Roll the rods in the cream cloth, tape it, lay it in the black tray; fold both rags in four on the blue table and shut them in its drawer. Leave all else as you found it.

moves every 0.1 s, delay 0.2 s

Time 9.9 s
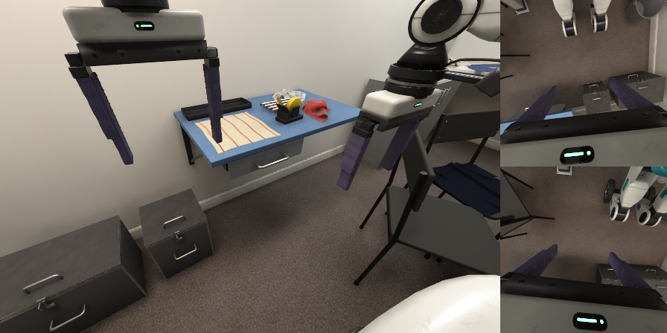C537 R561567328500600500411500454128e615499275 L469543315500600500411500454128e434489250 E473537

hold
R494500501500495500500 L495502496
R485500502500488500500 L486505489
R479500503500484500500 L480507484
R478500504500484500500 L479507483
R479500504500483500500 L480507483
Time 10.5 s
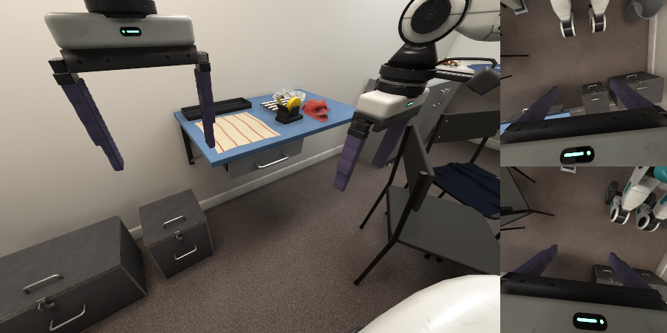C537 R557567328500600500418500443128e614498278 L465544312500600500411500454128e430488248 E473537

R479500504500483500500 L480507484
R479500504500483501500 L479507483e480497483
R479500504500483501500 L479507483e481497482
R479500504500484501500 L480506483
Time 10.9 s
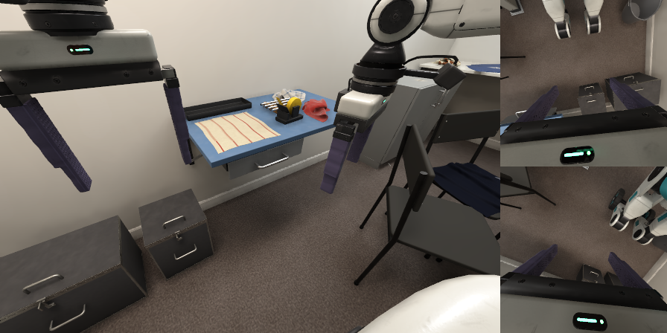C537 R548567330501600500435500424128e608495284 L456548305500600500411500454128e418487241 E473537

R479500504500484501500 L480507484
R479500504501483500500 L480507484
R479500504501483500500 L480507484
R479500504500484501500 L479507483e483502482
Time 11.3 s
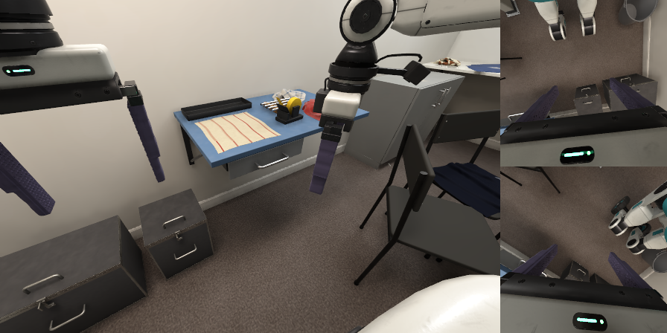C537 R538567331500600500457500410128e602493290 L447551297500600500411500454128e409487233 E473537

R479500504500484501500 L479507484e484502482
R479500504500483500500 L480507484e484504483
R478500504500483500500e486504515 L480507483e484505482
R479500504500483501500e488507516 L480507483e485506482
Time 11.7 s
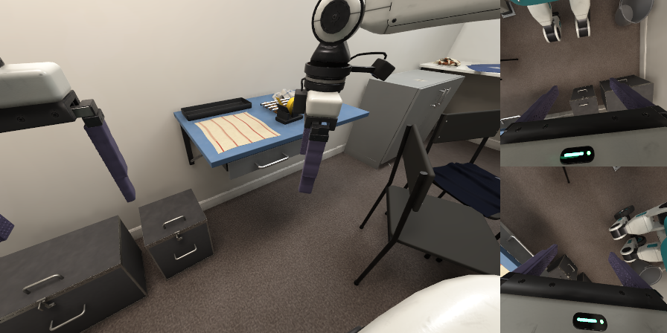C537 R529567333500600500481500402128e594491295 L438554290500600500411500454128e401488226 E473537

R479500504500483501500e487506514 L480507484e485507482
R479500504500484500500e486506515 L480507484e486507482
R479500504500484500500e485506514 L479507483e486508482
R479500504501483501500e485505513 L479507483e487509481
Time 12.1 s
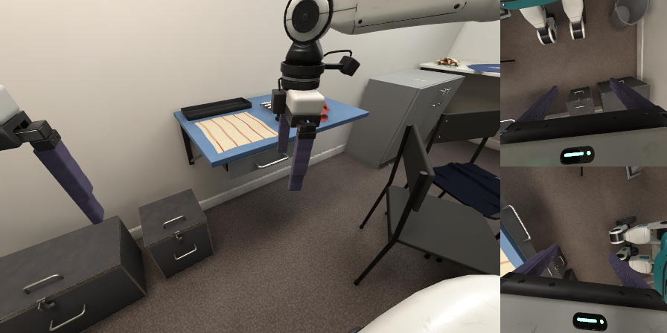C537 R519567335500600500508500400128e587492302 L429557283500600500411500454128e394491217 E473537

R479500503501483501500e486508513 L480507484e488509481
R479500504500484500500e484507513 L480507484
R479501504500484500500 L480507484
R484500502500488501500 L485505488
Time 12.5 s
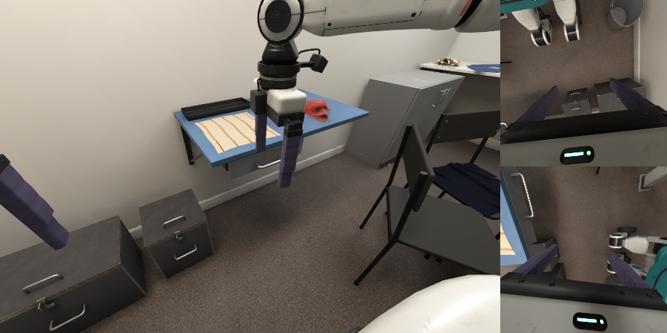C537 R510567336500600500533500406128e580495308 L420560275500600500411500454128e388495208 E473537

R493500501500495501500
L500500499
R501500501500500500500
hold
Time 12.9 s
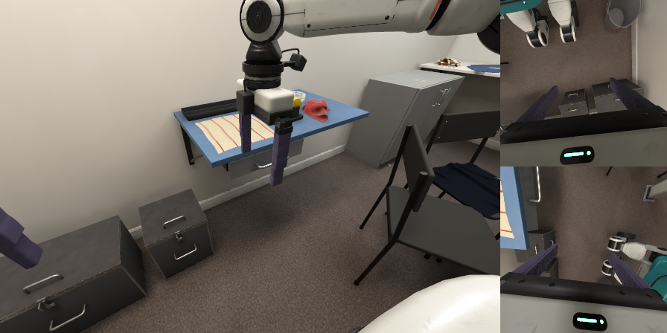C537 R504567337500600500546500411128e575496311 L415562271500600500411500454128e385499202 E473537

R500500500
R500499500 L500498500
R500494500e500494500 L500494500e500494500
R500487500e500487500 L500488500e500487500
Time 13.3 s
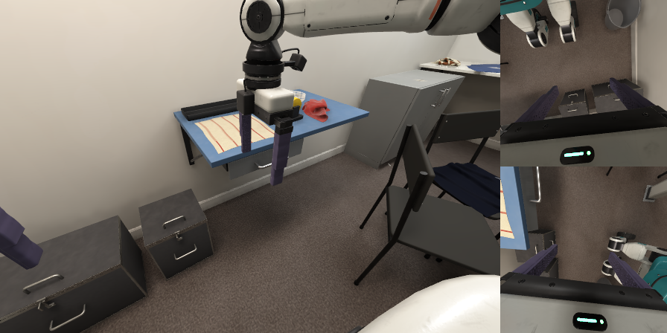C537 R505567337500600500546500411128e575496311 L415562271500600500411500454128e385498202 E473537

R500482500e500482500 L500483500e500481500
R500478500e500479499 L500478500e500479500
R500474500e500478499 L500473500e501478500
R500476500e500479499 L500476500e501479500
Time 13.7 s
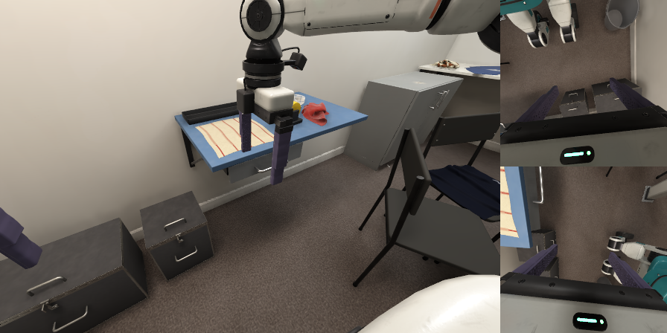C537 R505566337500600500546500411128e575497311 L415562271500600500411500454128e385499202 E473537

R500480500e500480500 L500480500e500480500
R500481500e500480500 L500481500e500480500
R500480500e501480500 L500480500e500480500
R500481500e501480500 L500481500e500480500
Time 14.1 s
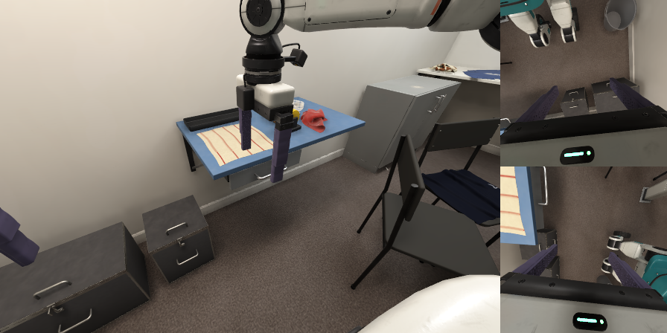C537 R505565337500600500546500411128e575497310 L415560271500600500411500454128e385499202 E473537

R500481500e500480500 L500481500e500480500
R500481500e500480500 L500480500e500481500
R500480500e500480500 L500480500e500481500
R500481500e501480500 L500481500e500481500
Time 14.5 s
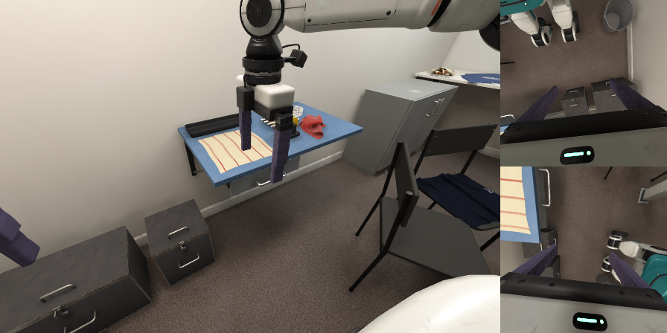C537 R504565337500600500546500411128e575497311 L415560271500600500411500454128e385499202 E473537

R500480500e501480500 L500481500e500480500
R500480500e501480500 L500480500e500480500
R500480500e500480500 L500480500e500480500
R500481500e500480500 L500481500e500480500
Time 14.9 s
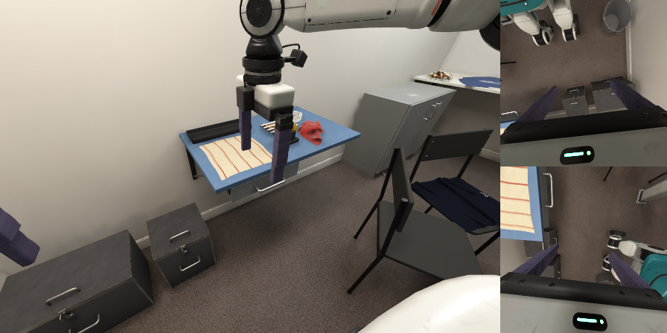C537 R505565337500600500546500411128e575497310 L415560271500600500411500454128e385499202 E473537

R500485500e501481501 L500485500e499481500
R500491500e501486501 L500490500e499486500
Re501495501
hold
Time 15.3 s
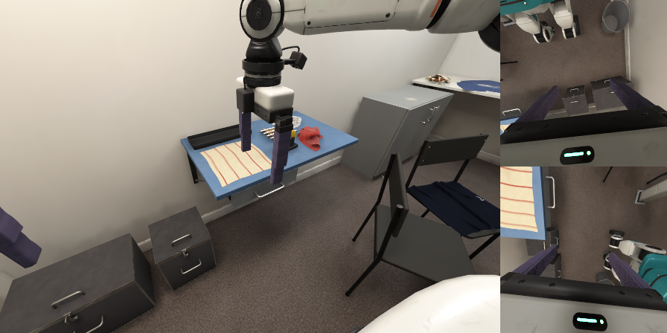C537 R505567337500600500546500411128e575497311 L415562271500600500411500454128e385499202 E473537

R500499500
hold
hold
hold
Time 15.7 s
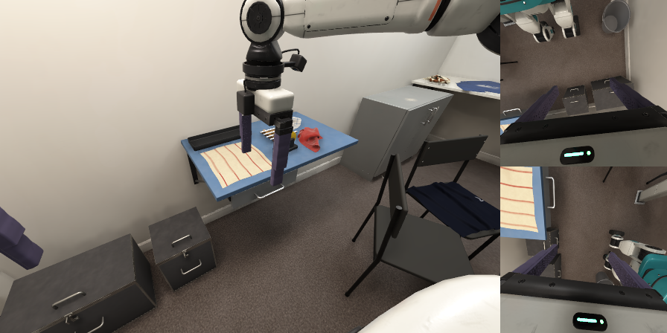C537 R505567337500600500546500411128e575496311 L415562271500600500411500454128e385498202 E473537

B501500495
B503500486
B505500477
B508500469
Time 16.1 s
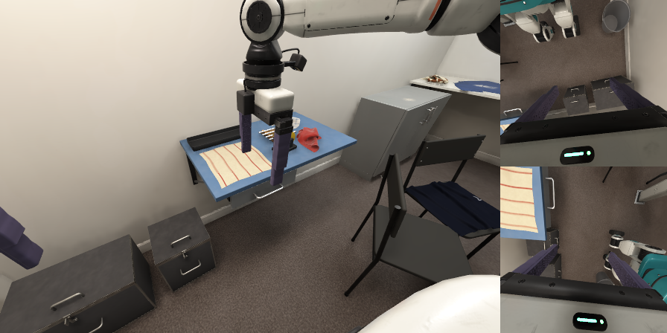C537 R505567337500600500546500411128e574496311 L415562271500600500411500454128e385498202 E473537

R501500500 L500500501 B510500461
B511499453
B512499446
B514499439
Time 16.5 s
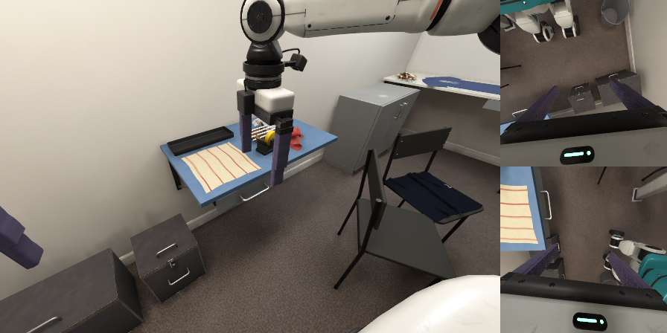C537 R505567337500600500546500411128e574496312 L415562271500600500411500454128e385498200 E473537

R501500500 L501500501500501500500 B515499434
B516499429
B517499426
B518499423
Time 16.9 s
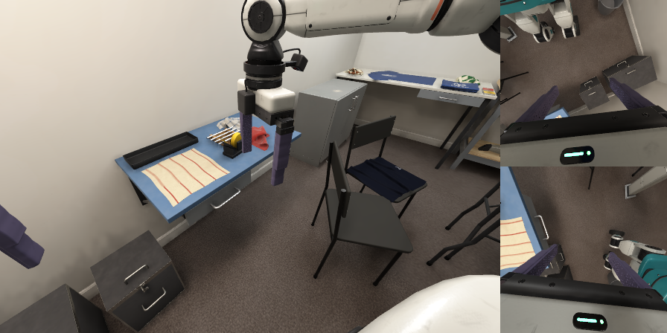C537 R505567337500600500546500411128e573496312 L415562271500600500411500454128e386498199 E473537

B518499421
B518499420
B518498420
B518498422
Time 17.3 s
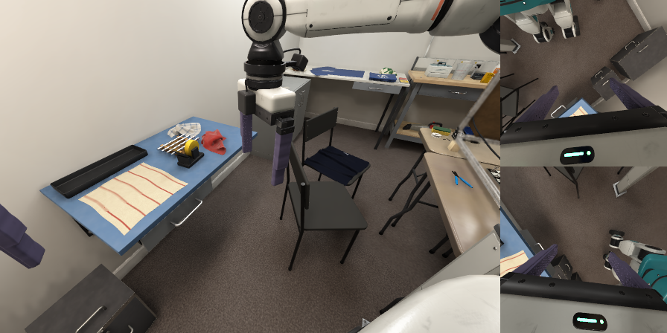C537 R505567337500600500546500411128e573496312 L415562271500600500411500454128e386498198 E473537

B518499424
R500500500 B517499427
B516499431
B514499437
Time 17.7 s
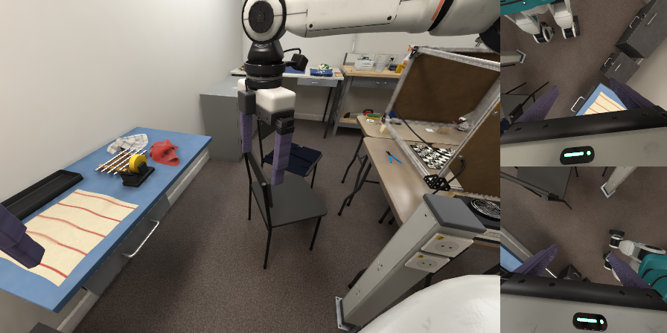C537 R505567337500600500546500411128e573496312 L415562271500600500411500454128e386498199 E473537

B513499443
B512499449
L499500499 B510500456
R499500500 B508500464
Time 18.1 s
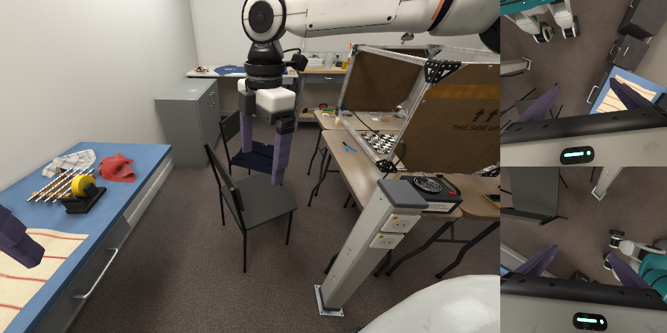C537 R505567337500600500546500411128e574496312 L415562271500600500411500454128e385498200 E473537

B506500473
B504500481
B502500490
R499500500 L500500499500499500500 B503500497
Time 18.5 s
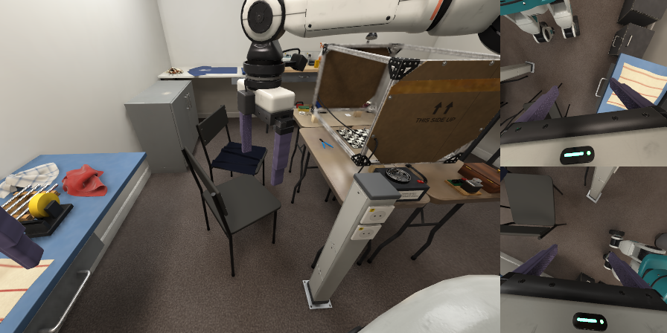C537 R505567337500600500546500411128e575496311 L415562271500600500411500454128e385498202 E473537

B511500501
R499500500 B522500501
B534500500
L499501502 B544500500
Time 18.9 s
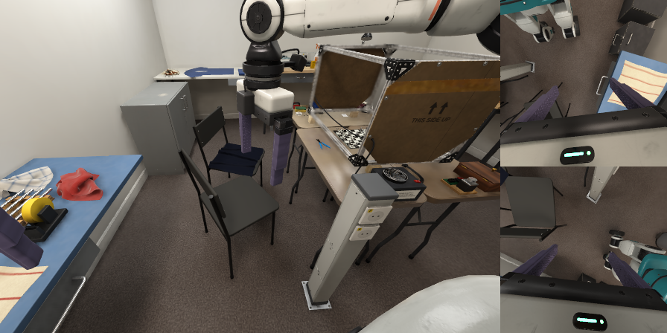C536 R504567338500600500546500411128e575496311 L415562271500600500411500454128e385498202 E473537

B552500500
B558500501
B562500501
B564500500
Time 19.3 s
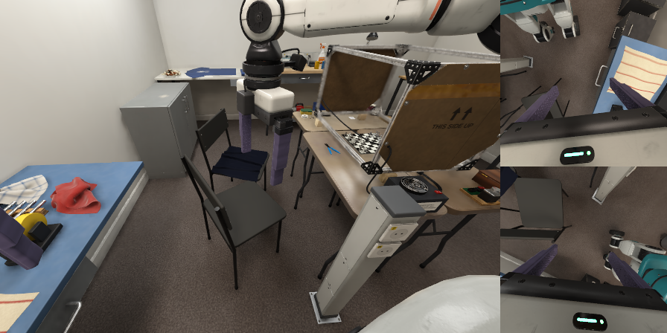C537 R505567337500600500546500411128e576496308 L415562271500600500411500454128e386498200 E473537

B564500500
B561500501
B556500501
B549500500
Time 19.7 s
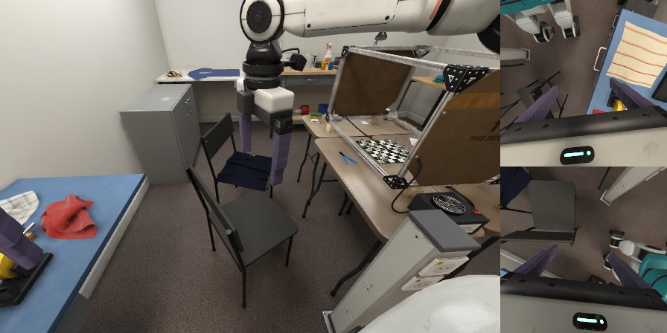C537 R505567337500600500546500411128e577496308 L415562271500600500411500454128e386498199 E473537

B541500500
B532500500
B521500501
B509500501
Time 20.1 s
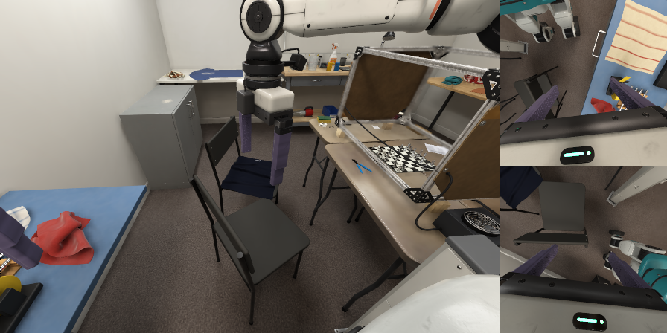C537 R505567337500600500546500411128e576496309 L415562271500600499411500454128e386498201 E473537

B502500503
B501500510
B504500519
B506500528
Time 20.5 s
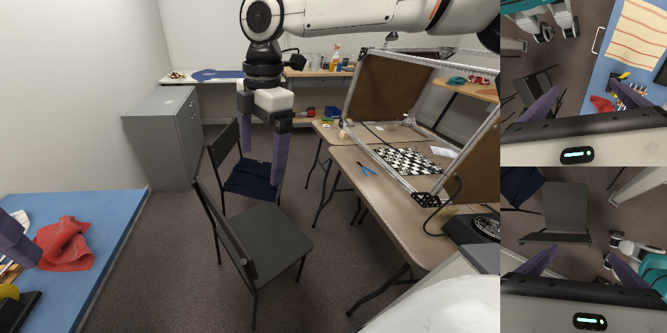C537 R504567337500600500546500411128e575496311 L415562271500600500411500454128e384498203 E473537

B508501536
R499500500 B510501543
L499500499 B512500550
B513500557
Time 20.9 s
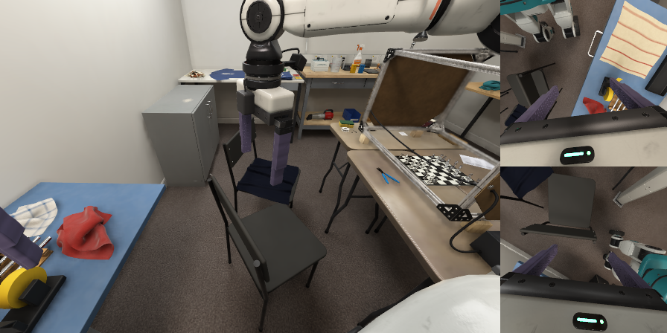C537 R504567337500600500546500411128e577496309 L415562271500600500411500454128e385498204 E473537

R500500500 B514501563
B515501568
L499500499 B516501572
R499500500 B516501576
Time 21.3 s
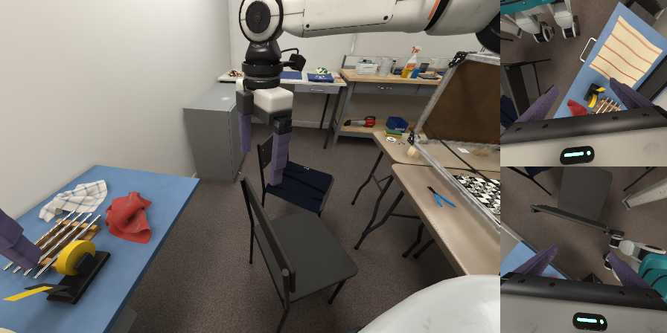C537 R504567337500600500546500411128e577496308 L415562271500600500411500454128e385499205 E473537

B516501578
B517501580
B518502580
B518502580
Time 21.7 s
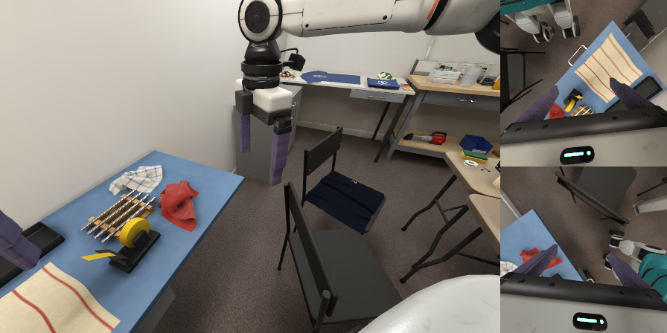C537 R504567337500600500546500411128e578496308 L415562271500600500411500454128e385499205 E473537

B517501578
B516501576
B515501573
B515501569
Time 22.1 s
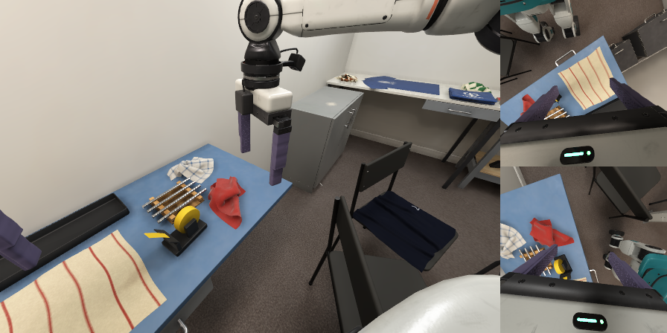C537 R504567337500600500546500411128e578496308 L415562271500600500411500454128e385499205 E473537

B514501564
B513501559
R501500500 B511500552
B510500545
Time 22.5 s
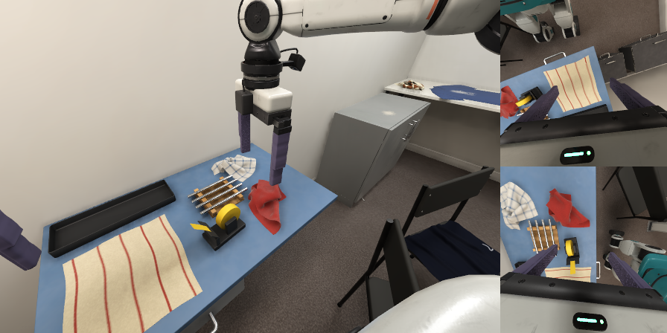C537 R504567337500600500546500411128e577496309 L415562271500600500411500454128e385499204 E473537

B508500538
L501500501 B506500530
B505500521
R501500500 B503500513
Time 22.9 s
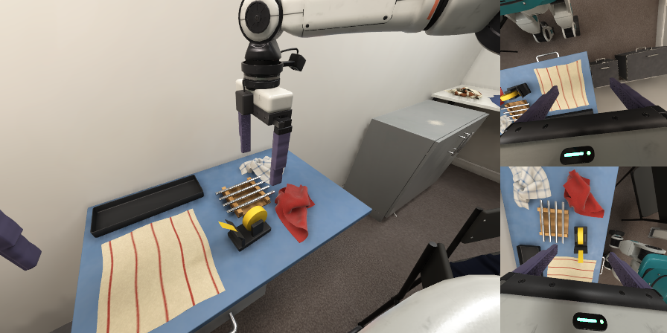C537 R504567337500600500546500411128e576496310 L415562271500600500411500454128e385499203 E473537

R502500500
hold
hold
hold
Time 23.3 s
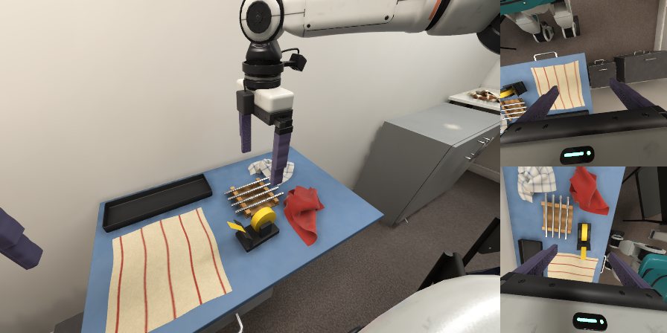C537 R505567337500600500546500411128e575496311 L415562271500600500411500454128e385498202 E473537

hold
hold
hold
E510510
E534532
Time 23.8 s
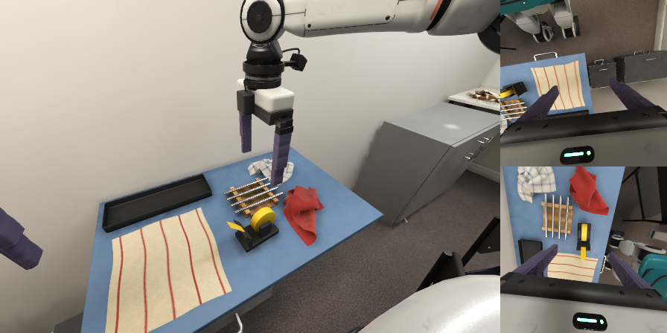C537 R505567337500600500546500411128e575496311 L415562271500600500411500454128e385498203 E473537

E560556
E573568
E562559
hold
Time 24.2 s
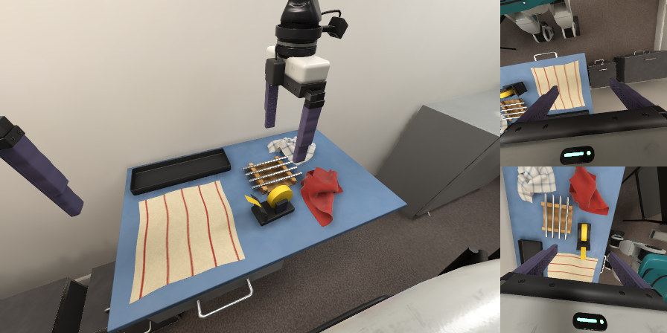C545 R522564336500600500532500405128e587493299 L423559285500600500405500468128e382495222 E482545

hold
hold
hold
hold
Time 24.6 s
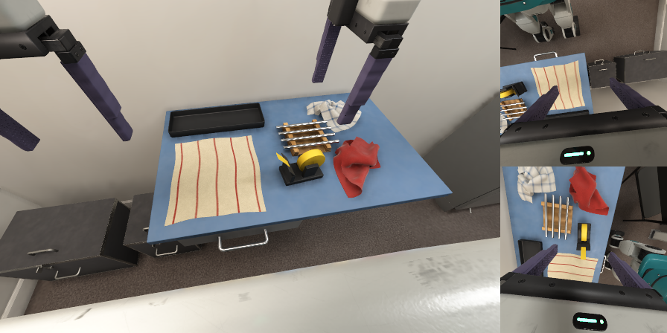C555 R540560333500600500515500401128e598490285 L434555299500600500401500485128e383492244 E492555

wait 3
R502499500
R506498501501500500500
R511497502e505497493
R515496502502499499500e506495491
R518495502e508495488
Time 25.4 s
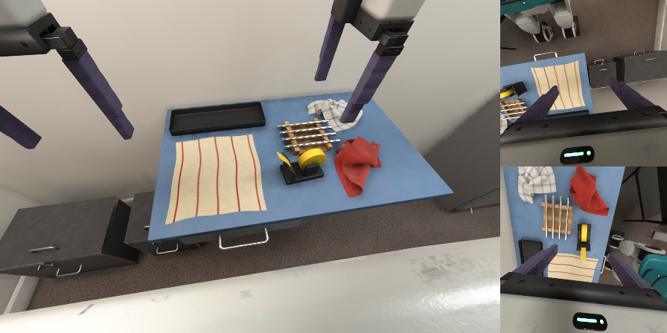C555 R541560333500600500515500401128e599490284 L434555299500600500401500485128e383492244 E492555

R522495502502499499500e510496486
R526494501503498499500e513496483
R530493500503498500500e515496480
R532493499502498500500e515497478
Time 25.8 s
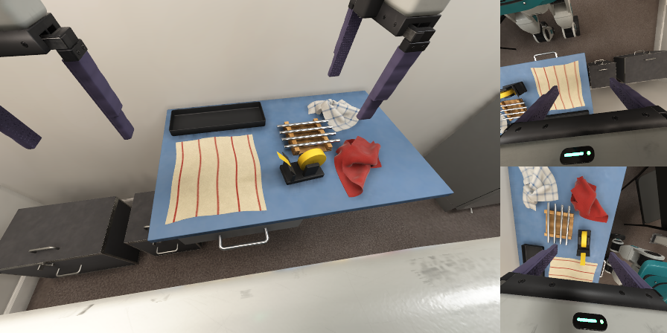C555 R549558334501600503516503401128e602488279 L434555299500600500401500485128e383492244 E492555

R534494497502498500500e516499477
R534495495503497500500e518500474
R534497493503496501500e518502473
R534499491502496502500e519506472
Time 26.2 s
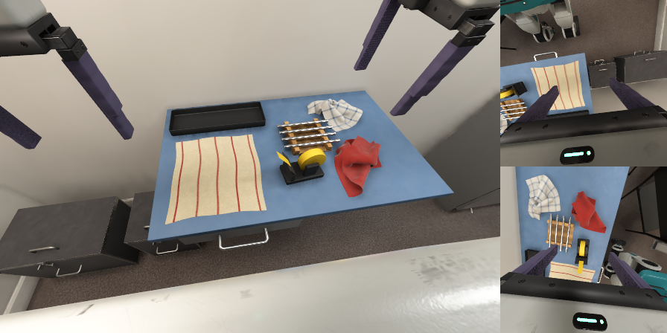C555 R563555334500600507520507402128e610487270 L434555299500600500401500485128e383492244 E492555

R532502489502495503500e519509472
R529505488502493504500e519512473
R525508487502492505500e519515474
R519511486502491506500e518518476
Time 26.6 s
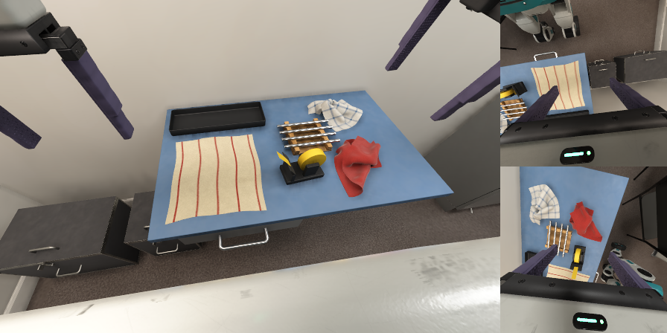C555 R578555330495599512526512404128e619490257 L434555299500600500401500485128e383492244 E492555

R513514486502489507500e517521478
R507517486502487507500e516524481
R500519487503485508500e514527485
R495520490503486509500
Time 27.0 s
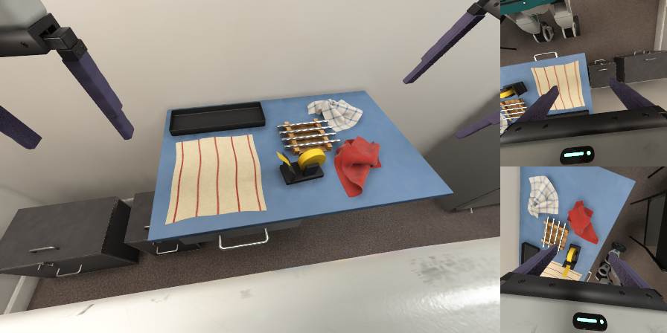C555 R587560324483598514538519410128e628499246 L434555299500600500401500485128e383492244 E492555

R496521497502493509500e513536497
R502525509498505510500e512544507
R504531518494513511500e509551517
R499535521491514509500e505551526
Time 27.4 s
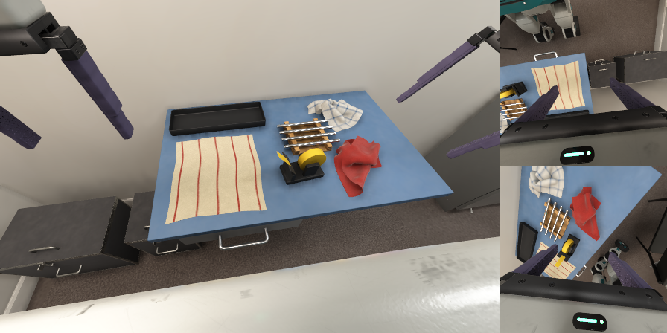C555 R586568320467593514550530419128e634513241 L434555299500600500401500485128e383492245 E492555

R490534522490512507500
R482533522489509504500e493540538
R476531522489507501500e487534542
R472525523491505498500e483524543
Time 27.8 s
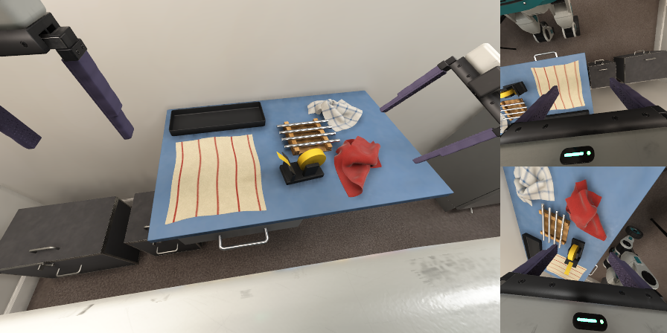C555 R585583329456589510530525408128e636534251 L434555299500600500401500485128e383492244 E492555

R471521522492504496500e481516540
R470517521493503494500e478510540
R471513520494502492500e476503539
R474509520496501490500e475499536
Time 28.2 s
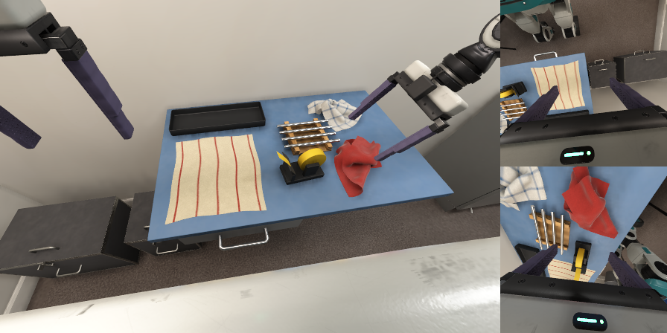C555 R573594339457591500522510403128e629546270 L434555299500600500401500485128e383492244 E492555

R477504519498501489500e474494534
R480501518500502488500e475490530
R484498517501502488500e477488525
R487496515501502489500e478489521
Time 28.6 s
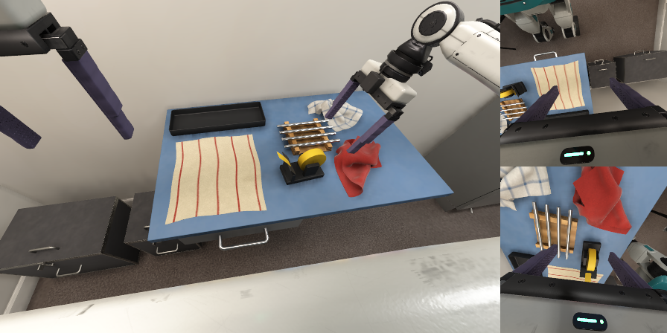C555 R561599347471595493521500402128e617546287 L434555299500600500401500485128e383492244 E492555

R489494514502502490500e479488519
R491493513503501490500e482486515
R494493511503501491500e485487512
R496493509502501493500
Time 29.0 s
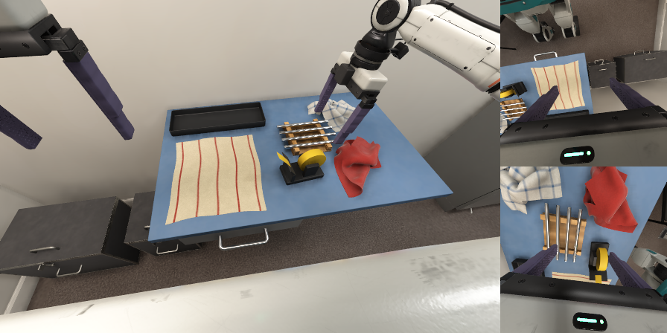C555 R555597354488599495517498402128e607541297 L434556299500600500401500485128e383492245 E492555

R497495507502501495500
R498496505502501497500
hold
hold
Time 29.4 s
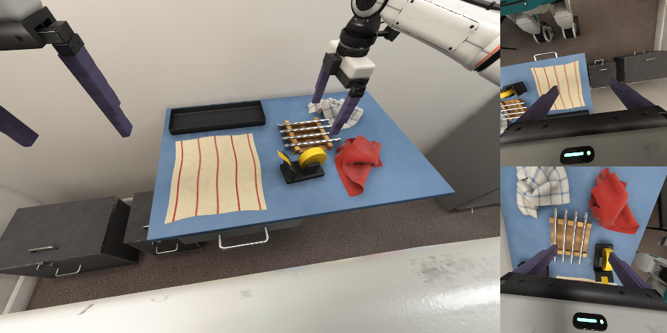C555 R553593358499600499516499401128e601535301 L434554299500600500401500485128e383491244 E492555

hold
R500508500500500500479
R500515500500500500460
R500518500500500500460
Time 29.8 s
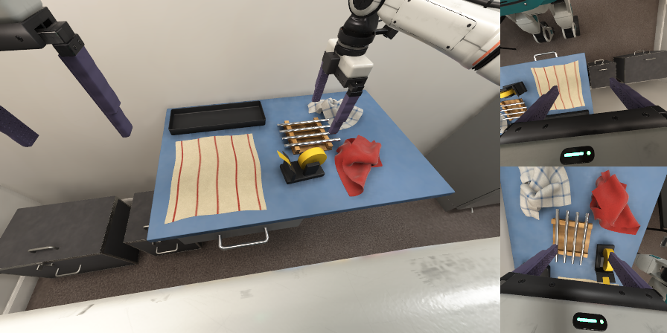C555 R553593359500600500515500401128e600535302 L434554299500600500401500485128e383491244 E492555

R500517500500500500460
R500517500
R500517500500500500460
R500517500500500500460
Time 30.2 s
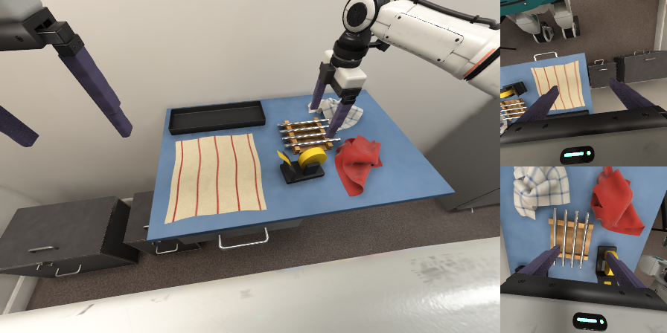C555 R552600359500600500515500401105e600538301 L434554299500600500401500485128e383491244 E492555

R500517500500500500460
R501518500500499500460
R500518500500499500460
R500518500500500500462
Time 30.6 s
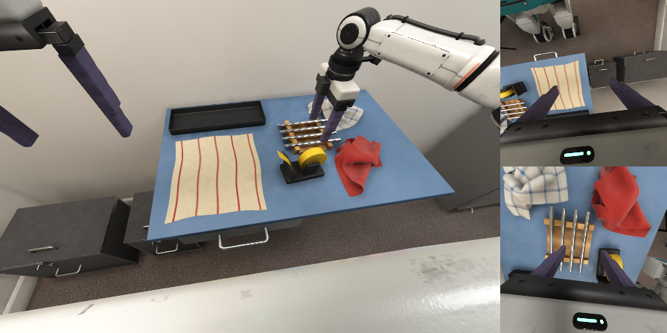C555 R553607359500600500515500401082e600541301 L434554299500600500401500485128e383491244 E492555

R500517501
R500518500
R500518500
R500518500
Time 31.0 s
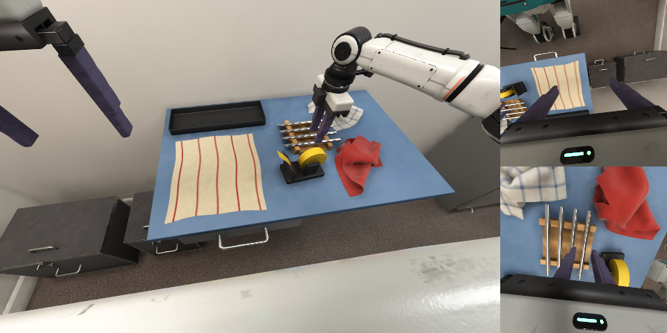C555 R553615359500600500516500401027e600545301 L434554299500600500401500485128e383491244 E492555

R500516500e499503500
R500510500
hold
hold
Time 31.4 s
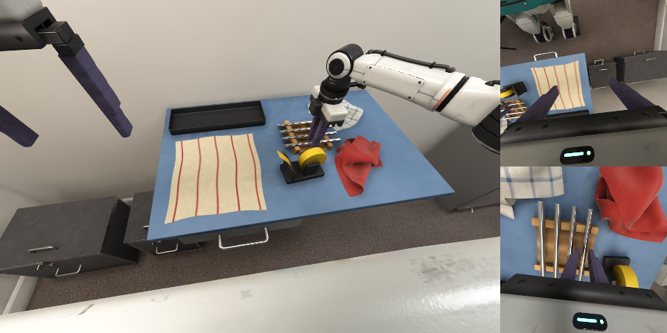C555 R553623359500600500516500401023e599548301 L434554299500600500401500485128e383491244 E492555

hold
R500500500500500500477
hold
hold
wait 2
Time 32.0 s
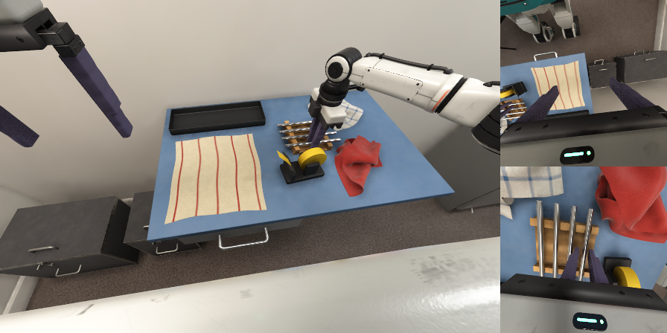C555 R553624359500600500516500401013e599548301 L434554299500600500401500485128e383492244 E492555

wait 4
L503501499499500498500
L508502498499499496500
L513503496498498493500
L519504494496497490500
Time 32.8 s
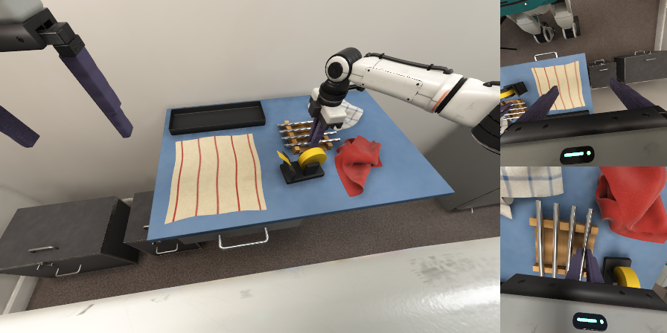C555 R552624359500600500516500401011e599548301 L434555299501600499401501485128e383492244 E492555

L525504493495495487500e497505500
L530503491494494485500e496506499
L534500490493493482500e494509500
L538496490491491479500e493511500
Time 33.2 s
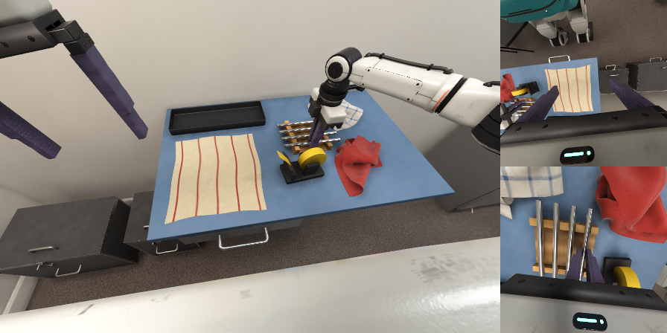C555 R553624359500600500516500401011e599548301 L443556297516599495403514480128e382494245 E492555

L541491491490489477500e492512500
L543485492488487476500e491514500
L543478495485485474500e491515499
L541472499483482472500e491517498
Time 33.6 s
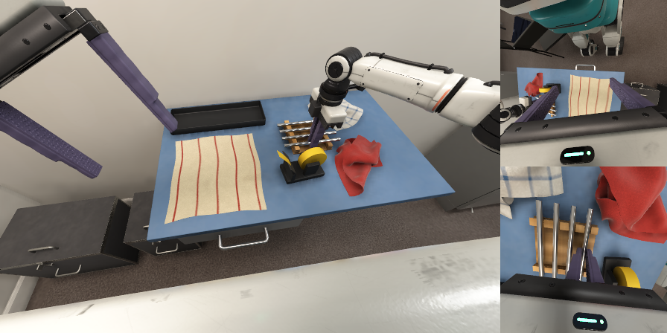C555 R552624359500600500516500401011e599548301 L459554292545588487415538464128e379498245 E492555

L537466505480480471500e490518497
L531459513478478471500e490519497
L523456522475477470500e490520496
L513455531472475470500e490520494
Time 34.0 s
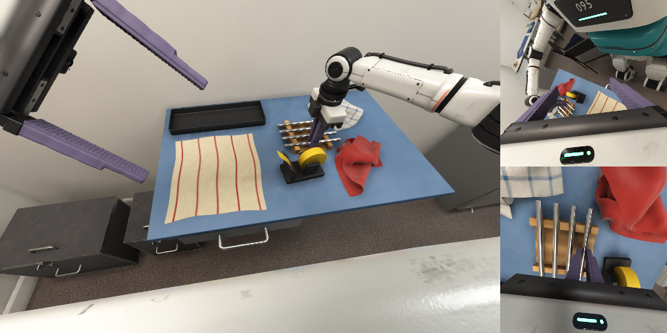C555 R552624359500600500516500401011e599548301 L477542292580558485449553433128e375505244 E492555

L502458540469474471500e490520493
L490464548466473471500e491520492
L478475557463472471500e491521491
L467488563460471472500e492520491
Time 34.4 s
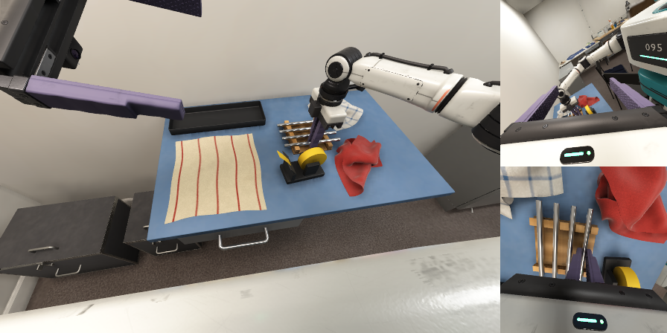C555 R552624359500600500516500401011e599548301 L484523305599515505500530404128e371513242 E492555

L457504565457471473500e493518490
L451522563455471474500e494517491
L449540557454471477500e495514492
L452551545455473481500
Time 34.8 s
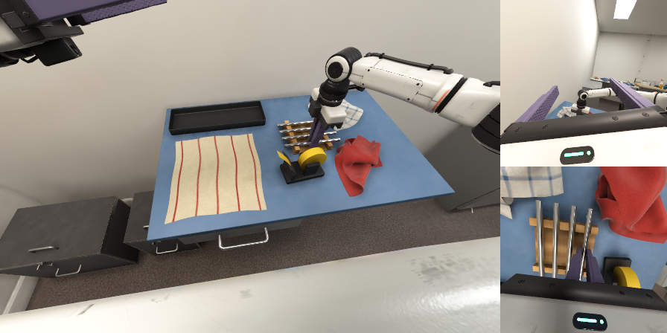C555 R552624359500600500516500401011e599548301 L470517332588490547540462417128e368520239 E492555

L457557531458475485500
L463559519460477489500
L469558508463479491500e501504504
L473555499466480494500e501507506
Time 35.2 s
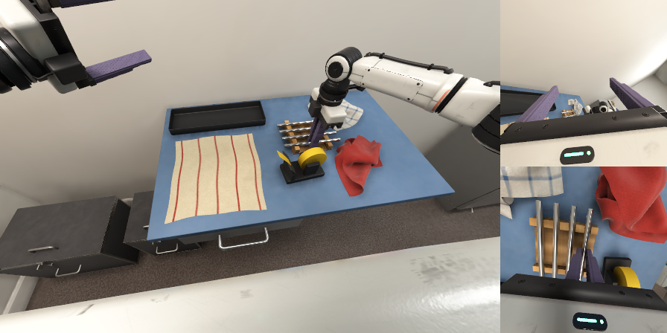C555 R552624359500600500516500401011e599548301 L449538352560511579542411480128e366525236 E492555

L475553490467481496500
L478547483469483497500
L481543476471484499500
L482540471472484500500e503500508
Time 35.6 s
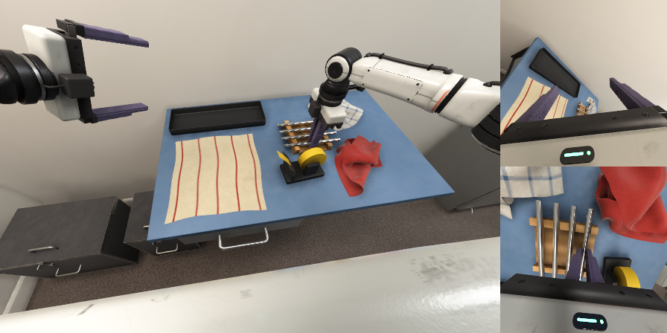C555 R553624359500600500516500401011e599548301 L437563352539549578528413540128e367526238 E492555

L484535467473485501500e502501507
L486530464474486502500e502499507
L487523462476488503500e502498506
L488519462478489503500e502500506
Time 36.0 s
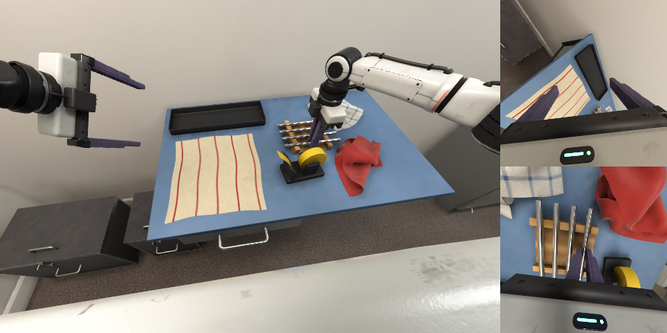C555 R552624359500600500516500401011e599548301 L429581339523578558512439578128e368526240 E492555

L489515463480490503500e503501507
L490511465482491504500e503500507
L490507468484492504500e502500505
L491504471486494504500
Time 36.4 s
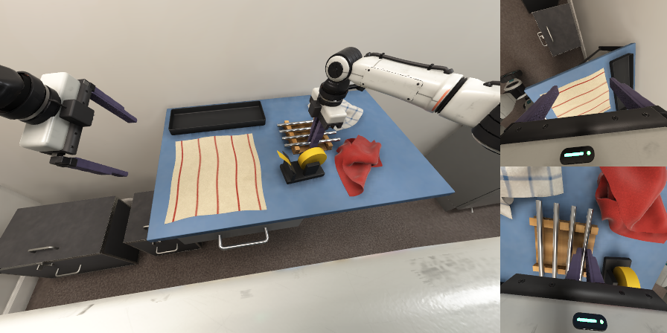C555 R552624359500600500516500401011e599548301 L424590322512594532498468595128e368526243 E492555

L493502474487495504500
L494501478489496504500
L495500482491496503500
L496500486493497502500
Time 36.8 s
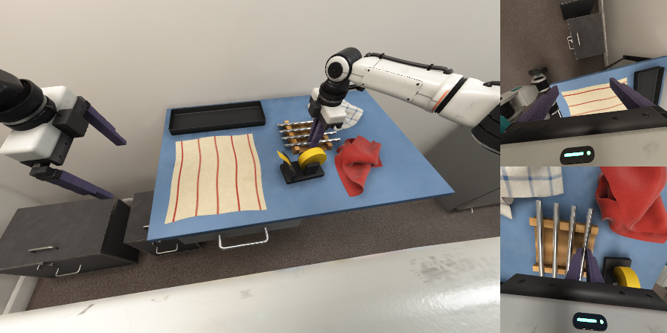C555 R553624359500600500516500401011e599548301 L420592309504599511489490599128e369526244 E492555

L497500491496499502500
L499500496498500501500
hold
L500500500
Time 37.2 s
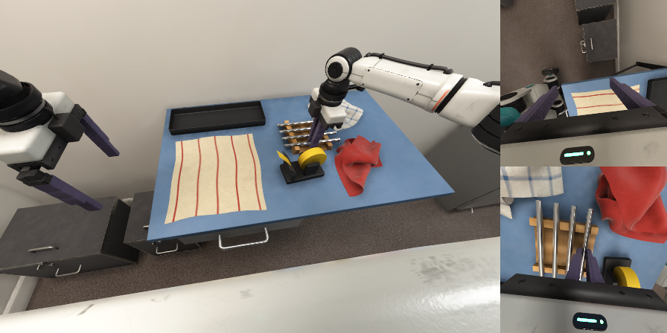C555 R552624359500600500516500401011e599548301 L418592303500600501485499599128e369525245 E492555

hold
hold
R500490500
R500482500
R495479499
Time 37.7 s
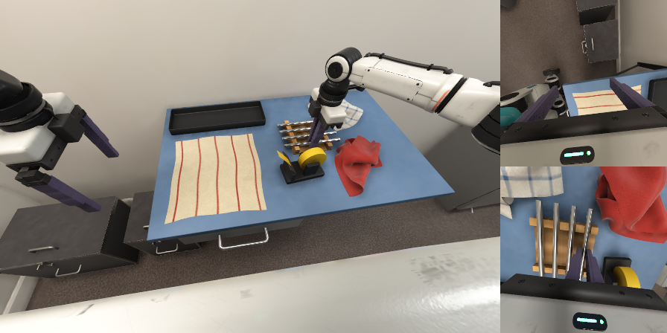C555 R553624359500600500516500401011e599548301 L418592302500600500485500599128e369525245 E492555

R489482498
R479487497
R470492495
R462495493
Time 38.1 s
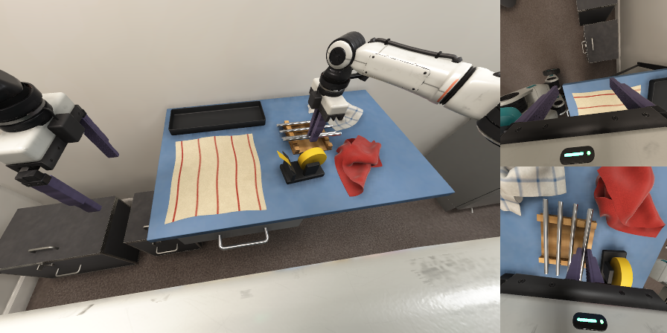C555 R549616358500600500516500401011e599545302 L418592302500600500485500599128e369525245 E492555

R458497493
R456498493e473498512
R456499492e474497510
R456498492
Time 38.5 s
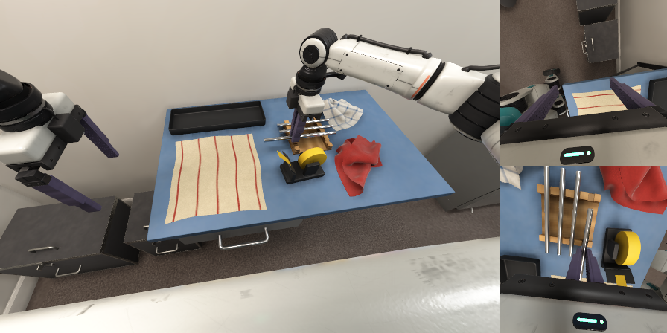C555 R532614355500600500516500401011e590545306 L418592302500600500485500599128e369525245 E492555

R457498492
R456498493
R456499492
R458499490
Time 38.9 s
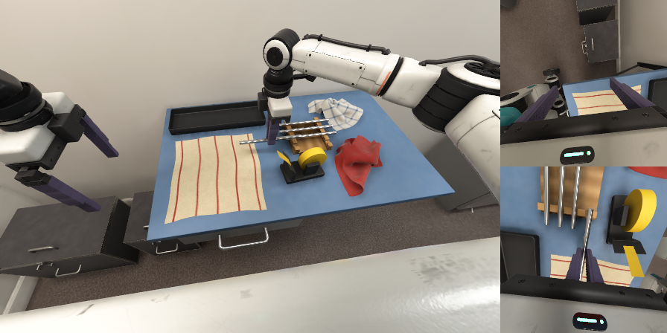C555 R513613352500600500516500401011e577545310 L418592302500600500485500599128e369525245 E492555

R461500488
R465503484e475501501
R469505479e481501500
R472506475e485503499
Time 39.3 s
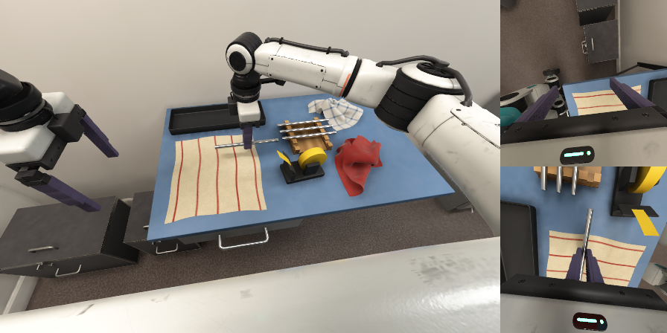C555 R495613347500600500516500401011e562546312 L418592302500600500485500599128e369525245 E492555

R474507473e486506498
R475508473e484506498
R476509473e484504498
R478508475e485506497
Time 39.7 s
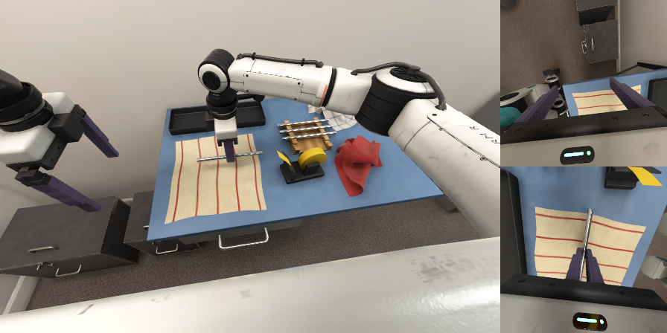C555 R482617336500600500516500401011e554547311 L418592302500600500485500599128e369525245 E492555

R481508479e485506497
R486509486
R492510491
R497511496
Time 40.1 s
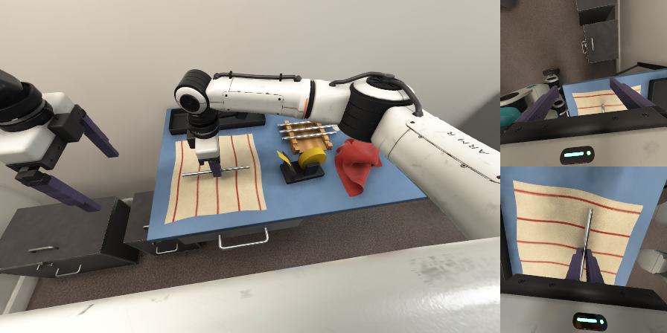C555 R473621325500600500516500401011e547550310 L418592302500600500485500599128e369525245 E492555

R499511499
R500511500
R500510500
R500505500
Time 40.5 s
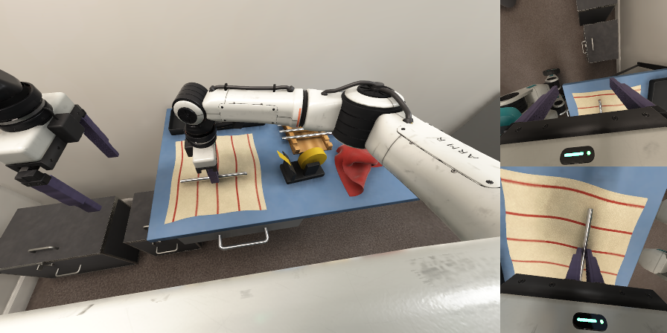C555 R472626324500600500516500401011e545552309 L418592302500600500485500599128e369525245 E492555

R500501500
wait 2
R501501500
R502501500
R503502500
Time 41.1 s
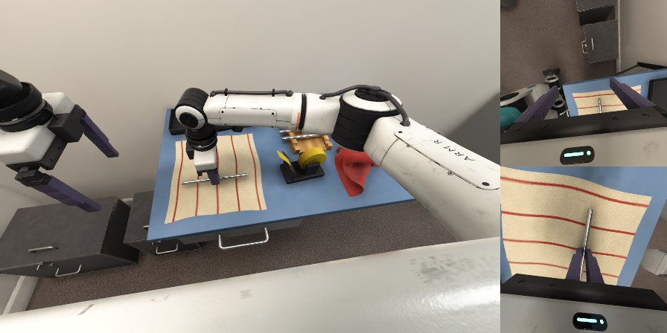C555 R472628324500600500516500401011e545554309 L418592302500600500485500599128e369525245 E492555

R503503500500500500510
R502503500500500500506
hold
hold
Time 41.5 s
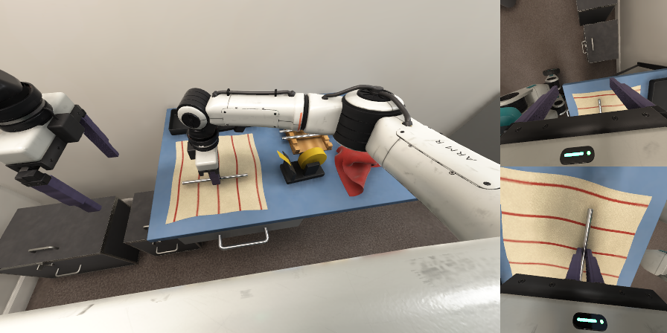C555 R473628324499600500516500401011e546554309 L418592302500600500485500599128e369525245 E492555

R501503500
hold
hold
hold
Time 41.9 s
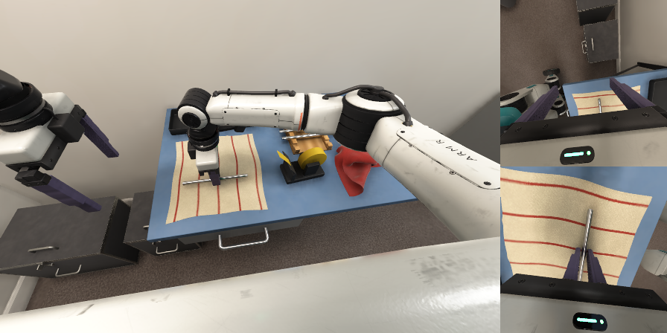C555 R473628324499600500516500401017e546554309 L418592302500600500485500599128e369525245 E492555

R501494500
R502485501
R503480504
R506481507
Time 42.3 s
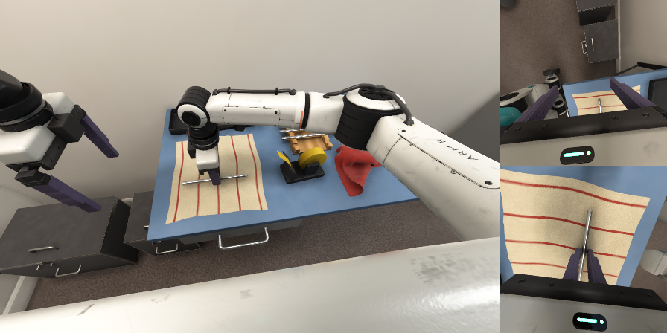C555 R473626324500600500516500401017e547553309 L418592302500600500485500599128e369525245 E492555

R514485514
R520487522
R525490528 L500500500
R528491531500500499504
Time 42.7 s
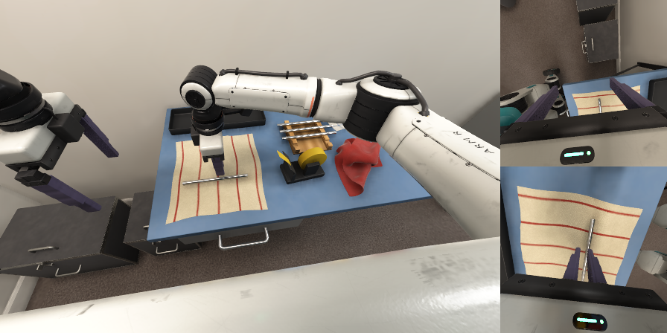C555 R477618329500600500516500401017e550550311 L418592302500600500485500599128e369525245 E492555

R529492532
R529492532500500500506e518491501
R531493530e518491501
R534494527
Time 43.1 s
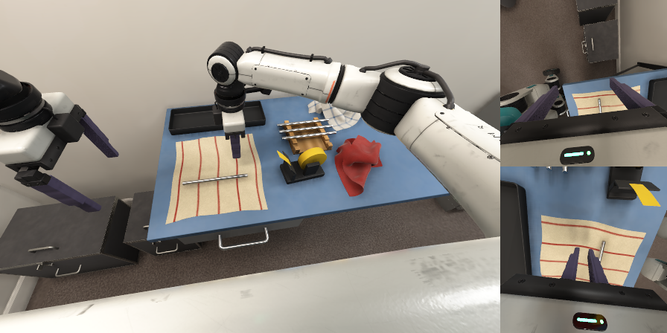C555 R490614343500600500516500401023e557547312 L418592302500600500485500599128e369525245 E492555

R538496523
R541499519
R544502515
R546503513
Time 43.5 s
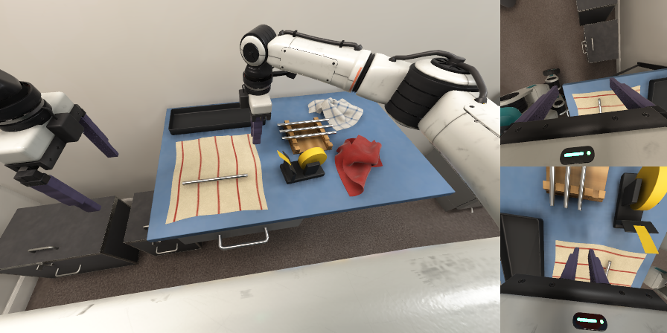C555 R505612354500600500516500401023e566544312 L418591302500600500485500599128e369525245 E492555

R547502513e531497493
R547502513
R547502513
R547503513
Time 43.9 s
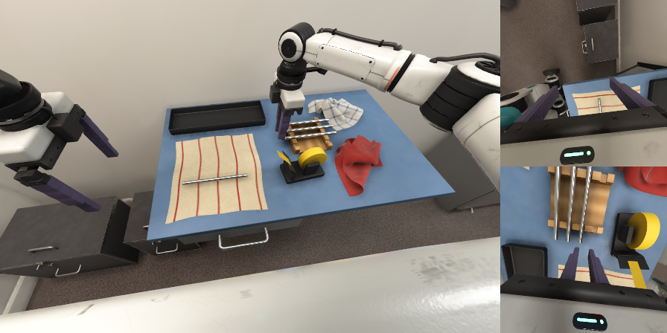C555 R526613360500600500516500401023e579544310 L418591302500600500485500599128e369525245 E492555

R543504512
R536505510
R525508507
R515511504
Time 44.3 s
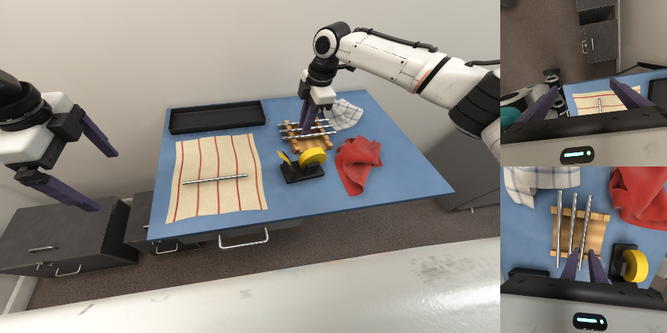C555 R545614366500600500516500401023e590544306 L418591302500600500485500599128e369525245 E492555

R507513502
R502513501
R499513500
R499513500e499503499
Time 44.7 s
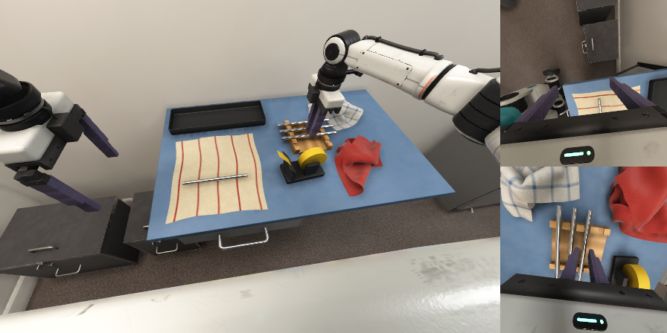C555 R551619368500600500516500401023e592546305 L418591302500600500485500599128e369525245 E492555

R500508500
hold
hold
hold
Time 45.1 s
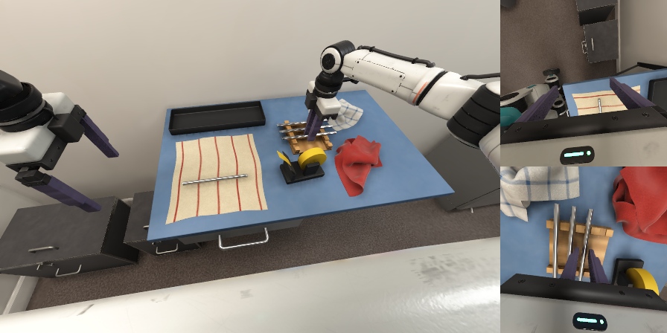C555 R551624368500600500516500401023e591548305 L418592302500600500485500599128e369525245 E492555

R500500500500500500477
hold
hold
hold
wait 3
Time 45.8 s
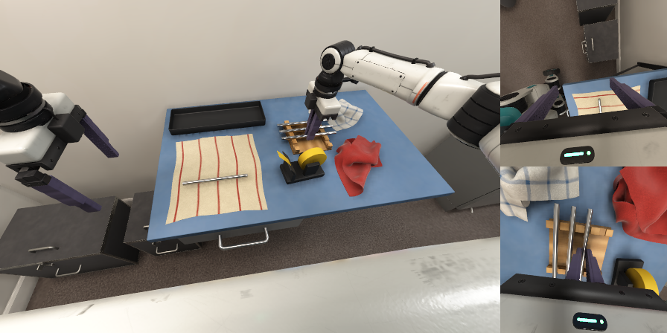C555 R551624368500600500516500401011e591548305 L418592302500600500485500599128e369525245 E492555

hold
R500491500
R499482500
R495479499
R490482496
R480486494
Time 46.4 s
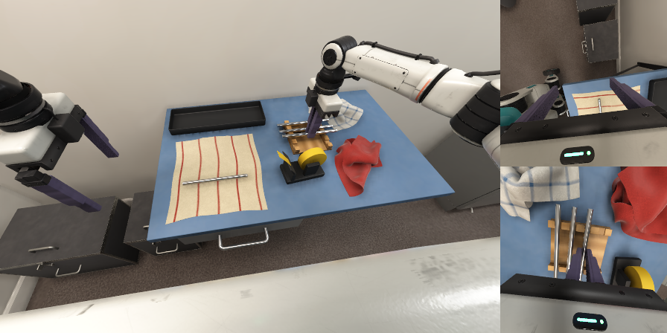C555 R551620368500600500516500401011e592547305 L418592302500600500485500599128e369525245 E492555

R471491492
R463496489e485496507
R459498487
R457498487
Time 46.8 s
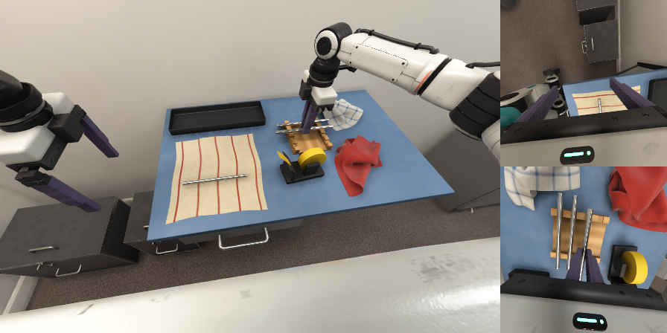C555 R543614365500600500516500401011e589545306 L418592302500600500485500599128e369525245 E492555

R457499487
R457499487
R457499487
R457498487
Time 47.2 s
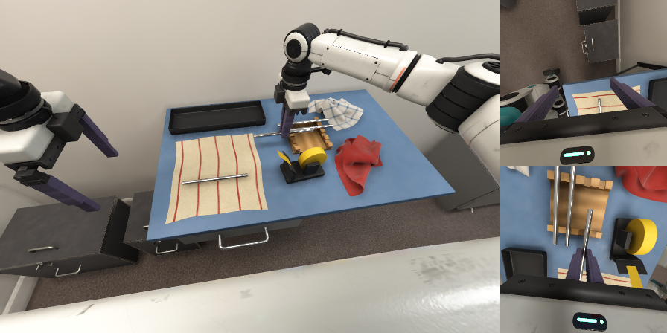C555 R524613359500600500516500401011e580544309 L418591302500600500485500599128e369525245 E492555

R458499487e472498504
R459499485
R462500481
R466503476
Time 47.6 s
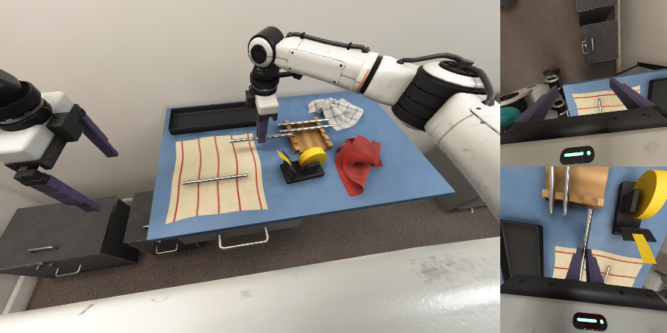C555 R505613353500600500516500401011e567544312 L418591302500600500485500599128e369525245 E492555

R471505471
R474507467
R476508465
R477508464e488503499
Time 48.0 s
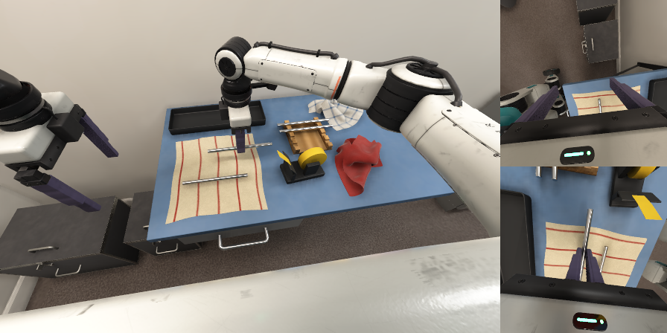C555 R490614343500600500516500401011e558546312 L418591302500600500485500599128e369525245 E492555

R478507465
R480507468
R483509472
R488510480
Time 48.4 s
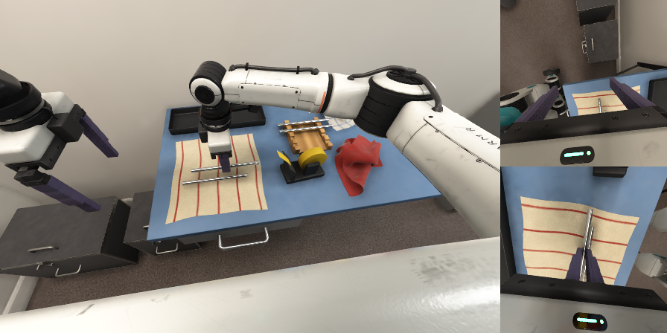C555 R480618327500600500516500401011e553548311 L418591302500600500485500599128e369525245 E492555

R493510488
R497509495
R499510498
R500510500
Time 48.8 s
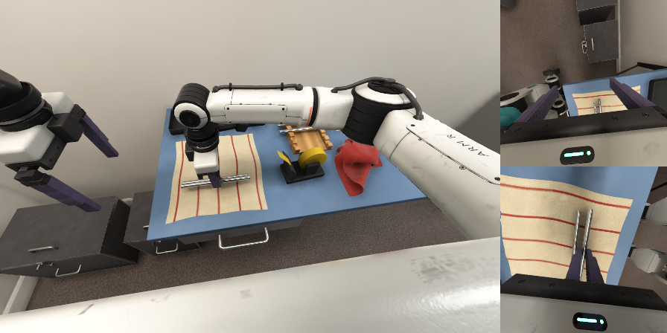C555 R474622318500600500516500401011e549551310 L418592302500600500485500599128e369525245 E492555

R500509500
R500506500
hold
hold
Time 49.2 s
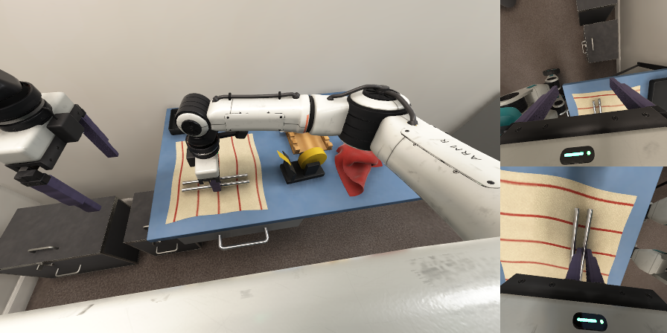C555 R474627317500600500516500401011e548554309 L418592302500600500485500599128e369525245 E492555

hold
R500500500500500500510
R500500500500500500505
hold
hold
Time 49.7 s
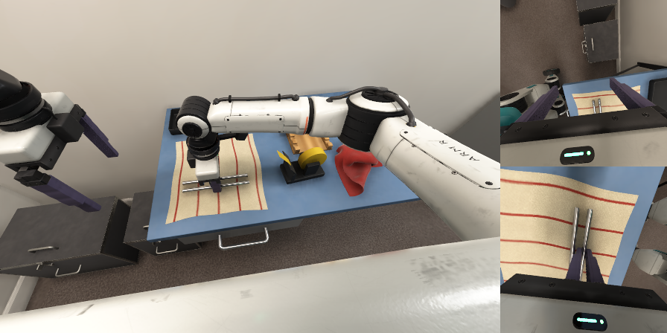C555 R474628317500600500516500401012e548554309 L418592302500600500485500599128e369525245 E492555

hold
hold
hold
hold
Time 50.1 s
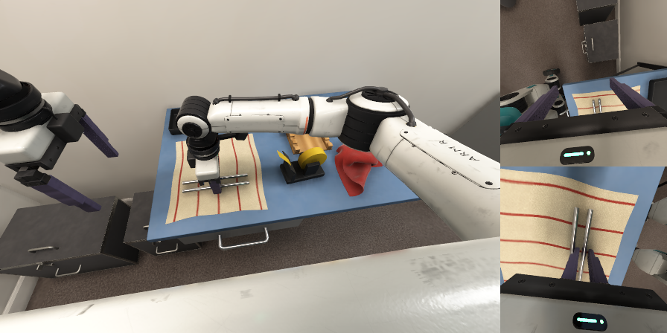C555 R474628317500600500516500401021e548554309 L418592302500600500485500599128e369525245 E492555

hold
hold
hold
hold
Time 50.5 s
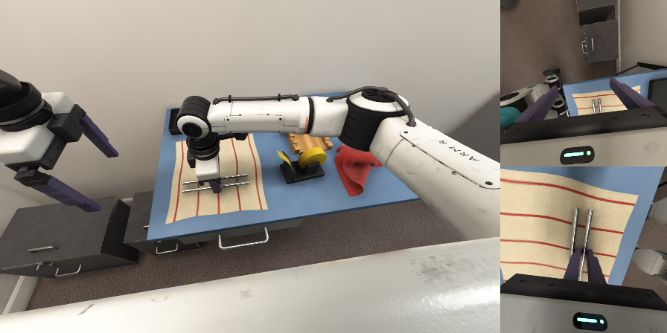C555 R474628317500600500516500401016e548554309 L418592302500600500485500599128e369525245 E492555

hold
hold
R500491500
R501483501
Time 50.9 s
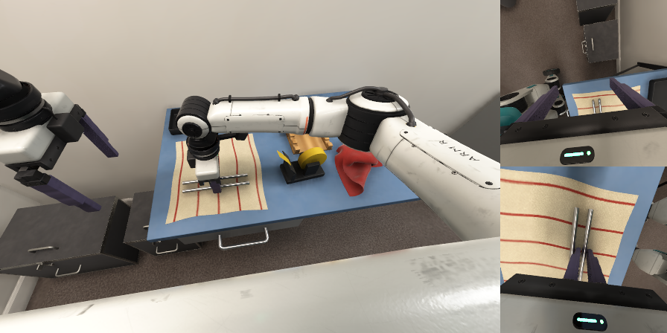C555 R474628317500600500516500401016e548554309 L418592302500600500485500599128e369525245 E492555

R503481505
R507483510
R513486518
R519488527500500500503
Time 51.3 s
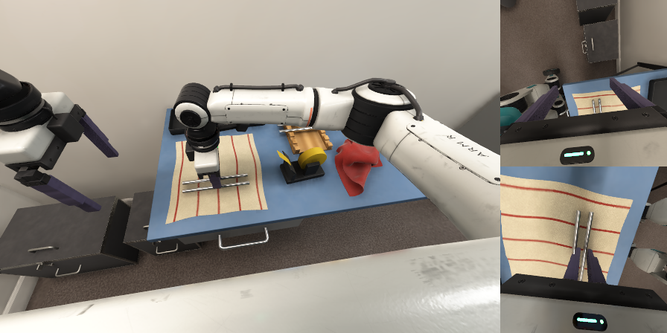C555 R475621319500600500516500401016e549552310 L418592302500600500485500599128e369525245 E492555

R524490534
R527492538
R528492539e516489502
R529492539500500500504
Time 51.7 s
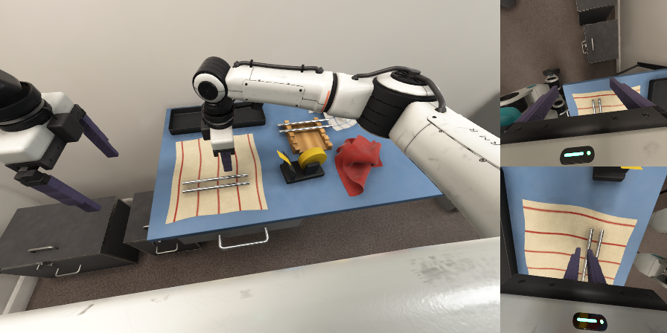C555 R484616332500600500516500401019e555548311 L418592302500600500485500599128e369525245 E492555

R530493538
R532494535
R536496531
R541499527
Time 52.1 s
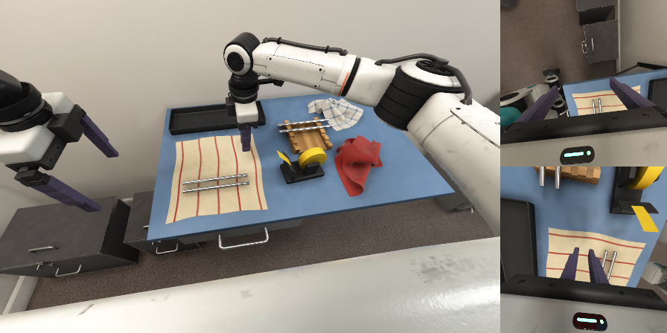C555 R497613349500600499516499401023e562545312 L418592302500600500485500599128e369525245 E492555

R544501523
R545502521
R546502521e523497496
R546502520e521496496
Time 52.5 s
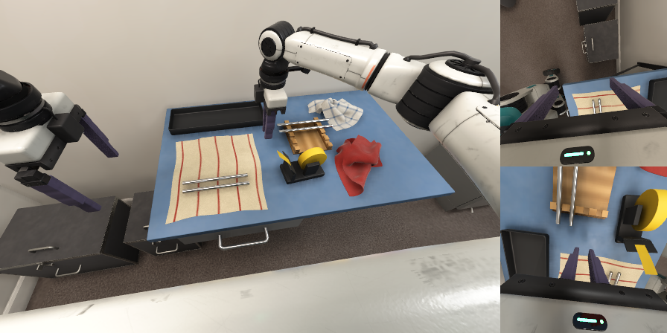C555 R515612360500600499516499401023e571544311 L418592302500600500485500599128e369525245 E492555

R546502520e517499496
R545503520e514498496
R541504518e510500497
R535504516e507502497
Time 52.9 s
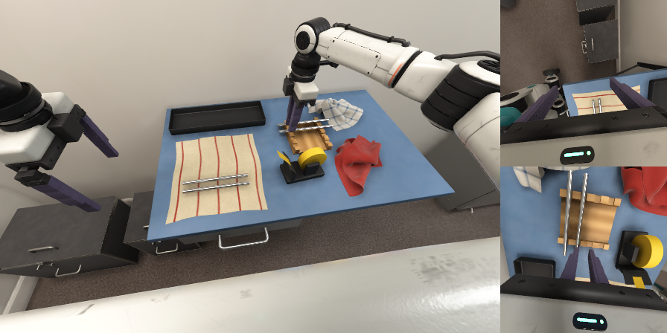C555 R535613369499600499516499401023e580544310 L418592302500600500485500599128e369525245 E492555

R525508511e503502499
R514511507
R506513503
R501514501
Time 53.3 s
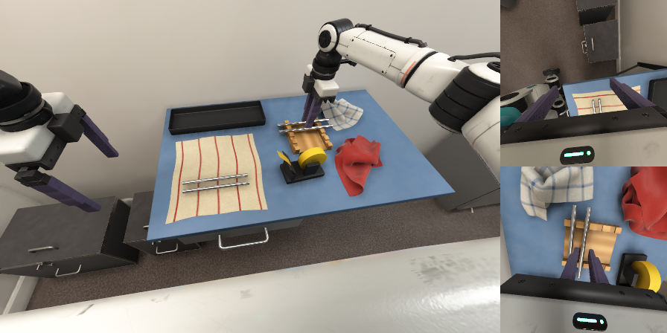C555 R549616375499600499516499401023e583544309 L418591302500600500485500599128e369525245 E492555

R500515500
R500514500
R500508501
hold
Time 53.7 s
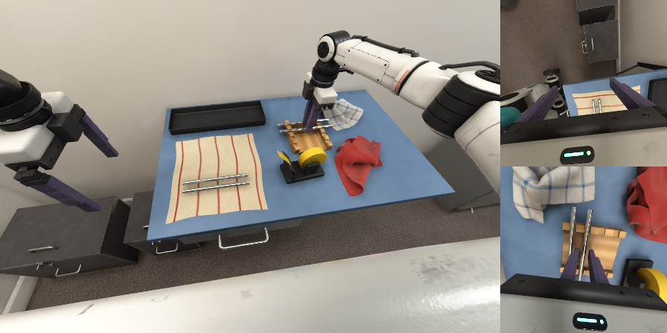C555 R550622376500600499516499401023e582547309 L418591302500600500485500599128e369525245 E492555

hold
R500500499500500500477
hold
hold
hold
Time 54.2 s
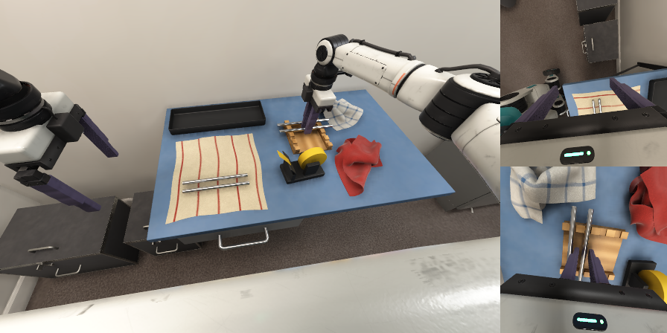C555 R550623376500600500516500401023e581548309 L418591302500600500485500599128e369525245 E492555

hold
hold
R500491500
R500481500
R496478499
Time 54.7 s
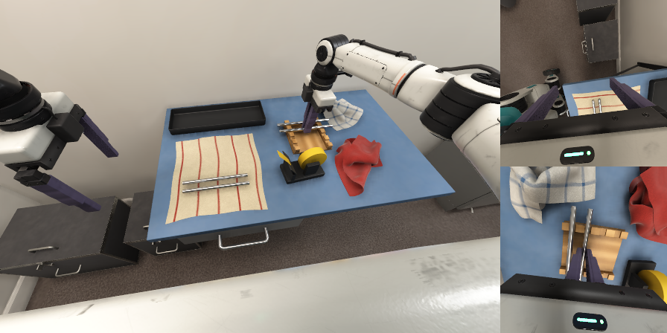C555 R550623376500600500516500401011e582548309 L418591302500600500485500599128e369525245 E492555

R489481495
R480487491
R472491487
R464495484500500500500
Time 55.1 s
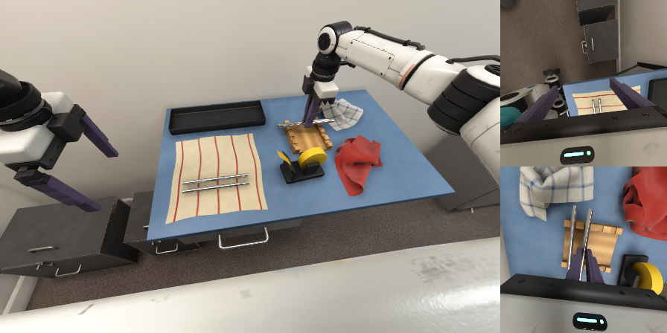C555 R548616375500600500516500401011e583544309 L418591302500600500485500599128e369525245 E492555

R459497482e489499503
R457499480e486498504
R457499480e484499504
R458499480e482500504
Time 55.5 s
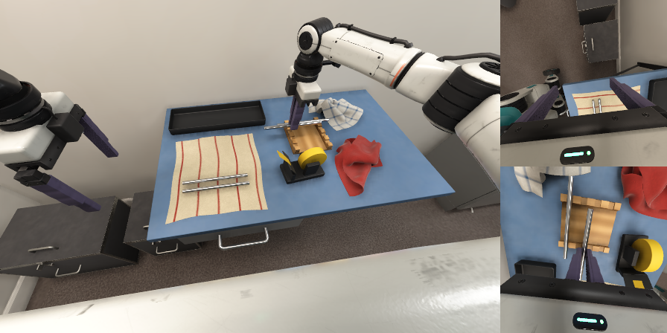C555 R533613368500600500516500401011e580544309 L418591302500600500485500599128e369525245 E492555

R459499481
R458499481
R458499480
R461500478
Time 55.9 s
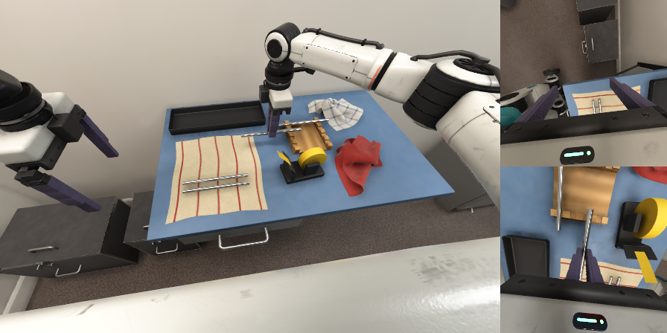C555 R514613359500600500516500401011e572544311 L418592302500600500485500599128e369525245 E492555

R464501477
R470502474
R475503470e491501500
R479505467
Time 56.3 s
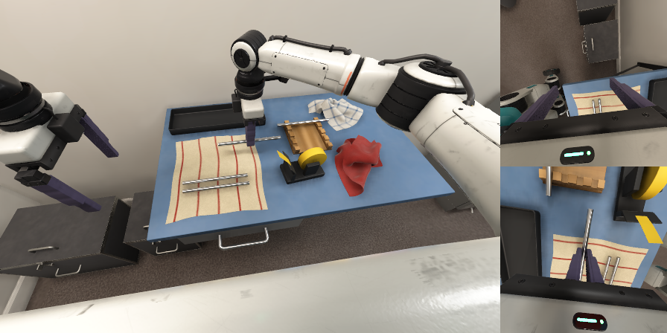C555 R497613350500600500516500401011e562545312 L418592302500600500485500599128e369525245 E492555

R481506465
R483507464
R483506464
R483506465
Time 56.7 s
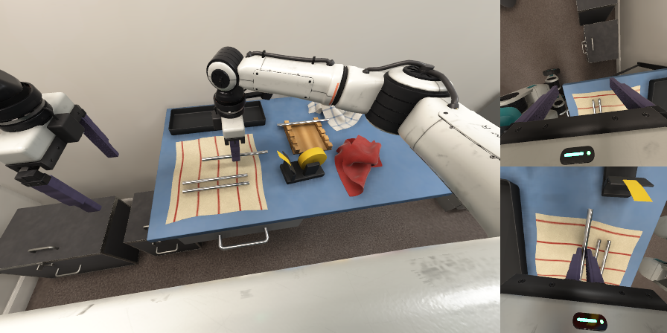C555 R487616335500600500516500401011e558547312 L418592302500600500485500599128e369525245 E492555

R484506466
R485507468
R487507473e489504498
R490507481e491501499
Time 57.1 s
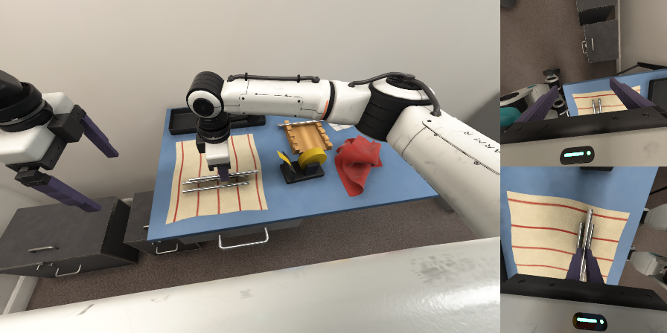C555 R480619319500600500516500401011e554550311 L418592302500600500485500599128e369525245 E492555

R494508489
R497508495
R499509499
R500509501
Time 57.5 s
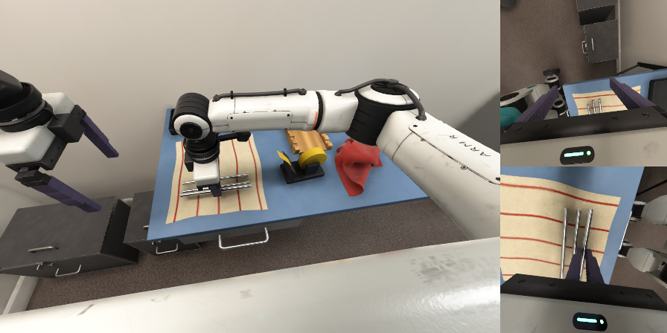C555 R475622311500600500516500401011e550552310 L418592302500600500485500599128e369525245 E492555

R500508501
R500505502
R500502503
R500500504
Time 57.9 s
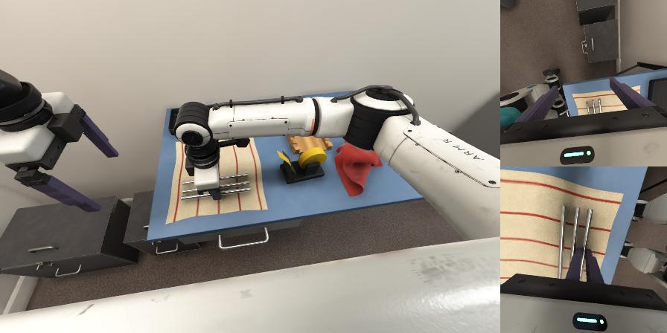C555 R475626310500600500516500401011e550554310 L418592302500600500485500599128e369525245 E492555

R499499504
R499499504
R499499504
R499499504
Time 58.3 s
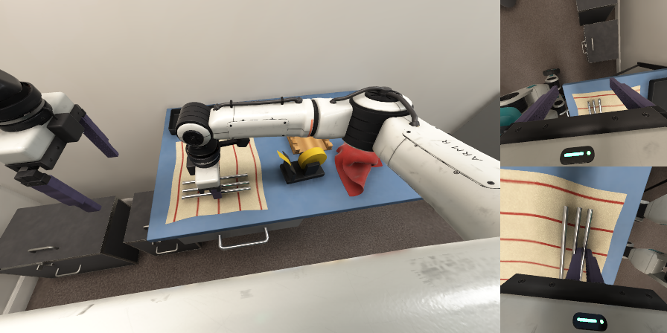C555 R475627312500600500516500401011e550554309 L418592302500600500485500599128e369525245 E492555

R500500504
R500500504
R500500504
R499501502
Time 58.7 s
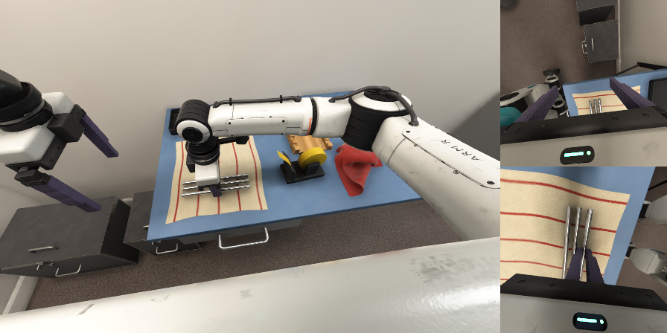C555 R475627314500600500516500401011e549554309 L418592302500600500485500599128e369525245 E492555

hold
R500501500
hold
hold
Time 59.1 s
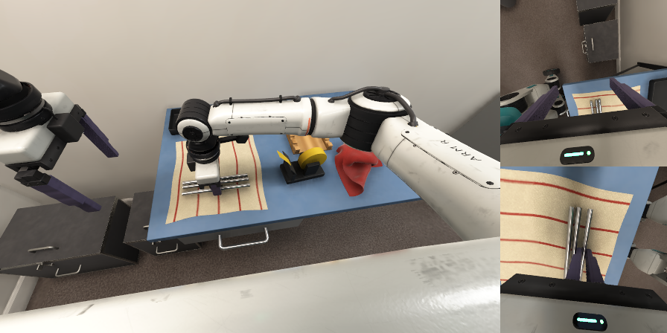C555 R474627315500600500516500401011e549554309 L418592302500600500485500599128e369525245 E492555

hold
R500500500500500500510
R500500500500500500505
hold
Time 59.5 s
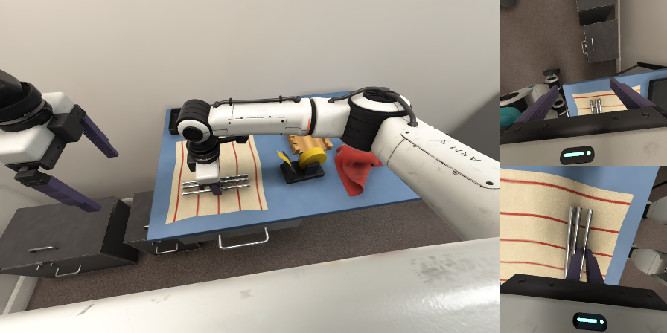C555 R474628315500600500516500401011e549554309 L418592302500600500485500599128e369525245 E492555

hold
hold
hold
hold
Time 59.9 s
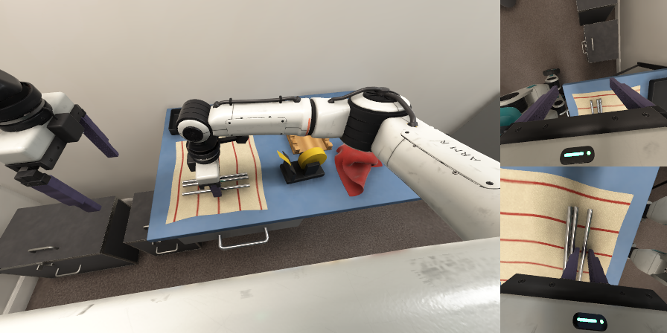C555 R474628315500600500516500401021e549554309 L418592302500600500485500599128e369525245 E492555

hold
hold
hold
hold
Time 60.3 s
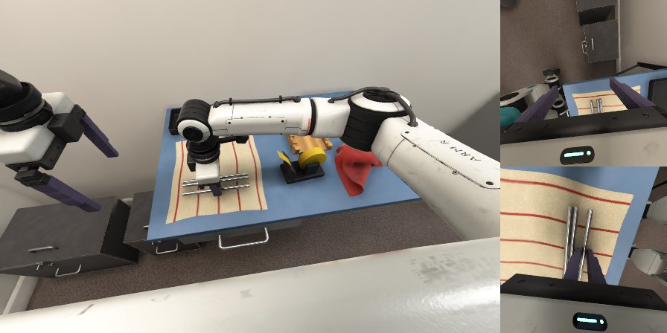C555 R474628315500600500516500401016e549554309 L418592302500600500485500599128e369525245 E492555

hold
R500492500
R500483500
R502481504
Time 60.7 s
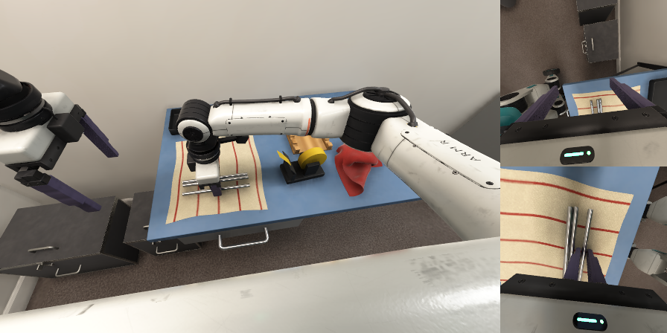C555 R474628315500600500516500401016e549554309 L418592302500600500485500599128e369525245 E492555

R506483508
R511487516502500500500
R515490524504500500500
R519491530504500500500
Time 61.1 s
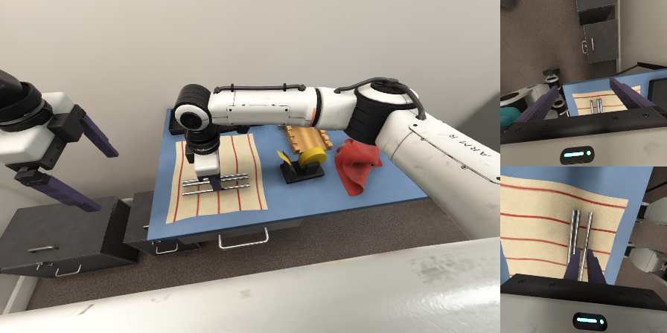C555 R475620316500600500516500401016e551551310 L418592302500600500485500599128e369525245 E492555

R521493534504500501504
R522494535504500501500
R522493535504500500500
R522493535504500500500e515490501
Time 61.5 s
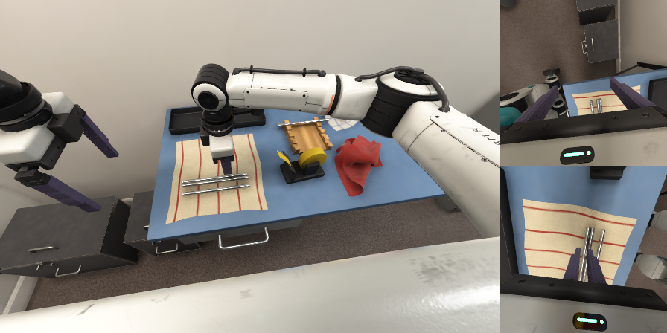C555 R483616329499600506516506401016e558548312 L418592302500600500485500599128e369525245 E492555

R522494535504500501503
R524494534504500501500
R526495532504501501500
R529497529503500500500
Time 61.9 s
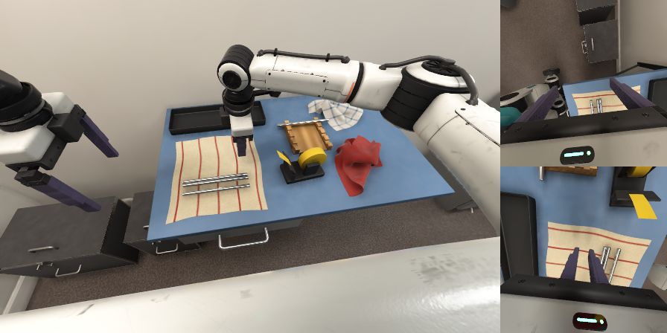C555 R493613345498599511516512402023e565545312 L418592302500600500485500599128e369525245 E492555

R532499526
R535501523
R537502521
R538502521
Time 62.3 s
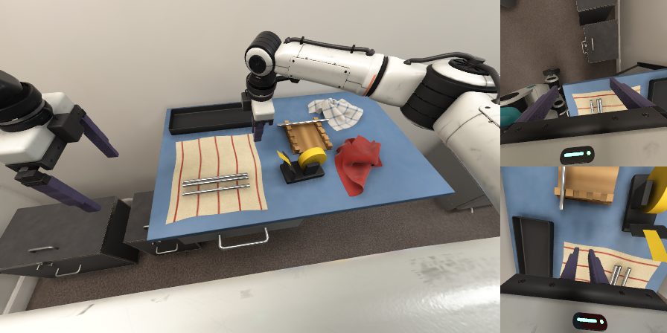C555 R506612358497599515516515402023e573544311 L418592302500600500485500599128e369525245 E492555

R538502522e517496496
R538502522
R537501521
R537502521
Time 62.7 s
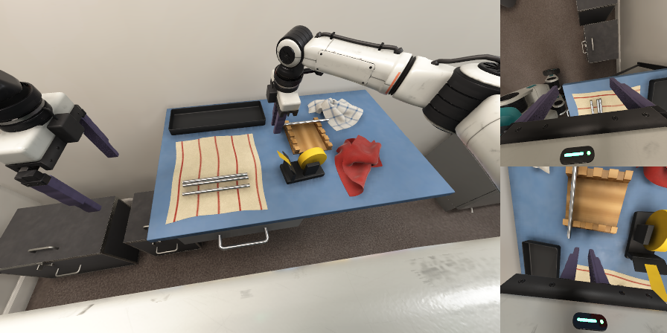C555 R522613368497599515516515402023e581544309 L418592302500600500485500599128e369525245 E492555

R537502521
R533503519
R529505517
R520508513
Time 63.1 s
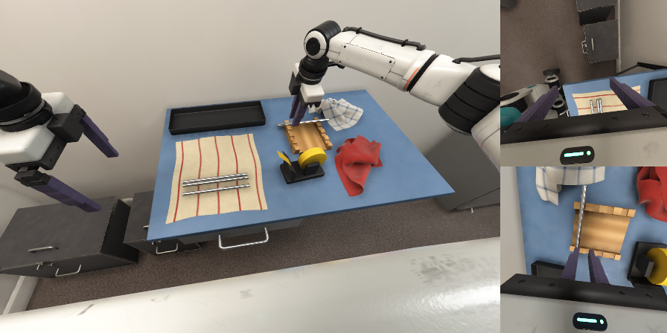C555 R539613377497599515516515402023e586544308 L418592302500600500485500599128e369525245 E492555

R511510509
R504512505
R501514503
R500515503
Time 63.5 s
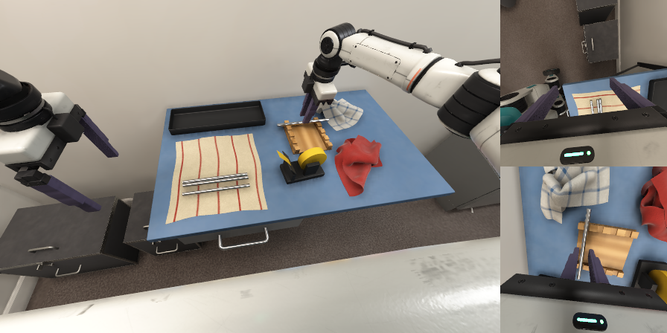C555 R548617383497599515516515402023e586545307 L418592302500600500485500599128e369525245 E492555

R500514502
R500508501
hold
hold
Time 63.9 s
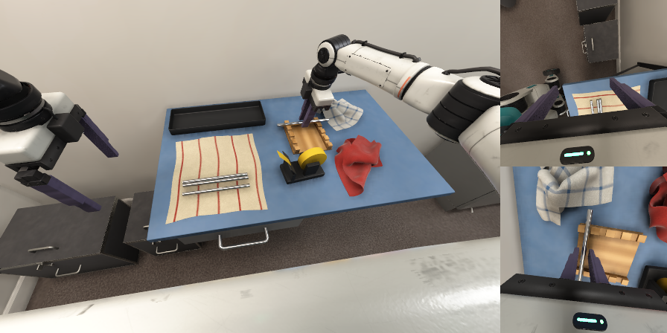C555 R549623384498599515516515402023e584548308 L418592302500600500485500599128e369525245 E492555

R500500500
R500500500500501500477
hold
R500500500500500500500
hold
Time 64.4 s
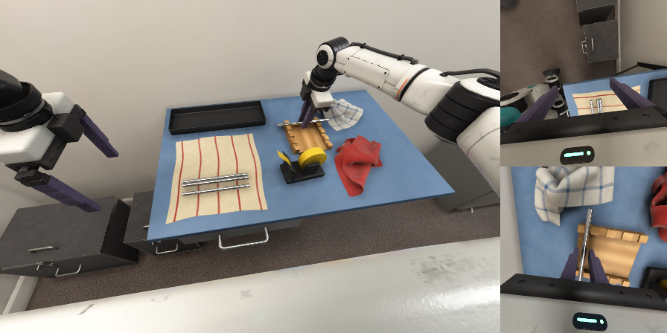C555 R548624385498599515515516402023e584549308 L418592302500600500485500599128e369525245 E492555

hold
hold
hold
hold
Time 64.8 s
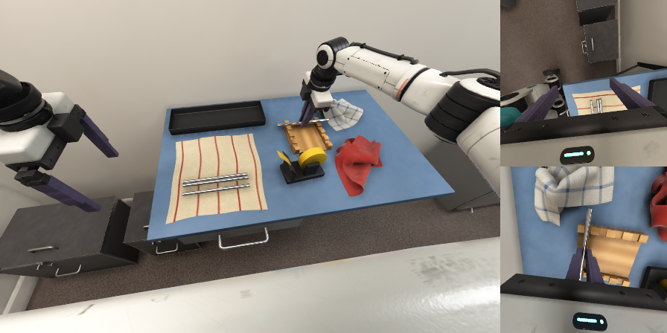C555 R548624385498599515515516402011e584549308 L418592302500600500485500599128e369525245 E492555

R500490500
R499481499
R495478498e503486501
R490482494e503488500
R481486489
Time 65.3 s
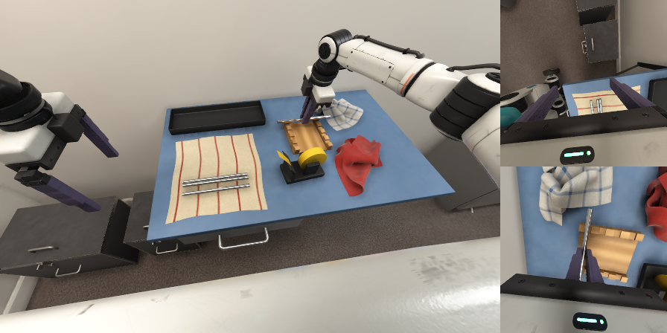C555 R548619384498599515515516402011e585547308 L418592302500600500485500599128e369525245 E492555

R472491483
R465496479
R460498476
R459499475
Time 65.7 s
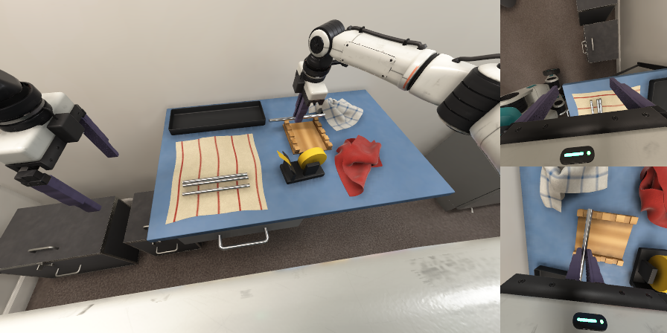C555 R538614378498599516515516402011e585544308 L418592302500600500485500599128e369525245 E492555

R459499475
R459499475e484497505
R459499475
R458498475
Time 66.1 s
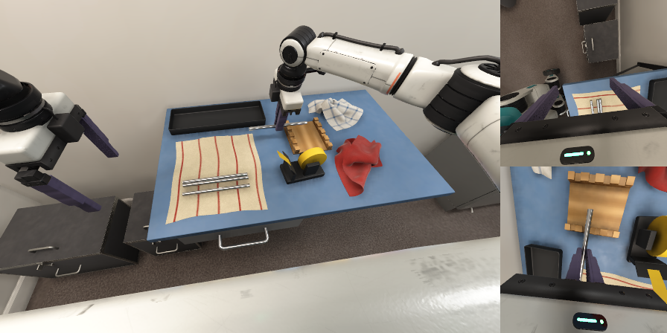C555 R520613367498599516515516402011e581545309 L418592302500600500485500599128e369525245 E492555

R459499474
R462500474
R465501472
R470502469498500500500
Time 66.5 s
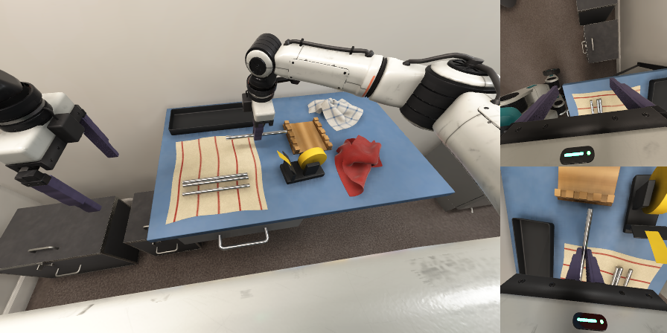C555 R502613356498599516515516402011e572544311 L418592302500600500485500599128e369525245 E492555

R475504465496499500500
R480505463496499500500e487502501
R483506462496500500500
R483506461495500500500
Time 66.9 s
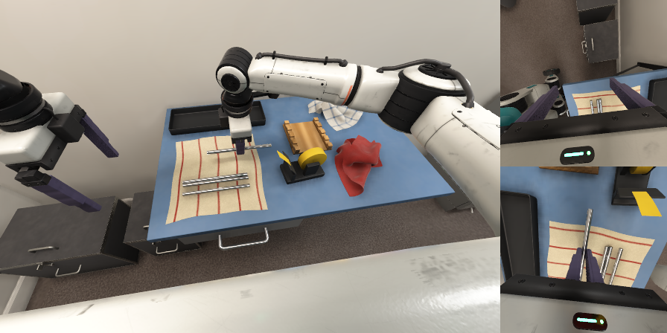C555 R490615341498599512516512402011e564546312 L418592302500600500485500599128e369525245 E492555

R483506461495500499500
R483507461496500499500
R484507462496500500500
R486507465496500500500
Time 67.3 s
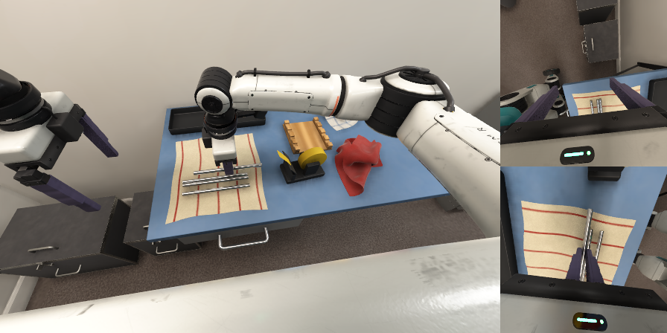C555 R482617324499600506516506401011e559548311 L418591302500600500485500599128e369525245 E492555

R487507470496500499500
R491507479497500499500
R494508487
R497508495
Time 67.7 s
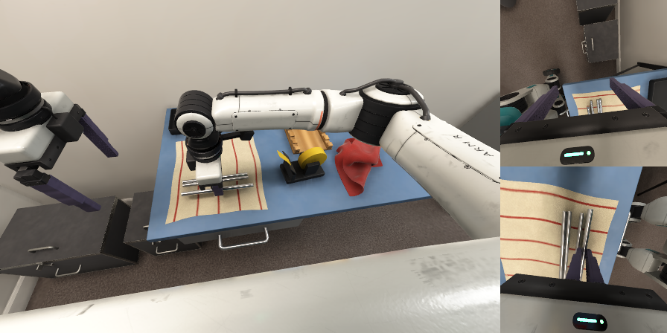C555 R476621310500600501516500401011e552552310 L418591302500600500485500599128e369525245 E492555

R499508499e500502499
R500509501e500500500
R501509501
R500505502
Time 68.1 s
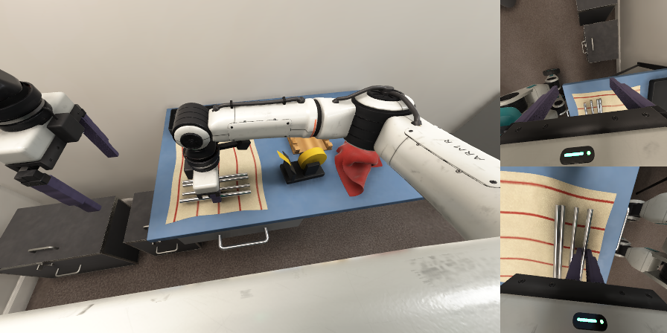C555 R475625307500600500516500401011e550554310 L418592302500600500485500599128e369525245 E492555

R500501504
R499500504
R499500503
R499499504
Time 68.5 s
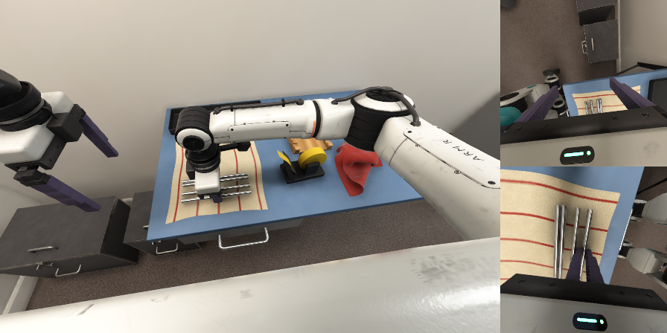C555 R475627309500600500516500401011e550554310 L418591302500600500485500599128e369525245 E492555

R499499504
R500499504
R500500504
R499500505
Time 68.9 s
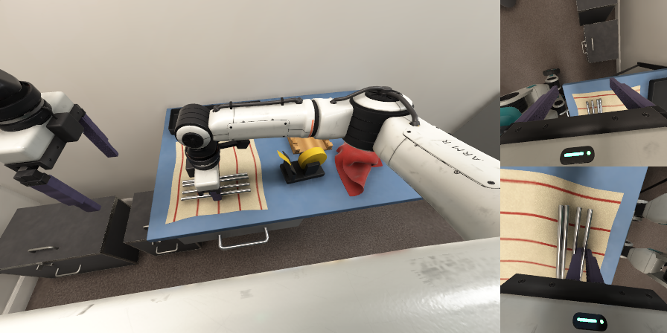C555 R475627310500600500516500401011e550554310 L418591302500600500485500599128e369525245 E492555

R499500504
R500501502
R500501501
R500501500
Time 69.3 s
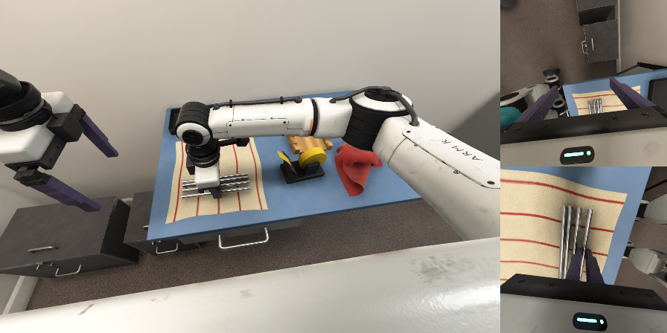C555 R475627312500600500516500401011e550554309 L418591302500600500485500599128e369525245 E492555

hold
hold
hold
R500499501
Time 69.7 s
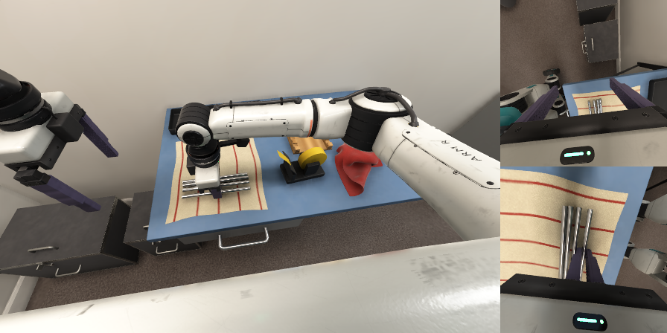C555 R475627312500600500516500401011e550554309 L418591302500600500485500599128e369525245 E492555

R500499502500500500510
R499499502500500500505
hold
R500500500
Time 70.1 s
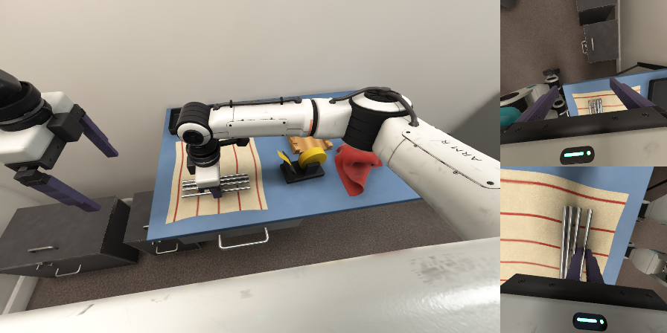C555 R475627313500600500516500401011e550554309 L418591302500600500485500599128e369525245 E492555

hold
hold
hold
hold
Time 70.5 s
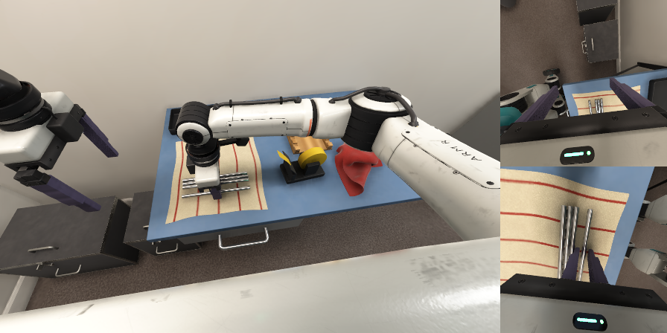C555 R475627313500600500516500401020e549554309 L418591302500600500485500599128e369525245 E492555

hold
hold
hold
hold
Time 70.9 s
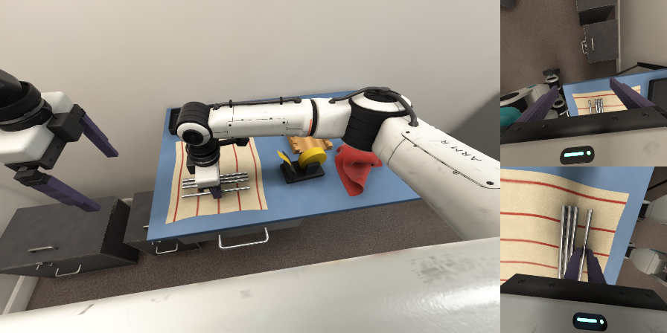C555 R475627313500600500516500401016e550554309 L418591302500600500485500599128e369525245 E492555

R500491500 L510508499500500500485
R500483500 L520516497500500500470
R503482500 L523518496
R506485498 L523518497500500500460
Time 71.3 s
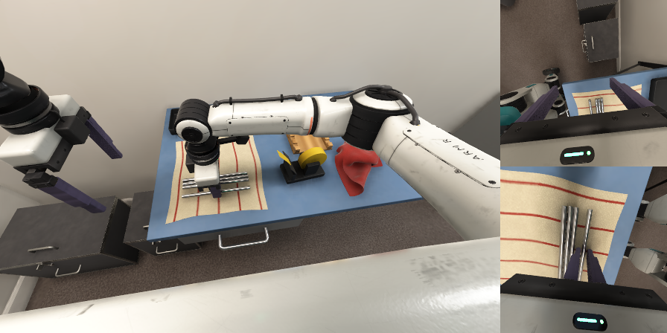C555 R475625313500600500516500401016e550554310 L421594302500600500485500599128e370525246 E492555

R510490496 L523518497500500500460
R514495495 L523519496500500500461
R518499494 L523518497
R520501492500500500505 L523518497500500499486
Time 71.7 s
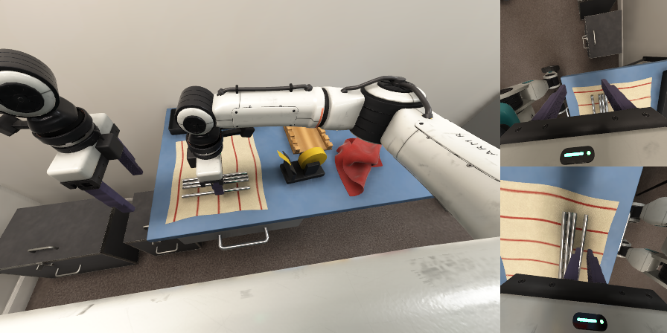C555 R478619311500600500516500401016e552551311 L432602300500600500485500599078e373527253 E492555

R521502492 L523518496
R521502492 L522518497500500500485
R521502492 L523518497
R522502492499500499503 L523518497500500500485
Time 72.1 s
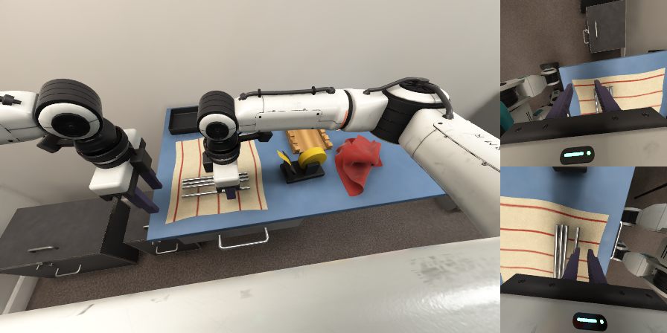C555 R487619308500600501516501401021e561551311 L442610299500600500485500599044e377530261 E492555

R522501492 L522518497
R520501493500500500500 L521517497
R512501496 L513510498
Re503496500 L504503499
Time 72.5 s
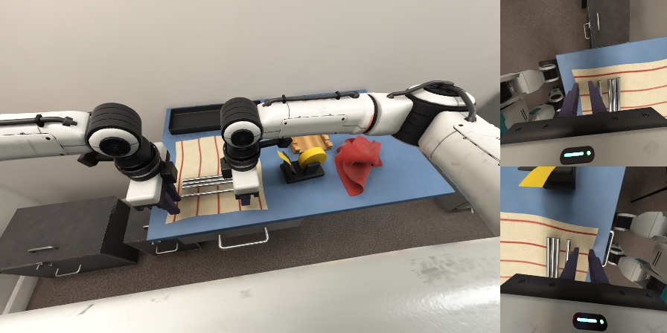C555 R497620305500600500515500401024e570552310 L452618298500600500485500599024e383534269 E492555

L500500500
hold
R500501500 L500501500
R500506500 L500506500
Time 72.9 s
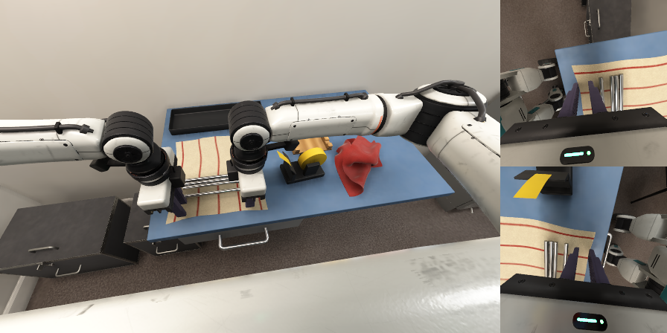C555 R498621304500600500516500401024e574552310 L454620297500600500485500599024e386536272 E492555

R500512500 L500512500
R500514501 L500514500
R500513501 L500513500
R500510500 L500510500
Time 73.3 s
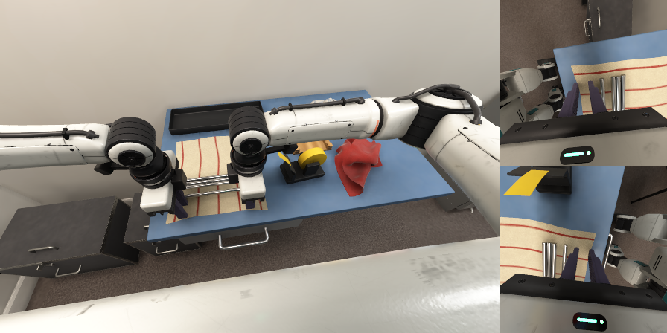C555 R498624304500600500516500401024e573553309 L454624297500600500485500599024e386537272 E492555

R500506500 L500506500
R500503500 L500503500
R500503500 L500503500
hold
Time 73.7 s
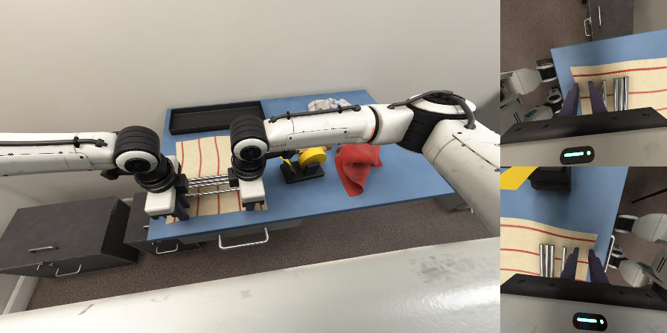C555 R498628305500600500516500401024e573555309 L454628297500600500485500599024e386540272 E492555

hold
R500502501500500500496 L500501500500500500497
R500502501500500500492 L500501501500500500492
R500502502 L499501502
R500502503500500500493 L499501502500500500497
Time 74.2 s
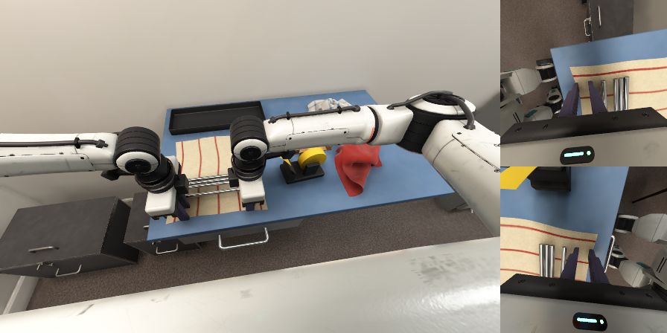C555 R498628305500600500516500401024e573555309 L454628297500600500485500599024e386540272 E492555

R500502503 L499501502
R500502503500500500497 L500501502500500500497
L500501503
R500502502500500500497 L499501503500500500497
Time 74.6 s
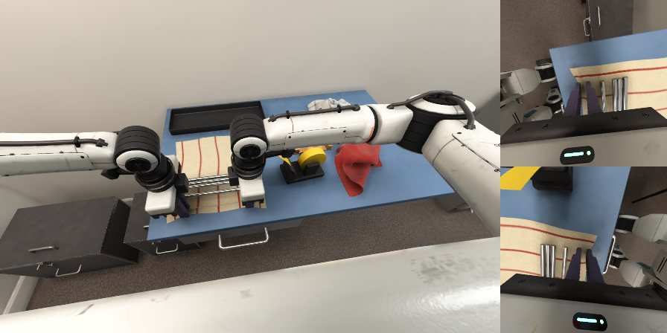C555 R498628306500600500516500401012e573555309 L454628298500600500485500599013e386540272 E492555

R499502503 L499501503
R499502503500500500495 L499501502500500500495
L499501502
R500502502 Le501497501
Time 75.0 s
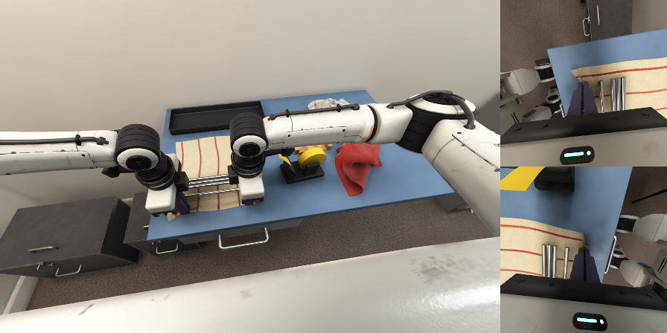C555 R498628307500600500516500401002e573555309 L454628299500600500485500599003e386540272 E492555

hold
hold
hold
R501496500 L500496502
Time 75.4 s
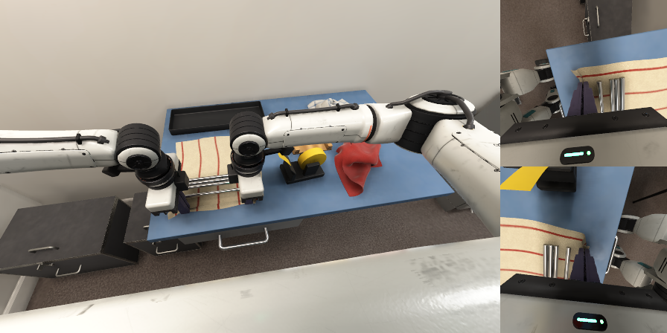C555 R498628307500600500516500401001e573555309 L454628300500600500485500599002e387539273 E492555

R501491501 L499491503
R500489502499500500500 L499489503498500500500
R499490503497500499500 L499491503497500500500
R499492504496500499500 L500492504497500500500
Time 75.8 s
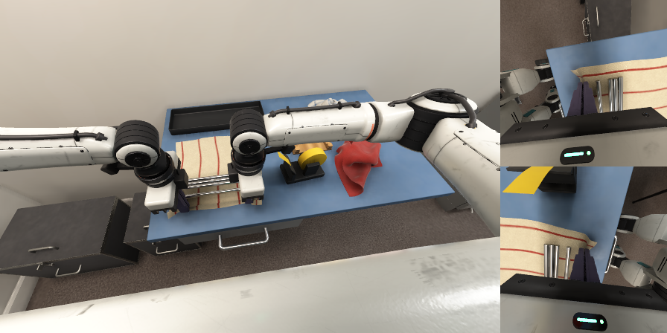C555 R498626307500600500516500401001e573554309 L454626300500600500485500599002e387538272 E492555

R499493504497500499500 L499492505497500499500
R499492506496500499500 L499492506496500499500
R499492508495500499500 L499492508495500499500
R499492509495500499500 L499492509494500500500
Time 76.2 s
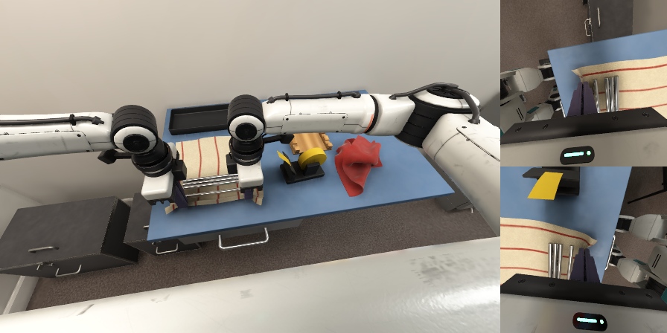C555 R498622309501600495516495401001e572553310 L453622302501600495485505599002e387537273 E492555

R499492508495500500500 L499492508494500500500
R499494508495500500500 L499494507495500499500
R499497507495500499500 L499497507496500499500
R499498507495500499500 L499498507495500499500
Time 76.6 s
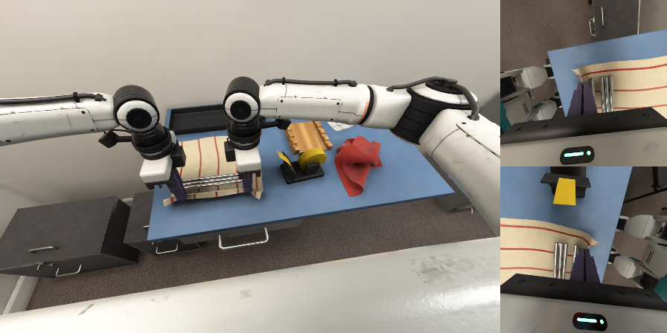C555 R497619312502599487516487402001e570551310 L453619305502599487485513598002e389536275 E492555

R499498507496500499500 L499498508495500500500
R498498507496500500500 L499498508496500500500
R499498508496500500500 L499498507496500499500
R499499508496500499500 L499500507496500499500
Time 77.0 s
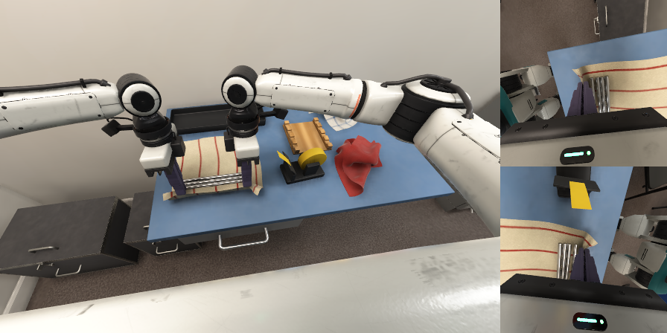C555 R497617315503598480515479403001e567551311 L452617309503598480485521597002e392536277 E492555

R499501507496500499500 L499501507496500499500
R499502507496500499500 L498502508496500500500
R499503507496500499500 L498502508496500500500
R499503508496500499500 L499502507496500500500
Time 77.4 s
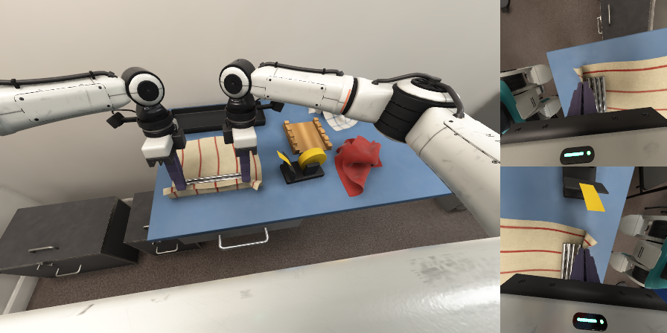C555 R496617319504596473515473405001e564551311 L452617312504596473485527595002e395537279 E492555

R499502508496500499500 L499503507495500499500
R499504508495500499500 L499504508494500499500
R499506508494500499500 L499505508494500499500
R499506508493500499500 L499506508494500499500
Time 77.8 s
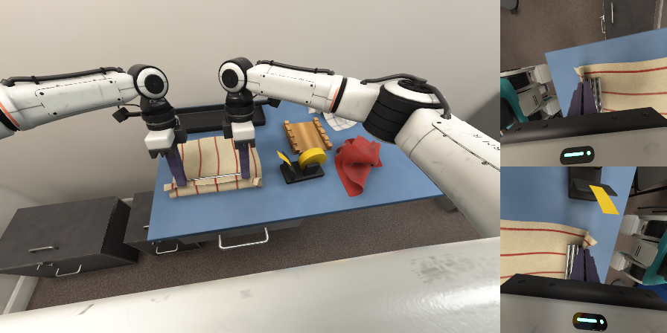C555 R496618322506594467515466407001e559551311 L451618315505594466486534593002e399539282 E492555

R499506507494500499500 L498506508494500499500
R499506506495500499500 L499506506495500500500
R499505504496500499500 L500506504496500500500
R499505504496500499500 L499505503496500500500
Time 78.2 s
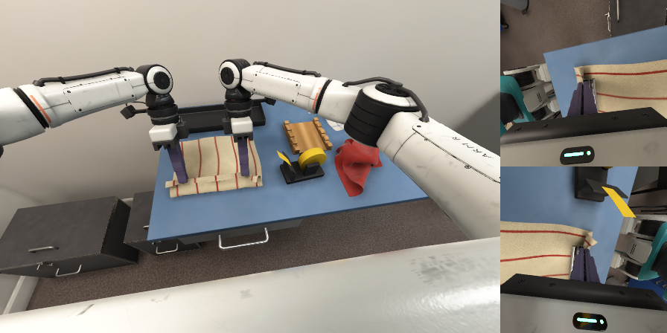C555 R495621326507590457514457411001e551553310 L450620319507590457486544589002e406543286 E492555

R500505503497500499500 L499505503496500499500
R500503502498500500500
hold
hold
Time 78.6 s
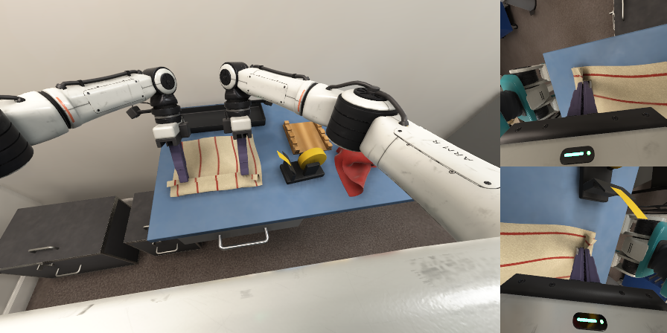C555 R495623327508587451514451414001e543553308 L450623320508587451487550586002e412546288 E492555

L500500500
hold
hold
hold
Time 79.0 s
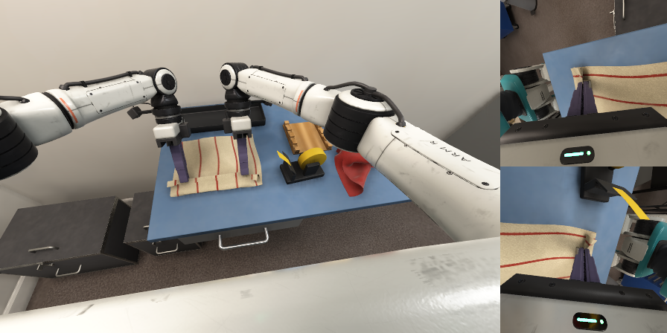C555 R495623327508587451514450414001e542554308 L450623320508587451487550586002e412546288 E492555

hold
R500500503501500500500 L499500504501500501500
R499501507502500500500 L499500507502500501500
R499501508503500500500 L499500508503500500500e502495502
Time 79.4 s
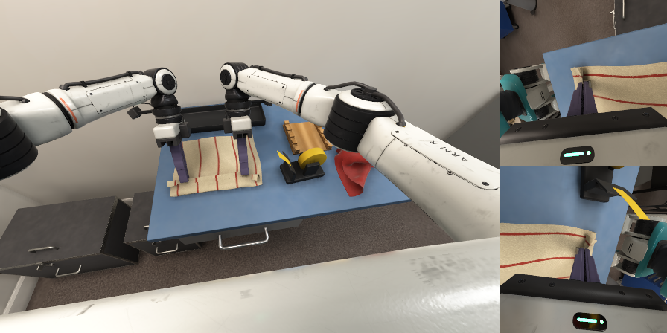C555 R495623327508587451514450414001e542554308 L450623320508587451487550586002e412546288 E492555

R498500508503500500500 L499501508503500500500
R498500509503500501500 L498500508503500501500
R499500508503500501500 L499501508503500501500
R500500505 L499500505
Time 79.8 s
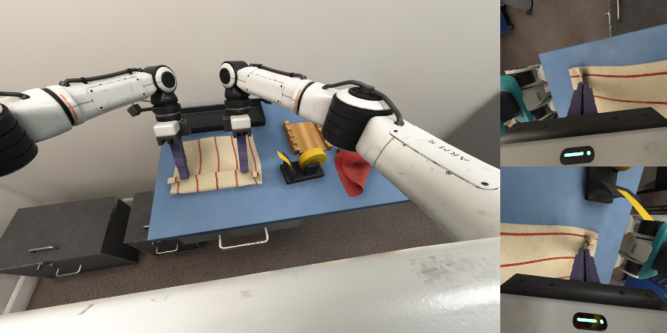C555 R494623331508589454514453413001e541553308 L450623324507589454486546588002e413545289 E492555

R500500502501500500500
hold
L500500500
R500500500500500500510 L500500500500500500510
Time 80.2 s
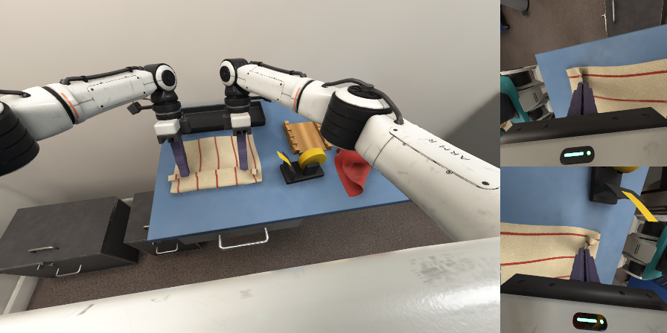C555 R494623333507590457514456411001e541552308 L449623326507590457486544589002e414545289 E492555

R500499500500500500507 L500500501500500500507
R500498501500500500514 L500499502500500500514
R500498503 L500497502
R499497503500500500520 L499496503500500500522
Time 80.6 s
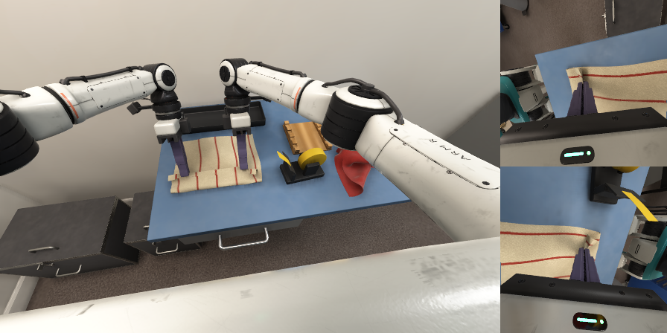C555 R494623333507590457514456411001e541552308 L449623326507590457486544589002e414545289 E492555

R499497503 L499497504
R499497503 L500497503
R500498502 L500498502
L500499501
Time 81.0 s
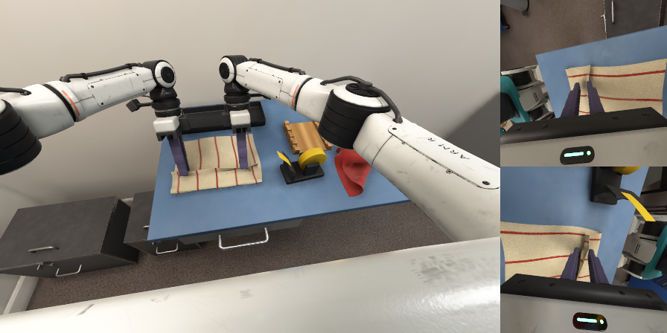C555 R494622334507590457514456411023e539551308 L449622327507590457486544589024e415544290 E492555

hold
hold
hold
R499501498505500500518 L502501497505500501518
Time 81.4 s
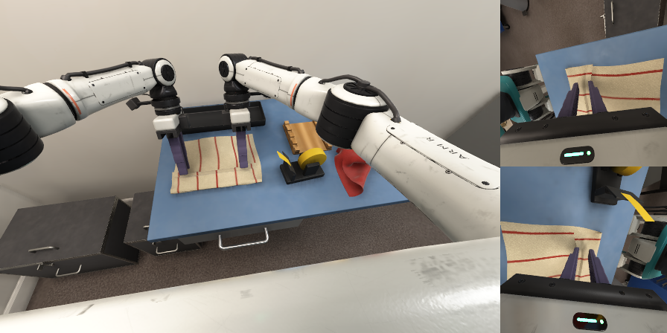C555 R494622335507590457514456411023e538551308 L449621328507590457486544589024e415544290 E492555

R498501494510500501500 L504501495510500502500
R497501491513500502535e540498508 L506500493513500502535
R497501490514500503500 L507501492515500502500e473487488
R496501489515500503523 L507501491516500502540e474485487
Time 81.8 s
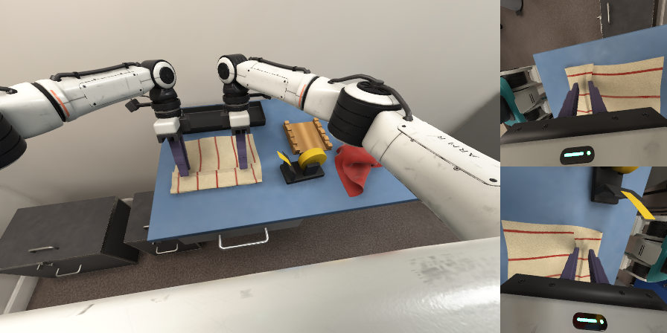C555 R493622334506593464514464408031e546551309 L450622327505593464485537592024e410542288 E492555

R496500489516500503500 L508501491516500502527
R497502490514500502500 L507503492513500501500
R497505495509500502500 L504505496509500500500
R499511498505500501500 L501511498505500501500
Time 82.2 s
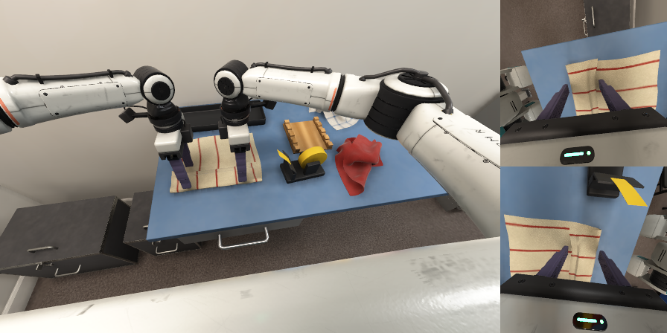C555 R492621329503599488515487402076e560549311 L453621323501599487484513598076e399535282 E492555

R500513500503500501500 L500513500504500501500
R500511500503499501500 L500511500503500500500
hold
R500501500 L500501500
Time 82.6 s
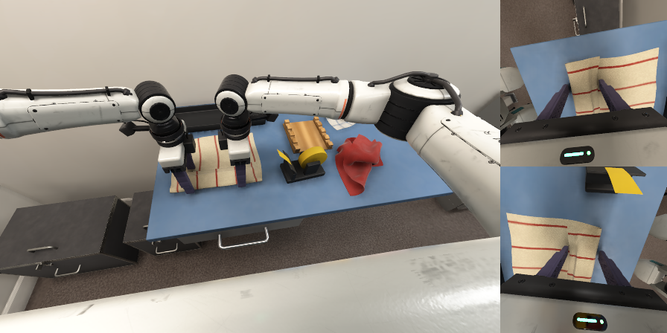C555 R491625328500600498515498401076e564550311 L454625322500600499484501599076e396536280 E492555

hold
hold
R500500500500500500494 L500500500500501500494
hold
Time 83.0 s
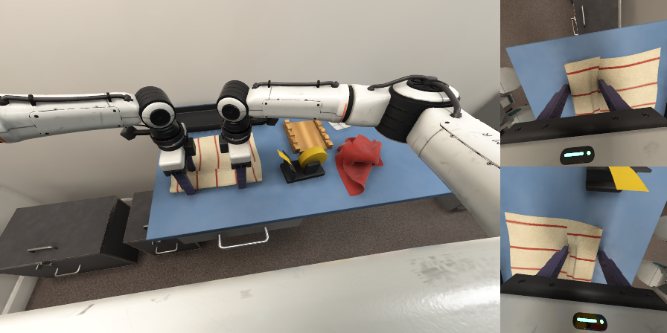C555 R491626328500600500516500401076e564551311 L454626322500600500484500599076e396536280 E492555

hold
hold
hold
hold
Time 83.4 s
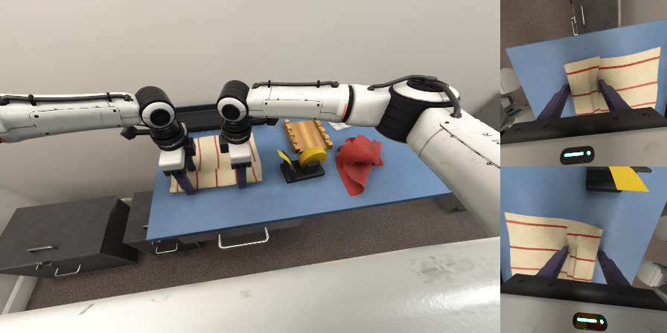C555 R491626328500600500516500401073e564551311 L454626322500600500485500599076e396536280 E492555

hold
hold
hold
hold
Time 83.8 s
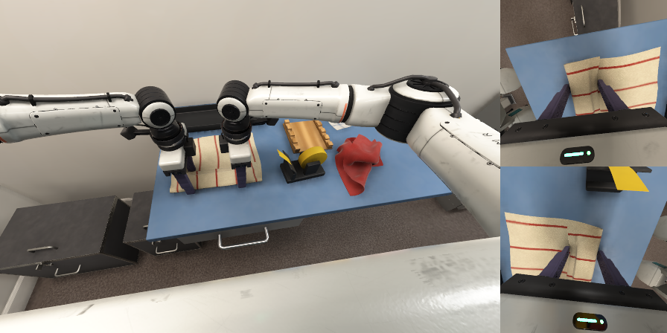C555 R491626328500600500516500401070e564551311 L454626322500600500485500599070e396537280 E492555

R500500499500500500494 L500500499500500500494
R500500498 L501500498
R500500497500500500488 L501500497500500500494
R501500497 L500500497
R501500497500500500487 L500500497500500500494
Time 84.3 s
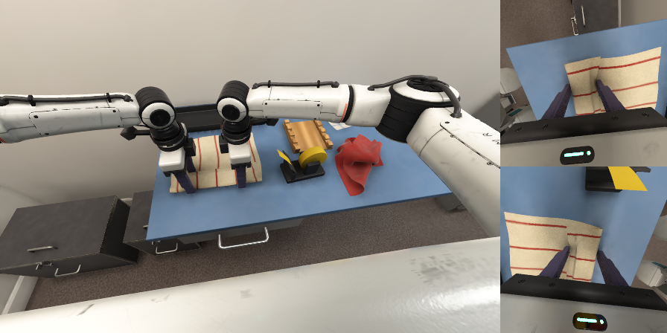C555 R491626327500600500516500401070e564551311 L454626322500600500485500599064e396536280 E492555

R501500497 L501500496
R500500497500500500494 L501500496500500500494
R500500496 L500500496
R500500496500500500490 L500501496500500500490
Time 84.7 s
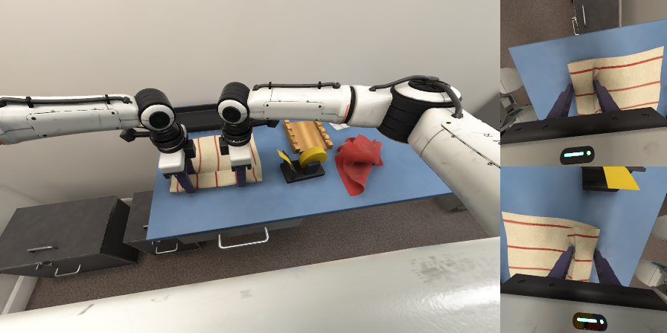C555 R492626326500600500516500401052e565551311 L455626320500600500485500599052e395536280 E492555

R500500496 L501501497
R500501496500500500490 L501501497500499500490
R500501496 L501501496
R500500495 L501501496
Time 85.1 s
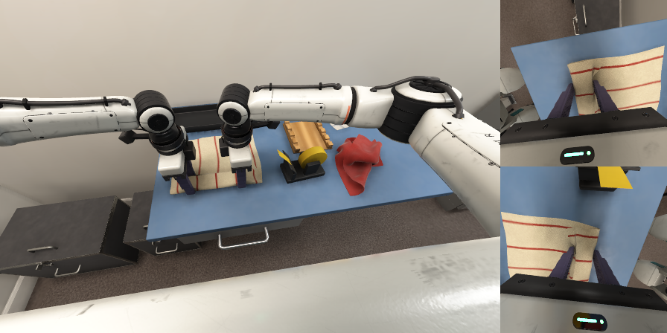C555 R492626325500600500516500401048e565551311 L455626319500600500485500599049e395536279 E492555

R500501495 L501501496
R500501496 L500501496
hold
R500501498 L500501499
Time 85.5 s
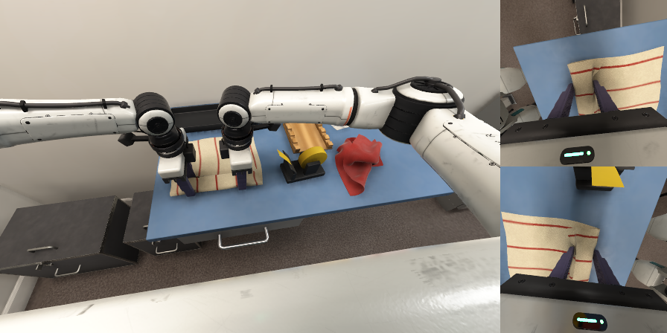C555 R492626323500600501516501401048e566551311 L455626317500600500485500599049e394536279 E492555

hold
hold
hold
R501500496496500499500 L501500496496500500500
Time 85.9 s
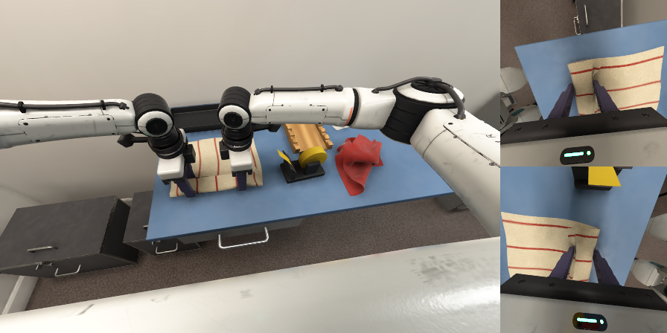C555 R492626323500600500516500401048e566551311 L455626317500600500485500599049e394536279 E492555

R501499492492500498500 L501499493492500499500
R501498492491500498500 L501498492491499499500
R501497492491500499500 L501498492491499499500
R502498491491500499500 L501498492491500499500
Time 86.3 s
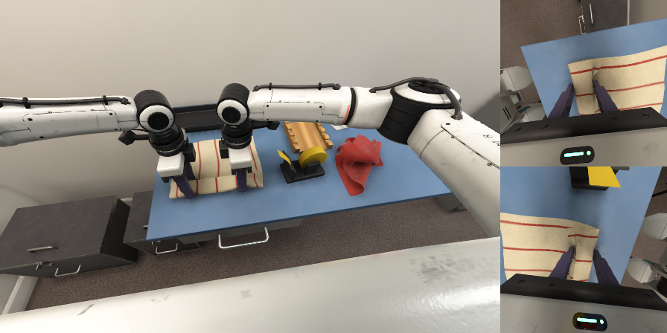C555 R492626321502600493516493402048e565552311 L455625315501600493485508599048e395537279 E492555

R501500492490500499490 L502500492491500498490
R501497493491500499490 L502497493491500498490
R501496493492500498490 L501497493491500499473
R501498496495500499500 L500498495
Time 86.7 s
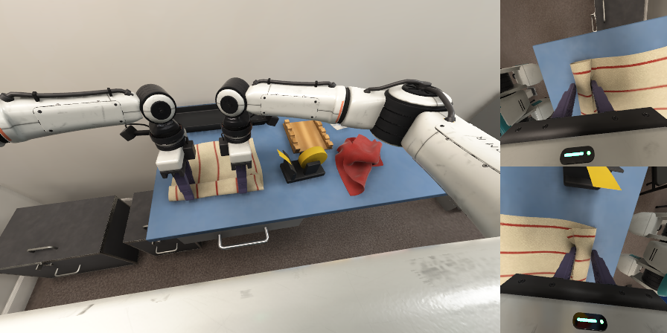C555 R493625317503598479516478404038e563553310 L456624312504598479485521597039e396538280 E492555

R500500499498500500490
R500500500500500500490
R500501500500500500495
hold
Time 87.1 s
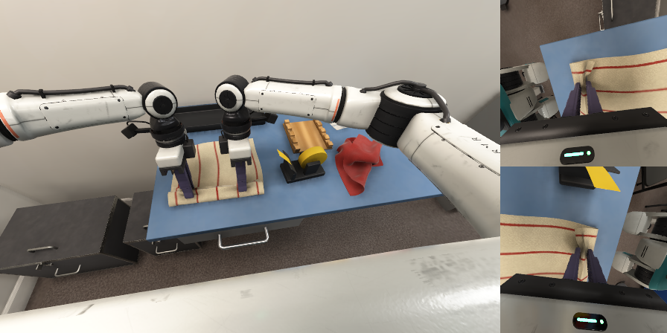C555 R493624316504596473515472405017e561553311 L456623310504596473485527595014e398539281 E492555

R500500500 L500500500
hold
hold
hold
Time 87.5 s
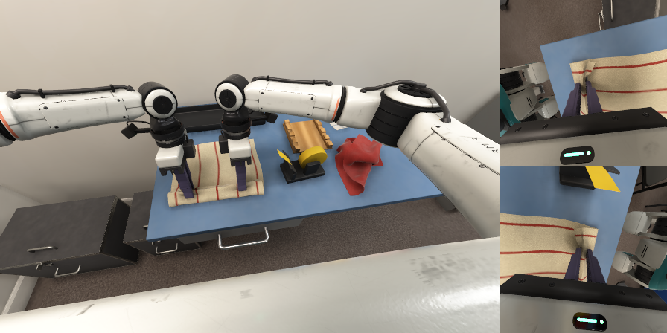C555 R493623316504596473515472405014e561553311 L456623310504596473485527595014e398539281 E492555

hold
hold
hold
hold
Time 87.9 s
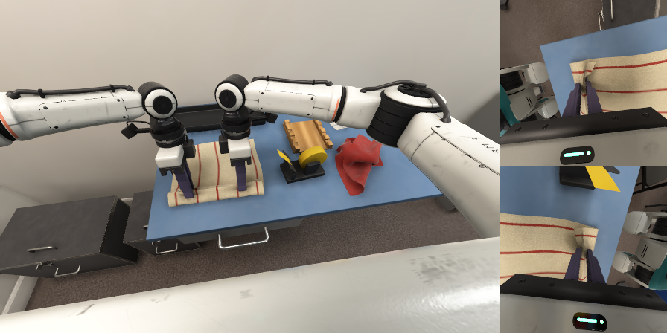C555 R493623316504596473515472405014e561553311 L456623310504596473485527595014e398539281 E492555

hold
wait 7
R500501500500500500510 L500500501500500500510
R501500501 L500500502
hold
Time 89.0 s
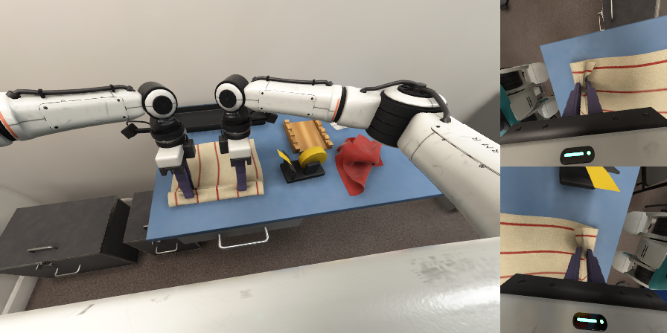C555 R493623316504596473515472405014e561553311 L456623310504596473485527595014e398539281 E492555

hold
hold
hold
hold
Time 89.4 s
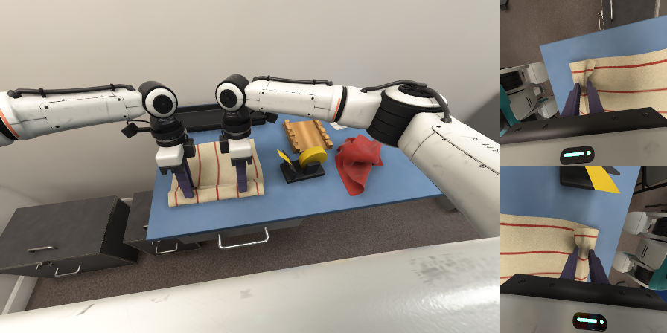C555 R493623316504596473515472405024e562553310 L456623310504596473485527595024e398539282 E492555

R499491504501500500500e498491500 L500491503e499492501
R498483507502500500500e498486501 L499483507502500500500e499487501
R498482511503500500500 L498482511
R499486515502500500500 L497486515502500500500
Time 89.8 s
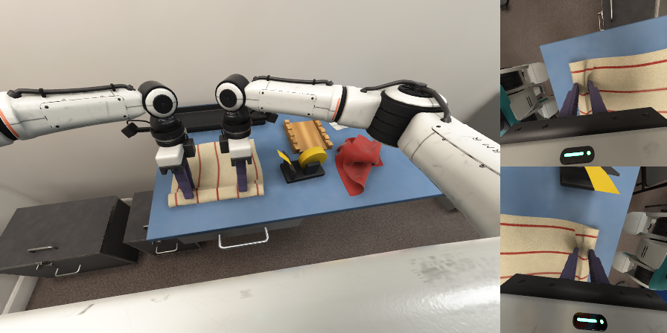C555 R493623317504596473515473405024e561553310 L456623311504596473485527595024e398539281 E492555

R498490522504500501500 L495490522504500501500
R498495528506500501500 L493495527506500501500
R498500534506500501500 L492500533506500501500
R498503537506500501500 L492503536506500501500
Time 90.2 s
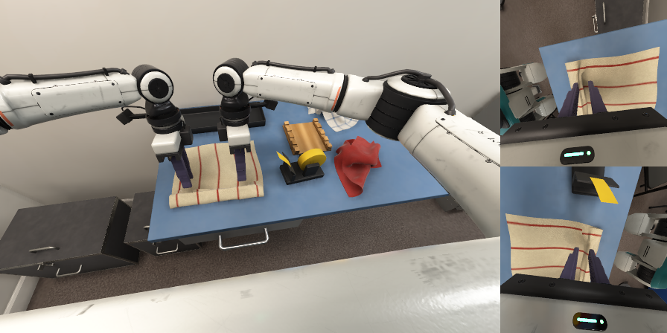C555 R492618324503597478515477404024e560549311 L455618318503597478485523596024e399536282 E492555

R498504538507500501500 L492504537507500501500e511498507
R498503538507500501500 L491503537507500501500
R497503538507500501500e484494500 L491503537507500501500
R497503539507500501500 L491504537507500501500
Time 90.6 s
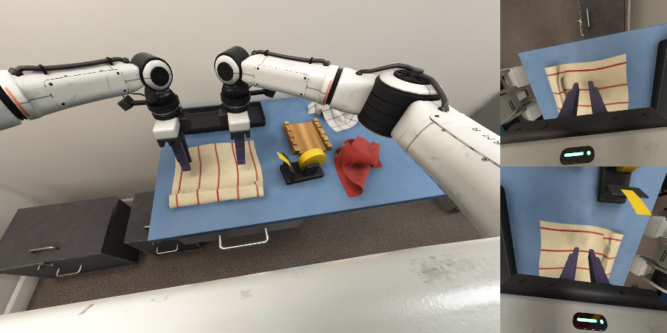C555 R491618339502599486516486402024e555548311 L451618333502599486485514598024e403536285 E492555

R498504539507500501500 L490504537507500501500
R498503536507500501500 L492503535507500501500
R498502522 L495502521
L498501507
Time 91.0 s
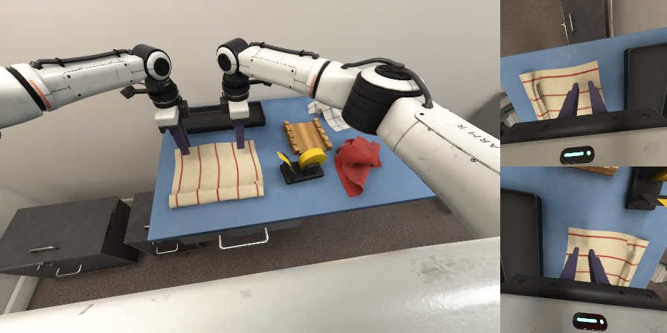C555 R490619356501600496516496401024e547546311 L447619349501600496485504599024e409538288 E492555

R500500501502500500500 L500500501
hold
R500500500
hold
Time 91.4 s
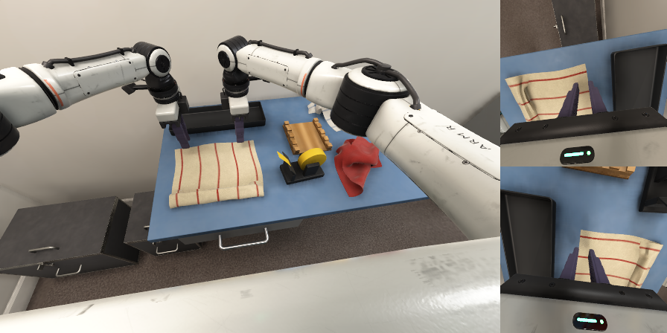C555 R490620362500600500516500401024e544546310 L445620355500600499485501599024e412539289 E492555

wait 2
R499500500
hold
R499500500
hold
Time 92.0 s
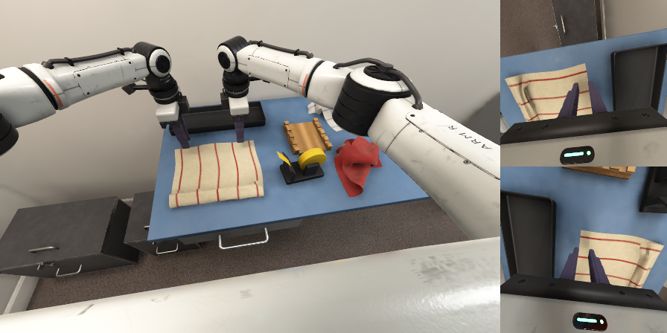C555 R490620362500600500516500401024e544546310 L445620355500600500485500599024e412539289 E492555

hold
R500507499 L500507498
R500514497 L501514497
R501518497 L501518496
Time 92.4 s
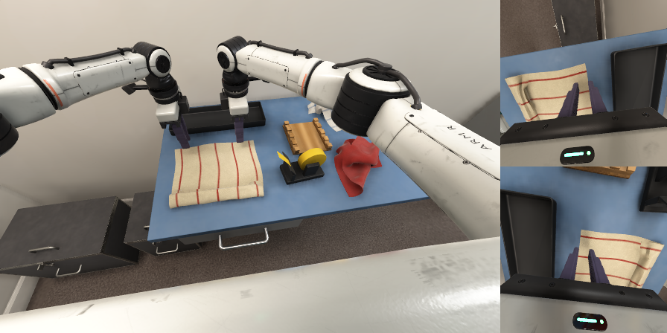C555 R489620362500600500516500401024e544546310 L445620355500600500485500599024e412539289 E492555

R501517498 L500516496
R501511499 L500511498
R500506499 L500506500
R500504500 L500504500
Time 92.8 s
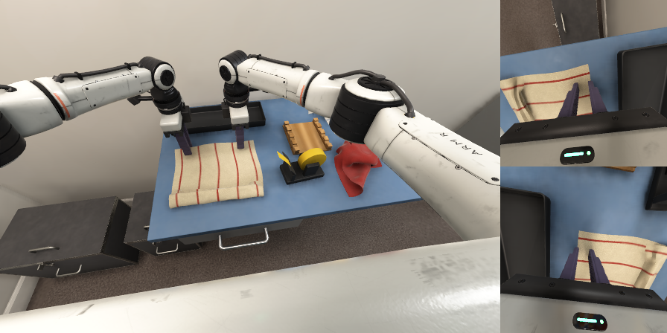C555 R490627361500600500516500401024e544549309 L446627353500600500485500599024e412542288 E492555

R500503500 L500503500
L500502500
R500501500500500500496 L500502500500500500497
L500502499
R500501499
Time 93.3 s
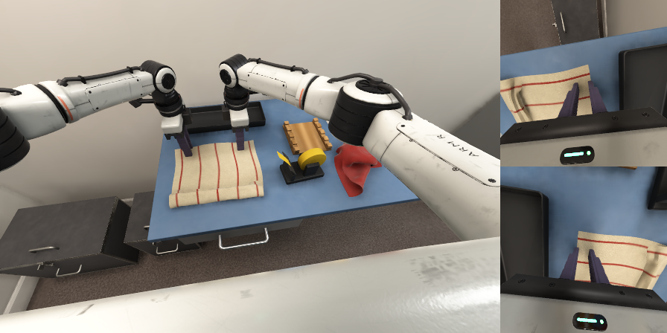C555 R490629361500600500516500401024e544551309 L446628353500600500485500599024e412543289 E492555

L500502499500500500497
R500501500499500500497
hold
R500501500500500500497 L500501500500500500497
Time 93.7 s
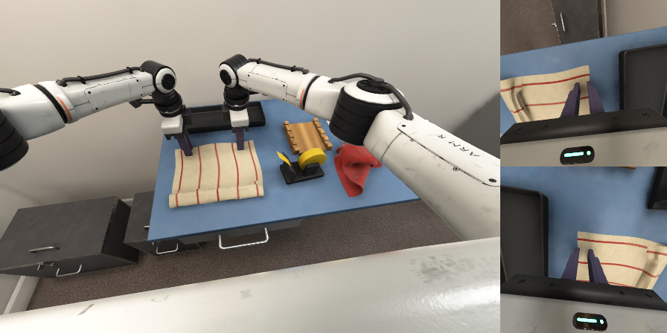C555 R490629361500600501516501401020e544551309 L446628353500600500485500599018e411543288 E492555

R500501499 L500501499
R500501498500500500497 L500502498499500500497e500496499
R500501498 L500502497
R501501498500500500497 L500502497500500500497
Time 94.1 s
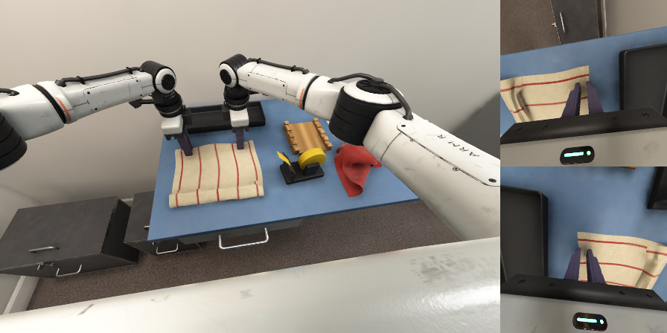C555 R490628360500600500516500401014e544551309 L446628353500600501485499599015e411543288 E492555

R501501498
R501501498500500500497 L500502498499500500497
L500502497
R501501498 L500502497
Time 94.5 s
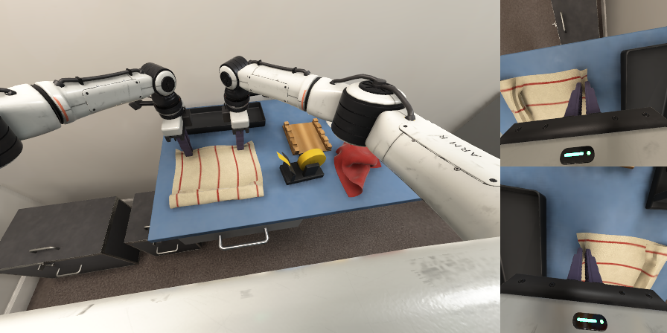C555 R490629360500600500516500401007e545551310 L446629352500600501485499599008e411542288 E492555

L500502497
R500501498 L500501497
hold
hold
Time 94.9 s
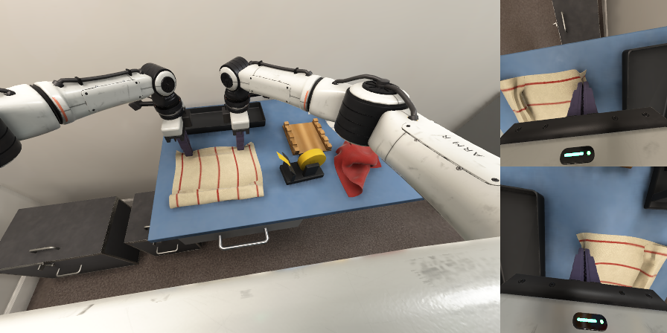C555 R490629359500600501516501401002e547551310 L446629351500600500485500599002e410542288 E492555

hold
hold
hold
R501495497 L500495497
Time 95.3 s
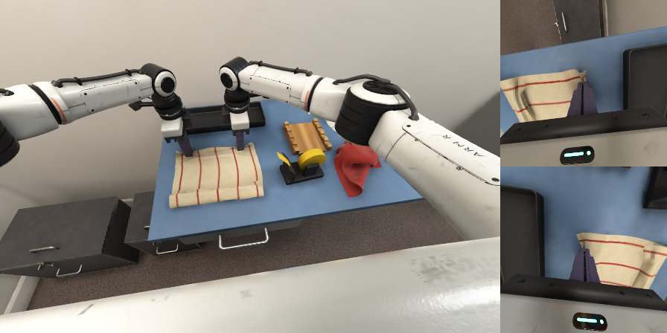C555 R490629358500600500516500401002e547551310 L446629351500600500485500599002e410542288 E492555

R501488493 L500488495
R502479490 L501479492
R502475487e515485505 L502475488
R503475485 L502475484
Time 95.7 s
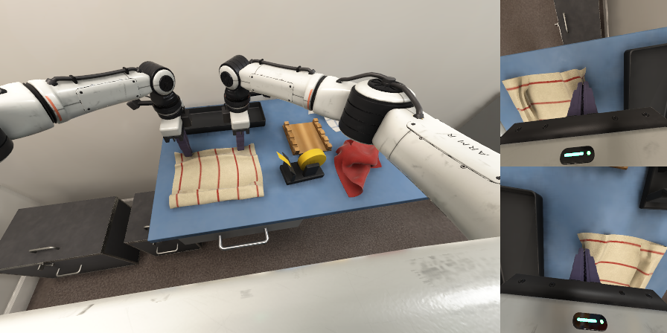C555 R490627357500600500516500401002e549550310 L446627349500600500485500599002e408541287 E492555

R503476482 L503476481500500500500
R503475480 L503476480e487482492
R503476480 L503476480
R503479477 L503479477
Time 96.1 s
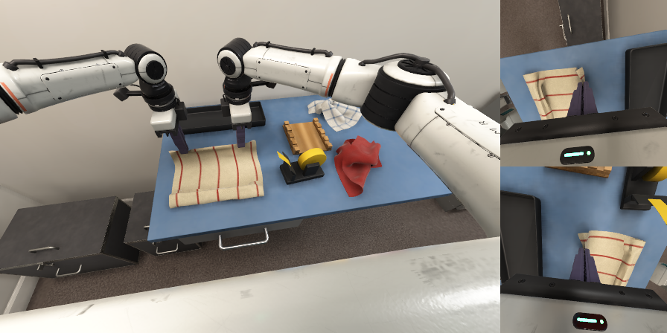C555 R491615350500600501516501401002e557544312 L447615343500600500485500599002e402534284 E492555

R504482474 L504482474
R504483472 L504484473
R504484473e512492499 L504484473
R504489475e510494499 L504488474
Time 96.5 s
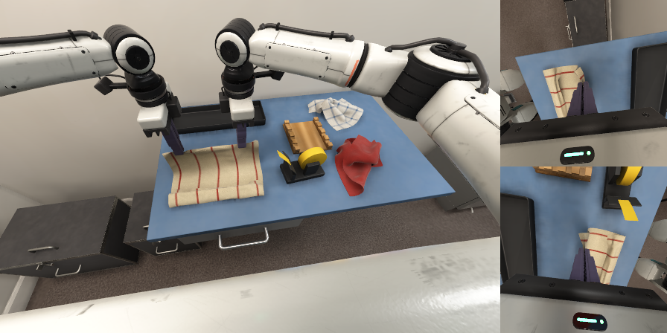C555 R493605340500600501516501401002e564540312 L449605333500600501485499599002e396527280 E492555

R504495476e506496500 L504494477
R504497477 L503497478
R503495478 L503495478
R503494478 L503495477
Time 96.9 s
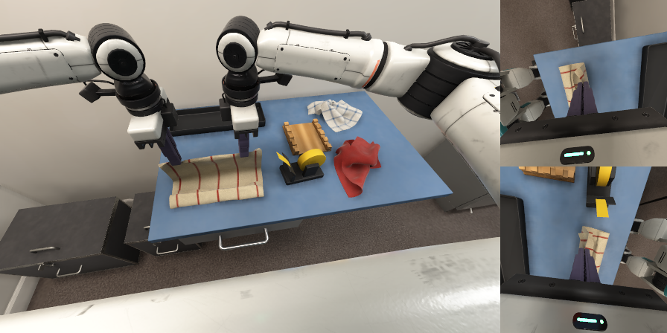C555 R495601328500600501516501401002e568538312 L451601321500600501485499599002e391525276 E492555

R503497477 L503497477
R503502478 L503501478
R504506478 L504506478
R504507478 L504508478e496499497
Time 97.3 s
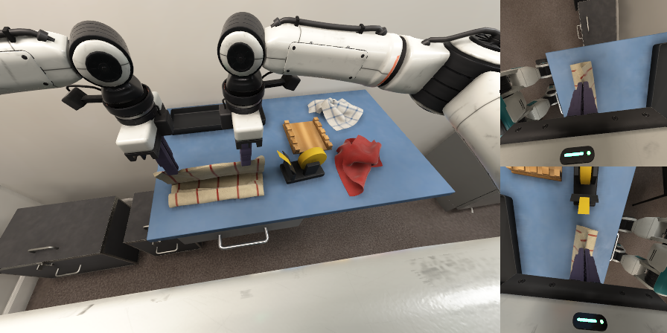C555 R496598318500600501516501401002e571537312 L452598311500600501485499599002e388523272 E492555

R503507478 L503508478
R503508478 L503508478
R503509478499500500500 L503508478
R503510480 L503510480
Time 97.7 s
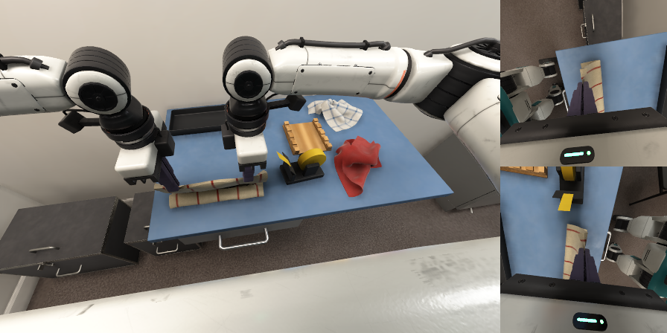C555 R498602309500600501516501401002e573539311 L454602302500600500485500599002e386524271 E492555

R503513482 L503514482
R503515484 L503515484
R502515484 L502515483
R502515483 L502514483
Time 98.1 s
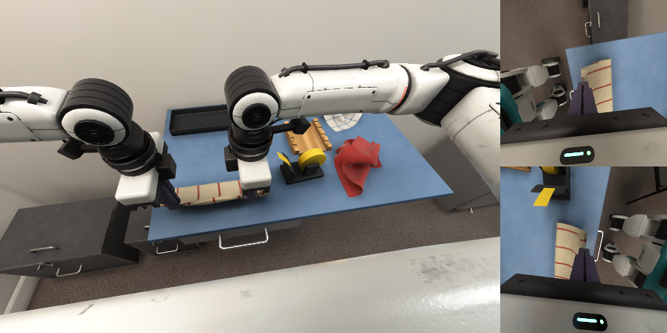C555 R499606300500600500516500401002e574543311 L455607293500600500485500599002e384527270 E492555

R502515484 L502515484
R502516486 L502516487
R502517488 L502516489e501506502
R502517490 L502517490e503507503
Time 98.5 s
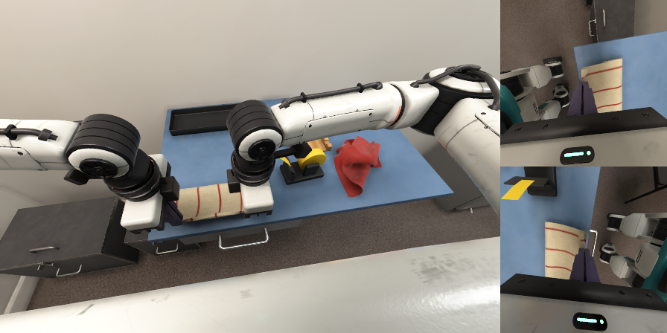C555 R500613293500600500516500401002e574547311 L456613285500600500484500599002e384530270 E492555

R501515491 L502515491e503507503
R501509494 L501509494
L500503498
hold
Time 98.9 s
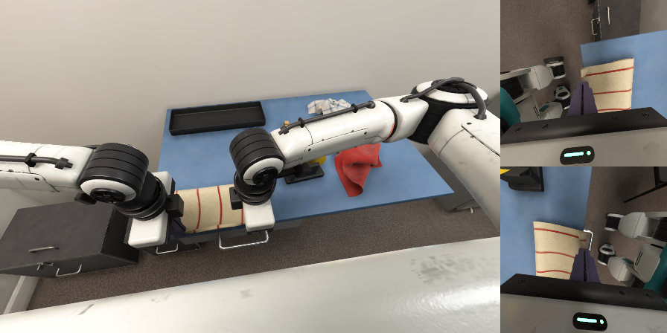C555 R501620288500600500516500401002e573551310 L457620281500600500485500599002e385533271 E492555

hold
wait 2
R501500501
hold
hold
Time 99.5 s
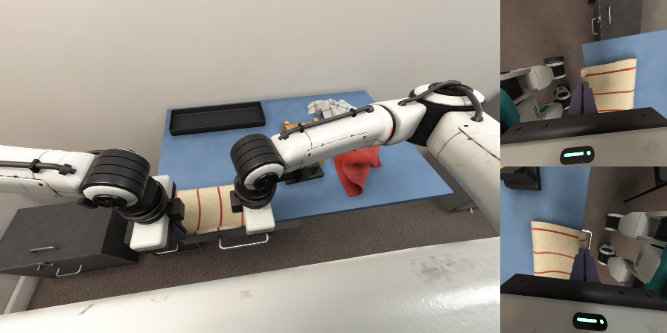C555 R501621287500600500516500401002e573552310 L457621280500600500485500599002e385534271 E492555

hold
R500503498 L500503498
R501507497 L500507496
R501508496 L500508496
R500507496500500500508 L501507496500500500508
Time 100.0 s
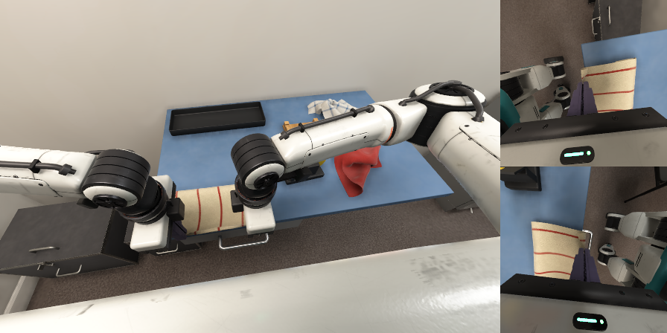C555 R502622287500600500516500401002e573552310 L457622280500600500485500599002e385534271 E492555

R500504497 L500505497
L500502499
hold
R500500500500500500512 L500500500500500500512
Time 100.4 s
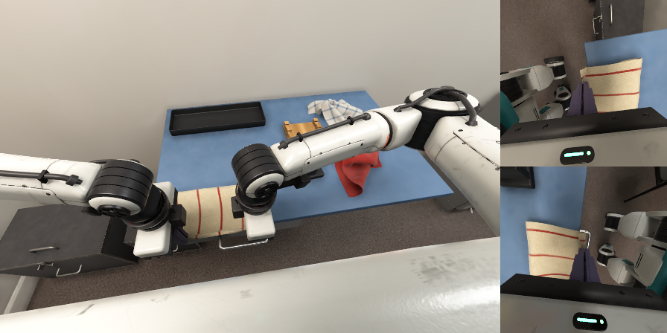C555 R502625286500600500516500401010e573554309 L457625279500600500485500599007e385536271 E492555

L500499500
R500499500 L500498499
hold
R500499499
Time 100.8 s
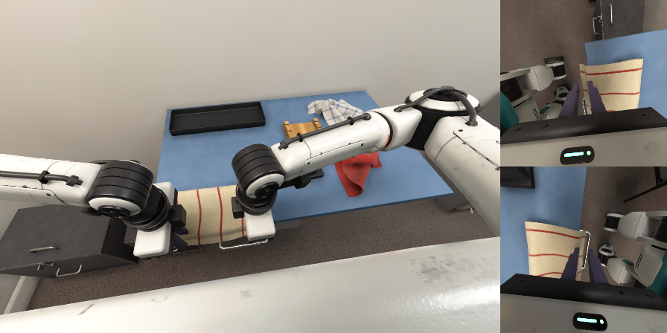C555 R502625286500600500516500401022e573554309 L457625279500600500484500599022e385536271 E492555

hold
hold
hold
R500492502 L500492502
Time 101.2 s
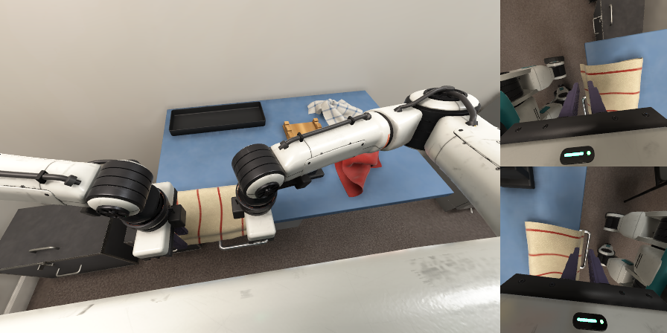C555 R502624285500600500516500401022e573554309 L457624278500600500485500599022e385536271 E492555

R499485504 L500485503
R499484506 L499484506
R498486509500500500494 L499486510500500500494
R496490515 L500490516
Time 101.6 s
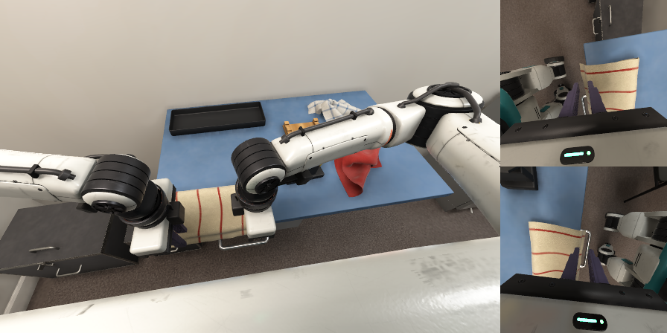C555 R502621286500600500516500401022e573552310 L457621279500600500484500599022e385534271 E492555

R494495521500500500489 L500495521500500500489
R492498526 L500498526
R491499527500500500486 L500499529500500500486
R492500528 L500500530
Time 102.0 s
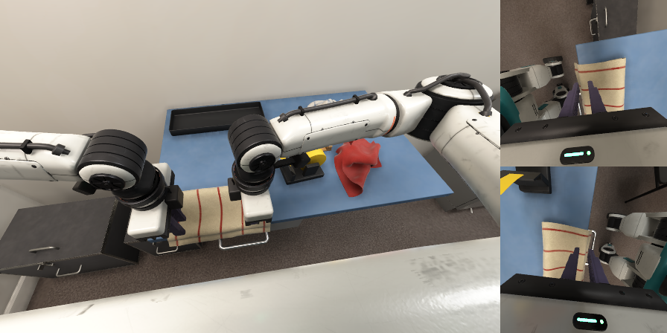C555 R500616293500600500516500401022e573549310 L457616286500600500484500599022e385532271 E492555

R492500528501500500494 L500500529500500500494e508496507
R492501526e494495502 L500501527e507497507
R493502523 L499502523
R496504517 L499504517
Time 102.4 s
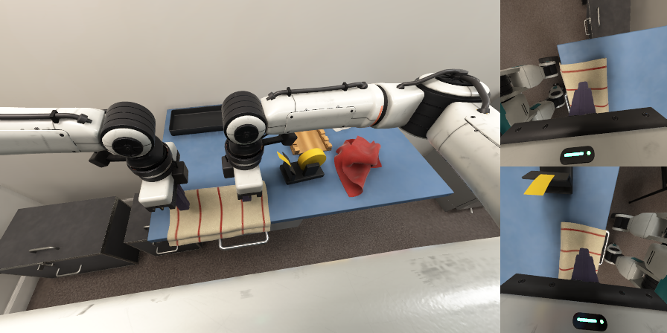C555 R496616305500600500516500401000e571548311 L457616299500600500484500599000e388531274 E492555

R498507511 L500506512
R498508507 L500508507
R499508504 L499508504
L499505502
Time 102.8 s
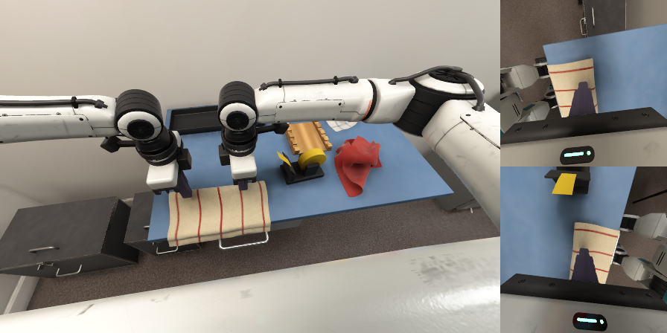C555 R494618313500600500516500401000e569548311 L457618307500600500484500599000e391532276 E492555

R500501501
R500500500
L500500500
hold
hold
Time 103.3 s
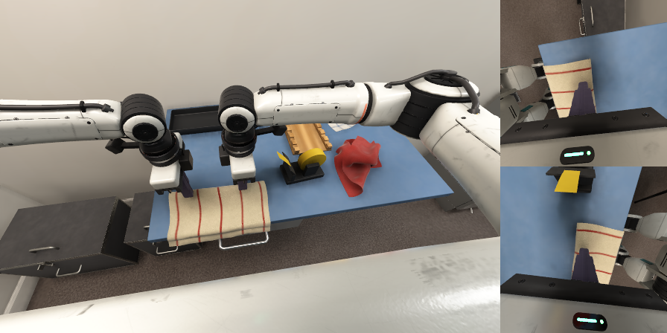C555 R494620314500600500516500401000e569549311 L456620308500600500484500599000e391533276 E492555

R500502500 L500502500
R500504500 L500504500
R500505500 L500505500
R500505500 L500505500
R500505500 L500505500
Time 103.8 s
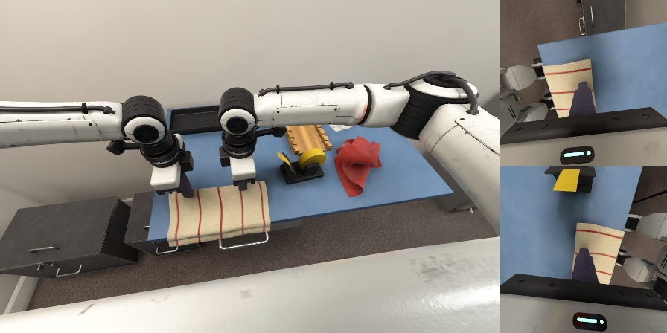C555 R494621314500600500516500401000e569549311 L456621308500600500484500599000e391534276 E492555

R500504500 L500504500
R500503500 L500502500
R500501500 L500501500
hold
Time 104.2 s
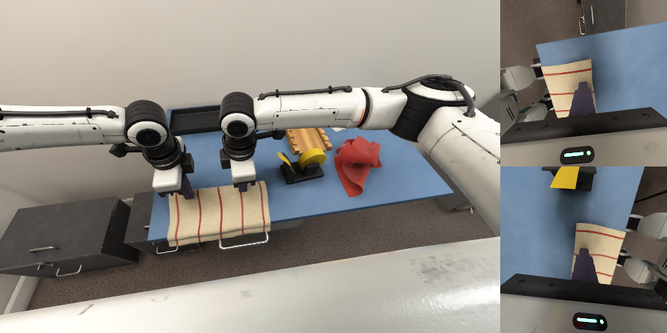C555 R494623314500600500516500401000e569550311 L456623308500600500484500599000e391535276 E492555

hold
R499501502 L500501502
R499501504 L500501504
R499501505 L500501505
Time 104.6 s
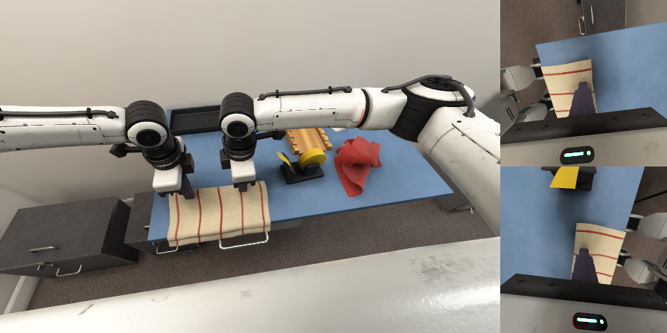C555 R494623314500600500516500401000e569550311 L456623308500600500484500599000e391535277 E492555

R499500505 L499500504
R499500504 L499500504
R499500504 L499500505
R499500505 L500500505
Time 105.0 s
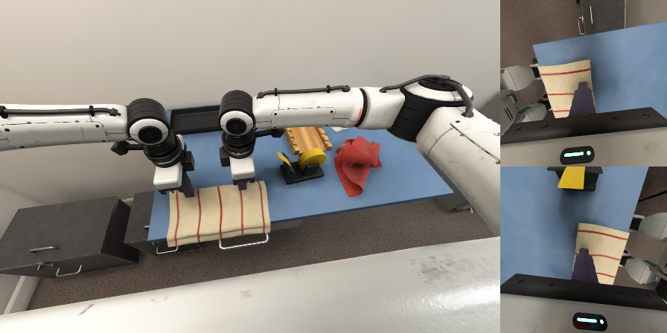C555 R493623316500600500516500401000e568550311 L456623310500600500484500599000e392535277 E492555

R500500505 L500500505
R500500504 L499500504
R499500504 L499500504
hold
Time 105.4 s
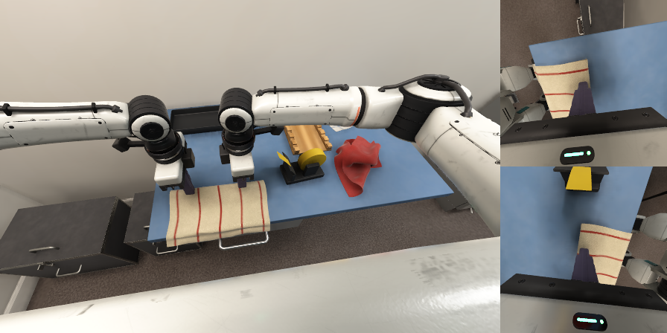C555 R493624318500600500516500401000e568550311 L456623312500600500484500599000e392535277 E492555

R500500501
hold
hold
hold
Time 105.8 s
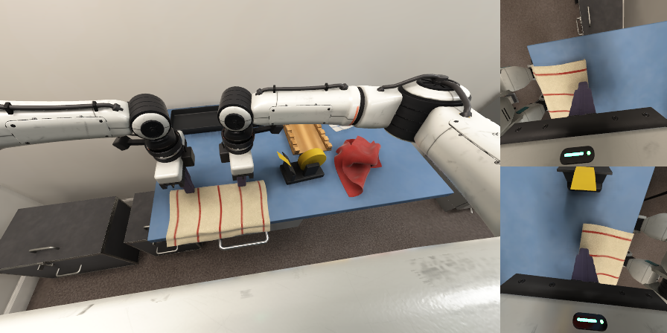C555 R493624319500600500516500401000e567550311 L456623313500600500484500599000e392535278 E492555

hold
hold
hold
hold
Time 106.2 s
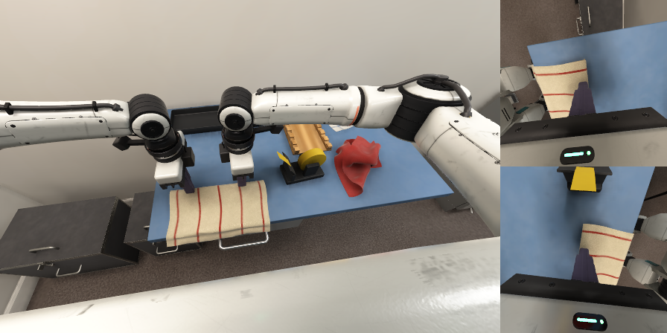C555 R493624319500600500516500401000e567550311 L456624313500600500484500599000e392535278 E492555

hold
hold
hold
hold
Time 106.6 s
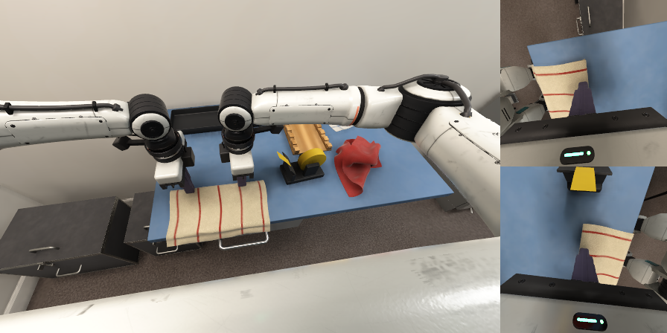C555 R493624319500600500516500401000e567550311 L456623313500600500484500599000e392535277 E492555

hold
hold
hold
hold
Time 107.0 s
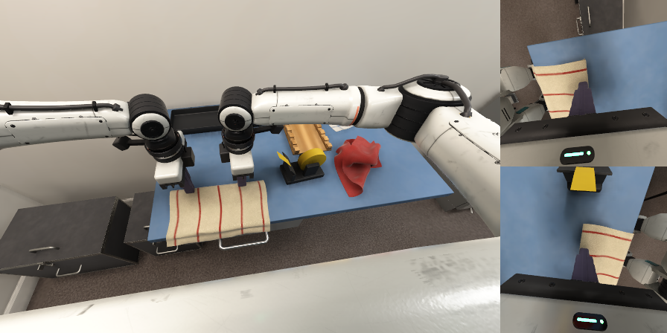C555 R493624319500600500516500401000e567550311 L456623313500600500484500599000e392535277 E492555

hold
hold
hold
hold
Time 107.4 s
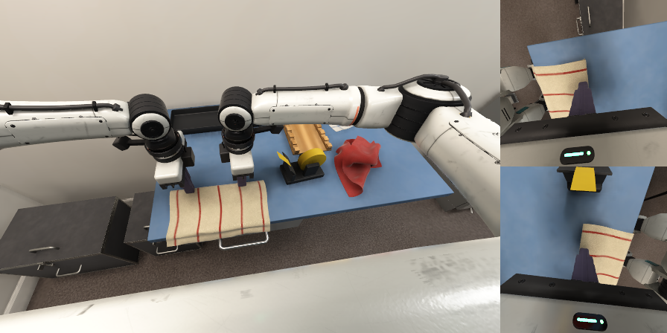C555 R493624319500600500516500401000e567550311 L456623313500600500484500599000e392535277 E492555

hold
hold
hold
hold
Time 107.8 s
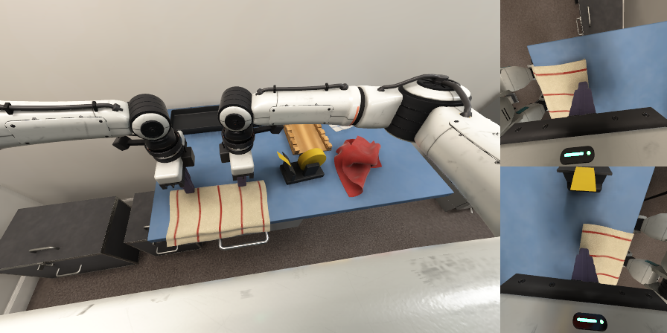C555 R493624319500600500516500401000e567550311 L456623313500600500484500599000e392535277 E492555

hold
hold
hold
hold
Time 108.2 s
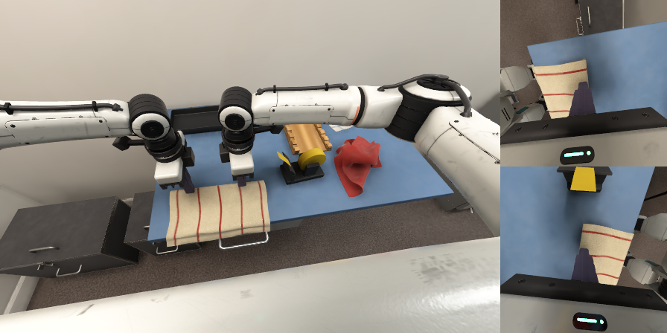C555 R493624319500600500516500401000e567550311 L456623313500600500484500599000e392535277 E492555

hold
hold
hold
hold
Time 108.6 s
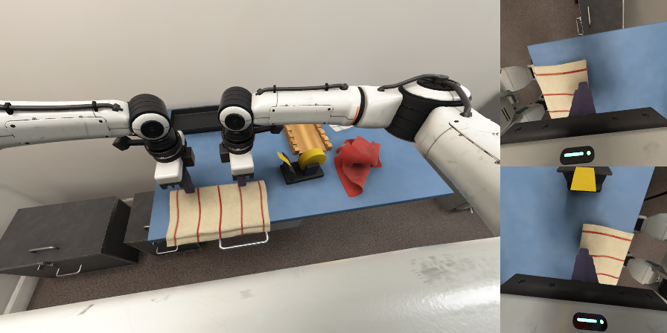C555 R493624319500600500516500401000e567550311 L456623313500600500484500599000e392535277 E492555

hold
hold
hold
hold
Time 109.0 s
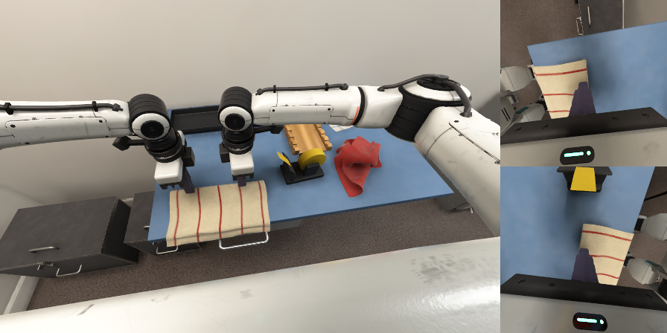C555 R493624319500600500516500401000e567550311 L456623313500600500484500599000e392535277 E492555

hold
hold
hold
hold
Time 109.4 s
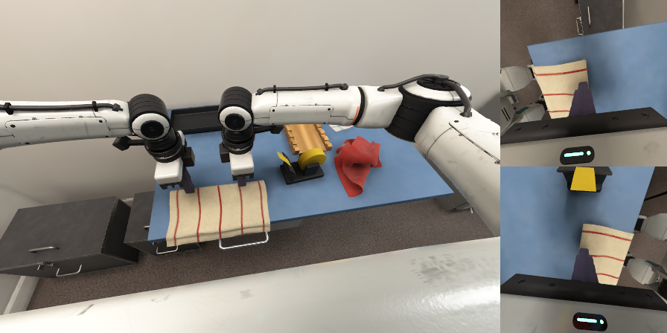C555 R493624319500600500516500401000e567550311 L456623313500600500484500599000e392535277 E492555

hold
R500496498 L500497498
R501493496 L501493496
R501495492 L501494492
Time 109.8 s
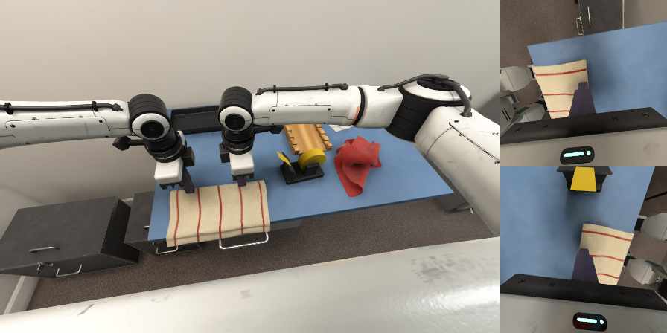C555 R493623319500600500516500401000e567550311 L456623313500600500484500599000e392535277 E492555

R501499489 L501499489
R501502492 L501503492
R501505497 L501505497
R500506500 L500506500
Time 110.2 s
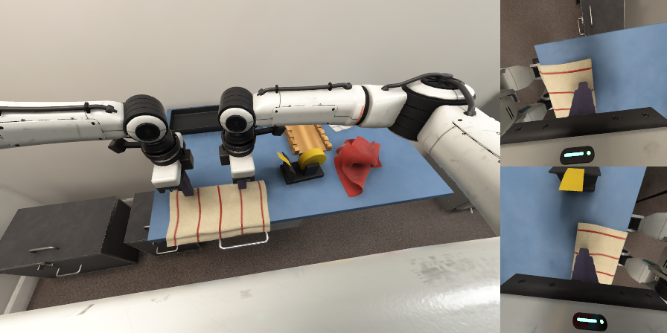C555 R493622315500600501516501401000e568550311 L456622309500600500484500599000e391535277 E492555

R500505501 L500505501
R500503500 L500503500
hold
hold
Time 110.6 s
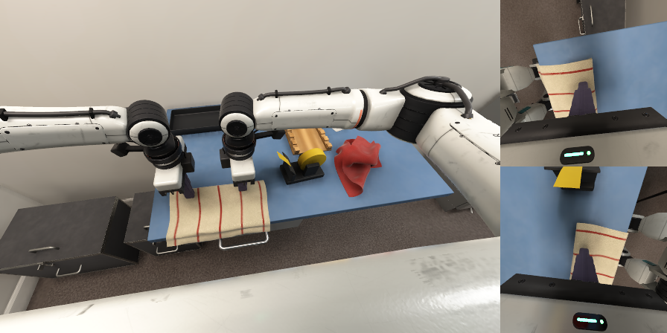C555 R494624315500600500516500401000e568551311 L456624309500600500484500599000e391536277 E492555

hold
R500500502 L500500502
R499500504 L500500504
R499500505 L500500505
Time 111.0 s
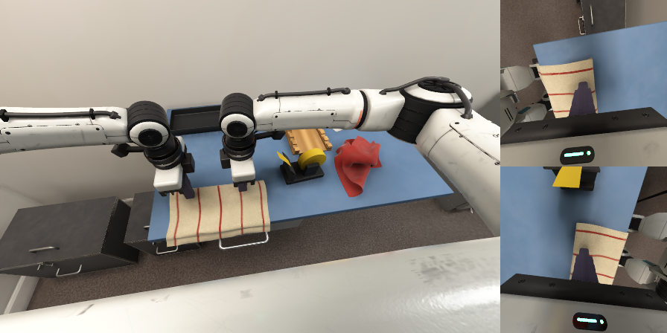C555 R494624315500600500516500401000e568551311 L456624309500600500484500599000e391536277 E492555

R499500505 L499501505
R499500505 L499501505e502497502
R499500504 L499500505
R499500504 L499500505
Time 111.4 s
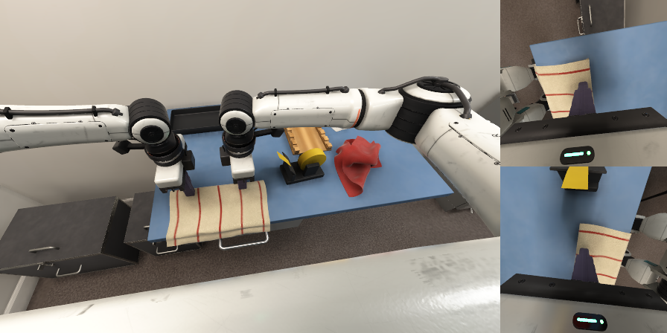C555 R493624317500600500516500401000e568551311 L456624311500600500484500599000e392536277 E492555

R499501505 L499500505
R499501505 L500500505
R500500505 L500500504
R500500505 L499500504
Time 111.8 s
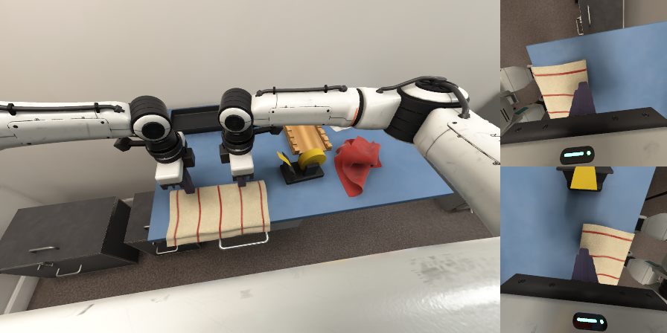C555 R493624319500600500516500401000e567551311 L456624313500600500485500599000e393535278 E492555

R499500505 L499500504
L500500503
L500500501
hold
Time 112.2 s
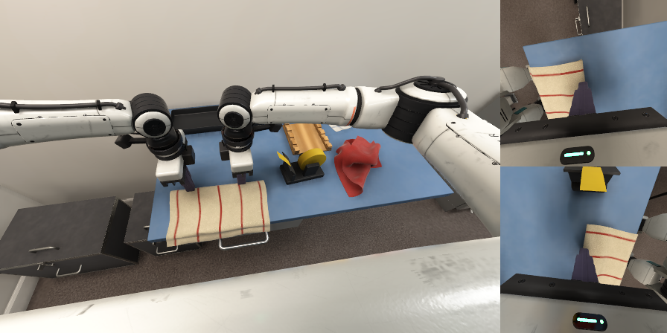C555 R492625321500600500516500401000e567551311 L455624315500600500484500599000e393536278 E492555

hold
hold
hold
hold
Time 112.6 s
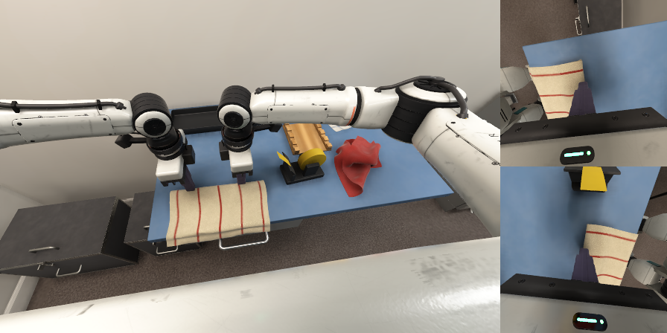C555 R492624321500600500516500401000e567551311 L455624315500600500484500599000e393536278 E492555

hold
hold
hold
hold
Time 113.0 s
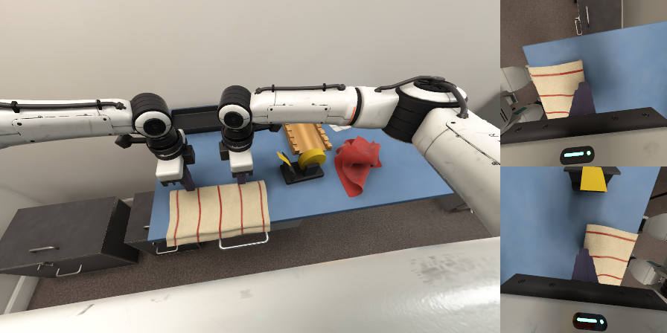C555 R492624321500600500516500401000e567551311 L455624315500600500484500599000e393536278 E492555

hold
hold
hold
hold
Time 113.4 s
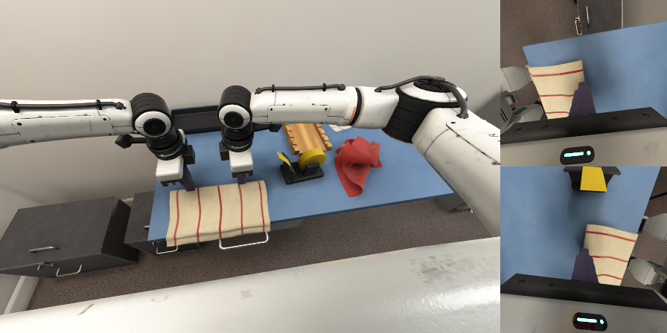C555 R492624321500600500516500401000e567551311 L455624315500600500484500599000e393536278 E492555

hold
hold
hold
hold
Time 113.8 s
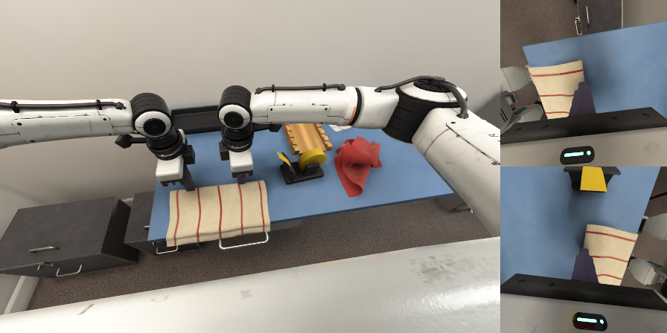C555 R492624321500600500516500401000e567551311 L455624315500600500484500599000e393536278 E492555

hold
hold
hold
hold
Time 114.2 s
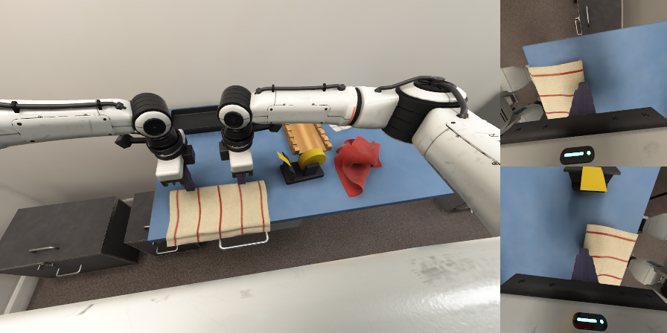C555 R492624321500600500516500401000e567551311 L455624315500600500484500599000e393536278 E492555

hold
R501496497500500500510 L501496497500500500510
R502493492500500500517 L501493492500500500517
R502494485e503494501 L502494485
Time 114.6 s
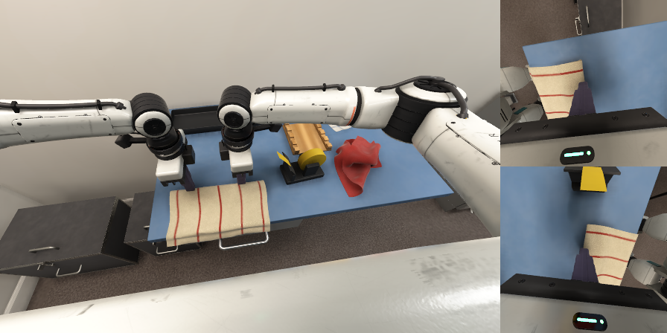C555 R492624321500600500516500401000e567551311 L455624315500600500484500599000e393536278 E492555

R503498479499500500523 L503498479500500500524
R504500476 L503501476
R504502477 L503502477
R502503486 L502503486
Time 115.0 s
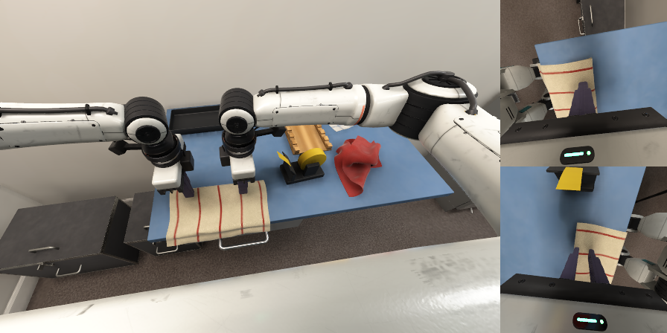C555 R494622314500600500516500401023e569549311 L457622307500600500485500599000e391534277 E492555

R500505495 L501504496
R500505500 L500505500
R500505500 L500505500
R500505500 L500505500
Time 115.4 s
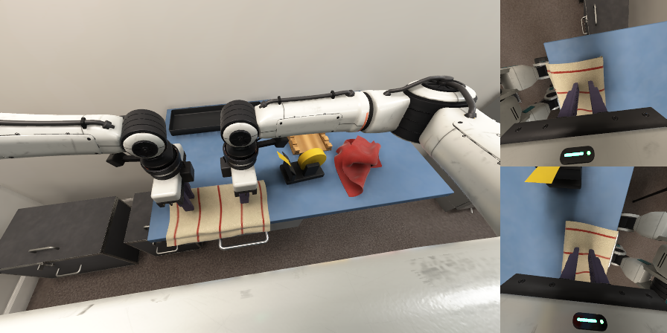C555 R494624308500600500516500401023e570550310 L457624303500600500484500599024e390535275 E492555

R500505500 L500505500
R500503500
hold
hold
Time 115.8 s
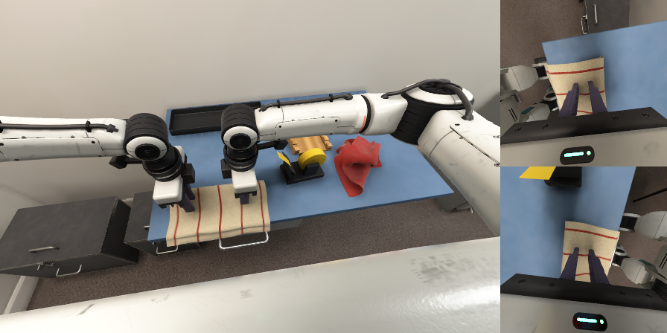C555 R494625309500600500516500401023e569552310 L457625303500600500485500599024e390536276 E492555

R500501503 L500502503
R499501506 L499502506e504497503
R499501508 L499501507
R499502508500500500500 L498501508
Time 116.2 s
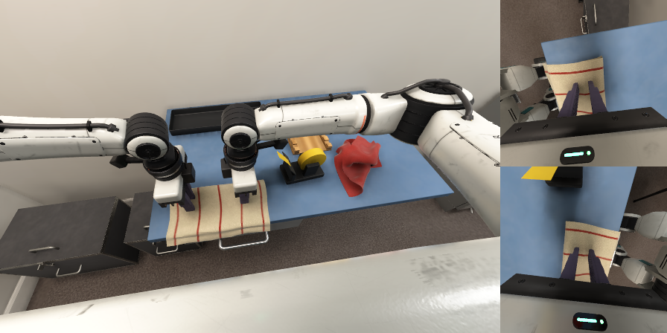C555 R494625310500600500516500401023e569552311 L457625304500600501485499599024e390537276 E492555

R499501508 L498501508
R499502508 L498502508
R499502508 L498502508
R500501501500500500500 L499501500
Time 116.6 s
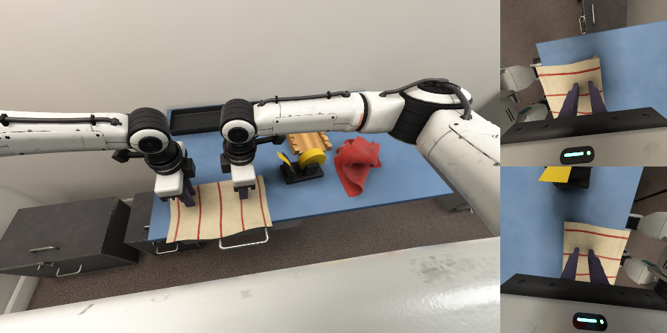C555 R494626313500600500516500401023e569551311 L457626307500600500484500599024e391536277 E492555

hold
L501499500
hold
hold
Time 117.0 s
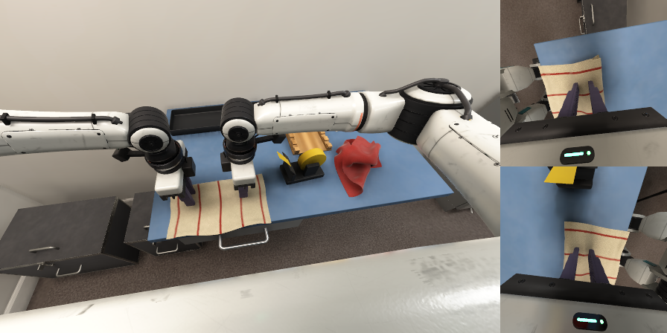C555 R494626314499600501516501401023e569551310 L457626307500600500485500599024e391536277 E492555

hold
hold
hold
hold
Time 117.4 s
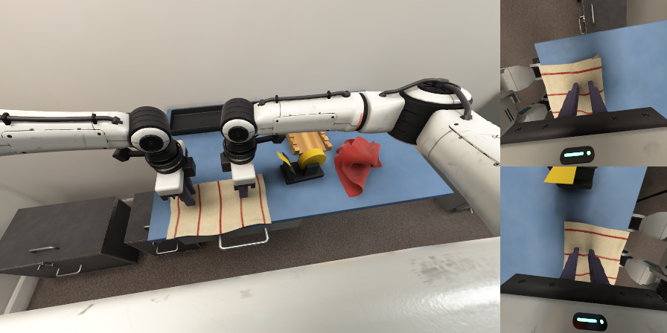C555 R494626314499600501516501401023e569551310 L457626307500600500485500599024e392536277 E492555

hold
hold
hold
hold
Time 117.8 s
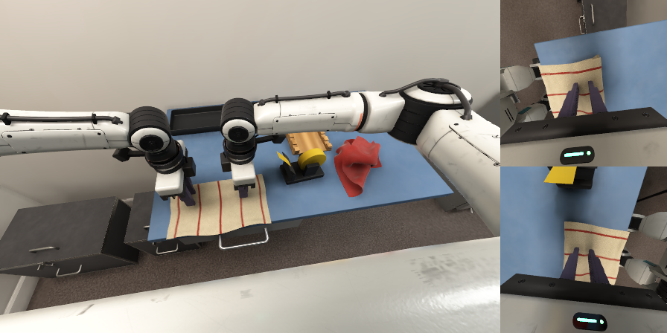C555 R494626314499600501516501401023e569551310 L457626307500600500485500599024e392536277 E492555

hold
hold
hold
hold
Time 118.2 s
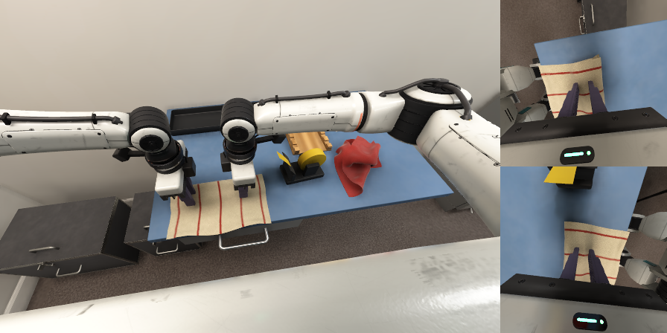C555 R494626314499600501516501401023e569551310 L457626307500600500485500599024e392536277 E492555

hold
hold
hold
hold
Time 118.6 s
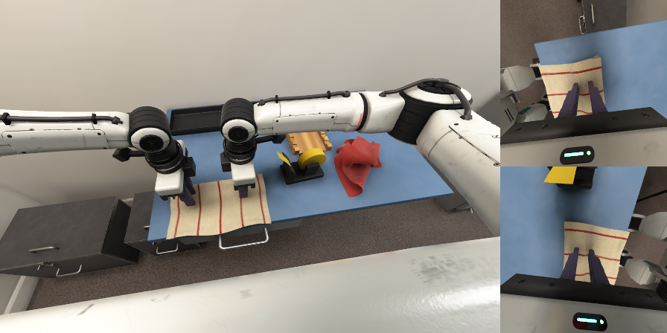C555 R494626314499600501516501401023e569551310 L457626307500600500485500599024e392536277 E492555

hold
hold
hold
hold
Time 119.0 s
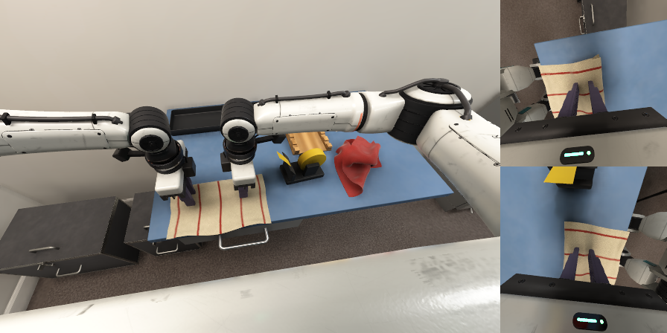C555 R494626314499600501516501401023e569551310 L457626307500600500485500599024e392536277 E492555

hold
hold
hold
hold
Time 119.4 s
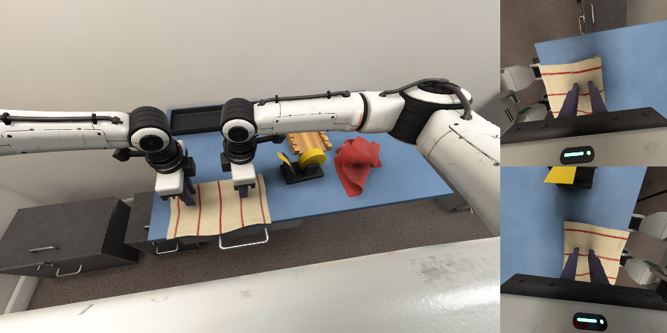C555 R494626314499600501516501401023e569551310 L457626307500600500485500599024e392536277 E492555

hold
hold
hold
hold
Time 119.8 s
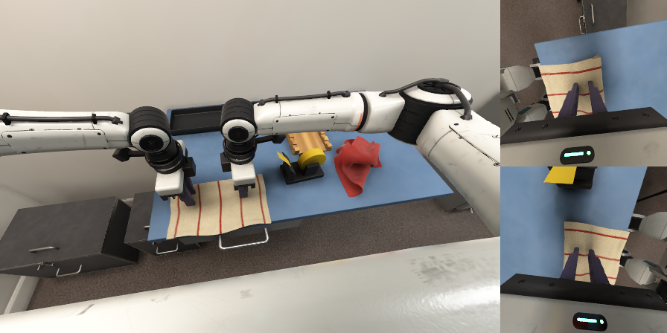C555 R494626314499600501516501401023e569551310 L457626307500600500485500599024e392536277 E492555

hold
hold
hold
hold
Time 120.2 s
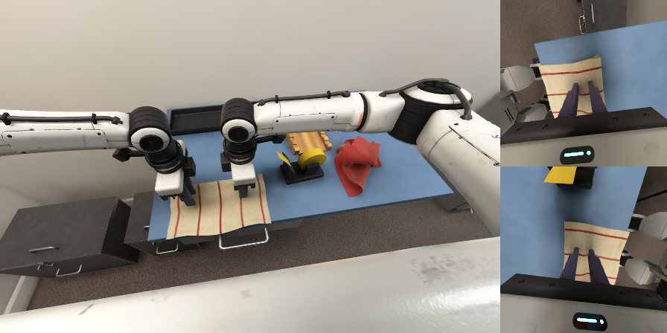C555 R494626314499600501516501401023e569551310 L457626307500600500485500599024e392536277 E492555

hold
hold
hold
hold
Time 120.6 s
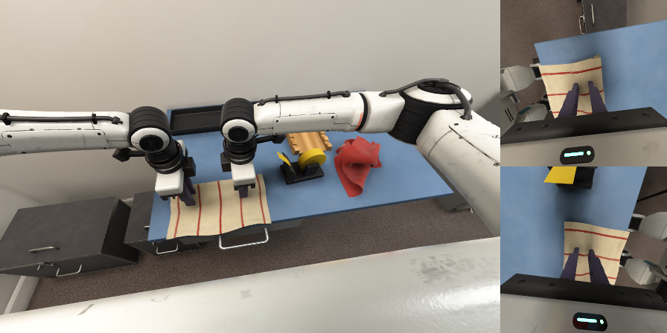C555 R494626314499600501516501401023e569551310 L457626307500600500485500599024e392536277 E492555

hold
hold
hold
hold
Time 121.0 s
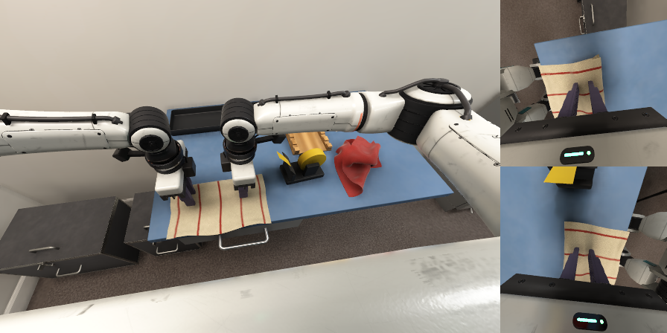C555 R494626314499600501516501401023e569551310 L457626307500600500485500599024e392536277 E492555

hold
hold
hold
hold
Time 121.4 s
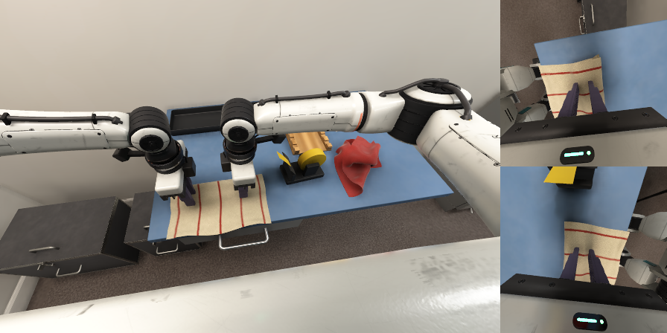C555 R494626314499600501516501401023e569551310 L457626307500600500485500599024e392536277 E492555

hold
hold
hold
hold
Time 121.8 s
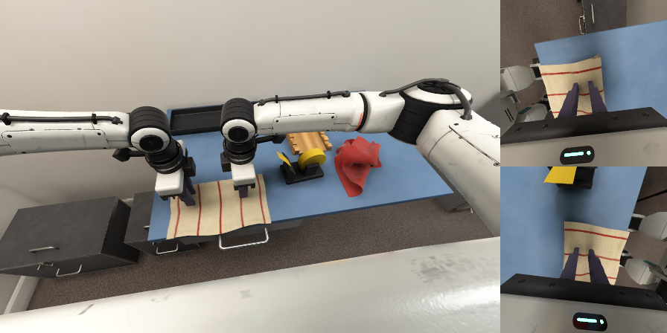C555 R494626314499600501516501401023e569551310 L457626307500600500485500599024e392536277 E492555

hold
hold
hold
hold
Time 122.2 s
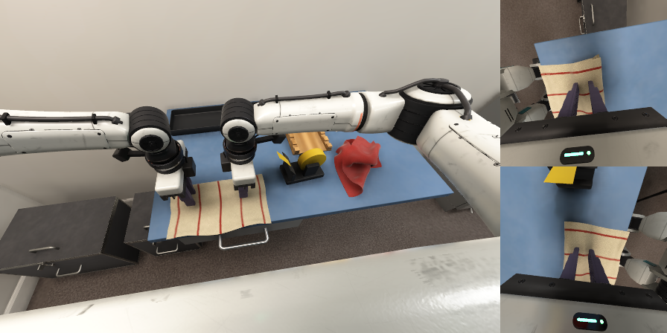C555 R494626314499600501516501401023e569551310 L457626307500600500485500599024e392536277 E492555

hold
hold
hold
hold
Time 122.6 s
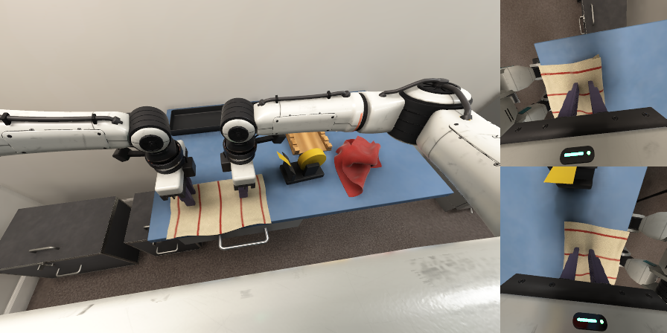C555 R494626314499600501516501401023e569551310 L457626307500600500485500599024e392536277 E492555

hold
hold
hold
hold
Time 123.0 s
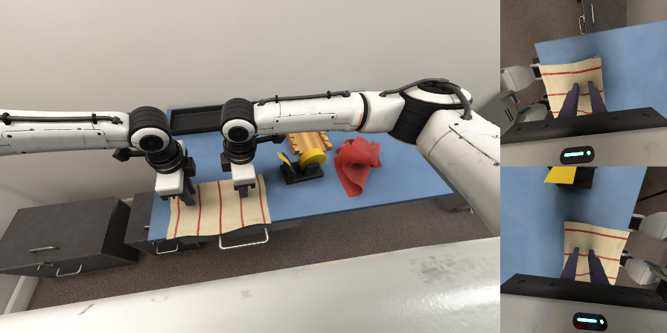C555 R494626314499600501516501401023e569551310 L457626307500600500485500599024e392536277 E492555

hold
hold
hold
hold
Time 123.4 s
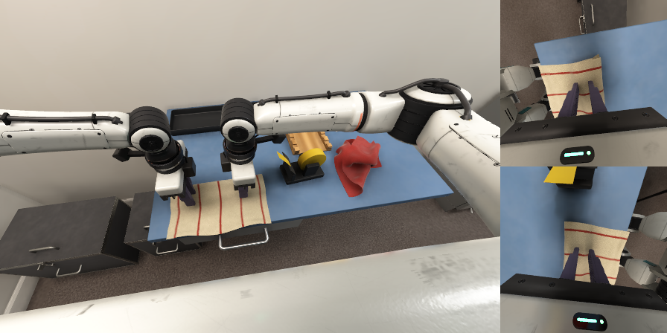C555 R494626314499600501516501401023e569551310 L457626307500600500485500599024e392536277 E492555

hold
hold
hold
hold
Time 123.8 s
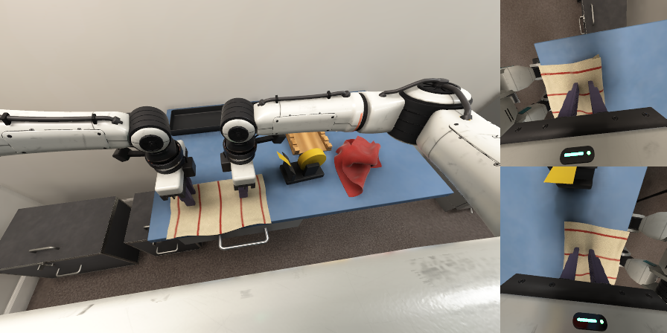C555 R494626314499600501516501401023e569551310 L457626307500600500485500599024e392536277 E492555

hold
hold
L499500501
R500501500499500500500 L499500503
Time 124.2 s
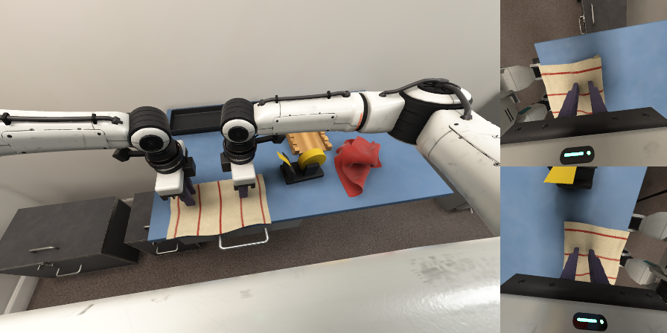C555 R494626314499600501516501401023e569551310 L457626307500600500485500599024e392536277 E492555

R500501501 L499500503
L499501503
R499501503 L499501504
R499502505 L500500505
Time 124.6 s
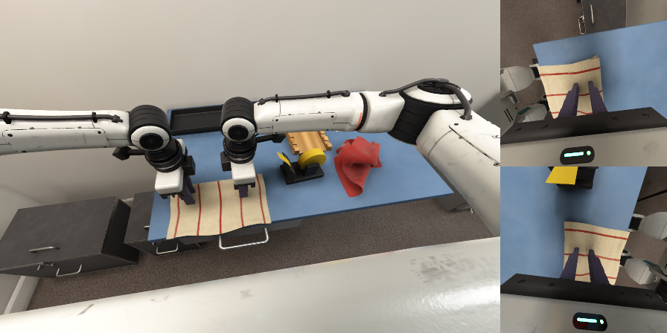C555 R494626314499600500516500401023e569551310 L456626308500600500485500599024e392536277 E492555

R499502506 L499501506
R499501506 L499501507
R500503505499500499500 L499502506
R499502506 L499501506
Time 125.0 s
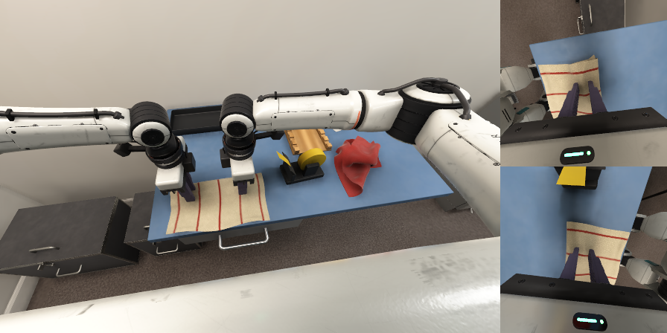C555 R493626316499600500516500401023e568551311 L456625311500600500485500599024e392536278 E492555

R500498500499500500500 L500501499
hold
hold
hold
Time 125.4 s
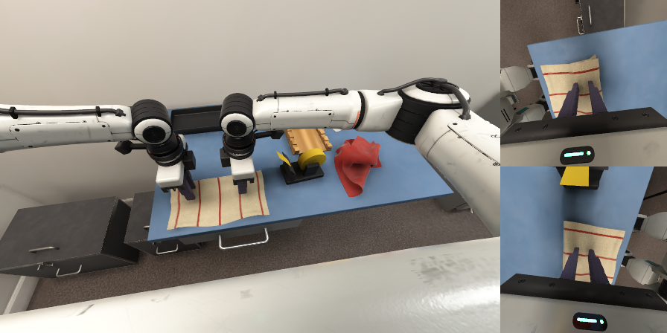C555 R493625317499600500516501401023e568551310 L456625311500600500485500599024e393536278 E492555

hold
hold
hold
hold
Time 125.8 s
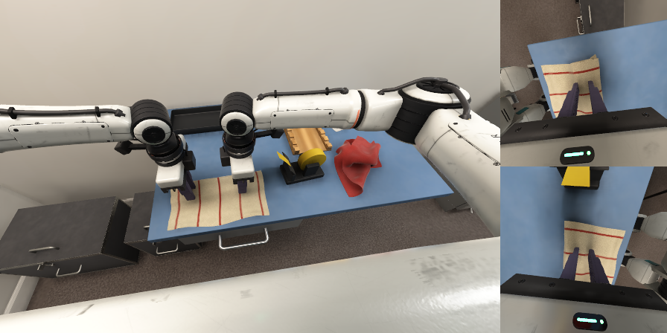C555 R493625317499600500516500401023e568551311 L456625311500600500485500599024e392536278 E492555

hold
hold
hold
hold
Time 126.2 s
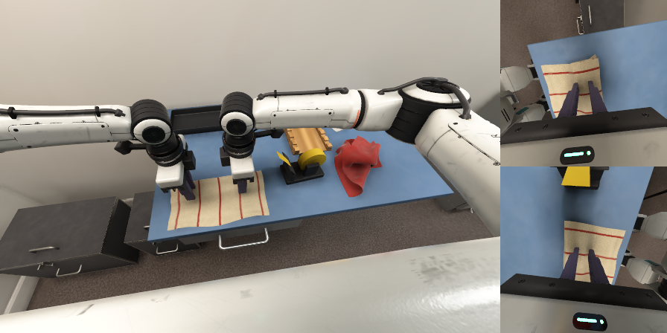C555 R493625317499600500516500401023e568551311 L456625311500600500485500599024e392536278 E492555

hold
hold
hold
hold
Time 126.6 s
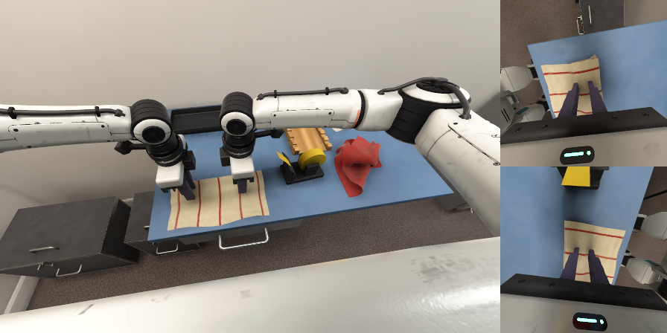C555 R493625317499600500516500401023e568551311 L456625311500600500485500599024e392536278 E492555

hold
hold
hold
hold
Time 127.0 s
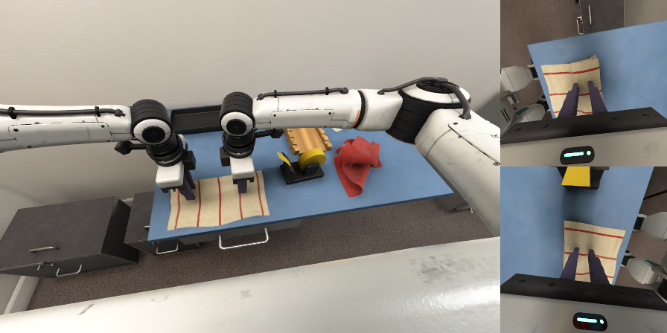C555 R493625317499600500516500401023e568551311 L456625311500600500485500599024e392536278 E492555

hold
hold
hold
hold
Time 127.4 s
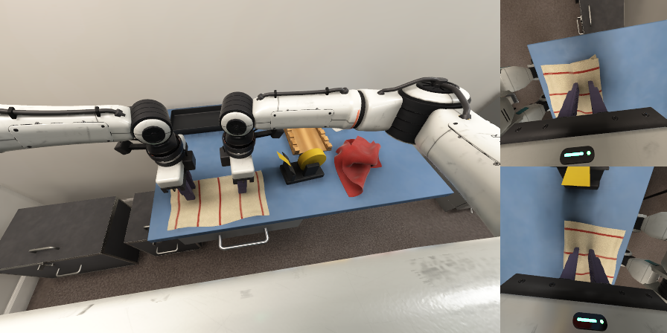C555 R493625317499600500516500401023e568551311 L456625311500600500485500599024e392536278 E492555

hold
hold
hold
hold
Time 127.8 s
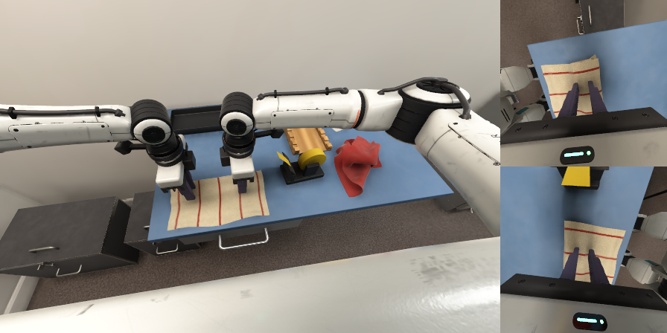C555 R493625317499600500516500401023e568551311 L456625311500600500485500599024e392536278 E492555

hold
hold
hold
hold
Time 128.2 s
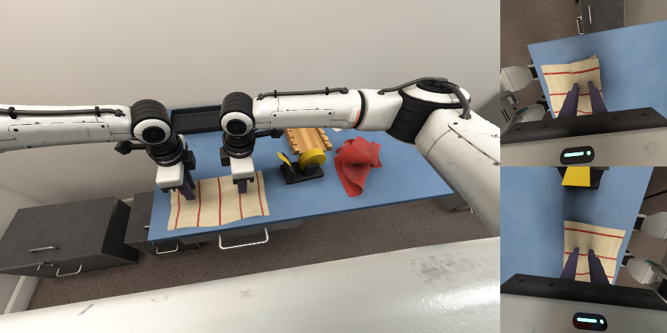C555 R493625317499600500516500401023e568551311 L456625311500600500485500599024e392536278 E492555

hold
hold
hold
hold
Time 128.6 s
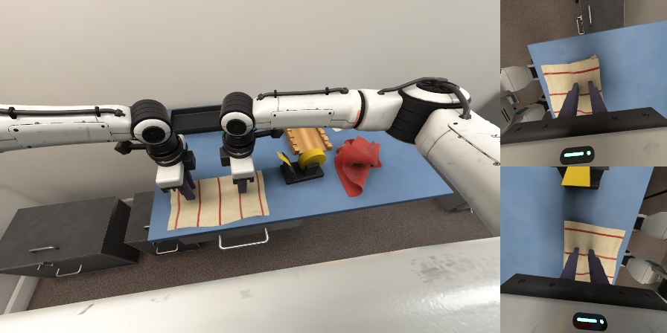C555 R493625317499600500516500401023e568551311 L456625311500600500485500599024e392536278 E492555

hold
hold
hold
hold
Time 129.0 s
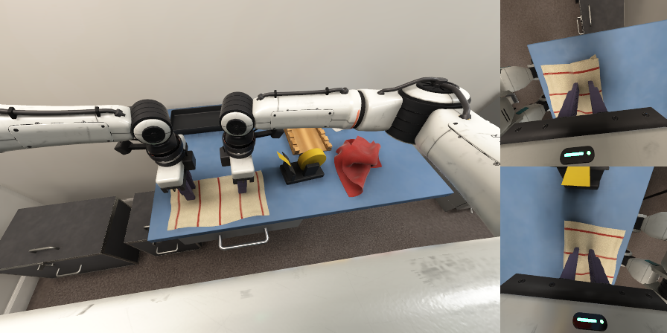C555 R493625317499600500516500401023e568551311 L456625311500600500485500599024e392536278 E492555

hold
hold
hold
R500501503500500499500 L499501503
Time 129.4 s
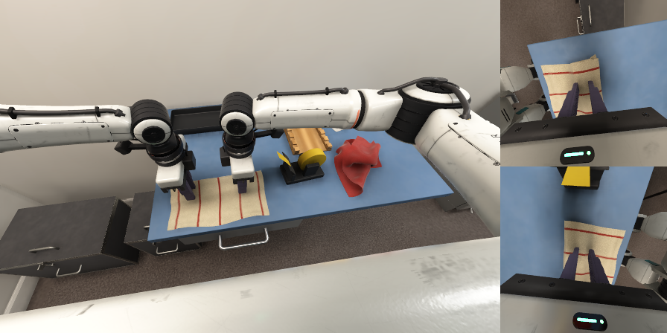C555 R493625317499600500516500401023e568551311 L456625311500600500485500599024e392536278 E492555

R500501505 L499501504
R500501504500500499500 L499501503
hold
L500500500
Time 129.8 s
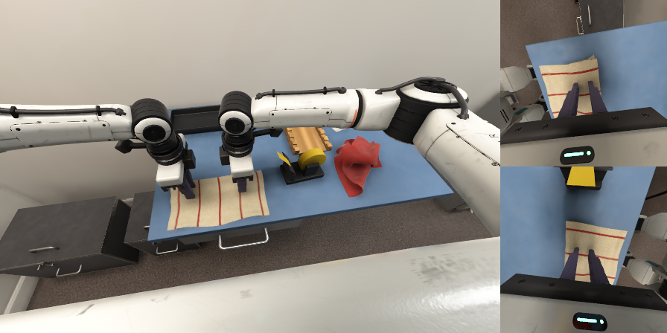C555 R493626318500600500516500401023e567551311 L456626313500600500485500599024e393536278 E492555

hold
hold
R500500502 L500500502
R500500504 L499500504
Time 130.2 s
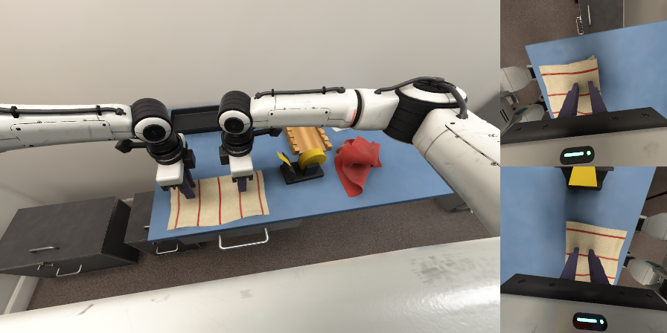C555 R493626318500600500516500401023e567551311 L456626313500600500485500599024e393536278 E492555

R499500504 L499500504
hold
hold
hold
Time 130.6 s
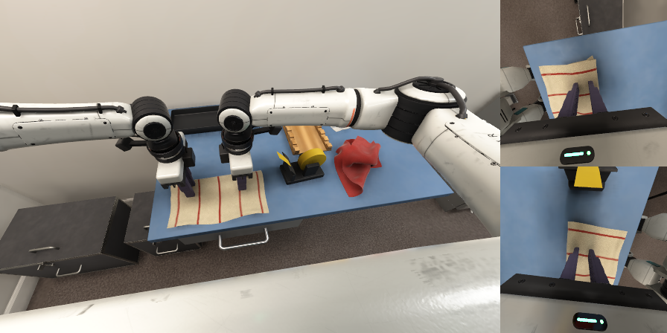C555 R492626320500600500516500401023e567551311 L455625314500600500484500599024e393536278 E492555

R500500502 L500500502
R500500504 L500500504
L500501503
hold
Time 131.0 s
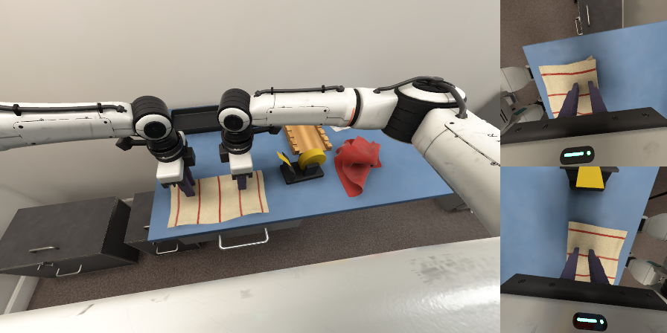C555 R492625320500600500516500401023e567551311 L455625315500600500485500599024e393536278 E492555

hold
R500501501
hold
hold
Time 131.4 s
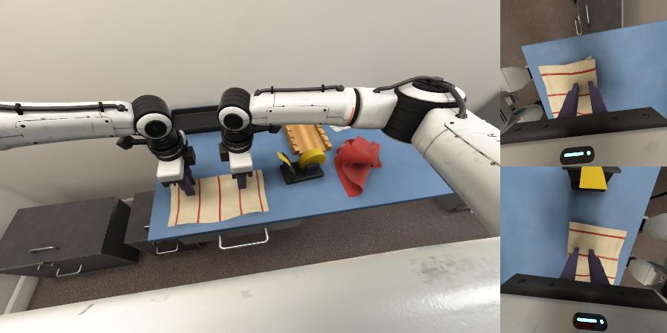C555 R492625321500600500516500401023e566551311 L455626315500600500485500599024e393536278 E492555

R500500500
hold
hold
hold
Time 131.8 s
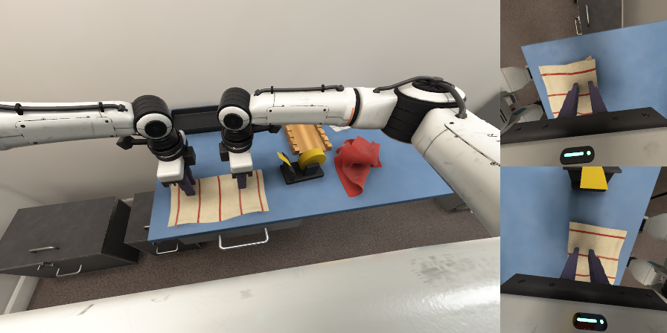C555 R492625321500600500516500401023e566551311 L455626315500600500485500599024e393536278 E492555

hold
hold
hold
hold
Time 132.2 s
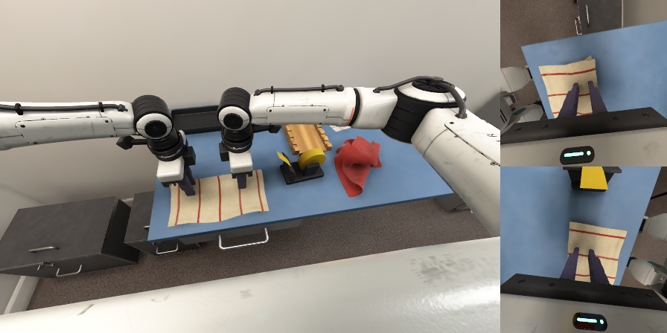C555 R492625321500600500516500401023e566551311 L455626315500600500485500599024e393536278 E492555

hold
hold
hold
hold
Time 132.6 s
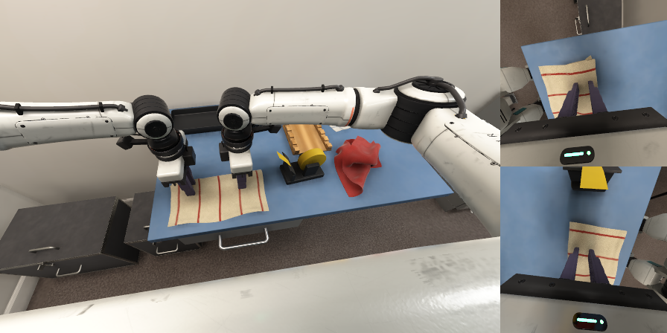C555 R492625321500600500516500401023e566551311 L455626315500600500485500599024e393536278 E492555

hold
hold
hold
hold
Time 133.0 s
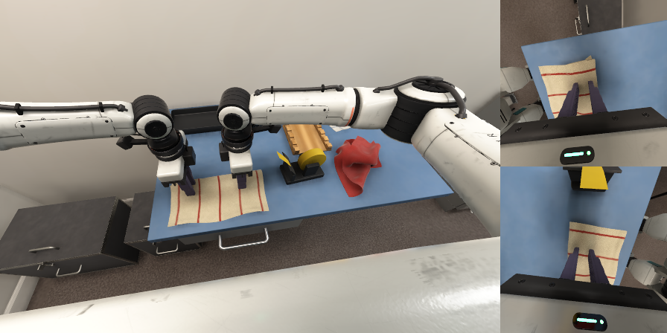C555 R492625321500600500516500401023e566551311 L455626315500600500485500599024e393536278 E492555

hold
hold
hold
hold
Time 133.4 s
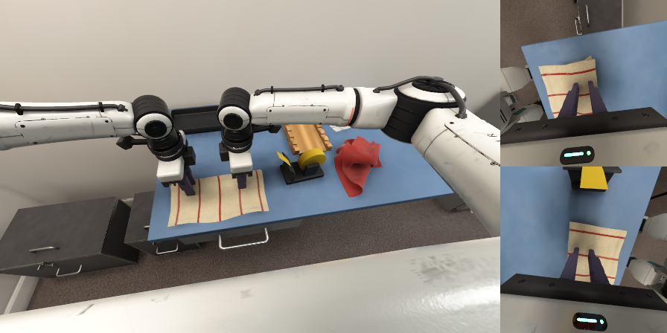C555 R492625321500600500516500401023e566551311 L455626315500600500485500599024e393536278 E492555

hold
hold
hold
hold
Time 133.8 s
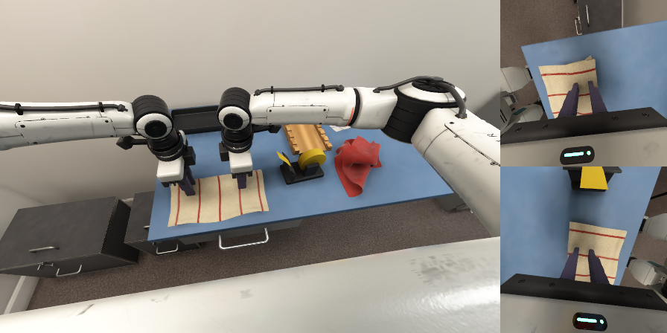C555 R492625321500600500516500401023e566551311 L455626315500600500485500599024e393536278 E492555

hold
hold
hold
hold
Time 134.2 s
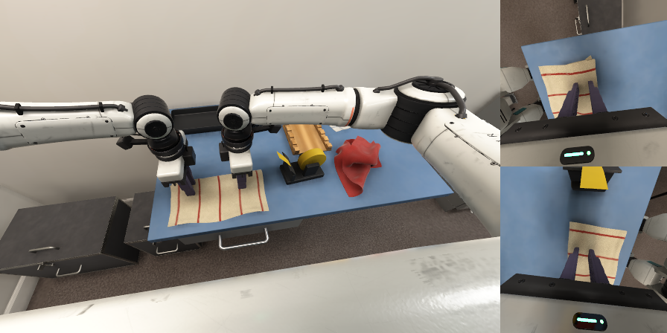C555 R492625321500600500516500401023e566551311 L455626315500600500485500599024e393536278 E492555

hold
hold
hold
hold
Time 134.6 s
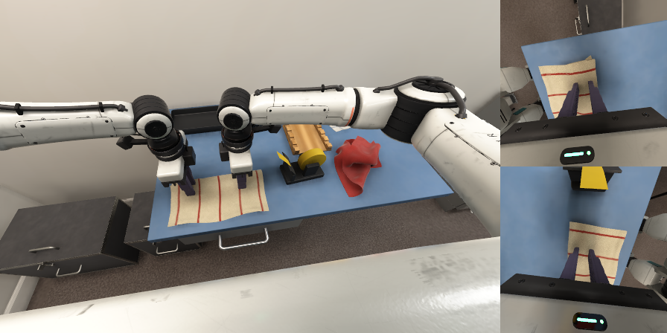C555 R492625321500600500516500401023e566551311 L455626315500600500485500599024e393536278 E492555

hold
hold
hold
R499501502 L500500503
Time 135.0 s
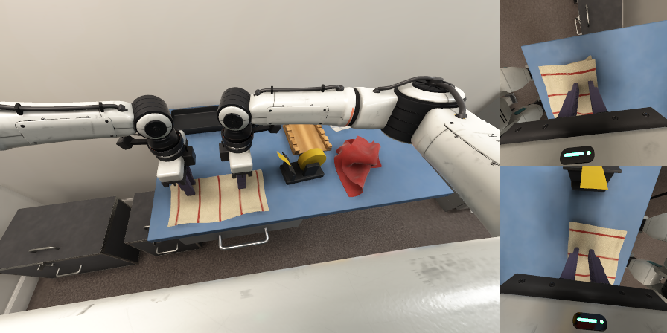C555 R492625321500600500516500401023e566551311 L455626315500600500485500599024e393536278 E492555

R499501505 L499500505
R499500506 L499500506
R499501506 L499500506
R499501506 L499501506
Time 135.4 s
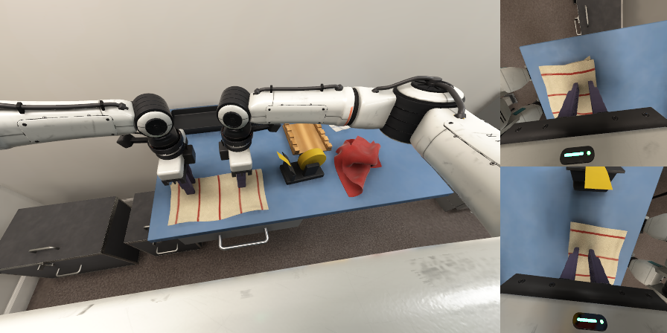C555 R492625322500600500516500401023e566551311 L455626316500600500484500599024e394537279 E492555

R499501506 L500501506
R499501506 L500500506
R499501506 L499500506
R500501506 L499501506
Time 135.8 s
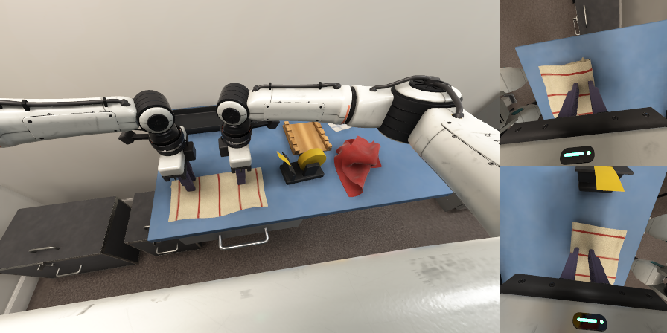C555 R492626325500600500516500401023e565551311 L455626319500600500485500599024e394537279 E492555

R500501505 L499501505
R499501506 L499500506
R499501506 L499500506
hold
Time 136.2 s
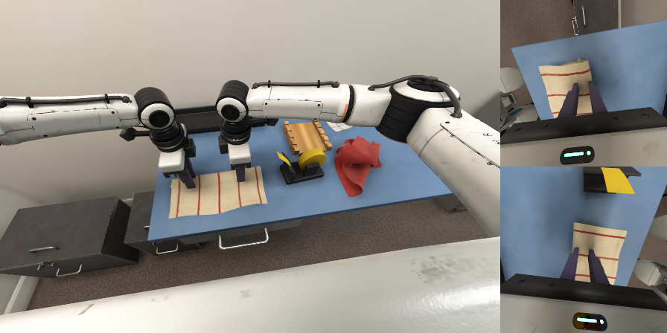C555 R491626327500600500516500401023e564551311 L454626321500600500484500599024e395537280 E492555

hold
hold
hold
hold
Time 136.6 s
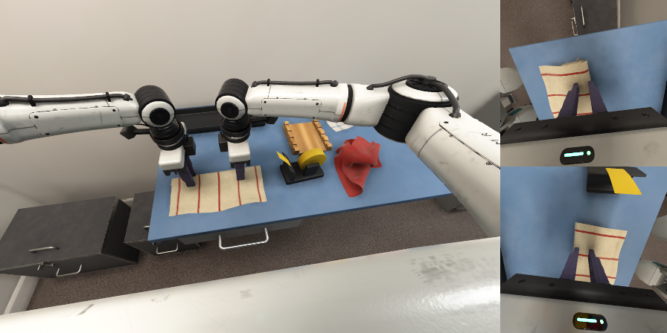C555 R491626328500600500516500401023e564551311 L454626323500600500485500599024e396537280 E492555

hold
hold
hold
hold
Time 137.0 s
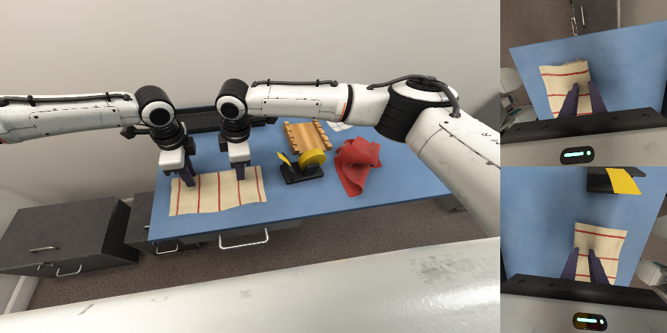C555 R491626328500600500516500401023e564551311 L454626323500600500485500599024e396537280 E492555

hold
hold
hold
hold
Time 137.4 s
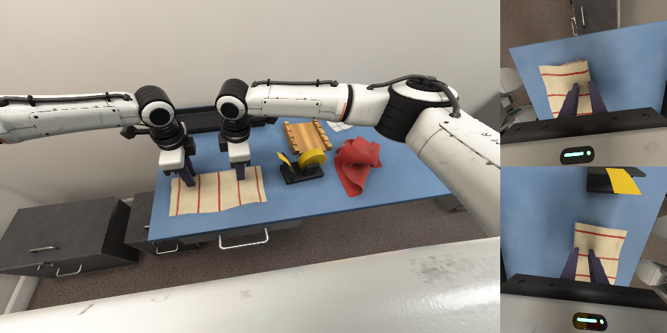C555 R491626328500600500516500401023e564551311 L454626323500600500485500599024e396537280 E492555

hold
hold
hold
hold
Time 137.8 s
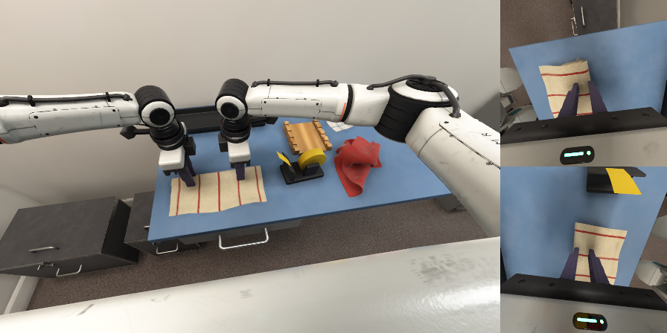C555 R491626328500600500516500401023e564551311 L454626323500600500485500599024e396537280 E492555

hold
hold
hold
hold
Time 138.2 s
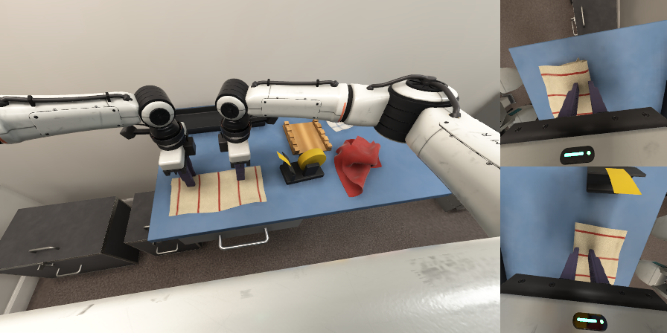C555 R491626328500600500516500401023e564551311 L454626323500600500485500599024e396537280 E492555

hold
hold
hold
hold
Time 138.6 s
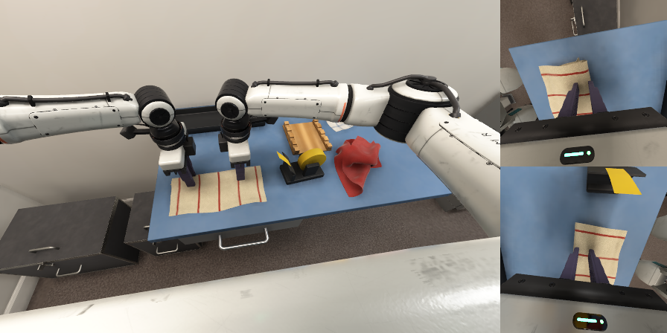C555 R491626328500600500516500401023e564551311 L454626323500600500485500599024e396537280 E492555

hold
hold
hold
hold
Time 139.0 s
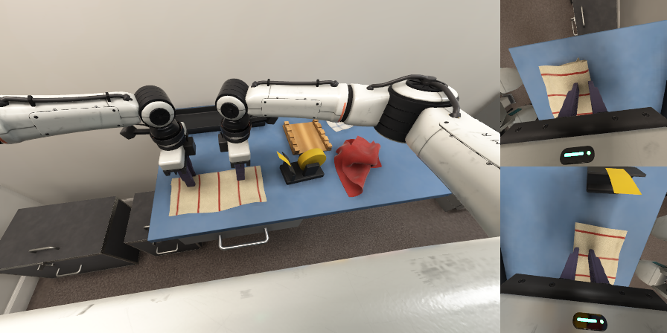C555 R491626328500600500516500401023e564551311 L454626323500600500485500599024e396537280 E492555

hold
hold
hold
R500500500
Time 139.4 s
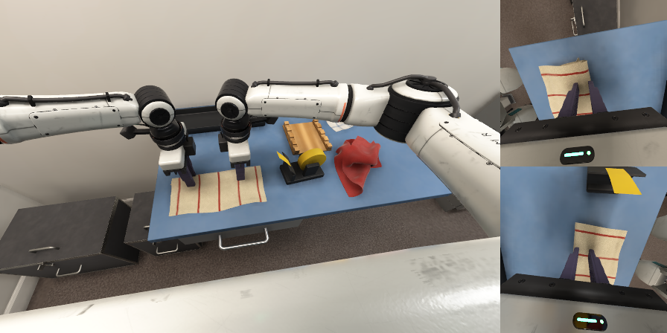C555 R491626328500600500516500401023e564551311 L454626323500600500485500599024e396537280 E492555

R500498500 L500498500
R500495499 L500495499
R500493498 L500493498
R501493496500500500492 L501493496500500500492
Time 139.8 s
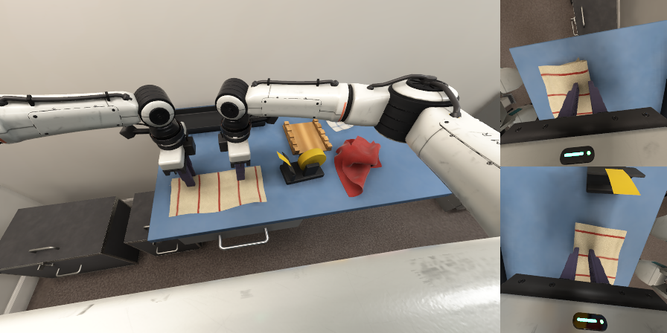C555 R491625328500600500516500401023e564551311 L454625322500600500485500599024e396537280 E492555

R502497488 L502497488
R503500480500500500485 L503500479500500500485e494496496
R504502475 L503502475
R504502474500500500492 L504502475500500500476
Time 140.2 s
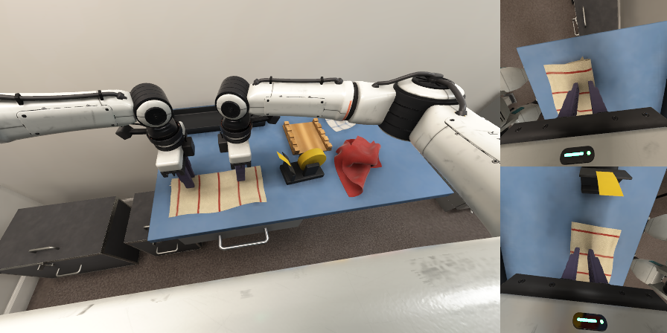C555 R492623324500600500516500401009e565550311 L455623318500600500485500599024e394536279 E492555

R504502475 L504502474
R503502477 L503502476
R502505484 L502505484
R501508492 L501508492
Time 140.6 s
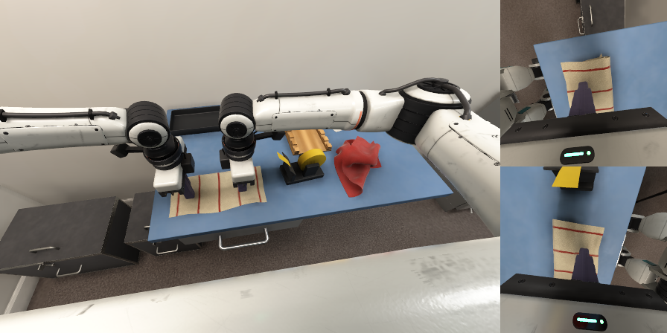C555 R494624313500600501516501401000e568551310 L457624307500600501485499599000e391536277 E492555

R501509496 L501509496
R501508496 L501509497
R500506497 L500506498
R500504499e499498501 L500504498
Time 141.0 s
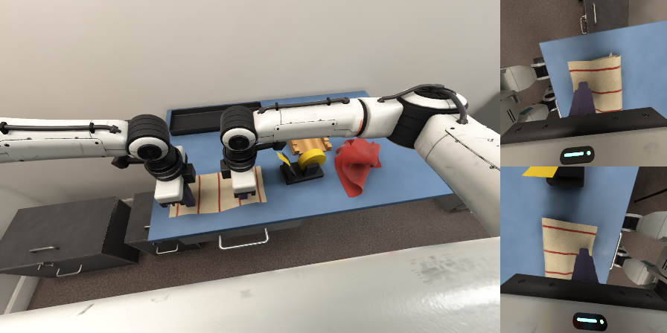C555 R494627309500600500516500401000e569553310 L457627304500600500485500599000e390537276 E492555

R500503500 L500503499e501498501
R500503499 L500503499
R500502497 L501501497
R501501494 L501501494
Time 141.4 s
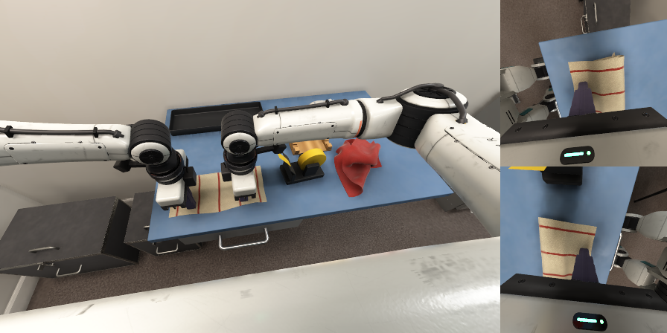C555 R494629309500600500516500401000e569553310 L457629303500600500485500599000e391538276 E492555

R502501493 L501501493
R502501493 L501501493
R501501493 L501501493
R501501493 L500501493
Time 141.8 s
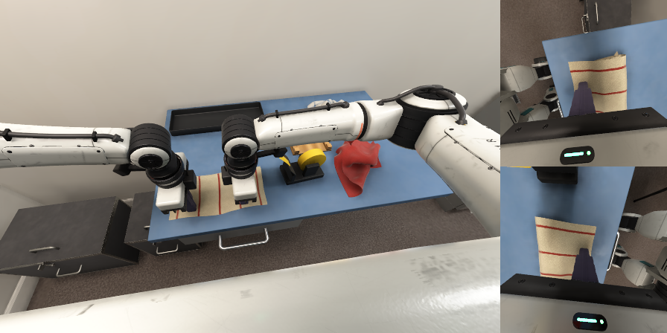C555 R495629306500600500516500401000e569554310 L458629301500600500485500599000e391538276 E492555

R501501492 L500501492
R501501492 L501501492
R502501493 L501501493
R502501493 L501501493
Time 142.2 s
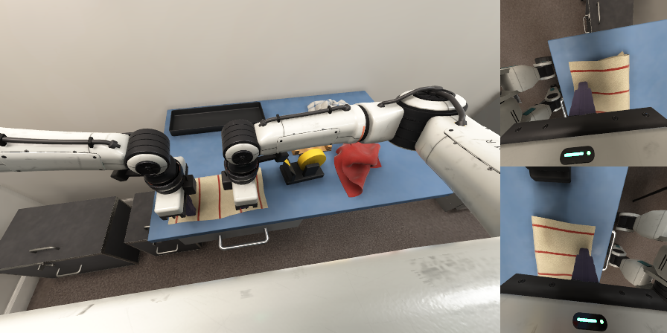C555 R495629303500600501516501401000e569554310 L458629298500600500484500599000e390538275 E492555

R501501492 L501501492
R501501493 L501501493
R501501495 L501501495
hold
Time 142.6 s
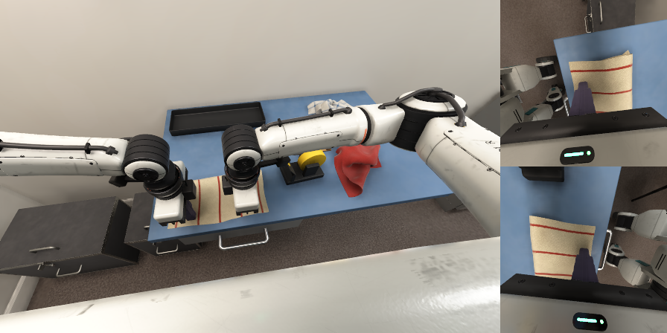C555 R495629300500600501516501401000e570555310 L459629295500600501484500599000e389538275 E492555

hold
L500501500
hold
hold
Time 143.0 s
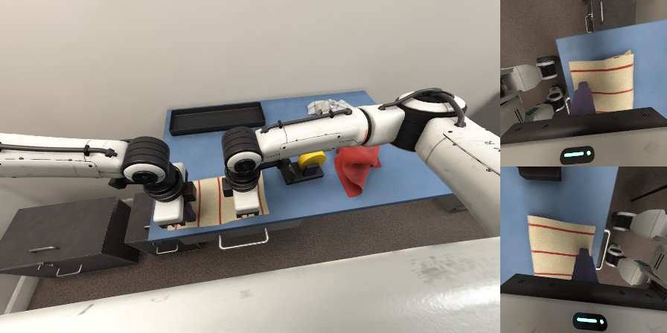C555 R496629299500600500516500401000e570555310 L459629294500600500485500599000e389538275 E492555

hold
hold
hold
hold
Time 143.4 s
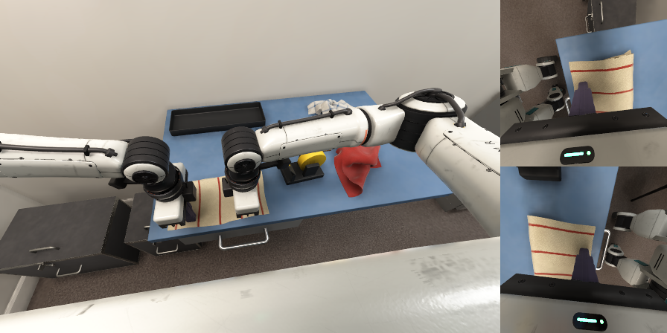C555 R496629299500600500516500401000e570555310 L459629294500600500485500599000e389538275 E492555

hold
hold
hold
hold
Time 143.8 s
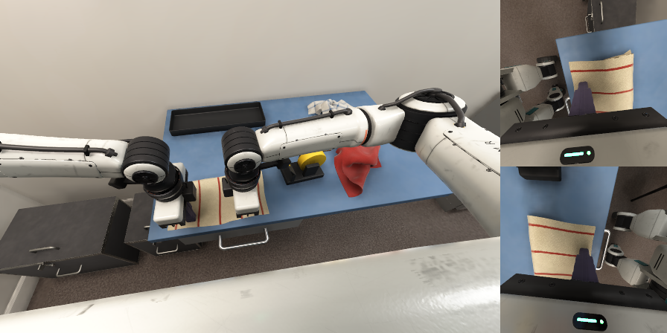C555 R496629299500600500516500401000e570555310 L459629294500600500485500599000e389538275 E492555

hold
hold
hold
hold
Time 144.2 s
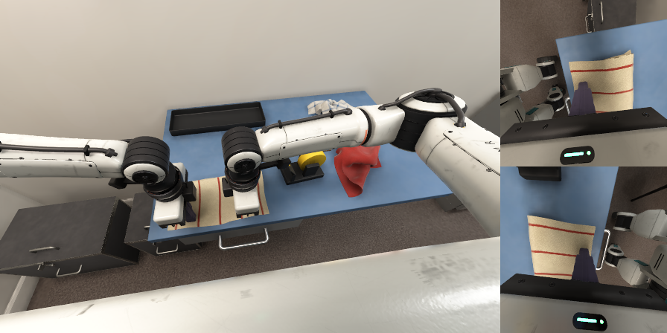C555 R496629299500600500516500401000e570555310 L459629294500600500485500599000e389538275 E492555

hold
hold
hold
hold
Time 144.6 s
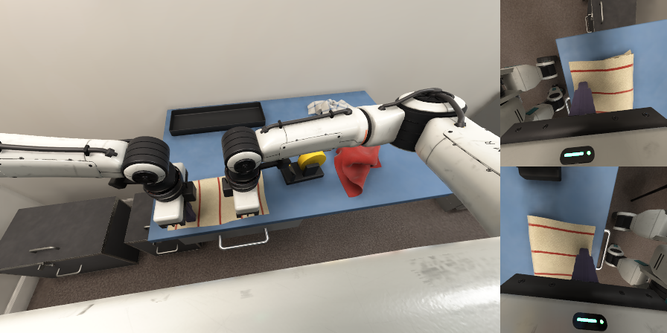C555 R496629299500600500516500401000e570555310 L459629294500600500485500599000e389538275 E492555

hold
hold
hold
hold
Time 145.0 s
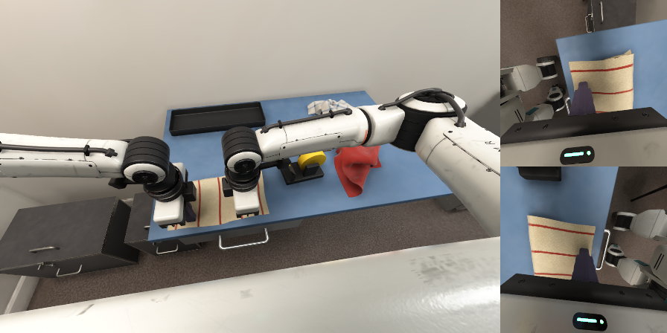C555 R496629299500600500516500401000e570555310 L459629294500600500485500599000e389538275 E492555

hold
hold
hold
hold
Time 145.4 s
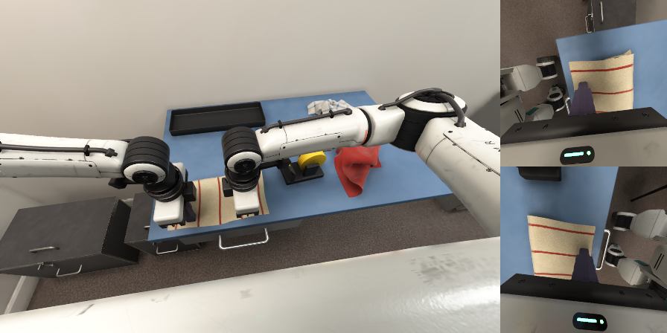C555 R496629299500600500516500401000e570555310 L459629294500600500485500599000e389538275 E492555

hold
hold
hold
hold
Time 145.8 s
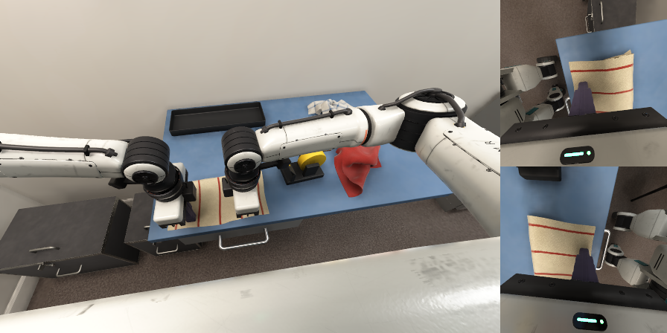C555 R496629299500600500516500401000e570555310 L459629294500600500485500599000e389538275 E492555

hold
hold
hold
hold
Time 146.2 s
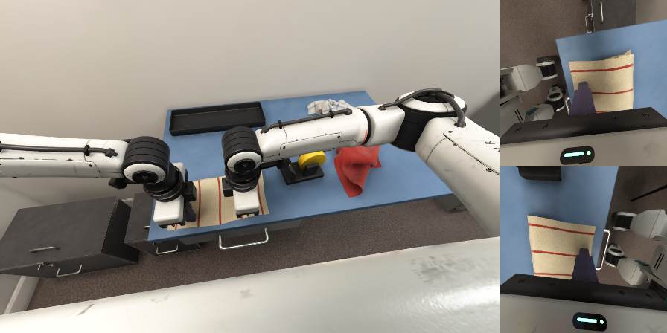C555 R496629299500600500516500401000e570555310 L459629294500600500485500599000e389538275 E492555

hold
hold
hold
hold
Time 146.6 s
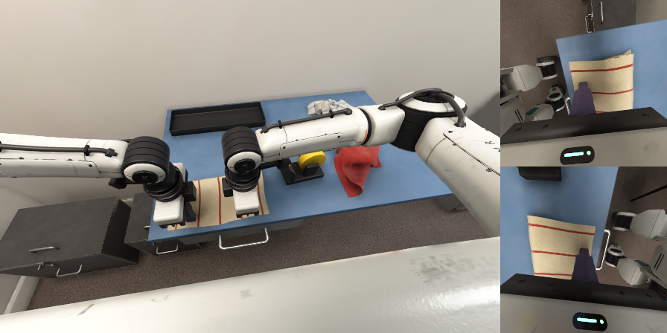C555 R496629299500600500516500401000e570555310 L459629294500600500485500599000e389538275 E492555

hold
hold
hold
hold
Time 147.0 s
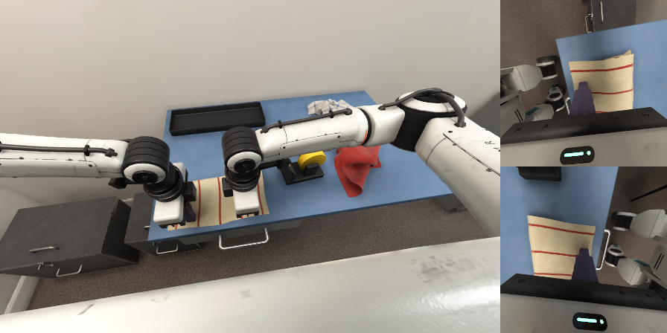C555 R496629299500600500516500401000e570555310 L459629294500600500485500599000e389538275 E492555

hold
hold
hold
hold
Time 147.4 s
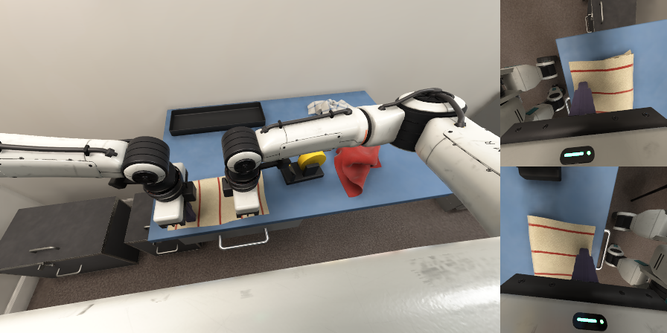C555 R496629299500600500516500401000e570555310 L459629294500600500485500599000e389538275 E492555

hold
hold
hold
hold
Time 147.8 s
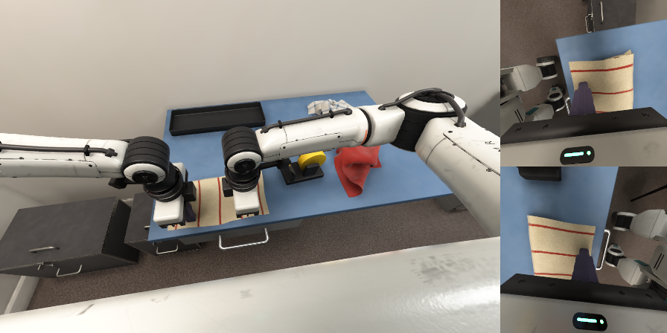C555 R496629299500600500516500401000e570555310 L459629294500600500485500599000e389538275 E492555

hold
hold
hold
hold
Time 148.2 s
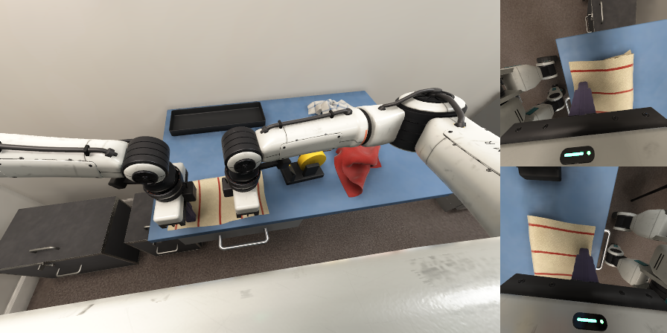C555 R496629299500600500516500401000e570555310 L459629294500600500485500599000e389538275 E492555

hold
hold
hold
hold
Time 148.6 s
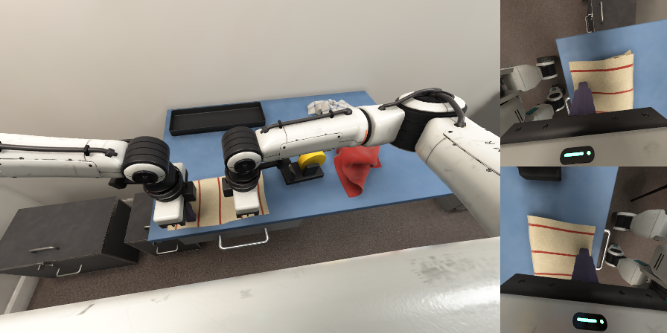C555 R496629299500600500516500401000e570555310 L459629294500600500485500599000e389538275 E492555

hold
hold
hold
hold
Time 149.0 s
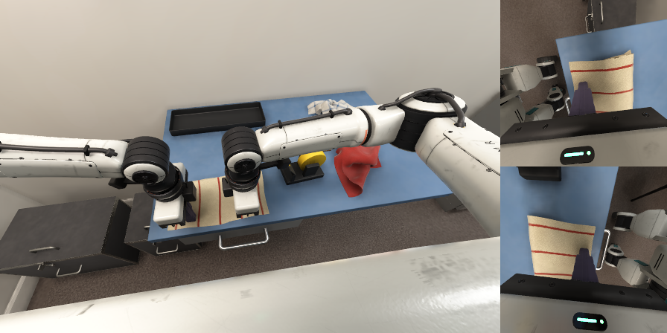C555 R496629299500600500516500401000e570555310 L459629294500600500485500599000e389538275 E492555

hold
hold
hold
hold
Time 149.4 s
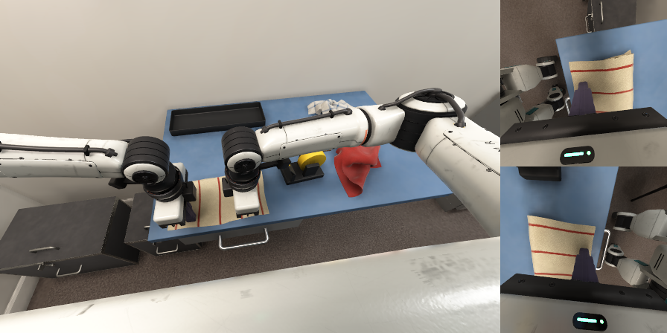C555 R496629299500600500516500401000e570555310 L459629294500600500485500599000e389538275 E492555

hold
hold
hold
hold
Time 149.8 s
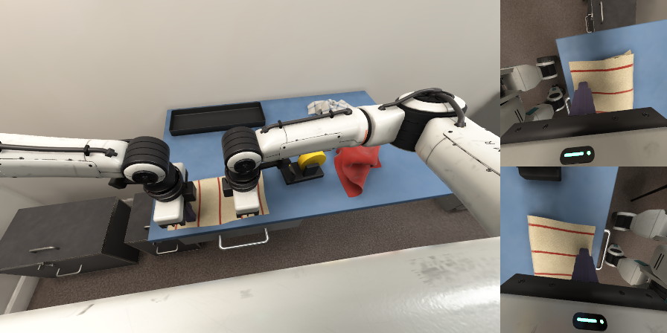C555 R496629299500600500516500401000e570555310 L459629294500600500485500599000e389538275 E492555

hold
hold
R500498501 L500498501
R500495502 L500495501
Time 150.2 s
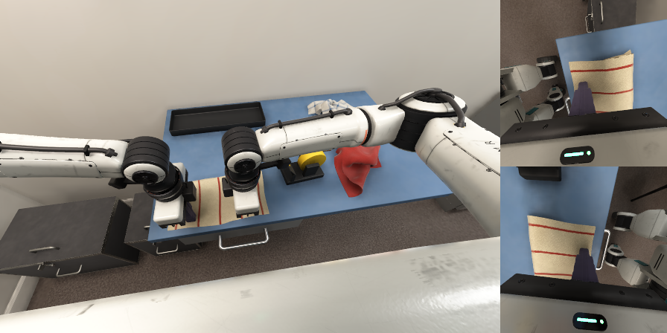C555 R496629299500600500516500401000e570555310 L459629294500600500485500599000e389538275 E492555

R500492502 L500492501
R500492502 L499492502
R499495508 L499495508
R498497514 L498497514
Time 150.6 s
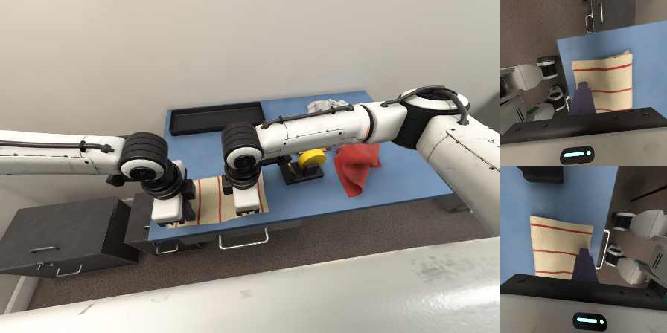C555 R496627300500600500516500401000e570554310 L459627294500600500485500599000e389537275 E492555

R497498516 L498498517
R497498516 L498498517
R497497517 L498498516
R497498516 L498498516
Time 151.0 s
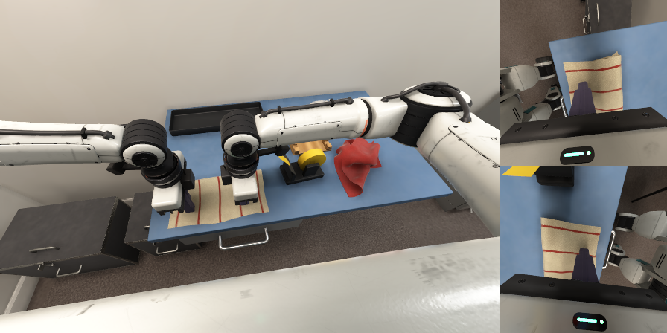C555 R495625306500600500516500401000e570552310 L458625300500600500484500599000e390536275 E492555

R498502511 L498502511
R499506505 L499506505
R500508502 L500508502
R500507502 L500507502
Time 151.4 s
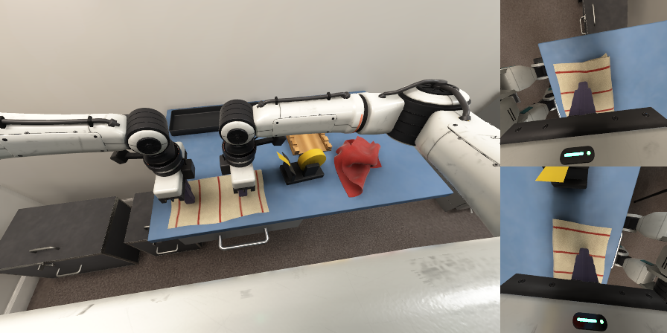C555 R494625311500600500516500401000e569552310 L457625305500600500485500599000e391537276 E492555

R500506502 L499505502
R500504501 L499504501e503499502
R500503500 L500504500
R500503500 L500503500
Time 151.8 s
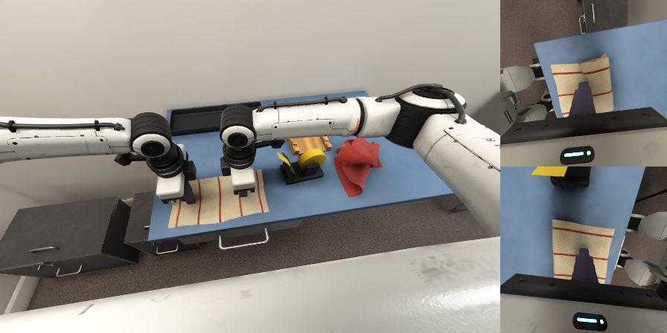C555 R494628312500600500516500401000e568553310 L457628306500600500485500599000e391538276 E492555

L500502500
hold
hold
hold
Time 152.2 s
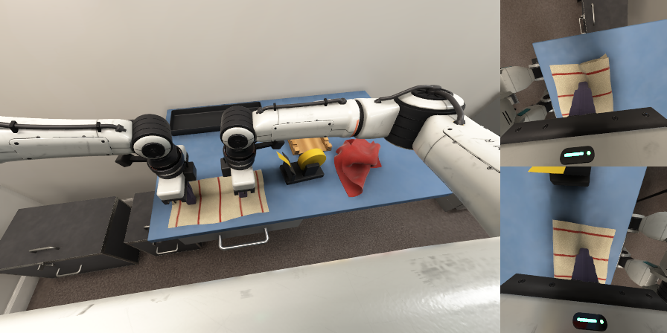C555 R494629312500600500516500401000e568554310 L457629306500600500485500599000e391538277 E492555

hold
hold
R500501500
hold
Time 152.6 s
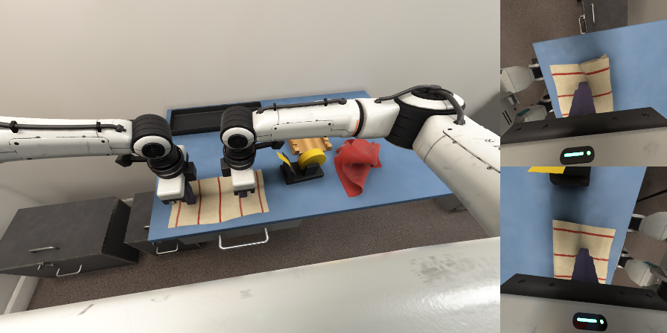C555 R494629312500600500516500401000e568554310 L457629306500600500485500599000e391538277 E492555

hold
hold
hold
hold
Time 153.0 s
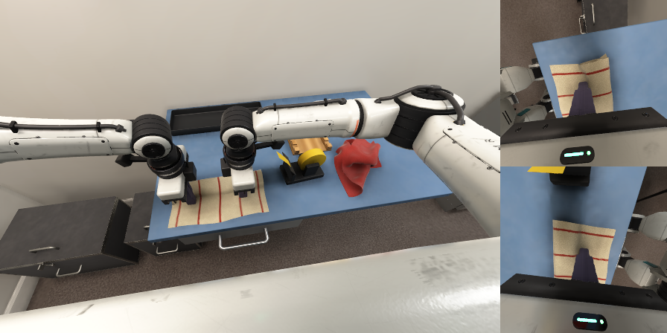C555 R494629312500600500516500401000e568554310 L457629306500600500485500599000e391538277 E492555

hold
hold
hold
hold
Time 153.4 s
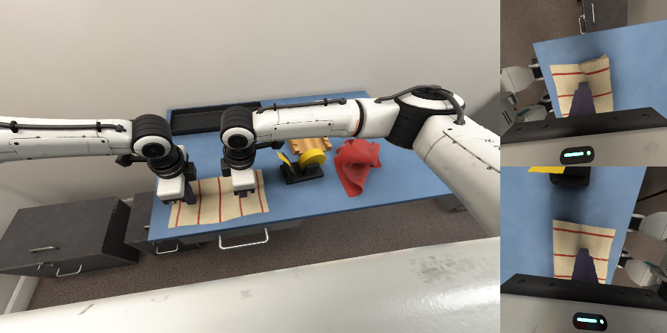C555 R494629312500600500516500401000e568554310 L457629306500600500485500599000e391538277 E492555

hold
hold
hold
hold
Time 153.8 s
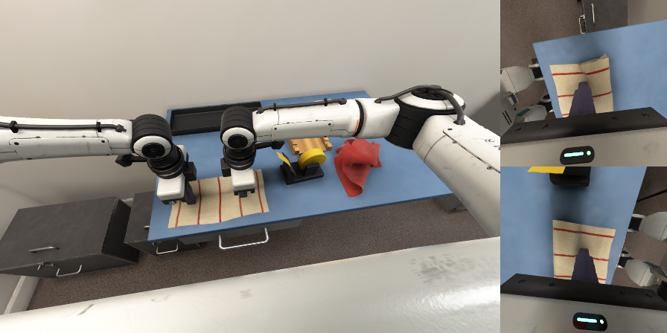C555 R494629312500600500516500401000e568554310 L457629306500600500485500599000e391538277 E492555

hold
hold
hold
hold
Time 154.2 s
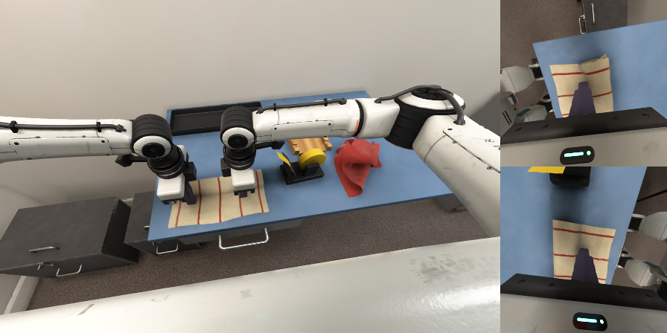C555 R494629312500600500516500401000e568554310 L457629306500600500485500599000e391538277 E492555

hold
hold
hold
hold
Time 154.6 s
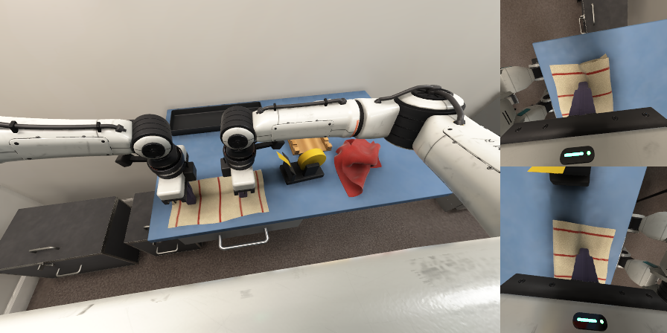C555 R494629312500600500516500401000e568554310 L457629306500600500485500599000e391538277 E492555

hold
hold
hold
hold
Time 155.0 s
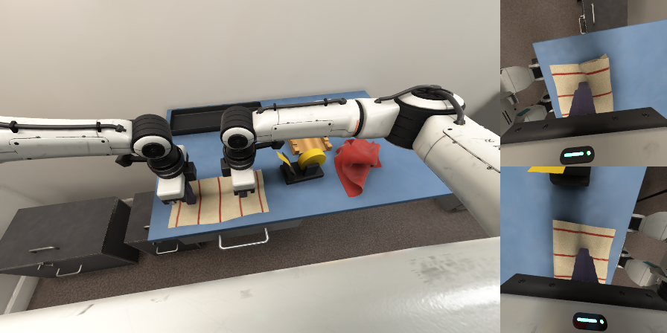C555 R494629312500600500516500401000e568554310 L457629306500600500485500599000e391538277 E492555

hold
hold
hold
hold
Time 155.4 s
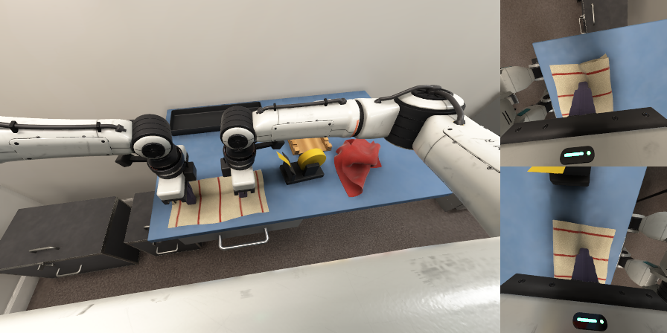C555 R494629312500600500516500401000e568554310 L457629306500600500485500599000e391538277 E492555

hold
hold
hold
hold
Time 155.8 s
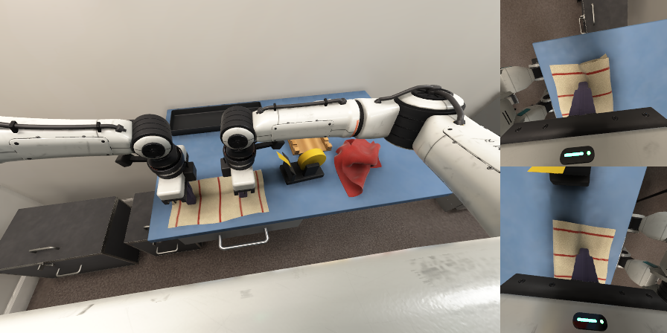C555 R494629312500600500516500401000e568554310 L457629306500600500485500599000e391538277 E492555

R500495499 L500496500
R500490499 L500490499
R500487500 L500487499
R500487500500500500510 L500488499500500500510
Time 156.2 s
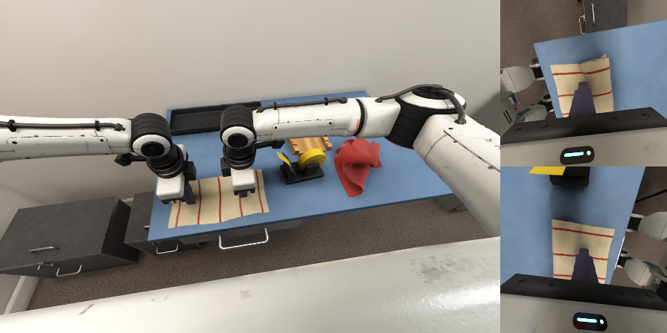C555 R494627312500600500516500401000e568553310 L457627306500600500485500599000e391537277 E492555

R499492504500500500509 L500493502500500500509
R499498507500500500516 L500497505500500500516
R499500508 L499500506
R499500507500500500524 L499500505500500500516
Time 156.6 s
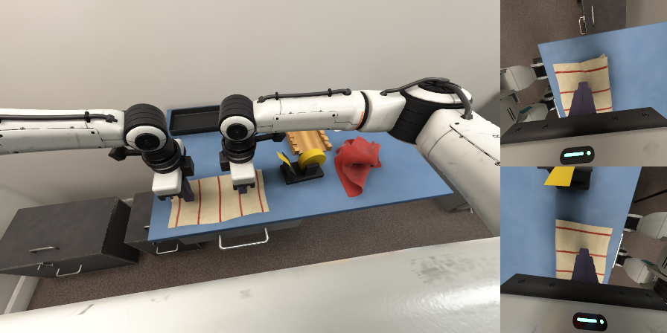C555 R494623313500600500516500401000e569551311 L457623307500600501485500599009e391535276 E492555

R499500508 L500500504
R498500507 L500500505
R499502504 L500502503
R500504502 L500504501
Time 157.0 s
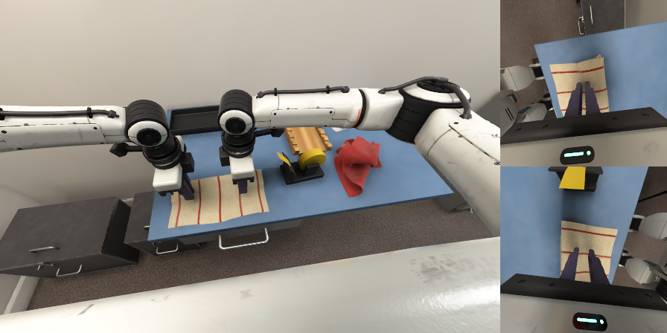C555 R493623316500600500516500401024e568551311 L456623309500600500485500599008e391535277 E492555

R500504500 L500504500
R500504500 L500504500
R500504500 L500504500
R500504500 L500504500
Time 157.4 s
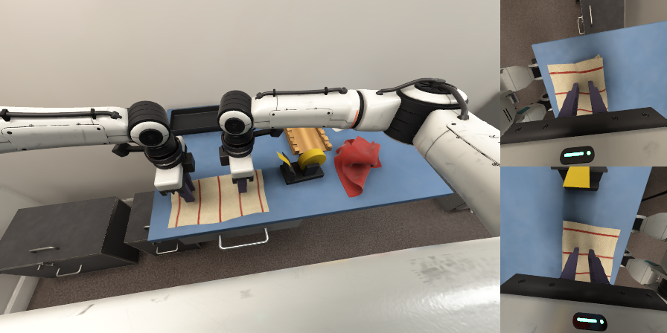C555 R493625317500600500516500401024e567552311 L456625309500600500485500599024e392536277 E492555

hold
R500501500
hold
hold
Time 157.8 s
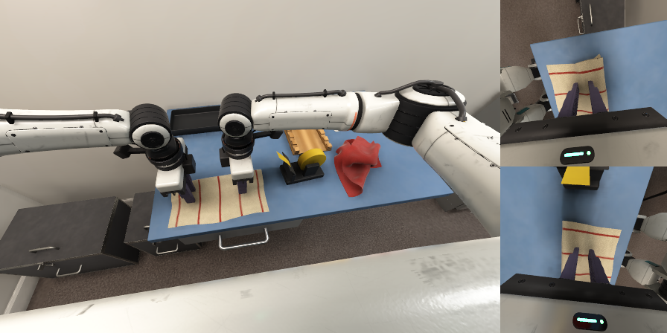C555 R493626317500600500516500401024e567552310 L456626309500600501485500599024e392537277 E492555

R500501503 L499501503
R499501506 L499501506
R499500507e498496501 L499501508
R499501507 L499501508
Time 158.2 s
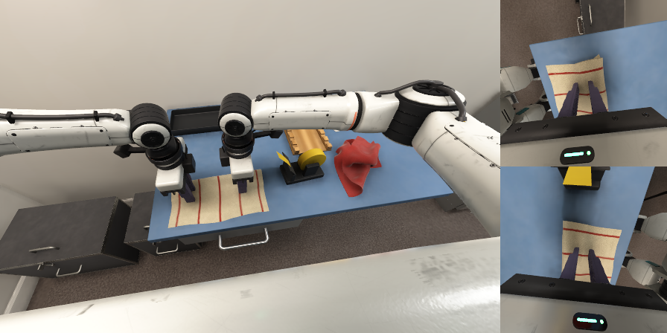C555 R493626318500600501516501401024e567552311 L456626310500600501485499599024e392537277 E492555

R499501507 L499501508
R499500506 L499500507
R499501507 L499501507
R499501507 L499501508
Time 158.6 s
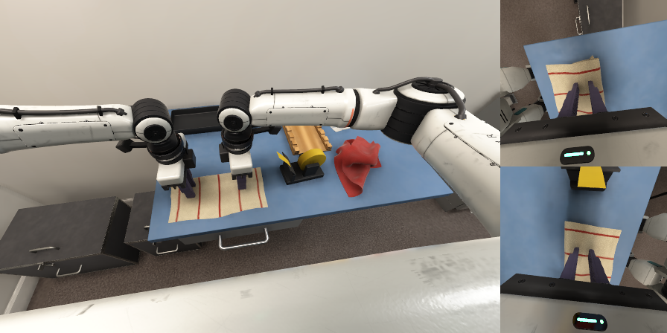C555 R492626321500600500516500401024e566551311 L456626314500600501485500599024e393537278 E492555

R500501507 L498502507
R499501507 L498500508
R499501507 L499501507
R499501506 L499501508
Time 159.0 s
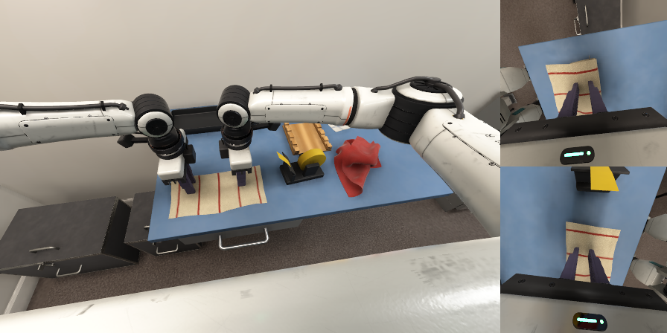C555 R492626324500600500516500401024e566551311 L455626317500600500484500599024e394537279 E492555

R499501507 L499501508
R499500507 L499501508
R499501507 L499500508e504498503
R499501507 L499500508e504497503
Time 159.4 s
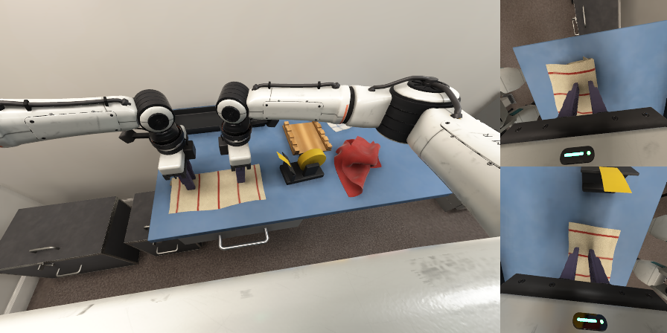C555 R491626327500600500516500401024e565551311 L455626320500600500485500599024e395538279 E492555

R499500507 L499501508
R499500507 L499500507
hold
hold
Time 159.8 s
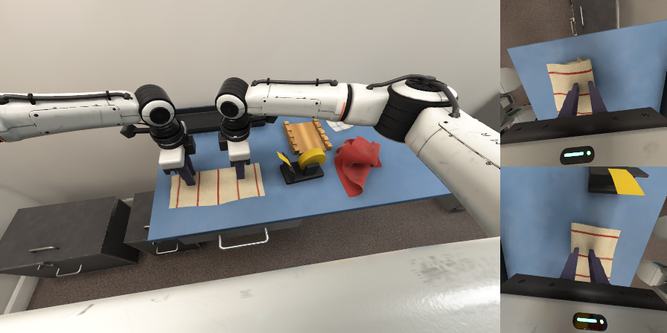C555 R491625330500600500516500401024e563551311 L454625324500600500485500599024e396537280 E492555

hold
hold
hold
hold
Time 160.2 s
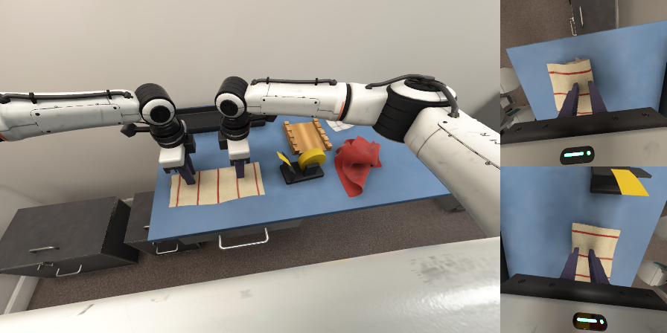C555 R491625330500600500516500401024e563551311 L454625324500600500485500599024e396537280 E492555

hold
hold
hold
hold
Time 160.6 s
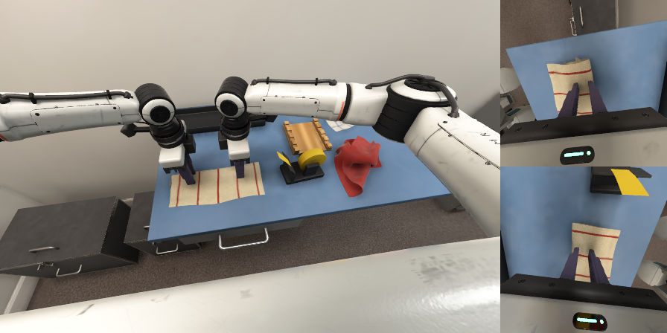C555 R491625330500600500516500401024e563551311 L454625324500600500485500599024e396537280 E492555

hold
hold
hold
hold
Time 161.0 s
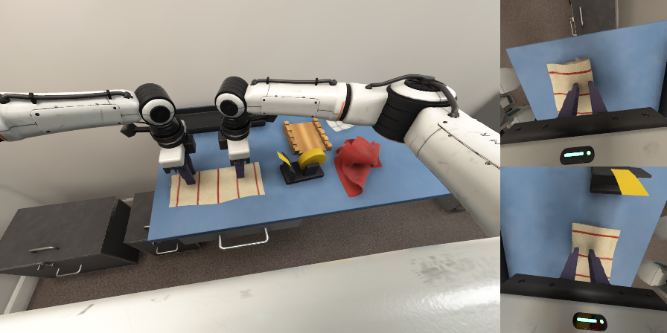C555 R491625330500600500516500401024e563551311 L454625324500600500485500599024e396537280 E492555

hold
hold
hold
hold
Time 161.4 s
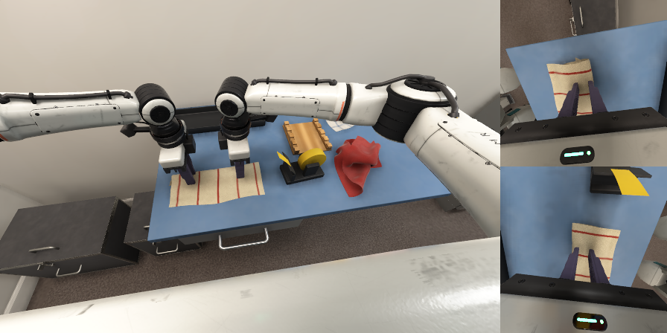C555 R491625330500600500516500401024e563551311 L454625324500600500485500599024e396537280 E492555

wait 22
R500500503 L499501504
R499500506 L499501507
R499501507 L499500507
R499501507 L499500507
R499500507 L499501508
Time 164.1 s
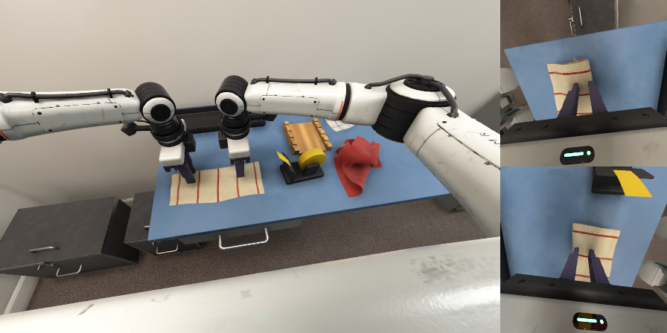C555 R491625331500600500516500401024e562551311 L454625326500600500485500599024e397537281 E492555

R499500507 L499501508
R499501507 L499500507
R499501507 L499500507
R499501507 L499501508
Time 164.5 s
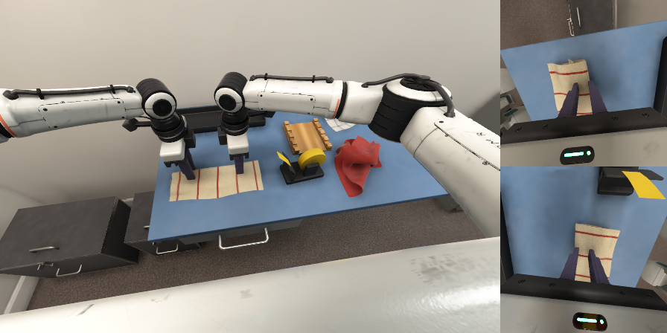C555 R490625334500600500516500401024e561551311 L453625329500600500485500599024e398537282 E492555

R499501507 L499501508
R499500507 L499500507
R499500507 L500500507
R499500507 L499500507
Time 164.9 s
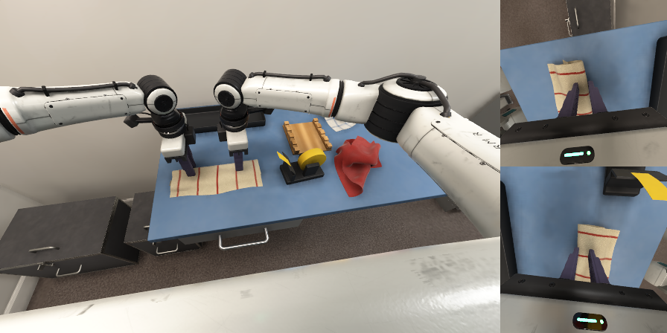C555 R490625337500600500516500401024e560551311 L453625332500600500484500599024e399538283 E492555

R499500507 L499501507
R499500507 L499501507
R499500507 L499500507
R499500507 L499500508
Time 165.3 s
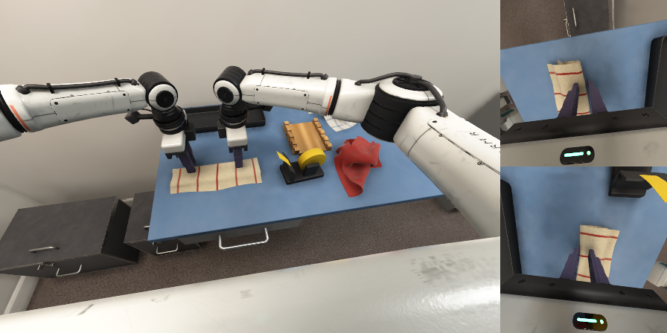C555 R489625340500600500516500401024e558550311 L452625335500600500485500599024e401538283 E492555

R499500507 L499500507
L499500504
hold
hold
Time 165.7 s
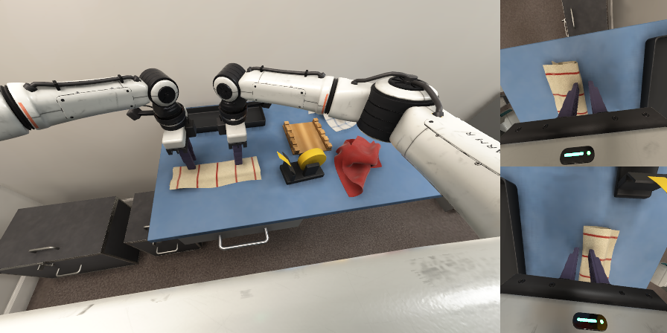C555 R489625343500600500516500401024e556550311 L452625338500600500485500599024e402539284 E492555

hold
hold
R500495499 L500495499
R500490497 L500490497
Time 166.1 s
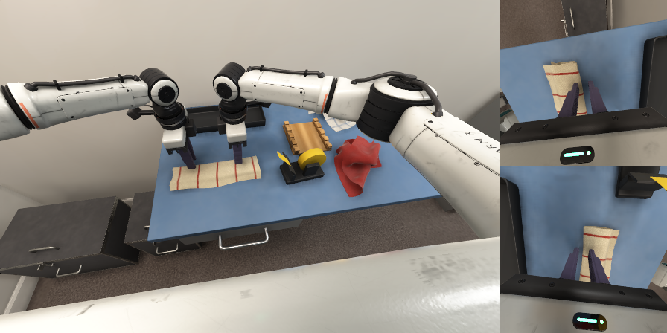C555 R489625343500600500516500401024e556550311 L452625338500600500485500599024e403539284 E492555

R501492491e506493501 L502492490e494492499
R503498485 L503498483
R503501483 L503500480
R503501482 L503501479
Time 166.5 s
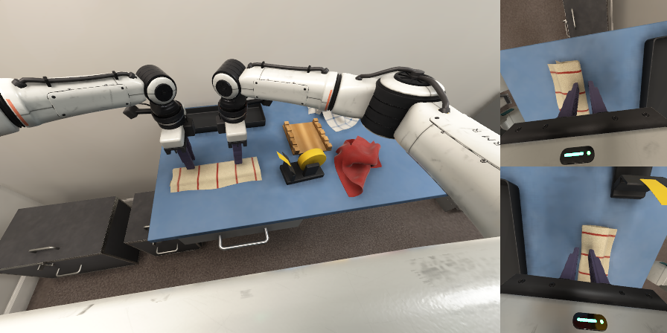C555 R489623341500600501516501401024e558549311 L452623335500600501485499599024e401537284 E492555

R503501482 L503501479
R503501484 L503501480
R502502490 L502502488
R501504497 L500503496
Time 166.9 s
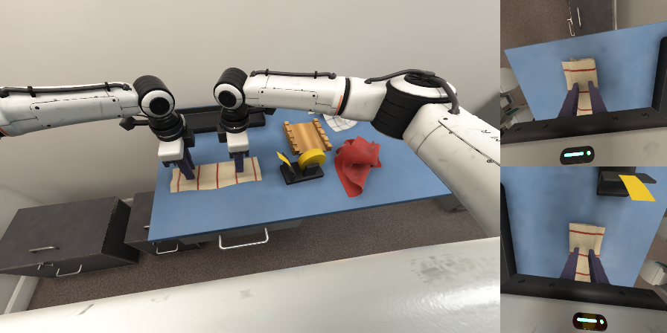C555 R490623333500600501516501401024e562549311 L454623326500600501485499599024e397536281 E492555

R500505500 L500504499
R499504500 L500504500
R499503500 L501504500
R500503500 L500504501
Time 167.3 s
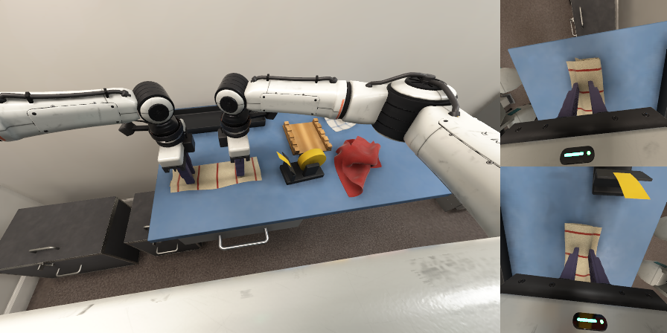C555 R491625331500600500516500401024e563550311 L454624324500600501484500599024e396537280 E492555

R500503500
R500501500 L500501500
hold
hold
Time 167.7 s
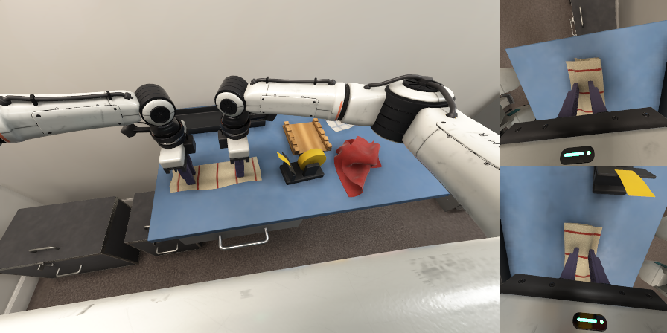C555 R491626331500600500516500401024e562551311 L454626324500600500485500599024e396538280 E492555

R500500503 L499500503
R499500506 L499500507
R499500508 L499500508
R499500508 L499500507
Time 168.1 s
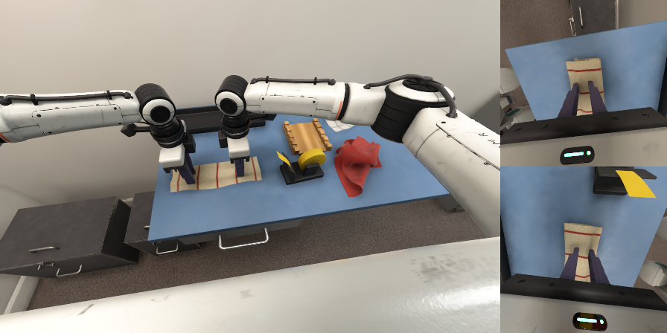C555 R491626332500600500516500401024e562551311 L454626325500600501485499599024e396538280 E492555

R499500507 L499501508
R499500507 L499501508e504496503
R499500508e496497501 L499500507e505497503
R499500508 L499500508
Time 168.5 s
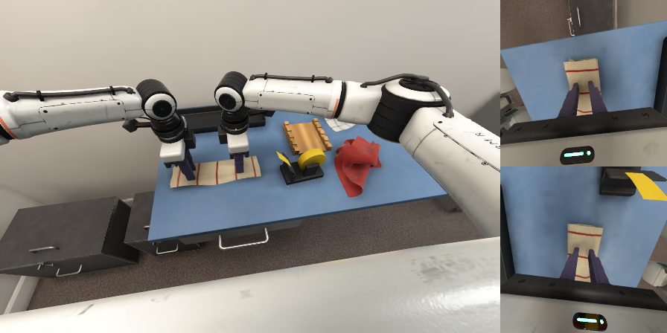C555 R490625335500600500516500401024e561551311 L453625329500600500485500599024e398538281 E492555

R498501507 L499501508
R499501506 L499500507
R499500507 L499500508
R499500508 L499500508
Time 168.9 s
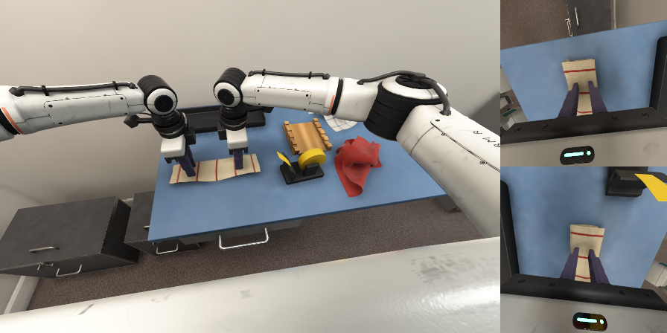C555 R489625339500600500516500401024e559550311 L453625332500600500485500599024e399537282 E492555

R499500508 L499500508
R499500507 L499500507
R499500507 L499500507
R498500507 L499500508
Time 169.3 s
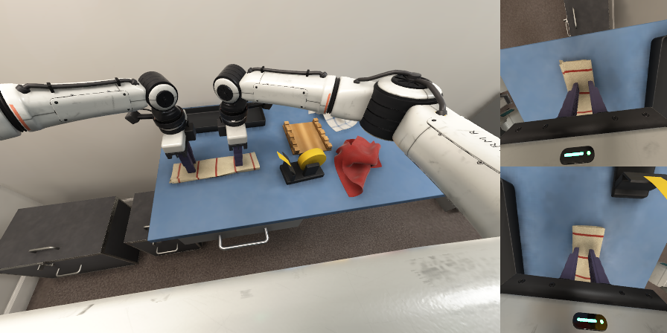C555 R489625342500600500516500401024e557550311 L452625335500600500485500599024e401538283 E492555

R498500507 L499500508
R499500507 L499500507
R499500507 L498500507
R499500507 L498500507
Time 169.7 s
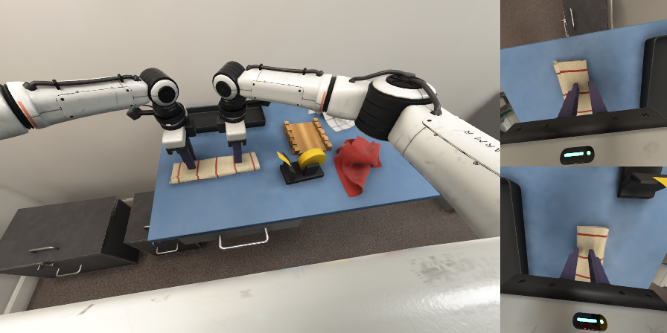C555 R488625345500600500516500401024e555550311 L452625338500600500485500599024e402538284 E492555

R499500507 L499500507
R499500507 L499500508
R499500507 L500500508
R499500507 L499500508
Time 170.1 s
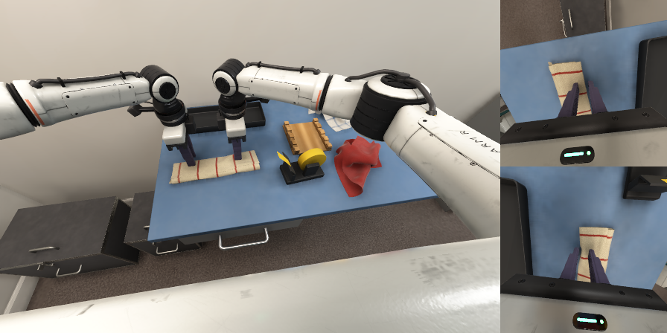C555 R488625348500600500516500401024e553550311 L451625342500600500485500599024e404539285 E492555

R499500508 L499499508
R498499507 L499499507
R498499507 L499500507
R499500507 L499500508
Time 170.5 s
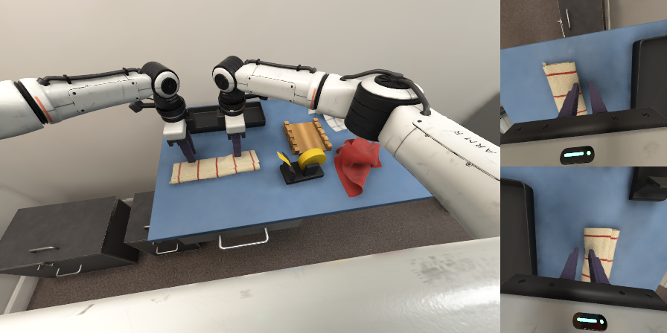C555 R487625351500600500516500401024e551549311 L451625345500600500485500599024e406540286 E492555

R500500507 L499500508
R499500507 L499500507
R499500508 L499500507
R499500507 L498500507
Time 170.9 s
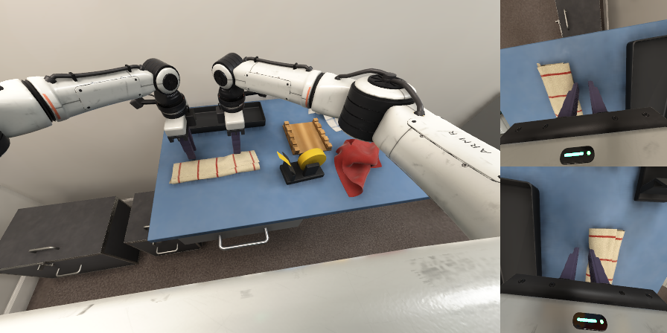C555 R487625354500600500516500401024e548549310 L450625348500600500485500599024e409540287 E492555

R499500504
L500500501
hold
hold
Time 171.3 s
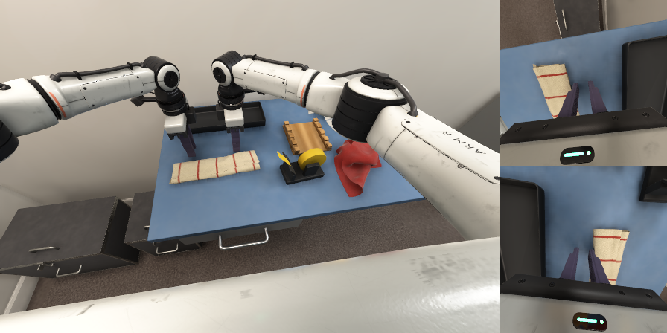C555 R486625357500600500516500401024e545549310 L450625351500600500485500599024e411541288 E492555

R501496500 L500496500
R501491499 L500491499
R500489499 L500489499e499491501
R500490497e504493502 L501490497
R502494486 L502494485
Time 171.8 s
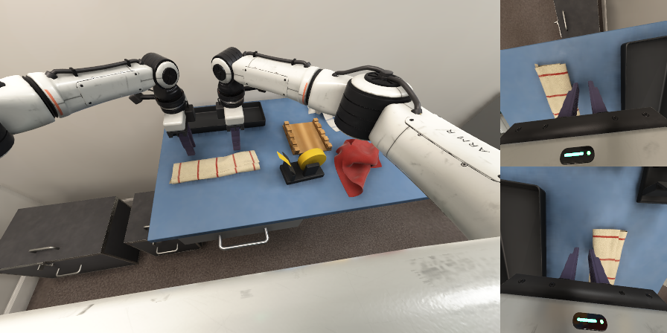C555 R487622356500600500516500401024e546548310 L450622350500600500484500599024e410540288 E492555

R504498474 L504498473
R505501468 L505501467
R505501468 L505500467
R505501468 L504501467
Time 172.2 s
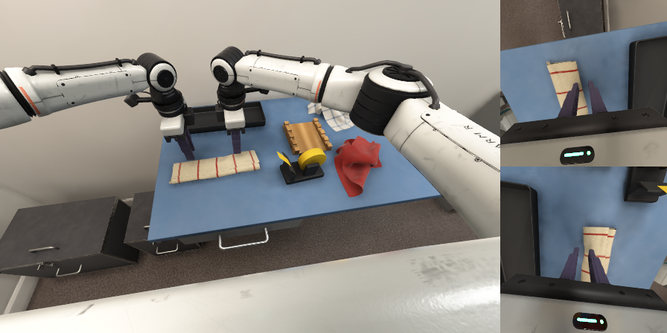C555 R488620349500600501516501401024e552547311 L451620342500600501485499599024e405536286 E492555

R505501468 L504501468
R504501469e513498500 L505501468
R504501471e510498500 L505501469
R503503481 L503503480
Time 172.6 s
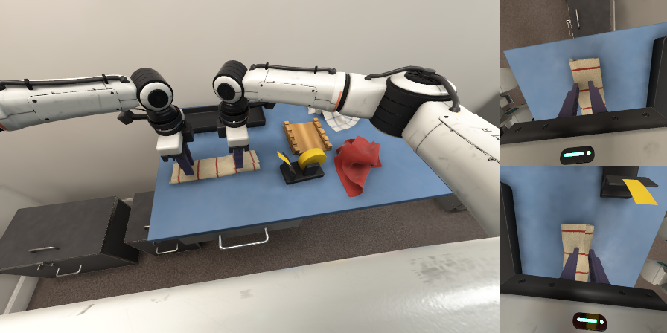C555 R490621334500600501516501401024e561548311 L453621328500600501484499599024e397535281 E492555

R502507492 L501506492
R501508498 L500509497
R500508498 L500509498
R500508498 L501508497
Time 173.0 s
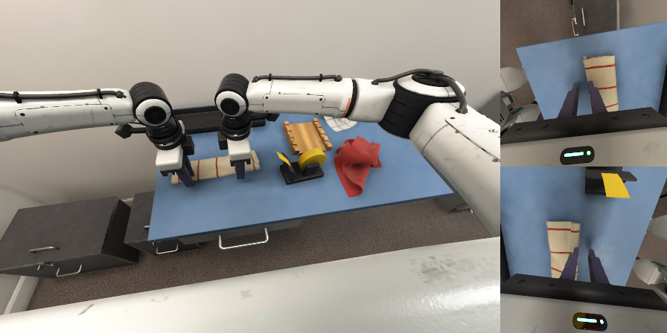C555 R491623328500600501516501401024e564549311 L455623320500600501485499599024e394535279 E492555

R500507498 L501507497
R500504499
L500502500
R500501500
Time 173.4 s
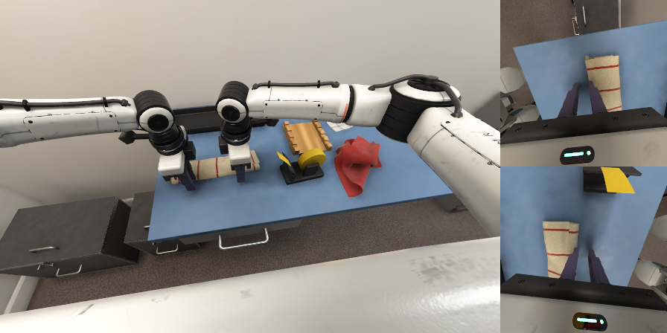C555 R491626327500600500516500401024e564551311 L455626319500600501485499599024e394537279 E492555

hold
hold
hold
R500500502 L499501502
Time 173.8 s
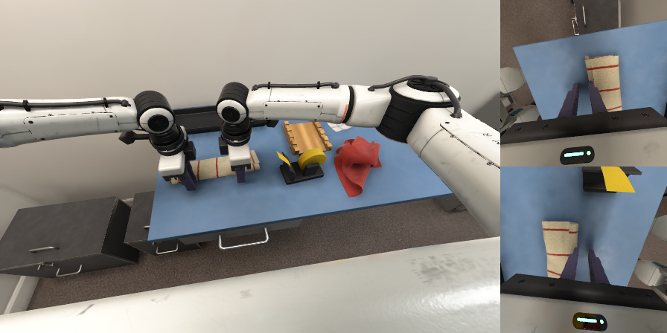C555 R491626327500600500516500401024e564551311 L455626319500600501485499599024e394537279 E492555

R500499504 L499500504
R499499505 L499500504
R499500504 L499500504
R499500504 L499500504
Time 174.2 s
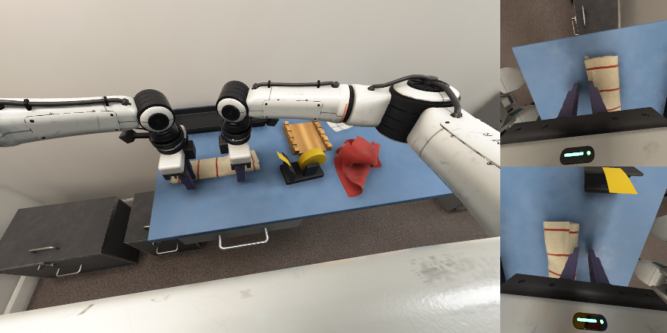C555 R491626328500600500516500401023e564551311 L455626320500600501485499599024e395537279 E492555

R499500504 L499500505
R499500505 L500500506
R499500505 L500500506
R499501505 L499500507
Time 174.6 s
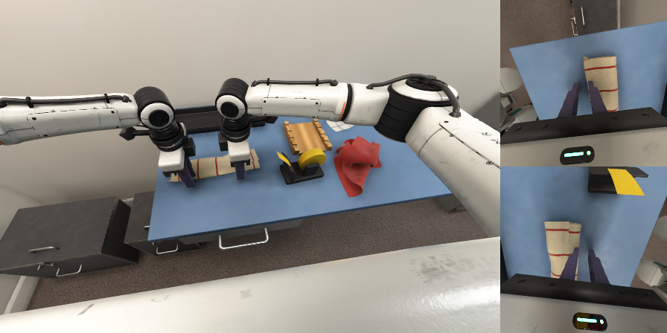C555 R491626329500600500516500401024e563550311 L454626322500600500484500599024e395537280 E492555

R499501506 L499500507
R499501506 L499500507
R499501506 L499501507e504496503
R499501506 L499501507e503497502
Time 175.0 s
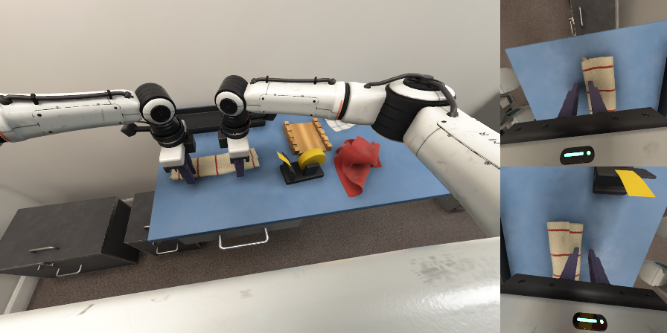C555 R491626332500600500516500401024e562550311 L454625325500600500485500599024e396538280 E492555

R500501506 L499501507
R500501506 L499501506
R499501506 L499500506
R499501506 L499500507
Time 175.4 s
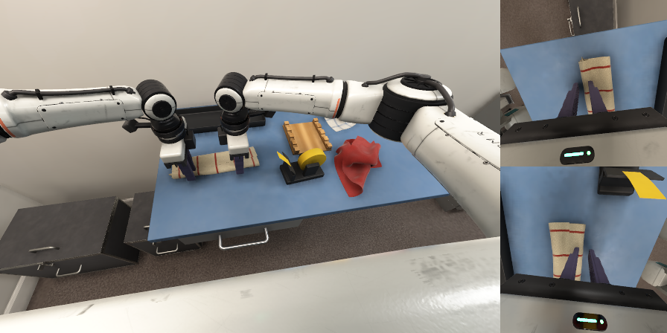C555 R490625334500600500516500401024e561550311 L453626328500600500485500599024e398537281 E492555

R499500506 L499500507
R499500505 L499500507
R499501505 L499500506
R500501504 L500500504
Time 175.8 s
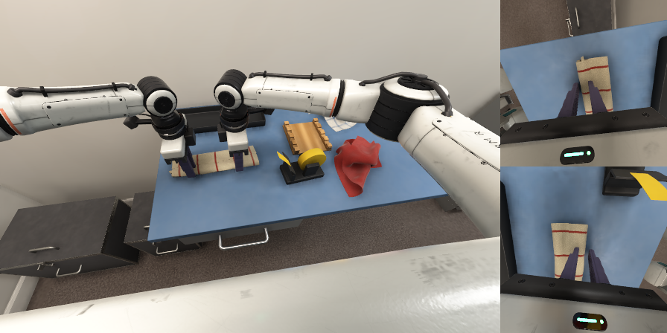C555 R490625337500600500516500401024e560550311 L453625331500600500485500599024e399537282 E492555

hold
hold
hold
R500501502 L499500503
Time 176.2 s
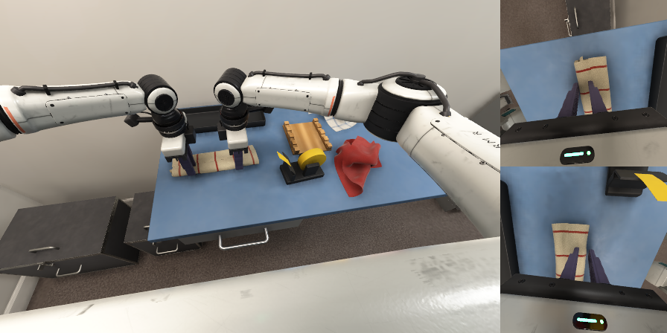C555 R490625338500600500516500401024e559550311 L453625332500600500484500599024e400537283 E492555

R500501504 L499500506
R499500505 L499501506
R499500506 L499501506
R499501506 L499500506
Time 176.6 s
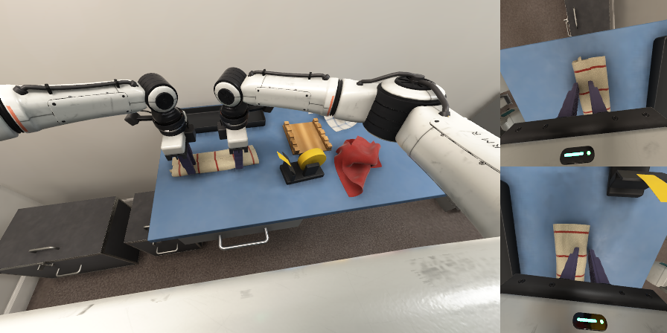C555 R489625339500600500516500401024e559550311 L453625334500600500485500599024e400538283 E492555

R499501505 L499500506
R499500505 L499501506
R499500505 L499501506
R499501505 L499500506
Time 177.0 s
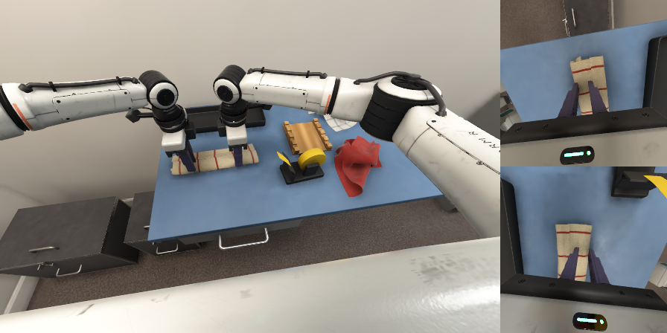C555 R489625341500600500516500401024e557550311 L452625336500600500485500599024e401538284 E492555

R499501505 L499500506
R499500506 L499501507
R499500506 L499501507
R499501505 L499500506
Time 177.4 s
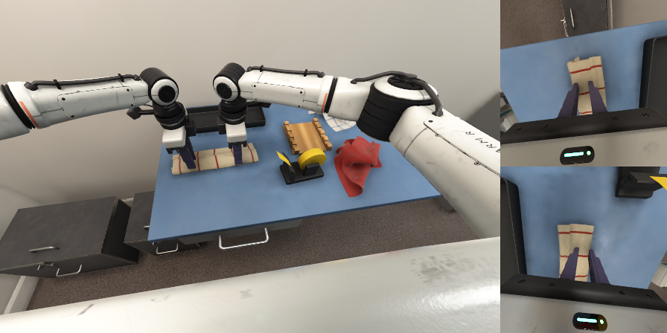C555 R489625344500600500516500401024e556550311 L452625339500600500485500599024e403539285 E492555

R499501504 L499500505
R500501503 L500501504
hold
hold
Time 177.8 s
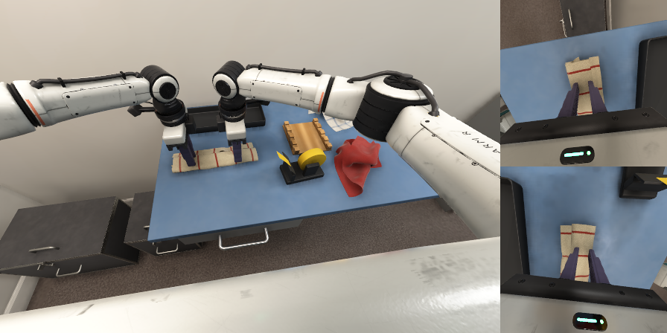C555 R488625346500600500516500401024e554550311 L451625341500600500485500599024e404539285 E492555

hold
R500496501 L500496500
R500492501 L500492500
R500489500 L500489500
R500490500500500500537 L500490500500500500537
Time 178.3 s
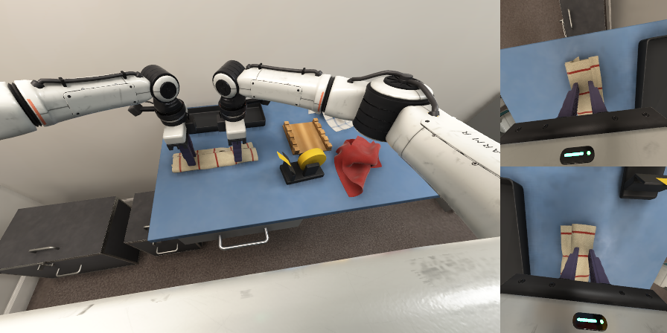C555 R488625346500600500516500401024e554550311 L451625341500600500485500599024e404539285 E492555

R499493504 L499493502
R499497508500500500540 L499497504500500500540
R499499509500500500540 L500499506500500500540
R498499509500500500540 L500500505500500500540
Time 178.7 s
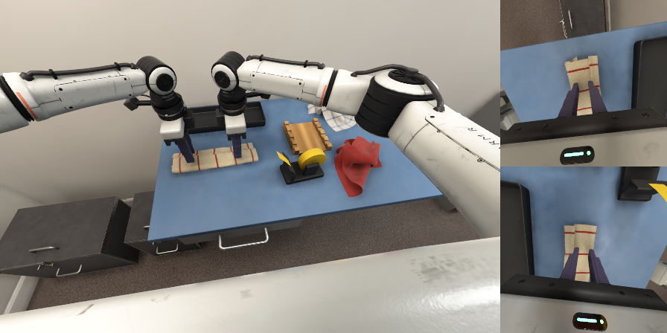C555 R488621347500600500516500401025e554548311 L451621342500600501484500599024e404537285 E492555

R499499505500500500533 L499500503500500500540
L499500501500500500534
R500500500
hold
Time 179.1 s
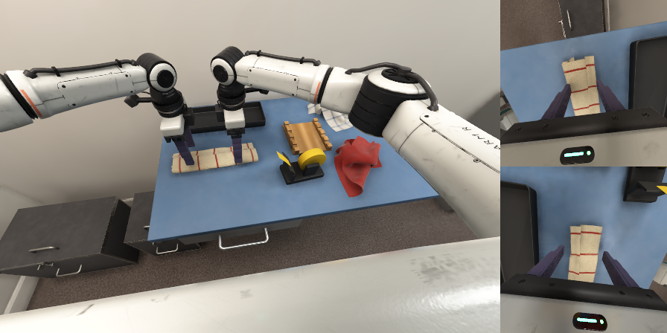C555 R488620350500600500516500401098e552547311 L451621344500600500485500599064e405537286 E492555

hold
hold
hold
hold
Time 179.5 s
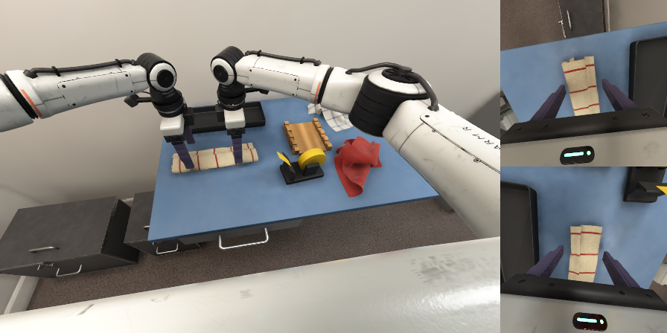C555 R488620350500600500516500401098e552547311 L451620344500600500485500599099e405537286 E492555

hold
R500505501 L500505500e502497501
R500510502 L500510499e502500501
R500513502 L500512499e502505501
R499513502 L500512499e500508500
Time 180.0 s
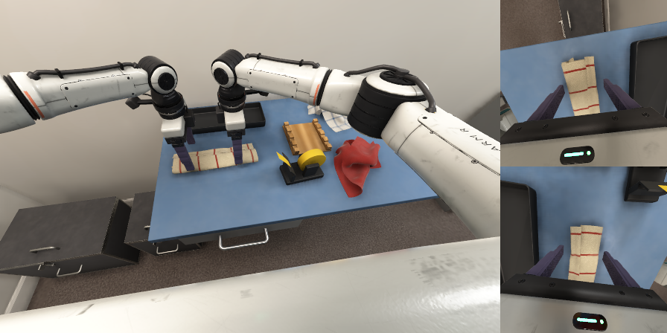C555 R488623350500600500516500401098e551549311 L451623344500600500484500599098e405538286 E492555

R499511502 L501511499
R500510501500500500492 L501510499500500500492
R501506500 L500506498
R501502497500500500484e502496501 L500503496500500500484
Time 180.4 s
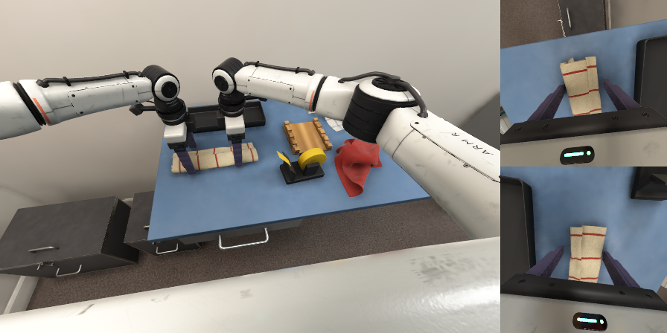C555 R487627351500600500516500401098e550550310 L451627343500600500484500599098e406539286 E492555

R501500496e504496501 L501500495
R500499496500500500480 L501500495500500500493
R501500495 L500500496
R500500496500500500493 L500500497500500500493
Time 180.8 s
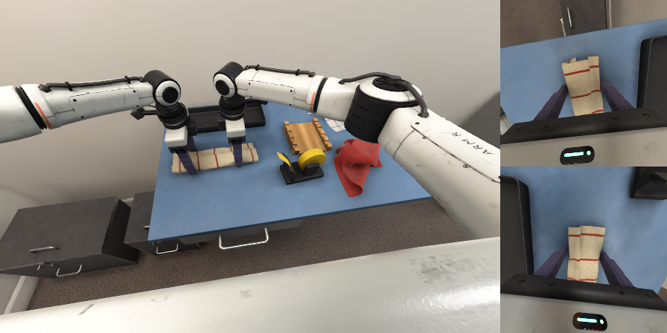C555 R488628350500600500516500401075e551550311 L451628342500600500484500599075e405540286 E492555

R500500496 L501500496
R501500496500500500493 L501500496500500500493
R501500496 L500500496
R501501496500500500493 L500500496500500500493
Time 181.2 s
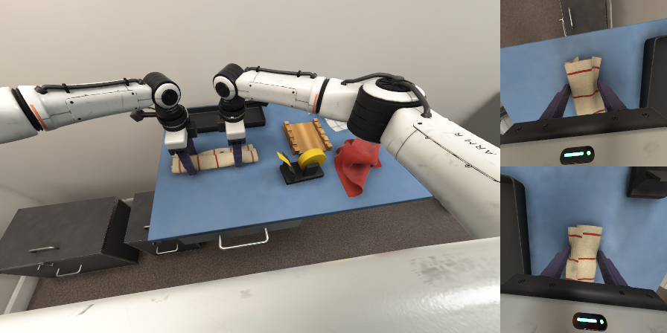C555 R488628348500600500516500401061e552551311 L452628340500600501485500599061e404540285 E492555

R500500496 L501500496
R501500496500500500497 L501500496499500500497
hold
hold
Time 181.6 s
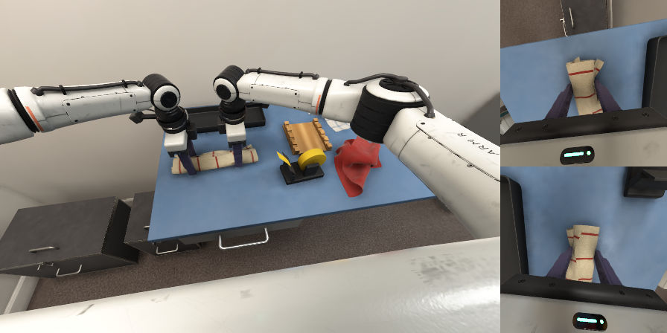C555 R488628346500600500516500401052e553551311 L452628338500600501485499599053e403540284 E492555

hold
hold
hold
hold
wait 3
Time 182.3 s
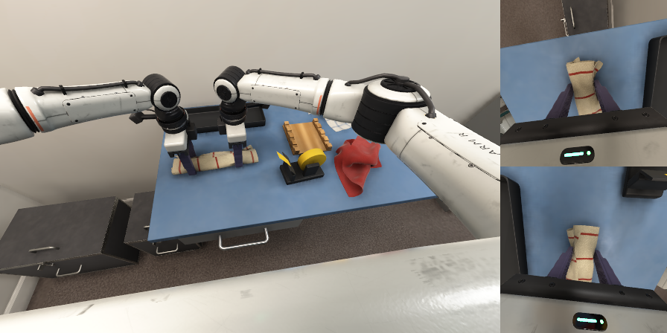C555 R488628346500600500516500401052e554551311 L452628338500600500484500599053e403540284 E492555

hold
hold
hold
hold
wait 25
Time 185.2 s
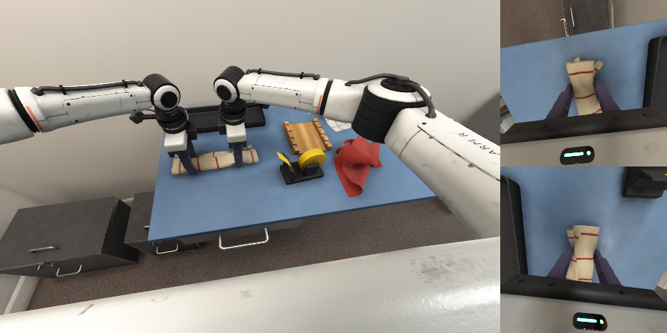C555 R488628346500600500516500401052e554551311 L452628338500600500484500599052e403540284 E492555

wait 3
R500500498500500500510 L500499497500500500509
R500499496 L501499495
R501498496 L501498497
R500497498 L500497499
R500497500 L500496500
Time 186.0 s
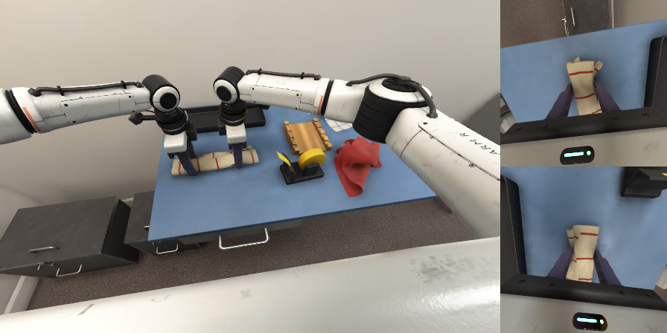C555 R488628345500600501516500401053e555551311 L452628337500600500484500599052e402540284 E492555

R500497500 L500496500
R500497500 L500497500
R500497500 L500497500
R500497499 L500497499
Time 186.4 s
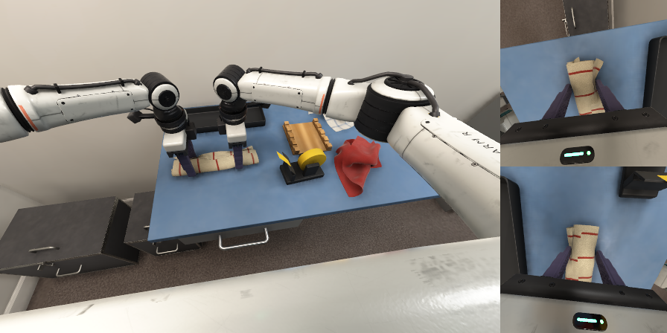C555 R489627345500600501516501401062e555550311 L452627337500600500484500599061e402539284 E492555

R500497498 L500498498
R500497498 L500498498
R500498498 L500498498
R501499498 L501499498
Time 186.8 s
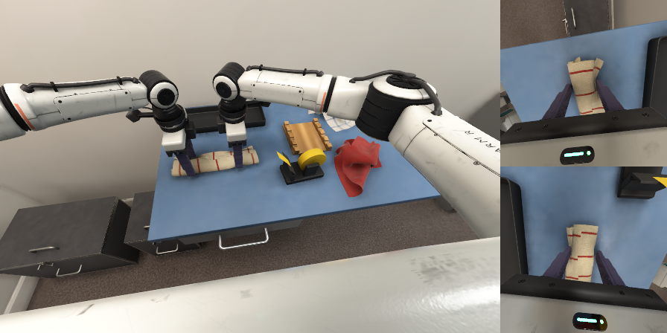C555 R488625344500600501516501401062e555550311 L452625336500600500484500599061e402538284 E492555

R501500497 L501499497
R500500497 L500500497
R500500496 L500500497
R501500496 L500500496
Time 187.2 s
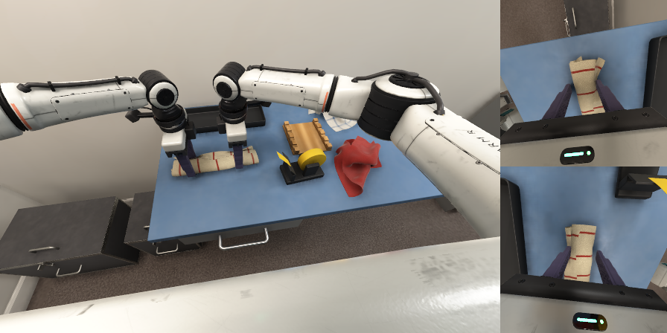C555 R489625343500600501516501401062e556549311 L452625335500600500484500599061e401538283 E492555

R501500497 L500500496
R501500497 L500500496
R501500496 L501500496
R501500495 L501500496
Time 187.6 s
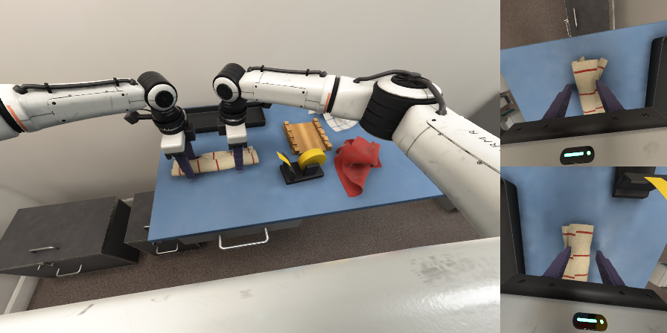C555 R489625342500600501516501401062e557550311 L452625334500600500484500599061e400538283 E492555

R500500495 L501500496
R500500496 L501500495
R501500496 L501500495
R501501495 L500500496
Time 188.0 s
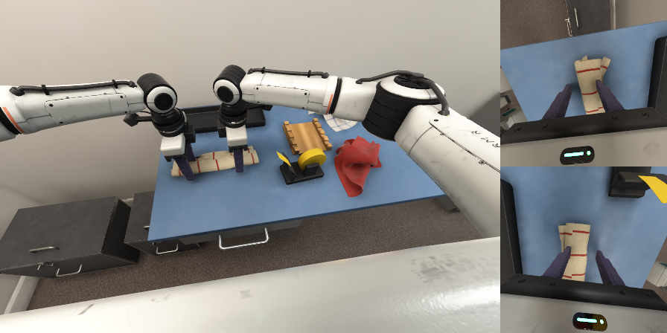C555 R489625340500600501516501401062e558550311 L453625332500600500484500599061e399538282 E492555

R501501495 L500500496
R501500496 L501500495
R500500496 L501500496e499495500
R500500498e501498500 L500500498e499496501
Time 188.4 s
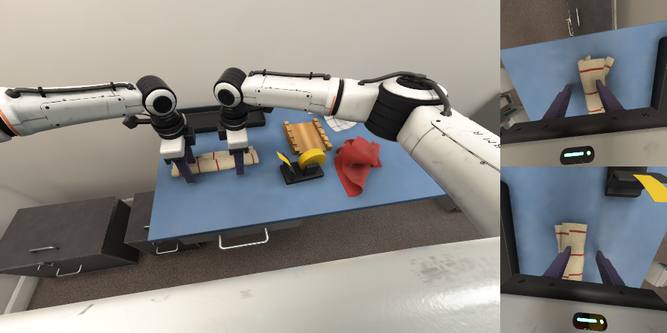C555 R490625338500600501516501401062e560550311 L453625330500600500484500599061e398538282 E492555

hold
hold
R500501499
hold
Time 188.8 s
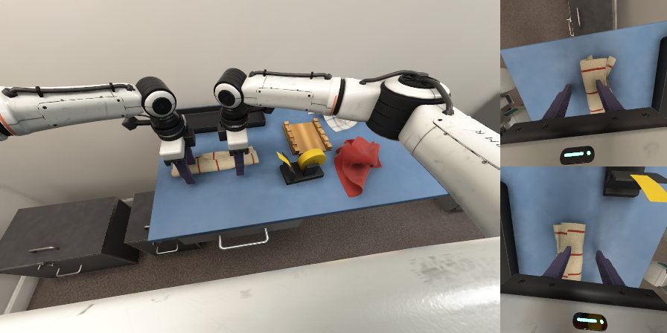C555 R490625337500600501516501401062e560550311 L453625329500600500484500599061e398537282 E492555

hold
R500496501 L500497500
R500492502 L500492501
R500489502 L500489501
R500489501500500500491 L500488501500500500492
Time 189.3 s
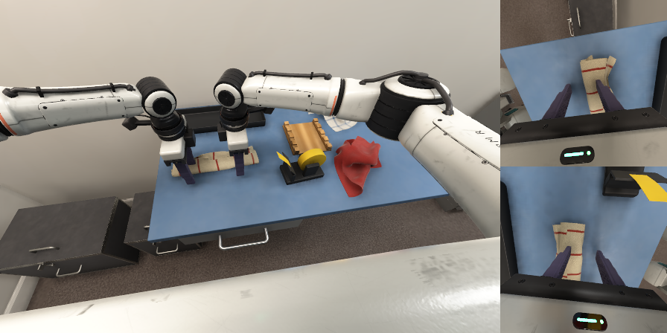C555 R490624337500600500516500401062e560549311 L453625329500600500484500599061e398537282 E492555

R499491507 L499491509
R497494517500500500482 L497494519500500500483
R496496522 L496496524
R496496523500500500474 L496497524500500500492
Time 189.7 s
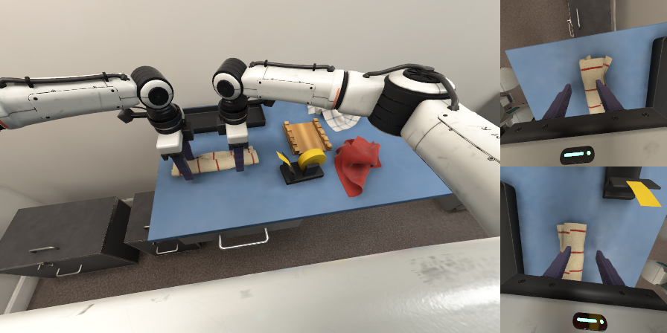C555 R490620339500600501516501401062e560547312 L453620331500600500484500599061e398535282 E492555

R496496523 L497496524
R497496522 L497496524
R498497515 L497498517
R499499506
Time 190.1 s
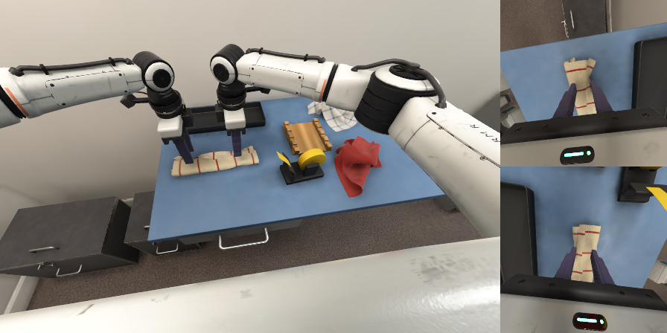C555 R488618349500600500516500401036e553546311 L451618341501600500484500599036e404536285 E492555

hold
hold
R510487503 L500487498
R521474506 L501474494e495482497
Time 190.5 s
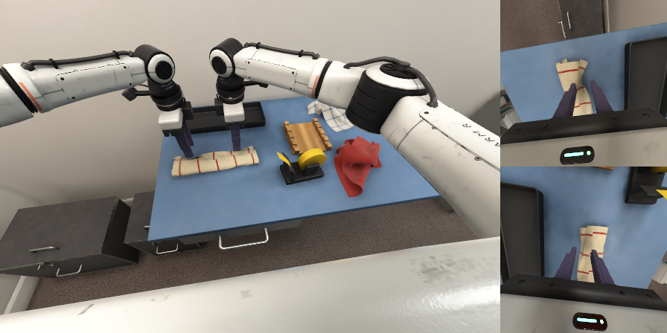C555 R487617352500600500516500401036e550546311 L451618346500600500484500599036e406536286 E492555

R525469506e521482504 L501469492
R525471506 L501470492
R526473507 L502473493
R529476506 L505477492500501500500
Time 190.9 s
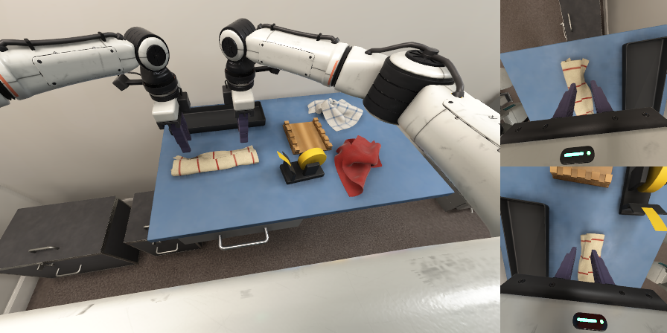C555 R494608354500600501516501401036e557541312 L451608343500600501484499599036e404530285 E492555

R534480506 L510482494502507499500
R539485506 L514488494505513497500
R543488508 L517493495506515495500
R546489508e532493493 L519495495506515495500
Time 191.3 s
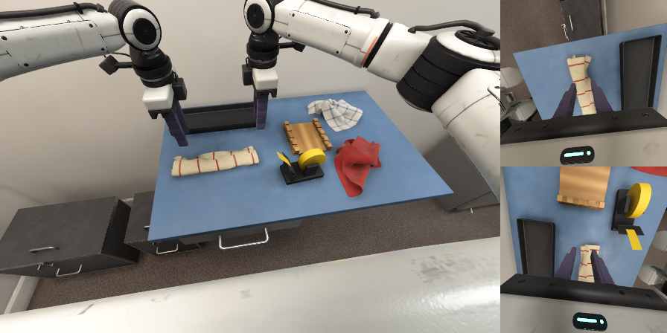C555 R508598357500600501516501401036e568536312 L453598340501600502489498599036e402525283 E492555

R547491508e531493492 L521496495506515496500
R547492507 L521496495506515496500
R546491507 L521496495506516495500
R546491508 L520497495506516495500
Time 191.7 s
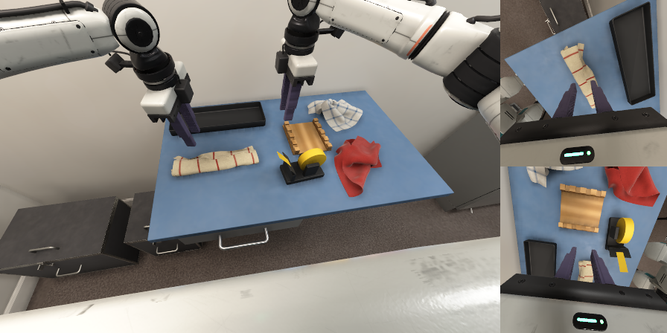C555 R528592361500600501516501401036e582533309 L462595338509599511512488599036e399525281 E492555

R547491508 L520496495506515496500
R544492507 L521496494506515496500
R527495504 L522496494506515495500e497500498
L521496494506515495496
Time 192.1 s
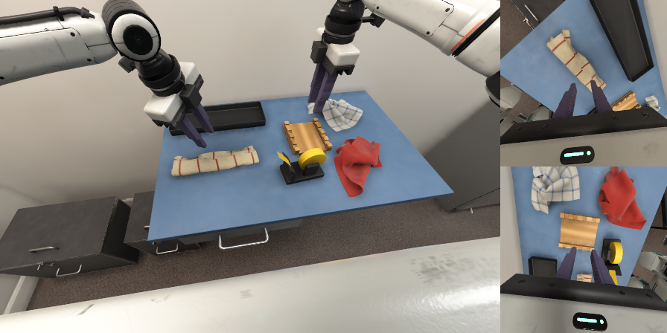C555 R548588365500600501516501401036e593532305 L471593336519597517534478591036e397526281 E492555

L520496494506515495500
L520496494506515495500
L521495494507515496500
L521495493507516496500
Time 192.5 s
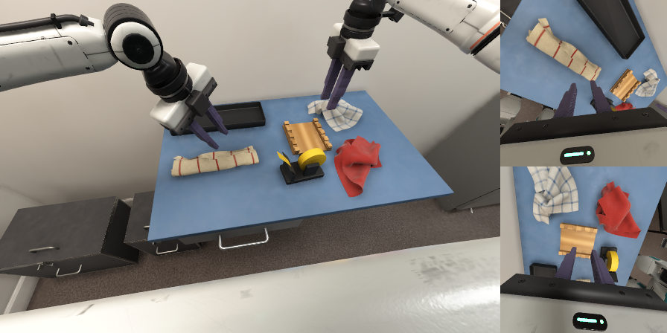C555 R555587366500600500516500401036e596532304 L480592333530593520552466579032e396527280 E492555

L521496493506516495500
L521496493506515495500
L521496493506515496500
L521496493506515496500
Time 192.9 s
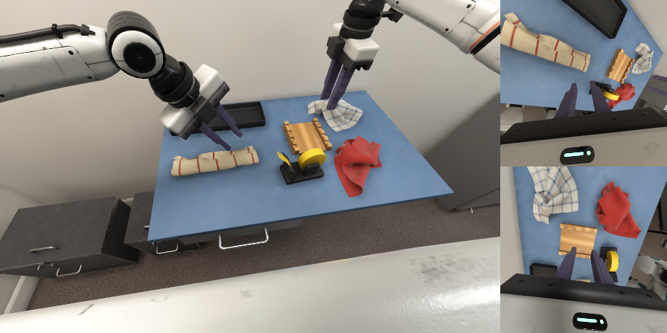C555 R555587366500600500516500401036e596532304 L489589330541589521566455560032e396530280 E492555

L521495493506515495500
L520495493506516495497e503505502
L519497493507516495500
L519499494506514496500
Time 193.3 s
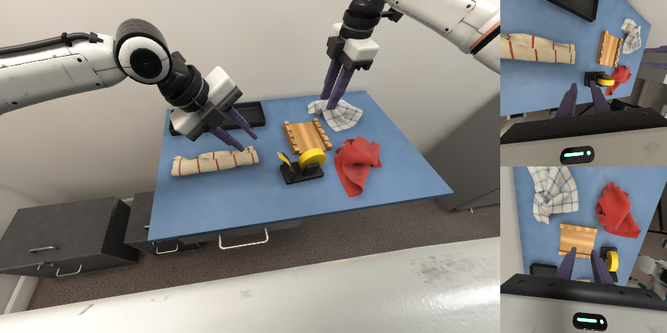C555 R555587366500600500516500401036e596532304 L499588327551584519575446539032e397534281 E492555

L517503496503508498500
L514506499501503499500
L512509500
L511511501
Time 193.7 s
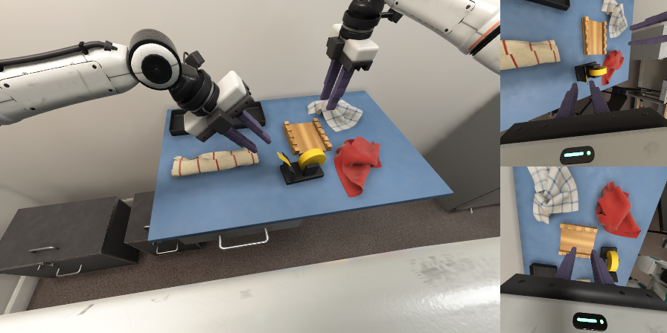C555 R555587366500600500516500401036e596532304 L507587325558580515577440519029e400537283 E492555

L511511501
L510510501
L506507500
hold
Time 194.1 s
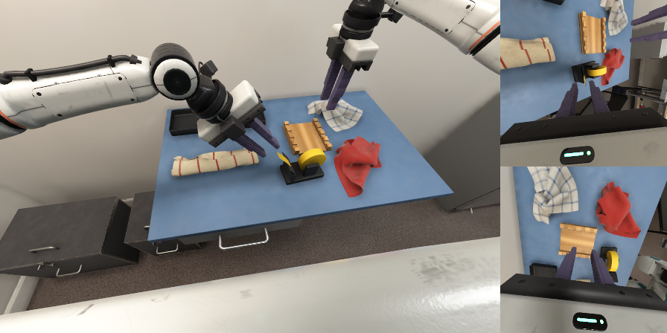C555 R555587366500600500516500401036e596532304 L512592325559580514577439519029e404539285 E492555

hold
hold
L502503501
L505507502500500500496
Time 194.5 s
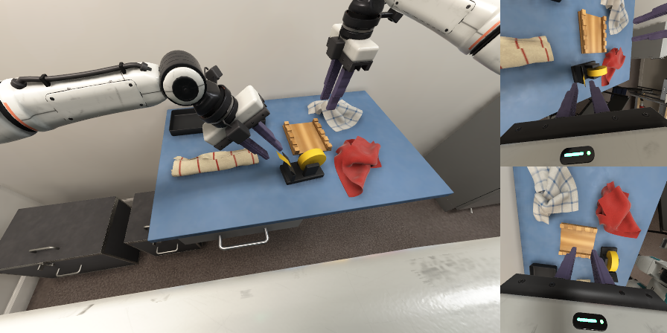C555 R555587366500600501516500401036e596532304 L514594325559579514577439519029e405540286 E492555

L507509502
L507508501
L506508501
L506508502
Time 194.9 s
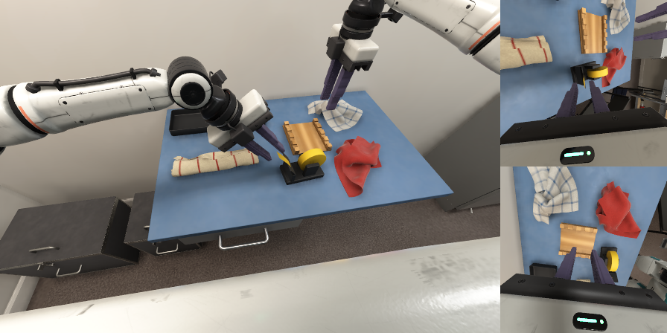C555 R555587366500600500516500401036e596532304 L516596326559580514577439519029e407541286 E492555

L507508502500500500495
L506508501
L503505500
hold
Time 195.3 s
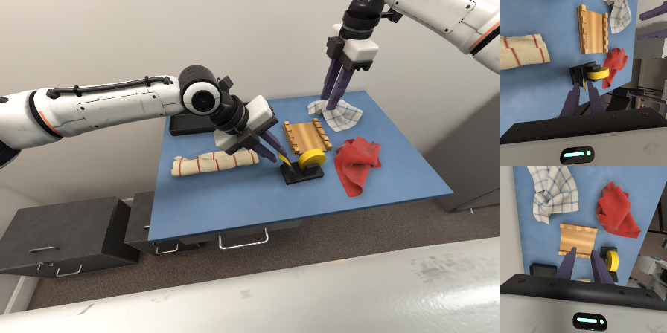C555 R555587366500600500516500401036e596532304 L519600327559580514577439519020e410543288 E492555

hold
L500500500500500500492
hold
hold
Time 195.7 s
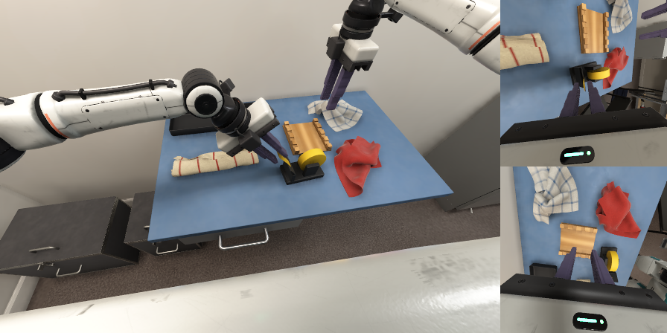C555 R555587366500600500516500401036e596532304 L519601327559580514577439519012e410544288 E492555

hold
L500500500500500500496
hold
hold
hold
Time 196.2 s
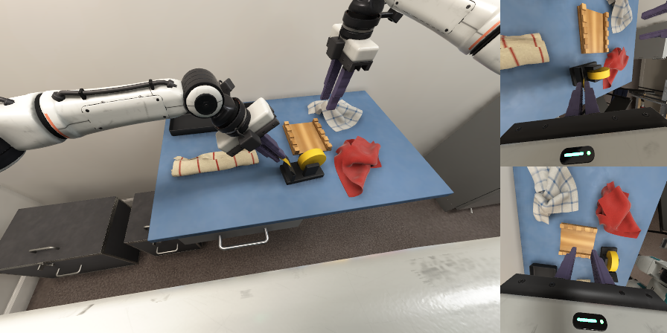C555 R555587366500600500516500401036e596532304 L519601327559580514577439519006e410544288 E492555

L500500500500500500494
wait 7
L502498501
L505497501e503494502
L506497501
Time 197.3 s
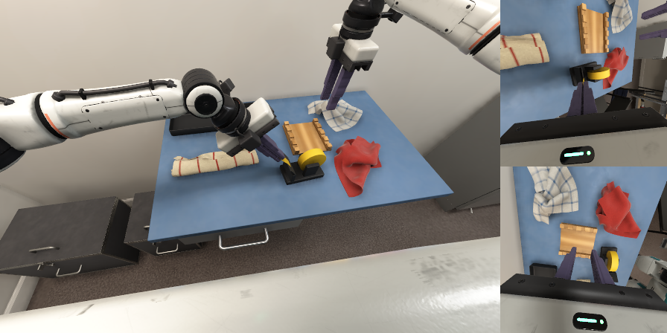C555 R555587366500600500516500401036e596532304 L519601327559580514577439519001e410544288 E492555

L505497502
L504497502
L504497501
L503495501
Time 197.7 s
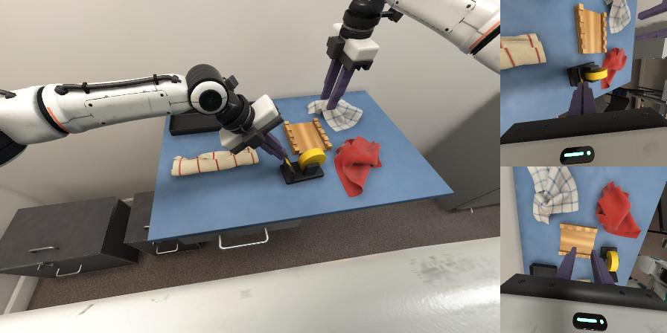C555 R555587366500600500516500401036e596532304 L522599327559580514577439519001e412542289 E492555

L502493500
L501490500
L500489500
L499491500
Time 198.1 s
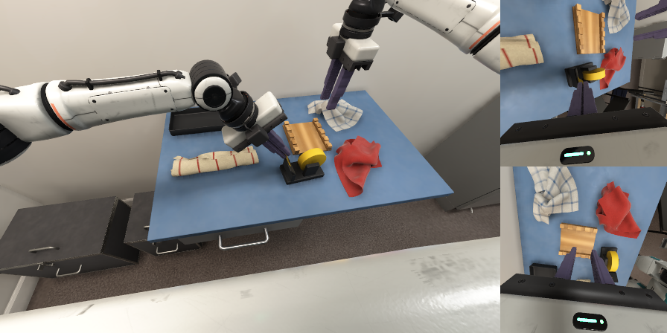C555 R555587366500600500516500401036e596532304 L523598327559580514578440519001e414541289 E492555

L500492500
L500491500
L500492500
L500493500
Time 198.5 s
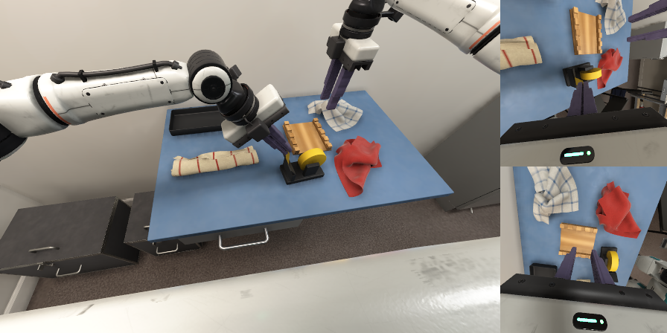C555 R555587366500600500516500401036e596532304 L523594328559580514577439519001e414540289 E492555

L500493500
L500493500
L500494500
hold
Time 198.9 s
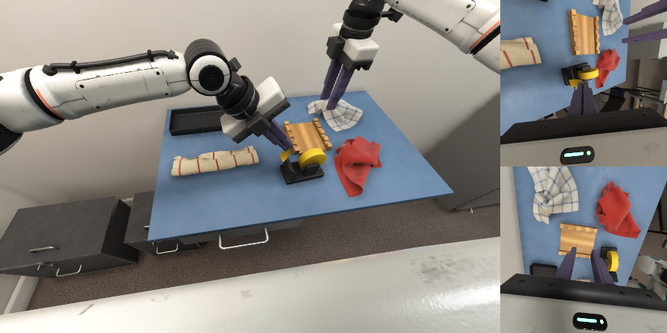C555 R555587366500600500516500401036e596532304 L523591328559580514577439519001e414538290 E492555

L500499500
hold
hold
hold
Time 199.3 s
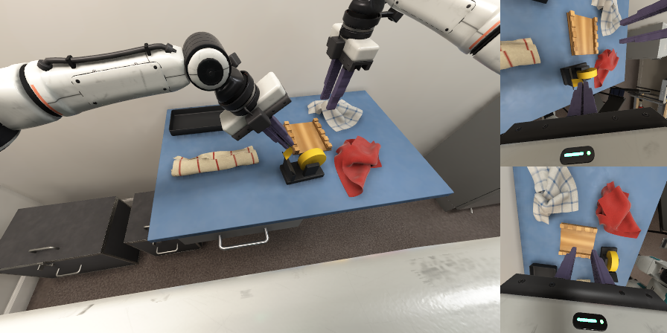C555 R555587366500600500516500401036e596532304 L523589328559580514577439519001e414537290 E492555

hold
hold
hold
hold
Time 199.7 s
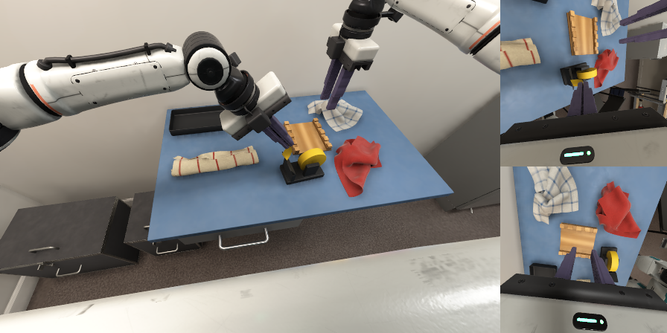C555 R555587366500600500516500401036e596532304 L523589328559580514577439519001e414537290 E492555

hold
hold
hold
hold
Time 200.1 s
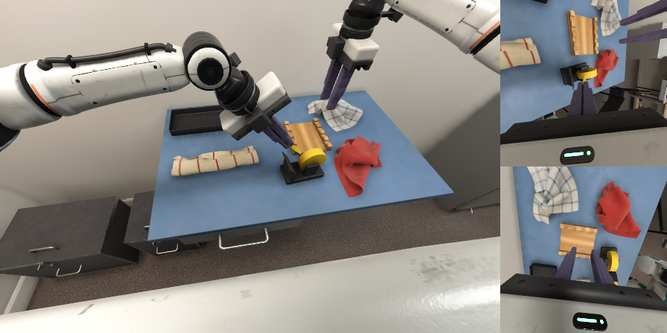C555 R555587366500600500516500401036e596532304 L523589328559580514577439519001e414537290 E492555

hold
hold
hold
hold
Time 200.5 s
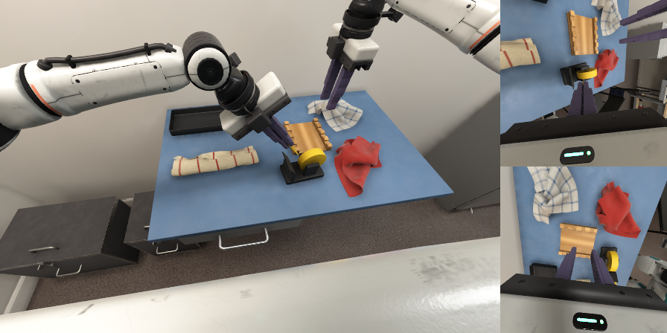C555 R555587366500600500516500401036e596532304 L523589328559580514577439519001e414537290 E492555

hold
L491499499
L481497498
L477496498
L478496498500500500500
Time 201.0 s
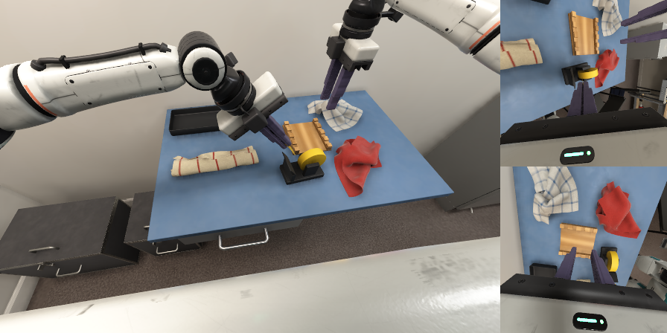C555 R555587366500600500516500401036e596532304 L520588327559580515577439519001e412537289 E492555

L479498498e482498491
L480500499500499500500e483498491
L482503502501493499500e482497490
Re500498500 L483506505502486499500e483498490
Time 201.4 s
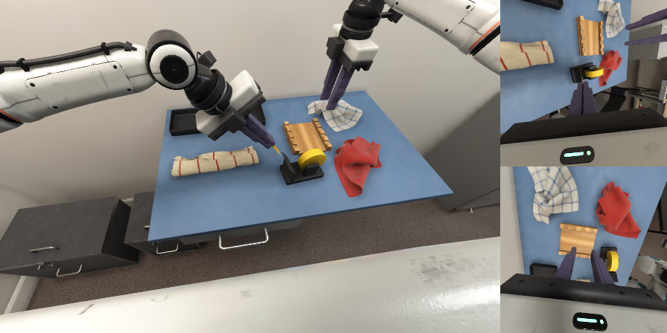C555 R555588366500600500516500401036e596532304 L511588327559579515577439519001e404538285 E492555

L485507507503483499500
L486509507503482498500
L486511506503482498500
L486510506503483498500
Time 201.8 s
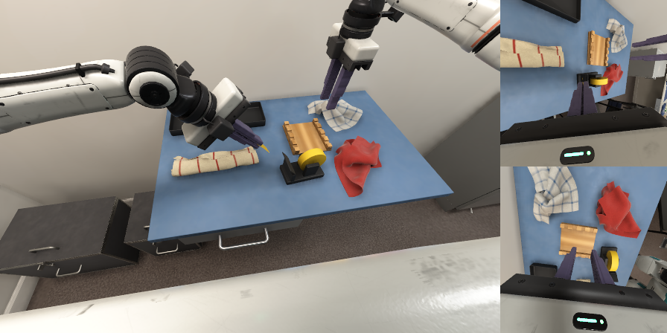C555 R555587366500600501516501401036e596531304 L504590329556577530570437532001e397537281 E492555

L485509506503483498500
L485509506503482498500
L485510507503482498500
L485510507503482498500
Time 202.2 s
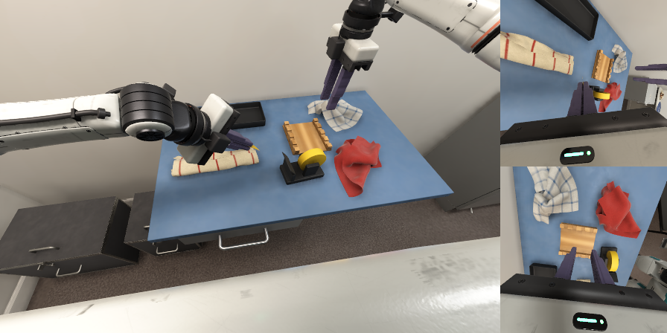C555 R555587366500600500516500401036e596531304 L497594331548574547558433546001e393540278 E492555

L485509506503483498500
L485509506503483498500
L484509506502482498500
L484509505503482498500
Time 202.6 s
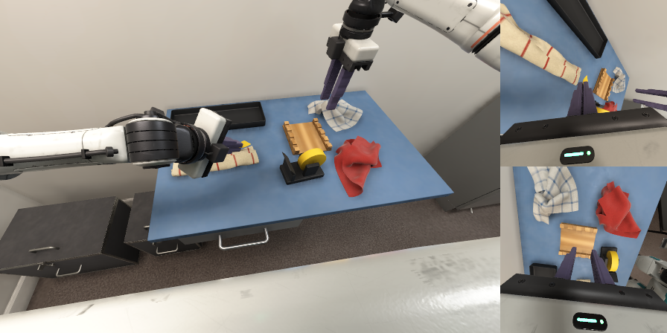C555 R555587366500600500516500401036e596531304 L490598334536570562542429556001e392547276 E492555

L484510505503482498500e508514502
L484510505503483498500e509511503
L484509505503483498500e510515502
L484510504503482498500e512516503
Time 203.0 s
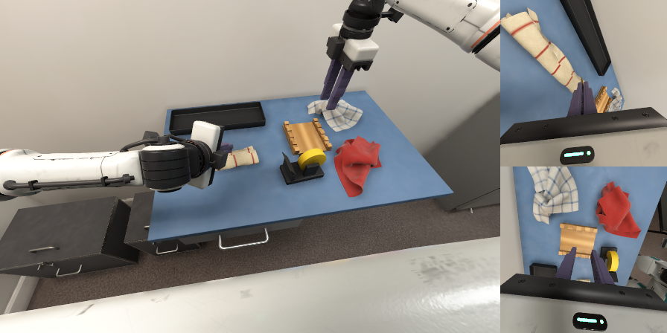C555 R555587366500600501516500401036e596531304 L483603336520566573522425562001e395554277 E492555

L484509504503482498500e513515503
L483509504503483499500
L484510503503483499500
L487510502502484498500
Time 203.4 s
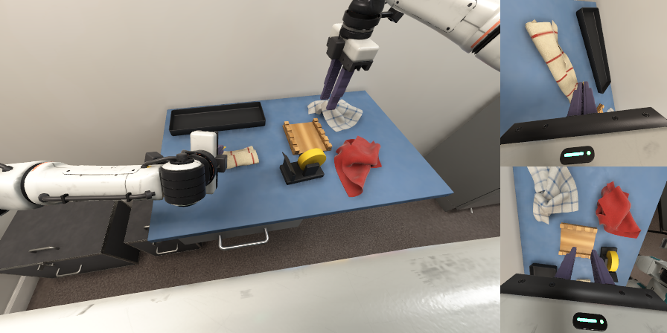C555 R555587366500600501516500401036e596531304 L476607338502562578503422562001e399560278 E492555

L491509503501490499500
L495509503
L498511502
L499510502
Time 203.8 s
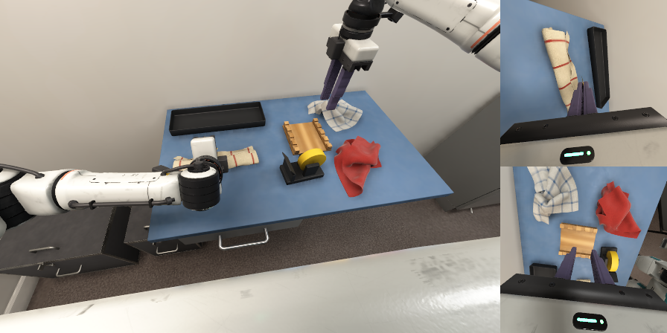C555 R555588366500600500516500401036e596531304 L471611340488560579491420559001e404566278 E492555

hold
hold
L500500500
hold
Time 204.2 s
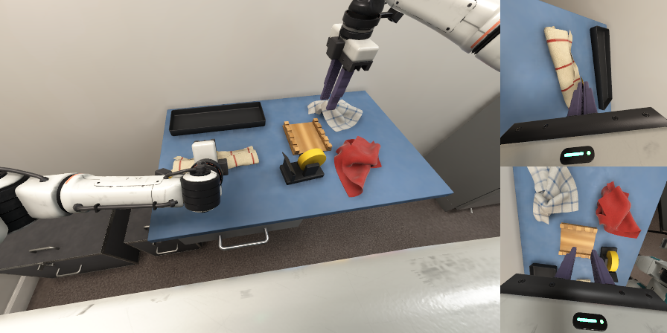C555 R555587366500600500516500401036e596531304 L470614340488560579491420559001e404567277 E492555

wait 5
L500502500
L500504499
L500505499
L501505499
L501505499
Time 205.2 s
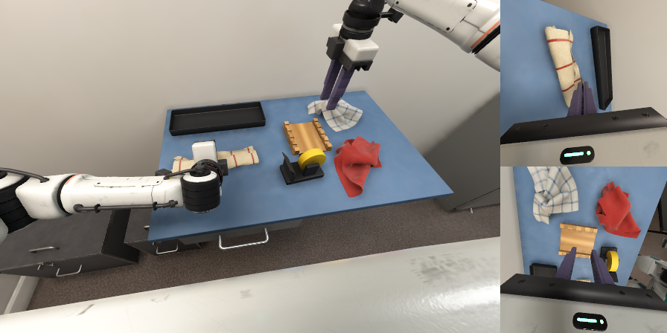C555 R555587366500600500516500401036e596531304 L470615340488560579491420560001e404568277 E492555

L500504499
L500504498
L500503498
L500503499
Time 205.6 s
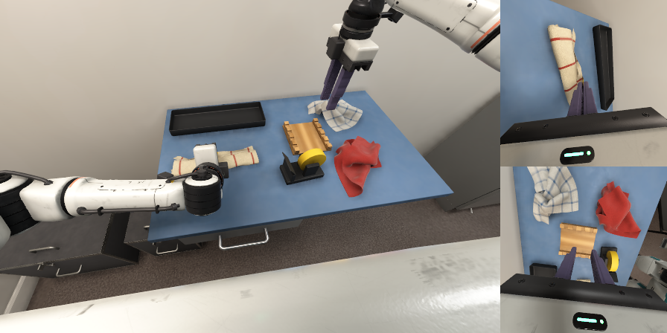C555 R555587366500600500516500401036e596531304 L471617340488560579491420559001e404569277 E492555

L500503499
L500503499
L500503499
L500503499
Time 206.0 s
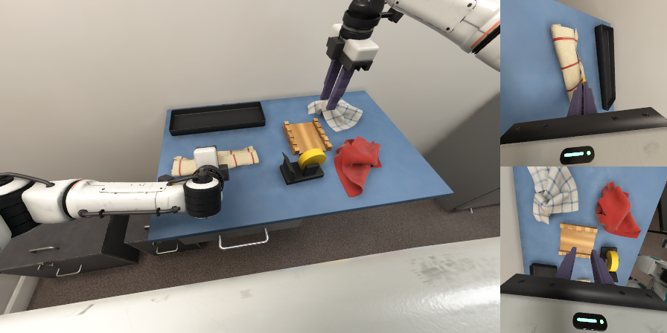C555 R555587366500600500516500401036e596531304 L471619339488560579491420560002e404570276 E492555

L501503498
L501503498
L500503498
L500504498
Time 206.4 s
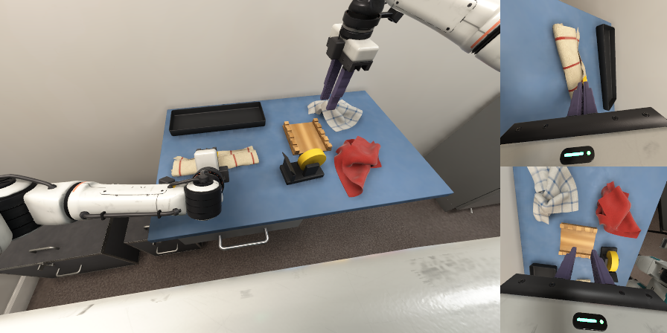C555 R555587366500600500516500401036e596531304 L471620338488560579491420559002e405570276 E492555

L500504498
L500503499
L500502499
hold
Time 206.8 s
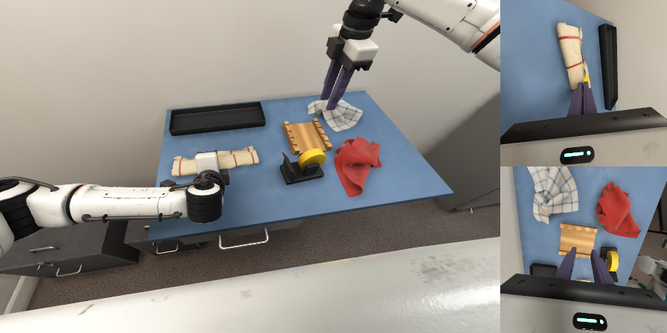C555 R555587366500600500516500401036e596531304 L471621337488560579491420560002e405571275 E492555

hold
L500500500
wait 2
L501501499
L501501498
L500501497e501499501
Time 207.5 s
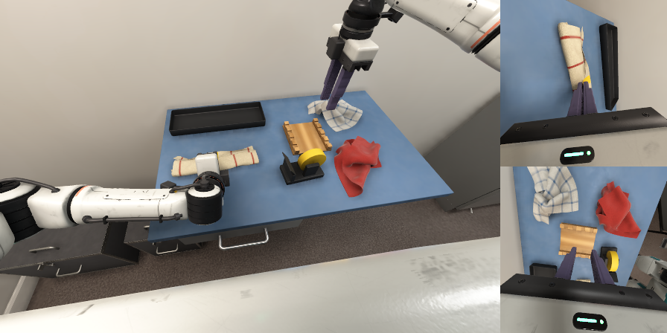C555 R555587366500600500516500401036e596531304 L471622337488560579491420560002e405572275 E492555

L500501497e501498502
L501500497
L501500497
hold
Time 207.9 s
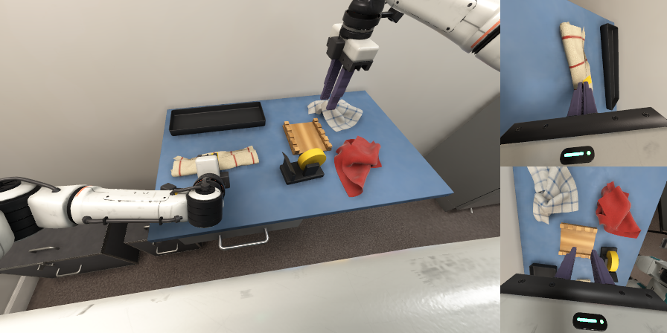C555 R555587366500600500516500401036e596531304 L471622336488560579491420559002e405571276 E492555

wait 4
L500501499
L500503498
L500503498
L500503498
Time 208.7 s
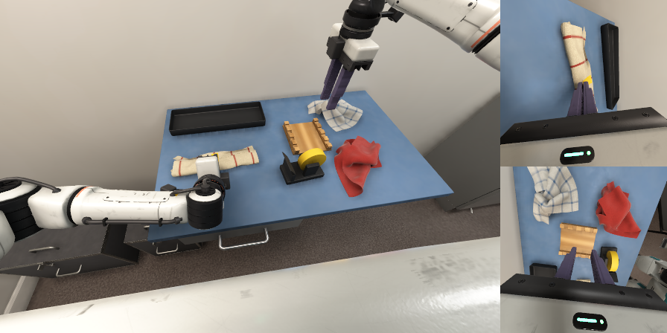C555 R555587366500600500516500401036e596531304 L471622335488560579491420560002e405571276 E492555

L500503498
L501502498
L501501499
L500501500500499500511
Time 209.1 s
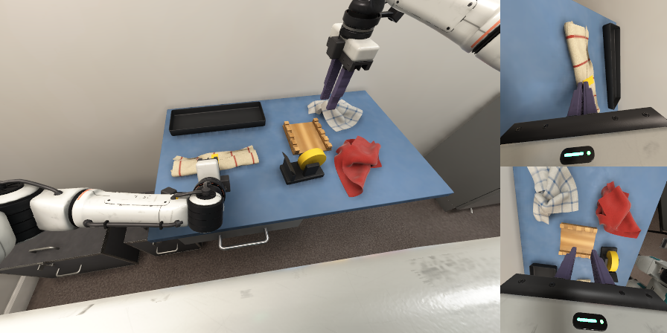C555 R555587366500600500516500401036e596531304 L471624334488560579491420560002e405572275 E492555

hold
hold
hold
hold
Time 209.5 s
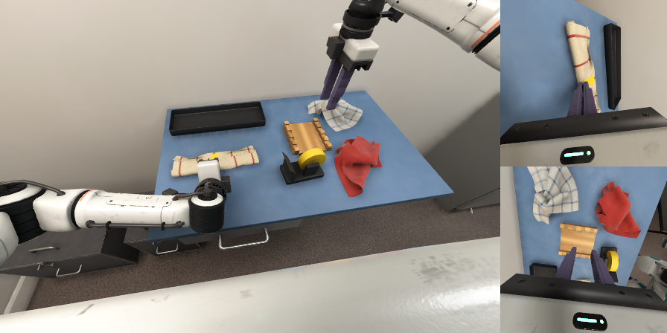C555 R555587366500600500516500401036e596531304 L471624334487560579490420559009e406573275 E492555

hold
hold
hold
hold
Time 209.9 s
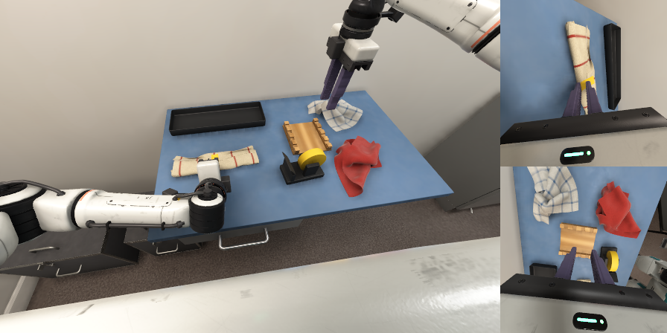C555 R555587366500600500516500401036e596531304 L471624334487560579490420559012e406573275 E492555

hold
L500497497
L501495494
L501495493
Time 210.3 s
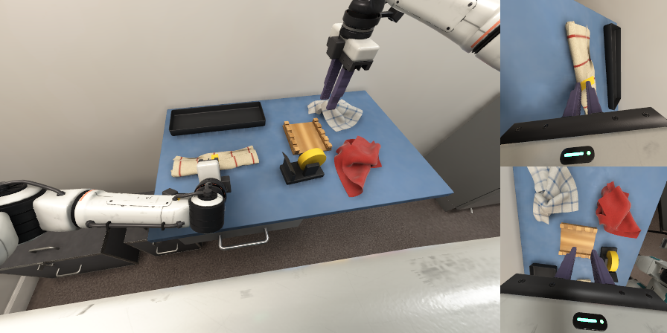C555 R555587366500600500516500401036e596531304 L471624334487560579490420559012e406573275 E492555

L502495493
L501495493
L501495493
L501495493
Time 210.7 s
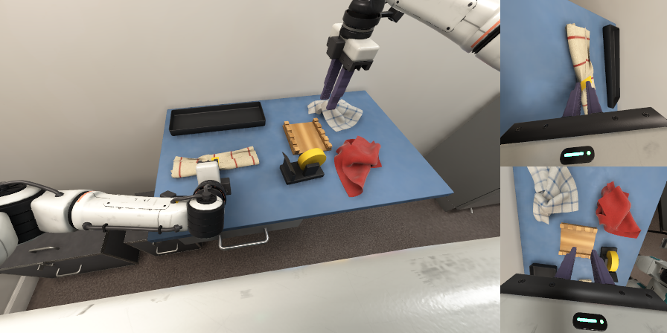C555 R555587366500600500516500401036e596531304 L472622331487560579490420559012e406573275 E492555

L501495494
L501497496
hold
hold
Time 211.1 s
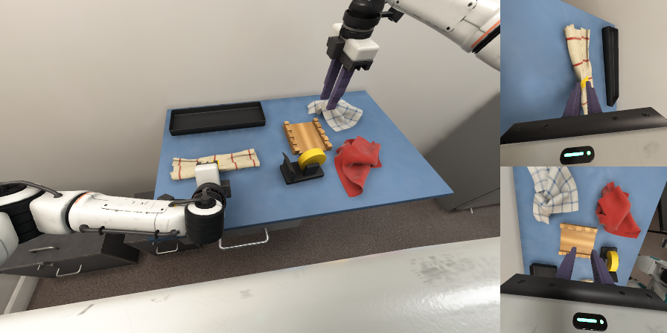C555 R555587366500600500516500401036e596531304 L472620328487560579490420559012e406573275 E492555

hold
hold
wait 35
L500501501494500499500
L500502502487500498500
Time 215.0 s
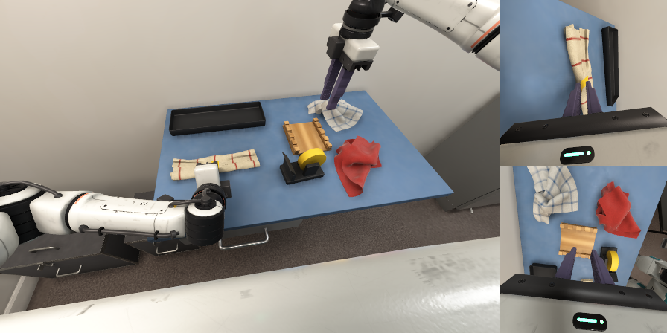C555 R555587366500600500516500401036e596531304 L472620328487560579490420559012e406573275 E492555

L499502502484500497500
L500502502484500497504
L500502501484500498500e499488506
L500501501484500498506
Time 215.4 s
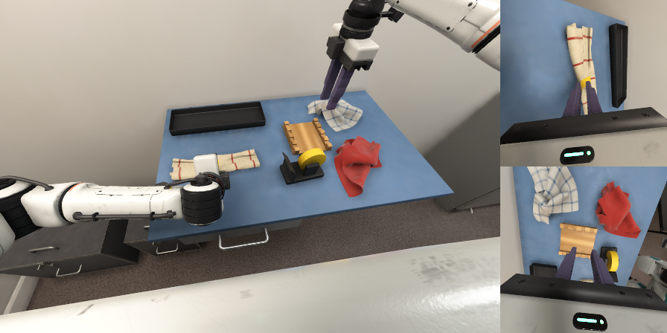C555 R555587366500600500516500401036e596531304 L472620329489572568488431571012e404570276 E492555

L500500501485500497500
L500501501485500497500
L499501501485500498500
L500502501486500498500
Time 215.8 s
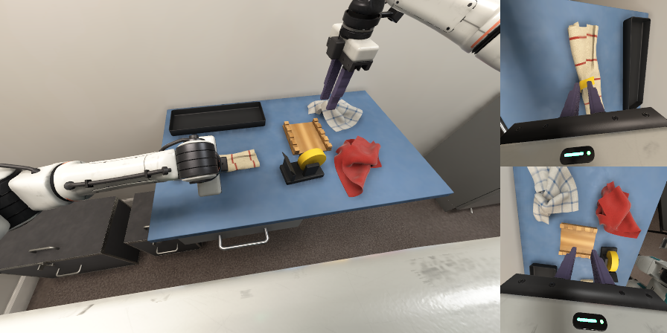C555 R555587366500600501516500401036e596531304 L472621329492587549486450586018e404566278 E492555

L500502501486500498500
L500502501486500498500
L500502501486500498500
L500502501487500498500
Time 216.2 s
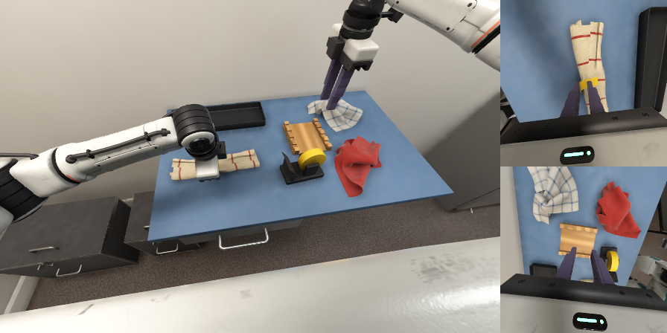C555 R555587366500600501516500401036e596531304 L472622330495596528485471595018e407564280 E492555

L499502502487500498500
L500501501487500498500
L500502501492500498500
L500503500
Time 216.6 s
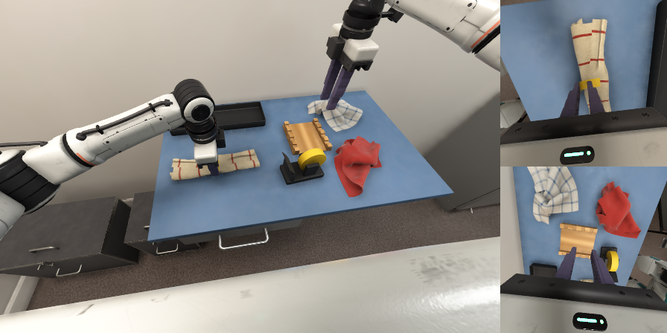C555 R555587366500600501516500401036e596531304 L472623330499600507484493598019e411562283 E492555

L500505500
L500505500
L500505500
L500504500
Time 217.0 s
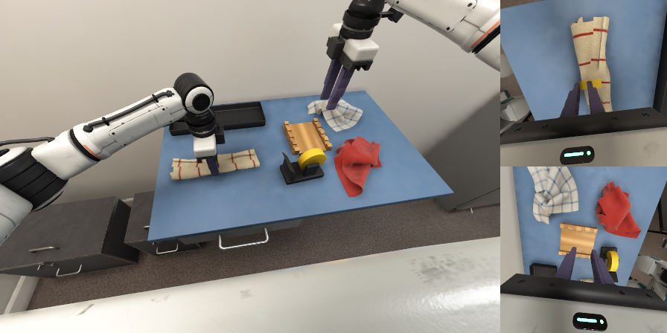C555 R555587366500600501516500401036e596531304 L472624330501600500484500599019e413563284 E492555

hold
hold
hold
L500502499500500500503
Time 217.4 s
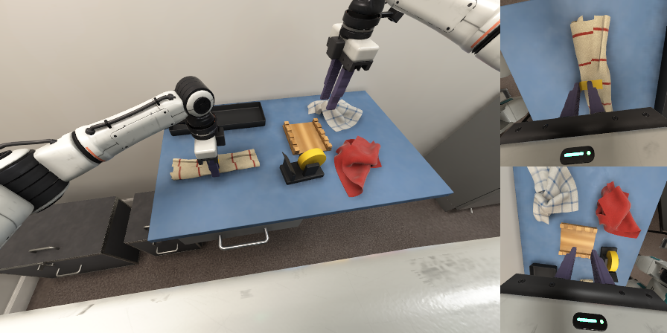C555 R555587366500600501516500401036e596531304 L472625330501600500484500599019e413563284 E492555

L500502498500500500507
L500502497
L500502497499500500511
L500501498
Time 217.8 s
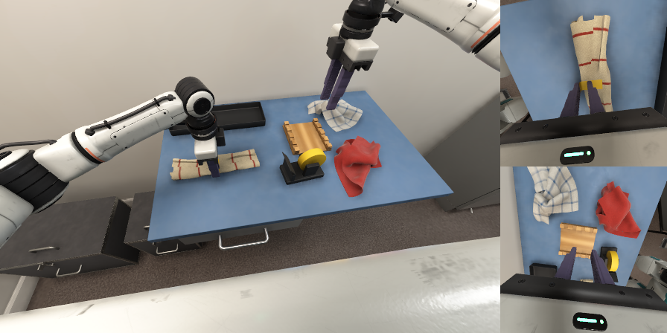C555 R555587366500600501516500401036e596531304 L472625330501600501484499599019e412563284 E492555

L500502498500500500504
L500502497
L500501497499500500504
L500501497
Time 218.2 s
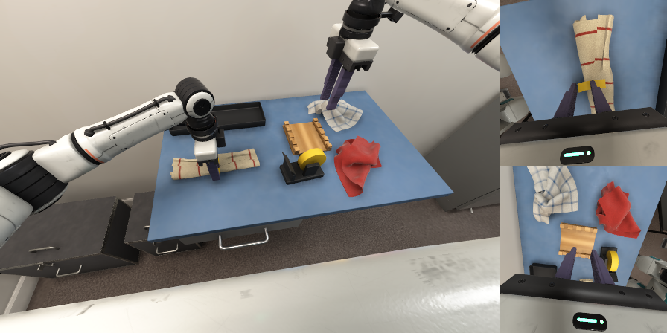C555 R555587366500600500516500401036e596531304 L472625329500600501484499599034e412564283 E492555

L500502497499500500504
L500502497
L500502497500500500504
L500502497
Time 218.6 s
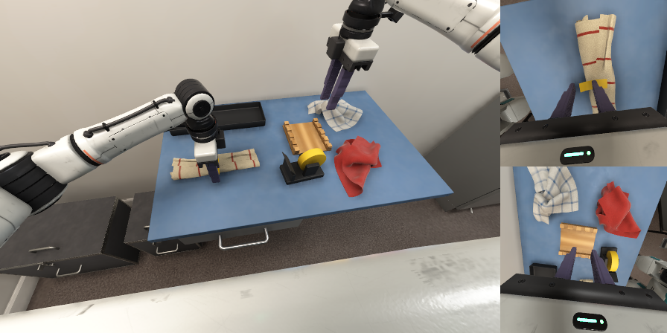C555 R555587366500600500516500401036e596531304 L472625328501600501484500599042e412564283 E492555

hold
L500501498
hold
hold
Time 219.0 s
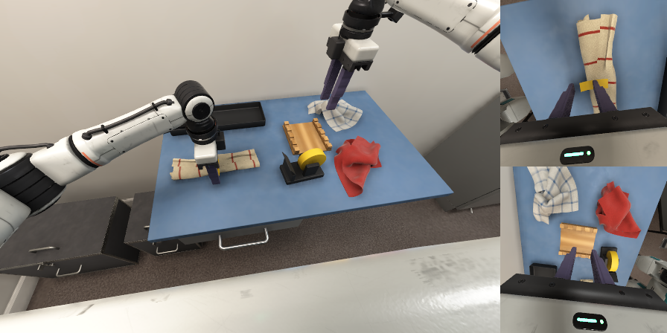C555 R555587366500600501516500401036e596531304 L472625327501600501484499599046e411564283 E492555

hold
hold
hold
L500498500
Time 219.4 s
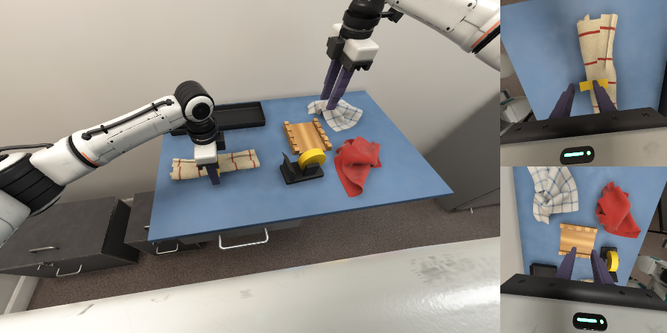C555 R555587366500600501516500401036e596531304 L472625327501600501484499599046e411564283 E492555

L500494501
L500492502
L500492502500500500493
L500495504
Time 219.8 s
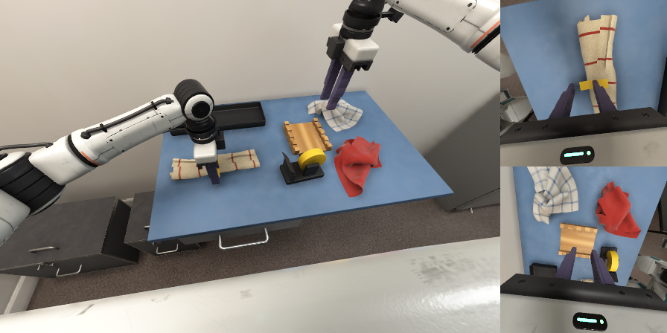C555 R555587366500600500516500401036e596531304 L472624327501600501484499599046e411564283 E492555

L499498507500500500486
L498500508
L499500509500500500478
L499500509
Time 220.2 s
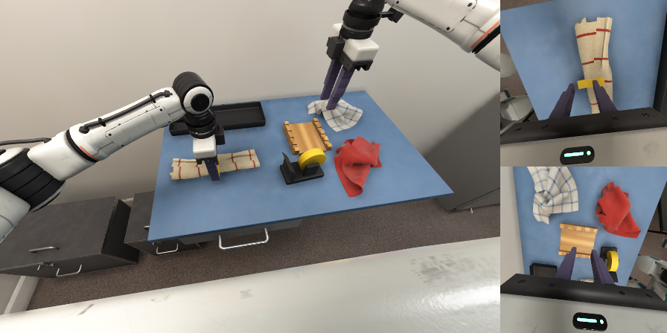C555 R555587366500600501516500401036e596531304 L472622329500600501484500599046e412562284 E492555

L499500508
L499500505
hold
L500502500
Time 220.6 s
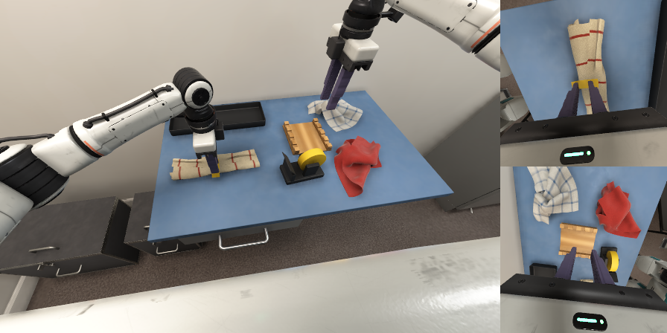C555 R555587366500600501516500401036e596531304 L472622333501600500484500599024e414562285 E492555

L500505500
L500506500
L500506500
L500505500
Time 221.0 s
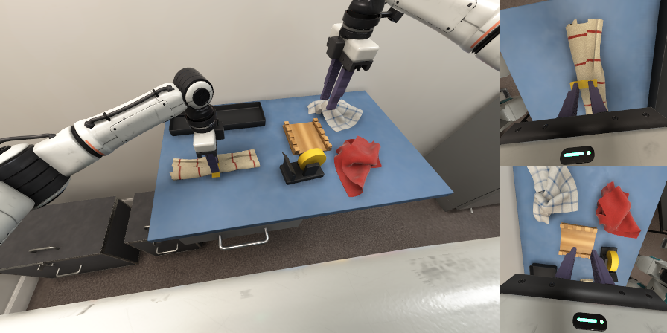C555 R555587366500600501516500401036e596531304 L472623333501600501484500599024e414562285 E492555

L500505500
hold
hold
L500501502
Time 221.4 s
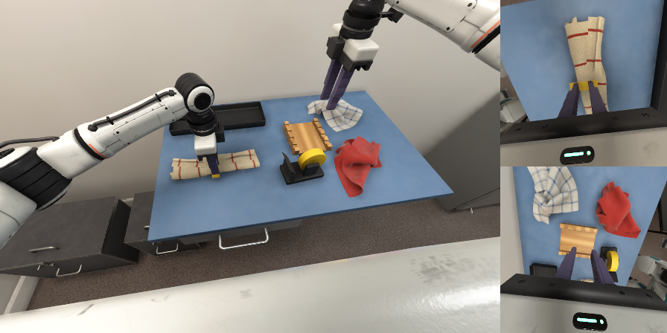C555 R555587366500600500516500401036e596531304 L472625333500600501484500599024e414563284 E492555

L499501504
L499501505
L499501506
L499501506
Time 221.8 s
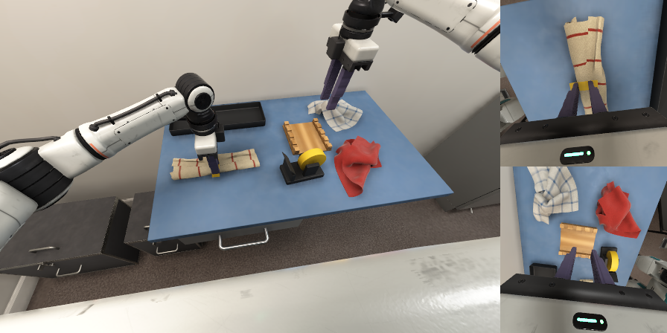C555 R555587366500600501516500401036e596531304 L471625334500600501484499599024e414563285 E492555

L499501506
L499501506
L499501505
L499501505
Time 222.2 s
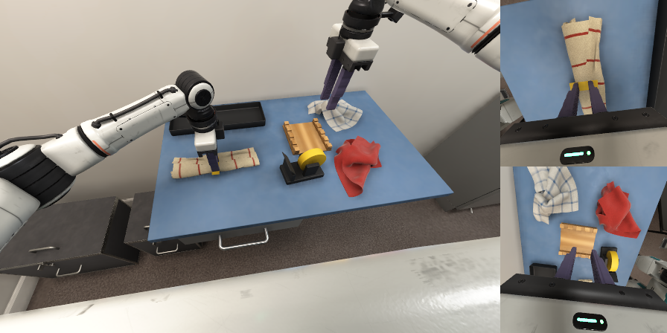C555 R555587366500600501516500401036e596531304 L471625337500600501484500599023e415562285 E492555

L499501506
L500501506
L499501505
L499501505
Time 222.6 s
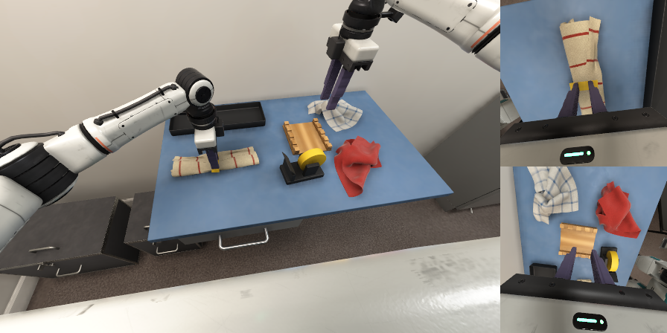C555 R555587366500600501516500401036e596531304 L471625339500600501484500599024e417562286 E492555

L499501506
L499501506
L500501506
L500501506
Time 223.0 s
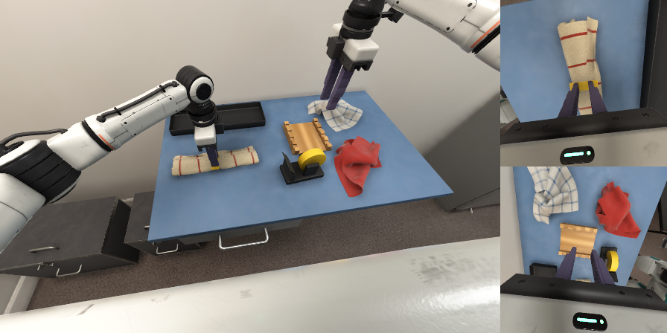C555 R555587366500600501516500401036e596531304 L470625341501600500484500599024e418561287 E492555

L499501505
L499501505
L499501506
L499501506
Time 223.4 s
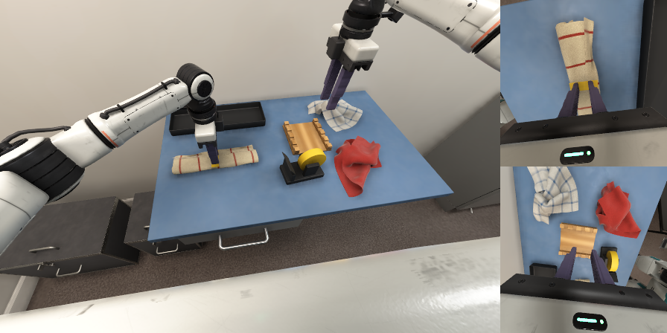C555 R555587366500600501516500401036e596531304 L470625344500600500484500599023e419560287 E492555

L499501506
hold
L500501501
hold
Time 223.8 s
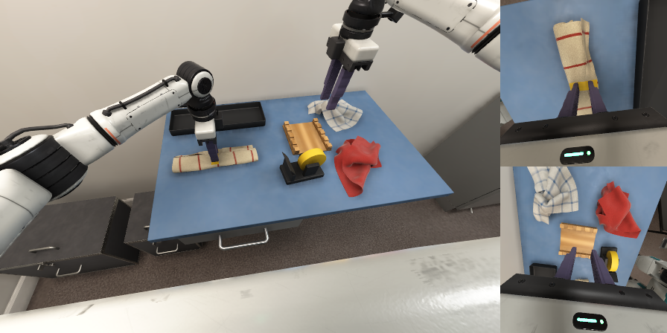C555 R555587366500600501516500401036e596531304 L469625346501600500484500599024e421560288 E492555

hold
hold
L500496500e499494502
L500492499
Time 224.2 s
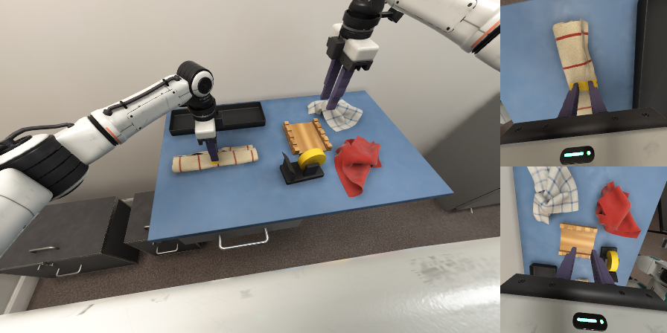C555 R555587366500600501516500401036e596531304 L469625346500600501484500599024e421560288 E492555

L501493493500500500500
L502497487
L502501490
L501504497
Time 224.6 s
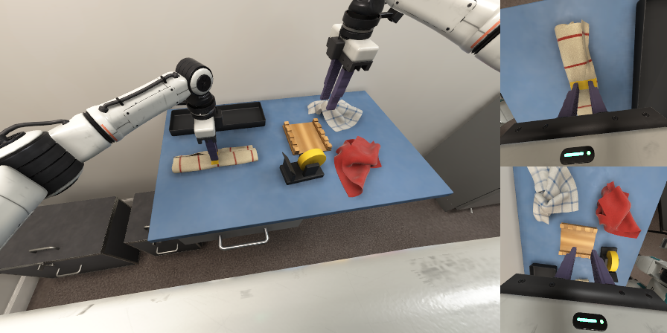C555 R555588366500600500516500401036e596531304 L470623345500600501484500599024e420558288 E492555

L500505500
L500505500
L500504500
L500504500
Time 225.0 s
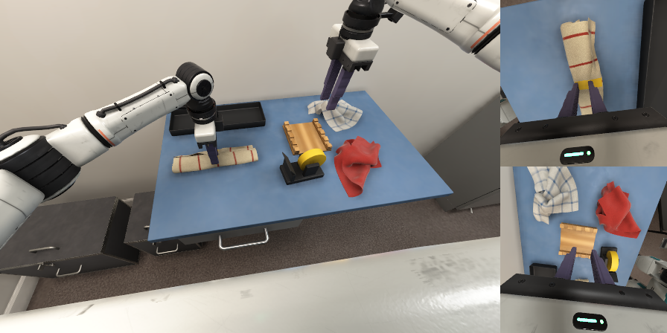C555 R555588366500600500516500401036e596531304 L470625342500600500484500599024e418560287 E492555

hold
hold
hold
R488503498 L500498500
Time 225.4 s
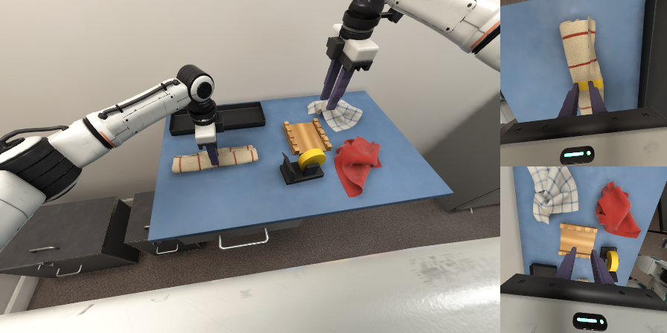C555 R555587366500600501516501401036e596531304 L470626343500600501484499599024e419560287 E492555

R476506496 L500494500
R470507496 L500492500
R471507496 L499491500
R471508495 L498491500
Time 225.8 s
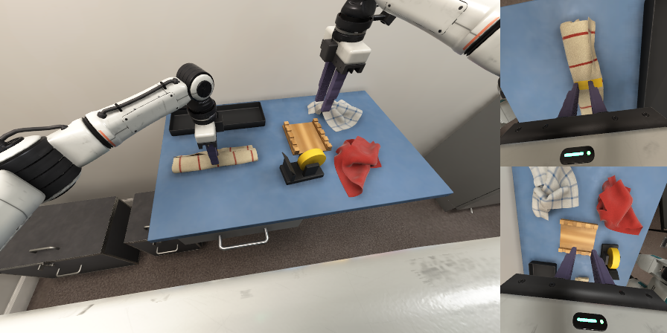C555 R550589365500600501516500401036e594532305 L470624342500600500484500599024e419560287 E492555

R471508495 L495491500500500500518
R471507495 L490493499
R472507495 L485494499500500500536
R472508495 L482495499
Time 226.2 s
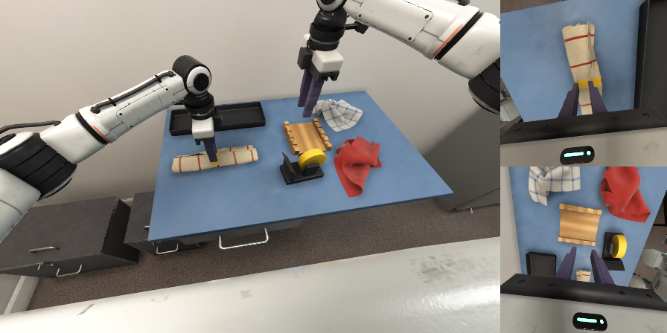C555 R537592363500600500516500401036e587534308 L469620342500600500484500599024e417558287 E492555

R472509495500500500510e483501506 L480496499500500500531
R473511494e483502505 L479496499
R473512494500500501519e484505504 L479496499499500500517
R473514493e485506503 L479496499
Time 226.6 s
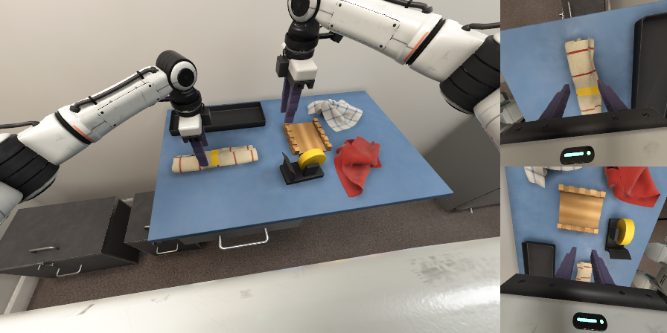C555 R524596360501600500516500401036e580535310 L461618342500600501484499599078e411557285 E492555

R474515492500500500510 L480496499
R474516492 L487498499
R473516492500500500510
R473516492
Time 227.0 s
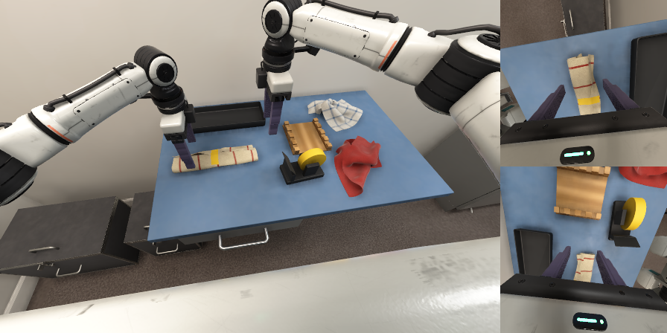C555 R512601357500600500516500401065e572537312 L452616341500600500484500599095e405556283 E492555

R474516492500500501510
R474516492
R474516492500500500510
R473516492
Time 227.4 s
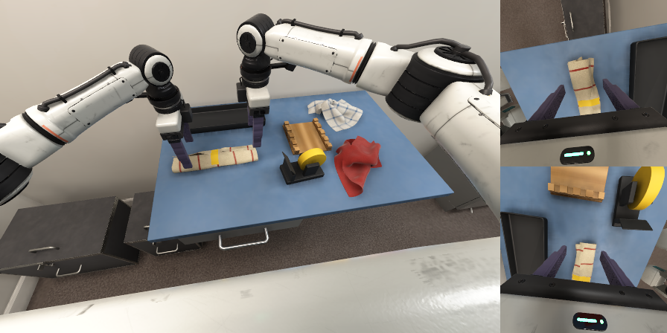C555 R501609353500600500516500401085e563541312 L451616341500600500484500599095e405556282 E492555

R475514493
R485508496
R496503499
R500500500
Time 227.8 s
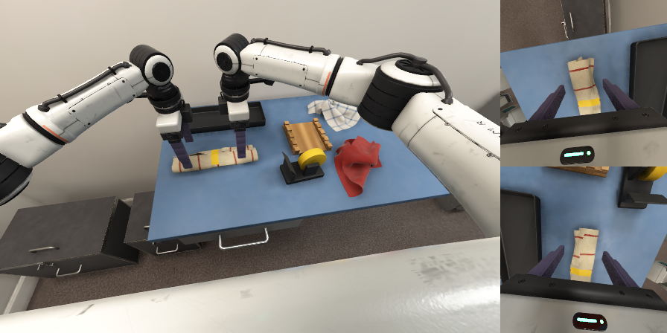C555 R489615350501600500516499401095e553545312 L451616341500600500484500599095e405556282 E492555

hold
hold
R500500498 L500500498 B502500500
R501500496 L501500496 B504500500
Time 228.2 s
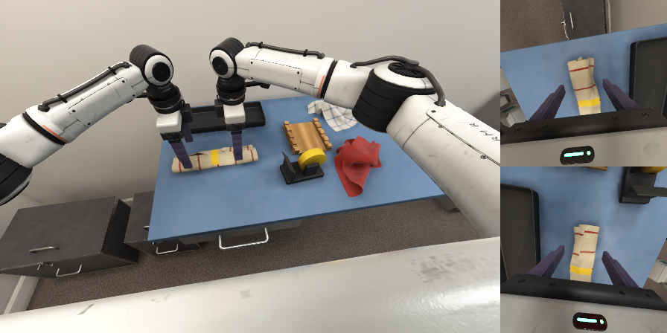C555 R488616349500600500516500401095e553545312 L451616341500600500484500599095e405556282 E492555

R502500493 L501500493 B507500500
R502500491e507496501 L501500491 B509500500
R501500489e509497500 L502500489 B512500500
R502500487 L502500487500500500500 B513500500
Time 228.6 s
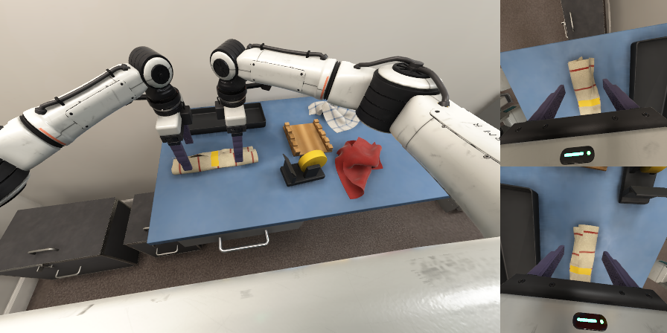C555 R488616347500600500516500401095e554546311 L452616339500600500484500599095e404556281 E492555

R502501486 L502501486 B514500500
R502500486 L502501486 B514500500
R502500486 L501500487 B514500500
R502500487 L502500488 B513500500
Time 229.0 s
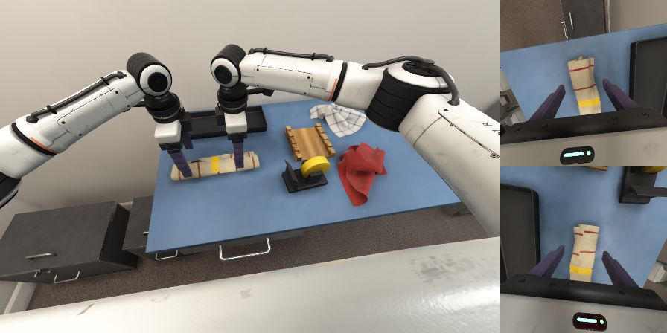C555 R489616341500600500516500401095e558545311 L453616333500600501484500599095e401558279 E492555

R502500489 L502500489 B512500500
R501500491 L501500490 B509500500
R501500494 L501500493 B506500500
R501500496 L501500496 B504500500
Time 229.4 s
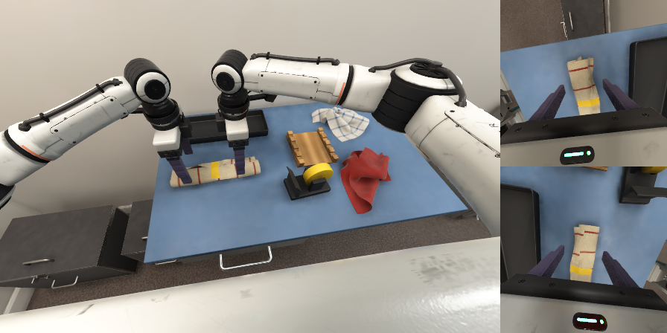C555 R490616336500600500516500401095e561546311 L453616328500600500484500599095e398559277 E492555

hold
hold
hold
hold
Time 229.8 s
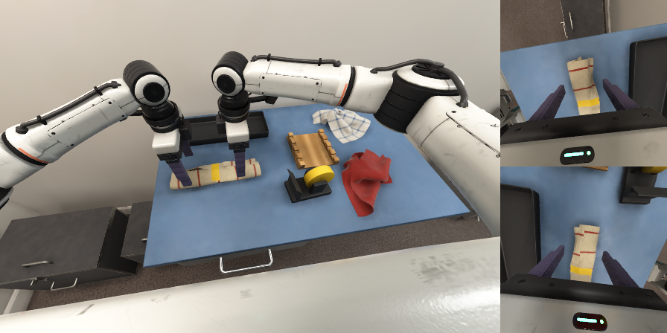C555 R490616334500600500516500401095e562546312 L453616326500600500484500599095e398559277 E492555

L500500500
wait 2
R500509499500500500495 L500509499500500500496
R500518498500500500491 L500519498500500500491
R500522498 L500522497
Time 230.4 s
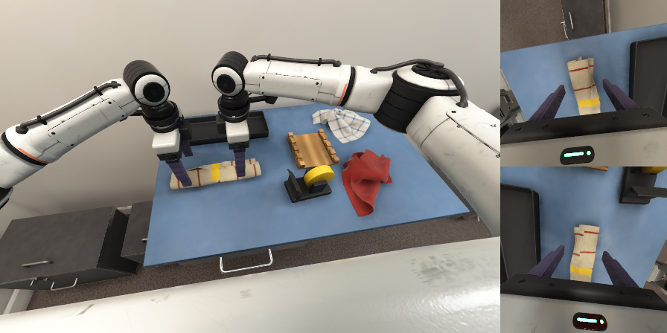C555 R490616335500600500516500401095e562546312 L453616327500600500484500599095e398559277 E492555

R500520499 L500520498
R500515499 L500515499
R500509500 L500510499
R500507500 L501507500
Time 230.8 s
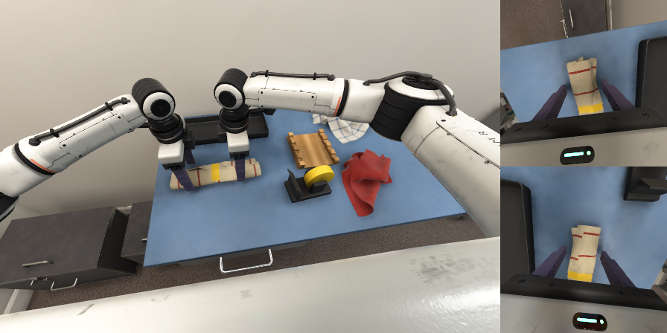C555 R490625334500600500516500401086e561551311 L454625326500600500484500599086e398563275 E492555

R500507500 L500506500
hold
hold
R500500500500500500492 L500500500500500500492
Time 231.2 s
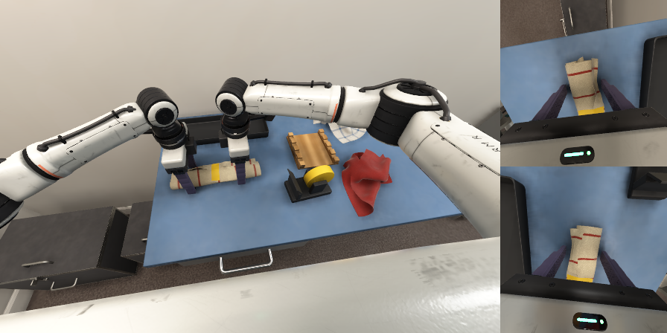C555 R490629334500600500516500401086e561553311 L454628325500600500484500599086e398565275 E492555

R500500500
hold
hold
R500500500500500500492 L500500500500500500492
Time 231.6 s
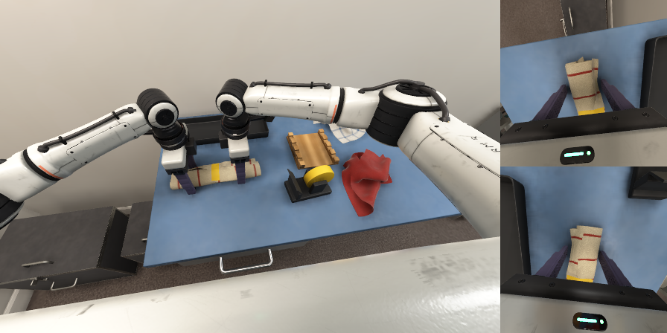C555 R490629334500600500516500401078e561553311 L454629325500600500484500599078e398565275 E492555

hold
R500500500500500500492 L500500500500500500492
hold
R500500500500500500492 L500500500500500500492
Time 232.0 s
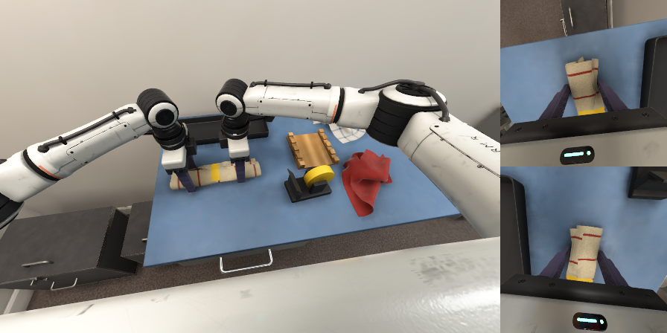C555 R490629334500600500516500401062e561553311 L454629325500600500484500599062e398565275 E492555

hold
hold
hold
hold
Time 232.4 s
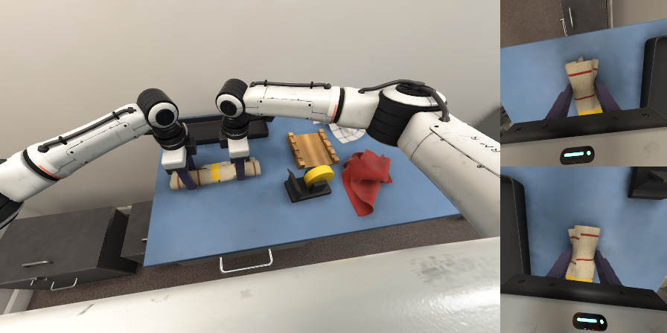C555 R490629334500600500516499401054e561553311 L454629325500600500484500599054e398565275 E492555

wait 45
R500500500500500500492 L500500500500500500492
hold
hold
R500500500500500500504
R500500501501501500505
hold
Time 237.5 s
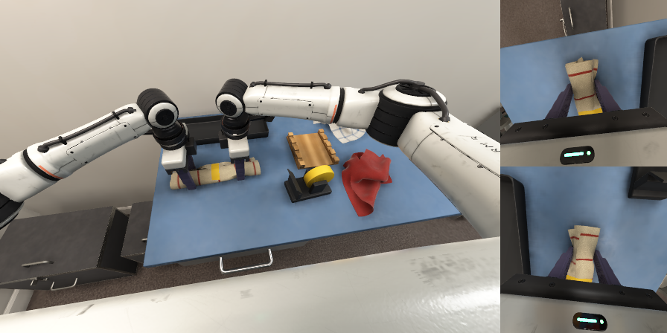C555 R490629334500600499517499401050e561553311 L454629325500600500484500599051e398565275 E492555

hold
R500500501500501500490 L500501500500501500490
L500501500500501500490
R500501501500501500490 L500501499499501500490
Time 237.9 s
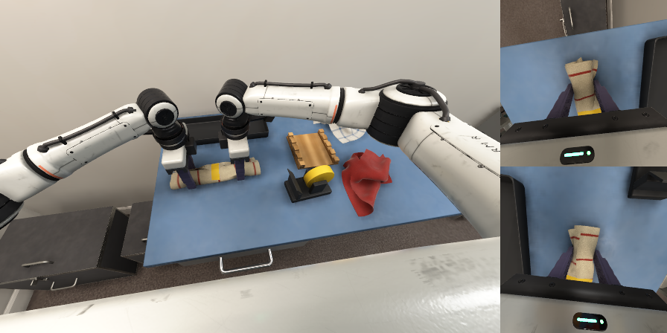C555 R490629334500600500517500401049e561553311 L454629326500600501484500599050e398565275 E492555

R500502502500501500490 L500501498499501500490
R500502502500501500490 L500502498500501500490
R500502502500502500490
hold
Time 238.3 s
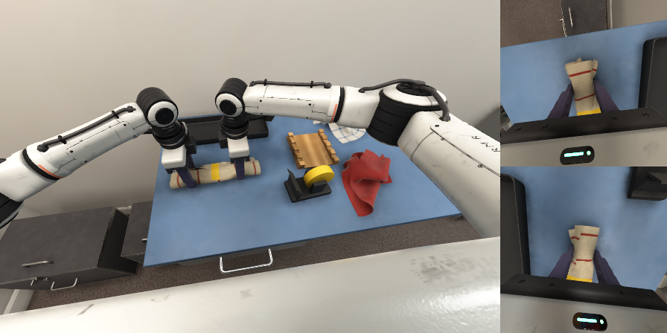C555 R490628334500600499517499401049e561552311 L453628326500600501483499599049e398565275 E492555

hold
hold
R500504500500501500490 L500503500499501500490
R500500499501500500490 L500500500499500500490
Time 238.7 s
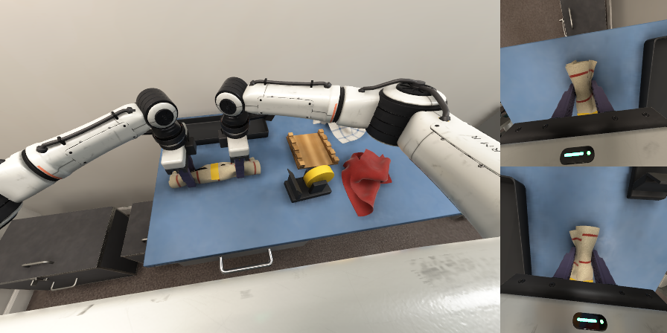C555 R490628334500600499516499401039e561552311 L454629325500600501484499599039e398565274 E492555

R500500500501500500490 L500501500500500500490
R500500501500500500500 L500501500500500500490
R500500500500500500490 L500501500500500500490
R500500500500500500490
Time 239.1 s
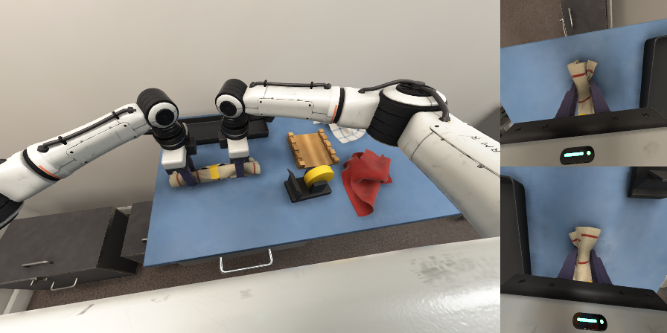C555 R490629334500600500515500401029e561553311 L454629325500600500484500599030e398565275 E492555

R500500502500500500490 L501500498499501500490
R500498502500501500490 L501499498499501500490
R500496502500501500490 L501497499499501500490
R500495502 L500495499
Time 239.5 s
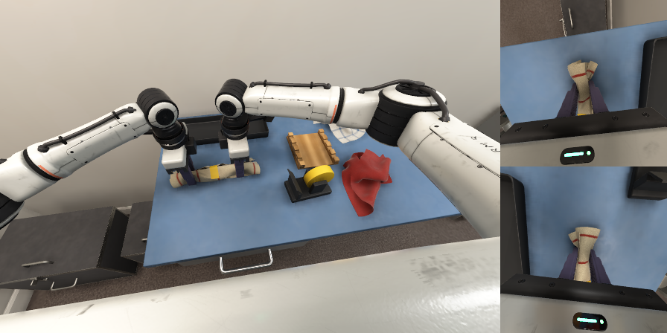C555 R490629333500600499517499401026e561553311 L454628326500600501483499599027e398565275 E492555

R500494502501502501500 L500495499
R500494502 L500494498
R500494503 L501494498
R500493503 L501494499
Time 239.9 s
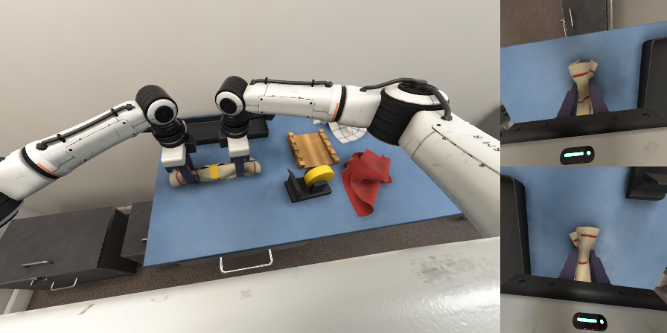C555 R490627333500600499517499401026e561552311 L454627326500600500483500599027e398564275 E492555

R500493503 L501494499
R500493503 L501494499
R500493502 L501494498
R500493502501501500500 L501494498
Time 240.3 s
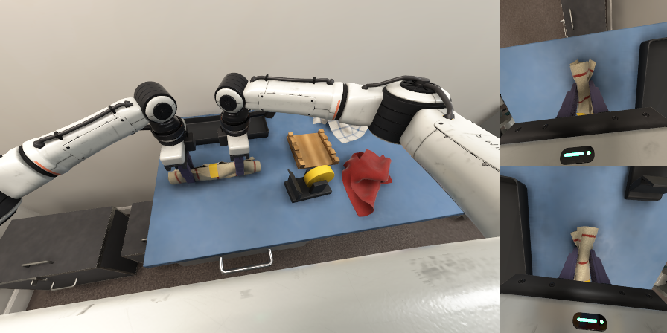C555 R490625333500600499517499401026e562551311 L453625326500600500483500599027e398563275 E492555

R500493503 L501493499
R500493503 L500493499
R500493502 L500494499
R500493502 L501494499
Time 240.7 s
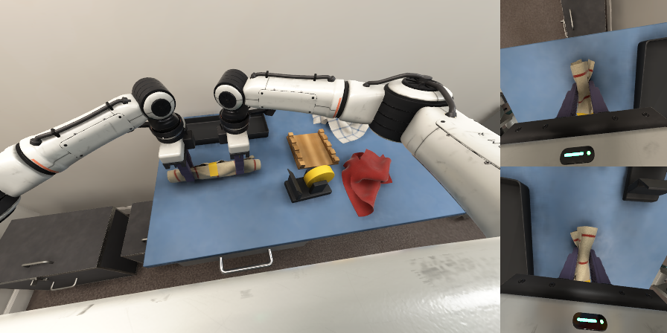C555 R490624333500600499517499401026e562551311 L454623326500600500483500599026e398563275 E492555

R500494502 L501494499
R500495502
hold
hold
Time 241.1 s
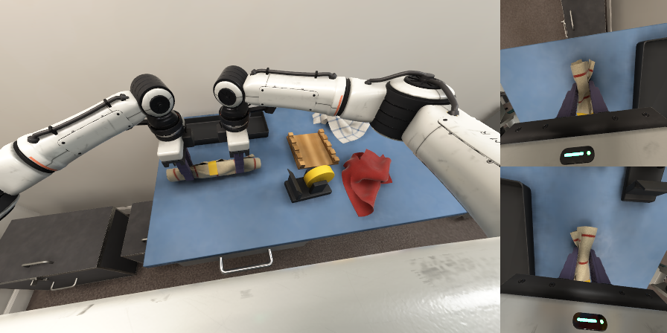C555 R490622333500600499517499401026e562550311 L453622326500600500483500599026e398562276 E492555

hold
hold
hold
hold
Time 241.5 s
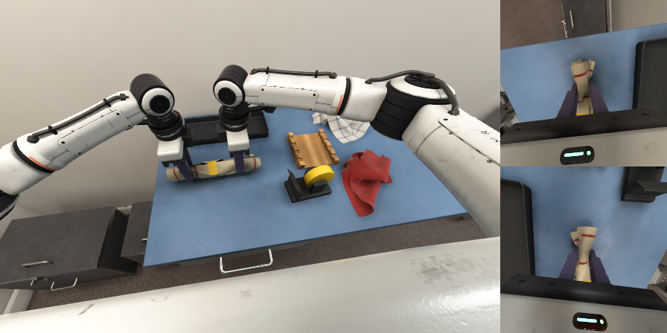C555 R490622333500600499517499401026e562550311 L453622326500600500483500599026e398562276 E492555

hold
hold
hold
hold
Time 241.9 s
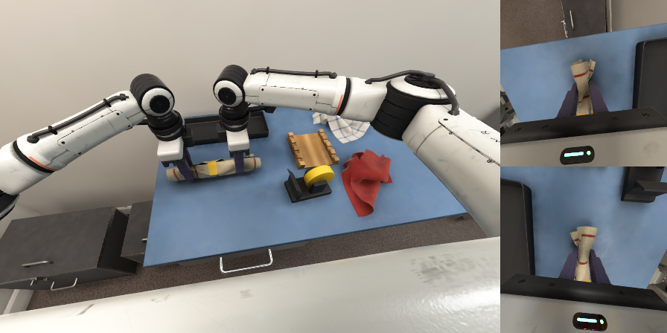C555 R490622333500600499517499401026e562550311 L453622326500600500483500599026e398562276 E492555

hold
hold
hold
hold
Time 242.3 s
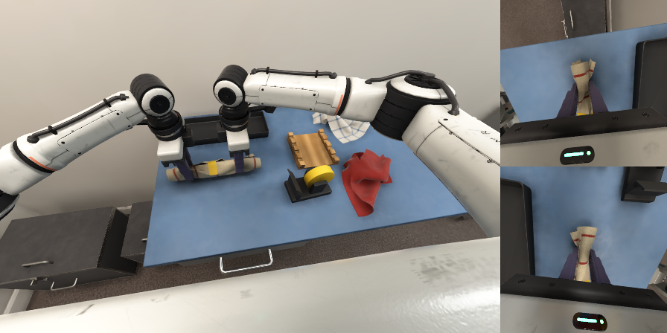C555 R490622333500600499517499401026e562550311 L453622326500600500483500599026e398562276 E492555

hold
hold
hold
hold
hold
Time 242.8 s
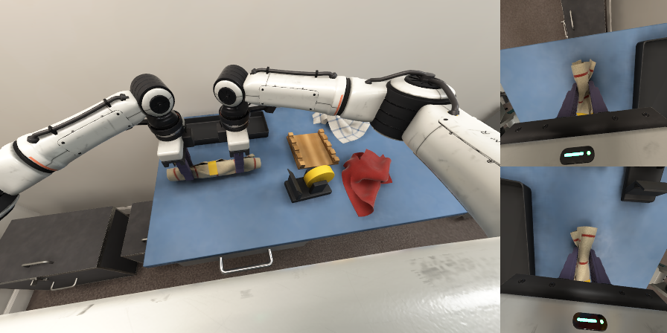C555 R490622333500600499517499401026e562550311 L453622326500600500483500599026e398562276 E492555

L501497499
hold
L501497499
hold
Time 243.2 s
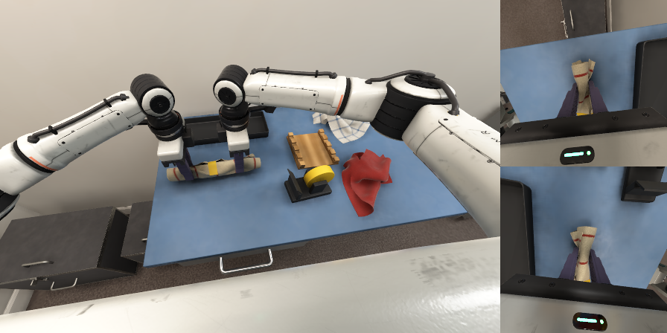C555 R490622333500600499517499401026e562550311 L453622326500600500483500599025e398562276 E492555

hold
R500498502501501500491 L500497500500501500491
R500500500500501500492 L500498500500501500491
R500500499500500500492 L500499500500500500492
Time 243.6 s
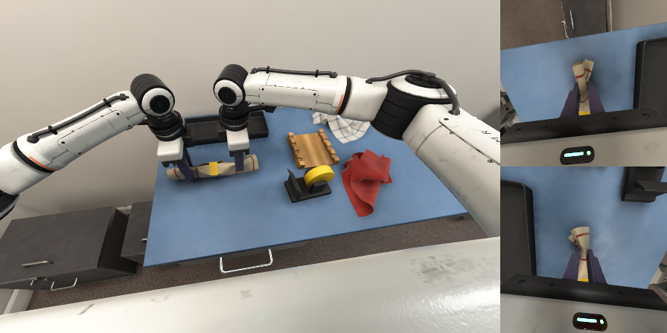C555 R490621333500600500516500401017e562549311 L454622326500600500484500599018e398562276 E492555

L500500500500500500492
L500500500500500500495
R500500500500500500492
hold
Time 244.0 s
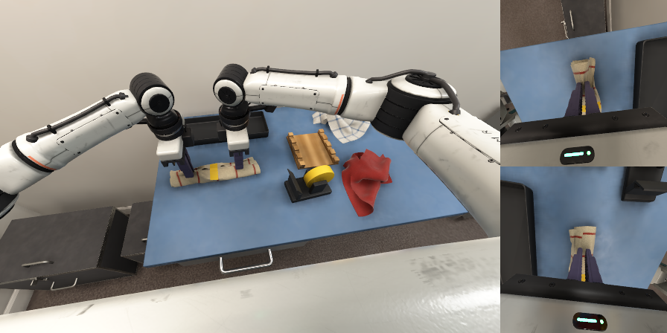C555 R490621333500600500516500401008e562549311 L454621326500600500484500599008e398562276 E492555

hold
hold
hold
R500497503 L500496504501500500500
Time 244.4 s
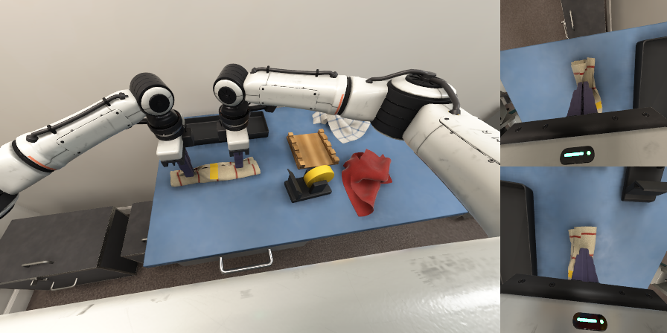C555 R490621334500600500516500401000e562549311 L453621326500600500484500599002e398562276 E492555

R500495505 L500494506
hold
hold
L500500500
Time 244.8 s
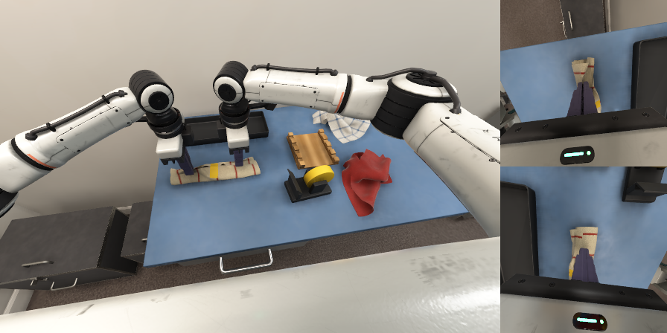C555 R490620335500600500516500401000e562549311 L453620327500600500484499599002e398561276 E492555

hold
hold
R500502499500500500510 L500501499500500500510
R500503498500500500540 L500502498499500500540
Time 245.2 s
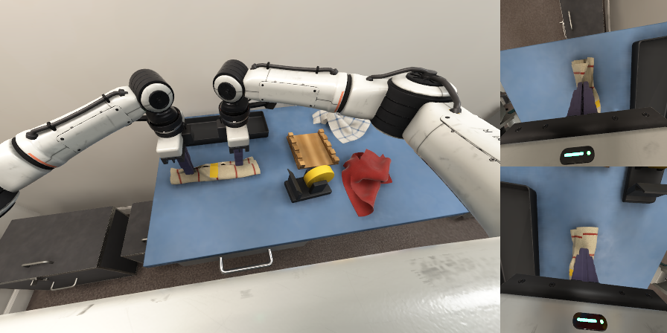C555 R490620335500600500516500401000e562549311 L453620327500600501484499599002e398561276 E492555

R500503497500500500540 L500503497499500500540
R501503498500500500540 L501502497500500500540
R501502499500500500540 L500501498500500500540
R500500499500500500540 L500500499500500500540
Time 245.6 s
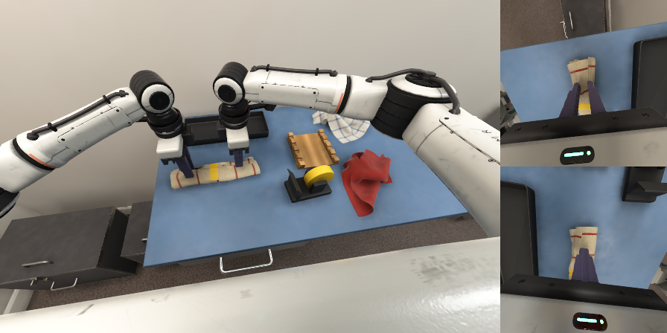C555 R490621334500600500516500401000e562549311 L454621327500600500484500599031e398562276 E492555

R500500500500500500540 L500500500500500500540
R500500500500500500533 L500500500500500500530
hold
hold
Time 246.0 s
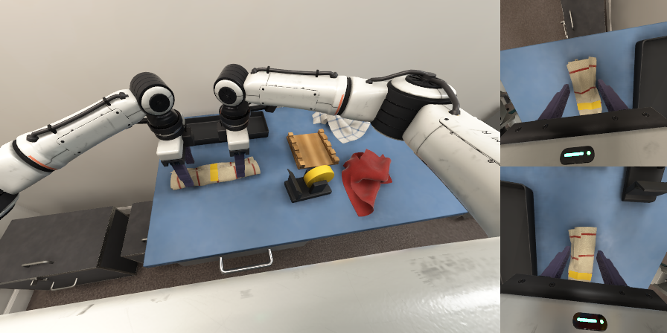C555 R490621334500600500516500401077e562550311 L454621326500600500484500599082e398562276 E492555

hold
R500508499 L500509502
R500516498 L499517505
R500514498 L499514504
R500507500 L500507501
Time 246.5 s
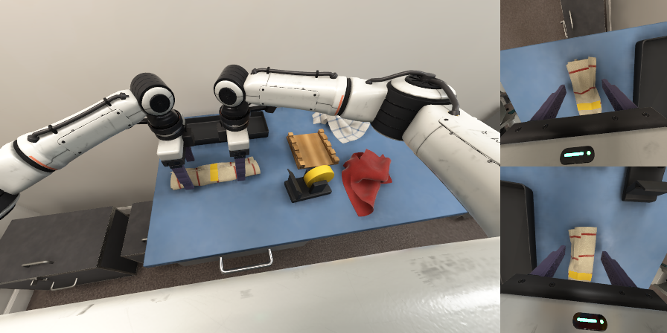C555 R490623334500600500516500401089e562550311 L454623326500600500484500599090e398562276 E492555

R500505500 L500505500
R500505500 L500505500
R500505500 L500505500
R500504500 L500504500
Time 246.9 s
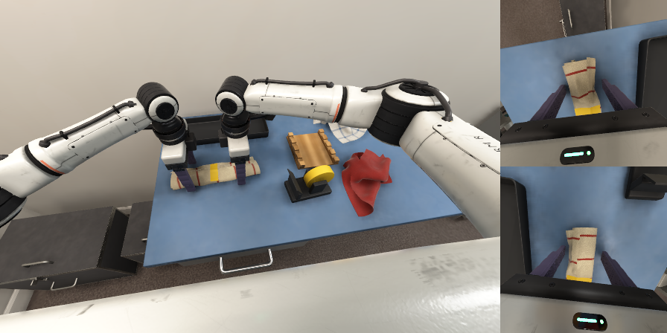C555 R490627333500600500516500401089e562553311 L453627327500600500484500599090e399564276 E492555

hold
L500501500
R500500500500500500490 L500500500500500500490
hold
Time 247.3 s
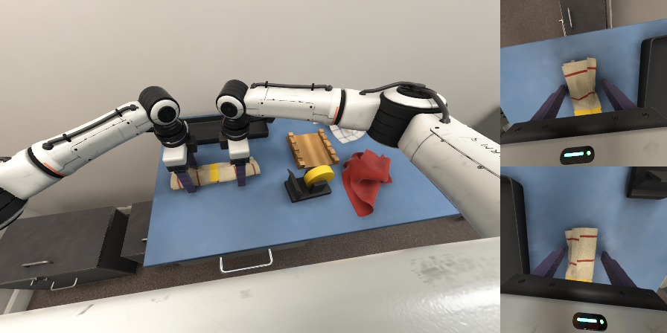C555 R490629333500600500516500401089e562553310 L453629327500600500484500599090e399565275 E492555

hold
hold
R500500500500500500490 L500500500500500500490
hold
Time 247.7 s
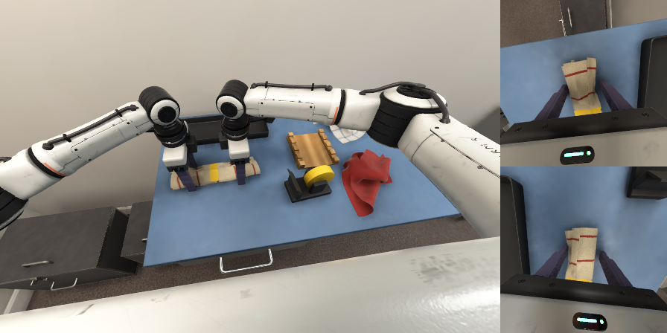C555 R490629333500600500516500401079e562553310 L453629327500600500484500599080e399565275 E492555

R500500500500500500492 L500500500500500500491
hold
R500500500500500500492 L500500500500500500493
hold
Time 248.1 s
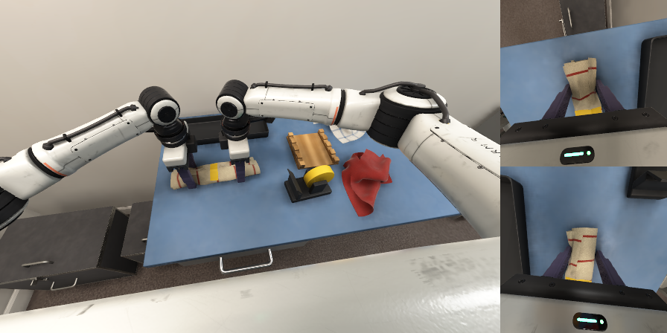C555 R490629333500600500516500401062e562553310 L453629327500600500484500599062e399565275 E492555

L500500500500500500497
hold
R500500500500500500492 L500500500500500500494
hold
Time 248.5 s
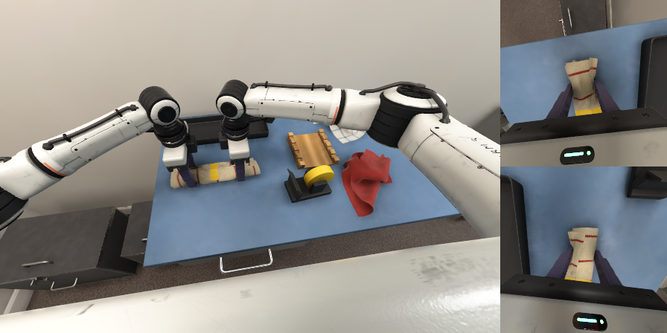C555 R490629333500600500516500401054e562553310 L453629327500600500484500599052e399565275 E492555

R500500500500500500490 L500500500500500500490
R500500500500500500490 L500500500500500500490
R500501500499500500490 L500501500500500500490
hold
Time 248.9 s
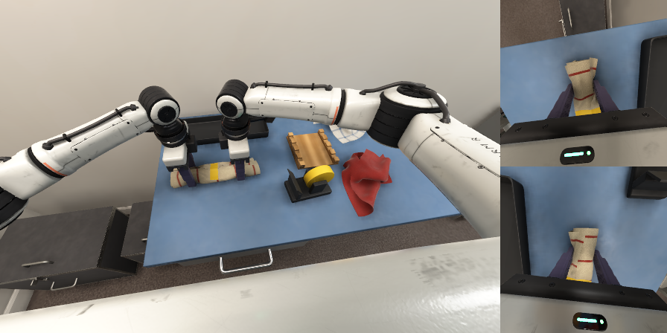C555 R490629333500600500516500401049e562553311 L453629327500600500484500599049e399565276 E492555

hold
R499501501500500500497 L499502501500500499497
R500500500501500500490 L500500500500500499490
R500500500501500500490 L500500500500500500490
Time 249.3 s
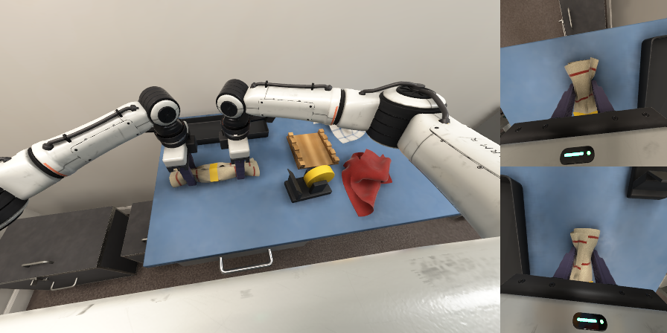C555 R491629333500600499516499401038e562553310 L453629327500600500484500599038e399565275 E492555

R500500500500500500490 L500500500500500500490
R500500500500500500490 L500500500500500500490
hold
hold
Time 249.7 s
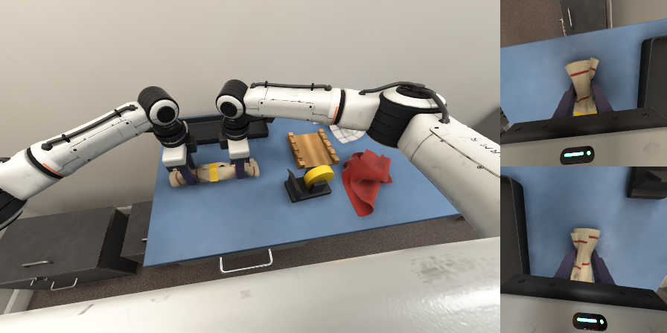C555 R490629333500600500516500401037e562553310 L453629327500600500484500599037e399565275 E492555

hold
hold
hold
hold
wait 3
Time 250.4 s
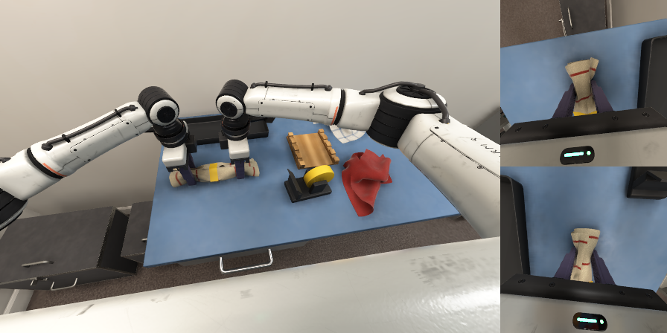C555 R490629333500600500516500401037e562553310 L453629327500600500484500599037e399565275 E492555

hold
hold
hold
hold
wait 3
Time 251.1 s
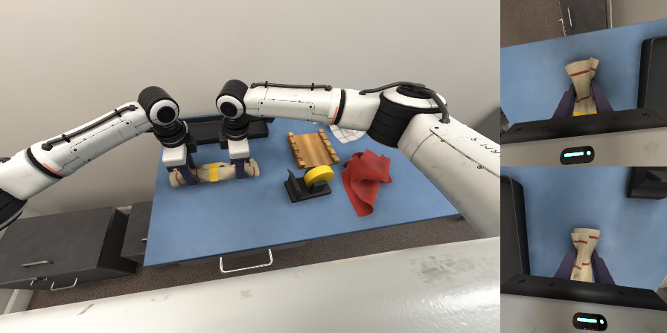C555 R490629333500600500516500401037e562553310 L453629327500600500484500599037e399565275 E492555

hold
hold
hold
hold
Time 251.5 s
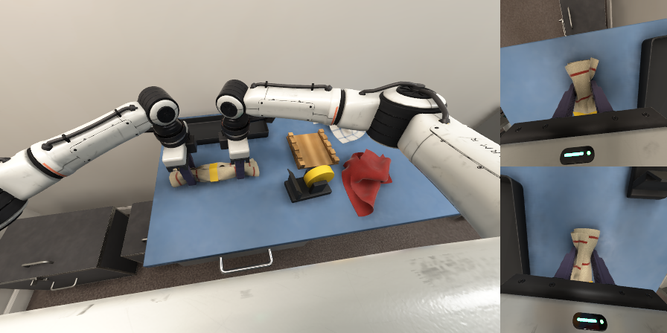C555 R490629333500600500516500401037e562553310 L453629327500600500484500599037e399565275 E492555

hold
hold
hold
hold
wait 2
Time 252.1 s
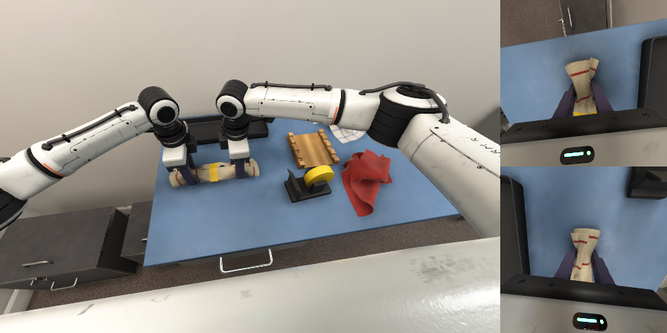C555 R490629333500600500516500401037e562553310 L453629327500600500484500599037e399565275 E492555

hold
hold
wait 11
R500499500500500500513 L500499500500500500513
R500498500500500500538 L500498500500500500538
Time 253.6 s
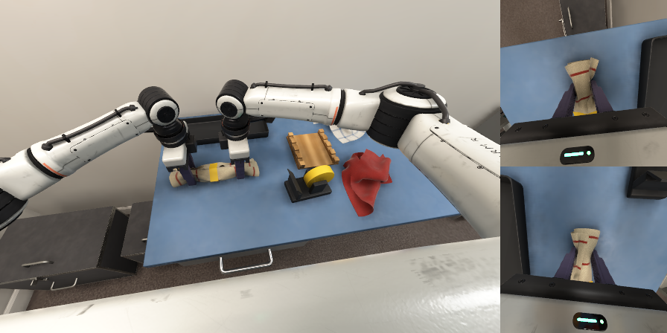C555 R490629333500600500516500401037e562553310 L453629327500600500484500599037e399565275 E492555

R500498500 L500497501
R500498500500500500540 L500498501500500500540
R500499500500500500540 L500499500500500500540
R500499501500501500540 L500499500500500500535
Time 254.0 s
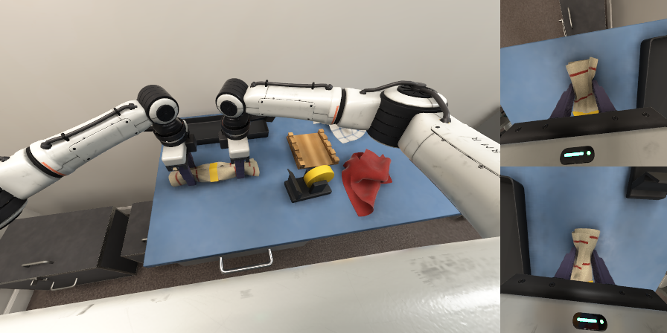C555 R490628333500600500516500401043e562553311 L453628327500600500484500599054e399565275 E492555

R500499500500500500524
hold
hold
R501500500 L499500499
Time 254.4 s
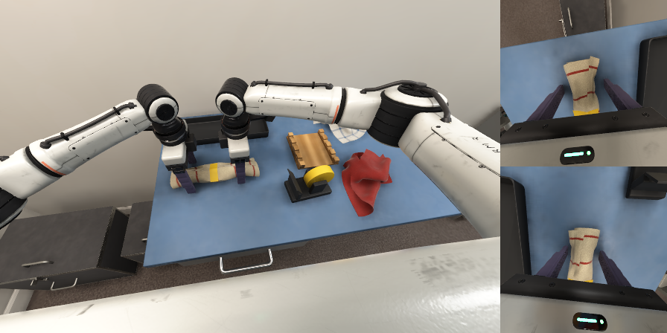C555 R490628333500600500516500401077e562553311 L453628327500600500484500599100e399564275 E492555

R507500501 L493500498
R513500502 L486500498
R516500502 L483500498
R516500502 L483501497
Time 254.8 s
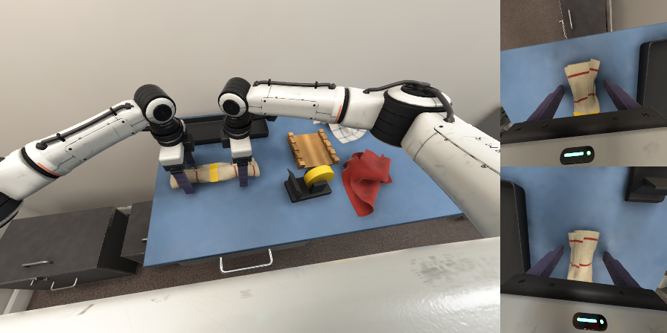C555 R493628333500600500516500401099e563553310 L451628327500600500484500599100e398564275 E492555

R516500503 L483501497
R515500503 L484500497
R509500501 L490500498
hold
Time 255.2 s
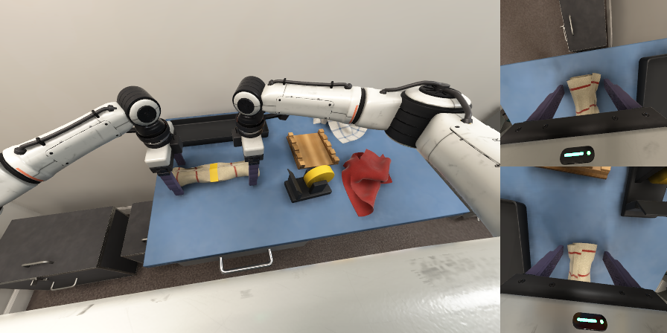C555 R500628335500600500516500401099e570553310 L444628326500600500484500599100e393564271 E492555

R501501500
hold
hold
hold
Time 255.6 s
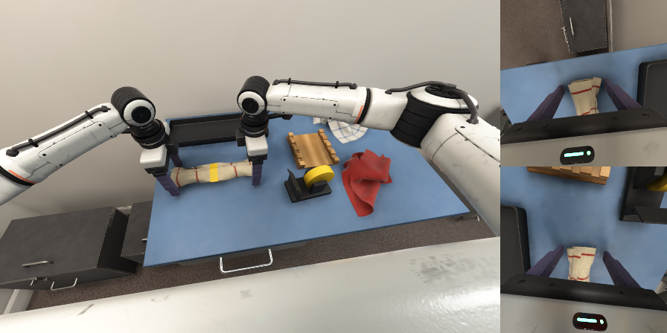C555 R501628335500600500516500401099e572553310 L442628325500600500484500599100e391564270 E492555

R500501500500501500495 L500501501500500500495
R500502500500500500490 L500502501500500500490
R500502500 L500502500
R500502500500500500500 L500502499
hold
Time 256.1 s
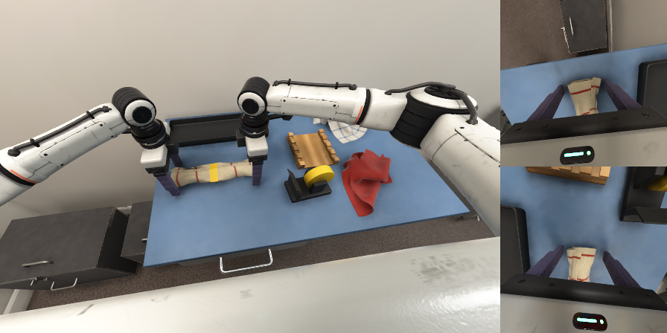C555 R501628335500600500516500401099e572553310 L442628326500600500484500599100e392564270 E492555

L500501500500500500490
R499500500500500500483
hold
R500500500
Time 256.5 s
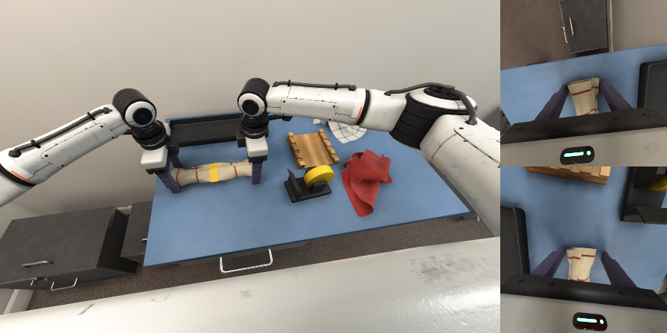C555 R501629335500600500516500401080e572553310 L442629325500600500484500599080e392564270 E492555

R500500500500500500490 L500500500500500500490
hold
R500500500500500500490 L500500500500500500490
hold
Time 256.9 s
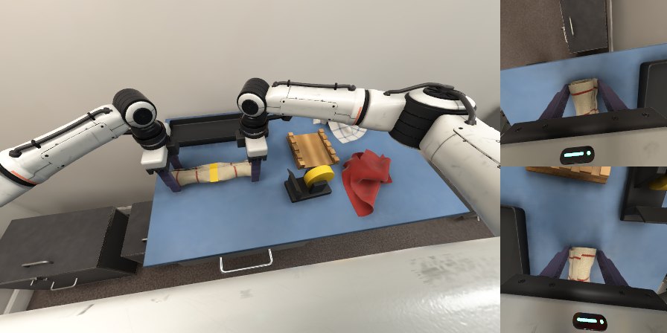C555 R501629335500600500516500401069e571553310 L442629325500600500484500599070e392564270 E492555

hold
hold
R500500500500500500490 L500499500500500500490
hold
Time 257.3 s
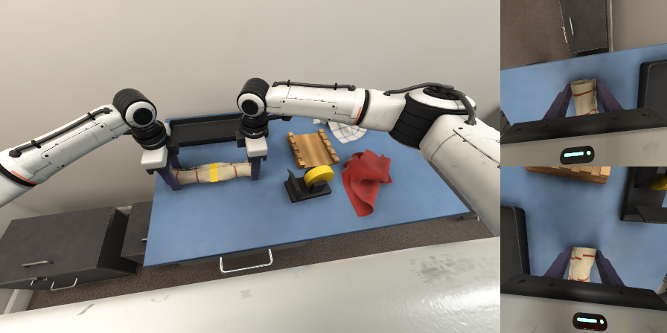C555 R501629335500600500516500401059e572553310 L442629325500600500484500599060e392564270 E492555

hold
hold
R500500500500500500490 L500500500500500500490
hold
hold
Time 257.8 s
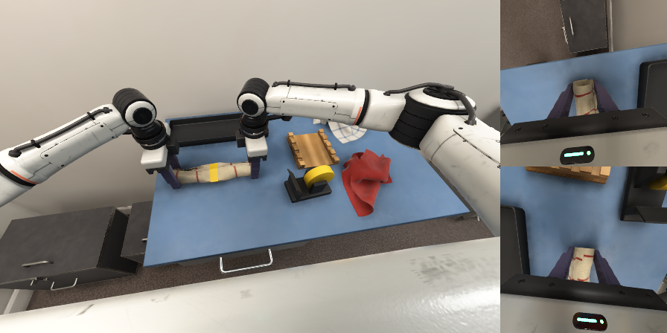C555 R501629335500600500516500401049e572553310 L442629325500600500484500599050e392564270 E492555

hold
R500500500500500500490 L500500500500500500490
hold
hold
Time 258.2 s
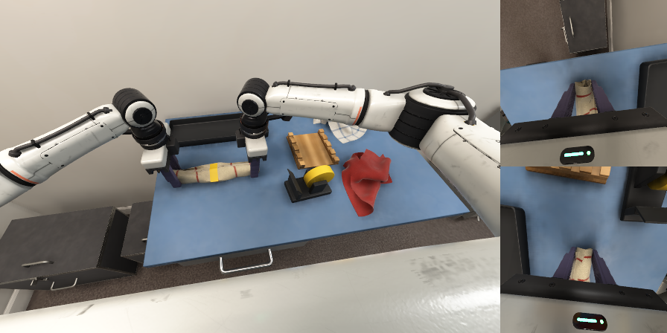C555 R501629335500600500516500401039e572553310 L442629325500600500484500599040e392564270 E492555

hold
R500500500500500500492 L500500501500500500492
hold
L500501500
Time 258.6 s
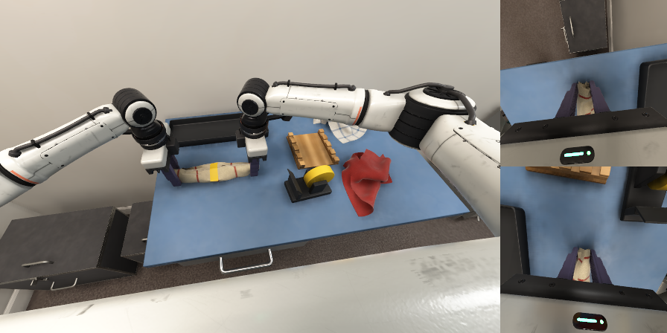C555 R501629335500600500516500401029e572553310 L442629325500600500484500599030e392564270 E492555

hold
R500500500500500500492 L500500500500500500492
hold
hold
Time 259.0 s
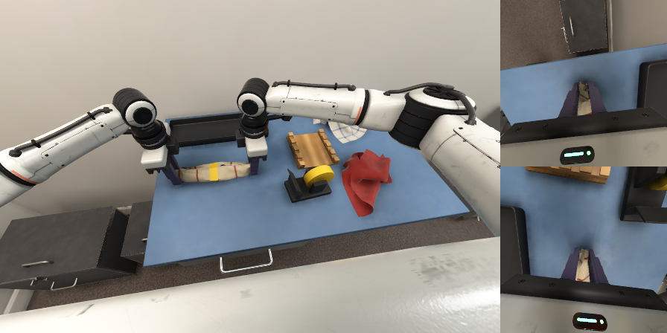C555 R501629335500600500516500401022e572553310 L442629326500600500484500599022e392564270 E492555

hold
R500500500500500500493 L500501500500500500492
R500500500500500500493 L500501500500500500492
L500501500500500500493
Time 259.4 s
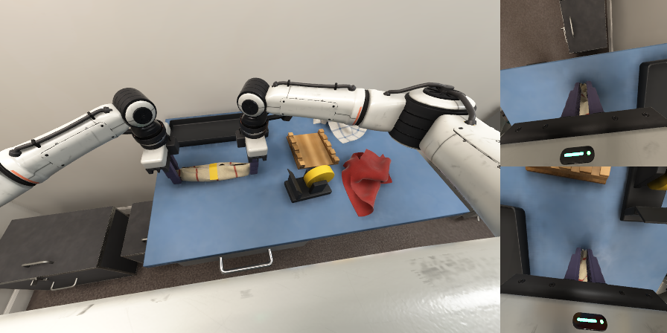C555 R501629335500600500516500401014e572553310 L442629326500600500484500599016e392564270 E492555

L500501500500500500493
L500500500500500500493
hold
hold
hold
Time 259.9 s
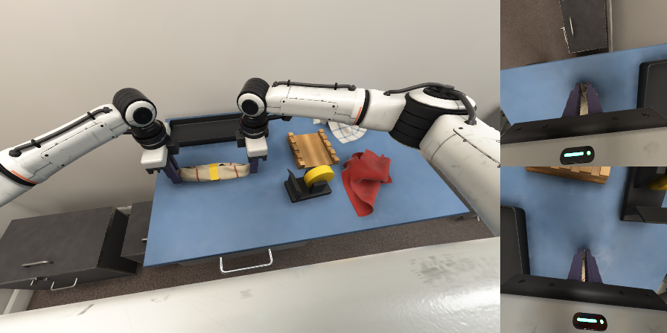C555 R501629335500600500516500401007e572553310 L442629326500600500484500599014e392564270 E492555

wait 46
R500499500 L500499500
R500497500 L500497500
R500495500 L500496500
R500495500 L501495500500500500495
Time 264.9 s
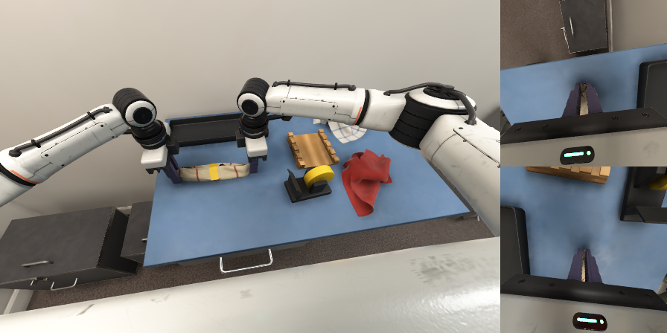C555 R501629335500600500516500401007e572553310 L442629326500600500484500599014e392564270 E492555

R500495500 L501494500
R500494500 L501494500
R499494500 L500495500
R499494500e501494501 L500495500
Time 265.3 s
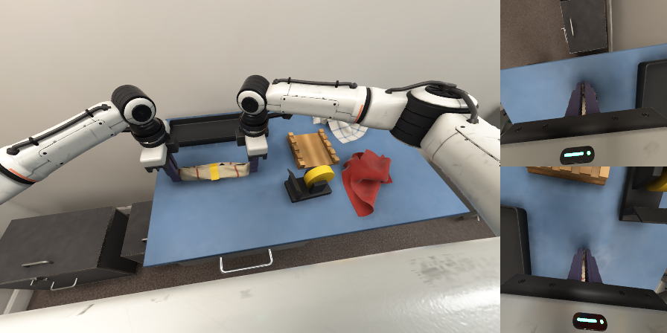C555 R501627335500600500516500401006e572553310 L442627325500600500484500599007e392563270 E492555

R499494500 L500495500
R500494500 L500495500
R500494500 L500494500
R500495500 L501494500
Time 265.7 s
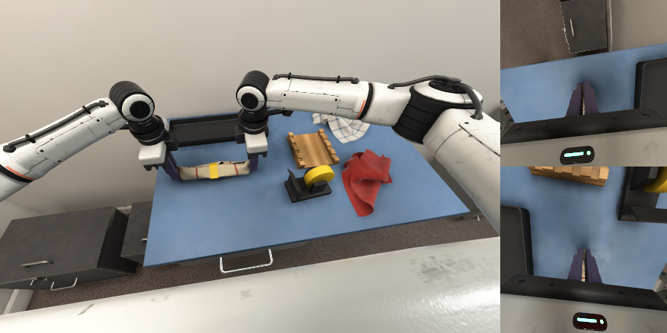C555 R501625335500600500516500401006e572551310 L442625325500600499484501599005e392563270 E492555

R500496500
L500497500
hold
hold
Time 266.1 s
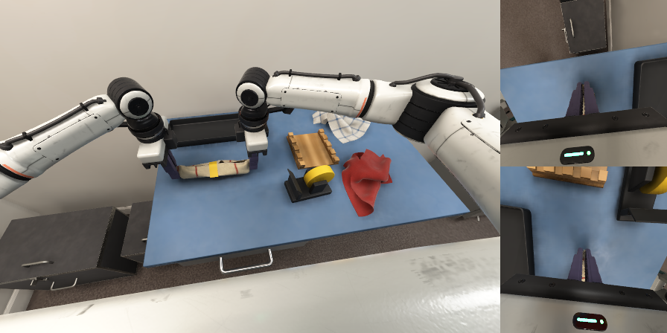C555 R501623335500600500516500401006e572550310 L442623325500600500484500599005e392562271 E492555

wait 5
R500499499
hold
hold
hold
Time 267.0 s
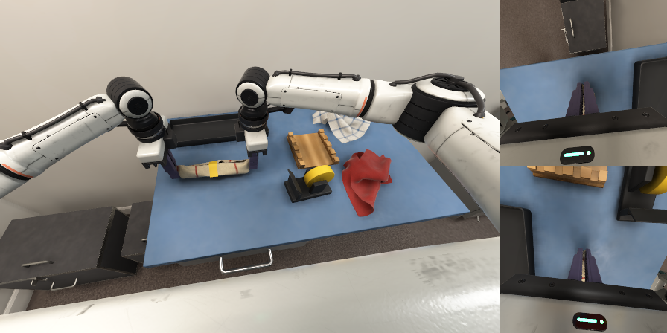C555 R501623335500600500516500401006e572550310 L442623326500600500484500599005e392562271 E492555

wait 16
R499494502 L500495502501500500500
R499490505 L500490504
R500488506501500501500 L500487505
R500488505 L500488505501501499500
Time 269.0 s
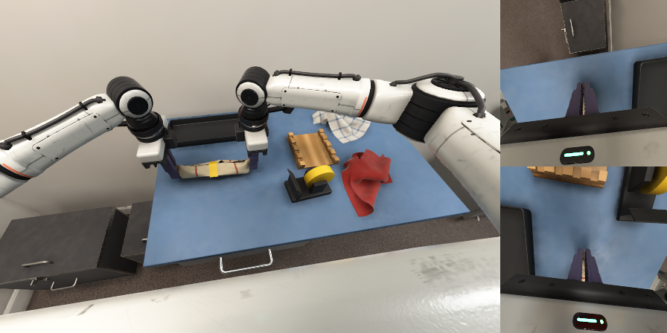C555 R501623335500600500516500401006e572550310 L442623326500600500484500599005e392562271 E492555

R500488505501500500500 L500488506
R499488505501500500500 L500488506502500500500
R499488506 L500489505
R500489506501500501500 L500489505
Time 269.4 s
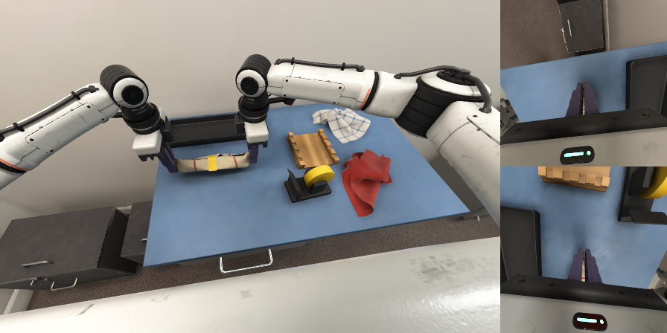C555 R501618337500600501516501401006e571548311 L442618328500600501485499599005e392560272 E492555

R500490506 L500489507501500500500
R500491508501500500500 L500491510
R499493513502500500500 L499493513502500500500
R498495517503500501500 L499495516503500501500
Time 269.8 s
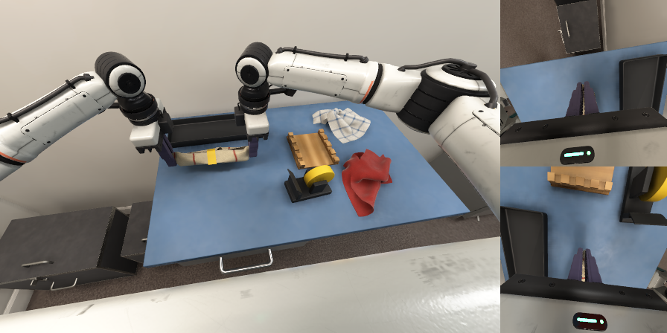C555 R501614340499600503516503401006e571546311 L442613331500600503484497599005e393558273 E492555

R499497519503500501500 L499497519504500501500
R499498520503500501500 L499498521504500500500
R499498521503500501500 L499499521503500500500
R499498521503500500500 L499498521503500500500e508494508
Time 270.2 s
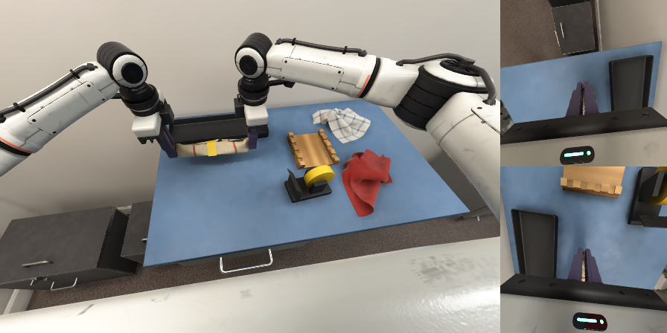C555 R500612347499600506516506401006e569544311 L441612338499600506484494599005e395556276 E492555

R499499521504500500500 L499498521504500501500e508493508
R499499521504500501500 L499498521504500500500
R499498521503500501500 L499498521504500500500
R499498521503500501500 L499498522504500500500
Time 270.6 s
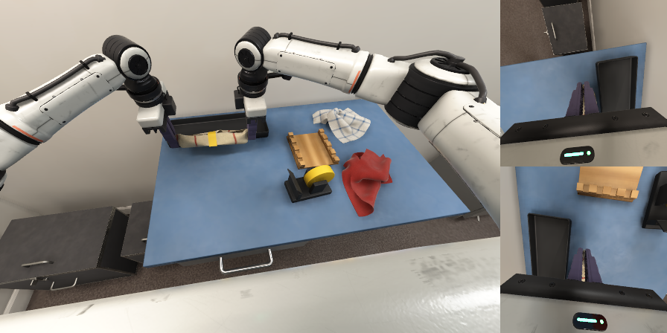C555 R500612357499599510516510402006e566544312 L441612347498599510484490598005e399554279 E492555

R499498521504500501500e491494502 L499498521503500501500
R499498521e489495501 L500498521503500501500
R499498521503500501500 L499498521504500500500
R498499521504500501500 L498498521504500500500
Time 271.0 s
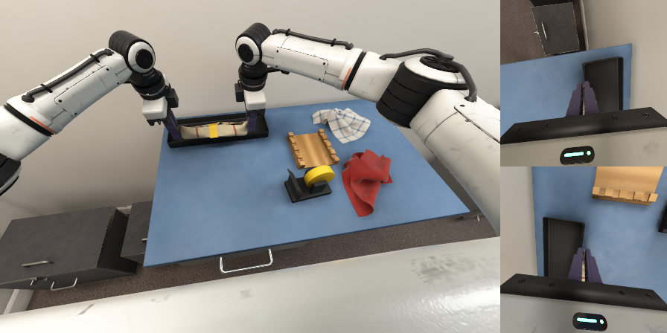C555 R499612366498599514516515402006e562543312 L440612357498599514485486598005e404553283 E492555

R499499520504500500500 L499499519504500500500
R499500517503500500500 L500501517504500501500
R500503513 L500504513
R500506509 L499506510
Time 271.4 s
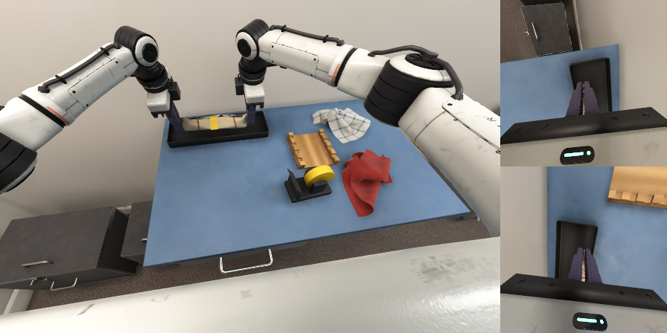C555 R499612375497598519516519403006e556543312 L440612366498598519485481597005e409552286 E492555

R499508507501500501500 L499508507
R499509505 L500509504
R500509504 L500509503
R500508503 L500508503
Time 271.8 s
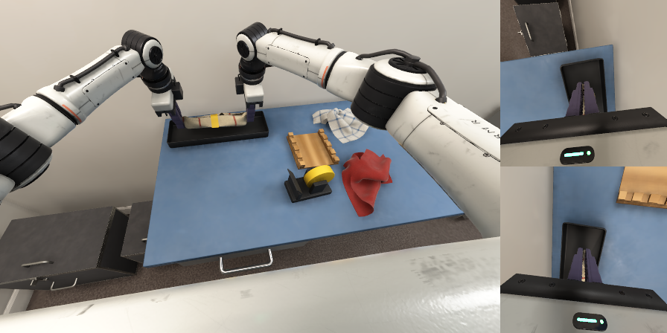C555 R498615380497598520515520403006e551544311 L439615371497598520485479597005e414552287 E492555

R500507502 L500507503
R500506501 L500505501
R499504500 L500504500
R499503500 L500503500
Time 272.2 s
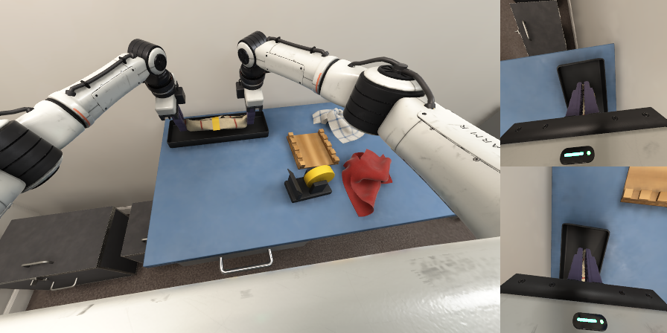C555 R498619382497598520515520403006e549546311 L439619372497598520485479597005e416553288 E492555

R500503500 L500503500
R500504500 L500504500
R500504500 L500504500
R500503499 L500503500
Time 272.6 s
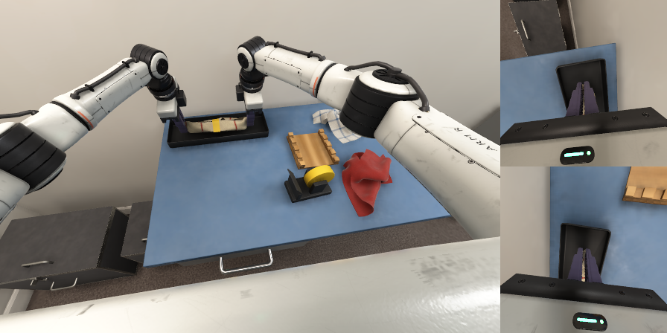C555 R498622382497598520515520403006e548548310 L439621373497598521485479597005e416554288 E492555

R500503500 L501503499
R501503500 L501503499
R500504500 L500504500
R500504500 L500504500
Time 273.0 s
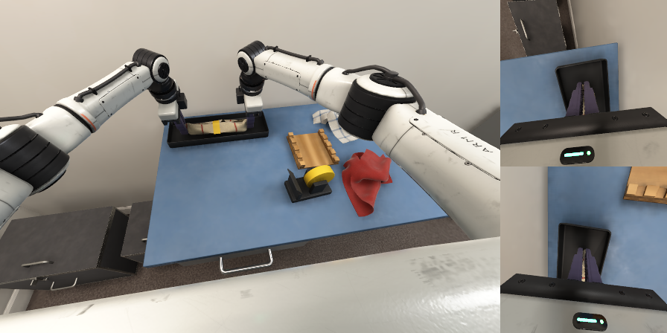C555 R498624382497598520515520403006e547549310 L439624373497598521485479597005e417556288 E492555

R500505499 L500504500
R500505499 L500504500
L500503500
hold
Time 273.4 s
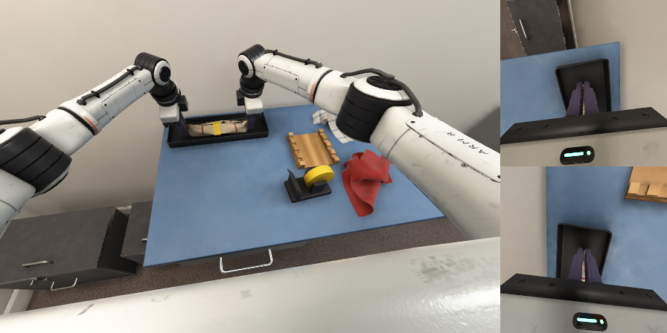C555 R498626382496598520515521403006e547550310 L439626373497598521485479597005e417556288 E492555

L500501499
hold
hold
hold
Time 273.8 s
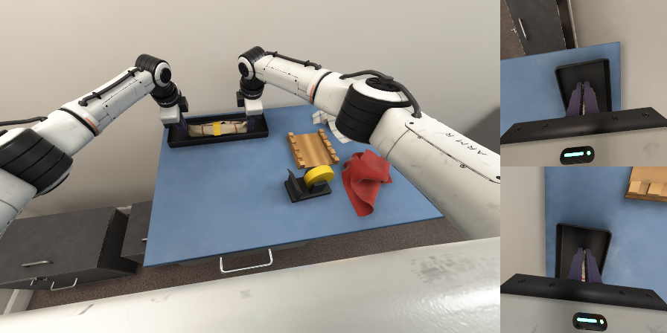C555 R498626382496598520515521403006e547550310 L439626373497598521485479597005e417557288 E492555

hold
hold
hold
hold
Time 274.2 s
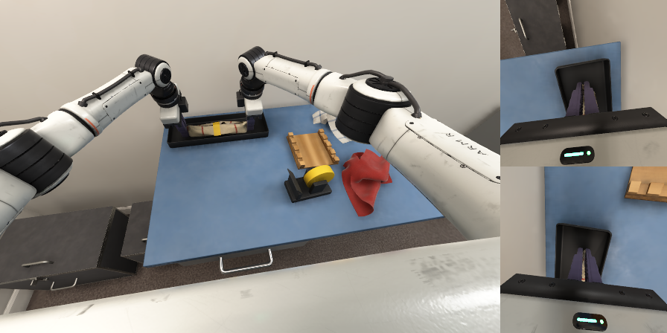C555 R498626382496598520515521403006e547550310 L439626373497598521485479597005e417557288 E492555

hold
hold
R500499501500500500508 L500499501500500500510
R500499501500500500523 L500500501499500500525
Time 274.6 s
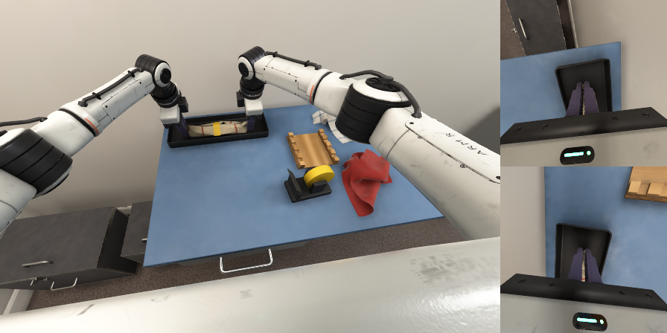C555 R498626382496598520515521403006e547550310 L439626373497598521485479597005e417557288 E492555

R500499501 L500499501
R500498501500500500537 L500498502500500500539
R499497501 L500497502
R499498501 L500497501
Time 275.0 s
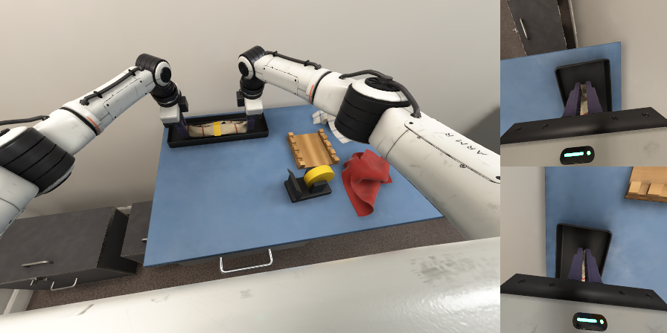C555 R498626382496598520515520403010e546550310 L439626373497598520485480597024e418556288 E492555

hold
R500499500
R502496500 L498496500
R504492500 L496492499
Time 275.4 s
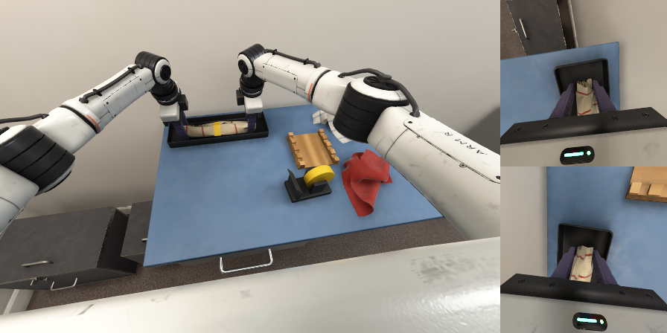C555 R498625383496598520515520403043e546550310 L439625373497598520485480597044e418556288 E492555

R504490499 L496490498
R504490499 L497490498
R504490500 L497490498
R503489499 L497489498
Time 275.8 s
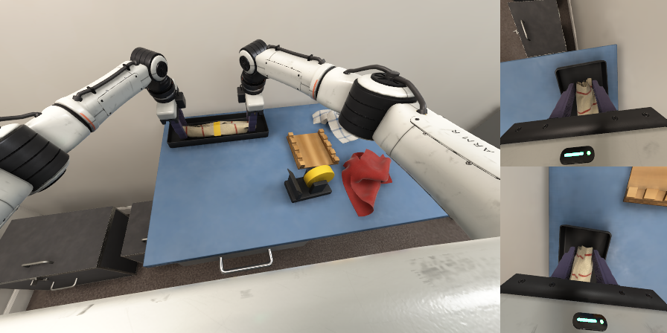C555 R499622383496598520515521403043e548548311 L438622373497598520485479597044e416555288 E492555

R503484497e509489503 L498484496
R502478494 L500478494
R501474493 L501474494e490488498
R501477494 L501476494e492489499
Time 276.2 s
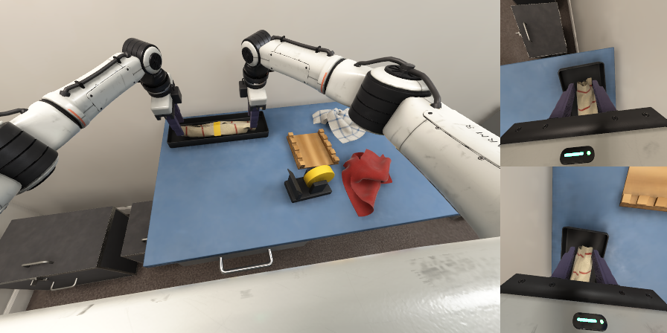C555 R501617382496598520515521403043e552545311 L437617372497598520485479597044e413553287 E492555

R501486496 L500486496e495493499
hold
hold
hold
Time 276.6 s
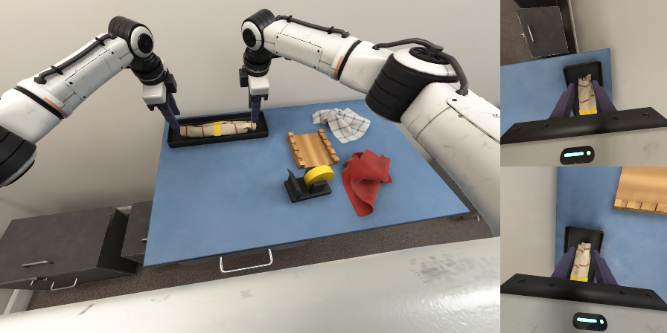C555 R501608380496598521515521403043e556541312 L437607370497598521485479597044e410549287 E492555

R513490495 L500493485
R527480490 L499485470
R533475488 L497482464
R533477488 L498483464
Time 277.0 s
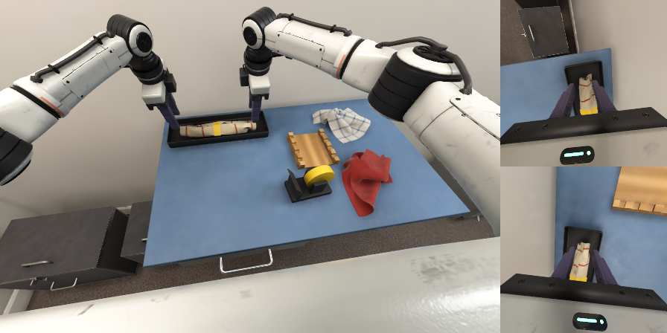C555 R503606378497598520515520403043e560540312 L438606367497598520485480597044e408549285 E492555

R534480490 L498484464
R535483491499501500500e533491493 L498484464
R537489493499507500500e529494491 L498483464
R539494496498513501495e528498491 L497484464
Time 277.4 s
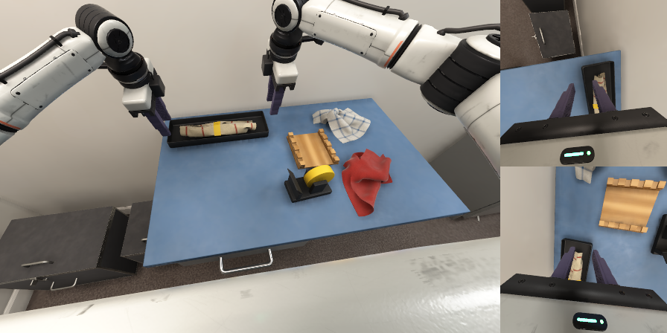C555 R518596374496598521515521403043e577536311 L437599351497598521485479596044e395549278 E492555

R541498499498515502500e527500490 L497487463496500499500
R542501500498515502500e526500489 L498488462493500499500e486489489
R542502500498515502500e525501489 L499488461492500499500e486482489
R542502500498515502495e522501488 L498488460492500499500e485479487
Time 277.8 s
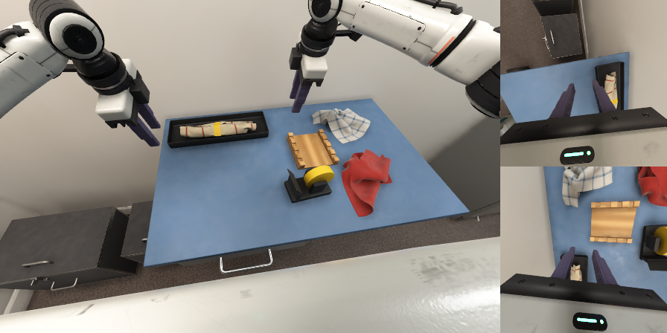C555 R535593372498598520499520402043e590535307 L436592335497598520485480597044e387548271 E492555

R542502500498516502500 L498489460492500499500e487480487
R542502500499516502500 L498489460492500499496e487482486
R542501501499515502500 L498489461492500499500e487482486
R542502500498515502495 L498490463493500499500
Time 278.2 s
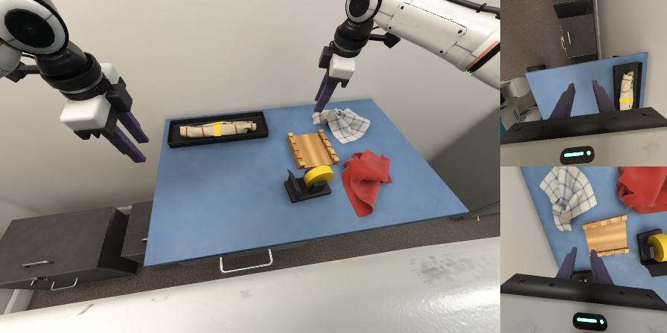C555 R554594372498598517475516404033e601536301 L435588318498600509484491598044e380541265 E492555

R541500501498515502500 L499493477495500499500
R541502500498515502497
R542503500499516502500 Le500492499
R539502500499515502500 L500500500
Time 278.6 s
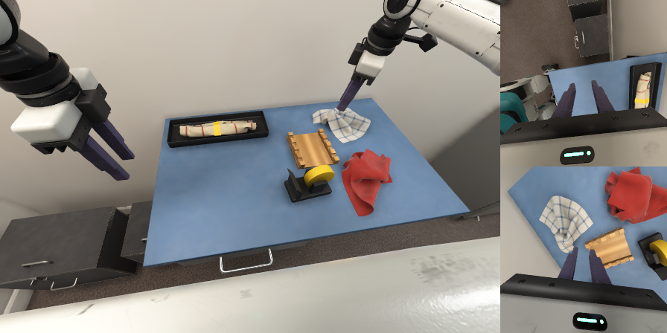C555 R573594373499599515453513413028e608536296 L434582304500600501484499599040e376535260 E492555

R524500500499509501500
hold
R500500500
hold
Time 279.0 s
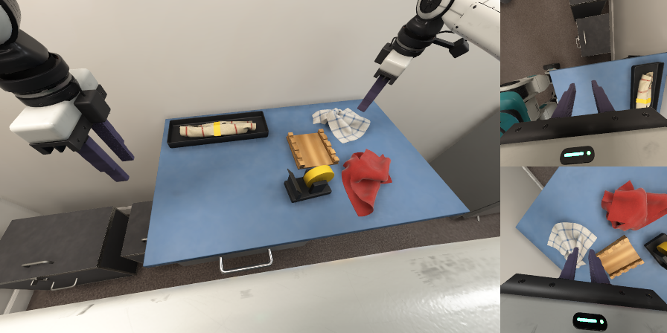C555 R588595373498599514436509424025e612537293 L434583304500600500484500599040e376533260 E492555

R500502500500501500500
R499513499498506500500
R498526498496511500500
R497531498496513500500
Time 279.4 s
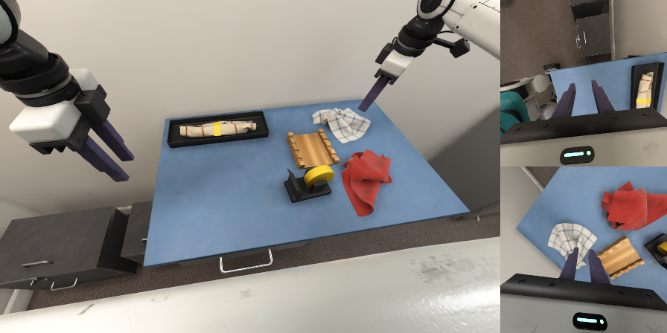C555 R588595373499599514436510424025e612537293 L434583304500600500484500599040e376533260 E492555

R498531498496514501500e493507506
R498531498496514501500
R498530499496514501500
R497531498496514500500
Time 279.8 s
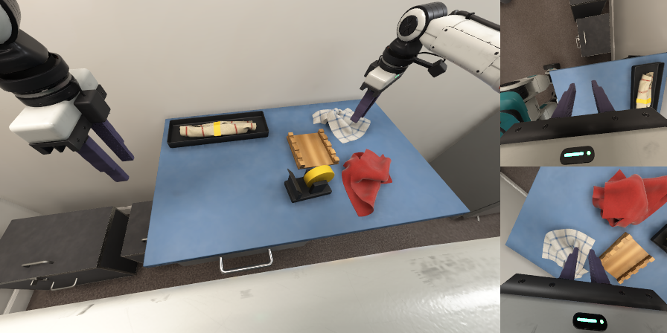C555 R587607372500600507422505437025e609540295 L434582304500600500484500599040e376533260 E492555

R497529498496513500500
R498522499498508500500
R500514500
R500511500
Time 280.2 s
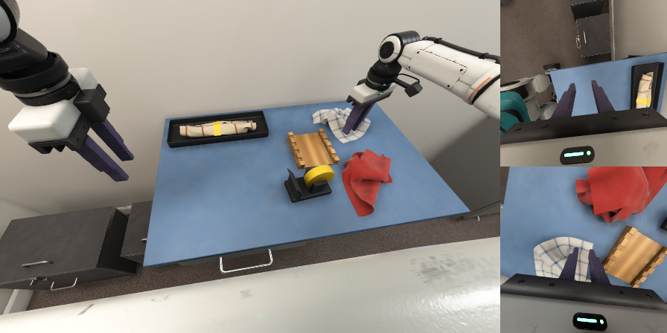C555 R586621371501600501411501455025e604545298 L434582304500600500484500599040e376533260 E492555

R500511500500500500500
R501508500
R500504500
R500503500
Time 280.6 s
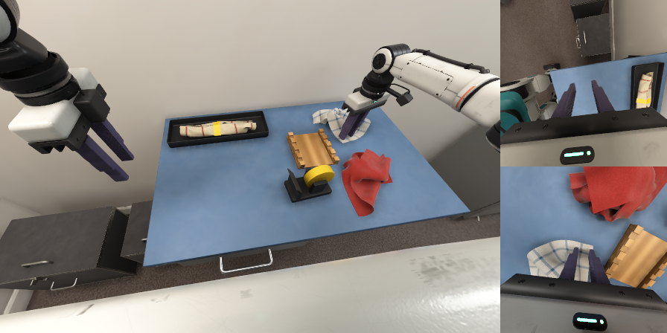C555 R586627371501600500410501457025e603548298 L434582304500600500484500599040e376533260 E492555

R500503500
R500502500
R500501500500500500497
R500501500500500500495
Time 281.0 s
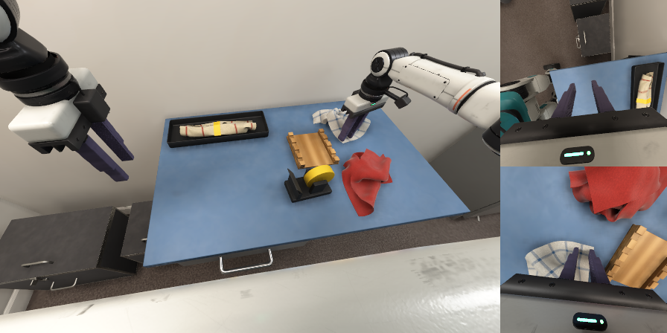C555 R586628371501600500410501457025e603549298 L434582304500600500484500599040e376533260 E492555

hold
R501501500500500500497
hold
R501501500500500500497
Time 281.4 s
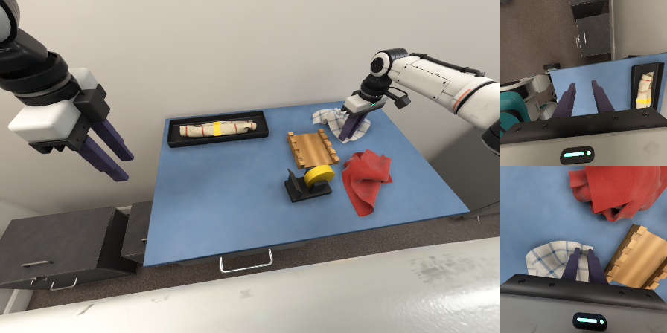C555 R586628371501600500410501457020e603549298 L434582304500600500484500599040e376533260 E492555

R501501501
R502501501500500500497
R502501501
R502501501500500500497
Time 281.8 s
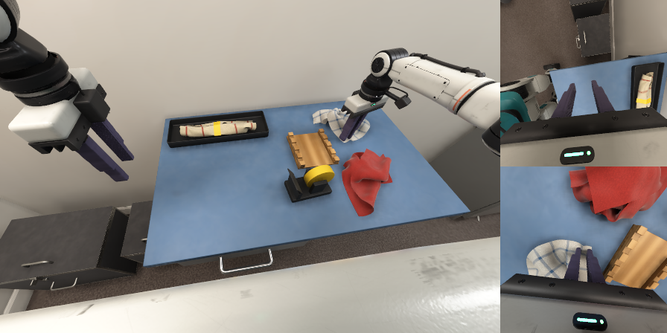C555 R586628371500600500410500457015e603549299 L434582304500600500484500599040e376533260 E492555

R502501501
R502501501500500500497
R502501501
R502501501
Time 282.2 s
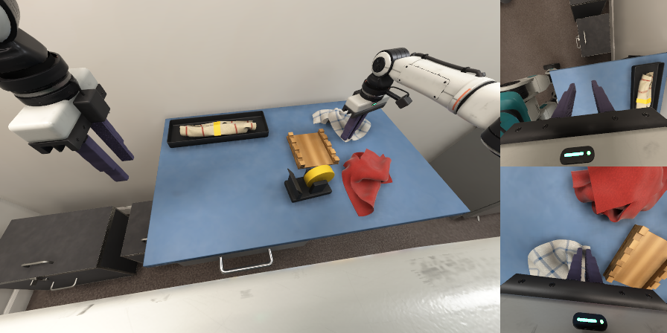C555 R587628371500600500410500457008e602549299 L434582304500600500484500599040e376533260 E492555

R502501501
hold
R501501501
hold
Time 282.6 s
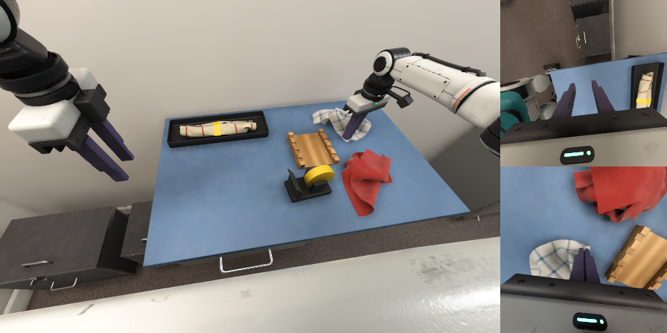C555 R588628372500600500410500457002e602549299 L434582304500600500484500599040e376533260 E492555

hold
hold
R500488501501499500500
R499475503501498501500
R498470503501498501500
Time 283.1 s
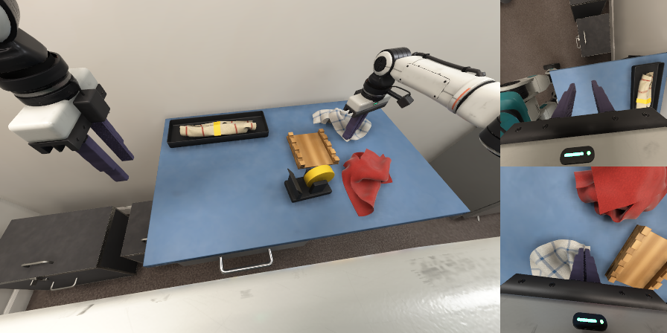C555 R588628372500600500410500457002e602549299 L434582304500600500484500599040e376533260 E492555

R498470503502498501500
R499470503502498501500e505485499
R499471503501498501500
R498471503501498501500
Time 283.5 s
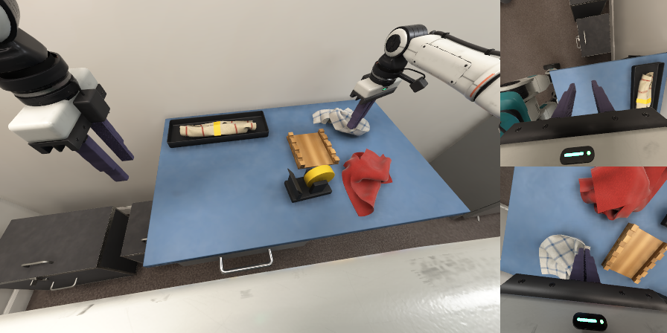C555 R588615373499600503411500454002e605545298 L434582304500600500484500599040e376533260 E492555

R498471503501497501500
R498469502502497501500
R498468501502497501500
R498467501503494502500
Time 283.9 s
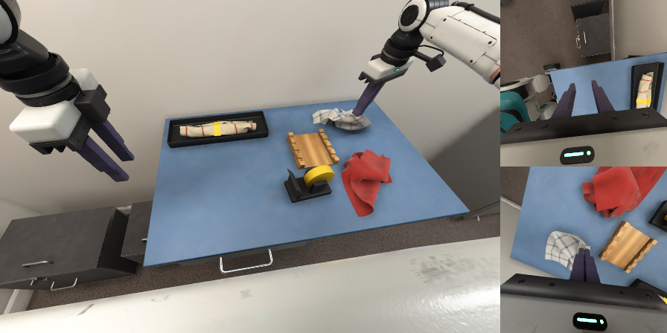C555 R587602374497600505413500450002e605539298 L434583304500600500484500599040e376533260 E492555

R497466501504491504500
R497464499505489505500
R497462499505489505500e508485492
R496463499505489505500
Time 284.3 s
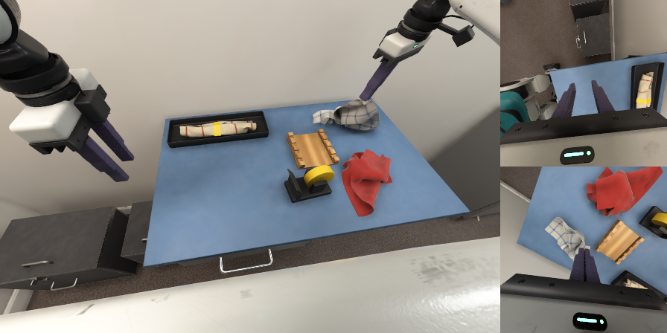C555 R586587375492599510419499441002e608534296 L434583304500600500484500599040e376533260 E492555

R496462499505489505500
R496463498505489505500
R496463498505489505500
R496463498505489505500
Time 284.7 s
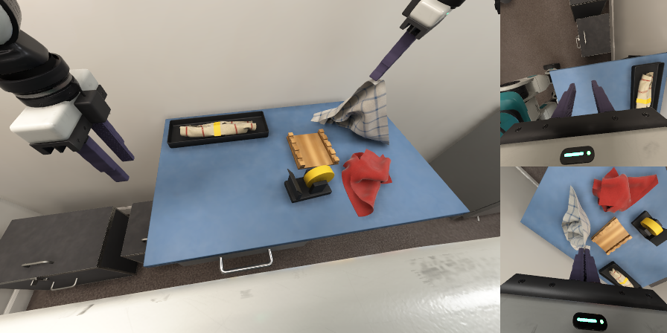C555 R584570374482597516430499428002e610529294 L434583304500600500484500599040e376533260 E492555

R494464497505488505500
R493465496505489507500
R491465495504489509500
R491467494503489509500
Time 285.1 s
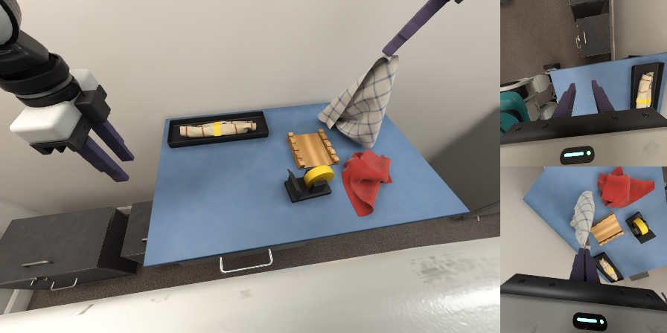C555 R582554373471594519444500417002e610524293 L434583304500600500484500599040e376533260 E492555

R489467493504489509500
R489468492504489509500
R489468492504489509500
R489469493504489509500
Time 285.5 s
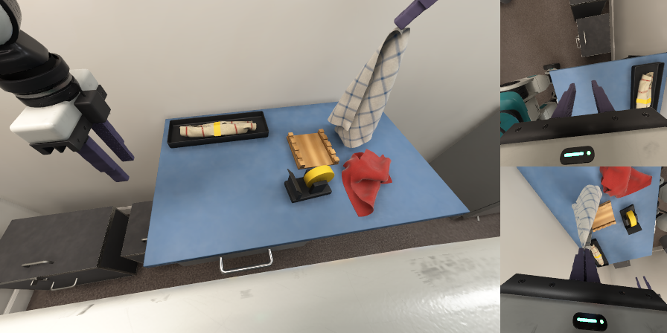C555 R578539370455587519459498409002e609520294 L434583304500600500484500599040e376533259 E492555

R488469492503489509500
R486472491503489509500e490486502
R483476491504489509500
R480482491502491506500
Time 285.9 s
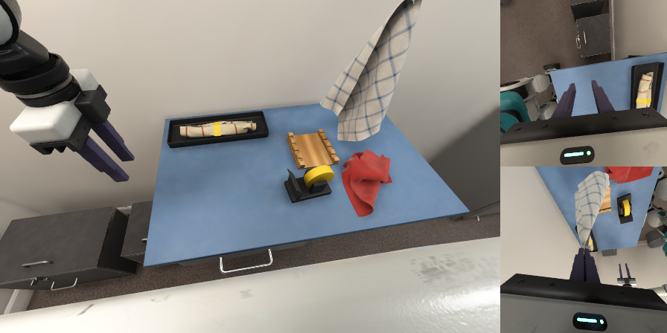C555 R572525366440579514476499403002e604515295 L434583304500600500484500599040e376533260 E492555

R479488492500493502500
R487494495
R496498498
R501500499500500501500
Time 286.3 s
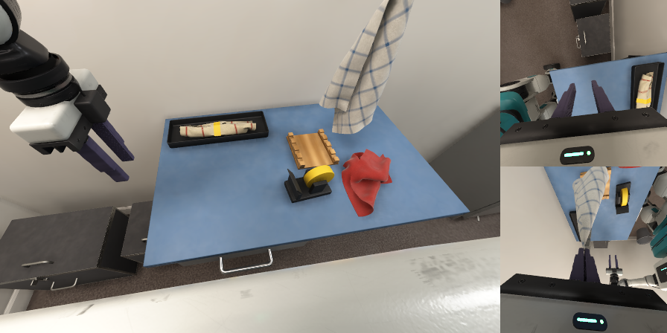C555 R564518362434574508488500401002e601511297 L434583304500600500484500599040e376533260 E492555

hold
R498500500
R487499496500498500500
R476498492500495501500
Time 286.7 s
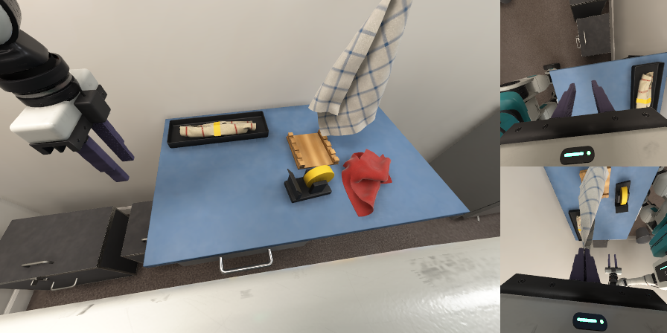C555 R564518362433574508488500401002e601512297 L434583304500600500484500599040e376533260 E492555

R471498490500494501500
R470498489500494501500
R470498489500494501500e498503502
R471498489500494501500
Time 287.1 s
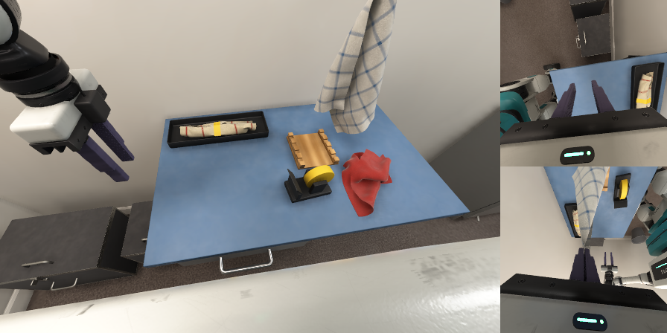C555 R554517359432574503495500400002e601514298 L434583304500600500484500599040e376533259 E492555

R471498489500494502500
R470498489500494502500
R471499489500494501500
R471499489500494501500
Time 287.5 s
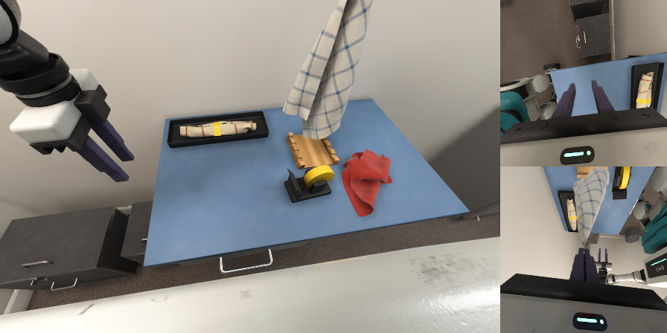C555 R541516354431572497504500400002e599515299 L434583304500600500484500599040e376533260 E492555

R473499490500494501500
R474500490500494501500
R476501490500496501500e496501502
R478501490
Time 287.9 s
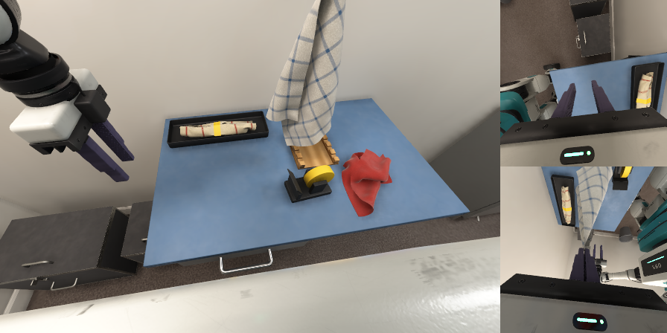C555 R528516349431572491513500401002e595517302 L434583304500600500484500599040e376533260 E492555

R481501491
R481503491
R482503491
R483503491
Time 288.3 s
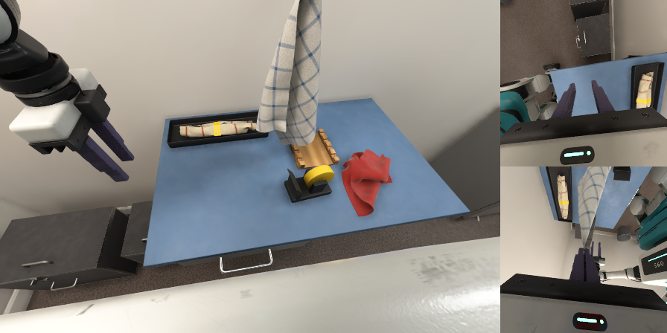C555 R518516344431571489516500401002e594517303 L434582304500600500484500599040e376533260 E492555

R482503491
R482503491
R482503491
R482503491
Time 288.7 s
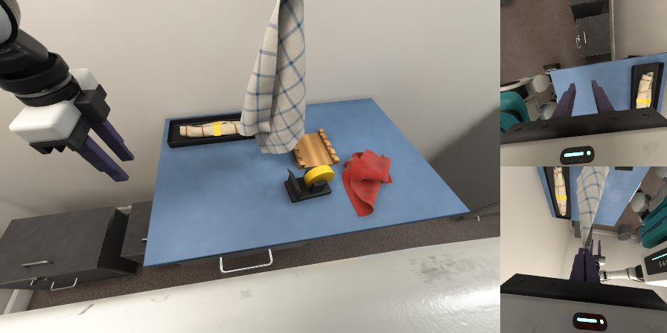C555 R510518340431571489515500401002e593519303 L434582304500600500484500599040e376533260 E492555

R482503491
R482503491e499499500
R483503491e499499500
R483503491
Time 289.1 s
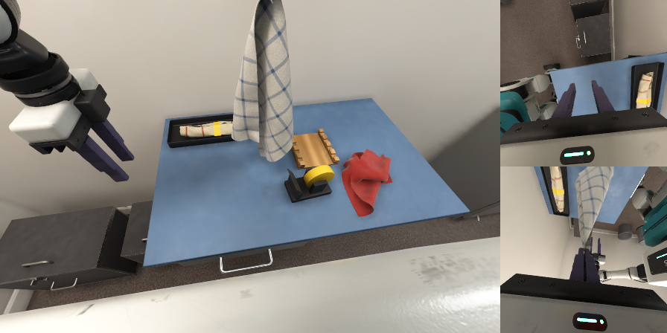C555 R502519336431571489516500401002e591520304 L434583304500600500484500599040e376533260 E492555

R482504491
R482503491
R482503491
R484503491
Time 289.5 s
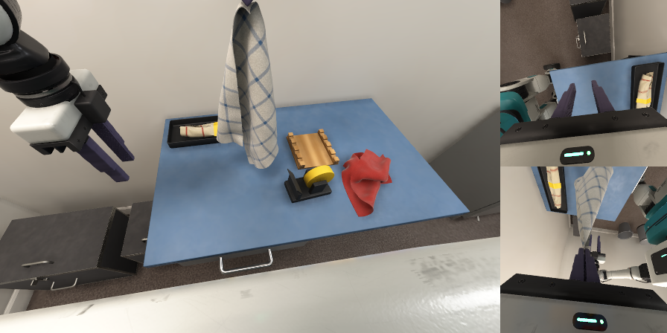C555 R494521332431571489516500401002e589520305 L434583304500600500484500599040e376533259 E492555

R490502495
R497500499
hold
hold
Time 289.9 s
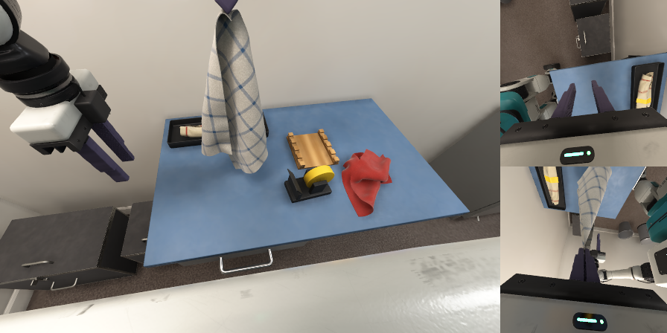C555 R489522329431571489516500401002e587520306 L434583304500600500484500599040e376533260 E492555

hold
R500500500
hold
hold
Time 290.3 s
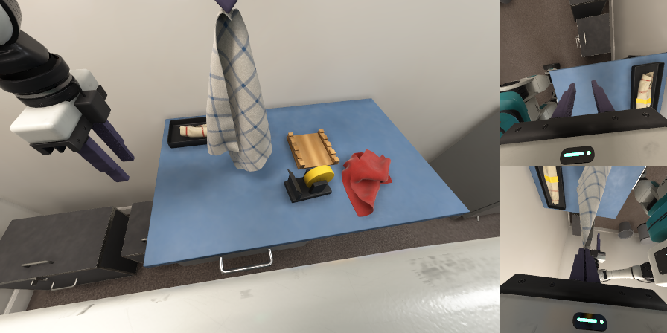C555 R489522329431571489516500401002e587520306 L434583304500600500484500599040e376533260 E492555

hold
hold
hold
hold
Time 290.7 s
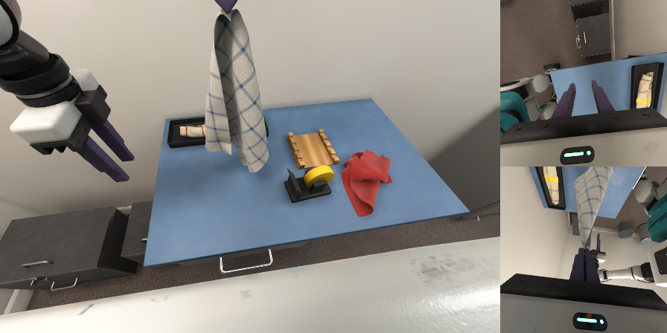C555 R489522329431571489516500401002e587520306 L434583304500600500484500599040e376533260 E492555

hold
hold
hold
hold
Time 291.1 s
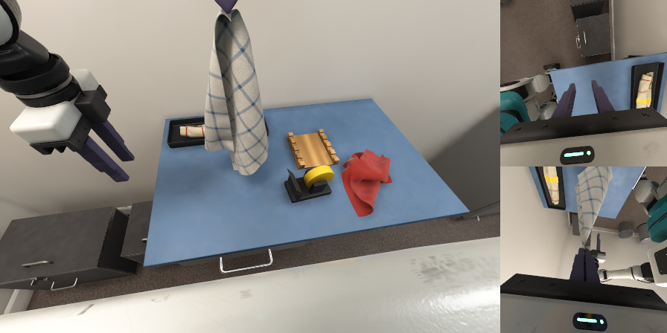C555 R489522329431571489516500401002e587520306 L434583304500600500484500599040e376533260 E492555

hold
hold
hold
L504501505501500493500
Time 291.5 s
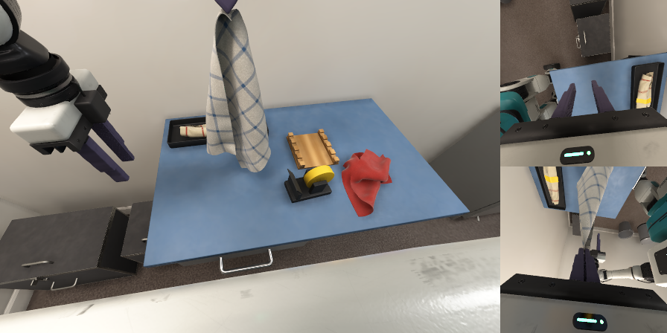C555 R489522329431571489516500401002e587520306 L434583304500600500484500599040e376533260 E492555

L508502510502500486500
L509503511503500484500
L509503512503500484500
L510502512503500483500
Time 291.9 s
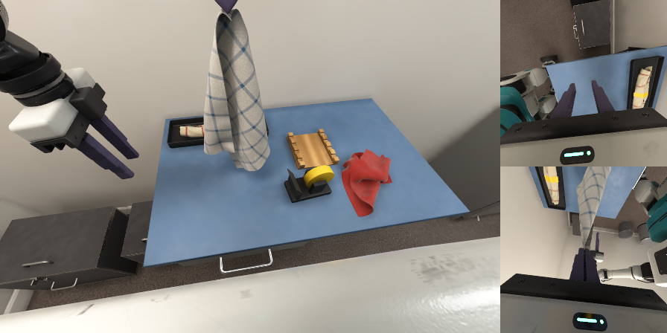C555 R489522329431571489516500401002e587520306 L436583306513599502484500599040e374535257 E492555

L509502512502500483500
L509501511502500484500
L509501511503500484500
L509501512503500484500
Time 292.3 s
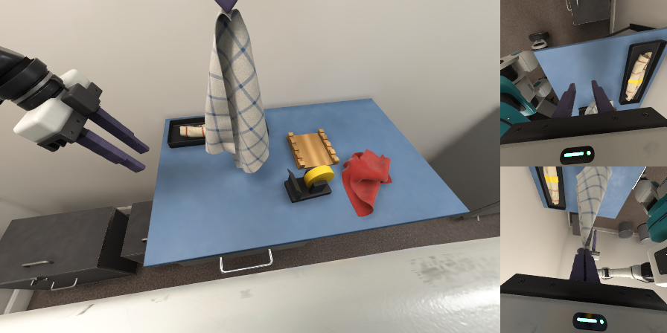C555 R489522329431571489516500401002e587520306 L440584312538593505485501599040e371540251 E492555

L508501512503499484500
L508500512503499484500
L508500511503500484500
L508500511503500483500
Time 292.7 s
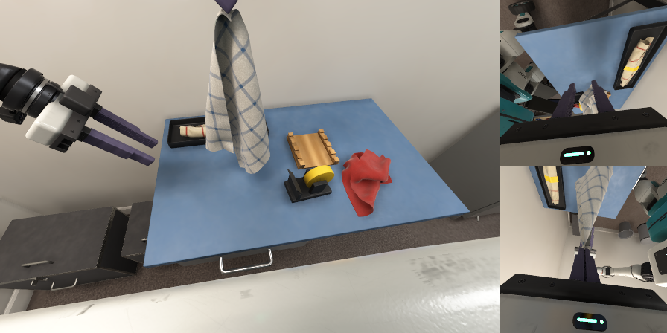C555 R489522329431571489516500401002e587520306 L444585317559580509484500599040e370544246 E492555

L508500511502500483500
L507499511502500484500
L508499511503500484500
L507499511503500484500
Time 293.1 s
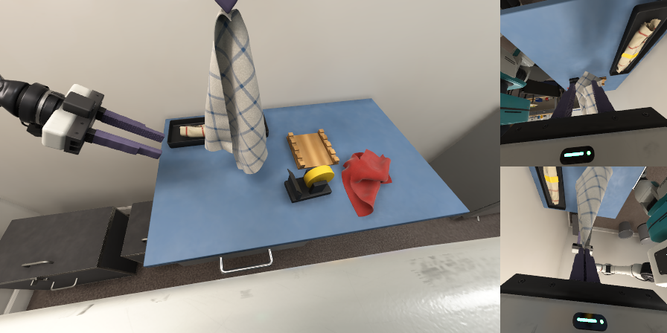C555 R489522329431571489516500401002e587520306 L448585322577563512485500599040e369549244 E492555

L506499511502499485500e504512502
L504500507501499491500
L502500502501500497500
hold
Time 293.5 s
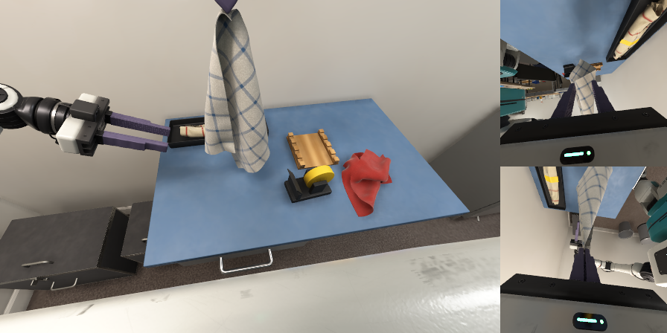C555 R489522329431571489516500401002e587520306 L450584326589543514484500599040e371556244 E492555

hold
hold
hold
hold
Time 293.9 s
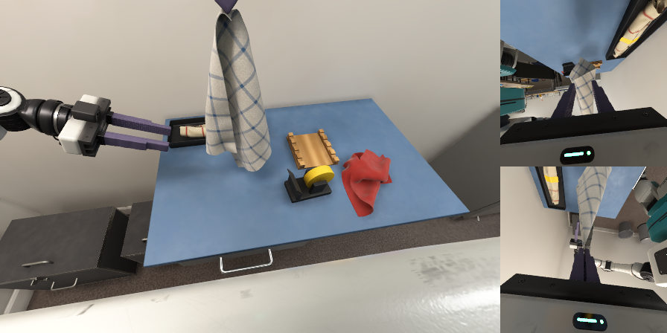C555 R489522329431571489516500401002e587520306 L451584327590542514485500599040e371556244 E492555

hold
hold
hold
hold
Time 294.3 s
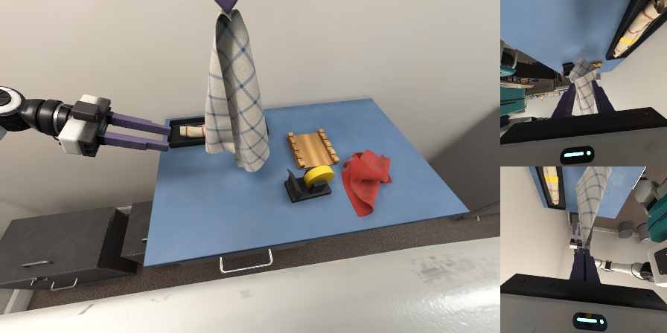C555 R489522329431571489516500401002e587520306 L451584327590542514485500599040e371556244 E492555

hold
hold
hold
hold
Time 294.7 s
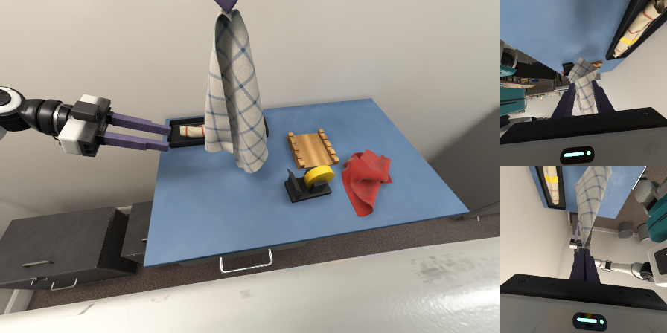C555 R489522329431571489516500401002e587520306 L451584327590542514485500599040e371556244 E492555

hold
hold
hold
hold
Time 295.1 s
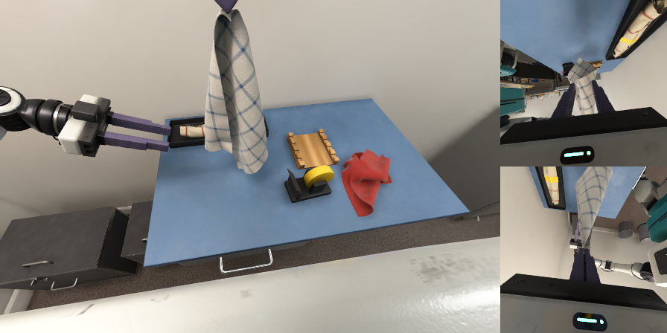C555 R489522329431571489516500401002e587520306 L451584327590542514485500599040e371556244 E492555

hold
hold
hold
hold
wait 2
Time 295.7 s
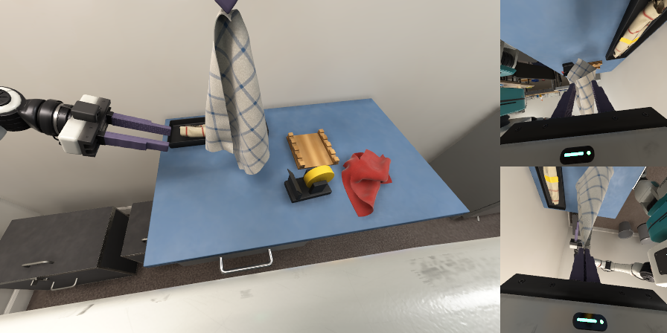C555 R489522329431571489516500401002e587520306 L451584327590542514485500599040e371556244 E492555

hold
hold
hold
hold
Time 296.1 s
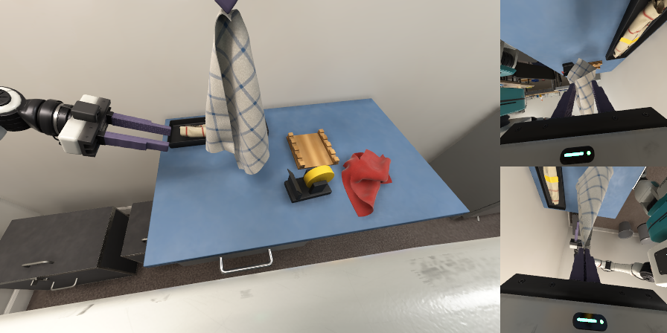C555 R489522329431571489516500401002e587520306 L451584327590542514485500599040e371556244 E492555

hold
hold
hold
hold
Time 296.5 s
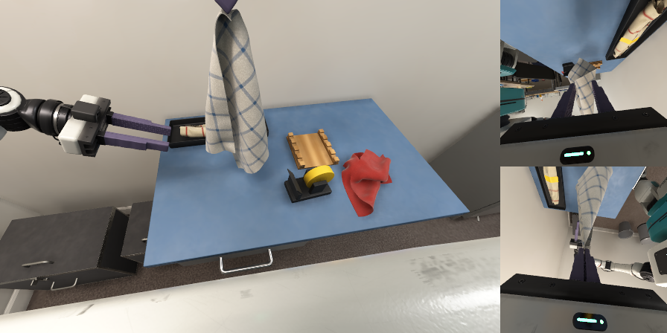C555 R489522329431571489516500401002e587520306 L451584327590542514485500599040e371556244 E492555

hold
hold
hold
hold
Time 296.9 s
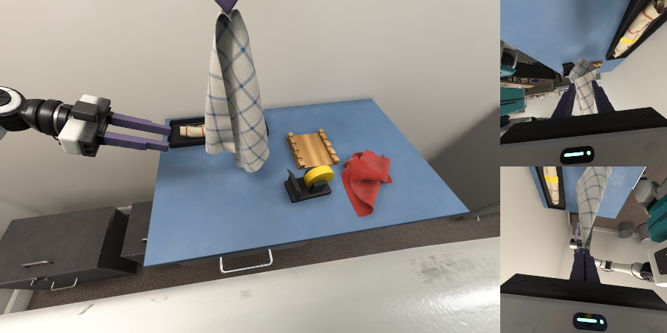C555 R489522329431571489516500401002e587520306 L451584327590542514485500599040e371556244 E492555

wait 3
R501500502499505500500 L504498500500493500500
R502500505498511500500 L508496500500485499500
R503499505498513500500 L510494499501483499500
R503499505498513500500 L510494500501483499500
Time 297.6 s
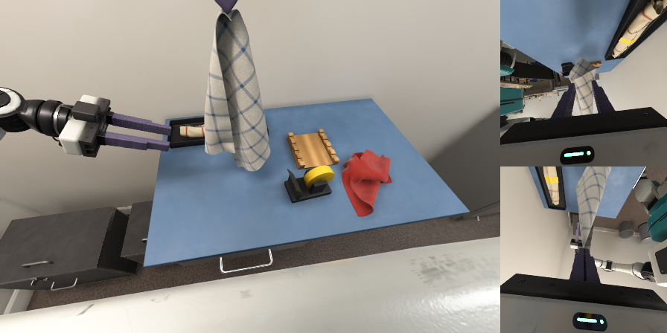C555 R489522330430571491513500401002e587520306 L452584327589542518480500598040e371556242 E492555

R503500506498513500500 L509495500500484498500
R503500506498513500500 L508495500501484498496
R503500506499512500500e509494494 L508495500501483499500
R503500505499512500500 L508494500501484499495
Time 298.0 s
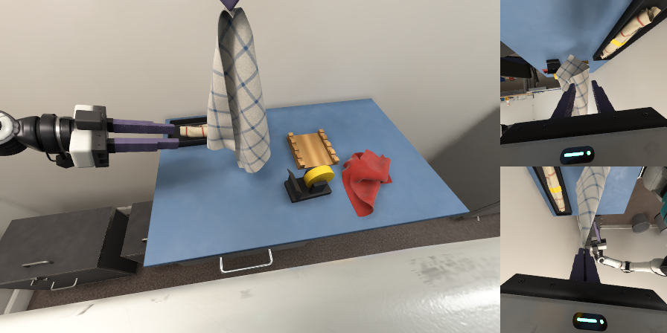C555 R490522332430571503492496400002e591520304 L456582327582540540456500590040e367552232 E492555

R503499505498511500500 L506495500500487499500
R502499504499508500500 L506496499500489499500
R502500503499507500500 L505497499500490499500
R503501503499508500500 L504497499500493499500
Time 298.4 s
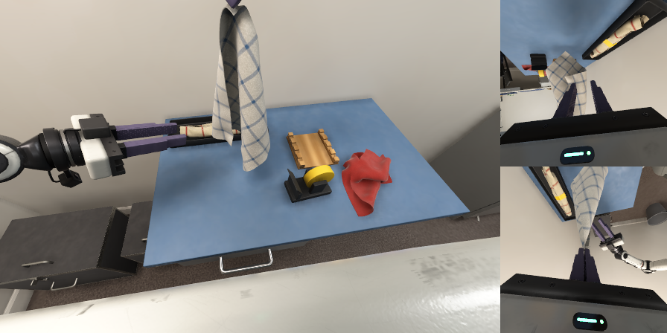C555 R491521335431571514474494404002e594517302 L459579327571539559436499577035e365547228 E492555

R503500505498511500500
R503500506498512500500 L500500501500499500500
R504500506498513500500
R504500505498513500500
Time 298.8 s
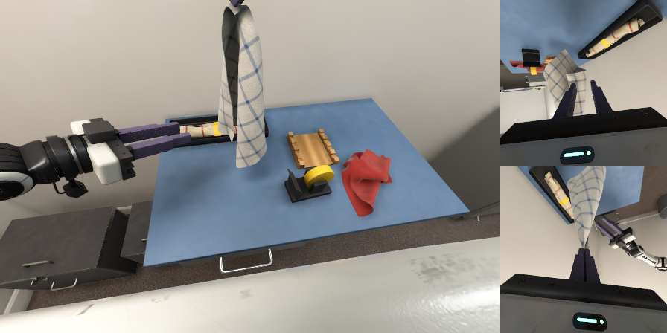C555 R493522336434572522462492408002e596516301 L461578326565538566429500570035e365547228 E492555

R504500505499512500500
R504500505499512500500
R504500505498513500500
R504500505498513500500
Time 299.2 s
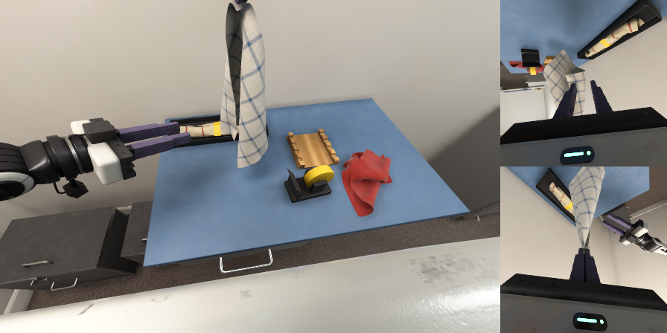C555 R494522339439572532444490417002e597513300 L461578326565538566428500570035e365547228 E492555

R504500505498512500500e498489497
R504500505498512499500
R504500504498513500500
R503500504499513500500
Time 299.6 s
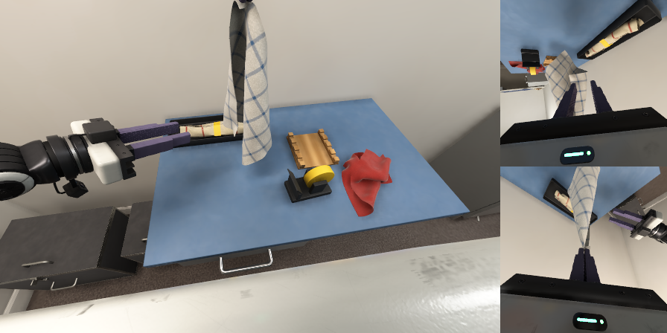C555 R496522341446573541430488430002e596510299 L461578326565538566428500570035e365547228 E492555

R502500503499513501500
R501499502500513502500
R500500502500513502500
R499500502499513502500
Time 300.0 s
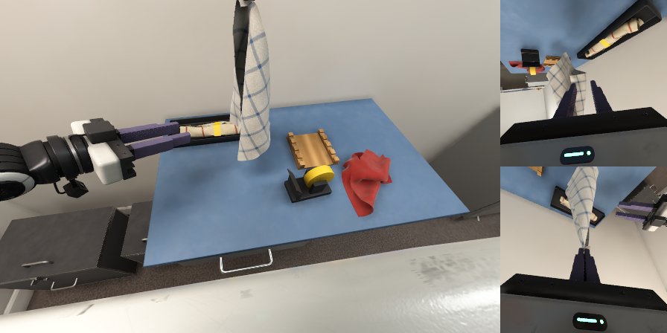C555 R497522343455574550417486446002e594506298 L461578326565538566428500570035e365547228 E492555

R499500502499513501500
R500500502500513501500
R500499501500513502500
R500499501499514502500
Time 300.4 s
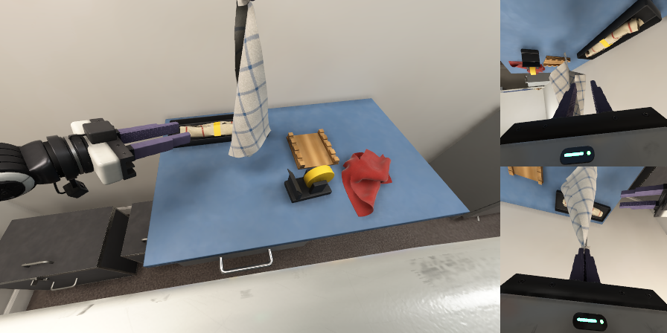C555 R497522344464574557408483464002e590503299 L461578326565538566428500570035e365547228 E492555

R500500501499514502500
R500500502500513502500e488489498
R500500501500513502500
R500500501500513502500
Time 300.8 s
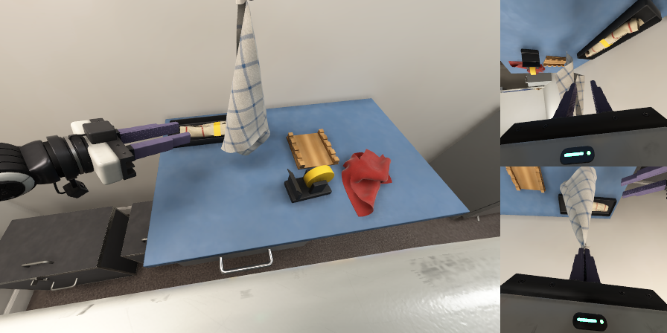C555 R497521344474573563403480484002e585499299 L461578326565538566428500570035e365547228 E492555

R500500501499513501500
R500500501499513501500
R500500500500513502500
R500500500500513502500
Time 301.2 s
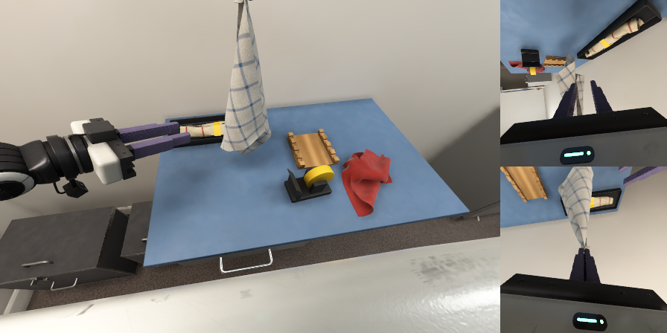C555 R497521345486573567403477504002e579495298 L461578326565538566428500570035e365547228 E492555

R500500501500513502500
R500500501500513502500
R500500500499513502500e484490496
R500500500499513502500e485485491
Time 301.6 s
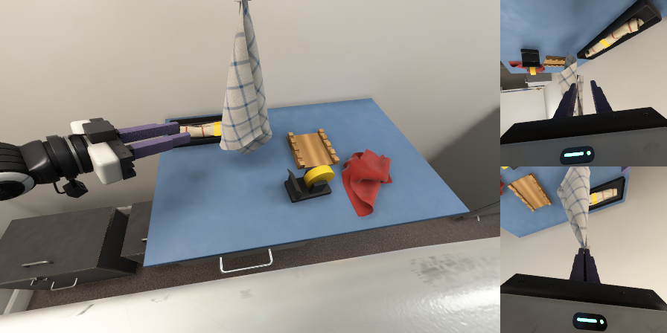C555 R497521345497573568406474524002e572492298 L461578326565538566428500570035e365547228 E492555

R500500499500513502500e485484489
R500500499500510501500
hold
hold
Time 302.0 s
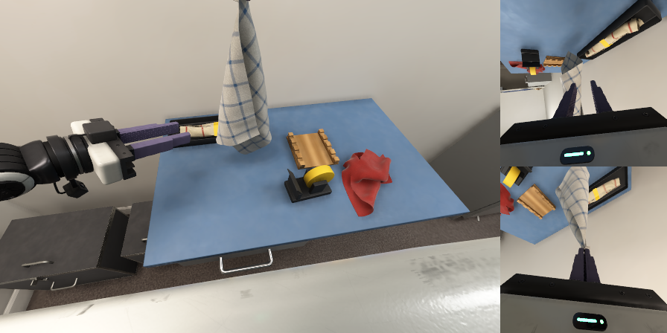C555 R497522345509574567414472542002e565486295 L461578326565538566428500570035e365547228 E492555

hold
hold
hold
hold
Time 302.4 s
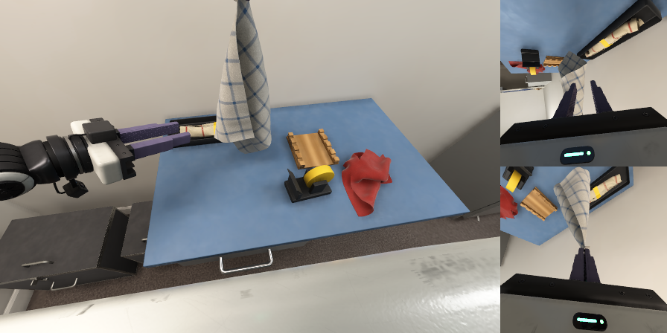C555 R497522345511574566416472546002e563486295 L461578326565538566428500570035e365547228 E492555

hold
hold
hold
hold
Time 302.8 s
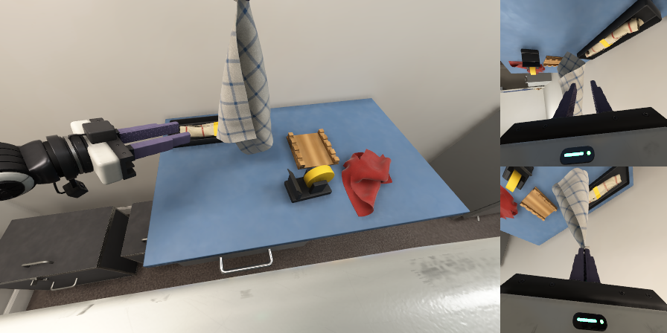C555 R497522345511574566415472545002e563486295 L461578326565538566428500570035e365547228 E492555

hold
hold
hold
hold
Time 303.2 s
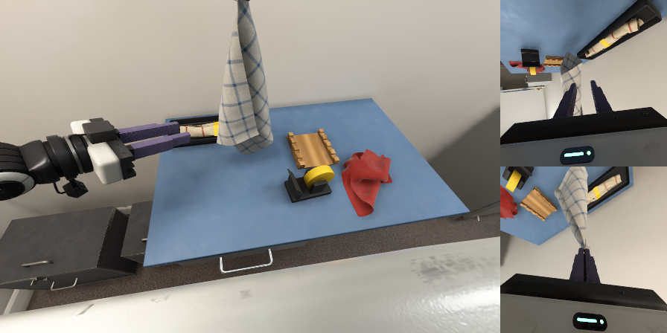C555 R497522345511574566415472545002e563486295 L461578326565538566428500570035e365547228 E492555

hold
hold
hold
hold
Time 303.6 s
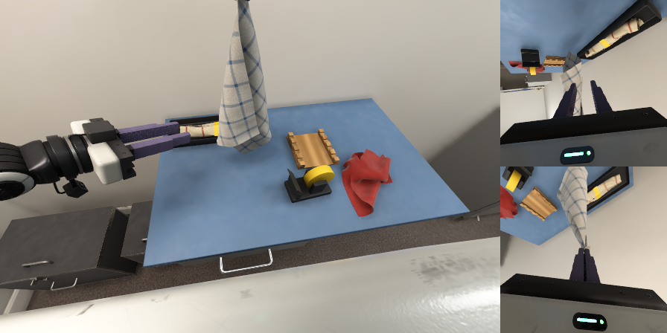C555 R497522345511574566415472545002e563486295 L461578326565538566428500570035e365547228 E492555

hold
hold
hold
hold
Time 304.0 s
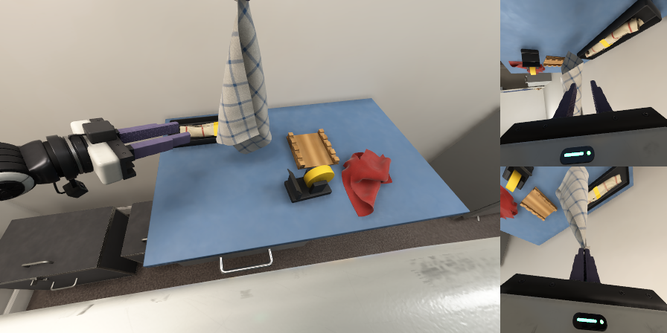C555 R497522345511574566415472545002e563486295 L461578326565538566428500570035e365547228 E492555

hold
hold
hold
hold
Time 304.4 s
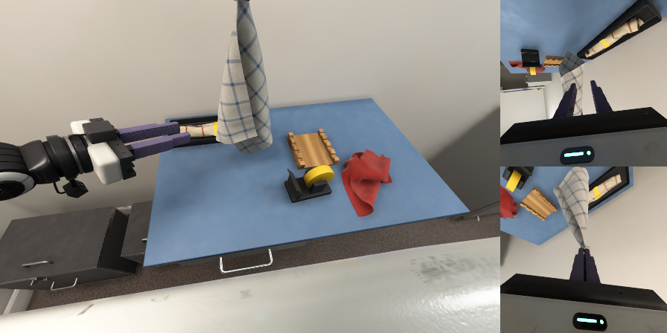C555 R497522345511574566415472545002e563486295 L461578326565538566428500570035e365547228 E492555

hold
hold
hold
hold
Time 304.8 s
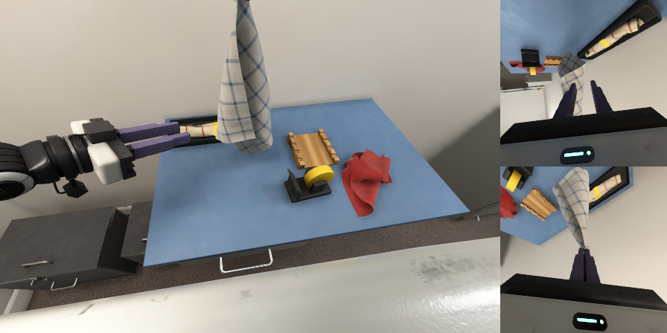C555 R497522345511574566415472545002e563486295 L461578326565538566428500570035e365547228 E492555

hold
hold
hold
hold
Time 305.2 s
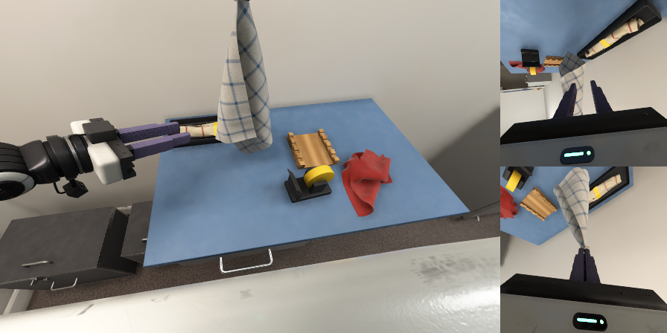C555 R497522345511574566415472545002e563486295 L461578326565538566428500570035e365547228 E492555

hold
hold
hold
hold
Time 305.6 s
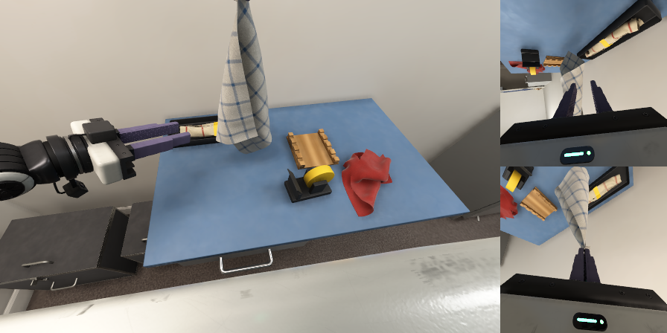C555 R497522345511574566415472545002e563486295 L461578326565538566428500570035e365547228 E492555

hold
hold
hold
hold
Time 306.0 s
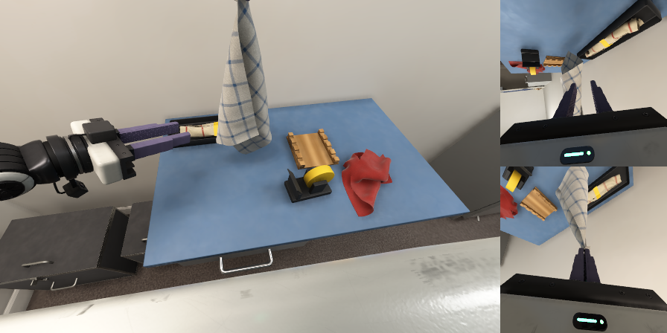C555 R497522345511574566415472545002e563486295 L461578326565538566428500570035e365547228 E492555

hold
hold
L499502503500504500500
L497503508500507499500
L495502512500508499500
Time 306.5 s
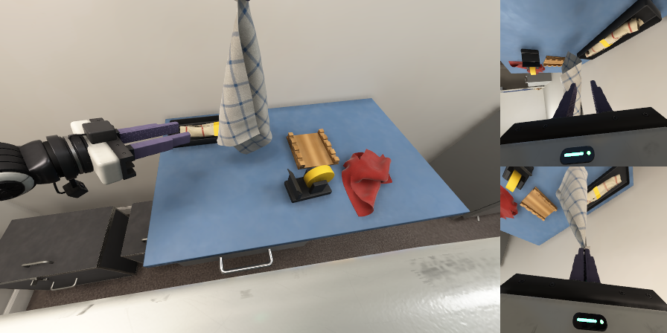C555 R497522345511574566415472545002e563486295 L461578326565538566428500570035e365547228 E492555

L494503513501510500500
L494502515501513499500
L495503517501515498500
L497503518502515498500e511517526
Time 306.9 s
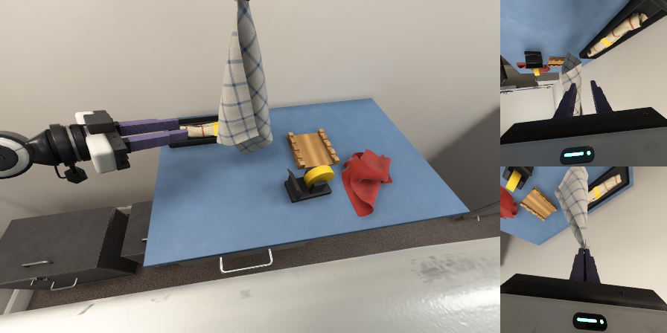C555 R497522345511574566415472545002e563486295 L459579331573537558438500578035e366548231 E492555

L500503518502514499500
L505503519501514499500
L509505519500514499500
L511506520500513499500
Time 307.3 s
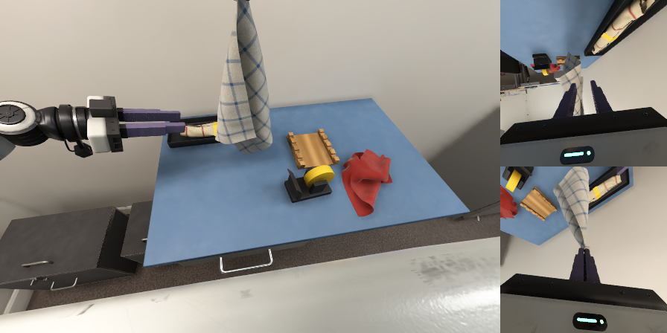C555 R497522345511574566415472545002e563486295 L457580339585534541457500590035e370555242 E492555

L512506520501513499500
L513506520501513499500
L510505517500510499500
L505503508
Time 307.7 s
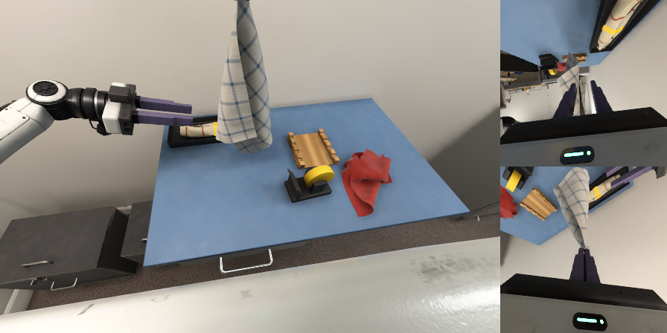C555 R497521345511574566415472545002e563486295 L462583347592532521478500598035e382561260 E492555

hold
L499500500
hold
hold
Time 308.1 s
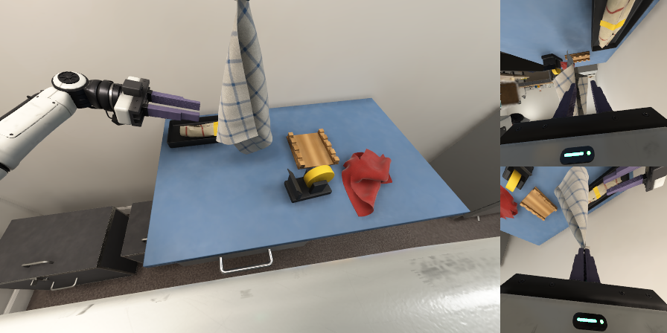C555 R497521345511574566415472545002e563486295 L465584352594531512487500599035e389561269 E492555

hold
hold
hold
L508500500500501498500
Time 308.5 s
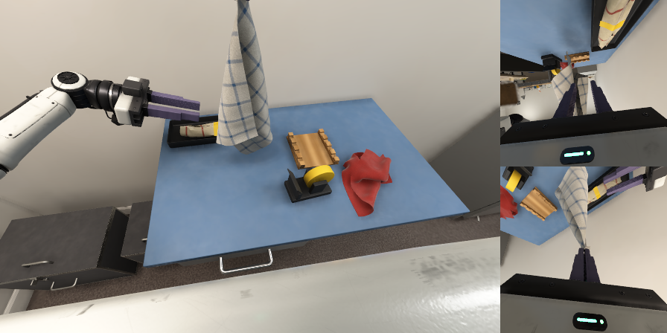C555 R497522345511574566415472545002e563486295 L465584352594531513487500599035e389561269 E492555

L516501499500502496500
L519501499501503495500
L518501500501502495500
L518500499500502496500e509504505
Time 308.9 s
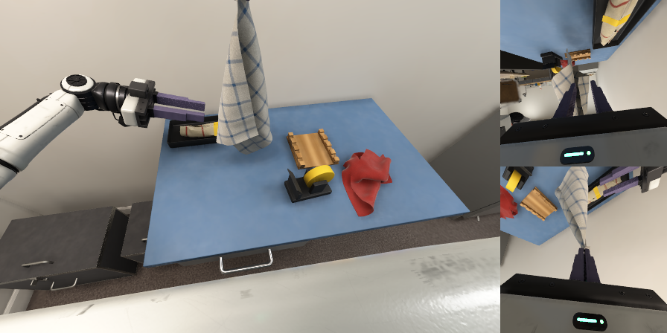C555 R497522345511574566415472545002e563486295 L469584351596527511489500599035e391563270 E492555

L518500499500502496496e509503505
L518501499501502495500e510506505
L517501499501502496500
L515501500500501498500
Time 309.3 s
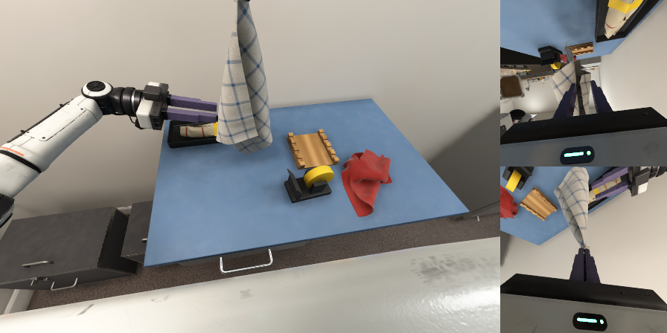C555 R497522345511574566415472545002e563486295 L477585351598521508492500600035e396565272 E492555

L513501501
L512501501
L511500500
L510501500
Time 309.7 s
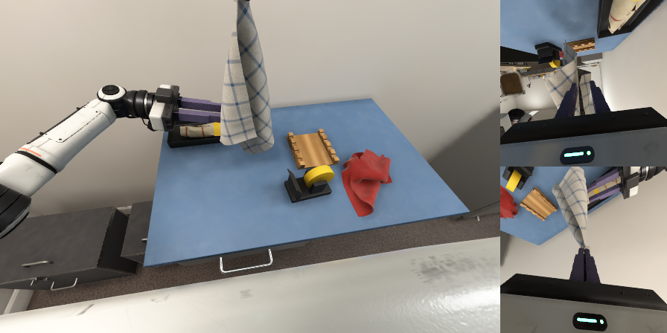C555 R497522345511574566415472545002e563486295 L484585351598518506493500600031e399568274 E492555

L510501501
L511500501
L511500501
L511501500
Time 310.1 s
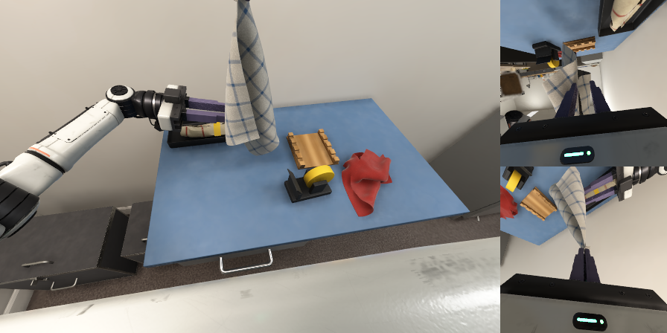C555 R497522345511574566415472545002e563486295 L488585352598518506493500600031e401568275 E492555

L510501500
L506500500
hold
hold
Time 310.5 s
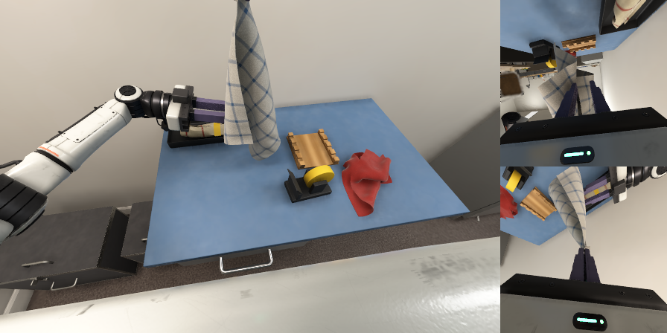C555 R497522345511574566415472545002e563486295 L493585352598518506494500600031e403569276 E492555

hold
hold
L495500502
L489500503
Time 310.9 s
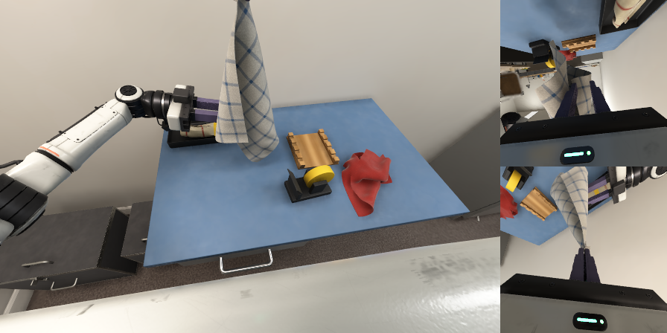C555 R497522345511574566415472545002e563486295 L493585352598518506493500600031e403569276 E492555

L487500503
L487500503
L488499503
L488499504500501500506
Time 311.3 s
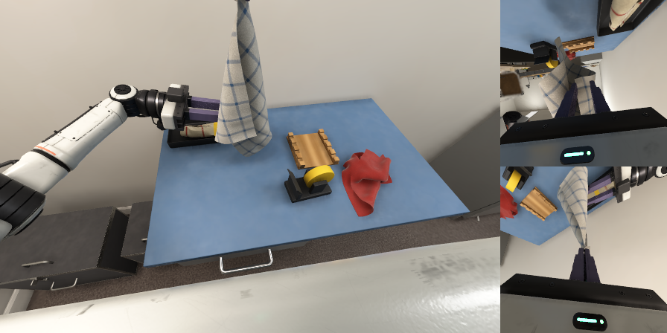C555 R497522345511574566415472545002e563486295 L488585353598518507493500600031e403569276 E492555

L490500504500506500500
L492501504500510500500
L494501504500512500507
L495500503500510500500
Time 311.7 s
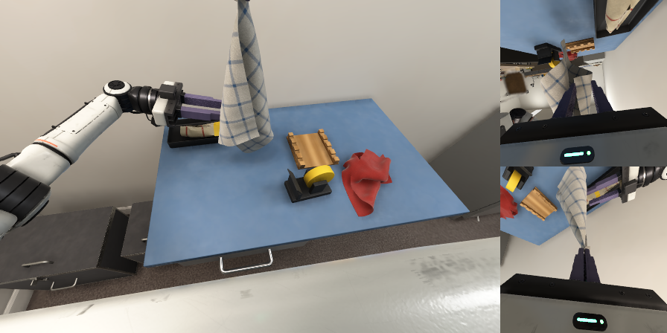C555 R497522345511574566415472545002e564486295 L483585355598517501499500600037e406567279 E492555

L498499500500506500500
hold
L500500499
Le495500498
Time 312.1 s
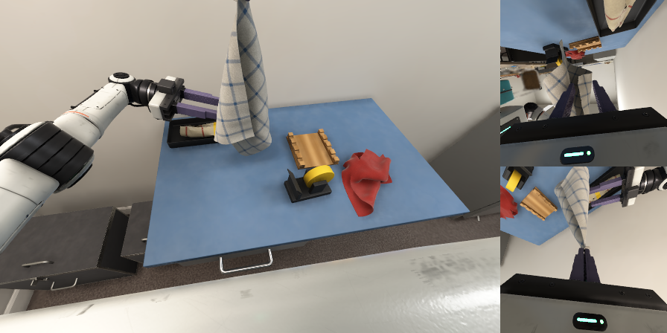C555 R497522345511574566415472546002e563486295 L481585355598517489511500599044e425556290 E492555

hold
hold
hold
hold
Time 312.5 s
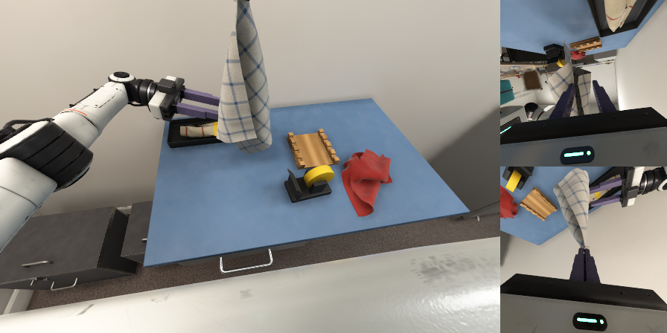C555 R497522345511574566415472545002e563486295 L482585355598517489511500599044e425556290 E492555

hold
hold
hold
hold
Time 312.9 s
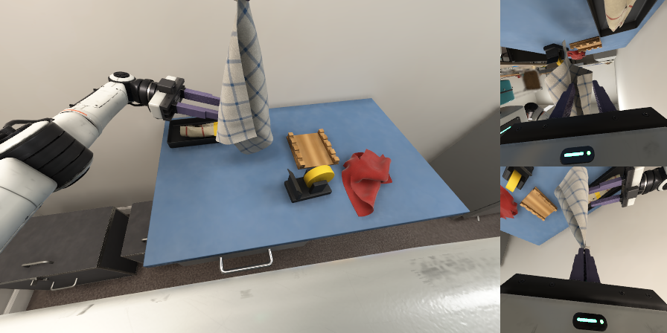C555 R497522345511574566415472545002e563486295 L482585355598517489511500599044e425556290 E492555

hold
hold
hold
hold
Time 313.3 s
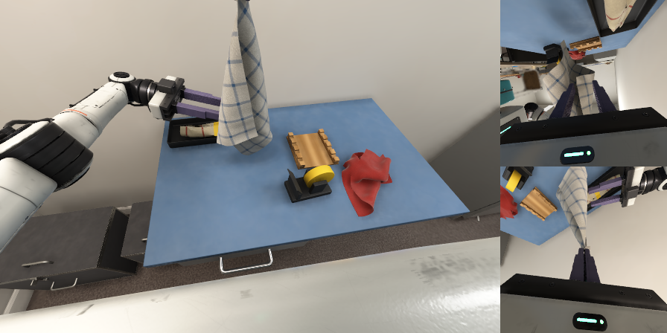C555 R497522345511574566415472545002e563486295 L482585355598517489511500599044e425556290 E492555

hold
hold
hold
hold
hold
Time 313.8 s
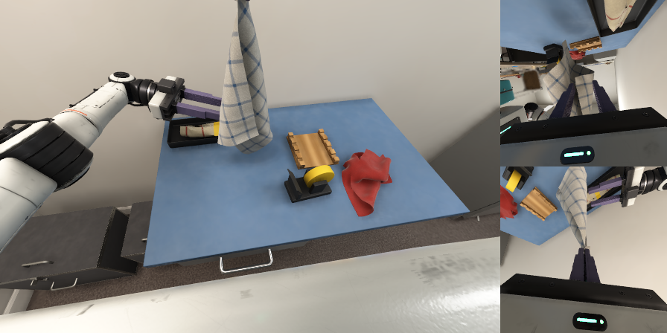C555 R497522345511574566415472545002e563486295 L482585355598517489511500599044e425556290 E492555

hold
hold
hold
hold
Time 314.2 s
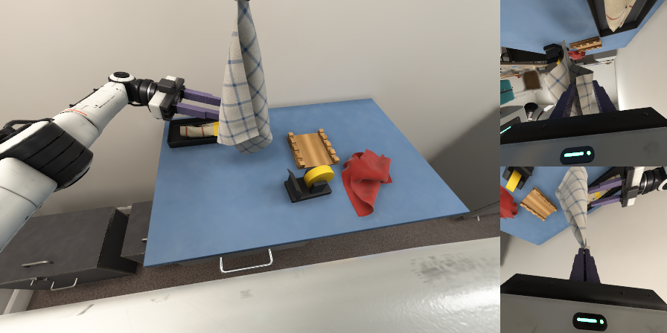C555 R497522345511574566415472545002e563486295 L482585355598517489511500599044e425556290 E492555

hold
hold
hold
hold
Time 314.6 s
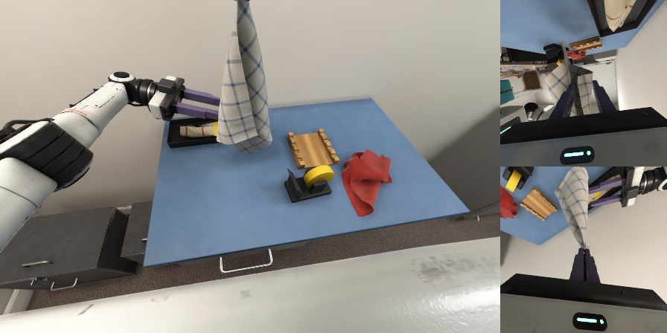C555 R497522345511574566415472545002e563486295 L482585355598517489511500599044e425556290 E492555

hold
hold
hold
hold
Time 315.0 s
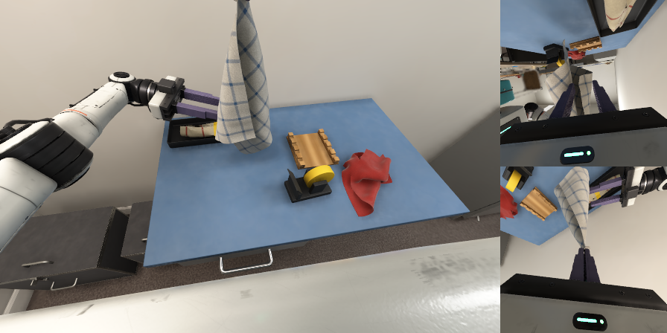C555 R497522345511574566415472545002e563486295 L482585355598517489511500599044e425556290 E492555

hold
hold
hold
hold
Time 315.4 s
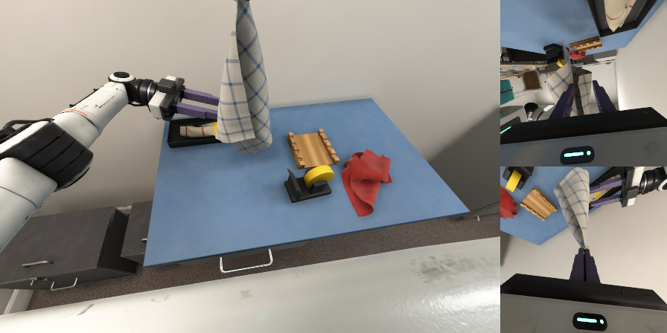C555 R497522345511574566415472545002e563486295 L482585355598517489511500599044e425556290 E492555

hold
hold
hold
hold
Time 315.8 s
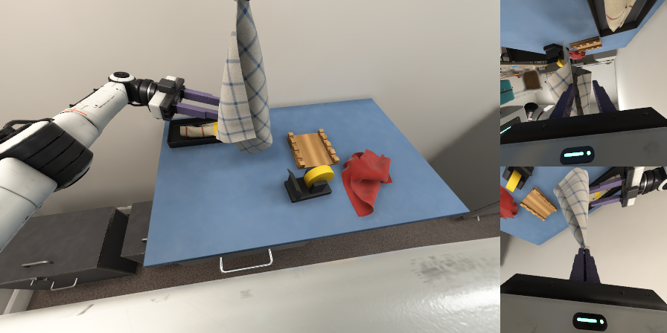C555 R497522345511574566415472545002e563486295 L482585355598517489511500599044e425556290 E492555

hold
hold
hold
hold
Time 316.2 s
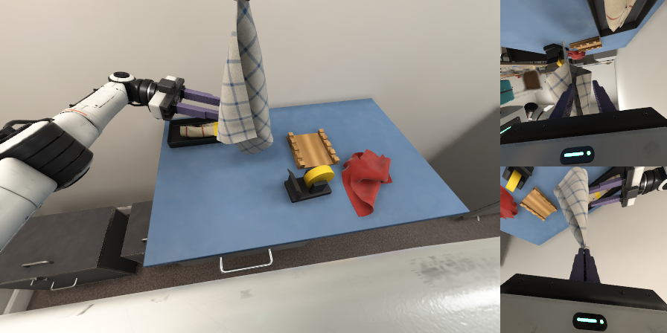C555 R497522345511574566415472545002e563486295 L482585355598517489511500599044e425556290 E492555

hold
hold
hold
hold
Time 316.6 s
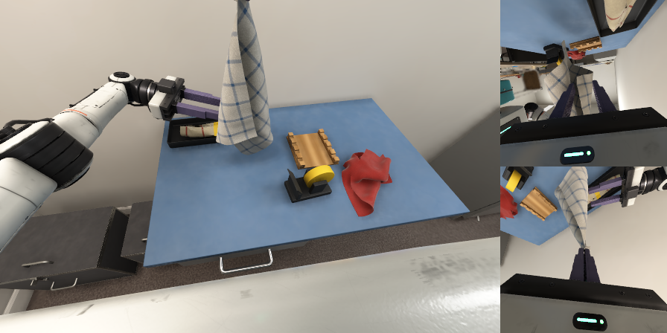C555 R497522345511574566415472545002e563486295 L482585355598517489511500599044e425556290 E492555

hold
hold
hold
hold
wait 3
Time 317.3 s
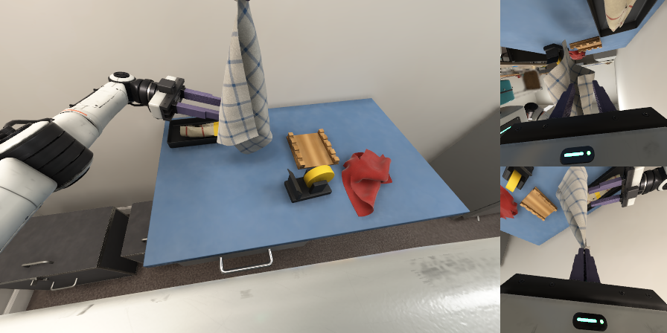C555 R497522345511574566415472545002e563486295 L482585355598517489511500599044e425556290 E492555

hold
hold
hold
hold
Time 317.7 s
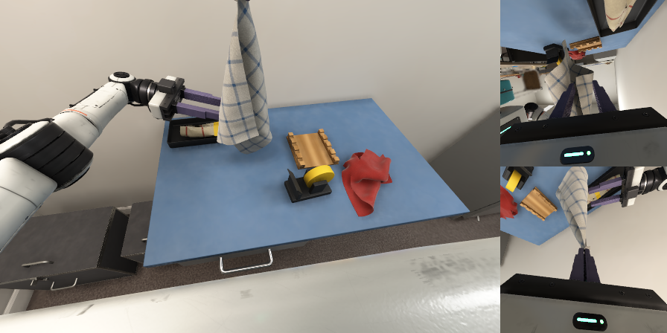C555 R497522345511574566415472545002e563486295 L482585355598517489511500599044e425556290 E492555

hold
hold
hold
hold
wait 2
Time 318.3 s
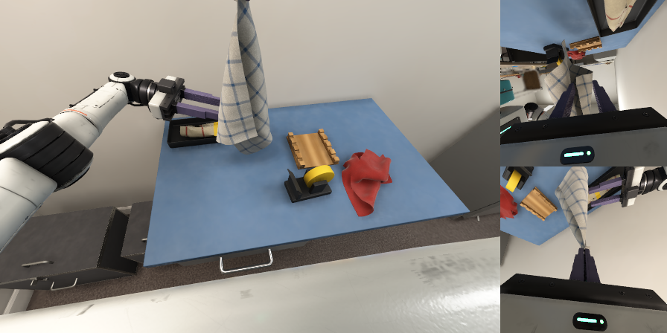C555 R497522345511574566415472545002e563486295 L482585355598517489511500599044e425556290 E492555

hold
hold
hold
hold
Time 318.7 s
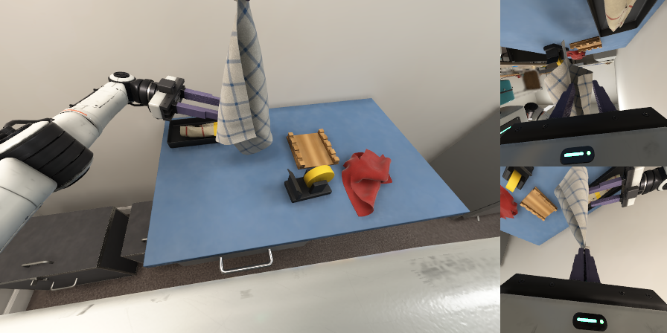C555 R497522345511574566415472545002e563486295 L482585355598517489511500599044e425556290 E492555

hold
hold
hold
hold
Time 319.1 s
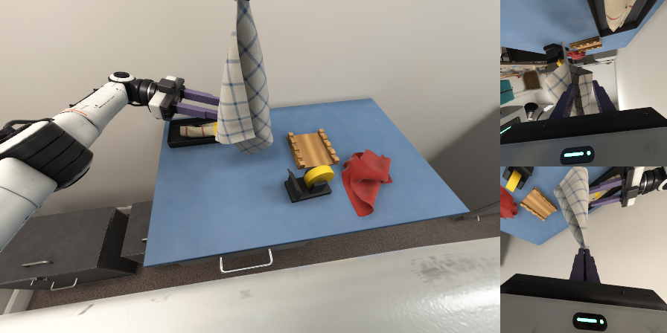C555 R497522345511574566415472545002e563486295 L482585355598517489511500599044e425556290 E492555

hold
hold
hold
hold
hold
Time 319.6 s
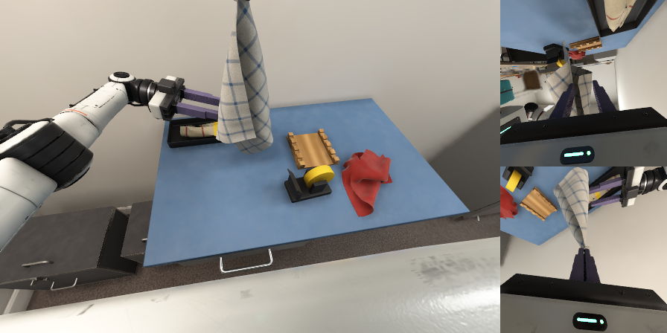C555 R497522345511574566415472545002e563486295 L482585355598517489511500599044e425556290 E492555

hold
hold
hold
hold
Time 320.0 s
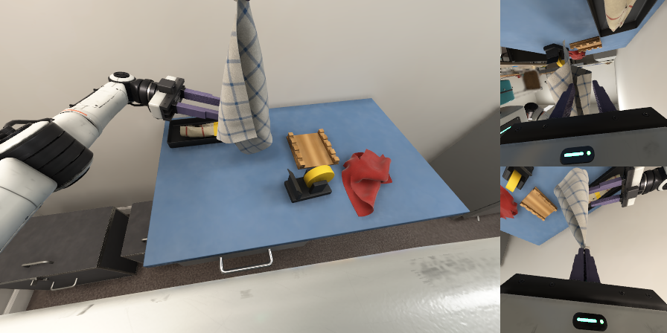C555 R497522345511574566415472545002e563486295 L482585355598517489511500599044e425556290 E492555

hold
hold
hold
hold
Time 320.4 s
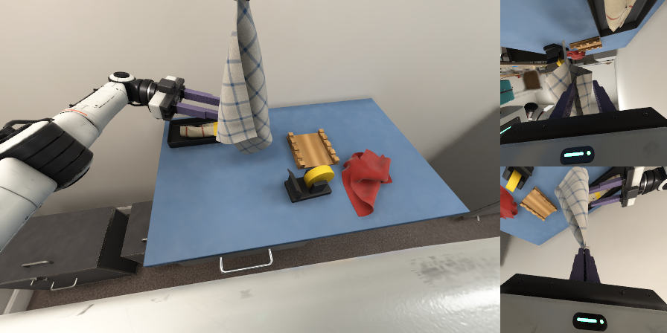C555 R497522345511574566415472545002e563486295 L482585355598517489511500599044e425556290 E492555

hold
hold
hold
hold
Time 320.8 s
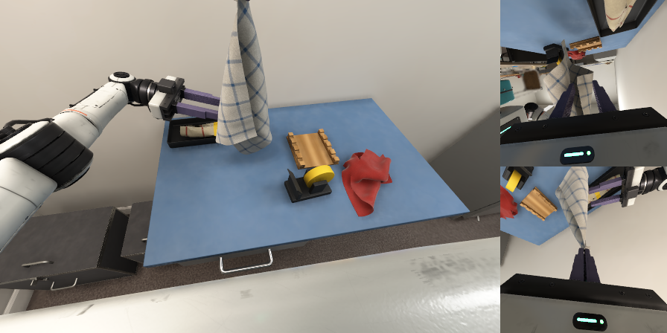C555 R497522345511574566415472545002e563486295 L482585355598517489511500599044e425556290 E492555

hold
L499500500
R501500499500496500500 L492500498500498501500e473512491
R501500498500491499500 L485499495500497501500e455520480
R500499497500488498500e516501499 L478498493500495501500e456518478
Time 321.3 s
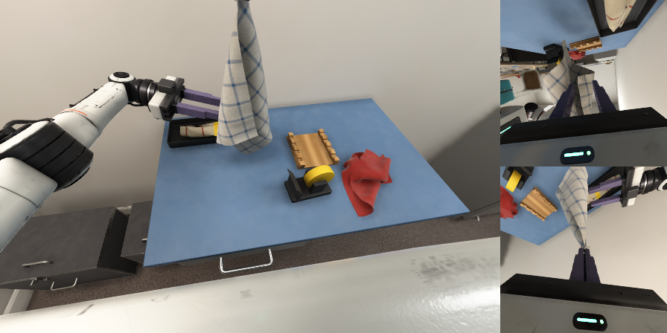C555 R497522345511574566415472545002e563486295 L481585355598517489511500599044e425556290 E492555

R501499497499487498500 L477498492500495501500
R503500497499486498500 L476498491500495501500
R502501497500485498500 L478499489500495502500
R501500497500485498500 L481499485500496501489
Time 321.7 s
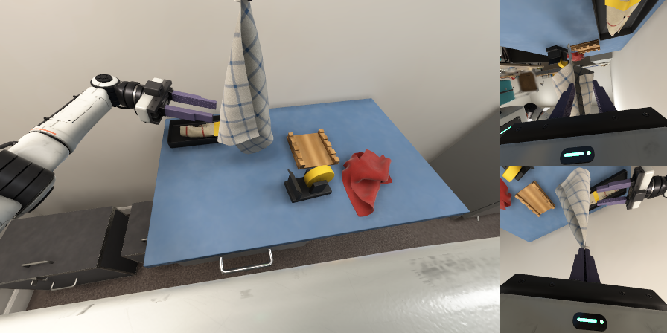C555 R498521344502574567408474531002e570487295 L473585352598519495505500600044e407563281 E492555

R502499496499486498500 L486499480500498500500
R502500496499486498500 L491499477500500500478
R502500496500485498500 L495500474
R502500496500485498500e519507497 L497500476e481502479
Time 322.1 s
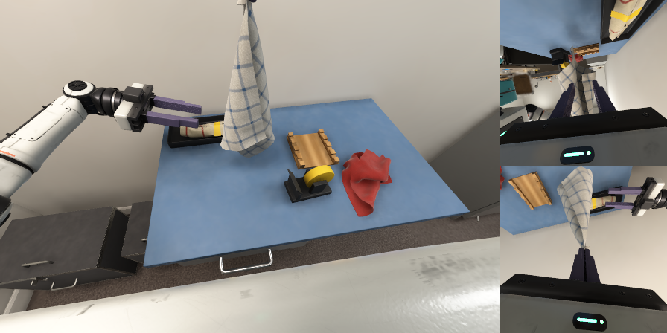C555 R499521342489574566403477509002e579490295 L465584346598521501499500600035e394566270 E492555

R502500495499485498500 L499500486
R502500496499486498500
R502501496499486498500
R502501496500485498500
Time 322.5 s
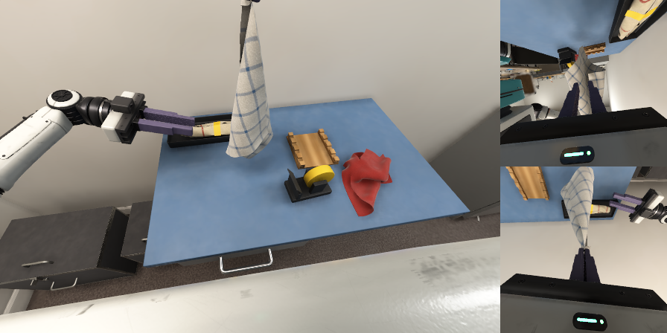C555 R500521340476575562403480487002e587493295 L464584337598521501499500600022e386567262 E492555

R501500495500485498500
R501500495500486498500
R501500496501486499500
R500500497502486499500
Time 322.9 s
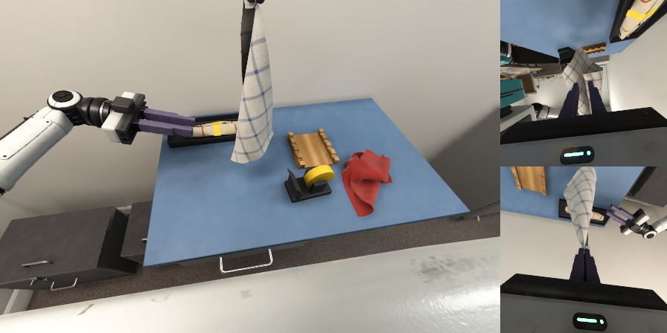C555 R500521338466576555408483465002e593498295 L464584337598521501499500600022e386567262 E492555

R500500497502486499500
R500499496502486499500
R500500496502486498500e508507499
R500500497502486498500e506506499
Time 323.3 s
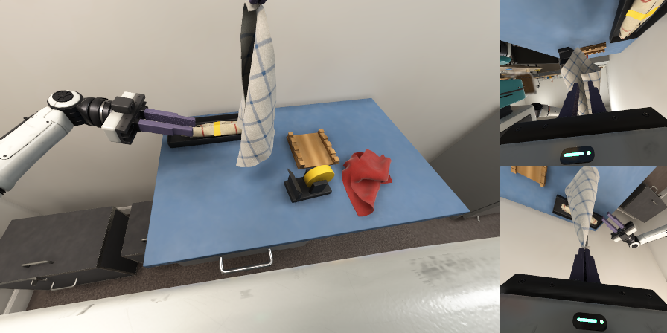C555 R500521337456576548417486446002e597503295 L464584337598521501499500600022e386567262 E492555

R500500497501486499500
R500500497501486499500
R500500496502486499500
R500500496502488499500
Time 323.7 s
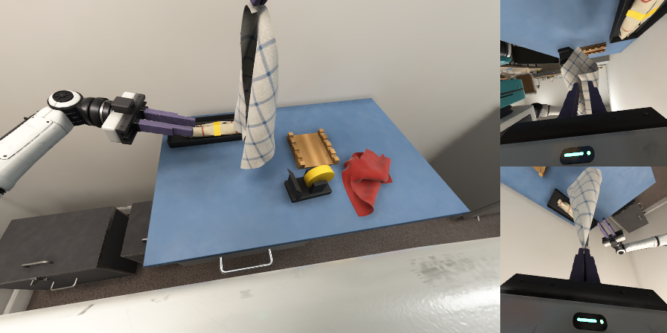C555 R501521335448576540431490429002e600506295 L464584337598521501499500600022e386567262 E492555

hold
hold
R500500498501494499500
R500500497502488498500
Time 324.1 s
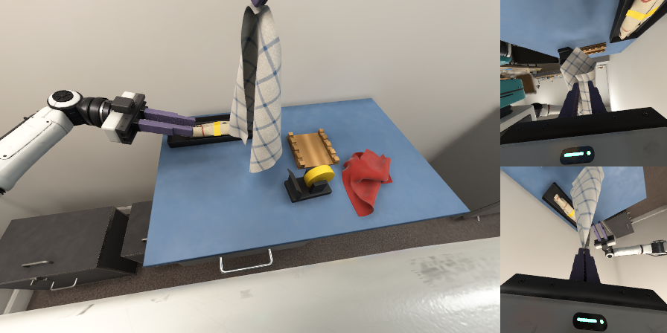C555 R501521334443576532443492418002e601509295 L464584337598521501499500600022e386567262 E492555

R501500497502486499500
R501500496502485499500
R501500496502486499500e500504502
R500500496502486499500e498501502
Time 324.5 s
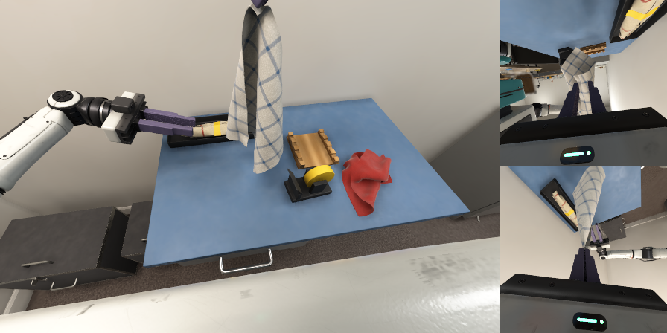C555 R501521333440576526456495410002e601511296 L464584337598521501499500600022e386567262 E492555

R501500496502486498500
R501501496502486498500 L500500500
R500500497503487499500
R500500497504488500500
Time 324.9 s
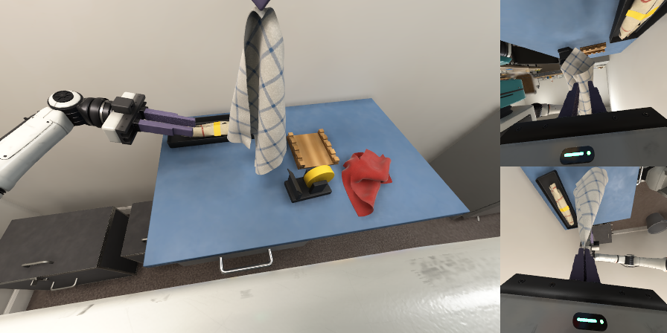C555 R501521331437577514477499403002e600513297 L464584337598521501499500600022e386567262 E492555

R500499497504488501500
R500500498504488501500
R500500498504488500500
R500500497504488500500
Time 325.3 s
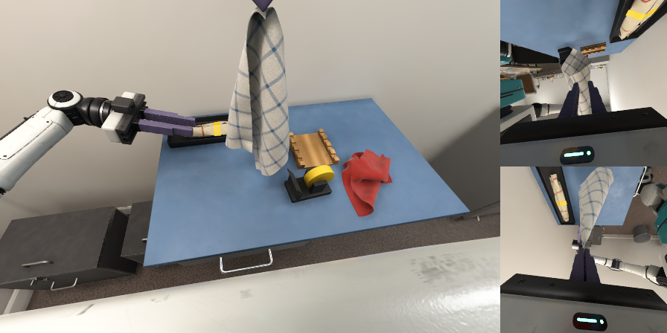C555 R501521330435576506496504400002e599515299 L464584337598521501499500600022e386567262 E492555

R500500497504488500500
R500500497504488500500
R500500497504488500500
R500500498504488501500
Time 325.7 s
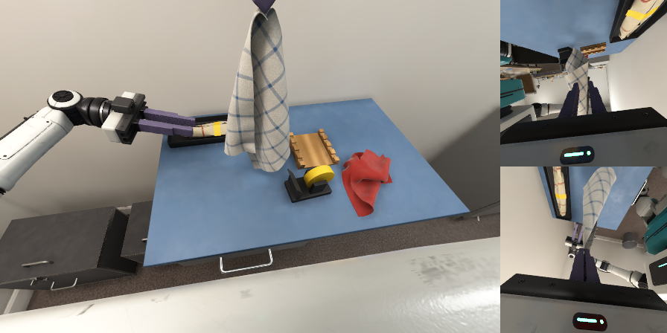C555 R501521328435576498515511402002e597516301 L464584337598521501499500600022e386567262 E492555

R500500498504488501500
R500500497504488500500e494499503
R500500497504487500500
R500500498504487500500
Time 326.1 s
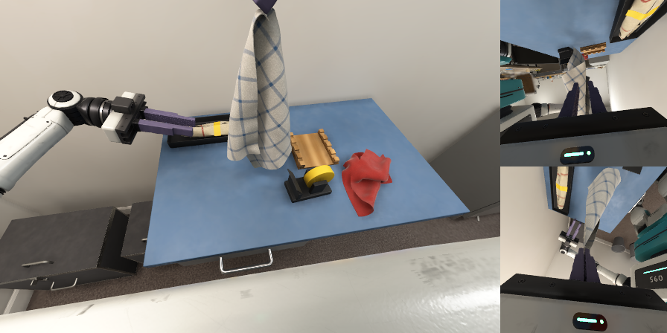C555 R501521327435575491533517407002e594518302 L464584337598521501499500600022e386567262 E492555

R501500498504488500500
R501500497504488500500
R501500497504488501500
R500500498504489501500
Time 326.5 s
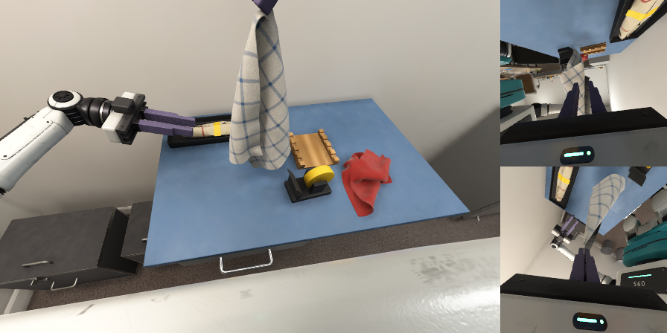C555 R501521326438576483550522416002e591518304 L464584337598521501499500600022e386567262 E492555

R500501499502493500500
hold
R500500500
hold
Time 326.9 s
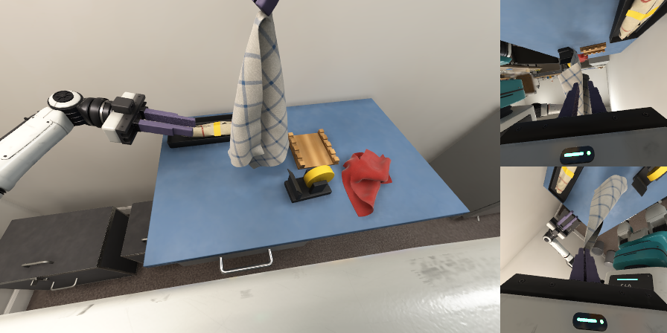C555 R502522325440577477562527427002e588518305 L464584337598521501499500600022e386567262 E492555

hold
hold
hold
hold
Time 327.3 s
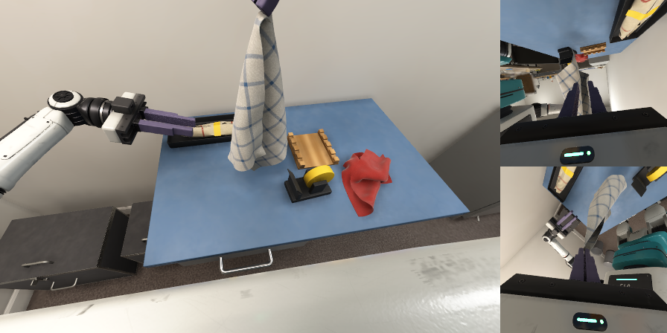C555 R502522325440577477562527427002e588518305 L464584337598521501499500600022e386567262 E492555

hold
hold
hold
hold
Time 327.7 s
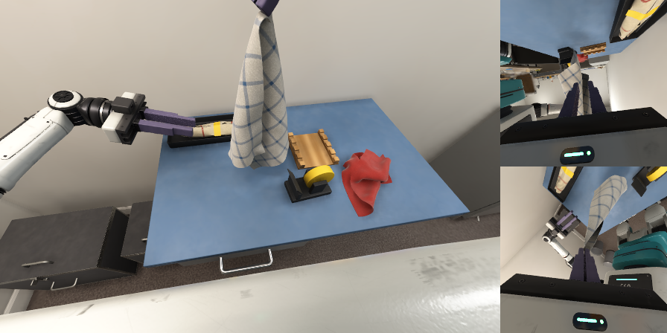C555 R502522325440577477562527427002e588518305 L464584337598521501499500600022e386567262 E492555

hold
hold
hold
hold
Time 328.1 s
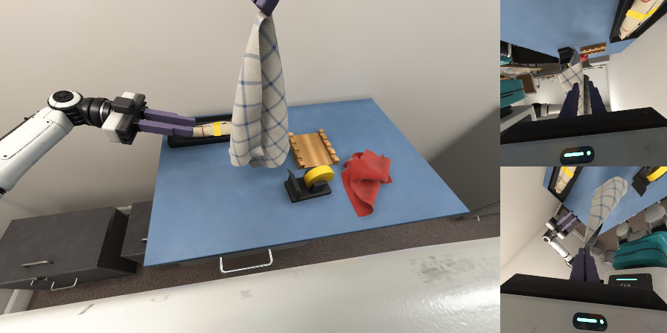C555 R502522325440577477562527427002e588518305 L464584337598521501499500600022e386567262 E492555

hold
hold
hold
hold
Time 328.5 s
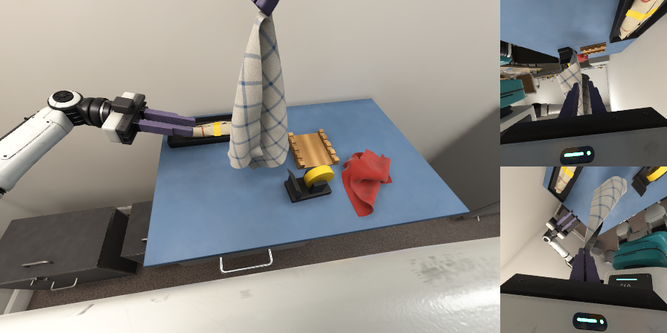C555 R502522325440577477562527426002e588518305 L464584337598521501499500600022e386567262 E492555

hold
hold
hold
hold
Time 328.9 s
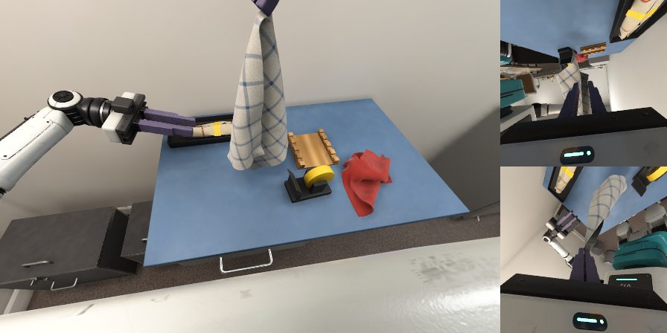C555 R502522325440577477562527426002e588518305 L464584337598521501499500600022e386567262 E492555

hold
hold
hold
hold
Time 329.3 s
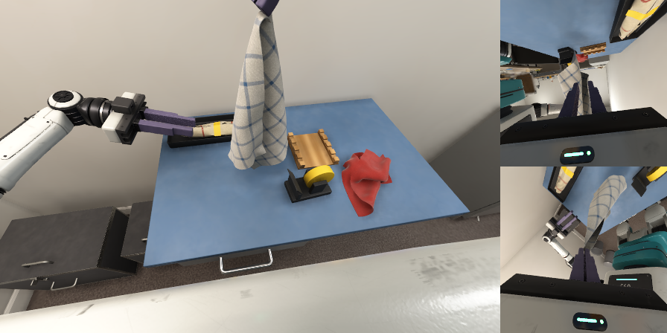C555 R502522325440577477562527426002e588518305 L464584337598521501499500600022e386567262 E492555

hold
hold
hold
hold
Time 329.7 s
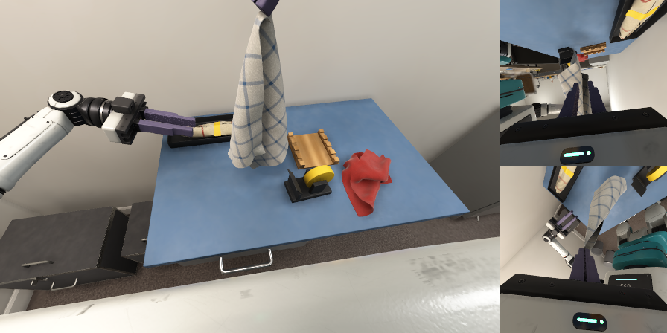C555 R502522325440577477562527426002e588518305 L464584337598521501499500600022e386567262 E492555

hold
hold
hold
hold
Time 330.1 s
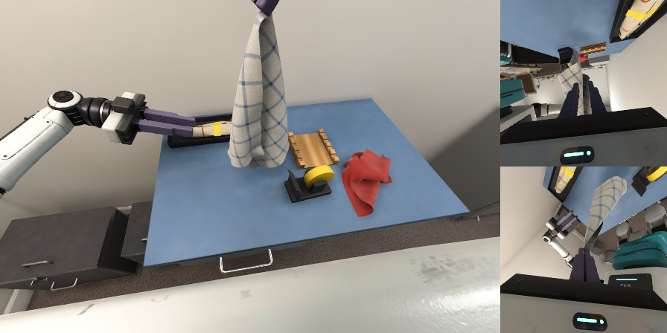C555 R502522325440577477562527426002e588518305 L464584337598521501499500600022e386567262 E492555

L511499502500500499500
L523498504500501498500
L528498504500501498500
L527498504500501498500
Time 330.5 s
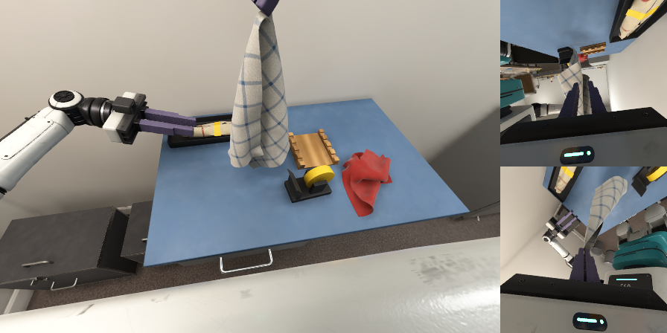C555 R502522325440577477562527427002e588518305 L465584337598521501499500600022e387568262 E492555

L526499504500501497500
L526499504e512504509
L527498504500501498500e511501509
L525497504500501498500
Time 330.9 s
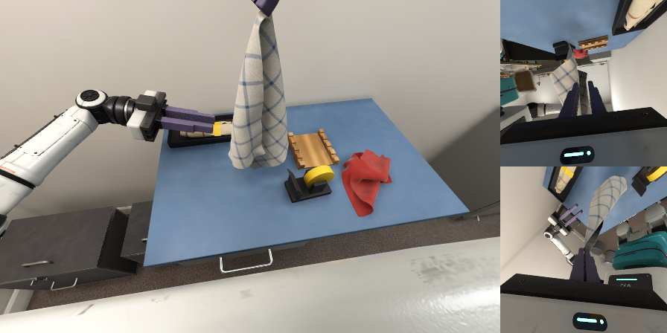C555 R502522325440577477562527426002e588518305 L477583339599517498502500600022e393571267 E492555

L515499502
hold
hold
hold
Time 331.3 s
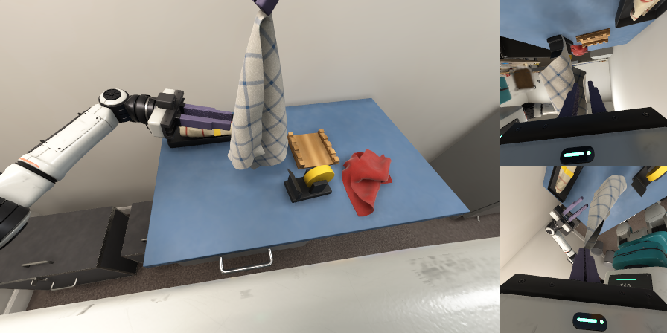C555 R502521325440577477562527426002e588518305 L487582340599514497503500600022e398571270 E492555

hold
hold
hold
hold
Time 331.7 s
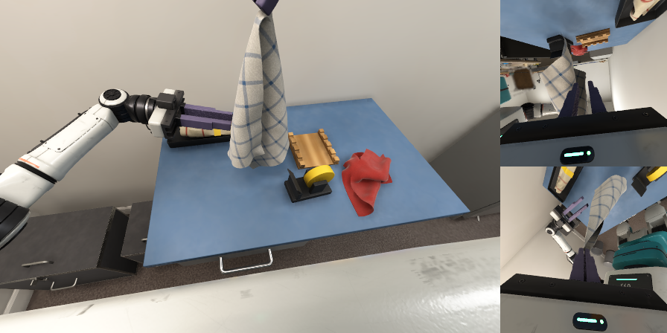C555 R502521325440577477562527427002e588518305 L487582340599515497503500600022e397571270 E492555

hold
hold
hold
L504499501
L508498502500500499506
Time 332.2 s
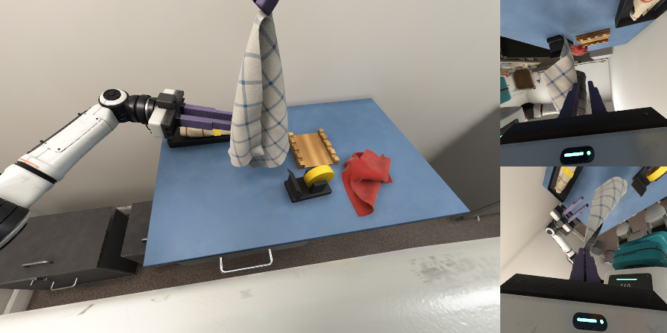C555 R502521325440577477562527426002e588518305 L487582340599515497503500600022e397571270 E492555

L510498502
L510498501500500500500
L511499500
L512500500
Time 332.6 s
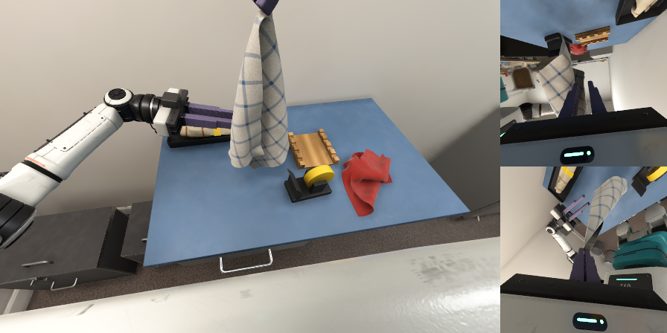C555 R502521325440577477562527426002e588518305 L491582341599514497503500600022e399571271 E492555

L513502500
L514502499
L513502499
L513502499
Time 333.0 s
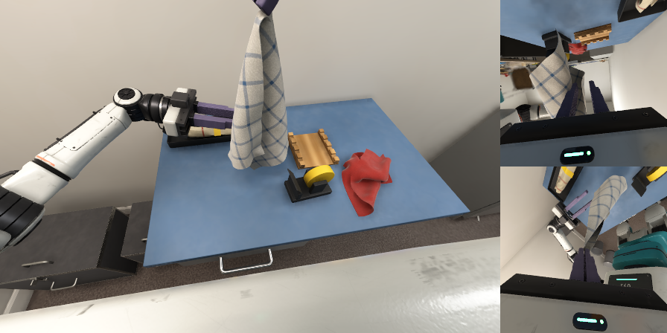C555 R502521325440577477562527426002e588518305 L496582341599514497503500600028e401572273 E492555

L513502500
L512502500
L507501500
Le499497501
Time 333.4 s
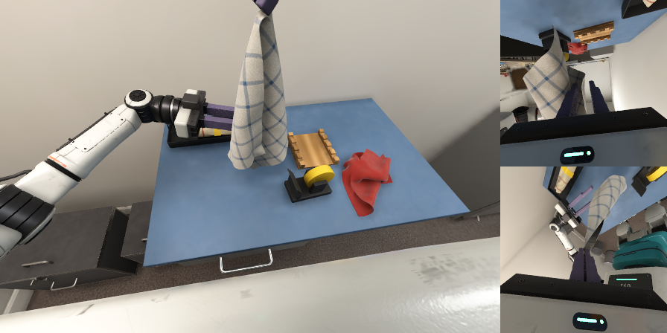C555 R502521325440577477562527426002e588518305 L502583341599514497503500600028e404573274 E492555

hold
L500500500
hold
hold
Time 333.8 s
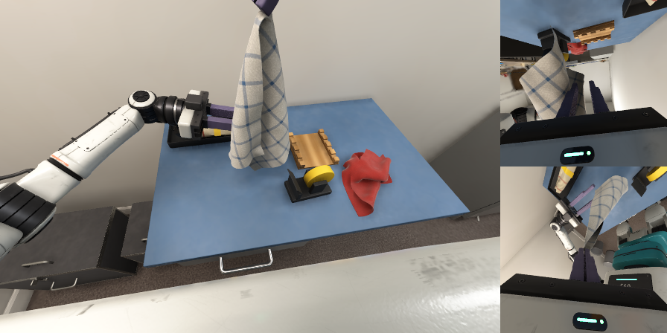C555 R502522325440577477562527427002e588518305 L503583341599514497503500600028e405573274 E492555

hold
hold
hold
hold
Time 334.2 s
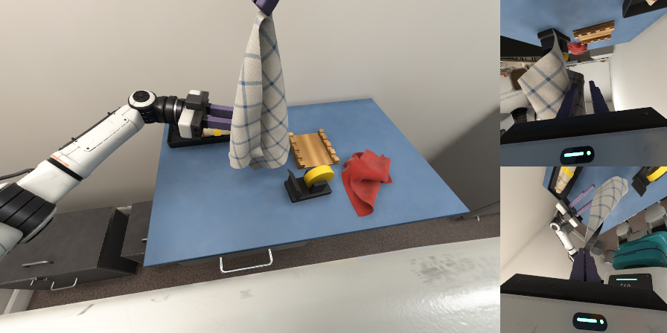C555 R502522325440577477562527426002e588518305 L503583341599514497503500600028e405573274 E492555

hold
hold
hold
hold
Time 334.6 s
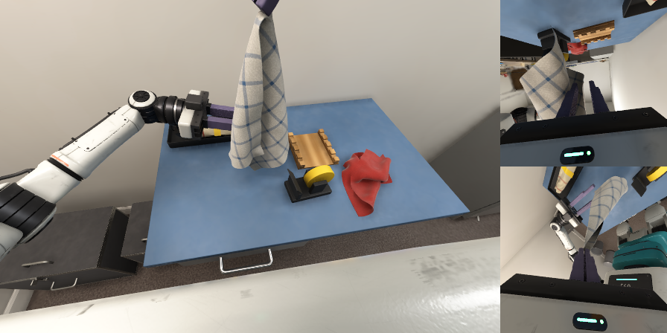C555 R502522325440577477562527426002e588518305 L503583341599514497503500600028e405573274 E492555

hold
hold
hold
hold
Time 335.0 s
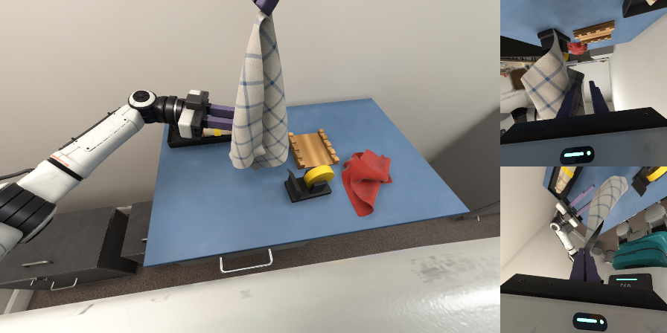C555 R502522325440577477562527426002e588518305 L503583341599514497503500600028e405573274 E492555

L503500500
L507500500500500500494
L509500500
L508500500
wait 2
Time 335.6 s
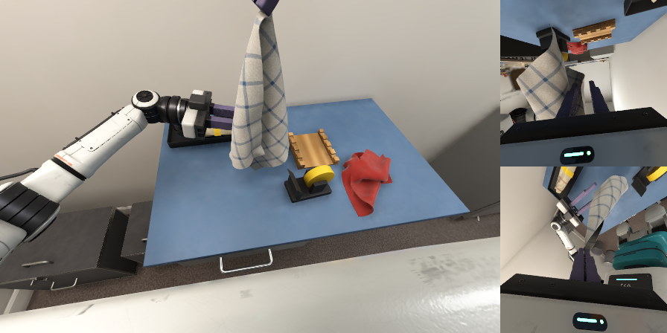C555 R502522325440577477562527426002e588518305 L506583341599514497503500600023e406573275 E492555

L500501500500500500490
hold
L500500500
L500500500500500500487
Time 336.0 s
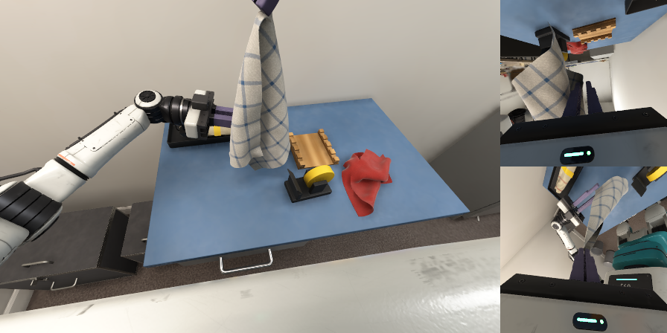C555 R502522325440577477562527426002e588518305 L507583341599514497503500600013e406573275 E492555

hold
hold
hold
hold
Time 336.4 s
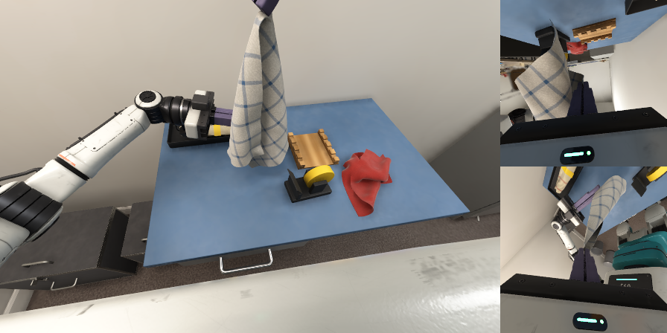C555 R502522325440577477562527426002e588518305 L507583341599514497503500600002e407573275 E492555

hold
R500503503504496500500 L489494500500499504500
R500506505508493499500 L477489499500498509500
R500508506509491498500e497497500 L472487499500498511500
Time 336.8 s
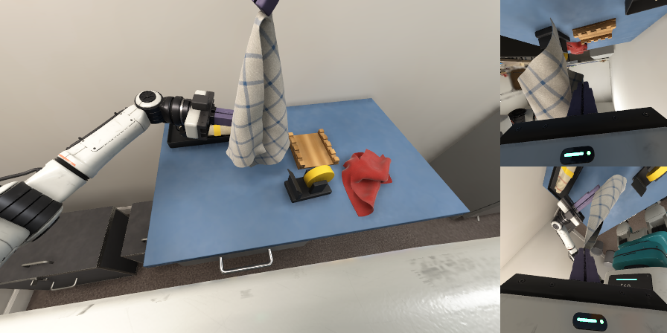C555 R502522325440577477562527426002e588518305 L507583341599514497503500600002e407573275 E492555

R501508506509491498500 L473488498500499510500
R501507507508491499500 L474488498500499510500e480476497
R500507507509491499500 L474488499500499510500e482475497
R500508507509492499500 L473488499499498510500
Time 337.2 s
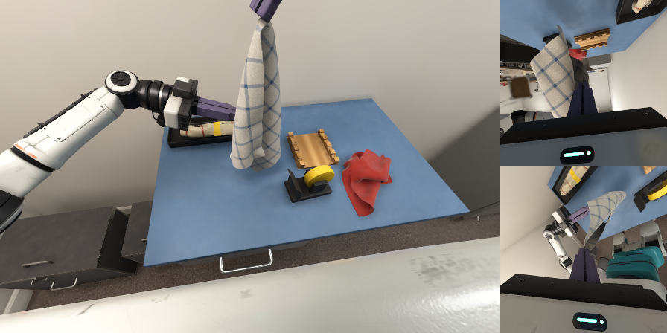C555 R502525328444581480571534439002e586517306 L496578340596528500500500600002e397565273 E492555

R501508506509492499500 L473488498499498510500
R501507506509491499500 L473488498500499511500
R500507507509491498500 L473488499500499511500
R500508507508491498500 L474487498500498510500
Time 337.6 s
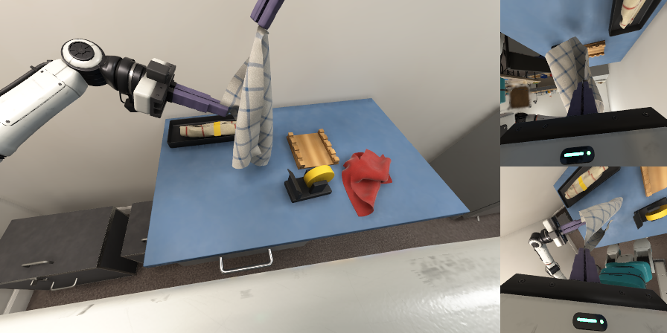C555 R502528331448584484579540454002e585518306 L484573339590543503496501600002e389555271 E492555

R500508507508492499500 L474487498500498510500
R500509507507492498500 L476486498499498511500e494475499
R500510506506492497500 L478486497498499513500
R500511506506492497500 L478486497498499513500
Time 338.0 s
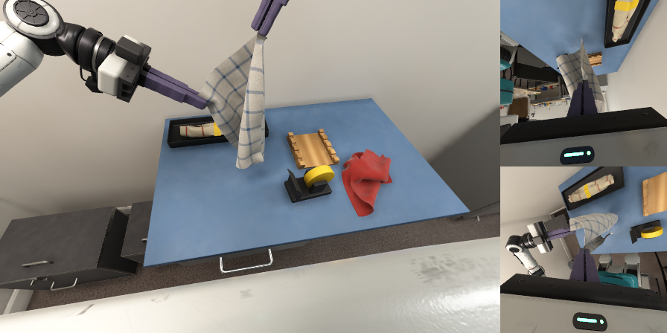C555 R502531334452587488585543471002e583518307 L472567339582556505494500600002e385547269 E492555

R500511507506493498500 L479486497498498513500
R499511507505493498500 L479485496498498514500
R499511506505492497500 L479485496499498514500
R500511506506492497500 L479486496499498513500
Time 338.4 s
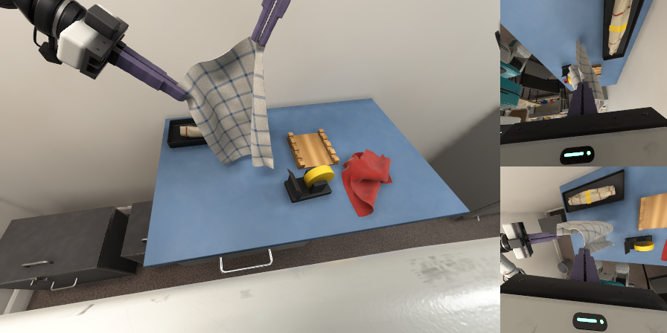C555 R502536337457590491590542485002e582519308 L462561337570571505491502600002e384536269 E492555

R500511506506493497500 L479485496498499513500
R500511507506493497500 L479484497498499513500
R499511507505492497500 L479485497498498513500
R499511507505492497500 L479485496498498514500e508477502
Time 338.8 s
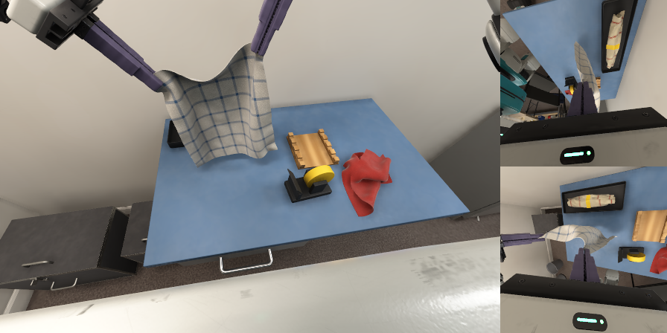C555 R502541340462592493592539500002e580521309 L453554335554584505488502599002e385527270 E492555

R499510506505493498500 L480485496498498513500e508477501
R500506504504496499500 L488490497499499508500
R500502501
hold
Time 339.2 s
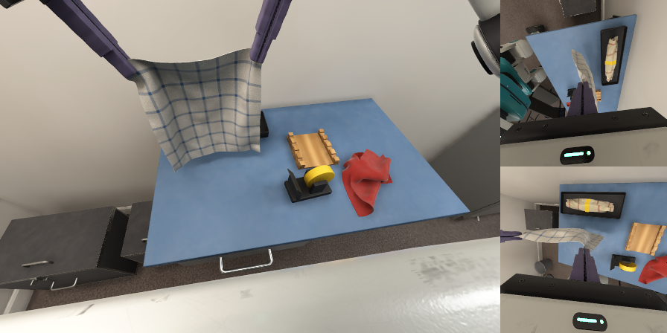C555 R501546343466594496593534513002e578522309 L443547334536593504485502599002e388517271 E492555

hold
hold
L500500500
hold
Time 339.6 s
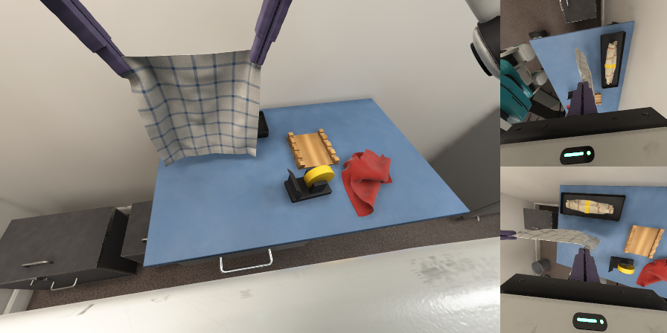C555 R501546343466594497593534515002e578522309 L443546333534594503485502599002e389516271 E492555

hold
hold
hold
hold
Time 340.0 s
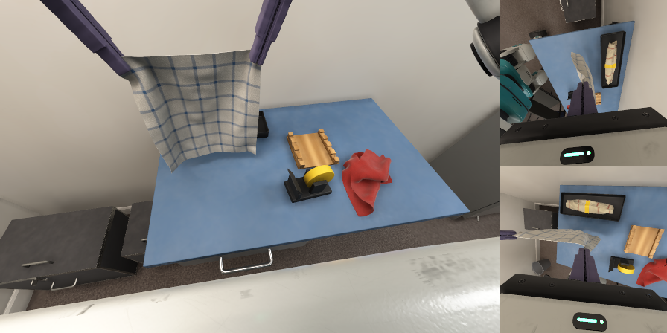C555 R501546343466594497593534515002e578522309 L443546333534594503485502599002e389516271 E492555

hold
hold
hold
hold
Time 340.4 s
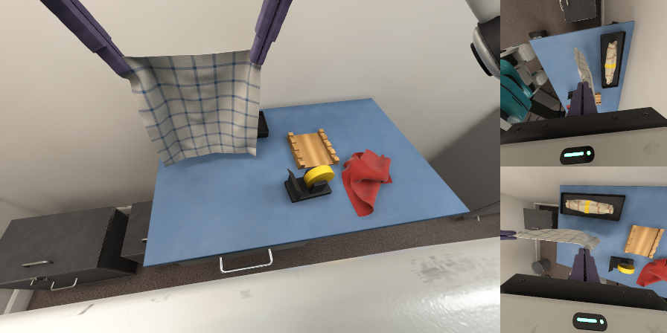C555 R501546343466594497593534515002e578522309 L443546333534594503485502599002e389516271 E492555

hold
hold
hold
hold
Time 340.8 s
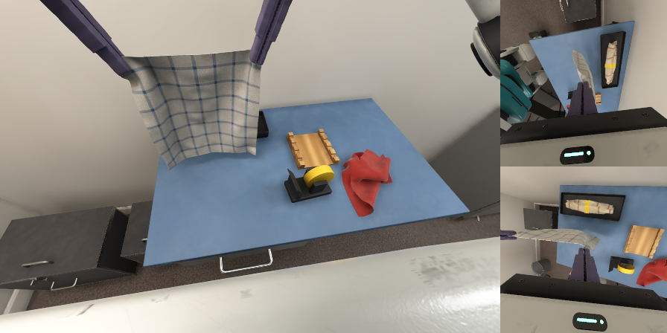C555 R501546343466594497593534515002e578522309 L443546333534594503485502599002e389516271 E492555

hold
hold
hold
hold
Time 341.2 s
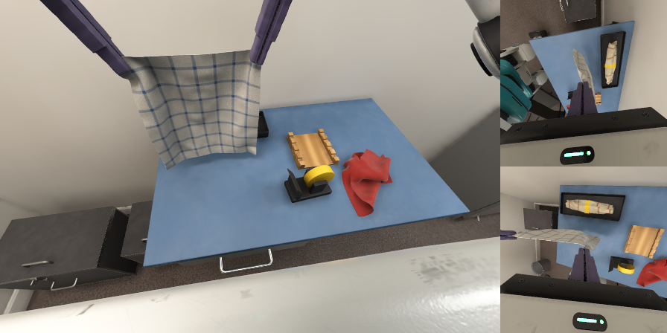C555 R501546343466594497593534515002e578522309 L443546333534594503485502599002e389516271 E492555

hold
hold
hold
hold
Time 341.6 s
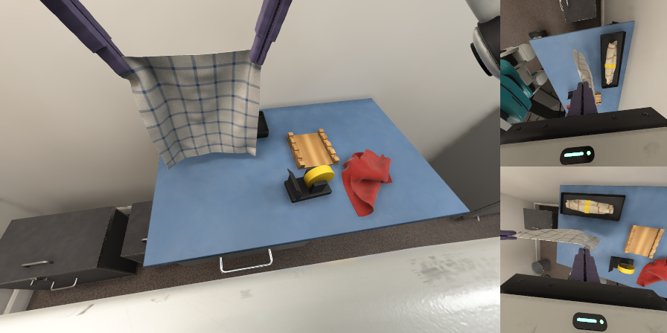C555 R501546343466594497593534515002e578522309 L443546333534594503485502599002e389516271 E492555

hold
hold
hold
R499503508502500500500 L498503509503500500500
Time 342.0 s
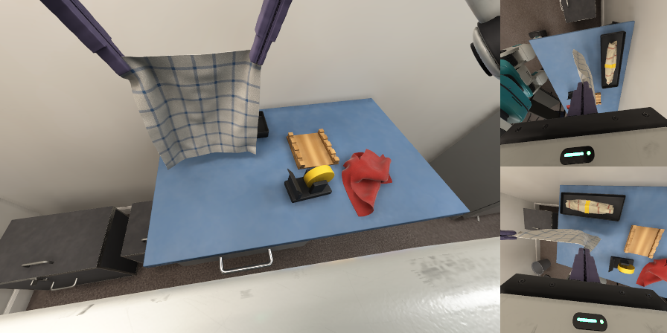C555 R501546343466594497593534515002e578522309 L443546333534594503485502599002e389516271 E492555

R498506516504500500500 L497506517505500501500
R497507520504499500500 L497508520506500501500
R497506520505500501500e499499500 L497507520507499501500
R498506519506500501500 L496506519507499501500
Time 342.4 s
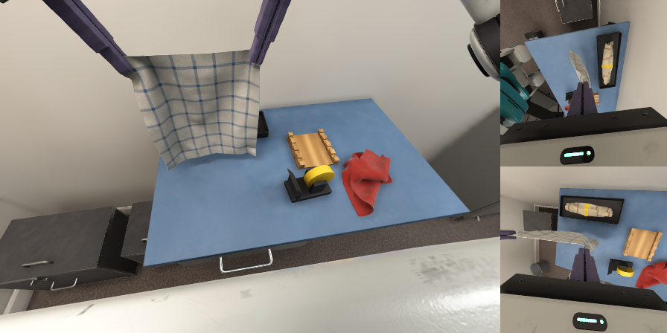C555 R501548346466594500593533516002e577522310 L442548337533594507485498599002e389517272 E492555

R498506518506500501500 L496506518507500501500
R498508517505500501500 L497508517506500501500
R498509514505500501500 L498508514506500501500
R499510509503500500500 L499510509504499501500
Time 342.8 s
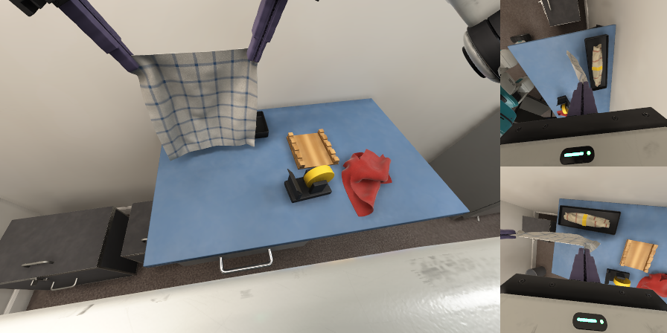C555 R500551355465593507592533519002e576523310 L440551345532593516485488598002e389519273 E492555

R500511503 L499511503
R500512499501501499500 L499513499500500501500
R501513497501501498500 L500513497500500502500
R501513495500500498500 L501513495
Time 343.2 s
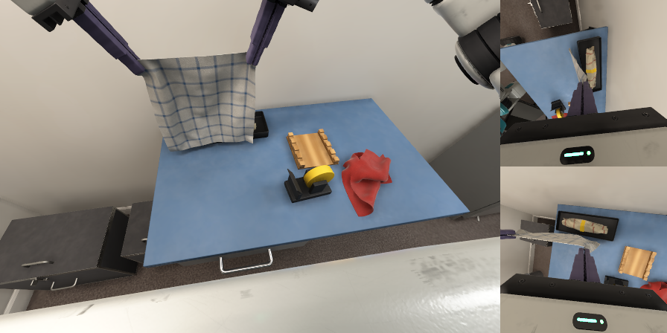C555 R499555359465593511592533521002e576525310 L440555350530593521484483597002e389521273 E492555

R501512493 L501512493500500501500
R501510490498500498500 L501510490498500502500e496500496
R502509487497500497500 L502509487496500502500e499498499
R503508485497500497500 L503507485496500502500e498500498
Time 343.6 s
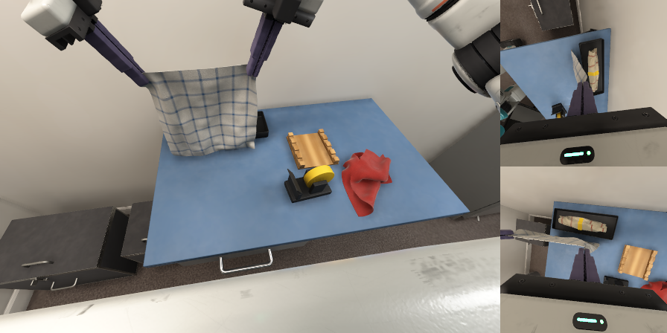C555 R500561357467594512593530520002e579528310 L440561347528594521485482597002e387524271 E492555

R503508484496501497500 L502507484496499501500e496501496
R502507484496501497500 L502507483495499501500
R502508484496500497500 L502508483495500502500
R503509484497500497500 L503510484496500503500
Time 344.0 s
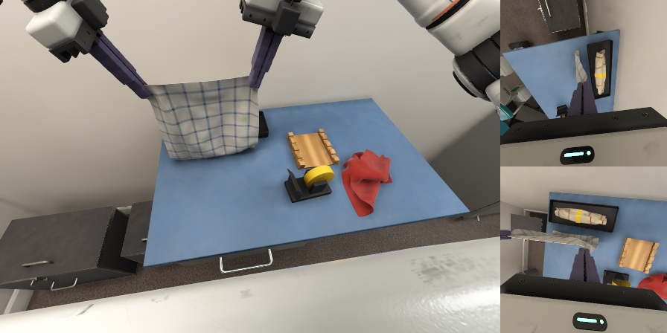C555 R501564350471596507595527518002e579529310 L441565341525595516485487598002e385524270 E492555

R503511484497500496500 L502511485497500503500
R502512484497500495500 L502511484496500503500
R501512484498500495500e500501500 L502512484496500503500
R502512485498500496500e503500499 L503513485496500504500
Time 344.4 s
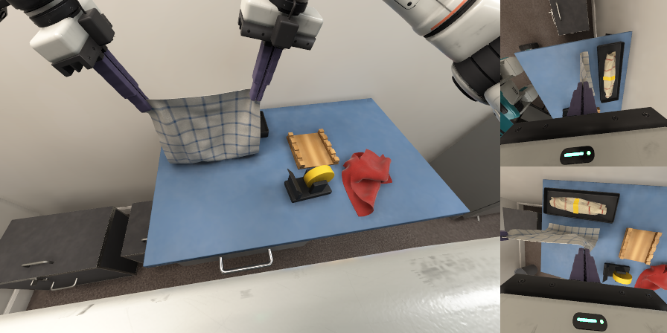C555 R502569343476597503596523517002e580531310 L442569334522597511485493599002e384524269 E492555

R503512485497500496500 L502513485496500504500
R503513485497500496500 L502513485496500503500
R502513485498500496500 L502512485497500503500
R502513485499500496500 L502513485498500504500
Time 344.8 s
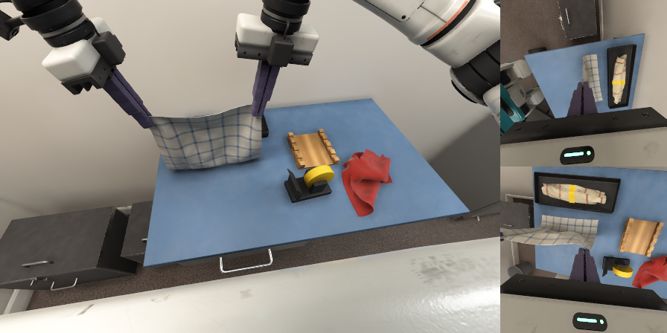C555 R503574337483599500597517516002e580531310 L443574327516599505485498599002e384526269 E492555

R502513485500500496500 L502514485499500504500
R503514485500500496500 L502514485499500503500
R503514485500500496500 L502514485499500503500
R502514485500500497500 L502514485499500503500e498501498
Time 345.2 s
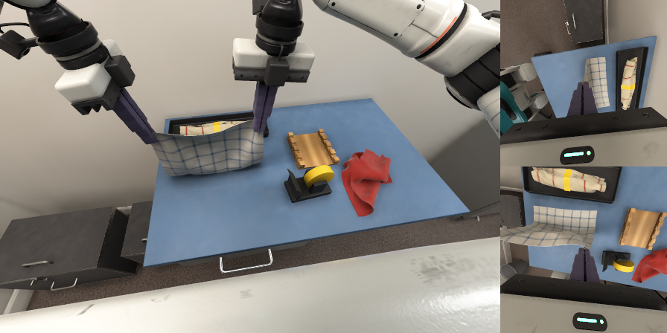C555 R504580330489599498598511515002e580533310 L444580320511599502485500599002e383527268 E492555

R502514485500500497500 L502514485499500504500e499500499
R503514485501500496500 L502513485499499504500e499500499
R502514485501500496500 L503513486499500503500e501503501
R502514485500500496500 L502514486499500503500
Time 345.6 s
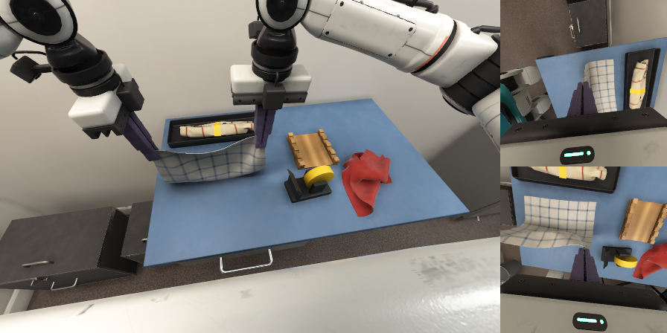C555 R505587323494600499599506515002e581536310 L445587314505600501485500599002e382528267 E492555

R502513486500500497500 L502514486499500503500
R501508492500500498500 L501508491500500502500
hold
hold
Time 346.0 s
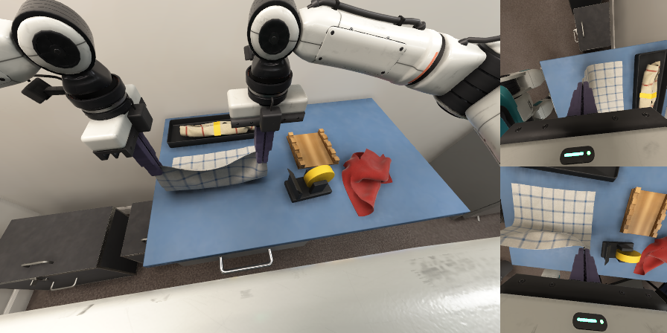C555 R506592317500600500599500515002e580538310 L446592307500600500485500599002e382529267 E492555

hold
hold
hold
hold
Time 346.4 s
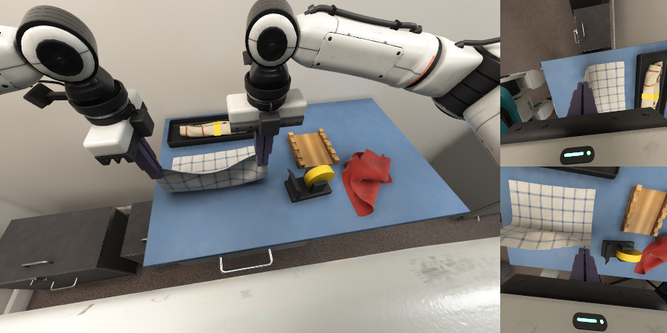C555 R506593316501600500599499515002e579538310 L446593307500600500485500599002e382530267 E492555

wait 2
R498502508500499500500 L499502506499500500500
R496504516500498500500 L497505511498500500500
R495505518500497500500 L496506513498500500500
R495505518 L497505514498500500500
R495505518501498500500 L497505514498500500500
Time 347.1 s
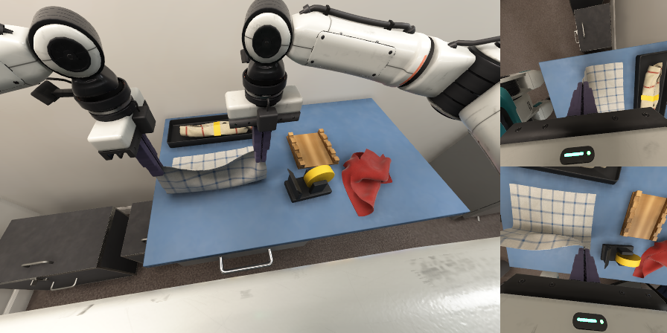C555 R505594320501600500598499517002e578538310 L445594310500600498485502599002e383530268 E492555

R495505517501498500500 L497506513498500499500
R495506516 L497507513498500499500
R496507516500499501500 L496507514498500500500
R497507516 L496508514498500500500
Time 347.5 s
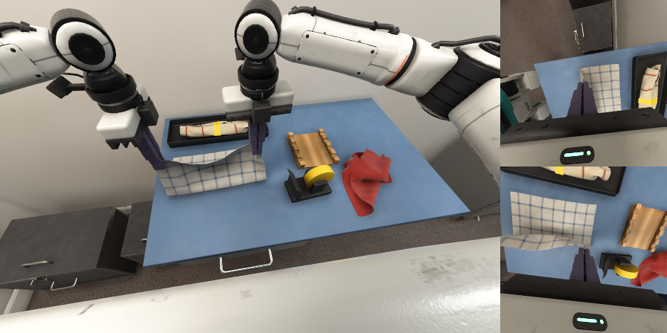C555 R503596328501600500598499520002e575539311 L444597316501600494485506599002e385532271 E492555

R497507515 L497508514498500500500
R496508515e494498501 L497508514497499500500
R496508515e493499501 L497508513497500499500
R497508515 L497508513498500499500
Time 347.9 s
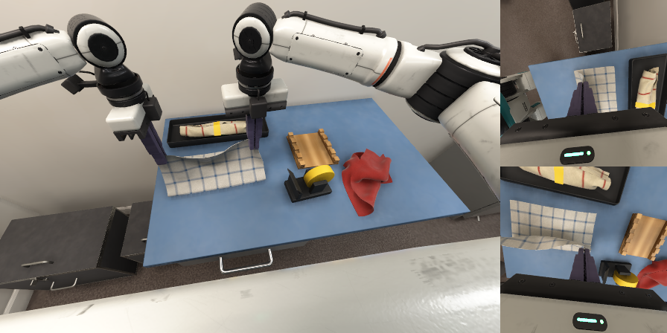C555 R501600335500600499598500521002e572540312 L442600322501600490485510598002e389534274 E492555

R497509514 L497509513498500500500
R497510513 L497511513498500500500
R497512513 L497512512498500500500
R497514512 L497513511498500500500
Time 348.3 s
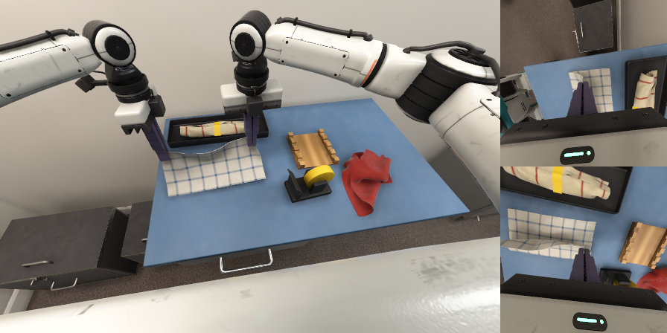C555 R500604341500600500598500521002e569541312 L441604328502599486485515598002e393536278 E492555

R497514512 L498514511498500500500
R498513512 L498514511
R498514512 L497513511499500500500e510503506
R497514512 L498513510498500500500
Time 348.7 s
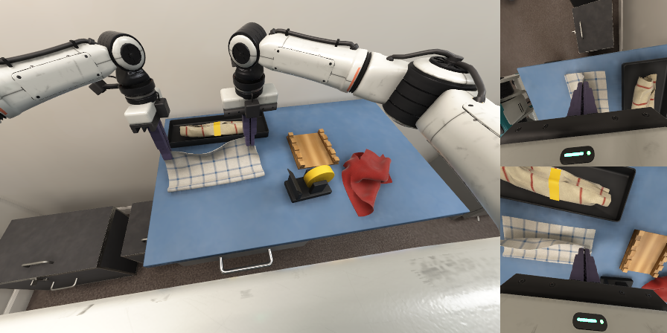C555 R498610347501600500598500521002e565544312 L440610333502598482485518597002e397539281 E492555

R497513511 L498513510498500500500
R498513509 L498513508498500500500
R499513506 L499512506
R499513505 L499512505499500499500
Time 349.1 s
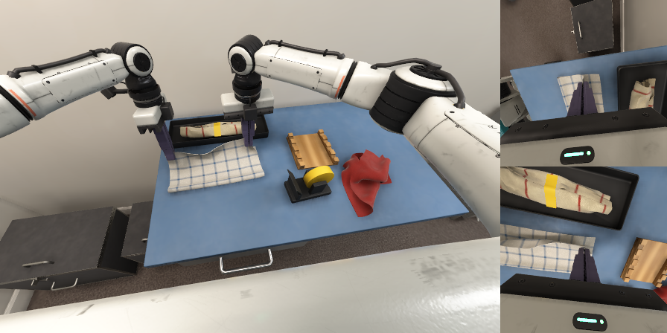C555 R497616352500600500598500521002e561546312 L438617337503598479485521597002e403542284 E492555

R499512505 L499511504
R499512505 L499511504498500500500
R499512504 L500511504
R500512505 L500511505498500500500
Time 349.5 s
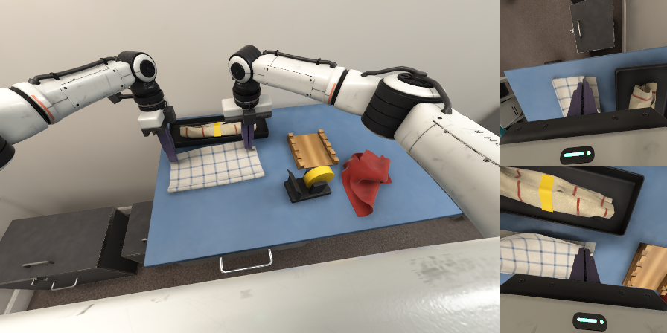C555 R497622354500600500598500521002e558549311 L438622339504597477485523596002e407545286 E492555

R499511504 L499510504
R499507502 L499507502
hold
hold
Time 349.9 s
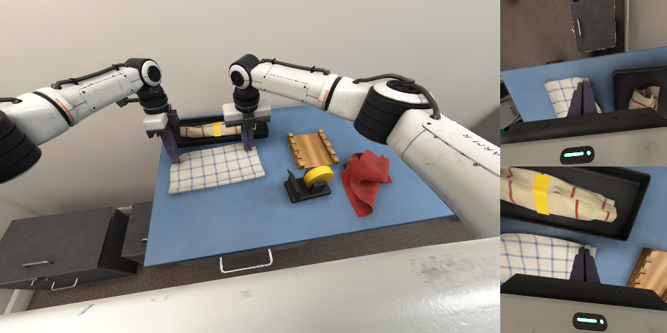C555 R496627356500600500598500521002e556552311 L438627341504597475485526595002e412548288 E492555

hold
R500500501500500500514 L500500500499500500514
hold
R500500500
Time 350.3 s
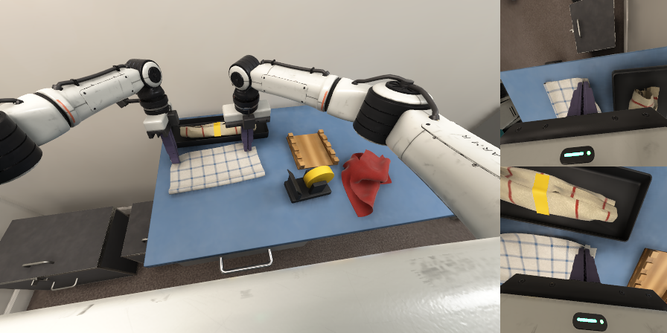C555 R496627356500600500598500521002e556552311 L438627341504597475485525596002e412548288 E492555

hold
hold
hold
R500500500500500500506 L500500500500500500506
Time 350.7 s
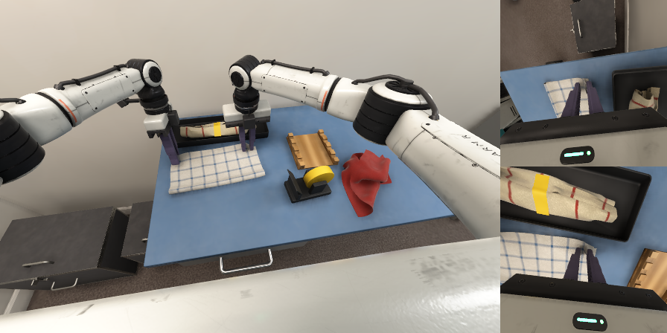C555 R496627356500600500598500521016e555552311 L438627341504597474485526595016e413548288 E492555

R501500500 L500499501
R502499500500500500506 L500499502500500500506
R502499500 L500499503
R502499500 L500499502
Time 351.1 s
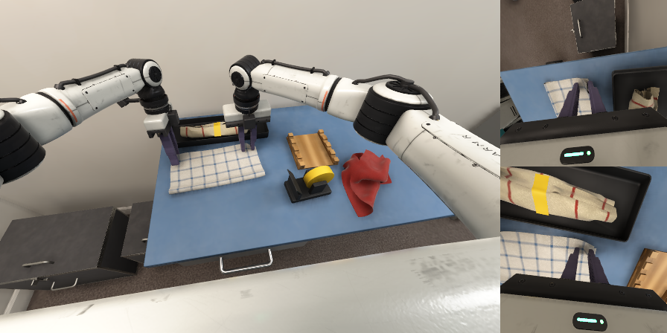C555 R497627356500600500598500521028e556552311 L438627341504596474485526595028e413548288 E492555

R503497501 L499497503
R504495501 L499495504
R504495501 L499494505
R504495500 L500494505
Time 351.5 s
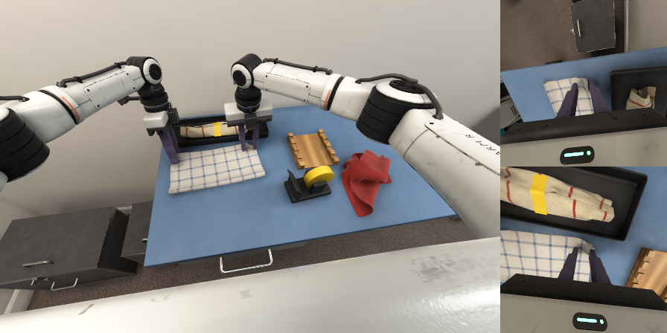C555 R498626356500600500598500521028e557552311 L438626343504596474485526595028e415548289 E492555

R503491500 L500492503
R502486500 L500488501
R501484500 L499485500
R501484500 L499484500
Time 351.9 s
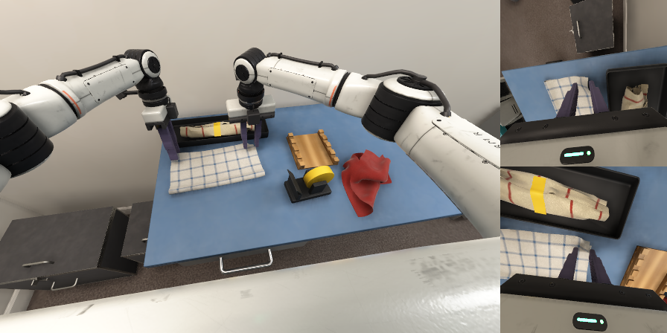C555 R499623356500600500598500521028e559550311 L437622344504596474485526595028e417546290 E492555

R505483495 L495480497
R509480489500500500496e517489501 L489475493500500500496e479486494
R511478485 L485472491e478483493
R511478484 L485472490
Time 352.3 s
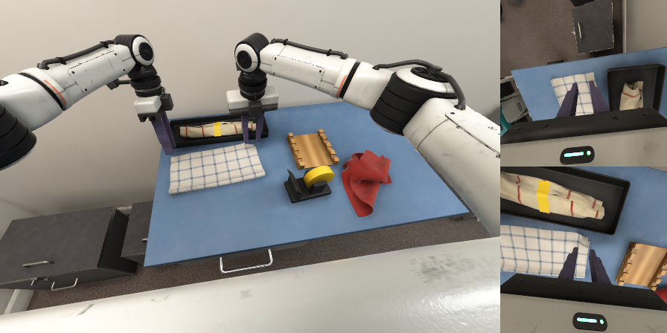C555 R501615355500600500598500521028e561547311 L436614343503597474485526595028e414543289 E492555

R508484490 L490481493
R503493496 L496493497
L499499500
hold
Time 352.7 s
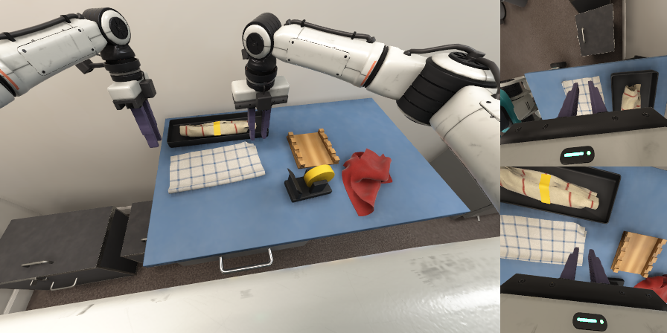C555 R505606350500600501598500521024e569542312 L431603340504597475485526596024e405536286 E492555

hold
hold
R513496500500504500500 L510501499502506499500
R526492500500508500500 L521502498504513499500
R532490501500509500500 L525502497505516499500
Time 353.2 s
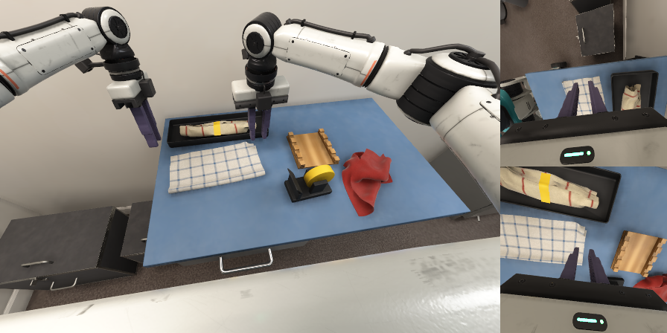C555 R505606350500600500598500521024e569542312 L430603340504597474485526595024e405535286 E492555

R531490500500508500500e526494494 L524502497505516499500
R530490500500508500500e526492493 L523502497505515498500
R530490500500509499500 L523502497504515498500
R531490500499509499500 L524501498504515498500
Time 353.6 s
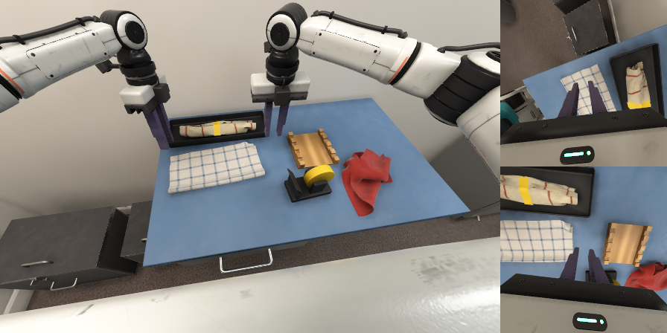C555 R517602350500600500600500509024e581541310 L440604339500598481507519598024e405536286 E492555

R531490500499508500500 L525501498505516498500
R531490500500508500500 L525501498505516498500
R530490500500508500500 L524502497505515499503
R530490500500508500500 L524502497505515499500e505497503
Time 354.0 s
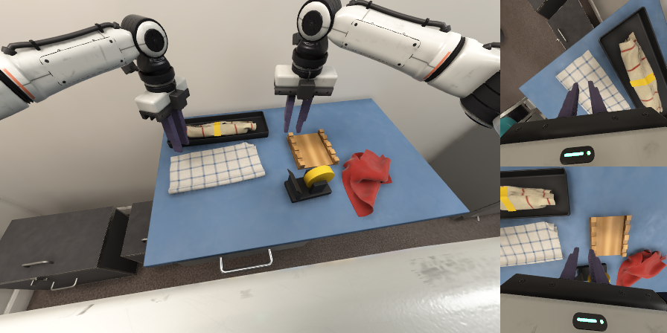C555 R531598350500600500600500495024e591539306 L451605338499599488531512594024e406536286 E492555

R531491500500509500500 L524502497504515498504
R532491499500509499500 L526501499504515498500
R532491499499508499500 L527503500504516498500
R533493498499508500500e520493486 L527506502503516499500
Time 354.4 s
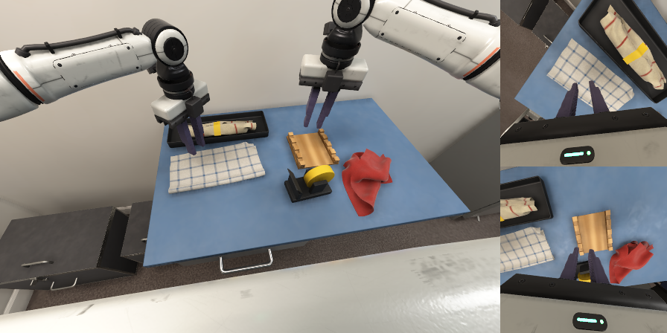C555 R545593350500600501598500482024e601537301 L462605337499600496552504585028e409535288 E492555

R534495496500508500500 L528508504501516500500
R535496495500508500500 L529509506499517501500
R537497495500508500500 L530510506499517501500
R537497494500507500500 L530510507500516501500
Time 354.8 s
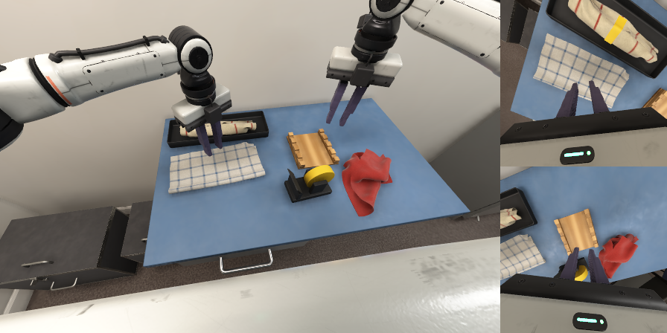C555 R559590349500600500595500470024e610535295 L474608338499600500572501570028e416537291 E492555

R536496494500507499500 L530510507500516500500
R536496494500508499500 L531510507500517500500
R537497494500508500500 L530510507500517500500
R537497494499507500500 L530510507500516501500e539501500
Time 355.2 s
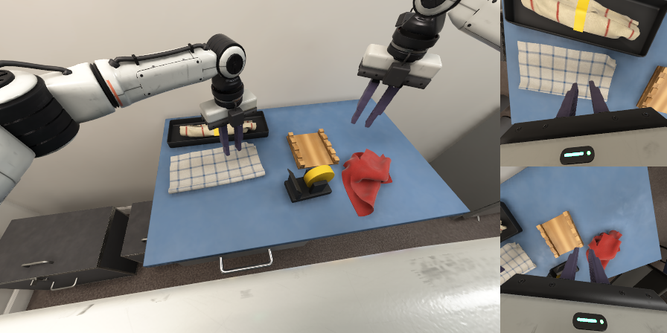C555 R576589347500600501591500459024e618535286 L487612341498600498587503549028e431540294 E492555

R534496495499507500500 L528509507501515501500
R521497497 L518505505501510500500
hold
R499500500500500499500
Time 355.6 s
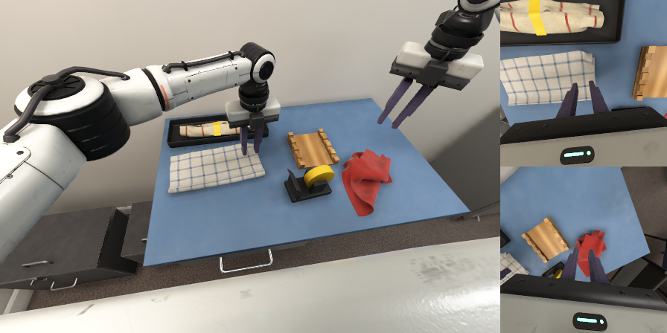C555 R591587344500600500586500449024e624535279 L500617344496600498597504526028e448541294 E492555

hold
hold
hold
R500500500
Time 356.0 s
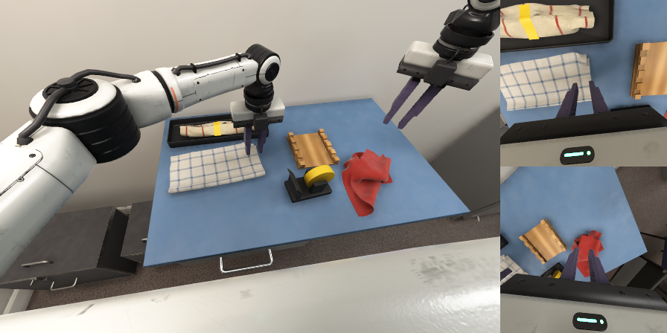C555 R593587344501600500585499448024e625535278 L502617344496600499597504523028e450542294 E492555

hold
hold
L500512500500500499500
L499523500500500498500
L498521500
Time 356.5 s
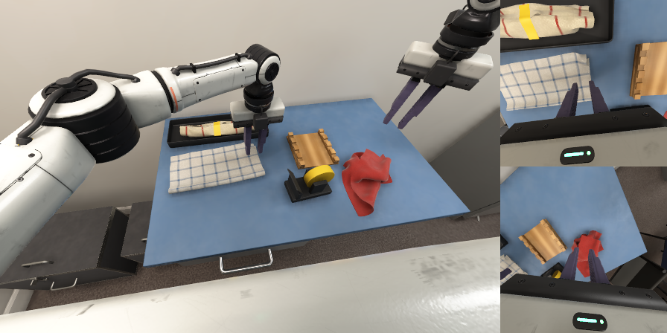C555 R593587344501600500585499448024e625535278 L502618345497600499597503523028e450542294 E492555

L499512500
L501508500
L501508500
L500507500
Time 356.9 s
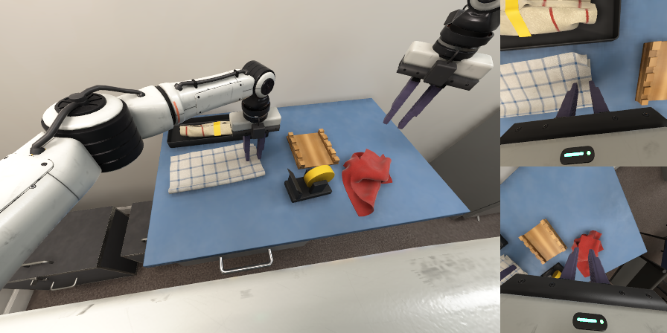C555 R593587344501600500585499448024e625535278 L502625344498600499597502523028e449546293 E492555

L500505500
L500504500
L500503500
L500503500
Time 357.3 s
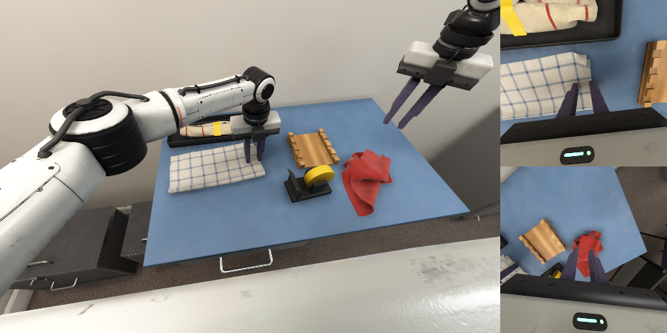C555 R593587344501600500585499448024e625535278 L502628344498600499597502523028e450548293 E492555

L500503500500500500497
L499503500
hold
hold
hold
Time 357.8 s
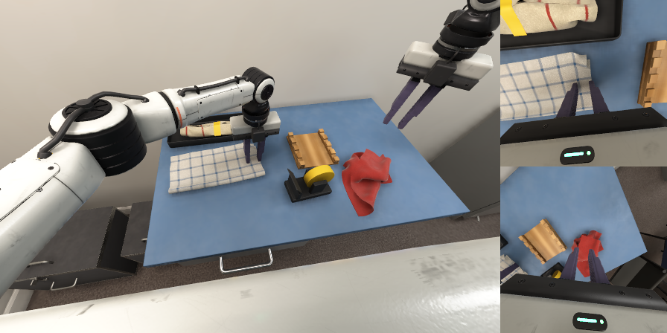C555 R593587344501600500585499448024e625535278 L502628345498600500597502523028e450548293 E492555

L499503499500500501497
hold
hold
L498503500499500500497
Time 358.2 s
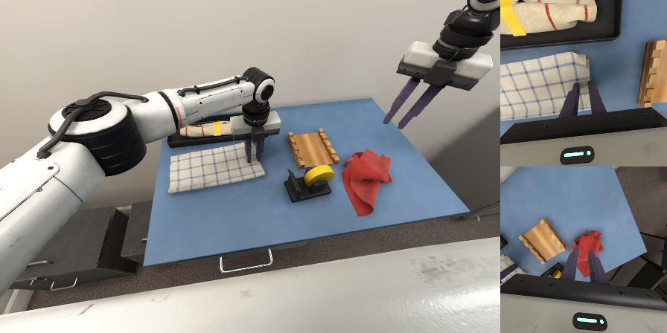C555 R593587344501600500585499448024e625535278 L502628345498600500597502523022e450548293 E492555

hold
L497503499500499501497
L496503499
L496503499500500501496
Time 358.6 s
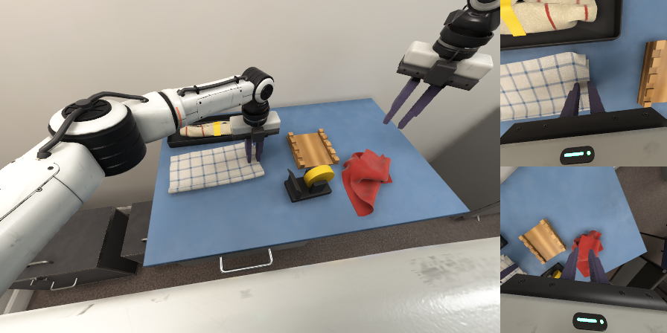C555 R593587344501600500585499448024e625535278 L502628345499600499597501523016e450548293 E492555

L496503499
L497503499499500500497
L497503500
L496503499500500501497
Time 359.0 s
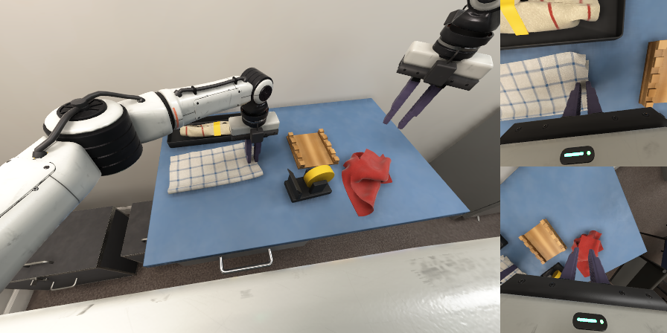C555 R593587344501600500585499448024e625535278 L501628344498600500597502523009e448548293 E492555

L496503499
L496503500500500501495
L496503500
hold
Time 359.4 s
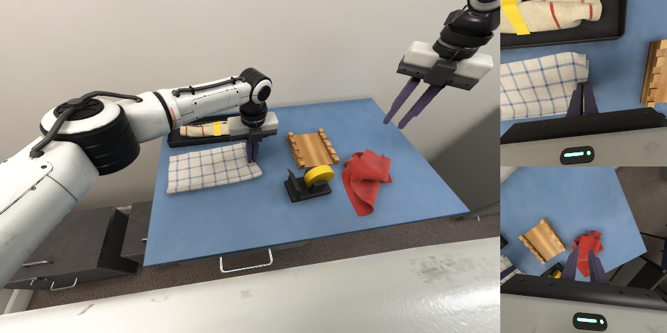C555 R593587344501600500585499448024e625535278 L500628344498600500597502523000e447548293 E492555

L497503499
hold
L499503500499500500500
L499503500
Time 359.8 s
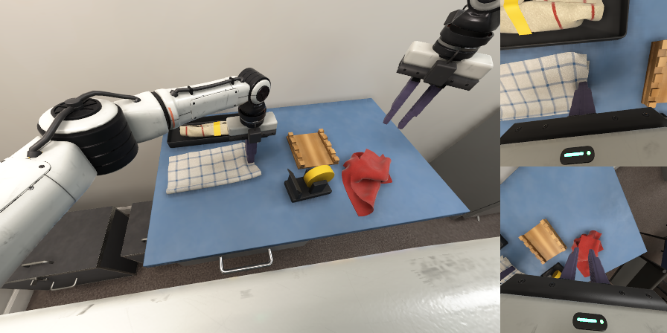C555 R593587344501600500585499448024e625535278 L499628344498600500597502523000e446548293 E492555

hold
hold
L499499500500500500500
L499496500
L500493500500500499500
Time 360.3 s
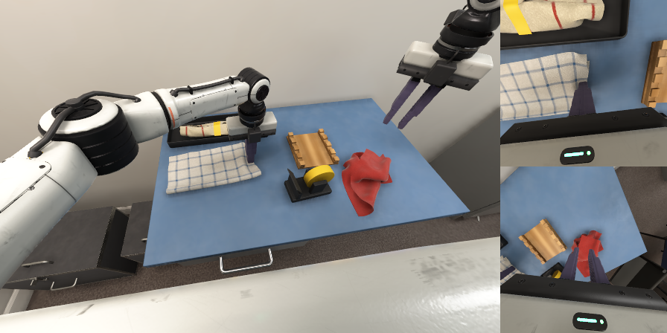C555 R593587344501600500585499448024e625535278 L499628344498600499597502523000e447548293 E492555

L500492500501500499518
L496494499
L493497499500500500536
L493498498
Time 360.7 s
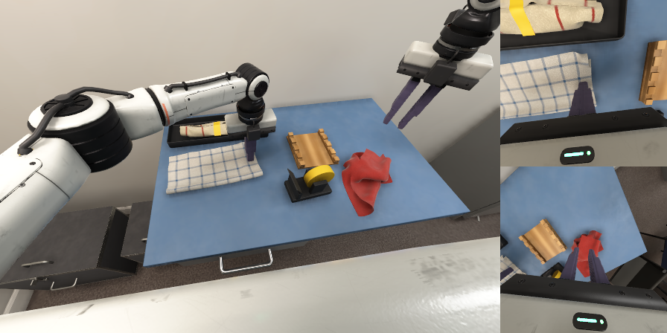C555 R593587344501600500585499448024e625535278 L499625344499600500597501523000e445547294 E492555

L493498498
L496499499
L498501500
L500503500
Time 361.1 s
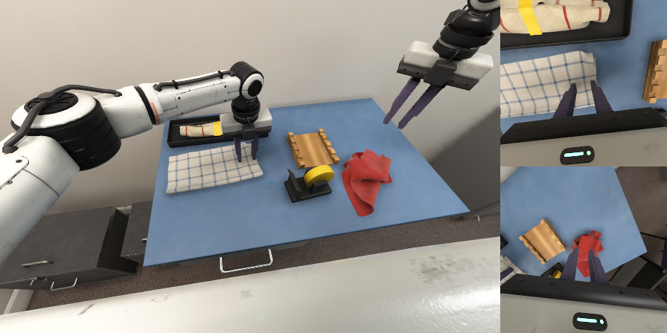C555 R593587344501600500585499448024e625535278 L496624343499600500597501523036e441546294 E492555

L500503500
hold
hold
L502502500
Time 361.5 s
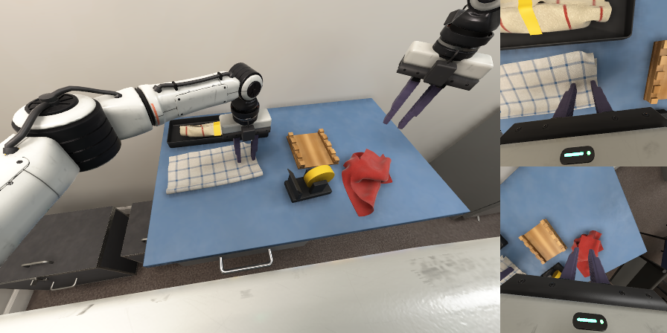C555 R593587344501600500585499448024e625535278 L496625343499600500597501523036e440547294 E492555

L504504501
L505504501
L505504501
L503503500
L501503500
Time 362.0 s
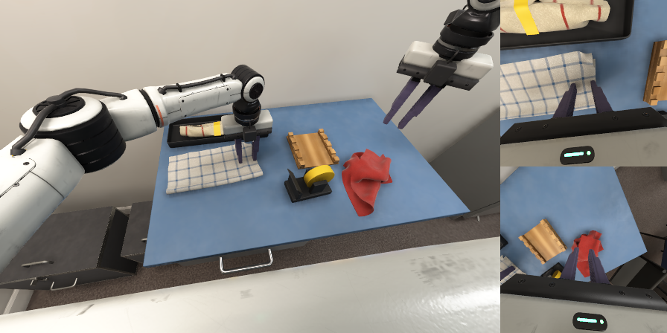C555 R593587344501600500585499448024e625535278 L497626343499600500597501523036e442548294 E492555

L500503500
L500502500
L500502500
L500503500500500500496
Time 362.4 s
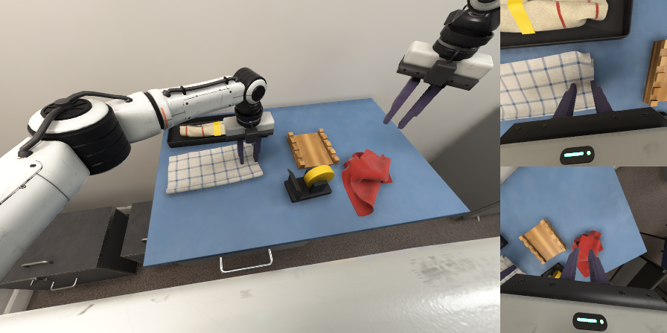C555 R593587344501600500585499448024e625535278 L498628343499600500597501523036e443548293 E492555

hold
hold
hold
hold
hold
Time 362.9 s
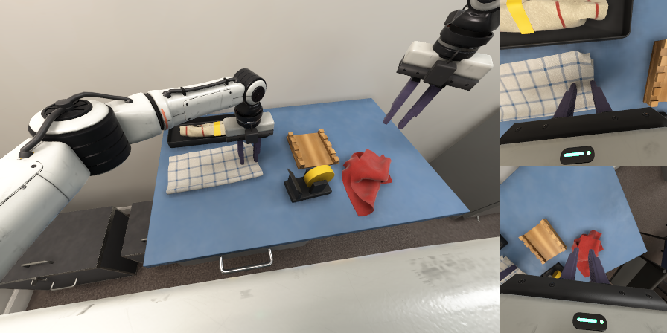C555 R593587344501600500585499448024e625535278 L498628344500600500597500523032e443549293 E492555

L499502500500500500496
L498502500
L498502500499500500496e500497500
L497502500
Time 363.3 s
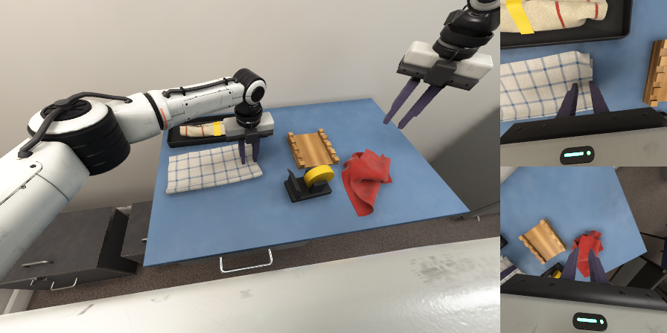C555 R593587344501600500585499448024e625535278 L498628344500600500597500523028e443549293 E492555

L497502499500500501496
L497502499
L497502500500500500496
L497502500
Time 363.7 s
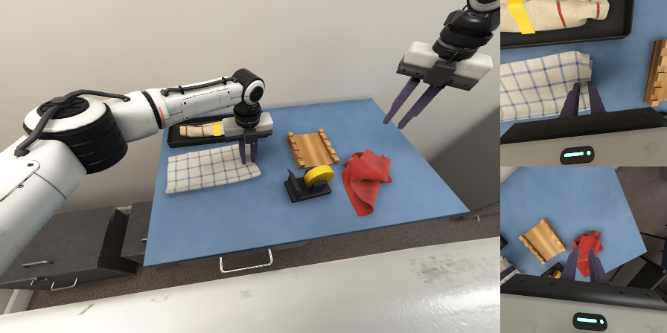C555 R593587344501600500585499448024e625535278 L497628343500600500597500523020e443548294 E492555

L497502499500500501496
hold
L497502499499500501496
hold
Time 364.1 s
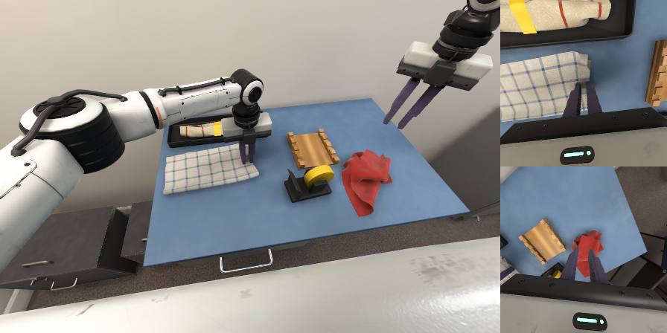C555 R593587344501600500585499448024e625535278 L497628343500600500597500523013e441548294 E492555

L498502499500500500497
L498502499
L497503500
L497503500
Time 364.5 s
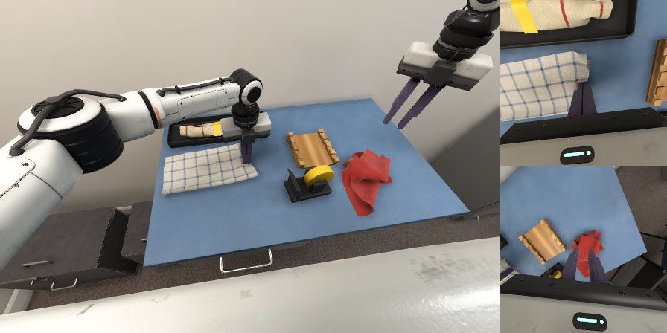C555 R593587344501600500585499448024e625535278 L496628343500600500597500523001e441548294 E492555

L497502500
hold
hold
L498503499
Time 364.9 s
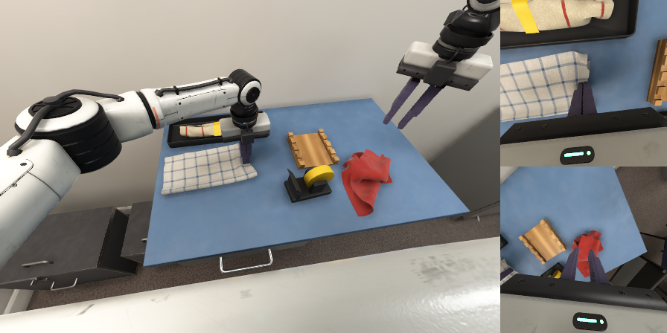C555 R593587344501600500585499448024e625535278 L495628343500600500597500523001e440548294 E492555

hold
L498502500
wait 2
L499499500
L499495500
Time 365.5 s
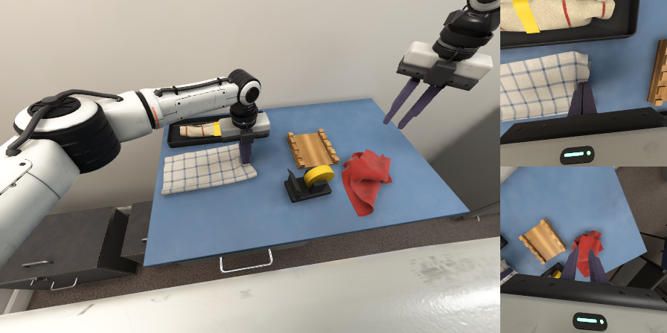C555 R593587344501600500585499448024e625535278 L495628343500600500597500523001e440548294 E492555

L500492500
L501491500500500500520
L502494500500500501500
L503497501499500503540
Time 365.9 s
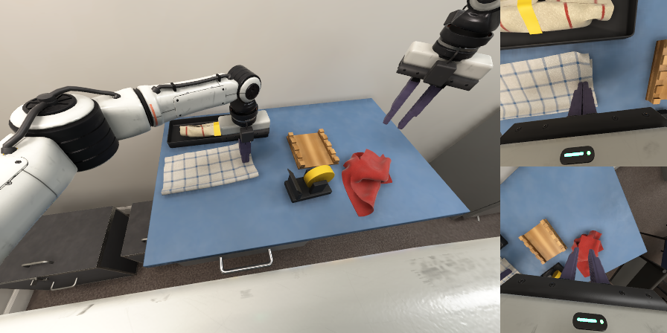C555 R593587344501600500585499448024e625535278 L495626343500600500597500523000e440547294 E492555

L504499501499500504500
L504499501499500503500
L502500501
L501502500
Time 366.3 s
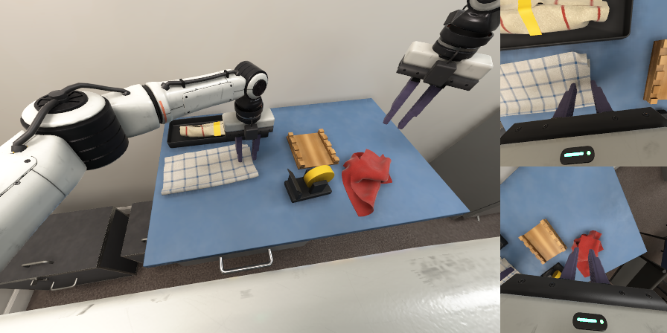C555 R593587344501600500585499448024e625535278 L496625343496600499597504523040e444546294 E492555

L500503500
L500503500
hold
L500501500
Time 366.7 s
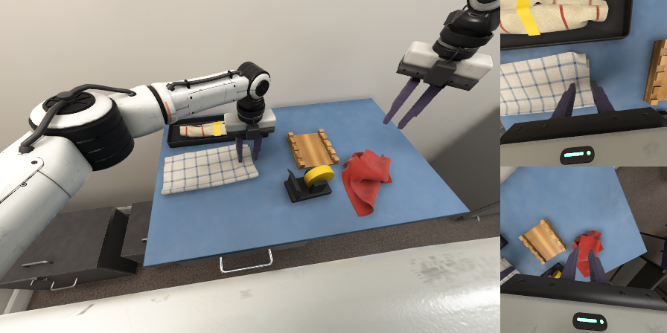C555 R593587344501600500585499448024e625535278 L497625343495600498597505523040e446546294 E492555

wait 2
L500502500
L499504500
L499504500
L499504500
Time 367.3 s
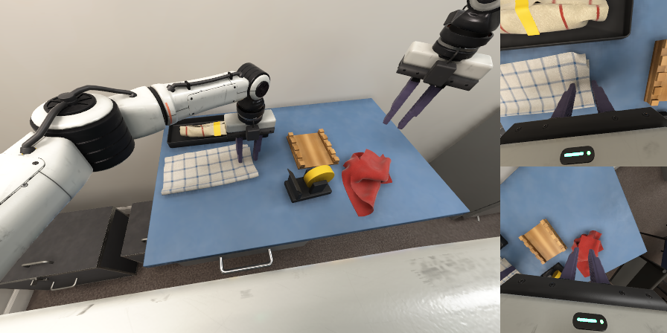C555 R593587344501600500585499448024e625535278 L497626343495600498597505523040e446547294 E492555

L500504500
L500503500
L500502500
L500502500
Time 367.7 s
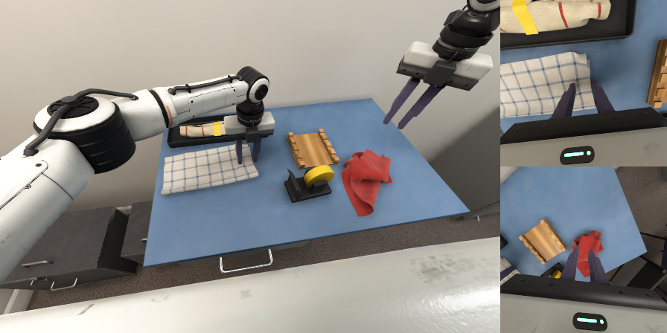C555 R593587344501600500585499448024e625535278 L497628343495600498597505523040e446548293 E492555

L500503500
L500503500
L500503500500500500496
hold
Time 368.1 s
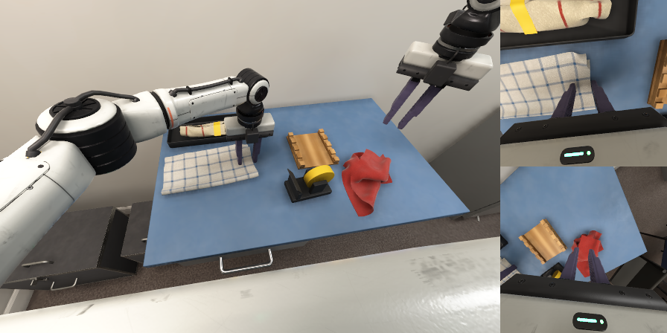C555 R593587344501600500585499448024e625535278 L496629343495600499597505523040e446548293 E492555

hold
hold
hold
hold
L499502500500500501496
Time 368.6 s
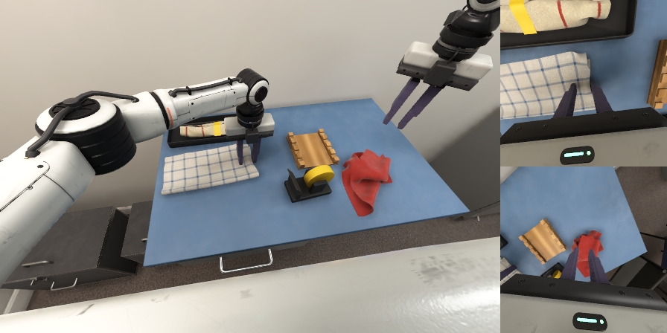C555 R593587344501600500585499448024e625535278 L497629343496600499597505523036e446548293 E492555

hold
hold
L499502500500499500496
hold
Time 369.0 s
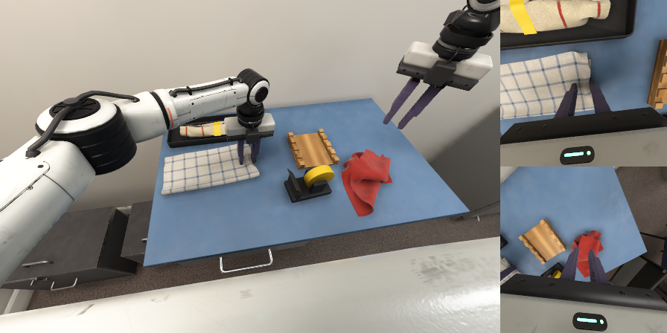C555 R593587344501600500585499448024e625535278 L497629343495600499597505523032e446548293 E492555

hold
L500502500500500500496
hold
hold
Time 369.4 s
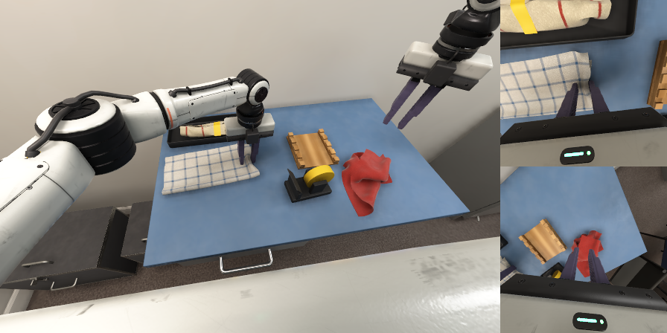C555 R593587344501600500585499448024e625535278 L497629343495600499597505523028e446548293 E492555

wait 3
L500502500500500500496
hold
hold
L500502500500500500497
hold
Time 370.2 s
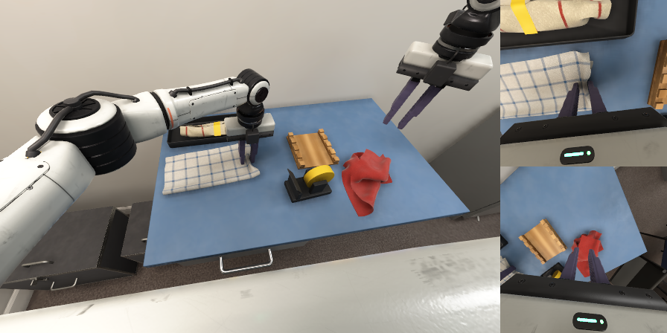C555 R593587344501600500585499448024e625535278 L496629343495600499597505523020e446548293 E492555

hold
L501502500499500500497
hold
L501502499500500500497
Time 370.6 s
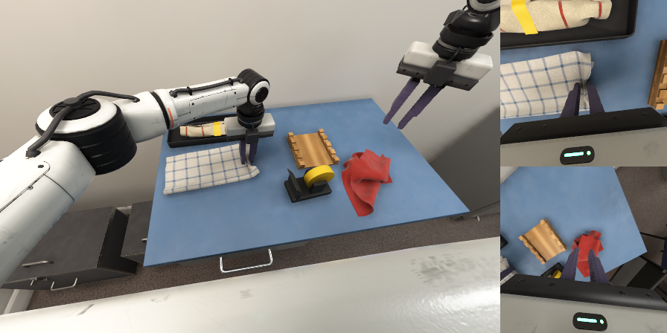C555 R593587344501600500585499448024e625535278 L496629343494600499597506523018e446548293 E492555

hold
L500502500500500500496
hold
L500502499500500500497
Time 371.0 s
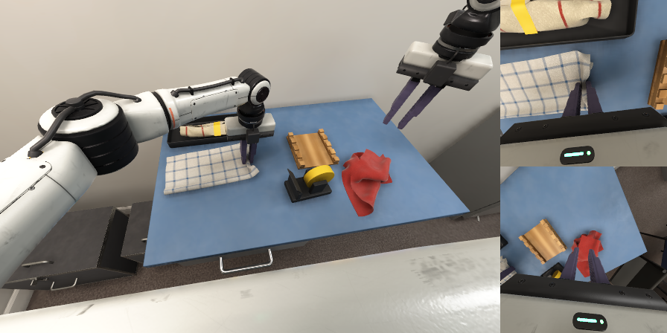C555 R593587344501600500585499448024e625535278 L497629343494600499597506523013e447548293 E492555

hold
hold
L499502500499500501500
hold
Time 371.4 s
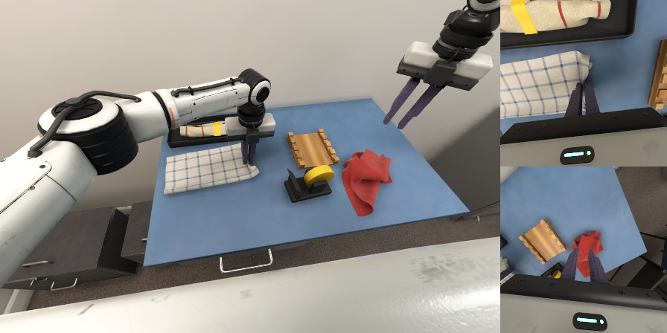C555 R593587344501600500585499448024e625535278 L497629343494600499597506523007e447548293 E492555

L500502500500500500500
hold
hold
hold
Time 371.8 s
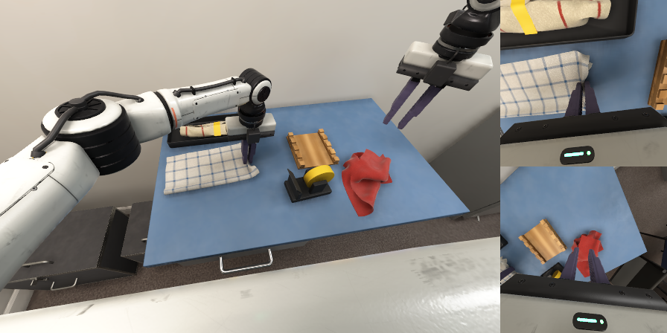C555 R593587344501600500585499448024e625535278 L497629343493600498597507523007e447548293 E492555

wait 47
L499500500
L499497500
L498495500500500499500
L498493499
L497491499500500498500
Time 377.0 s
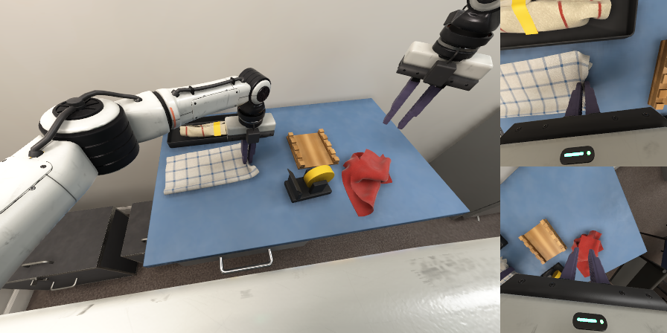C555 R593587344501600500585499448024e625535278 L496628343494600499597507523007e447548293 E492555

L496489499501500497500
L494487499501500497500
L492486498500500497500e482491501
L490485498500500496500e478491500
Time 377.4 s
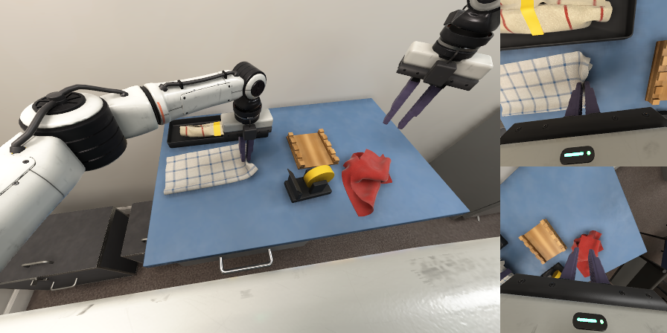C555 R593587344501600500585499448024e625535278 L495624343497600499597503523007e442546294 E492555

L489485497501500496500e475492499
L488485497501500496500
L486485497500500496500
L485485497500500496500
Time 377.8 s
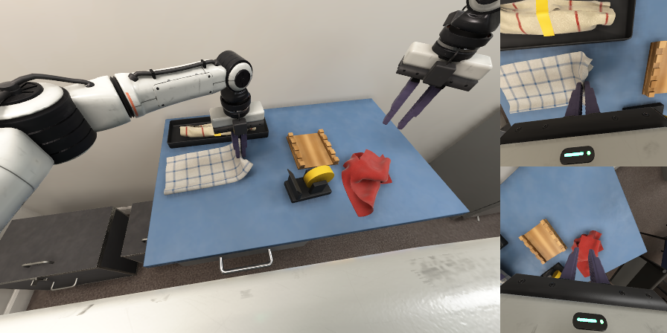C555 R593587344501600500585499448024e625535278 L491618342502600501597498523007e432542294 E492555

L484486496500500496500
L483488496501500495500
L481490496501500494500
L479491495501500494500
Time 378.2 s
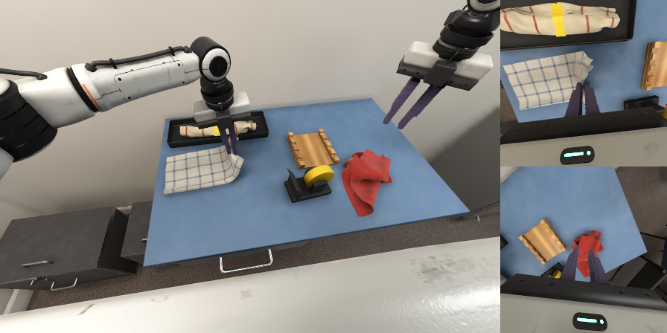C555 R593587344501600500585499448024e625535278 L484611340508600502597492523007e420540292 E492555

L479492494501500494500
L479493495501500493500
L479495495501500493500e471500484
L479498495501500493500
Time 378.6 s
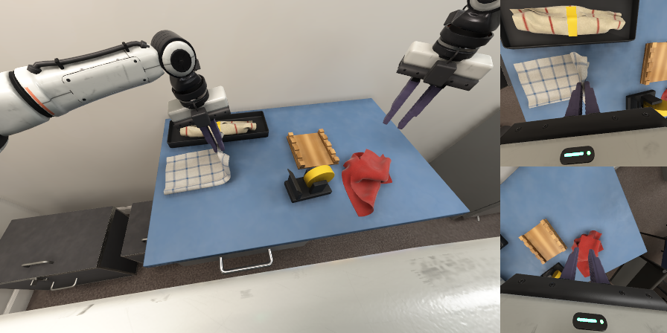C555 R593587344501600500585499448024e625535278 L475607338517598505596482523007e406540286 E492555

L479500495501500493500
L480502495501500493500
L480504496501500493500
L481505496501500493500
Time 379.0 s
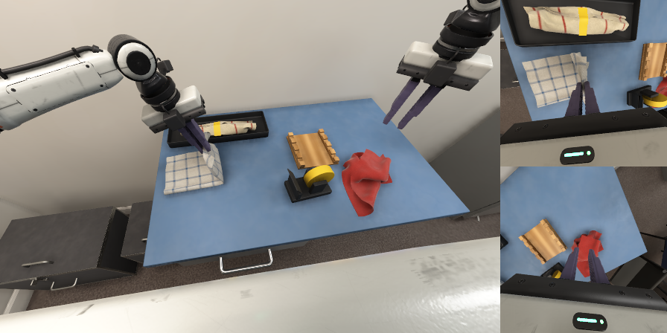C555 R593587344501600500585499448024e625535278 L466605336528596507593471522007e394542278 E492555

L481505495501500493500
L482506496502500493500
L483508497502500494500
L485509496501500494500
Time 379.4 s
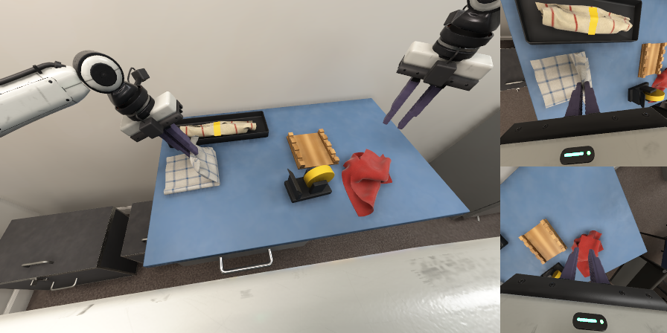C555 R593587344501600500585499448024e625535278 L457607334538592509589461522007e385545269 E492555

L486509496501500494500
L486510497501500494500
L487510497501500494500
L488511498501500496500
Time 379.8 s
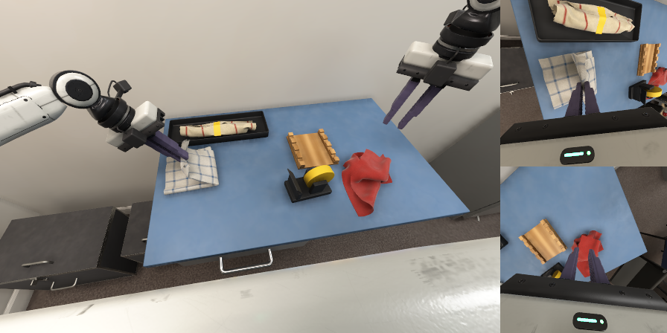C555 R593587344501600500585499448024e625535278 L450611332547588511585452521007e379549261 E492555

L489511497501500498500
L490511498501500498500
L492510498500500498500
L495506499500500499500e498499497
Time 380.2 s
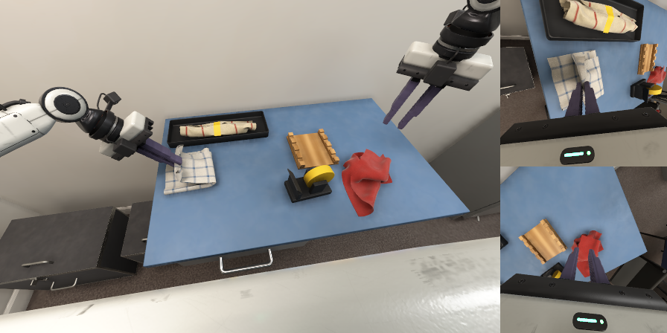C555 R593587344501600500585499448024e625535278 L445616331552584513582446520007e376552256 E492555

L498502500
hold
hold
hold
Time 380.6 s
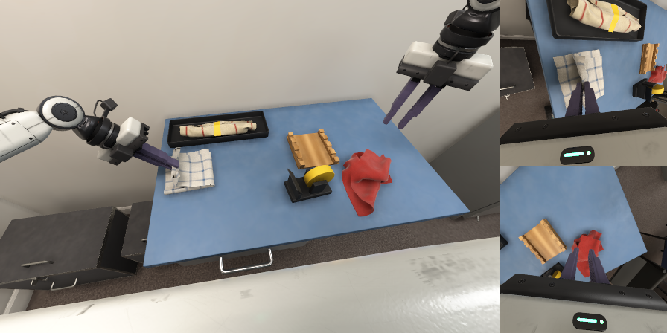C555 R593587344501600500585499448024e625535278 L443618331554583513581445519007e375552254 E492555

L498503499500500499500
L497505499501500498500
L495506499501500497500
L495505500
L496506500500500498500
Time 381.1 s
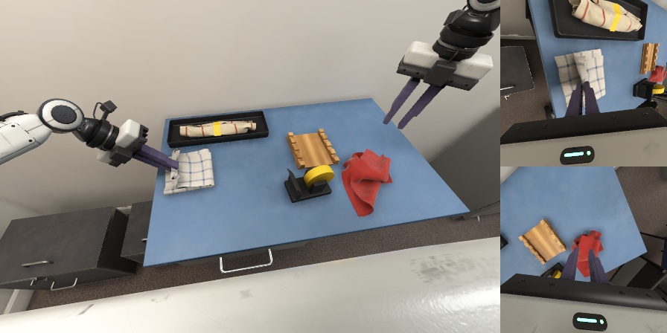C555 R593587344501600500585499448024e625535278 L442620330555583513580443519007e375553253 E492555

L496506499501500497500
L495506499
L496505499500500498500
L498503500
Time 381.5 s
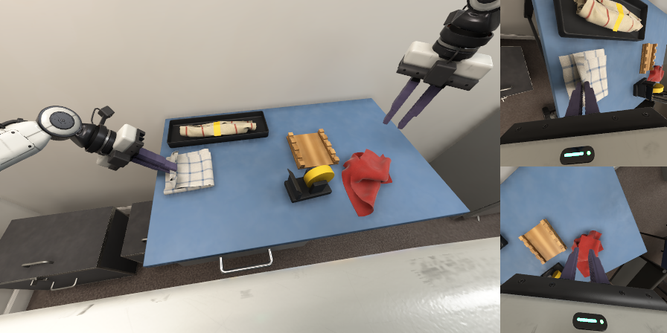C555 R593587344501600500585499448024e625535278 L440622330558580514578440519007e374555251 E492555

hold
hold
L501499500500500500513
L502499500500500500522
L503498500
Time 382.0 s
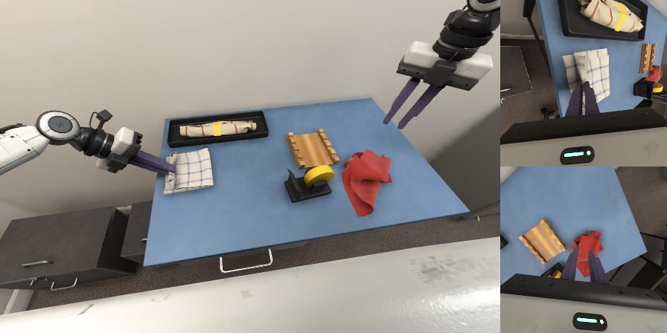C555 R593587344501600500585499448024e625535278 L439624330560579514577439519007e374556251 E492555

L503497501500500500531
L503497501
L503497501
L503498501
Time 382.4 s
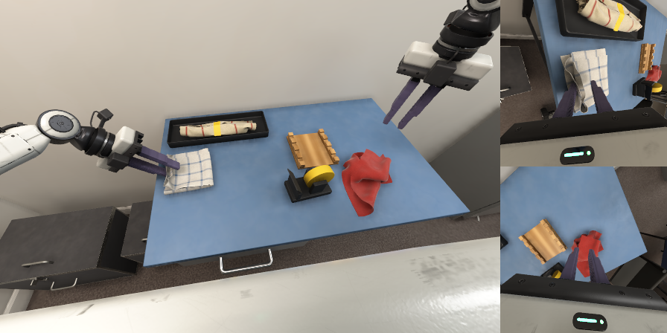C555 R593587344501600500585499448024e625535278 L440623330560579514577439519038e374556251 E492555

L502498500
L496498499
L490498498
L488499497
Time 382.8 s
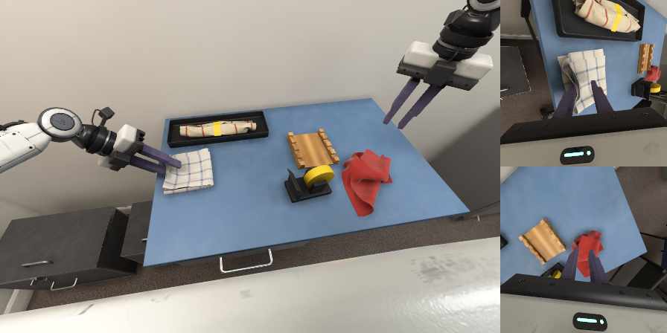C555 R593587344501600500585499448024e625535278 L441622330560579514577439519038e374555252 E492555

L488499497
L488499497
L487499497
L487499497
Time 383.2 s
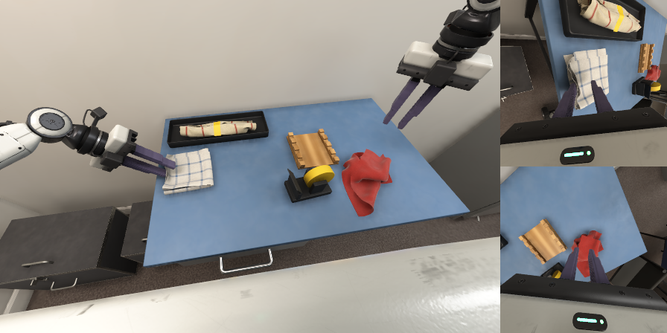C555 R593587344501600500585499448024e625535278 L436621329560579514577439519038e373555249 E492555

L488497498
L490489498
L492479498e495488495
L492474498
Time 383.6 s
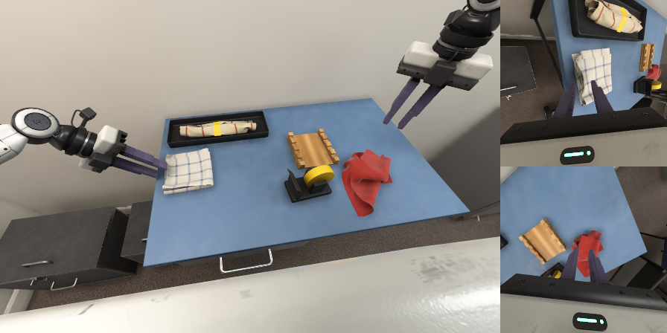C555 R593587344501600500585499448024e625535278 L431620328560579514577439519038e372554247 E492555

L492475498
L496486499
L499496500
hold
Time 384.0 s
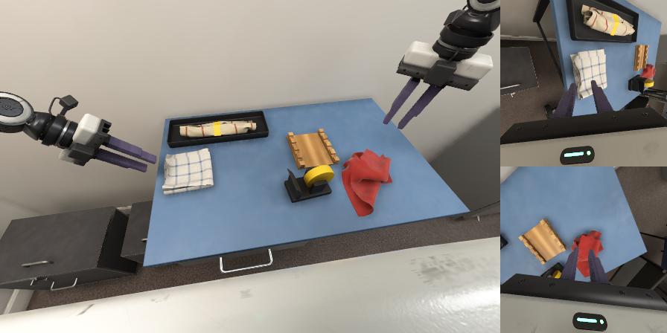C555 R593587344501600500585499448024e625535278 L427610327560579514577439519038e370549245 E492555

hold
R499504501499501498500 L509496496497493501500
R498508502497502495500 L517493492494487503500
R498510503496502494500 L519493491492485504500
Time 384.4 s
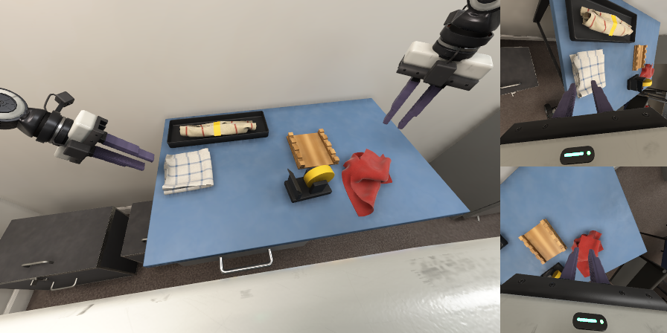C555 R593587344501600500585499448024e625535278 L427609327560579514577439519038e370549244 E492555

R498509503496502494503 L519493491492484504500
R498509502495502494500 L519492491492484504500
R498509503496502494500 L519492491492484503500
R498510503496502494500 L519493491492484503500
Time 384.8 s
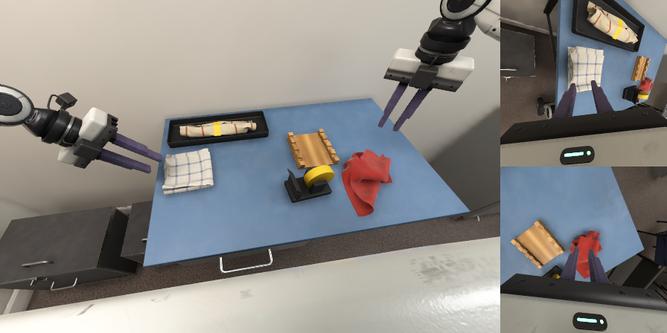C555 R592591345509599494583490446024e621536283 L435606323552584518573446541038e369546243 E492555

R498510502496501494500 L519493490492484503497
R498509502496501494500 L519493490492485503500e504492512
R498509503496502494503 L519492490492485504500
R498509503496502494500 L519492490492484504500
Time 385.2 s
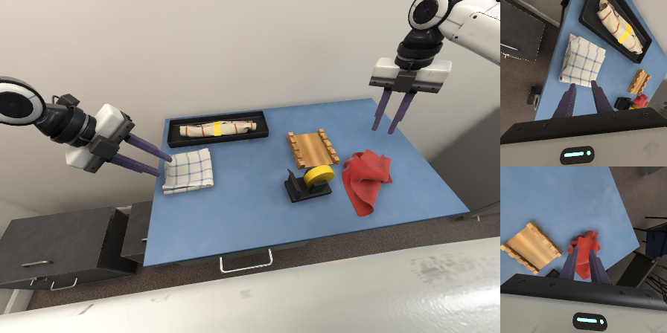C555 R592595346518598487581478445027e616537289 L443603319543588519563456564038e369544246 E492555

R498509503496502494500e487499511 L519493490492484503500
R498509503496502494500e485497513 L519492490492484503500
R498509503496502495500e485500512 L519492489492484504500
R498509502496502495500e484500513 L520492489492485504500
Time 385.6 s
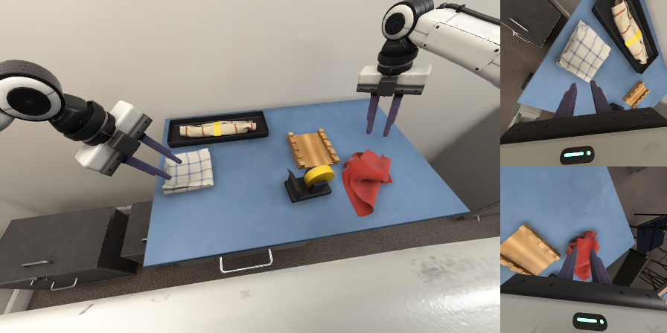C555 R591599347526595480576467444030e609538295 L452599315533593518547467582035e373541253 E492555

R498509502496501494504e484499511 L520492489492485503500
R497508503496501494500e481500513 L519493489492484503500
R497508503496502494500e481501511 L519492489492484503496
R498508503496502494500e480500511 L519492489492484503500
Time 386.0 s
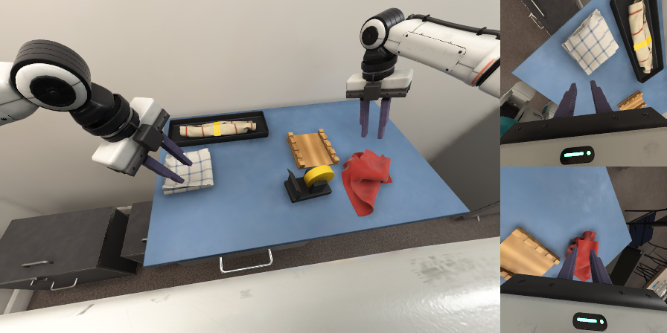C555 R590603348533590473571457445030e602537300 L460596310524596513527480594035e379538264 E492555

R498509503496502494500e479501510 L519492489492484504500
R498508503496501494500 L520492489492485504500
R498508502496501495500 L519492490492486503500
R499505501498501497500 L512496494495491502500
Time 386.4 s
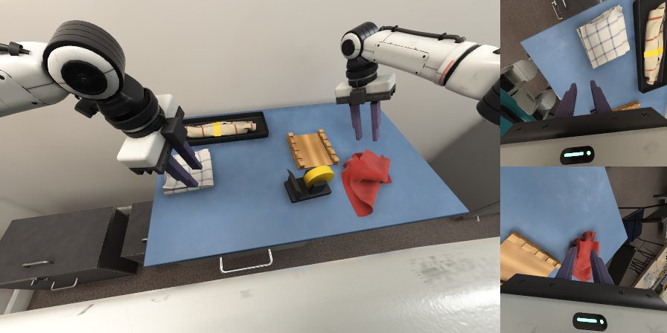C555 R589607350540585466565447446034e593538305 L469593305517598506504493600030e388534274 E492555

R499501501500500499503
L500500499
hold
hold
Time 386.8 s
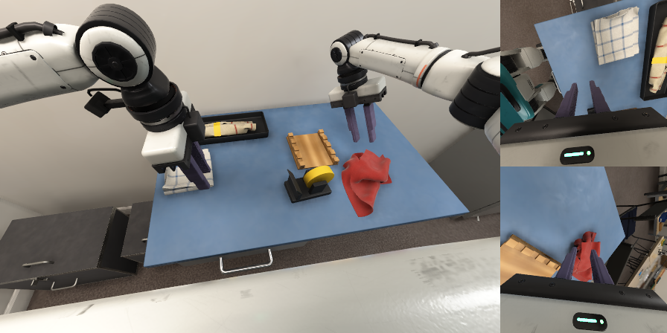C555 R588610350544582463562442447034e587540308 L474591303513599501490500600031e394532279 E492555

R500500500500500500503
hold
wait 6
R504505497499500499500
R508509494498500498493
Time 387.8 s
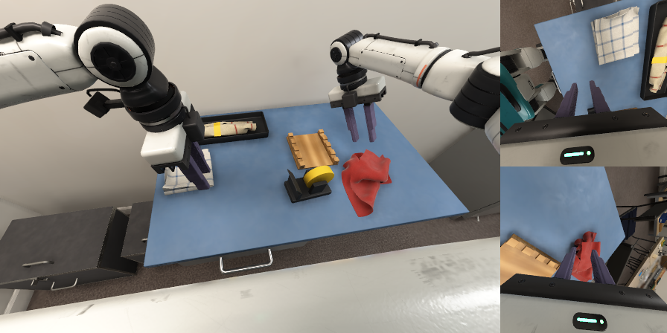C555 R588610350544582463562442447037e587540308 L474591302513599501490500600031e394532279 E492555

R510510493498500497500
R510509493498500497500
R508509494
R505508496
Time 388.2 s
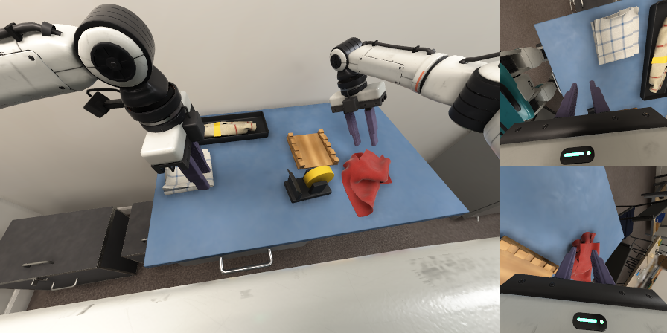C555 R591613348546580461561439448037e588542307 L474591302513599501490500600031e394532279 E492555

R504506497
R504506497
R504507497
R504507496
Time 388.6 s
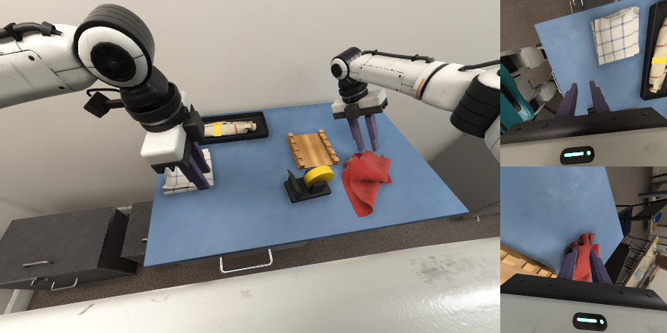C555 R593616346548578460560438449030e590544306 L474591302513599501490500600031e394532279 E492555

R504506496
R503506497
R502504498
hold
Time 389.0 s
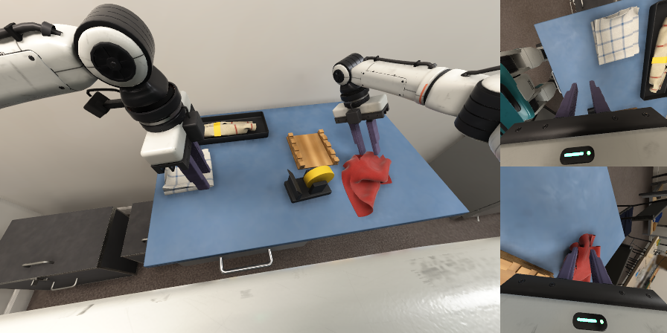C555 R595619345548578460560438449030e592545305 L474591302513599501490500600031e394532279 E492555

hold
hold
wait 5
R500502499
R501504498
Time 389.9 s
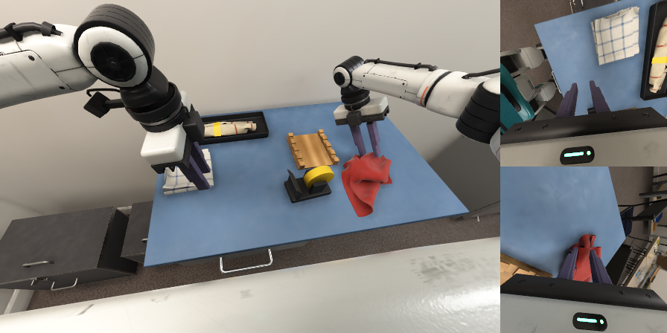C555 R596620344548578460560438449030e592545305 L474591302513599501490500600031e394532279 E492555

R502505497
R502505497
hold
R501501499
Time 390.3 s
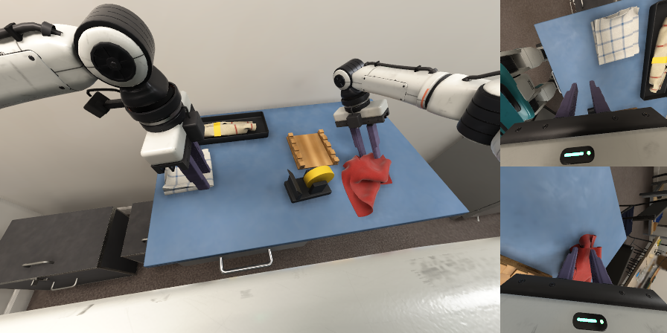C555 R596622343548579460560438449030e593546305 L474591302513599501491500600031e394532279 E492555

hold
R500500500
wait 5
R501499499
R502497498
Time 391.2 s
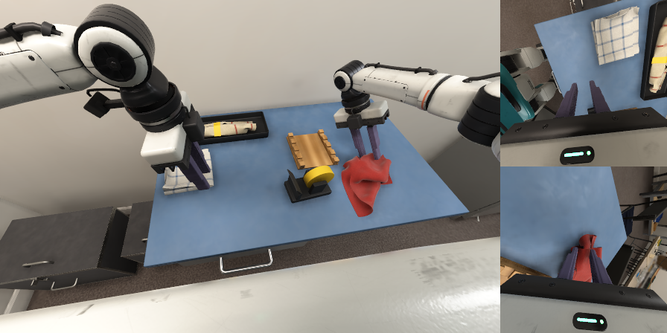C555 R597622343548578460560438449030e593546304 L474591302513599501490500600031e394532279 E492555

R503495498
R502495498500500500495
R502495499
R502495499500500500488
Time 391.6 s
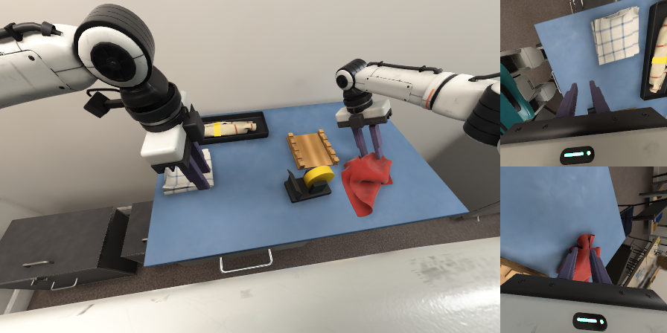C555 R597621342548579460560438449030e595546304 L474591302513599501490500600031e394532279 E492555

R501496499
R500497500500500500492
R499498501
R499498501500500500494
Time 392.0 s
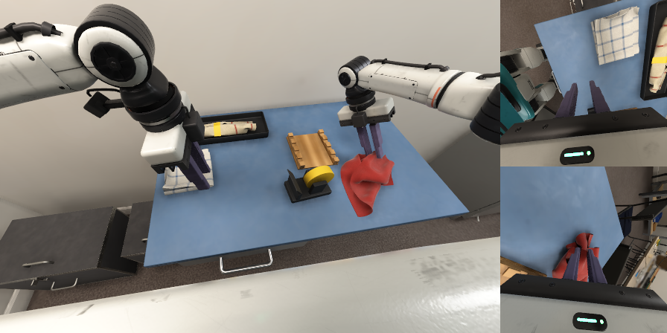C555 R598619342548579461560438449012e596545303 L474591302513599501490500600031e394532279 E492555

R499498501500500500494
R499498500500500500494
R499499500500500500494
R499499501500500500494
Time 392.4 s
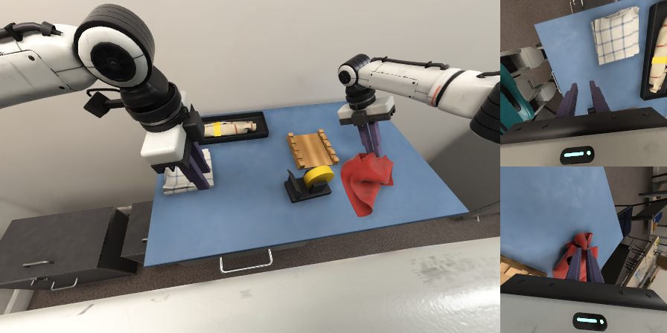C555 R598618342548579461560438449011e596544303 L474591302513599501490500600031e394532279 E492555

hold
hold
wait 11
R500497500503501504500
R500493499507502508500
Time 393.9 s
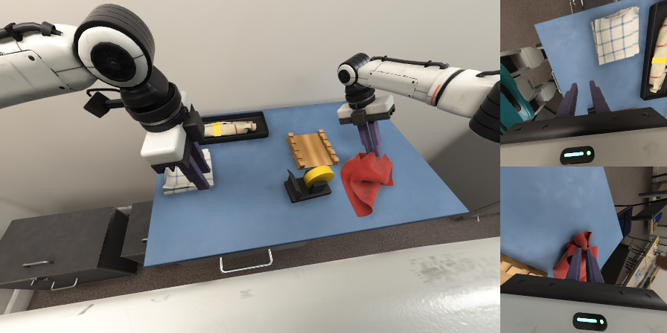C555 R597617343548579461560438449011e596544303 L474591302513599501490500600031e394532279 E492555

R500492498509503510500
R499493499509503509500
R499493500509502509500
R500493499509502509500
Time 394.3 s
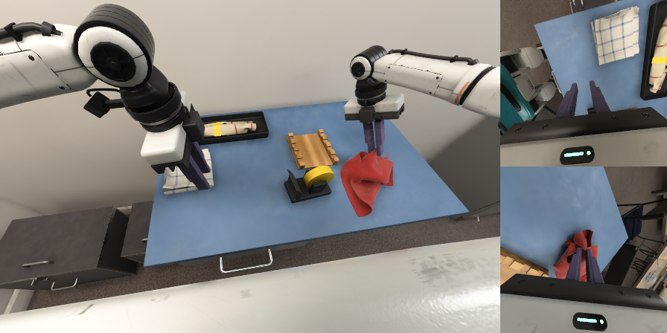C555 R597615342539586467564449442011e604541299 L474591302513599501491500600031e394532279 E492555

R500493499509502510500
R500493499509502510500
R500493499508502509500
R500493499508502509500
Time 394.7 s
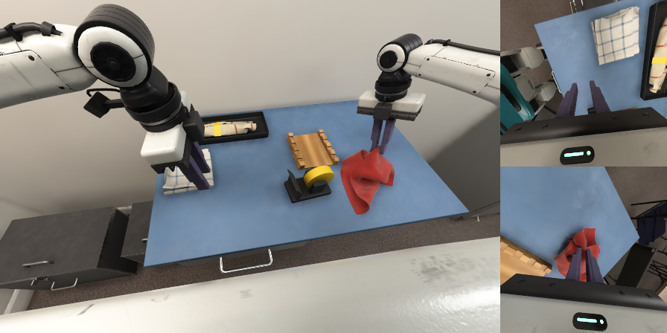C555 R597612342525594479568467434011e615539290 L474591302513599501490500600031e394532279 E492555

R499493499509502509500
R499493499508502509500
R500496500505502506500
R500499500
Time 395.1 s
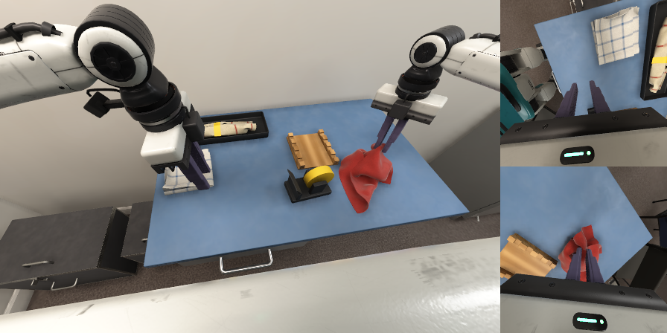C555 R597609341511599491569486429011e623538280 L474591302513599501490500600031e394532279 E492555

R500500500
hold
R500500500
R499500501 B500500499
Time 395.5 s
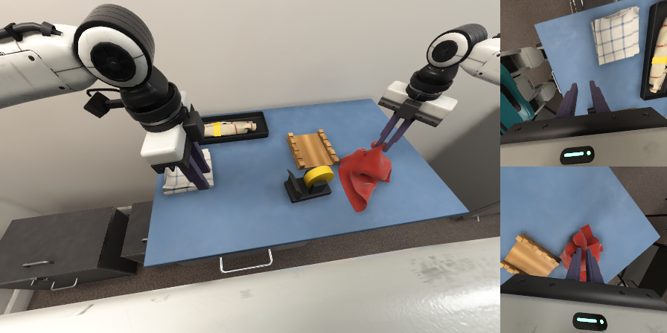C555 R597608341506600496568493427011e626538277 L474591302513599501490500600031e394532279 E492555

R498500501500499500500 B500500497
R498500501 L502500501 B500500495
R497500502500499500500 L503500501500501500500 B500500493
R496501504 L503500501 B500500492
R494500505500499500500 B500500490
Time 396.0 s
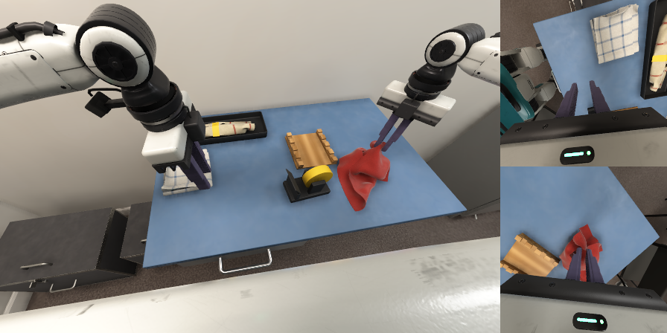C555 R596608342506600496569493428011e625538277 L475591303513599501491500600031e394532279 E492555

R492500506500498500500e495497508 L502500500500501500500 B500500488
R491500506500498500500 L503500501 B500500486
R489500507500498500500 L503500501500501500500 B500500485
R487500509500497500500 L502500501 B500500483
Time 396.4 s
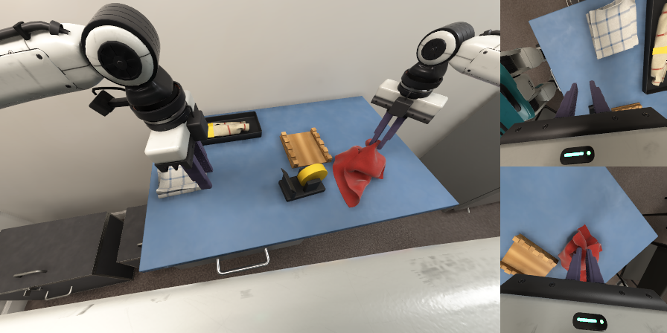C555 R593608344506600496571493430011e623537280 L476591303513599501492500600031e395532279 E492555

R486500510500496500500 L502500501 B500500482
R485500510500497500500 L502500500500501499500 B500500481
R483500510500497500500 L502500500 B500500480
R482500511501496500500 B500500479
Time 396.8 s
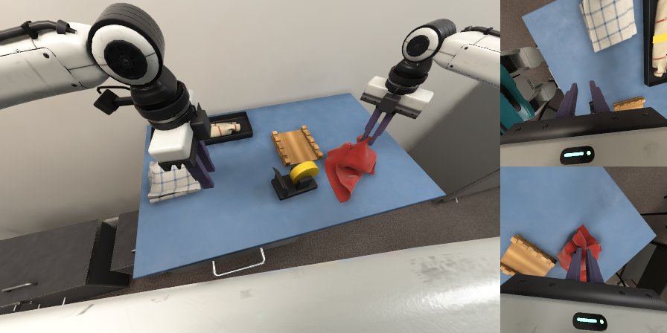C555 R587608348506600496574493433011e619538285 L477591303513599501493500600031e396532280 E492555

R481500512501496500500 L502500501 B500500478
R480500512500496500500 B500500477
R478500512500495500500 L501500500 B500500477
R477500511500495500500 L501500500500501500500 B500500477
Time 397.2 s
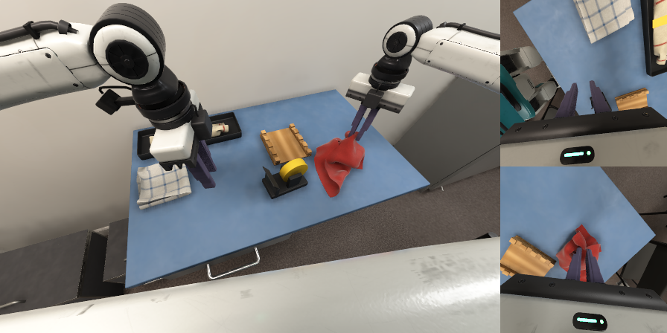C555 R579608353506600497578493437011e614538291 L478591304514599501494500600031e396532280 E492555

R477500511500495500500e483498514 B500500476
R477500511500495500500e482498514 B500500476
R476499512501495500500e481499514 B500500477
R475500511501496500500e480499514 B500500477
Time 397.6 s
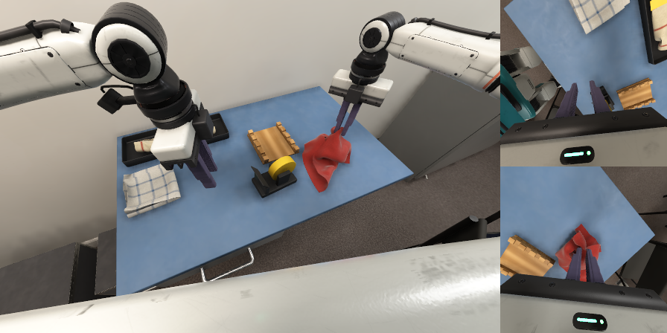C555 R569608358507600496582492444011e606538298 L478591304514599500495500600031e397532280 E492555

R475500510500496500500 B500500477
R476500509500495500500 B500500478
R477500509501495500500 L499500500 B500500479
R477500508501496500500 L498500500500499500500 B500500480
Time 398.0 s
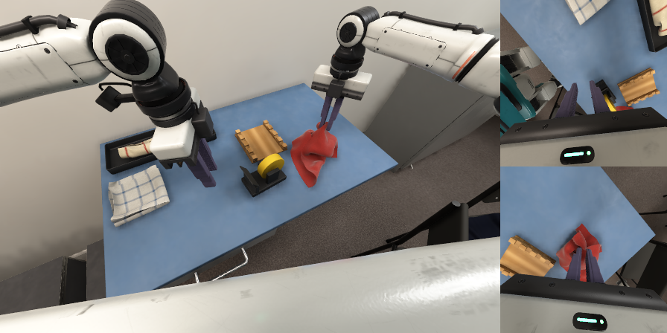C555 R558607362507600497586492449011e597537304 L478590304514599501495500600031e397532280 E492555

R477500508500496501500 L498500499 B500500481
R478500507500496500500 B500500483
R480500506500496500500 L498500500 B500500484
R481500505500496500500 L498500500500499500500 B500500485
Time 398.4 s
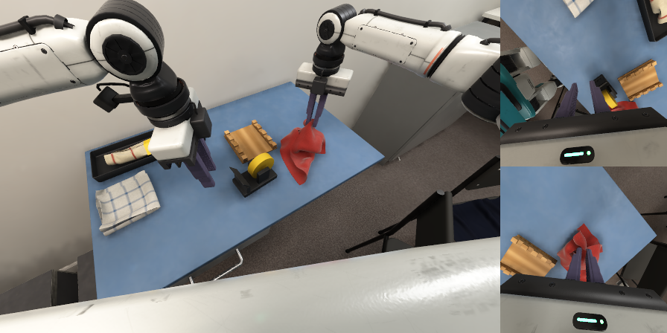C555 R548607366507600498589493455011e588537308 L477590303514599501494500600031e396532280 E492555

R483500504500497500500 L498500499 B500500486
R484500504501497500500 L498500499 B500500488
R485500504501497500500 L498500500500499500500 B500500490
R487500503500497500500 L498500499 B500500492
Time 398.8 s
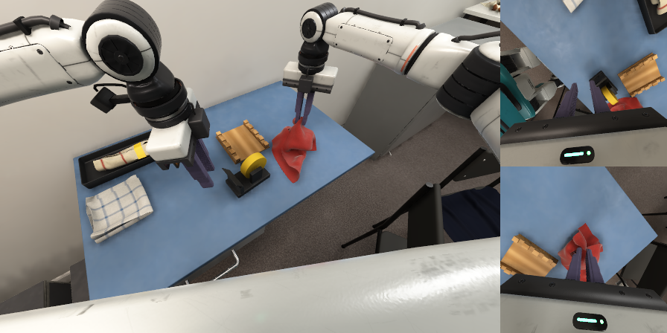C555 R539607368507600498591492460011e581538310 L476590303514599501493500600031e396532280 E492555

R489500503 L497500499 B500500494
R490500502500499500500 L497500499500499500500 B500500496
R492500501500498500500 L497500499
R494499501 L497500499500499500500
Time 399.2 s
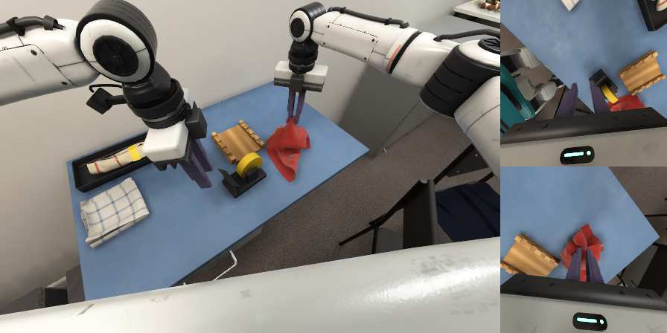C555 R534607369507600498593493463011e575538311 L475590303514599501492500600031e395532279 E492555

R497499501
R498500501 L499500500
hold
R499500500
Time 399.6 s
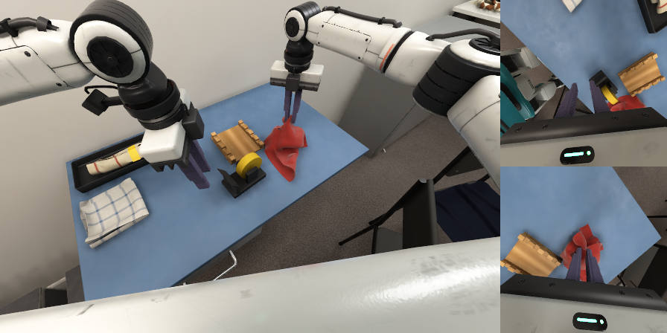C555 R532607370507600498593492465011e573538311 L474590303514599501491500600031e394532279 E492555

hold
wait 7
L514501506500495500500
L529501511500490499500
L534501513500489499500
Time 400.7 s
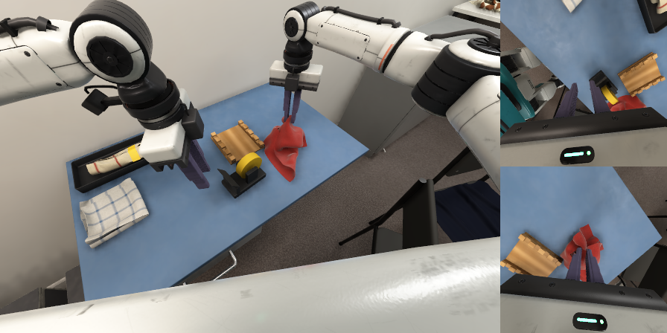C555 R531607370507600499593493465011e573538312 L474590303514599501491500600031e394532279 E492555

L534501513501488499500
L533501514501488499500
L533501514501489499500
L533502513501489499500
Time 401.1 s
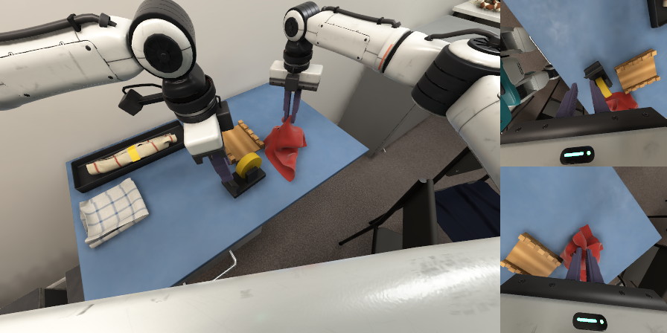C555 R531607370507600499593492465011e573538311 L488590308514599503474500597031e406532286 E492555

L533502513501488498500e529496509
L532502513501488498500
L531503513501490499500
L529507513501494499500
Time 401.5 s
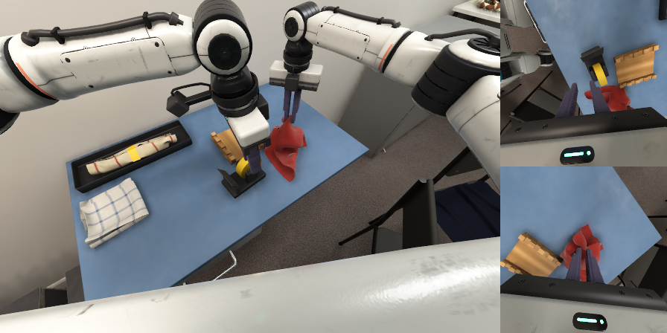C555 R531607370507600499593492465011e573538312 L503591314514599506458500591031e420531292 E492555

L527510512
L525511511
L524512511
L522514510
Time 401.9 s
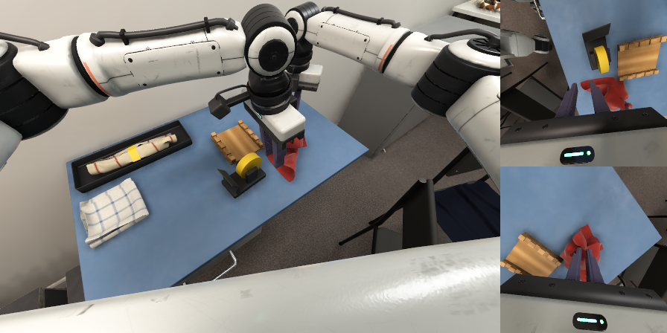C555 R531607370507600499593492465011e573538312 L516594320515599508449500586031e433532294 E492555

L519515509
L514516507
L509517504
L506519503
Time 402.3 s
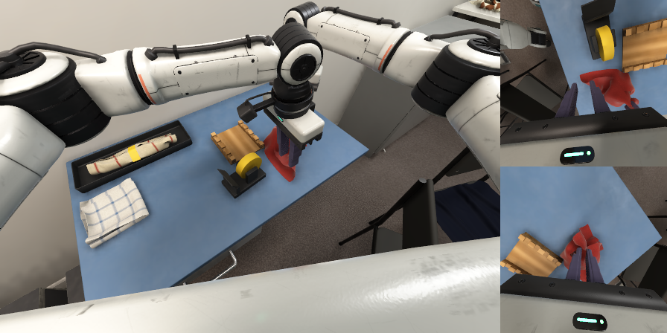C555 R531607370507600499593492465011e573538312 L525600324515599508449500586031e444536294 E492555

L504520502
L502520501e504507500
L502518501
L501510501
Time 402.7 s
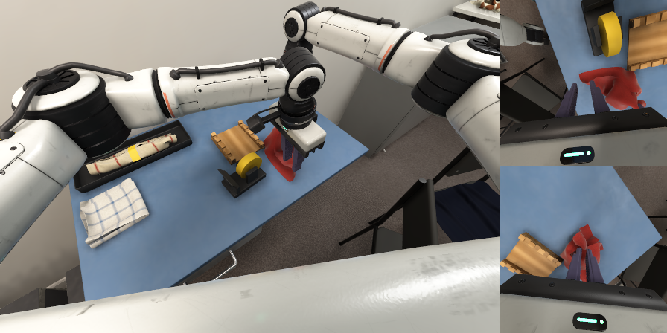C555 R531607370507600499593493465011e573538312 L528609326515599509449500586031e448540294 E492555

hold
hold
hold
hold
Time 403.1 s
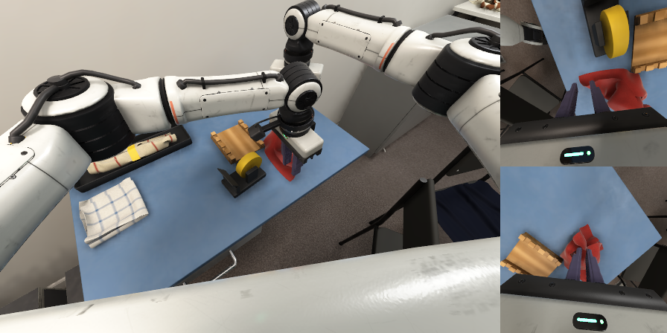C555 R531606370507600499593493465011e573538312 L529613326515598509449500586031e448541294 E492555

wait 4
L501508500
L502516499501500501500
L502520499502500501500
L502518499502500501500
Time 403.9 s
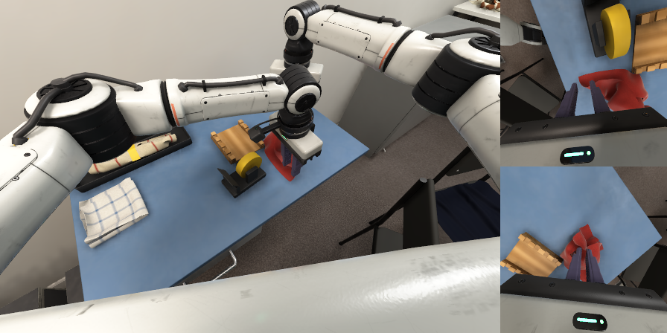C555 R531606370507600499593493465011e573538312 L529615326515598509449500586031e449542294 E492555

L502515500
L502513500
L501511501
L501510501
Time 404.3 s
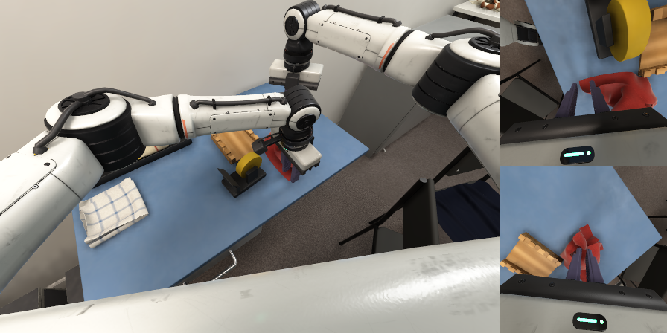C555 R531606370507600499593493465011e573538312 L530623326513599511449497586031e451546293 E492555

L501508500
L501505500
L500504500
L500503500
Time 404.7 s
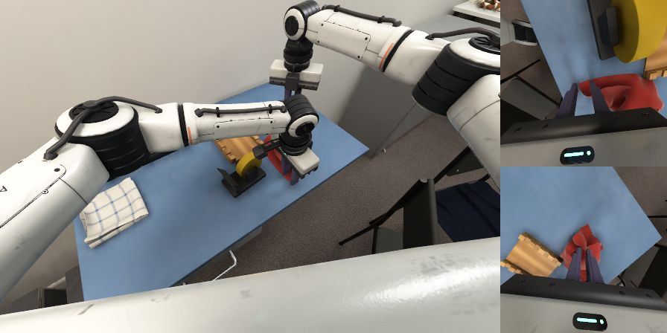C555 R531606370507600499593493465011e573538312 L530627326513598511449497586031e452548293 E492555

L500502500
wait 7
L500502500500500500496
hold
L499502501499500500492
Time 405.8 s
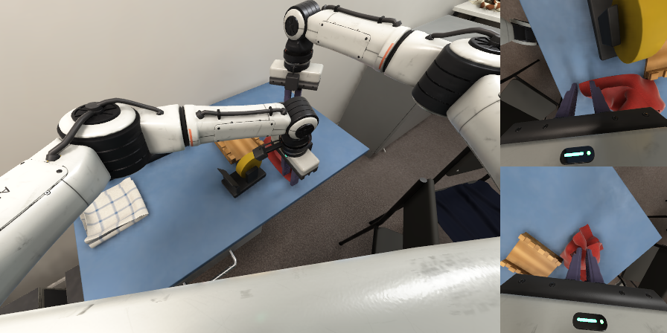C555 R531606370507600499593493465011e573538312 L531627326513598511449497586031e452549293 E492555

hold
L499502501500500500497
hold
L498502502500500500496
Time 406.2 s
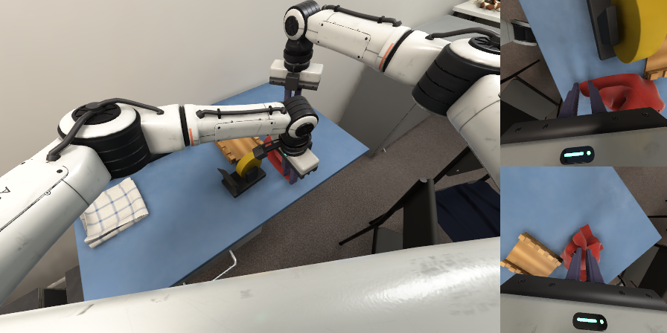C555 R531606370507600499593493465011e573538312 L530627326513599511449497586020e452549293 E492555

hold
L498502502499500500496
hold
L499502501500500500497
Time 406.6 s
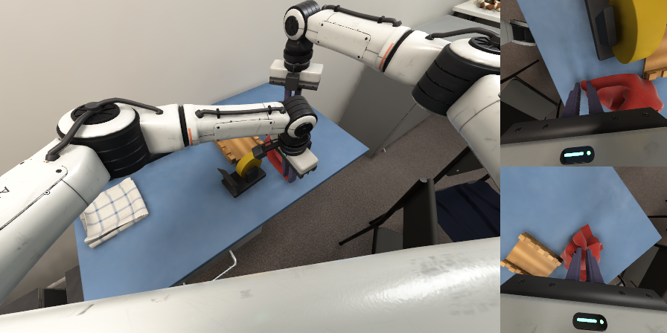C555 R531606370507600499593493465011e573538312 L530627327513598511449497586012e452549293 E492555

L499502502
hold
L499502502
hold
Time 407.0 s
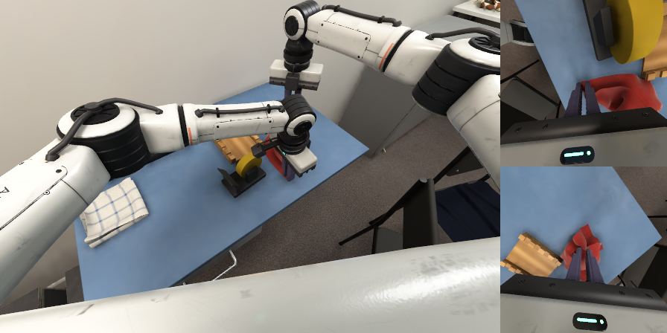C555 R531606370507600499593493465011e573538312 L530627328513598511449497586009e452549293 E492555

hold
L499502500
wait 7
L499500500
L499499500
L500498500500500500495
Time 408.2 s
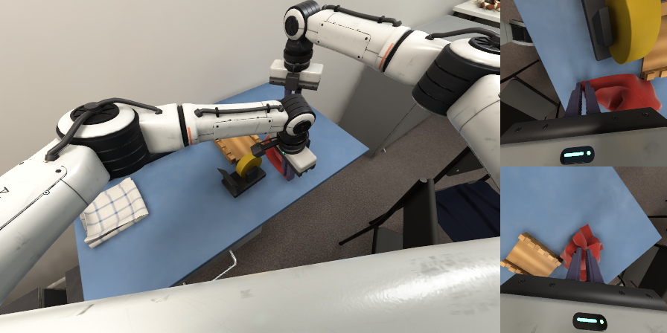C555 R531606370507600499593493465011e573538312 L529627328513598511449497586009e451549293 E492555

L500496500
L500493500e500492501
L500490500
L500489500
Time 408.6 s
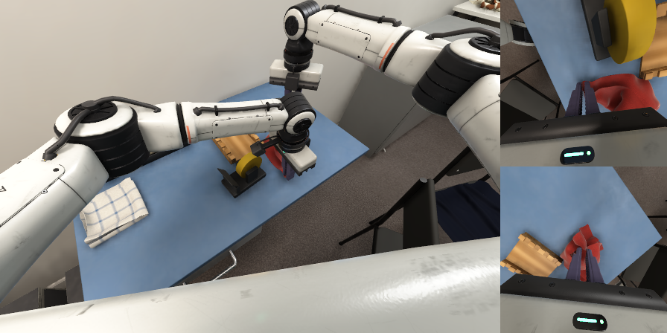C555 R531606370507600499593493465011e573538312 L529626328513598511449497586007e451549293 E492555

L500489500
L498486498
L496483495
L495482493
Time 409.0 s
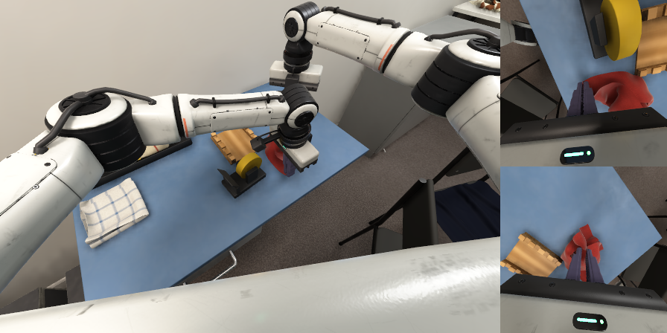C555 R531607370507600499593493465011e573538311 L529622328513598511449497586002e451546293 E492555

L495483493
L496482494
L496483495
L498490497
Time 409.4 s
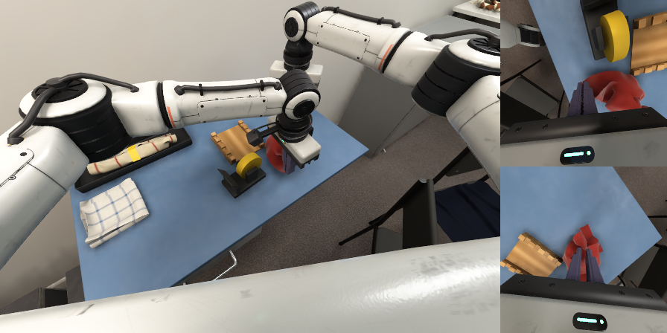C555 R531607370507600499593493465011e573538312 L527614325513598511449497586002e447542294 E492555

hold
hold
hold
hold
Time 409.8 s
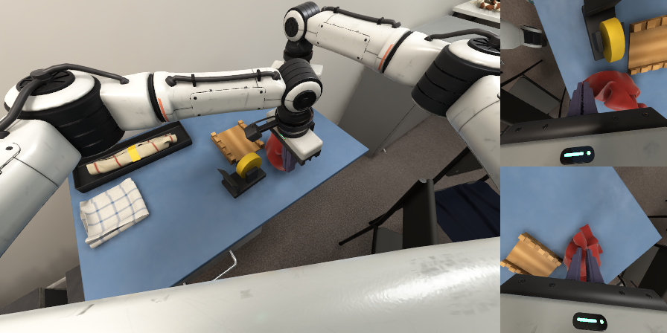C555 R531607370507600499593493465011e573538312 L526610324513598511449497586002e445540294 E492555

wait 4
R505490501500502503500 L498488501501499500500
R511480502500505505500 L497477503502499499500
R513476503500506507500 L497473504503499500500
R512477503500506507500 L497473505503499500500e497481500
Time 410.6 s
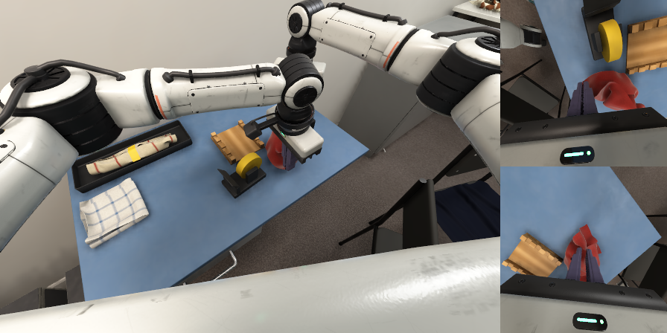C555 R533604370505600499593495463011e574537311 L526606324513598512448496586002e445539294 E492555

R513476503500506506500 L496473505503499500500
R513476503500506506500 L496473504503499500500
R513476503500506506500 L497473504503499500500
R514474502500506506500 L497472505503499500500
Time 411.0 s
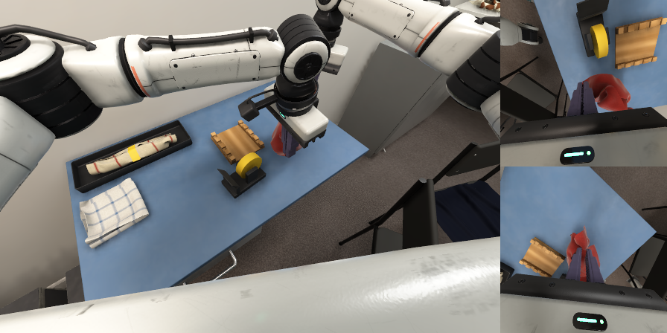C555 R539593372494600499589504454011e582534309 L524594326514598517447492585002e443531294 E492555

R514472501500506507500 L497471505505499501500
R515470501501506507500 L496469505506499502500
R516468500502506507500e518487492 L497467505507499502500
R516467500502506507500 L497467505507500502500
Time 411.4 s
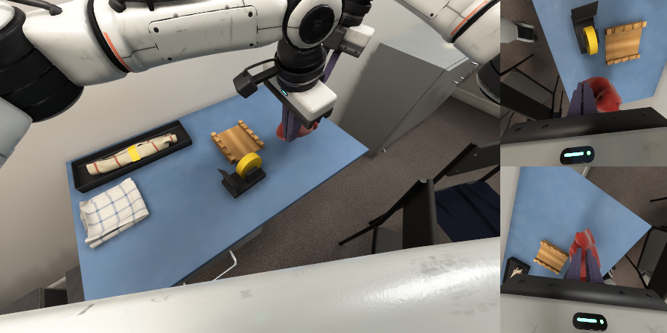C555 R545581372484599500583514446011e588531307 L523582328513596524446487583002e442525294 E492555

R516466500501506508500 L498467505507500502500
R516467500501505508500 L497467505507499502500
R515467499501505507500 L497467505507499502500e503477493
R514467498502506507500 L497467504507499502500
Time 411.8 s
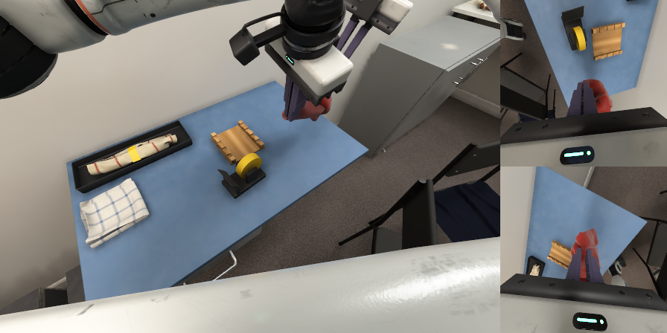C555 R552567373473596505575524439011e596526303 L522567330510594534446476581002e442516292 E492555

R511467497503506507500 L496467503507500503500
R509468497504505507500 L495467503507502503500
R507468497504504507500 L495468503508502503500
R506468496504504507500e512491489 L495468503508501503500
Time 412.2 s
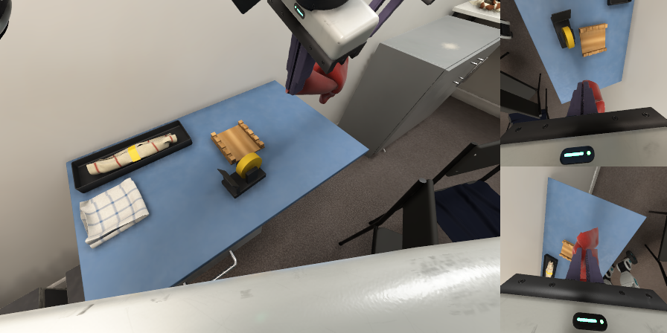C555 R557552372463592511567535434011e601523300 L520552332506590544447466578002e443507289 E492555

R506468495504505506500 L495468502507502503500
R506468495505505506500 L495468501507502503500
R506468495505504507500 L495468502508502503500
R505470496504504507500 L496470502508501503500
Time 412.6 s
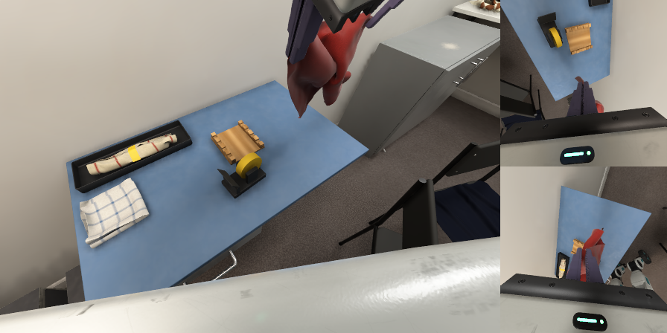C555 R560538370455587520558545432010e606519295 L518538333504584553451455575002e443500286 E492555

R503482497 L497481501e501488492
R501494499 L499494501501500501500
R500500501500500500500
hold
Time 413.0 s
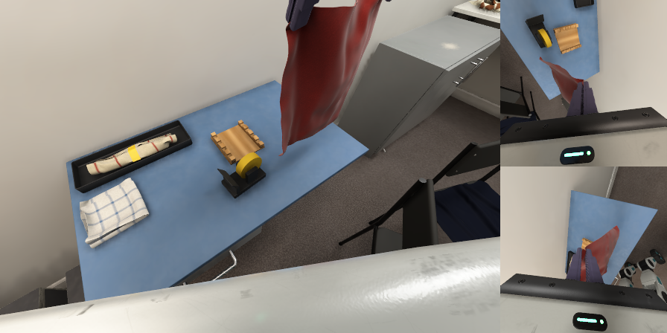C555 R562527368450582526551553432010e609517292 L516527334502580560454447571002e443493282 E492555

hold
hold
hold
hold
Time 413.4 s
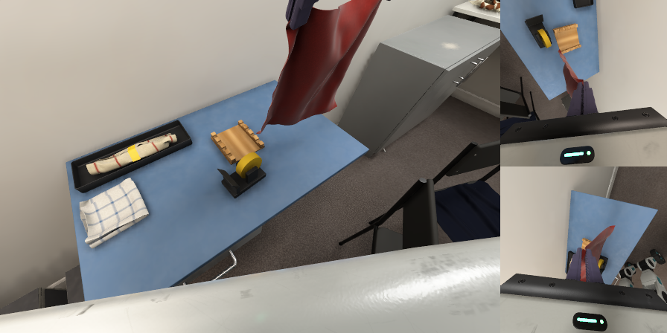C555 R562527368450582526551553432010e609517292 L516527334502580560454447571002e443493282 E492555

hold
hold
hold
hold
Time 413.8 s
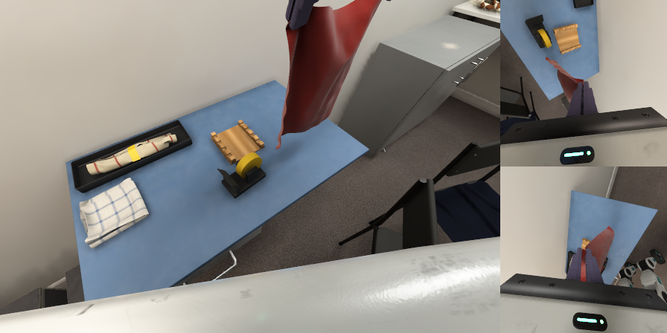C555 R562527368450582526551553432010e609517292 L516527334502580560454447571002e443493282 E492555

hold
hold
hold
hold
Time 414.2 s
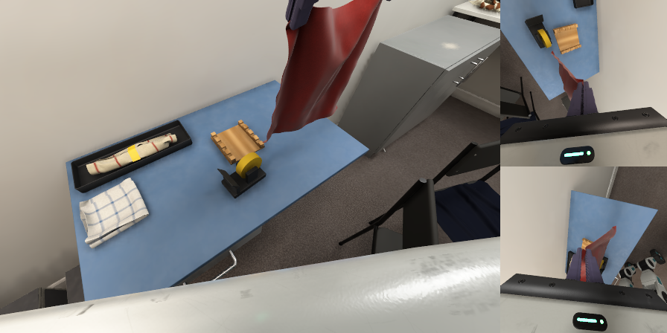C555 R562527368450582526551553432010e609517292 L516527334502580560454447571002e443493282 E492555

hold
hold
hold
hold
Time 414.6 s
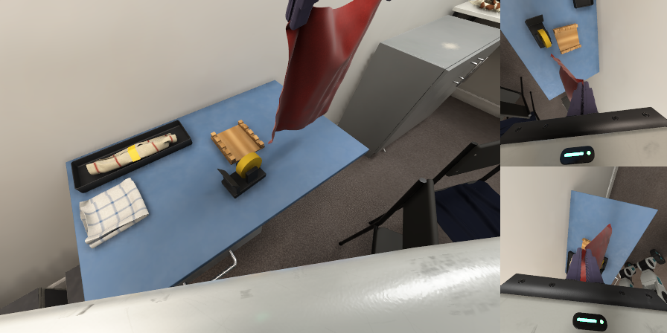C555 R562527368450582526551553432010e609517292 L516527334502580560454447571002e443493282 E492555

hold
hold
hold
hold
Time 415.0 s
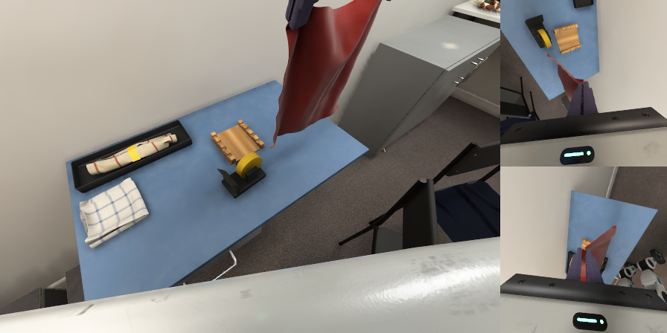C555 R562527368450582526551553432010e609517292 L516527334502580560454447571002e443493282 E492555

hold
hold
hold
hold
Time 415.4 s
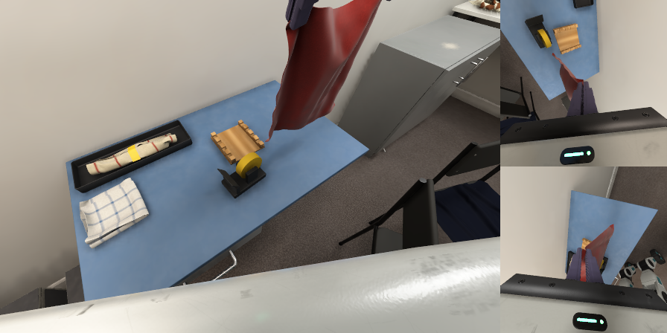C555 R562527368450582526551553432010e609517292 L516527334502580560454447571002e443493282 E492555

hold
hold
hold
hold
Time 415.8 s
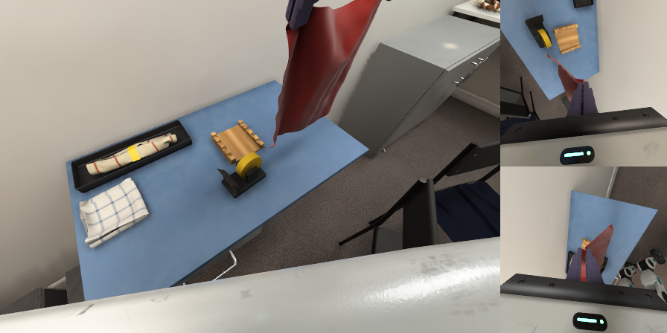C555 R562527368450582526551553432010e609517292 L516527334502580560454447571002e443493282 E492555

hold
hold
hold
hold
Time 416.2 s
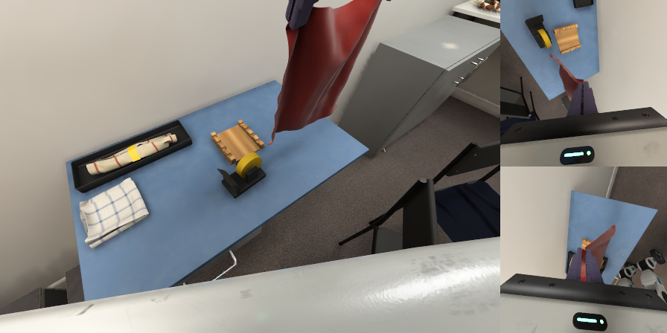C555 R562527368450582526551553432010e609517292 L516527334502580560454447571002e443493282 E492555

hold
hold
hold
hold
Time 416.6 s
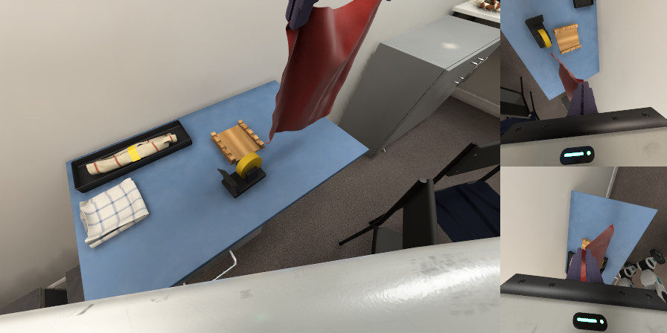C555 R562527368450582526551553432010e609517292 L516527334502580560454447571002e443493282 E492555

hold
hold
hold
hold
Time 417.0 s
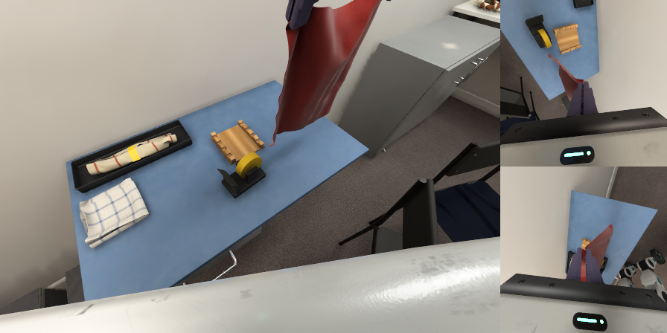C555 R562527368450582526551553432010e609517292 L516527334502580560454447571002e443493282 E492555

hold
hold
hold
hold
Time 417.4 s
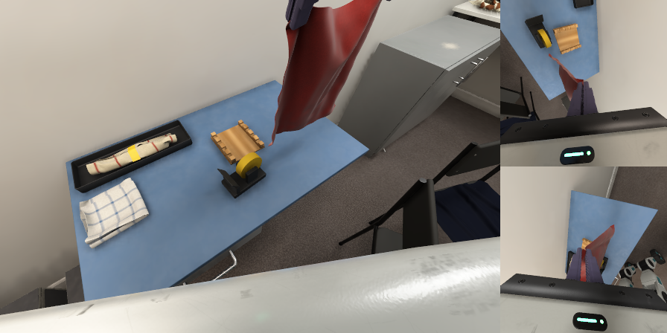C555 R562527368450582526551553432010e609517292 L516527334502580560454447571002e443493282 E492555

hold
hold
hold
B499500502
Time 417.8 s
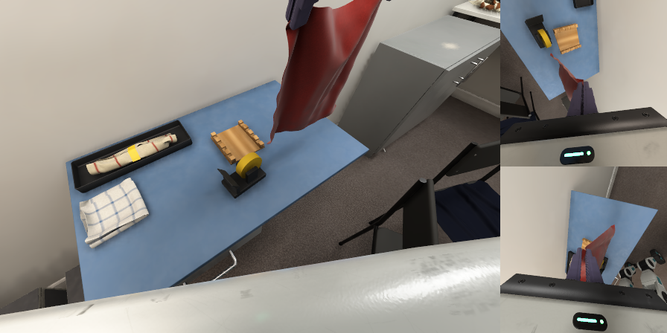C555 R562527368450582526551553432010e609517292 L516527334502580560454447571002e443493282 E492555

B497500510
B492500525
R498499500 B487500540
L498499499 B483499553
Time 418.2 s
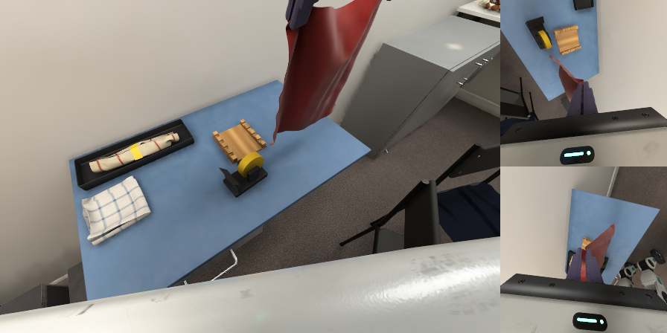C555 R562527368450582526551553432010e610517291 L516527334501580560454447571002e444493283 E492555

B480499562
R499500500 B478499567
R499500500501500500500 L499500499 B477498568
B478498566
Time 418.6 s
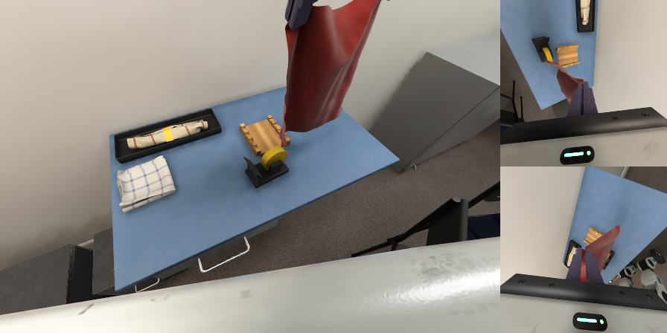C555 R562527368450583526551553432010e611517291 L516527334502580560454447571002e445493285 E492555

B481499561
B484499552
B487499540
R502500500 L502500500 B492500525
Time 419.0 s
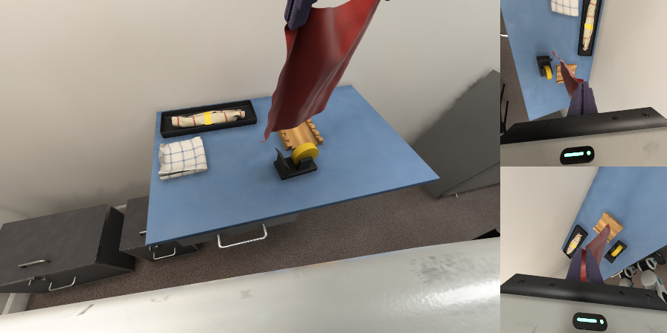C555 R562527369450582527551553432010e611517291 L516527334502580560454447571002e444493284 E492555

B497500510
R502501500 L502501501
hold
R501500500
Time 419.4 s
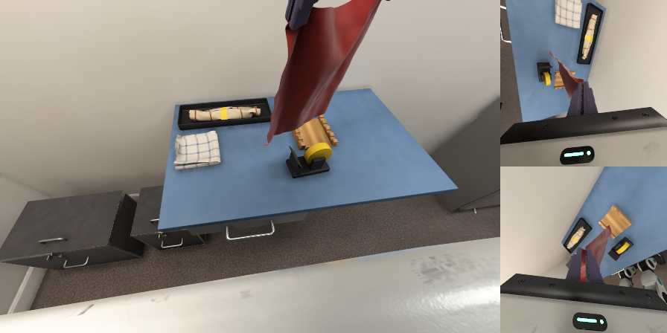C555 R562527368450582527551553432010e609517292 L516527334502580560454447571002e443493282 E492555

L499499500
hold
hold
hold
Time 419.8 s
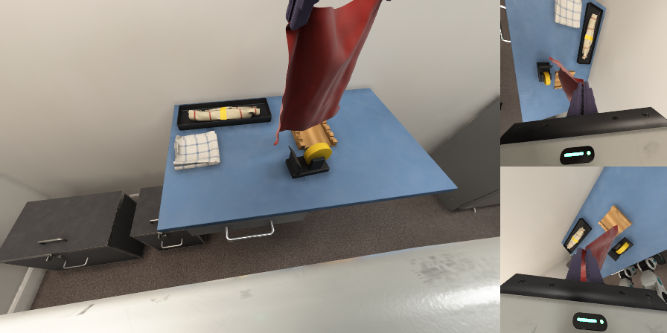C555 R562527368450582527551553432010e610517292 L516527334501580560454447571002e443493282 E492555

hold
hold
hold
hold
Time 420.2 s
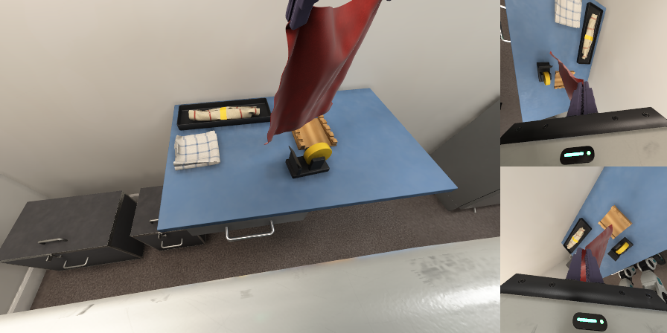C555 R562527368450582527551553432010e610517292 L516527334502580560454447571002e443493282 E492555

hold
hold
hold
hold
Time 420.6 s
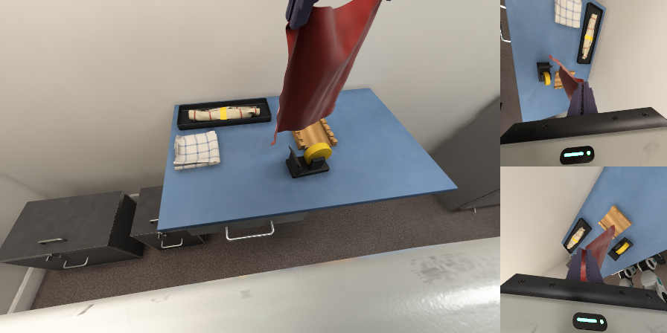C555 R562527368450582527551553432010e610517292 L516527334502580560454447571002e443493282 E492555

hold
hold
hold
hold
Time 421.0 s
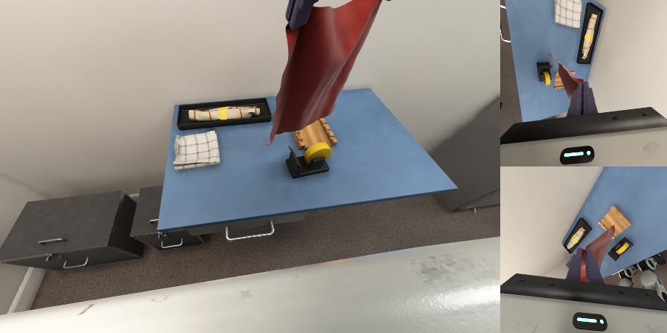C555 R562527368450582527551553432010e610517292 L516527334502580560454447571002e443493282 E492555

hold
hold
hold
hold
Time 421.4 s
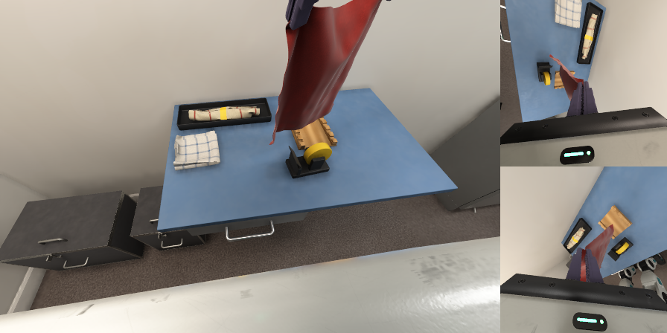C555 R562527368450582527551553432010e610517292 L516527334502580560454447571002e443493282 E492555

hold
hold
hold
hold
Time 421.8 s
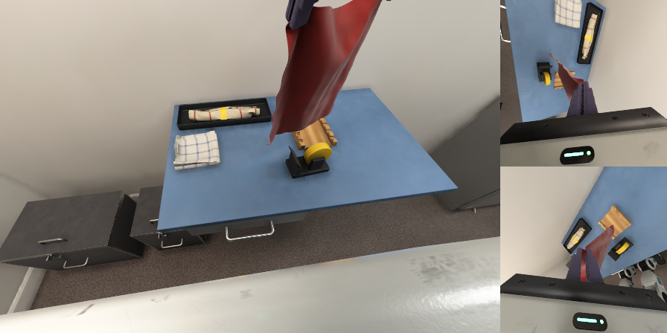C555 R562527368450582527551553432010e610517292 L516527334502580560454447571002e443493282 E492555

hold
hold
hold
R489499493500504500500 L484500499500503500500
R477499485500508500500 L468499499499506501500
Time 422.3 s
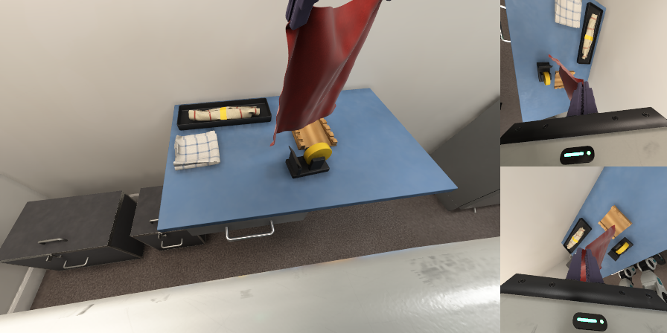C555 R562527368450582527551553432010e610517292 L516527334502580560454447571002e443493282 E492555

R472498482500509499500 L460498498498507501500
R473498482499509499500 L461499498498507501500
R475499483499509500500 L464500499499507501500
R474499483499509500500 L464499499499507502500
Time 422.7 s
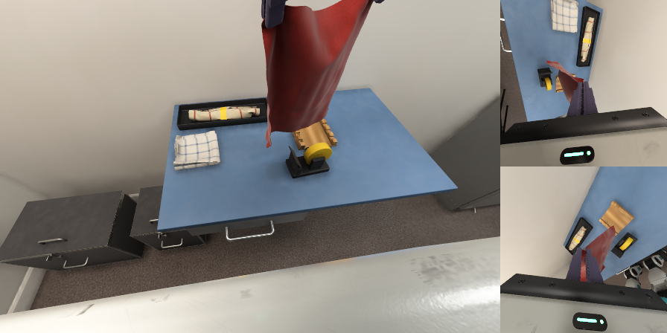C555 R555527363454583532545553428010e613519290 L505527333505580559460447575002e430495282 E492555

R474499484499509500500 L464499498498507502500e465507491
R474500485499509500500 L465500498498506501500e467507489
R475501485499507499500e494491503 L467501498498505501500
R476502486498506499500 L469502498498504501500
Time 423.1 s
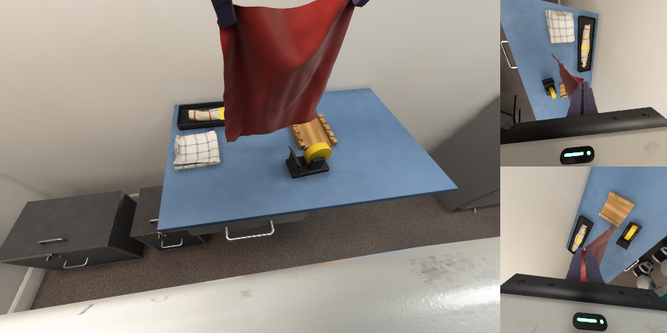C555 R543526356459583538534552422010e612518290 L489527332511581557469448580002e413499280 E492555

R476503487498506499500 L471503498498504501500
R476504487499506499500 L472504498498504501500
R476503488499506499500 L471503498499504501500
R476503488498506499500 L472503498499504502500
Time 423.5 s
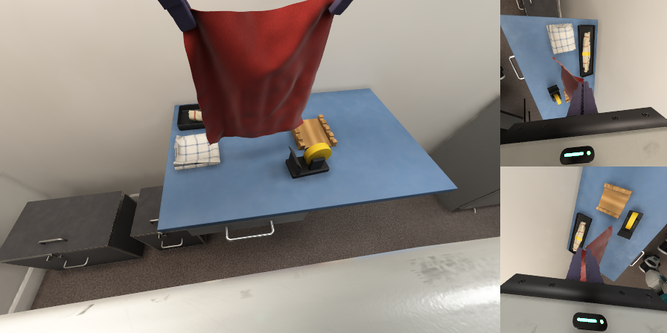C555 R532528349465585540526550417010e609515292 L475528331514583554476450583002e400504275 E492555

R476504488498505499500 L473504498498504502500
R478505489499505499500 L474505498498504501500
R480506490499506499500e486490505 L476507498498504501500
R482508491499506499500 L479509498498504501500
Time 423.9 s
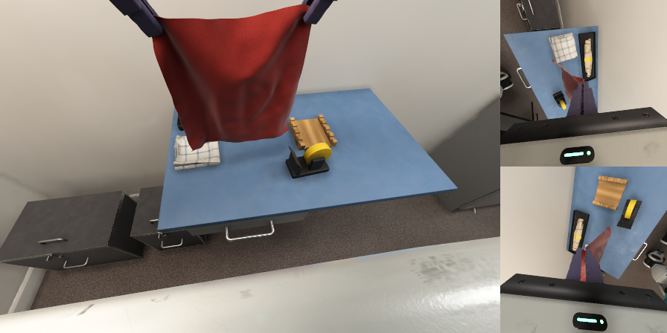C555 R522529344470586542519548414010e602511296 L462529330516584551482451586002e391509270 E492555

R486512493497503499500 L483511499496502501500
R489515495495501498500 L487515499495500501500
R492518497494501498500 L491518500494499501500
R495519498495501498500 L494519500494499500500
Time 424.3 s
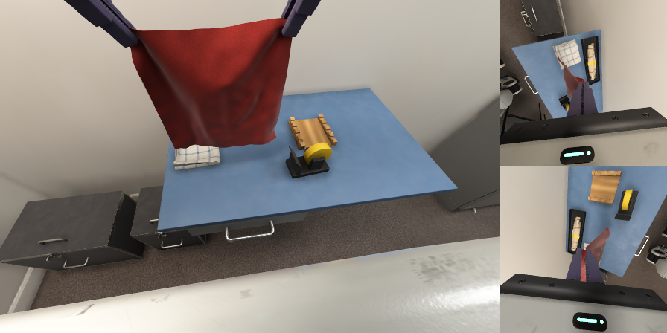C555 R514533340475587542513546412010e596508298 L453533330517586547487455588002e385513266 E492555

R497520499495500498500 L495520500494500500500
R497520499495500498500 L495520500495500500500e497505498
R496521499494501498500 L496521500494499500500
R497519498495501497500 L496518499495499500500
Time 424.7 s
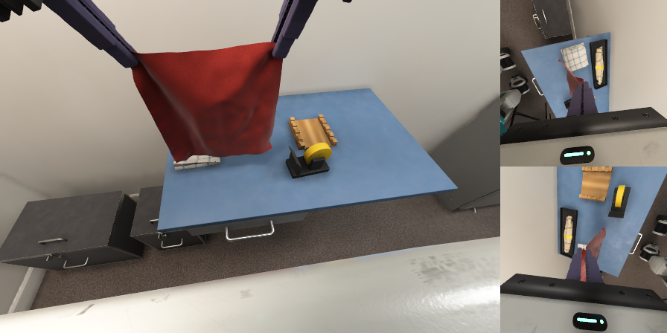C555 R511541339478591534513538408010e593510301 L450541329517590539487463592002e384517266 E492555

R499512499 L498512500497500500500
hold
hold
hold
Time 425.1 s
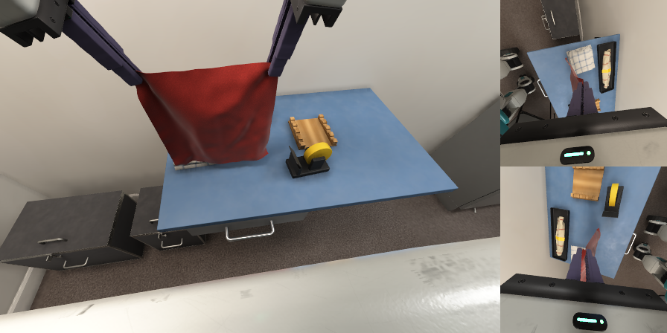C555 R510549338482594528513531406010e590512303 L448549329516593533486469594002e383519266 E492555

hold
hold
hold
hold
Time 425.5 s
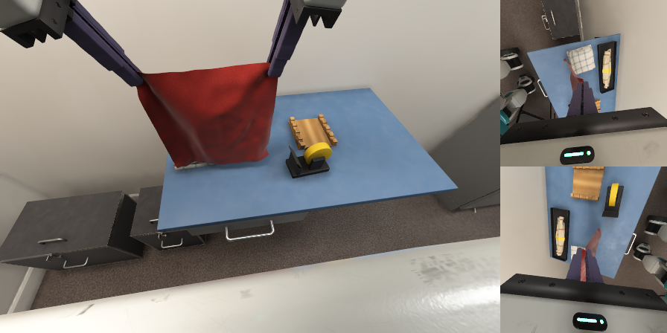C555 R510549338482594529513531406010e590512303 L448549329516593533486469594002e383519266 E492555

hold
hold
hold
hold
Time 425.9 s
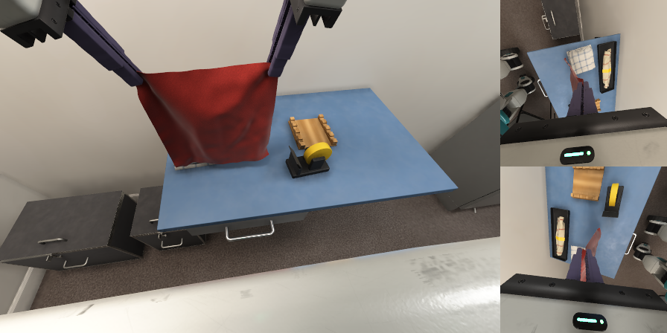C555 R510549338482594529513531406010e590512303 L448549329516593533486469594002e383519266 E492555

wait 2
R500508498498500499500 L500508498498500501500
R500516496497500498500 L500516496496500502500
R500519496497501497500e499504502 L501518495496499502500
R501517495497501497500e499502501 L501517495497499501500
R501515494497500499500 L500516495497500501500
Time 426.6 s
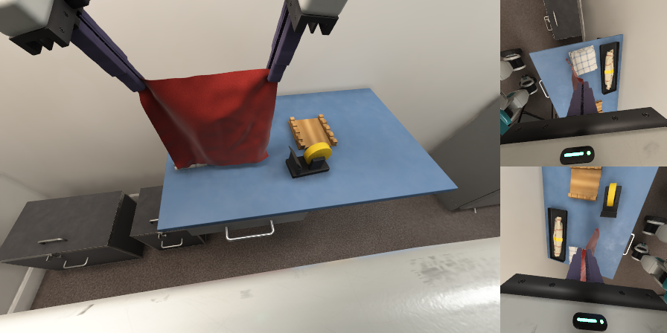C555 R510552338483595526514529405010e590514303 L448552329515594530487471595002e383520267 E492555

R500514494497500500500 L500514495497500500500
R501512494497500500500 L501512494498500500500
R501511492498500499500 L501511492498500500500
R501509490498500499500 L501509490497500499500
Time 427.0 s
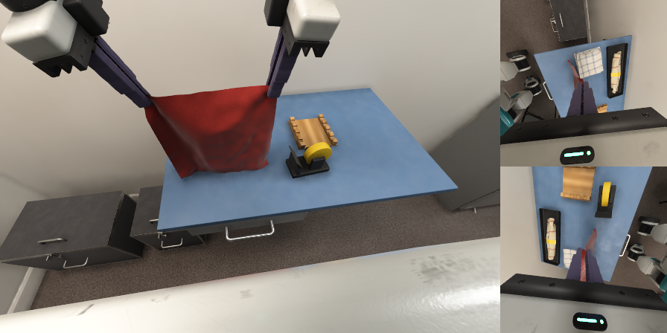C555 R510559335486596522514524404010e590515304 L448559326514596526486476596002e383522267 E492555

R502508488498500500500 L502508488497500499500
R503507486497500500500 L502507486498500500500
R503507485 L502507484498500500500
R502507485497500499500 L502507484497500500500
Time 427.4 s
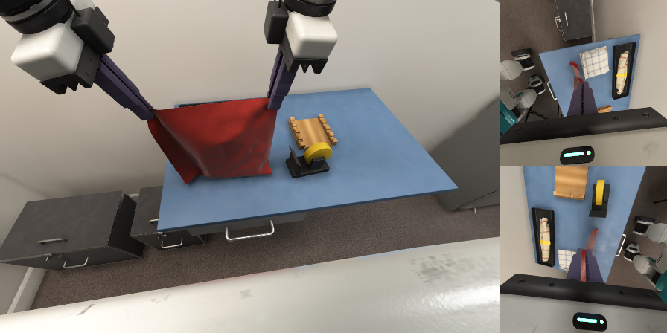C555 R511563331487597519514521403010e591517304 L449563322515596523486479597002e382524266 E492555

R501508485 L502508485497500499500
R502510485497500500500 L502509486497500499500
R502511484497499500500 L502511485497500500500
R502511485497500500500 L502512484497500500500
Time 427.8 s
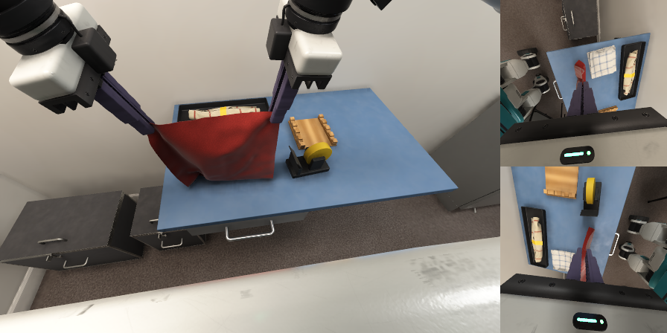C555 R512566324487598516514518403010e592519304 L450567315515597520486482597002e380526264 E492555

R502512485497500499500e504502499 L502513484497500500500e496502495
R502513485497500499500 L502513485497500499500
R502513485497500500500 L502512485497500499500
R502513485497500500500 L502513485496500500500
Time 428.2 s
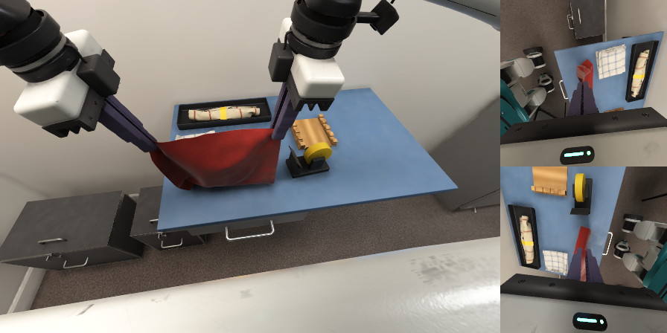C555 R513572317488599512514513402010e594521303 L451572308515598516486486598002e378528262 E492555

R502513485497500500500 L502513485496501500500
R502514486497500499500 L502513486
R502514487497500499500 L502514486498500499500
R502513487 L502514487497500499500
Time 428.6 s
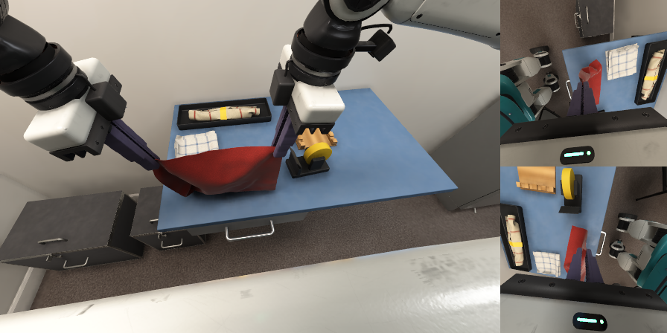C555 R514578311488599508514509401010e596523303 L452578302516598511486491599002e377530260 E492555

R502514487498499500500 L502514488497500500500
R502514487497499500500 L502514487498500500500
R502514487497500500500 L501514487498500500500
R501514487498500500500 L501514487498500500500
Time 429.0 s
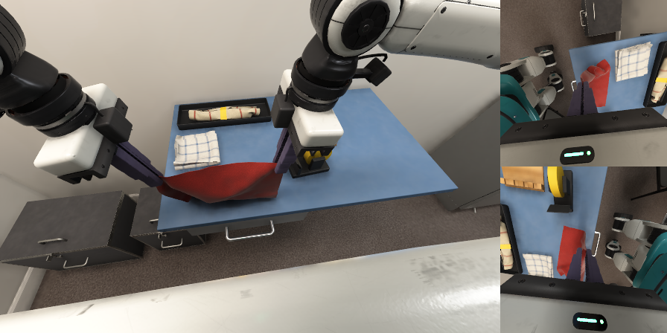C555 R515584305489599504514506401010e597526303 L453584296517598507486495599002e376533259 E492555

R502514487498500500500 L502514488497500499500
R502514488498500500500 L502514488
R501513489498500499500 L502513488498500500500
R501508493 L501507492
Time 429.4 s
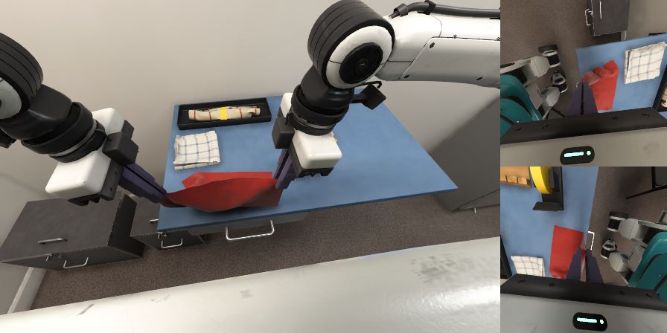C555 R515590299489599500514502401010e598530303 L454590290517598504486498599002e374536257 E492555

R500502497499500500500 L500502497499500500500
hold
hold
hold
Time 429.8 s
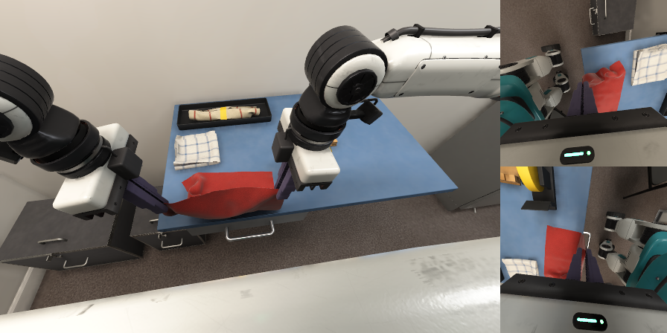C555 R516594296490599498514500401010e598532303 L454594287517598503486500599002e374537256 E492555

hold
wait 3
R500496501e501493499 L500496499
R500493501e499493500 L500491498499500500500e499493501
R500491500499500500500e500497500 L500489497
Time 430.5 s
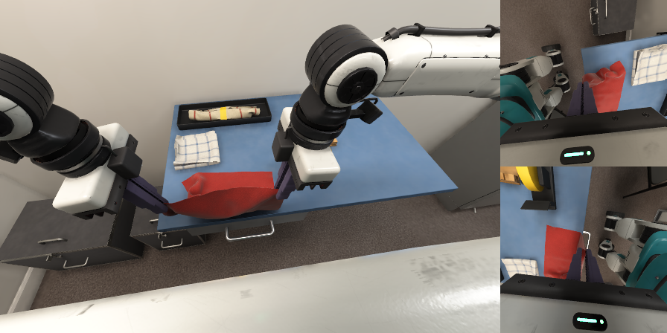C555 R516593296490599498514499401010e598532303 L454593287517598502486500599002e374537256 E492555

R500491500498500500500e499496500 L500489498499500500500
R500492501 L500490497498500500500
R500491501499500500500 L500489498
R500491500 L500490498499500499500
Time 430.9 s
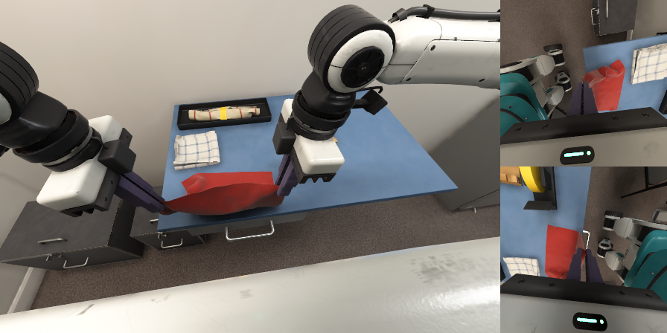C555 R516590296490599496514498401010e598529303 L454589286517599501486502599002e374535256 E492555

R500492500499500500500 L500490498499500499500
R500495500 L499494498499500500500
hold
L500500500
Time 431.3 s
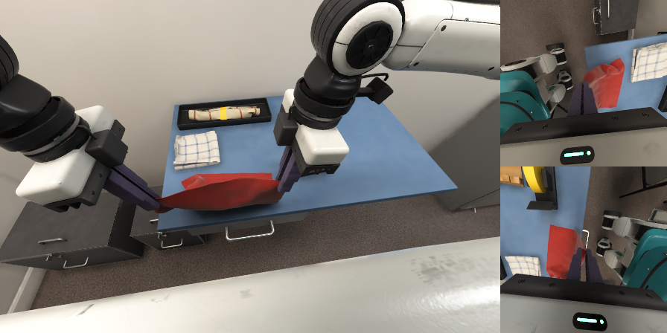C555 R516586296490599495514497401010e597528303 L454585285518598500486503599002e374533256 E492555

hold
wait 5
R499495505501500500500 L499494506501500501500
R499489509503500500500 L499488512503500502500
R499487510504500500500 L499486514504500502500
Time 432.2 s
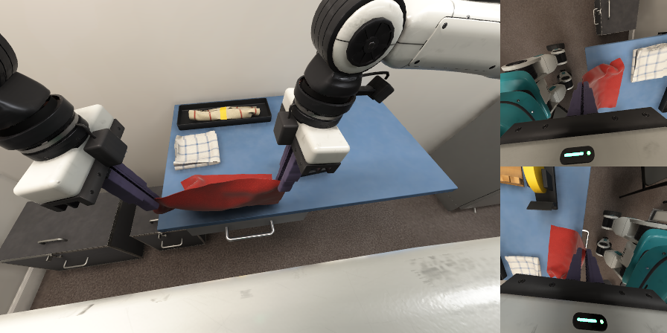C555 R516586296490599495514497401010e597528303 L454584285518598499486503599002e374533256 E492555

R499487510504500500500 L498486514504500502500
R498487511504500501500 L498486515504500502500
R498487512504500501500 L498487516504500502500
R498488514504500500500 L497487517504500502500
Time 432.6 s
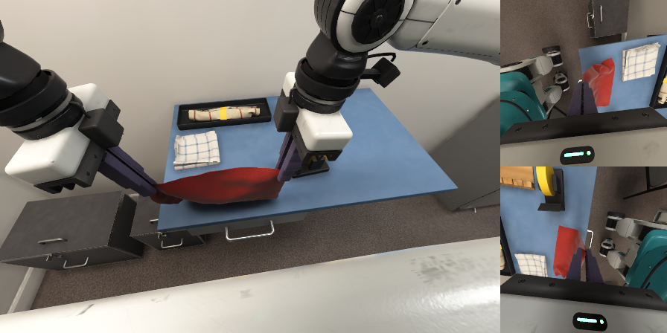C555 R515581301490599500514502401010e597525303 L453579290515599504486498599002e376530259 E492555

R498488516505500500500 L497487518504500502500e505490505
R498488518505500501500 L497487519504500502500
R498488518505500501500 L498487519505499502500
R497489519505500501500 L498487520505499502500
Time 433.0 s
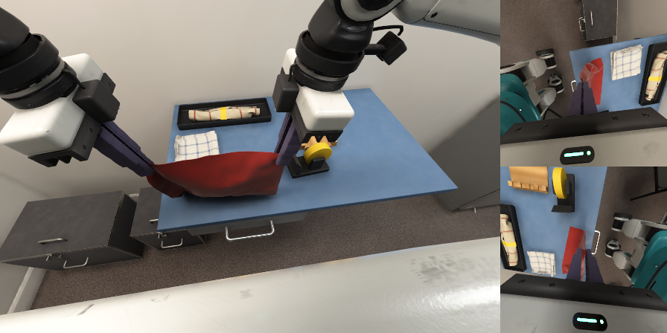C555 R514575307489599507514508401010e596522303 L452573298512599510486492599002e378527262 E492555

R497489517504500500500 L497488518504500502500
R498493510503500500500 L498493511
hold
L500500500501500500500
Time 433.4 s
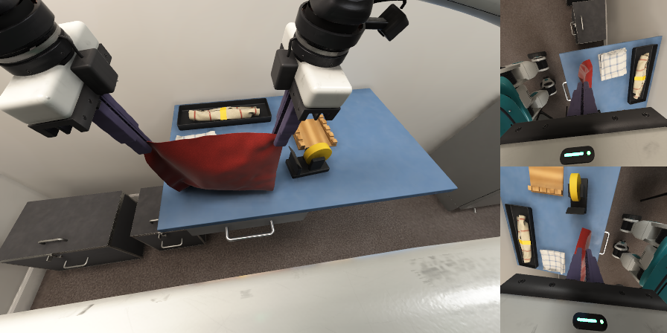C555 R513570315488598513514515402010e595520303 L451567306509598516486485598002e380524264 E492555

R501500500
hold
hold
hold
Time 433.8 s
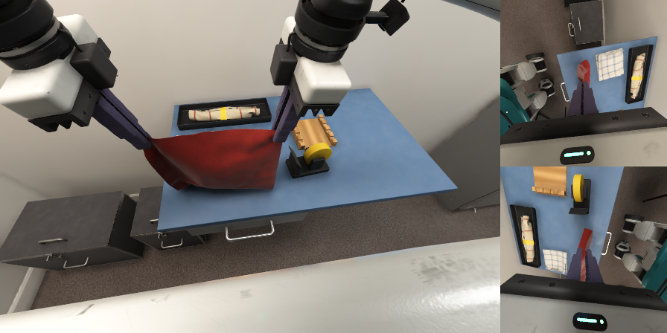C555 R513570316488598514514516402010e595520303 L451567307508598517486484598002e381524264 E492555

L500500500
hold
hold
hold
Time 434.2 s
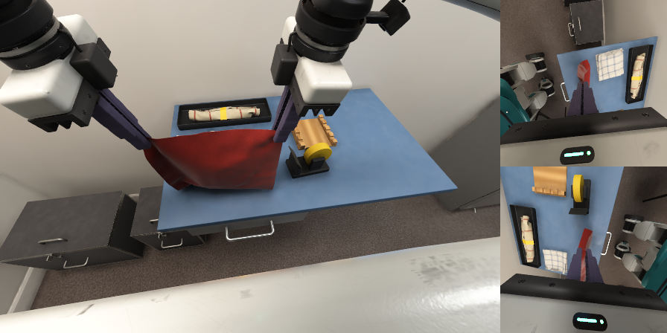C555 R513570315488598514514516402010e595520303 L451567307508598517486484598002e381524264 E492555

hold
hold
hold
hold
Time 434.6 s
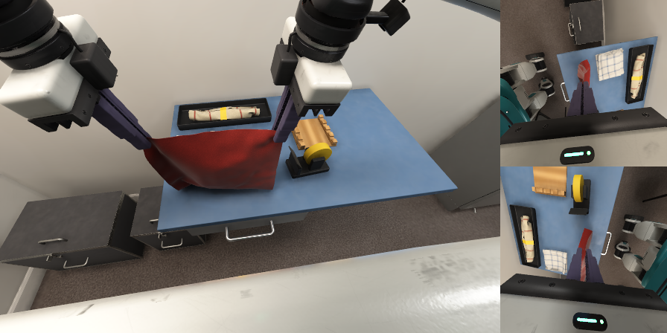C555 R513570315488598514514516402010e595520303 L451567307508598517486484598002e381524264 E492555

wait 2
R499495506 L500498504500500501500
R498489513501500500500 L499496508501500502500
R498487515502500501500 L499496510502499502500
R498487514503500501500 L499496510
R498488514503500500500e497491499 L498495509501500502500
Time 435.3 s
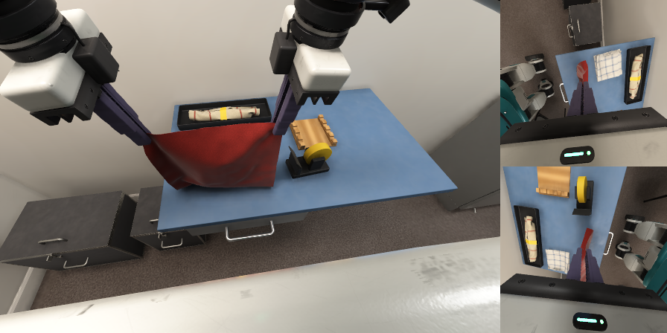C555 R513567319487598515514517402010e594519303 L450566309507598518486483598002e382523265 E492555

R497490514503500500500 L498496509502500502500
R497492515503500500500 L499497508502500502500
R498494515503500500500 L499497508
R498497514502500501500 L499498508502499502500
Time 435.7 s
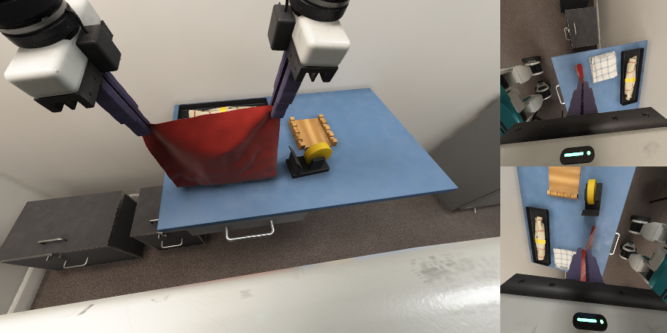C555 R512562325487597519514521403010e593516303 L450564313504598520486481597002e383522267 E492555

R497498514502500501500 L499499508
R497498515503500500500 L499498507502500502500
R497498514503500500500 L499498507
R499499508
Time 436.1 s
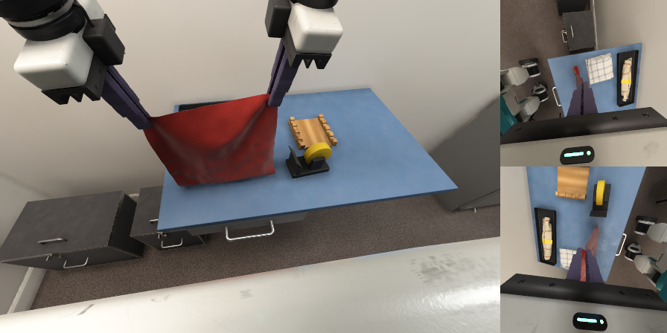C555 R510560332486597522514524404010e591516304 L449563317501598522486479597002e385521269 E492555

R500500503 L500500501
hold
hold
hold
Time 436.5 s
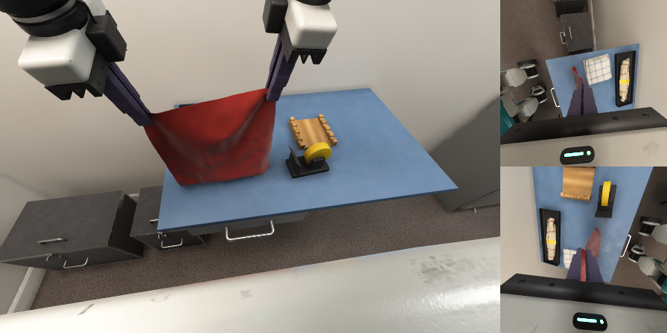C555 R510560335486596524513526404010e590516304 L449563318500597523486477596002e386521269 E492555

hold
hold
hold
hold
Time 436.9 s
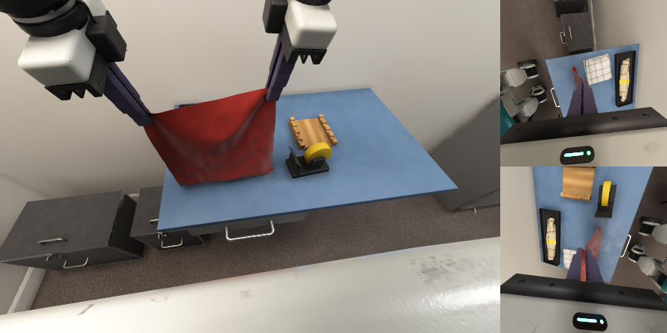C555 R510560335486596524514526404010e590516304 L449563318500597523486477596002e386521269 E492555

hold
hold
hold
R500500499
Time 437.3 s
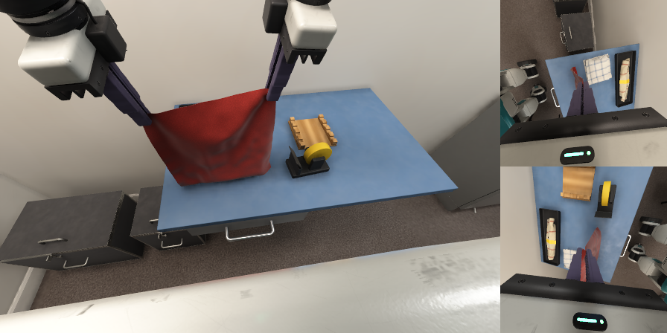C555 R510560335486596524514526404010e590516304 L449563318500597523486477596002e386521269 E492555

R501504496499500500500 L500502499
R501508493498500500500 L500504497499500500500
R502510492497500500500 L501505496
R502510492497500499500 L501506495499500500500
R502511490497500499500 L501507494498500500500
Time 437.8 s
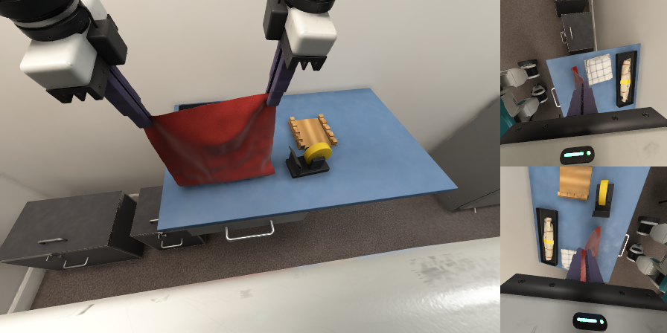C555 R510562333486596522514524404010e590517304 L449564318500598522486478597002e385521269 E492555

R502511489497500500500 L501508492
R502511488497500500500 L501509491498500500500e498501498
R502511487497499500500 L502510491497500500500e497502498
R502512487497499499500 L502510490497500499500e497504498
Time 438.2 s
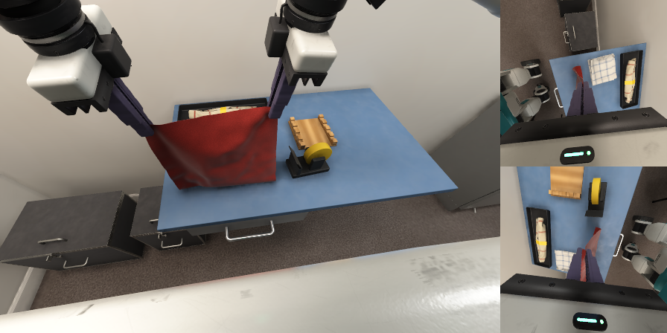C555 R511567328487597518513520403010e592519304 L450567314500598520486480597002e385522269 E492555

R502512487497500499500 L501511489497500499500e496505497
R501512487497500500500 L501511488
R502513487497500500500 L502512487497500499500
R502514486497500500500 L502514487497500499500
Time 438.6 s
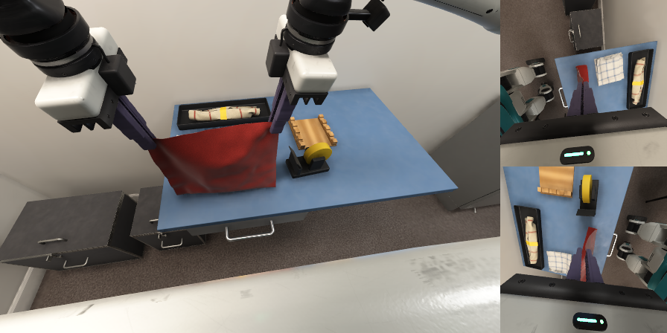C555 R512572323488598514514515402010e593521304 L450572310501599516486485598002e384524268 E492555

R502514486496500499500 L502515486497500499500
R502514486496500499500 L502514486497500499500
R502515485497500500500e502504499 L502514486496500499500
R502515485497500500500e505503498 L502515486497500499500
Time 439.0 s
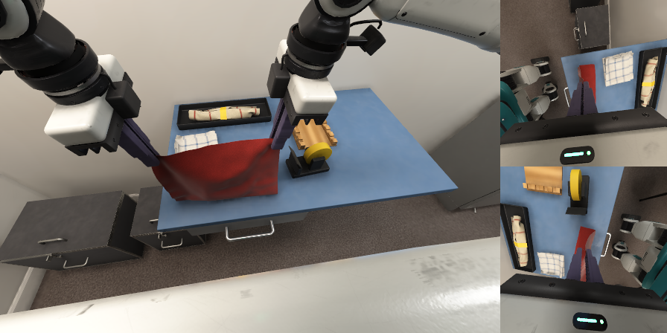C555 R513578316488599509514510402010e594524304 L451578304503599512486489598002e382527267 E492555

R502515486497500500500 L502516485497500499500
R502516485497500499500 L501517485497500499500
R502517485497500499500 L502516486497500499500
R502517485497500500500 L502517486497500498500
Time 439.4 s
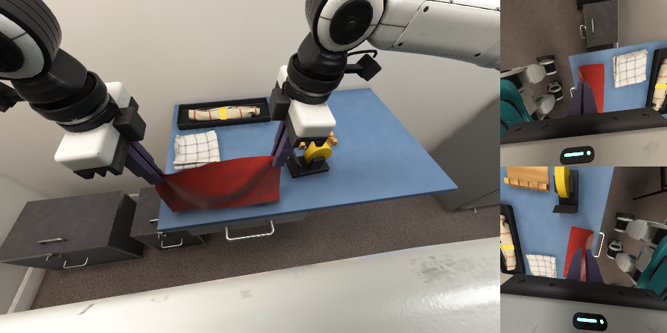C555 R514585310489599504514506401010e596526303 L452585297504600507486494599002e381530265 E492555

R502516485497500500500 L502517486497500499500
R502516485497500500500 L502516485497500499500
R502516486 L502515486497500499500
R501510492499500500500 L501510492
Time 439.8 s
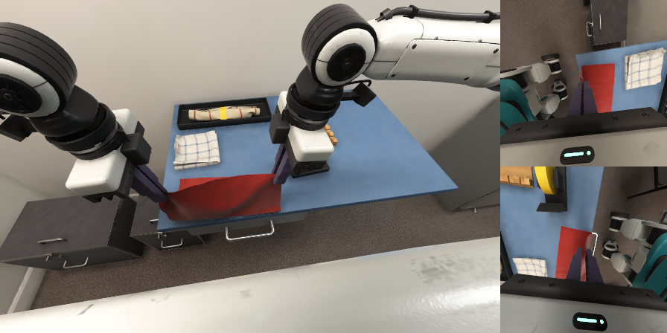C555 R515592303489599500514501401010e597530303 L453592291506600503486498599002e379534264 E492555

hold
R500500500 L500500500
hold
hold
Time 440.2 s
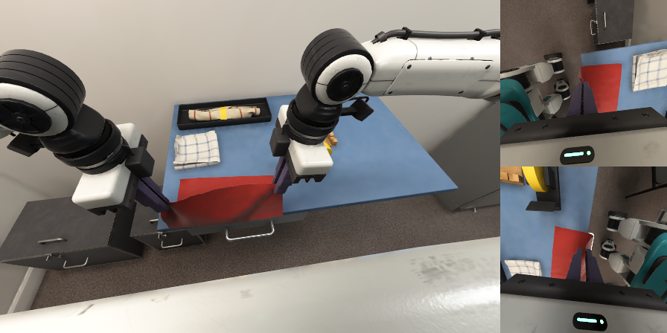C555 R515596300489599499514500401010e597532303 L453596288507600501486500599002e378536263 E492555

hold
hold
hold
hold
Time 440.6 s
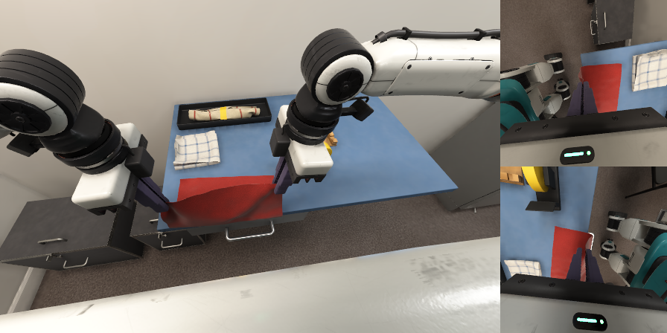C555 R515596300489599499514500401010e597532303 L453596288507600501486500599002e378536263 E492555

hold
R500501501499501499500 L498501506499501500500
R500503503499503499500 L496503513498503500500
R500503504499503499500 L495504515498504500500e501499502
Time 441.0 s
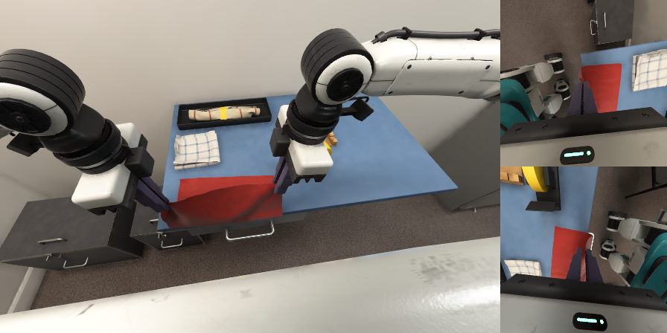C555 R515596300489599498514500401010e597532303 L453596289507600501486500599002e378536263 E492555

R500503504498503499500 L495503515499503500500
R500504504498503499500 L495503515499503500500
R499505506499503499500 L496505515498503499500
R499507509499502499500 L497507515496502499500
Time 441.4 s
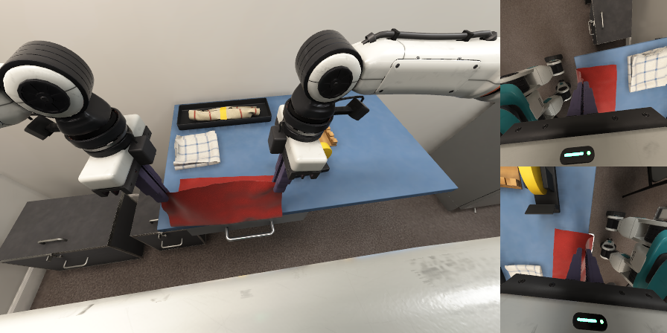C555 R515597302491600496509497400010e596533304 L451597295507600497491503600002e379536264 E492555

R499509511498501499500 L498508515495501499500
R499510512497500500500 L499510515495500499500
R500511513497500500500 L499511515496499499500
R500511514497500499500 L499511514496500499500
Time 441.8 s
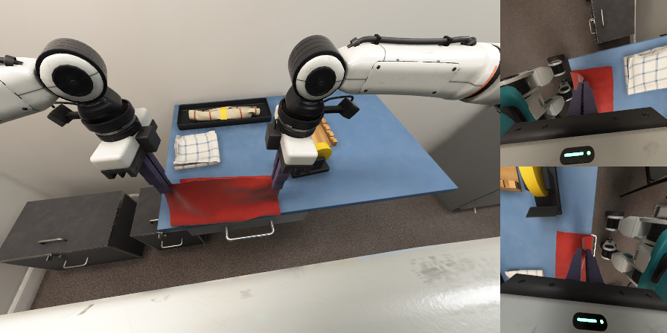C555 R515601306493600493507494400010e595535304 L450600302509599490494510599002e381538266 E492555

R499511513498500499500 L499511513495500499500
R499511511498500499500 L499512512495500500500
R499510510497500499500 L499511511496500500500
R500510509497500500500 L499511510496499499500
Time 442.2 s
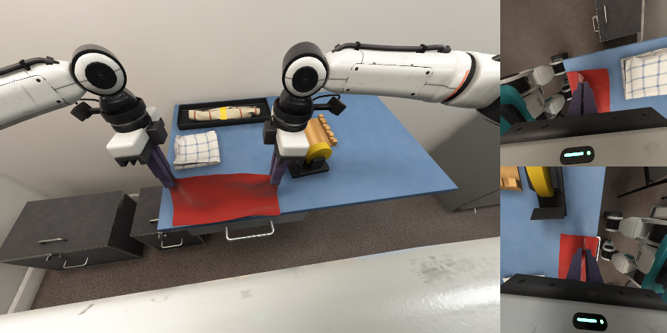C555 R514606312494599489506489401010e593538305 L449605308510598482493518598002e385541270 E492555

R500511507497499500500 L500511509496499499500
R499511507497500499500 L500511508496500499500
R499510507497500499500 L499511508496500499500
R500511507497500499500 L499512508496500499500
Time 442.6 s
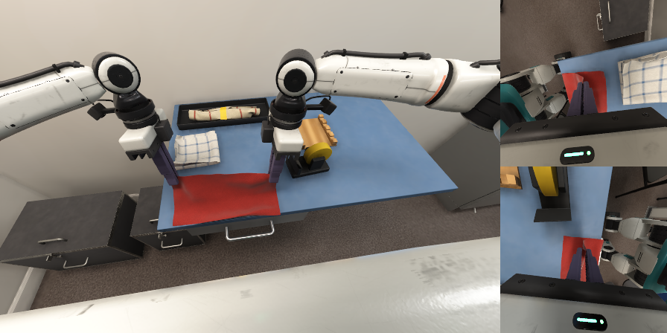C555 R514611315495598483507484402010e591540306 L449610312511596476493525597002e389544274 E492555

R500511507497500499500 L500511508496500500500
R500510506498500499500 L500511507496500500500
R500511505499500499500e494502502 L499511505496500500500
R499511505498500499500e493503502 L499511504496500500500
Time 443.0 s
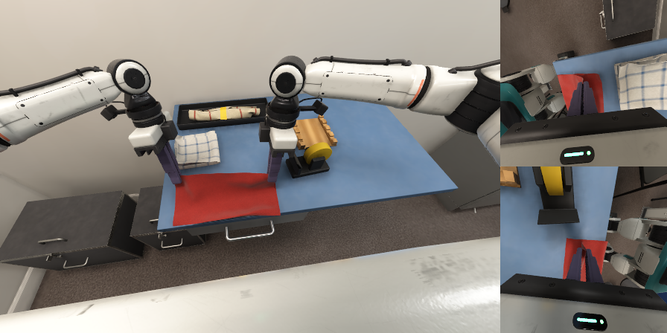C555 R514615319496598478506479403010e587543307 L449615316512594469494532595002e393547277 E492555

R499510504498499499500e493504502 L500510504497500500500
R500506502e496503501 L500506503498500500500
R500502501e500500500 L500502501
hold
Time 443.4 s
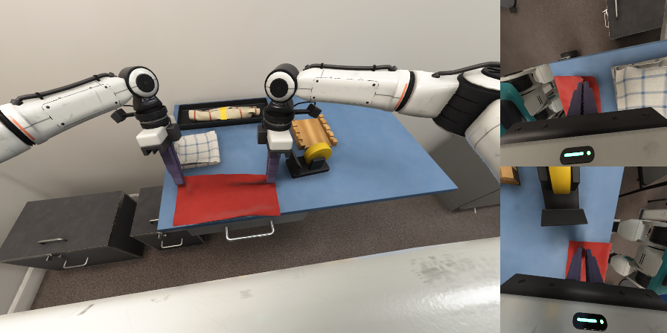C555 R514620320498597476507476403010e584545308 L449620317513592464494537593002e398549280 E492555

hold
hold
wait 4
R501502500 L500503501499500500500
R501505500 L500506503
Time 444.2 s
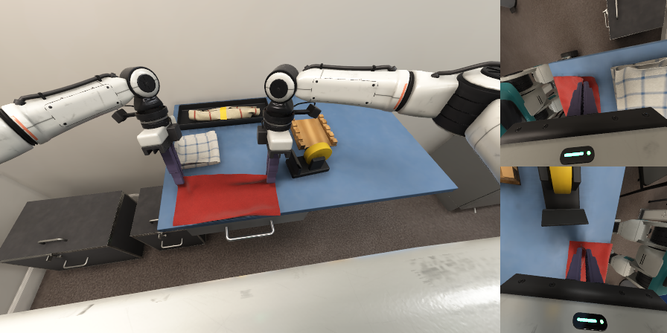C555 R514620320498597476507476403010e584545308 L449620318513592464494537593002e398549280 E492555

R501507501500500499500 L500507503498500500500
R501507501 L499506503
R501507500500500499500 L500506503499500500500
R501506500 L500506503499500500500
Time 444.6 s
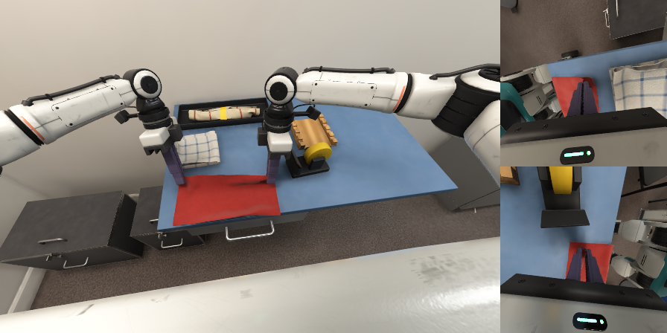C555 R514622321499597476507476403010e584546308 L449622319513592462494539592002e400550281 E492555

L500504502
R500501500
hold
hold
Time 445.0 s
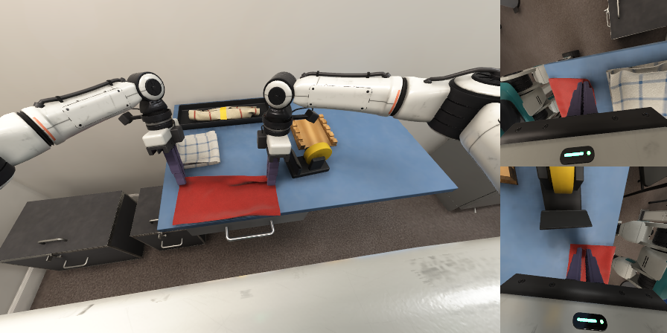C555 R514624321499597476506476403010e583547308 L448624320513591460494541591002e402552282 E492555

R500500500500500500510 L500500500500500500514
hold
hold
hold
hold
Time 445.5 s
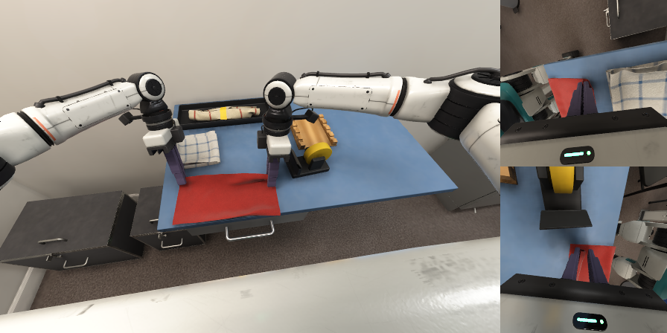C555 R514624321499597476506476403020e583547308 L449624320513591461494540591008e402552282 E492555

hold
R500500501500500500507 L500500501500500500506
R500499502 L500499502
R500499502500500500507 L500499502500500500506
R500499503 L500499502
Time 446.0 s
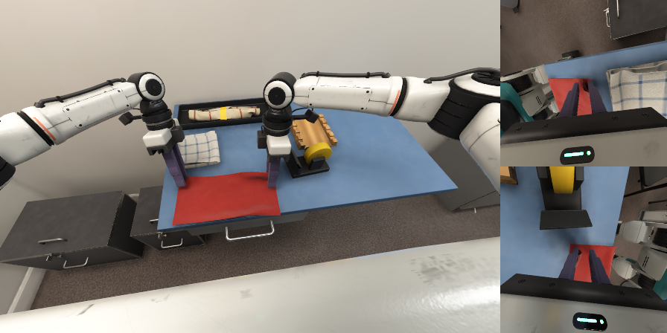C555 R514624321499597476506476403027e583547308 L448624320513591461494540591022e402552282 E492555

R500498504 L500498503
R500496505 L500496505
R500495505 L499494505
R499494506 L499494505e503493503
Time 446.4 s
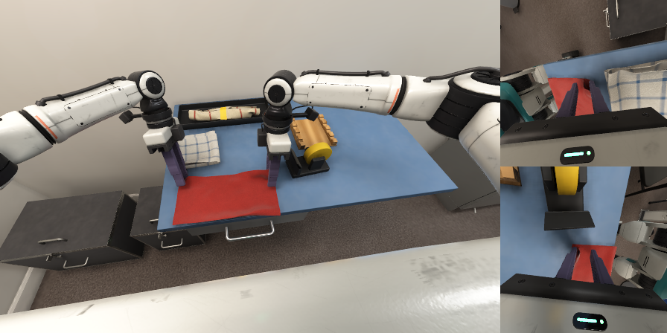C555 R515624322500597476506476403034e583546308 L449624321513591461494540591028e403551283 E492555

R499492506 L500492505
R500487504 L500489504
R500483503 L500485502
R500481502 L500484502
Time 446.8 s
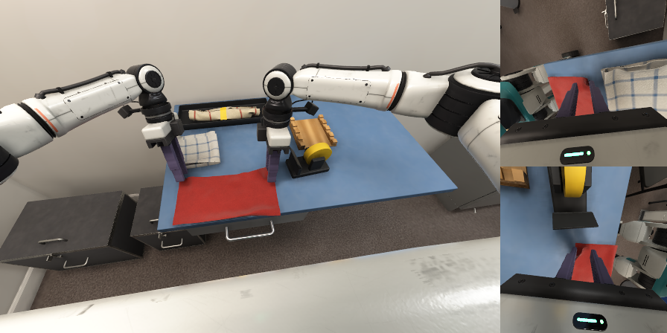C555 R514621325499597476506476403034e582545309 L448621323513591461494540591028e405549284 E492555

R501480500 L499485501501502500500
R503478498502500500500 L499484500504507500500
R504477495504500500500 L499484499507511501500
R504476494505500500500e511485497 L499484499508512501500
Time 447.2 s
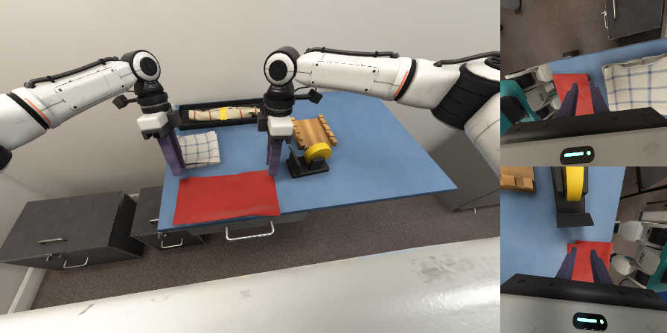C555 R514613325499597476506476403034e582542309 L448615324512591461495540592028e404546284 E492555

R504476494504500500500e509485498 L499484499507512501504
R504476494504500500500e508487497 L499484499507511501500
R503481495503500500500e507488497 L499487499506509500500
R502491498e502493499 L499494499503505500500
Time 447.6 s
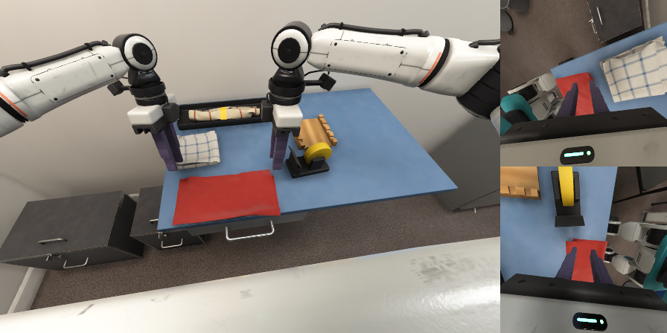C555 R516602323499599483506483402034e587536308 L448607324505595470511529595028e400542283 E492555

R500498500e500499500
L500500501
hold
hold
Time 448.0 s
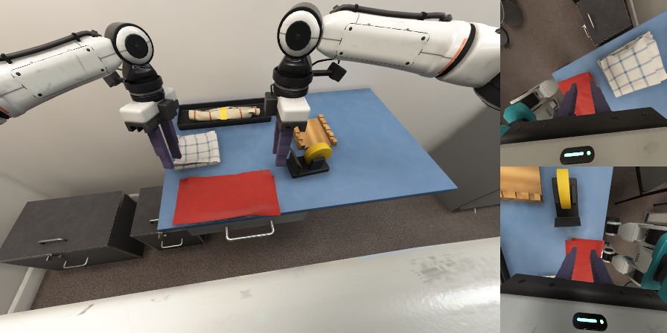C555 R517597322499599486506486401034e589532307 L447604323502597476519524595032e398539282 E492555

hold
hold
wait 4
R511496497502499501500 L511500495502506499500
R522493494503498502500 L523501491504513499500
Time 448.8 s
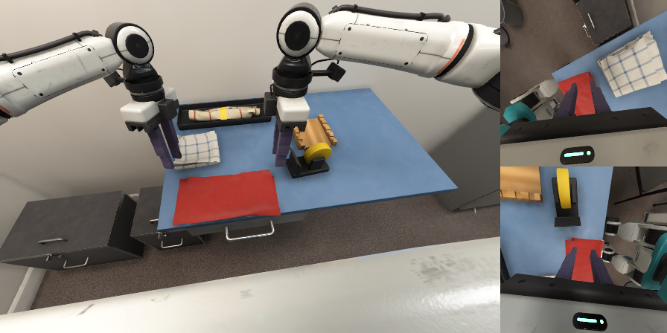C555 R517597322499599486506486401034e589533307 L447604324502597475519524595032e399540282 E492555

R527491492503498502500 L528500489506515499500e506498504
R526492492502499501500 L527500490506515499500e506496504
R525492493502499501500 L526501490505515498500
R525492493503498502500 L526501490505514498504
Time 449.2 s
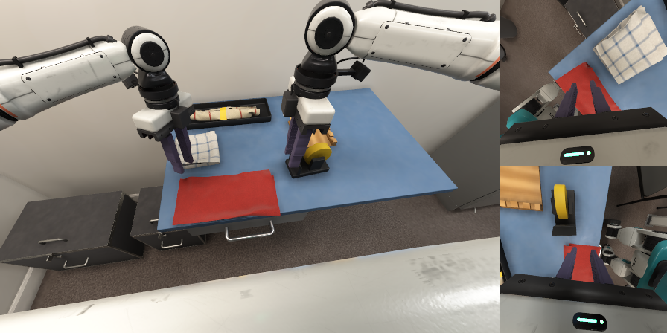C555 R526594319497599490509490401034e597532303 L457604320499598482536517592032e400539283 E492555

R525491492503498502500 L527500490505514498500
R525492492502498501500 L527500489505515498500
R525492493502499501500 L526500490505515498500
R525492493502499501500 L527501490505515498500
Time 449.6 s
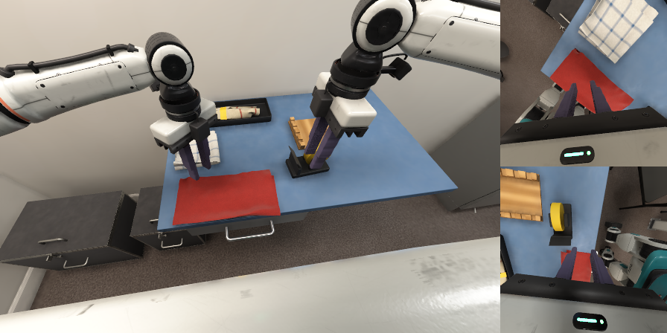C555 R537590316494600494512495401034e610531295 L469604316498599490556509582036e404539285 E492555

R526493492502498502500 L527502492505515498500
R525495492502498502500 L527504493505514499500
R525498491 L528507495503514500500
R525500491 L528510499500515501500
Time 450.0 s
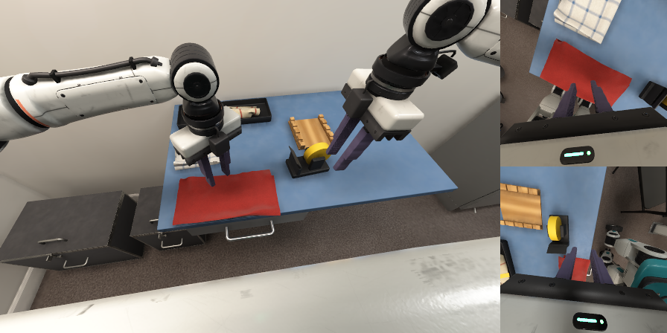C555 R549587313491600498514499401034e620531284 L481605312500600498574501567036e409540288 E492555

R526503491 L528512501499515501500e530503509
R526504491 L528514502499515501500e528503507
R526505490 L529514503500515501500e530504506
R525505490 L529515503500515501500
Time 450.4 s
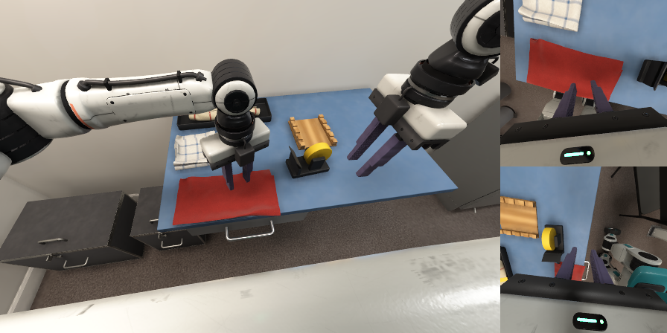C555 R560587309491600498514500401034e628533272 L493610311498600499587503549036e420541292 E492555

R525505491 L529515503500515501500
R526504491 L528514503500516501500
R526504491 L528514503500516501500
R523504491 L527513502500514501500
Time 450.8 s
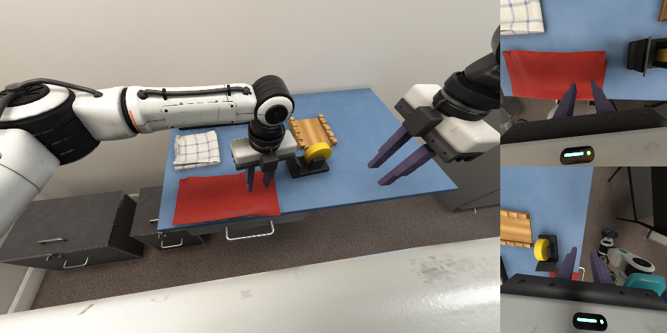C555 R571589305491600498514500401034e634534260 L506616312495600499596505527036e435544294 E492555

R514503494 L516508501500508500500
L505502501
hold
hold
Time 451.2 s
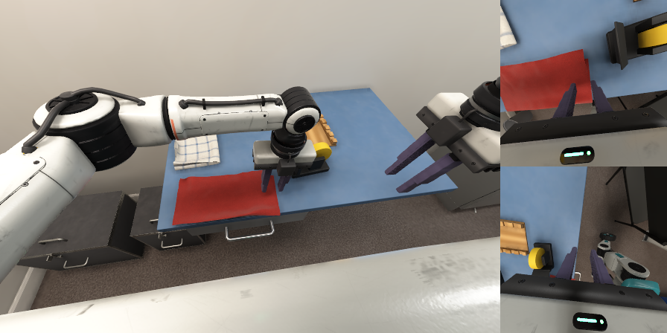C555 R579591302491600498514500401034e636534249 L515620313493600499599507510036e447546294 E492555

L500500500
hold
hold
hold
hold
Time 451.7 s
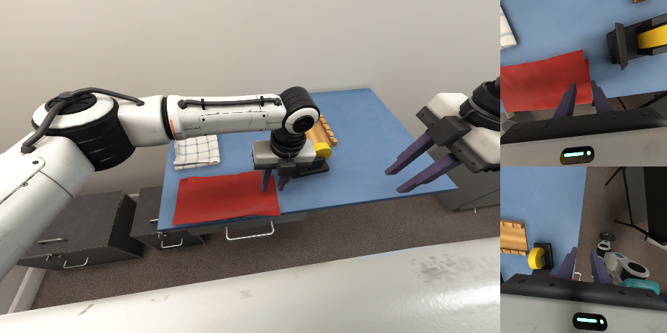C555 R579591302491600498514499401034e637534249 L515620313494600499599506511036e447546294 E492555

L501506500
L501512500
L501515500
L501514500
L500509500
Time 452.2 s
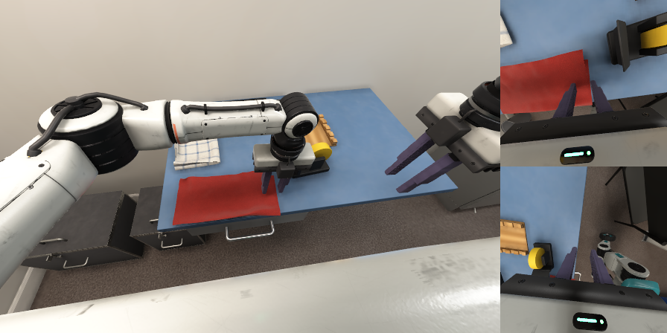C555 R579591302491600498514499401034e636534249 L515624313494600499599506511036e447548293 E492555

L500504500
L500503501
L500503500
L500503500
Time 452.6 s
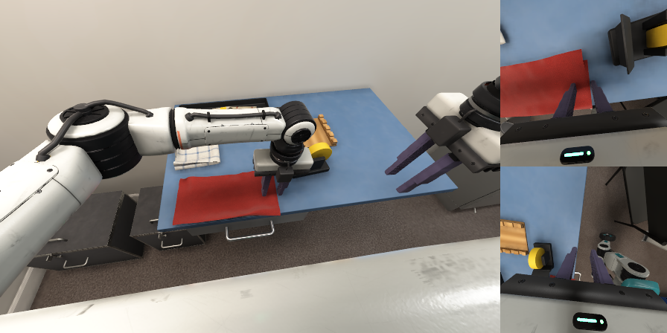C555 R579591302491600498514499401034e636534249 L515627313494600499599506511036e448550293 E492555

L500502500
L500502501500500500496
hold
hold
hold
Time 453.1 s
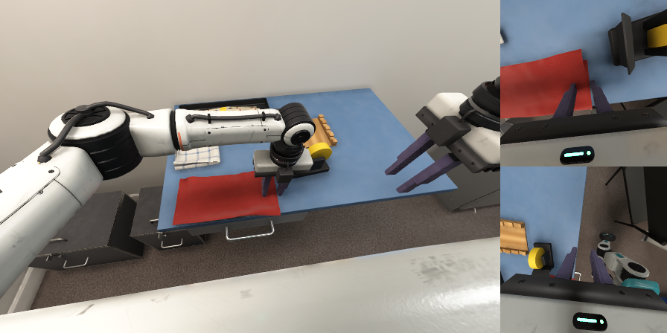C555 R579591302491600498514499401034e637534250 L515628313494600499599506511036e448550293 E492555

L499502500
hold
hold
L499502500500500501496
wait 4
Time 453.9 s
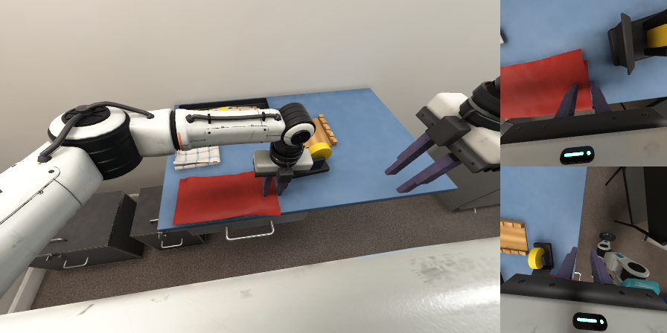C555 R579591302491600498514499401034e636534249 L516628313494600500599506510032e448550293 E492555

hold
L499502500500500501496
hold
hold
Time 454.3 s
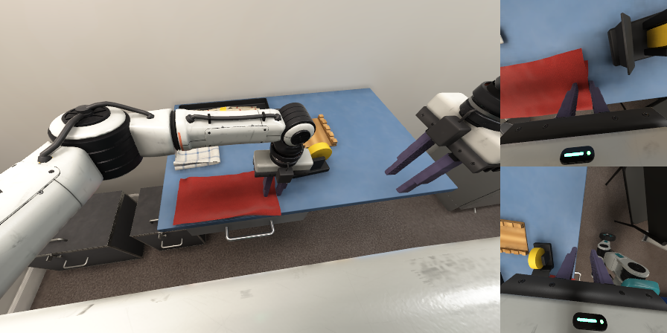C555 R579591302491600498514499401034e636534250 L516628313494600500599506510028e448550293 E492555

L499502500500500500496
hold
L500502500500500500497
hold
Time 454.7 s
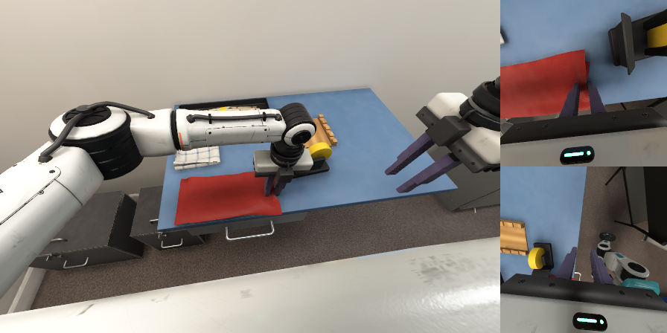C555 R579591302491600498514499401034e636534250 L515628313494600500599506511021e448550293 E492555

hold
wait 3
L500502500499500500497
hold
hold
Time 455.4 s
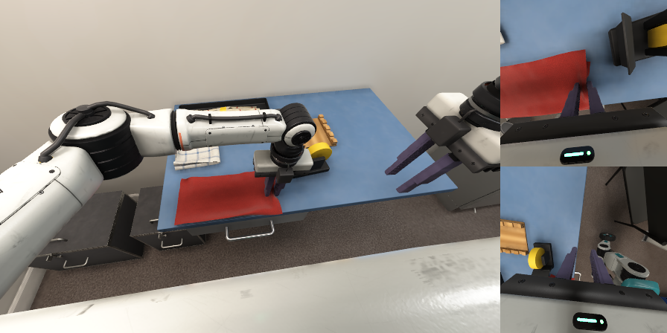C555 R579591302491600498514499401034e637534250 L515628313494600500599506511018e448550293 E492555

hold
hold
hold
L501502500500500499495
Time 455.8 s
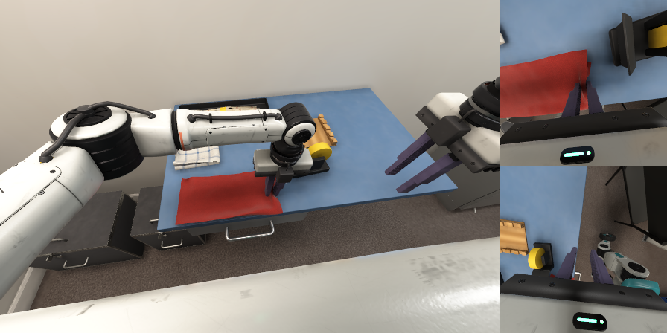C555 R579591302491600498514499401034e636534249 L515628313493600499599507511015e448550293 E492555

hold
L500502500500500500496
hold
L500502500500501501495
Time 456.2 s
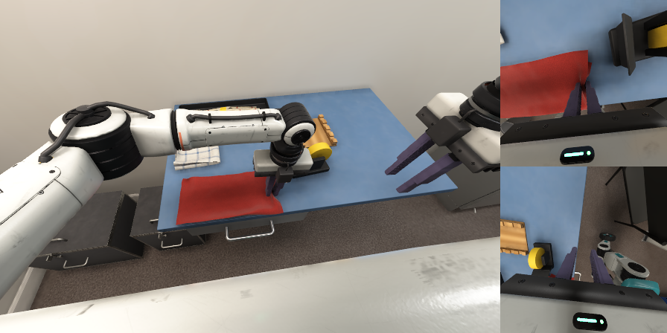C555 R579591302491600498514499401034e637534250 L515628314494600499599506511012e448550293 E492555

L500502500500501501495
L501502500500500500500
hold
hold
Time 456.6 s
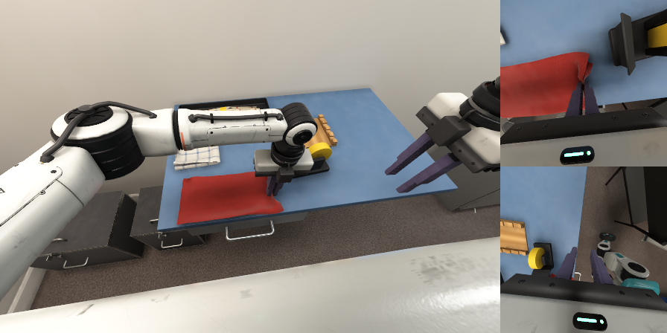C555 R579591302491600498514499401034e636534250 L515628314493600499599507510006e449550293 E492555

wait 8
L500500500
L500497500500500499500
L499495499500500498500
L498493499500500498500
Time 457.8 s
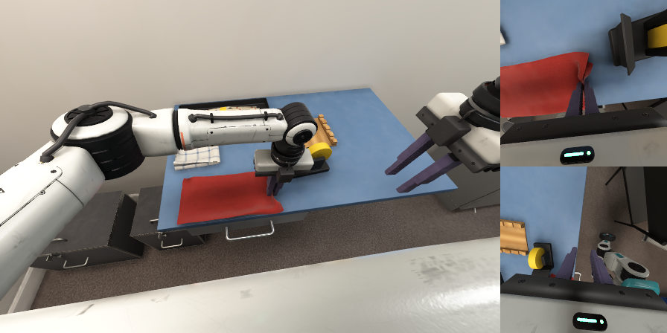C555 R579591302491600498514499401034e636534249 L515628314493600499599507510006e449550293 E492555

L497491500500500498500e491491502
L496489500500500497500e487491502
L494487499500500497500
R500500500 L492486499500500497500
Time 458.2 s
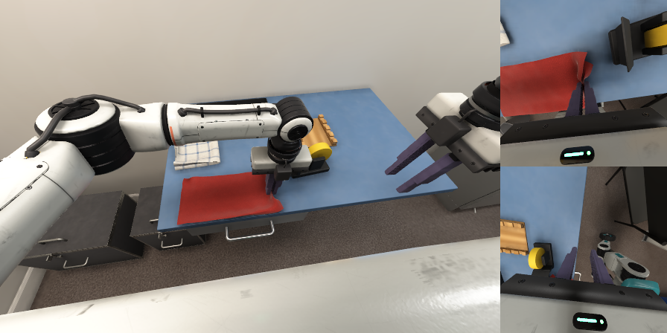C555 R579591302491600498514499401034e636534249 L514624313496600500599504510006e446548293 E492555

L490486499500500496500
L488485499500500496500
L487485499500500496500
L486485499500500496500
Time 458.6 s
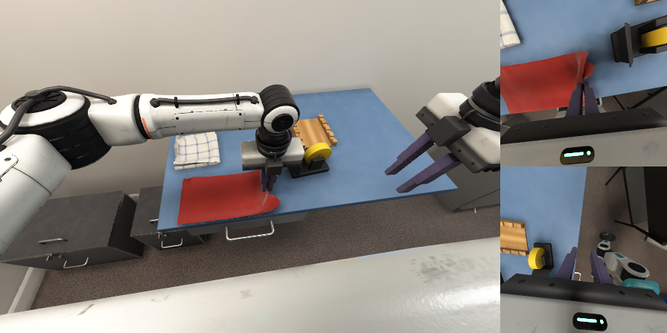C555 R579591302491600498514499401034e636534249 L510618313502600500599498510006e438546294 E492555

L485485498500500497500
L484486498500500497500
L482488499500500495500
L480490499500500494500
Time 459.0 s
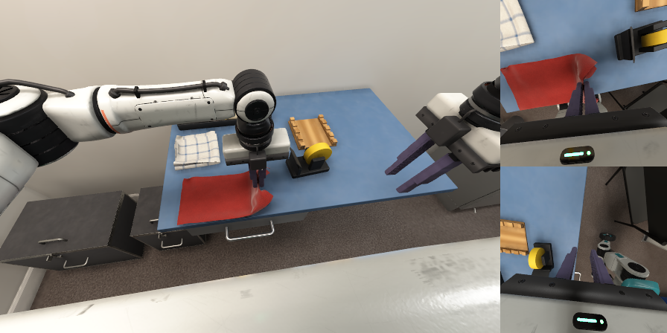C555 R579591302491600498514499401034e636534249 L504611312508600501599492510006e427544293 E492555

L478491498500500493500
L477492497500500493500
L477493497500500494500
L478495498500500494500
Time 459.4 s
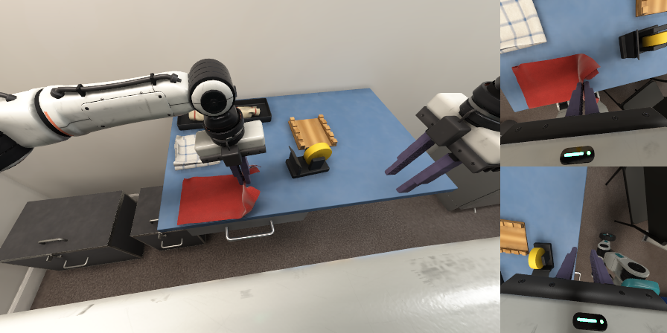C555 R579591302491600498514499401034e636534249 L495607311517598502598483510006e413543289 E492555

L478497499501500493500
L478500498501500492500
L479502498500500493500
L480504498500500493500e473504477
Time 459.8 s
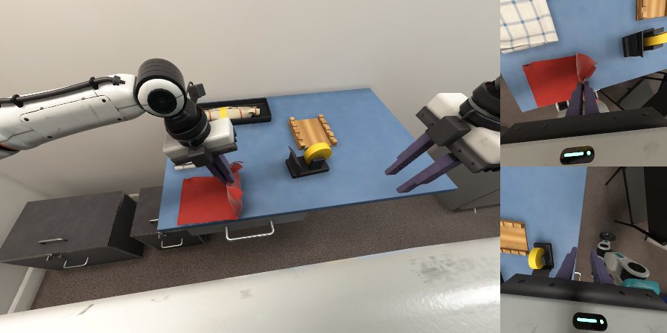C555 R579591302491600498514499401034e636534249 L485605311527596503596472510006e398545281 E492555

L480505498500500493500
L480505499501500492500
L481507499501500493500
L482508499500500494500
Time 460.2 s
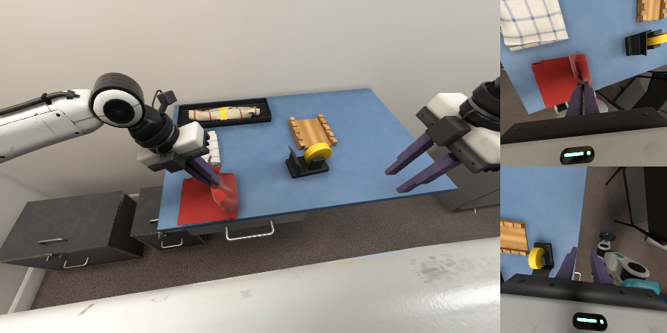C555 R579591302491600498514499401034e636534249 L476607310538592504592462510006e386548271 E492555

L483509498500500494500
L484510498501500494500
L485510498501500494500
L486510499501500494500
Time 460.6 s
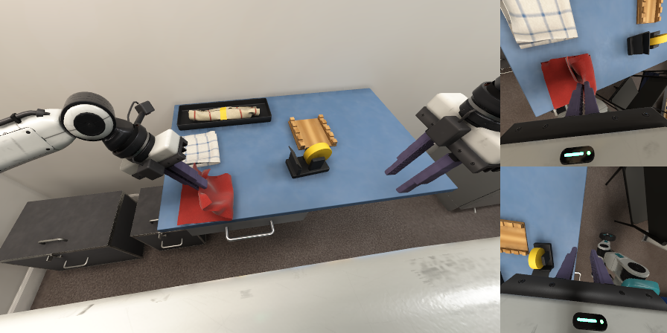C555 R579591302491600498514499401034e636534249 L468610309547588505588453509006e378551260 E492555

L488510500500500496500
L490509499500500497500
L492509499500500498500
L492509500500500498500
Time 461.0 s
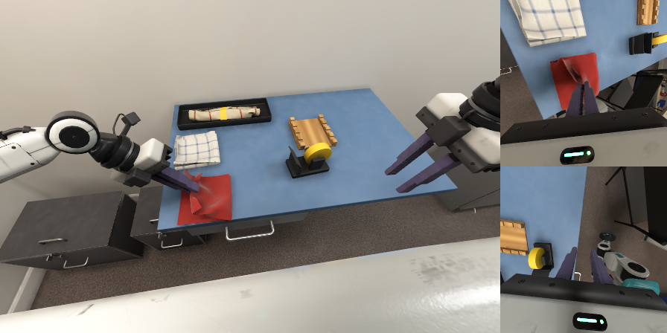C555 R579591302491600498514499401034e637534249 L462615308553584506584446509006e374553251 E492555

L493509500500500498500
L494508499501500498500
L496505499
L499502500500500499500
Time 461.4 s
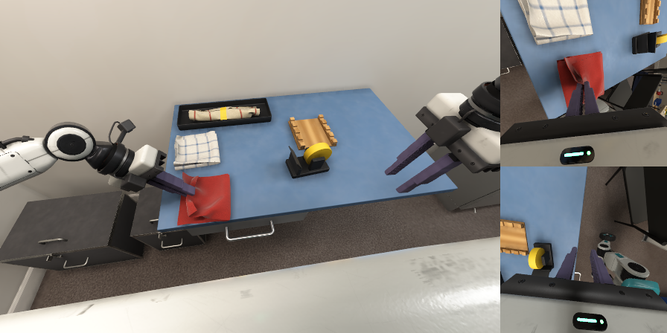C555 R579591302491600498514499401034e636534249 L459619308556583506582444508006e372554248 E492555

hold
hold
hold
hold
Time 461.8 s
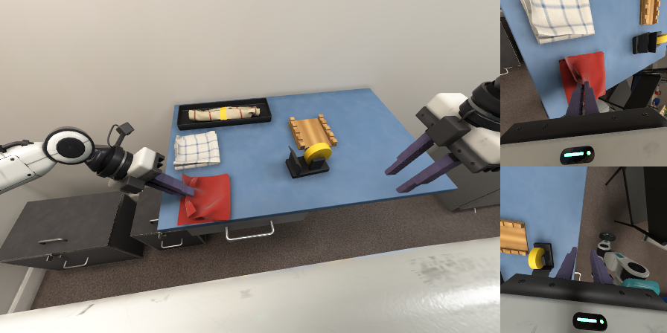C555 R579591302491600498514499401034e636534249 L458620308557582506581443508006e372555246 E492555

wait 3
L498502500500500498500
L496505500500500497500
L496506499500499496500
L497506499501500496500
L496506499501500496500
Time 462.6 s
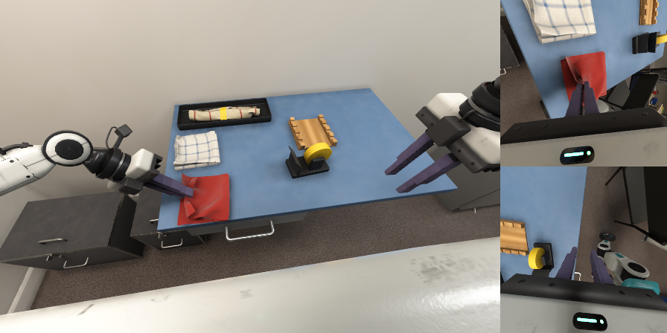C555 R579591302491600498514499401034e636534249 L457621308559580506580440508006e371555245 E492555

L496506499500500497500
L498503500500500498500
hold
hold
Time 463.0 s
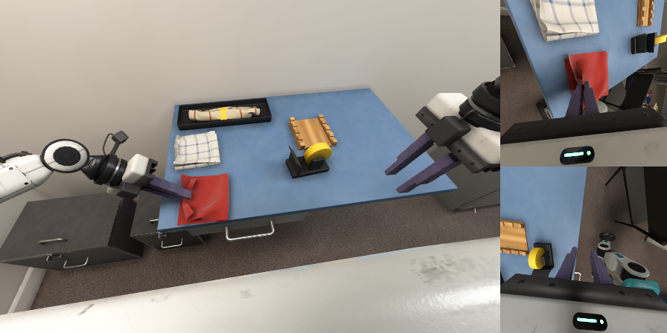C555 R579591302491600498514499401034e637534249 L455623308564577507577436508006e371556242 E492555

L501500500500500500514
L502499500500500500523
L503498500
L503497500500500500532
L504497500
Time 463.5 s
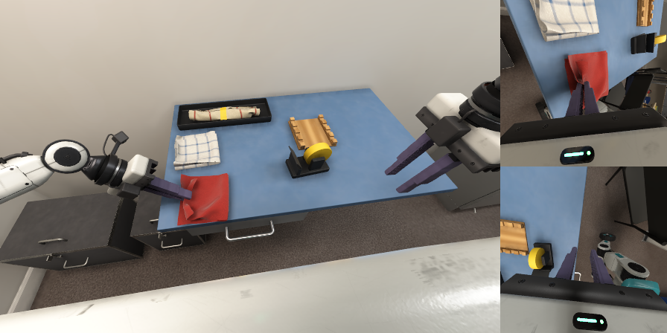C555 R579591302491600498514499401034e636534249 L456623308564577507576436508006e371557242 E492555

L504497500
L503497500
hold
L496499500
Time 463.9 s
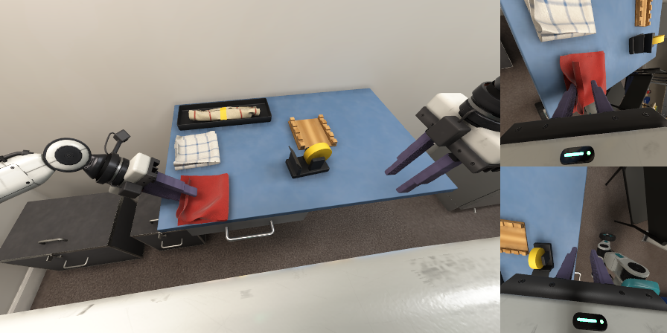C555 R579591302491600498514499401034e636534249 L457622308564577507576436508038e371557243 E492555

L490499499
L487499499
L488499499
L487499499
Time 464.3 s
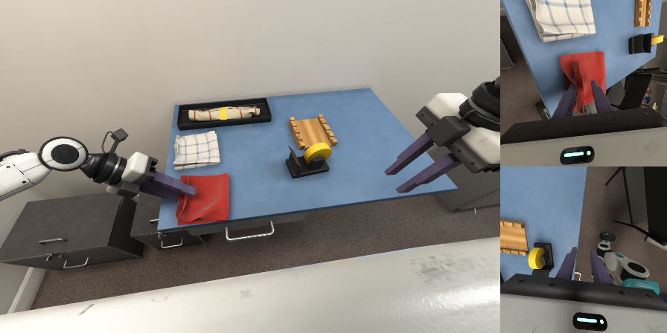C555 R579591302491600498514499401034e636534249 L456621307564577507576436508038e370556242 E492555

L487499499
L488499499
L488497499e497493496
L491488499
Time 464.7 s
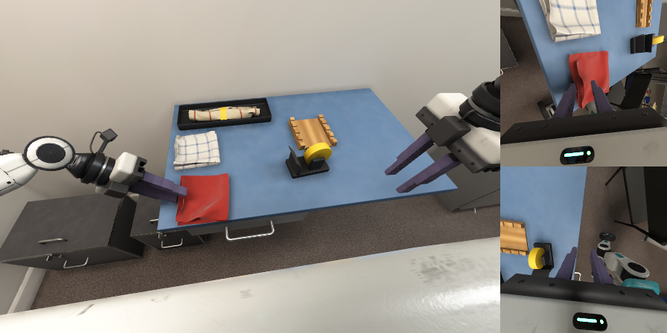C555 R579591302491600498514499401034e636534249 L450621307564577507576436508038e369555239 E492555

L493479499
L494474499
L495476499
L497485500
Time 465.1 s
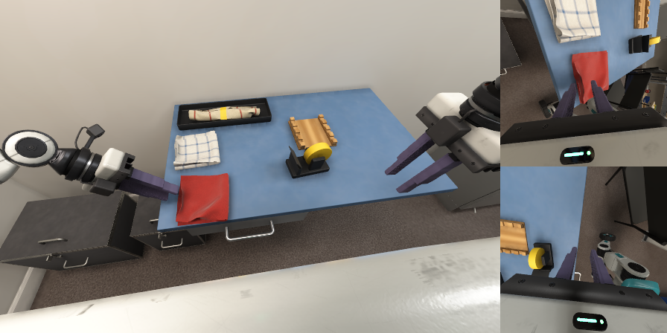C555 R579591302491600498514499401034e636534249 L446615307564577507576436508038e367551236 E492555

hold
hold
hold
hold
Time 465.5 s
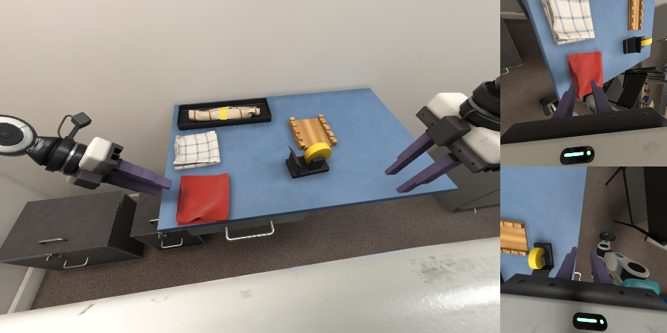C555 R579591302491600498514499401034e636534249 L444609306564577507576436508038e367549235 E492555

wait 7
L500499500
hold
L501500502500500501500
L505499512499499505500
L510498523498498510500
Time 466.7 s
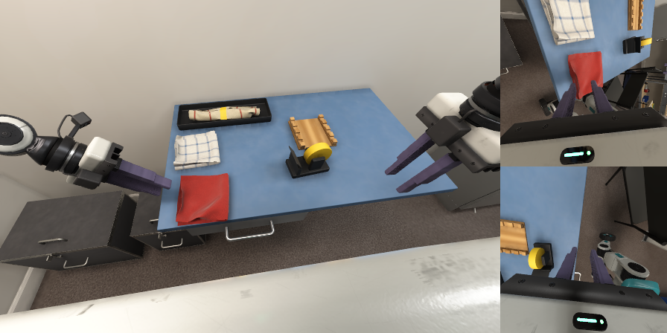C555 R579591302491600498514499401034e636534249 L444609306564577507576436508038e367549235 E492555

L512497528498497513500
L512497528498497513500
L512497527499497513500e520493540
L512497527499497513504e523490540
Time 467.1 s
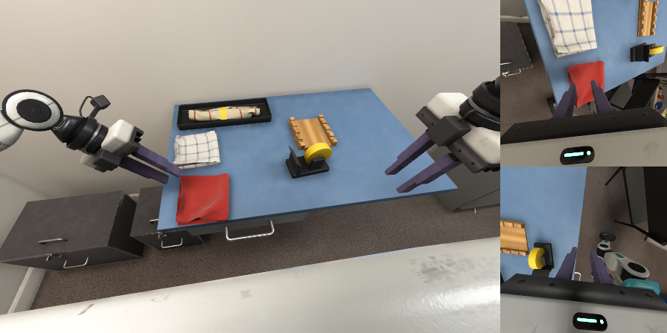C555 R579591302491600498514499401034e636534249 L449608316551586506585448512038e371550247 E492555

L512496527498498512500
L511496527498498512500
L511498527499497513500
L511501526499497513500
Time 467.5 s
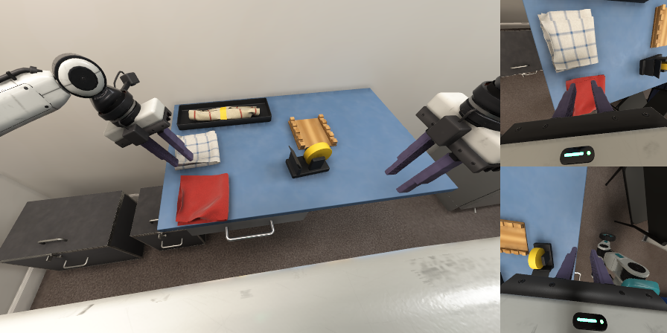C555 R579591302491600498514499401034e636534249 L454606328534594505592466517038e381547265 E492555

L511505525499498511500
L511509524499500509500
L511513523499500509500
L511515523499500509500
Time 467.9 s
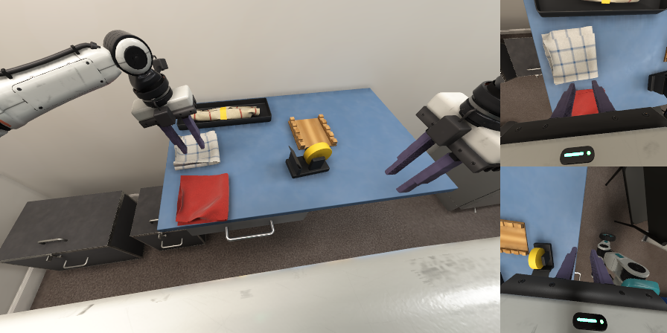C555 R579591302491600498514499401034e636534249 L459607340517599503596483520042e396543280 E492555

L510516522499500509500
L510516522499500509500
L511516522499500509500
L510515521500500508500
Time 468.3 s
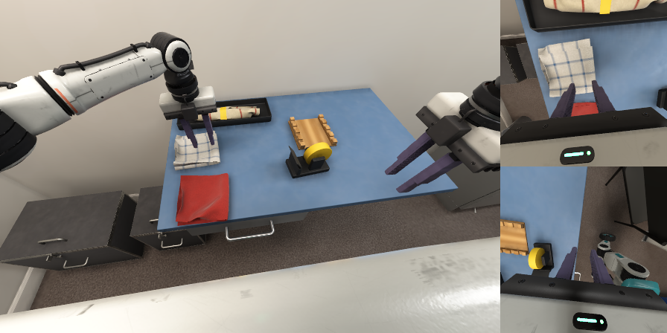C555 R579591302491600498514499401034e636534249 L463614350503600500598497521042e413543289 E492555

L506509513500500505500
hold
hold
hold
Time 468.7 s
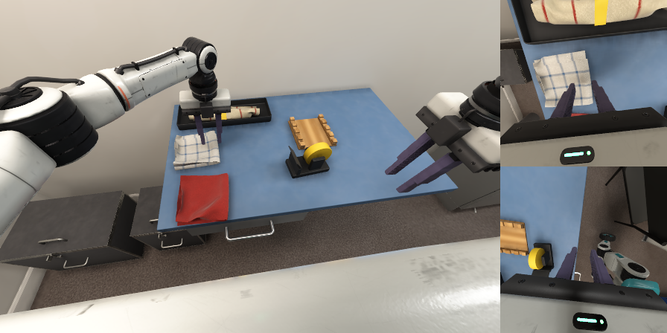C555 R579591302491600498514499401034e636534249 L466619357493600497598507521042e433545294 E492555

hold
hold
hold
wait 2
L501507500
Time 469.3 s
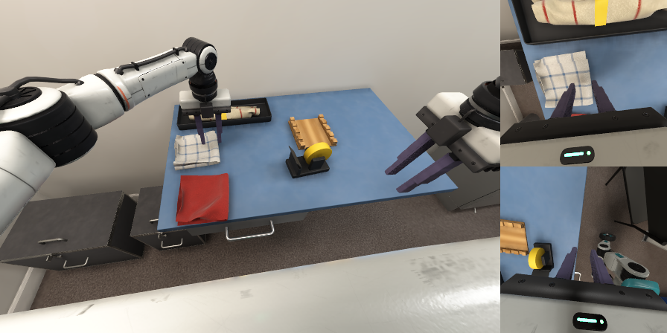C555 R579591302491600498514499401034e636534249 L466619357493600498598507521042e433544294 E492555

L501514500
L501516500
L500514501
L500510500
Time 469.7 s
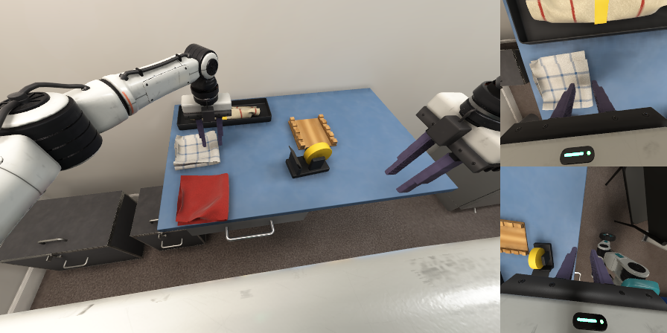C555 R579591302491600498514499401034e636534249 L467623357493600498598507521042e433546293 E492555

L500506500
L500504500
L501504500
L500503500
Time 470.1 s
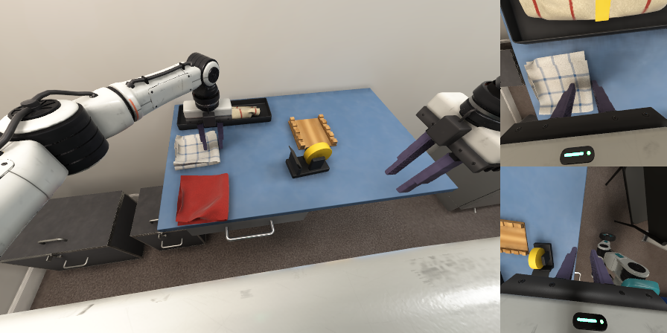C555 R579591302491600498514499401034e636534249 L467627357493600498598507521042e435549293 E492555

L500503500
hold
L500501500
L500501500500500500495
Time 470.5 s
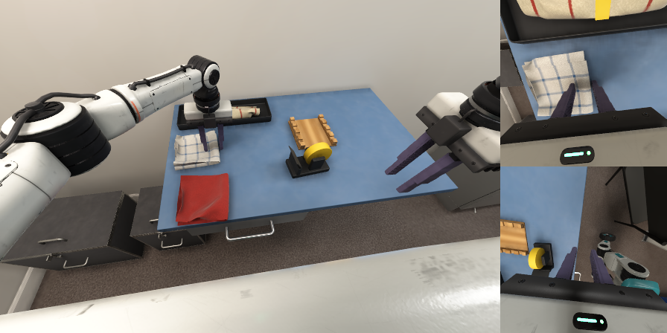C555 R579591302491600498514499401034e636534249 L467628357493600498598507521042e435549293 E492555

hold
hold
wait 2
L500501500500500500497
hold
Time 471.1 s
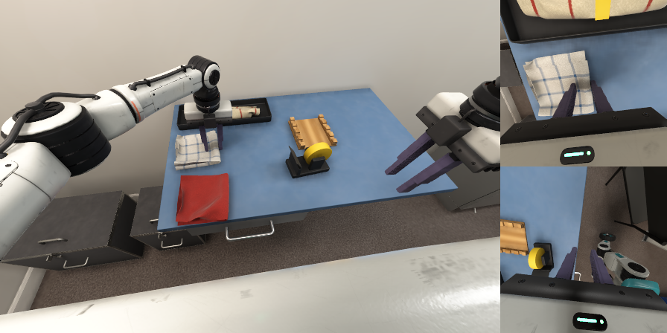C555 R579591302491600498514499401034e636534249 L467628357493600498598507521037e435549293 E492555

L500501500500500500497
hold
L500501500500500500497
hold
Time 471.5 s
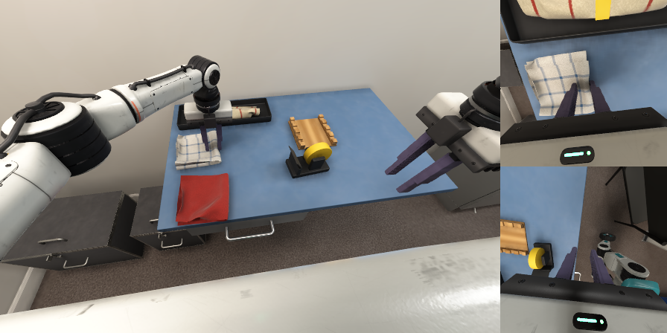C555 R579591302491600498514499401034e636534250 L467628357493600498598507521031e435549293 E492555

L500502500500500500497
hold
L500501500500500500497
hold
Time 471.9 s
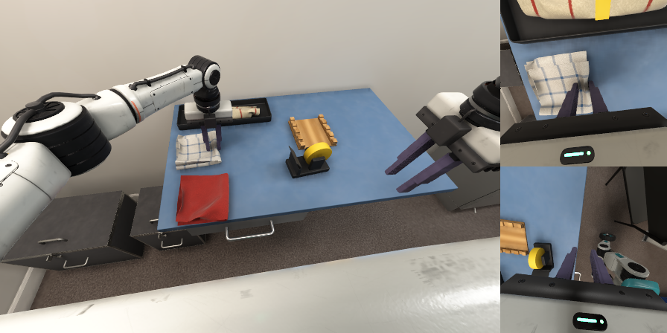C555 R579591302491600498514499401034e636534250 L467628357493600498598507521026e435549293 E492555

L500502500500500500497
hold
hold
hold
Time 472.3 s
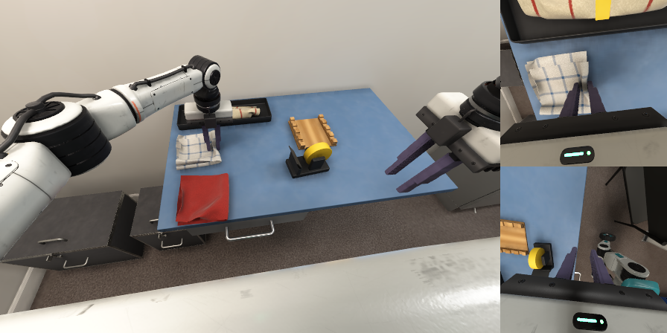C555 R579591302491600498514499401034e636534250 L467628357492600499597508521021e435549293 E492555

hold
hold
hold
hold
L500501500500501499496
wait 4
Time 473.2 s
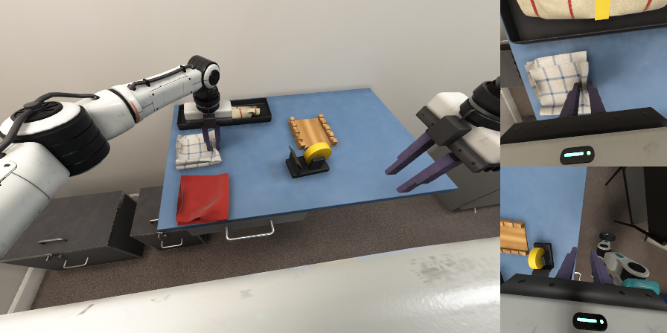C555 R579591302491600498514499401034e636534249 L467628357493600499598507520021e435549293 E492555

L500502500500500500497
hold
hold
L501502500500500500497
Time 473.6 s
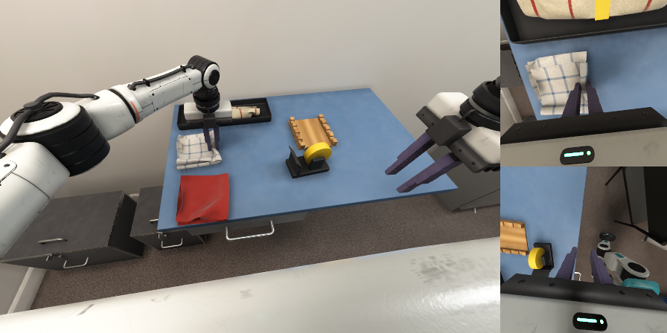C555 R579591302491600498514499401034e636534250 L467628357493600499598507520014e435549293 E492555

hold
hold
hold
L500502500500500500495
hold
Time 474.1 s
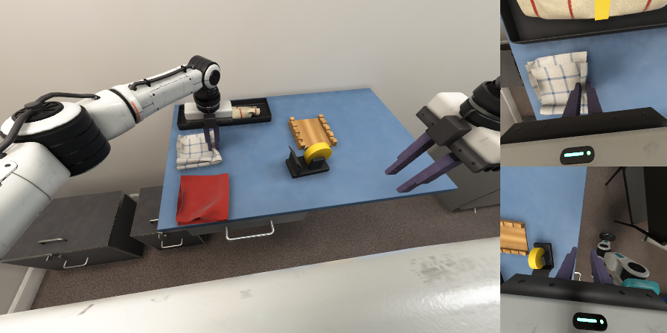C555 R579591302491600498514499401034e636534250 L467628357493600499598507520013e435549293 E492555

hold
hold
L500502500500500500494
hold
hold
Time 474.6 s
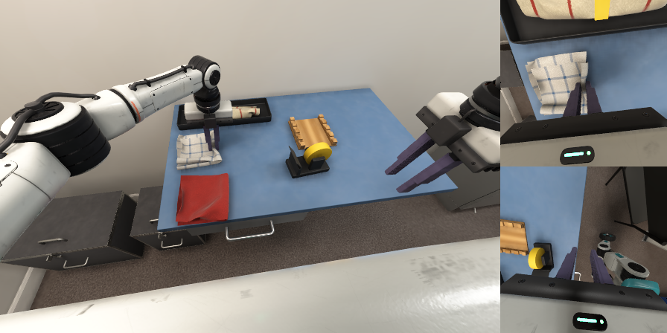C555 R579591302491600498514499401034e636534250 L467628357493600499598507520012e435549293 E492555

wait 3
L499499500
L499496500
L499493500e496493500
L499491499
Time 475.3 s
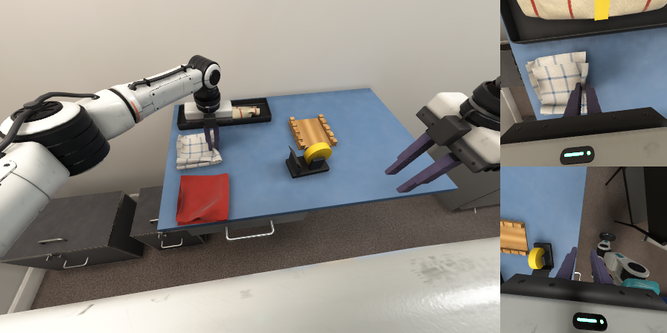C555 R579591302491600498514499401034e636534249 L467627357493600499598507520011e435549293 E492555

L498489499500500498500
L496488499500500497500
L495487499500499497500
L495486499500500497500
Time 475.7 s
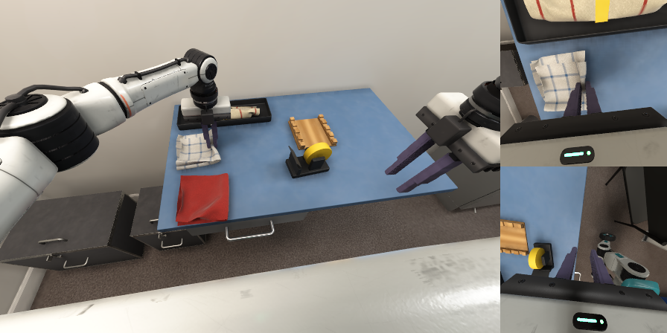C555 R579591302491600498514499401034e636534249 L466623356494600499598506520011e432547293 E492555

L495485499500500497500
L493485499500500497500
L492485498
L491484498
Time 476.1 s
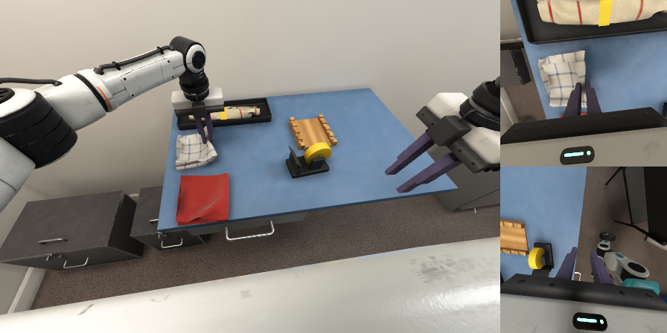C555 R579591302491600498514499401034e636534249 L464617356499600500598501521011e426544293 E492555

L490483498
L490483498
L489484497
L489483497e488488496
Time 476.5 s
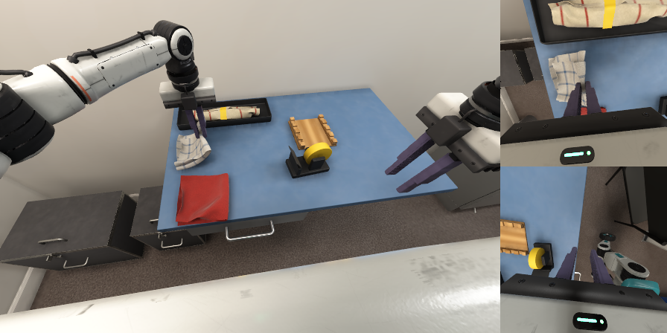C555 R579591302491600498514499401034e636534249 L459610355500600500598500520011e420541292 E492555

L489483497
L490483496
L491483495
L491482493
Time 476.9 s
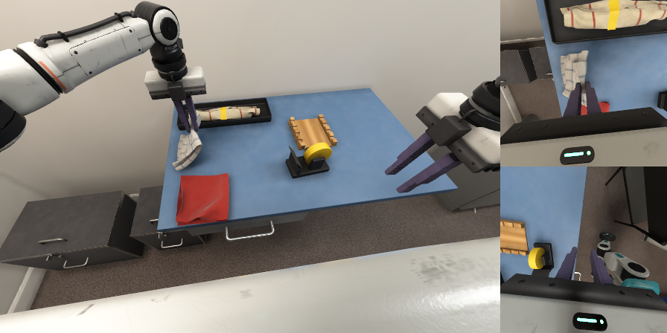C555 R579591302491600498514499401034e636534249 L455602354500600500598500520011e415537290 E492555

L492481491
L492482491
L492482491
L493482492
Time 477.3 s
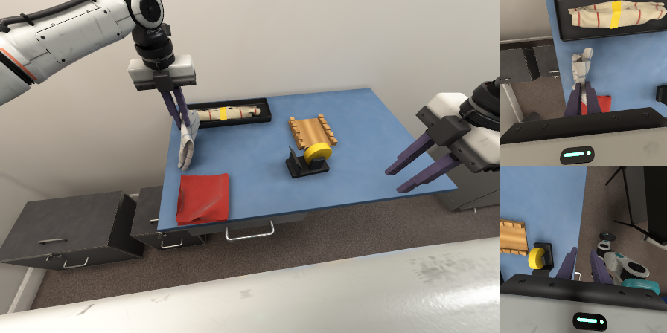C555 R579591302491600498514499401034e636534249 L451594350500600500598500520011e410533288 E492555

L496489494
hold
hold
hold
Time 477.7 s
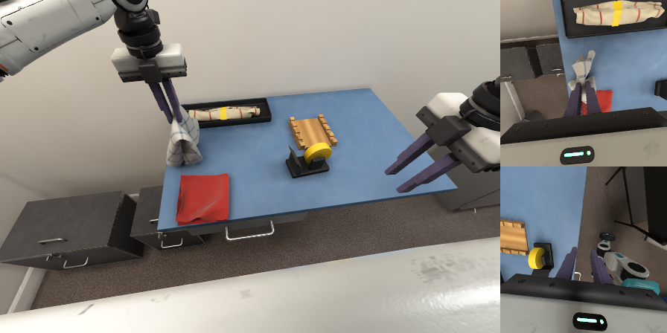C555 R579591302491600498514499401034e636534249 L448588348500600500598500520011e406531286 E492555

hold
hold
hold
hold
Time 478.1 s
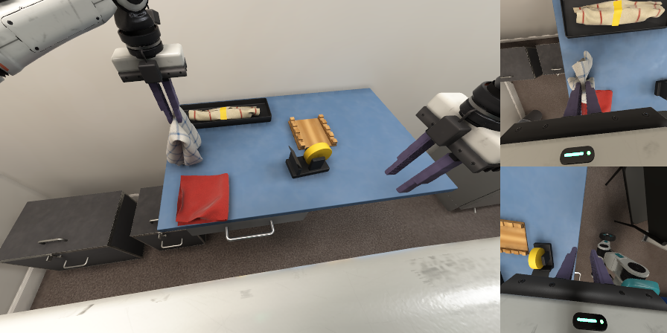C555 R579591302491600498514499401034e636534249 L448588348500600500598500520011e406531286 E492555

hold
hold
hold
hold
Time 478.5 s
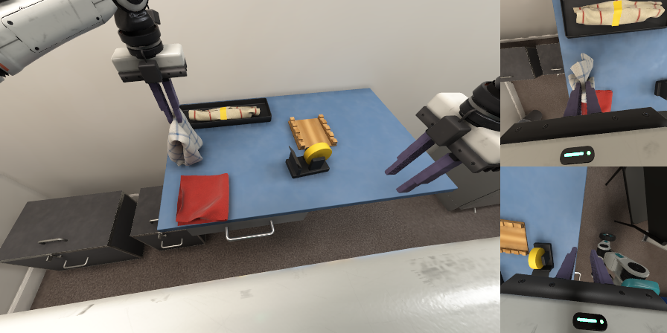C555 R579591302491600498514499401034e636534249 L448588348500600500598500520011e406531286 E492555

hold
hold
L500500500501500500500
hold
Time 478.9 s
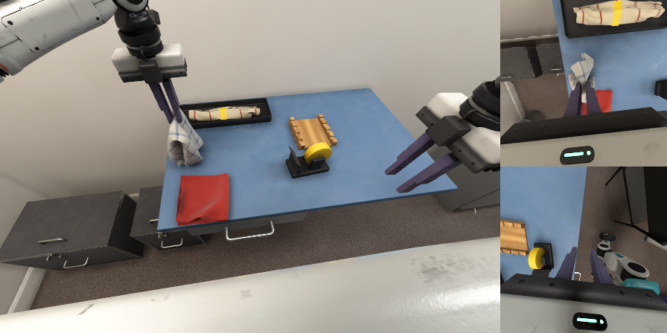C555 R579591302491600498514499401034e636534249 L448588348500600500598500520011e406531286 E492555

hold
hold
R483504502502500500500 L498497499
R465508504504500500500 L497495498
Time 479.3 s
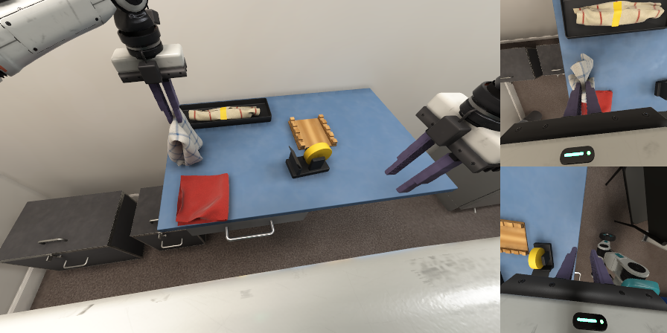C555 R579591302491600498514499401034e636534249 L448588348500600500598500520011e406531286 E492555

R459509506504500500500 L496494498500501500500
R459509505504500501500 L495494498
R460509505504500501500e486498535 L496493498499501500500e498499498
R460508505504500501497 L496494498e497494497
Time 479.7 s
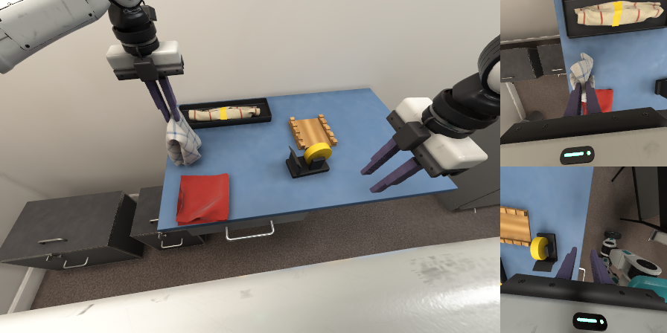C555 R565594304491600503514504401034e634535259 L447586347500600501598500519011e405530285 E492555

R459508506504500501500 L496495498500501500500e496493497
R459509505504500501500 L496494498e496498498
R460509505504500501500 L496494497500501500500e496499498
R460508505504500500500 L496494497
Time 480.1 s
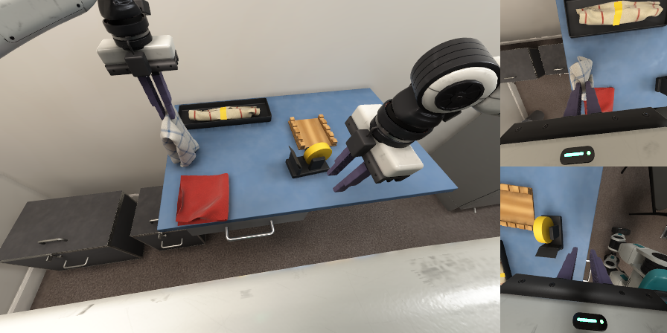C555 R547598306491599509514510402031e626534276 L445583346500600500598500518011e403528285 E492555

R460508505504500500500 L496494498500501500500
R459509505504500501500 L496494498
R459509505504500501500 L496494498500501500500
R460508505504500501496 L496493498
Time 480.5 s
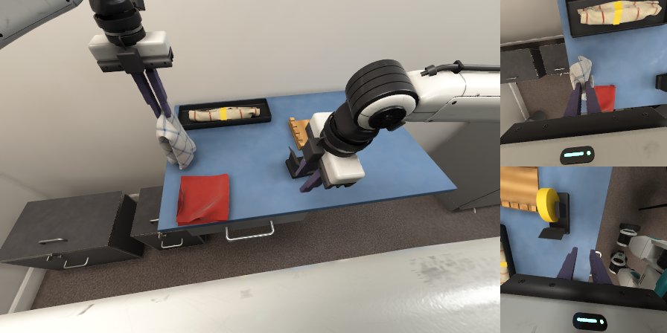C555 R529602308491599515514516402031e612536293 L443581345500600500599500517011e402528284 E492555

R460508505504500501500 L496494498499501500500
R460508505504500501495 L496494497
R460508505504500501500 L496494497500501500500
R463508504504500501500e463504513 L496494498
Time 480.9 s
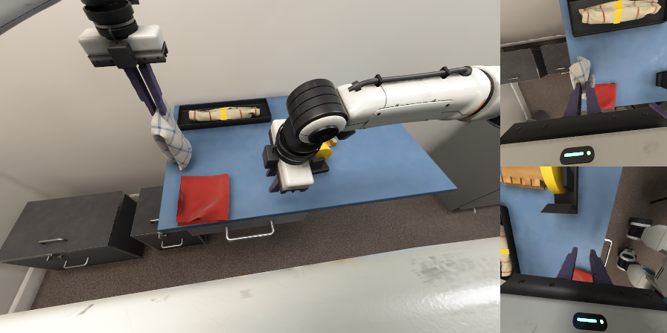C555 R511606310490597520514522403031e594539305 L442579344500600500599500515011e401527283 E492555

R477505502e477501507 L498496499500501500500
R492501501
hold
R501500500
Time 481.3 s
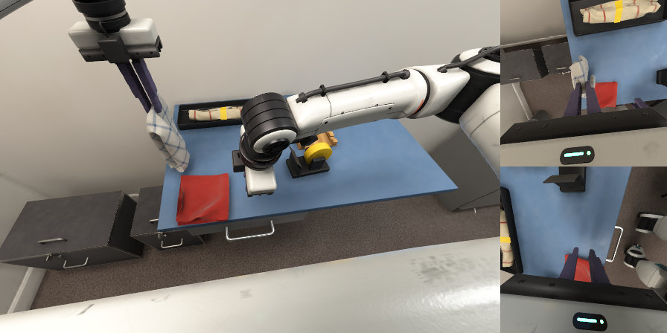C555 R498609311490597524514525404026e579540310 L440576343500600500599500514011e400526282 E492555

hold
hold
hold
B496500500
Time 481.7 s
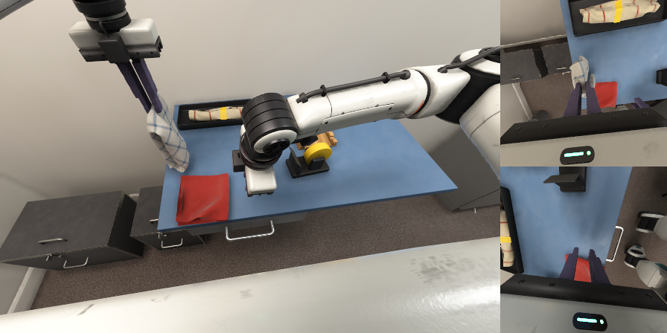C555 R498609311490596524514526404026e579540310 L441576343500600500599500514011e400525282 E492555

B485500500
B469500500
B456500500
B448500500
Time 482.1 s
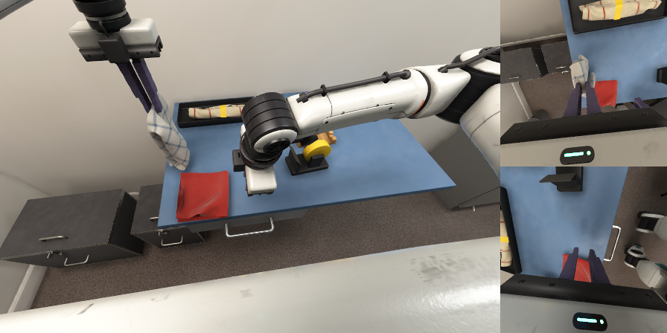C555 R498609311490597524514525404026e579540311 L441577343500600499599500514011e400525283 E492555

B447500500
B452500500
B462500500
B477500500
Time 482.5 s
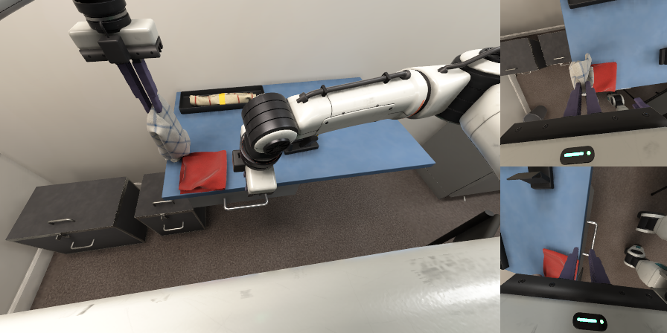C555 R498608311489596524514526404026e578540313 L441576343500600500599500514011e399526285 E492555

hold
hold
hold
hold
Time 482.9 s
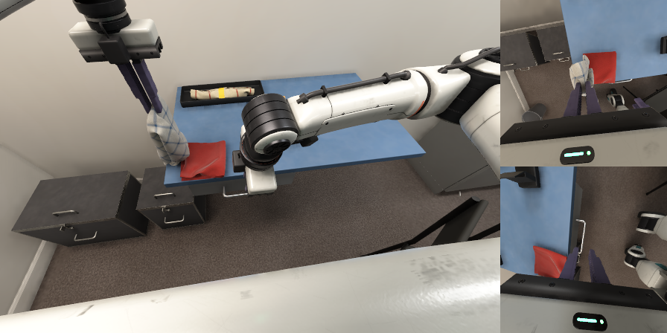C555 R498608311489596525514526404026e579540310 L440576343500600500599500514011e400526282 E492555

hold
hold
hold
hold
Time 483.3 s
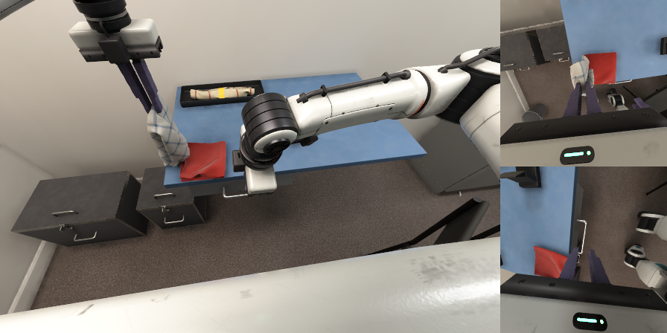C555 R498609311489596524514526404026e579540310 L441576343500600500599500514011e400526282 E492555

hold
hold
hold
hold
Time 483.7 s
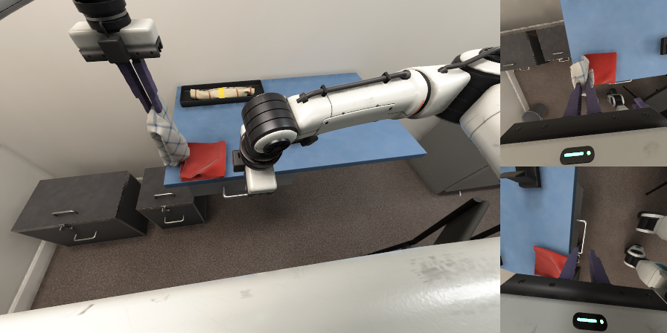C555 R498609311489596524514526404026e579540310 L441576343500600500599500514011e400526282 E492555

hold
hold
hold
hold
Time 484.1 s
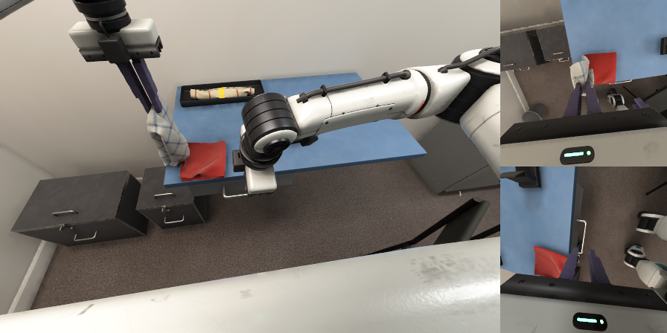C555 R498609311489596524514526404026e579540310 L441576343500600500599500514011e400526282 E492555

hold
hold
hold
R499511503
R498521505
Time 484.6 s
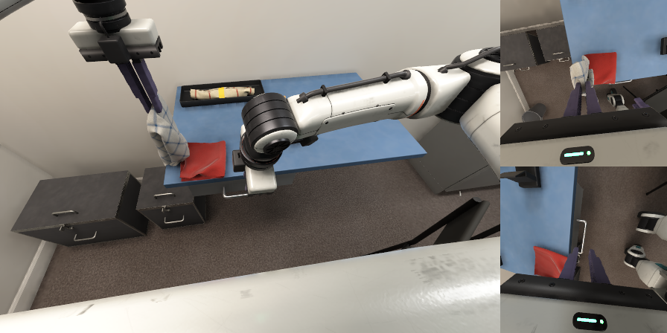C555 R498609311489596524514526404026e579540310 L441576343500600500599500514011e400526282 E492555

R497525506
R497525506
R498525506
R498524506
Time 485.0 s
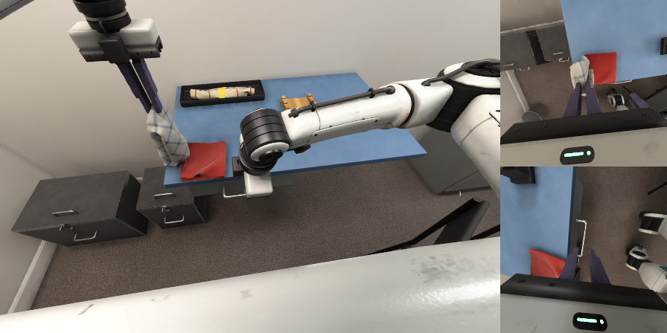C555 R497617314490596524514525404026e578544310 L441576343500600500599500514011e400525282 E492555

R497524506
R497525506
R497525506
R498525507
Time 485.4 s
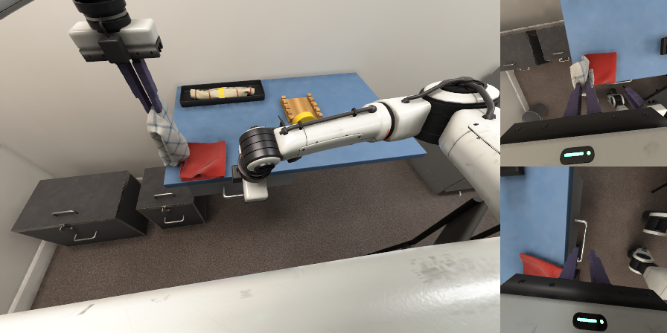C555 R496628316490596524514525404026e577550309 L441576343500600500599500514011e400525282 E492555

R498525507
R497524506e494508499
R497519505
R499516504
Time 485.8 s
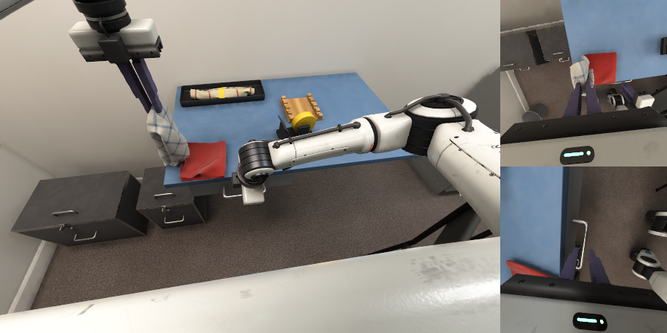C555 R495640319490597524514525404026e575556308 L441576343500600500599500514011e400525282 E492555

R499514503
R498514504
R498514504
R499513503
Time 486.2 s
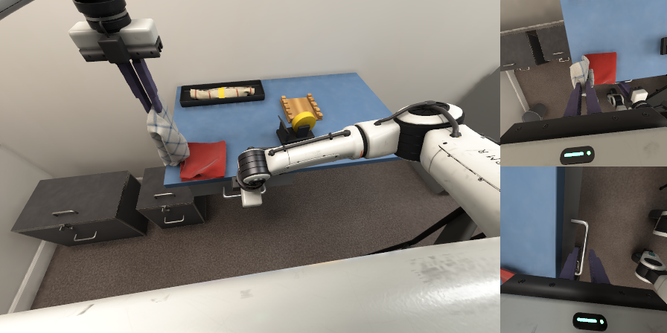C555 R494647321490596524514526404026e573559308 L441576343500600500599500514011e400526282 E492555

R500508502
hold
hold
R500500500500500500474
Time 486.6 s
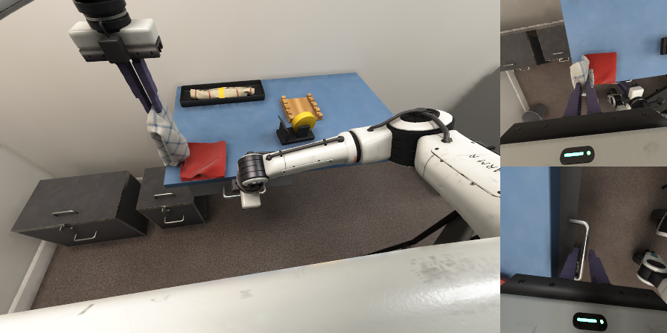C555 R494652322490596524514525404026e572562307 L441576343500600500599500514011e400526282 E492555

hold
hold
hold
hold
hold
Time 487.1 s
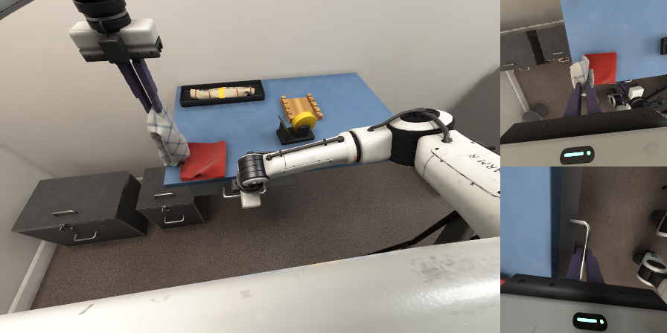C555 R494652322490596524514526404011e572562307 L441576343500600500599500514011e400526282 E492555

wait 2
R500500499
R500500498
R500500497
R500500496
R500500496
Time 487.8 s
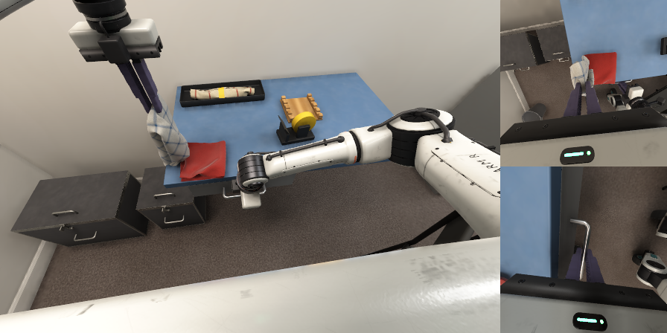C555 R494652322490596524515526404011e572562307 L441576343500600500599500514011e400525282 E492555

R500500496
hold
hold
hold
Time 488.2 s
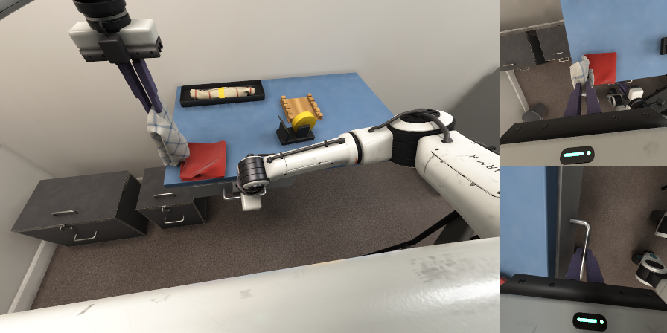C555 R494652320490596524515526404011e572562307 L441576343500600500599500514011e400526282 E492555

R500500493498501500500
R501500486497501500500
R502500483496501500500
R501500484496501500500
R501500485497501500500
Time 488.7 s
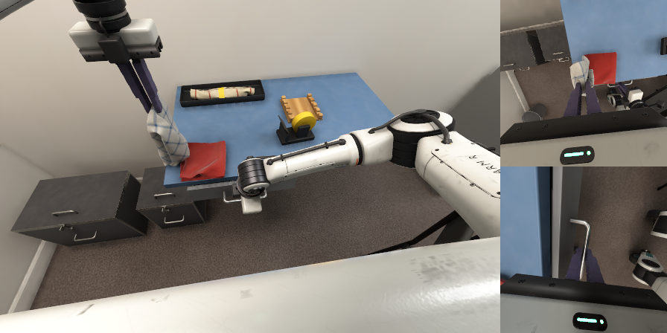C555 R495652317490597522515524404011e572562307 L441576343500600500599500514011e400525282 E492555

R501500484497501501500
R501500484496501501500
R501500484496501501500
R501500484497501500500
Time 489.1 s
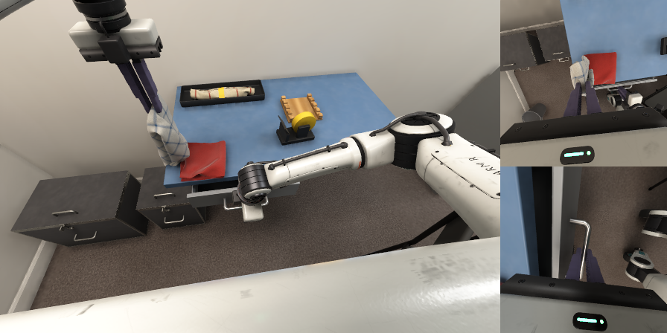C555 R496652310491598518515519403011e573563306 L441576343500600500599500514011e400525282 E492555

R501500484497501500500
R501500484496501500500
R501500483496501501500e501500500
R501500484497501501500
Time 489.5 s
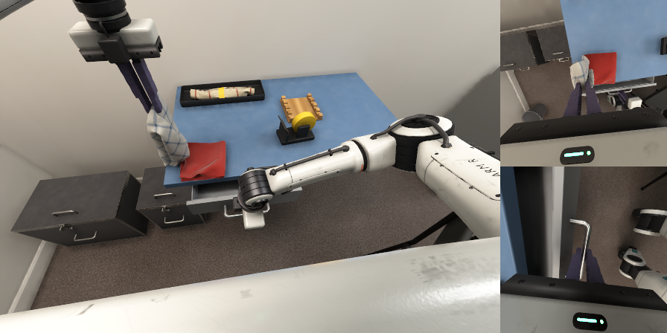C555 R497652304492599515515516402011e573564306 L441576343500600500599500514011e400526282 E492555

R501500484497501501500
R501500484496501500500
R501500484496501500500
R501500484497501501500
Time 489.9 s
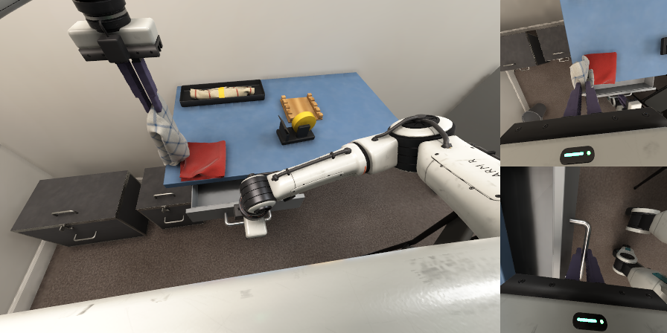C555 R498651297492599511515512402011e574564306 L441576343500600500599500514011e400525282 E492555

R500500484497501501500
R500500484496501500500
R500500483496501500500
R500500484497501501500
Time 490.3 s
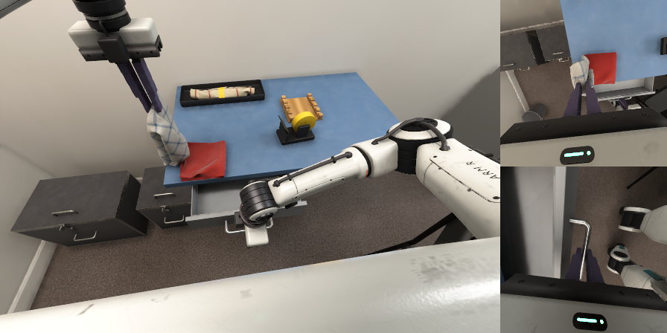C555 R498651291493600507515508401011e574565305 L441576343500600500599500514011e400525282 E492555

R500500485497501501500
R499500490
hold
R498500499
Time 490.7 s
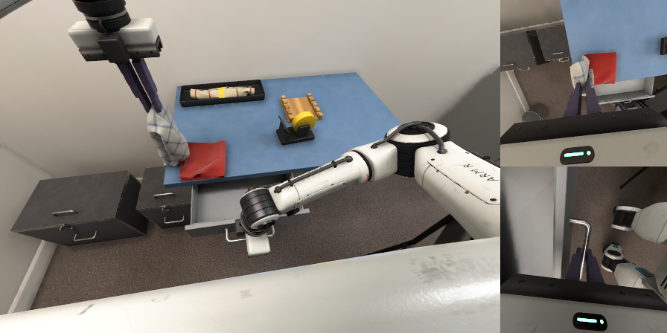C555 R499651285494600503515504401011e574567305 L441576343500600500599500514011e400525282 E492555

hold
R498500499
R499500495498501501500
R501500491
R501500490498501501500
R501500490498501501500
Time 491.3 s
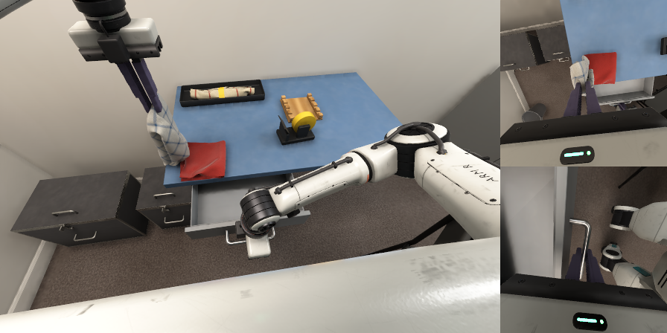C555 R500651283494600502515503401011e574567304 L441576343500600500599500514011e400525282 E492555

R501500490497502500500
R501500490
hold
R500500498499501501500
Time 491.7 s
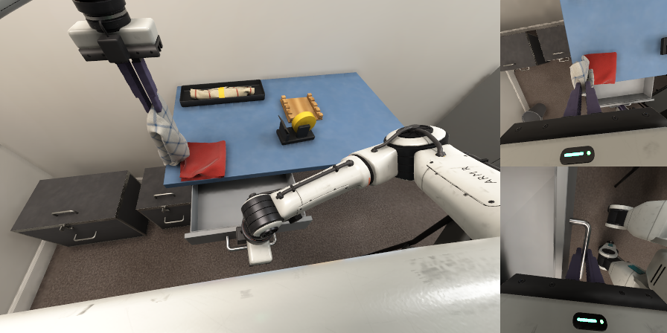C555 R500651279494600499515500401011e574568304 L441576343500600500599500514011e400525282 E492555

hold
hold
R500500496
R501500492498501500500
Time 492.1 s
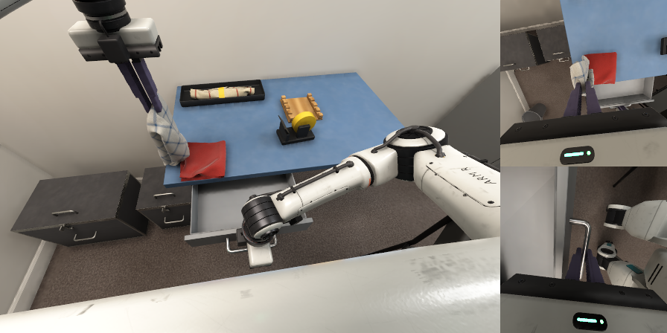C555 R501651278494600499515500401011e574569304 L441576343500600500599500514011e400525282 E492555

R501500489
R501500489498501500500
R501500489497501500500
R501500490
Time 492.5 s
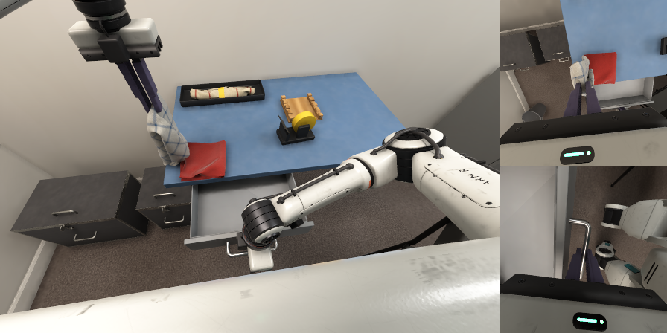C555 R501651275494600497515498401011e574569303 L441576343500600500599500514011e400525282 E492555

R501500494
R500500497
hold
hold
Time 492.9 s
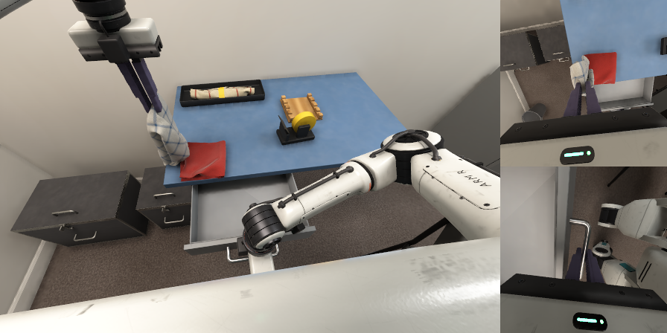C555 R501651272495600495515496401011e574570303 L441576343500600500599500514011e400525282 E492555

R500500496498502501500
R501500492e501499500
R501500491498501500500
R501500491498501500500
R501500491
R501500491
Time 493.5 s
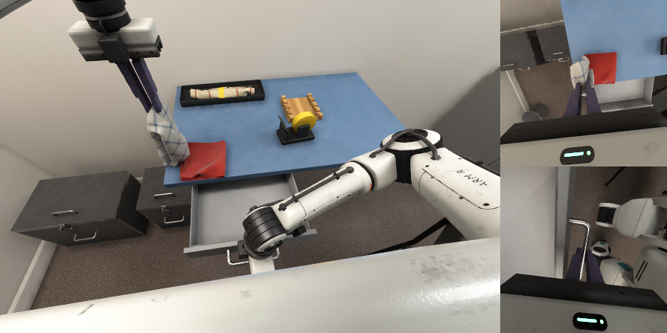C555 R502651269494600494515495401011e573570303 L441576343500600500599500514011e400525282 E492555

hold
R500500498
hold
hold
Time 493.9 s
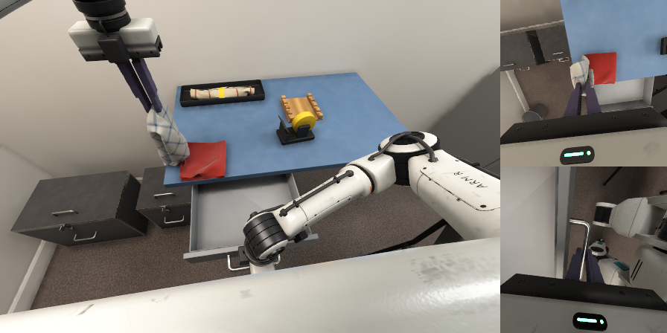C555 R502651266495600493515494401011e573571303 L441576343500600500599500514011e400525282 E492555

R500500500499502500510
R500500500499502500514
L500500499
R500498500
R500488500 L500500498
R500477502 L501500498
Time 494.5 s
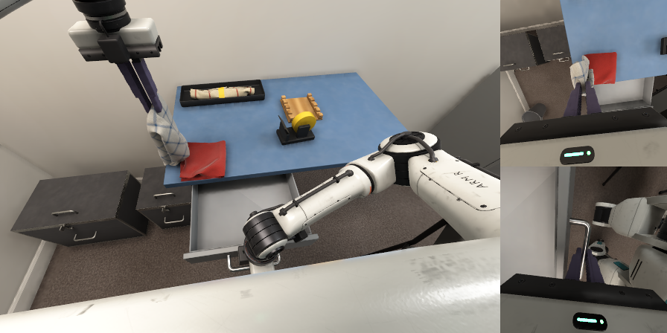C555 R502651266495600492515493401012e573571303 L441576343500600500599500514011e400525282 E492555

R502473503500500500500 L501500496
R505473504 L501500494
R510474507 L501500493
R514474510 L501500491
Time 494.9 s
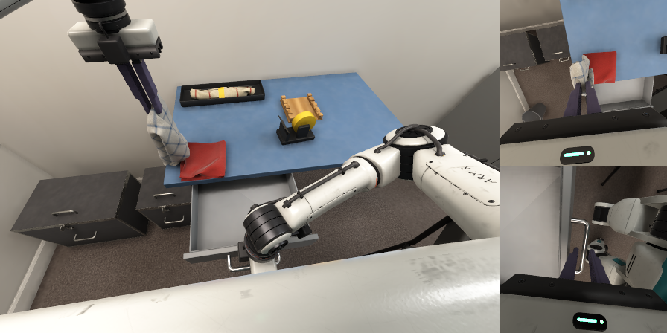C555 R503643267494600492514493401025e574567304 L441576342500600500599500514011e399526282 E492555

R518475512 L501500489
R520475512 L501500488
R520475513 L502500487
R521475514 L503500487
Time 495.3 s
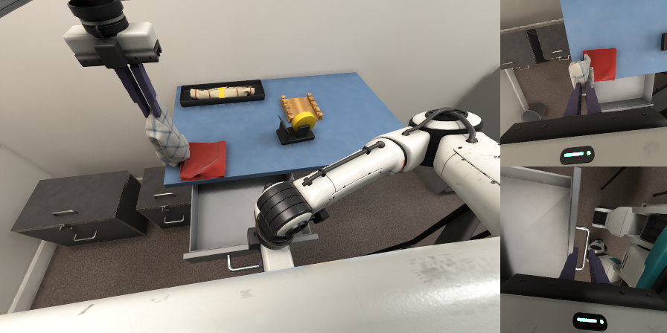C555 R509631271494600493514493401025e581560306 L441576338500600500599500514011e397526280 E492555

R523477514 L503501486
R526479514500500500500 L505501485
R532482515501500501500 L508502483
R537485516502500502500 L509503480
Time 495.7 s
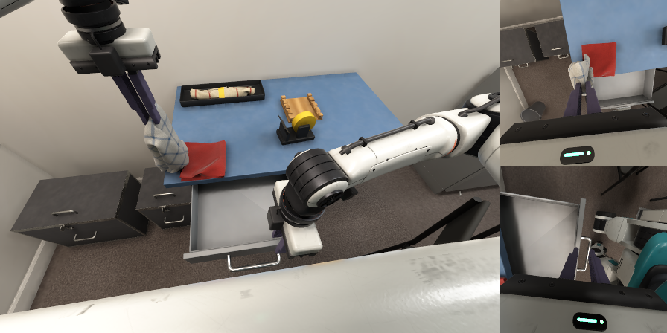C555 R518620277494600492514493401025e594551303 L442576332500600500599500514011e393527278 E492555

R541487516503500502500 L511505478e494499495
R543488518503500502500 L512505478
R543489519502500502500 L513505478
R544489517503500502500 L514506477
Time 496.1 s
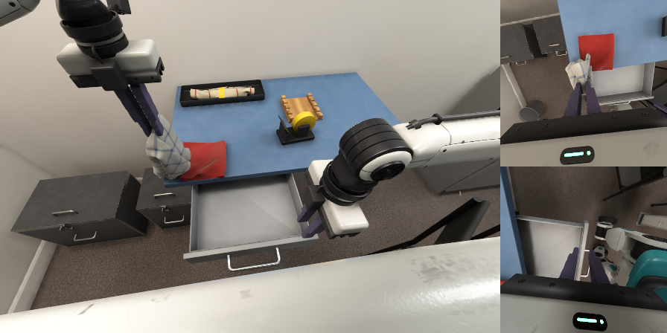C555 R534613284491599495514497401025e615543289 L447578323500600500599500514011e391527276 E492555

R545489515504500502500 L514506477
R545489515503500502500 L514505476
R544488517503500502500 L513505477
R544489517503500502500 L513506478
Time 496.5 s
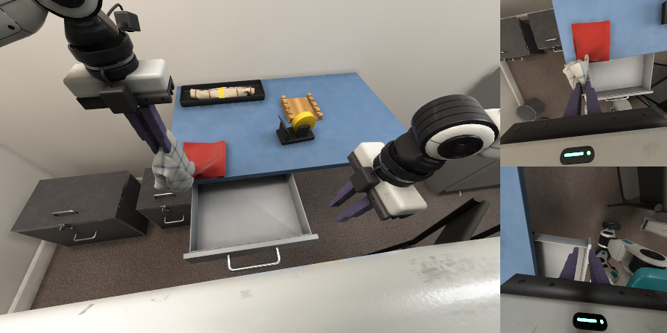C555 R553608292486599500514502401025e632538264 L453580314500600500599500514011e390528275 E492555

R544489517503500502500 L514506477
R541489516503500502500 L513505478
R525493510 L507503487
R509498503 L502501496
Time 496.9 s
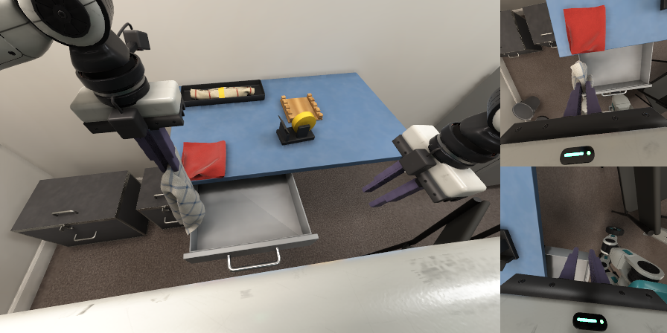C555 R573603299482598504514506401025e637534243 L459583303500600500599500514011e390529275 E492555

hold
hold
R499501500
hold
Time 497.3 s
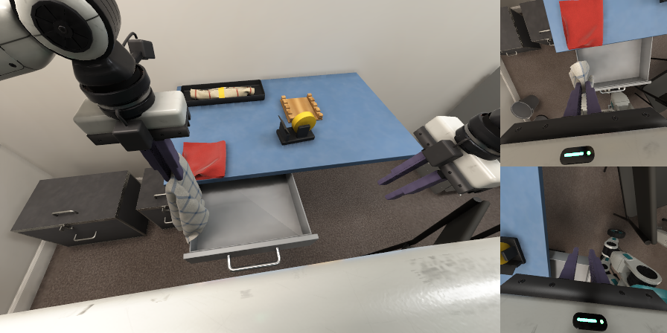C555 R580601302481598505514508401025e638533238 L461584300500600500599500514011e391530276 E492555

hold
hold
hold
hold
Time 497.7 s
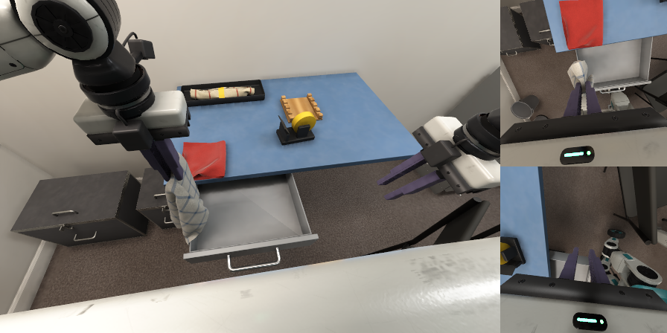C555 R579601302482598505514508401025e638534239 L461584300500600500599500514011e391530276 E492555

hold
hold
hold
hold
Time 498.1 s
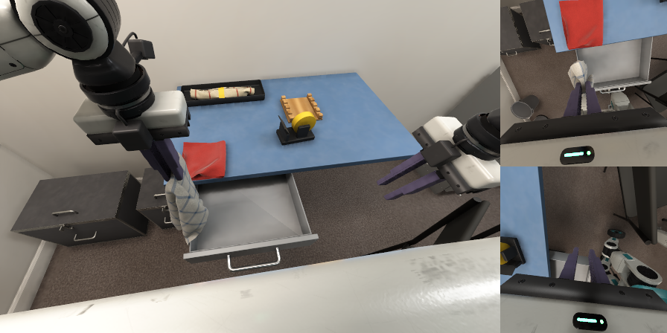C555 R579601302482598505514508401025e638534239 L461584300500600500599500514011e391530276 E492555

hold
hold
hold
hold
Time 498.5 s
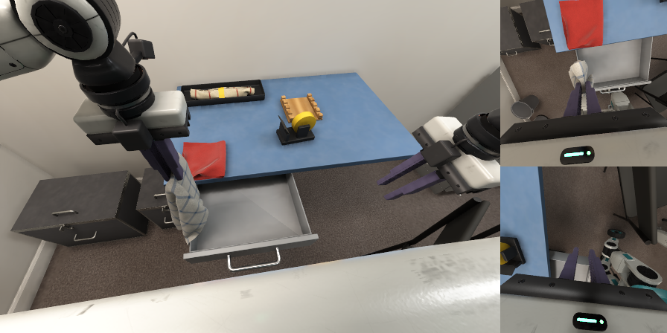C555 R579601302482598506514508401025e638534239 L461584300500600500599500514011e391530276 E492555

hold
hold
hold
hold
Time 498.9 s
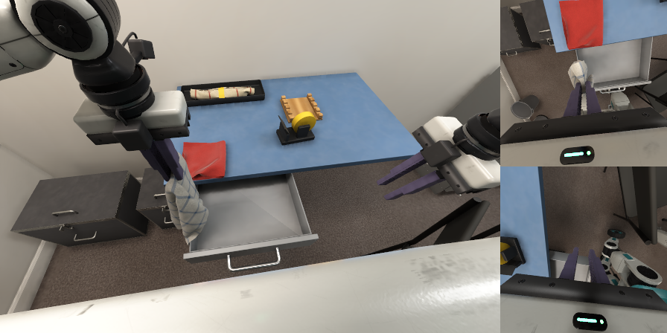C555 R579601302482598506514508401025e638534239 L461584300500600500599500514011e391530276 E492555

hold
hold
hold
hold
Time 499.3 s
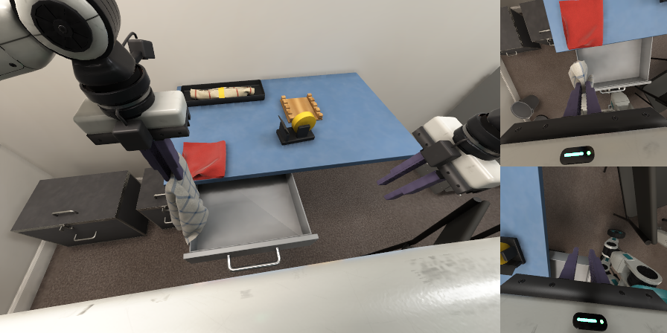C555 R579601302482598506514508401025e638534239 L461584300500600500599500514011e391530276 E492555

hold
hold
L505510498
L509521496e504507504
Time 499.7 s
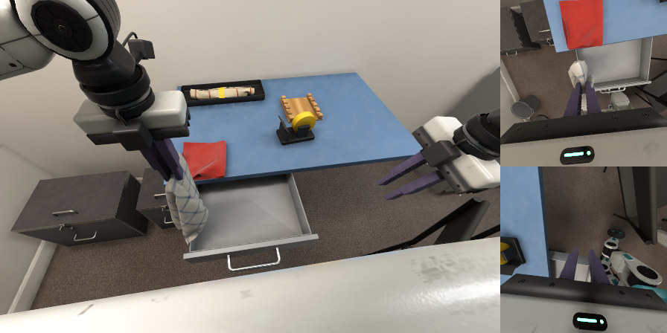C555 R579601302482598506514508401025e638534239 L461584300500600500599500514011e391530276 E492555

Re500503499 L510525495e504508505
L510524495
L510524495500499500500
L509524497
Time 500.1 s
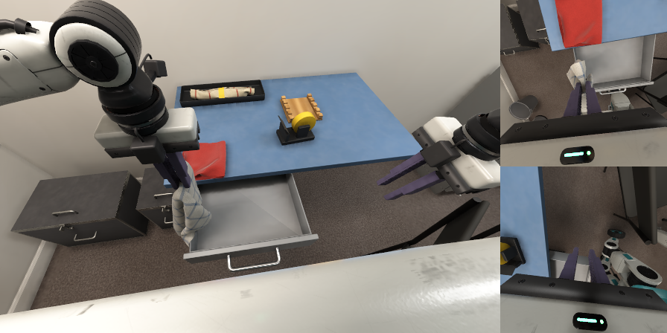C555 R579601302482598506514508401025e638534239 L464591298500600500599500514011e392532277 E492555

L507524498
L505524499
L503524500
L503524500
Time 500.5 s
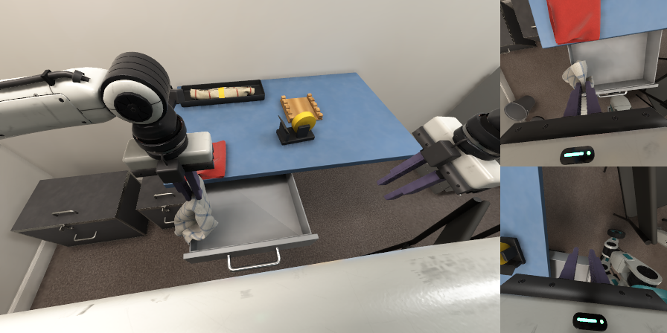C555 R579601302482598506514508401025e638534239 L467602297500600499599501515011e395538279 E492555

L504523500
L505521501
L506518501
L506515501
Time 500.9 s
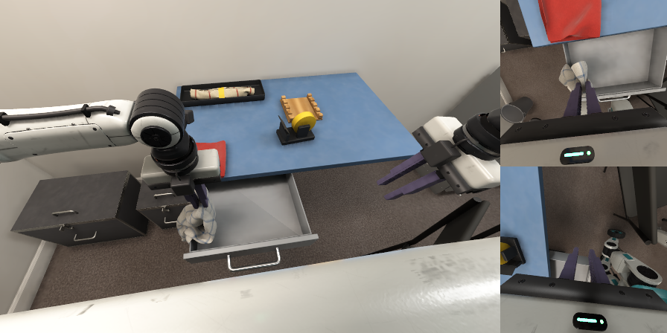C555 R579601302482598506514508401025e638534239 L469612297500600499599500515011e396544280 E492555

L508513501
L509511501
L509510501
L510510502
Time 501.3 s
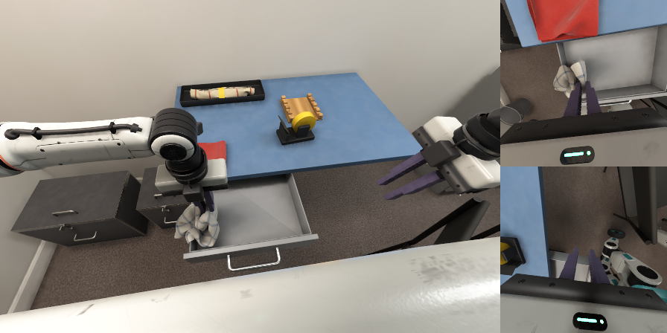C555 R579601302482598506514508401025e638534239 L472620297500600499599500515011e399548281 E492555

L510509502
L511508502
L512508501501500499500
L512508501
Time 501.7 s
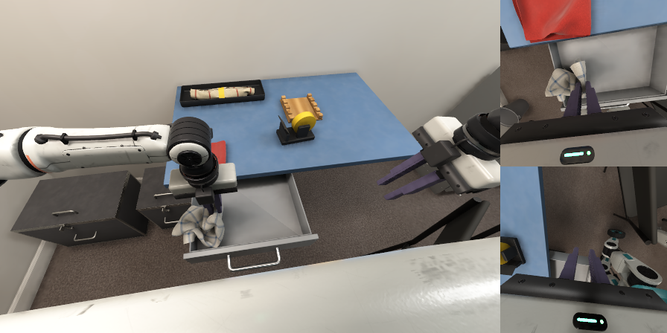C555 R579601302482598506514508401025e638534239 L476624298500600499599500515011e403551283 E492555

L511507502
L512507502
L512507502
L513507502
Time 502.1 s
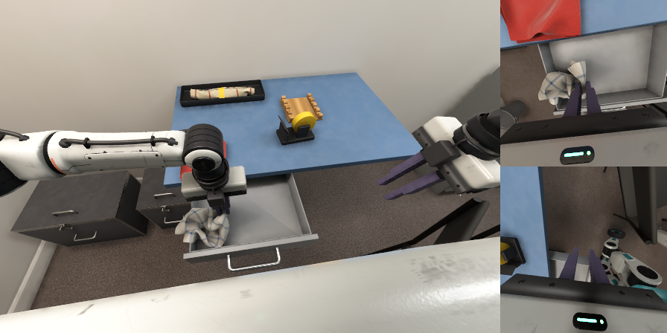C555 R579601302482598506514508401025e638534239 L482628299500600500599500515011e408553285 E492555

L513507502e514501505
L513507502
L514506502
L514506502
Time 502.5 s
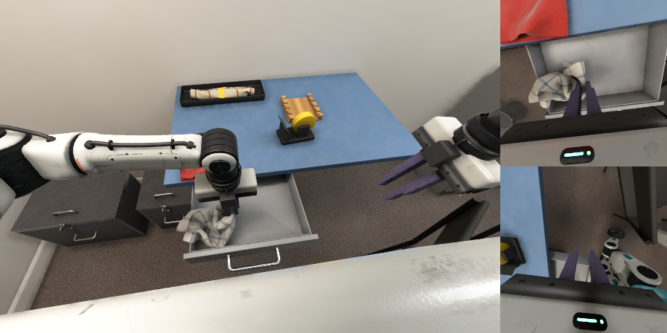C555 R579601302482598506514508401025e638534239 L487631300500600500599500515011e413555287 E492555

L514506502
L513507502
L514507502
L515507502
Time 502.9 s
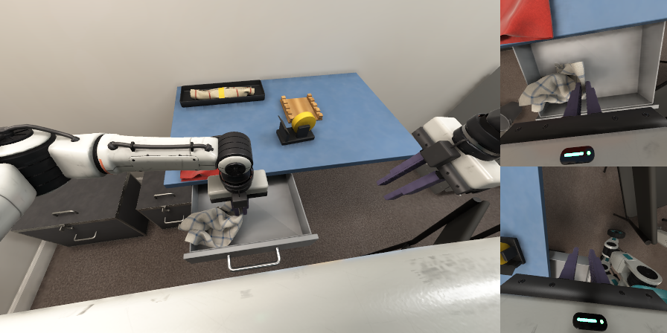C555 R579601302482598505514508401025e638534239 L493634301500600500599500515011e420557288 E492555

L516507502
L517506503
L518506503
L519507502
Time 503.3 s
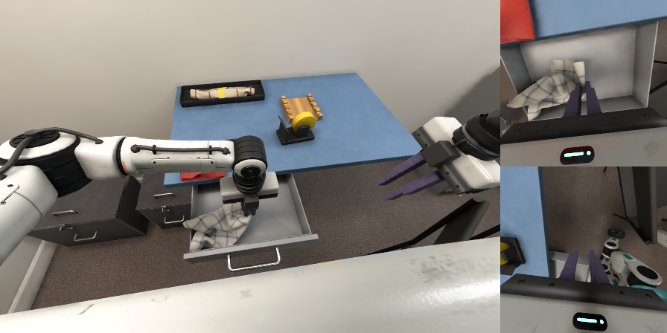C555 R579601302482598506514508401025e638534239 L500637302500600500599500515011e426559289 E492555

L518506502
L517505503
L515505503
L514505502
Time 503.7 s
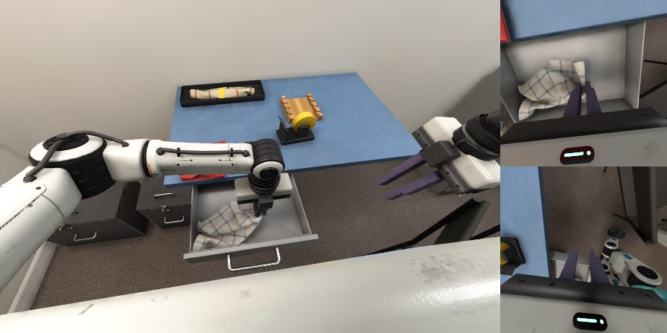C555 R579601302482598506514508401025e638534239 L508640303500600500599500515011e435561290 E492555

L514504502
L513504502
L512504502
L513504502
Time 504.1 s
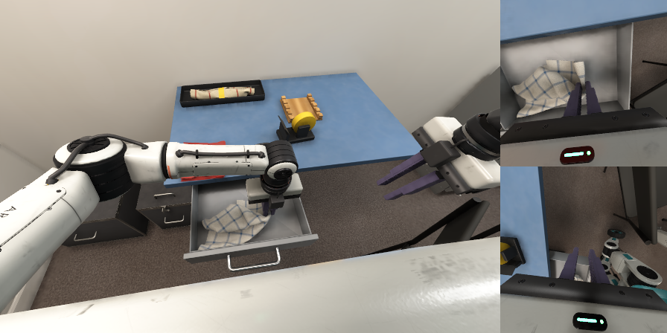C555 R579601302482598506514508401025e638534239 L515642304500600500599500515011e441562290 E492555

L513504502
L512503501
L507502500
hold
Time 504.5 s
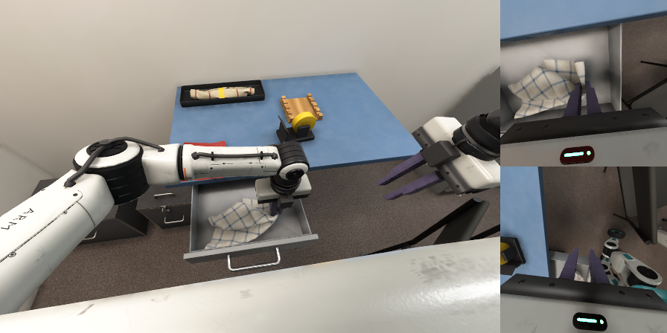C555 R579601302482598506514508401025e638534239 L520644305500600500599500515011e448563289 E492555

L500500500
hold
hold
hold
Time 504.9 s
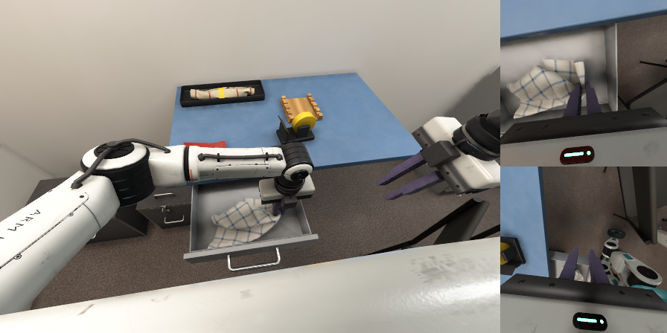C555 R579601302482598506514508401025e638534239 L522644305501600500599499515011e449564289 E492555

L500500501
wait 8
L497492500
L494483499
L492480498
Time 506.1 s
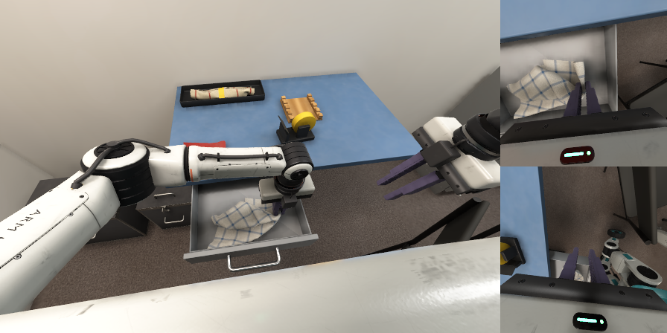C555 R579601302482598506514508401025e638534239 L522644305501600500599499515011e449564289 E492555

L491480498
L491479498499500501500e491486505
L489477499
L487475498
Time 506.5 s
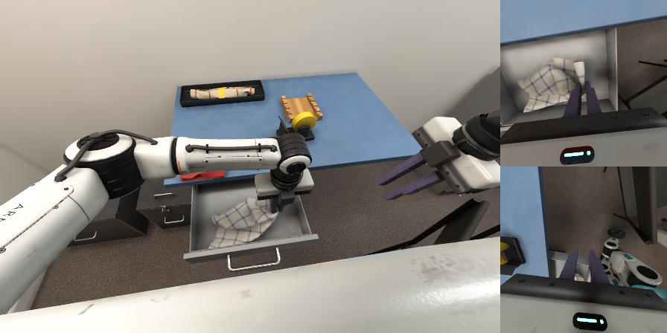C555 R579601302482598506514508401025e638534239 L519636304501600501599499515011e445560290 E492555

L486474498
L485472498
L483470497
L482469498
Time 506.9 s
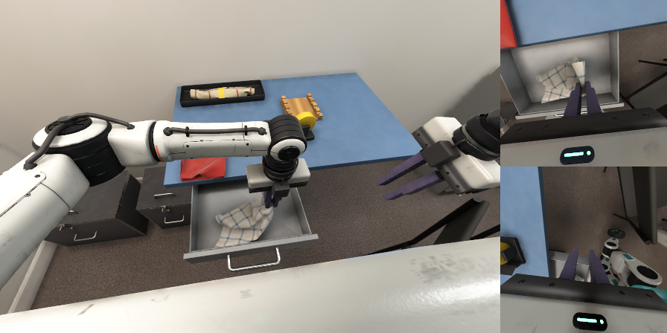C555 R579601302482598506514508401025e638534239 L513625304500600500599500515011e439554292 E492555

L482470498
L482469497
L483468497
L484468498501500501500
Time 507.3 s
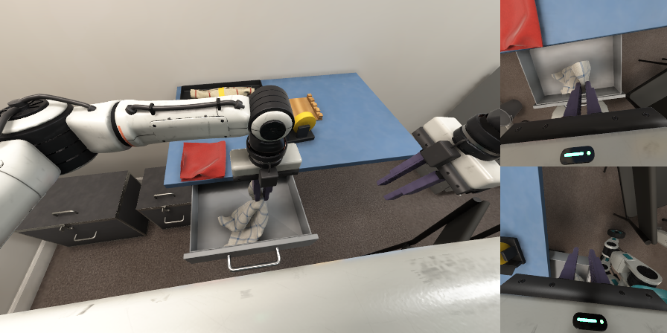C555 R579601302482598506514508401025e638534239 L506612303500600500599500515011e431548293 E492555

L484468499502500501500
L485468500502500501500
Re500500501 L485467500502500501500e487472497
L485467499503500501500e487464496
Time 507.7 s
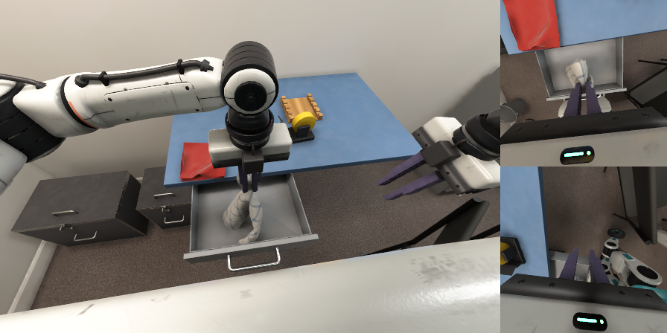C555 R579601302482598505514508401025e638534239 L498597302500600502599500515011e424540293 E492555

L486467499e485468494
L486467500502500500500e487468492
L485467501502500500500e488470491
L485467502502500501500e489478492
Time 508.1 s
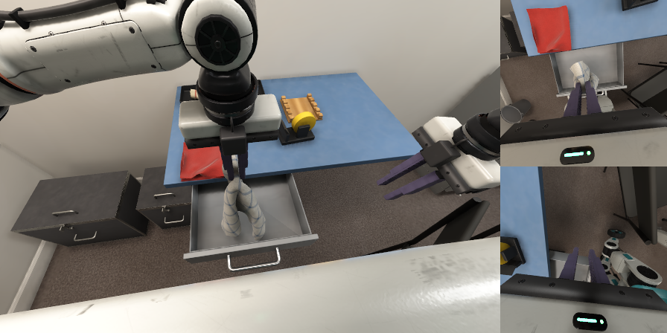C555 R579601302482598505514508401025e638534239 L492582301499600506599500515011e418527291 E492555

L485468504503500501500e489476490
L484470508504500501500e488470486
L484471511506500501500
L484472514507500501500e489482488
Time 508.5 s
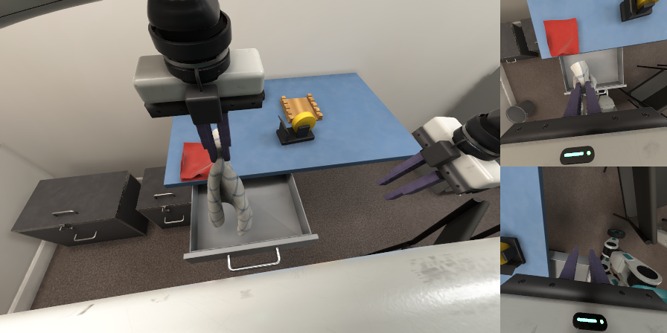C555 R579601302482598505514508401025e638534239 L485568302499599510599500515011e413515286 E492555

L484474516507500501500e490478485
L484474518506500501500e490481486
L483475520507500501500e491487489
L483478522507500501500
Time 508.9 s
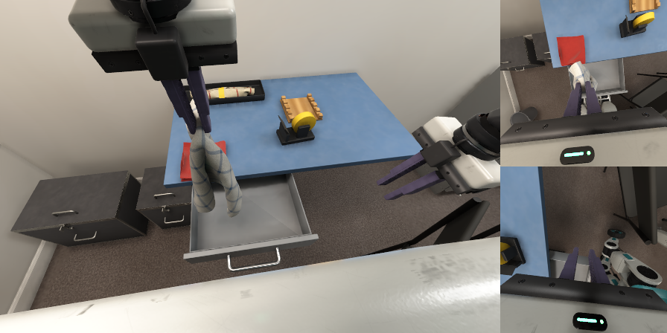C555 R579601302482598505514508401025e638534239 L478555308497598520599500515011e408505280 E492555

L483481524507500501500
L484485528506500501500
L484490531505500501500
L483495535505500501500
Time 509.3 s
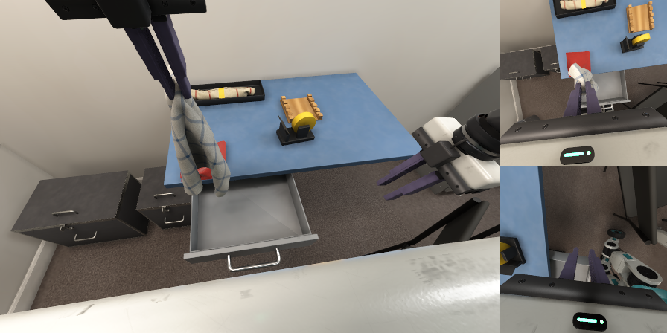C555 R579601302482598506514508401025e638534239 L470546318496595529599499515011e404502276 E492555

L483497538505500501500
L484498538505500501500e499503500
L484499539506500501500e500502501
L484498539506499501500e501504503
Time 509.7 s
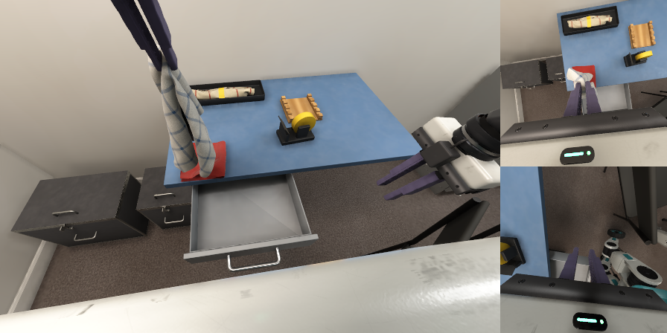C555 R579601302482598506514508401025e638534239 L463542333495593536599500515011e402503276 E492555

L483499539505500501500e502505504
L484500540505500501500e503506504
L484499540506500500500
L484499539506500500500
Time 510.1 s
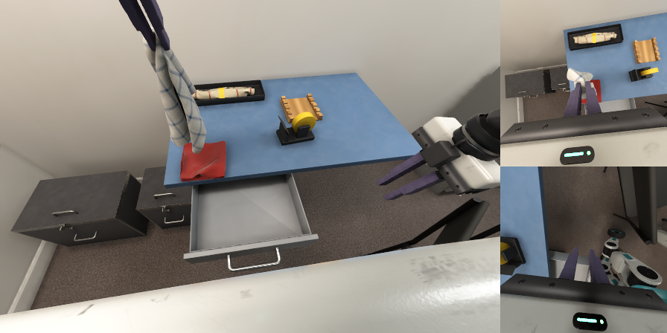C555 R579601302482598506514508401025e638534239 L455542350494590542599500515011e403505278 E492555

L485499536505500501500
L491499522
L497499508
hold
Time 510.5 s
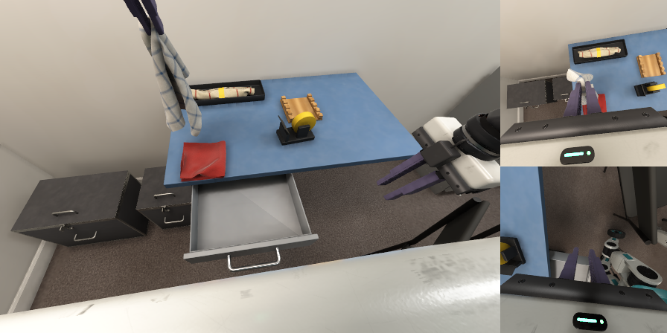C555 R579601302482598506514508401025e638534239 L448541367493587548599500515011e406507281 E492555

L501500499
hold
hold
hold
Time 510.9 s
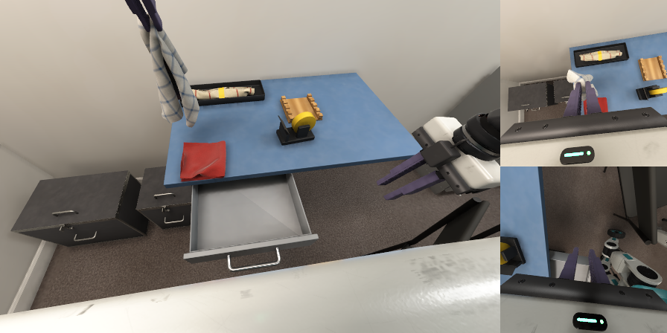C555 R579601302482598506514508401025e638534239 L447541369493587549599500515011e407508281 E492555

hold
hold
hold
hold
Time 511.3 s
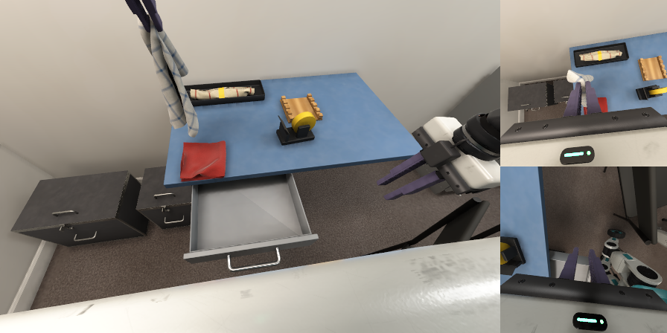C555 R579601302482598506514508401025e638534239 L447541369493587549599500515011e407508281 E492555

hold
hold
hold
hold
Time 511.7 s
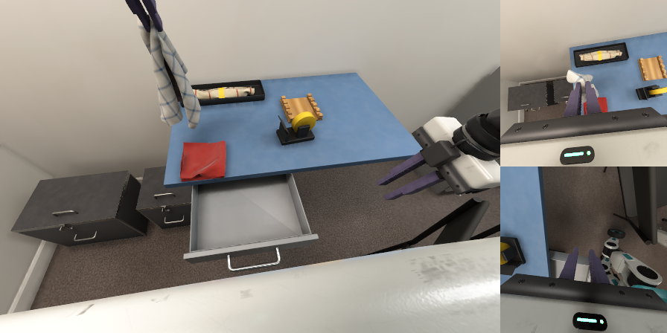C555 R579601302482598506514508401025e638534239 L447541369493587549599500515011e407508281 E492555

hold
hold
hold
hold
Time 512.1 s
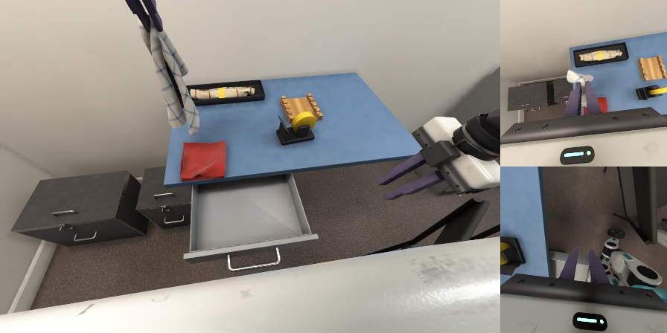C555 R579601302482598506514508401025e638534239 L447541369493587549599500515011e407508281 E492555

hold
hold
hold
hold
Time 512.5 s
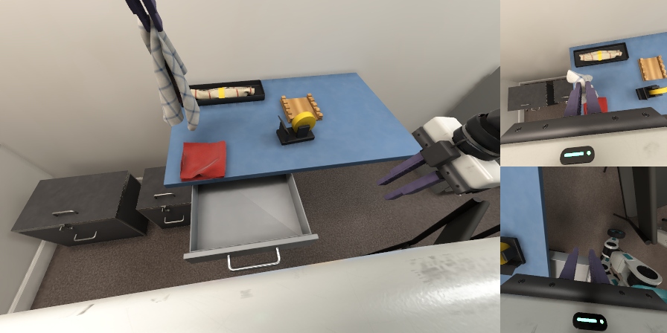C555 R579601302482598506514508401025e638534239 L447541369493587549599500515011e407508281 E492555

hold
hold
hold
hold
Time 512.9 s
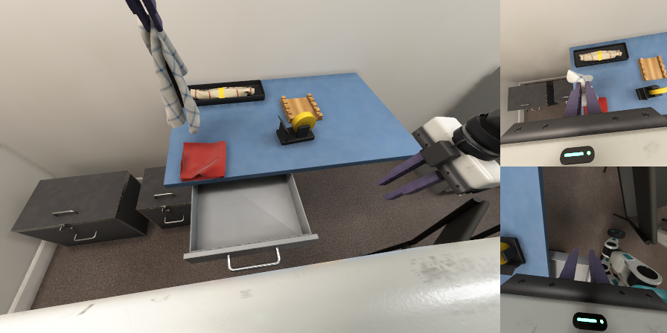C555 R579601302482598506514508401025e638534239 L447541369493587549599500515011e407508281 E492555

hold
hold
hold
hold
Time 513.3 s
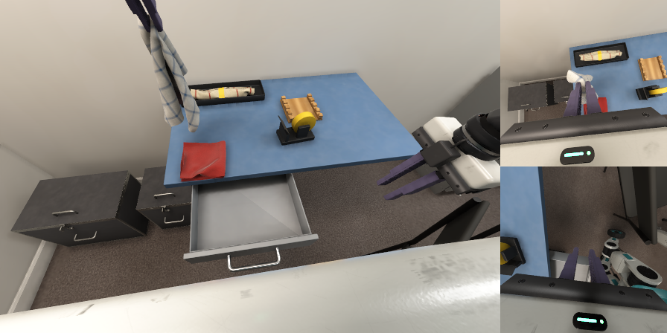C555 R579601302482598506514508401025e638534239 L447541369493587549599500515011e407508281 E492555

hold
hold
hold
hold
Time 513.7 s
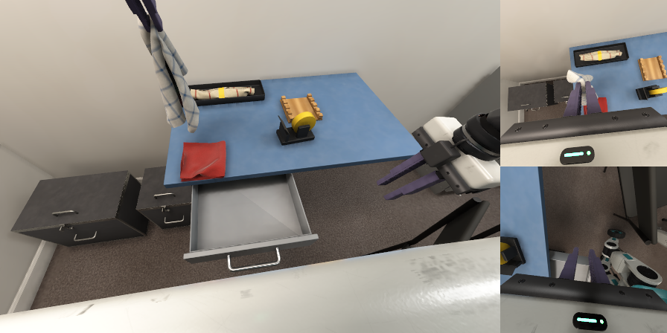C555 R579601302482598506514508401025e638534239 L447541369493587549599500515011e407508281 E492555

hold
hold
hold
hold
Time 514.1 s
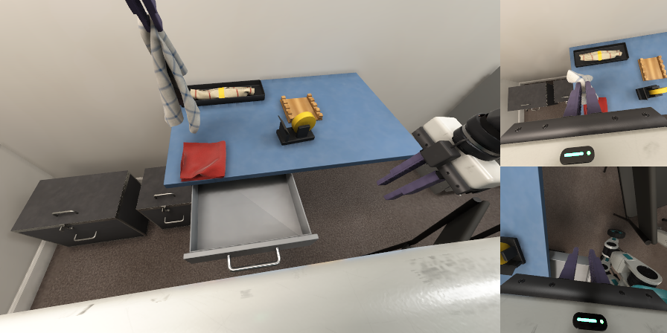C555 R579601302482598506514508401025e638534239 L447541369493587549599500515011e407508281 E492555

hold
hold
hold
hold
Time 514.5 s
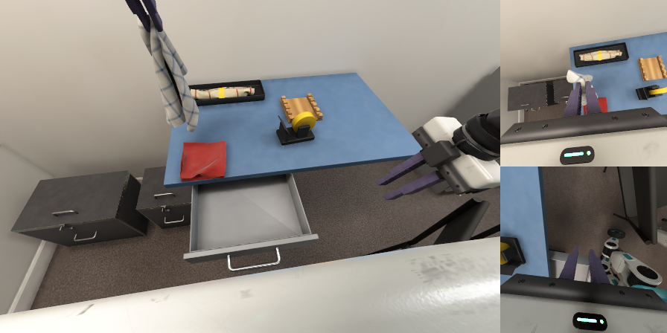C555 R579601302482598506514508401025e638534239 L447541369493587549599500515011e407508281 E492555

hold
hold
hold
hold
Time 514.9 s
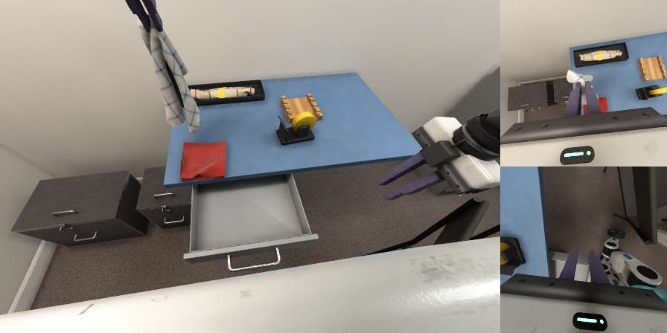C555 R579601302482598506514508401025e638534239 L447541369493587549599500515011e407508281 E492555

hold
hold
hold
hold
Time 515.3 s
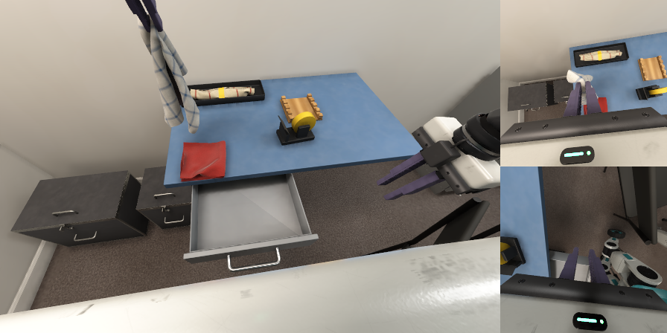C555 R579601302482598506514508401025e638534239 L447541369493587549599500515011e407508281 E492555

hold
hold
hold
hold
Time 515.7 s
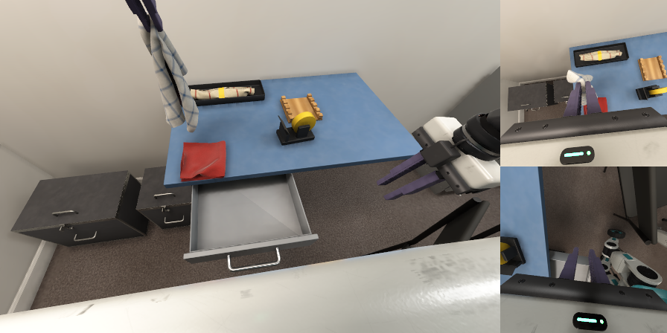C555 R579601302482598506514508401025e638534239 L447541369493587549599500515011e407508281 E492555

hold
hold
hold
hold
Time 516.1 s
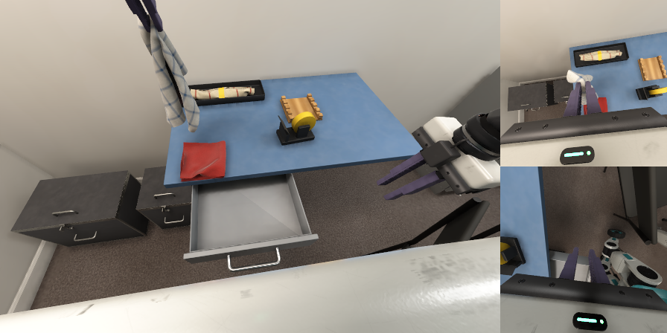C555 R579601302482598506514508401025e638534239 L447541369493587549599500515011e407508281 E492555

hold
hold
hold
R481500507502500498512
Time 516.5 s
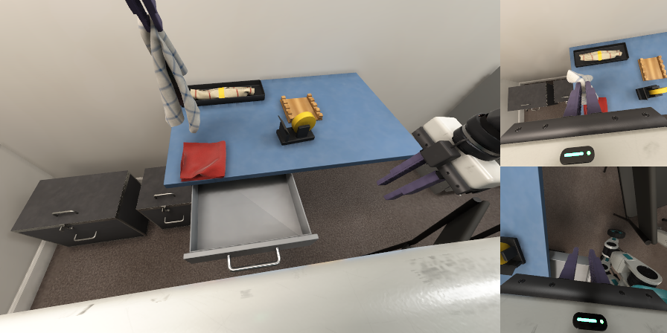C555 R579601302482598506514508401025e638534239 L447541369493587549599500515011e407508281 E492555

R462501513504500496524
R455501515504501496500
R455501515504501496533
R456501515504500496500
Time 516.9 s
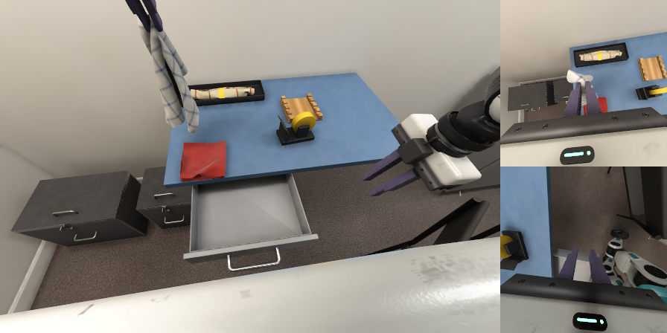C555 R569602306485599509514511402040e637535248 L447541369493587549599500515011e407508281 E492555

R456501516504501497512e474501557
R456501516504501497500
R456500515504500496511
R456501512504500496500
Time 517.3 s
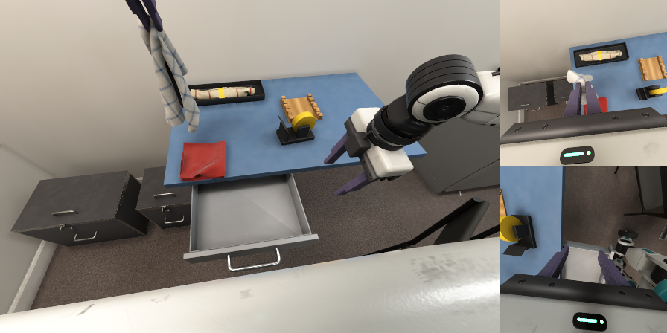C555 R549602312492598515513516402073e627537274 L447541369493587549599500515011e407508281 E492555

R456503511505501497500
R457505508508501499500
R457506505513500501500
R457507502515499503500e461507522
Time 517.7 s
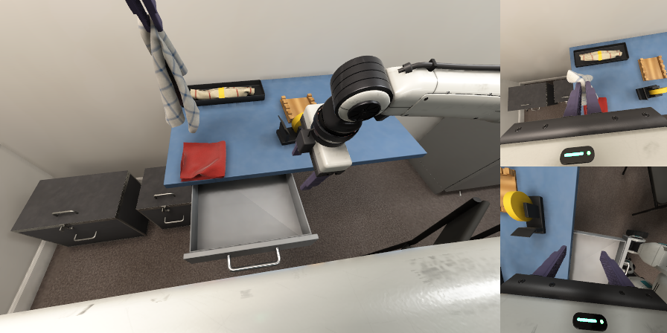C555 R529603318497597522513522403084e609538296 L447541369493587549599500515011e407508281 E492555

R457507500515499503500e457507521 Le499502500
R458507499515500503500e452508519
R458507499514500502500e450512516
R459507500514500502500e449514511
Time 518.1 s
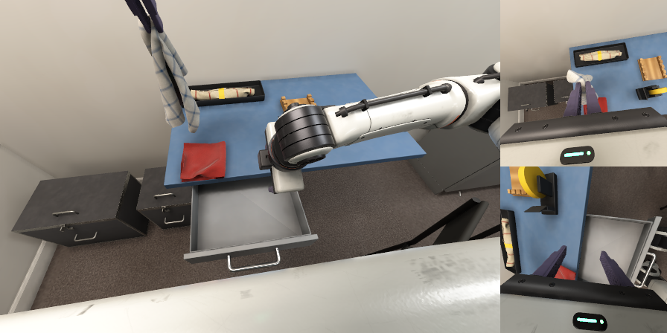C555 R510606318494590543513543411084e589541307 L447542369493587549599500515011e406508281 E492555

R462509500514500502500e450514506
R465510500514499502500
R468512501512499502500
R471513502511500502500
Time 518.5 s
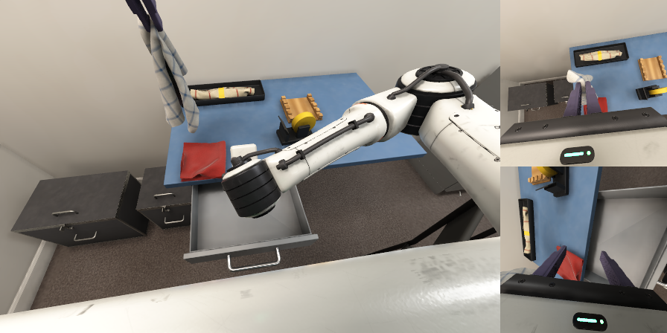C555 R493610318492579561511562422084e566547312 L447541369493587549599500515011e407508281 E492555

R472514502511500502500
R473514502511500502500
R474514502511499502500
R476513503511499501500
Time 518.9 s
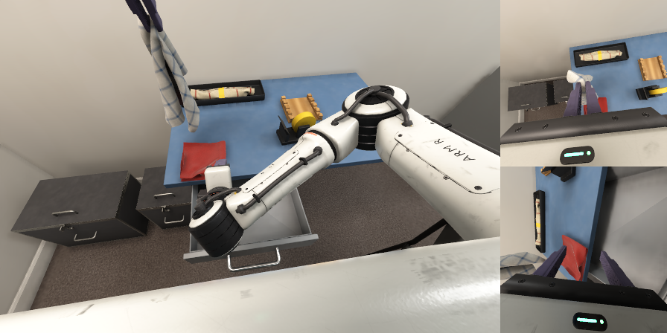C555 R479616319490566574509575434084e549553310 L447541369493587549599500515011e407508281 E492555

R478512505510500501500
R482512508507500501500e481506492
R487512510503499501500
R491512512501499501500
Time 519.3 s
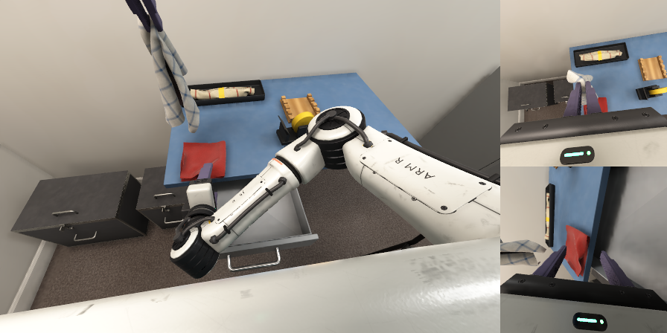C555 R469622321489553584508585447084e536560305 L447541369493587549599500515011e407508281 E492555

R492511513501499501500
R493510514501500500500
R494510514501500500500
R496508513
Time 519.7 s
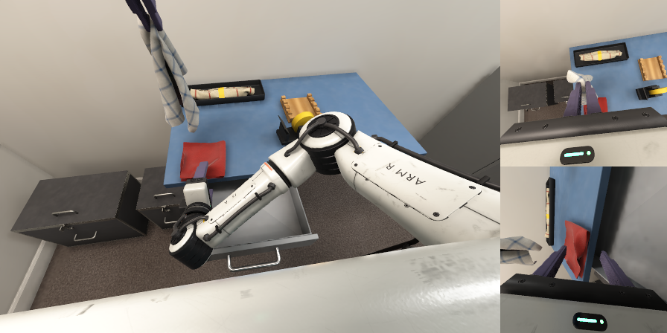C555 R465626326488551585507586450084e533561303 L447541369493587549599500515011e407508281 E492555

R498506512
R498505511
R498505511
R499504511
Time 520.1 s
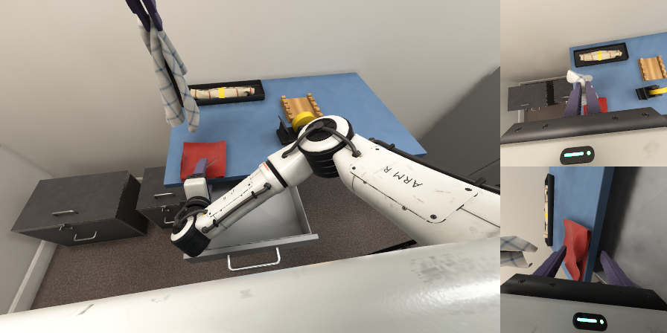C555 R463630332488550586507587451084e532563302 L447541369493587549599500515011e407508281 E492555

R499504510
R499502506
hold
hold
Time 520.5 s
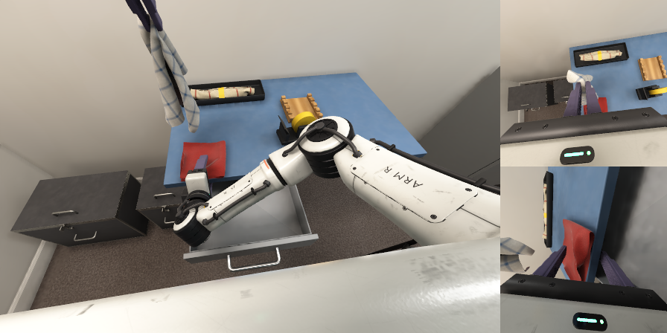C555 R462632337488550586507587450084e533563302 L447541369493587549599500515011e407508281 E492555

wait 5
R500503502
R500507504
R499508504
R499507503e497501498
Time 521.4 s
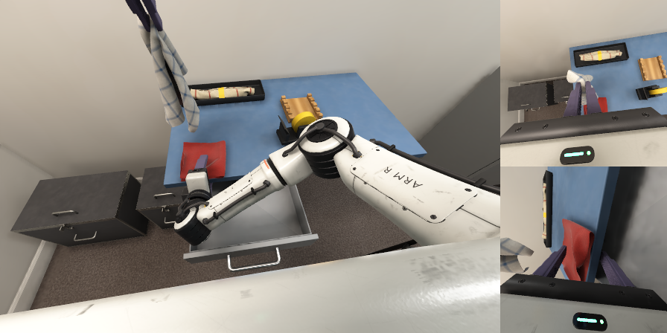C555 R462633337488550586507586450084e533563302 L447541369493587549599500515011e407508281 E492555

R500506502
R500504502
R500503500
R500502500
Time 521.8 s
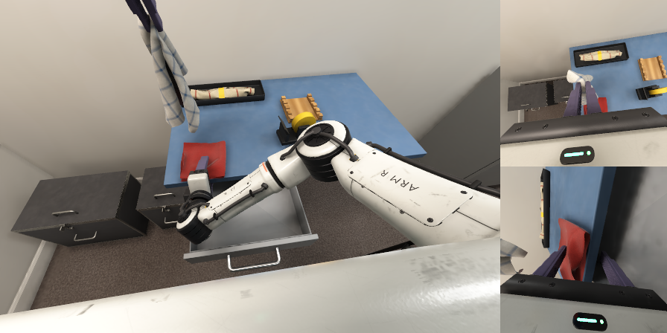C555 R462636338488550586507587450084e532565301 L447541369493587549599500515011e407508281 E492555

R500502500
R500503500e503506499
hold
hold
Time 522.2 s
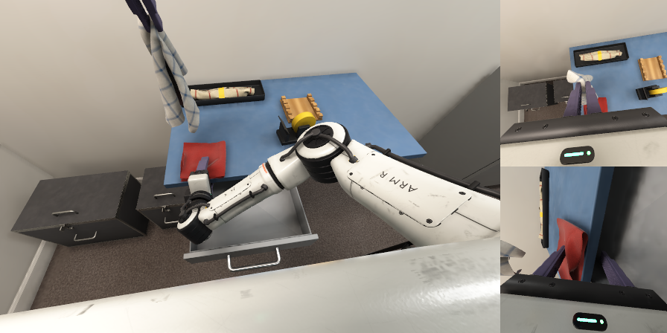C555 R462637338488550586507587450084e532565301 L447541369493587549599500515011e407508281 E492555

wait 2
R501501501
R503501501
R506501501
R509501501
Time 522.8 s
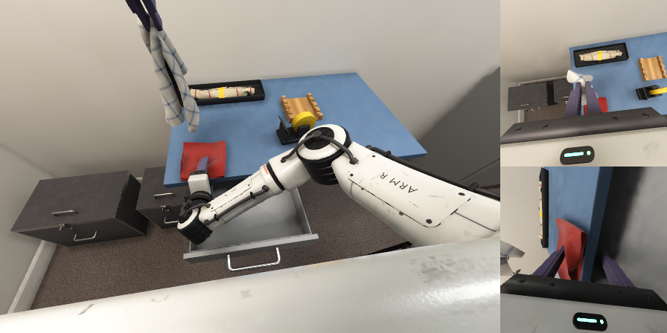C555 R462637339488550586507587451085e533566301 L447541369493587549599500515011e407508281 E492555

R510501501
R511501501
R511501501
R510501501
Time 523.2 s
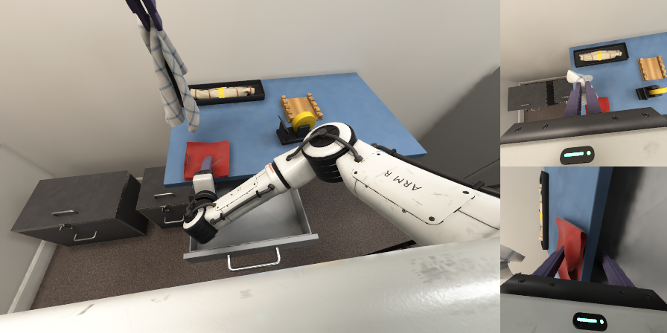C555 R465637339488550586507587451085e536566302 L447541369493587549599500515011e407508281 E492555

R510501501
R510501501
R507501501
hold
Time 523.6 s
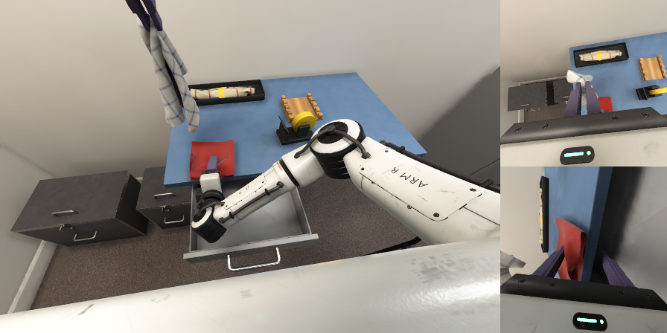C555 R470637340488550586507587451085e539565303 L447541369493587549599500515011e407508281 E492555

hold
hold
R508501501
R517501502
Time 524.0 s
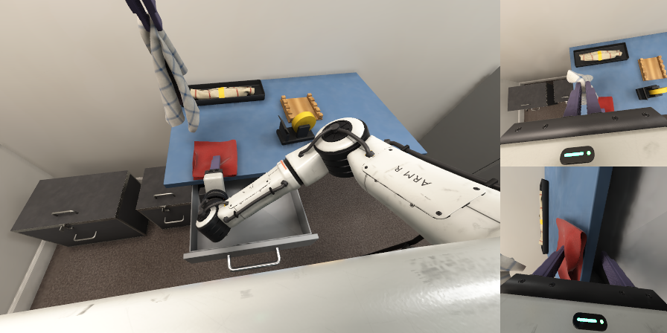C555 R472637340488550586507587451085e541565304 L447541369493587549599500515011e407508281 E492555

R521501502500499500500
R520501502e517493506
R520501503e516493505
R520501503499500500500e517494504
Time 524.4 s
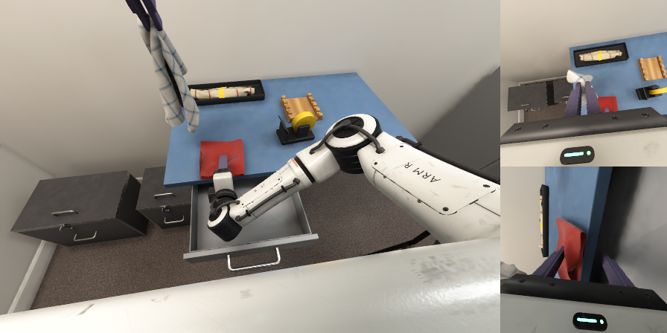C555 R478637340487549586508587451085e546565305 L447541369493587549599500515011e407508281 E492555

R521501502e518495504
R521501502e517494504
R520501503e517495503
R520501502500499500500e518496502
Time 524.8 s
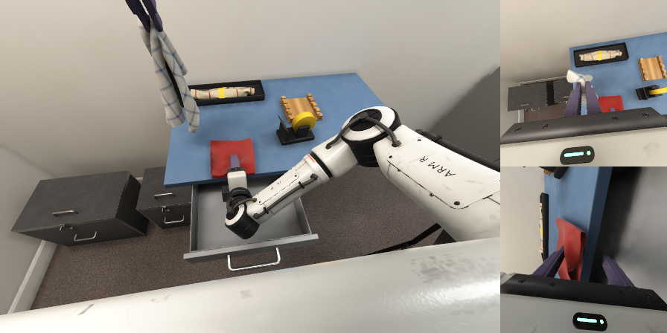C555 R487637342486550586508587451085e553562308 L447541369493587549599500515011e407508281 E492555

R519501502e522500500
R518501501e524506497
R516501499e520505497
R514501497
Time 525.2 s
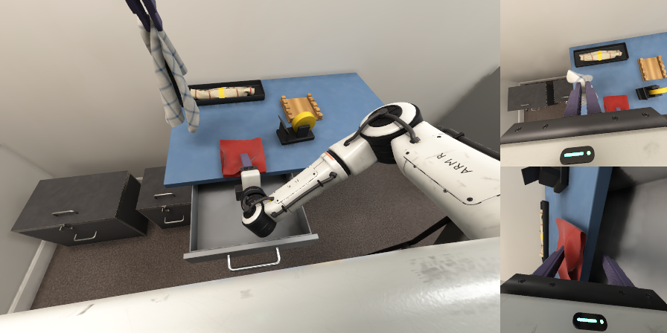C555 R495637343485549586508587451085e561561308 L447541369493587549599500515011e407508281 E492555

R512501497
R510501496499499500500e514503497
R510501495e515506495
R509501494e513506495
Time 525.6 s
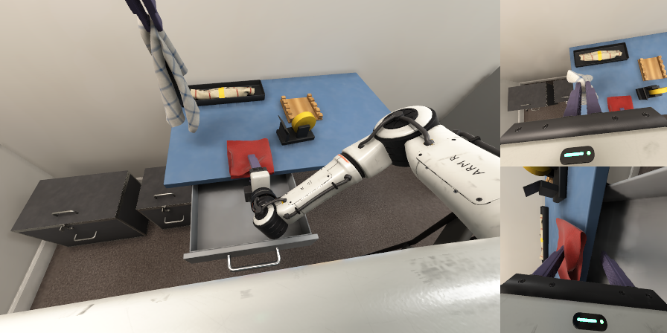C555 R501637342485549586508587451085e568562308 L447541369493587549599500515011e407508281 E492555

R508501493
R507501492
R507501491
R505501491
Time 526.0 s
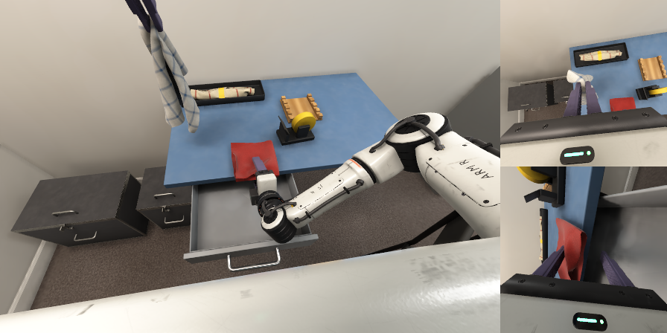C555 R505637339484550585509587451085e574564306 L447541369493587549599500515011e407508281 E492555

R503501494
hold
hold
hold
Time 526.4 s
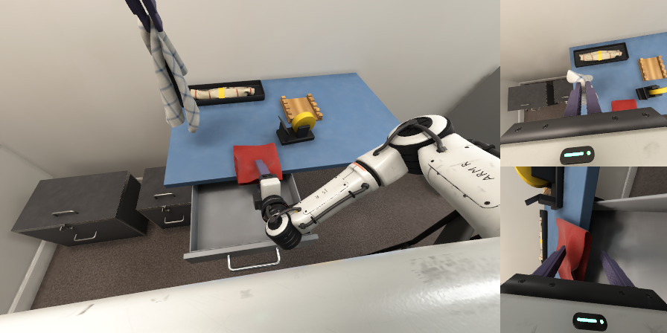C555 R507637336484550585509587451085e576565305 L447541369493587549599500515011e407508281 E492555

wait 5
R500495499
R500490499500500499490
R500486499
R500486498500500500480
R501490498
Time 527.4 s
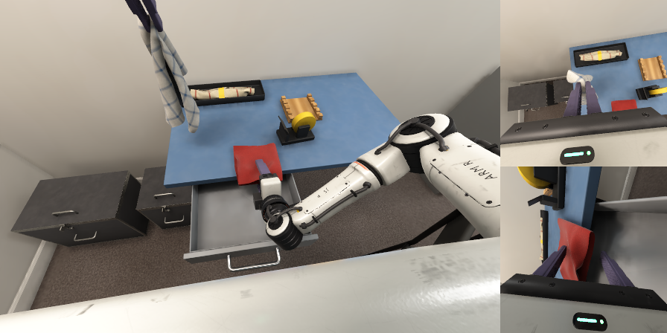C555 R507635335485550585509587451084e576564305 L447541369493587549599500515011e407508281 E492555

R501494497500500500490
R500495498
R500495498500500500490
R500495498
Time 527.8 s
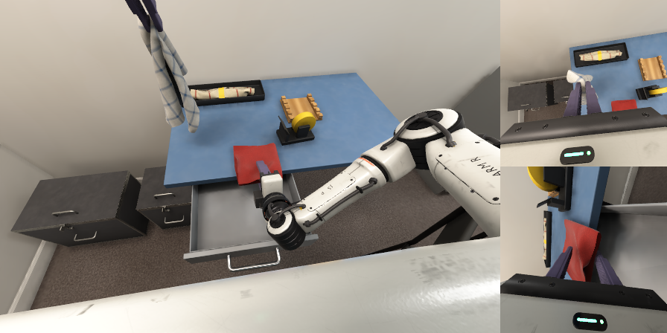C555 R507631334485550585509586451054e577562306 L447541369493587549599500515011e407508281 E492555

R501495497500500500491
R501495497
R500495498500500500494e498496502
R500496498500500500493
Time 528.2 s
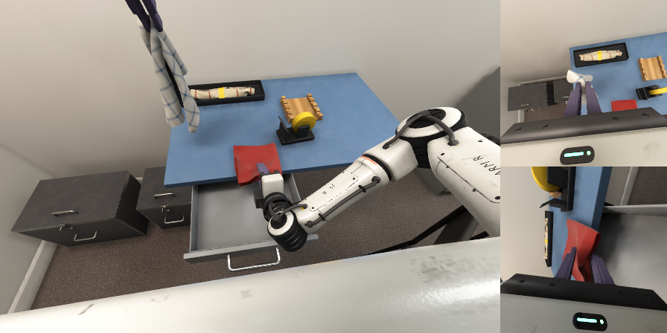C555 R507628333485550585509586450035e578561306 L447541369493587549599500515011e407508281 E492555

R500497498500500500492
R501497498
R501497499500501500493
R500498499
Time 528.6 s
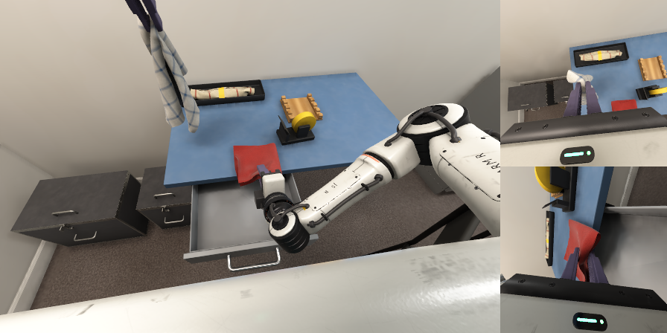C555 R507626332485550585509586450022e578560307 L447541369493587549599500515011e407508281 E492555

R499499499
hold
hold
R500500500500499500493
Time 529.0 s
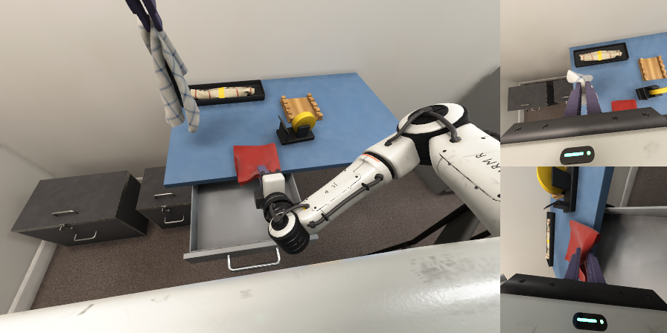C555 R508625332485550585509586450015e577560307 L447541369493587549599500515011e407508281 E492555

R500500499500499500493
R501500499500500500495
hold
R500500500
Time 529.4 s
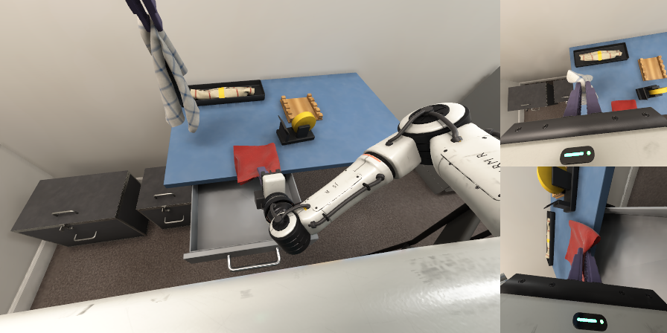C555 R508625332485550585509586451003e578559307 L447541369493587549599500515011e407508281 E492555

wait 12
R502500496
R503501491498500500500
R503502489
R503502490498500500500
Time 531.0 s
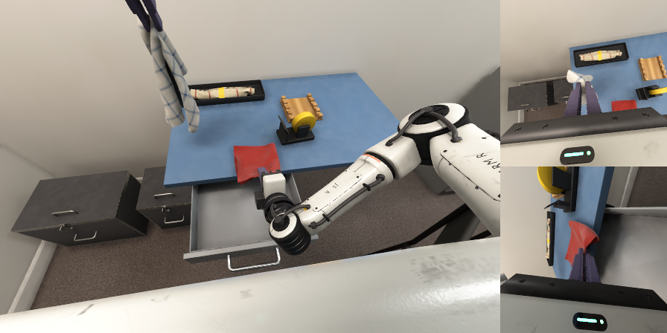C555 R508625331485550585509586450003e578560306 L447541369493587549599500515011e407508281 E492555

R504502490497500499500
R504502489497500499500
R503504489496500499500
R504505488496500499500e500500500
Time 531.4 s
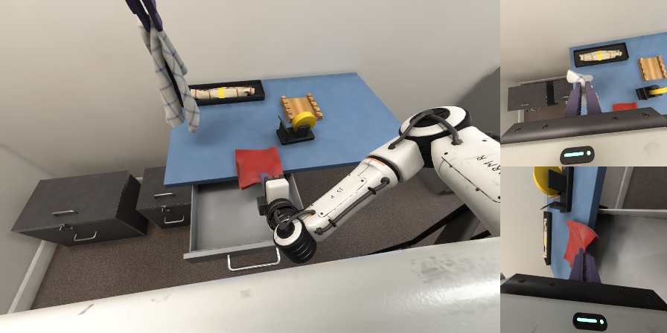C555 R510626326485554583510584447003e579561306 L447541369493587549599500515011e407508281 E492555

R504505488495501499500
R504505488495501499500
R504506488494500499500
R504507487494500500500
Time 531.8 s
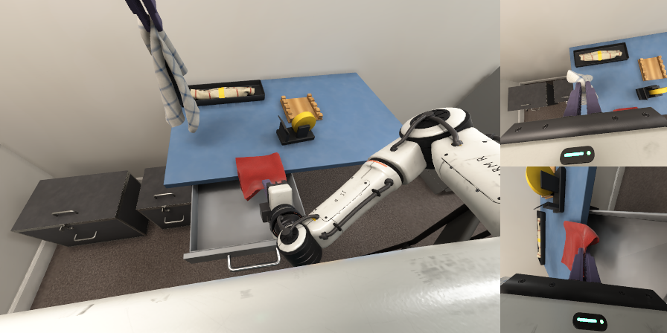C555 R511628321486559580511581442003e579561306 L447541369493587549599500515011e407508281 E492555

R505508487493500499500
R505509487491500498500
R504510488490500498500
R504510488490500499500
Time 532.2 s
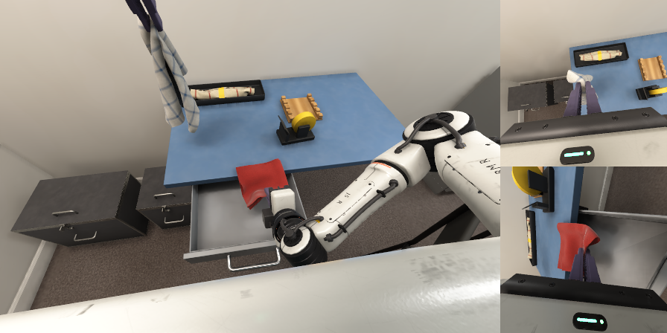C555 R513631315487566574512575435003e581562305 L447541369493587549599500515011e407508281 E492555

R504510487490500499500e505495500
R504510488490500498500
R504510488489500498500
R504510489488500498500
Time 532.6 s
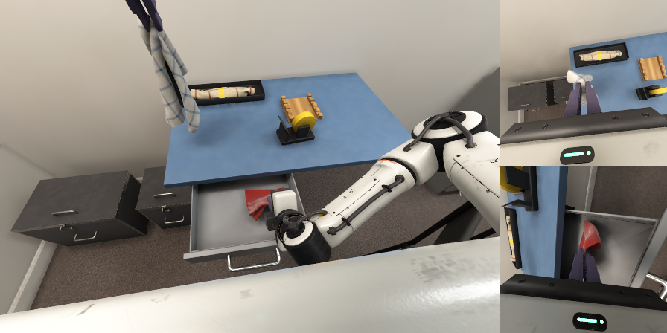C555 R515635310489577563513564424003e584561304 L447541369493587549599500515011e407508281 E492555

R504510489488500498500
R503510489488500498500
R503510489488500498500
R503510490488500498500
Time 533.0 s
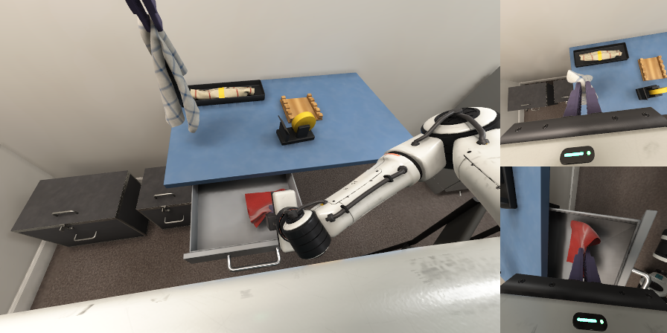C555 R517640305492587549515550415003e587559304 L447541369493587549599500515011e407508281 E492555

R503510490488500498500
R503510490487500498500
R503510491487500498500e502494501
R502509492488500498500e501494502
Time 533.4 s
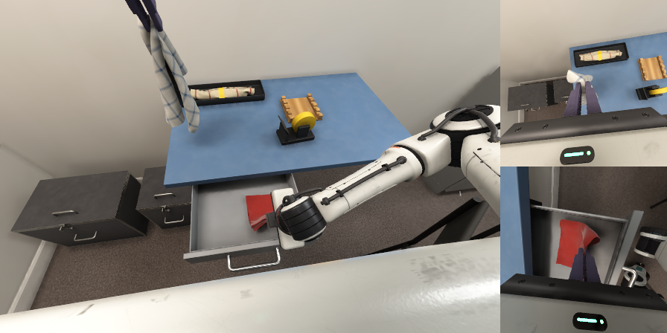C555 R518644300495594533516533407003e589557304 L447541369493587549599500515011e407508281 E492555

R501505495493500499500
hold
hold
hold
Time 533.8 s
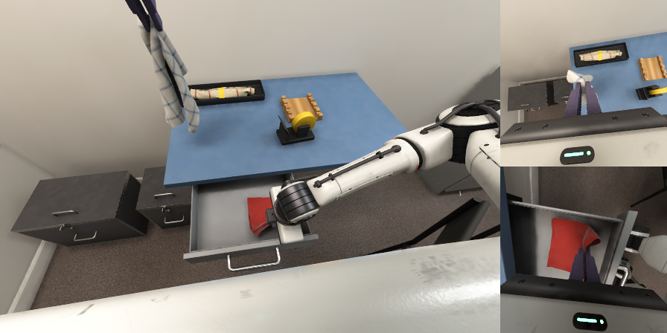C555 R519648297497598517517517403003e589556304 L447541369493587549599500515011e407508281 E492555

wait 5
R500501499
hold
R500501499500500500512
hold
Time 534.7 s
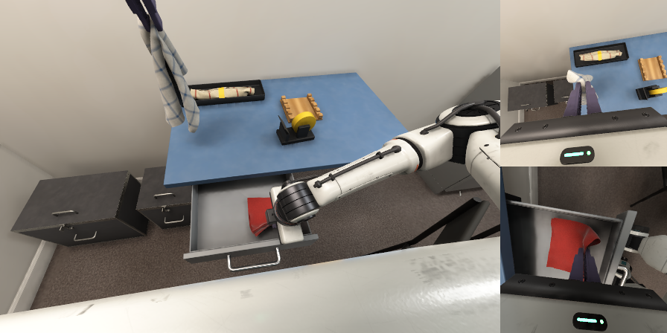C555 R519648297497598517517517403003e589556304 L447541369493587549599500515011e407508281 E492555

hold
hold
hold
hold
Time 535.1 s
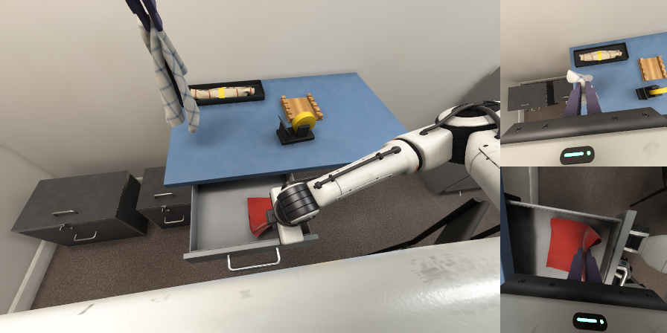C555 R519648297497598517517518403015e589556304 L447541369493587549599500515011e407508281 E492555

R500499500500500500505
hold
R500499499500500500505
hold
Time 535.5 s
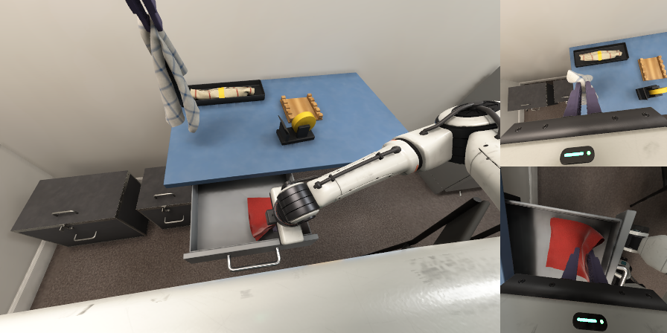C555 R519648296497598517517517403020e589556304 L447541369493587549599500515011e407508281 E492555

R500498498
R501495497
R501491498
R500488498
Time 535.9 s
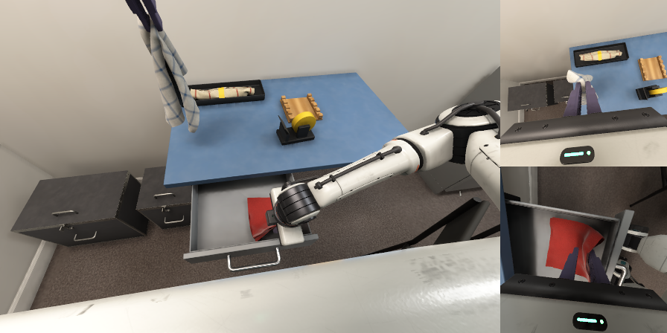C555 R519647296497598517517517403025e589556304 L447541369493587549599500515011e407508281 E492555

R500486498
R500482498
R501478499
R502474501
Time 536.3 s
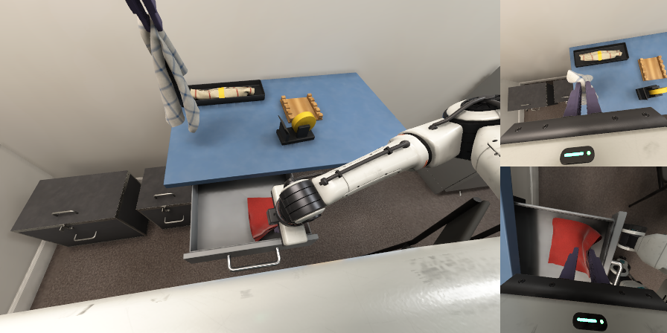C555 R520642295497598517517518403025e590553304 L447541369493587549599500515011e407508281 E492555

R505471503
R510469507
R514469509e519473494
R518468511e524474489
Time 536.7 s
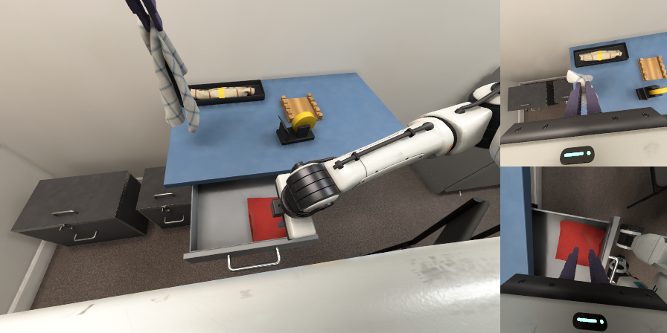C555 R521629296497598517517518403025e593547304 L447541369493587549599500515011e407508281 E492555

R520467513e527477485
R523469514
R525473514
R529478513498500502500
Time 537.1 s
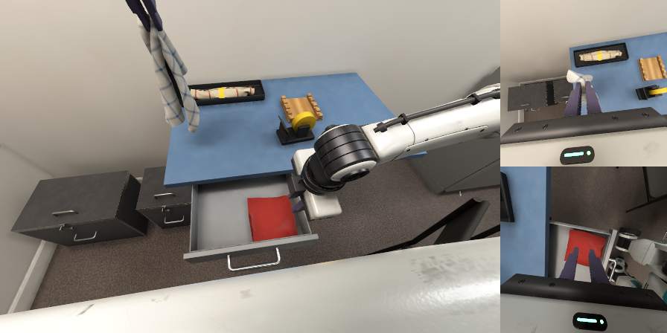C555 R529615301497598517517518403025e603536300 L447541369493587549599500515011e407508281 E492555

R533483513497500504500
R537486514497500505500
R538488514496501505500
R539490514496501504500
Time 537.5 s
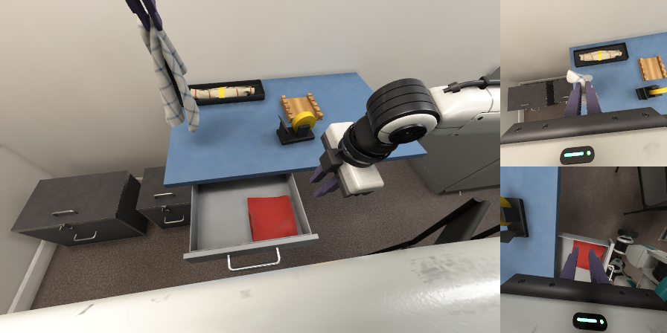C555 R543605307492599514517515403025e619532285 L447541369493587549599500515011e407508281 E492555

R540490514497500504500
R540490514497500505500
R536490513497500504500
R522494508498500502500
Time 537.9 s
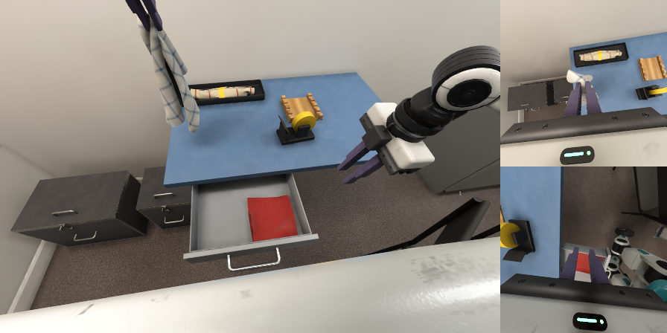C555 R560600313485598509515511402025e631533266 L447541369493587549599500515011e407508281 E492555

hold
hold
hold
hold
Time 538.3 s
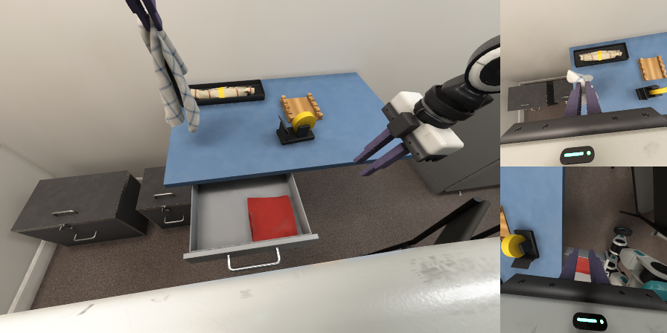C555 R568598316481598506514509401025e634534259 L447541369493587549599500515011e407508281 E492555

hold
R500500500
hold
hold
hold
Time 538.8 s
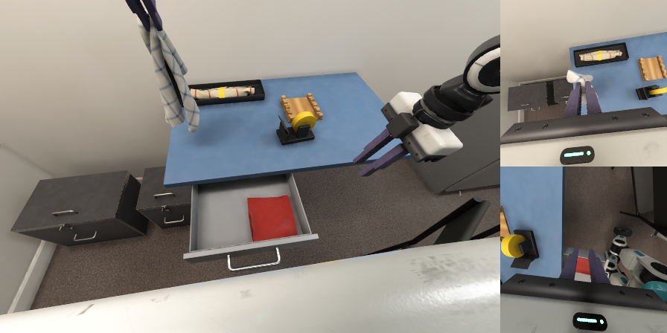C555 R568598316482598506514509401025e634534259 L447541369493587549599500515011e407508281 E492555

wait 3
L512502498499504502500
L525505496497508503500
L530506496497509504500
L530505496497509504500
L529505495497509504500
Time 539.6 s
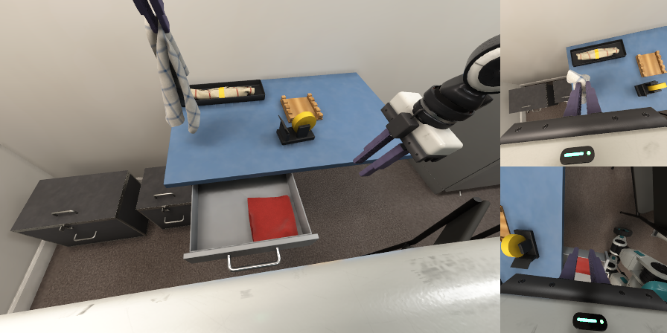C555 R568598316482598506514509401025e634534259 L452542368493588548600502509011e410508283 E492555

L529506495496509504500
L528507496496509504500
L528507497497509504500
L526509497497508504500e520498504
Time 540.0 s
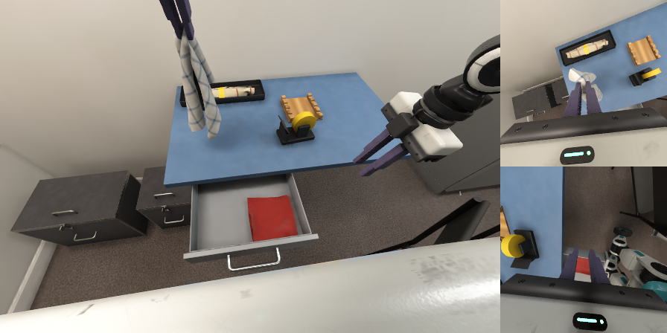C555 R568598316482598506514509401025e634534259 L465545366494590544599509495011e419508286 E492555

L524510498497508503500
L524511499497508502500
L524513500497507502500
L523513500498507503500
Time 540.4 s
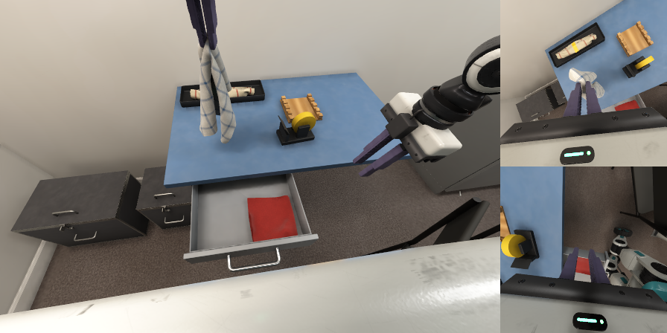C555 R568599316482598506514509401025e634534259 L477549365494591540597514482011e428508288 E492555

L522512500498507503500
L519512499497507502500
L516512498497507502500
L510512498497505501500
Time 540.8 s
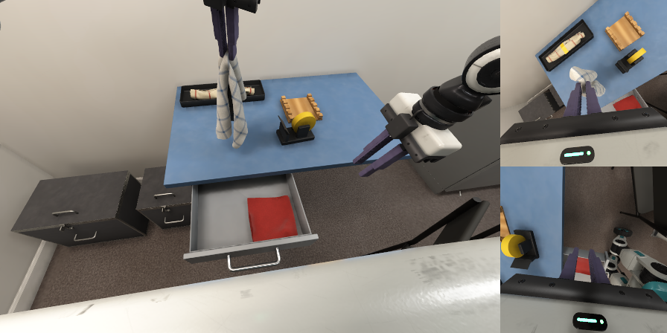C555 R568599316482598506514509401025e634534259 L487554365495593537594517470011e438510290 E492555

L504512497498503500500
L500512495498502500500
L497512495498501500500
L495512494497501500500
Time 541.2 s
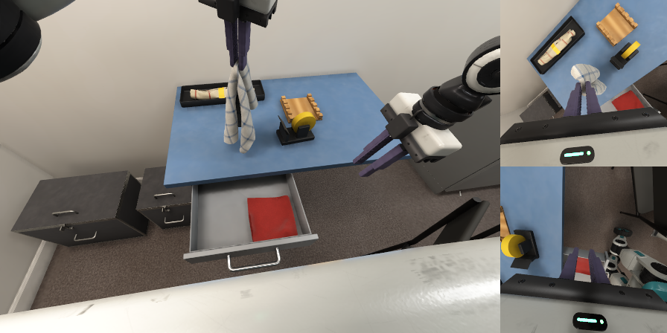C555 R568599316482598506514509401025e634534259 L492560364496594533591517462011e442513291 E492555

L494512494497501500500
L493512493497501500500
L491511491497501500500
L490510490497501500500e485502499
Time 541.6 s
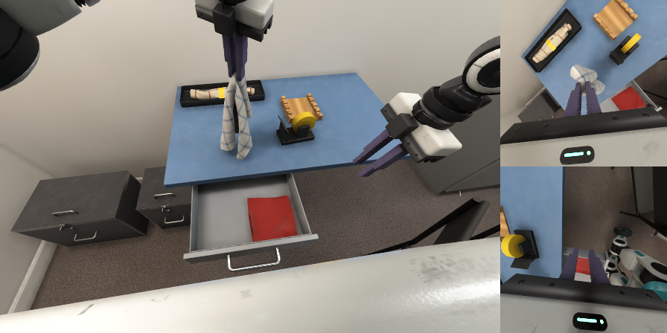C555 R568599316482598506514509401025e634534259 L490565361496596529590516460011e438516292 E492555

L490510490497501500500e486501499
L490510490497501500500
L489511490496501500500
L488511489496501500500
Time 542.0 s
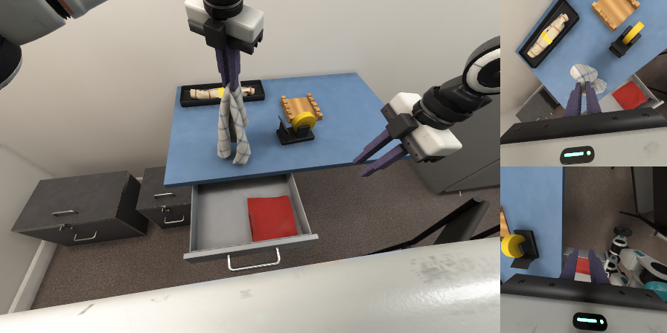C555 R568599316482598506514509401025e634534259 L486570357497597526590514458011e432517292 E492555

L489511489497501500500
L489511490497501500500
L488512490497501500500
L488513489497501500500
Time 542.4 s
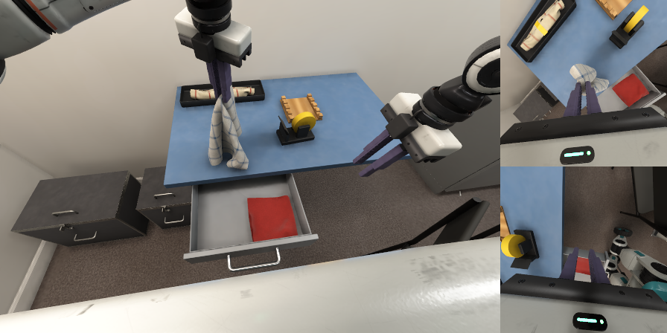C555 R568599316482598506514509401025e634534259 L481575353497598521589512456011e425520291 E492555

L488513489497501500500
L488514489497501500500
L488514489497501500500
L488513489497501500500
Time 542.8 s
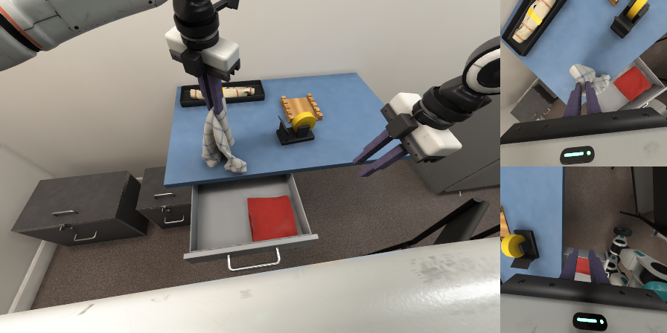C555 R568599316482598506514509401025e634534259 L476581348498599517588510454011e419523290 E492555

L488513489497501500500
L488513490497501500500
L488513491497501500500
L489513491497500500500e490503496
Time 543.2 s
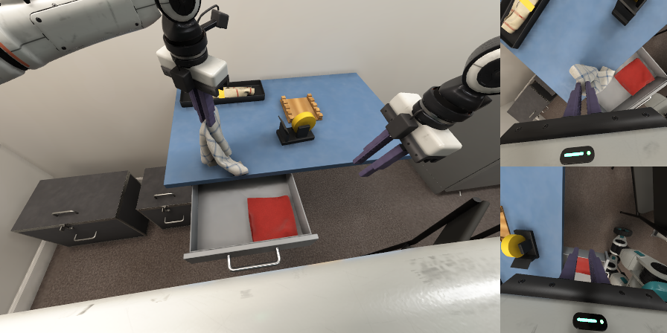C555 R568599316482598506514509401025e634534259 L471587343498599513587508452011e412527289 E492555

L489512491497500500500
L489511492498500500500
L490511492498500499500
L490511492497500500500
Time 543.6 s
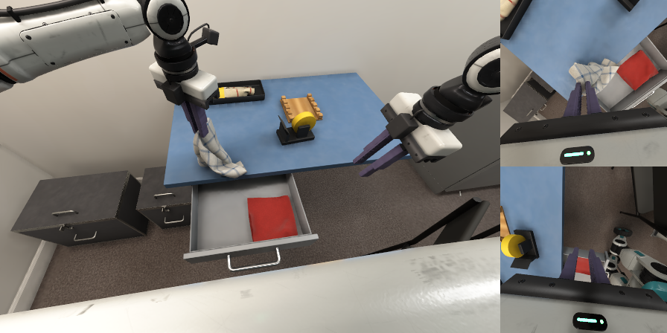C555 R568599316482598506514509401025e634534259 L466592339498600509587506451011e407529287 E492555

L490511492497500500500
L490511492498500500500
L490511493498500500500
L494507495
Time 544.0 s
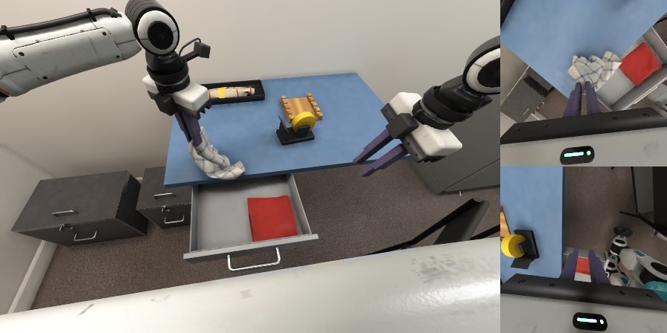C555 R568599316482598506514509401025e634534259 L461597335499600505587503451011e403532285 E492555

L498502498
hold
hold
hold
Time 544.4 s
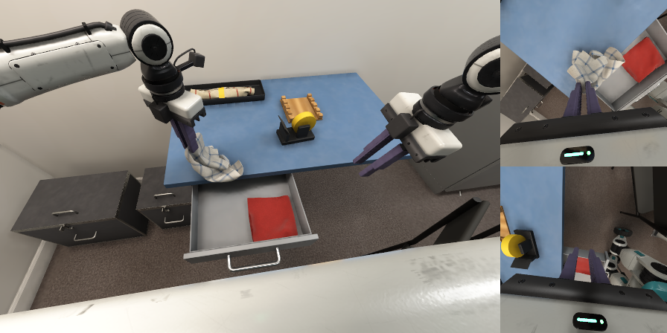C555 R568599316482598506514509401025e634534259 L459600333499600503587502451011e401533283 E492555

hold
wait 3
R491499506500494501500
R482499511501487503500
R479499513501484503500
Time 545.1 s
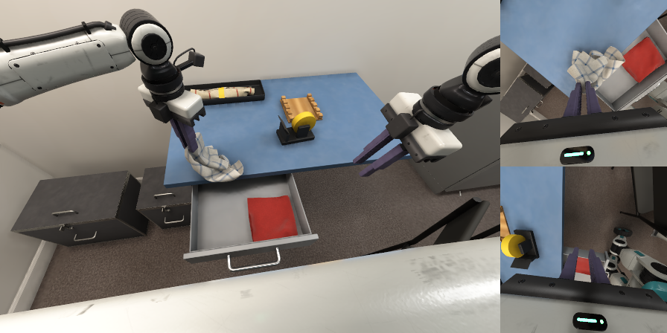C555 R568599316481598506515509402025e634534259 L458600333499600503587503451011e401533283 E492555

R479499513501484503500
R479499513502485504500e490493519
R479499513502485504500e490493519
R479498513502484503500e489497520
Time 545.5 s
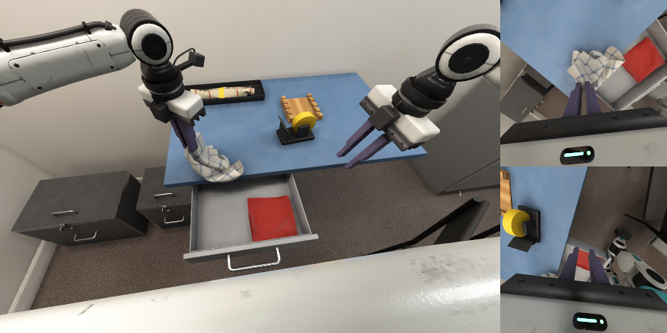C555 R558598322476597502538511408025e630533268 L458600333499600503587503451011e401533283 E492555

R479498512501484503500
R479498512501485504500 L500500500500500499500
R480499512502485504500
R480499513502485503500
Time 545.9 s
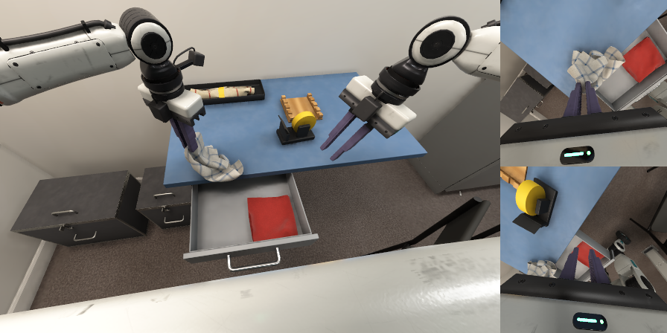C555 R549597328471596497558515420025e625531278 L458600333499600503587503451011e401533283 E492555

R479498513502485503500
R479499512502484503500
R480499512501484504500
R481499511501485504500
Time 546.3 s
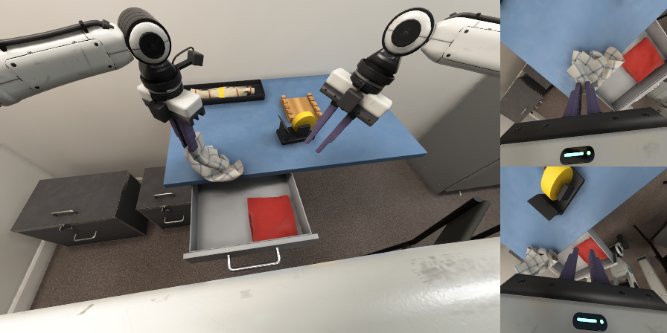C555 R540596333468594492575520437025e618531286 L458600333500600504587502451011e400533283 E492555

R480501510502485504500
R479503508504486506500
R480505506505487508500
R480507504506488509500
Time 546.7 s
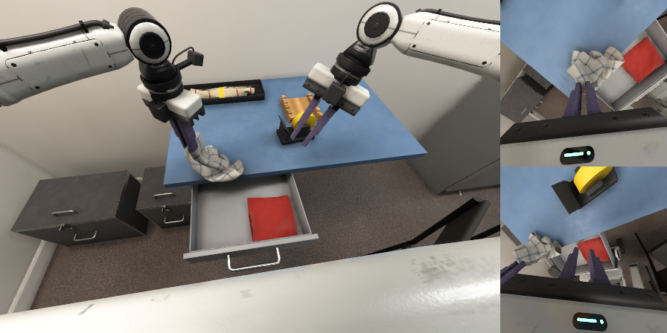C555 R531596338464592486586527457025e610532295 L458600333500600504587502451011e400533283 E492555

R479508503506488510500e496509503
R479508503505488510500e496507503
R480508502505488510500
R480508502506488510500
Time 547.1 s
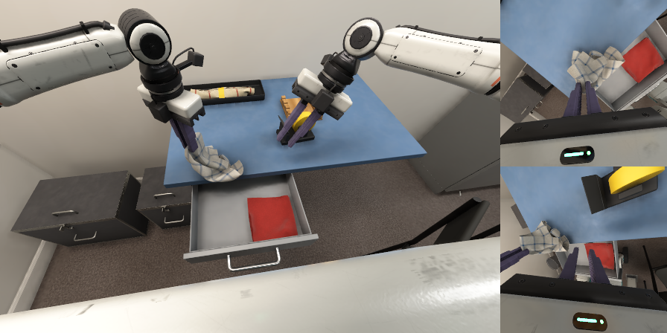C555 R521600339454588485588542477025e607537297 L458600333500600504587502451011e400533283 E492555

R479507502506488510500
R479508501505487510500
R480508502505487510500
R480508502506488510500
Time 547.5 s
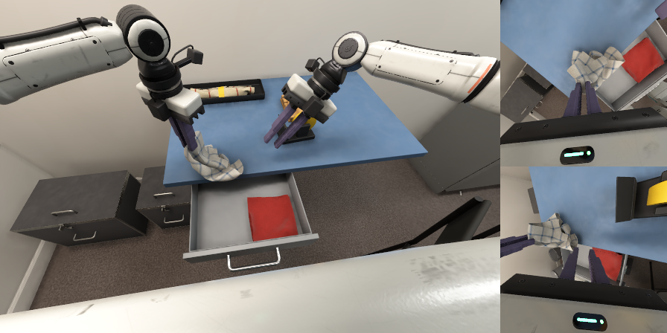C555 R512602340445581482583556497025e604541299 L458599333500600504587502451011e400533283 E492555

R480508501506488510500
R481508501505488509500
R483509500505489509500
R485511499503493506500e488509503
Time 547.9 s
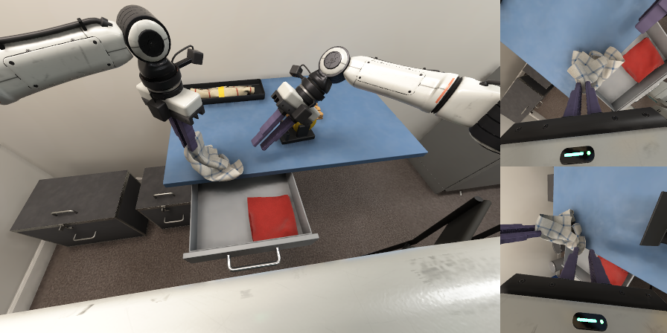C555 R503606340437574477572567518025e598548302 L458599333500600504587502451011e400533283 E492555

R487513498
R489514497
R490515496
R490513497
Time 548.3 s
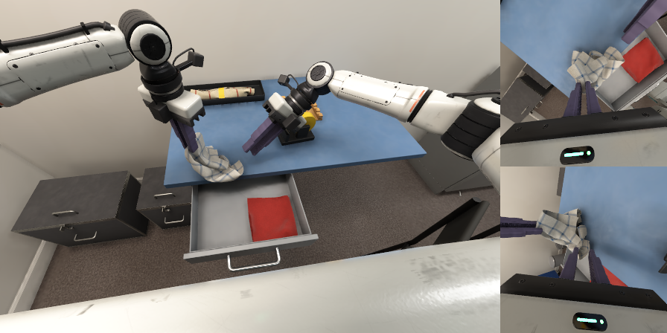C555 R497613340434570473565571526025e592553303 L459600333500600503587502451011e400533283 E492555

R491513496
R495508498
hold
R500500500
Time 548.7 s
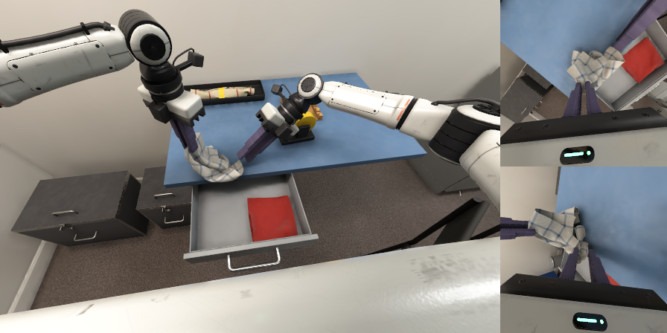C555 R493618338434570473566571526025e590557303 L459600333500600504587502451011e400533283 E492555

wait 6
R499503500500500500493
R499506499
R497507499
R496508499
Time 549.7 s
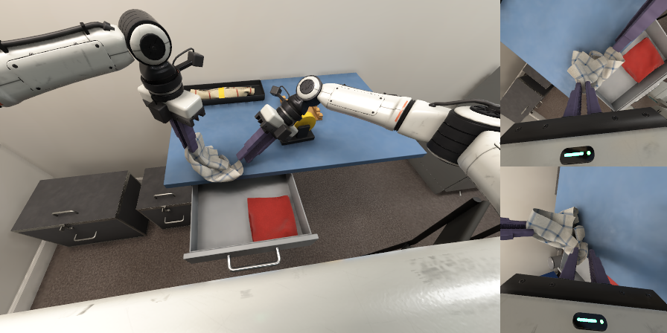C555 R493619338434570474566571526025e589557303 L458600333500600504587502451011e400533283 E492555

R495508498
R494507498
R493507498
R494507497
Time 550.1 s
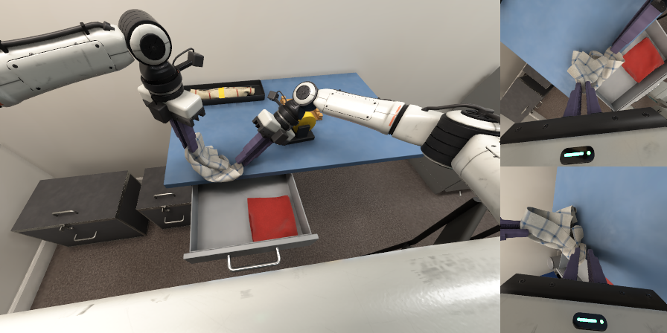C555 R491623337434570474566571526018e588559303 L458600333500600504587502451011e400533283 E492555

R495505498
R496503499e497498502
R498502499
hold
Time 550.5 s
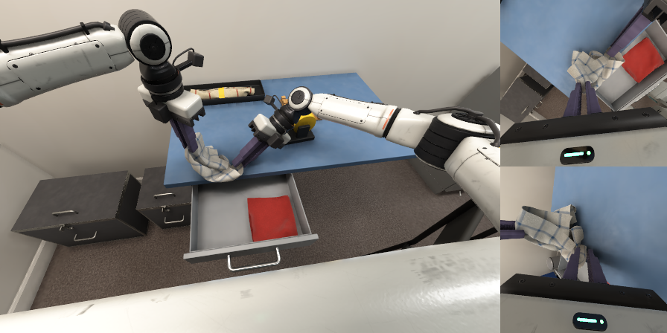C555 R488625336434570474566571526018e586561304 L458600333500600504587502451011e400533283 E492555

hold
R499502499500500500495
hold
hold
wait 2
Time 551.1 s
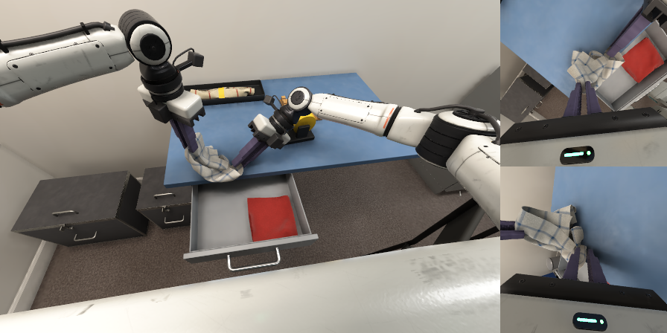C555 R488625336434571474566571526017e586560304 L458600333500600504587502451011e400533283 E492555

R500500500500499500495
hold
R500500500500500500500
hold
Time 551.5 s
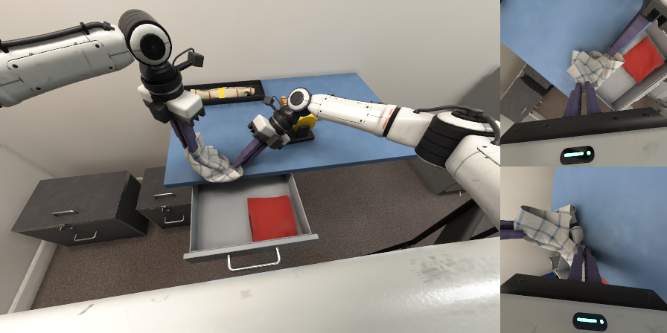C555 R488626336434571474566571526006e586560304 L458600333500600504587502451011e400533283 E492555

R500500500500500500495
hold
hold
hold
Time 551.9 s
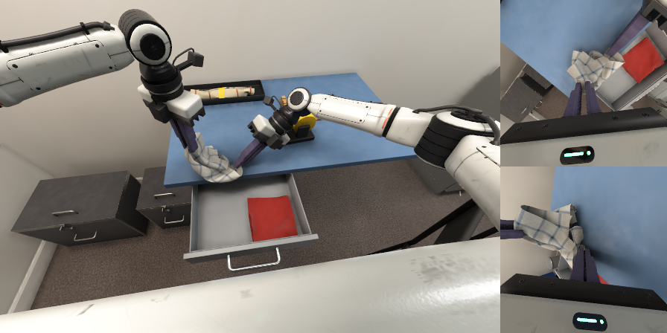C555 R488626336434571473565571526002e586560304 L458600333500600504587502451011e400533283 E492555

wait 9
R503495502500503499500 L499497501
R506489503500506499500 L499493502501499500500
R507487504501507500500 L499491502501498500500
R506487504500507500500 L499492502501498501500
R507487504500507499500 L498492503
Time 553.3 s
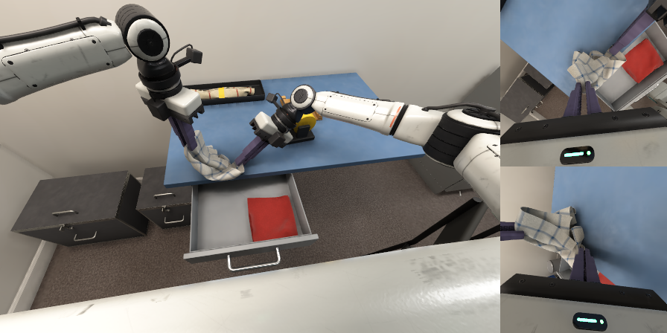C555 R490623337434571478568570523002e588559303 L458598334500600504588502452011e400533283 E492555

R508486505500507499500 L498491504501498500500
R509484506500509499500 L498489505501497500500
R510482508500511499500 L497487507502496500500
R512481508500511499500e516483495 L497487509502496500500
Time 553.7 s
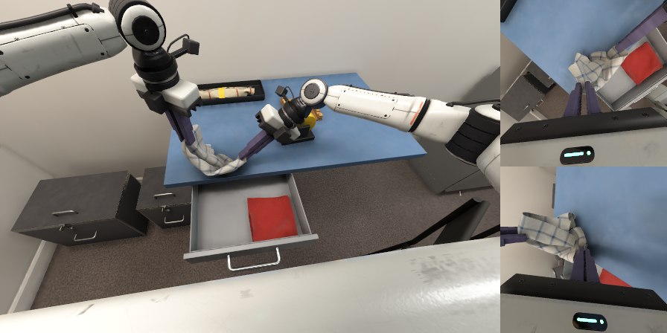C555 R493616339432572486570569515002e595555302 L457594335499600506589503455011e400531283 E492555

R512480509500512498500 L496487510502496500500
R511480510500512498500 L496487510503495500500
R510480511500511499500 L496487511503495500500
R508481512499510499500 L496489512503495500500
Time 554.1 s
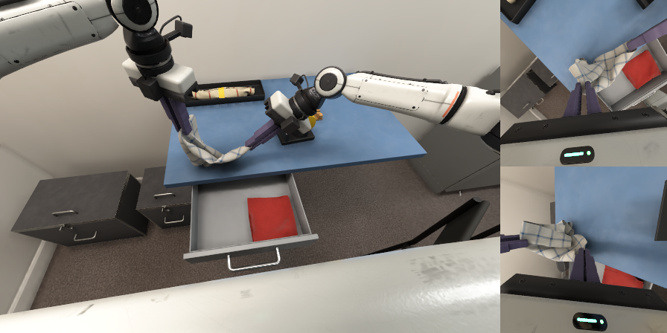C555 R498608343432574498574568502002e602548299 L456588339499600509592504461011e401528283 E492555

R506482514499510499500 L496491513503495500500e502492500
R504483515500510499500 L496492515504495500500
R503483516500509499500 L497492515504495499500
R503483516500509498500 L497493515504494499500
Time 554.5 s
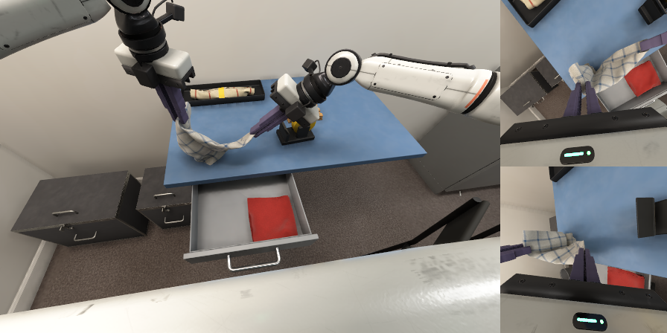C555 R501599349434575508574566490002e605543298 L454584345498599513595506469011e402526283 E492555

R502483516500509498500 L497493516504494500500
R502485517500509499500 L496494516504495500500
R502487518500509499500e495489504 L496495517504495500500
R500489520500508499500e493491505 L497496520504494499500
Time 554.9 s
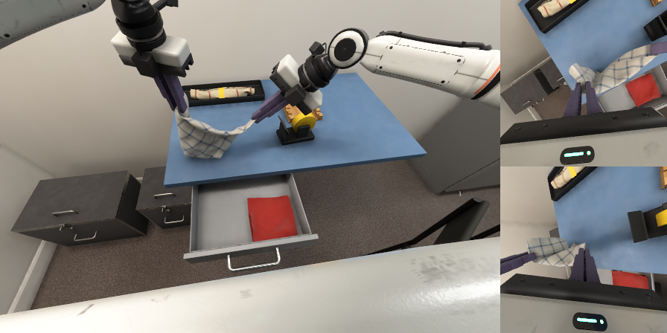C555 R502592356438576517573565480002e604538299 L453581352497598518597507477011e403524284 E492555

R498492521500507500500e489493507 L497498522505494499500
R497495523500506500500 L497500523505494499500
R497496524500506500500 L497501523505494499500
R497496524501506500500 L497501524505494499500
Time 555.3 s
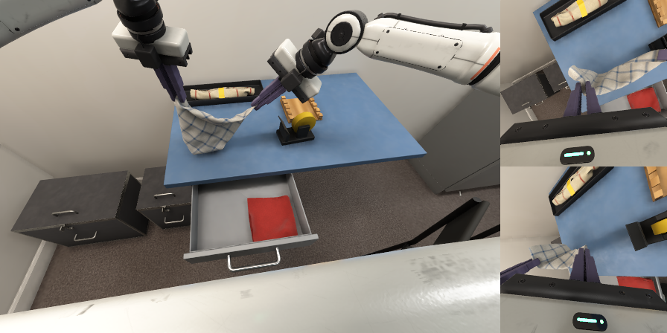C555 R502588365440577524571564471002e601535301 L451579360497597524599507486011e406524285 E492555

R497496523501506500500 L496501523505495500500
R498497514 L498501514503497500500
hold
L500500500501500500500
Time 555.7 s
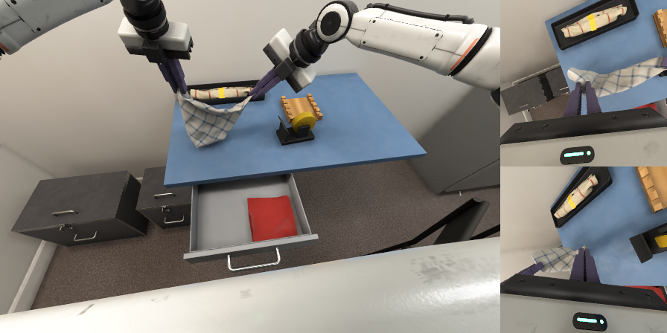C555 R500586375443577529568564465002e595534304 L449580370496595530600506495011e411525288 E492555

hold
hold
hold
hold
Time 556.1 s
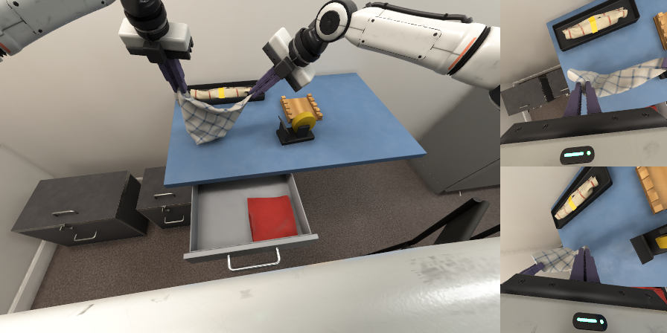C555 R500586375443577529568564465002e594534305 L449580371495595531600506495011e411525288 E492555

hold
hold
hold
hold
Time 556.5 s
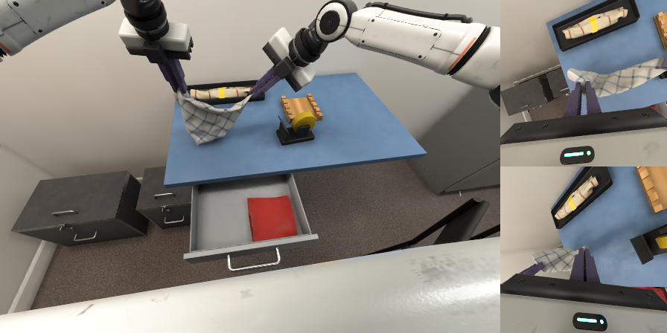C555 R500586375443577529568564465002e594534305 L449580371496595531600506495011e411525288 E492555

hold
hold
hold
hold
hold
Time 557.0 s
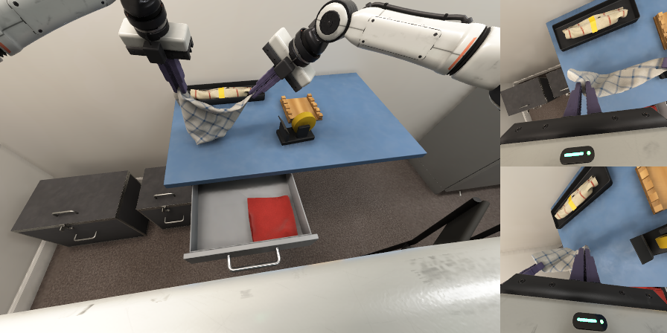C555 R500586375443577529568564465002e594534305 L449580371496595531600506495011e411525288 E492555

hold
R501488495500502501500 L501488494500499500500
R503476489500503501500 L502477489501498499500
R504471487501503501500e511484493 L502472486502497499500e491484493
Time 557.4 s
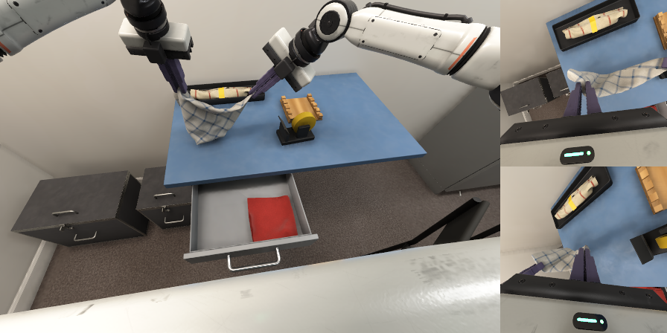C555 R500586375443577529568564465002e595534304 L449580370495595531600506495011e411525288 E492555

R503472487500503501500e510485493 L501473486502497499500
R502474486500503501500e511488492 L502476486501497499500
R503476485500503501500e510488492 L502478485500497499500
R503478484e511489491 L502481483500498500500
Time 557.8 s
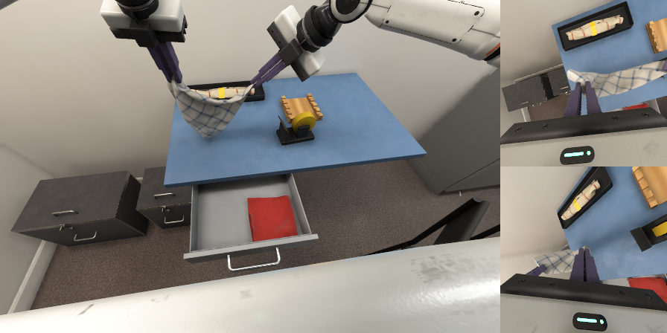C555 R502573369443575533565566462002e599528302 L450568364496594534600505500011e407519285 E492555

R504482482500501500500 L502484481499498500500
R503484480500501500500 L503487479499497499500
R503485480 L503488478499498499500
R504486480499501500500 L502489478498498499500
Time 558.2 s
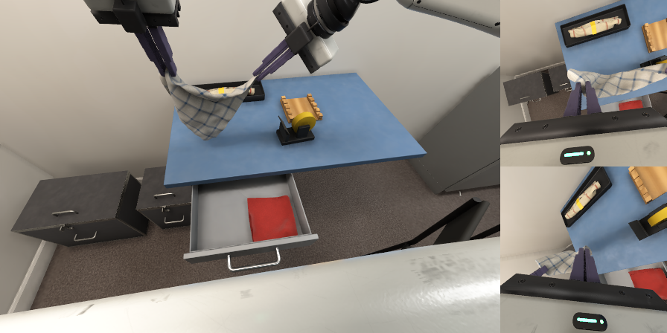C555 R503564361444574536563567461002e604523298 L451560356495594533600504504011e404515282 E492555

R504487479 L503490478498498499500
R504488479500501500500 L503490477498498499500
R504489479 L503491477498498499500
R504492478499499499500 L503495476498497499500
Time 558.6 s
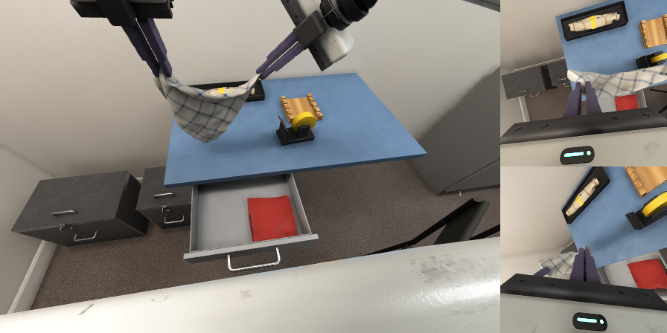C555 R505558352444574536563567460002e608521294 L453555347496595532600502507011e401513279 E492555

R504496477e508495491 L504498475497497499500
R503498477499498499500e508495491 L504500475497497499500e495496494
R504500476499497499500 L503502474496497499500e494496494
R504500476498497499500 L503502474496497499500
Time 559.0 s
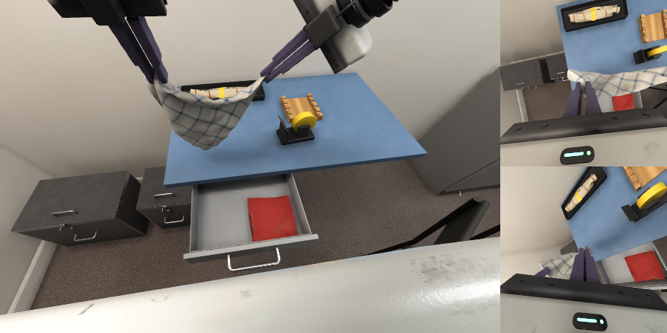C555 R507554342444575536563566460002e612519290 L454553336496596529599501511011e398511277 E492555

R503500478498498499500 L503502476497498499500
R502501486499499499500 L502501485498499499500
hold
R500500500
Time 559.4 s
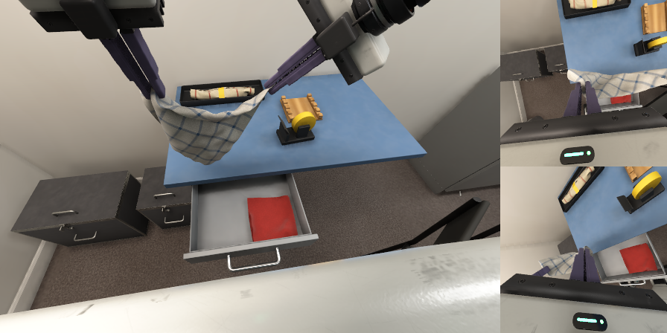C555 R509555333444576532566565461002e616518287 L456553325496597525599500515011e395510275 E492555

hold
hold
hold
hold
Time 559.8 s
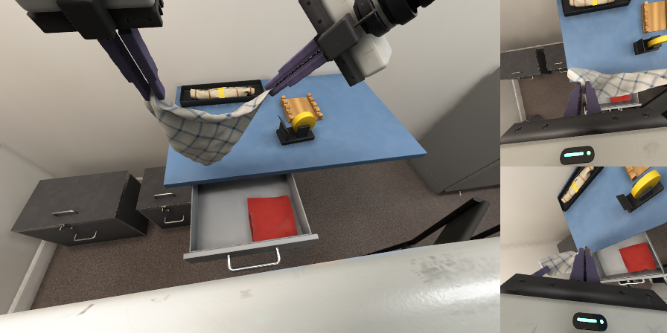C555 R509555332444577532566564461002e616519286 L456553325497597524599500515011e395511274 E492555

hold
hold
hold
hold
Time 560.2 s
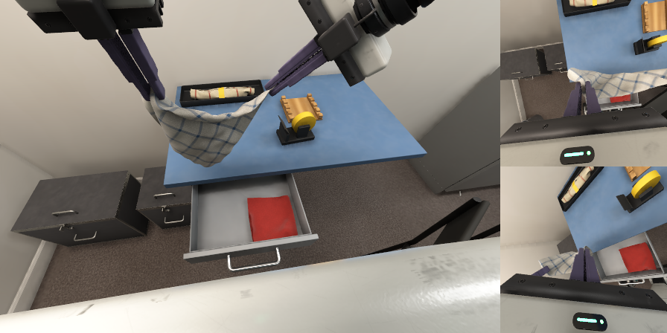C555 R509555332444577532566564461002e616518286 L456553325497597524599500515011e395511274 E492555

hold
hold
hold
hold
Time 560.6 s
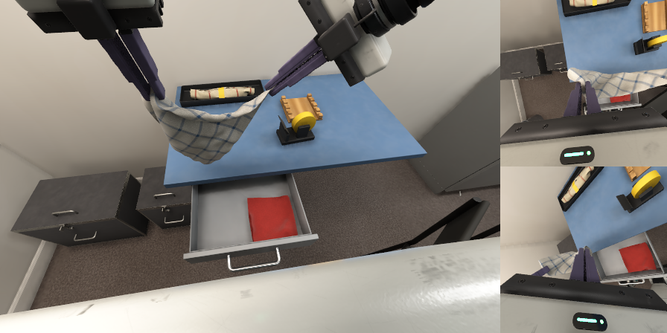C555 R509555332444577532566564461002e616518286 L456553325497597524599500515011e395511274 E492555

hold
hold
hold
hold
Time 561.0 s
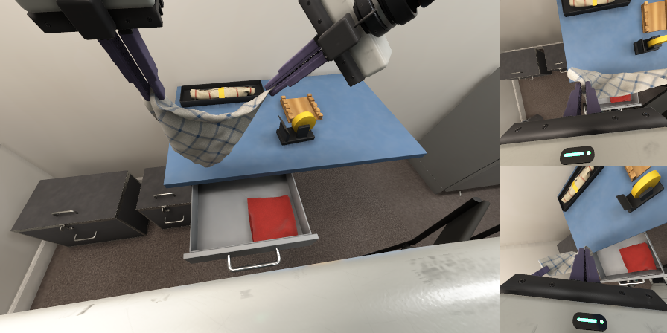C555 R509555332444577532566564461002e616518286 L456553325497597524599500515011e395511274 E492555

hold
hold
hold
hold
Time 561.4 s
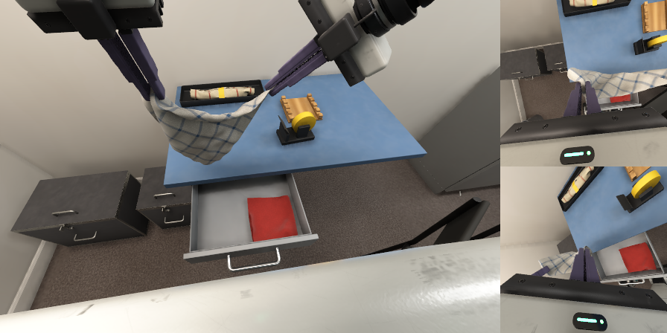C555 R509555332444577532566564461002e616518286 L456553325497597524599500515011e395511274 E492555

hold
hold
hold
hold
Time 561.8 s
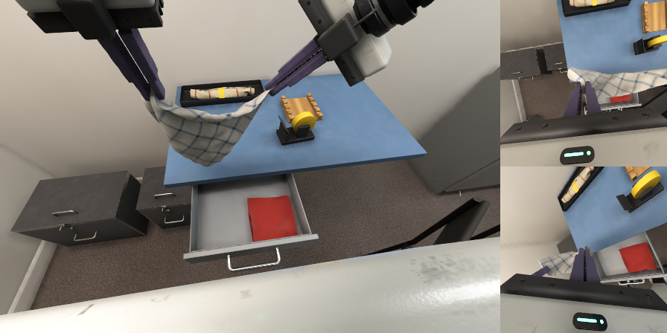C555 R509555332444577532566564461002e616518286 L456553325497597524599500515011e395511274 E492555

R501507490500500499500 L502507491498500500500
R503515481499500498500 L504515481497500500500
R503517479499500498500 L504517479497500500500
R503517482498500498500 L503517482497500499500
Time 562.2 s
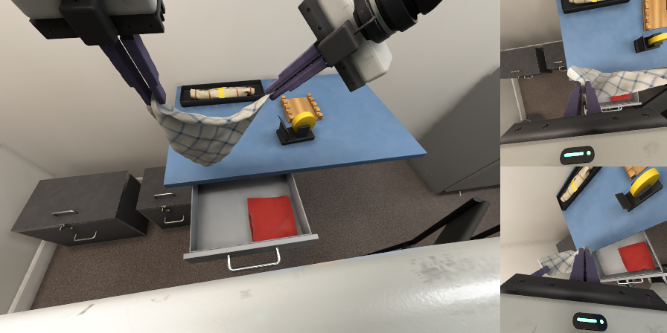C555 R509557329445577532567564461002e616519286 L456556322497597522599500515011e395511274 E492555

R502518486 L502518486497500499500
R501518490 L502518490497500500500
R501518493 L502518493497500500500
R501518495 L501518495e496506499
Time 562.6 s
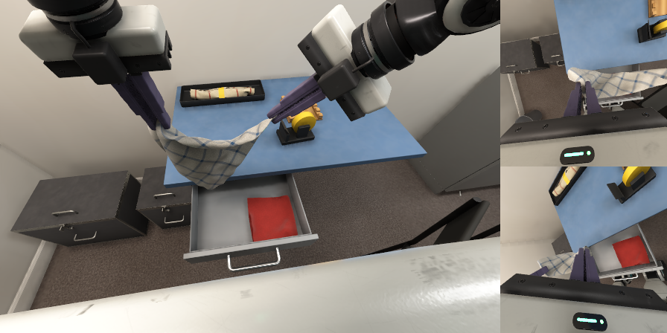C555 R510565322447579531568561460002e619521284 L458563315497598519599500515011e392515274 E492555

R500519496 L500518496498500500500
R500518496 L500517496
R501517498e501503499 L500517498498500499500
R500516501 L500516501
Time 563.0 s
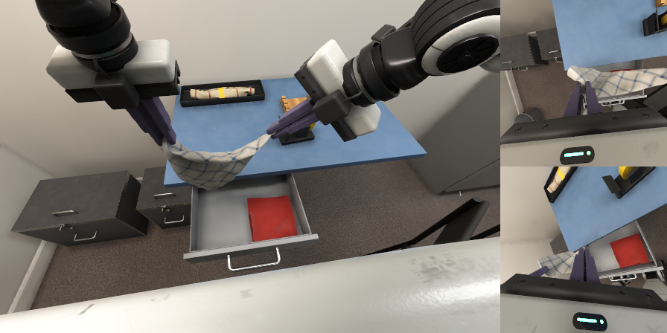C555 R510573320447579531568561460002e620524284 L458571312497599515599500515011e391518274 E492555

R499514506 L499515507500500500500
R498513510 L498513512
R498511514 L498511515502500500500
R498510516 L498510517
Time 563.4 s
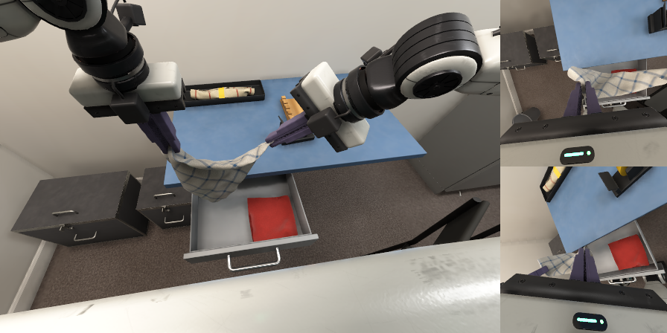C555 R510580321447579531568561460002e620526284 L458579314498599514599500515011e391522275 E492555

R497509516 L498509518502500500500
R497510516 L498509518502500500500
R497509517 L497509518503500501500
R497509518 L497509519
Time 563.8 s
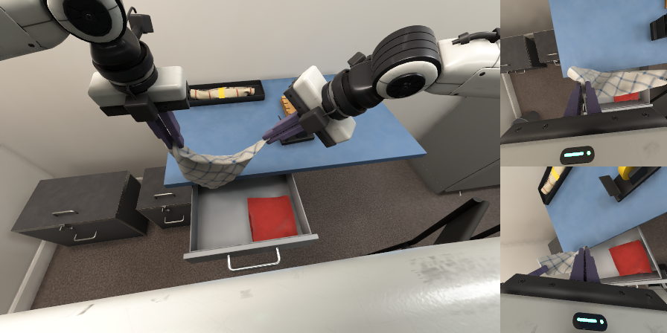C555 R509584328447579530568561460002e617528287 L457583322498599517599500515011e392524276 E492555

R498508518 L497509520503500500500
R497507519 L497509521503500500500e502503502
R497507519 L497508522504500500500e504501503
R497507519e491499508 L498507523504500500500
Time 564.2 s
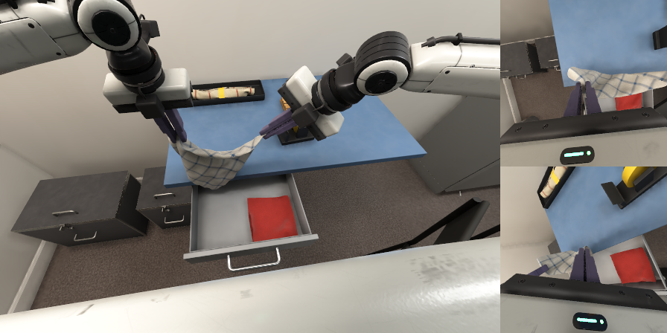C555 R508588336447579530568561460002e615530290 L455587330497598520599500515011e393527278 E492555

R497506520 L498507522504500501500
R496506520 L496508522504500501500
R496507520 L497508522503500500500
R496506520 L497508522503500500500
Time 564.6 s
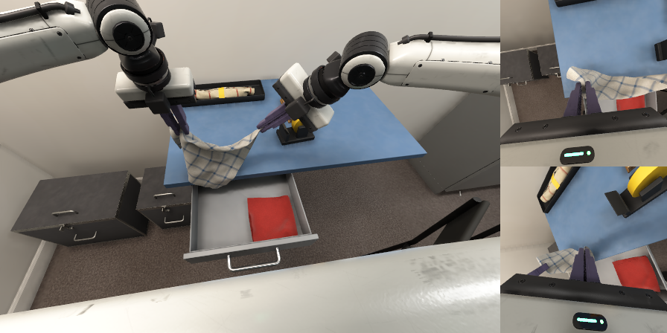C555 R506591345447579530568561460002e611530294 L454590340496597525599500515011e395528279 E492555

R497506519 L497507522504500501500
R497506518 L497507521504500501500
R497505517501500500500 L498508520504500500500
R497504516501499500500 L498508519503500500500
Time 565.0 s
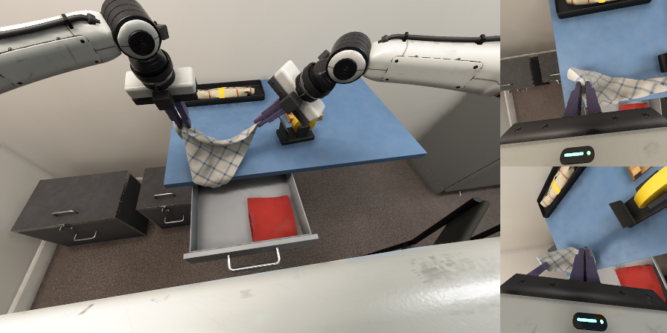C555 R504594353447579530568561460002e606532297 L453594350495595529599500515011e398530281 E492555

R497502515 L497508518503500500500
R496502514500499500500 L498508517504500500500
R497503514 L498509518504500501500
R497503513500499500500 L497508518503500501500
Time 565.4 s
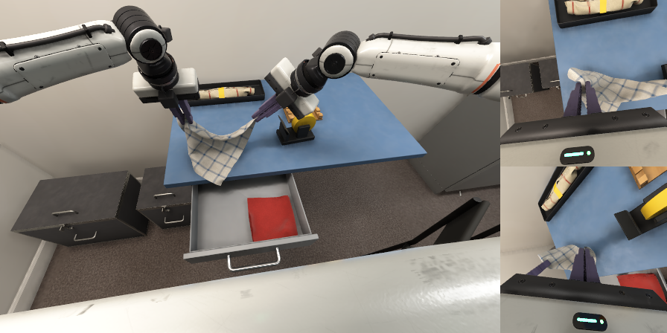C555 R503595360446579530569562461002e603534300 L451598358495594534599500515011e400533283 E492555

R497503514e490500505 L498508518503500500500
R496503513500499500500 L497508517504500500500
R497502514 L497508517504500500500
R497502514500499500500 L498508518503500501500
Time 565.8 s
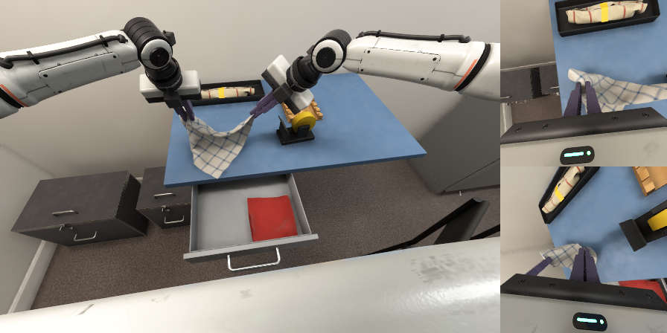C555 R501597366446579529569561462002e598535302 L450602366495592538599500515011e403535285 E492555

R497503514 L498508518503500501500
R497503512501499500500 L498508516503500500500
R498501507 L498505509502500500500
Le501497501
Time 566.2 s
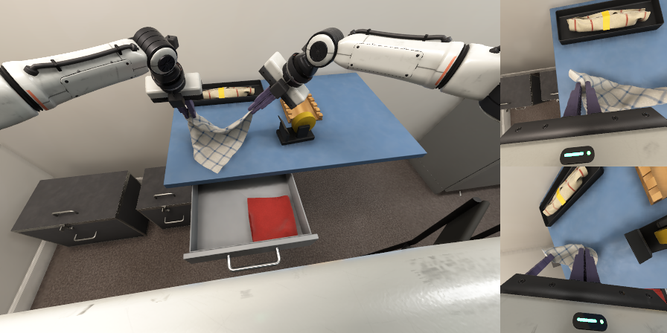C555 R500598372445579528570561463002e594537305 L449605374494591542599500515011e407538286 E492555

L500499500
hold
hold
R500500500499500500500
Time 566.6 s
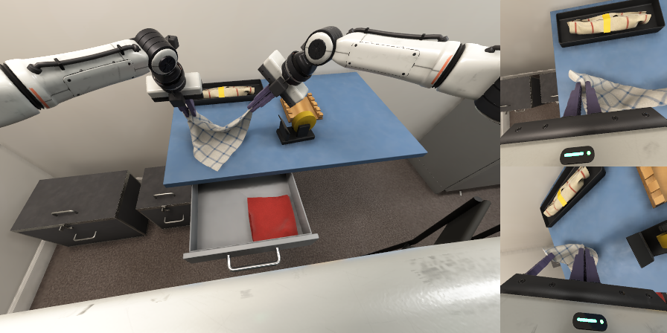C555 R499598374445579528570562464002e593537305 L449605376494590543599500515011e408537287 E492555

hold
hold
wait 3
L499507505502500500500
L498513510503500500500
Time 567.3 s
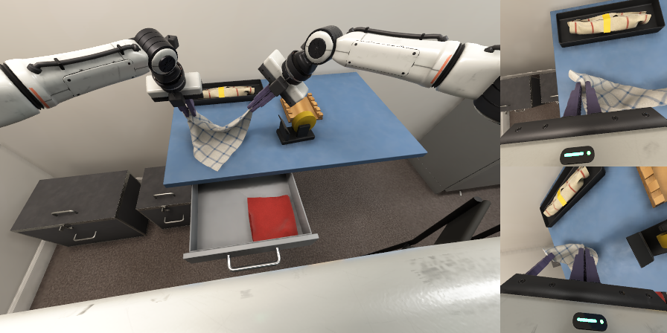C555 R499598374445579528570561464002e593537306 L449605376494590543599500515011e408537287 E492555

L498516511503500501500
L498514511503500501500
L498515511503500500500
L498514511503500500509
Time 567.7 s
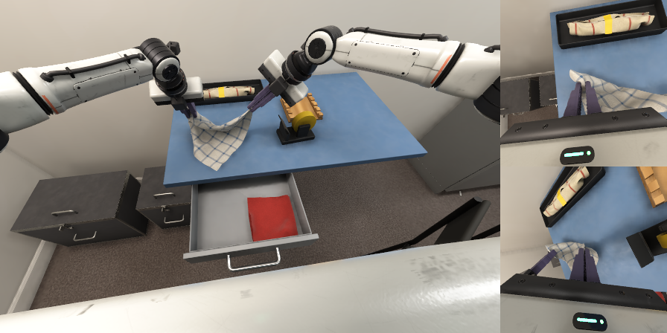C555 R499598374445579528570561464002e593537305 L448610379493589546599500515011e409540288 E492555

L499508506
L500501502501500500510
R500500500 L500498500501500500509
hold
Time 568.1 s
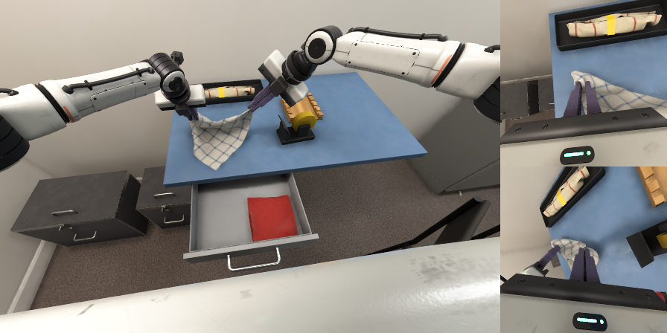C555 R499598374445579528570561464002e593537305 L448615383493587549599500515011e411544288 E492555

hold
L499500500500500500509
hold
L500499500
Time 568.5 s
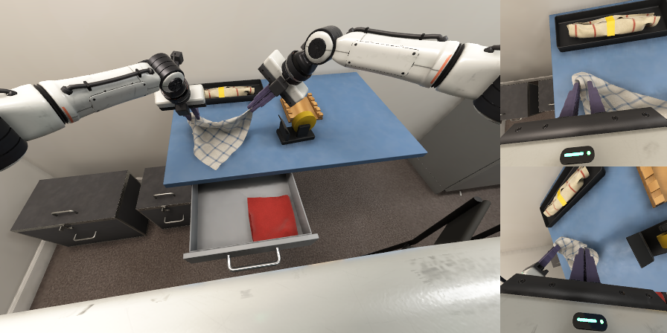C555 R499598374445579528570561464002e592537305 L448615383493587550599499515020e411544288 E492555

hold
L501498500
L501493497498498499500
L501486495497496497500
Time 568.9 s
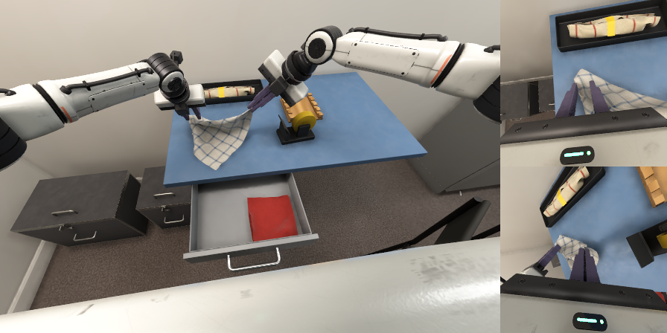C555 R499598374445579528570561464002e592537306 L447615383493587550599499515030e411543288 E492555

L501482494497495497500
L500483493497494497500
L501484493496494497500
L501486492496494496500
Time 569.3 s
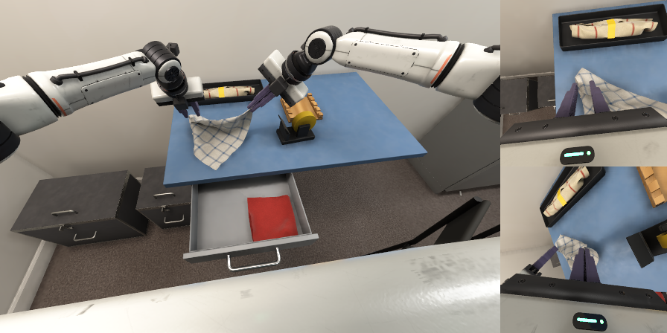C555 R499598374445579528570561464002e592537306 L448609381493588546598497520030e410541288 E492555

L501489490497490495500
L501491489497485495500
L501494489496483495500
L501496489496484494500e502493502
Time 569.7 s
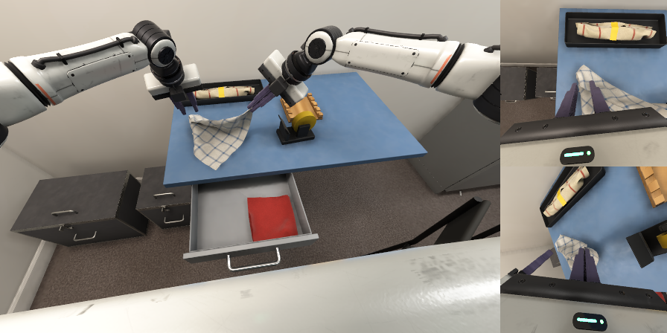C555 R499598374445579528570561464002e592537306 L448603377494591541595492532030e409538288 E492555

Re500495500 L501496488497484494500e499493500
L501495487497483495500e500496500
L502496487497483495500e500499500
L502497489497485495500
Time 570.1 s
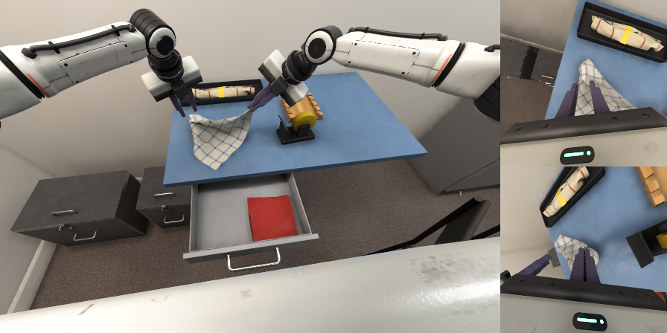C555 R499598374445579528570561464002e592537305 L449601372492593535582486555030e410535288 E492555

L500498494498491497500
L500499498499497499500
hold
hold
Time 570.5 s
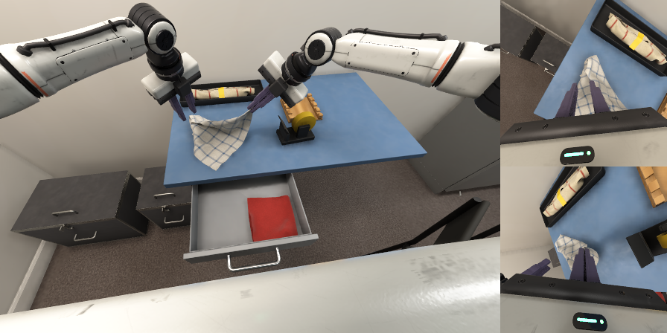C555 R499598374445579528570561464002e592536306 L449600368492595530568484571030e409536288 E492555

L500498495499493497496
L501496489497486495500
L502495488497483494500
L503496488497483494500
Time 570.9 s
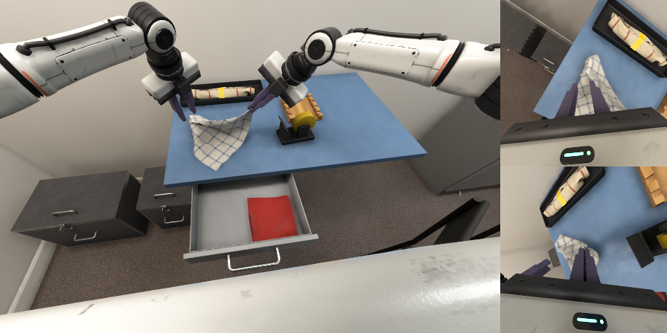C555 R499598374445579528570561464002e592536306 L449599367492596528564483575030e409536288 E492555

L502496488497483495500
L502496488497484495500
L503497488496484494500
L504500488496483494500
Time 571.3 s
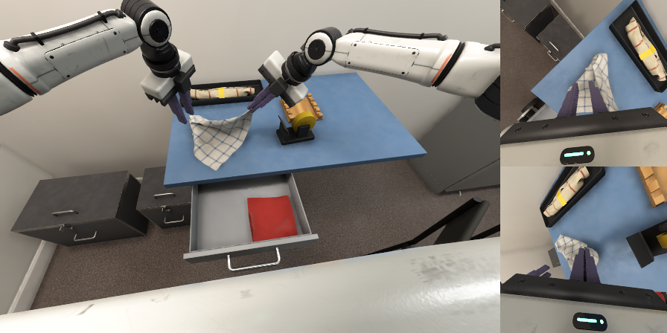C555 R499598374445579528570561464002e592536306 L450597362494597522541482589026e408536287 E492555

L505503489497483496497
L507506490498483498500
L508509490498483498497e502500501
Re501501500 L508511490498483498500e504502502
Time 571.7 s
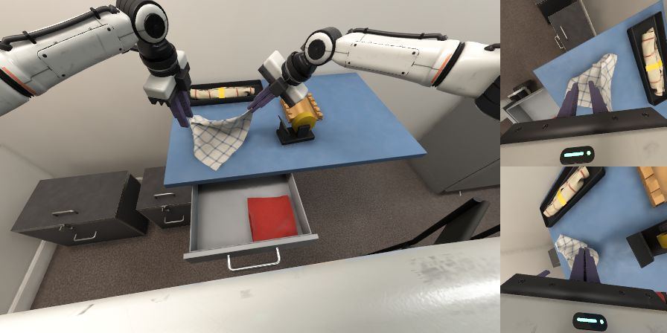C555 R499598374445579528570561464002e592536306 L452597356497599517515484598026e407536287 E492555

L508511491498483498500
L509511491498483498500
L509511491498483499500
L510511491498483499500
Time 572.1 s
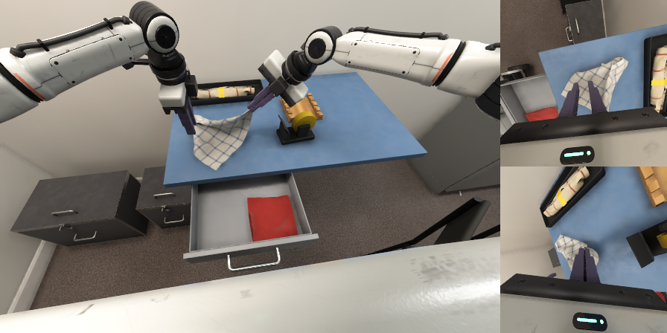C555 R499598374445579528570561464002e592536306 L456601352496599513488487598023e408538287 E492555

L510512490498483498500
L509511490498483498500
L509511491498483498500
L510512491498483498500
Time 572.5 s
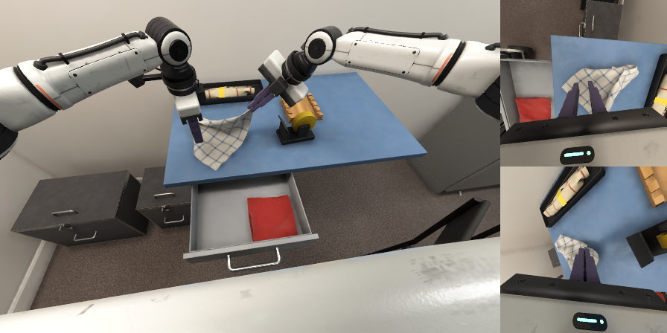C555 R499598374445579528570561464002e592536306 L460606348496600509463490592023e410541288 E492555

L509511491498483498500
L509511491498483498500
L509511491498483498500e503506500
L509511490498483498500e502504500
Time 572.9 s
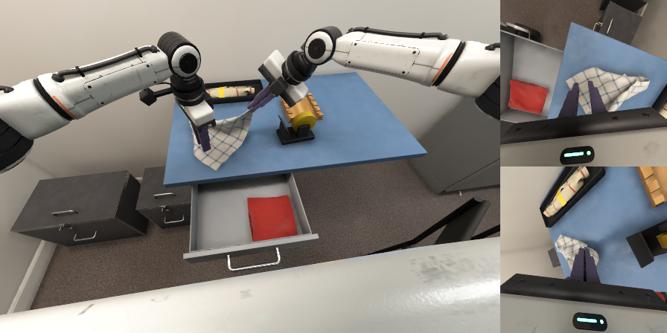C555 R499598374445579528570561464002e592536306 L464611344497600505439494579023e412545288 E492555

L510512490498483498500
L510511491498484498500
L506506495499491499500
hold
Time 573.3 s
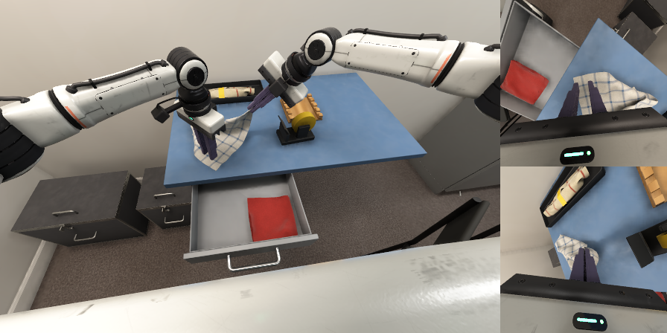C555 R499598374445579528570561464002e592537306 L468617340499600501420498560023e413548288 E492555

hold
hold
hold
hold
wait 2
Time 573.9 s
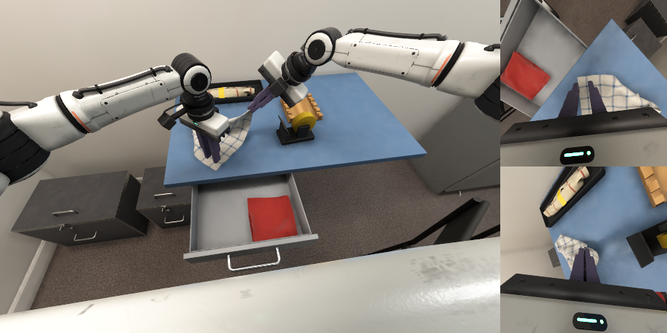C555 R499598374445579528570561464002e592536306 L470618338500600500416500554023e414549288 E492555

L498510501
L498520503
L499521502
L500516501
L500510500
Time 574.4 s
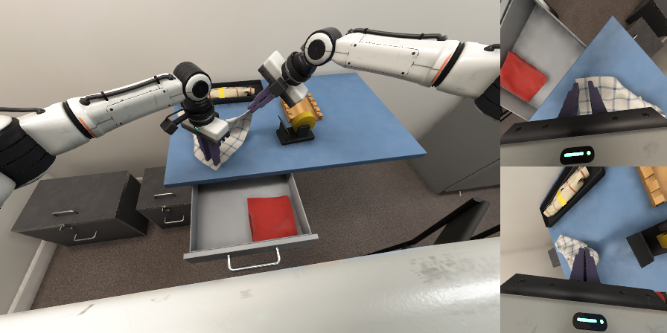C555 R499598374445579528570561464002e592536306 L469624339500600500416500554023e414551288 E492555

L500505500
L500503500
L500502500
L500502500
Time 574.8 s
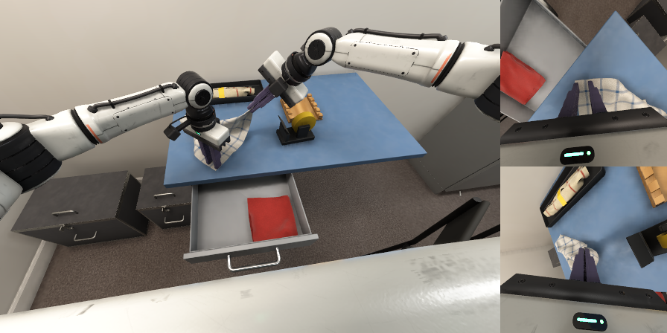C555 R499598374445579528570561464002e592536306 L469628339500600500416500554023e415554288 E492555

L500503500500500500497
hold
hold
L499503500
L499503500499500500496
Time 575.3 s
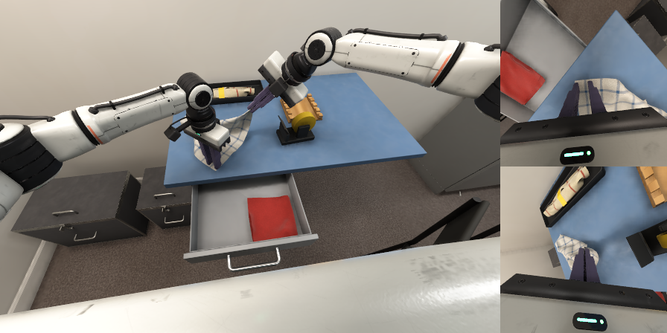C555 R499598374445579528570561464002e592536306 L469628339500600500416500554020e415554288 E492555

hold
L498503500500500500496
L497503501
L497503501500500500496
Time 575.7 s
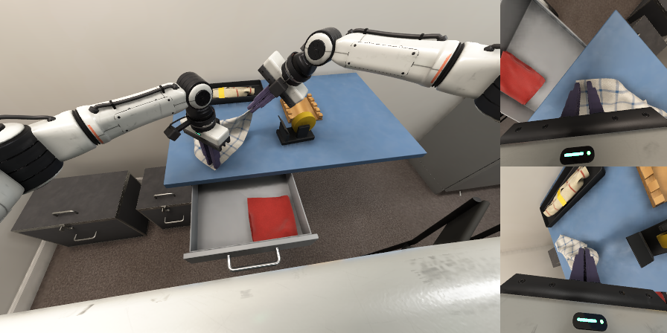C555 R499598374445579528570561464002e592537306 L469628340500600500416500554013e415554288 E492555

L497503501
L497503501500500501497
L497503501
L497503501500500500495
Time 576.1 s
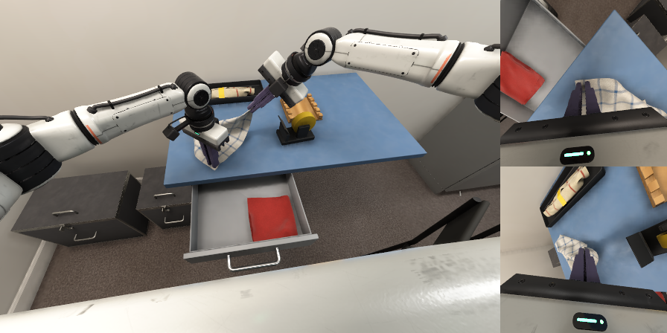C555 R499598374445579528570561464002e592537306 L469628340500600500416500554002e415554288 E492555

L497503501
L497503501
hold
hold
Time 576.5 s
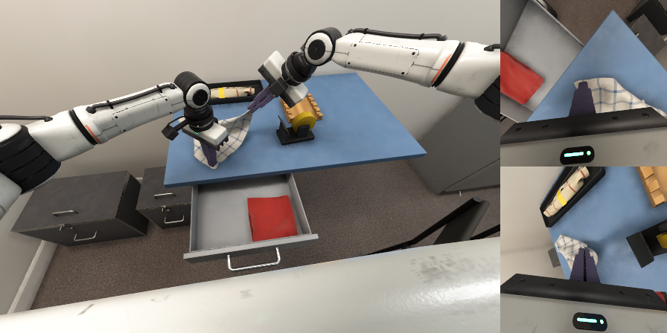C555 R499598374445579528570561464002e592537306 L468628340500600500416500554000e414554288 E492555

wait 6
L498499500
L499496500
L500493501
L502492500500500500516
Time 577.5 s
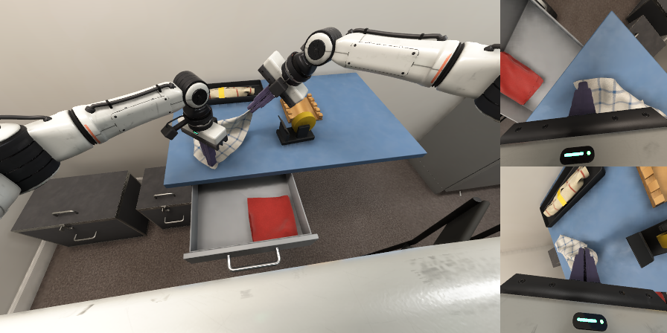C555 R499598374445579528570561464002e592536306 L467628340500600500416500554000e414554287 E492555

L504495498500500501500
L506498496500500501532
L507499496501500501500
L506499496501500501500
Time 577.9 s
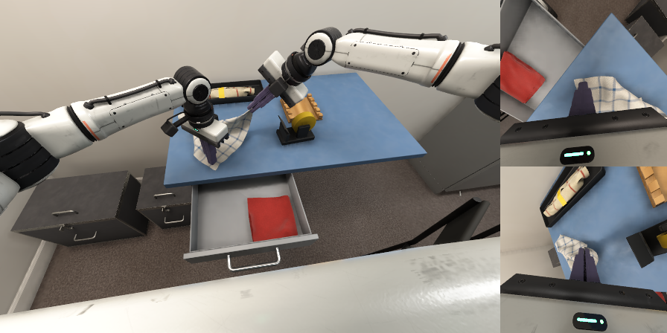C555 R499598374445579528570561464002e592536306 L469625340499600500416499554001e415553288 E492555

hold
L501501499
L501502500
hold
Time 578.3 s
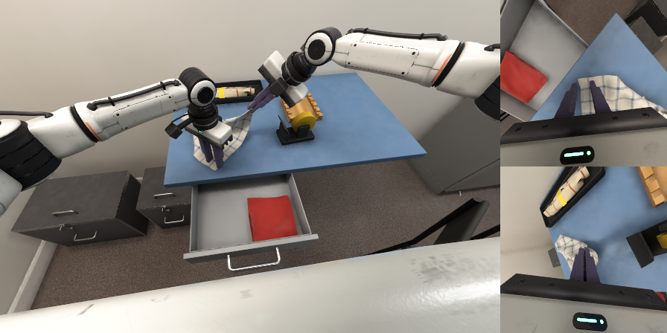C555 R499598374445579528570561464002e592536306 L471625339498600501416498554032e415553288 E492555

L500501500
hold
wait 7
L498504498
L496507497
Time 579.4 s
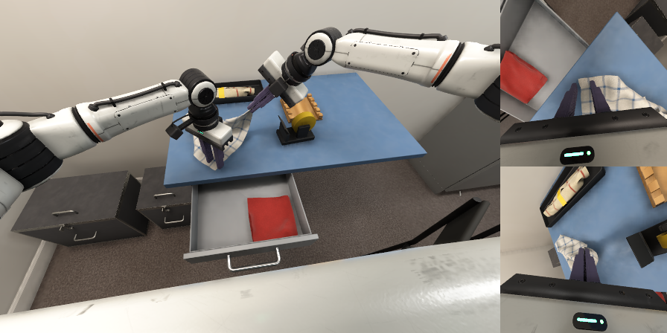C555 R499598374445579528570561464002e592536306 L471626339498600501416498554032e416553288 E492555

L497506498
L499503500
L500502500
L500502500
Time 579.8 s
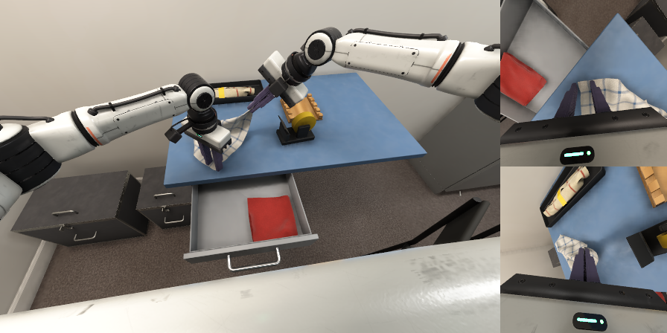C555 R499598374445579528570561464002e592536306 L470628338498600501416498554032e415554287 E492555

L500502500
L500502500
L500502500500500501496
hold
L500502501500500500492
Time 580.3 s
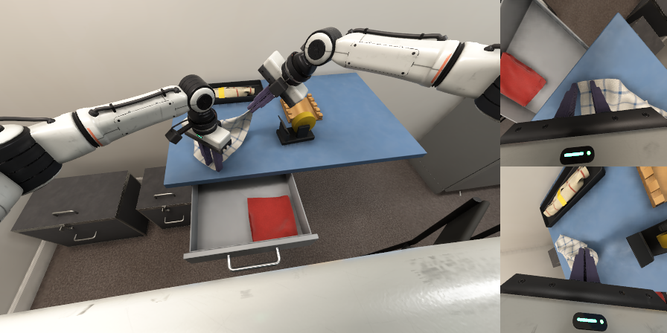C555 R499598374445579528570561464002e592536306 L470628338498600501416498554032e415554288 E492555

L499502501
hold
hold
L499502500500500500496
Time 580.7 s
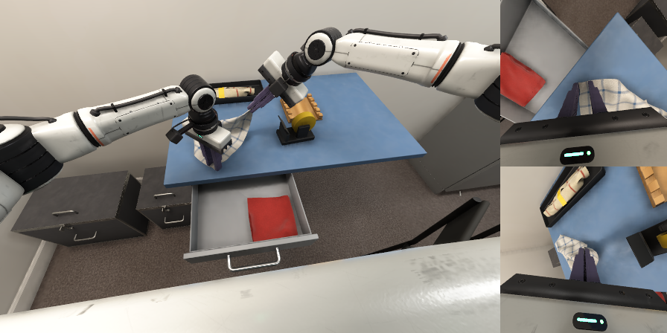C555 R499598374445579528570561464002e592536306 L470628338498600501416497554024e415554288 E492555

hold
L499502500
hold
L499502500499500500496
hold
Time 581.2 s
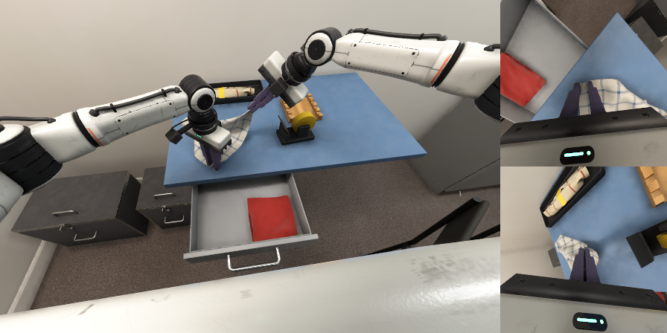C555 R499598374445579528570561464002e592537306 L469628338498600502416497554020e415554288 E492555

L499502500
hold
L499502500500500500495
hold
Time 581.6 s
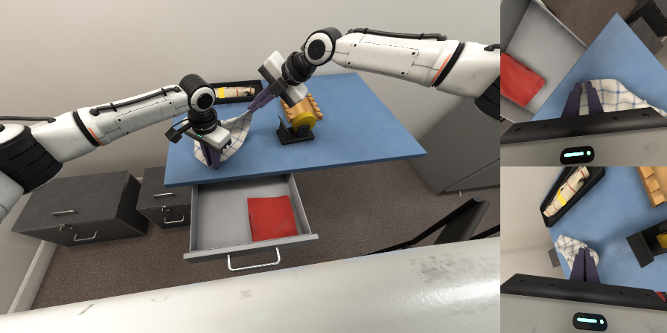C555 R499598374445579528570561464002e592536306 L469628338498600501416497554016e415554288 E492555

L499502501
L499502501500500500497
hold
L498502500500500500495
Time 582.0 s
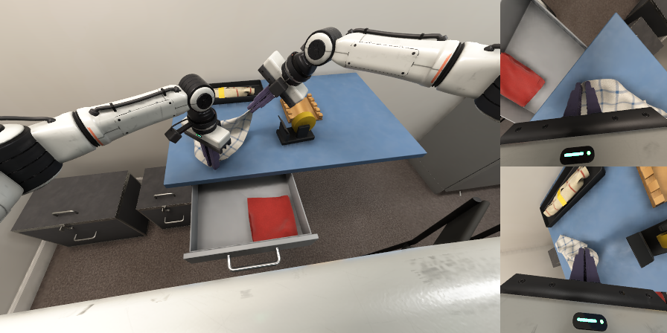C555 R499598374445579528570561464002e592536306 L469628339498600501416497554007e415554288 E492555

hold
hold
L498502501
hold
L499502500
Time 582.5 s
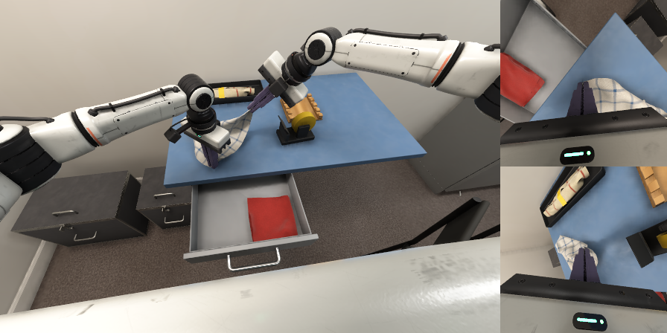C555 R499598374445579528570561464002e592536306 L469628339498600502416497554002e414554287 E492555

hold
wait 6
R500499500496500502500 L498497500499500499500e497495500
R500498500492499504500 L496492499
R500497498490499506500 L496487499499500499500
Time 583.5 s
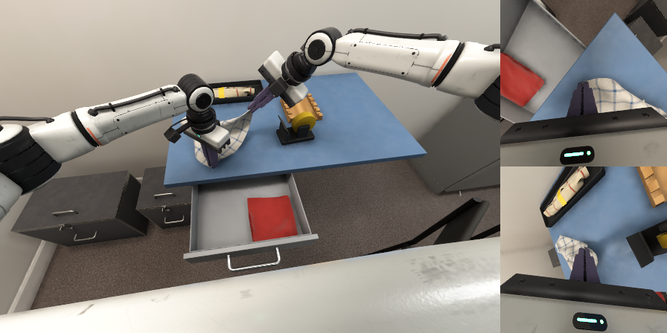C555 R499598374445579528570561464002e592536306 L469628339498600502416497554002e414554287 E492555

R499495497490500506500 L496485499499500499500
R500492497489505505500 L496484499500503499500
R500491496488510504500 L494484499501507500500
R500489495488512503500 L493483500501509500500
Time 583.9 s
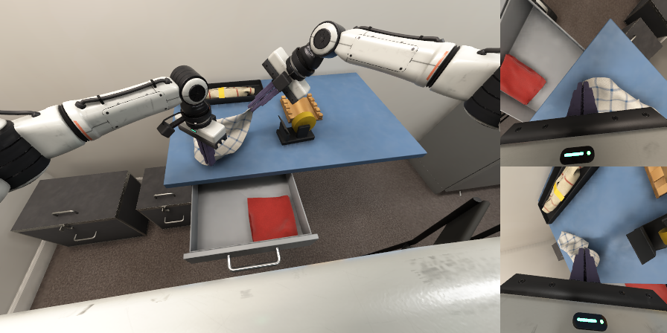C555 R499597373439578517566561456002e591539306 L467623338499600500416499554002e412551287 E492555

R501488495488512503500 L493481500501509500500
R501488495488512504500 L493481500502508500500
R500488495489512504500 L494482499502508501500
R500488495489512503500 L493481500501509501500
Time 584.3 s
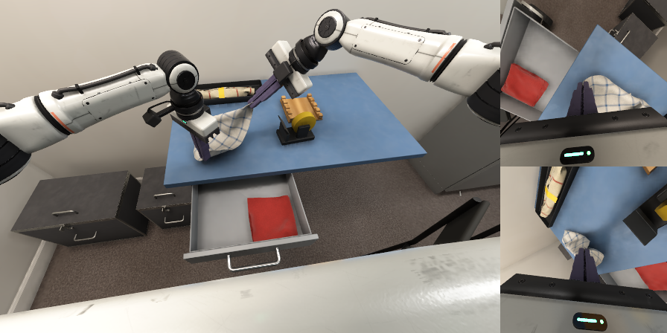C555 R500592371437577513553554435002e591537306 L464615338500600502423498564002e408548286 E492555

R501488495488512503500 L493481500501509500500
R500488494488512504500 L493482500502508500500
R500488494488513504500e504491498 L493482499502508500500
R500488495488513503500 L494481499501509500500
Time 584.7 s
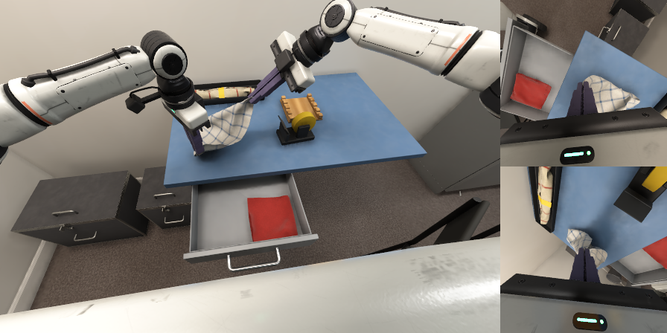C555 R500587369436576511537543418002e593535305 L461607338500600505432496574002e405544285 E492555

R501487495488512503500 L493481500501508501500
R501488493488512503500 L493482500502507501500e492487496
R501487493488512503500 L492482499502507500500
R500487492488512502500 L492480498502506500500
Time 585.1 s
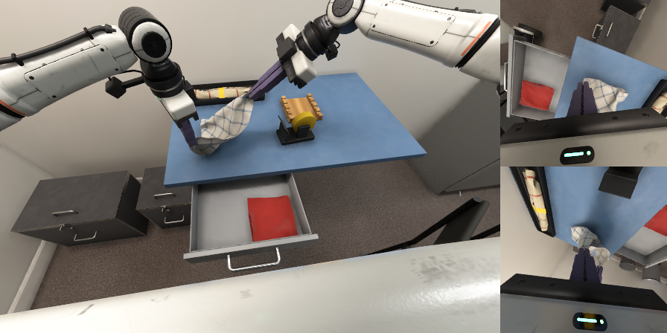C555 R500581366434574510517528406002e595532304 L458599338500600508442494581002e401540284 E492555

R500487492487513502500 L492480499502506500500
R501488492487513502500 L492481499502506500500
R501487492488513502500 L492481499502506500500
R501487492488512502500e504488496 L492481499502506500500
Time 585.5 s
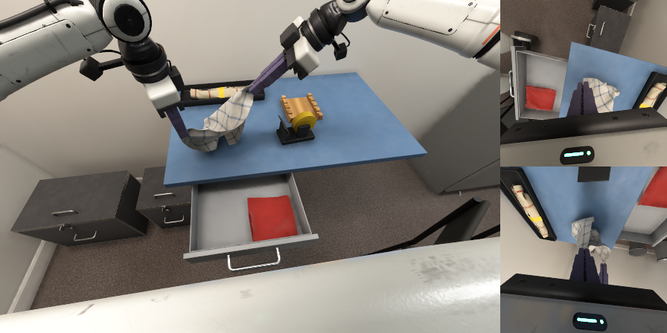C555 R500575363433574509498510401002e597528303 L454590337501599512451490586002e397535281 E492555

R501487492488512503500 L492482499502506500500
R501487492487513503500 L492481499502506500500
R501488492487513502500 L493481499502506500500
R500487492488512502500 L493481499502506500500
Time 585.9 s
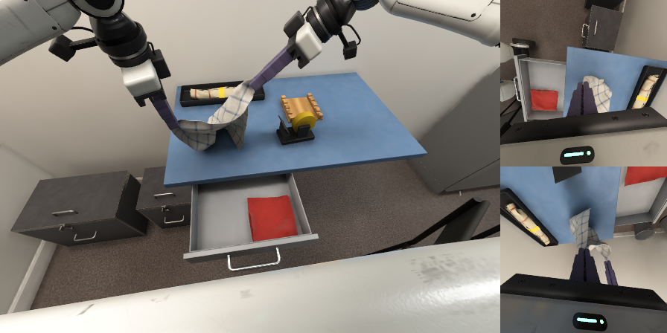C555 R501569359432573509478491403002e600524301 L451582337502599515459487590002e394532279 E492555

R500487492488512502500 L492481499502505500500
R501487492487513502500 L492481499502505500500
R501488492487513502500 L493482498502506500500
R501489491488512502500 L494483497502505500500
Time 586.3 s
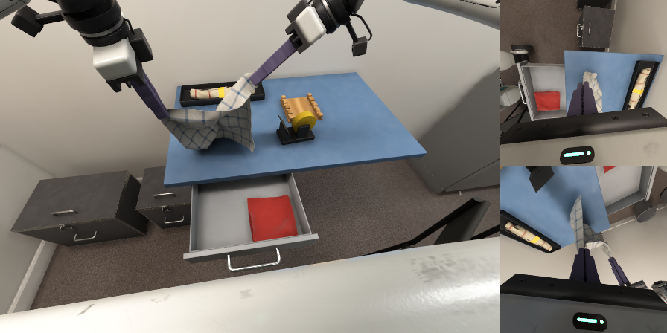C555 R501564356432573508460473412002e602521299 L447573336504598518467484593002e391529276 E492555

R501490490488512502500 L495484496502504500500
R501489490488512502500e506490493 L497485496501504500500
R501489490488512503500e506490493 L497485495501503499500
R501490490488511502500 L497485495502503499500
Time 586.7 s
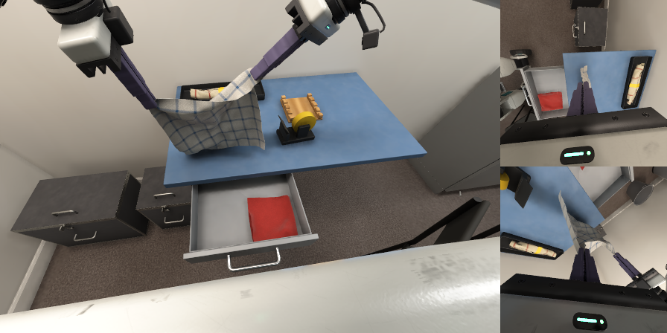C555 R501559352431572508446456429002e604518297 L445565335505598521474481595002e389526274 E492555

R501490490488511502500 L497485495502504500500
R501490490488512502500 L497485495501504500500
R502490490488512502500 L497485495501503500500
R501490489488511502500 L497485495502503500500
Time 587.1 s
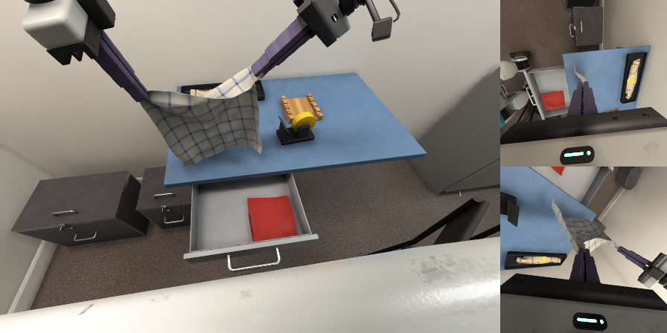C555 R502555347430571507436443449002e606514294 L444559333507597523479479595002e387524272 E492555

R501489489488511502500 L497485495502503499500
R502491489488512502500 L497487493501503499500
R502492488488512502500 L498489491501503500500e495493493
R502495484488511502500 L499491489e494489490
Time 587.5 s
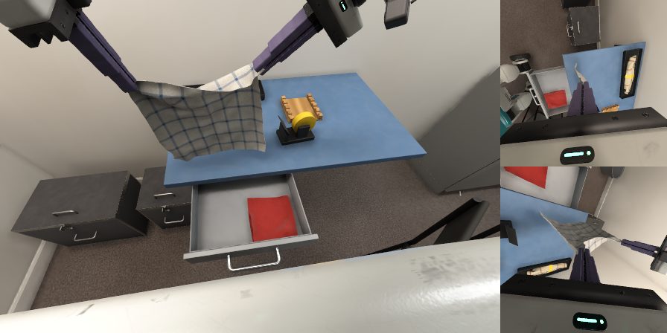C555 R502550343429570507431433473002e608512291 L442552331509596525483477596002e386522270 E492555

R502496481488510501500e508493489 L500494486499501500500e494488489
R503498479488510501500 L501496483
R503499479489510501500 L501497482
R503501478489510501500 L501498481
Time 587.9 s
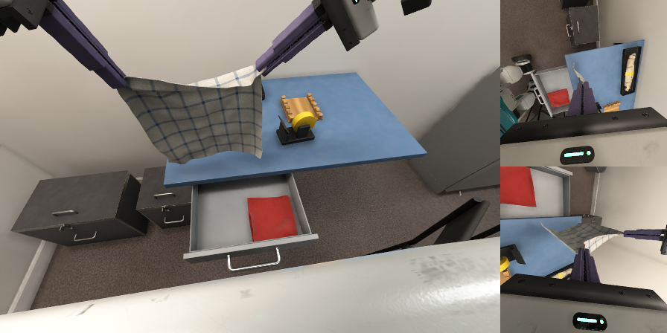C555 R503547336429570507430429498002e611509287 L442548326510596525486476596002e383518266 E492555

R503500479489509501500 L501498482499500500500
R502500487493506500500 L501499489
hold
hold
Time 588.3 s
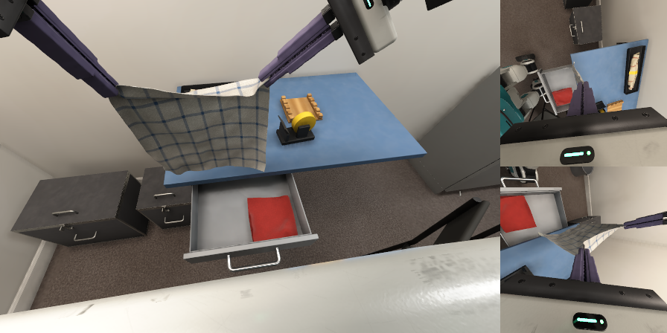C555 R505547326429570506432429520002e616509282 L442547317510596525486477596002e381517263 E492555

hold
hold
hold
hold
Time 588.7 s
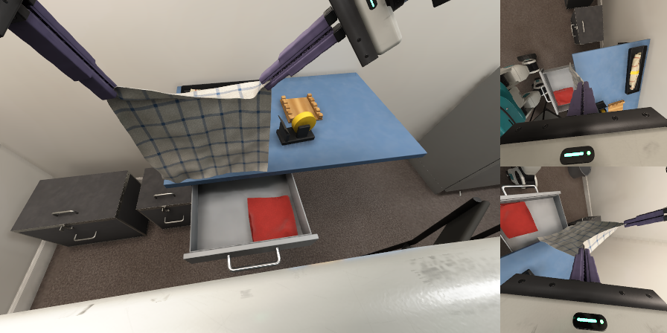C555 R505547325429570506432430523002e616508282 L442547317510597524486477596002e381517263 E492555

hold
hold
hold
hold
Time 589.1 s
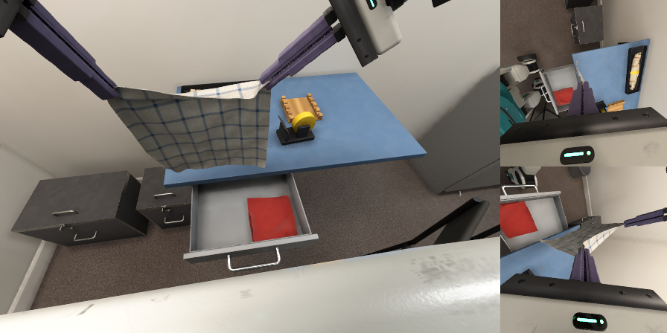C555 R505547325429570506432430523002e616508282 L442547317510597524486477596002e381517263 E492555

hold
hold
hold
hold
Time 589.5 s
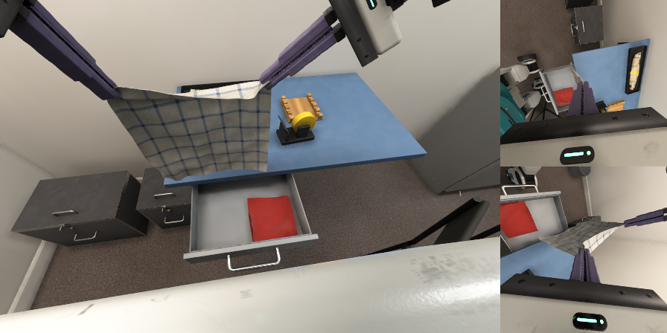C555 R505547325429570506432430523002e616508282 L442547317510597524486477596002e381517263 E492555

hold
hold
hold
hold
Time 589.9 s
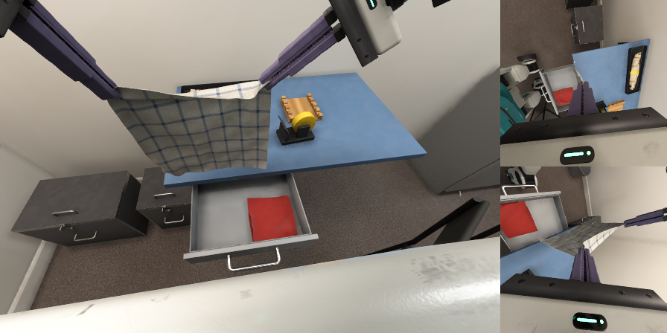C555 R505547325429570506432430523002e616508282 L442547317510597524486477596002e381517263 E492555

hold
hold
hold
hold
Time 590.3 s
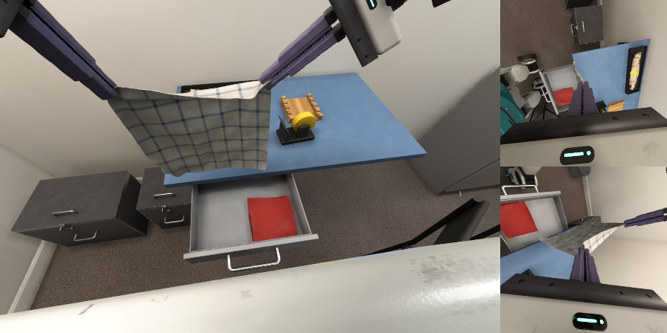C555 R505547325429570506432430523002e616509282 L442547317510597524486477596002e381517263 E492555

hold
hold
hold
hold
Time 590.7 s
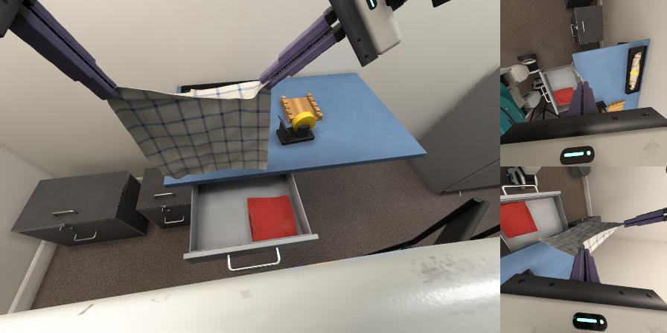C555 R505547325429570506432430523002e616509282 L442547317510597524486477596002e381517263 E492555

hold
hold
R500506497 L500506497499500500500
R500513494499501499500 L501511494498500501500
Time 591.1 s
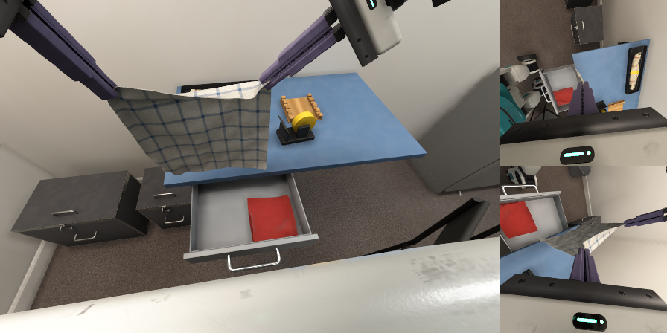C555 R505547325429570506432430523002e616509282 L442547317510597524486477596002e381517263 E492555

R501515493498501498500 L501513493
R501515493e501500499 L501513494498500501500
R501516494499500498500e501500499 L500514494498500501500
R501516495499500498500e500501500 L501515495498500501500
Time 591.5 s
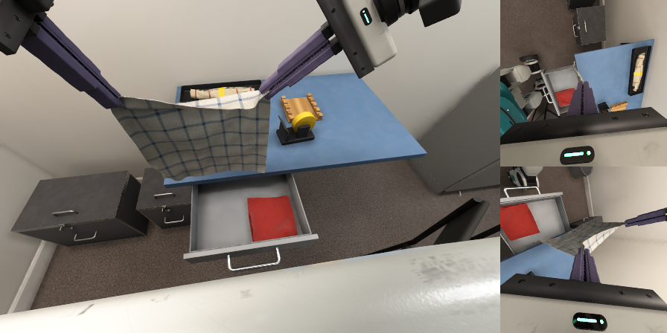C555 R505552323430571505432431525002e617509281 L443551315509597523486479597002e380519262 E492555

R501516496 L501515496498500501500
R500517497499499499500 L500515497
R500517498499498500500 L500517498499500500500
R500517500500498500500 L500517499498500500500
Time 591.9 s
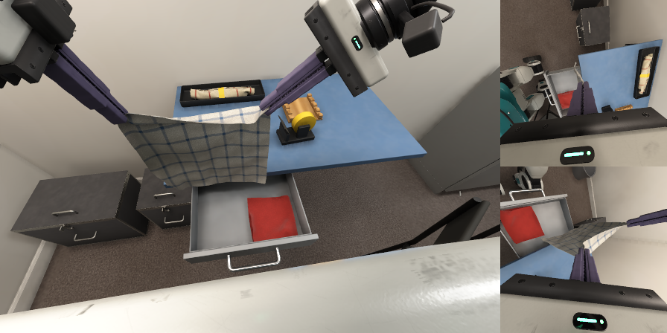C555 R506559321432573505430433525002e617510281 L443557312508598520486482597002e380521262 E492555

R500516502 L500516501
R500514503500499499500 L500514504499500500500e498504499
R499510507501499499500 L499510507e500500500
R499507512502499500500 L498506511e501501502
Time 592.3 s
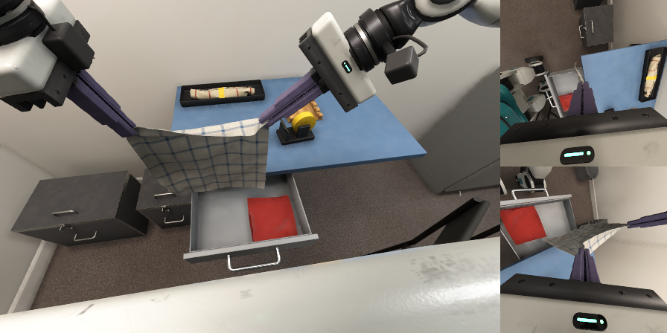C555 R505566321432573502429433524002e617513283 L443565312507598517486484598002e379525262 E492555

R498505514502499500500 L498504514501500500500
R498502516502499500500 L498503516
R498502517502499500500 L497502517501500500500
R498502517502499500500 L497502518
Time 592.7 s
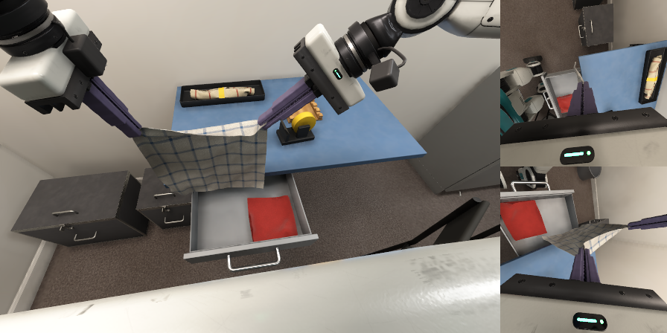C555 R505570325432573503429433521002e615514286 L442568317508598517486484598002e379525263 E492555

R498503518502499500500 L498503518502500500500
R497504519503499500500e492500508 L498504518
R497504519504499500500e491500508 L497504519502500500500
R498504519504499500500e491501508 L497504520502500500500
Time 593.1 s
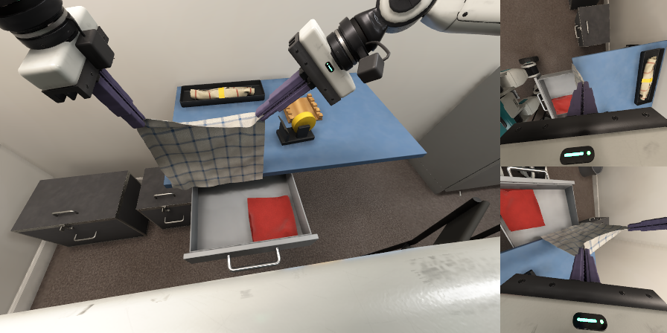C555 R504571333432573503428433518002e612515289 L441569324508598519486483597002e381526266 E492555

R498504520503499501500 L497504520503500501500
R498504520503498501500 L498504519
R497505519504498500500 L498505519502500500500
R497506519504499500500 L497506519502500500500
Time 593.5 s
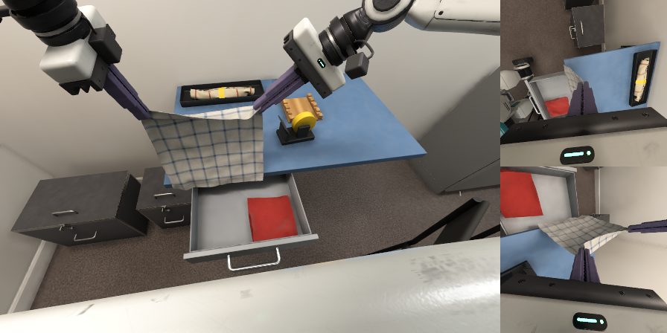C555 R503573342432573505428432513002e608516293 L440571333507597521486480597002e383527268 E492555

R497507518503499500500 L497507518502500500500
R498508517503499500500 L498508518502500500500
R498509517504499500500 L498509517502500501500
R498510517504499500500 L498509516503500501500
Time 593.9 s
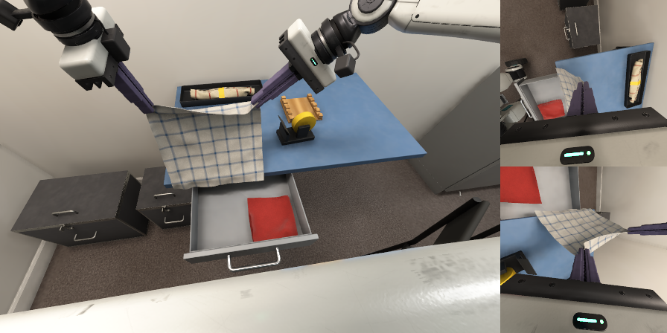C555 R501575350431572507428431507002e604519297 L439574341507597523486478596002e386529271 E492555

R498510517503498500500e491506507 L498509516
R498509517504498500500e490503507 L497510517502500500500
R498510517504499500500e491506507 L498510517502501500500
R498511516503499500500e491509507 L498510516502500500500
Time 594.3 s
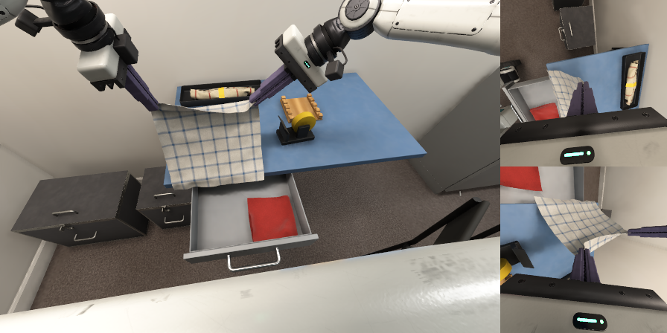C555 R500580358431572509428431502002e601522300 L438578349506596526486475596002e388530274 E492555

R498511515503499500500 L498511515502500500500
R498511515503499500500 L498512514502500500500
R499512515503499500500 L498511515502500500500
R498512514503498500500 L498512514502500501500
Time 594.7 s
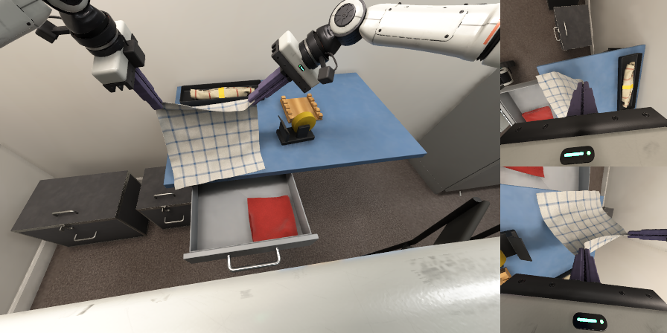C555 R499584365431571510428431497002e596526303 L437583356506596528487473595002e391533276 E492555

R498512514503498500500 L498513514e505501503
R498512513503499499500 L498512514e505503504
R499512514503499499500 L498511514502500500500e505504504
R498511513503499500500 L499511513e505505504
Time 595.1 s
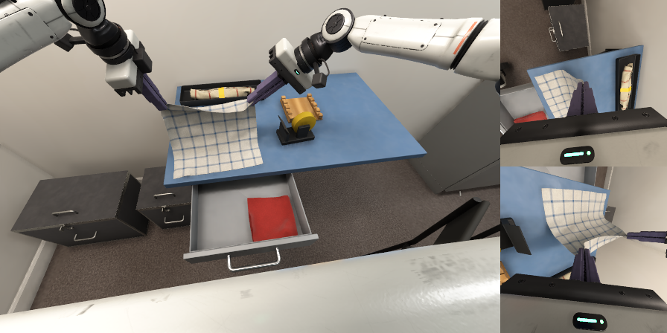C555 R498590371430571511428431492002e592530306 L436588362506595530487471595002e393534278 E492555

R499507508 L498506508
R500502503501500500500
hold
R500500499
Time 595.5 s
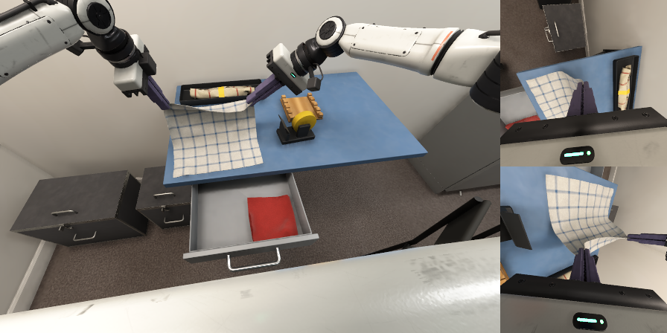C555 R498593376430571513428431489002e588533307 L435592367506595531487469594002e396535280 E492555

L500501500
hold
hold
hold
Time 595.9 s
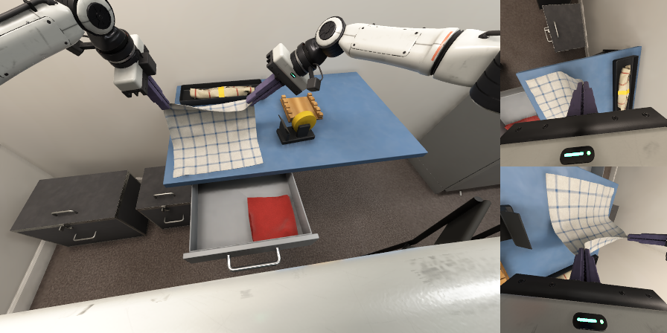C555 R498593376431571513428432489002e588533307 L435592367506595532487469594002e396535280 E492555

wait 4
R499502500501498500500 L500502497501498501500
R499503499502497499500 L500505494502497501500
R499504496502497499500 L499507492502497501500
R499504494502497499500 L499506491502496501500
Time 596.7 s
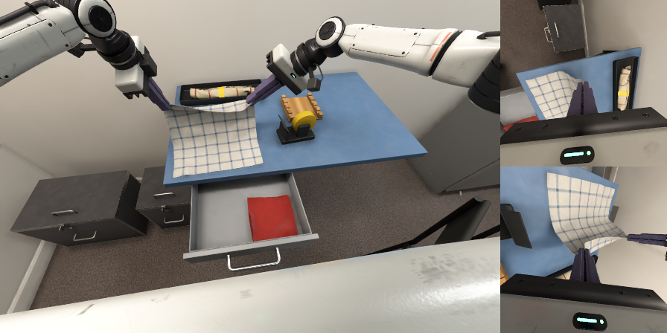C555 R497594376430571513428432487002e588534307 L435592366504594533485468594002e395536280 E492555

R501504492502497500500e505497498 L501506490502497501500
R502504489501497500500e507496497 L502506489503499501500
R502503486500497499500e508497496 L502506487503500501500
R503504484500498499500 L502507486502500501500
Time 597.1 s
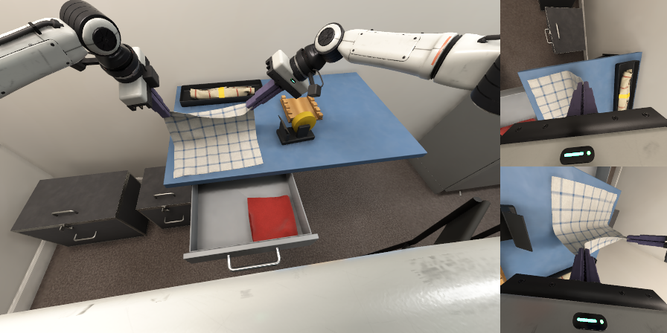C555 R498596373431571512428433482002e589534307 L435596362501593536481464592002e392538277 E492555

R503503485501498500500 L503507486502500501500
R503504485501497500500 L503507486503500502500
R503506484500497499500 L503508486503500502500
R503508484499496499500 L503510486503500501500
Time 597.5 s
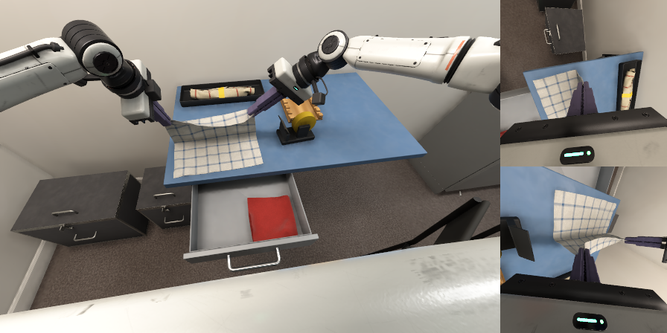C555 R499598366431571510428434479002e594533305 L436599356499591540482460590002e387539273 E492555

R503510484499496499500 L502511485504500501500
R503511484499496499500 L502511485505500502500
R503512485500496499500 L503511486504499502500
R503512485499496499500 L503512486504499501500
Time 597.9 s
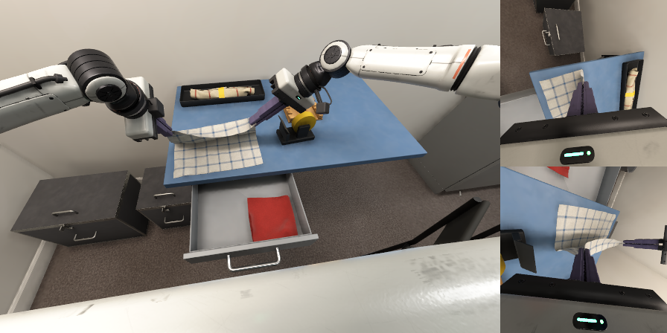C555 R500602359431573506429434475002e597534303 L437603350497589546483454587002e384541269 E492555

R503512486498498500500 L502513487504500501500
R502513486497499501500 L502513488504500501500
R502514488496500501500 L503513489504500502500
R502513489496500501500e501504499 L502513489505500502500
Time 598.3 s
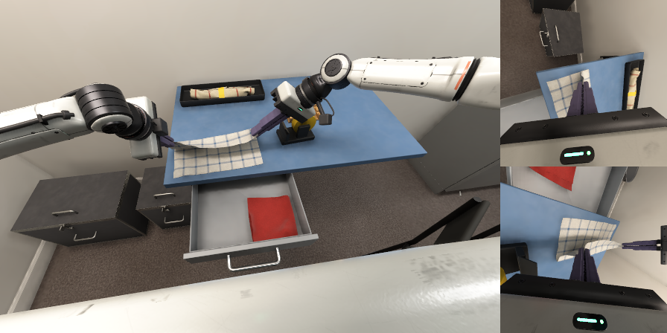C555 R502607353432573502429434474002e600537302 L439608344495586552483448584002e381544266 E492555

R502513489496500501500 L502513490504499502500
R502513489496500501500 L502513490504499501500
R502514491496500500500 L502513492503500501500
R502512493497499500500 L501511493503500502500
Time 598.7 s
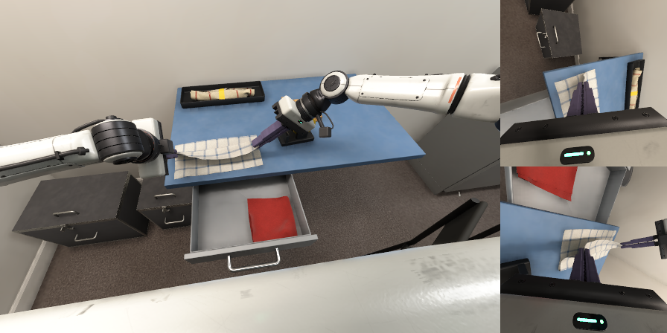C555 R503615348430572497430432478002e601541301 L440616339492582557484443580002e381549264 E492555

R501512494497499501500 L501510494502499502500
R501511494497500501500 L501509495502499501500
R501507496 L500506497
R500502499
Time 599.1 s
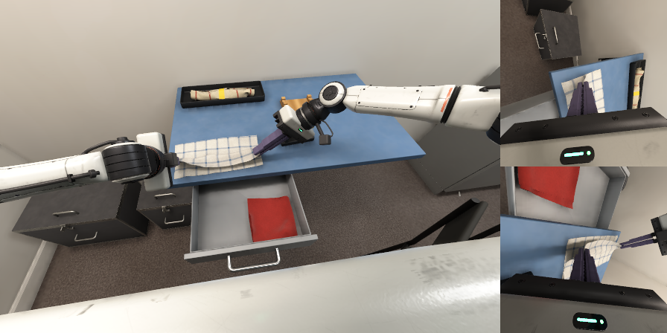C555 R503620345430571493431430481002e601545300 L440620336490579560485439578002e381553263 E492555

hold
L500500501
hold
hold
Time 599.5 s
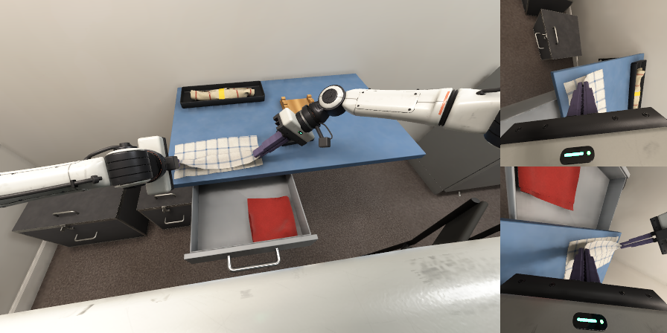C555 R503621344430571492431430482002e601546300 L440622335490579561485439577002e381554262 E492555

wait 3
R501503499499500500500 L500503499501500501500
R501506498498500501500 L500505498
R501507498498500501500 L500506497502499501500
R501506499 L499506497
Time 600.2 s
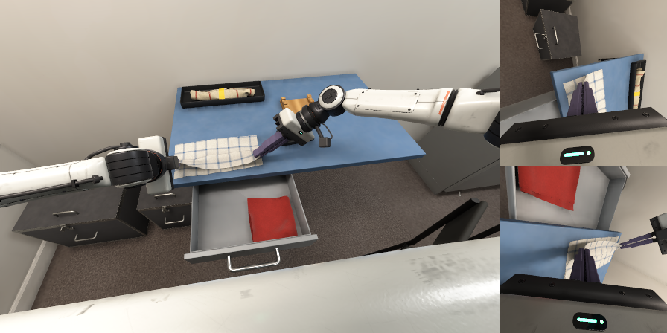C555 R503622344430571492431430482002e601546300 L440622336489579561485438577002e381554263 E492555

R501506499499500501500 L499506498502500501500
R500506499498500501500 L500505498
R500504499 L501504498
hold
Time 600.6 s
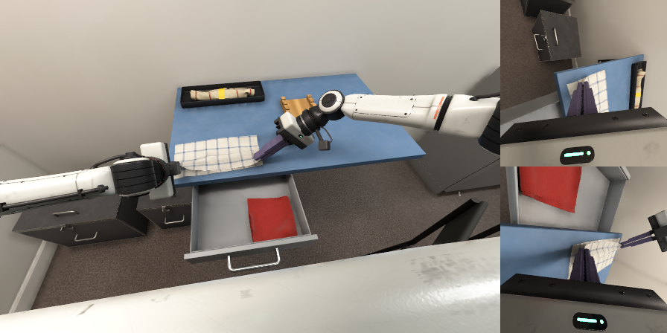C555 R504625343429570490432428484002e600549300 L440625335488577563485436575002e381556262 E492555

L500500500
hold
R500500500500500500512 L500500501500500500514
L499499501
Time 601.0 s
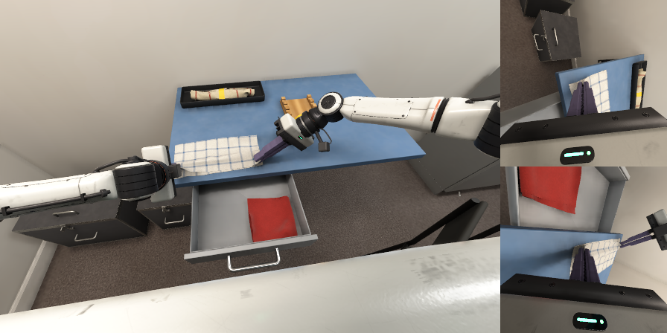C555 R504626343429569489432428485002e600549300 L440626334488577563485436575002e382557262 E492555

R499499500500500500516 L499498501500500500519
R499498500 L500498502
R498498499500500500504 L500498503500500500524
R498498499 L499498503
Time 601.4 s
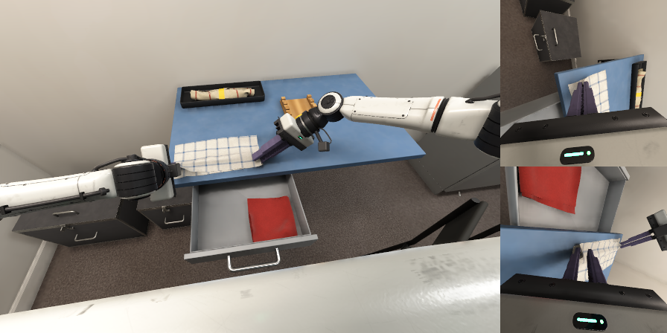C555 R504625343429569489432428485018e600549300 L440625334488577563485436575010e381557262 E492555

L499498502
R503498501 L500498497
R507498502 L502499491
R509498502 L502499488
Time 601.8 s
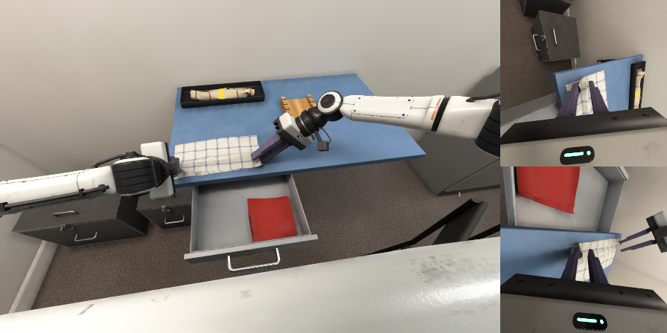C555 R503625343429569489432428485021e600549300 L440624335488577563485436575026e382556262 E492555

R510499502 L502499488
R510498502 L502500489
R509497501 L503499489
R507490500 L502490492
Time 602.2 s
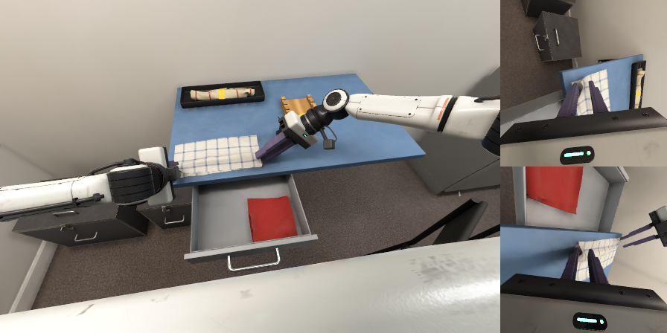C555 R507624344429569490432428485021e602549299 L441624330488577563485436575026e381556261 E492555

R505481499 L501481495
R504477498e507484498 L500477497
R505477498 L500477498500500500504e498487502
R510478497502498496500 L501479503496505500500
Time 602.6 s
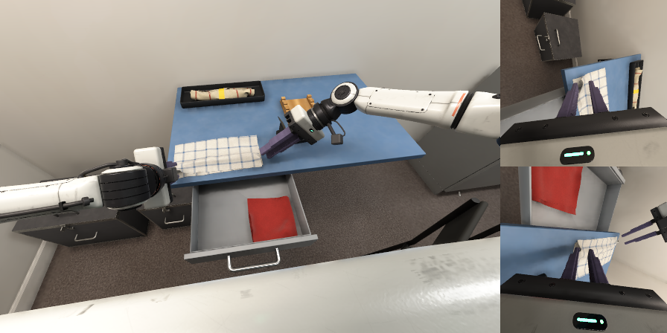C555 R510618343429569490432428485021e605546298 L442618327488577563485436575026e380555260 E492555

R516479495505495492500 L504482508492510500508
R519480494506494490500 L504483510490513500500
R520480494506494490504 L504483509489514500503
R520480494506494490500 L504483509489513500500
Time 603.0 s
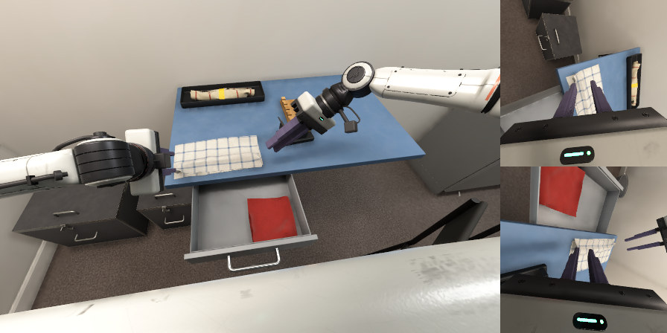C555 R516608342435575490428435478021e608538296 L443610329494582558493442581034e378548261 E492555

R519481494505494491500 L504483509490512499500
R512488496503496494500 L503489505493509499500
R504496499
hold
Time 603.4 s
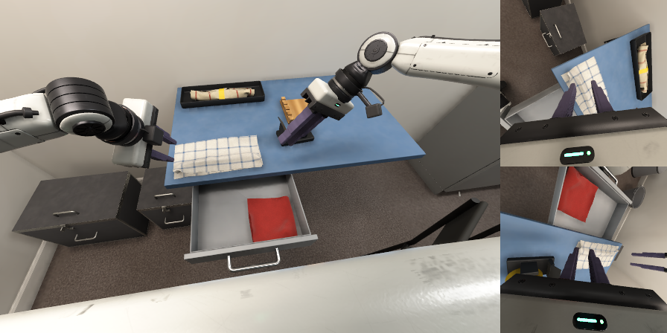C555 R524600339446584493422447467025e612530292 L444602333504589545509455589038e378541262 E492555

R499500500
hold
L499500500
R500500500
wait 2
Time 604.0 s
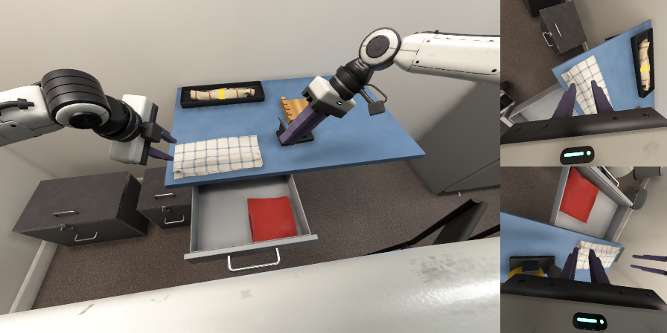C555 R524599339447585492422448466025e612529292 L444602333505590543511456589038e378540262 E492555

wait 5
R512497496504493498500 L511501506499508501500
R524493492508486496500 L522502511497515501500
R529492491509485496500 L527501512497518501500
R528493491509485496500 L527501512497519502500
R527492491509484495500 L525502512497518502500
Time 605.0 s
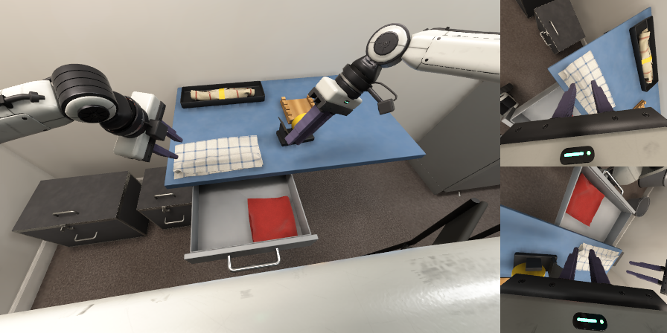C555 R530598338451587492424453455025e615528290 L449602335509591541521459588038e381540266 E492555

R527492492509484495500 L525502513497518501500
R527492492509484496500 L525501513497518501500
R528493491508484496500e512497483 L525501512497518501500e521497518
R528494491508485495500 L526503511497518502500
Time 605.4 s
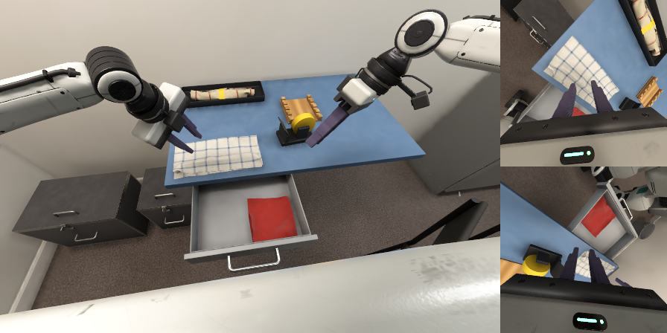C555 R542594334458591494435466432025e621528282 L460603341517593532547464581038e389540274 E492555

R526495490509485495500 L526505511498518502500
R524498490508484495500 L526509510499516505500
R522500489506483495500 L526511510501514509500
R521502489505483494500 L527514510502514511500
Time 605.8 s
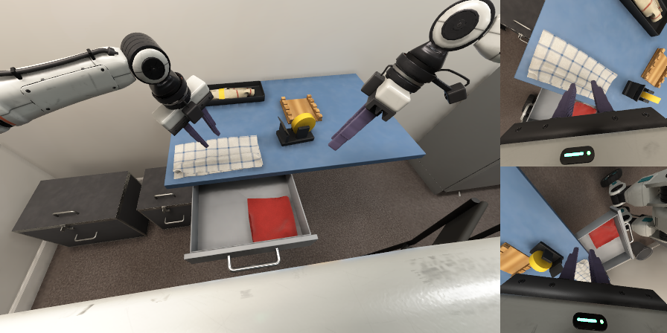C555 R554592330465594498452480415025e627528274 L472604346522595522568469566038e400540282 E492555

R521504489505484494500 L527515510502514511500
R521504488505484495500 L527516510502513511500
R520504488506483495500 L527515510502513511500
R520504489506483494500 L528515510502514511500
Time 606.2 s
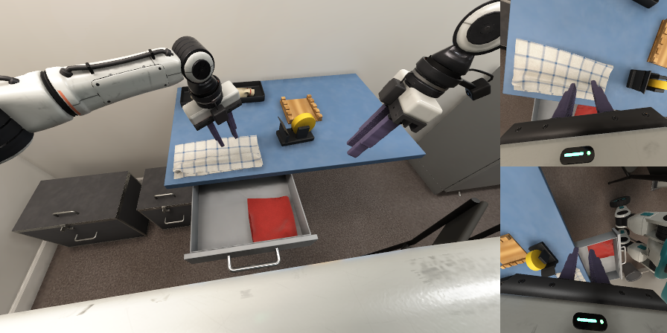C555 R564592325473596499474492404025e630529268 L483610350512598519585481549038e417541291 E492555

R520503488505484494500 L528515510502514511500
R520503488505484495500 L528516510502513511500
R519504490505485495500 L526515510502512510500
R512503494503491497500 L516509506502508506500
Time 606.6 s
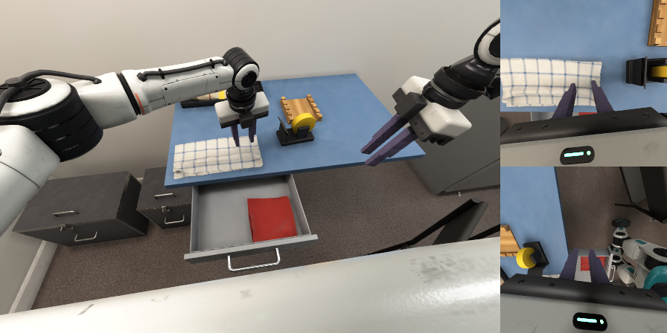C555 R573594320481598502500502400025e633532261 L496617355499598519596496529038e439542294 E492555

R504501498501497499500
L499500502501500500500
hold
R500500500 L501500500
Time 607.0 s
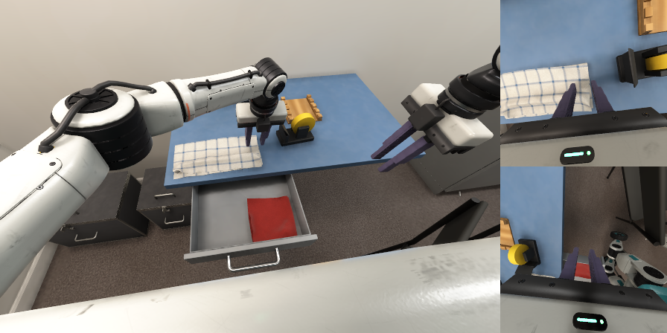C555 R578595317485599505514507401025e635534255 L503621358491597521598505517038e454544293 E492555

hold
hold
hold
hold
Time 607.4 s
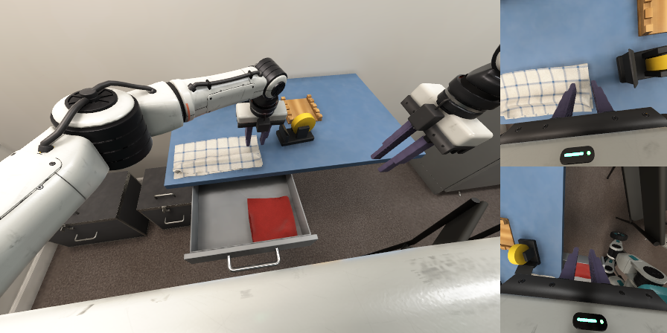C555 R578595317485599505514507401025e635534255 L503621358491597522598505518038e454544293 E492555

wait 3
L500506501
L500512501
L500515501
L499513502
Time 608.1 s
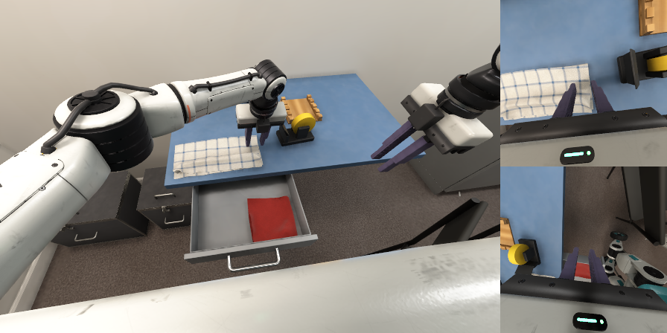C555 R578595317485599505514507401025e635534255 L503623358491597522598505518038e454545293 E492555

L499509501
L500505500
L500503500
L500503501
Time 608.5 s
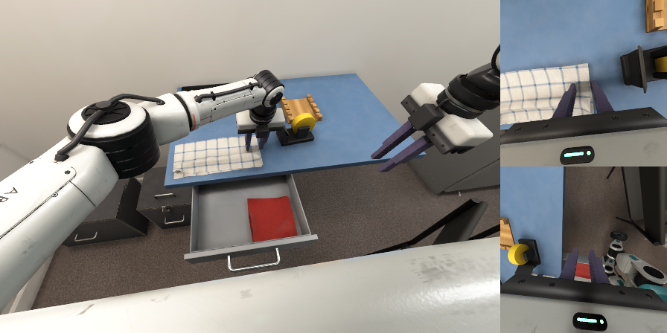C555 R578595317485599505514507401025e635534255 L503628358491597521598505518038e456548292 E492555

L500503500
L500503500
R500500500
hold
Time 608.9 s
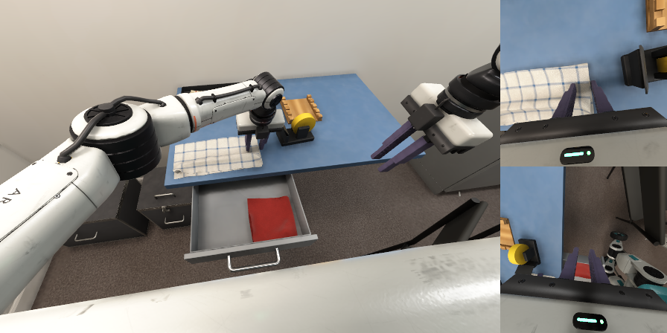C555 R578595317485599505514507401025e635534256 L503629359492597522598504518038e456549292 E492555

L500503500499500500496
hold
hold
hold
hold
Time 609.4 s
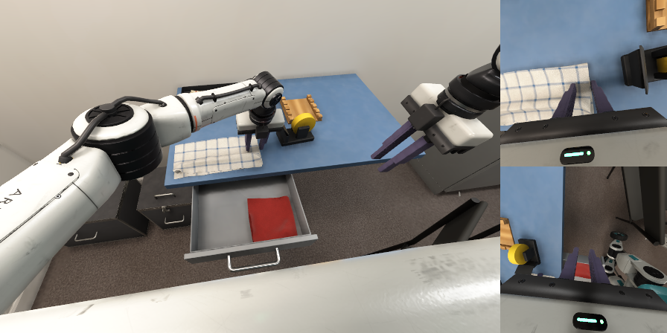C555 R578595317485599505514507401025e635534256 L503629359492597521598504518038e456549292 E492555

L500503500500500500497
hold
hold
L500503500500500500497
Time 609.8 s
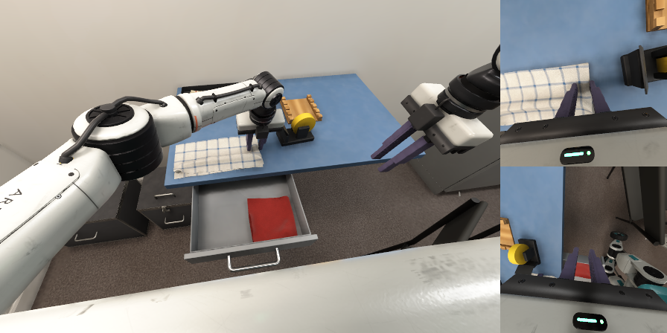C555 R578595317485599505514507401025e635534256 L503629359492597521598504517031e456549292 E492555

hold
L500503499500500500497
hold
hold
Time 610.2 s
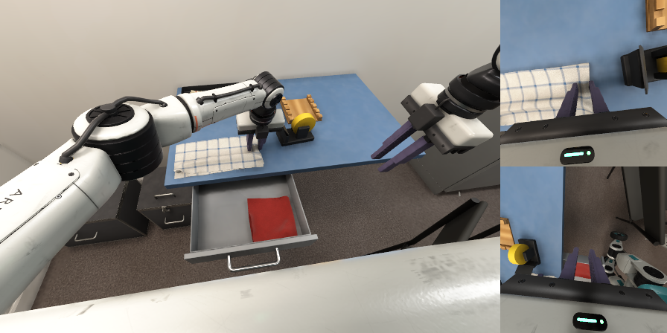C555 R578595317485599505514507401025e635534256 L503629359492597521598505517025e457549292 E492555

L500503500500500500496
hold
hold
hold
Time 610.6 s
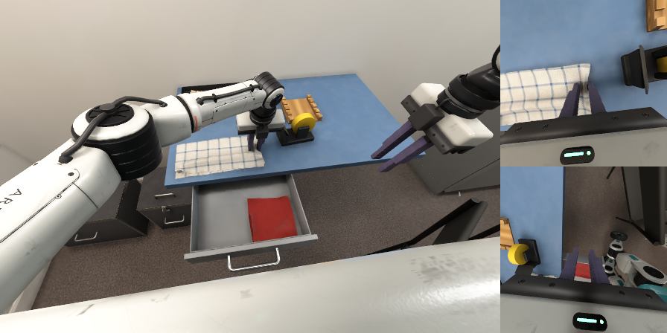C555 R578595317485599505514507401025e635534256 L502629359491597522598505517021e456549292 E492555

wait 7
L500503499500500500495
Le500497501
L501502500
hold
hold
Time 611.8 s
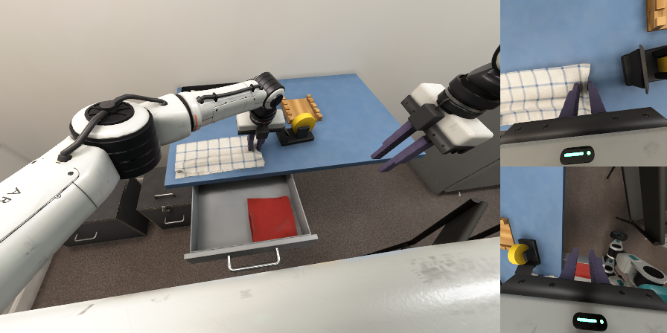C555 R578595317485599505514507401025e635534256 L502629359491597522598506518016e456548292 E492555

hold
L500503499500500499495
hold
L500503500499500500497
hold
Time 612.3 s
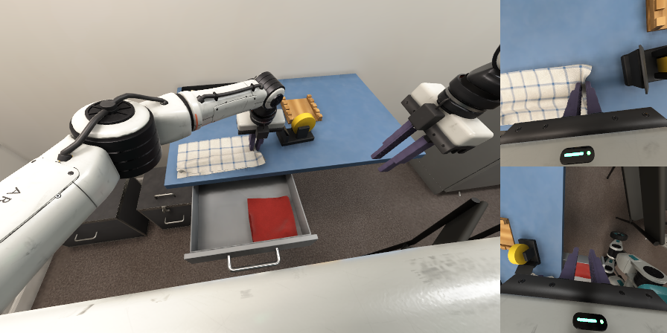C555 R578595317485599505514507401025e635534256 L502629359491597522598505517012e456548292 E492555

hold
L500503499500500501500
hold
hold
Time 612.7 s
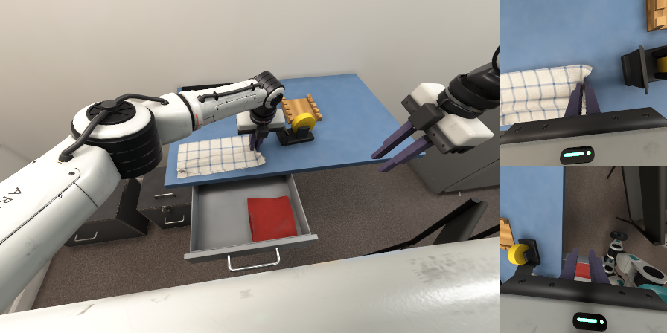C555 R578595317485599505514507401025e635534256 L502629359491597521598505517008e457548292 E492555

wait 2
L500500500
L499498500
L498495500500499499495
L497493500
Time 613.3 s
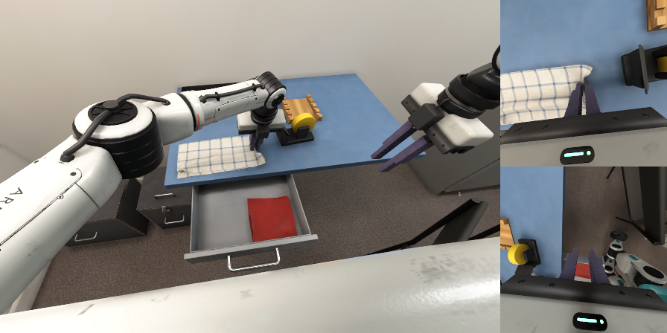C555 R578595317485599505514507401025e635534255 L503629359490597521598506517008e458548292 E492555

L496491500500500498500
L495489500500500497500
L493487499500500496500
L493486498500500496500
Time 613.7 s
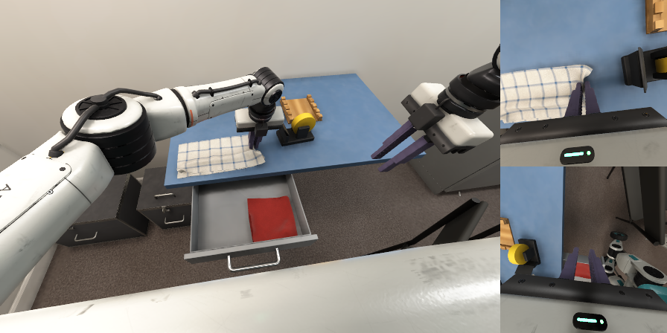C555 R578595317485599505514507401025e635534255 L501626359491597522598505518008e454546293 E492555

L491486498501500497500
L489485498501500497500
L487485498500500496500
L486485498500500496500
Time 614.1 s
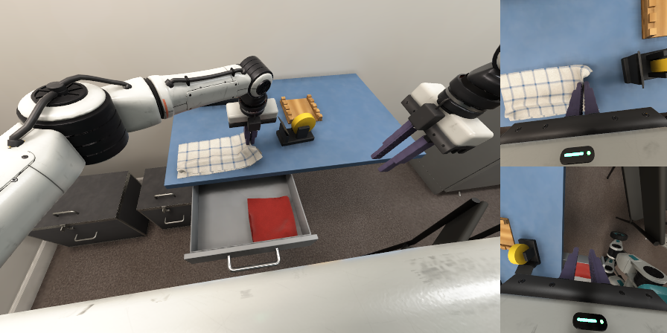C555 R578595317485599505514507401025e635534255 L498620358497597523598499518005e444543294 E492555

L485485498500500496500
L484486497500500496500
L482488496500500495500
L480490496501500494500e466496493
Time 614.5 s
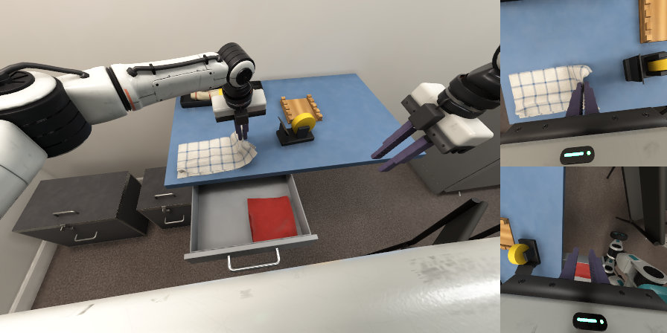C555 R578595317485599505514507401025e635534255 L492613357502597524598493518005e432540294 E492555

L478491496501500493500e466496492
L478491496501500493500
L477492496501500493500
L479493496500501494500
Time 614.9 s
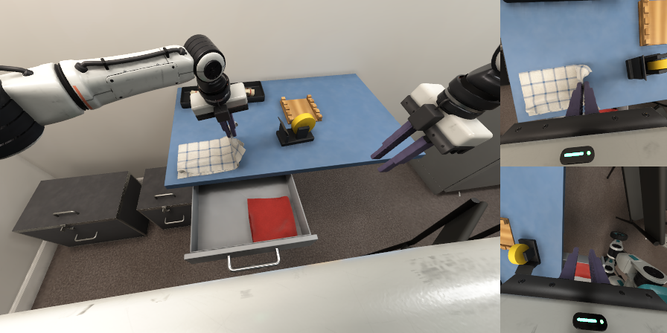C555 R578595317485599505514507401025e635534255 L483608355511596525597484518005e417538291 E492555

L487495498500501496500
L496498500500500499500
hold
hold
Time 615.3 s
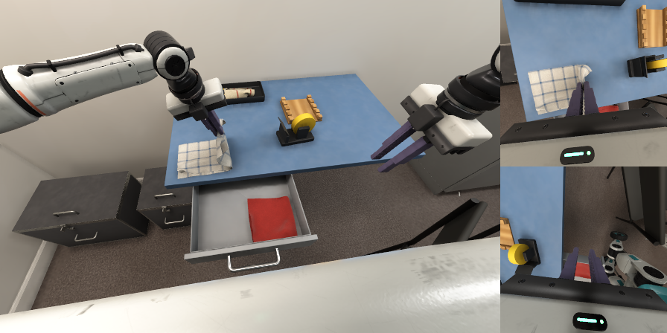C555 R578595317485599505514507401025e635534255 L475605354519594527596476517005e406539286 E492555

L500500500
hold
hold
hold
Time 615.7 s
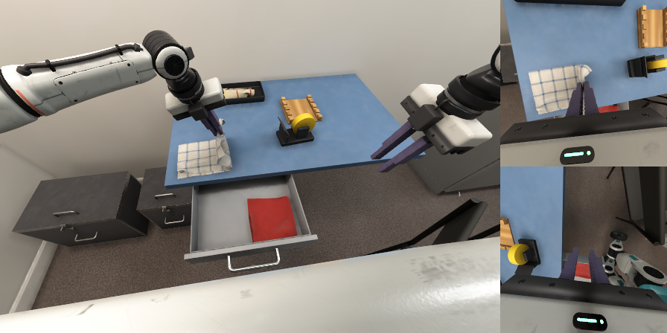C555 R578595317485599505514507401025e635534255 L475605354519595526596476517005e406539286 E492555

hold
hold
L491502498501500496500
L482504496501500493500
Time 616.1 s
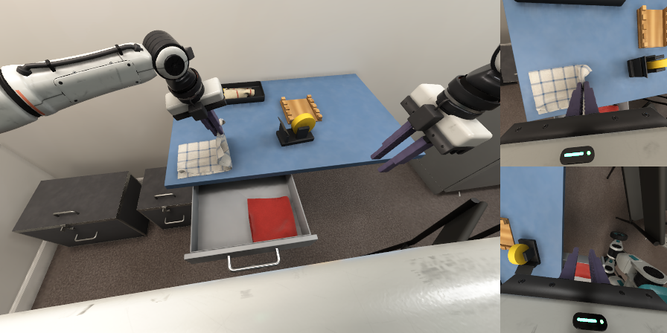C555 R578595317485599505514507401025e635534255 L475605354519595526596476517005e406539286 E492555

L478504496501500492500
L480504496501500492500
L481505496501500492500
L481505496501500493500
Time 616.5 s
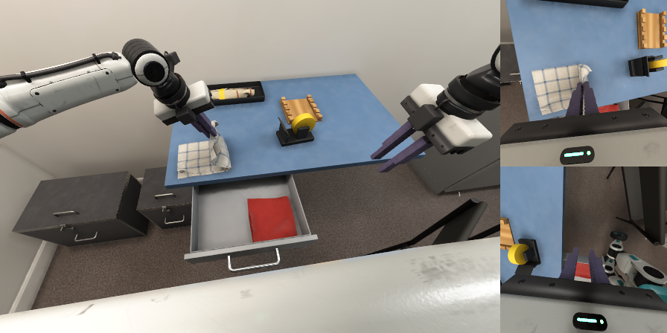C555 R578595317485599505514507401025e635534255 L468606353526592528593469517005e397542281 E492555

L482506496501500493500
L483508497501500494500
L484509497501500494500
L485510497501500494500
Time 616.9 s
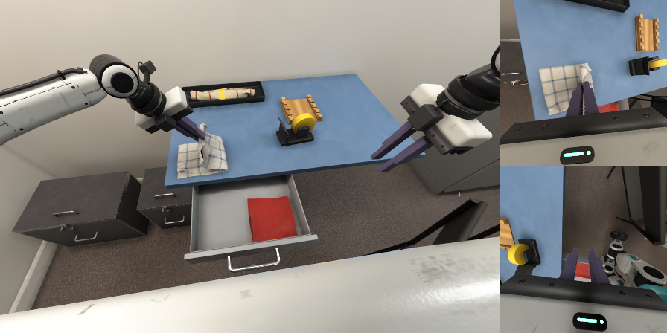C555 R578595317485599505514507401025e635534255 L460609351536588530589458516005e388546273 E492555

L486511497501500494500e489505487
L487510498501500494500
L489509498500500495500
L490509498500500497500
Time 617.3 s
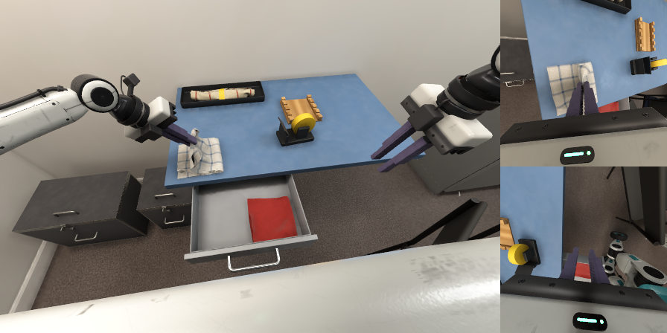C555 R578595317485599505514507401025e635534255 L453613349544584531585450515005e382549266 E492555

L491510499500500498500
L493509499501500498500
L494509499501500498500
L494508499500500498500
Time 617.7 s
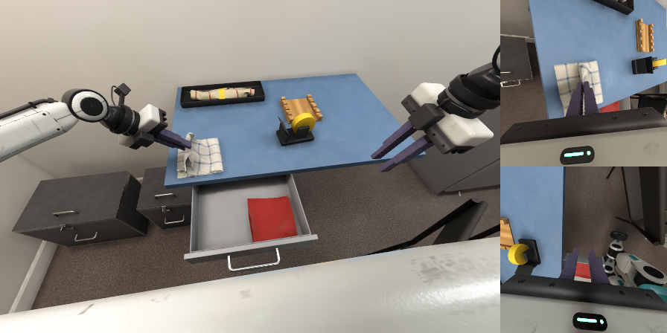C555 R578595317485599505514507401025e635534255 L449617349549582531582445515005e380552262 E492555

L496505499
hold
hold
hold
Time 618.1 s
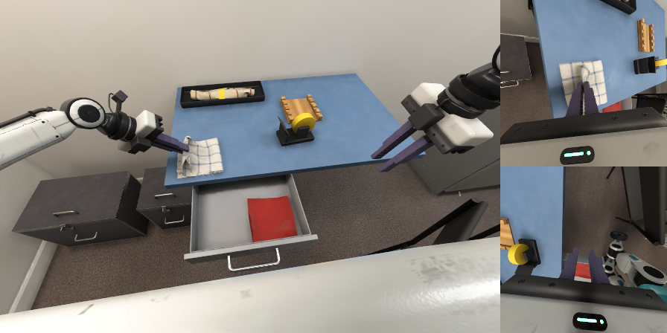C555 R578595317485599505514507401025e635534255 L446620348551580532581443514005e379554260 E492555

hold
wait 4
L498504500501500497500
L495509499501500494500
L494510498501500494500
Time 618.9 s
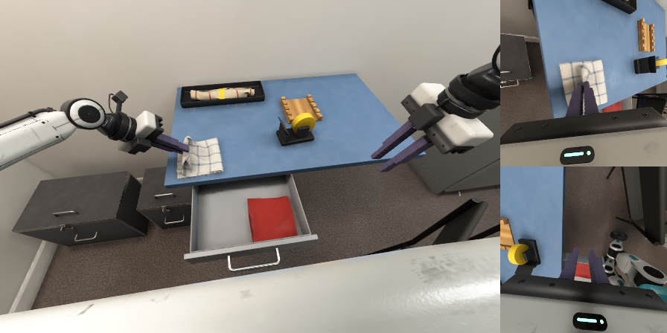C555 R578595317485599505514507401025e635534255 L447620348551580532581443514005e379554260 E492555

L494509499501500495500
L496506499
L498502500500499498500
hold
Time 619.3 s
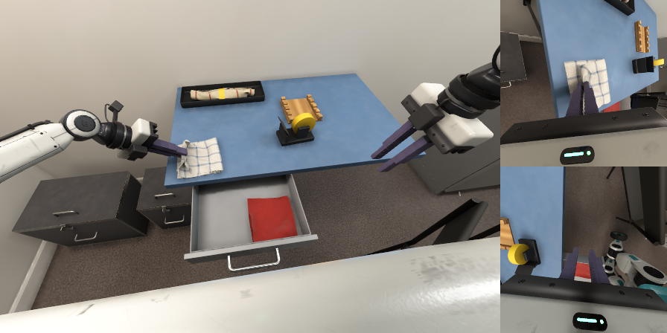C555 R578595317485599505514507401025e635534255 L444624347557575533576436513005e378557257 E492555

L500500500500500500500
L501500500500500500515
L501499500500500500500
L502499500500500500533
L504497501
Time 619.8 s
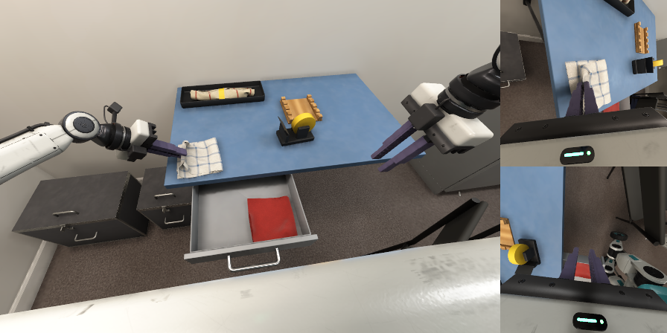C555 R578595317485599505514507401025e635534255 L444624347558575533575436514005e378558257 E492555

L506495501
L504497501
L502498501
L501499500
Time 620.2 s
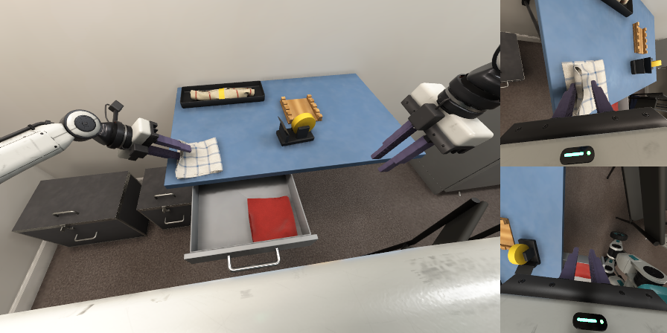C555 R578595317485599505514507401025e635534255 L445623348558575533575436514038e378558257 E492555

L501499500
L501499500
hold
hold
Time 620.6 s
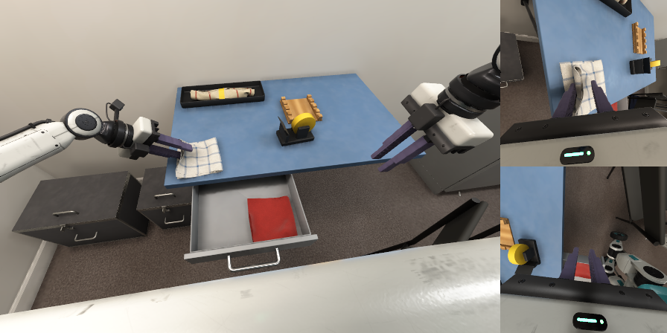C555 R578595317485599505514507401025e635534255 L446623348558575533575436514038e379557257 E492555

hold
L495500499
L489500498
L486500498
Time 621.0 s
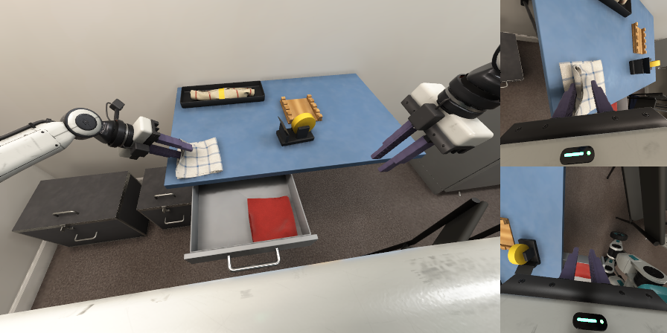C555 R578595317485599505514507401025e635534255 L446622348558575533575436514038e379557257 E492555

L487500498
L488500498
L488500498
L488497498
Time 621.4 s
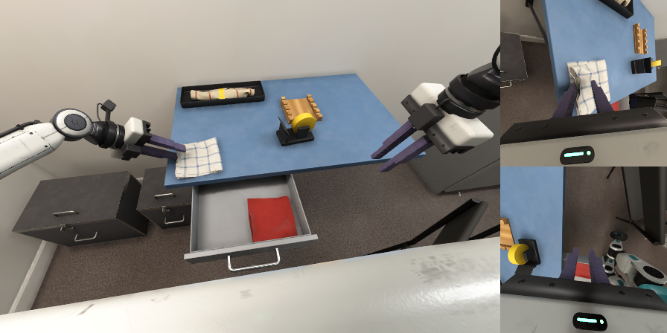C555 R578595317485599505514507401025e635534255 L441622347558575533575436514038e377557255 E492555

L489494498e496493497
L490487498
L490481498
L491476498
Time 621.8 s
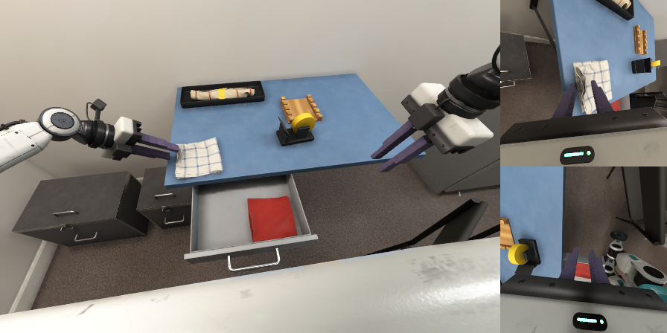C555 R578595317485599505514507401025e635534255 L435620346558575533575436514038e375556253 E492555

L492475499
L496483500
hold
hold
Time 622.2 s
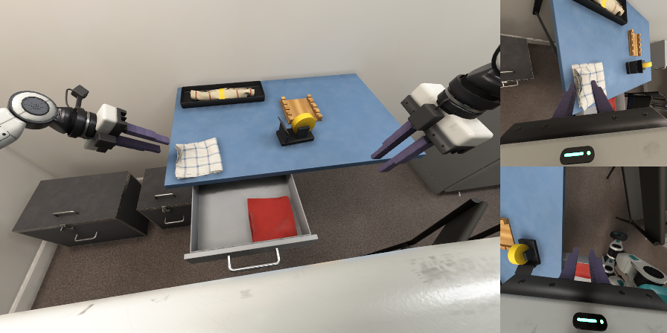C555 R578595317485599505514507401025e635534255 L432610345558575534575436514038e373552251 E492555

hold
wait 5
L511500502
L523501503
L528501504
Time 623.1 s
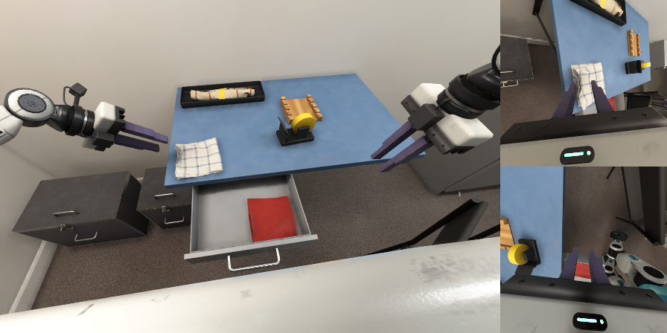C555 R578595317485599505514507401025e635534255 L432610345558575533575436514038e373552251 E492555

L526501505
L525502504e507499512
L524504503
L522506502
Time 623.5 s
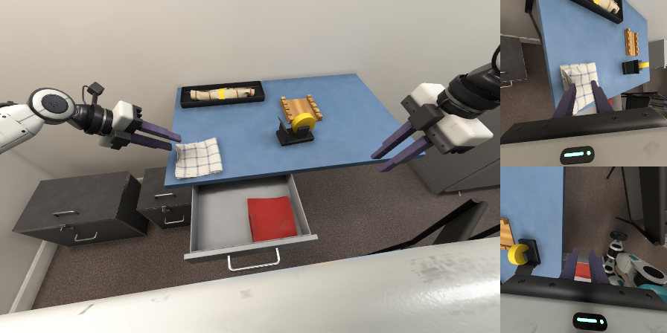C555 R578595317485599505514507401025e635534255 L442610347558575533575436514038e376553255 E492555

L520510502
L516512501
L513513501
L509513501
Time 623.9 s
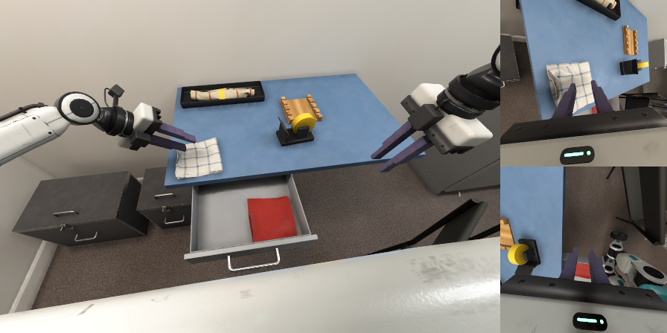C555 R578595317485599505514507401025e635534255 L452613348558575533575436514038e379554260 E492555

L505513501
L501512501
L497510501
L494507502
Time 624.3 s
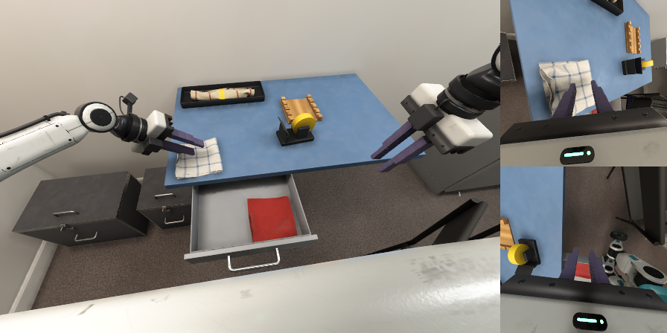C555 R578595317485599505514507401025e635534255 L457619349558575533575436514038e381557262 E492555

L492504504
L489502504
L489500504
L488500505
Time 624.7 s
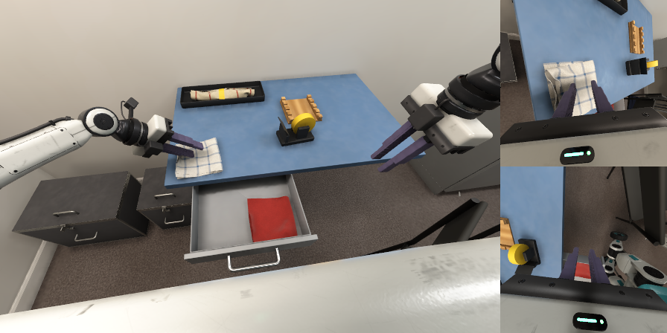C555 R578595317485599505514507401025e635534255 L454622350558575533575436514038e382558262 E492555

L488501505
L488501504e499497500
L489500504
L489500504
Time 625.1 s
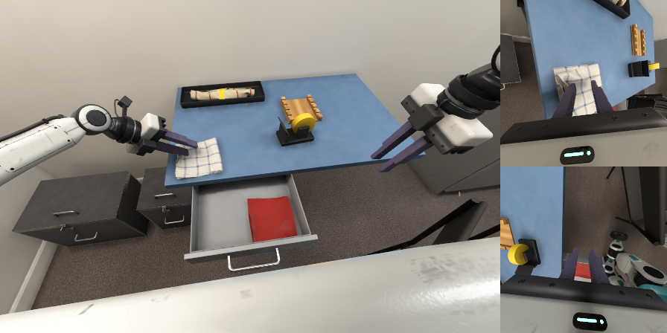C555 R578595317485599505514507401025e635534255 L449623352558575533575436514038e382559261 E492555

L489500503
L489500504
L490500504
L491500504
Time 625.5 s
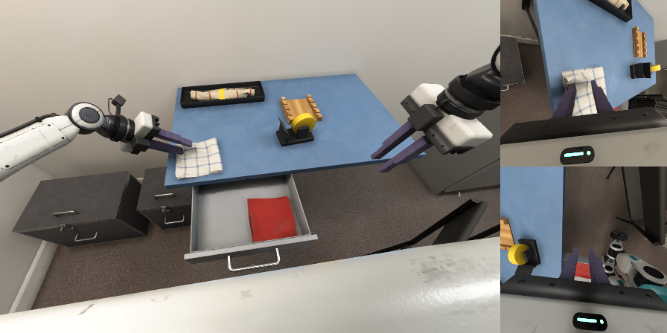C555 R578595317485599505514507401025e635534255 L444623353558575533575436514038e381558261 E492555

L491500503
L490498502
L490494501
L490488499
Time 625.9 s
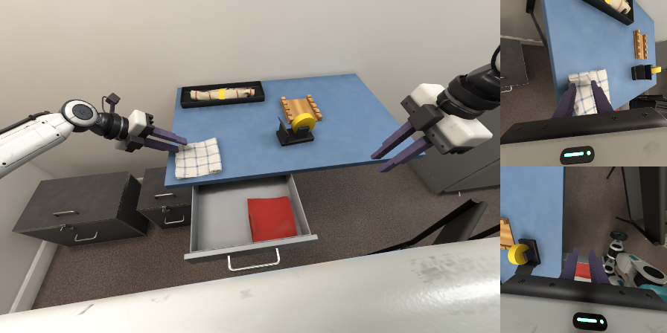C555 R578595317485599505514507401025e635534255 L440623355558575533575436514038e382559261 E492555

L491483496
L492479493
L492478493
L495486495
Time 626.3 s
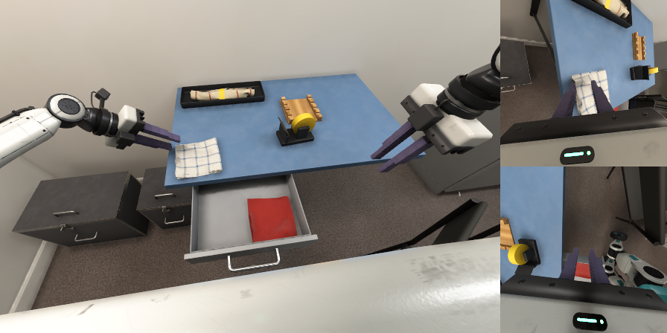C555 R578595317485599505514507401025e635534255 L436618354558575533575436514038e379557259 E492555

L499495499
hold
hold
hold
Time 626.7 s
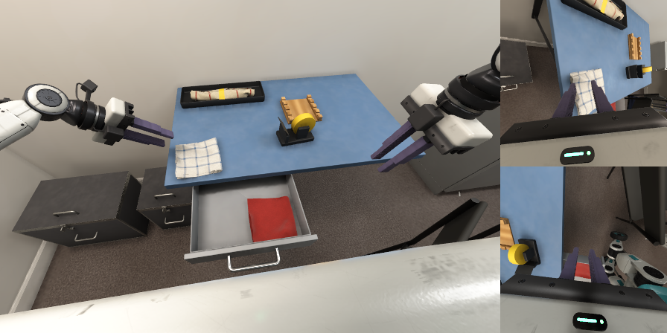C555 R578595317485599505514507401025e635534255 L433612352558575533575436514038e377554257 E492555

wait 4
L500499492498493500505e492492491
L501497485496486500511
L500495483496483499500
L501495483496483499516
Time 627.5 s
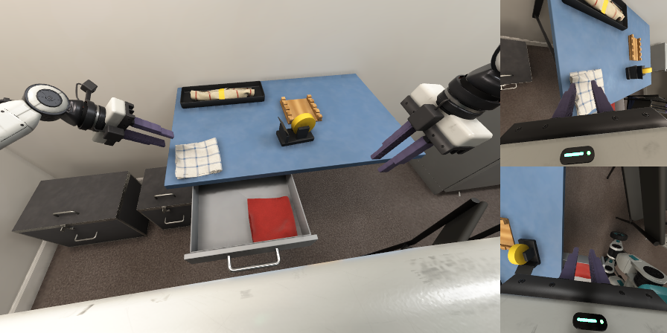C555 R578595317485599505514507401025e635534255 L434612351556575535575436518038e376553255 E492555

L501496482496483499500
L501496482495483499505
L500496482495483499500
L500496483495483499505
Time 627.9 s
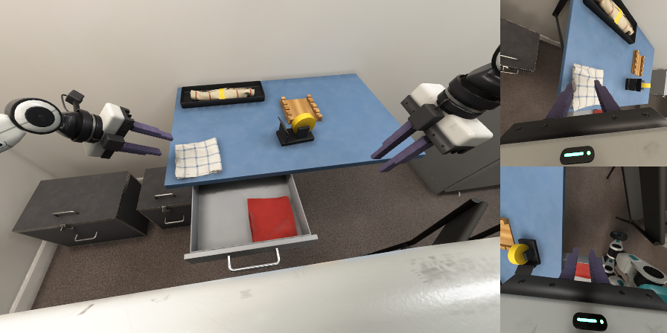C555 R578595317485599505514507401025e635534255 L434609343547577544566437540054e370548246 E492555

L501497482495484499500
L501497482495484499506
L503498482496483499500
L506500482497483499503
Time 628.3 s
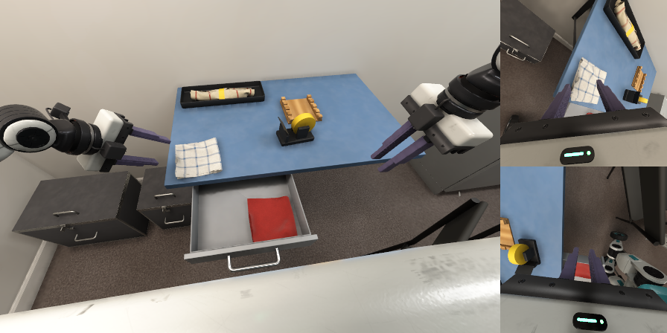C555 R578595317485599505514507401025e635534255 L434608335536580549553440560064e368545241 E492555

L510503483501483498500
L515506485506484498504
L519508486508485498500
L522509487509485497504
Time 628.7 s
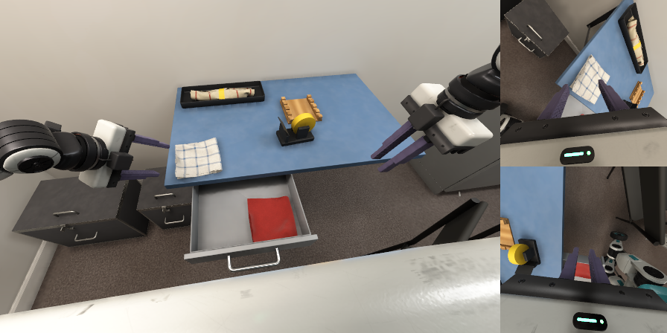C555 R578595317485599505514507401025e635534255 L437608327524580555534440573073e367546238 E492555

L523509486510485497500e513527516
L523509486510485498504e518533521
L521509489510485498500
L520510492510485498500
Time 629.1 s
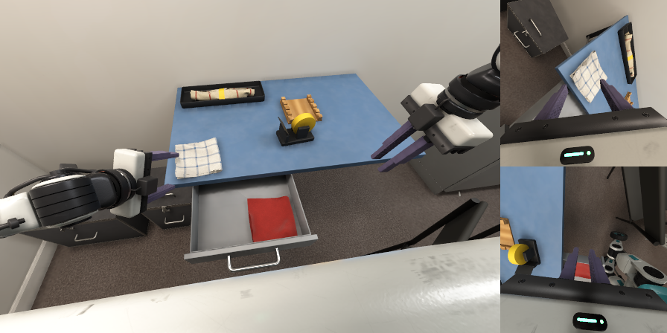C555 R578595317485599505514507401025e635534255 L446612321512571569515430570081e370555242 E492555

L518513496509487499500
L516515500508489500500
L513516505507491500500
L510517510506492501500
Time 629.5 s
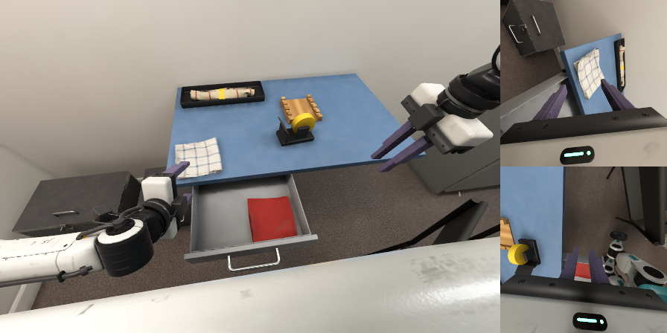C555 R578595317485599505514507401025e635534255 L455617317498560580499420560085e383573251 E492555

L506517514505495501500
L503517517
L500516519502500500500e503499505
L498514521502500500500
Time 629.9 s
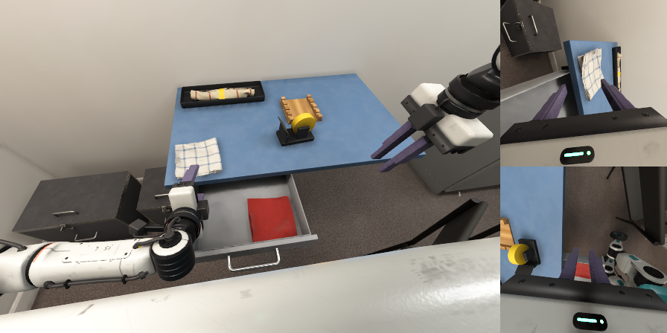C555 R578595317485599505514507401025e635534255 L460624321488552584493415552085e394584255 E492555

L498511520
L498509518
L497508517500501500500
L498507516
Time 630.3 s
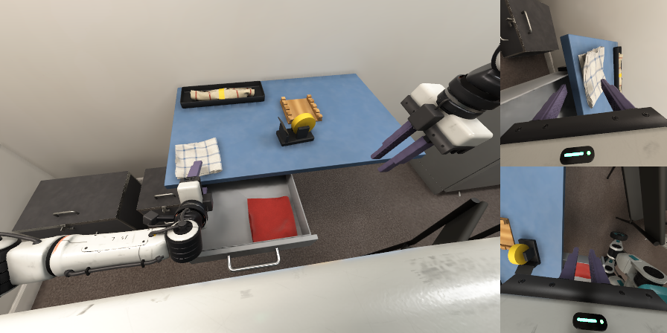C555 R578595317485599505514507401025e635534255 L459630330487550586493413549085e396584257 E492555

L499503509
hold
L500500500
hold
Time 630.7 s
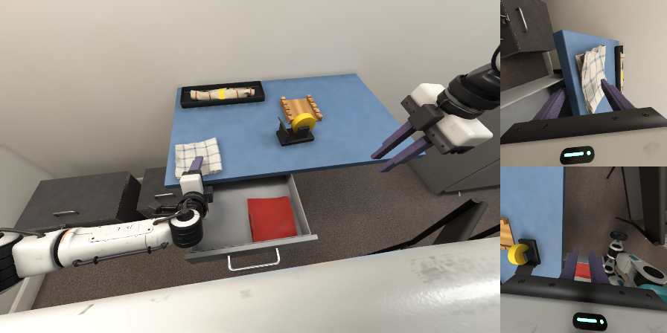C555 R578595317485599505514507401025e635534255 L459633336488550586493413549085e396584258 E492555

hold
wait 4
L499503504
L498507507
L499508508
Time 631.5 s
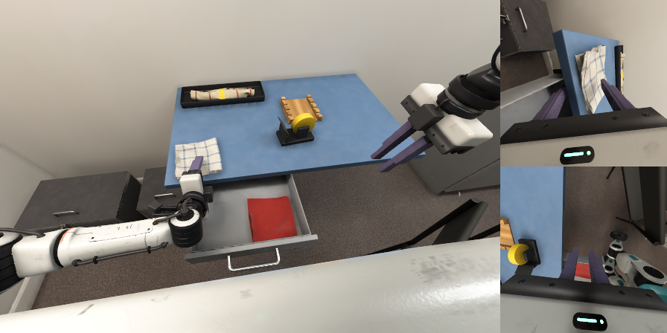C555 R578595317485599505514507401025e635534255 L459633337488550586493413550085e396584258 E492555

L500507508
L500506505
L499505502
L500505501
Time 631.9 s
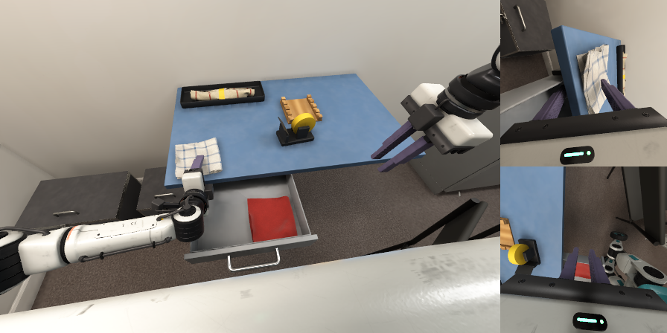C555 R578595317485599505514507401025e635534255 L458636340488550586493413549085e397584258 E492555

L500505501
hold
hold
hold
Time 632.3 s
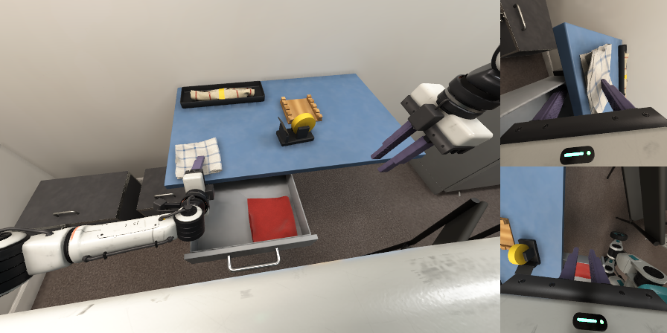C555 R578595317485599505514507401025e635534255 L458638341488550586493413549086e398585258 E492555

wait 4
L503501500
L506501500
L509501499
L509501499
L509501500
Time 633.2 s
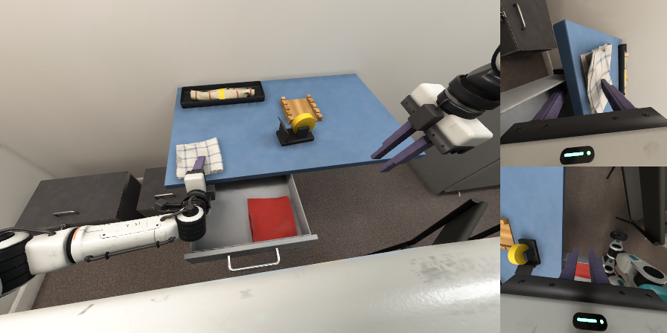C555 R578595317485599505514507401025e635534255 L459638341488550586493413549086e399585259 E492555

L508501500e506501506
L509501499e506500506
L508501499
L505501500
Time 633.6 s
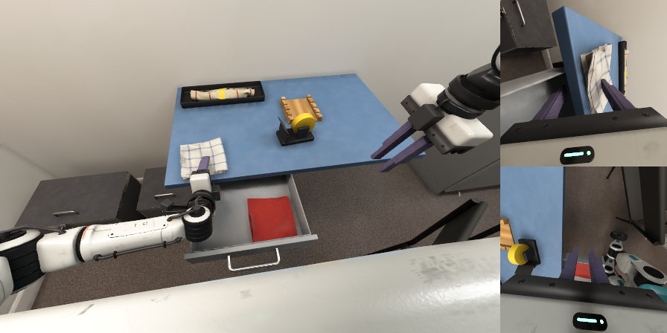C555 R578595317485599505514507401025e635534255 L463638340488549586493413549086e402586260 E492555

hold
hold
hold
hold
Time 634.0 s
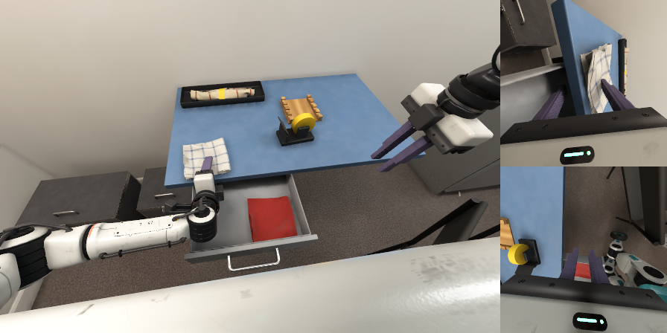C555 R578595317485599505514507401025e635534255 L465638340488549586493413549086e403587261 E492555

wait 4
L504501499
L507501498499501500500
L509501498
L509501498500502500500
L508501498
L508501498
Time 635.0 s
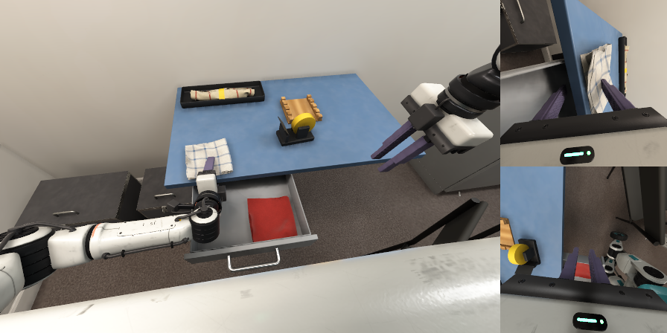C555 R578595317485599505514507401025e635534255 L467638340488550586494413549086e405587262 E492555

L508501497499501500500
L507501496499502500500
L506501495
L505501494
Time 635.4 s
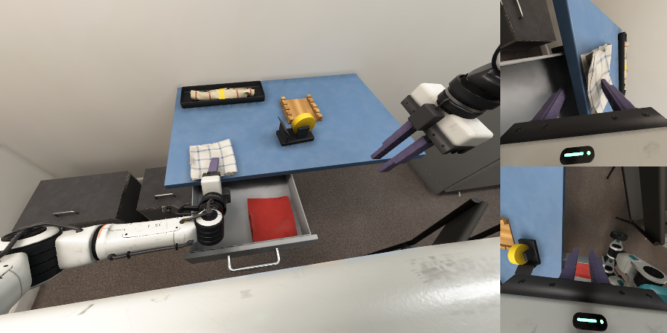C555 R578595317485599505514507401025e635534255 L471638339490549586494413549086e407588262 E492555

L504501492499501500500
L504501491
L503501491500501500500
L503501491
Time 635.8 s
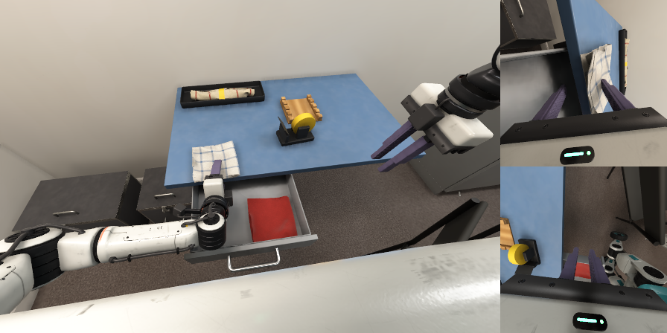C555 R578595317485599505514507401025e635534255 L473638336491550586495413550086e407589261 E492555

L502501490500501500500
L503501490499502500500
L503501491
L502501492
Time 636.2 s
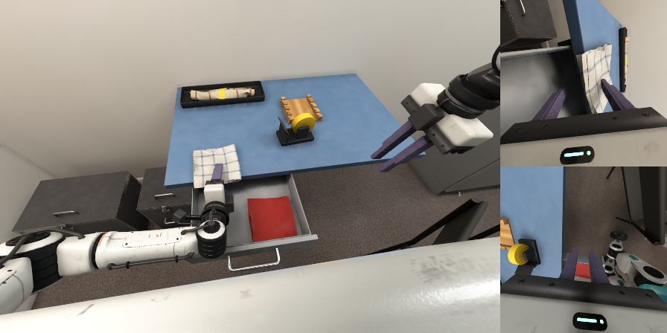C555 R578595317485599505514507401025e635534255 L474638332492549587496413549086e407590260 E492555

L501501495
hold
hold
hold
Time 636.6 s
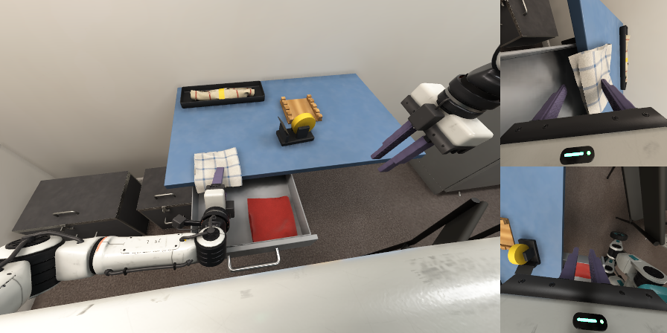C555 R578595317485599505514507401025e635534255 L475638329494550587496413550086e407591259 E492555

hold
hold
hold
hold
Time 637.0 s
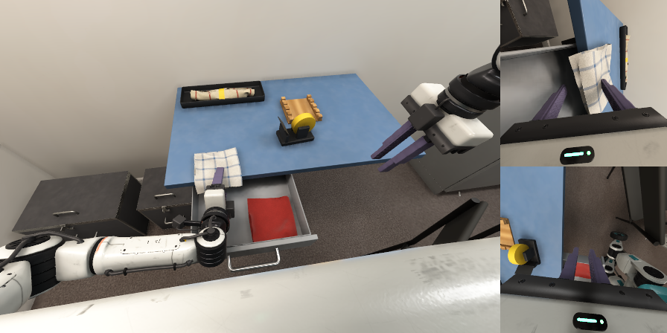C555 R578595317485599505514507401025e635534255 L475638329494550587496413550086e407591259 E492555

hold
L499496500
L499491501500498500489
L498486504500497500500e502496507
L496485505500497500478
L494489502500497500500
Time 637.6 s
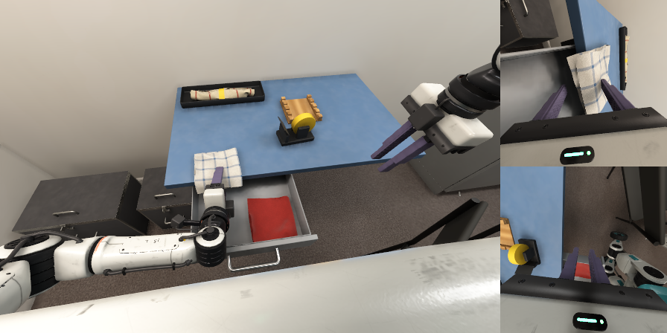C555 R578595317485599505514507401025e635534255 L475637329493550586496413550085e407591259 E492555

L494493498500496500472
L497494496
L500494496500499500488
L500494497
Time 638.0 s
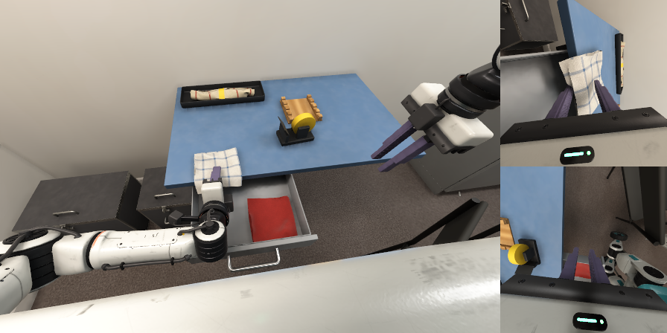C555 R578595317485599505514507401025e635534255 L473632330488550586493413550052e407589261 E492555

L500494498500500500489
L500495497
L500494498
L500497498
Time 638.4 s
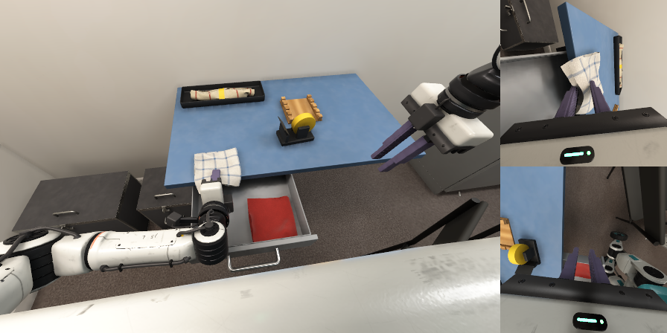C555 R578595317485599505514507401025e635534255 L473629328488550586493414550029e407589261 E492555

hold
hold
hold
hold
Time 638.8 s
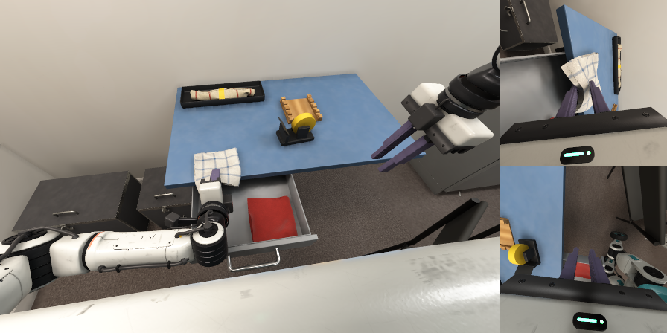C555 R578595317485599505514507401025e635534255 L473627327488550586493414550029e406589261 E492555

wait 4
L500499499500500500490
L501498498500500500481
L501499497
L501500497500500500471
L500500498
L500499498
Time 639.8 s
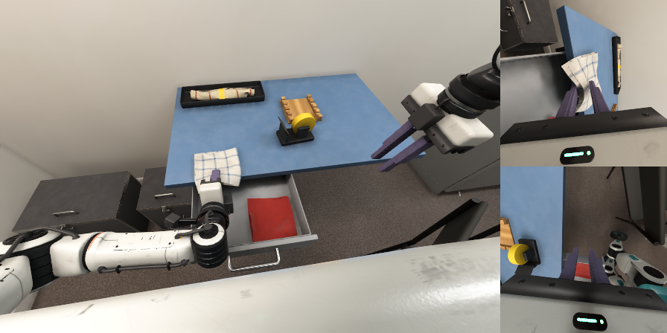C555 R578595317485599505514507401025e635534255 L473627326488550586493414550029e407590261 E492555

hold
hold
hold
hold
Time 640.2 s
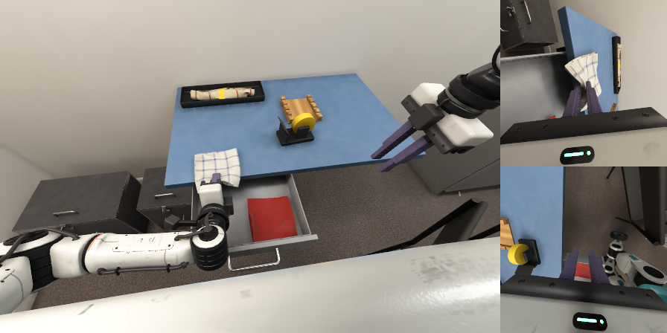C555 R578595317485599505514507401025e635534255 L473627326488550586493414550013e407590260 E492555

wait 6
L500501495499501500500
L501501489498501500500
L501501487497501500500
L501501488497501500500
L501500493
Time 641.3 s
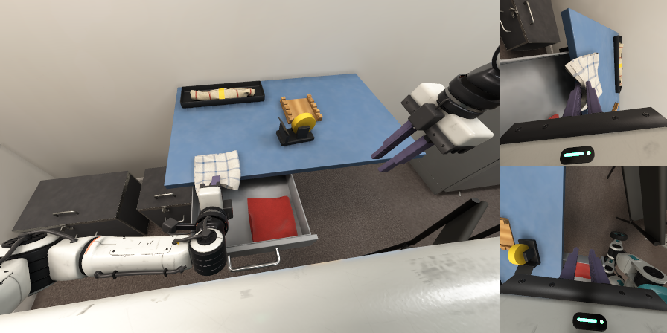C555 R578595317485599505514507401025e635534255 L474627322489552585494415552013e406590260 E492555

L501500498499500500500
hold
hold
hold
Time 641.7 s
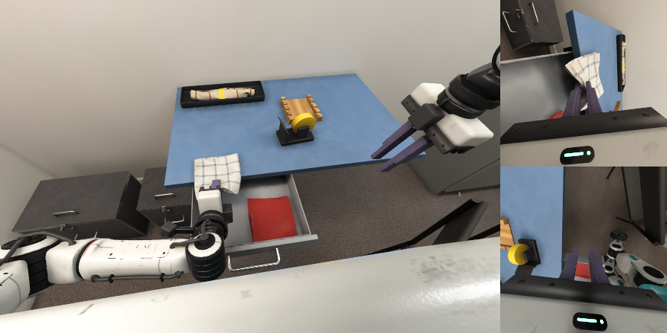C555 R578595317485599505514507401025e635534255 L474627320489554583494416554013e406590259 E492555

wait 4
L501504491497500499500
L502508483493500499500e500501498
L502509481492500499500e501501499
L503509482492500499500
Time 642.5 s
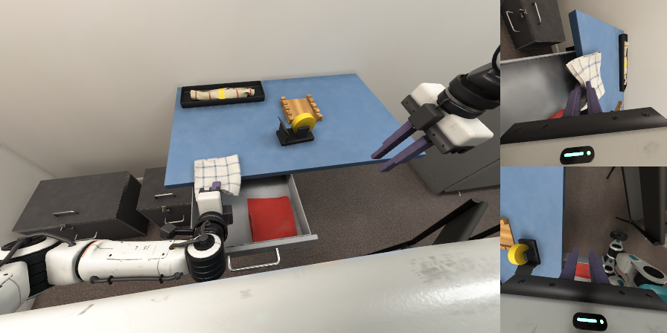C555 R578595317485599505514507401025e635534255 L474629317490557581493418557013e406591258 E492555

L502510483491500499500
L502509485491500499500
L502510486490500499500
L502510487490500499500
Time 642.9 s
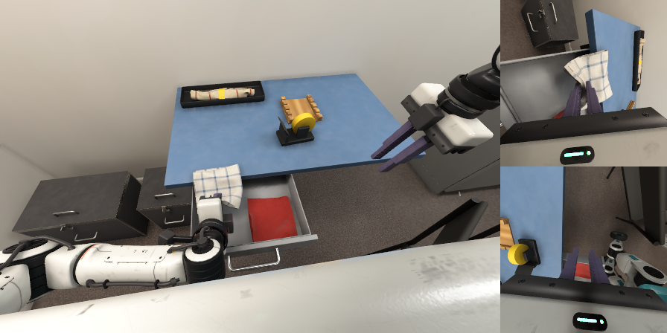C555 R578595317485599505514507401025e635534255 L475633310491567573492426567013e406592257 E492555

L502510487490500499500
L501510488490500499500
L501510488490500499500
L501510488489500498500
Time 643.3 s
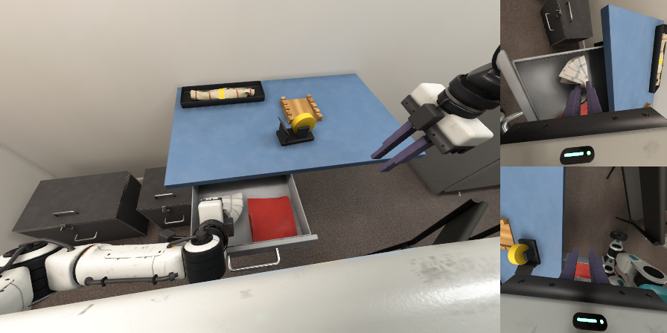C555 R578595317485599505514507401025e635534255 L476637304492578562491437577013e407593256 E492555

L502510488488500498500
L502510489488500499500
L502510490488500499500
L501510490488500499500
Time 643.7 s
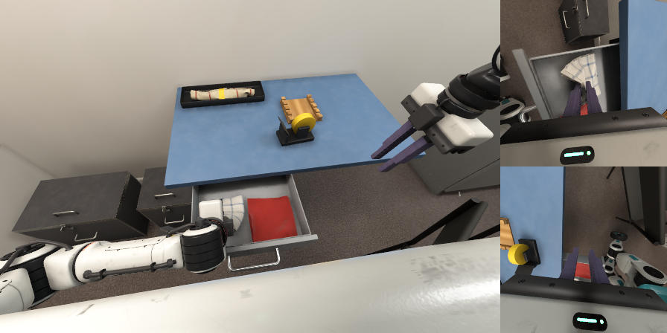C555 R578595317485599505514507401025e635534255 L477642299494588548489452587012e407593256 E492555

L501510490488500499500
L501510490488500498500
L501510490487499498500
L501509491488500499500
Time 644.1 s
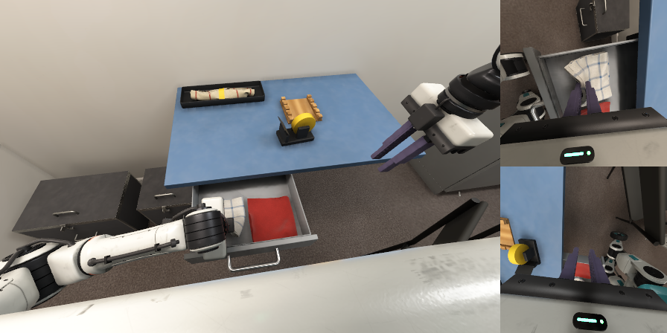C555 R578595317485599505514507401025e635534255 L477646294496595531489469594011e408593256 E492555

L501505495493500499500
hold
hold
hold
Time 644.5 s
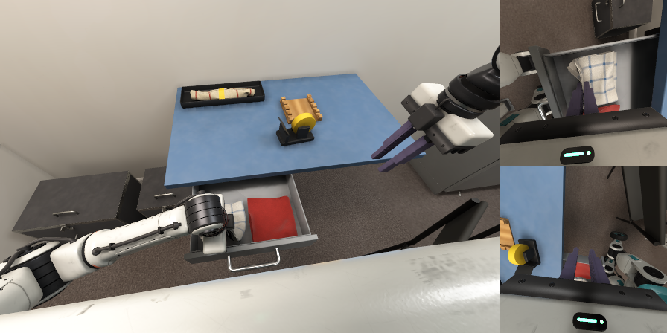C555 R578595317485599505514507401025e635534255 L478649291498599517488483598005e409594256 E492555

hold
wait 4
L500500498498500500521
L500500497496500500500
L501500497497500500500
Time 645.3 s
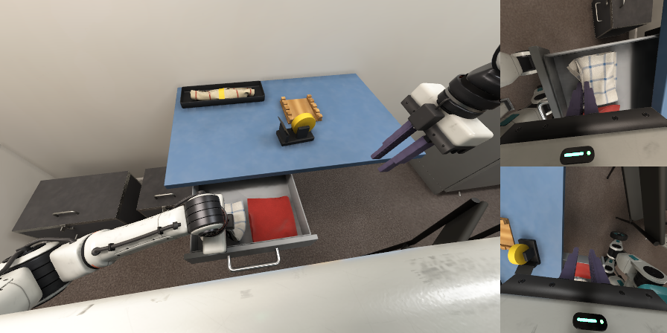C555 R578595317485599505514507401025e635534255 L478649291498598517488482598005e408594256 E492555

L501499497497500500500
L500499497
L500499498498500499500
L500495497497500499500
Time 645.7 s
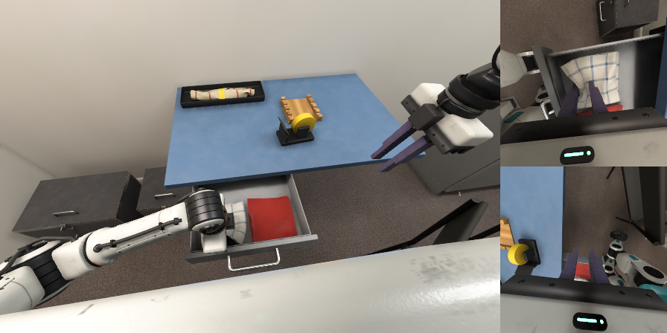C555 R578595317485599505514507401025e635534255 L478649290498599512488487598026e409594257 E492555

L500490497497500500500
L501488497
L501488497498500500500e500495507
L500485498e498490511
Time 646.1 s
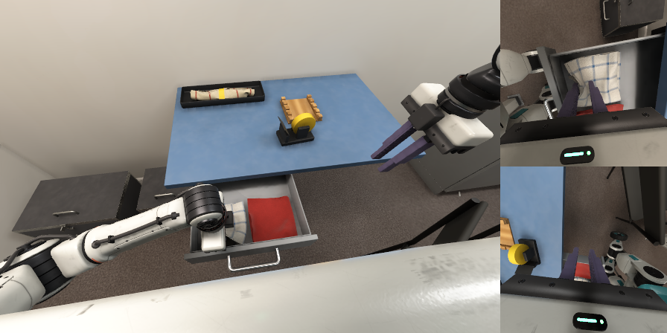C555 R578595317485599505514507401025e635534255 L478647289499600509488491599026e409593258 E492555

L500482500e497486515
L500481500e496484517
L500482500e496484516
L500489500e498490509
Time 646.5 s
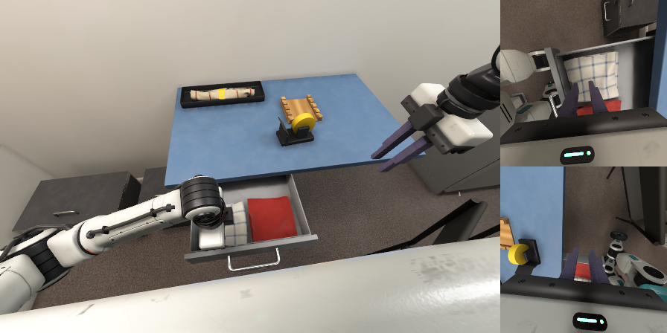C555 R578595317485599505514507401025e635534255 L478640288499600507488493599026e409589262 E492555

Le499496503
hold
hold
hold
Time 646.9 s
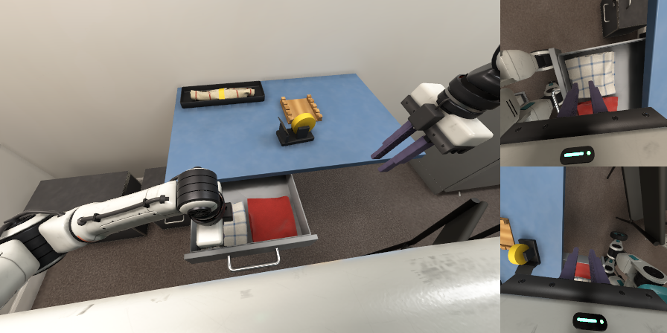C555 R578595317485599505514507401025e635534255 L478635288499600507488493599026e408585267 E492555

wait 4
L505493495499500497500e498495503
L510487489499499495500e496490507
L513487486499499494500e497489508
L515490485498499494500e499491508
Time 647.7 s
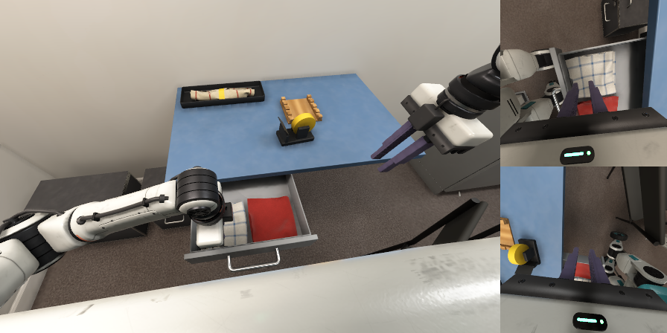C555 R578595317485599505514507401025e635534255 L479634287501600506488494599026e407584267 E492555

L518494482498499495500e504498505
L521497480498500495500
L523500479498500495500
L524503478498500495500
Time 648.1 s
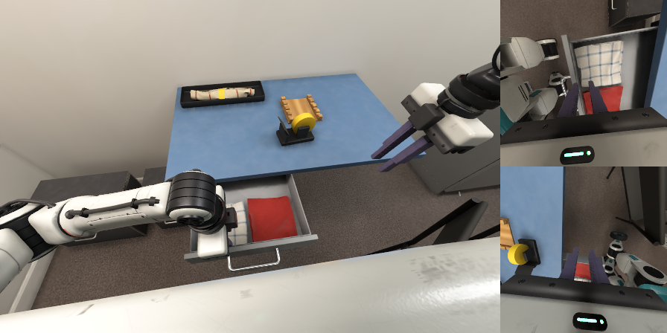C555 R578595317485599505514507401025e635534255 L486629280509599505486497599026e407581270 E492555

L522505479498500495500
L519508482498499495500
L513513487
L508518491500500499500
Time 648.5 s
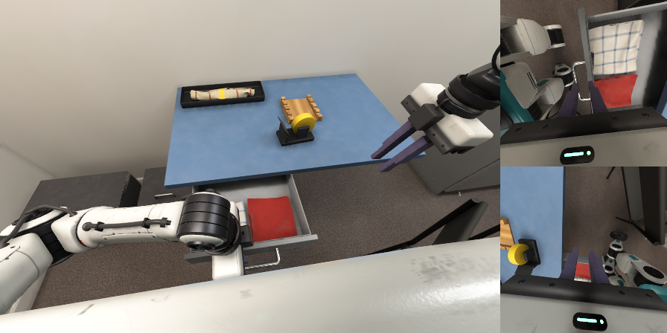C555 R578595317485599505514507401025e635534255 L496630271516599502486500599026e413586269 E492555

L503522495
L501522497
L500514499
L500505500
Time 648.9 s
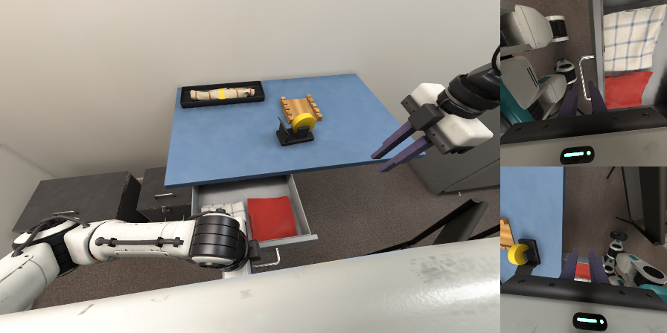C555 R578595317485599505514507401025e635534255 L500638266519598501485502599026e415590266 E492555

hold
hold
hold
hold
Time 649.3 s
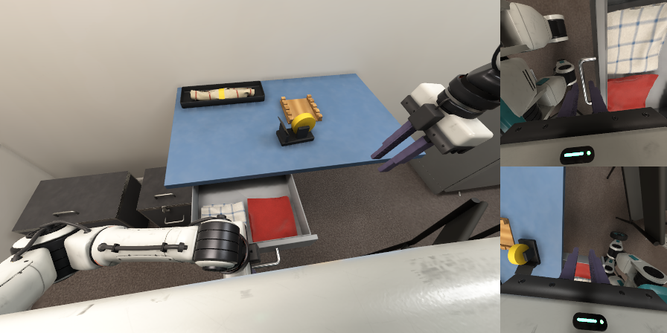C555 R578595317485599505514507401025e635534255 L500642266519598501485502599026e414591264 E492555

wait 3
L500507500
L500514500
L499517499
L500517500
L500517500
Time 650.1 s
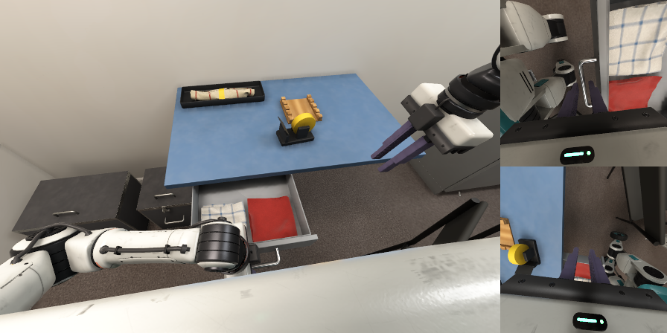C555 R578595317485599505514507401025e635534255 L500646266519598501485502599026e413591263 E492555

L500516500
L499510500
hold
hold
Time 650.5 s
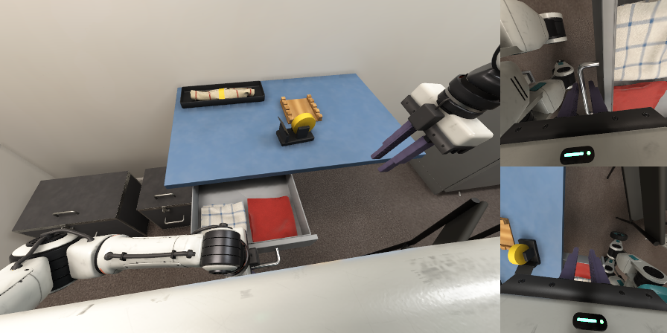C555 R578595317485599505514507401025e635534255 L500653266519598501485502599026e413593261 E492555

L501499500500500500492
hold
L500500500
hold
L500500500500500500492
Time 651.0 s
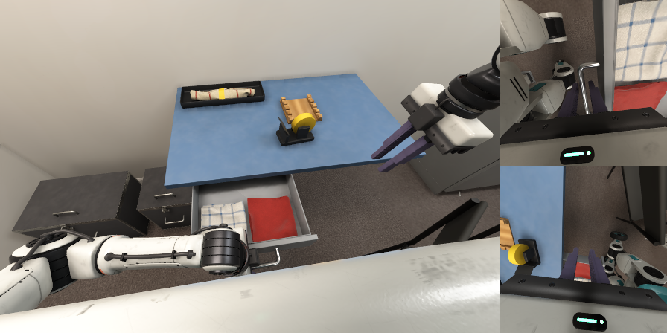C555 R578595317485599505514507401025e635534255 L500653266519598501485502599026e413593261 E492555

hold
L500500500500500500494
L500500500500501500494
L500500500500501500494
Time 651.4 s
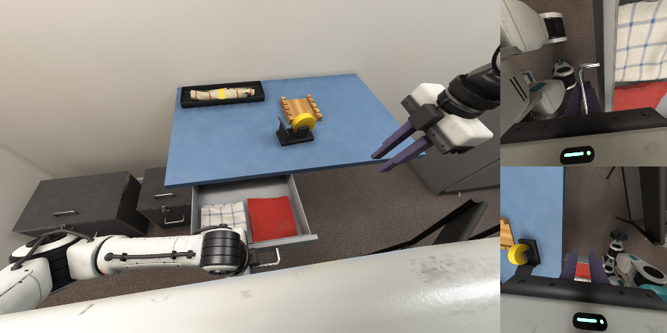C555 R578595317485599505514507401025e635534255 L500653266519598501485502599012e413593261 E492555

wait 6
L500500503
L499500507501501500500
L498500511
L498500514502501500500
L498500516503501500500
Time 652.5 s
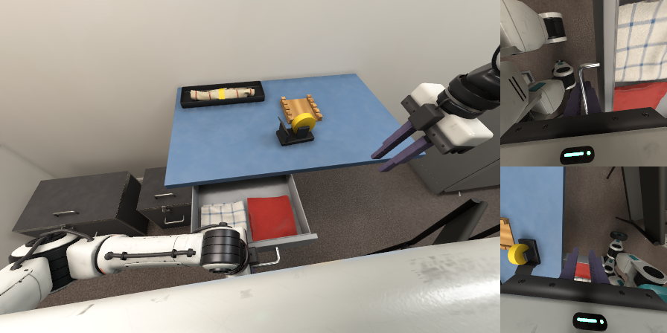C555 R578595317485599505514507401025e635534255 L500653267519598501484502599012e413593261 E492555

L497500519503501500500
L497500521503501500500
L497500521503501500500
L497500521503501500500
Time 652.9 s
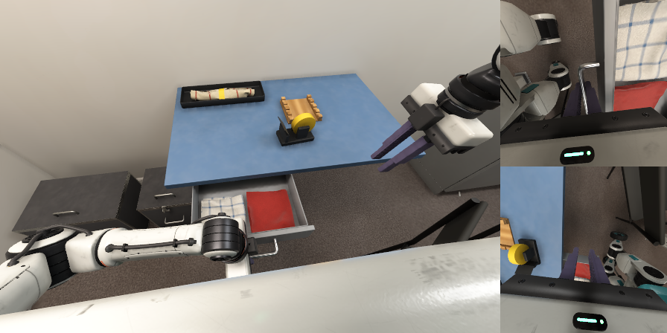C555 R578595317485599505514507401025e635534255 L499653274518598504484499599012e412591263 E492555

L497500521503501500500
L497500521504501500500
L497500521
L497500521503501500500
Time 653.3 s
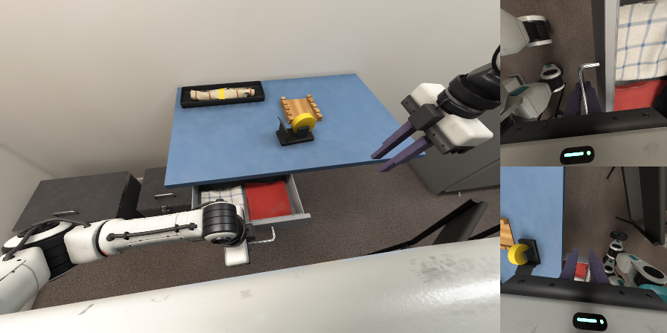C555 R578595317485599505514507401025e635534255 L498653283518598507484496599012e412589265 E492555

L497500520503501500500
L498500512
hold
L500500500501501500500
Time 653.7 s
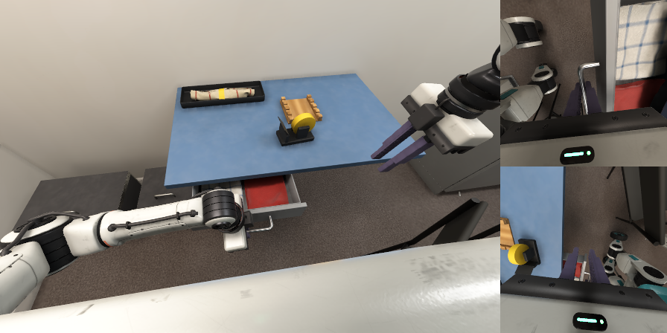C555 R578595317485599505514507401025e635534255 L496653292517598511484492598012e411587267 E492555

hold
L500500501
L499500506501501500500
L498500512502501500500
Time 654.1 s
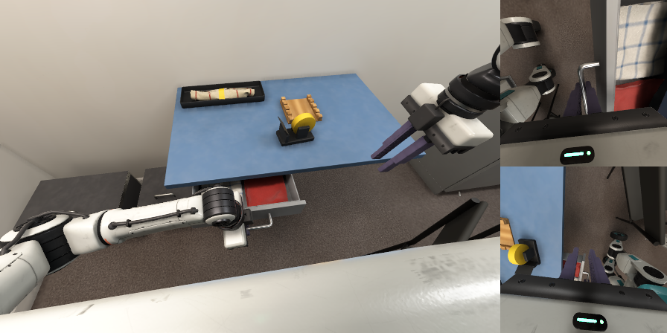C555 R578595317485599505514507401025e635534255 L496653293517598511484491598012e412587267 E492555

L498500516503501500500
L498500518503501500500
L497500521503501500500
L497500522503501500500
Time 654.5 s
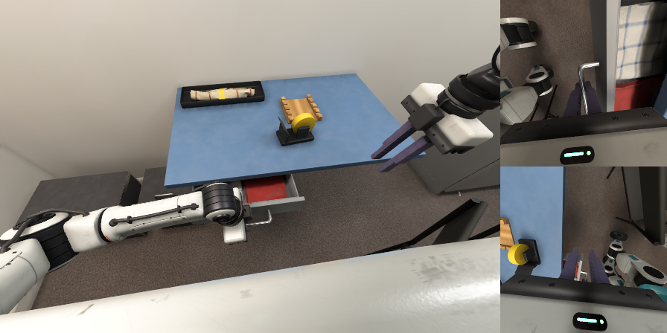C555 R578595317485599505514507401025e635534255 L495653297517598513484490598012e412586268 E492555

L497500521503501500500
L497500520503501500500
L497500520503501500500
L497500519503501500500
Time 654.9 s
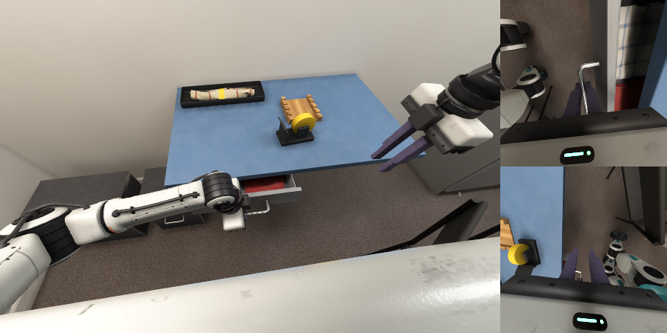C555 R578595317485599505514507401025e635534255 L494653306516597516485486598012e412585270 E492555

L498500517503501500500
L498500516503501500500
L498500515
L498500513502501500500
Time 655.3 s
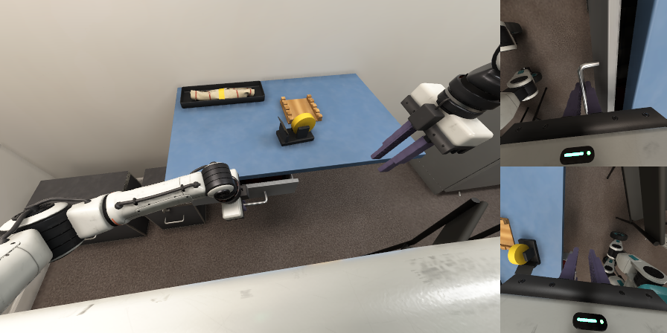C555 R578595317485599505514507401025e635534255 L493653314516597519485483597012e413583271 E492555

L499500510
L499500507502501500500
L499500506
L499500504
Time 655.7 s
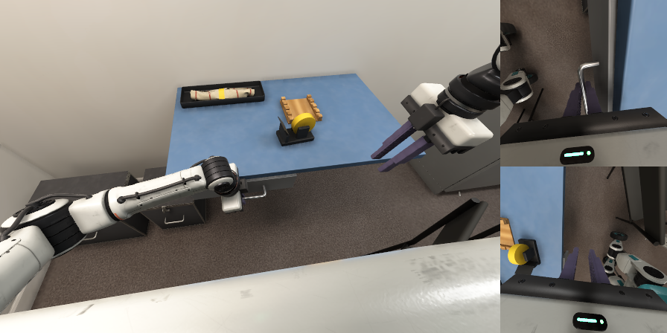C555 R578595317485599505514507401025e635534255 L492653319516596521485481597012e414582272 E492555

hold
L500500501
hold
hold
hold
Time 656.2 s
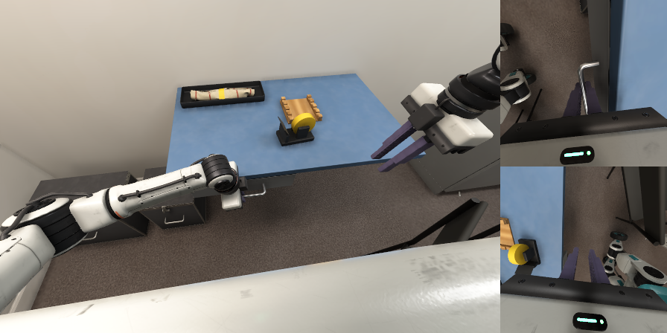C555 R578595317485599505514507401025e635534255 L492653321516596522485480597012e414582273 E492555

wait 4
L500500502501501500500
L500500503
L500500504
L500500503
L500500503
hold
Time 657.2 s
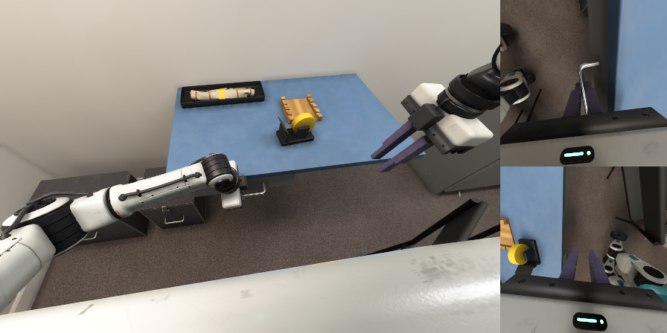C555 R578595317485599505514507401025e635534255 L492653322516596522485480597012e414582273 E492555

hold
L500500502501501500514
L500500501
hold
L500500499
hold
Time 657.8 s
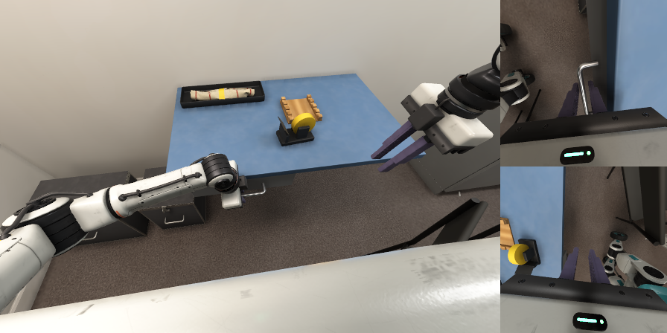C555 R578595317485599505514507401025e635534255 L492653322516596523485479597026e414582273 E492555

L500498499
L499490497e496494503
L497480495
L495476494
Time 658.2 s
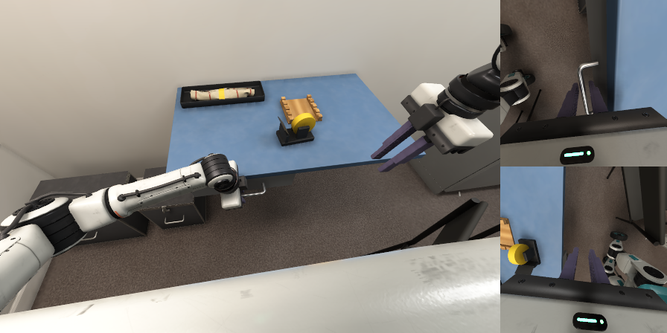C555 R578595317485599505514507401025e635534255 L492652322516596523486479597026e414582273 E492555

L495476493499500500506
L491475491
L487473488498500500512
L484473486497500500500
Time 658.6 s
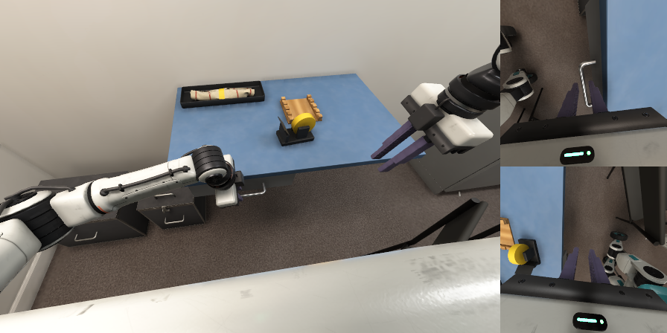C555 R578595317485599505514507401025e635534255 L489641319516596523485479597026e410578274 E492555

L484473486497500500506
L484473486497501500500
L484473485497501500506
L482473486
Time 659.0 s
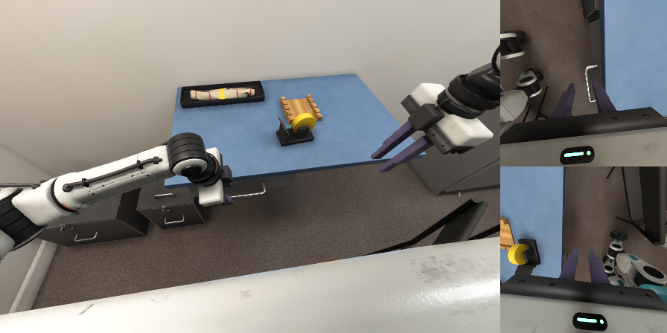C555 R578595317485599505514507401025e635534255 L483629312516597520485482597044e403574272 E492555

L478474487498500500508
L472476488498500500500
L467477489498500500507
L463477490
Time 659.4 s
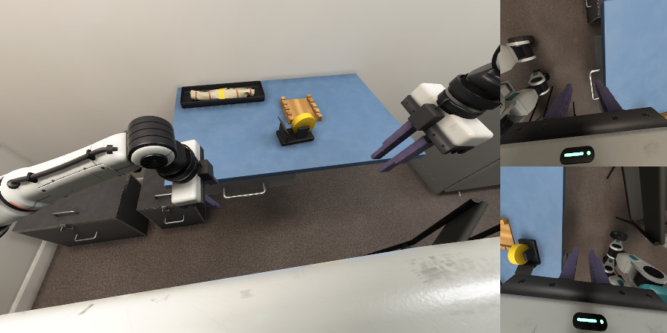C555 R578595317485599505514507401025e635534255 L473617306517597517486485598058e394568270 E492555

L460477491500500500508
L459478490
L459478490499500501507
L459478491
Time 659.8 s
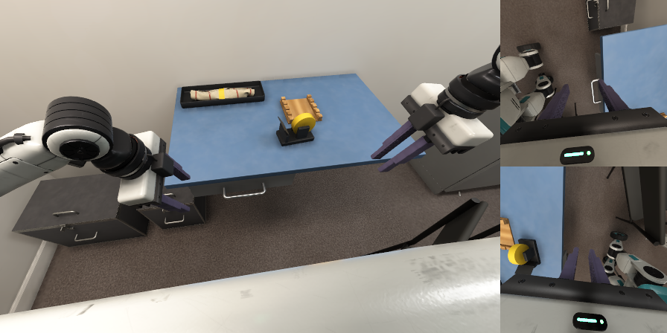C555 R578595317485599505514507401025e635534255 L456607302517597517486485598073e381561260 E492555

L462480492
L477488494500500500500
L493496498
hold
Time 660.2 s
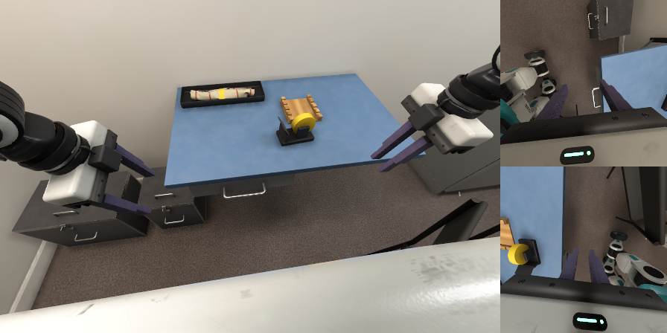C555 R578595317485599505514507401025e635534255 L440598298517597517486486598080e370552245 E492555

hold
hold
hold
hold
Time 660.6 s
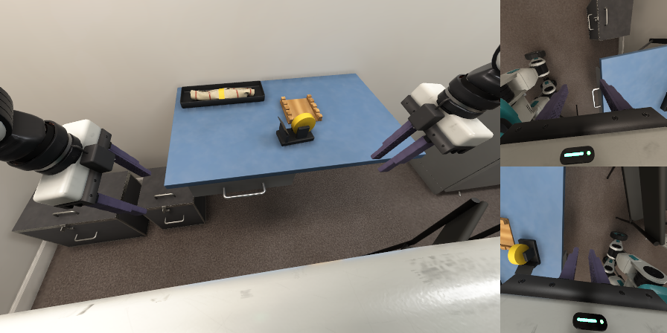C555 R578595317485599505514507401025e635534255 L439597297517597516486486598080e369551243 E492555

hold
hold
hold
hold
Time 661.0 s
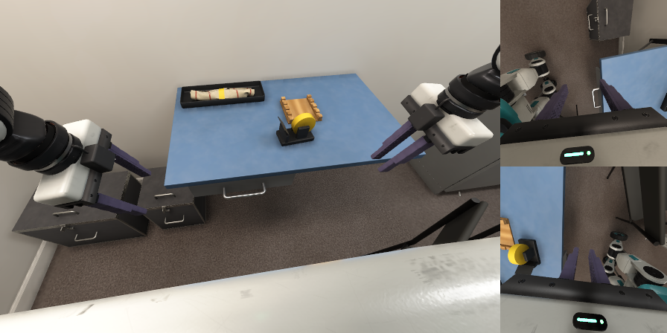C555 R578595317485599505514507401025e635534255 L439597297517597516486486598080e370551243 E492555

hold
hold
hold
hold
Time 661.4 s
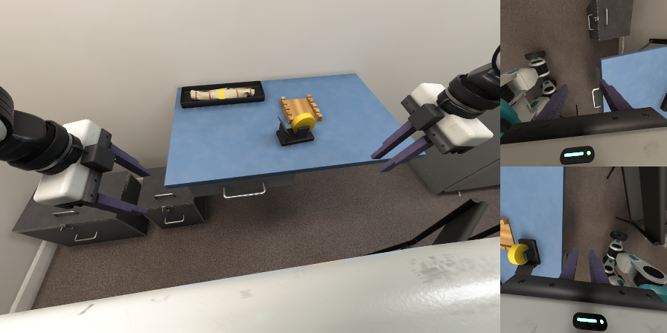C555 R578595317485599505514507401025e635534255 L439597297517597516486486598080e370551243 E492555

done
